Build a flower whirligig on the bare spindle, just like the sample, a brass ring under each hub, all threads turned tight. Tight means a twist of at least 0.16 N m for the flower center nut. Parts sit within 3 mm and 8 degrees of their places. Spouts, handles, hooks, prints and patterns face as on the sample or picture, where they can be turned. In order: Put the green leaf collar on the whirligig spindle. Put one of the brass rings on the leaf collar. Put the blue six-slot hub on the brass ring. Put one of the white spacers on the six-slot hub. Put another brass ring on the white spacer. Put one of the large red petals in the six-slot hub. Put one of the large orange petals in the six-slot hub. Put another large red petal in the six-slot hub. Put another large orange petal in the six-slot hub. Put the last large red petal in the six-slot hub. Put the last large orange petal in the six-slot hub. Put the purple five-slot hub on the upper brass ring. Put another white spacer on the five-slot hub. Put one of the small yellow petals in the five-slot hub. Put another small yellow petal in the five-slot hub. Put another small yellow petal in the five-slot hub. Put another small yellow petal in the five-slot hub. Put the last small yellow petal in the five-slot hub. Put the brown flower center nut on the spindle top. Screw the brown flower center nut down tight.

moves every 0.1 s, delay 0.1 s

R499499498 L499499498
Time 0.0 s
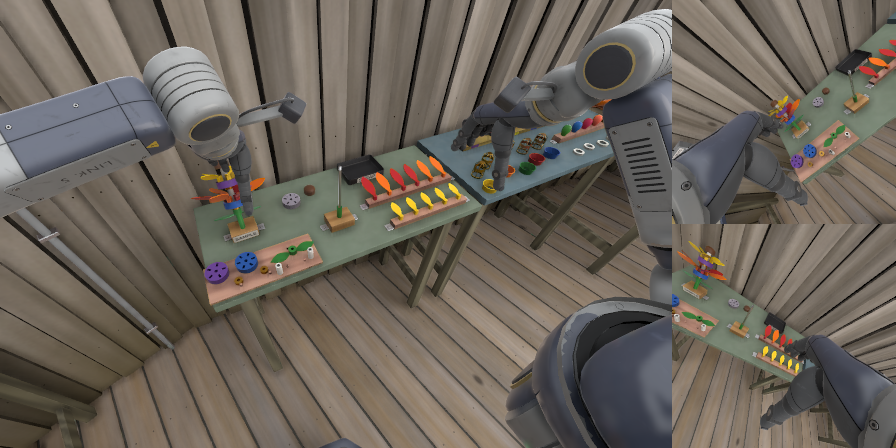C548 R563579357500600500470500595096t515488623i521606624m504606625r487607622l472604602e611580291 L462586350501600500531500405096t515512623i521394624m504394625r487393622l472396602e403538281

R499502498 L499502498
R499508498e499509501 L499509499e500510501
R500517499e499517501 L499517499e500518501
R500523499e499523500 L499523499e500522501
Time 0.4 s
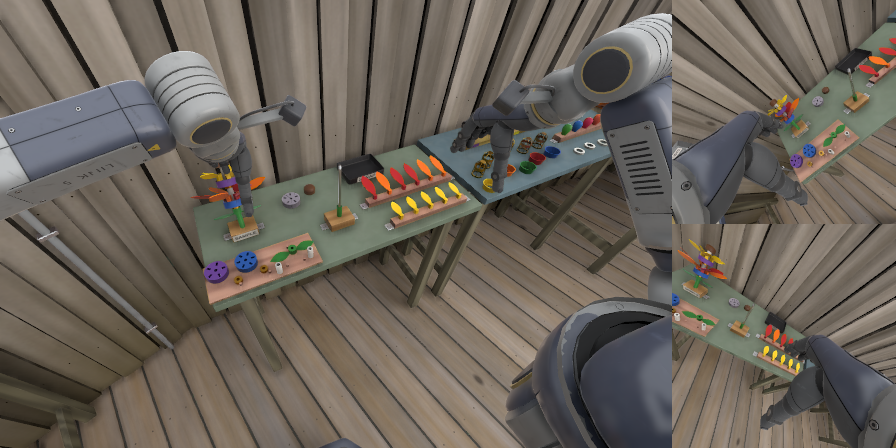C548 R563580357500600500470500595096t515488623i521606624m504606625r487607622l472604602e611581291 L461587350500600500531499405096t515512623i521394624m504394625r487393622l472396602e402539282

R499522499e500521500 L500522499e500521501
R499519498e500519501 L500519498e500520500
R499518498e500520501 L499519497e500520500
R499517498e499519502 L499518498e500520500
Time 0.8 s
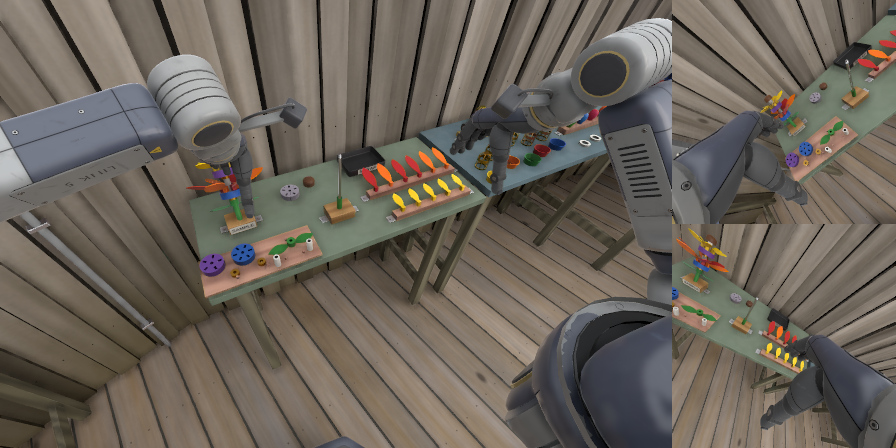C548 R563581357500600500470500595096t515488623i521606624m504606625r487607622l472604602e611581290 L462587350500600500531499405096t515512623i521394624m504394625r487393622l472396602e402539281

R499513498e500515503 L499514499e501518500
Re500508503 Le501511500
R500500499
hold
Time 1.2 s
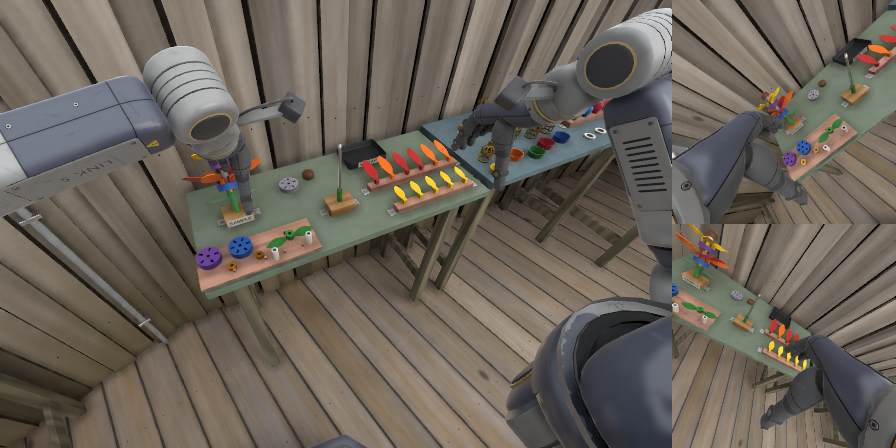C548 R563579357500600500470500595096t515488623i521606624m504606625r487607622l472604602e611580291 L461585350501600500531499405096t515512623i521394624m504394625r487393622l472396602e403538281

R499500498
hold
hold
B501496502
B504490505
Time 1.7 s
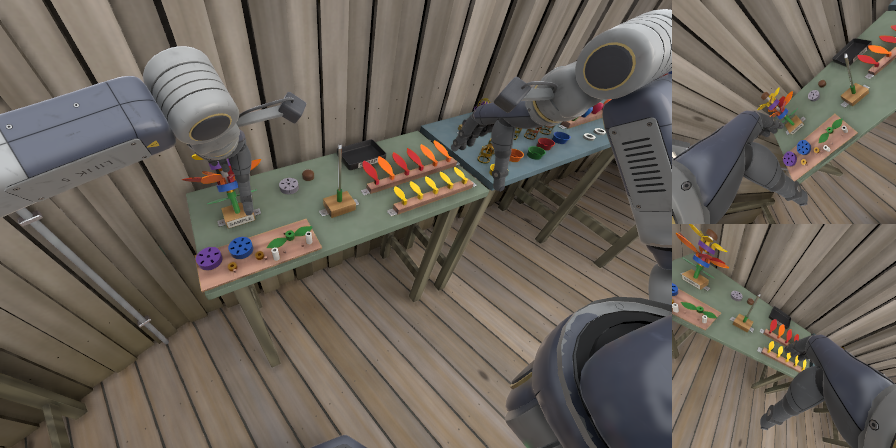C548 R563579357500600500470500595096t515488623i521606624m504606625r487607622l472604602e612580291 L462586350500600500531499405096t515512623i521394624m504394625r487393622l472396602e403538282

L501500499 B507483509
B510476512
B513469515
B515463519
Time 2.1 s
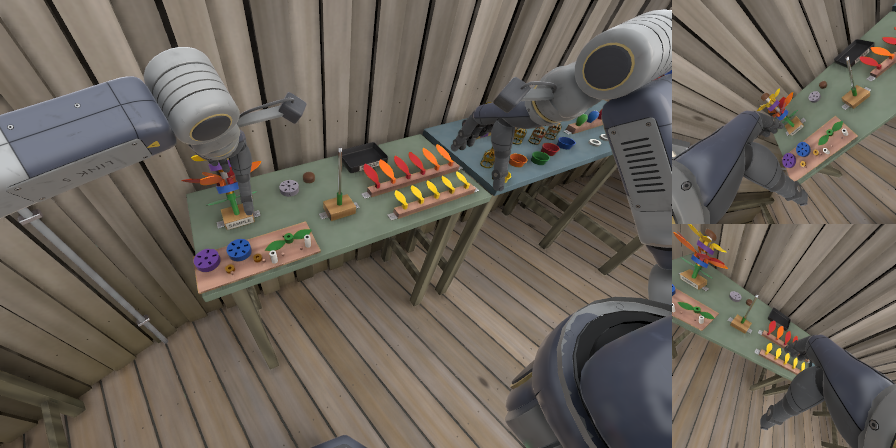C548 R563579358500600500470500595096t515488623i521606624m504606625r487607622l472604602e613580294 L462586350501600500531500405096t515512623i521394624m504394625r487393622l472396602e405538283

B517457522
B519452524
B521449526
B523445528
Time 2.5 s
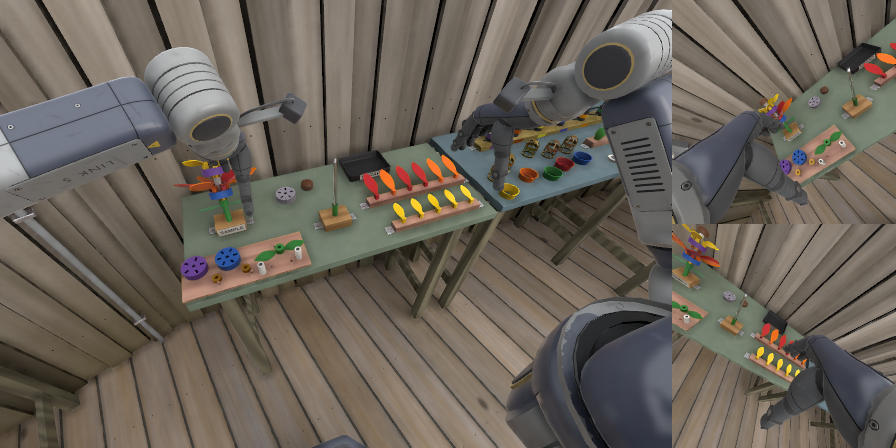C548 R563579358500600500470500595096t515488623i521606624m504606625r487607622l472604602e613580295 L462586350501600500531500405096t515512623i521394624m504394625r487393622l472396602e405538283

B525442530
B526440531
B526438531
B526437532
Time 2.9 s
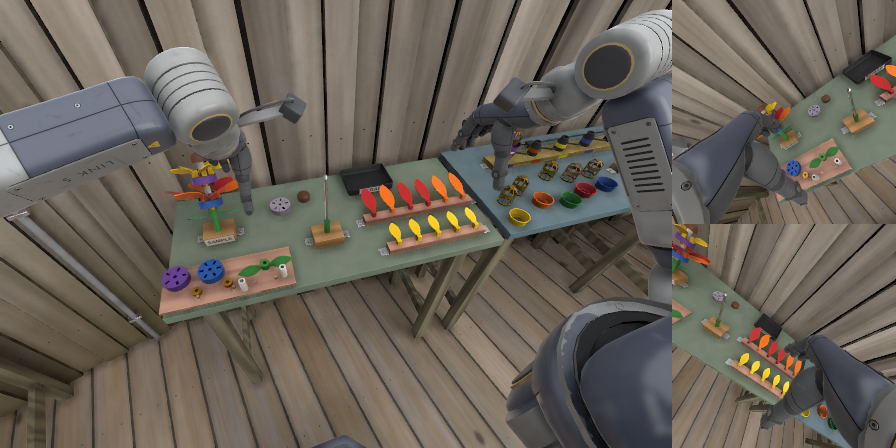C548 R563579358500600500470500595096t515488623i521606624m504606625r487607622l472604602e613580295 L462586350500600500531499405096t515512623i521394624m504394625r487393622l472396602e405538283

B526438532
B526439531
B525440530
B524443530
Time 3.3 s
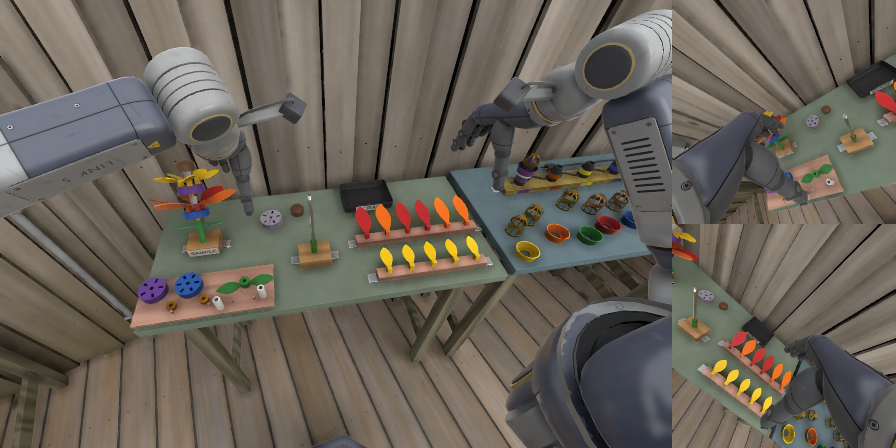C548 R563579357500600500470500595096t515488623i521606624m504606625r487607622l472604602e613580295 L461586350500600500531500405096t515512623i521394624m504394625r487393622l472396602e404538283

B522446528
B520450525
B519455523
B517460521
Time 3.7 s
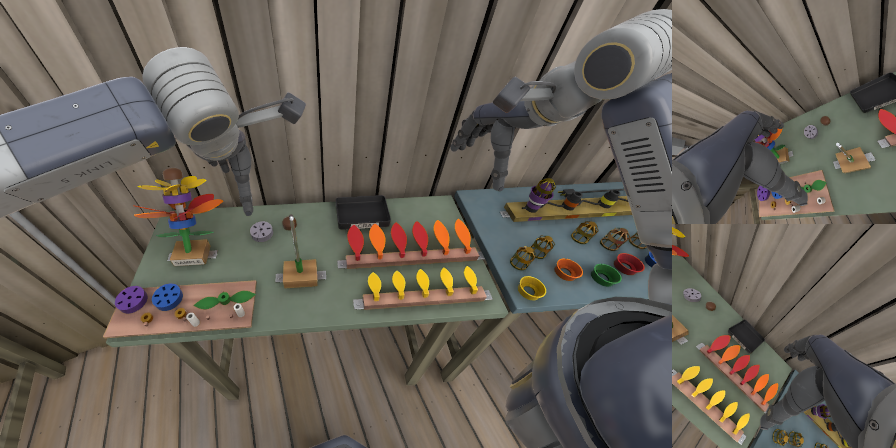C548 R563580357500600500470500595096t515488623i521606624m504606625r487607622l472604602e612580293 L461586350500600499531499405096t515512623i521394624m504394625r487393622l472396602e403538282

B514465518
B511472514
B508479511
B506485507
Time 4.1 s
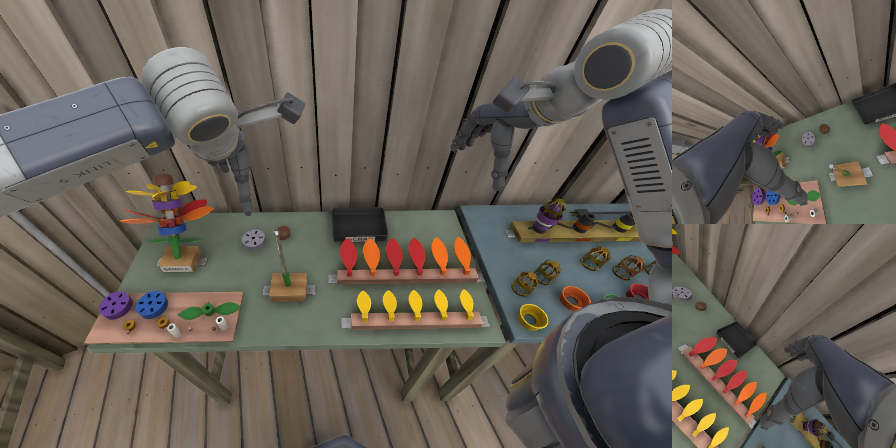C548 R563580357500600500470500595096t515488623i521606624m504606625r487607622l472604602e611580291 L461586350500600499531499405096t515512623i521394624m504394625r487393622l472396602e402538281

B503492504
hold
hold
hold
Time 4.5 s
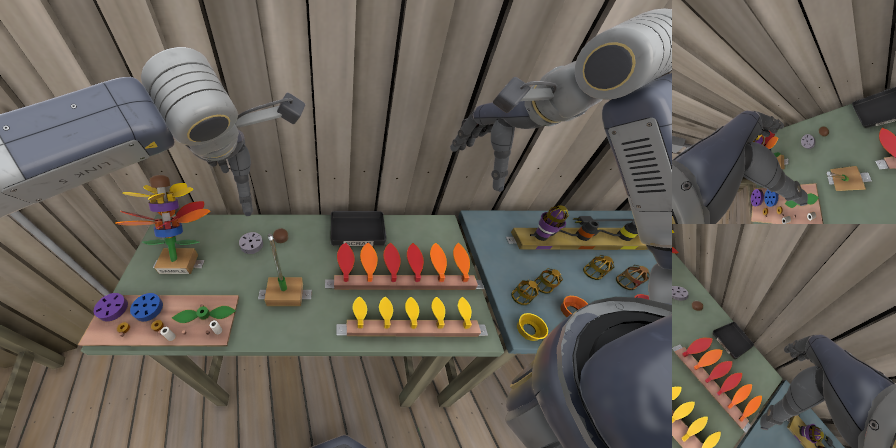C548 R563579357500600500470500595096t515488623i521606624m504606625r487607622l472604602e611580291 L461586350500600500531499405096t515512623i521394624m504394625r487393622l472396602e402538281

hold
hold
hold
Li499500500m500507500r500502500
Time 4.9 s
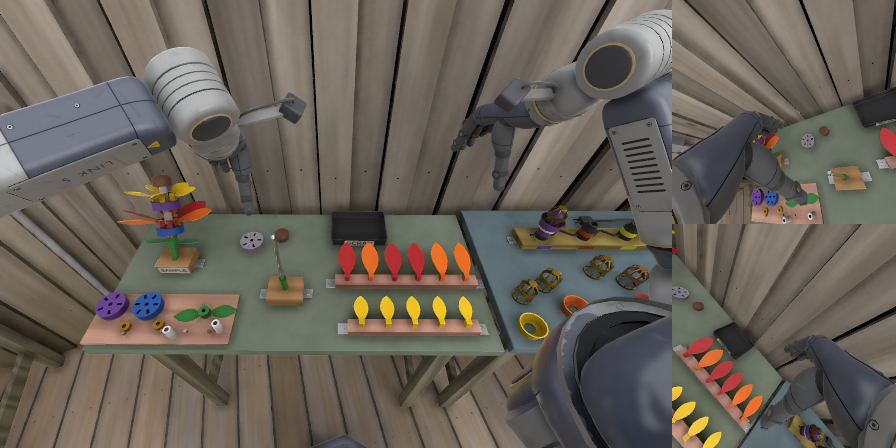C548 R563579357500600500470500595096t515488623i521606624m504606625r487607622l472604602e611580291 L462586350500600500531499405096t515512623i521394624m504394625r487393622l472396602e403538281

Li497500500m500533494r500520501l501508504
Li495500500m501555473r501551487l503537506
Li495500500m502549457r502561457l507561486
Lm502526462r502540448l506552460
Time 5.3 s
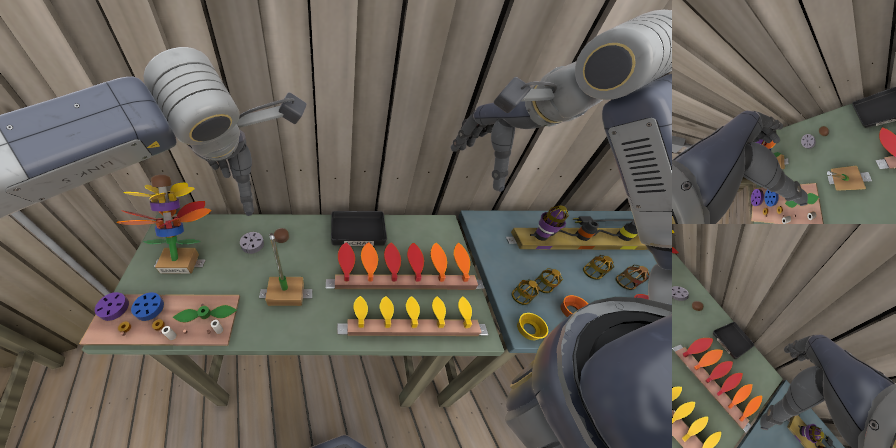C548 R563579357500600500470500595096t515488623i521606624m504606625r487607622l472604602e611580291 L462586350500600500531499405079t515512623i517395624m505441608r488434615l474422609e403538281

Lr502514464l504525456
Lm500502493r501501488l500503472
Lm500501494r500500498l500500492
Lr500499496l500499496
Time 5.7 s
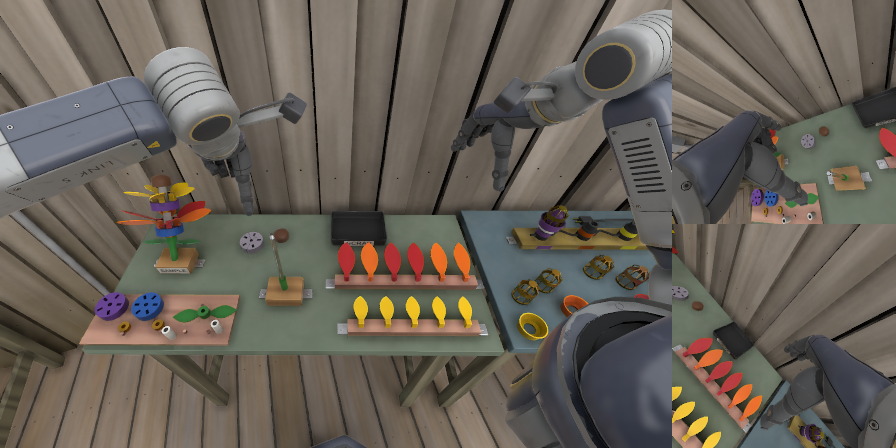C548 R563579357500600500470500595096t515488623i521606624m504606625r487607622l472604602e611580291 L462586350500600500531499405071t515512623i515395624m506456578r490460570l478461562e403538281

hold
Lt500497501i500508502r500500497
Lt500489502i500517502
L501500498t500489501i500516501
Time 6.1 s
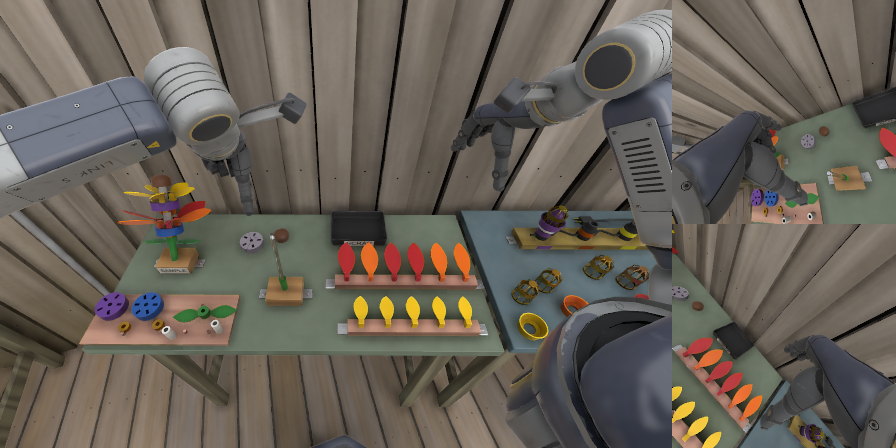C548 R563579357500600500470500595096t515488623i521606624m504606625r487607622l472604602e611580291 L462586350500600500531499405067t515511624i515400625m506457574r490460566l478461560e403538281

Lt500488500i500511500
Lt500490500i500510500
Lt500489500i500512500
Lt500488500i500511500
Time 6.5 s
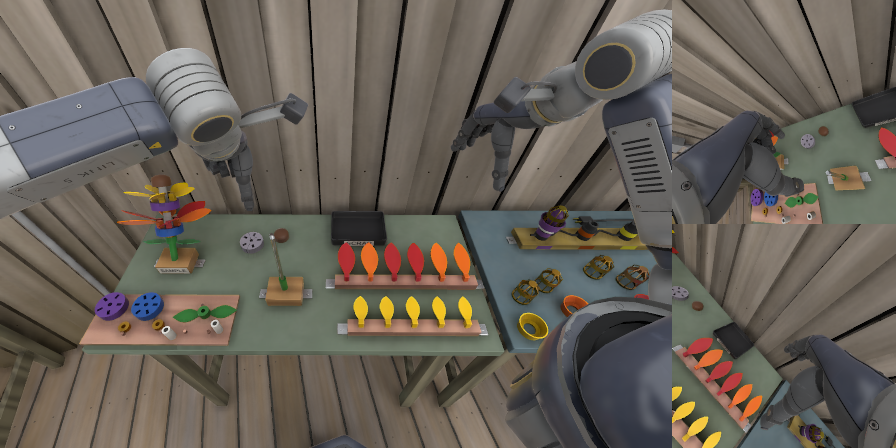C548 R563579357500600500470500595096t515488623i521606624m504606625r487607622l472604602e611580291 L462586350500600500531499405043t515495625i515418626m506457574r490460566l478461560e403538282

Lt500490500i500505500
Lt500496500
L499499498t500493499i501511498m500500499r500500499l501500499
L498498497t500500499i500501500m500499500r500500501l501500500
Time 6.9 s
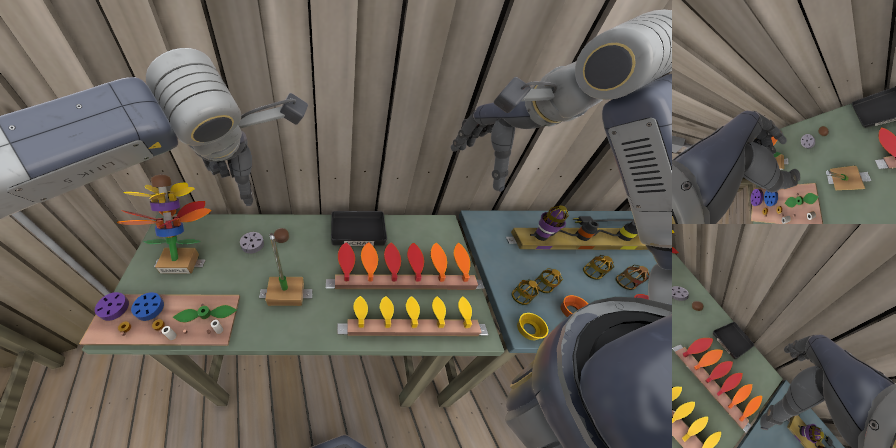C548 R563579357500600500470500595096t515488623i521606624m504606625r487607622l472604602e611580291 L462586350500600500531499405028t515485625i515425626m506457574r490460566l478461560e403538282

Lt500497500i500502500r500500501
Li500495500m500500501
Li500498500
Lr500500499
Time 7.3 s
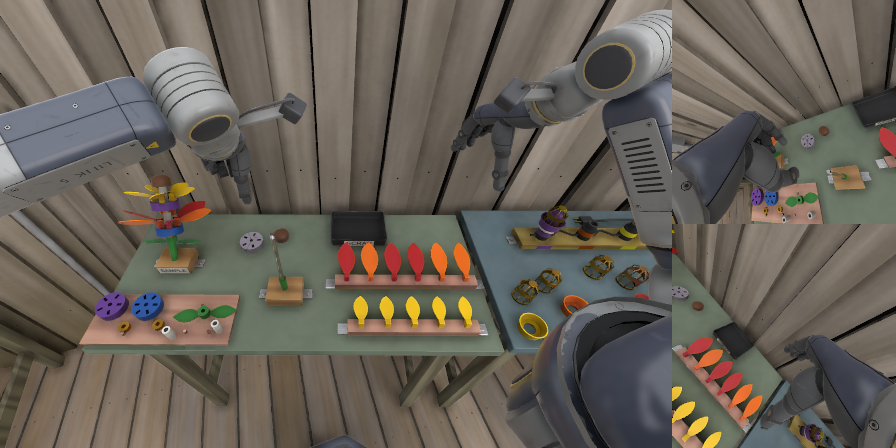C548 R563579357500600500470500595096t515488623i521606624m504606625r487607622l472604602e611580291 L462586350500600500531499405024t515481624i516427625m506456574r490460567l479461560e402538281

L500500498
L500500498500499499500
L502501498500498497500
L504502498500498494500
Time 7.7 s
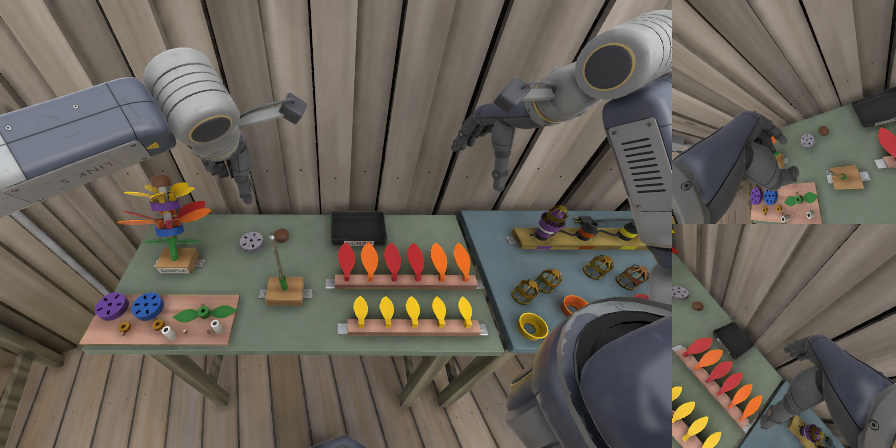C548 R563579357500600500470500595096t515488623i521606624m504606625r487607622l472604602e611580291 L462586349502600500532499405024t515481624i516426625m506457574r490460566l479461560e402539281

L505503497499497492500
L507504497499495490500e497504499
L509505497499493487500e497504499
L511505497498492485500e496507499
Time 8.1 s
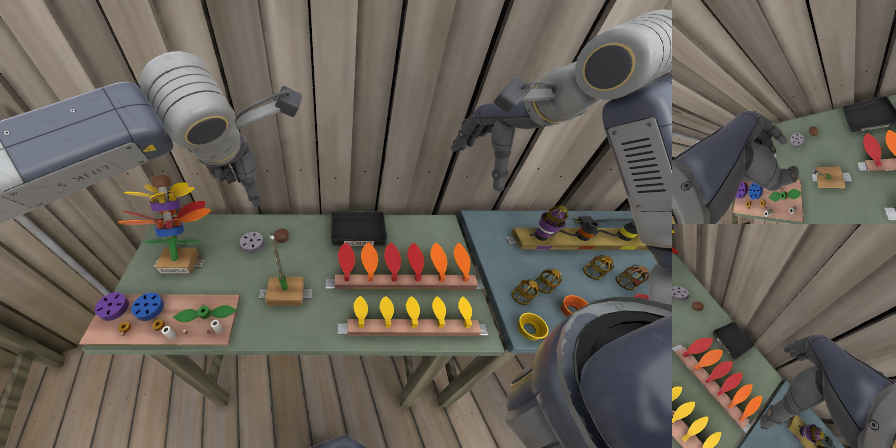C548 R563579357500600500470500595096t515488623i521606624m504606625r487607622l472604602e611580291 L466588349518598499538492408024t515481624i516426625m506457574r490460566l479461560e401541281

L513505496497491483500e495510499
L514504496497489481500e495511499
L515502496496488479500e494511498
L516501496495486477500e494512498
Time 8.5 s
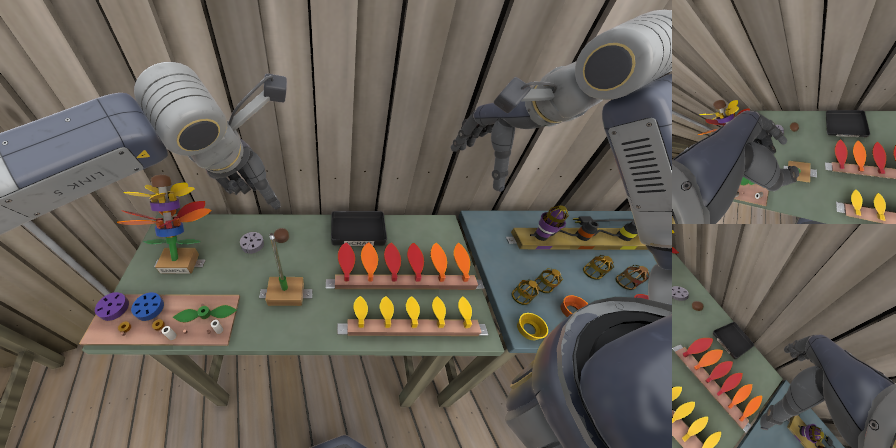C548 R563579357500600500470500595096t515488623i521606624m504606625r487607622l472604602e611580291 L474590348545589499548475416024t515481624i516426625m506457574r490460566l479461560e399545280

L517500496493484475500e493513497
L517498496492483473500e494514497
L517495497490482471500e493515496
L516492497488481469500e492518495
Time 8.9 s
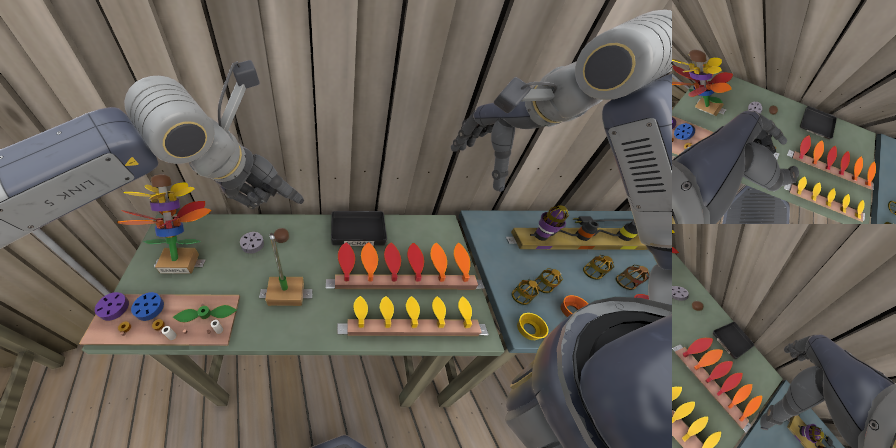C548 R563579357500600500470500595096t515488623i521606624m504606625r487607622l472604602e611580291 L483588347577564506551444435024t515481624i516426625m506457574r490460566l479461560e396551279

L514489498486479468500e493518495
L512487499484478467500e492520494
L510485500482477466500e493520494
L507483502479477464500e494521493
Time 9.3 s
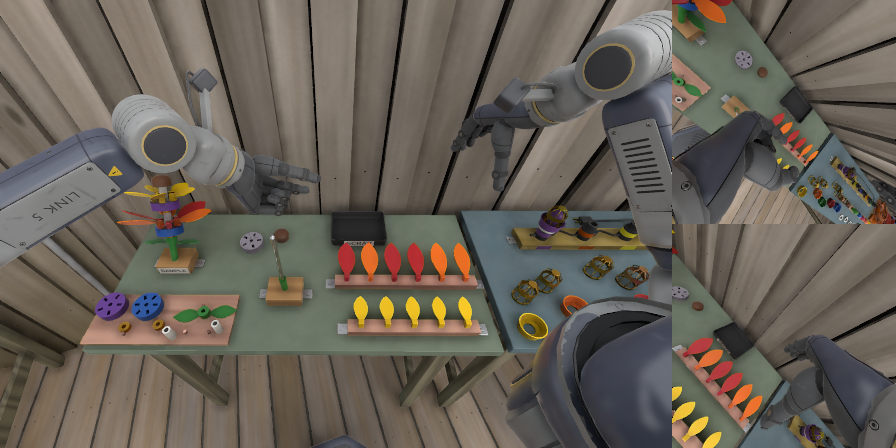C548 R563580357500600500470500595096t515488623i521606624m504606625r487607622l472604602e611581291 L490581348594523525531411467024t515481624i516426625m506457574r490460566l479461560e392560276

L504481503476477463500e493521492
L501478504474477461500e494522491
L499475504471479457500e494524490
L500467504468481451500e497525491
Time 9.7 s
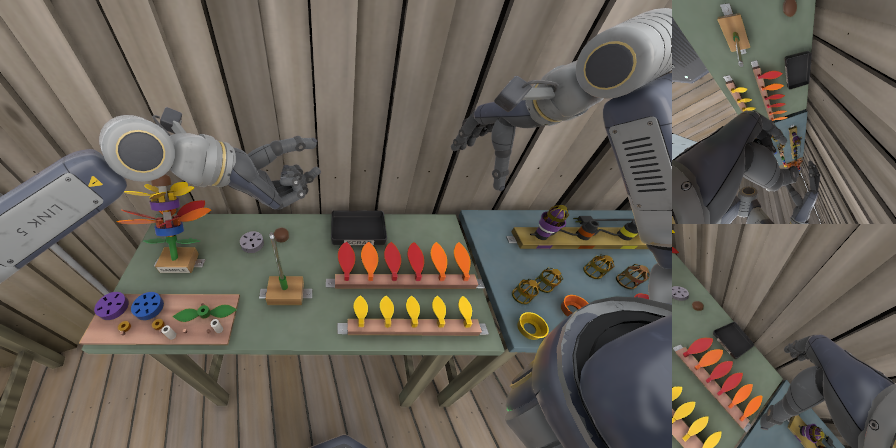C548 R563579357500600500470500595096t515488623i521606624m504606625r487607622l472604602e611580291 L491570352581484556475404509024t515481624i516426625m506457574r490460566l479461560e390568272

L503461504467484446500e501529494
L505457506471489446500e505526498
L503461508477492451500e509524502
L499468512479492456500e512523505
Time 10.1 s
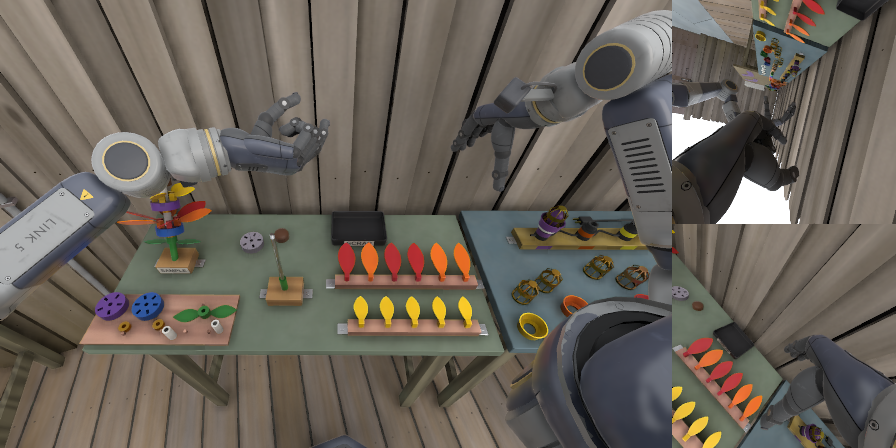C548 R563580357500600500470500595096t515488623i521606624m504606625r487607622l472604602e611580291 L491552356545464582413461531024t515481624i516426625m506457574r490460566l479461560e391578271

L494479516478491459500e513521506
L490491519476490462500e513519506
L488503520473490466500
L487512519473491471500
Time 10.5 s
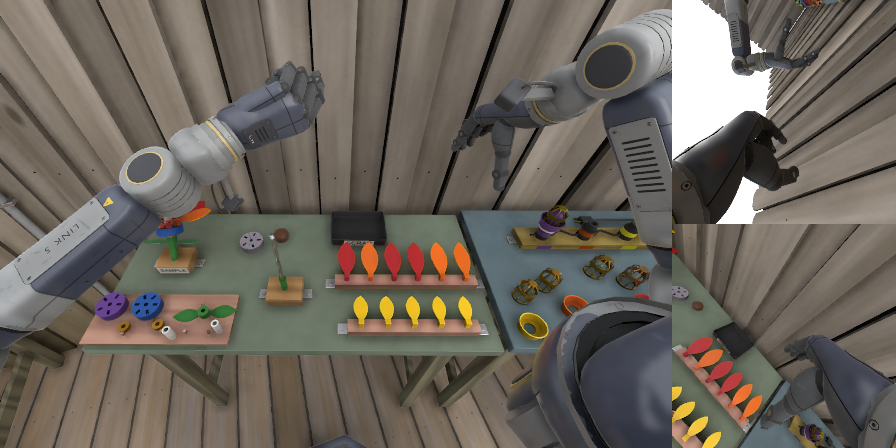C548 R563579357500600500470500595096t515488623i521606624m504606625r487607622l472604602e611580291 L486547365517477596404519521024t515481624i516426625m506457574r490460566l479461560e395583273

L489515516474492476500e511510505
L491514513475493481500e509505506
L492514510476494486500e506499506
L488515508477495489500e502496504
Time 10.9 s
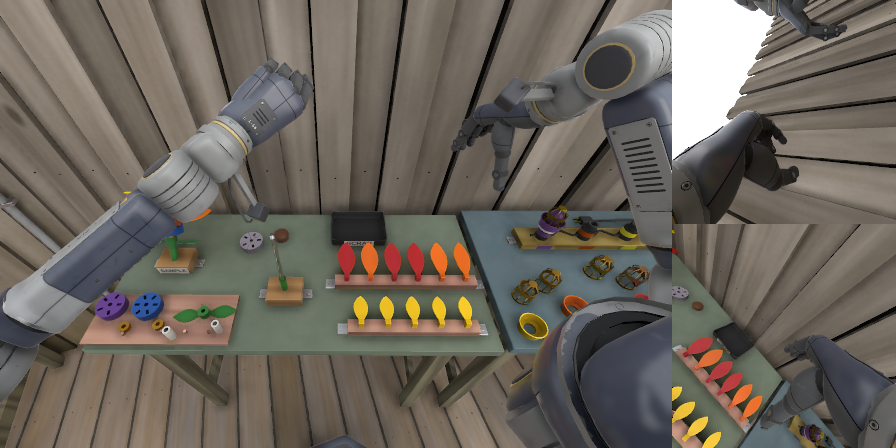C548 R563580357500600500470500595096t515488623i521606624m504606625r487607622l472604602e611580291 L481556373502518598417555491024t515481624i516426625m506457574r490460566l479461560e399587276

L482519507477494490500e499497501
L472527506475493490500e496501496
L462534503473492490500e493503491
L457540498472492490500e490505487
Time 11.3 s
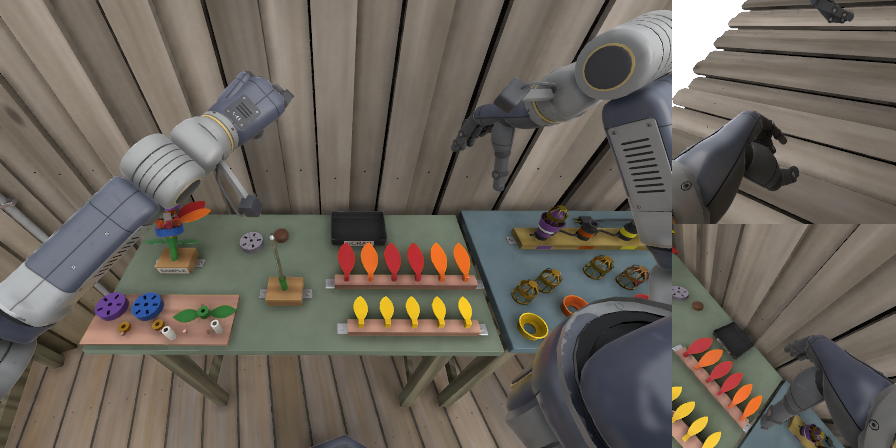C548 R563580357500600500470500595096t515488623i521606624m504606625r487607622l472604602e611580291 L469570375498554584429558461024t515481624i516426625m506457574r490460566l479461560e398587274

L458541492471493489500e490506486
L462539486472495489500e491507485
L468535480474498489500e491507484
L474529475476500489500e492506485
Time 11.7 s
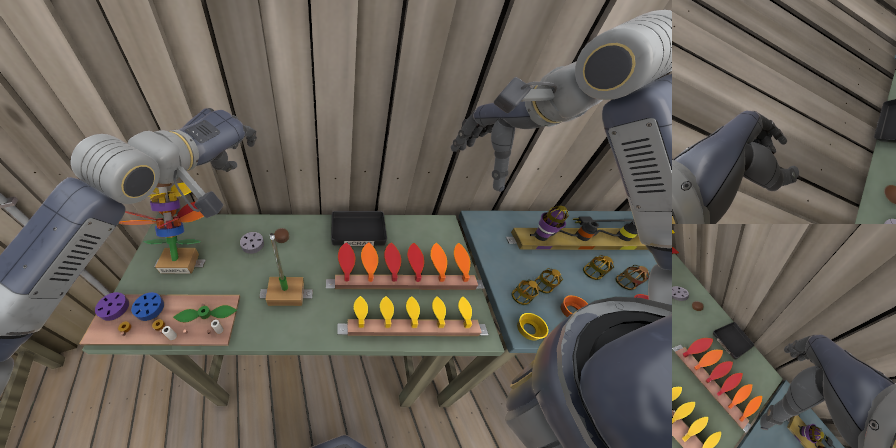C548 R563580357500600500470500595096t515488623i521606624m504606625r487607622l472604602e611580291 L453589369505584555441547434024t515481624i516426625m506457574r490460566l479461560e393591267

L478523472478501489500
L481518470479502488500
L480514469480502488500e491502484
L475510467481500488500e487498481
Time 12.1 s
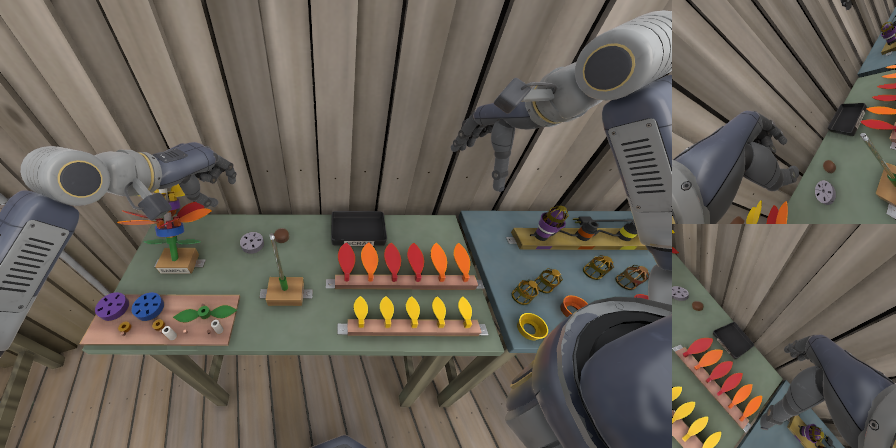C548 R563580357500600500470500595096t515488623i521606624m504606625r487607622l472604602e611580291 L444598355522594525447533422024t515481624i516426625m506457574r490460566l479461560e390593259

L470507466482497490500e485494478
L469505469483494492500e485491478
L470504473485492495500e487490480
L472504477487491496500e488490482
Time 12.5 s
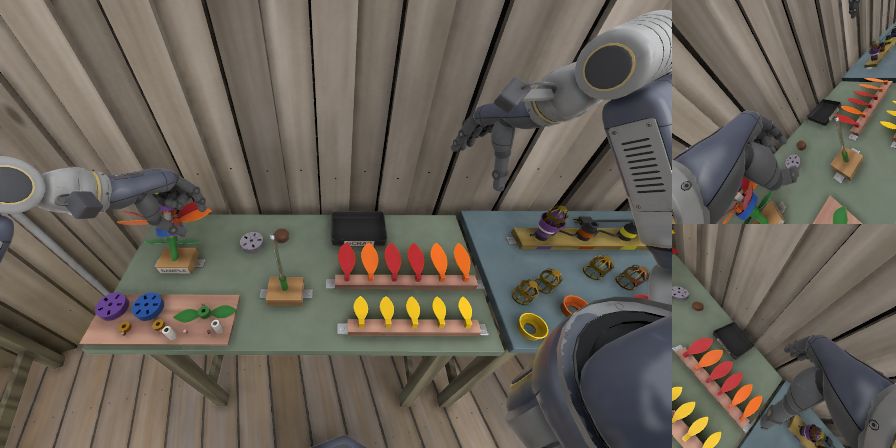C548 R563579357500600500470500595096t515488623i521606624m504606625r487607622l472604602e611580291 L432601341533594504457519411024t515481624i516426625m506457574r490460566l479461560e384590249

L476503480489492497500e490491483
L479503482490492498500e492491485
L482502483491493498500e493491487
L486502486493495498500e495494490
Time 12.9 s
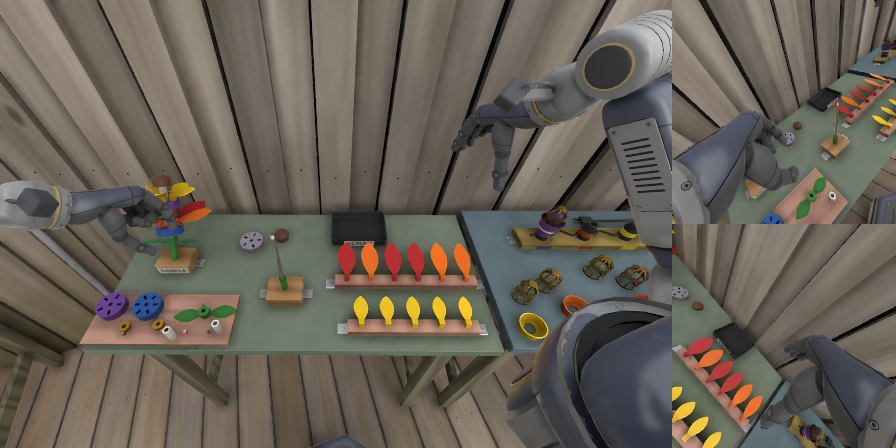C548 R563579357500600500470500595096t515488623i521606624m504606625r487607622l472604602e611580291 L422602333537593494469506405024t515481624i516426625m506457574r490460566l479461560e380587241

L489502489495496499500e497496493
L492501491496497500500e498497495
L495500494497498500500e498497497
hold
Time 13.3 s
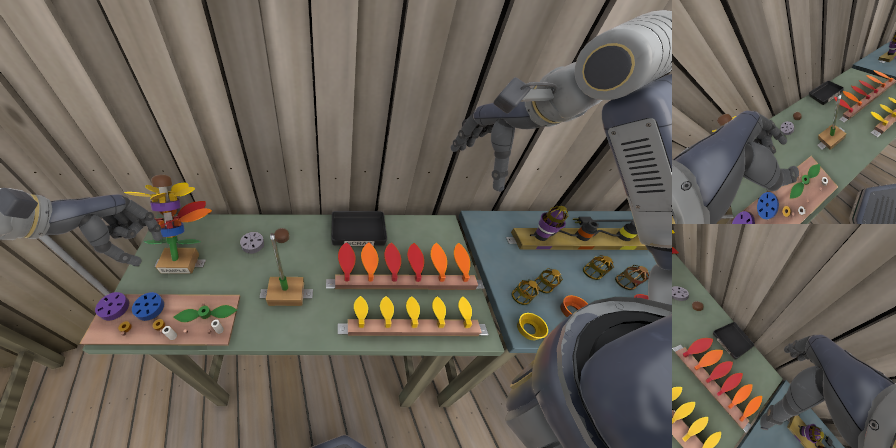C548 R563579357500600500470500595096t515488623i521606624m504606625r487607622l472604602e611580291 L419602329539591489474500403024t515481624i516426625m506457574r490460566l479461560e378585238

hold
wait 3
L501499499
hold
hold
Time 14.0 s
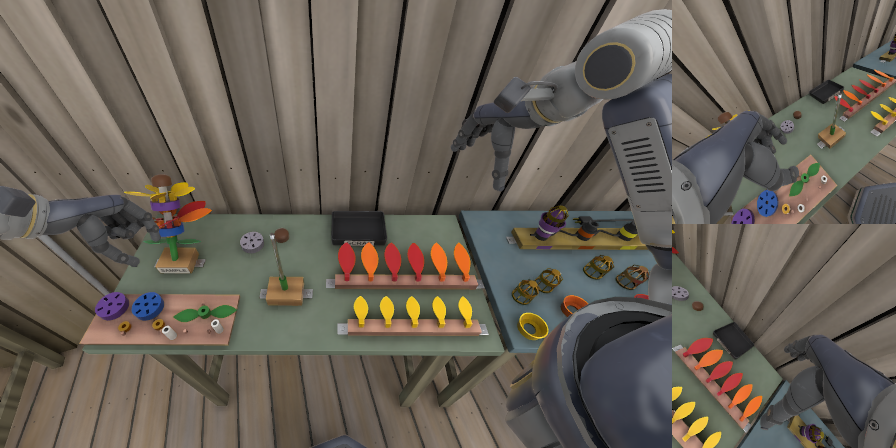C548 R563579357500600500470500595096t515488623i521606624m504606625r487607622l472604602e611580291 L419602329539591489474500403024t515481624i516426625m506457574r490460566l479461560e378585239

L500500499
L500503499
L500509499
L500518499
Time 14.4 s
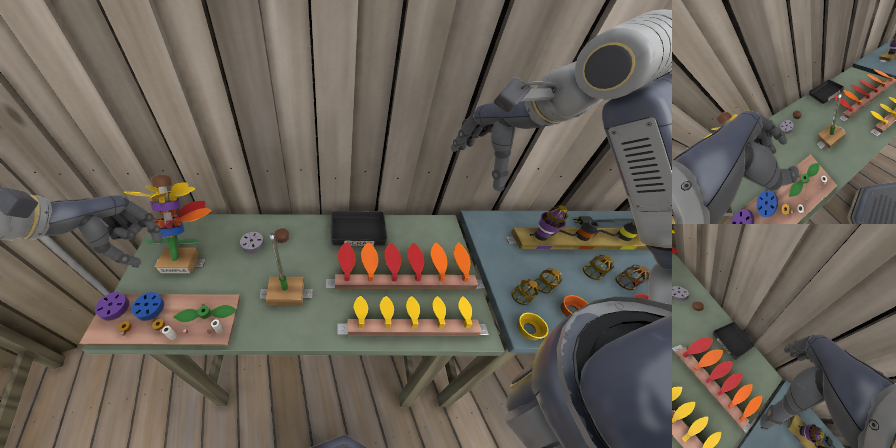C548 R563579357500600500470500595096t515488623i521606624m504606625r487607622l472604602e611580291 L419604329539591489474500403024t515481624i516426625m506457574r490460566l479461560e379586238

L500528499
L500537499e508520492
L500544498e509522491
L500547499e511523491
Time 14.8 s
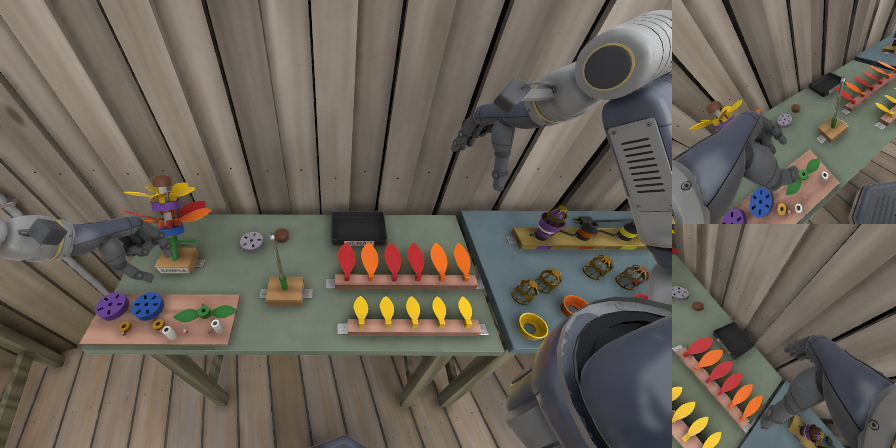C548 R563579357500600500470500595096t515488623i521606624m504606625r487607622l472604602e611580291 L419620329539591489474500403024t515481624i516426625m506457574r490460566l479461560e382595235

L500548499501499499500e513523493
L500548499e513521494
L500547499
L499540499
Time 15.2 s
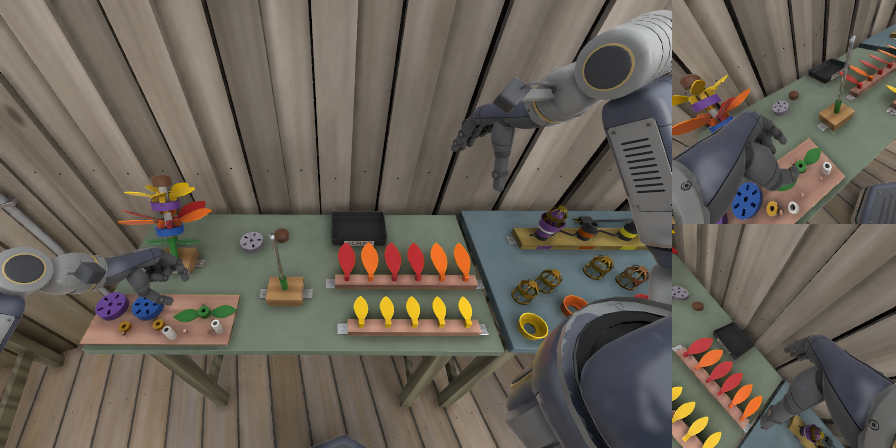C548 R563579357500600500470500595096t515488623i521606624m504606625r487607622l472604602e611580291 L419642329540591490475500403024t515481624i516426625m506457574r490460566l479461560e388604232

L500532499
L500520499
L500511499
hold
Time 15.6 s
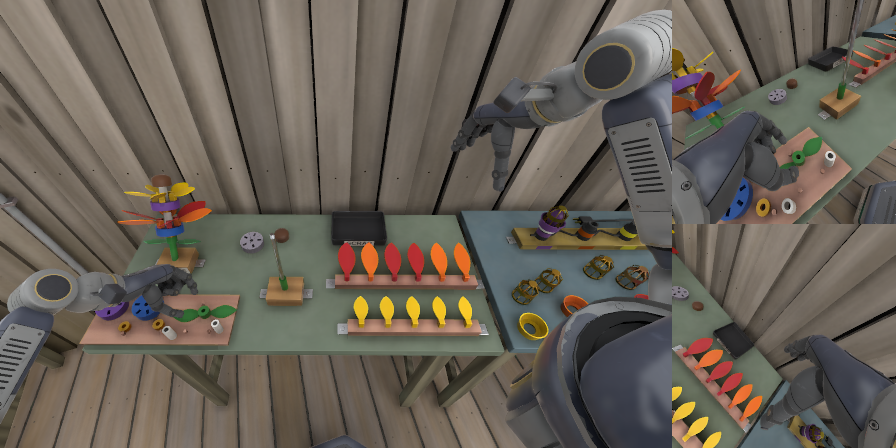C548 R563579357500600500470500595096t515488623i521606624m504606625r487607622l472604602e611580291 L419652329540591490475501403024t515481624i516426625m506457574r490460566l479461560e391609232

hold
hold
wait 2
L499499499
hold
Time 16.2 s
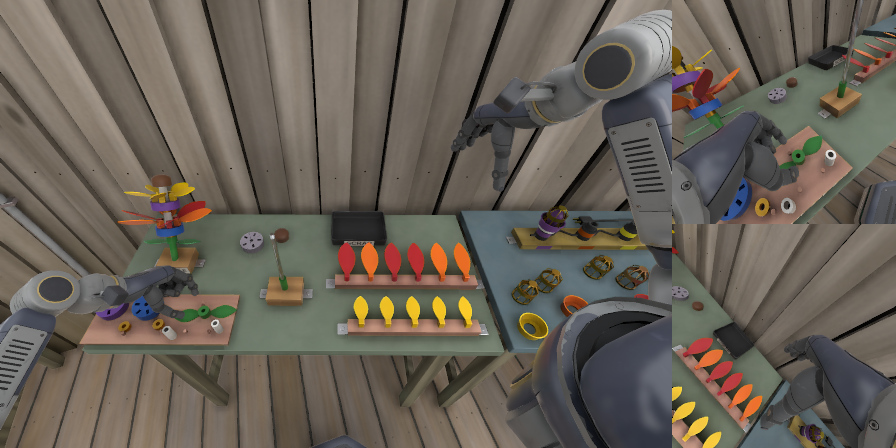C548 R563579357500600500470500595096t515488623i521606624m504606625r487607622l472604602e611580291 L419652329540591490475500403024t515481624i516426625m506457574r490460566l479461560e391609232

hold
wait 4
L502502500
L504506500
L507511500
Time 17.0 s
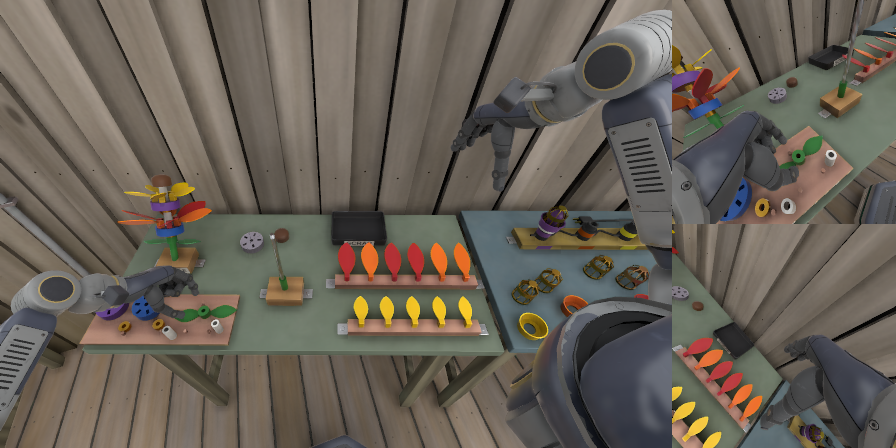C548 R563579357500600500470500595096t515488623i521606624m504606625r487607622l472604602e611580291 L419654329540591490475500403024t515481624i516426625m506457574r490460566l479461560e392609232

L509515501e503503503
L509517501
L507516501
L505514500
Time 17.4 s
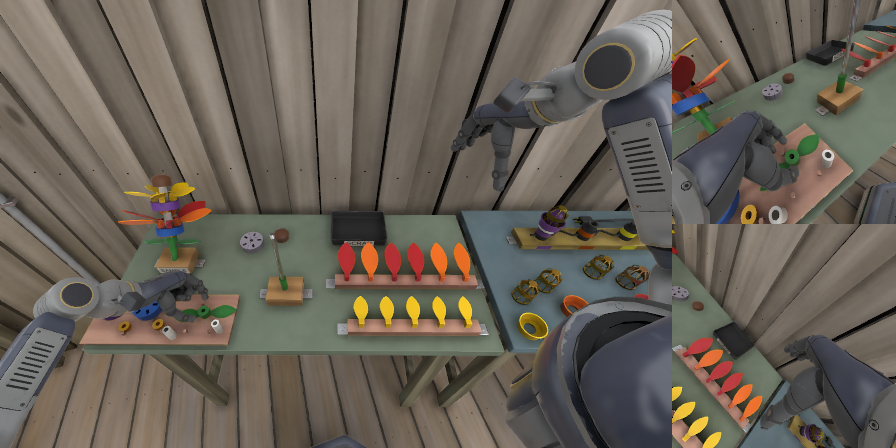C548 R563579357500600500470500595096t515488623i521606624m504606625r487607622l472604602e611580291 L423661330540591490475500403024t515481624i516426625m506457574r490460566l479461560e394611233

L502512499t500495500i500504500
L500509499
L500506499t500495500i500505500
Lt500496500i500505500
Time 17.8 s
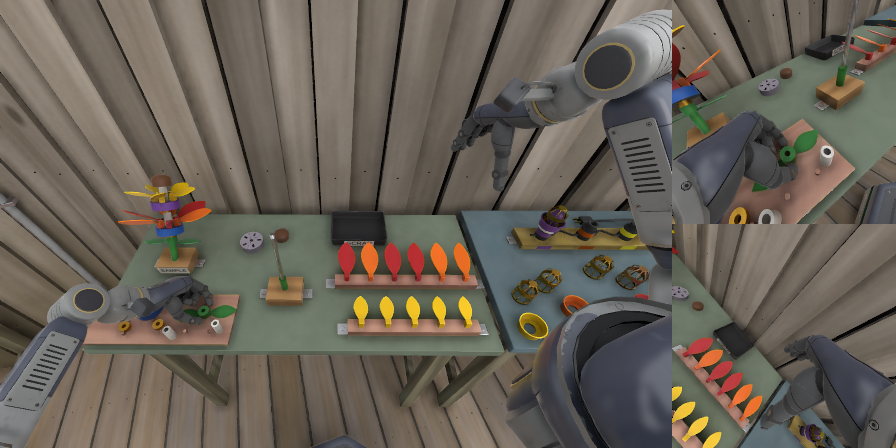C548 R563579357500600500470500595096t515488623i521606624m504606625r487607622l472604602e611580291 L423665330540591490475501403018t516476624i516430625m506457574r490460566l479461560e395613233

Lt499496500i499505500
Lt499495500i499505500
Lt499495500i500505500
Lt499494500i501506500
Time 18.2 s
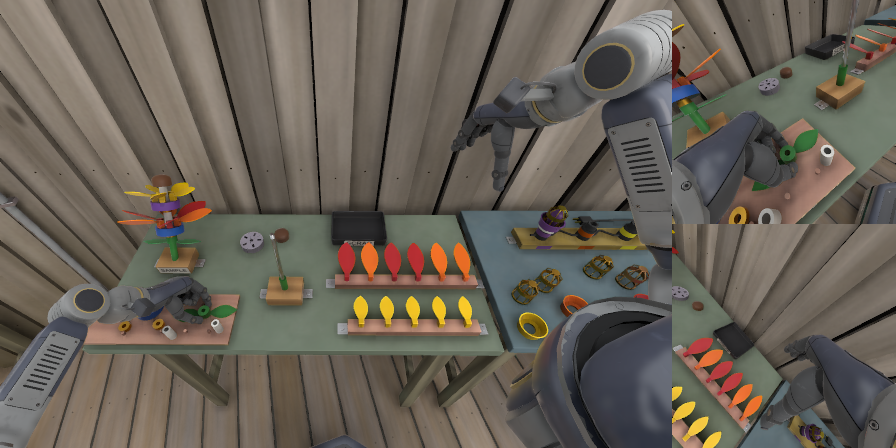C548 R563579358500600500470500595096t515488623i521606624m504606625r487607622l472604602e611580291 L423665330540591490475500403012t516474625i515436626m506457574r490460566l479461560e395613233

Lt499493499i501506500
Lt499494499i500504499
Lt499488496i501509496m500500498r500500498l500500498
Lt500482494i502515494m500500497r500500497
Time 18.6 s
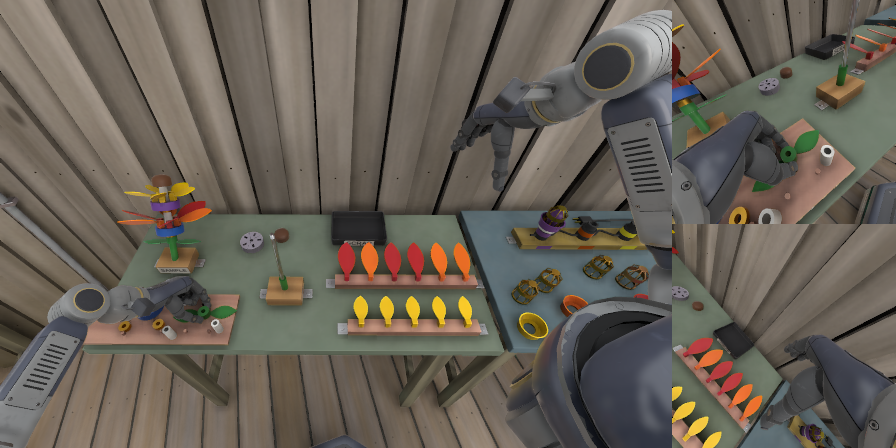C548 R563579358500600500470500595096t515488623i521606624m504606625r487607622l472604602e611580291 L423665330540591490475500403010t516473625i515438626m506457574r490460565l479461559e395613234

Lt501480494i503516494m500500497r500500497l500500497
Lm500500497r500500497
L500499499m500500497r500500497l501500498
L501497499m500500497r500500497l501499498
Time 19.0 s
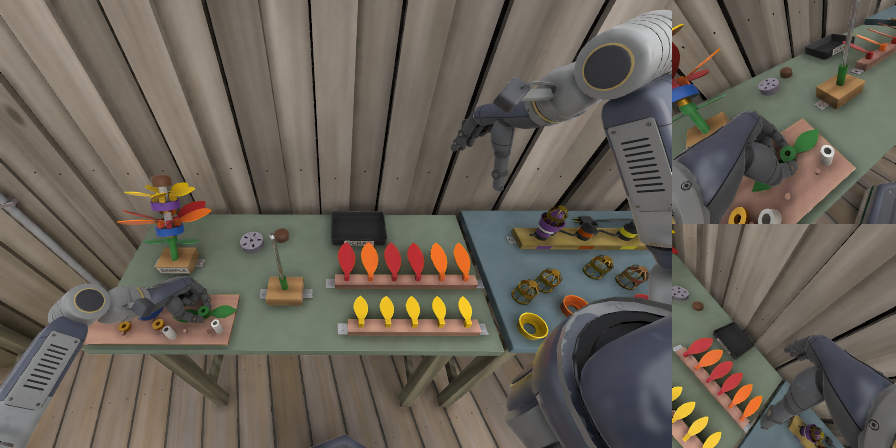C548 R563579358500600500470500595096t515488623i521606624m504606625r487607622l472604602e611580291 L423665330540591490475500403009t516471624i516438625m506456570r490460562l479460556e395613233

L500492499t500485496i502514496m500500497r500500497l501499498
L500486499t500490497i501509497m500500497l500500498
L502477500t500492498i501508498m500500497r500499497l500500498
L505469501500501500500m500500497l500500498e489488504
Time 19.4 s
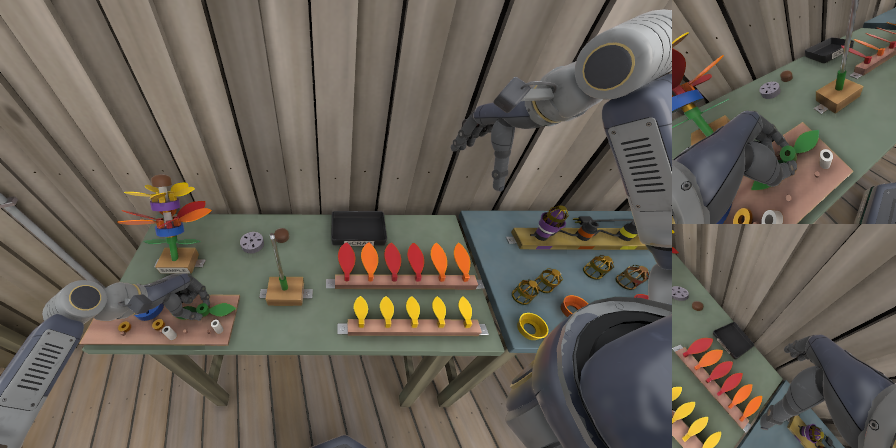C548 R563579357500600500470500595096t515488623i521606624m504606625r487607622l472604602e611580291 L424659330540591490475500403010t516472624i516438625m507456566r490460558l479460553e394612233

L511463504i501508498m500499498l500499498e488485509
L519461507500502500500m500499498r499498499e490485514
L525461510500503500500e492485520
L529462512500503500500e493484525
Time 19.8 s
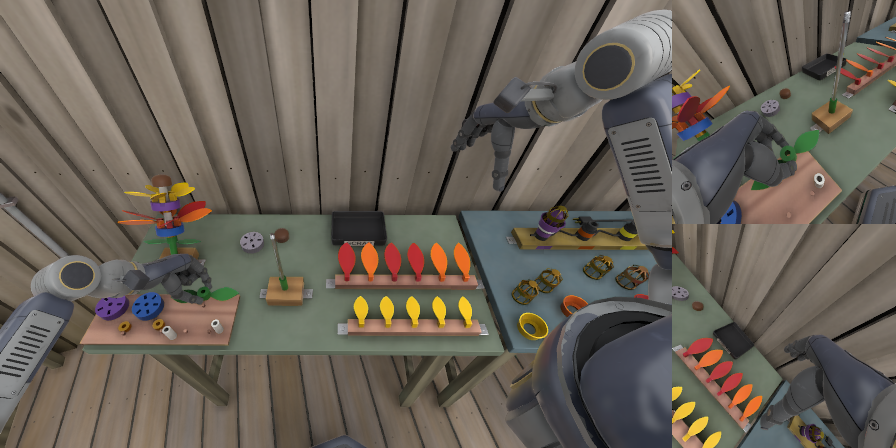C548 R563579357500600500470500595096t515488623i521606624m504606625r487607622l472604602e611580291 L431642334539591489472500404010t516472624i516438626m507455563r490458557l478459551e389605239

L532463513500503500500e495483528
L532463513500503499500e497481530
L531463513500503499500
L531463513
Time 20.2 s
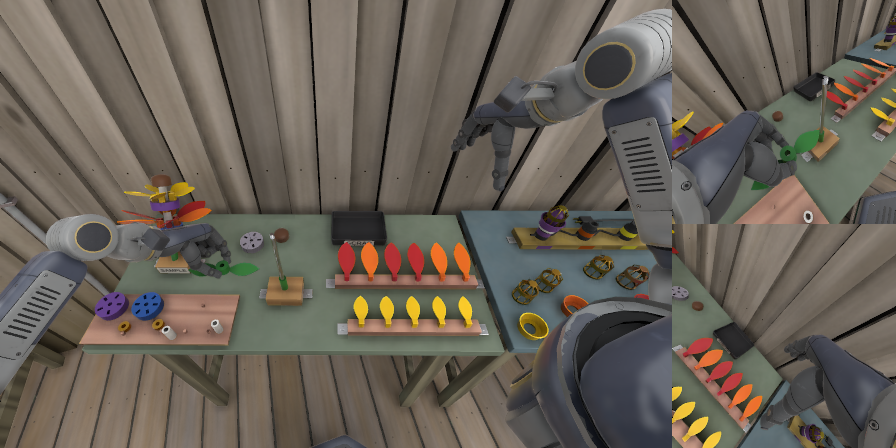C548 R563579357500600500470500595096t515488623i521606624m504606625r487607622l472604602e611580291 L445626340539591487467500405010t516472624i516438626m507455563r490458557l478459551e388596251

L531464513500502500500
L530465512500503500500
L526469510501503499500t502492498e506478527
L521475508501502499500t506489498i501510497e506482521
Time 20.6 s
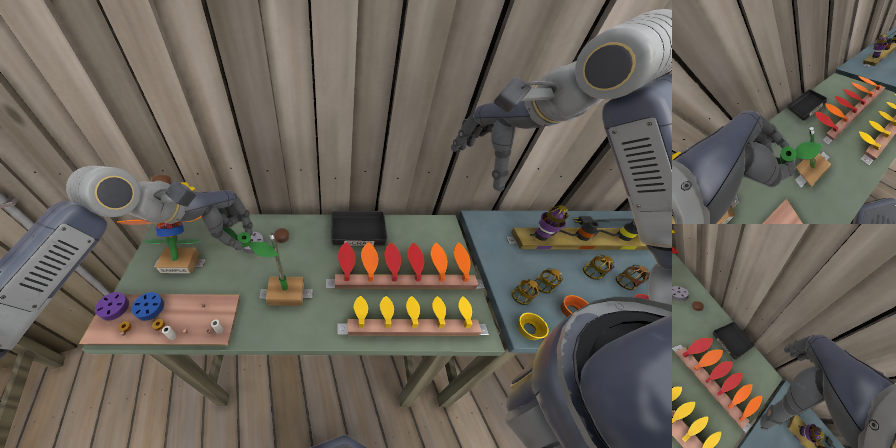C548 R563579357500600500470500595096t515488623i521606624m504606625r487607622l472604602e611580291 L458611345538591485463500407012t513473624i516438626m507455563r490458557l478459551e390587264

L514484505t507486497i501511496
L508492502500500500500t500490497i501508497
L502496500t498495499i501505499
L500498499t497504502i499495503m500501511r500502510l500502508
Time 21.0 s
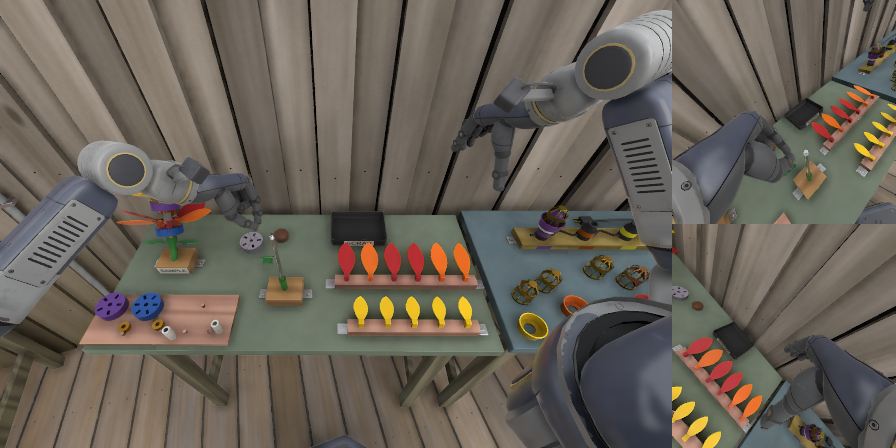C548 R563580357500600500470500595096t515488623i521606624m504606625r487607622l472604602e611580291 L462606347538591485463500407000t518461622i517448622m507455563r490458557l478459551e391584268

Lt498503503i499496503
Lt498501502i499498502r500501507
Lt499497501i500503501l501500502
Lt500494500i501505500
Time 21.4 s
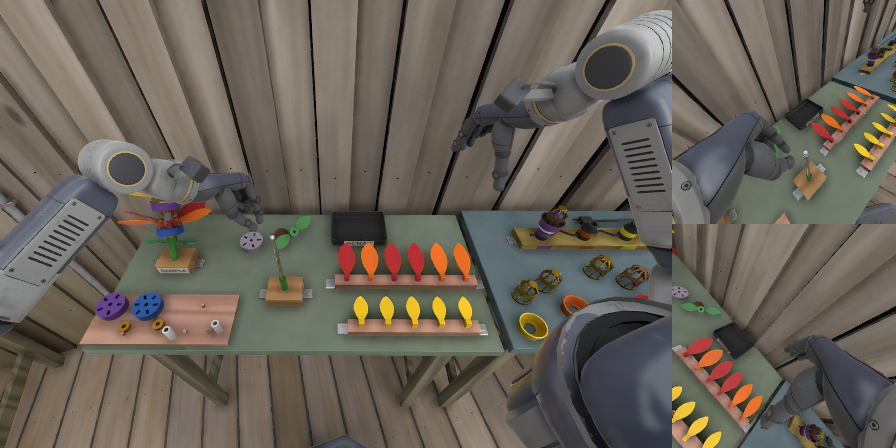C548 R563579357500600500470500595096t515488623i521606624m504606625r487607622l472604602e611580291 L463606347538591485463500407000t515463625i516445626m507456574r490460566l478461559e392584269

Lt500494500
Lt501493498i501508498
Lt501487495i502514495m500500497r500500497l500500498
Lt501489496i502513496l501500497
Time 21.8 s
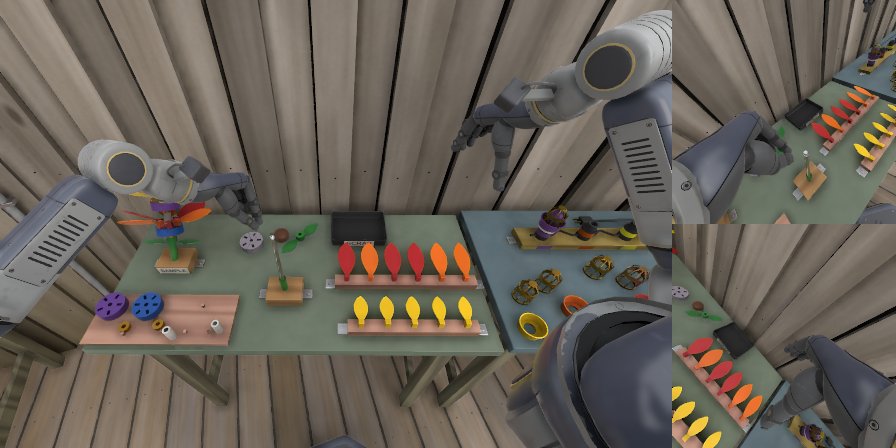C548 R563579357500600500470500595096t515488623i521606624m504606625r487607622l472604602e611580291 L462606347538591485463500407000t515459624i517448626m507456573r490460565l479461559e391584269

Rm500498500 Lt501496498i501506498m500500497r500500497
Ri498500500m500481499r500489501l500498501 Li501504499m500500497r500500497l501500497
Ri496500500m500456485r500458494l502476507 Lt500497499i500499500r500499498l500499499
Ri495500500m502446462r502437467l506446496 Lt500495499i500501500m499500500r500499500l500499500
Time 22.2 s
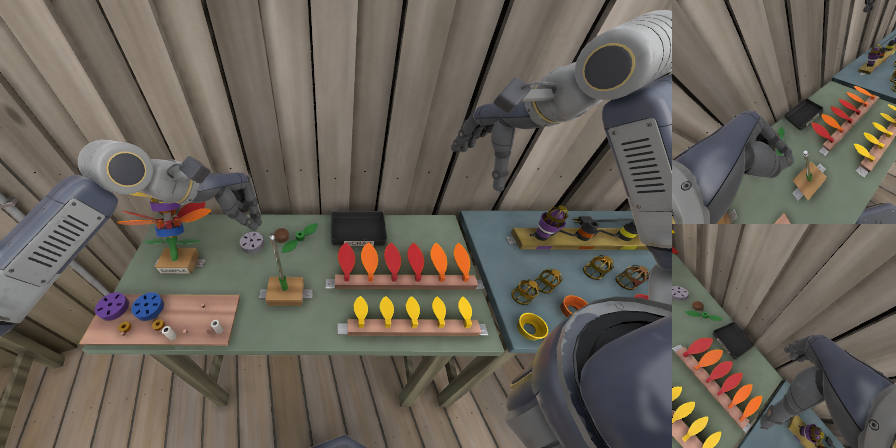C548 R563579357500600500470500595091t515488623i519606624m504583622r487589622l472597606e611580291 L462606347538591485463500407000t515461624i517449625m507456569r490460561l479461555e391584269

Rm502460457r503451448l507440468 Lt501493498i501503499
Ri498500500m502484470l505463455 Lt501494498m500500501
Rl501490466 Lm501500499r500500499
Rm500499494l500500486 Ll500500499
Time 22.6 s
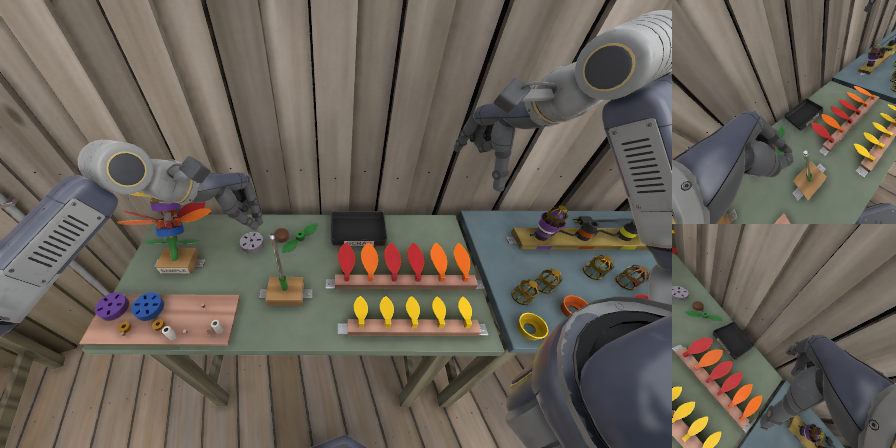C548 R563579357500600500470500595072t515488623i515605624m506544579r490540571l479538566e611580291 L462606347538591485463500407000t515459624i517448626m506456570r490459562l479460556e391584269

Rt500501500i500499500m500499496r500500495l500501494
R498501499t500509501i500491501m500500497 L497500498t500499499i500500499
R495503500t500514501i500488501 L494502496t500512501i499487502m500500502r500500502l500500502
R489508503500500501500t500515501i500485501 L486506493t500525501i498475501m499500505r500500503l500501504
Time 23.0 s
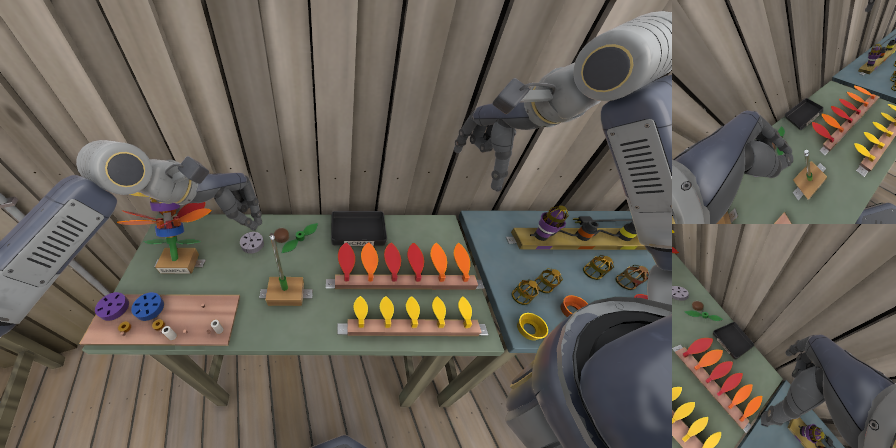C548 R562580358500600500470500595059t515496624i515596625m506544575r490540566l479539560e611581291 L461607347538591485463500407000t515461624i517445626m507456569r490459562l478460556e391585268

R482515506499499503500t500513500i500486500 L476511490500501500500t500526500i498474500
R475522508499499504500t500513500i500487500 L465515486t500517499i499484498r500500502
R470528511499499504500t500513500i500488500 L458518483500502500500t500507499m500500501r500500502e489513471
R467530512499499504500t500506500i500495500 L455520482e490512470
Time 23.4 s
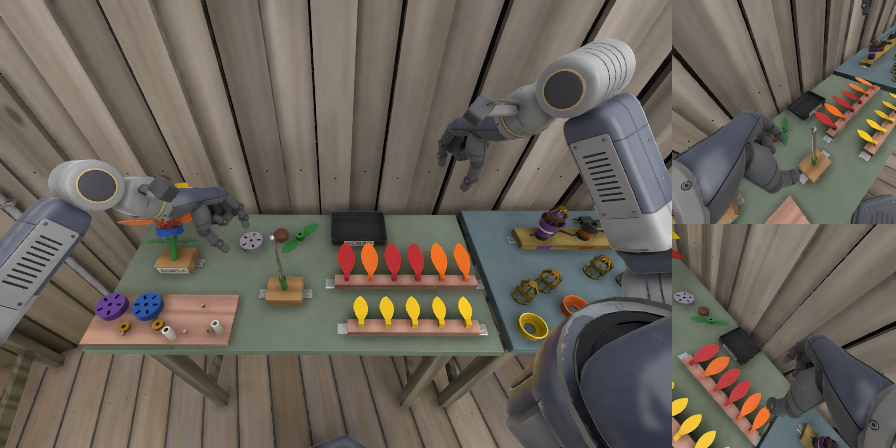C548 R554588361495600498469500595036t515511624i515581625m506544575r490540566l479539560e608585293 L450612342538591485462500408032t515486624i516421626m506456574r490459565l478461559e388589261

R466531512498499505500t501518497i501483497m500500497r500501498l500500498 L454521481500502500500r500501501e493512471
R466532513498499505500t500502500i500497500m500499500r500501500l501500500 L455521481t500499500e495511473
R466532513499499505500m500500501 L455520482500502501500i499501500
R466532513499499505500t499496501i499505501r500500501l500500501 L459519483
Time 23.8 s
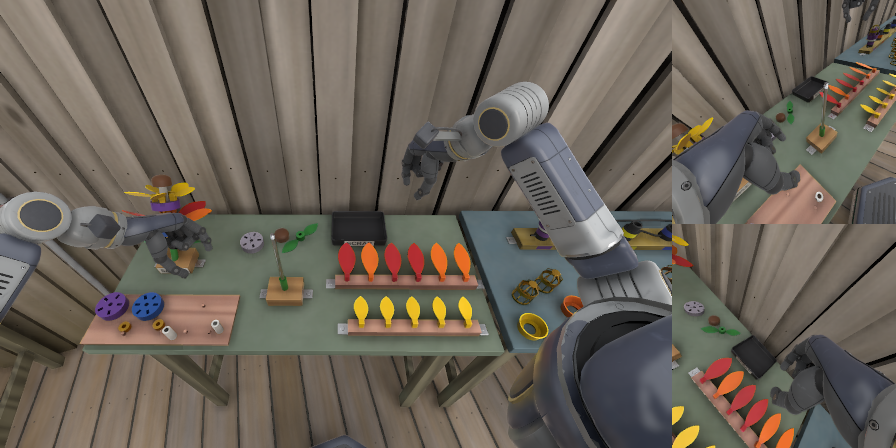C548 R537604368487599494467501594023t515520624i516572625m506543574r490541566l479539560e599595299 L427623334537591484459501409033t515486624i515420625m506456574r490460566l478461559e385595245

R466532513499499505500e482515508 L466516485i500501500
R466532513499499505500e482513507 L475511490499501500500
R467532513499500505500e480514507 L485506494
R467532513499500505500e479513508 L493503496
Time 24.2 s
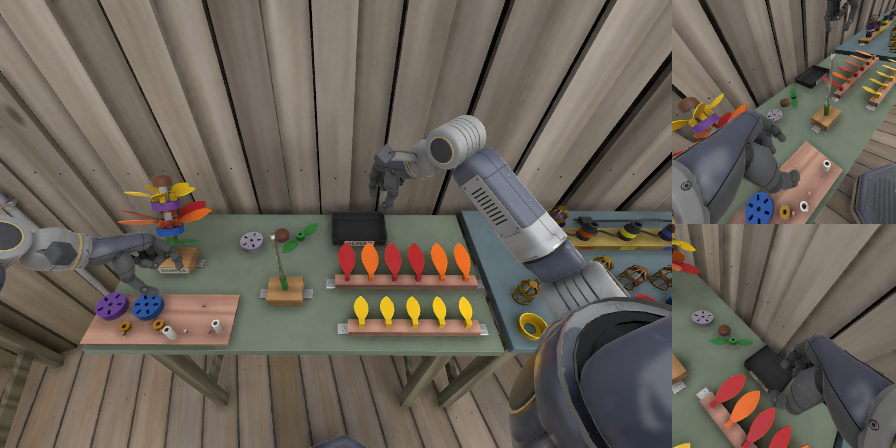C548 R521619374480598492466501594024t515520624i515574625m506544575r490540566l479539560e591601302 L416628329537591483458500409032t515486624i515421625m506456574r490460566l478461559e385597240

R467532513499499505500e479511508
R467532513499499505500e478510508
R467532513499499505500e477509508
R467532513499499505500e476507509
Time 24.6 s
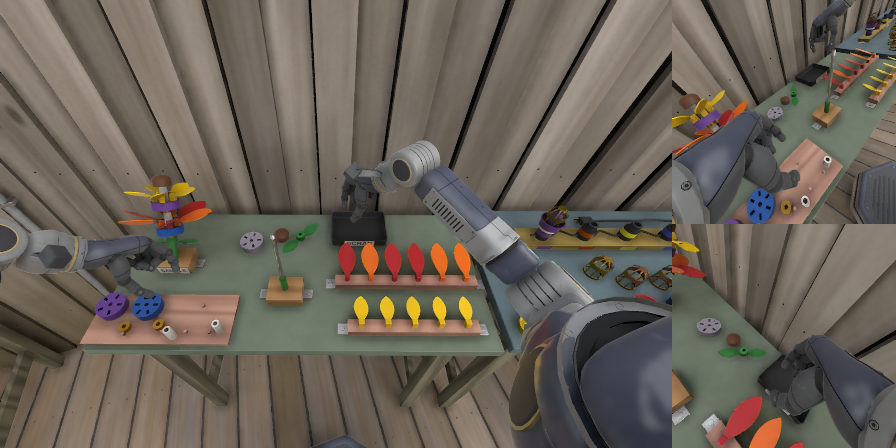C548 R506634380473596489464501593024t515520624i515574625m506544575r490540566l479539560e581606306 L415629329537591482458500409032t515486624i515421625m506456574r490460566l478461559e385598239

R467531513499499505500e475506510
R467531513499499505500e474504510
R467531513499500505500e473502510
R471527512499500505500
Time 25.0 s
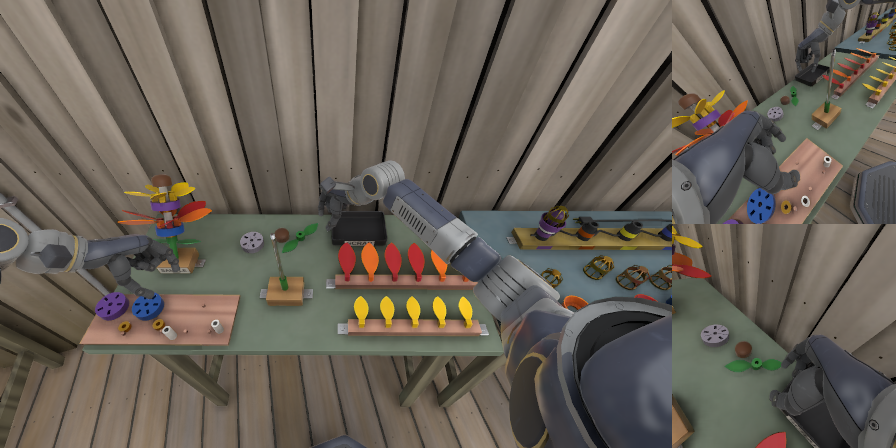C548 R491648386467593486462501593024t515520624i515574625m506544575r490540566l479539560e570607310 L415628329537591482458500409032t515486624i515421625m506456574r490460566l478461559e385597239

R476522510499500504500
R483516507500500503500
R490509504
R496503501500500501500
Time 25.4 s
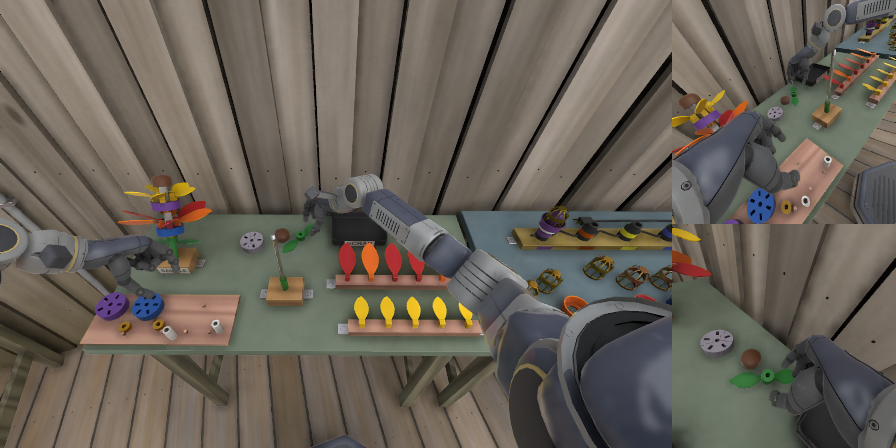C548 R482656390463592484462500592024t515520624i515574625m506544575r490540566l479539560e562607313 L415629329537591482458500409032t515486624i515421625m506456574r490460566l478461559e385597239

R499500500500500501500
hold
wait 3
R501499498
R502498498 L502499500
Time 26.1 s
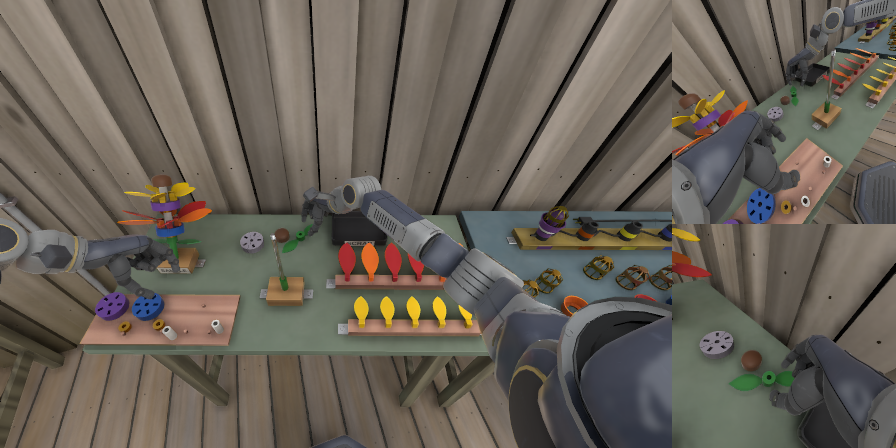C548 R482656390462591484462500592024t515520624i515574625m506544575r490540566l479539560e561607313 L415629329537591482458500409032t515486624i515421625m506456574r490460566l478461559e385598239

hold
hold
hold
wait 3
R498501499
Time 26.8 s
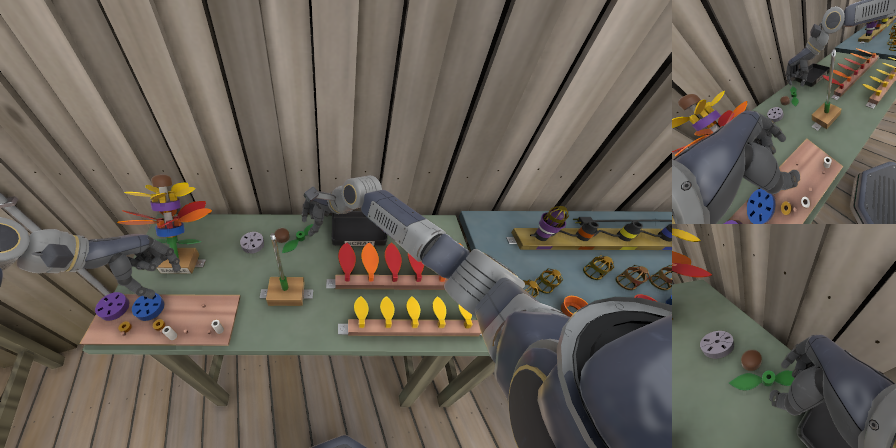C548 R482656390462591484462500592024t515520624i515574625m506544575r490540566l479539560e562608313 L416628329537591482458500409032t515486624i515421625m506456574r490460566l478461559e385597239

R496504499
R492508500
R490512500
R490513500
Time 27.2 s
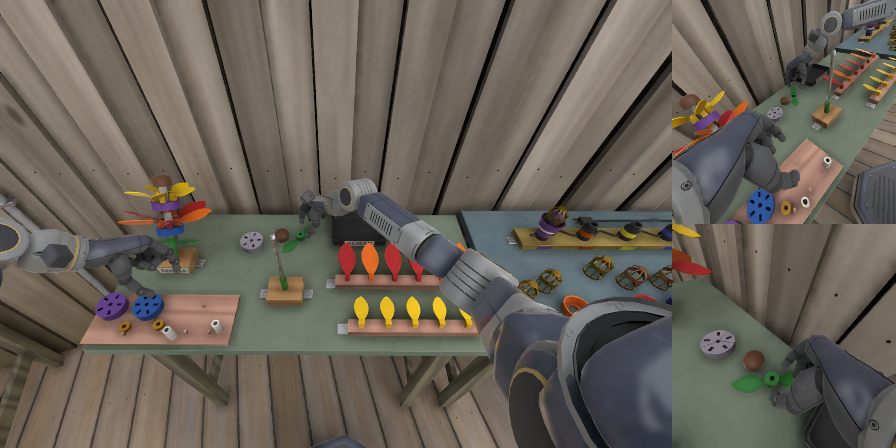C548 R479660390463591484462500592024t515520624i515574625m506544575r490540566l479539560e558608313 L416628329537591482458500409032t515486624i515421625m506456574r490460566l478461559e385597239

R492514500
R496513499
R499511499t500504500i500497500
R500508499t500505500i500496500
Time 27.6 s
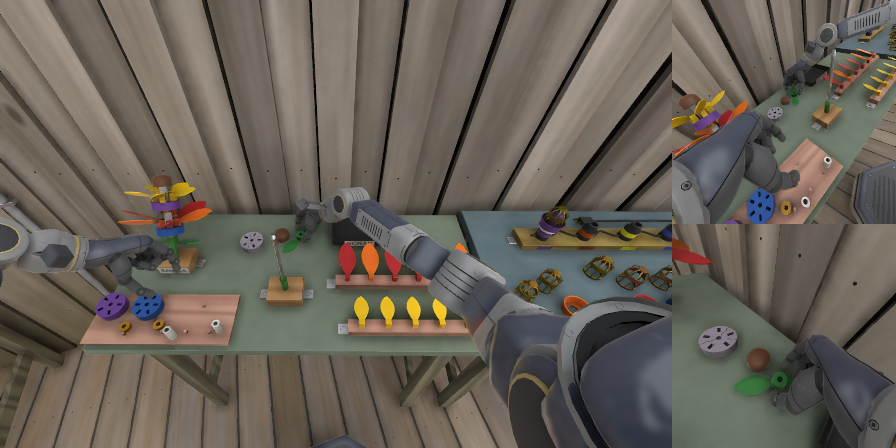C548 R476666390462591484462500592023t515521624i515573625m506544575r490540566l479539560e555608313 L416628329537591482458500409032t515486624i515421625m506456574r490460566l478461559e385597239

R500505499t500505500i500496500
Rt500504500i500496500
Ri500496500
Rt500505500i500496500
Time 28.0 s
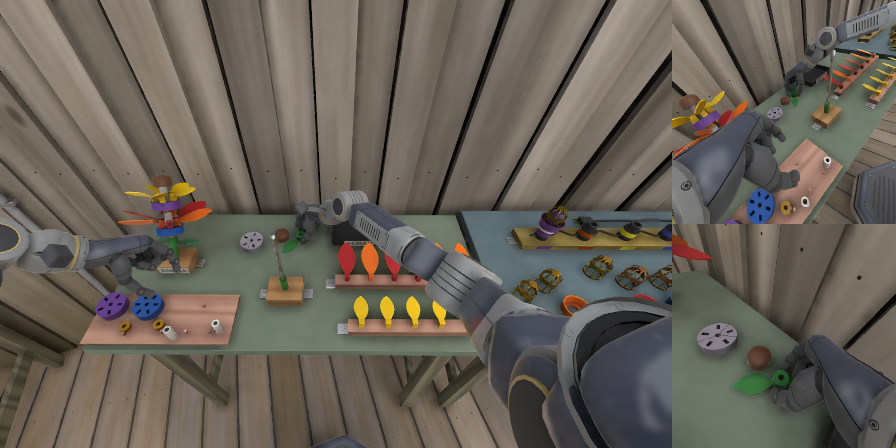C548 R476667391462591484462500592018t515524624i515569625m506544575r490540566l479539560e554608314 L416628329537591483458500409032t515486624i515421625m506456574r490460566l478461559e385598240

Rt500505500i500496500
Rt500505500i500496500
Rt499506499i499496500
Rt499506499i500496500
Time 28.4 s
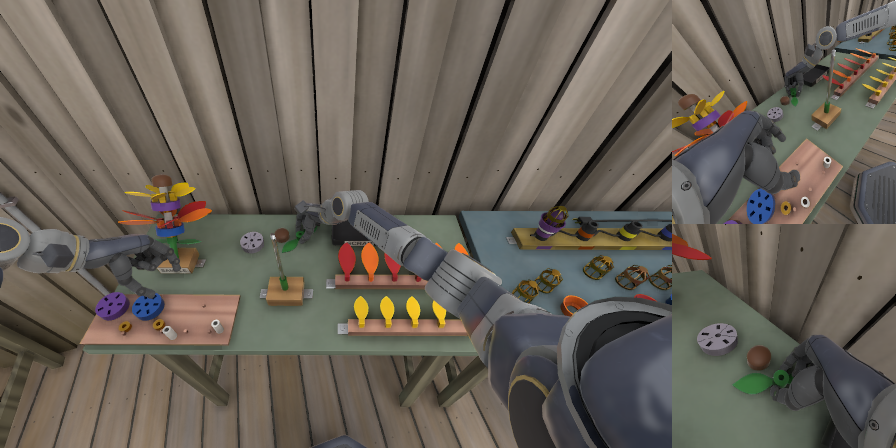C548 R476667391462591484462500592012t516527625i515564625m506544575r490540566l479539560e554608314 L416628329537591482458500409032t515486624i515421625m506456574r490460566l478461559e385598240

Rt499502500i500499500
Rt500507498i501494498m500500499r500500499l500500499
Rt500514496i502488496m500500497r500500497l501500497
Rt501519494i503484494
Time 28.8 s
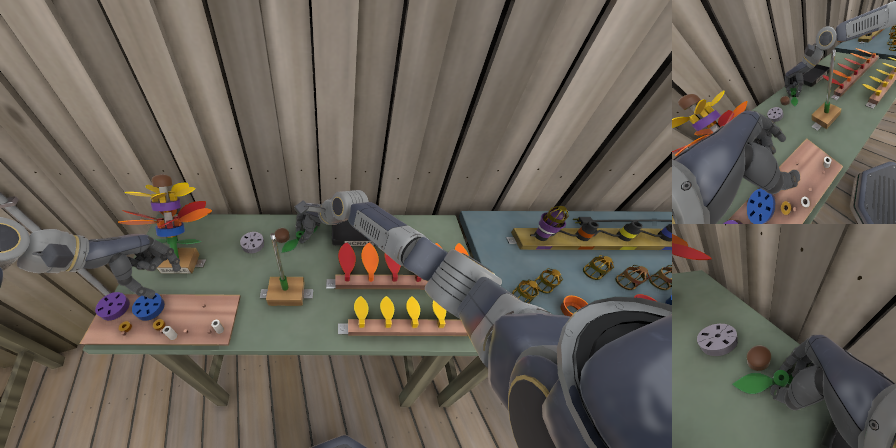C548 R476667390462591484462500592010t516528624i516562625m506544573r490540565l479539559e554608314 L416628329537591482458500409032t515486624i515421625m506456574r490460566l478461559e385597240

R501499499i502485495m500500497r500500497l501501497
R501497499i502485495m500500497r500500497l501500497
R501491499t500515496i501487496m500500497l500500498
R502485498t500509498i501492498m500500497r500500497l500500498
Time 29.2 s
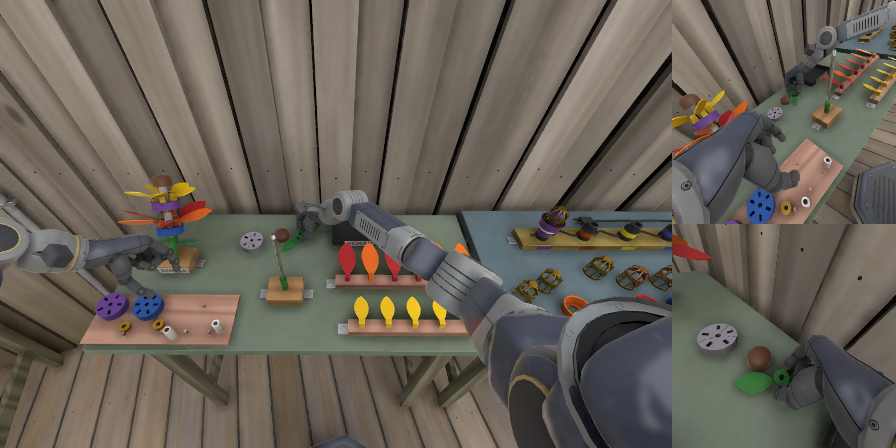C548 R476666390463591484462500592009t516529624i515562625m506544570r491540561l479539555e554608313 L416629329537591482458500409032t515486624i515421625m506456574r490460566l478461559e385597239

R502476497501501500500t500507498i501493498m500500497l500500498e510495503
R501469494500503500500m500500497r500500497l500501498e513494503
R501462487500507500500m500500497r499501498
R501459480500510500500t500509498m500500497l500501499
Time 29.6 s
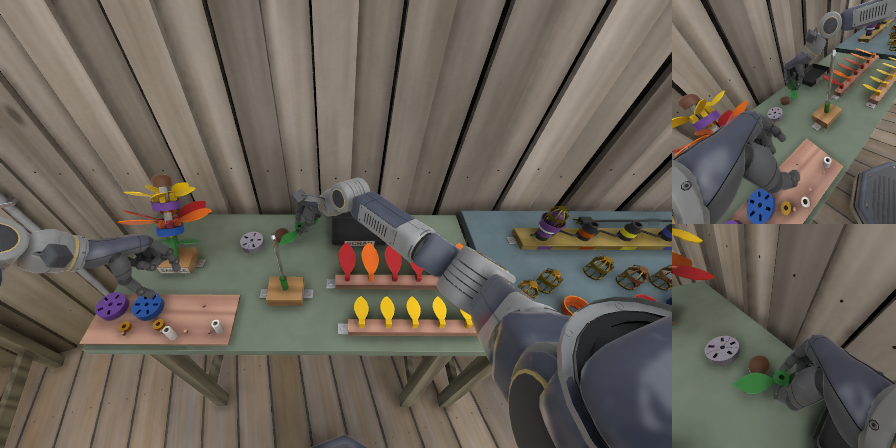C548 R476653388462591487467500594010t515528624i515563625m506544566r490540558l479540553e561607313 L416628329537591482458500409032t515486624i515421625m506456574r490460566l478461559e385597239

R501460473499513500500t501511497i502491497r500501499l500501499
R501461469499516500500t501513497i502489497m500501498r500501499l500501499
R502461467500517500500t501514496i502487496l500501499
R502462467500517500500t502516496i502486495r500501499e499502498
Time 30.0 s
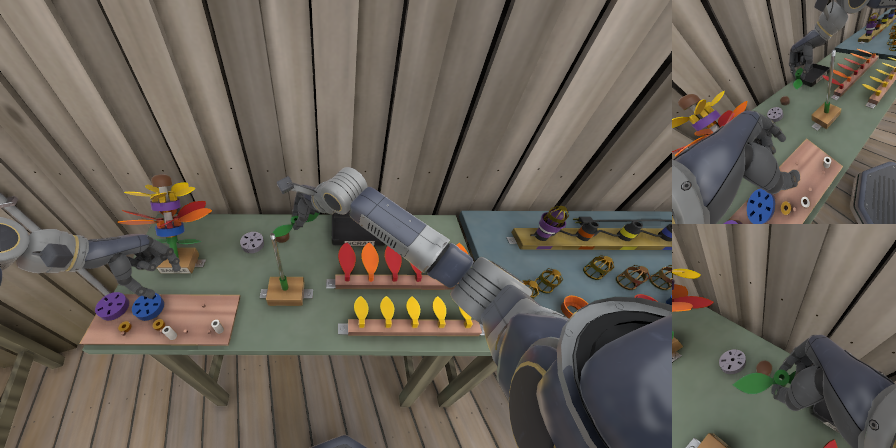C548 R477635375460591496489500599010t515529624i516563625m506545563r490542557l478541552e565611309 L416628329537591482458500409032t515486624i515421625m506456574r490460566l478461559e385597239

R502462468500518500500t501517495i502483494r500501499e495498504
R501462467499518500500e489495508
R501463466499517500500t502517495
R501465465499517500500i503484495
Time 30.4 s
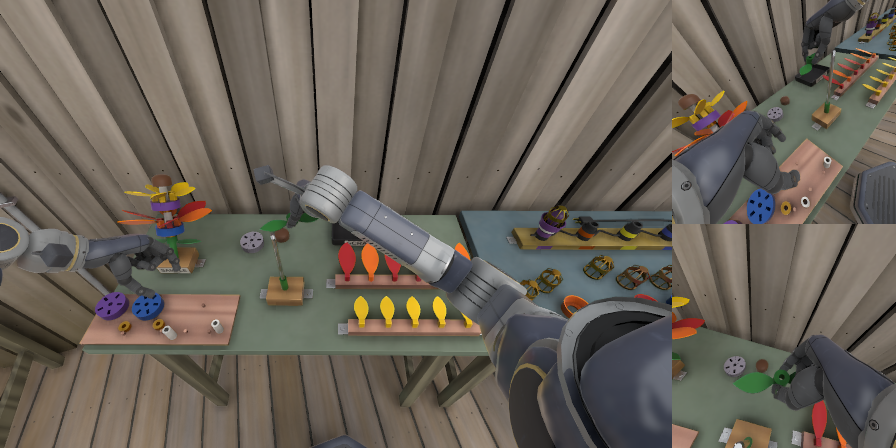C548 R477618362459591507517499599010t516529624i515563625m506545563r490542556l478542551e561609312 L416628329537591482458500409032t515486624i515421625m506456574r490460566l478461559e385597239

R502471462499517499500
R502477462499516499500
R501485470500511499500
R501492480500507499500e487495505
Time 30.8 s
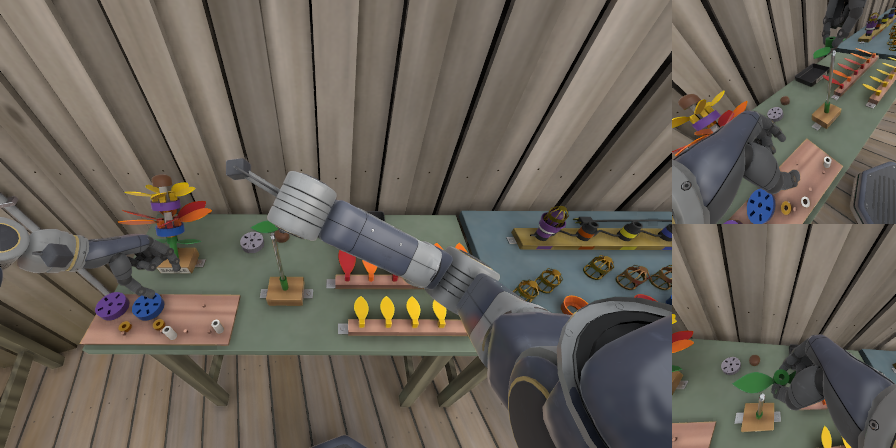C548 R478608348462591517539499592010t516530624i516563625m506545563r490542556l478542551e551607315 L416628329537591482458500409032t515486624i515421625m506456574r490460566l478461559e385597240

R500494484499505500500e493490508
R498493485499504501500t501511497i501488496e506461526
R501496486499504500500t500506499i500493498e514444533
R506499490499504499500t501508499i501492498e509458521
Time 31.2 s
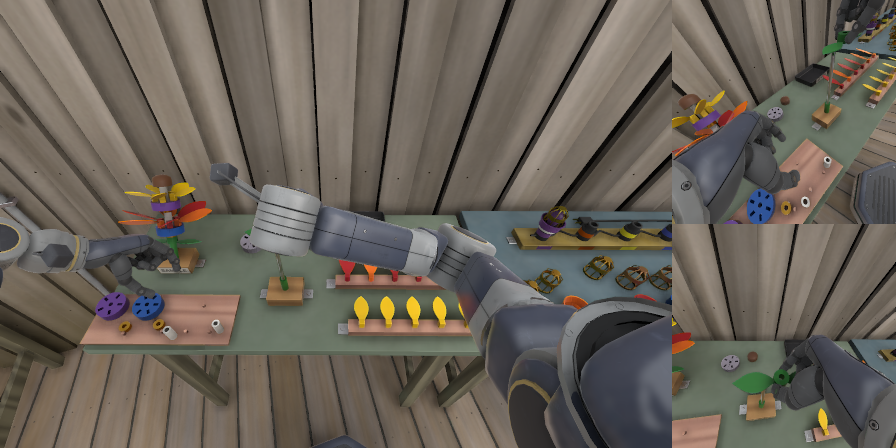C548 R478606341463591519545500589010t516529624i515563625m506545563r490542556l478542551e552593324 L416629329537591482458500409032t515486624i515421625m506456574r490460566l478461559e385598240

R504499493499503499500t501510497i502490497e502479510
R502499496t501509498i501492498e500492504
Rt501508498i501493498
hold
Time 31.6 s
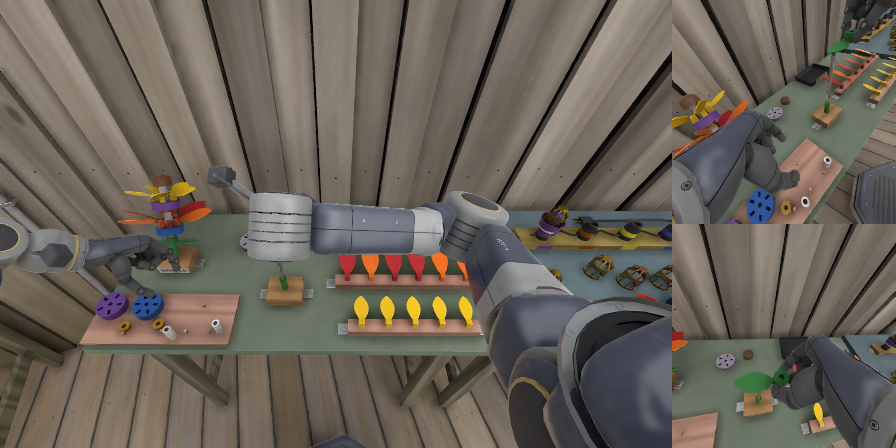C548 R479606340464591519548500588010t516529624i515563625m506545563r490542556l478542551e553587327 L416628329537591482458500409032t515486624i515421625m506456574r490460566l478461559e385597240

Rt500507498
hold
hold
hold
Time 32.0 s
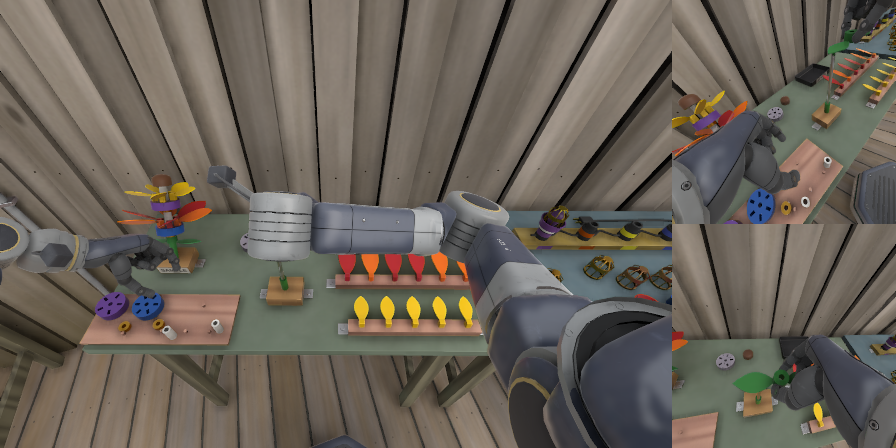C548 R479606340464591519548500588011t516529624i516563625m506545563r490542556l478542551e553587326 L416628329537591482458500409032t515486624i515421625m506456574r490460566l478461559e385597240

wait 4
R498500501e501496502
R495500502500499500500e499491503
R491500504500498500500e498487505
R488500506500498500500e495490504
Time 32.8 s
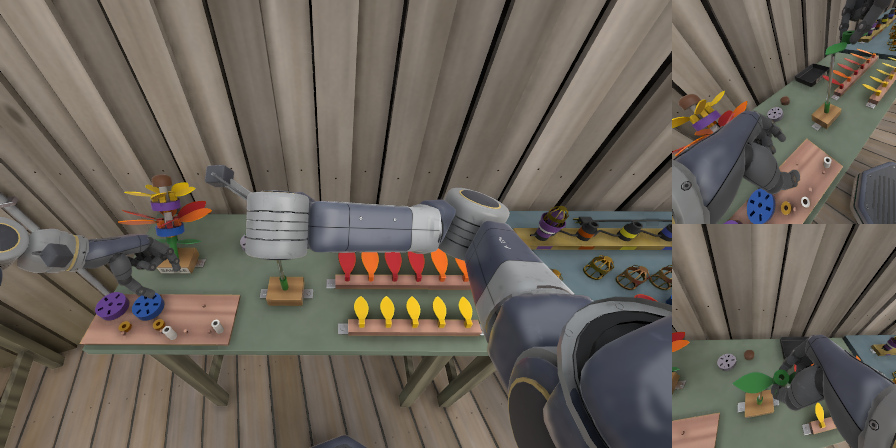C548 R477606340464591519547500588011t516529624i516563625m506545563r490542556l478542551e552585327 L416628329537591482458500409032t515486624i515421625m506456574r490460566l478461559e385597239

R487501506500498500500e493495502
R489502505501498500500
R494503503
R498503501500499501500
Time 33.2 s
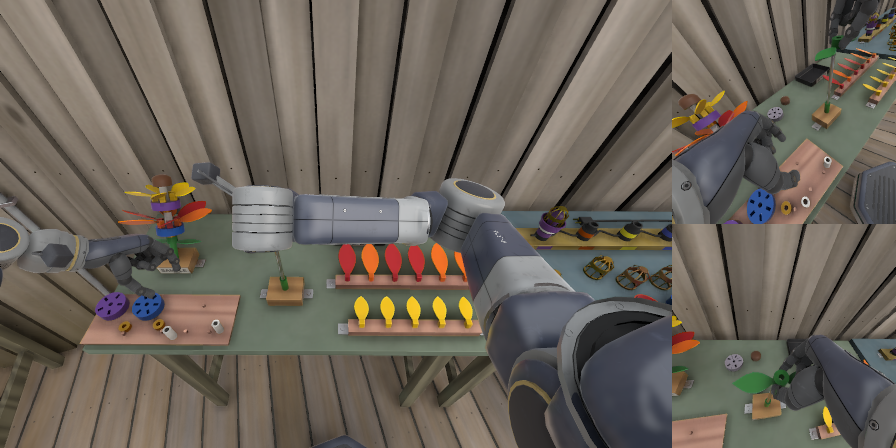C548 R471607343464591518544499590011t516529624i516563625m506545563r490542556l478542551e550582328 L416628329537591482458500409032t515486624i515421625m506456574r490460566l478461559e385597239

R501504499
R502504499
R501503499
R501503499
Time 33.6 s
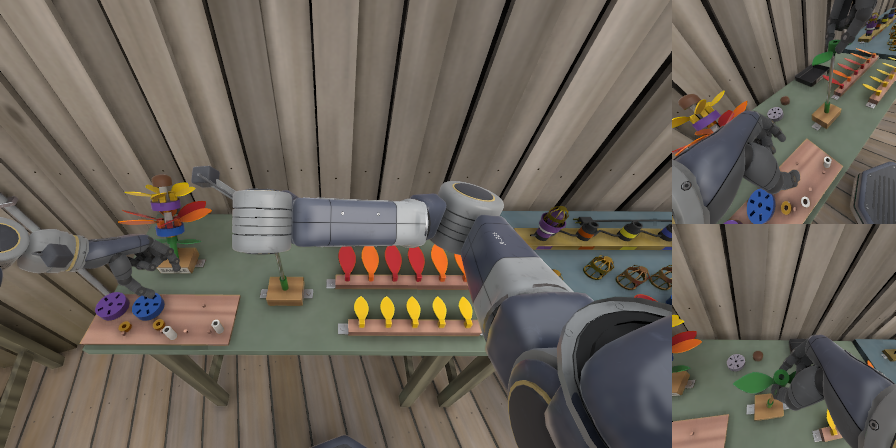C548 R471609344463591518544500590010t516529624i516563625m506545563r490542556l478542551e550584328 L416628329537591482458500409032t515486624i515421625m506456574r490460566l478461559e385597239

hold
hold
hold
R501503499
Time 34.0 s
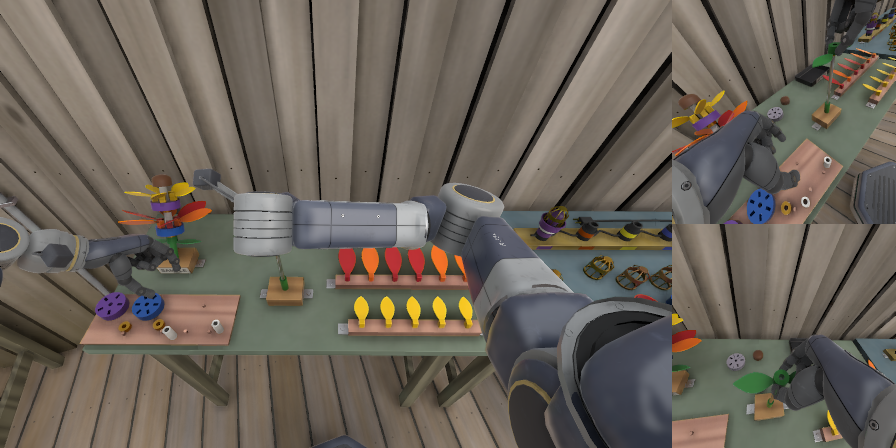C548 R471610344463591518544500590010t516529624i516563625m506545563r490542556l478542551e550584328 L416628329537591482458500409032t515486624i515421625m506456574r490460566l478461559e385597239

R501509499
R501519499
R501528499t501507499m500500501e505510496
R501535499t502507499
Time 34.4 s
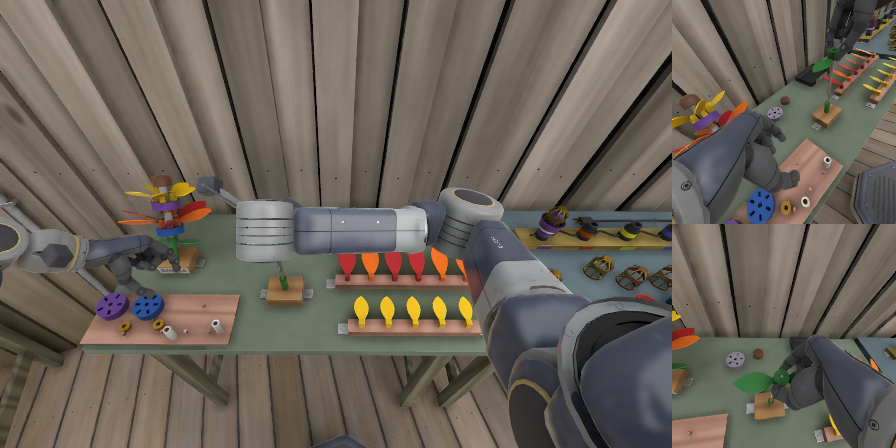C548 R471616344463591518544500590010t516529624i516563625m506545563r490542556l478542551e552587326 L416628329537591482458500409032t515486624i515421625m506456574r490460566l478461559e385598239

R501539499
R501541499e505517491
R501540499t500507498e504515492
R501537499e502514492
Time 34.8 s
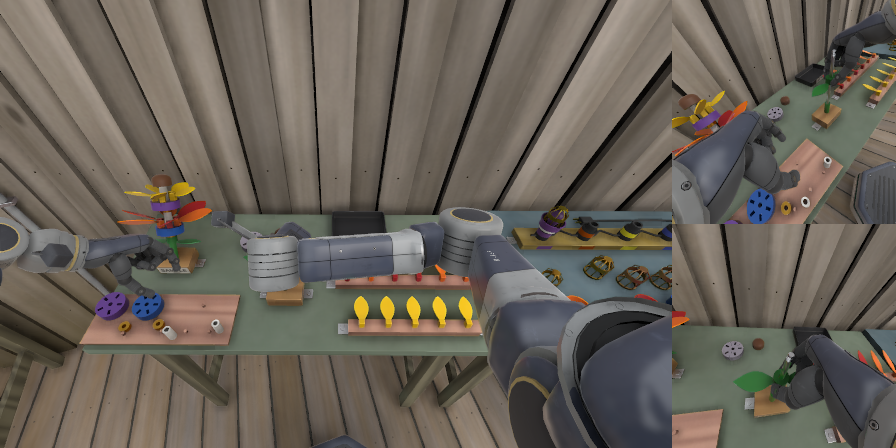C548 R471633344463591518544500590010t517529625i516563625m506545564r490542556l478542551e554595323 L416628329537591482458500409032t515486624i515421625m506456574r490460566l478461559e385598239

R501532499e501512493
R501524499e500508495
R501517499
R501510499i501492498
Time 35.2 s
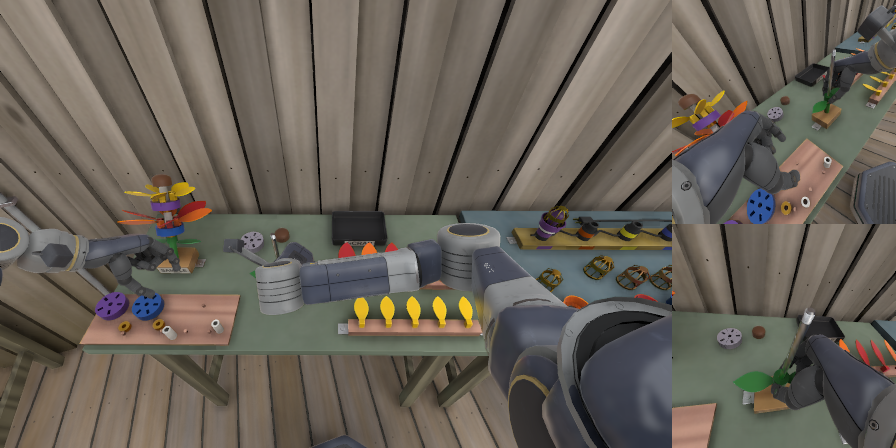C548 R471646344463591518544500590010t516529624i516564625m506545564r490542556l478542551e555599320 L416628329537591482458500409032t515486624i515421625m506456574r490460566l478461559e385597239

R501505499
hold
hold
Rt500506499i500493498
Rt500502500i500498500
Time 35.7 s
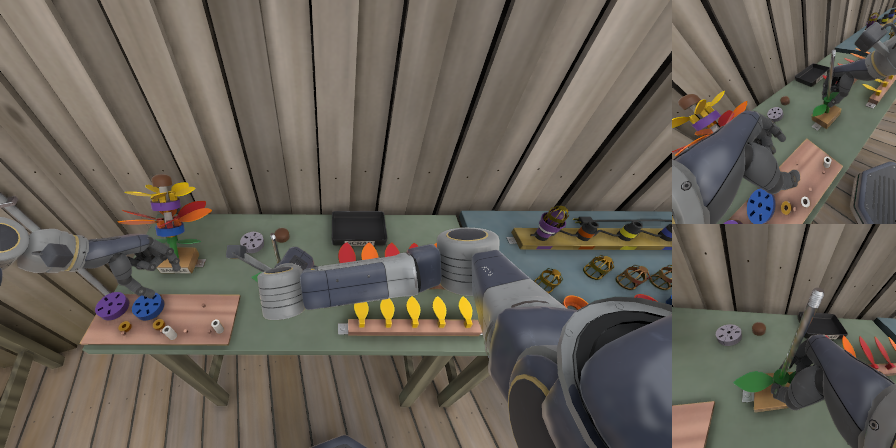C548 R471648344463591518544500590010t516529624i516564625m506545564r490542556l478542551e555600320 L416628329537591482458500409032t515486624i515421625m506456574r490460566l478461559e385597240

Rt500499500i500501500
Rt500498500i500502500
Rt500497500i500503500
Rt500496500i500504500
Rt499495500i500506500m500500502r500499502l501498502
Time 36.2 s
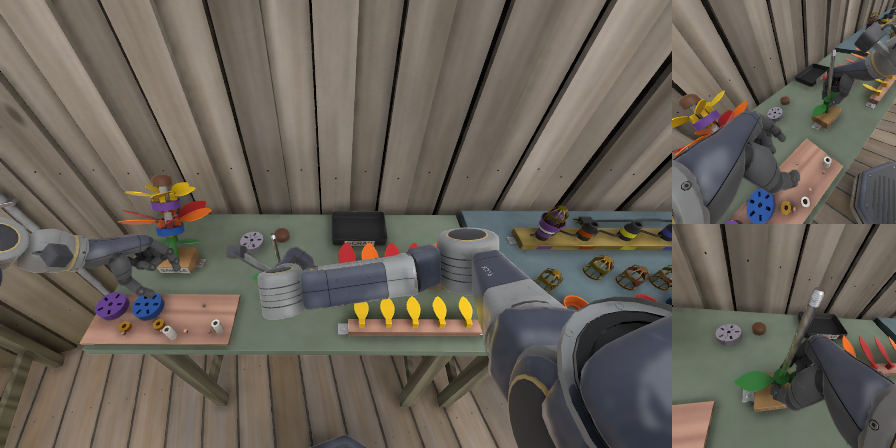C548 R471649344463591518544500590015t516526625i515567625m506545564r490542556l478542551e555600320 L416628329537591482458500409032t515486624i515421625m506456574r490460566l478461559e385597240

Rm500498507r500498506l500499503
Rm500498508r500500505l500498506
Rm500499507r500499503
Rr500500502l500500503
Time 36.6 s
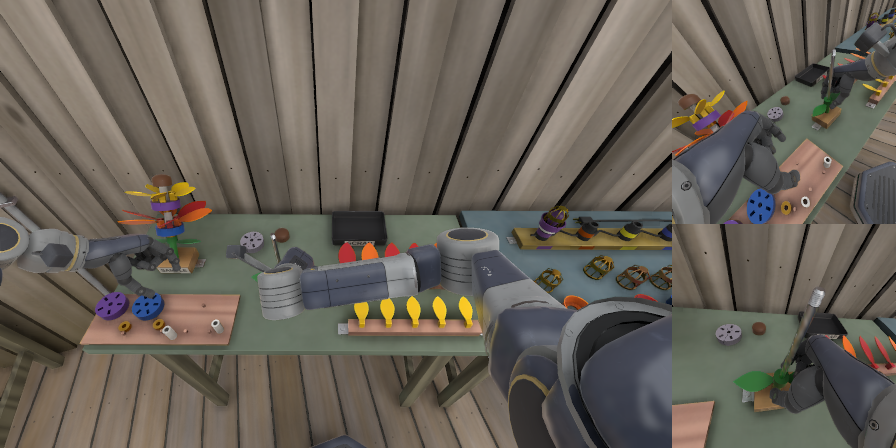C548 R471648344463591518544500590020t516522625i515572625m506543571r490541562l478540556e555600320 L416628329537591482458500409032t515486624i515421625m506456574r490460566l478461559e385597240

Rr500500502l501500502
Rr500500502
Rm500500501r500500502
Rr500500502l500500501
Rr500500502
Rr500499501 Lt500503501i500496501
Lt500511501i499488501
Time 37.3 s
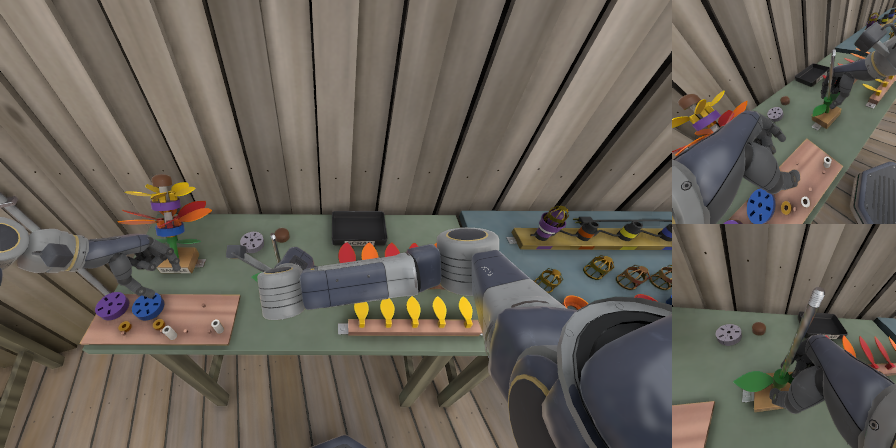C548 R471648344463591518544500590021t516522625i515572625m506543574r490541566l479539559e555600320 L416628329537591482458500409032t515486624i515420625m506456574r490460566l478461559e385597240

Lt500519500i500480499
Lt500521498i500480497
Lt501516498i501486498
hold
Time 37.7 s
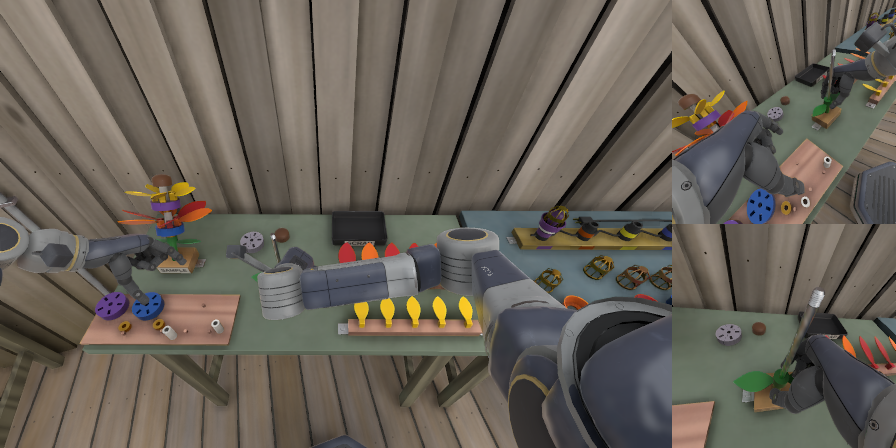C548 R471648344463591518544500590021t516522625i515572625m506543574r490540566l479539559e555600320 L416628329537591482458500409065t515507624i515398624m506456574r490460566l478461559e385597240

Li500498500
hold
hold
R503497498 L499501498501497500500t499487502i500512502
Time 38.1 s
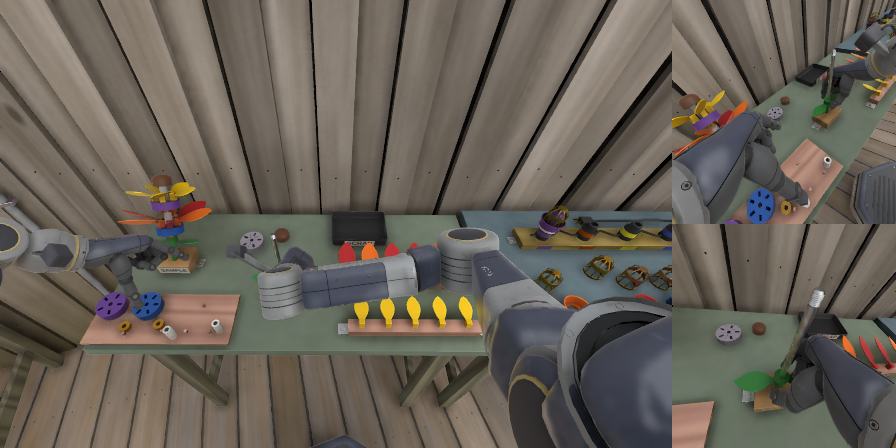C548 R471648344463591518544500590021t516522625i515572625m506543574r490540566l479539559e555600320 L416628329537591482458500409072t516513623i515394624m506456574r490460566l478461559e385597240

R505493497 L497503497501494500500t499483501
R511488495 L495505496500490501500t500486498i500512500
R516484492 L492507495500486501500t500491493i500511491
R522484490500497499500e521493500 L491508494500483500500t501490486i500512486e503508480
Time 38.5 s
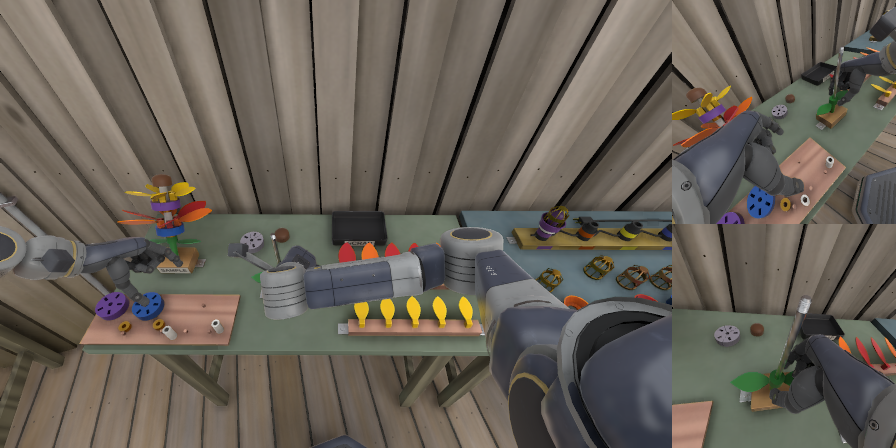C548 R474645342463591518544500590021t515522625i515572625m506543574r490540566l479539559e559599320 L414630328538591487469500405047t515495623i515409625m506456574r490460566l478461559e386601233

R526486491500494499500e529490500 L491509494500482500500t501490485i501511484e504508479
R525489495501490499500e534488498 L491510494500482501500t501488489i501510490e505509480
R521493498501487499500e534489494 L491509495500483501500t499498497i499500501
R512497500500491499500e523507487 L494504497500489500500t500495498i500502499m500500499r500499499l501500499
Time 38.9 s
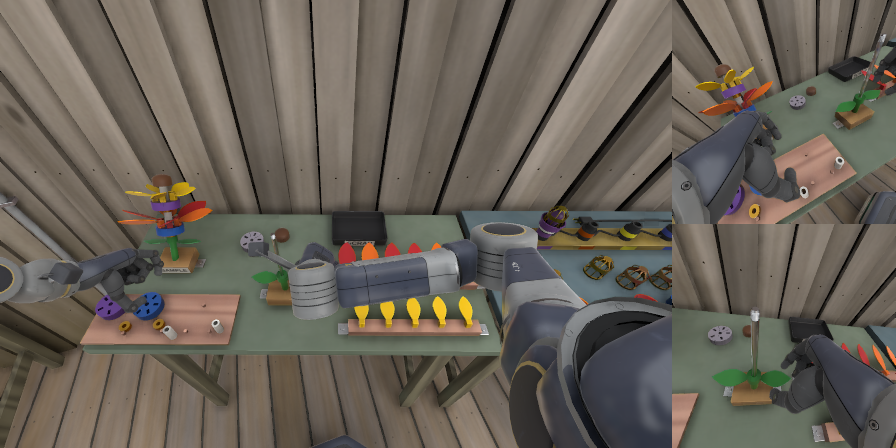C548 R484639339463592515533499594021t515522625i515572625m506543574r490540566l479539559e573594319 L409635326540592498496500400026t516482607i516425608m506456574r490460566l478461559e388605224

Re508527479 Lt500498499i500502498m500500501r500499500l501500500
Re499536474 Lt500496498i501507496m500500499r500500499
Re496535472 Lt500499500i500504500m500500501r500500501l500500501
Re494534471 Lt500499500i500502500m500500499r500501500
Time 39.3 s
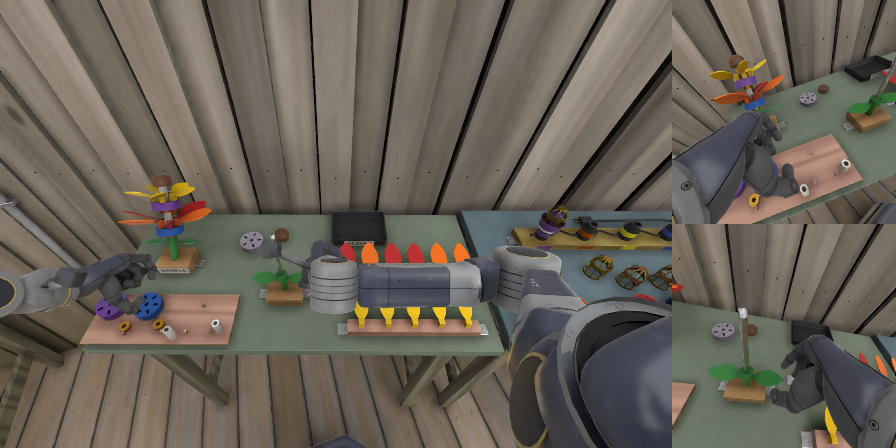C548 R486639339462592512528499596021t515522625i515572625m506543574r490540566l479539559e575608308 L408636326540592500502499400022t516479606i517428607m506456574r490460566l479461559e388605223

Re492532470 Lt501495499i501504499m500500498r500500498l500500498
Re489529469 Lt500501500i500501500m500500501r499500500l501500500
Re487527468 Lt501500500i500499500m500500501r500500501l500500501
R501500499e485525468
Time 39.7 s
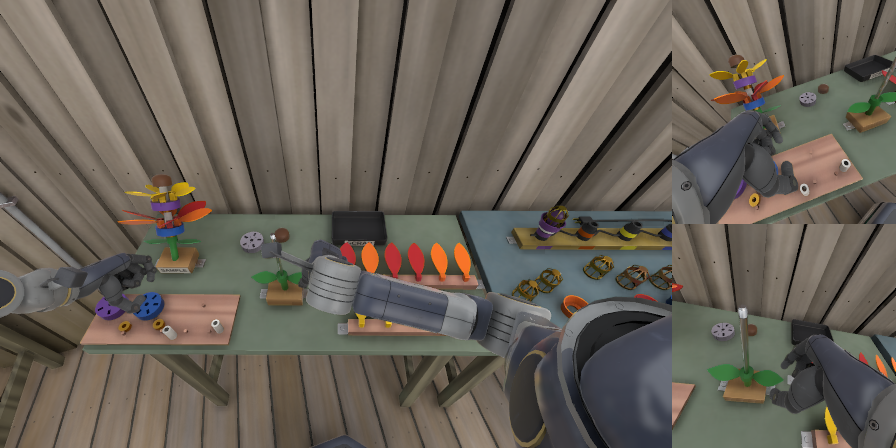C548 R486639340462592512528499596021t515522625i515572625m506543574r490540566l479539559e570621294 L408636326540592500502499400019t516477606i517431607m506457574r490460565l479461559e388605224

Re483522468
Re482518469
Re482515471
Re482513473
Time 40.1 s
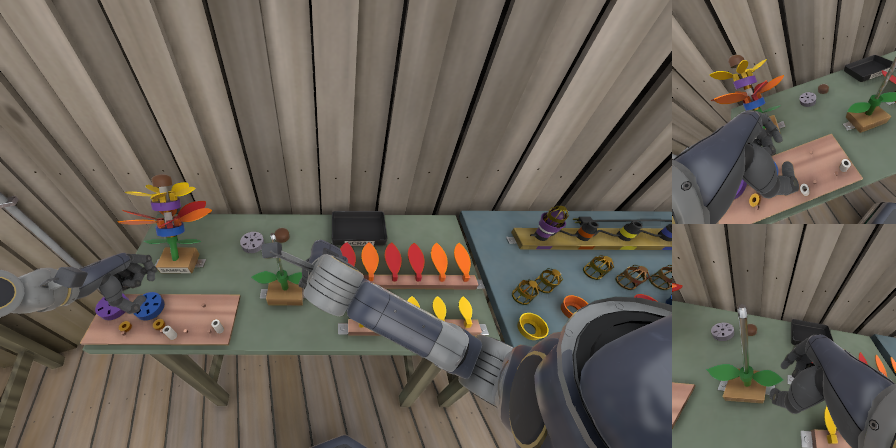C548 R486639340462592512528499596021t515522625i515572625m506543574r490540566l479539559e562629280 L408636326540592500502499400020t517477606i517429607m506456574r490460566l479461560e388605224

Re482510476
Re484508479
R503500501501496500500t500502500i500499500e490506480 L499502498500496500500
R508501503501489499500t500507499i500494499m500500499r500500499l500500499 L494506496500488500500
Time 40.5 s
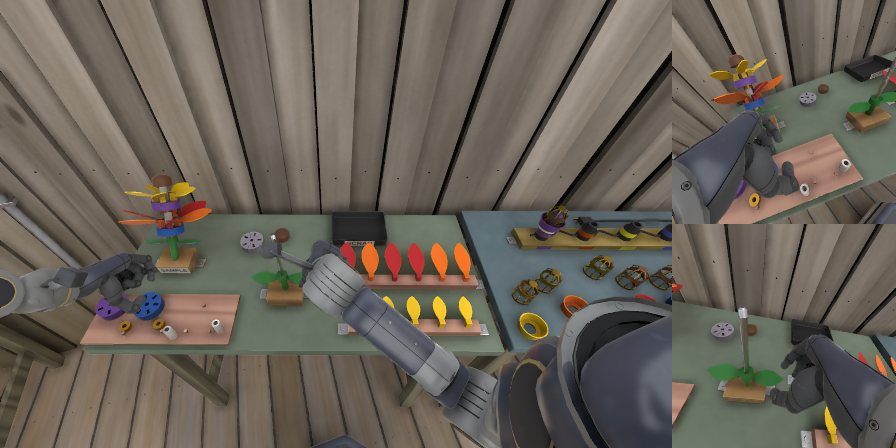C548 R486639340462592512527499596021t515522625i515572625m506543574r490540566l479539559e556633270 L408636326540592501503499400020t517477606i517429607m506456574r490460566l479461560e389606223

R512500505501484499500t500504500i500497500m500501500r499500500l501500500 L491509494500483501500
R513500506501483499500t500504499i500496499 L491509494500481501500
R512500506501483499500t500509498i501491498m500500498r500501498l500500498 L491509495500481500500
R511501506501482499500t500501500i500499500m499500500r500501500l500500501 L491510495500482500500
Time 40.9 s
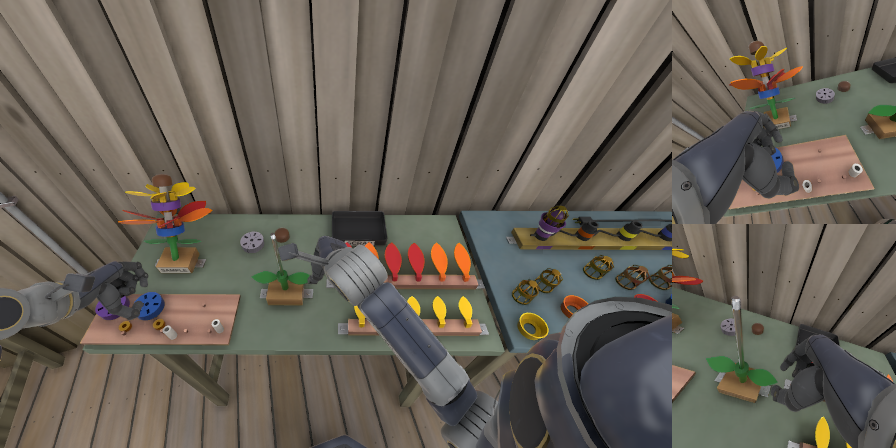C548 R490640342462593504504497600013t516528624i516568625m506544574r490540566l479539559e556634265 L403640325538592511528499404020t517477606i517429607m506456574r490460566l479461560e394611217

R511501507502482498500t500505499i500495499m500500499r500500499l500500499 L490510495500482501500
R511501506502483498500t499495501i499504501m500500502r500500502l500500501 L490509494500482501500e514511492
R511501506501483498500 L491509494500481501500
R511501506501482499500m500500501r500500501 L491509494499481500500
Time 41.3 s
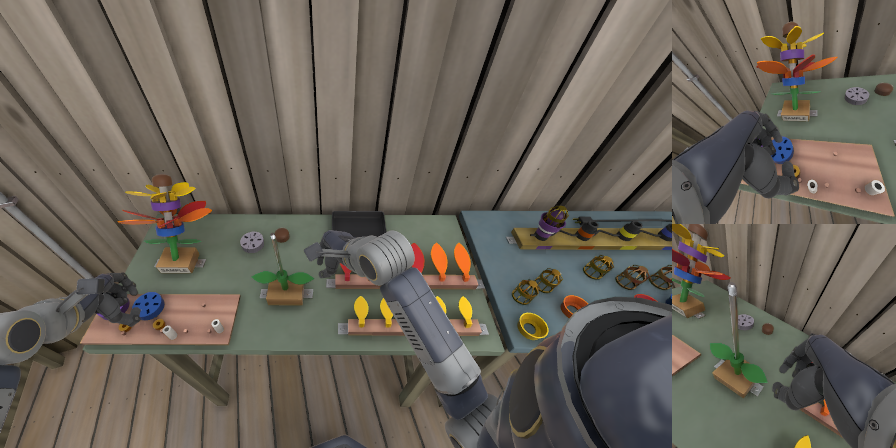C548 R495640345465594496477496597010t515530624i515565625m506543574r490540565l478539559e559633266 L398645323533592521554500416020t517477606i517429607m506456574r490460566l479461560e401617213

R512501506501482499500 L491509495499482500500
R512501506501483498500 L490510495500482501500
R510501505501483498500e518492519 L490510494500482501500
R510501505501482499500e518491520 L491509494500481501500
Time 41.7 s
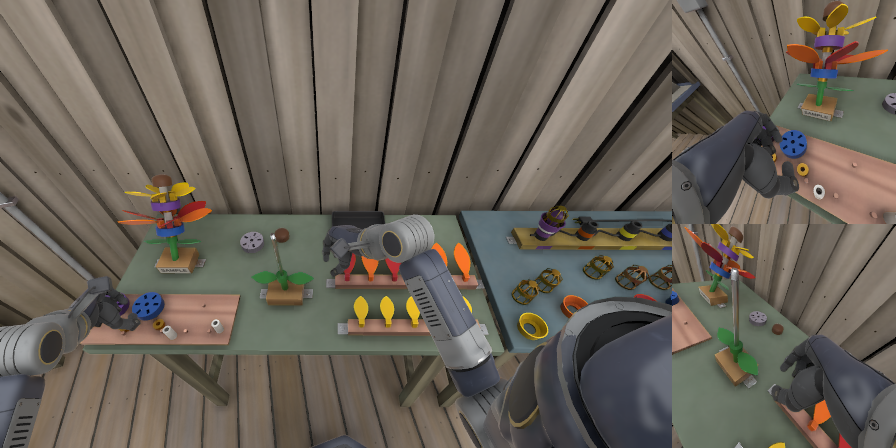C548 R500641347470595488452495588014t515527624i515567625m506544574r490540566l478539559e565631273 L393649321526592529576499434020t517477606i517429607m506456574r490460566l479461560e410623213

R511501505501482499500 L491509495500481501500
R511500506501483498500 L491510495500482500500e515509506
R510501506501483498500 L490510495499482500500e513507507
R510501505501483499500 L491510495499482501500e513506508
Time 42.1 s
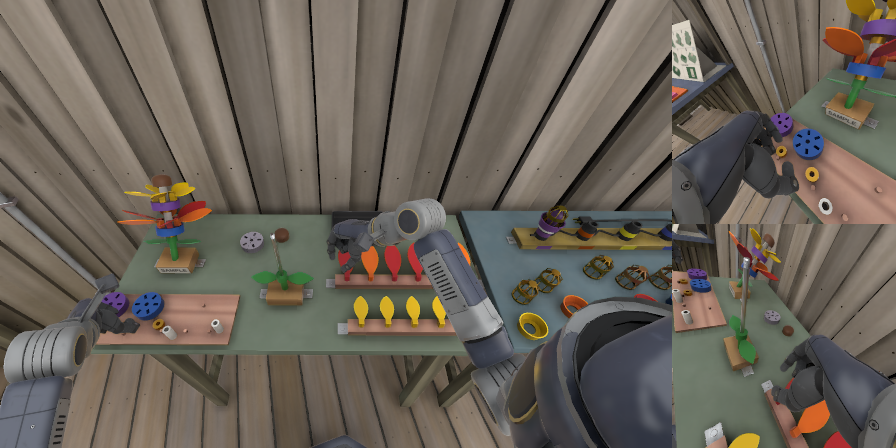C548 R504641350476596482430496571014t515527624i515567625m506544574r490540566l478539559e571626282 L389654319517592535591499458020t517477606i517429607m506456574r490460566l479461560e418628215

R510501505501483499500 L491510495500482501500e511505508
R510501505501482498500 L491509495500483500500e507504508
R510500505501482498500 L493507495500486500500e503503508
R510500505501483499500 L495505497500490501500
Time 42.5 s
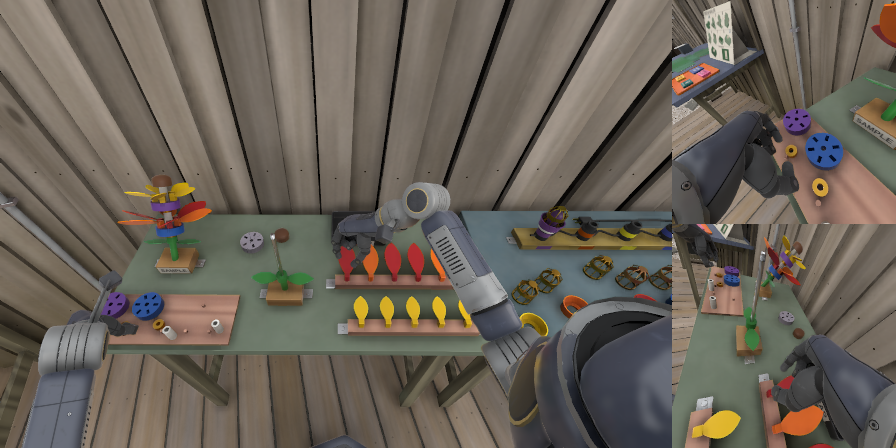C548 R509642352484596478413497550014t515527624i515567625m506544574r490540566l478539559e575621291 L384658317507593537599499484020t517477606i517429607m506456574r490460566l479461560e422630218

R510501505501483499500 L497503498500494501500
R509501505501483498500
R509500505501483498500
R509500504501484499500
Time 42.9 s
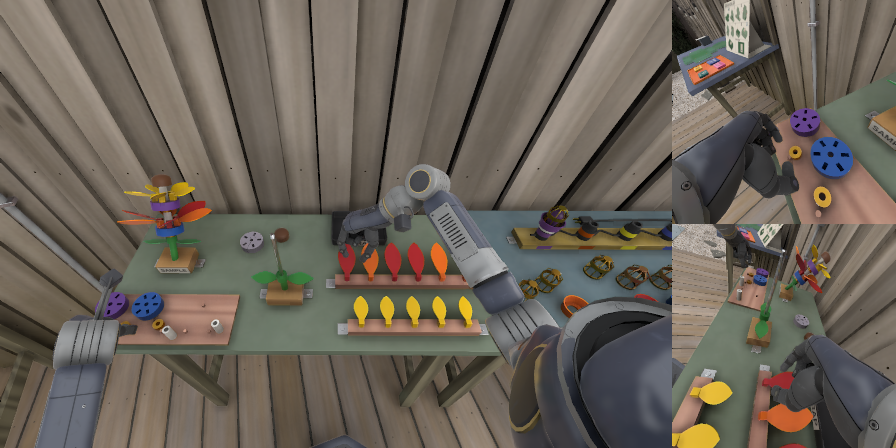C548 R513643355492597476403499525014t515527624i515567625m506544574r490540566l478539559e576615299 L383659317503593538600500491020t517477606i517429607m506456574r490460566l479461560e422630219

R508500503501487499500
R505500502501491499500
R503500501501495499500
hold
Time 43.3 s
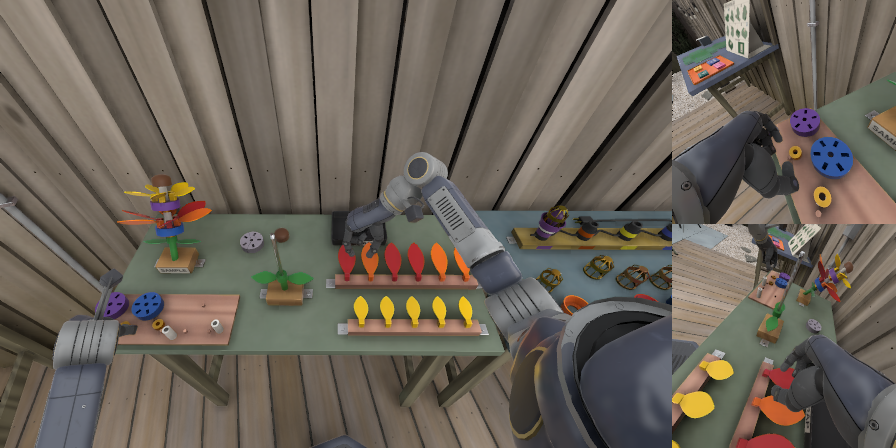C548 R516643356498597477400500508014t515527624i515567625m506544574r490540566l478539559e576611303 L383659317503593537600500491020t517477606i517429607m506456574r490460566l479461560e422630219

hold
hold
hold
hold
R500500499
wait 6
L500501501
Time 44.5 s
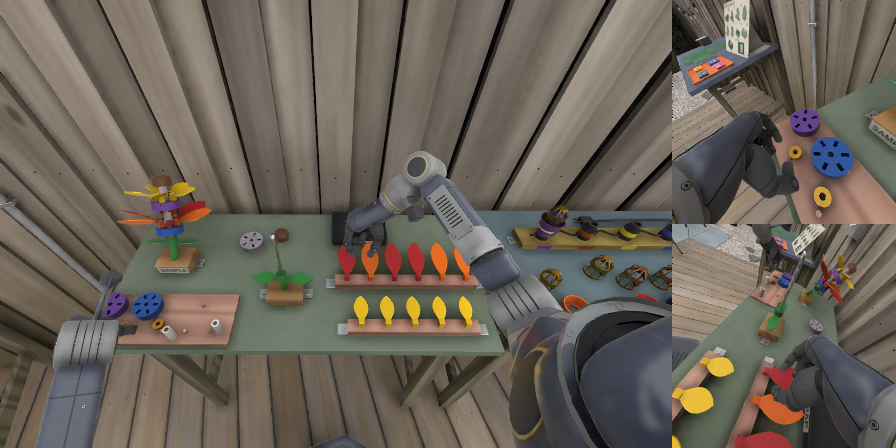C548 R516643357498597477400500507014t515527624i515567625m506544574r490540566l478539559e576611303 L383659317503593537600500491020t517477606i517429607m506456574r490460566l479461560e422630219

L499504503
L497509506
L497512508
L497514507
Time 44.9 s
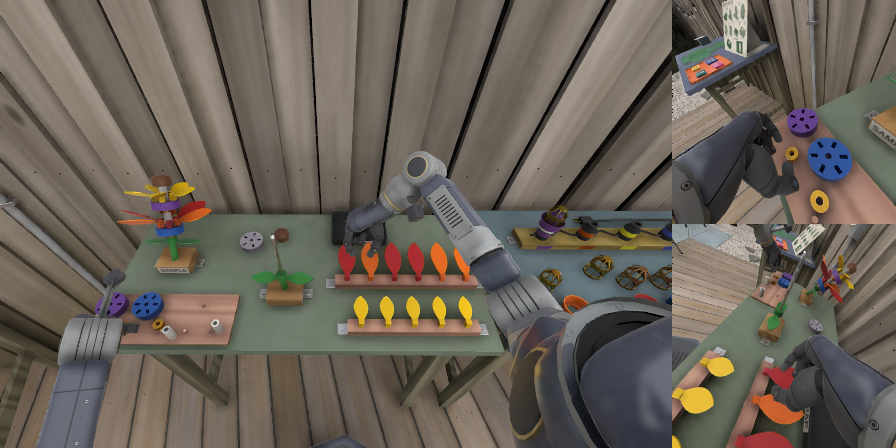C548 R516643357498597477400500507014t515527624i515567625m506544574r490540566l478539559e576611303 L382663320503593537600500491020t517477606i517429607m506456574r490460566l479461560e420629221

L497514505
L499512503
L500510501500500500500
L500508499
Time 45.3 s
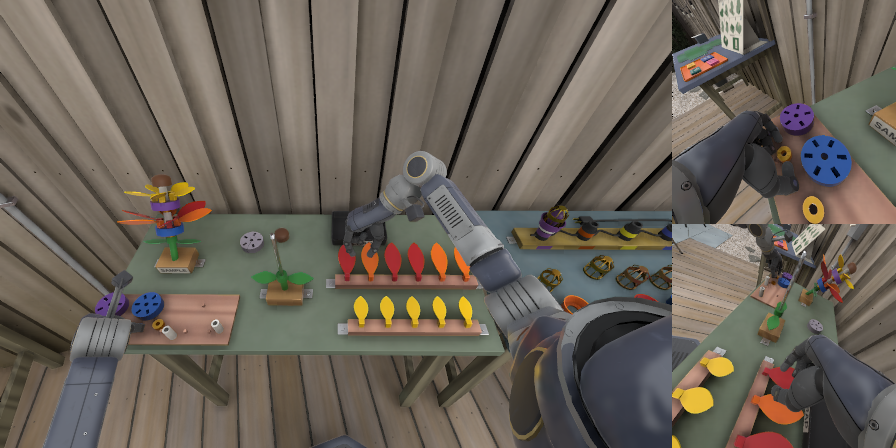C548 R517643357498597477400500507014t515527624i515567625m506544574r490540566l478539559e576611303 L381669322503593537600500491020t517477606i517429607m506456574r490460566l479461560e420629222

L500505499
L500503499
R500500499 Li500500501
Lt499500501
Lt499496501i500504501
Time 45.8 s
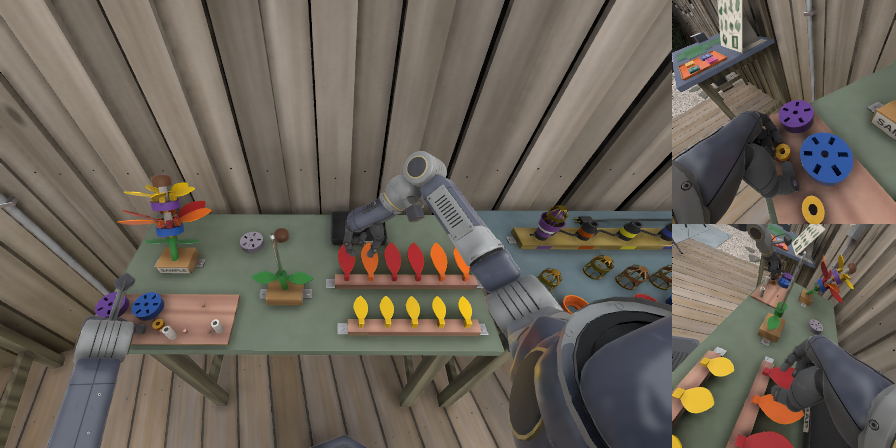C548 R516643357498597477400500507014t515527624i515567625m506544574r490540566l478539559e576611303 L381670322503593537600500491019t517477606i517429607m506456574r490460566l479461560e420629222

Li501505500
Lt500495500i500505500
Li501505500
Li500505500
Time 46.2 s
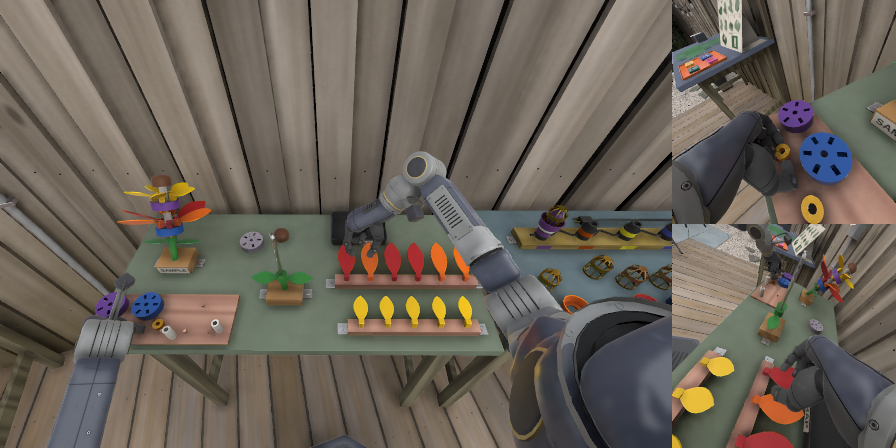C548 R516643357498597477400500507014t515527624i515567625m506544574r490540566l478539559e576611303 L381670322503593537600500491013t518473606i517435608m506457574r490460566l479461560e420629222

Lt500498500i501505500
Lt500497501i501505500
Li500501500
Lt499499500i500502499r500500499l500500499
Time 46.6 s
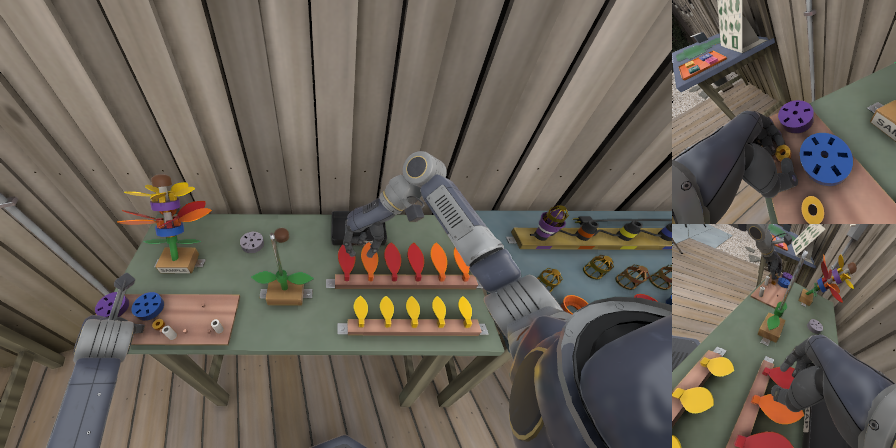C548 R516643357498597477400500507014t515527624i515567625m506544574r490540566l478539559e576611303 L381670322503593537600500491009t518472607i518438609m506457574r490460566l479461560e420629222

Lt499497498i500503497m500500497r500500497l501500497
hold
Lt500496499i501505498m500500497r500500497l501500497
Lm500500497r500500497l500500497
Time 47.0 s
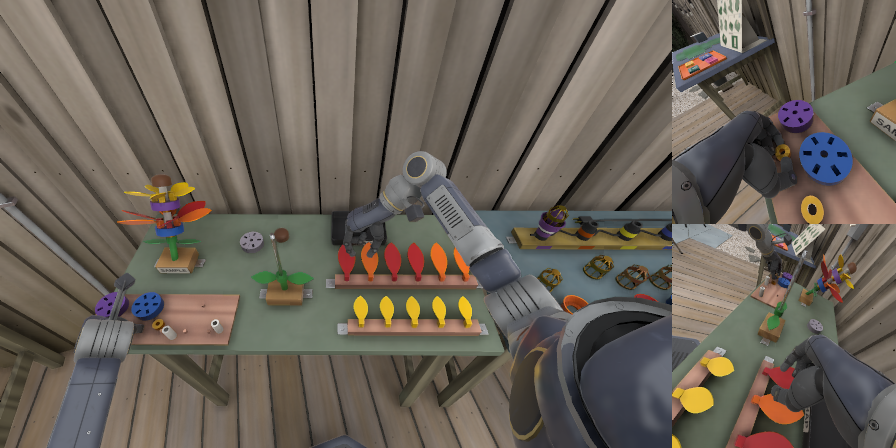C548 R516643357498597477400500507014t515527624i515567625m506544574r490540566l478539559e576611303 L381670322503593537600500491008t518470606i518438607m506456571r490460563l479461557e420629222

Lt500498499m500500497r500500497
Lm500500497r500500497l500500498
hold
L501499499t499498499m500500497r500499498l500499498
L501497499
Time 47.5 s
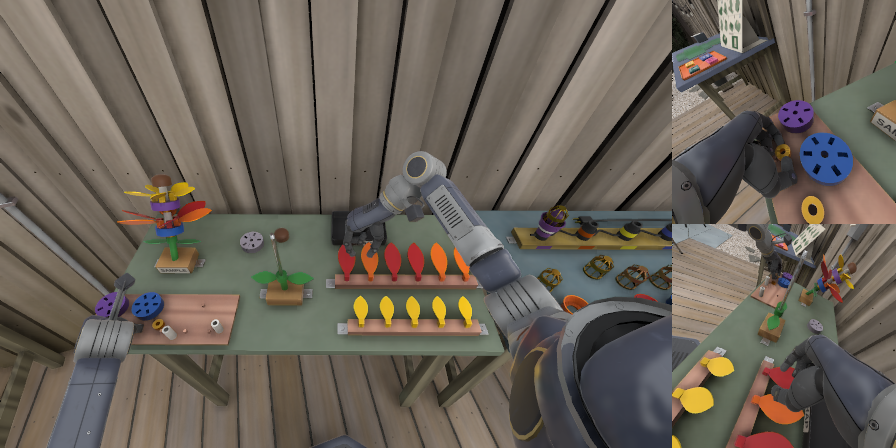C548 R516643357498597477400500507014t515527624i515567625m506544574r490540566l478539559e576611303 L381670322503593537600500491008t518470606i518438608m506456567r491460559l479461553e420629222

L500492499m500499498l500499499e494497500
L500486498t499500499i500504499m500499500r499498500l500499500
L504477499500501500500m500500502r499499501l500500501
L509471501500502500500
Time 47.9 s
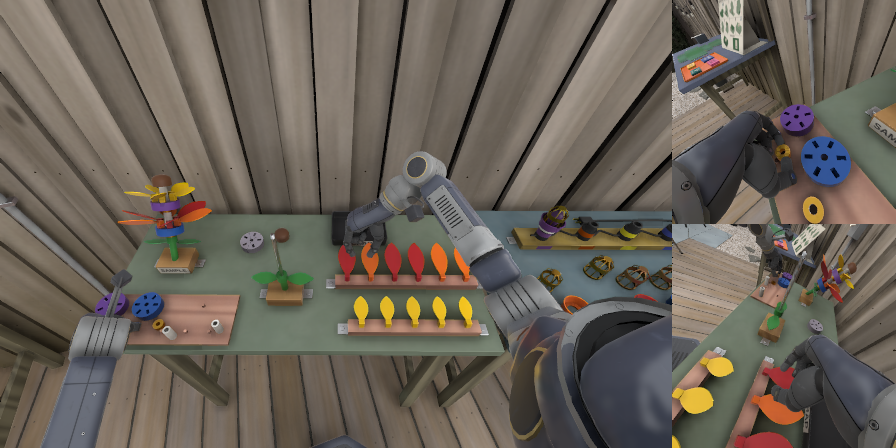C548 R517643357499597477400500507014t515527624i515567625m506544574r490540566l478539559e576611303 L382664322503593537600500491009t517471606i518438608m506456566r490458559l478459553e419629222

L518468503500505500500t500499499i501504498r500500501l501500501e491496504
L526467505500507500500e490496505
L535470506500509500500e493497507
L541474508500511500500e494497509
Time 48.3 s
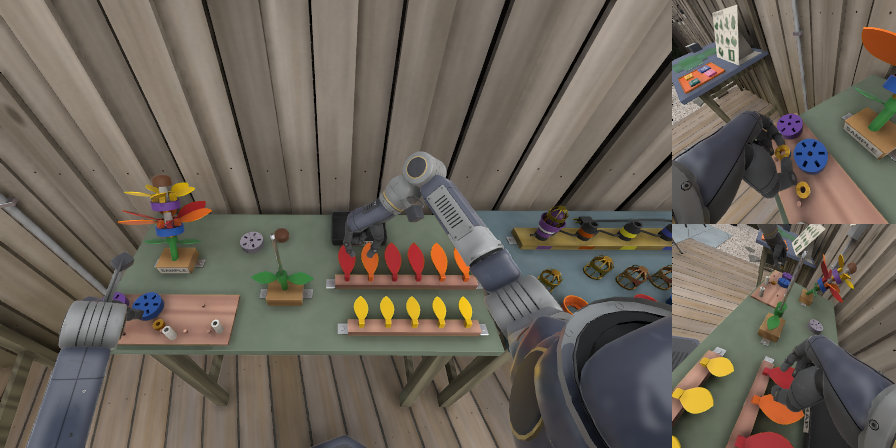C548 R517643356498597477400500507014t515527624i515567625m506544574r490540566l478539559e576611303 L393650324507593537598500481009t518471606i518438608m506456567r490458560l479459554e416627224

L543476509500512499500e493496512
L543477508500512499500e492496515
L543477508500512500500e491495518
L543476509500512500500e490492522
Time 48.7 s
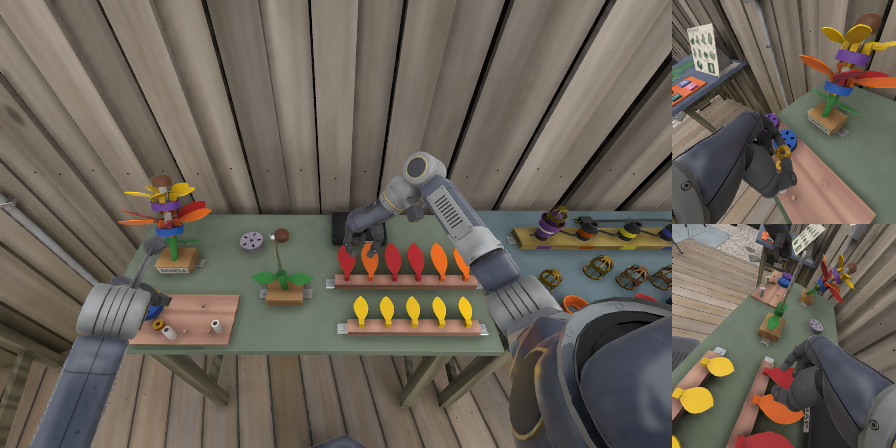C548 R516643356498597477400500507014t515527624i515567625m506544574r490540566l478539559e576611303 L412640328513593535593500463009t518471606i518438608m506456567r490458560l479459554e412626230

L543476509500512500500e490490526
L543476508500512500500e491490529
L543476508500512499500e493489532
L543476509500512499500e495487534
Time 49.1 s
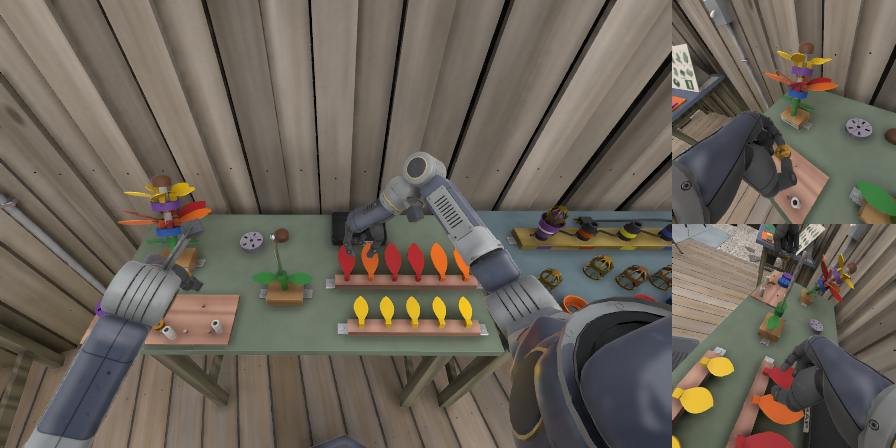C548 R516643356498597477400500507014t515527624i515567625m506544574r490540566l478539559e576611303 L432629332520593531585500447009t518471606i518438608m506456567r490458560l479459554e409621243

L543476509500512500500t500498499e498485536
L543476508500512500500e501484537
L543476508501511499500e504484536
L541477508501511499500t500498499i500505498e507483535
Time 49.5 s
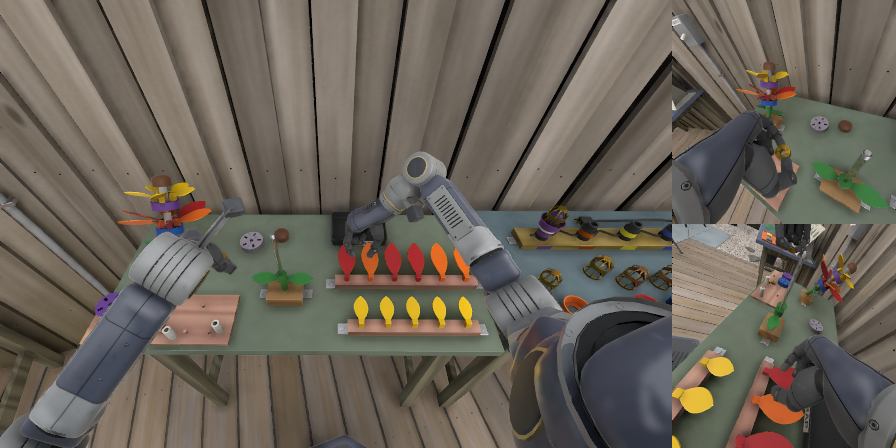C548 R516643356498597477400500507014t515527624i515567625m506544574r490540566l478539559e576611303 L451619336525593528574500433008t518471606i518438608m506456567r490458560l479459554e409614259

L535480507500510500500i501505498m500500499r500500499
L528484505500508500500t500497499m500500498r500500498l500500499
L519489503500505500500t500498499
L510494501500503500500t500499499i500504498m500499500r500500499
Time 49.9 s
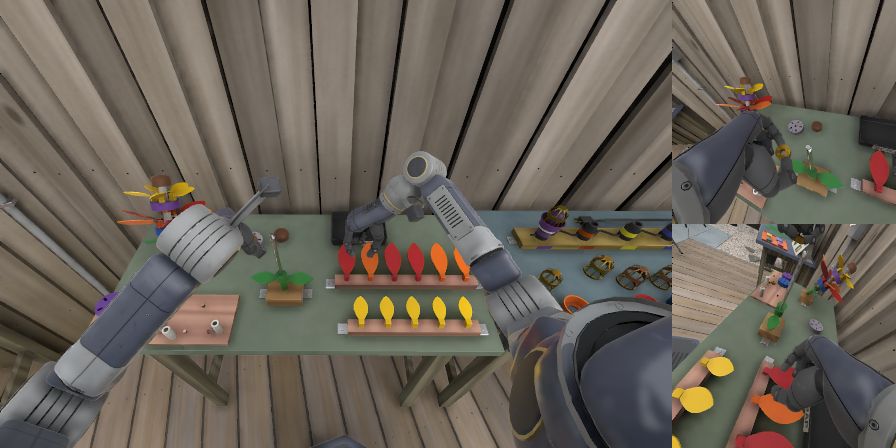C548 R516643356498597477400500507014t515527624i515567625m506544574r490540566l478539559e576611303 L464612339528593524565500424008t518470607i518438609m506456565r490458558l479459553e413608270

L504497500m500500501r500500501l500500501
Lm500500502
Lr500500502
hold
hold
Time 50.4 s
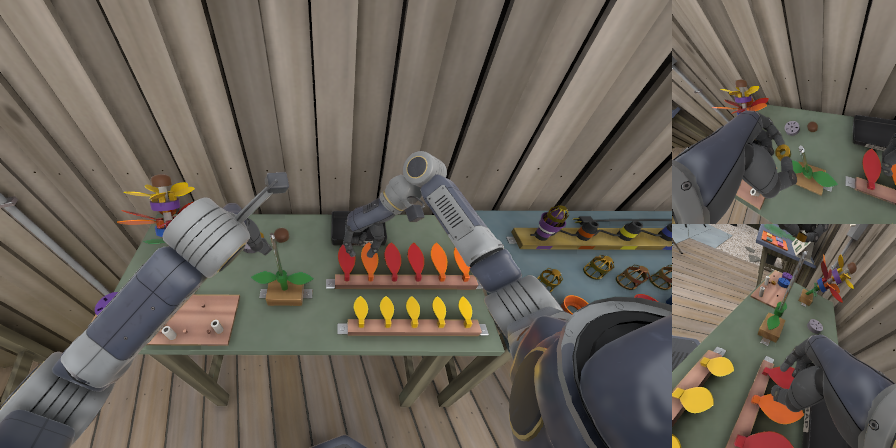C548 R516643356498597477400500507014t515527624i515567625m506544574r490540566l478539559e576611303 L465611339528593524564500424008t518470607i518438608m506456567r490458560l478459554e413608271

hold
L499500498
L498500498
hold
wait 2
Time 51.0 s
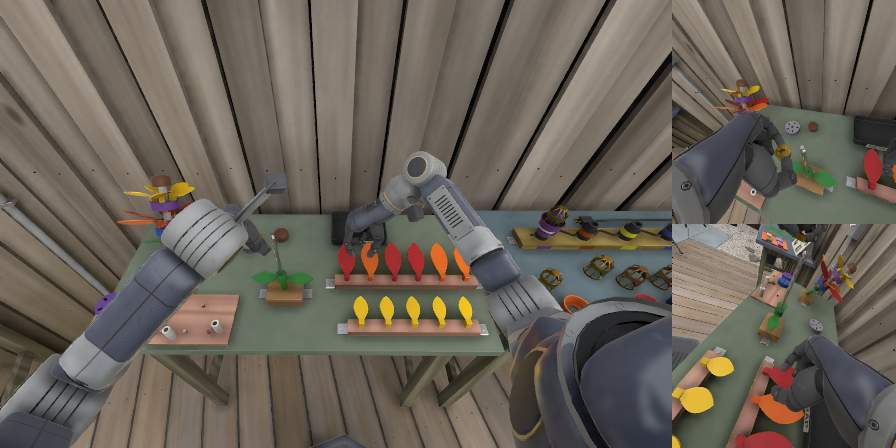C548 R516643356498597477400500507014t515527624i515567625m506544574r490540566l478539559e576611303 L465611339528593524564500424008t518470607i518438608m506456567r490458560l478459554e413608271

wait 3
L503499501
L506499504
L509500507
L511500509
L511501508
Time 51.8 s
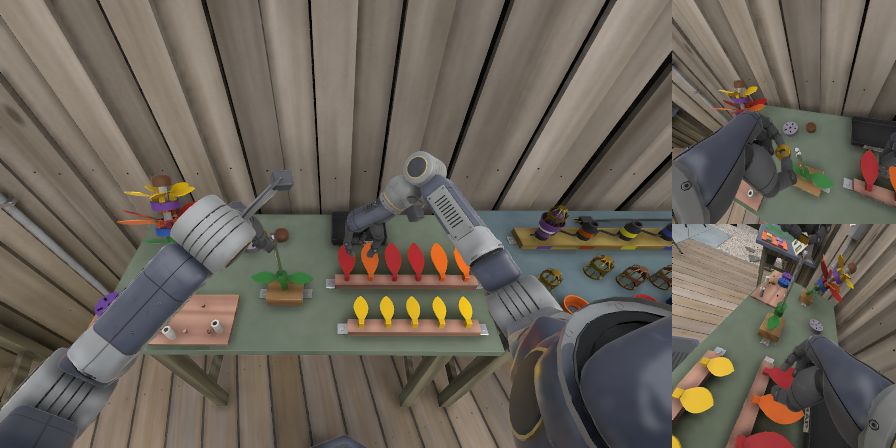C548 R516643356498597477400500507014t515527624i515567625m506544574r490540566l478539559e576611303 L468611342528593524564500424008t518470607i518438608m506456567r490458560l478459554e416607274

L508502505
L503503502
L501504500e498500498
L499504499e497500497
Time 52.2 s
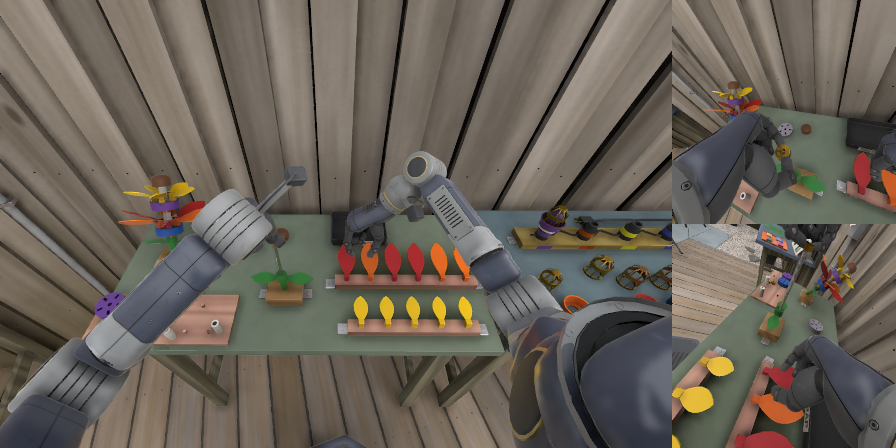C548 R516643356498597477400500507014t515527624i515567625m506544574r490540566l478539559e576611303 L471613344528593524564500424008t518470607i518438608m506456567r490458560l478459554e417606275

L499503498e498501498
hold
hold
L500499499
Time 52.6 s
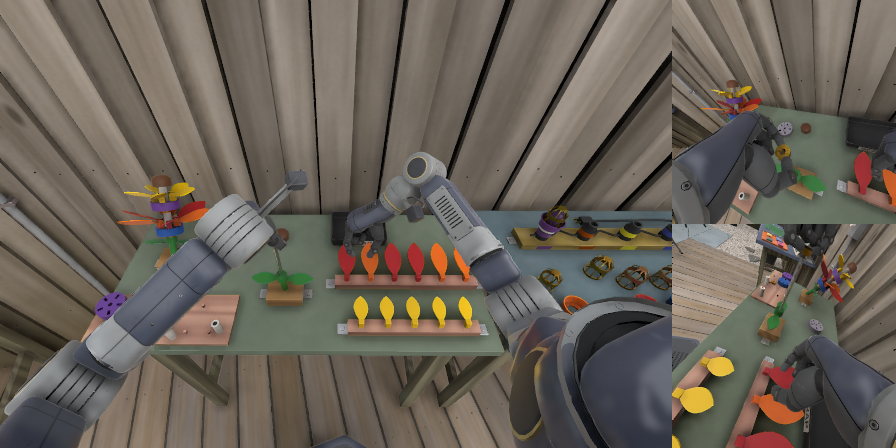C548 R516644356498597477400500507014t515527624i515567625m506544574r490540566l478539559e576611303 L471614344528593524564500424008t518470606i518438608m506456567r490458560l478459554e417607274

hold
L500500499
L500503499
L500508499
L500516498
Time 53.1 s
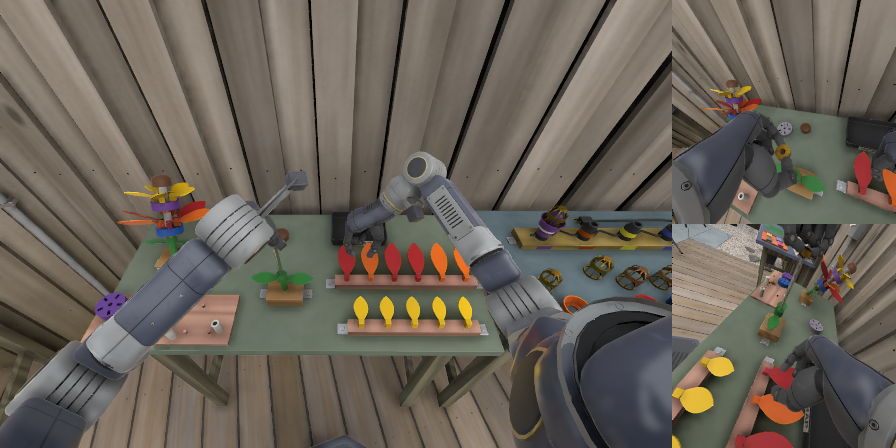C548 R516643356498597477400500507014t515527624i515567625m506544574r490540566l478539559e576611303 L471615344528593524564500424008t518470606i518438608m506456567r490458560l478459554e417608273

L500524498
L500532499
L500537499e499515481
L500538498e499514481
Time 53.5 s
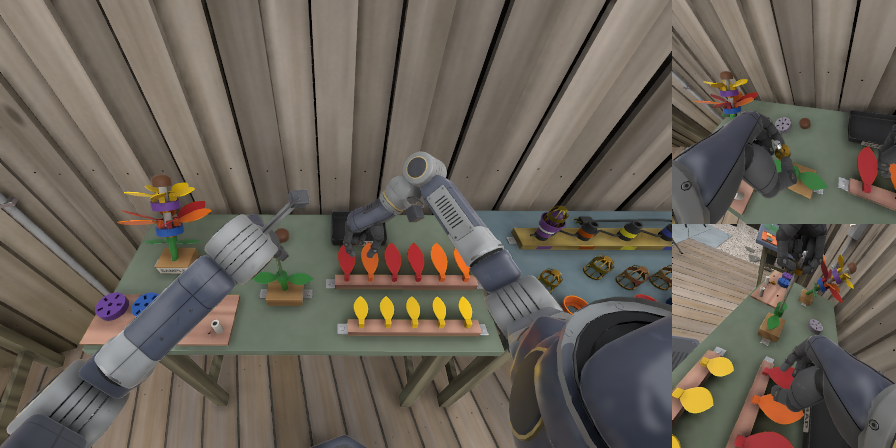C548 R516643356498597477400500507014t515527624i515567625m506544574r490540566l478539559e576611303 L471627344528593524564500424008t518470606i518438608m506456567r490458560l478459554e417614266

L500537499e501513482
L500533499e502511485
L500528498
L500521499
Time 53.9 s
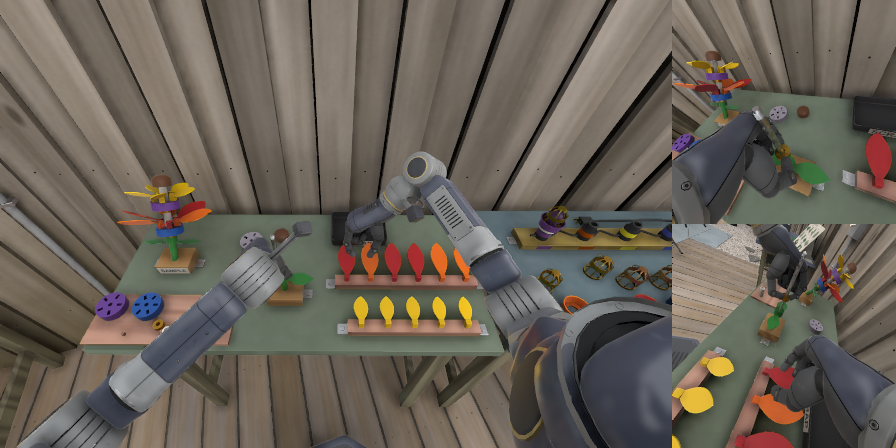C548 R516644356498597477400500507014t515527624i515567625m506544574r490540566l478539559e576611303 L471643344528593524564500424008t518470606i518438608m506456567r490458560l478459554e418619259

L500514499
L500508499
L500504499
hold
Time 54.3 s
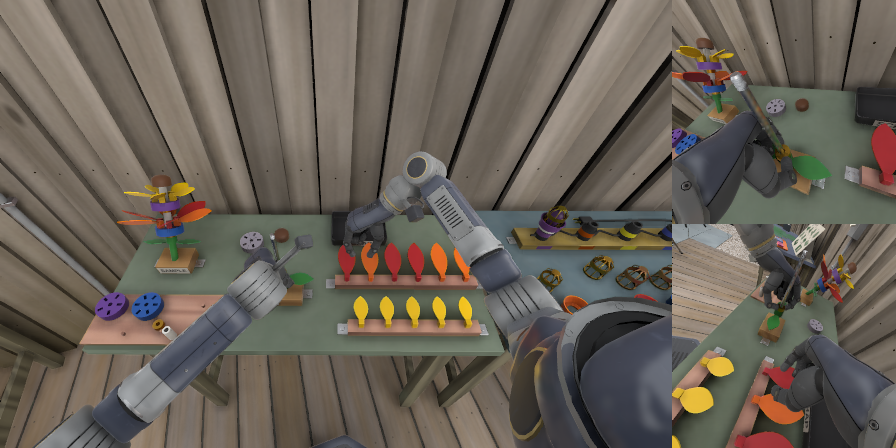C548 R516643356498597477400500507014t515527624i515567625m506544574r490540566l478539559e576611303 L471649344528593524564500424008t518470606i518438608m506456567r490458560l478459554e419621257

hold
Lt499499499i500503499l500500501
L500499499t499500500i500501500l500500501
L500497499t500501500i500499500l500500499
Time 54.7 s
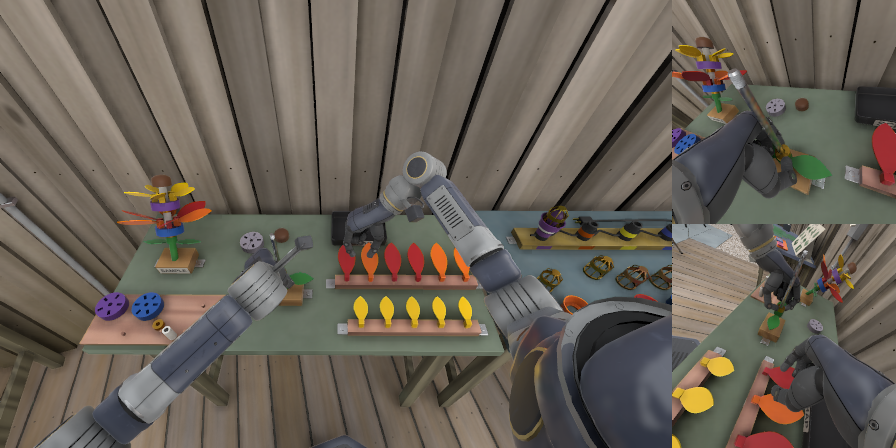C548 R516643356498597477400500507014t515527624i515567625m506544574r490540566l478539559e576611303 L471649344528593524564500424008t518470606i518438608m506456567r490458560l478459555e419621257

L499496498t501502500i500498500l500500499
L497493497t500504500i499497500
L495491495t500505500i500496499
L489488490t499505500i499493499m500500503r500500502l500500502
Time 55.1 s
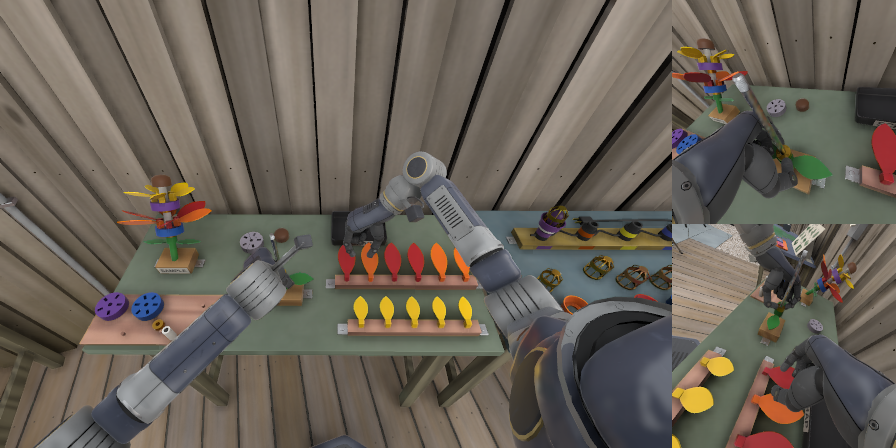C548 R516643356498597477400500507014t515527624i515567625m506544574r490540566l478539559e576611303 L470647344528593524564500424013t518474606i517435609m506456567r490458560l478459554e418621257

L484486485m500501505r500502503e490501488
L482486484m500500505r500502503e489501486
L482487485m500500504r500501503l500500502e491502485
L486491488e494502488
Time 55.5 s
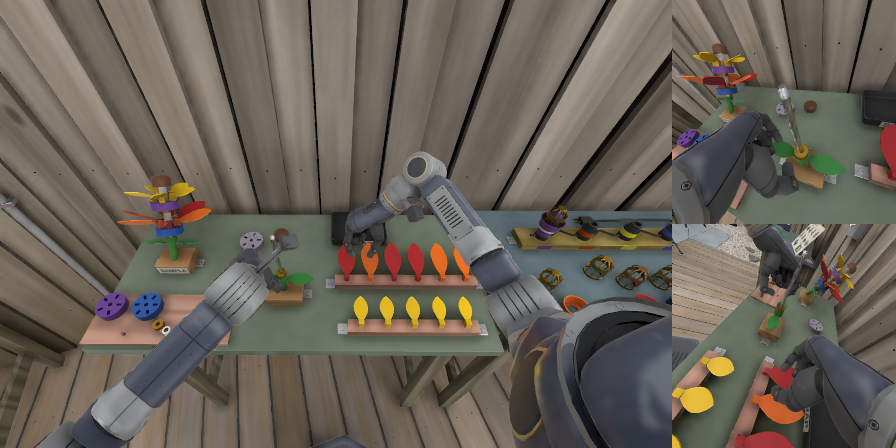C548 R516643356498597477400500507014t515527624i515567625m506544574r490540566l478539559e576611303 L463641338529593524565500424020t517478606i517428608m506456572r490460564l478459556e414622251

L492495492e496501493
L497497496r500500501l501501503
hold
Ll501500501
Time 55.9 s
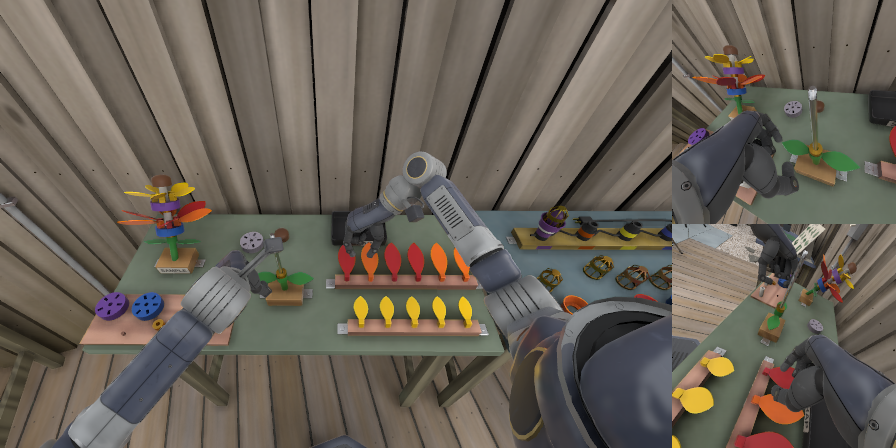C548 R516643356498597477400500507014t515527624i515567625m506544574r490540566l478539559e576611303 L460639335528593524564500424020t517478606i517428608m506456574r490460566l478460559e413622249

Ll500501500
hold
Lt500502504i499497506
Lt501510513i498487514
Lt500523517i498474516
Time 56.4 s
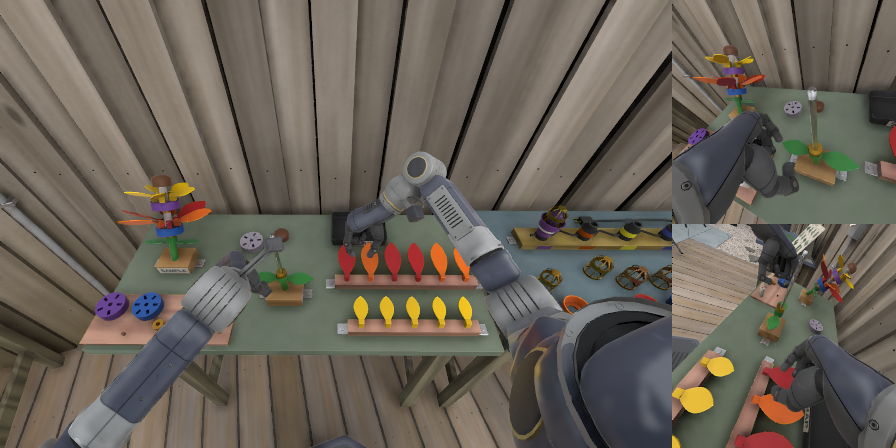C548 R516643356498597477400500507014t515527624i515567625m506544574r490540566l478539559e576611303 L460639335528593524564500424026t517481612i515423616m506456574r490460566l478461559e413622249

Lt499529511i500472508
Lt500522504i501483501
Lt498511500i501493499
Lt498505499
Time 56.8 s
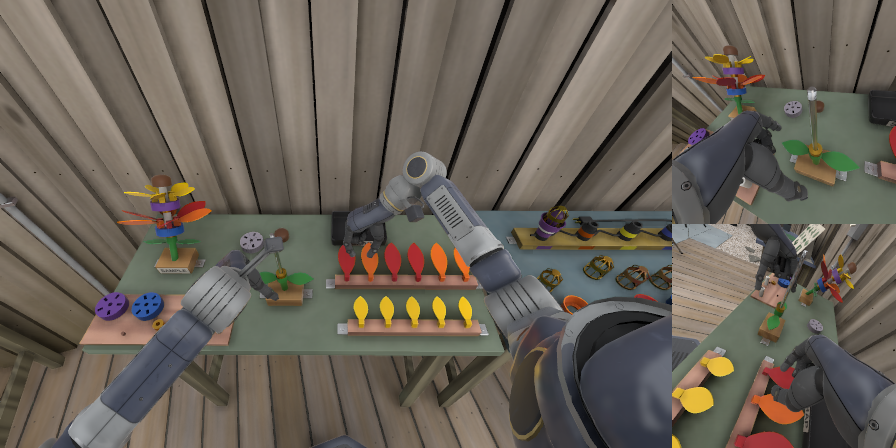C548 R516643356498597477400500507014t515527624i515567625m506544574r490540566l478539559e576611303 L460639335528593524564500424069t517510624i515395624m506456574r490460566l478461559e413622249

hold
L499500499t499493501i500504501
L495501498500501500500t500491501i500512501
L490501498500502500500i500508501
L480503497501503499500t500495500i500502499
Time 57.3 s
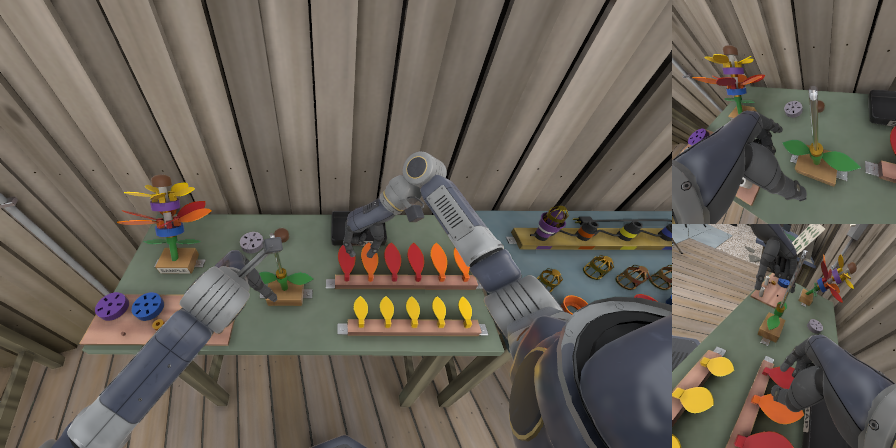C548 R516643356498597477400500507014t515527624i515567625m506544574r490540566l478539559e576611303 L459640335529593523564500423058t515504624i515405626m506456574r490460566l478461559e412622247

L469506496501505499500t500498501i500499500e489501474
L459507496500507500500t500493501i500505501m500500499r500499499l501499499e484498470
L452508496500508500500t500498500i500503500m500500501r500499500l501500500e483495469
L448509495500508500500t500497500i500503500m500500499e482492469
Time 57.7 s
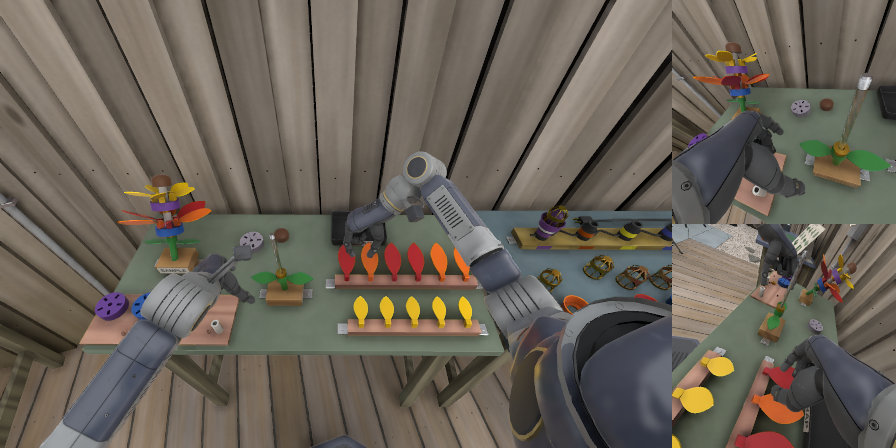C548 R516643356498597477400500507014t515527624i515567625m506544574r490540566l478539559e576611303 L444642334531593521557500418051t515499625i515408626m506456574r490460565l479461559e406622234

L448510495500508500500t500495500i500504500m500500497r500500497l500500498e481489473
L448510495501509499500t500502500i500498500m500500501r500500501l500500501e479485477
L449510495500509499500t500502499i500498499m500500502l500500501
L449509495500509500500i500497499m500500502r500500502
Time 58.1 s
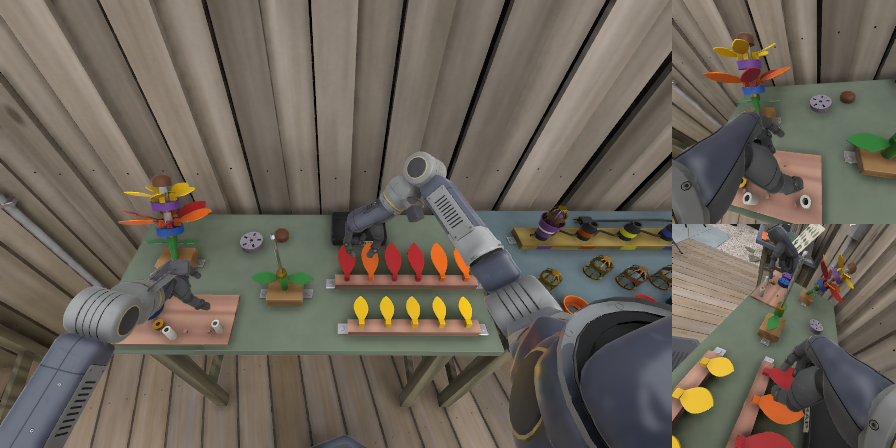C548 R516643356498597477400500507014t515527624i515567625m506544574r490540566l478539559e576611303 L421647332535592518545500411049t515497625i515409626m506456573r490460565l479461559e398616223

L449509496500509500500
L449509496501508499500
L451508495501508499500
L458507495500507500500e489487504
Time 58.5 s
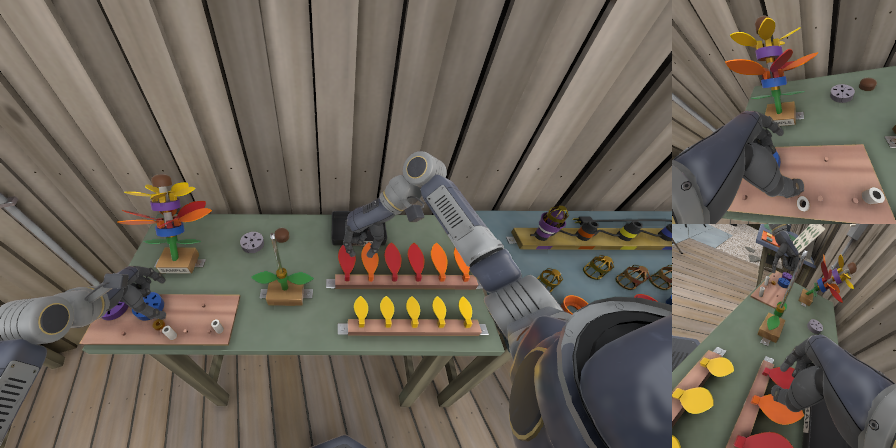C548 R517643356498597477400500507014t515527624i515567625m506544574r490540566l478539559e576611303 L399651331538591513534500406052t515499624i515407625m506456574r490460566l479461560e391609220

L467506497500506500500e492490507
L479504498501504500500e496495506
L489502498501502500500
L496500499500501500500
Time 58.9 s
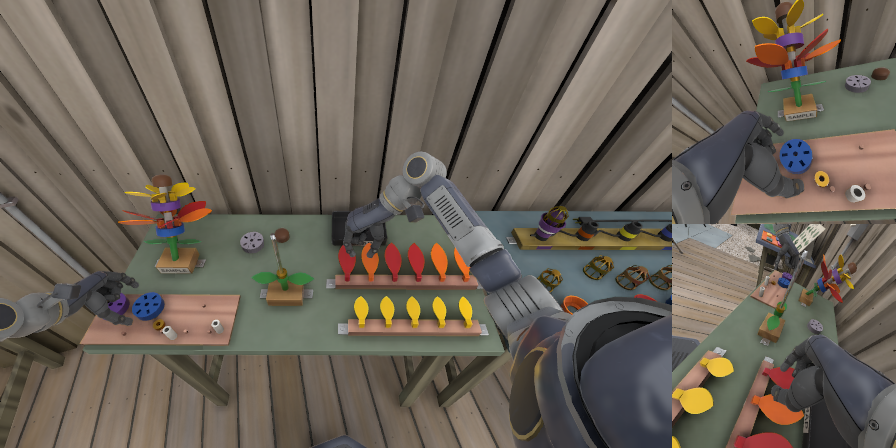C548 R517644356499597477400500507014t515527624i515567625m506544574r490540566l478539559e577611303 L386654329540591511527500404052t515499624i515407625m506456574r490460566l479461560e389606222

hold
hold
L501500499
hold
hold
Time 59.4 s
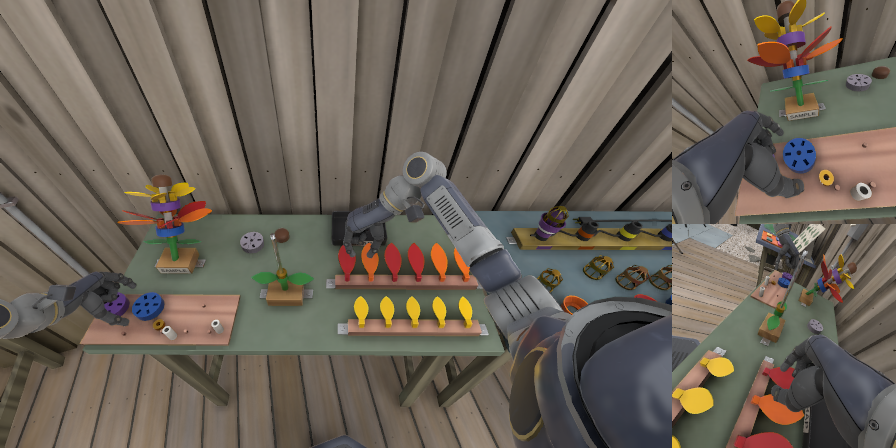C548 R517644356499597477400500507014t515527624i515567625m506544574r490540566l478539559e576611303 L385654329540591511526500403052t515499624i515407625m506456574r490460566l479461560e389606223

hold
hold
hold
hold
L501499499
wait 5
L503501501
L505504503
L507508505
L508511506
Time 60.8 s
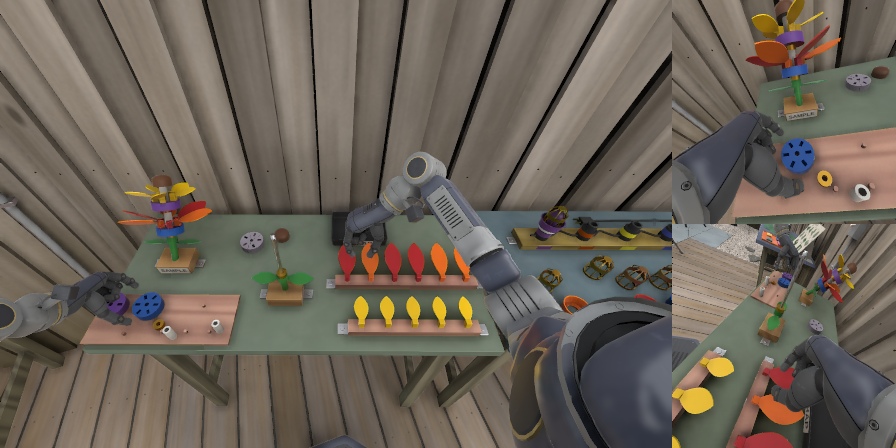C548 R517644356499597477400500507014t515527624i515567625m506544574r490540566l478539559e576611303 L386655330540591511526500403052t515499624i515407625m506456574r490460566l479461560e389606223

L508513505
L506514504
L504513502
L502511501t500494500i500506500
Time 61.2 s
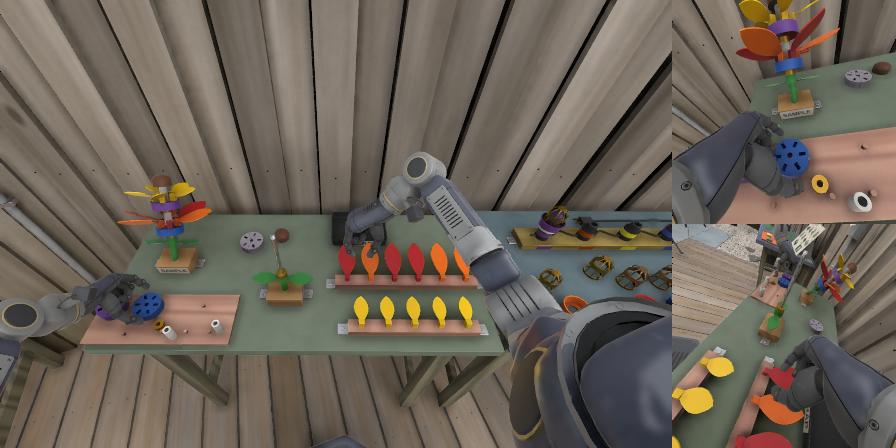C548 R517644356499597477400500507014t515527624i515567625m506544574r490540566l478539559e576611303 L389662333540591510526500403052t515499624i515407625m506456574r490460566l479461560e392609226

L501507500t500493500
L501504499t500494500i500506500
L500502499t500494500i500506500
Lt500495500i500506500
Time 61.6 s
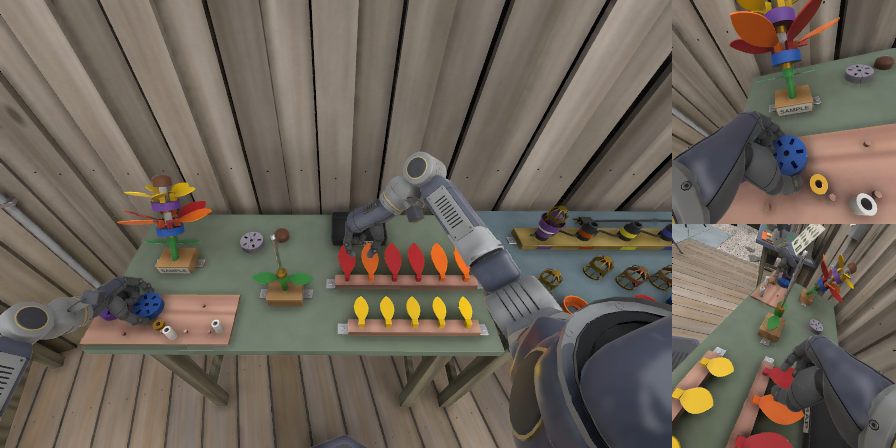C548 R517644356499597477400500507014t515527624i515567625m506544574r490540566l478539559e576611303 L389665333540591510526500403042t515492624i515414625m506456574r490460566l479461560e393610227

Lt499500500i500501500
Lt499493500i500507500m500500499r500500499l500500499
Lt500486500i501513500m500500497r500500497l500500497
Lt501481499i501518499l501500497
Li501518498m500500497r500500497
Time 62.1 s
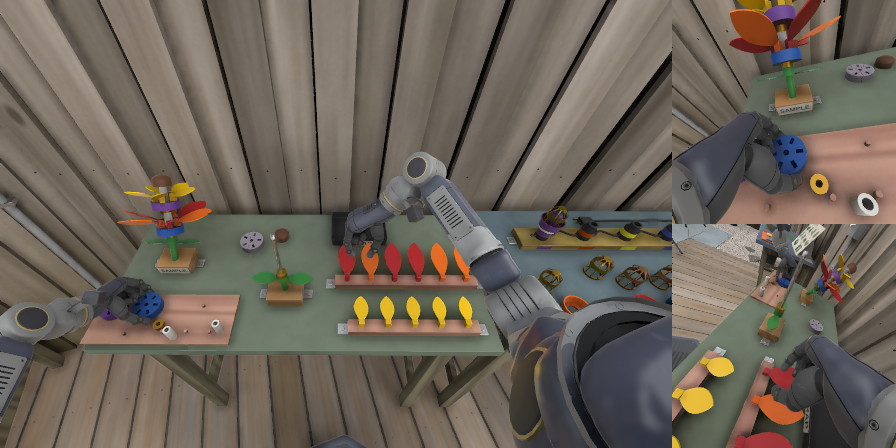C548 R517644356498597477400500507014t515527624i515567625m506544574r490540566l478539559e576611303 L389665333540591510526500403039t515490624i515417626m506456572r490460564l479461557e392610227

Lt501482498m500500497r500500497l501499497
Lm500500497
Lm500500497r500500497l500500498
L501499499i502518498m500500497r500500497l500500498
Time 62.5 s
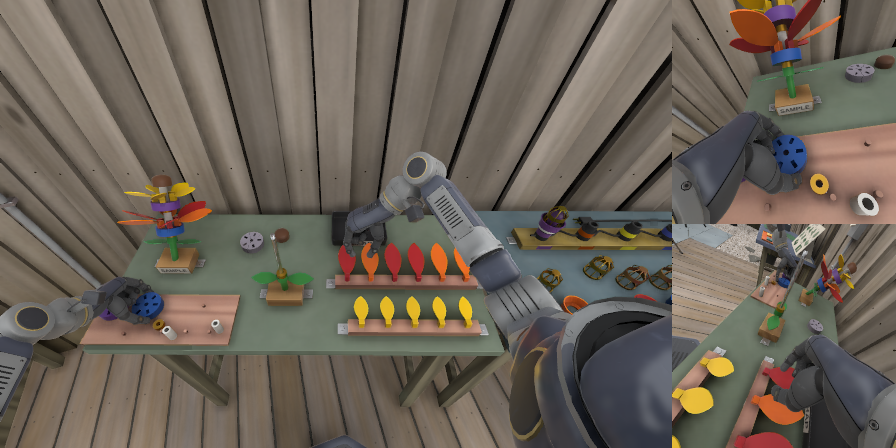C548 R517644356498597477400500507014t515527624i515567625m506544574r490540566l478539559e576611303 L389665333540591510526500403038t515490624i515417625m506456568r490460560l479460554e392610227

L501498499
L501495499m500500497r500499497l500499498
L500489499
L501483499e493492499
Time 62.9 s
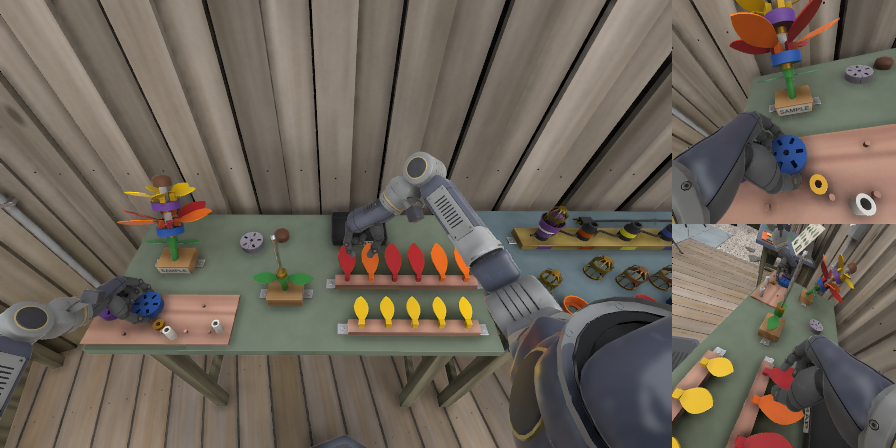C548 R517644356499597477400500507014t515527624i515567625m506544574r490540566l478539559e576611303 L389663333540591510526500403038t515490624i515417625m506456565r491459557l479459552e392610226

L506475500m500499498r499499499l500499499e491490498
L512468500e491490498
L522464501e492490499
L531463502r500498499e493490501
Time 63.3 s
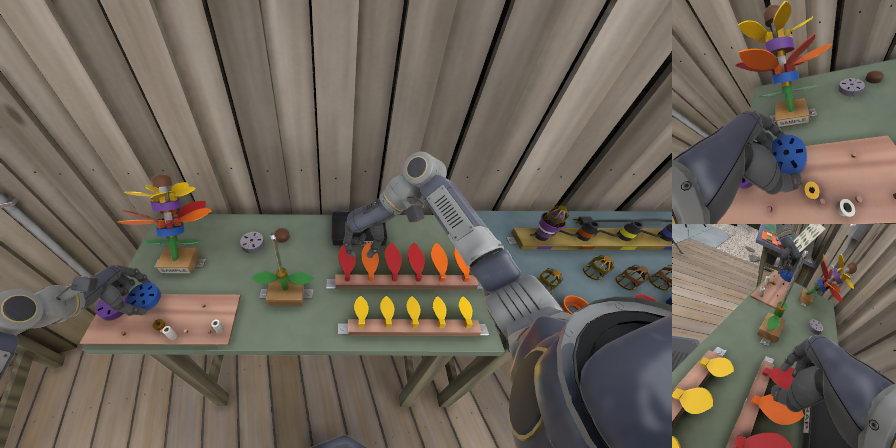C548 R517643356499597477400500507014t515527624i515567625m506544574r490540566l478539559e577611303 L395650334539591511526500403039t515490624i515417625m506455563r490458556l478459551e388605225

L540465503e494492505
L544468504e495494509
L546470504e496494514
L546470504e497494518
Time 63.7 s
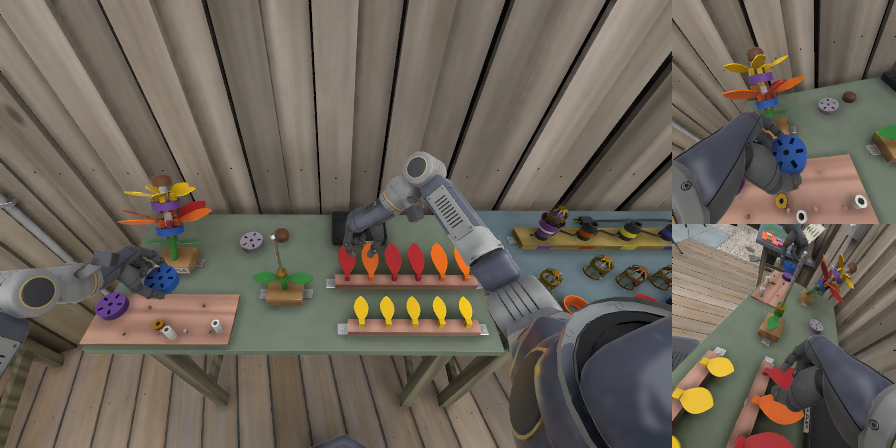C548 R517643356499597477400500507014t515527624i515567625m506544574r490540566l478539559e576611303 L413636336539591510526500403039t515490624i515417625m506455563r490457556l478458551e386602228

L546470504e498493522
L546470504e498492526
L545469504e499490531
L545470504500499500500e500488534
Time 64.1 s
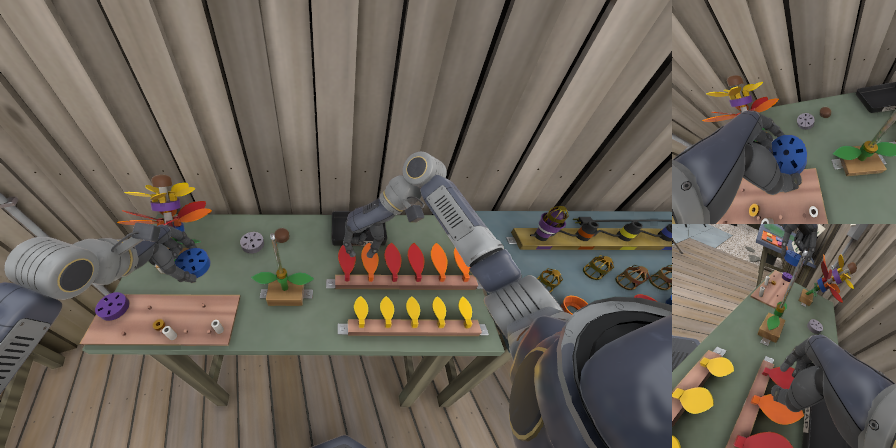C548 R517643356499597477400500507014t515527624i515567625m506544574r490540566l478539559e576611303 L433623338539591510526500403039t515490624i515417625m506455563r490457556l478458551e385599239

L545470504e502486537
L544471503e506486539
L539474502500500499500e507486535
L531479502
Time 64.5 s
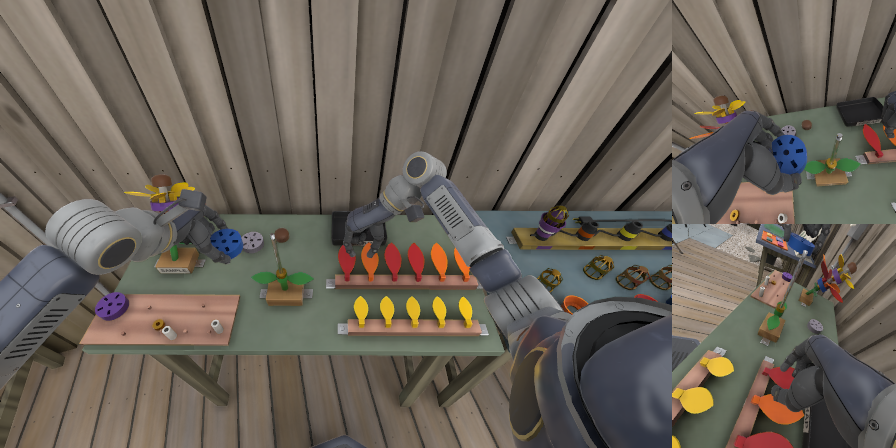C548 R516643356498597477400500507014t515527624i515567625m506544574r490540566l478539559e576611303 L452610340539591511527500404039t515490624i515417625m506455563r490457556l478458551e387592255

L520486501
L511492500
L505496499
hold
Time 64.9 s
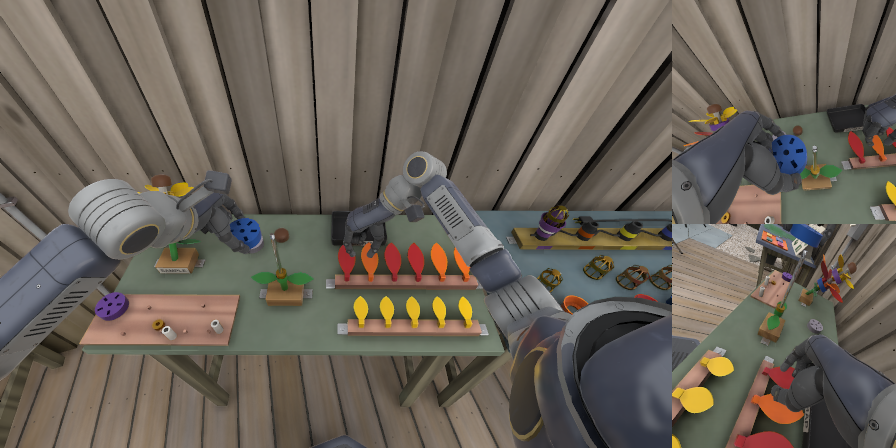C548 R516643356498597477400500507014t515527624i515567625m506544574r490540566l478539559e576611303 L458606340539591511527500404039t515490624i515417625m506455563r490457556l478458551e389590261

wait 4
L499500499
hold
hold
hold
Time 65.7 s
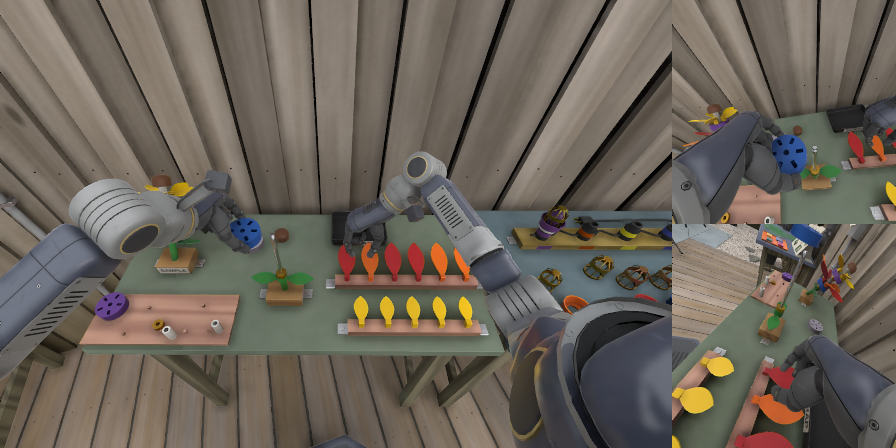C548 R516643356498597477400500507014t515527624i515567625m506544574r490540566l478539559e576611303 L458606340539591511527500404039t515490624i515417625m506455563r490457556l478458551e389590261

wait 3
L504499500
L508499501
L515499503
L520499504500501500500
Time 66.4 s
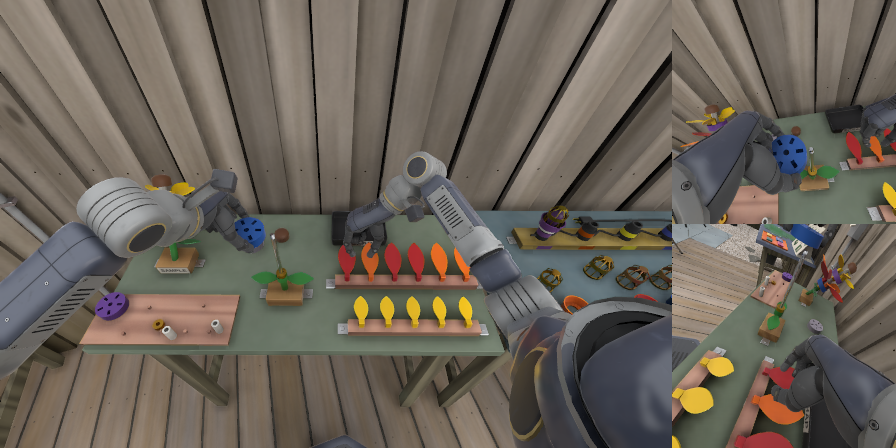C548 R517643356498597477400500507014t515527624i515567625m506544574r490540566l478539559e576611303 L461606341539591511527500404039t515490624i515417625m506455563r490457556l478458551e391590264

L521500504e510495516
L519501504e508495514
L514502502501501500500
L508503500t502482498i501518498
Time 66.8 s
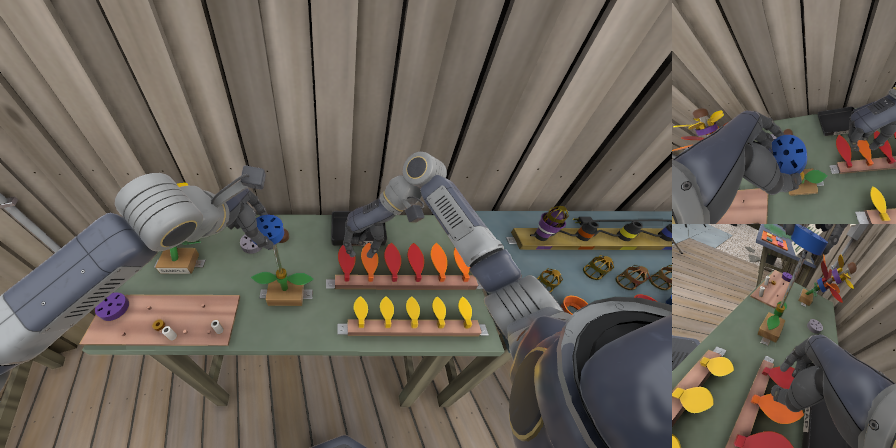C548 R516644356498597477400500507014t515527624i515567625m506544574r490540566l478539559e576611303 L469607343539591510525500403039t515490624i515417625m506455563r490457556l478458551e395588270

L503504499
L500505499
L499504499
L499504499
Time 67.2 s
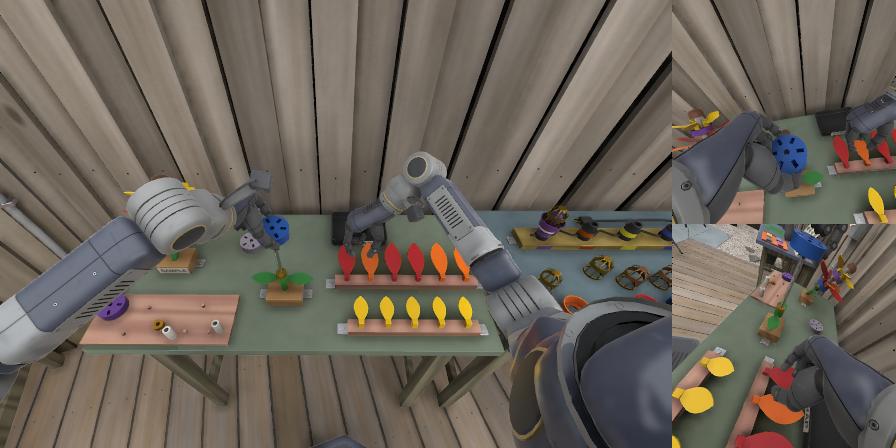C548 R516643356498597477400500507014t515527624i515567625m506544574r490540566l478539559e576611303 L470609344540591511525501403039t517490624i515417625m506455563r490457556l478458551e395589270

hold
hold
L499501499
L499498499
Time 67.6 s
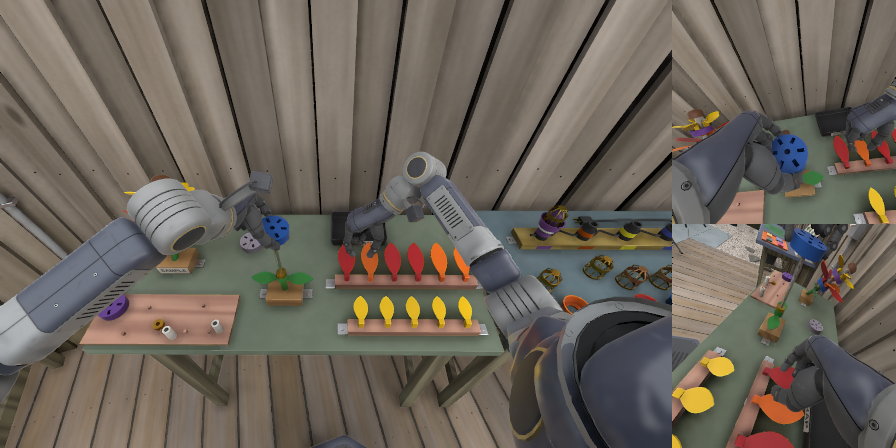C548 R516643357498597477400500507014t515527624i515567625m506544574r490540566l478539559e576611303 L470609344540591511525501403039t518490624i515417625m506455563r490457556l478458551e395589270

L496496498t498482498
L493494497
L487493495
L482495493
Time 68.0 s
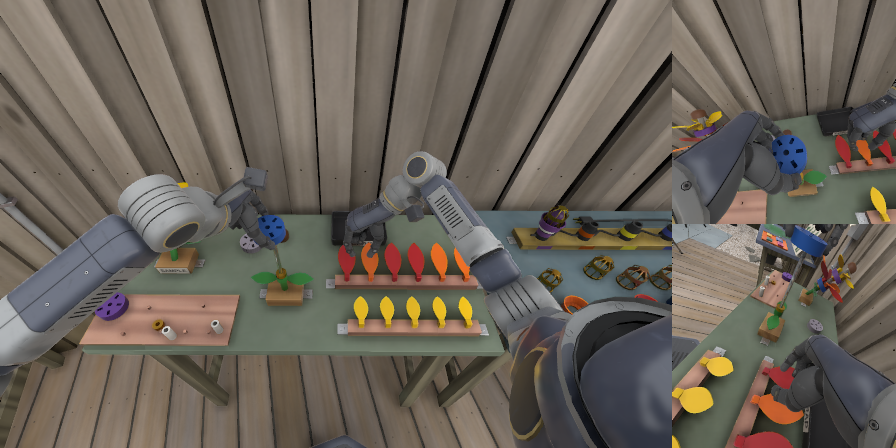C548 R516643356498597477400500507014t515527624i515567625m506544574r490540566l478539559e576611303 L467607343539591510525500403039t515490624i515417625m506455563r490457556l478458551e394589268

L480497492500500500500
L480498493e489499485
L485499495
L491500497
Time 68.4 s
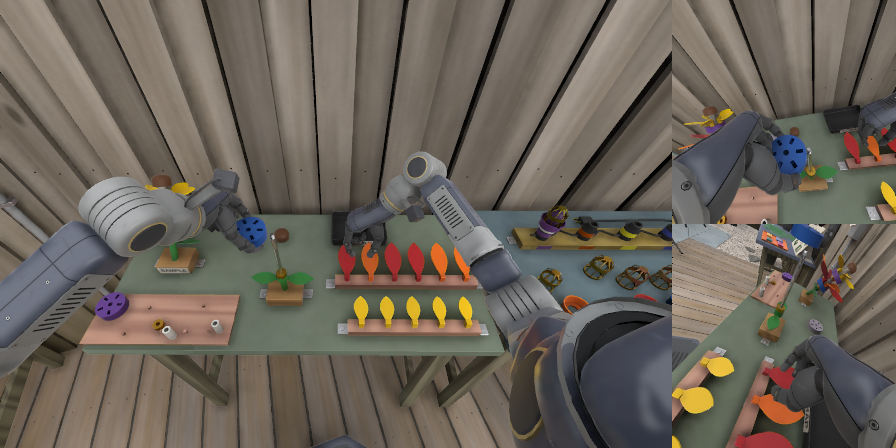C548 R517643356498597477400500507014t515527624i515567625m506544574r490540566l478539559e576611303 L459606341539591510525500403039t515490624i515417625m506455563r490457556l478458551e389589262

L496500498
hold
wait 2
Lt502482498
hold
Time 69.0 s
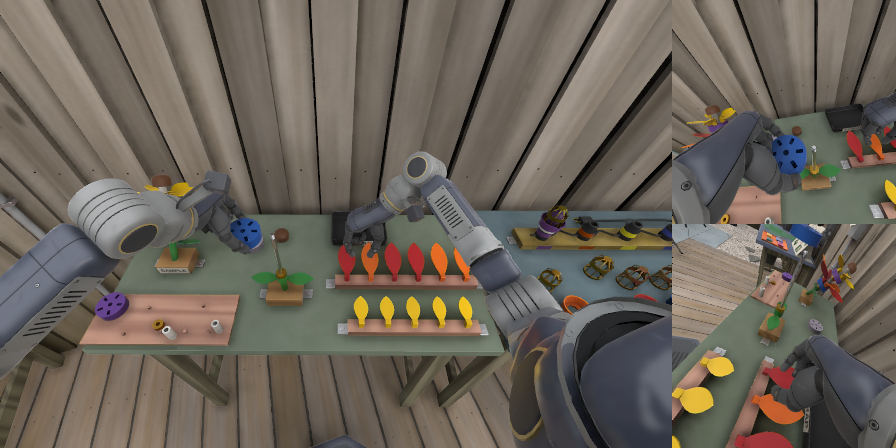C548 R517643356498597477400500507014t515527624i515567625m506544574r490540566l478539559e576611303 L458606340539591510525500403039t515490624i515417625m506455563r490457556l478458551e389590261

hold
L503499500
L508499501
L515499503
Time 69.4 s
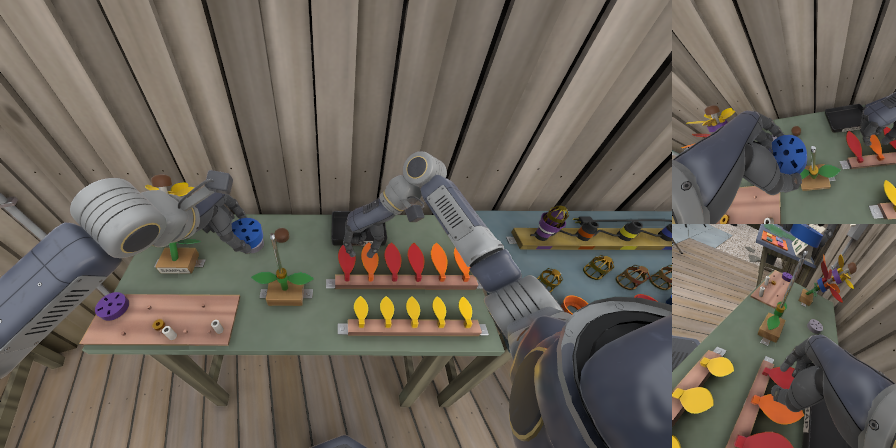C548 R517643356498597477400500507014t515527624i515567625m506544574r490540566l478539559e576611303 L460606341539591510525500403039t516490624i515417625m506455563r490457556l478458551e390589262

L520499504
L521500504500499500500
L519501504
L513502503e507497510
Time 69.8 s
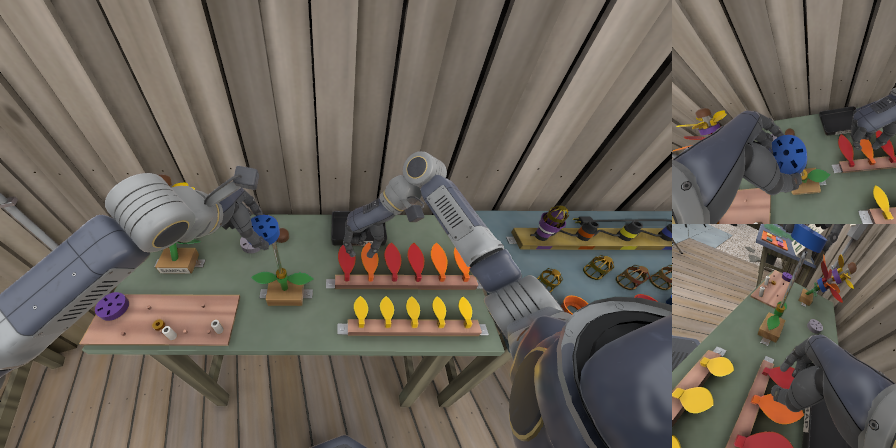C548 R516643356498597477400500507014t515527624i515567625m506544574r490540566l478539559e576611303 L468607343539591510526500403039t516490624i515417625m506455563r490457556l478458551e395589269

L507503501
L503504499
L501505498
L500504499
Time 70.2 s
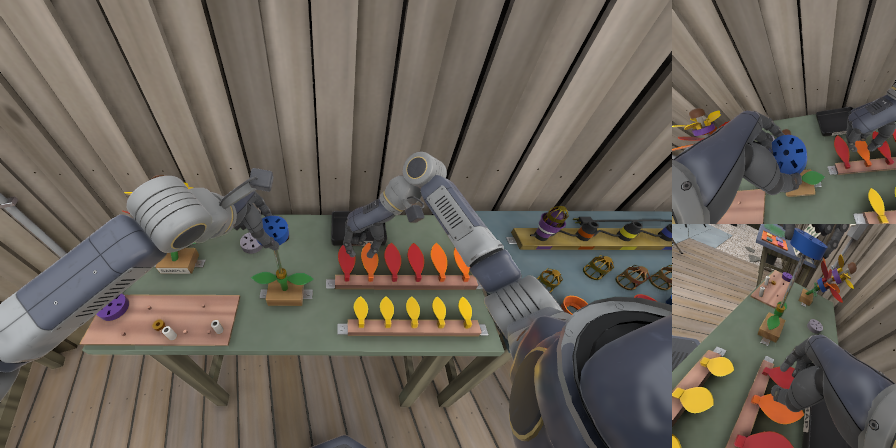C548 R517644356498597477400500507014t515527624i515567625m506544574r490540566l478539559e576612303 L470609344539591511526500404039t516490624i515417625m506455563r490457556l478458551e396589270

L500503499
hold
hold
hold
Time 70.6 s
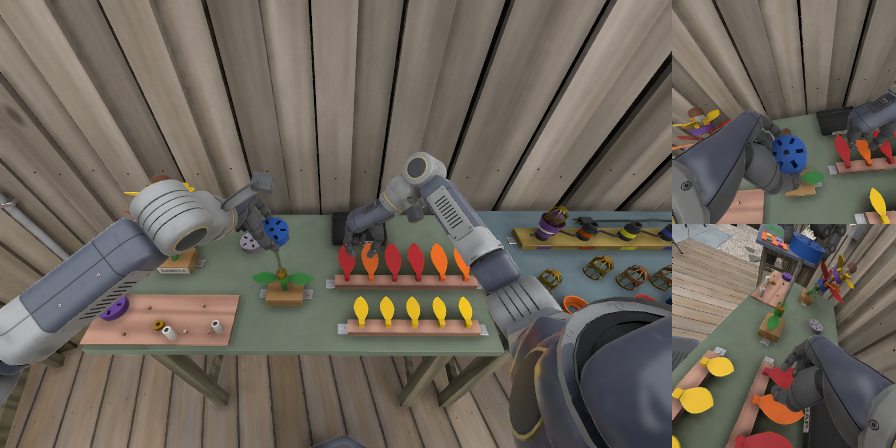C548 R517644356498597477400500507014t515527624i515567625m506544574r490540566l478539559e576612303 L470610344539591511526500403039t516490624i515417625m506455563r490457556l478458551e396590270

hold
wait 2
L501499498
hold
hold
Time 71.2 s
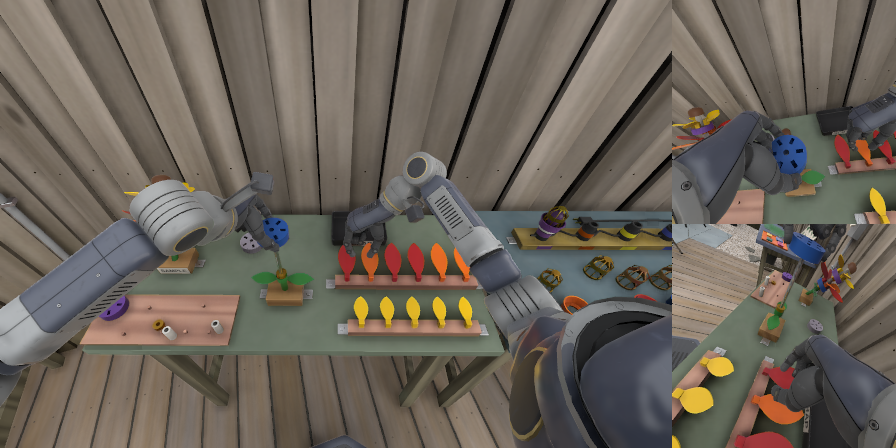C548 R517644356498597477400500507014t515527624i515567625m506544574r490540566l478539559e576611303 L470610344539591511526500404039t515490624i515417625m506455563r490457556l478458551e396590270

L500502498
L500507499
L501515499
L501523499
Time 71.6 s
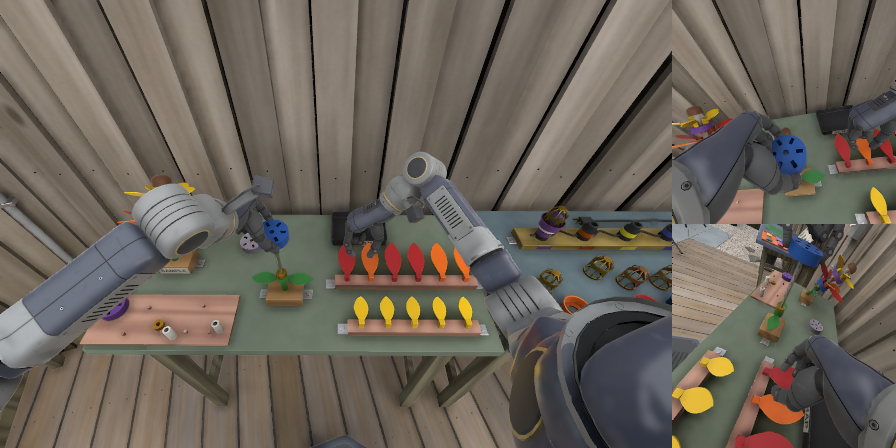C548 R517644356498597477400500507014t515527624i515567625m506544574r490540566l478539559e576612303 L470613344539591511526500404039t515490624i515417625m506455563r490457556l478458551e396592269

L501530498e501514490
L501534498e501515489
L501536499e503517488
L501536499e505518488
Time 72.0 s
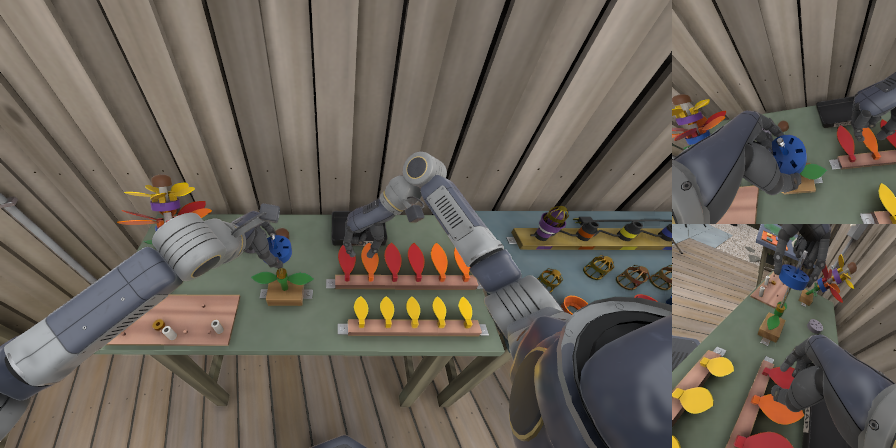C548 R517643356498597477400500507014t515527624i515567625m506544574r490540566l478539559e576611303 L470627344539591510526500403039t515490624i515417625m506455563r490457556l478458551e397599264

L501531498e504515490
L501526498
L501519499
L501513499
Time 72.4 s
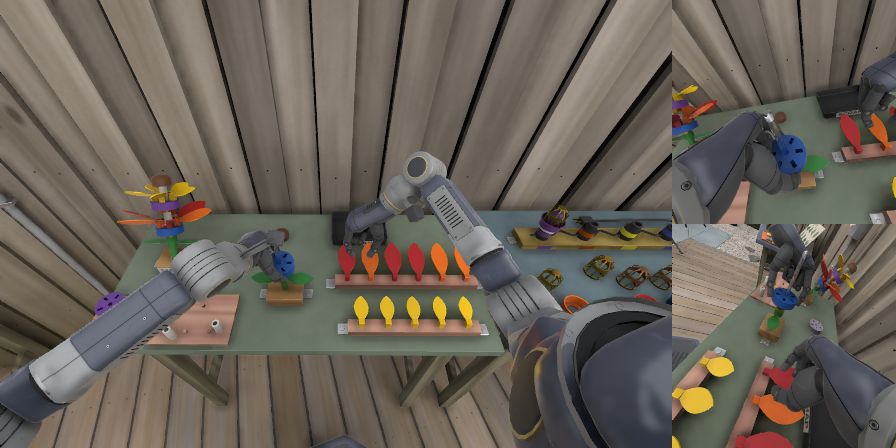C548 R517643356498597477400500507014t515527624i515567625m506544574r490540566l478539559e576611303 L470639344539591511526500403039t515490624i515417625m506455563r490457556l478458551e399604260

L500508499
L501504499
hold
hold
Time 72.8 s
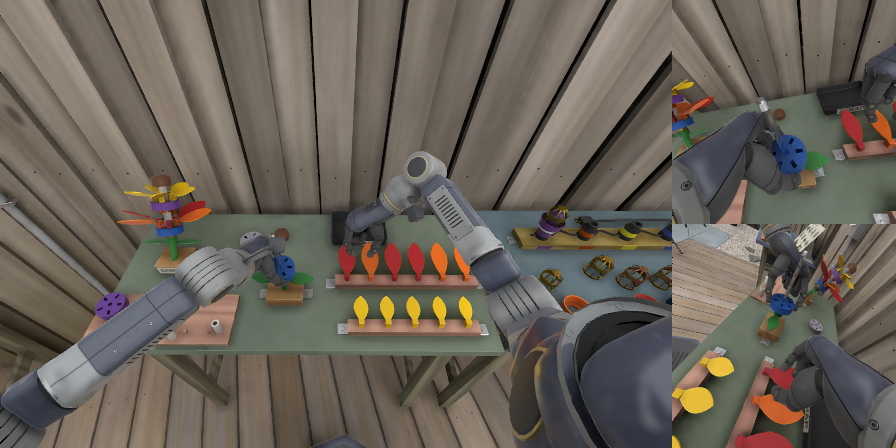C548 R517643356498597477400500507014t515527624i515567625m506544574r490540566l478539559e576611303 L470642344539591511526500403039t515490624i515417625m506455563r490457556l478458551e399606259

L501500499t501487499i502514499
Lt500495500i500505500
Lt500501500i500499500
Lt501502500i500498500
Lt501503500i500497500
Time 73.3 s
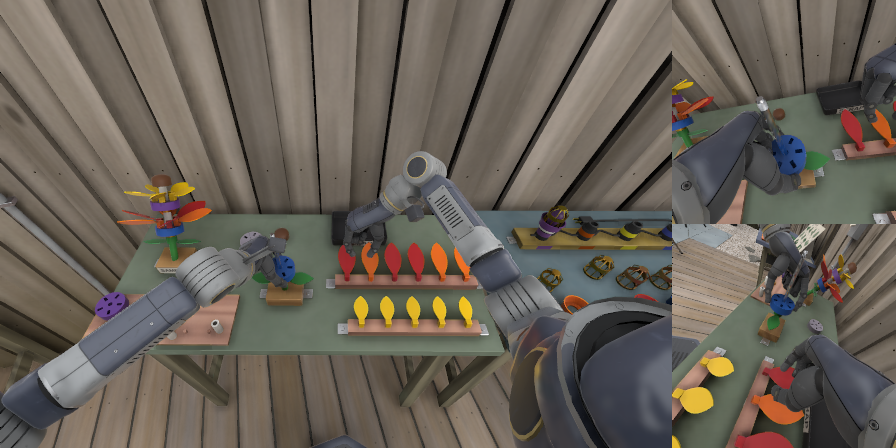C548 R516643356498597477400500507014t515527624i515567625m506544574r490540566l478539559e576611303 L470642344539591511526500403042t515492624i515415625m506455563r490457556l478458551e399606259

Lt500504500i500496500
Lt500506500i500495500m500501505r500502504l500500503
Lt500504500m500502507l500501503
Lm500502507r500502507l501502506
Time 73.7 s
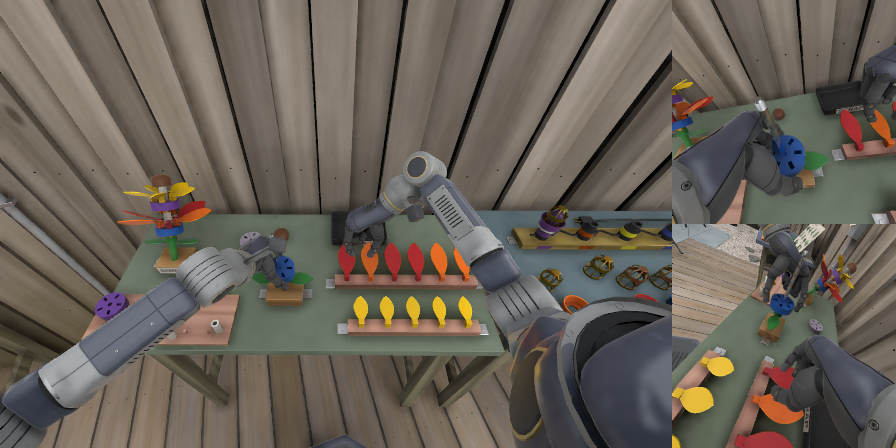C548 R516643356498597477400500507014t515527624i515567625m506544574r490540566l478539559e576611303 L470642344539591510526500403049t515497624i515410625m506457567r490458559l478459553e399606259

Lm500500506r500501504l500501503
Lm500499504r500500504l500500503
Lm500499503r500500502l500500502
Lr500500502
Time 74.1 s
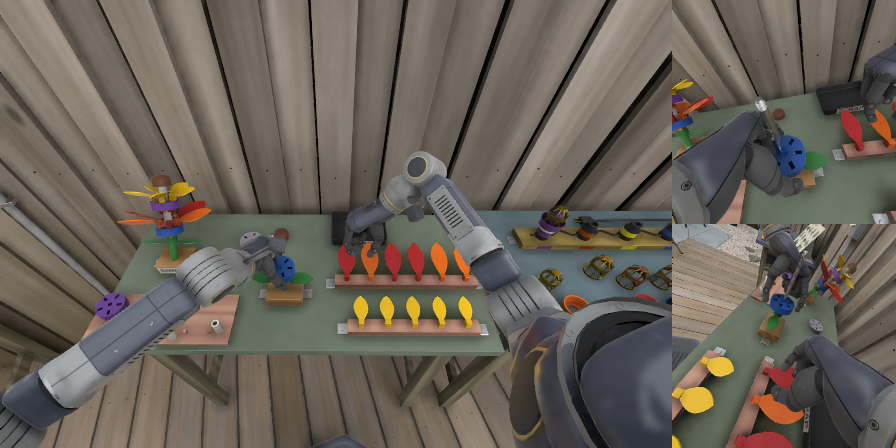C548 R516643356498597477400500507014t515527624i515567625m506544574r490540566l478539559e576611303 L470642344539591511526500403049t515498624i515409625m506456574r490459564l478460558e399606259

Lr500500502
Ll501500501
L499499499r500501501
L498497498l500501501
L496493497
L490489496
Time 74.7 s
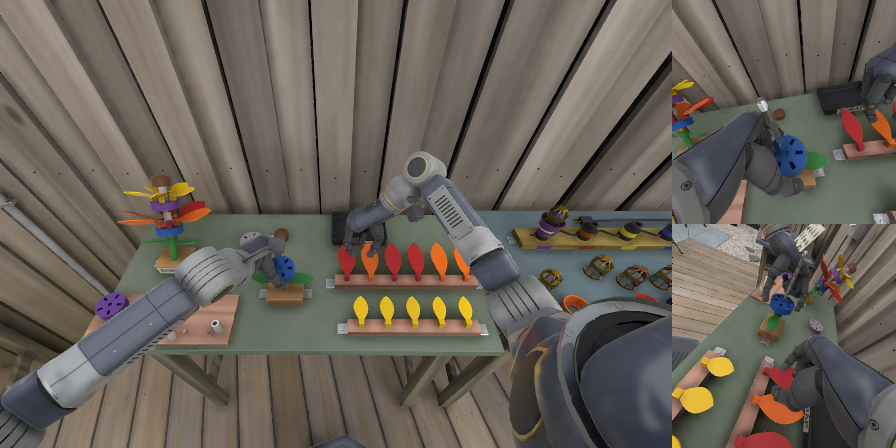C548 R516643356498597477400500507014t515527624i515567625m506544574r490540566l478539559e576611303 L470641343539591510526500404050t515498624i515409625m506456574r490460566l479461559e398605259

L484486494e488491493
L476486491e484490486
L469489486e482493477
L465498480e482497467
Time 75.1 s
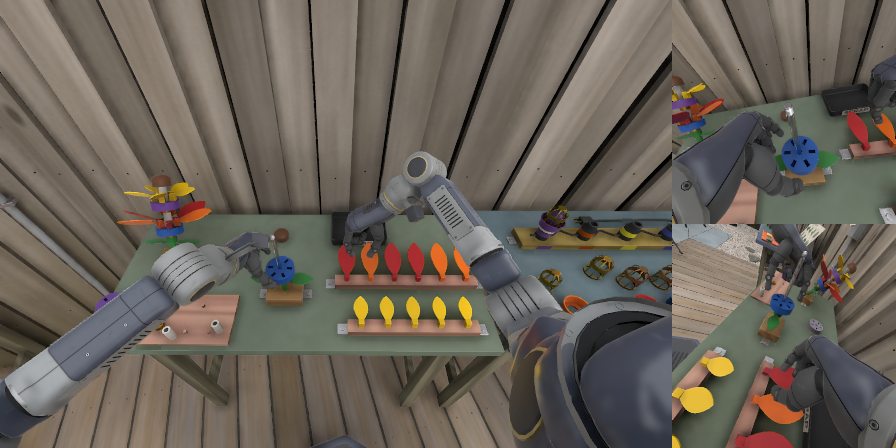C548 R516643356498597477400500507014t515527624i515567625m506544574r490540566l478539559e576611303 L463636341539591511526500404050t515498624i515409625m506456574r490460566l478461560e394603255

L464507476t500495500i500504500e485500459
L466515473t500487500i500512500e489502454
L468520471i500512500e492502453
L469522471t500489500i500512500e494499454
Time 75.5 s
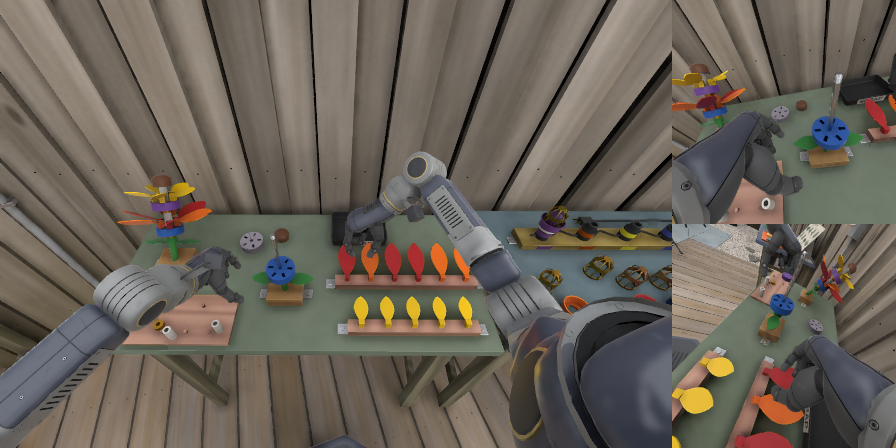C548 R517644356498597477400500507014t515527624i515567625m506544574r490540566l478539559e576612303 L446640330539591511526500404037t515489624i515417625m506456574r490460566l478461560e387603232

R500499499 L470521472t500490500i500512500
L474518475t500491500i500505500
L479515480t500497500i500505500
L486510487t501498499i501506499
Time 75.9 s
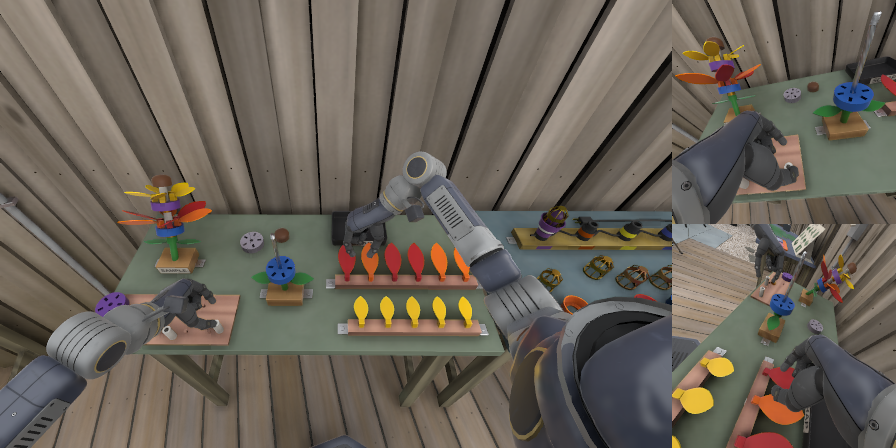C548 R516643357498597477400500507014t515527624i515567625m506544574r490540566l478539559e576611303 L434649319540591511526500404020t515478624i515428626m506456574r490460566l478461560e386601215

L492505492t500499500i500503500
Lt500496499i500504499
L500500499t500490498i501509498m500500497r500500498l501499498
Lt500499500i500502500m500500501r500499500l501500500
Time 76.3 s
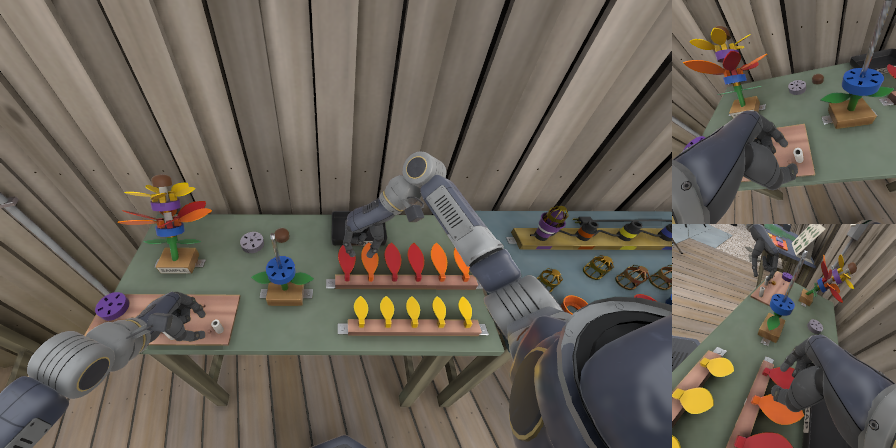C548 R516643357498597477400500507014t515527624i515567625m506544574r490540566l478539559e576611303 L430651316540591511526500403015t515475624i515433625m506456574r490460566l478461559e386600212

Lt500496499i500504499m500500499r500499499l500500499
Lt500504501i499494501m500500502r500500501l500500501
Lt500503501
hold
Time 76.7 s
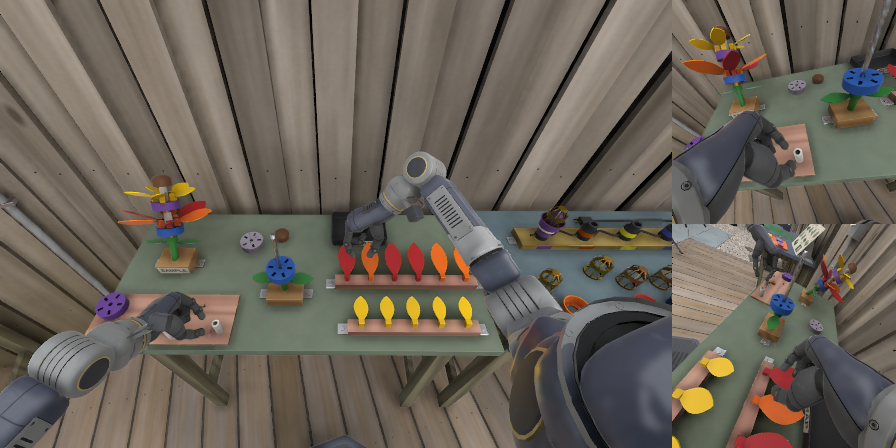C548 R516643357499597477400500507014t515527624i515567625m506544574r490540566l478539559e576611303 L430651316539591511526500403012t515473623i515435625m506457574r490460566l479461559e386600213

hold
L502502500
L503505502
L506509504500501500500
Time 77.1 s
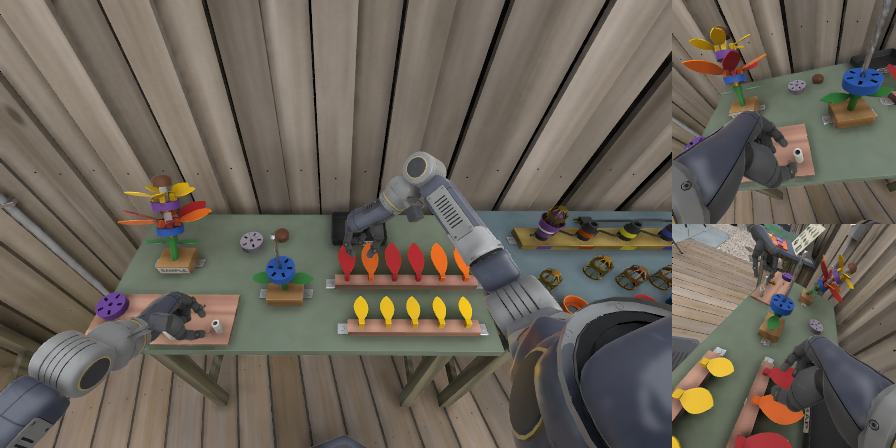C548 R516643357498597477400500507014t515527624i515567625m506544574r490540566l478539559e576611303 L431652317539591511526500403016t515475624i515432625m506457575r490460566l479461559e386601213

L507512506
L507514506
L506514504
L504512502
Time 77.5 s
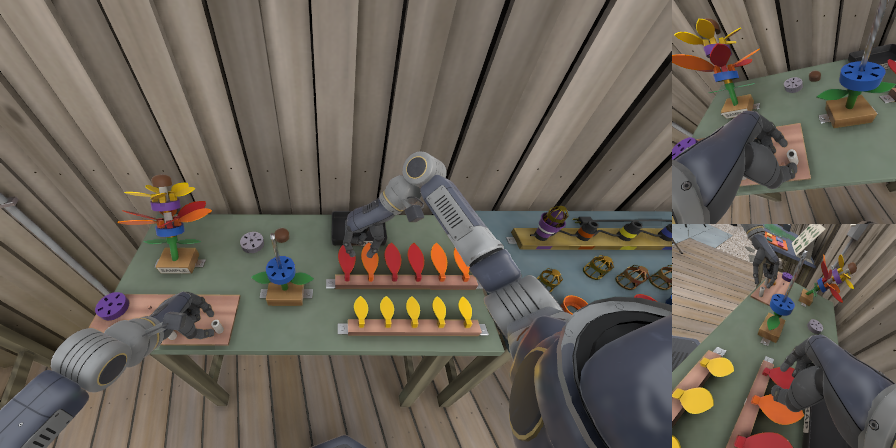C548 R516643356498597477400500507014t515527624i515567625m506544574r490540566l478539559e576611303 L433657319540591510525500403016t515475624i515432625m506457575r490460566l479461559e388604216

L502511500t500496500i500503500
L501508499t500495500i500504500
L500505499i500504500
Lt500496500i500504500
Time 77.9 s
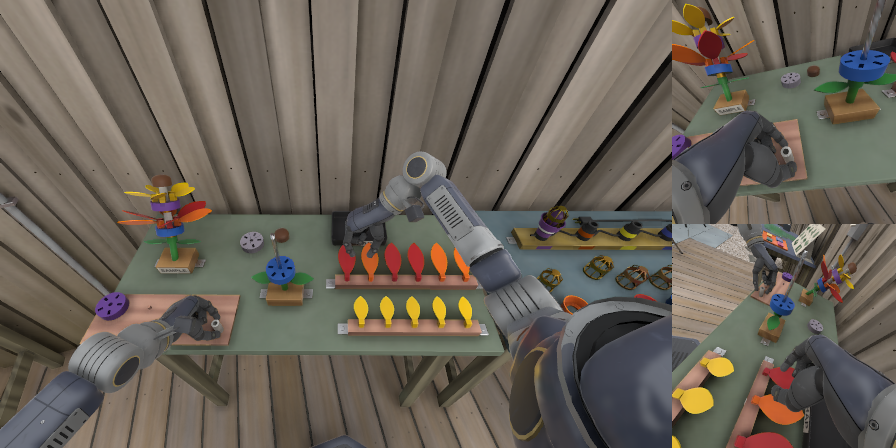C548 R516643356498597477400500507014t515527624i515567625m506544574r490540566l478539559e576611303 L434662320540591510525500403010t515471624i515435625m506457574r490460566l479461559e390607216

Lt500497500i500504500
L500500499t500497500i500504500
Lt500496500i501504500
Lt500501500i500501500
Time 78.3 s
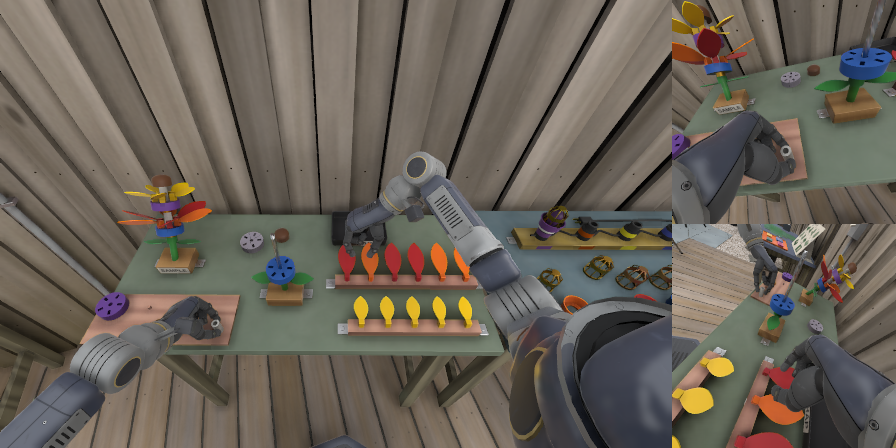C548 R516643356498597477400500507014t515527624i515567625m506544574r490540566l478539559e576611303 L434662320540591510525500403005t515468624i515439625m506457574r490460566l479461559e390607216

Lt500497499i500504499m500500499r500500499
Lt501492497i501508497m500500497r500500497l500500498
Lt501489497i502510497l501500497
Lm500500497r500500497
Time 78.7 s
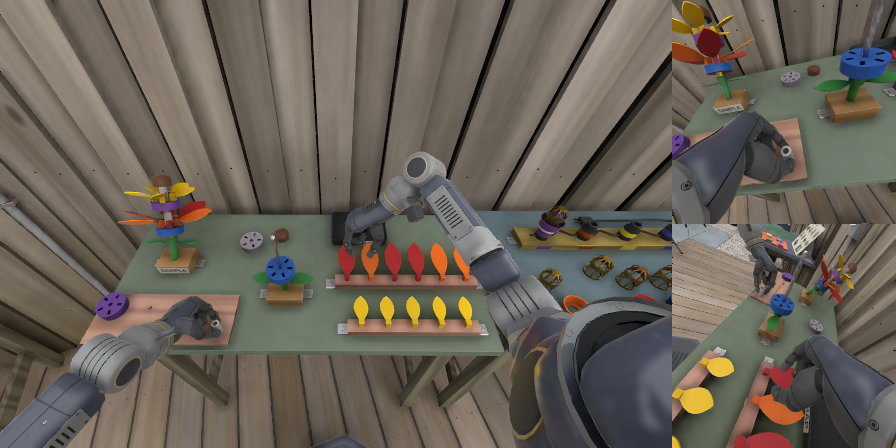C548 R516643356498597477400500507014t515527624i515567625m506544574r490540566l478539559e576611303 L434662320539591510525500403003t515467624i516440625m506456573r490460564l479461558e390607216

Lt501490497i502510497m500500497r500500497l501499497
Lm500500497r500500497
Lm500500497r500500497l500500498
Lm500500497r500500497l500500498
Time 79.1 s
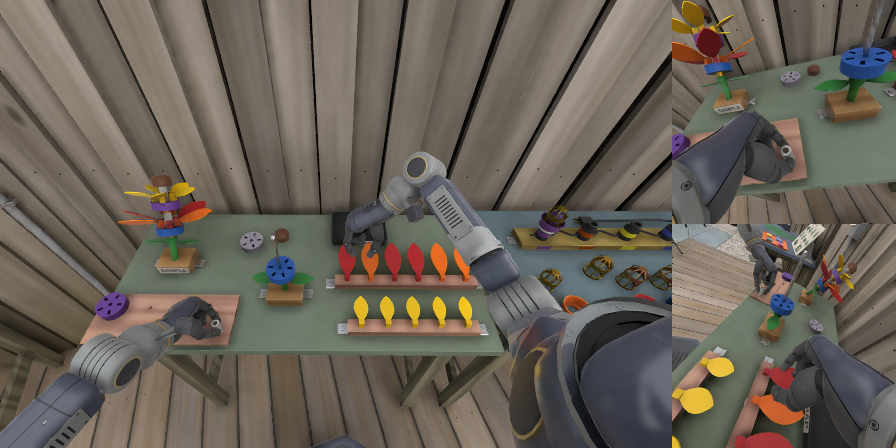C548 R516643356498597477400500507014t515527624i515567625m506544574r490540566l478539559e576611303 L434662320539591510525500403003t515466624i517440625m506456569r491460561l479460555e390607216

hold
Lm500500497r499499498l500499498
hold
Lm500500497l500499498
L500499499m500499498r500499499
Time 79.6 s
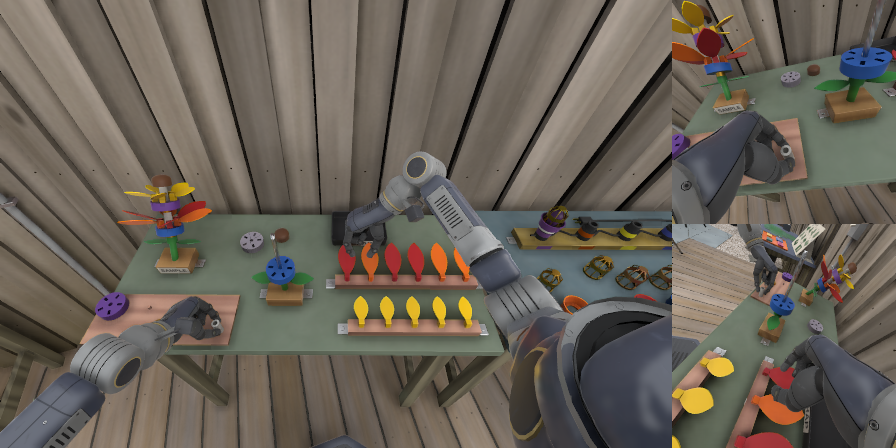C548 R516643356498597477400500507014t515527624i515567625m506544574r490540566l478539559e576611303 L434662320539591510525500403003t515466624i517440625m507456564r490459557l479459552e390607216

L500497499
L500495499
L500490500t502490497r500498499
L501484500e494494504
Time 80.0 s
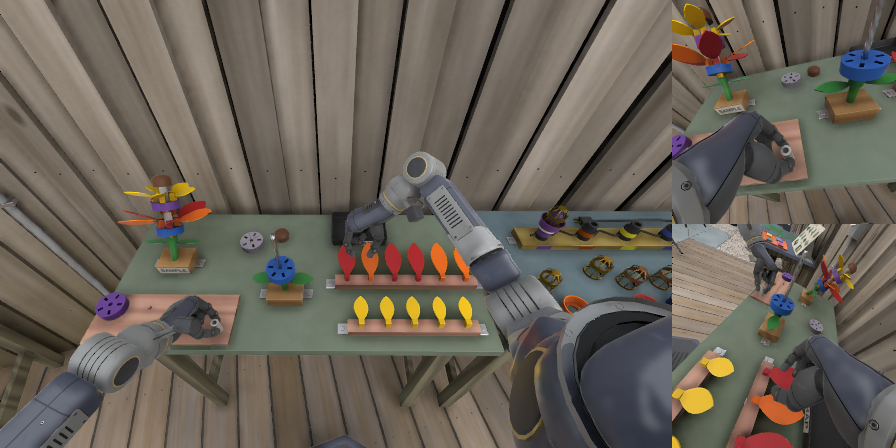C548 R516643356498597477400500507014t515527624i515567625m506544574r490540566l478539559e576611303 L434660320539591510525500403003t515466624i517440625m507455563r490458556l478459551e389606216

L504474501e493492506
L507466503e493492511
L512460508e493492520
L518456513e493492530
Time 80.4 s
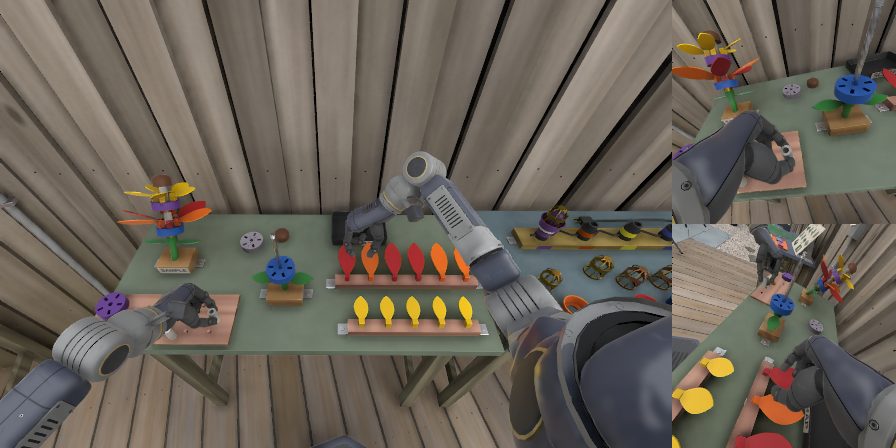C548 R516643357498597477400500507014t515527624i515567625m506544574r490540566l478539559e576611303 L437646322539591510525500403003t516466624i517440625m507455563r490457556l478459551e386602221

L524456517e495491539
L527457519e497489546
L527458520e500486549
L527458520e502482550
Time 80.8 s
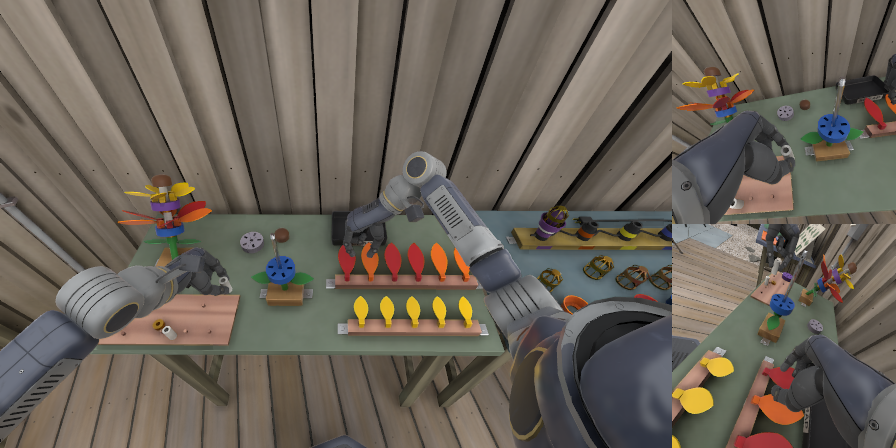C548 R516643356499597477400500507014t515527624i515567625m506544574r490540566l478539559e576611303 L448627330539591510525500403003t516466624i517440625m507455563r490457556l478459551e385597240

L527458519e505479549
L526459519e507477546
L523464517e509477540
L519471513e509481531
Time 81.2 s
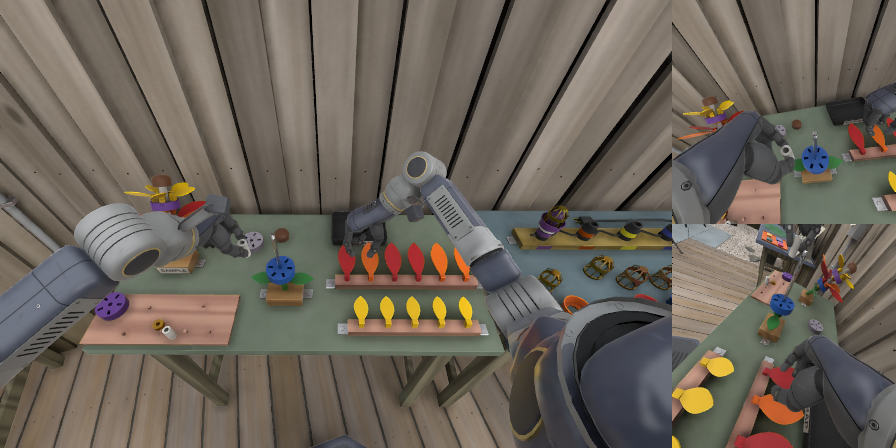C548 R516643356498597477400500507014t515527624i515567625m506544574r490540566l478539559e576611303 L459609339539591510525500403003t516466624i517440625m507455563r490457556l478459551e387587260

L512480508
L506489504
L502495501t503490497
hold
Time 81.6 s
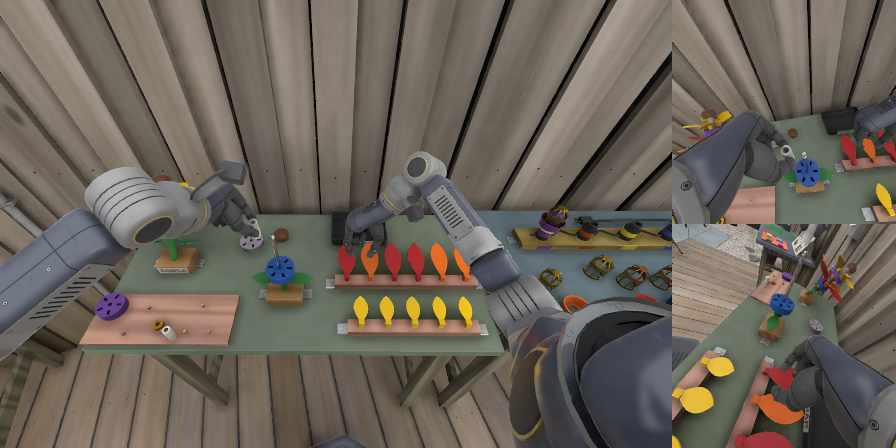C548 R516643356498597477400500507014t515527624i515567625m506544574r490540566l478539559e576611303 L463603342539591510525500403003t516466624i517440625m507455563r490457556l478459551e389583266

hold
hold
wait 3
L499500499
hold
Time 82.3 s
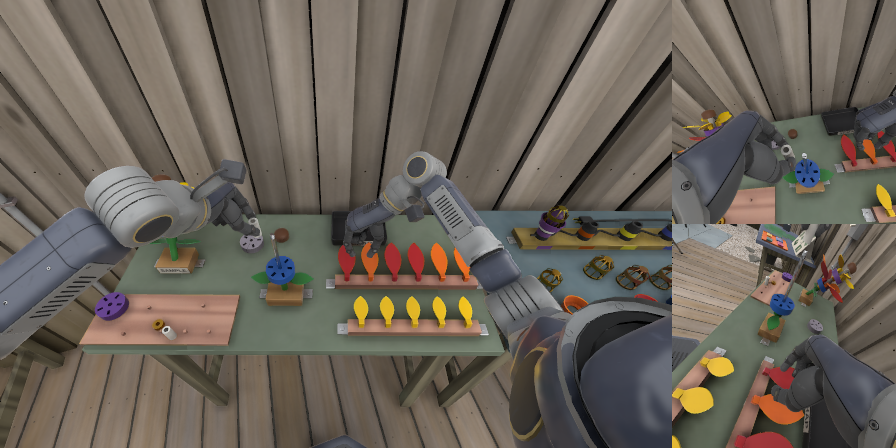C548 R516643356498597477400500507014t515527624i515567625m506544574r490540566l478539559e576611303 L463604342539591510525500403003t517466624i517440625m507455563r490457556l478459551e389583266

hold
hold
Lt501491497
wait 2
L504500499
L508500500
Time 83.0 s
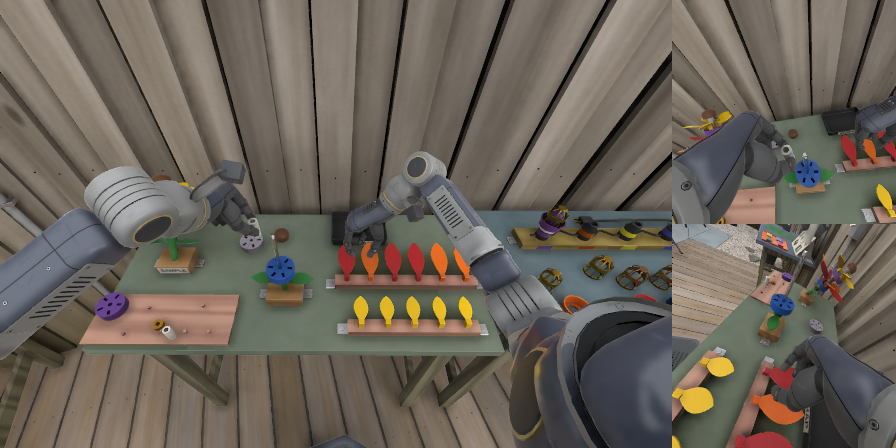C548 R516643356498597477400500507014t515527624i515567625m506544574r490540566l478539559e576611303 L463604342539591510525500403003t517466624i517440625m507455563r490457556l478459551e390584266

L512500501
L514501502
L512502502
L508503500
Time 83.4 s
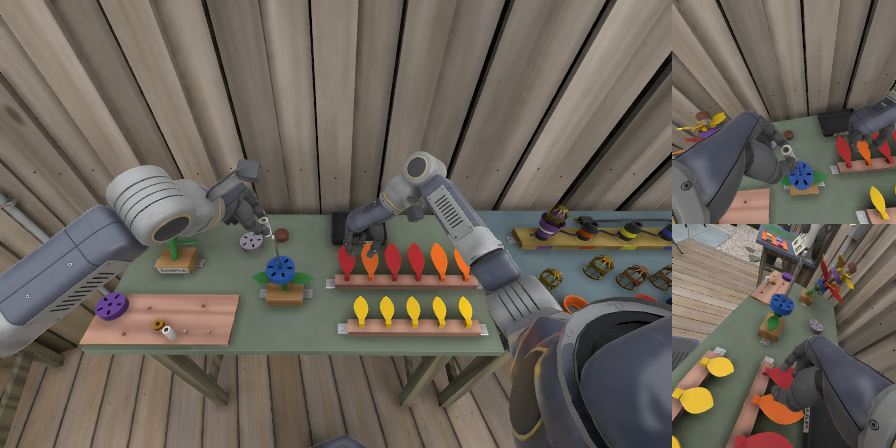C548 R516643356498597477400500507014t515527624i515567625m506544574r490540566l478539559e576611303 L468604343539591510525500403003t517466624i517440625m507455563r490457556l478459551e393584270

L504504499
L500505499
L499504499
L499504499
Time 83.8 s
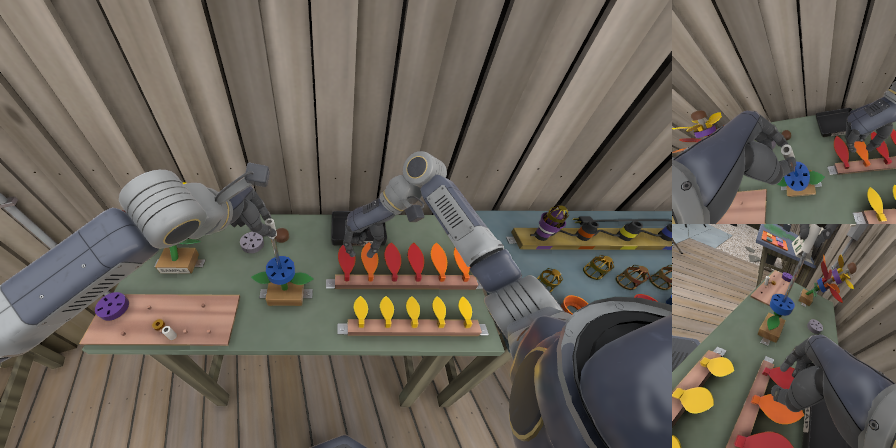C548 R516643356498597477400500507014t515527624i515567625m506544574r490540566l478539559e576611303 L470606344540591510525500403004t518467624i517441625m507455563r490457556l478459551e393585271

Lt499490498
hold
hold
L499503499
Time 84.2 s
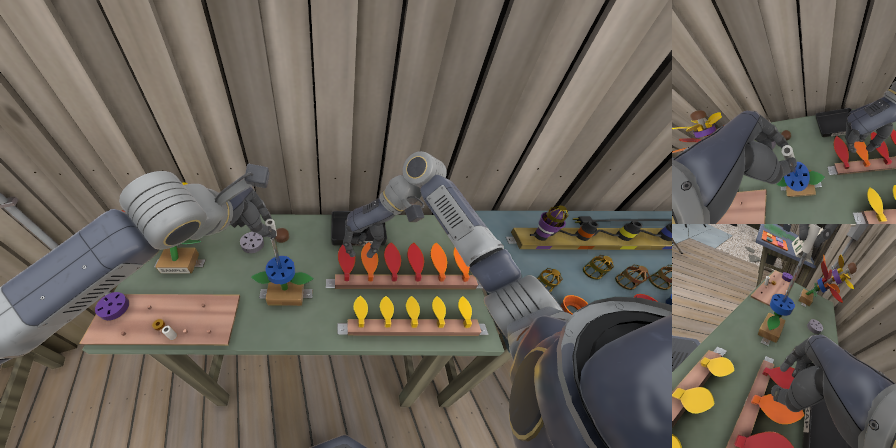C548 R516643357498597477400500507014t515527624i515567625m506544574r490540566l478539559e576611303 L470606344540591511525500403004t517468624i517442625m507455563r490457556l478459551e393585271

hold
L499501499e499496501
L498499499
L496496498
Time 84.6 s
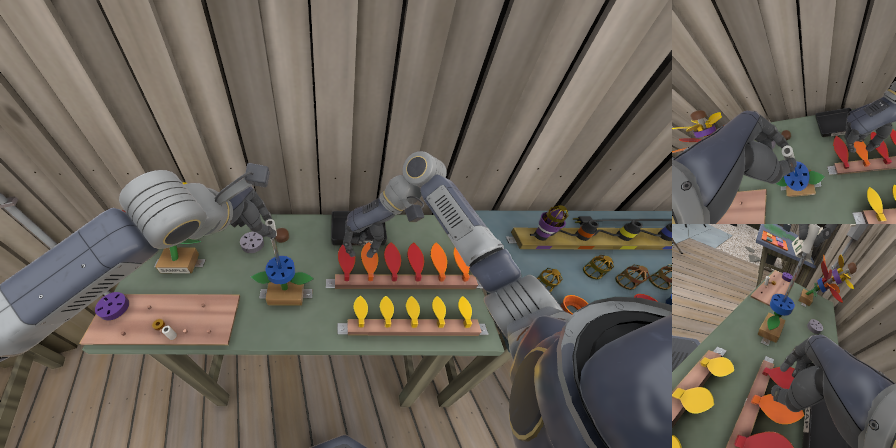C548 R516643357498597477400500507014t515527624i515567625m506544574r490540566l478539559e576611303 L470606344540591510525500403004t517468624i517441625m507455563r490457556l478459551e393584271

L493494497
L489494495
L486495494
L487497495
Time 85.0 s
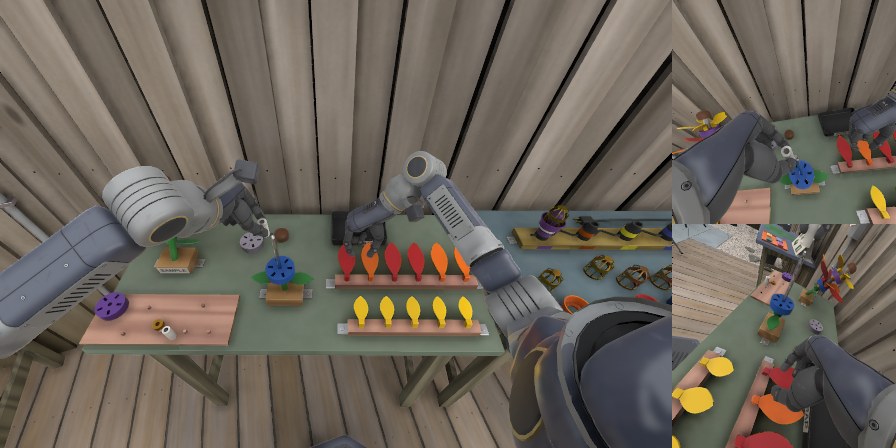C548 R516643356498597477400500507014t515527624i515567625m506544574r490540566l478539559e576611303 L465604342539591510525500403004t516467624i517441625m507455563r490457556l478459551e390583267

L491499497t502489497i500509497
L496500498
hold
hold
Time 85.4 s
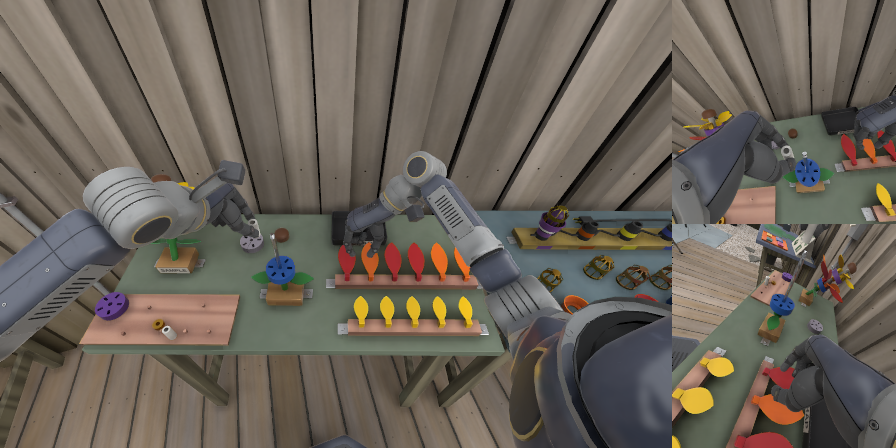C548 R516643356498597477400500507014t515527624i515567625m506544574r490540566l478539559e576611303 L463604341540591510525500403004t516467624i516441625m507455563r490457556l478459551e389584266

hold
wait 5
L504499500
L508499501
L511500503
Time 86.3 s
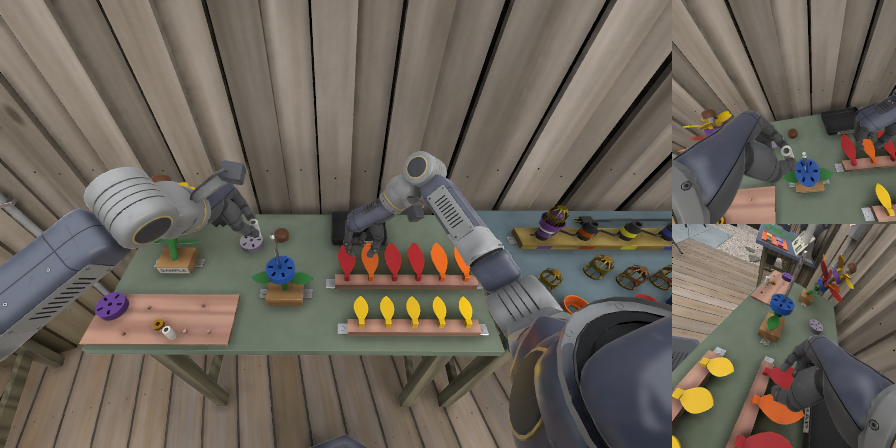C548 R516643356498597477400500507014t515527624i515567625m506544574r490540566l478539559e576611303 L464603342539591510525500403004t516467624i516441625m507455563r490457556l478459551e390584267

L513501504e507496511
L512503503
L508504501
L504504500
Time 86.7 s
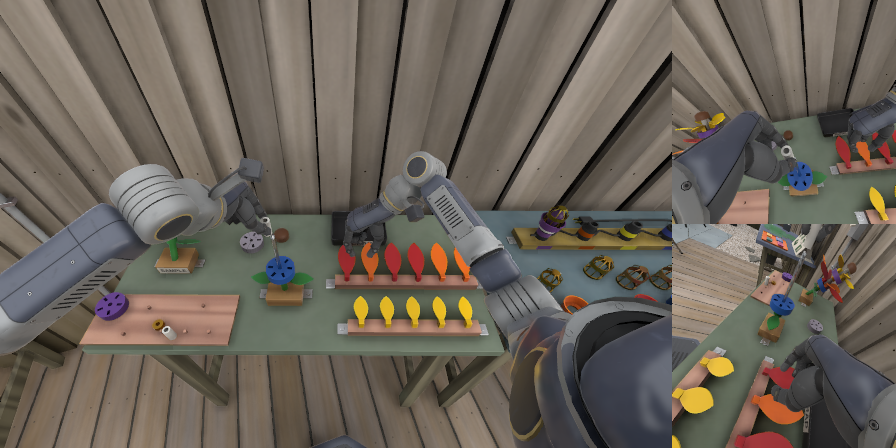C548 R516643356498597477400500507014t515527624i515567625m506544574r490540566l478539559e576611303 L469605344539591510525500403004t516467624i516441625m507455563r490457556l478459551e393583271

L501504499
L500504499
L499503499
hold
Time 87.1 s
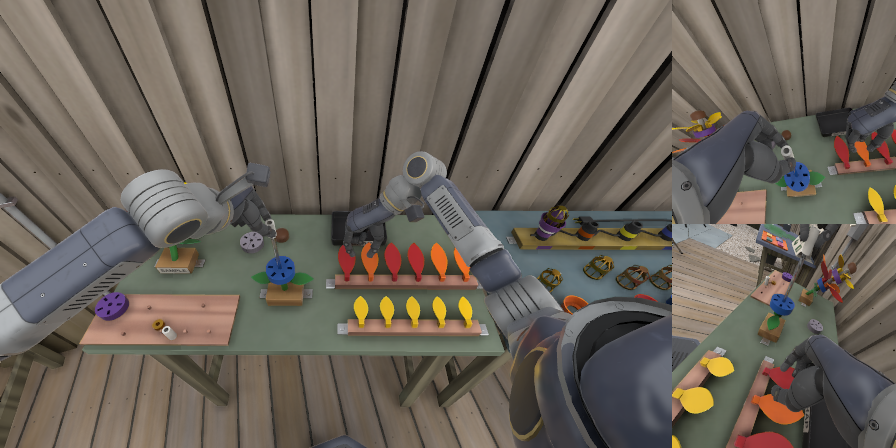C548 R516643356498597477400500507014t515527624i515567625m506544574r490540566l478539559e576611303 L470606344539591510525500403004t516467624i516441625m507455563r490457556l478459551e393584271

hold
hold
L500503498
L500508498
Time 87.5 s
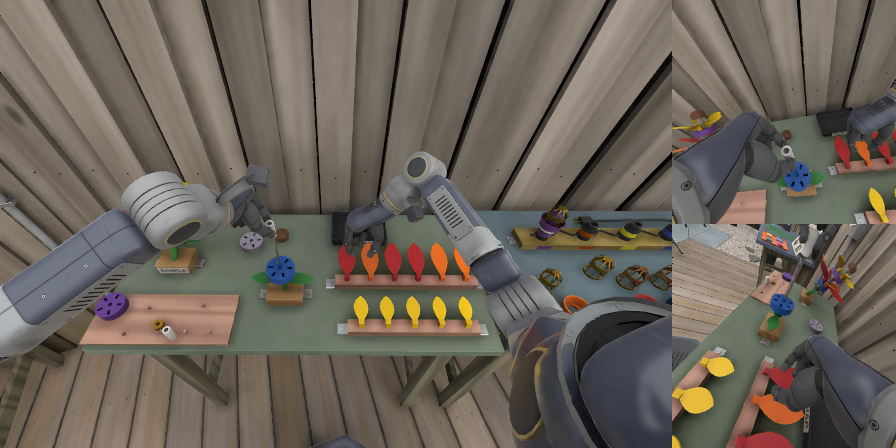C548 R516643356498597477400500507014t515527624i515567625m506544574r490540566l478539559e576611303 L469608344539591510525500403004t516467624i516441625m507455563r490457556l478459551e393585270

L500517499
L500525499e501513493
L500533499e501515491
L500536499e503518490
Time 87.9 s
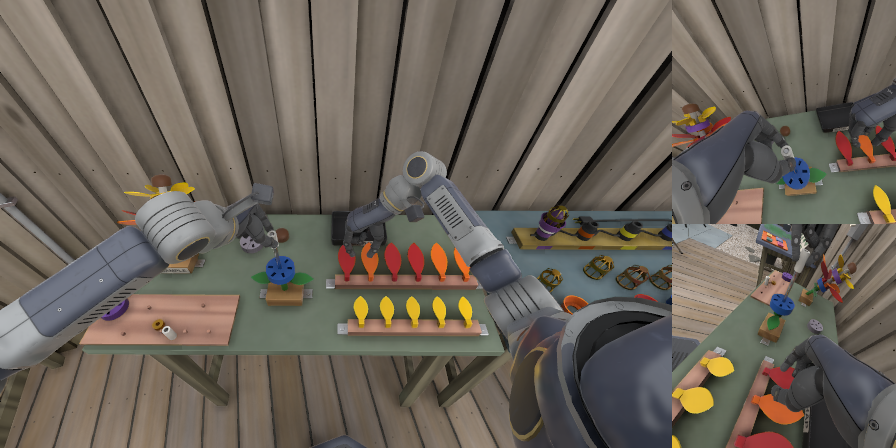C548 R516643356498597477400500507014t515527624i515567625m506544574r490540566l478539559e576611303 L469618344539591510525500403004t516467624i516441625m507455563r490457556l478459551e394590267

L500534499e504518490
L500530499e503515491
L500522499
L500515499
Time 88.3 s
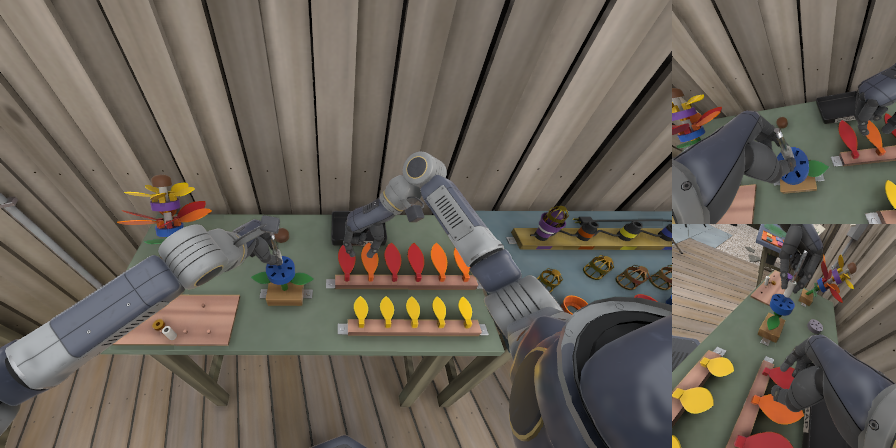C548 R516643356498597477400500507014t515527624i515567625m506544574r490540566l478539559e576611303 L470632344539591510525500403004t516467624i516441625m507455563r490457556l478459551e395597263

L500509499
L500505499
hold
hold
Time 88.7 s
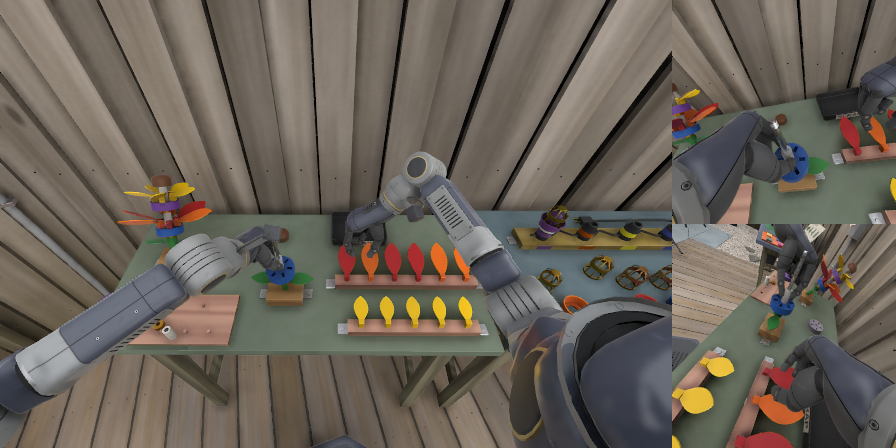C548 R516643356498597477400500507014t515527624i515567625m506544574r490540566l478539559e576611303 L469634344539591510525500403004t516467624i516441625m507455563r490457556l478459551e396599262

L500499499t500492498i501507498
Lt500497499i500502499
L500497499t500501500i500499500
L500495499t500502500i500498500
L497493498t500503500i499497500
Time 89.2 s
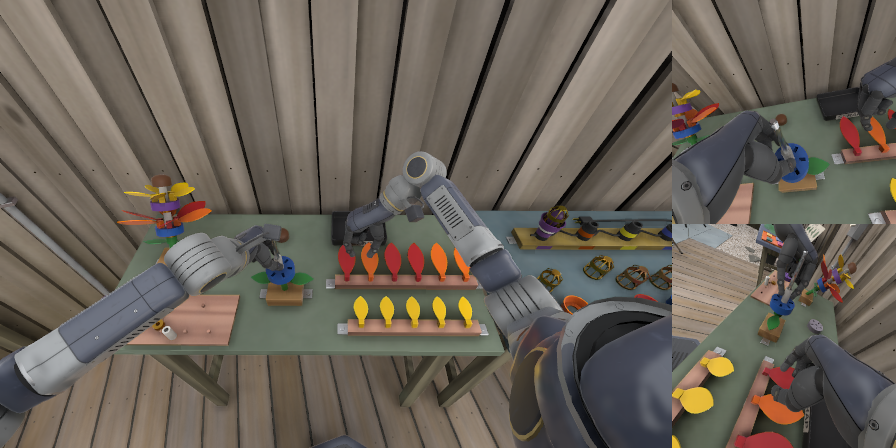C548 R516643356498597477400500507014t515527624i515567625m506544574r490540566l478539559e576611303 L469634344539591510525500403006t516469625i516439625m507455563r490457556l478459551e395598262

L494492497t500504500i499496500
L487489495t500505500i500495500m500500502r500502504l500500503
L480486493i500496500m500501507r500501504l500501503e487491489
L476485493t499502500m500501505r500502507l501502506e485489487
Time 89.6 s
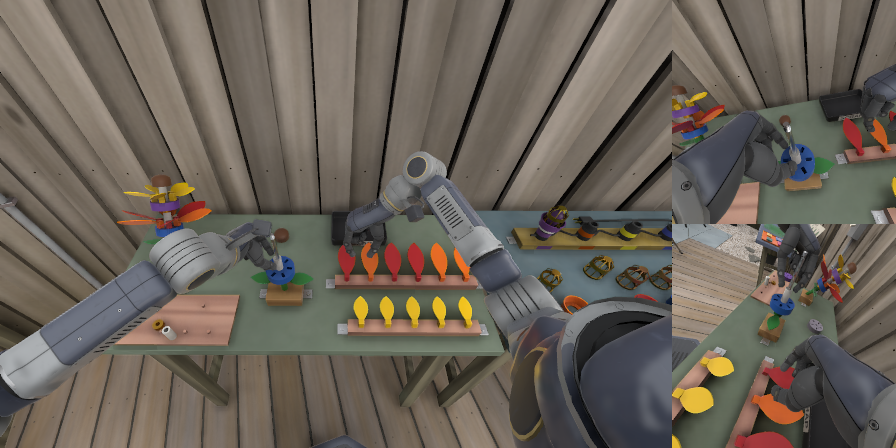C548 R516643356498597477400500507014t515527624i515567625m506544574r490540566l478539559e576611303 L464629342539591510525500403014t516474625i515434625m507456566r490458559l478459553e392596259

L477487493m500502505l500501504e487491487
L484490494m500501504r500500503l500500503
L491494497r500500502l500500502
L496497498m500500502r500500502
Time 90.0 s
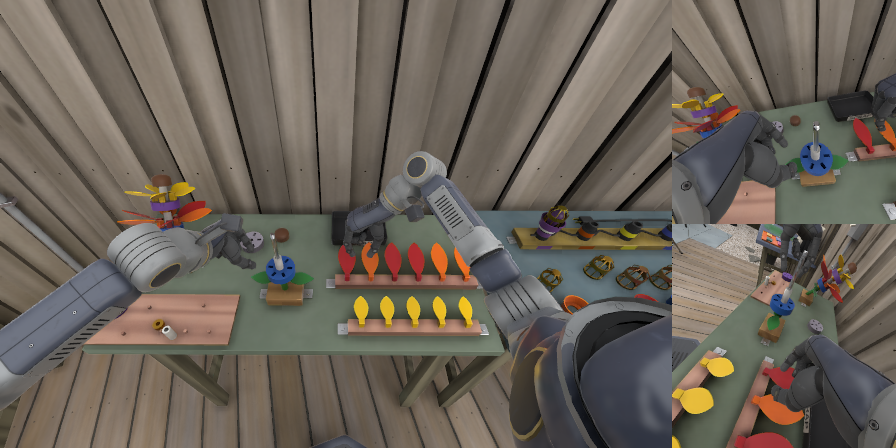C548 R516643356498597477400500507014t515527624i515567625m506544574r490540566l478539559e576611303 L457624341539591510525500403014t515474625i515432625m507458572r490459564l478460558e388593255

Lm500499502
L500500499r500500501l500500501
hold
Li500499500
Lt500504501i499494501
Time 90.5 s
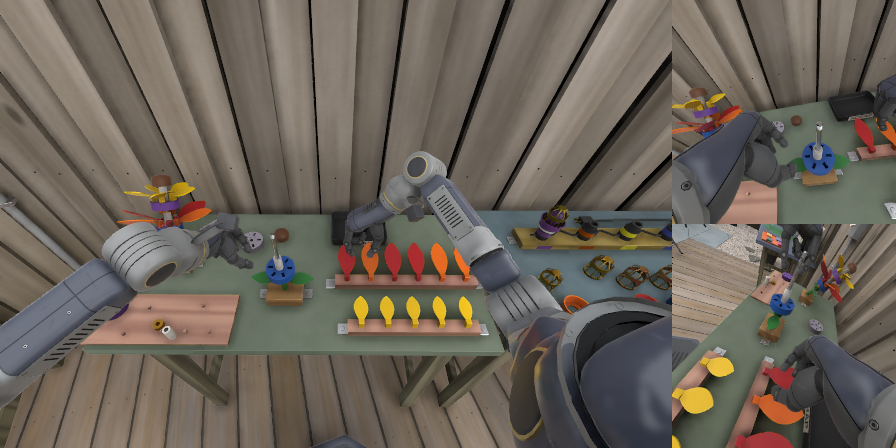C548 R516643356498597477400500507014t515527624i515567625m506544574r490540566l478539559e576611303 L456624340539591510525500403015t515474625i515432625m507457573r490459566l478460559e387593254

Lt500515502i499482502
Lt500528501i500474501
Lt500531498i501473498
Lt500523496i501480496
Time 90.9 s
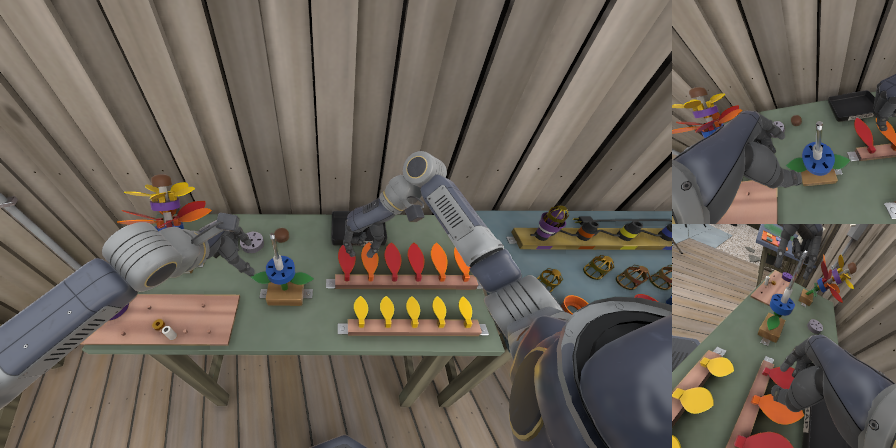C548 R516643356498597477400500507014t515527624i515567625m506544574r490540566l478539559e576611303 L456624340539591510525500403055t515501626i515405627m507457574r490459566l478460559e387593254

hold
hold
hold
L497501498t500496501i500504501
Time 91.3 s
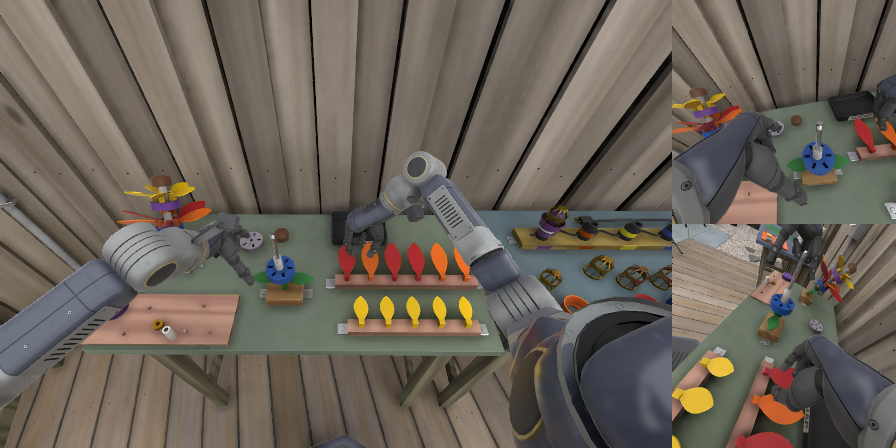C548 R516643356498597477400500507014t515527624i515567625m506544574r490540566l478539559e576611303 L456624340539591510525500403071t515512623i515396624m507457574r490459566l478460559e387593254

L493504496500501500500t500488501i500512501
L484508494500503500500t500486501i500512500
L475513491500505501500t500488498i500508498
L467518489500507501500t500490493i500509488e489498469
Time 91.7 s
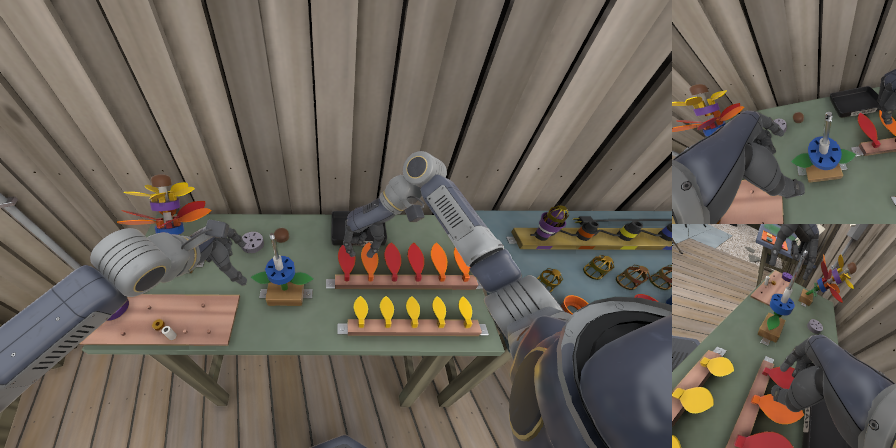C548 R516643356498597477400500507014t515527624i515567625m506544574r490540566l478539559e576611303 L449628338539592508521500402049t515498624i515410625m507457574r490459566l478460559e385594247

L462521487500508500500t501488485i501512483e488495466
L458523487500508501500t501490485i501510485e490495467
L458523486500509501500t501489489i501509493e493496471
L458523486500509501500t499498498i499499501e496498475
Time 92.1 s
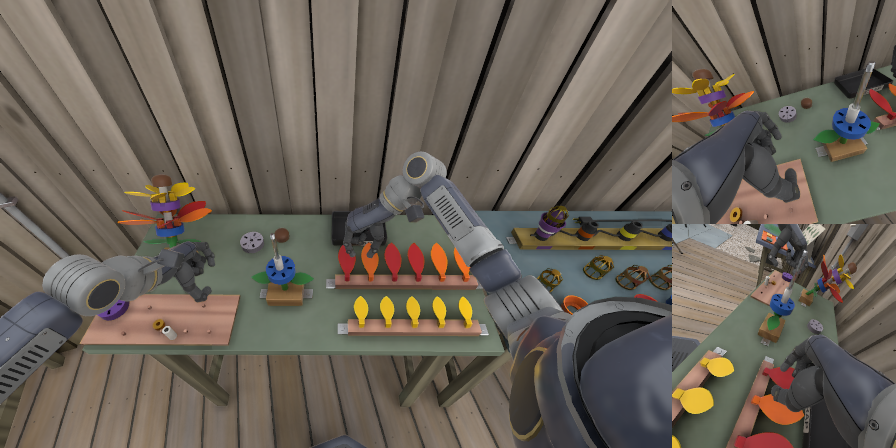C548 R517643356498597477400500507014t515527624i515567625m506544574r490540566l478539559e576612303 L434637333539592504510500401030t516485609i516423608m507457574r490459566l478460559e381593236

L458523486500509501500t500496498i500502499m500500499r500500499l501500499e499502479
L459523486500509501500t500498499i500501499m499500501r500500501l501500500e502506483
L459523486500509501500i501505498m499500500r500501500e505509488
L459523487500509501500t500496499i501506499m500500497r500500497l500500498e506510493
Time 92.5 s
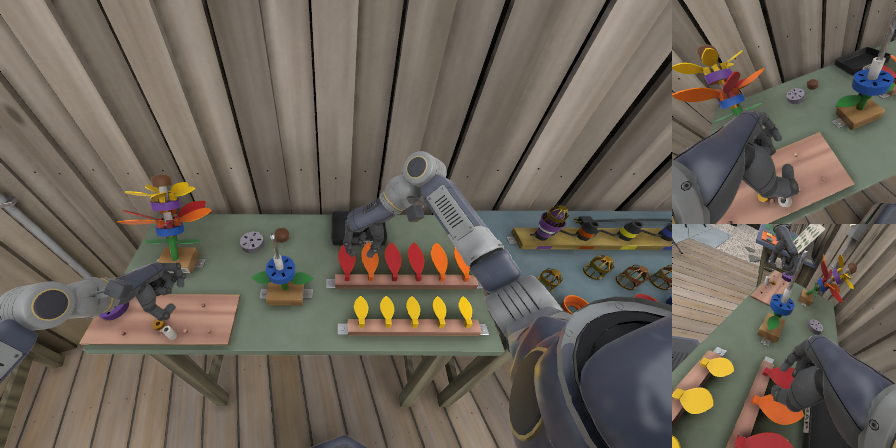C548 R516643356498597477400500507014t515527624i515567625m506544574r490540566l478539559e576611303 L413649327539592498496500400023t516480606i517427607m506457574r490460566l479461559e382595224

L461522487500509501500t500499500i500502500m500500501r499500500l500500501e505509498
L467519488500508501500i500501500m500500501r500500501l500500501
L473515491500506502500t501498500i501502500m500500499r500499500l500501500
L482510494500504501500t501499500i500499500m500500501r500500501l500500501
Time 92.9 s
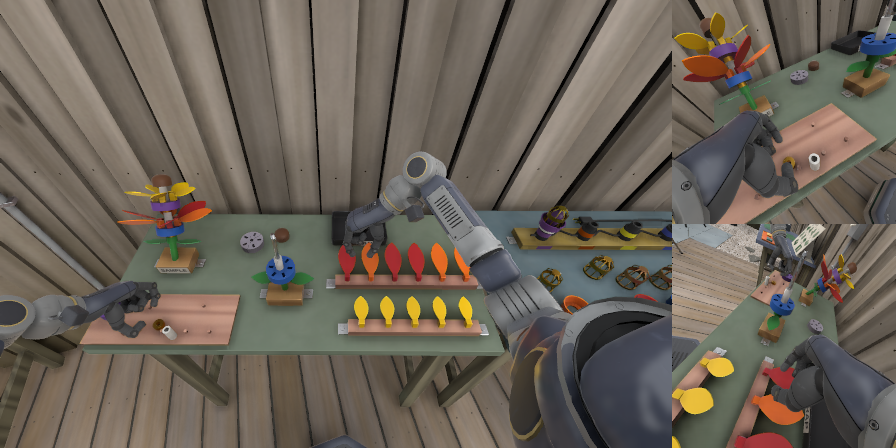C548 R517643356499597477400500507014t515527624i515567625m506544574r490540566l478539559e577611303 L398658322538592494484500401019t516478606i517430607m506457573r490460565l479461559e384598224

L490505496m500500501
L497502498500501501500l500500501
L500500499
hold
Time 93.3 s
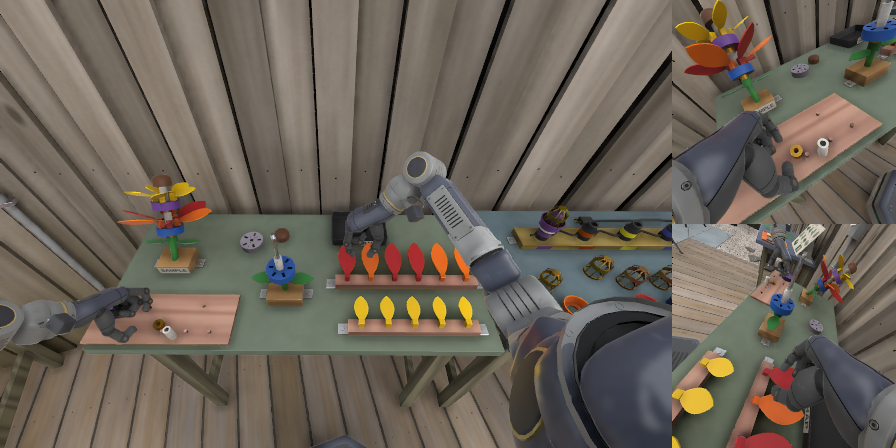C548 R517643356499597477400500507014t515527624i515567625m506544574r490540566l478539559e576611303 L395659321537593493482500402019t517477606i517429607m506457574r490460566l478461560e384599224

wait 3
L501499500
hold
L501499499
L501499499
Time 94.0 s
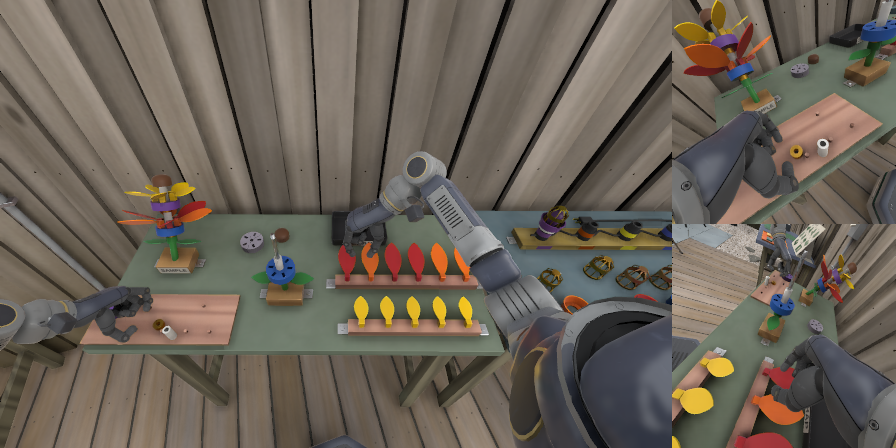C548 R517643356499597477400500507014t515527624i515567625m506544574r490540566l478539559e576611303 L395659321537593493482500402019t517477606i517429607m506457574r490460566l478461560e384599224

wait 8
L503501500
L505504500
L508508501
L511511502
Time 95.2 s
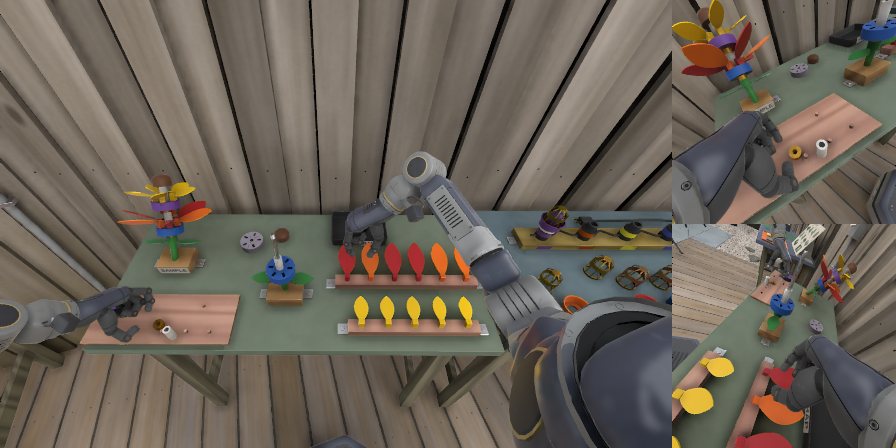C548 R517643356499597477400500507014t515527624i515567625m506544574r490540566l478539559e576611303 L396661321537593493482500402019t517477606i517429607m506457574r490460566l478461560e385600225

L511513502e503505504
L508514501e503504504
L505513500
L502511500
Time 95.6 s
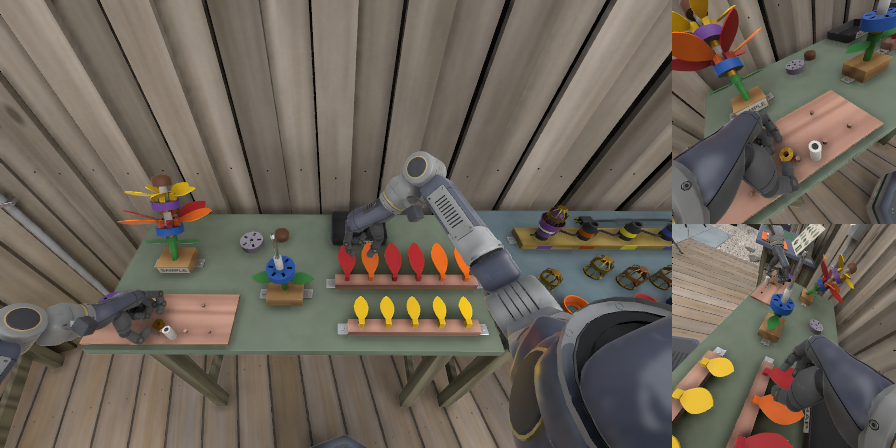C548 R516643356498597477400500507014t515527624i515567625m506544574r490540566l478539559e576611303 L400667322537593493482500402019t517477606i517429607m506457574r490460566l478461560e386602226

L501507499
L501505499
hold
hold
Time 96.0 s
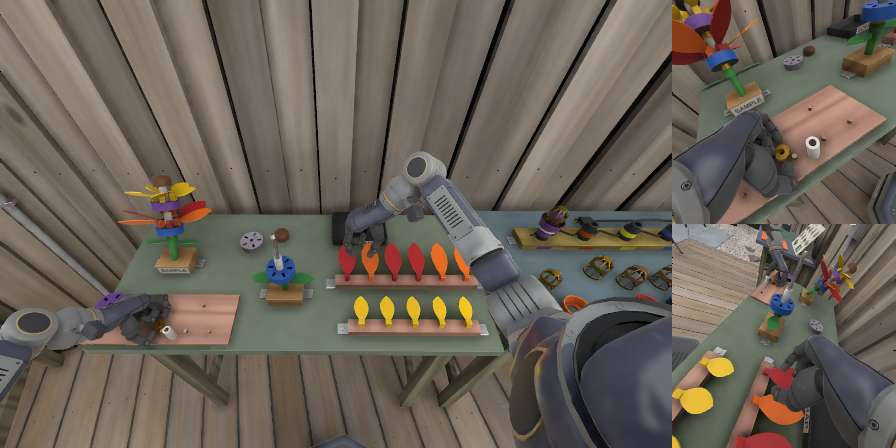C548 R516643356498597477400500507014t515527624i515567625m506544574r490540566l478539559e576611303 L400670323537593493482500402019t518477606i517429607m506457574r490460566l478461560e387604227

Lt499496501i500504501
Lt500496501
Li501504501
Lt500497500i501505500
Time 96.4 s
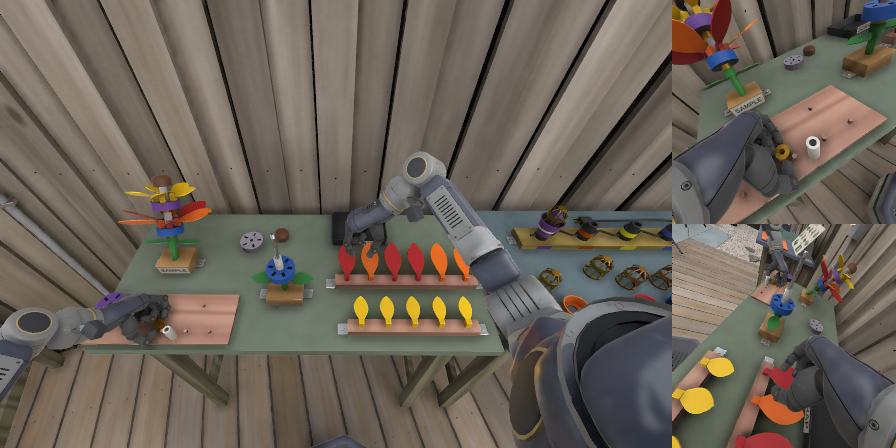C548 R516643357498597477400500507014t515527624i515567625m506544574r490540566l478539559e576611303 L400670323537593493483500402015t518475606i517432608m506457574r490460566l478461560e387604227

Li500505500
Lt499497500i500505500
Lt499497500i500505500
hold
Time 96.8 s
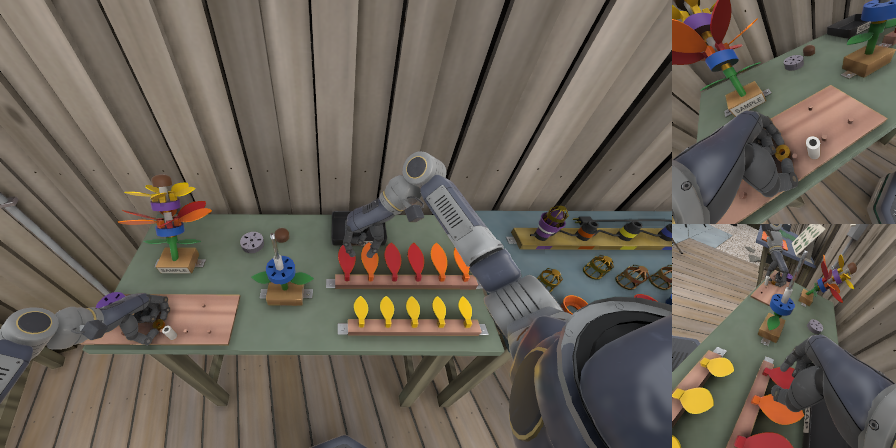C548 R516643357498597477400500507014t515527624i515567625m506544574r490540566l478539559e576611303 L400670323537593493483500402011t518473606i518437608m506457574r490460566l478461560e387604227

Lt499499499i500501499r500500499l501500499
Lt500497499i501503498m500500497r500500497l501500497
hold
Li501504499m500500497r500500497l501500497
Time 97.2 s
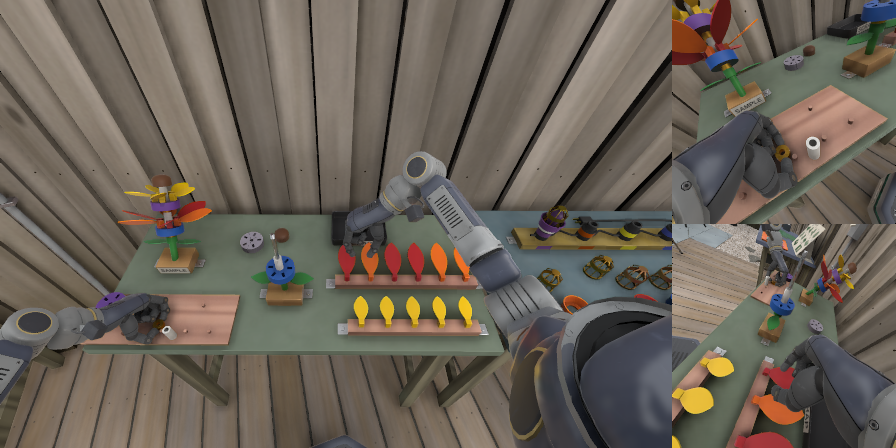C548 R516643357498597477400500507014t515527624i515567625m506544574r490540566l478539559e576611303 L400670323537593493483500402009t518471606i518438607m506457572r490460564l479461558e387604227

Lm500500497r500500497
Lm500500497r500500497l500500498
Lm500500497r500500497l500500498
hold
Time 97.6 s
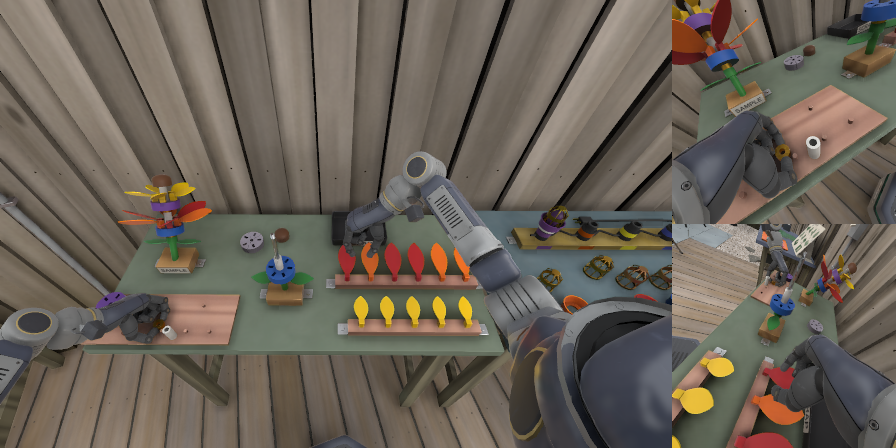C548 R516643357498597477400500507014t515527624i515567625m506544574r490540566l478539559e576611303 L400670323537593493483500402008t518470606i518437608m506457568r490460560l479461555e387604227

L501500499m500500497r500499498l500499498
L501497499
L501491499
L501484499t500499499m500499499r500498499l500499499
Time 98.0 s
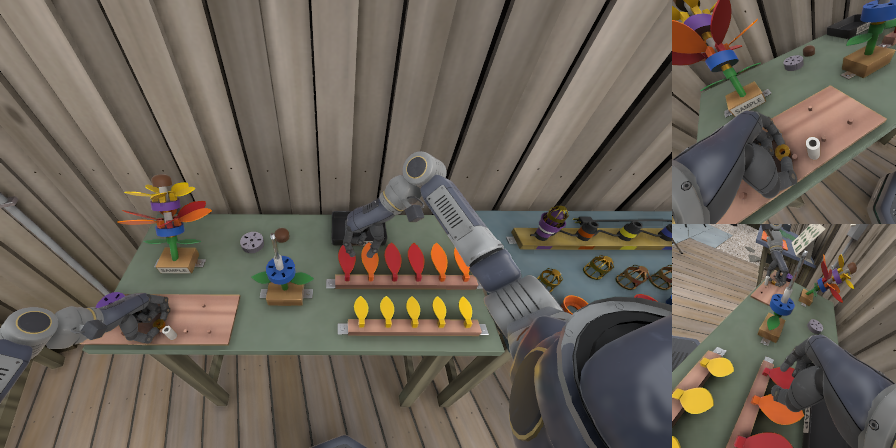C548 R517643356499597477400500507014t515527624i515567625m506544574r490540566l478539559e576611303 L401668322537593493482500402008t518470606i518437608m506457565r490459559l479460553e387603226

L505475500i500503499m500499501r500499500l500500501
L510467502m500500502r500500501e490485499
L519464506e489482502
L528463509m500500502r500500501e490482507
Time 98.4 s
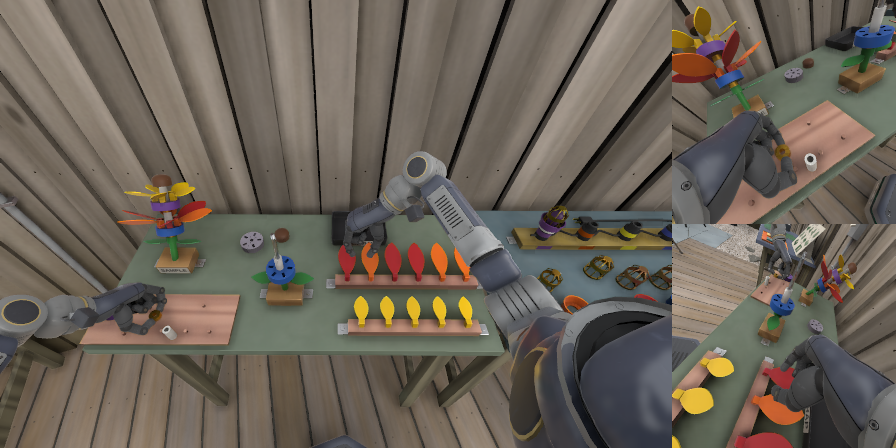C548 R517643356499597477400500507014t515527624i515567625m506544574r490540566l478539559e577611303 L405655324537593493482500402009t518470606i518437608m506456567r490459559l478460554e383597225

L536465512e492484513
L541468514e493484518
L543469514e494484522
L543469514e496484525
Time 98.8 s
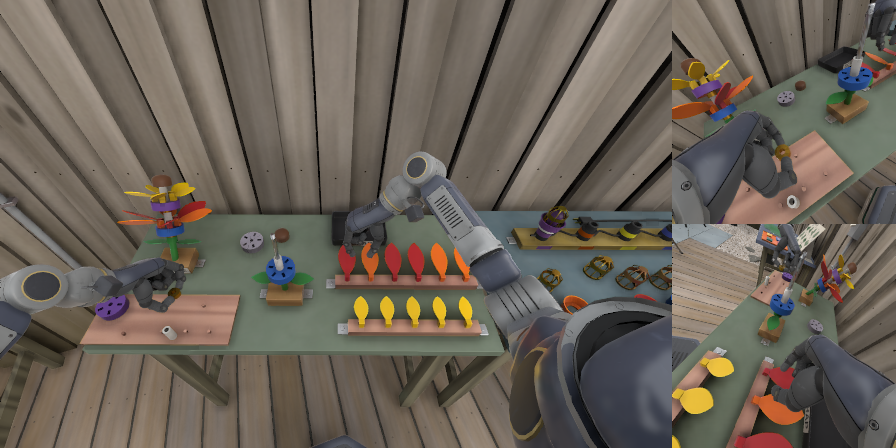C548 R516643356499597477400500507014t515527624i515567625m506544574r490540566l478539559e576611303 L422641330536593493482499402009t518470606i518437608m506456568r490459560l478460554e379590232

L542470514e497483528
L542470514e499482531
L542469515e502482533
L542469514e506482536
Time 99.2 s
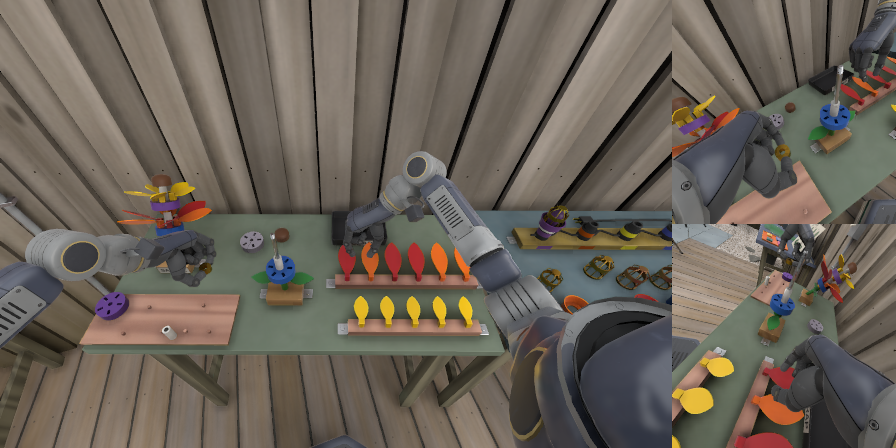C548 R516643356499597477400500507014t515527624i515567625m506544574r490540566l478539559e576611303 L440627337536593493482499402009t518470606i518437608m506456568r490459560l478460554e379581246

L541470514e507482534
L540471513e510481535
L535474511501500499500e511484530
L529479509
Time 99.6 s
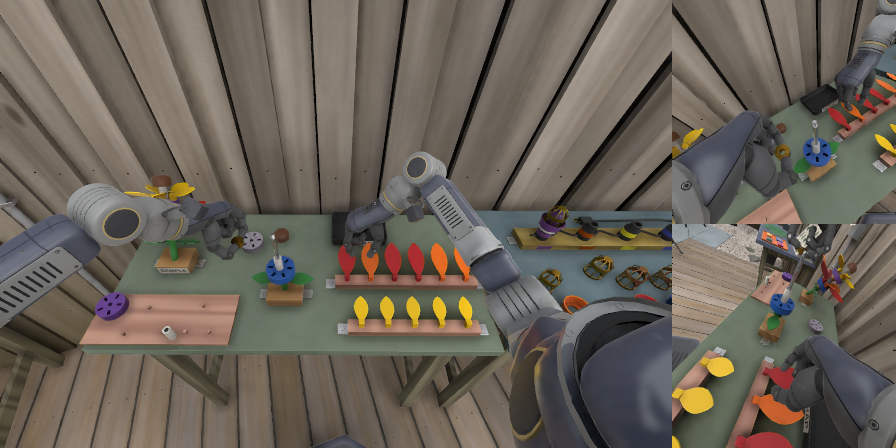C548 R516643356498597477400500507014t515527624i515567625m506544574r490540566l478539559e576611303 L458615343537593493482500402009t518470606i518437608m506456568r490459560l478460554e383573260

L519485506
L510491503
hold
L501499499
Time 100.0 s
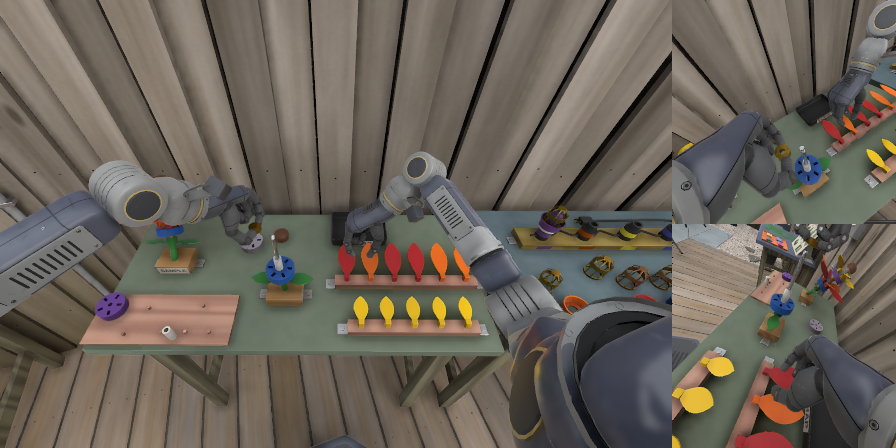C548 R516643356498597477400500507014t515527624i515567625m506544574r490540566l478539559e576611303 L463611345537593493482500402009t518470606i518437608m506456568r490459560l478460554e385571265

hold
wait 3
L499500498
Lt500500499r500500501l501500501
hold
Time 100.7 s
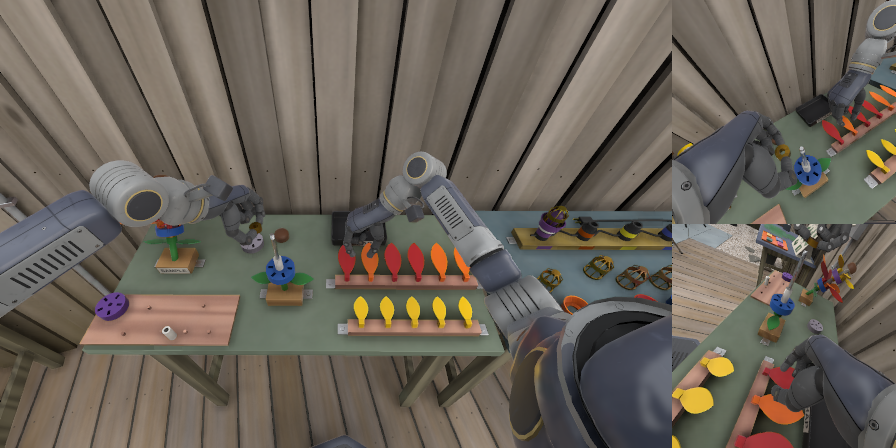C548 R516643356498597477400500507014t515527624i515567625m506544574r490540566l478539559e576612303 L463611345537593494482500402009t518471606i518437608m506456568r490459560l478460554e385571265

L500499499
hold
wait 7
L503499498
L508500497
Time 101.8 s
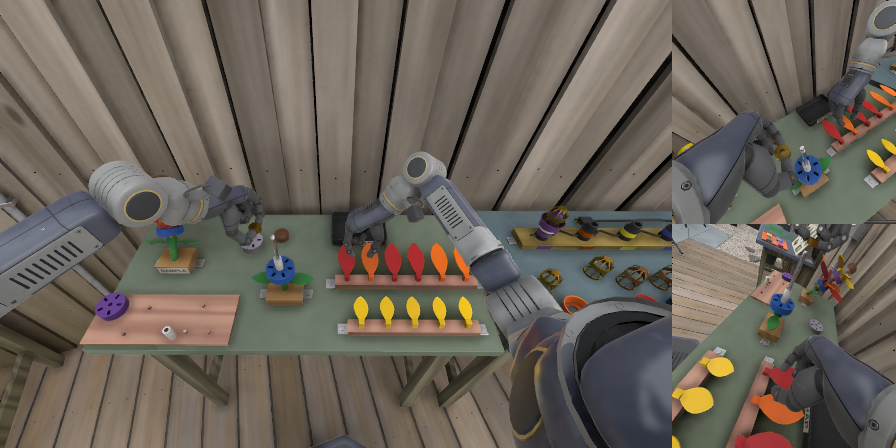C548 R516643356498597477400500507014t515527624i515567625m506544574r490540566l478539559e576611303 L463611345537593494482500402009t518471606i518438608m506456568r490459561l479460555e385571265

L513500497
L515500497
L514502497
L510503497
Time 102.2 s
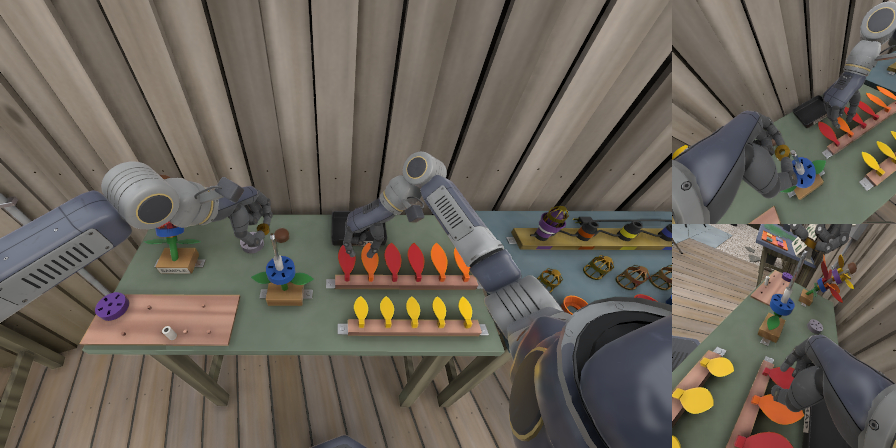C548 R516643356498597477400500507014t515527624i515567625m506544574r490540566l478539559e576611303 L469611344537593494482500402009t518471606i518438608m506456568r490459561l479460555e387571268

L506504497e503499504
L502505498
L500504499
L499502499
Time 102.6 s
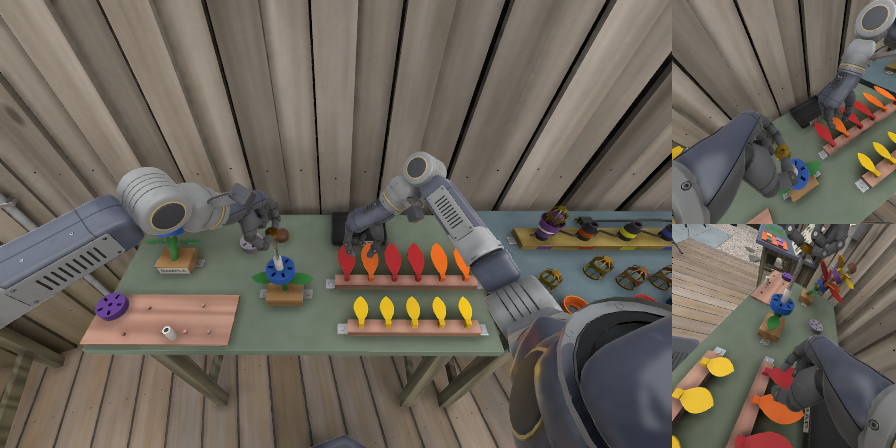C548 R516643356498597477400500507014t515527624i515567625m506544574r490540566l478539559e576612303 L471614344537593494482500402009t518471606i518438608m506456568r490459561l479460555e388571269

hold
hold
hold
L501503499
L501509499
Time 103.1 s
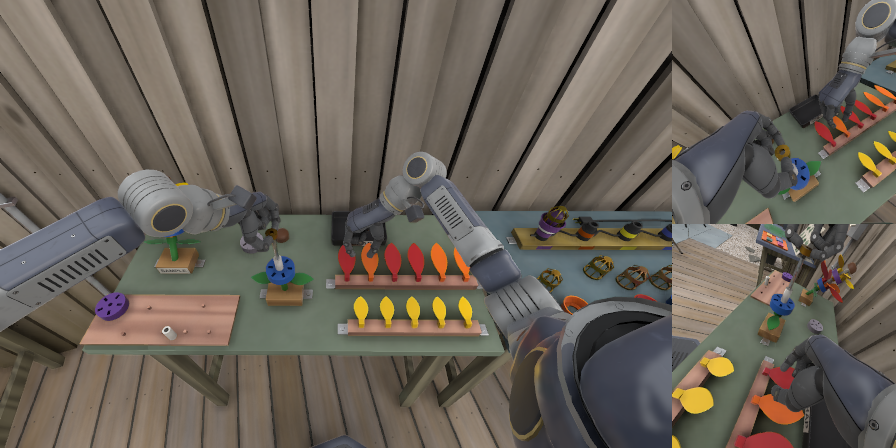C548 R516644356498597477400500507014t515527624i515567625m506544574r490540566l478539559e576612303 L471614344537593494482500402009t518471606i518438608m506456568r490459561l479460555e388572269

L500517499
L499524499
L500528498e502513498
L500528498
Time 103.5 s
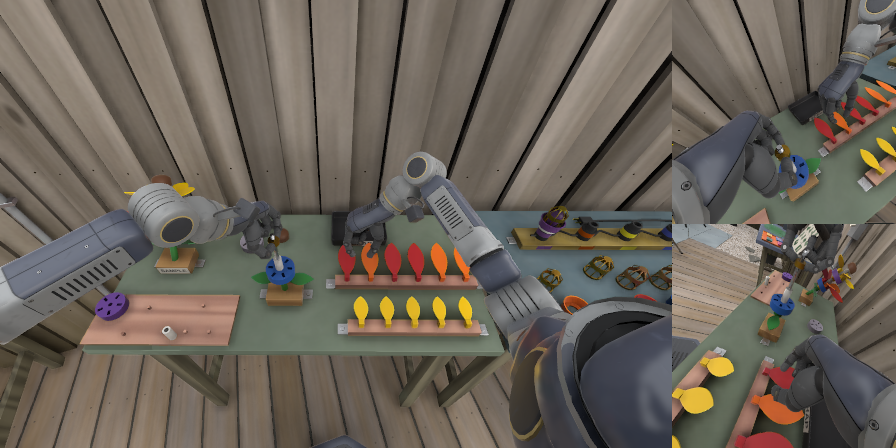C548 R516644356498597477400500507014t515527624i515567625m506544574r490540566l478539559e576612303 L471623344537593493482500402009t518471606i518438608m506456568r490459561l479460555e389577268

L500522499
L500515499
L500509499
L500505499
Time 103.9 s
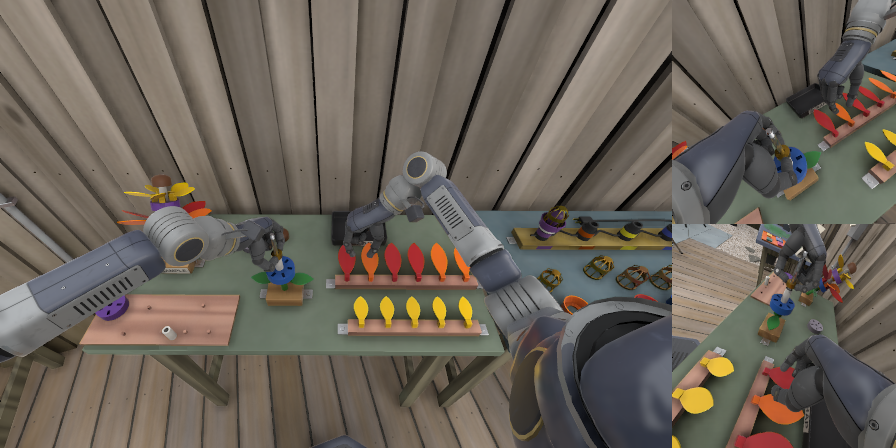C548 R516643356498597477400500507014t515527624i515567625m506544574r490540566l478539559e576611303 L471632344537593493482500402009t518471606i518438608m506456568r490459561l479460555e390582267

hold
hold
hold
R499501499 L500499499t500499500i500502499
R497504499 L500498499t500500499i500501500
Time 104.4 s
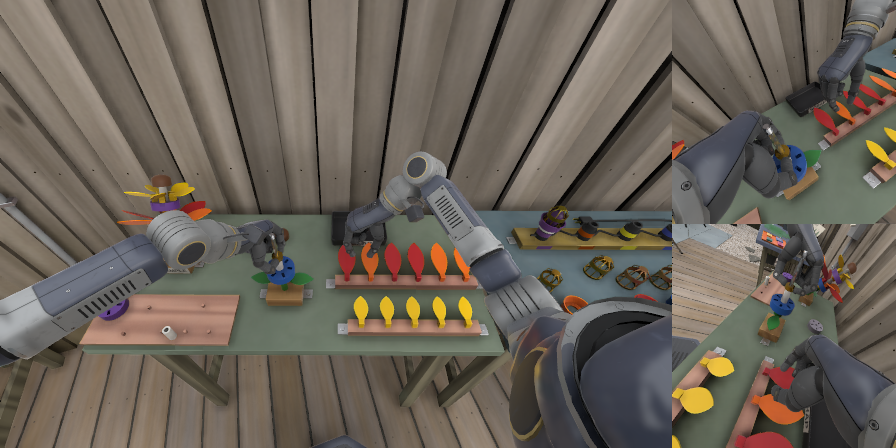C548 R516643356498597477400500507014t515527624i515567625m506544574r490540566l478539559e576612303 L471633344537593494482500402009t518471606i518438608m506456568r490459561l479460555e390582267

R494508499 L500497499t500502500i500498500
R492512499 L499495499t500504501i500497500
R491514499 L497493499t500505501i500496499
R491513499 L493491500t499505500i499493500m500500502r500500501l500500501
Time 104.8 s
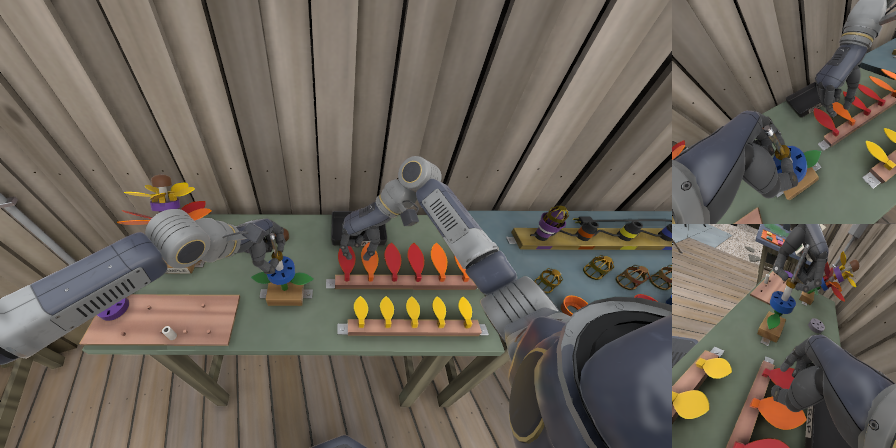C548 R514648356498597477400500507014t515527624i515567625m506544574r490540566l478539559e574613302 L471631344537593494482500402013t518474606i518435608m506456568r490459561l479460555e389581267

R494509499500500500500 L485488501t499502500m500501504r500501503l500501502
R497505499 L476486502m500501504l500501503e490488491
R498502499 L467487500500502500500m500500504r500501503e488492485
L460489496500503500500l500500502e487498479
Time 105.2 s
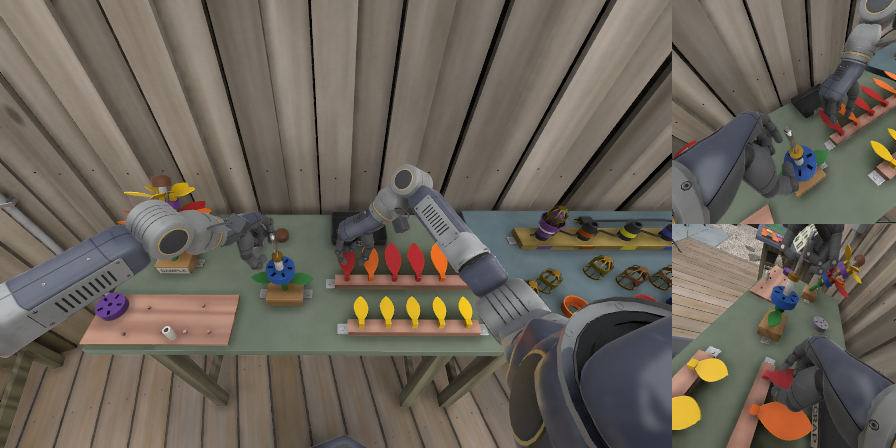C548 R511652356498597476400500507014t515527624i515567625m506544574r490540566l478539559e573613302 L463626345537593494482500402019t517477606i517429608m506457572r491460563l479461557e385577262

L456495490499505499500r500500502l500500502e487504473
L453500485499507499500e488507470
L453503482500508499500
L454505481500508499500
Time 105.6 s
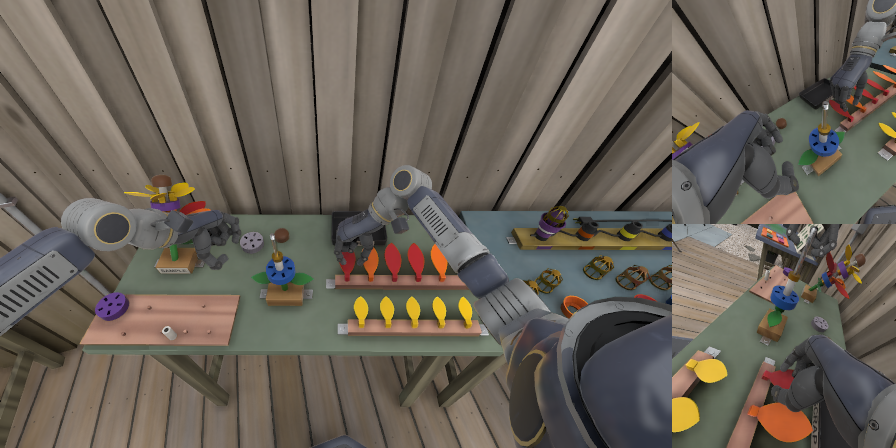C548 R511652356498597477400500507014t515527624i515567625m506544574r490540566l478539559e573614302 L443625340537592490474500403019t517477606i517429608m506456574r491460566l479461559e380580249

L455506481499508500500
L457505482499508500500e498507484
L463505484500508499500e498503488
L469503487500506499500
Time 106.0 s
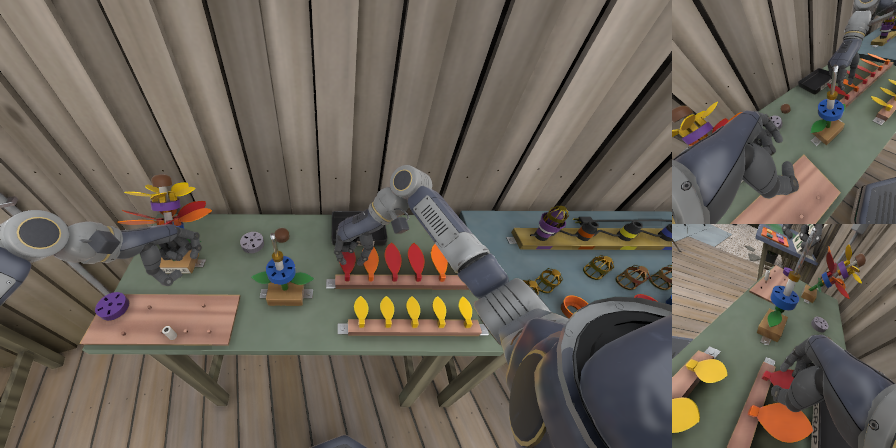C548 R511652357498597477400500507014t515527624i515567625m506544574r490540566l478539559e573613303 L423627332537591485463500407019t517477606i517429608m506456574r491460566l479461560e378584239

L480502491500504500500
L489501495
hold
L500500499
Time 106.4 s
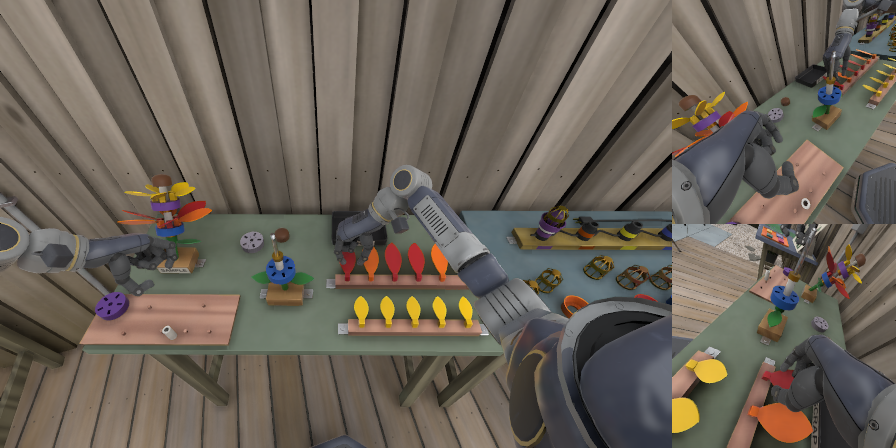C548 R511652357498597477400500507014t515527624i515567625m506544574r490540566l478539559e573613303 L415628329537591483458501409019t517477606i517429608m506456574r491460566l479461560e378585238

hold
hold
L501499499
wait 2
L501498499
hold
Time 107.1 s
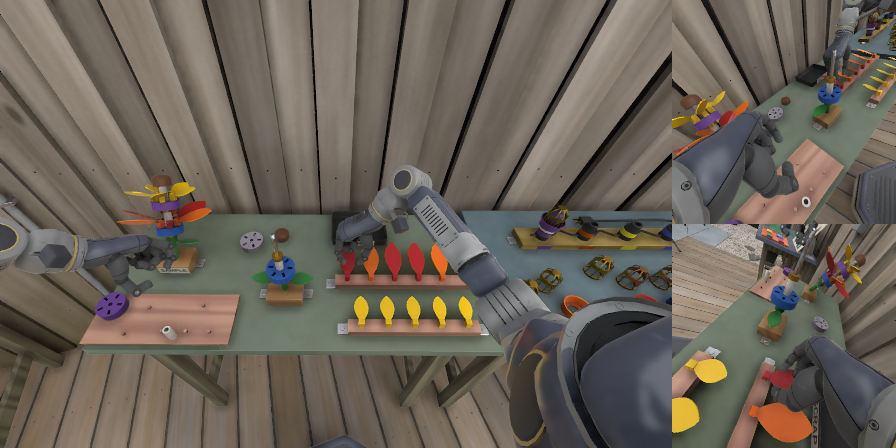C548 R511652357498597477400500507014t515527624i515567625m506544574r490540566l478539559e573613303 L415628329537591483458500409019t517477606i517429608m506456574r491460566l479461560e378585238

L501499499
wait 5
R499502496
R497506494e501501498
R495509493
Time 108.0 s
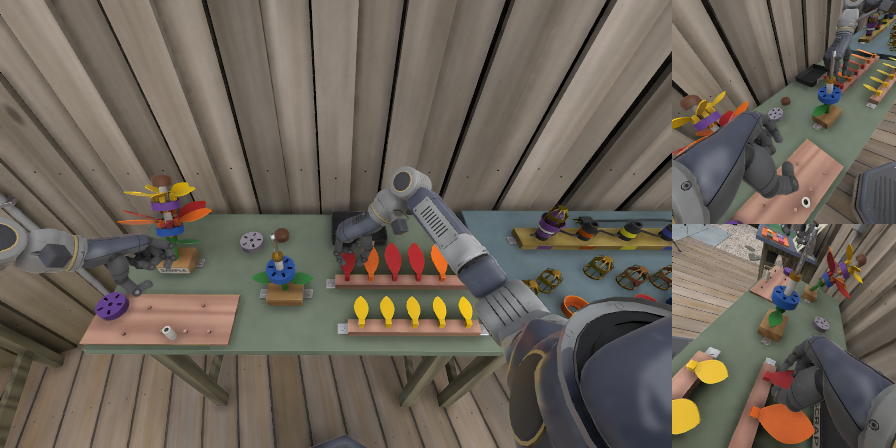C548 R510653355498597477400500507014t515527624i515567625m506544574r490540566l478539559e573614302 L415628329537591483458500409019t517477606i517429608m506456574r491460566l479461560e378585238

R495512492
R496513493
R498512495t500504500i500497500
R499509498
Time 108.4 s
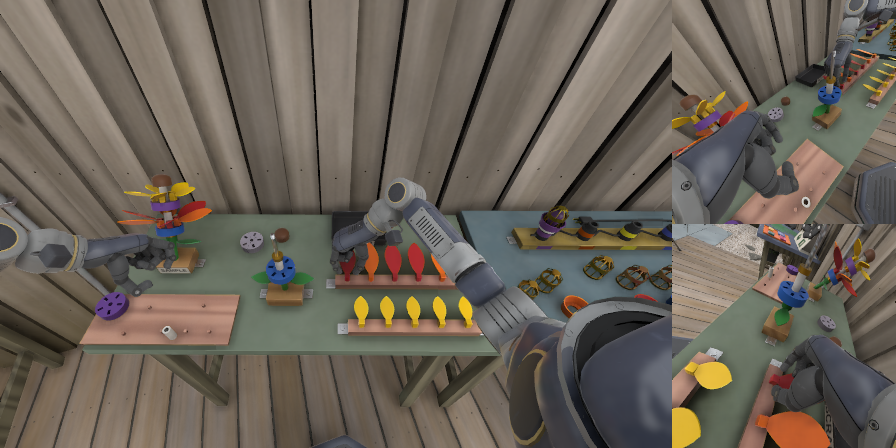C548 R509658353498597476400500507013t515528624i515567625m506544574r490540566l478539559e572616300 L415628329537591483458500409019t517477606i517429608m506456574r491460566l479461560e378585238

R500506499t500504500i500496500
R501503499t500504500i500496500
Ri500496500
Rt500503500i500496500
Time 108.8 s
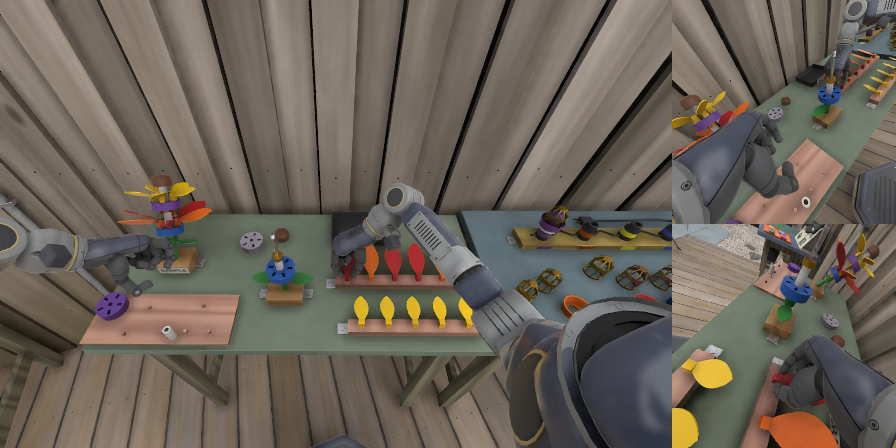C548 R508660353498597476400500507005t515533624i515562625m506544574r490540566l478539559e572617299 L415628329537591483458500409019t517477606i517429608m506456574r491460566l479461560e378585238

Rt500504500i500496500
Ri500496500
Rt501500500i500499500
Rt501504498i501496498m500500499r500500499
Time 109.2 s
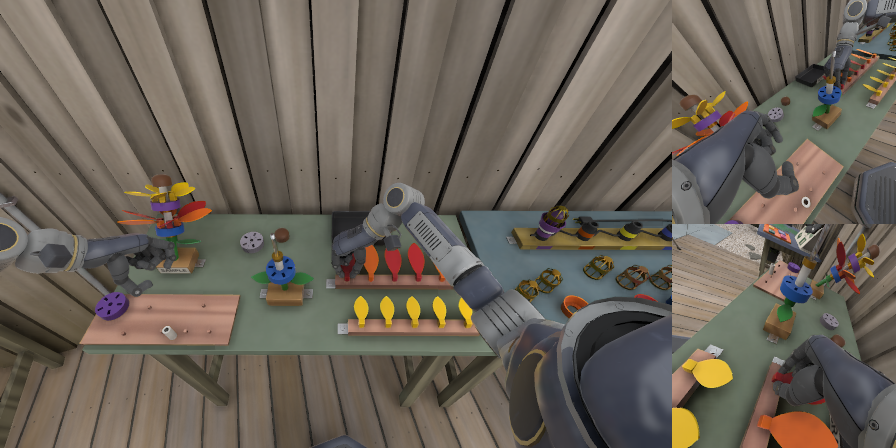C548 R509660353498597477400500507003t515534625i516559626m506544574r490540566l478539559e572617299 L415628329537591483458500409019t517477606i517429608m506456574r491460566l479461560e378585238

Rt501509497i502492497m500500497r500500497l501500497
Rt500510497i501491497
Rm500500497r500500497
Rm500500497r500500497l501501498
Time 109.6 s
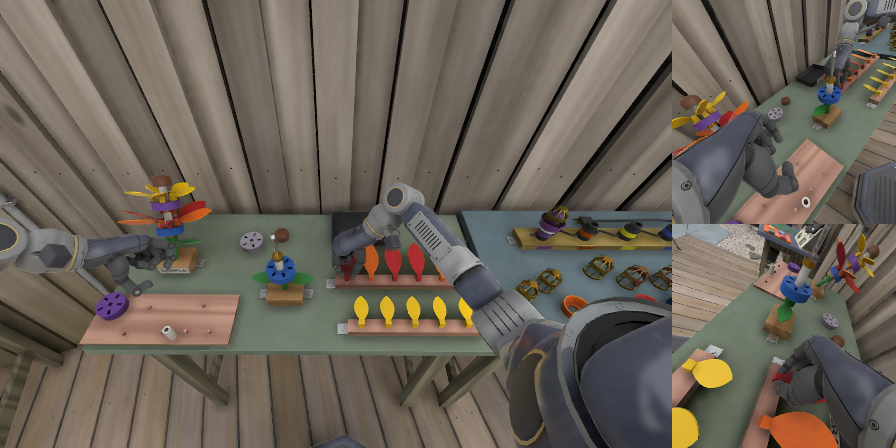C548 R509660353498597477400500507000t515536624i516558625m506544571r490540563l479539557e572617299 L415628329537591483458500409019t517477606i517429608m506456574r491460566l479461560e378585238

Rt501508498m500500497l501501498
Rm500500497r500500497l500500498
Rm500500497l500500498
Rm500500497r500501497l500500498
hold
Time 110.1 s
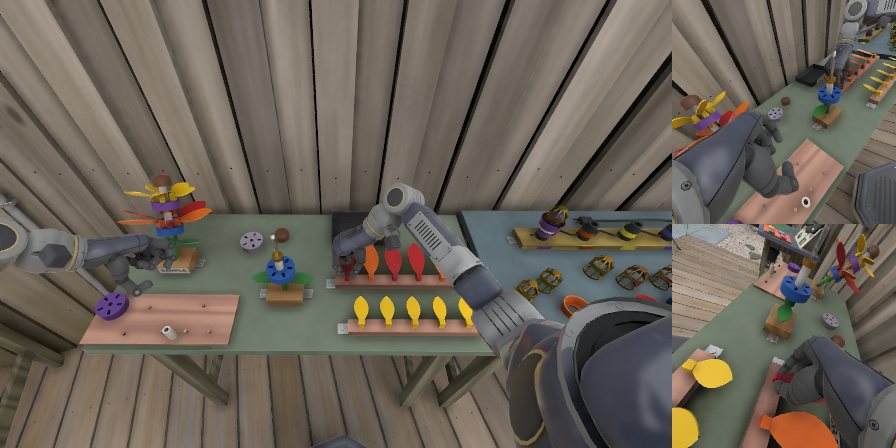C548 R509660353498597477400500507000t515536624i516558625m507544567r490540559l479540554e572617299 L415628329537591483458500409019t517477606i517429608m506456574r491460566l479461560e378585238

Rm500500497r500501498l500501498
hold
R500497499
R500495499m500501499r500501499l500501499
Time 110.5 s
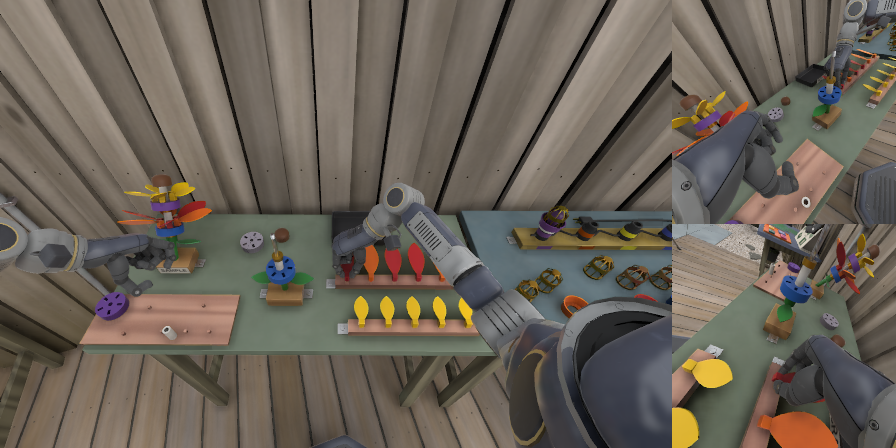C548 R508660353498597476400500507000t515536624i516558625m507544564r490541557l478541551e572617299 L415628329537591483458500409019t517477606i517429608m506456574r491460566l479461560e378585238

R501492499
R501489499
R500484500r499501499
R498478500500499500500
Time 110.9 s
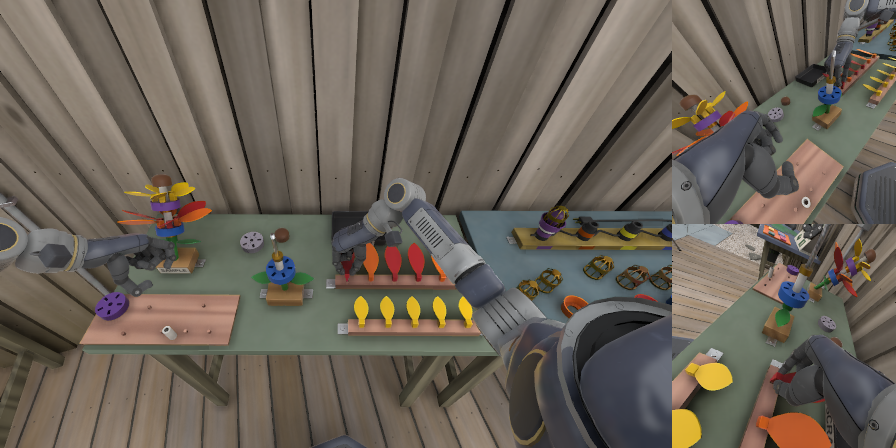C548 R508655353498597477400500507001t515536624i516558625m507545563r490542556l478542551e572616300 L415628329537591483458500409019t517477606i517429608m506456574r491460566l479461560e378585238

R491472500500497500500
R481469501501494501500
R469470503502490501500
R460473504502487500500e477475533
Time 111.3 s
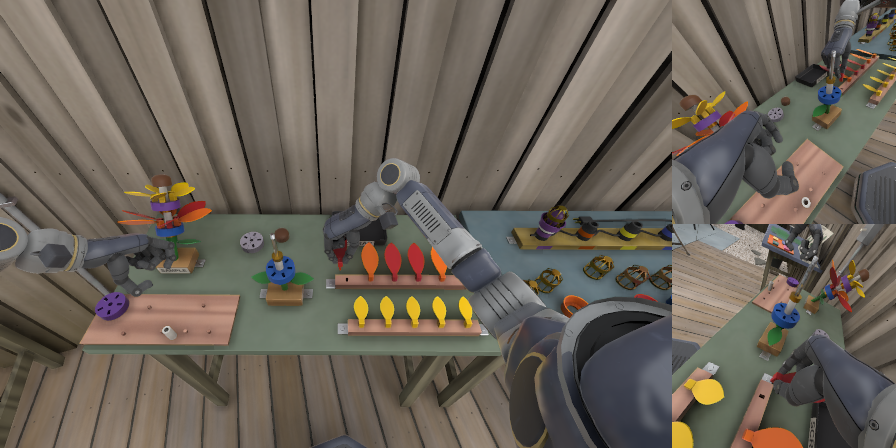C548 R500643354500598478400499498001t515536624i516558625m507545563r490543556l478542551e569610308 L415628329537591483458500409019t517477606i517429608m506456574r491460566l479461560e378585238

R455476505502485501500e470472533
R453478505503485501500e463472529 L501499499500501500500
R453479504503485501500e458471525 L501499499
R455480503503485501500e455470521
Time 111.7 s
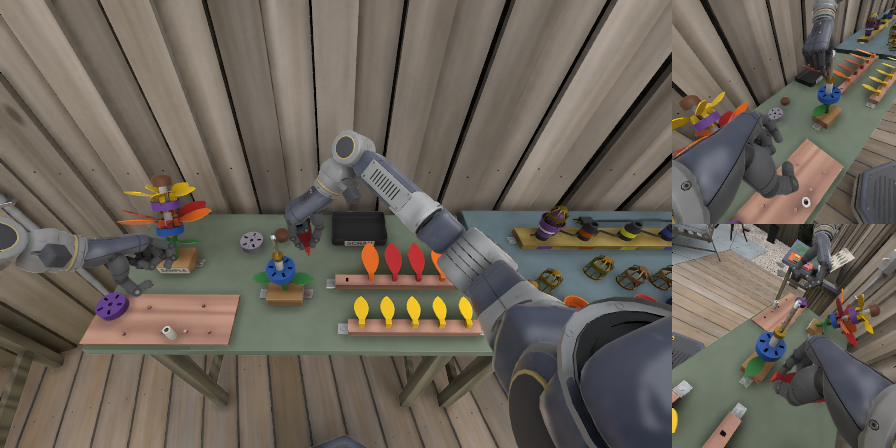C548 R480633357504598482403499474000t515536624i516558625m507545563r490543556l478542551e554598321 L416628329537591483457500410019t517477606i517429608m506456574r491460566l479461560e379585238

R461484500503487501500e459474514
R469489496503489501500e466480508
R482497491502492501500
R493503488501495501500
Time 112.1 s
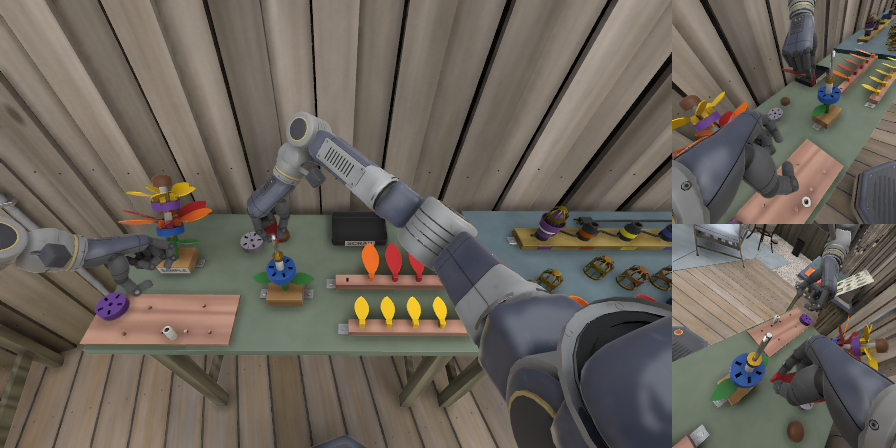C548 R466628356506599486409500458000t515536624i516558625m507545563r490543556l478542551e540590325 L416628329537591483457500410019t517477606i517429608m506456574r491460566l479461560e379585238

R501505489
R504504492
R504502496
hold
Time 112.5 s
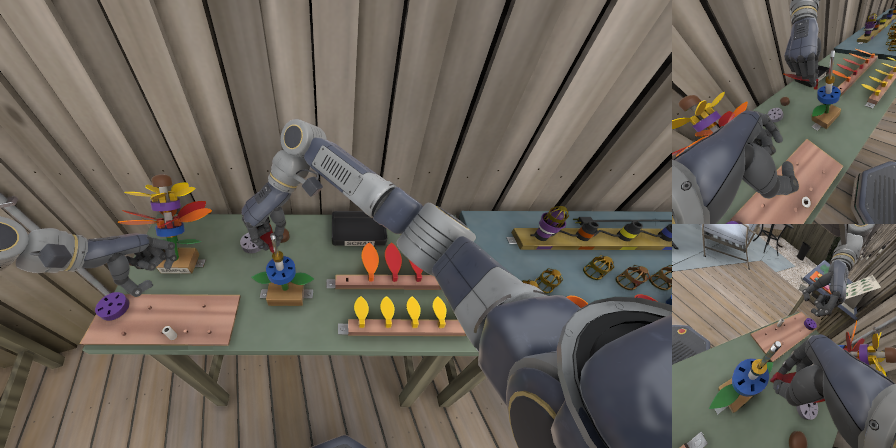C548 R466630352506599487410500456000t515536624i516558625m507545563r490543556l478542551e541592324 L416628329537591483457500410019t517477606i517429608m506456574r491460566l479461560e379585238

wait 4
R502499499
hold
R502499499
hold
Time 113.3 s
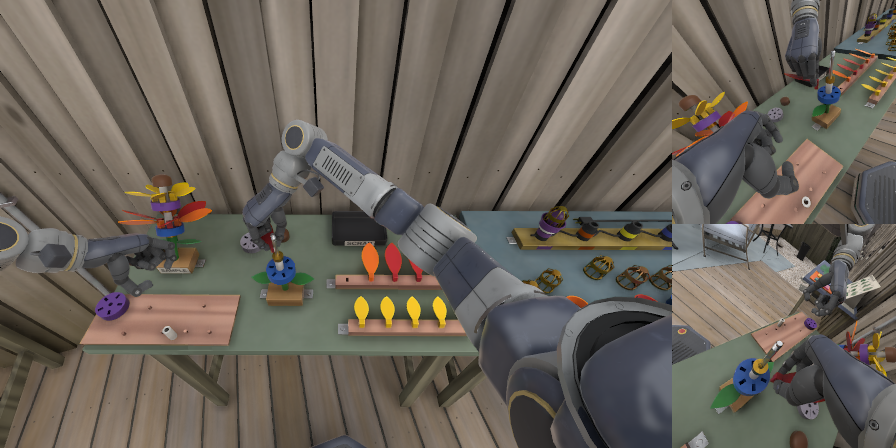C548 R466630353506599487410499457000t515536624i516558625m507545563r490543556l478542551e542592324 L416628329537591483457500410019t517477606i517429608m506456574r491460566l479461560e379585238

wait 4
R503500498500501501500
R505500496500503502500
R506501494500504503500
R506502493500504503500
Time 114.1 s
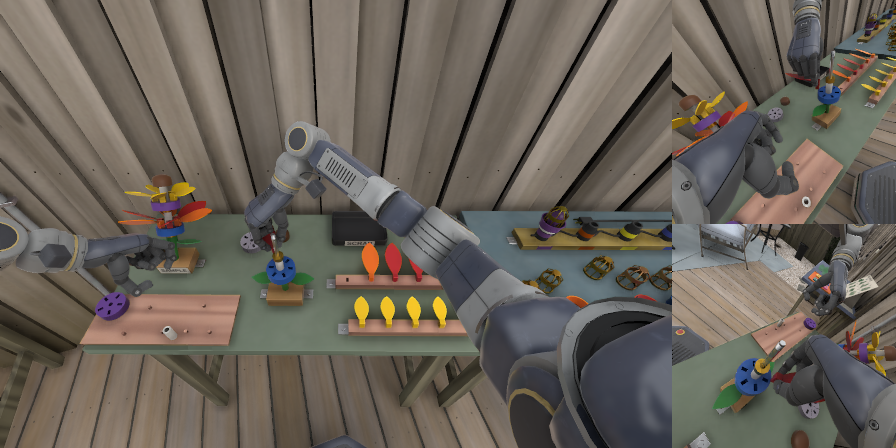C548 R467630352504599486409498459000t515536624i516558625m507545563r490543556l478542551e545595322 L416628329537591483457500410019t517477606i517429608m506456574r491460566l479461560e379585238

R505503494499504502500
R504504496499503501500
R502504498
R502504499
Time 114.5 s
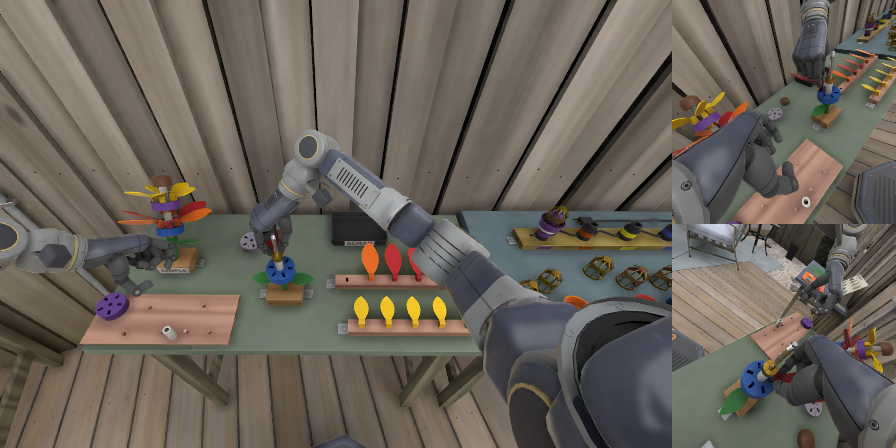C548 R468632350500599485407495464000t515536624i516558625m507545563r490543556l478542551e548599321 L416628329537591483457500410019t517477606i517429608m506456574r491460566l479461560e379585238

R501503499
R501502499
hold
hold
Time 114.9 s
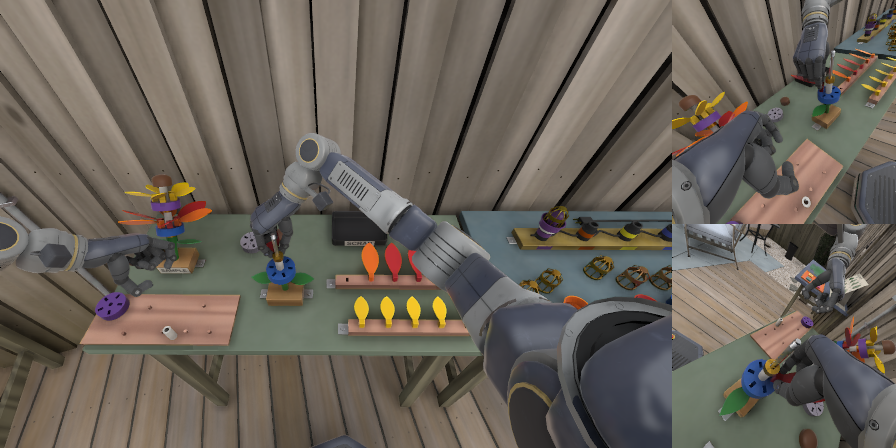C548 R468633350500599485407495464000t515536624i516558625m507545563r490543556l478542551e548599321 L416628329537591483457500410019t517477606i517429608m506456574r491460566l479461560e379585238

hold
R501502499500501500500
R502503499500502500500
R502505500500502500500
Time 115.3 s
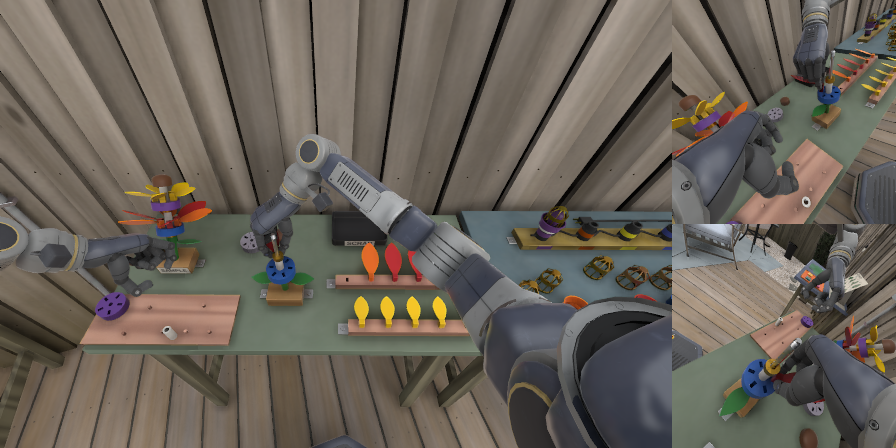C548 R468634350500599485406495465000t515536624i516558625m507545563r490543556l478542551e548600320 L416628329537591483457500410019t517477606i517429608m506456574r491460566l479461560e379585238

R501507500500502500500
R501508499
R502509499
R502508499
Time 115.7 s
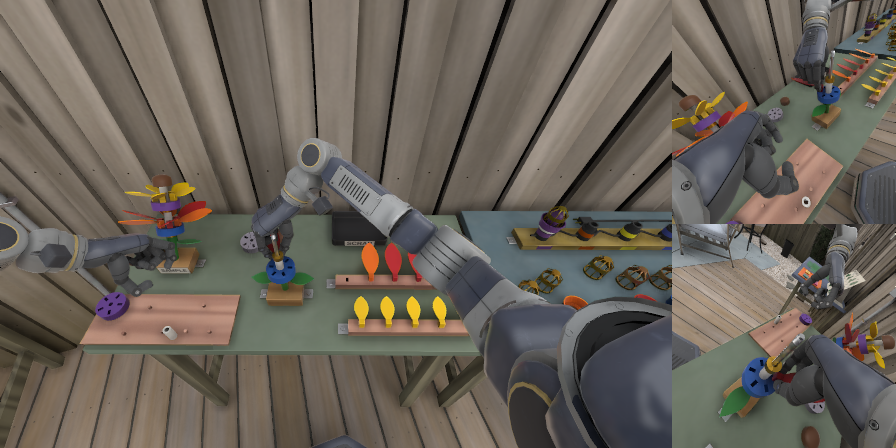C548 R468636350500599485406495467000t515536624i516558625m507545563r490543556l478542551e548601320 L416628329537591483457500410019t517477606i517429608m506456574r491460566l479461560e379585238

R502506498
R502505498
hold
hold
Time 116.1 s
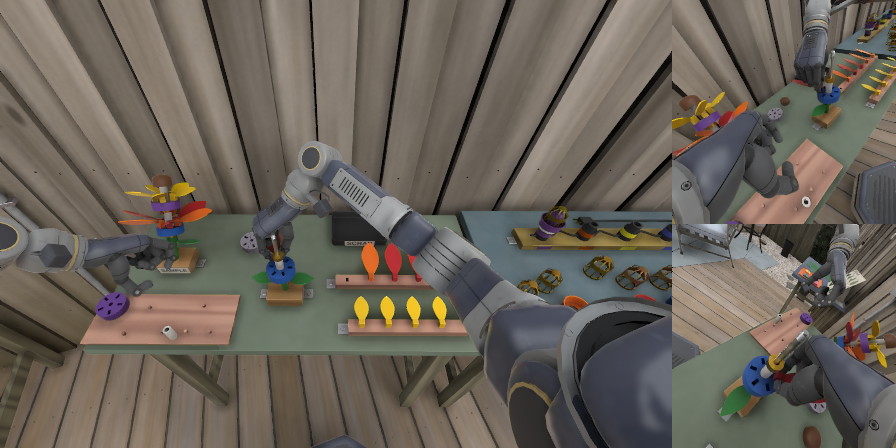C548 R468637350499599485406495467000t515536624i516558625m507545563r490543556l478542551e548601319 L416628329537591483457500410019t517477606i517429608m506456574r491460566l479461560e379585238

R502505498
R502506498
R502507498
hold
hold
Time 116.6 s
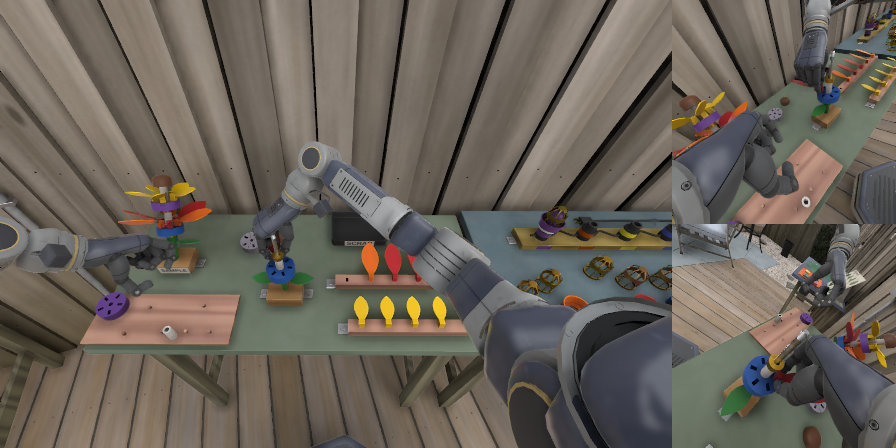C548 R468637350499599486406495467000t515537624i516558625m507545563r490543556l478542551e548601320 L415628329537591483457500410019t517477606i517429608m506456574r491460566l479461560e379585238

R502505498
R502504498
R502502498
R502499497
R502498497
R502498498t502505498i501495498
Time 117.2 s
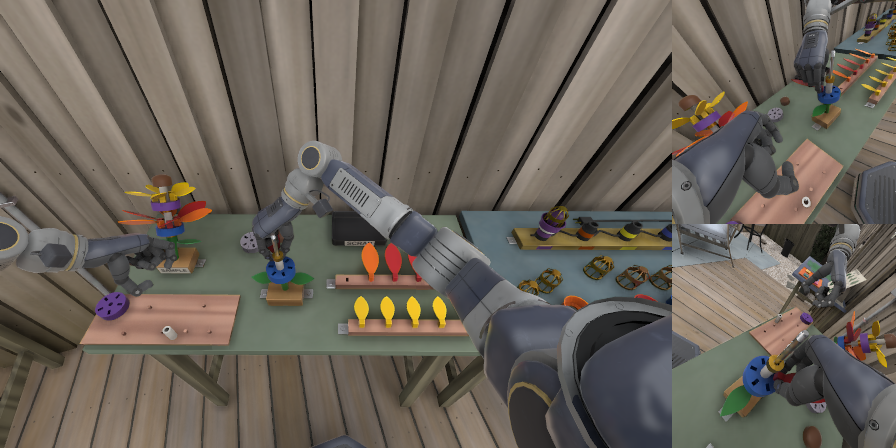C548 R468637350500599485406495467000t515536624i516558625m507545563r490543556l478542551e549601319 L416628329537591483457500410019t517477606i517429608m506456574r491460566l479461560e379585238

Rt500502499i500498499
Rt500499500i500501500
Rt500498500i500502500
Rt500498500i500502500
hold
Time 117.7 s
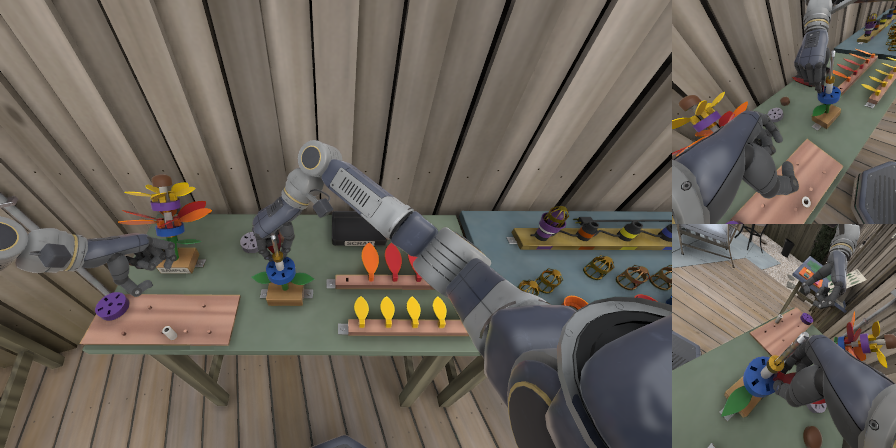C548 R469636349500599485406495467004t515534624i516561625m507545563r490543556l478542551e549601319 L416628329537591483457500410019t517477606i517429608m506456574r491460566l479461560e379585238

Rt500499500
R501499499t500498500m500500502r500499502l500499501
R501498499i499501500m500501504r500498506l501497503
R500497499t500498501m500500505l500499504
R500495499i499501501m500497506r500500502l500499503
R500493499i500501500m500497505r500500505l501499505
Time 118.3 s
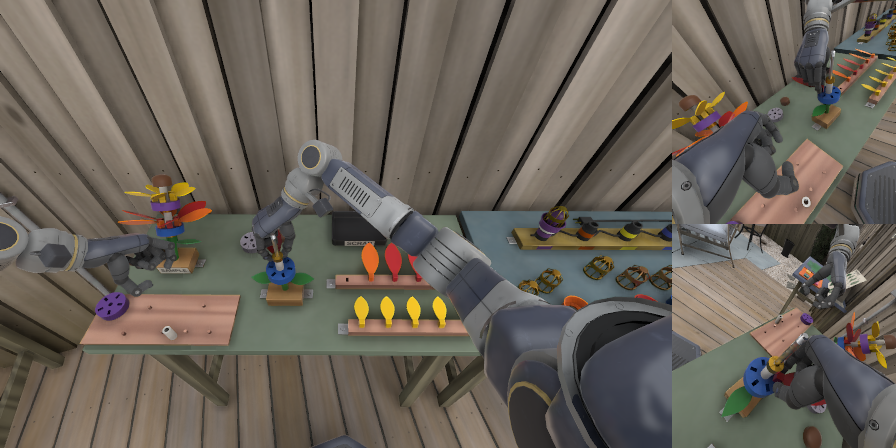C548 R468636349500599485406495467007t515531624i515562625m507545568r490541561l478540554e548601319 L416628329537591483457500410019t517477606i517429608m506456574r491460566l479461560e379585238

R500491500t500499500m499500505
R501487505l501500504
R504483510500501500500m500500502e499486509
R512481512500502500500m500500501
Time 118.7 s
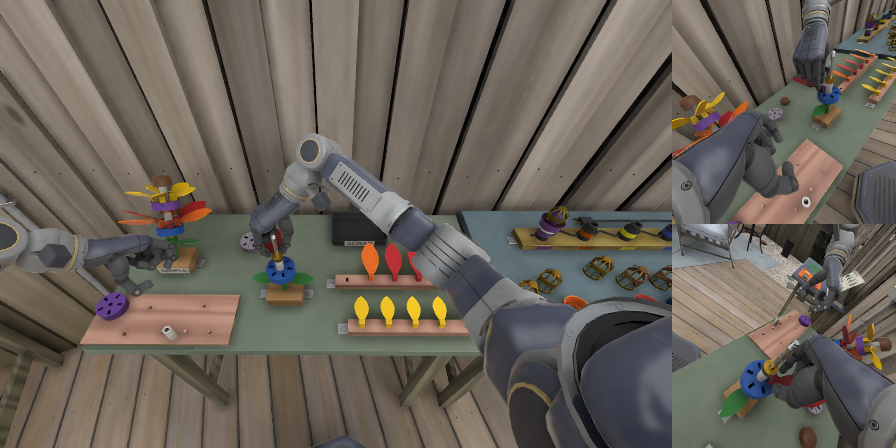C548 R468631351500599485406495467008t514530624i515563625m506544573r490541565l479539559e548597322 L416628329537591483457500410019t517477606i517429608m506456574r491460566l479461560e379585238

R524481512499504499500t501496500i500504500m500500501
R537483508499506499500
R546486504498507499500t500497500
R550493501498508499500
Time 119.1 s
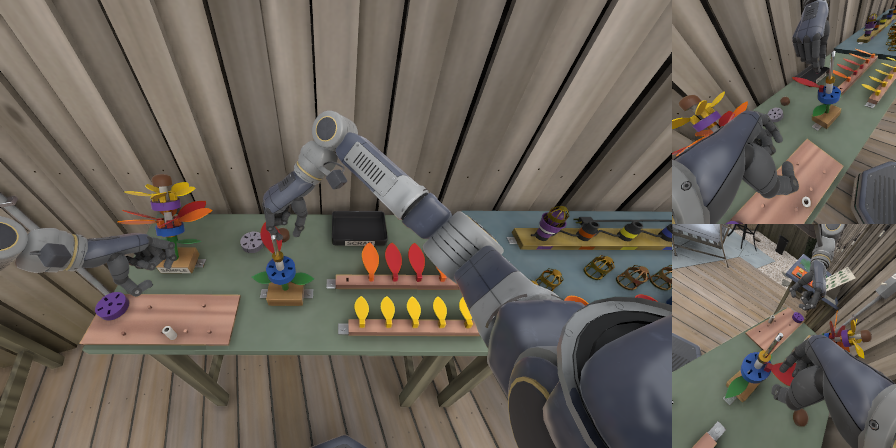C548 R480623356500599484404496474013t515527624i516566625m506544574r490541566l479539560e558597321 L416628329537591483457500410019t517477606i517429608m506456574r491460566l479461560e379585238

R550500500498509499500e533509487
R547511500498509498500e530511484
R543522500498508498500e524515481
R539531499497508499500e519517479
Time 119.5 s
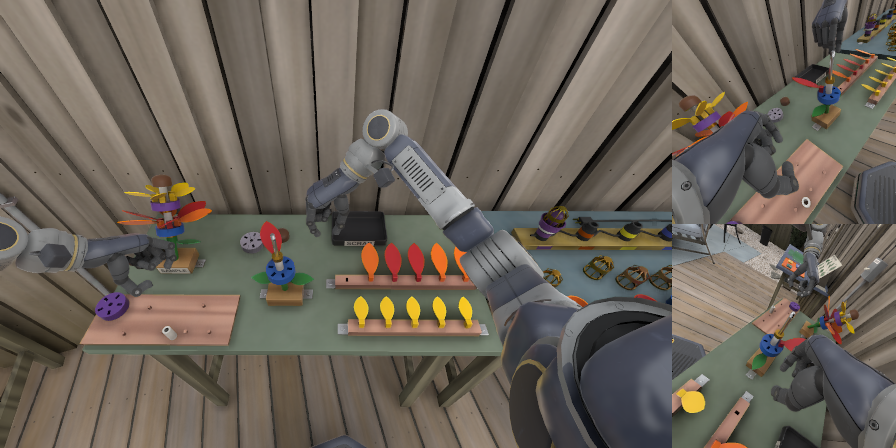C548 R501626356499598481401497487014t515527624i516567625m506544574r490541566l479539560e571603313 L415628329537591483457500410019t517477606i517429608m506456574r491460566l479461560e378585238

R536535500498508499500e516517479
R535536500498507498500
R534535500498507498500
R529531500499506499500
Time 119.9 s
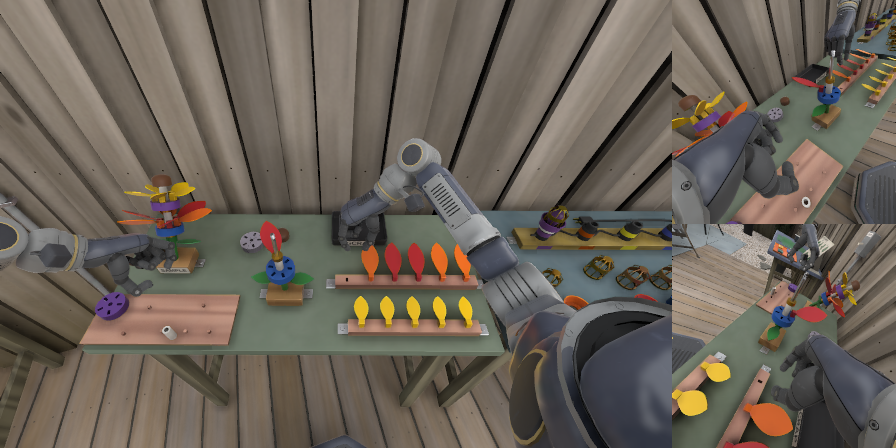C548 R517641356499597478400499499014t515527624i516567625m506544574r490541566l479539560e577610304 L415628329537591483457500410019t517477606i517429608m506456574r491460566l479461560e378585238

R524525499499505499500
R516516499499504499500
R509509500
R503504499
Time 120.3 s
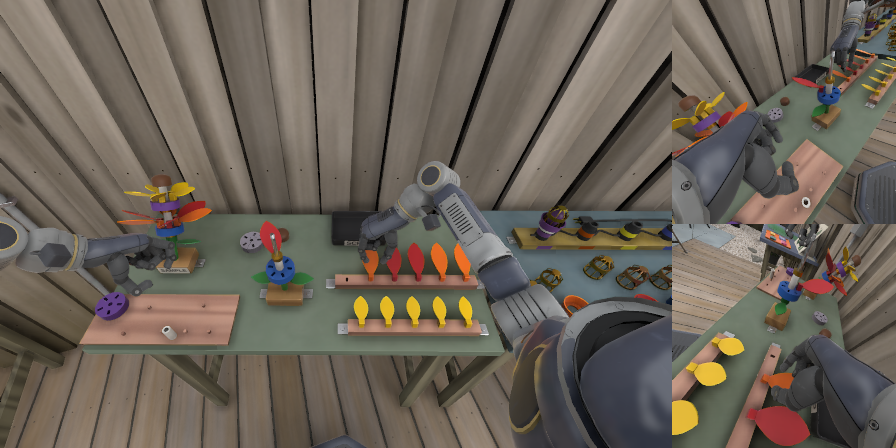C548 R526651357498597476400500507014t515527624i516567625m506544574r490541566l479539560e579613299 L415628329537591483457500410019t517477606i517429608m506456574r491460566l479461560e378585238

hold
R500499499
hold
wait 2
R500499499
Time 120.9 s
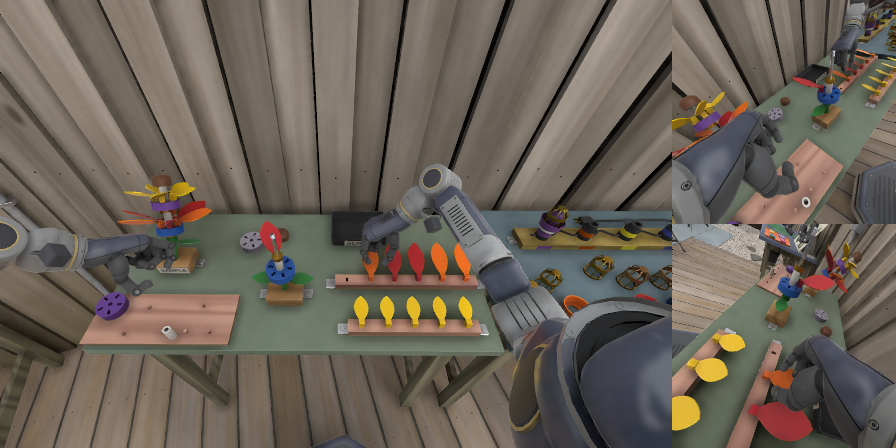C548 R527651357498597476400500506014t515527624i516567625m506544574r490541566l479539560e579613299 L415628329537591483457500410019t517477606i517429608m506456574r491460566l479461560e378585238

R499499499
hold
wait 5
R499501497
R498503496
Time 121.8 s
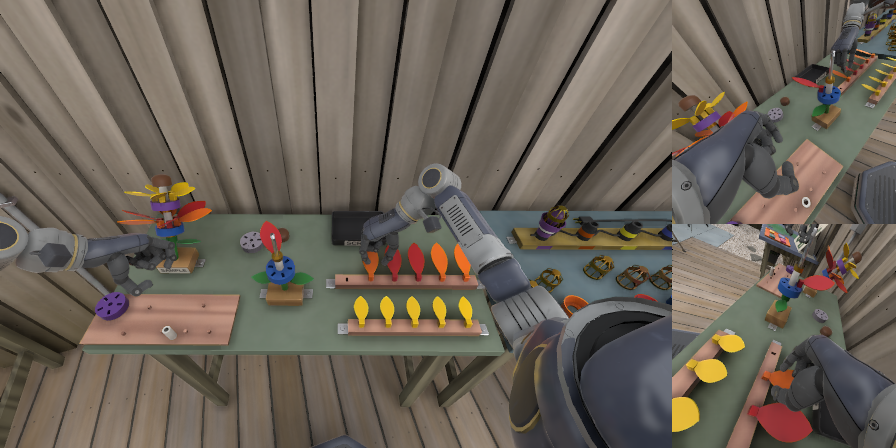C548 R526651356498597476400500506014t515527624i516567625m506544574r490541566l479539560e579613299 L415628329537591483457500410019t517477606i517429608m506456574r491460566l479461560e378585238

R497507494
R495509492
R495511493
R497511494
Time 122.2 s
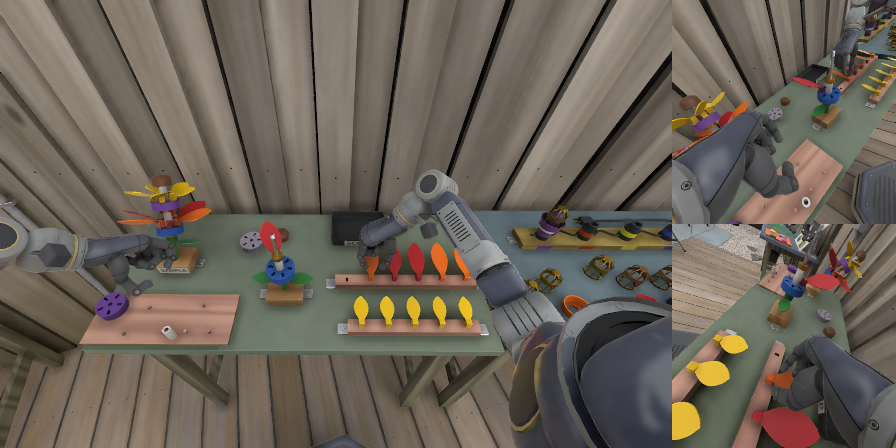C548 R524655354498597476400500506014t515527624i516567625m506544574r490541566l479539560e578616297 L415628329537591483457500410019t517477606i517429608m506456574r491460566l479461560e378585238

R498510496
R500509498t500505500i499497500
R500507499t500506500
R500504499t500506500i500496500
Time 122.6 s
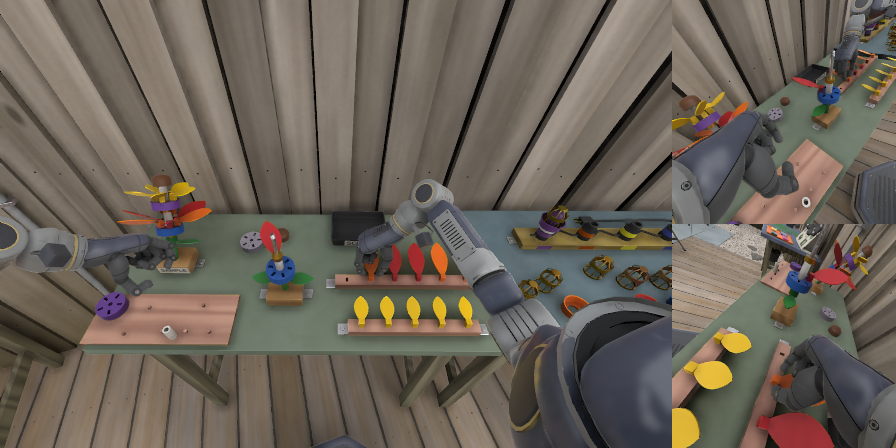C548 R523659353498597476400500506011t515529624i515566625m506544574r490541566l479539560e577617295 L415628329537591483457500410019t517477606i517429608m506456574r491460566l479461560e378585238

Rt500505500i500496500
R501500499t500504500i500496500
Rt500504500i500496500
Rt500505500i501496500
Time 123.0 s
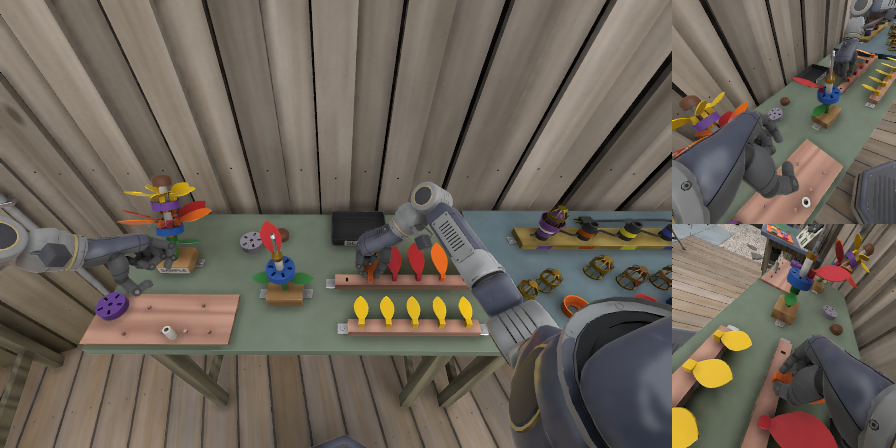C548 R523660353498597476400500506003t515535625i515561625m506543574r490541566l479539560e577617295 L415628329537591483457500410019t517477606i517429608m506456574r491460566l479461560e378585238

Rt500501500i500499500
Rt501506498i501495498m500500499l500500499
Rt501510496i501491497m500500497r500500497l500500497
Rt501510496l501500497
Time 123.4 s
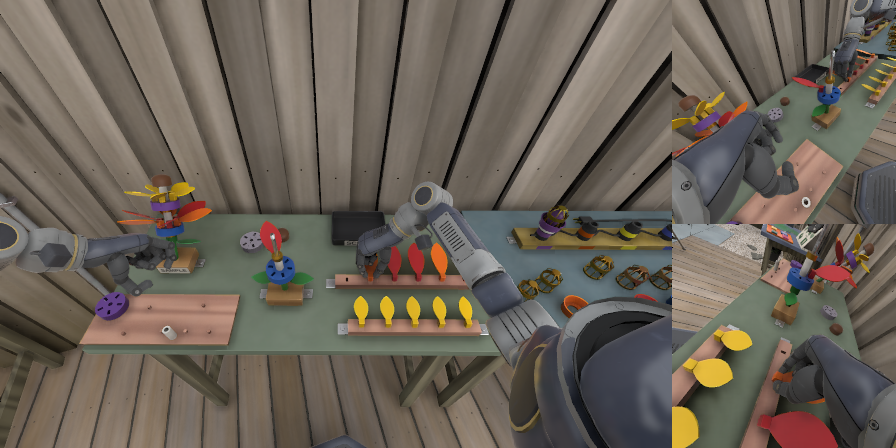C548 R523660353498597476400500506001t515536625i516560625m506544574r490541566l479539559e577617295 L415628329537591483457500410019t517477606i517429608m506456574r491460566l479461560e378585238

Rt501510497i502491497m500500497r500500497
Rm500500497r500500497l501501498
R500499499i501491497m500500497l501500498
R500497499m500500497r500500497l500500498
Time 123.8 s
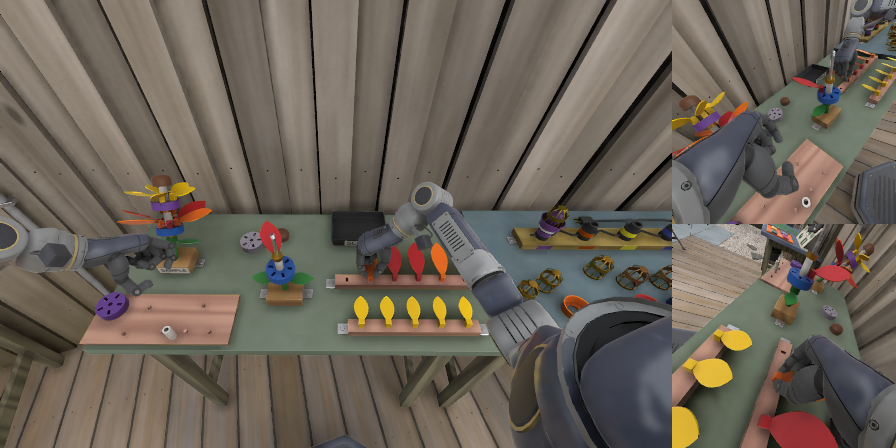C548 R523660353498597476400500506000t515537624i516559625m506544570r490541561l479540556e577617295 L415628329537591483457500410019t517477606i517429608m506456574r491460566l479461560e378585238

R500495499m500500497l500500498e503497502
R500492499m500500497r500501497l500500498e504496502
R501490499
R501485499m500500497r500501498l500501498
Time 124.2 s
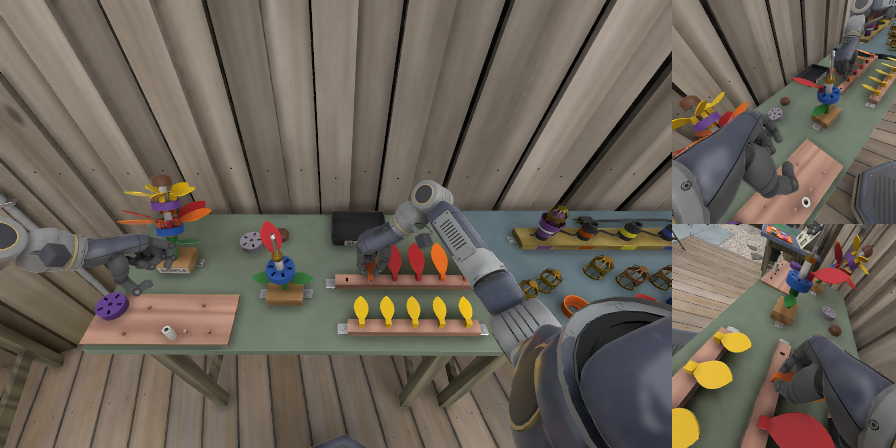C548 R523658353498597476400500506000t515537624i516559625m506544566r490541559l479540553e578617296 L415628329537591483457500410019t517477606i517429608m506456574r491460566l479461560e378585238

R500478499500501500500
R498469499500503500500
R495461500501505500500m500501499r500501499l500501499
R491456500501508500500
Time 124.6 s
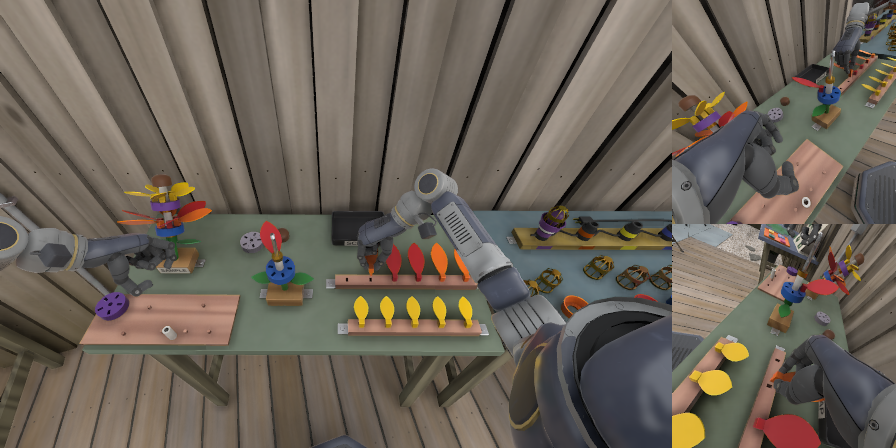C548 R523649353498597477400500509000t515537624i516559625m507544564r490541557l478541552e579615297 L415628329537591483457500410019t517477606i517429608m506456574r491460566l479461560e378585238

R486453501502511499500e503490510
R480455501502513499500e501489512
R474461502502515500500e496491513
R466472503502516500500e490494514
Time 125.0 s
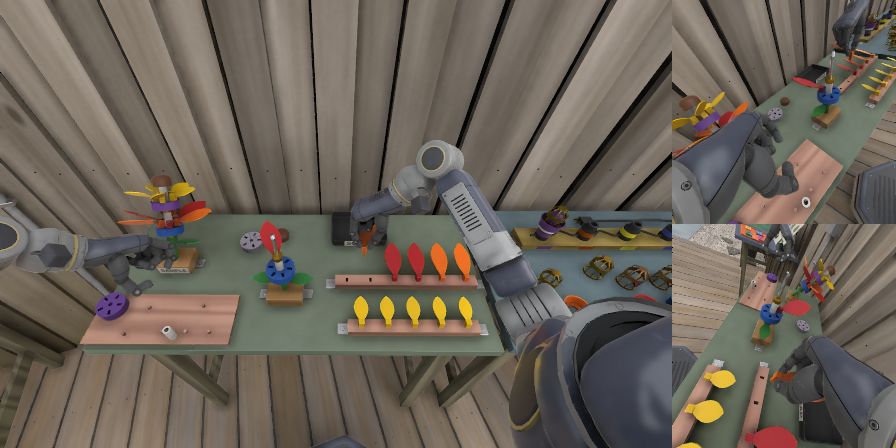C548 R515627354495598480404501527000t515537624i516559625m507545563r490542556l478541551e579611302 L415628329537591483457500410019t517477606i517429608m506456574r491460566l479461560e378585238

R458482504502515499500e485495516
R453491505502515499500e481495516
R452497504502515500500
R456501502503513500500
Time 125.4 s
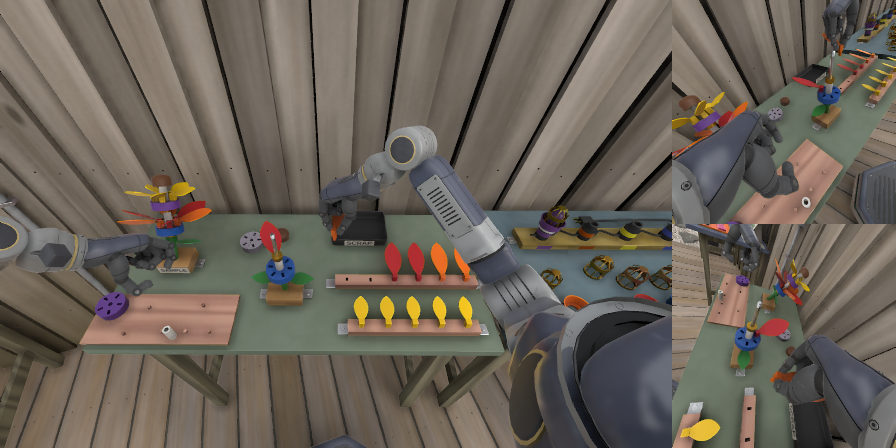C548 R496620356492599485413501549000t515537624i516559625m507545563r490542556l478541551e571609309 L415628329537591483457500410019t517477606i517429608m506456574r491460566l479461560e378585238

R462505500503510500500
R471510496502507500500
R479514492501505500500
R487516490
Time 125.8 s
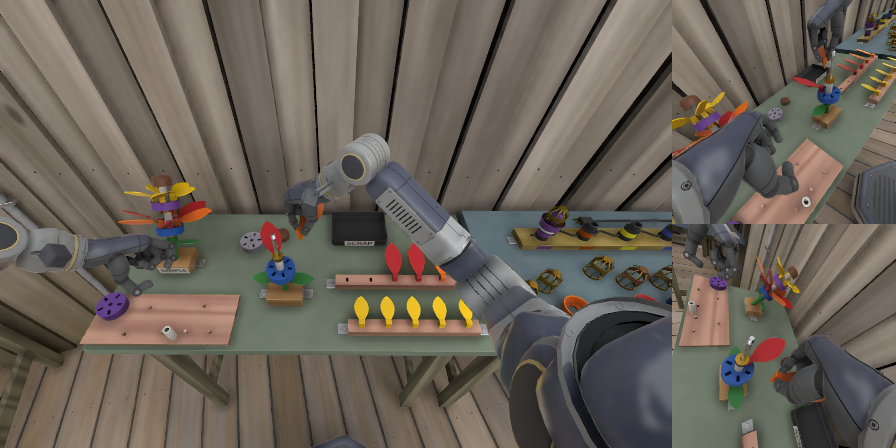C548 R480624356491599489420500560000t515537624i516559625m507545563r490542556l478541551e564610310 L416628329537591483457500410019t517477606i517429608m506456574r491460566l479461560e379585238

R492515489500501500500
R496511492
R498508494
hold
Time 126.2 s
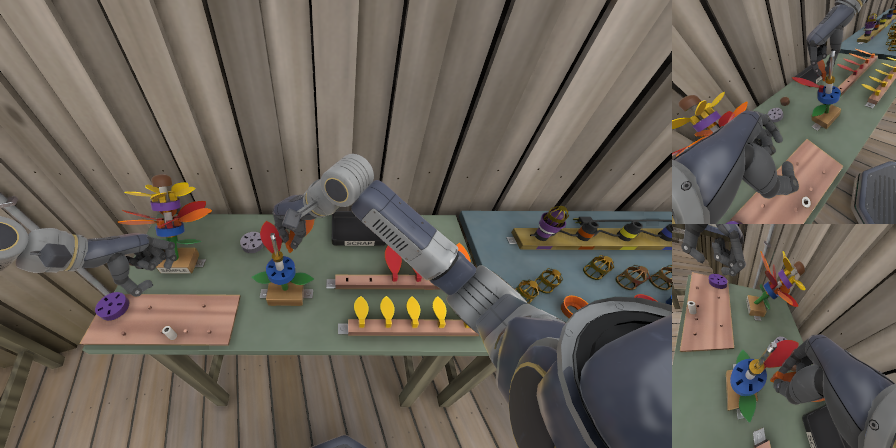C548 R477630353491599489421500562000t515537624i516559625m507545563r490542556l478541551e563613307 L415628329537591483457500410019t517477606i517429608m506456574r491460566l479461560e379585238

hold
hold
hold
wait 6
R501500497501501502500
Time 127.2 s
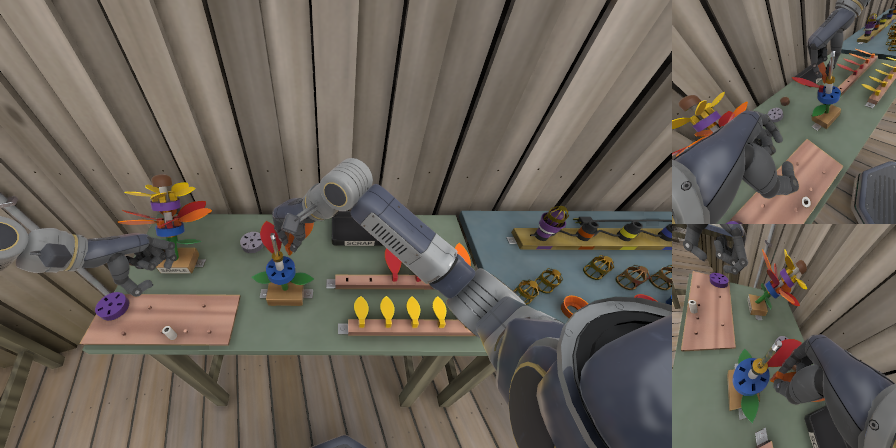C548 R476630352491599489421500561000t515537624i516559625m507545563r490542556l478541551e563613307 L415628329537591483457500410019t517477606i517429608m506456574r491460566l479461560e379585238

R500501494503502503500
R499502492504502503500
R499502491504502504500e504508488
R499503492503502504500
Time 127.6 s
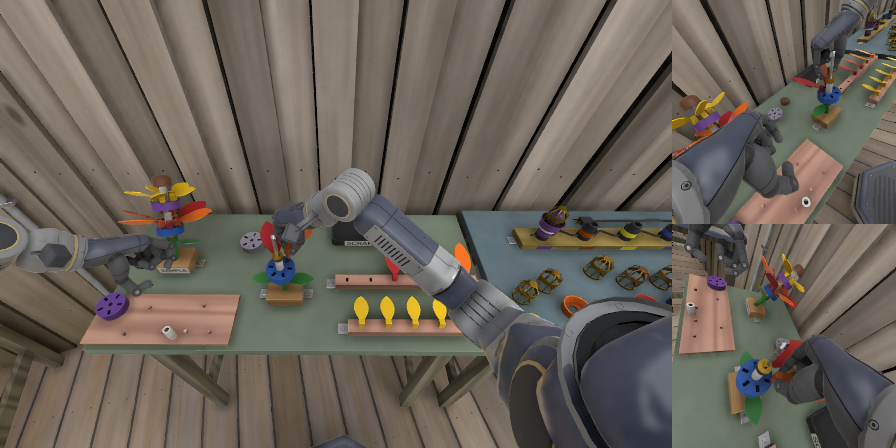C548 R476631350486599494423493564000t515537624i516559625m507545563r490542556l478541551e564617302 L415628329537591483457500410019t517477606i517429608m506456574r491460566l479461560e379585238

R500503495502502502500
R500504497
R501504498
R501504499
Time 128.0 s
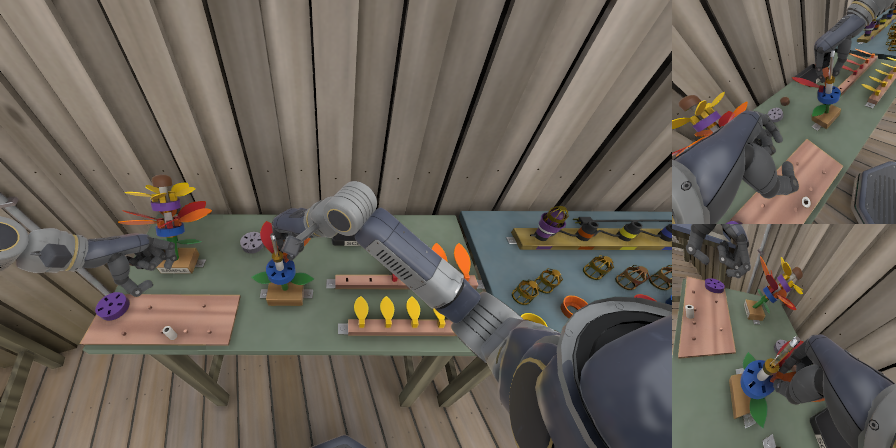C548 R475633348484599496424490565000t515537624i516559625m507545563r490542556l478541551e565619299 L415628329537591483457500410019t517477606i517429608m506456574r491460566l479461560e379585238

hold
R501501499
R501501499
hold
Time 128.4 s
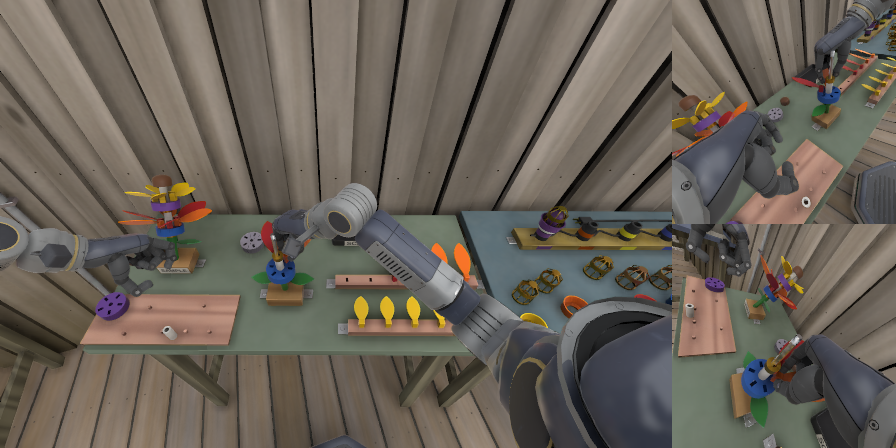C548 R475633349484599496424490565000t515538624i516559625m507545563r490542556l478541551e565620299 L415628329537591483457500410019t517477606i517429608m506456574r491460566l479461560e379585238

hold
R501502500
R501504500500499500500
R501506499
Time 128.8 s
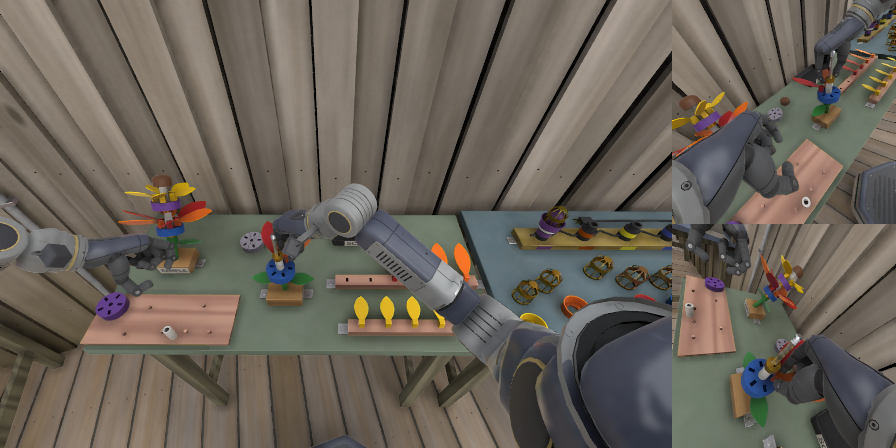C548 R475634349484599496424490564000t515538624i516559625m507545563r490542556l478541551e565620299 L415628329537591483457500410019t517477606i517429608m506456574r491460566l479461560e379585238

R501507499
R501508499
R501509499
R501509499
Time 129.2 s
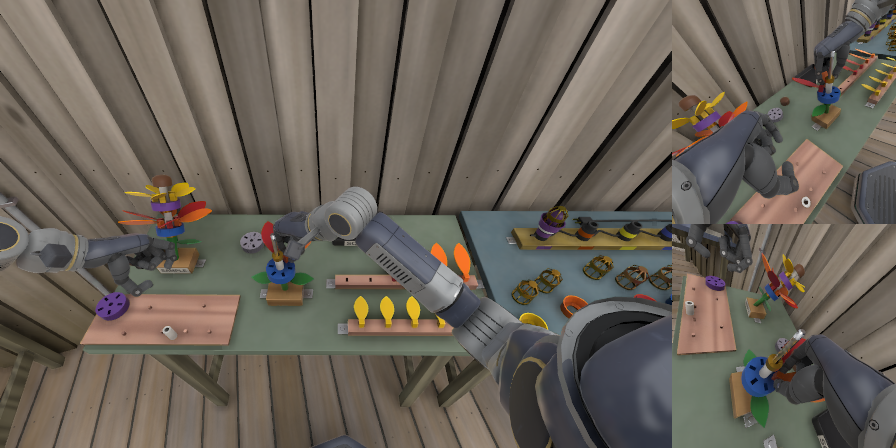C548 R475636349484599497424490564000t515538624i516559625m507545563r490542556l478541551e565621297 L415628329537591483457500410019t517477606i517429608m506456574r491460566l479461560e378585238

R501507498
R501505498
hold
hold
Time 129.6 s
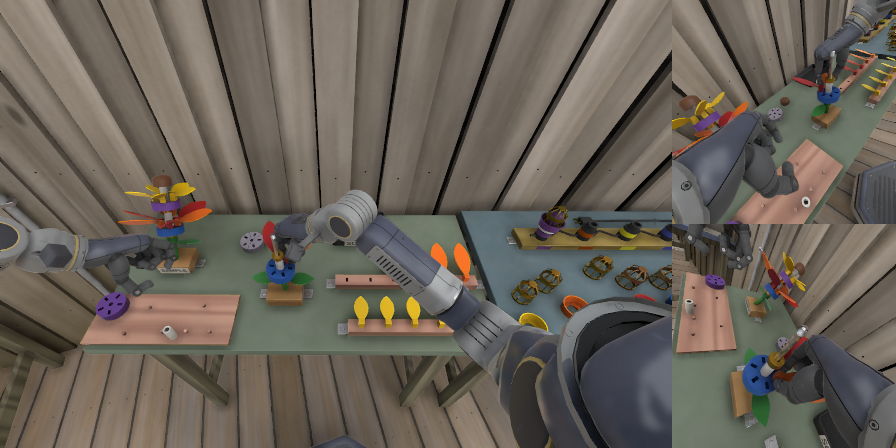C548 R475637349483599497424489564000t515538624i516559625m507545563r490542556l478541551e565621297 L415628329537591483457500410019t517477606i517429608m506456574r491460566l479461560e378585238

R500506498
R500507498
hold
R500507498
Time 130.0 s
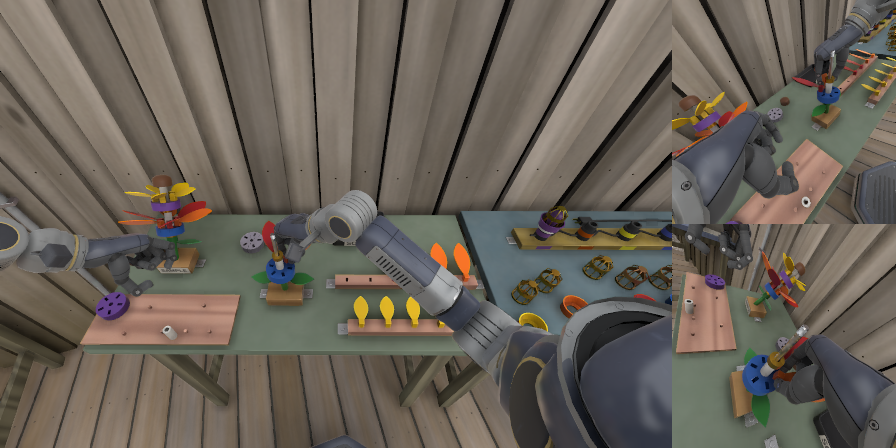C548 R475637349483599497424489564000t515539624i516559625m507545563r490542556l478541551e564621297 L415628330537591483457500410019t517477606i517429608m506456574r491460566l479461560e378585239

hold
hold
R500506498
R500504498
R500502498
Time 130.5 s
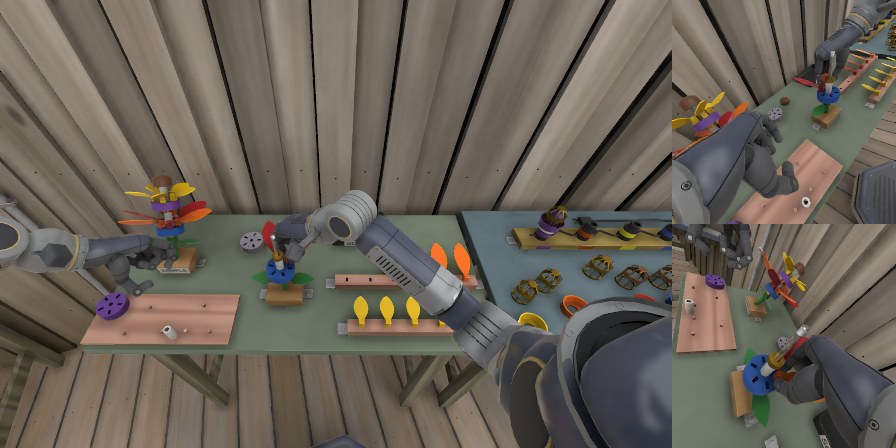C548 R475637349484599497424489564000t515539624i516559625m507545563r490542556l478541551e564621297 L415628330537591483457500410019t517477606i517429608m506456574r491460566l479461560e378585239

R500500498
R500498497
R500498497t500506498i501493498
Rt500502499i500498499
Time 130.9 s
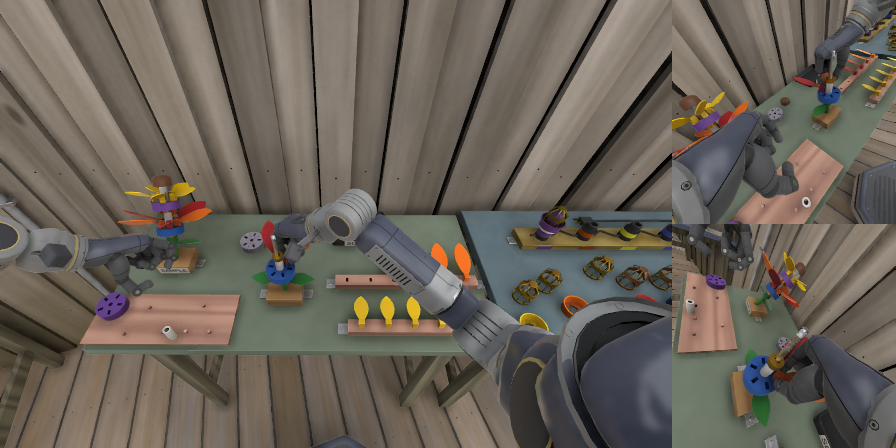C548 R475636348484599496424490564000t515538624i516560625m507545563r490542556l478541551e564621297 L415628329537591483457500410019t517477606i517429608m506456574r491460566l479461560e379585238

R500499499t500499500i500501500
Rt500498500i500502500
Rt500497500i500503500
Ri500502500
Ri500501500
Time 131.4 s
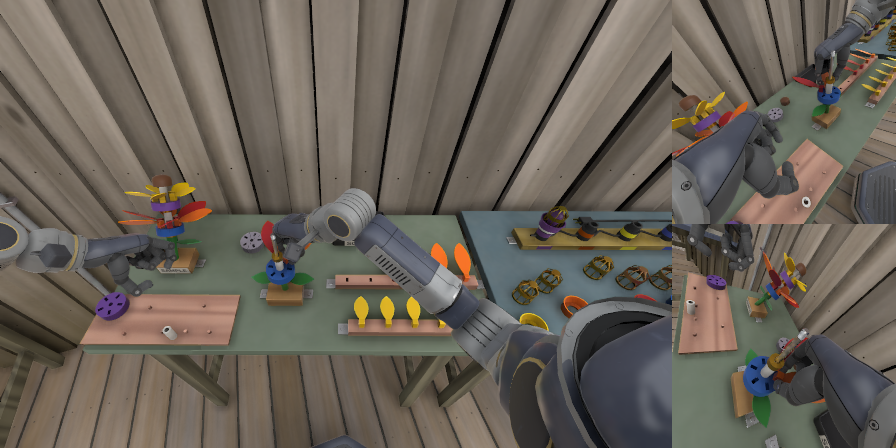C548 R475636348484599496424490564004t515535624i516563625m507545563r490542556l478541551e564621297 L415628329537591483457500410019t517477606i517429608m506456574r491460566l479461560e379585238

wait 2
R501499499
R501498500
R500497500
R500496500t500498500i499499500m500499503r500499502l500499502
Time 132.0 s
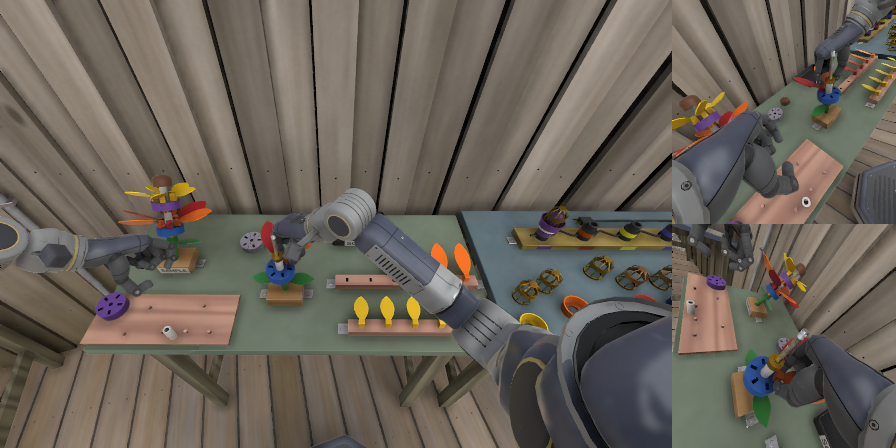C548 R475636349484599496424490564005t515534624i516563625m507545563r490542556l478541551e564620298 L415628329537591483457500410019t517477606i517429608m506456574r491460566l479461560e379585238

R500494500t500497500m500498504r500499504l500499503
R501492500m500498504
R505488502i500500501m500500507l501499505
R511484505500499501500t500499500i500501500r500499505
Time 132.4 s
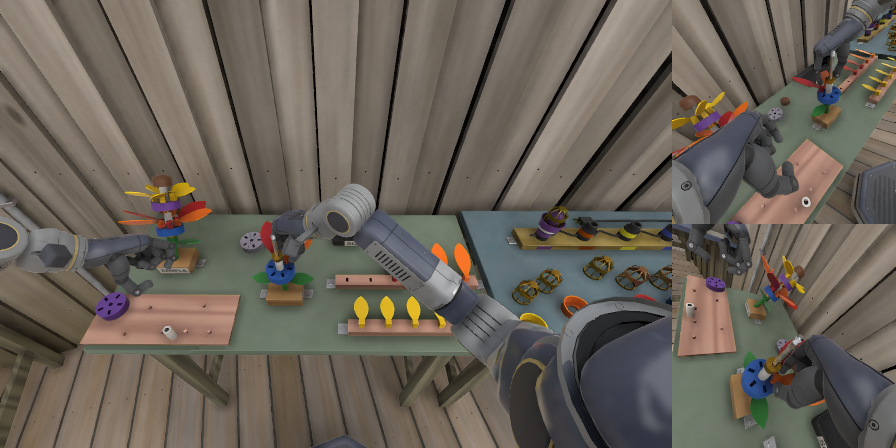C548 R475633349484599496424490564006t515532624i515563625m507543567r490541560l478540554e564619300 L415628329537591483457500410019t517477606i517429608m506456574r491460566l479461560e379585238

R521481507500497500500l500500503
R530479508499495500500t500496501i500503500m500500502r500499504l500500502e517489508
R539484507498491499500t500495500i499504500m500500502
R545493506497488499500t500496500r500500502
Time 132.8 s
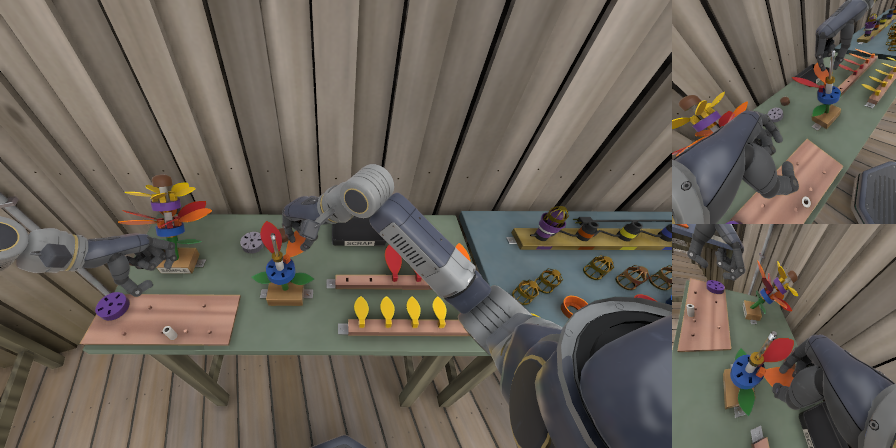C548 R485625352484599495420491559010t515529624i515565626m507543573r490540565l478540558e571615302 L416628329537591483457500410019t517477606i517429608m506456574r491460566l479461560e379585238

R547505504497487499500i500502500l501500501
R547515503497487499500
R545522503497487499500
R544526503497486498500
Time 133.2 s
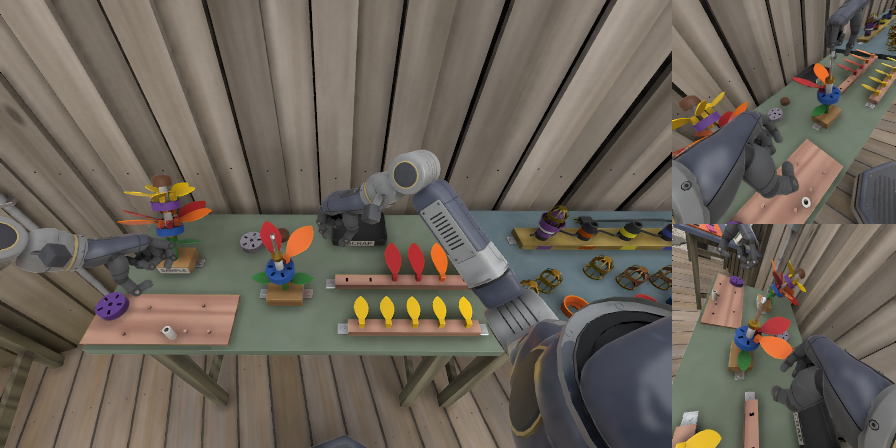C548 R506628354487598487410494543014t515527624i515567626m507544574r490540566l479540559e578616297 L415628329537591483457500410019t517477606i517429608m506456574r491460566l479461560e378585238

R544528502497486498500
R544528502497487498500e512494497
R543527502497487498500e512492501
R541525502498487499500e509492504
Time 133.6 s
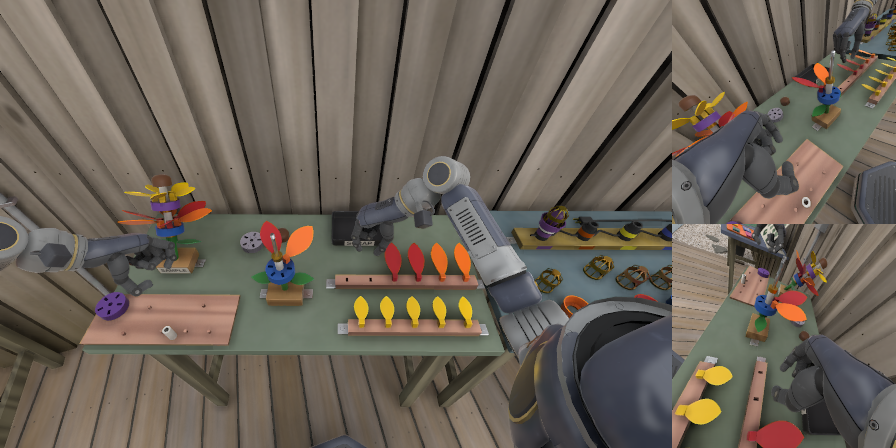C548 R525641355493598481403498524014t515527624i515567626m507544574r490540566l479540559e583614294 L415628329537591483457500410019t517477606i517429608m506456574r491460566l479461560e378585238

R536522502498489499500
R529518502498491499500
R519512501499494499500
R511506500500497499500
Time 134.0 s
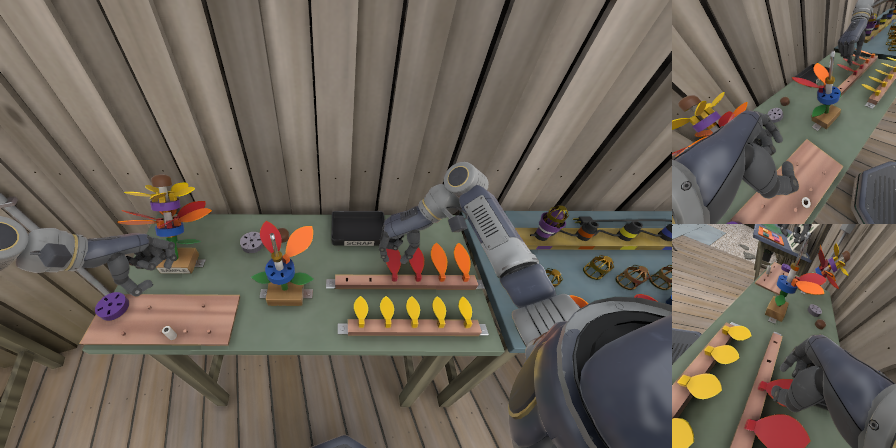C548 R540650356497597476400499509014t515527624i515567626m507544574r490540566l479540559e585611296 L415628329537591483457500410019t517477606i517429608m506456574r491460566l479461560e378585238

R505503499
hold
hold
hold
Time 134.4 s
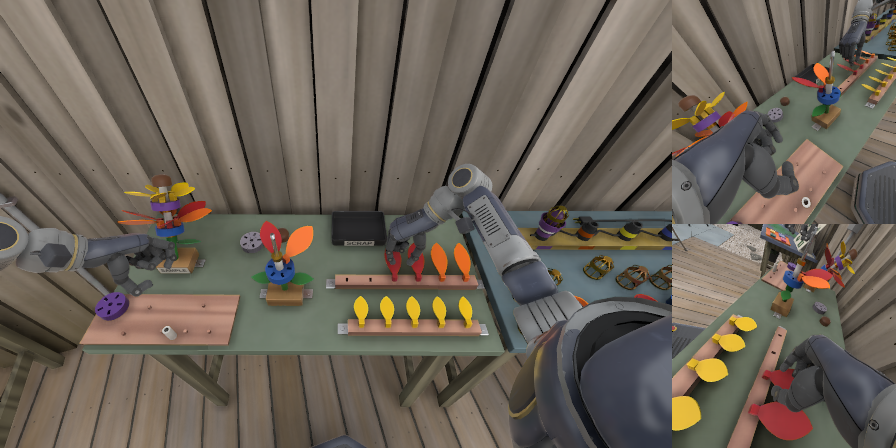C548 R542651356498597477400500507014t515527624i515567626m507544574r490540566l479540559e585611296 L415628329537591483457500410019t517477606i517429608m506456574r491460566l479461560e378585238

hold
hold
R499499499
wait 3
R500500498
hold
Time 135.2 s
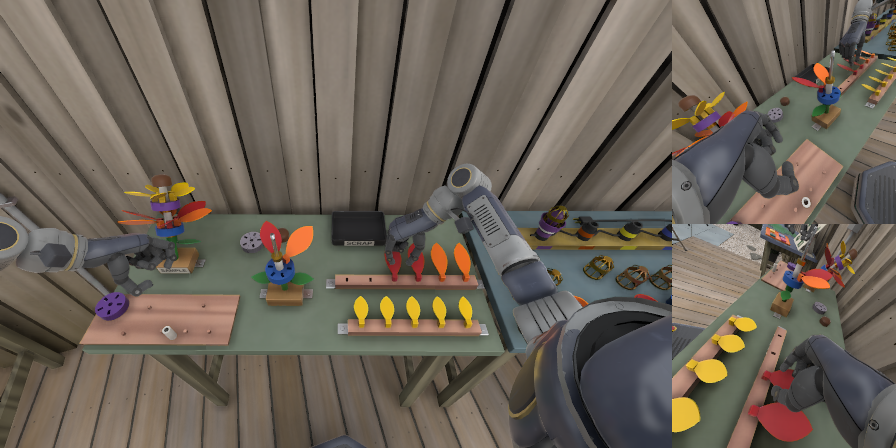C548 R541651356498597477400500507014t515527624i515567626m507544574r490540566l479540559e585611296 L415628329537591483457500410019t517477606i517429608m506456574r491460566l479461560e378585238

hold
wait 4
R498502497
R496505495
R495509493
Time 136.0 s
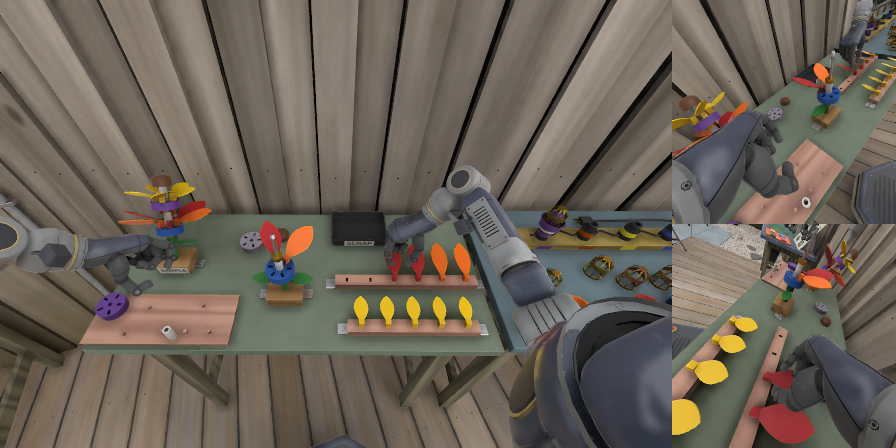C548 R540653355498597477400500507014t515527624i515567626m507544574r490540566l479540559e585612295 L415628329537591483457500410019t517477606i517429608m506456574r491460566l479461560e378585238

R495512492
R496514494
R498512496t500504500i500496500
R499509497500499500500t500505500i500495500
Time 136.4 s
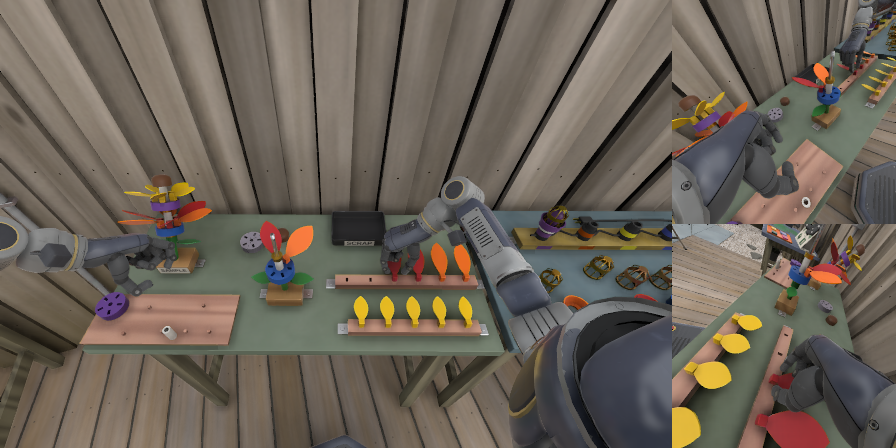C548 R538658353498597476400500507013t515527624i515567626m507544574r490540566l479540559e583615293 L415628329537591483457500410019t517477606i517429608m506456574r491460566l479461560e378585238

R500506499i500494500
Rt500504500i500494500
R500500499t500503500i500494500
Rt500503500i501494500
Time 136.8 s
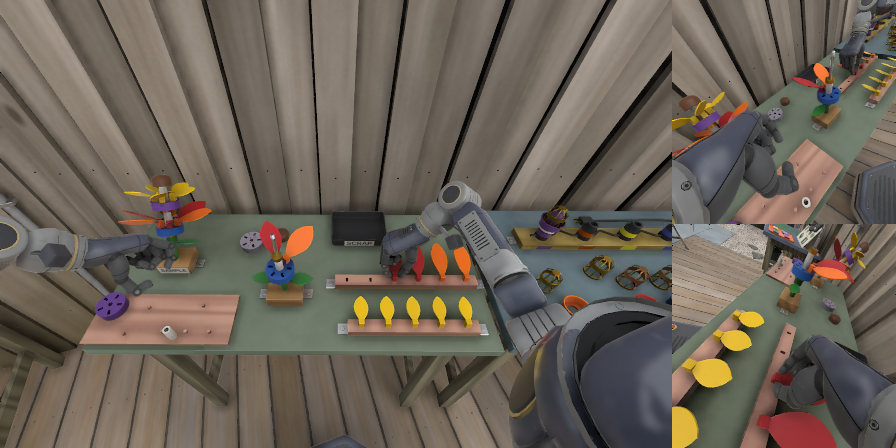C548 R538660353498597476400500506004t515533624i516559626m507544574r490540566l479540559e583615293 L415628329537591483457500410019t517477606i517429608m506456574r491460566l479461560e378585238

Rt500501500
Rt501503499i501495498r500500499
Rt501508497i501492496m500500497r500500497l500500498
Rt501510497i501491496
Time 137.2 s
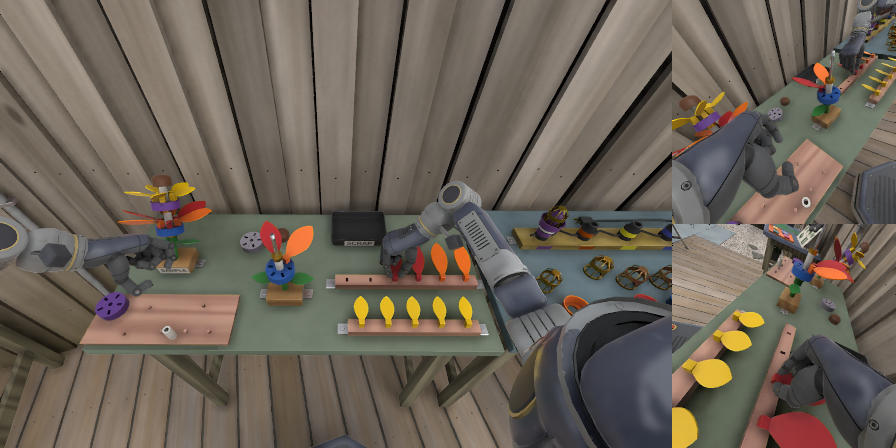C548 R538660353498597476400500507002t515533624i516557625m507544573r490540565l479540559e583615293 L415628329537591483457500410019t517477606i517429608m506456574r491460566l479461560e378585238

Rt501510497m500500497r500500497l500500497
Rm500500497r500500497
Rm500500497r500500497l501500498
Rm500500497r500500497l501501498
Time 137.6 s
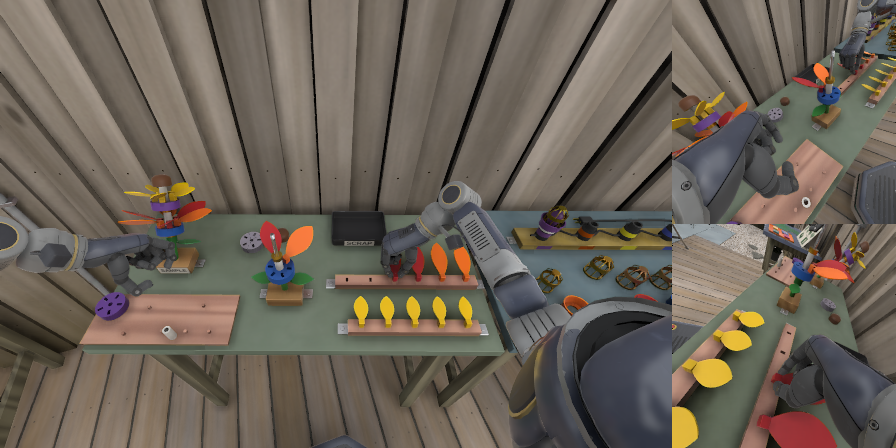C548 R538660353498597476400500507001t515534624i516556625m507544569r491540561l479540556e583615293 L415628329537591483457500410019t517477606i517429608m506456574r491460566l479461560e378585238

hold
Rm500500497r500500497l500500498
hold
Rm500500497r499501498l500500498
hold
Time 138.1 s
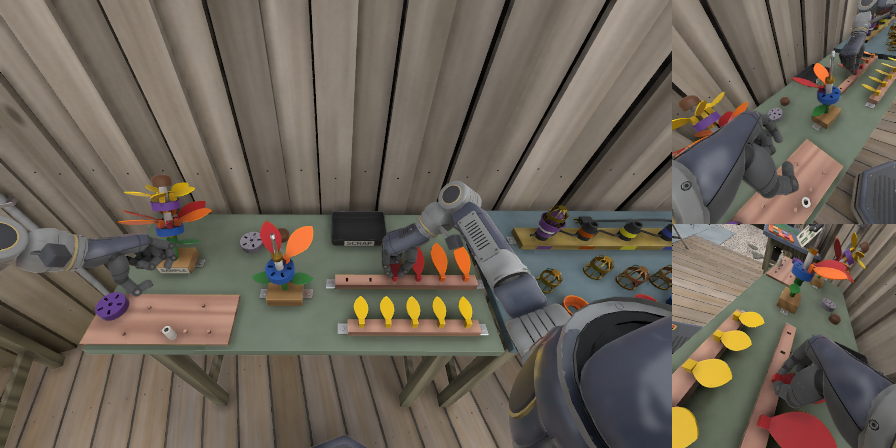C548 R538660353498597476400500507001t515534624i516556625m507544564r490541558l479540552e583615293 L415628329537591483457500410019t517477606i517429608m506456574r491460566l479461560e378585238

Rm500501498
Rr500501499l500501499
R500498499
R500495499
R501492499m500500499r500501499
R501489499
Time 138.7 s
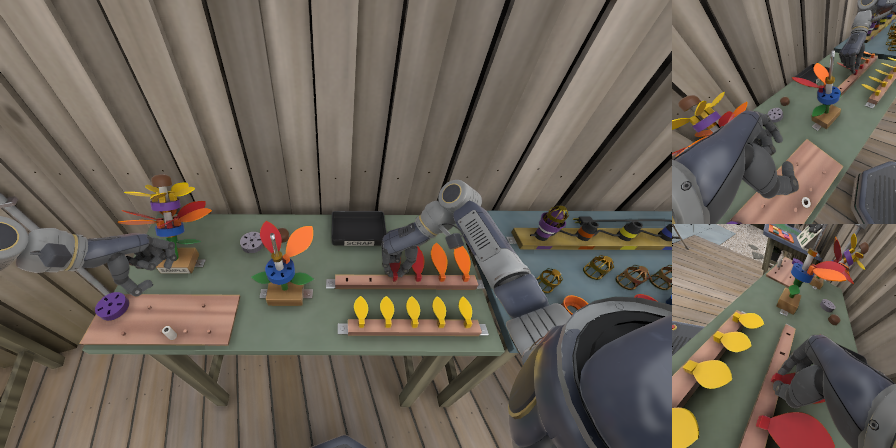C548 R538658353498597476400500506001t515535623i516556625m507545563r490542556l478541551e583615293 L415628329537591483457500410019t517477606i517429608m506456574r491460566l479461560e378585238

R500482499500501500500
R498476499500502500500e506494503
R495472498500505500500
R491471497500509500500
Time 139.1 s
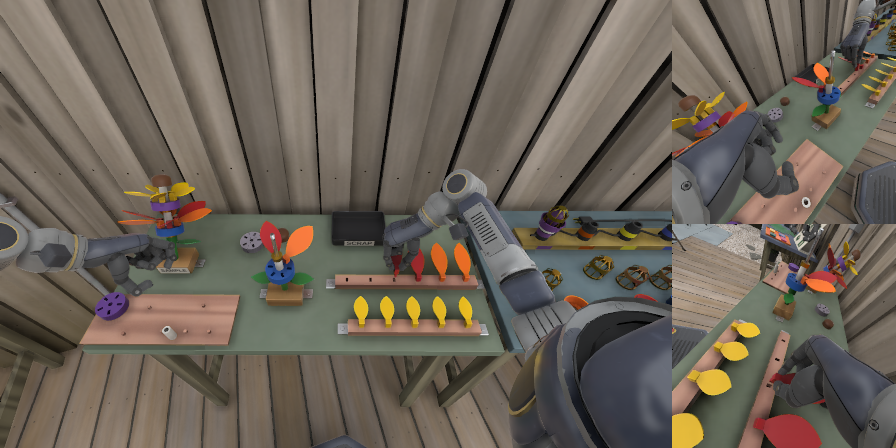C548 R537649353498597477401500510001t515535623i516556625m507545563r490542556l478541551e585613293 L415628329537591483457500410019t517477606i517429608m506456574r491460566l479461560e378585238

R487474496501513500500
R484478495501516499500
R482482495500518499500
R482484495501518499500
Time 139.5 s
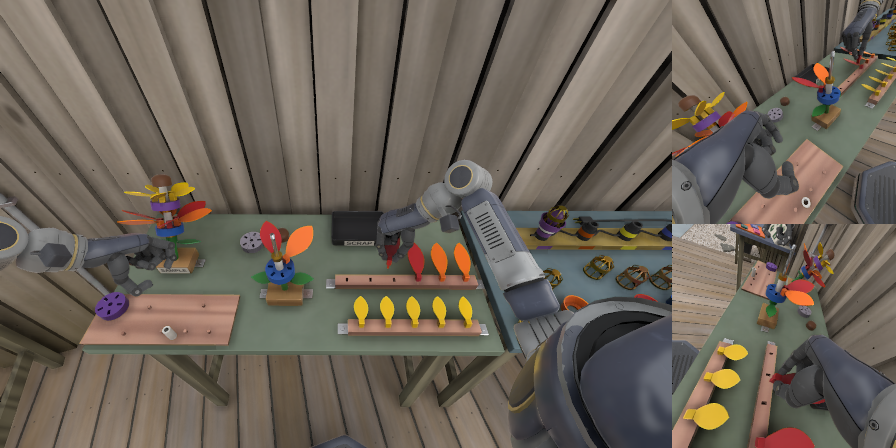C548 R530639351494597479406501533001t515535623i516556625m507545563r490542556l478541551e584616290 L415628329537591483457500410019t517477606i517429608m506456574r491460566l479461560e378585238

R482485495501518499500
R482485495501519500500
R482485494500518500500e496505495
R482485494500518499500
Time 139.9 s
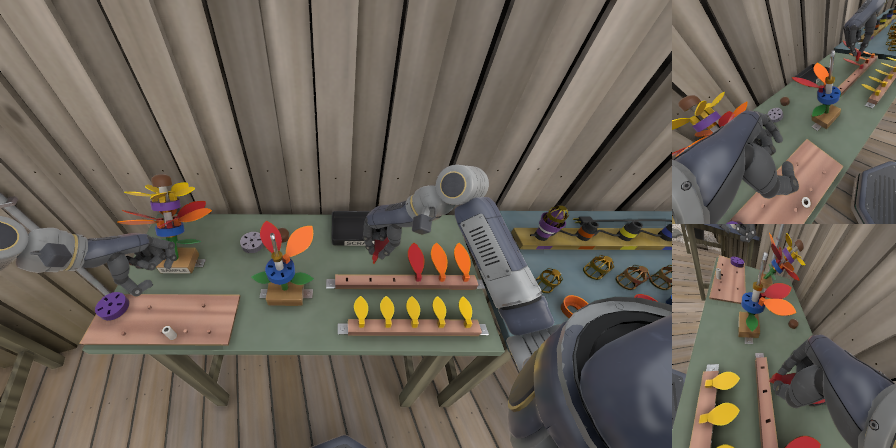C548 R522632350489598482419501558001t515535623i516556625m507545563r490542556l478541551e582620286 L415628329537591483457500410019t517477606i517429608m506456574r491460566l479461560e378585238

R482485494501518499500
R482485495501518499500
R482485495501518499500
R482485494501519500500
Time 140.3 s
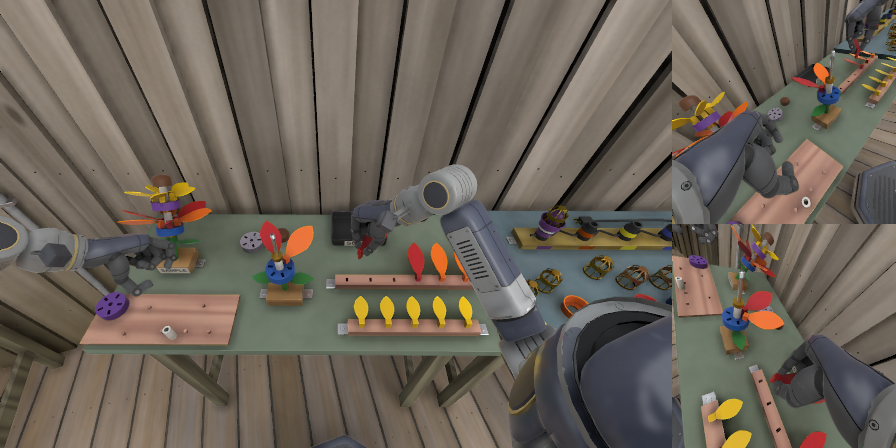C548 R514626348487598487438502578001t515535623i516556625m507545563r490542556l478541551e579621288 L415628329537591483457500410019t517477606i517429608m506456574r491460566l479461560e378585238

R481485494501519500500
R481485494500518499500
R482485495500518499500
R482486495501518499500
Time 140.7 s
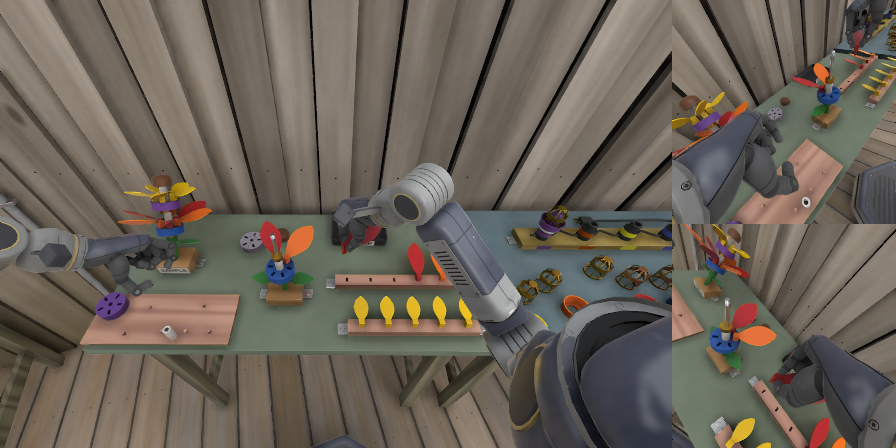C548 R505619346485599492462502593001t515535623i516556625m507545563r490542556l478541551e574619294 L415628329537591483457500410019t517477606i517429608m506456574r491460566l479461560e378585238

R482489495501518499500e485490523
R482492494501518499500e482490522
R481497494501518499500e478493519
R480503494501518500500e476495515
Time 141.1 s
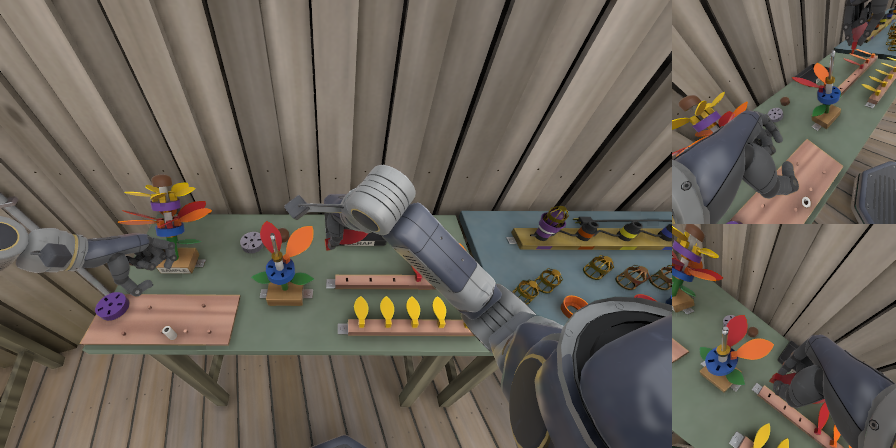C548 R497616344485599498489500599001t515535623i516556625m507545563r490542556l478541551e566616303 L415628329537591483457500410019t517477606i517429608m506456574r491460566l479461560e378585238

R480509495501517500500
R480513496500516499500
R481516497500512499500
R482518498501508500500
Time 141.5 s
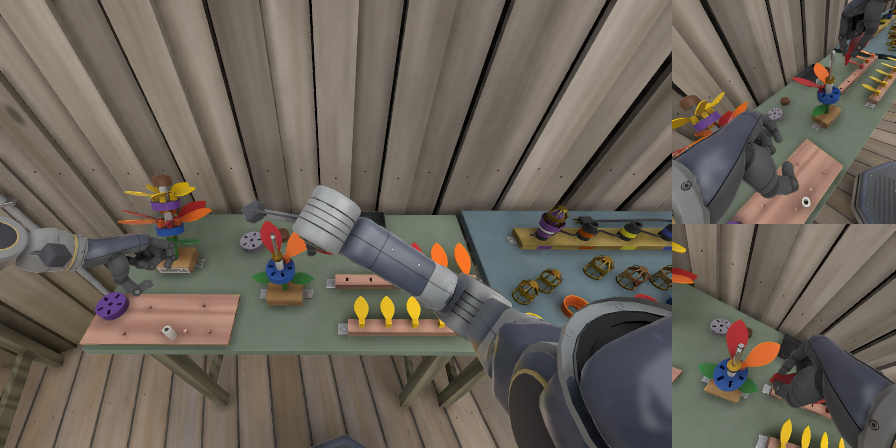C548 R488621343486599502512499599001t515535623i516556625m507545563r490542556l478541551e556615307 L416628329537591483457500410019t517477606i517429608m506456574r491460566l479461560e379585238

R484519499500505500500
R487517499
R491513500
R495508500
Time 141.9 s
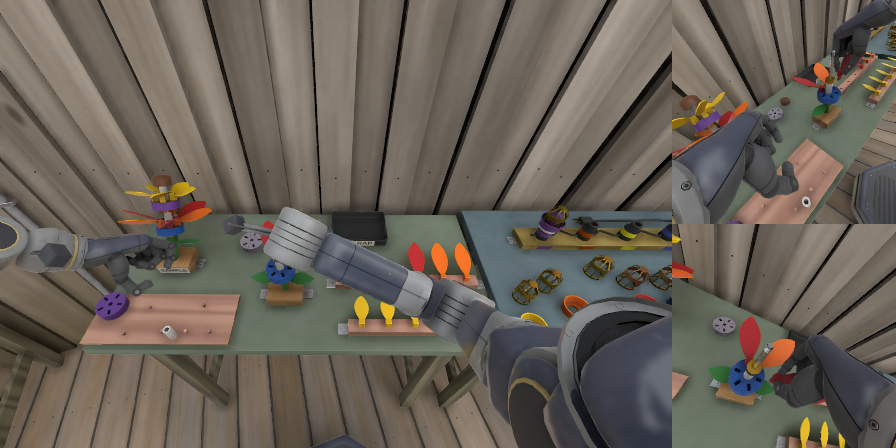C548 R482629343486599503517500599001t515535623i516556625m507545563r490542556l478541551e552617305 L416628329537591483457500410019t517477606i517429608m506456574r491460566l479461560e379585238

R498503499
R501501499
hold
hold
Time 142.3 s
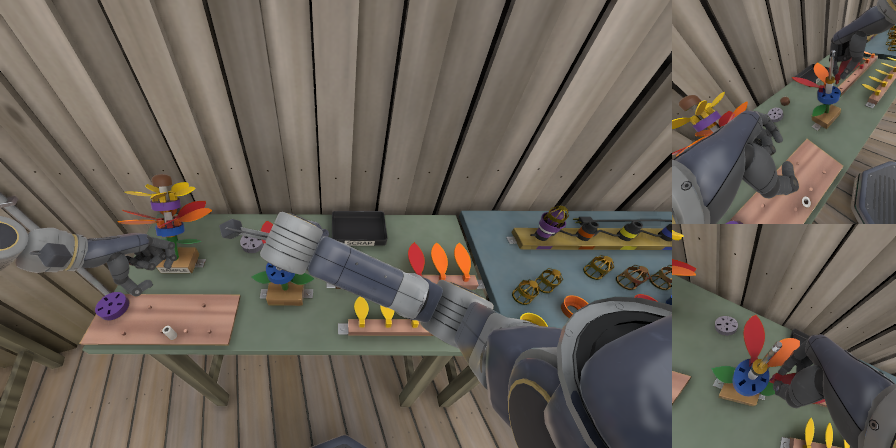C548 R481630343486599503517500599001t515535623i516556625m507545563r490542556l478541551e552617305 L415628329537591483457500410019t517477606i517429608m506456574r491460566l479461560e379585238

hold
hold
hold
R502499500
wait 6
R499500499501501500500
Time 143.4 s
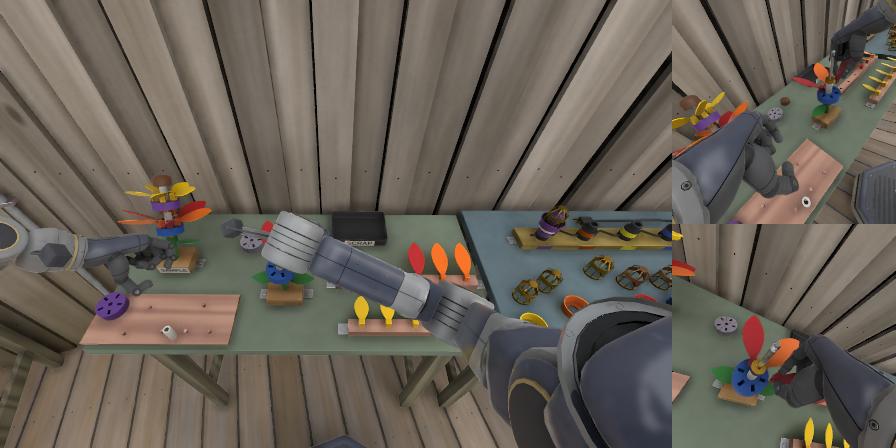C548 R481630343486599503517500599001t515535623i516556625m507545563r490542556l478541551e552617305 L415628329537591483457500410019t517477606i517429608m506456574r491460566l479461560e379585238

R496501499501502500500
R494501499501502500500
R493502499502502500500
R495503499
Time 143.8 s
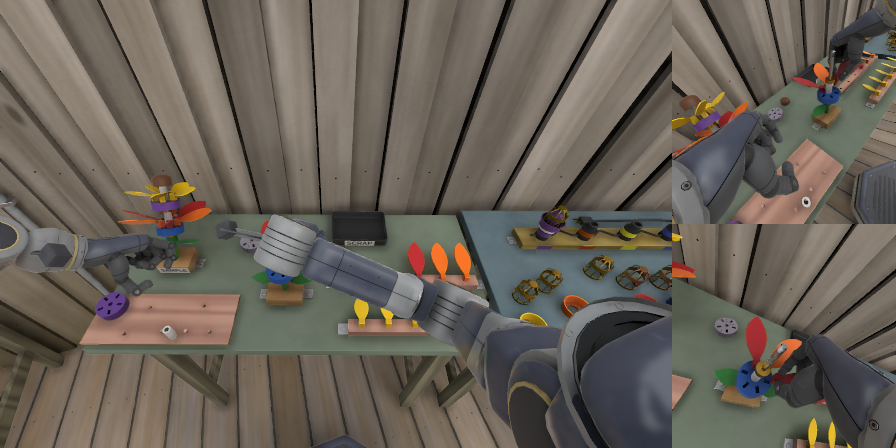C548 R478631343487599505520497598001t515535623i516556625m507545563r490542556l478541551e549617305 L416628329537591483457500410019t517477606i517429608m506456574r491460566l479461560e379585238

R497504499501501500500
R499504499
R501504499e501498501
R502503499
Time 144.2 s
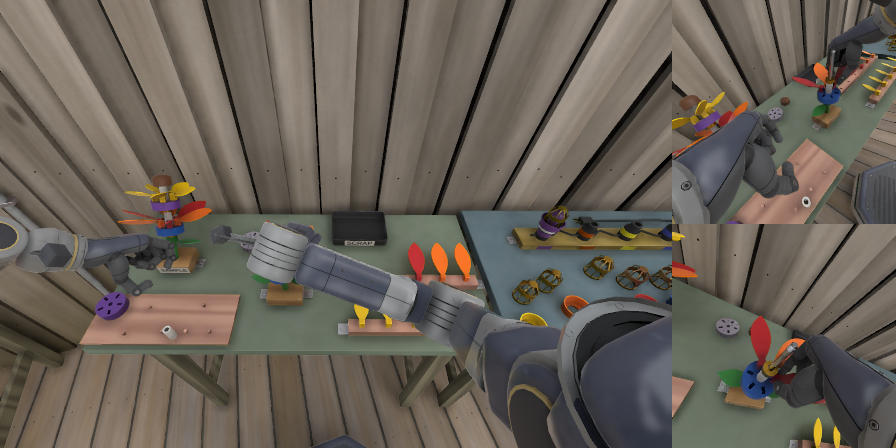C548 R477633343487599506521497598001t515535623i516556625m507545563r490542556l478541551e549617305 L416628329537591483457500410019t517477606i517429608m506456574r491460566l479461560e379585238

R501502499500500500500
hold
hold
hold
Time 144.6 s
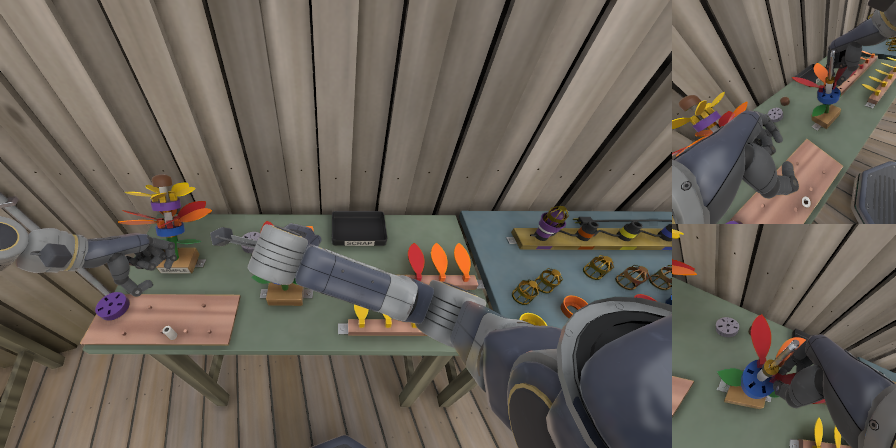C548 R477633343487599506521497598001t515535623i516556625m507545563r490542556l478541551e549617305 L415628329537591483457500410019t517477606i517429608m506456574r491460566l479461560e379585238

R501501500
R501502500500501500500
R502503499
R501504499500501500500
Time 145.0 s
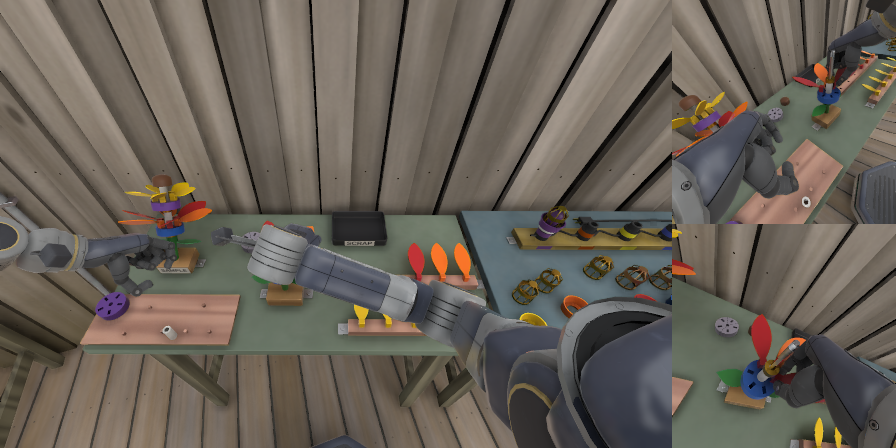C548 R477634343487599506521497598001t515535623i516556625m507545563r490542556l478541551e549617305 L415628329537591483457500410019t517477606i517429608m506456574r491460566l479461560e379585238

R501504499500501500500
R501503499500501500500
R501502499
hold
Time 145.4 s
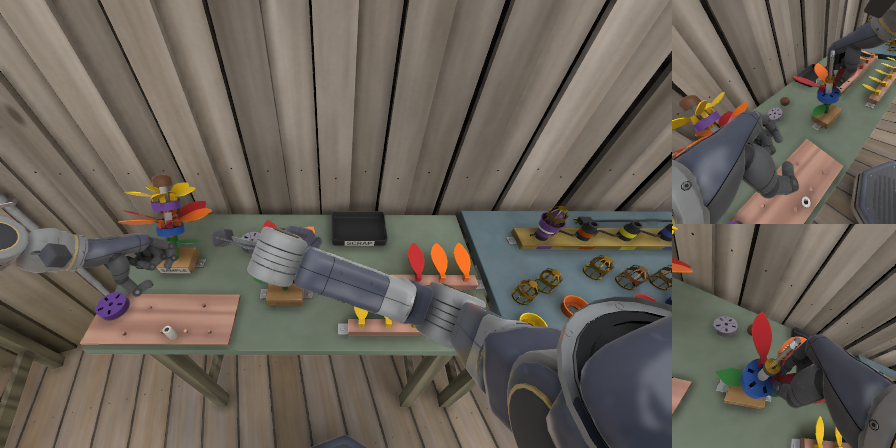C548 R477635343487599507523496597001t515535623i516556625m507545563r490542556l478541551e549617305 L415628329537591483457500410019t517477606i517429608m506456574r491460566l479461560e379585238

hold
R500498499499500497500
R499495500499500495500
R499495500500498496500
R500497500500495499500
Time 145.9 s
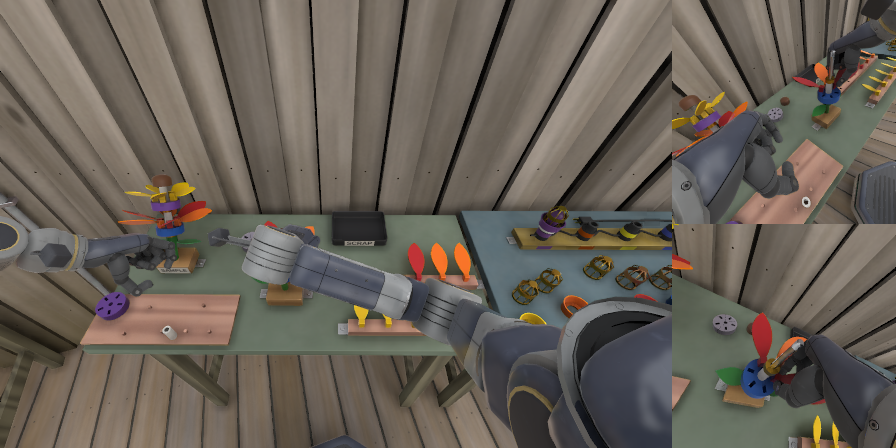C548 R477634343492600506522496597001t515535623i516556625m507545563r490542556l478541551e547616307 L416628329537591483457500410019t517477606i517429608m506456574r491460566l479461560e379585238

R502498501500490500500
R503498502500486500500
R502499503500484501500
R501499504500483501500
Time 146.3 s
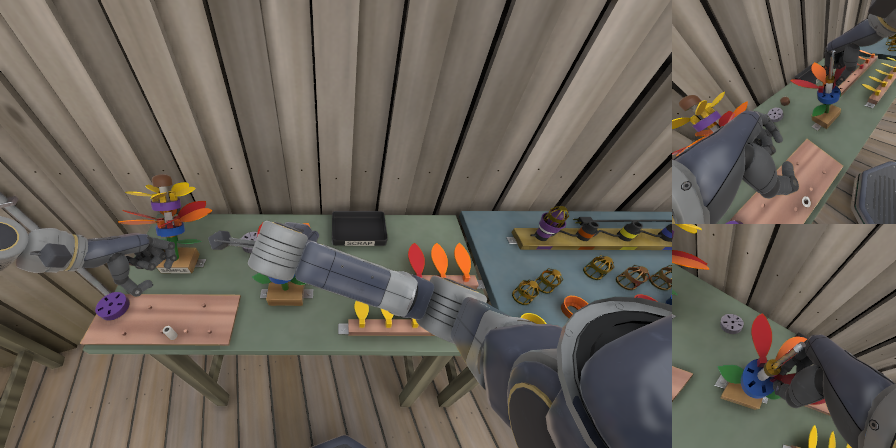C548 R477633344492600504505497600001t516535623i516556625m507545563r490542556l478541551e552616306 L416628329537591483457500410019t517477606i517429608m506456574r491460566l479461560e379585238

R501499503500483500500e517498501
R500498503500483500500
R500498504500482500500
R500499503500482501500
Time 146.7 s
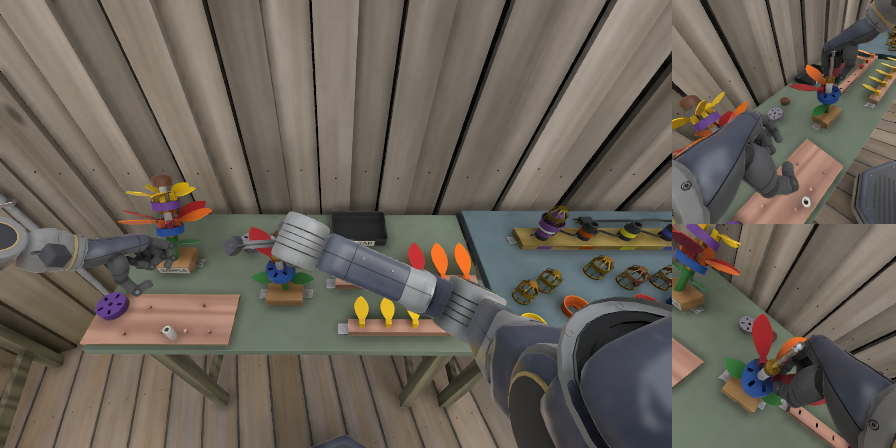C548 R477633346491600501479497598001t515535623i516556625m507545563r490542556l478541551e559615306 L416628329537591483457500410019t517477606i517429608m506456574r491460566l479461560e379585238

R500499503500483501500
R500499503500483501500
R499499503501483500500
R499499502501483500500e511492505
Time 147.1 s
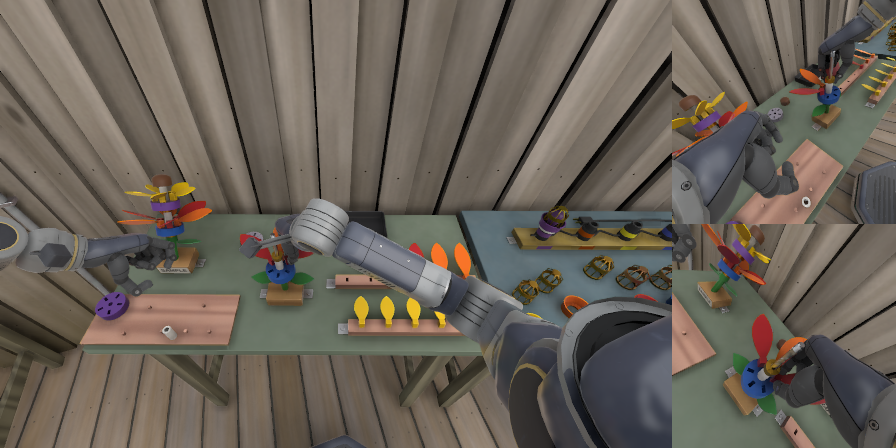C548 R476633347491600499454497589001t515535623i516556625m507545563r490542556l478541551e563615305 L415628329537591483457500410019t517477606i517429608m506456574r491460566l479461560e379585238

R499499502500483500500
R499499503500483501500
R498499502500482501500
R498499501500482500500
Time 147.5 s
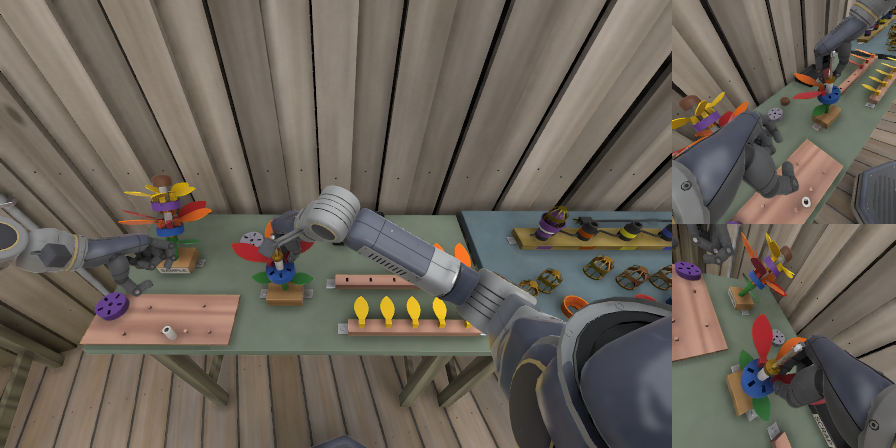C548 R475633349491600497432496573001t515535623i516556625m507545563r490542556l478541551e567611307 L415628329537591483457500410019t517477606i517429608m506456574r491460566l479461560e379585238

R498499501500483500500
R498499502500483500500
R497499502500482500500
R497499501500482500500
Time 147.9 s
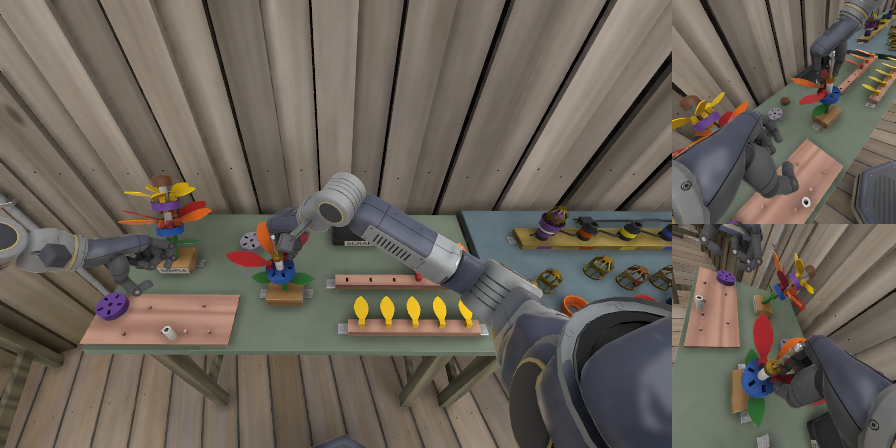C548 R474633349493600495415497552001t515535623i516556625m507545563r490542556l478541551e568608311 L415628329537591483457500410019t517477606i517429608m506456574r491460566l479461560e379585238

R497499500500483500500
R497499500500483500500
R497499500500483500500e495489510
R497499500500482501500
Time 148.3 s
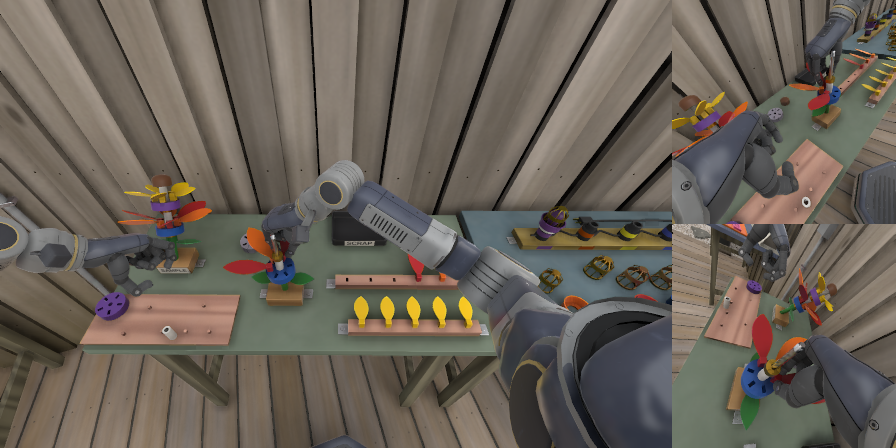C548 R472633350495600493404497528001t515535623i516556625m507545563r490542556l478541551e566604315 L415628329537591483457500410019t517477606i517429608m506456574r491460566l479461560e378585238

R497499499500482501500
R497499499500483500500
R497499499500483500500
R497499499500483500500
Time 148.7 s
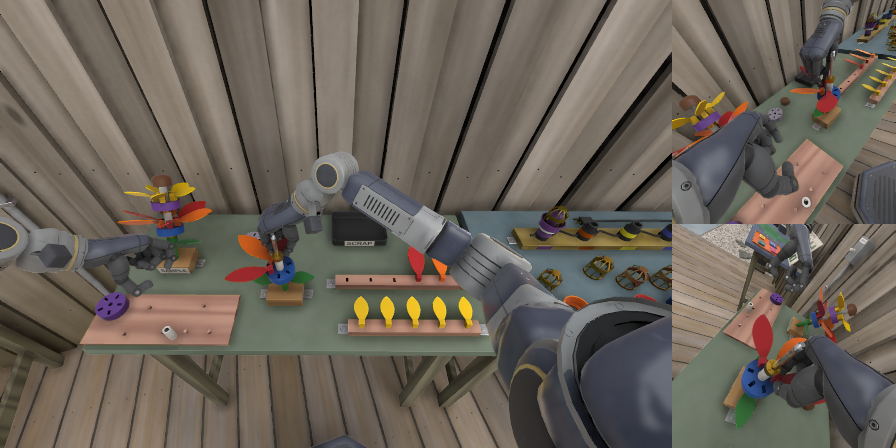C548 R470633350497600491400497501001t515535623i516556625m507545563r490542556l478541551e561601318 L415628329537591483457500410019t517477606i517429608m506456574r491460566l479461560e379585238

R497498498500483500500
R497499498500482500500
R497499498500483500500
R497499498500486501500
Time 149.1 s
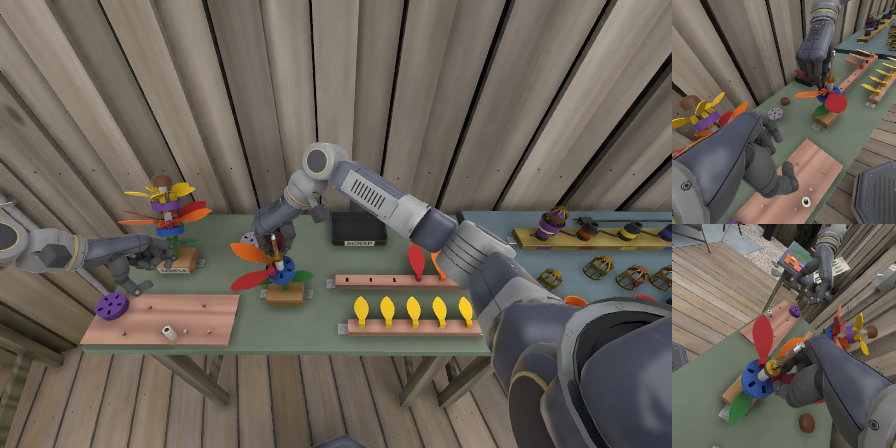C548 R469633350499600490403497477001t515535623i516556625m507545563r490542556l478541551e556598321 L416628329537591483457500410019t517477606i517429608m506456574r491460566l479461560e379585238

R498498498500489501500
R500499498500493500500
R501501499501497500500
R501502499501499500500
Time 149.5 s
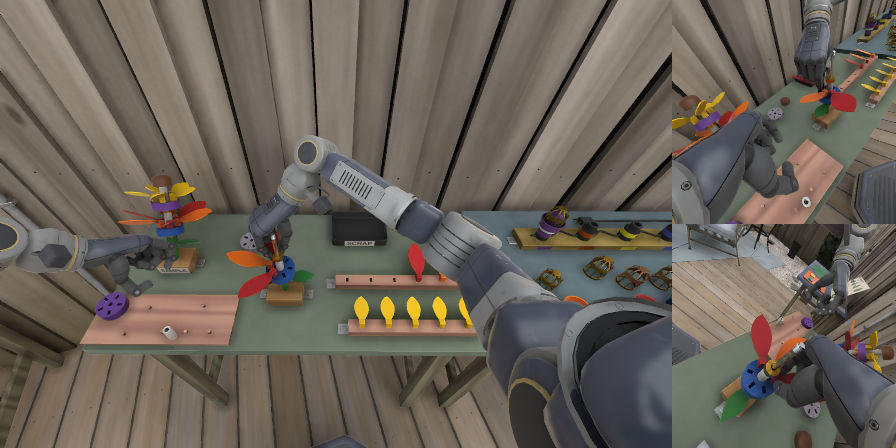C548 R468633349500600490408496460001t515535623i516556625m507545563r490542556l478541551e551595323 L416628329537591483457500410019t517477606i517429608m506456574r491460566l479461560e379585238

R501502499
hold
hold
hold
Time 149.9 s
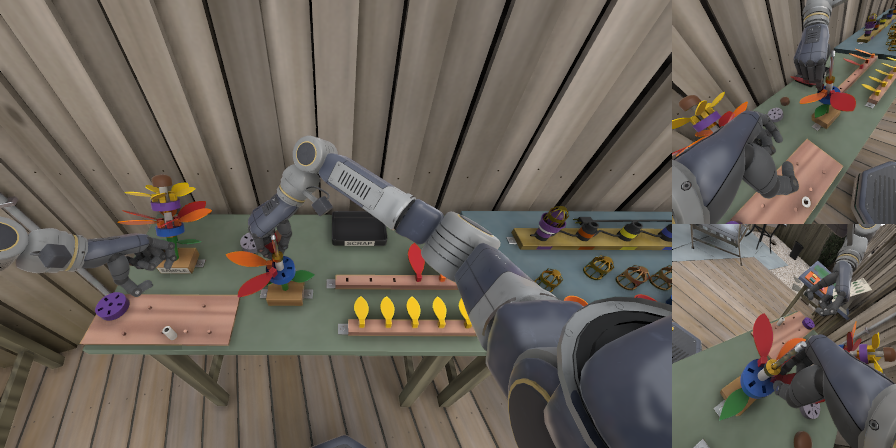C548 R467634349500600491408496460001t515535623i516556625m507545563r490542556l478541551e551595323 L416628329537591483457500410019t517477606i517429608m506456574r491460566l479461560e379585238

hold
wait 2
R501501499
R501502500500501500500
R501504500500502500500e500498502
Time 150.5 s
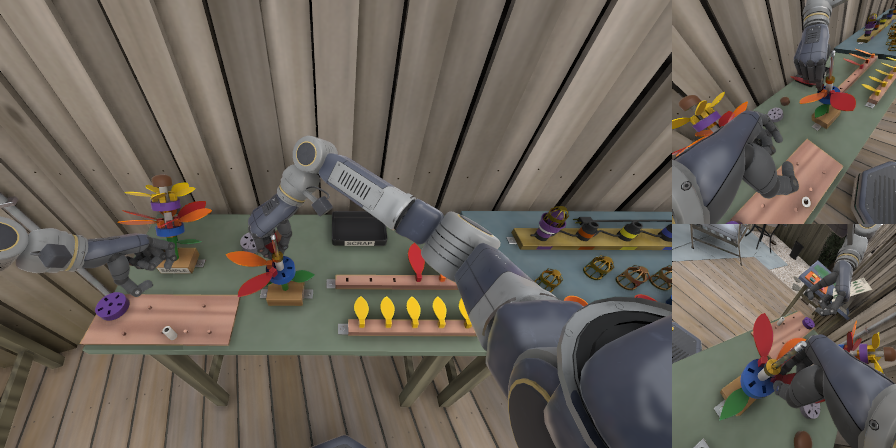C548 R467634349500600491408496460001t515535623i516556625m507545563r490542556l478541551e551595323 L416628329537591483457500410019t517477606i517429608m506456574r491460566l479461560e379585238

R501506500
R501507500500501500500
R501507499
R501506499
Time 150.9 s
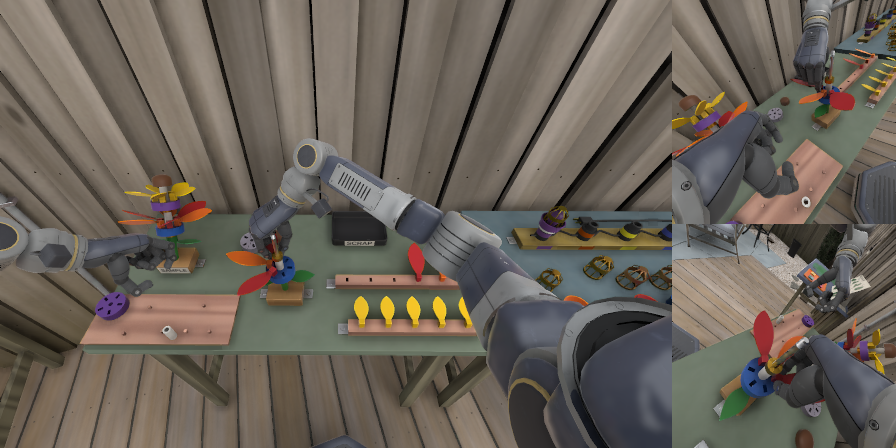C548 R467636350500600491407496462001t515535623i516556625m507545563r490542556l478541551e552595323 L416628329537591483457500410019t517477606i517429608m506456574r491460566l479461560e379585238

R501505499
R501505499
hold
hold
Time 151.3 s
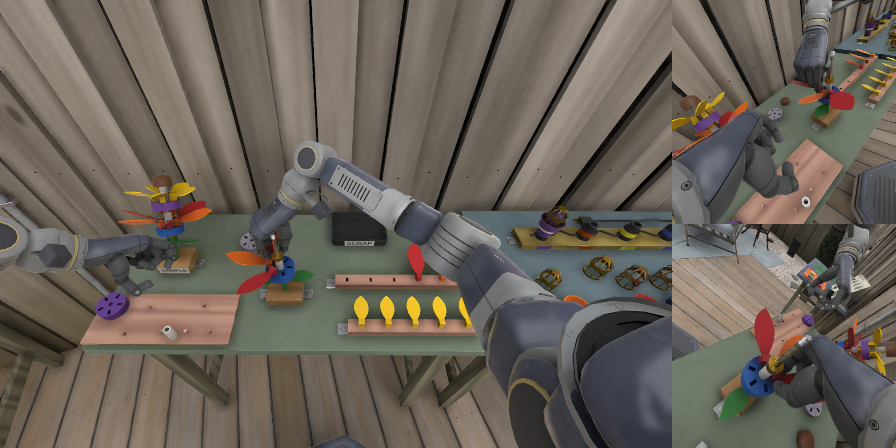C548 R467637350500600491407496462001t515535623i516556625m507545563r490542556l478541551e551596323 L415628329537591483457500410019t517477606i517429608m506456574r491460566l479461560e378585238

hold
R502505498
R502506498
R502506498
hold
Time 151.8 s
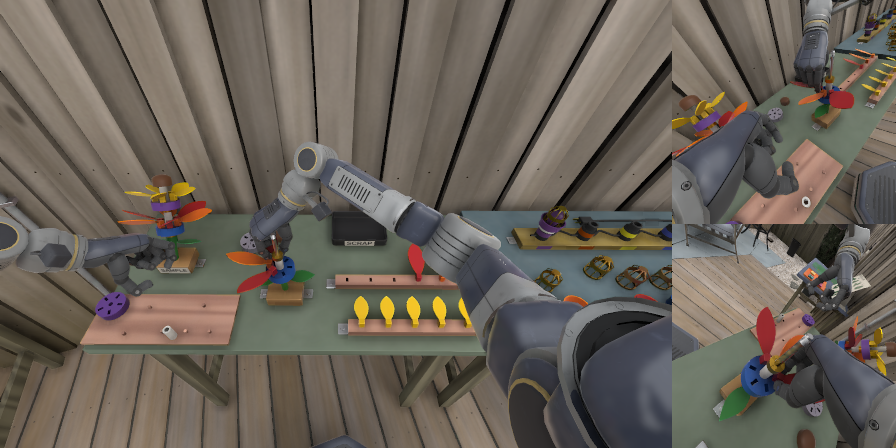C548 R467637350500600491407496462000t515535623i516556625m507545563r490542556l478541551e551596323 L415628329537591483457500410019t517477606i517429608m506456574r491460566l479461560e379585238

hold
R501507498t502513496i502488496m500500501r500501500
R502509498t503517494i503484494
hold
Rt502516495i503482493m500500499
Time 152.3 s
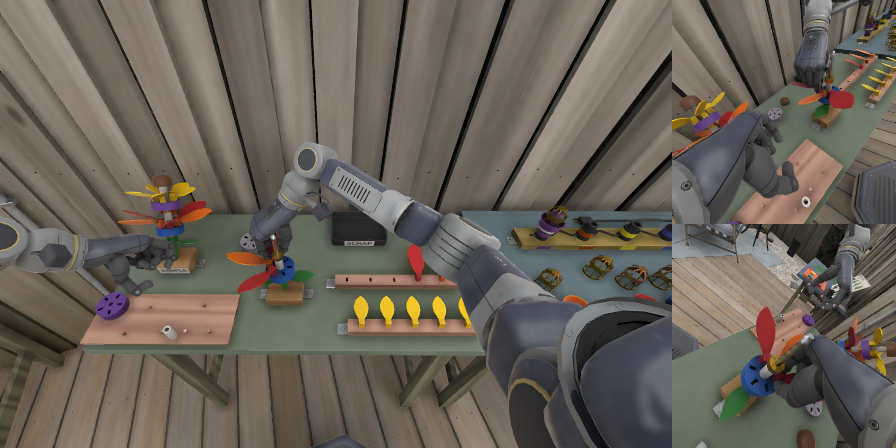C548 R467637350499600491407496462000t515536623i517556625m507545563r490543556l478541551e551596323 L415628329537591483457500410019t517477606i517429608m506456574r491460566l479461560e378585239

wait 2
R502507498
R502506498
R502503498
R502500498
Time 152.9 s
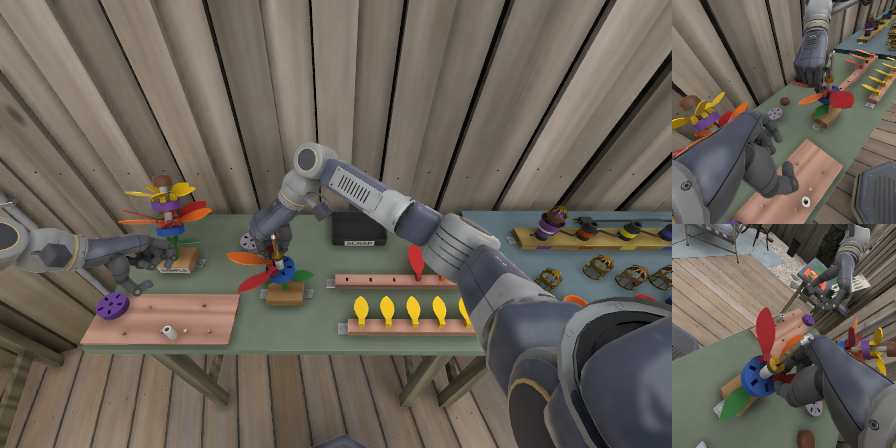C548 R467637350500600491407496462000t515536623i516555625m507545562r490543556l478541551e551596323 L415628329537591483457500410019t517477606i517429608m506456574r491460566l479461560e379585238

R502499498
R502498498t502512496i502487495
Rt501504499i501495499
Rt500499500i500501500
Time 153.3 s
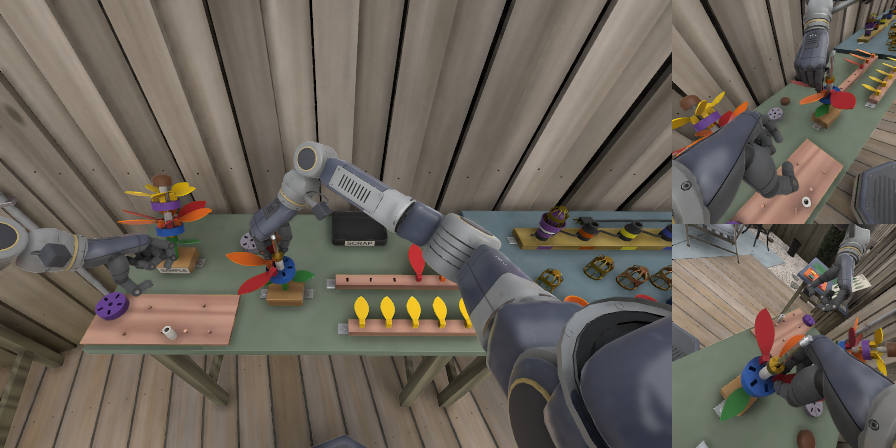C548 R467637349500600491408497462000t515536623i516555625m507545562r490543556l478541551e552596322 L416628329537591483457500410019t517477606i517429608m506456574r491460566l479461560e379585238

Rt500498500i500502500
Rt500497500i500503500
hold
hold
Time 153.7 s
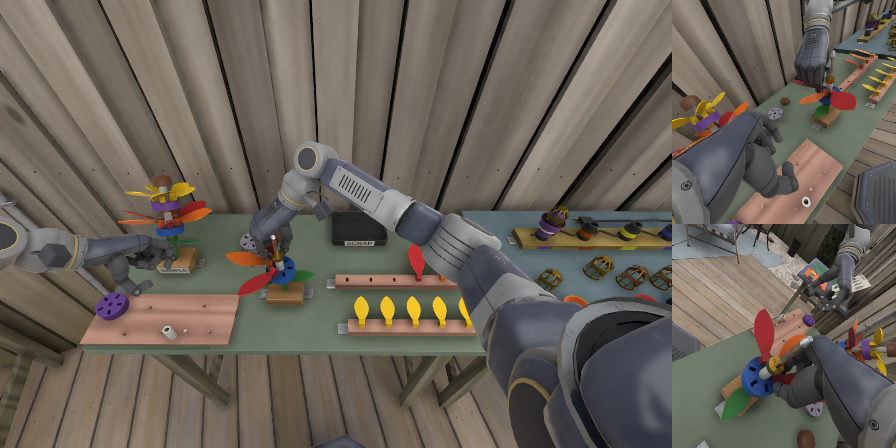C548 R468637349500600491408497462005t514532624i516559626m507545562r490543556l478541551e552596322 L416628329537591483457500410019t517477606i517429608m506456574r491460566l479461560e379585238

Ri499503500m500499503r500499502l500499501
Rm500499504r500497504l501497503
Rr500498506l500498505
R501499499i500502500
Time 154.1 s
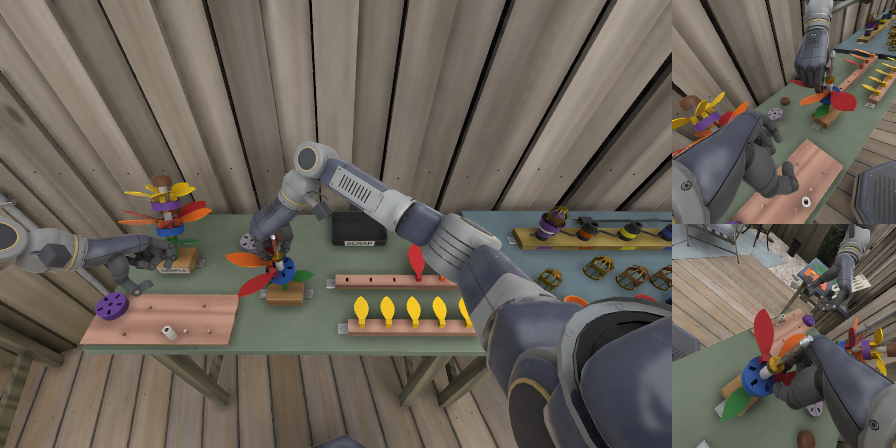C548 R468637349500600491407496462006t514532624i515562626m507544566r490540560l479539554e552596322 L416628329537591483457500410019t517477606i517429608m506456574r491460566l479461560e379585238

Ri500501500m499500502r500500502
R501498498r500500501
R500496498m500500502
R500495499m500500502
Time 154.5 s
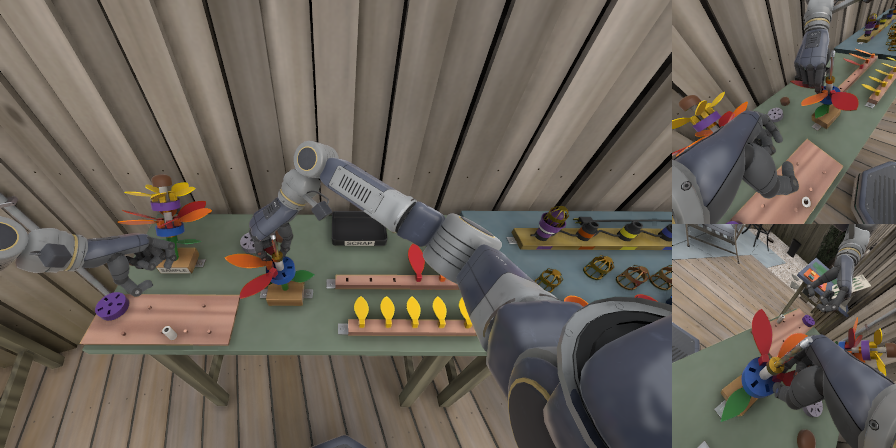C548 R467636349500600491407497462007t514532624i515563625m506544568r490540563l478539556e552596322 L416628329537591483457500410019t517477606i517429608m506456574r491460566l479461560e379585238

R500493500m500500502
R501490501m500500502r500500501l501500501
R503485505m500500502r500500502l501500502
R506480509499501500500t501499501m500500502
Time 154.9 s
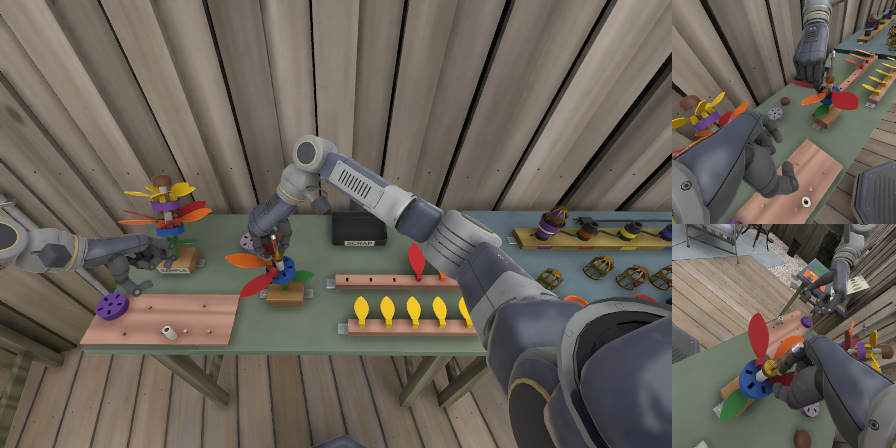C548 R468632351500600491407497462007t514532624i515563626m507544570r490540564l479539557e552594323 L416628329537591483457500410019t517477606i517429608m506456574r491460566l479461560e379585238

R516479511499502500500m500500502r500500502l500500502
R527480511499503500500t500495501i499504500m500500502e517491503
R540485507499505499500t500496500m500500502e528497498
R549491502498506499500m500500502e535504492
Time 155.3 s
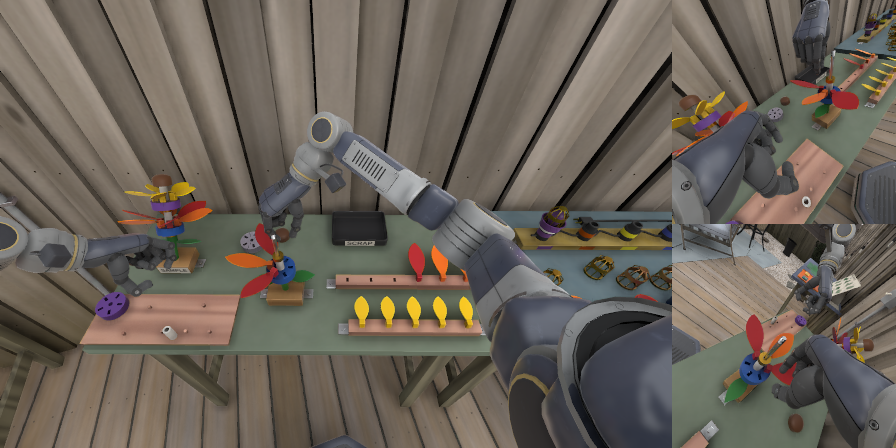C548 R476624355500599489406496466011t515529625i515565626m507543572r490540566l479539559e555591325 L416628329537591483457500410019t517477606i517429608m506456574r491460566l479461560e379585238

R552499500498506499500i500502500e536509487
R552506500498506499500t500499500e533511484
R551512500497506499500e531512482
R549516500497506499500e528512481
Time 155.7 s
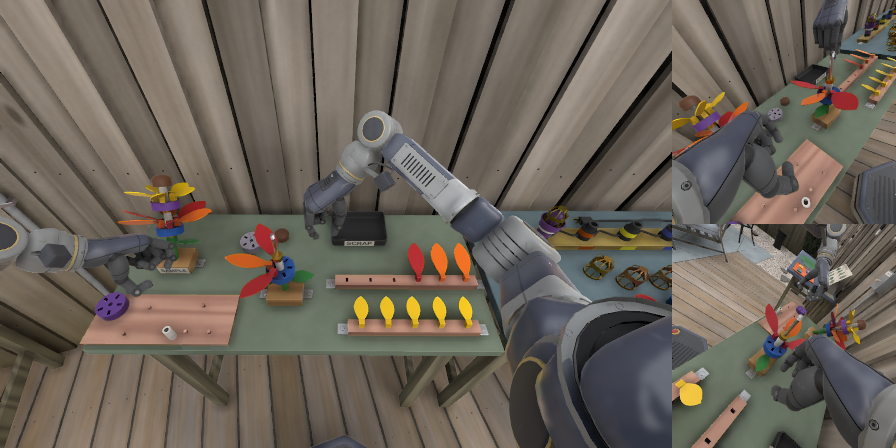C548 R498625355500599487403497475014t515527625i515567626m507543574r490540566l479539559e571594319 L415628329537591483457500410019t517477606i517429608m506456574r491460566l479461560e378585238

R549517500498506499500e525511480
R549517500498506499500e523510479
R549518499498506499500e521508480
R549518500498506499500
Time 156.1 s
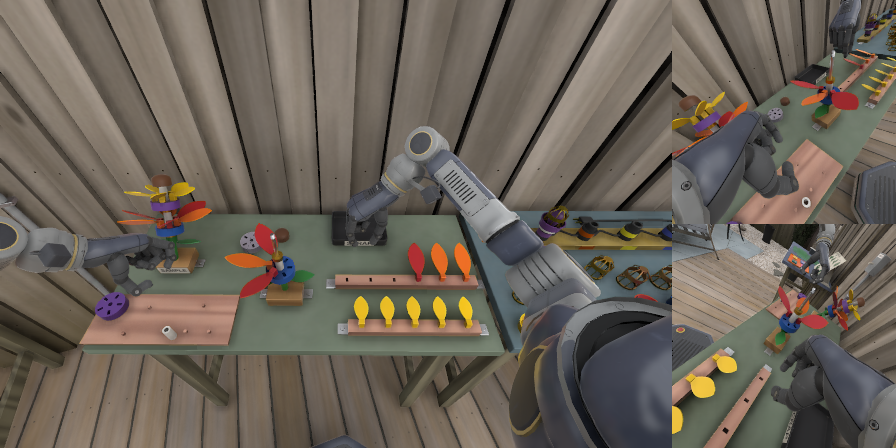C548 R523633356499599483401497486014t515526625i515567626m507543574r490540566l479539559e586601307 L415628329537591483457500410019t517477606i517429608m506456574r491460566l479461560e378585238

R550518500498506498500
R549518500498506498500
R549517500498506499500
R549517500498506499500e513499487
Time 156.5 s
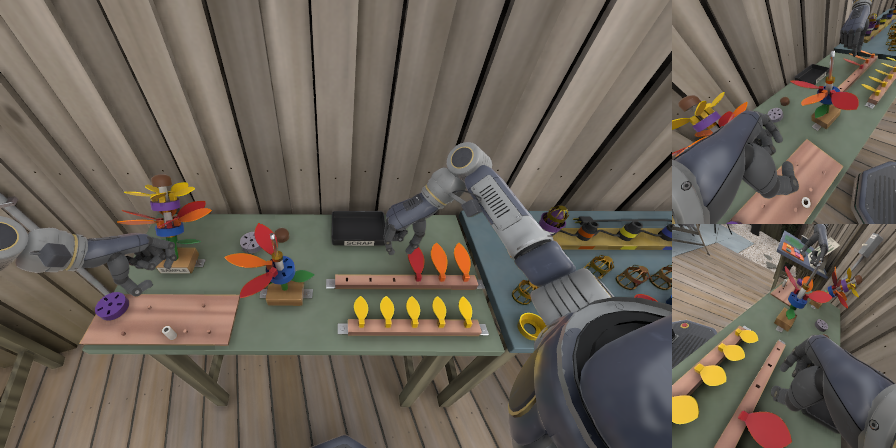C548 R544641356499598480400498496014t515526625i515567626m507543574r490540566l479539559e592603299 L415628329537591483457500410019t517477606i517429608m506456574r491460566l479461560e378585238

R548517500498506499500e512496490
R547516500498505499500e509496492
R541514500499504499500e507496496
R533511500499504499500e505496498
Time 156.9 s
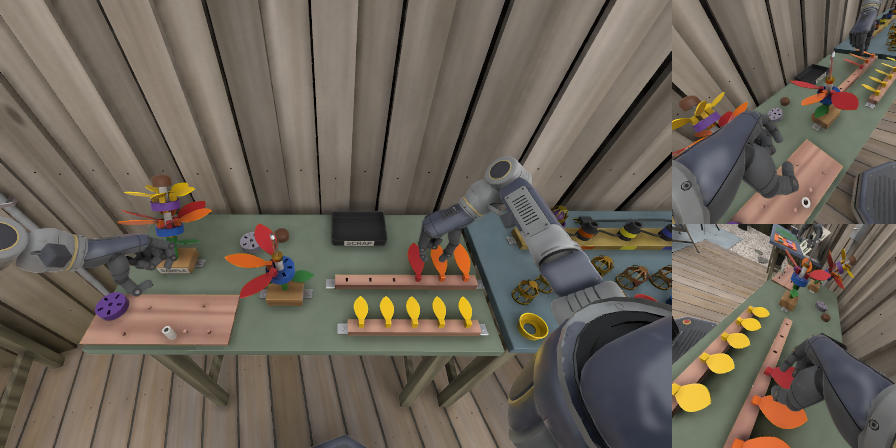C548 R565649356498597477400499504014t515526625i515567626m507543574r490540566l479539559e597602295 L415628329537591483457500410019t517477606i517429608m506456574r491460566l479461560e378585238

R522507499499503499500e503496500
R512504499
R505502499
hold
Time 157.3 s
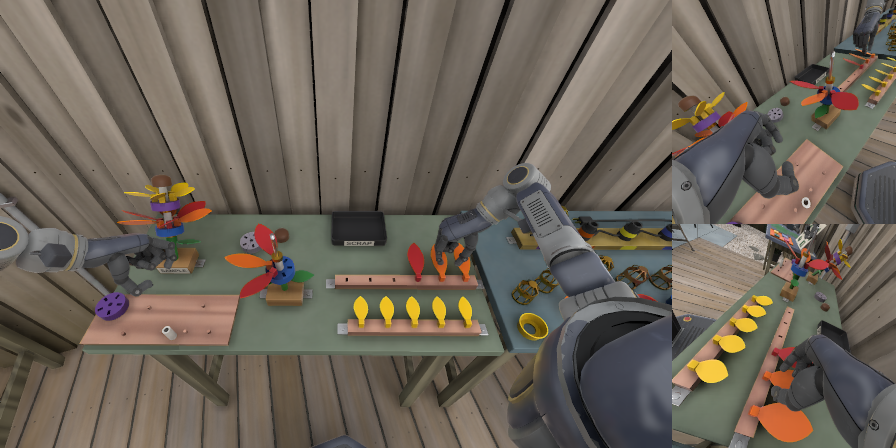C548 R571652356498597476400499507014t515526625i515567626m507543574r490540566l479539559e598601294 L415628329537591483457500410019t517477606i517429608m506456574r491460566l479461560e378585238

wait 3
R499499499
R498499499
hold
hold
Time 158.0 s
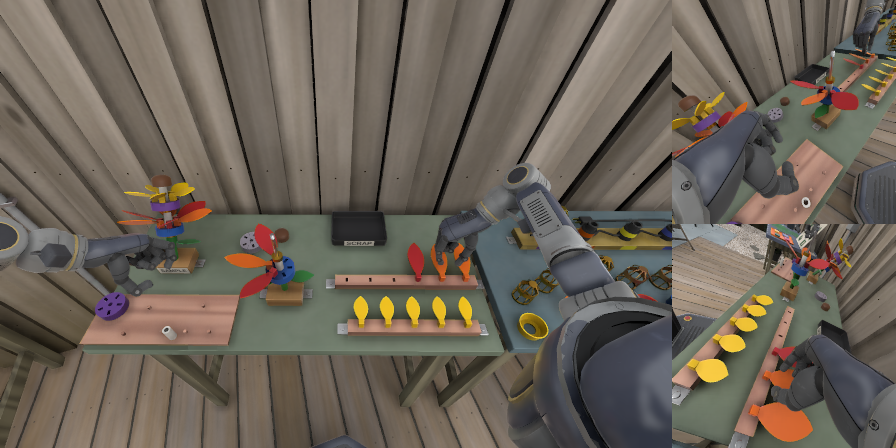C548 R571651356498597476400500507014t515526625i515567626m507543574r490540566l479539559e598601294 L415628329537591483457500410019t517477606i517429608m506456574r491460566l479461560e378585238

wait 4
R499501497
R498503496
R496506494
R494509493
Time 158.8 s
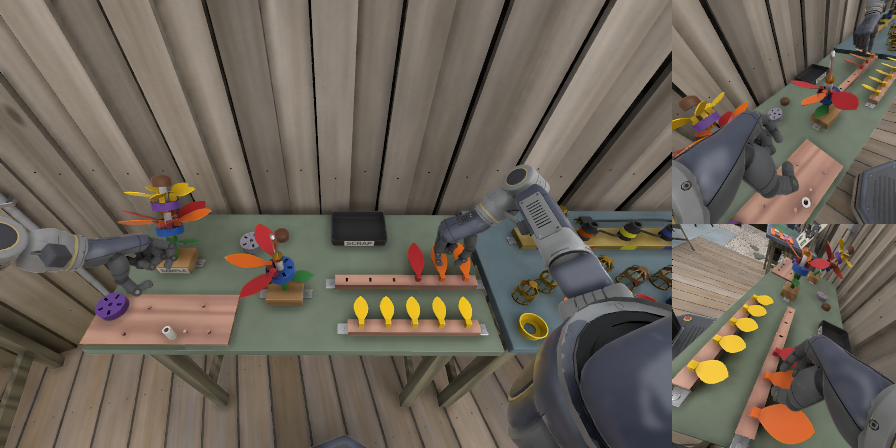C548 R570652355498597476400500507014t515526625i515567626m507543574r490540566l479539559e598602294 L415628329537591483457500410019t517477606i517429608m506456574r491460566l479461560e378585238

R495511493
R496511494
R498510496
R499508497t500505500i500495500
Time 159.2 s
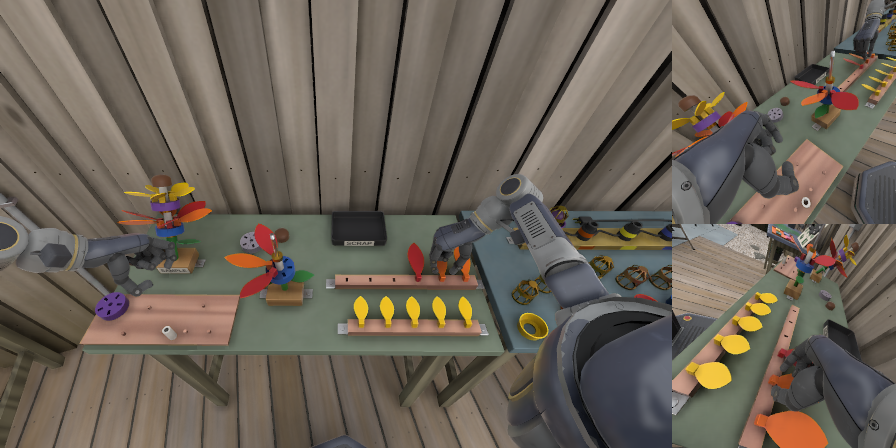C548 R568658353498597476400500506014t515526625i515567626m507543574r490540566l479539559e596605291 L415628329537591483457500410019t517477606i517429608m506456574r491460566l479461560e378585238

R500506498t500506500
R500504499t500506500i500494500
Rt500505500i501494500
R500500499t500505500i501494500
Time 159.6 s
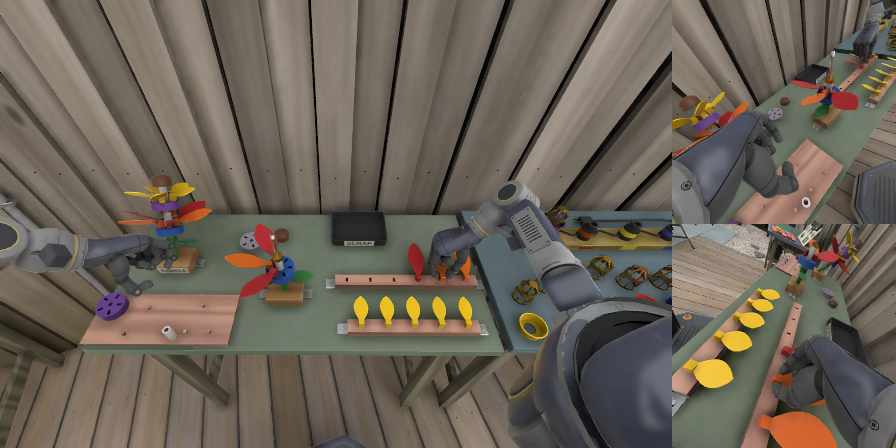C548 R568660353498597476400500507005t515532625i515562626m507543574r490540566l479539559e596606291 L415628329537591483457500410019t517477606i517429608m506456574r491460566l479461560e378585238

Rt500505500i501494500
Rt500503499i500497499
Rt501507497i501493497m500500499r500500499l500500499
Rt501511496i502489496m500500497r500500497l501500497
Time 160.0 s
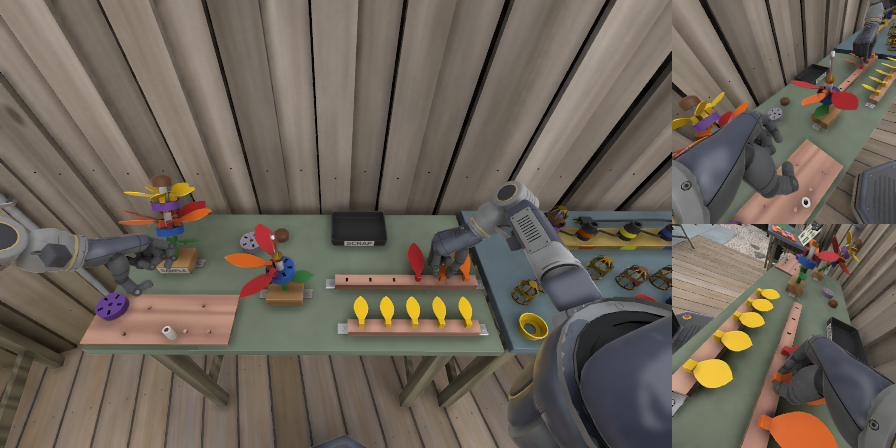C548 R568660353498597476400500507002t515534625i516558626m507543574r490540566l479539559e596606291 L415628329537591483457500410019t517477606i517429608m506456574r491460566l479461560e378585238

hold
Rm500500497r500500497l501501497
Rm500500497r500500497
Rm500500497l500500498
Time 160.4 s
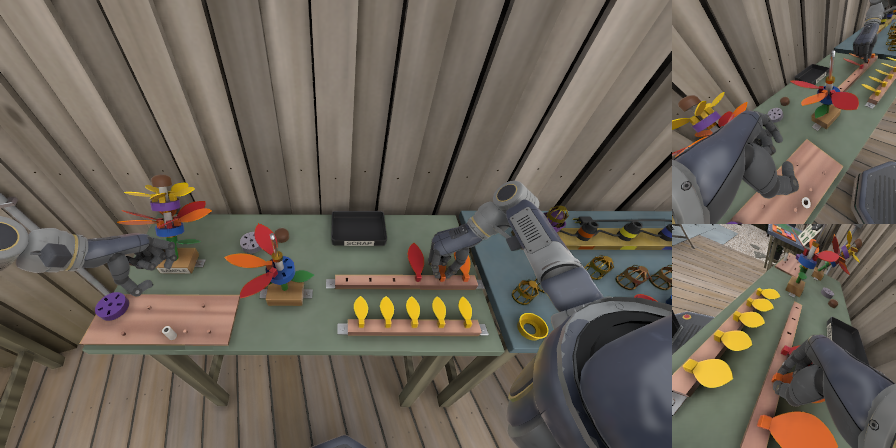C548 R568660353498597476400500507000t515535624i516557626m507544571r491540563l479539556e596606291 L415628329537591483457500410019t517477606i517429608m506456574r491460566l479461560e378585238

R500499499m500500497r500500497l500500498
R500497499
R500495499m500500497r499501497l500501498
R500492499
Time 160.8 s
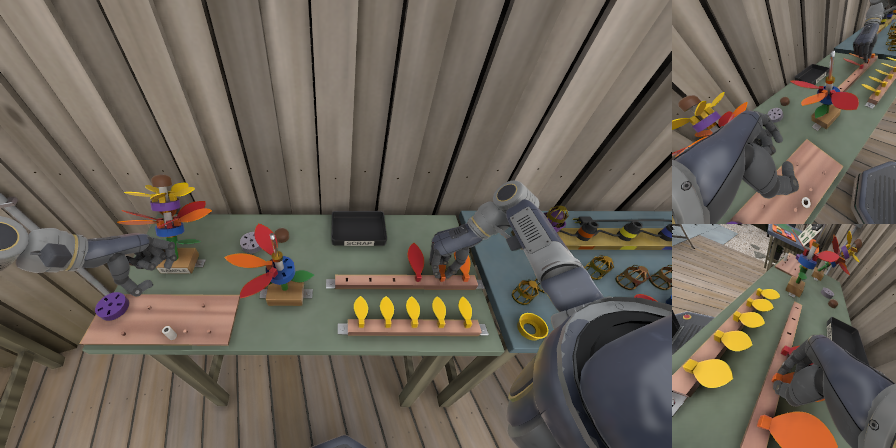C548 R568660353498597476400500506000t515535624i516557625m507544567r491540559l479540553e596606291 L415628329537591483457500410019t517477606i517429608m506456574r491460566l479461560e378585238

R500490499m500500497l500501498
R500485499
R499479499500501500500m500501498r500501499l500501499
R492474499500502500500e505494500
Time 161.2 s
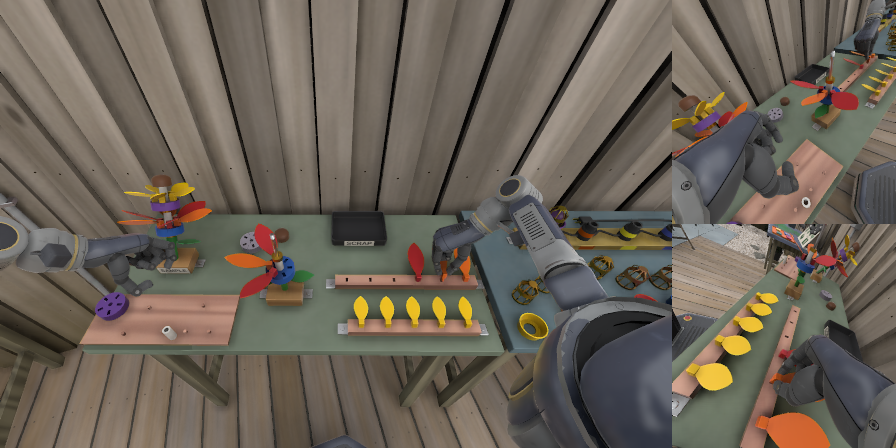C548 R568654353498597476400500507000t515535624i516557625m507544564r490541557l478541551e597605291 L415628329537591483457500410019t517477606i517429608m506456574r491460566l479461560e378585238

R482471500501503500500e504495500
R471472501501505499500t502510497r500502499
R462475502501508500500
R455479502501509500500
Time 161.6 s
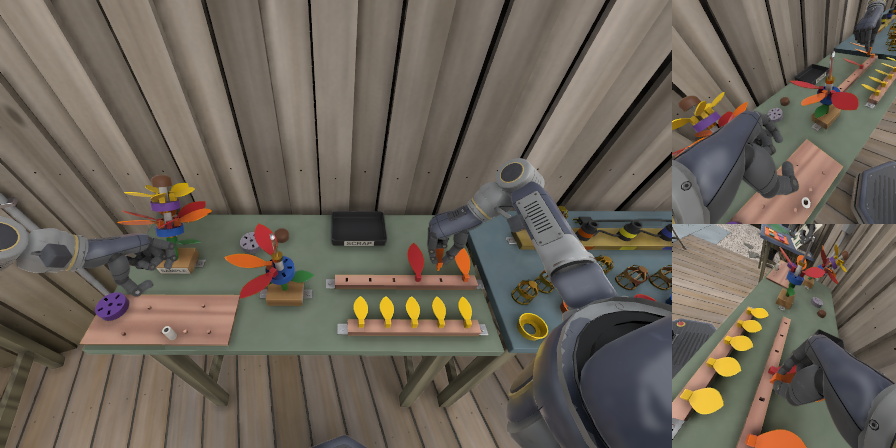C548 R558643353498597478401501513000t515535624i516557625m507545563r490543556l478542551e597605291 L415628329537591483457500410019t517477606i517429608m506456574r491460566l479461560e378585238

R453482502501509500500
R453483501502509500500e492503508
R453482501502509500500
R453482502502509500500
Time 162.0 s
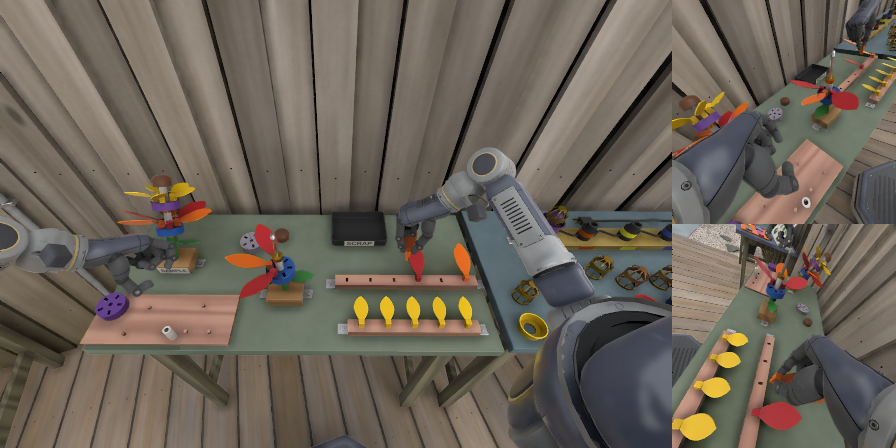C548 R538634355495598480404501527000t516535624i516557625m507545563r490543556l478542551e594606294 L415628329537591483457500410019t517477606i517429608m506456574r491460566l479461560e378585238

R453483502501509500500
R453483502501509500500
R453483502502509500500e487493520
R453484502502509500500
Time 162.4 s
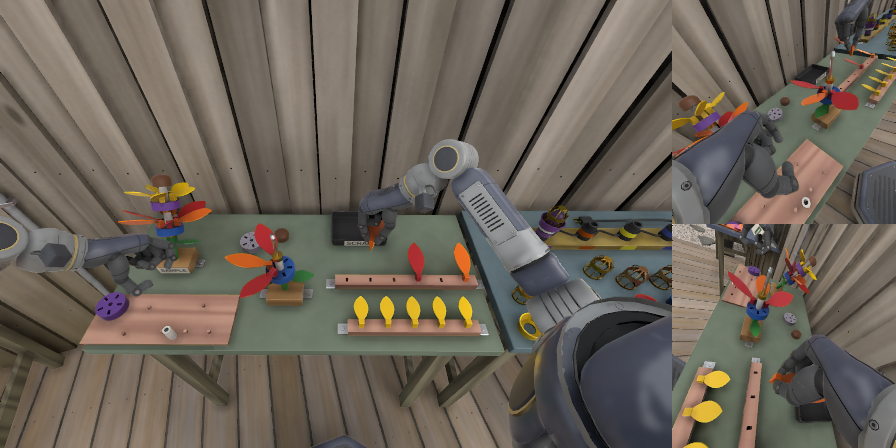C548 R516627356493598483408501539000t516535624i516557625m507545563r490543556l478542551e588605302 L415628329537591483457500410019t517477606i517429608m506456574r491460566l479461560e378585238

R453485502502509500500
R452488502502509500500
R453491501502509500500
R457497499501508500500e477493518
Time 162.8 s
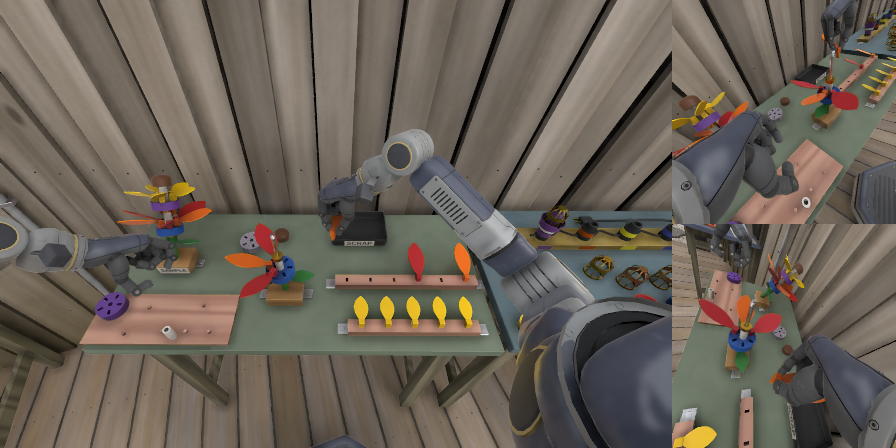C548 R495621358492599486414500551000t516535624i516557625m507545563r490543556l478542551e578602311 L415628329537591483457500410019t517477606i517429608m506456574r491460566l479461560e378585238

R462503497501507500500e479495513
R472509494501505500500e483501506
R481513491501503501500e489507500
R488516490
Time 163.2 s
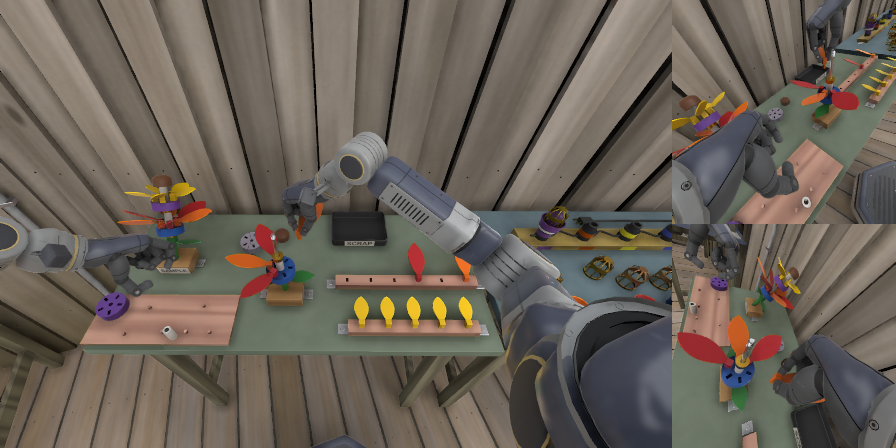C548 R480624356491599488419500559000t516535624i516557625m507545563r490543556l478542551e571602315 L416628329537591483457500410019t517477606i517429608m506456574r491460566l479461560e379585238

R492515490
R495511491
R498508494
R500503497
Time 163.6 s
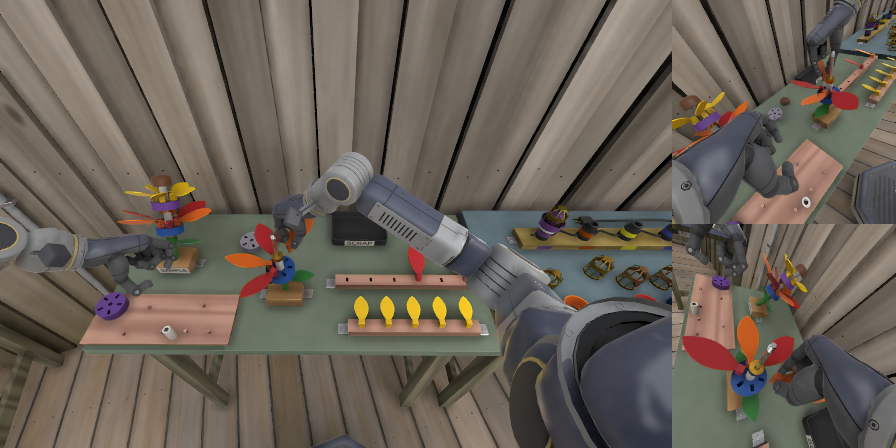C548 R476629352491599489420499559000t516535624i516557625m507545563r490543556l478542551e570605313 L415628329537591483457500410019t517477606i517429608m506456574r491460566l479461560e378585238

hold
hold
R501500499
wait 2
R502500499
hold
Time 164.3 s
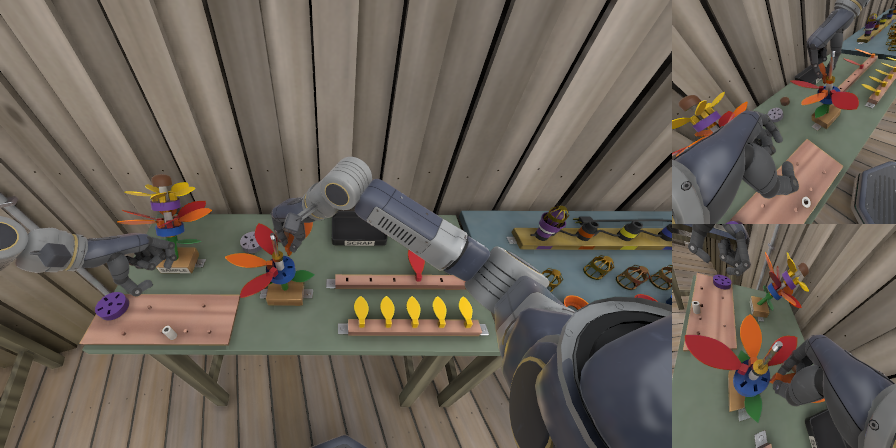C548 R476630352491599489420499559000t516535624i516557625m507545563r490543556l478542551e570605312 L415628329537591483457500410019t517477606i517429608m506456574r491460566l479461560e379585238

hold
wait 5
R500500497501499501500
R498500495502498502500
R497500494502497503500
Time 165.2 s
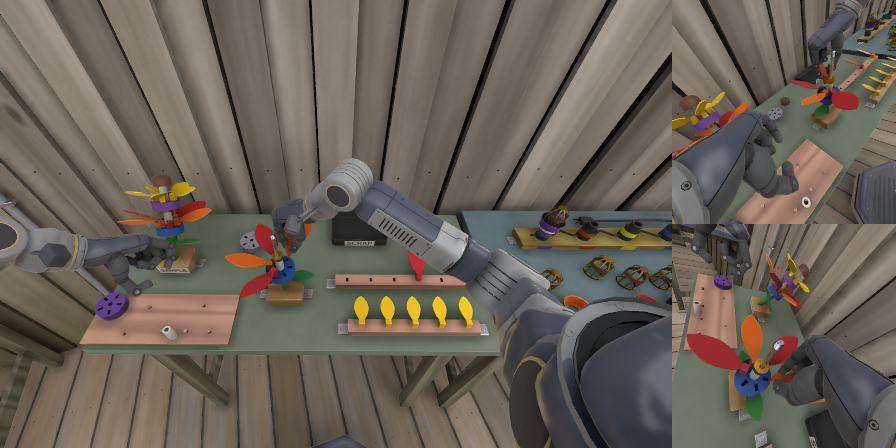C548 R476630351489599490419497558000t516535624i516557625m507545563r490543556l478542551e570606311 L415628329537591483457500410019t517477606i517429608m506456574r491460566l479461560e379585238

R497501494502497503500
R498503494502497503500
R499504496
R500504498
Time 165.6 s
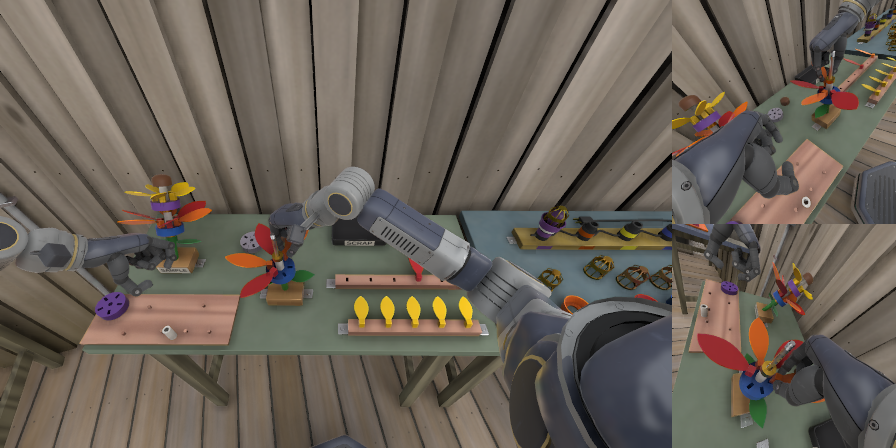C548 R474632349486599492417493555000t516535624i516557625m507545563r490543556l478542551e571609309 L415628329537591483457500410019t517477606i517429608m506456574r491460566l479461560e379585238

R500504499
R501503499
R501502499
hold
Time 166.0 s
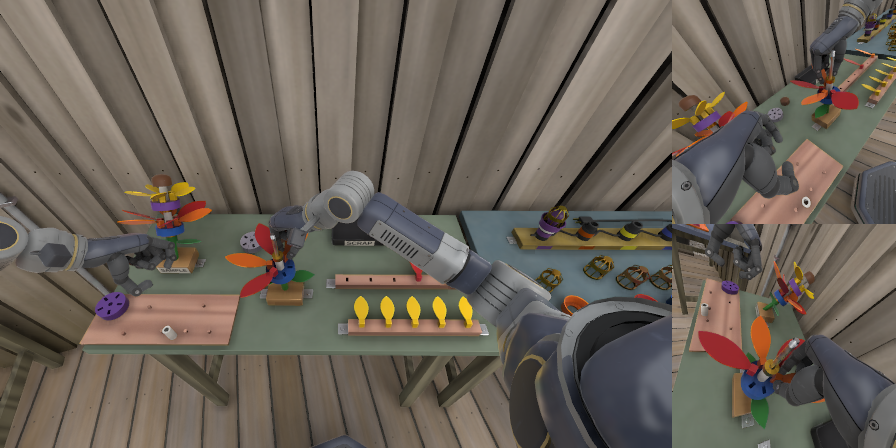C548 R474633349486599492417493555000t516536624i516557625m507545563r490543556l478542551e571609308 L415628329537591483457500410019t517477606i517429608m506456574r491460566l479461560e378585238

hold
hold
R501502499
R501503500500501500500
R501505500500502500500
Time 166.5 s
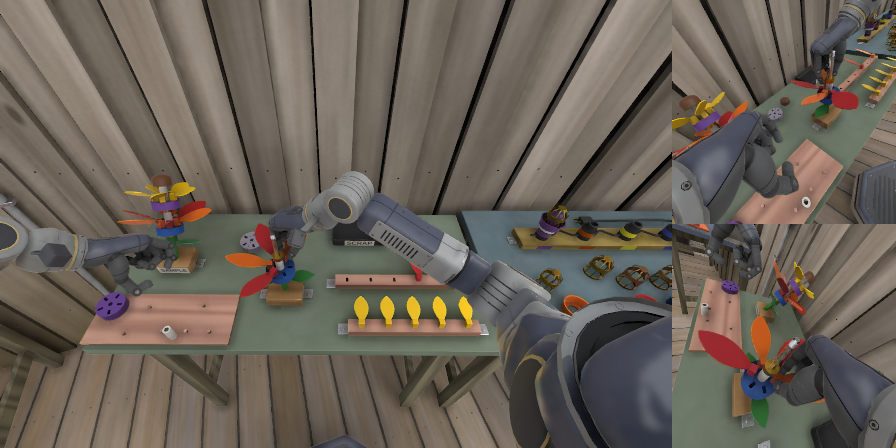C548 R474633350486599492417493555000t516536624i516557625m507545563r490543556l478542551e570610308 L415628329537591483457500410019t517477606i517429608m506456574r491460566l479461560e378585238

R501507499500502500500
R501508499
R501509499
R501508499
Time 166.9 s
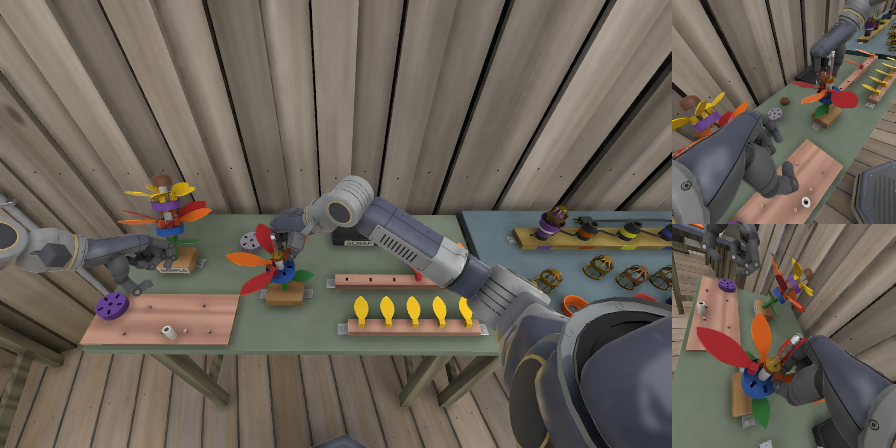C548 R474636350485599492418492557000t516536624i516557625m507545563r490543556l478542551e570611307 L415628329537591483457500410019t517477606i517429608m506456574r491460566l479461560e378585238

R501506498
hold
R501505499
hold
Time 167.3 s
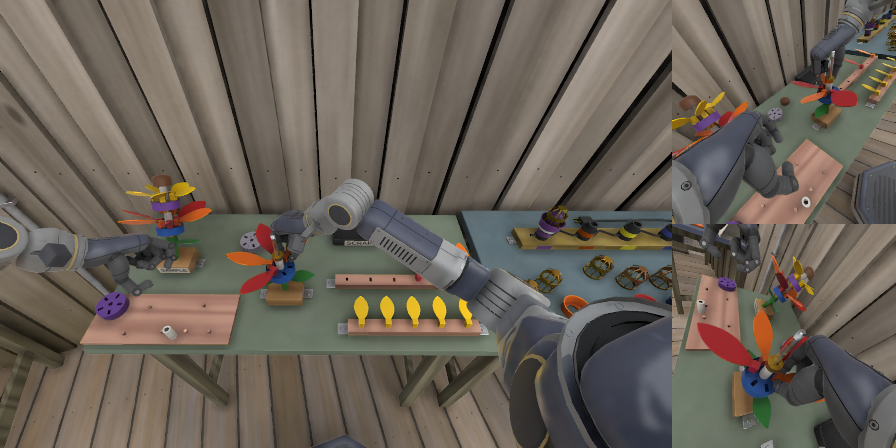C548 R474636350485599492418492557000t516536624i516557625m507545563r490543556l478542551e570611307 L415628329537591483457500410019t517477606i517429608m506456574r491460566l479461560e378585238

hold
R501506498
R500507498t501508498
hold
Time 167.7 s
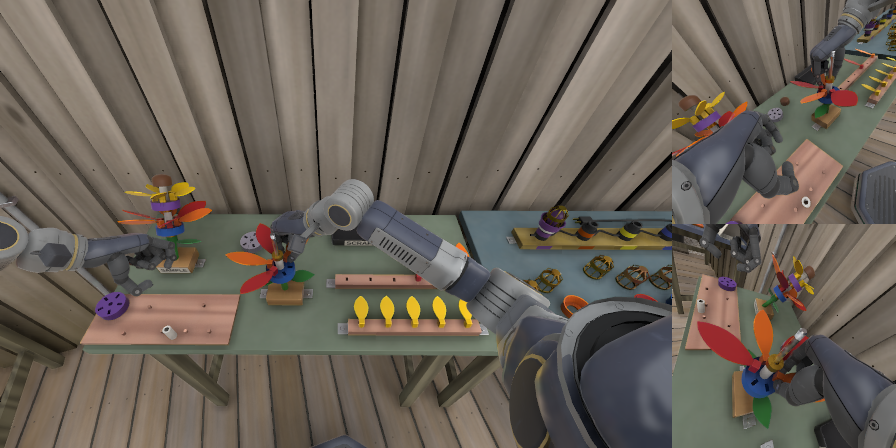C548 R474637350485599493418492557000t516536624i516557625m507545563r490543556l478542551e570611307 L415628329537591483457500410019t517477606i517429608m506456574r491460566l479461560e378585238

R501506498
hold
hold
R500505498
R500504498
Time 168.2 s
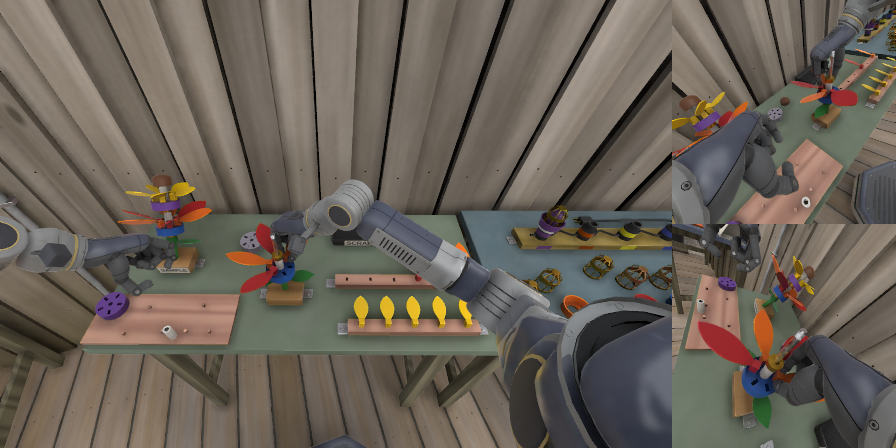C548 R474637350485599493418492557000t516536624i516557625m507545563r490543556l478542551e570611307 L415628329537591483457500410019t517477606i517429608m506456574r491460566l479461560e378585239

R500502498
R500499498
R500498498
R501498498t501506498i501492497
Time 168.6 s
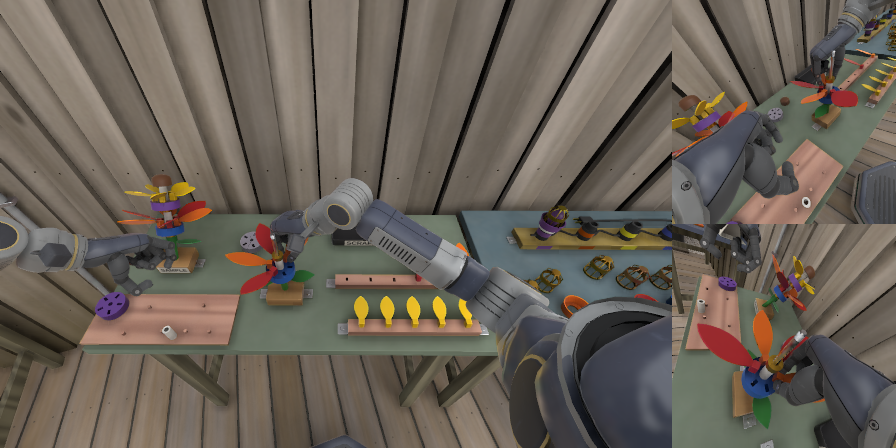C548 R474636350486599492418493557000t516536624i516557625m507545563r490543556l478542551e570611307 L415628329537591483457500410019t517477606i517429608m506456574r491460566l479461560e379585238

R501498498t500502499i500497499
Rt500499500i500501500
Rt500499500i500502500
Rt500497500i500503500
Rt500497500i500503500
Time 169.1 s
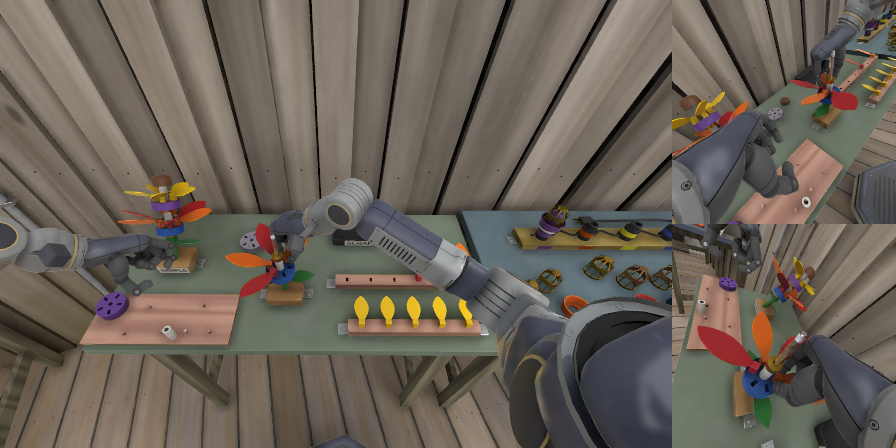C548 R474636349486599492418493557003t515534624i516559626m507545563r490543556l478542551e570611307 L415628329537591483457500410019t517477606i517429608m506456574r491460566l479461560e378585238

hold
Ri499503500m500501503r500500503l500500502
hold
Rm500500502r500499502
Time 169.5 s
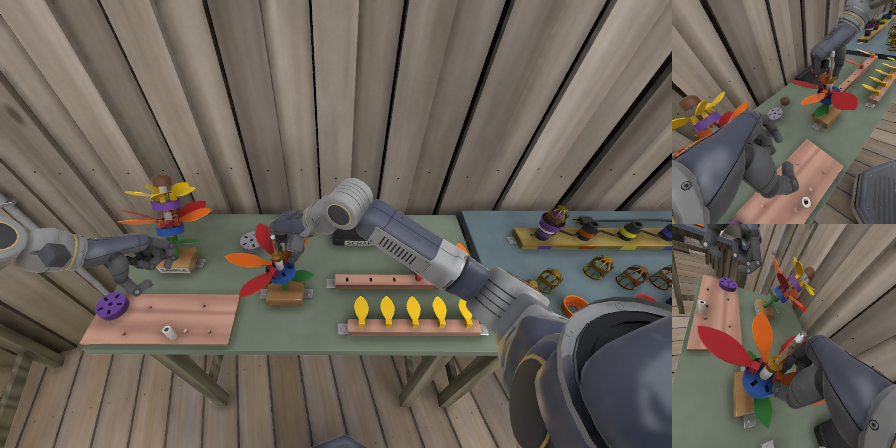C548 R474636349486599492418493557008t515531624i516562626m507545565r490543557l478542552e570611307 L415628329537591483457500410019t517477606i517429608m506456574r491460566l479461560e378585238

R500498499m500499501r500499501l500499501
R500497500m500499501r500499501e501495504
R500495500r500499501
R501493500m500499501l501499501
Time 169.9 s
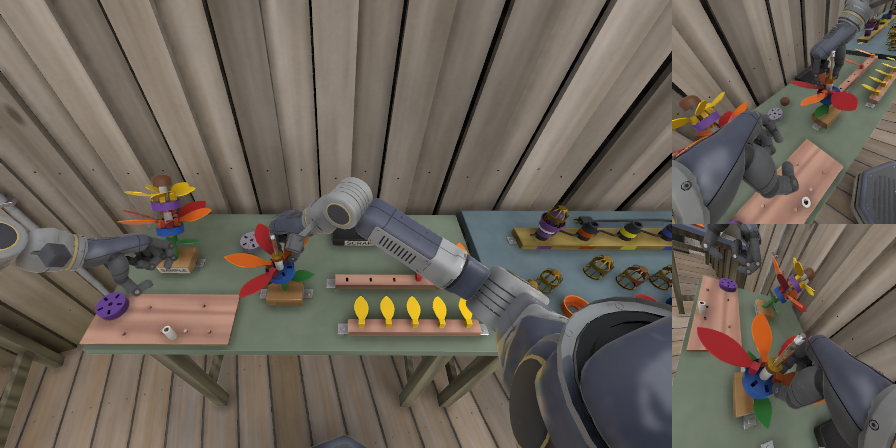C548 R474635349486599492418493557008t515531624i515563626m507544566r490542559l478541553e570610308 L415628329537591483457500410019t517477606i517429608m506456574r491460566l479461560e379585238

R502490500m500500502r500500502l501499502
R507486504r500500502l501499504
R513483507500499500500m499500502r500500503l500499504
R524480510499497500500m499500502l501499503
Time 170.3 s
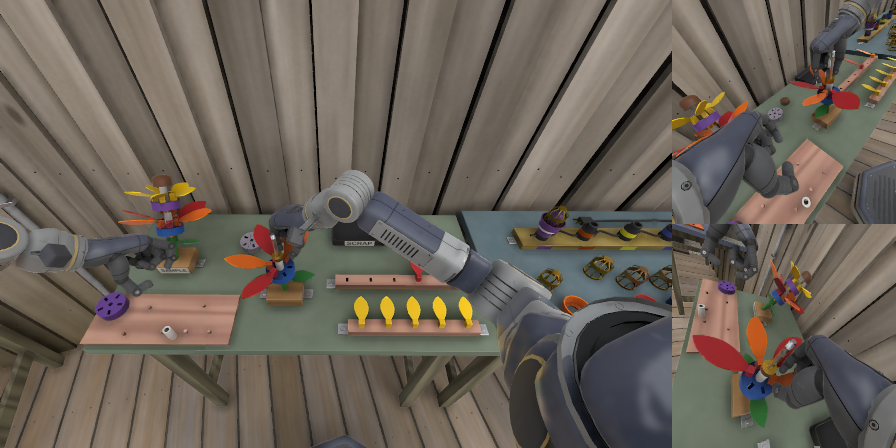C548 R476630351486599492418493557008t515531624i515563626m507544568r490542561l479540557e572607309 L416628329537591483457500410019t517477606i517429608m506456574r491460566l479461560e379585238

R535480510499495500500t500495500i500504500m500500502r500500502l500500502
R543485507499493500500m500500502r500500502
R548493503498491499500m500500502l500500501e525495490
R550504501498491499500m500500502r500499501e524498486
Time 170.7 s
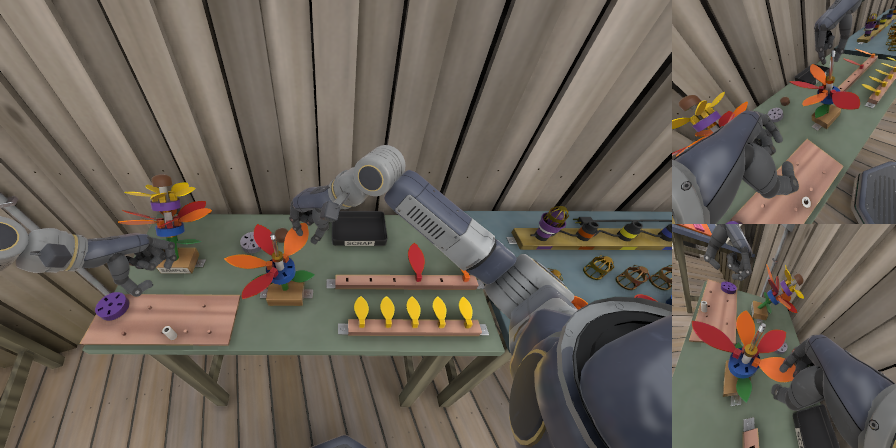C548 R491623355487599490413494549014t515527624i515567626m506544571r490542564l478539559e581605307 L415628329537591483457500410019t517477606i517429608m506456574r491460566l479461560e379585238

R549513501498491499500m500500502r500499501
R547519501497490499500m500500502
R547522501497490499500r500499501
R547523501498490499500m500500502
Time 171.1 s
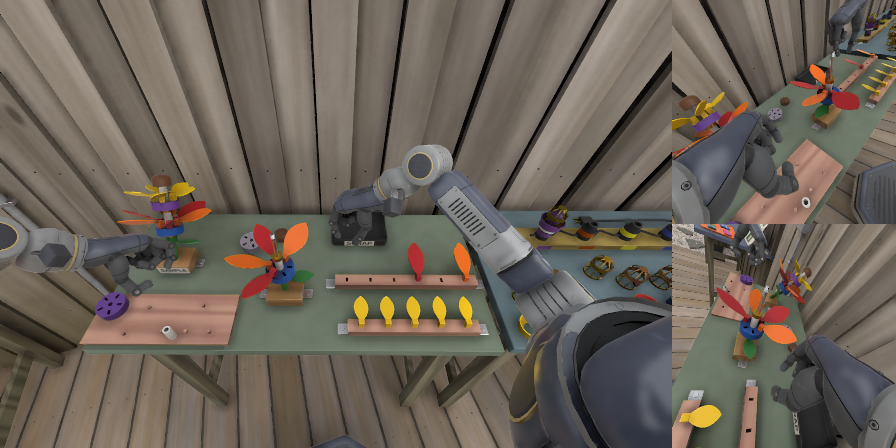C548 R513629355490598484407496536015t515526624i515568626m506544573r490541565l479539560e589607299 L415628329537591483457500410019t517477606i517429608m506456574r491460566l479461560e378585238

R546523500498491499500
R546522500498491499500e510497492
R546522501499490499500e510494496
R546523501499490499500e508493499
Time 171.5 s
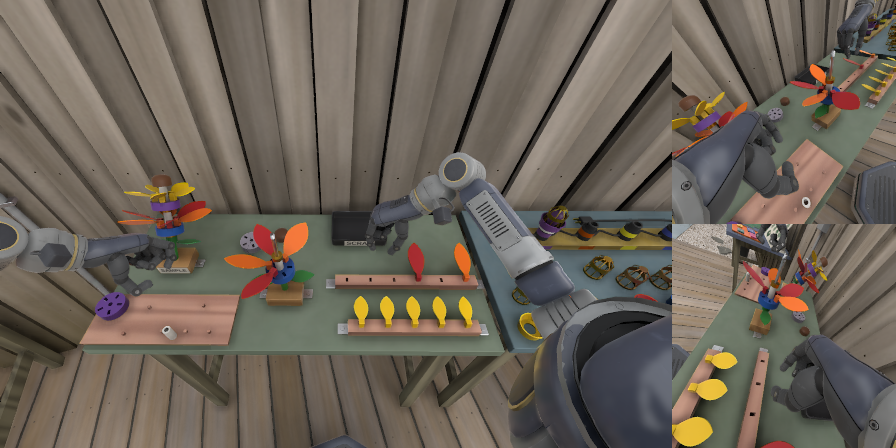C548 R533640356493598480403498523015t515526624i515568626m506544575r490540566l479539560e593607294 L415628329537591483457500410019t517477606i517429608m506456574r491460566l479461560e378585238

R544522501498491499500
R539518501498492499500
R532515500499493499500
R521510500500496499500
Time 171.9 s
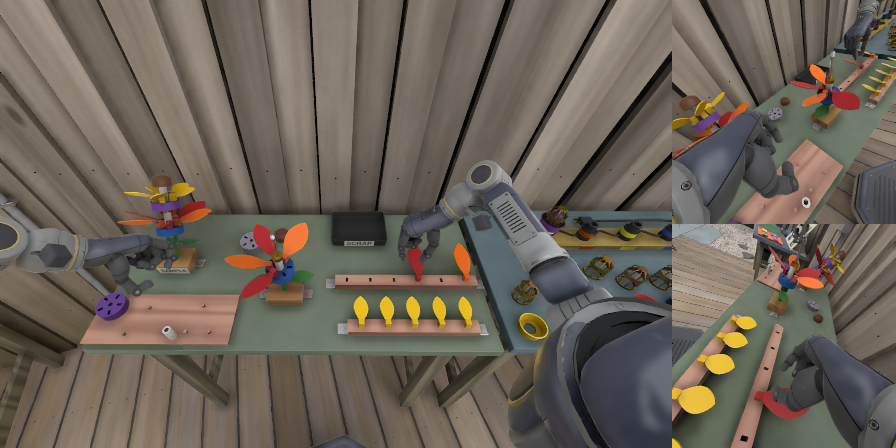C548 R550648356496597477401499511015t515526624i515568626m506544575r490540566l479539560e594605294 L415628329537591483457500410019t517477606i517429608m506456574r491460566l479461560e378585238

R511505500500498499500
R505501499
hold
hold
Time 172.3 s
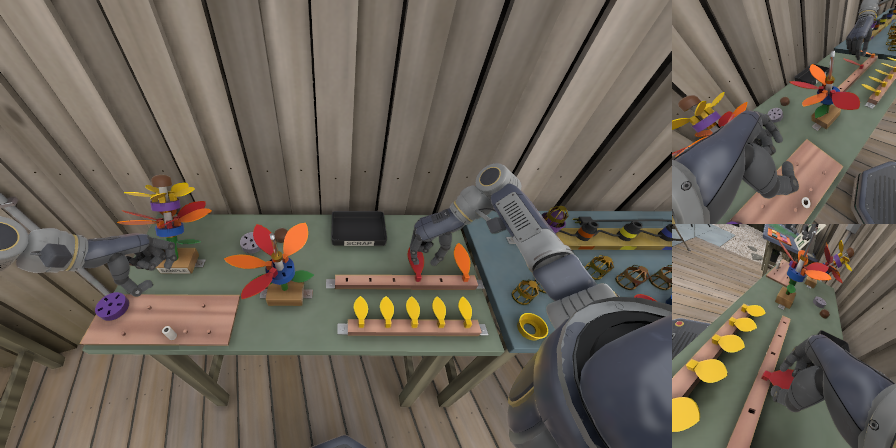C548 R556651356498597476400499507015t515526624i515568626m506544575r490540566l479539560e595604295 L415628329537591483457500410019t517477606i517429608m506456574r491460566l479461560e378585238

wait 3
R499499499
hold
R499499499
hold
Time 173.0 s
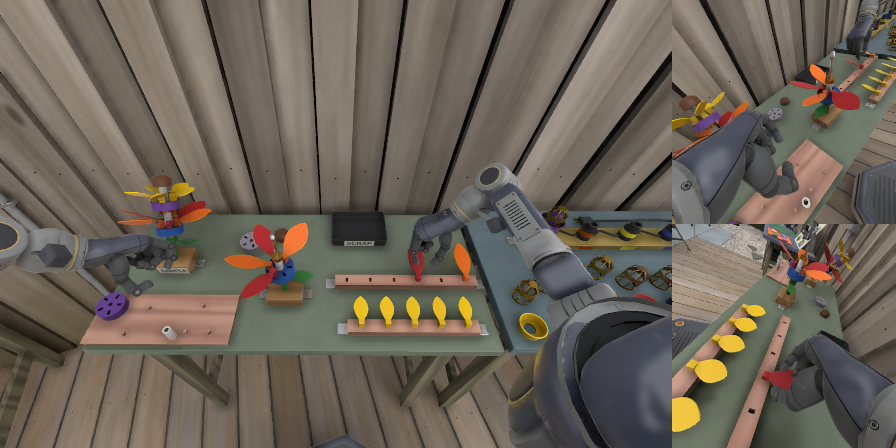C548 R556651356498597477400500507015t515526624i515568626m506544575r490540566l479539560e595604295 L415628329537591483457500410019t517477606i517429608m506456574r491460566l479461560e378585238

hold
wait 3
R499501497
R498504496
R496507494
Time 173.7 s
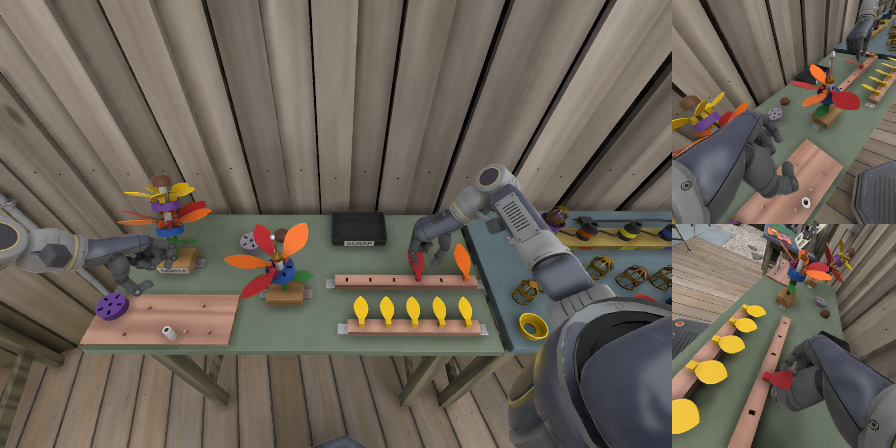C548 R555652356498597477400500507015t515526624i515568626m506544575r490540566l479539560e595605294 L415628329537591483457500410019t517477606i517429608m506456574r491460566l479461560e378585238

R495510492
R495511492
R496511494
R498511496
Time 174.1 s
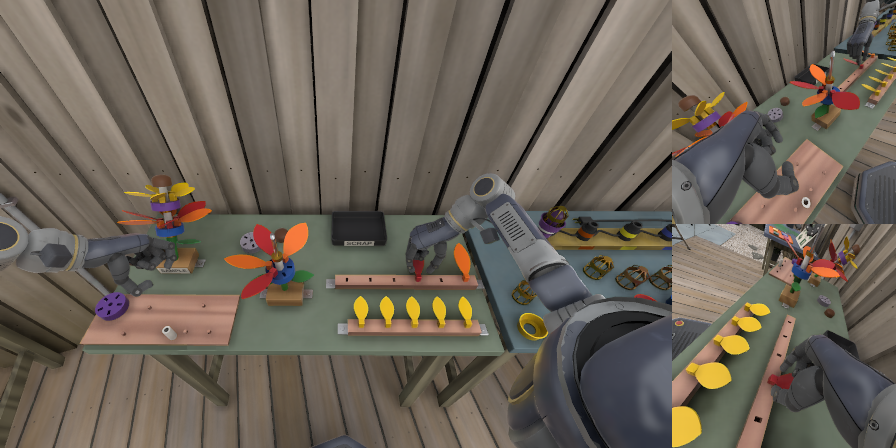C548 R554656353498597477400500507015t515526624i515568626m506544575r490540566l479539560e594607292 L415628329537591483457500410019t517477606i517429608m506456574r491460566l479461560e378585238

R499509498t500504500i500495500
R499506499
R500504499t500504500i500494500
Rt499504500i500494500
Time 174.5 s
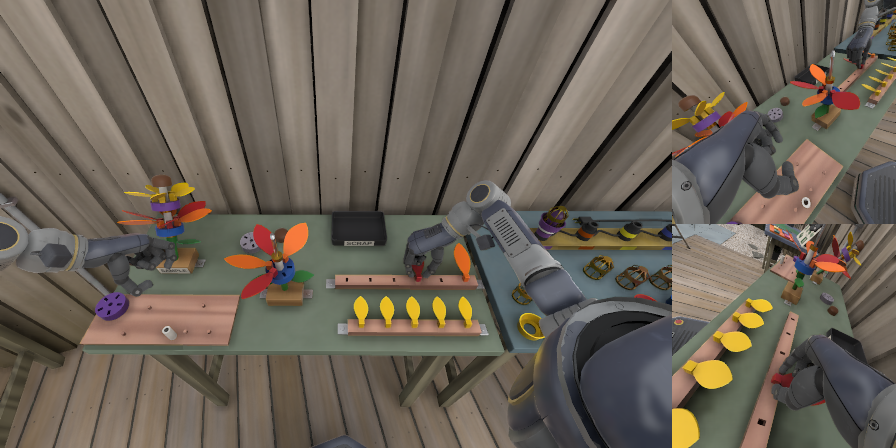C548 R553660353498597476400500507008t515530624i515563626m506544575r490540566l479539560e593609291 L415628329537591483457500410019t517477606i517429608m506456574r491460566l479461560e378585238

R500500499t500503500i501494500
Rt500504500i501494500
Rt500504500i501494500
Rt500501500i500496499
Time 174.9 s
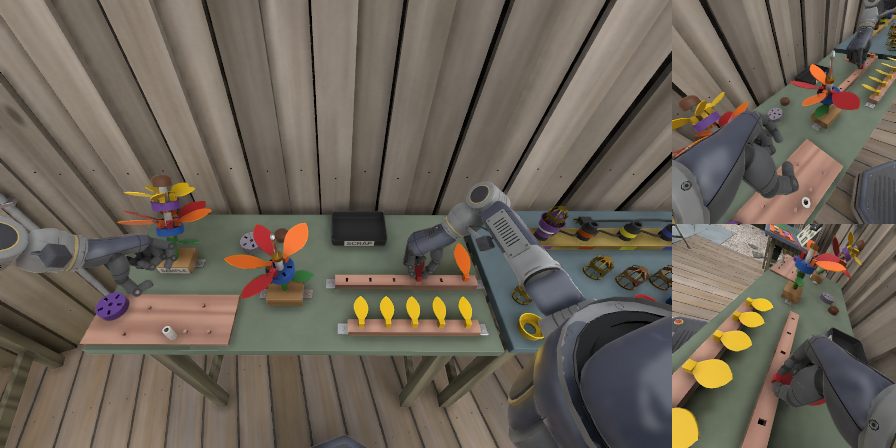C548 R553660353498597477400500507003t515533625i516558627m506544575r490540566l479539560e593609291 L415628329537591483457500410019t517477606i517429608m506456574r491460566l479461560e378585238

Rt501505498i501493497m500500498r500500499l500500499
Rt501510496i502489495m500500497r500500497l501500497
Ri502490496m500500497
Rt501511497m500500497r500500497l501501497
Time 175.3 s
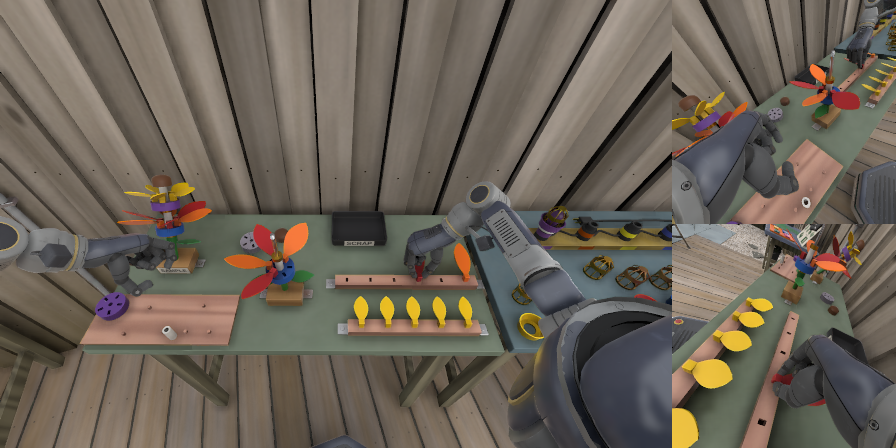C548 R553660353498597477400500507002t515533624i516556625m506544572r490540564l479539557e593609291 L415628329537591483457500410019t517477606i517429608m506456574r491460566l479461560e378585238

Rm500500497r500500497l501501497
Ri501490497m500500497r500500497
R500497499m500500497r500500497l500500498
R500495499e503496503
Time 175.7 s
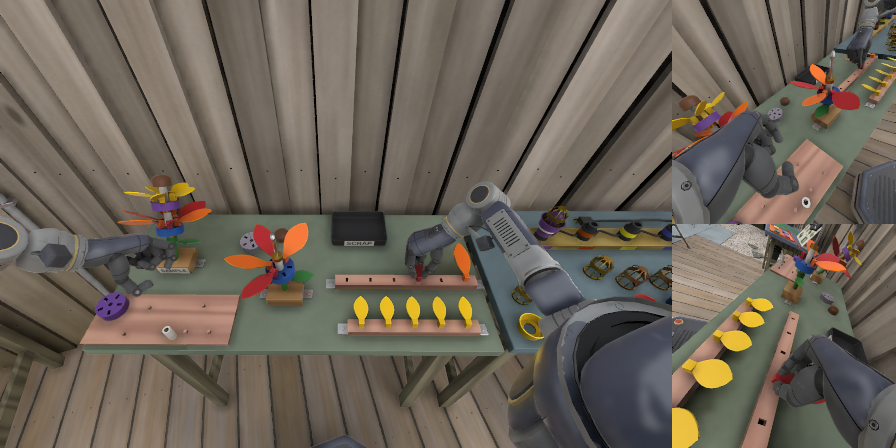C548 R553660353498597476400500507001t515534624i516556626m507544568r491540560l479540554e593609291 L415628329537591483457500410019t517477606i517429608m506456574r491460566l479461560e378585238

R500492499m500500497r500501497l500500498
R500488499
R500482499m500500497l500501498
R499476499500501500500m500500497r499501499
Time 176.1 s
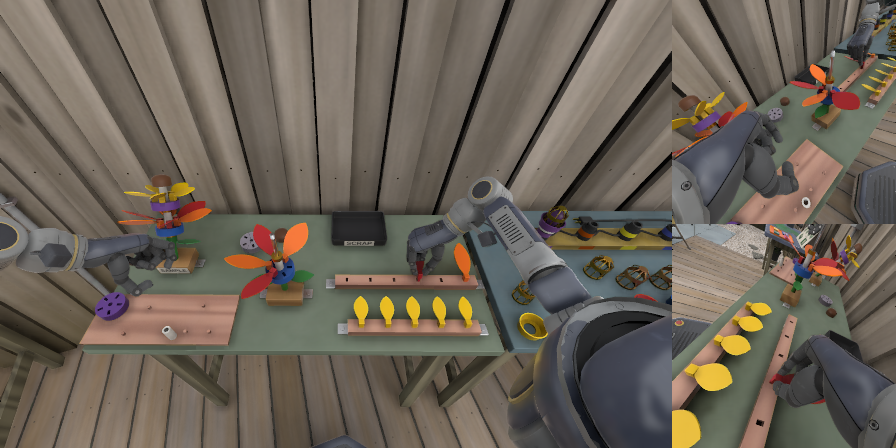C548 R553655353498597477400500507001t515534624i516556626m507544565r491541557l479540552e594607292 L415628329537591483457500410019t517477606i517429608m506456574r491460566l479461560e378585238

R493472498500505500500
R487471497500509499500
R481475496500513499500m500501499r500501499l500501500e503502492
R477481496501517500500e501506489
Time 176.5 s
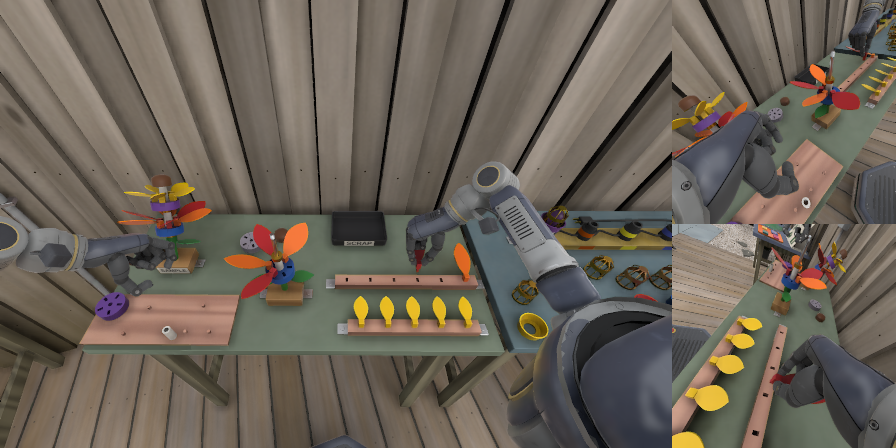C548 R548643352496597477402501520001t515534624i516556626m507545563r490542557l478541551e596607289 L415628329537591483457500410019t517477606i517429608m506456574r491460566l479461560e378585238

R474485495501518500500
R474486495501519499500
R474487495501519499500
R474487495501518500500
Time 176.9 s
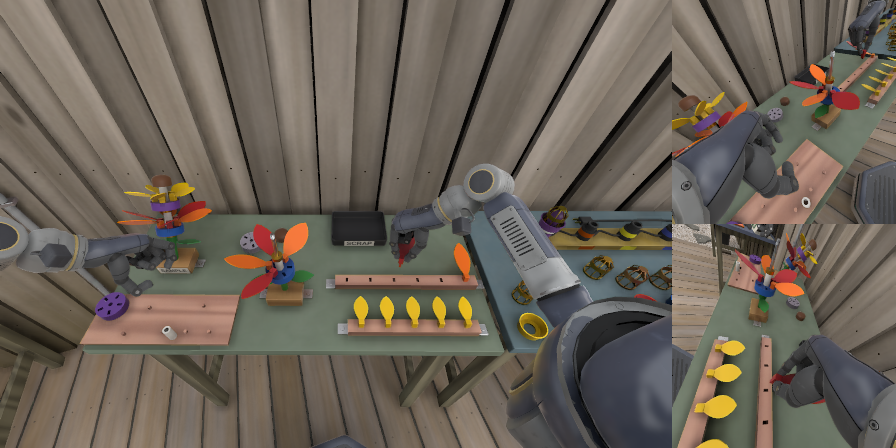C548 R536637351491598481412501547001t515534624i516556626m507545562r490542556l478542551e595612284 L415628329537591483457500410019t517477606i517429608m506456574r491460566l479461560e378585238

R474487495501518500500
R474487495501519499500e495504500
R474487495501519499500
R474487495501518500500
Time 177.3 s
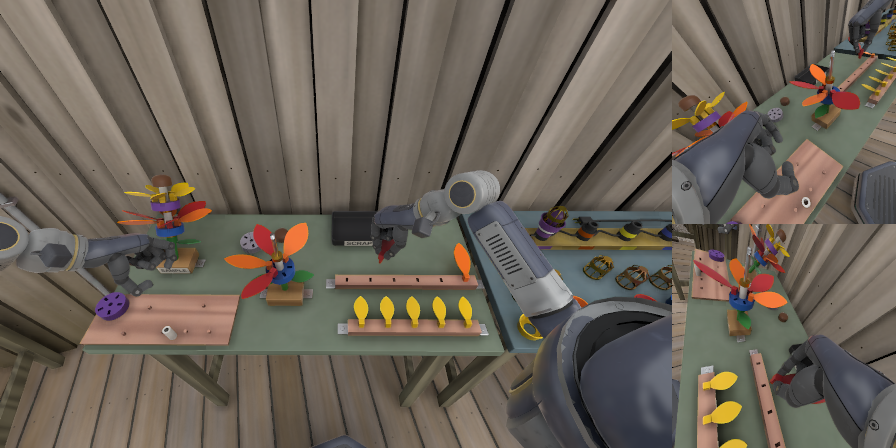C548 R524631349488598486428501570001t515534624i516556626m507545562r490542556l478542551e592614284 L415628329537591483457500410019t517477606i517429608m506456574r491460566l479461560e378585238

R474487495500518500500
R474487495500519499500
R474487495501519499500
R474487495501518499500
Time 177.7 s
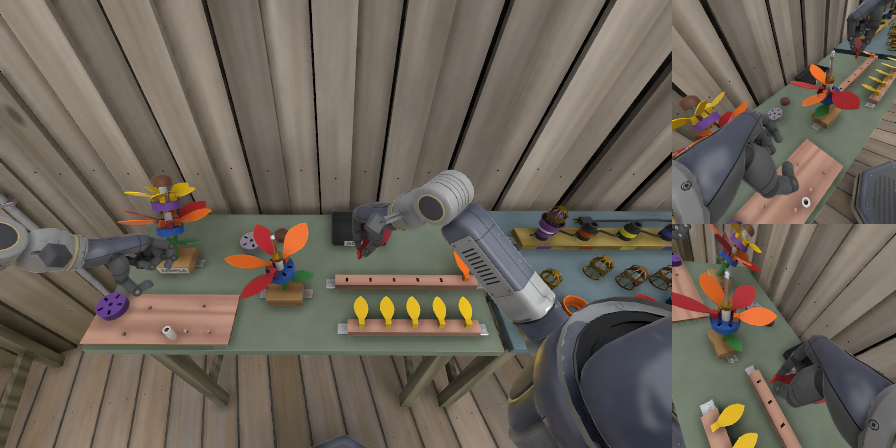C548 R512626348485598490451501587001t515534624i516556626m507545562r490542556l478542551e587615289 L415628329537591483457500410019t517477606i517429608m506456574r491460566l479461560e378585238

R474488495501518499500
R474489495501519499500
R474491495501519500500e476492529
R473494495501518500500
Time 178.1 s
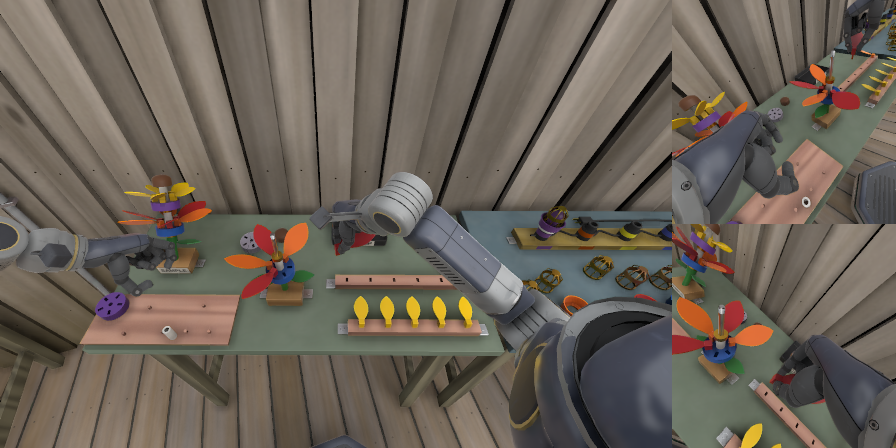C548 R501621346485599496477500597001t515534624i516556626m507545562r490542556l478542551e578613301 L415628329537591483457500410019t517477606i517429608m506456574r491460566l479461560e378585238

R472499495501517499500
R472503495501516499500
R474509496501513499500
R477513497500509500500
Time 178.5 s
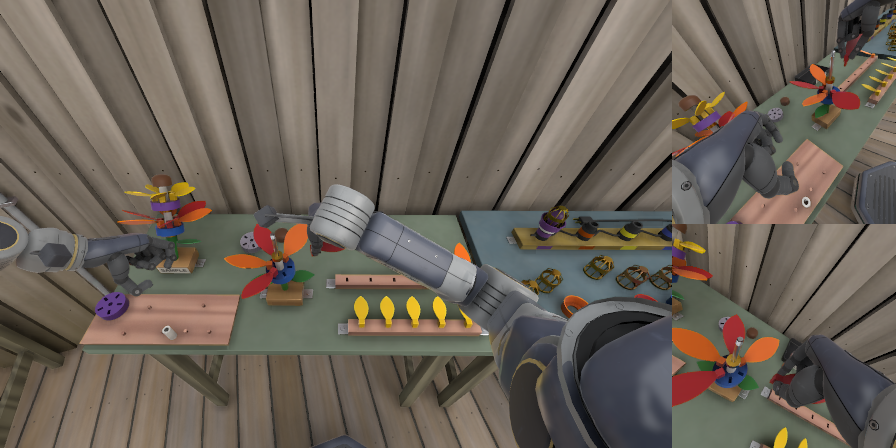C548 R488622344486599501500499600001t515534624i516556626m507545562r490542556l478542551e564611309 L416628329537591483457500410019t517477606i517429608m506456574r491460566l479461560e379585238

R482516497e485501502
R487516498500501500500e492501500
R491512499e495502499
R495508499e497502499
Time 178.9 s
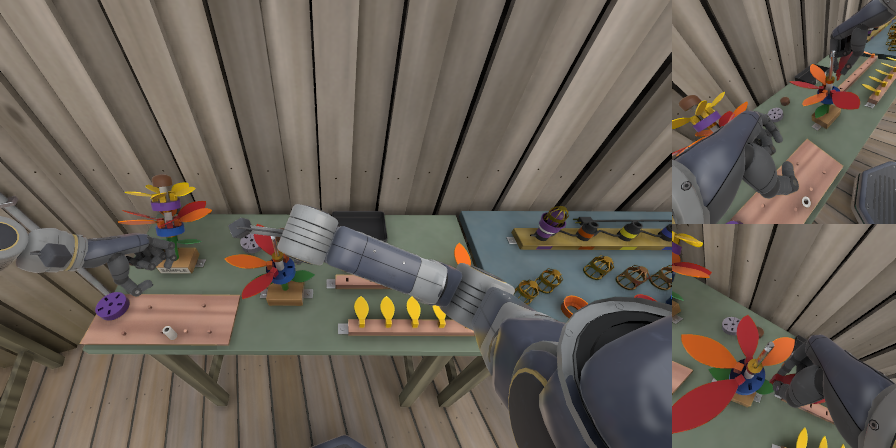C548 R481629344486599501504499600001t515534624i516556626m507545562r490542556l478542551e559612309 L415628329537591483457500410019t517477606i517429608m506456574r491460566l479461560e379585238

R498504499
hold
hold
hold
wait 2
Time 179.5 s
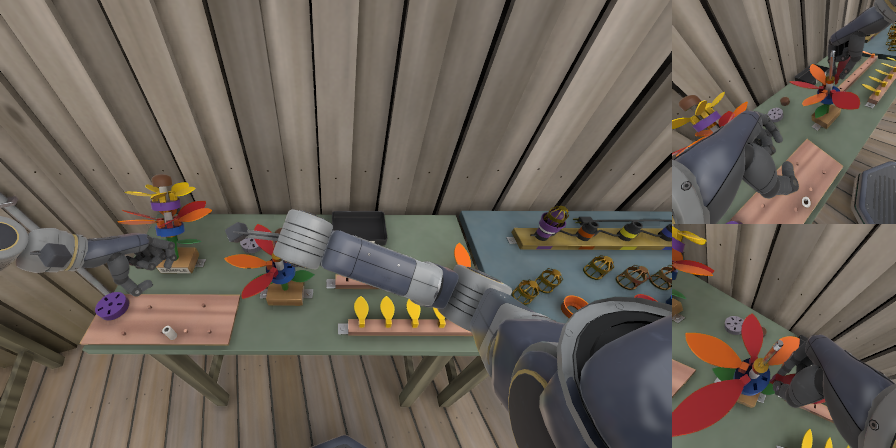C548 R481630344486599501504499600001t515534624i516556626m507545562r490542556l478542551e558612309 L415628329537591483457500410019t517477606i517429608m506456574r491460566l479461560e379585238

R502499500
hold
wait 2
R501499499500501500500
hold
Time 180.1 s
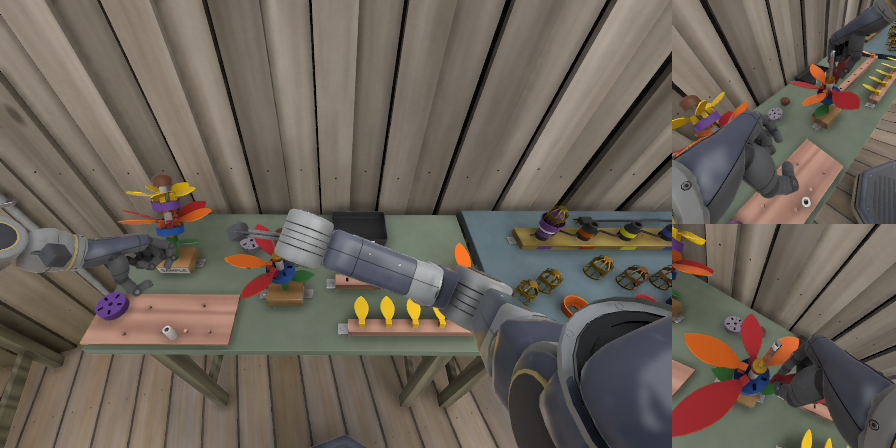C548 R481630344486599501504499600001t515534624i516556626m507545562r490542556l478542551e559612309 L415628329537591483457500410019t517477606i517429608m506456574r491460566l479461560e379585238

hold
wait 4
R499500500501499500500
R496501500502499500500
R494501499502499500500
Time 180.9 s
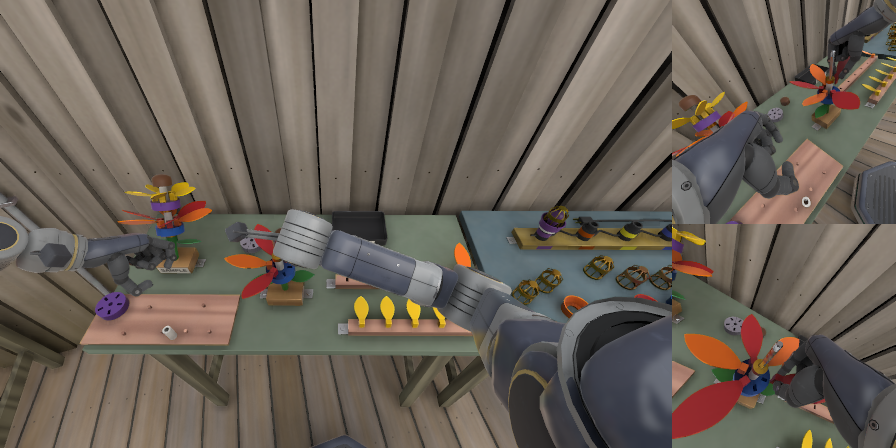C548 R480630344486599503504498600001t515534624i516556626m507545562r490542556l478542551e558612309 L415628329537591483457500410019t517477606i517429608m506456574r491460566l479461560e379585238

R494502499502499500500
R495503500502499500500
R497504500502499500500
R499504499
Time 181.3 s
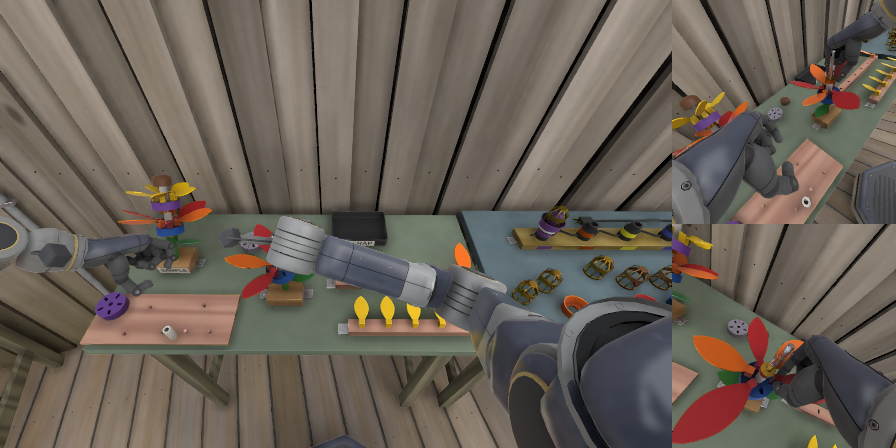C548 R477632345486599505502495600001t515534624i516556626m507545562r490542556l478542551e557612309 L416628329537591483457500410019t517477606i517429608m506456574r491460566l479461560e379585238

R501504499
R502503499
R501503499
hold
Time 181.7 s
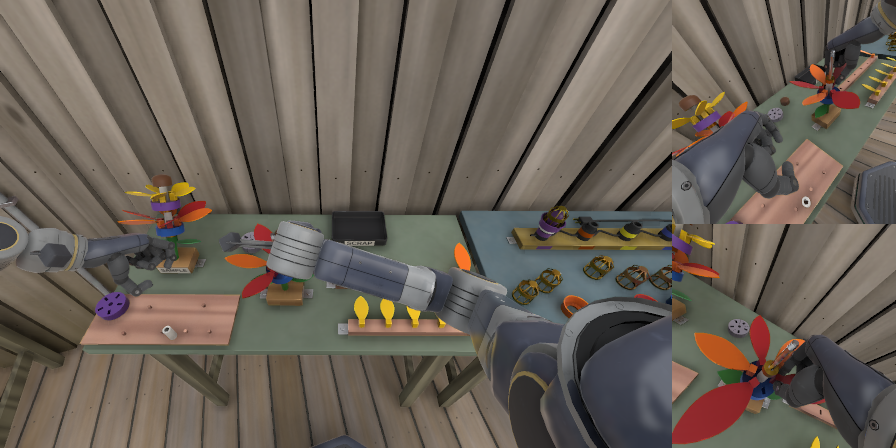C548 R477633345486599506502495600001t515534624i516555626m507545562r490542556l478542551e557613309 L415628329537591483457500410019t517477606i517429608m506456574r491460566l479461560e379585238

Rt500509497i502490496r500501499
hold
hold
R501501499
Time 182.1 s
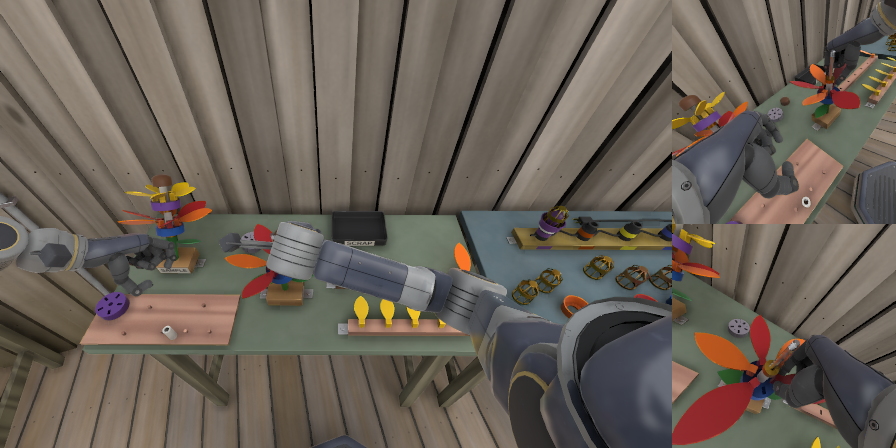C548 R477633345486599506502495600001t515534624i517555625m507545562r490543556l478542551e557613309 L415628329537591483457500410019t517477606i517429608m506456574r491460566l479461560e379585238

R501502499
R501503499
R501505499
R501505499
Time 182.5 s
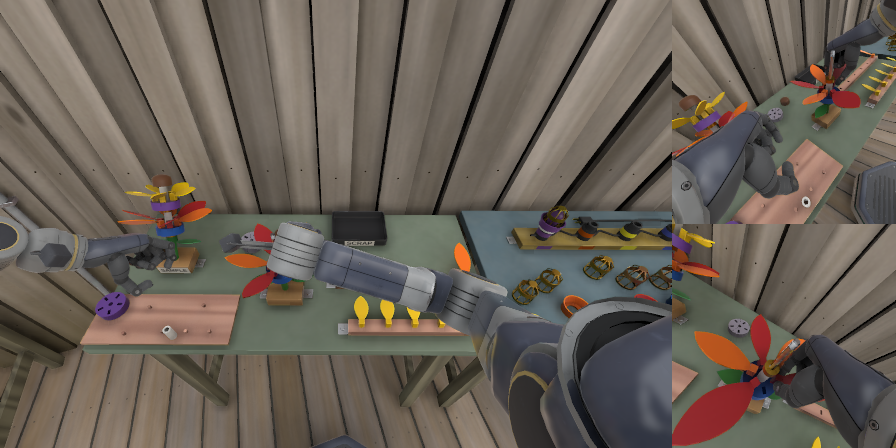C548 R477634345486599506502494600001t515534624i517555625m507545562r490543556l478542551e557614308 L415628329537591483457500410019t517477606i517429608m506456574r491460566l479461560e379585238

R501504499
hold
hold
R501502499
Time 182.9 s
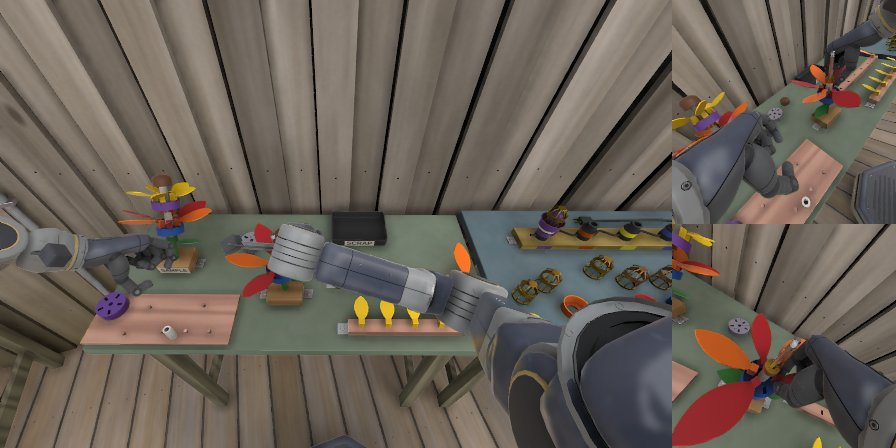C548 R477634345486599506502494600001t515534623i517555625m507545562r490543556l478542551e557614308 L415628329537591483457500410019t517477606i517429608m506456574r491460566l479461560e379585238

R500501499500500498500
R500499499500500497500
R499497499500499497500
R500496499500500497500
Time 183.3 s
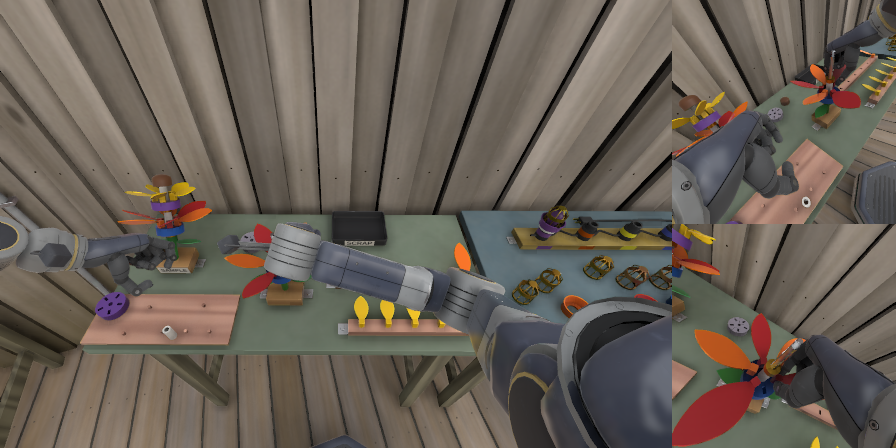C548 R477634345489599506502494600001t515534624i517555625m507545562r490543556l478542551e556613309 L416628329537591483457500410019t517477606i517429608m506456574r491460566l479461560e379585238

R501496499500500498500
R501497499500497499500t502509498
R502498500500494500500e506496502
R502498502500491501500
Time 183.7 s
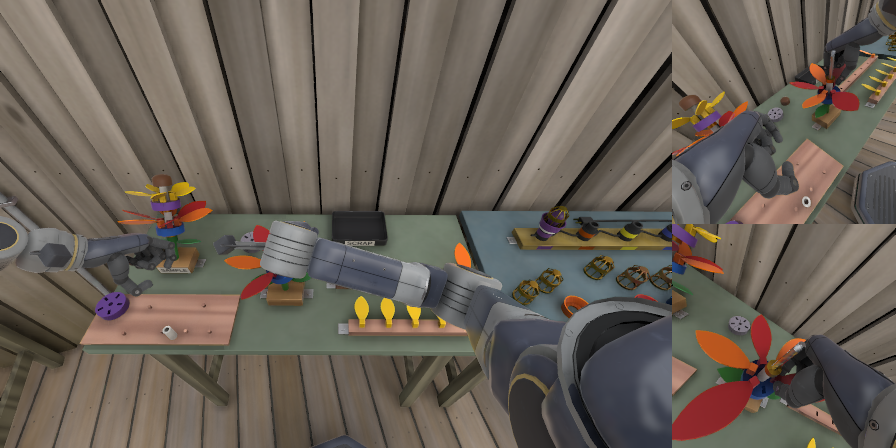C548 R477633345491599505497495600001t516534624i517555625m507545562r490543556l478542551e556611310 L416628329537591483457500410019t517477606i517429608m506456574r491460566l479461560e379585238

R501499503500487500500
R501499503501484500500
R500499503501483501500
R500499503500483501500
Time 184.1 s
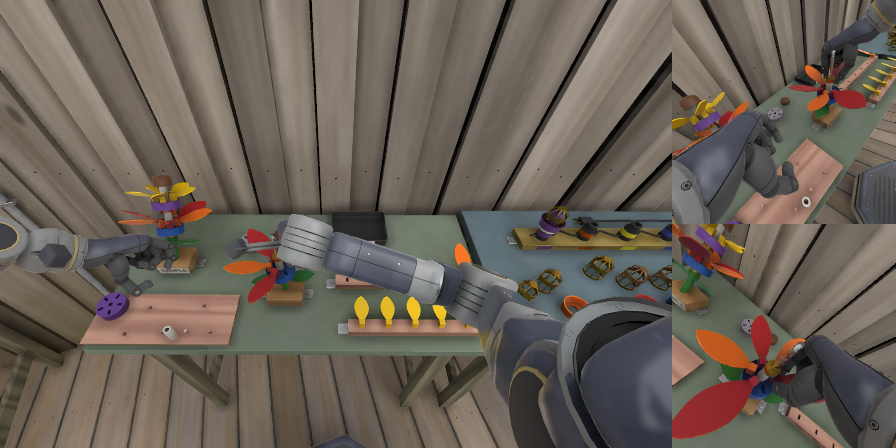C548 R477633346490599504475494597001t516534624i517555625m507545562r490543556l478542551e562611310 L415628329537591483457500410019t517477606i517429608m506456574r491460566l479461560e379585238

R500499503500483500500e515493502
R500499503500483500500
R499499503500483500500
R499499503500483500500
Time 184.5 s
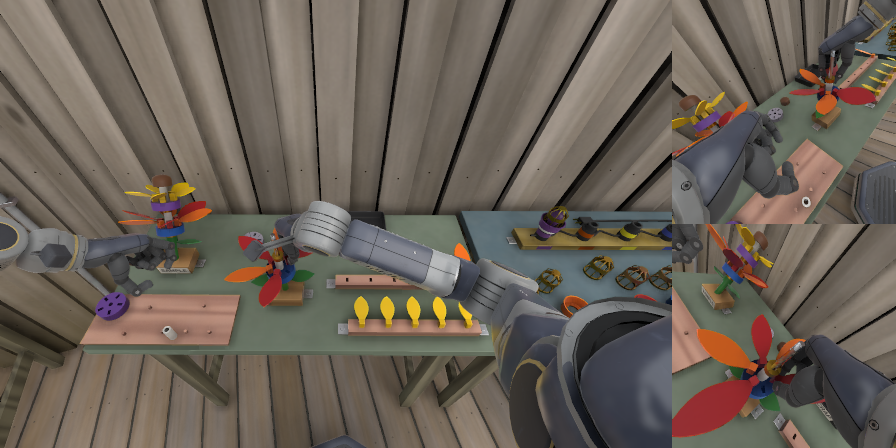C548 R476633348490599501450495587002t516534624i517555625m507545562r490543556l478542551e568608310 L415628329537591483457500410019t517477606i517429608m506456574r491460566l479461560e379585238

R499499502500482500500
R499499502500482501500
R498499502500483501500
R498498502500484501500
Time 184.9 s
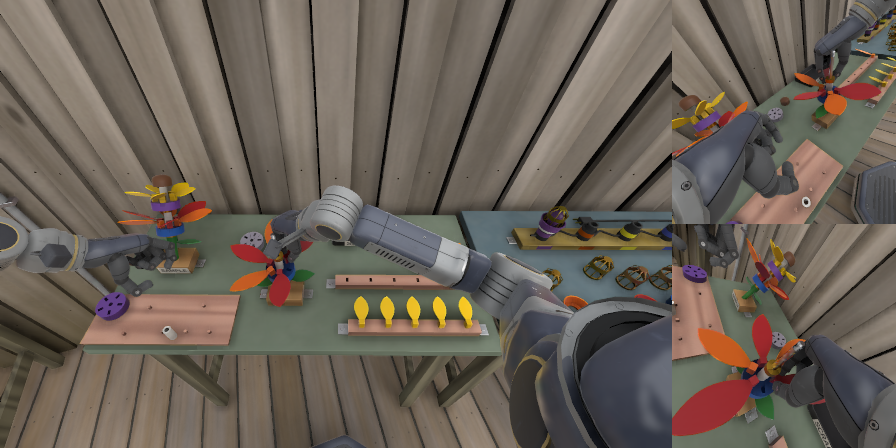C548 R475633349490599498429494570002t516534624i517555625m507545562r490543556l478542551e572606311 L415628329537591483457500410019t517477606i517429608m506456574r491460566l479461560e379585238

R498498502500486500500e504490507
R499499501500489500500
R500499500500493500500
R500501500500497500500
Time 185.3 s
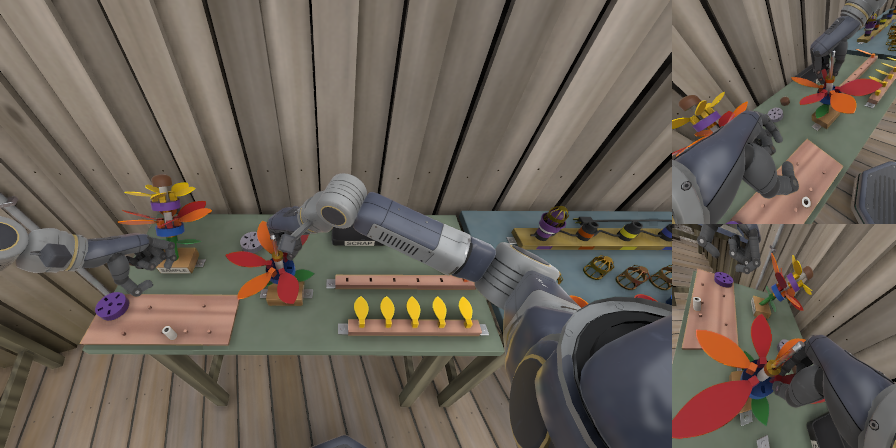C548 R474633349491599496418495557002t516534624i517555625m507545562r490543556l478542551e573602313 L416628329537591483457500410019t517477606i517429608m506456574r491460566l479461560e379585238

R501502499
hold
R501501499t501510497i501491497
hold
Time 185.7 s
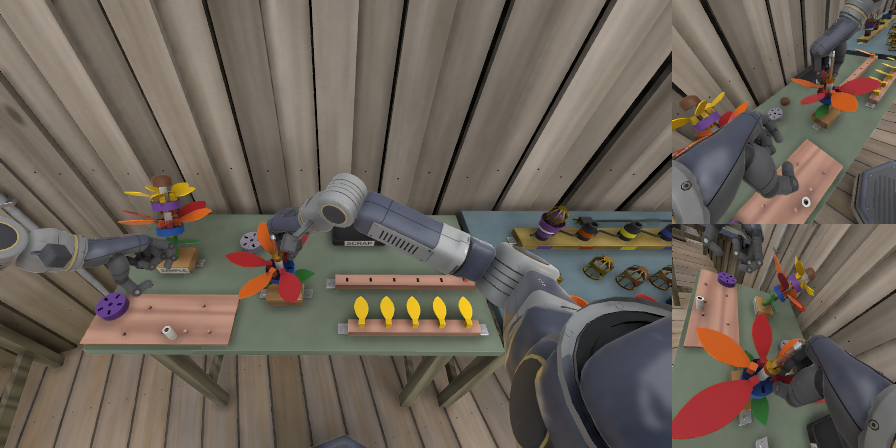C548 R474634350491599496418495557001t515534624i517555625m507545562r490543556l478542551e573603313 L415628329537591483457500410019t517477606i517429608m506456574r491460566l479461560e378585238

hold
hold
hold
hold
hold
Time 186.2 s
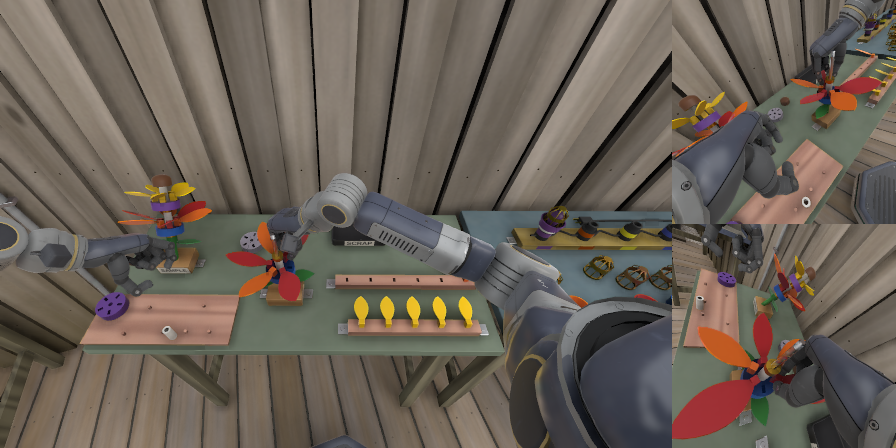C548 R474634350491599496418495557001t515534624i516556625m507545562r490543556l478542551e573603313 L415628329537591483457500410019t517477606i517429608m506456574r491460566l479461560e378585238

R501502499500501500500
R501504499500502500500
R501506499500503500500
R501509499
R500510499
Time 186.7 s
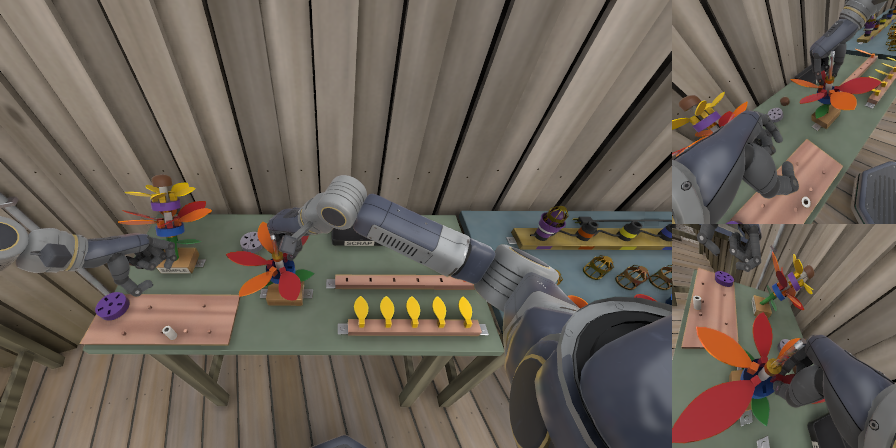C548 R474635350490599496420494559001t515535624i516556625m507545562r490543556l478542551e572604312 L415628329537591483457500410019t517477606i517429608m506456574r491460566l479461560e378585238

R501509499
R501507499
hold
hold
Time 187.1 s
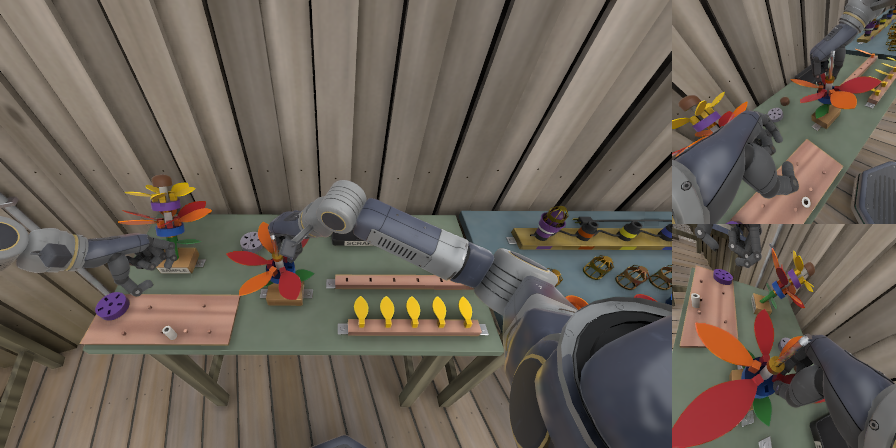C548 R474637350490599496420494559001t515535624i516556625m507545562r490543556l478542551e572605312 L415628329537591483457500410019t517477606i517429608m506456574r491460566l479461560e378585238

R501506498
R501508498
hold
hold
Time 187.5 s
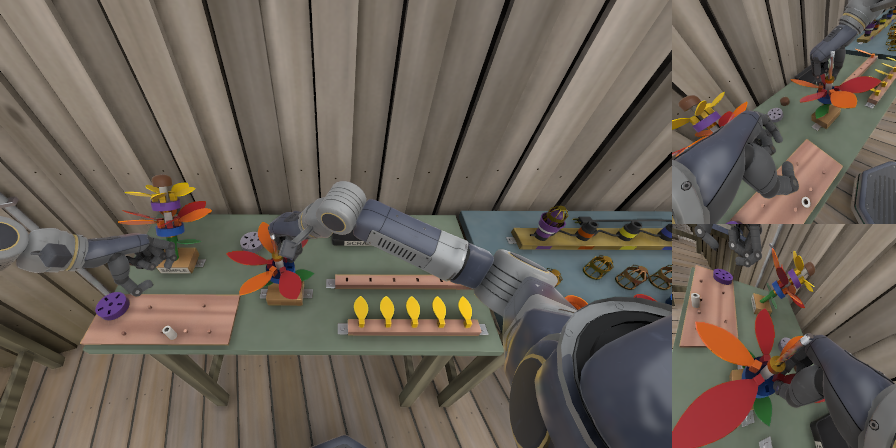C548 R474637350490599496420494559000t515535624i516556625m507545562r490543556l478542551e572605312 L415628329537591483457500410019t517477606i517429608m506456574r491460566l479461560e378585239

R500506499
R500504498
R500502498
R500500498
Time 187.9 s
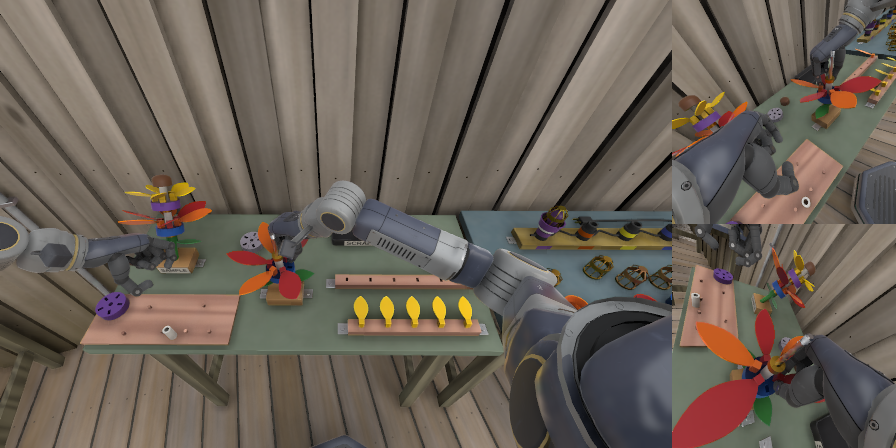C548 R474637350490599496420495559000t515535624i516556625m507545562r490543556l478542551e572605312 L415628329537591483457500410019t517477606i517429608m506456574r491460566l479461560e378585238

R500498498
R501498498t501506499i501493498
Rt500502499i500497499
R501499499t500499500i500501500
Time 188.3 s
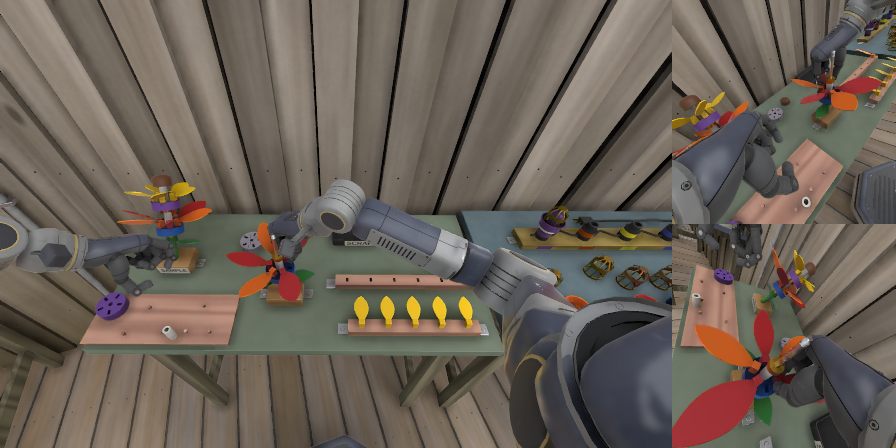C548 R474636349491599496420495559002t515534624i516556626m507545562r490543556l478542551e572605312 L415628329537591483457500410019t517477606i517429608m506456574r491460566l479461560e379585238

Rt500498500i500502500
Rt500497500i500503500
Ri499503500
hold
Rt500501500
Ri500501500
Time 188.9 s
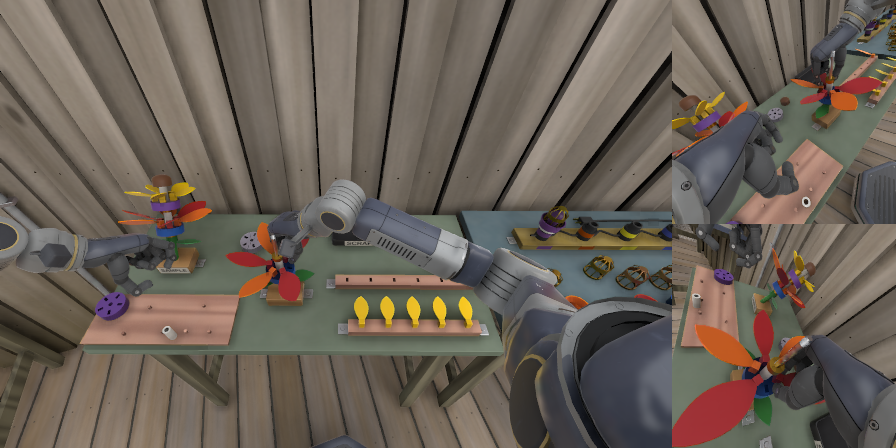C548 R474636349491599496420495559007t515531624i515560626m507545562r490543556l478542551e572605312 L415628329537591483457500410019t517477606i517429608m506456574r491460566l479461560e379585238

hold
hold
R500499499
R500498499
R500496499
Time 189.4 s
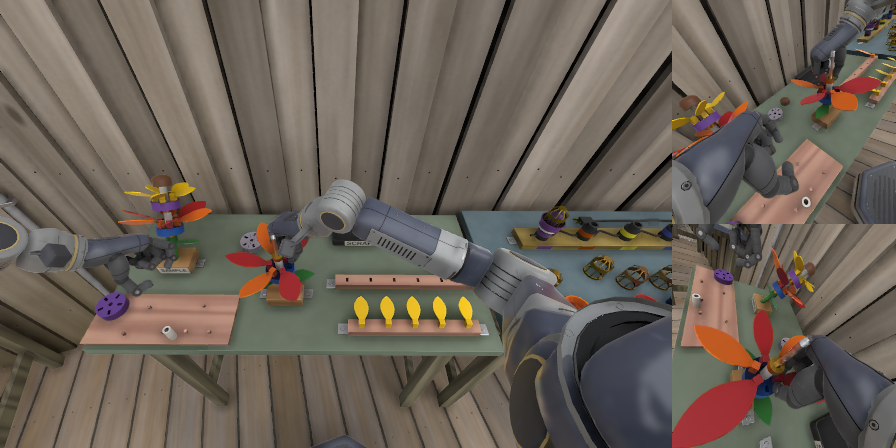C548 R473636349491599496420495559006t515532624i516560626m507545562r490543556l478542551e572605312 L415628329537591483457500410019t517477606i517429608m506456574r491460566l479461560e379585238

R501495499i500502500m500500501r500500501l500500501
R501493500m500498503r500498502l500499502e501494504
R503490501r500498502e502493505
R509486504500499500500t500499500m500499505r500499504l501498503e505492504
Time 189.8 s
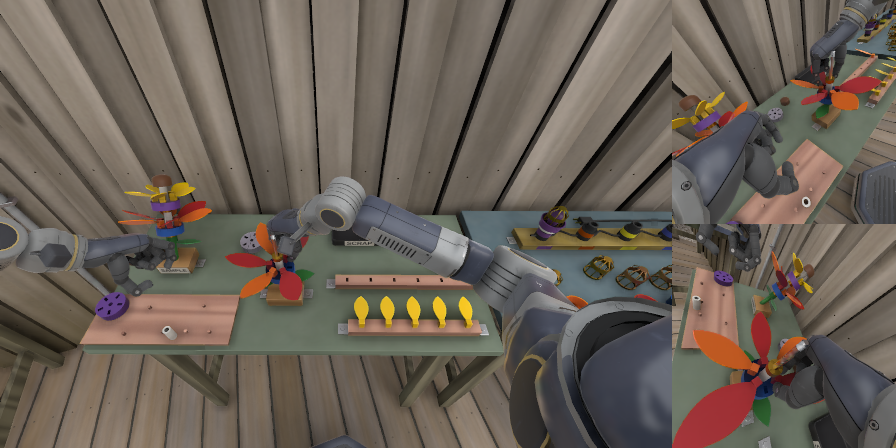C548 R474634350490599496420495559006t515532624i516562626m507544564r490542557l478541552e573603313 L415628329537591483457500410019t517477606i517429608m506456574r491460566l479461560e379585238

R517483507r500499503l500499502e510492502
R528484509500497500500l501498503e518493496
R539489508499495500500t500496501i499504500m500500502r500501504l501498503e525496490
R547495506498494501500t500495501i499505500m500500502r500501504l501499503e529499483
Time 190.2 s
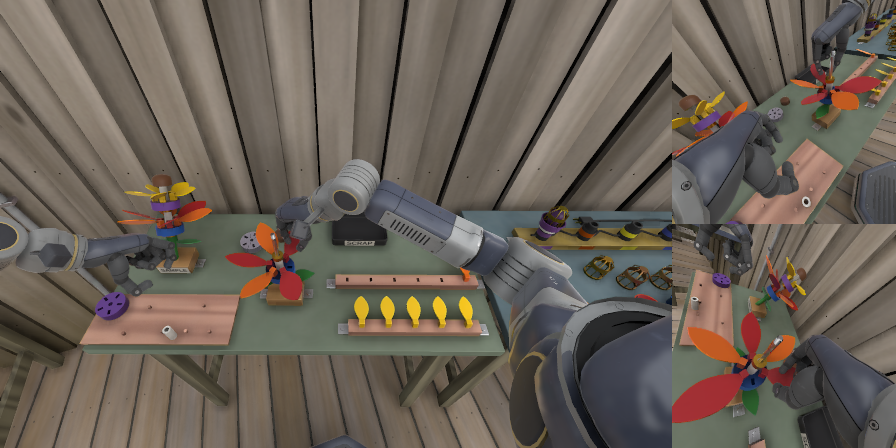C548 R481628352491599496418495557007t515531624i516563626m507544568r490540560l478539555e577600313 L416628329537591483457500410019t517477606i517429608m506456574r491460566l479461560e379585238

R552501503498493500500t500496500m500500502
R553506501498492500500m499500502r500500502
R551509500497492500500m499500502l500501501
R551512500497492500500m500500502r500499501
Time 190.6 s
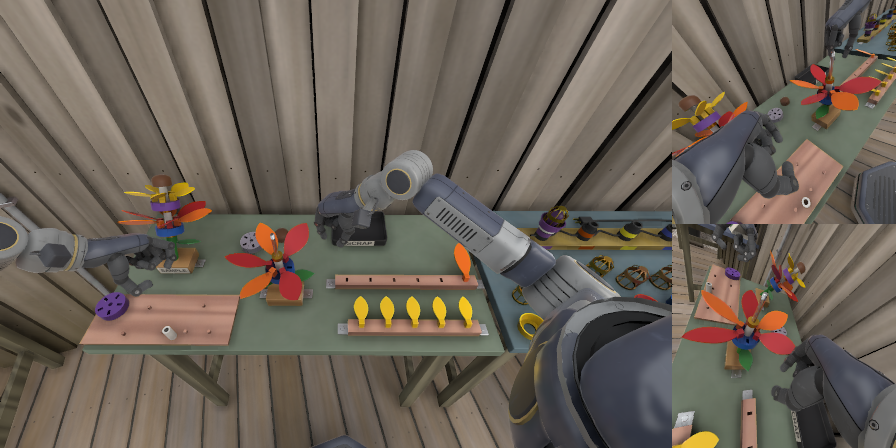C548 R505628354491599491412496547014t515527624i515567626m506543571r490541565l479538558e592602300 L415628329537591483457500410019t517477606i517429608m506456574r491460566l479461560e378585238

R551513501498492499500m500500502r500499501l500501501e517500480
R550514501498492499500m500500502l500500501e515498484
R550514501498492499500e512499486
R550514501497493500500e509498489
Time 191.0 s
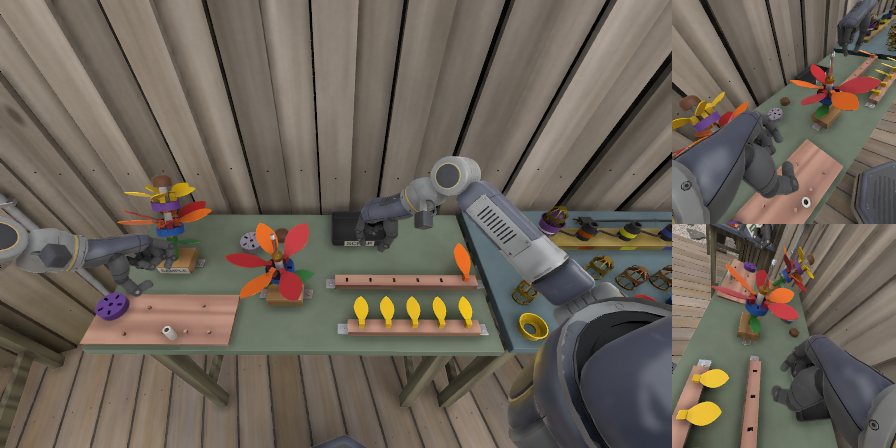C548 R527634355492599487407498537014t515527624i515568626m506543573r490540566l479539559e599603291 L415628329537591483457500410019t517477606i517429608m506456574r491460566l479461560e378585238

R551514501497493500500e508496492
R551514501498492499500e507495495
R550514501498492499500e506493499
R550514501498492500500e506491502
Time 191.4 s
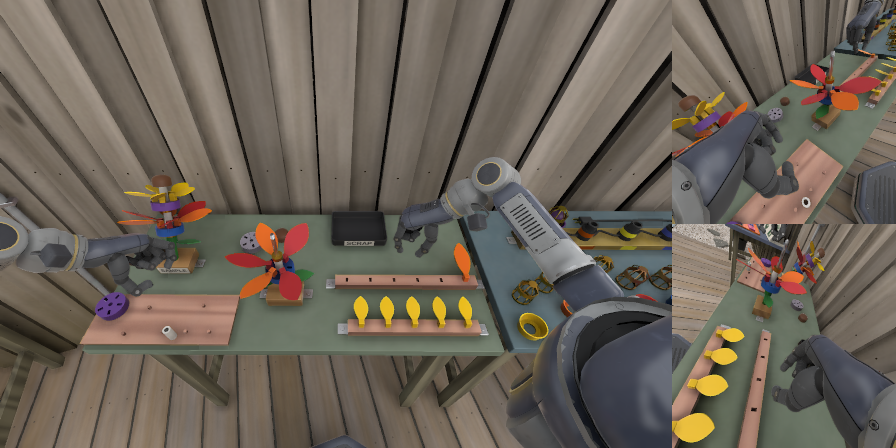C548 R550641355494598482403499526014t515527624i515568626m506543574r490540566l479539560e602601288 L415628329537591483457500410019t517477606i517429608m506456574r491460566l479461560e378585238

R550514500498492500500e504490505
R549514500498492499500e503488509
R547513501498492499500
R542511501498493499500 L500500499
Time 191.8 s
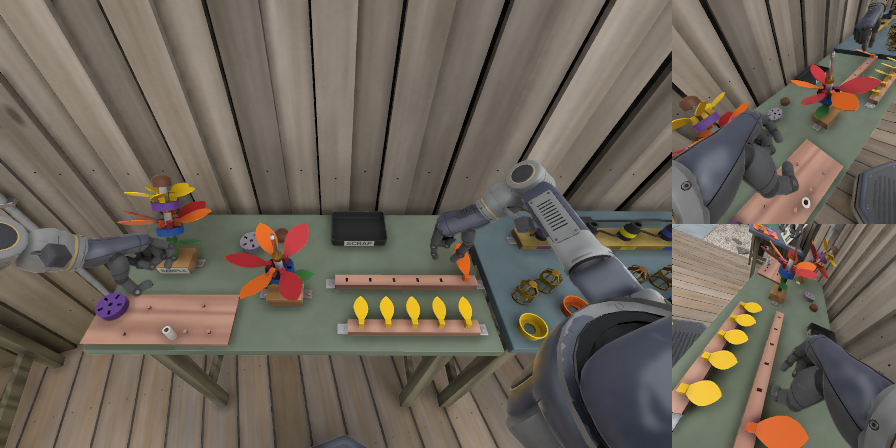C548 R572647356496598478401499514014t515527624i515568626m506543574r490540566l479539560e604596291 L415628329537591483457500410019t517477606i517429608m506456574r491460566l479461560e378585238

R534509500499495499500
R522506499500497500500
R512503499500498500500
R505501499
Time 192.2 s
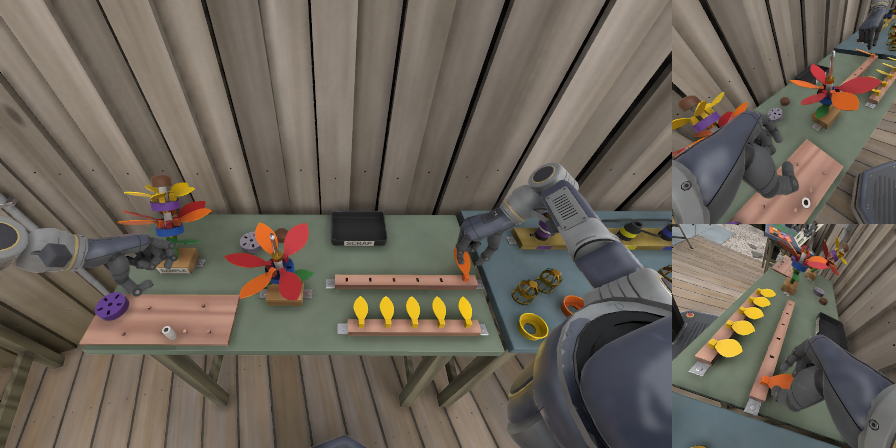C548 R585651356497597477400499508014t515527624i515568626m506543574r490540566l479539560e603593295 L415628329537591483457500410019t517477606i517429608m506456574r491460566l479461560e378585238

hold
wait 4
R499500499
hold
R499499499
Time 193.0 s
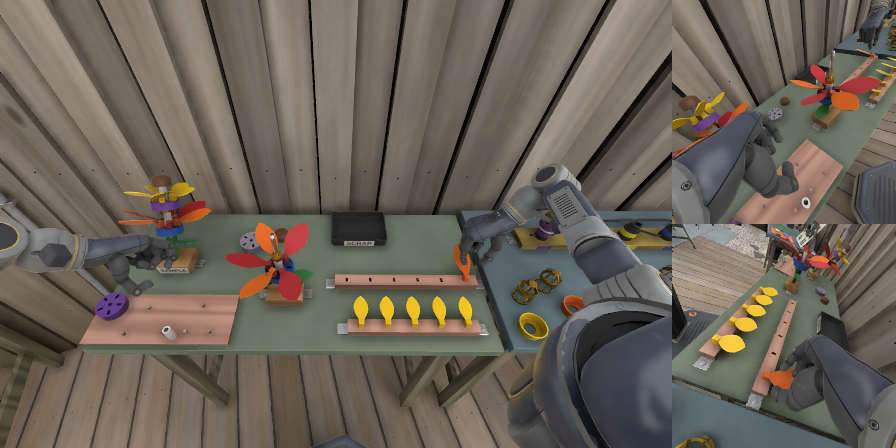C548 R586652356498597477400500507014t515527624i515568626m506543574r490540566l479539560e603593296 L415628329537591483457500410019t517477606i517429608m506456574r491460566l479461560e378585238

hold
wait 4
R498502496
R496506494
R495510492
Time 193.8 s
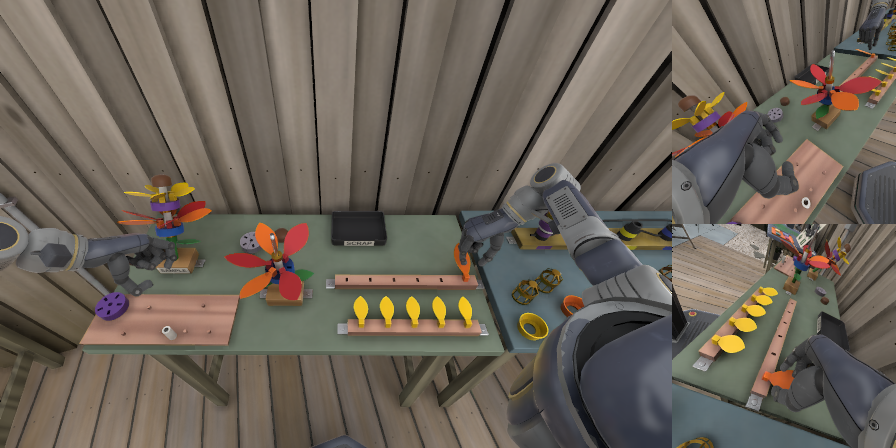C548 R585652355498597477400500507014t515527624i515568626m506543574r490540566l479539560e603594294 L415628329537591483457500410019t517477606i517429608m506456574r491460566l479461560e378585238

R495512492
R495512493
R497511496t500503500i500494499
R499509497t501504500i501493499
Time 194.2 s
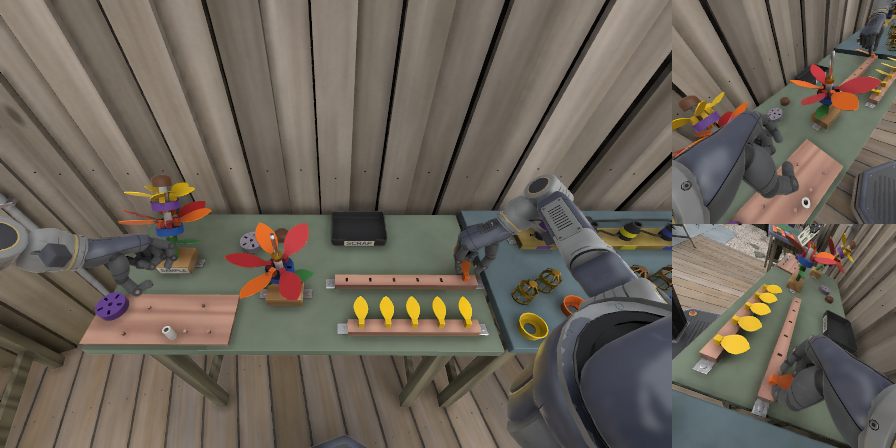C548 R583658353498597477400500507014t515527624i515568626m506543574r490540566l479539560e602598292 L415628329537591483457500410019t517477606i517429608m506456574r491460566l479461560e378585238

R500506498i501494500
R500503499t500504500i500496500
Ri500496500
Rt500503500i501495500
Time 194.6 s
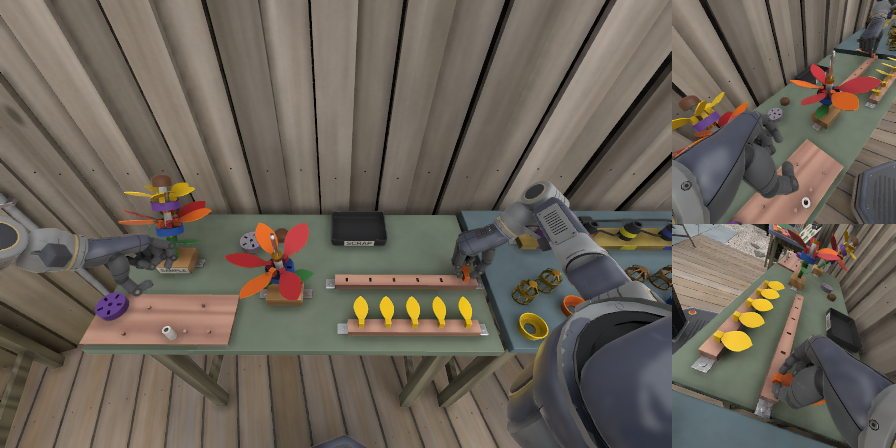C548 R583660352498597477400500507005t515532624i516560625m506543574r490540566l479539560e601598292 L415628329537591483457500410019t517477606i517429608m506456574r491460566l479461560e378585238

Rt500504500i501496500
Rt500499500i500499500
Rt500504499i500496498l500500499
Rt501508498i501492497m500500497r500500497l501500497
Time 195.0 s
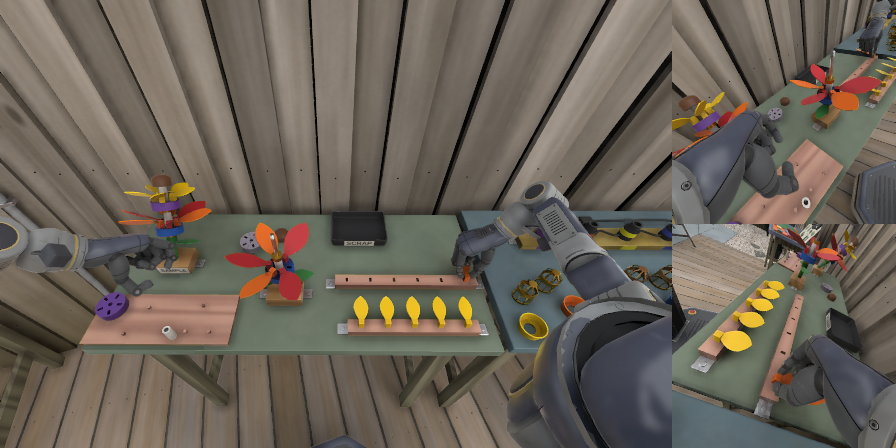C548 R583660353498597477400500507004t515532624i516558626m506543574r490540566l479539560e601598292 L415628329537591483457500410019t517477606i517429608m506456574r491460566l479461560e378585238

Rt501510497i501491497
Rt501510497m500500497r500500497l501501497
Ri502491497m500500497r500500497l501501497
Rm500500497
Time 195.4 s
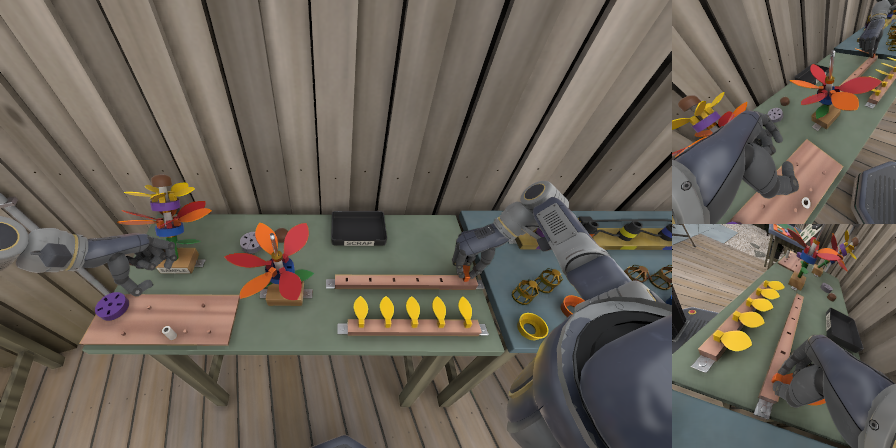C548 R583660353498597477400500507001t515534624i516557625m506544571r490540562l479539556e601598292 L415628329537591483457500410019t517477606i517429608m506456574r491460566l479461560e378585238

R500497499m500500497r500500497l500500498
R500495499e502495502
R500492499i501491497m500500497r499500497l500500498
R500489499
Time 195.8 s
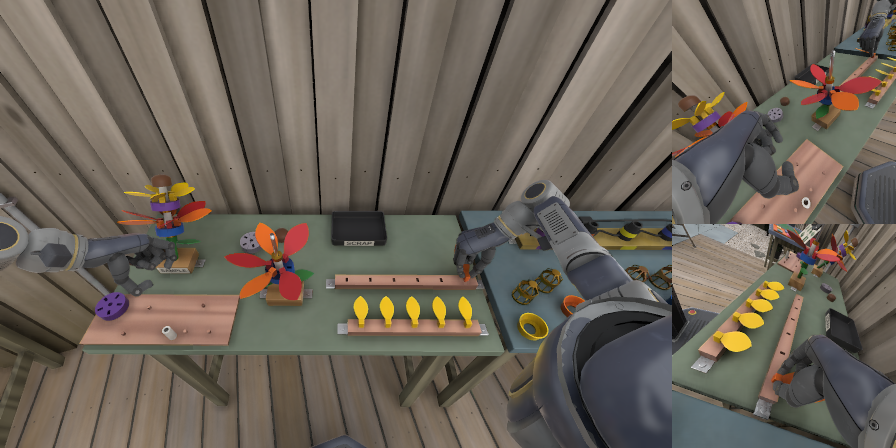C548 R583659353498597477400500507001t515535624i517557625m506544567r491540559l479540554e602597292 L415628329537591483457500410019t517477606i517429608m506456574r491460566l479461560e378585238

R499483498m500500497r500501498l500501498
R497477498500501500500
R492473498500504500500
R484472498500508499500m500501498r499501499l500501499
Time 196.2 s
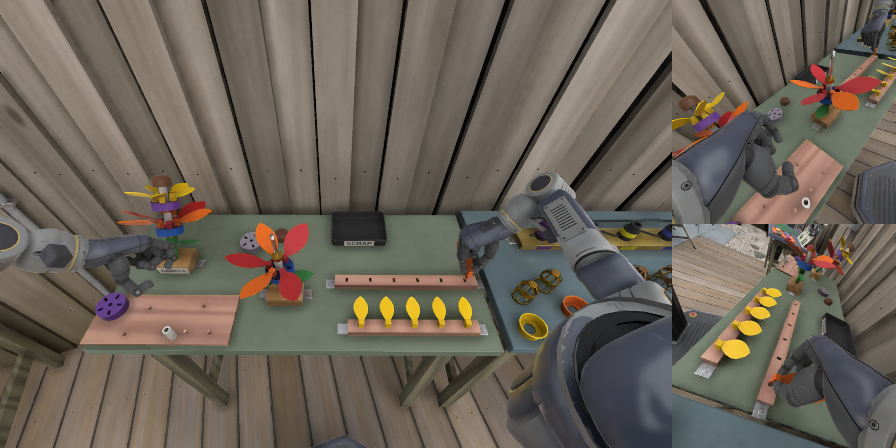C548 R582651352498597477400500509000t515535624i517556625m506544564r490541557l479541551e604596290 L415628329537591483457500410019t517477606i517429608m506456574r491460566l479461560e378585238

R475475496500512499500e507503484
R468480495501516500500e505508481
R464484495501518500500r500502499e501512481
R463487495501518500500
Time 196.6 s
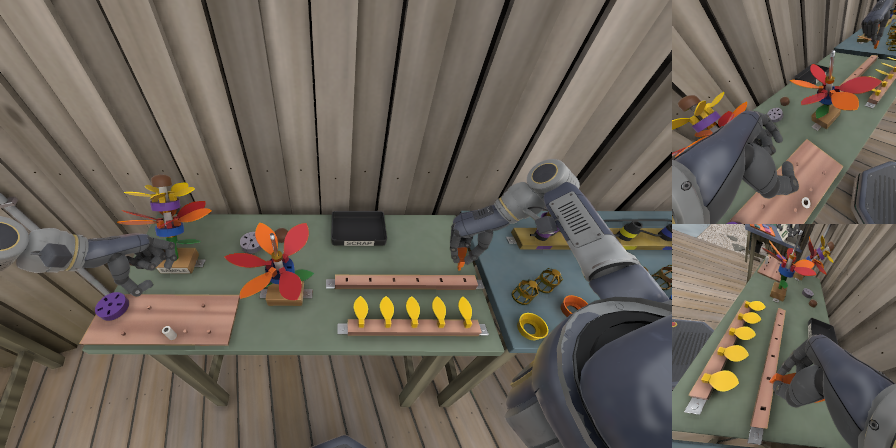C548 R570641351494598479404501528001t515535624i517556625m506545563r490542556l478542551e607599282 L415628329537591483457500410019t517477606i517429608m506456574r491460566l479461560e378585238

R464488495501518500500
R464487495501518499500
R464487495500518499500e497508492
R464488495500518500500e497506495
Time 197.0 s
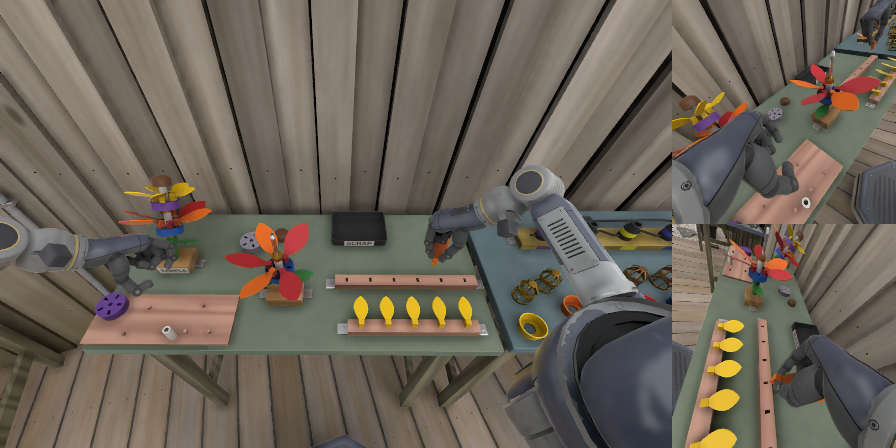C548 R554636350491598482415502553001t515535624i517556625m506545563r490543556l478542550e605604276 L415628329537591483457500410019t517477606i517429608m506456574r491460566l479461560e378585238

R464488495501518500500e496506498
R464487495501518500500
R463487495501518500500
R464487495501518499500
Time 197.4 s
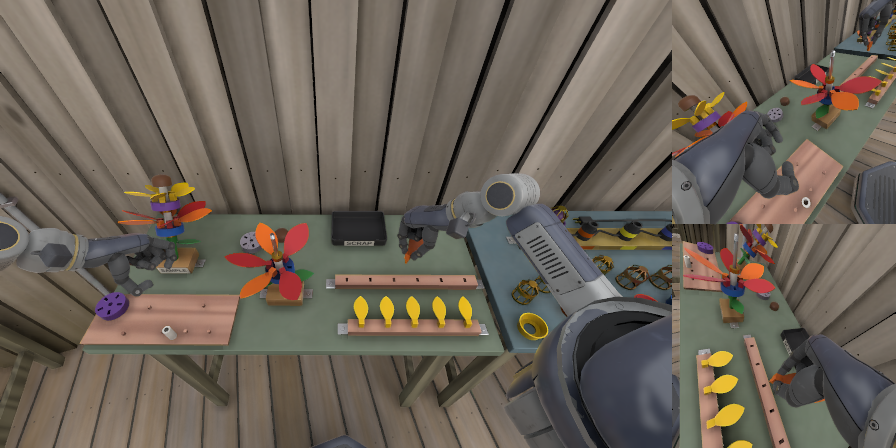C548 R538630348487598486433501574001t515535624i517556625m506545563r490543556l478542550e603607277 L415628329537591483457500410019t517477606i517429608m506456574r491460566l479461560e378585238

R464488494500518499500
R464488495500518499500
R464488495501519499500
R464488495501519500500e480498534
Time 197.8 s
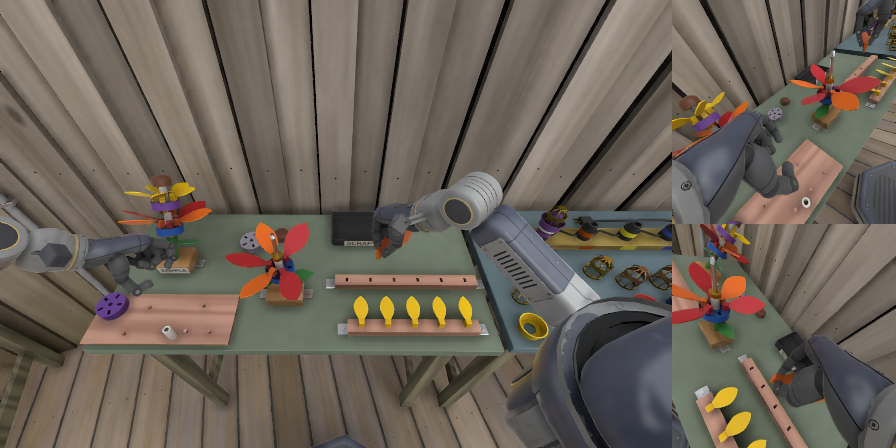C548 R521625346486599491456502590001t515535624i517556625m506545563r490543556l478542550e597608287 L415628329537591483457500410019t517477606i517429608m506456574r491460566l479461560e378585238

R463490495501518500500e475496538
R463491495501518499500e468495541
R463494495501518499500e461495540
R463497495501518500500e456495536
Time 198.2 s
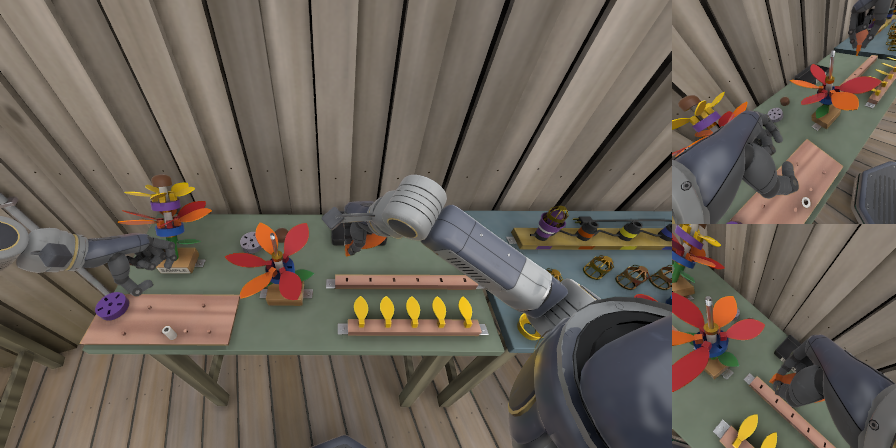C548 R505621345485599497482501598001t515535624i517556625m506545563r490543556l478542550e583606304 L415628329537591483457500410019t517477606i517429608m506456574r491460566l479461560e378585238

R464500495501517500500t502509497
R466504496501514499500
R471509497501510499500
R476513497500507500500
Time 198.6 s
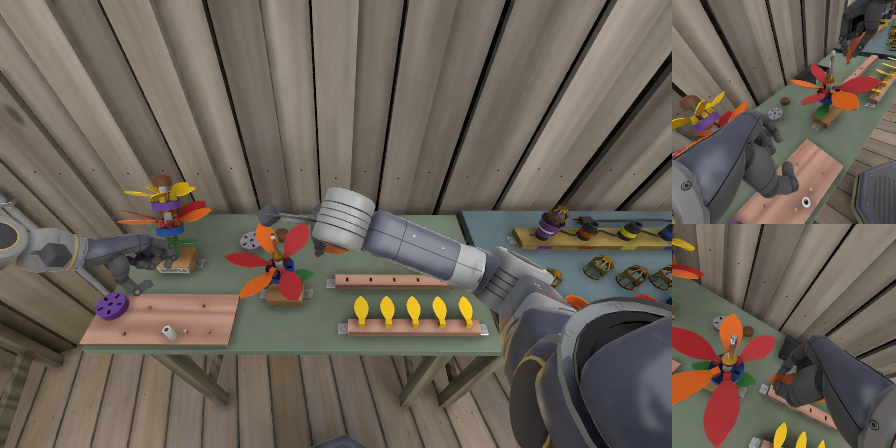C548 R489622344486599502505499600001t516535624i517556625m506545563r490543556l478542550e565605314 L416628329537591483457500410019t517477606i517429608m506456574r491460566l479461560e379585238

R482516498
R487516499e491502500
R491512500
R495507500501500500500
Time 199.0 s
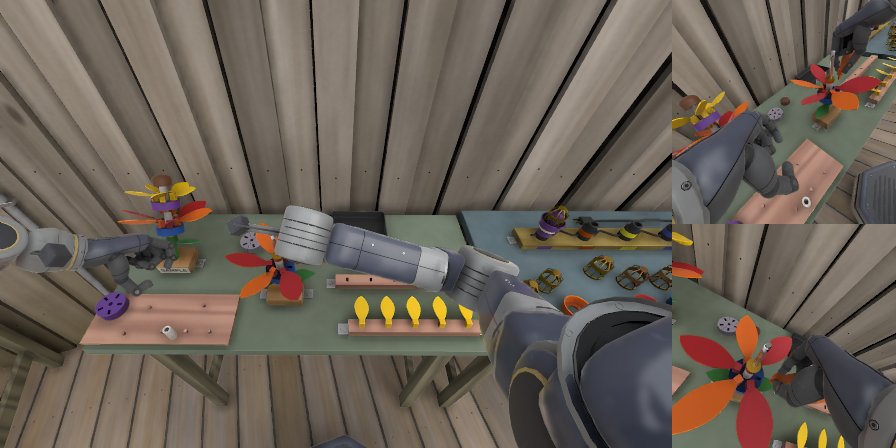C548 R482629343486599502510500600001t516535624i517556625m506545563r490543556l478542550e560606315 L416628329537591483457500410019t517477606i517429608m506456574r491460566l479461560e379585238

R498503499
hold
hold
hold
hold
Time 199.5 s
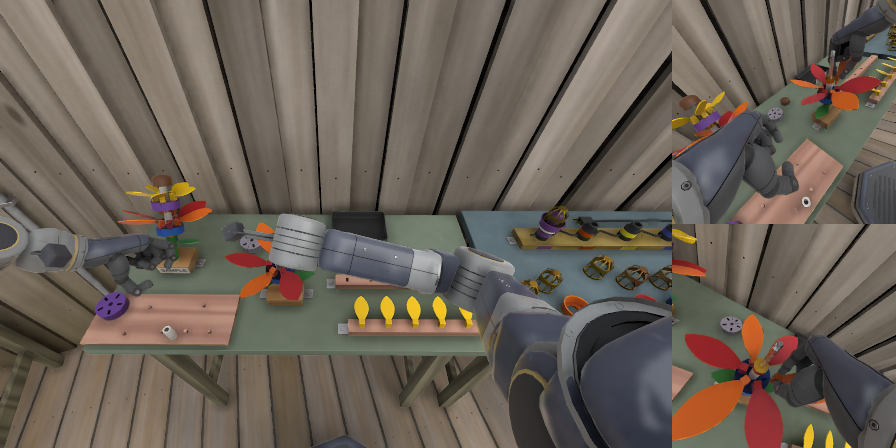C548 R480630343486599503510499599001t516535624i517556625m506545563r490543556l478542550e559606315 L415628329537591483457500410019t517477606i517429608m506456574r491460566l479461560e379585238

R502500499
R503499500
R502499500
hold
hold
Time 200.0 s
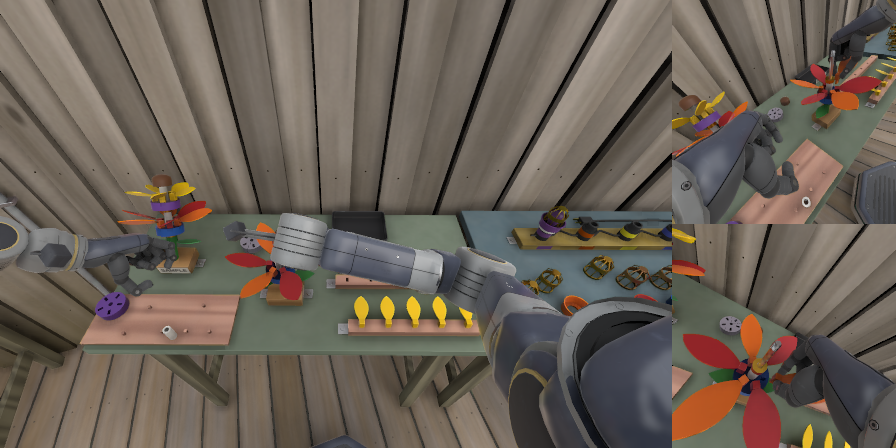C548 R481630344486599503510499600001t516535624i517556625m506545563r490543556l478542550e560606314 L416628329537591483457500410019t517477606i517429608m506456574r491460566l479461560e379585238

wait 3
R499500499501500500500
R496500499502499500500
R494501499503499500500
R493502499504499499500
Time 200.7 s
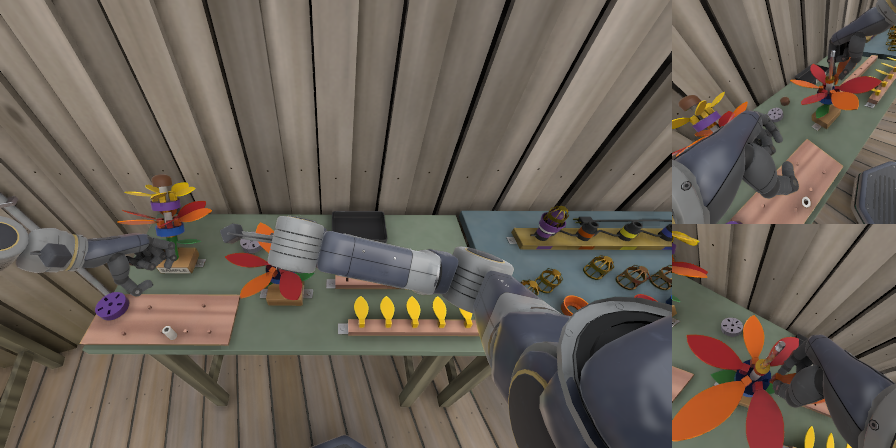C548 R479630344486599505509496600001t516535624i517556625m506545563r490543556l478542550e558606315 L415628329537591483457500410019t517477606i517429608m506456574r491460566l479461560e379585238

R495503499503499499500
R497504500502499500500
R499505499
R501504499
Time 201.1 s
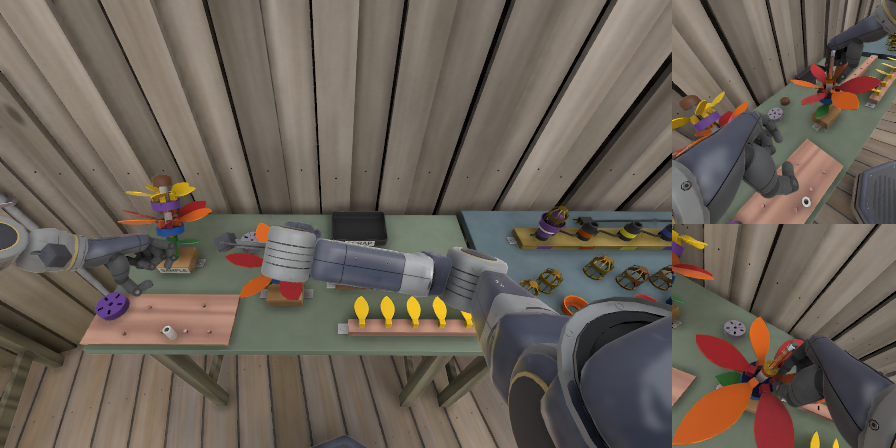C548 R477632344487599508508493599001t516535624i517556625m506545563r490543556l478542550e557607315 L416628329537591483457500410019t517477606i517429608m506456574r491460566l479461560e379585238

R501503499
R501502499
hold
hold
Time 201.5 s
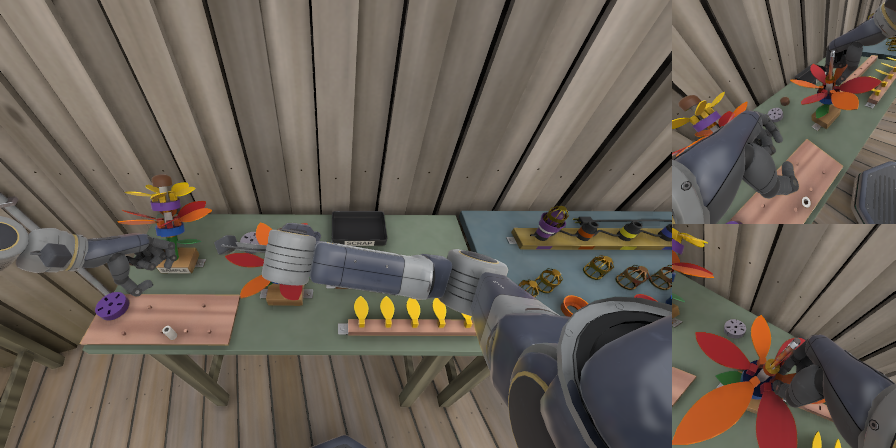C548 R477633344487599508508493599001t516535624i517556625m506545563r490543556l478542550e557607314 L415628329537591483457500410019t517477606i517429608m506456574r491460566l479461560e379585238

R501502499
R501504499500501500500
R501506499t501508498
R501507499500501500500
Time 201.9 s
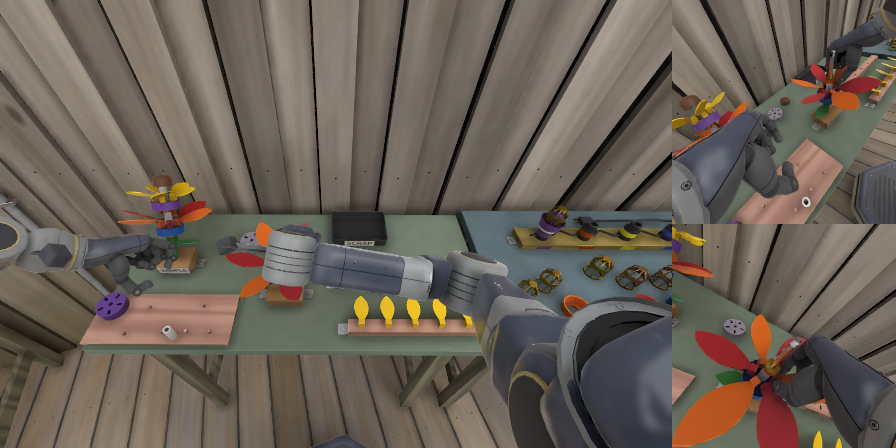C548 R477634344487599509509492599000t516535623i517556625m506545563r490543556l478542550e557608314 L415628329537591483457500410019t517477606i517429608m506456574r491460566l479461560e379585238

R501508499500501500500
R501509499e501500499
R501508499
R500507499
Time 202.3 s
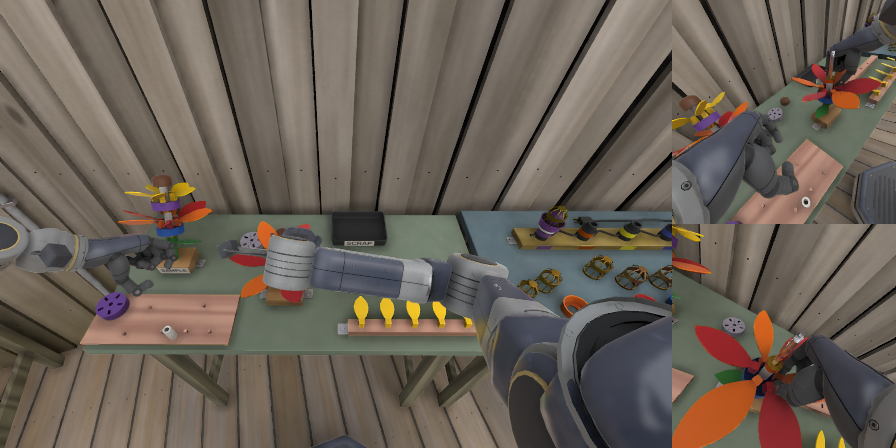C548 R477636344487599509510492599000t516536624i517556625m506545563r490543556l478542550e558608314 L415628329537591483457500410019t517477606i517429608m506456574r491460566l479461560e378585238

hold
hold
R500507499
R500508499
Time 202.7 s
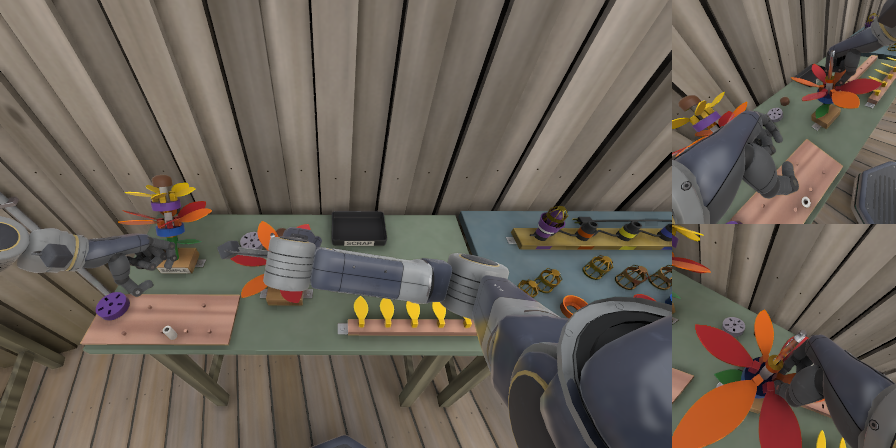C548 R477637344487599509510492599000t515536623i517556625m506545563r490543556l478542550e558608313 L415628330537591483457500410019t517477606i517429608m506456574r491460566l479461560e378585239

hold
hold
R500508499t502509497i502489496
R500509499t502515495i502483493m500500501r500500501l500500501
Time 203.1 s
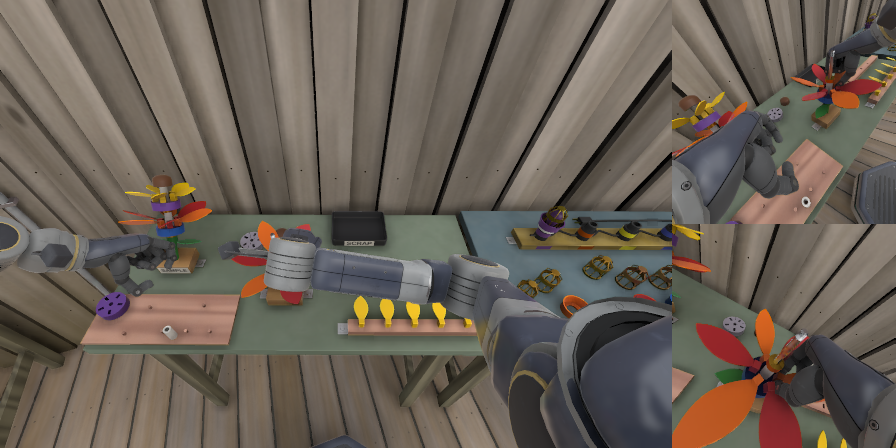C548 R477637344486599509510492599000t515536623i517556625m506545563r490543556l478542550e558609313 L415628330537591483457500410019t517477606i517429608m506456574r491460566l479461560e378585239

Rt502516494i503482492
R500509499
Rt502516494r500500499
hold
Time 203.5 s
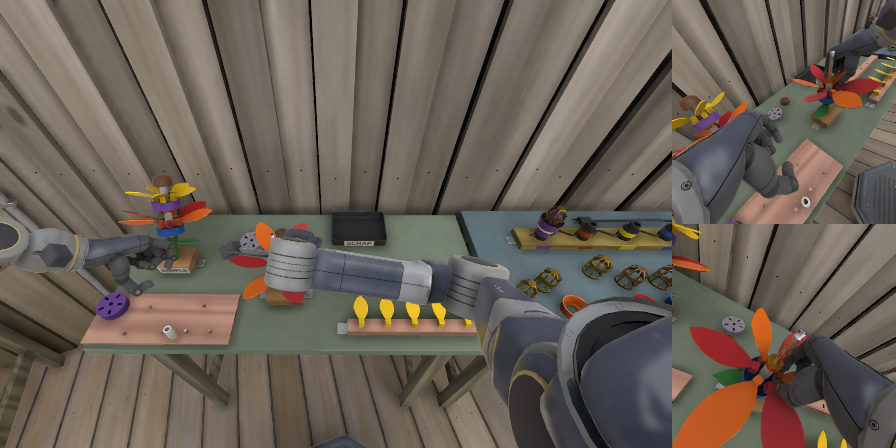C548 R477637345486599509510492599000t516537623i521556625m506545563r490543556l478542551e558609313 L415628330537591483457500410019t517477606i517429608m506456574r491460566l479461560e378585239

hold
R498507498
R498505498
R498502498
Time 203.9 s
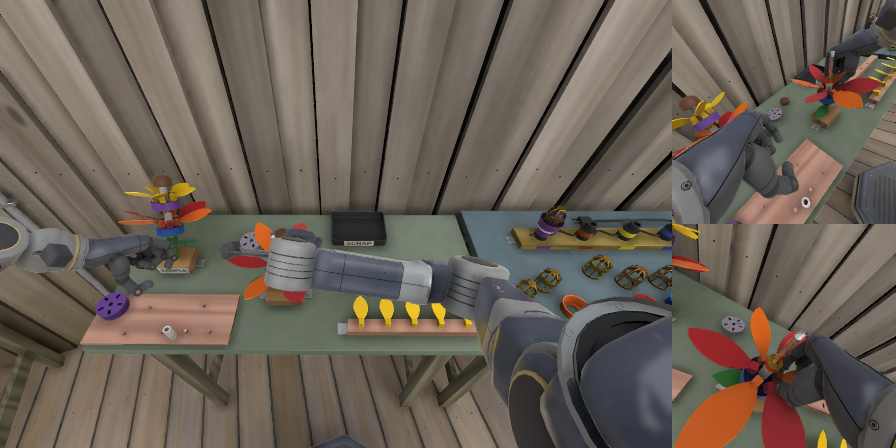C548 R477637345487599509510492599000t516537623i521556625m506545563r490543556l478542551e558609313 L415628330537591483457500410019t517477606i517429608m506456574r491460566l479461560e378585239

R498500498
R498498498
R498498497500500500500t501512496i498486494m500500499
R499498497t501504499i499495499m500500499
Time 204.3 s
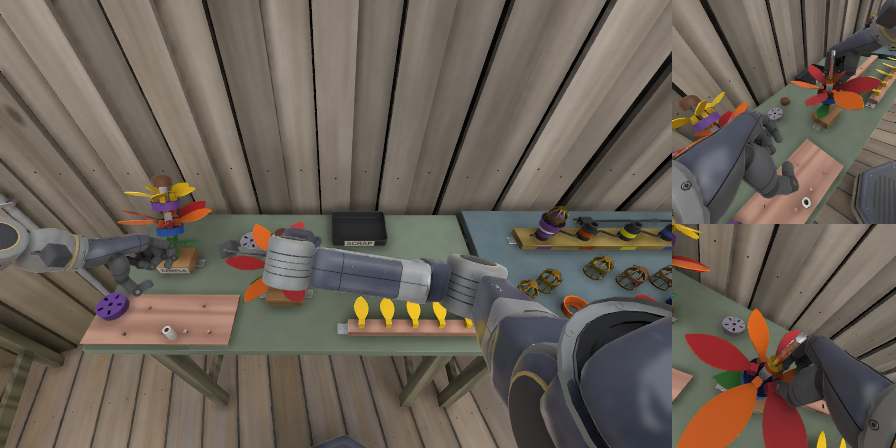C548 R477637344487599509510493599000t515537623i521556625m506545563r490543556l478542551e557608313 L415628329537591483457500410019t517477606i517429608m506456574r491460566l479461560e379585238

Rt501499500i501501500m500500501
Rt501498500i501502500m500500501
hold
Ri500501500
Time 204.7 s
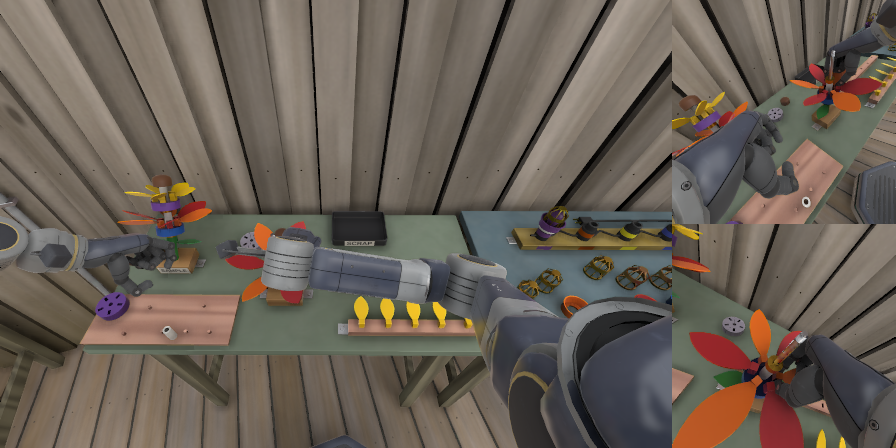C548 R477637344487599509510493599001t515536623i521558625m506545564r490543556l478542551e557608313 L415628329537591483457500410019t517477606i517429608m506456574r491460566l479461560e378585238

Rt500498500i500502500r500500501
R500499499i501502500
R500498499t501497500
R500497499i501502500
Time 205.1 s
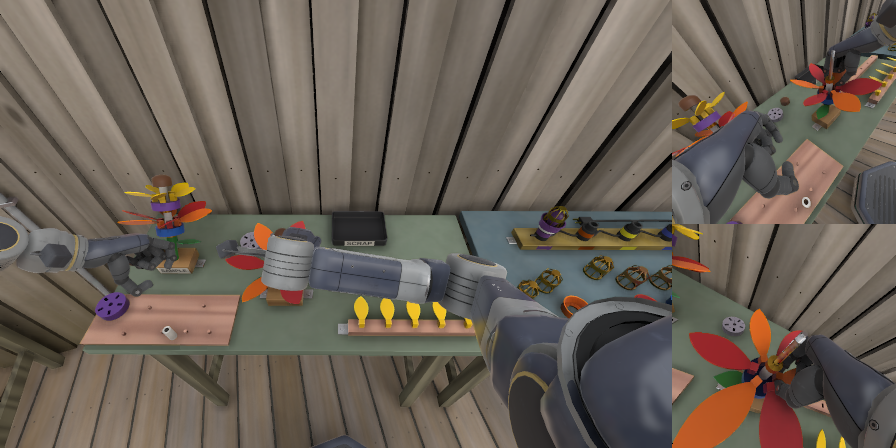C548 R477636344487599509510493599002t516535623i522558625m506545564r490543557l478542551e557608313 L415628329537591483457500410019t517477606i517429608m506456574r491460566l479461560e379585238

R500496499
R500494500t500497500i500502500
R501491499i500502500
R506488498
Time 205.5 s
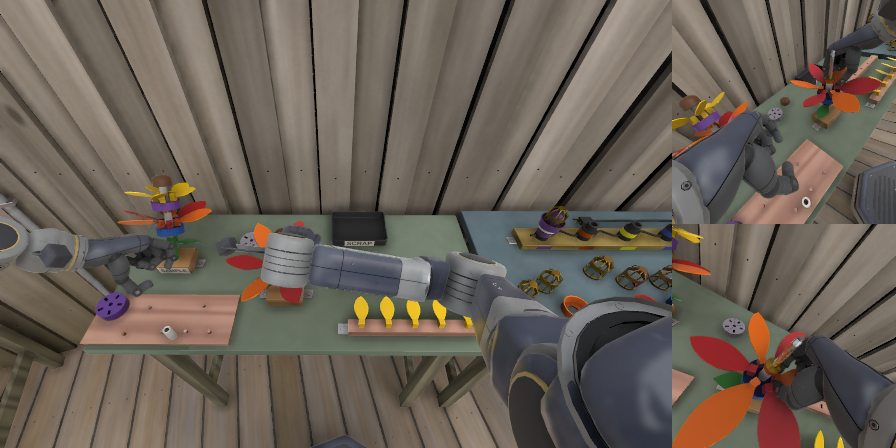C548 R477634344487599509510493599005t516532623i522560625m506545564r490543557l478542551e557607314 L415628329537591483457500410019t517477606i517429608m506456574r491460566l479461560e379585238

R512485497t501500501e507495504
R522483495t500501501i498500501m500499504r500498502l500499501e516496501
R531484494i497501501m500500506r500498504l501498505e523499496
R534487494t499500501i496501501m500500506r500499504l500499504e526501492
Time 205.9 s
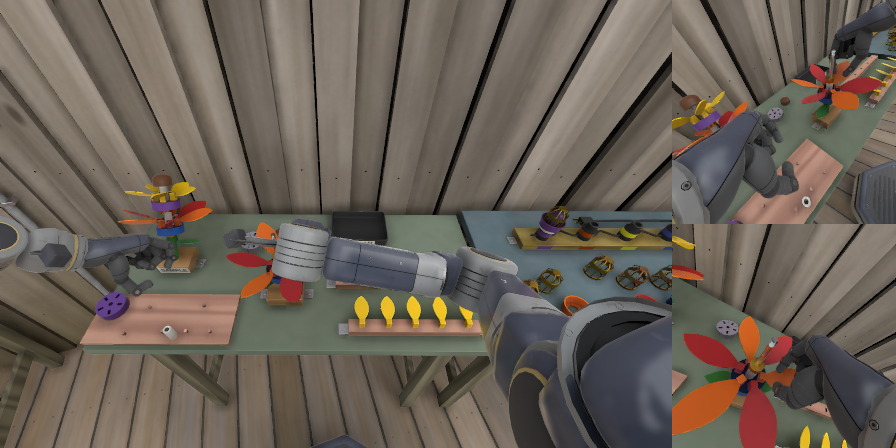C548 R486627342487599509510492599005t516533624i520561626m506544567r490541559l478540553e563606314 L416628329537591483457500410019t517477606i517429608m506456574r491460566l479461560e379585238

R531491494t499499501i497501500m500500506r500499503e525501491
R521494496i497500499m500499504r500500502l500500502
R512497498m500499503r500500502
R505499499r500500502
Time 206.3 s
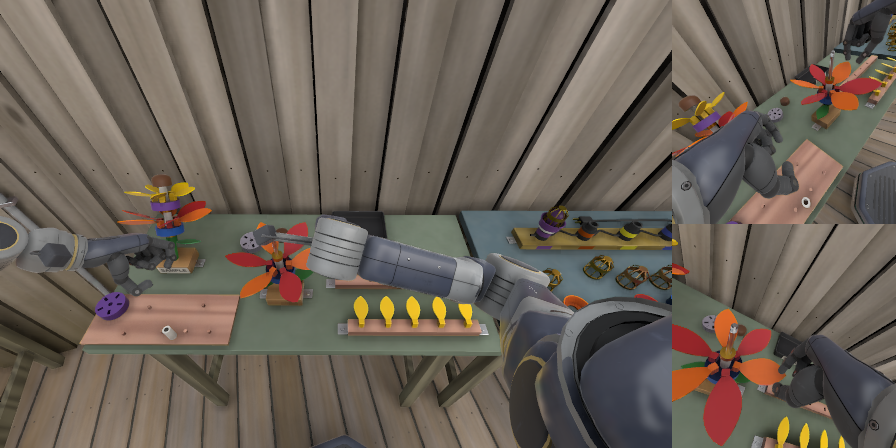C548 R495624341487599509510493599006t515532625i516562625m506543573r490541562l478540557e571607311 L415628329537591483457500410019t517477606i517429608m506456574r491460566l479461560e378585238

Rr500500502l501500502
Rr500500502
Rr500500502
Rl500499501
hold
Rr500500501
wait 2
R503499498500497500500t500495500i499506501
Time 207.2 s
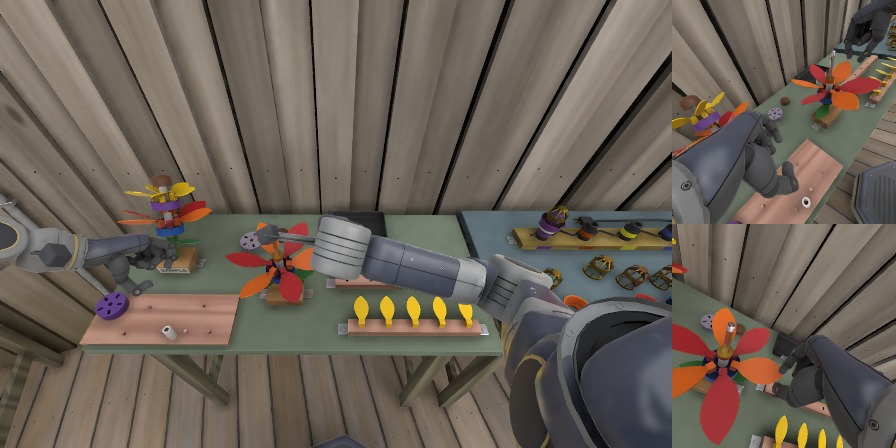C548 R495624341487599509510493599006t515531625i516562625m506543574r490540566l478539559e571607310 L415628329537591483457500410019t517477606i517429608m506456574r491460566l479461560e379585238

R506499497500494500500
R509499495499490501500i499504500
R511499494499486501500
R513500494499483500500
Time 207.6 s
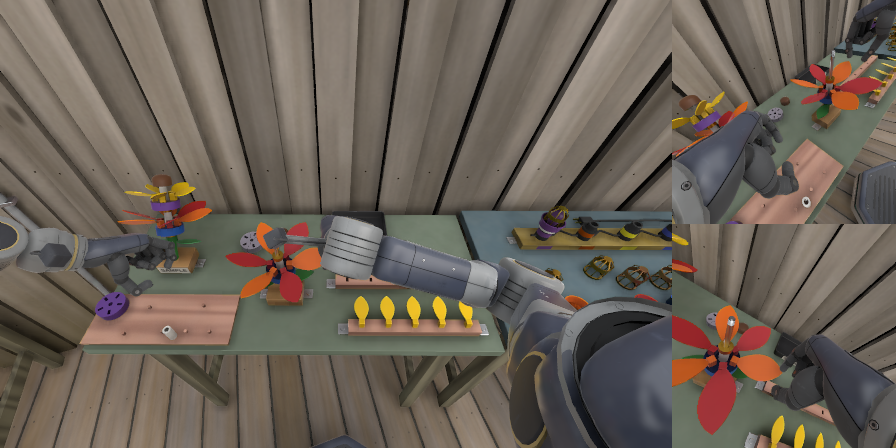C548 R498624339486599506498494600013t515527625i515567625m507543574r490540566l478539559e579607306 L415628329537591483457500410019t517477606i517429608m506456574r491460566l479461560e379585238

R514502494498482500500e531496481
R513504494498482501500e531495479
R512505494499482501500e528495477
R512506494499482501500
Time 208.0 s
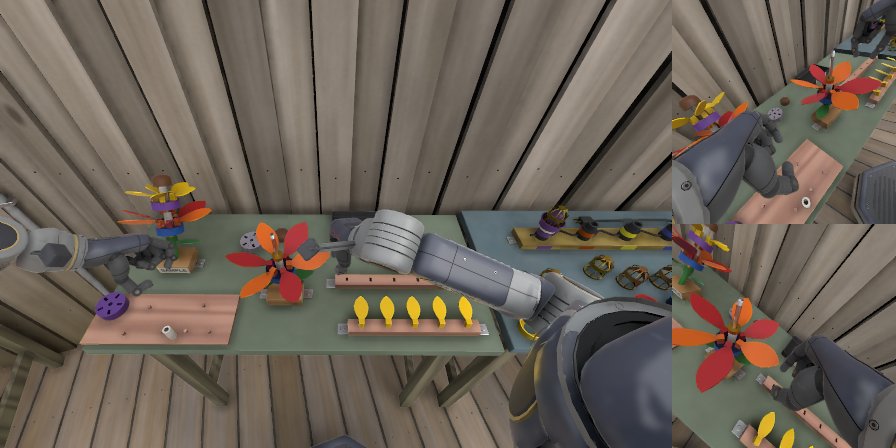C548 R503625337485599500471496596014t515527625i515567625m507543574r490540566l478539559e592605297 L415628329537591483457500410019t517477606i517429608m506456574r491460566l479461560e378585238

R512507494498482500500
R512509494498482500500
R511509495499482501500
R511509495499482501500
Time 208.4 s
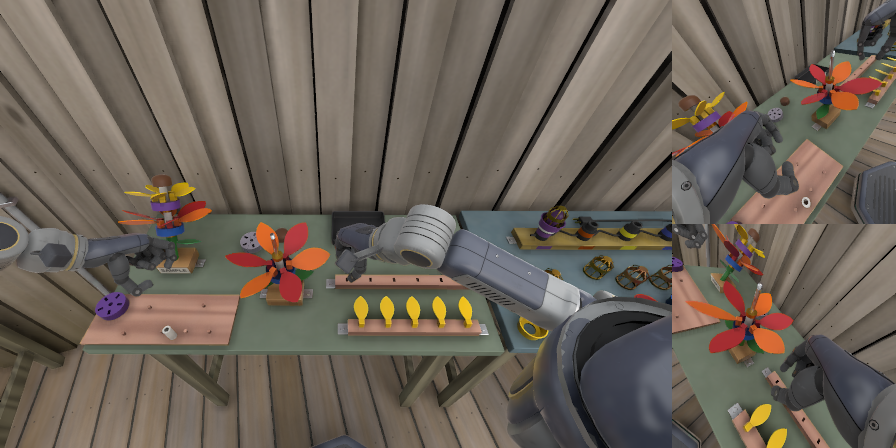C548 R508629334485599493446498584014t515527625i515567625m507543574r490540566l478539559e602602288 L415628329537591483457500410019t517477606i517429608m506456574r491460566l479461560e378585238

R512509494498481500500
R512509494498481500500
R511509494499482501500
R510509494499482501500
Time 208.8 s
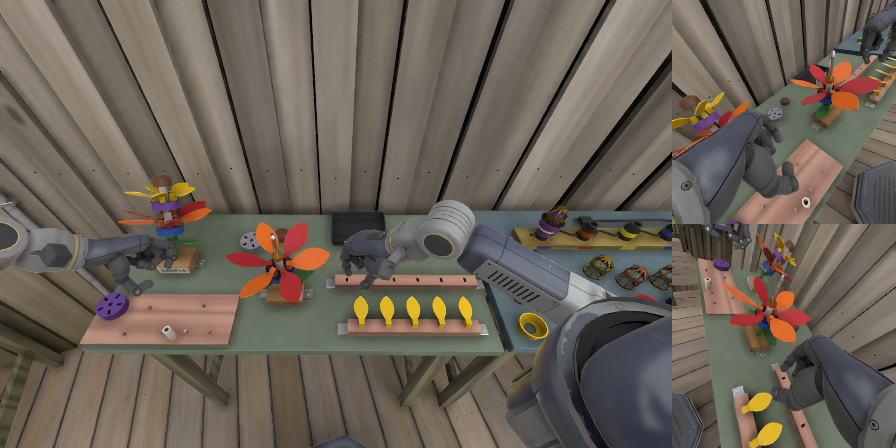C548 R513633332487598487425499566014t515527625i515567625m507543574r490540566l478539559e607598283 L415628329537591483457500410019t517477606i517429608m506456574r491460566l479461560e378585238

R511509494498482500500
R511509494498481500500
R511509494499481500500e501495504
R510509494499482500500e500496505
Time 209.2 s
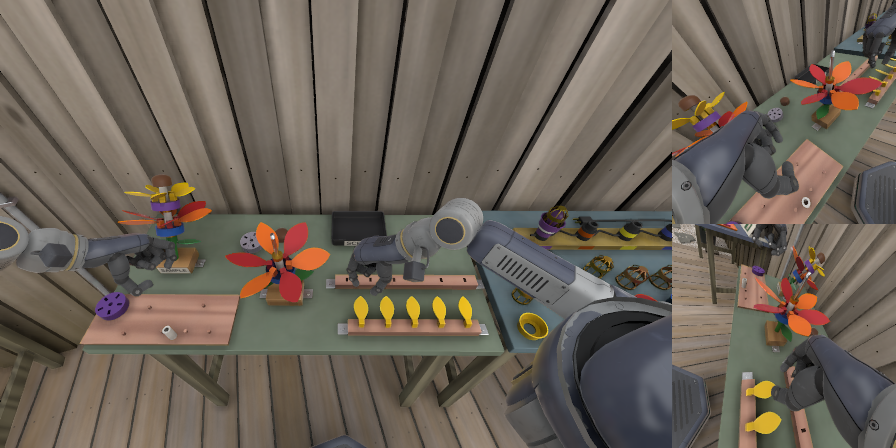C548 R518637329491598481409500542014t515527625i515567625m507543574r490540566l478539559e608595283 L415628329537591483457500410019t517477606i517429608m506456574r491460566l479461560e378585238

R510509494498482500500e499498506
R510508494499483501500
R509507495499484501500
R507506496499488500500
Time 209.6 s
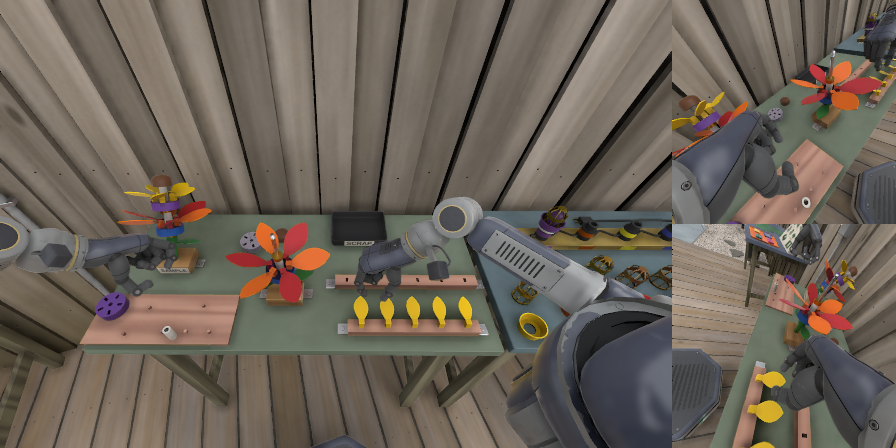C548 R522641327496597478401499517014t515527625i515567625m507543574r490540566l478539559e607595285 L415628329537591483457500410019t517477606i517429608m506456574r491460566l479461560e378585238

R504504497499492500500
R502502497
hold
hold
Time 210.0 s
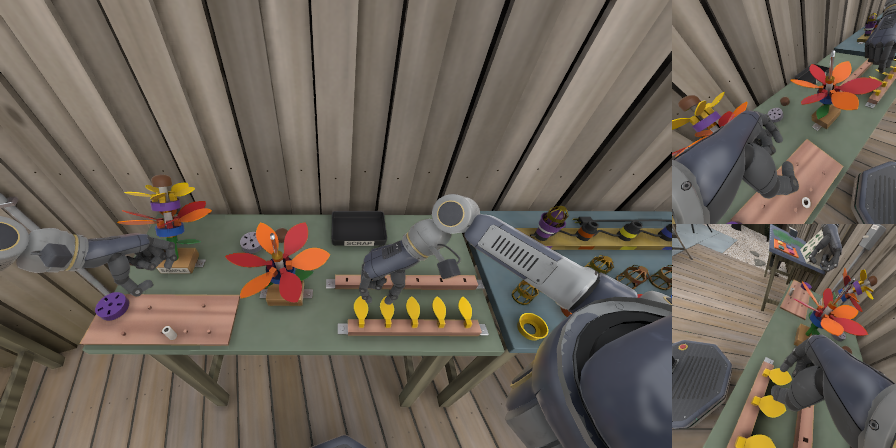C548 R524643326498597476400499507014t515527625i515567625m507543574r490540566l478539559e607596286 L415628329537591483457500410019t517477606i517429608m506456574r491460566l479461560e378585238

hold
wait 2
R500500500
hold
hold
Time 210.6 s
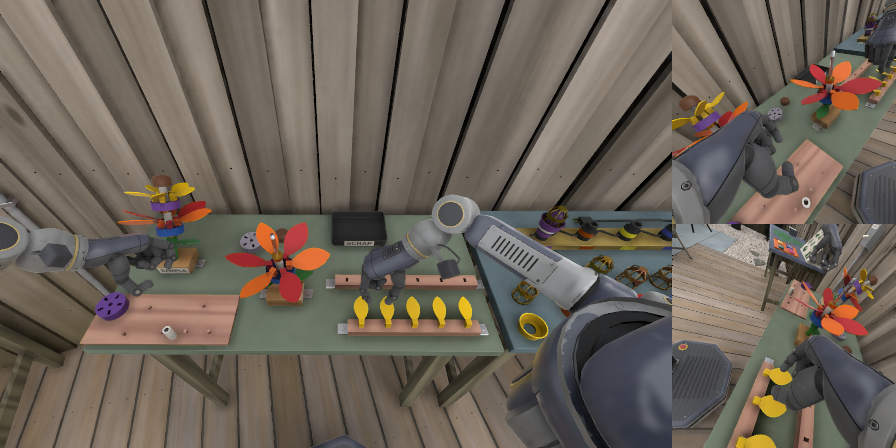C548 R524643326498597476400499507014t515527625i515567625m507543574r490540566l478539559e607596286 L415628329537591483457500410019t517477606i517429608m506456574r491460566l479461560e378585238

hold
Lt500501501i500499502
Lt500506508i498492510
Lt502517516i498479516
Lt499528515i499473512
Lt500527508i500480505
Lt498517501i501490501
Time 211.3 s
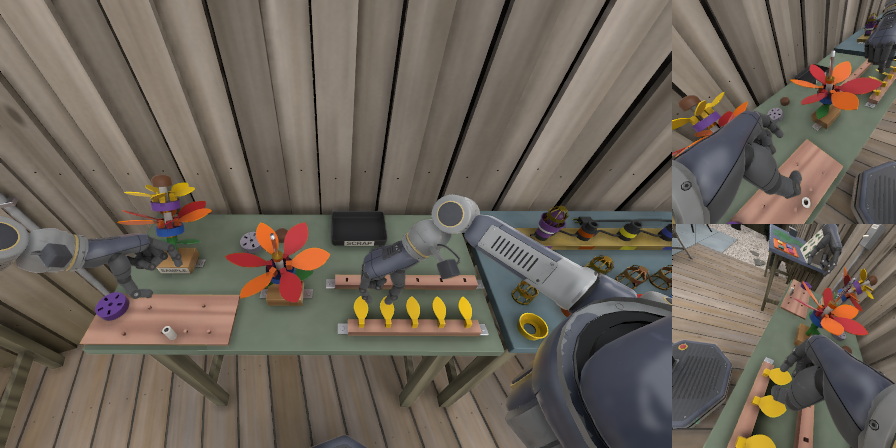C548 R524643326498597476400499507014t515527625i515567625m507543574r490540566l478539559e607596286 L415628329537591483457500410056t517500624i515402625m506456574r491460566l479461560e378585238

Lt498507499i501495499
hold
Li500497499
L502500500500499499500t499492501i499508500
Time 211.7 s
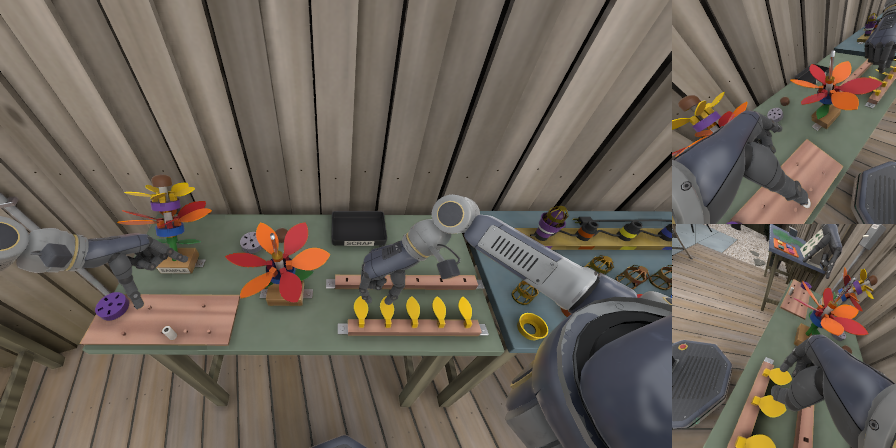C548 R524643326498597476400499507014t515527625i515567625m507543574r490540566l478539559e607596286 L415628329537591483457500410069t515512623i516398625m506456574r491460566l479461560e378585238

L505502501499497497500t500489501i500512500
L509505503498495494500t500487500i500513500
L513507506498493491500t500488500i500512500
L517509508498492488500t500487500i500513500
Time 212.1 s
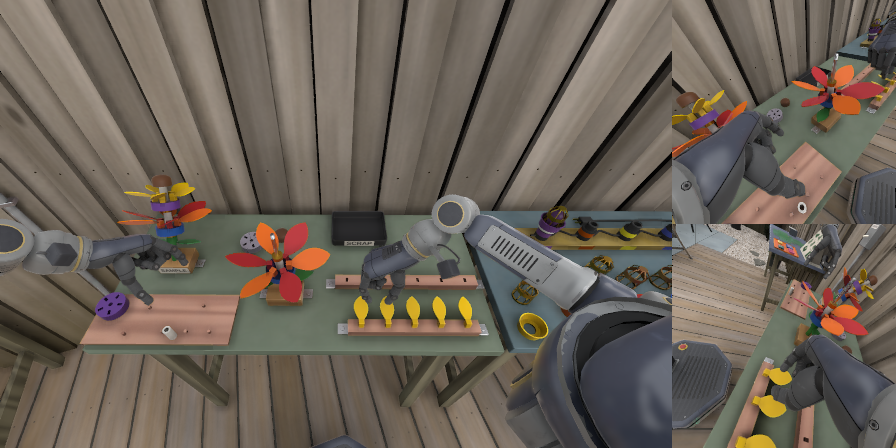C548 R524643326498597476400499507014t515527625i515567625m507543574r490540566l478539559e607596286 L418630331544588483462501407050t515499624i515411625m506456574r491460566l479461560e380589239

L520511508497491487500t500487500i500513500
L522512508497490486500t500488500i500505500e509518501
L522512509497489485500t500501500
L522513509497489485500t500498500i500505500m500500499r500500499l500500499
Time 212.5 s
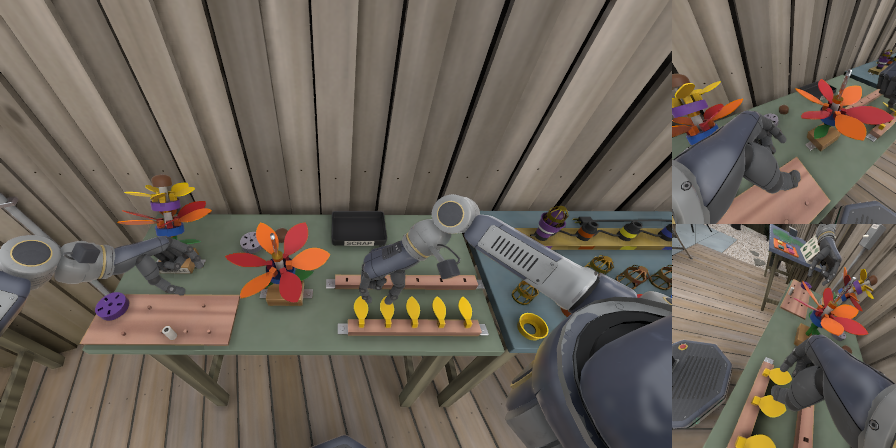C548 R524643326498597476400499507014t515527625i515567625m507543574r490540566l478539559e607596286 L428634335563576487477503403029t515484624i515424625m506456574r491460566l479461560e384597239

L522513508497489486500t500499500i500502500m500500501r499500500l501500500
L522512508497490487500t500496500m500500501
L522512507498491488500i500502500
L521512505498493490500t500494499i500507499m500500498r500500498l500500498e513515499
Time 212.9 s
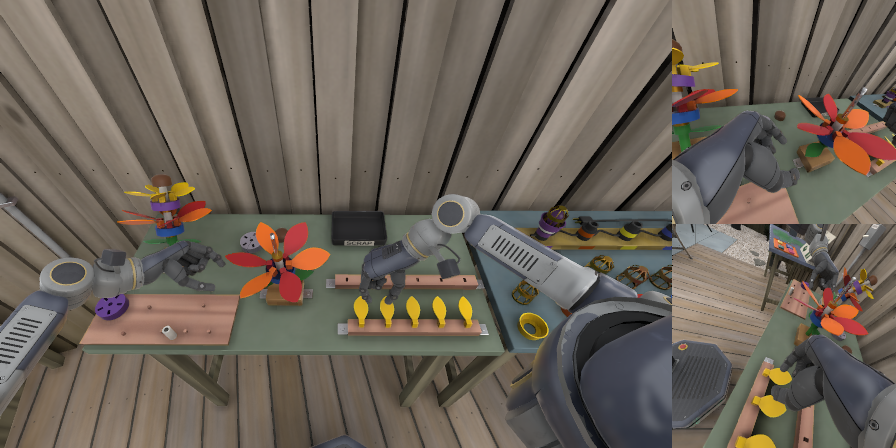C548 R524643326498597476400499507014t515527625i515567625m507543574r490540566l478539559e607596286 L438640340579561495493501400027t515483624i515425625m506456574r490460566l479461559e391607238

L521512503499495493500t500498500i500502500m500500499r501500500l499500500e510511501
L520512502500497497500i500497500m500500501r500500501l500500501
L520511500500499499500m500500501
L519511500
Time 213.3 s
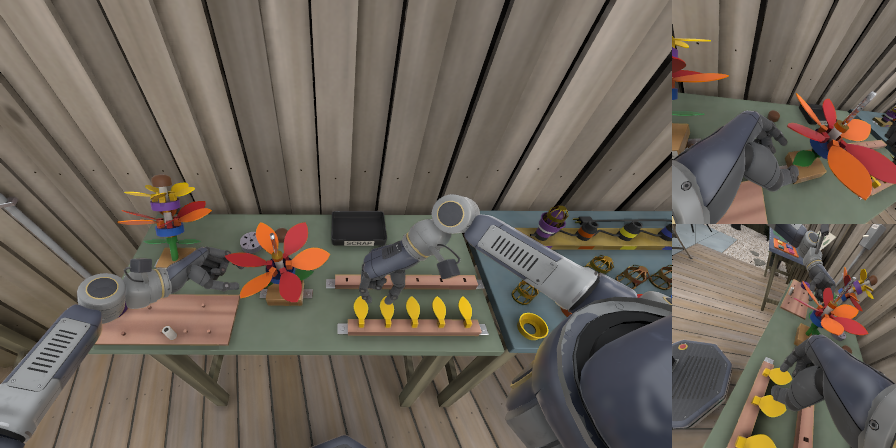C548 R524643326498597476400499507014t515527625i515567625m507543574r490540566l478539559e607596286 L448645341585553499499500400024t515481624i515427625m506456574r490460566l478461560e395611239

L518511499
L515510500500499500500
L512507500
L508504502
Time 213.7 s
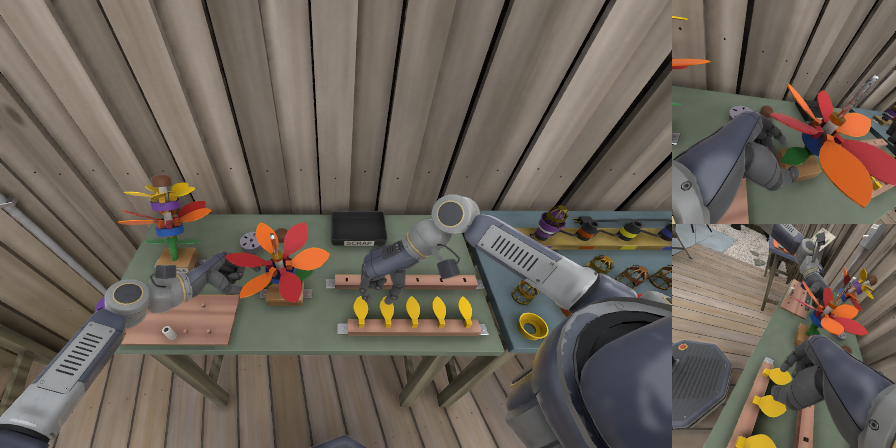C548 R524643326498597476400499507014t515527625i515567625m507543574r490540566l478539559e607596286 L455650342585553500500500400025t515481624i515425625m506456574r490460566l479461560e398614239

L503502503
L499501504
L498499504
L498499504
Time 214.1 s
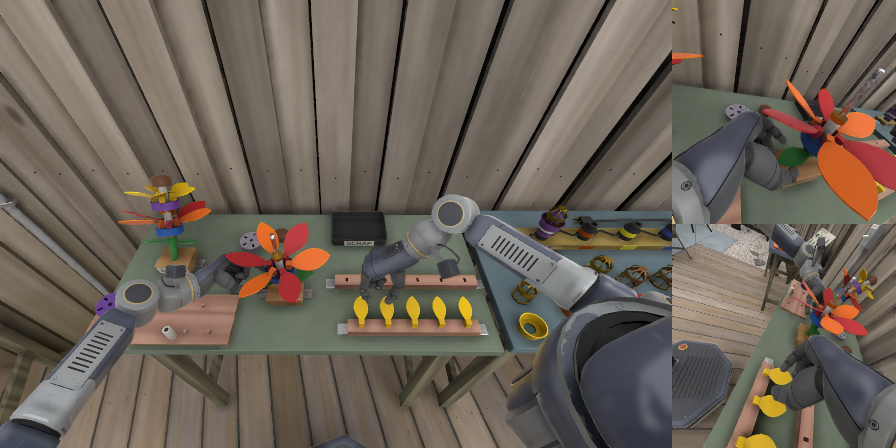C548 R524643326498597476400499507014t515527625i515567625m507543574r490540566l478539559e607596286 L456651344585553500500500400025t515481624i515425625m506456574r490460566l479461560e399614242

L498499504
L499499503
L499499502
hold
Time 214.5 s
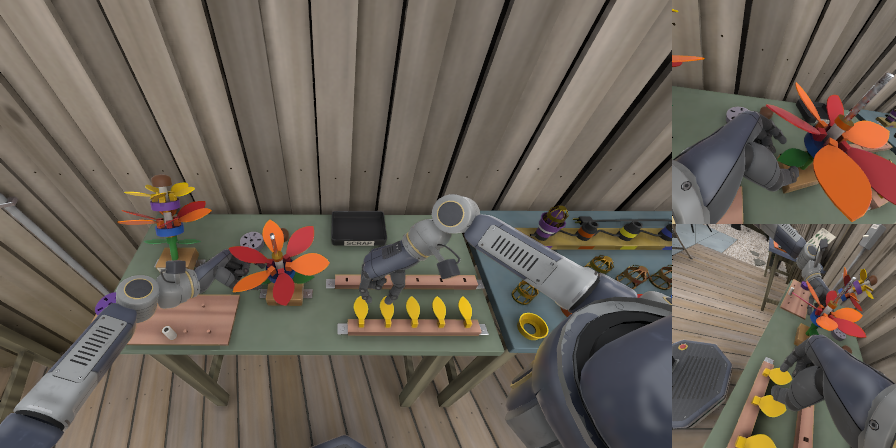C548 R524643326498597476400499507014t515527625i515567625m507543574r490540566l478539559e607596286 L456651345585553500500500400025t515481624i515425625m506456574r490460566l479461560e399614243

hold
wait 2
L499500499
hold
hold
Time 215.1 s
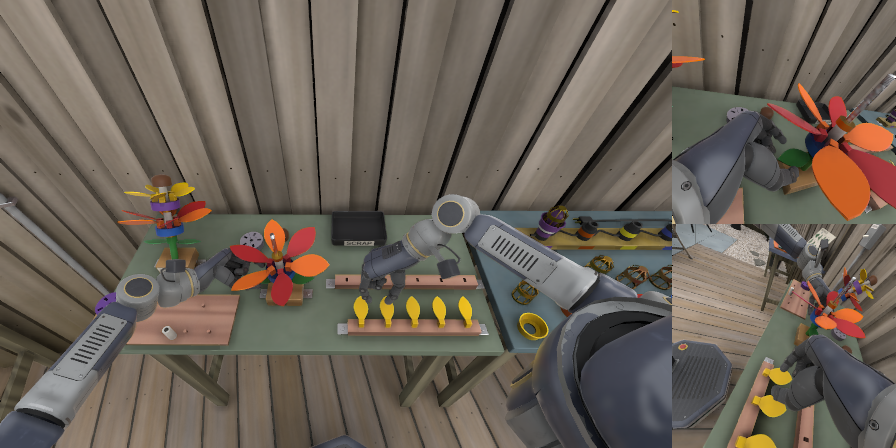C548 R524643326498597476400499507014t515527625i515567625m507543574r490540566l478539559e607596286 L455651346585553500500500400025t515481624i515425625m506456574r490460566l479461560e399614243

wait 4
L497498498
L494497497
L489494497e494494499
L483490497
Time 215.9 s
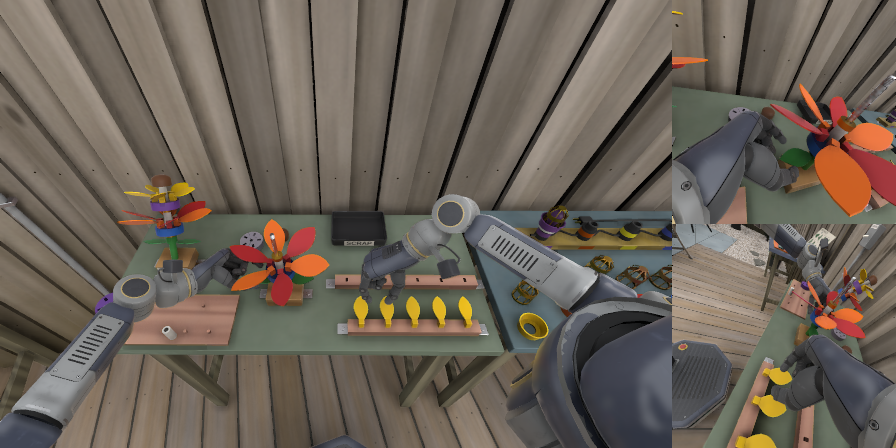C548 R524643326498597476400499507014t515527625i515567625m507543574r490540566l478539559e607596286 L453650345585553500500500400025t515481624i515425625m506456574r490460566l479461560e398613243

L477486497
L474484497500501501500
L474483496501502503500
L475483494501504505500
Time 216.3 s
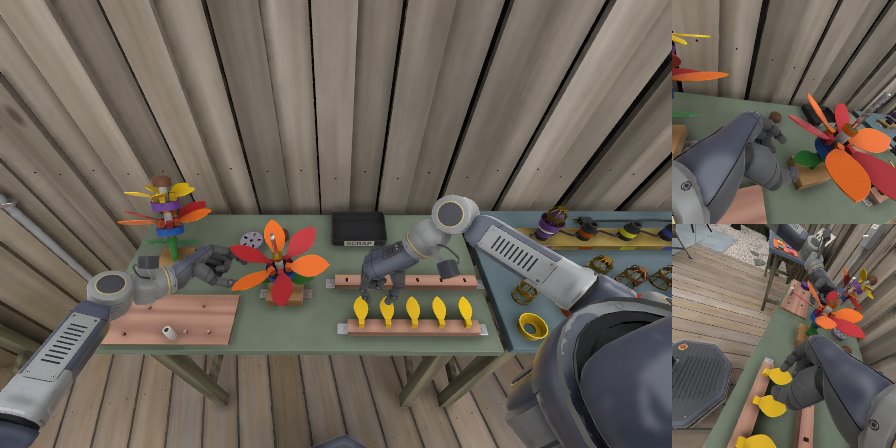C548 R524643326498597476400499507014t515527625i515567625m507543574r490540566l478539559e607596286 L443644344584554499499500400025t515481624i515425625m506456574r490460566l479461560e394609241

L477484492502506508500e485482501
L478485490502508511500
L480486488503510512500
L482487487503510513500
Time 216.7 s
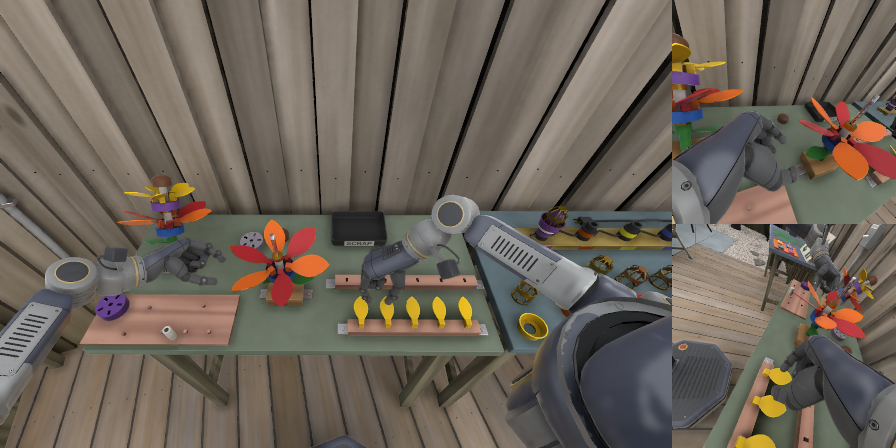C548 R524643326498597476400499507014t515527625i515567625m507543574r490540566l478539559e607596286 L433638341576565493489502401025t515481624i515425625m506456574r490460566l479461560e387601241

L482487487503510514500
L482487487503510514500
L483488487503510514500e488479500
L483488487503510514500e488477499
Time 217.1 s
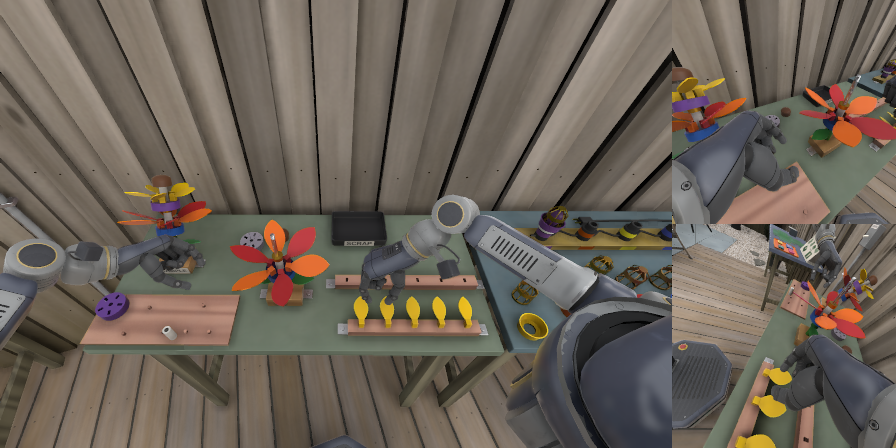C548 R524643326498597476400499507014t515527625i515567625m507543574r490540566l478539559e607596286 L424633335559580486473503404025t515481624i515425625m506456574r490460566l479461560e382593240

L484489488503510513500e491481499
L486490489502509511500
L490492491502506508500
L494494494501504506500
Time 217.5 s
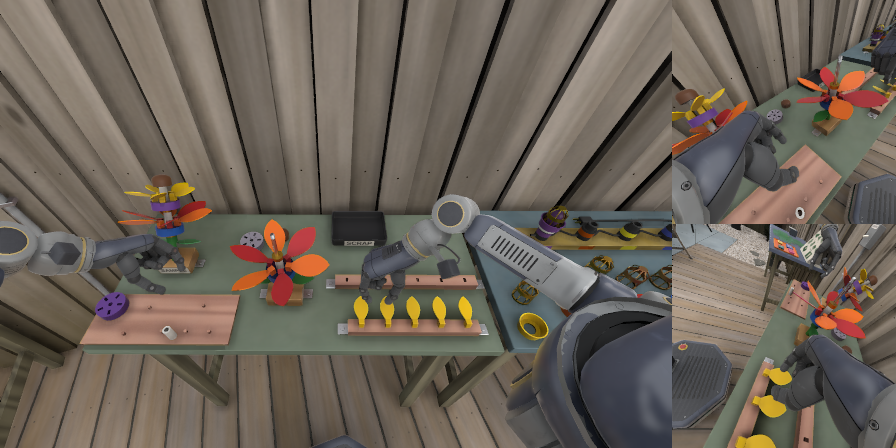C548 R524643326498597476400499507014t515527625i515567625m507543574r490540566l478539559e607596286 L416629330541590483460501408025t515481624i515425625m506456574r490460566l479461560e379586238

L497497497
hold
hold
hold
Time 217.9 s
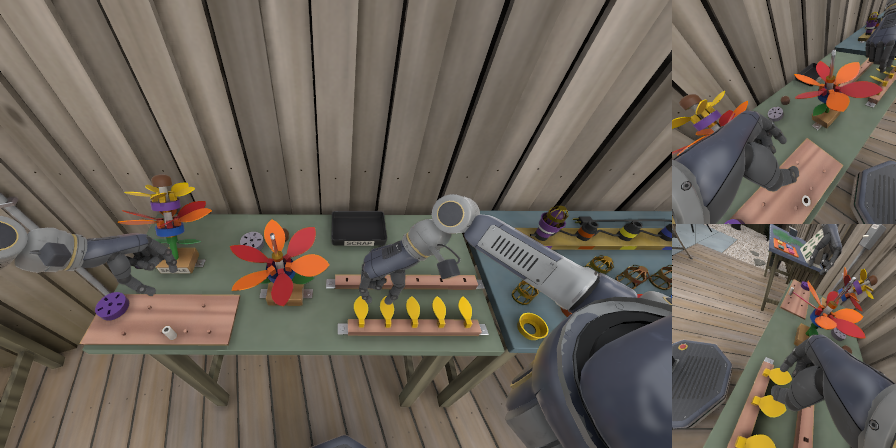C548 R524643326498597476400499507014t515527625i515567625m507543574r490540566l478539559e607596286 L415628329537591482458499409025t515481624i515425625m506456574r490460566l479461560e378585238

hold
R499498499501502500500t500506500i500496500
R497496499501506500500
R494494500501511500500i500495500
R492493500502514500500t500505499i500496499e504499493
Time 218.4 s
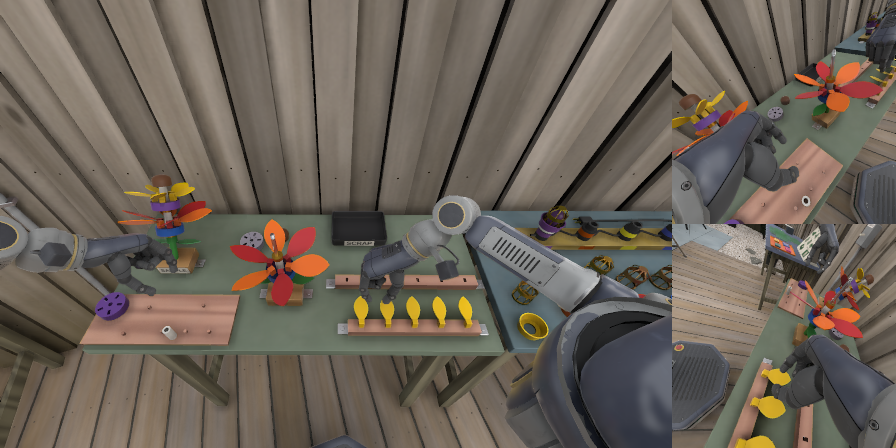C548 R523642326497597477401499511008t515531625i515564625m507543574r490540566l478539559e607596285 L415628329537591482458499409025t515481624i515425625m506456574r490460566l479461560e378585238

R491492500503516500500t501511497i502490497m500500498r500500498l501501498e505498492
R491491501503518500500t500499500i500499500m500500501r500499500l501500500
R490490501502519501500t500496501m500500501
R490491501502519501500i499504502r500500501
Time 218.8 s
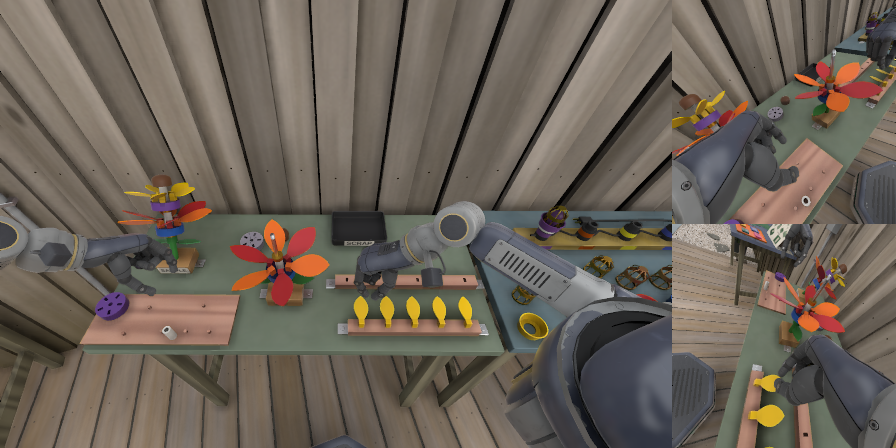C548 R518638327491598483408499539000t515536624i516558624m507543574r490540566l479539559e609596281 L415628329537591482458499409025t515481624i515425625m506456574r490460566l479461560e378585238

R490491501503518500500
R490490501503518500500
R490491500502518501500
R489492500502519501500
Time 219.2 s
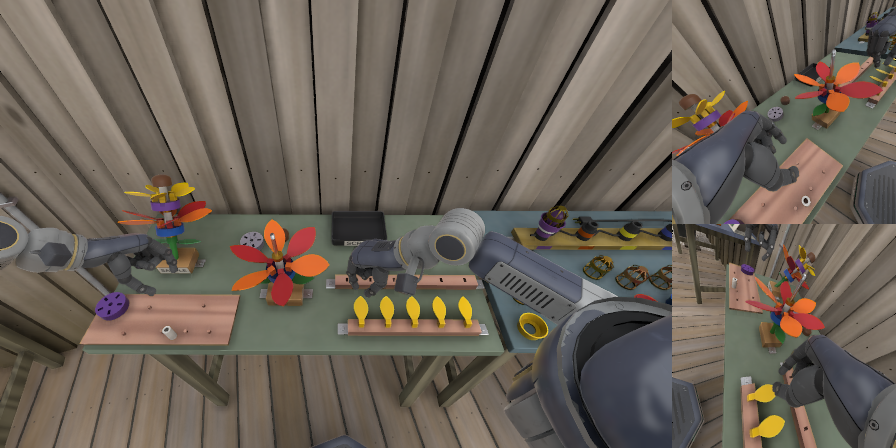C548 R514635328487599489420496560005t515533625i515561626m507543574r490540566l479539559e608598280 L415628329537591482458499409025t515481624i515425625m506456574r490460566l479461560e378585238

R490491500503519500500
R490491500503518500500
R490491501503518500500
R490491501503519500500
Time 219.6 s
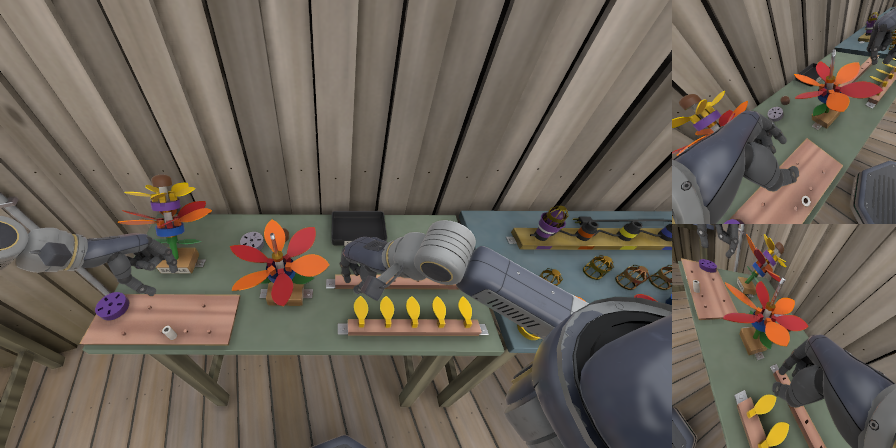C548 R509631329484599497440493579005t515533625i515561626m507543574r490540566l479539559e603605280 L415628329537591482458499409025t515481624i515425625m506456574r490460566l479461560e378585238

R490491501502519500500
R489491501502519501500
R489492501503518500500e471513520
R489492501503518500500e469510523
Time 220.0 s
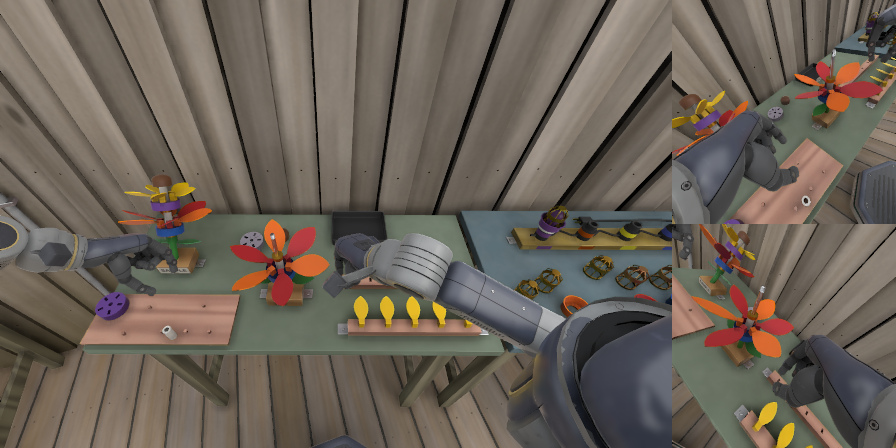C548 R504627330483598506468489594005t515533625i515561626m507543574r490540566l479539559e589614288 L415628329537591482458499409025t515481624i515425625m506456574r490460566l479461560e378585238

R489494501503519500500e465509522
R489496501503519500500e464508521
R488497501503518500500e463505520
R487498501502518500500e462503519
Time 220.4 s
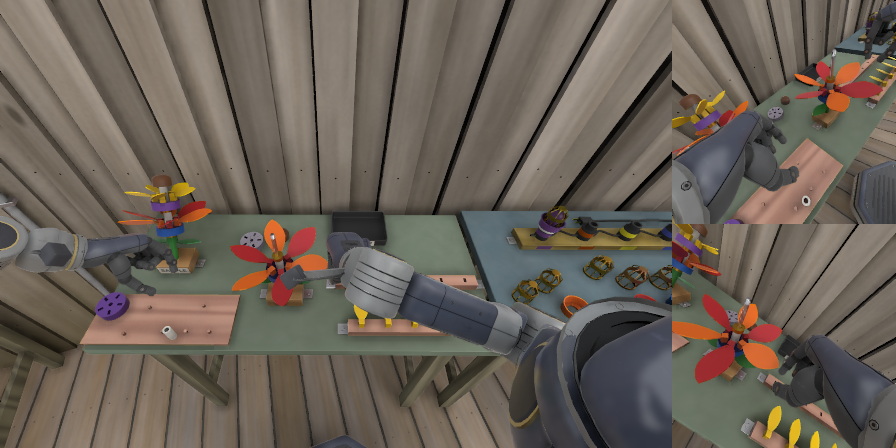C548 R499624331486598514496485599005t515533625i515561626m507543574r490540566l479539559e573617297 L415628329537591482458499409025t515481624i515425625m506456574r490460566l479461560e378585238

R487499501502518500500e462501517
R486498501503517501500e461504509
R487498501503514501500e456523478
R491501500502512500500e459530460
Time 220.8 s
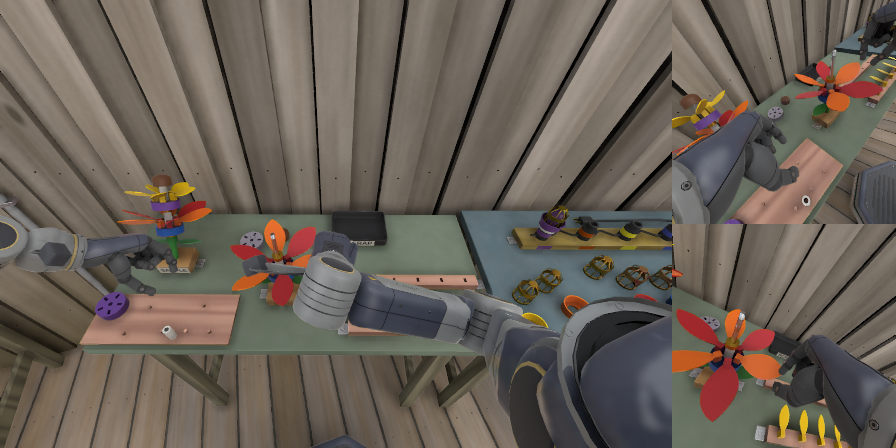C548 R493623333490597521522481596005t515533625i515561626m507543574r490540566l479539559e555622298 L415628329537591482458499409025t515481624i515425625m506456574r490460566l479461560e379585238

R495503500501511499500e466521465
R494501501502511500500e468513472
R491501501502512501500e466509472
R490502501502514500500e464506473
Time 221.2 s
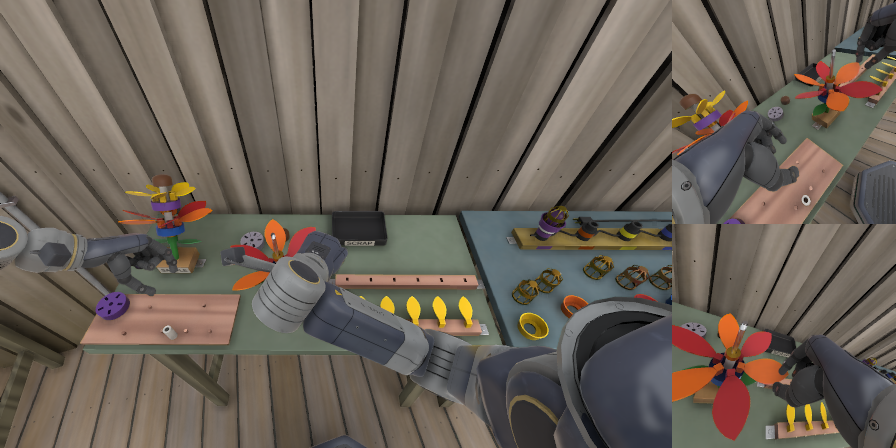C548 R489624334494597524539480590005t515532625i515561626m507543574r490540566l479539559e540629284 L415628329537591482458500409025t515481624i515425625m506456574r490460566l479461560e379585239

R489502502503515500500e463502475
R487501502503517501500e463498478
R486501501503518501500e462494480
R487501501503518500500e462491481
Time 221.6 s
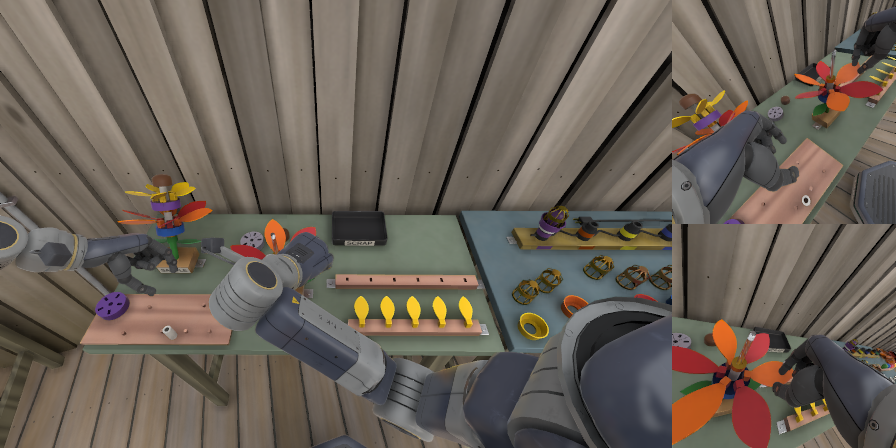C548 R484625335500596528560477577005t515532625i515561626m507543574r490540566l479539559e524628274 L415628329537591482458500409025t515481624i515425625m506456574r490460566l479461560e379585238

R487501502503518500500e463488483
R487502502502518501500e464484485
R488505504502516501500e470484490
R490508506502513501500e477486495
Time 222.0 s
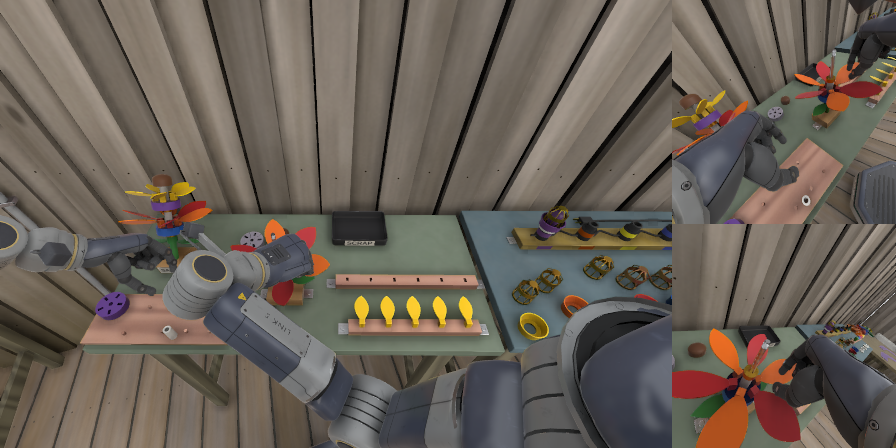C548 R478626336508595530579475557005t515532625i515561626m507543574r490540566l479539559e509622267 L415628329537591482458500409025t515481624i515425625m506456574r490460566l479461560e379585238

R493510507501508501500e484490496
R497512507501504500500e489494495
R499511505e494497494
R500508502e497498495
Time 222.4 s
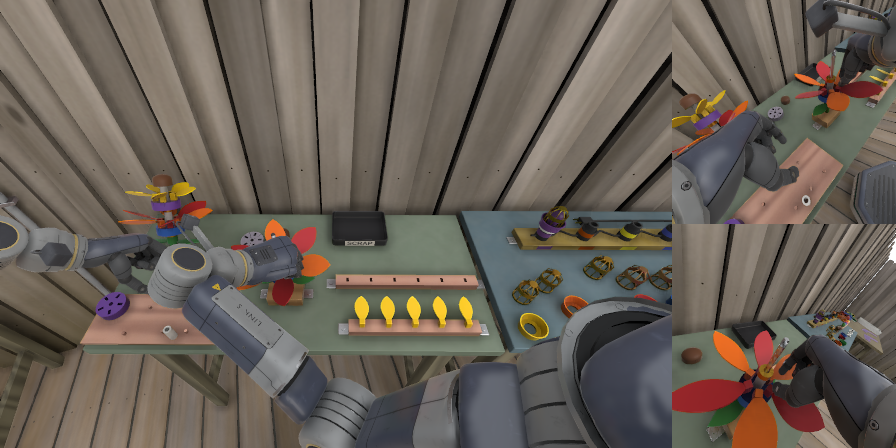C548 R475630339512594531584474547005t515532625i515561626m507543574r490540566l479539559e504620266 L415628329537591482458499409025t515481624i515425625m506456574r490460566l479461560e379585238

R501507500e498499496
R502507500e499500496
Rt500495501
Rt500493502
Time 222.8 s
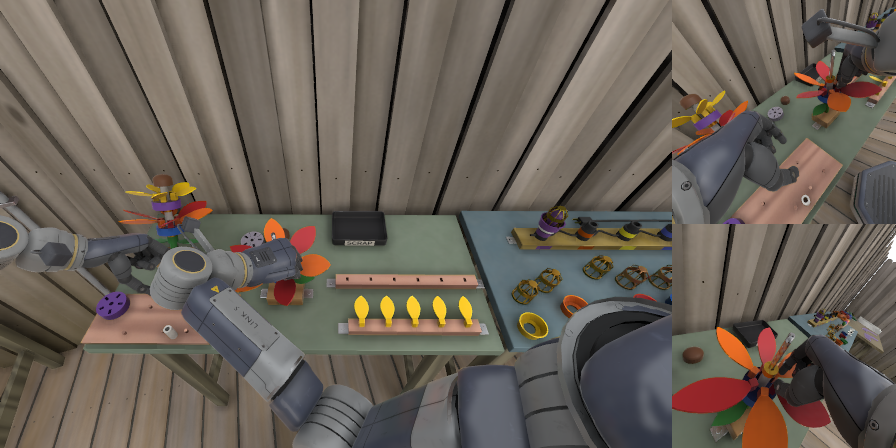C548 R475632340511594532584474547000t515537623i515561626m507543574r490540566l479539559e503619264 L415628330537591482458500409025t515481624i515425625m506456574r490460566l479461560e379585239

Rt500492502
Rt500491502
Rt500491503
R503503501t500490503
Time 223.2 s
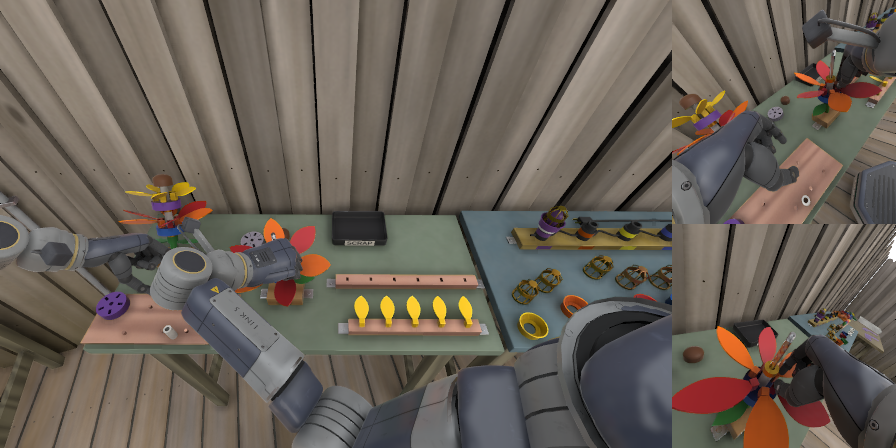C548 R475632340511594532584474547001t515536623i515561626m507543574r490540566l479539559e503619264 L415628330537591482458500409025t515481624i515425625m506456574r490460566l479461560e379585239

R503502501e498499497
R502499499t501490502e496497495
R502495497t501490502e496497495
R504489493500499500500t500491501e497498492
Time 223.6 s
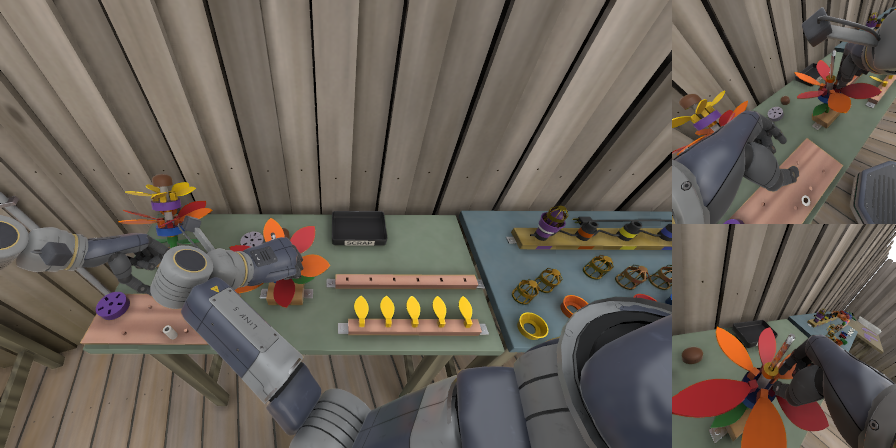C548 R475632339511594531584474547006t515531625i515561626m507543574r490540566l479539559e501618261 L415628329537591482458499409025t515481624i515425625m506456574r490460566l479461560e379585239

R506483488500497500500t500496500e498499487
R509482486499493500500t500504499e502502483
R513485487499490500500t500507499e507506482
R515490491498486500500e515510486
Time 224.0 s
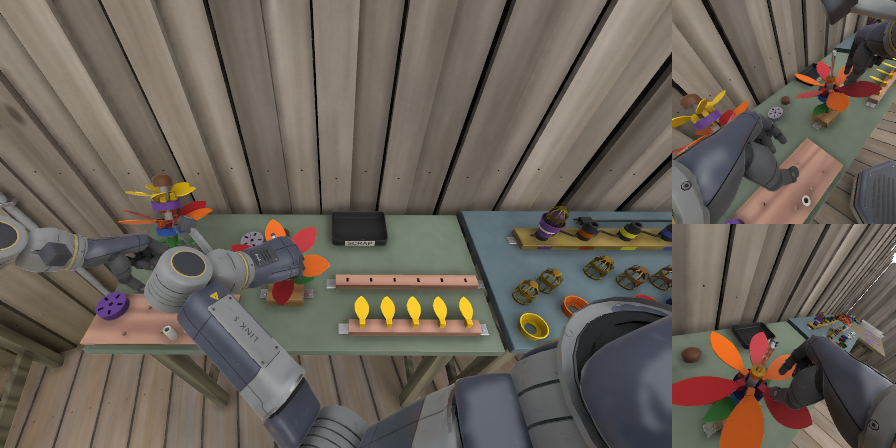C548 R478625335509595531581475554010t515527625i515561626m507543574r490540566l479539559e503619254 L415628329537591482458500409025t515481624i515425625m506456574r490460566l479461560e379585238

R516495495498483500500t500504499e521513492
R516498497498482499500
R516499497498482499500
R515499497498482500500
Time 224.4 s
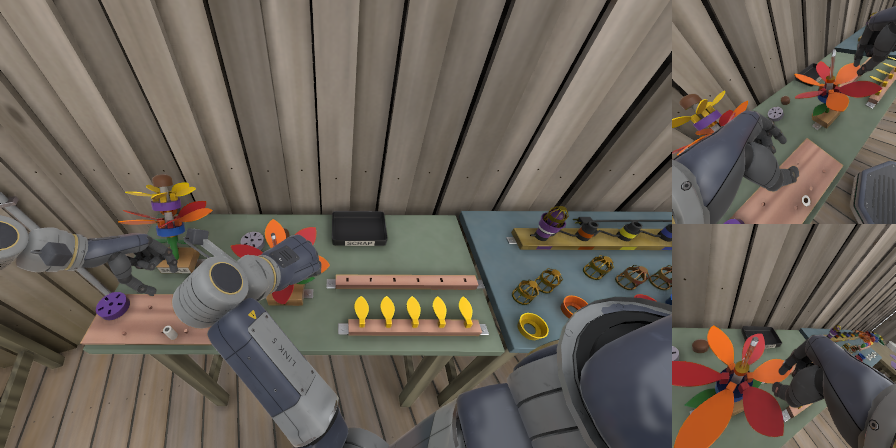C548 R484623333502596529564476573005t516533624i515561626m507543574r490540566l479539559e513626251 L415628329537591482458499409025t515481624i515425625m506456574r490460566l479461560e379585239

R515498497497482500500
R515498498497482499500
R516499498498482500500
R516499498498482500500
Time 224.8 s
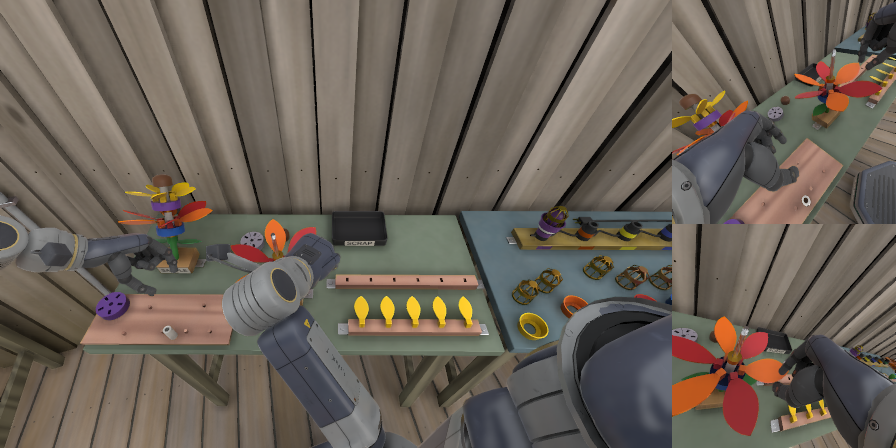C548 R490623332495597525541479589004t516533624i515561626m507543574r490540566l479539559e525631252 L415628329537591482458500409025t515481624i515425625m506456574r490460566l479461560e379585239

R516499497498482500500
R515499498498482500500
R515500498497482500500
R515501498497482500500
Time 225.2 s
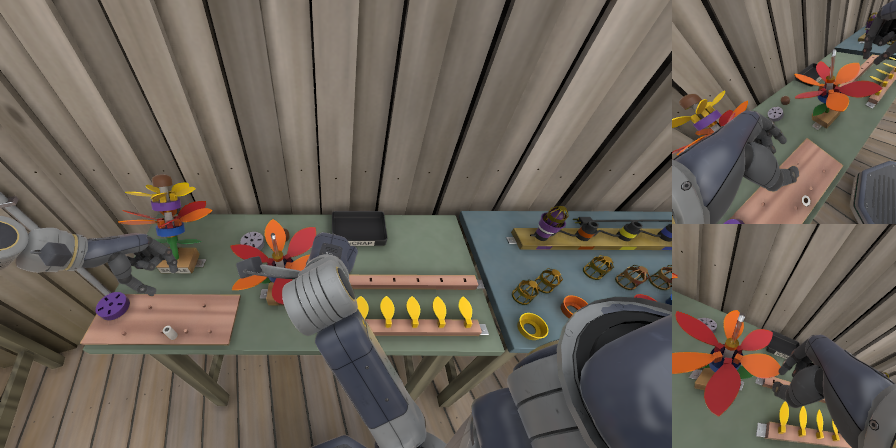C548 R496623331489598519514483597004t516533624i515561626m507543574r490540566l479539559e535633253 L415628329537591482458500409025t515481624i515425625m506456574r490460566l479461560e379585239

R514502498498482499500
R513503498498482499500
R513505498497482500500
R513506498497482500500
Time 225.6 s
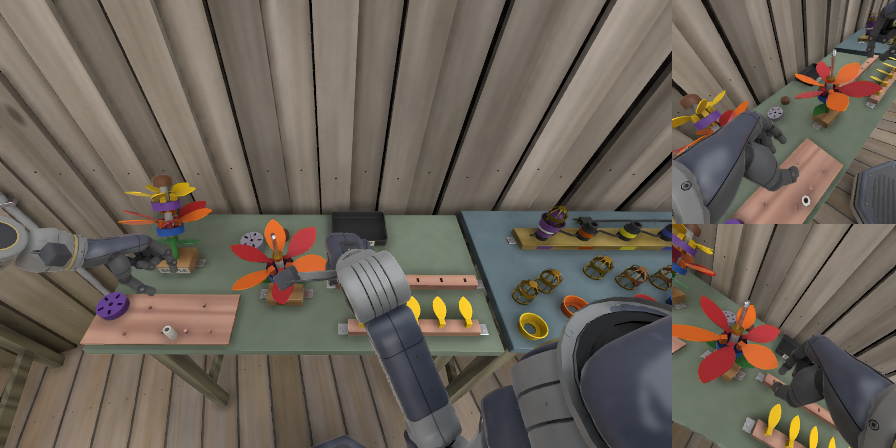C548 R501624330486598512486486598004t516533624i515561626m507543574r490540566l479539559e542634254 L415628329537591482458500409025t515481624i515425625m506456574r490460566l479461560e379585239

R512507498498482500500
R511508498498482500500
R512508498497482500500
R511508498497482500500
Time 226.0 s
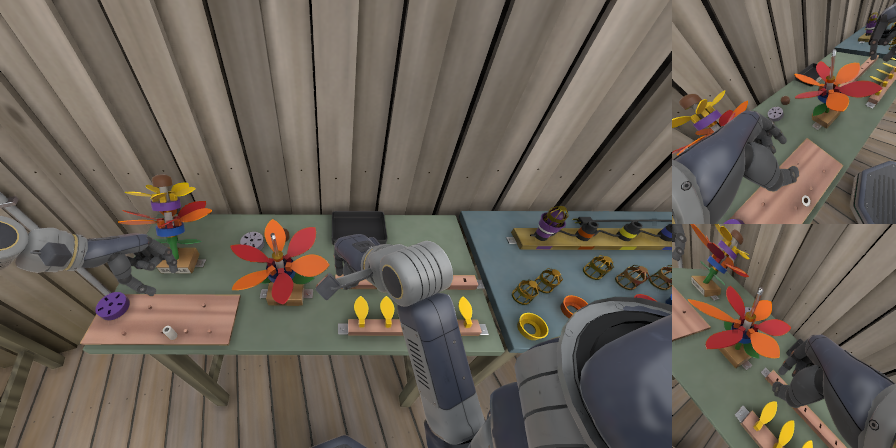C548 R506627329484599504460490591004t516533624i515561626m507543574r490540566l479539559e544635254 L415628329537591482458500409025t515481624i515425625m506456574r490460566l479461560e378585239

R510509498498481500500
R511509499498481500500
R511509499497482500500
R511509498497482500500
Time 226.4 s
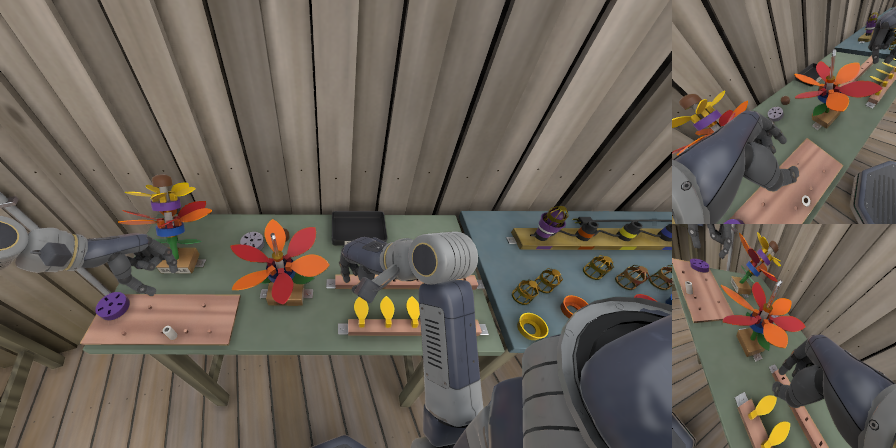C548 R511631328484599495436493577004t516533624i515561626m507543574r490540566l479539559e538634257 L415628329537591482458500409025t515481624i515425625m506456574r490460566l479461560e379585239

R511509498498482500500
R511509498498482500500
R511508498498482499500
R509507499498484499500e497498519
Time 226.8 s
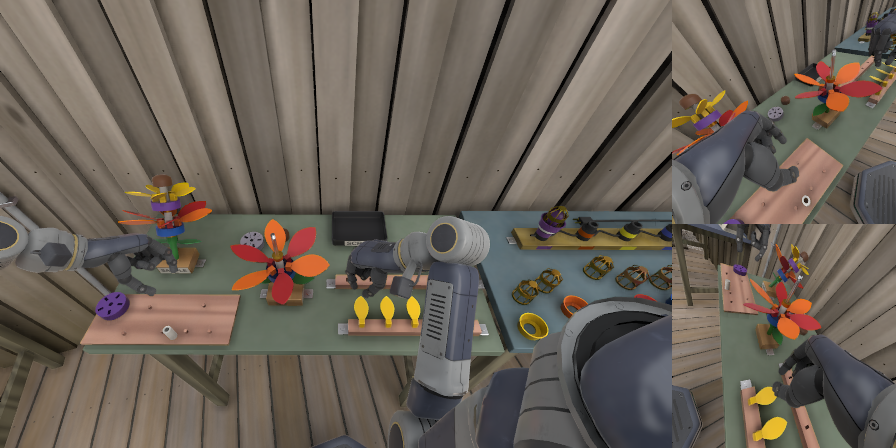C548 R515635327487598488417496556004t516533624i515561626m507543574r490540566l479539559e531632264 L415628329537591482458500409025t515481624i515425625m506456574r490460566l479461560e379585238

R507505500498488499500e515502513
R507505499499490500500e526503508
R507505498499490500500e528503506
R506505498499490500500e527502507
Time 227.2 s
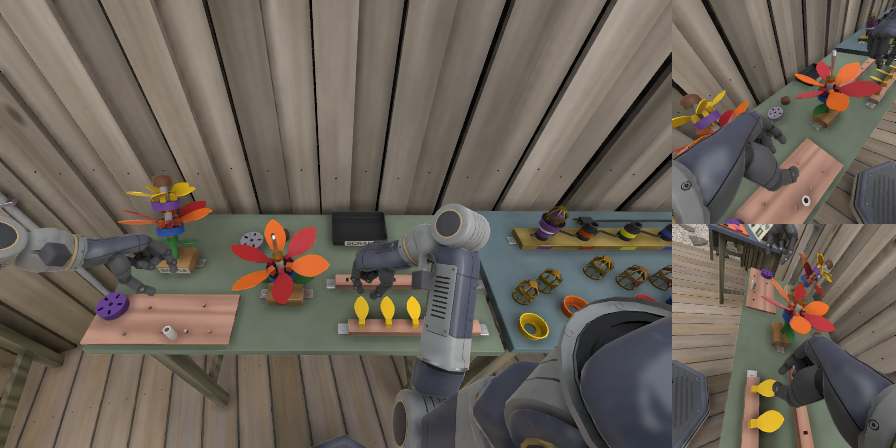C548 R518638327491598483408498539004t516533624i515561626m507543574r490540566l479539559e541633269 L415628329537591482458500409025t515481624i515425625m506456574r490460566l479461560e379585238

R506505498498490500500e526500507
R506505499498490500500e524499507
R507505499499489500500e526498508
R508507499499487500500e529497510
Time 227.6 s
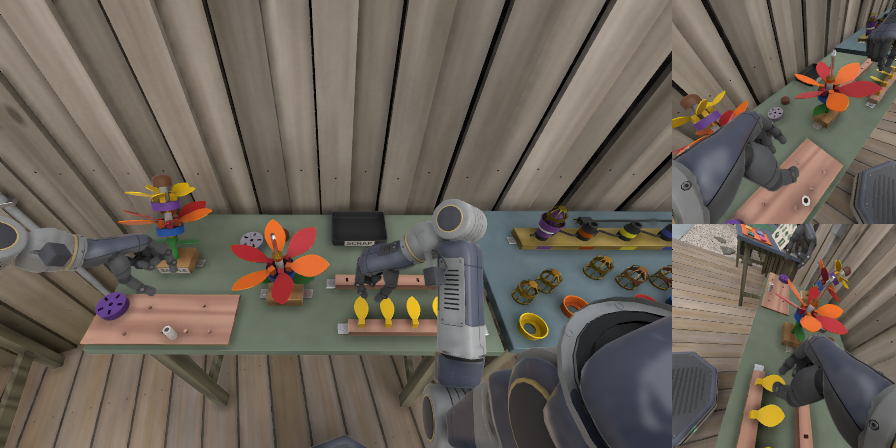C548 R520640327494598480403499524004t516533624i515561626m507543574r490540566l479539559e552633272 L415628329537591482458500409025t515481624i515425625m506456574r490460566l479461560e379585238

R508507498498487500500e526496510
R507505498498490500500e518496508
R504502498499494500500e511497505
R502501499
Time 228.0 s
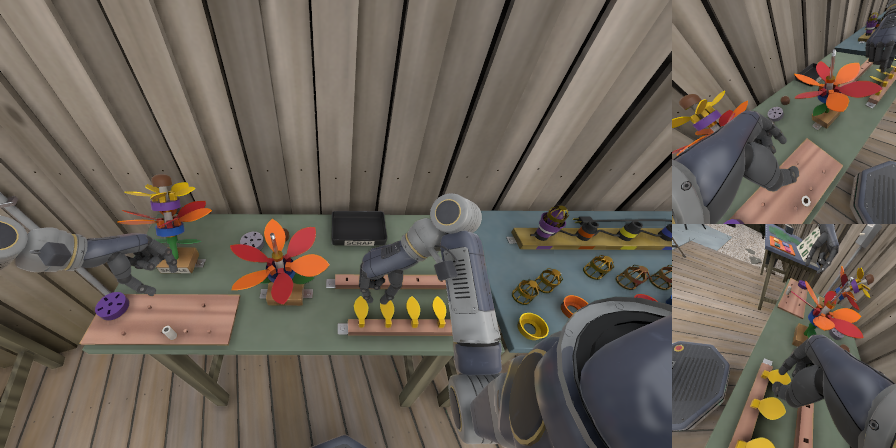C548 R523643326498597477400500508004t516533624i515561626m507543574r490540566l479539559e560631275 L415628329537591482458499409025t515481624i515425625m506456574r490460566l479461560e378585238

R501500499
hold
hold
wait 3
R498497500500501500500t500492500i500508500
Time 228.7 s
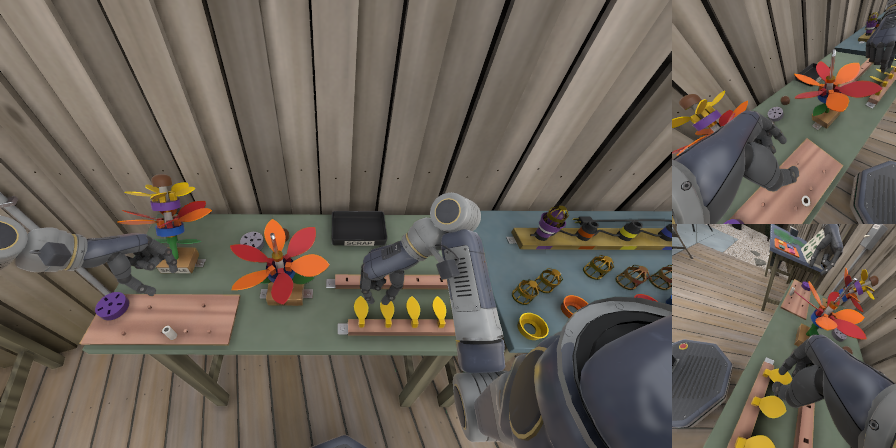C548 R524643326498597476400500507004t516533624i515561626m507543574r490540566l479539559e560631275 L415628329537591482458499409025t515481624i515425625m506456574r490460566l479461560e378585238

R495493502t500483500i500517500
R488486504501502500500t500483500i500517500
R482479507501504500500
R475473510501505500500
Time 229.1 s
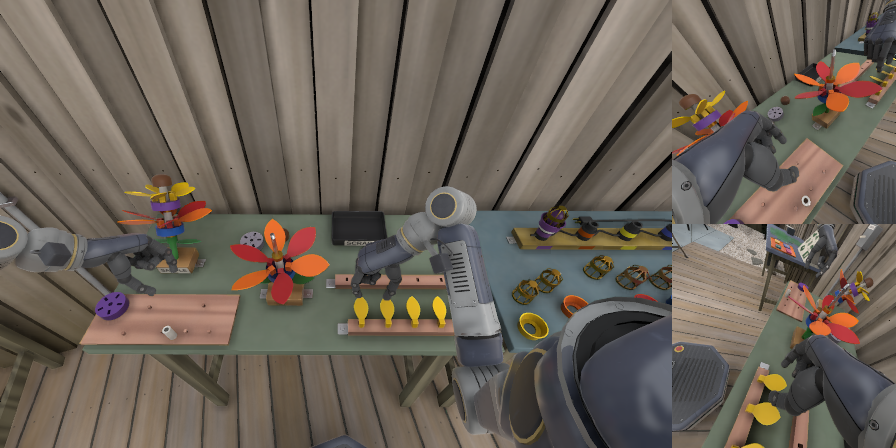C548 R519638328498597477400500510029t515517624i515577626m507543574r490540566l479539559e560631277 L415628329537591482458499409025t515481624i515425625m506456574r490460566l479461560e378585238

R470470513502506500500e507487530
R468472518502507500500e506484533
R469477523501507500500
R469485529501507500500
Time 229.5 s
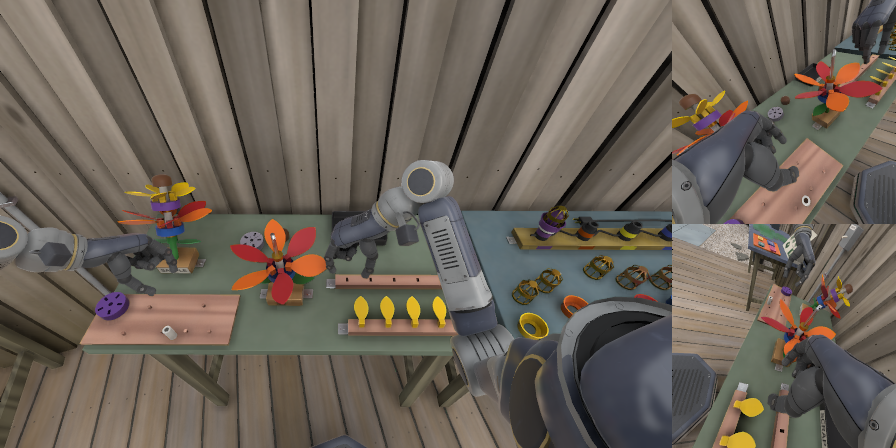C548 R504625337496598479402500520032t515514624i515579626m507543574r490540566l479539559e562624294 L415628329537591482458499409025t515481624i515425625m506456574r490460566l479461560e378585238

R470493534502507500500
R472499537502507500500
R475502537502507500500
R478505532502506501500
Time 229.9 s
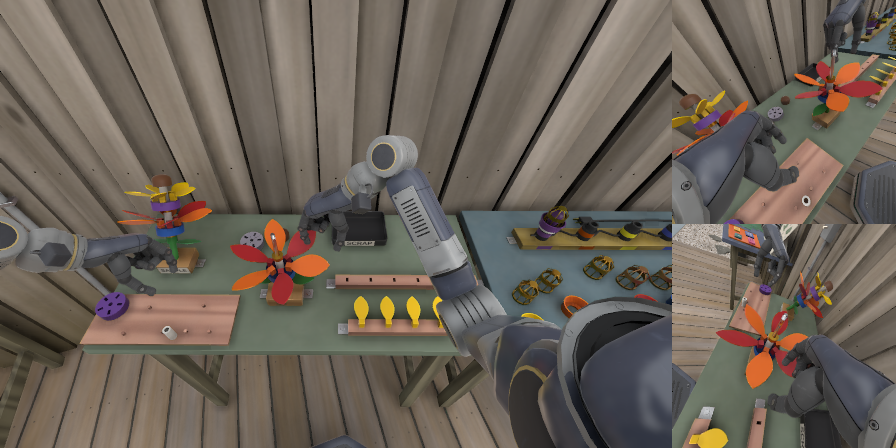C548 R491624353495598482405501530032t515514624i515579626m507543574r490540566l479539559e557616305 L415628329537591482458499409025t515481624i515425625m506456574r490460566l479461560e379585238

R483508525502504501500
R490512515502503500500
R494515507
R496515502
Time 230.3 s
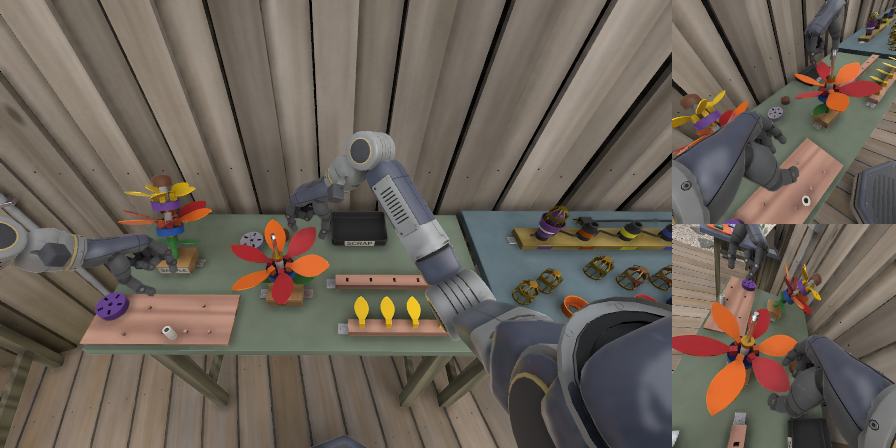C548 R485629360494598484406500534032t515514624i515579626m507543574r490540566l479539559e553615307 L415628329537591482458499409025t515481624i515425625m506456574r490460566l479461560e379585238

R497512501
R496507503
R494503505
R494501506
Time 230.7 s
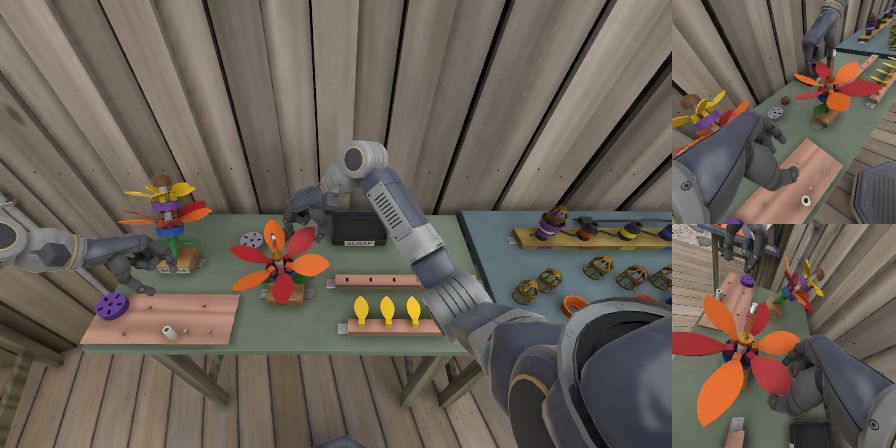C548 R483633362494598484406500534032t515514624i515579626m507543574r490540566l479539559e552615308 L415628329537591482458500409025t515481624i515425625m506456574r490460566l479461560e378585238

R495500505
R497499503
R498499502
R499499502
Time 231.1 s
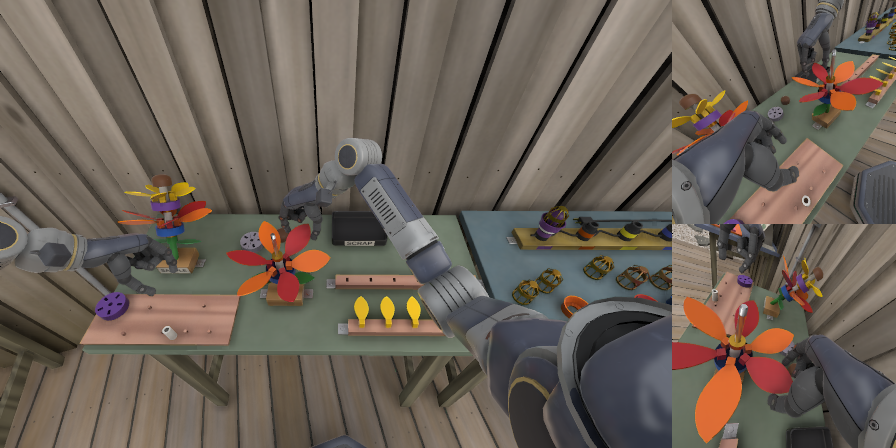C548 R481633364494598484406500534032t515514624i515579626m507543574r490540566l479539559e551613309 L415628329537591482458499409025t515481624i515425625m506456574r490460566l479461560e379585238

R499499501
hold
hold
hold
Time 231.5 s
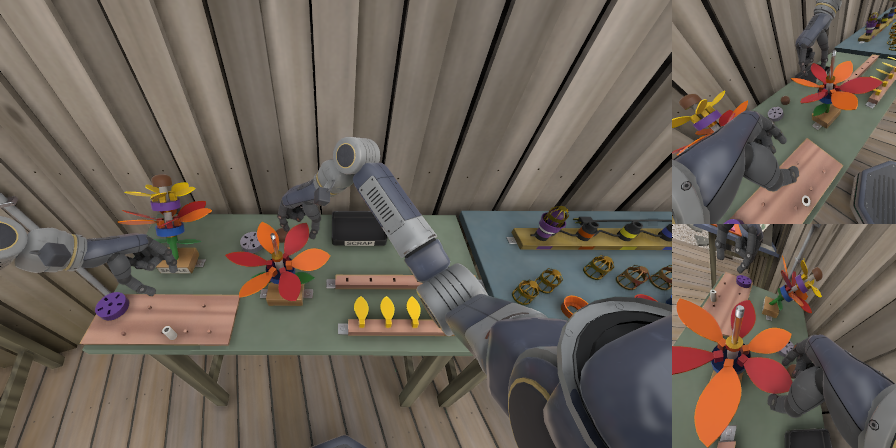C548 R480633365494599484406500534032t515514624i515579626m507543574r490540566l479539559e550613309 L415628329537591482458500409025t515481624i515425625m506456574r490460566l479461560e379585238

hold
hold
R502499499
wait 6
R500500500
R499500501
hold
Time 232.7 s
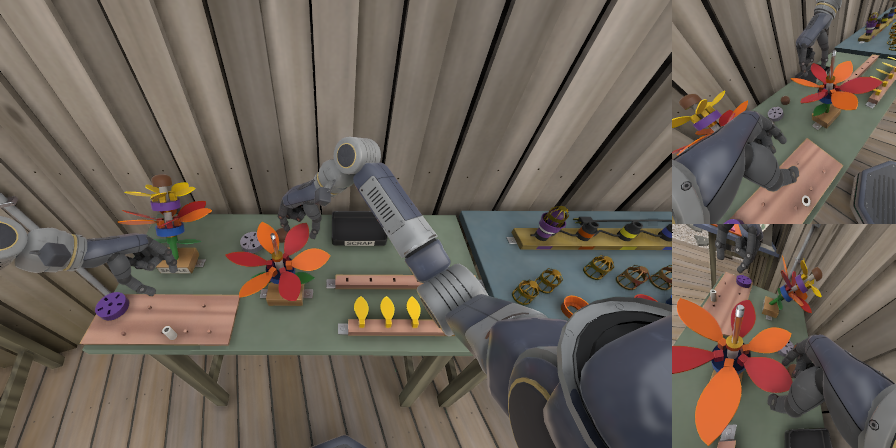C548 R480633365494599484406500534032t515514624i515579626m507543574r490540566l479539559e550613310 L415628329537591482458499409025t515481624i515425625m506456574r490460566l479461560e379585238

hold
hold
R501499499
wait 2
R500499500
hold
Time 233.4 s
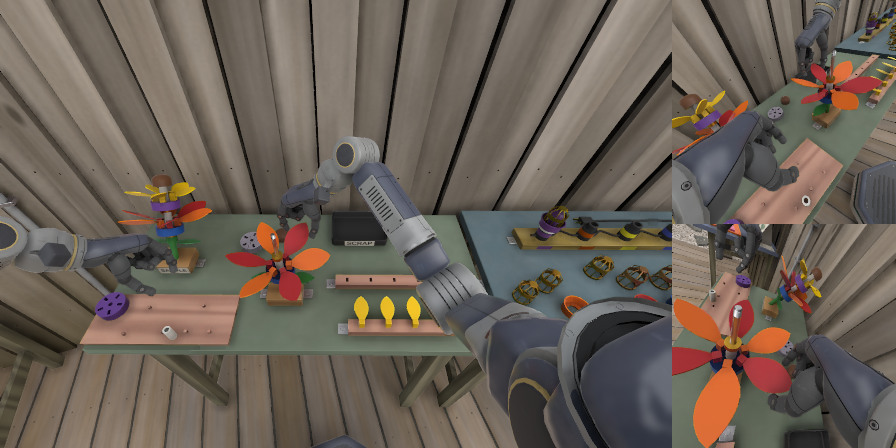C548 R480633365494599484406500534032t515514624i515579626m507543574r490540566l479539559e550612310 L415628329537591482458499409025t515481624i515425625m506456574r490460566l479461560e379585238

hold
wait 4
R501498499
R503497499
R504492500
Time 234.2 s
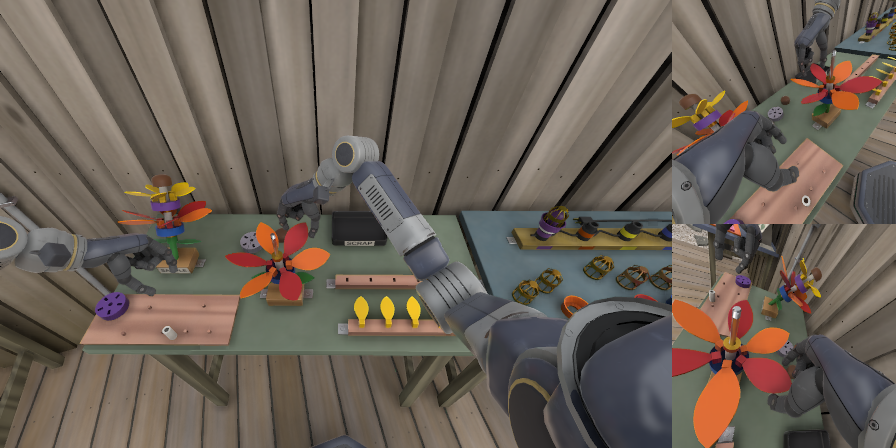C548 R480632365494599484406500534032t515514624i515579626m507543574r490540566l479539559e550612310 L415628329537591482458499409025t515481624i515425625m506456574r490460566l479461560e379585238

R504487501
R504484502
R504484502
R503488501
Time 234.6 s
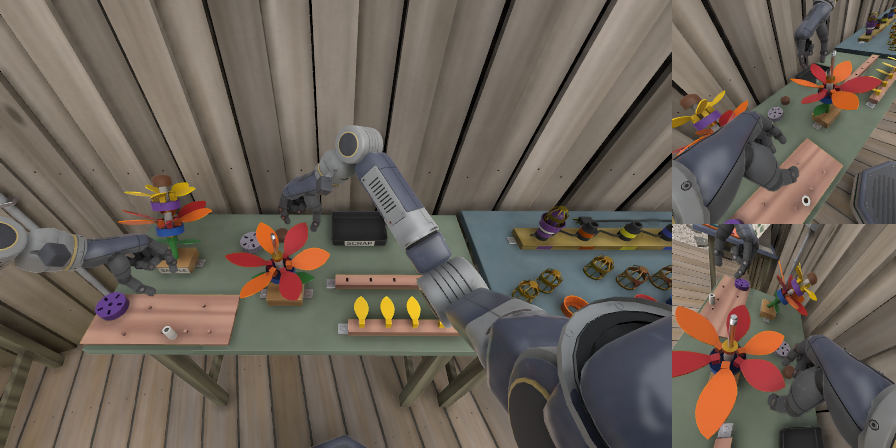C548 R481626366494599484406500534032t515514624i515579626m507543574r490540566l479539559e550610312 L415628329537591482458499409025t515481624i515425625m506456574r490460566l479461560e379585238

R502492500
R501496500
hold
hold
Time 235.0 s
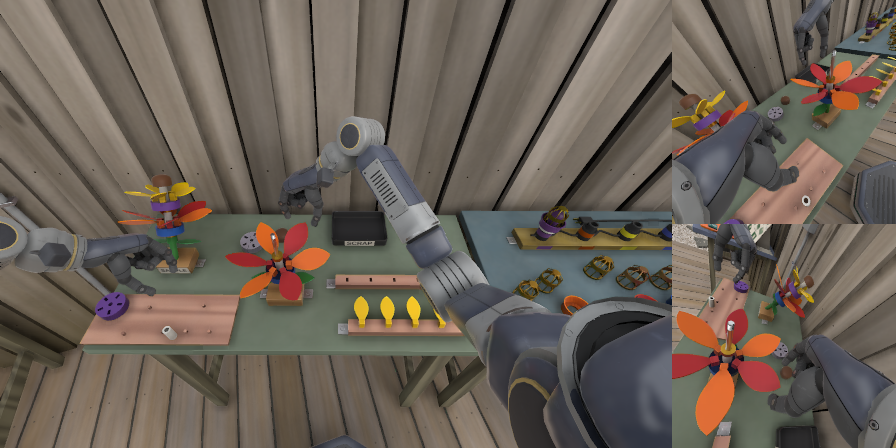C548 R482624367494599484406500534032t515514624i515579626m507543574r490540566l479539559e550609313 L415628329537591482458499409025t515481624i515425625m506456574r490460566l479461560e379585238

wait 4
R501499499
hold
hold
L504498498501498500500t500505500i500495500
L509497496501496500500
L516496494500492500500
L523495491500488499500
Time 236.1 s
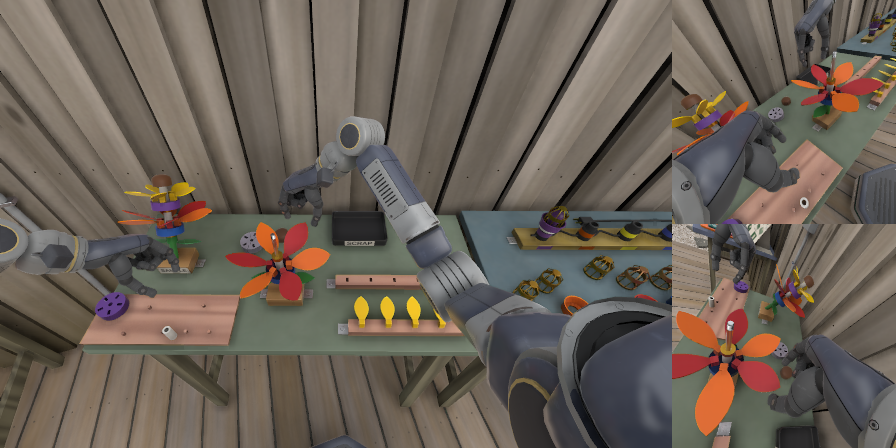C548 R482624367494599484406500534032t515514624i515579626m507543574r490540566l479539559e550609313 L418627328538591485462500408031t515485624i515421625m506456574r490460566l479461560e378585235

L529494489500485499500e497496483
L532493488500483499500e496492485
L533493488501483499500e496491488
L533493488501483499500
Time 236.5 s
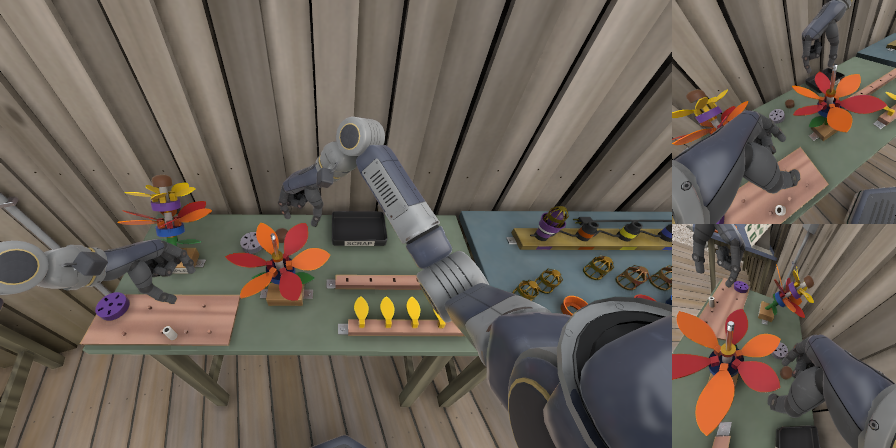C548 R482624367494599484406500534032t515514624i515579626m507543574r490540566l479539559e550609313 L430625324541591494485500401032t515486624i515421625m506456574r490460566l479461560e377583228

L534494488500482498500
L534496488500482498500
L534497488500483498500
L534498488500482498500
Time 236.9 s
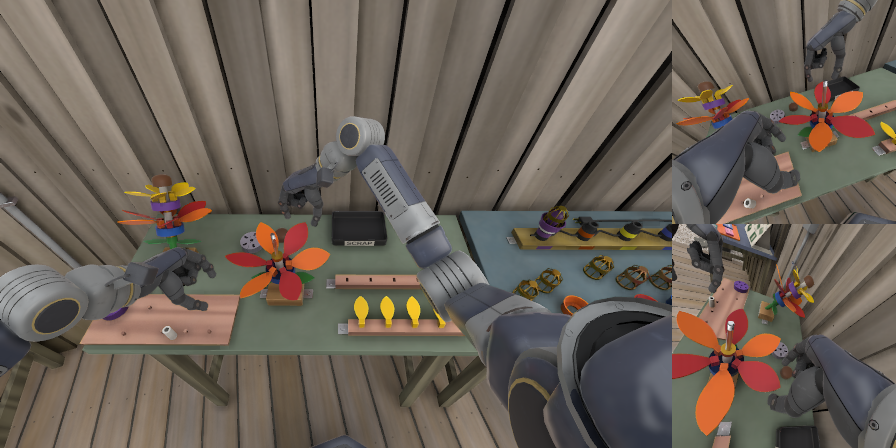C548 R481624367494598484406500534032t515514624i515579626m507543574r490540566l479539559e550609313 L445623320543590506511501401032t515486624i515421625m506456574r490460566l479461560e377585229

L533500489500482499500
L533502489500482499500
L533503489500482499500e524531535
L533503489500482499500e529528539
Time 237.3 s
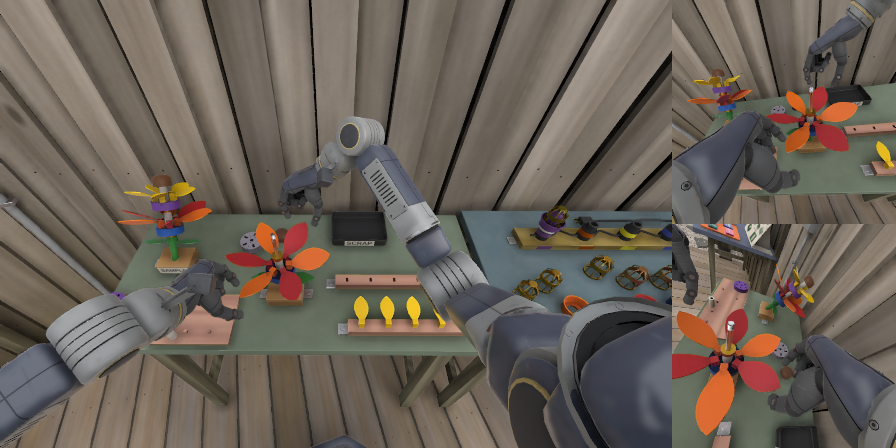C548 R481624367494599484406500534032t515514624i515579626m507543574r490540566l479539559e550609313 L460624315542589517537500407032t515486624i515421625m506456574r490460566l479461560e386599240

R502499496 L532504490501483499500e535527540
R504498491 L531505491501484499500e538525537
R507497485 L526508493500487499500e535519529
R509496481 L521510496500491499500
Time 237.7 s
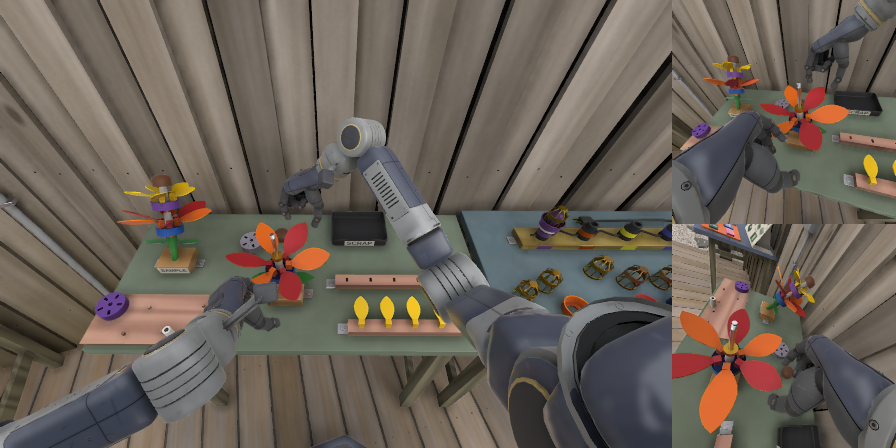C548 R482623364494599484406500534032t515514624i515579626m507543574r490540566l479539559e551611311 L473626311538588528559500419032t515486624i515421625m506456574r490460566l479461560e402610255

R509500480 L514512500500495500500
R507505482 L509513503
R503510487 L506511504
R500513492 L504507503500500500500
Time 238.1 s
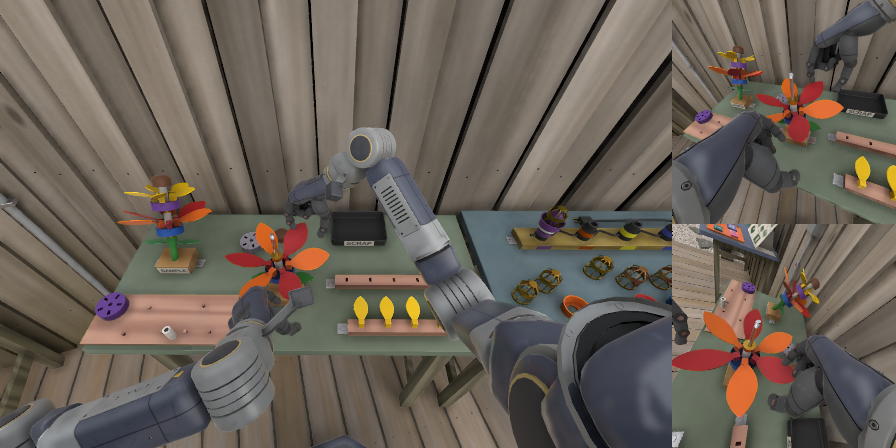C548 R486625357494599484406500534032t515514624i515579626m507543574r490540566l479539559e553616306 L479631312536588530564500423032t515486624i515421625m506456574r490460566l479461560e407613258

R500511496 L503503502
R500507497 L502501501
R500503498
L501499499
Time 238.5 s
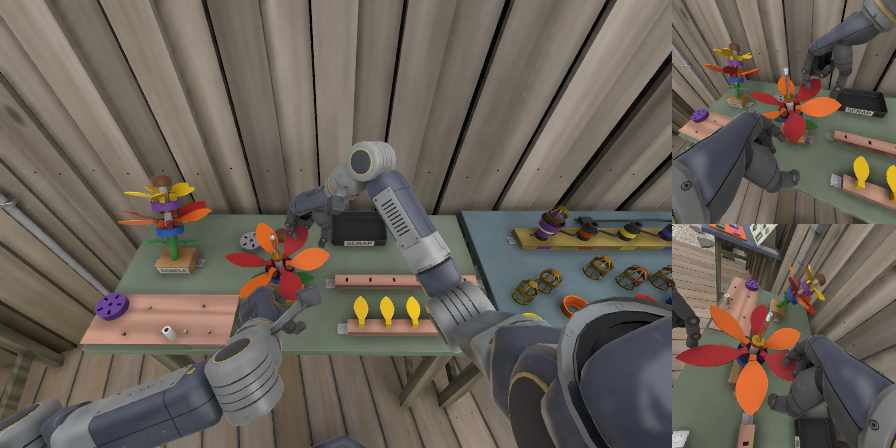C548 R486629355494598484406500534032t515514624i515579626m507543574r490540566l479539559e553618304 L480633313536588530564500423032t515486624i515421625m506456574r490460566l479461560e408614258

hold
hold
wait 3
R499499499
hold
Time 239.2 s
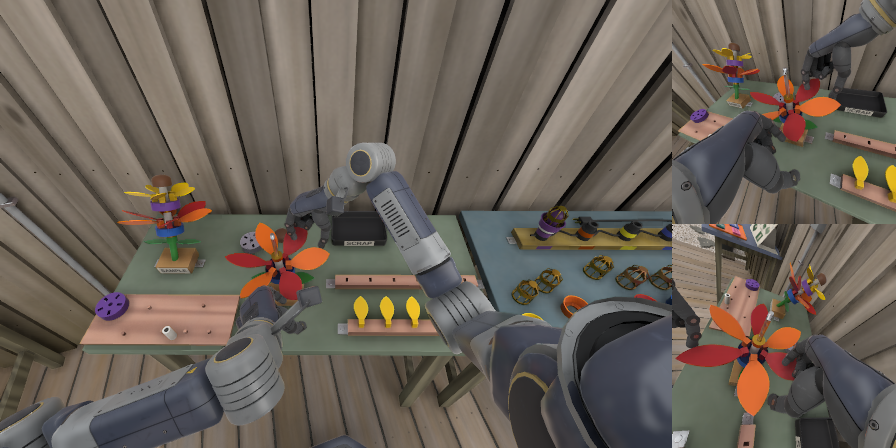C548 R485629355494598484406500534032t515514624i515579626m507543574r490540566l479539559e553618304 L480633313536588530564500423032t515486624i515421625m506456574r490460566l479461560e408614258

hold
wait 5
R500500497
R500500496
R500499496
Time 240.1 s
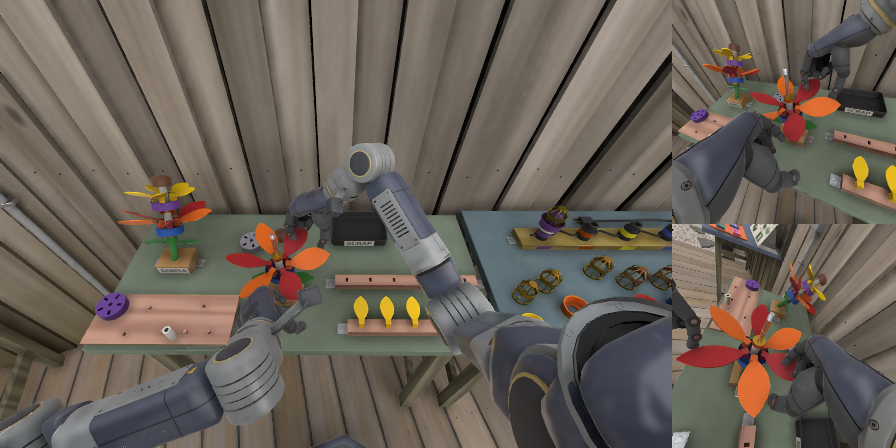C548 R485629355494599484406500534032t515514624i515579626m507543574r490540566l479539559e553618304 L480633313536588530564500423032t515486624i515421625m506456574r490460566l479461560e408614258

R500499497
R500500497
hold
hold
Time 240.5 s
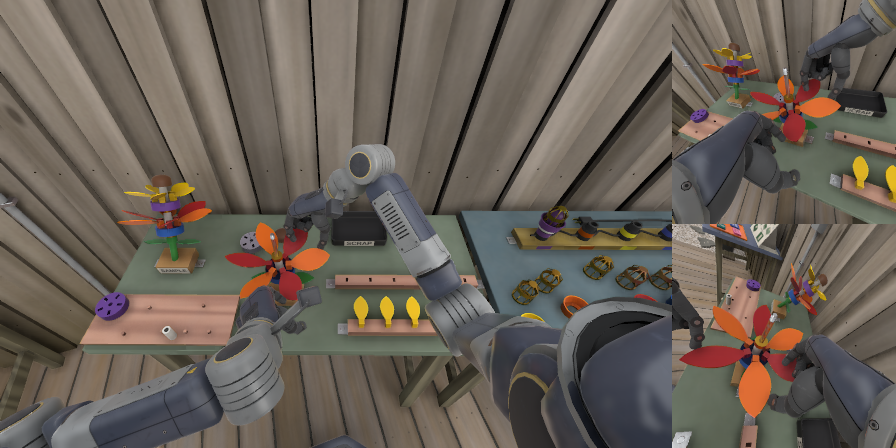C548 R485629354494599484406500534032t515514624i515579626m507543574r490540566l479539559e553618303 L480633313536588530564500423032t515486624i515420625m506456574r490460566l479461560e408614258

Rt500501500 Li499500500
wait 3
Li501500500
hold
hold
Rt501500500 L501500500
L502500500
hold
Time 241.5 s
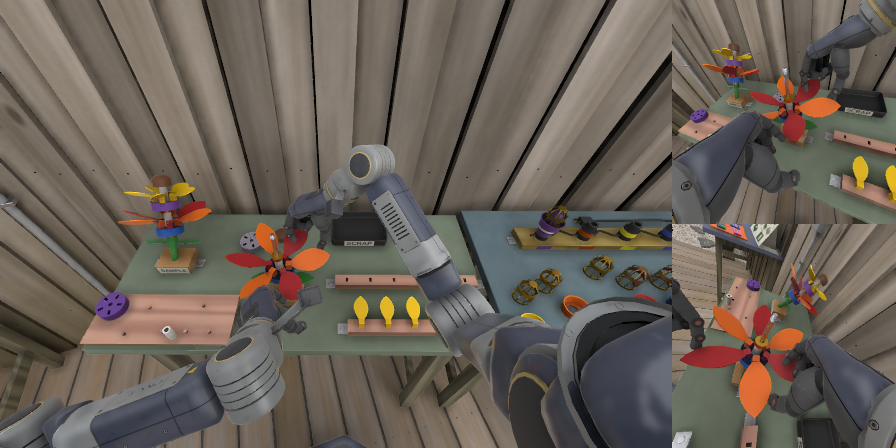C548 R485629354494599484406500534032t515514624i515579626m507543574r490540566l479539559e553618303 L481633313536588530564500423032t515486624i515421625m506456574r490460566l479461560e408614259

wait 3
Li500500501
hold
Rt501499500
hold
hold
L501499499i499500499
R501499498
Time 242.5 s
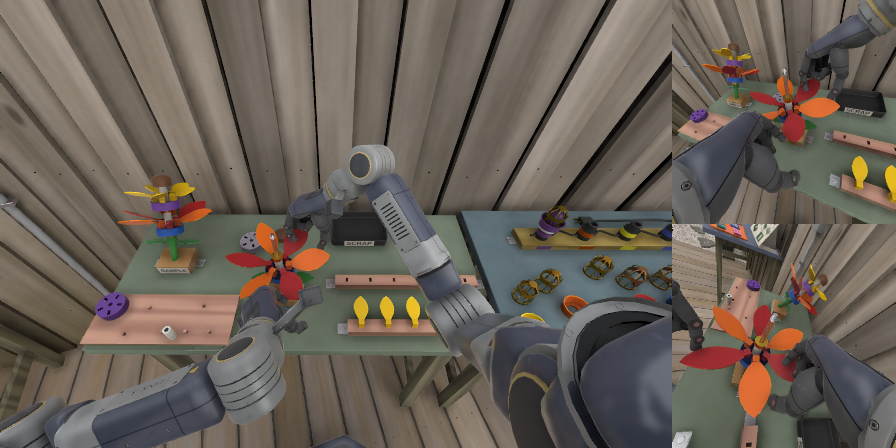C548 R485629354494598484406500534033t515514624i515579626m507543574r490540566l479539559e553618303 L481633313536588530564500423032t515486624i515421626m506456574r490460566l479461560e408614259

Li500499499
R501499497t501501501 L501500499
hold
L501499499
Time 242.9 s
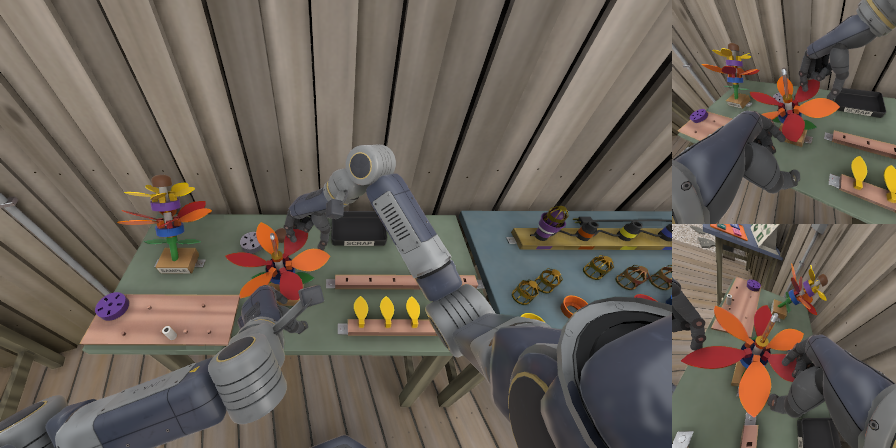C548 R486629353494599484406500534032t515514625i515579626m507543574r490540566l479539559e553619303 L481633313536588530564500423032t515486624i515421625m506456574r490460566l479461560e409614259

Rt501500500 Li500500501
hold
Rt501500499
Li501500500
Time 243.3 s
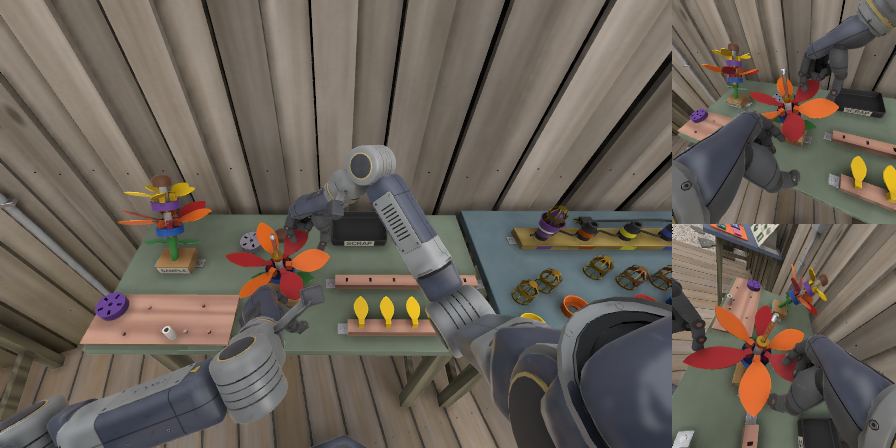C548 R486629353494598484406500534032t515514625i515579626m507543574r490540566l479539559e553619303 L481633313536588530564500423032t515486624i515421626m506456574r490460566l479461560e409614259

hold
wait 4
R500499500 L500500498
R501499501 L499500497
R501499501 L499499497
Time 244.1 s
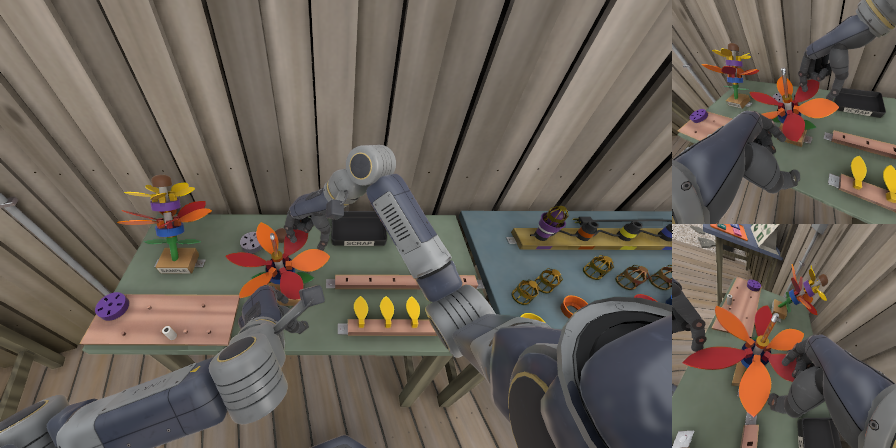C548 R486629354494598484406500534032t516514624i515579626m507543574r490540566l479539559e553618303 L481633313536588530564500423032t515486624i515421626m506456574r490460566l479461560e408614259

R501500501t499500500 L499499497
hold
R501499500 L499500498
hold
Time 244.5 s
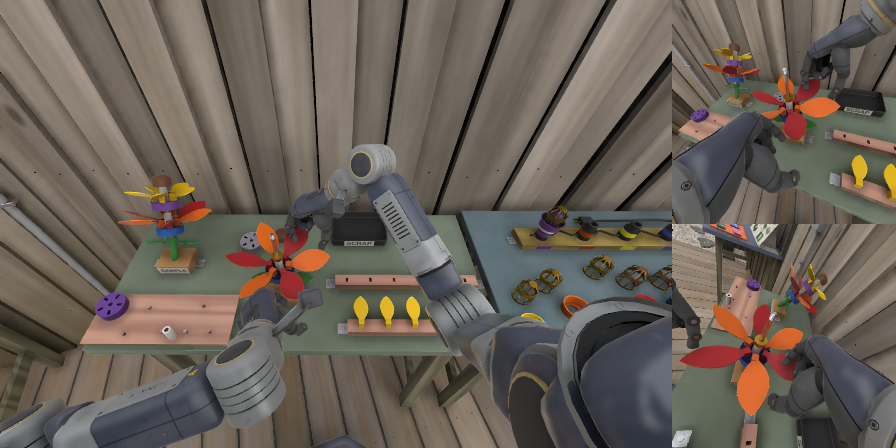C548 R486629354494598484406500534032t515514624i515579626m507543574r490540566l479539559e554618303 L480633313536588530564500423032t515486624i515421626m506456574r490460566l479461560e408614258

hold
hold
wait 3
R500496499 L499496498e498497503
R501492500 L496492496
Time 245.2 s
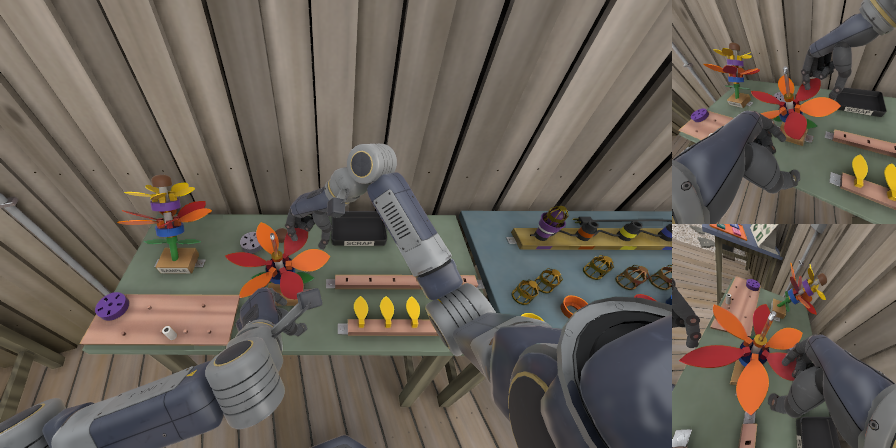C548 R486629355494598484406500534032t515514624i515579626m507543574r490540566l479539559e554618304 L480632312536588530564500423032t515486624i516421626m506456574r490460566l479461560e408613259

R503486499 L491487494
R506482496500499500500 L485483494
R511484488499498500500 L476481496500502500500
R517487479499496500500t500504500i500496499 L467483500500503501500t500504500i500496500e470485479
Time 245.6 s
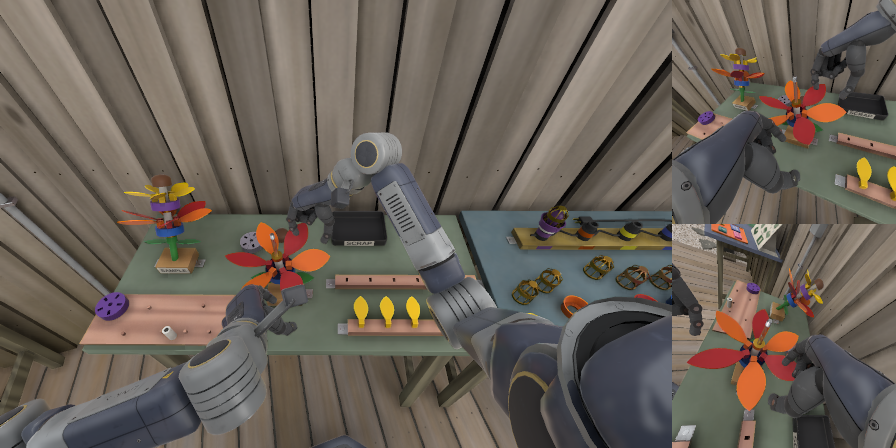C548 R489622353494598483406500533032t515514624i515579626m507543574r490540566l479539559e554617305 L473625310536588530563500422032t515486624i516421626m506456574r490460566l479461560e402611255

R523493470499495500500t500512500i499488499 L459487504500504501500t500512500i500487500e463481467
R527499465498494500500t501510499i501490499m500500499r500500499l500500499 L453492507499505501500t500513500e463480455
R529504463498493501500t500501500i500499500m499500500r499500500l500500501 L451498507499506501500t500509500e468480447
R531509466498493500500t500502500i500497500l500500501e514514474 L451504508500506501500e475480446
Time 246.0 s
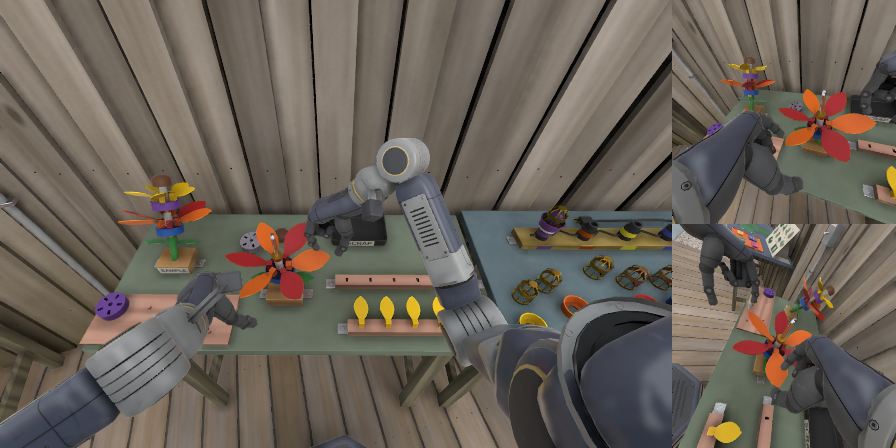C548 R499621341495598482403500526017t515524624i516569625m507543574r490540566l479539559e558620300 L456622313537589526558500419049t515497625i515409626m506456574r490460566l479461560e391605243

R532517472498493500500e522510474 L451510508500505501500e483481449
R532524479498492500500e526507473 L452515508500505501500e488481456
R531530485498493500500t501509498i501491498m500500499r500500499l500500499e525505473 L453517509500505501500
R529532489498494500500t502523493i503478493m501500497r501500497l500500497e523503475 L453517509500505501500
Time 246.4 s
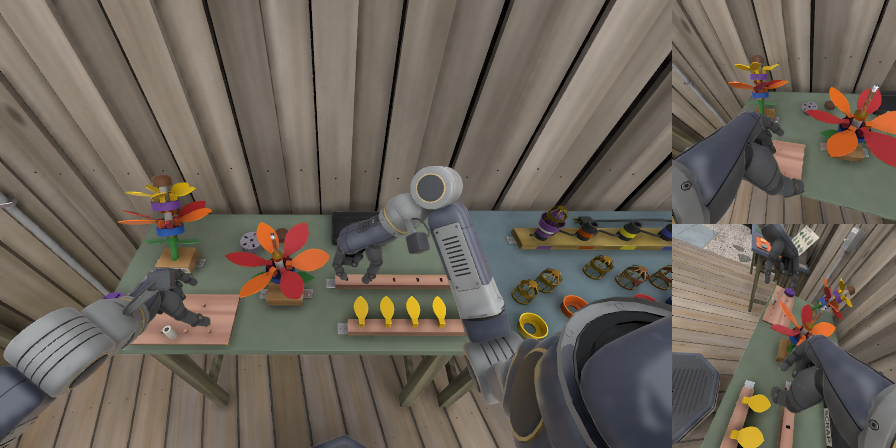C548 R514631329497598479401500514013t515527624i516566625m506543574r490540566l479539560e569626284 L432628318538590522550500413052t515500625i515408626m506456574r490460566l479461560e381594218

R525529492498494500500t500502500i500498500m501500500r501500500l500500499e516502479 L453518508500505501500
R520523494499495500500t500507499i500494499m500500499r500501499l500500499e507502484 L453518508500506501500
R513516496t499487504i498513504m500500502r500500502l500500502e504502490 L453517508500506501500
R507508498500499500500e505500496 L453517508499505501500e494483502
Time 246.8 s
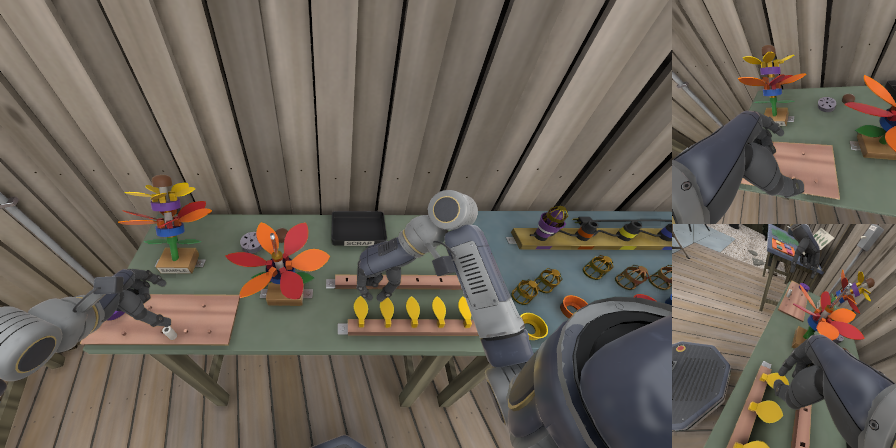C548 R523642326498597477400500508000t516535622i516558623m506543573r490540565l478539558e574628276 L411636321539590518542500409052t515500625i515408626m506456574r490460566l479461560e378583213

R503503499t499491502r500500501 L453517508500505501500
L453517508500505501500
L454517508500505501500
L454517508500505501500
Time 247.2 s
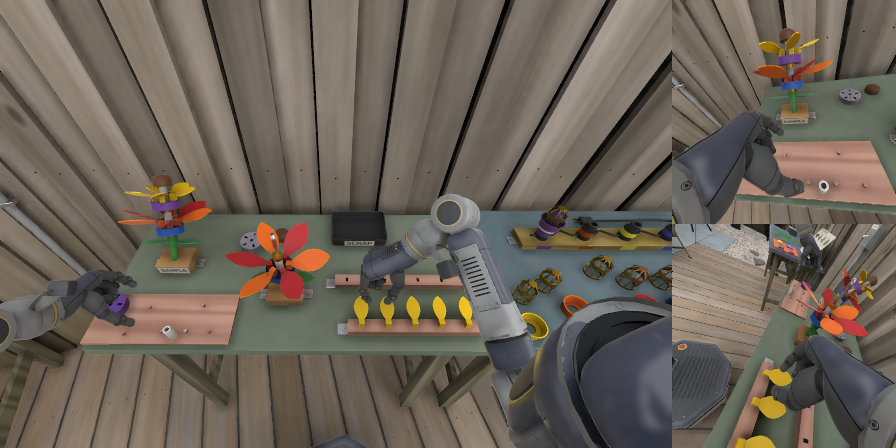C548 R523643326498597477400499507013t515527624i515567625m507543574r490540566l478539560e574627276 L389644325540591515536500407052t515500625i515408626m506456574r490460566l479461560e377583216

L454518508500505502500
L456517508500506502500
L462515506500505501500
L469512504499503501500
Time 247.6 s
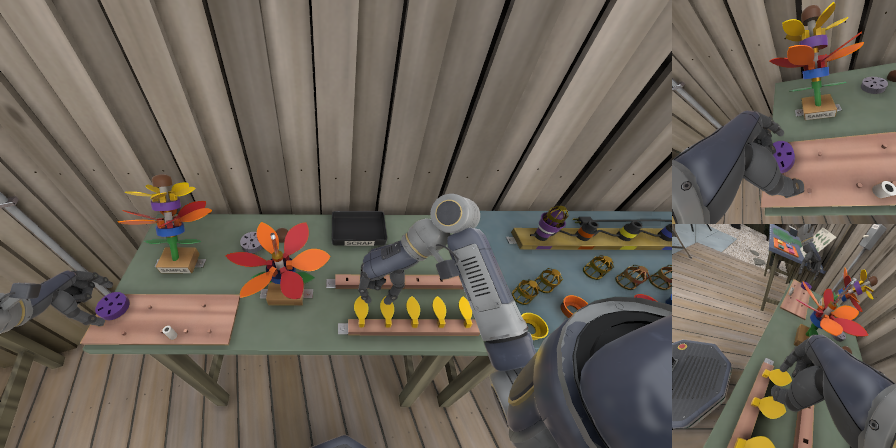C548 R523643326498597477400500507014t515526624i515567625m507543574r490540566l478539560e575627276 L370652329540591512528500404052t515500625i515408626m506456574r490460566l479461560e380591224

L479507503500502501500e500500518
L489503501500501501500e500499511
L495501499e500500505
L499500499500500501500
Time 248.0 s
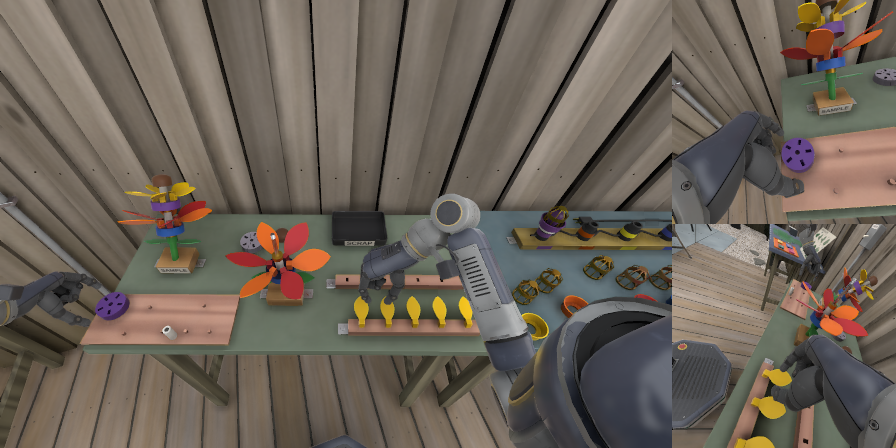C548 R523643326498597477400500507014t515526624i515567625m507543574r490540566l478539560e574627276 L364654329540591510526500403052t515500625i515408626m506456574r490460566l479461560e380591229

hold
hold
R501500499
hold
R502500499 L502498500
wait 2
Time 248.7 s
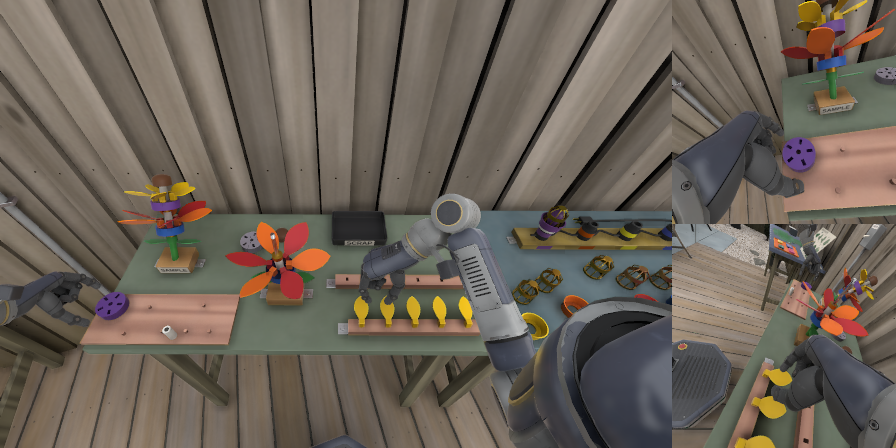C548 R524643326498597477400500507014t515526624i515567625m507543574r490540566l478539560e575627276 L364654330539591510526500403052t515500625i515408626m506456574r490460566l479461560e380591229

hold
R501500499
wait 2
L502501501
L504504503
L507508505
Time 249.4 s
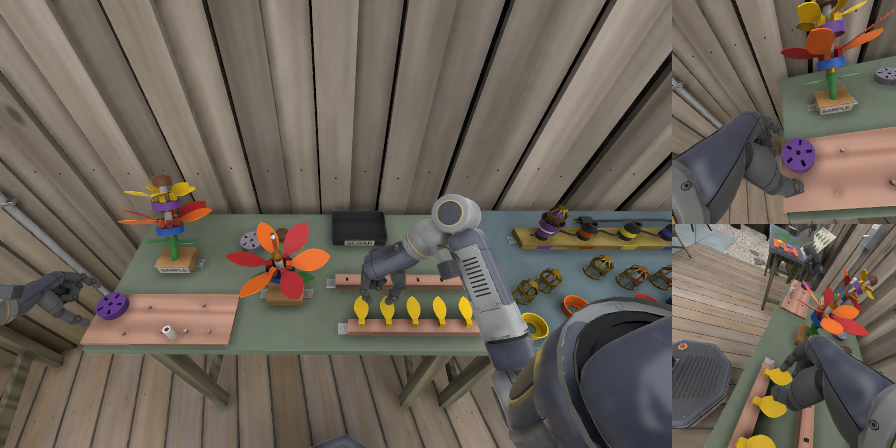C548 R524643326498597477400500507014t515526624i515567625m507543574r490540566l478539560e574627275 L364654330539591510526500403052t515500625i515408626m506456574r490460566l479461560e380591230

L508512506
L508513506
L506513504
L504512502
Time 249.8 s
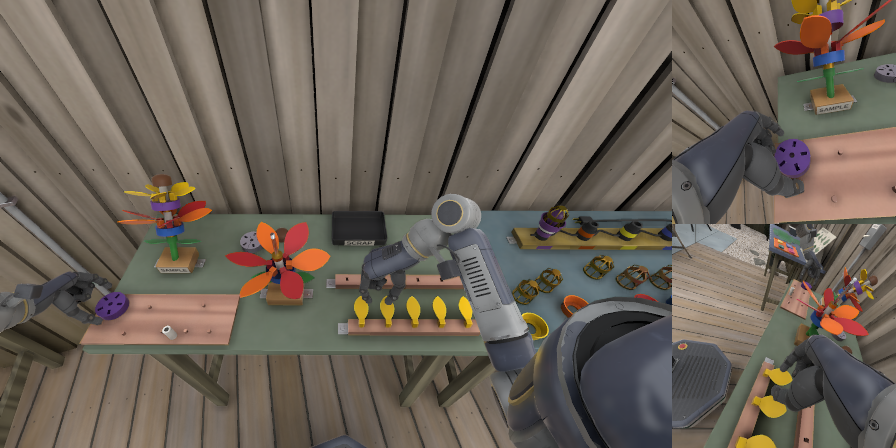C548 R524643326498597477400500507014t515526624i515567625m507543574r490540566l478539560e574627275 L367660333539591510526500403052t515500625i515408626m506456574r490460566l479461560e382595233

L503511501t500496500i500503500
L502508500i500504500
L501505499t500496500i499504500
Lt500496500i499504500
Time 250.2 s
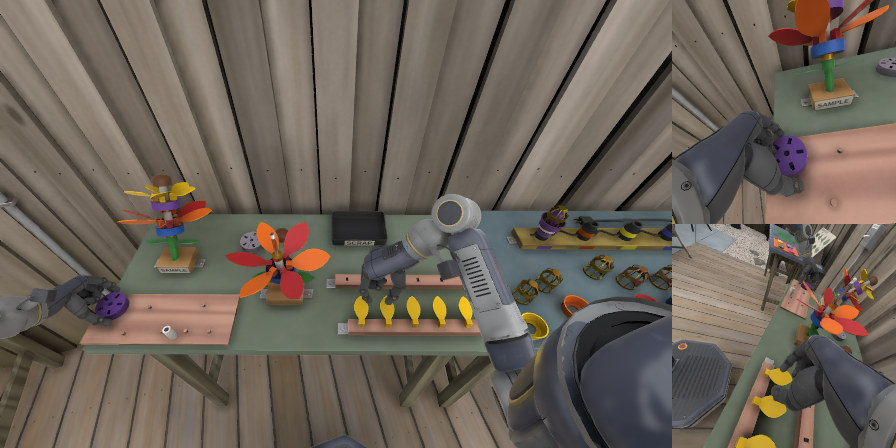C548 R524643326498597477400500507014t515526624i515567625m507543574r490540566l478539560e574627275 L368664333539591510526500403047t515496625i515411626m506456574r490460566l479461560e383597234

Lt500496500i500504500
Lt500496500i500504500
Lt500496500i500504500
Lt500496500i500499500
Lt500498500i500503500
Lt500491500i501510500m500500498r500500498l500500498
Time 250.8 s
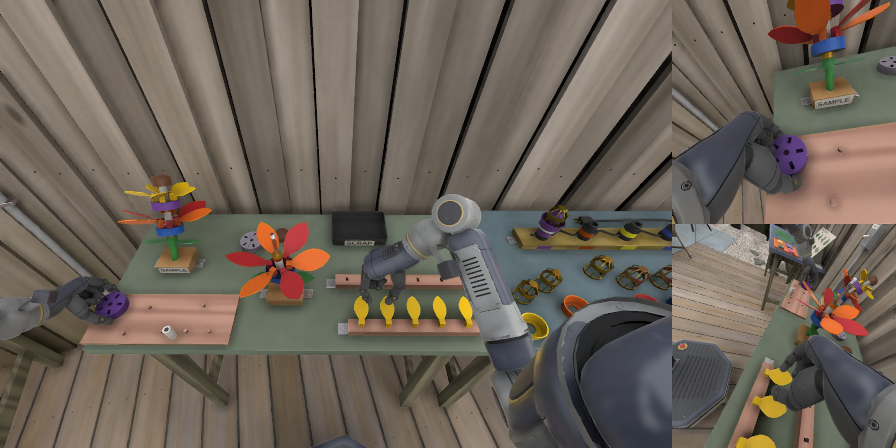C548 R524643326498597477400500507014t515526624i515567625m507543574r490540566l478539560e574627275 L368665333539591510526500403040t515491624i515415626m506456574r490460566l479461560e383597234

Lt501485499i502517499m500500497r500500497l501500497
Lt501483498i502517498m500500497r500500497
Lt501482498i501518498m500500497r500500497l501499497
Lt501482498m500500497r500500497
L501497499m500500497r500500497l500500498
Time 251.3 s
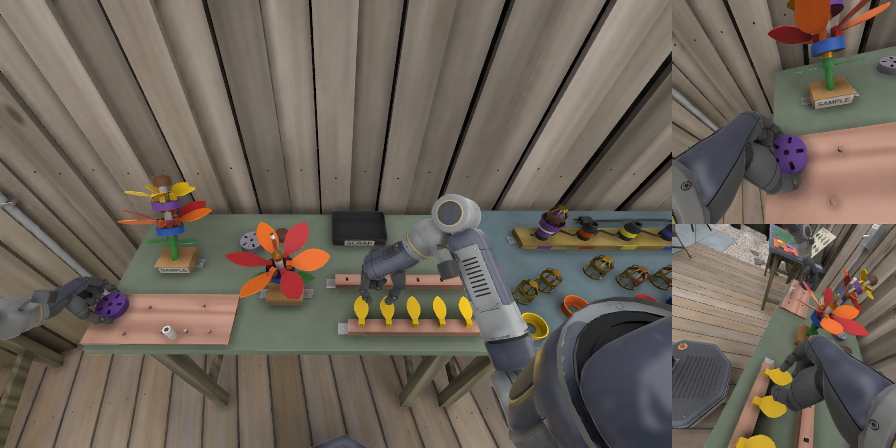C548 R524643326498597477400500507014t515526624i515567625m507543574r490540566l478539560e574627275 L368665333539591510526500403038t515491624i515418626m506456570r490460562l479460556e383597234

L501495499m500500497r500500497l500500498
L500490500e497493500
L501484500m500500497r500499497l500499498e495490498
L505477499e493488494
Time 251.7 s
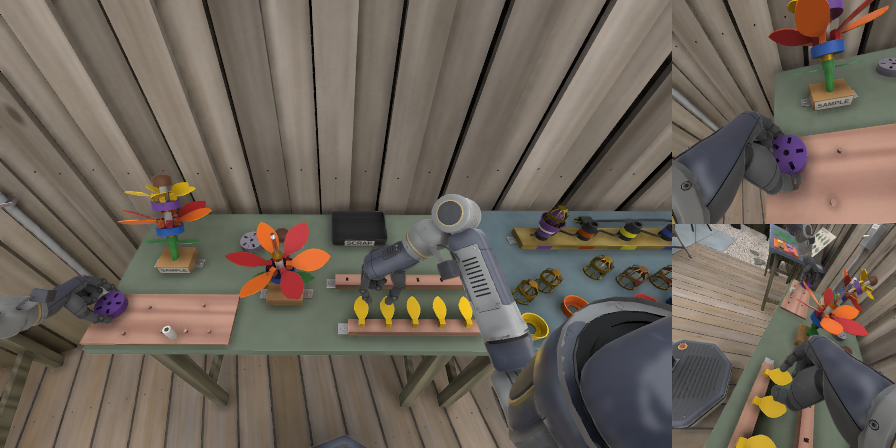C548 R524643326498597477400500507014t515526624i515567625m507543574r490540566l478539560e574627275 L368662334539591510526500403038t515490624i515418626m506456567r490460559l479460554e382594233

L511471499m500500497l500499498e491485491
L521467501e491482489
L531466502m500499498r500499499l500499499e491481490
L540470502e492481493
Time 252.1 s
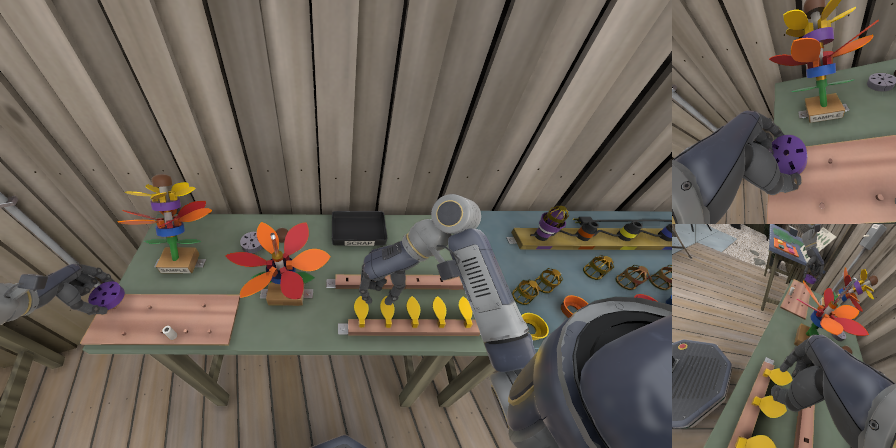C548 R524643326498597477400500507014t515526624i515567625m507543574r490540566l478539560e575628275 L374649334539591510526500403038t515490624i515418626m506456563r490459557l478459552e378587228

L545474503e493480497
L547476503500501499500r500499499e493477502
L548476503
L547476503
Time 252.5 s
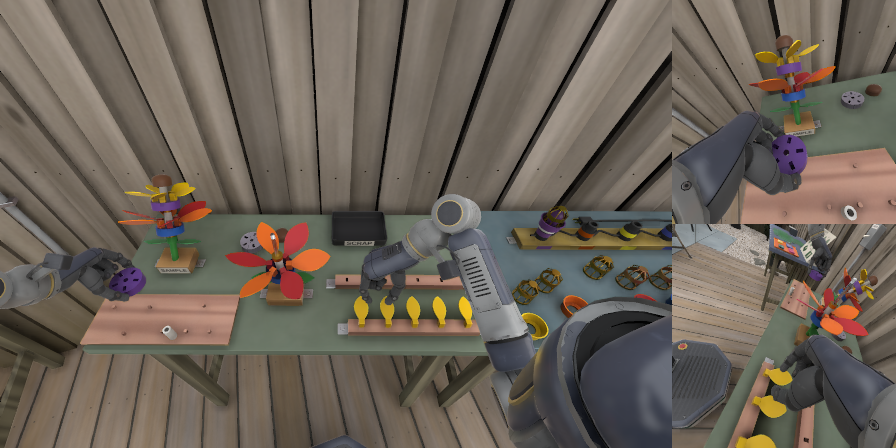C548 R524643326498597477400500507014t515526624i515567625m507543574r490540566l478539560e574627275 L394638336539591510525500403039t515490624i515418626m506455562r490458556l478458551e375577228

L547476503
L547476503e498480516
L547476503e499479519
L547476503e501483522
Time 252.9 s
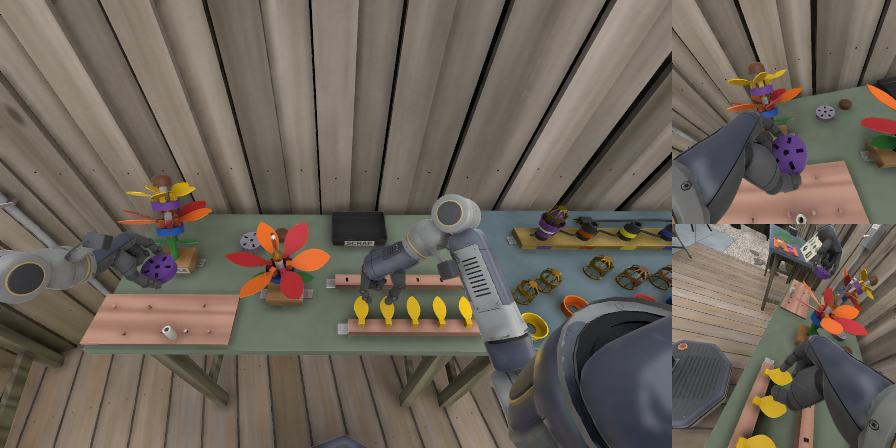C548 R524643326498597477400500507014t515526624i515567625m507543574r490540566l478539560e574627275 L414628337539591510525500403039t515490624i515418626m506455562r490458556l478458551e374567234

L547476503e503488524
L547476503500501500500e505490527
L547476503e507490530
L546477503e508491530
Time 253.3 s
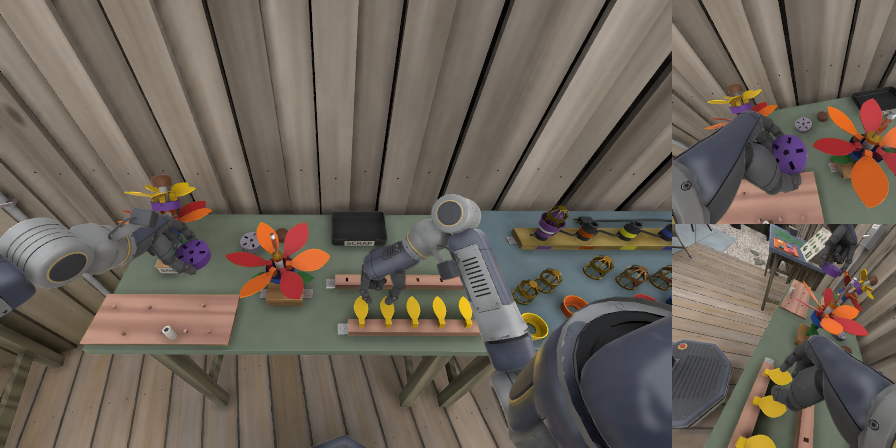C548 R524643326498597477400500507014t515526624i515567625m507543574r490540566l478539560e574628275 L435618339539592509524500403039t515490624i515418626m506455562r490458556l478458551e376562246

L544478503e511492532
L539480502e512492529
L532484501e510493524
L521489501e507495516
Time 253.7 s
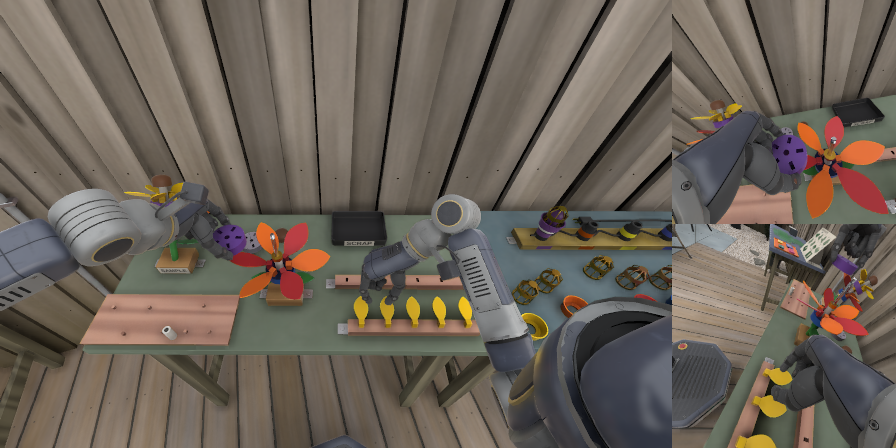C548 R524643326498597477400500507014t515526624i515567625m507543574r490540566l478539560e574627275 L451610340539592509524500403039t515490624i515418626m506455562r490458556l478458551e379559256

R500500499e501501503 L512493500e505496509
hold
hold
L500499499
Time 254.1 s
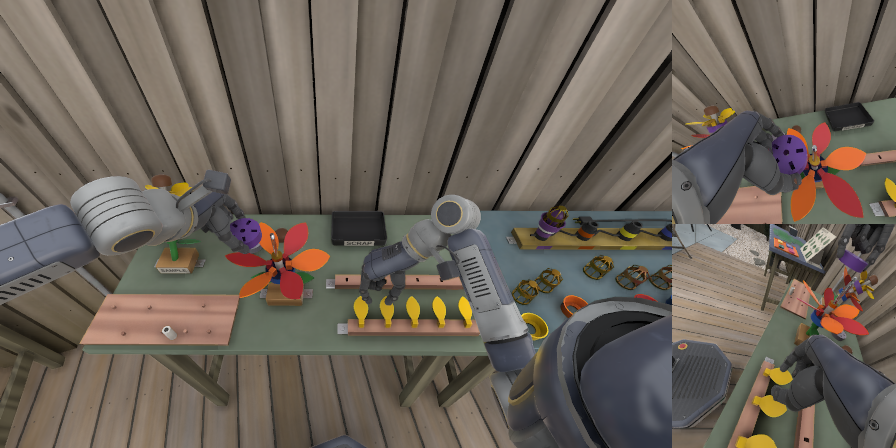C548 R524643326498597477400500507014t515526624i515567625m507543574r490540566l478539560e574627275 L458606341539592509524500403039t515490624i515418626m506455562r490458556l478458551e382557261

hold
hold
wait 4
L503499500
L506499501
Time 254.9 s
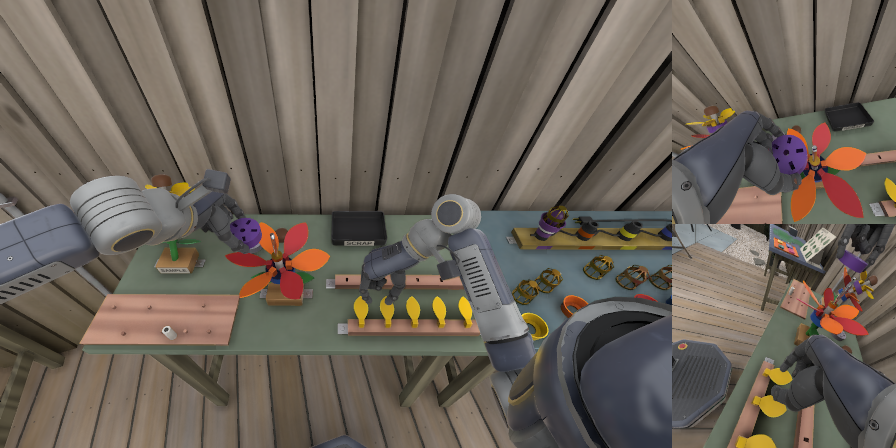C548 R524643326498597477400500507014t515526624i515567625m507543574r490540566l478539560e574627275 L458606341539591509524500403039t515490624i515418626m506455562r490458556l478458551e382557261

L511499502
L515499503
L519499504
L520500504e511499517
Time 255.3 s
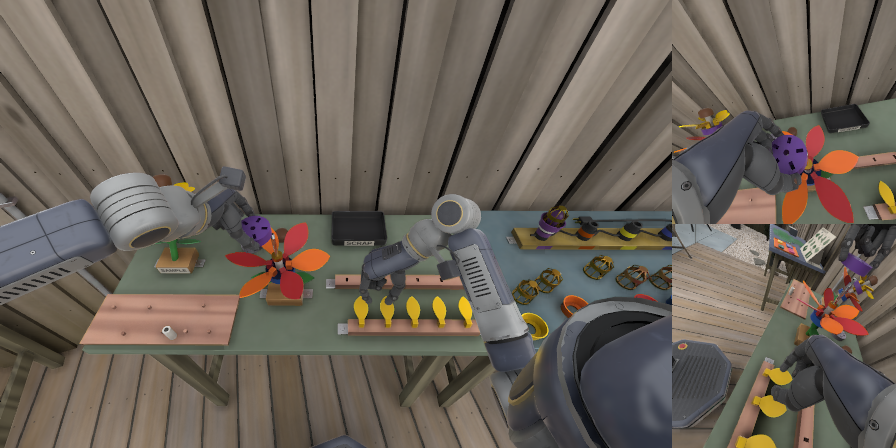C548 R524643326498597477400500507014t515526624i515567625m507543574r490540566l478539560e574627275 L464606343539592509524499403039t515490624i515418626m506455562r490458556l478458551e385558267

L516500503501499500500e510497514
L511501502
L506502500
L502502499
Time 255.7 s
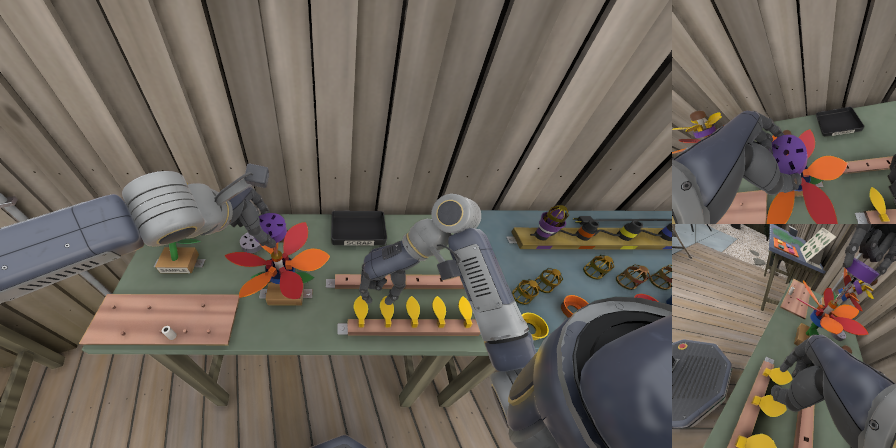C548 R524643326498597477400499507014t515526624i515567625m507543574r490540566l478539560e574627275 L470607344539591510525500403039t515490624i515418626m506455562r490458556l478458551e389557271

hold
hold
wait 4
L499500498
hold
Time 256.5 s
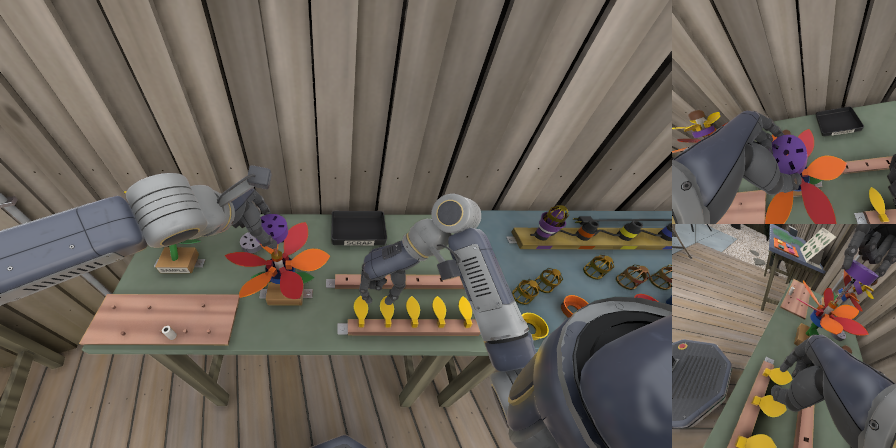C548 R524643326498597477400499507014t515526624i515567625m507543574r490540566l478539560e574627275 L470607344539591510525500403039t515490624i515418626m506455562r490458556l478458551e389558271

hold
hold
L501499499
L501500499
L501501499
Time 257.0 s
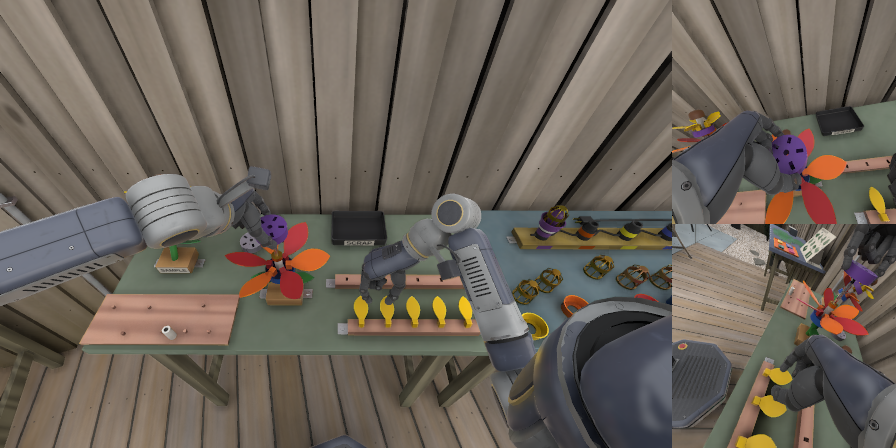C548 R524643326498597477400499507014t515526624i515567625m507543574r490540566l478539560e574627275 L470607344539591510525500403039t515490624i515418626m506455562r490458556l478458551e389558271

hold
L500502499
L500503499
L500503499
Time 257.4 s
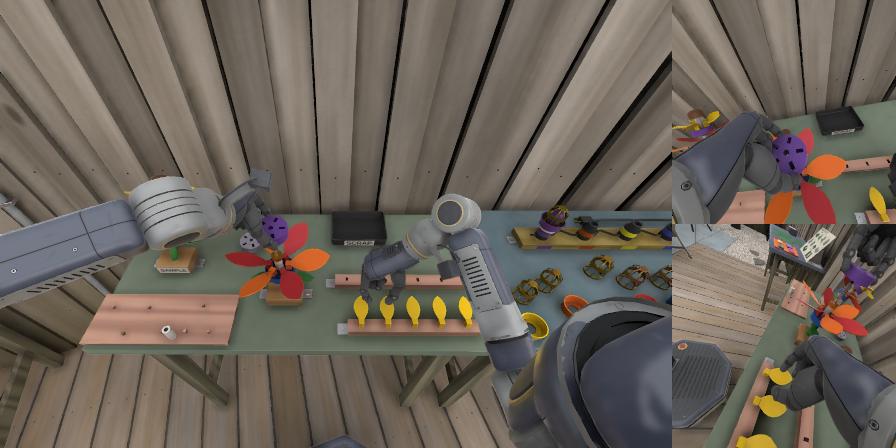C548 R524643326498597477400499507014t515526624i515567625m507543574r490540566l478539560e574627275 L470609344539591510525500403039t515490624i515418626m506455562r490458556l478458551e389559272

L500502499
hold
hold
hold
L500503498
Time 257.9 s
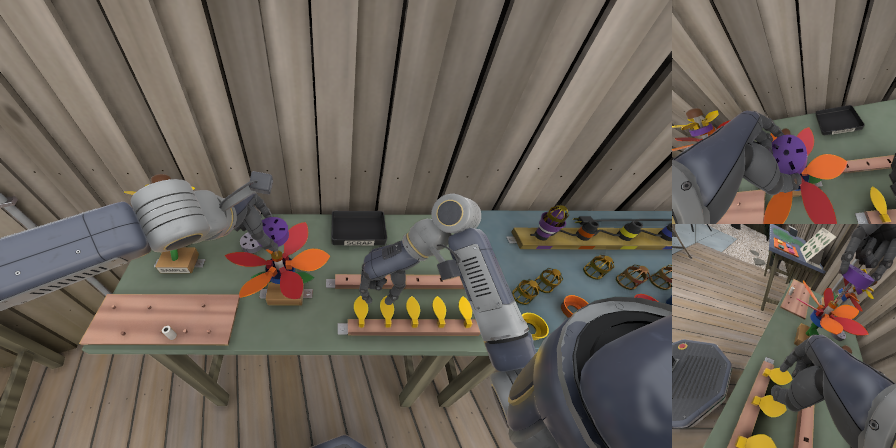C548 R524643326498597477400499507014t515526624i515567625m507543574r490540566l478539560e574627275 L470609344539591510525500403039t515490624i515418626m506455562r490458556l478458551e389559272

L500507498
L500514499
L500521499
L501524499e500512500
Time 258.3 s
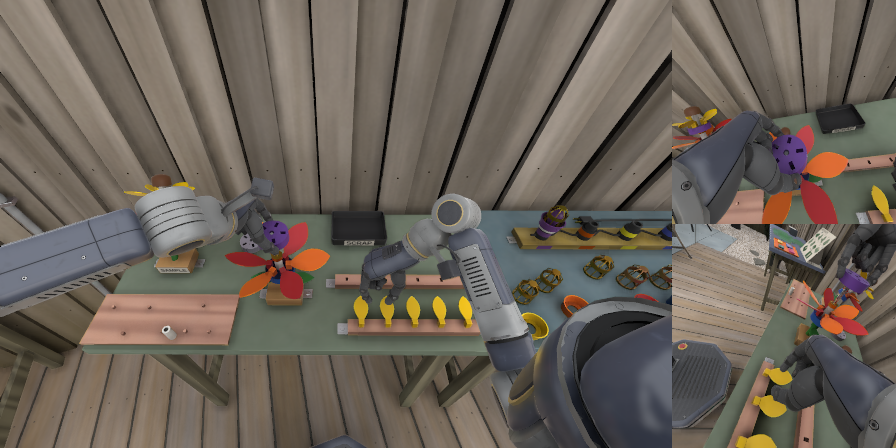C548 R524643326498597477400499507014t515526624i515567625m507543574r490540566l478539560e574627275 L470614344539591510525500403039t515490624i515418626m506455562r490458556l478458551e389564272

L501524499
L501518499
L500512499
L500507499
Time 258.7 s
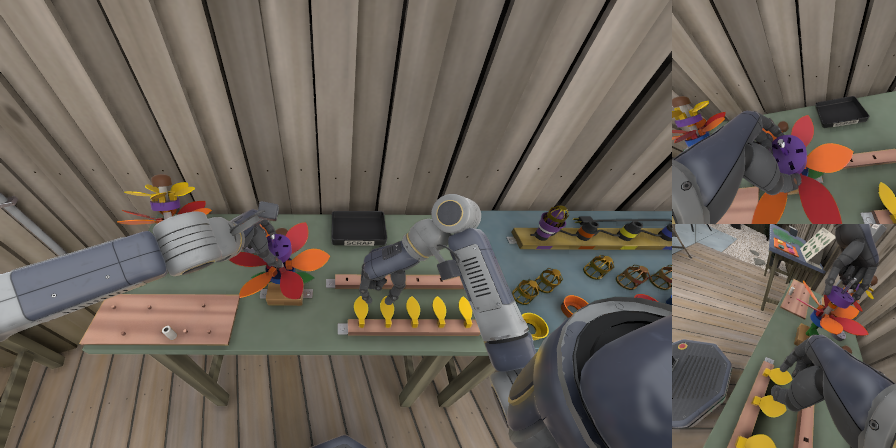C548 R524643326498597477400500507014t515526624i515567625m507543574r490540566l478539560e574627275 L470624344539591510525500403039t515490624i515418626m506455562r490458556l478458551e390568272

L500504499
hold
hold
Lt500486499i501513499
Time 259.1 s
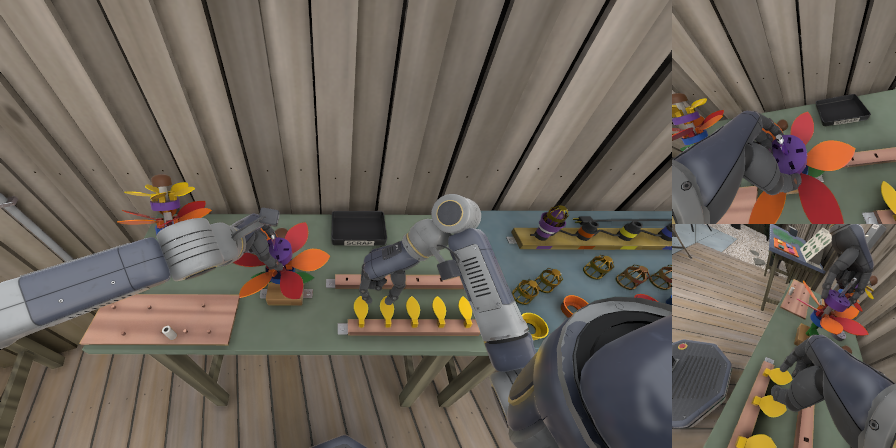C548 R524643326498597477400499507014t515526624i515567625m507543574r490540566l478539560e574627275 L470625344539591510525500403042t515492624i514415626m506455562r490458556l478458551e389569272

Lt500495500i500505500
Lt500501500i500499500
Lt500502500i500498500
Lt500503500i500497500
Lt500504500i500496500
L500500499t500506500i500494500m500501505r500500503l501502502
Lt500504500m500501506r500501504l500501502
Lm500499507r500502507l500502505
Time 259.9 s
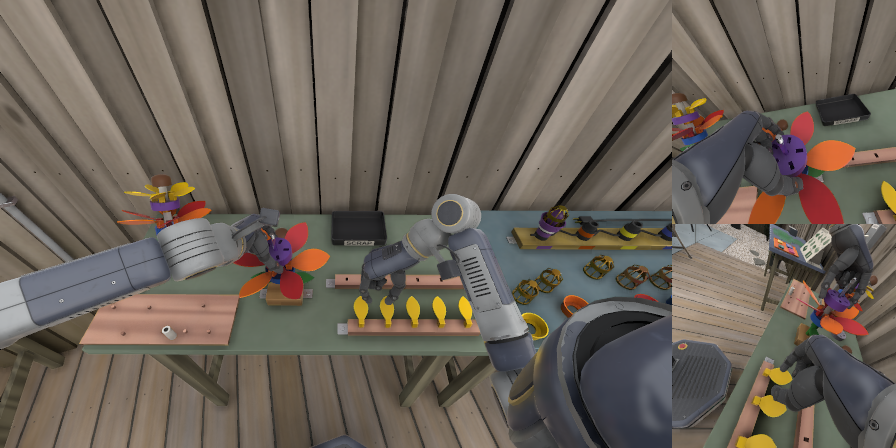C548 R524643326498597477400499507014t515526624i515567625m507543574r490540566l478539560e574627275 L470626344539592510525500403050t515498624i514409626m506456567r490458558l478460553e389569272

Lm500500506r500500504l500500504
Lm500500505r500500504l500500502
Ll500500502
Lm500500502
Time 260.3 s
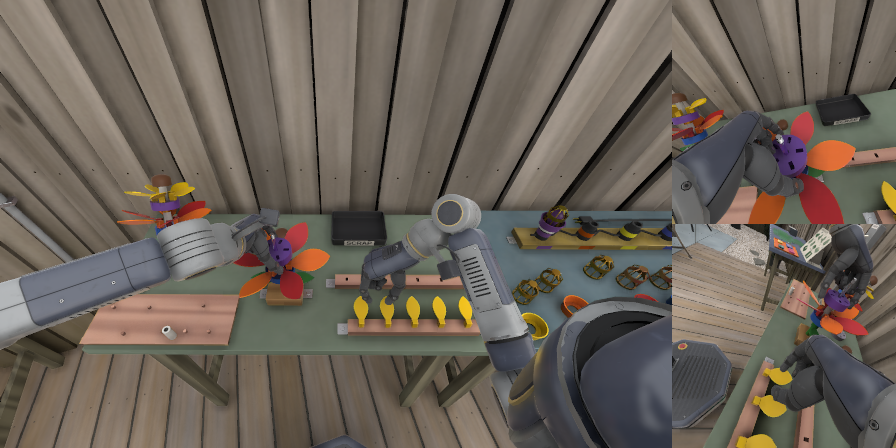C548 R524643326498597477400499507014t515526624i515567625m507543574r490540566l478539560e574627275 L470626344539591510525500403050t515498624i514409626m506456573r490459564l478460557e389569271

Lr500500502
Lr500501502l501501502
hold
L498496498
L495493497
L489488496
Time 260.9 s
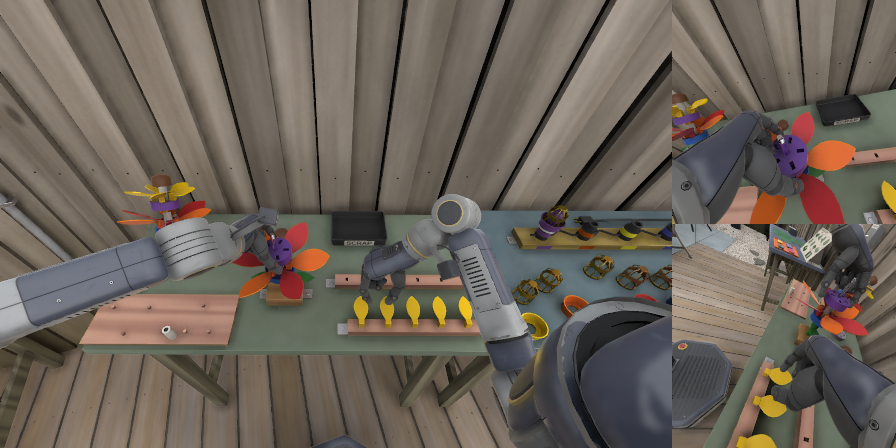C548 R524643326498597477400499507014t515526624i515567625m507543574r490540566l478539560e574627275 L469624344539592510525500403050t515498624i514409626m506456574r490460566l479461559e389569271

L482485494e488486486
L473486490500502500500e482483476
L464490487500504500500t500496500i500503500e480487467
L459499484500506500500t500488500i500511500e479491460
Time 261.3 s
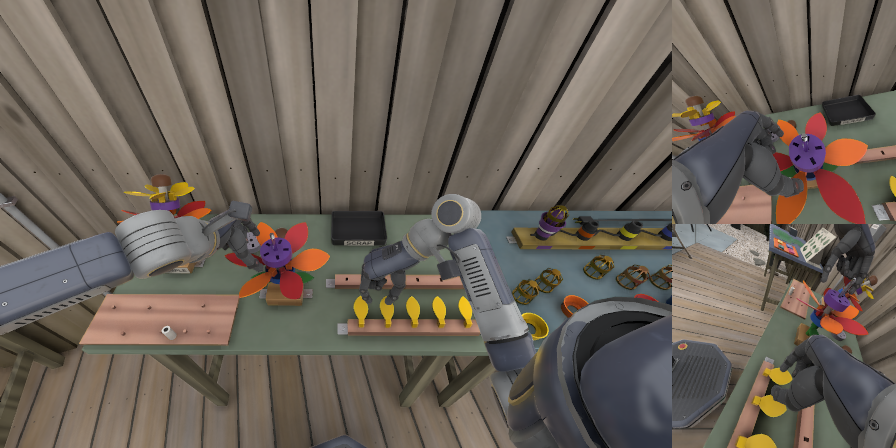C548 R524643326498597477400499507014t515526624i515567625m507543574r490540566l478539560e574627275 L457619340539592509522500403049t515497624i514410626m506456574r490460566l479461559e381563260

L456509481500508500500t500488500e481491457
L456515480500510499500t500489500i501510500
L457519480500511500500t500490500i500511500
L458523480500511500500t500491500i500511500
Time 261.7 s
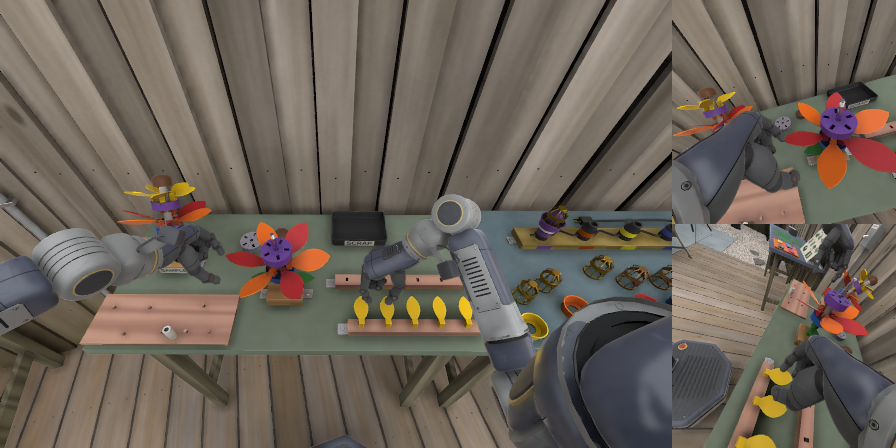C548 R524643326498597477400499507014t515526624i515567625m507543574r490540566l478539560e574627275 L438625332541591504508500400028t515483624i515424626m506456574r490460566l479461559e374560241

L459525480500512500500t500492500i500506500
L460527481500512501500t500497500i500504500
L462529481500512501500t500501500i500503500
L464530482500512501500t501496499i501507499m500500499r500500499l500500499
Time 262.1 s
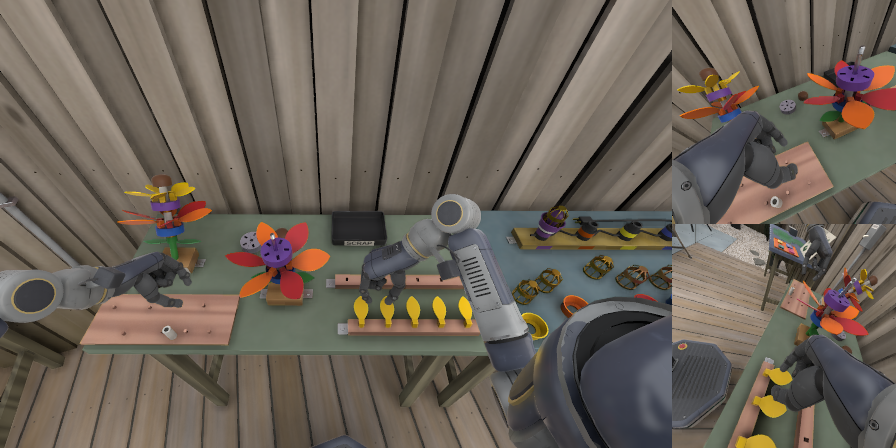C548 R524643326498597477400500507014t515526624i515567625m507543574r490540566l478539560e574627275 L420637323541591497492500400018t515477625i515431626m506456574r490460566l479461559e374573226

L466530482500512501500t500498500i500500499m500501500r499500500l500499500
L470526485500510500500t500499500i500498500m500500501e507524492
L476521488500508500500m500500501l500500501e505515498
L484514491500506501500
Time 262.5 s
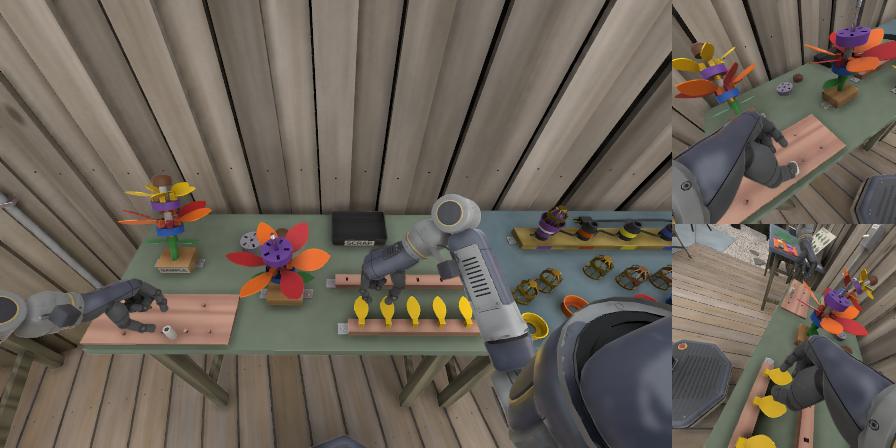C548 R524643326498597477400500507014t515526624i515567625m507543574r490540566l478539560e574627275 L406649317541591491477500403016t515475624i515431625m506456575r490460566l479461559e377585221

L491508494
L496503497500501501500
L500500499
hold
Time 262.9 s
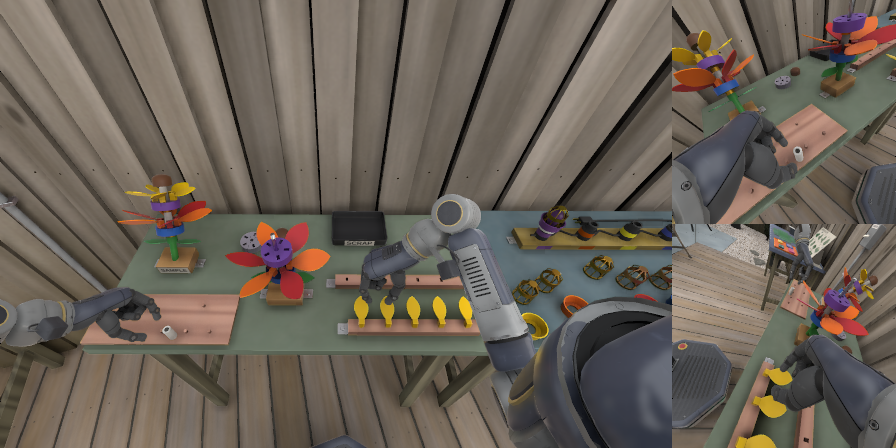C548 R524643326498597477400500507014t515526624i515567625m507543574r490540566l478539560e574627275 L404651315539591489474500403017t515475624i515431626m506456575r490460566l478461560e378586221

hold
hold
hold
L501499500
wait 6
L503501500
L505504500
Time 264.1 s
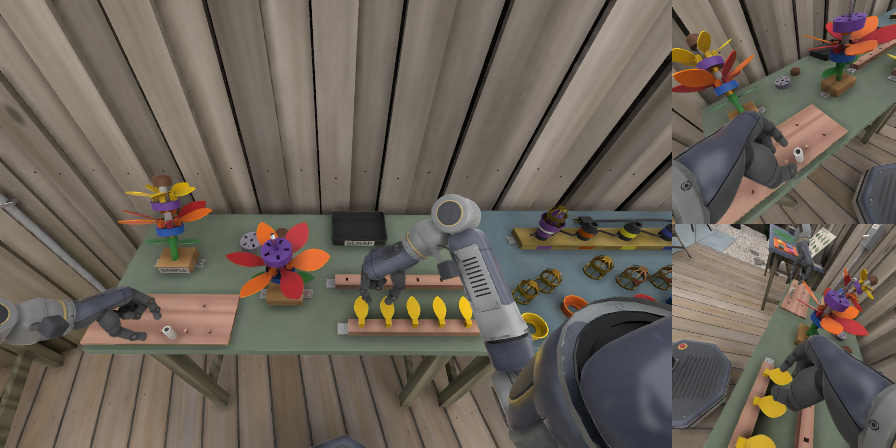C548 R524643326498597477400500507014t515526624i515567625m507543574r490540566l478539560e574627275 L404651316539591489474500403017t515475624i515431626m506456575r490460566l478461560e378586221

L509508501
L511511501
L510513501
L508513501
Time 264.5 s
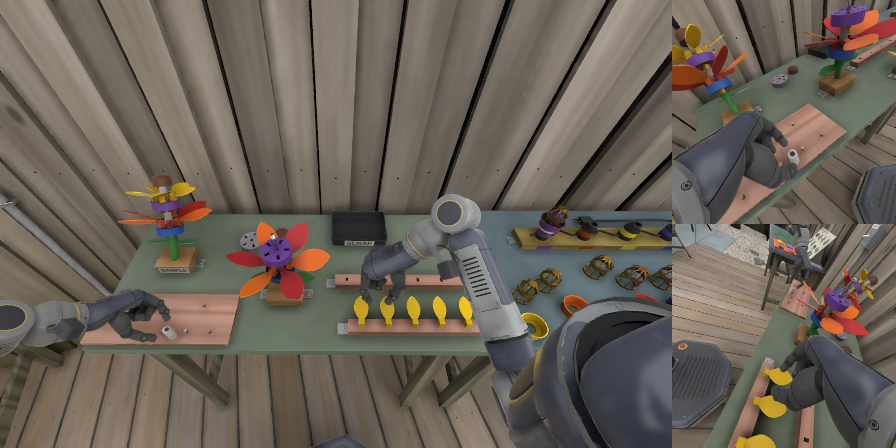C548 R524643326498597477400500507014t515526624i515567625m507543574r490540566l478539560e574627275 L408656316539591489474500403017t515475624i515431626m506456575r490460566l478461560e379589223

L505512500
L503511500t500496500i500505500
L501508500t500495500
L500505499t500495500i500506500e500500503
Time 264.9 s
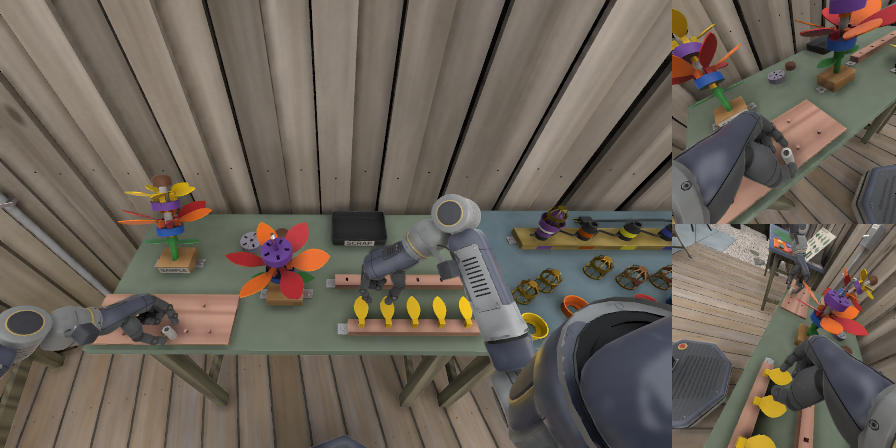C548 R524643326498597477400500507014t515526624i515567625m507543574r490540566l478539560e574627275 L409661317539591489474500403012t515472624i515434626m506456575r490460566l478461560e380592224

Lt500496500i500506500
Lt500496500i500506500
Lt500496500i501506500
Lt500501500i501503500
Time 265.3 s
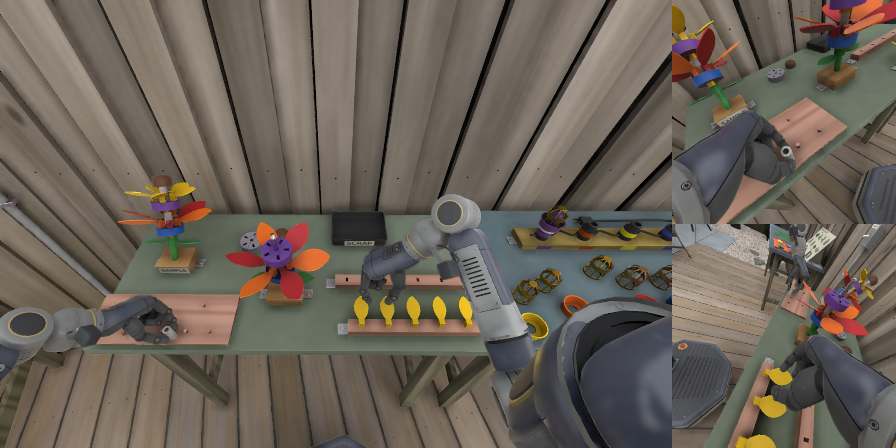C548 R524643326498597477400500507014t515526624i515567625m507543574r490540566l478539560e574627275 L409662317539591489474500403005t515469625i516440626m506456575r490460566l478461560e380592224

Lt500496499i501505498m500500499r501500499l501500499
Lt501491497i501509496m500500497r501500497l501500497
Lt501487496i501511496
Li501510497m500500497r500500497l501500497
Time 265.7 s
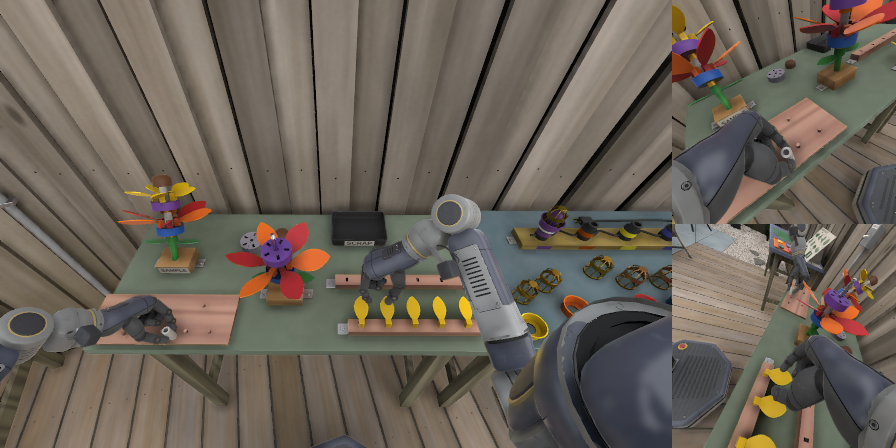C548 R524643326498597477400500507014t515526624i515567625m507543574r490540566l478539560e574627275 L409662317539591489474500403004t515468624i516442625m506456572r491460564l479461557e380592224

Lm500500497r500500497l501500497
Li502511496m500500497
Lt502490497m500500497r500500497l500500498
L501498499
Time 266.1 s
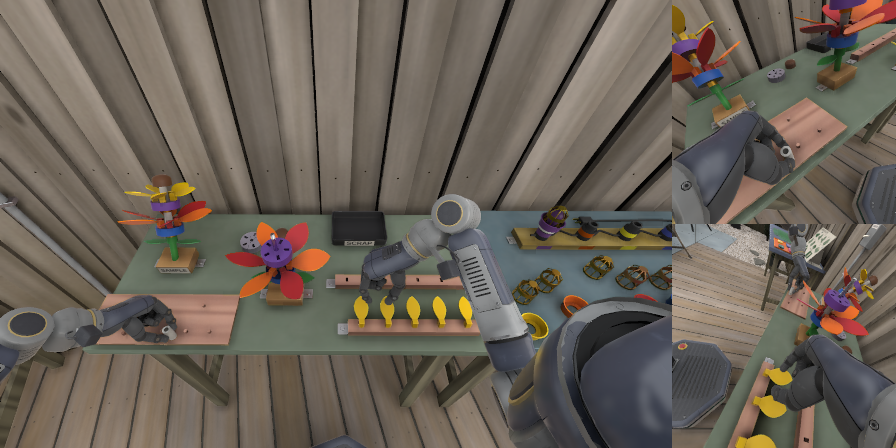C548 R524643326498597477400500507014t515526624i515567625m507543574r490540566l478539560e574627275 L409662317539591489474500403003t515468624i516442625m506456569r491460561l479461554e380592224

L501495499m500500497r499500497l500499498
L500490499
L500485500m500500497r500499498
L503477501t502489497m500500497l500499499
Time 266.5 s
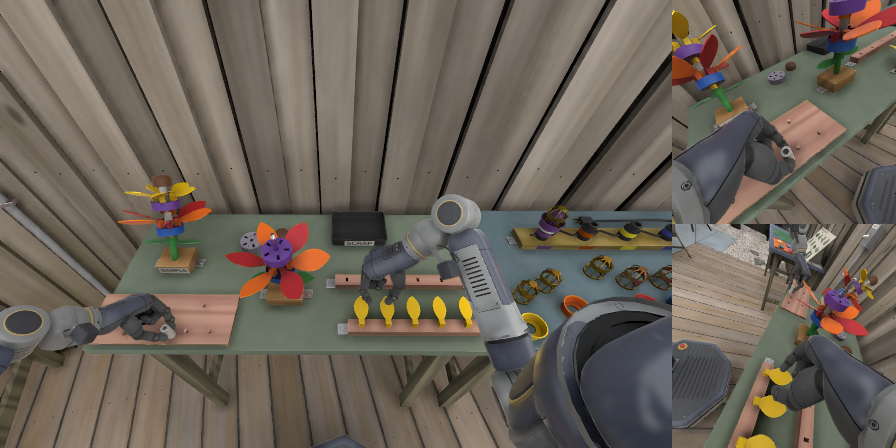C548 R524643326498597477400500507014t515526624i515567625m507543574r490540566l478539560e574627275 L409658317539591489474500403004t515468624i516442625m507456566r490460558l479460552e379590223

L508470502e493482501
L514464506m500499498r499499499e491476506
L522461511500499500500
L529462514
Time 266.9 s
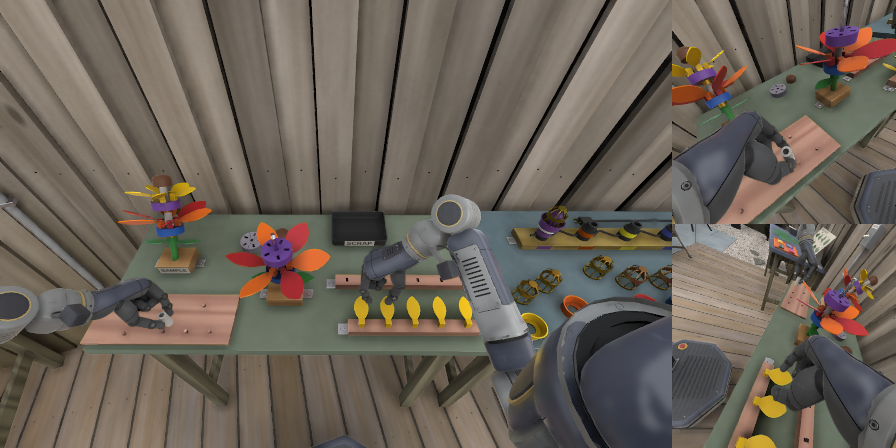C548 R524643326498597477400500507014t515526624i515567625m507543574r490540566l478539560e574627275 L413645319539591489474500403004t515468624i516442625m507455563r490459557l479459552e377583224

L533464516500498500500r500499499l500499499
L534465517e496472525
L535465518500498499500e498470528
L536467518
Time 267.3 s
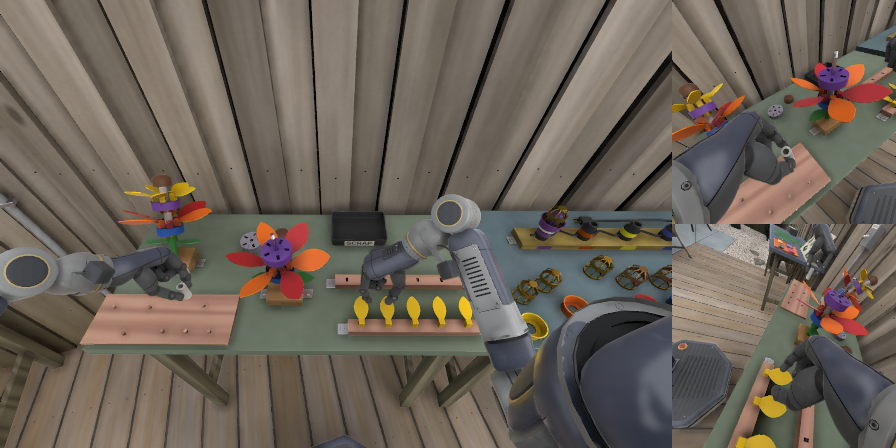C548 R524643326498597477400500507014t515526624i515567625m507543574r490540566l478539560e574627275 L429627328539591490477499403004t516468624i516442625m507455563r490458556l478458551e374568236

L536469517500498500500
L537470518e506475533
L538472519501498500500e511474535
L539474519e514474535
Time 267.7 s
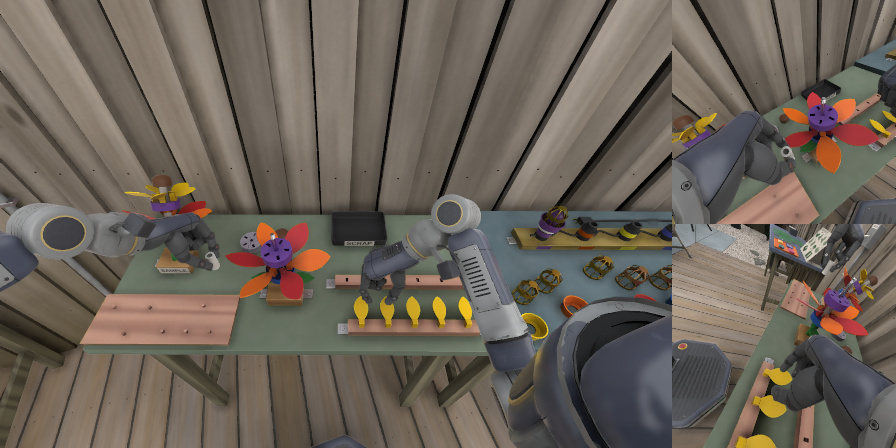C548 R524643326498597477400500507014t515526624i515567625m507543574r490540566l478539560e574627275 L446614336539592492480500402004t516468624i516442625m507455563r490458556l478458551e377556250

L538475519500498499500e517478535
L533478517e516482529
L526483513
L517488508501499500500
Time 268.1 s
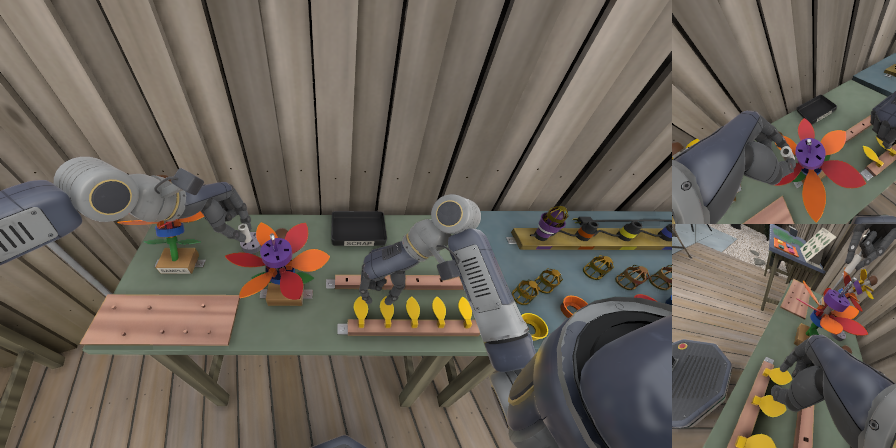C548 R524643326498597477400499507014t515526624i515567625m507543574r490540566l478539560e574627275 L460605344540591492481499402004t516468624i516442625m507455563r490458556l478458551e384548263

L509493504
L504497500
hold
hold
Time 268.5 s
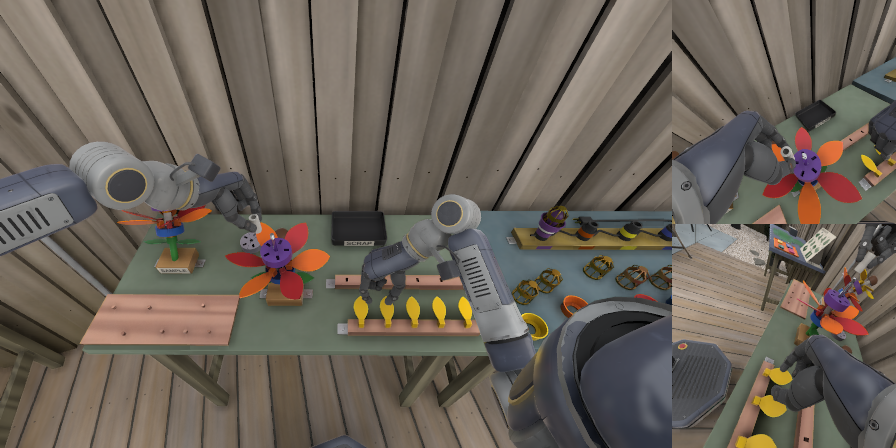C548 R524643326498597477400499507014t515526624i515567625m507543574r490540566l478539560e574627275 L463603345540591493482500402004t516468624i516442625m507455563r490458556l478458551e385546265

hold
hold
hold
L499500498
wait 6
L503499499
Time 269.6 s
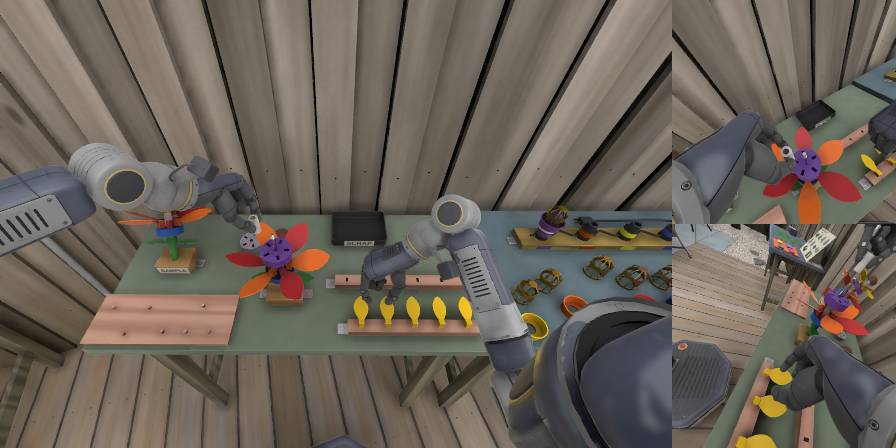C548 R524643326498597477400499507014t515526624i515567625m507543574r490540566l478539560e574627275 L463604345540591493482500402004t516468624i516442625m507455563r490458556l478458551e385547264

L506499498
L510500497
L513500498
L513500498
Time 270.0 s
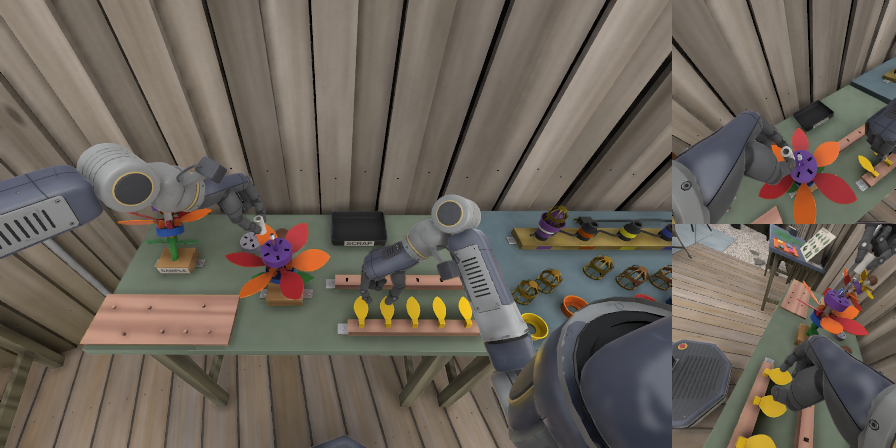C548 R524643326498597477400500507014t515526624i515567625m507543574r490540566l478539560e574627275 L467604345540591493482500402004t516468624i516442625m507455563r490458556l478458551e387546266

L511501498
L506502498e504496504
L502502498
hold
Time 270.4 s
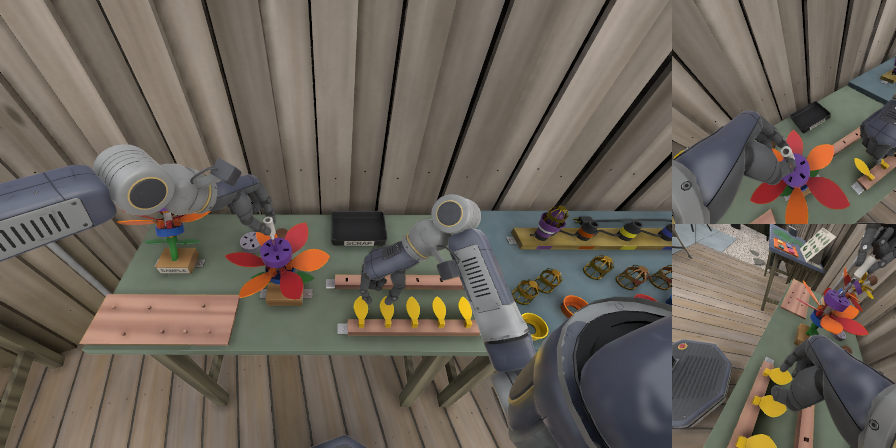C548 R524643326498597477400499507014t515526624i515567625m507543574r490540566l478539560e574627275 L469604345540591493482500402004t516468624i516442625m507455563r490458556l478458551e388544268

hold
L500500499
L500502499
L500503499
L500504499t502488497i501510497r500499500
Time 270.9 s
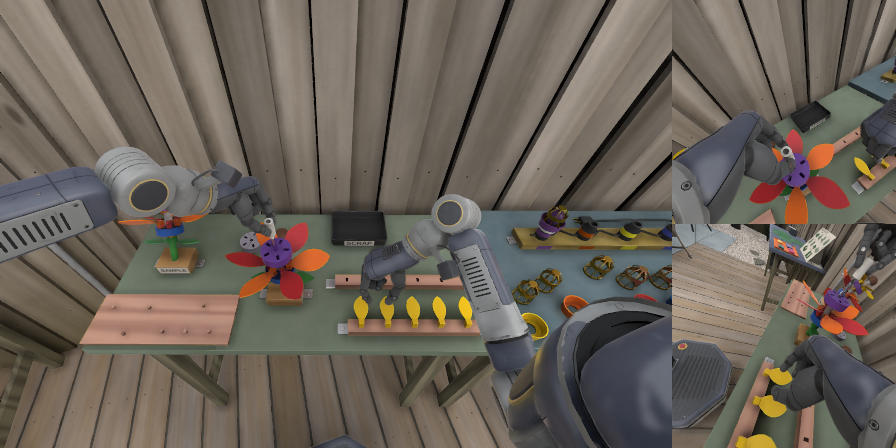C548 R524643326498597477400499507014t515526624i515567625m507543574r490540566l478539560e574627275 L469605345540591493482500402004t516468624i516442625m507455563r490458556l478458551e388544268

L500503499
L500502499
hold
hold
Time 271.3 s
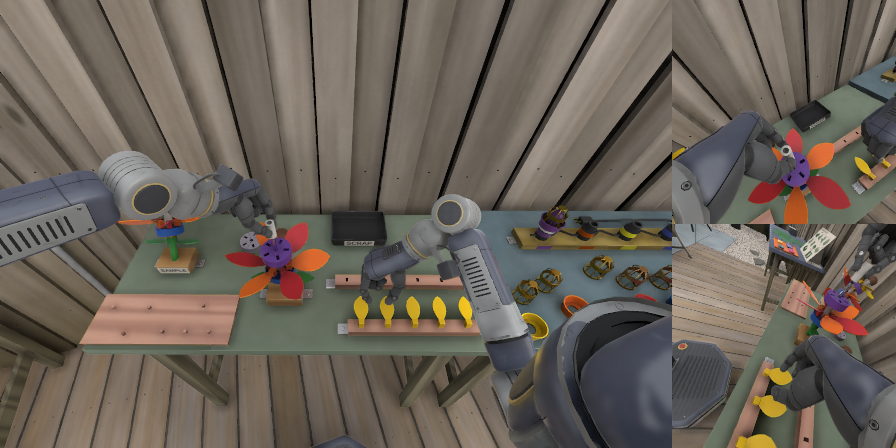C548 R524643326498597477400499507014t515526624i515567625m507543574r490540566l478539560e574627275 L470607345540591493482500402004t516467624i516441626m507455563r490457556l478458551e388545268

hold
L500504499
L500509499
L501514499
L501518499
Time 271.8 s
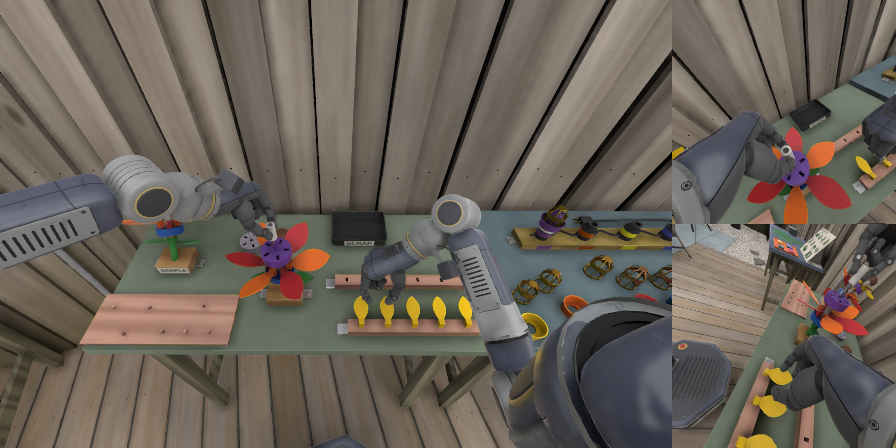C548 R524643326498597477400499507014t515526624i515567625m507543574r490540566l478539560e574627275 L469609345540591493482500402004t516467624i516441626m507455563r490457556l478458551e388547269

L500518499e502506504
L500515499e502506504
L501510499e501507503
L501505499e501504502
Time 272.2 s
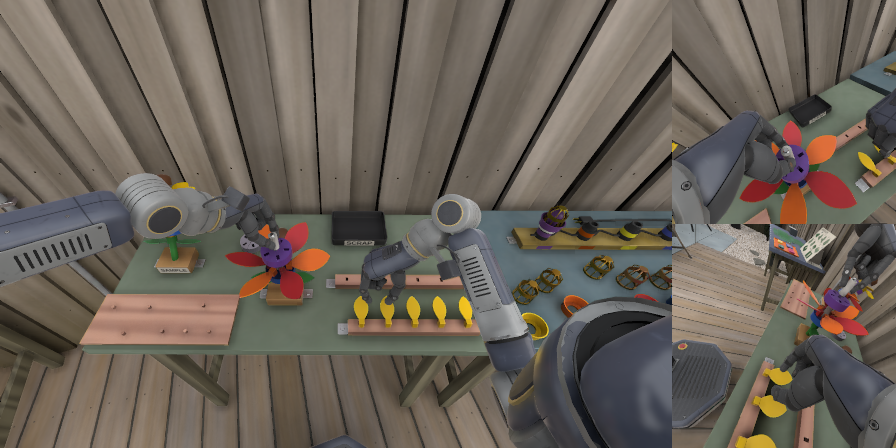C548 R524643326498597477400499507014t515526624i515567625m507543574r490540566l478539560e574627275 L470617345540591493482500402004t516467624i516441626m507455563r490457556l478458551e389550270

L500502499
hold
hold
hold
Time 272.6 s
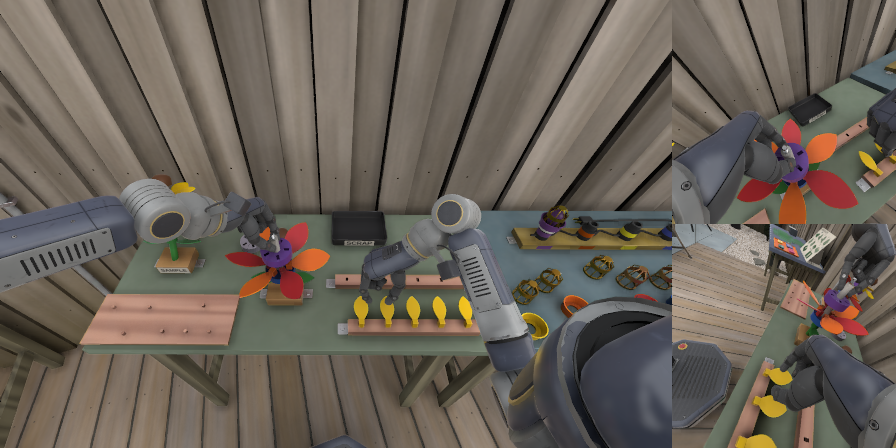C548 R524643326498597477400499507014t515526624i515567625m507543574r490540566l478539560e574627275 L470618345540591493482500402004t516467624i516441626m507455563r490457556l478458551e389550271

Re513493503
Re526486505
Re531482507
R500499499500500500500e531480508
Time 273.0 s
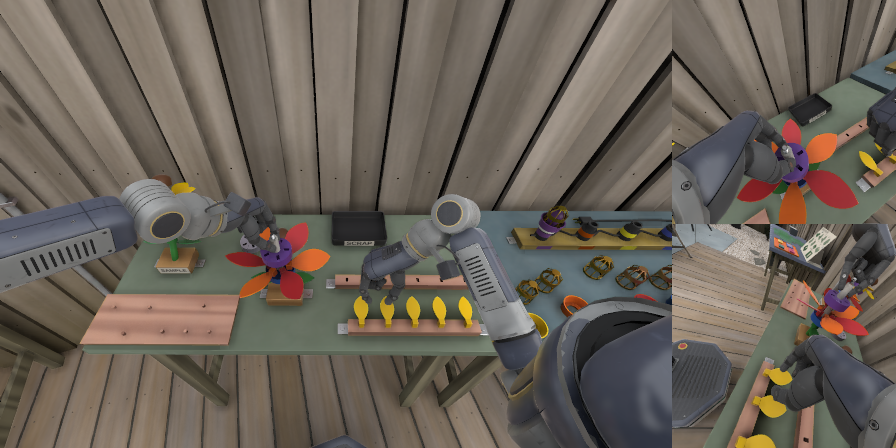C548 R524643326498597477400500507014t515526624i515567625m507543574r490540566l478539560e583623277 L470618345540591493482500402004t516467624i516441626m507455563r490457556l478458551e389550271

R500499499e531477509
Re530474509 Lt500489497i502511496
Re529471511
Re528468512
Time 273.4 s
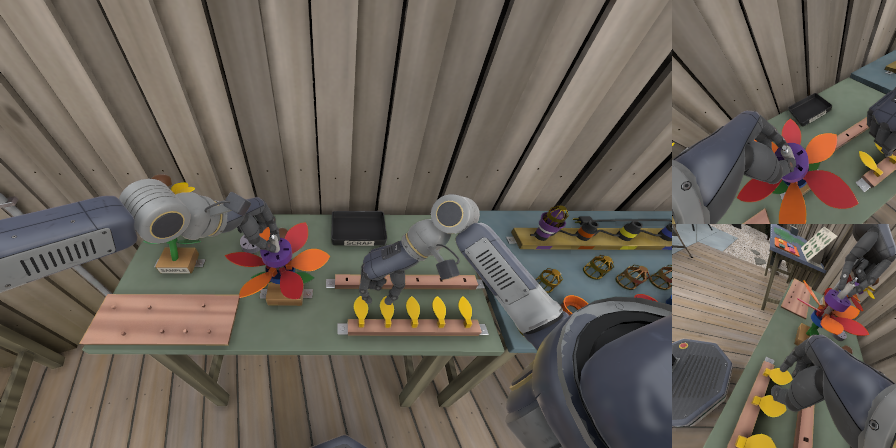C548 R524643326498597477400500507014t515526624i515567625m507543574r490540566l478539560e597611281 L470618345540591493482500402004t516467624i516442626m507455563r490457556l478458551e389550271

Re525465513
Re522463514
Re518462515
Re515461516
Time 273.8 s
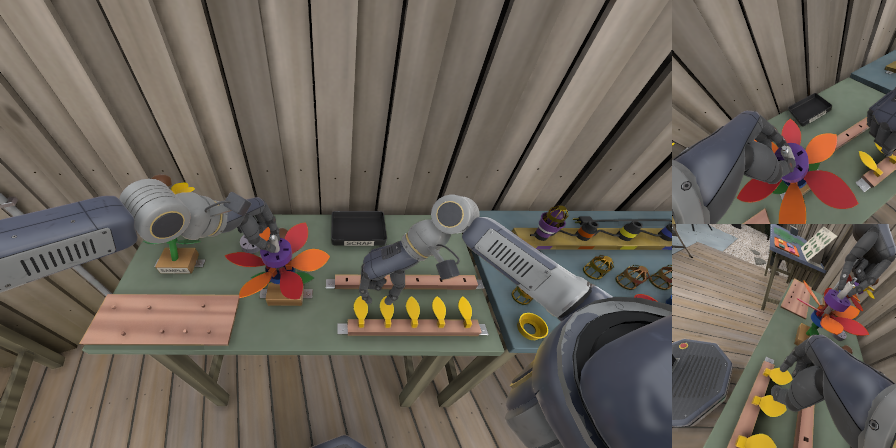C548 R524643326498597477400500507014t515526624i515567625m507543574r490540566l478539560e607595287 L470618345540591493482500402004t515468624i516442625m507455563r490457556l478458551e388550271

Re511461516
Re507462516
Re504469513
hold
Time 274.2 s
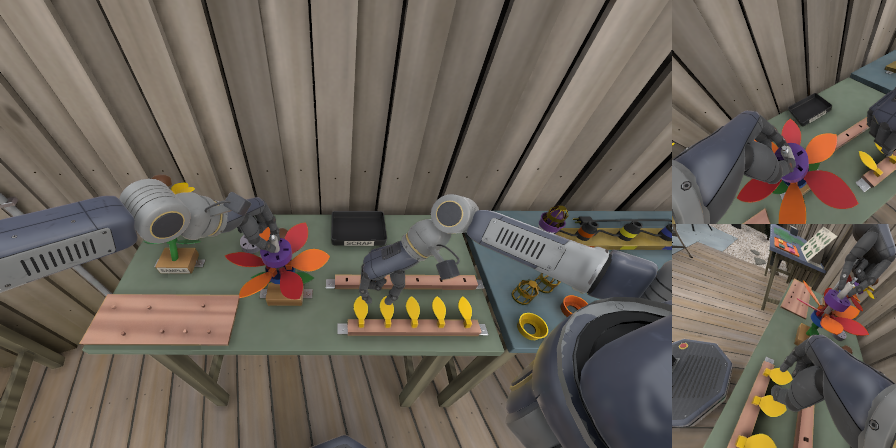C548 R524643326498597477400500507014t515526624i515567625m507543574r490540566l478539560e610582292 L469618345540591493482500402004t515468624i516442625m507455563r490457556l478458551e388550270

hold
hold
R499501499 Lt501490497i501509497
R497504499 L500499499t501495499i501504499
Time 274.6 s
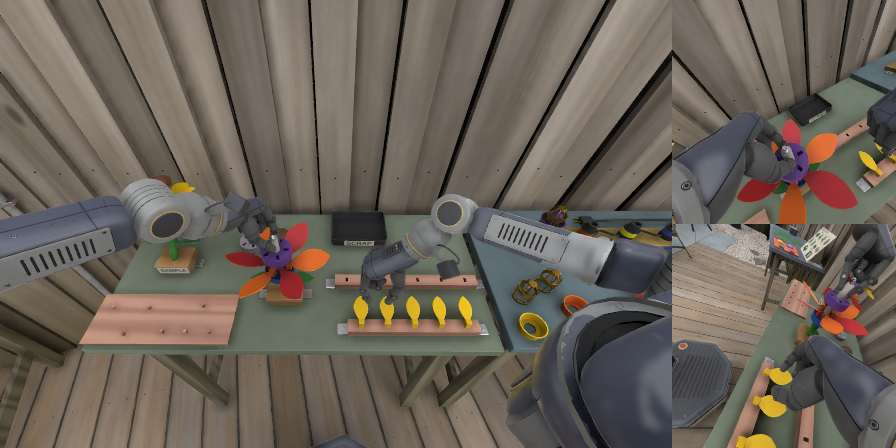C548 R524643326498597477400500507014t515526624i515567625m507543574r490540566l478539560e611578293 L470618345540591493482500402004t515468624i516442625m507455563r490457556l478458551e388550270

R494509500 L500497499t500501500i500499500
R492512500 L500495499t500502500i500498500
R491514500e493506508 L497493499t500503500i499498500
R492513500 L493491500t500504500i499497500
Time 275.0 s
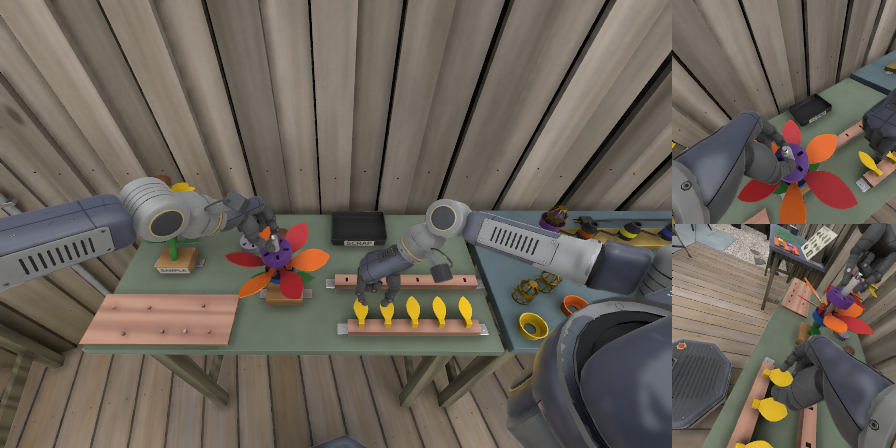C548 R521647326498597476400500507014t515526624i515567625m507543574r490540566l478539560e608581295 L469617345540591493482500402007t515470624i516440626m507455563r490457556l478458551e388549270

R494509499 L485488501t500505500i499493500m500500502r500502502l500501501
R496505499 L476486502t500503500m500501507r500501504l501502505
L467487499500501500500m500501505r500501503l500502504
R499500499 L460491495500503500500m500503505r500501506l501502504e485512477
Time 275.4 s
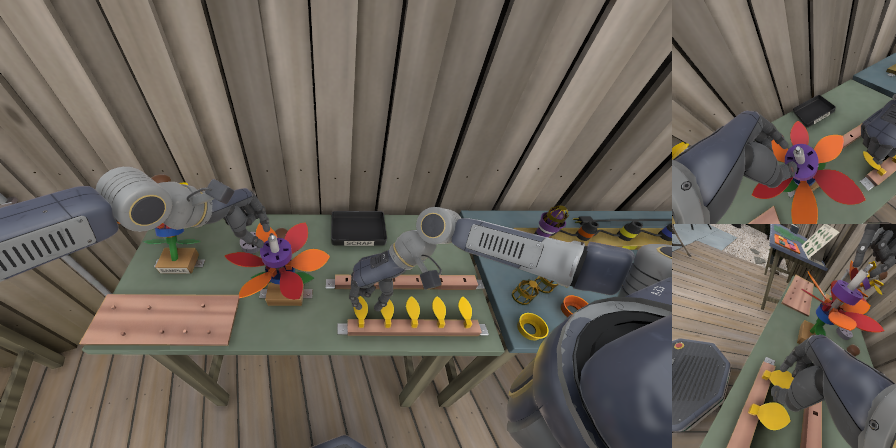C548 R519651326498597476400500507014t515526624i515567625m507543574r490540566l478539560e607583297 L461611346540591493482500402014t515474624i515433626m507456567r490459559l479460554e384551263

L456498490500505500500m500501504r500501505l501502503e484518473
L455504485500507500500m500501504r500501504l501501503e485523471
L455508482500508500500r500500502e488526472
L455509481500509500500m499500502r500500502l500500501e491526474
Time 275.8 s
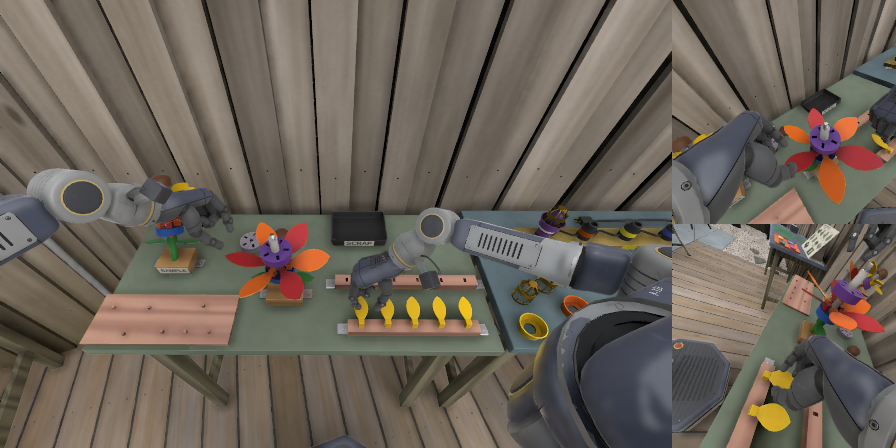C548 R519651326498597477400500507014t515526624i515567625m507543574r490540566l478539560e607583297 L444611342539591490476500403014t515474624i515432626m507458571r490460564l479462557e378557254

L456510480500509500500m499499501l500500501e494522477
L458511481500508500500m500499501e496518480
L463509484500507501500m500499501l500499501e498513486
L471507486500506501500e499509491
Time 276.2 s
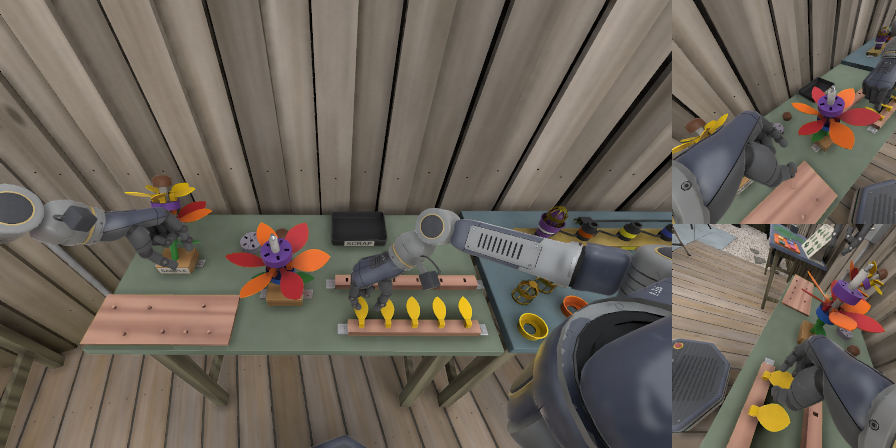C548 R519651327498597477400500507014t515526624i515567625m507543574r490540566l478539560e607583297 L425616334539591485464500407014t515474624i515432626m506457573r490460566l479462559e375567242

L481504490500504500500
L489502494
L496500498499501501500
hold
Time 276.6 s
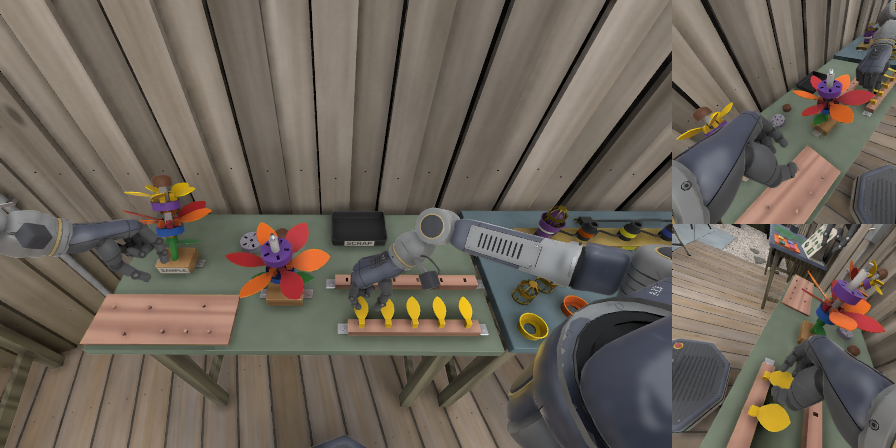C548 R519651327498597477400500507014t515526624i515567625m507543574r490540566l478539560e607583297 L415618329537591483458500409015t515474624i515432626m506457574r490460566l479461559e375570238

L501500499500500500500
hold
hold
hold
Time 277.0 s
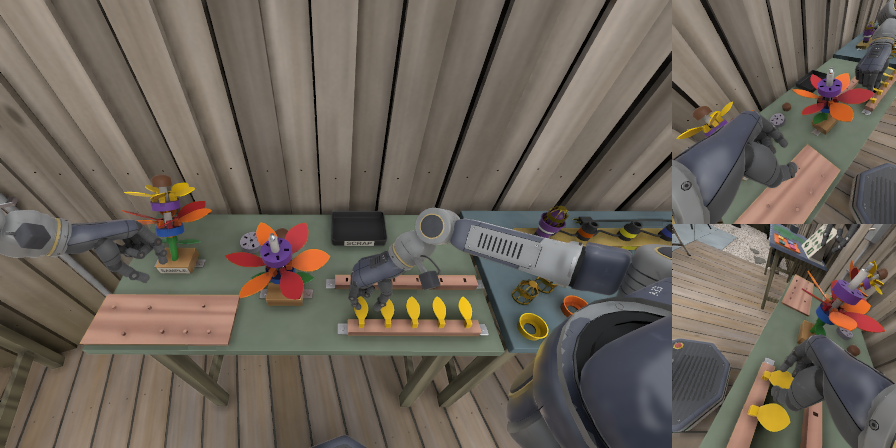C548 R519651327498597477400500507014t515526624i515567625m507543574r490540566l478539560e607583297 L415618329537591483458500409015t515474624i515432626m506457574r490460566l479461559e375570238

R500499499
hold
R500499499
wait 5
R499501498
R497504496
R496507494
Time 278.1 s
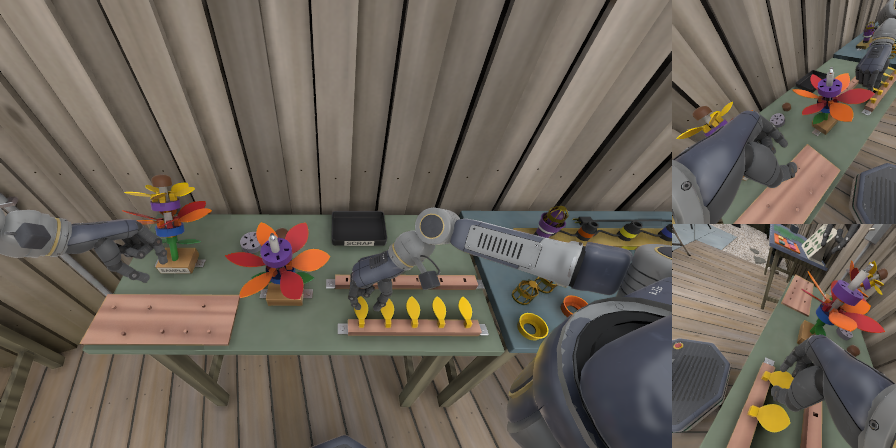C548 R518652326498597477400500507014t515526624i515567625m507543574r490540566l478539560e607583297 L415618329537591483458500409015t515474624i515432626m506457574r490460566l479461559e375570238

R495510492
R496511492
R497511494
R498511497
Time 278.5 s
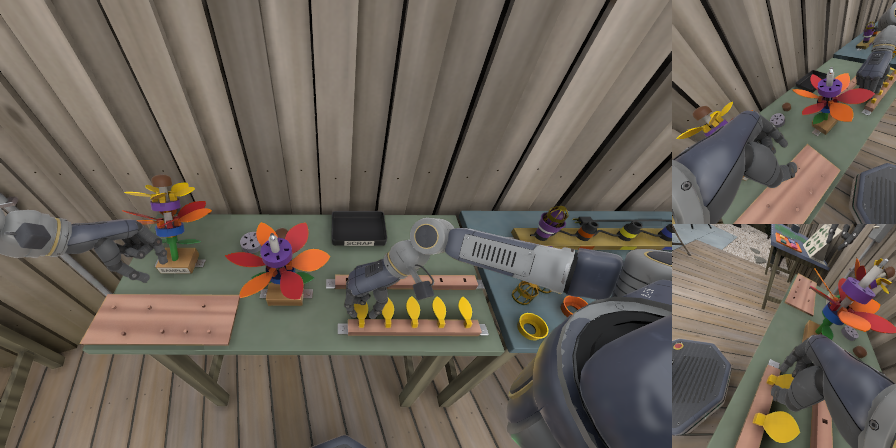C548 R516656323498597477400500507014t515526624i515567625m507543574r490540566l478539560e606586297 L415618329537591483458500409015t515474624i515432626m506457574r490460566l479461559e375570238

R499509498t500506500i500496500
R500506499i500495500
R501504499t500506500i500495500
R501502499t500505500i500495500
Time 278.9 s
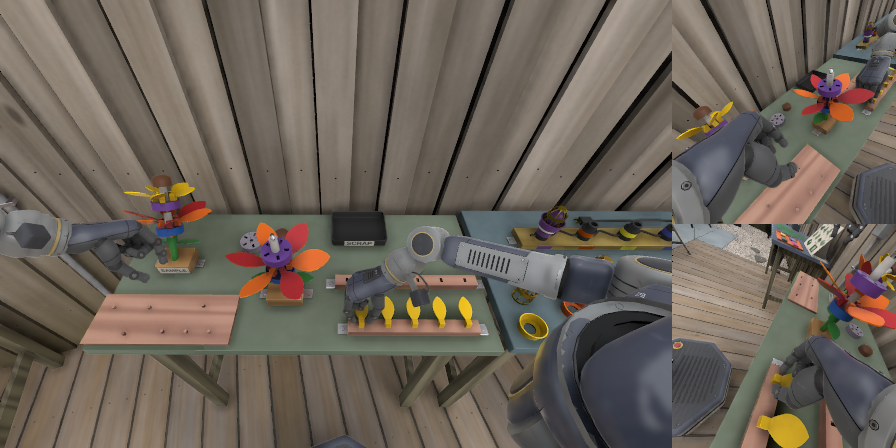C548 R516660323498597477400500507007t515531624i515563626m507543574r490540566l478539560e605588296 L415618329537591483458500409015t515474624i515432626m506457574r490460566l479461559e375570238

Rt500505500i501495500
Rt500505500i501494500
Rt500502499i500497499
Rt501506497i501494497m500500498r500500499l501500498
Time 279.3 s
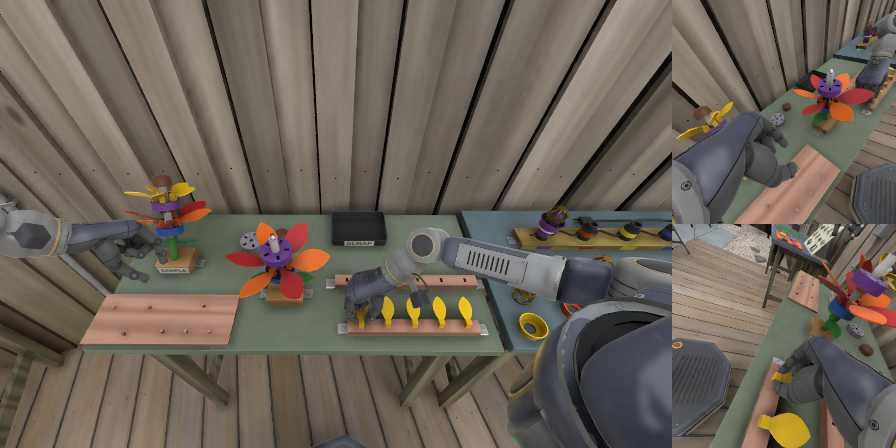C548 R516660323498597477400500507002t515535625i516559626m507543574r490540566l478539560e605588296 L415618329537591483458500409015t515474624i515432626m506457574r490460566l479461559e375570238

Rt501511496i502490496m500500497r500500497
Rm500500497l501501497
Rt501510497m500500497r500500497
Rt501509497i501491497m500500497r500500497l501500497
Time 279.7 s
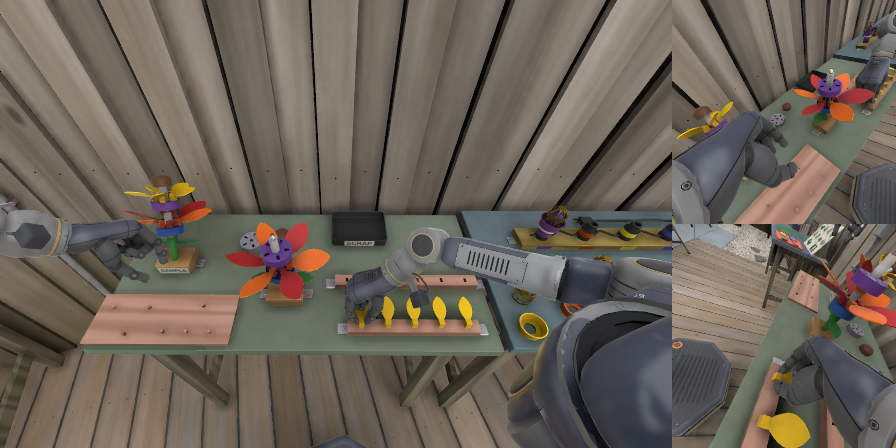C548 R516660323498597477400500507000t515536624i516558625m507543571r490540563l479540557e605588296 L415618329537591483458500409015t515474624i515432626m506457574r490460566l479461559e375570238

Rm500500497r500500497l500500498
hold
R500498499m500500497r500500497l500500498
R500495499e500495504
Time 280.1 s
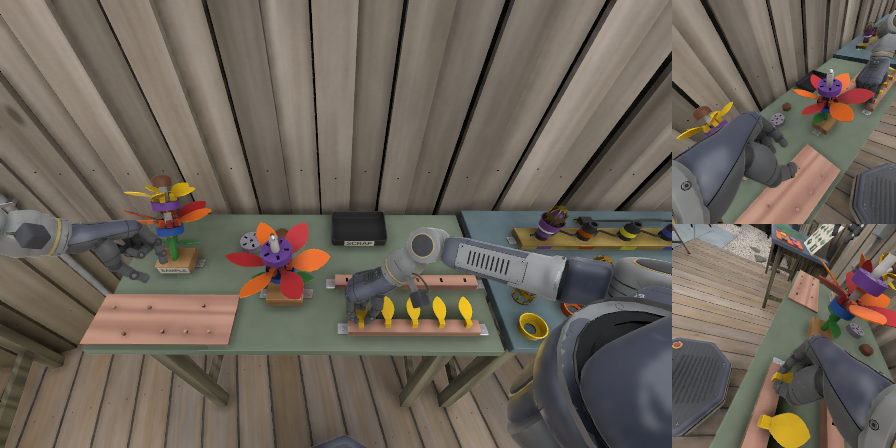C548 R516660323498597477400500507000t515536624i516558625m507543568r490540560l479540555e605588296 L415618329537591483458500409015t515474624i515432626m506457574r490460566l479461559e375570238

R500492499m500500497r500501497l500501498
R500489499
R500482499m500501498l500501498
R499474500500499500500t501508498m500501498r499501499
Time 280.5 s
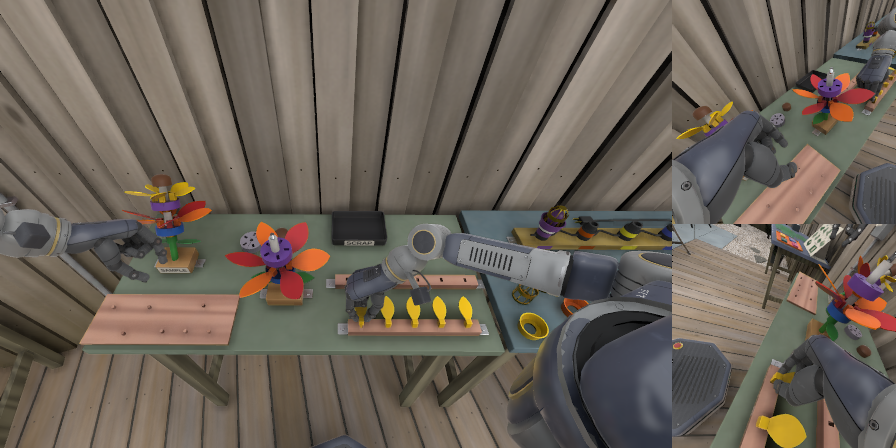C548 R516656323498597477400500507000t515536624i516558625m507544565r490541557l478541552e606584297 L415618329537591483458500409015t515474624i515432626m506457574r490460566l479461559e375570238

R494466501500497500500e499482511
R488459502500495500500e495479517
R481455504501492500500r500502499l500501500e488478524
R476454506501490501500e480480529
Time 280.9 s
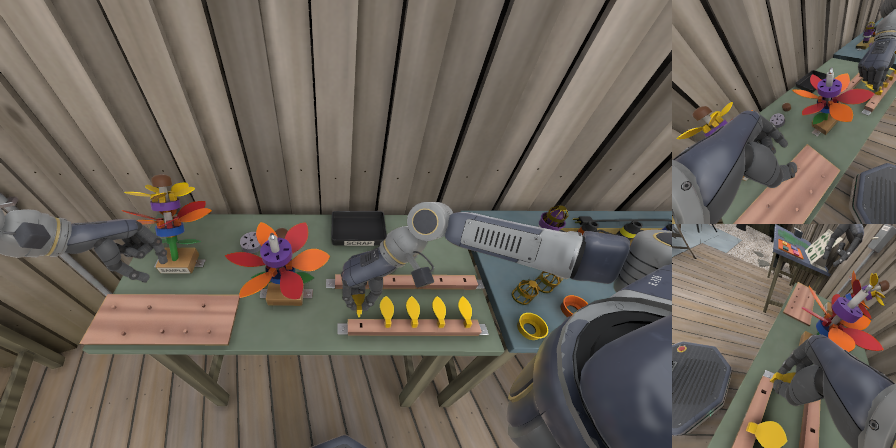C548 R512640324500597477400500501000t515536624i516558625m507545563r490542556l478541551e604576304 L415618329537591483458500409015t515474624i515432626m506457574r490460566l479461559e374570238

R473454506500488501500e477480530
R472455507500488500500
R471455507501488500500
R471454506501488501500e467482526
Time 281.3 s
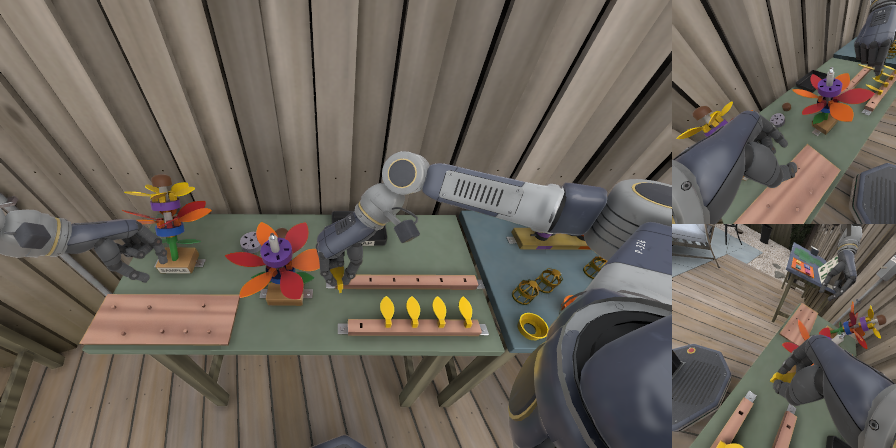C548 R500620327503598478401500483000t515536624i516558625m507545563r490543556l478542551e593567317 L415618329537591483458500409015t515474624i515432626m506457574r490460566l479461559e375570238

R472454506501488501500e465477524
R472455506501488501500e463478522
R472455506501488501500e460480519 Le500499502
R472456507500488500500e458480516
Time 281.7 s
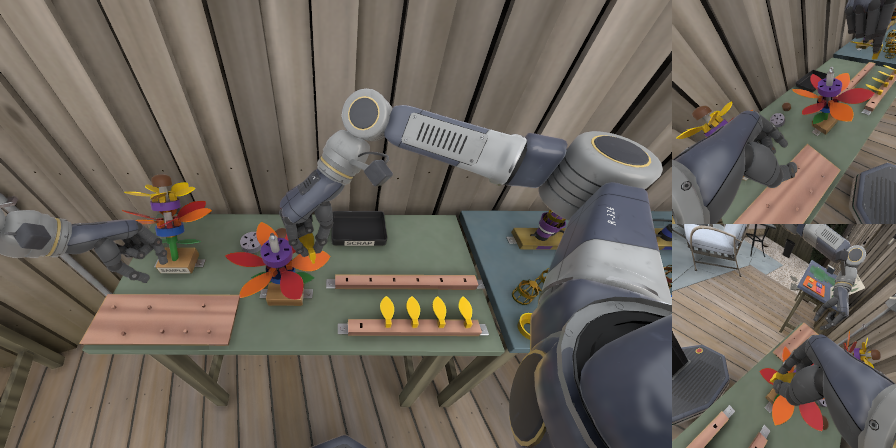C548 R487600331506598481406499465000t515536624i516558625m507545563r490543556l478542551e577557326 L415618329537591483458500409015t515474624i515432626m506457574r490460566l479461559e375570238

R472461509501487500500e453482514
R471469511501486501500e452484510
R473487514501486501500
R476507517501486500500
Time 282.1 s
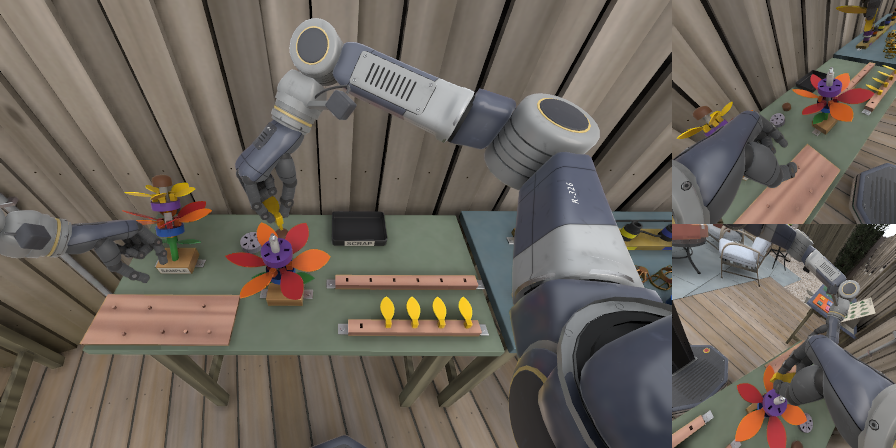C548 R474584336509598483416498447000t515536624i516558625m507545563r490543556l478542551e556551331 L415618329537591483458500409015t515474624i515432626m506457574r490460566l479461559e375570238

R480527520501486500500
R484540521501487501500
R487543519501489501500e460518497
R490541517502491500500e462514495
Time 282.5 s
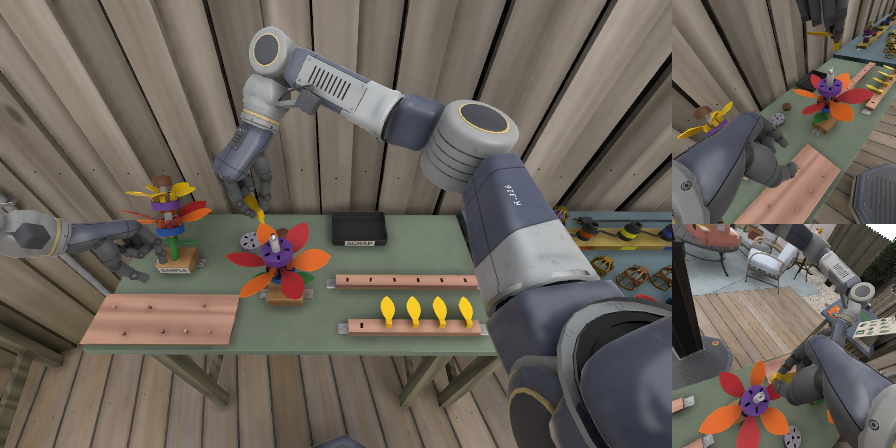C548 R466595344511598486427499432000t515536624i516558625m507545563r490543556l478542551e542556331 L415618329537591483458500409015t515474624i515432626m506457574r490460566l479461559e375570238

R493535512502493501500e468512495
R497528506501495501500
R500519503501497500500
R502510501
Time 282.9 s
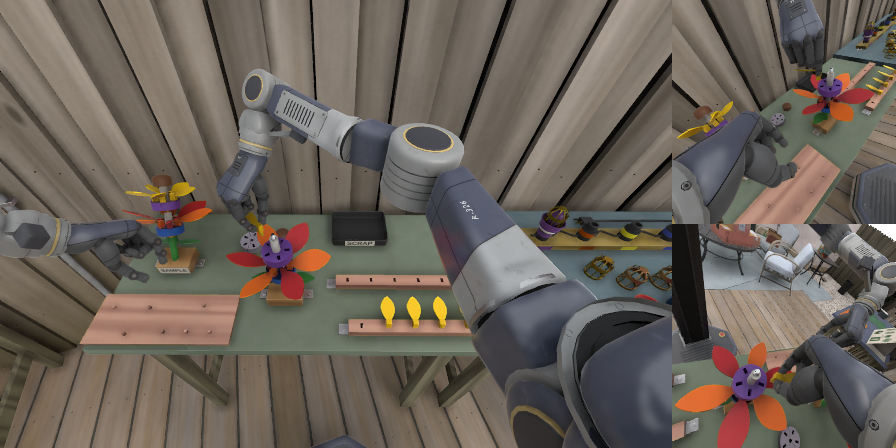C548 R462612350512599488436499424000t515536624i516558625m507545563r490543556l478542551e528562329 L415618329537591483458500409015t515474624i515432626m506457574r490460566l479461559e375570238

R502505499
hold
hold
hold
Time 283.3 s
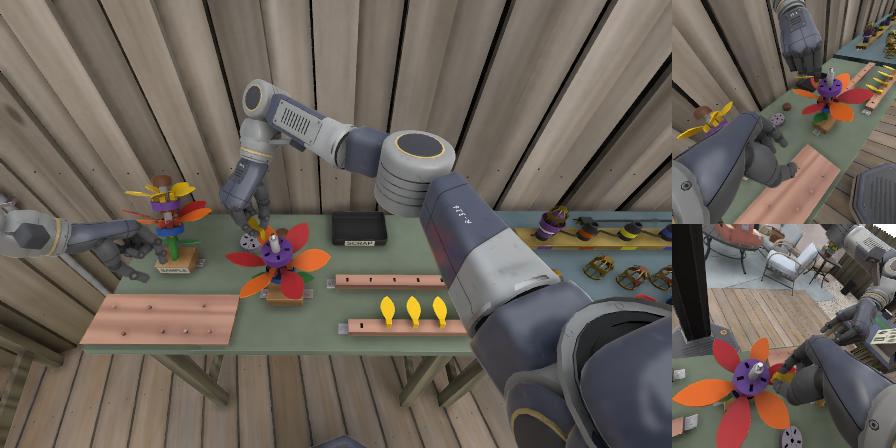C548 R462614350513599489436500423000t515536624i516558625m507545563r490543556l478542551e528563329 L415618329537591483458500409015t515474624i515432626m506457574r490460566l479461559e375570238

hold
hold
R503498498
hold
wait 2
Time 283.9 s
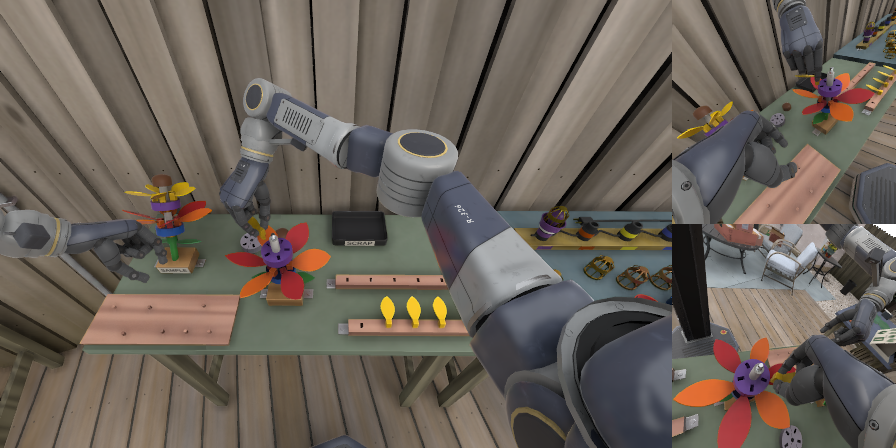C548 R463614350513599489436500423000t515536624i516558625m507545563r490543556l478542551e528563329 L415618329537591483458500409015t515474624i515432626m506457574r490460566l479461559e375570238

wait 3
R504500498499500501500
R506500497499500502500
R508501496498499503500
R509502495498499503500
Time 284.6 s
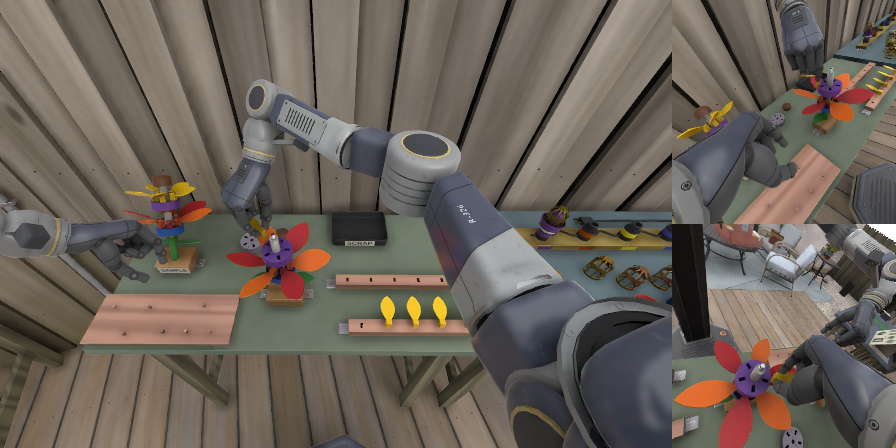C548 R464614349511599488436497423000t515536624i516558625m507545563r490543556l478542551e531564330 L415618329537591483458500409015t515474624i515432626m506457574r490460566l479461559e375570238

R507503496
R505504497499500501500
R503504498
R502504499
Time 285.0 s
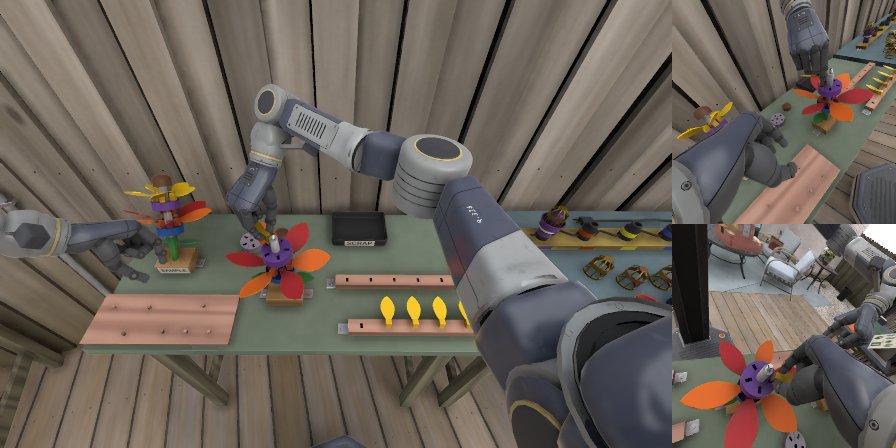C548 R466616348508599486437494423000t515536624i516558625m507545563r490543556l478542551e534566330 L415618329537591483458500409015t515474624i515432626m506457574r490460566l479461559e375570238

R501503499
R501502499
hold
hold
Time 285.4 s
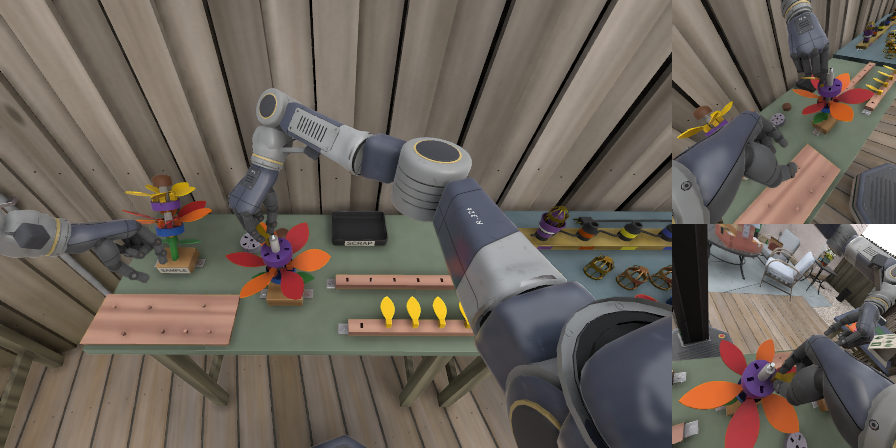C548 R466617348508599486437494423000t515536624i516558625m507545563r490543556l478542551e534566330 L415618329537591483458500409015t515474624i515432626m506457574r490460566l479461559e375570238

R502502499
R502504499
R502506499
R501508499
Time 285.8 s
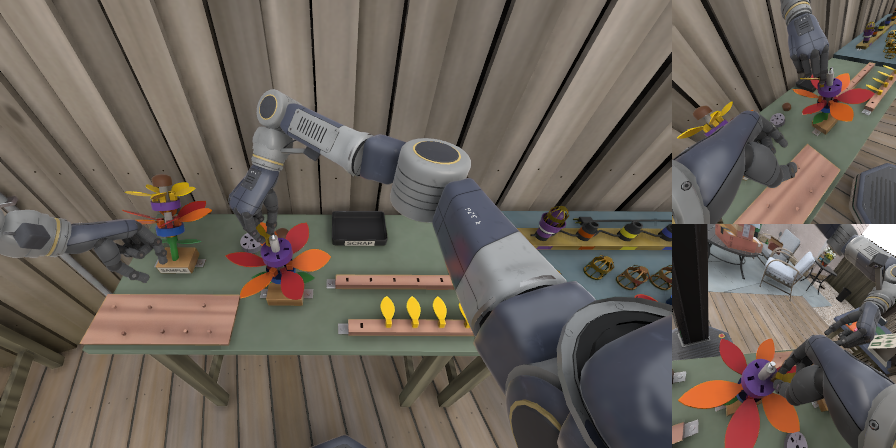C548 R466618348508599486437494423000t515536624i516558625m507545563r490543556l478542551e534567330 L415618329537591483458500409015t515474624i515432626m506457574r490460566l479461559e375570238

R502509499
R502510499
R502508499
R502506499
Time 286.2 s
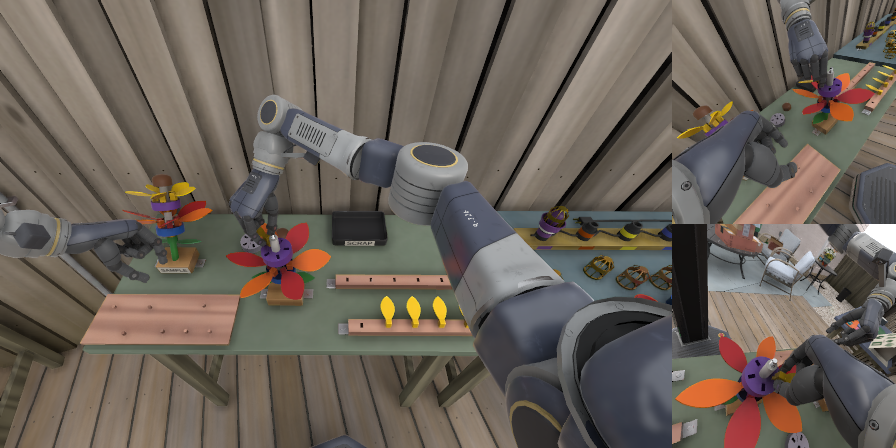C548 R465620348508599485437494423000t515536624i516558625m507545563r490543556l478542551e533568330 L415618329537591483458500409015t515474624i515432626m506457574r490460566l479461559e375570238

R503505498
hold
hold
Rt503509498i501492498
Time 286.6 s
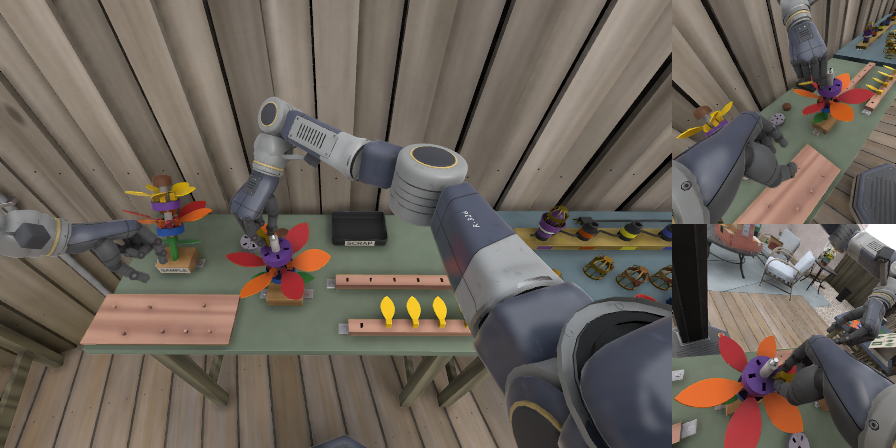C548 R465620348508599486437494423000t515536624i516558625m507545563r490543556l478542551e533568330 L415618329537591483458500409015t515474624i515432626m506457574r490460566l479461559e375570238

hold
R503505499
R503506498
R503506498
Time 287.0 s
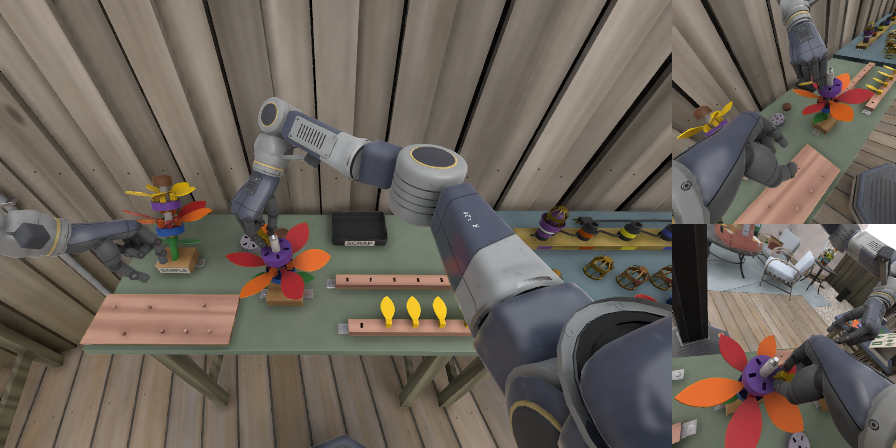C548 R465621348508599486437494423000t515537624i516558625m507545563r490543556l478542551e533569330 L415618329537591483458500409015t515474624i515432626m506457574r490460566l479461559e375570238

hold
hold
R503505498
R503503498
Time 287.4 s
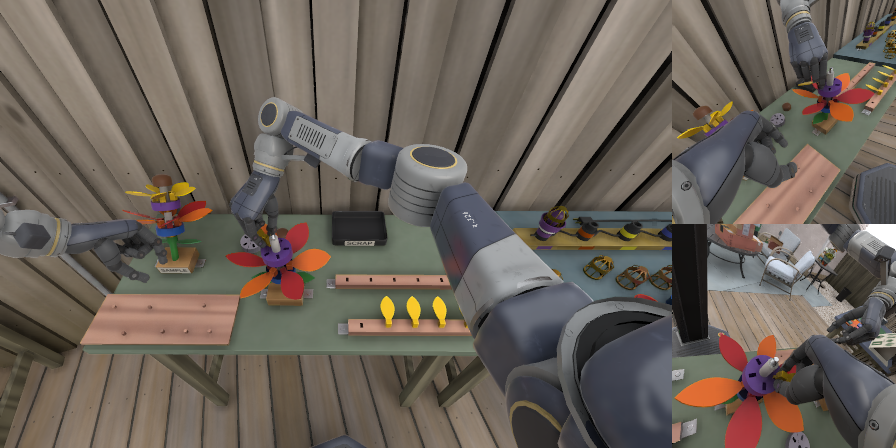C548 R465621349508599486437494423000t515537624i516558625m507545563r490543556l478542551e533569330 L415618329537591483458500409015t515474624i515432626m506457574r490460566l479461559e375570238

R503501498
R504499498
R504498498
R503498498t502506498i501493498
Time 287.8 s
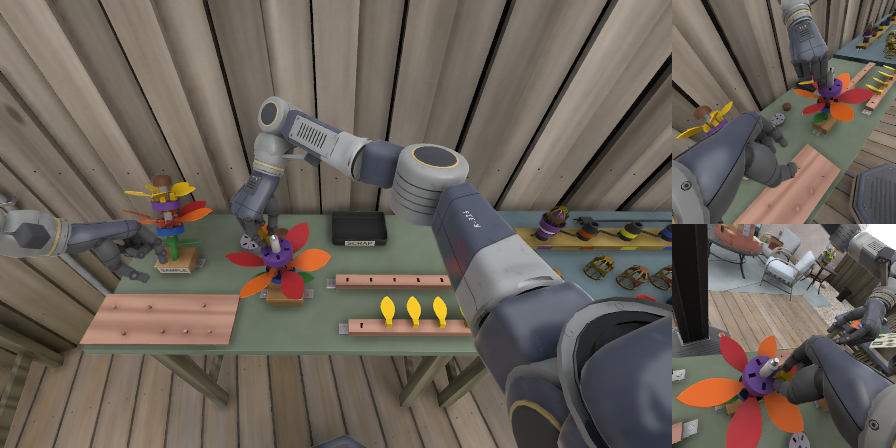C548 R466620348508599486437494423000t516537624i516558625m507545563r490543556l478542551e534568330 L415618329537591483458500409015t515474624i515432626m506457574r490460566l479461559e375570238

Rt500502499i500498499
Rt500499500i500501500
Rt500498500i500502500
Rt500497500i499503500
Rt500497500i499503500
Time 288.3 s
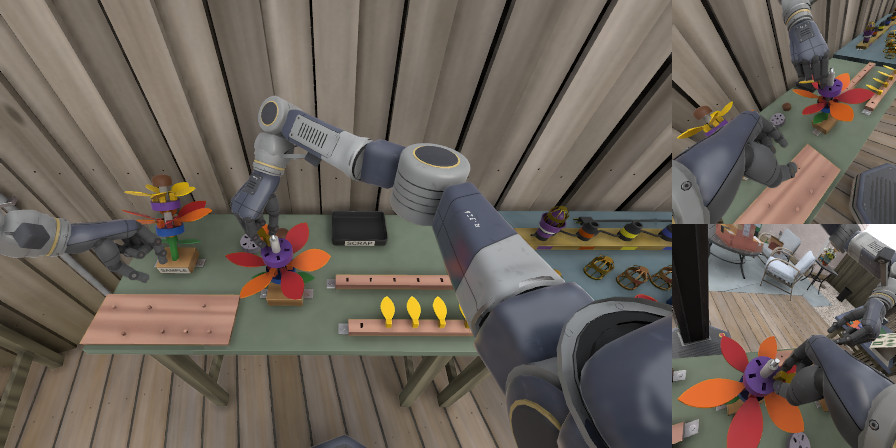C548 R466620348508599486437494423005t515533624i515562626m507545563r490543556l478542551e534568330 L415618329537591483458500409015t515474624i515432626m506457574r490460566l479461559e375570238

Rt500497500m500500501
Ri500501500m500498504r500500503l500500503
Rm500499507r500498506l501498505
R501499498t500499500m500500505r500496505l501497504
R501498498m500500503r500498505l501498504
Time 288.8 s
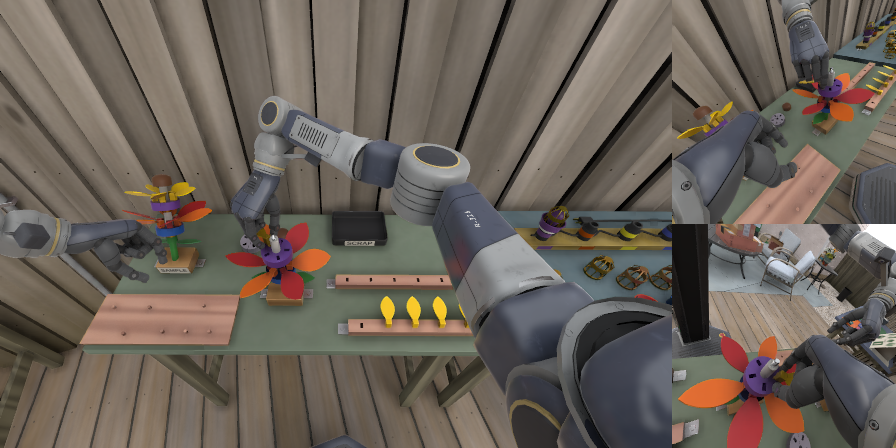C548 R466620348508599486437494423007t515531624i515563626m507543569r490541561l479540555e534568330 L415618329537591483458500409015t515474624i515432626m506457574r490460566l479461559e375570238

R501497498m499500502r500501503l500499504
R501495498m499500502r500501503l500500503
R501493498m500500502r500500502e499493500
R501491499m500500502
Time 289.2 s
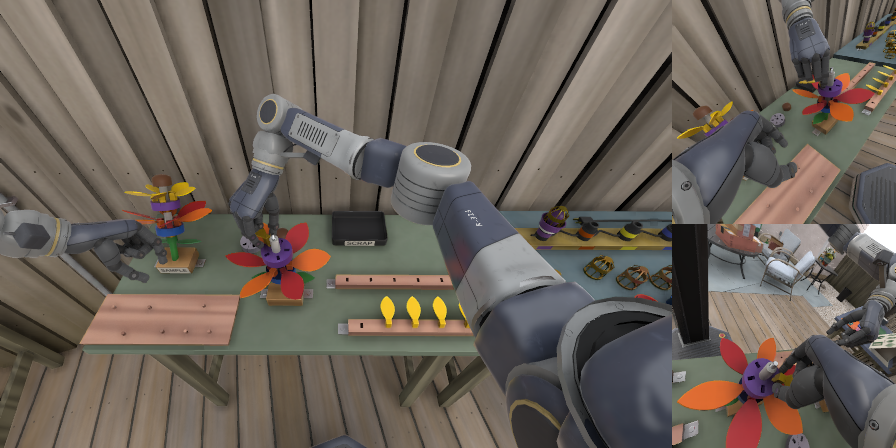C548 R466618347508599486437494423007t515531624i515563626m506543571r490541565l478539559e534567330 L415618329537591483458500409015t515474624i515432626m506457574r490460566l479461559e375570238

R499487503500501500500m500500502r500499501
R499482506500502500500m500500502
R507479504500504500500m500501502
R519480500499507499500t500496500i500504500
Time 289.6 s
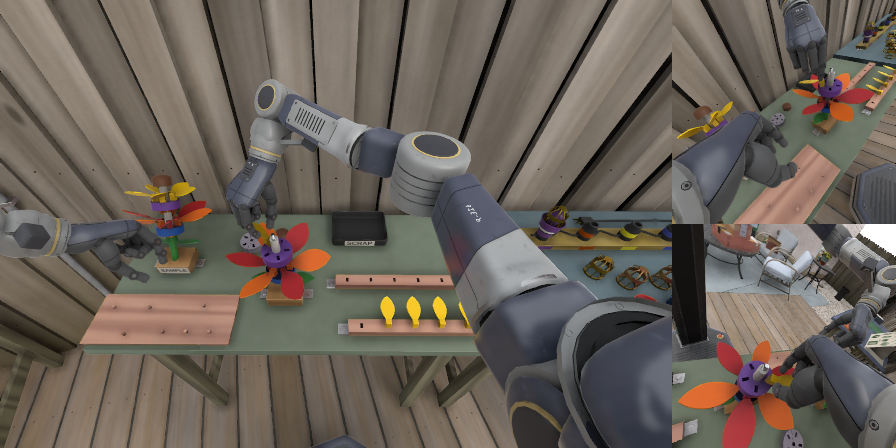C548 R466611349508599485434494425007t515531624i515563626m506543574r490540566l478539559e535563330 L415618329537591483458500409015t515474624i515432626m506457574r490460566l479461559e375570238

R534483493499511499500
R545486486499513499500t500496500e567497501
R550489482499514499500
R550491481499514499500
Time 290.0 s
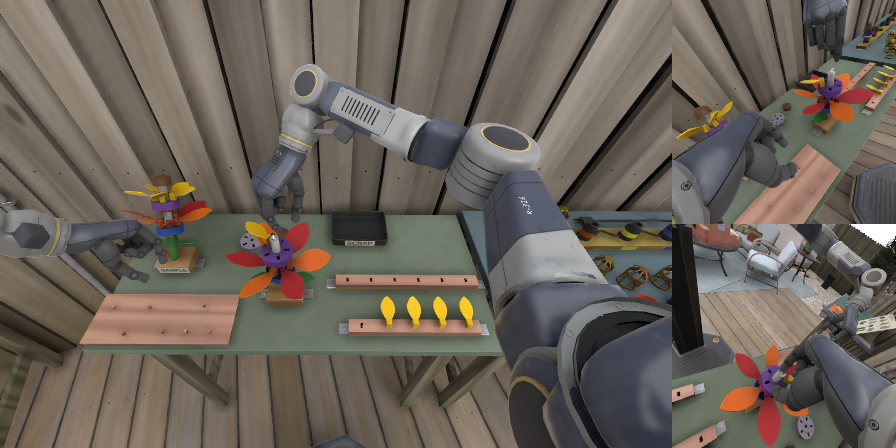C548 R483605345507598483421495439014t515526624i515567626m506544575r490540566l478539559e562562330 L415618329537591483458500409015t515474624i515432626m506457574r490460566l479461559e375569238

R547500482499515499500
R545511483499515499500e556508477
R541523484498515499500e549512474
R537533486498515498500e542518472
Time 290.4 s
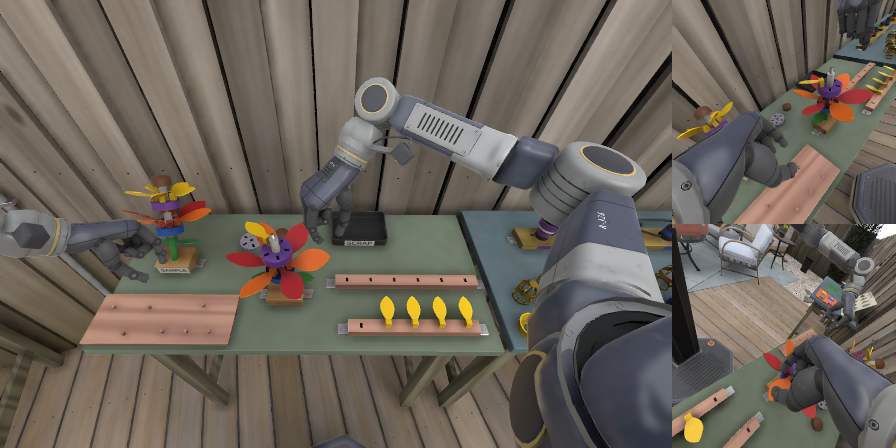C548 R501607338505598481410496456014t515526624i515567626m506544575r490540566l478539559e582565324 L415618329537591483458500409015t515474624i515432626m506457574r490460566l479461559e375570238

R534539487499514498500e536520471
R532541488500514499500e531519470
R531542489499514499500e528520468
R531542488499514498500e524520467
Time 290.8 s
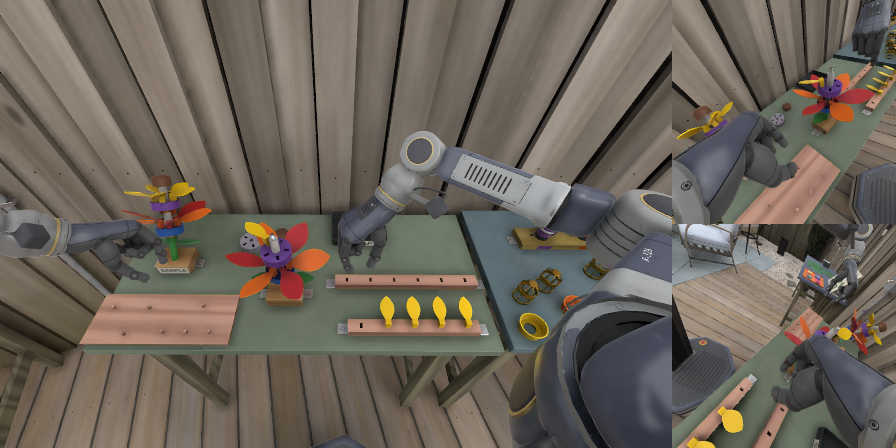C548 R517627332502598478402497480014t515526624i515567626m506544575r490540566l478539559e602575306 L415618329537591483458500409015t515474624i515432626m506457574r490460566l479461559e375570238

R531541488500513498500e522518465
R530540489500513499500e518517465
R527535490499512499500
R522529491499510499500
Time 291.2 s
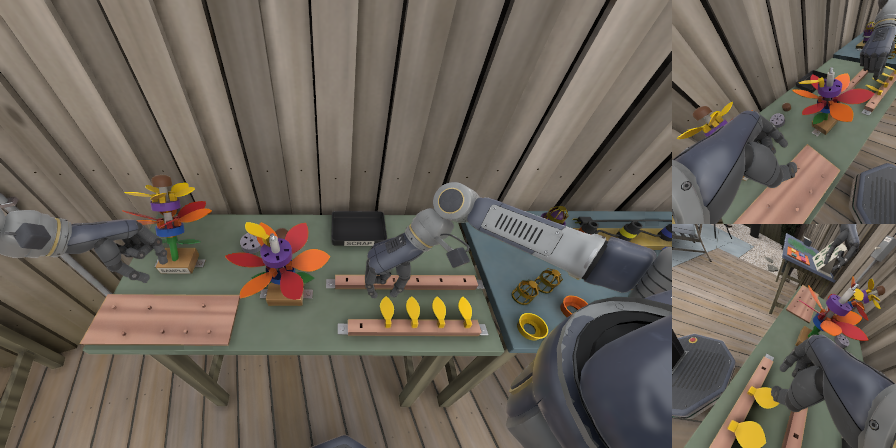C548 R529645328499597477400499500014t515526624i515567626m506544575r490540566l478539559e611583291 L415618329537591483458500409015t515474624i515432626m506457574r490460566l479461559e374570238

R515520494500506499500
R508511497500504499500
R504504498
R501501499
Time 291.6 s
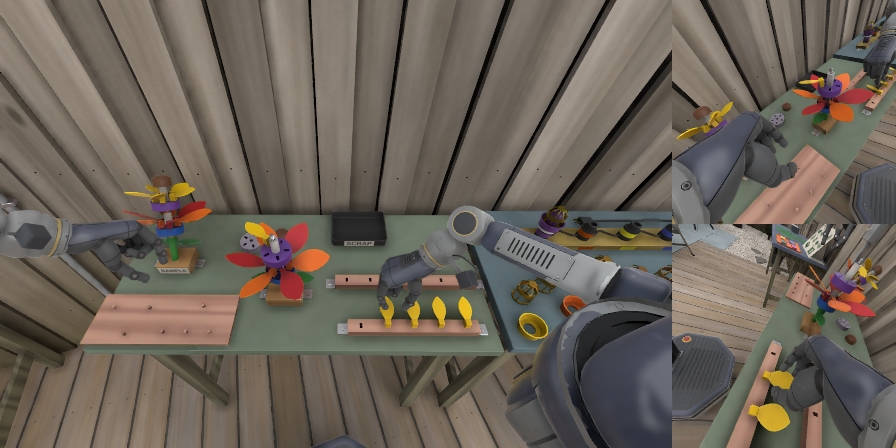C548 R534651326498597476400500507014t515526624i515567626m506544575r490540566l478539559e612586285 L415618329537591483458500409015t515474624i515432626m506457574r490460566l479461559e374570238

hold
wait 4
R499500499
hold
hold
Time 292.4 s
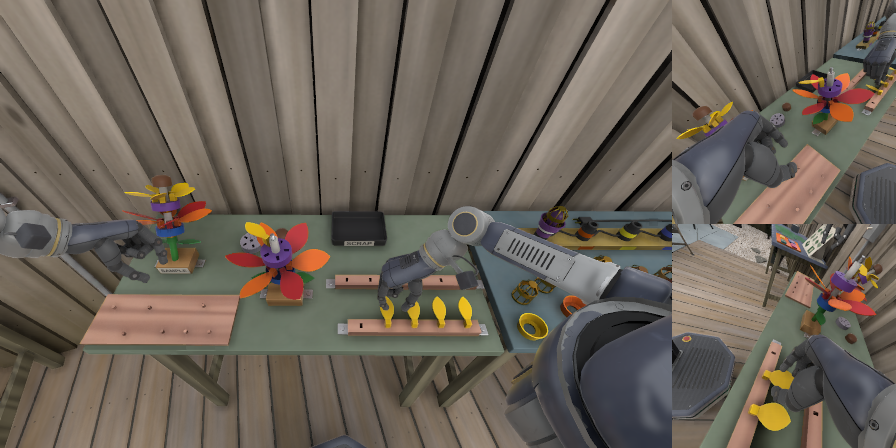C548 R534652326498597476400500507014t515526624i515567626m506544575r490540566l478539559e612586285 L415618329537591483458500409015t515474624i515432626m506457574r490460566l479461559e375570238

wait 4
R499501498
R498503496
R496506494
R495509493
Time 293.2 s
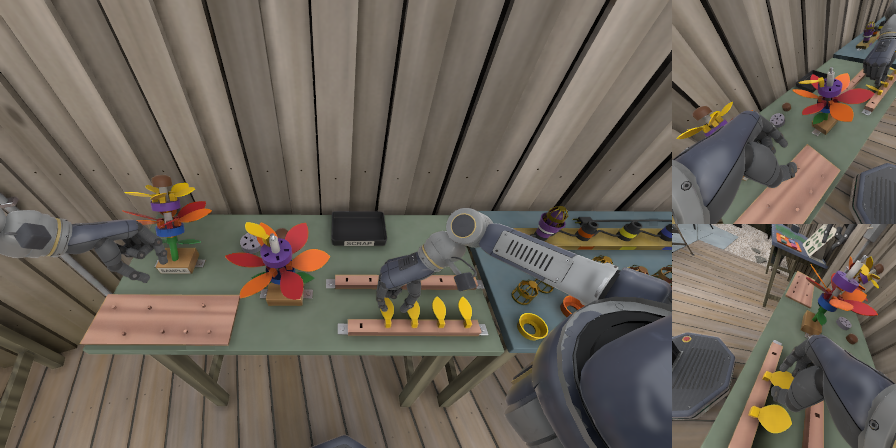C548 R533653326498597476400500507014t515526624i515567626m506544575r490540566l478539559e612587285 L415618329537591483458500409015t515474624i515432626m506457574r490460566l479461559e375570238

R495511493e499503501
R496511494
R498510496
R499509498t500505500i500495500
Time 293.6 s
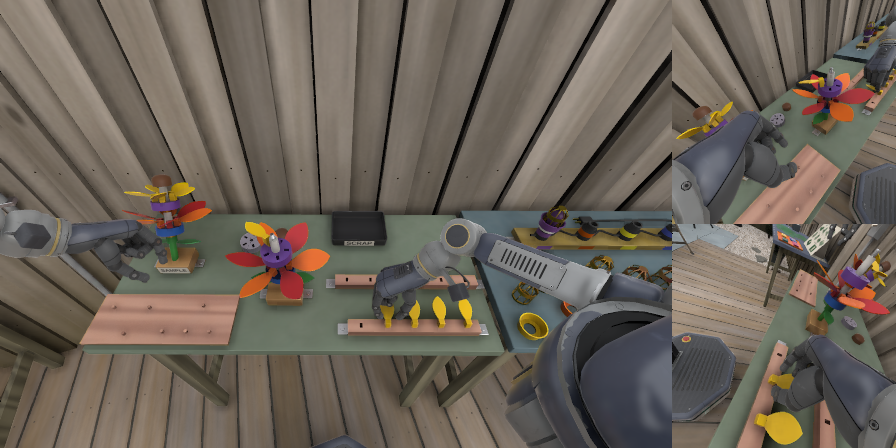C548 R531657323498597476400500507014t515526624i515567626m506544575r490540566l478539559e611589285 L415618329537591483458500409015t515474624i515432626m506457574r490460566l479461559e375570238

R500506499i500494500
R501504499t500505500i500494500
Rt500504500i500494500
R500500499t500504500i500494500
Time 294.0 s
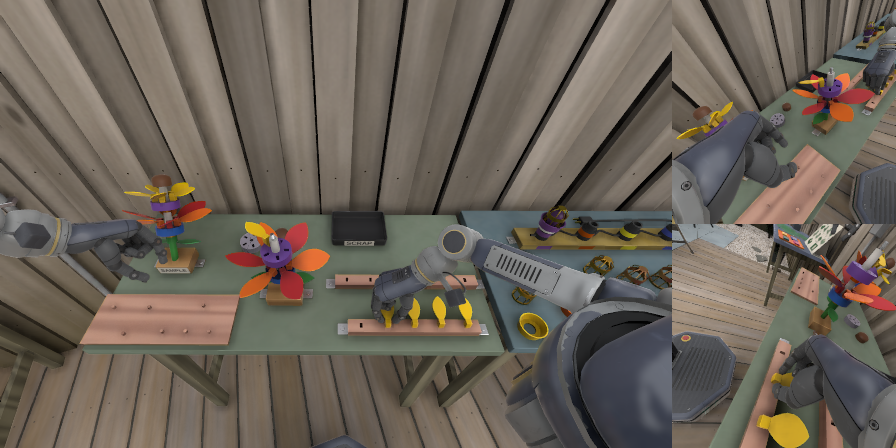C548 R531660323498597476400500507006t515531624i516561626m506544575r490540566l478539559e611590285 L415618329537591483458500409015t515474624i515432626m506457574r490460566l479461559e374570238

Rt500504500i501493500
Rt500501500i500497499
Rt500505498i501493497m500500499r500500499
Rt501510497i502489496m500500497r500500497l501500497
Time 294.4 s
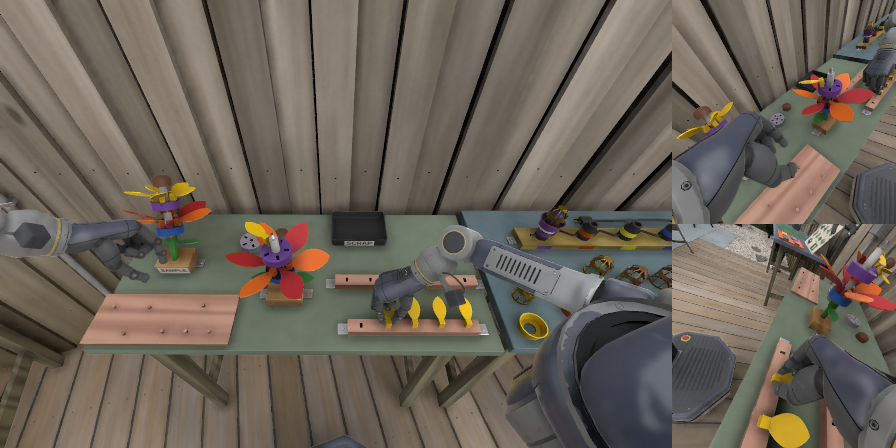C548 R531660323498597476400500507003t515533625i516557626m506544574r490540566l478539559e611590285 L415618329537591483458500409015t515474624i515432626m506457574r490460566l479461559e375570238

Rt501511496
Rt501511497m500500497r500500497
Rm500500497r500500497l501501498
Ri502489496m500500497l501501498
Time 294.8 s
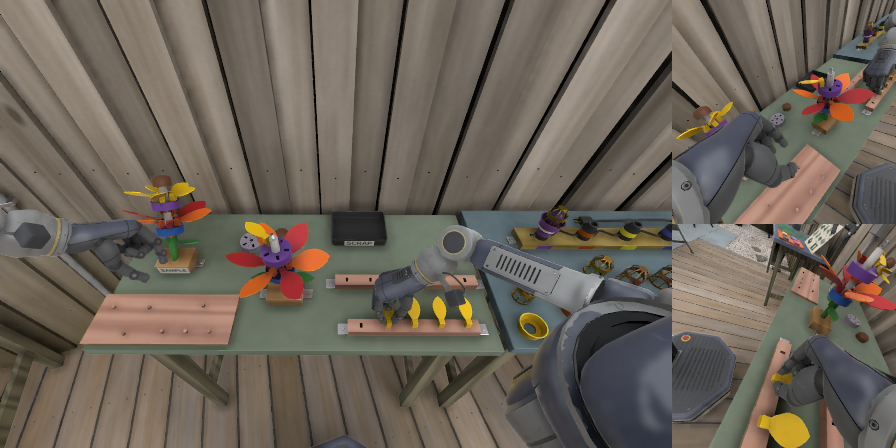C548 R531660323498597476400500507001t515535624i516556626m506544571r490540562l479539556e611590285 L415618329537591483458500409015t515474624i515432626m506457574r490460566l479461559e375570238

Rt501509497m500500497r500500497l500500498
R500497499m500500497l500500498
R500495499m500500497r500501497l500500498
R501492499
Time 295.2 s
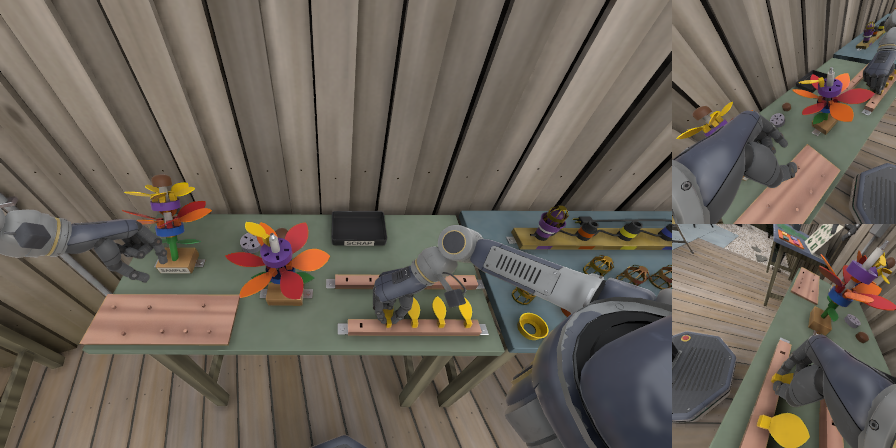C548 R531659323498597476400500507001t515534624i517556626m506544567r490540559l479540553e611589285 L415618329537591483458500409015t515474624i515432626m506457574r490460566l479461559e375570238

R501489499m500500497l500501498
R500482500r499501498
R498475501e504486505
R493468504501501500500m500501498r500501499l500501499e502483510
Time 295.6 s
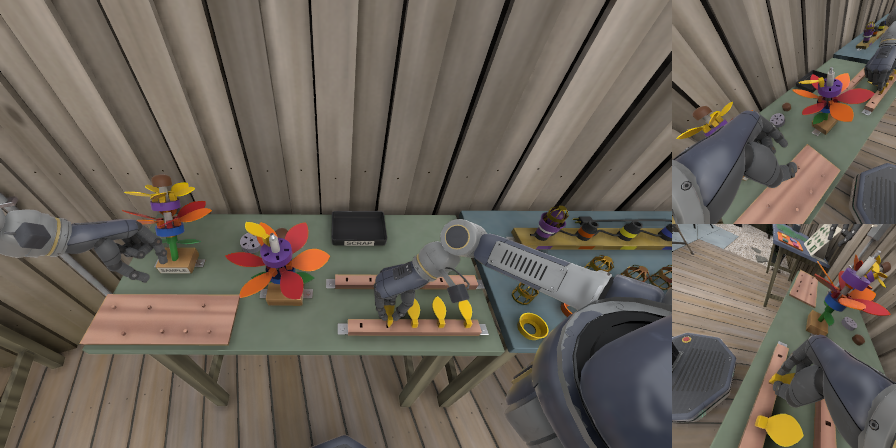C548 R530653323498597476400500507001t515534624i517556626m507544564r490541557l478541551e612586285 L415618329537591483458500409015t515474624i515432626m506457574r490460566l479461559e374570238

R487462508501502500500e500481515
R479459513500503500500i501491497r500502499
R473459518500504500500
R470461520501505500500
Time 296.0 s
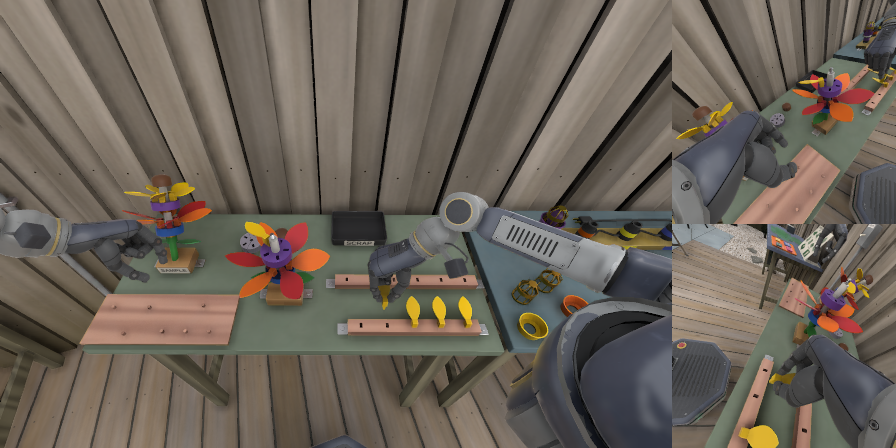C548 R523636328498597477401500511001t515534624i516556626m507545562r490543556l478542551e610578295 L415618329537591483458500409015t515474624i515432626m506457574r490460566l479461559e374570238

R469462520502505500500e484479531
R469462520502505500500e483476530
R469462520501506500500e480476529
R469462520501505500500e477476528
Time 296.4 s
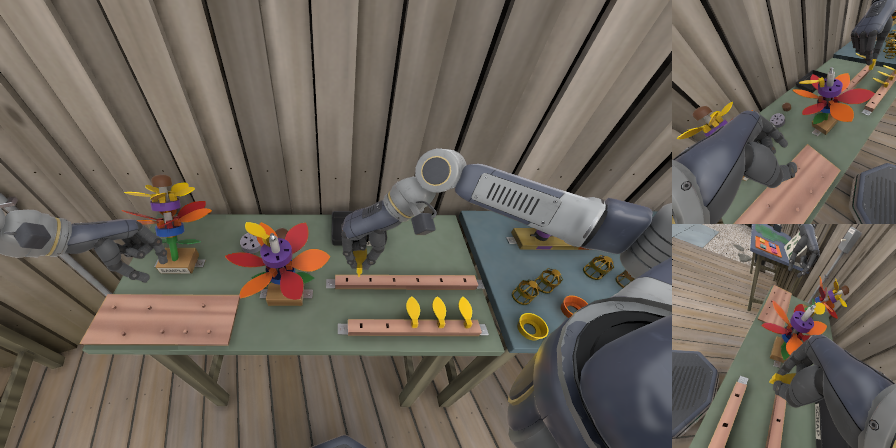C548 R510619338497598480402500518001t515535624i516556626m507545562r490543555l478542551e603567308 L415618329537591483458500409015t515474624i515432626m506457574r490460566l479461559e375570238

R469462521501505500500e475478526
R469462521501505500500e474478524
R468464521502505501500e471478522
R467475522502506500500e470484520
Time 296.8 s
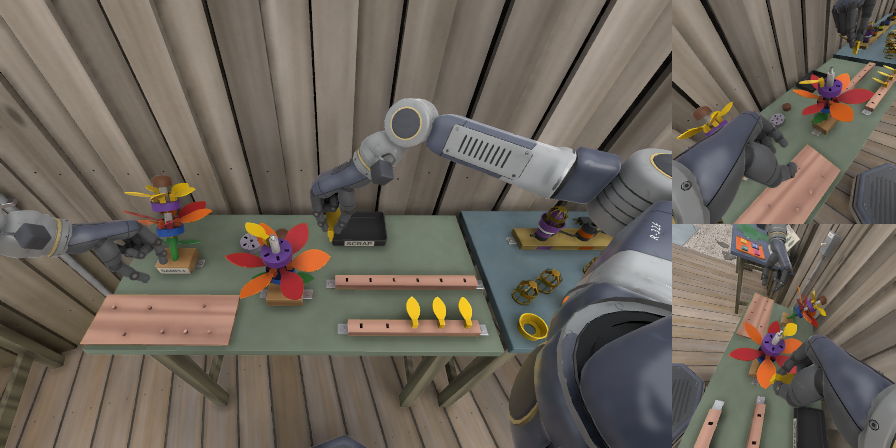C548 R495603347495598481403500526001t515535624i516556626m507545562r490543555l478542551e591557318 L415618329537591483458500409015t515474624i515432626m506457574r490460566l479461559e375570238

R466488522502506500500e467488519
R468504520502505500500
R471516515501504500500
R479523506501503501500
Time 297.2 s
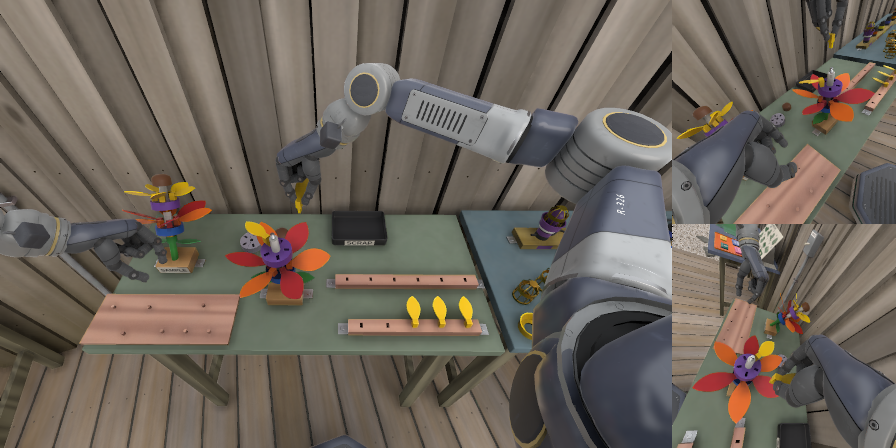C548 R481600357494598484406500533001t515535624i516556626m507545562r490543555l478542551e577555326 L415618329537591483458500409015t515474624i515432626m506457574r490460566l479461559e375569238

R486525498501502501500
R492522491501501500500e496508502
R496518488501501500500e498504501
R498513490e500503500
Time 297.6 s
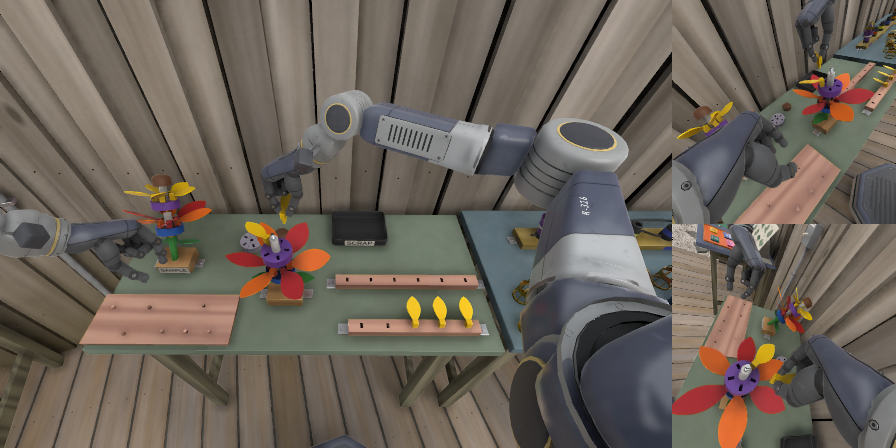C548 R474611356494599484407500536001t515535624i516556626m507545562r490543555l478542551e575559327 L415618329537591483458500409015t515474624i515432626m506457574r490460566l479461559e375570238

R499509493
R500504496
hold
hold
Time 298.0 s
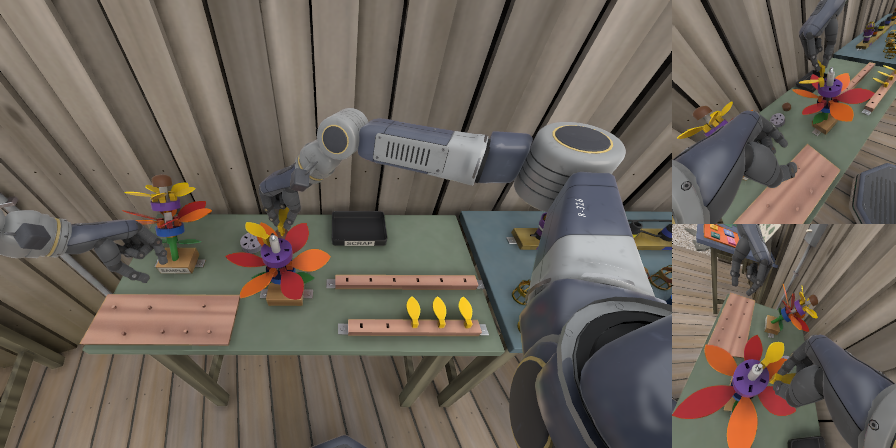C548 R474614354494599485407499536001t515535624i516556626m507545562r490543555l478542551e575559327 L415618329537591483458500409015t515474624i515432626m506457574r490460566l479461559e375570238

L501499499
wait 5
R500499497t502509498
R500500494501501501500
R500501492501502502500
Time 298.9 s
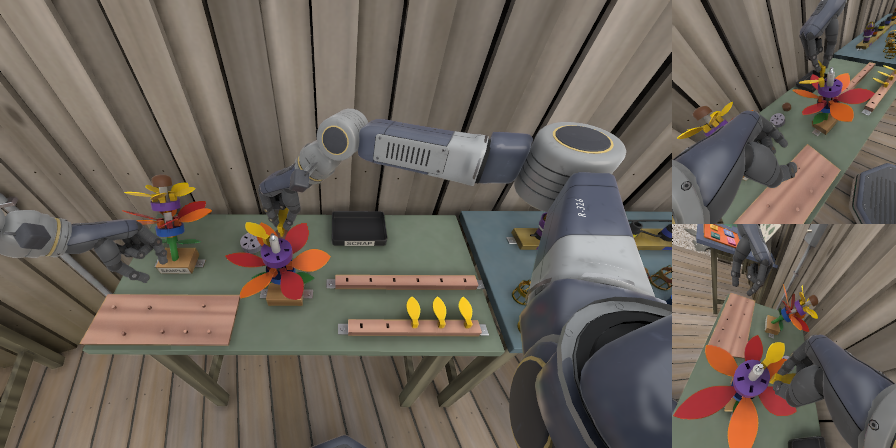C548 R473614353493599485407499537001t516535624i516556626m507545562r490543555l478542551e576559327 L415618329537591483458500409015t515474624i515432626m506457574r490460566l479461559e375570238

R500502491501502502500
R500503493501502502500
R500504496
R500504497
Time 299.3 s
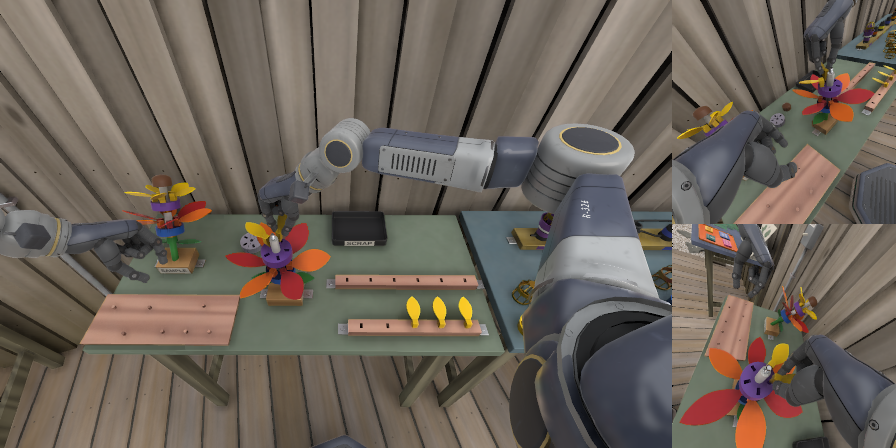C548 R473615350490599487408496539001t516535624i516556626m507545562r490543555l478542551e577559326 L415618329537591483458500409015t515474624i515432626m506457574r490460566l479461559e375570238

R500504499
R501503499
R501502499
hold
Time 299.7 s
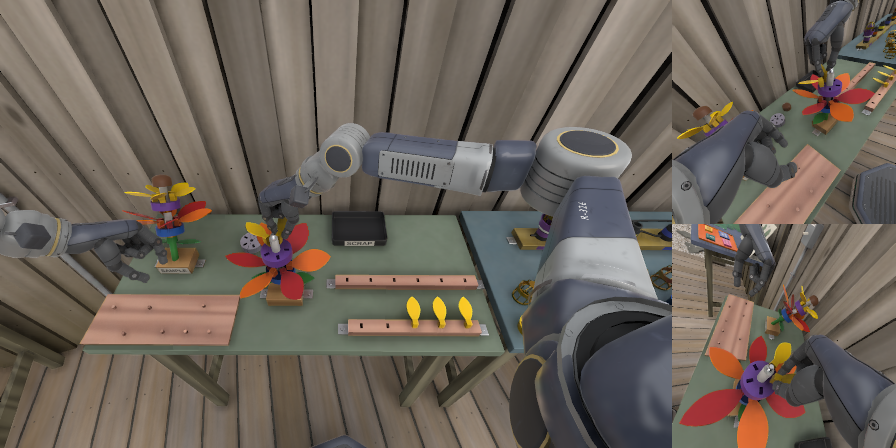C548 R473617350490599487408496539001t516535624i516556626m507545562r490543555l478542551e577560326 L415618329537591483458500409015t515474624i515432626m506457574r490460566l479461559e375570238

hold
hold
R501502499
R501503499
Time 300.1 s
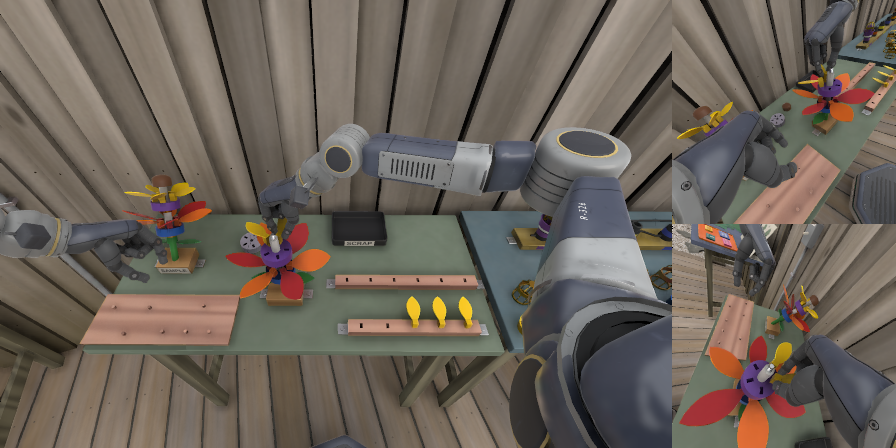C548 R473617350490599487408496539001t516535624i516556626m507545562r490543555l478542551e577561326 L415618329537591483458500409015t515474624i515432626m506457574r490460566l479461559e375570238

R501505499
R501507500
R501508499
R501509498
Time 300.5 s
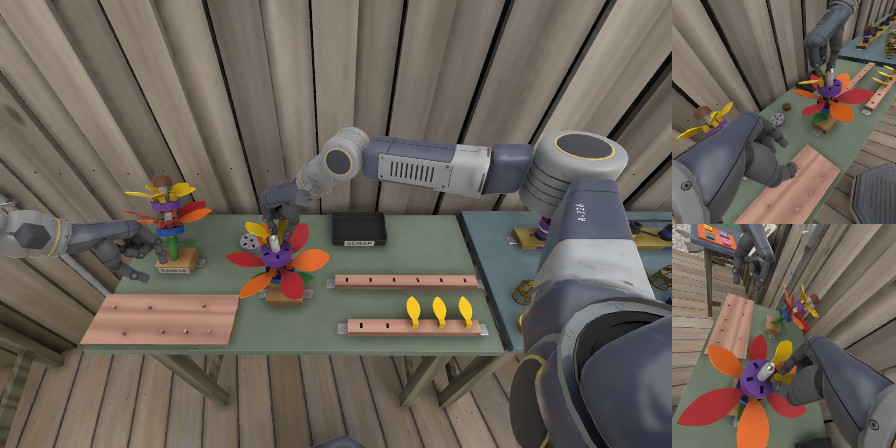C548 R473619351490599487408496539001t516535624i516556626m507545562r490543555l478542551e577562326 L415618329537591483458500409015t515474624i515432626m506457574r490460566l479461559e375570238

R501508498e497502501
R501506499e498499501
Re497502501
R501504498
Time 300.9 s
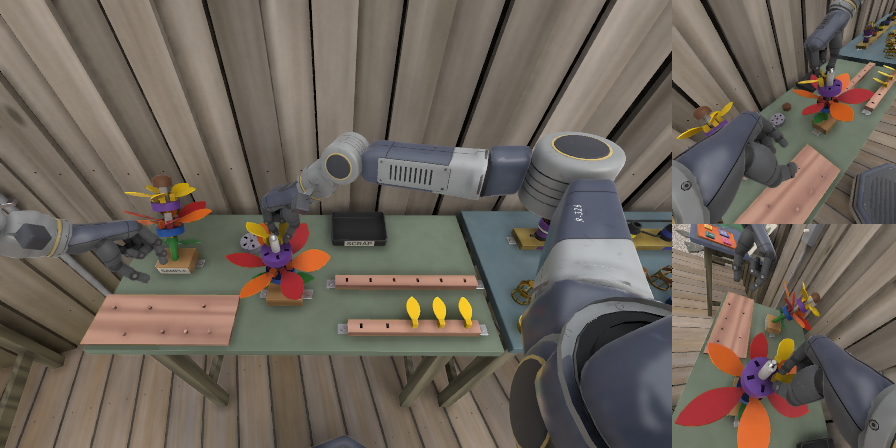C548 R473621351490599487408496539001t516535624i516556626m507545562r490543555l478542551e577562326 L415618329537591483458500409015t515474624i515432626m506457574r490460566l479461559e375570238

hold
hold
hold
R501505498
R501506497
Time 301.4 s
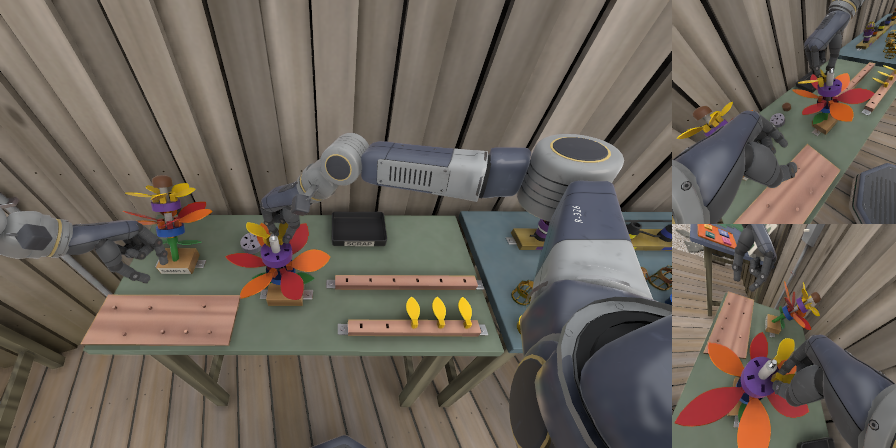C548 R473621351490599487408495539001t516535624i516556626m507545562r490543555l478542551e577563326 L415619329537591483458500409015t515474624i515432626m506457574r490460566l479461559e375570238

R501506497
hold
hold
R501506498
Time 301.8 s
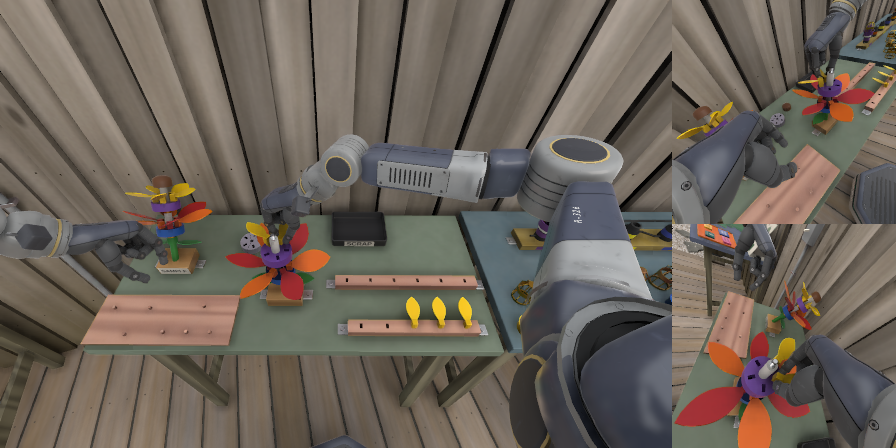C548 R473621351489599487408495539001t516535624i516556626m507545562r490543555l478542551e577563326 L415619329537591483458500409015t515474624i515432626m506457574r490460566l479461559e375570238

R501508498t501514495i503485494m500500501r500500501l500500501
Rt501518493i503481492
hold
Rr500500499
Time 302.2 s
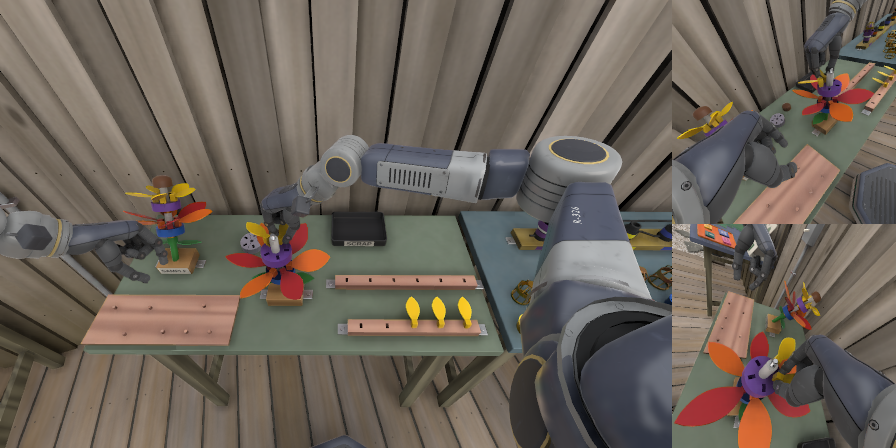C548 R472622351489599487408495539000t516536624i516555625m507545563r490543556l478542551e576563327 L415618329537591483458500409015t515474624i515432626m506457574r490460566l479461559e375570239

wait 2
R501506498
R501504498t501515495i503484493m500500499l501500499
R501502498
R501500499
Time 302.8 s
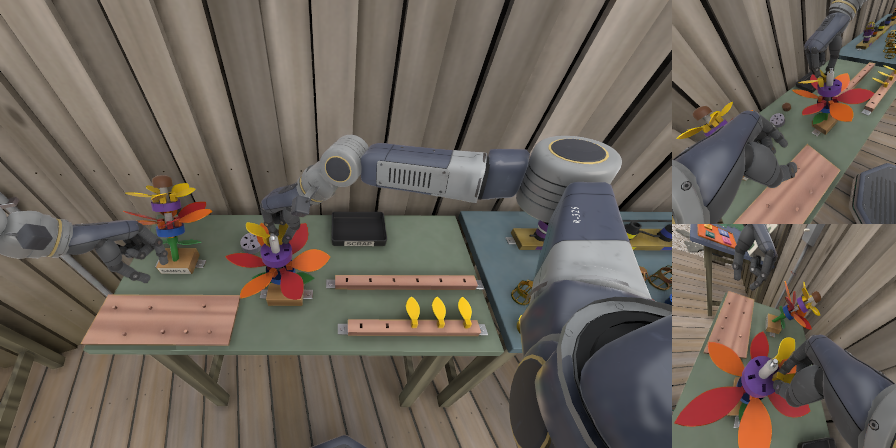C548 R473622351490599487408496539000t516536624i517555625m507545563r490543556l478542551e577563326 L415619329537591483458500409015t515474624i515432626m506457574r490460566l479461559e375570239

R501498499
R501497498t501512496i502488495
Rt500504499i500496499
Rt500499500i500501500
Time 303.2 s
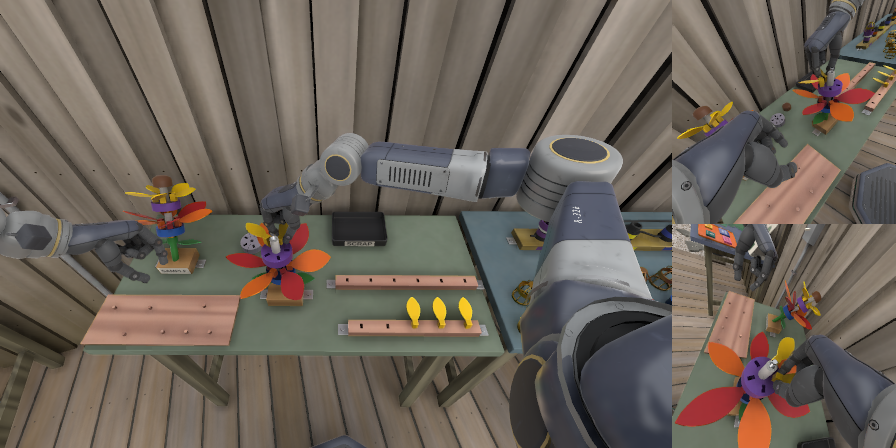C548 R473621350490599487408496539000t516535624i517556625m507545562r490543555l478542551e577563326 L415618329537591483458500409015t515474624i515432626m506457574r490460566l479461559e375570238

Rt500498500i500502500
Rt500498500i500502500
hold
hold
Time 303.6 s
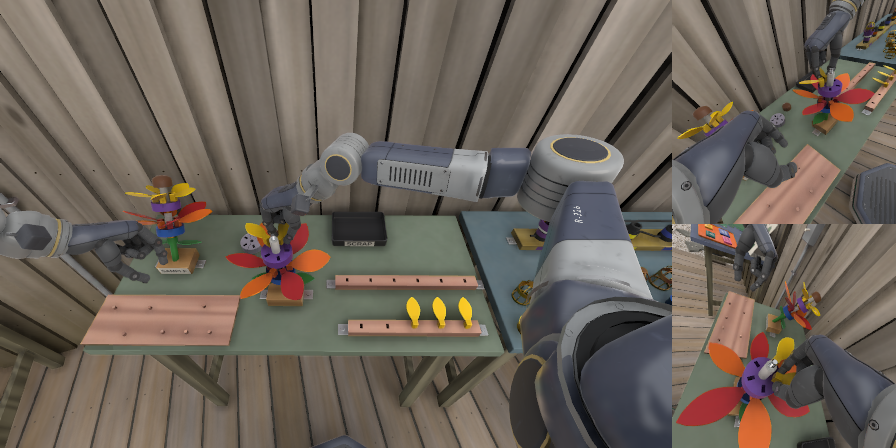C548 R473621350490599487408496539005t516532624i517559626m507545562r490543555l478542551e577563326 L415618329537591483458500409015t515474624i515432626m506457574r490460566l479461559e375570238

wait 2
R501497499
R501494498t499503500i499495500m500498512r500497511l500497509
R501495498t500504500i500495500
Rt499500500i500496499
Rt500506498i501493497m500501502r500500501
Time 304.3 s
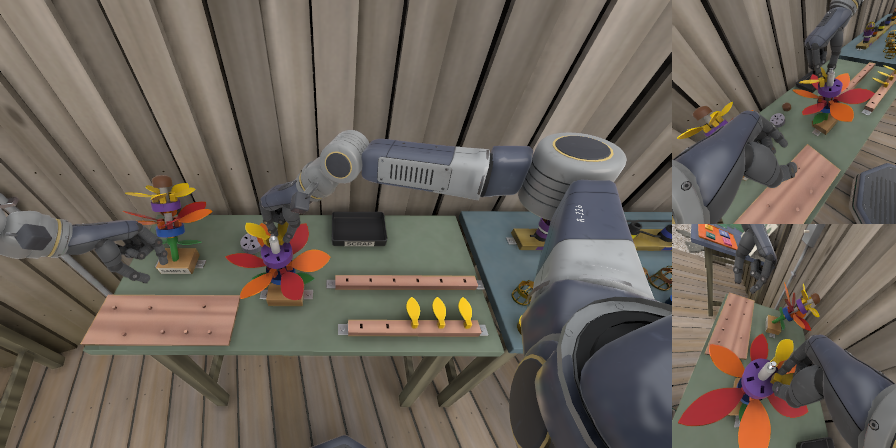C548 R473619350490599487408496539003t515533625i516557627m507543573r490540565l478539559e577562326 L415618329537591483458500409015t515474624i515432626m506457574r490460566l479461559e375570238

Rt501513496i502487495m500500497r500500497l501501498
Rt502518494i503483493
R501499499m500500497r500500497l501501497
Rt501517494m500500497r500500497l501500498
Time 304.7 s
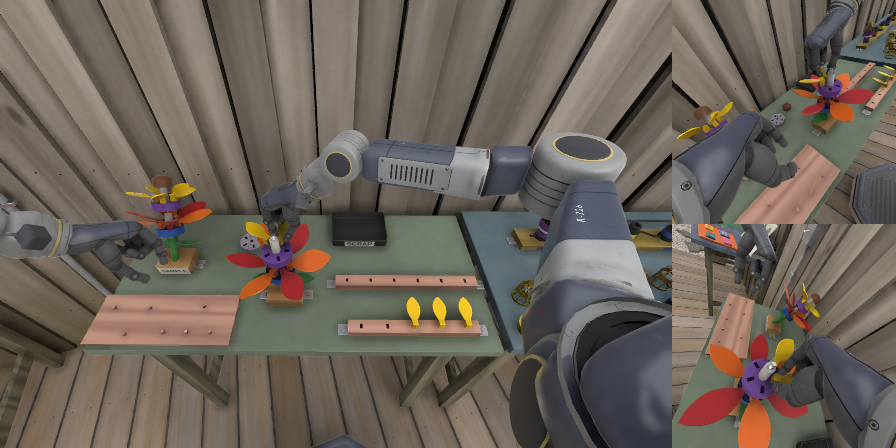C548 R473619350490599487408496539000t516534624i516556625m507543571r490540563l479540557e577562326 L415619329537591483458500409015t515474624i515432626m506457574r490460566l479461559e375570238

Rm500500497r500500497l500500498
Rm500500497r500500497l500500498
hold
Rm500500497r500501497l500501498
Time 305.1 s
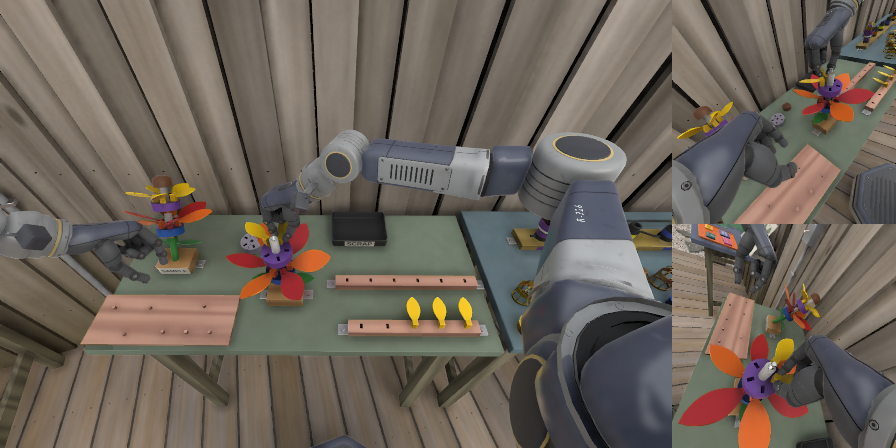C548 R473619350490599487408496539000t515535624i516555625m507544567r491540559l479540554e577562326 L415619329537591483458500409015t515474624i515432626m506457574r490460566l479461559e375570238

hold
Rm500500497l500501498
R502499499m500501498r499501499l500501498
hold
hold
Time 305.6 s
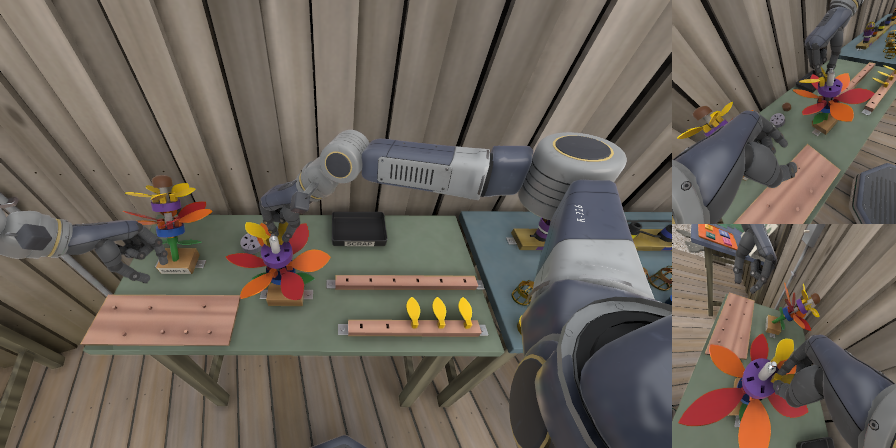C548 R473619350490599487408496539000t516535624i516555625m507544564r490541557l478541551e577562326 L415619329537591483458500409015t515474624i515432626m506457574r490460566l479461559e375570238

Rm500501499r500501499
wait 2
R501501500
R501503500
R501504499
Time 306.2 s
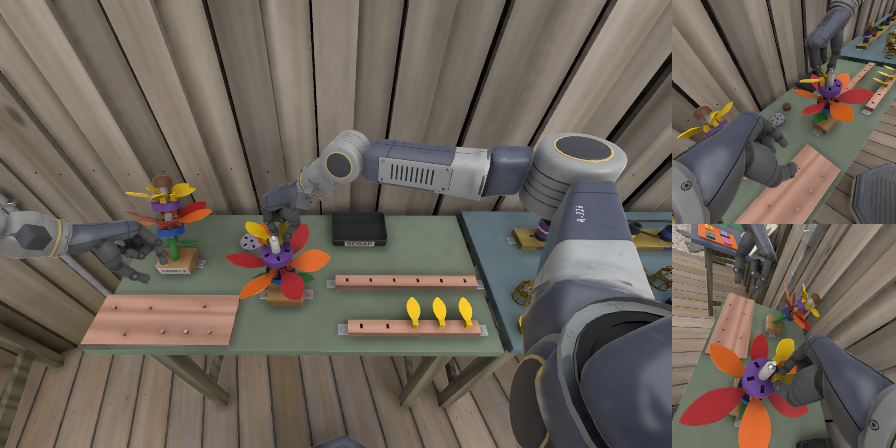C548 R473620350490599487408496539000t515535624i516555625m507546563r490542556l478542551e577563326 L415619329537591483458500409015t515474624i515432626m506457574r490460566l479461559e375570238

R502504499e498499501
R502505499
R501505498
hold
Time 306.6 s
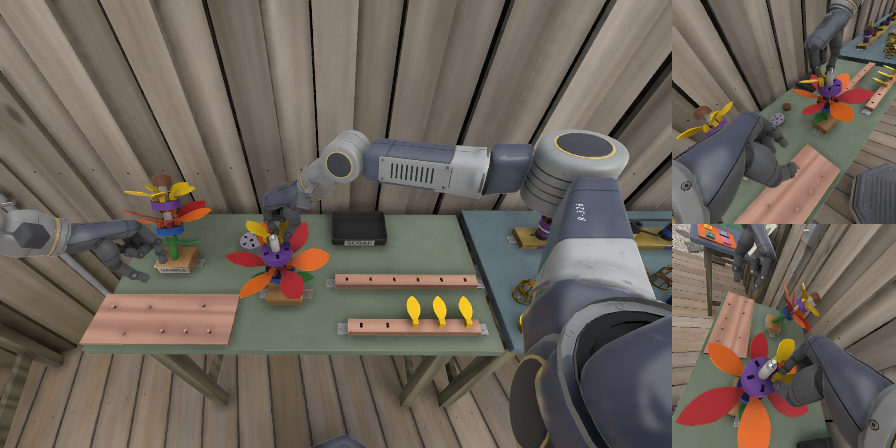C548 R473620351489599487408495539000t515536623i516555625m507546563r490542556l478542551e577561326 L415617329537591483458500409015t515474624i515432626m506457574r490460566l479461559e375569238

hold
R501506498
R501507498
R501507497
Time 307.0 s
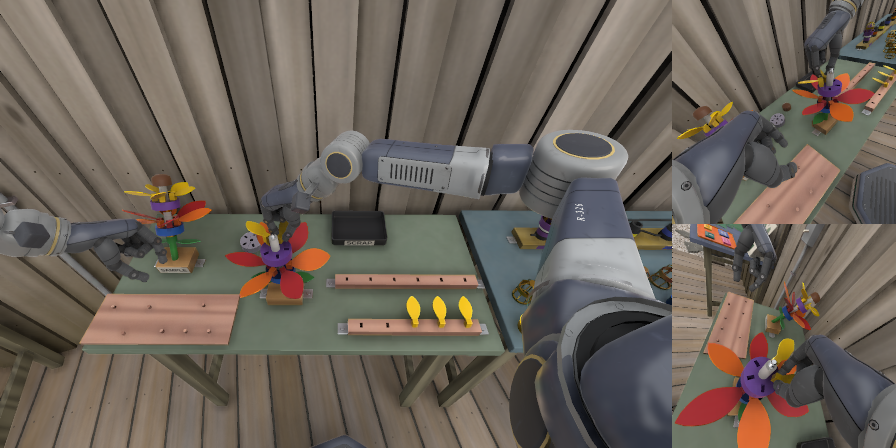C548 R473620351489599487408495539000t515536623i516555625m507546563r490542556l478542551e577561326 L415618329537591483458500409015t515474624i515432626m506457574r490460566l479461559e375570239

hold
hold
R502506497
R502504497
R501502497
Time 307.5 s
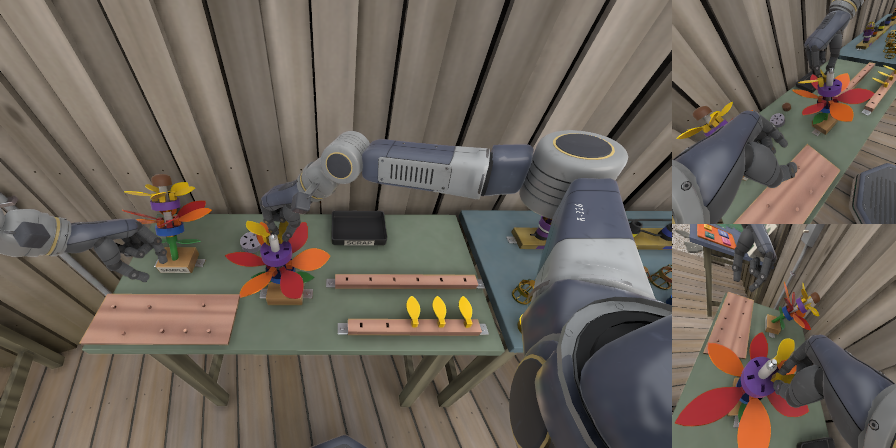C548 R473620351489599487408495539000t515536623i516555625m507546563r490542556l478542551e577561326 L415618329537591483458500409015t515474624i515432626m506457574r490460566l479461559e375570239

R501499497
R501498497
R501498497t501511497i502488496r500501500
R501498498t501504499i501496499
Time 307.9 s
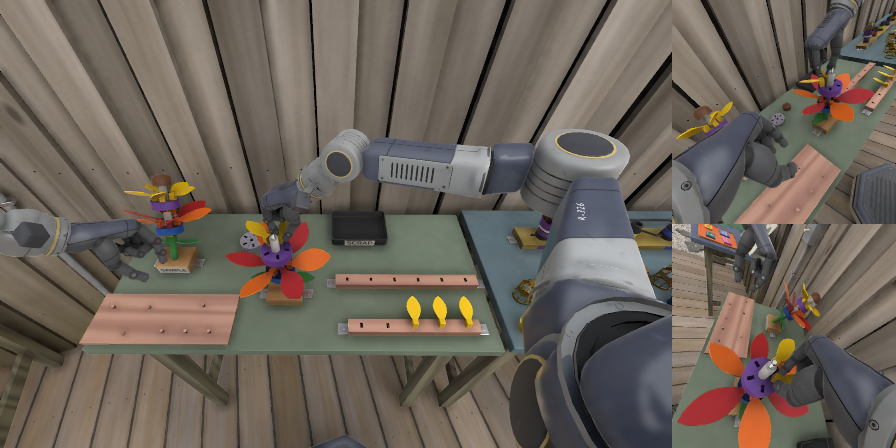C548 R473619350490599487408496539000t515535624i516556625m507546563r490542556l478542551e577561326 L415618329537591483458500409015t515474624i515432626m506457574r490460566l479461559e375569238

Rt500499500i500501500r500499500
Rt500498500i500502500r500499500
Rt500497499i500502499
Ri500502499
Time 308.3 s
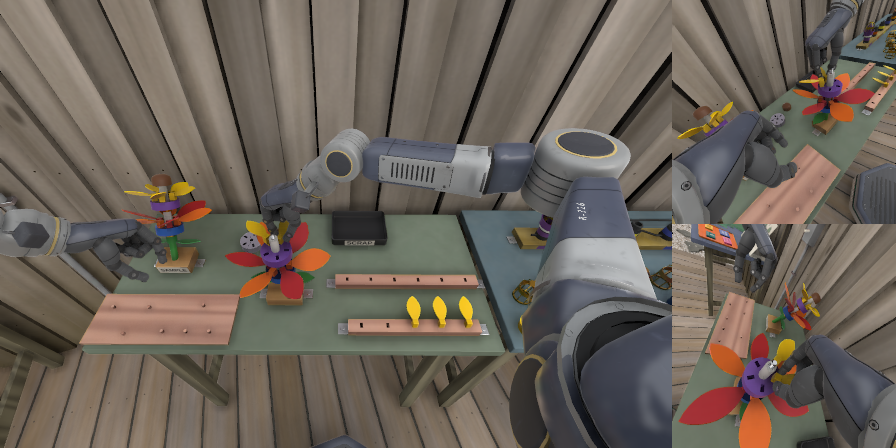C548 R473619350490599487408496539004t515533624i516558626m507546563r490542556l478542551e577561326 L415617329537591483458500409015t515474624i515432626m506457574r490460566l479461559e375569238

Rt500498500
Rt500500501
Ri499503501m500500503r500498502l501498502
R501499499t500500501m500498507r500499506l500498505
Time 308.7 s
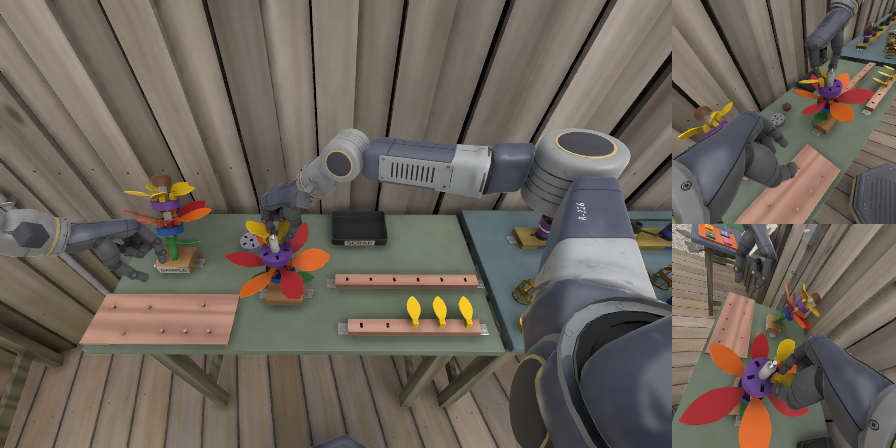C548 R473619350490599487408496539006t515532624i516560625m507545563r490541557l478541551e577561326 L415617329537591483458500409015t515474624i515432626m506457574r490460566l479461559e375569238

R500498499m500497506l500498505
R500497499i500501500m499499506r500500503
R500495499t500499500m499501504r500500502l501500502
R501493499m500501503r500500502l501500502
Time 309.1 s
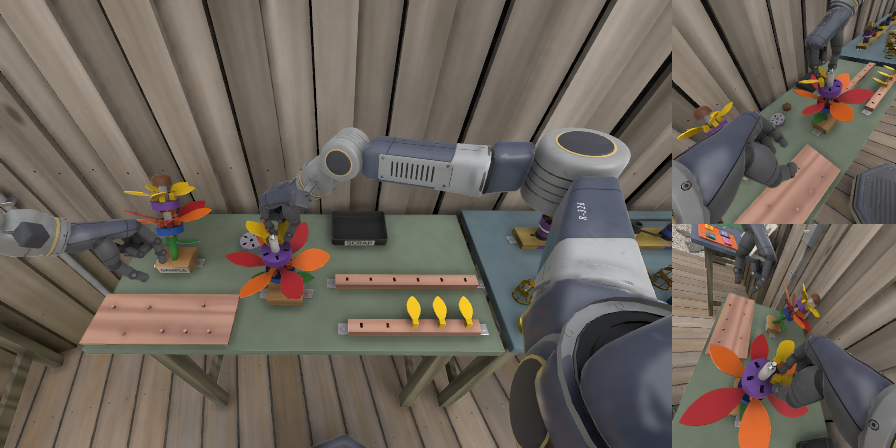C548 R473618350490599487408496539007t515531624i515563626m506543571r490540562l478539557e577560326 L415618329537591483458500409015t515474624i515432626m506457574r490460566l479461559e375569238

R502491500m500500502r500500502
R506487504m500500502r500500502l500500502
R512484508500499500500r500500502
R522485506500498500500m500500501e514498494
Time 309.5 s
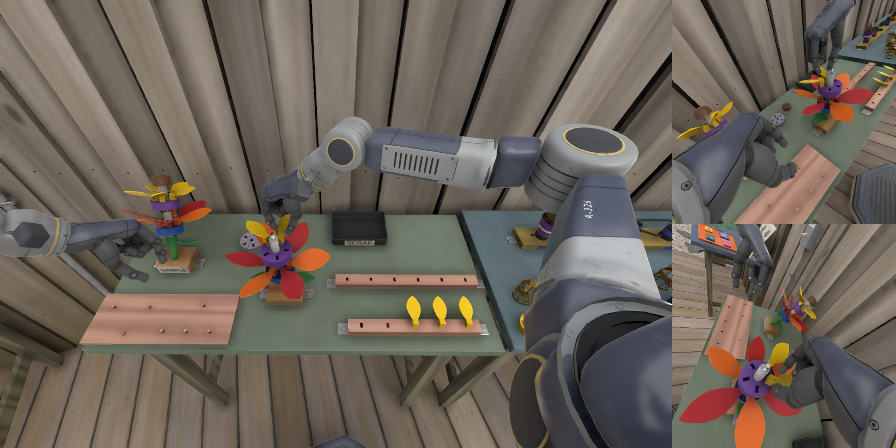C548 R475612352490599487408496539008t515530624i516563626m506544574r490540565l479539559e579559325 L415618329537591483458500409015t515474624i515432626m506457574r490460566l479461559e375569238

R532488501499497500500t500496500i500504500e523499489
R541493492499496500500e531503483
R546498484499495500500e536507477
R547501481499495499500e534509475
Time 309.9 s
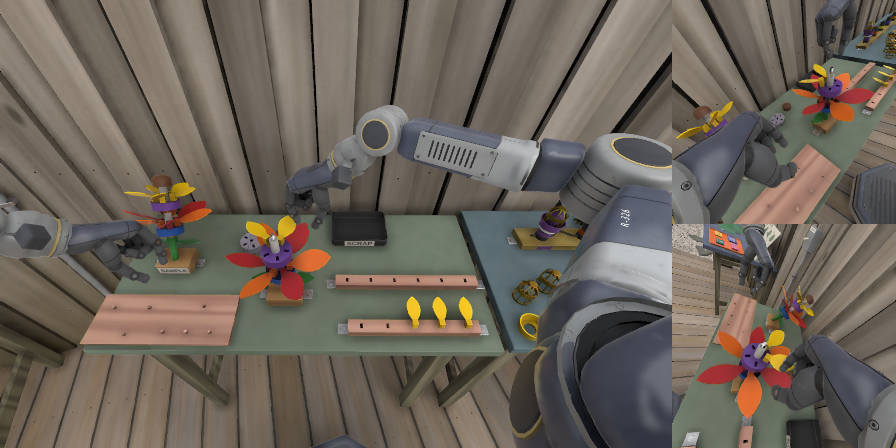C548 R492610349491598485406496533013t515527624i516566626m506544574r490540566l479539559e592560317 L415618329537591483458500409015t515474624i515432626m506457574r490460566l479461559e375570238

R547503480498495499500e533509472
R545508481498495500500e529513471
R543513482498495500500e526514470
R541521483498494499500
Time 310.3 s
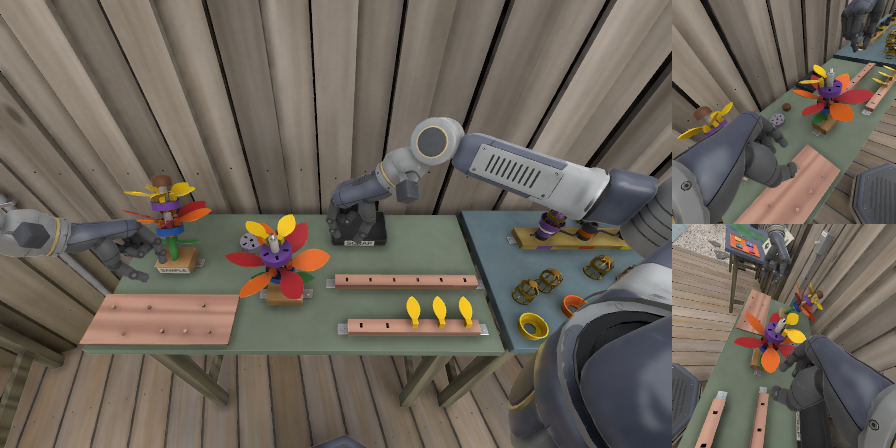C548 R509612342492598483404497527014t515527624i516567626m506544574r490540566l479539559e603564307 L415618329537591483458500409015t515474624i515432626m506457574r490460566l479461559e375570238

R538528484498494499500
R535533485498495499500
R533535486499495499500e511519475
R532536487499495499500e509515477
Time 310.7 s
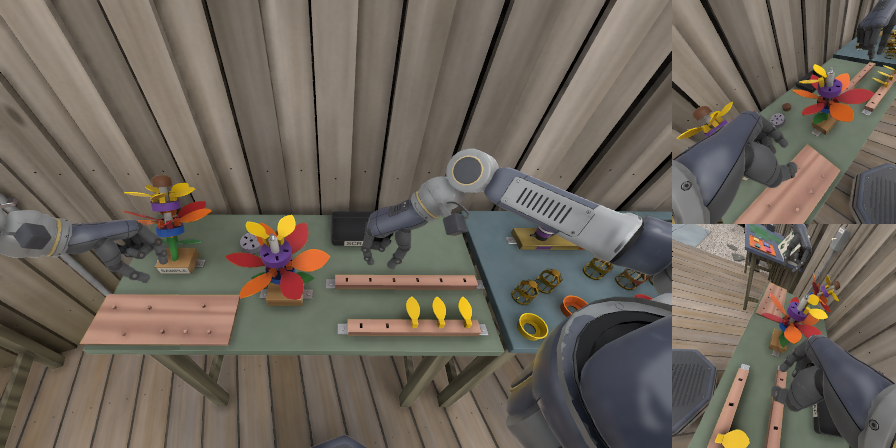C548 R528627335495598480402498518014t515526624i516567626m506544574r490540566l479539559e613575291 L415618329537591483458500409015t515474624i515432626m506457574r490460566l479461559e374570238

R532536486499495499500e507514478
R532535486499495499500
R531534487499495499500
R527529489499496500500
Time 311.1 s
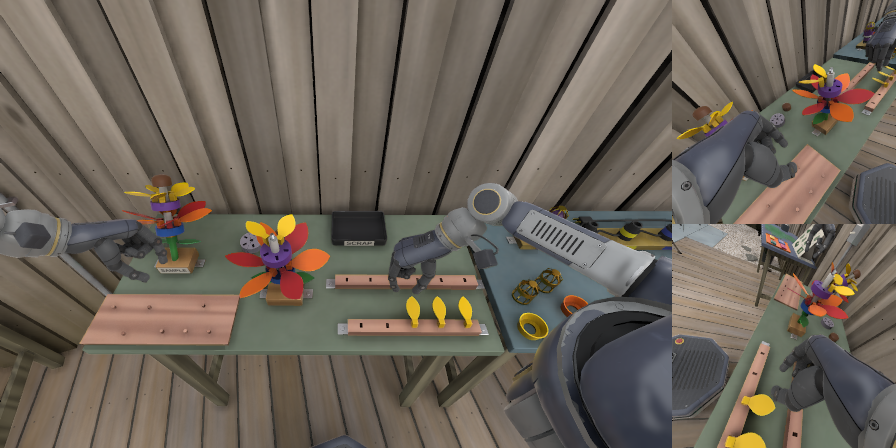C548 R542643329497597478401500511014t515526624i516567626m506544574r490540566l479539559e616582281 L415618329537591483458500409015t515474624i515432626m506457574r490460566l479461559e374570238

R522523491499496500500
R515516493e500503495
R508509496
R503503498
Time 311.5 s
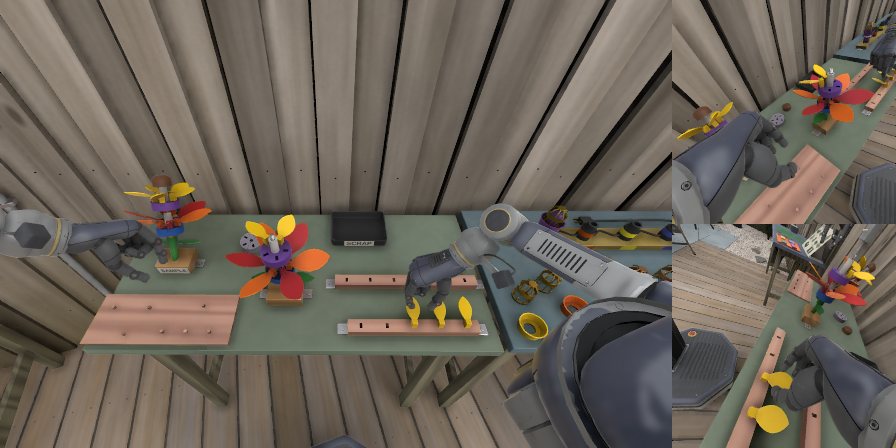C548 R549651327498597477400499507014t515526624i516567626m506544574r490540566l479539559e616585277 L415618329537591483458500409015t515474624i515432626m506457574r490460566l479461559e374570238

hold
hold
hold
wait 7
R498501498
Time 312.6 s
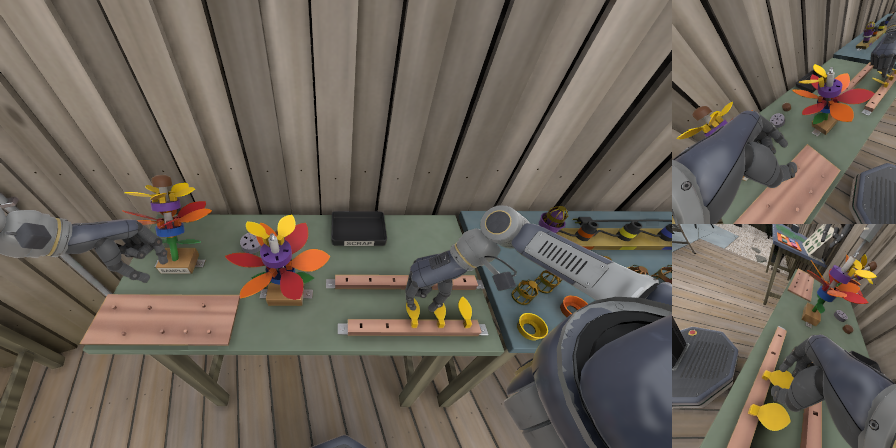C548 R549651326498597477400500507014t515526624i516567626m506544574r490540566l479539559e616585276 L415618329537591483458500409015t515474624i515432626m506457574r490460566l479461559e374570238

R497504496
R495507494500499500500
R494509493
R494511493500500500500
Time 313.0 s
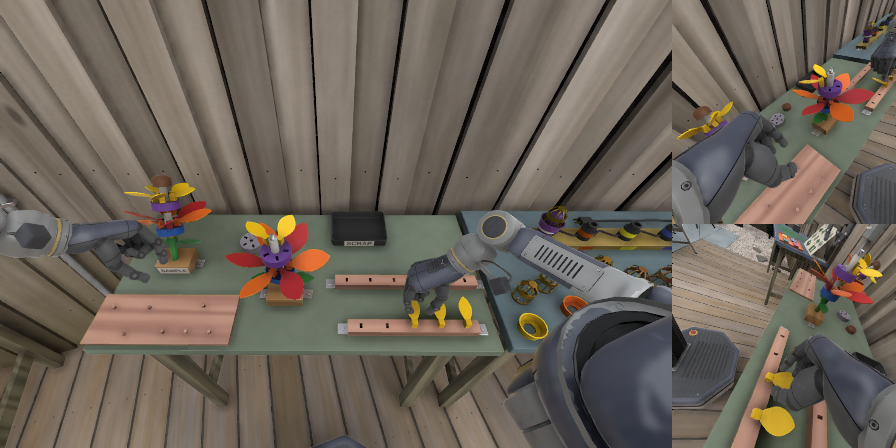C548 R547654324498597477400500506014t515526624i516567626m506544574r490540566l479539559e615586276 L415618329537591483458500409015t515474624i515432626m506457574r490460566l479461559e374570238

R496512494
R498510496
R499508498t500505500i500495500
R500507499t500506500i500494500
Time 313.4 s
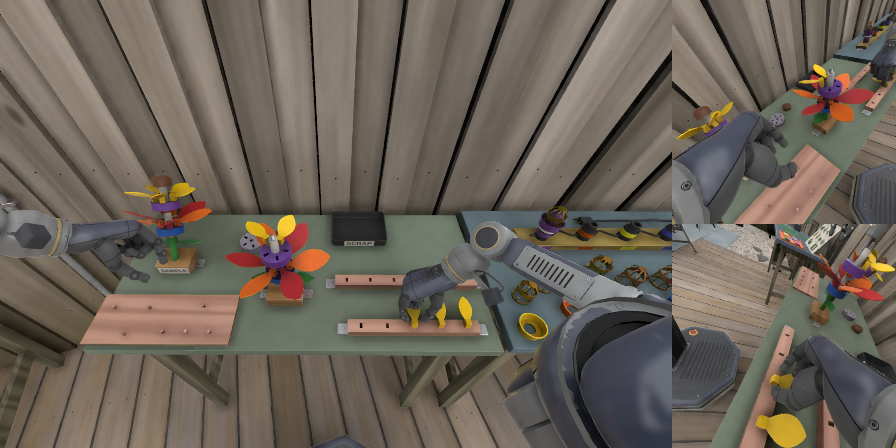C548 R545659323498597477400500507012t515527624i516566626m506544574r490540566l479539559e614589276 L415618329537591483458500409015t515474624i515432626m506457574r490460566l479461559e374570238

R500505499t500506500i500494500
Rt500505500i500494500
Rt500504500i501494500
Rt500505500i501493500
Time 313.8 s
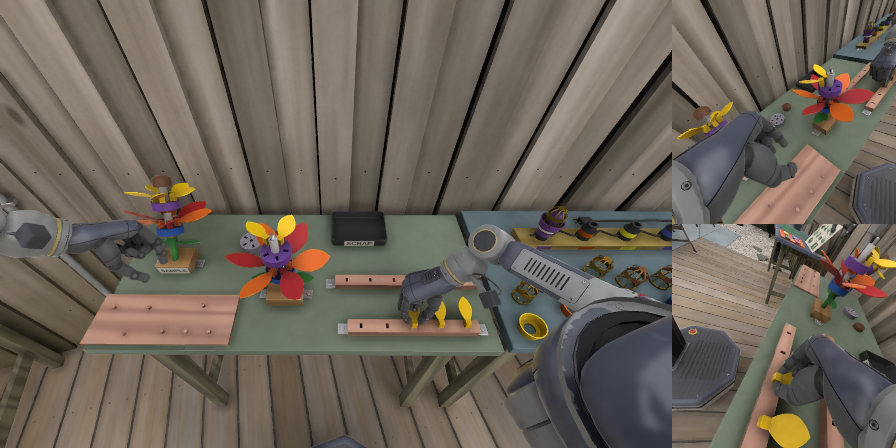C548 R545660323498597477400500507003t515533625i516559626m506544574r490540566l479539559e614590276 L415618329537591483458500409015t515474624i515432626m506457574r490460566l479461559e374570238

Rt500503499i501495498
Rt500508497i501492496m500500497r500500498l500500498
Rt501511496i501490496r500500497l501500497
Rm500500497
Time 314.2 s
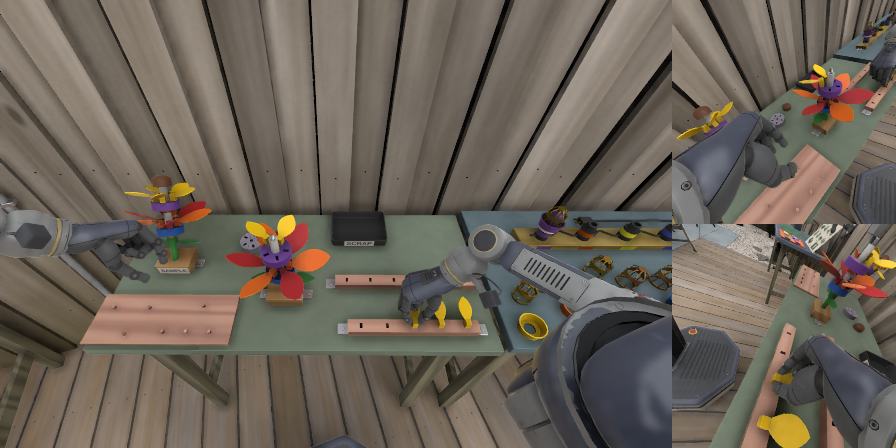C548 R545660323498597477400500507001t515534624i516557625m506544572r490540564l479539557e614590276 L415618329537591483458500409015t515474624i515432626m506457574r490460566l479461559e374570238

Ri502490497m500500497r500500497l501501497
Rm500500497r500500497
Rm500500497l500500498
Rm500500497r500500497l500500498
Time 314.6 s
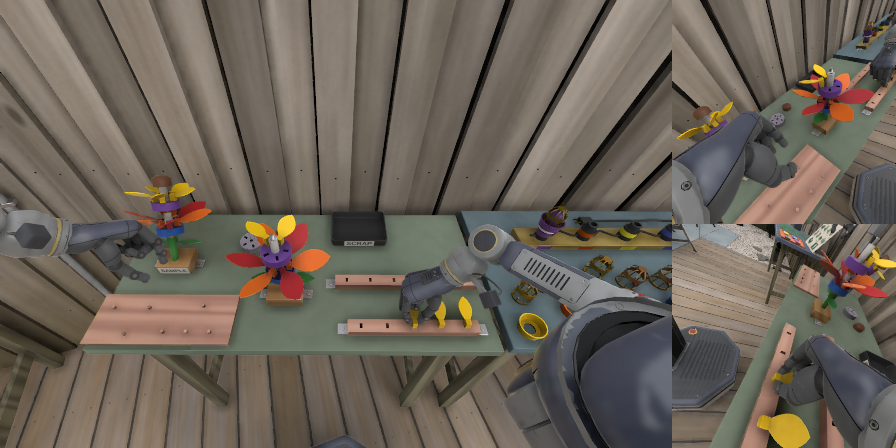C548 R545660323498597477400500507000t515535624i517557626m506544569r490540560l479540554e614590275 L415618329537591483458500409015t515474624i515432626m506457574r490460566l479461559e374570238

R500498499
R500495499m500500497r500501497l500501498
R500492499
R501489499m500500497e503492503
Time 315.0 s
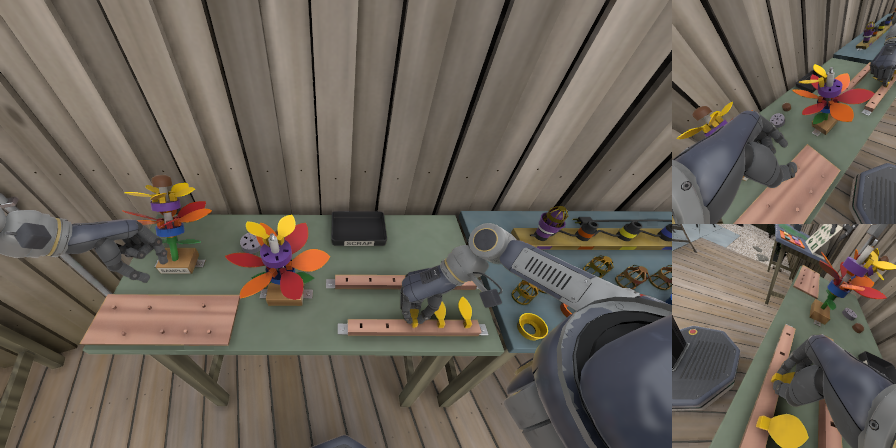C548 R545659323498597477400500507000t515535624i517557626m506544565r491541557l479540552e614589275 L415618329537591483458500409015t515474624i515432626m506457574r490460566l479461559e374570238

R500484500m500501498r499501499l500501499
R499478500500501500500
R496472501500504500500
R491469502500508500500t502509497m500500499r500501499
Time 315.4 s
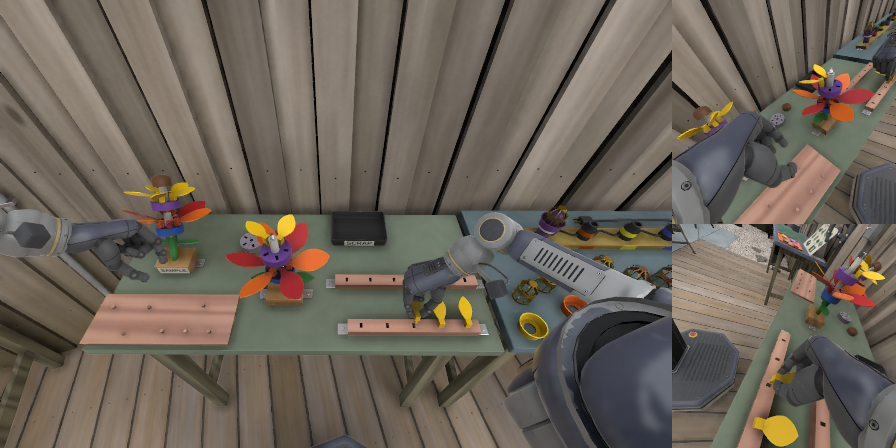C548 R545649323498597477400500509001t515535624i517557626m507545563r490542556l478541551e616584275 L415618329537591483458500409015t515474624i515432626m506457574r490460566l479461559e374570238

R486470504501512500500e505485500
R482473506501515499500
R480476506500517499500
R479478506500518500500
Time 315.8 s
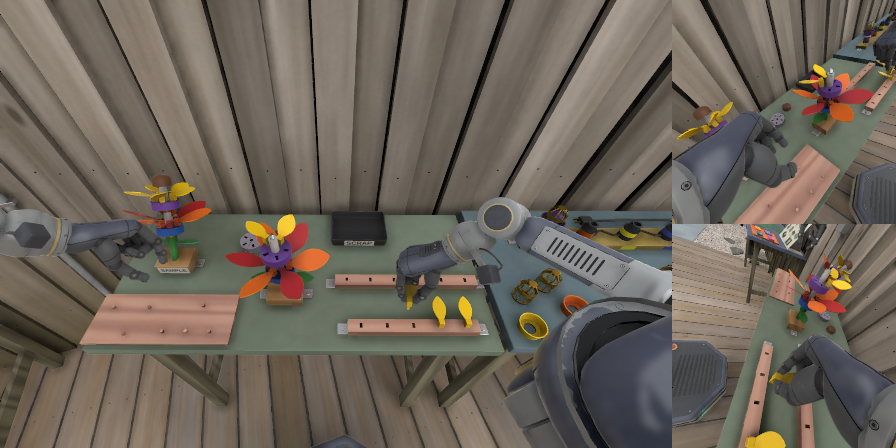C548 R537637326494597478405501531000t516535624i517557626m507545563r490543556l478541551e618578276 L415618329537591483458500409015t515474624i515432626m506457574r490460566l479461559e374570239

R479479506501518500500
R479479506501518500500
R479479507501518500500e499479515
R479479507501518500500
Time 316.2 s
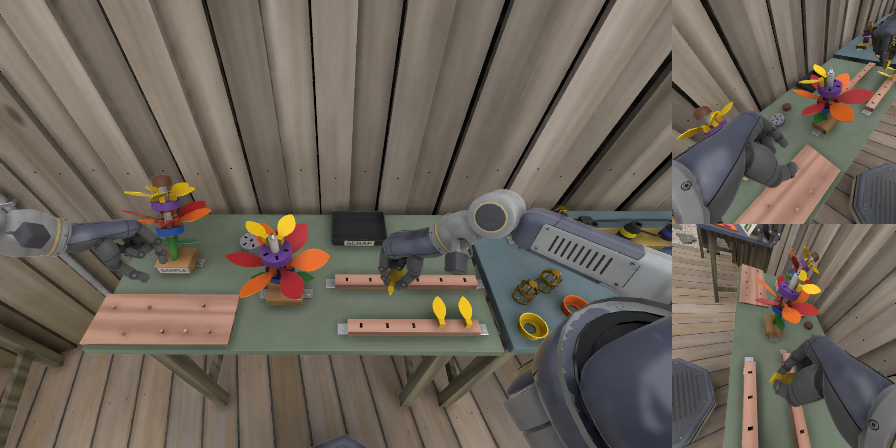C548 R527628330489598482417501555000t516535624i517557626m507545562r490543556l478541551e618570281 L415618329537591483458500409015t515474624i515432626m506457574r490460566l479461559e374570239

R479479506500518499500
R479479506500518500500
R479479506501518500500
R479479506501518500500
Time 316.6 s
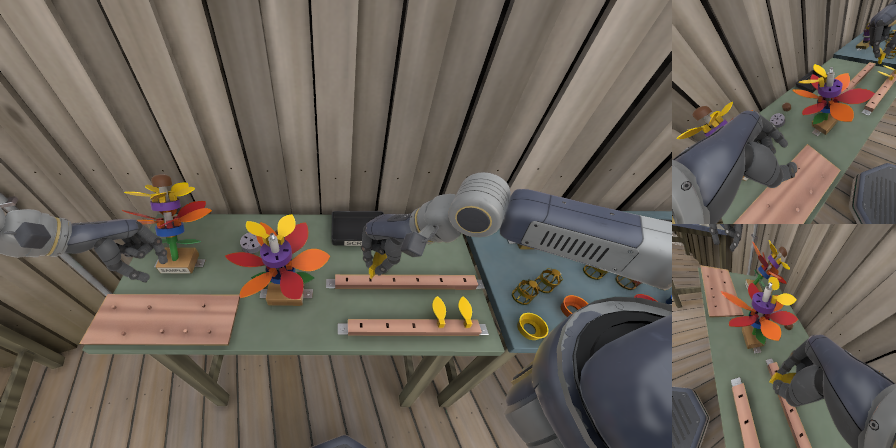C548 R518619333486598486434501575000t516535624i517557626m507545562r490543556l478541551e615562290 L415618329537591483458500409015t515474624i515432626m506457574r490460566l479461559e375570238

R479479506500518500500
R479480506500519500500
R479480506501519499500
R479479506501518499500e472482534
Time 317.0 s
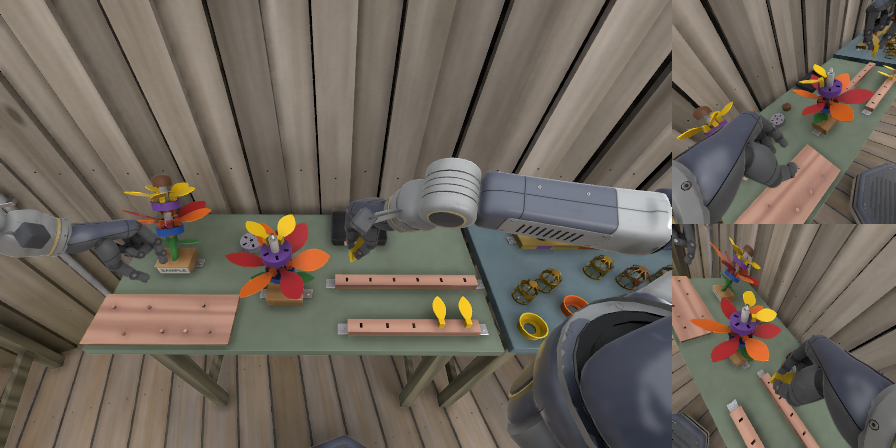C548 R508610336484598492458501591000t516535624i517557626m507545562r490543556l478541551e606557304 L415618329537591483458500409015t515474624i515432626m506457574r490460566l479461559e374570238

R478481506500518500500
R478484507500518500500
R477490507500518499500
R476495507500518499500
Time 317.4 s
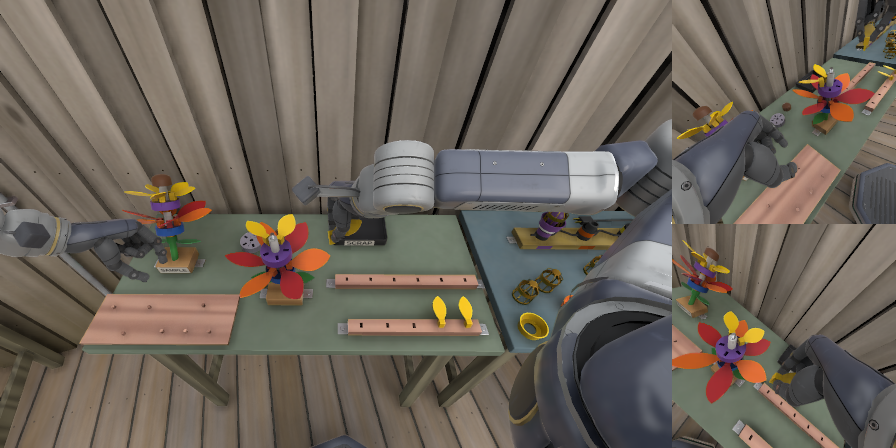C548 R498603340483598496484501599000t516535624i517557626m507545562r490543556l478541551e591550318 L415618329537591483458500409015t515474624i515432626m506457574r490460566l479461559e375569238

R475502507501516500500
R475508506501514500500e457499521
R477513504501511499500e461502517
R480516502501507499500e467505512
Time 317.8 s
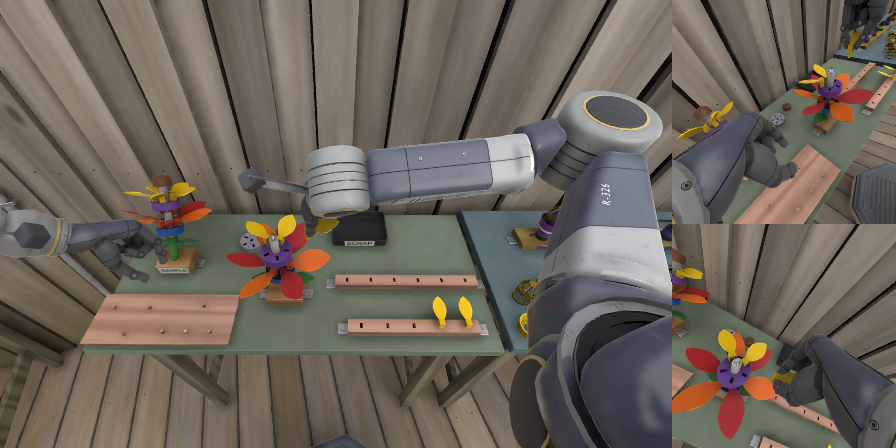C548 R487606343484599501505500600000t516535624i517557626m507545562r490543556l478541551e572550327 L415618329537591483458500409015t515474624i515432626m506457574r490460566l479461559e375570238

R484517501500503500500
R487515500
R492512499
R495508499
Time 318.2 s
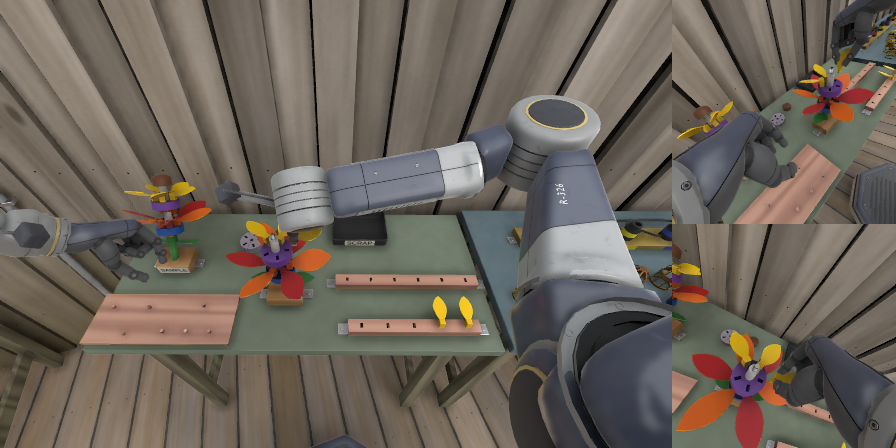C548 R481613343484599501508500600000t516535624i517557626m507545562r490543556l478541551e564553330 L415618329537591483458500409015t515474624i515432626m506457574r490460566l479461559e375569238

hold
hold
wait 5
R502500499
hold
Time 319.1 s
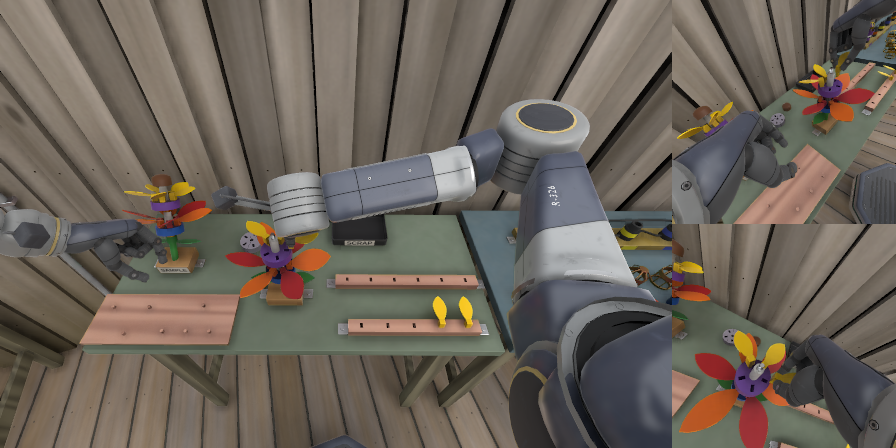C548 R480614344484599502508500600000t516535624i517557626m507545562r490543556l478541551e563554330 L415618329537591483458500409015t515474624i515432626m506457574r490460566l479461559e375569238

hold
hold
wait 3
R498499499502501500500
R496499498504502500500
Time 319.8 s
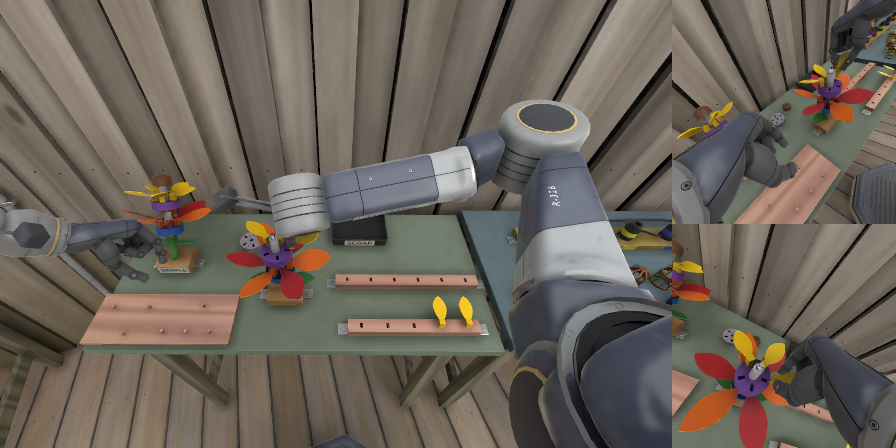C548 R480614344484599503508499600000t516535624i517557626m507545562r490543556l478541551e563554330 L415618329537591483458500409015t515474624i515432626m506457574r490460566l479461559e375569238

R495501497505503500500
R494502497505502500500
R496503498504502499500
R498504499
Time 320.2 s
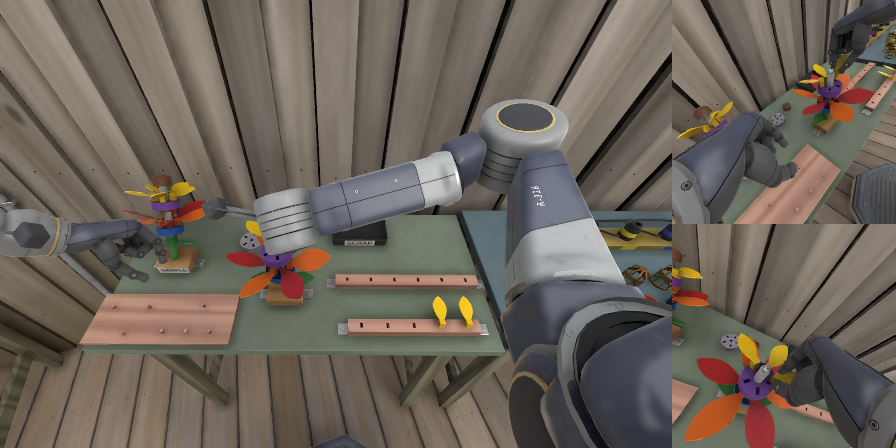C548 R478615343485598510512492599000t516535624i517557626m507545562r490543556l478541551e557554331 L415618329537591483458500409015t515474624i515432626m506457574r490460566l479461559e375569238

R500504499
R501504499
R501503499e498499500
hold
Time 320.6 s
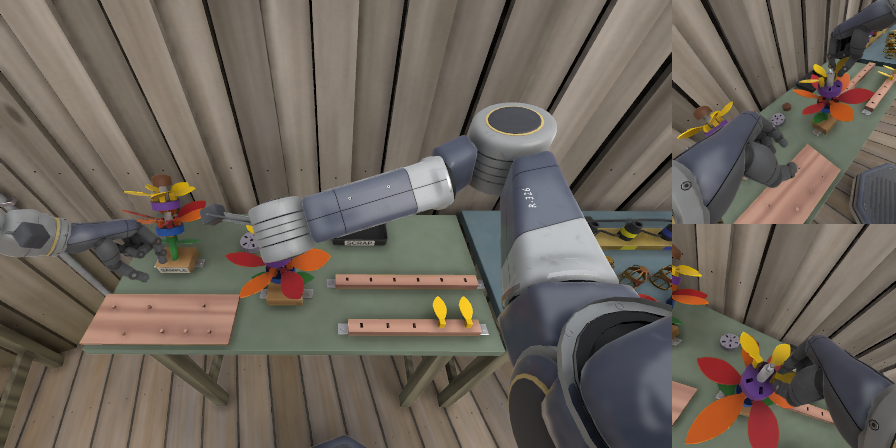C548 R477617343485598510512491599000t516536624i517557626m507545562r490543556l478541551e556555331 L415618329537591483458500409015t515474624i515432626m506457574r490460566l479461559e375570238

R501501499
hold
hold
Rt502508498i501489496
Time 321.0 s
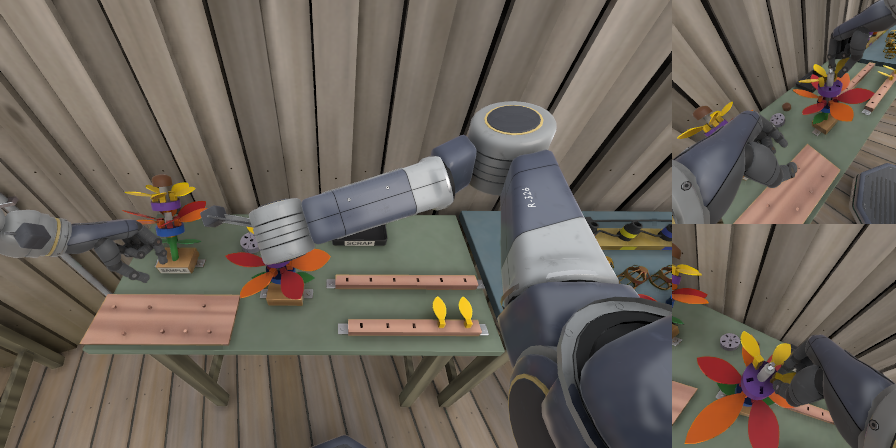C548 R477617343485598510512491599000t516536624i517557626m507545562r490543556l478541551e556555331 L415618329537591483458500409015t515474624i515432626m506457574r490460566l479461559e375570238

hold
hold
R501501499
R501503499
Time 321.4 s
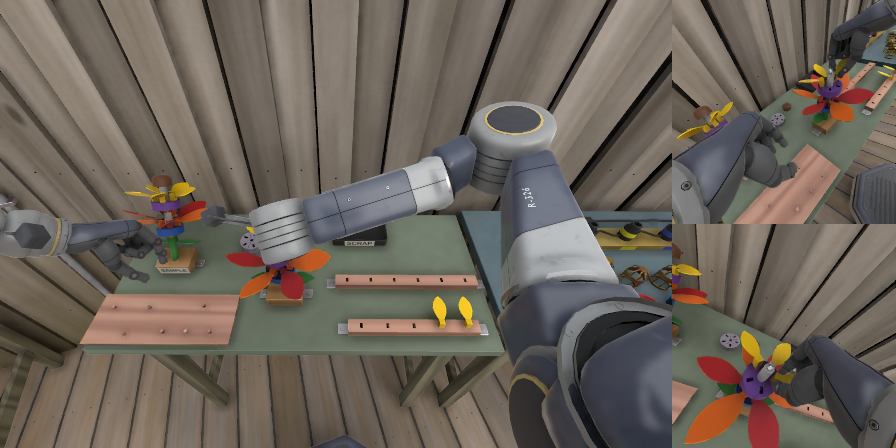C548 R477617343485598510512491599001t516535624i516556625m507545562r490543556l478541551e556555331 L415618329537591483458500409015t515474624i515432626m506457574r490460566l479461559e375570238

R501504499
R501504499
R501503499500501500500
hold
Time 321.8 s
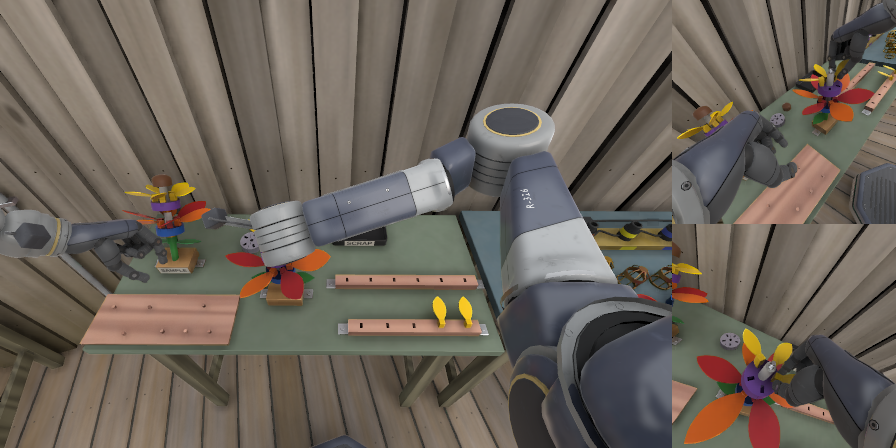C548 R477618343485598511513491599001t517535624i516556625m507545562r490543556l478541551e556556332 L415618329537591483458500409015t515474624i515432626m506457574r490460566l479461559e375570238

R501502499500500500500t500510498
hold
hold
hold
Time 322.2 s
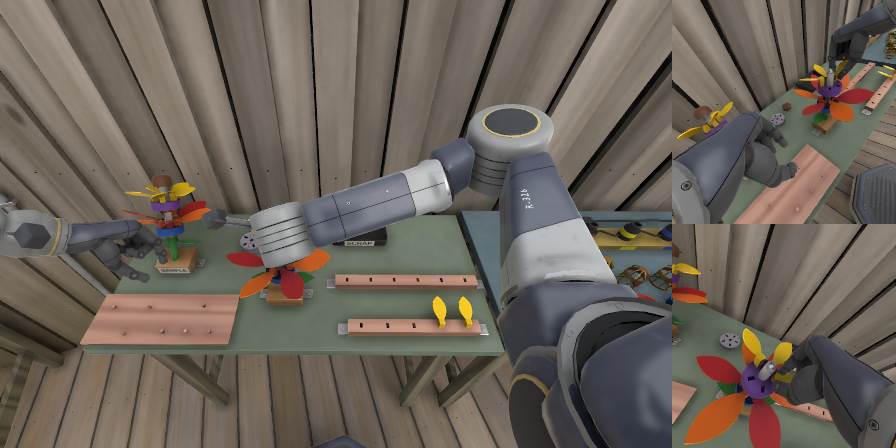C548 R477618343485598511513491599000t516535625i516556625m507545562r490543556l478541551e556556332 L415618329537591483458500409015t515474624i515432626m506457574r490460566l479461559e375570238

R500498500500500497500
R499494500499500495500
R500495501499497496500
R501497500500494499500
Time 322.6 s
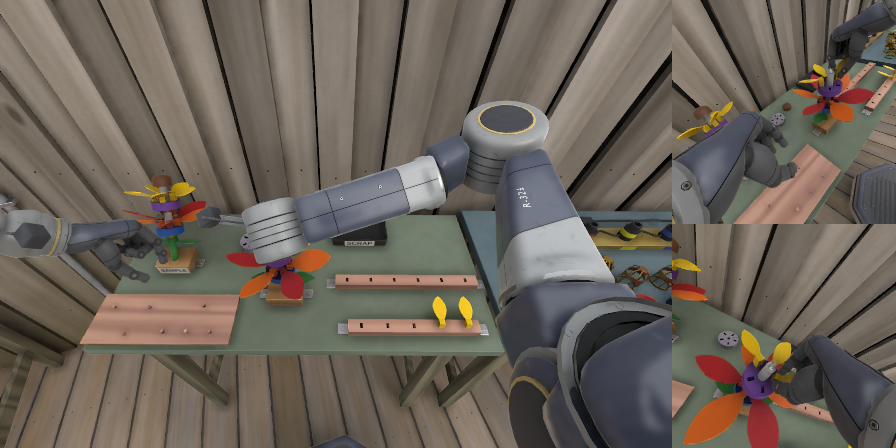C548 R477617343490599509510492599001t516535625i516556625m507545562r490543556l478541551e554555331 L415618329537591483458500409015t515474624i515432626m506457574r490460566l479461559e375570238

R502498501501490500500
R502498503501486500500e518494498
R502499503500484500500
R502499503500482500500
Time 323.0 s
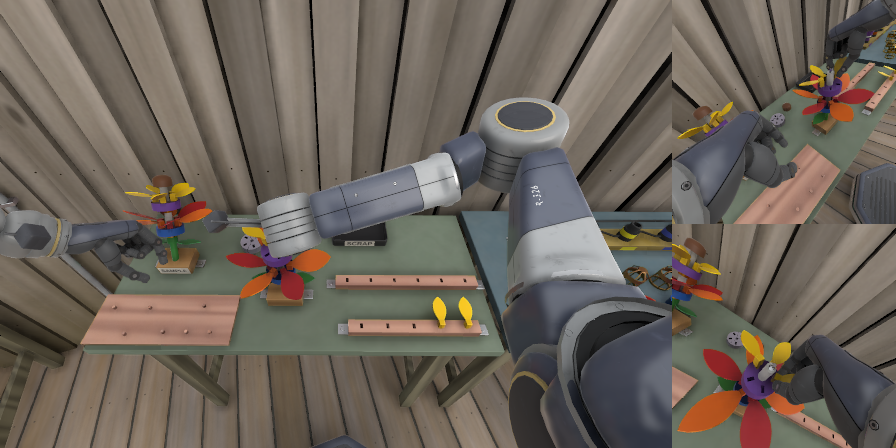C548 R477617345488599508491491599001t516535625i516556625m507545562r490543556l478541551e561554331 L415619329537591483458500409015t515474624i515432626m506457574r490460566l479461559e375570238

R501500504500482501500
R500499504500482501500e521497494
R500499503500482500500e518494494
R500499503500482500500
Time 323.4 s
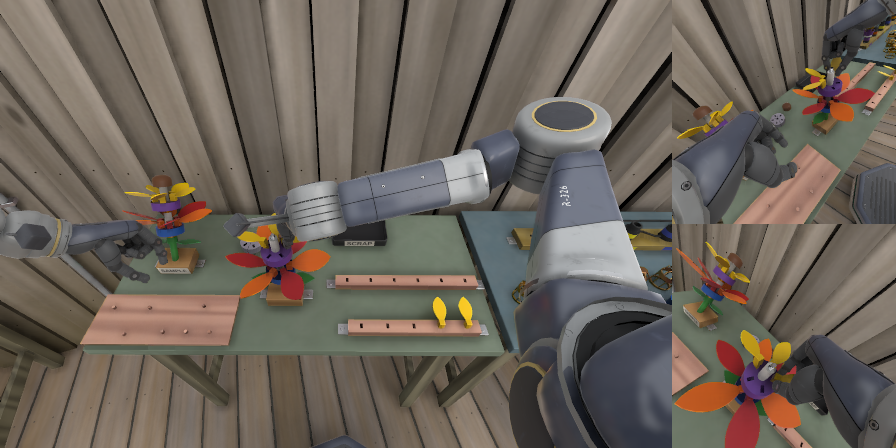C548 R476617346487599504464491593001t516535625i516556625m507545562r490543556l478541551e570551328 L415618329537591483458500409015t515474624i515432626m506457574r490460566l479461559e375570238

R500499503500482500500
R500499503500482500500
R499499503500482501500
R499499503500482501500e507495496
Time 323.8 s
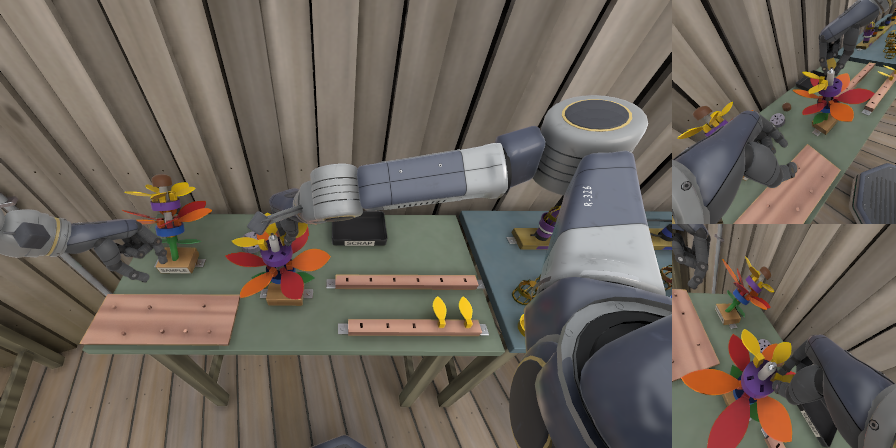C548 R476617348486599500439491579001t516535625i516556625m507545562r490543556l478541551e576551326 L415618329537591483458500409015t515474624i515432626m506457574r490460566l479461559e375570238

R499499503500482500500
R498499503500482500500
R498499503500482500500
R498499502500482500500
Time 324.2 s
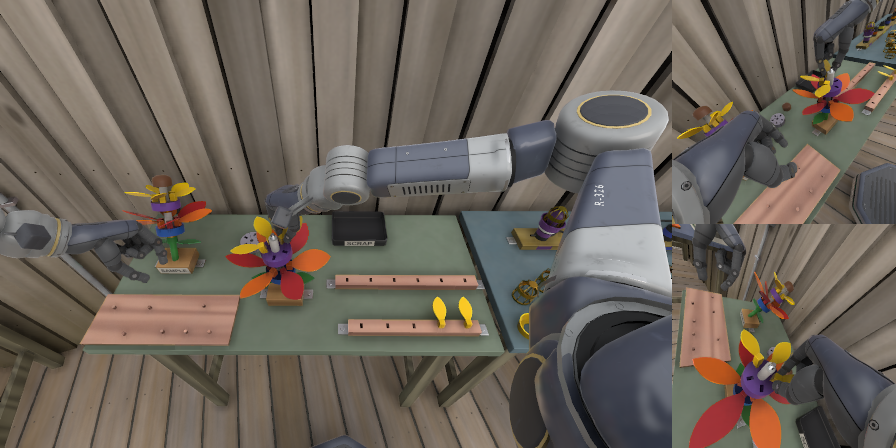C548 R475617349487599496422492562001t516535625i516556625m507545562r490543556l478541551e578549325 L415618329537591483458500409015t515474624i515432626m506457574r490460566l479461559e375570238

R497499502500482501500t500510496i502491497e501510501
R497499502501482501500
R497499501501482500500
R497499500500481500500
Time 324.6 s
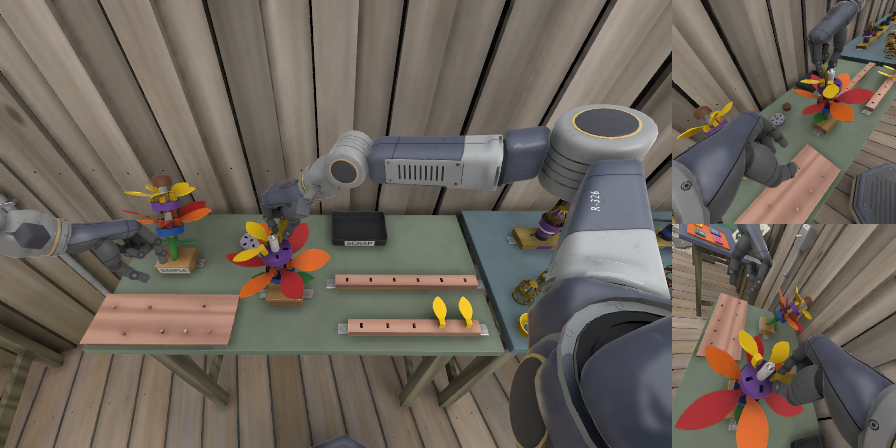C548 R473617350488599493407491536001t516535624i517556626m507545562r490543556l478541551e578556325 L415618329537591483458500409015t515474624i515432626m506457574r490460566l479461559e375570238

R497499500500481500500
R497499500500482500500
R497499500501482500500e485515505
R497499499501481500500
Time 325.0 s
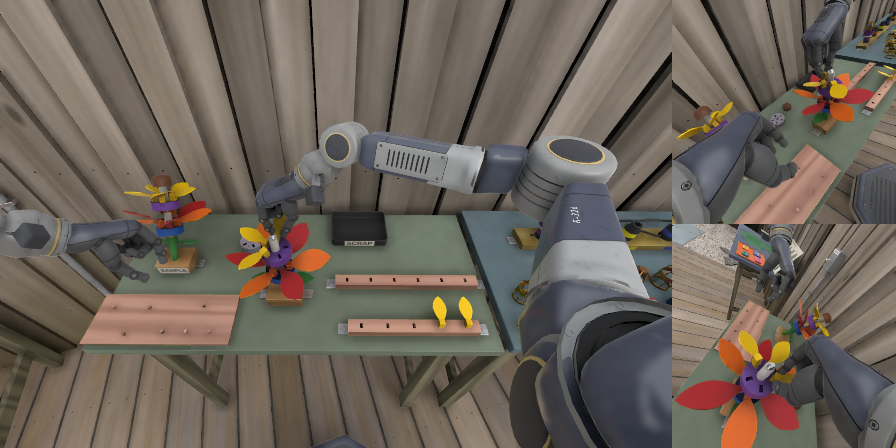C548 R471617350490599489401491509001t516535624i517556626m507545562r490543556l478541551e574565327 L415618329537591483458500409015t515474624i515432626m506457574r490460566l479461559e375570238

R496499499500481500500
R496499499500482500500
R496500498500482500500e479504505
R497499498500482500500e478500505
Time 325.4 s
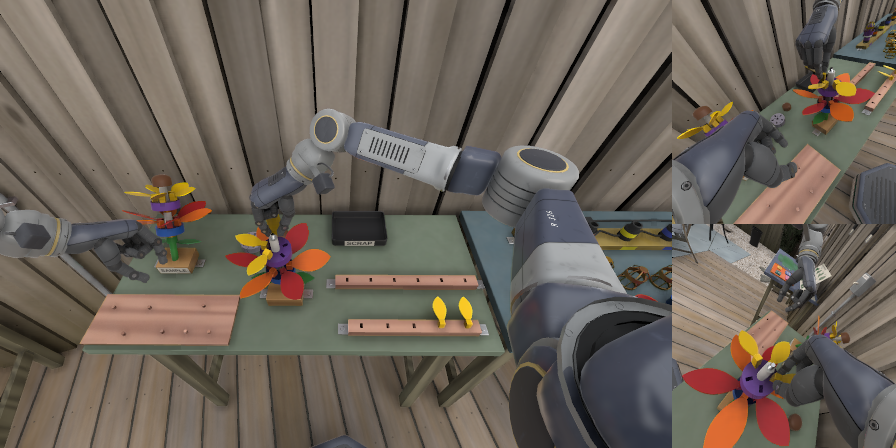C548 R469617350493599487402491484000t516535624i517556626m507545562r490543556l478541551e568569328 L415618329537591483458500409015t515474624i515432626m506457574r490460566l479461559e375570238

R497499498500482500500
R497499498501482500500
R497499498501482500500
R497499497500482500500
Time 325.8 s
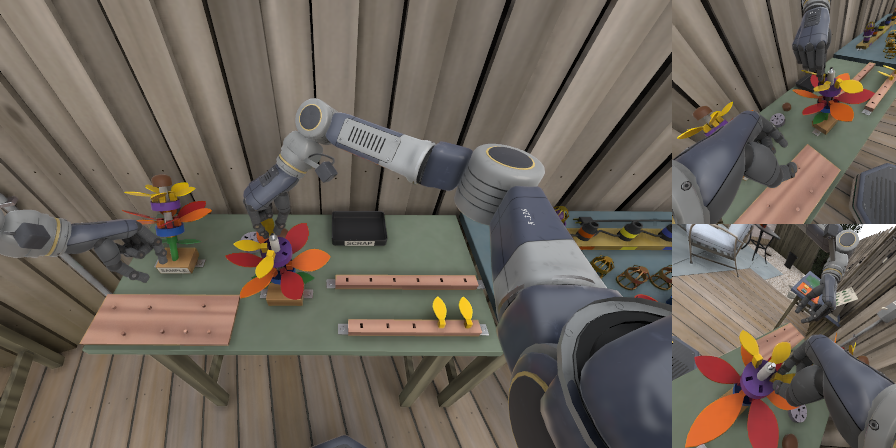C548 R468617350497599486411491455000t516535624i517556626m507545562r490543556l478541551e556569331 L415618329537591483458500409015t515474624i515432626m506457574r490460566l479461559e375570238

R497499497500482500500
R497499497500482500500
R497499497500483500500
R498499496500485500500e473494499
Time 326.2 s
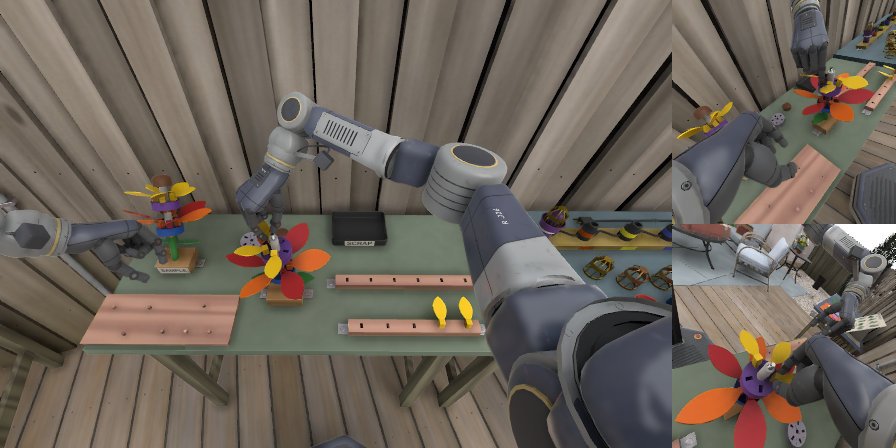C548 R466617349501599485427491432000t516535624i517556626m507545562r490543556l478541551e543569331 L415618329537591483458500409015t515474624i515432626m506457574r490460566l479461559e375570238

R499499497501489500500
R500499498501493500500
R501501499500496500500
R501502499
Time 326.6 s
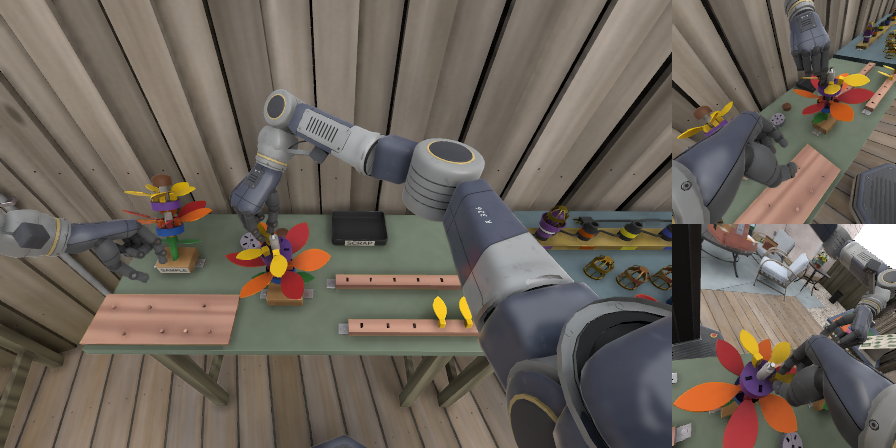C548 R465617348503599486436491424000t516535624i517556626m507545562r490543556l478541551e538567331 L415618329537591483458500409015t515474624i515432626m506457574r490460566l479461559e375570238

R501502499
hold
hold
hold
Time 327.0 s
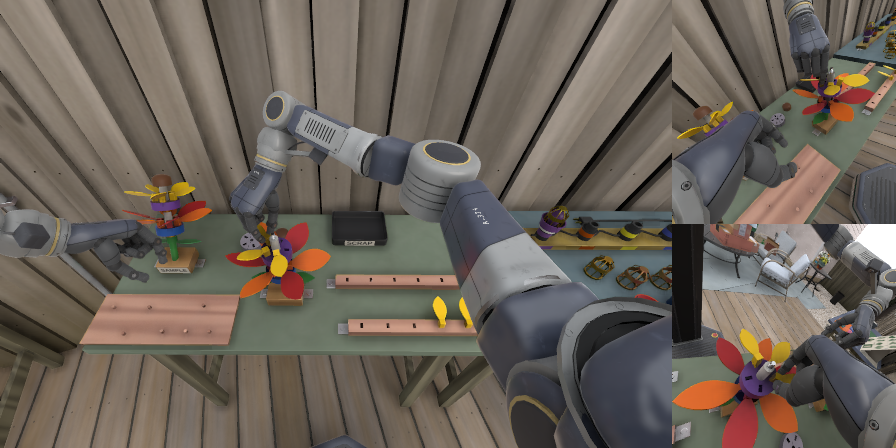C548 R465617348503599486436491424000t516535624i517556626m507545562r490543556l478541551e537568330 L415618329537591483458500409015t515474624i515432626m506457574r490460566l479461559e375570238

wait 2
R502500498
hold
R502500499
hold
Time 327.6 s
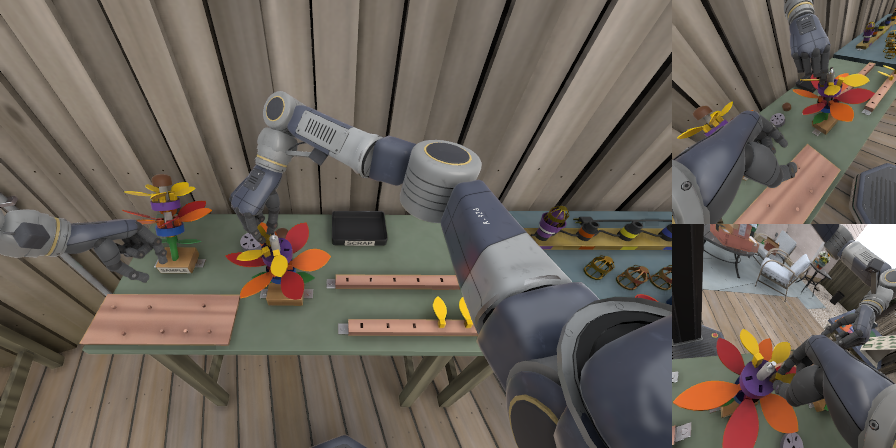C548 R465617348503599486436491424000t516535624i517556626m507545562r490543556l478541551e538568330 L415618329537591483458500409015t515474624i515432626m506457574r490460566l479461559e375570238

hold
hold
Rt502509497
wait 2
R502500499500499500500t502514496i502486495
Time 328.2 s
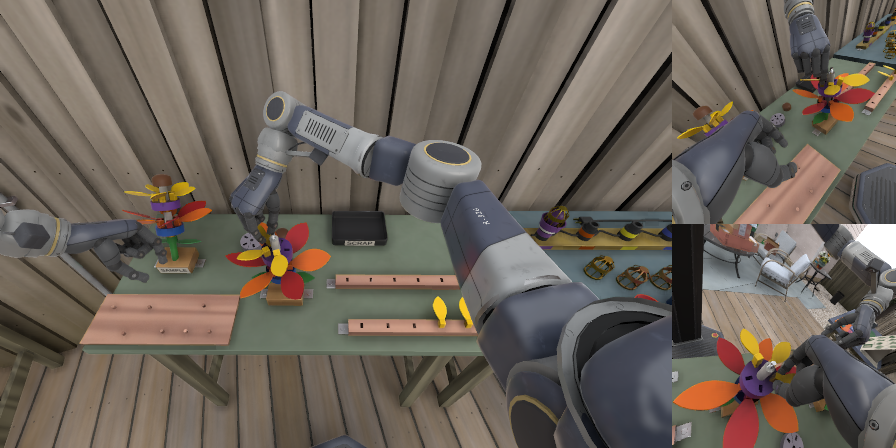C548 R465617348503599486436491424000t516535624i517556626m507545562r490543556l478541551e538568330 L415618329537591483458500409015t515474624i515432626m506457574r490460566l479461559e375570238

R502501499500498500500t502516495i502484494
R501504498500498500500t502516494i502484493
R501506499500498500500t502516494i502483493
R502507499
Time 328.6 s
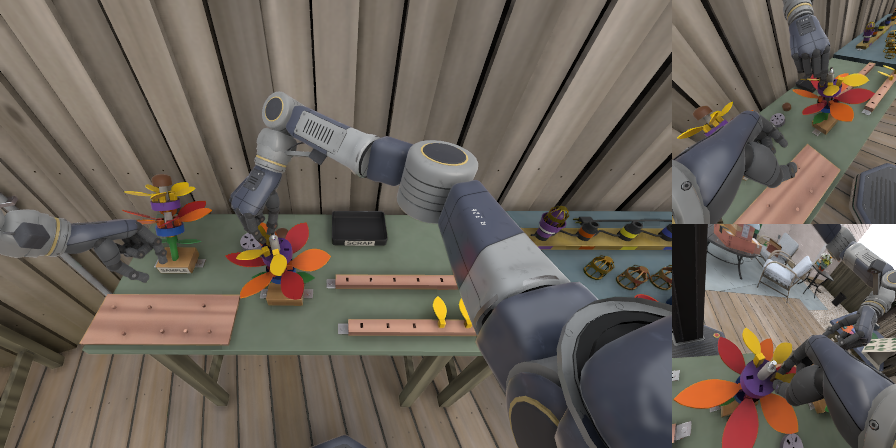C548 R465618348503599486438491422000t516536624i517556625m507545562r490543556l478541551e536568330 L415618329537591483458500409015t515474624i515432626m506457574r490460566l479461559e375570238

R502508499
R502507499
R502505499
R502505499
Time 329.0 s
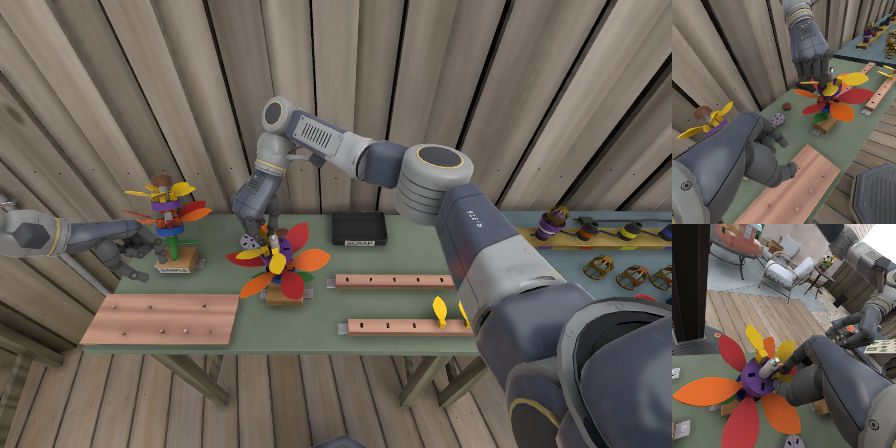C548 R465620348503599486439491422000t516536624i516556625m507545562r490543556l478541551e535569330 L415618329537591483458500409015t515474624i515432626m506457574r490460566l479461559e375570238

hold
hold
R503506499
R503508498
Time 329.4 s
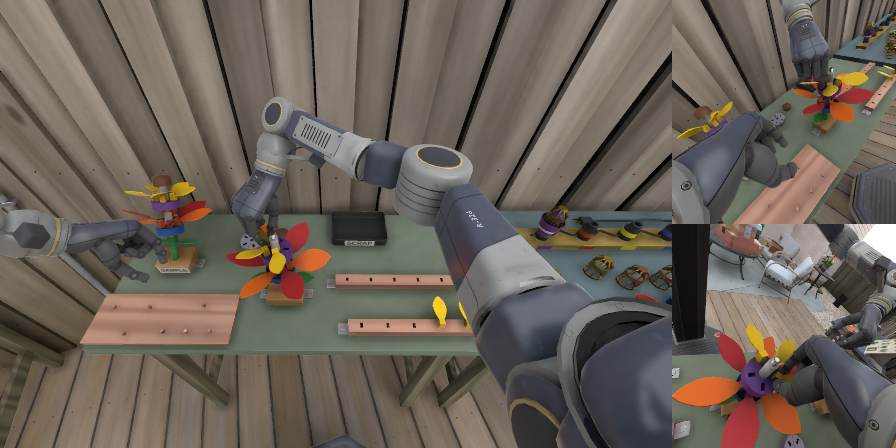C548 R465620348503599486439491422000t516537623i516556625m507545562r490543556l478541551e535569330 L415618329537591483458500409015t515474624i515432626m506457574r490460566l479461559e375570238

hold
hold
R503506499
R503504499
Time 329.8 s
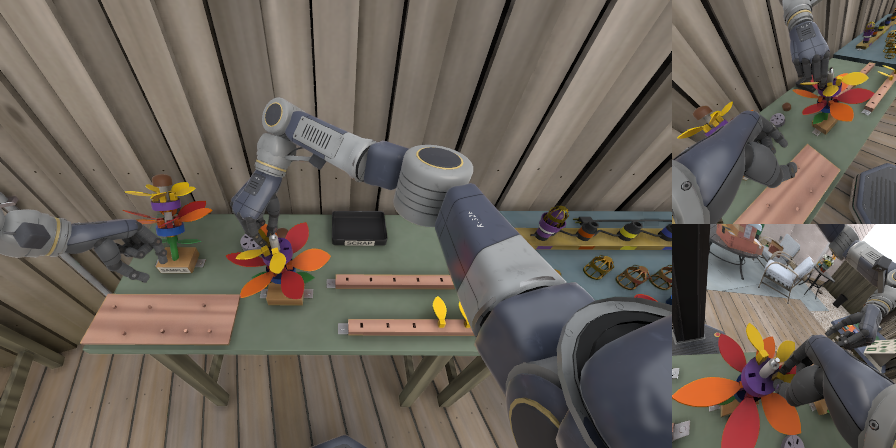C548 R465620348503599486439491422000t516537623i516556625m507545562r490543556l478541551e535569330 L415618329537591483458500409015t515474624i515432626m506457574r490460566l479461559e375570238

R503502499
R503500498
R503499498
R503498499t501511496i502487495
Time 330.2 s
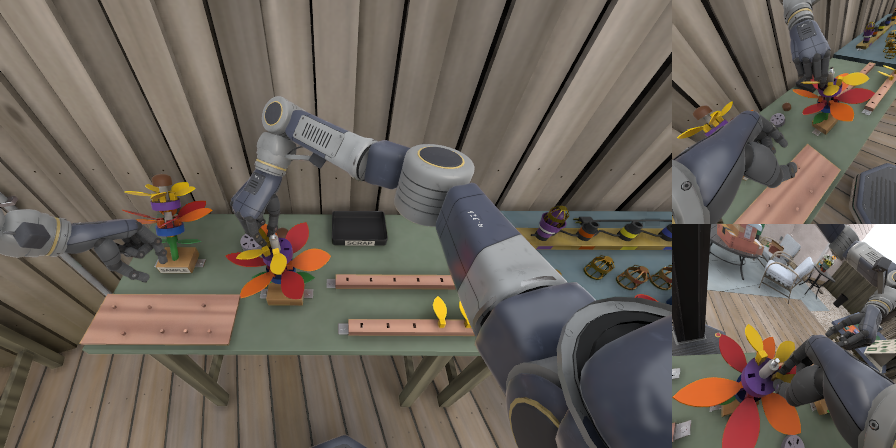C548 R466620348503599486439491421000t516536623i516556625m507545562r490543556l478541551e536569330 L415618329537591483458500409015t515474624i515432626m506457574r490460566l479461559e375570238

Rt500504499i501496499
Rt500499500i500501500
Rt500498500i500502500
Rt500497500i500503500
Rt500497500
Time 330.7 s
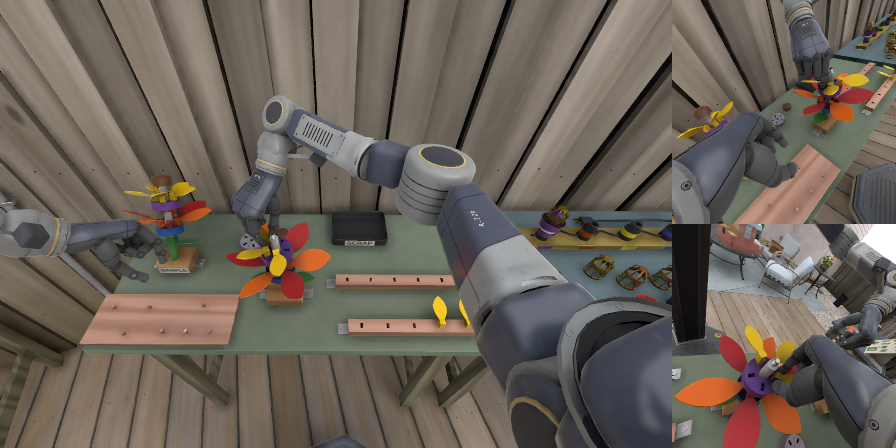C548 R466619348503599486439491422004t516533624i516560626m507545562r490543556l478541551e536569330 L415618329537591483458500409015t515474624i515432626m506457574r490460566l479461559e375569238

hold
Rt499500500i499503500m500500502r500499502l500499501
Rt499500500m500497504r500497503l501497503
Rm500499507r500498506l501498505
Rt500499501m500500504r500499504l500499503
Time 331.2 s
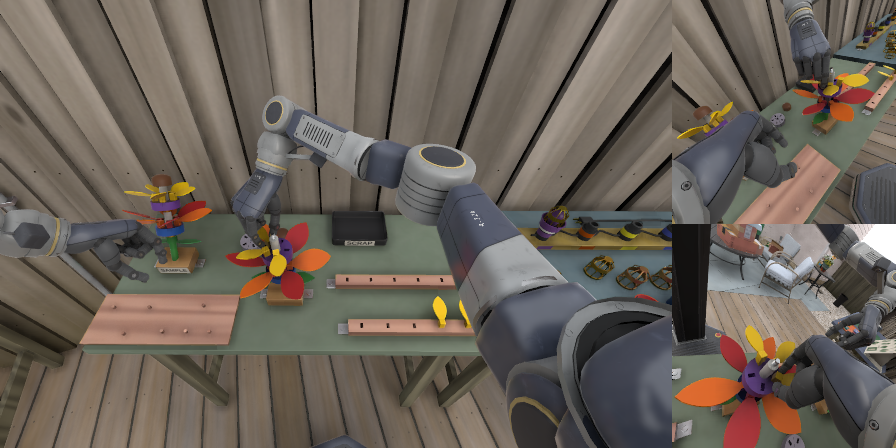C548 R466619348503599486439491422006t515532624i515563626m507543567r490540560l479539554e536569330 L415618329537591483458500409015t515474624i515432626m506457574r490460566l479461559e375569238

R501499498m500500503r500500503l500500502
R501498498t500499500m500501504r500500502l500500502
R501497498r500500502
R501495498m499501503r500500502l501500502
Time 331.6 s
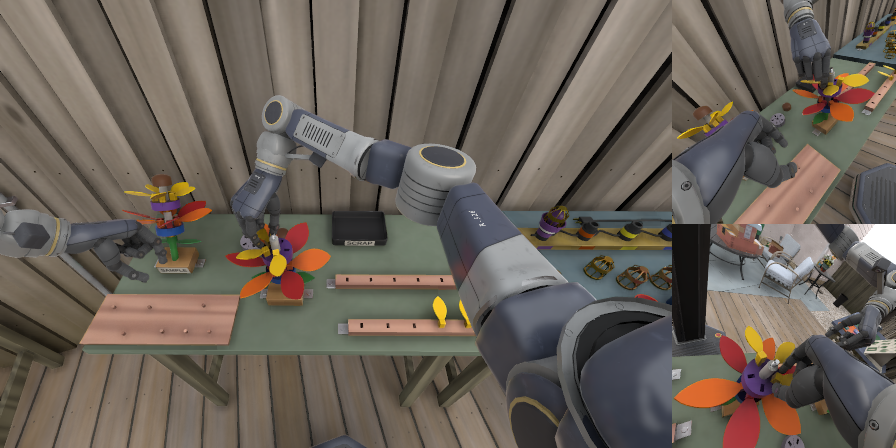C548 R466619348503599486439491422008t515531624i515563626m507544572r490540563l478539557e536569330 L415618329537591483458500409015t515474624i515432626m506457574r490460566l479461559e375569238

R501493499m499500502r500500502l501500502
R501490500r500500502
R500485503m500500501l500500501
R500480506500502500500r500500501e492485500
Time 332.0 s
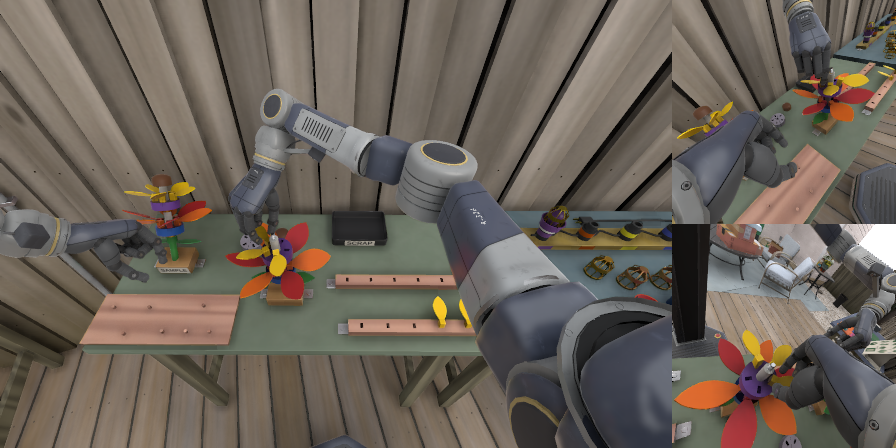C548 R465615348503599486439491422008t515531624i515563626m506544573r490540565l479539559e535567330 L415618329537591483458500409015t515474624i515432626m506457574r490460566l479461559e375570238

R507476505500504499500m500500501
R519474502500506499500t500496500i500504499
R533476496499509499500
R544482490499512499500i500504500
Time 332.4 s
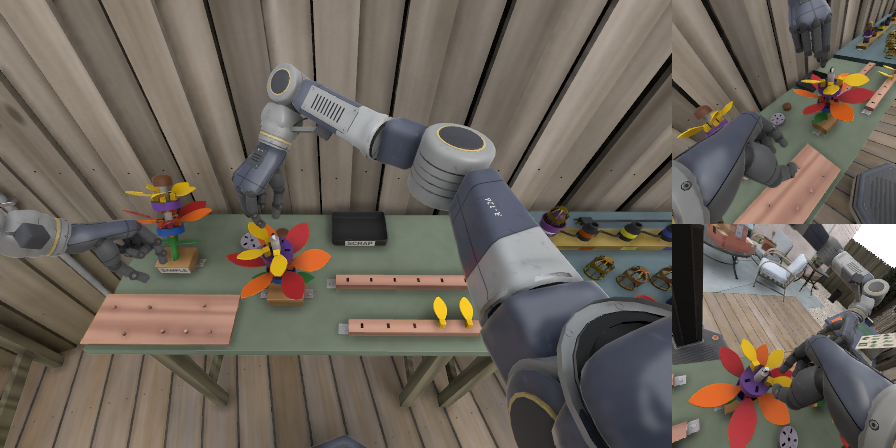C548 R473604349504599485431492428012t515528624i515565625m506544574r490540566l479539559e546562332 L416618329537591483458500409015t515474624i515432626m506457574r490460566l479461559e375570238

R549493487499513499500e563501496
R548505487498513498500
R546515487498512498500
R544522488499511498500
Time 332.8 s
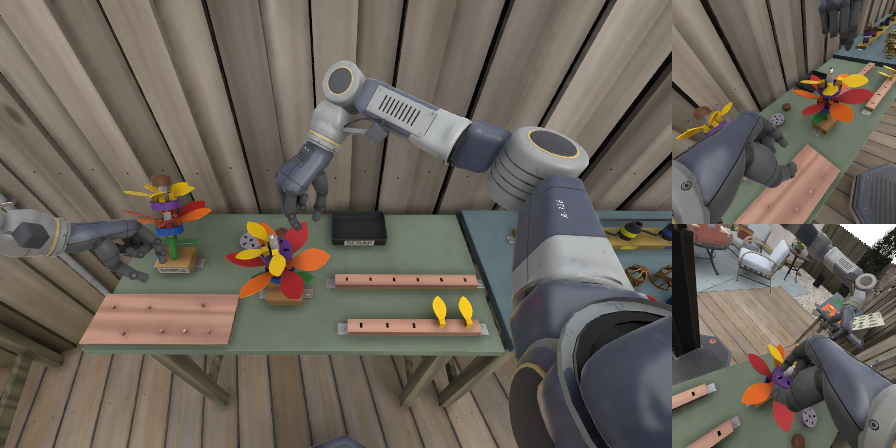C548 R493605344503598483418492443014t515527624i515567625m506544574r490540566l479539559e573564327 L415617329537591483458500409015t515474624i515432626m506457574r490460566l479461559e375569238

R544526488499511498500e547513477
R544528488499512498500
R543527488499512499500
R543527489499511499500e536515469
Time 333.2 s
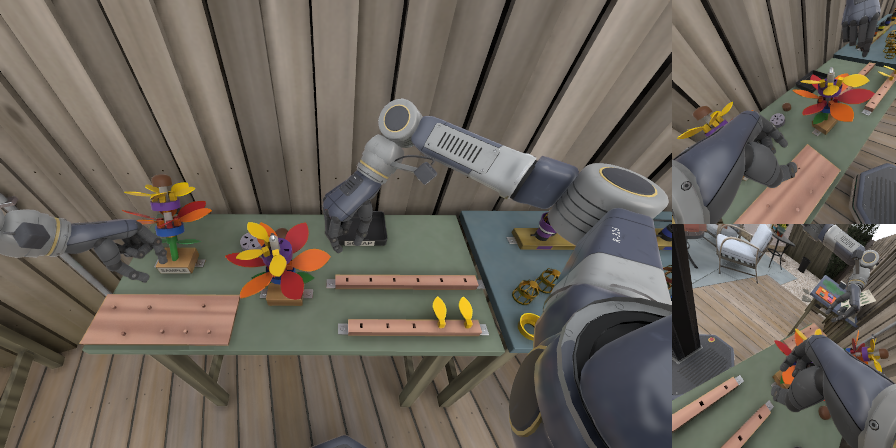C548 R512617339502598481409494459014t515527624i515567625m506544574r490540566l479539559e593571315 L415618329537591483458500409015t515474624i515432626m506457574r490460566l479461559e375570238

R543527489499511498500e533512467
R543527489499512498500e530512465
R543527488499512498500e526512464
R543527488499511498500e523511463
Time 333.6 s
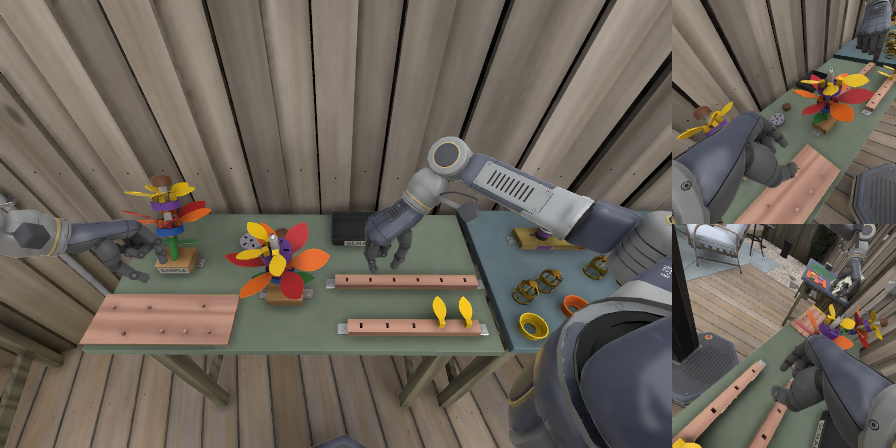C548 R531630335501598479403496476014t515527624i515567625m506544574r490540566l479539559e608577299 L415618329537591483458500409015t515474624i515432626m506457574r490460566l479461559e375570238

R543527488499511498500e519510463
R543527489499511498500e516510463
R542526489499511498500e513509464
R541526489499511498500e510508467
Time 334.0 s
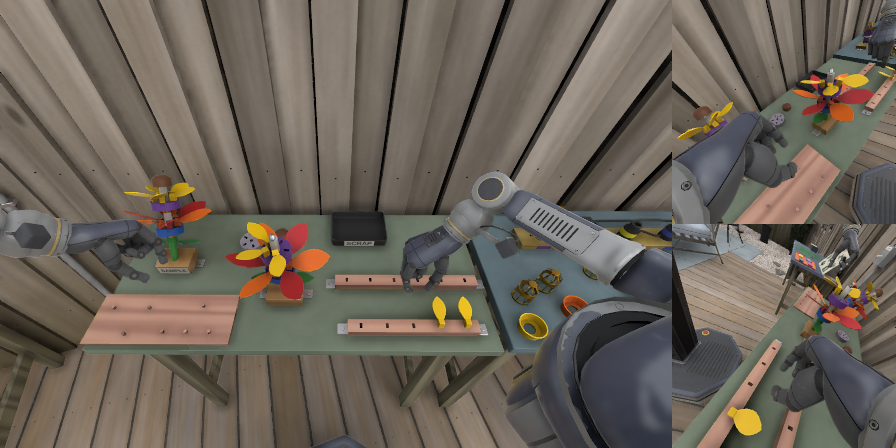C548 R550642330499597478400498493014t515527624i515567625m506544574r490540566l479539559e615582282 L415618329537591483458500409015t515474624i515432626m506457574r490460566l479461559e374570238

R536523490499510498500e507506472
R529518492499508499500e504505479
R519511495500505499500
R510506497500503499500
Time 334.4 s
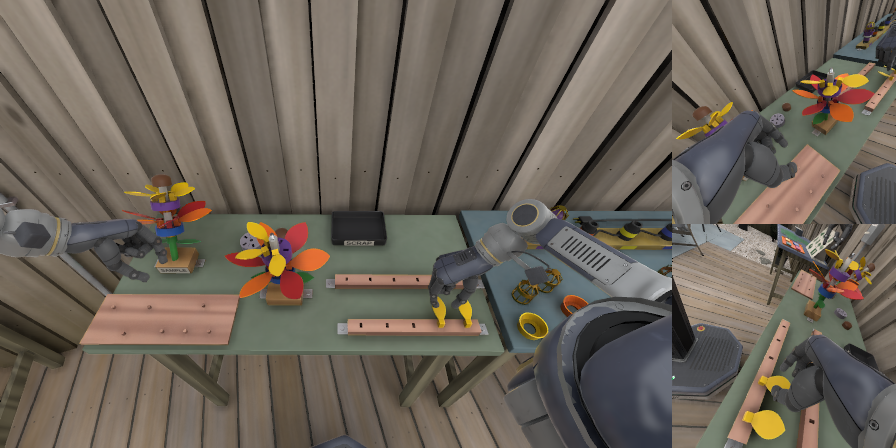C548 R563650327498597477400499506014t515527624i515567625m506544574r490540566l479539559e617584271 L415618329537591483458500409015t515474624i515432626m506457574r490460566l479461559e374570239

R504503498
hold
R500499499
hold
hold
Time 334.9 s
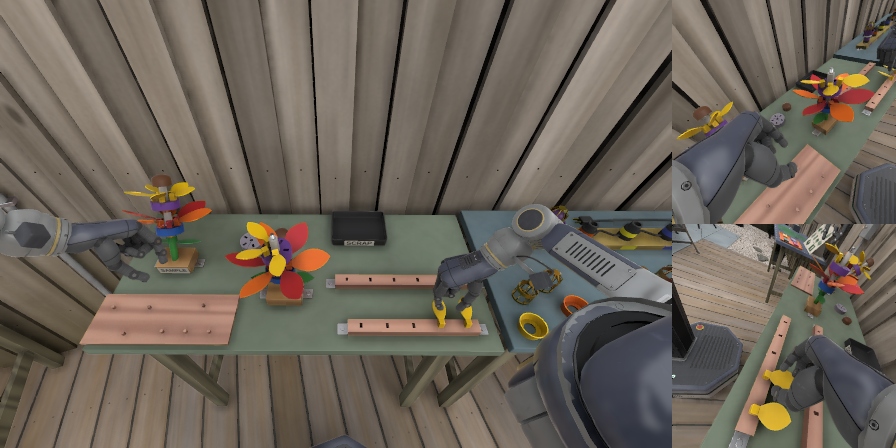C548 R564651326498597477400500507014t515527624i515567625m506544574r490540566l479539559e617584271 L415618329537591483458500409015t515474624i515432626m506457574r490460566l479461559e374570239

hold
R499499499
R498499500
hold
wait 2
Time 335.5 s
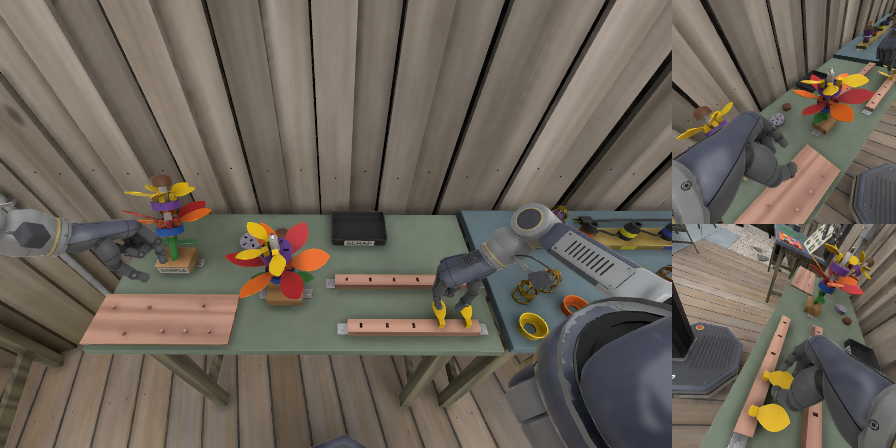C548 R563651326498597477400500507014t515527624i515567625m506544574r490540566l479539559e617584271 L415618329537591483458500409015t515474624i515432626m506457574r490460566l479461559e374570239

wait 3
R499501497
R498504496
R496507494
R495510492
R495511492
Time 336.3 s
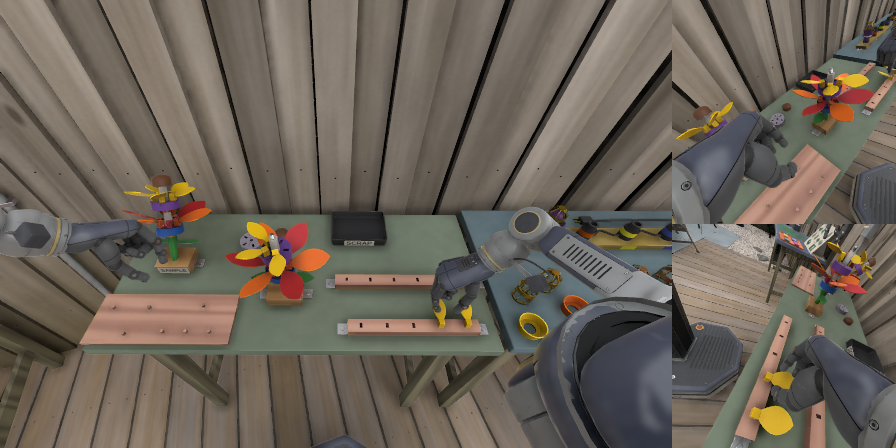C548 R562653325498597476400500507014t515527624i515567625m506544574r490540566l479539559e617586270 L415618329537591483458500409015t515474624i515432626m506457574r490460566l479461559e374570238

R496511494
R498510496
R499509498t500504500i500496500
R500507499i500495500e499500503
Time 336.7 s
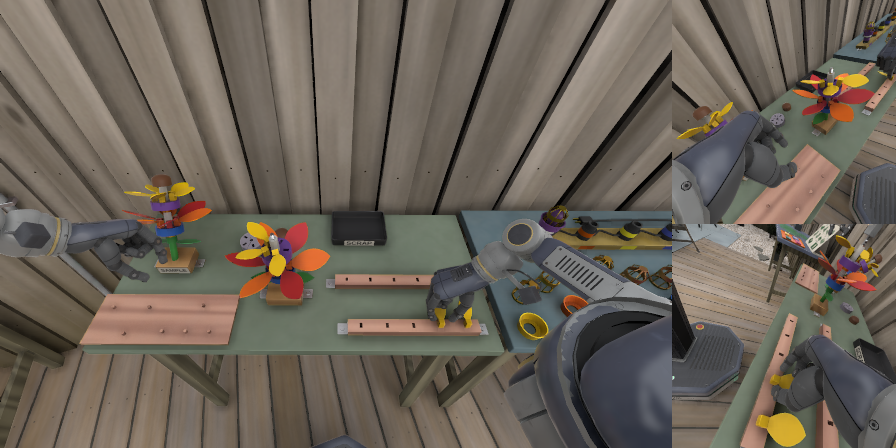C548 R561658323498597476400500507014t515527624i515567625m506544574r490540566l479539559e616589269 L415618329537591483458500409015t515474624i515432626m506457574r490460566l479461559e374570239

R500504499t500504500i500495500
Rt500503500i500495500
R500500499t500503500i500495500
Rt500503500i501494500
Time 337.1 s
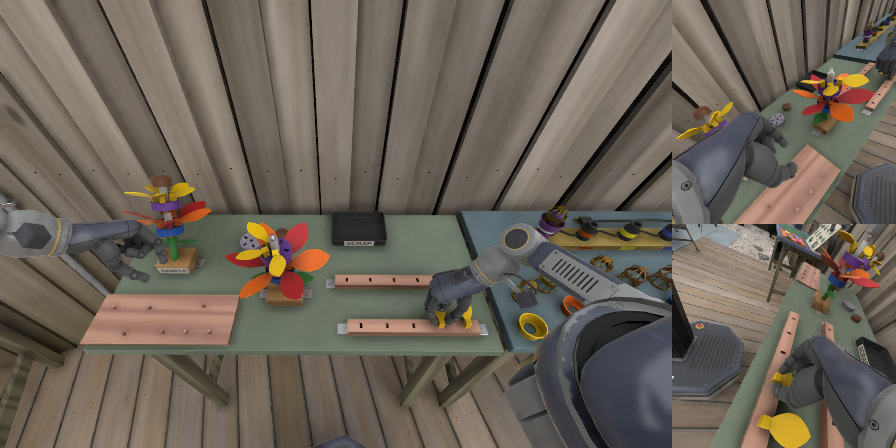C548 R560660323498597476400500507006t515532624i516561626m506544574r490540566l479539559e616589269 L415618329537591483458500409015t515474624i515432626m506457574r490460566l479461559e374570238

Rt500503500i501494500
Rt499500500i500498499
Rt500504499i500494498m500500499r500500499
Rt500509497i501491496m500500497r500500497l501501498
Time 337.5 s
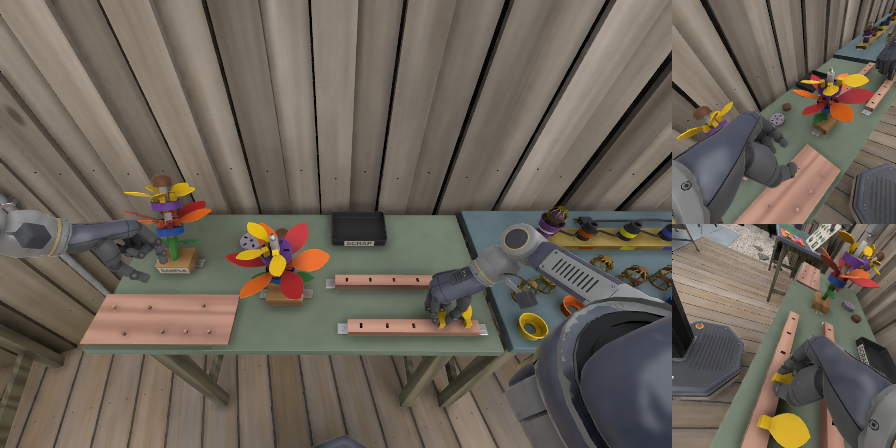C548 R560660323498597477400500507003t515532624i516558626m506544574r490540566l479539559e616589269 L415618329537591483458500409015t515474624i515432626m506457574r490460566l479461559e374570239

Rt501510497i501491497
Rt501511497i501490497m500500497r500500497l501500497
Rt501510497m500500497r500500497l500500498
Ri502490497m500500497r500500497l500500498
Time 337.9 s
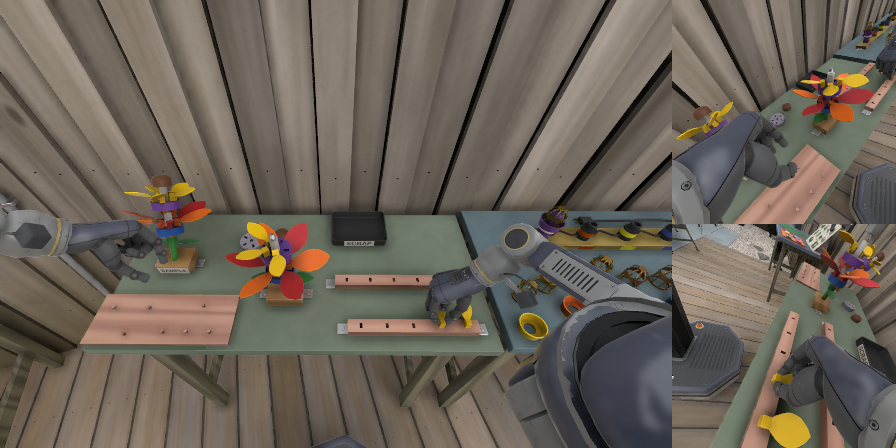C548 R561660323498597477400500507001t515534624i516556626m506544571r490540562l479539556e616589269 L415618329537591483458500409015t515474624i515432626m506457574r490460566l479461559e374570239

R500498499m500500497r500500497l500500498
R500495499
R500492499m500500497r500501497l500501498
R500490499
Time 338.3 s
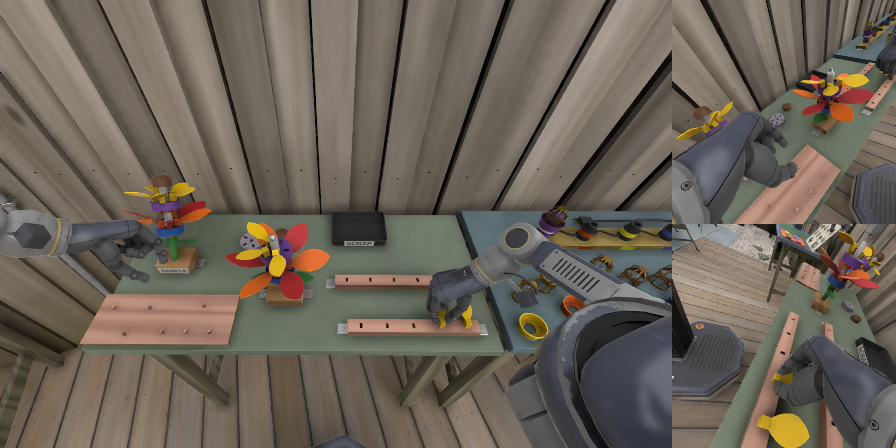C548 R560659323498597477400500507000t515535624i517556626m506544568r490540559l479539554e616588269 L415618329537591483458500409015t515474624i515432626m506457574r490460566l479461559e374570238

R500485499m500500497l500501498
R499479500
R494473502m500500497r499501499l500501499
R486468505500501500500e504485509
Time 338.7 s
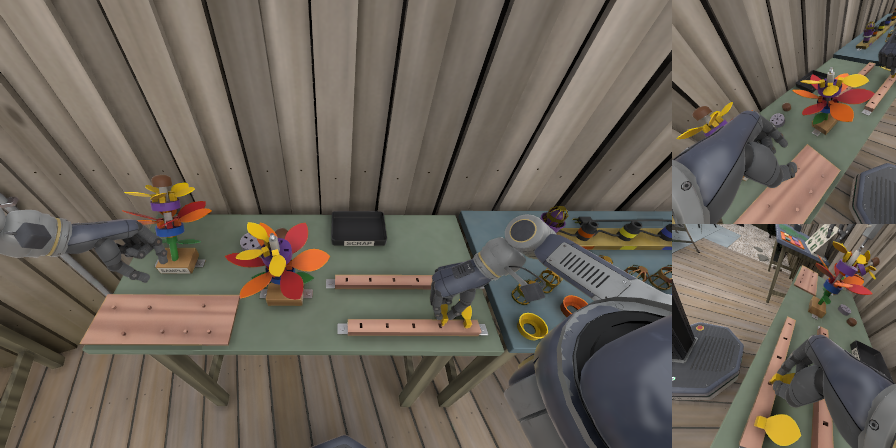C548 R560652323498597477400500507000t515535624i517556626m506544564r490541557l478541552e618585269 L415618329537591483458500409015t515474624i515432626m506457574r490460566l479461559e374570239

R476467510501503500500e502485516
R468469513501504500500t502509498m500501500r500502499l500501499e498489522
R463471515501504500500e495491527
R461473516501504500500e493490531
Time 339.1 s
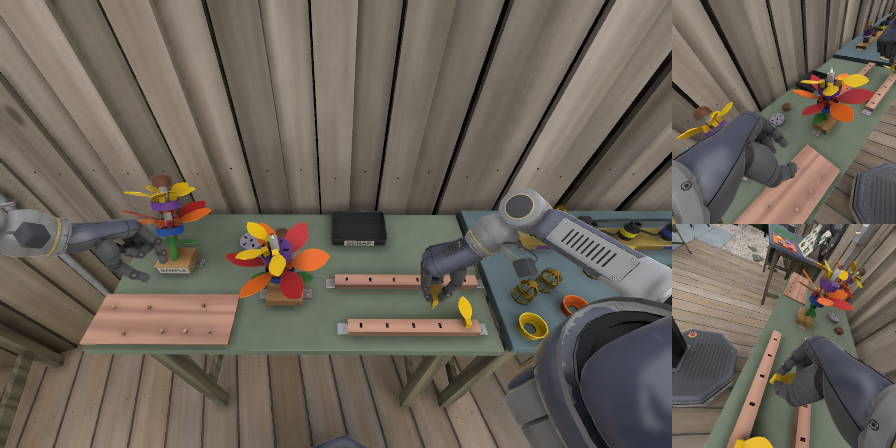C548 R549638328498597478401500511001t516535624i517556626m506545563r490543556l478542551e617579278 L415618329537591483458500409015t515474624i515432626m506457574r490460566l479461559e374570239

R461474516501504500500e491489533
R461474516501504500500e489488533
R461473517501505501500e486487534
R461474517501505501500e484485534
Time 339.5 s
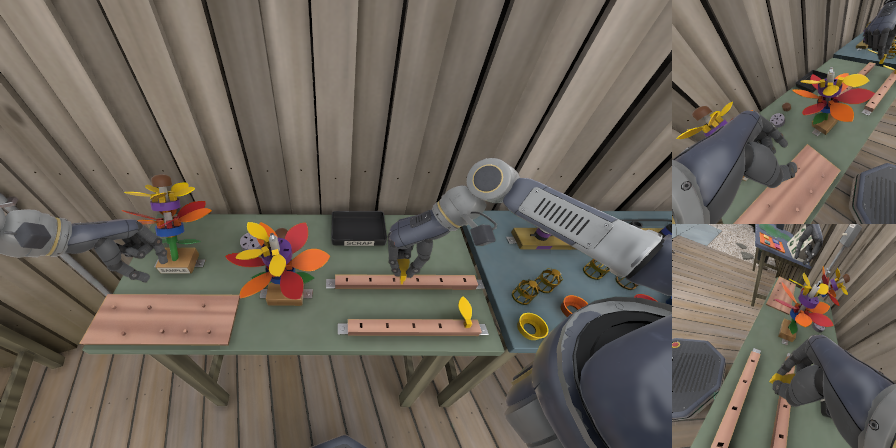C548 R531626336497598479402501517001t516535624i517556626m506545563r490543556l478542551e613573293 L415618329537591483458500409015t515474624i515432626m506457574r490460566l479461559e374570238

R461474516501504500500
R461474516502504500500
R461474516502505500500
R461474516501505500500
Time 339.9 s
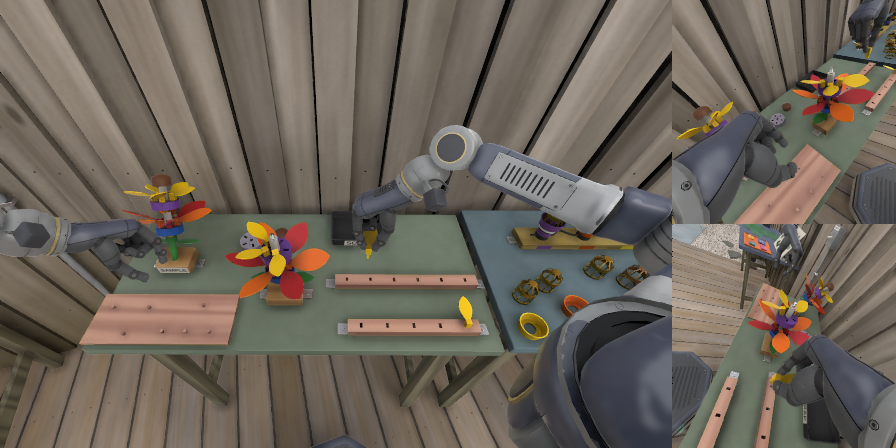C548 R513614344496598481403501524001t516535624i517556626m506545563r490543556l478542551e603565307 L415618329537591483458500409015t515474624i515432626m506457574r490460566l479461559e375569238

R460475517501504500500e470481530
R459478517502504500500e469481528
R458484517502505501500e466484525
R458491517501505501500
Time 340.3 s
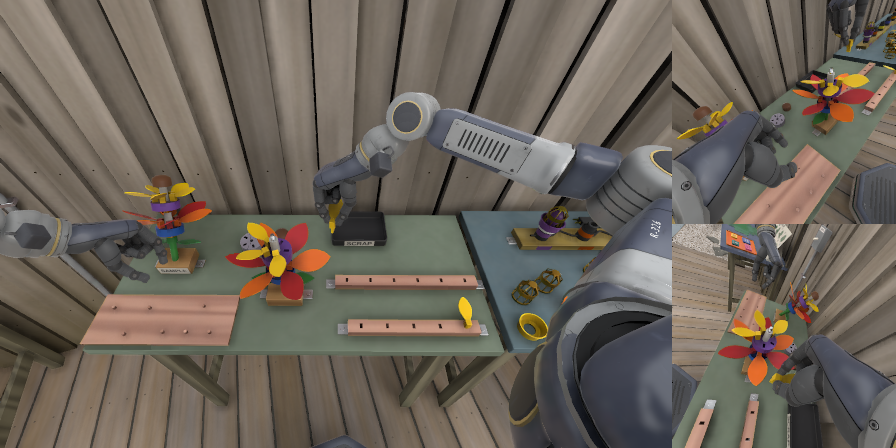C548 R495605352495598483405500530001t516535624i517556626m506545563r490543556l478542551e590558319 L415618329537591483458500409015t515474624i515432626m506457574r490460566l479461559e375570238

R461499515501504500500
R466506510502503500500
R474513502501502500500
R483516496e486504506
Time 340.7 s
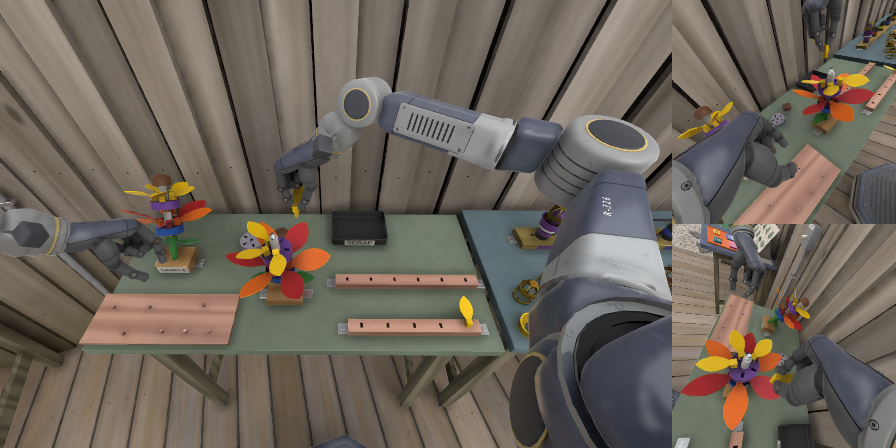C548 R478605358494599484407500536001t516535624i517556626m506545563r490543556l478542551e577557326 L415617329537591483458500409015t515474624i515432626m506457574r490460566l479461559e375569238

R491517491501501501500
R495516488
R498512490
R500507493
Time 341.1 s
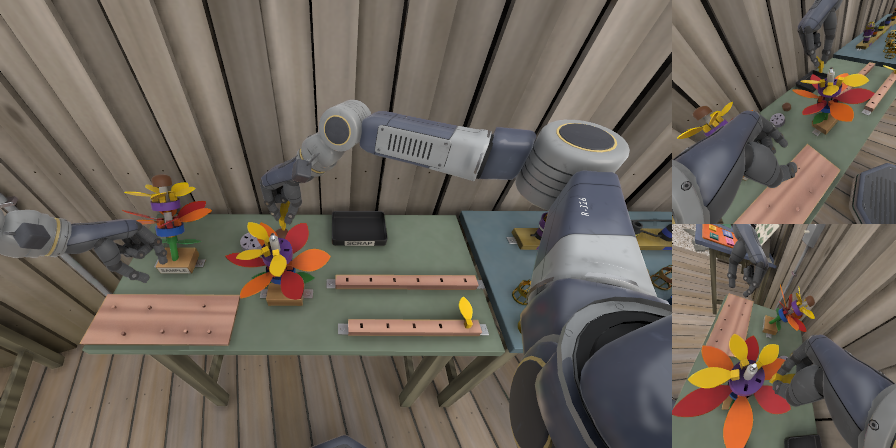C548 R474612354493599485407499537001t516535624i517556626m506545563r490543556l478542551e575559327 L415618329537591483458500409015t515474624i515432626m506457574r490460566l479461559e375570238

R500504497
hold
R501499499
hold
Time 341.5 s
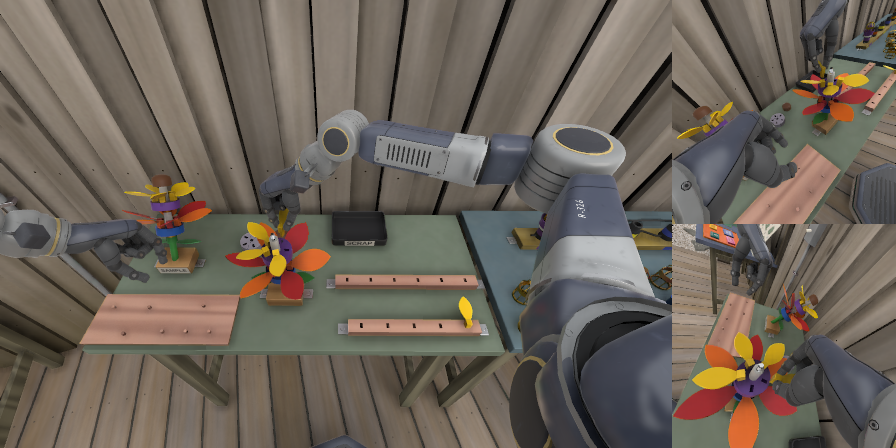C548 R474614353493599485407499537001t516535624i517556626m506545563r490543556l478542551e575560327 L415618329537591483458500409015t515474624i515432626m506457574r490460566l479461559e375570238

hold
hold
hold
R502499499
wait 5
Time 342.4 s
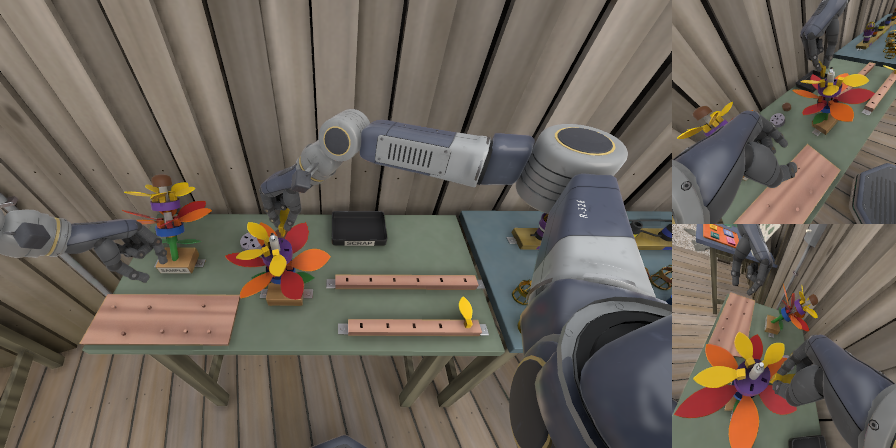C548 R474614353493599485407499537001t516535624i517556626m506545563r490543556l478542551e576560326 L415618329537591483458500409015t515474624i515432626m506457574r490460566l479461559e375570238

hold
R500500497500501500500
R499500494501502501500
R499501493
R500502493501502502500
R500503494
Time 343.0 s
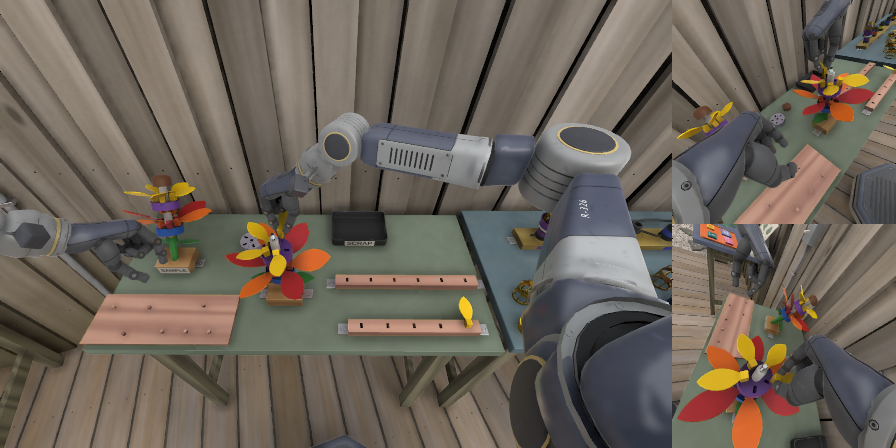C548 R473614351492599486408498538001t516535624i517556626m506545563r490543556l478542551e577559326 L415618329537591483458500409015t515474624i515432626m506457574r490460566l479461559e375570238

R500504496
R500504498
R500504499e498499501
R501503499
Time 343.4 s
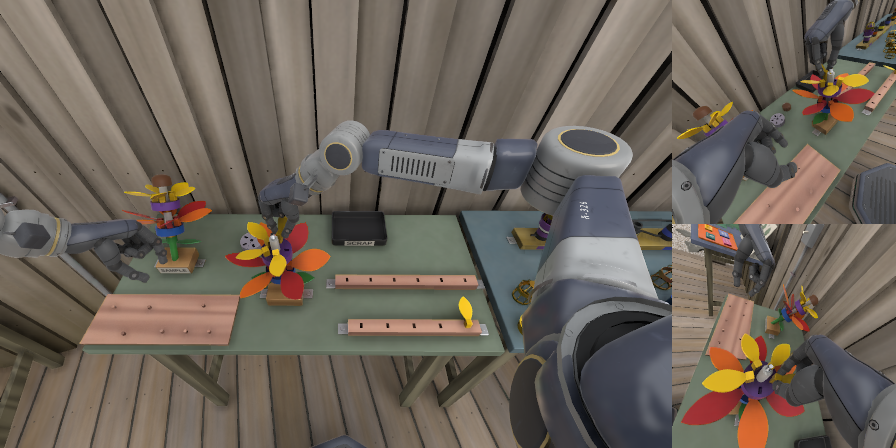C548 R473616350491599486408497539001t516535624i517556626m506545563r490543556l478542551e577560326 L415618329537591483458500409015t515474624i515432626m506457574r490460566l479461559e375570238

R501502499
hold
hold
R501503499500501500500t502511496i501489496
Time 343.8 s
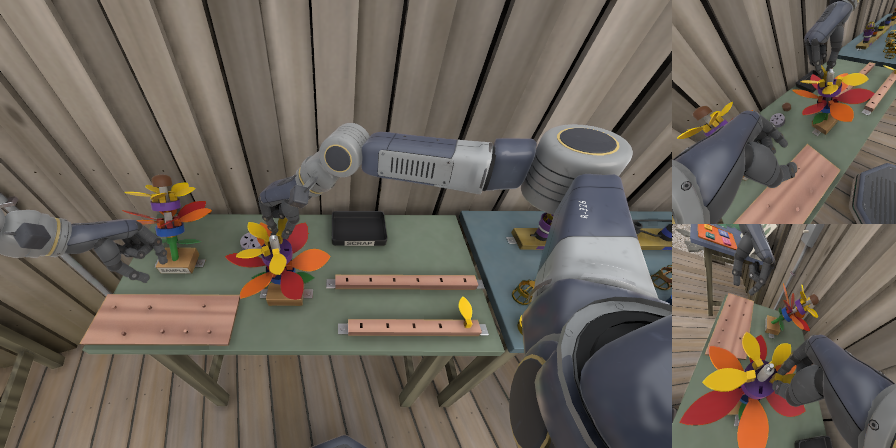C548 R473617350490599486408497539001t516535624i517556626m506545563r490543556l478542551e577560326 L415618329537591483458500409015t515474624i515432626m506457574r490460566l479461559e375570238

R501504499t502515495i502485494
R501506499t502516494i502484493
R501508499t502516494i503483493
R501509498
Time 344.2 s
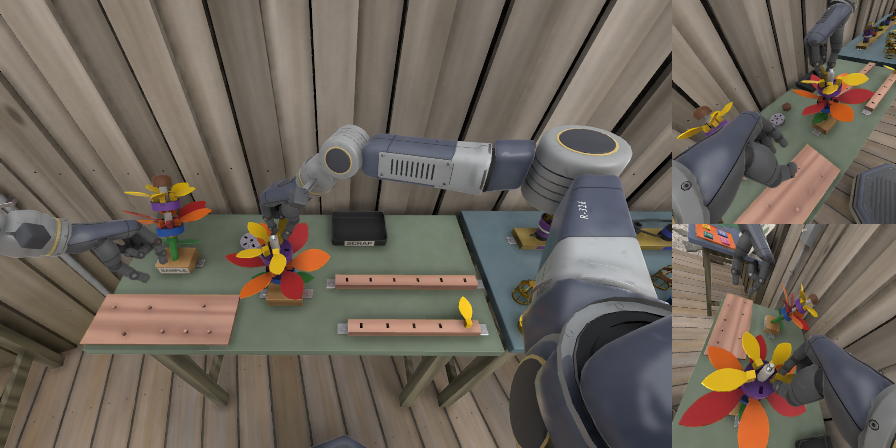C548 R473618351490599487409496540000t516536624i516556625m506545563r490543556l478542551e577560326 L415618329537591483458500409015t515474624i515432626m506457574r490460566l479461559e375570238

R501510498
R501510498
R501508498
R501506498
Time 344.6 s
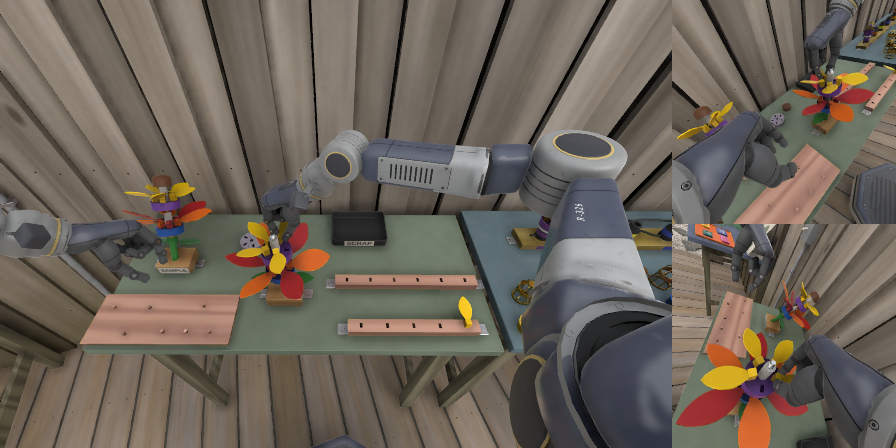C548 R473620351490599487409496540000t516536623i516556625m506545563r490543556l478542551e577562326 L415618329537591483458500409015t515474624i515432626m506457574r490460566l479461559e375570238

hold
hold
R501507498
R501508498
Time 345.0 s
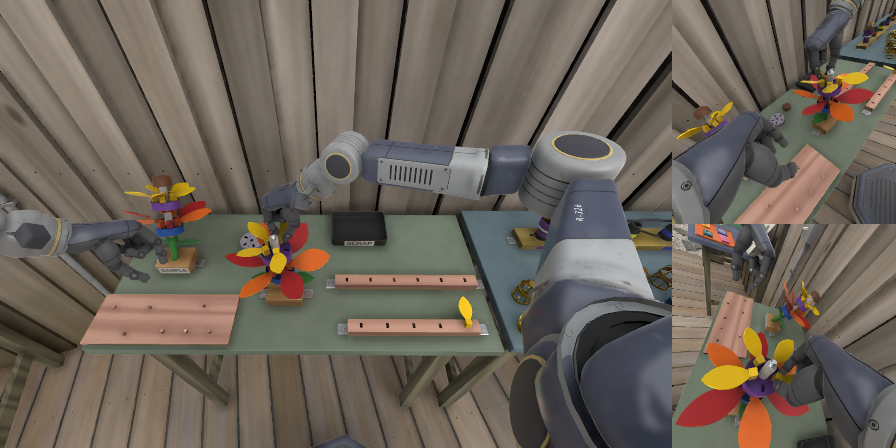C548 R473620351490599487409496540000t516536623i516556625m506545563r490543556l478542551e577562326 L415618329537591483458500409015t515474624i515432626m506457574r490460566l479461559e375570239

hold
hold
R501506498
R501505497
R501502497
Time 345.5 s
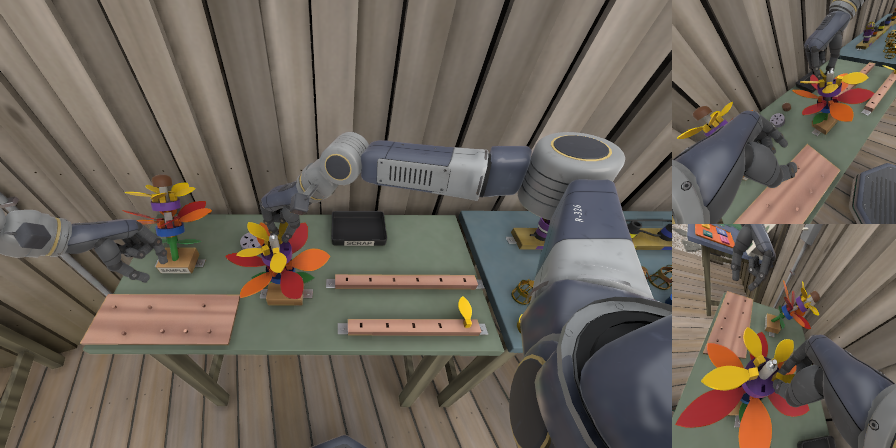C548 R473620351490599487409496540000t516536623i516556625m506545563r490543556l478542551e577562326 L415618329537591483458500409015t515474624i515432626m506457574r490460566l479461559e375570239

R501500497
R501499497
R501498497t501511497i502487496
Rt500504499i501496499
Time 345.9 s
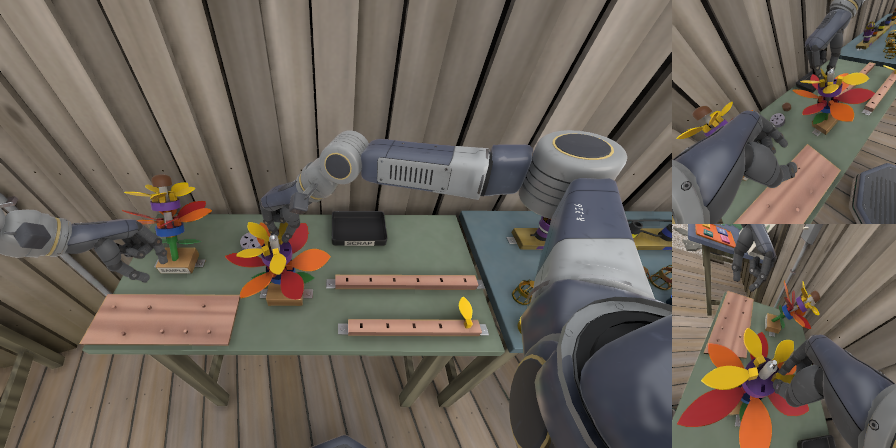C548 R473620350490599486409497540000t516536623i516556625m506545563r490543556l478542551e577561326 L415618329537591483458500409015t515474624i515432626m506457574r490460566l479461559e375570238

Rt500499500i500501500
Rt500498500i500502500
Rt500497499i499503499
hold
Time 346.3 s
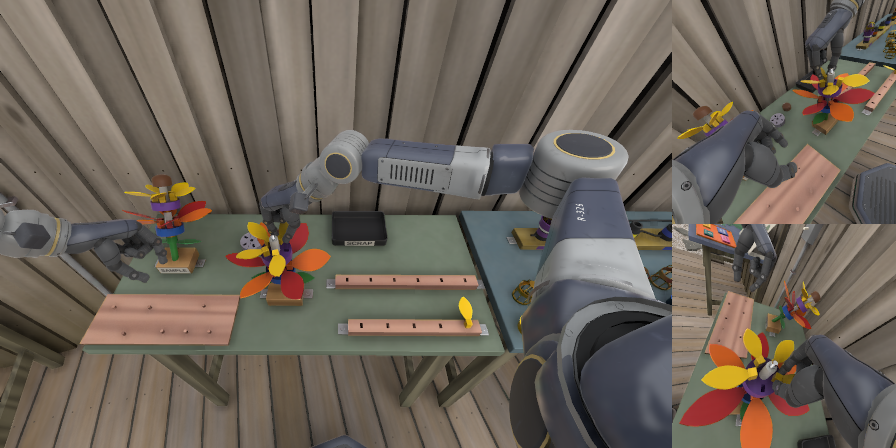C548 R473620350490599487409497540003t516534624i516558626m506545563r490543556l478542551e577561326 L415618329537591483458500409015t515474624i515432626m506457574r490460566l479461559e375570238

Rt500498500
Rt500500501i500502500
Ri500503500m500500502r500500503l500500503
R500498500t499500500m500497505r500498506l500499504
Rt499499500m500498508r500499504l501497506
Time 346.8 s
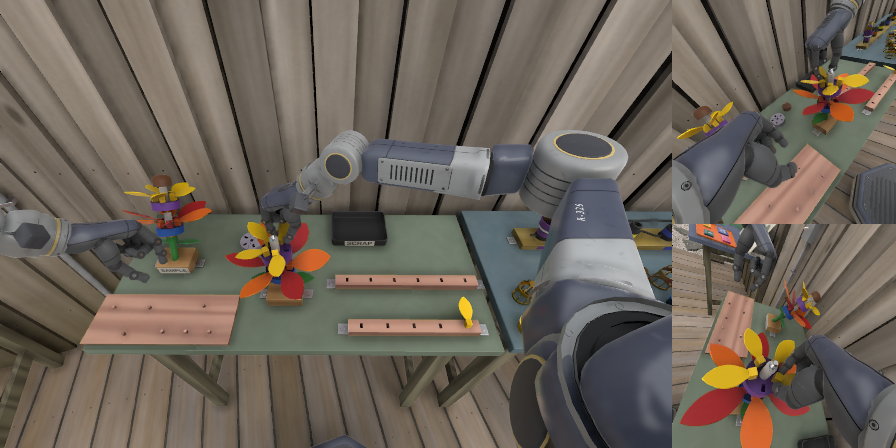C548 R473620350490599486409497540006t516532624i516562625m506545564r490543558l478542552e577561326 L415618329537591483458500409015t515474624i515432626m506457574r490460566l479461559e375570238

R500497499r500498505l501499503
R500495499m500501504
R501493499m500500502r500498503l500500502
R502491500m500500502r500500502
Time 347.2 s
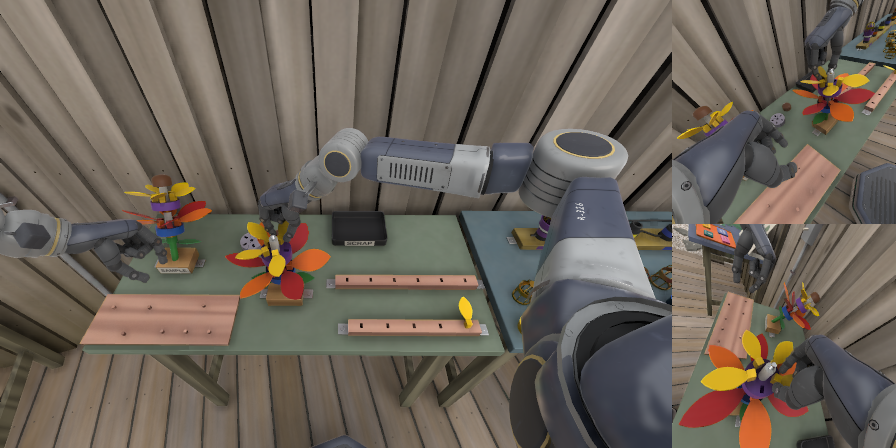C548 R473618350490599487409497540007t515531624i516563625m506543572r490540564l478541556e577561326 L415618329537591483458500409015t515474624i515432626m506457574r490460566l479461559e375570238

R506487504m500500502r500500502e503493500
R511483508
R521482508500499500500l500499501
R532485504499498500500t500495500i499504500
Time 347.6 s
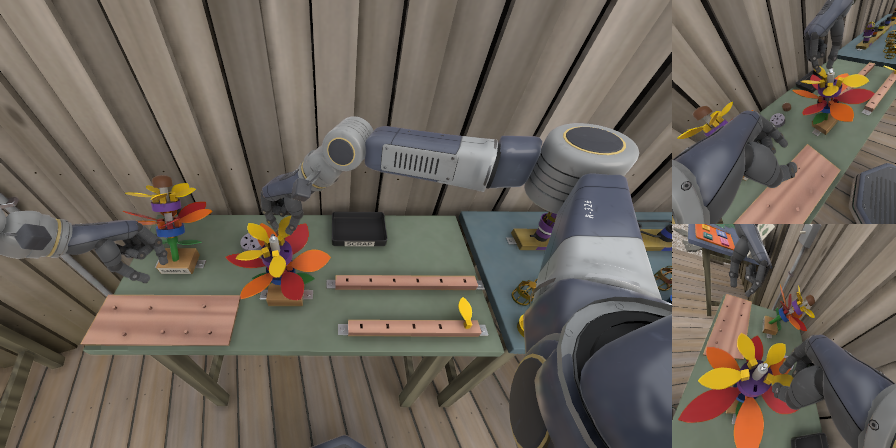C548 R476613353491599487408497540007t515531624i516563625m506543574r490540566l478540558e581559324 L415619329537591483458500409015t515474624i515432626m506457574r490460566l479461559e375570238

R541490496499497500500e531503484
R547496489499496500500l501500501e535504479
R548503486499495500500e535508475
R547510486499495500500
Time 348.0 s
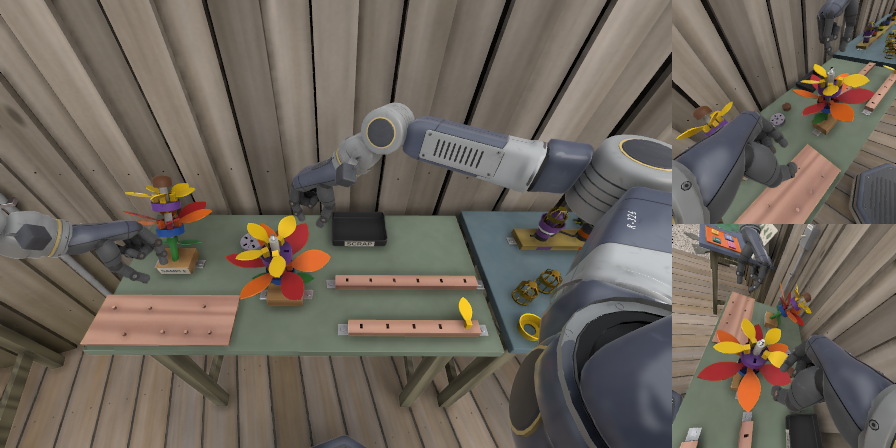C548 R494609350491598485407497536014t515527624i515567625m506543574r490540566l479539560e596560315 L415618329537591483458500409015t515474624i515432626m506457574r490460566l479461559e375570238

R545516486499496500500
R544520487498496499500
R544522487498495499500e521517472
R544523487499495499500e520514470
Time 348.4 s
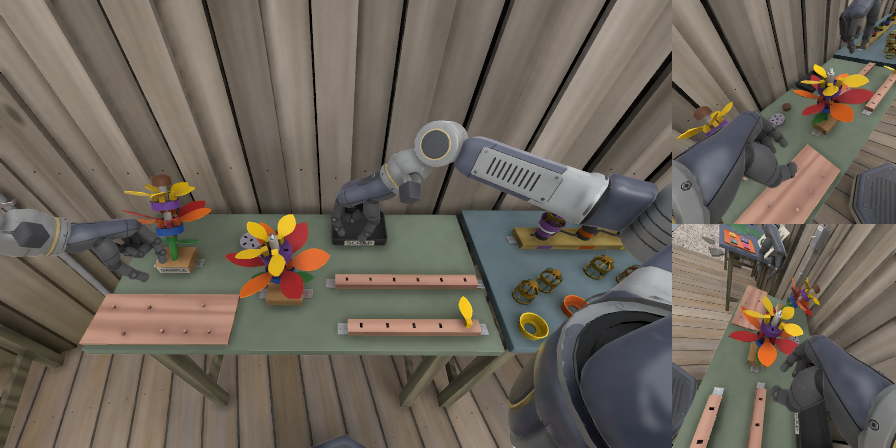C548 R514616345492598483404498529014t515526624i515567625m506543574r490540566l479539560e608568301 L415617329537591483458500409015t515474624i515432626m506457574r490460566l479461559e374569238

R543523487499495499500e517513471
R543523486499496500500e514514471
R543523487499496500500
R543523487499495499500
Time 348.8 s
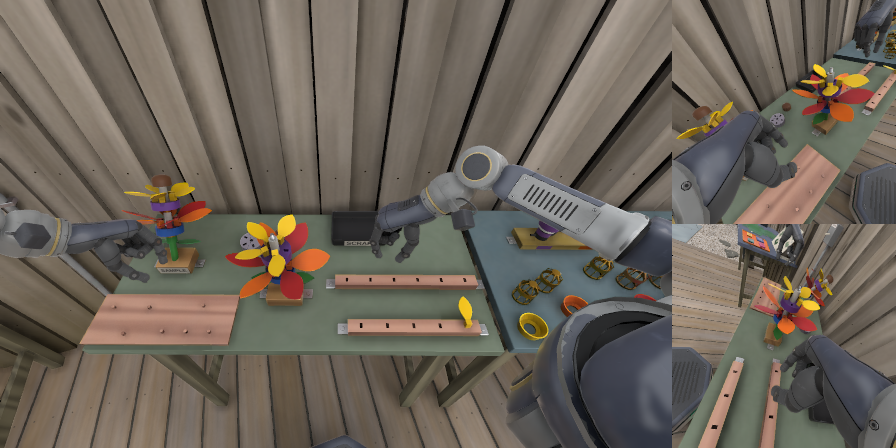C548 R533627339494598481403498523014t515526624i515567625m506543574r490540566l479539560e615575287 L415618329537591483458500409015t515474624i515432626m506457574r490460566l479461559e374570238

R543523487499495499500
R543523487499496499500e506507477
R543523487499496499500e505504479
R543523487499495499500e503505482
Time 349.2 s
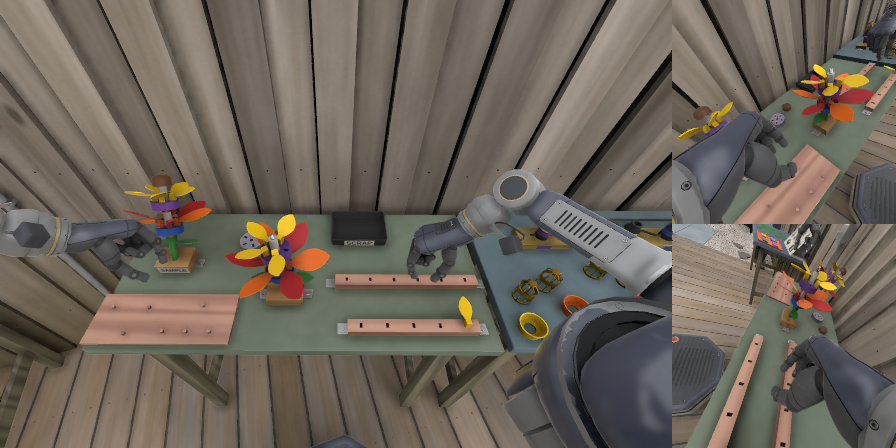C548 R553637334496598479401499516014t515526624i515567625m506543574r490540566l479539560e618579275 L415618329537591483458500409015t515474624i515432626m506457574r490460566l479461559e374570238

R543522487499495499500e502505485
R541521488499496499500e501505488
R535519489499496500500e500505492
R528515491499497500500
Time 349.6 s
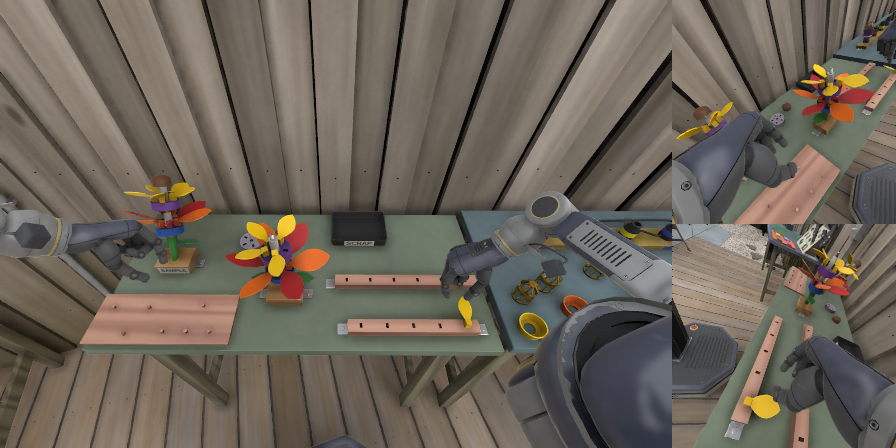C548 R569646329497598478401500510014t515526624i515567625m506543574r490540566l479539560e619581270 L415618329537591483458500409015t515474624i515432626m506457574r490460566l479461559e374570238

R519509494499498499500
R511505496
hold
R501500499
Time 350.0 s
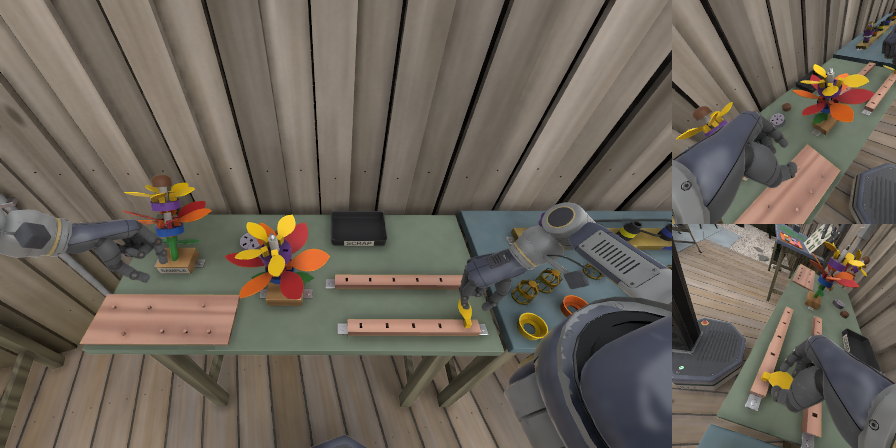C548 R578651326498597476400500507014t515526624i515567625m506543574r490540566l479539560e618583268 L415618329537591483458500409015t515474624i515432626m506457574r490460566l479461559e374570239

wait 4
R499500499
hold
hold
R499499499
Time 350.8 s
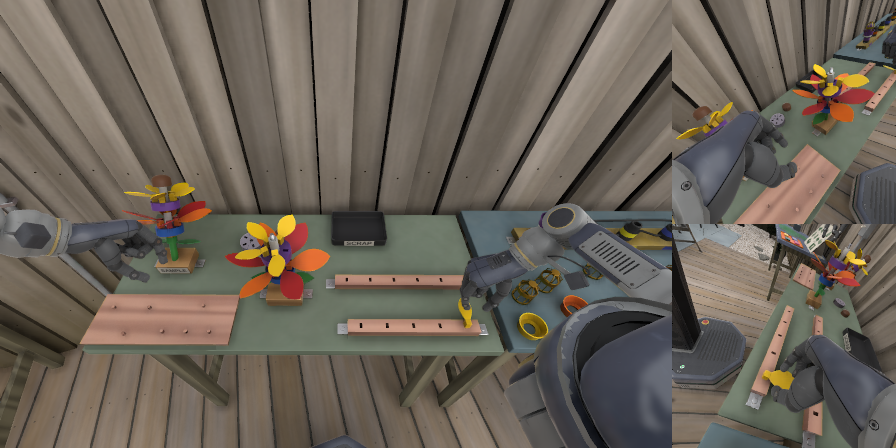C548 R578651326499597476400500507014t515526624i515567625m506543574r490540566l479539560e618583268 L415618329537591483458500409015t515474624i515432626m506457574r490460566l479461559e374570239

hold
hold
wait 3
R499501498
R498504496
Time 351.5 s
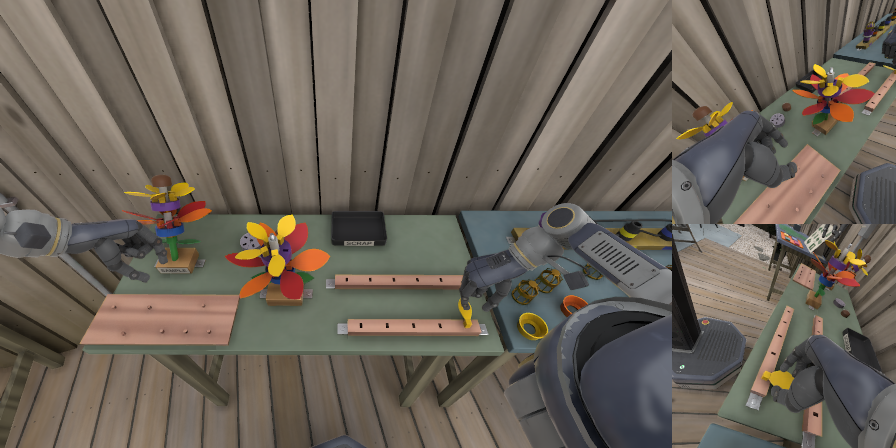C548 R578652326499597477400500507014t515526624i515567625m506543574r490540566l479539560e618583268 L415618329537591483458500409015t515474624i515432626m506457574r490460566l479461559e374570238

R496507494
R494509492
R495510493
R496511494
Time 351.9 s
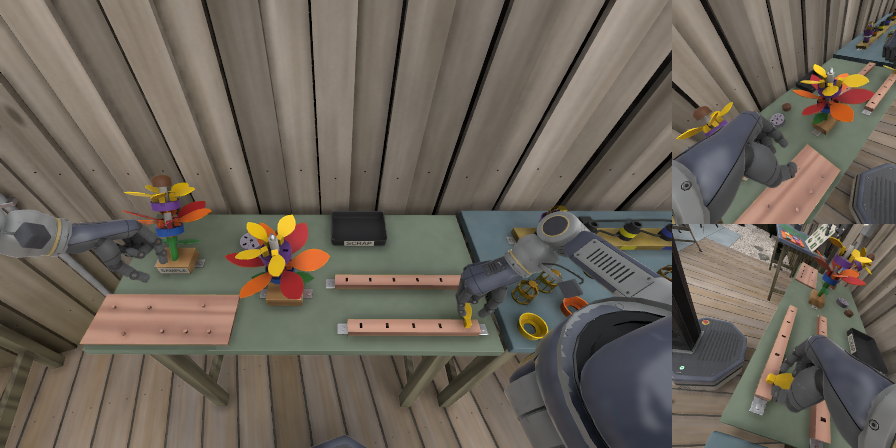C548 R576656324499597476400500507014t515526624i515567625m506543574r490540566l479539560e618585266 L415618329537591483458500409015t515474624i515432626m506457574r490460566l479461559e374570239

R498510496e499503501
R499509498t500503500i500497500e499502502
R500506499t500504500i500496500
R500504499i500496500
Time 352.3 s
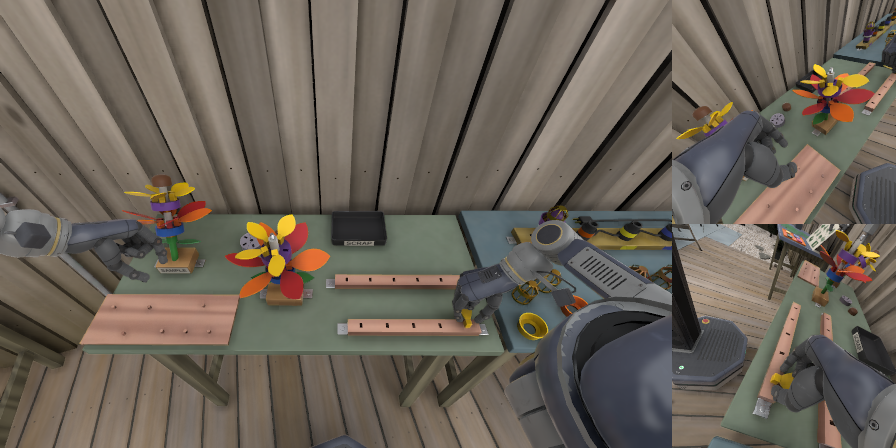C548 R575660323499597476400500507011t515529624i515565625m506543574r490540566l479539560e617587266 L415618329537591483458500409015t515474624i515432626m506457574r490460566l479461559e374570239

R500502499t500503500i501496500
Rt500503500i501496500
Ri501496500
Rt500503500i500496500
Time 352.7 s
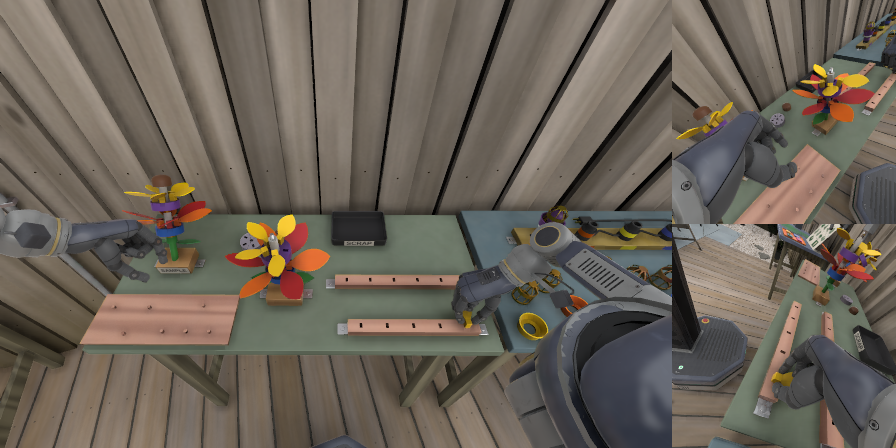C548 R575660323499597476400500507005t515532624i516560625m506543574r490540566l479539560e617587266 L415618329537591483458500409015t515474624i515432626m506457574r490460566l479461559e374570239

Rt500503500i500496500
Ri499500500
Ri500497499l500500499
Rt500506498i501492497m500500498r500500498l500500498
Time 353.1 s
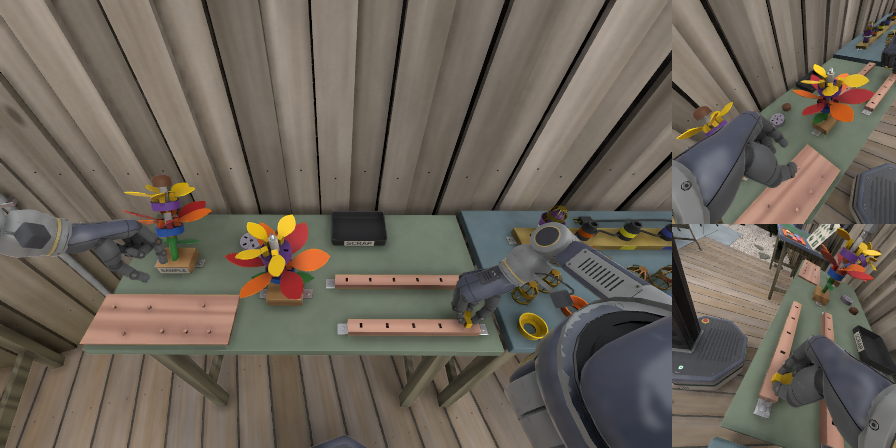C548 R575660323499597476400500507003t515533624i516559626m506543574r490540566l479539560e617587266 L415618329537591483458500409015t515474624i515432626m506457574r490460566l479461559e374570239

Rt501508497i502490496m500500497r500500497l501500497
Rm500500497r500500497
Rt500509497i501491497m500500497r500500497l501500497
Ri501492498m500500497r500500497
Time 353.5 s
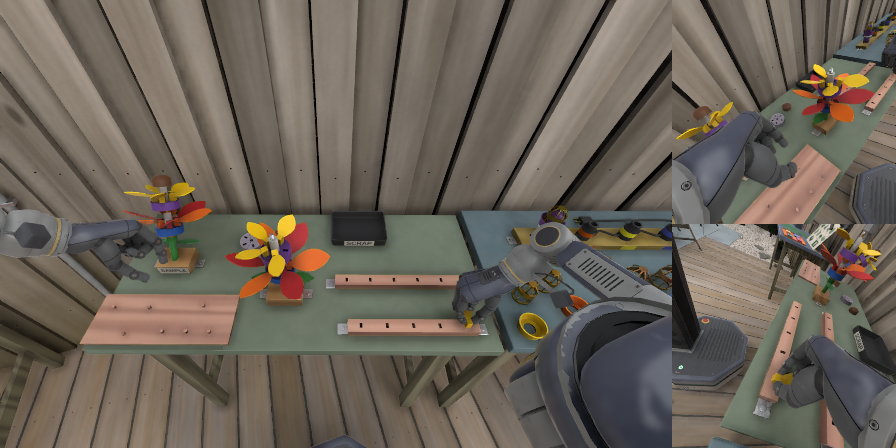C548 R575660323499597477400500507001t515534624i516556624m506544570r490540562l479539556e617587266 L415618329537591483458500409015t515474624i515432626m506457574r490460566l479461559e374570239

Rm500500497r500500497l500500498
Rt501509498m500500497r500500497l500500498
hold
Rm500500497r500501498l500501498
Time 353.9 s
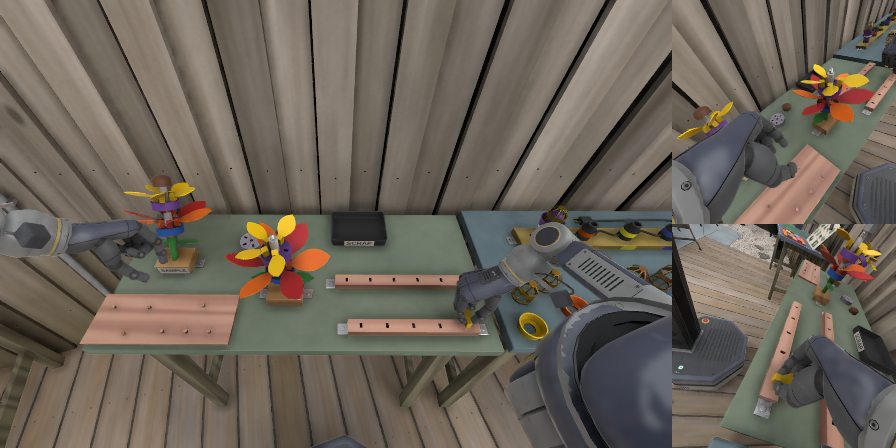C548 R575660323499597476400500507000t515535624i516557625m507544566r490540559l479540553e617587266 L415618329537591483458500409015t515474624i515432626m506457574r490460566l479461559e374570239

hold
R500499499m500500497r500501498l500501498
R500497499
R500495499
R500492499m500501499r499501499l500501499
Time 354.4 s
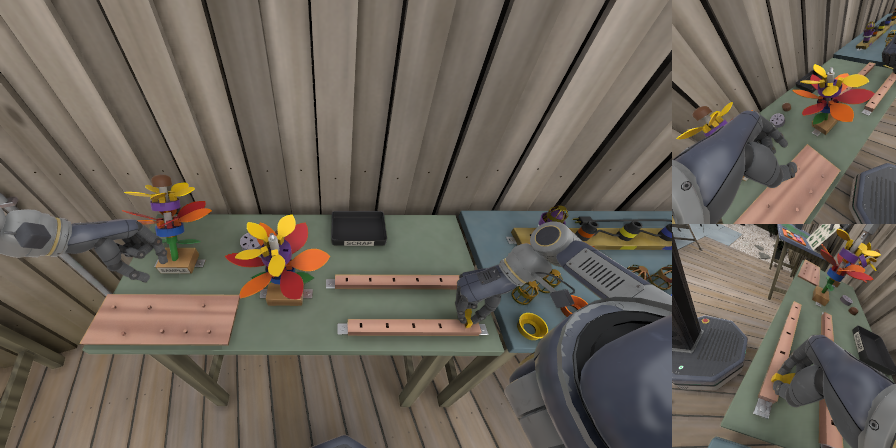C548 R575659323499597477400500507000t515535624i516557625m507544563r491541557l478541551e617587266 L415618329537591483458500409015t515474624i515432626m506457574r490460566l479461559e374570238

R500489499
R499483499
R498477500500501500500r500502500e504489499
R493472501500504500500e505486497
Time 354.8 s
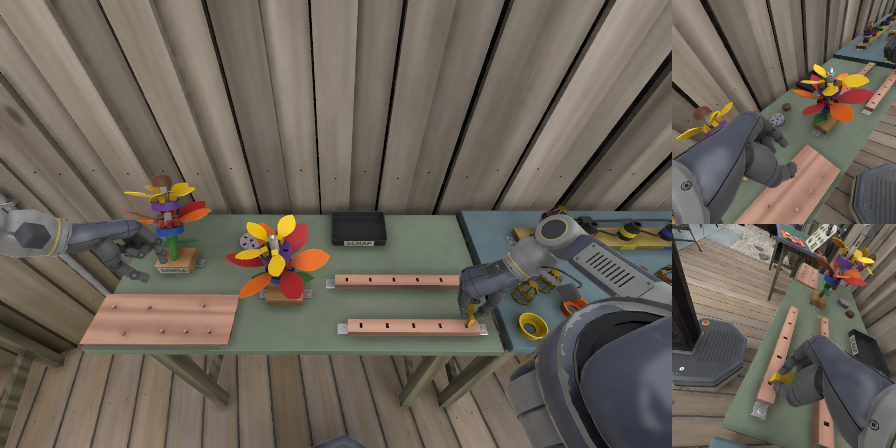C548 R575652323499597477400500508001t515535624i516557625m507545563r490542556l478542551e619583265 L415618329537591483458500409015t515474624i515432626m506457574r490460566l479461559e374570238

R486469502500508500500e505486495
R477469504501512500500
R471472506501516500500
R468476506501518500500
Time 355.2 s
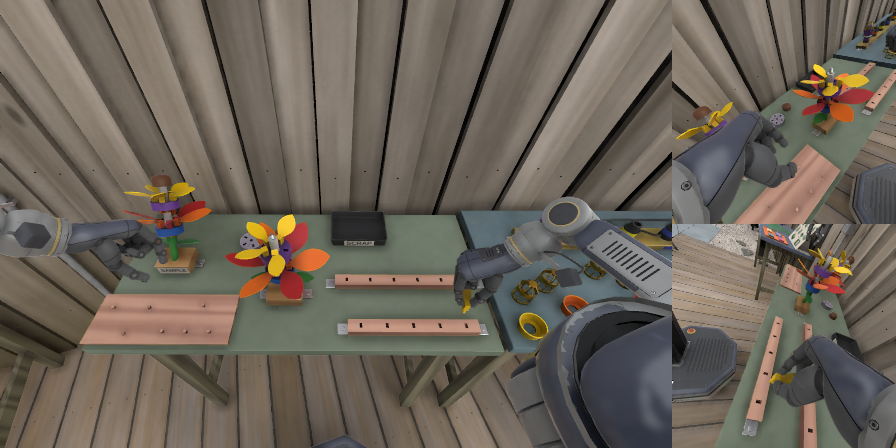C548 R566639325495597478403501525001t515535624i516557625m507545563r490543556l478542551e620578262 L415618329537591483458500409015t515474624i515432626m506457574r490460566l479461559e374570239

R468478506500518499500e502491500
R468478507500518500500e503486504
R467479507501518500500e503485506
R467479506501518499500
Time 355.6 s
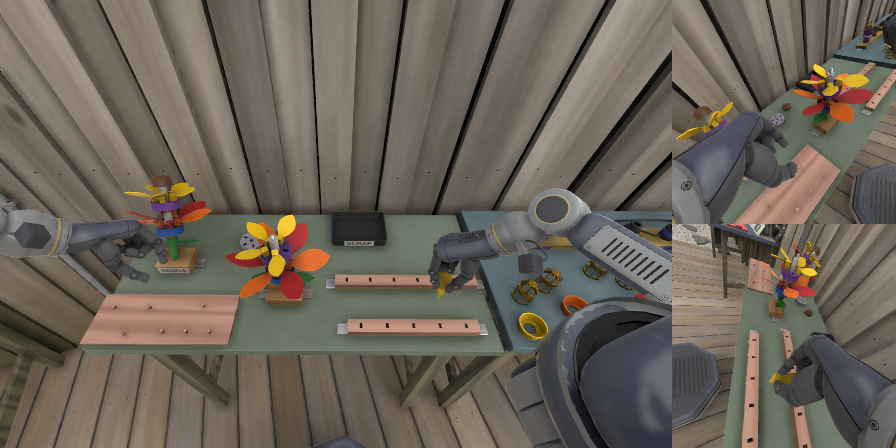C548 R551630329490598481414501550001t515535624i516557625m507545563r490543556l478542551e621573263 L415618329537591483458500409015t515474624i515432626m506457574r490460566l479461559e374570239

R467479506501518499500
R467479506501519500500
R468479506501519500500
R468478506500518500500
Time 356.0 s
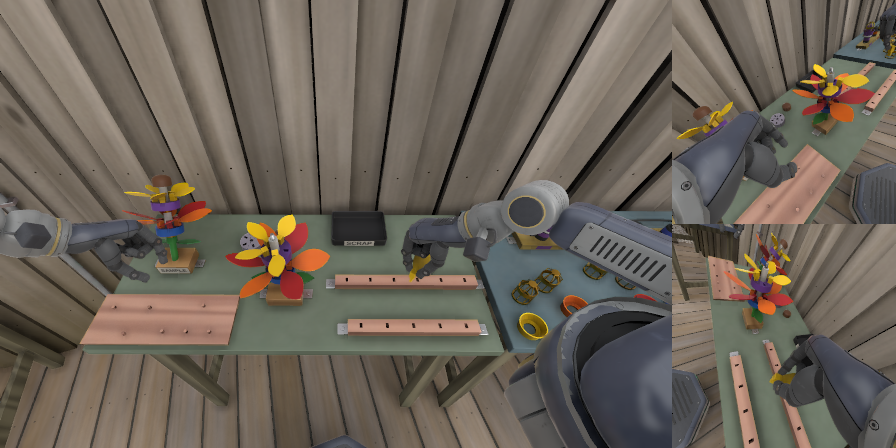C548 R536621332487598485431502572001t515535624i516557625m507545563r490543556l478542551e621563272 L415618329537591483458500409015t515474624i515432626m506457574r490460566l479461559e374570239

R467478507500518500500
R467479506501519500500e485473540
R467479506501519500500
R467479506500519500500
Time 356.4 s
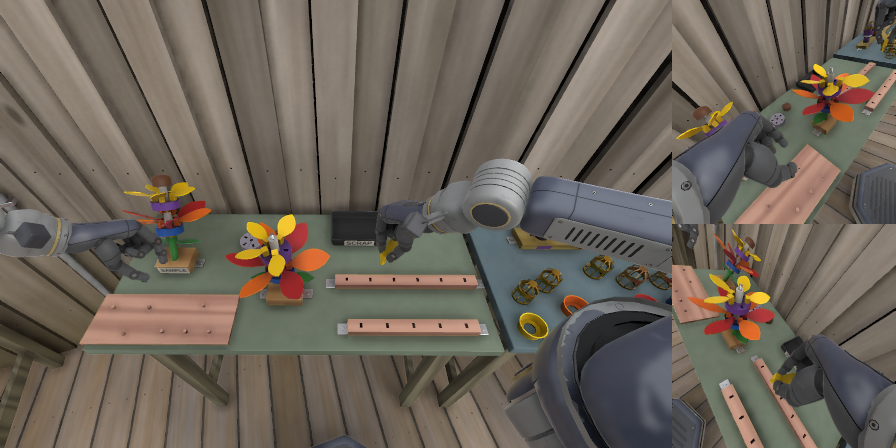C548 R522611335485598490453502588001t515535624i516557625m507545563r490543556l478542551e615552289 L415618329537591483458500409015t515474624i515432626m506457574r490460566l479461559e374570238

R467479506500519500500
R466482507501519500500
R466486507501519500500e456494549
R465492507501519500500e449504548
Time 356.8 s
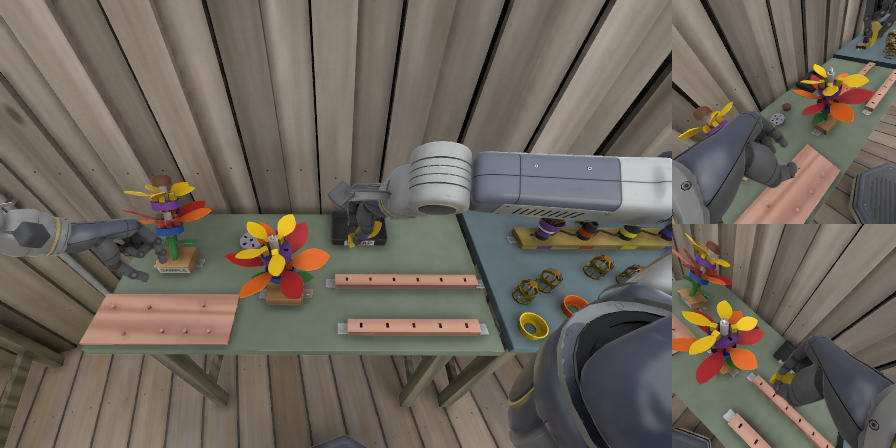C548 R507603339483599496479501598001t515535624i516557625m507545563r490543556l478542551e600547310 L415618329537591483458500409015t515474624i515432626m506457574r490460566l479461559e375570238

R464497506501518500500
R464503505500516500500
R467508505500514499500
R472513503501510499500
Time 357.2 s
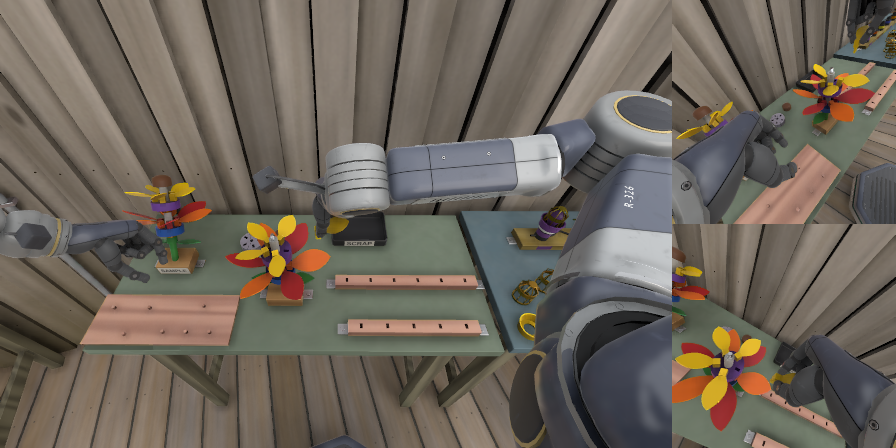C548 R491605342484599500504500600001t515535624i516557625m507545563r490543556l478542551e576549325 L415618329537591483458500409015t515474624i515432626m506457574r490460566l479461559e375570238

R477515502501506500500e466504512
R483516501500503501500
R487516500500501500500
R492512499
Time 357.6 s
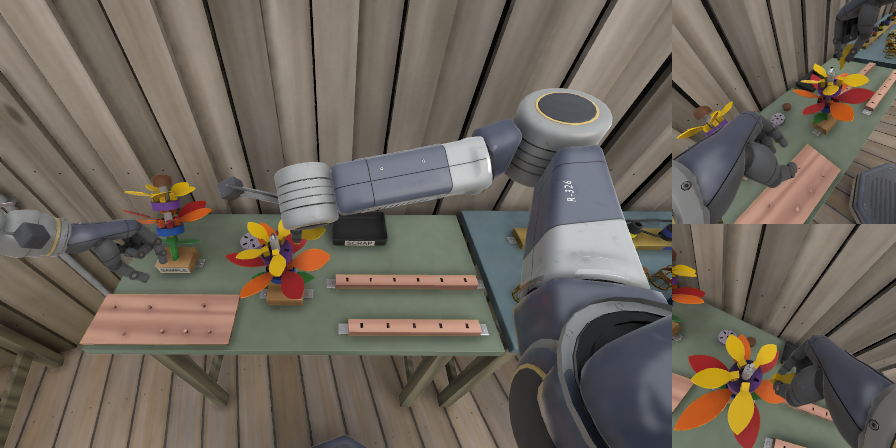C548 R482612343484599502510500599001t515535624i516557625m507545563r490543556l478542551e564551330 L415618329537591483458500409015t515474624i515432626m506457574r490460566l479461559e375570238

R495508499
hold
hold
hold
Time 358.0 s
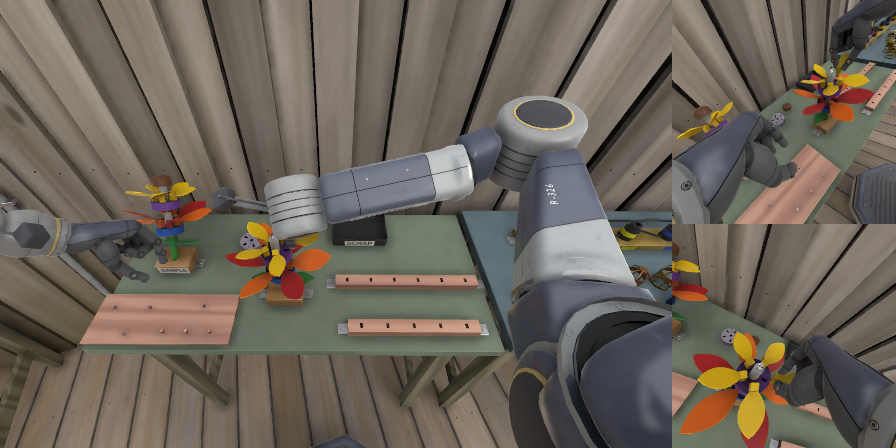C548 R481614343484599502510500599001t515535624i516557625m507545563r490543556l478542551e562553330 L415618329537591483458500409015t515474624i515432626m506457574r490460566l479461559e375570238

hold
hold
R502499500
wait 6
R499500499501501500500
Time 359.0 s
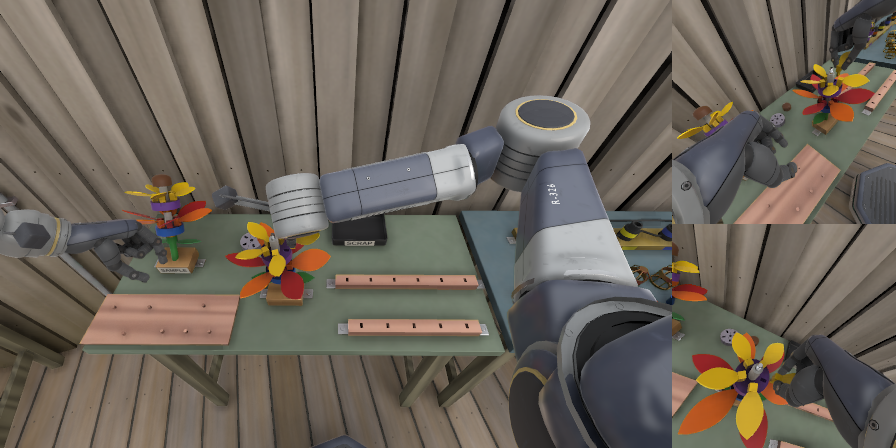C548 R481614344484599502510500599001t515535624i516557625m507545563r490543556l478542551e563553330 L415618329537591483458500409015t515474624i515432626m506457574r490460566l479461559e375570238

R496501498
R494502498502501500500
R493502498503501500500
R495503499502501500500
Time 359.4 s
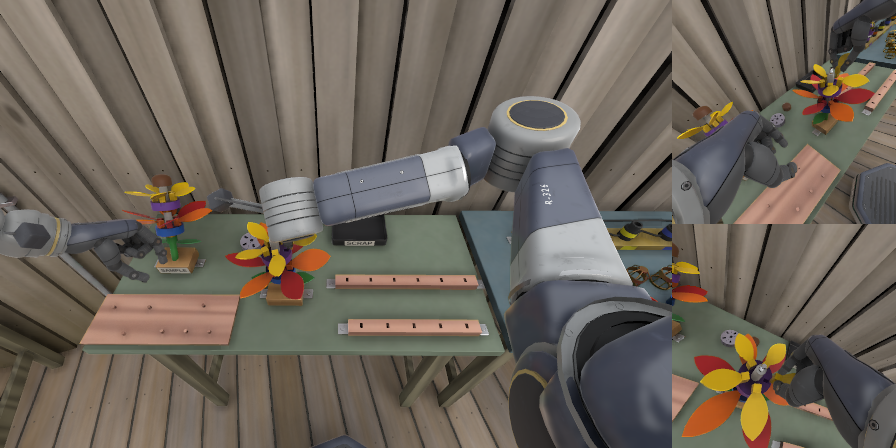C548 R479614343484599505511497599001t515535624i516557625m507545563r490543556l478542551e559553331 L415618329537591483458500409015t515474624i515432626m506457574r490460566l479461559e375570238

R498504499
R500504499
R501504499
R501503499
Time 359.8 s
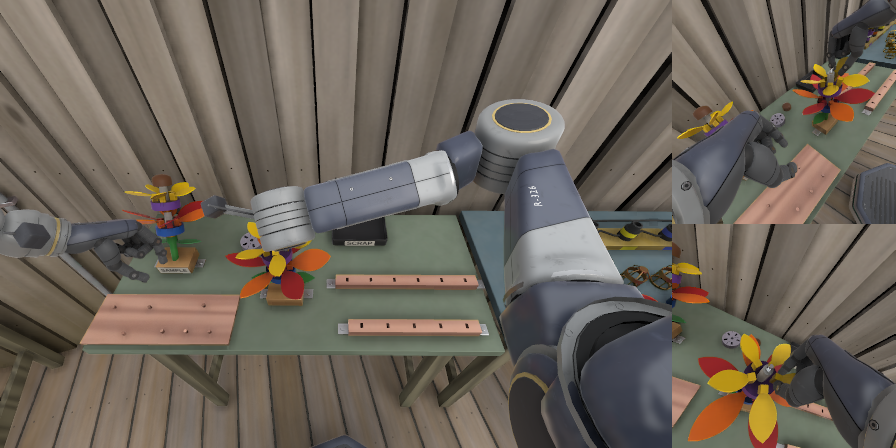C548 R477616343485599506512496599001t515535624i516557625m507545563r490543556l478542551e557555331 L415618329537591483458500409015t515474624i515432626m506457574r490460566l479461559e375570238

R501502499
hold
hold
R501503499500501500500t501510497i502490496
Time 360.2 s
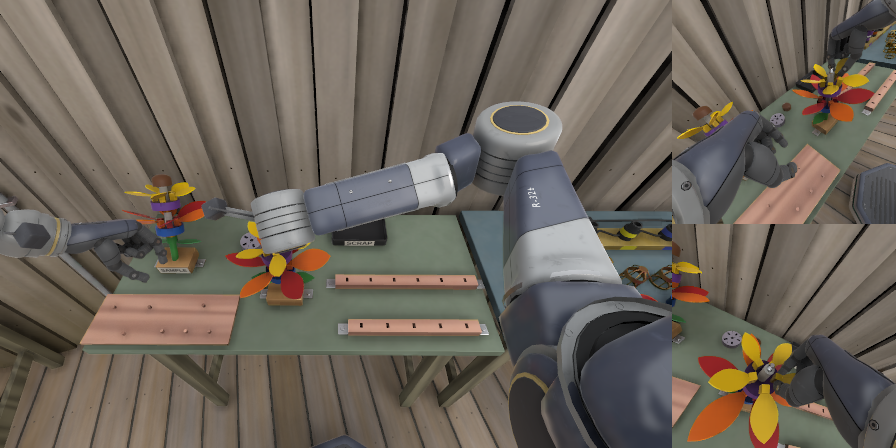C548 R477617343484599506512496599001t515535624i516557625m507545563r490543556l478542551e557555331 L415618329537591483458500409015t515474624i515432626m506457574r490460566l479461559e375570238

R501504499t502514495i503486494e496499500
R502506499500501500500t502515495i503485494
R502508499t502515495
R501509499
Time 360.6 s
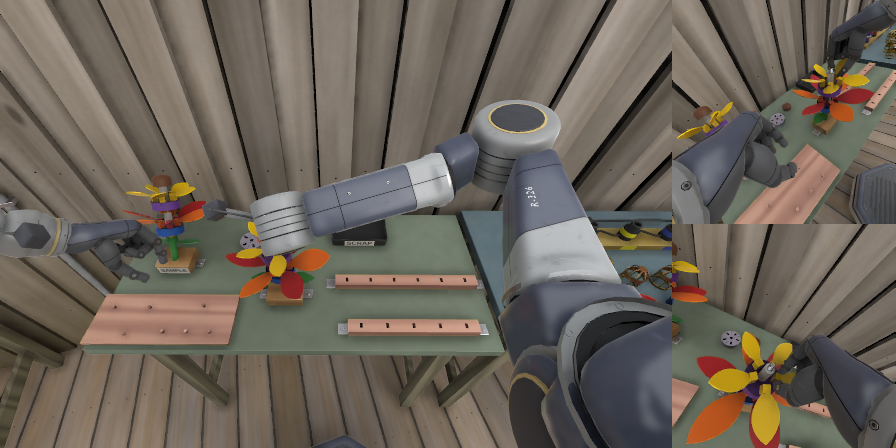C548 R477618344484599507514496599000t515536624i518556625m507545563r490543556l478542551e557555332 L415618329537591483458500409015t515474624i515432626m506457574r490460566l479461559e375570239

R500510499
R500509499
R500508499
hold
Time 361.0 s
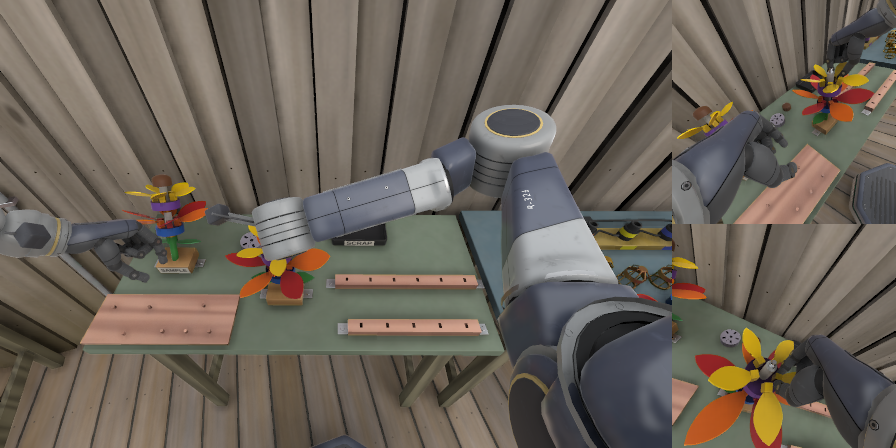C548 R477620344484599507514495599000t515536623i518556625m507545563r490543556l478542551e556556332 L415618329537591483458500409015t515474624i515432626m506457574r490460566l479461559e375570239

hold
R500507498
R500508498
hold
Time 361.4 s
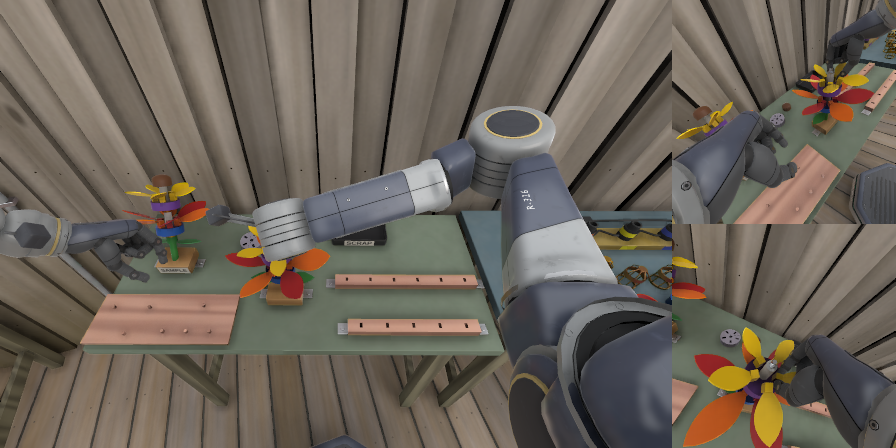C548 R477621344484598507514495599000t515536623i518556625m507545563r490543556l478542551e556557332 L415618329537591483458500409015t515474624i515432626m506457574r490460566l479461559e375570239

hold
R500508498t504515495i501484494
R500510498t504516494i501483493
Rt504517494
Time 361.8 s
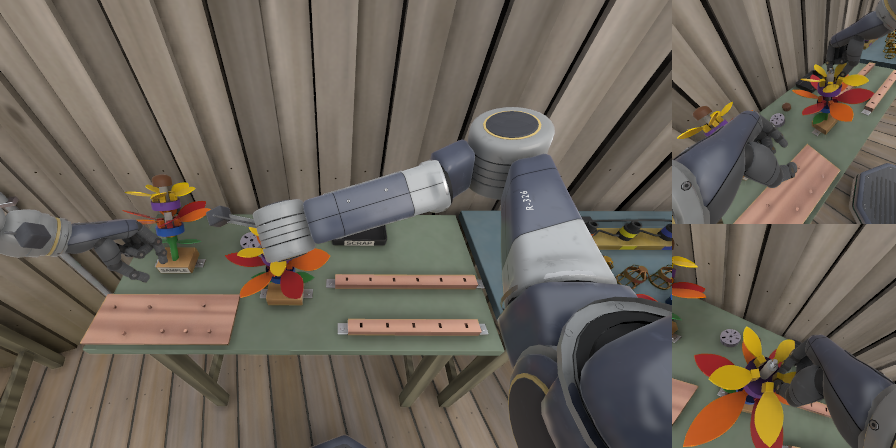C548 R477621344484598507514495599000t515536623i517556625m507545563r490543556l478542551e556557332 L415618330537591483458500409015t515474624i515432626m506457574r490460566l479461559e375570239

R500509498499500499500t502516494
hold
hold
R501510499t503519493i504479491
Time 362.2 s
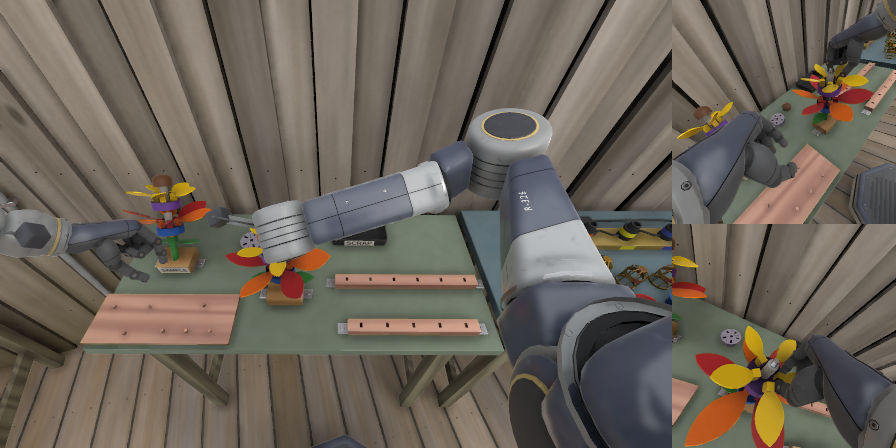C548 R477621344484598507514495599000t514537623i516556625m507545563r490543556l478542551e556557332 L415618330537591483458500409015t515474624i515432626m506457574r490460566l479461559e375570239

R501512499t504524490i505475488
Ri505474487
Rt504525489
hold
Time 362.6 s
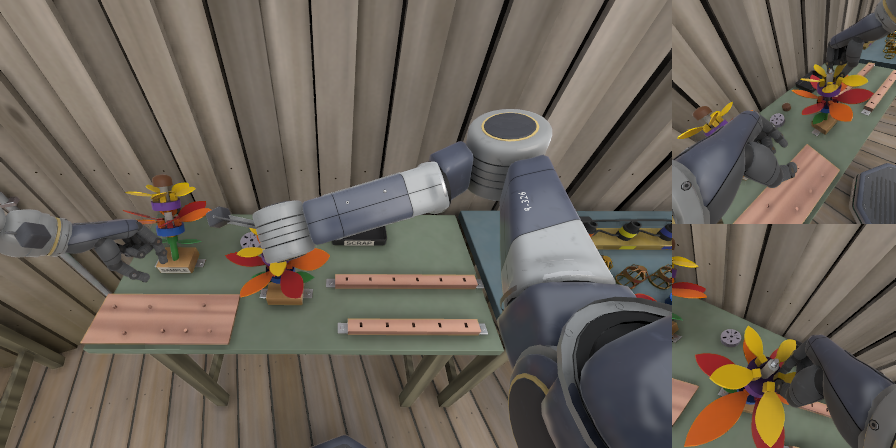C548 R477621345484598507514495599000t514537623i516556625m507545563r490543556l478542551e556558332 L415618330537591483458500409015t515474624i515432626m506457574r490460566l479461559e374570240

hold
R501510498
R500508498
R500504498
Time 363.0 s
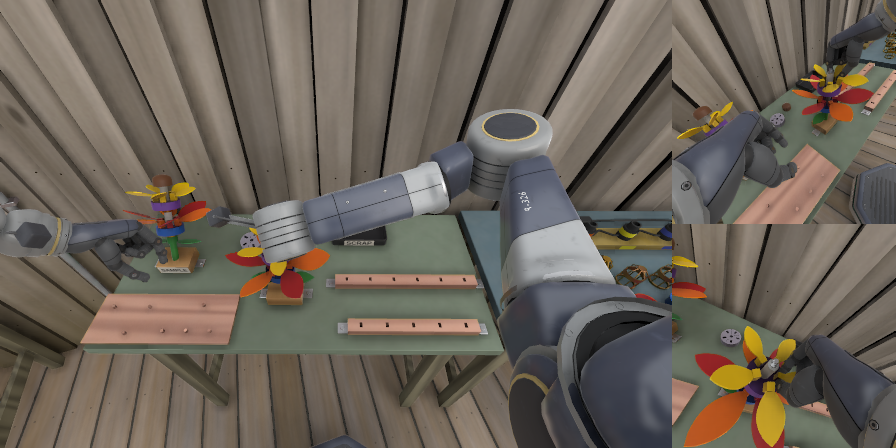C548 R477621344484598507514495599000t514538622i517556625m507545563r490543556l478542551e556557332 L415618330537591483458500409015t515474624i515432626m506457574r490460566l479461559e375570239

R500501498
R500499498e498496500
R500498498
R500498498500498500500
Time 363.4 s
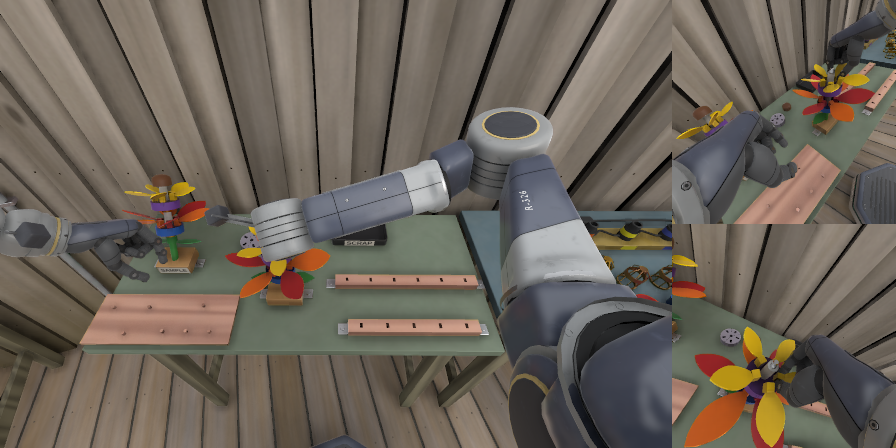C548 R477620344485599506514496599000t514537623i517556625m507545563r490543556l478542551e556556331 L415618329537591483458500409015t515474624i515432626m506457574r490460566l479461559e375570238

R501499499500496500500t503519493i503480491
Rt501507498i501493498
Rt500499500i500501500
Rt500498500i499502500
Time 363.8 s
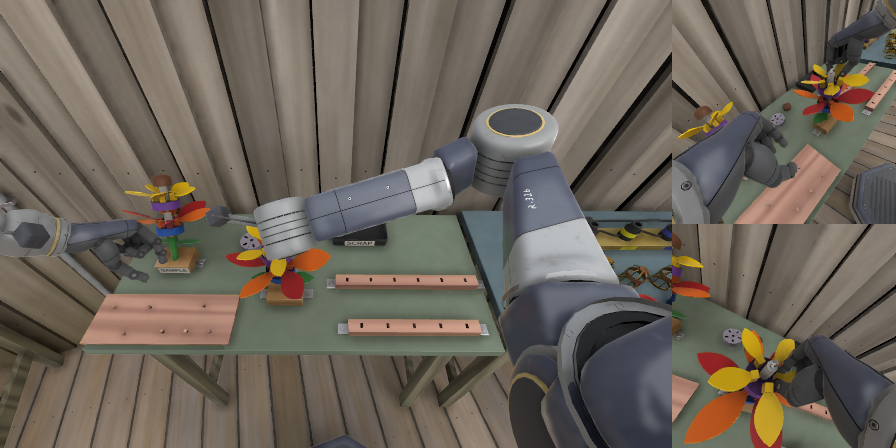C548 R477620344485599506511496599000t514537623i517557625m507545563r490543556l478542551e557556331 L415618329537591483458500409015t515474624i515432626m506457574r490460566l479461559e375569238

Rt500497499i499502499
Ri499502499
hold
hold
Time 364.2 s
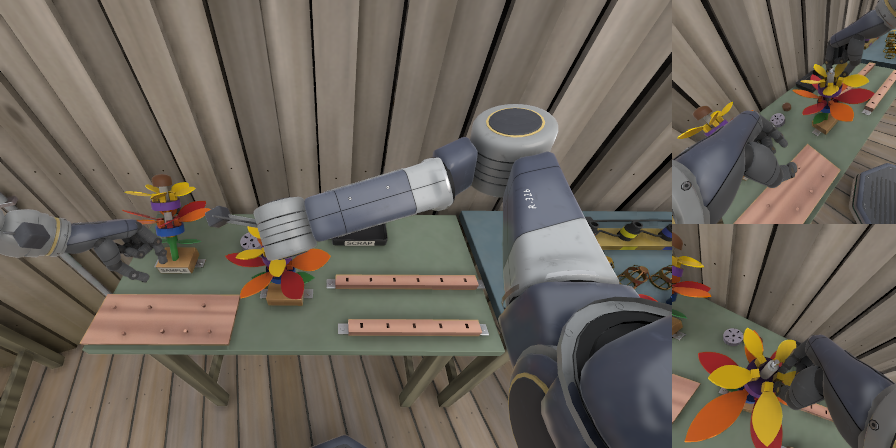C548 R477620343485599506510496599004t514533622i516560624m507545563r490543556l478542551e557556331 L415618329537591483458500409015t515474624i515432626m506457574r490460566l479461559e375570238

Rt501497502i499503501m499499512r500497510l501497509
R501499500t502502501i500497500m499499510r500497509l501497508
R501498500t501498502i499502501m500500509r500498508l500499507
R501497500m500500502r500500502l500500502
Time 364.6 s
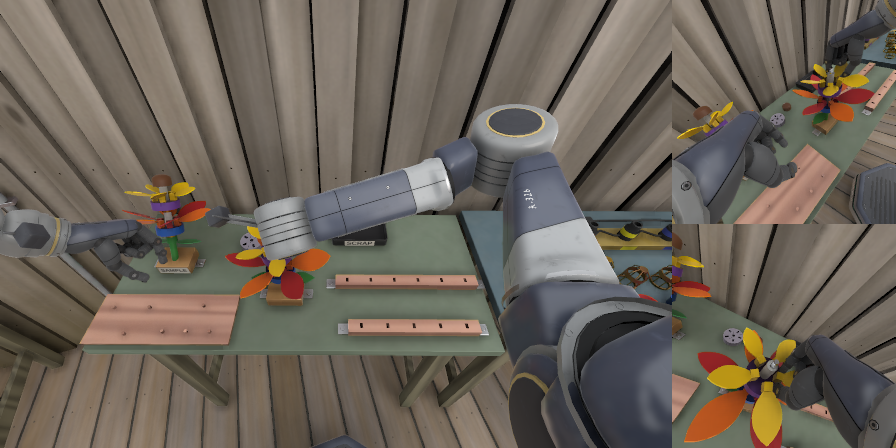C548 R477620344485599506511496599004t515533624i516560625m506543572r490540565l479539558e557556331 L415618329537591483458500409015t515474624i515432626m506457574r490460566l479461559e375570238

R501496500m500500501r500500501l500500501
R501494500
R502492500
R507488499
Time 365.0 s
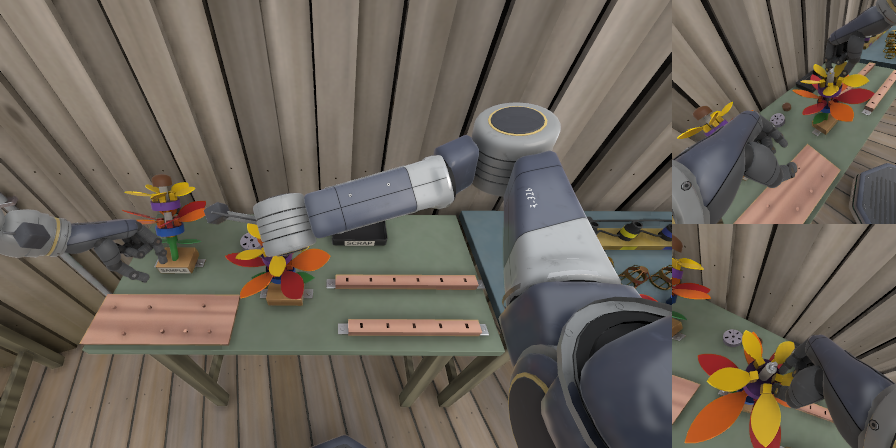C548 R477618344485599506511496599008t515530625i515563626m506544574r490540566l479539559e558555331 L415618329537591483458500409015t515474624i515432626m506457574r490460566l479461559e375570238

R513485497
R523484495e523488495
R531483494e532486492
R533486494e534490490
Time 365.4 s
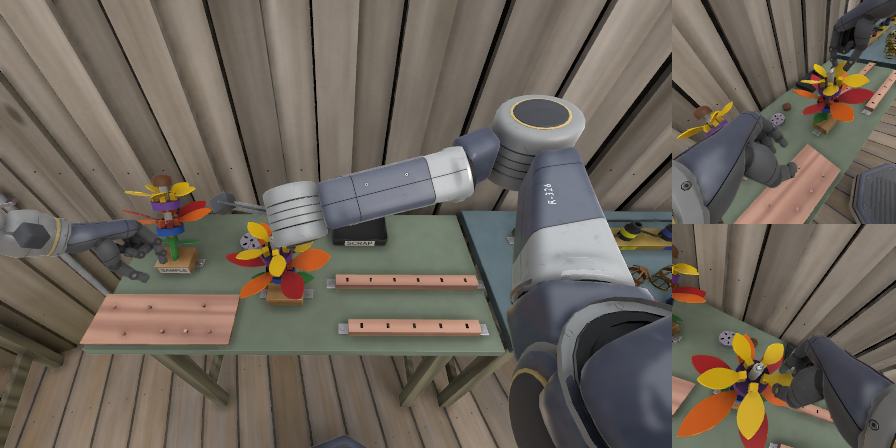C548 R484612343485599506511496599008t515530625i515563626m506544574r490540566l479539559e567550329 L415618329537591483458500409015t515474624i515432626m506457574r490460566l479461559e375570238

R530490495e530492489
R522495496
R512497498
R505499499
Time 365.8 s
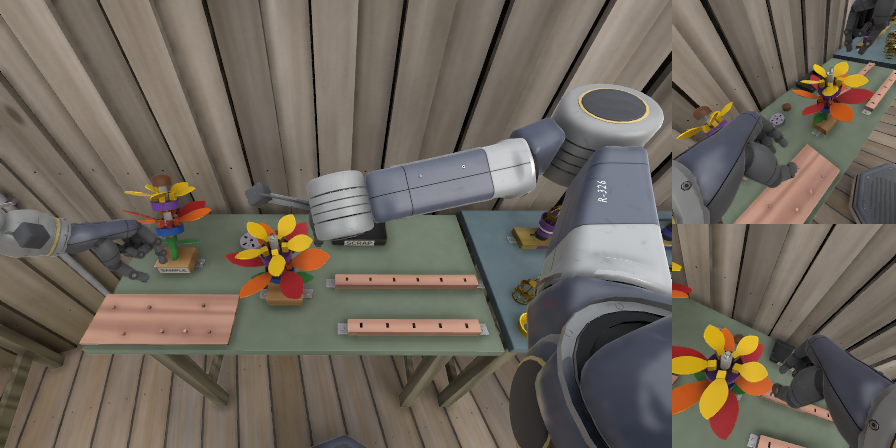C548 R495608341484599506511496599008t515530625i515563626m506544574r490540566l479539559e577547325 L415618329537591483458500409015t515474624i515432626m506457574r490460566l479461559e374570238

hold
R501500499
hold
hold
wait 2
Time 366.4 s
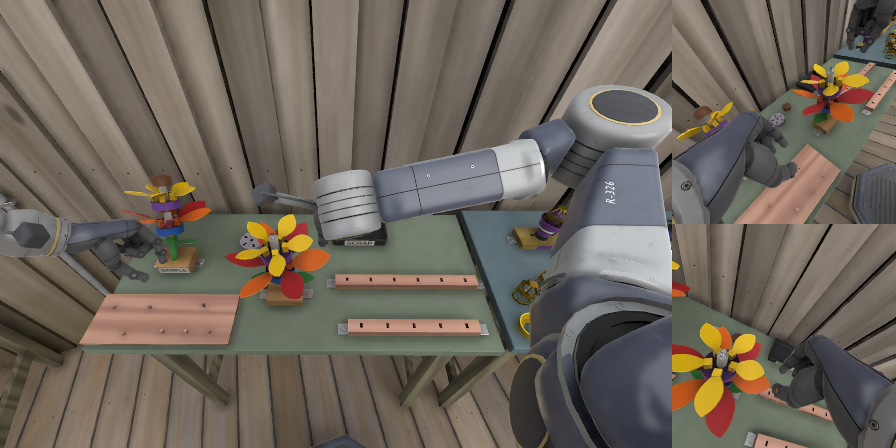C548 R496608341485599506511496599008t515530625i515563626m506544574r490540566l479539559e578547325 L415618329537591483458500409015t515474624i515432626m506457574r490460566l479461559e375570238

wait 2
R499499499500502500500
R497500498500505500500
R494500497500510500500
R492500496500514500500
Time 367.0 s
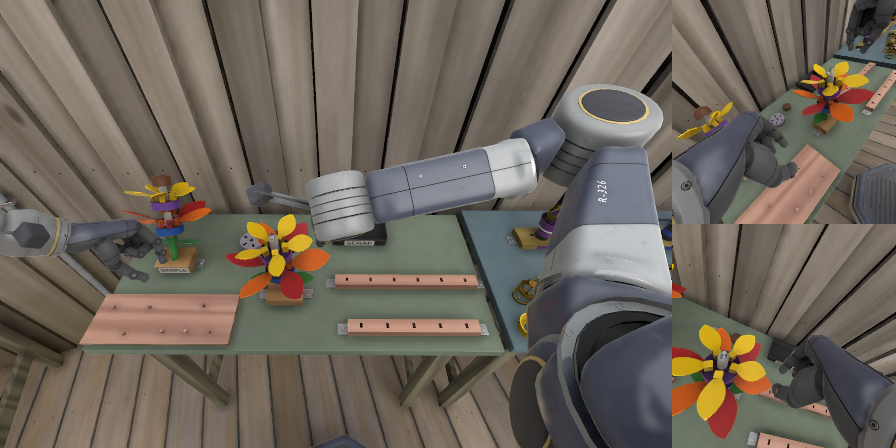C548 R494608341485599507519496598008t515530625i515563626m506544574r490540566l479539559e572548327 L415618329537591483458500409015t515474624i515432626m506457574r490460566l479461559e375570238

R490500495500516501500
R490501496499517501500e466502507
R490501496499518500500e467495506
R490500495500518500500e465488503
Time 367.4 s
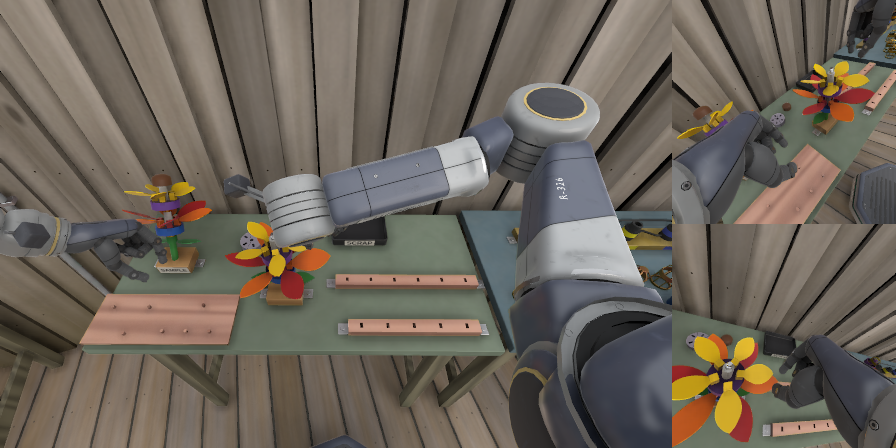C548 R490608339487599509543497590008t515530625i515563626m506544574r490540566l479539559e559548330 L415618329537591483458500409015t515474624i515432626m506457574r490460566l479461559e375569238

R490500495500517500500e468487501
R490501496499517500500e469489499
R490501496499518500500e471490498
R490501496499518501500e471490496
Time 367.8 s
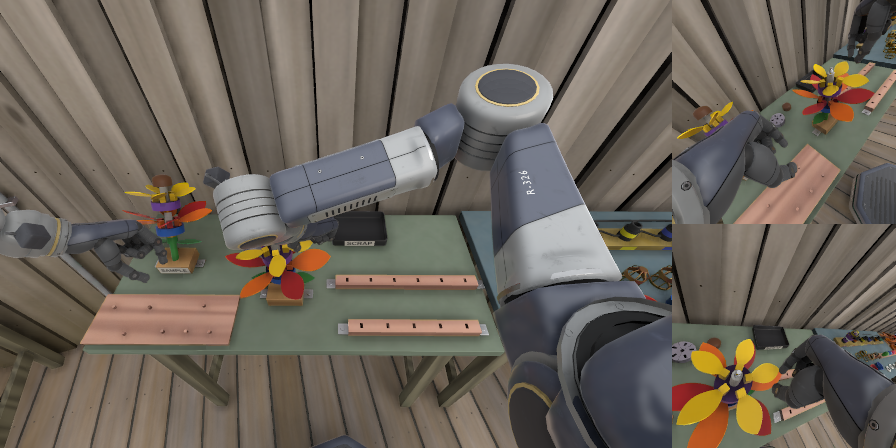C548 R485609338490599512566498575008t515530625i515563626m506544574r490540566l479539559e545543330 L415618329537591483458500409015t515474624i515432626m506457574r490460566l479461559e375570238

R490500496500517500500e473490495
R490500496500517500500e473492494
R490500496499518501500e476494494
R490500496499518501500e476493493
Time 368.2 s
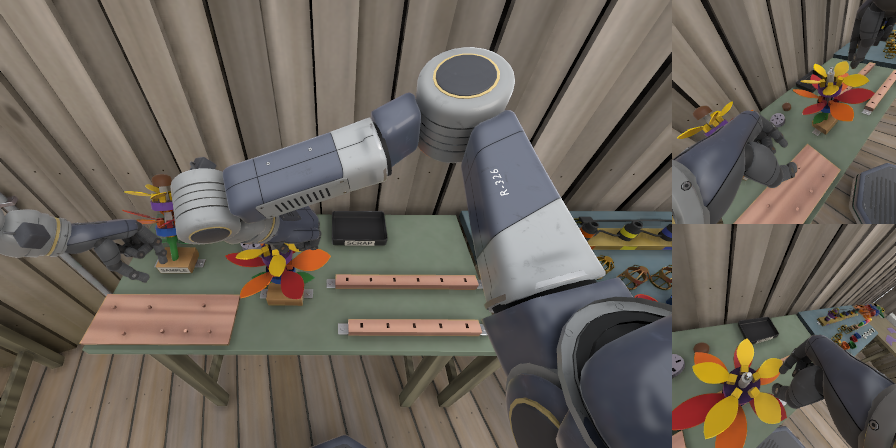C548 R480609336492599514584499554008t515530625i515563626m506544574r490540566l478539559e533539327 L415618329537591483458500409015t515474624i515432626m506457574r490460566l479461559e375570238

R491501496499517500500e476494492
R491501496499517500500e478495492
R491500496500516501500e479497492
R492500496500514501500e481497492
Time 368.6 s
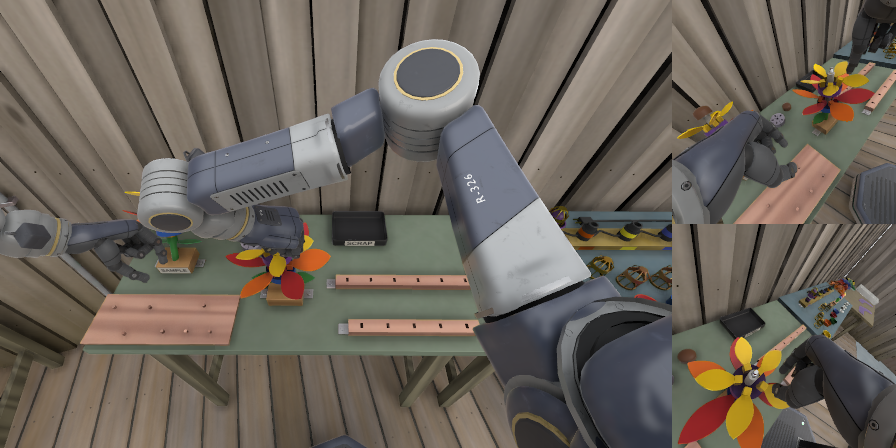C548 R476610335496599515595499530008t515530625i515563626m506544574r490540566l479539559e523537324 L415618329537591483458500409015t515474624i515432626m506457574r490460566l479461559e375570238

R494500497499511500500e486497493
R497500498499508500500e490498495
R499500499
hold
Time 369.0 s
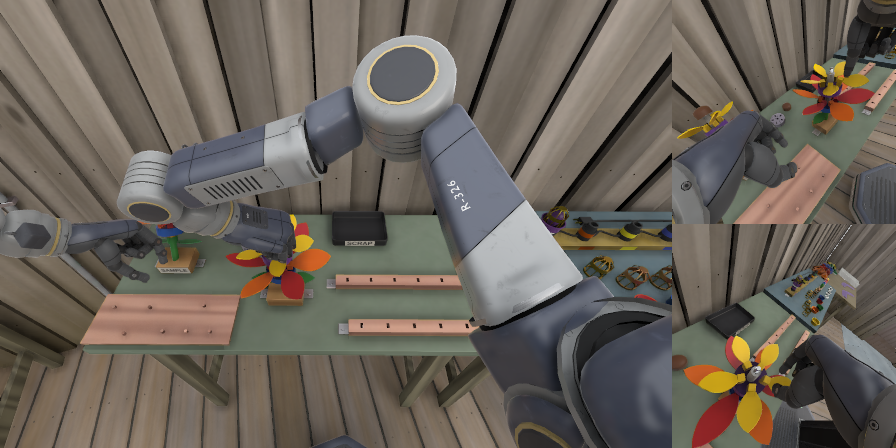C548 R473610334498599514598500518008t515530625i515563626m506544574r490540566l479539559e519535322 L415618329537591483458500409015t515474624i515432626m506457574r490460566l479461559e375570238

hold
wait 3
R501501501
R500504503
R500507504
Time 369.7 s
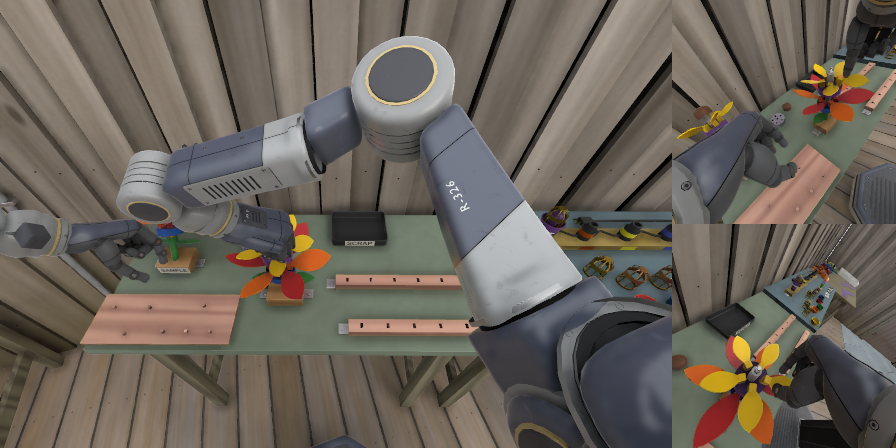C548 R473611335498599514598500519008t515530625i515563626m506544574r490540566l479539559e519536322 L415618329537591483458500409015t515474624i515432626m506457574r490460566l479461559e375570238

R500510504
R500510502
R501508501
R501506500
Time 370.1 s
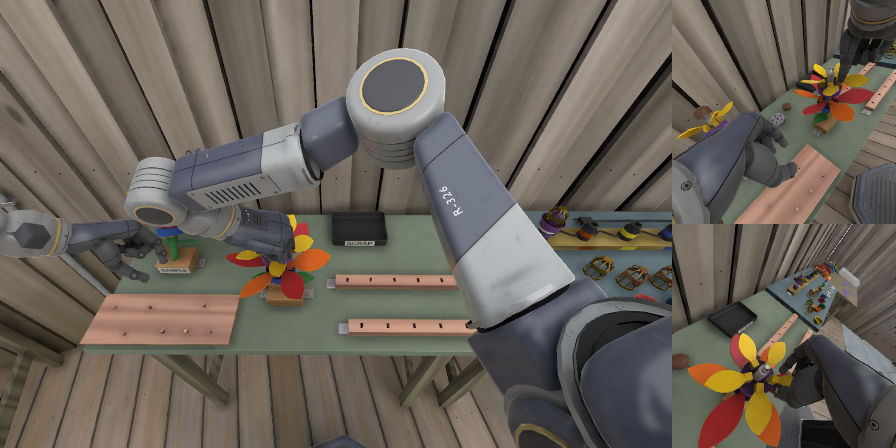C548 R472615336498599514598500519008t515530625i515563626m506544574r490540566l479539559e518539322 L415618329537591483458500409015t515474624i515432626m506457574r490460566l479461559e375570238

R502505499
hold
hold
hold
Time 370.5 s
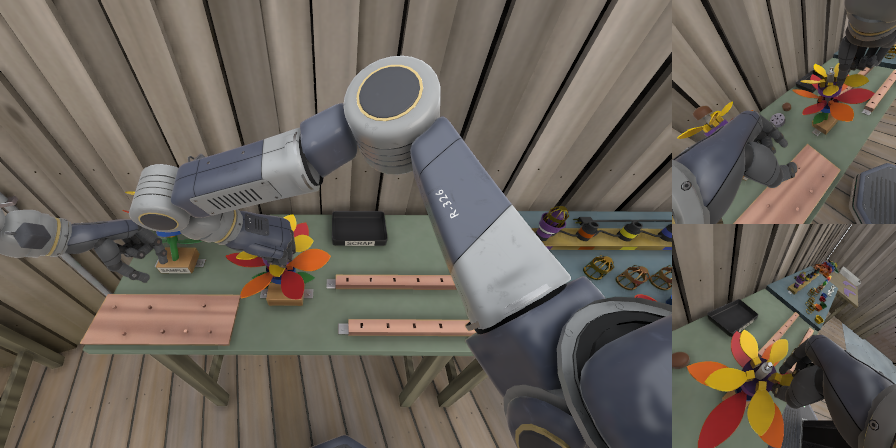C548 R473617336498599514598500519008t515530625i515563626m506544574r490540566l479539559e518540322 L415618329537591483458500409015t515474624i515432626m506457574r490460566l479461559e375570238

Rt500507500i501494500
hold
Rt500507500i501494500
Rt501505498i501495498
Rt501513495i502486495m500500498r500500498l500501498
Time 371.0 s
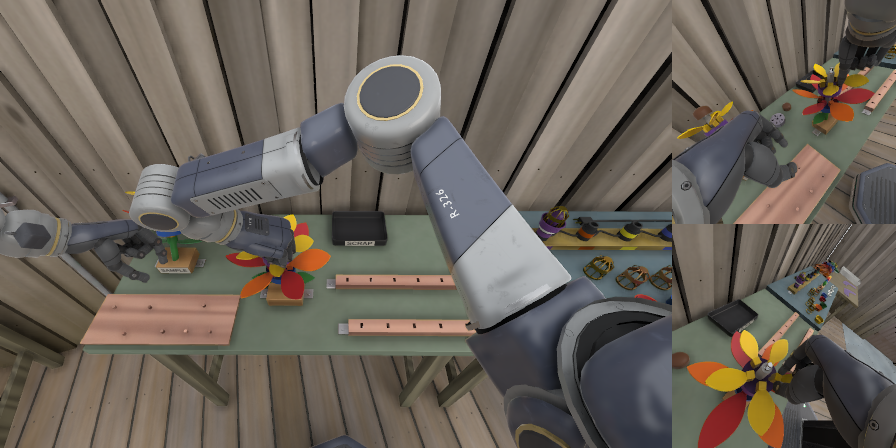C548 R473617336498599514598500519002t515535625i516559626m506544574r490540566l479539559e518540322 L415618329537591483458500409015t515474624i515432626m506457574r490460566l479461559e375570238

R501500500t502521491i503479491m500500497r500500497l501500497
Rt503523490i504478490m500500497r500500497l501501497
Rm500500497r500500497l501501497
Rt502521491i504478490m500500497r500500497
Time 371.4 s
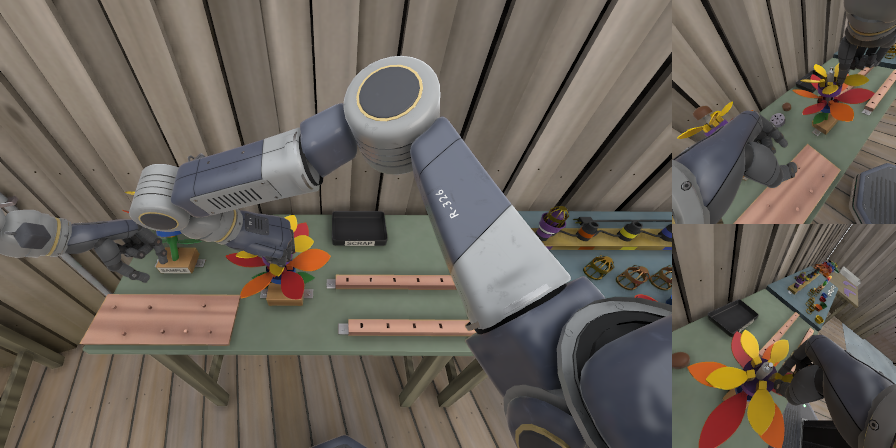C548 R472617337498599514598500519000t515537624i516557625m506544571r490540563l479540556e518540322 L415618329537591483458500409015t515474624i515432626m506457574r490460566l479461559e375570238

Rt502521492m500500497r500500497l500500498
Rm500500497r500500497l500500498
hold
Rm500500497r500501497l500501498
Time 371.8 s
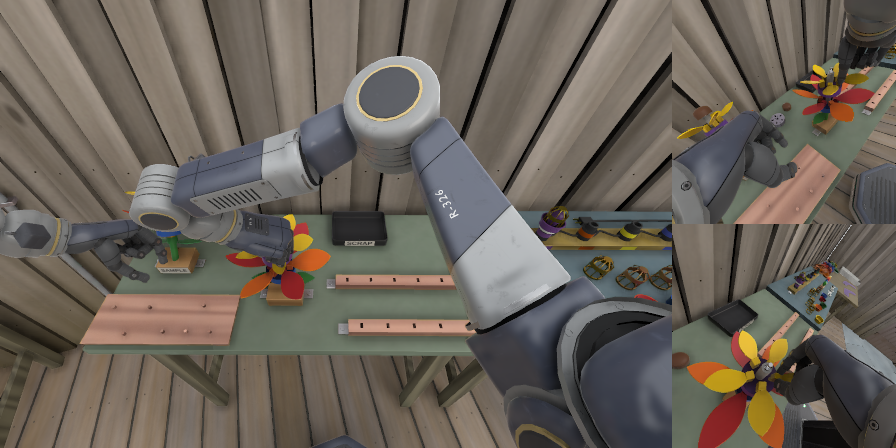C548 R472617337498599514598500519000t515538624i519557625m506544567r490540559l479540553e517540322 L415618329537591483458500409015t515474624i515432626m506457574r490460566l479461559e375570238

hold
R501500499t503519493i501480491m500500497l500501498
R501501499t502518493i500481492m500501498r499501499
R501503500t503517493m500501498
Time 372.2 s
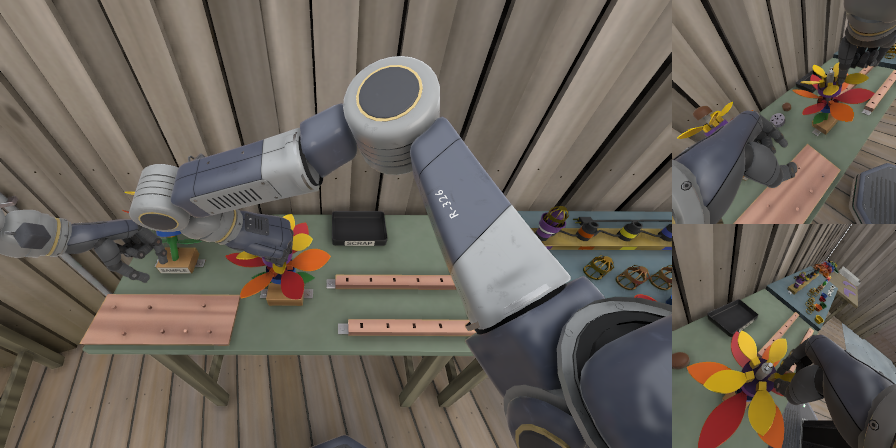C548 R472617337498599514598500519000t515537624i516557625m506544564r490541557l478541551e517540322 L415618329537591483458500409015t515474624i515432626m506457574r490460566l479461559e375570238

R502505500t503517494i503483493r500501499
R502507501r500502499
R502509502t503516494
R502510502e498504500
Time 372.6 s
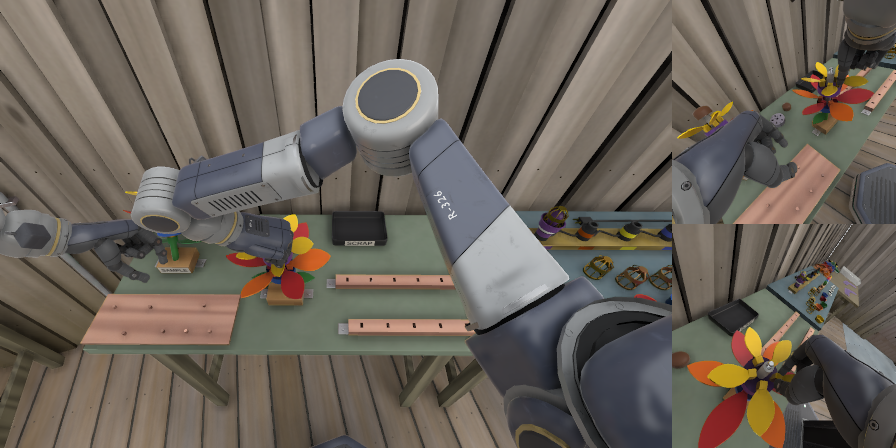C548 R472618337498599514598500519000t515538624i516557625m506545563r490543556l478541551e517541323 L415618329537591483458500409015t515474624i515432626m506457574r490460566l479461559e375570239

R502509502e498502499
R502507502i503484494
R502506501
hold
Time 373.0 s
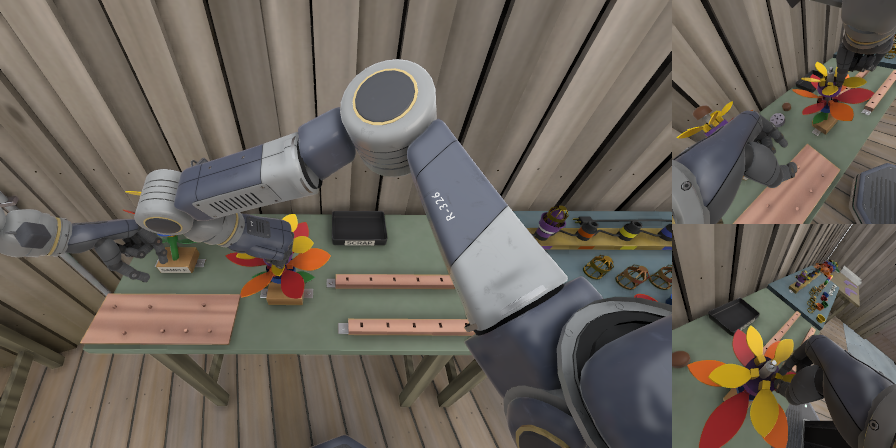C548 R472619338498599514598500519000t515537624i516557625m506545563r490543556l478541551e517541323 L415618330537591483458500409015t515474624i515432626m506457574r490460566l479461559e375570239

hold
R502508501
R502509501
hold
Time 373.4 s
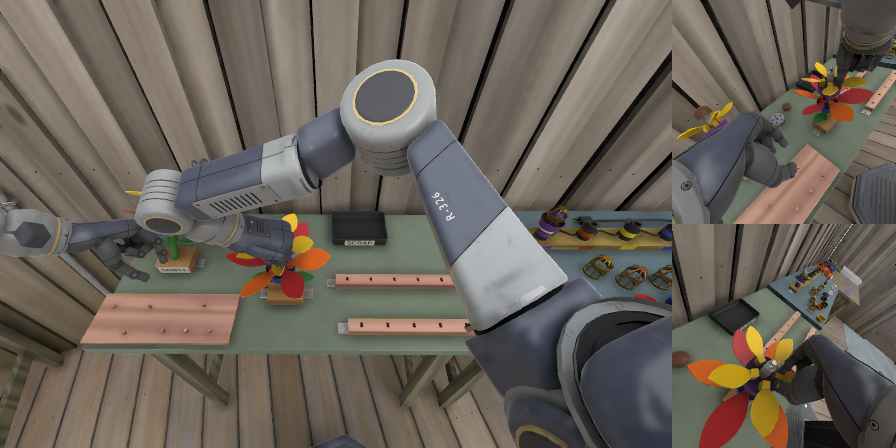C548 R472620338498599514598500519000t515538624i517557625m506545563r490543556l478541551e517541323 L415618330537591483458500409015t515474624i515432626m506457574r490460566l479461559e375570239

R502508501
hold
hold
R502509501t503517494i503482493
R502511501i503481492
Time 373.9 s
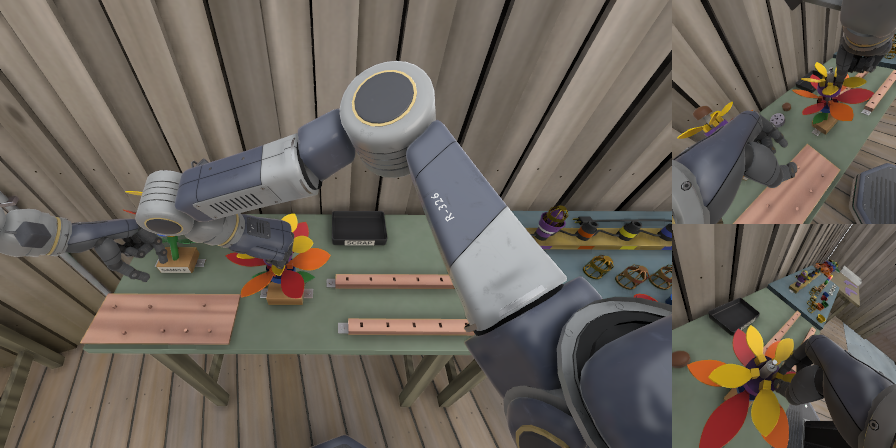C548 R472620338498599514598500519000t515538624i517557625m506545563r490543556l478541551e517541323 L415618330537591483458500409015t515474624i515432626m506457574r490460566l479461559e375570239

Rt501518493
hold
hold
R502509501t503525489i503475488
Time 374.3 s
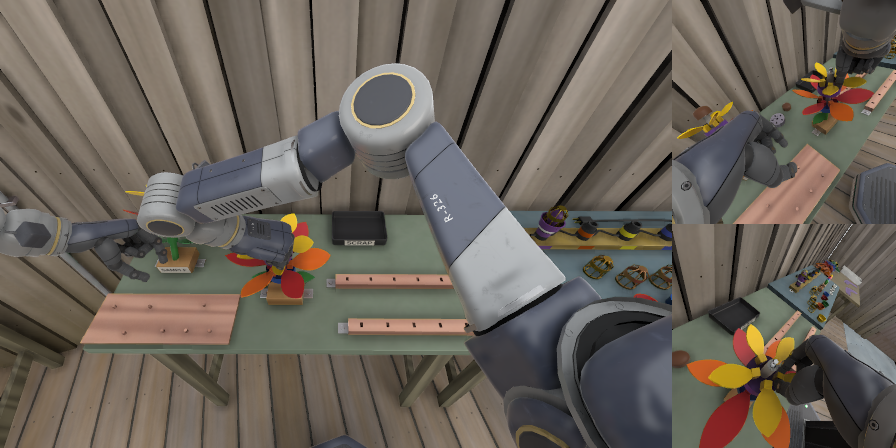C548 R472621338498599515598500519000t515538624i518556625m506545562r490543556l478541551e516542323 L415618330537591483458500409015t515474624i515432626m506457574r490460566l479461559e375570239

R502511500t504527488i504473487
hold
R502510500
hold
hold
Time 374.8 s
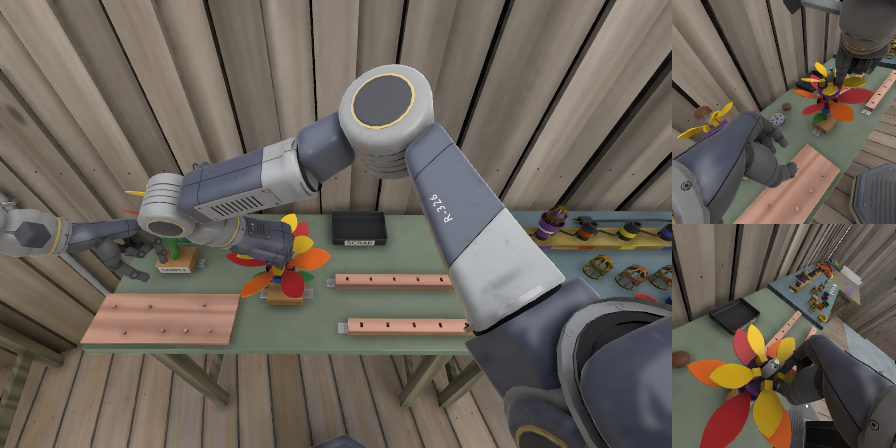C548 R472621338498599515598500519000t514538623i516556625m506545562r490543556l478541551e516542323 L415618330537591483458500409015t515474624i515432626m506457574r490460566l479461559e375570239

R502509500
R502507500
R502503500
R502501500
R502499500
R501498500
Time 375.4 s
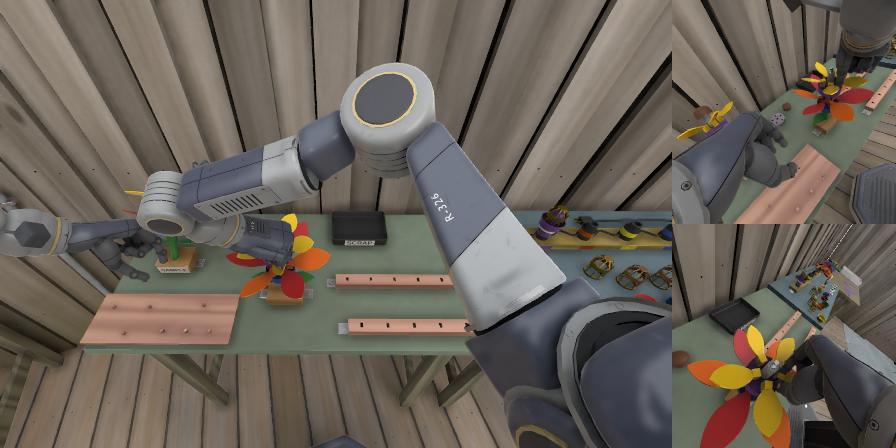C548 R472620338498599514598500519000t514538624i516556625m506545562r490543556l478541551e517542323 L415618329537591483458500409015t515474624i515432626m506457574r490460566l479461559e375569239

R501498500500499501500
R502499499501498501500
R503499499501497500500
R503500499500495500500
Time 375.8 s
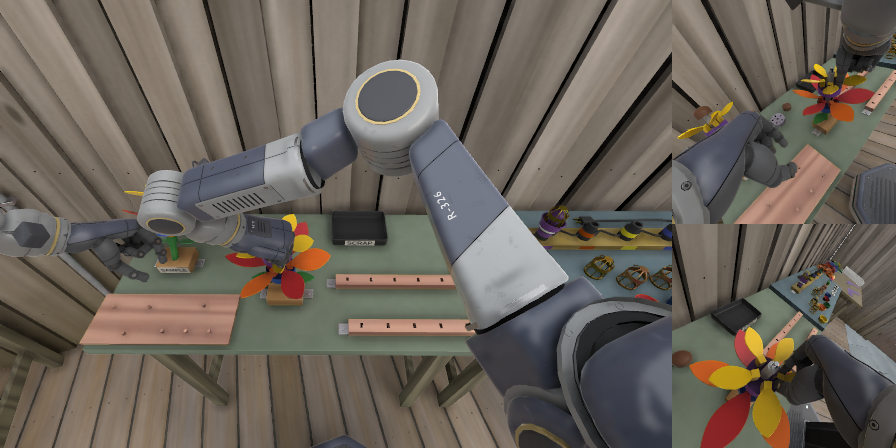C548 R473620338497599515598500521000t514538624i516556625m506545562r490543556l478541551e518541323 L415618329537591483458500409015t515474624i515432626m506457574r490460566l479461559e375569238

R502500500500496500500
R502499499500497500500
hold
hold
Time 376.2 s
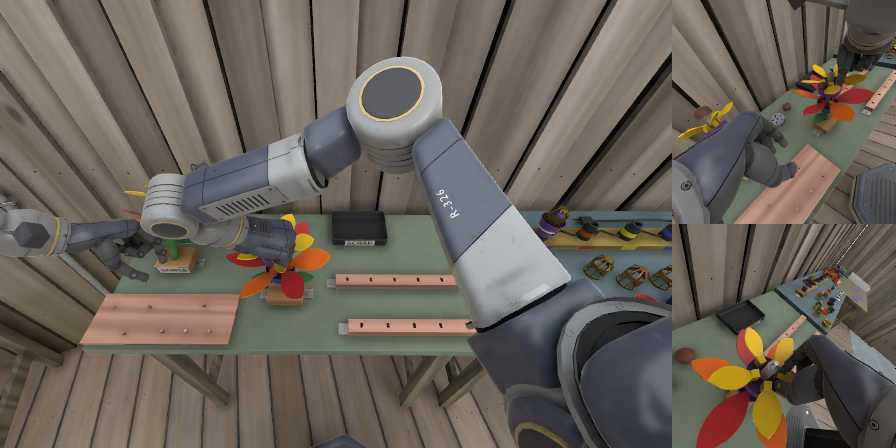C548 R473620338496599514596500526000t514538624i516556625m506545562r490543556l478541551e519540323 L415618329537591483458500409015t515474624i515432626m506457574r490460566l479461559e375569238

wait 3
Rt502514495i502486494
R501500500t501500500i500499500
Rt500499500i500501500
Rt500498500i500502500
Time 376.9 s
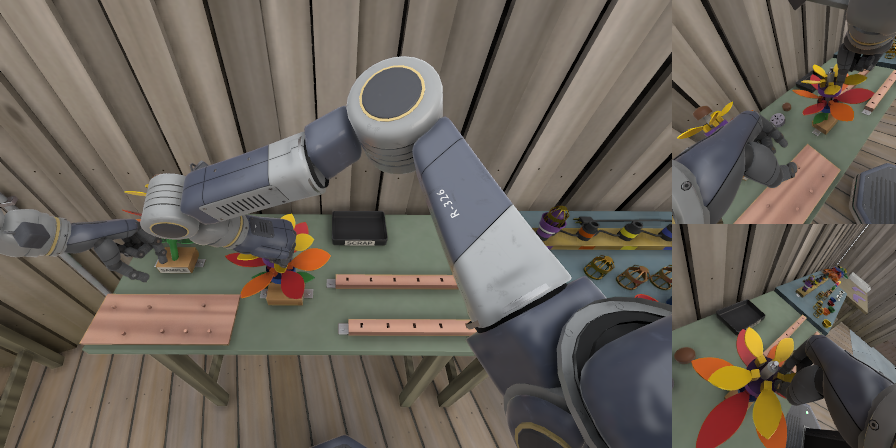C548 R473620338496599514597500526000t514537624i516557625m506545562r490543556l478541551e518540323 L415618329537591483458500409015t515474624i515432626m506457574r490460566l479461559e375569238

Rt500497499i499503499
Rt501496500i500504500m500500502r500499502l500499501
Rt501496500i499504500m500497504r500496503l501497503
R502500499m500500505r500499505l500498505
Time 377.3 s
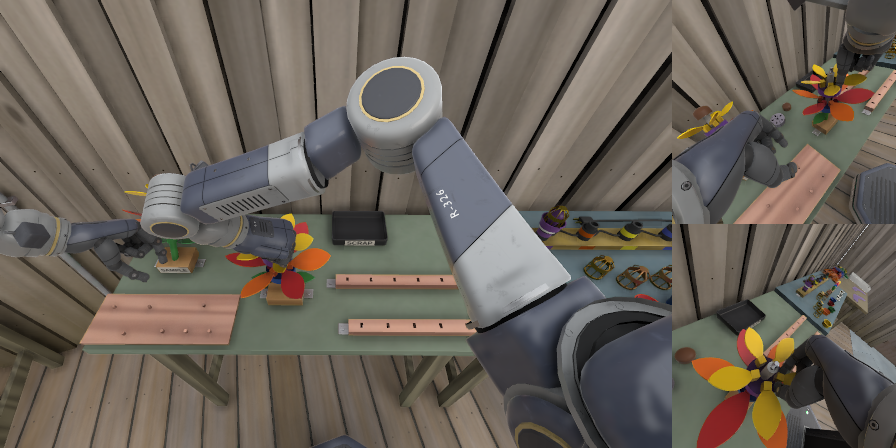C548 R473620338496599514597500526006t514532624i516561625m506545564r490542557l478541551e518540323 L415618329537591483458500409015t515474624i515432626m506457574r490460566l479461559e375569238

Rt501499500m500498506r500499503
R502499499m500500507r500500502l500500502
R502498500r500501504l501500502
R502496500m500501504r500501504
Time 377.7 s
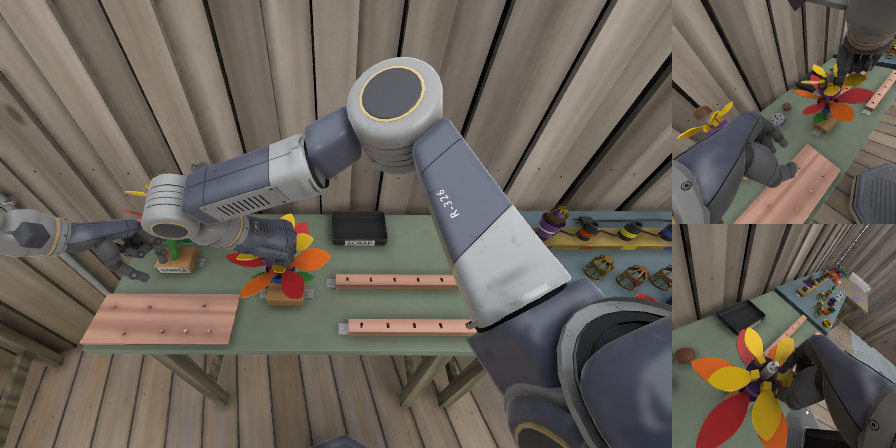C548 R473620338496599514597500526008t515530624i515564625m506543571r490541561l478539556e519540323 L415618329537591483458500409015t515474624i515432626m506457574r490460566l479461559e375569238

R503494500l501500502
R503493499r500500502l500500502
R503490496r500499501e500492498
R503486492500499500500l500500501
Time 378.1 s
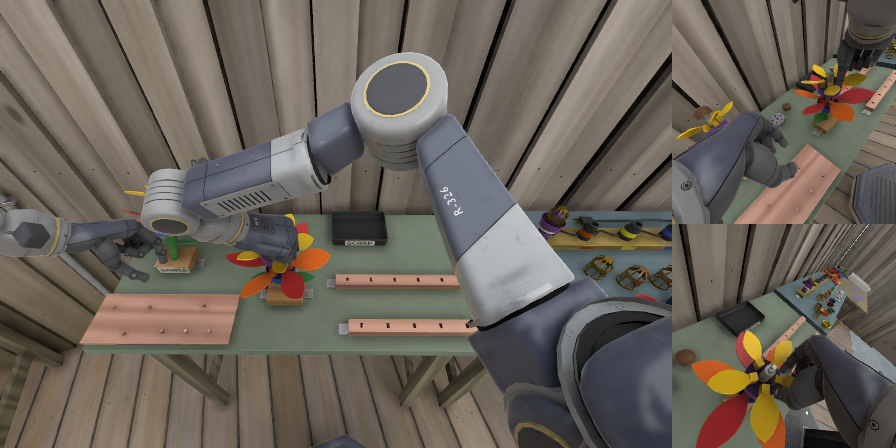C548 R474617338496599514597500526008t515530624i515564625m507543574r490541565l479539558e520538323 L415618329537591483458500409015t515474624i515432626m506457574r490460566l479461559e375569238

R505484489500497500500r500499501
R508485488500494500500
R510489491500489500500
R512493496501485500500
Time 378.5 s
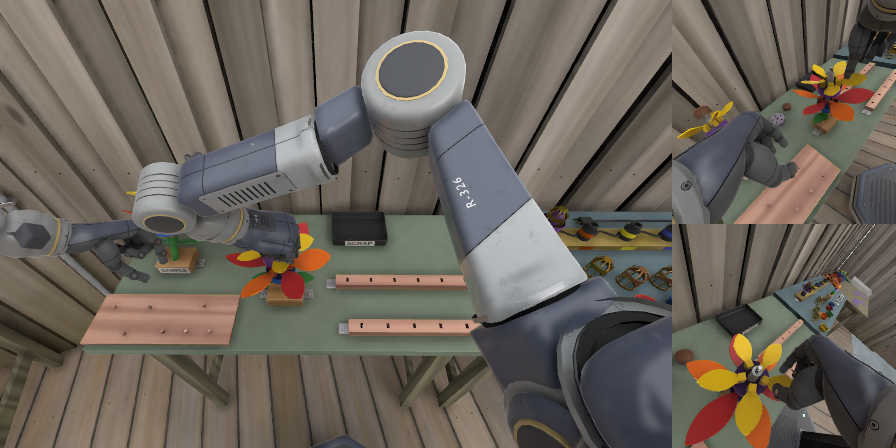C548 R476611334495599514594500533008t515530624i515564625m507543574r490540566l478539559e524533322 L415618329537591483458500409015t515474624i515432626m506457574r490460566l479461559e375570238

R513496501501483500500
R513498503500483499500
R513498504500483499500e521497504
R512498504501482500500e524499505
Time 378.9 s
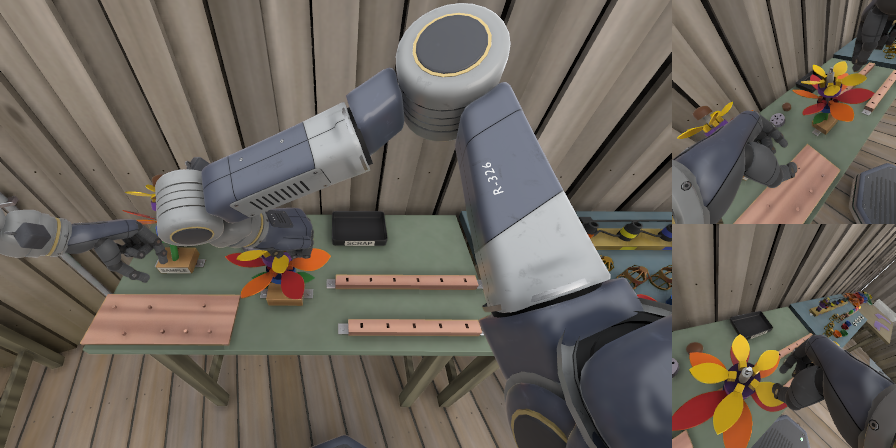C548 R481610334493599513583499556008t515530624i515564625m507543574r490540566l478539559e532529324 L415618329537591483458500409015t515474624i515432626m506457574r490460566l479461559e375570238

R513498504501482500500e525500505
R513498504501482500500e527503506
R512499504500483500500e529507506
R513499504500483500500e530510505
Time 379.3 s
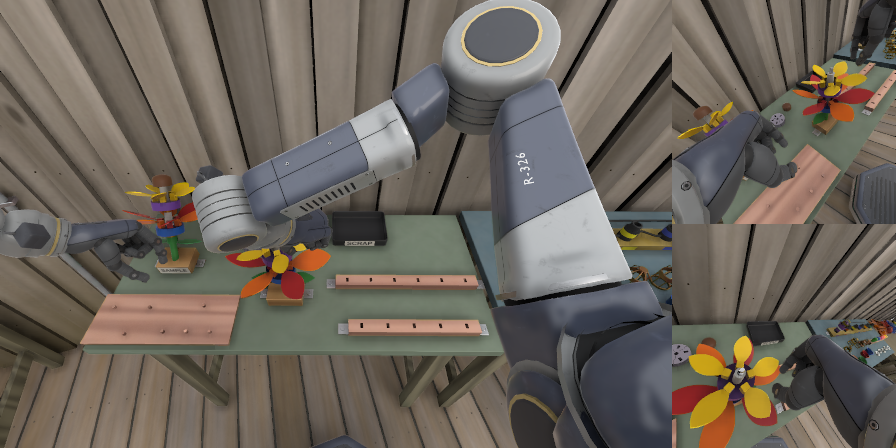C548 R486609336489599512564498577008t515530624i515564625m507543574r490540566l478539559e544530326 L415618329537591483458500409015t515474624i515432626m506457574r490460566l479461559e375570238

R513499505501482500500e532511504
R512499505501482500500e534512503
R512498504501483500500e533509500
R512498504501483500500e534506497
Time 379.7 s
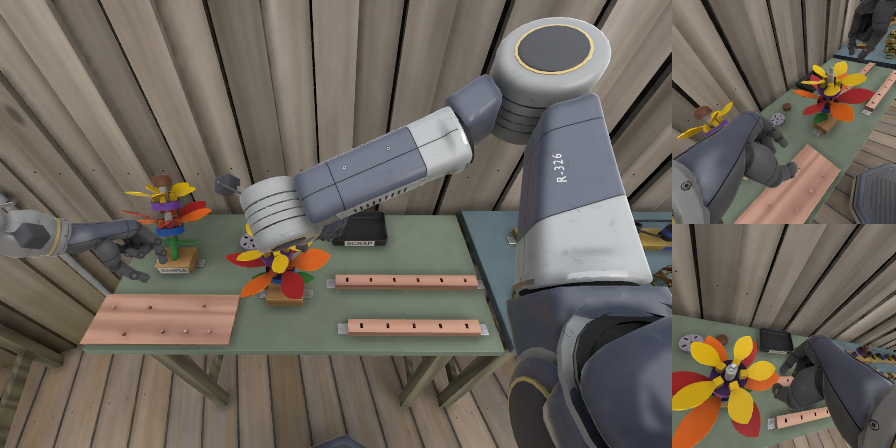C548 R490609339487599509541497591008t515530624i515564625m507543574r490540566l478539559e559534327 L415618329537591483458500409015t515474624i515432626m506457574r490460566l479461559e375570238

R512499504501483500500e536510496
R511499503501484500500e534514495
R510499503500487500500e530515495
R507499502500491500500e521513496
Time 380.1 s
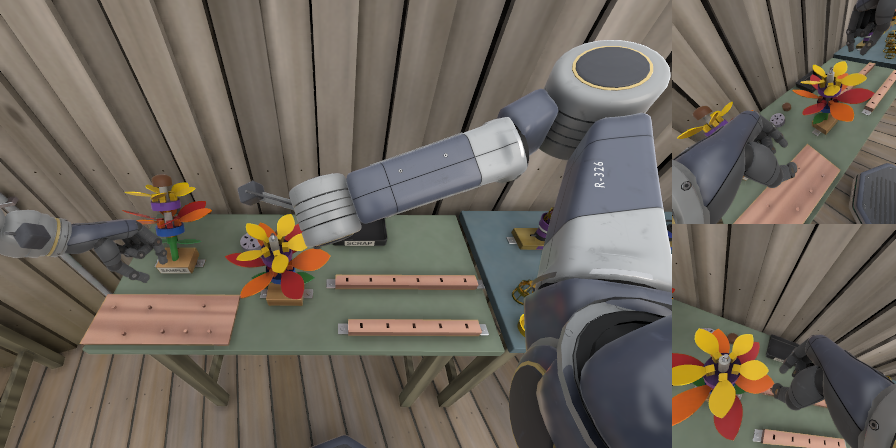C548 R494608340485599507520496598008t515530624i515564625m507543574r490540566l478539559e570538325 L415618329537591483458500409015t515474624i515432626m506457574r490460566l479461559e375570238

R504499501501495500500e512509498
hold
hold
R501499499500500500500
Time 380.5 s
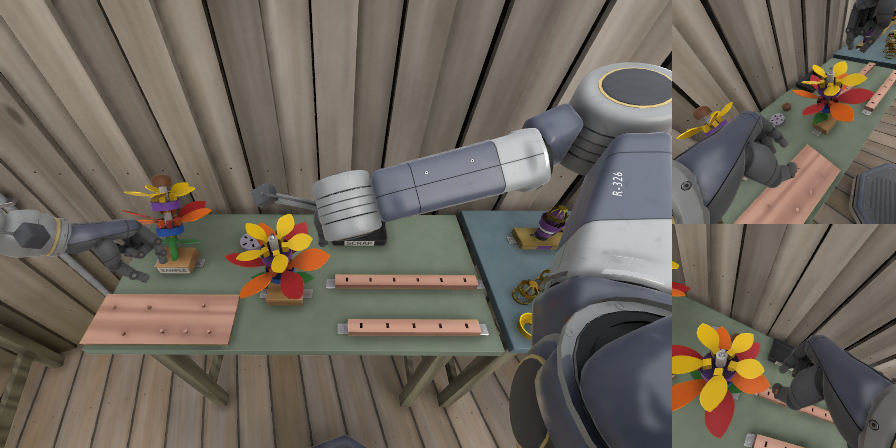C548 R496608341485599506510495599008t515530624i515564625m507543574r490540566l478539559e576542324 L415618329537591483458500409015t515474624i515432626m506457574r490460566l479461559e375570238

hold
R501500499
hold
hold
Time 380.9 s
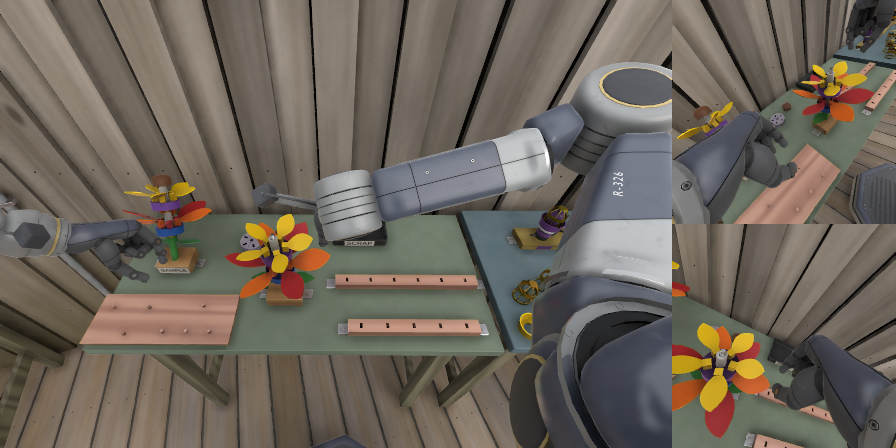C548 R496608341485599506510496599008t515530624i515564625m507543574r490540566l478539559e577542324 L415618329537591483458500409015t515474624i515432626m506457574r490460566l479461559e375570238

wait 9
R500500499
hold
hold
hold
hold
hold
hold
R500499502500499501500t500491501i500509500
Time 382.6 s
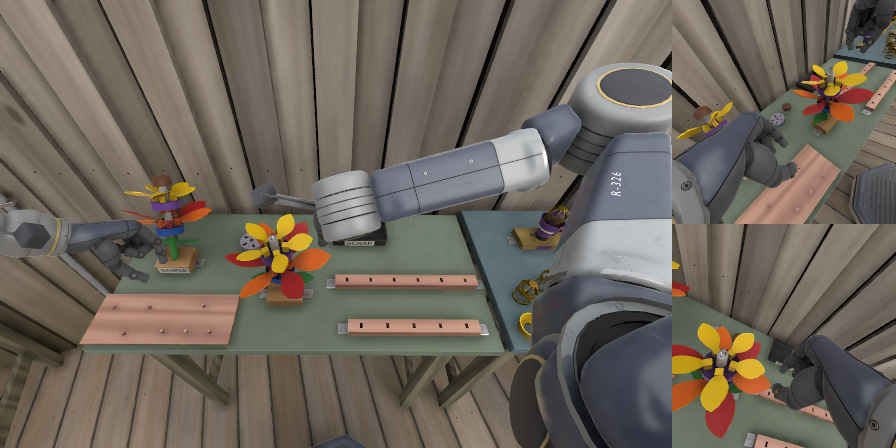C548 R496608341485599506510496599008t515530624i515564625m507543574r490540566l478539559e576542324 L415618329537591483458500409015t515474624i515432626m506457574r490460566l479461559e375570238

R497499507t500482501i500518500
R492499515499497502500t500484500
R487499524499495503500
R483498533499494504500e500507502
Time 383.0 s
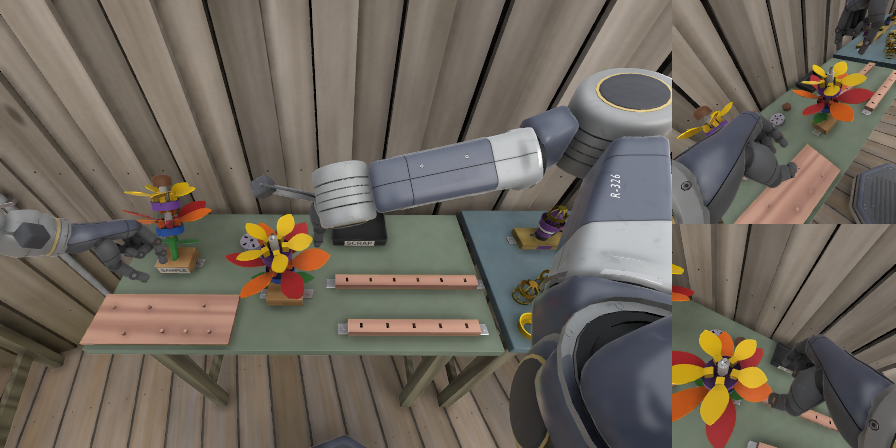C548 R492608348482598504506497600034t515513624i515581625m506543574r490540566l478539559e577544324 L415618329537591483458500409015t515474624i515432626m506457574r490460566l479461559e375570238

R480497538499493505500e497508503
R479497541499492506500e495511504
R478498542499492506500e491514506
R478502541499492506500e489516507
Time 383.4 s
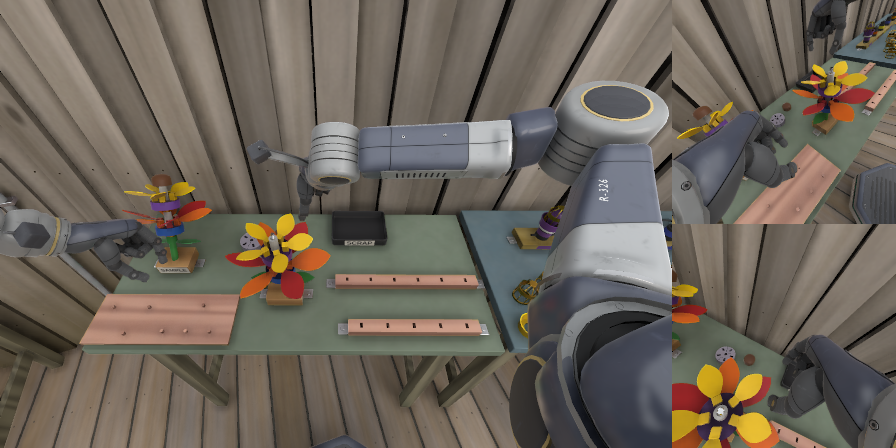C548 R482607366475597499495499600035t515513624i515582625m506543574r490540566l478539559e575548326 L415618329537591483458500409015t515474624i515432626m506457574r490460566l479461559e375569238

R479508539499492506500e487519507
R483518534499491507500e489526506
R486528527499491507500e490530505
R491538520499492506500e490535503
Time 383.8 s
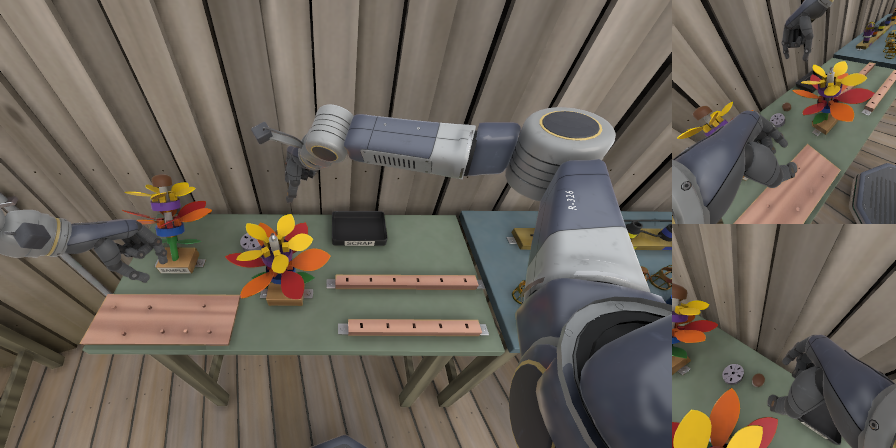C548 R474615381466594493481501598035t515513624i515582625m506543574r490540566l478539559e570559329 L415618329537591483458500409015t515474624i515432626m506457574r490460566l479461559e375570238

R494545513499492506500e493538500
R495548510499492506500e493536498
R496549509499492506500e491537496
R496547508499493506500
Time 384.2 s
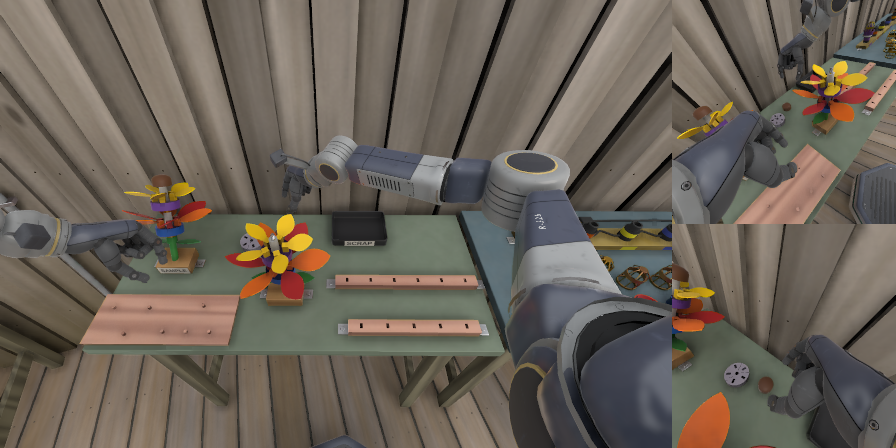C548 R471635387460590486469501595035t515513624i515582625m506543574r490540566l478539559e566574328 L415618329537591483458500409015t515474624i515432626m506457574r490460566l479461559e375570238

R496545508499493505500
R496539507499494504500
R498532505500495504500
R499521503501496503500
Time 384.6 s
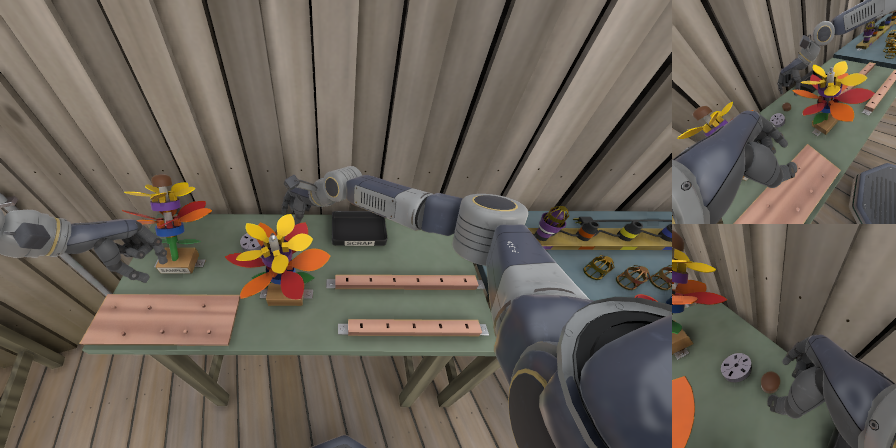C548 R469653390455587480460501592035t515513624i515582625m506543574r490540566l478539559e559590324 L415618329537591483458500409015t515474624i515432626m506457574r490460566l479461559e375570238

R500511501
R501503500500499500500
R501500499
hold
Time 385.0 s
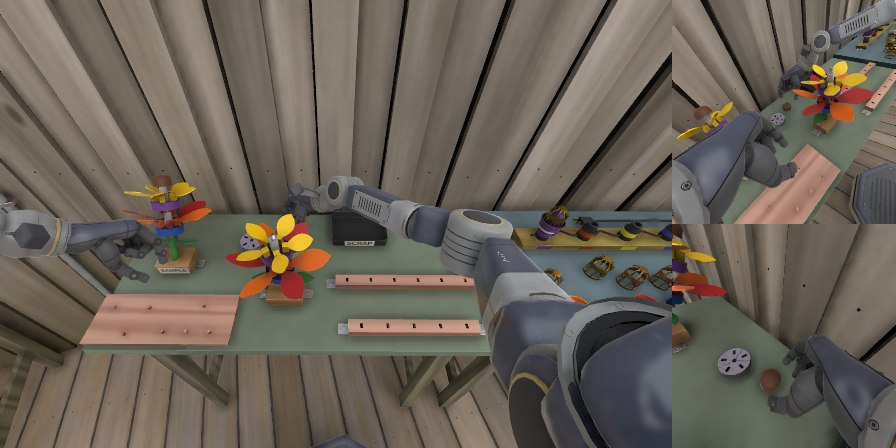C548 R469656391455587479458500591035t515513624i515582625m506543574r490540566l478539559e556593323 L415618329537591483458500409015t515474624i515432626m506457574r490460566l479461559e375570238

hold
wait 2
R501498499
hold
R501498499
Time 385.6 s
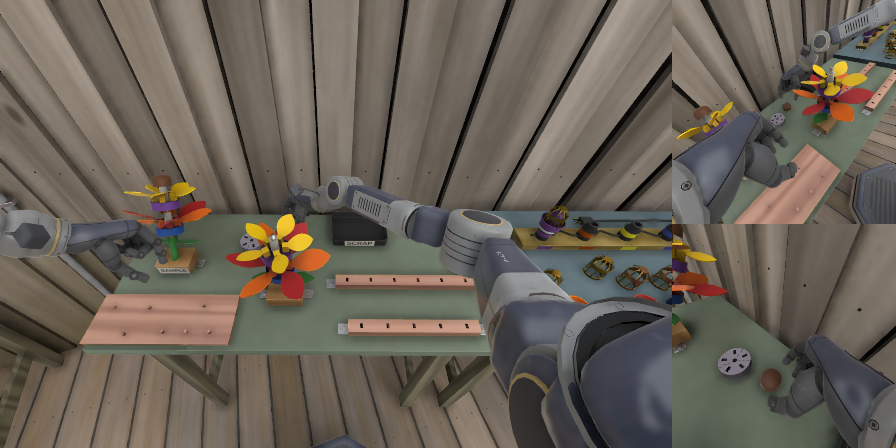C548 R468656391455587479458500591035t515513624i515582625m506543574r490540566l478539559e556593323 L415618329537591483458500409015t515474624i515432626m506457574r490460566l479461559e375570238

hold
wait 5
R499501498
R496504498
R493508499
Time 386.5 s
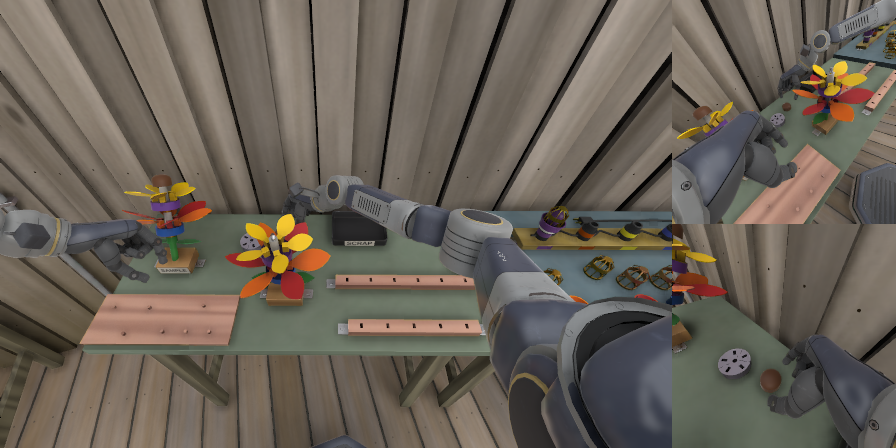C548 R468657391455587479458500591035t515513624i515582625m506543574r490540566l478539559e555593323 L415618329537591483458500409015t515474624i515432626m506457574r490460566l479461559e375570238

R491511499
R491513499
R493514499
R496512499
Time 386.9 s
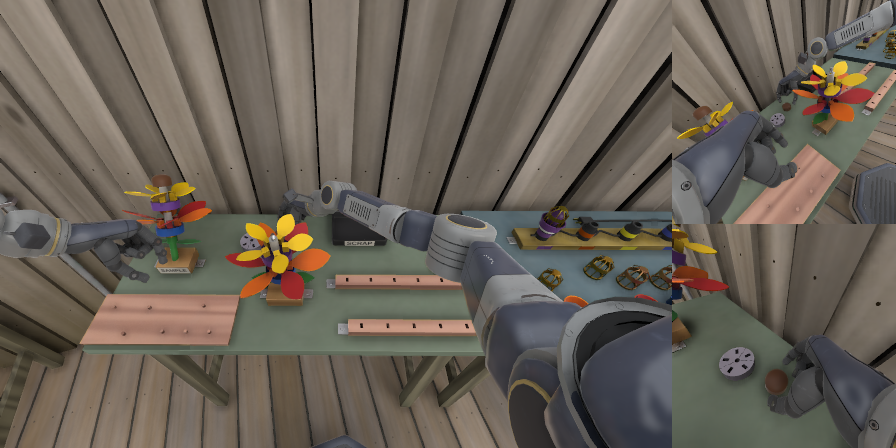C548 R464662391455587479458500591035t515513624i515582625m506543574r490540566l478539559e548596322 L415618329537591483458500409015t515474624i515432626m506457574r490460566l479461559e375570238

R499510499t500505500i500496500
R500507499t500506500i500495500
R501505499i500495500
Rt500504500i500495500
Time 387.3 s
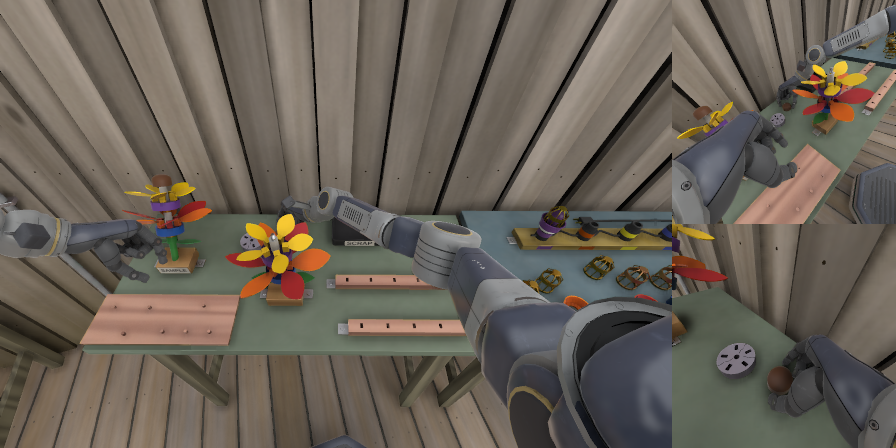C548 R463666391455587479458500591029t515517624i515578625m506543574r490540566l478539559e545598321 L415618329537591483458500409015t515474624i515432626m506457574r490460566l479461559e375570238

Rt500503500i500495500
Rt500503500i500495500
Rt500504500i500495500
Rt499500500i500498500
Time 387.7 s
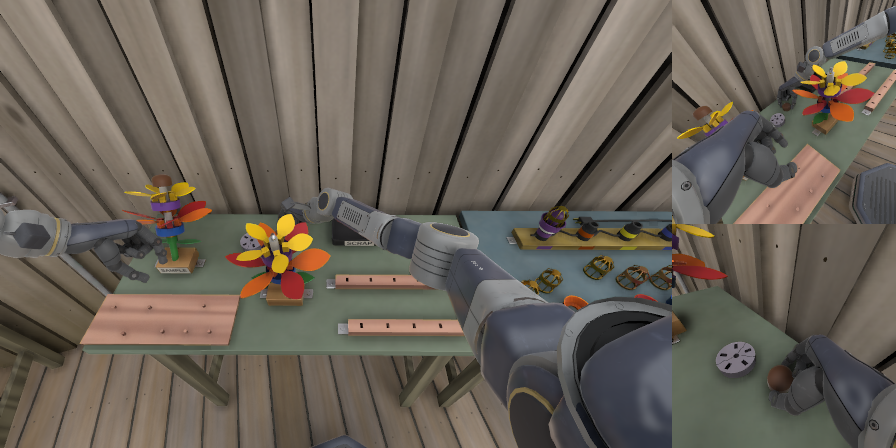C548 R463667391455587479458500591024t516519624i515573626m506543574r490540566l478539559e545598321 L415618329537591483458500409015t515474624i515432626m506457574r490460566l479461559e375570238

Rt500507499i501493499m500500499r500500499
Rt500513498i501486497m500500497r500500497l501500498
Rt501515497i502486496
Rt500509498i501492498m500500497r500500497l501501497
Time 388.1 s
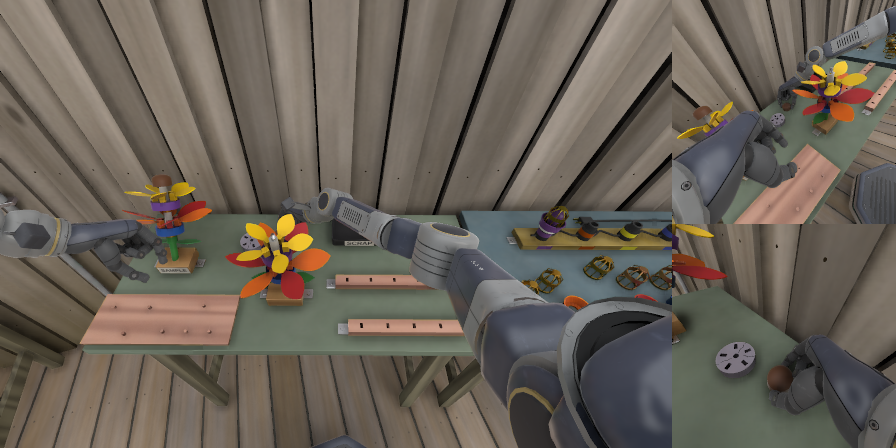C548 R463667391455587479458500591022t516520624i515571625m507544572r490540564l479539558e545598321 L415618329537591483458500409015t515474624i515432626m506457574r490460566l479461559e375570238

Rt500507499i501495499m500500497r500500497
Rm500500497r500500497l500500498
R501497498t500506499i500494499m500500497r500500497l500500498
R501495498m500500497r500500497l500500498
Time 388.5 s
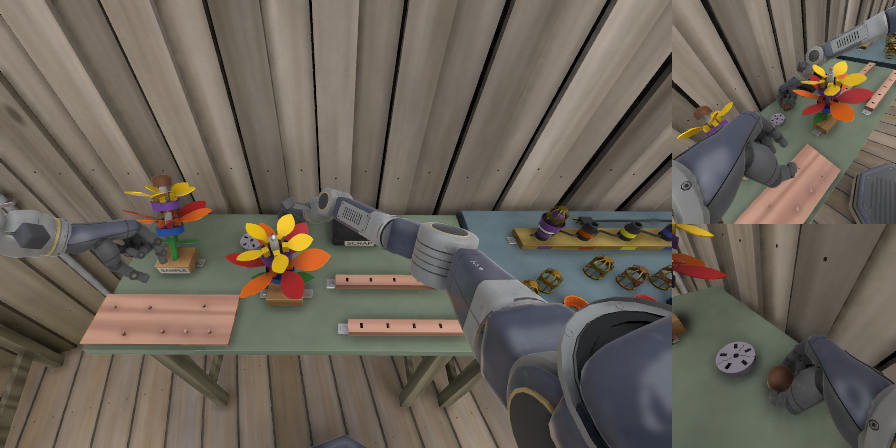C548 R463667391455587479458500591022t515520624i516572625m507544568r490540561l479539555e545598321 L415618329537591483458500409015t515474624i515432626m506457574r490460566l479461559e375570238

R501490499e504493504
R501485499m500500497r500501498l500501498
R501476498500499500500
R501468496500497500500
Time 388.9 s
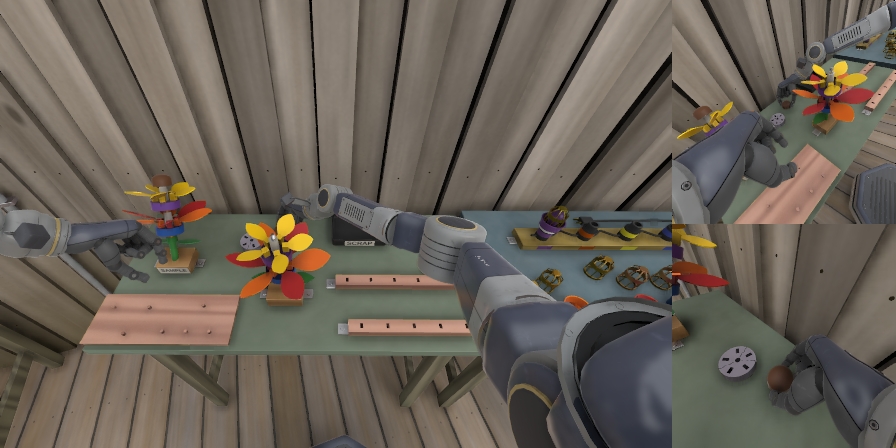C548 R463660391455587479458500591023t515520624i515572625m507544565r490541558l479540552e549594323 L415618329537591483458500409015t515474624i515432626m506457574r490460566l479461559e375570238

R502459493500494500500m500501499r499501499l500501499
R502454490500491500500t501507499i501493499e515480508
R502451487500487501500t501509499i501491499m500501499r500501499e513479507
R502451484500483501500t501511498i502489498r500501499
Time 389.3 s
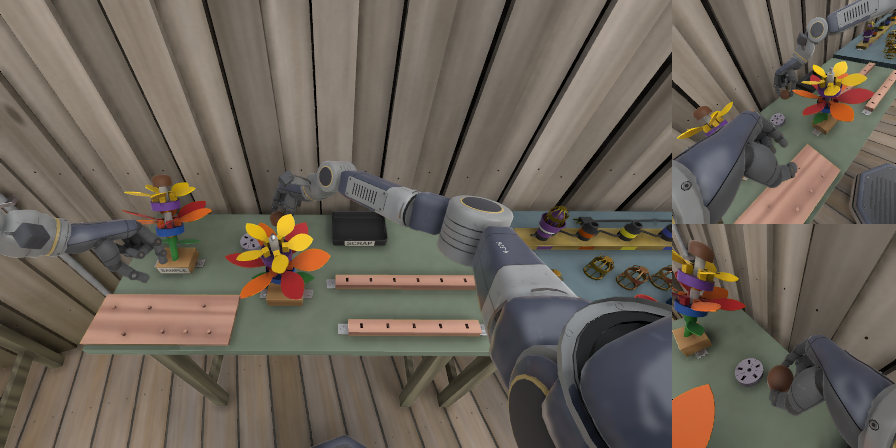C548 R463641387458587473446500584023t515520624i515572625m507545563r490542557l478541551e557586326 L415618329537591483458500409015t515474624i515432626m506457574r490460566l479461559e375570238

R502451483500482500500t501513497i502487497
R502452483500483500500t501514497i502486496r500501499
R502453483499483500500t501516497i501484496e498480506
R503454482499482500500e496478506
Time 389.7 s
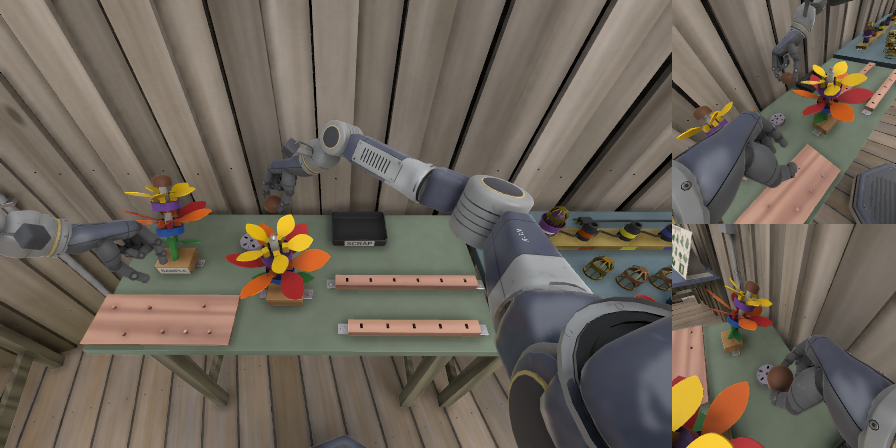C548 R464621379467587463426500567022t515521624i516571625m507545563r490543556l478541551e559578329 L415618329537591483458500409015t515474624i515432626m506457574r490460566l479461559e375570238

R504459478500482500500e498482504
R507467474500483500500e501488502
R512479469499483500500e506495500
R515490465499483500500e510501498
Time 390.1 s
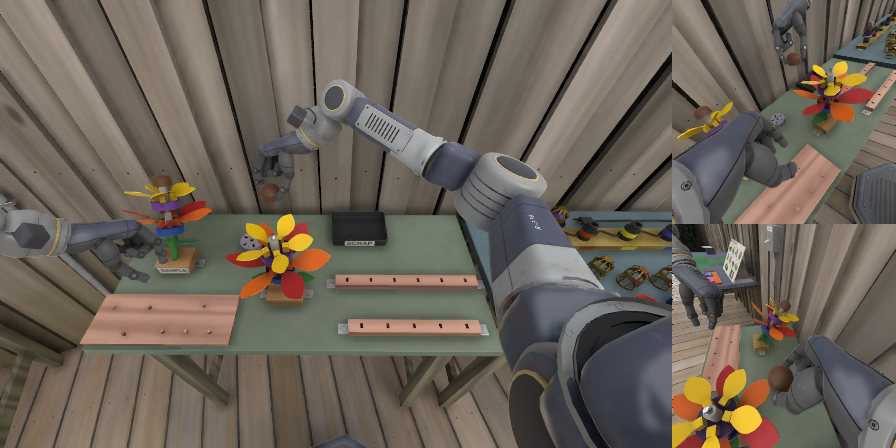C548 R468606368478587456411500545022t515521624i515571625m507545563r490543556l478541551e561572329 L415618329537591483458500409015t515474624i515432626m506457574r490460566l479461559e375570238

R514497466499485501500e511505497
R513501471500488501500
R510502479500492500500t501513497i502487497
R506501488t500507499i501493499m500500499
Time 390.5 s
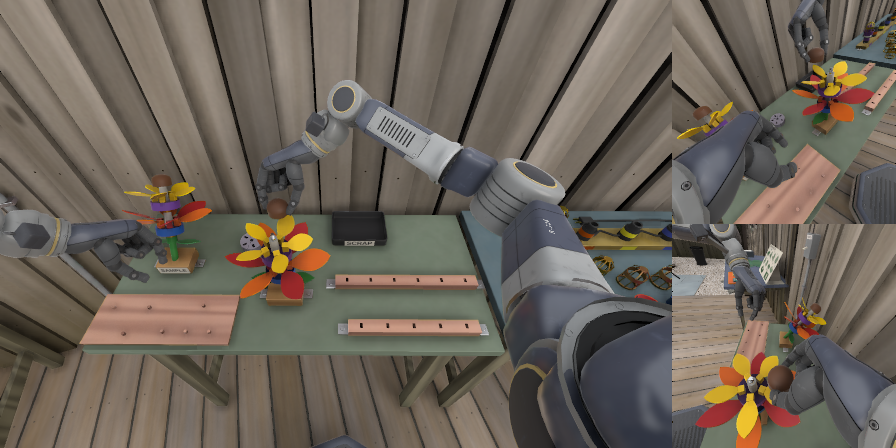C548 R473606355486587453404499528022t515521624i515571625m507545563r490543556l478541551e567574328 L415618329537591483458500409015t515474624i515432626m506457574r490460566l479461559e375570238

R503500495499499500500t500506499i501494499
R501500497499499500500m500500501
Rm500500501
hold
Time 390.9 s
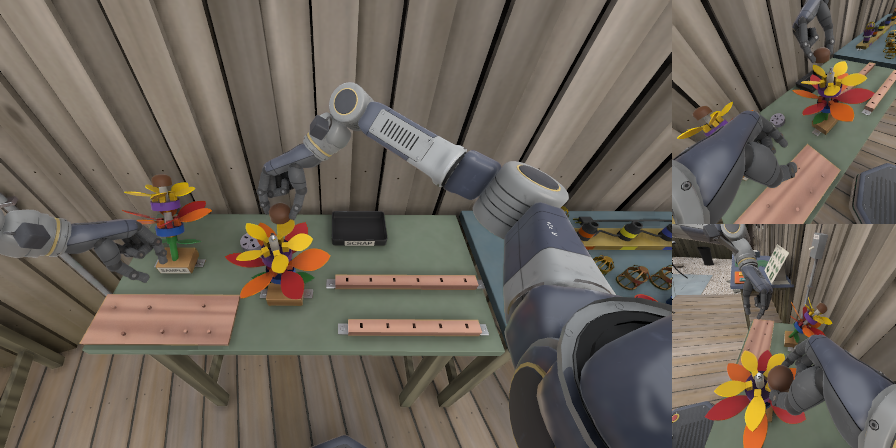C548 R474606354487586452404500527023t515521624i515572625m507545563r490543556l478541551e567575328 L415618329537591483458500409015t515474624i515432626m506457574r490460566l479461559e375570238

hold
hold
hold
R501500500
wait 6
R500499495
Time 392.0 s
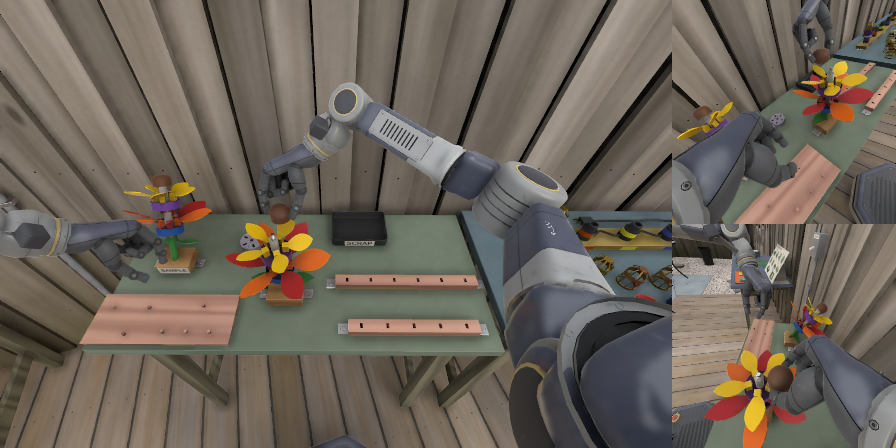C548 R474606354487586452404500527023t515521624i515572625m507545563r490543556l478541551e567575328 L415618329537591483458500409015t515474624i515432626m506457574r490460566l479461559e375570238

R498499491
R497499485
R496499481
R496500481e504500499
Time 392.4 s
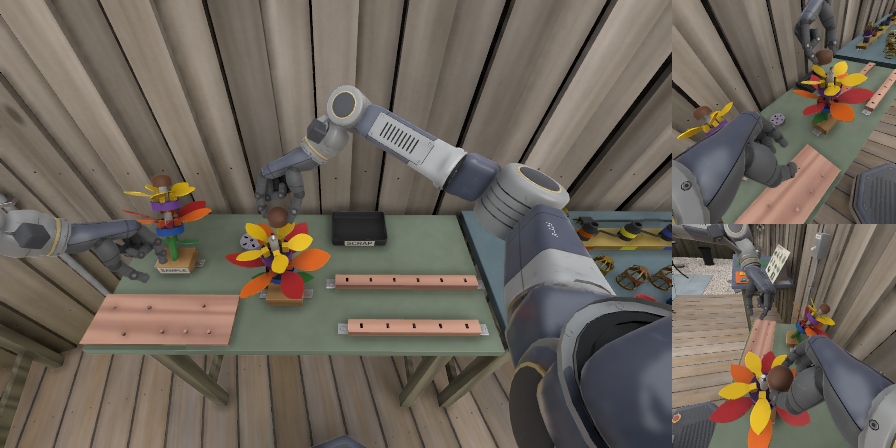C548 R472606350487586451404500526023t515521624i515572625m507545563r490543556l478541551e569576327 L415618329537591483458500409015t515474624i515432626m506457574r490460566l479461559e375570238

R496502484
R498502490
R500502495
hold
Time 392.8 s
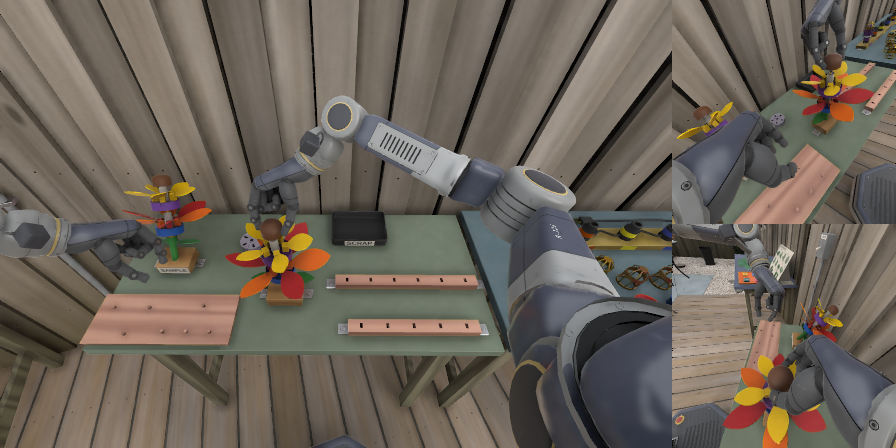C548 R471607344487586452404500527023t515521624i515572625m507545563r490543556l478541551e570576326 L415618329537591483458500409015t515474624i515432626m506457574r490460566l479461559e375570238

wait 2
R501500499
R501500500
R501501500
R500502499
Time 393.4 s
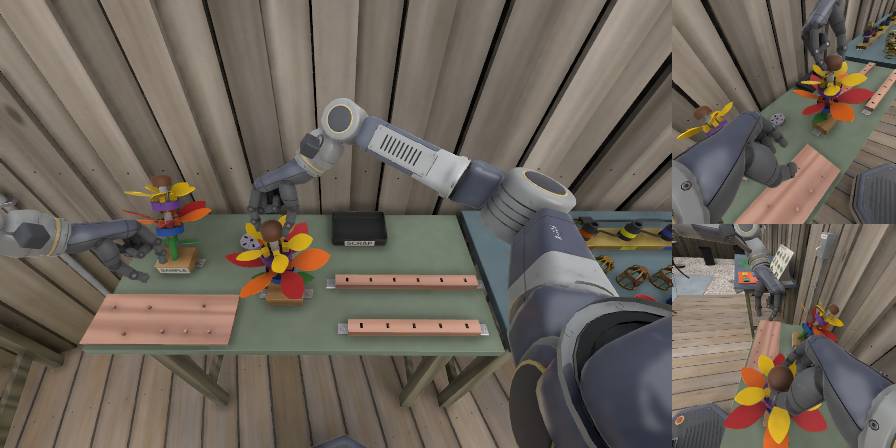C548 R471607344487586452404500527023t515521624i515572625m507545563r490543556l478541551e570577326 L415618329537591483458500409015t515474624i515432626m506457574r490460566l479461559e375570238

R500503499
R501504499
R501503499
R501502499
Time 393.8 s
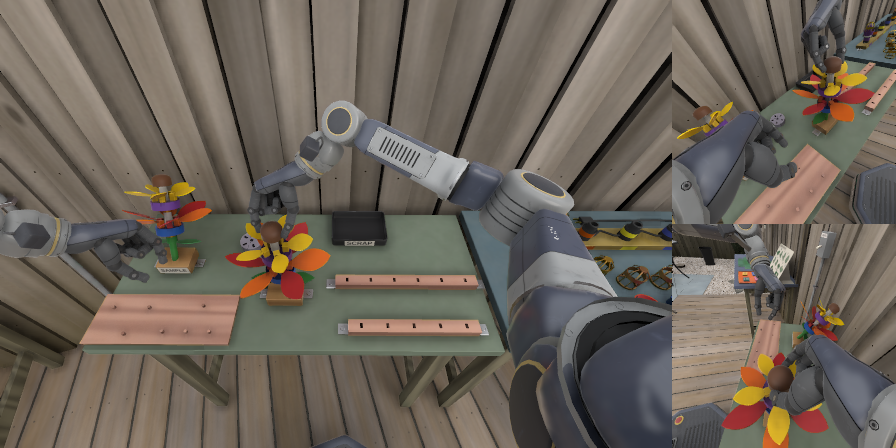C548 R471609344487586451404500527023t515521624i515572625m507545563r490543556l478541551e570578326 L415618329537591483458500409015t515474624i515432626m506457574r490460566l479461559e375570238

R501501499
hold
hold
R502500499501504500500
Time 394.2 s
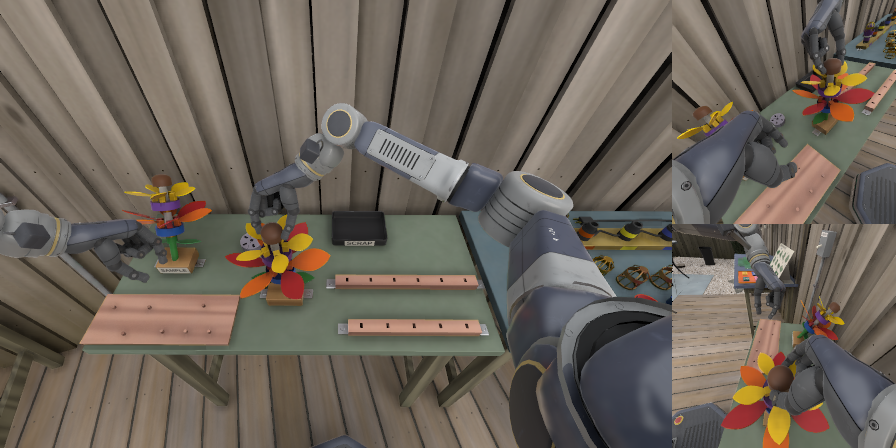C548 R471610344486586452404500527023t515521624i515572625m507545563r490543556l478541551e570578326 L415618329537591483458500409015t515474624i515432626m506457574r490460566l479461559e375570238

R502500499501509500500
R502500499500513500500
R503500498500516500500e516495495
R503500498500518500500
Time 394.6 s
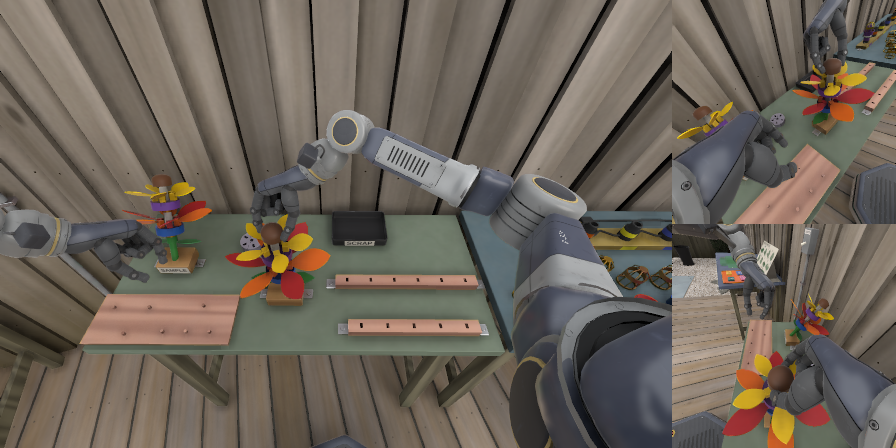C548 R471610344478587455410500544023t515521624i515572625m507545563r490543556l478541551e576577324 L415618329537591483458500409015t515474624i515432626m506457574r490460566l479461559e375570238

R502500498501518499500
R501499498504516497500t502506499
R501499497507514495500t502507499i501492499
R500499496508512493500t502506499i501493499
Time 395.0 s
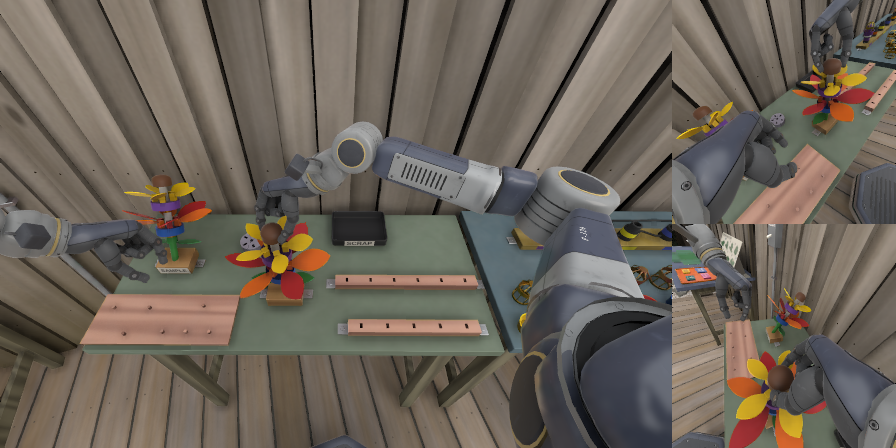C548 R471610344472590467424500565023t515521624i515572625m507545563r490543556l478541551e581571323 L415618329537591483458500409015t515474624i515432626m506457574r490460566l479461559e375570238

R500499496508512492500t501506499e495469506
R499499496508513492500
R499499496507513491500
R499499497507512491500t502506499
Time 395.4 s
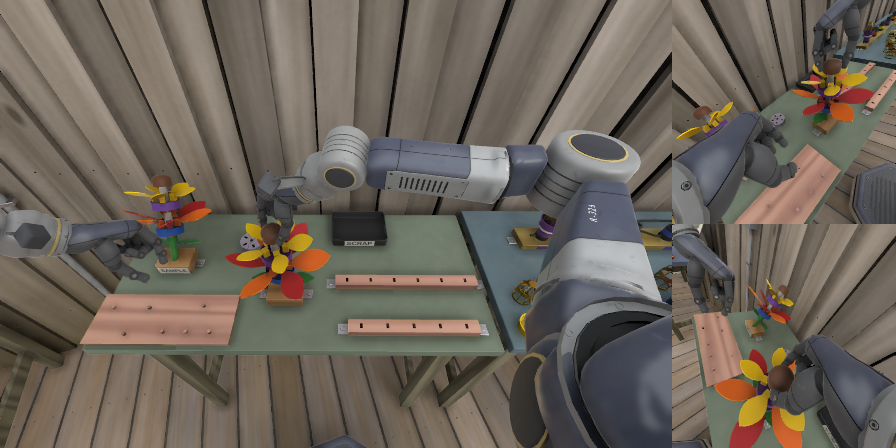C548 R471610344479596483437500578022t515521624i516572625m507545563r490543556l478541551e577559326 L415618329537591483458500409015t515474624i515432626m506457574r490460566l479461559e375570238

R499499497507512491500t502508499i500490498
R499499497506513491500t502506499i500492498
R499499497505513490500t502508499i501490498m500500499e470482507
R499499497505513490500t502506499i501493499
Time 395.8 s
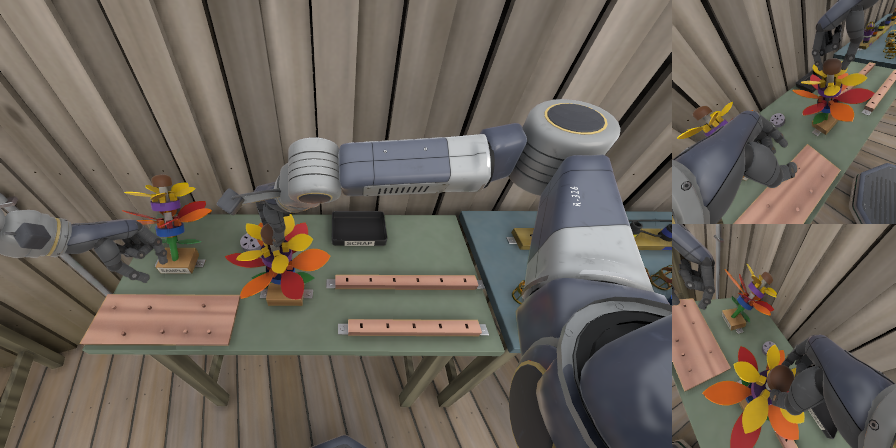C548 R470610344491599495453500588022t515521624i515572625m507545563r490543556l478541551e567551329 L415618329537591483458500409015t515474624i515432626m506457574r490460566l479461559e375570238

R499499498504514490500t502508499i501491499
R499499498502518494500t502510498i501489498
R500499498501524498500t502511498i502487497e470495502
R500500499500535499500t502513498i502485497
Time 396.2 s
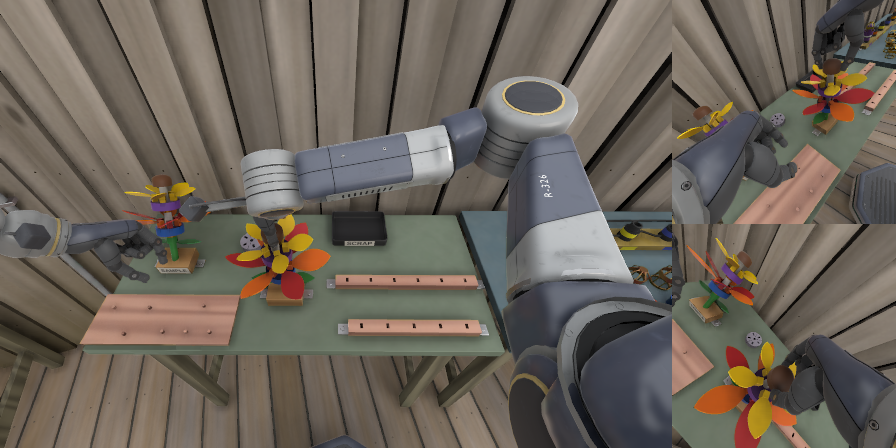C548 R470610344500600500479500598022t515522624i515572625m507545562r490543556l478541551e553546330 L415618329537591483458500409015t515474624i515432626m506457574r490460566l479461559e375570238

R500500499499543500500t502515497i502484496e455502500
R500499498500539500500
R500499498500529500500t503515497
R500500498499516500500
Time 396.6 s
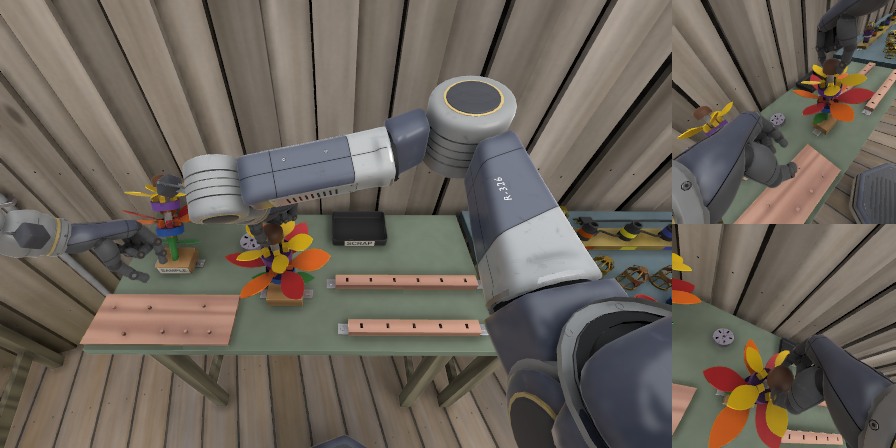C548 R470610344500600501534499594021t514522624i515571625m507545562r490543556l478541551e538548330 L415618329537591483458500409015t515474624i515432626m506457574r490460566l479461559e375570238

hold
R501499498
hold
Rt502511498i501488498
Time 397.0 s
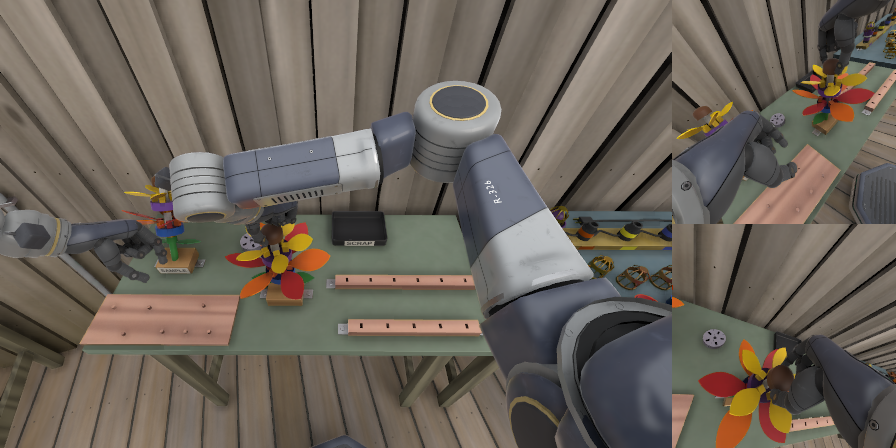C548 R470610344500600501538499592021t515522624i515572625m507545562r490543556l478541551e536549330 L415618329537591483458500409015t515474624i515432626m506457574r490460566l479461559e375570238

R500499499499499500500t500504499i500496499
R501498499499498500500t500499500i500501500
R501498499500497500500t500498500i500502500
R501499499500494500500t500497500i501502500
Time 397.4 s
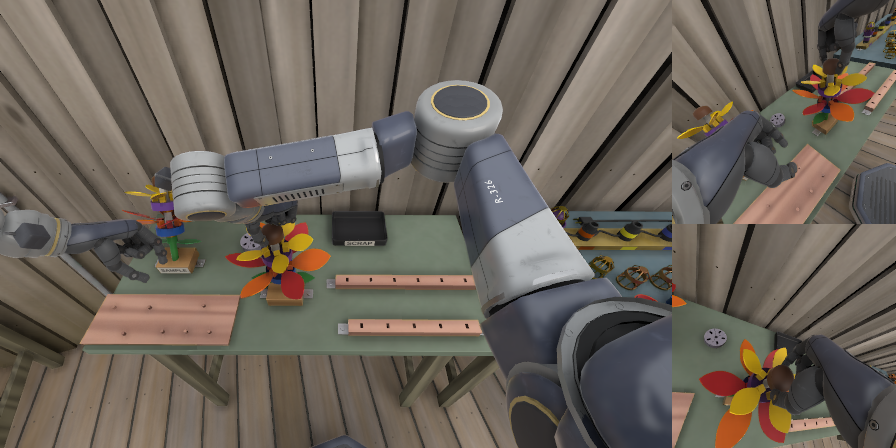C548 R470609344501600500536500593024t515521624i515574625m507545562r490543556l478541551e537548330 L415618329537591483458500409015t515474624i515432626m506457574r490460566l479461559e375570238

R502499499500486501500t500496500i501503500e513496501
R502499499500477501500t500494500i500505500m500499505r500498503l500499501
R502500500500465500500m500499506r500498506l501498505e533495501
R502500500499455500500m500500507r500500505l500499504
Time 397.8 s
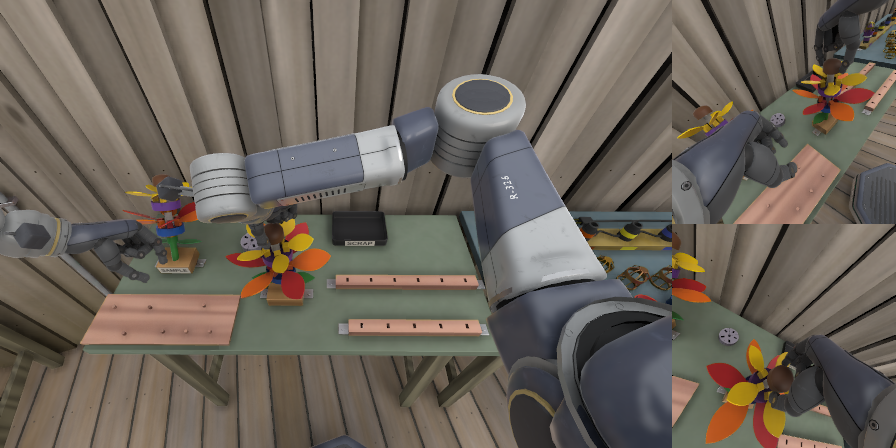C548 R470609344500600500501500600031t515515624i515579625m507544567r490541559l478540553e547546331 L415618329537591483458500409015t515474624i515432626m506457574r490460566l479461559e375570238

R502500499499450500500t500498500m500500506r500500503l500499503e549502497
R501499499500450501500m500500505r500500502l500500502
R501499499500454501500r500500502e540505493
R501499499500459501500m500500502r500500502l501500502e531503493
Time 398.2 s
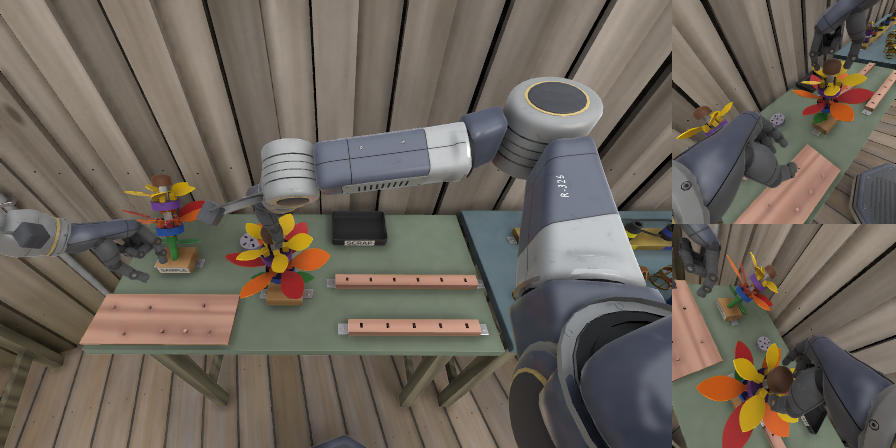C548 R470609344501600500440501580033t515514624i515580625m507544573r490541563l478540557e562547329 L415618329537591483458500409015t515474624i515432626m506457574r490460566l479461559e375569238

R501499500500461501500r500500502
R501499500500462501500l500500502
R501499500500463501500r500499501
R501500500500462500500r500499501
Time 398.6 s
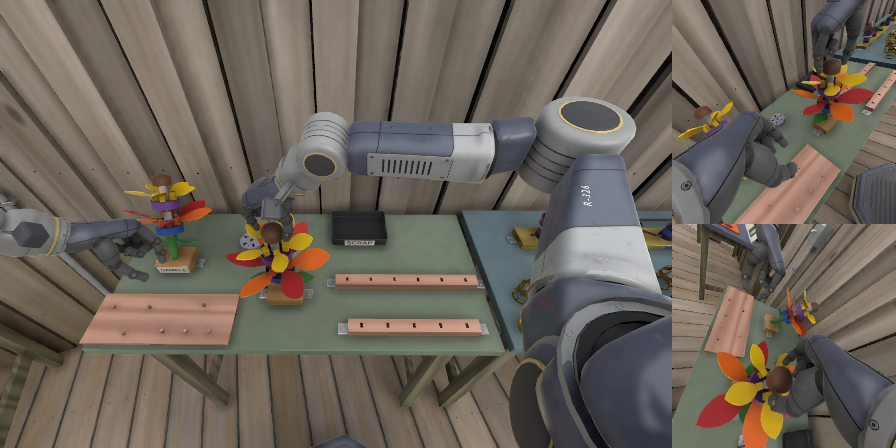C548 R470609344500600500404500527033t515514624i515580625m507544574r490541565l478539559e573555327 L415617329537591483458500409015t515474624i515432626m506457574r490460566l479461559e375569238

R501500499500460500500e486542504
R500500498500457500500r500500501
R501501499501454500500
R501500499501451500500
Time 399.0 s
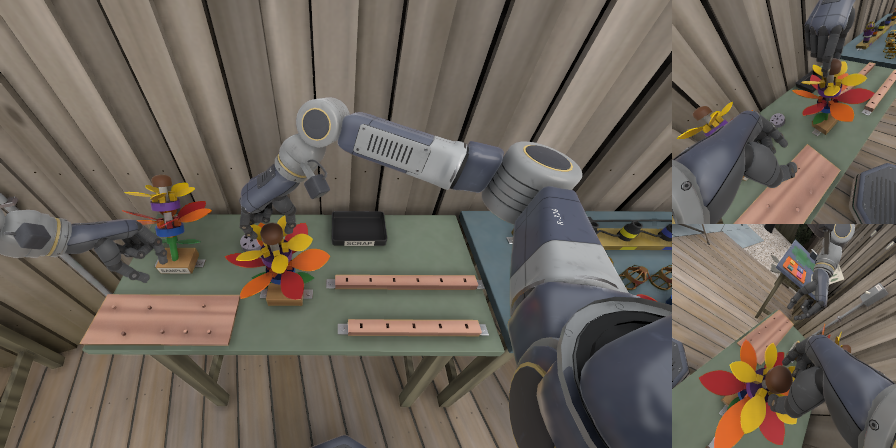C548 R470610344500600500407500463033t515514624i515580625m507544574r490540566l478540559e564569329 L415618329537591483458500409015t515474624i515432626m506457574r490460566l479461559e375570238

R501499499500449500500e452496507
R501499499500452500500t500505500i500495500e451486505
R501499499501462500500
R501499499501474500500t500505500i500495500
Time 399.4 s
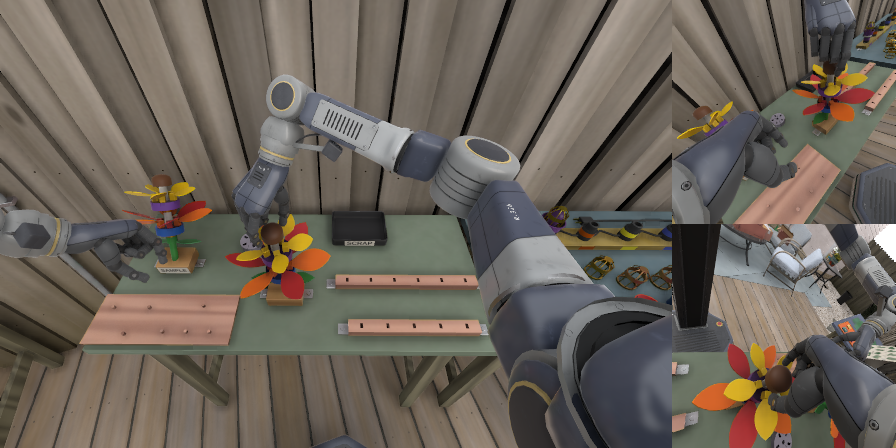C548 R470609344500600500451500413028t515517624i515576625m507544574r490541566l478540559e546566331 L415618329537591483458500409015t515474624i515432626m506457574r490460566l479461559e375570238

Rt500504500i500495500
R502500499500502500500
R502500499500514500500t501505499i501494499r500500499
R502500499500525500500t502516497i502484496m500500497r500500497l501500498e526502501
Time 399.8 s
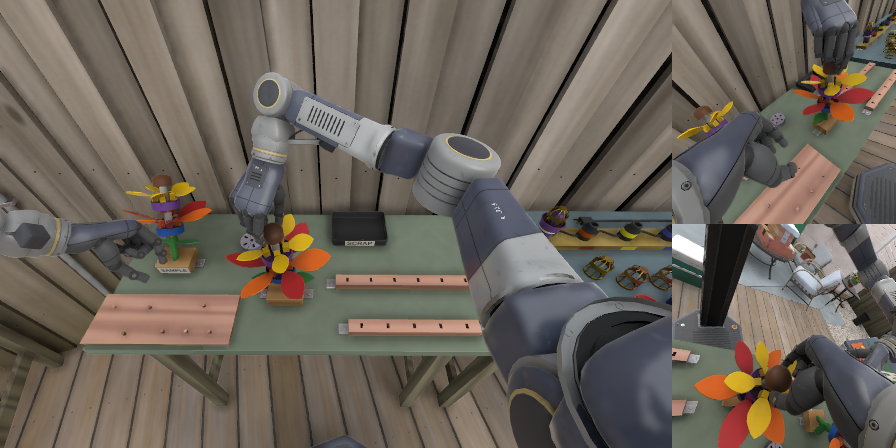C548 R470609344500600500452500412023t514519624i515572625m507544574r490541566l478540559e545566331 L415618329537591483458500409015t515474624i515432626m506457574r490460566l479461559e375570238

R502500500500538500500t503524494i503478493
R502499499500548500500t502522495m500500497r500500497l501500497
R502499499501551500500t502523495i502479494m500500497r500500497e546500493
R502499499500550501500t503521495i502480495m500500497l500500498
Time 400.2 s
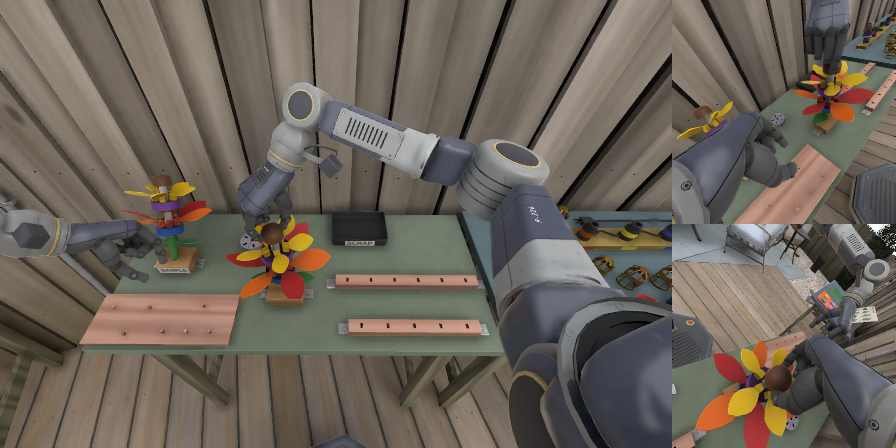C548 R470610344501600500408501460021t513521624i516570625m507544570r490540562l479540556e564567330 L415618329537591483458500409015t515474624i515432626m506457574r490460566l479461559e375570238

R501499499500547501500t504519496i502482496m500500497r500500497l500500498e531483493
R501499498500543500500t504515497i502485497m500500497l500501498
R500499498500540500500t504512498i501488497m500500497r500500497l500501498
R500499498500539500500t504509499i501491498m500500497l500501498
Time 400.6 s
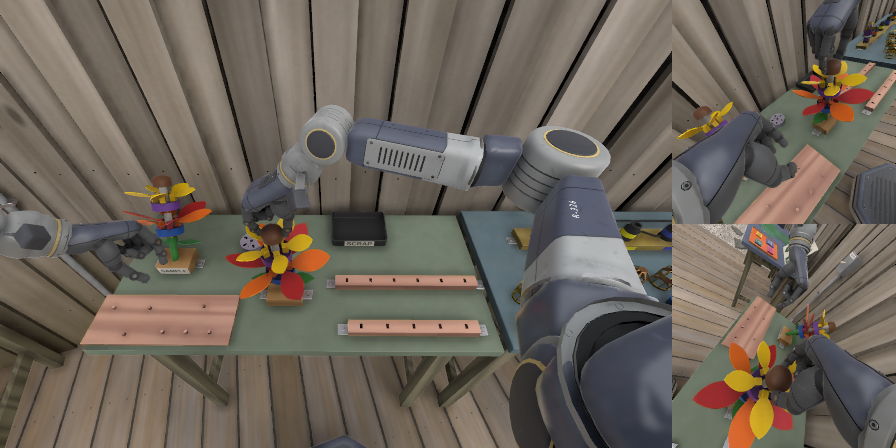C548 R470610344501600500403501525021t514521624i515570625m507544566r491540559l479540554e573558327 L415618329537591483458500409015t515474624i515432626m506457574r490460566l479461559e375570238

R500499497501539500500t503507499i500493499m500500497r499501498l500501498
R500499497501539500500t503506499i501494499m500501498
R500499497500540500500m500501500r500502499
R499499498500544500500t503505499i501494499r500501500
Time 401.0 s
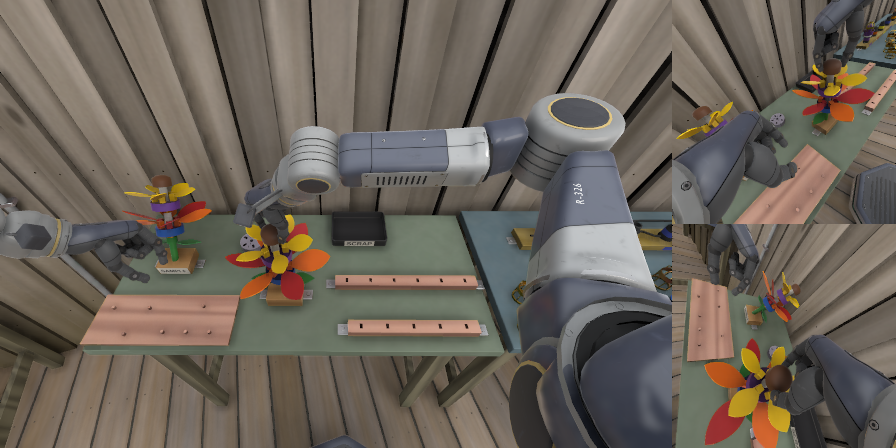C548 R471610344500600499434501575022t514521624i515572625m507545564r490542557l478541552e567550329 L415618329537591483458500409015t515474624i515432626m506457574r490460566l479461559e375570238

R499500498501548500500m500500501r500501501l500500501e454492507
R499499498501551500500t503507499i501492498
R499499498500552499500t503509499i501490498r500501500l501500500e445499502
R499499498500546499500t503511499i501489498m500500499r500501499l500500499
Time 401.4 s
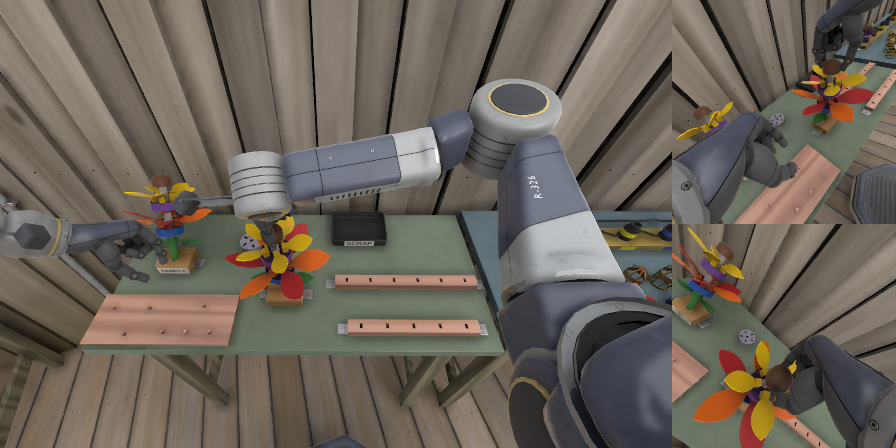C548 R471610344500600499503501600022t514521624i515571625m507545564r490542558l478542553e547548331 L415618329537591483458500409015t515474624i515432626m506457574r490460566l479461559e375570238

R499499498501535499500t503513498i501487497
R499499498501522500500t503512498r500500499l500500499
R499499499500510500500t503509498i502489498m500500499
Rt503507499i502491499r500500499
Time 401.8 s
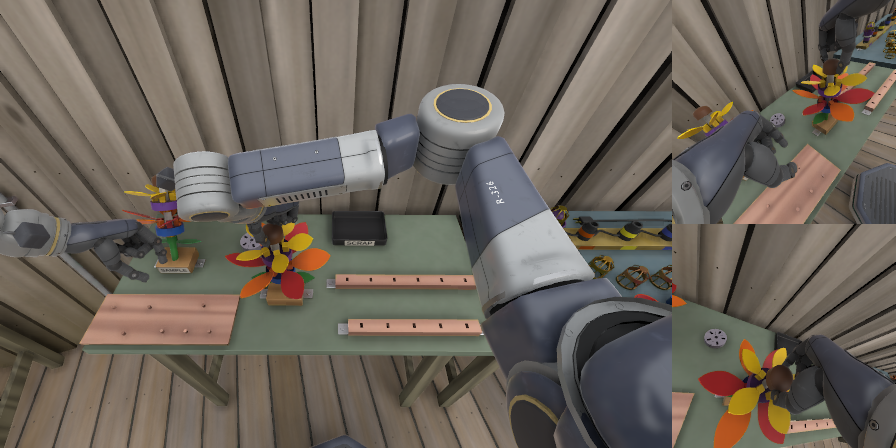C548 R471609344500600500538500593021t514522624i514571625m507545563r490543557l478541551e538550330 L415618329537591483458500409015t515474624i515432626m506457574r490460566l479461559e375569238

Rt503506499i501493499
Rt503505499
R499499499500499500500t501503500i500496500
R499499499500498500500t500501500i501500500
R500499499500497500500t500499500i501501500
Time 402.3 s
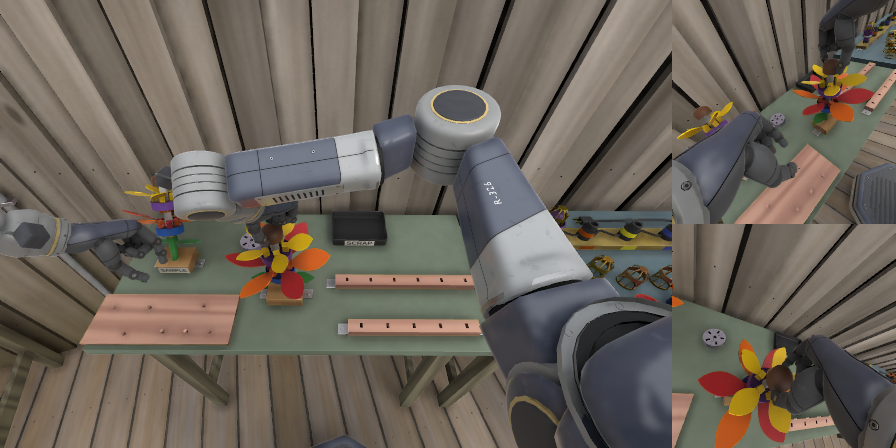C548 R470609344500600500537500593023t514521624i514573626m507545563r490543556l478541551e537550330 L415618329537591483458500409015t515474624i515432626m506457574r490460566l479461559e375570238

R500499499500496500500t500497500i500502500e502497500
R501499499500491500500t500496500i500503500e506494500
R501499499500483500500t500494500i500506500m500499503r500499502l500499501
R502499500500471501500t501495500m500499506r500497503l501497503
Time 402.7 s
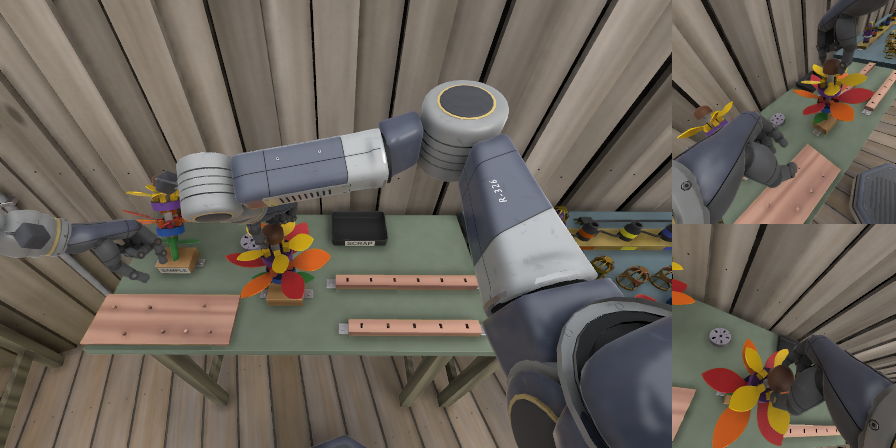C548 R470610344501600500523500597029t513517624i515577626m507544563r490543557l478541551e541548331 L415618329537591483458500409015t515474624i515432626m506457574r490460566l479461559e375570238

R502499500500459501500m500500506r500498506l501498505e541498501
R502499499500452500500m500500506r500499504
R502499499500450500500m500500505e550504496
R502500499500451501500m500500504r500500502l500500502
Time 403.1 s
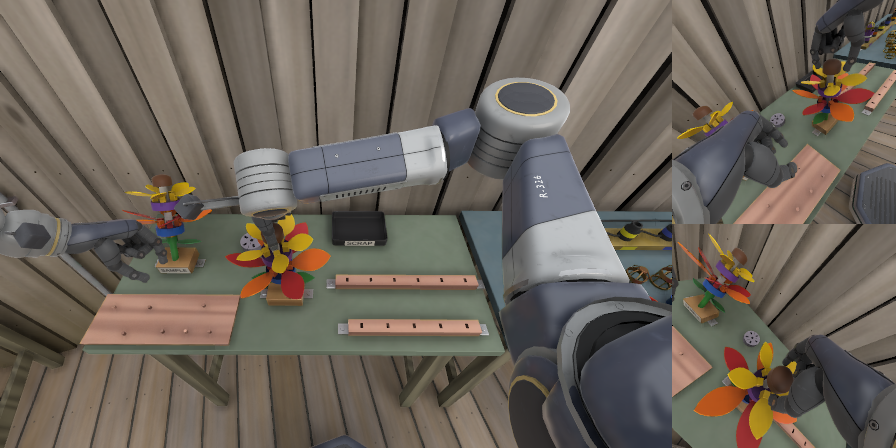C548 R470610344501600500456501590033t514514624i515580626m507544572r490540562l479539556e560548330 L415618329537591483458500409015t515474624i515432626m506457574r490460566l479461559e375570238

R501499499500455501500e537502492
R500499500500459501500r500500502l500500502
R500499500500461501500r500500502
R501499500500462501500r500500502l500500502
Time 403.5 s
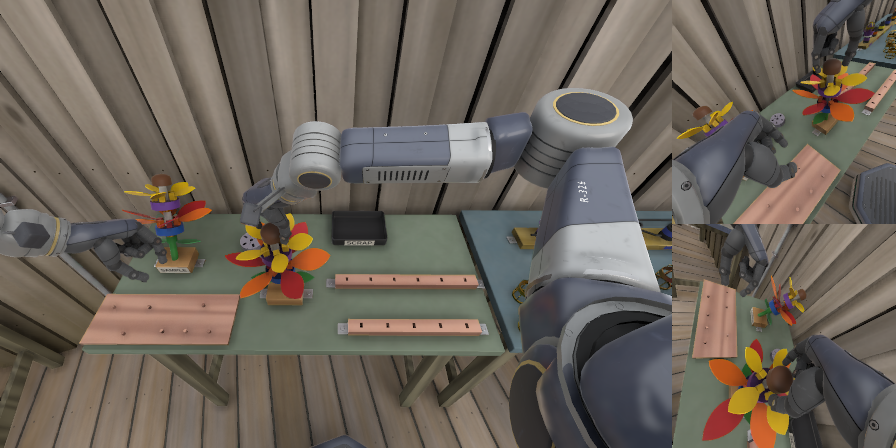C548 R470609344500600500411500545033t514514624i515580626m507544574r490540564l478539558e572552328 L415618329537591483458500409015t515474624i515432626m506457574r490460566l479461559e375569238

R502499500500462500500r500500502
R501500500500461500500
R500500499500459500500e483534504
R501500498500456500500
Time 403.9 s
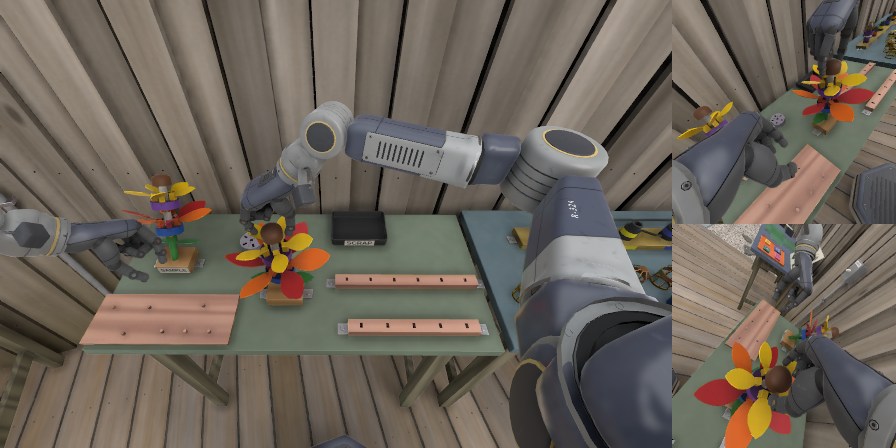C548 R470609344500600500401500488033t514514624i515580626m507544574r490540566l478539560e569565328 L415618329537591483458500409015t515474624i515432626m506457574r490460566l479461559e375569238

R501500499501452500500
R500500499501449500500e454502507
R500500499500449500500t500503500i500497500
R501499499500458500500t500505500i500495500
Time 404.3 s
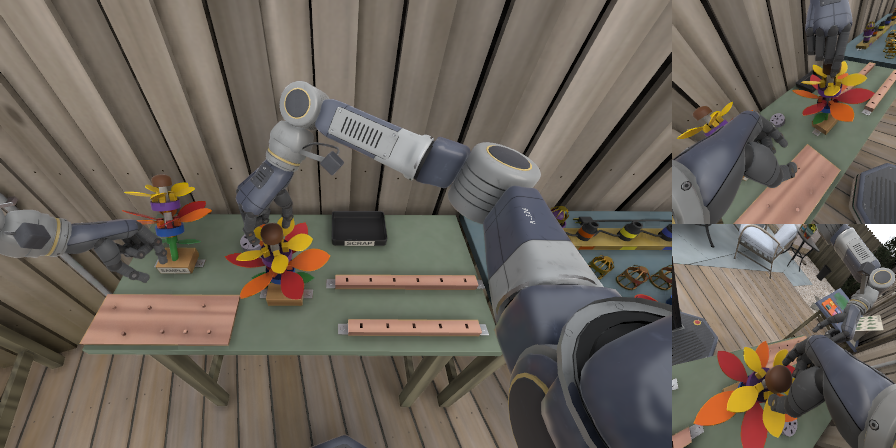C548 R470610344500600499436500423033t514514624i515580626m507544574r490540566l478539560e551569331 L415618329537591483458500409015t515474624i515432626m506457574r490460566l479461559e375570238

R501499499501469500500i500495500e465490500
R502499499501483500500t500504500i500494500
R503499499500496500500t500504500
R503500499500509500500t501501500i501497499
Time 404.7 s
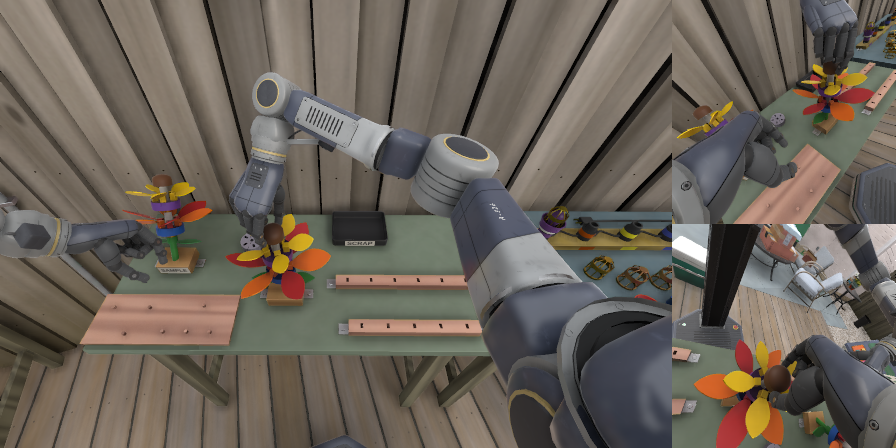C548 R470609344500600499460499408024t514519624i515573626m507544574r490540566l478539560e542566331 L415618329537591483458500409015t515474624i515432626m506457574r490460566l479461559e375570238

R502500499501521500500t501509499i501490498m500500499r500500498l501500498
R502500500501534499500t502516497i502483496m500500497r500500497e535507499
R502499500500545500500t502521495i502480495l501501497e545504497
R502499499500550501500t502518495i502482495m500500497r500500497
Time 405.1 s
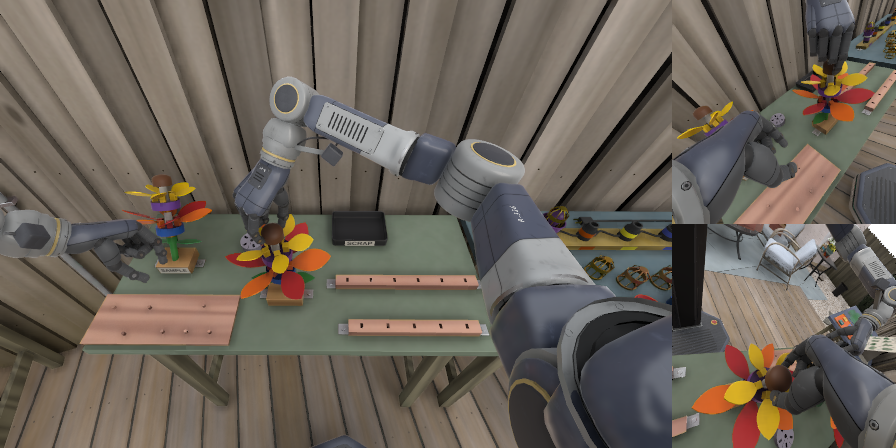C548 R470610344501600500422501437021t514521624i515570625m507544571r490540564l479539557e557568331 L415618329537591483458500409015t515474624i515432626m506457574r490460566l479461559e375570238

R502499499500551501500t502518496m500500497r500500497l501500497e543497492
R501499499500548500500t502515497i502485496m500500497l500500498
R501499499500544500500t502513498i502486497m500500497r500500497l500500498e523480495
R501499498500541500500t502512498i502487498m500500497l500500498
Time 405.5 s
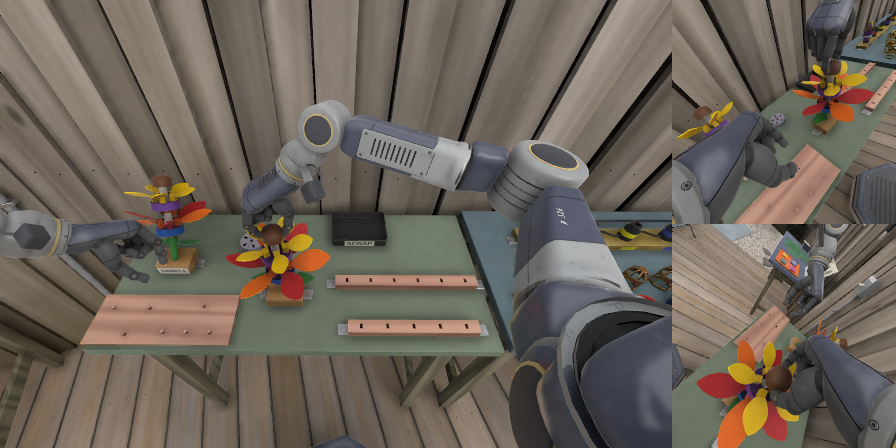C548 R470610344500600500400500504021t514521624i515570625m507544567r491540560l479540555e572564328 L415618329537591483458500409015t515474624i515432626m506457574r490460566l479461559e375570238

R501499498500539500500t502511498i501489498m500500497r499500497l500501498
R500499498501538500500t502510498i501489498m500500497l500501498e494482502
R500499498501540500500t503508499i501491498r500501498 Le501502503
R500499498500542500500t502506499i501493499m500501499l500501499e477485506
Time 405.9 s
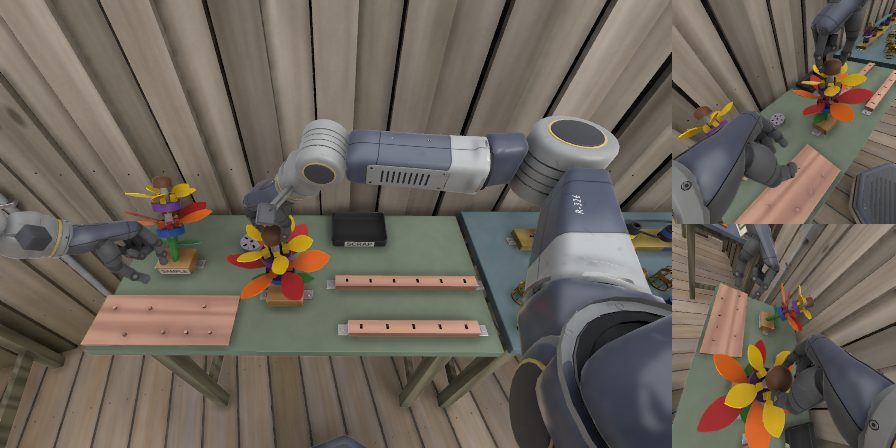C548 R470611344500600500420500560022t513521624i514571625m507544564r490540557l479541552e571557328 L415619329537591483458500409015t515474624i515432626m506457574r490460566l479461559e375571238

R500499498500544499500t502505499i501495499m500500501r500502500l500501500
R500499498500547499500m500500502r500501501l500500501e457488507
R500499498501550499500i501493499
R499499498501551499500t503508499i502490498
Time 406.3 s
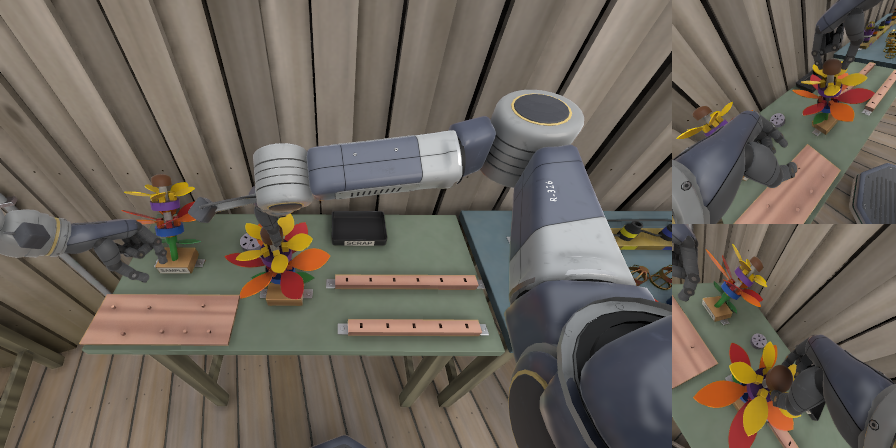C548 R471609344500600500478500597023t513521624i515572625m507544565r490542558l478541553e554550331 L415617329537591483458500409015t515474624i515432626m506457574r490460566l479461559e375570238

R499499498500548499500t503512498i502486497m500500499e449503501
R499499498500539500500r499501499l500501499
R499499498501527499500m500501498r499501498e472497497
R500499498500513499500i502488497
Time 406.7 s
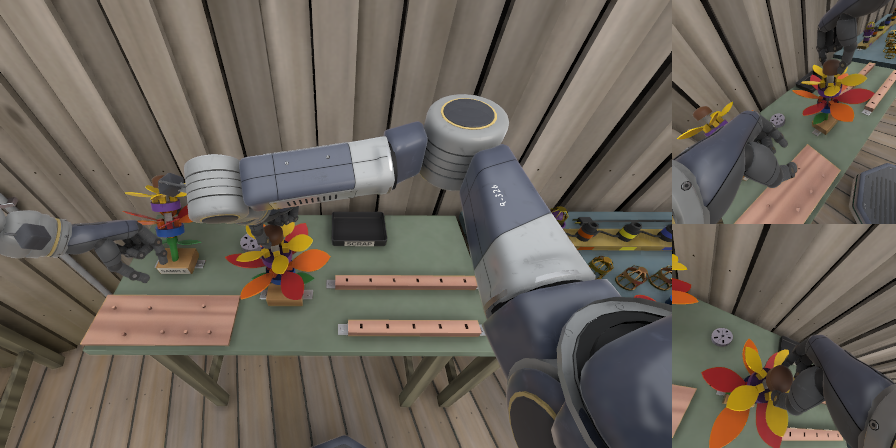C548 R471610344500600500535500594022t513521624i515571625m507545564r490543557l478542552e538552331 L415618329537591483458500409015t515474624i515432626m506457574r490460566l479461559e375570238

R499499499500504500500t504510499i502488498l501500499
hold
hold
R499499499500499500500t502507499i500492499
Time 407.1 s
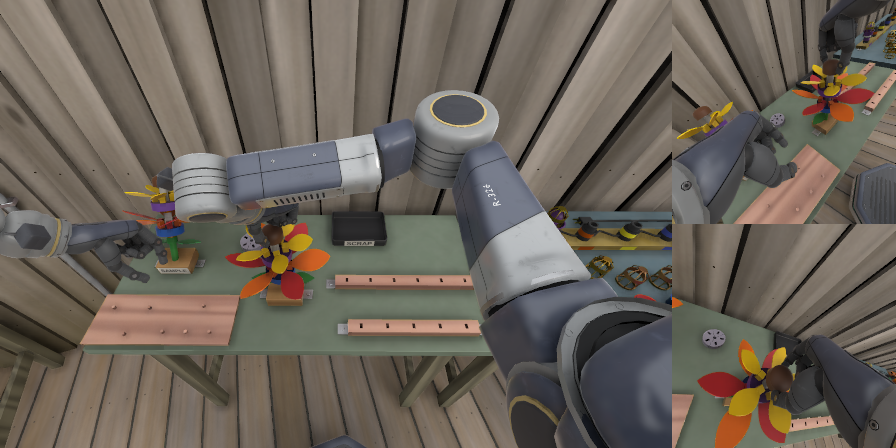C548 R470610344500600501539500592022t513521624i515571625m507545563r490543556l478542551e537551331 L415618329537591483458500409015t515474624i515432626m506457574r490460566l479461559e375570238

R499499499499498500500t500502500i500498500l500500501
R499499499499496500500t500499500i500501500
R500499499500494500500t500497500i501502500
R500499499500487500500t501496500i501503500e509493500
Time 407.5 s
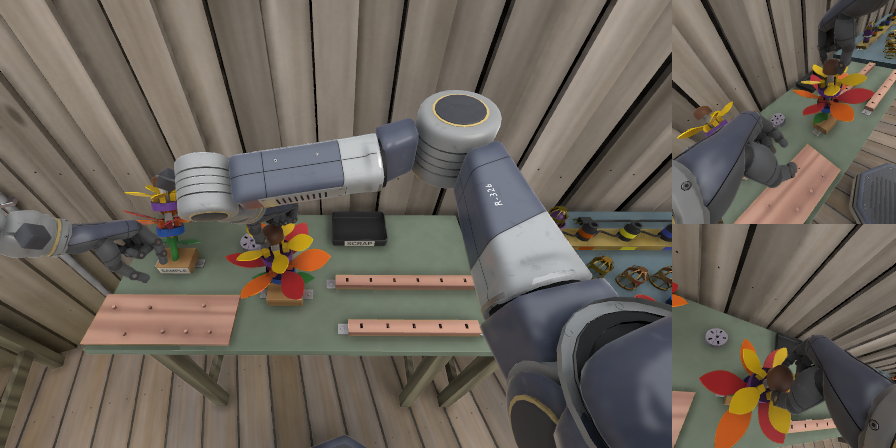C548 R470610344500600500533500594025t513520624i515574626m507545563r490543556l478542552e538551331 L415618329537591483458500409015t515474624i515432626m506457574r490460566l479461559e375570238

R501499499500477500500t500495500i500505500m500500501r500500501
R502499499500465500500t501495500i500505500m500499505r500499502l500499501
R503499500500455500500m500500506r500498506l501497503e545499500
R503499500500450500500t502498500m499500506r500499504l500499503
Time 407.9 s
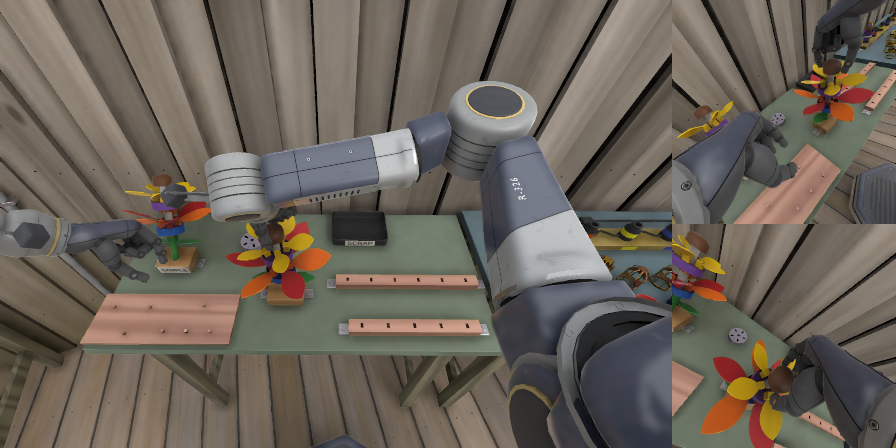C548 R470610344501600500483501599033t514514624i515579626m507545568r490541559l478540553e552549331 L415618329537591483458500409015t515474624i515432626m506457574r490460566l479461559e375570238

R502499499500450501500m499499505l501498503e549505494
R501499499500454501500m500499504r500500502l501498503e539505493
R501499500500457501500m500499503l501499503e530505493
R500499500500460501500r500500502
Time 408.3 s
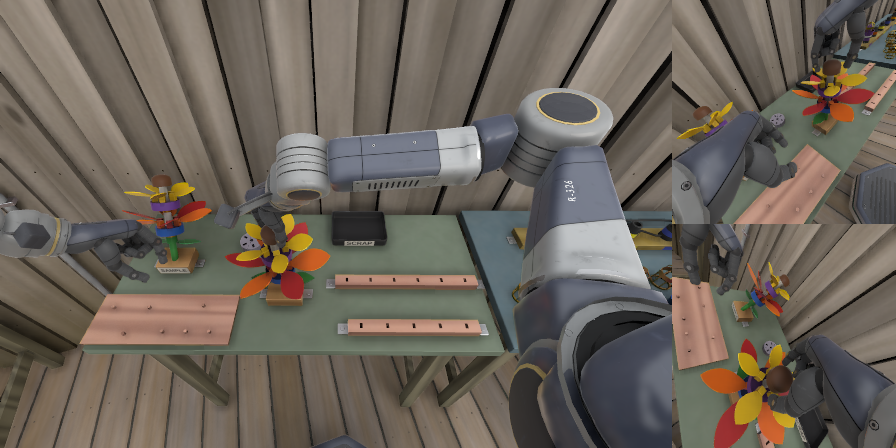C548 R470610344501600500423501564033t515514624i515580626m506544573r490541563l479538557e569551328 L415618329537591483458500409015t515474624i515432626m506457574r490460566l479461559e375570238

R501500500500462501500r500500502
R501500500500462501500r500500502l500500501
R501499500500461500500l500500501
R501499499500460500500r500499501e487535503
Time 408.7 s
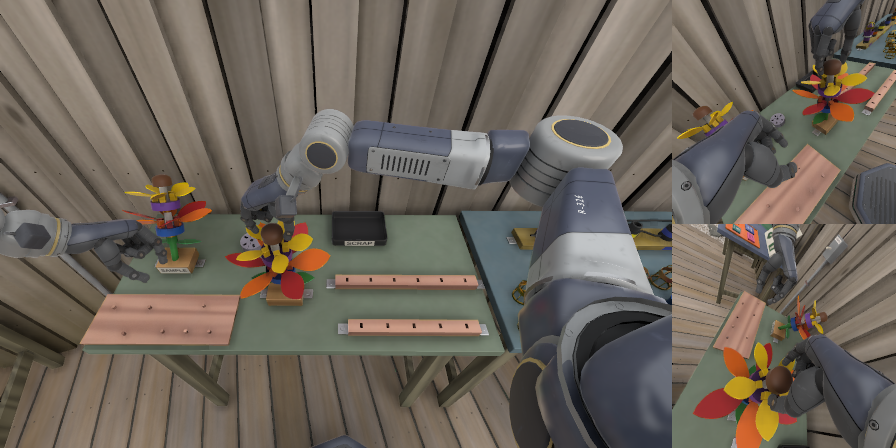C548 R470609344500600500401500511033t515514624i515580626m506543574r490541565l478538559e572561328 L415618329537591483458500409015t515474624i515432626m506457574r490460566l479461559e375570238

R501500498500458500500r500499501
R501501499501454500500
R500500499501450500500
R500500499500449500500e450497507
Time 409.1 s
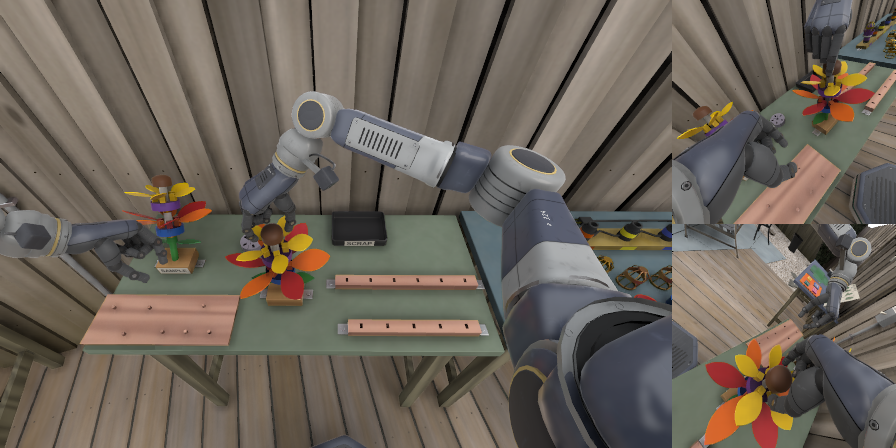C548 R470610344500600500417500445033t515514624i515580626m506543574r490540566l478539559e559570330 L415618329537591483458500409015t515474624i515432626m506457574r490460566l479461559e375570238

R501500499500453500500t500505500i500495500
R501499499501463500500
R502498499501476500500t500505500i500494500
Rt500504500i500495500
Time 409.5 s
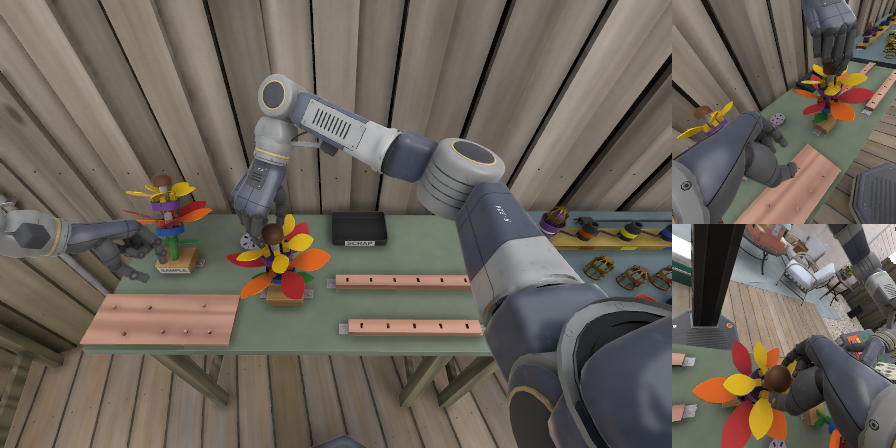C548 R470609344500600500459500409026t515518624i515575626m506543574r490540566l478539559e543567331 L415618329537591483458500409015t515474624i515432626m506457574r490460566l479461559e375570238

R502500500500503500500t500501500i500497499e502496500
R502500499500515500500t500510498i501489497m500500499r500500499l501501499
R502500499500527500500t501519496i502481495m500500497r500500497l501501497
R502500500500539500500t503525494i503476493
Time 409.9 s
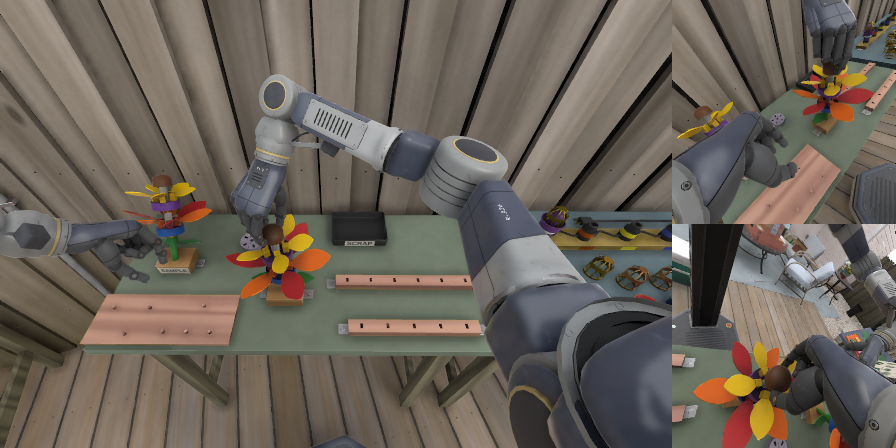C548 R470610344500600500441500419022t514520624i516571625m506543573r490540565l479539558e549568331 L415618329537591483458500409015t515474624i515432626m506457574r490460566l479461559e375570238

R502499500500548500500m500500497r500500497l501500497e547505495
R502499499501551500500m500500497r500500497
R501499499500550500500t503521494i502479494m500500497l500500498e537492493
R501499499500546501500t503519495i502481495m500500497r500500497l500500498
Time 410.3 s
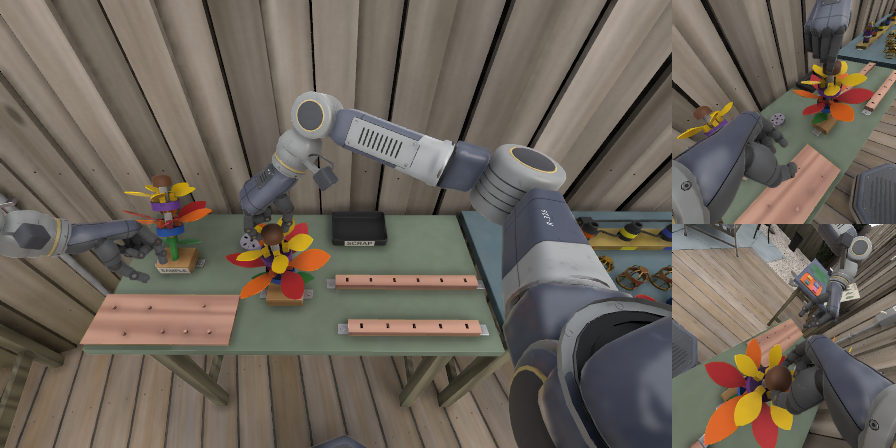C548 R470610344501600500402500480021t514521624i516571625m506543569r490540561l479539555e568568329 L415618329537591483458500409015t515474624i515432626m506457574r490460566l479461559e375570238

R501499498500542500500t503517496i502483496m500500497l500501498
R501499498500540500500t503516497i502484497m500500497r500501497l500501498
R500499498500540500500t503514497i502485497m500500497l500501498
R500499498500540500500t503513498i501486497r500501498
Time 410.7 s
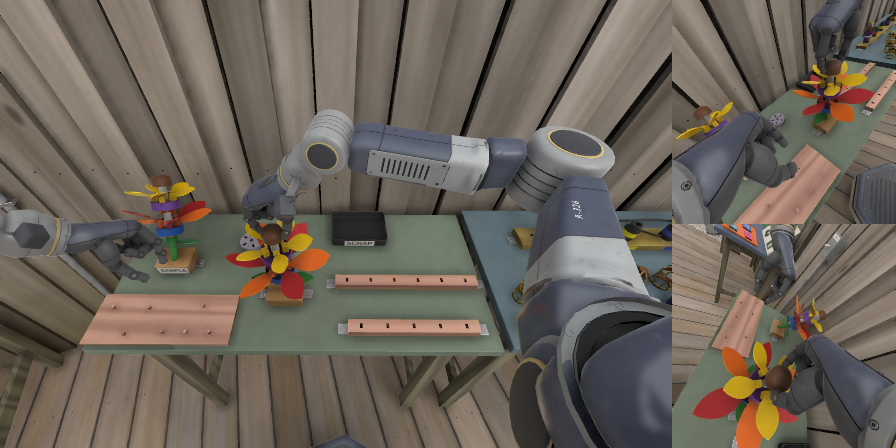C548 R470610344500600500409500541021t514521624i516571625m506544565r490541558l478541552e573558327 L415618329537591483458500409015t515474624i515432626m506457574r490460566l479461559e375570238

R500499497500541499500t503512498i501488497m500501498r500501499l500501499
R500499497500543499500t503510498i501489498r500501499
R499500498500546499500t503509498i501490498m500501499r500501499
R499500498500549499500r500501499e453493508
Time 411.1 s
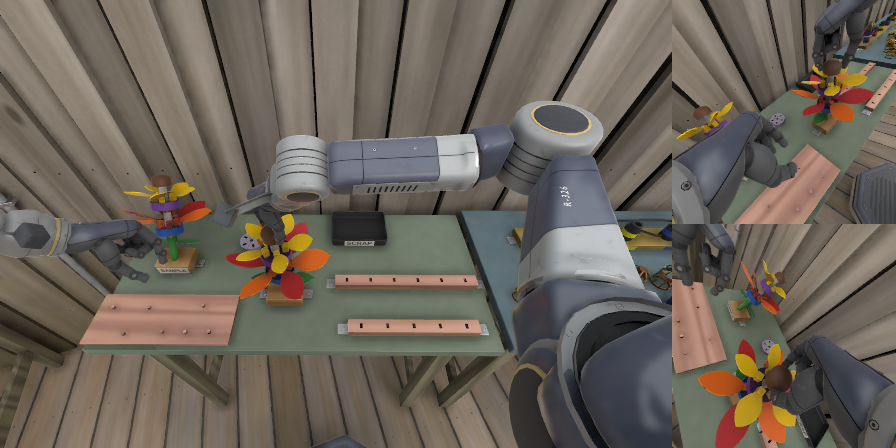C548 R470610344500600499453500588022t514521624i515571625m506545563r490542557l478541551e562553330 L415618329537591483458500409015t515474624i515432626m506457574r490460566l479461559e375570238

R499499498500551499500r500501499
R499499498500551499500t503512498i502488497e444500501
R499499498500543499500t503513498i502487497r499501500
R499499498500532499500i502486497e467499497
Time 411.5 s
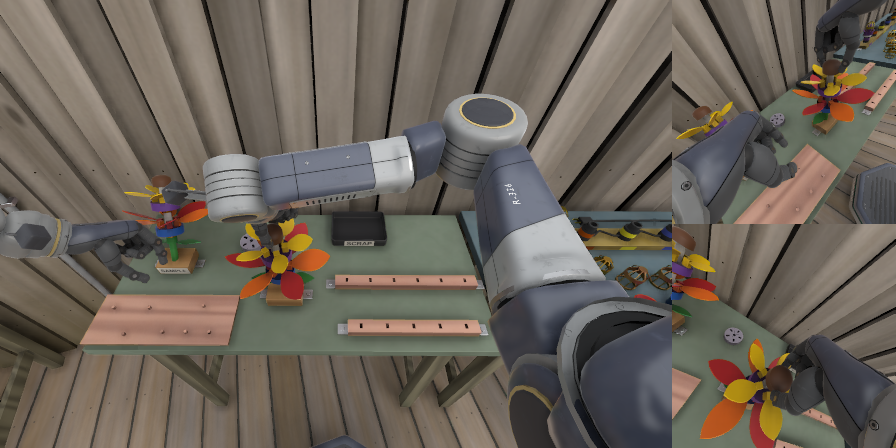C548 R471610344499600500523500597022t514521624i515571625m506545563r490543556l478542551e542553331 L415618329537591483458500409015t515474624i515432626m506457574r490460566l479461559e375570238

R499499498500519499500t504514497i502485497
hold
Rt504513498i502486497
Rt504511498i502487497
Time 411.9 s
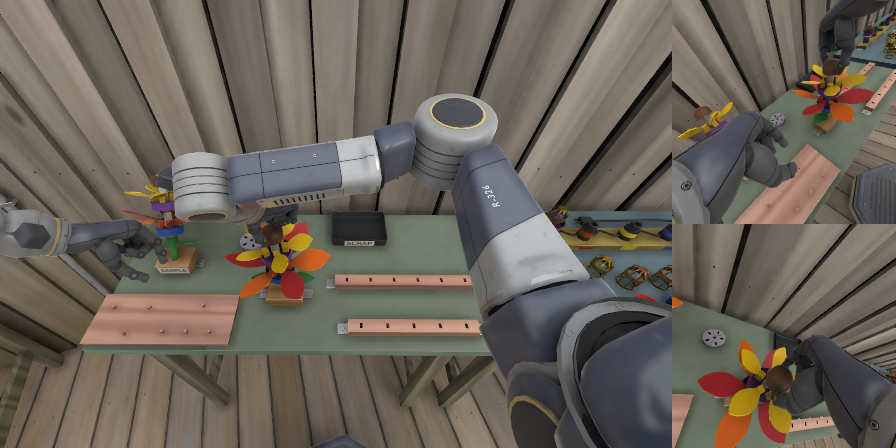C548 R470610344500600500538500592022t514521624i514572625m506545563r489543556l478542551e537552331 L415618329537591483458500409015t515474624i515432626m506457574r490460566l479461559e375570238

Rt503509499i502489498
Rt501504499i500495499
R499499499500498500500t500499500i500501500
R499499499500497500500t500498500i500502500
R500499499499495500500t500497500i500503500
R501499499499488500500t500496500i500503500e511496501
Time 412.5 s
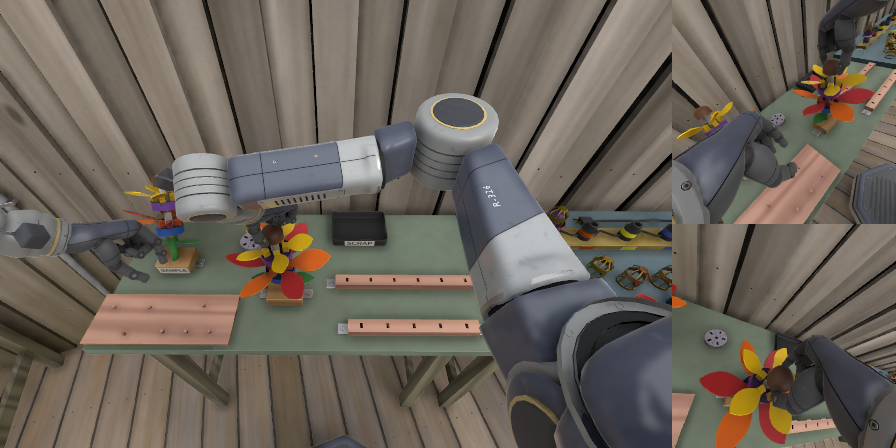C548 R470610344500600500535500594025t514520624i514574625m506545563r489543556l478542551e538552331 L415618329537591483458500409015t515474624i515432626m506457574r490460566l479461559e375570238

R502499499500480500500t501495500i501505500m500499504r500498503l500500502
R503499499500468500500m500499506r501497504l500499503e530494501
R502499499500456500500m500500507r500498506l501497504
R502499499500450500500m500500506r500499505l501498505e550503498
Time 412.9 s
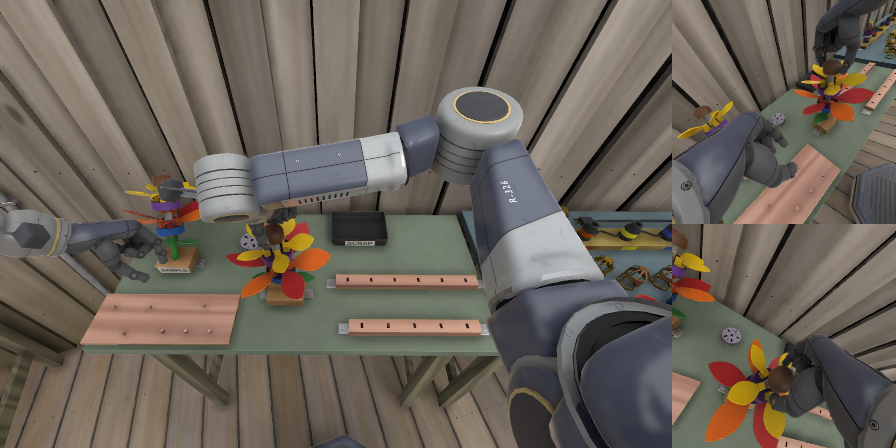C548 R470609344500600500497500600032t514515624i515579625m506544567r490540560l478541553e551550331 L415618329537591483458500409015t515474624i515432626m506457574r490460566l479461559e375570238

R502500499500450500500m500500505l500500503e549505495
R502500499500453501500r500500502l500501503e542506493
R501499500500457501500m500500502r500500502l500500502e533502492
R500499500500459501500r500500502
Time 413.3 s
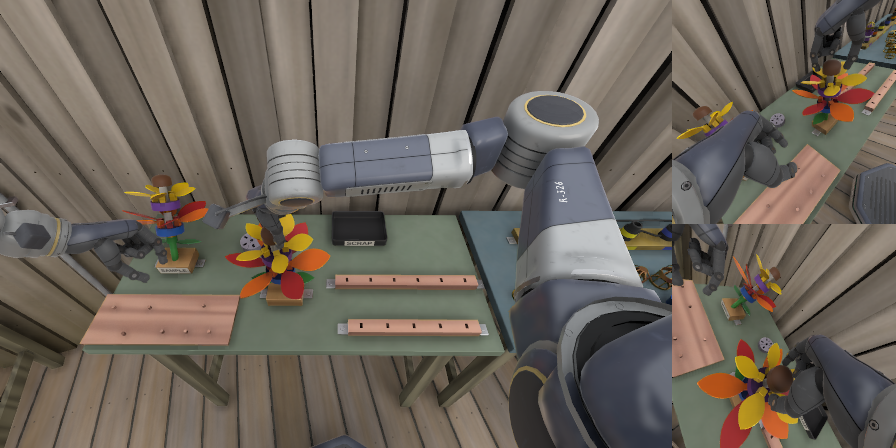C548 R470610344501600500431500572033t515514624i515580625m506544573r490540564l478540558e569552328 L415618329537591483458500409015t515474624i515432626m506457574r490460566l479461559e375571238

R500499500500461501500
R501498500500463501500l501500501
R502500500500462500500
R501500500500460500500e488534503
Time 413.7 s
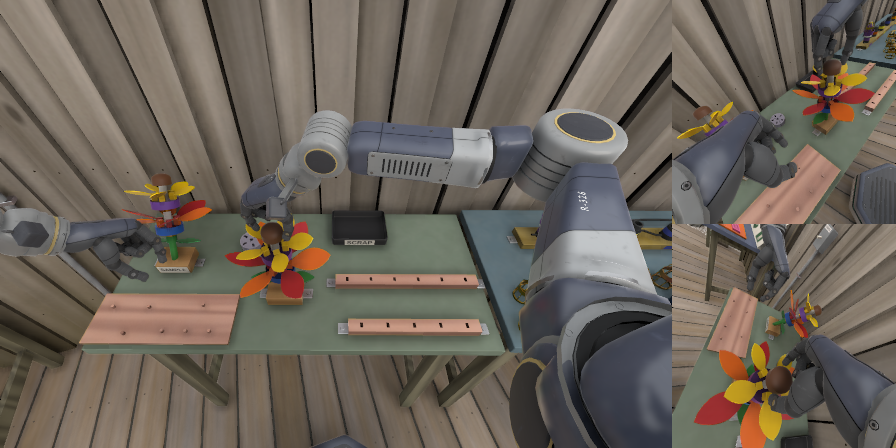C548 R470609344500600500402500522033t515514624i515580625m506544574r490540566l479539559e573560328 L415617329537591483458500409015t515474624i515432626m506457574r490460566l479461559e375570238

R500500499500458500500
R501501498500454500500
R501500498501451500500
R500499499501450500500
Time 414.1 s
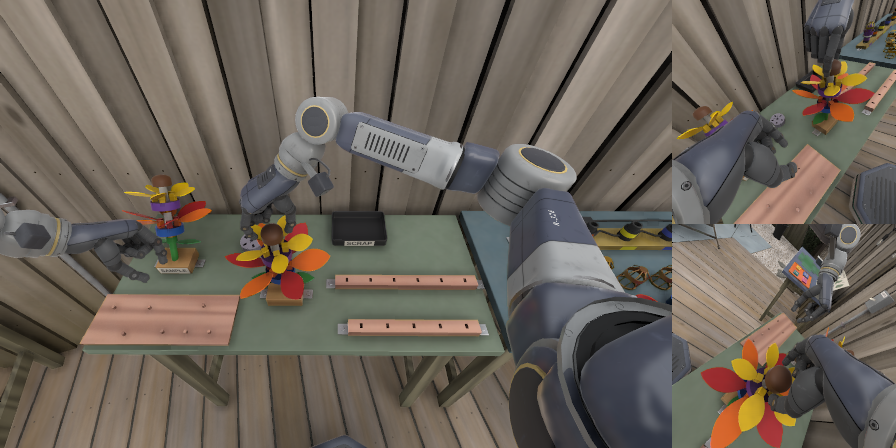C548 R470610344500600499410500457033t515514624i515580625m506544574r490540566l479539560e560570330 L415618329537591483458500409015t515474624i515432626m506457574r490460566l479461559e375570238

R500500499500451500500t501505500i500495500e449490505
R501499499500461500500
R502498499501473500500t500505500i500495500
R502499499501487500500t500504500i500495500
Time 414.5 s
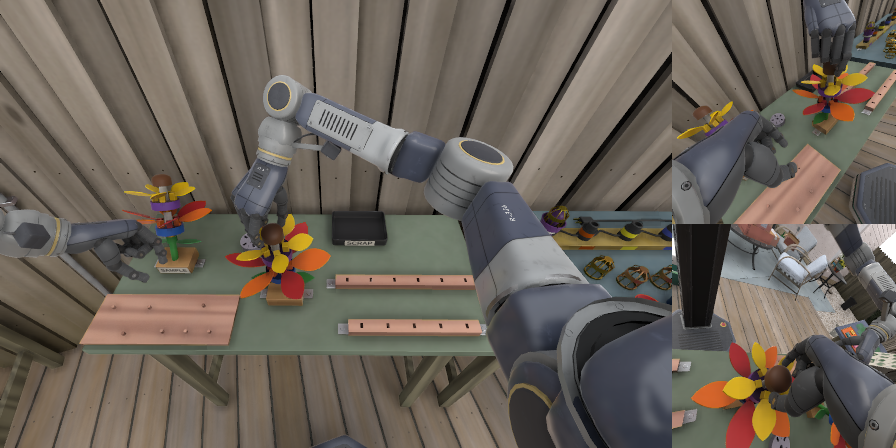C548 R470609344500600499454499411027t515518624i515575625m506544574r490540566l479539560e543567331 L415618329537591483458500409015t515474624i515432626m506457574r490460566l479461559e375570238

R502500500500500500500
R502500499500513500500t501517497i502484497m500500498r500501498l500500498
R501500499501524500500t503529492i504472491m500500497r500500497
R502500500501537500500t504532490i504470489m500500497r500500497l501500497e538506499
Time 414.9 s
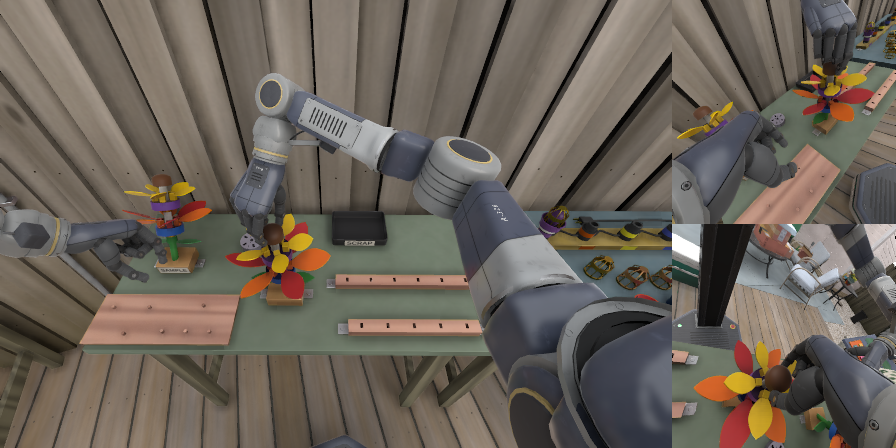C548 R470610344500600500448500414022t515521624i516571625m506544573r490540565l479539559e548568331 L415618329537591483458500409015t515474624i515432626m506457574r490460566l479461559e375570238

R502499499500547500500i503471490m500500497r500500497
R502499499500551500500t503527492i502474492m500500497r500500497l501501498e546502493
R501499499500550500500t503524494i502478494m500500497r500500497l500500498
R501499498500546500500t503519496i502482496m500500497r500500497l500500498e529487494
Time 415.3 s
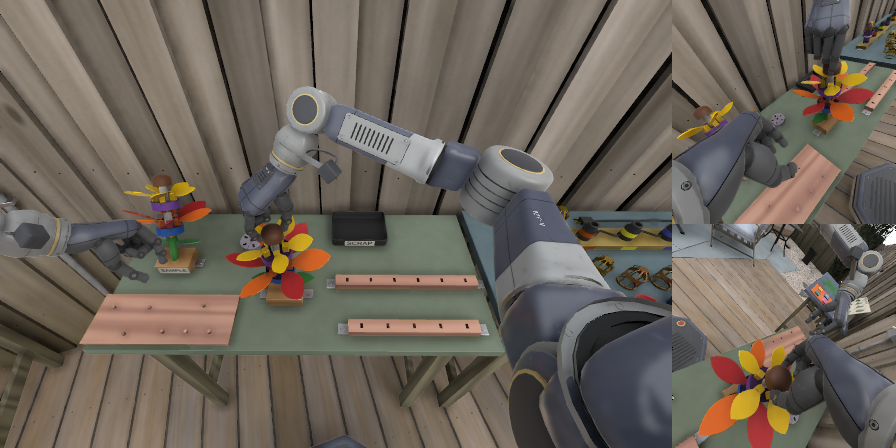C548 R470610344501600500409501459021t515521624i515571625m506544569r490540562l479540556e563569329 L415618329537591483458500409015t515474624i515432626m506457574r490460566l479461559e375570238

R501499498500543501500t502514497i501486497m500500497l500500498
R500499498500541500500t502510498i501490498m500500497r500501497l500501498e511474498
R500499498500540500500t502507499i501493499m500500497l500501498e501480501
R500500498501540500500t502506499i501495499m500501498r500501499
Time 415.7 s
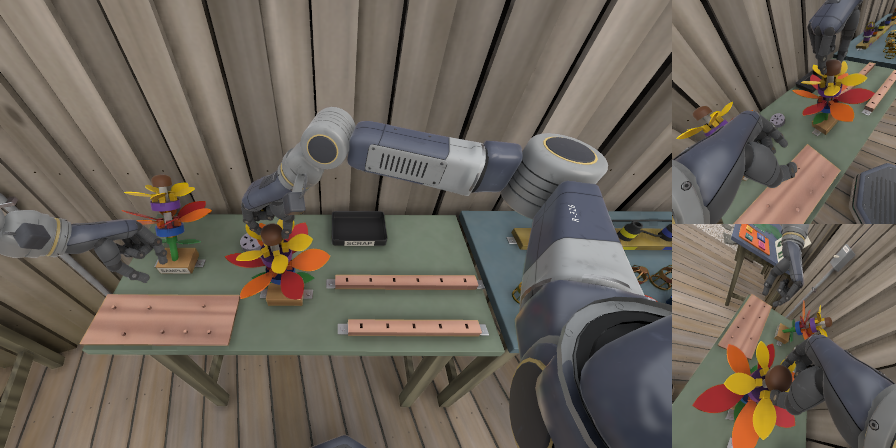C548 R470610344500600499405500532022t514521624i515572625m506544565r490541558l479540553e573560327 L415618329537591483458500409015t515474624i515432626m506457574r490460566l479461559e375570238

R500500498501541499500i501494499m500501500r500502500
R500499498500542499500t503508499i501492499
R500500498500545500500t503511498i501488497r499501499l500501500e465490508
R499500498500549499500t503513498i501486497m500500499l500501499
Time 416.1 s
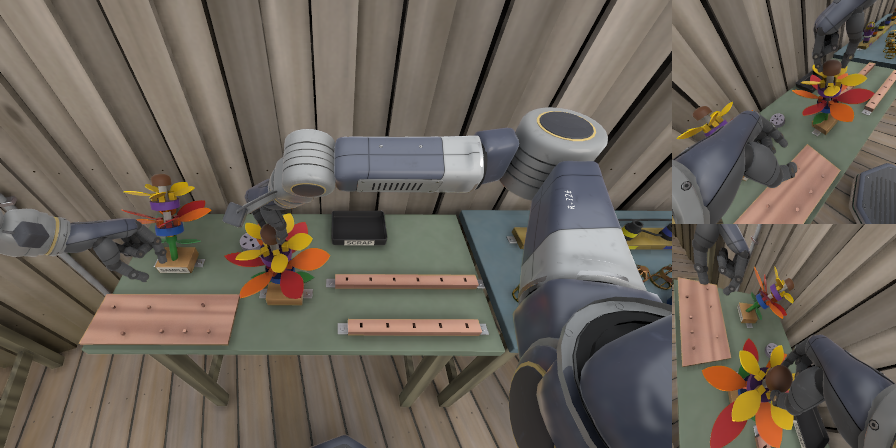C548 R470609344500600499442500581023t514521624i515572625m506545564r490542557l478541552e563554330 L415617329537591483458500409015t515474624i515432626m506457574r490460566l479461559e375570238

R499499498500551499500r500501499e447495506
R499499499501551499500
R499499499501545499500e452501499
R500499498500535499500i502488498r500500499e464499497
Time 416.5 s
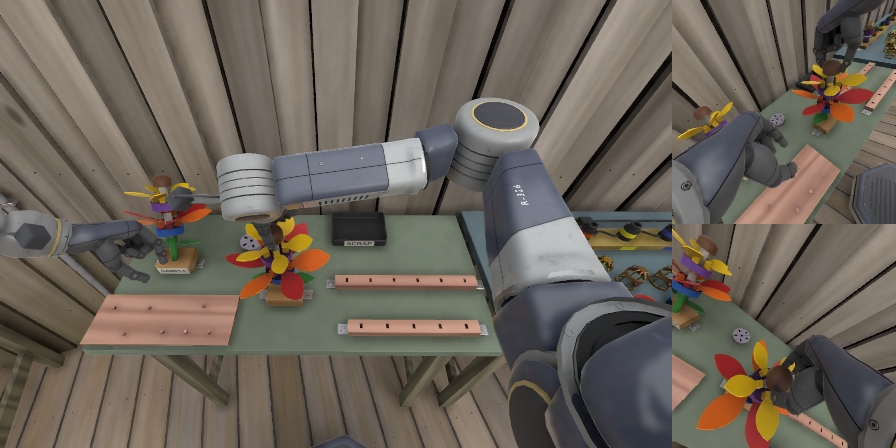C548 R470610344499600500513500599022t514521624i514572625m506545563r490543556l478542551e542554331 L415618329537591483458500409015t515474624i515432626m506457574r490460566l479461559e375570238

R500499498500521499500t504511498i502489498e477497497
R499499499500508499500t504510498i502489498
Rt504508498i502490498
R500499499t503508499i501491499
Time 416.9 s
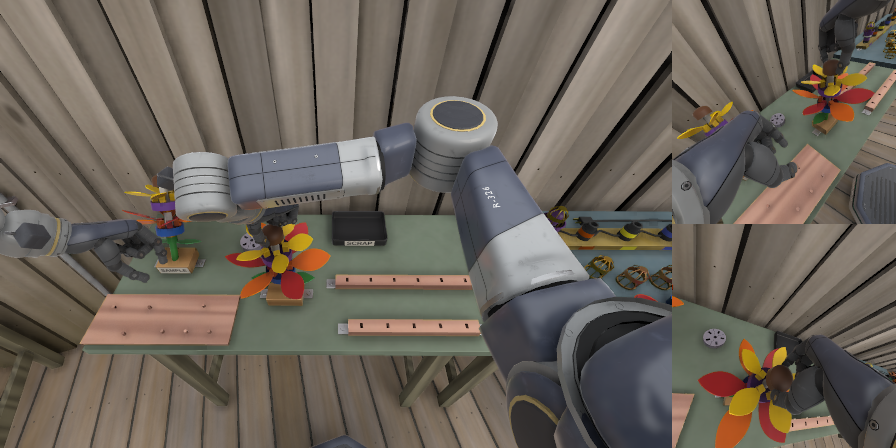C548 R471610344500600500539500592022t514522624i514572625m506545563r490543556l478542551e537553331 L415618329537591483458500409015t515474624i515432626m506457574r490460566l479461559e375570238

Rt503507499
Rt501504500i501496500
R499499499500499500500t499500500i501500500
R500499499500497500500t500498500i500501500
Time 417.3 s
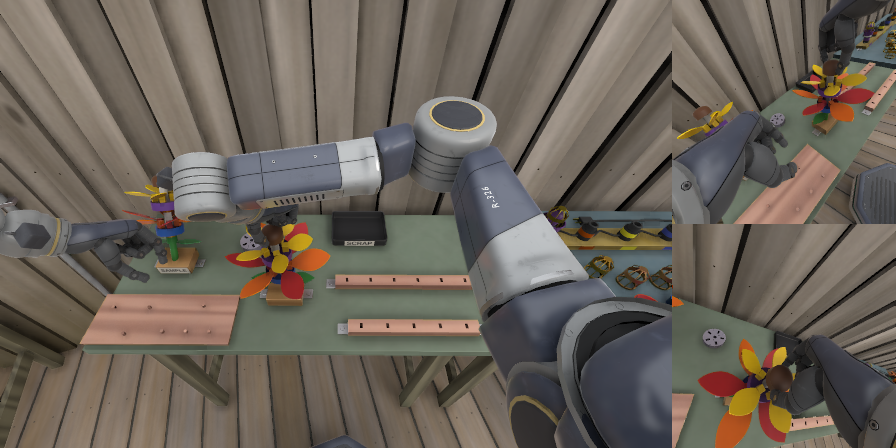C548 R470610344500600500538500592023t514521624i514573626m506545563r490543556l478542551e537553331 L415618329537591483458500409015t515474624i515432626m506457574r490460566l479461559e375570238

R500499499500496500500t501497500i500502500
R501499500500490500500t501496500i500503500
R502499499500481500500t500494500i500506499m500499503r500498502l500499502e515495501
R502499499500469500500m500499507r500499504l500499503
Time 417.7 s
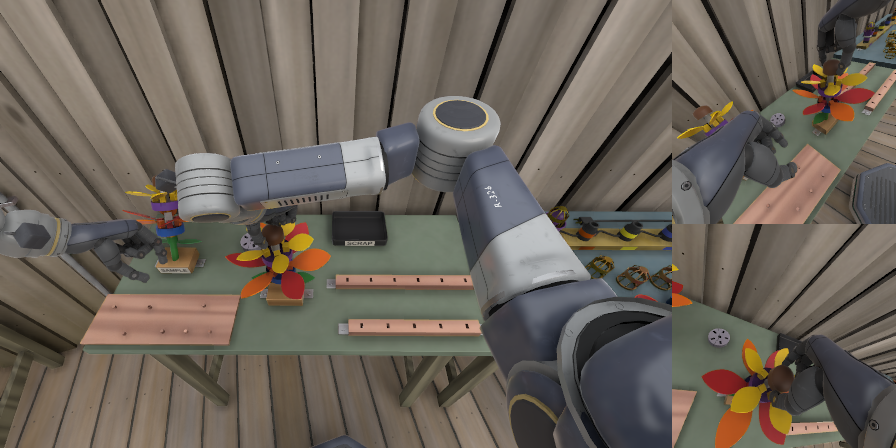C548 R470610344500600500527500596028t515518624i515577626m506545563r490543556l478542551e542552331 L415618329537591483458500409015t515474624i515432626m506457574r490460566l479461559e375570238

R502500500500458500500t500497500i500502500m500499507r500497505l501497504e542498501
R502500500500452500500m500500506r500499506l501499505
R502500499500450500500m500500504e549503495
R502499499500452501500m500500503r500501503l500500503
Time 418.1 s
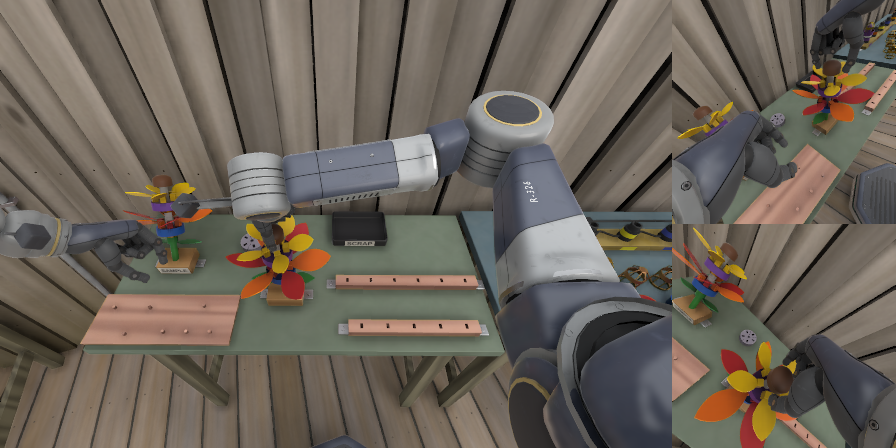C548 R470610344501600500463500593033t514514624i514580626m506543572r490540563l479539556e561552330 L415618329537591483458500409015t515474624i515432626m506457574r490460566l479461559e375571238

R501498500500456501500r500500502e535503492
R501499499500459501500r500500502l500500502
R501499500500461501500e515513496
R500500500500462500500
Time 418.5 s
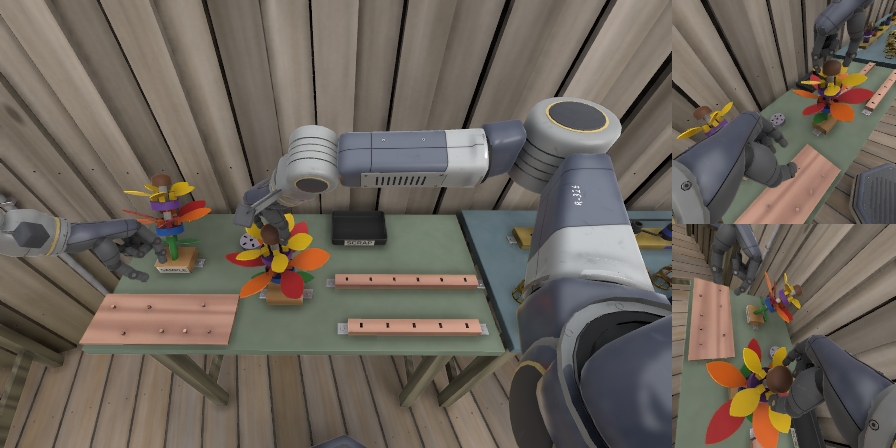C548 R470610344500600500414500551033t514514624i515580626m506543574r490540565l478539559e572555328 L415618329537591483458500409015t515474624i515432626m506457574r490460566l479461559e375570238

R501500500500462500500
R501500499500461500500
R501499499500459501500
R501500499500455500500
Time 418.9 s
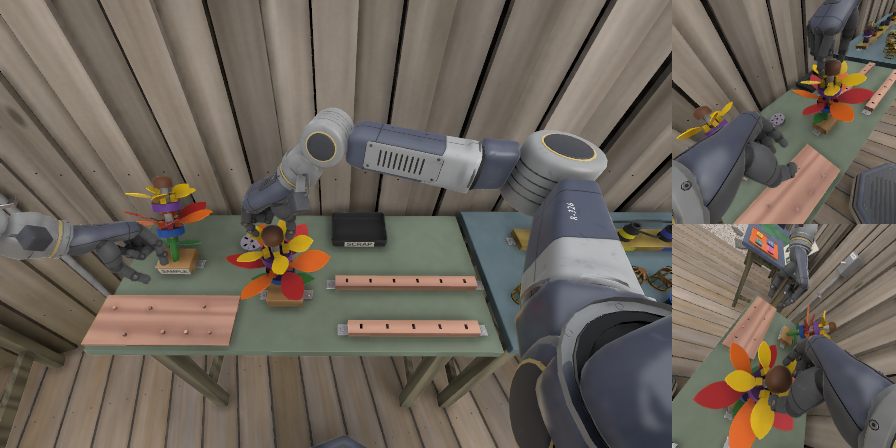C548 R470611344500600500400500495033t514514624i515580626m506543574r490541566l478539560e569567328 L415619329537591483458500409015t515474624i515432626m506457574r490460566l479461559e375571238

R501500499501451500500
R500500499501449500500
R500500499500450500500t501503500i501496500
R501499498500459500500t501505500i501495500e456490503
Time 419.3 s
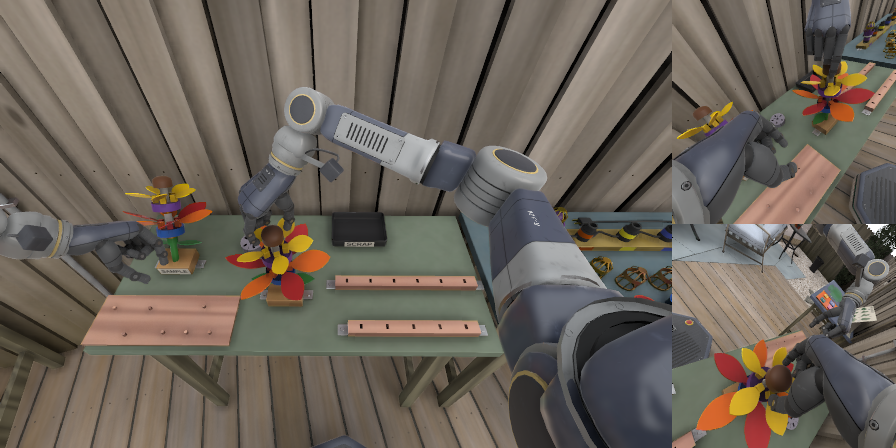C548 R470611344500600500430500429033t514514624i515580626m506543574r490541566l478539560e550570331 L415619329537591483458500409015t515474624i515432626m506457574r490460566l479461559e375571238

R501499498500470500500i500494500
R502498500501484500500t500504500i500495500
R502499500501498500500t500504500
R502500499500511500500t500503500i500496499
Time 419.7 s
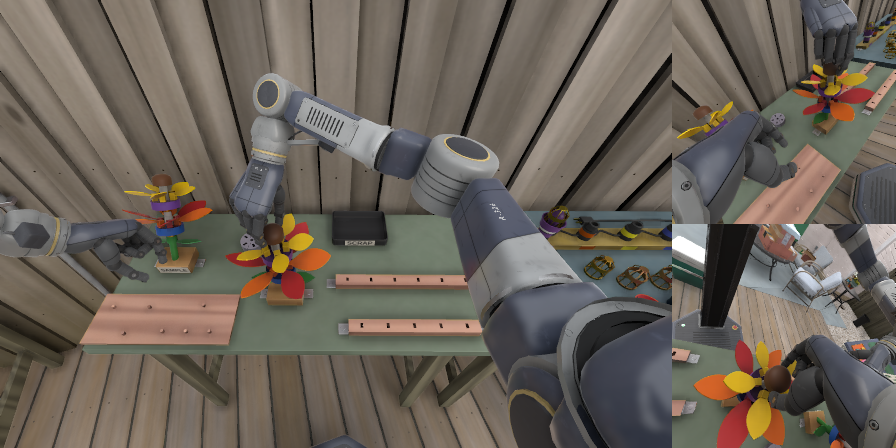C548 R470609344500600500460500408025t515518624i515573626m506543574r490541566l478539560e543566331 L415618329537591483458500409015t515474624i515432626m506457574r490460566l479461559e375570238

R502500499500522500500t501513498i502486497m500500498r500500498l501500498
R502500500501535500500t503523494i503477493m500500497r500500497e535505500
R502500499500545500500t503525493i503475492m500500497l501500497
R503499499500550500500t503524494i502476493m500500497r500500497e546501494
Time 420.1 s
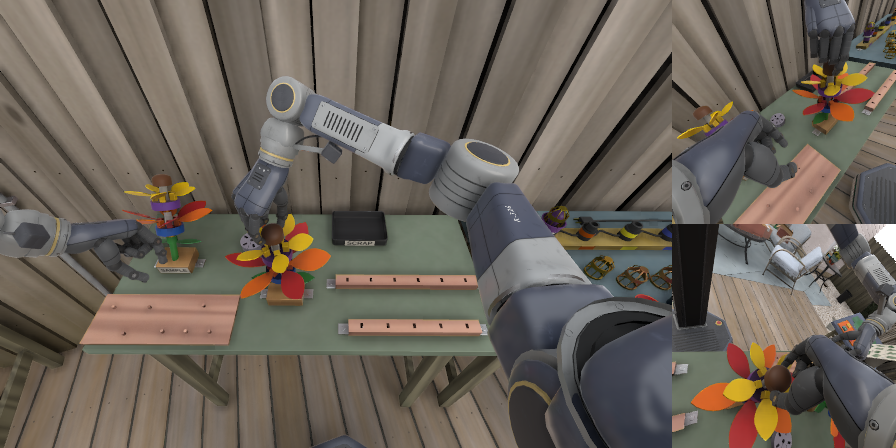C548 R470610344500600500427501431021t515521624i516571625m506543571r490541564l479539558e558569330 L415618329537591483458500409015t515474624i515432626m506457574r490460566l479461559e375570238

R502499499500551500500t503522495i502478494m500500497r500500497l500500498
R501499499500548501500t503520496i503480495m500500497l500500498e533487493
R501499498500544501500t503517496i503482496m500500497r500500497l500500498
R501499498500541500500t502514497i502485497m500500497l500501498
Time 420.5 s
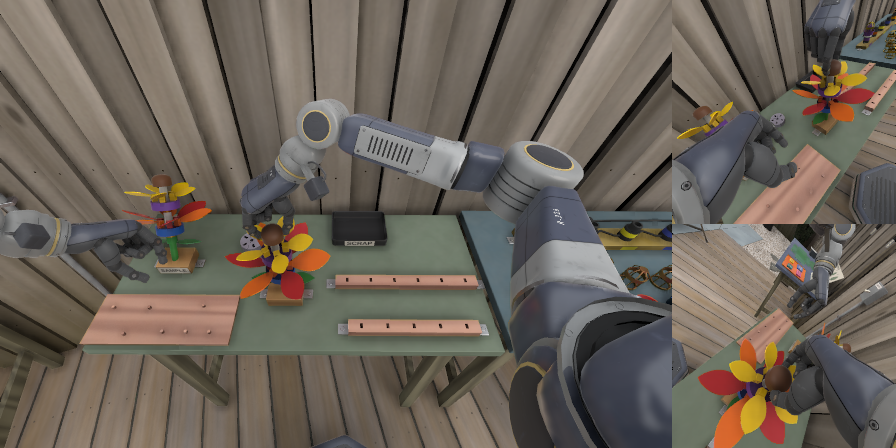C548 R470610344500600500400500498021t514521624i515571625m506543568r490540561l479540555e572564328 L415618329537591483458500409015t515474624i515432626m506457574r490460566l479461559e375570238

R501499498500539500500t502512498i501487498m500500497r500501497l500501498
R500499497500539500500t502509499i501489498m500500497l500501498e493483502
R500500497500540500500t502508499i501491498m500501498l500501498
R500500498501541500500t503506499i502492498r499501499
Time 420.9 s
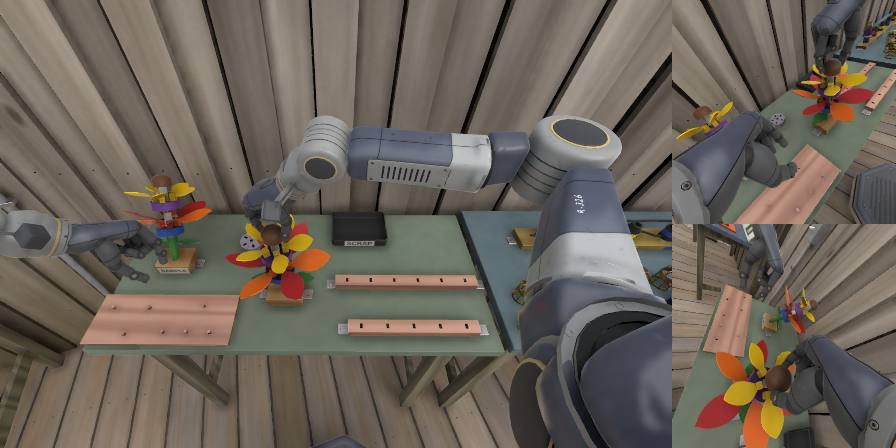C548 R470610344500600499416500555022t514520624i514572625m506544564r491541557l479541552e571556328 L415618329537591483458500409015t515474624i515432626m506457574r490460566l479461559e375570238

R500500498501544499500t503505499i501494499m500501500e466487508
R500500498500548499500t503506499i501493499m500500501r499501500l500500501e457489508
R499499498500551500500t503511498i501488498
R499499498500552500500t503515497i502483496l501500500e446499503
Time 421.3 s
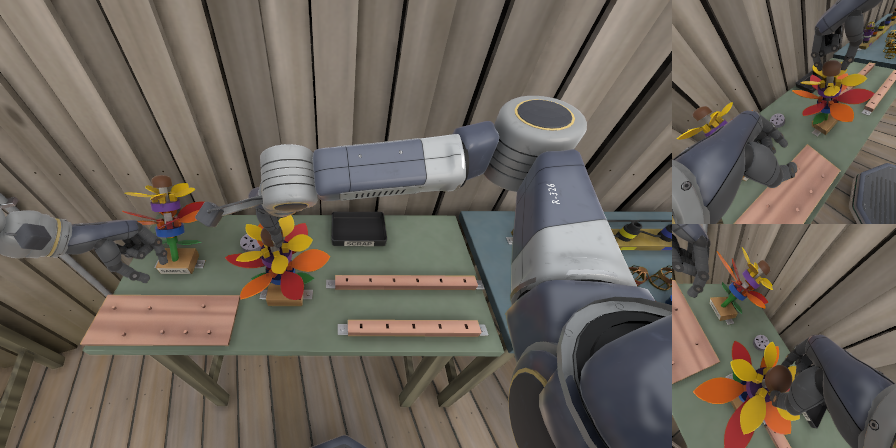C548 R471610344500600499470501596023t514520624i515572625m506544564r490542557l478541552e554552331 L415618329537591483458500409015t515474624i515432626m506457574r490460566l479461559e375570238

R499499498501547499500m500501499r500501499l500500499
R499499498501537499500i503485497e459500497
R499499498500526500500t504514497i502486497e474497497
R499499498500513500500t504513498i502487497
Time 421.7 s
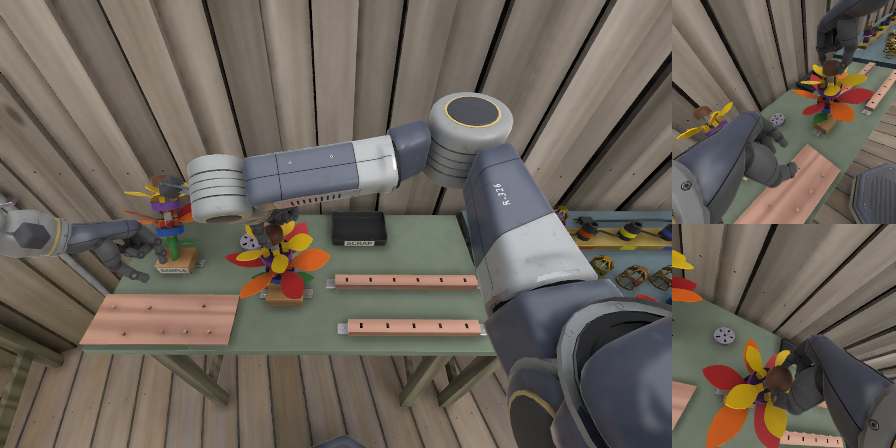C548 R471610344500600500533500594023t513521624i515571625m506545563r490543556l478541551e538551331 L415618329537591483458500409015t515474624i515432626m506457574r490460566l479461559e375570238

Rt505512498
Rt504511499i502487498
hold
R499499499500499500500t502506499i501492499
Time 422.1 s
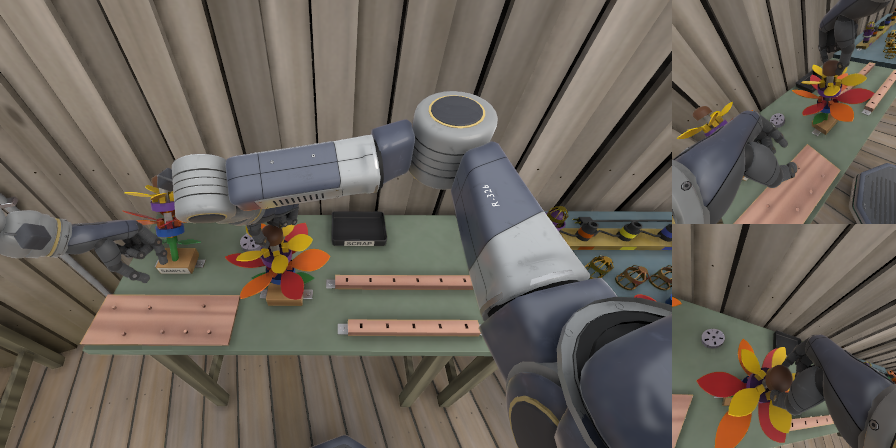C548 R471610344500600500539500592023t515521624i514572625m506545563r490543556l478541551e536552330 L415618329537591483458500409015t515474624i515432626m506457574r490460566l479461559e375570238

R499499499500498500500t500501500i500498500
R499500499500497500500t500499500i500501500
R499500499500497500500t500497500i500502500
R500499499500493500500t500496499i500503499
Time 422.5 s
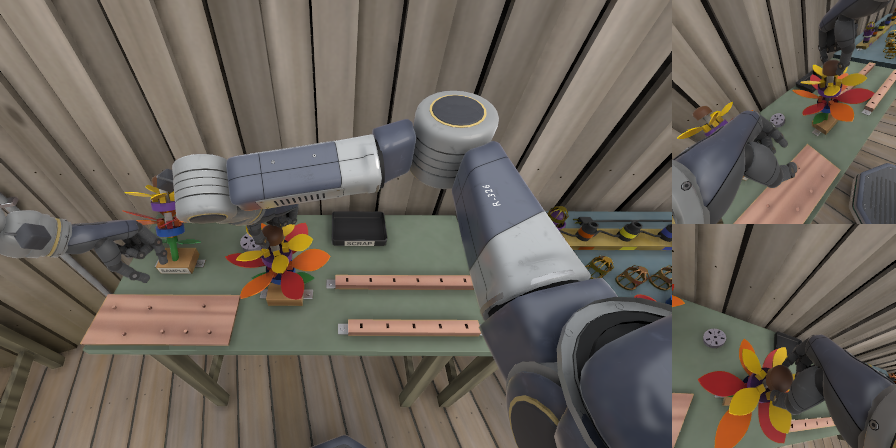C548 R470610344500600500536500593025t514520624i514574626m506545563r490543556l478541551e537552331 L415618329537591483458500409015t515474624i515432626m506457574r490460566l479461559e375570238

R501499499500484500500t500494500i500506500m500499502r500499501l500499501e514495501
R502499499500473500500t501496500i501505500m500499505r500498504l501499504
R503499500500461500500t501497500m500498507r500499504l501499503e538495501
R502499500499453501500m500499507r500497504l501499506
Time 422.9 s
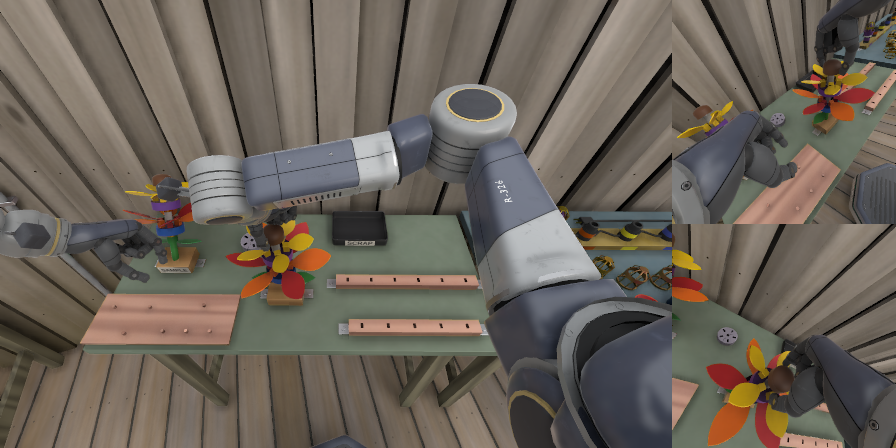C548 R470610344501600500505500600032t514515624i514580626m506544567r490541559l478540554e548549331 L415618329537591483458500409015t515474624i515432626m506457574r490460566l479461559e375570238

R502500499499450501500m500500505r500498504e550503496
R502500499500451501500m500500503
R501499499501455501500m500500502r500500502e536505493
R500499499500458501500r500500502l500500501e527502493
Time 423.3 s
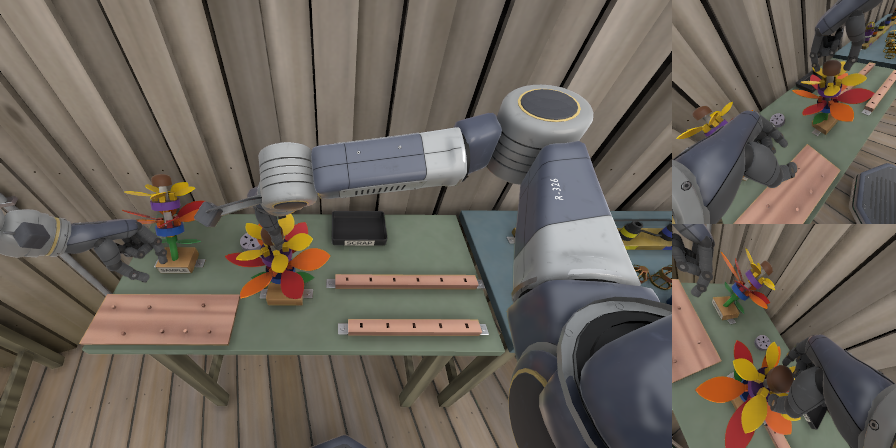C548 R470610344501600500444501583033t515514624i515580626m506543573r490539563l478539558e564550330 L415618329537591483458500409015t515474624i515432626m506457574r490460566l479461559e375570238

R501499500500460501500
R501499501500462501500r500501501
R501499500500463500500r500501501
R501499499500461500500l501500500
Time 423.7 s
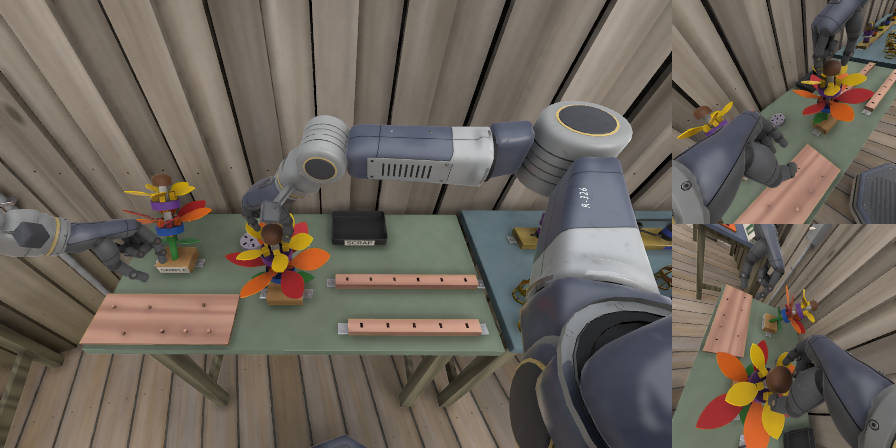C548 R470610344500600500404500529033t515514624i515580626m506543574r490540565l478539559e573557328 L415617329537591483458500409015t515474624i515432626m506457574r490460566l479461559e375570238

R500499499500460500500e484542503
R501500499500457500500
R501502499500452500500
R501500499501449500500
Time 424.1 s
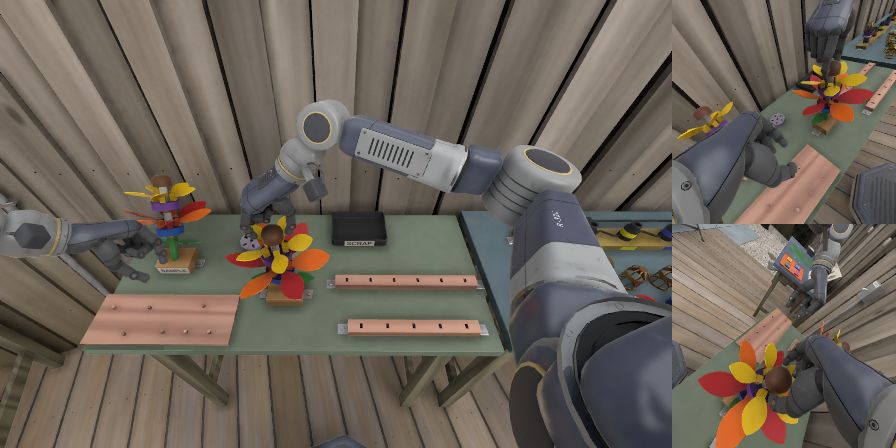C548 R470610344500600500406500466033t515514624i515580626m506543574r490540566l479539559e562571329 L415618329537591483458500409015t515474624i515432626m506457574r490460566l479461559e375570238

R501499499501449500500t500501501i500499500e450492507
R500499499500456500500t500505501i500495500e454484504
R501499499500467500500t500505500
R502499499500480500500t500505500i500494500
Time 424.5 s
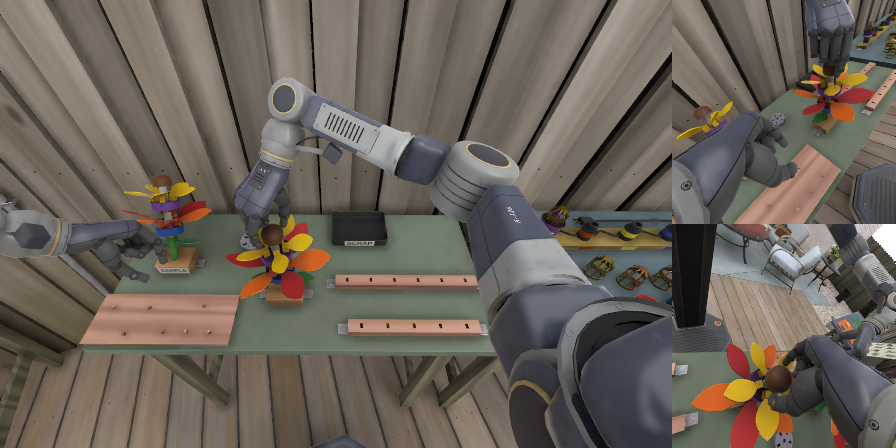C548 R470610344500600499450499414029t515516625i515577626m506543574r490540566l479539559e544567331 L415618329537591483458500409015t515474624i515432626m506457574r490460566l479461559e375570238

R502499499501493500500t500504500i500495500
R502499500501507500500t500504499i500495499
R502500500500518500500t501515497i502486497m500500498r500500498l500500498e519503500
R502500499500531500500t502522494i503478494m500500497r500500497
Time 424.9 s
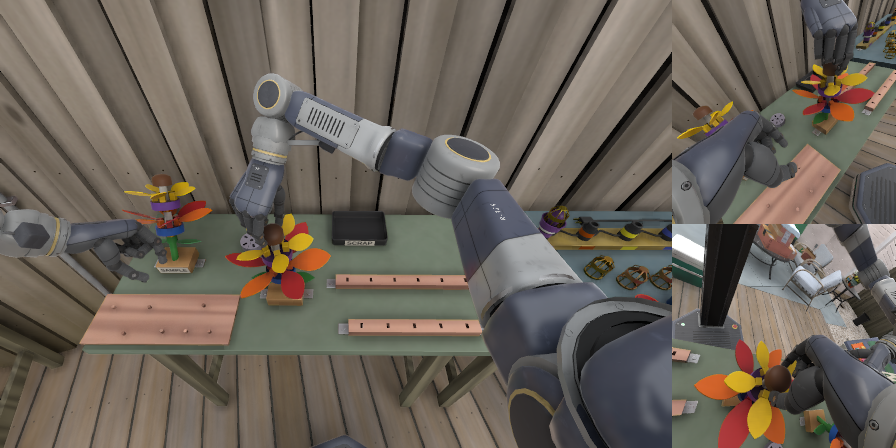C548 R470610344500600500453500412023t514520624i515573625m506543574r490540566l479539559e546567331 L415618329537591483458500409015t515474624i515432626m506457574r490460566l479461559e375570238

R502500499501543500500m500500497r500500497l501500497e545507497
R502499499500549500500t503522495i502478494m500500497r500500497
R502499499500551500500t503521495i502479494m500500497r500500497l501501498e542497493
R501499499500549500500t503520496i502481495m500500497r500500497l500500498e536486493
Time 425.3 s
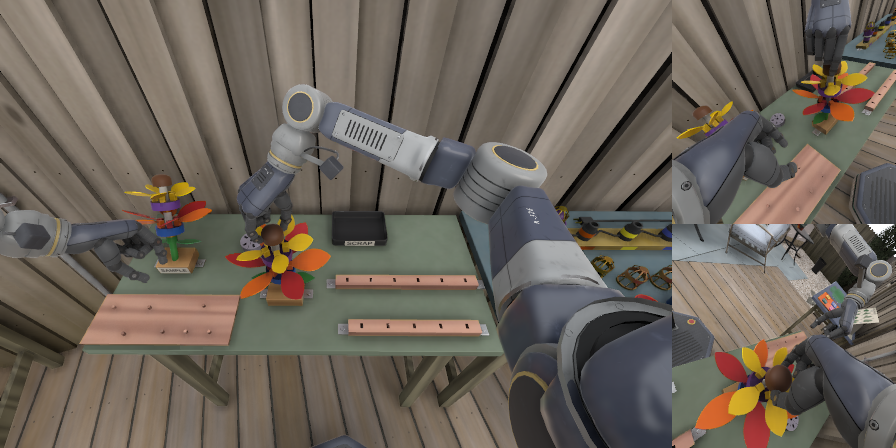C548 R470610344501600500409501459021t514521624i515571625m506543570r490540562l479540556e565568329 L415618329537591483458500409015t515474624i515432626m506457574r490460566l479461559e375570238

R501499498500545501500t503517496i503483496m500500497r500500497l500500498
R501499498501542501500t502516497i502485497m500500497l500500498
R501499498500540500500t503514497i502486497m500500497r500501497l500501498
R500499498500538500500t503513498i501487498m500500497l500501498
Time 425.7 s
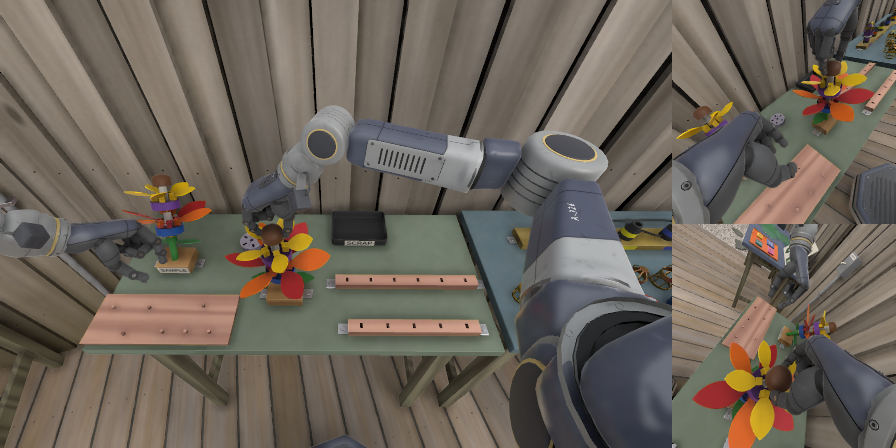C548 R470610344500600500403500525022t514521624i515572625m506543566r490540559l479540553e573559327 L415618329537591483458500409015t515474624i515432626m506457574r490460566l479461559e375570238

R500499498500539500500t503511498i501488498m500501498l500501498
R500499498500541500500t503511498i501489498r500501499
R499500498501543499500t503509499i502490498m500501499l500501499
R499500498501546499500t503507499i502492498r499502499
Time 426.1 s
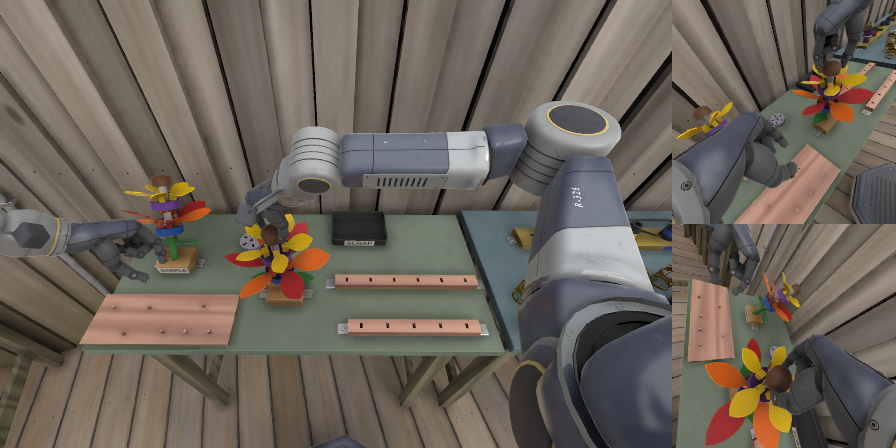C548 R471610344500600499434500575022t514521624i514572625m506544563r490541557l478541551e565552329 L415618329537591483458500409015t515474624i515432626m506457574r490460566l479461559e375570238

R499499498500550500500i501493499e451496507
R499499498500552500500t503508499i501492499
R499499498501550499500t503512498i501487498m500500501e447502501
R499499498500540499500t503513498
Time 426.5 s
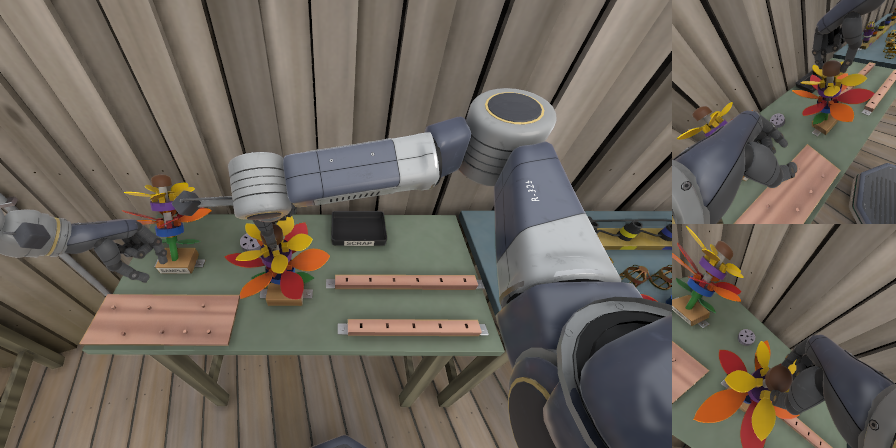C548 R471610344499600500503500600023t514521624i515572625m506545563r490543556l478542551e544552331 L415618329537591483458500409015t515474624i515432626m506457574r490460566l479461559e375570238

R499499498500529499500t503512498i501488497m500501500e467497496
R499499499500516499500t504509499i502490498m500500499
R499499499t503506499i502492499
R499499499500501500500
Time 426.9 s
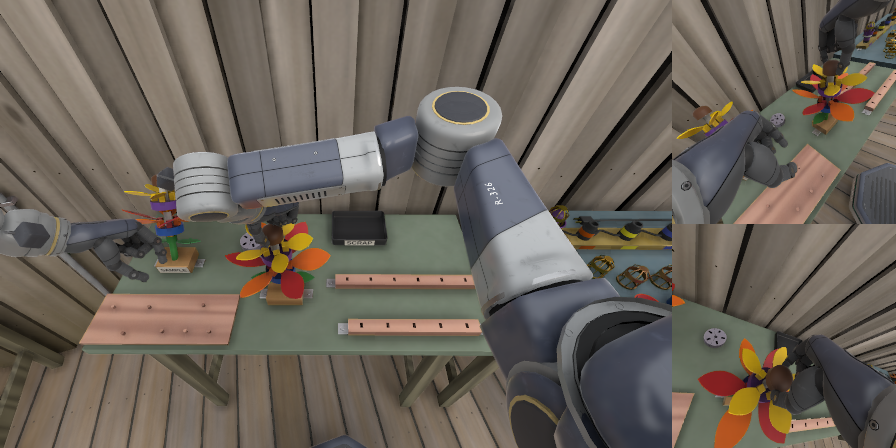C548 R471610344500600500539500592023t514521624i514572625m506545563r490543556l478542551e537550330 L415617329537591483458500409015t515474624i515432626m506457574r490460566l479461559e375570238

Rm500500501r500500501
Rt503504499i501494499
R499499499500499500500t501502500i500498500m500500501r500501500
R499499499500498500500t500499500i500501500m500500499r500500499
R500499499500496500500t500498500i500502500
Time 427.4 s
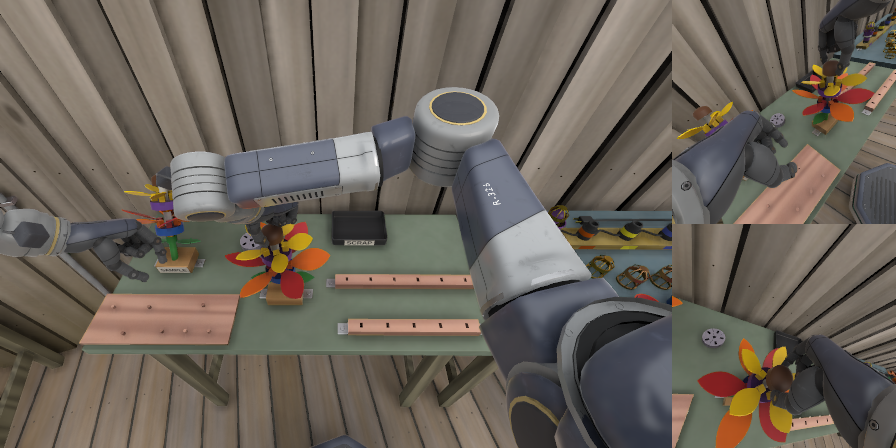C548 R470610344500600500538500592024t514521624i515574626m506545564r490543556l478542551e537550330 L415617329537591483458500409015t515474624i515432626m506457574r490460566l479461559e375570238

R501499499500494500500t500496500i500503500
R501499499500487500500t500495500i500504500
R502499500500477500500t500495500i500505500m500499505r500500503l500498504e521496502
R502500500500465500500t501496500m500499506r500499504l500499503e535493502
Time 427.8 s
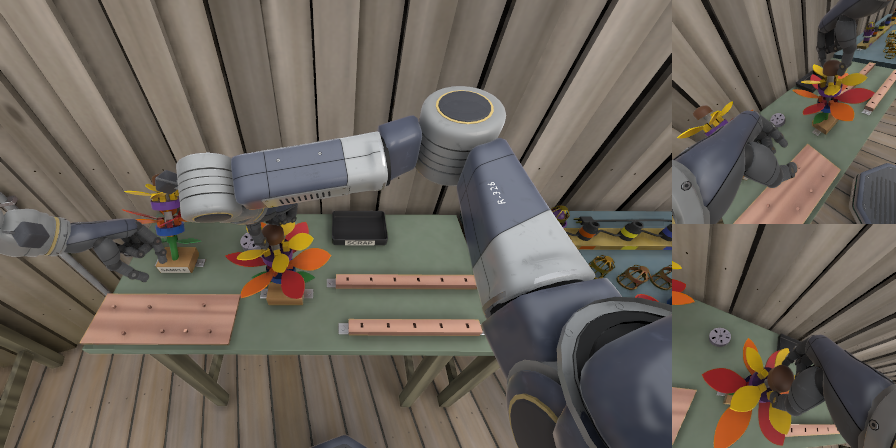C548 R470610344500600500523500597030t514516624i515578626m506545563r490542556l478542551e542550331 L415618329537591483458500409015t515474624i515432626m506457574r490460566l479461559e375570238

R502500499500455500500t501498500m500500507r500500505l501498506
R502500499500450500500m500500506r500500504l501500503e550502497
R502499499500450501500m500500505r500500504l500500503
R501499499500454501500r500500502l500500502e541505493
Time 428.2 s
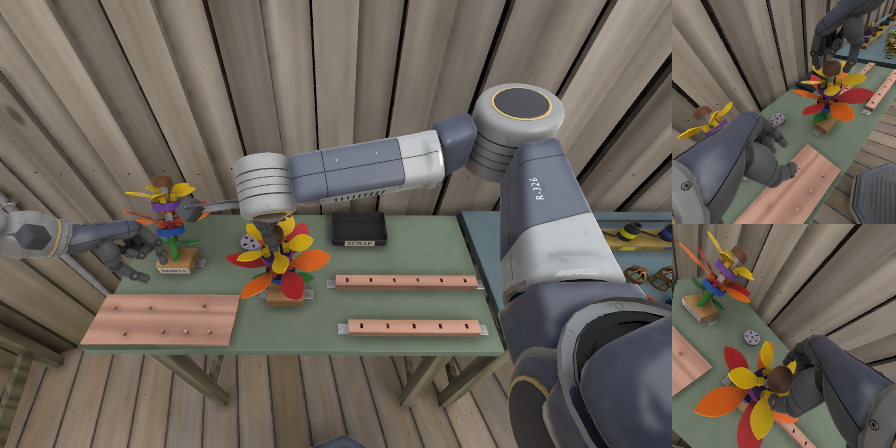C548 R470610344501600500456500590033t515514624i515580626m506544571r490542562l478540557e562550330 L415618329537591483458500409015t515474624i515432626m506457574r490460566l479461559e375570238

R501499499500457501500m500500502r500500502e529502493
R501499500500460501500
R501499500499462501500r500499501l501500501
R501499500500462500500r500499501
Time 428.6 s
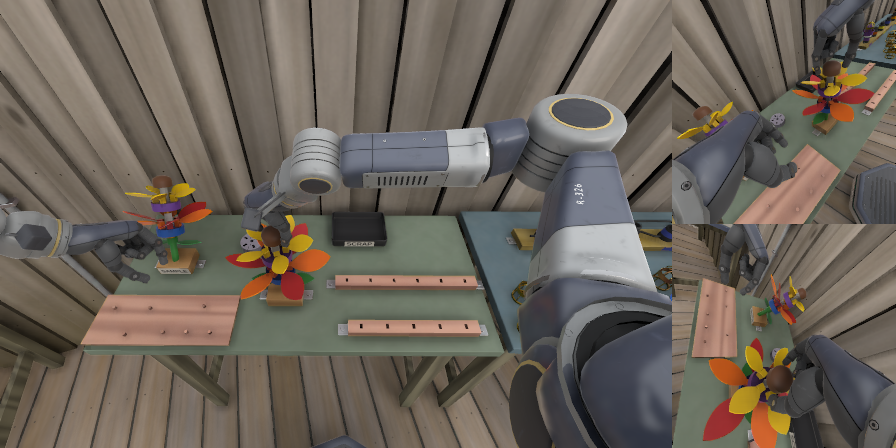C548 R470611344500600500411500546034t515514624i515580626m506544574r490542564l478540558e573555328 L415619329537591483458500409015t515474624i515432626m506457574r490460566l479461559e375571238

R500499500500461500500
R500500499500460500500r500499501l500499501e487541503
R501500499500458501500
R502500499500454500500
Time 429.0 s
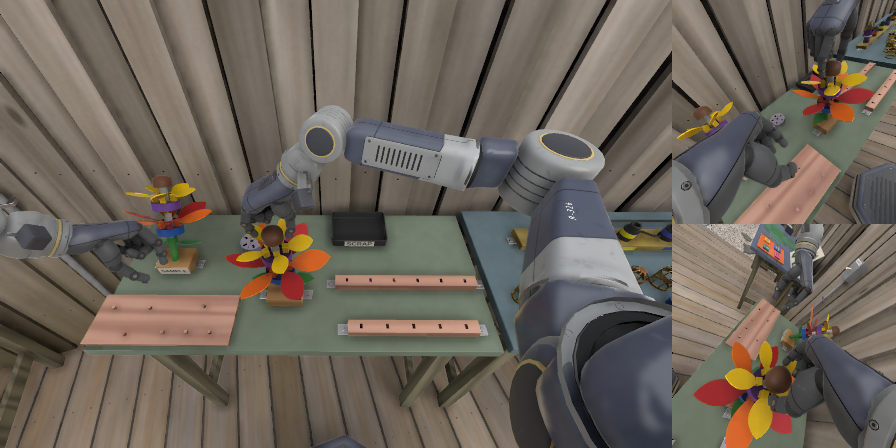C548 R470610344500600500401500488034t515514624i515580626m506544574r490540566l479539560e568568329 L415618329537591483458500409015t515474624i515432626m506457574r490460566l479461559e375570238

R501499499501450500500i500499500
R500500498501449500500
R500500498500453500500t500505500i500494500e450488505
R501499499500463500500
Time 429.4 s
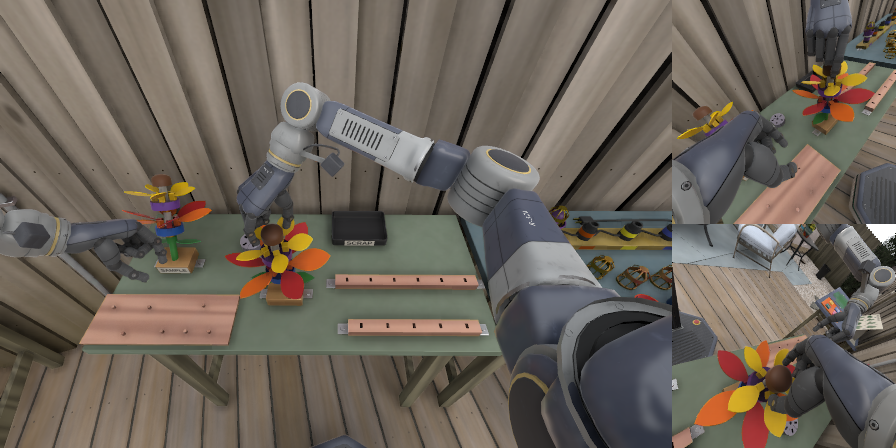C548 R470610344500600500435500424033t515514624i515579626m506544574r490540566l478539560e549568331 L415618329537591483458500409015t515474624i515432626m506457574r490460566l479461559e375570238

R502499500501476500500t500505500i500494500
Rt500504500i500495500
R502499500500502500500t500504500
R502499499500514500500i501493499e513501501
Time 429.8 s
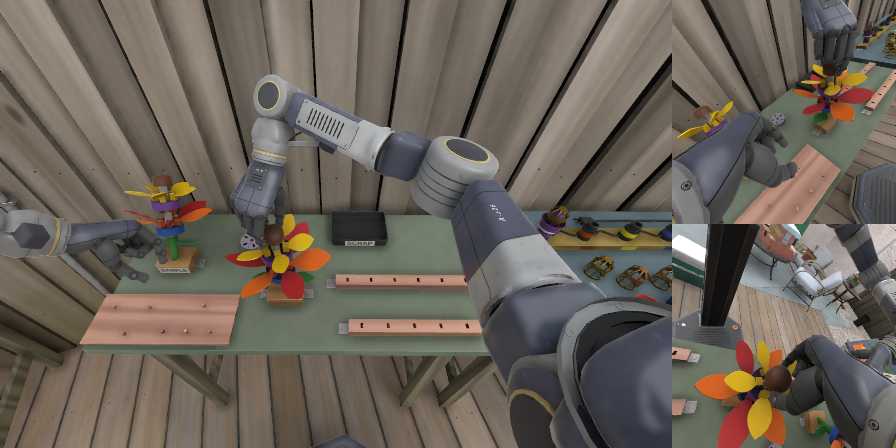C548 R470610344500600500459500409025t515519624i515573626m506544574r490540566l478539560e543567331 L415618329537591483458500409015t515474624i515432626m506457574r490460566l479461559e375570238

R501500499501527500500t501512497i502484496m500500497r500500498l501501498
R502500500501540500500t503519496i503479494r500500497e543504498
R503500500500548500500t503516497i502484496m500500497r500500497l501500497
R503499499500551500500t504516497i502484496m500500497r500500497l501500497
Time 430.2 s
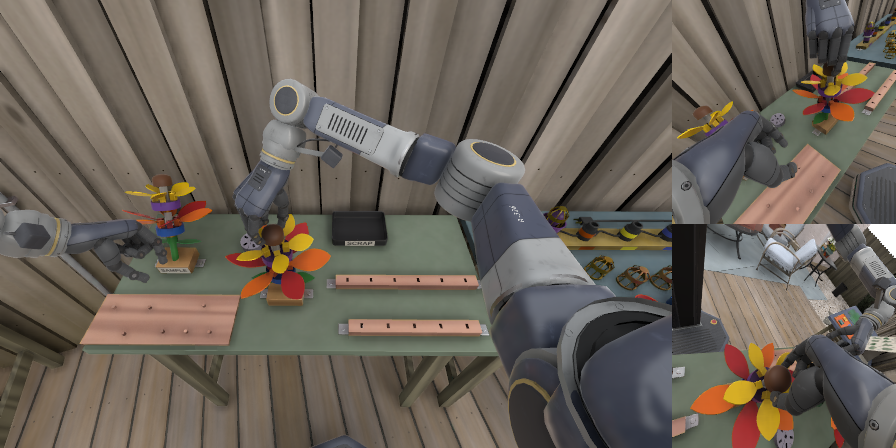C548 R470610344500600500422501437022t513520624i515571625m507544571r490540564l479540558e560568330 L415618329537591483458500409015t515474624i515432626m506457574r490460566l479461559e375570238

R502499498500550501500t504515497m500500497r500500497e537491493
R502499498500546501500t504514498i501485497m500500497r500500497l500500498
R502499498500542501500t504513498i501486497m500500497r500500497l500500498
R501499497500536501500t504512498i501487497m500500497l500500498e508477498
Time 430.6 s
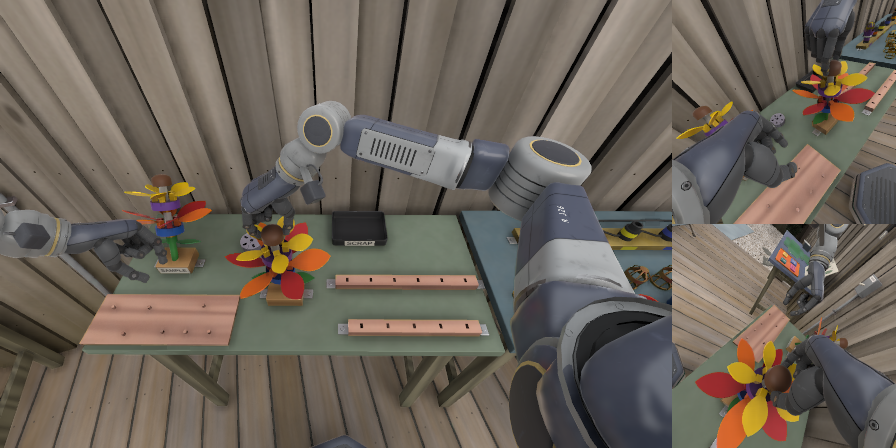C548 R470610344500600500400500504022t513520624i514571625m507544568r490540560l479539555e572562327 L415618329537591483458500409015t515474624i515432626m506457574r490460566l479461559e375570238

R501499497500529501500t504509499i502489498m500500497r500501497l500501498
R500499497500518500500t504507499i502491498m500500497l500501498
Rt504506499i502492499m500501498
Ri501493499r499502500l500501499
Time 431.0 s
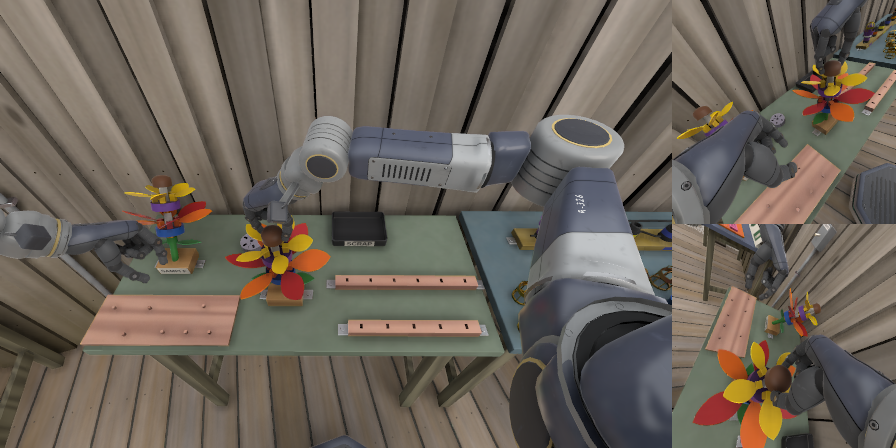C548 R470611344500600500408500539023t514520624i515571625m507544564r490541557l478540552e573557327 L415618329537591483458500409015t515474624i515432626m506457574r490460566l479461559e375570238

Rt504508499i501491499m500500501l500501500
R500499497500501501500t504509499i501490498r500502500l500501500
R500499497500509500500m500500499r500501499e496493501
R500499497500519500500t503507499i501492498m500501499
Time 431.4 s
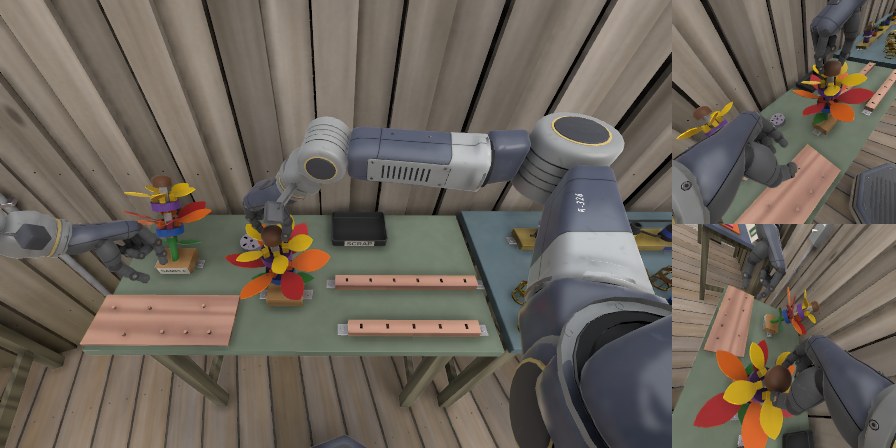C548 R470611344500600500409500542023t514520624i514571626m507544564r490543557l478542552e573555327 L415618329537591483458500409015t515474624i515432626m506457574r490460566l479461559e375570238

R500499496500530500500t503506499e485493504
R500499496500538500500m500500501r500499500e476494506
R499499497500544500500t504509499i502489498e466493508
R499499497500548500500t504512498i502485497e454492507
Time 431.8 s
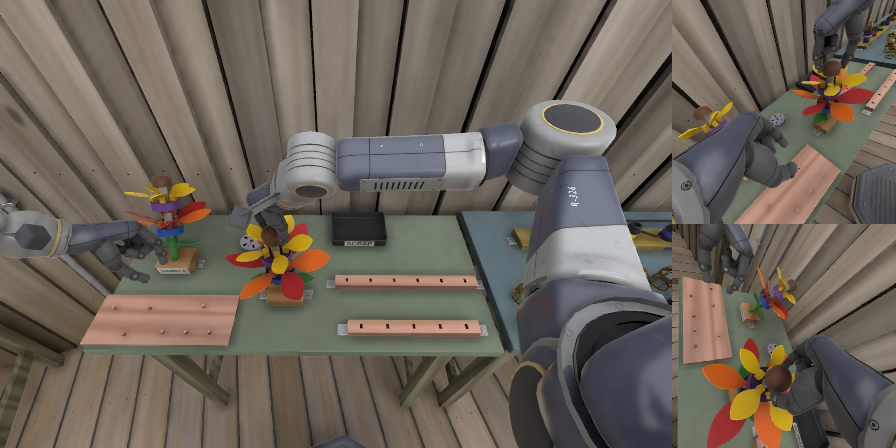C548 R471611344500600499439501579023t514520624i514572625m507545564r490542557l478542552e564552329 L415618329537591483458500409015t515474624i515432626m506457574r490460566l479461559e375570238

R498499497501551500500t504514498i502484497m500500499r500501499
R498499497501552500500t504513498i502485497l500500499e445501503
R498499497500547500500t504512498i502486497
R498499498500537500500t504510499i502489498e462505498
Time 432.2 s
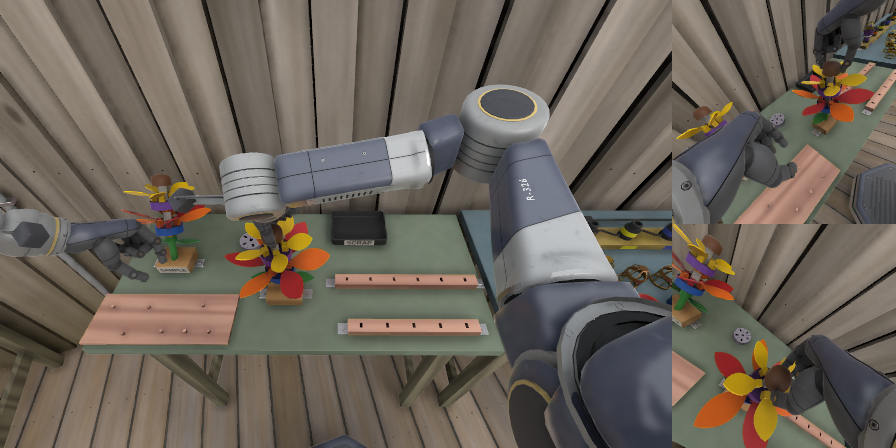C548 R471610344500600500510500599023t514521624i514571625m507545563r490543556l478542551e543551331 L415618329537591483458500409015t515474624i515432626m506457574r490460566l479461559e375570238

R498499498500524500500t504507499i501491498
R498499498501511500500t504506499i501492499
Rt504505499i501493499m500500501r500500501l501500501
R498499499500500500500m500500502r500499502l501499502
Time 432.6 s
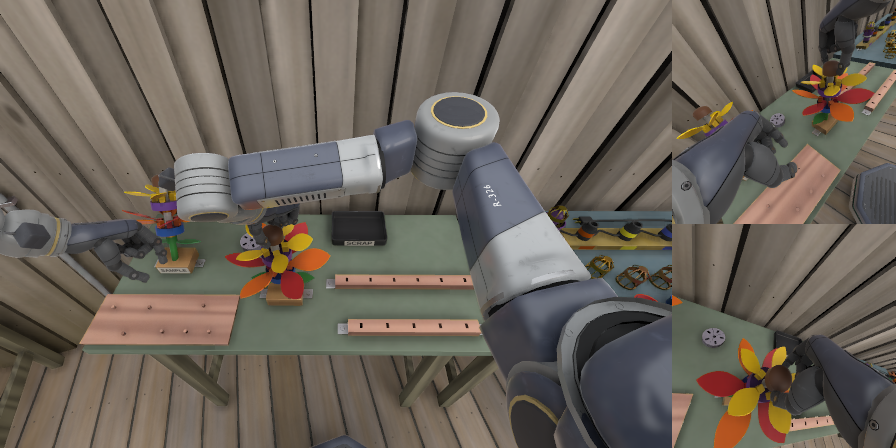C548 R471610344500600500539500592023t514520624i514572626m507545563r490543556l478542551e537552331 L415618329537591483458500409015t515474624i515432626m506457574r490460566l479461559e375570238

hold
Rt505506499i502491498
Rt503503500i501495499
R498499499500498501500t500501500i500499500m500500499r500500499l500501499
R498499499500497501500t500499500i500501500
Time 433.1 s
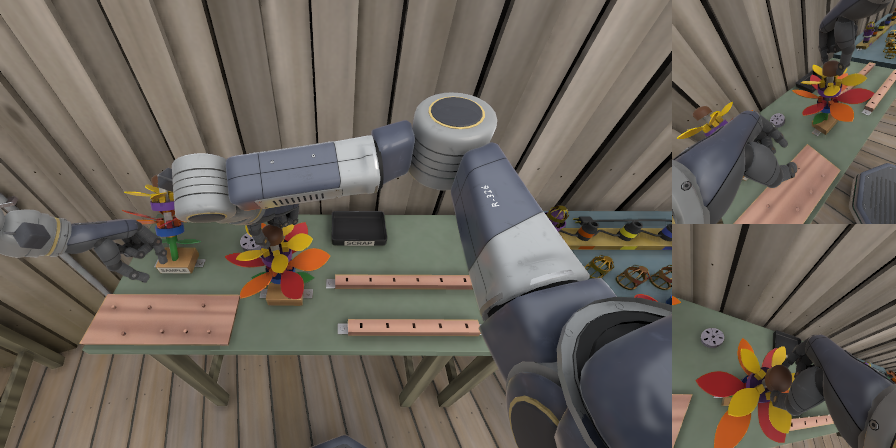C548 R471610344501600500539500592024t514520624i514573625m507545565r490542558l478541553e537552331 L415618329537591483458500409015t515474624i515432626m506457574r490460566l479461559e375570238

R498499499500496500500t500497500i500502500
R499499499500492500500t500496500i500503500
R501499499500483500500t500494500i500507500m500499502r500500502l500499501e514494501
R502499499500472500500t501496500i501505500m500499505l500500503
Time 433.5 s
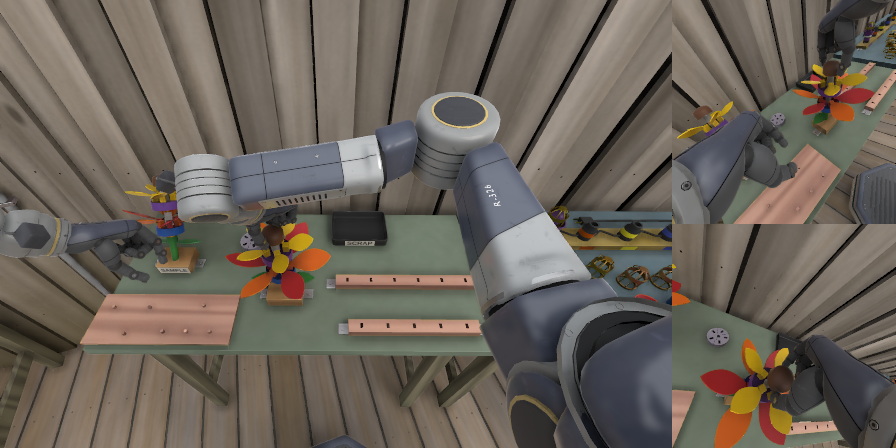C548 R470610344500600500529500596029t513517624i514576626m507545564r490542557l478542552e541551331 L415618329537591483458500409015t515474624i515432626m506457574r490460566l479461559e375570238

R503499499500460501500m500500506r500499506l501498505
R502500499500452501500i501500500m500500506r500499504l500499503e549500499
R502500500500450501500t501500500m500500505r500500503
R501499500500452500500r500500502l500500502e545507494
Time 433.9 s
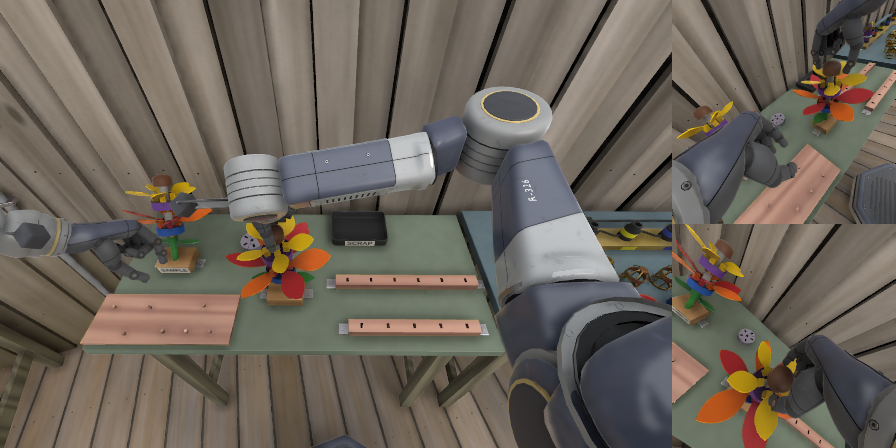C548 R470611344501600500467500594034t514514624i515580626m507544571r490541562l478540556e560551330 L415618329537591483458500409015t515474624i515432626m506457574r490460566l479461559e375570238

R501499499500456501500m500500502e536502492
R501499499500458501500r500500502
R501499500500460501500r500500502l501500501e520510495
R501499500500462501500r500499501
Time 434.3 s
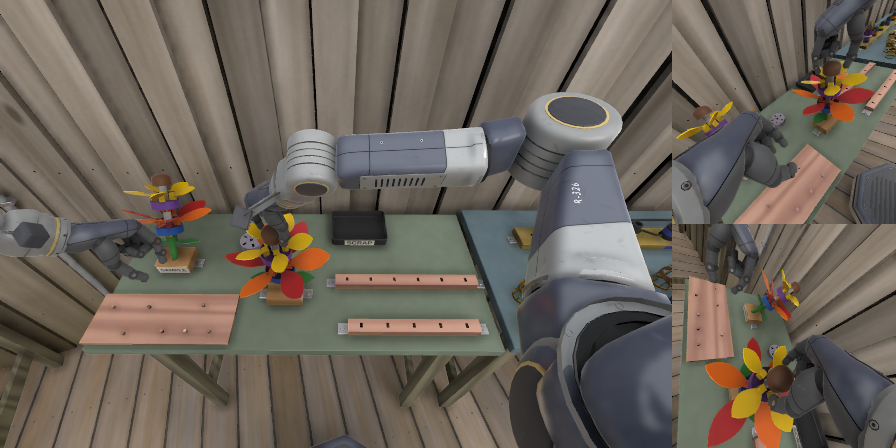C548 R470610344501600500415500553034t515514624i515580626m507544574r490541565l478540558e572553328 L415617329537591483458500409015t515474624i515432626m506457574r490460566l479461559e375570238

R501499500500463500500r500499501l500500501
R500499500500461500500l500499501e491534503
R500499499500459500500e483543503
R501501498500456500500
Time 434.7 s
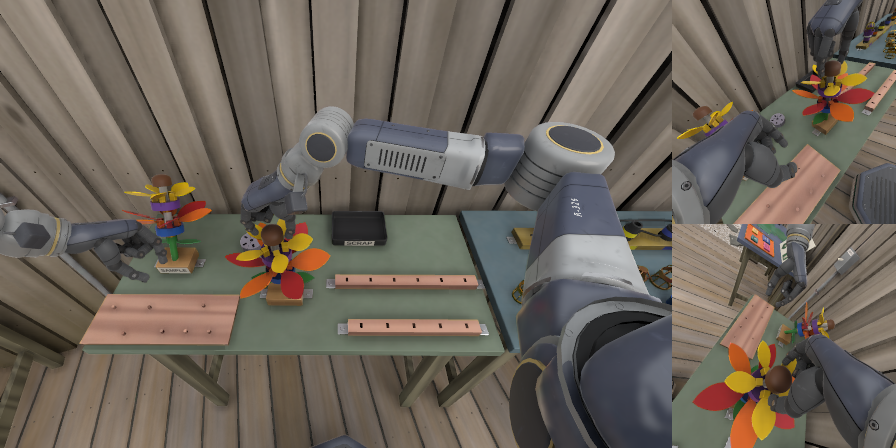C548 R470610344500600500400500498034t515514624i515580626m507544574r490540566l478539559e569567328 L415618329537591483458500409015t515474624i515432626m506457574r490460566l479461559e375570238

R501501499500452500500
R501500499501450500500
R501500499501449500500t500502500i500498500e451491506
R501499499500457500500t500505501i500495500e455483504
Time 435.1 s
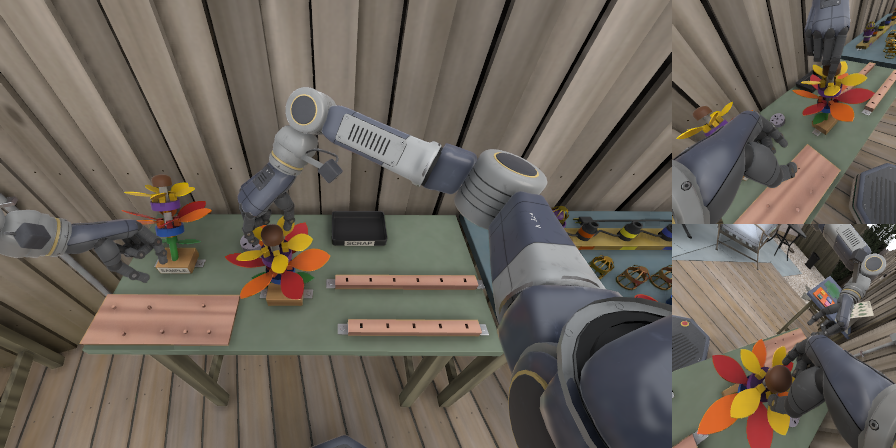C548 R470611344500600500427500432033t515514624i515580626m507544574r490540566l479539559e552570331 L415618329537591483458500409015t515474624i515432626m506457574r490460566l479461559e375570238

R501498499500468500500t500505500i500495500
R501499499501481500500t500504500i500494500
R502500499501494500500t500501500i500495500
R502499500500508500500t501507499i501493499r500500499
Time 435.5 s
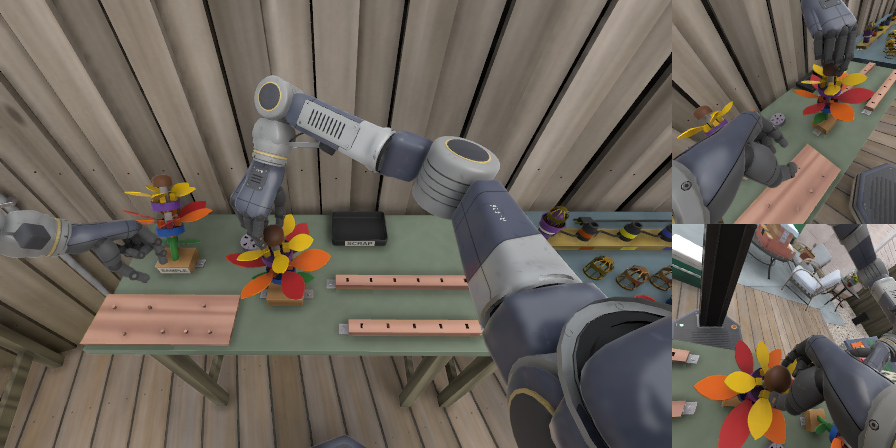C548 R470611344500600500460500408026t515518624i515574626m507544574r490540566l479539559e543567331 L415618329537591483458500409015t515474624i515432626m506457574r490460566l479461559e375570238

R502499500500520500500t501519496i502483495m500500497r500500497l501501498
R502500499500532500500t502521495i502481494e536505499
R502500499500544500500t503516496i502485496m500500497r500500497l501500497
R502499499500550500500t504518496i502485496m500500497r500500497l500500498e547503494
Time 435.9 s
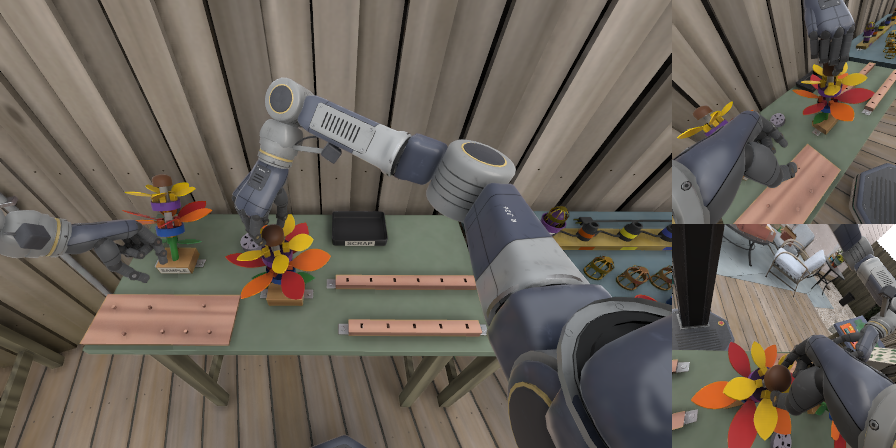C548 R470610344500600500430500429022t514520624i515571625m507544571r490540563l479540558e557569331 L415618329537591483458500409015t515474624i515432626m506457574r490460566l479461559e375570238

R502499498500551500500t504520496i502483496m500500497r500500497l500500498
R502499498500548501500t504522495i502480495m500500497r500500497l500500498e535487493
R501499498500544501500t505522495m500500497r500500497l501501498
R501499498500540501500t507520495i502482495m500500497l500501498
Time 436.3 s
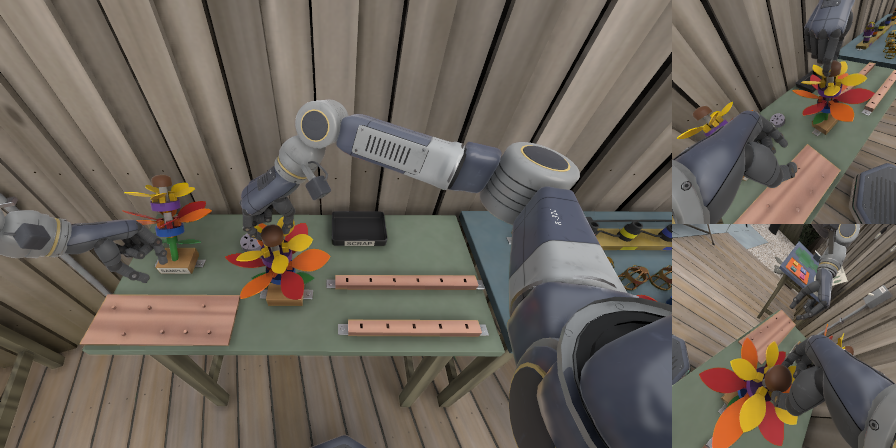C548 R470610344500600500400500494021t511521624i515571625m507544568r490540560l479540555e571564328 L415618329537591483458500409015t515474624i515432626m506457574r490460566l479461559e375570238

R500499498500534501500t510517496i502485496m500500497r500501498l500501498
R500499497500526500500t511514498i501488497m500500497l500500498
R500498498501514500500t512513498i501490498m500501498r499501498l500501498
Rt511512498i500490498r499501499
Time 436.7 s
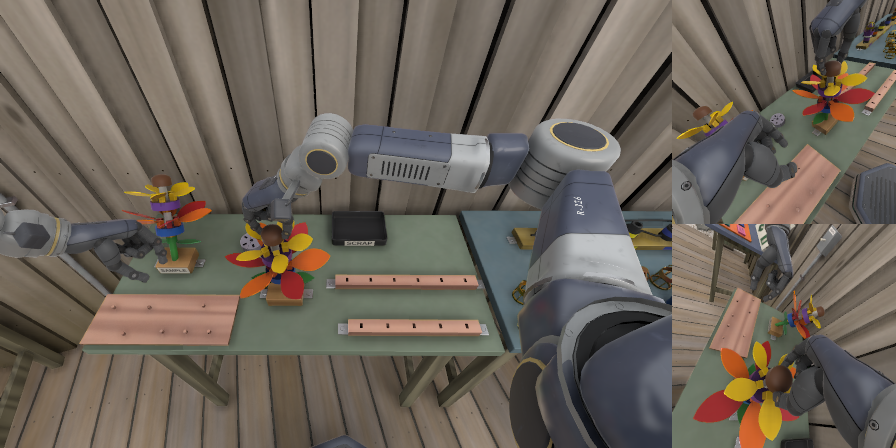C548 R470610344500600500407500537021t510521624i516570625m507544564r491541557l479541552e573557327 L415618329537591483458500409015t515474624i515432626m506457574r490460566l479461559e375570238

Ri500491498
Rt510512498r500502499
R500499497t506508499i500494499r500501499
R500499497500500500500t501502500i500499500r500499500
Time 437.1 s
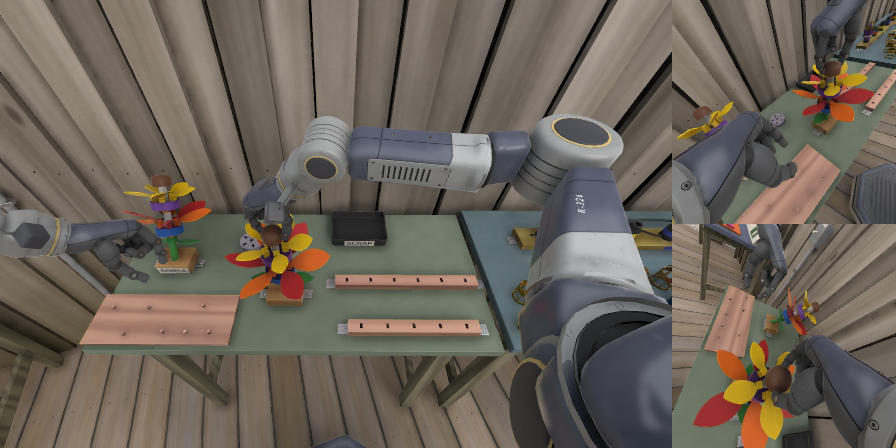C548 R470610344500600500408500539022t514520624i516570625m507545563r490543556l478542551e573557327 L415618329537591483458500409015t515474624i515432626m506457574r490460566l479461559e375570238

R500499498500498500500t497499500i500501500
R501499499500497500500t498498500i501502500
R501499499500496500500t499497500i501503500
R501499500500496500500t499495500i500505500m500500501r500500501l500499501
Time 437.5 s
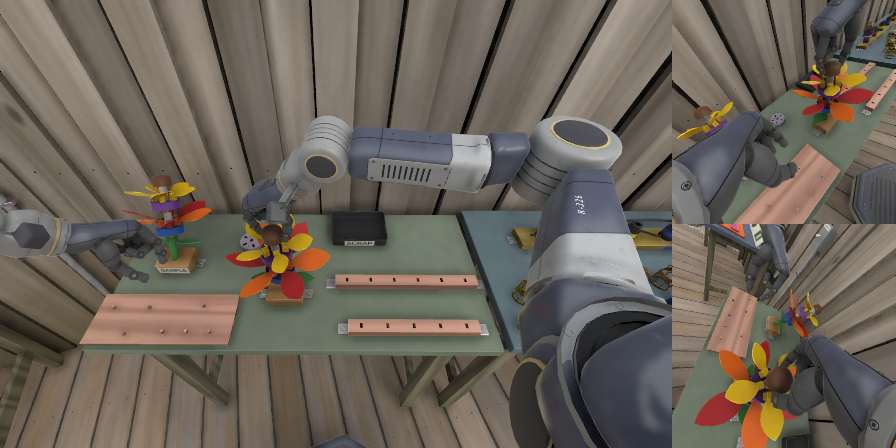C548 R470610344500600500406500534026t512518624i516573625m507545563r490541556l478542551e573558327 L415618329537591483458500409015t515474624i515432626m506457574r490460566l479461559e375570238

R501499500500497500500t503506500i499497500m499499511r500499510l501497509e500498500
R501500499500497500500t503506500i498497500l501498508
R501500499500497500500t503506500
R501499499500499500500t502503500i500499500
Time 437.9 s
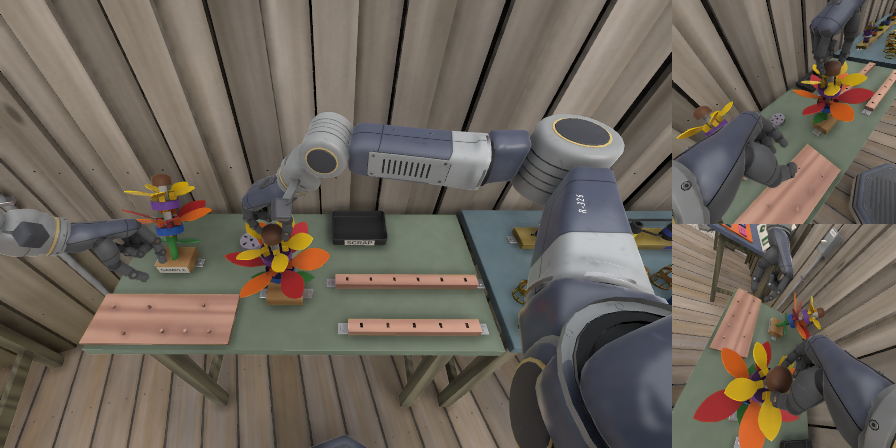C548 R470610344500600500405500530024t514519624i515573625m506544573r490540566l479539559e573557327 L415617329537591483458500409015t515474624i515432626m506457574r490460566l479461559e375570238

R501499499500503500500t502519496i502483496m500500499r500501498l500500499
R500499499500507500500t504533489i505469489m501500497r500500497l500500497
R500499499500512500500t505540484i506462484r500500497
R500499499500518500500t505538485i504465485m500500497r500500497l501501497
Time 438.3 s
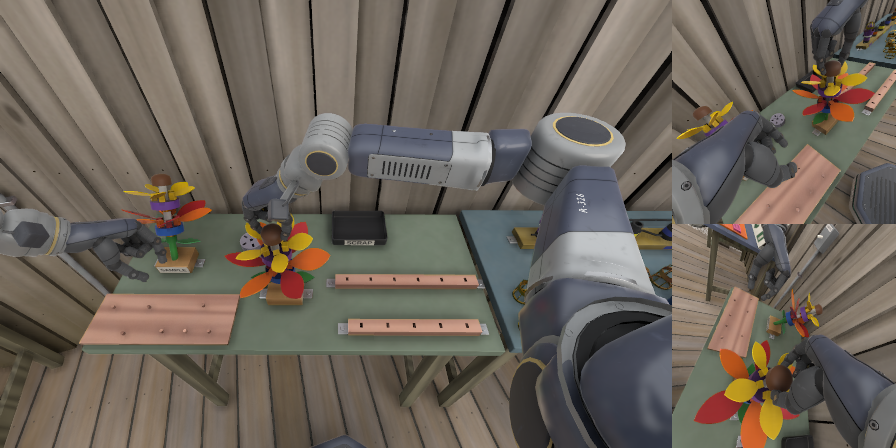C548 R470610344500600500407500537020t514522624i517570625m506544571r490540564l479539557e573557327 L415617329537591483458500409015t515474624i515432626m506457574r490460566l479461559e375570238

R500499498500522500500t506537486m500500497r500500497
R500499499501524500500t509535487i503467487m500500497r500500497l501501498
R500498500500524499500t512531490i501471489m500500497r500500497l500500498e484489504
R501498500500524499500t515527492i500475492m500500497l500500498
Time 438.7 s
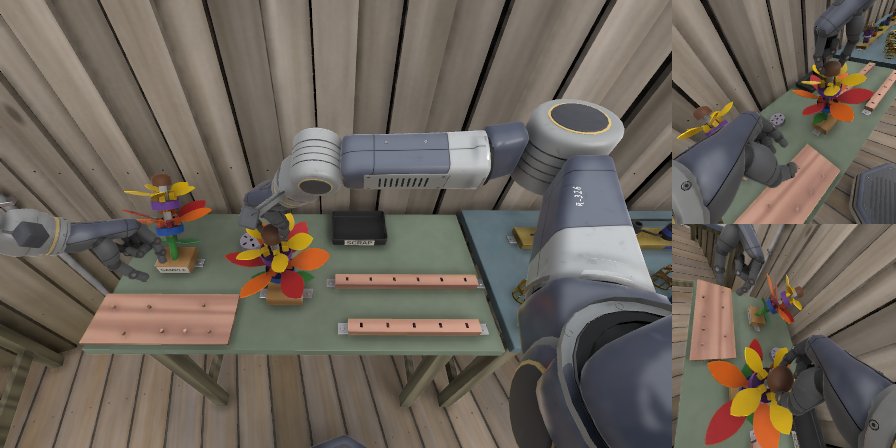C548 R470610344500600500426500568018t505523623i519569625m506544567r490540560l479540554e569552329 L415618329537591483458500409015t515474624i515432626m506457574r490460566l479461559e375570238

R501499501500525500500t518524494i500479494m500500497r500501497l500500498
R502498500500526500500t521520495i498483495m500500497l500501498e479493504
R502498500500525499500t521516498i497487497m500501498
R503499501500520499500t519513498i496490497r500501499
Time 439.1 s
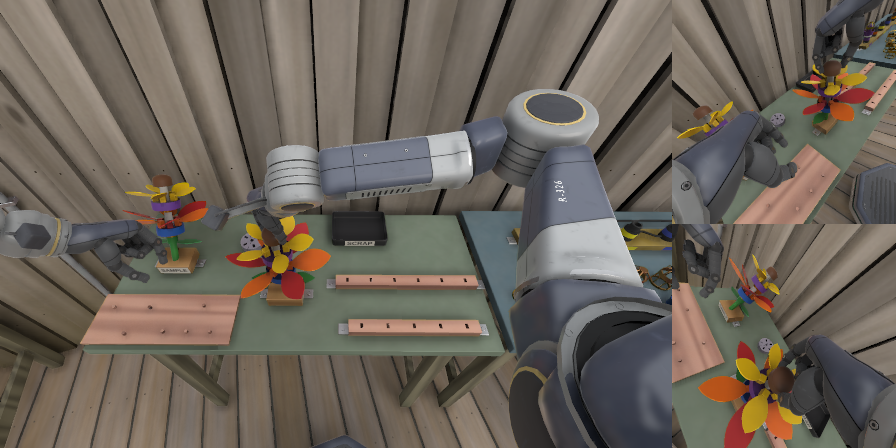C548 R470611344499600500453499588020t502522623i520569625m506544564r490541557l479541552e561550330 L415618329537591483458500409015t515474624i515432626m506457574r490460566l479461559e375570238

R503499500500515499500t520513499m500501499l500501499
Rt508514497r499501499
R508499503500504499500t502515496i500484495r499501499
Rt499515496i501483495
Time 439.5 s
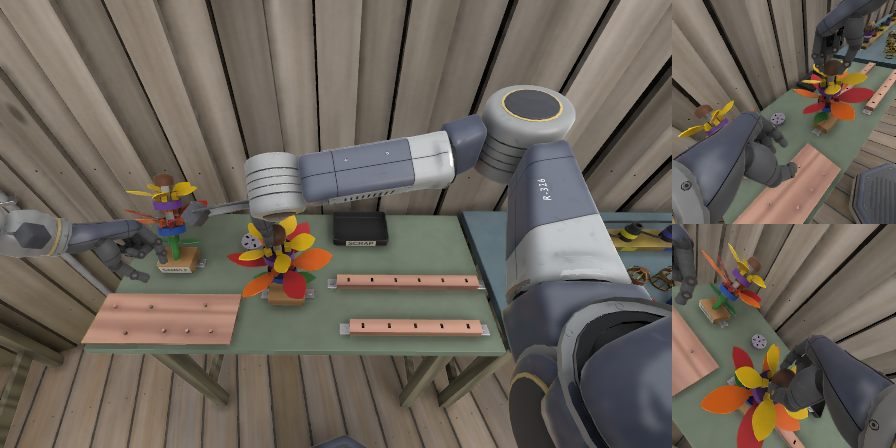C548 R470611343499600500464500593014t522528623i517568625m506545563r490542556l478542551e559550331 L416618329537591483458500409015t515474624i515432626m506457574r490460566l479461559e376570238

Rt497514496r500501500
Rt498509498i500490498
Rt500502500i500498500r500499500
R509499502t500499500i499501500r500499500
Rt500498500i499502500
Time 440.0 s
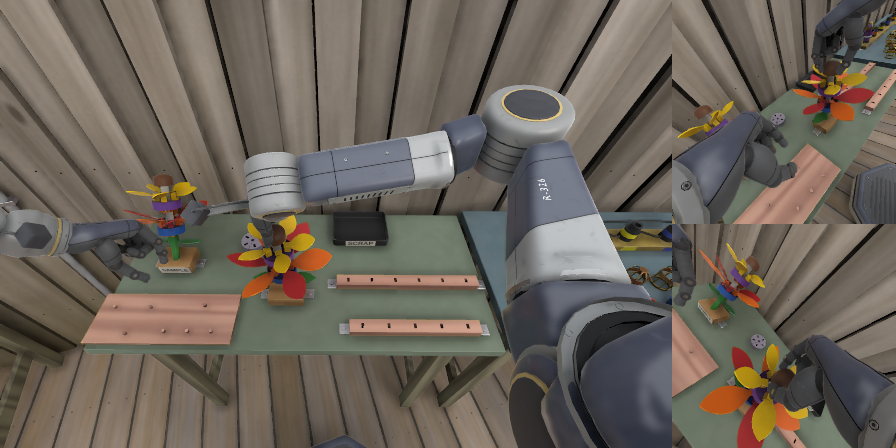C548 R470610343499600500465499594016t523527624i518569625m506545563r490542556l478542551e558550331 L416618329537591483458500409015t515474624i515432626m506457574r490460566l479461559e376570238

Rt499496500i499503500
Rt496495500i500504500m500500501r500500501l500500501
Rt492489500i499510500m500499505r500500503l500498504
Rt489488500i498510500m500499506r500499504l500499503
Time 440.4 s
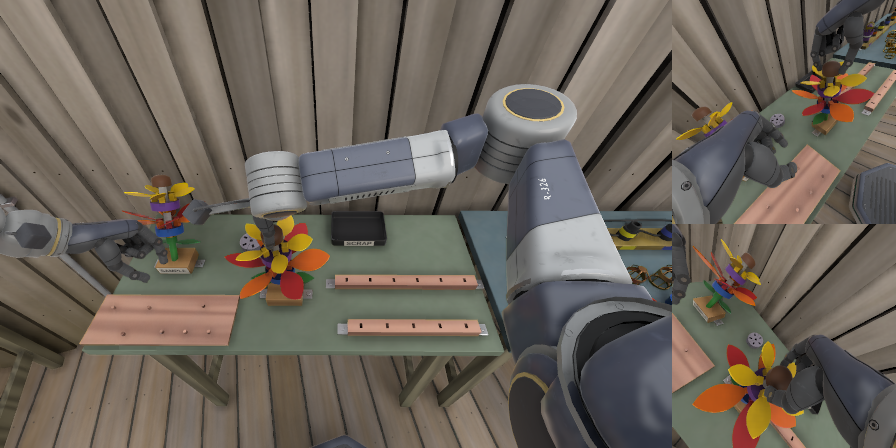C548 R470610344500600501466499594027t522518624i517576625m506545564r490542557l478541552e557550331 L415618329537591483458500409015t515474624i515432626m506457574r490460566l479461559e375570238

Ri499505500m500500506r500499507l501498505
Rt497498500i499501500m500500506l500500503
Rm500500505r500500504l500500503
Rr500500502l500500502
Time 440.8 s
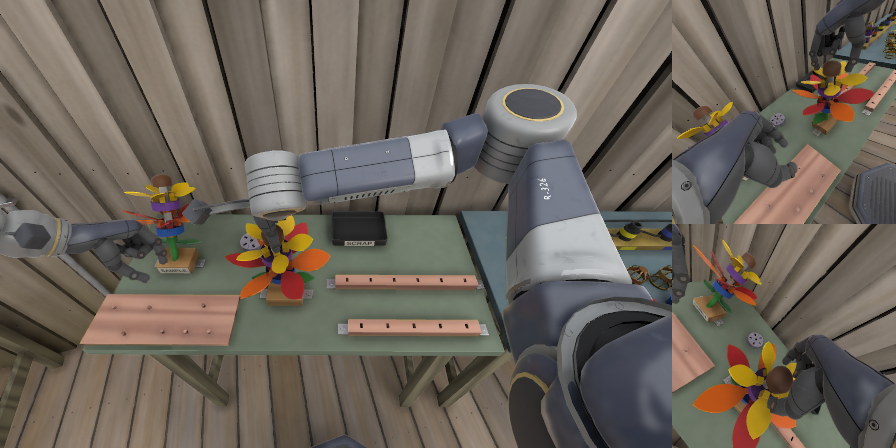C548 R470610344500600500466500594037t515511624i515582625m506544573r490541564l478540557e557550331 L415618329537591483458500409015t515474624i515432626m506457574r490460566l479461559e375570238

Rr500500502
hold
Rl501500501
R501498499
R501495499
R502491499m500500501l500499501e501493499
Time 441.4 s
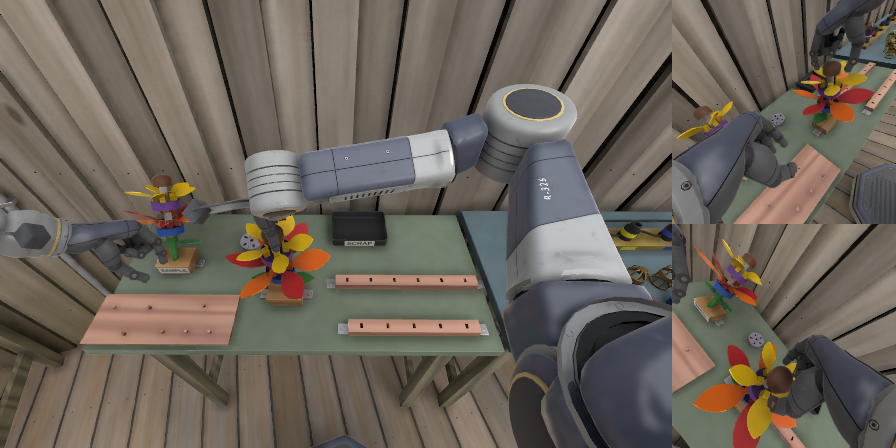C548 R470610344500600500466500594037t515511624i515582625m506544574r490541566l479540559e557550331 L415618329537591483458500409015t515474624i515432626m506457574r490460566l479461559e375570238

R505486499e504490498
R511482499500500501500e513492497
R521485498499500502500e524496495
R532489498499500503500e536498491
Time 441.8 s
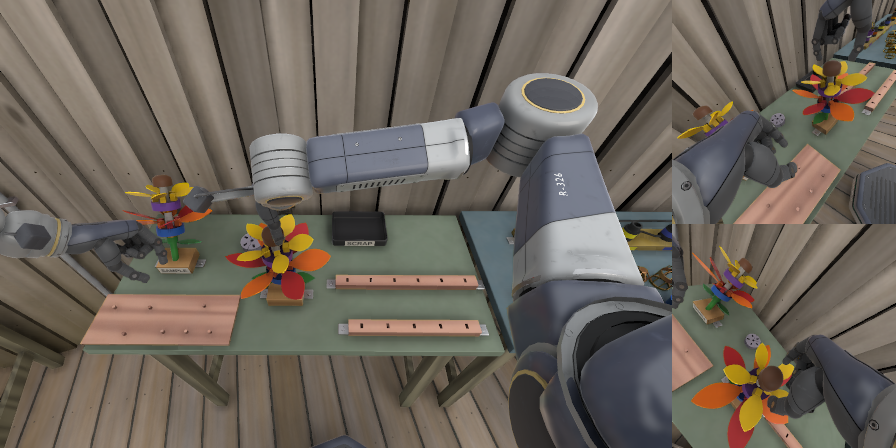C548 R475604344499600500466500594037t515511624i515582625m506544574r490541566l478539560e564546329 L415618329537591483458500409015t515474624i515432626m506457574r490460566l479461559e375570238

R543495498498501504500e548500485
R547500498498501505500
R543501497498501504500
R534501497499501503500
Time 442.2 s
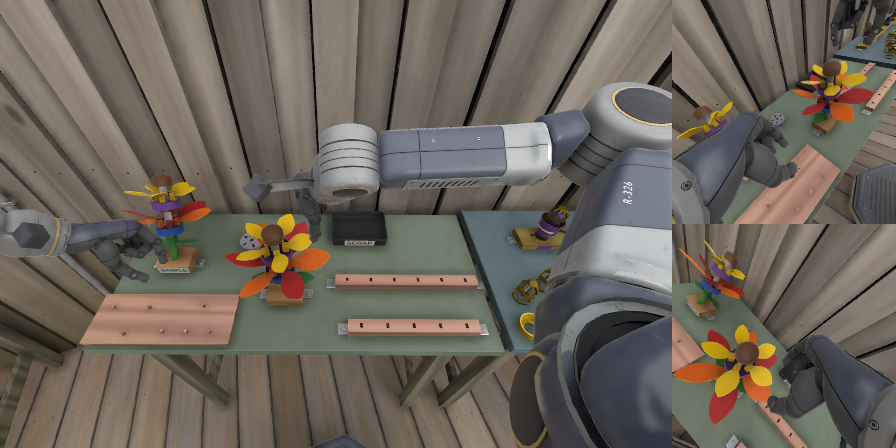C548 R493602343492600497467500595037t515511624i515582625m506544575r490541566l478539560e585547321 L415618329537591483458500409015t515474624i515432626m506457574r490460566l479461559e375570238

R522501498499500502500
R511500499e511500492
R504500499
hold
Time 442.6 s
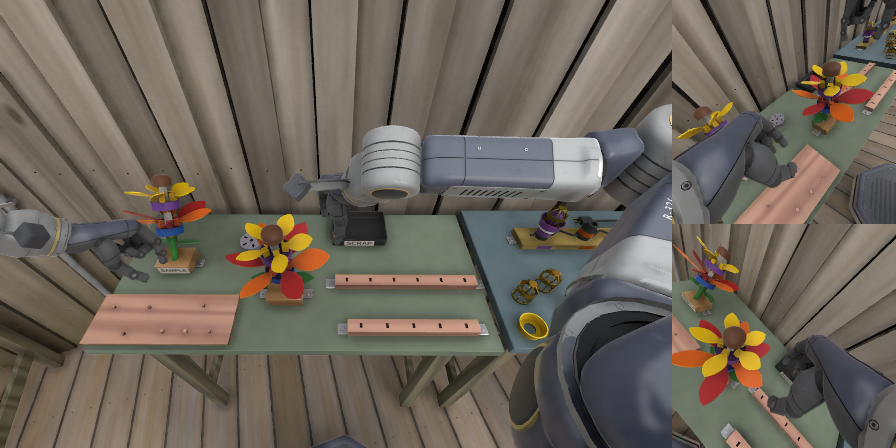C548 R499603343490599496467500595037t515511624i515582625m506544575r490541566l478539560e592549316 L415618329537591483458500409015t515474624i515432626m506457574r490460566l479461559e375570238

hold
hold
hold
hold
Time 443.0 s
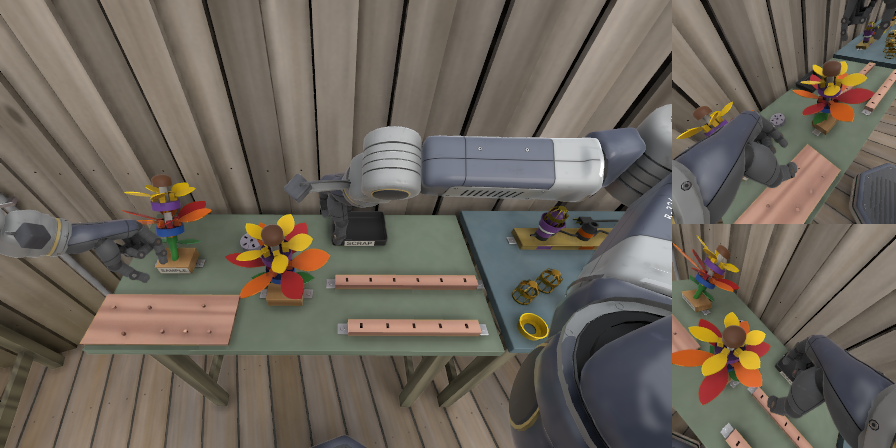C548 R499603342490599496467500595037t515511624i515582625m506544575r490541566l478539560e592549316 L415618329537591483458500409015t515474624i515432626m506457574r490460566l479461559e375570238

hold
hold
hold
hold
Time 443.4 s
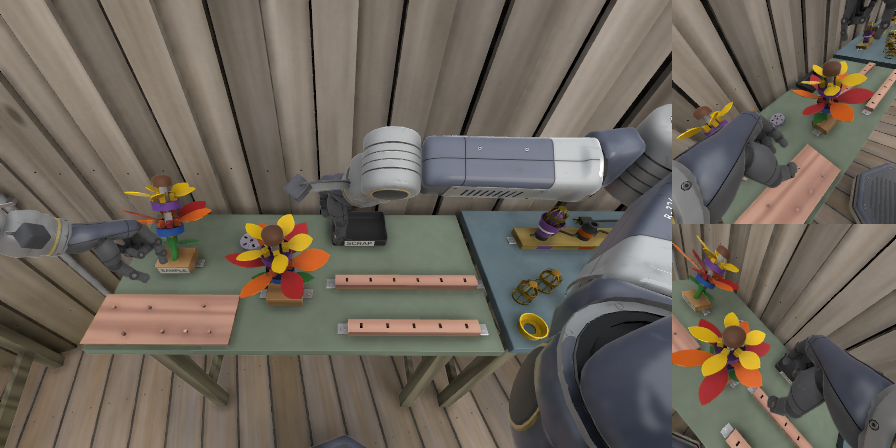C548 R499603343490599496467500595037t515511624i515582625m506544575r490541566l478539560e592548316 L415618329537591483458500409015t515474624i515432626m506457574r490460566l479461559e375570238

done
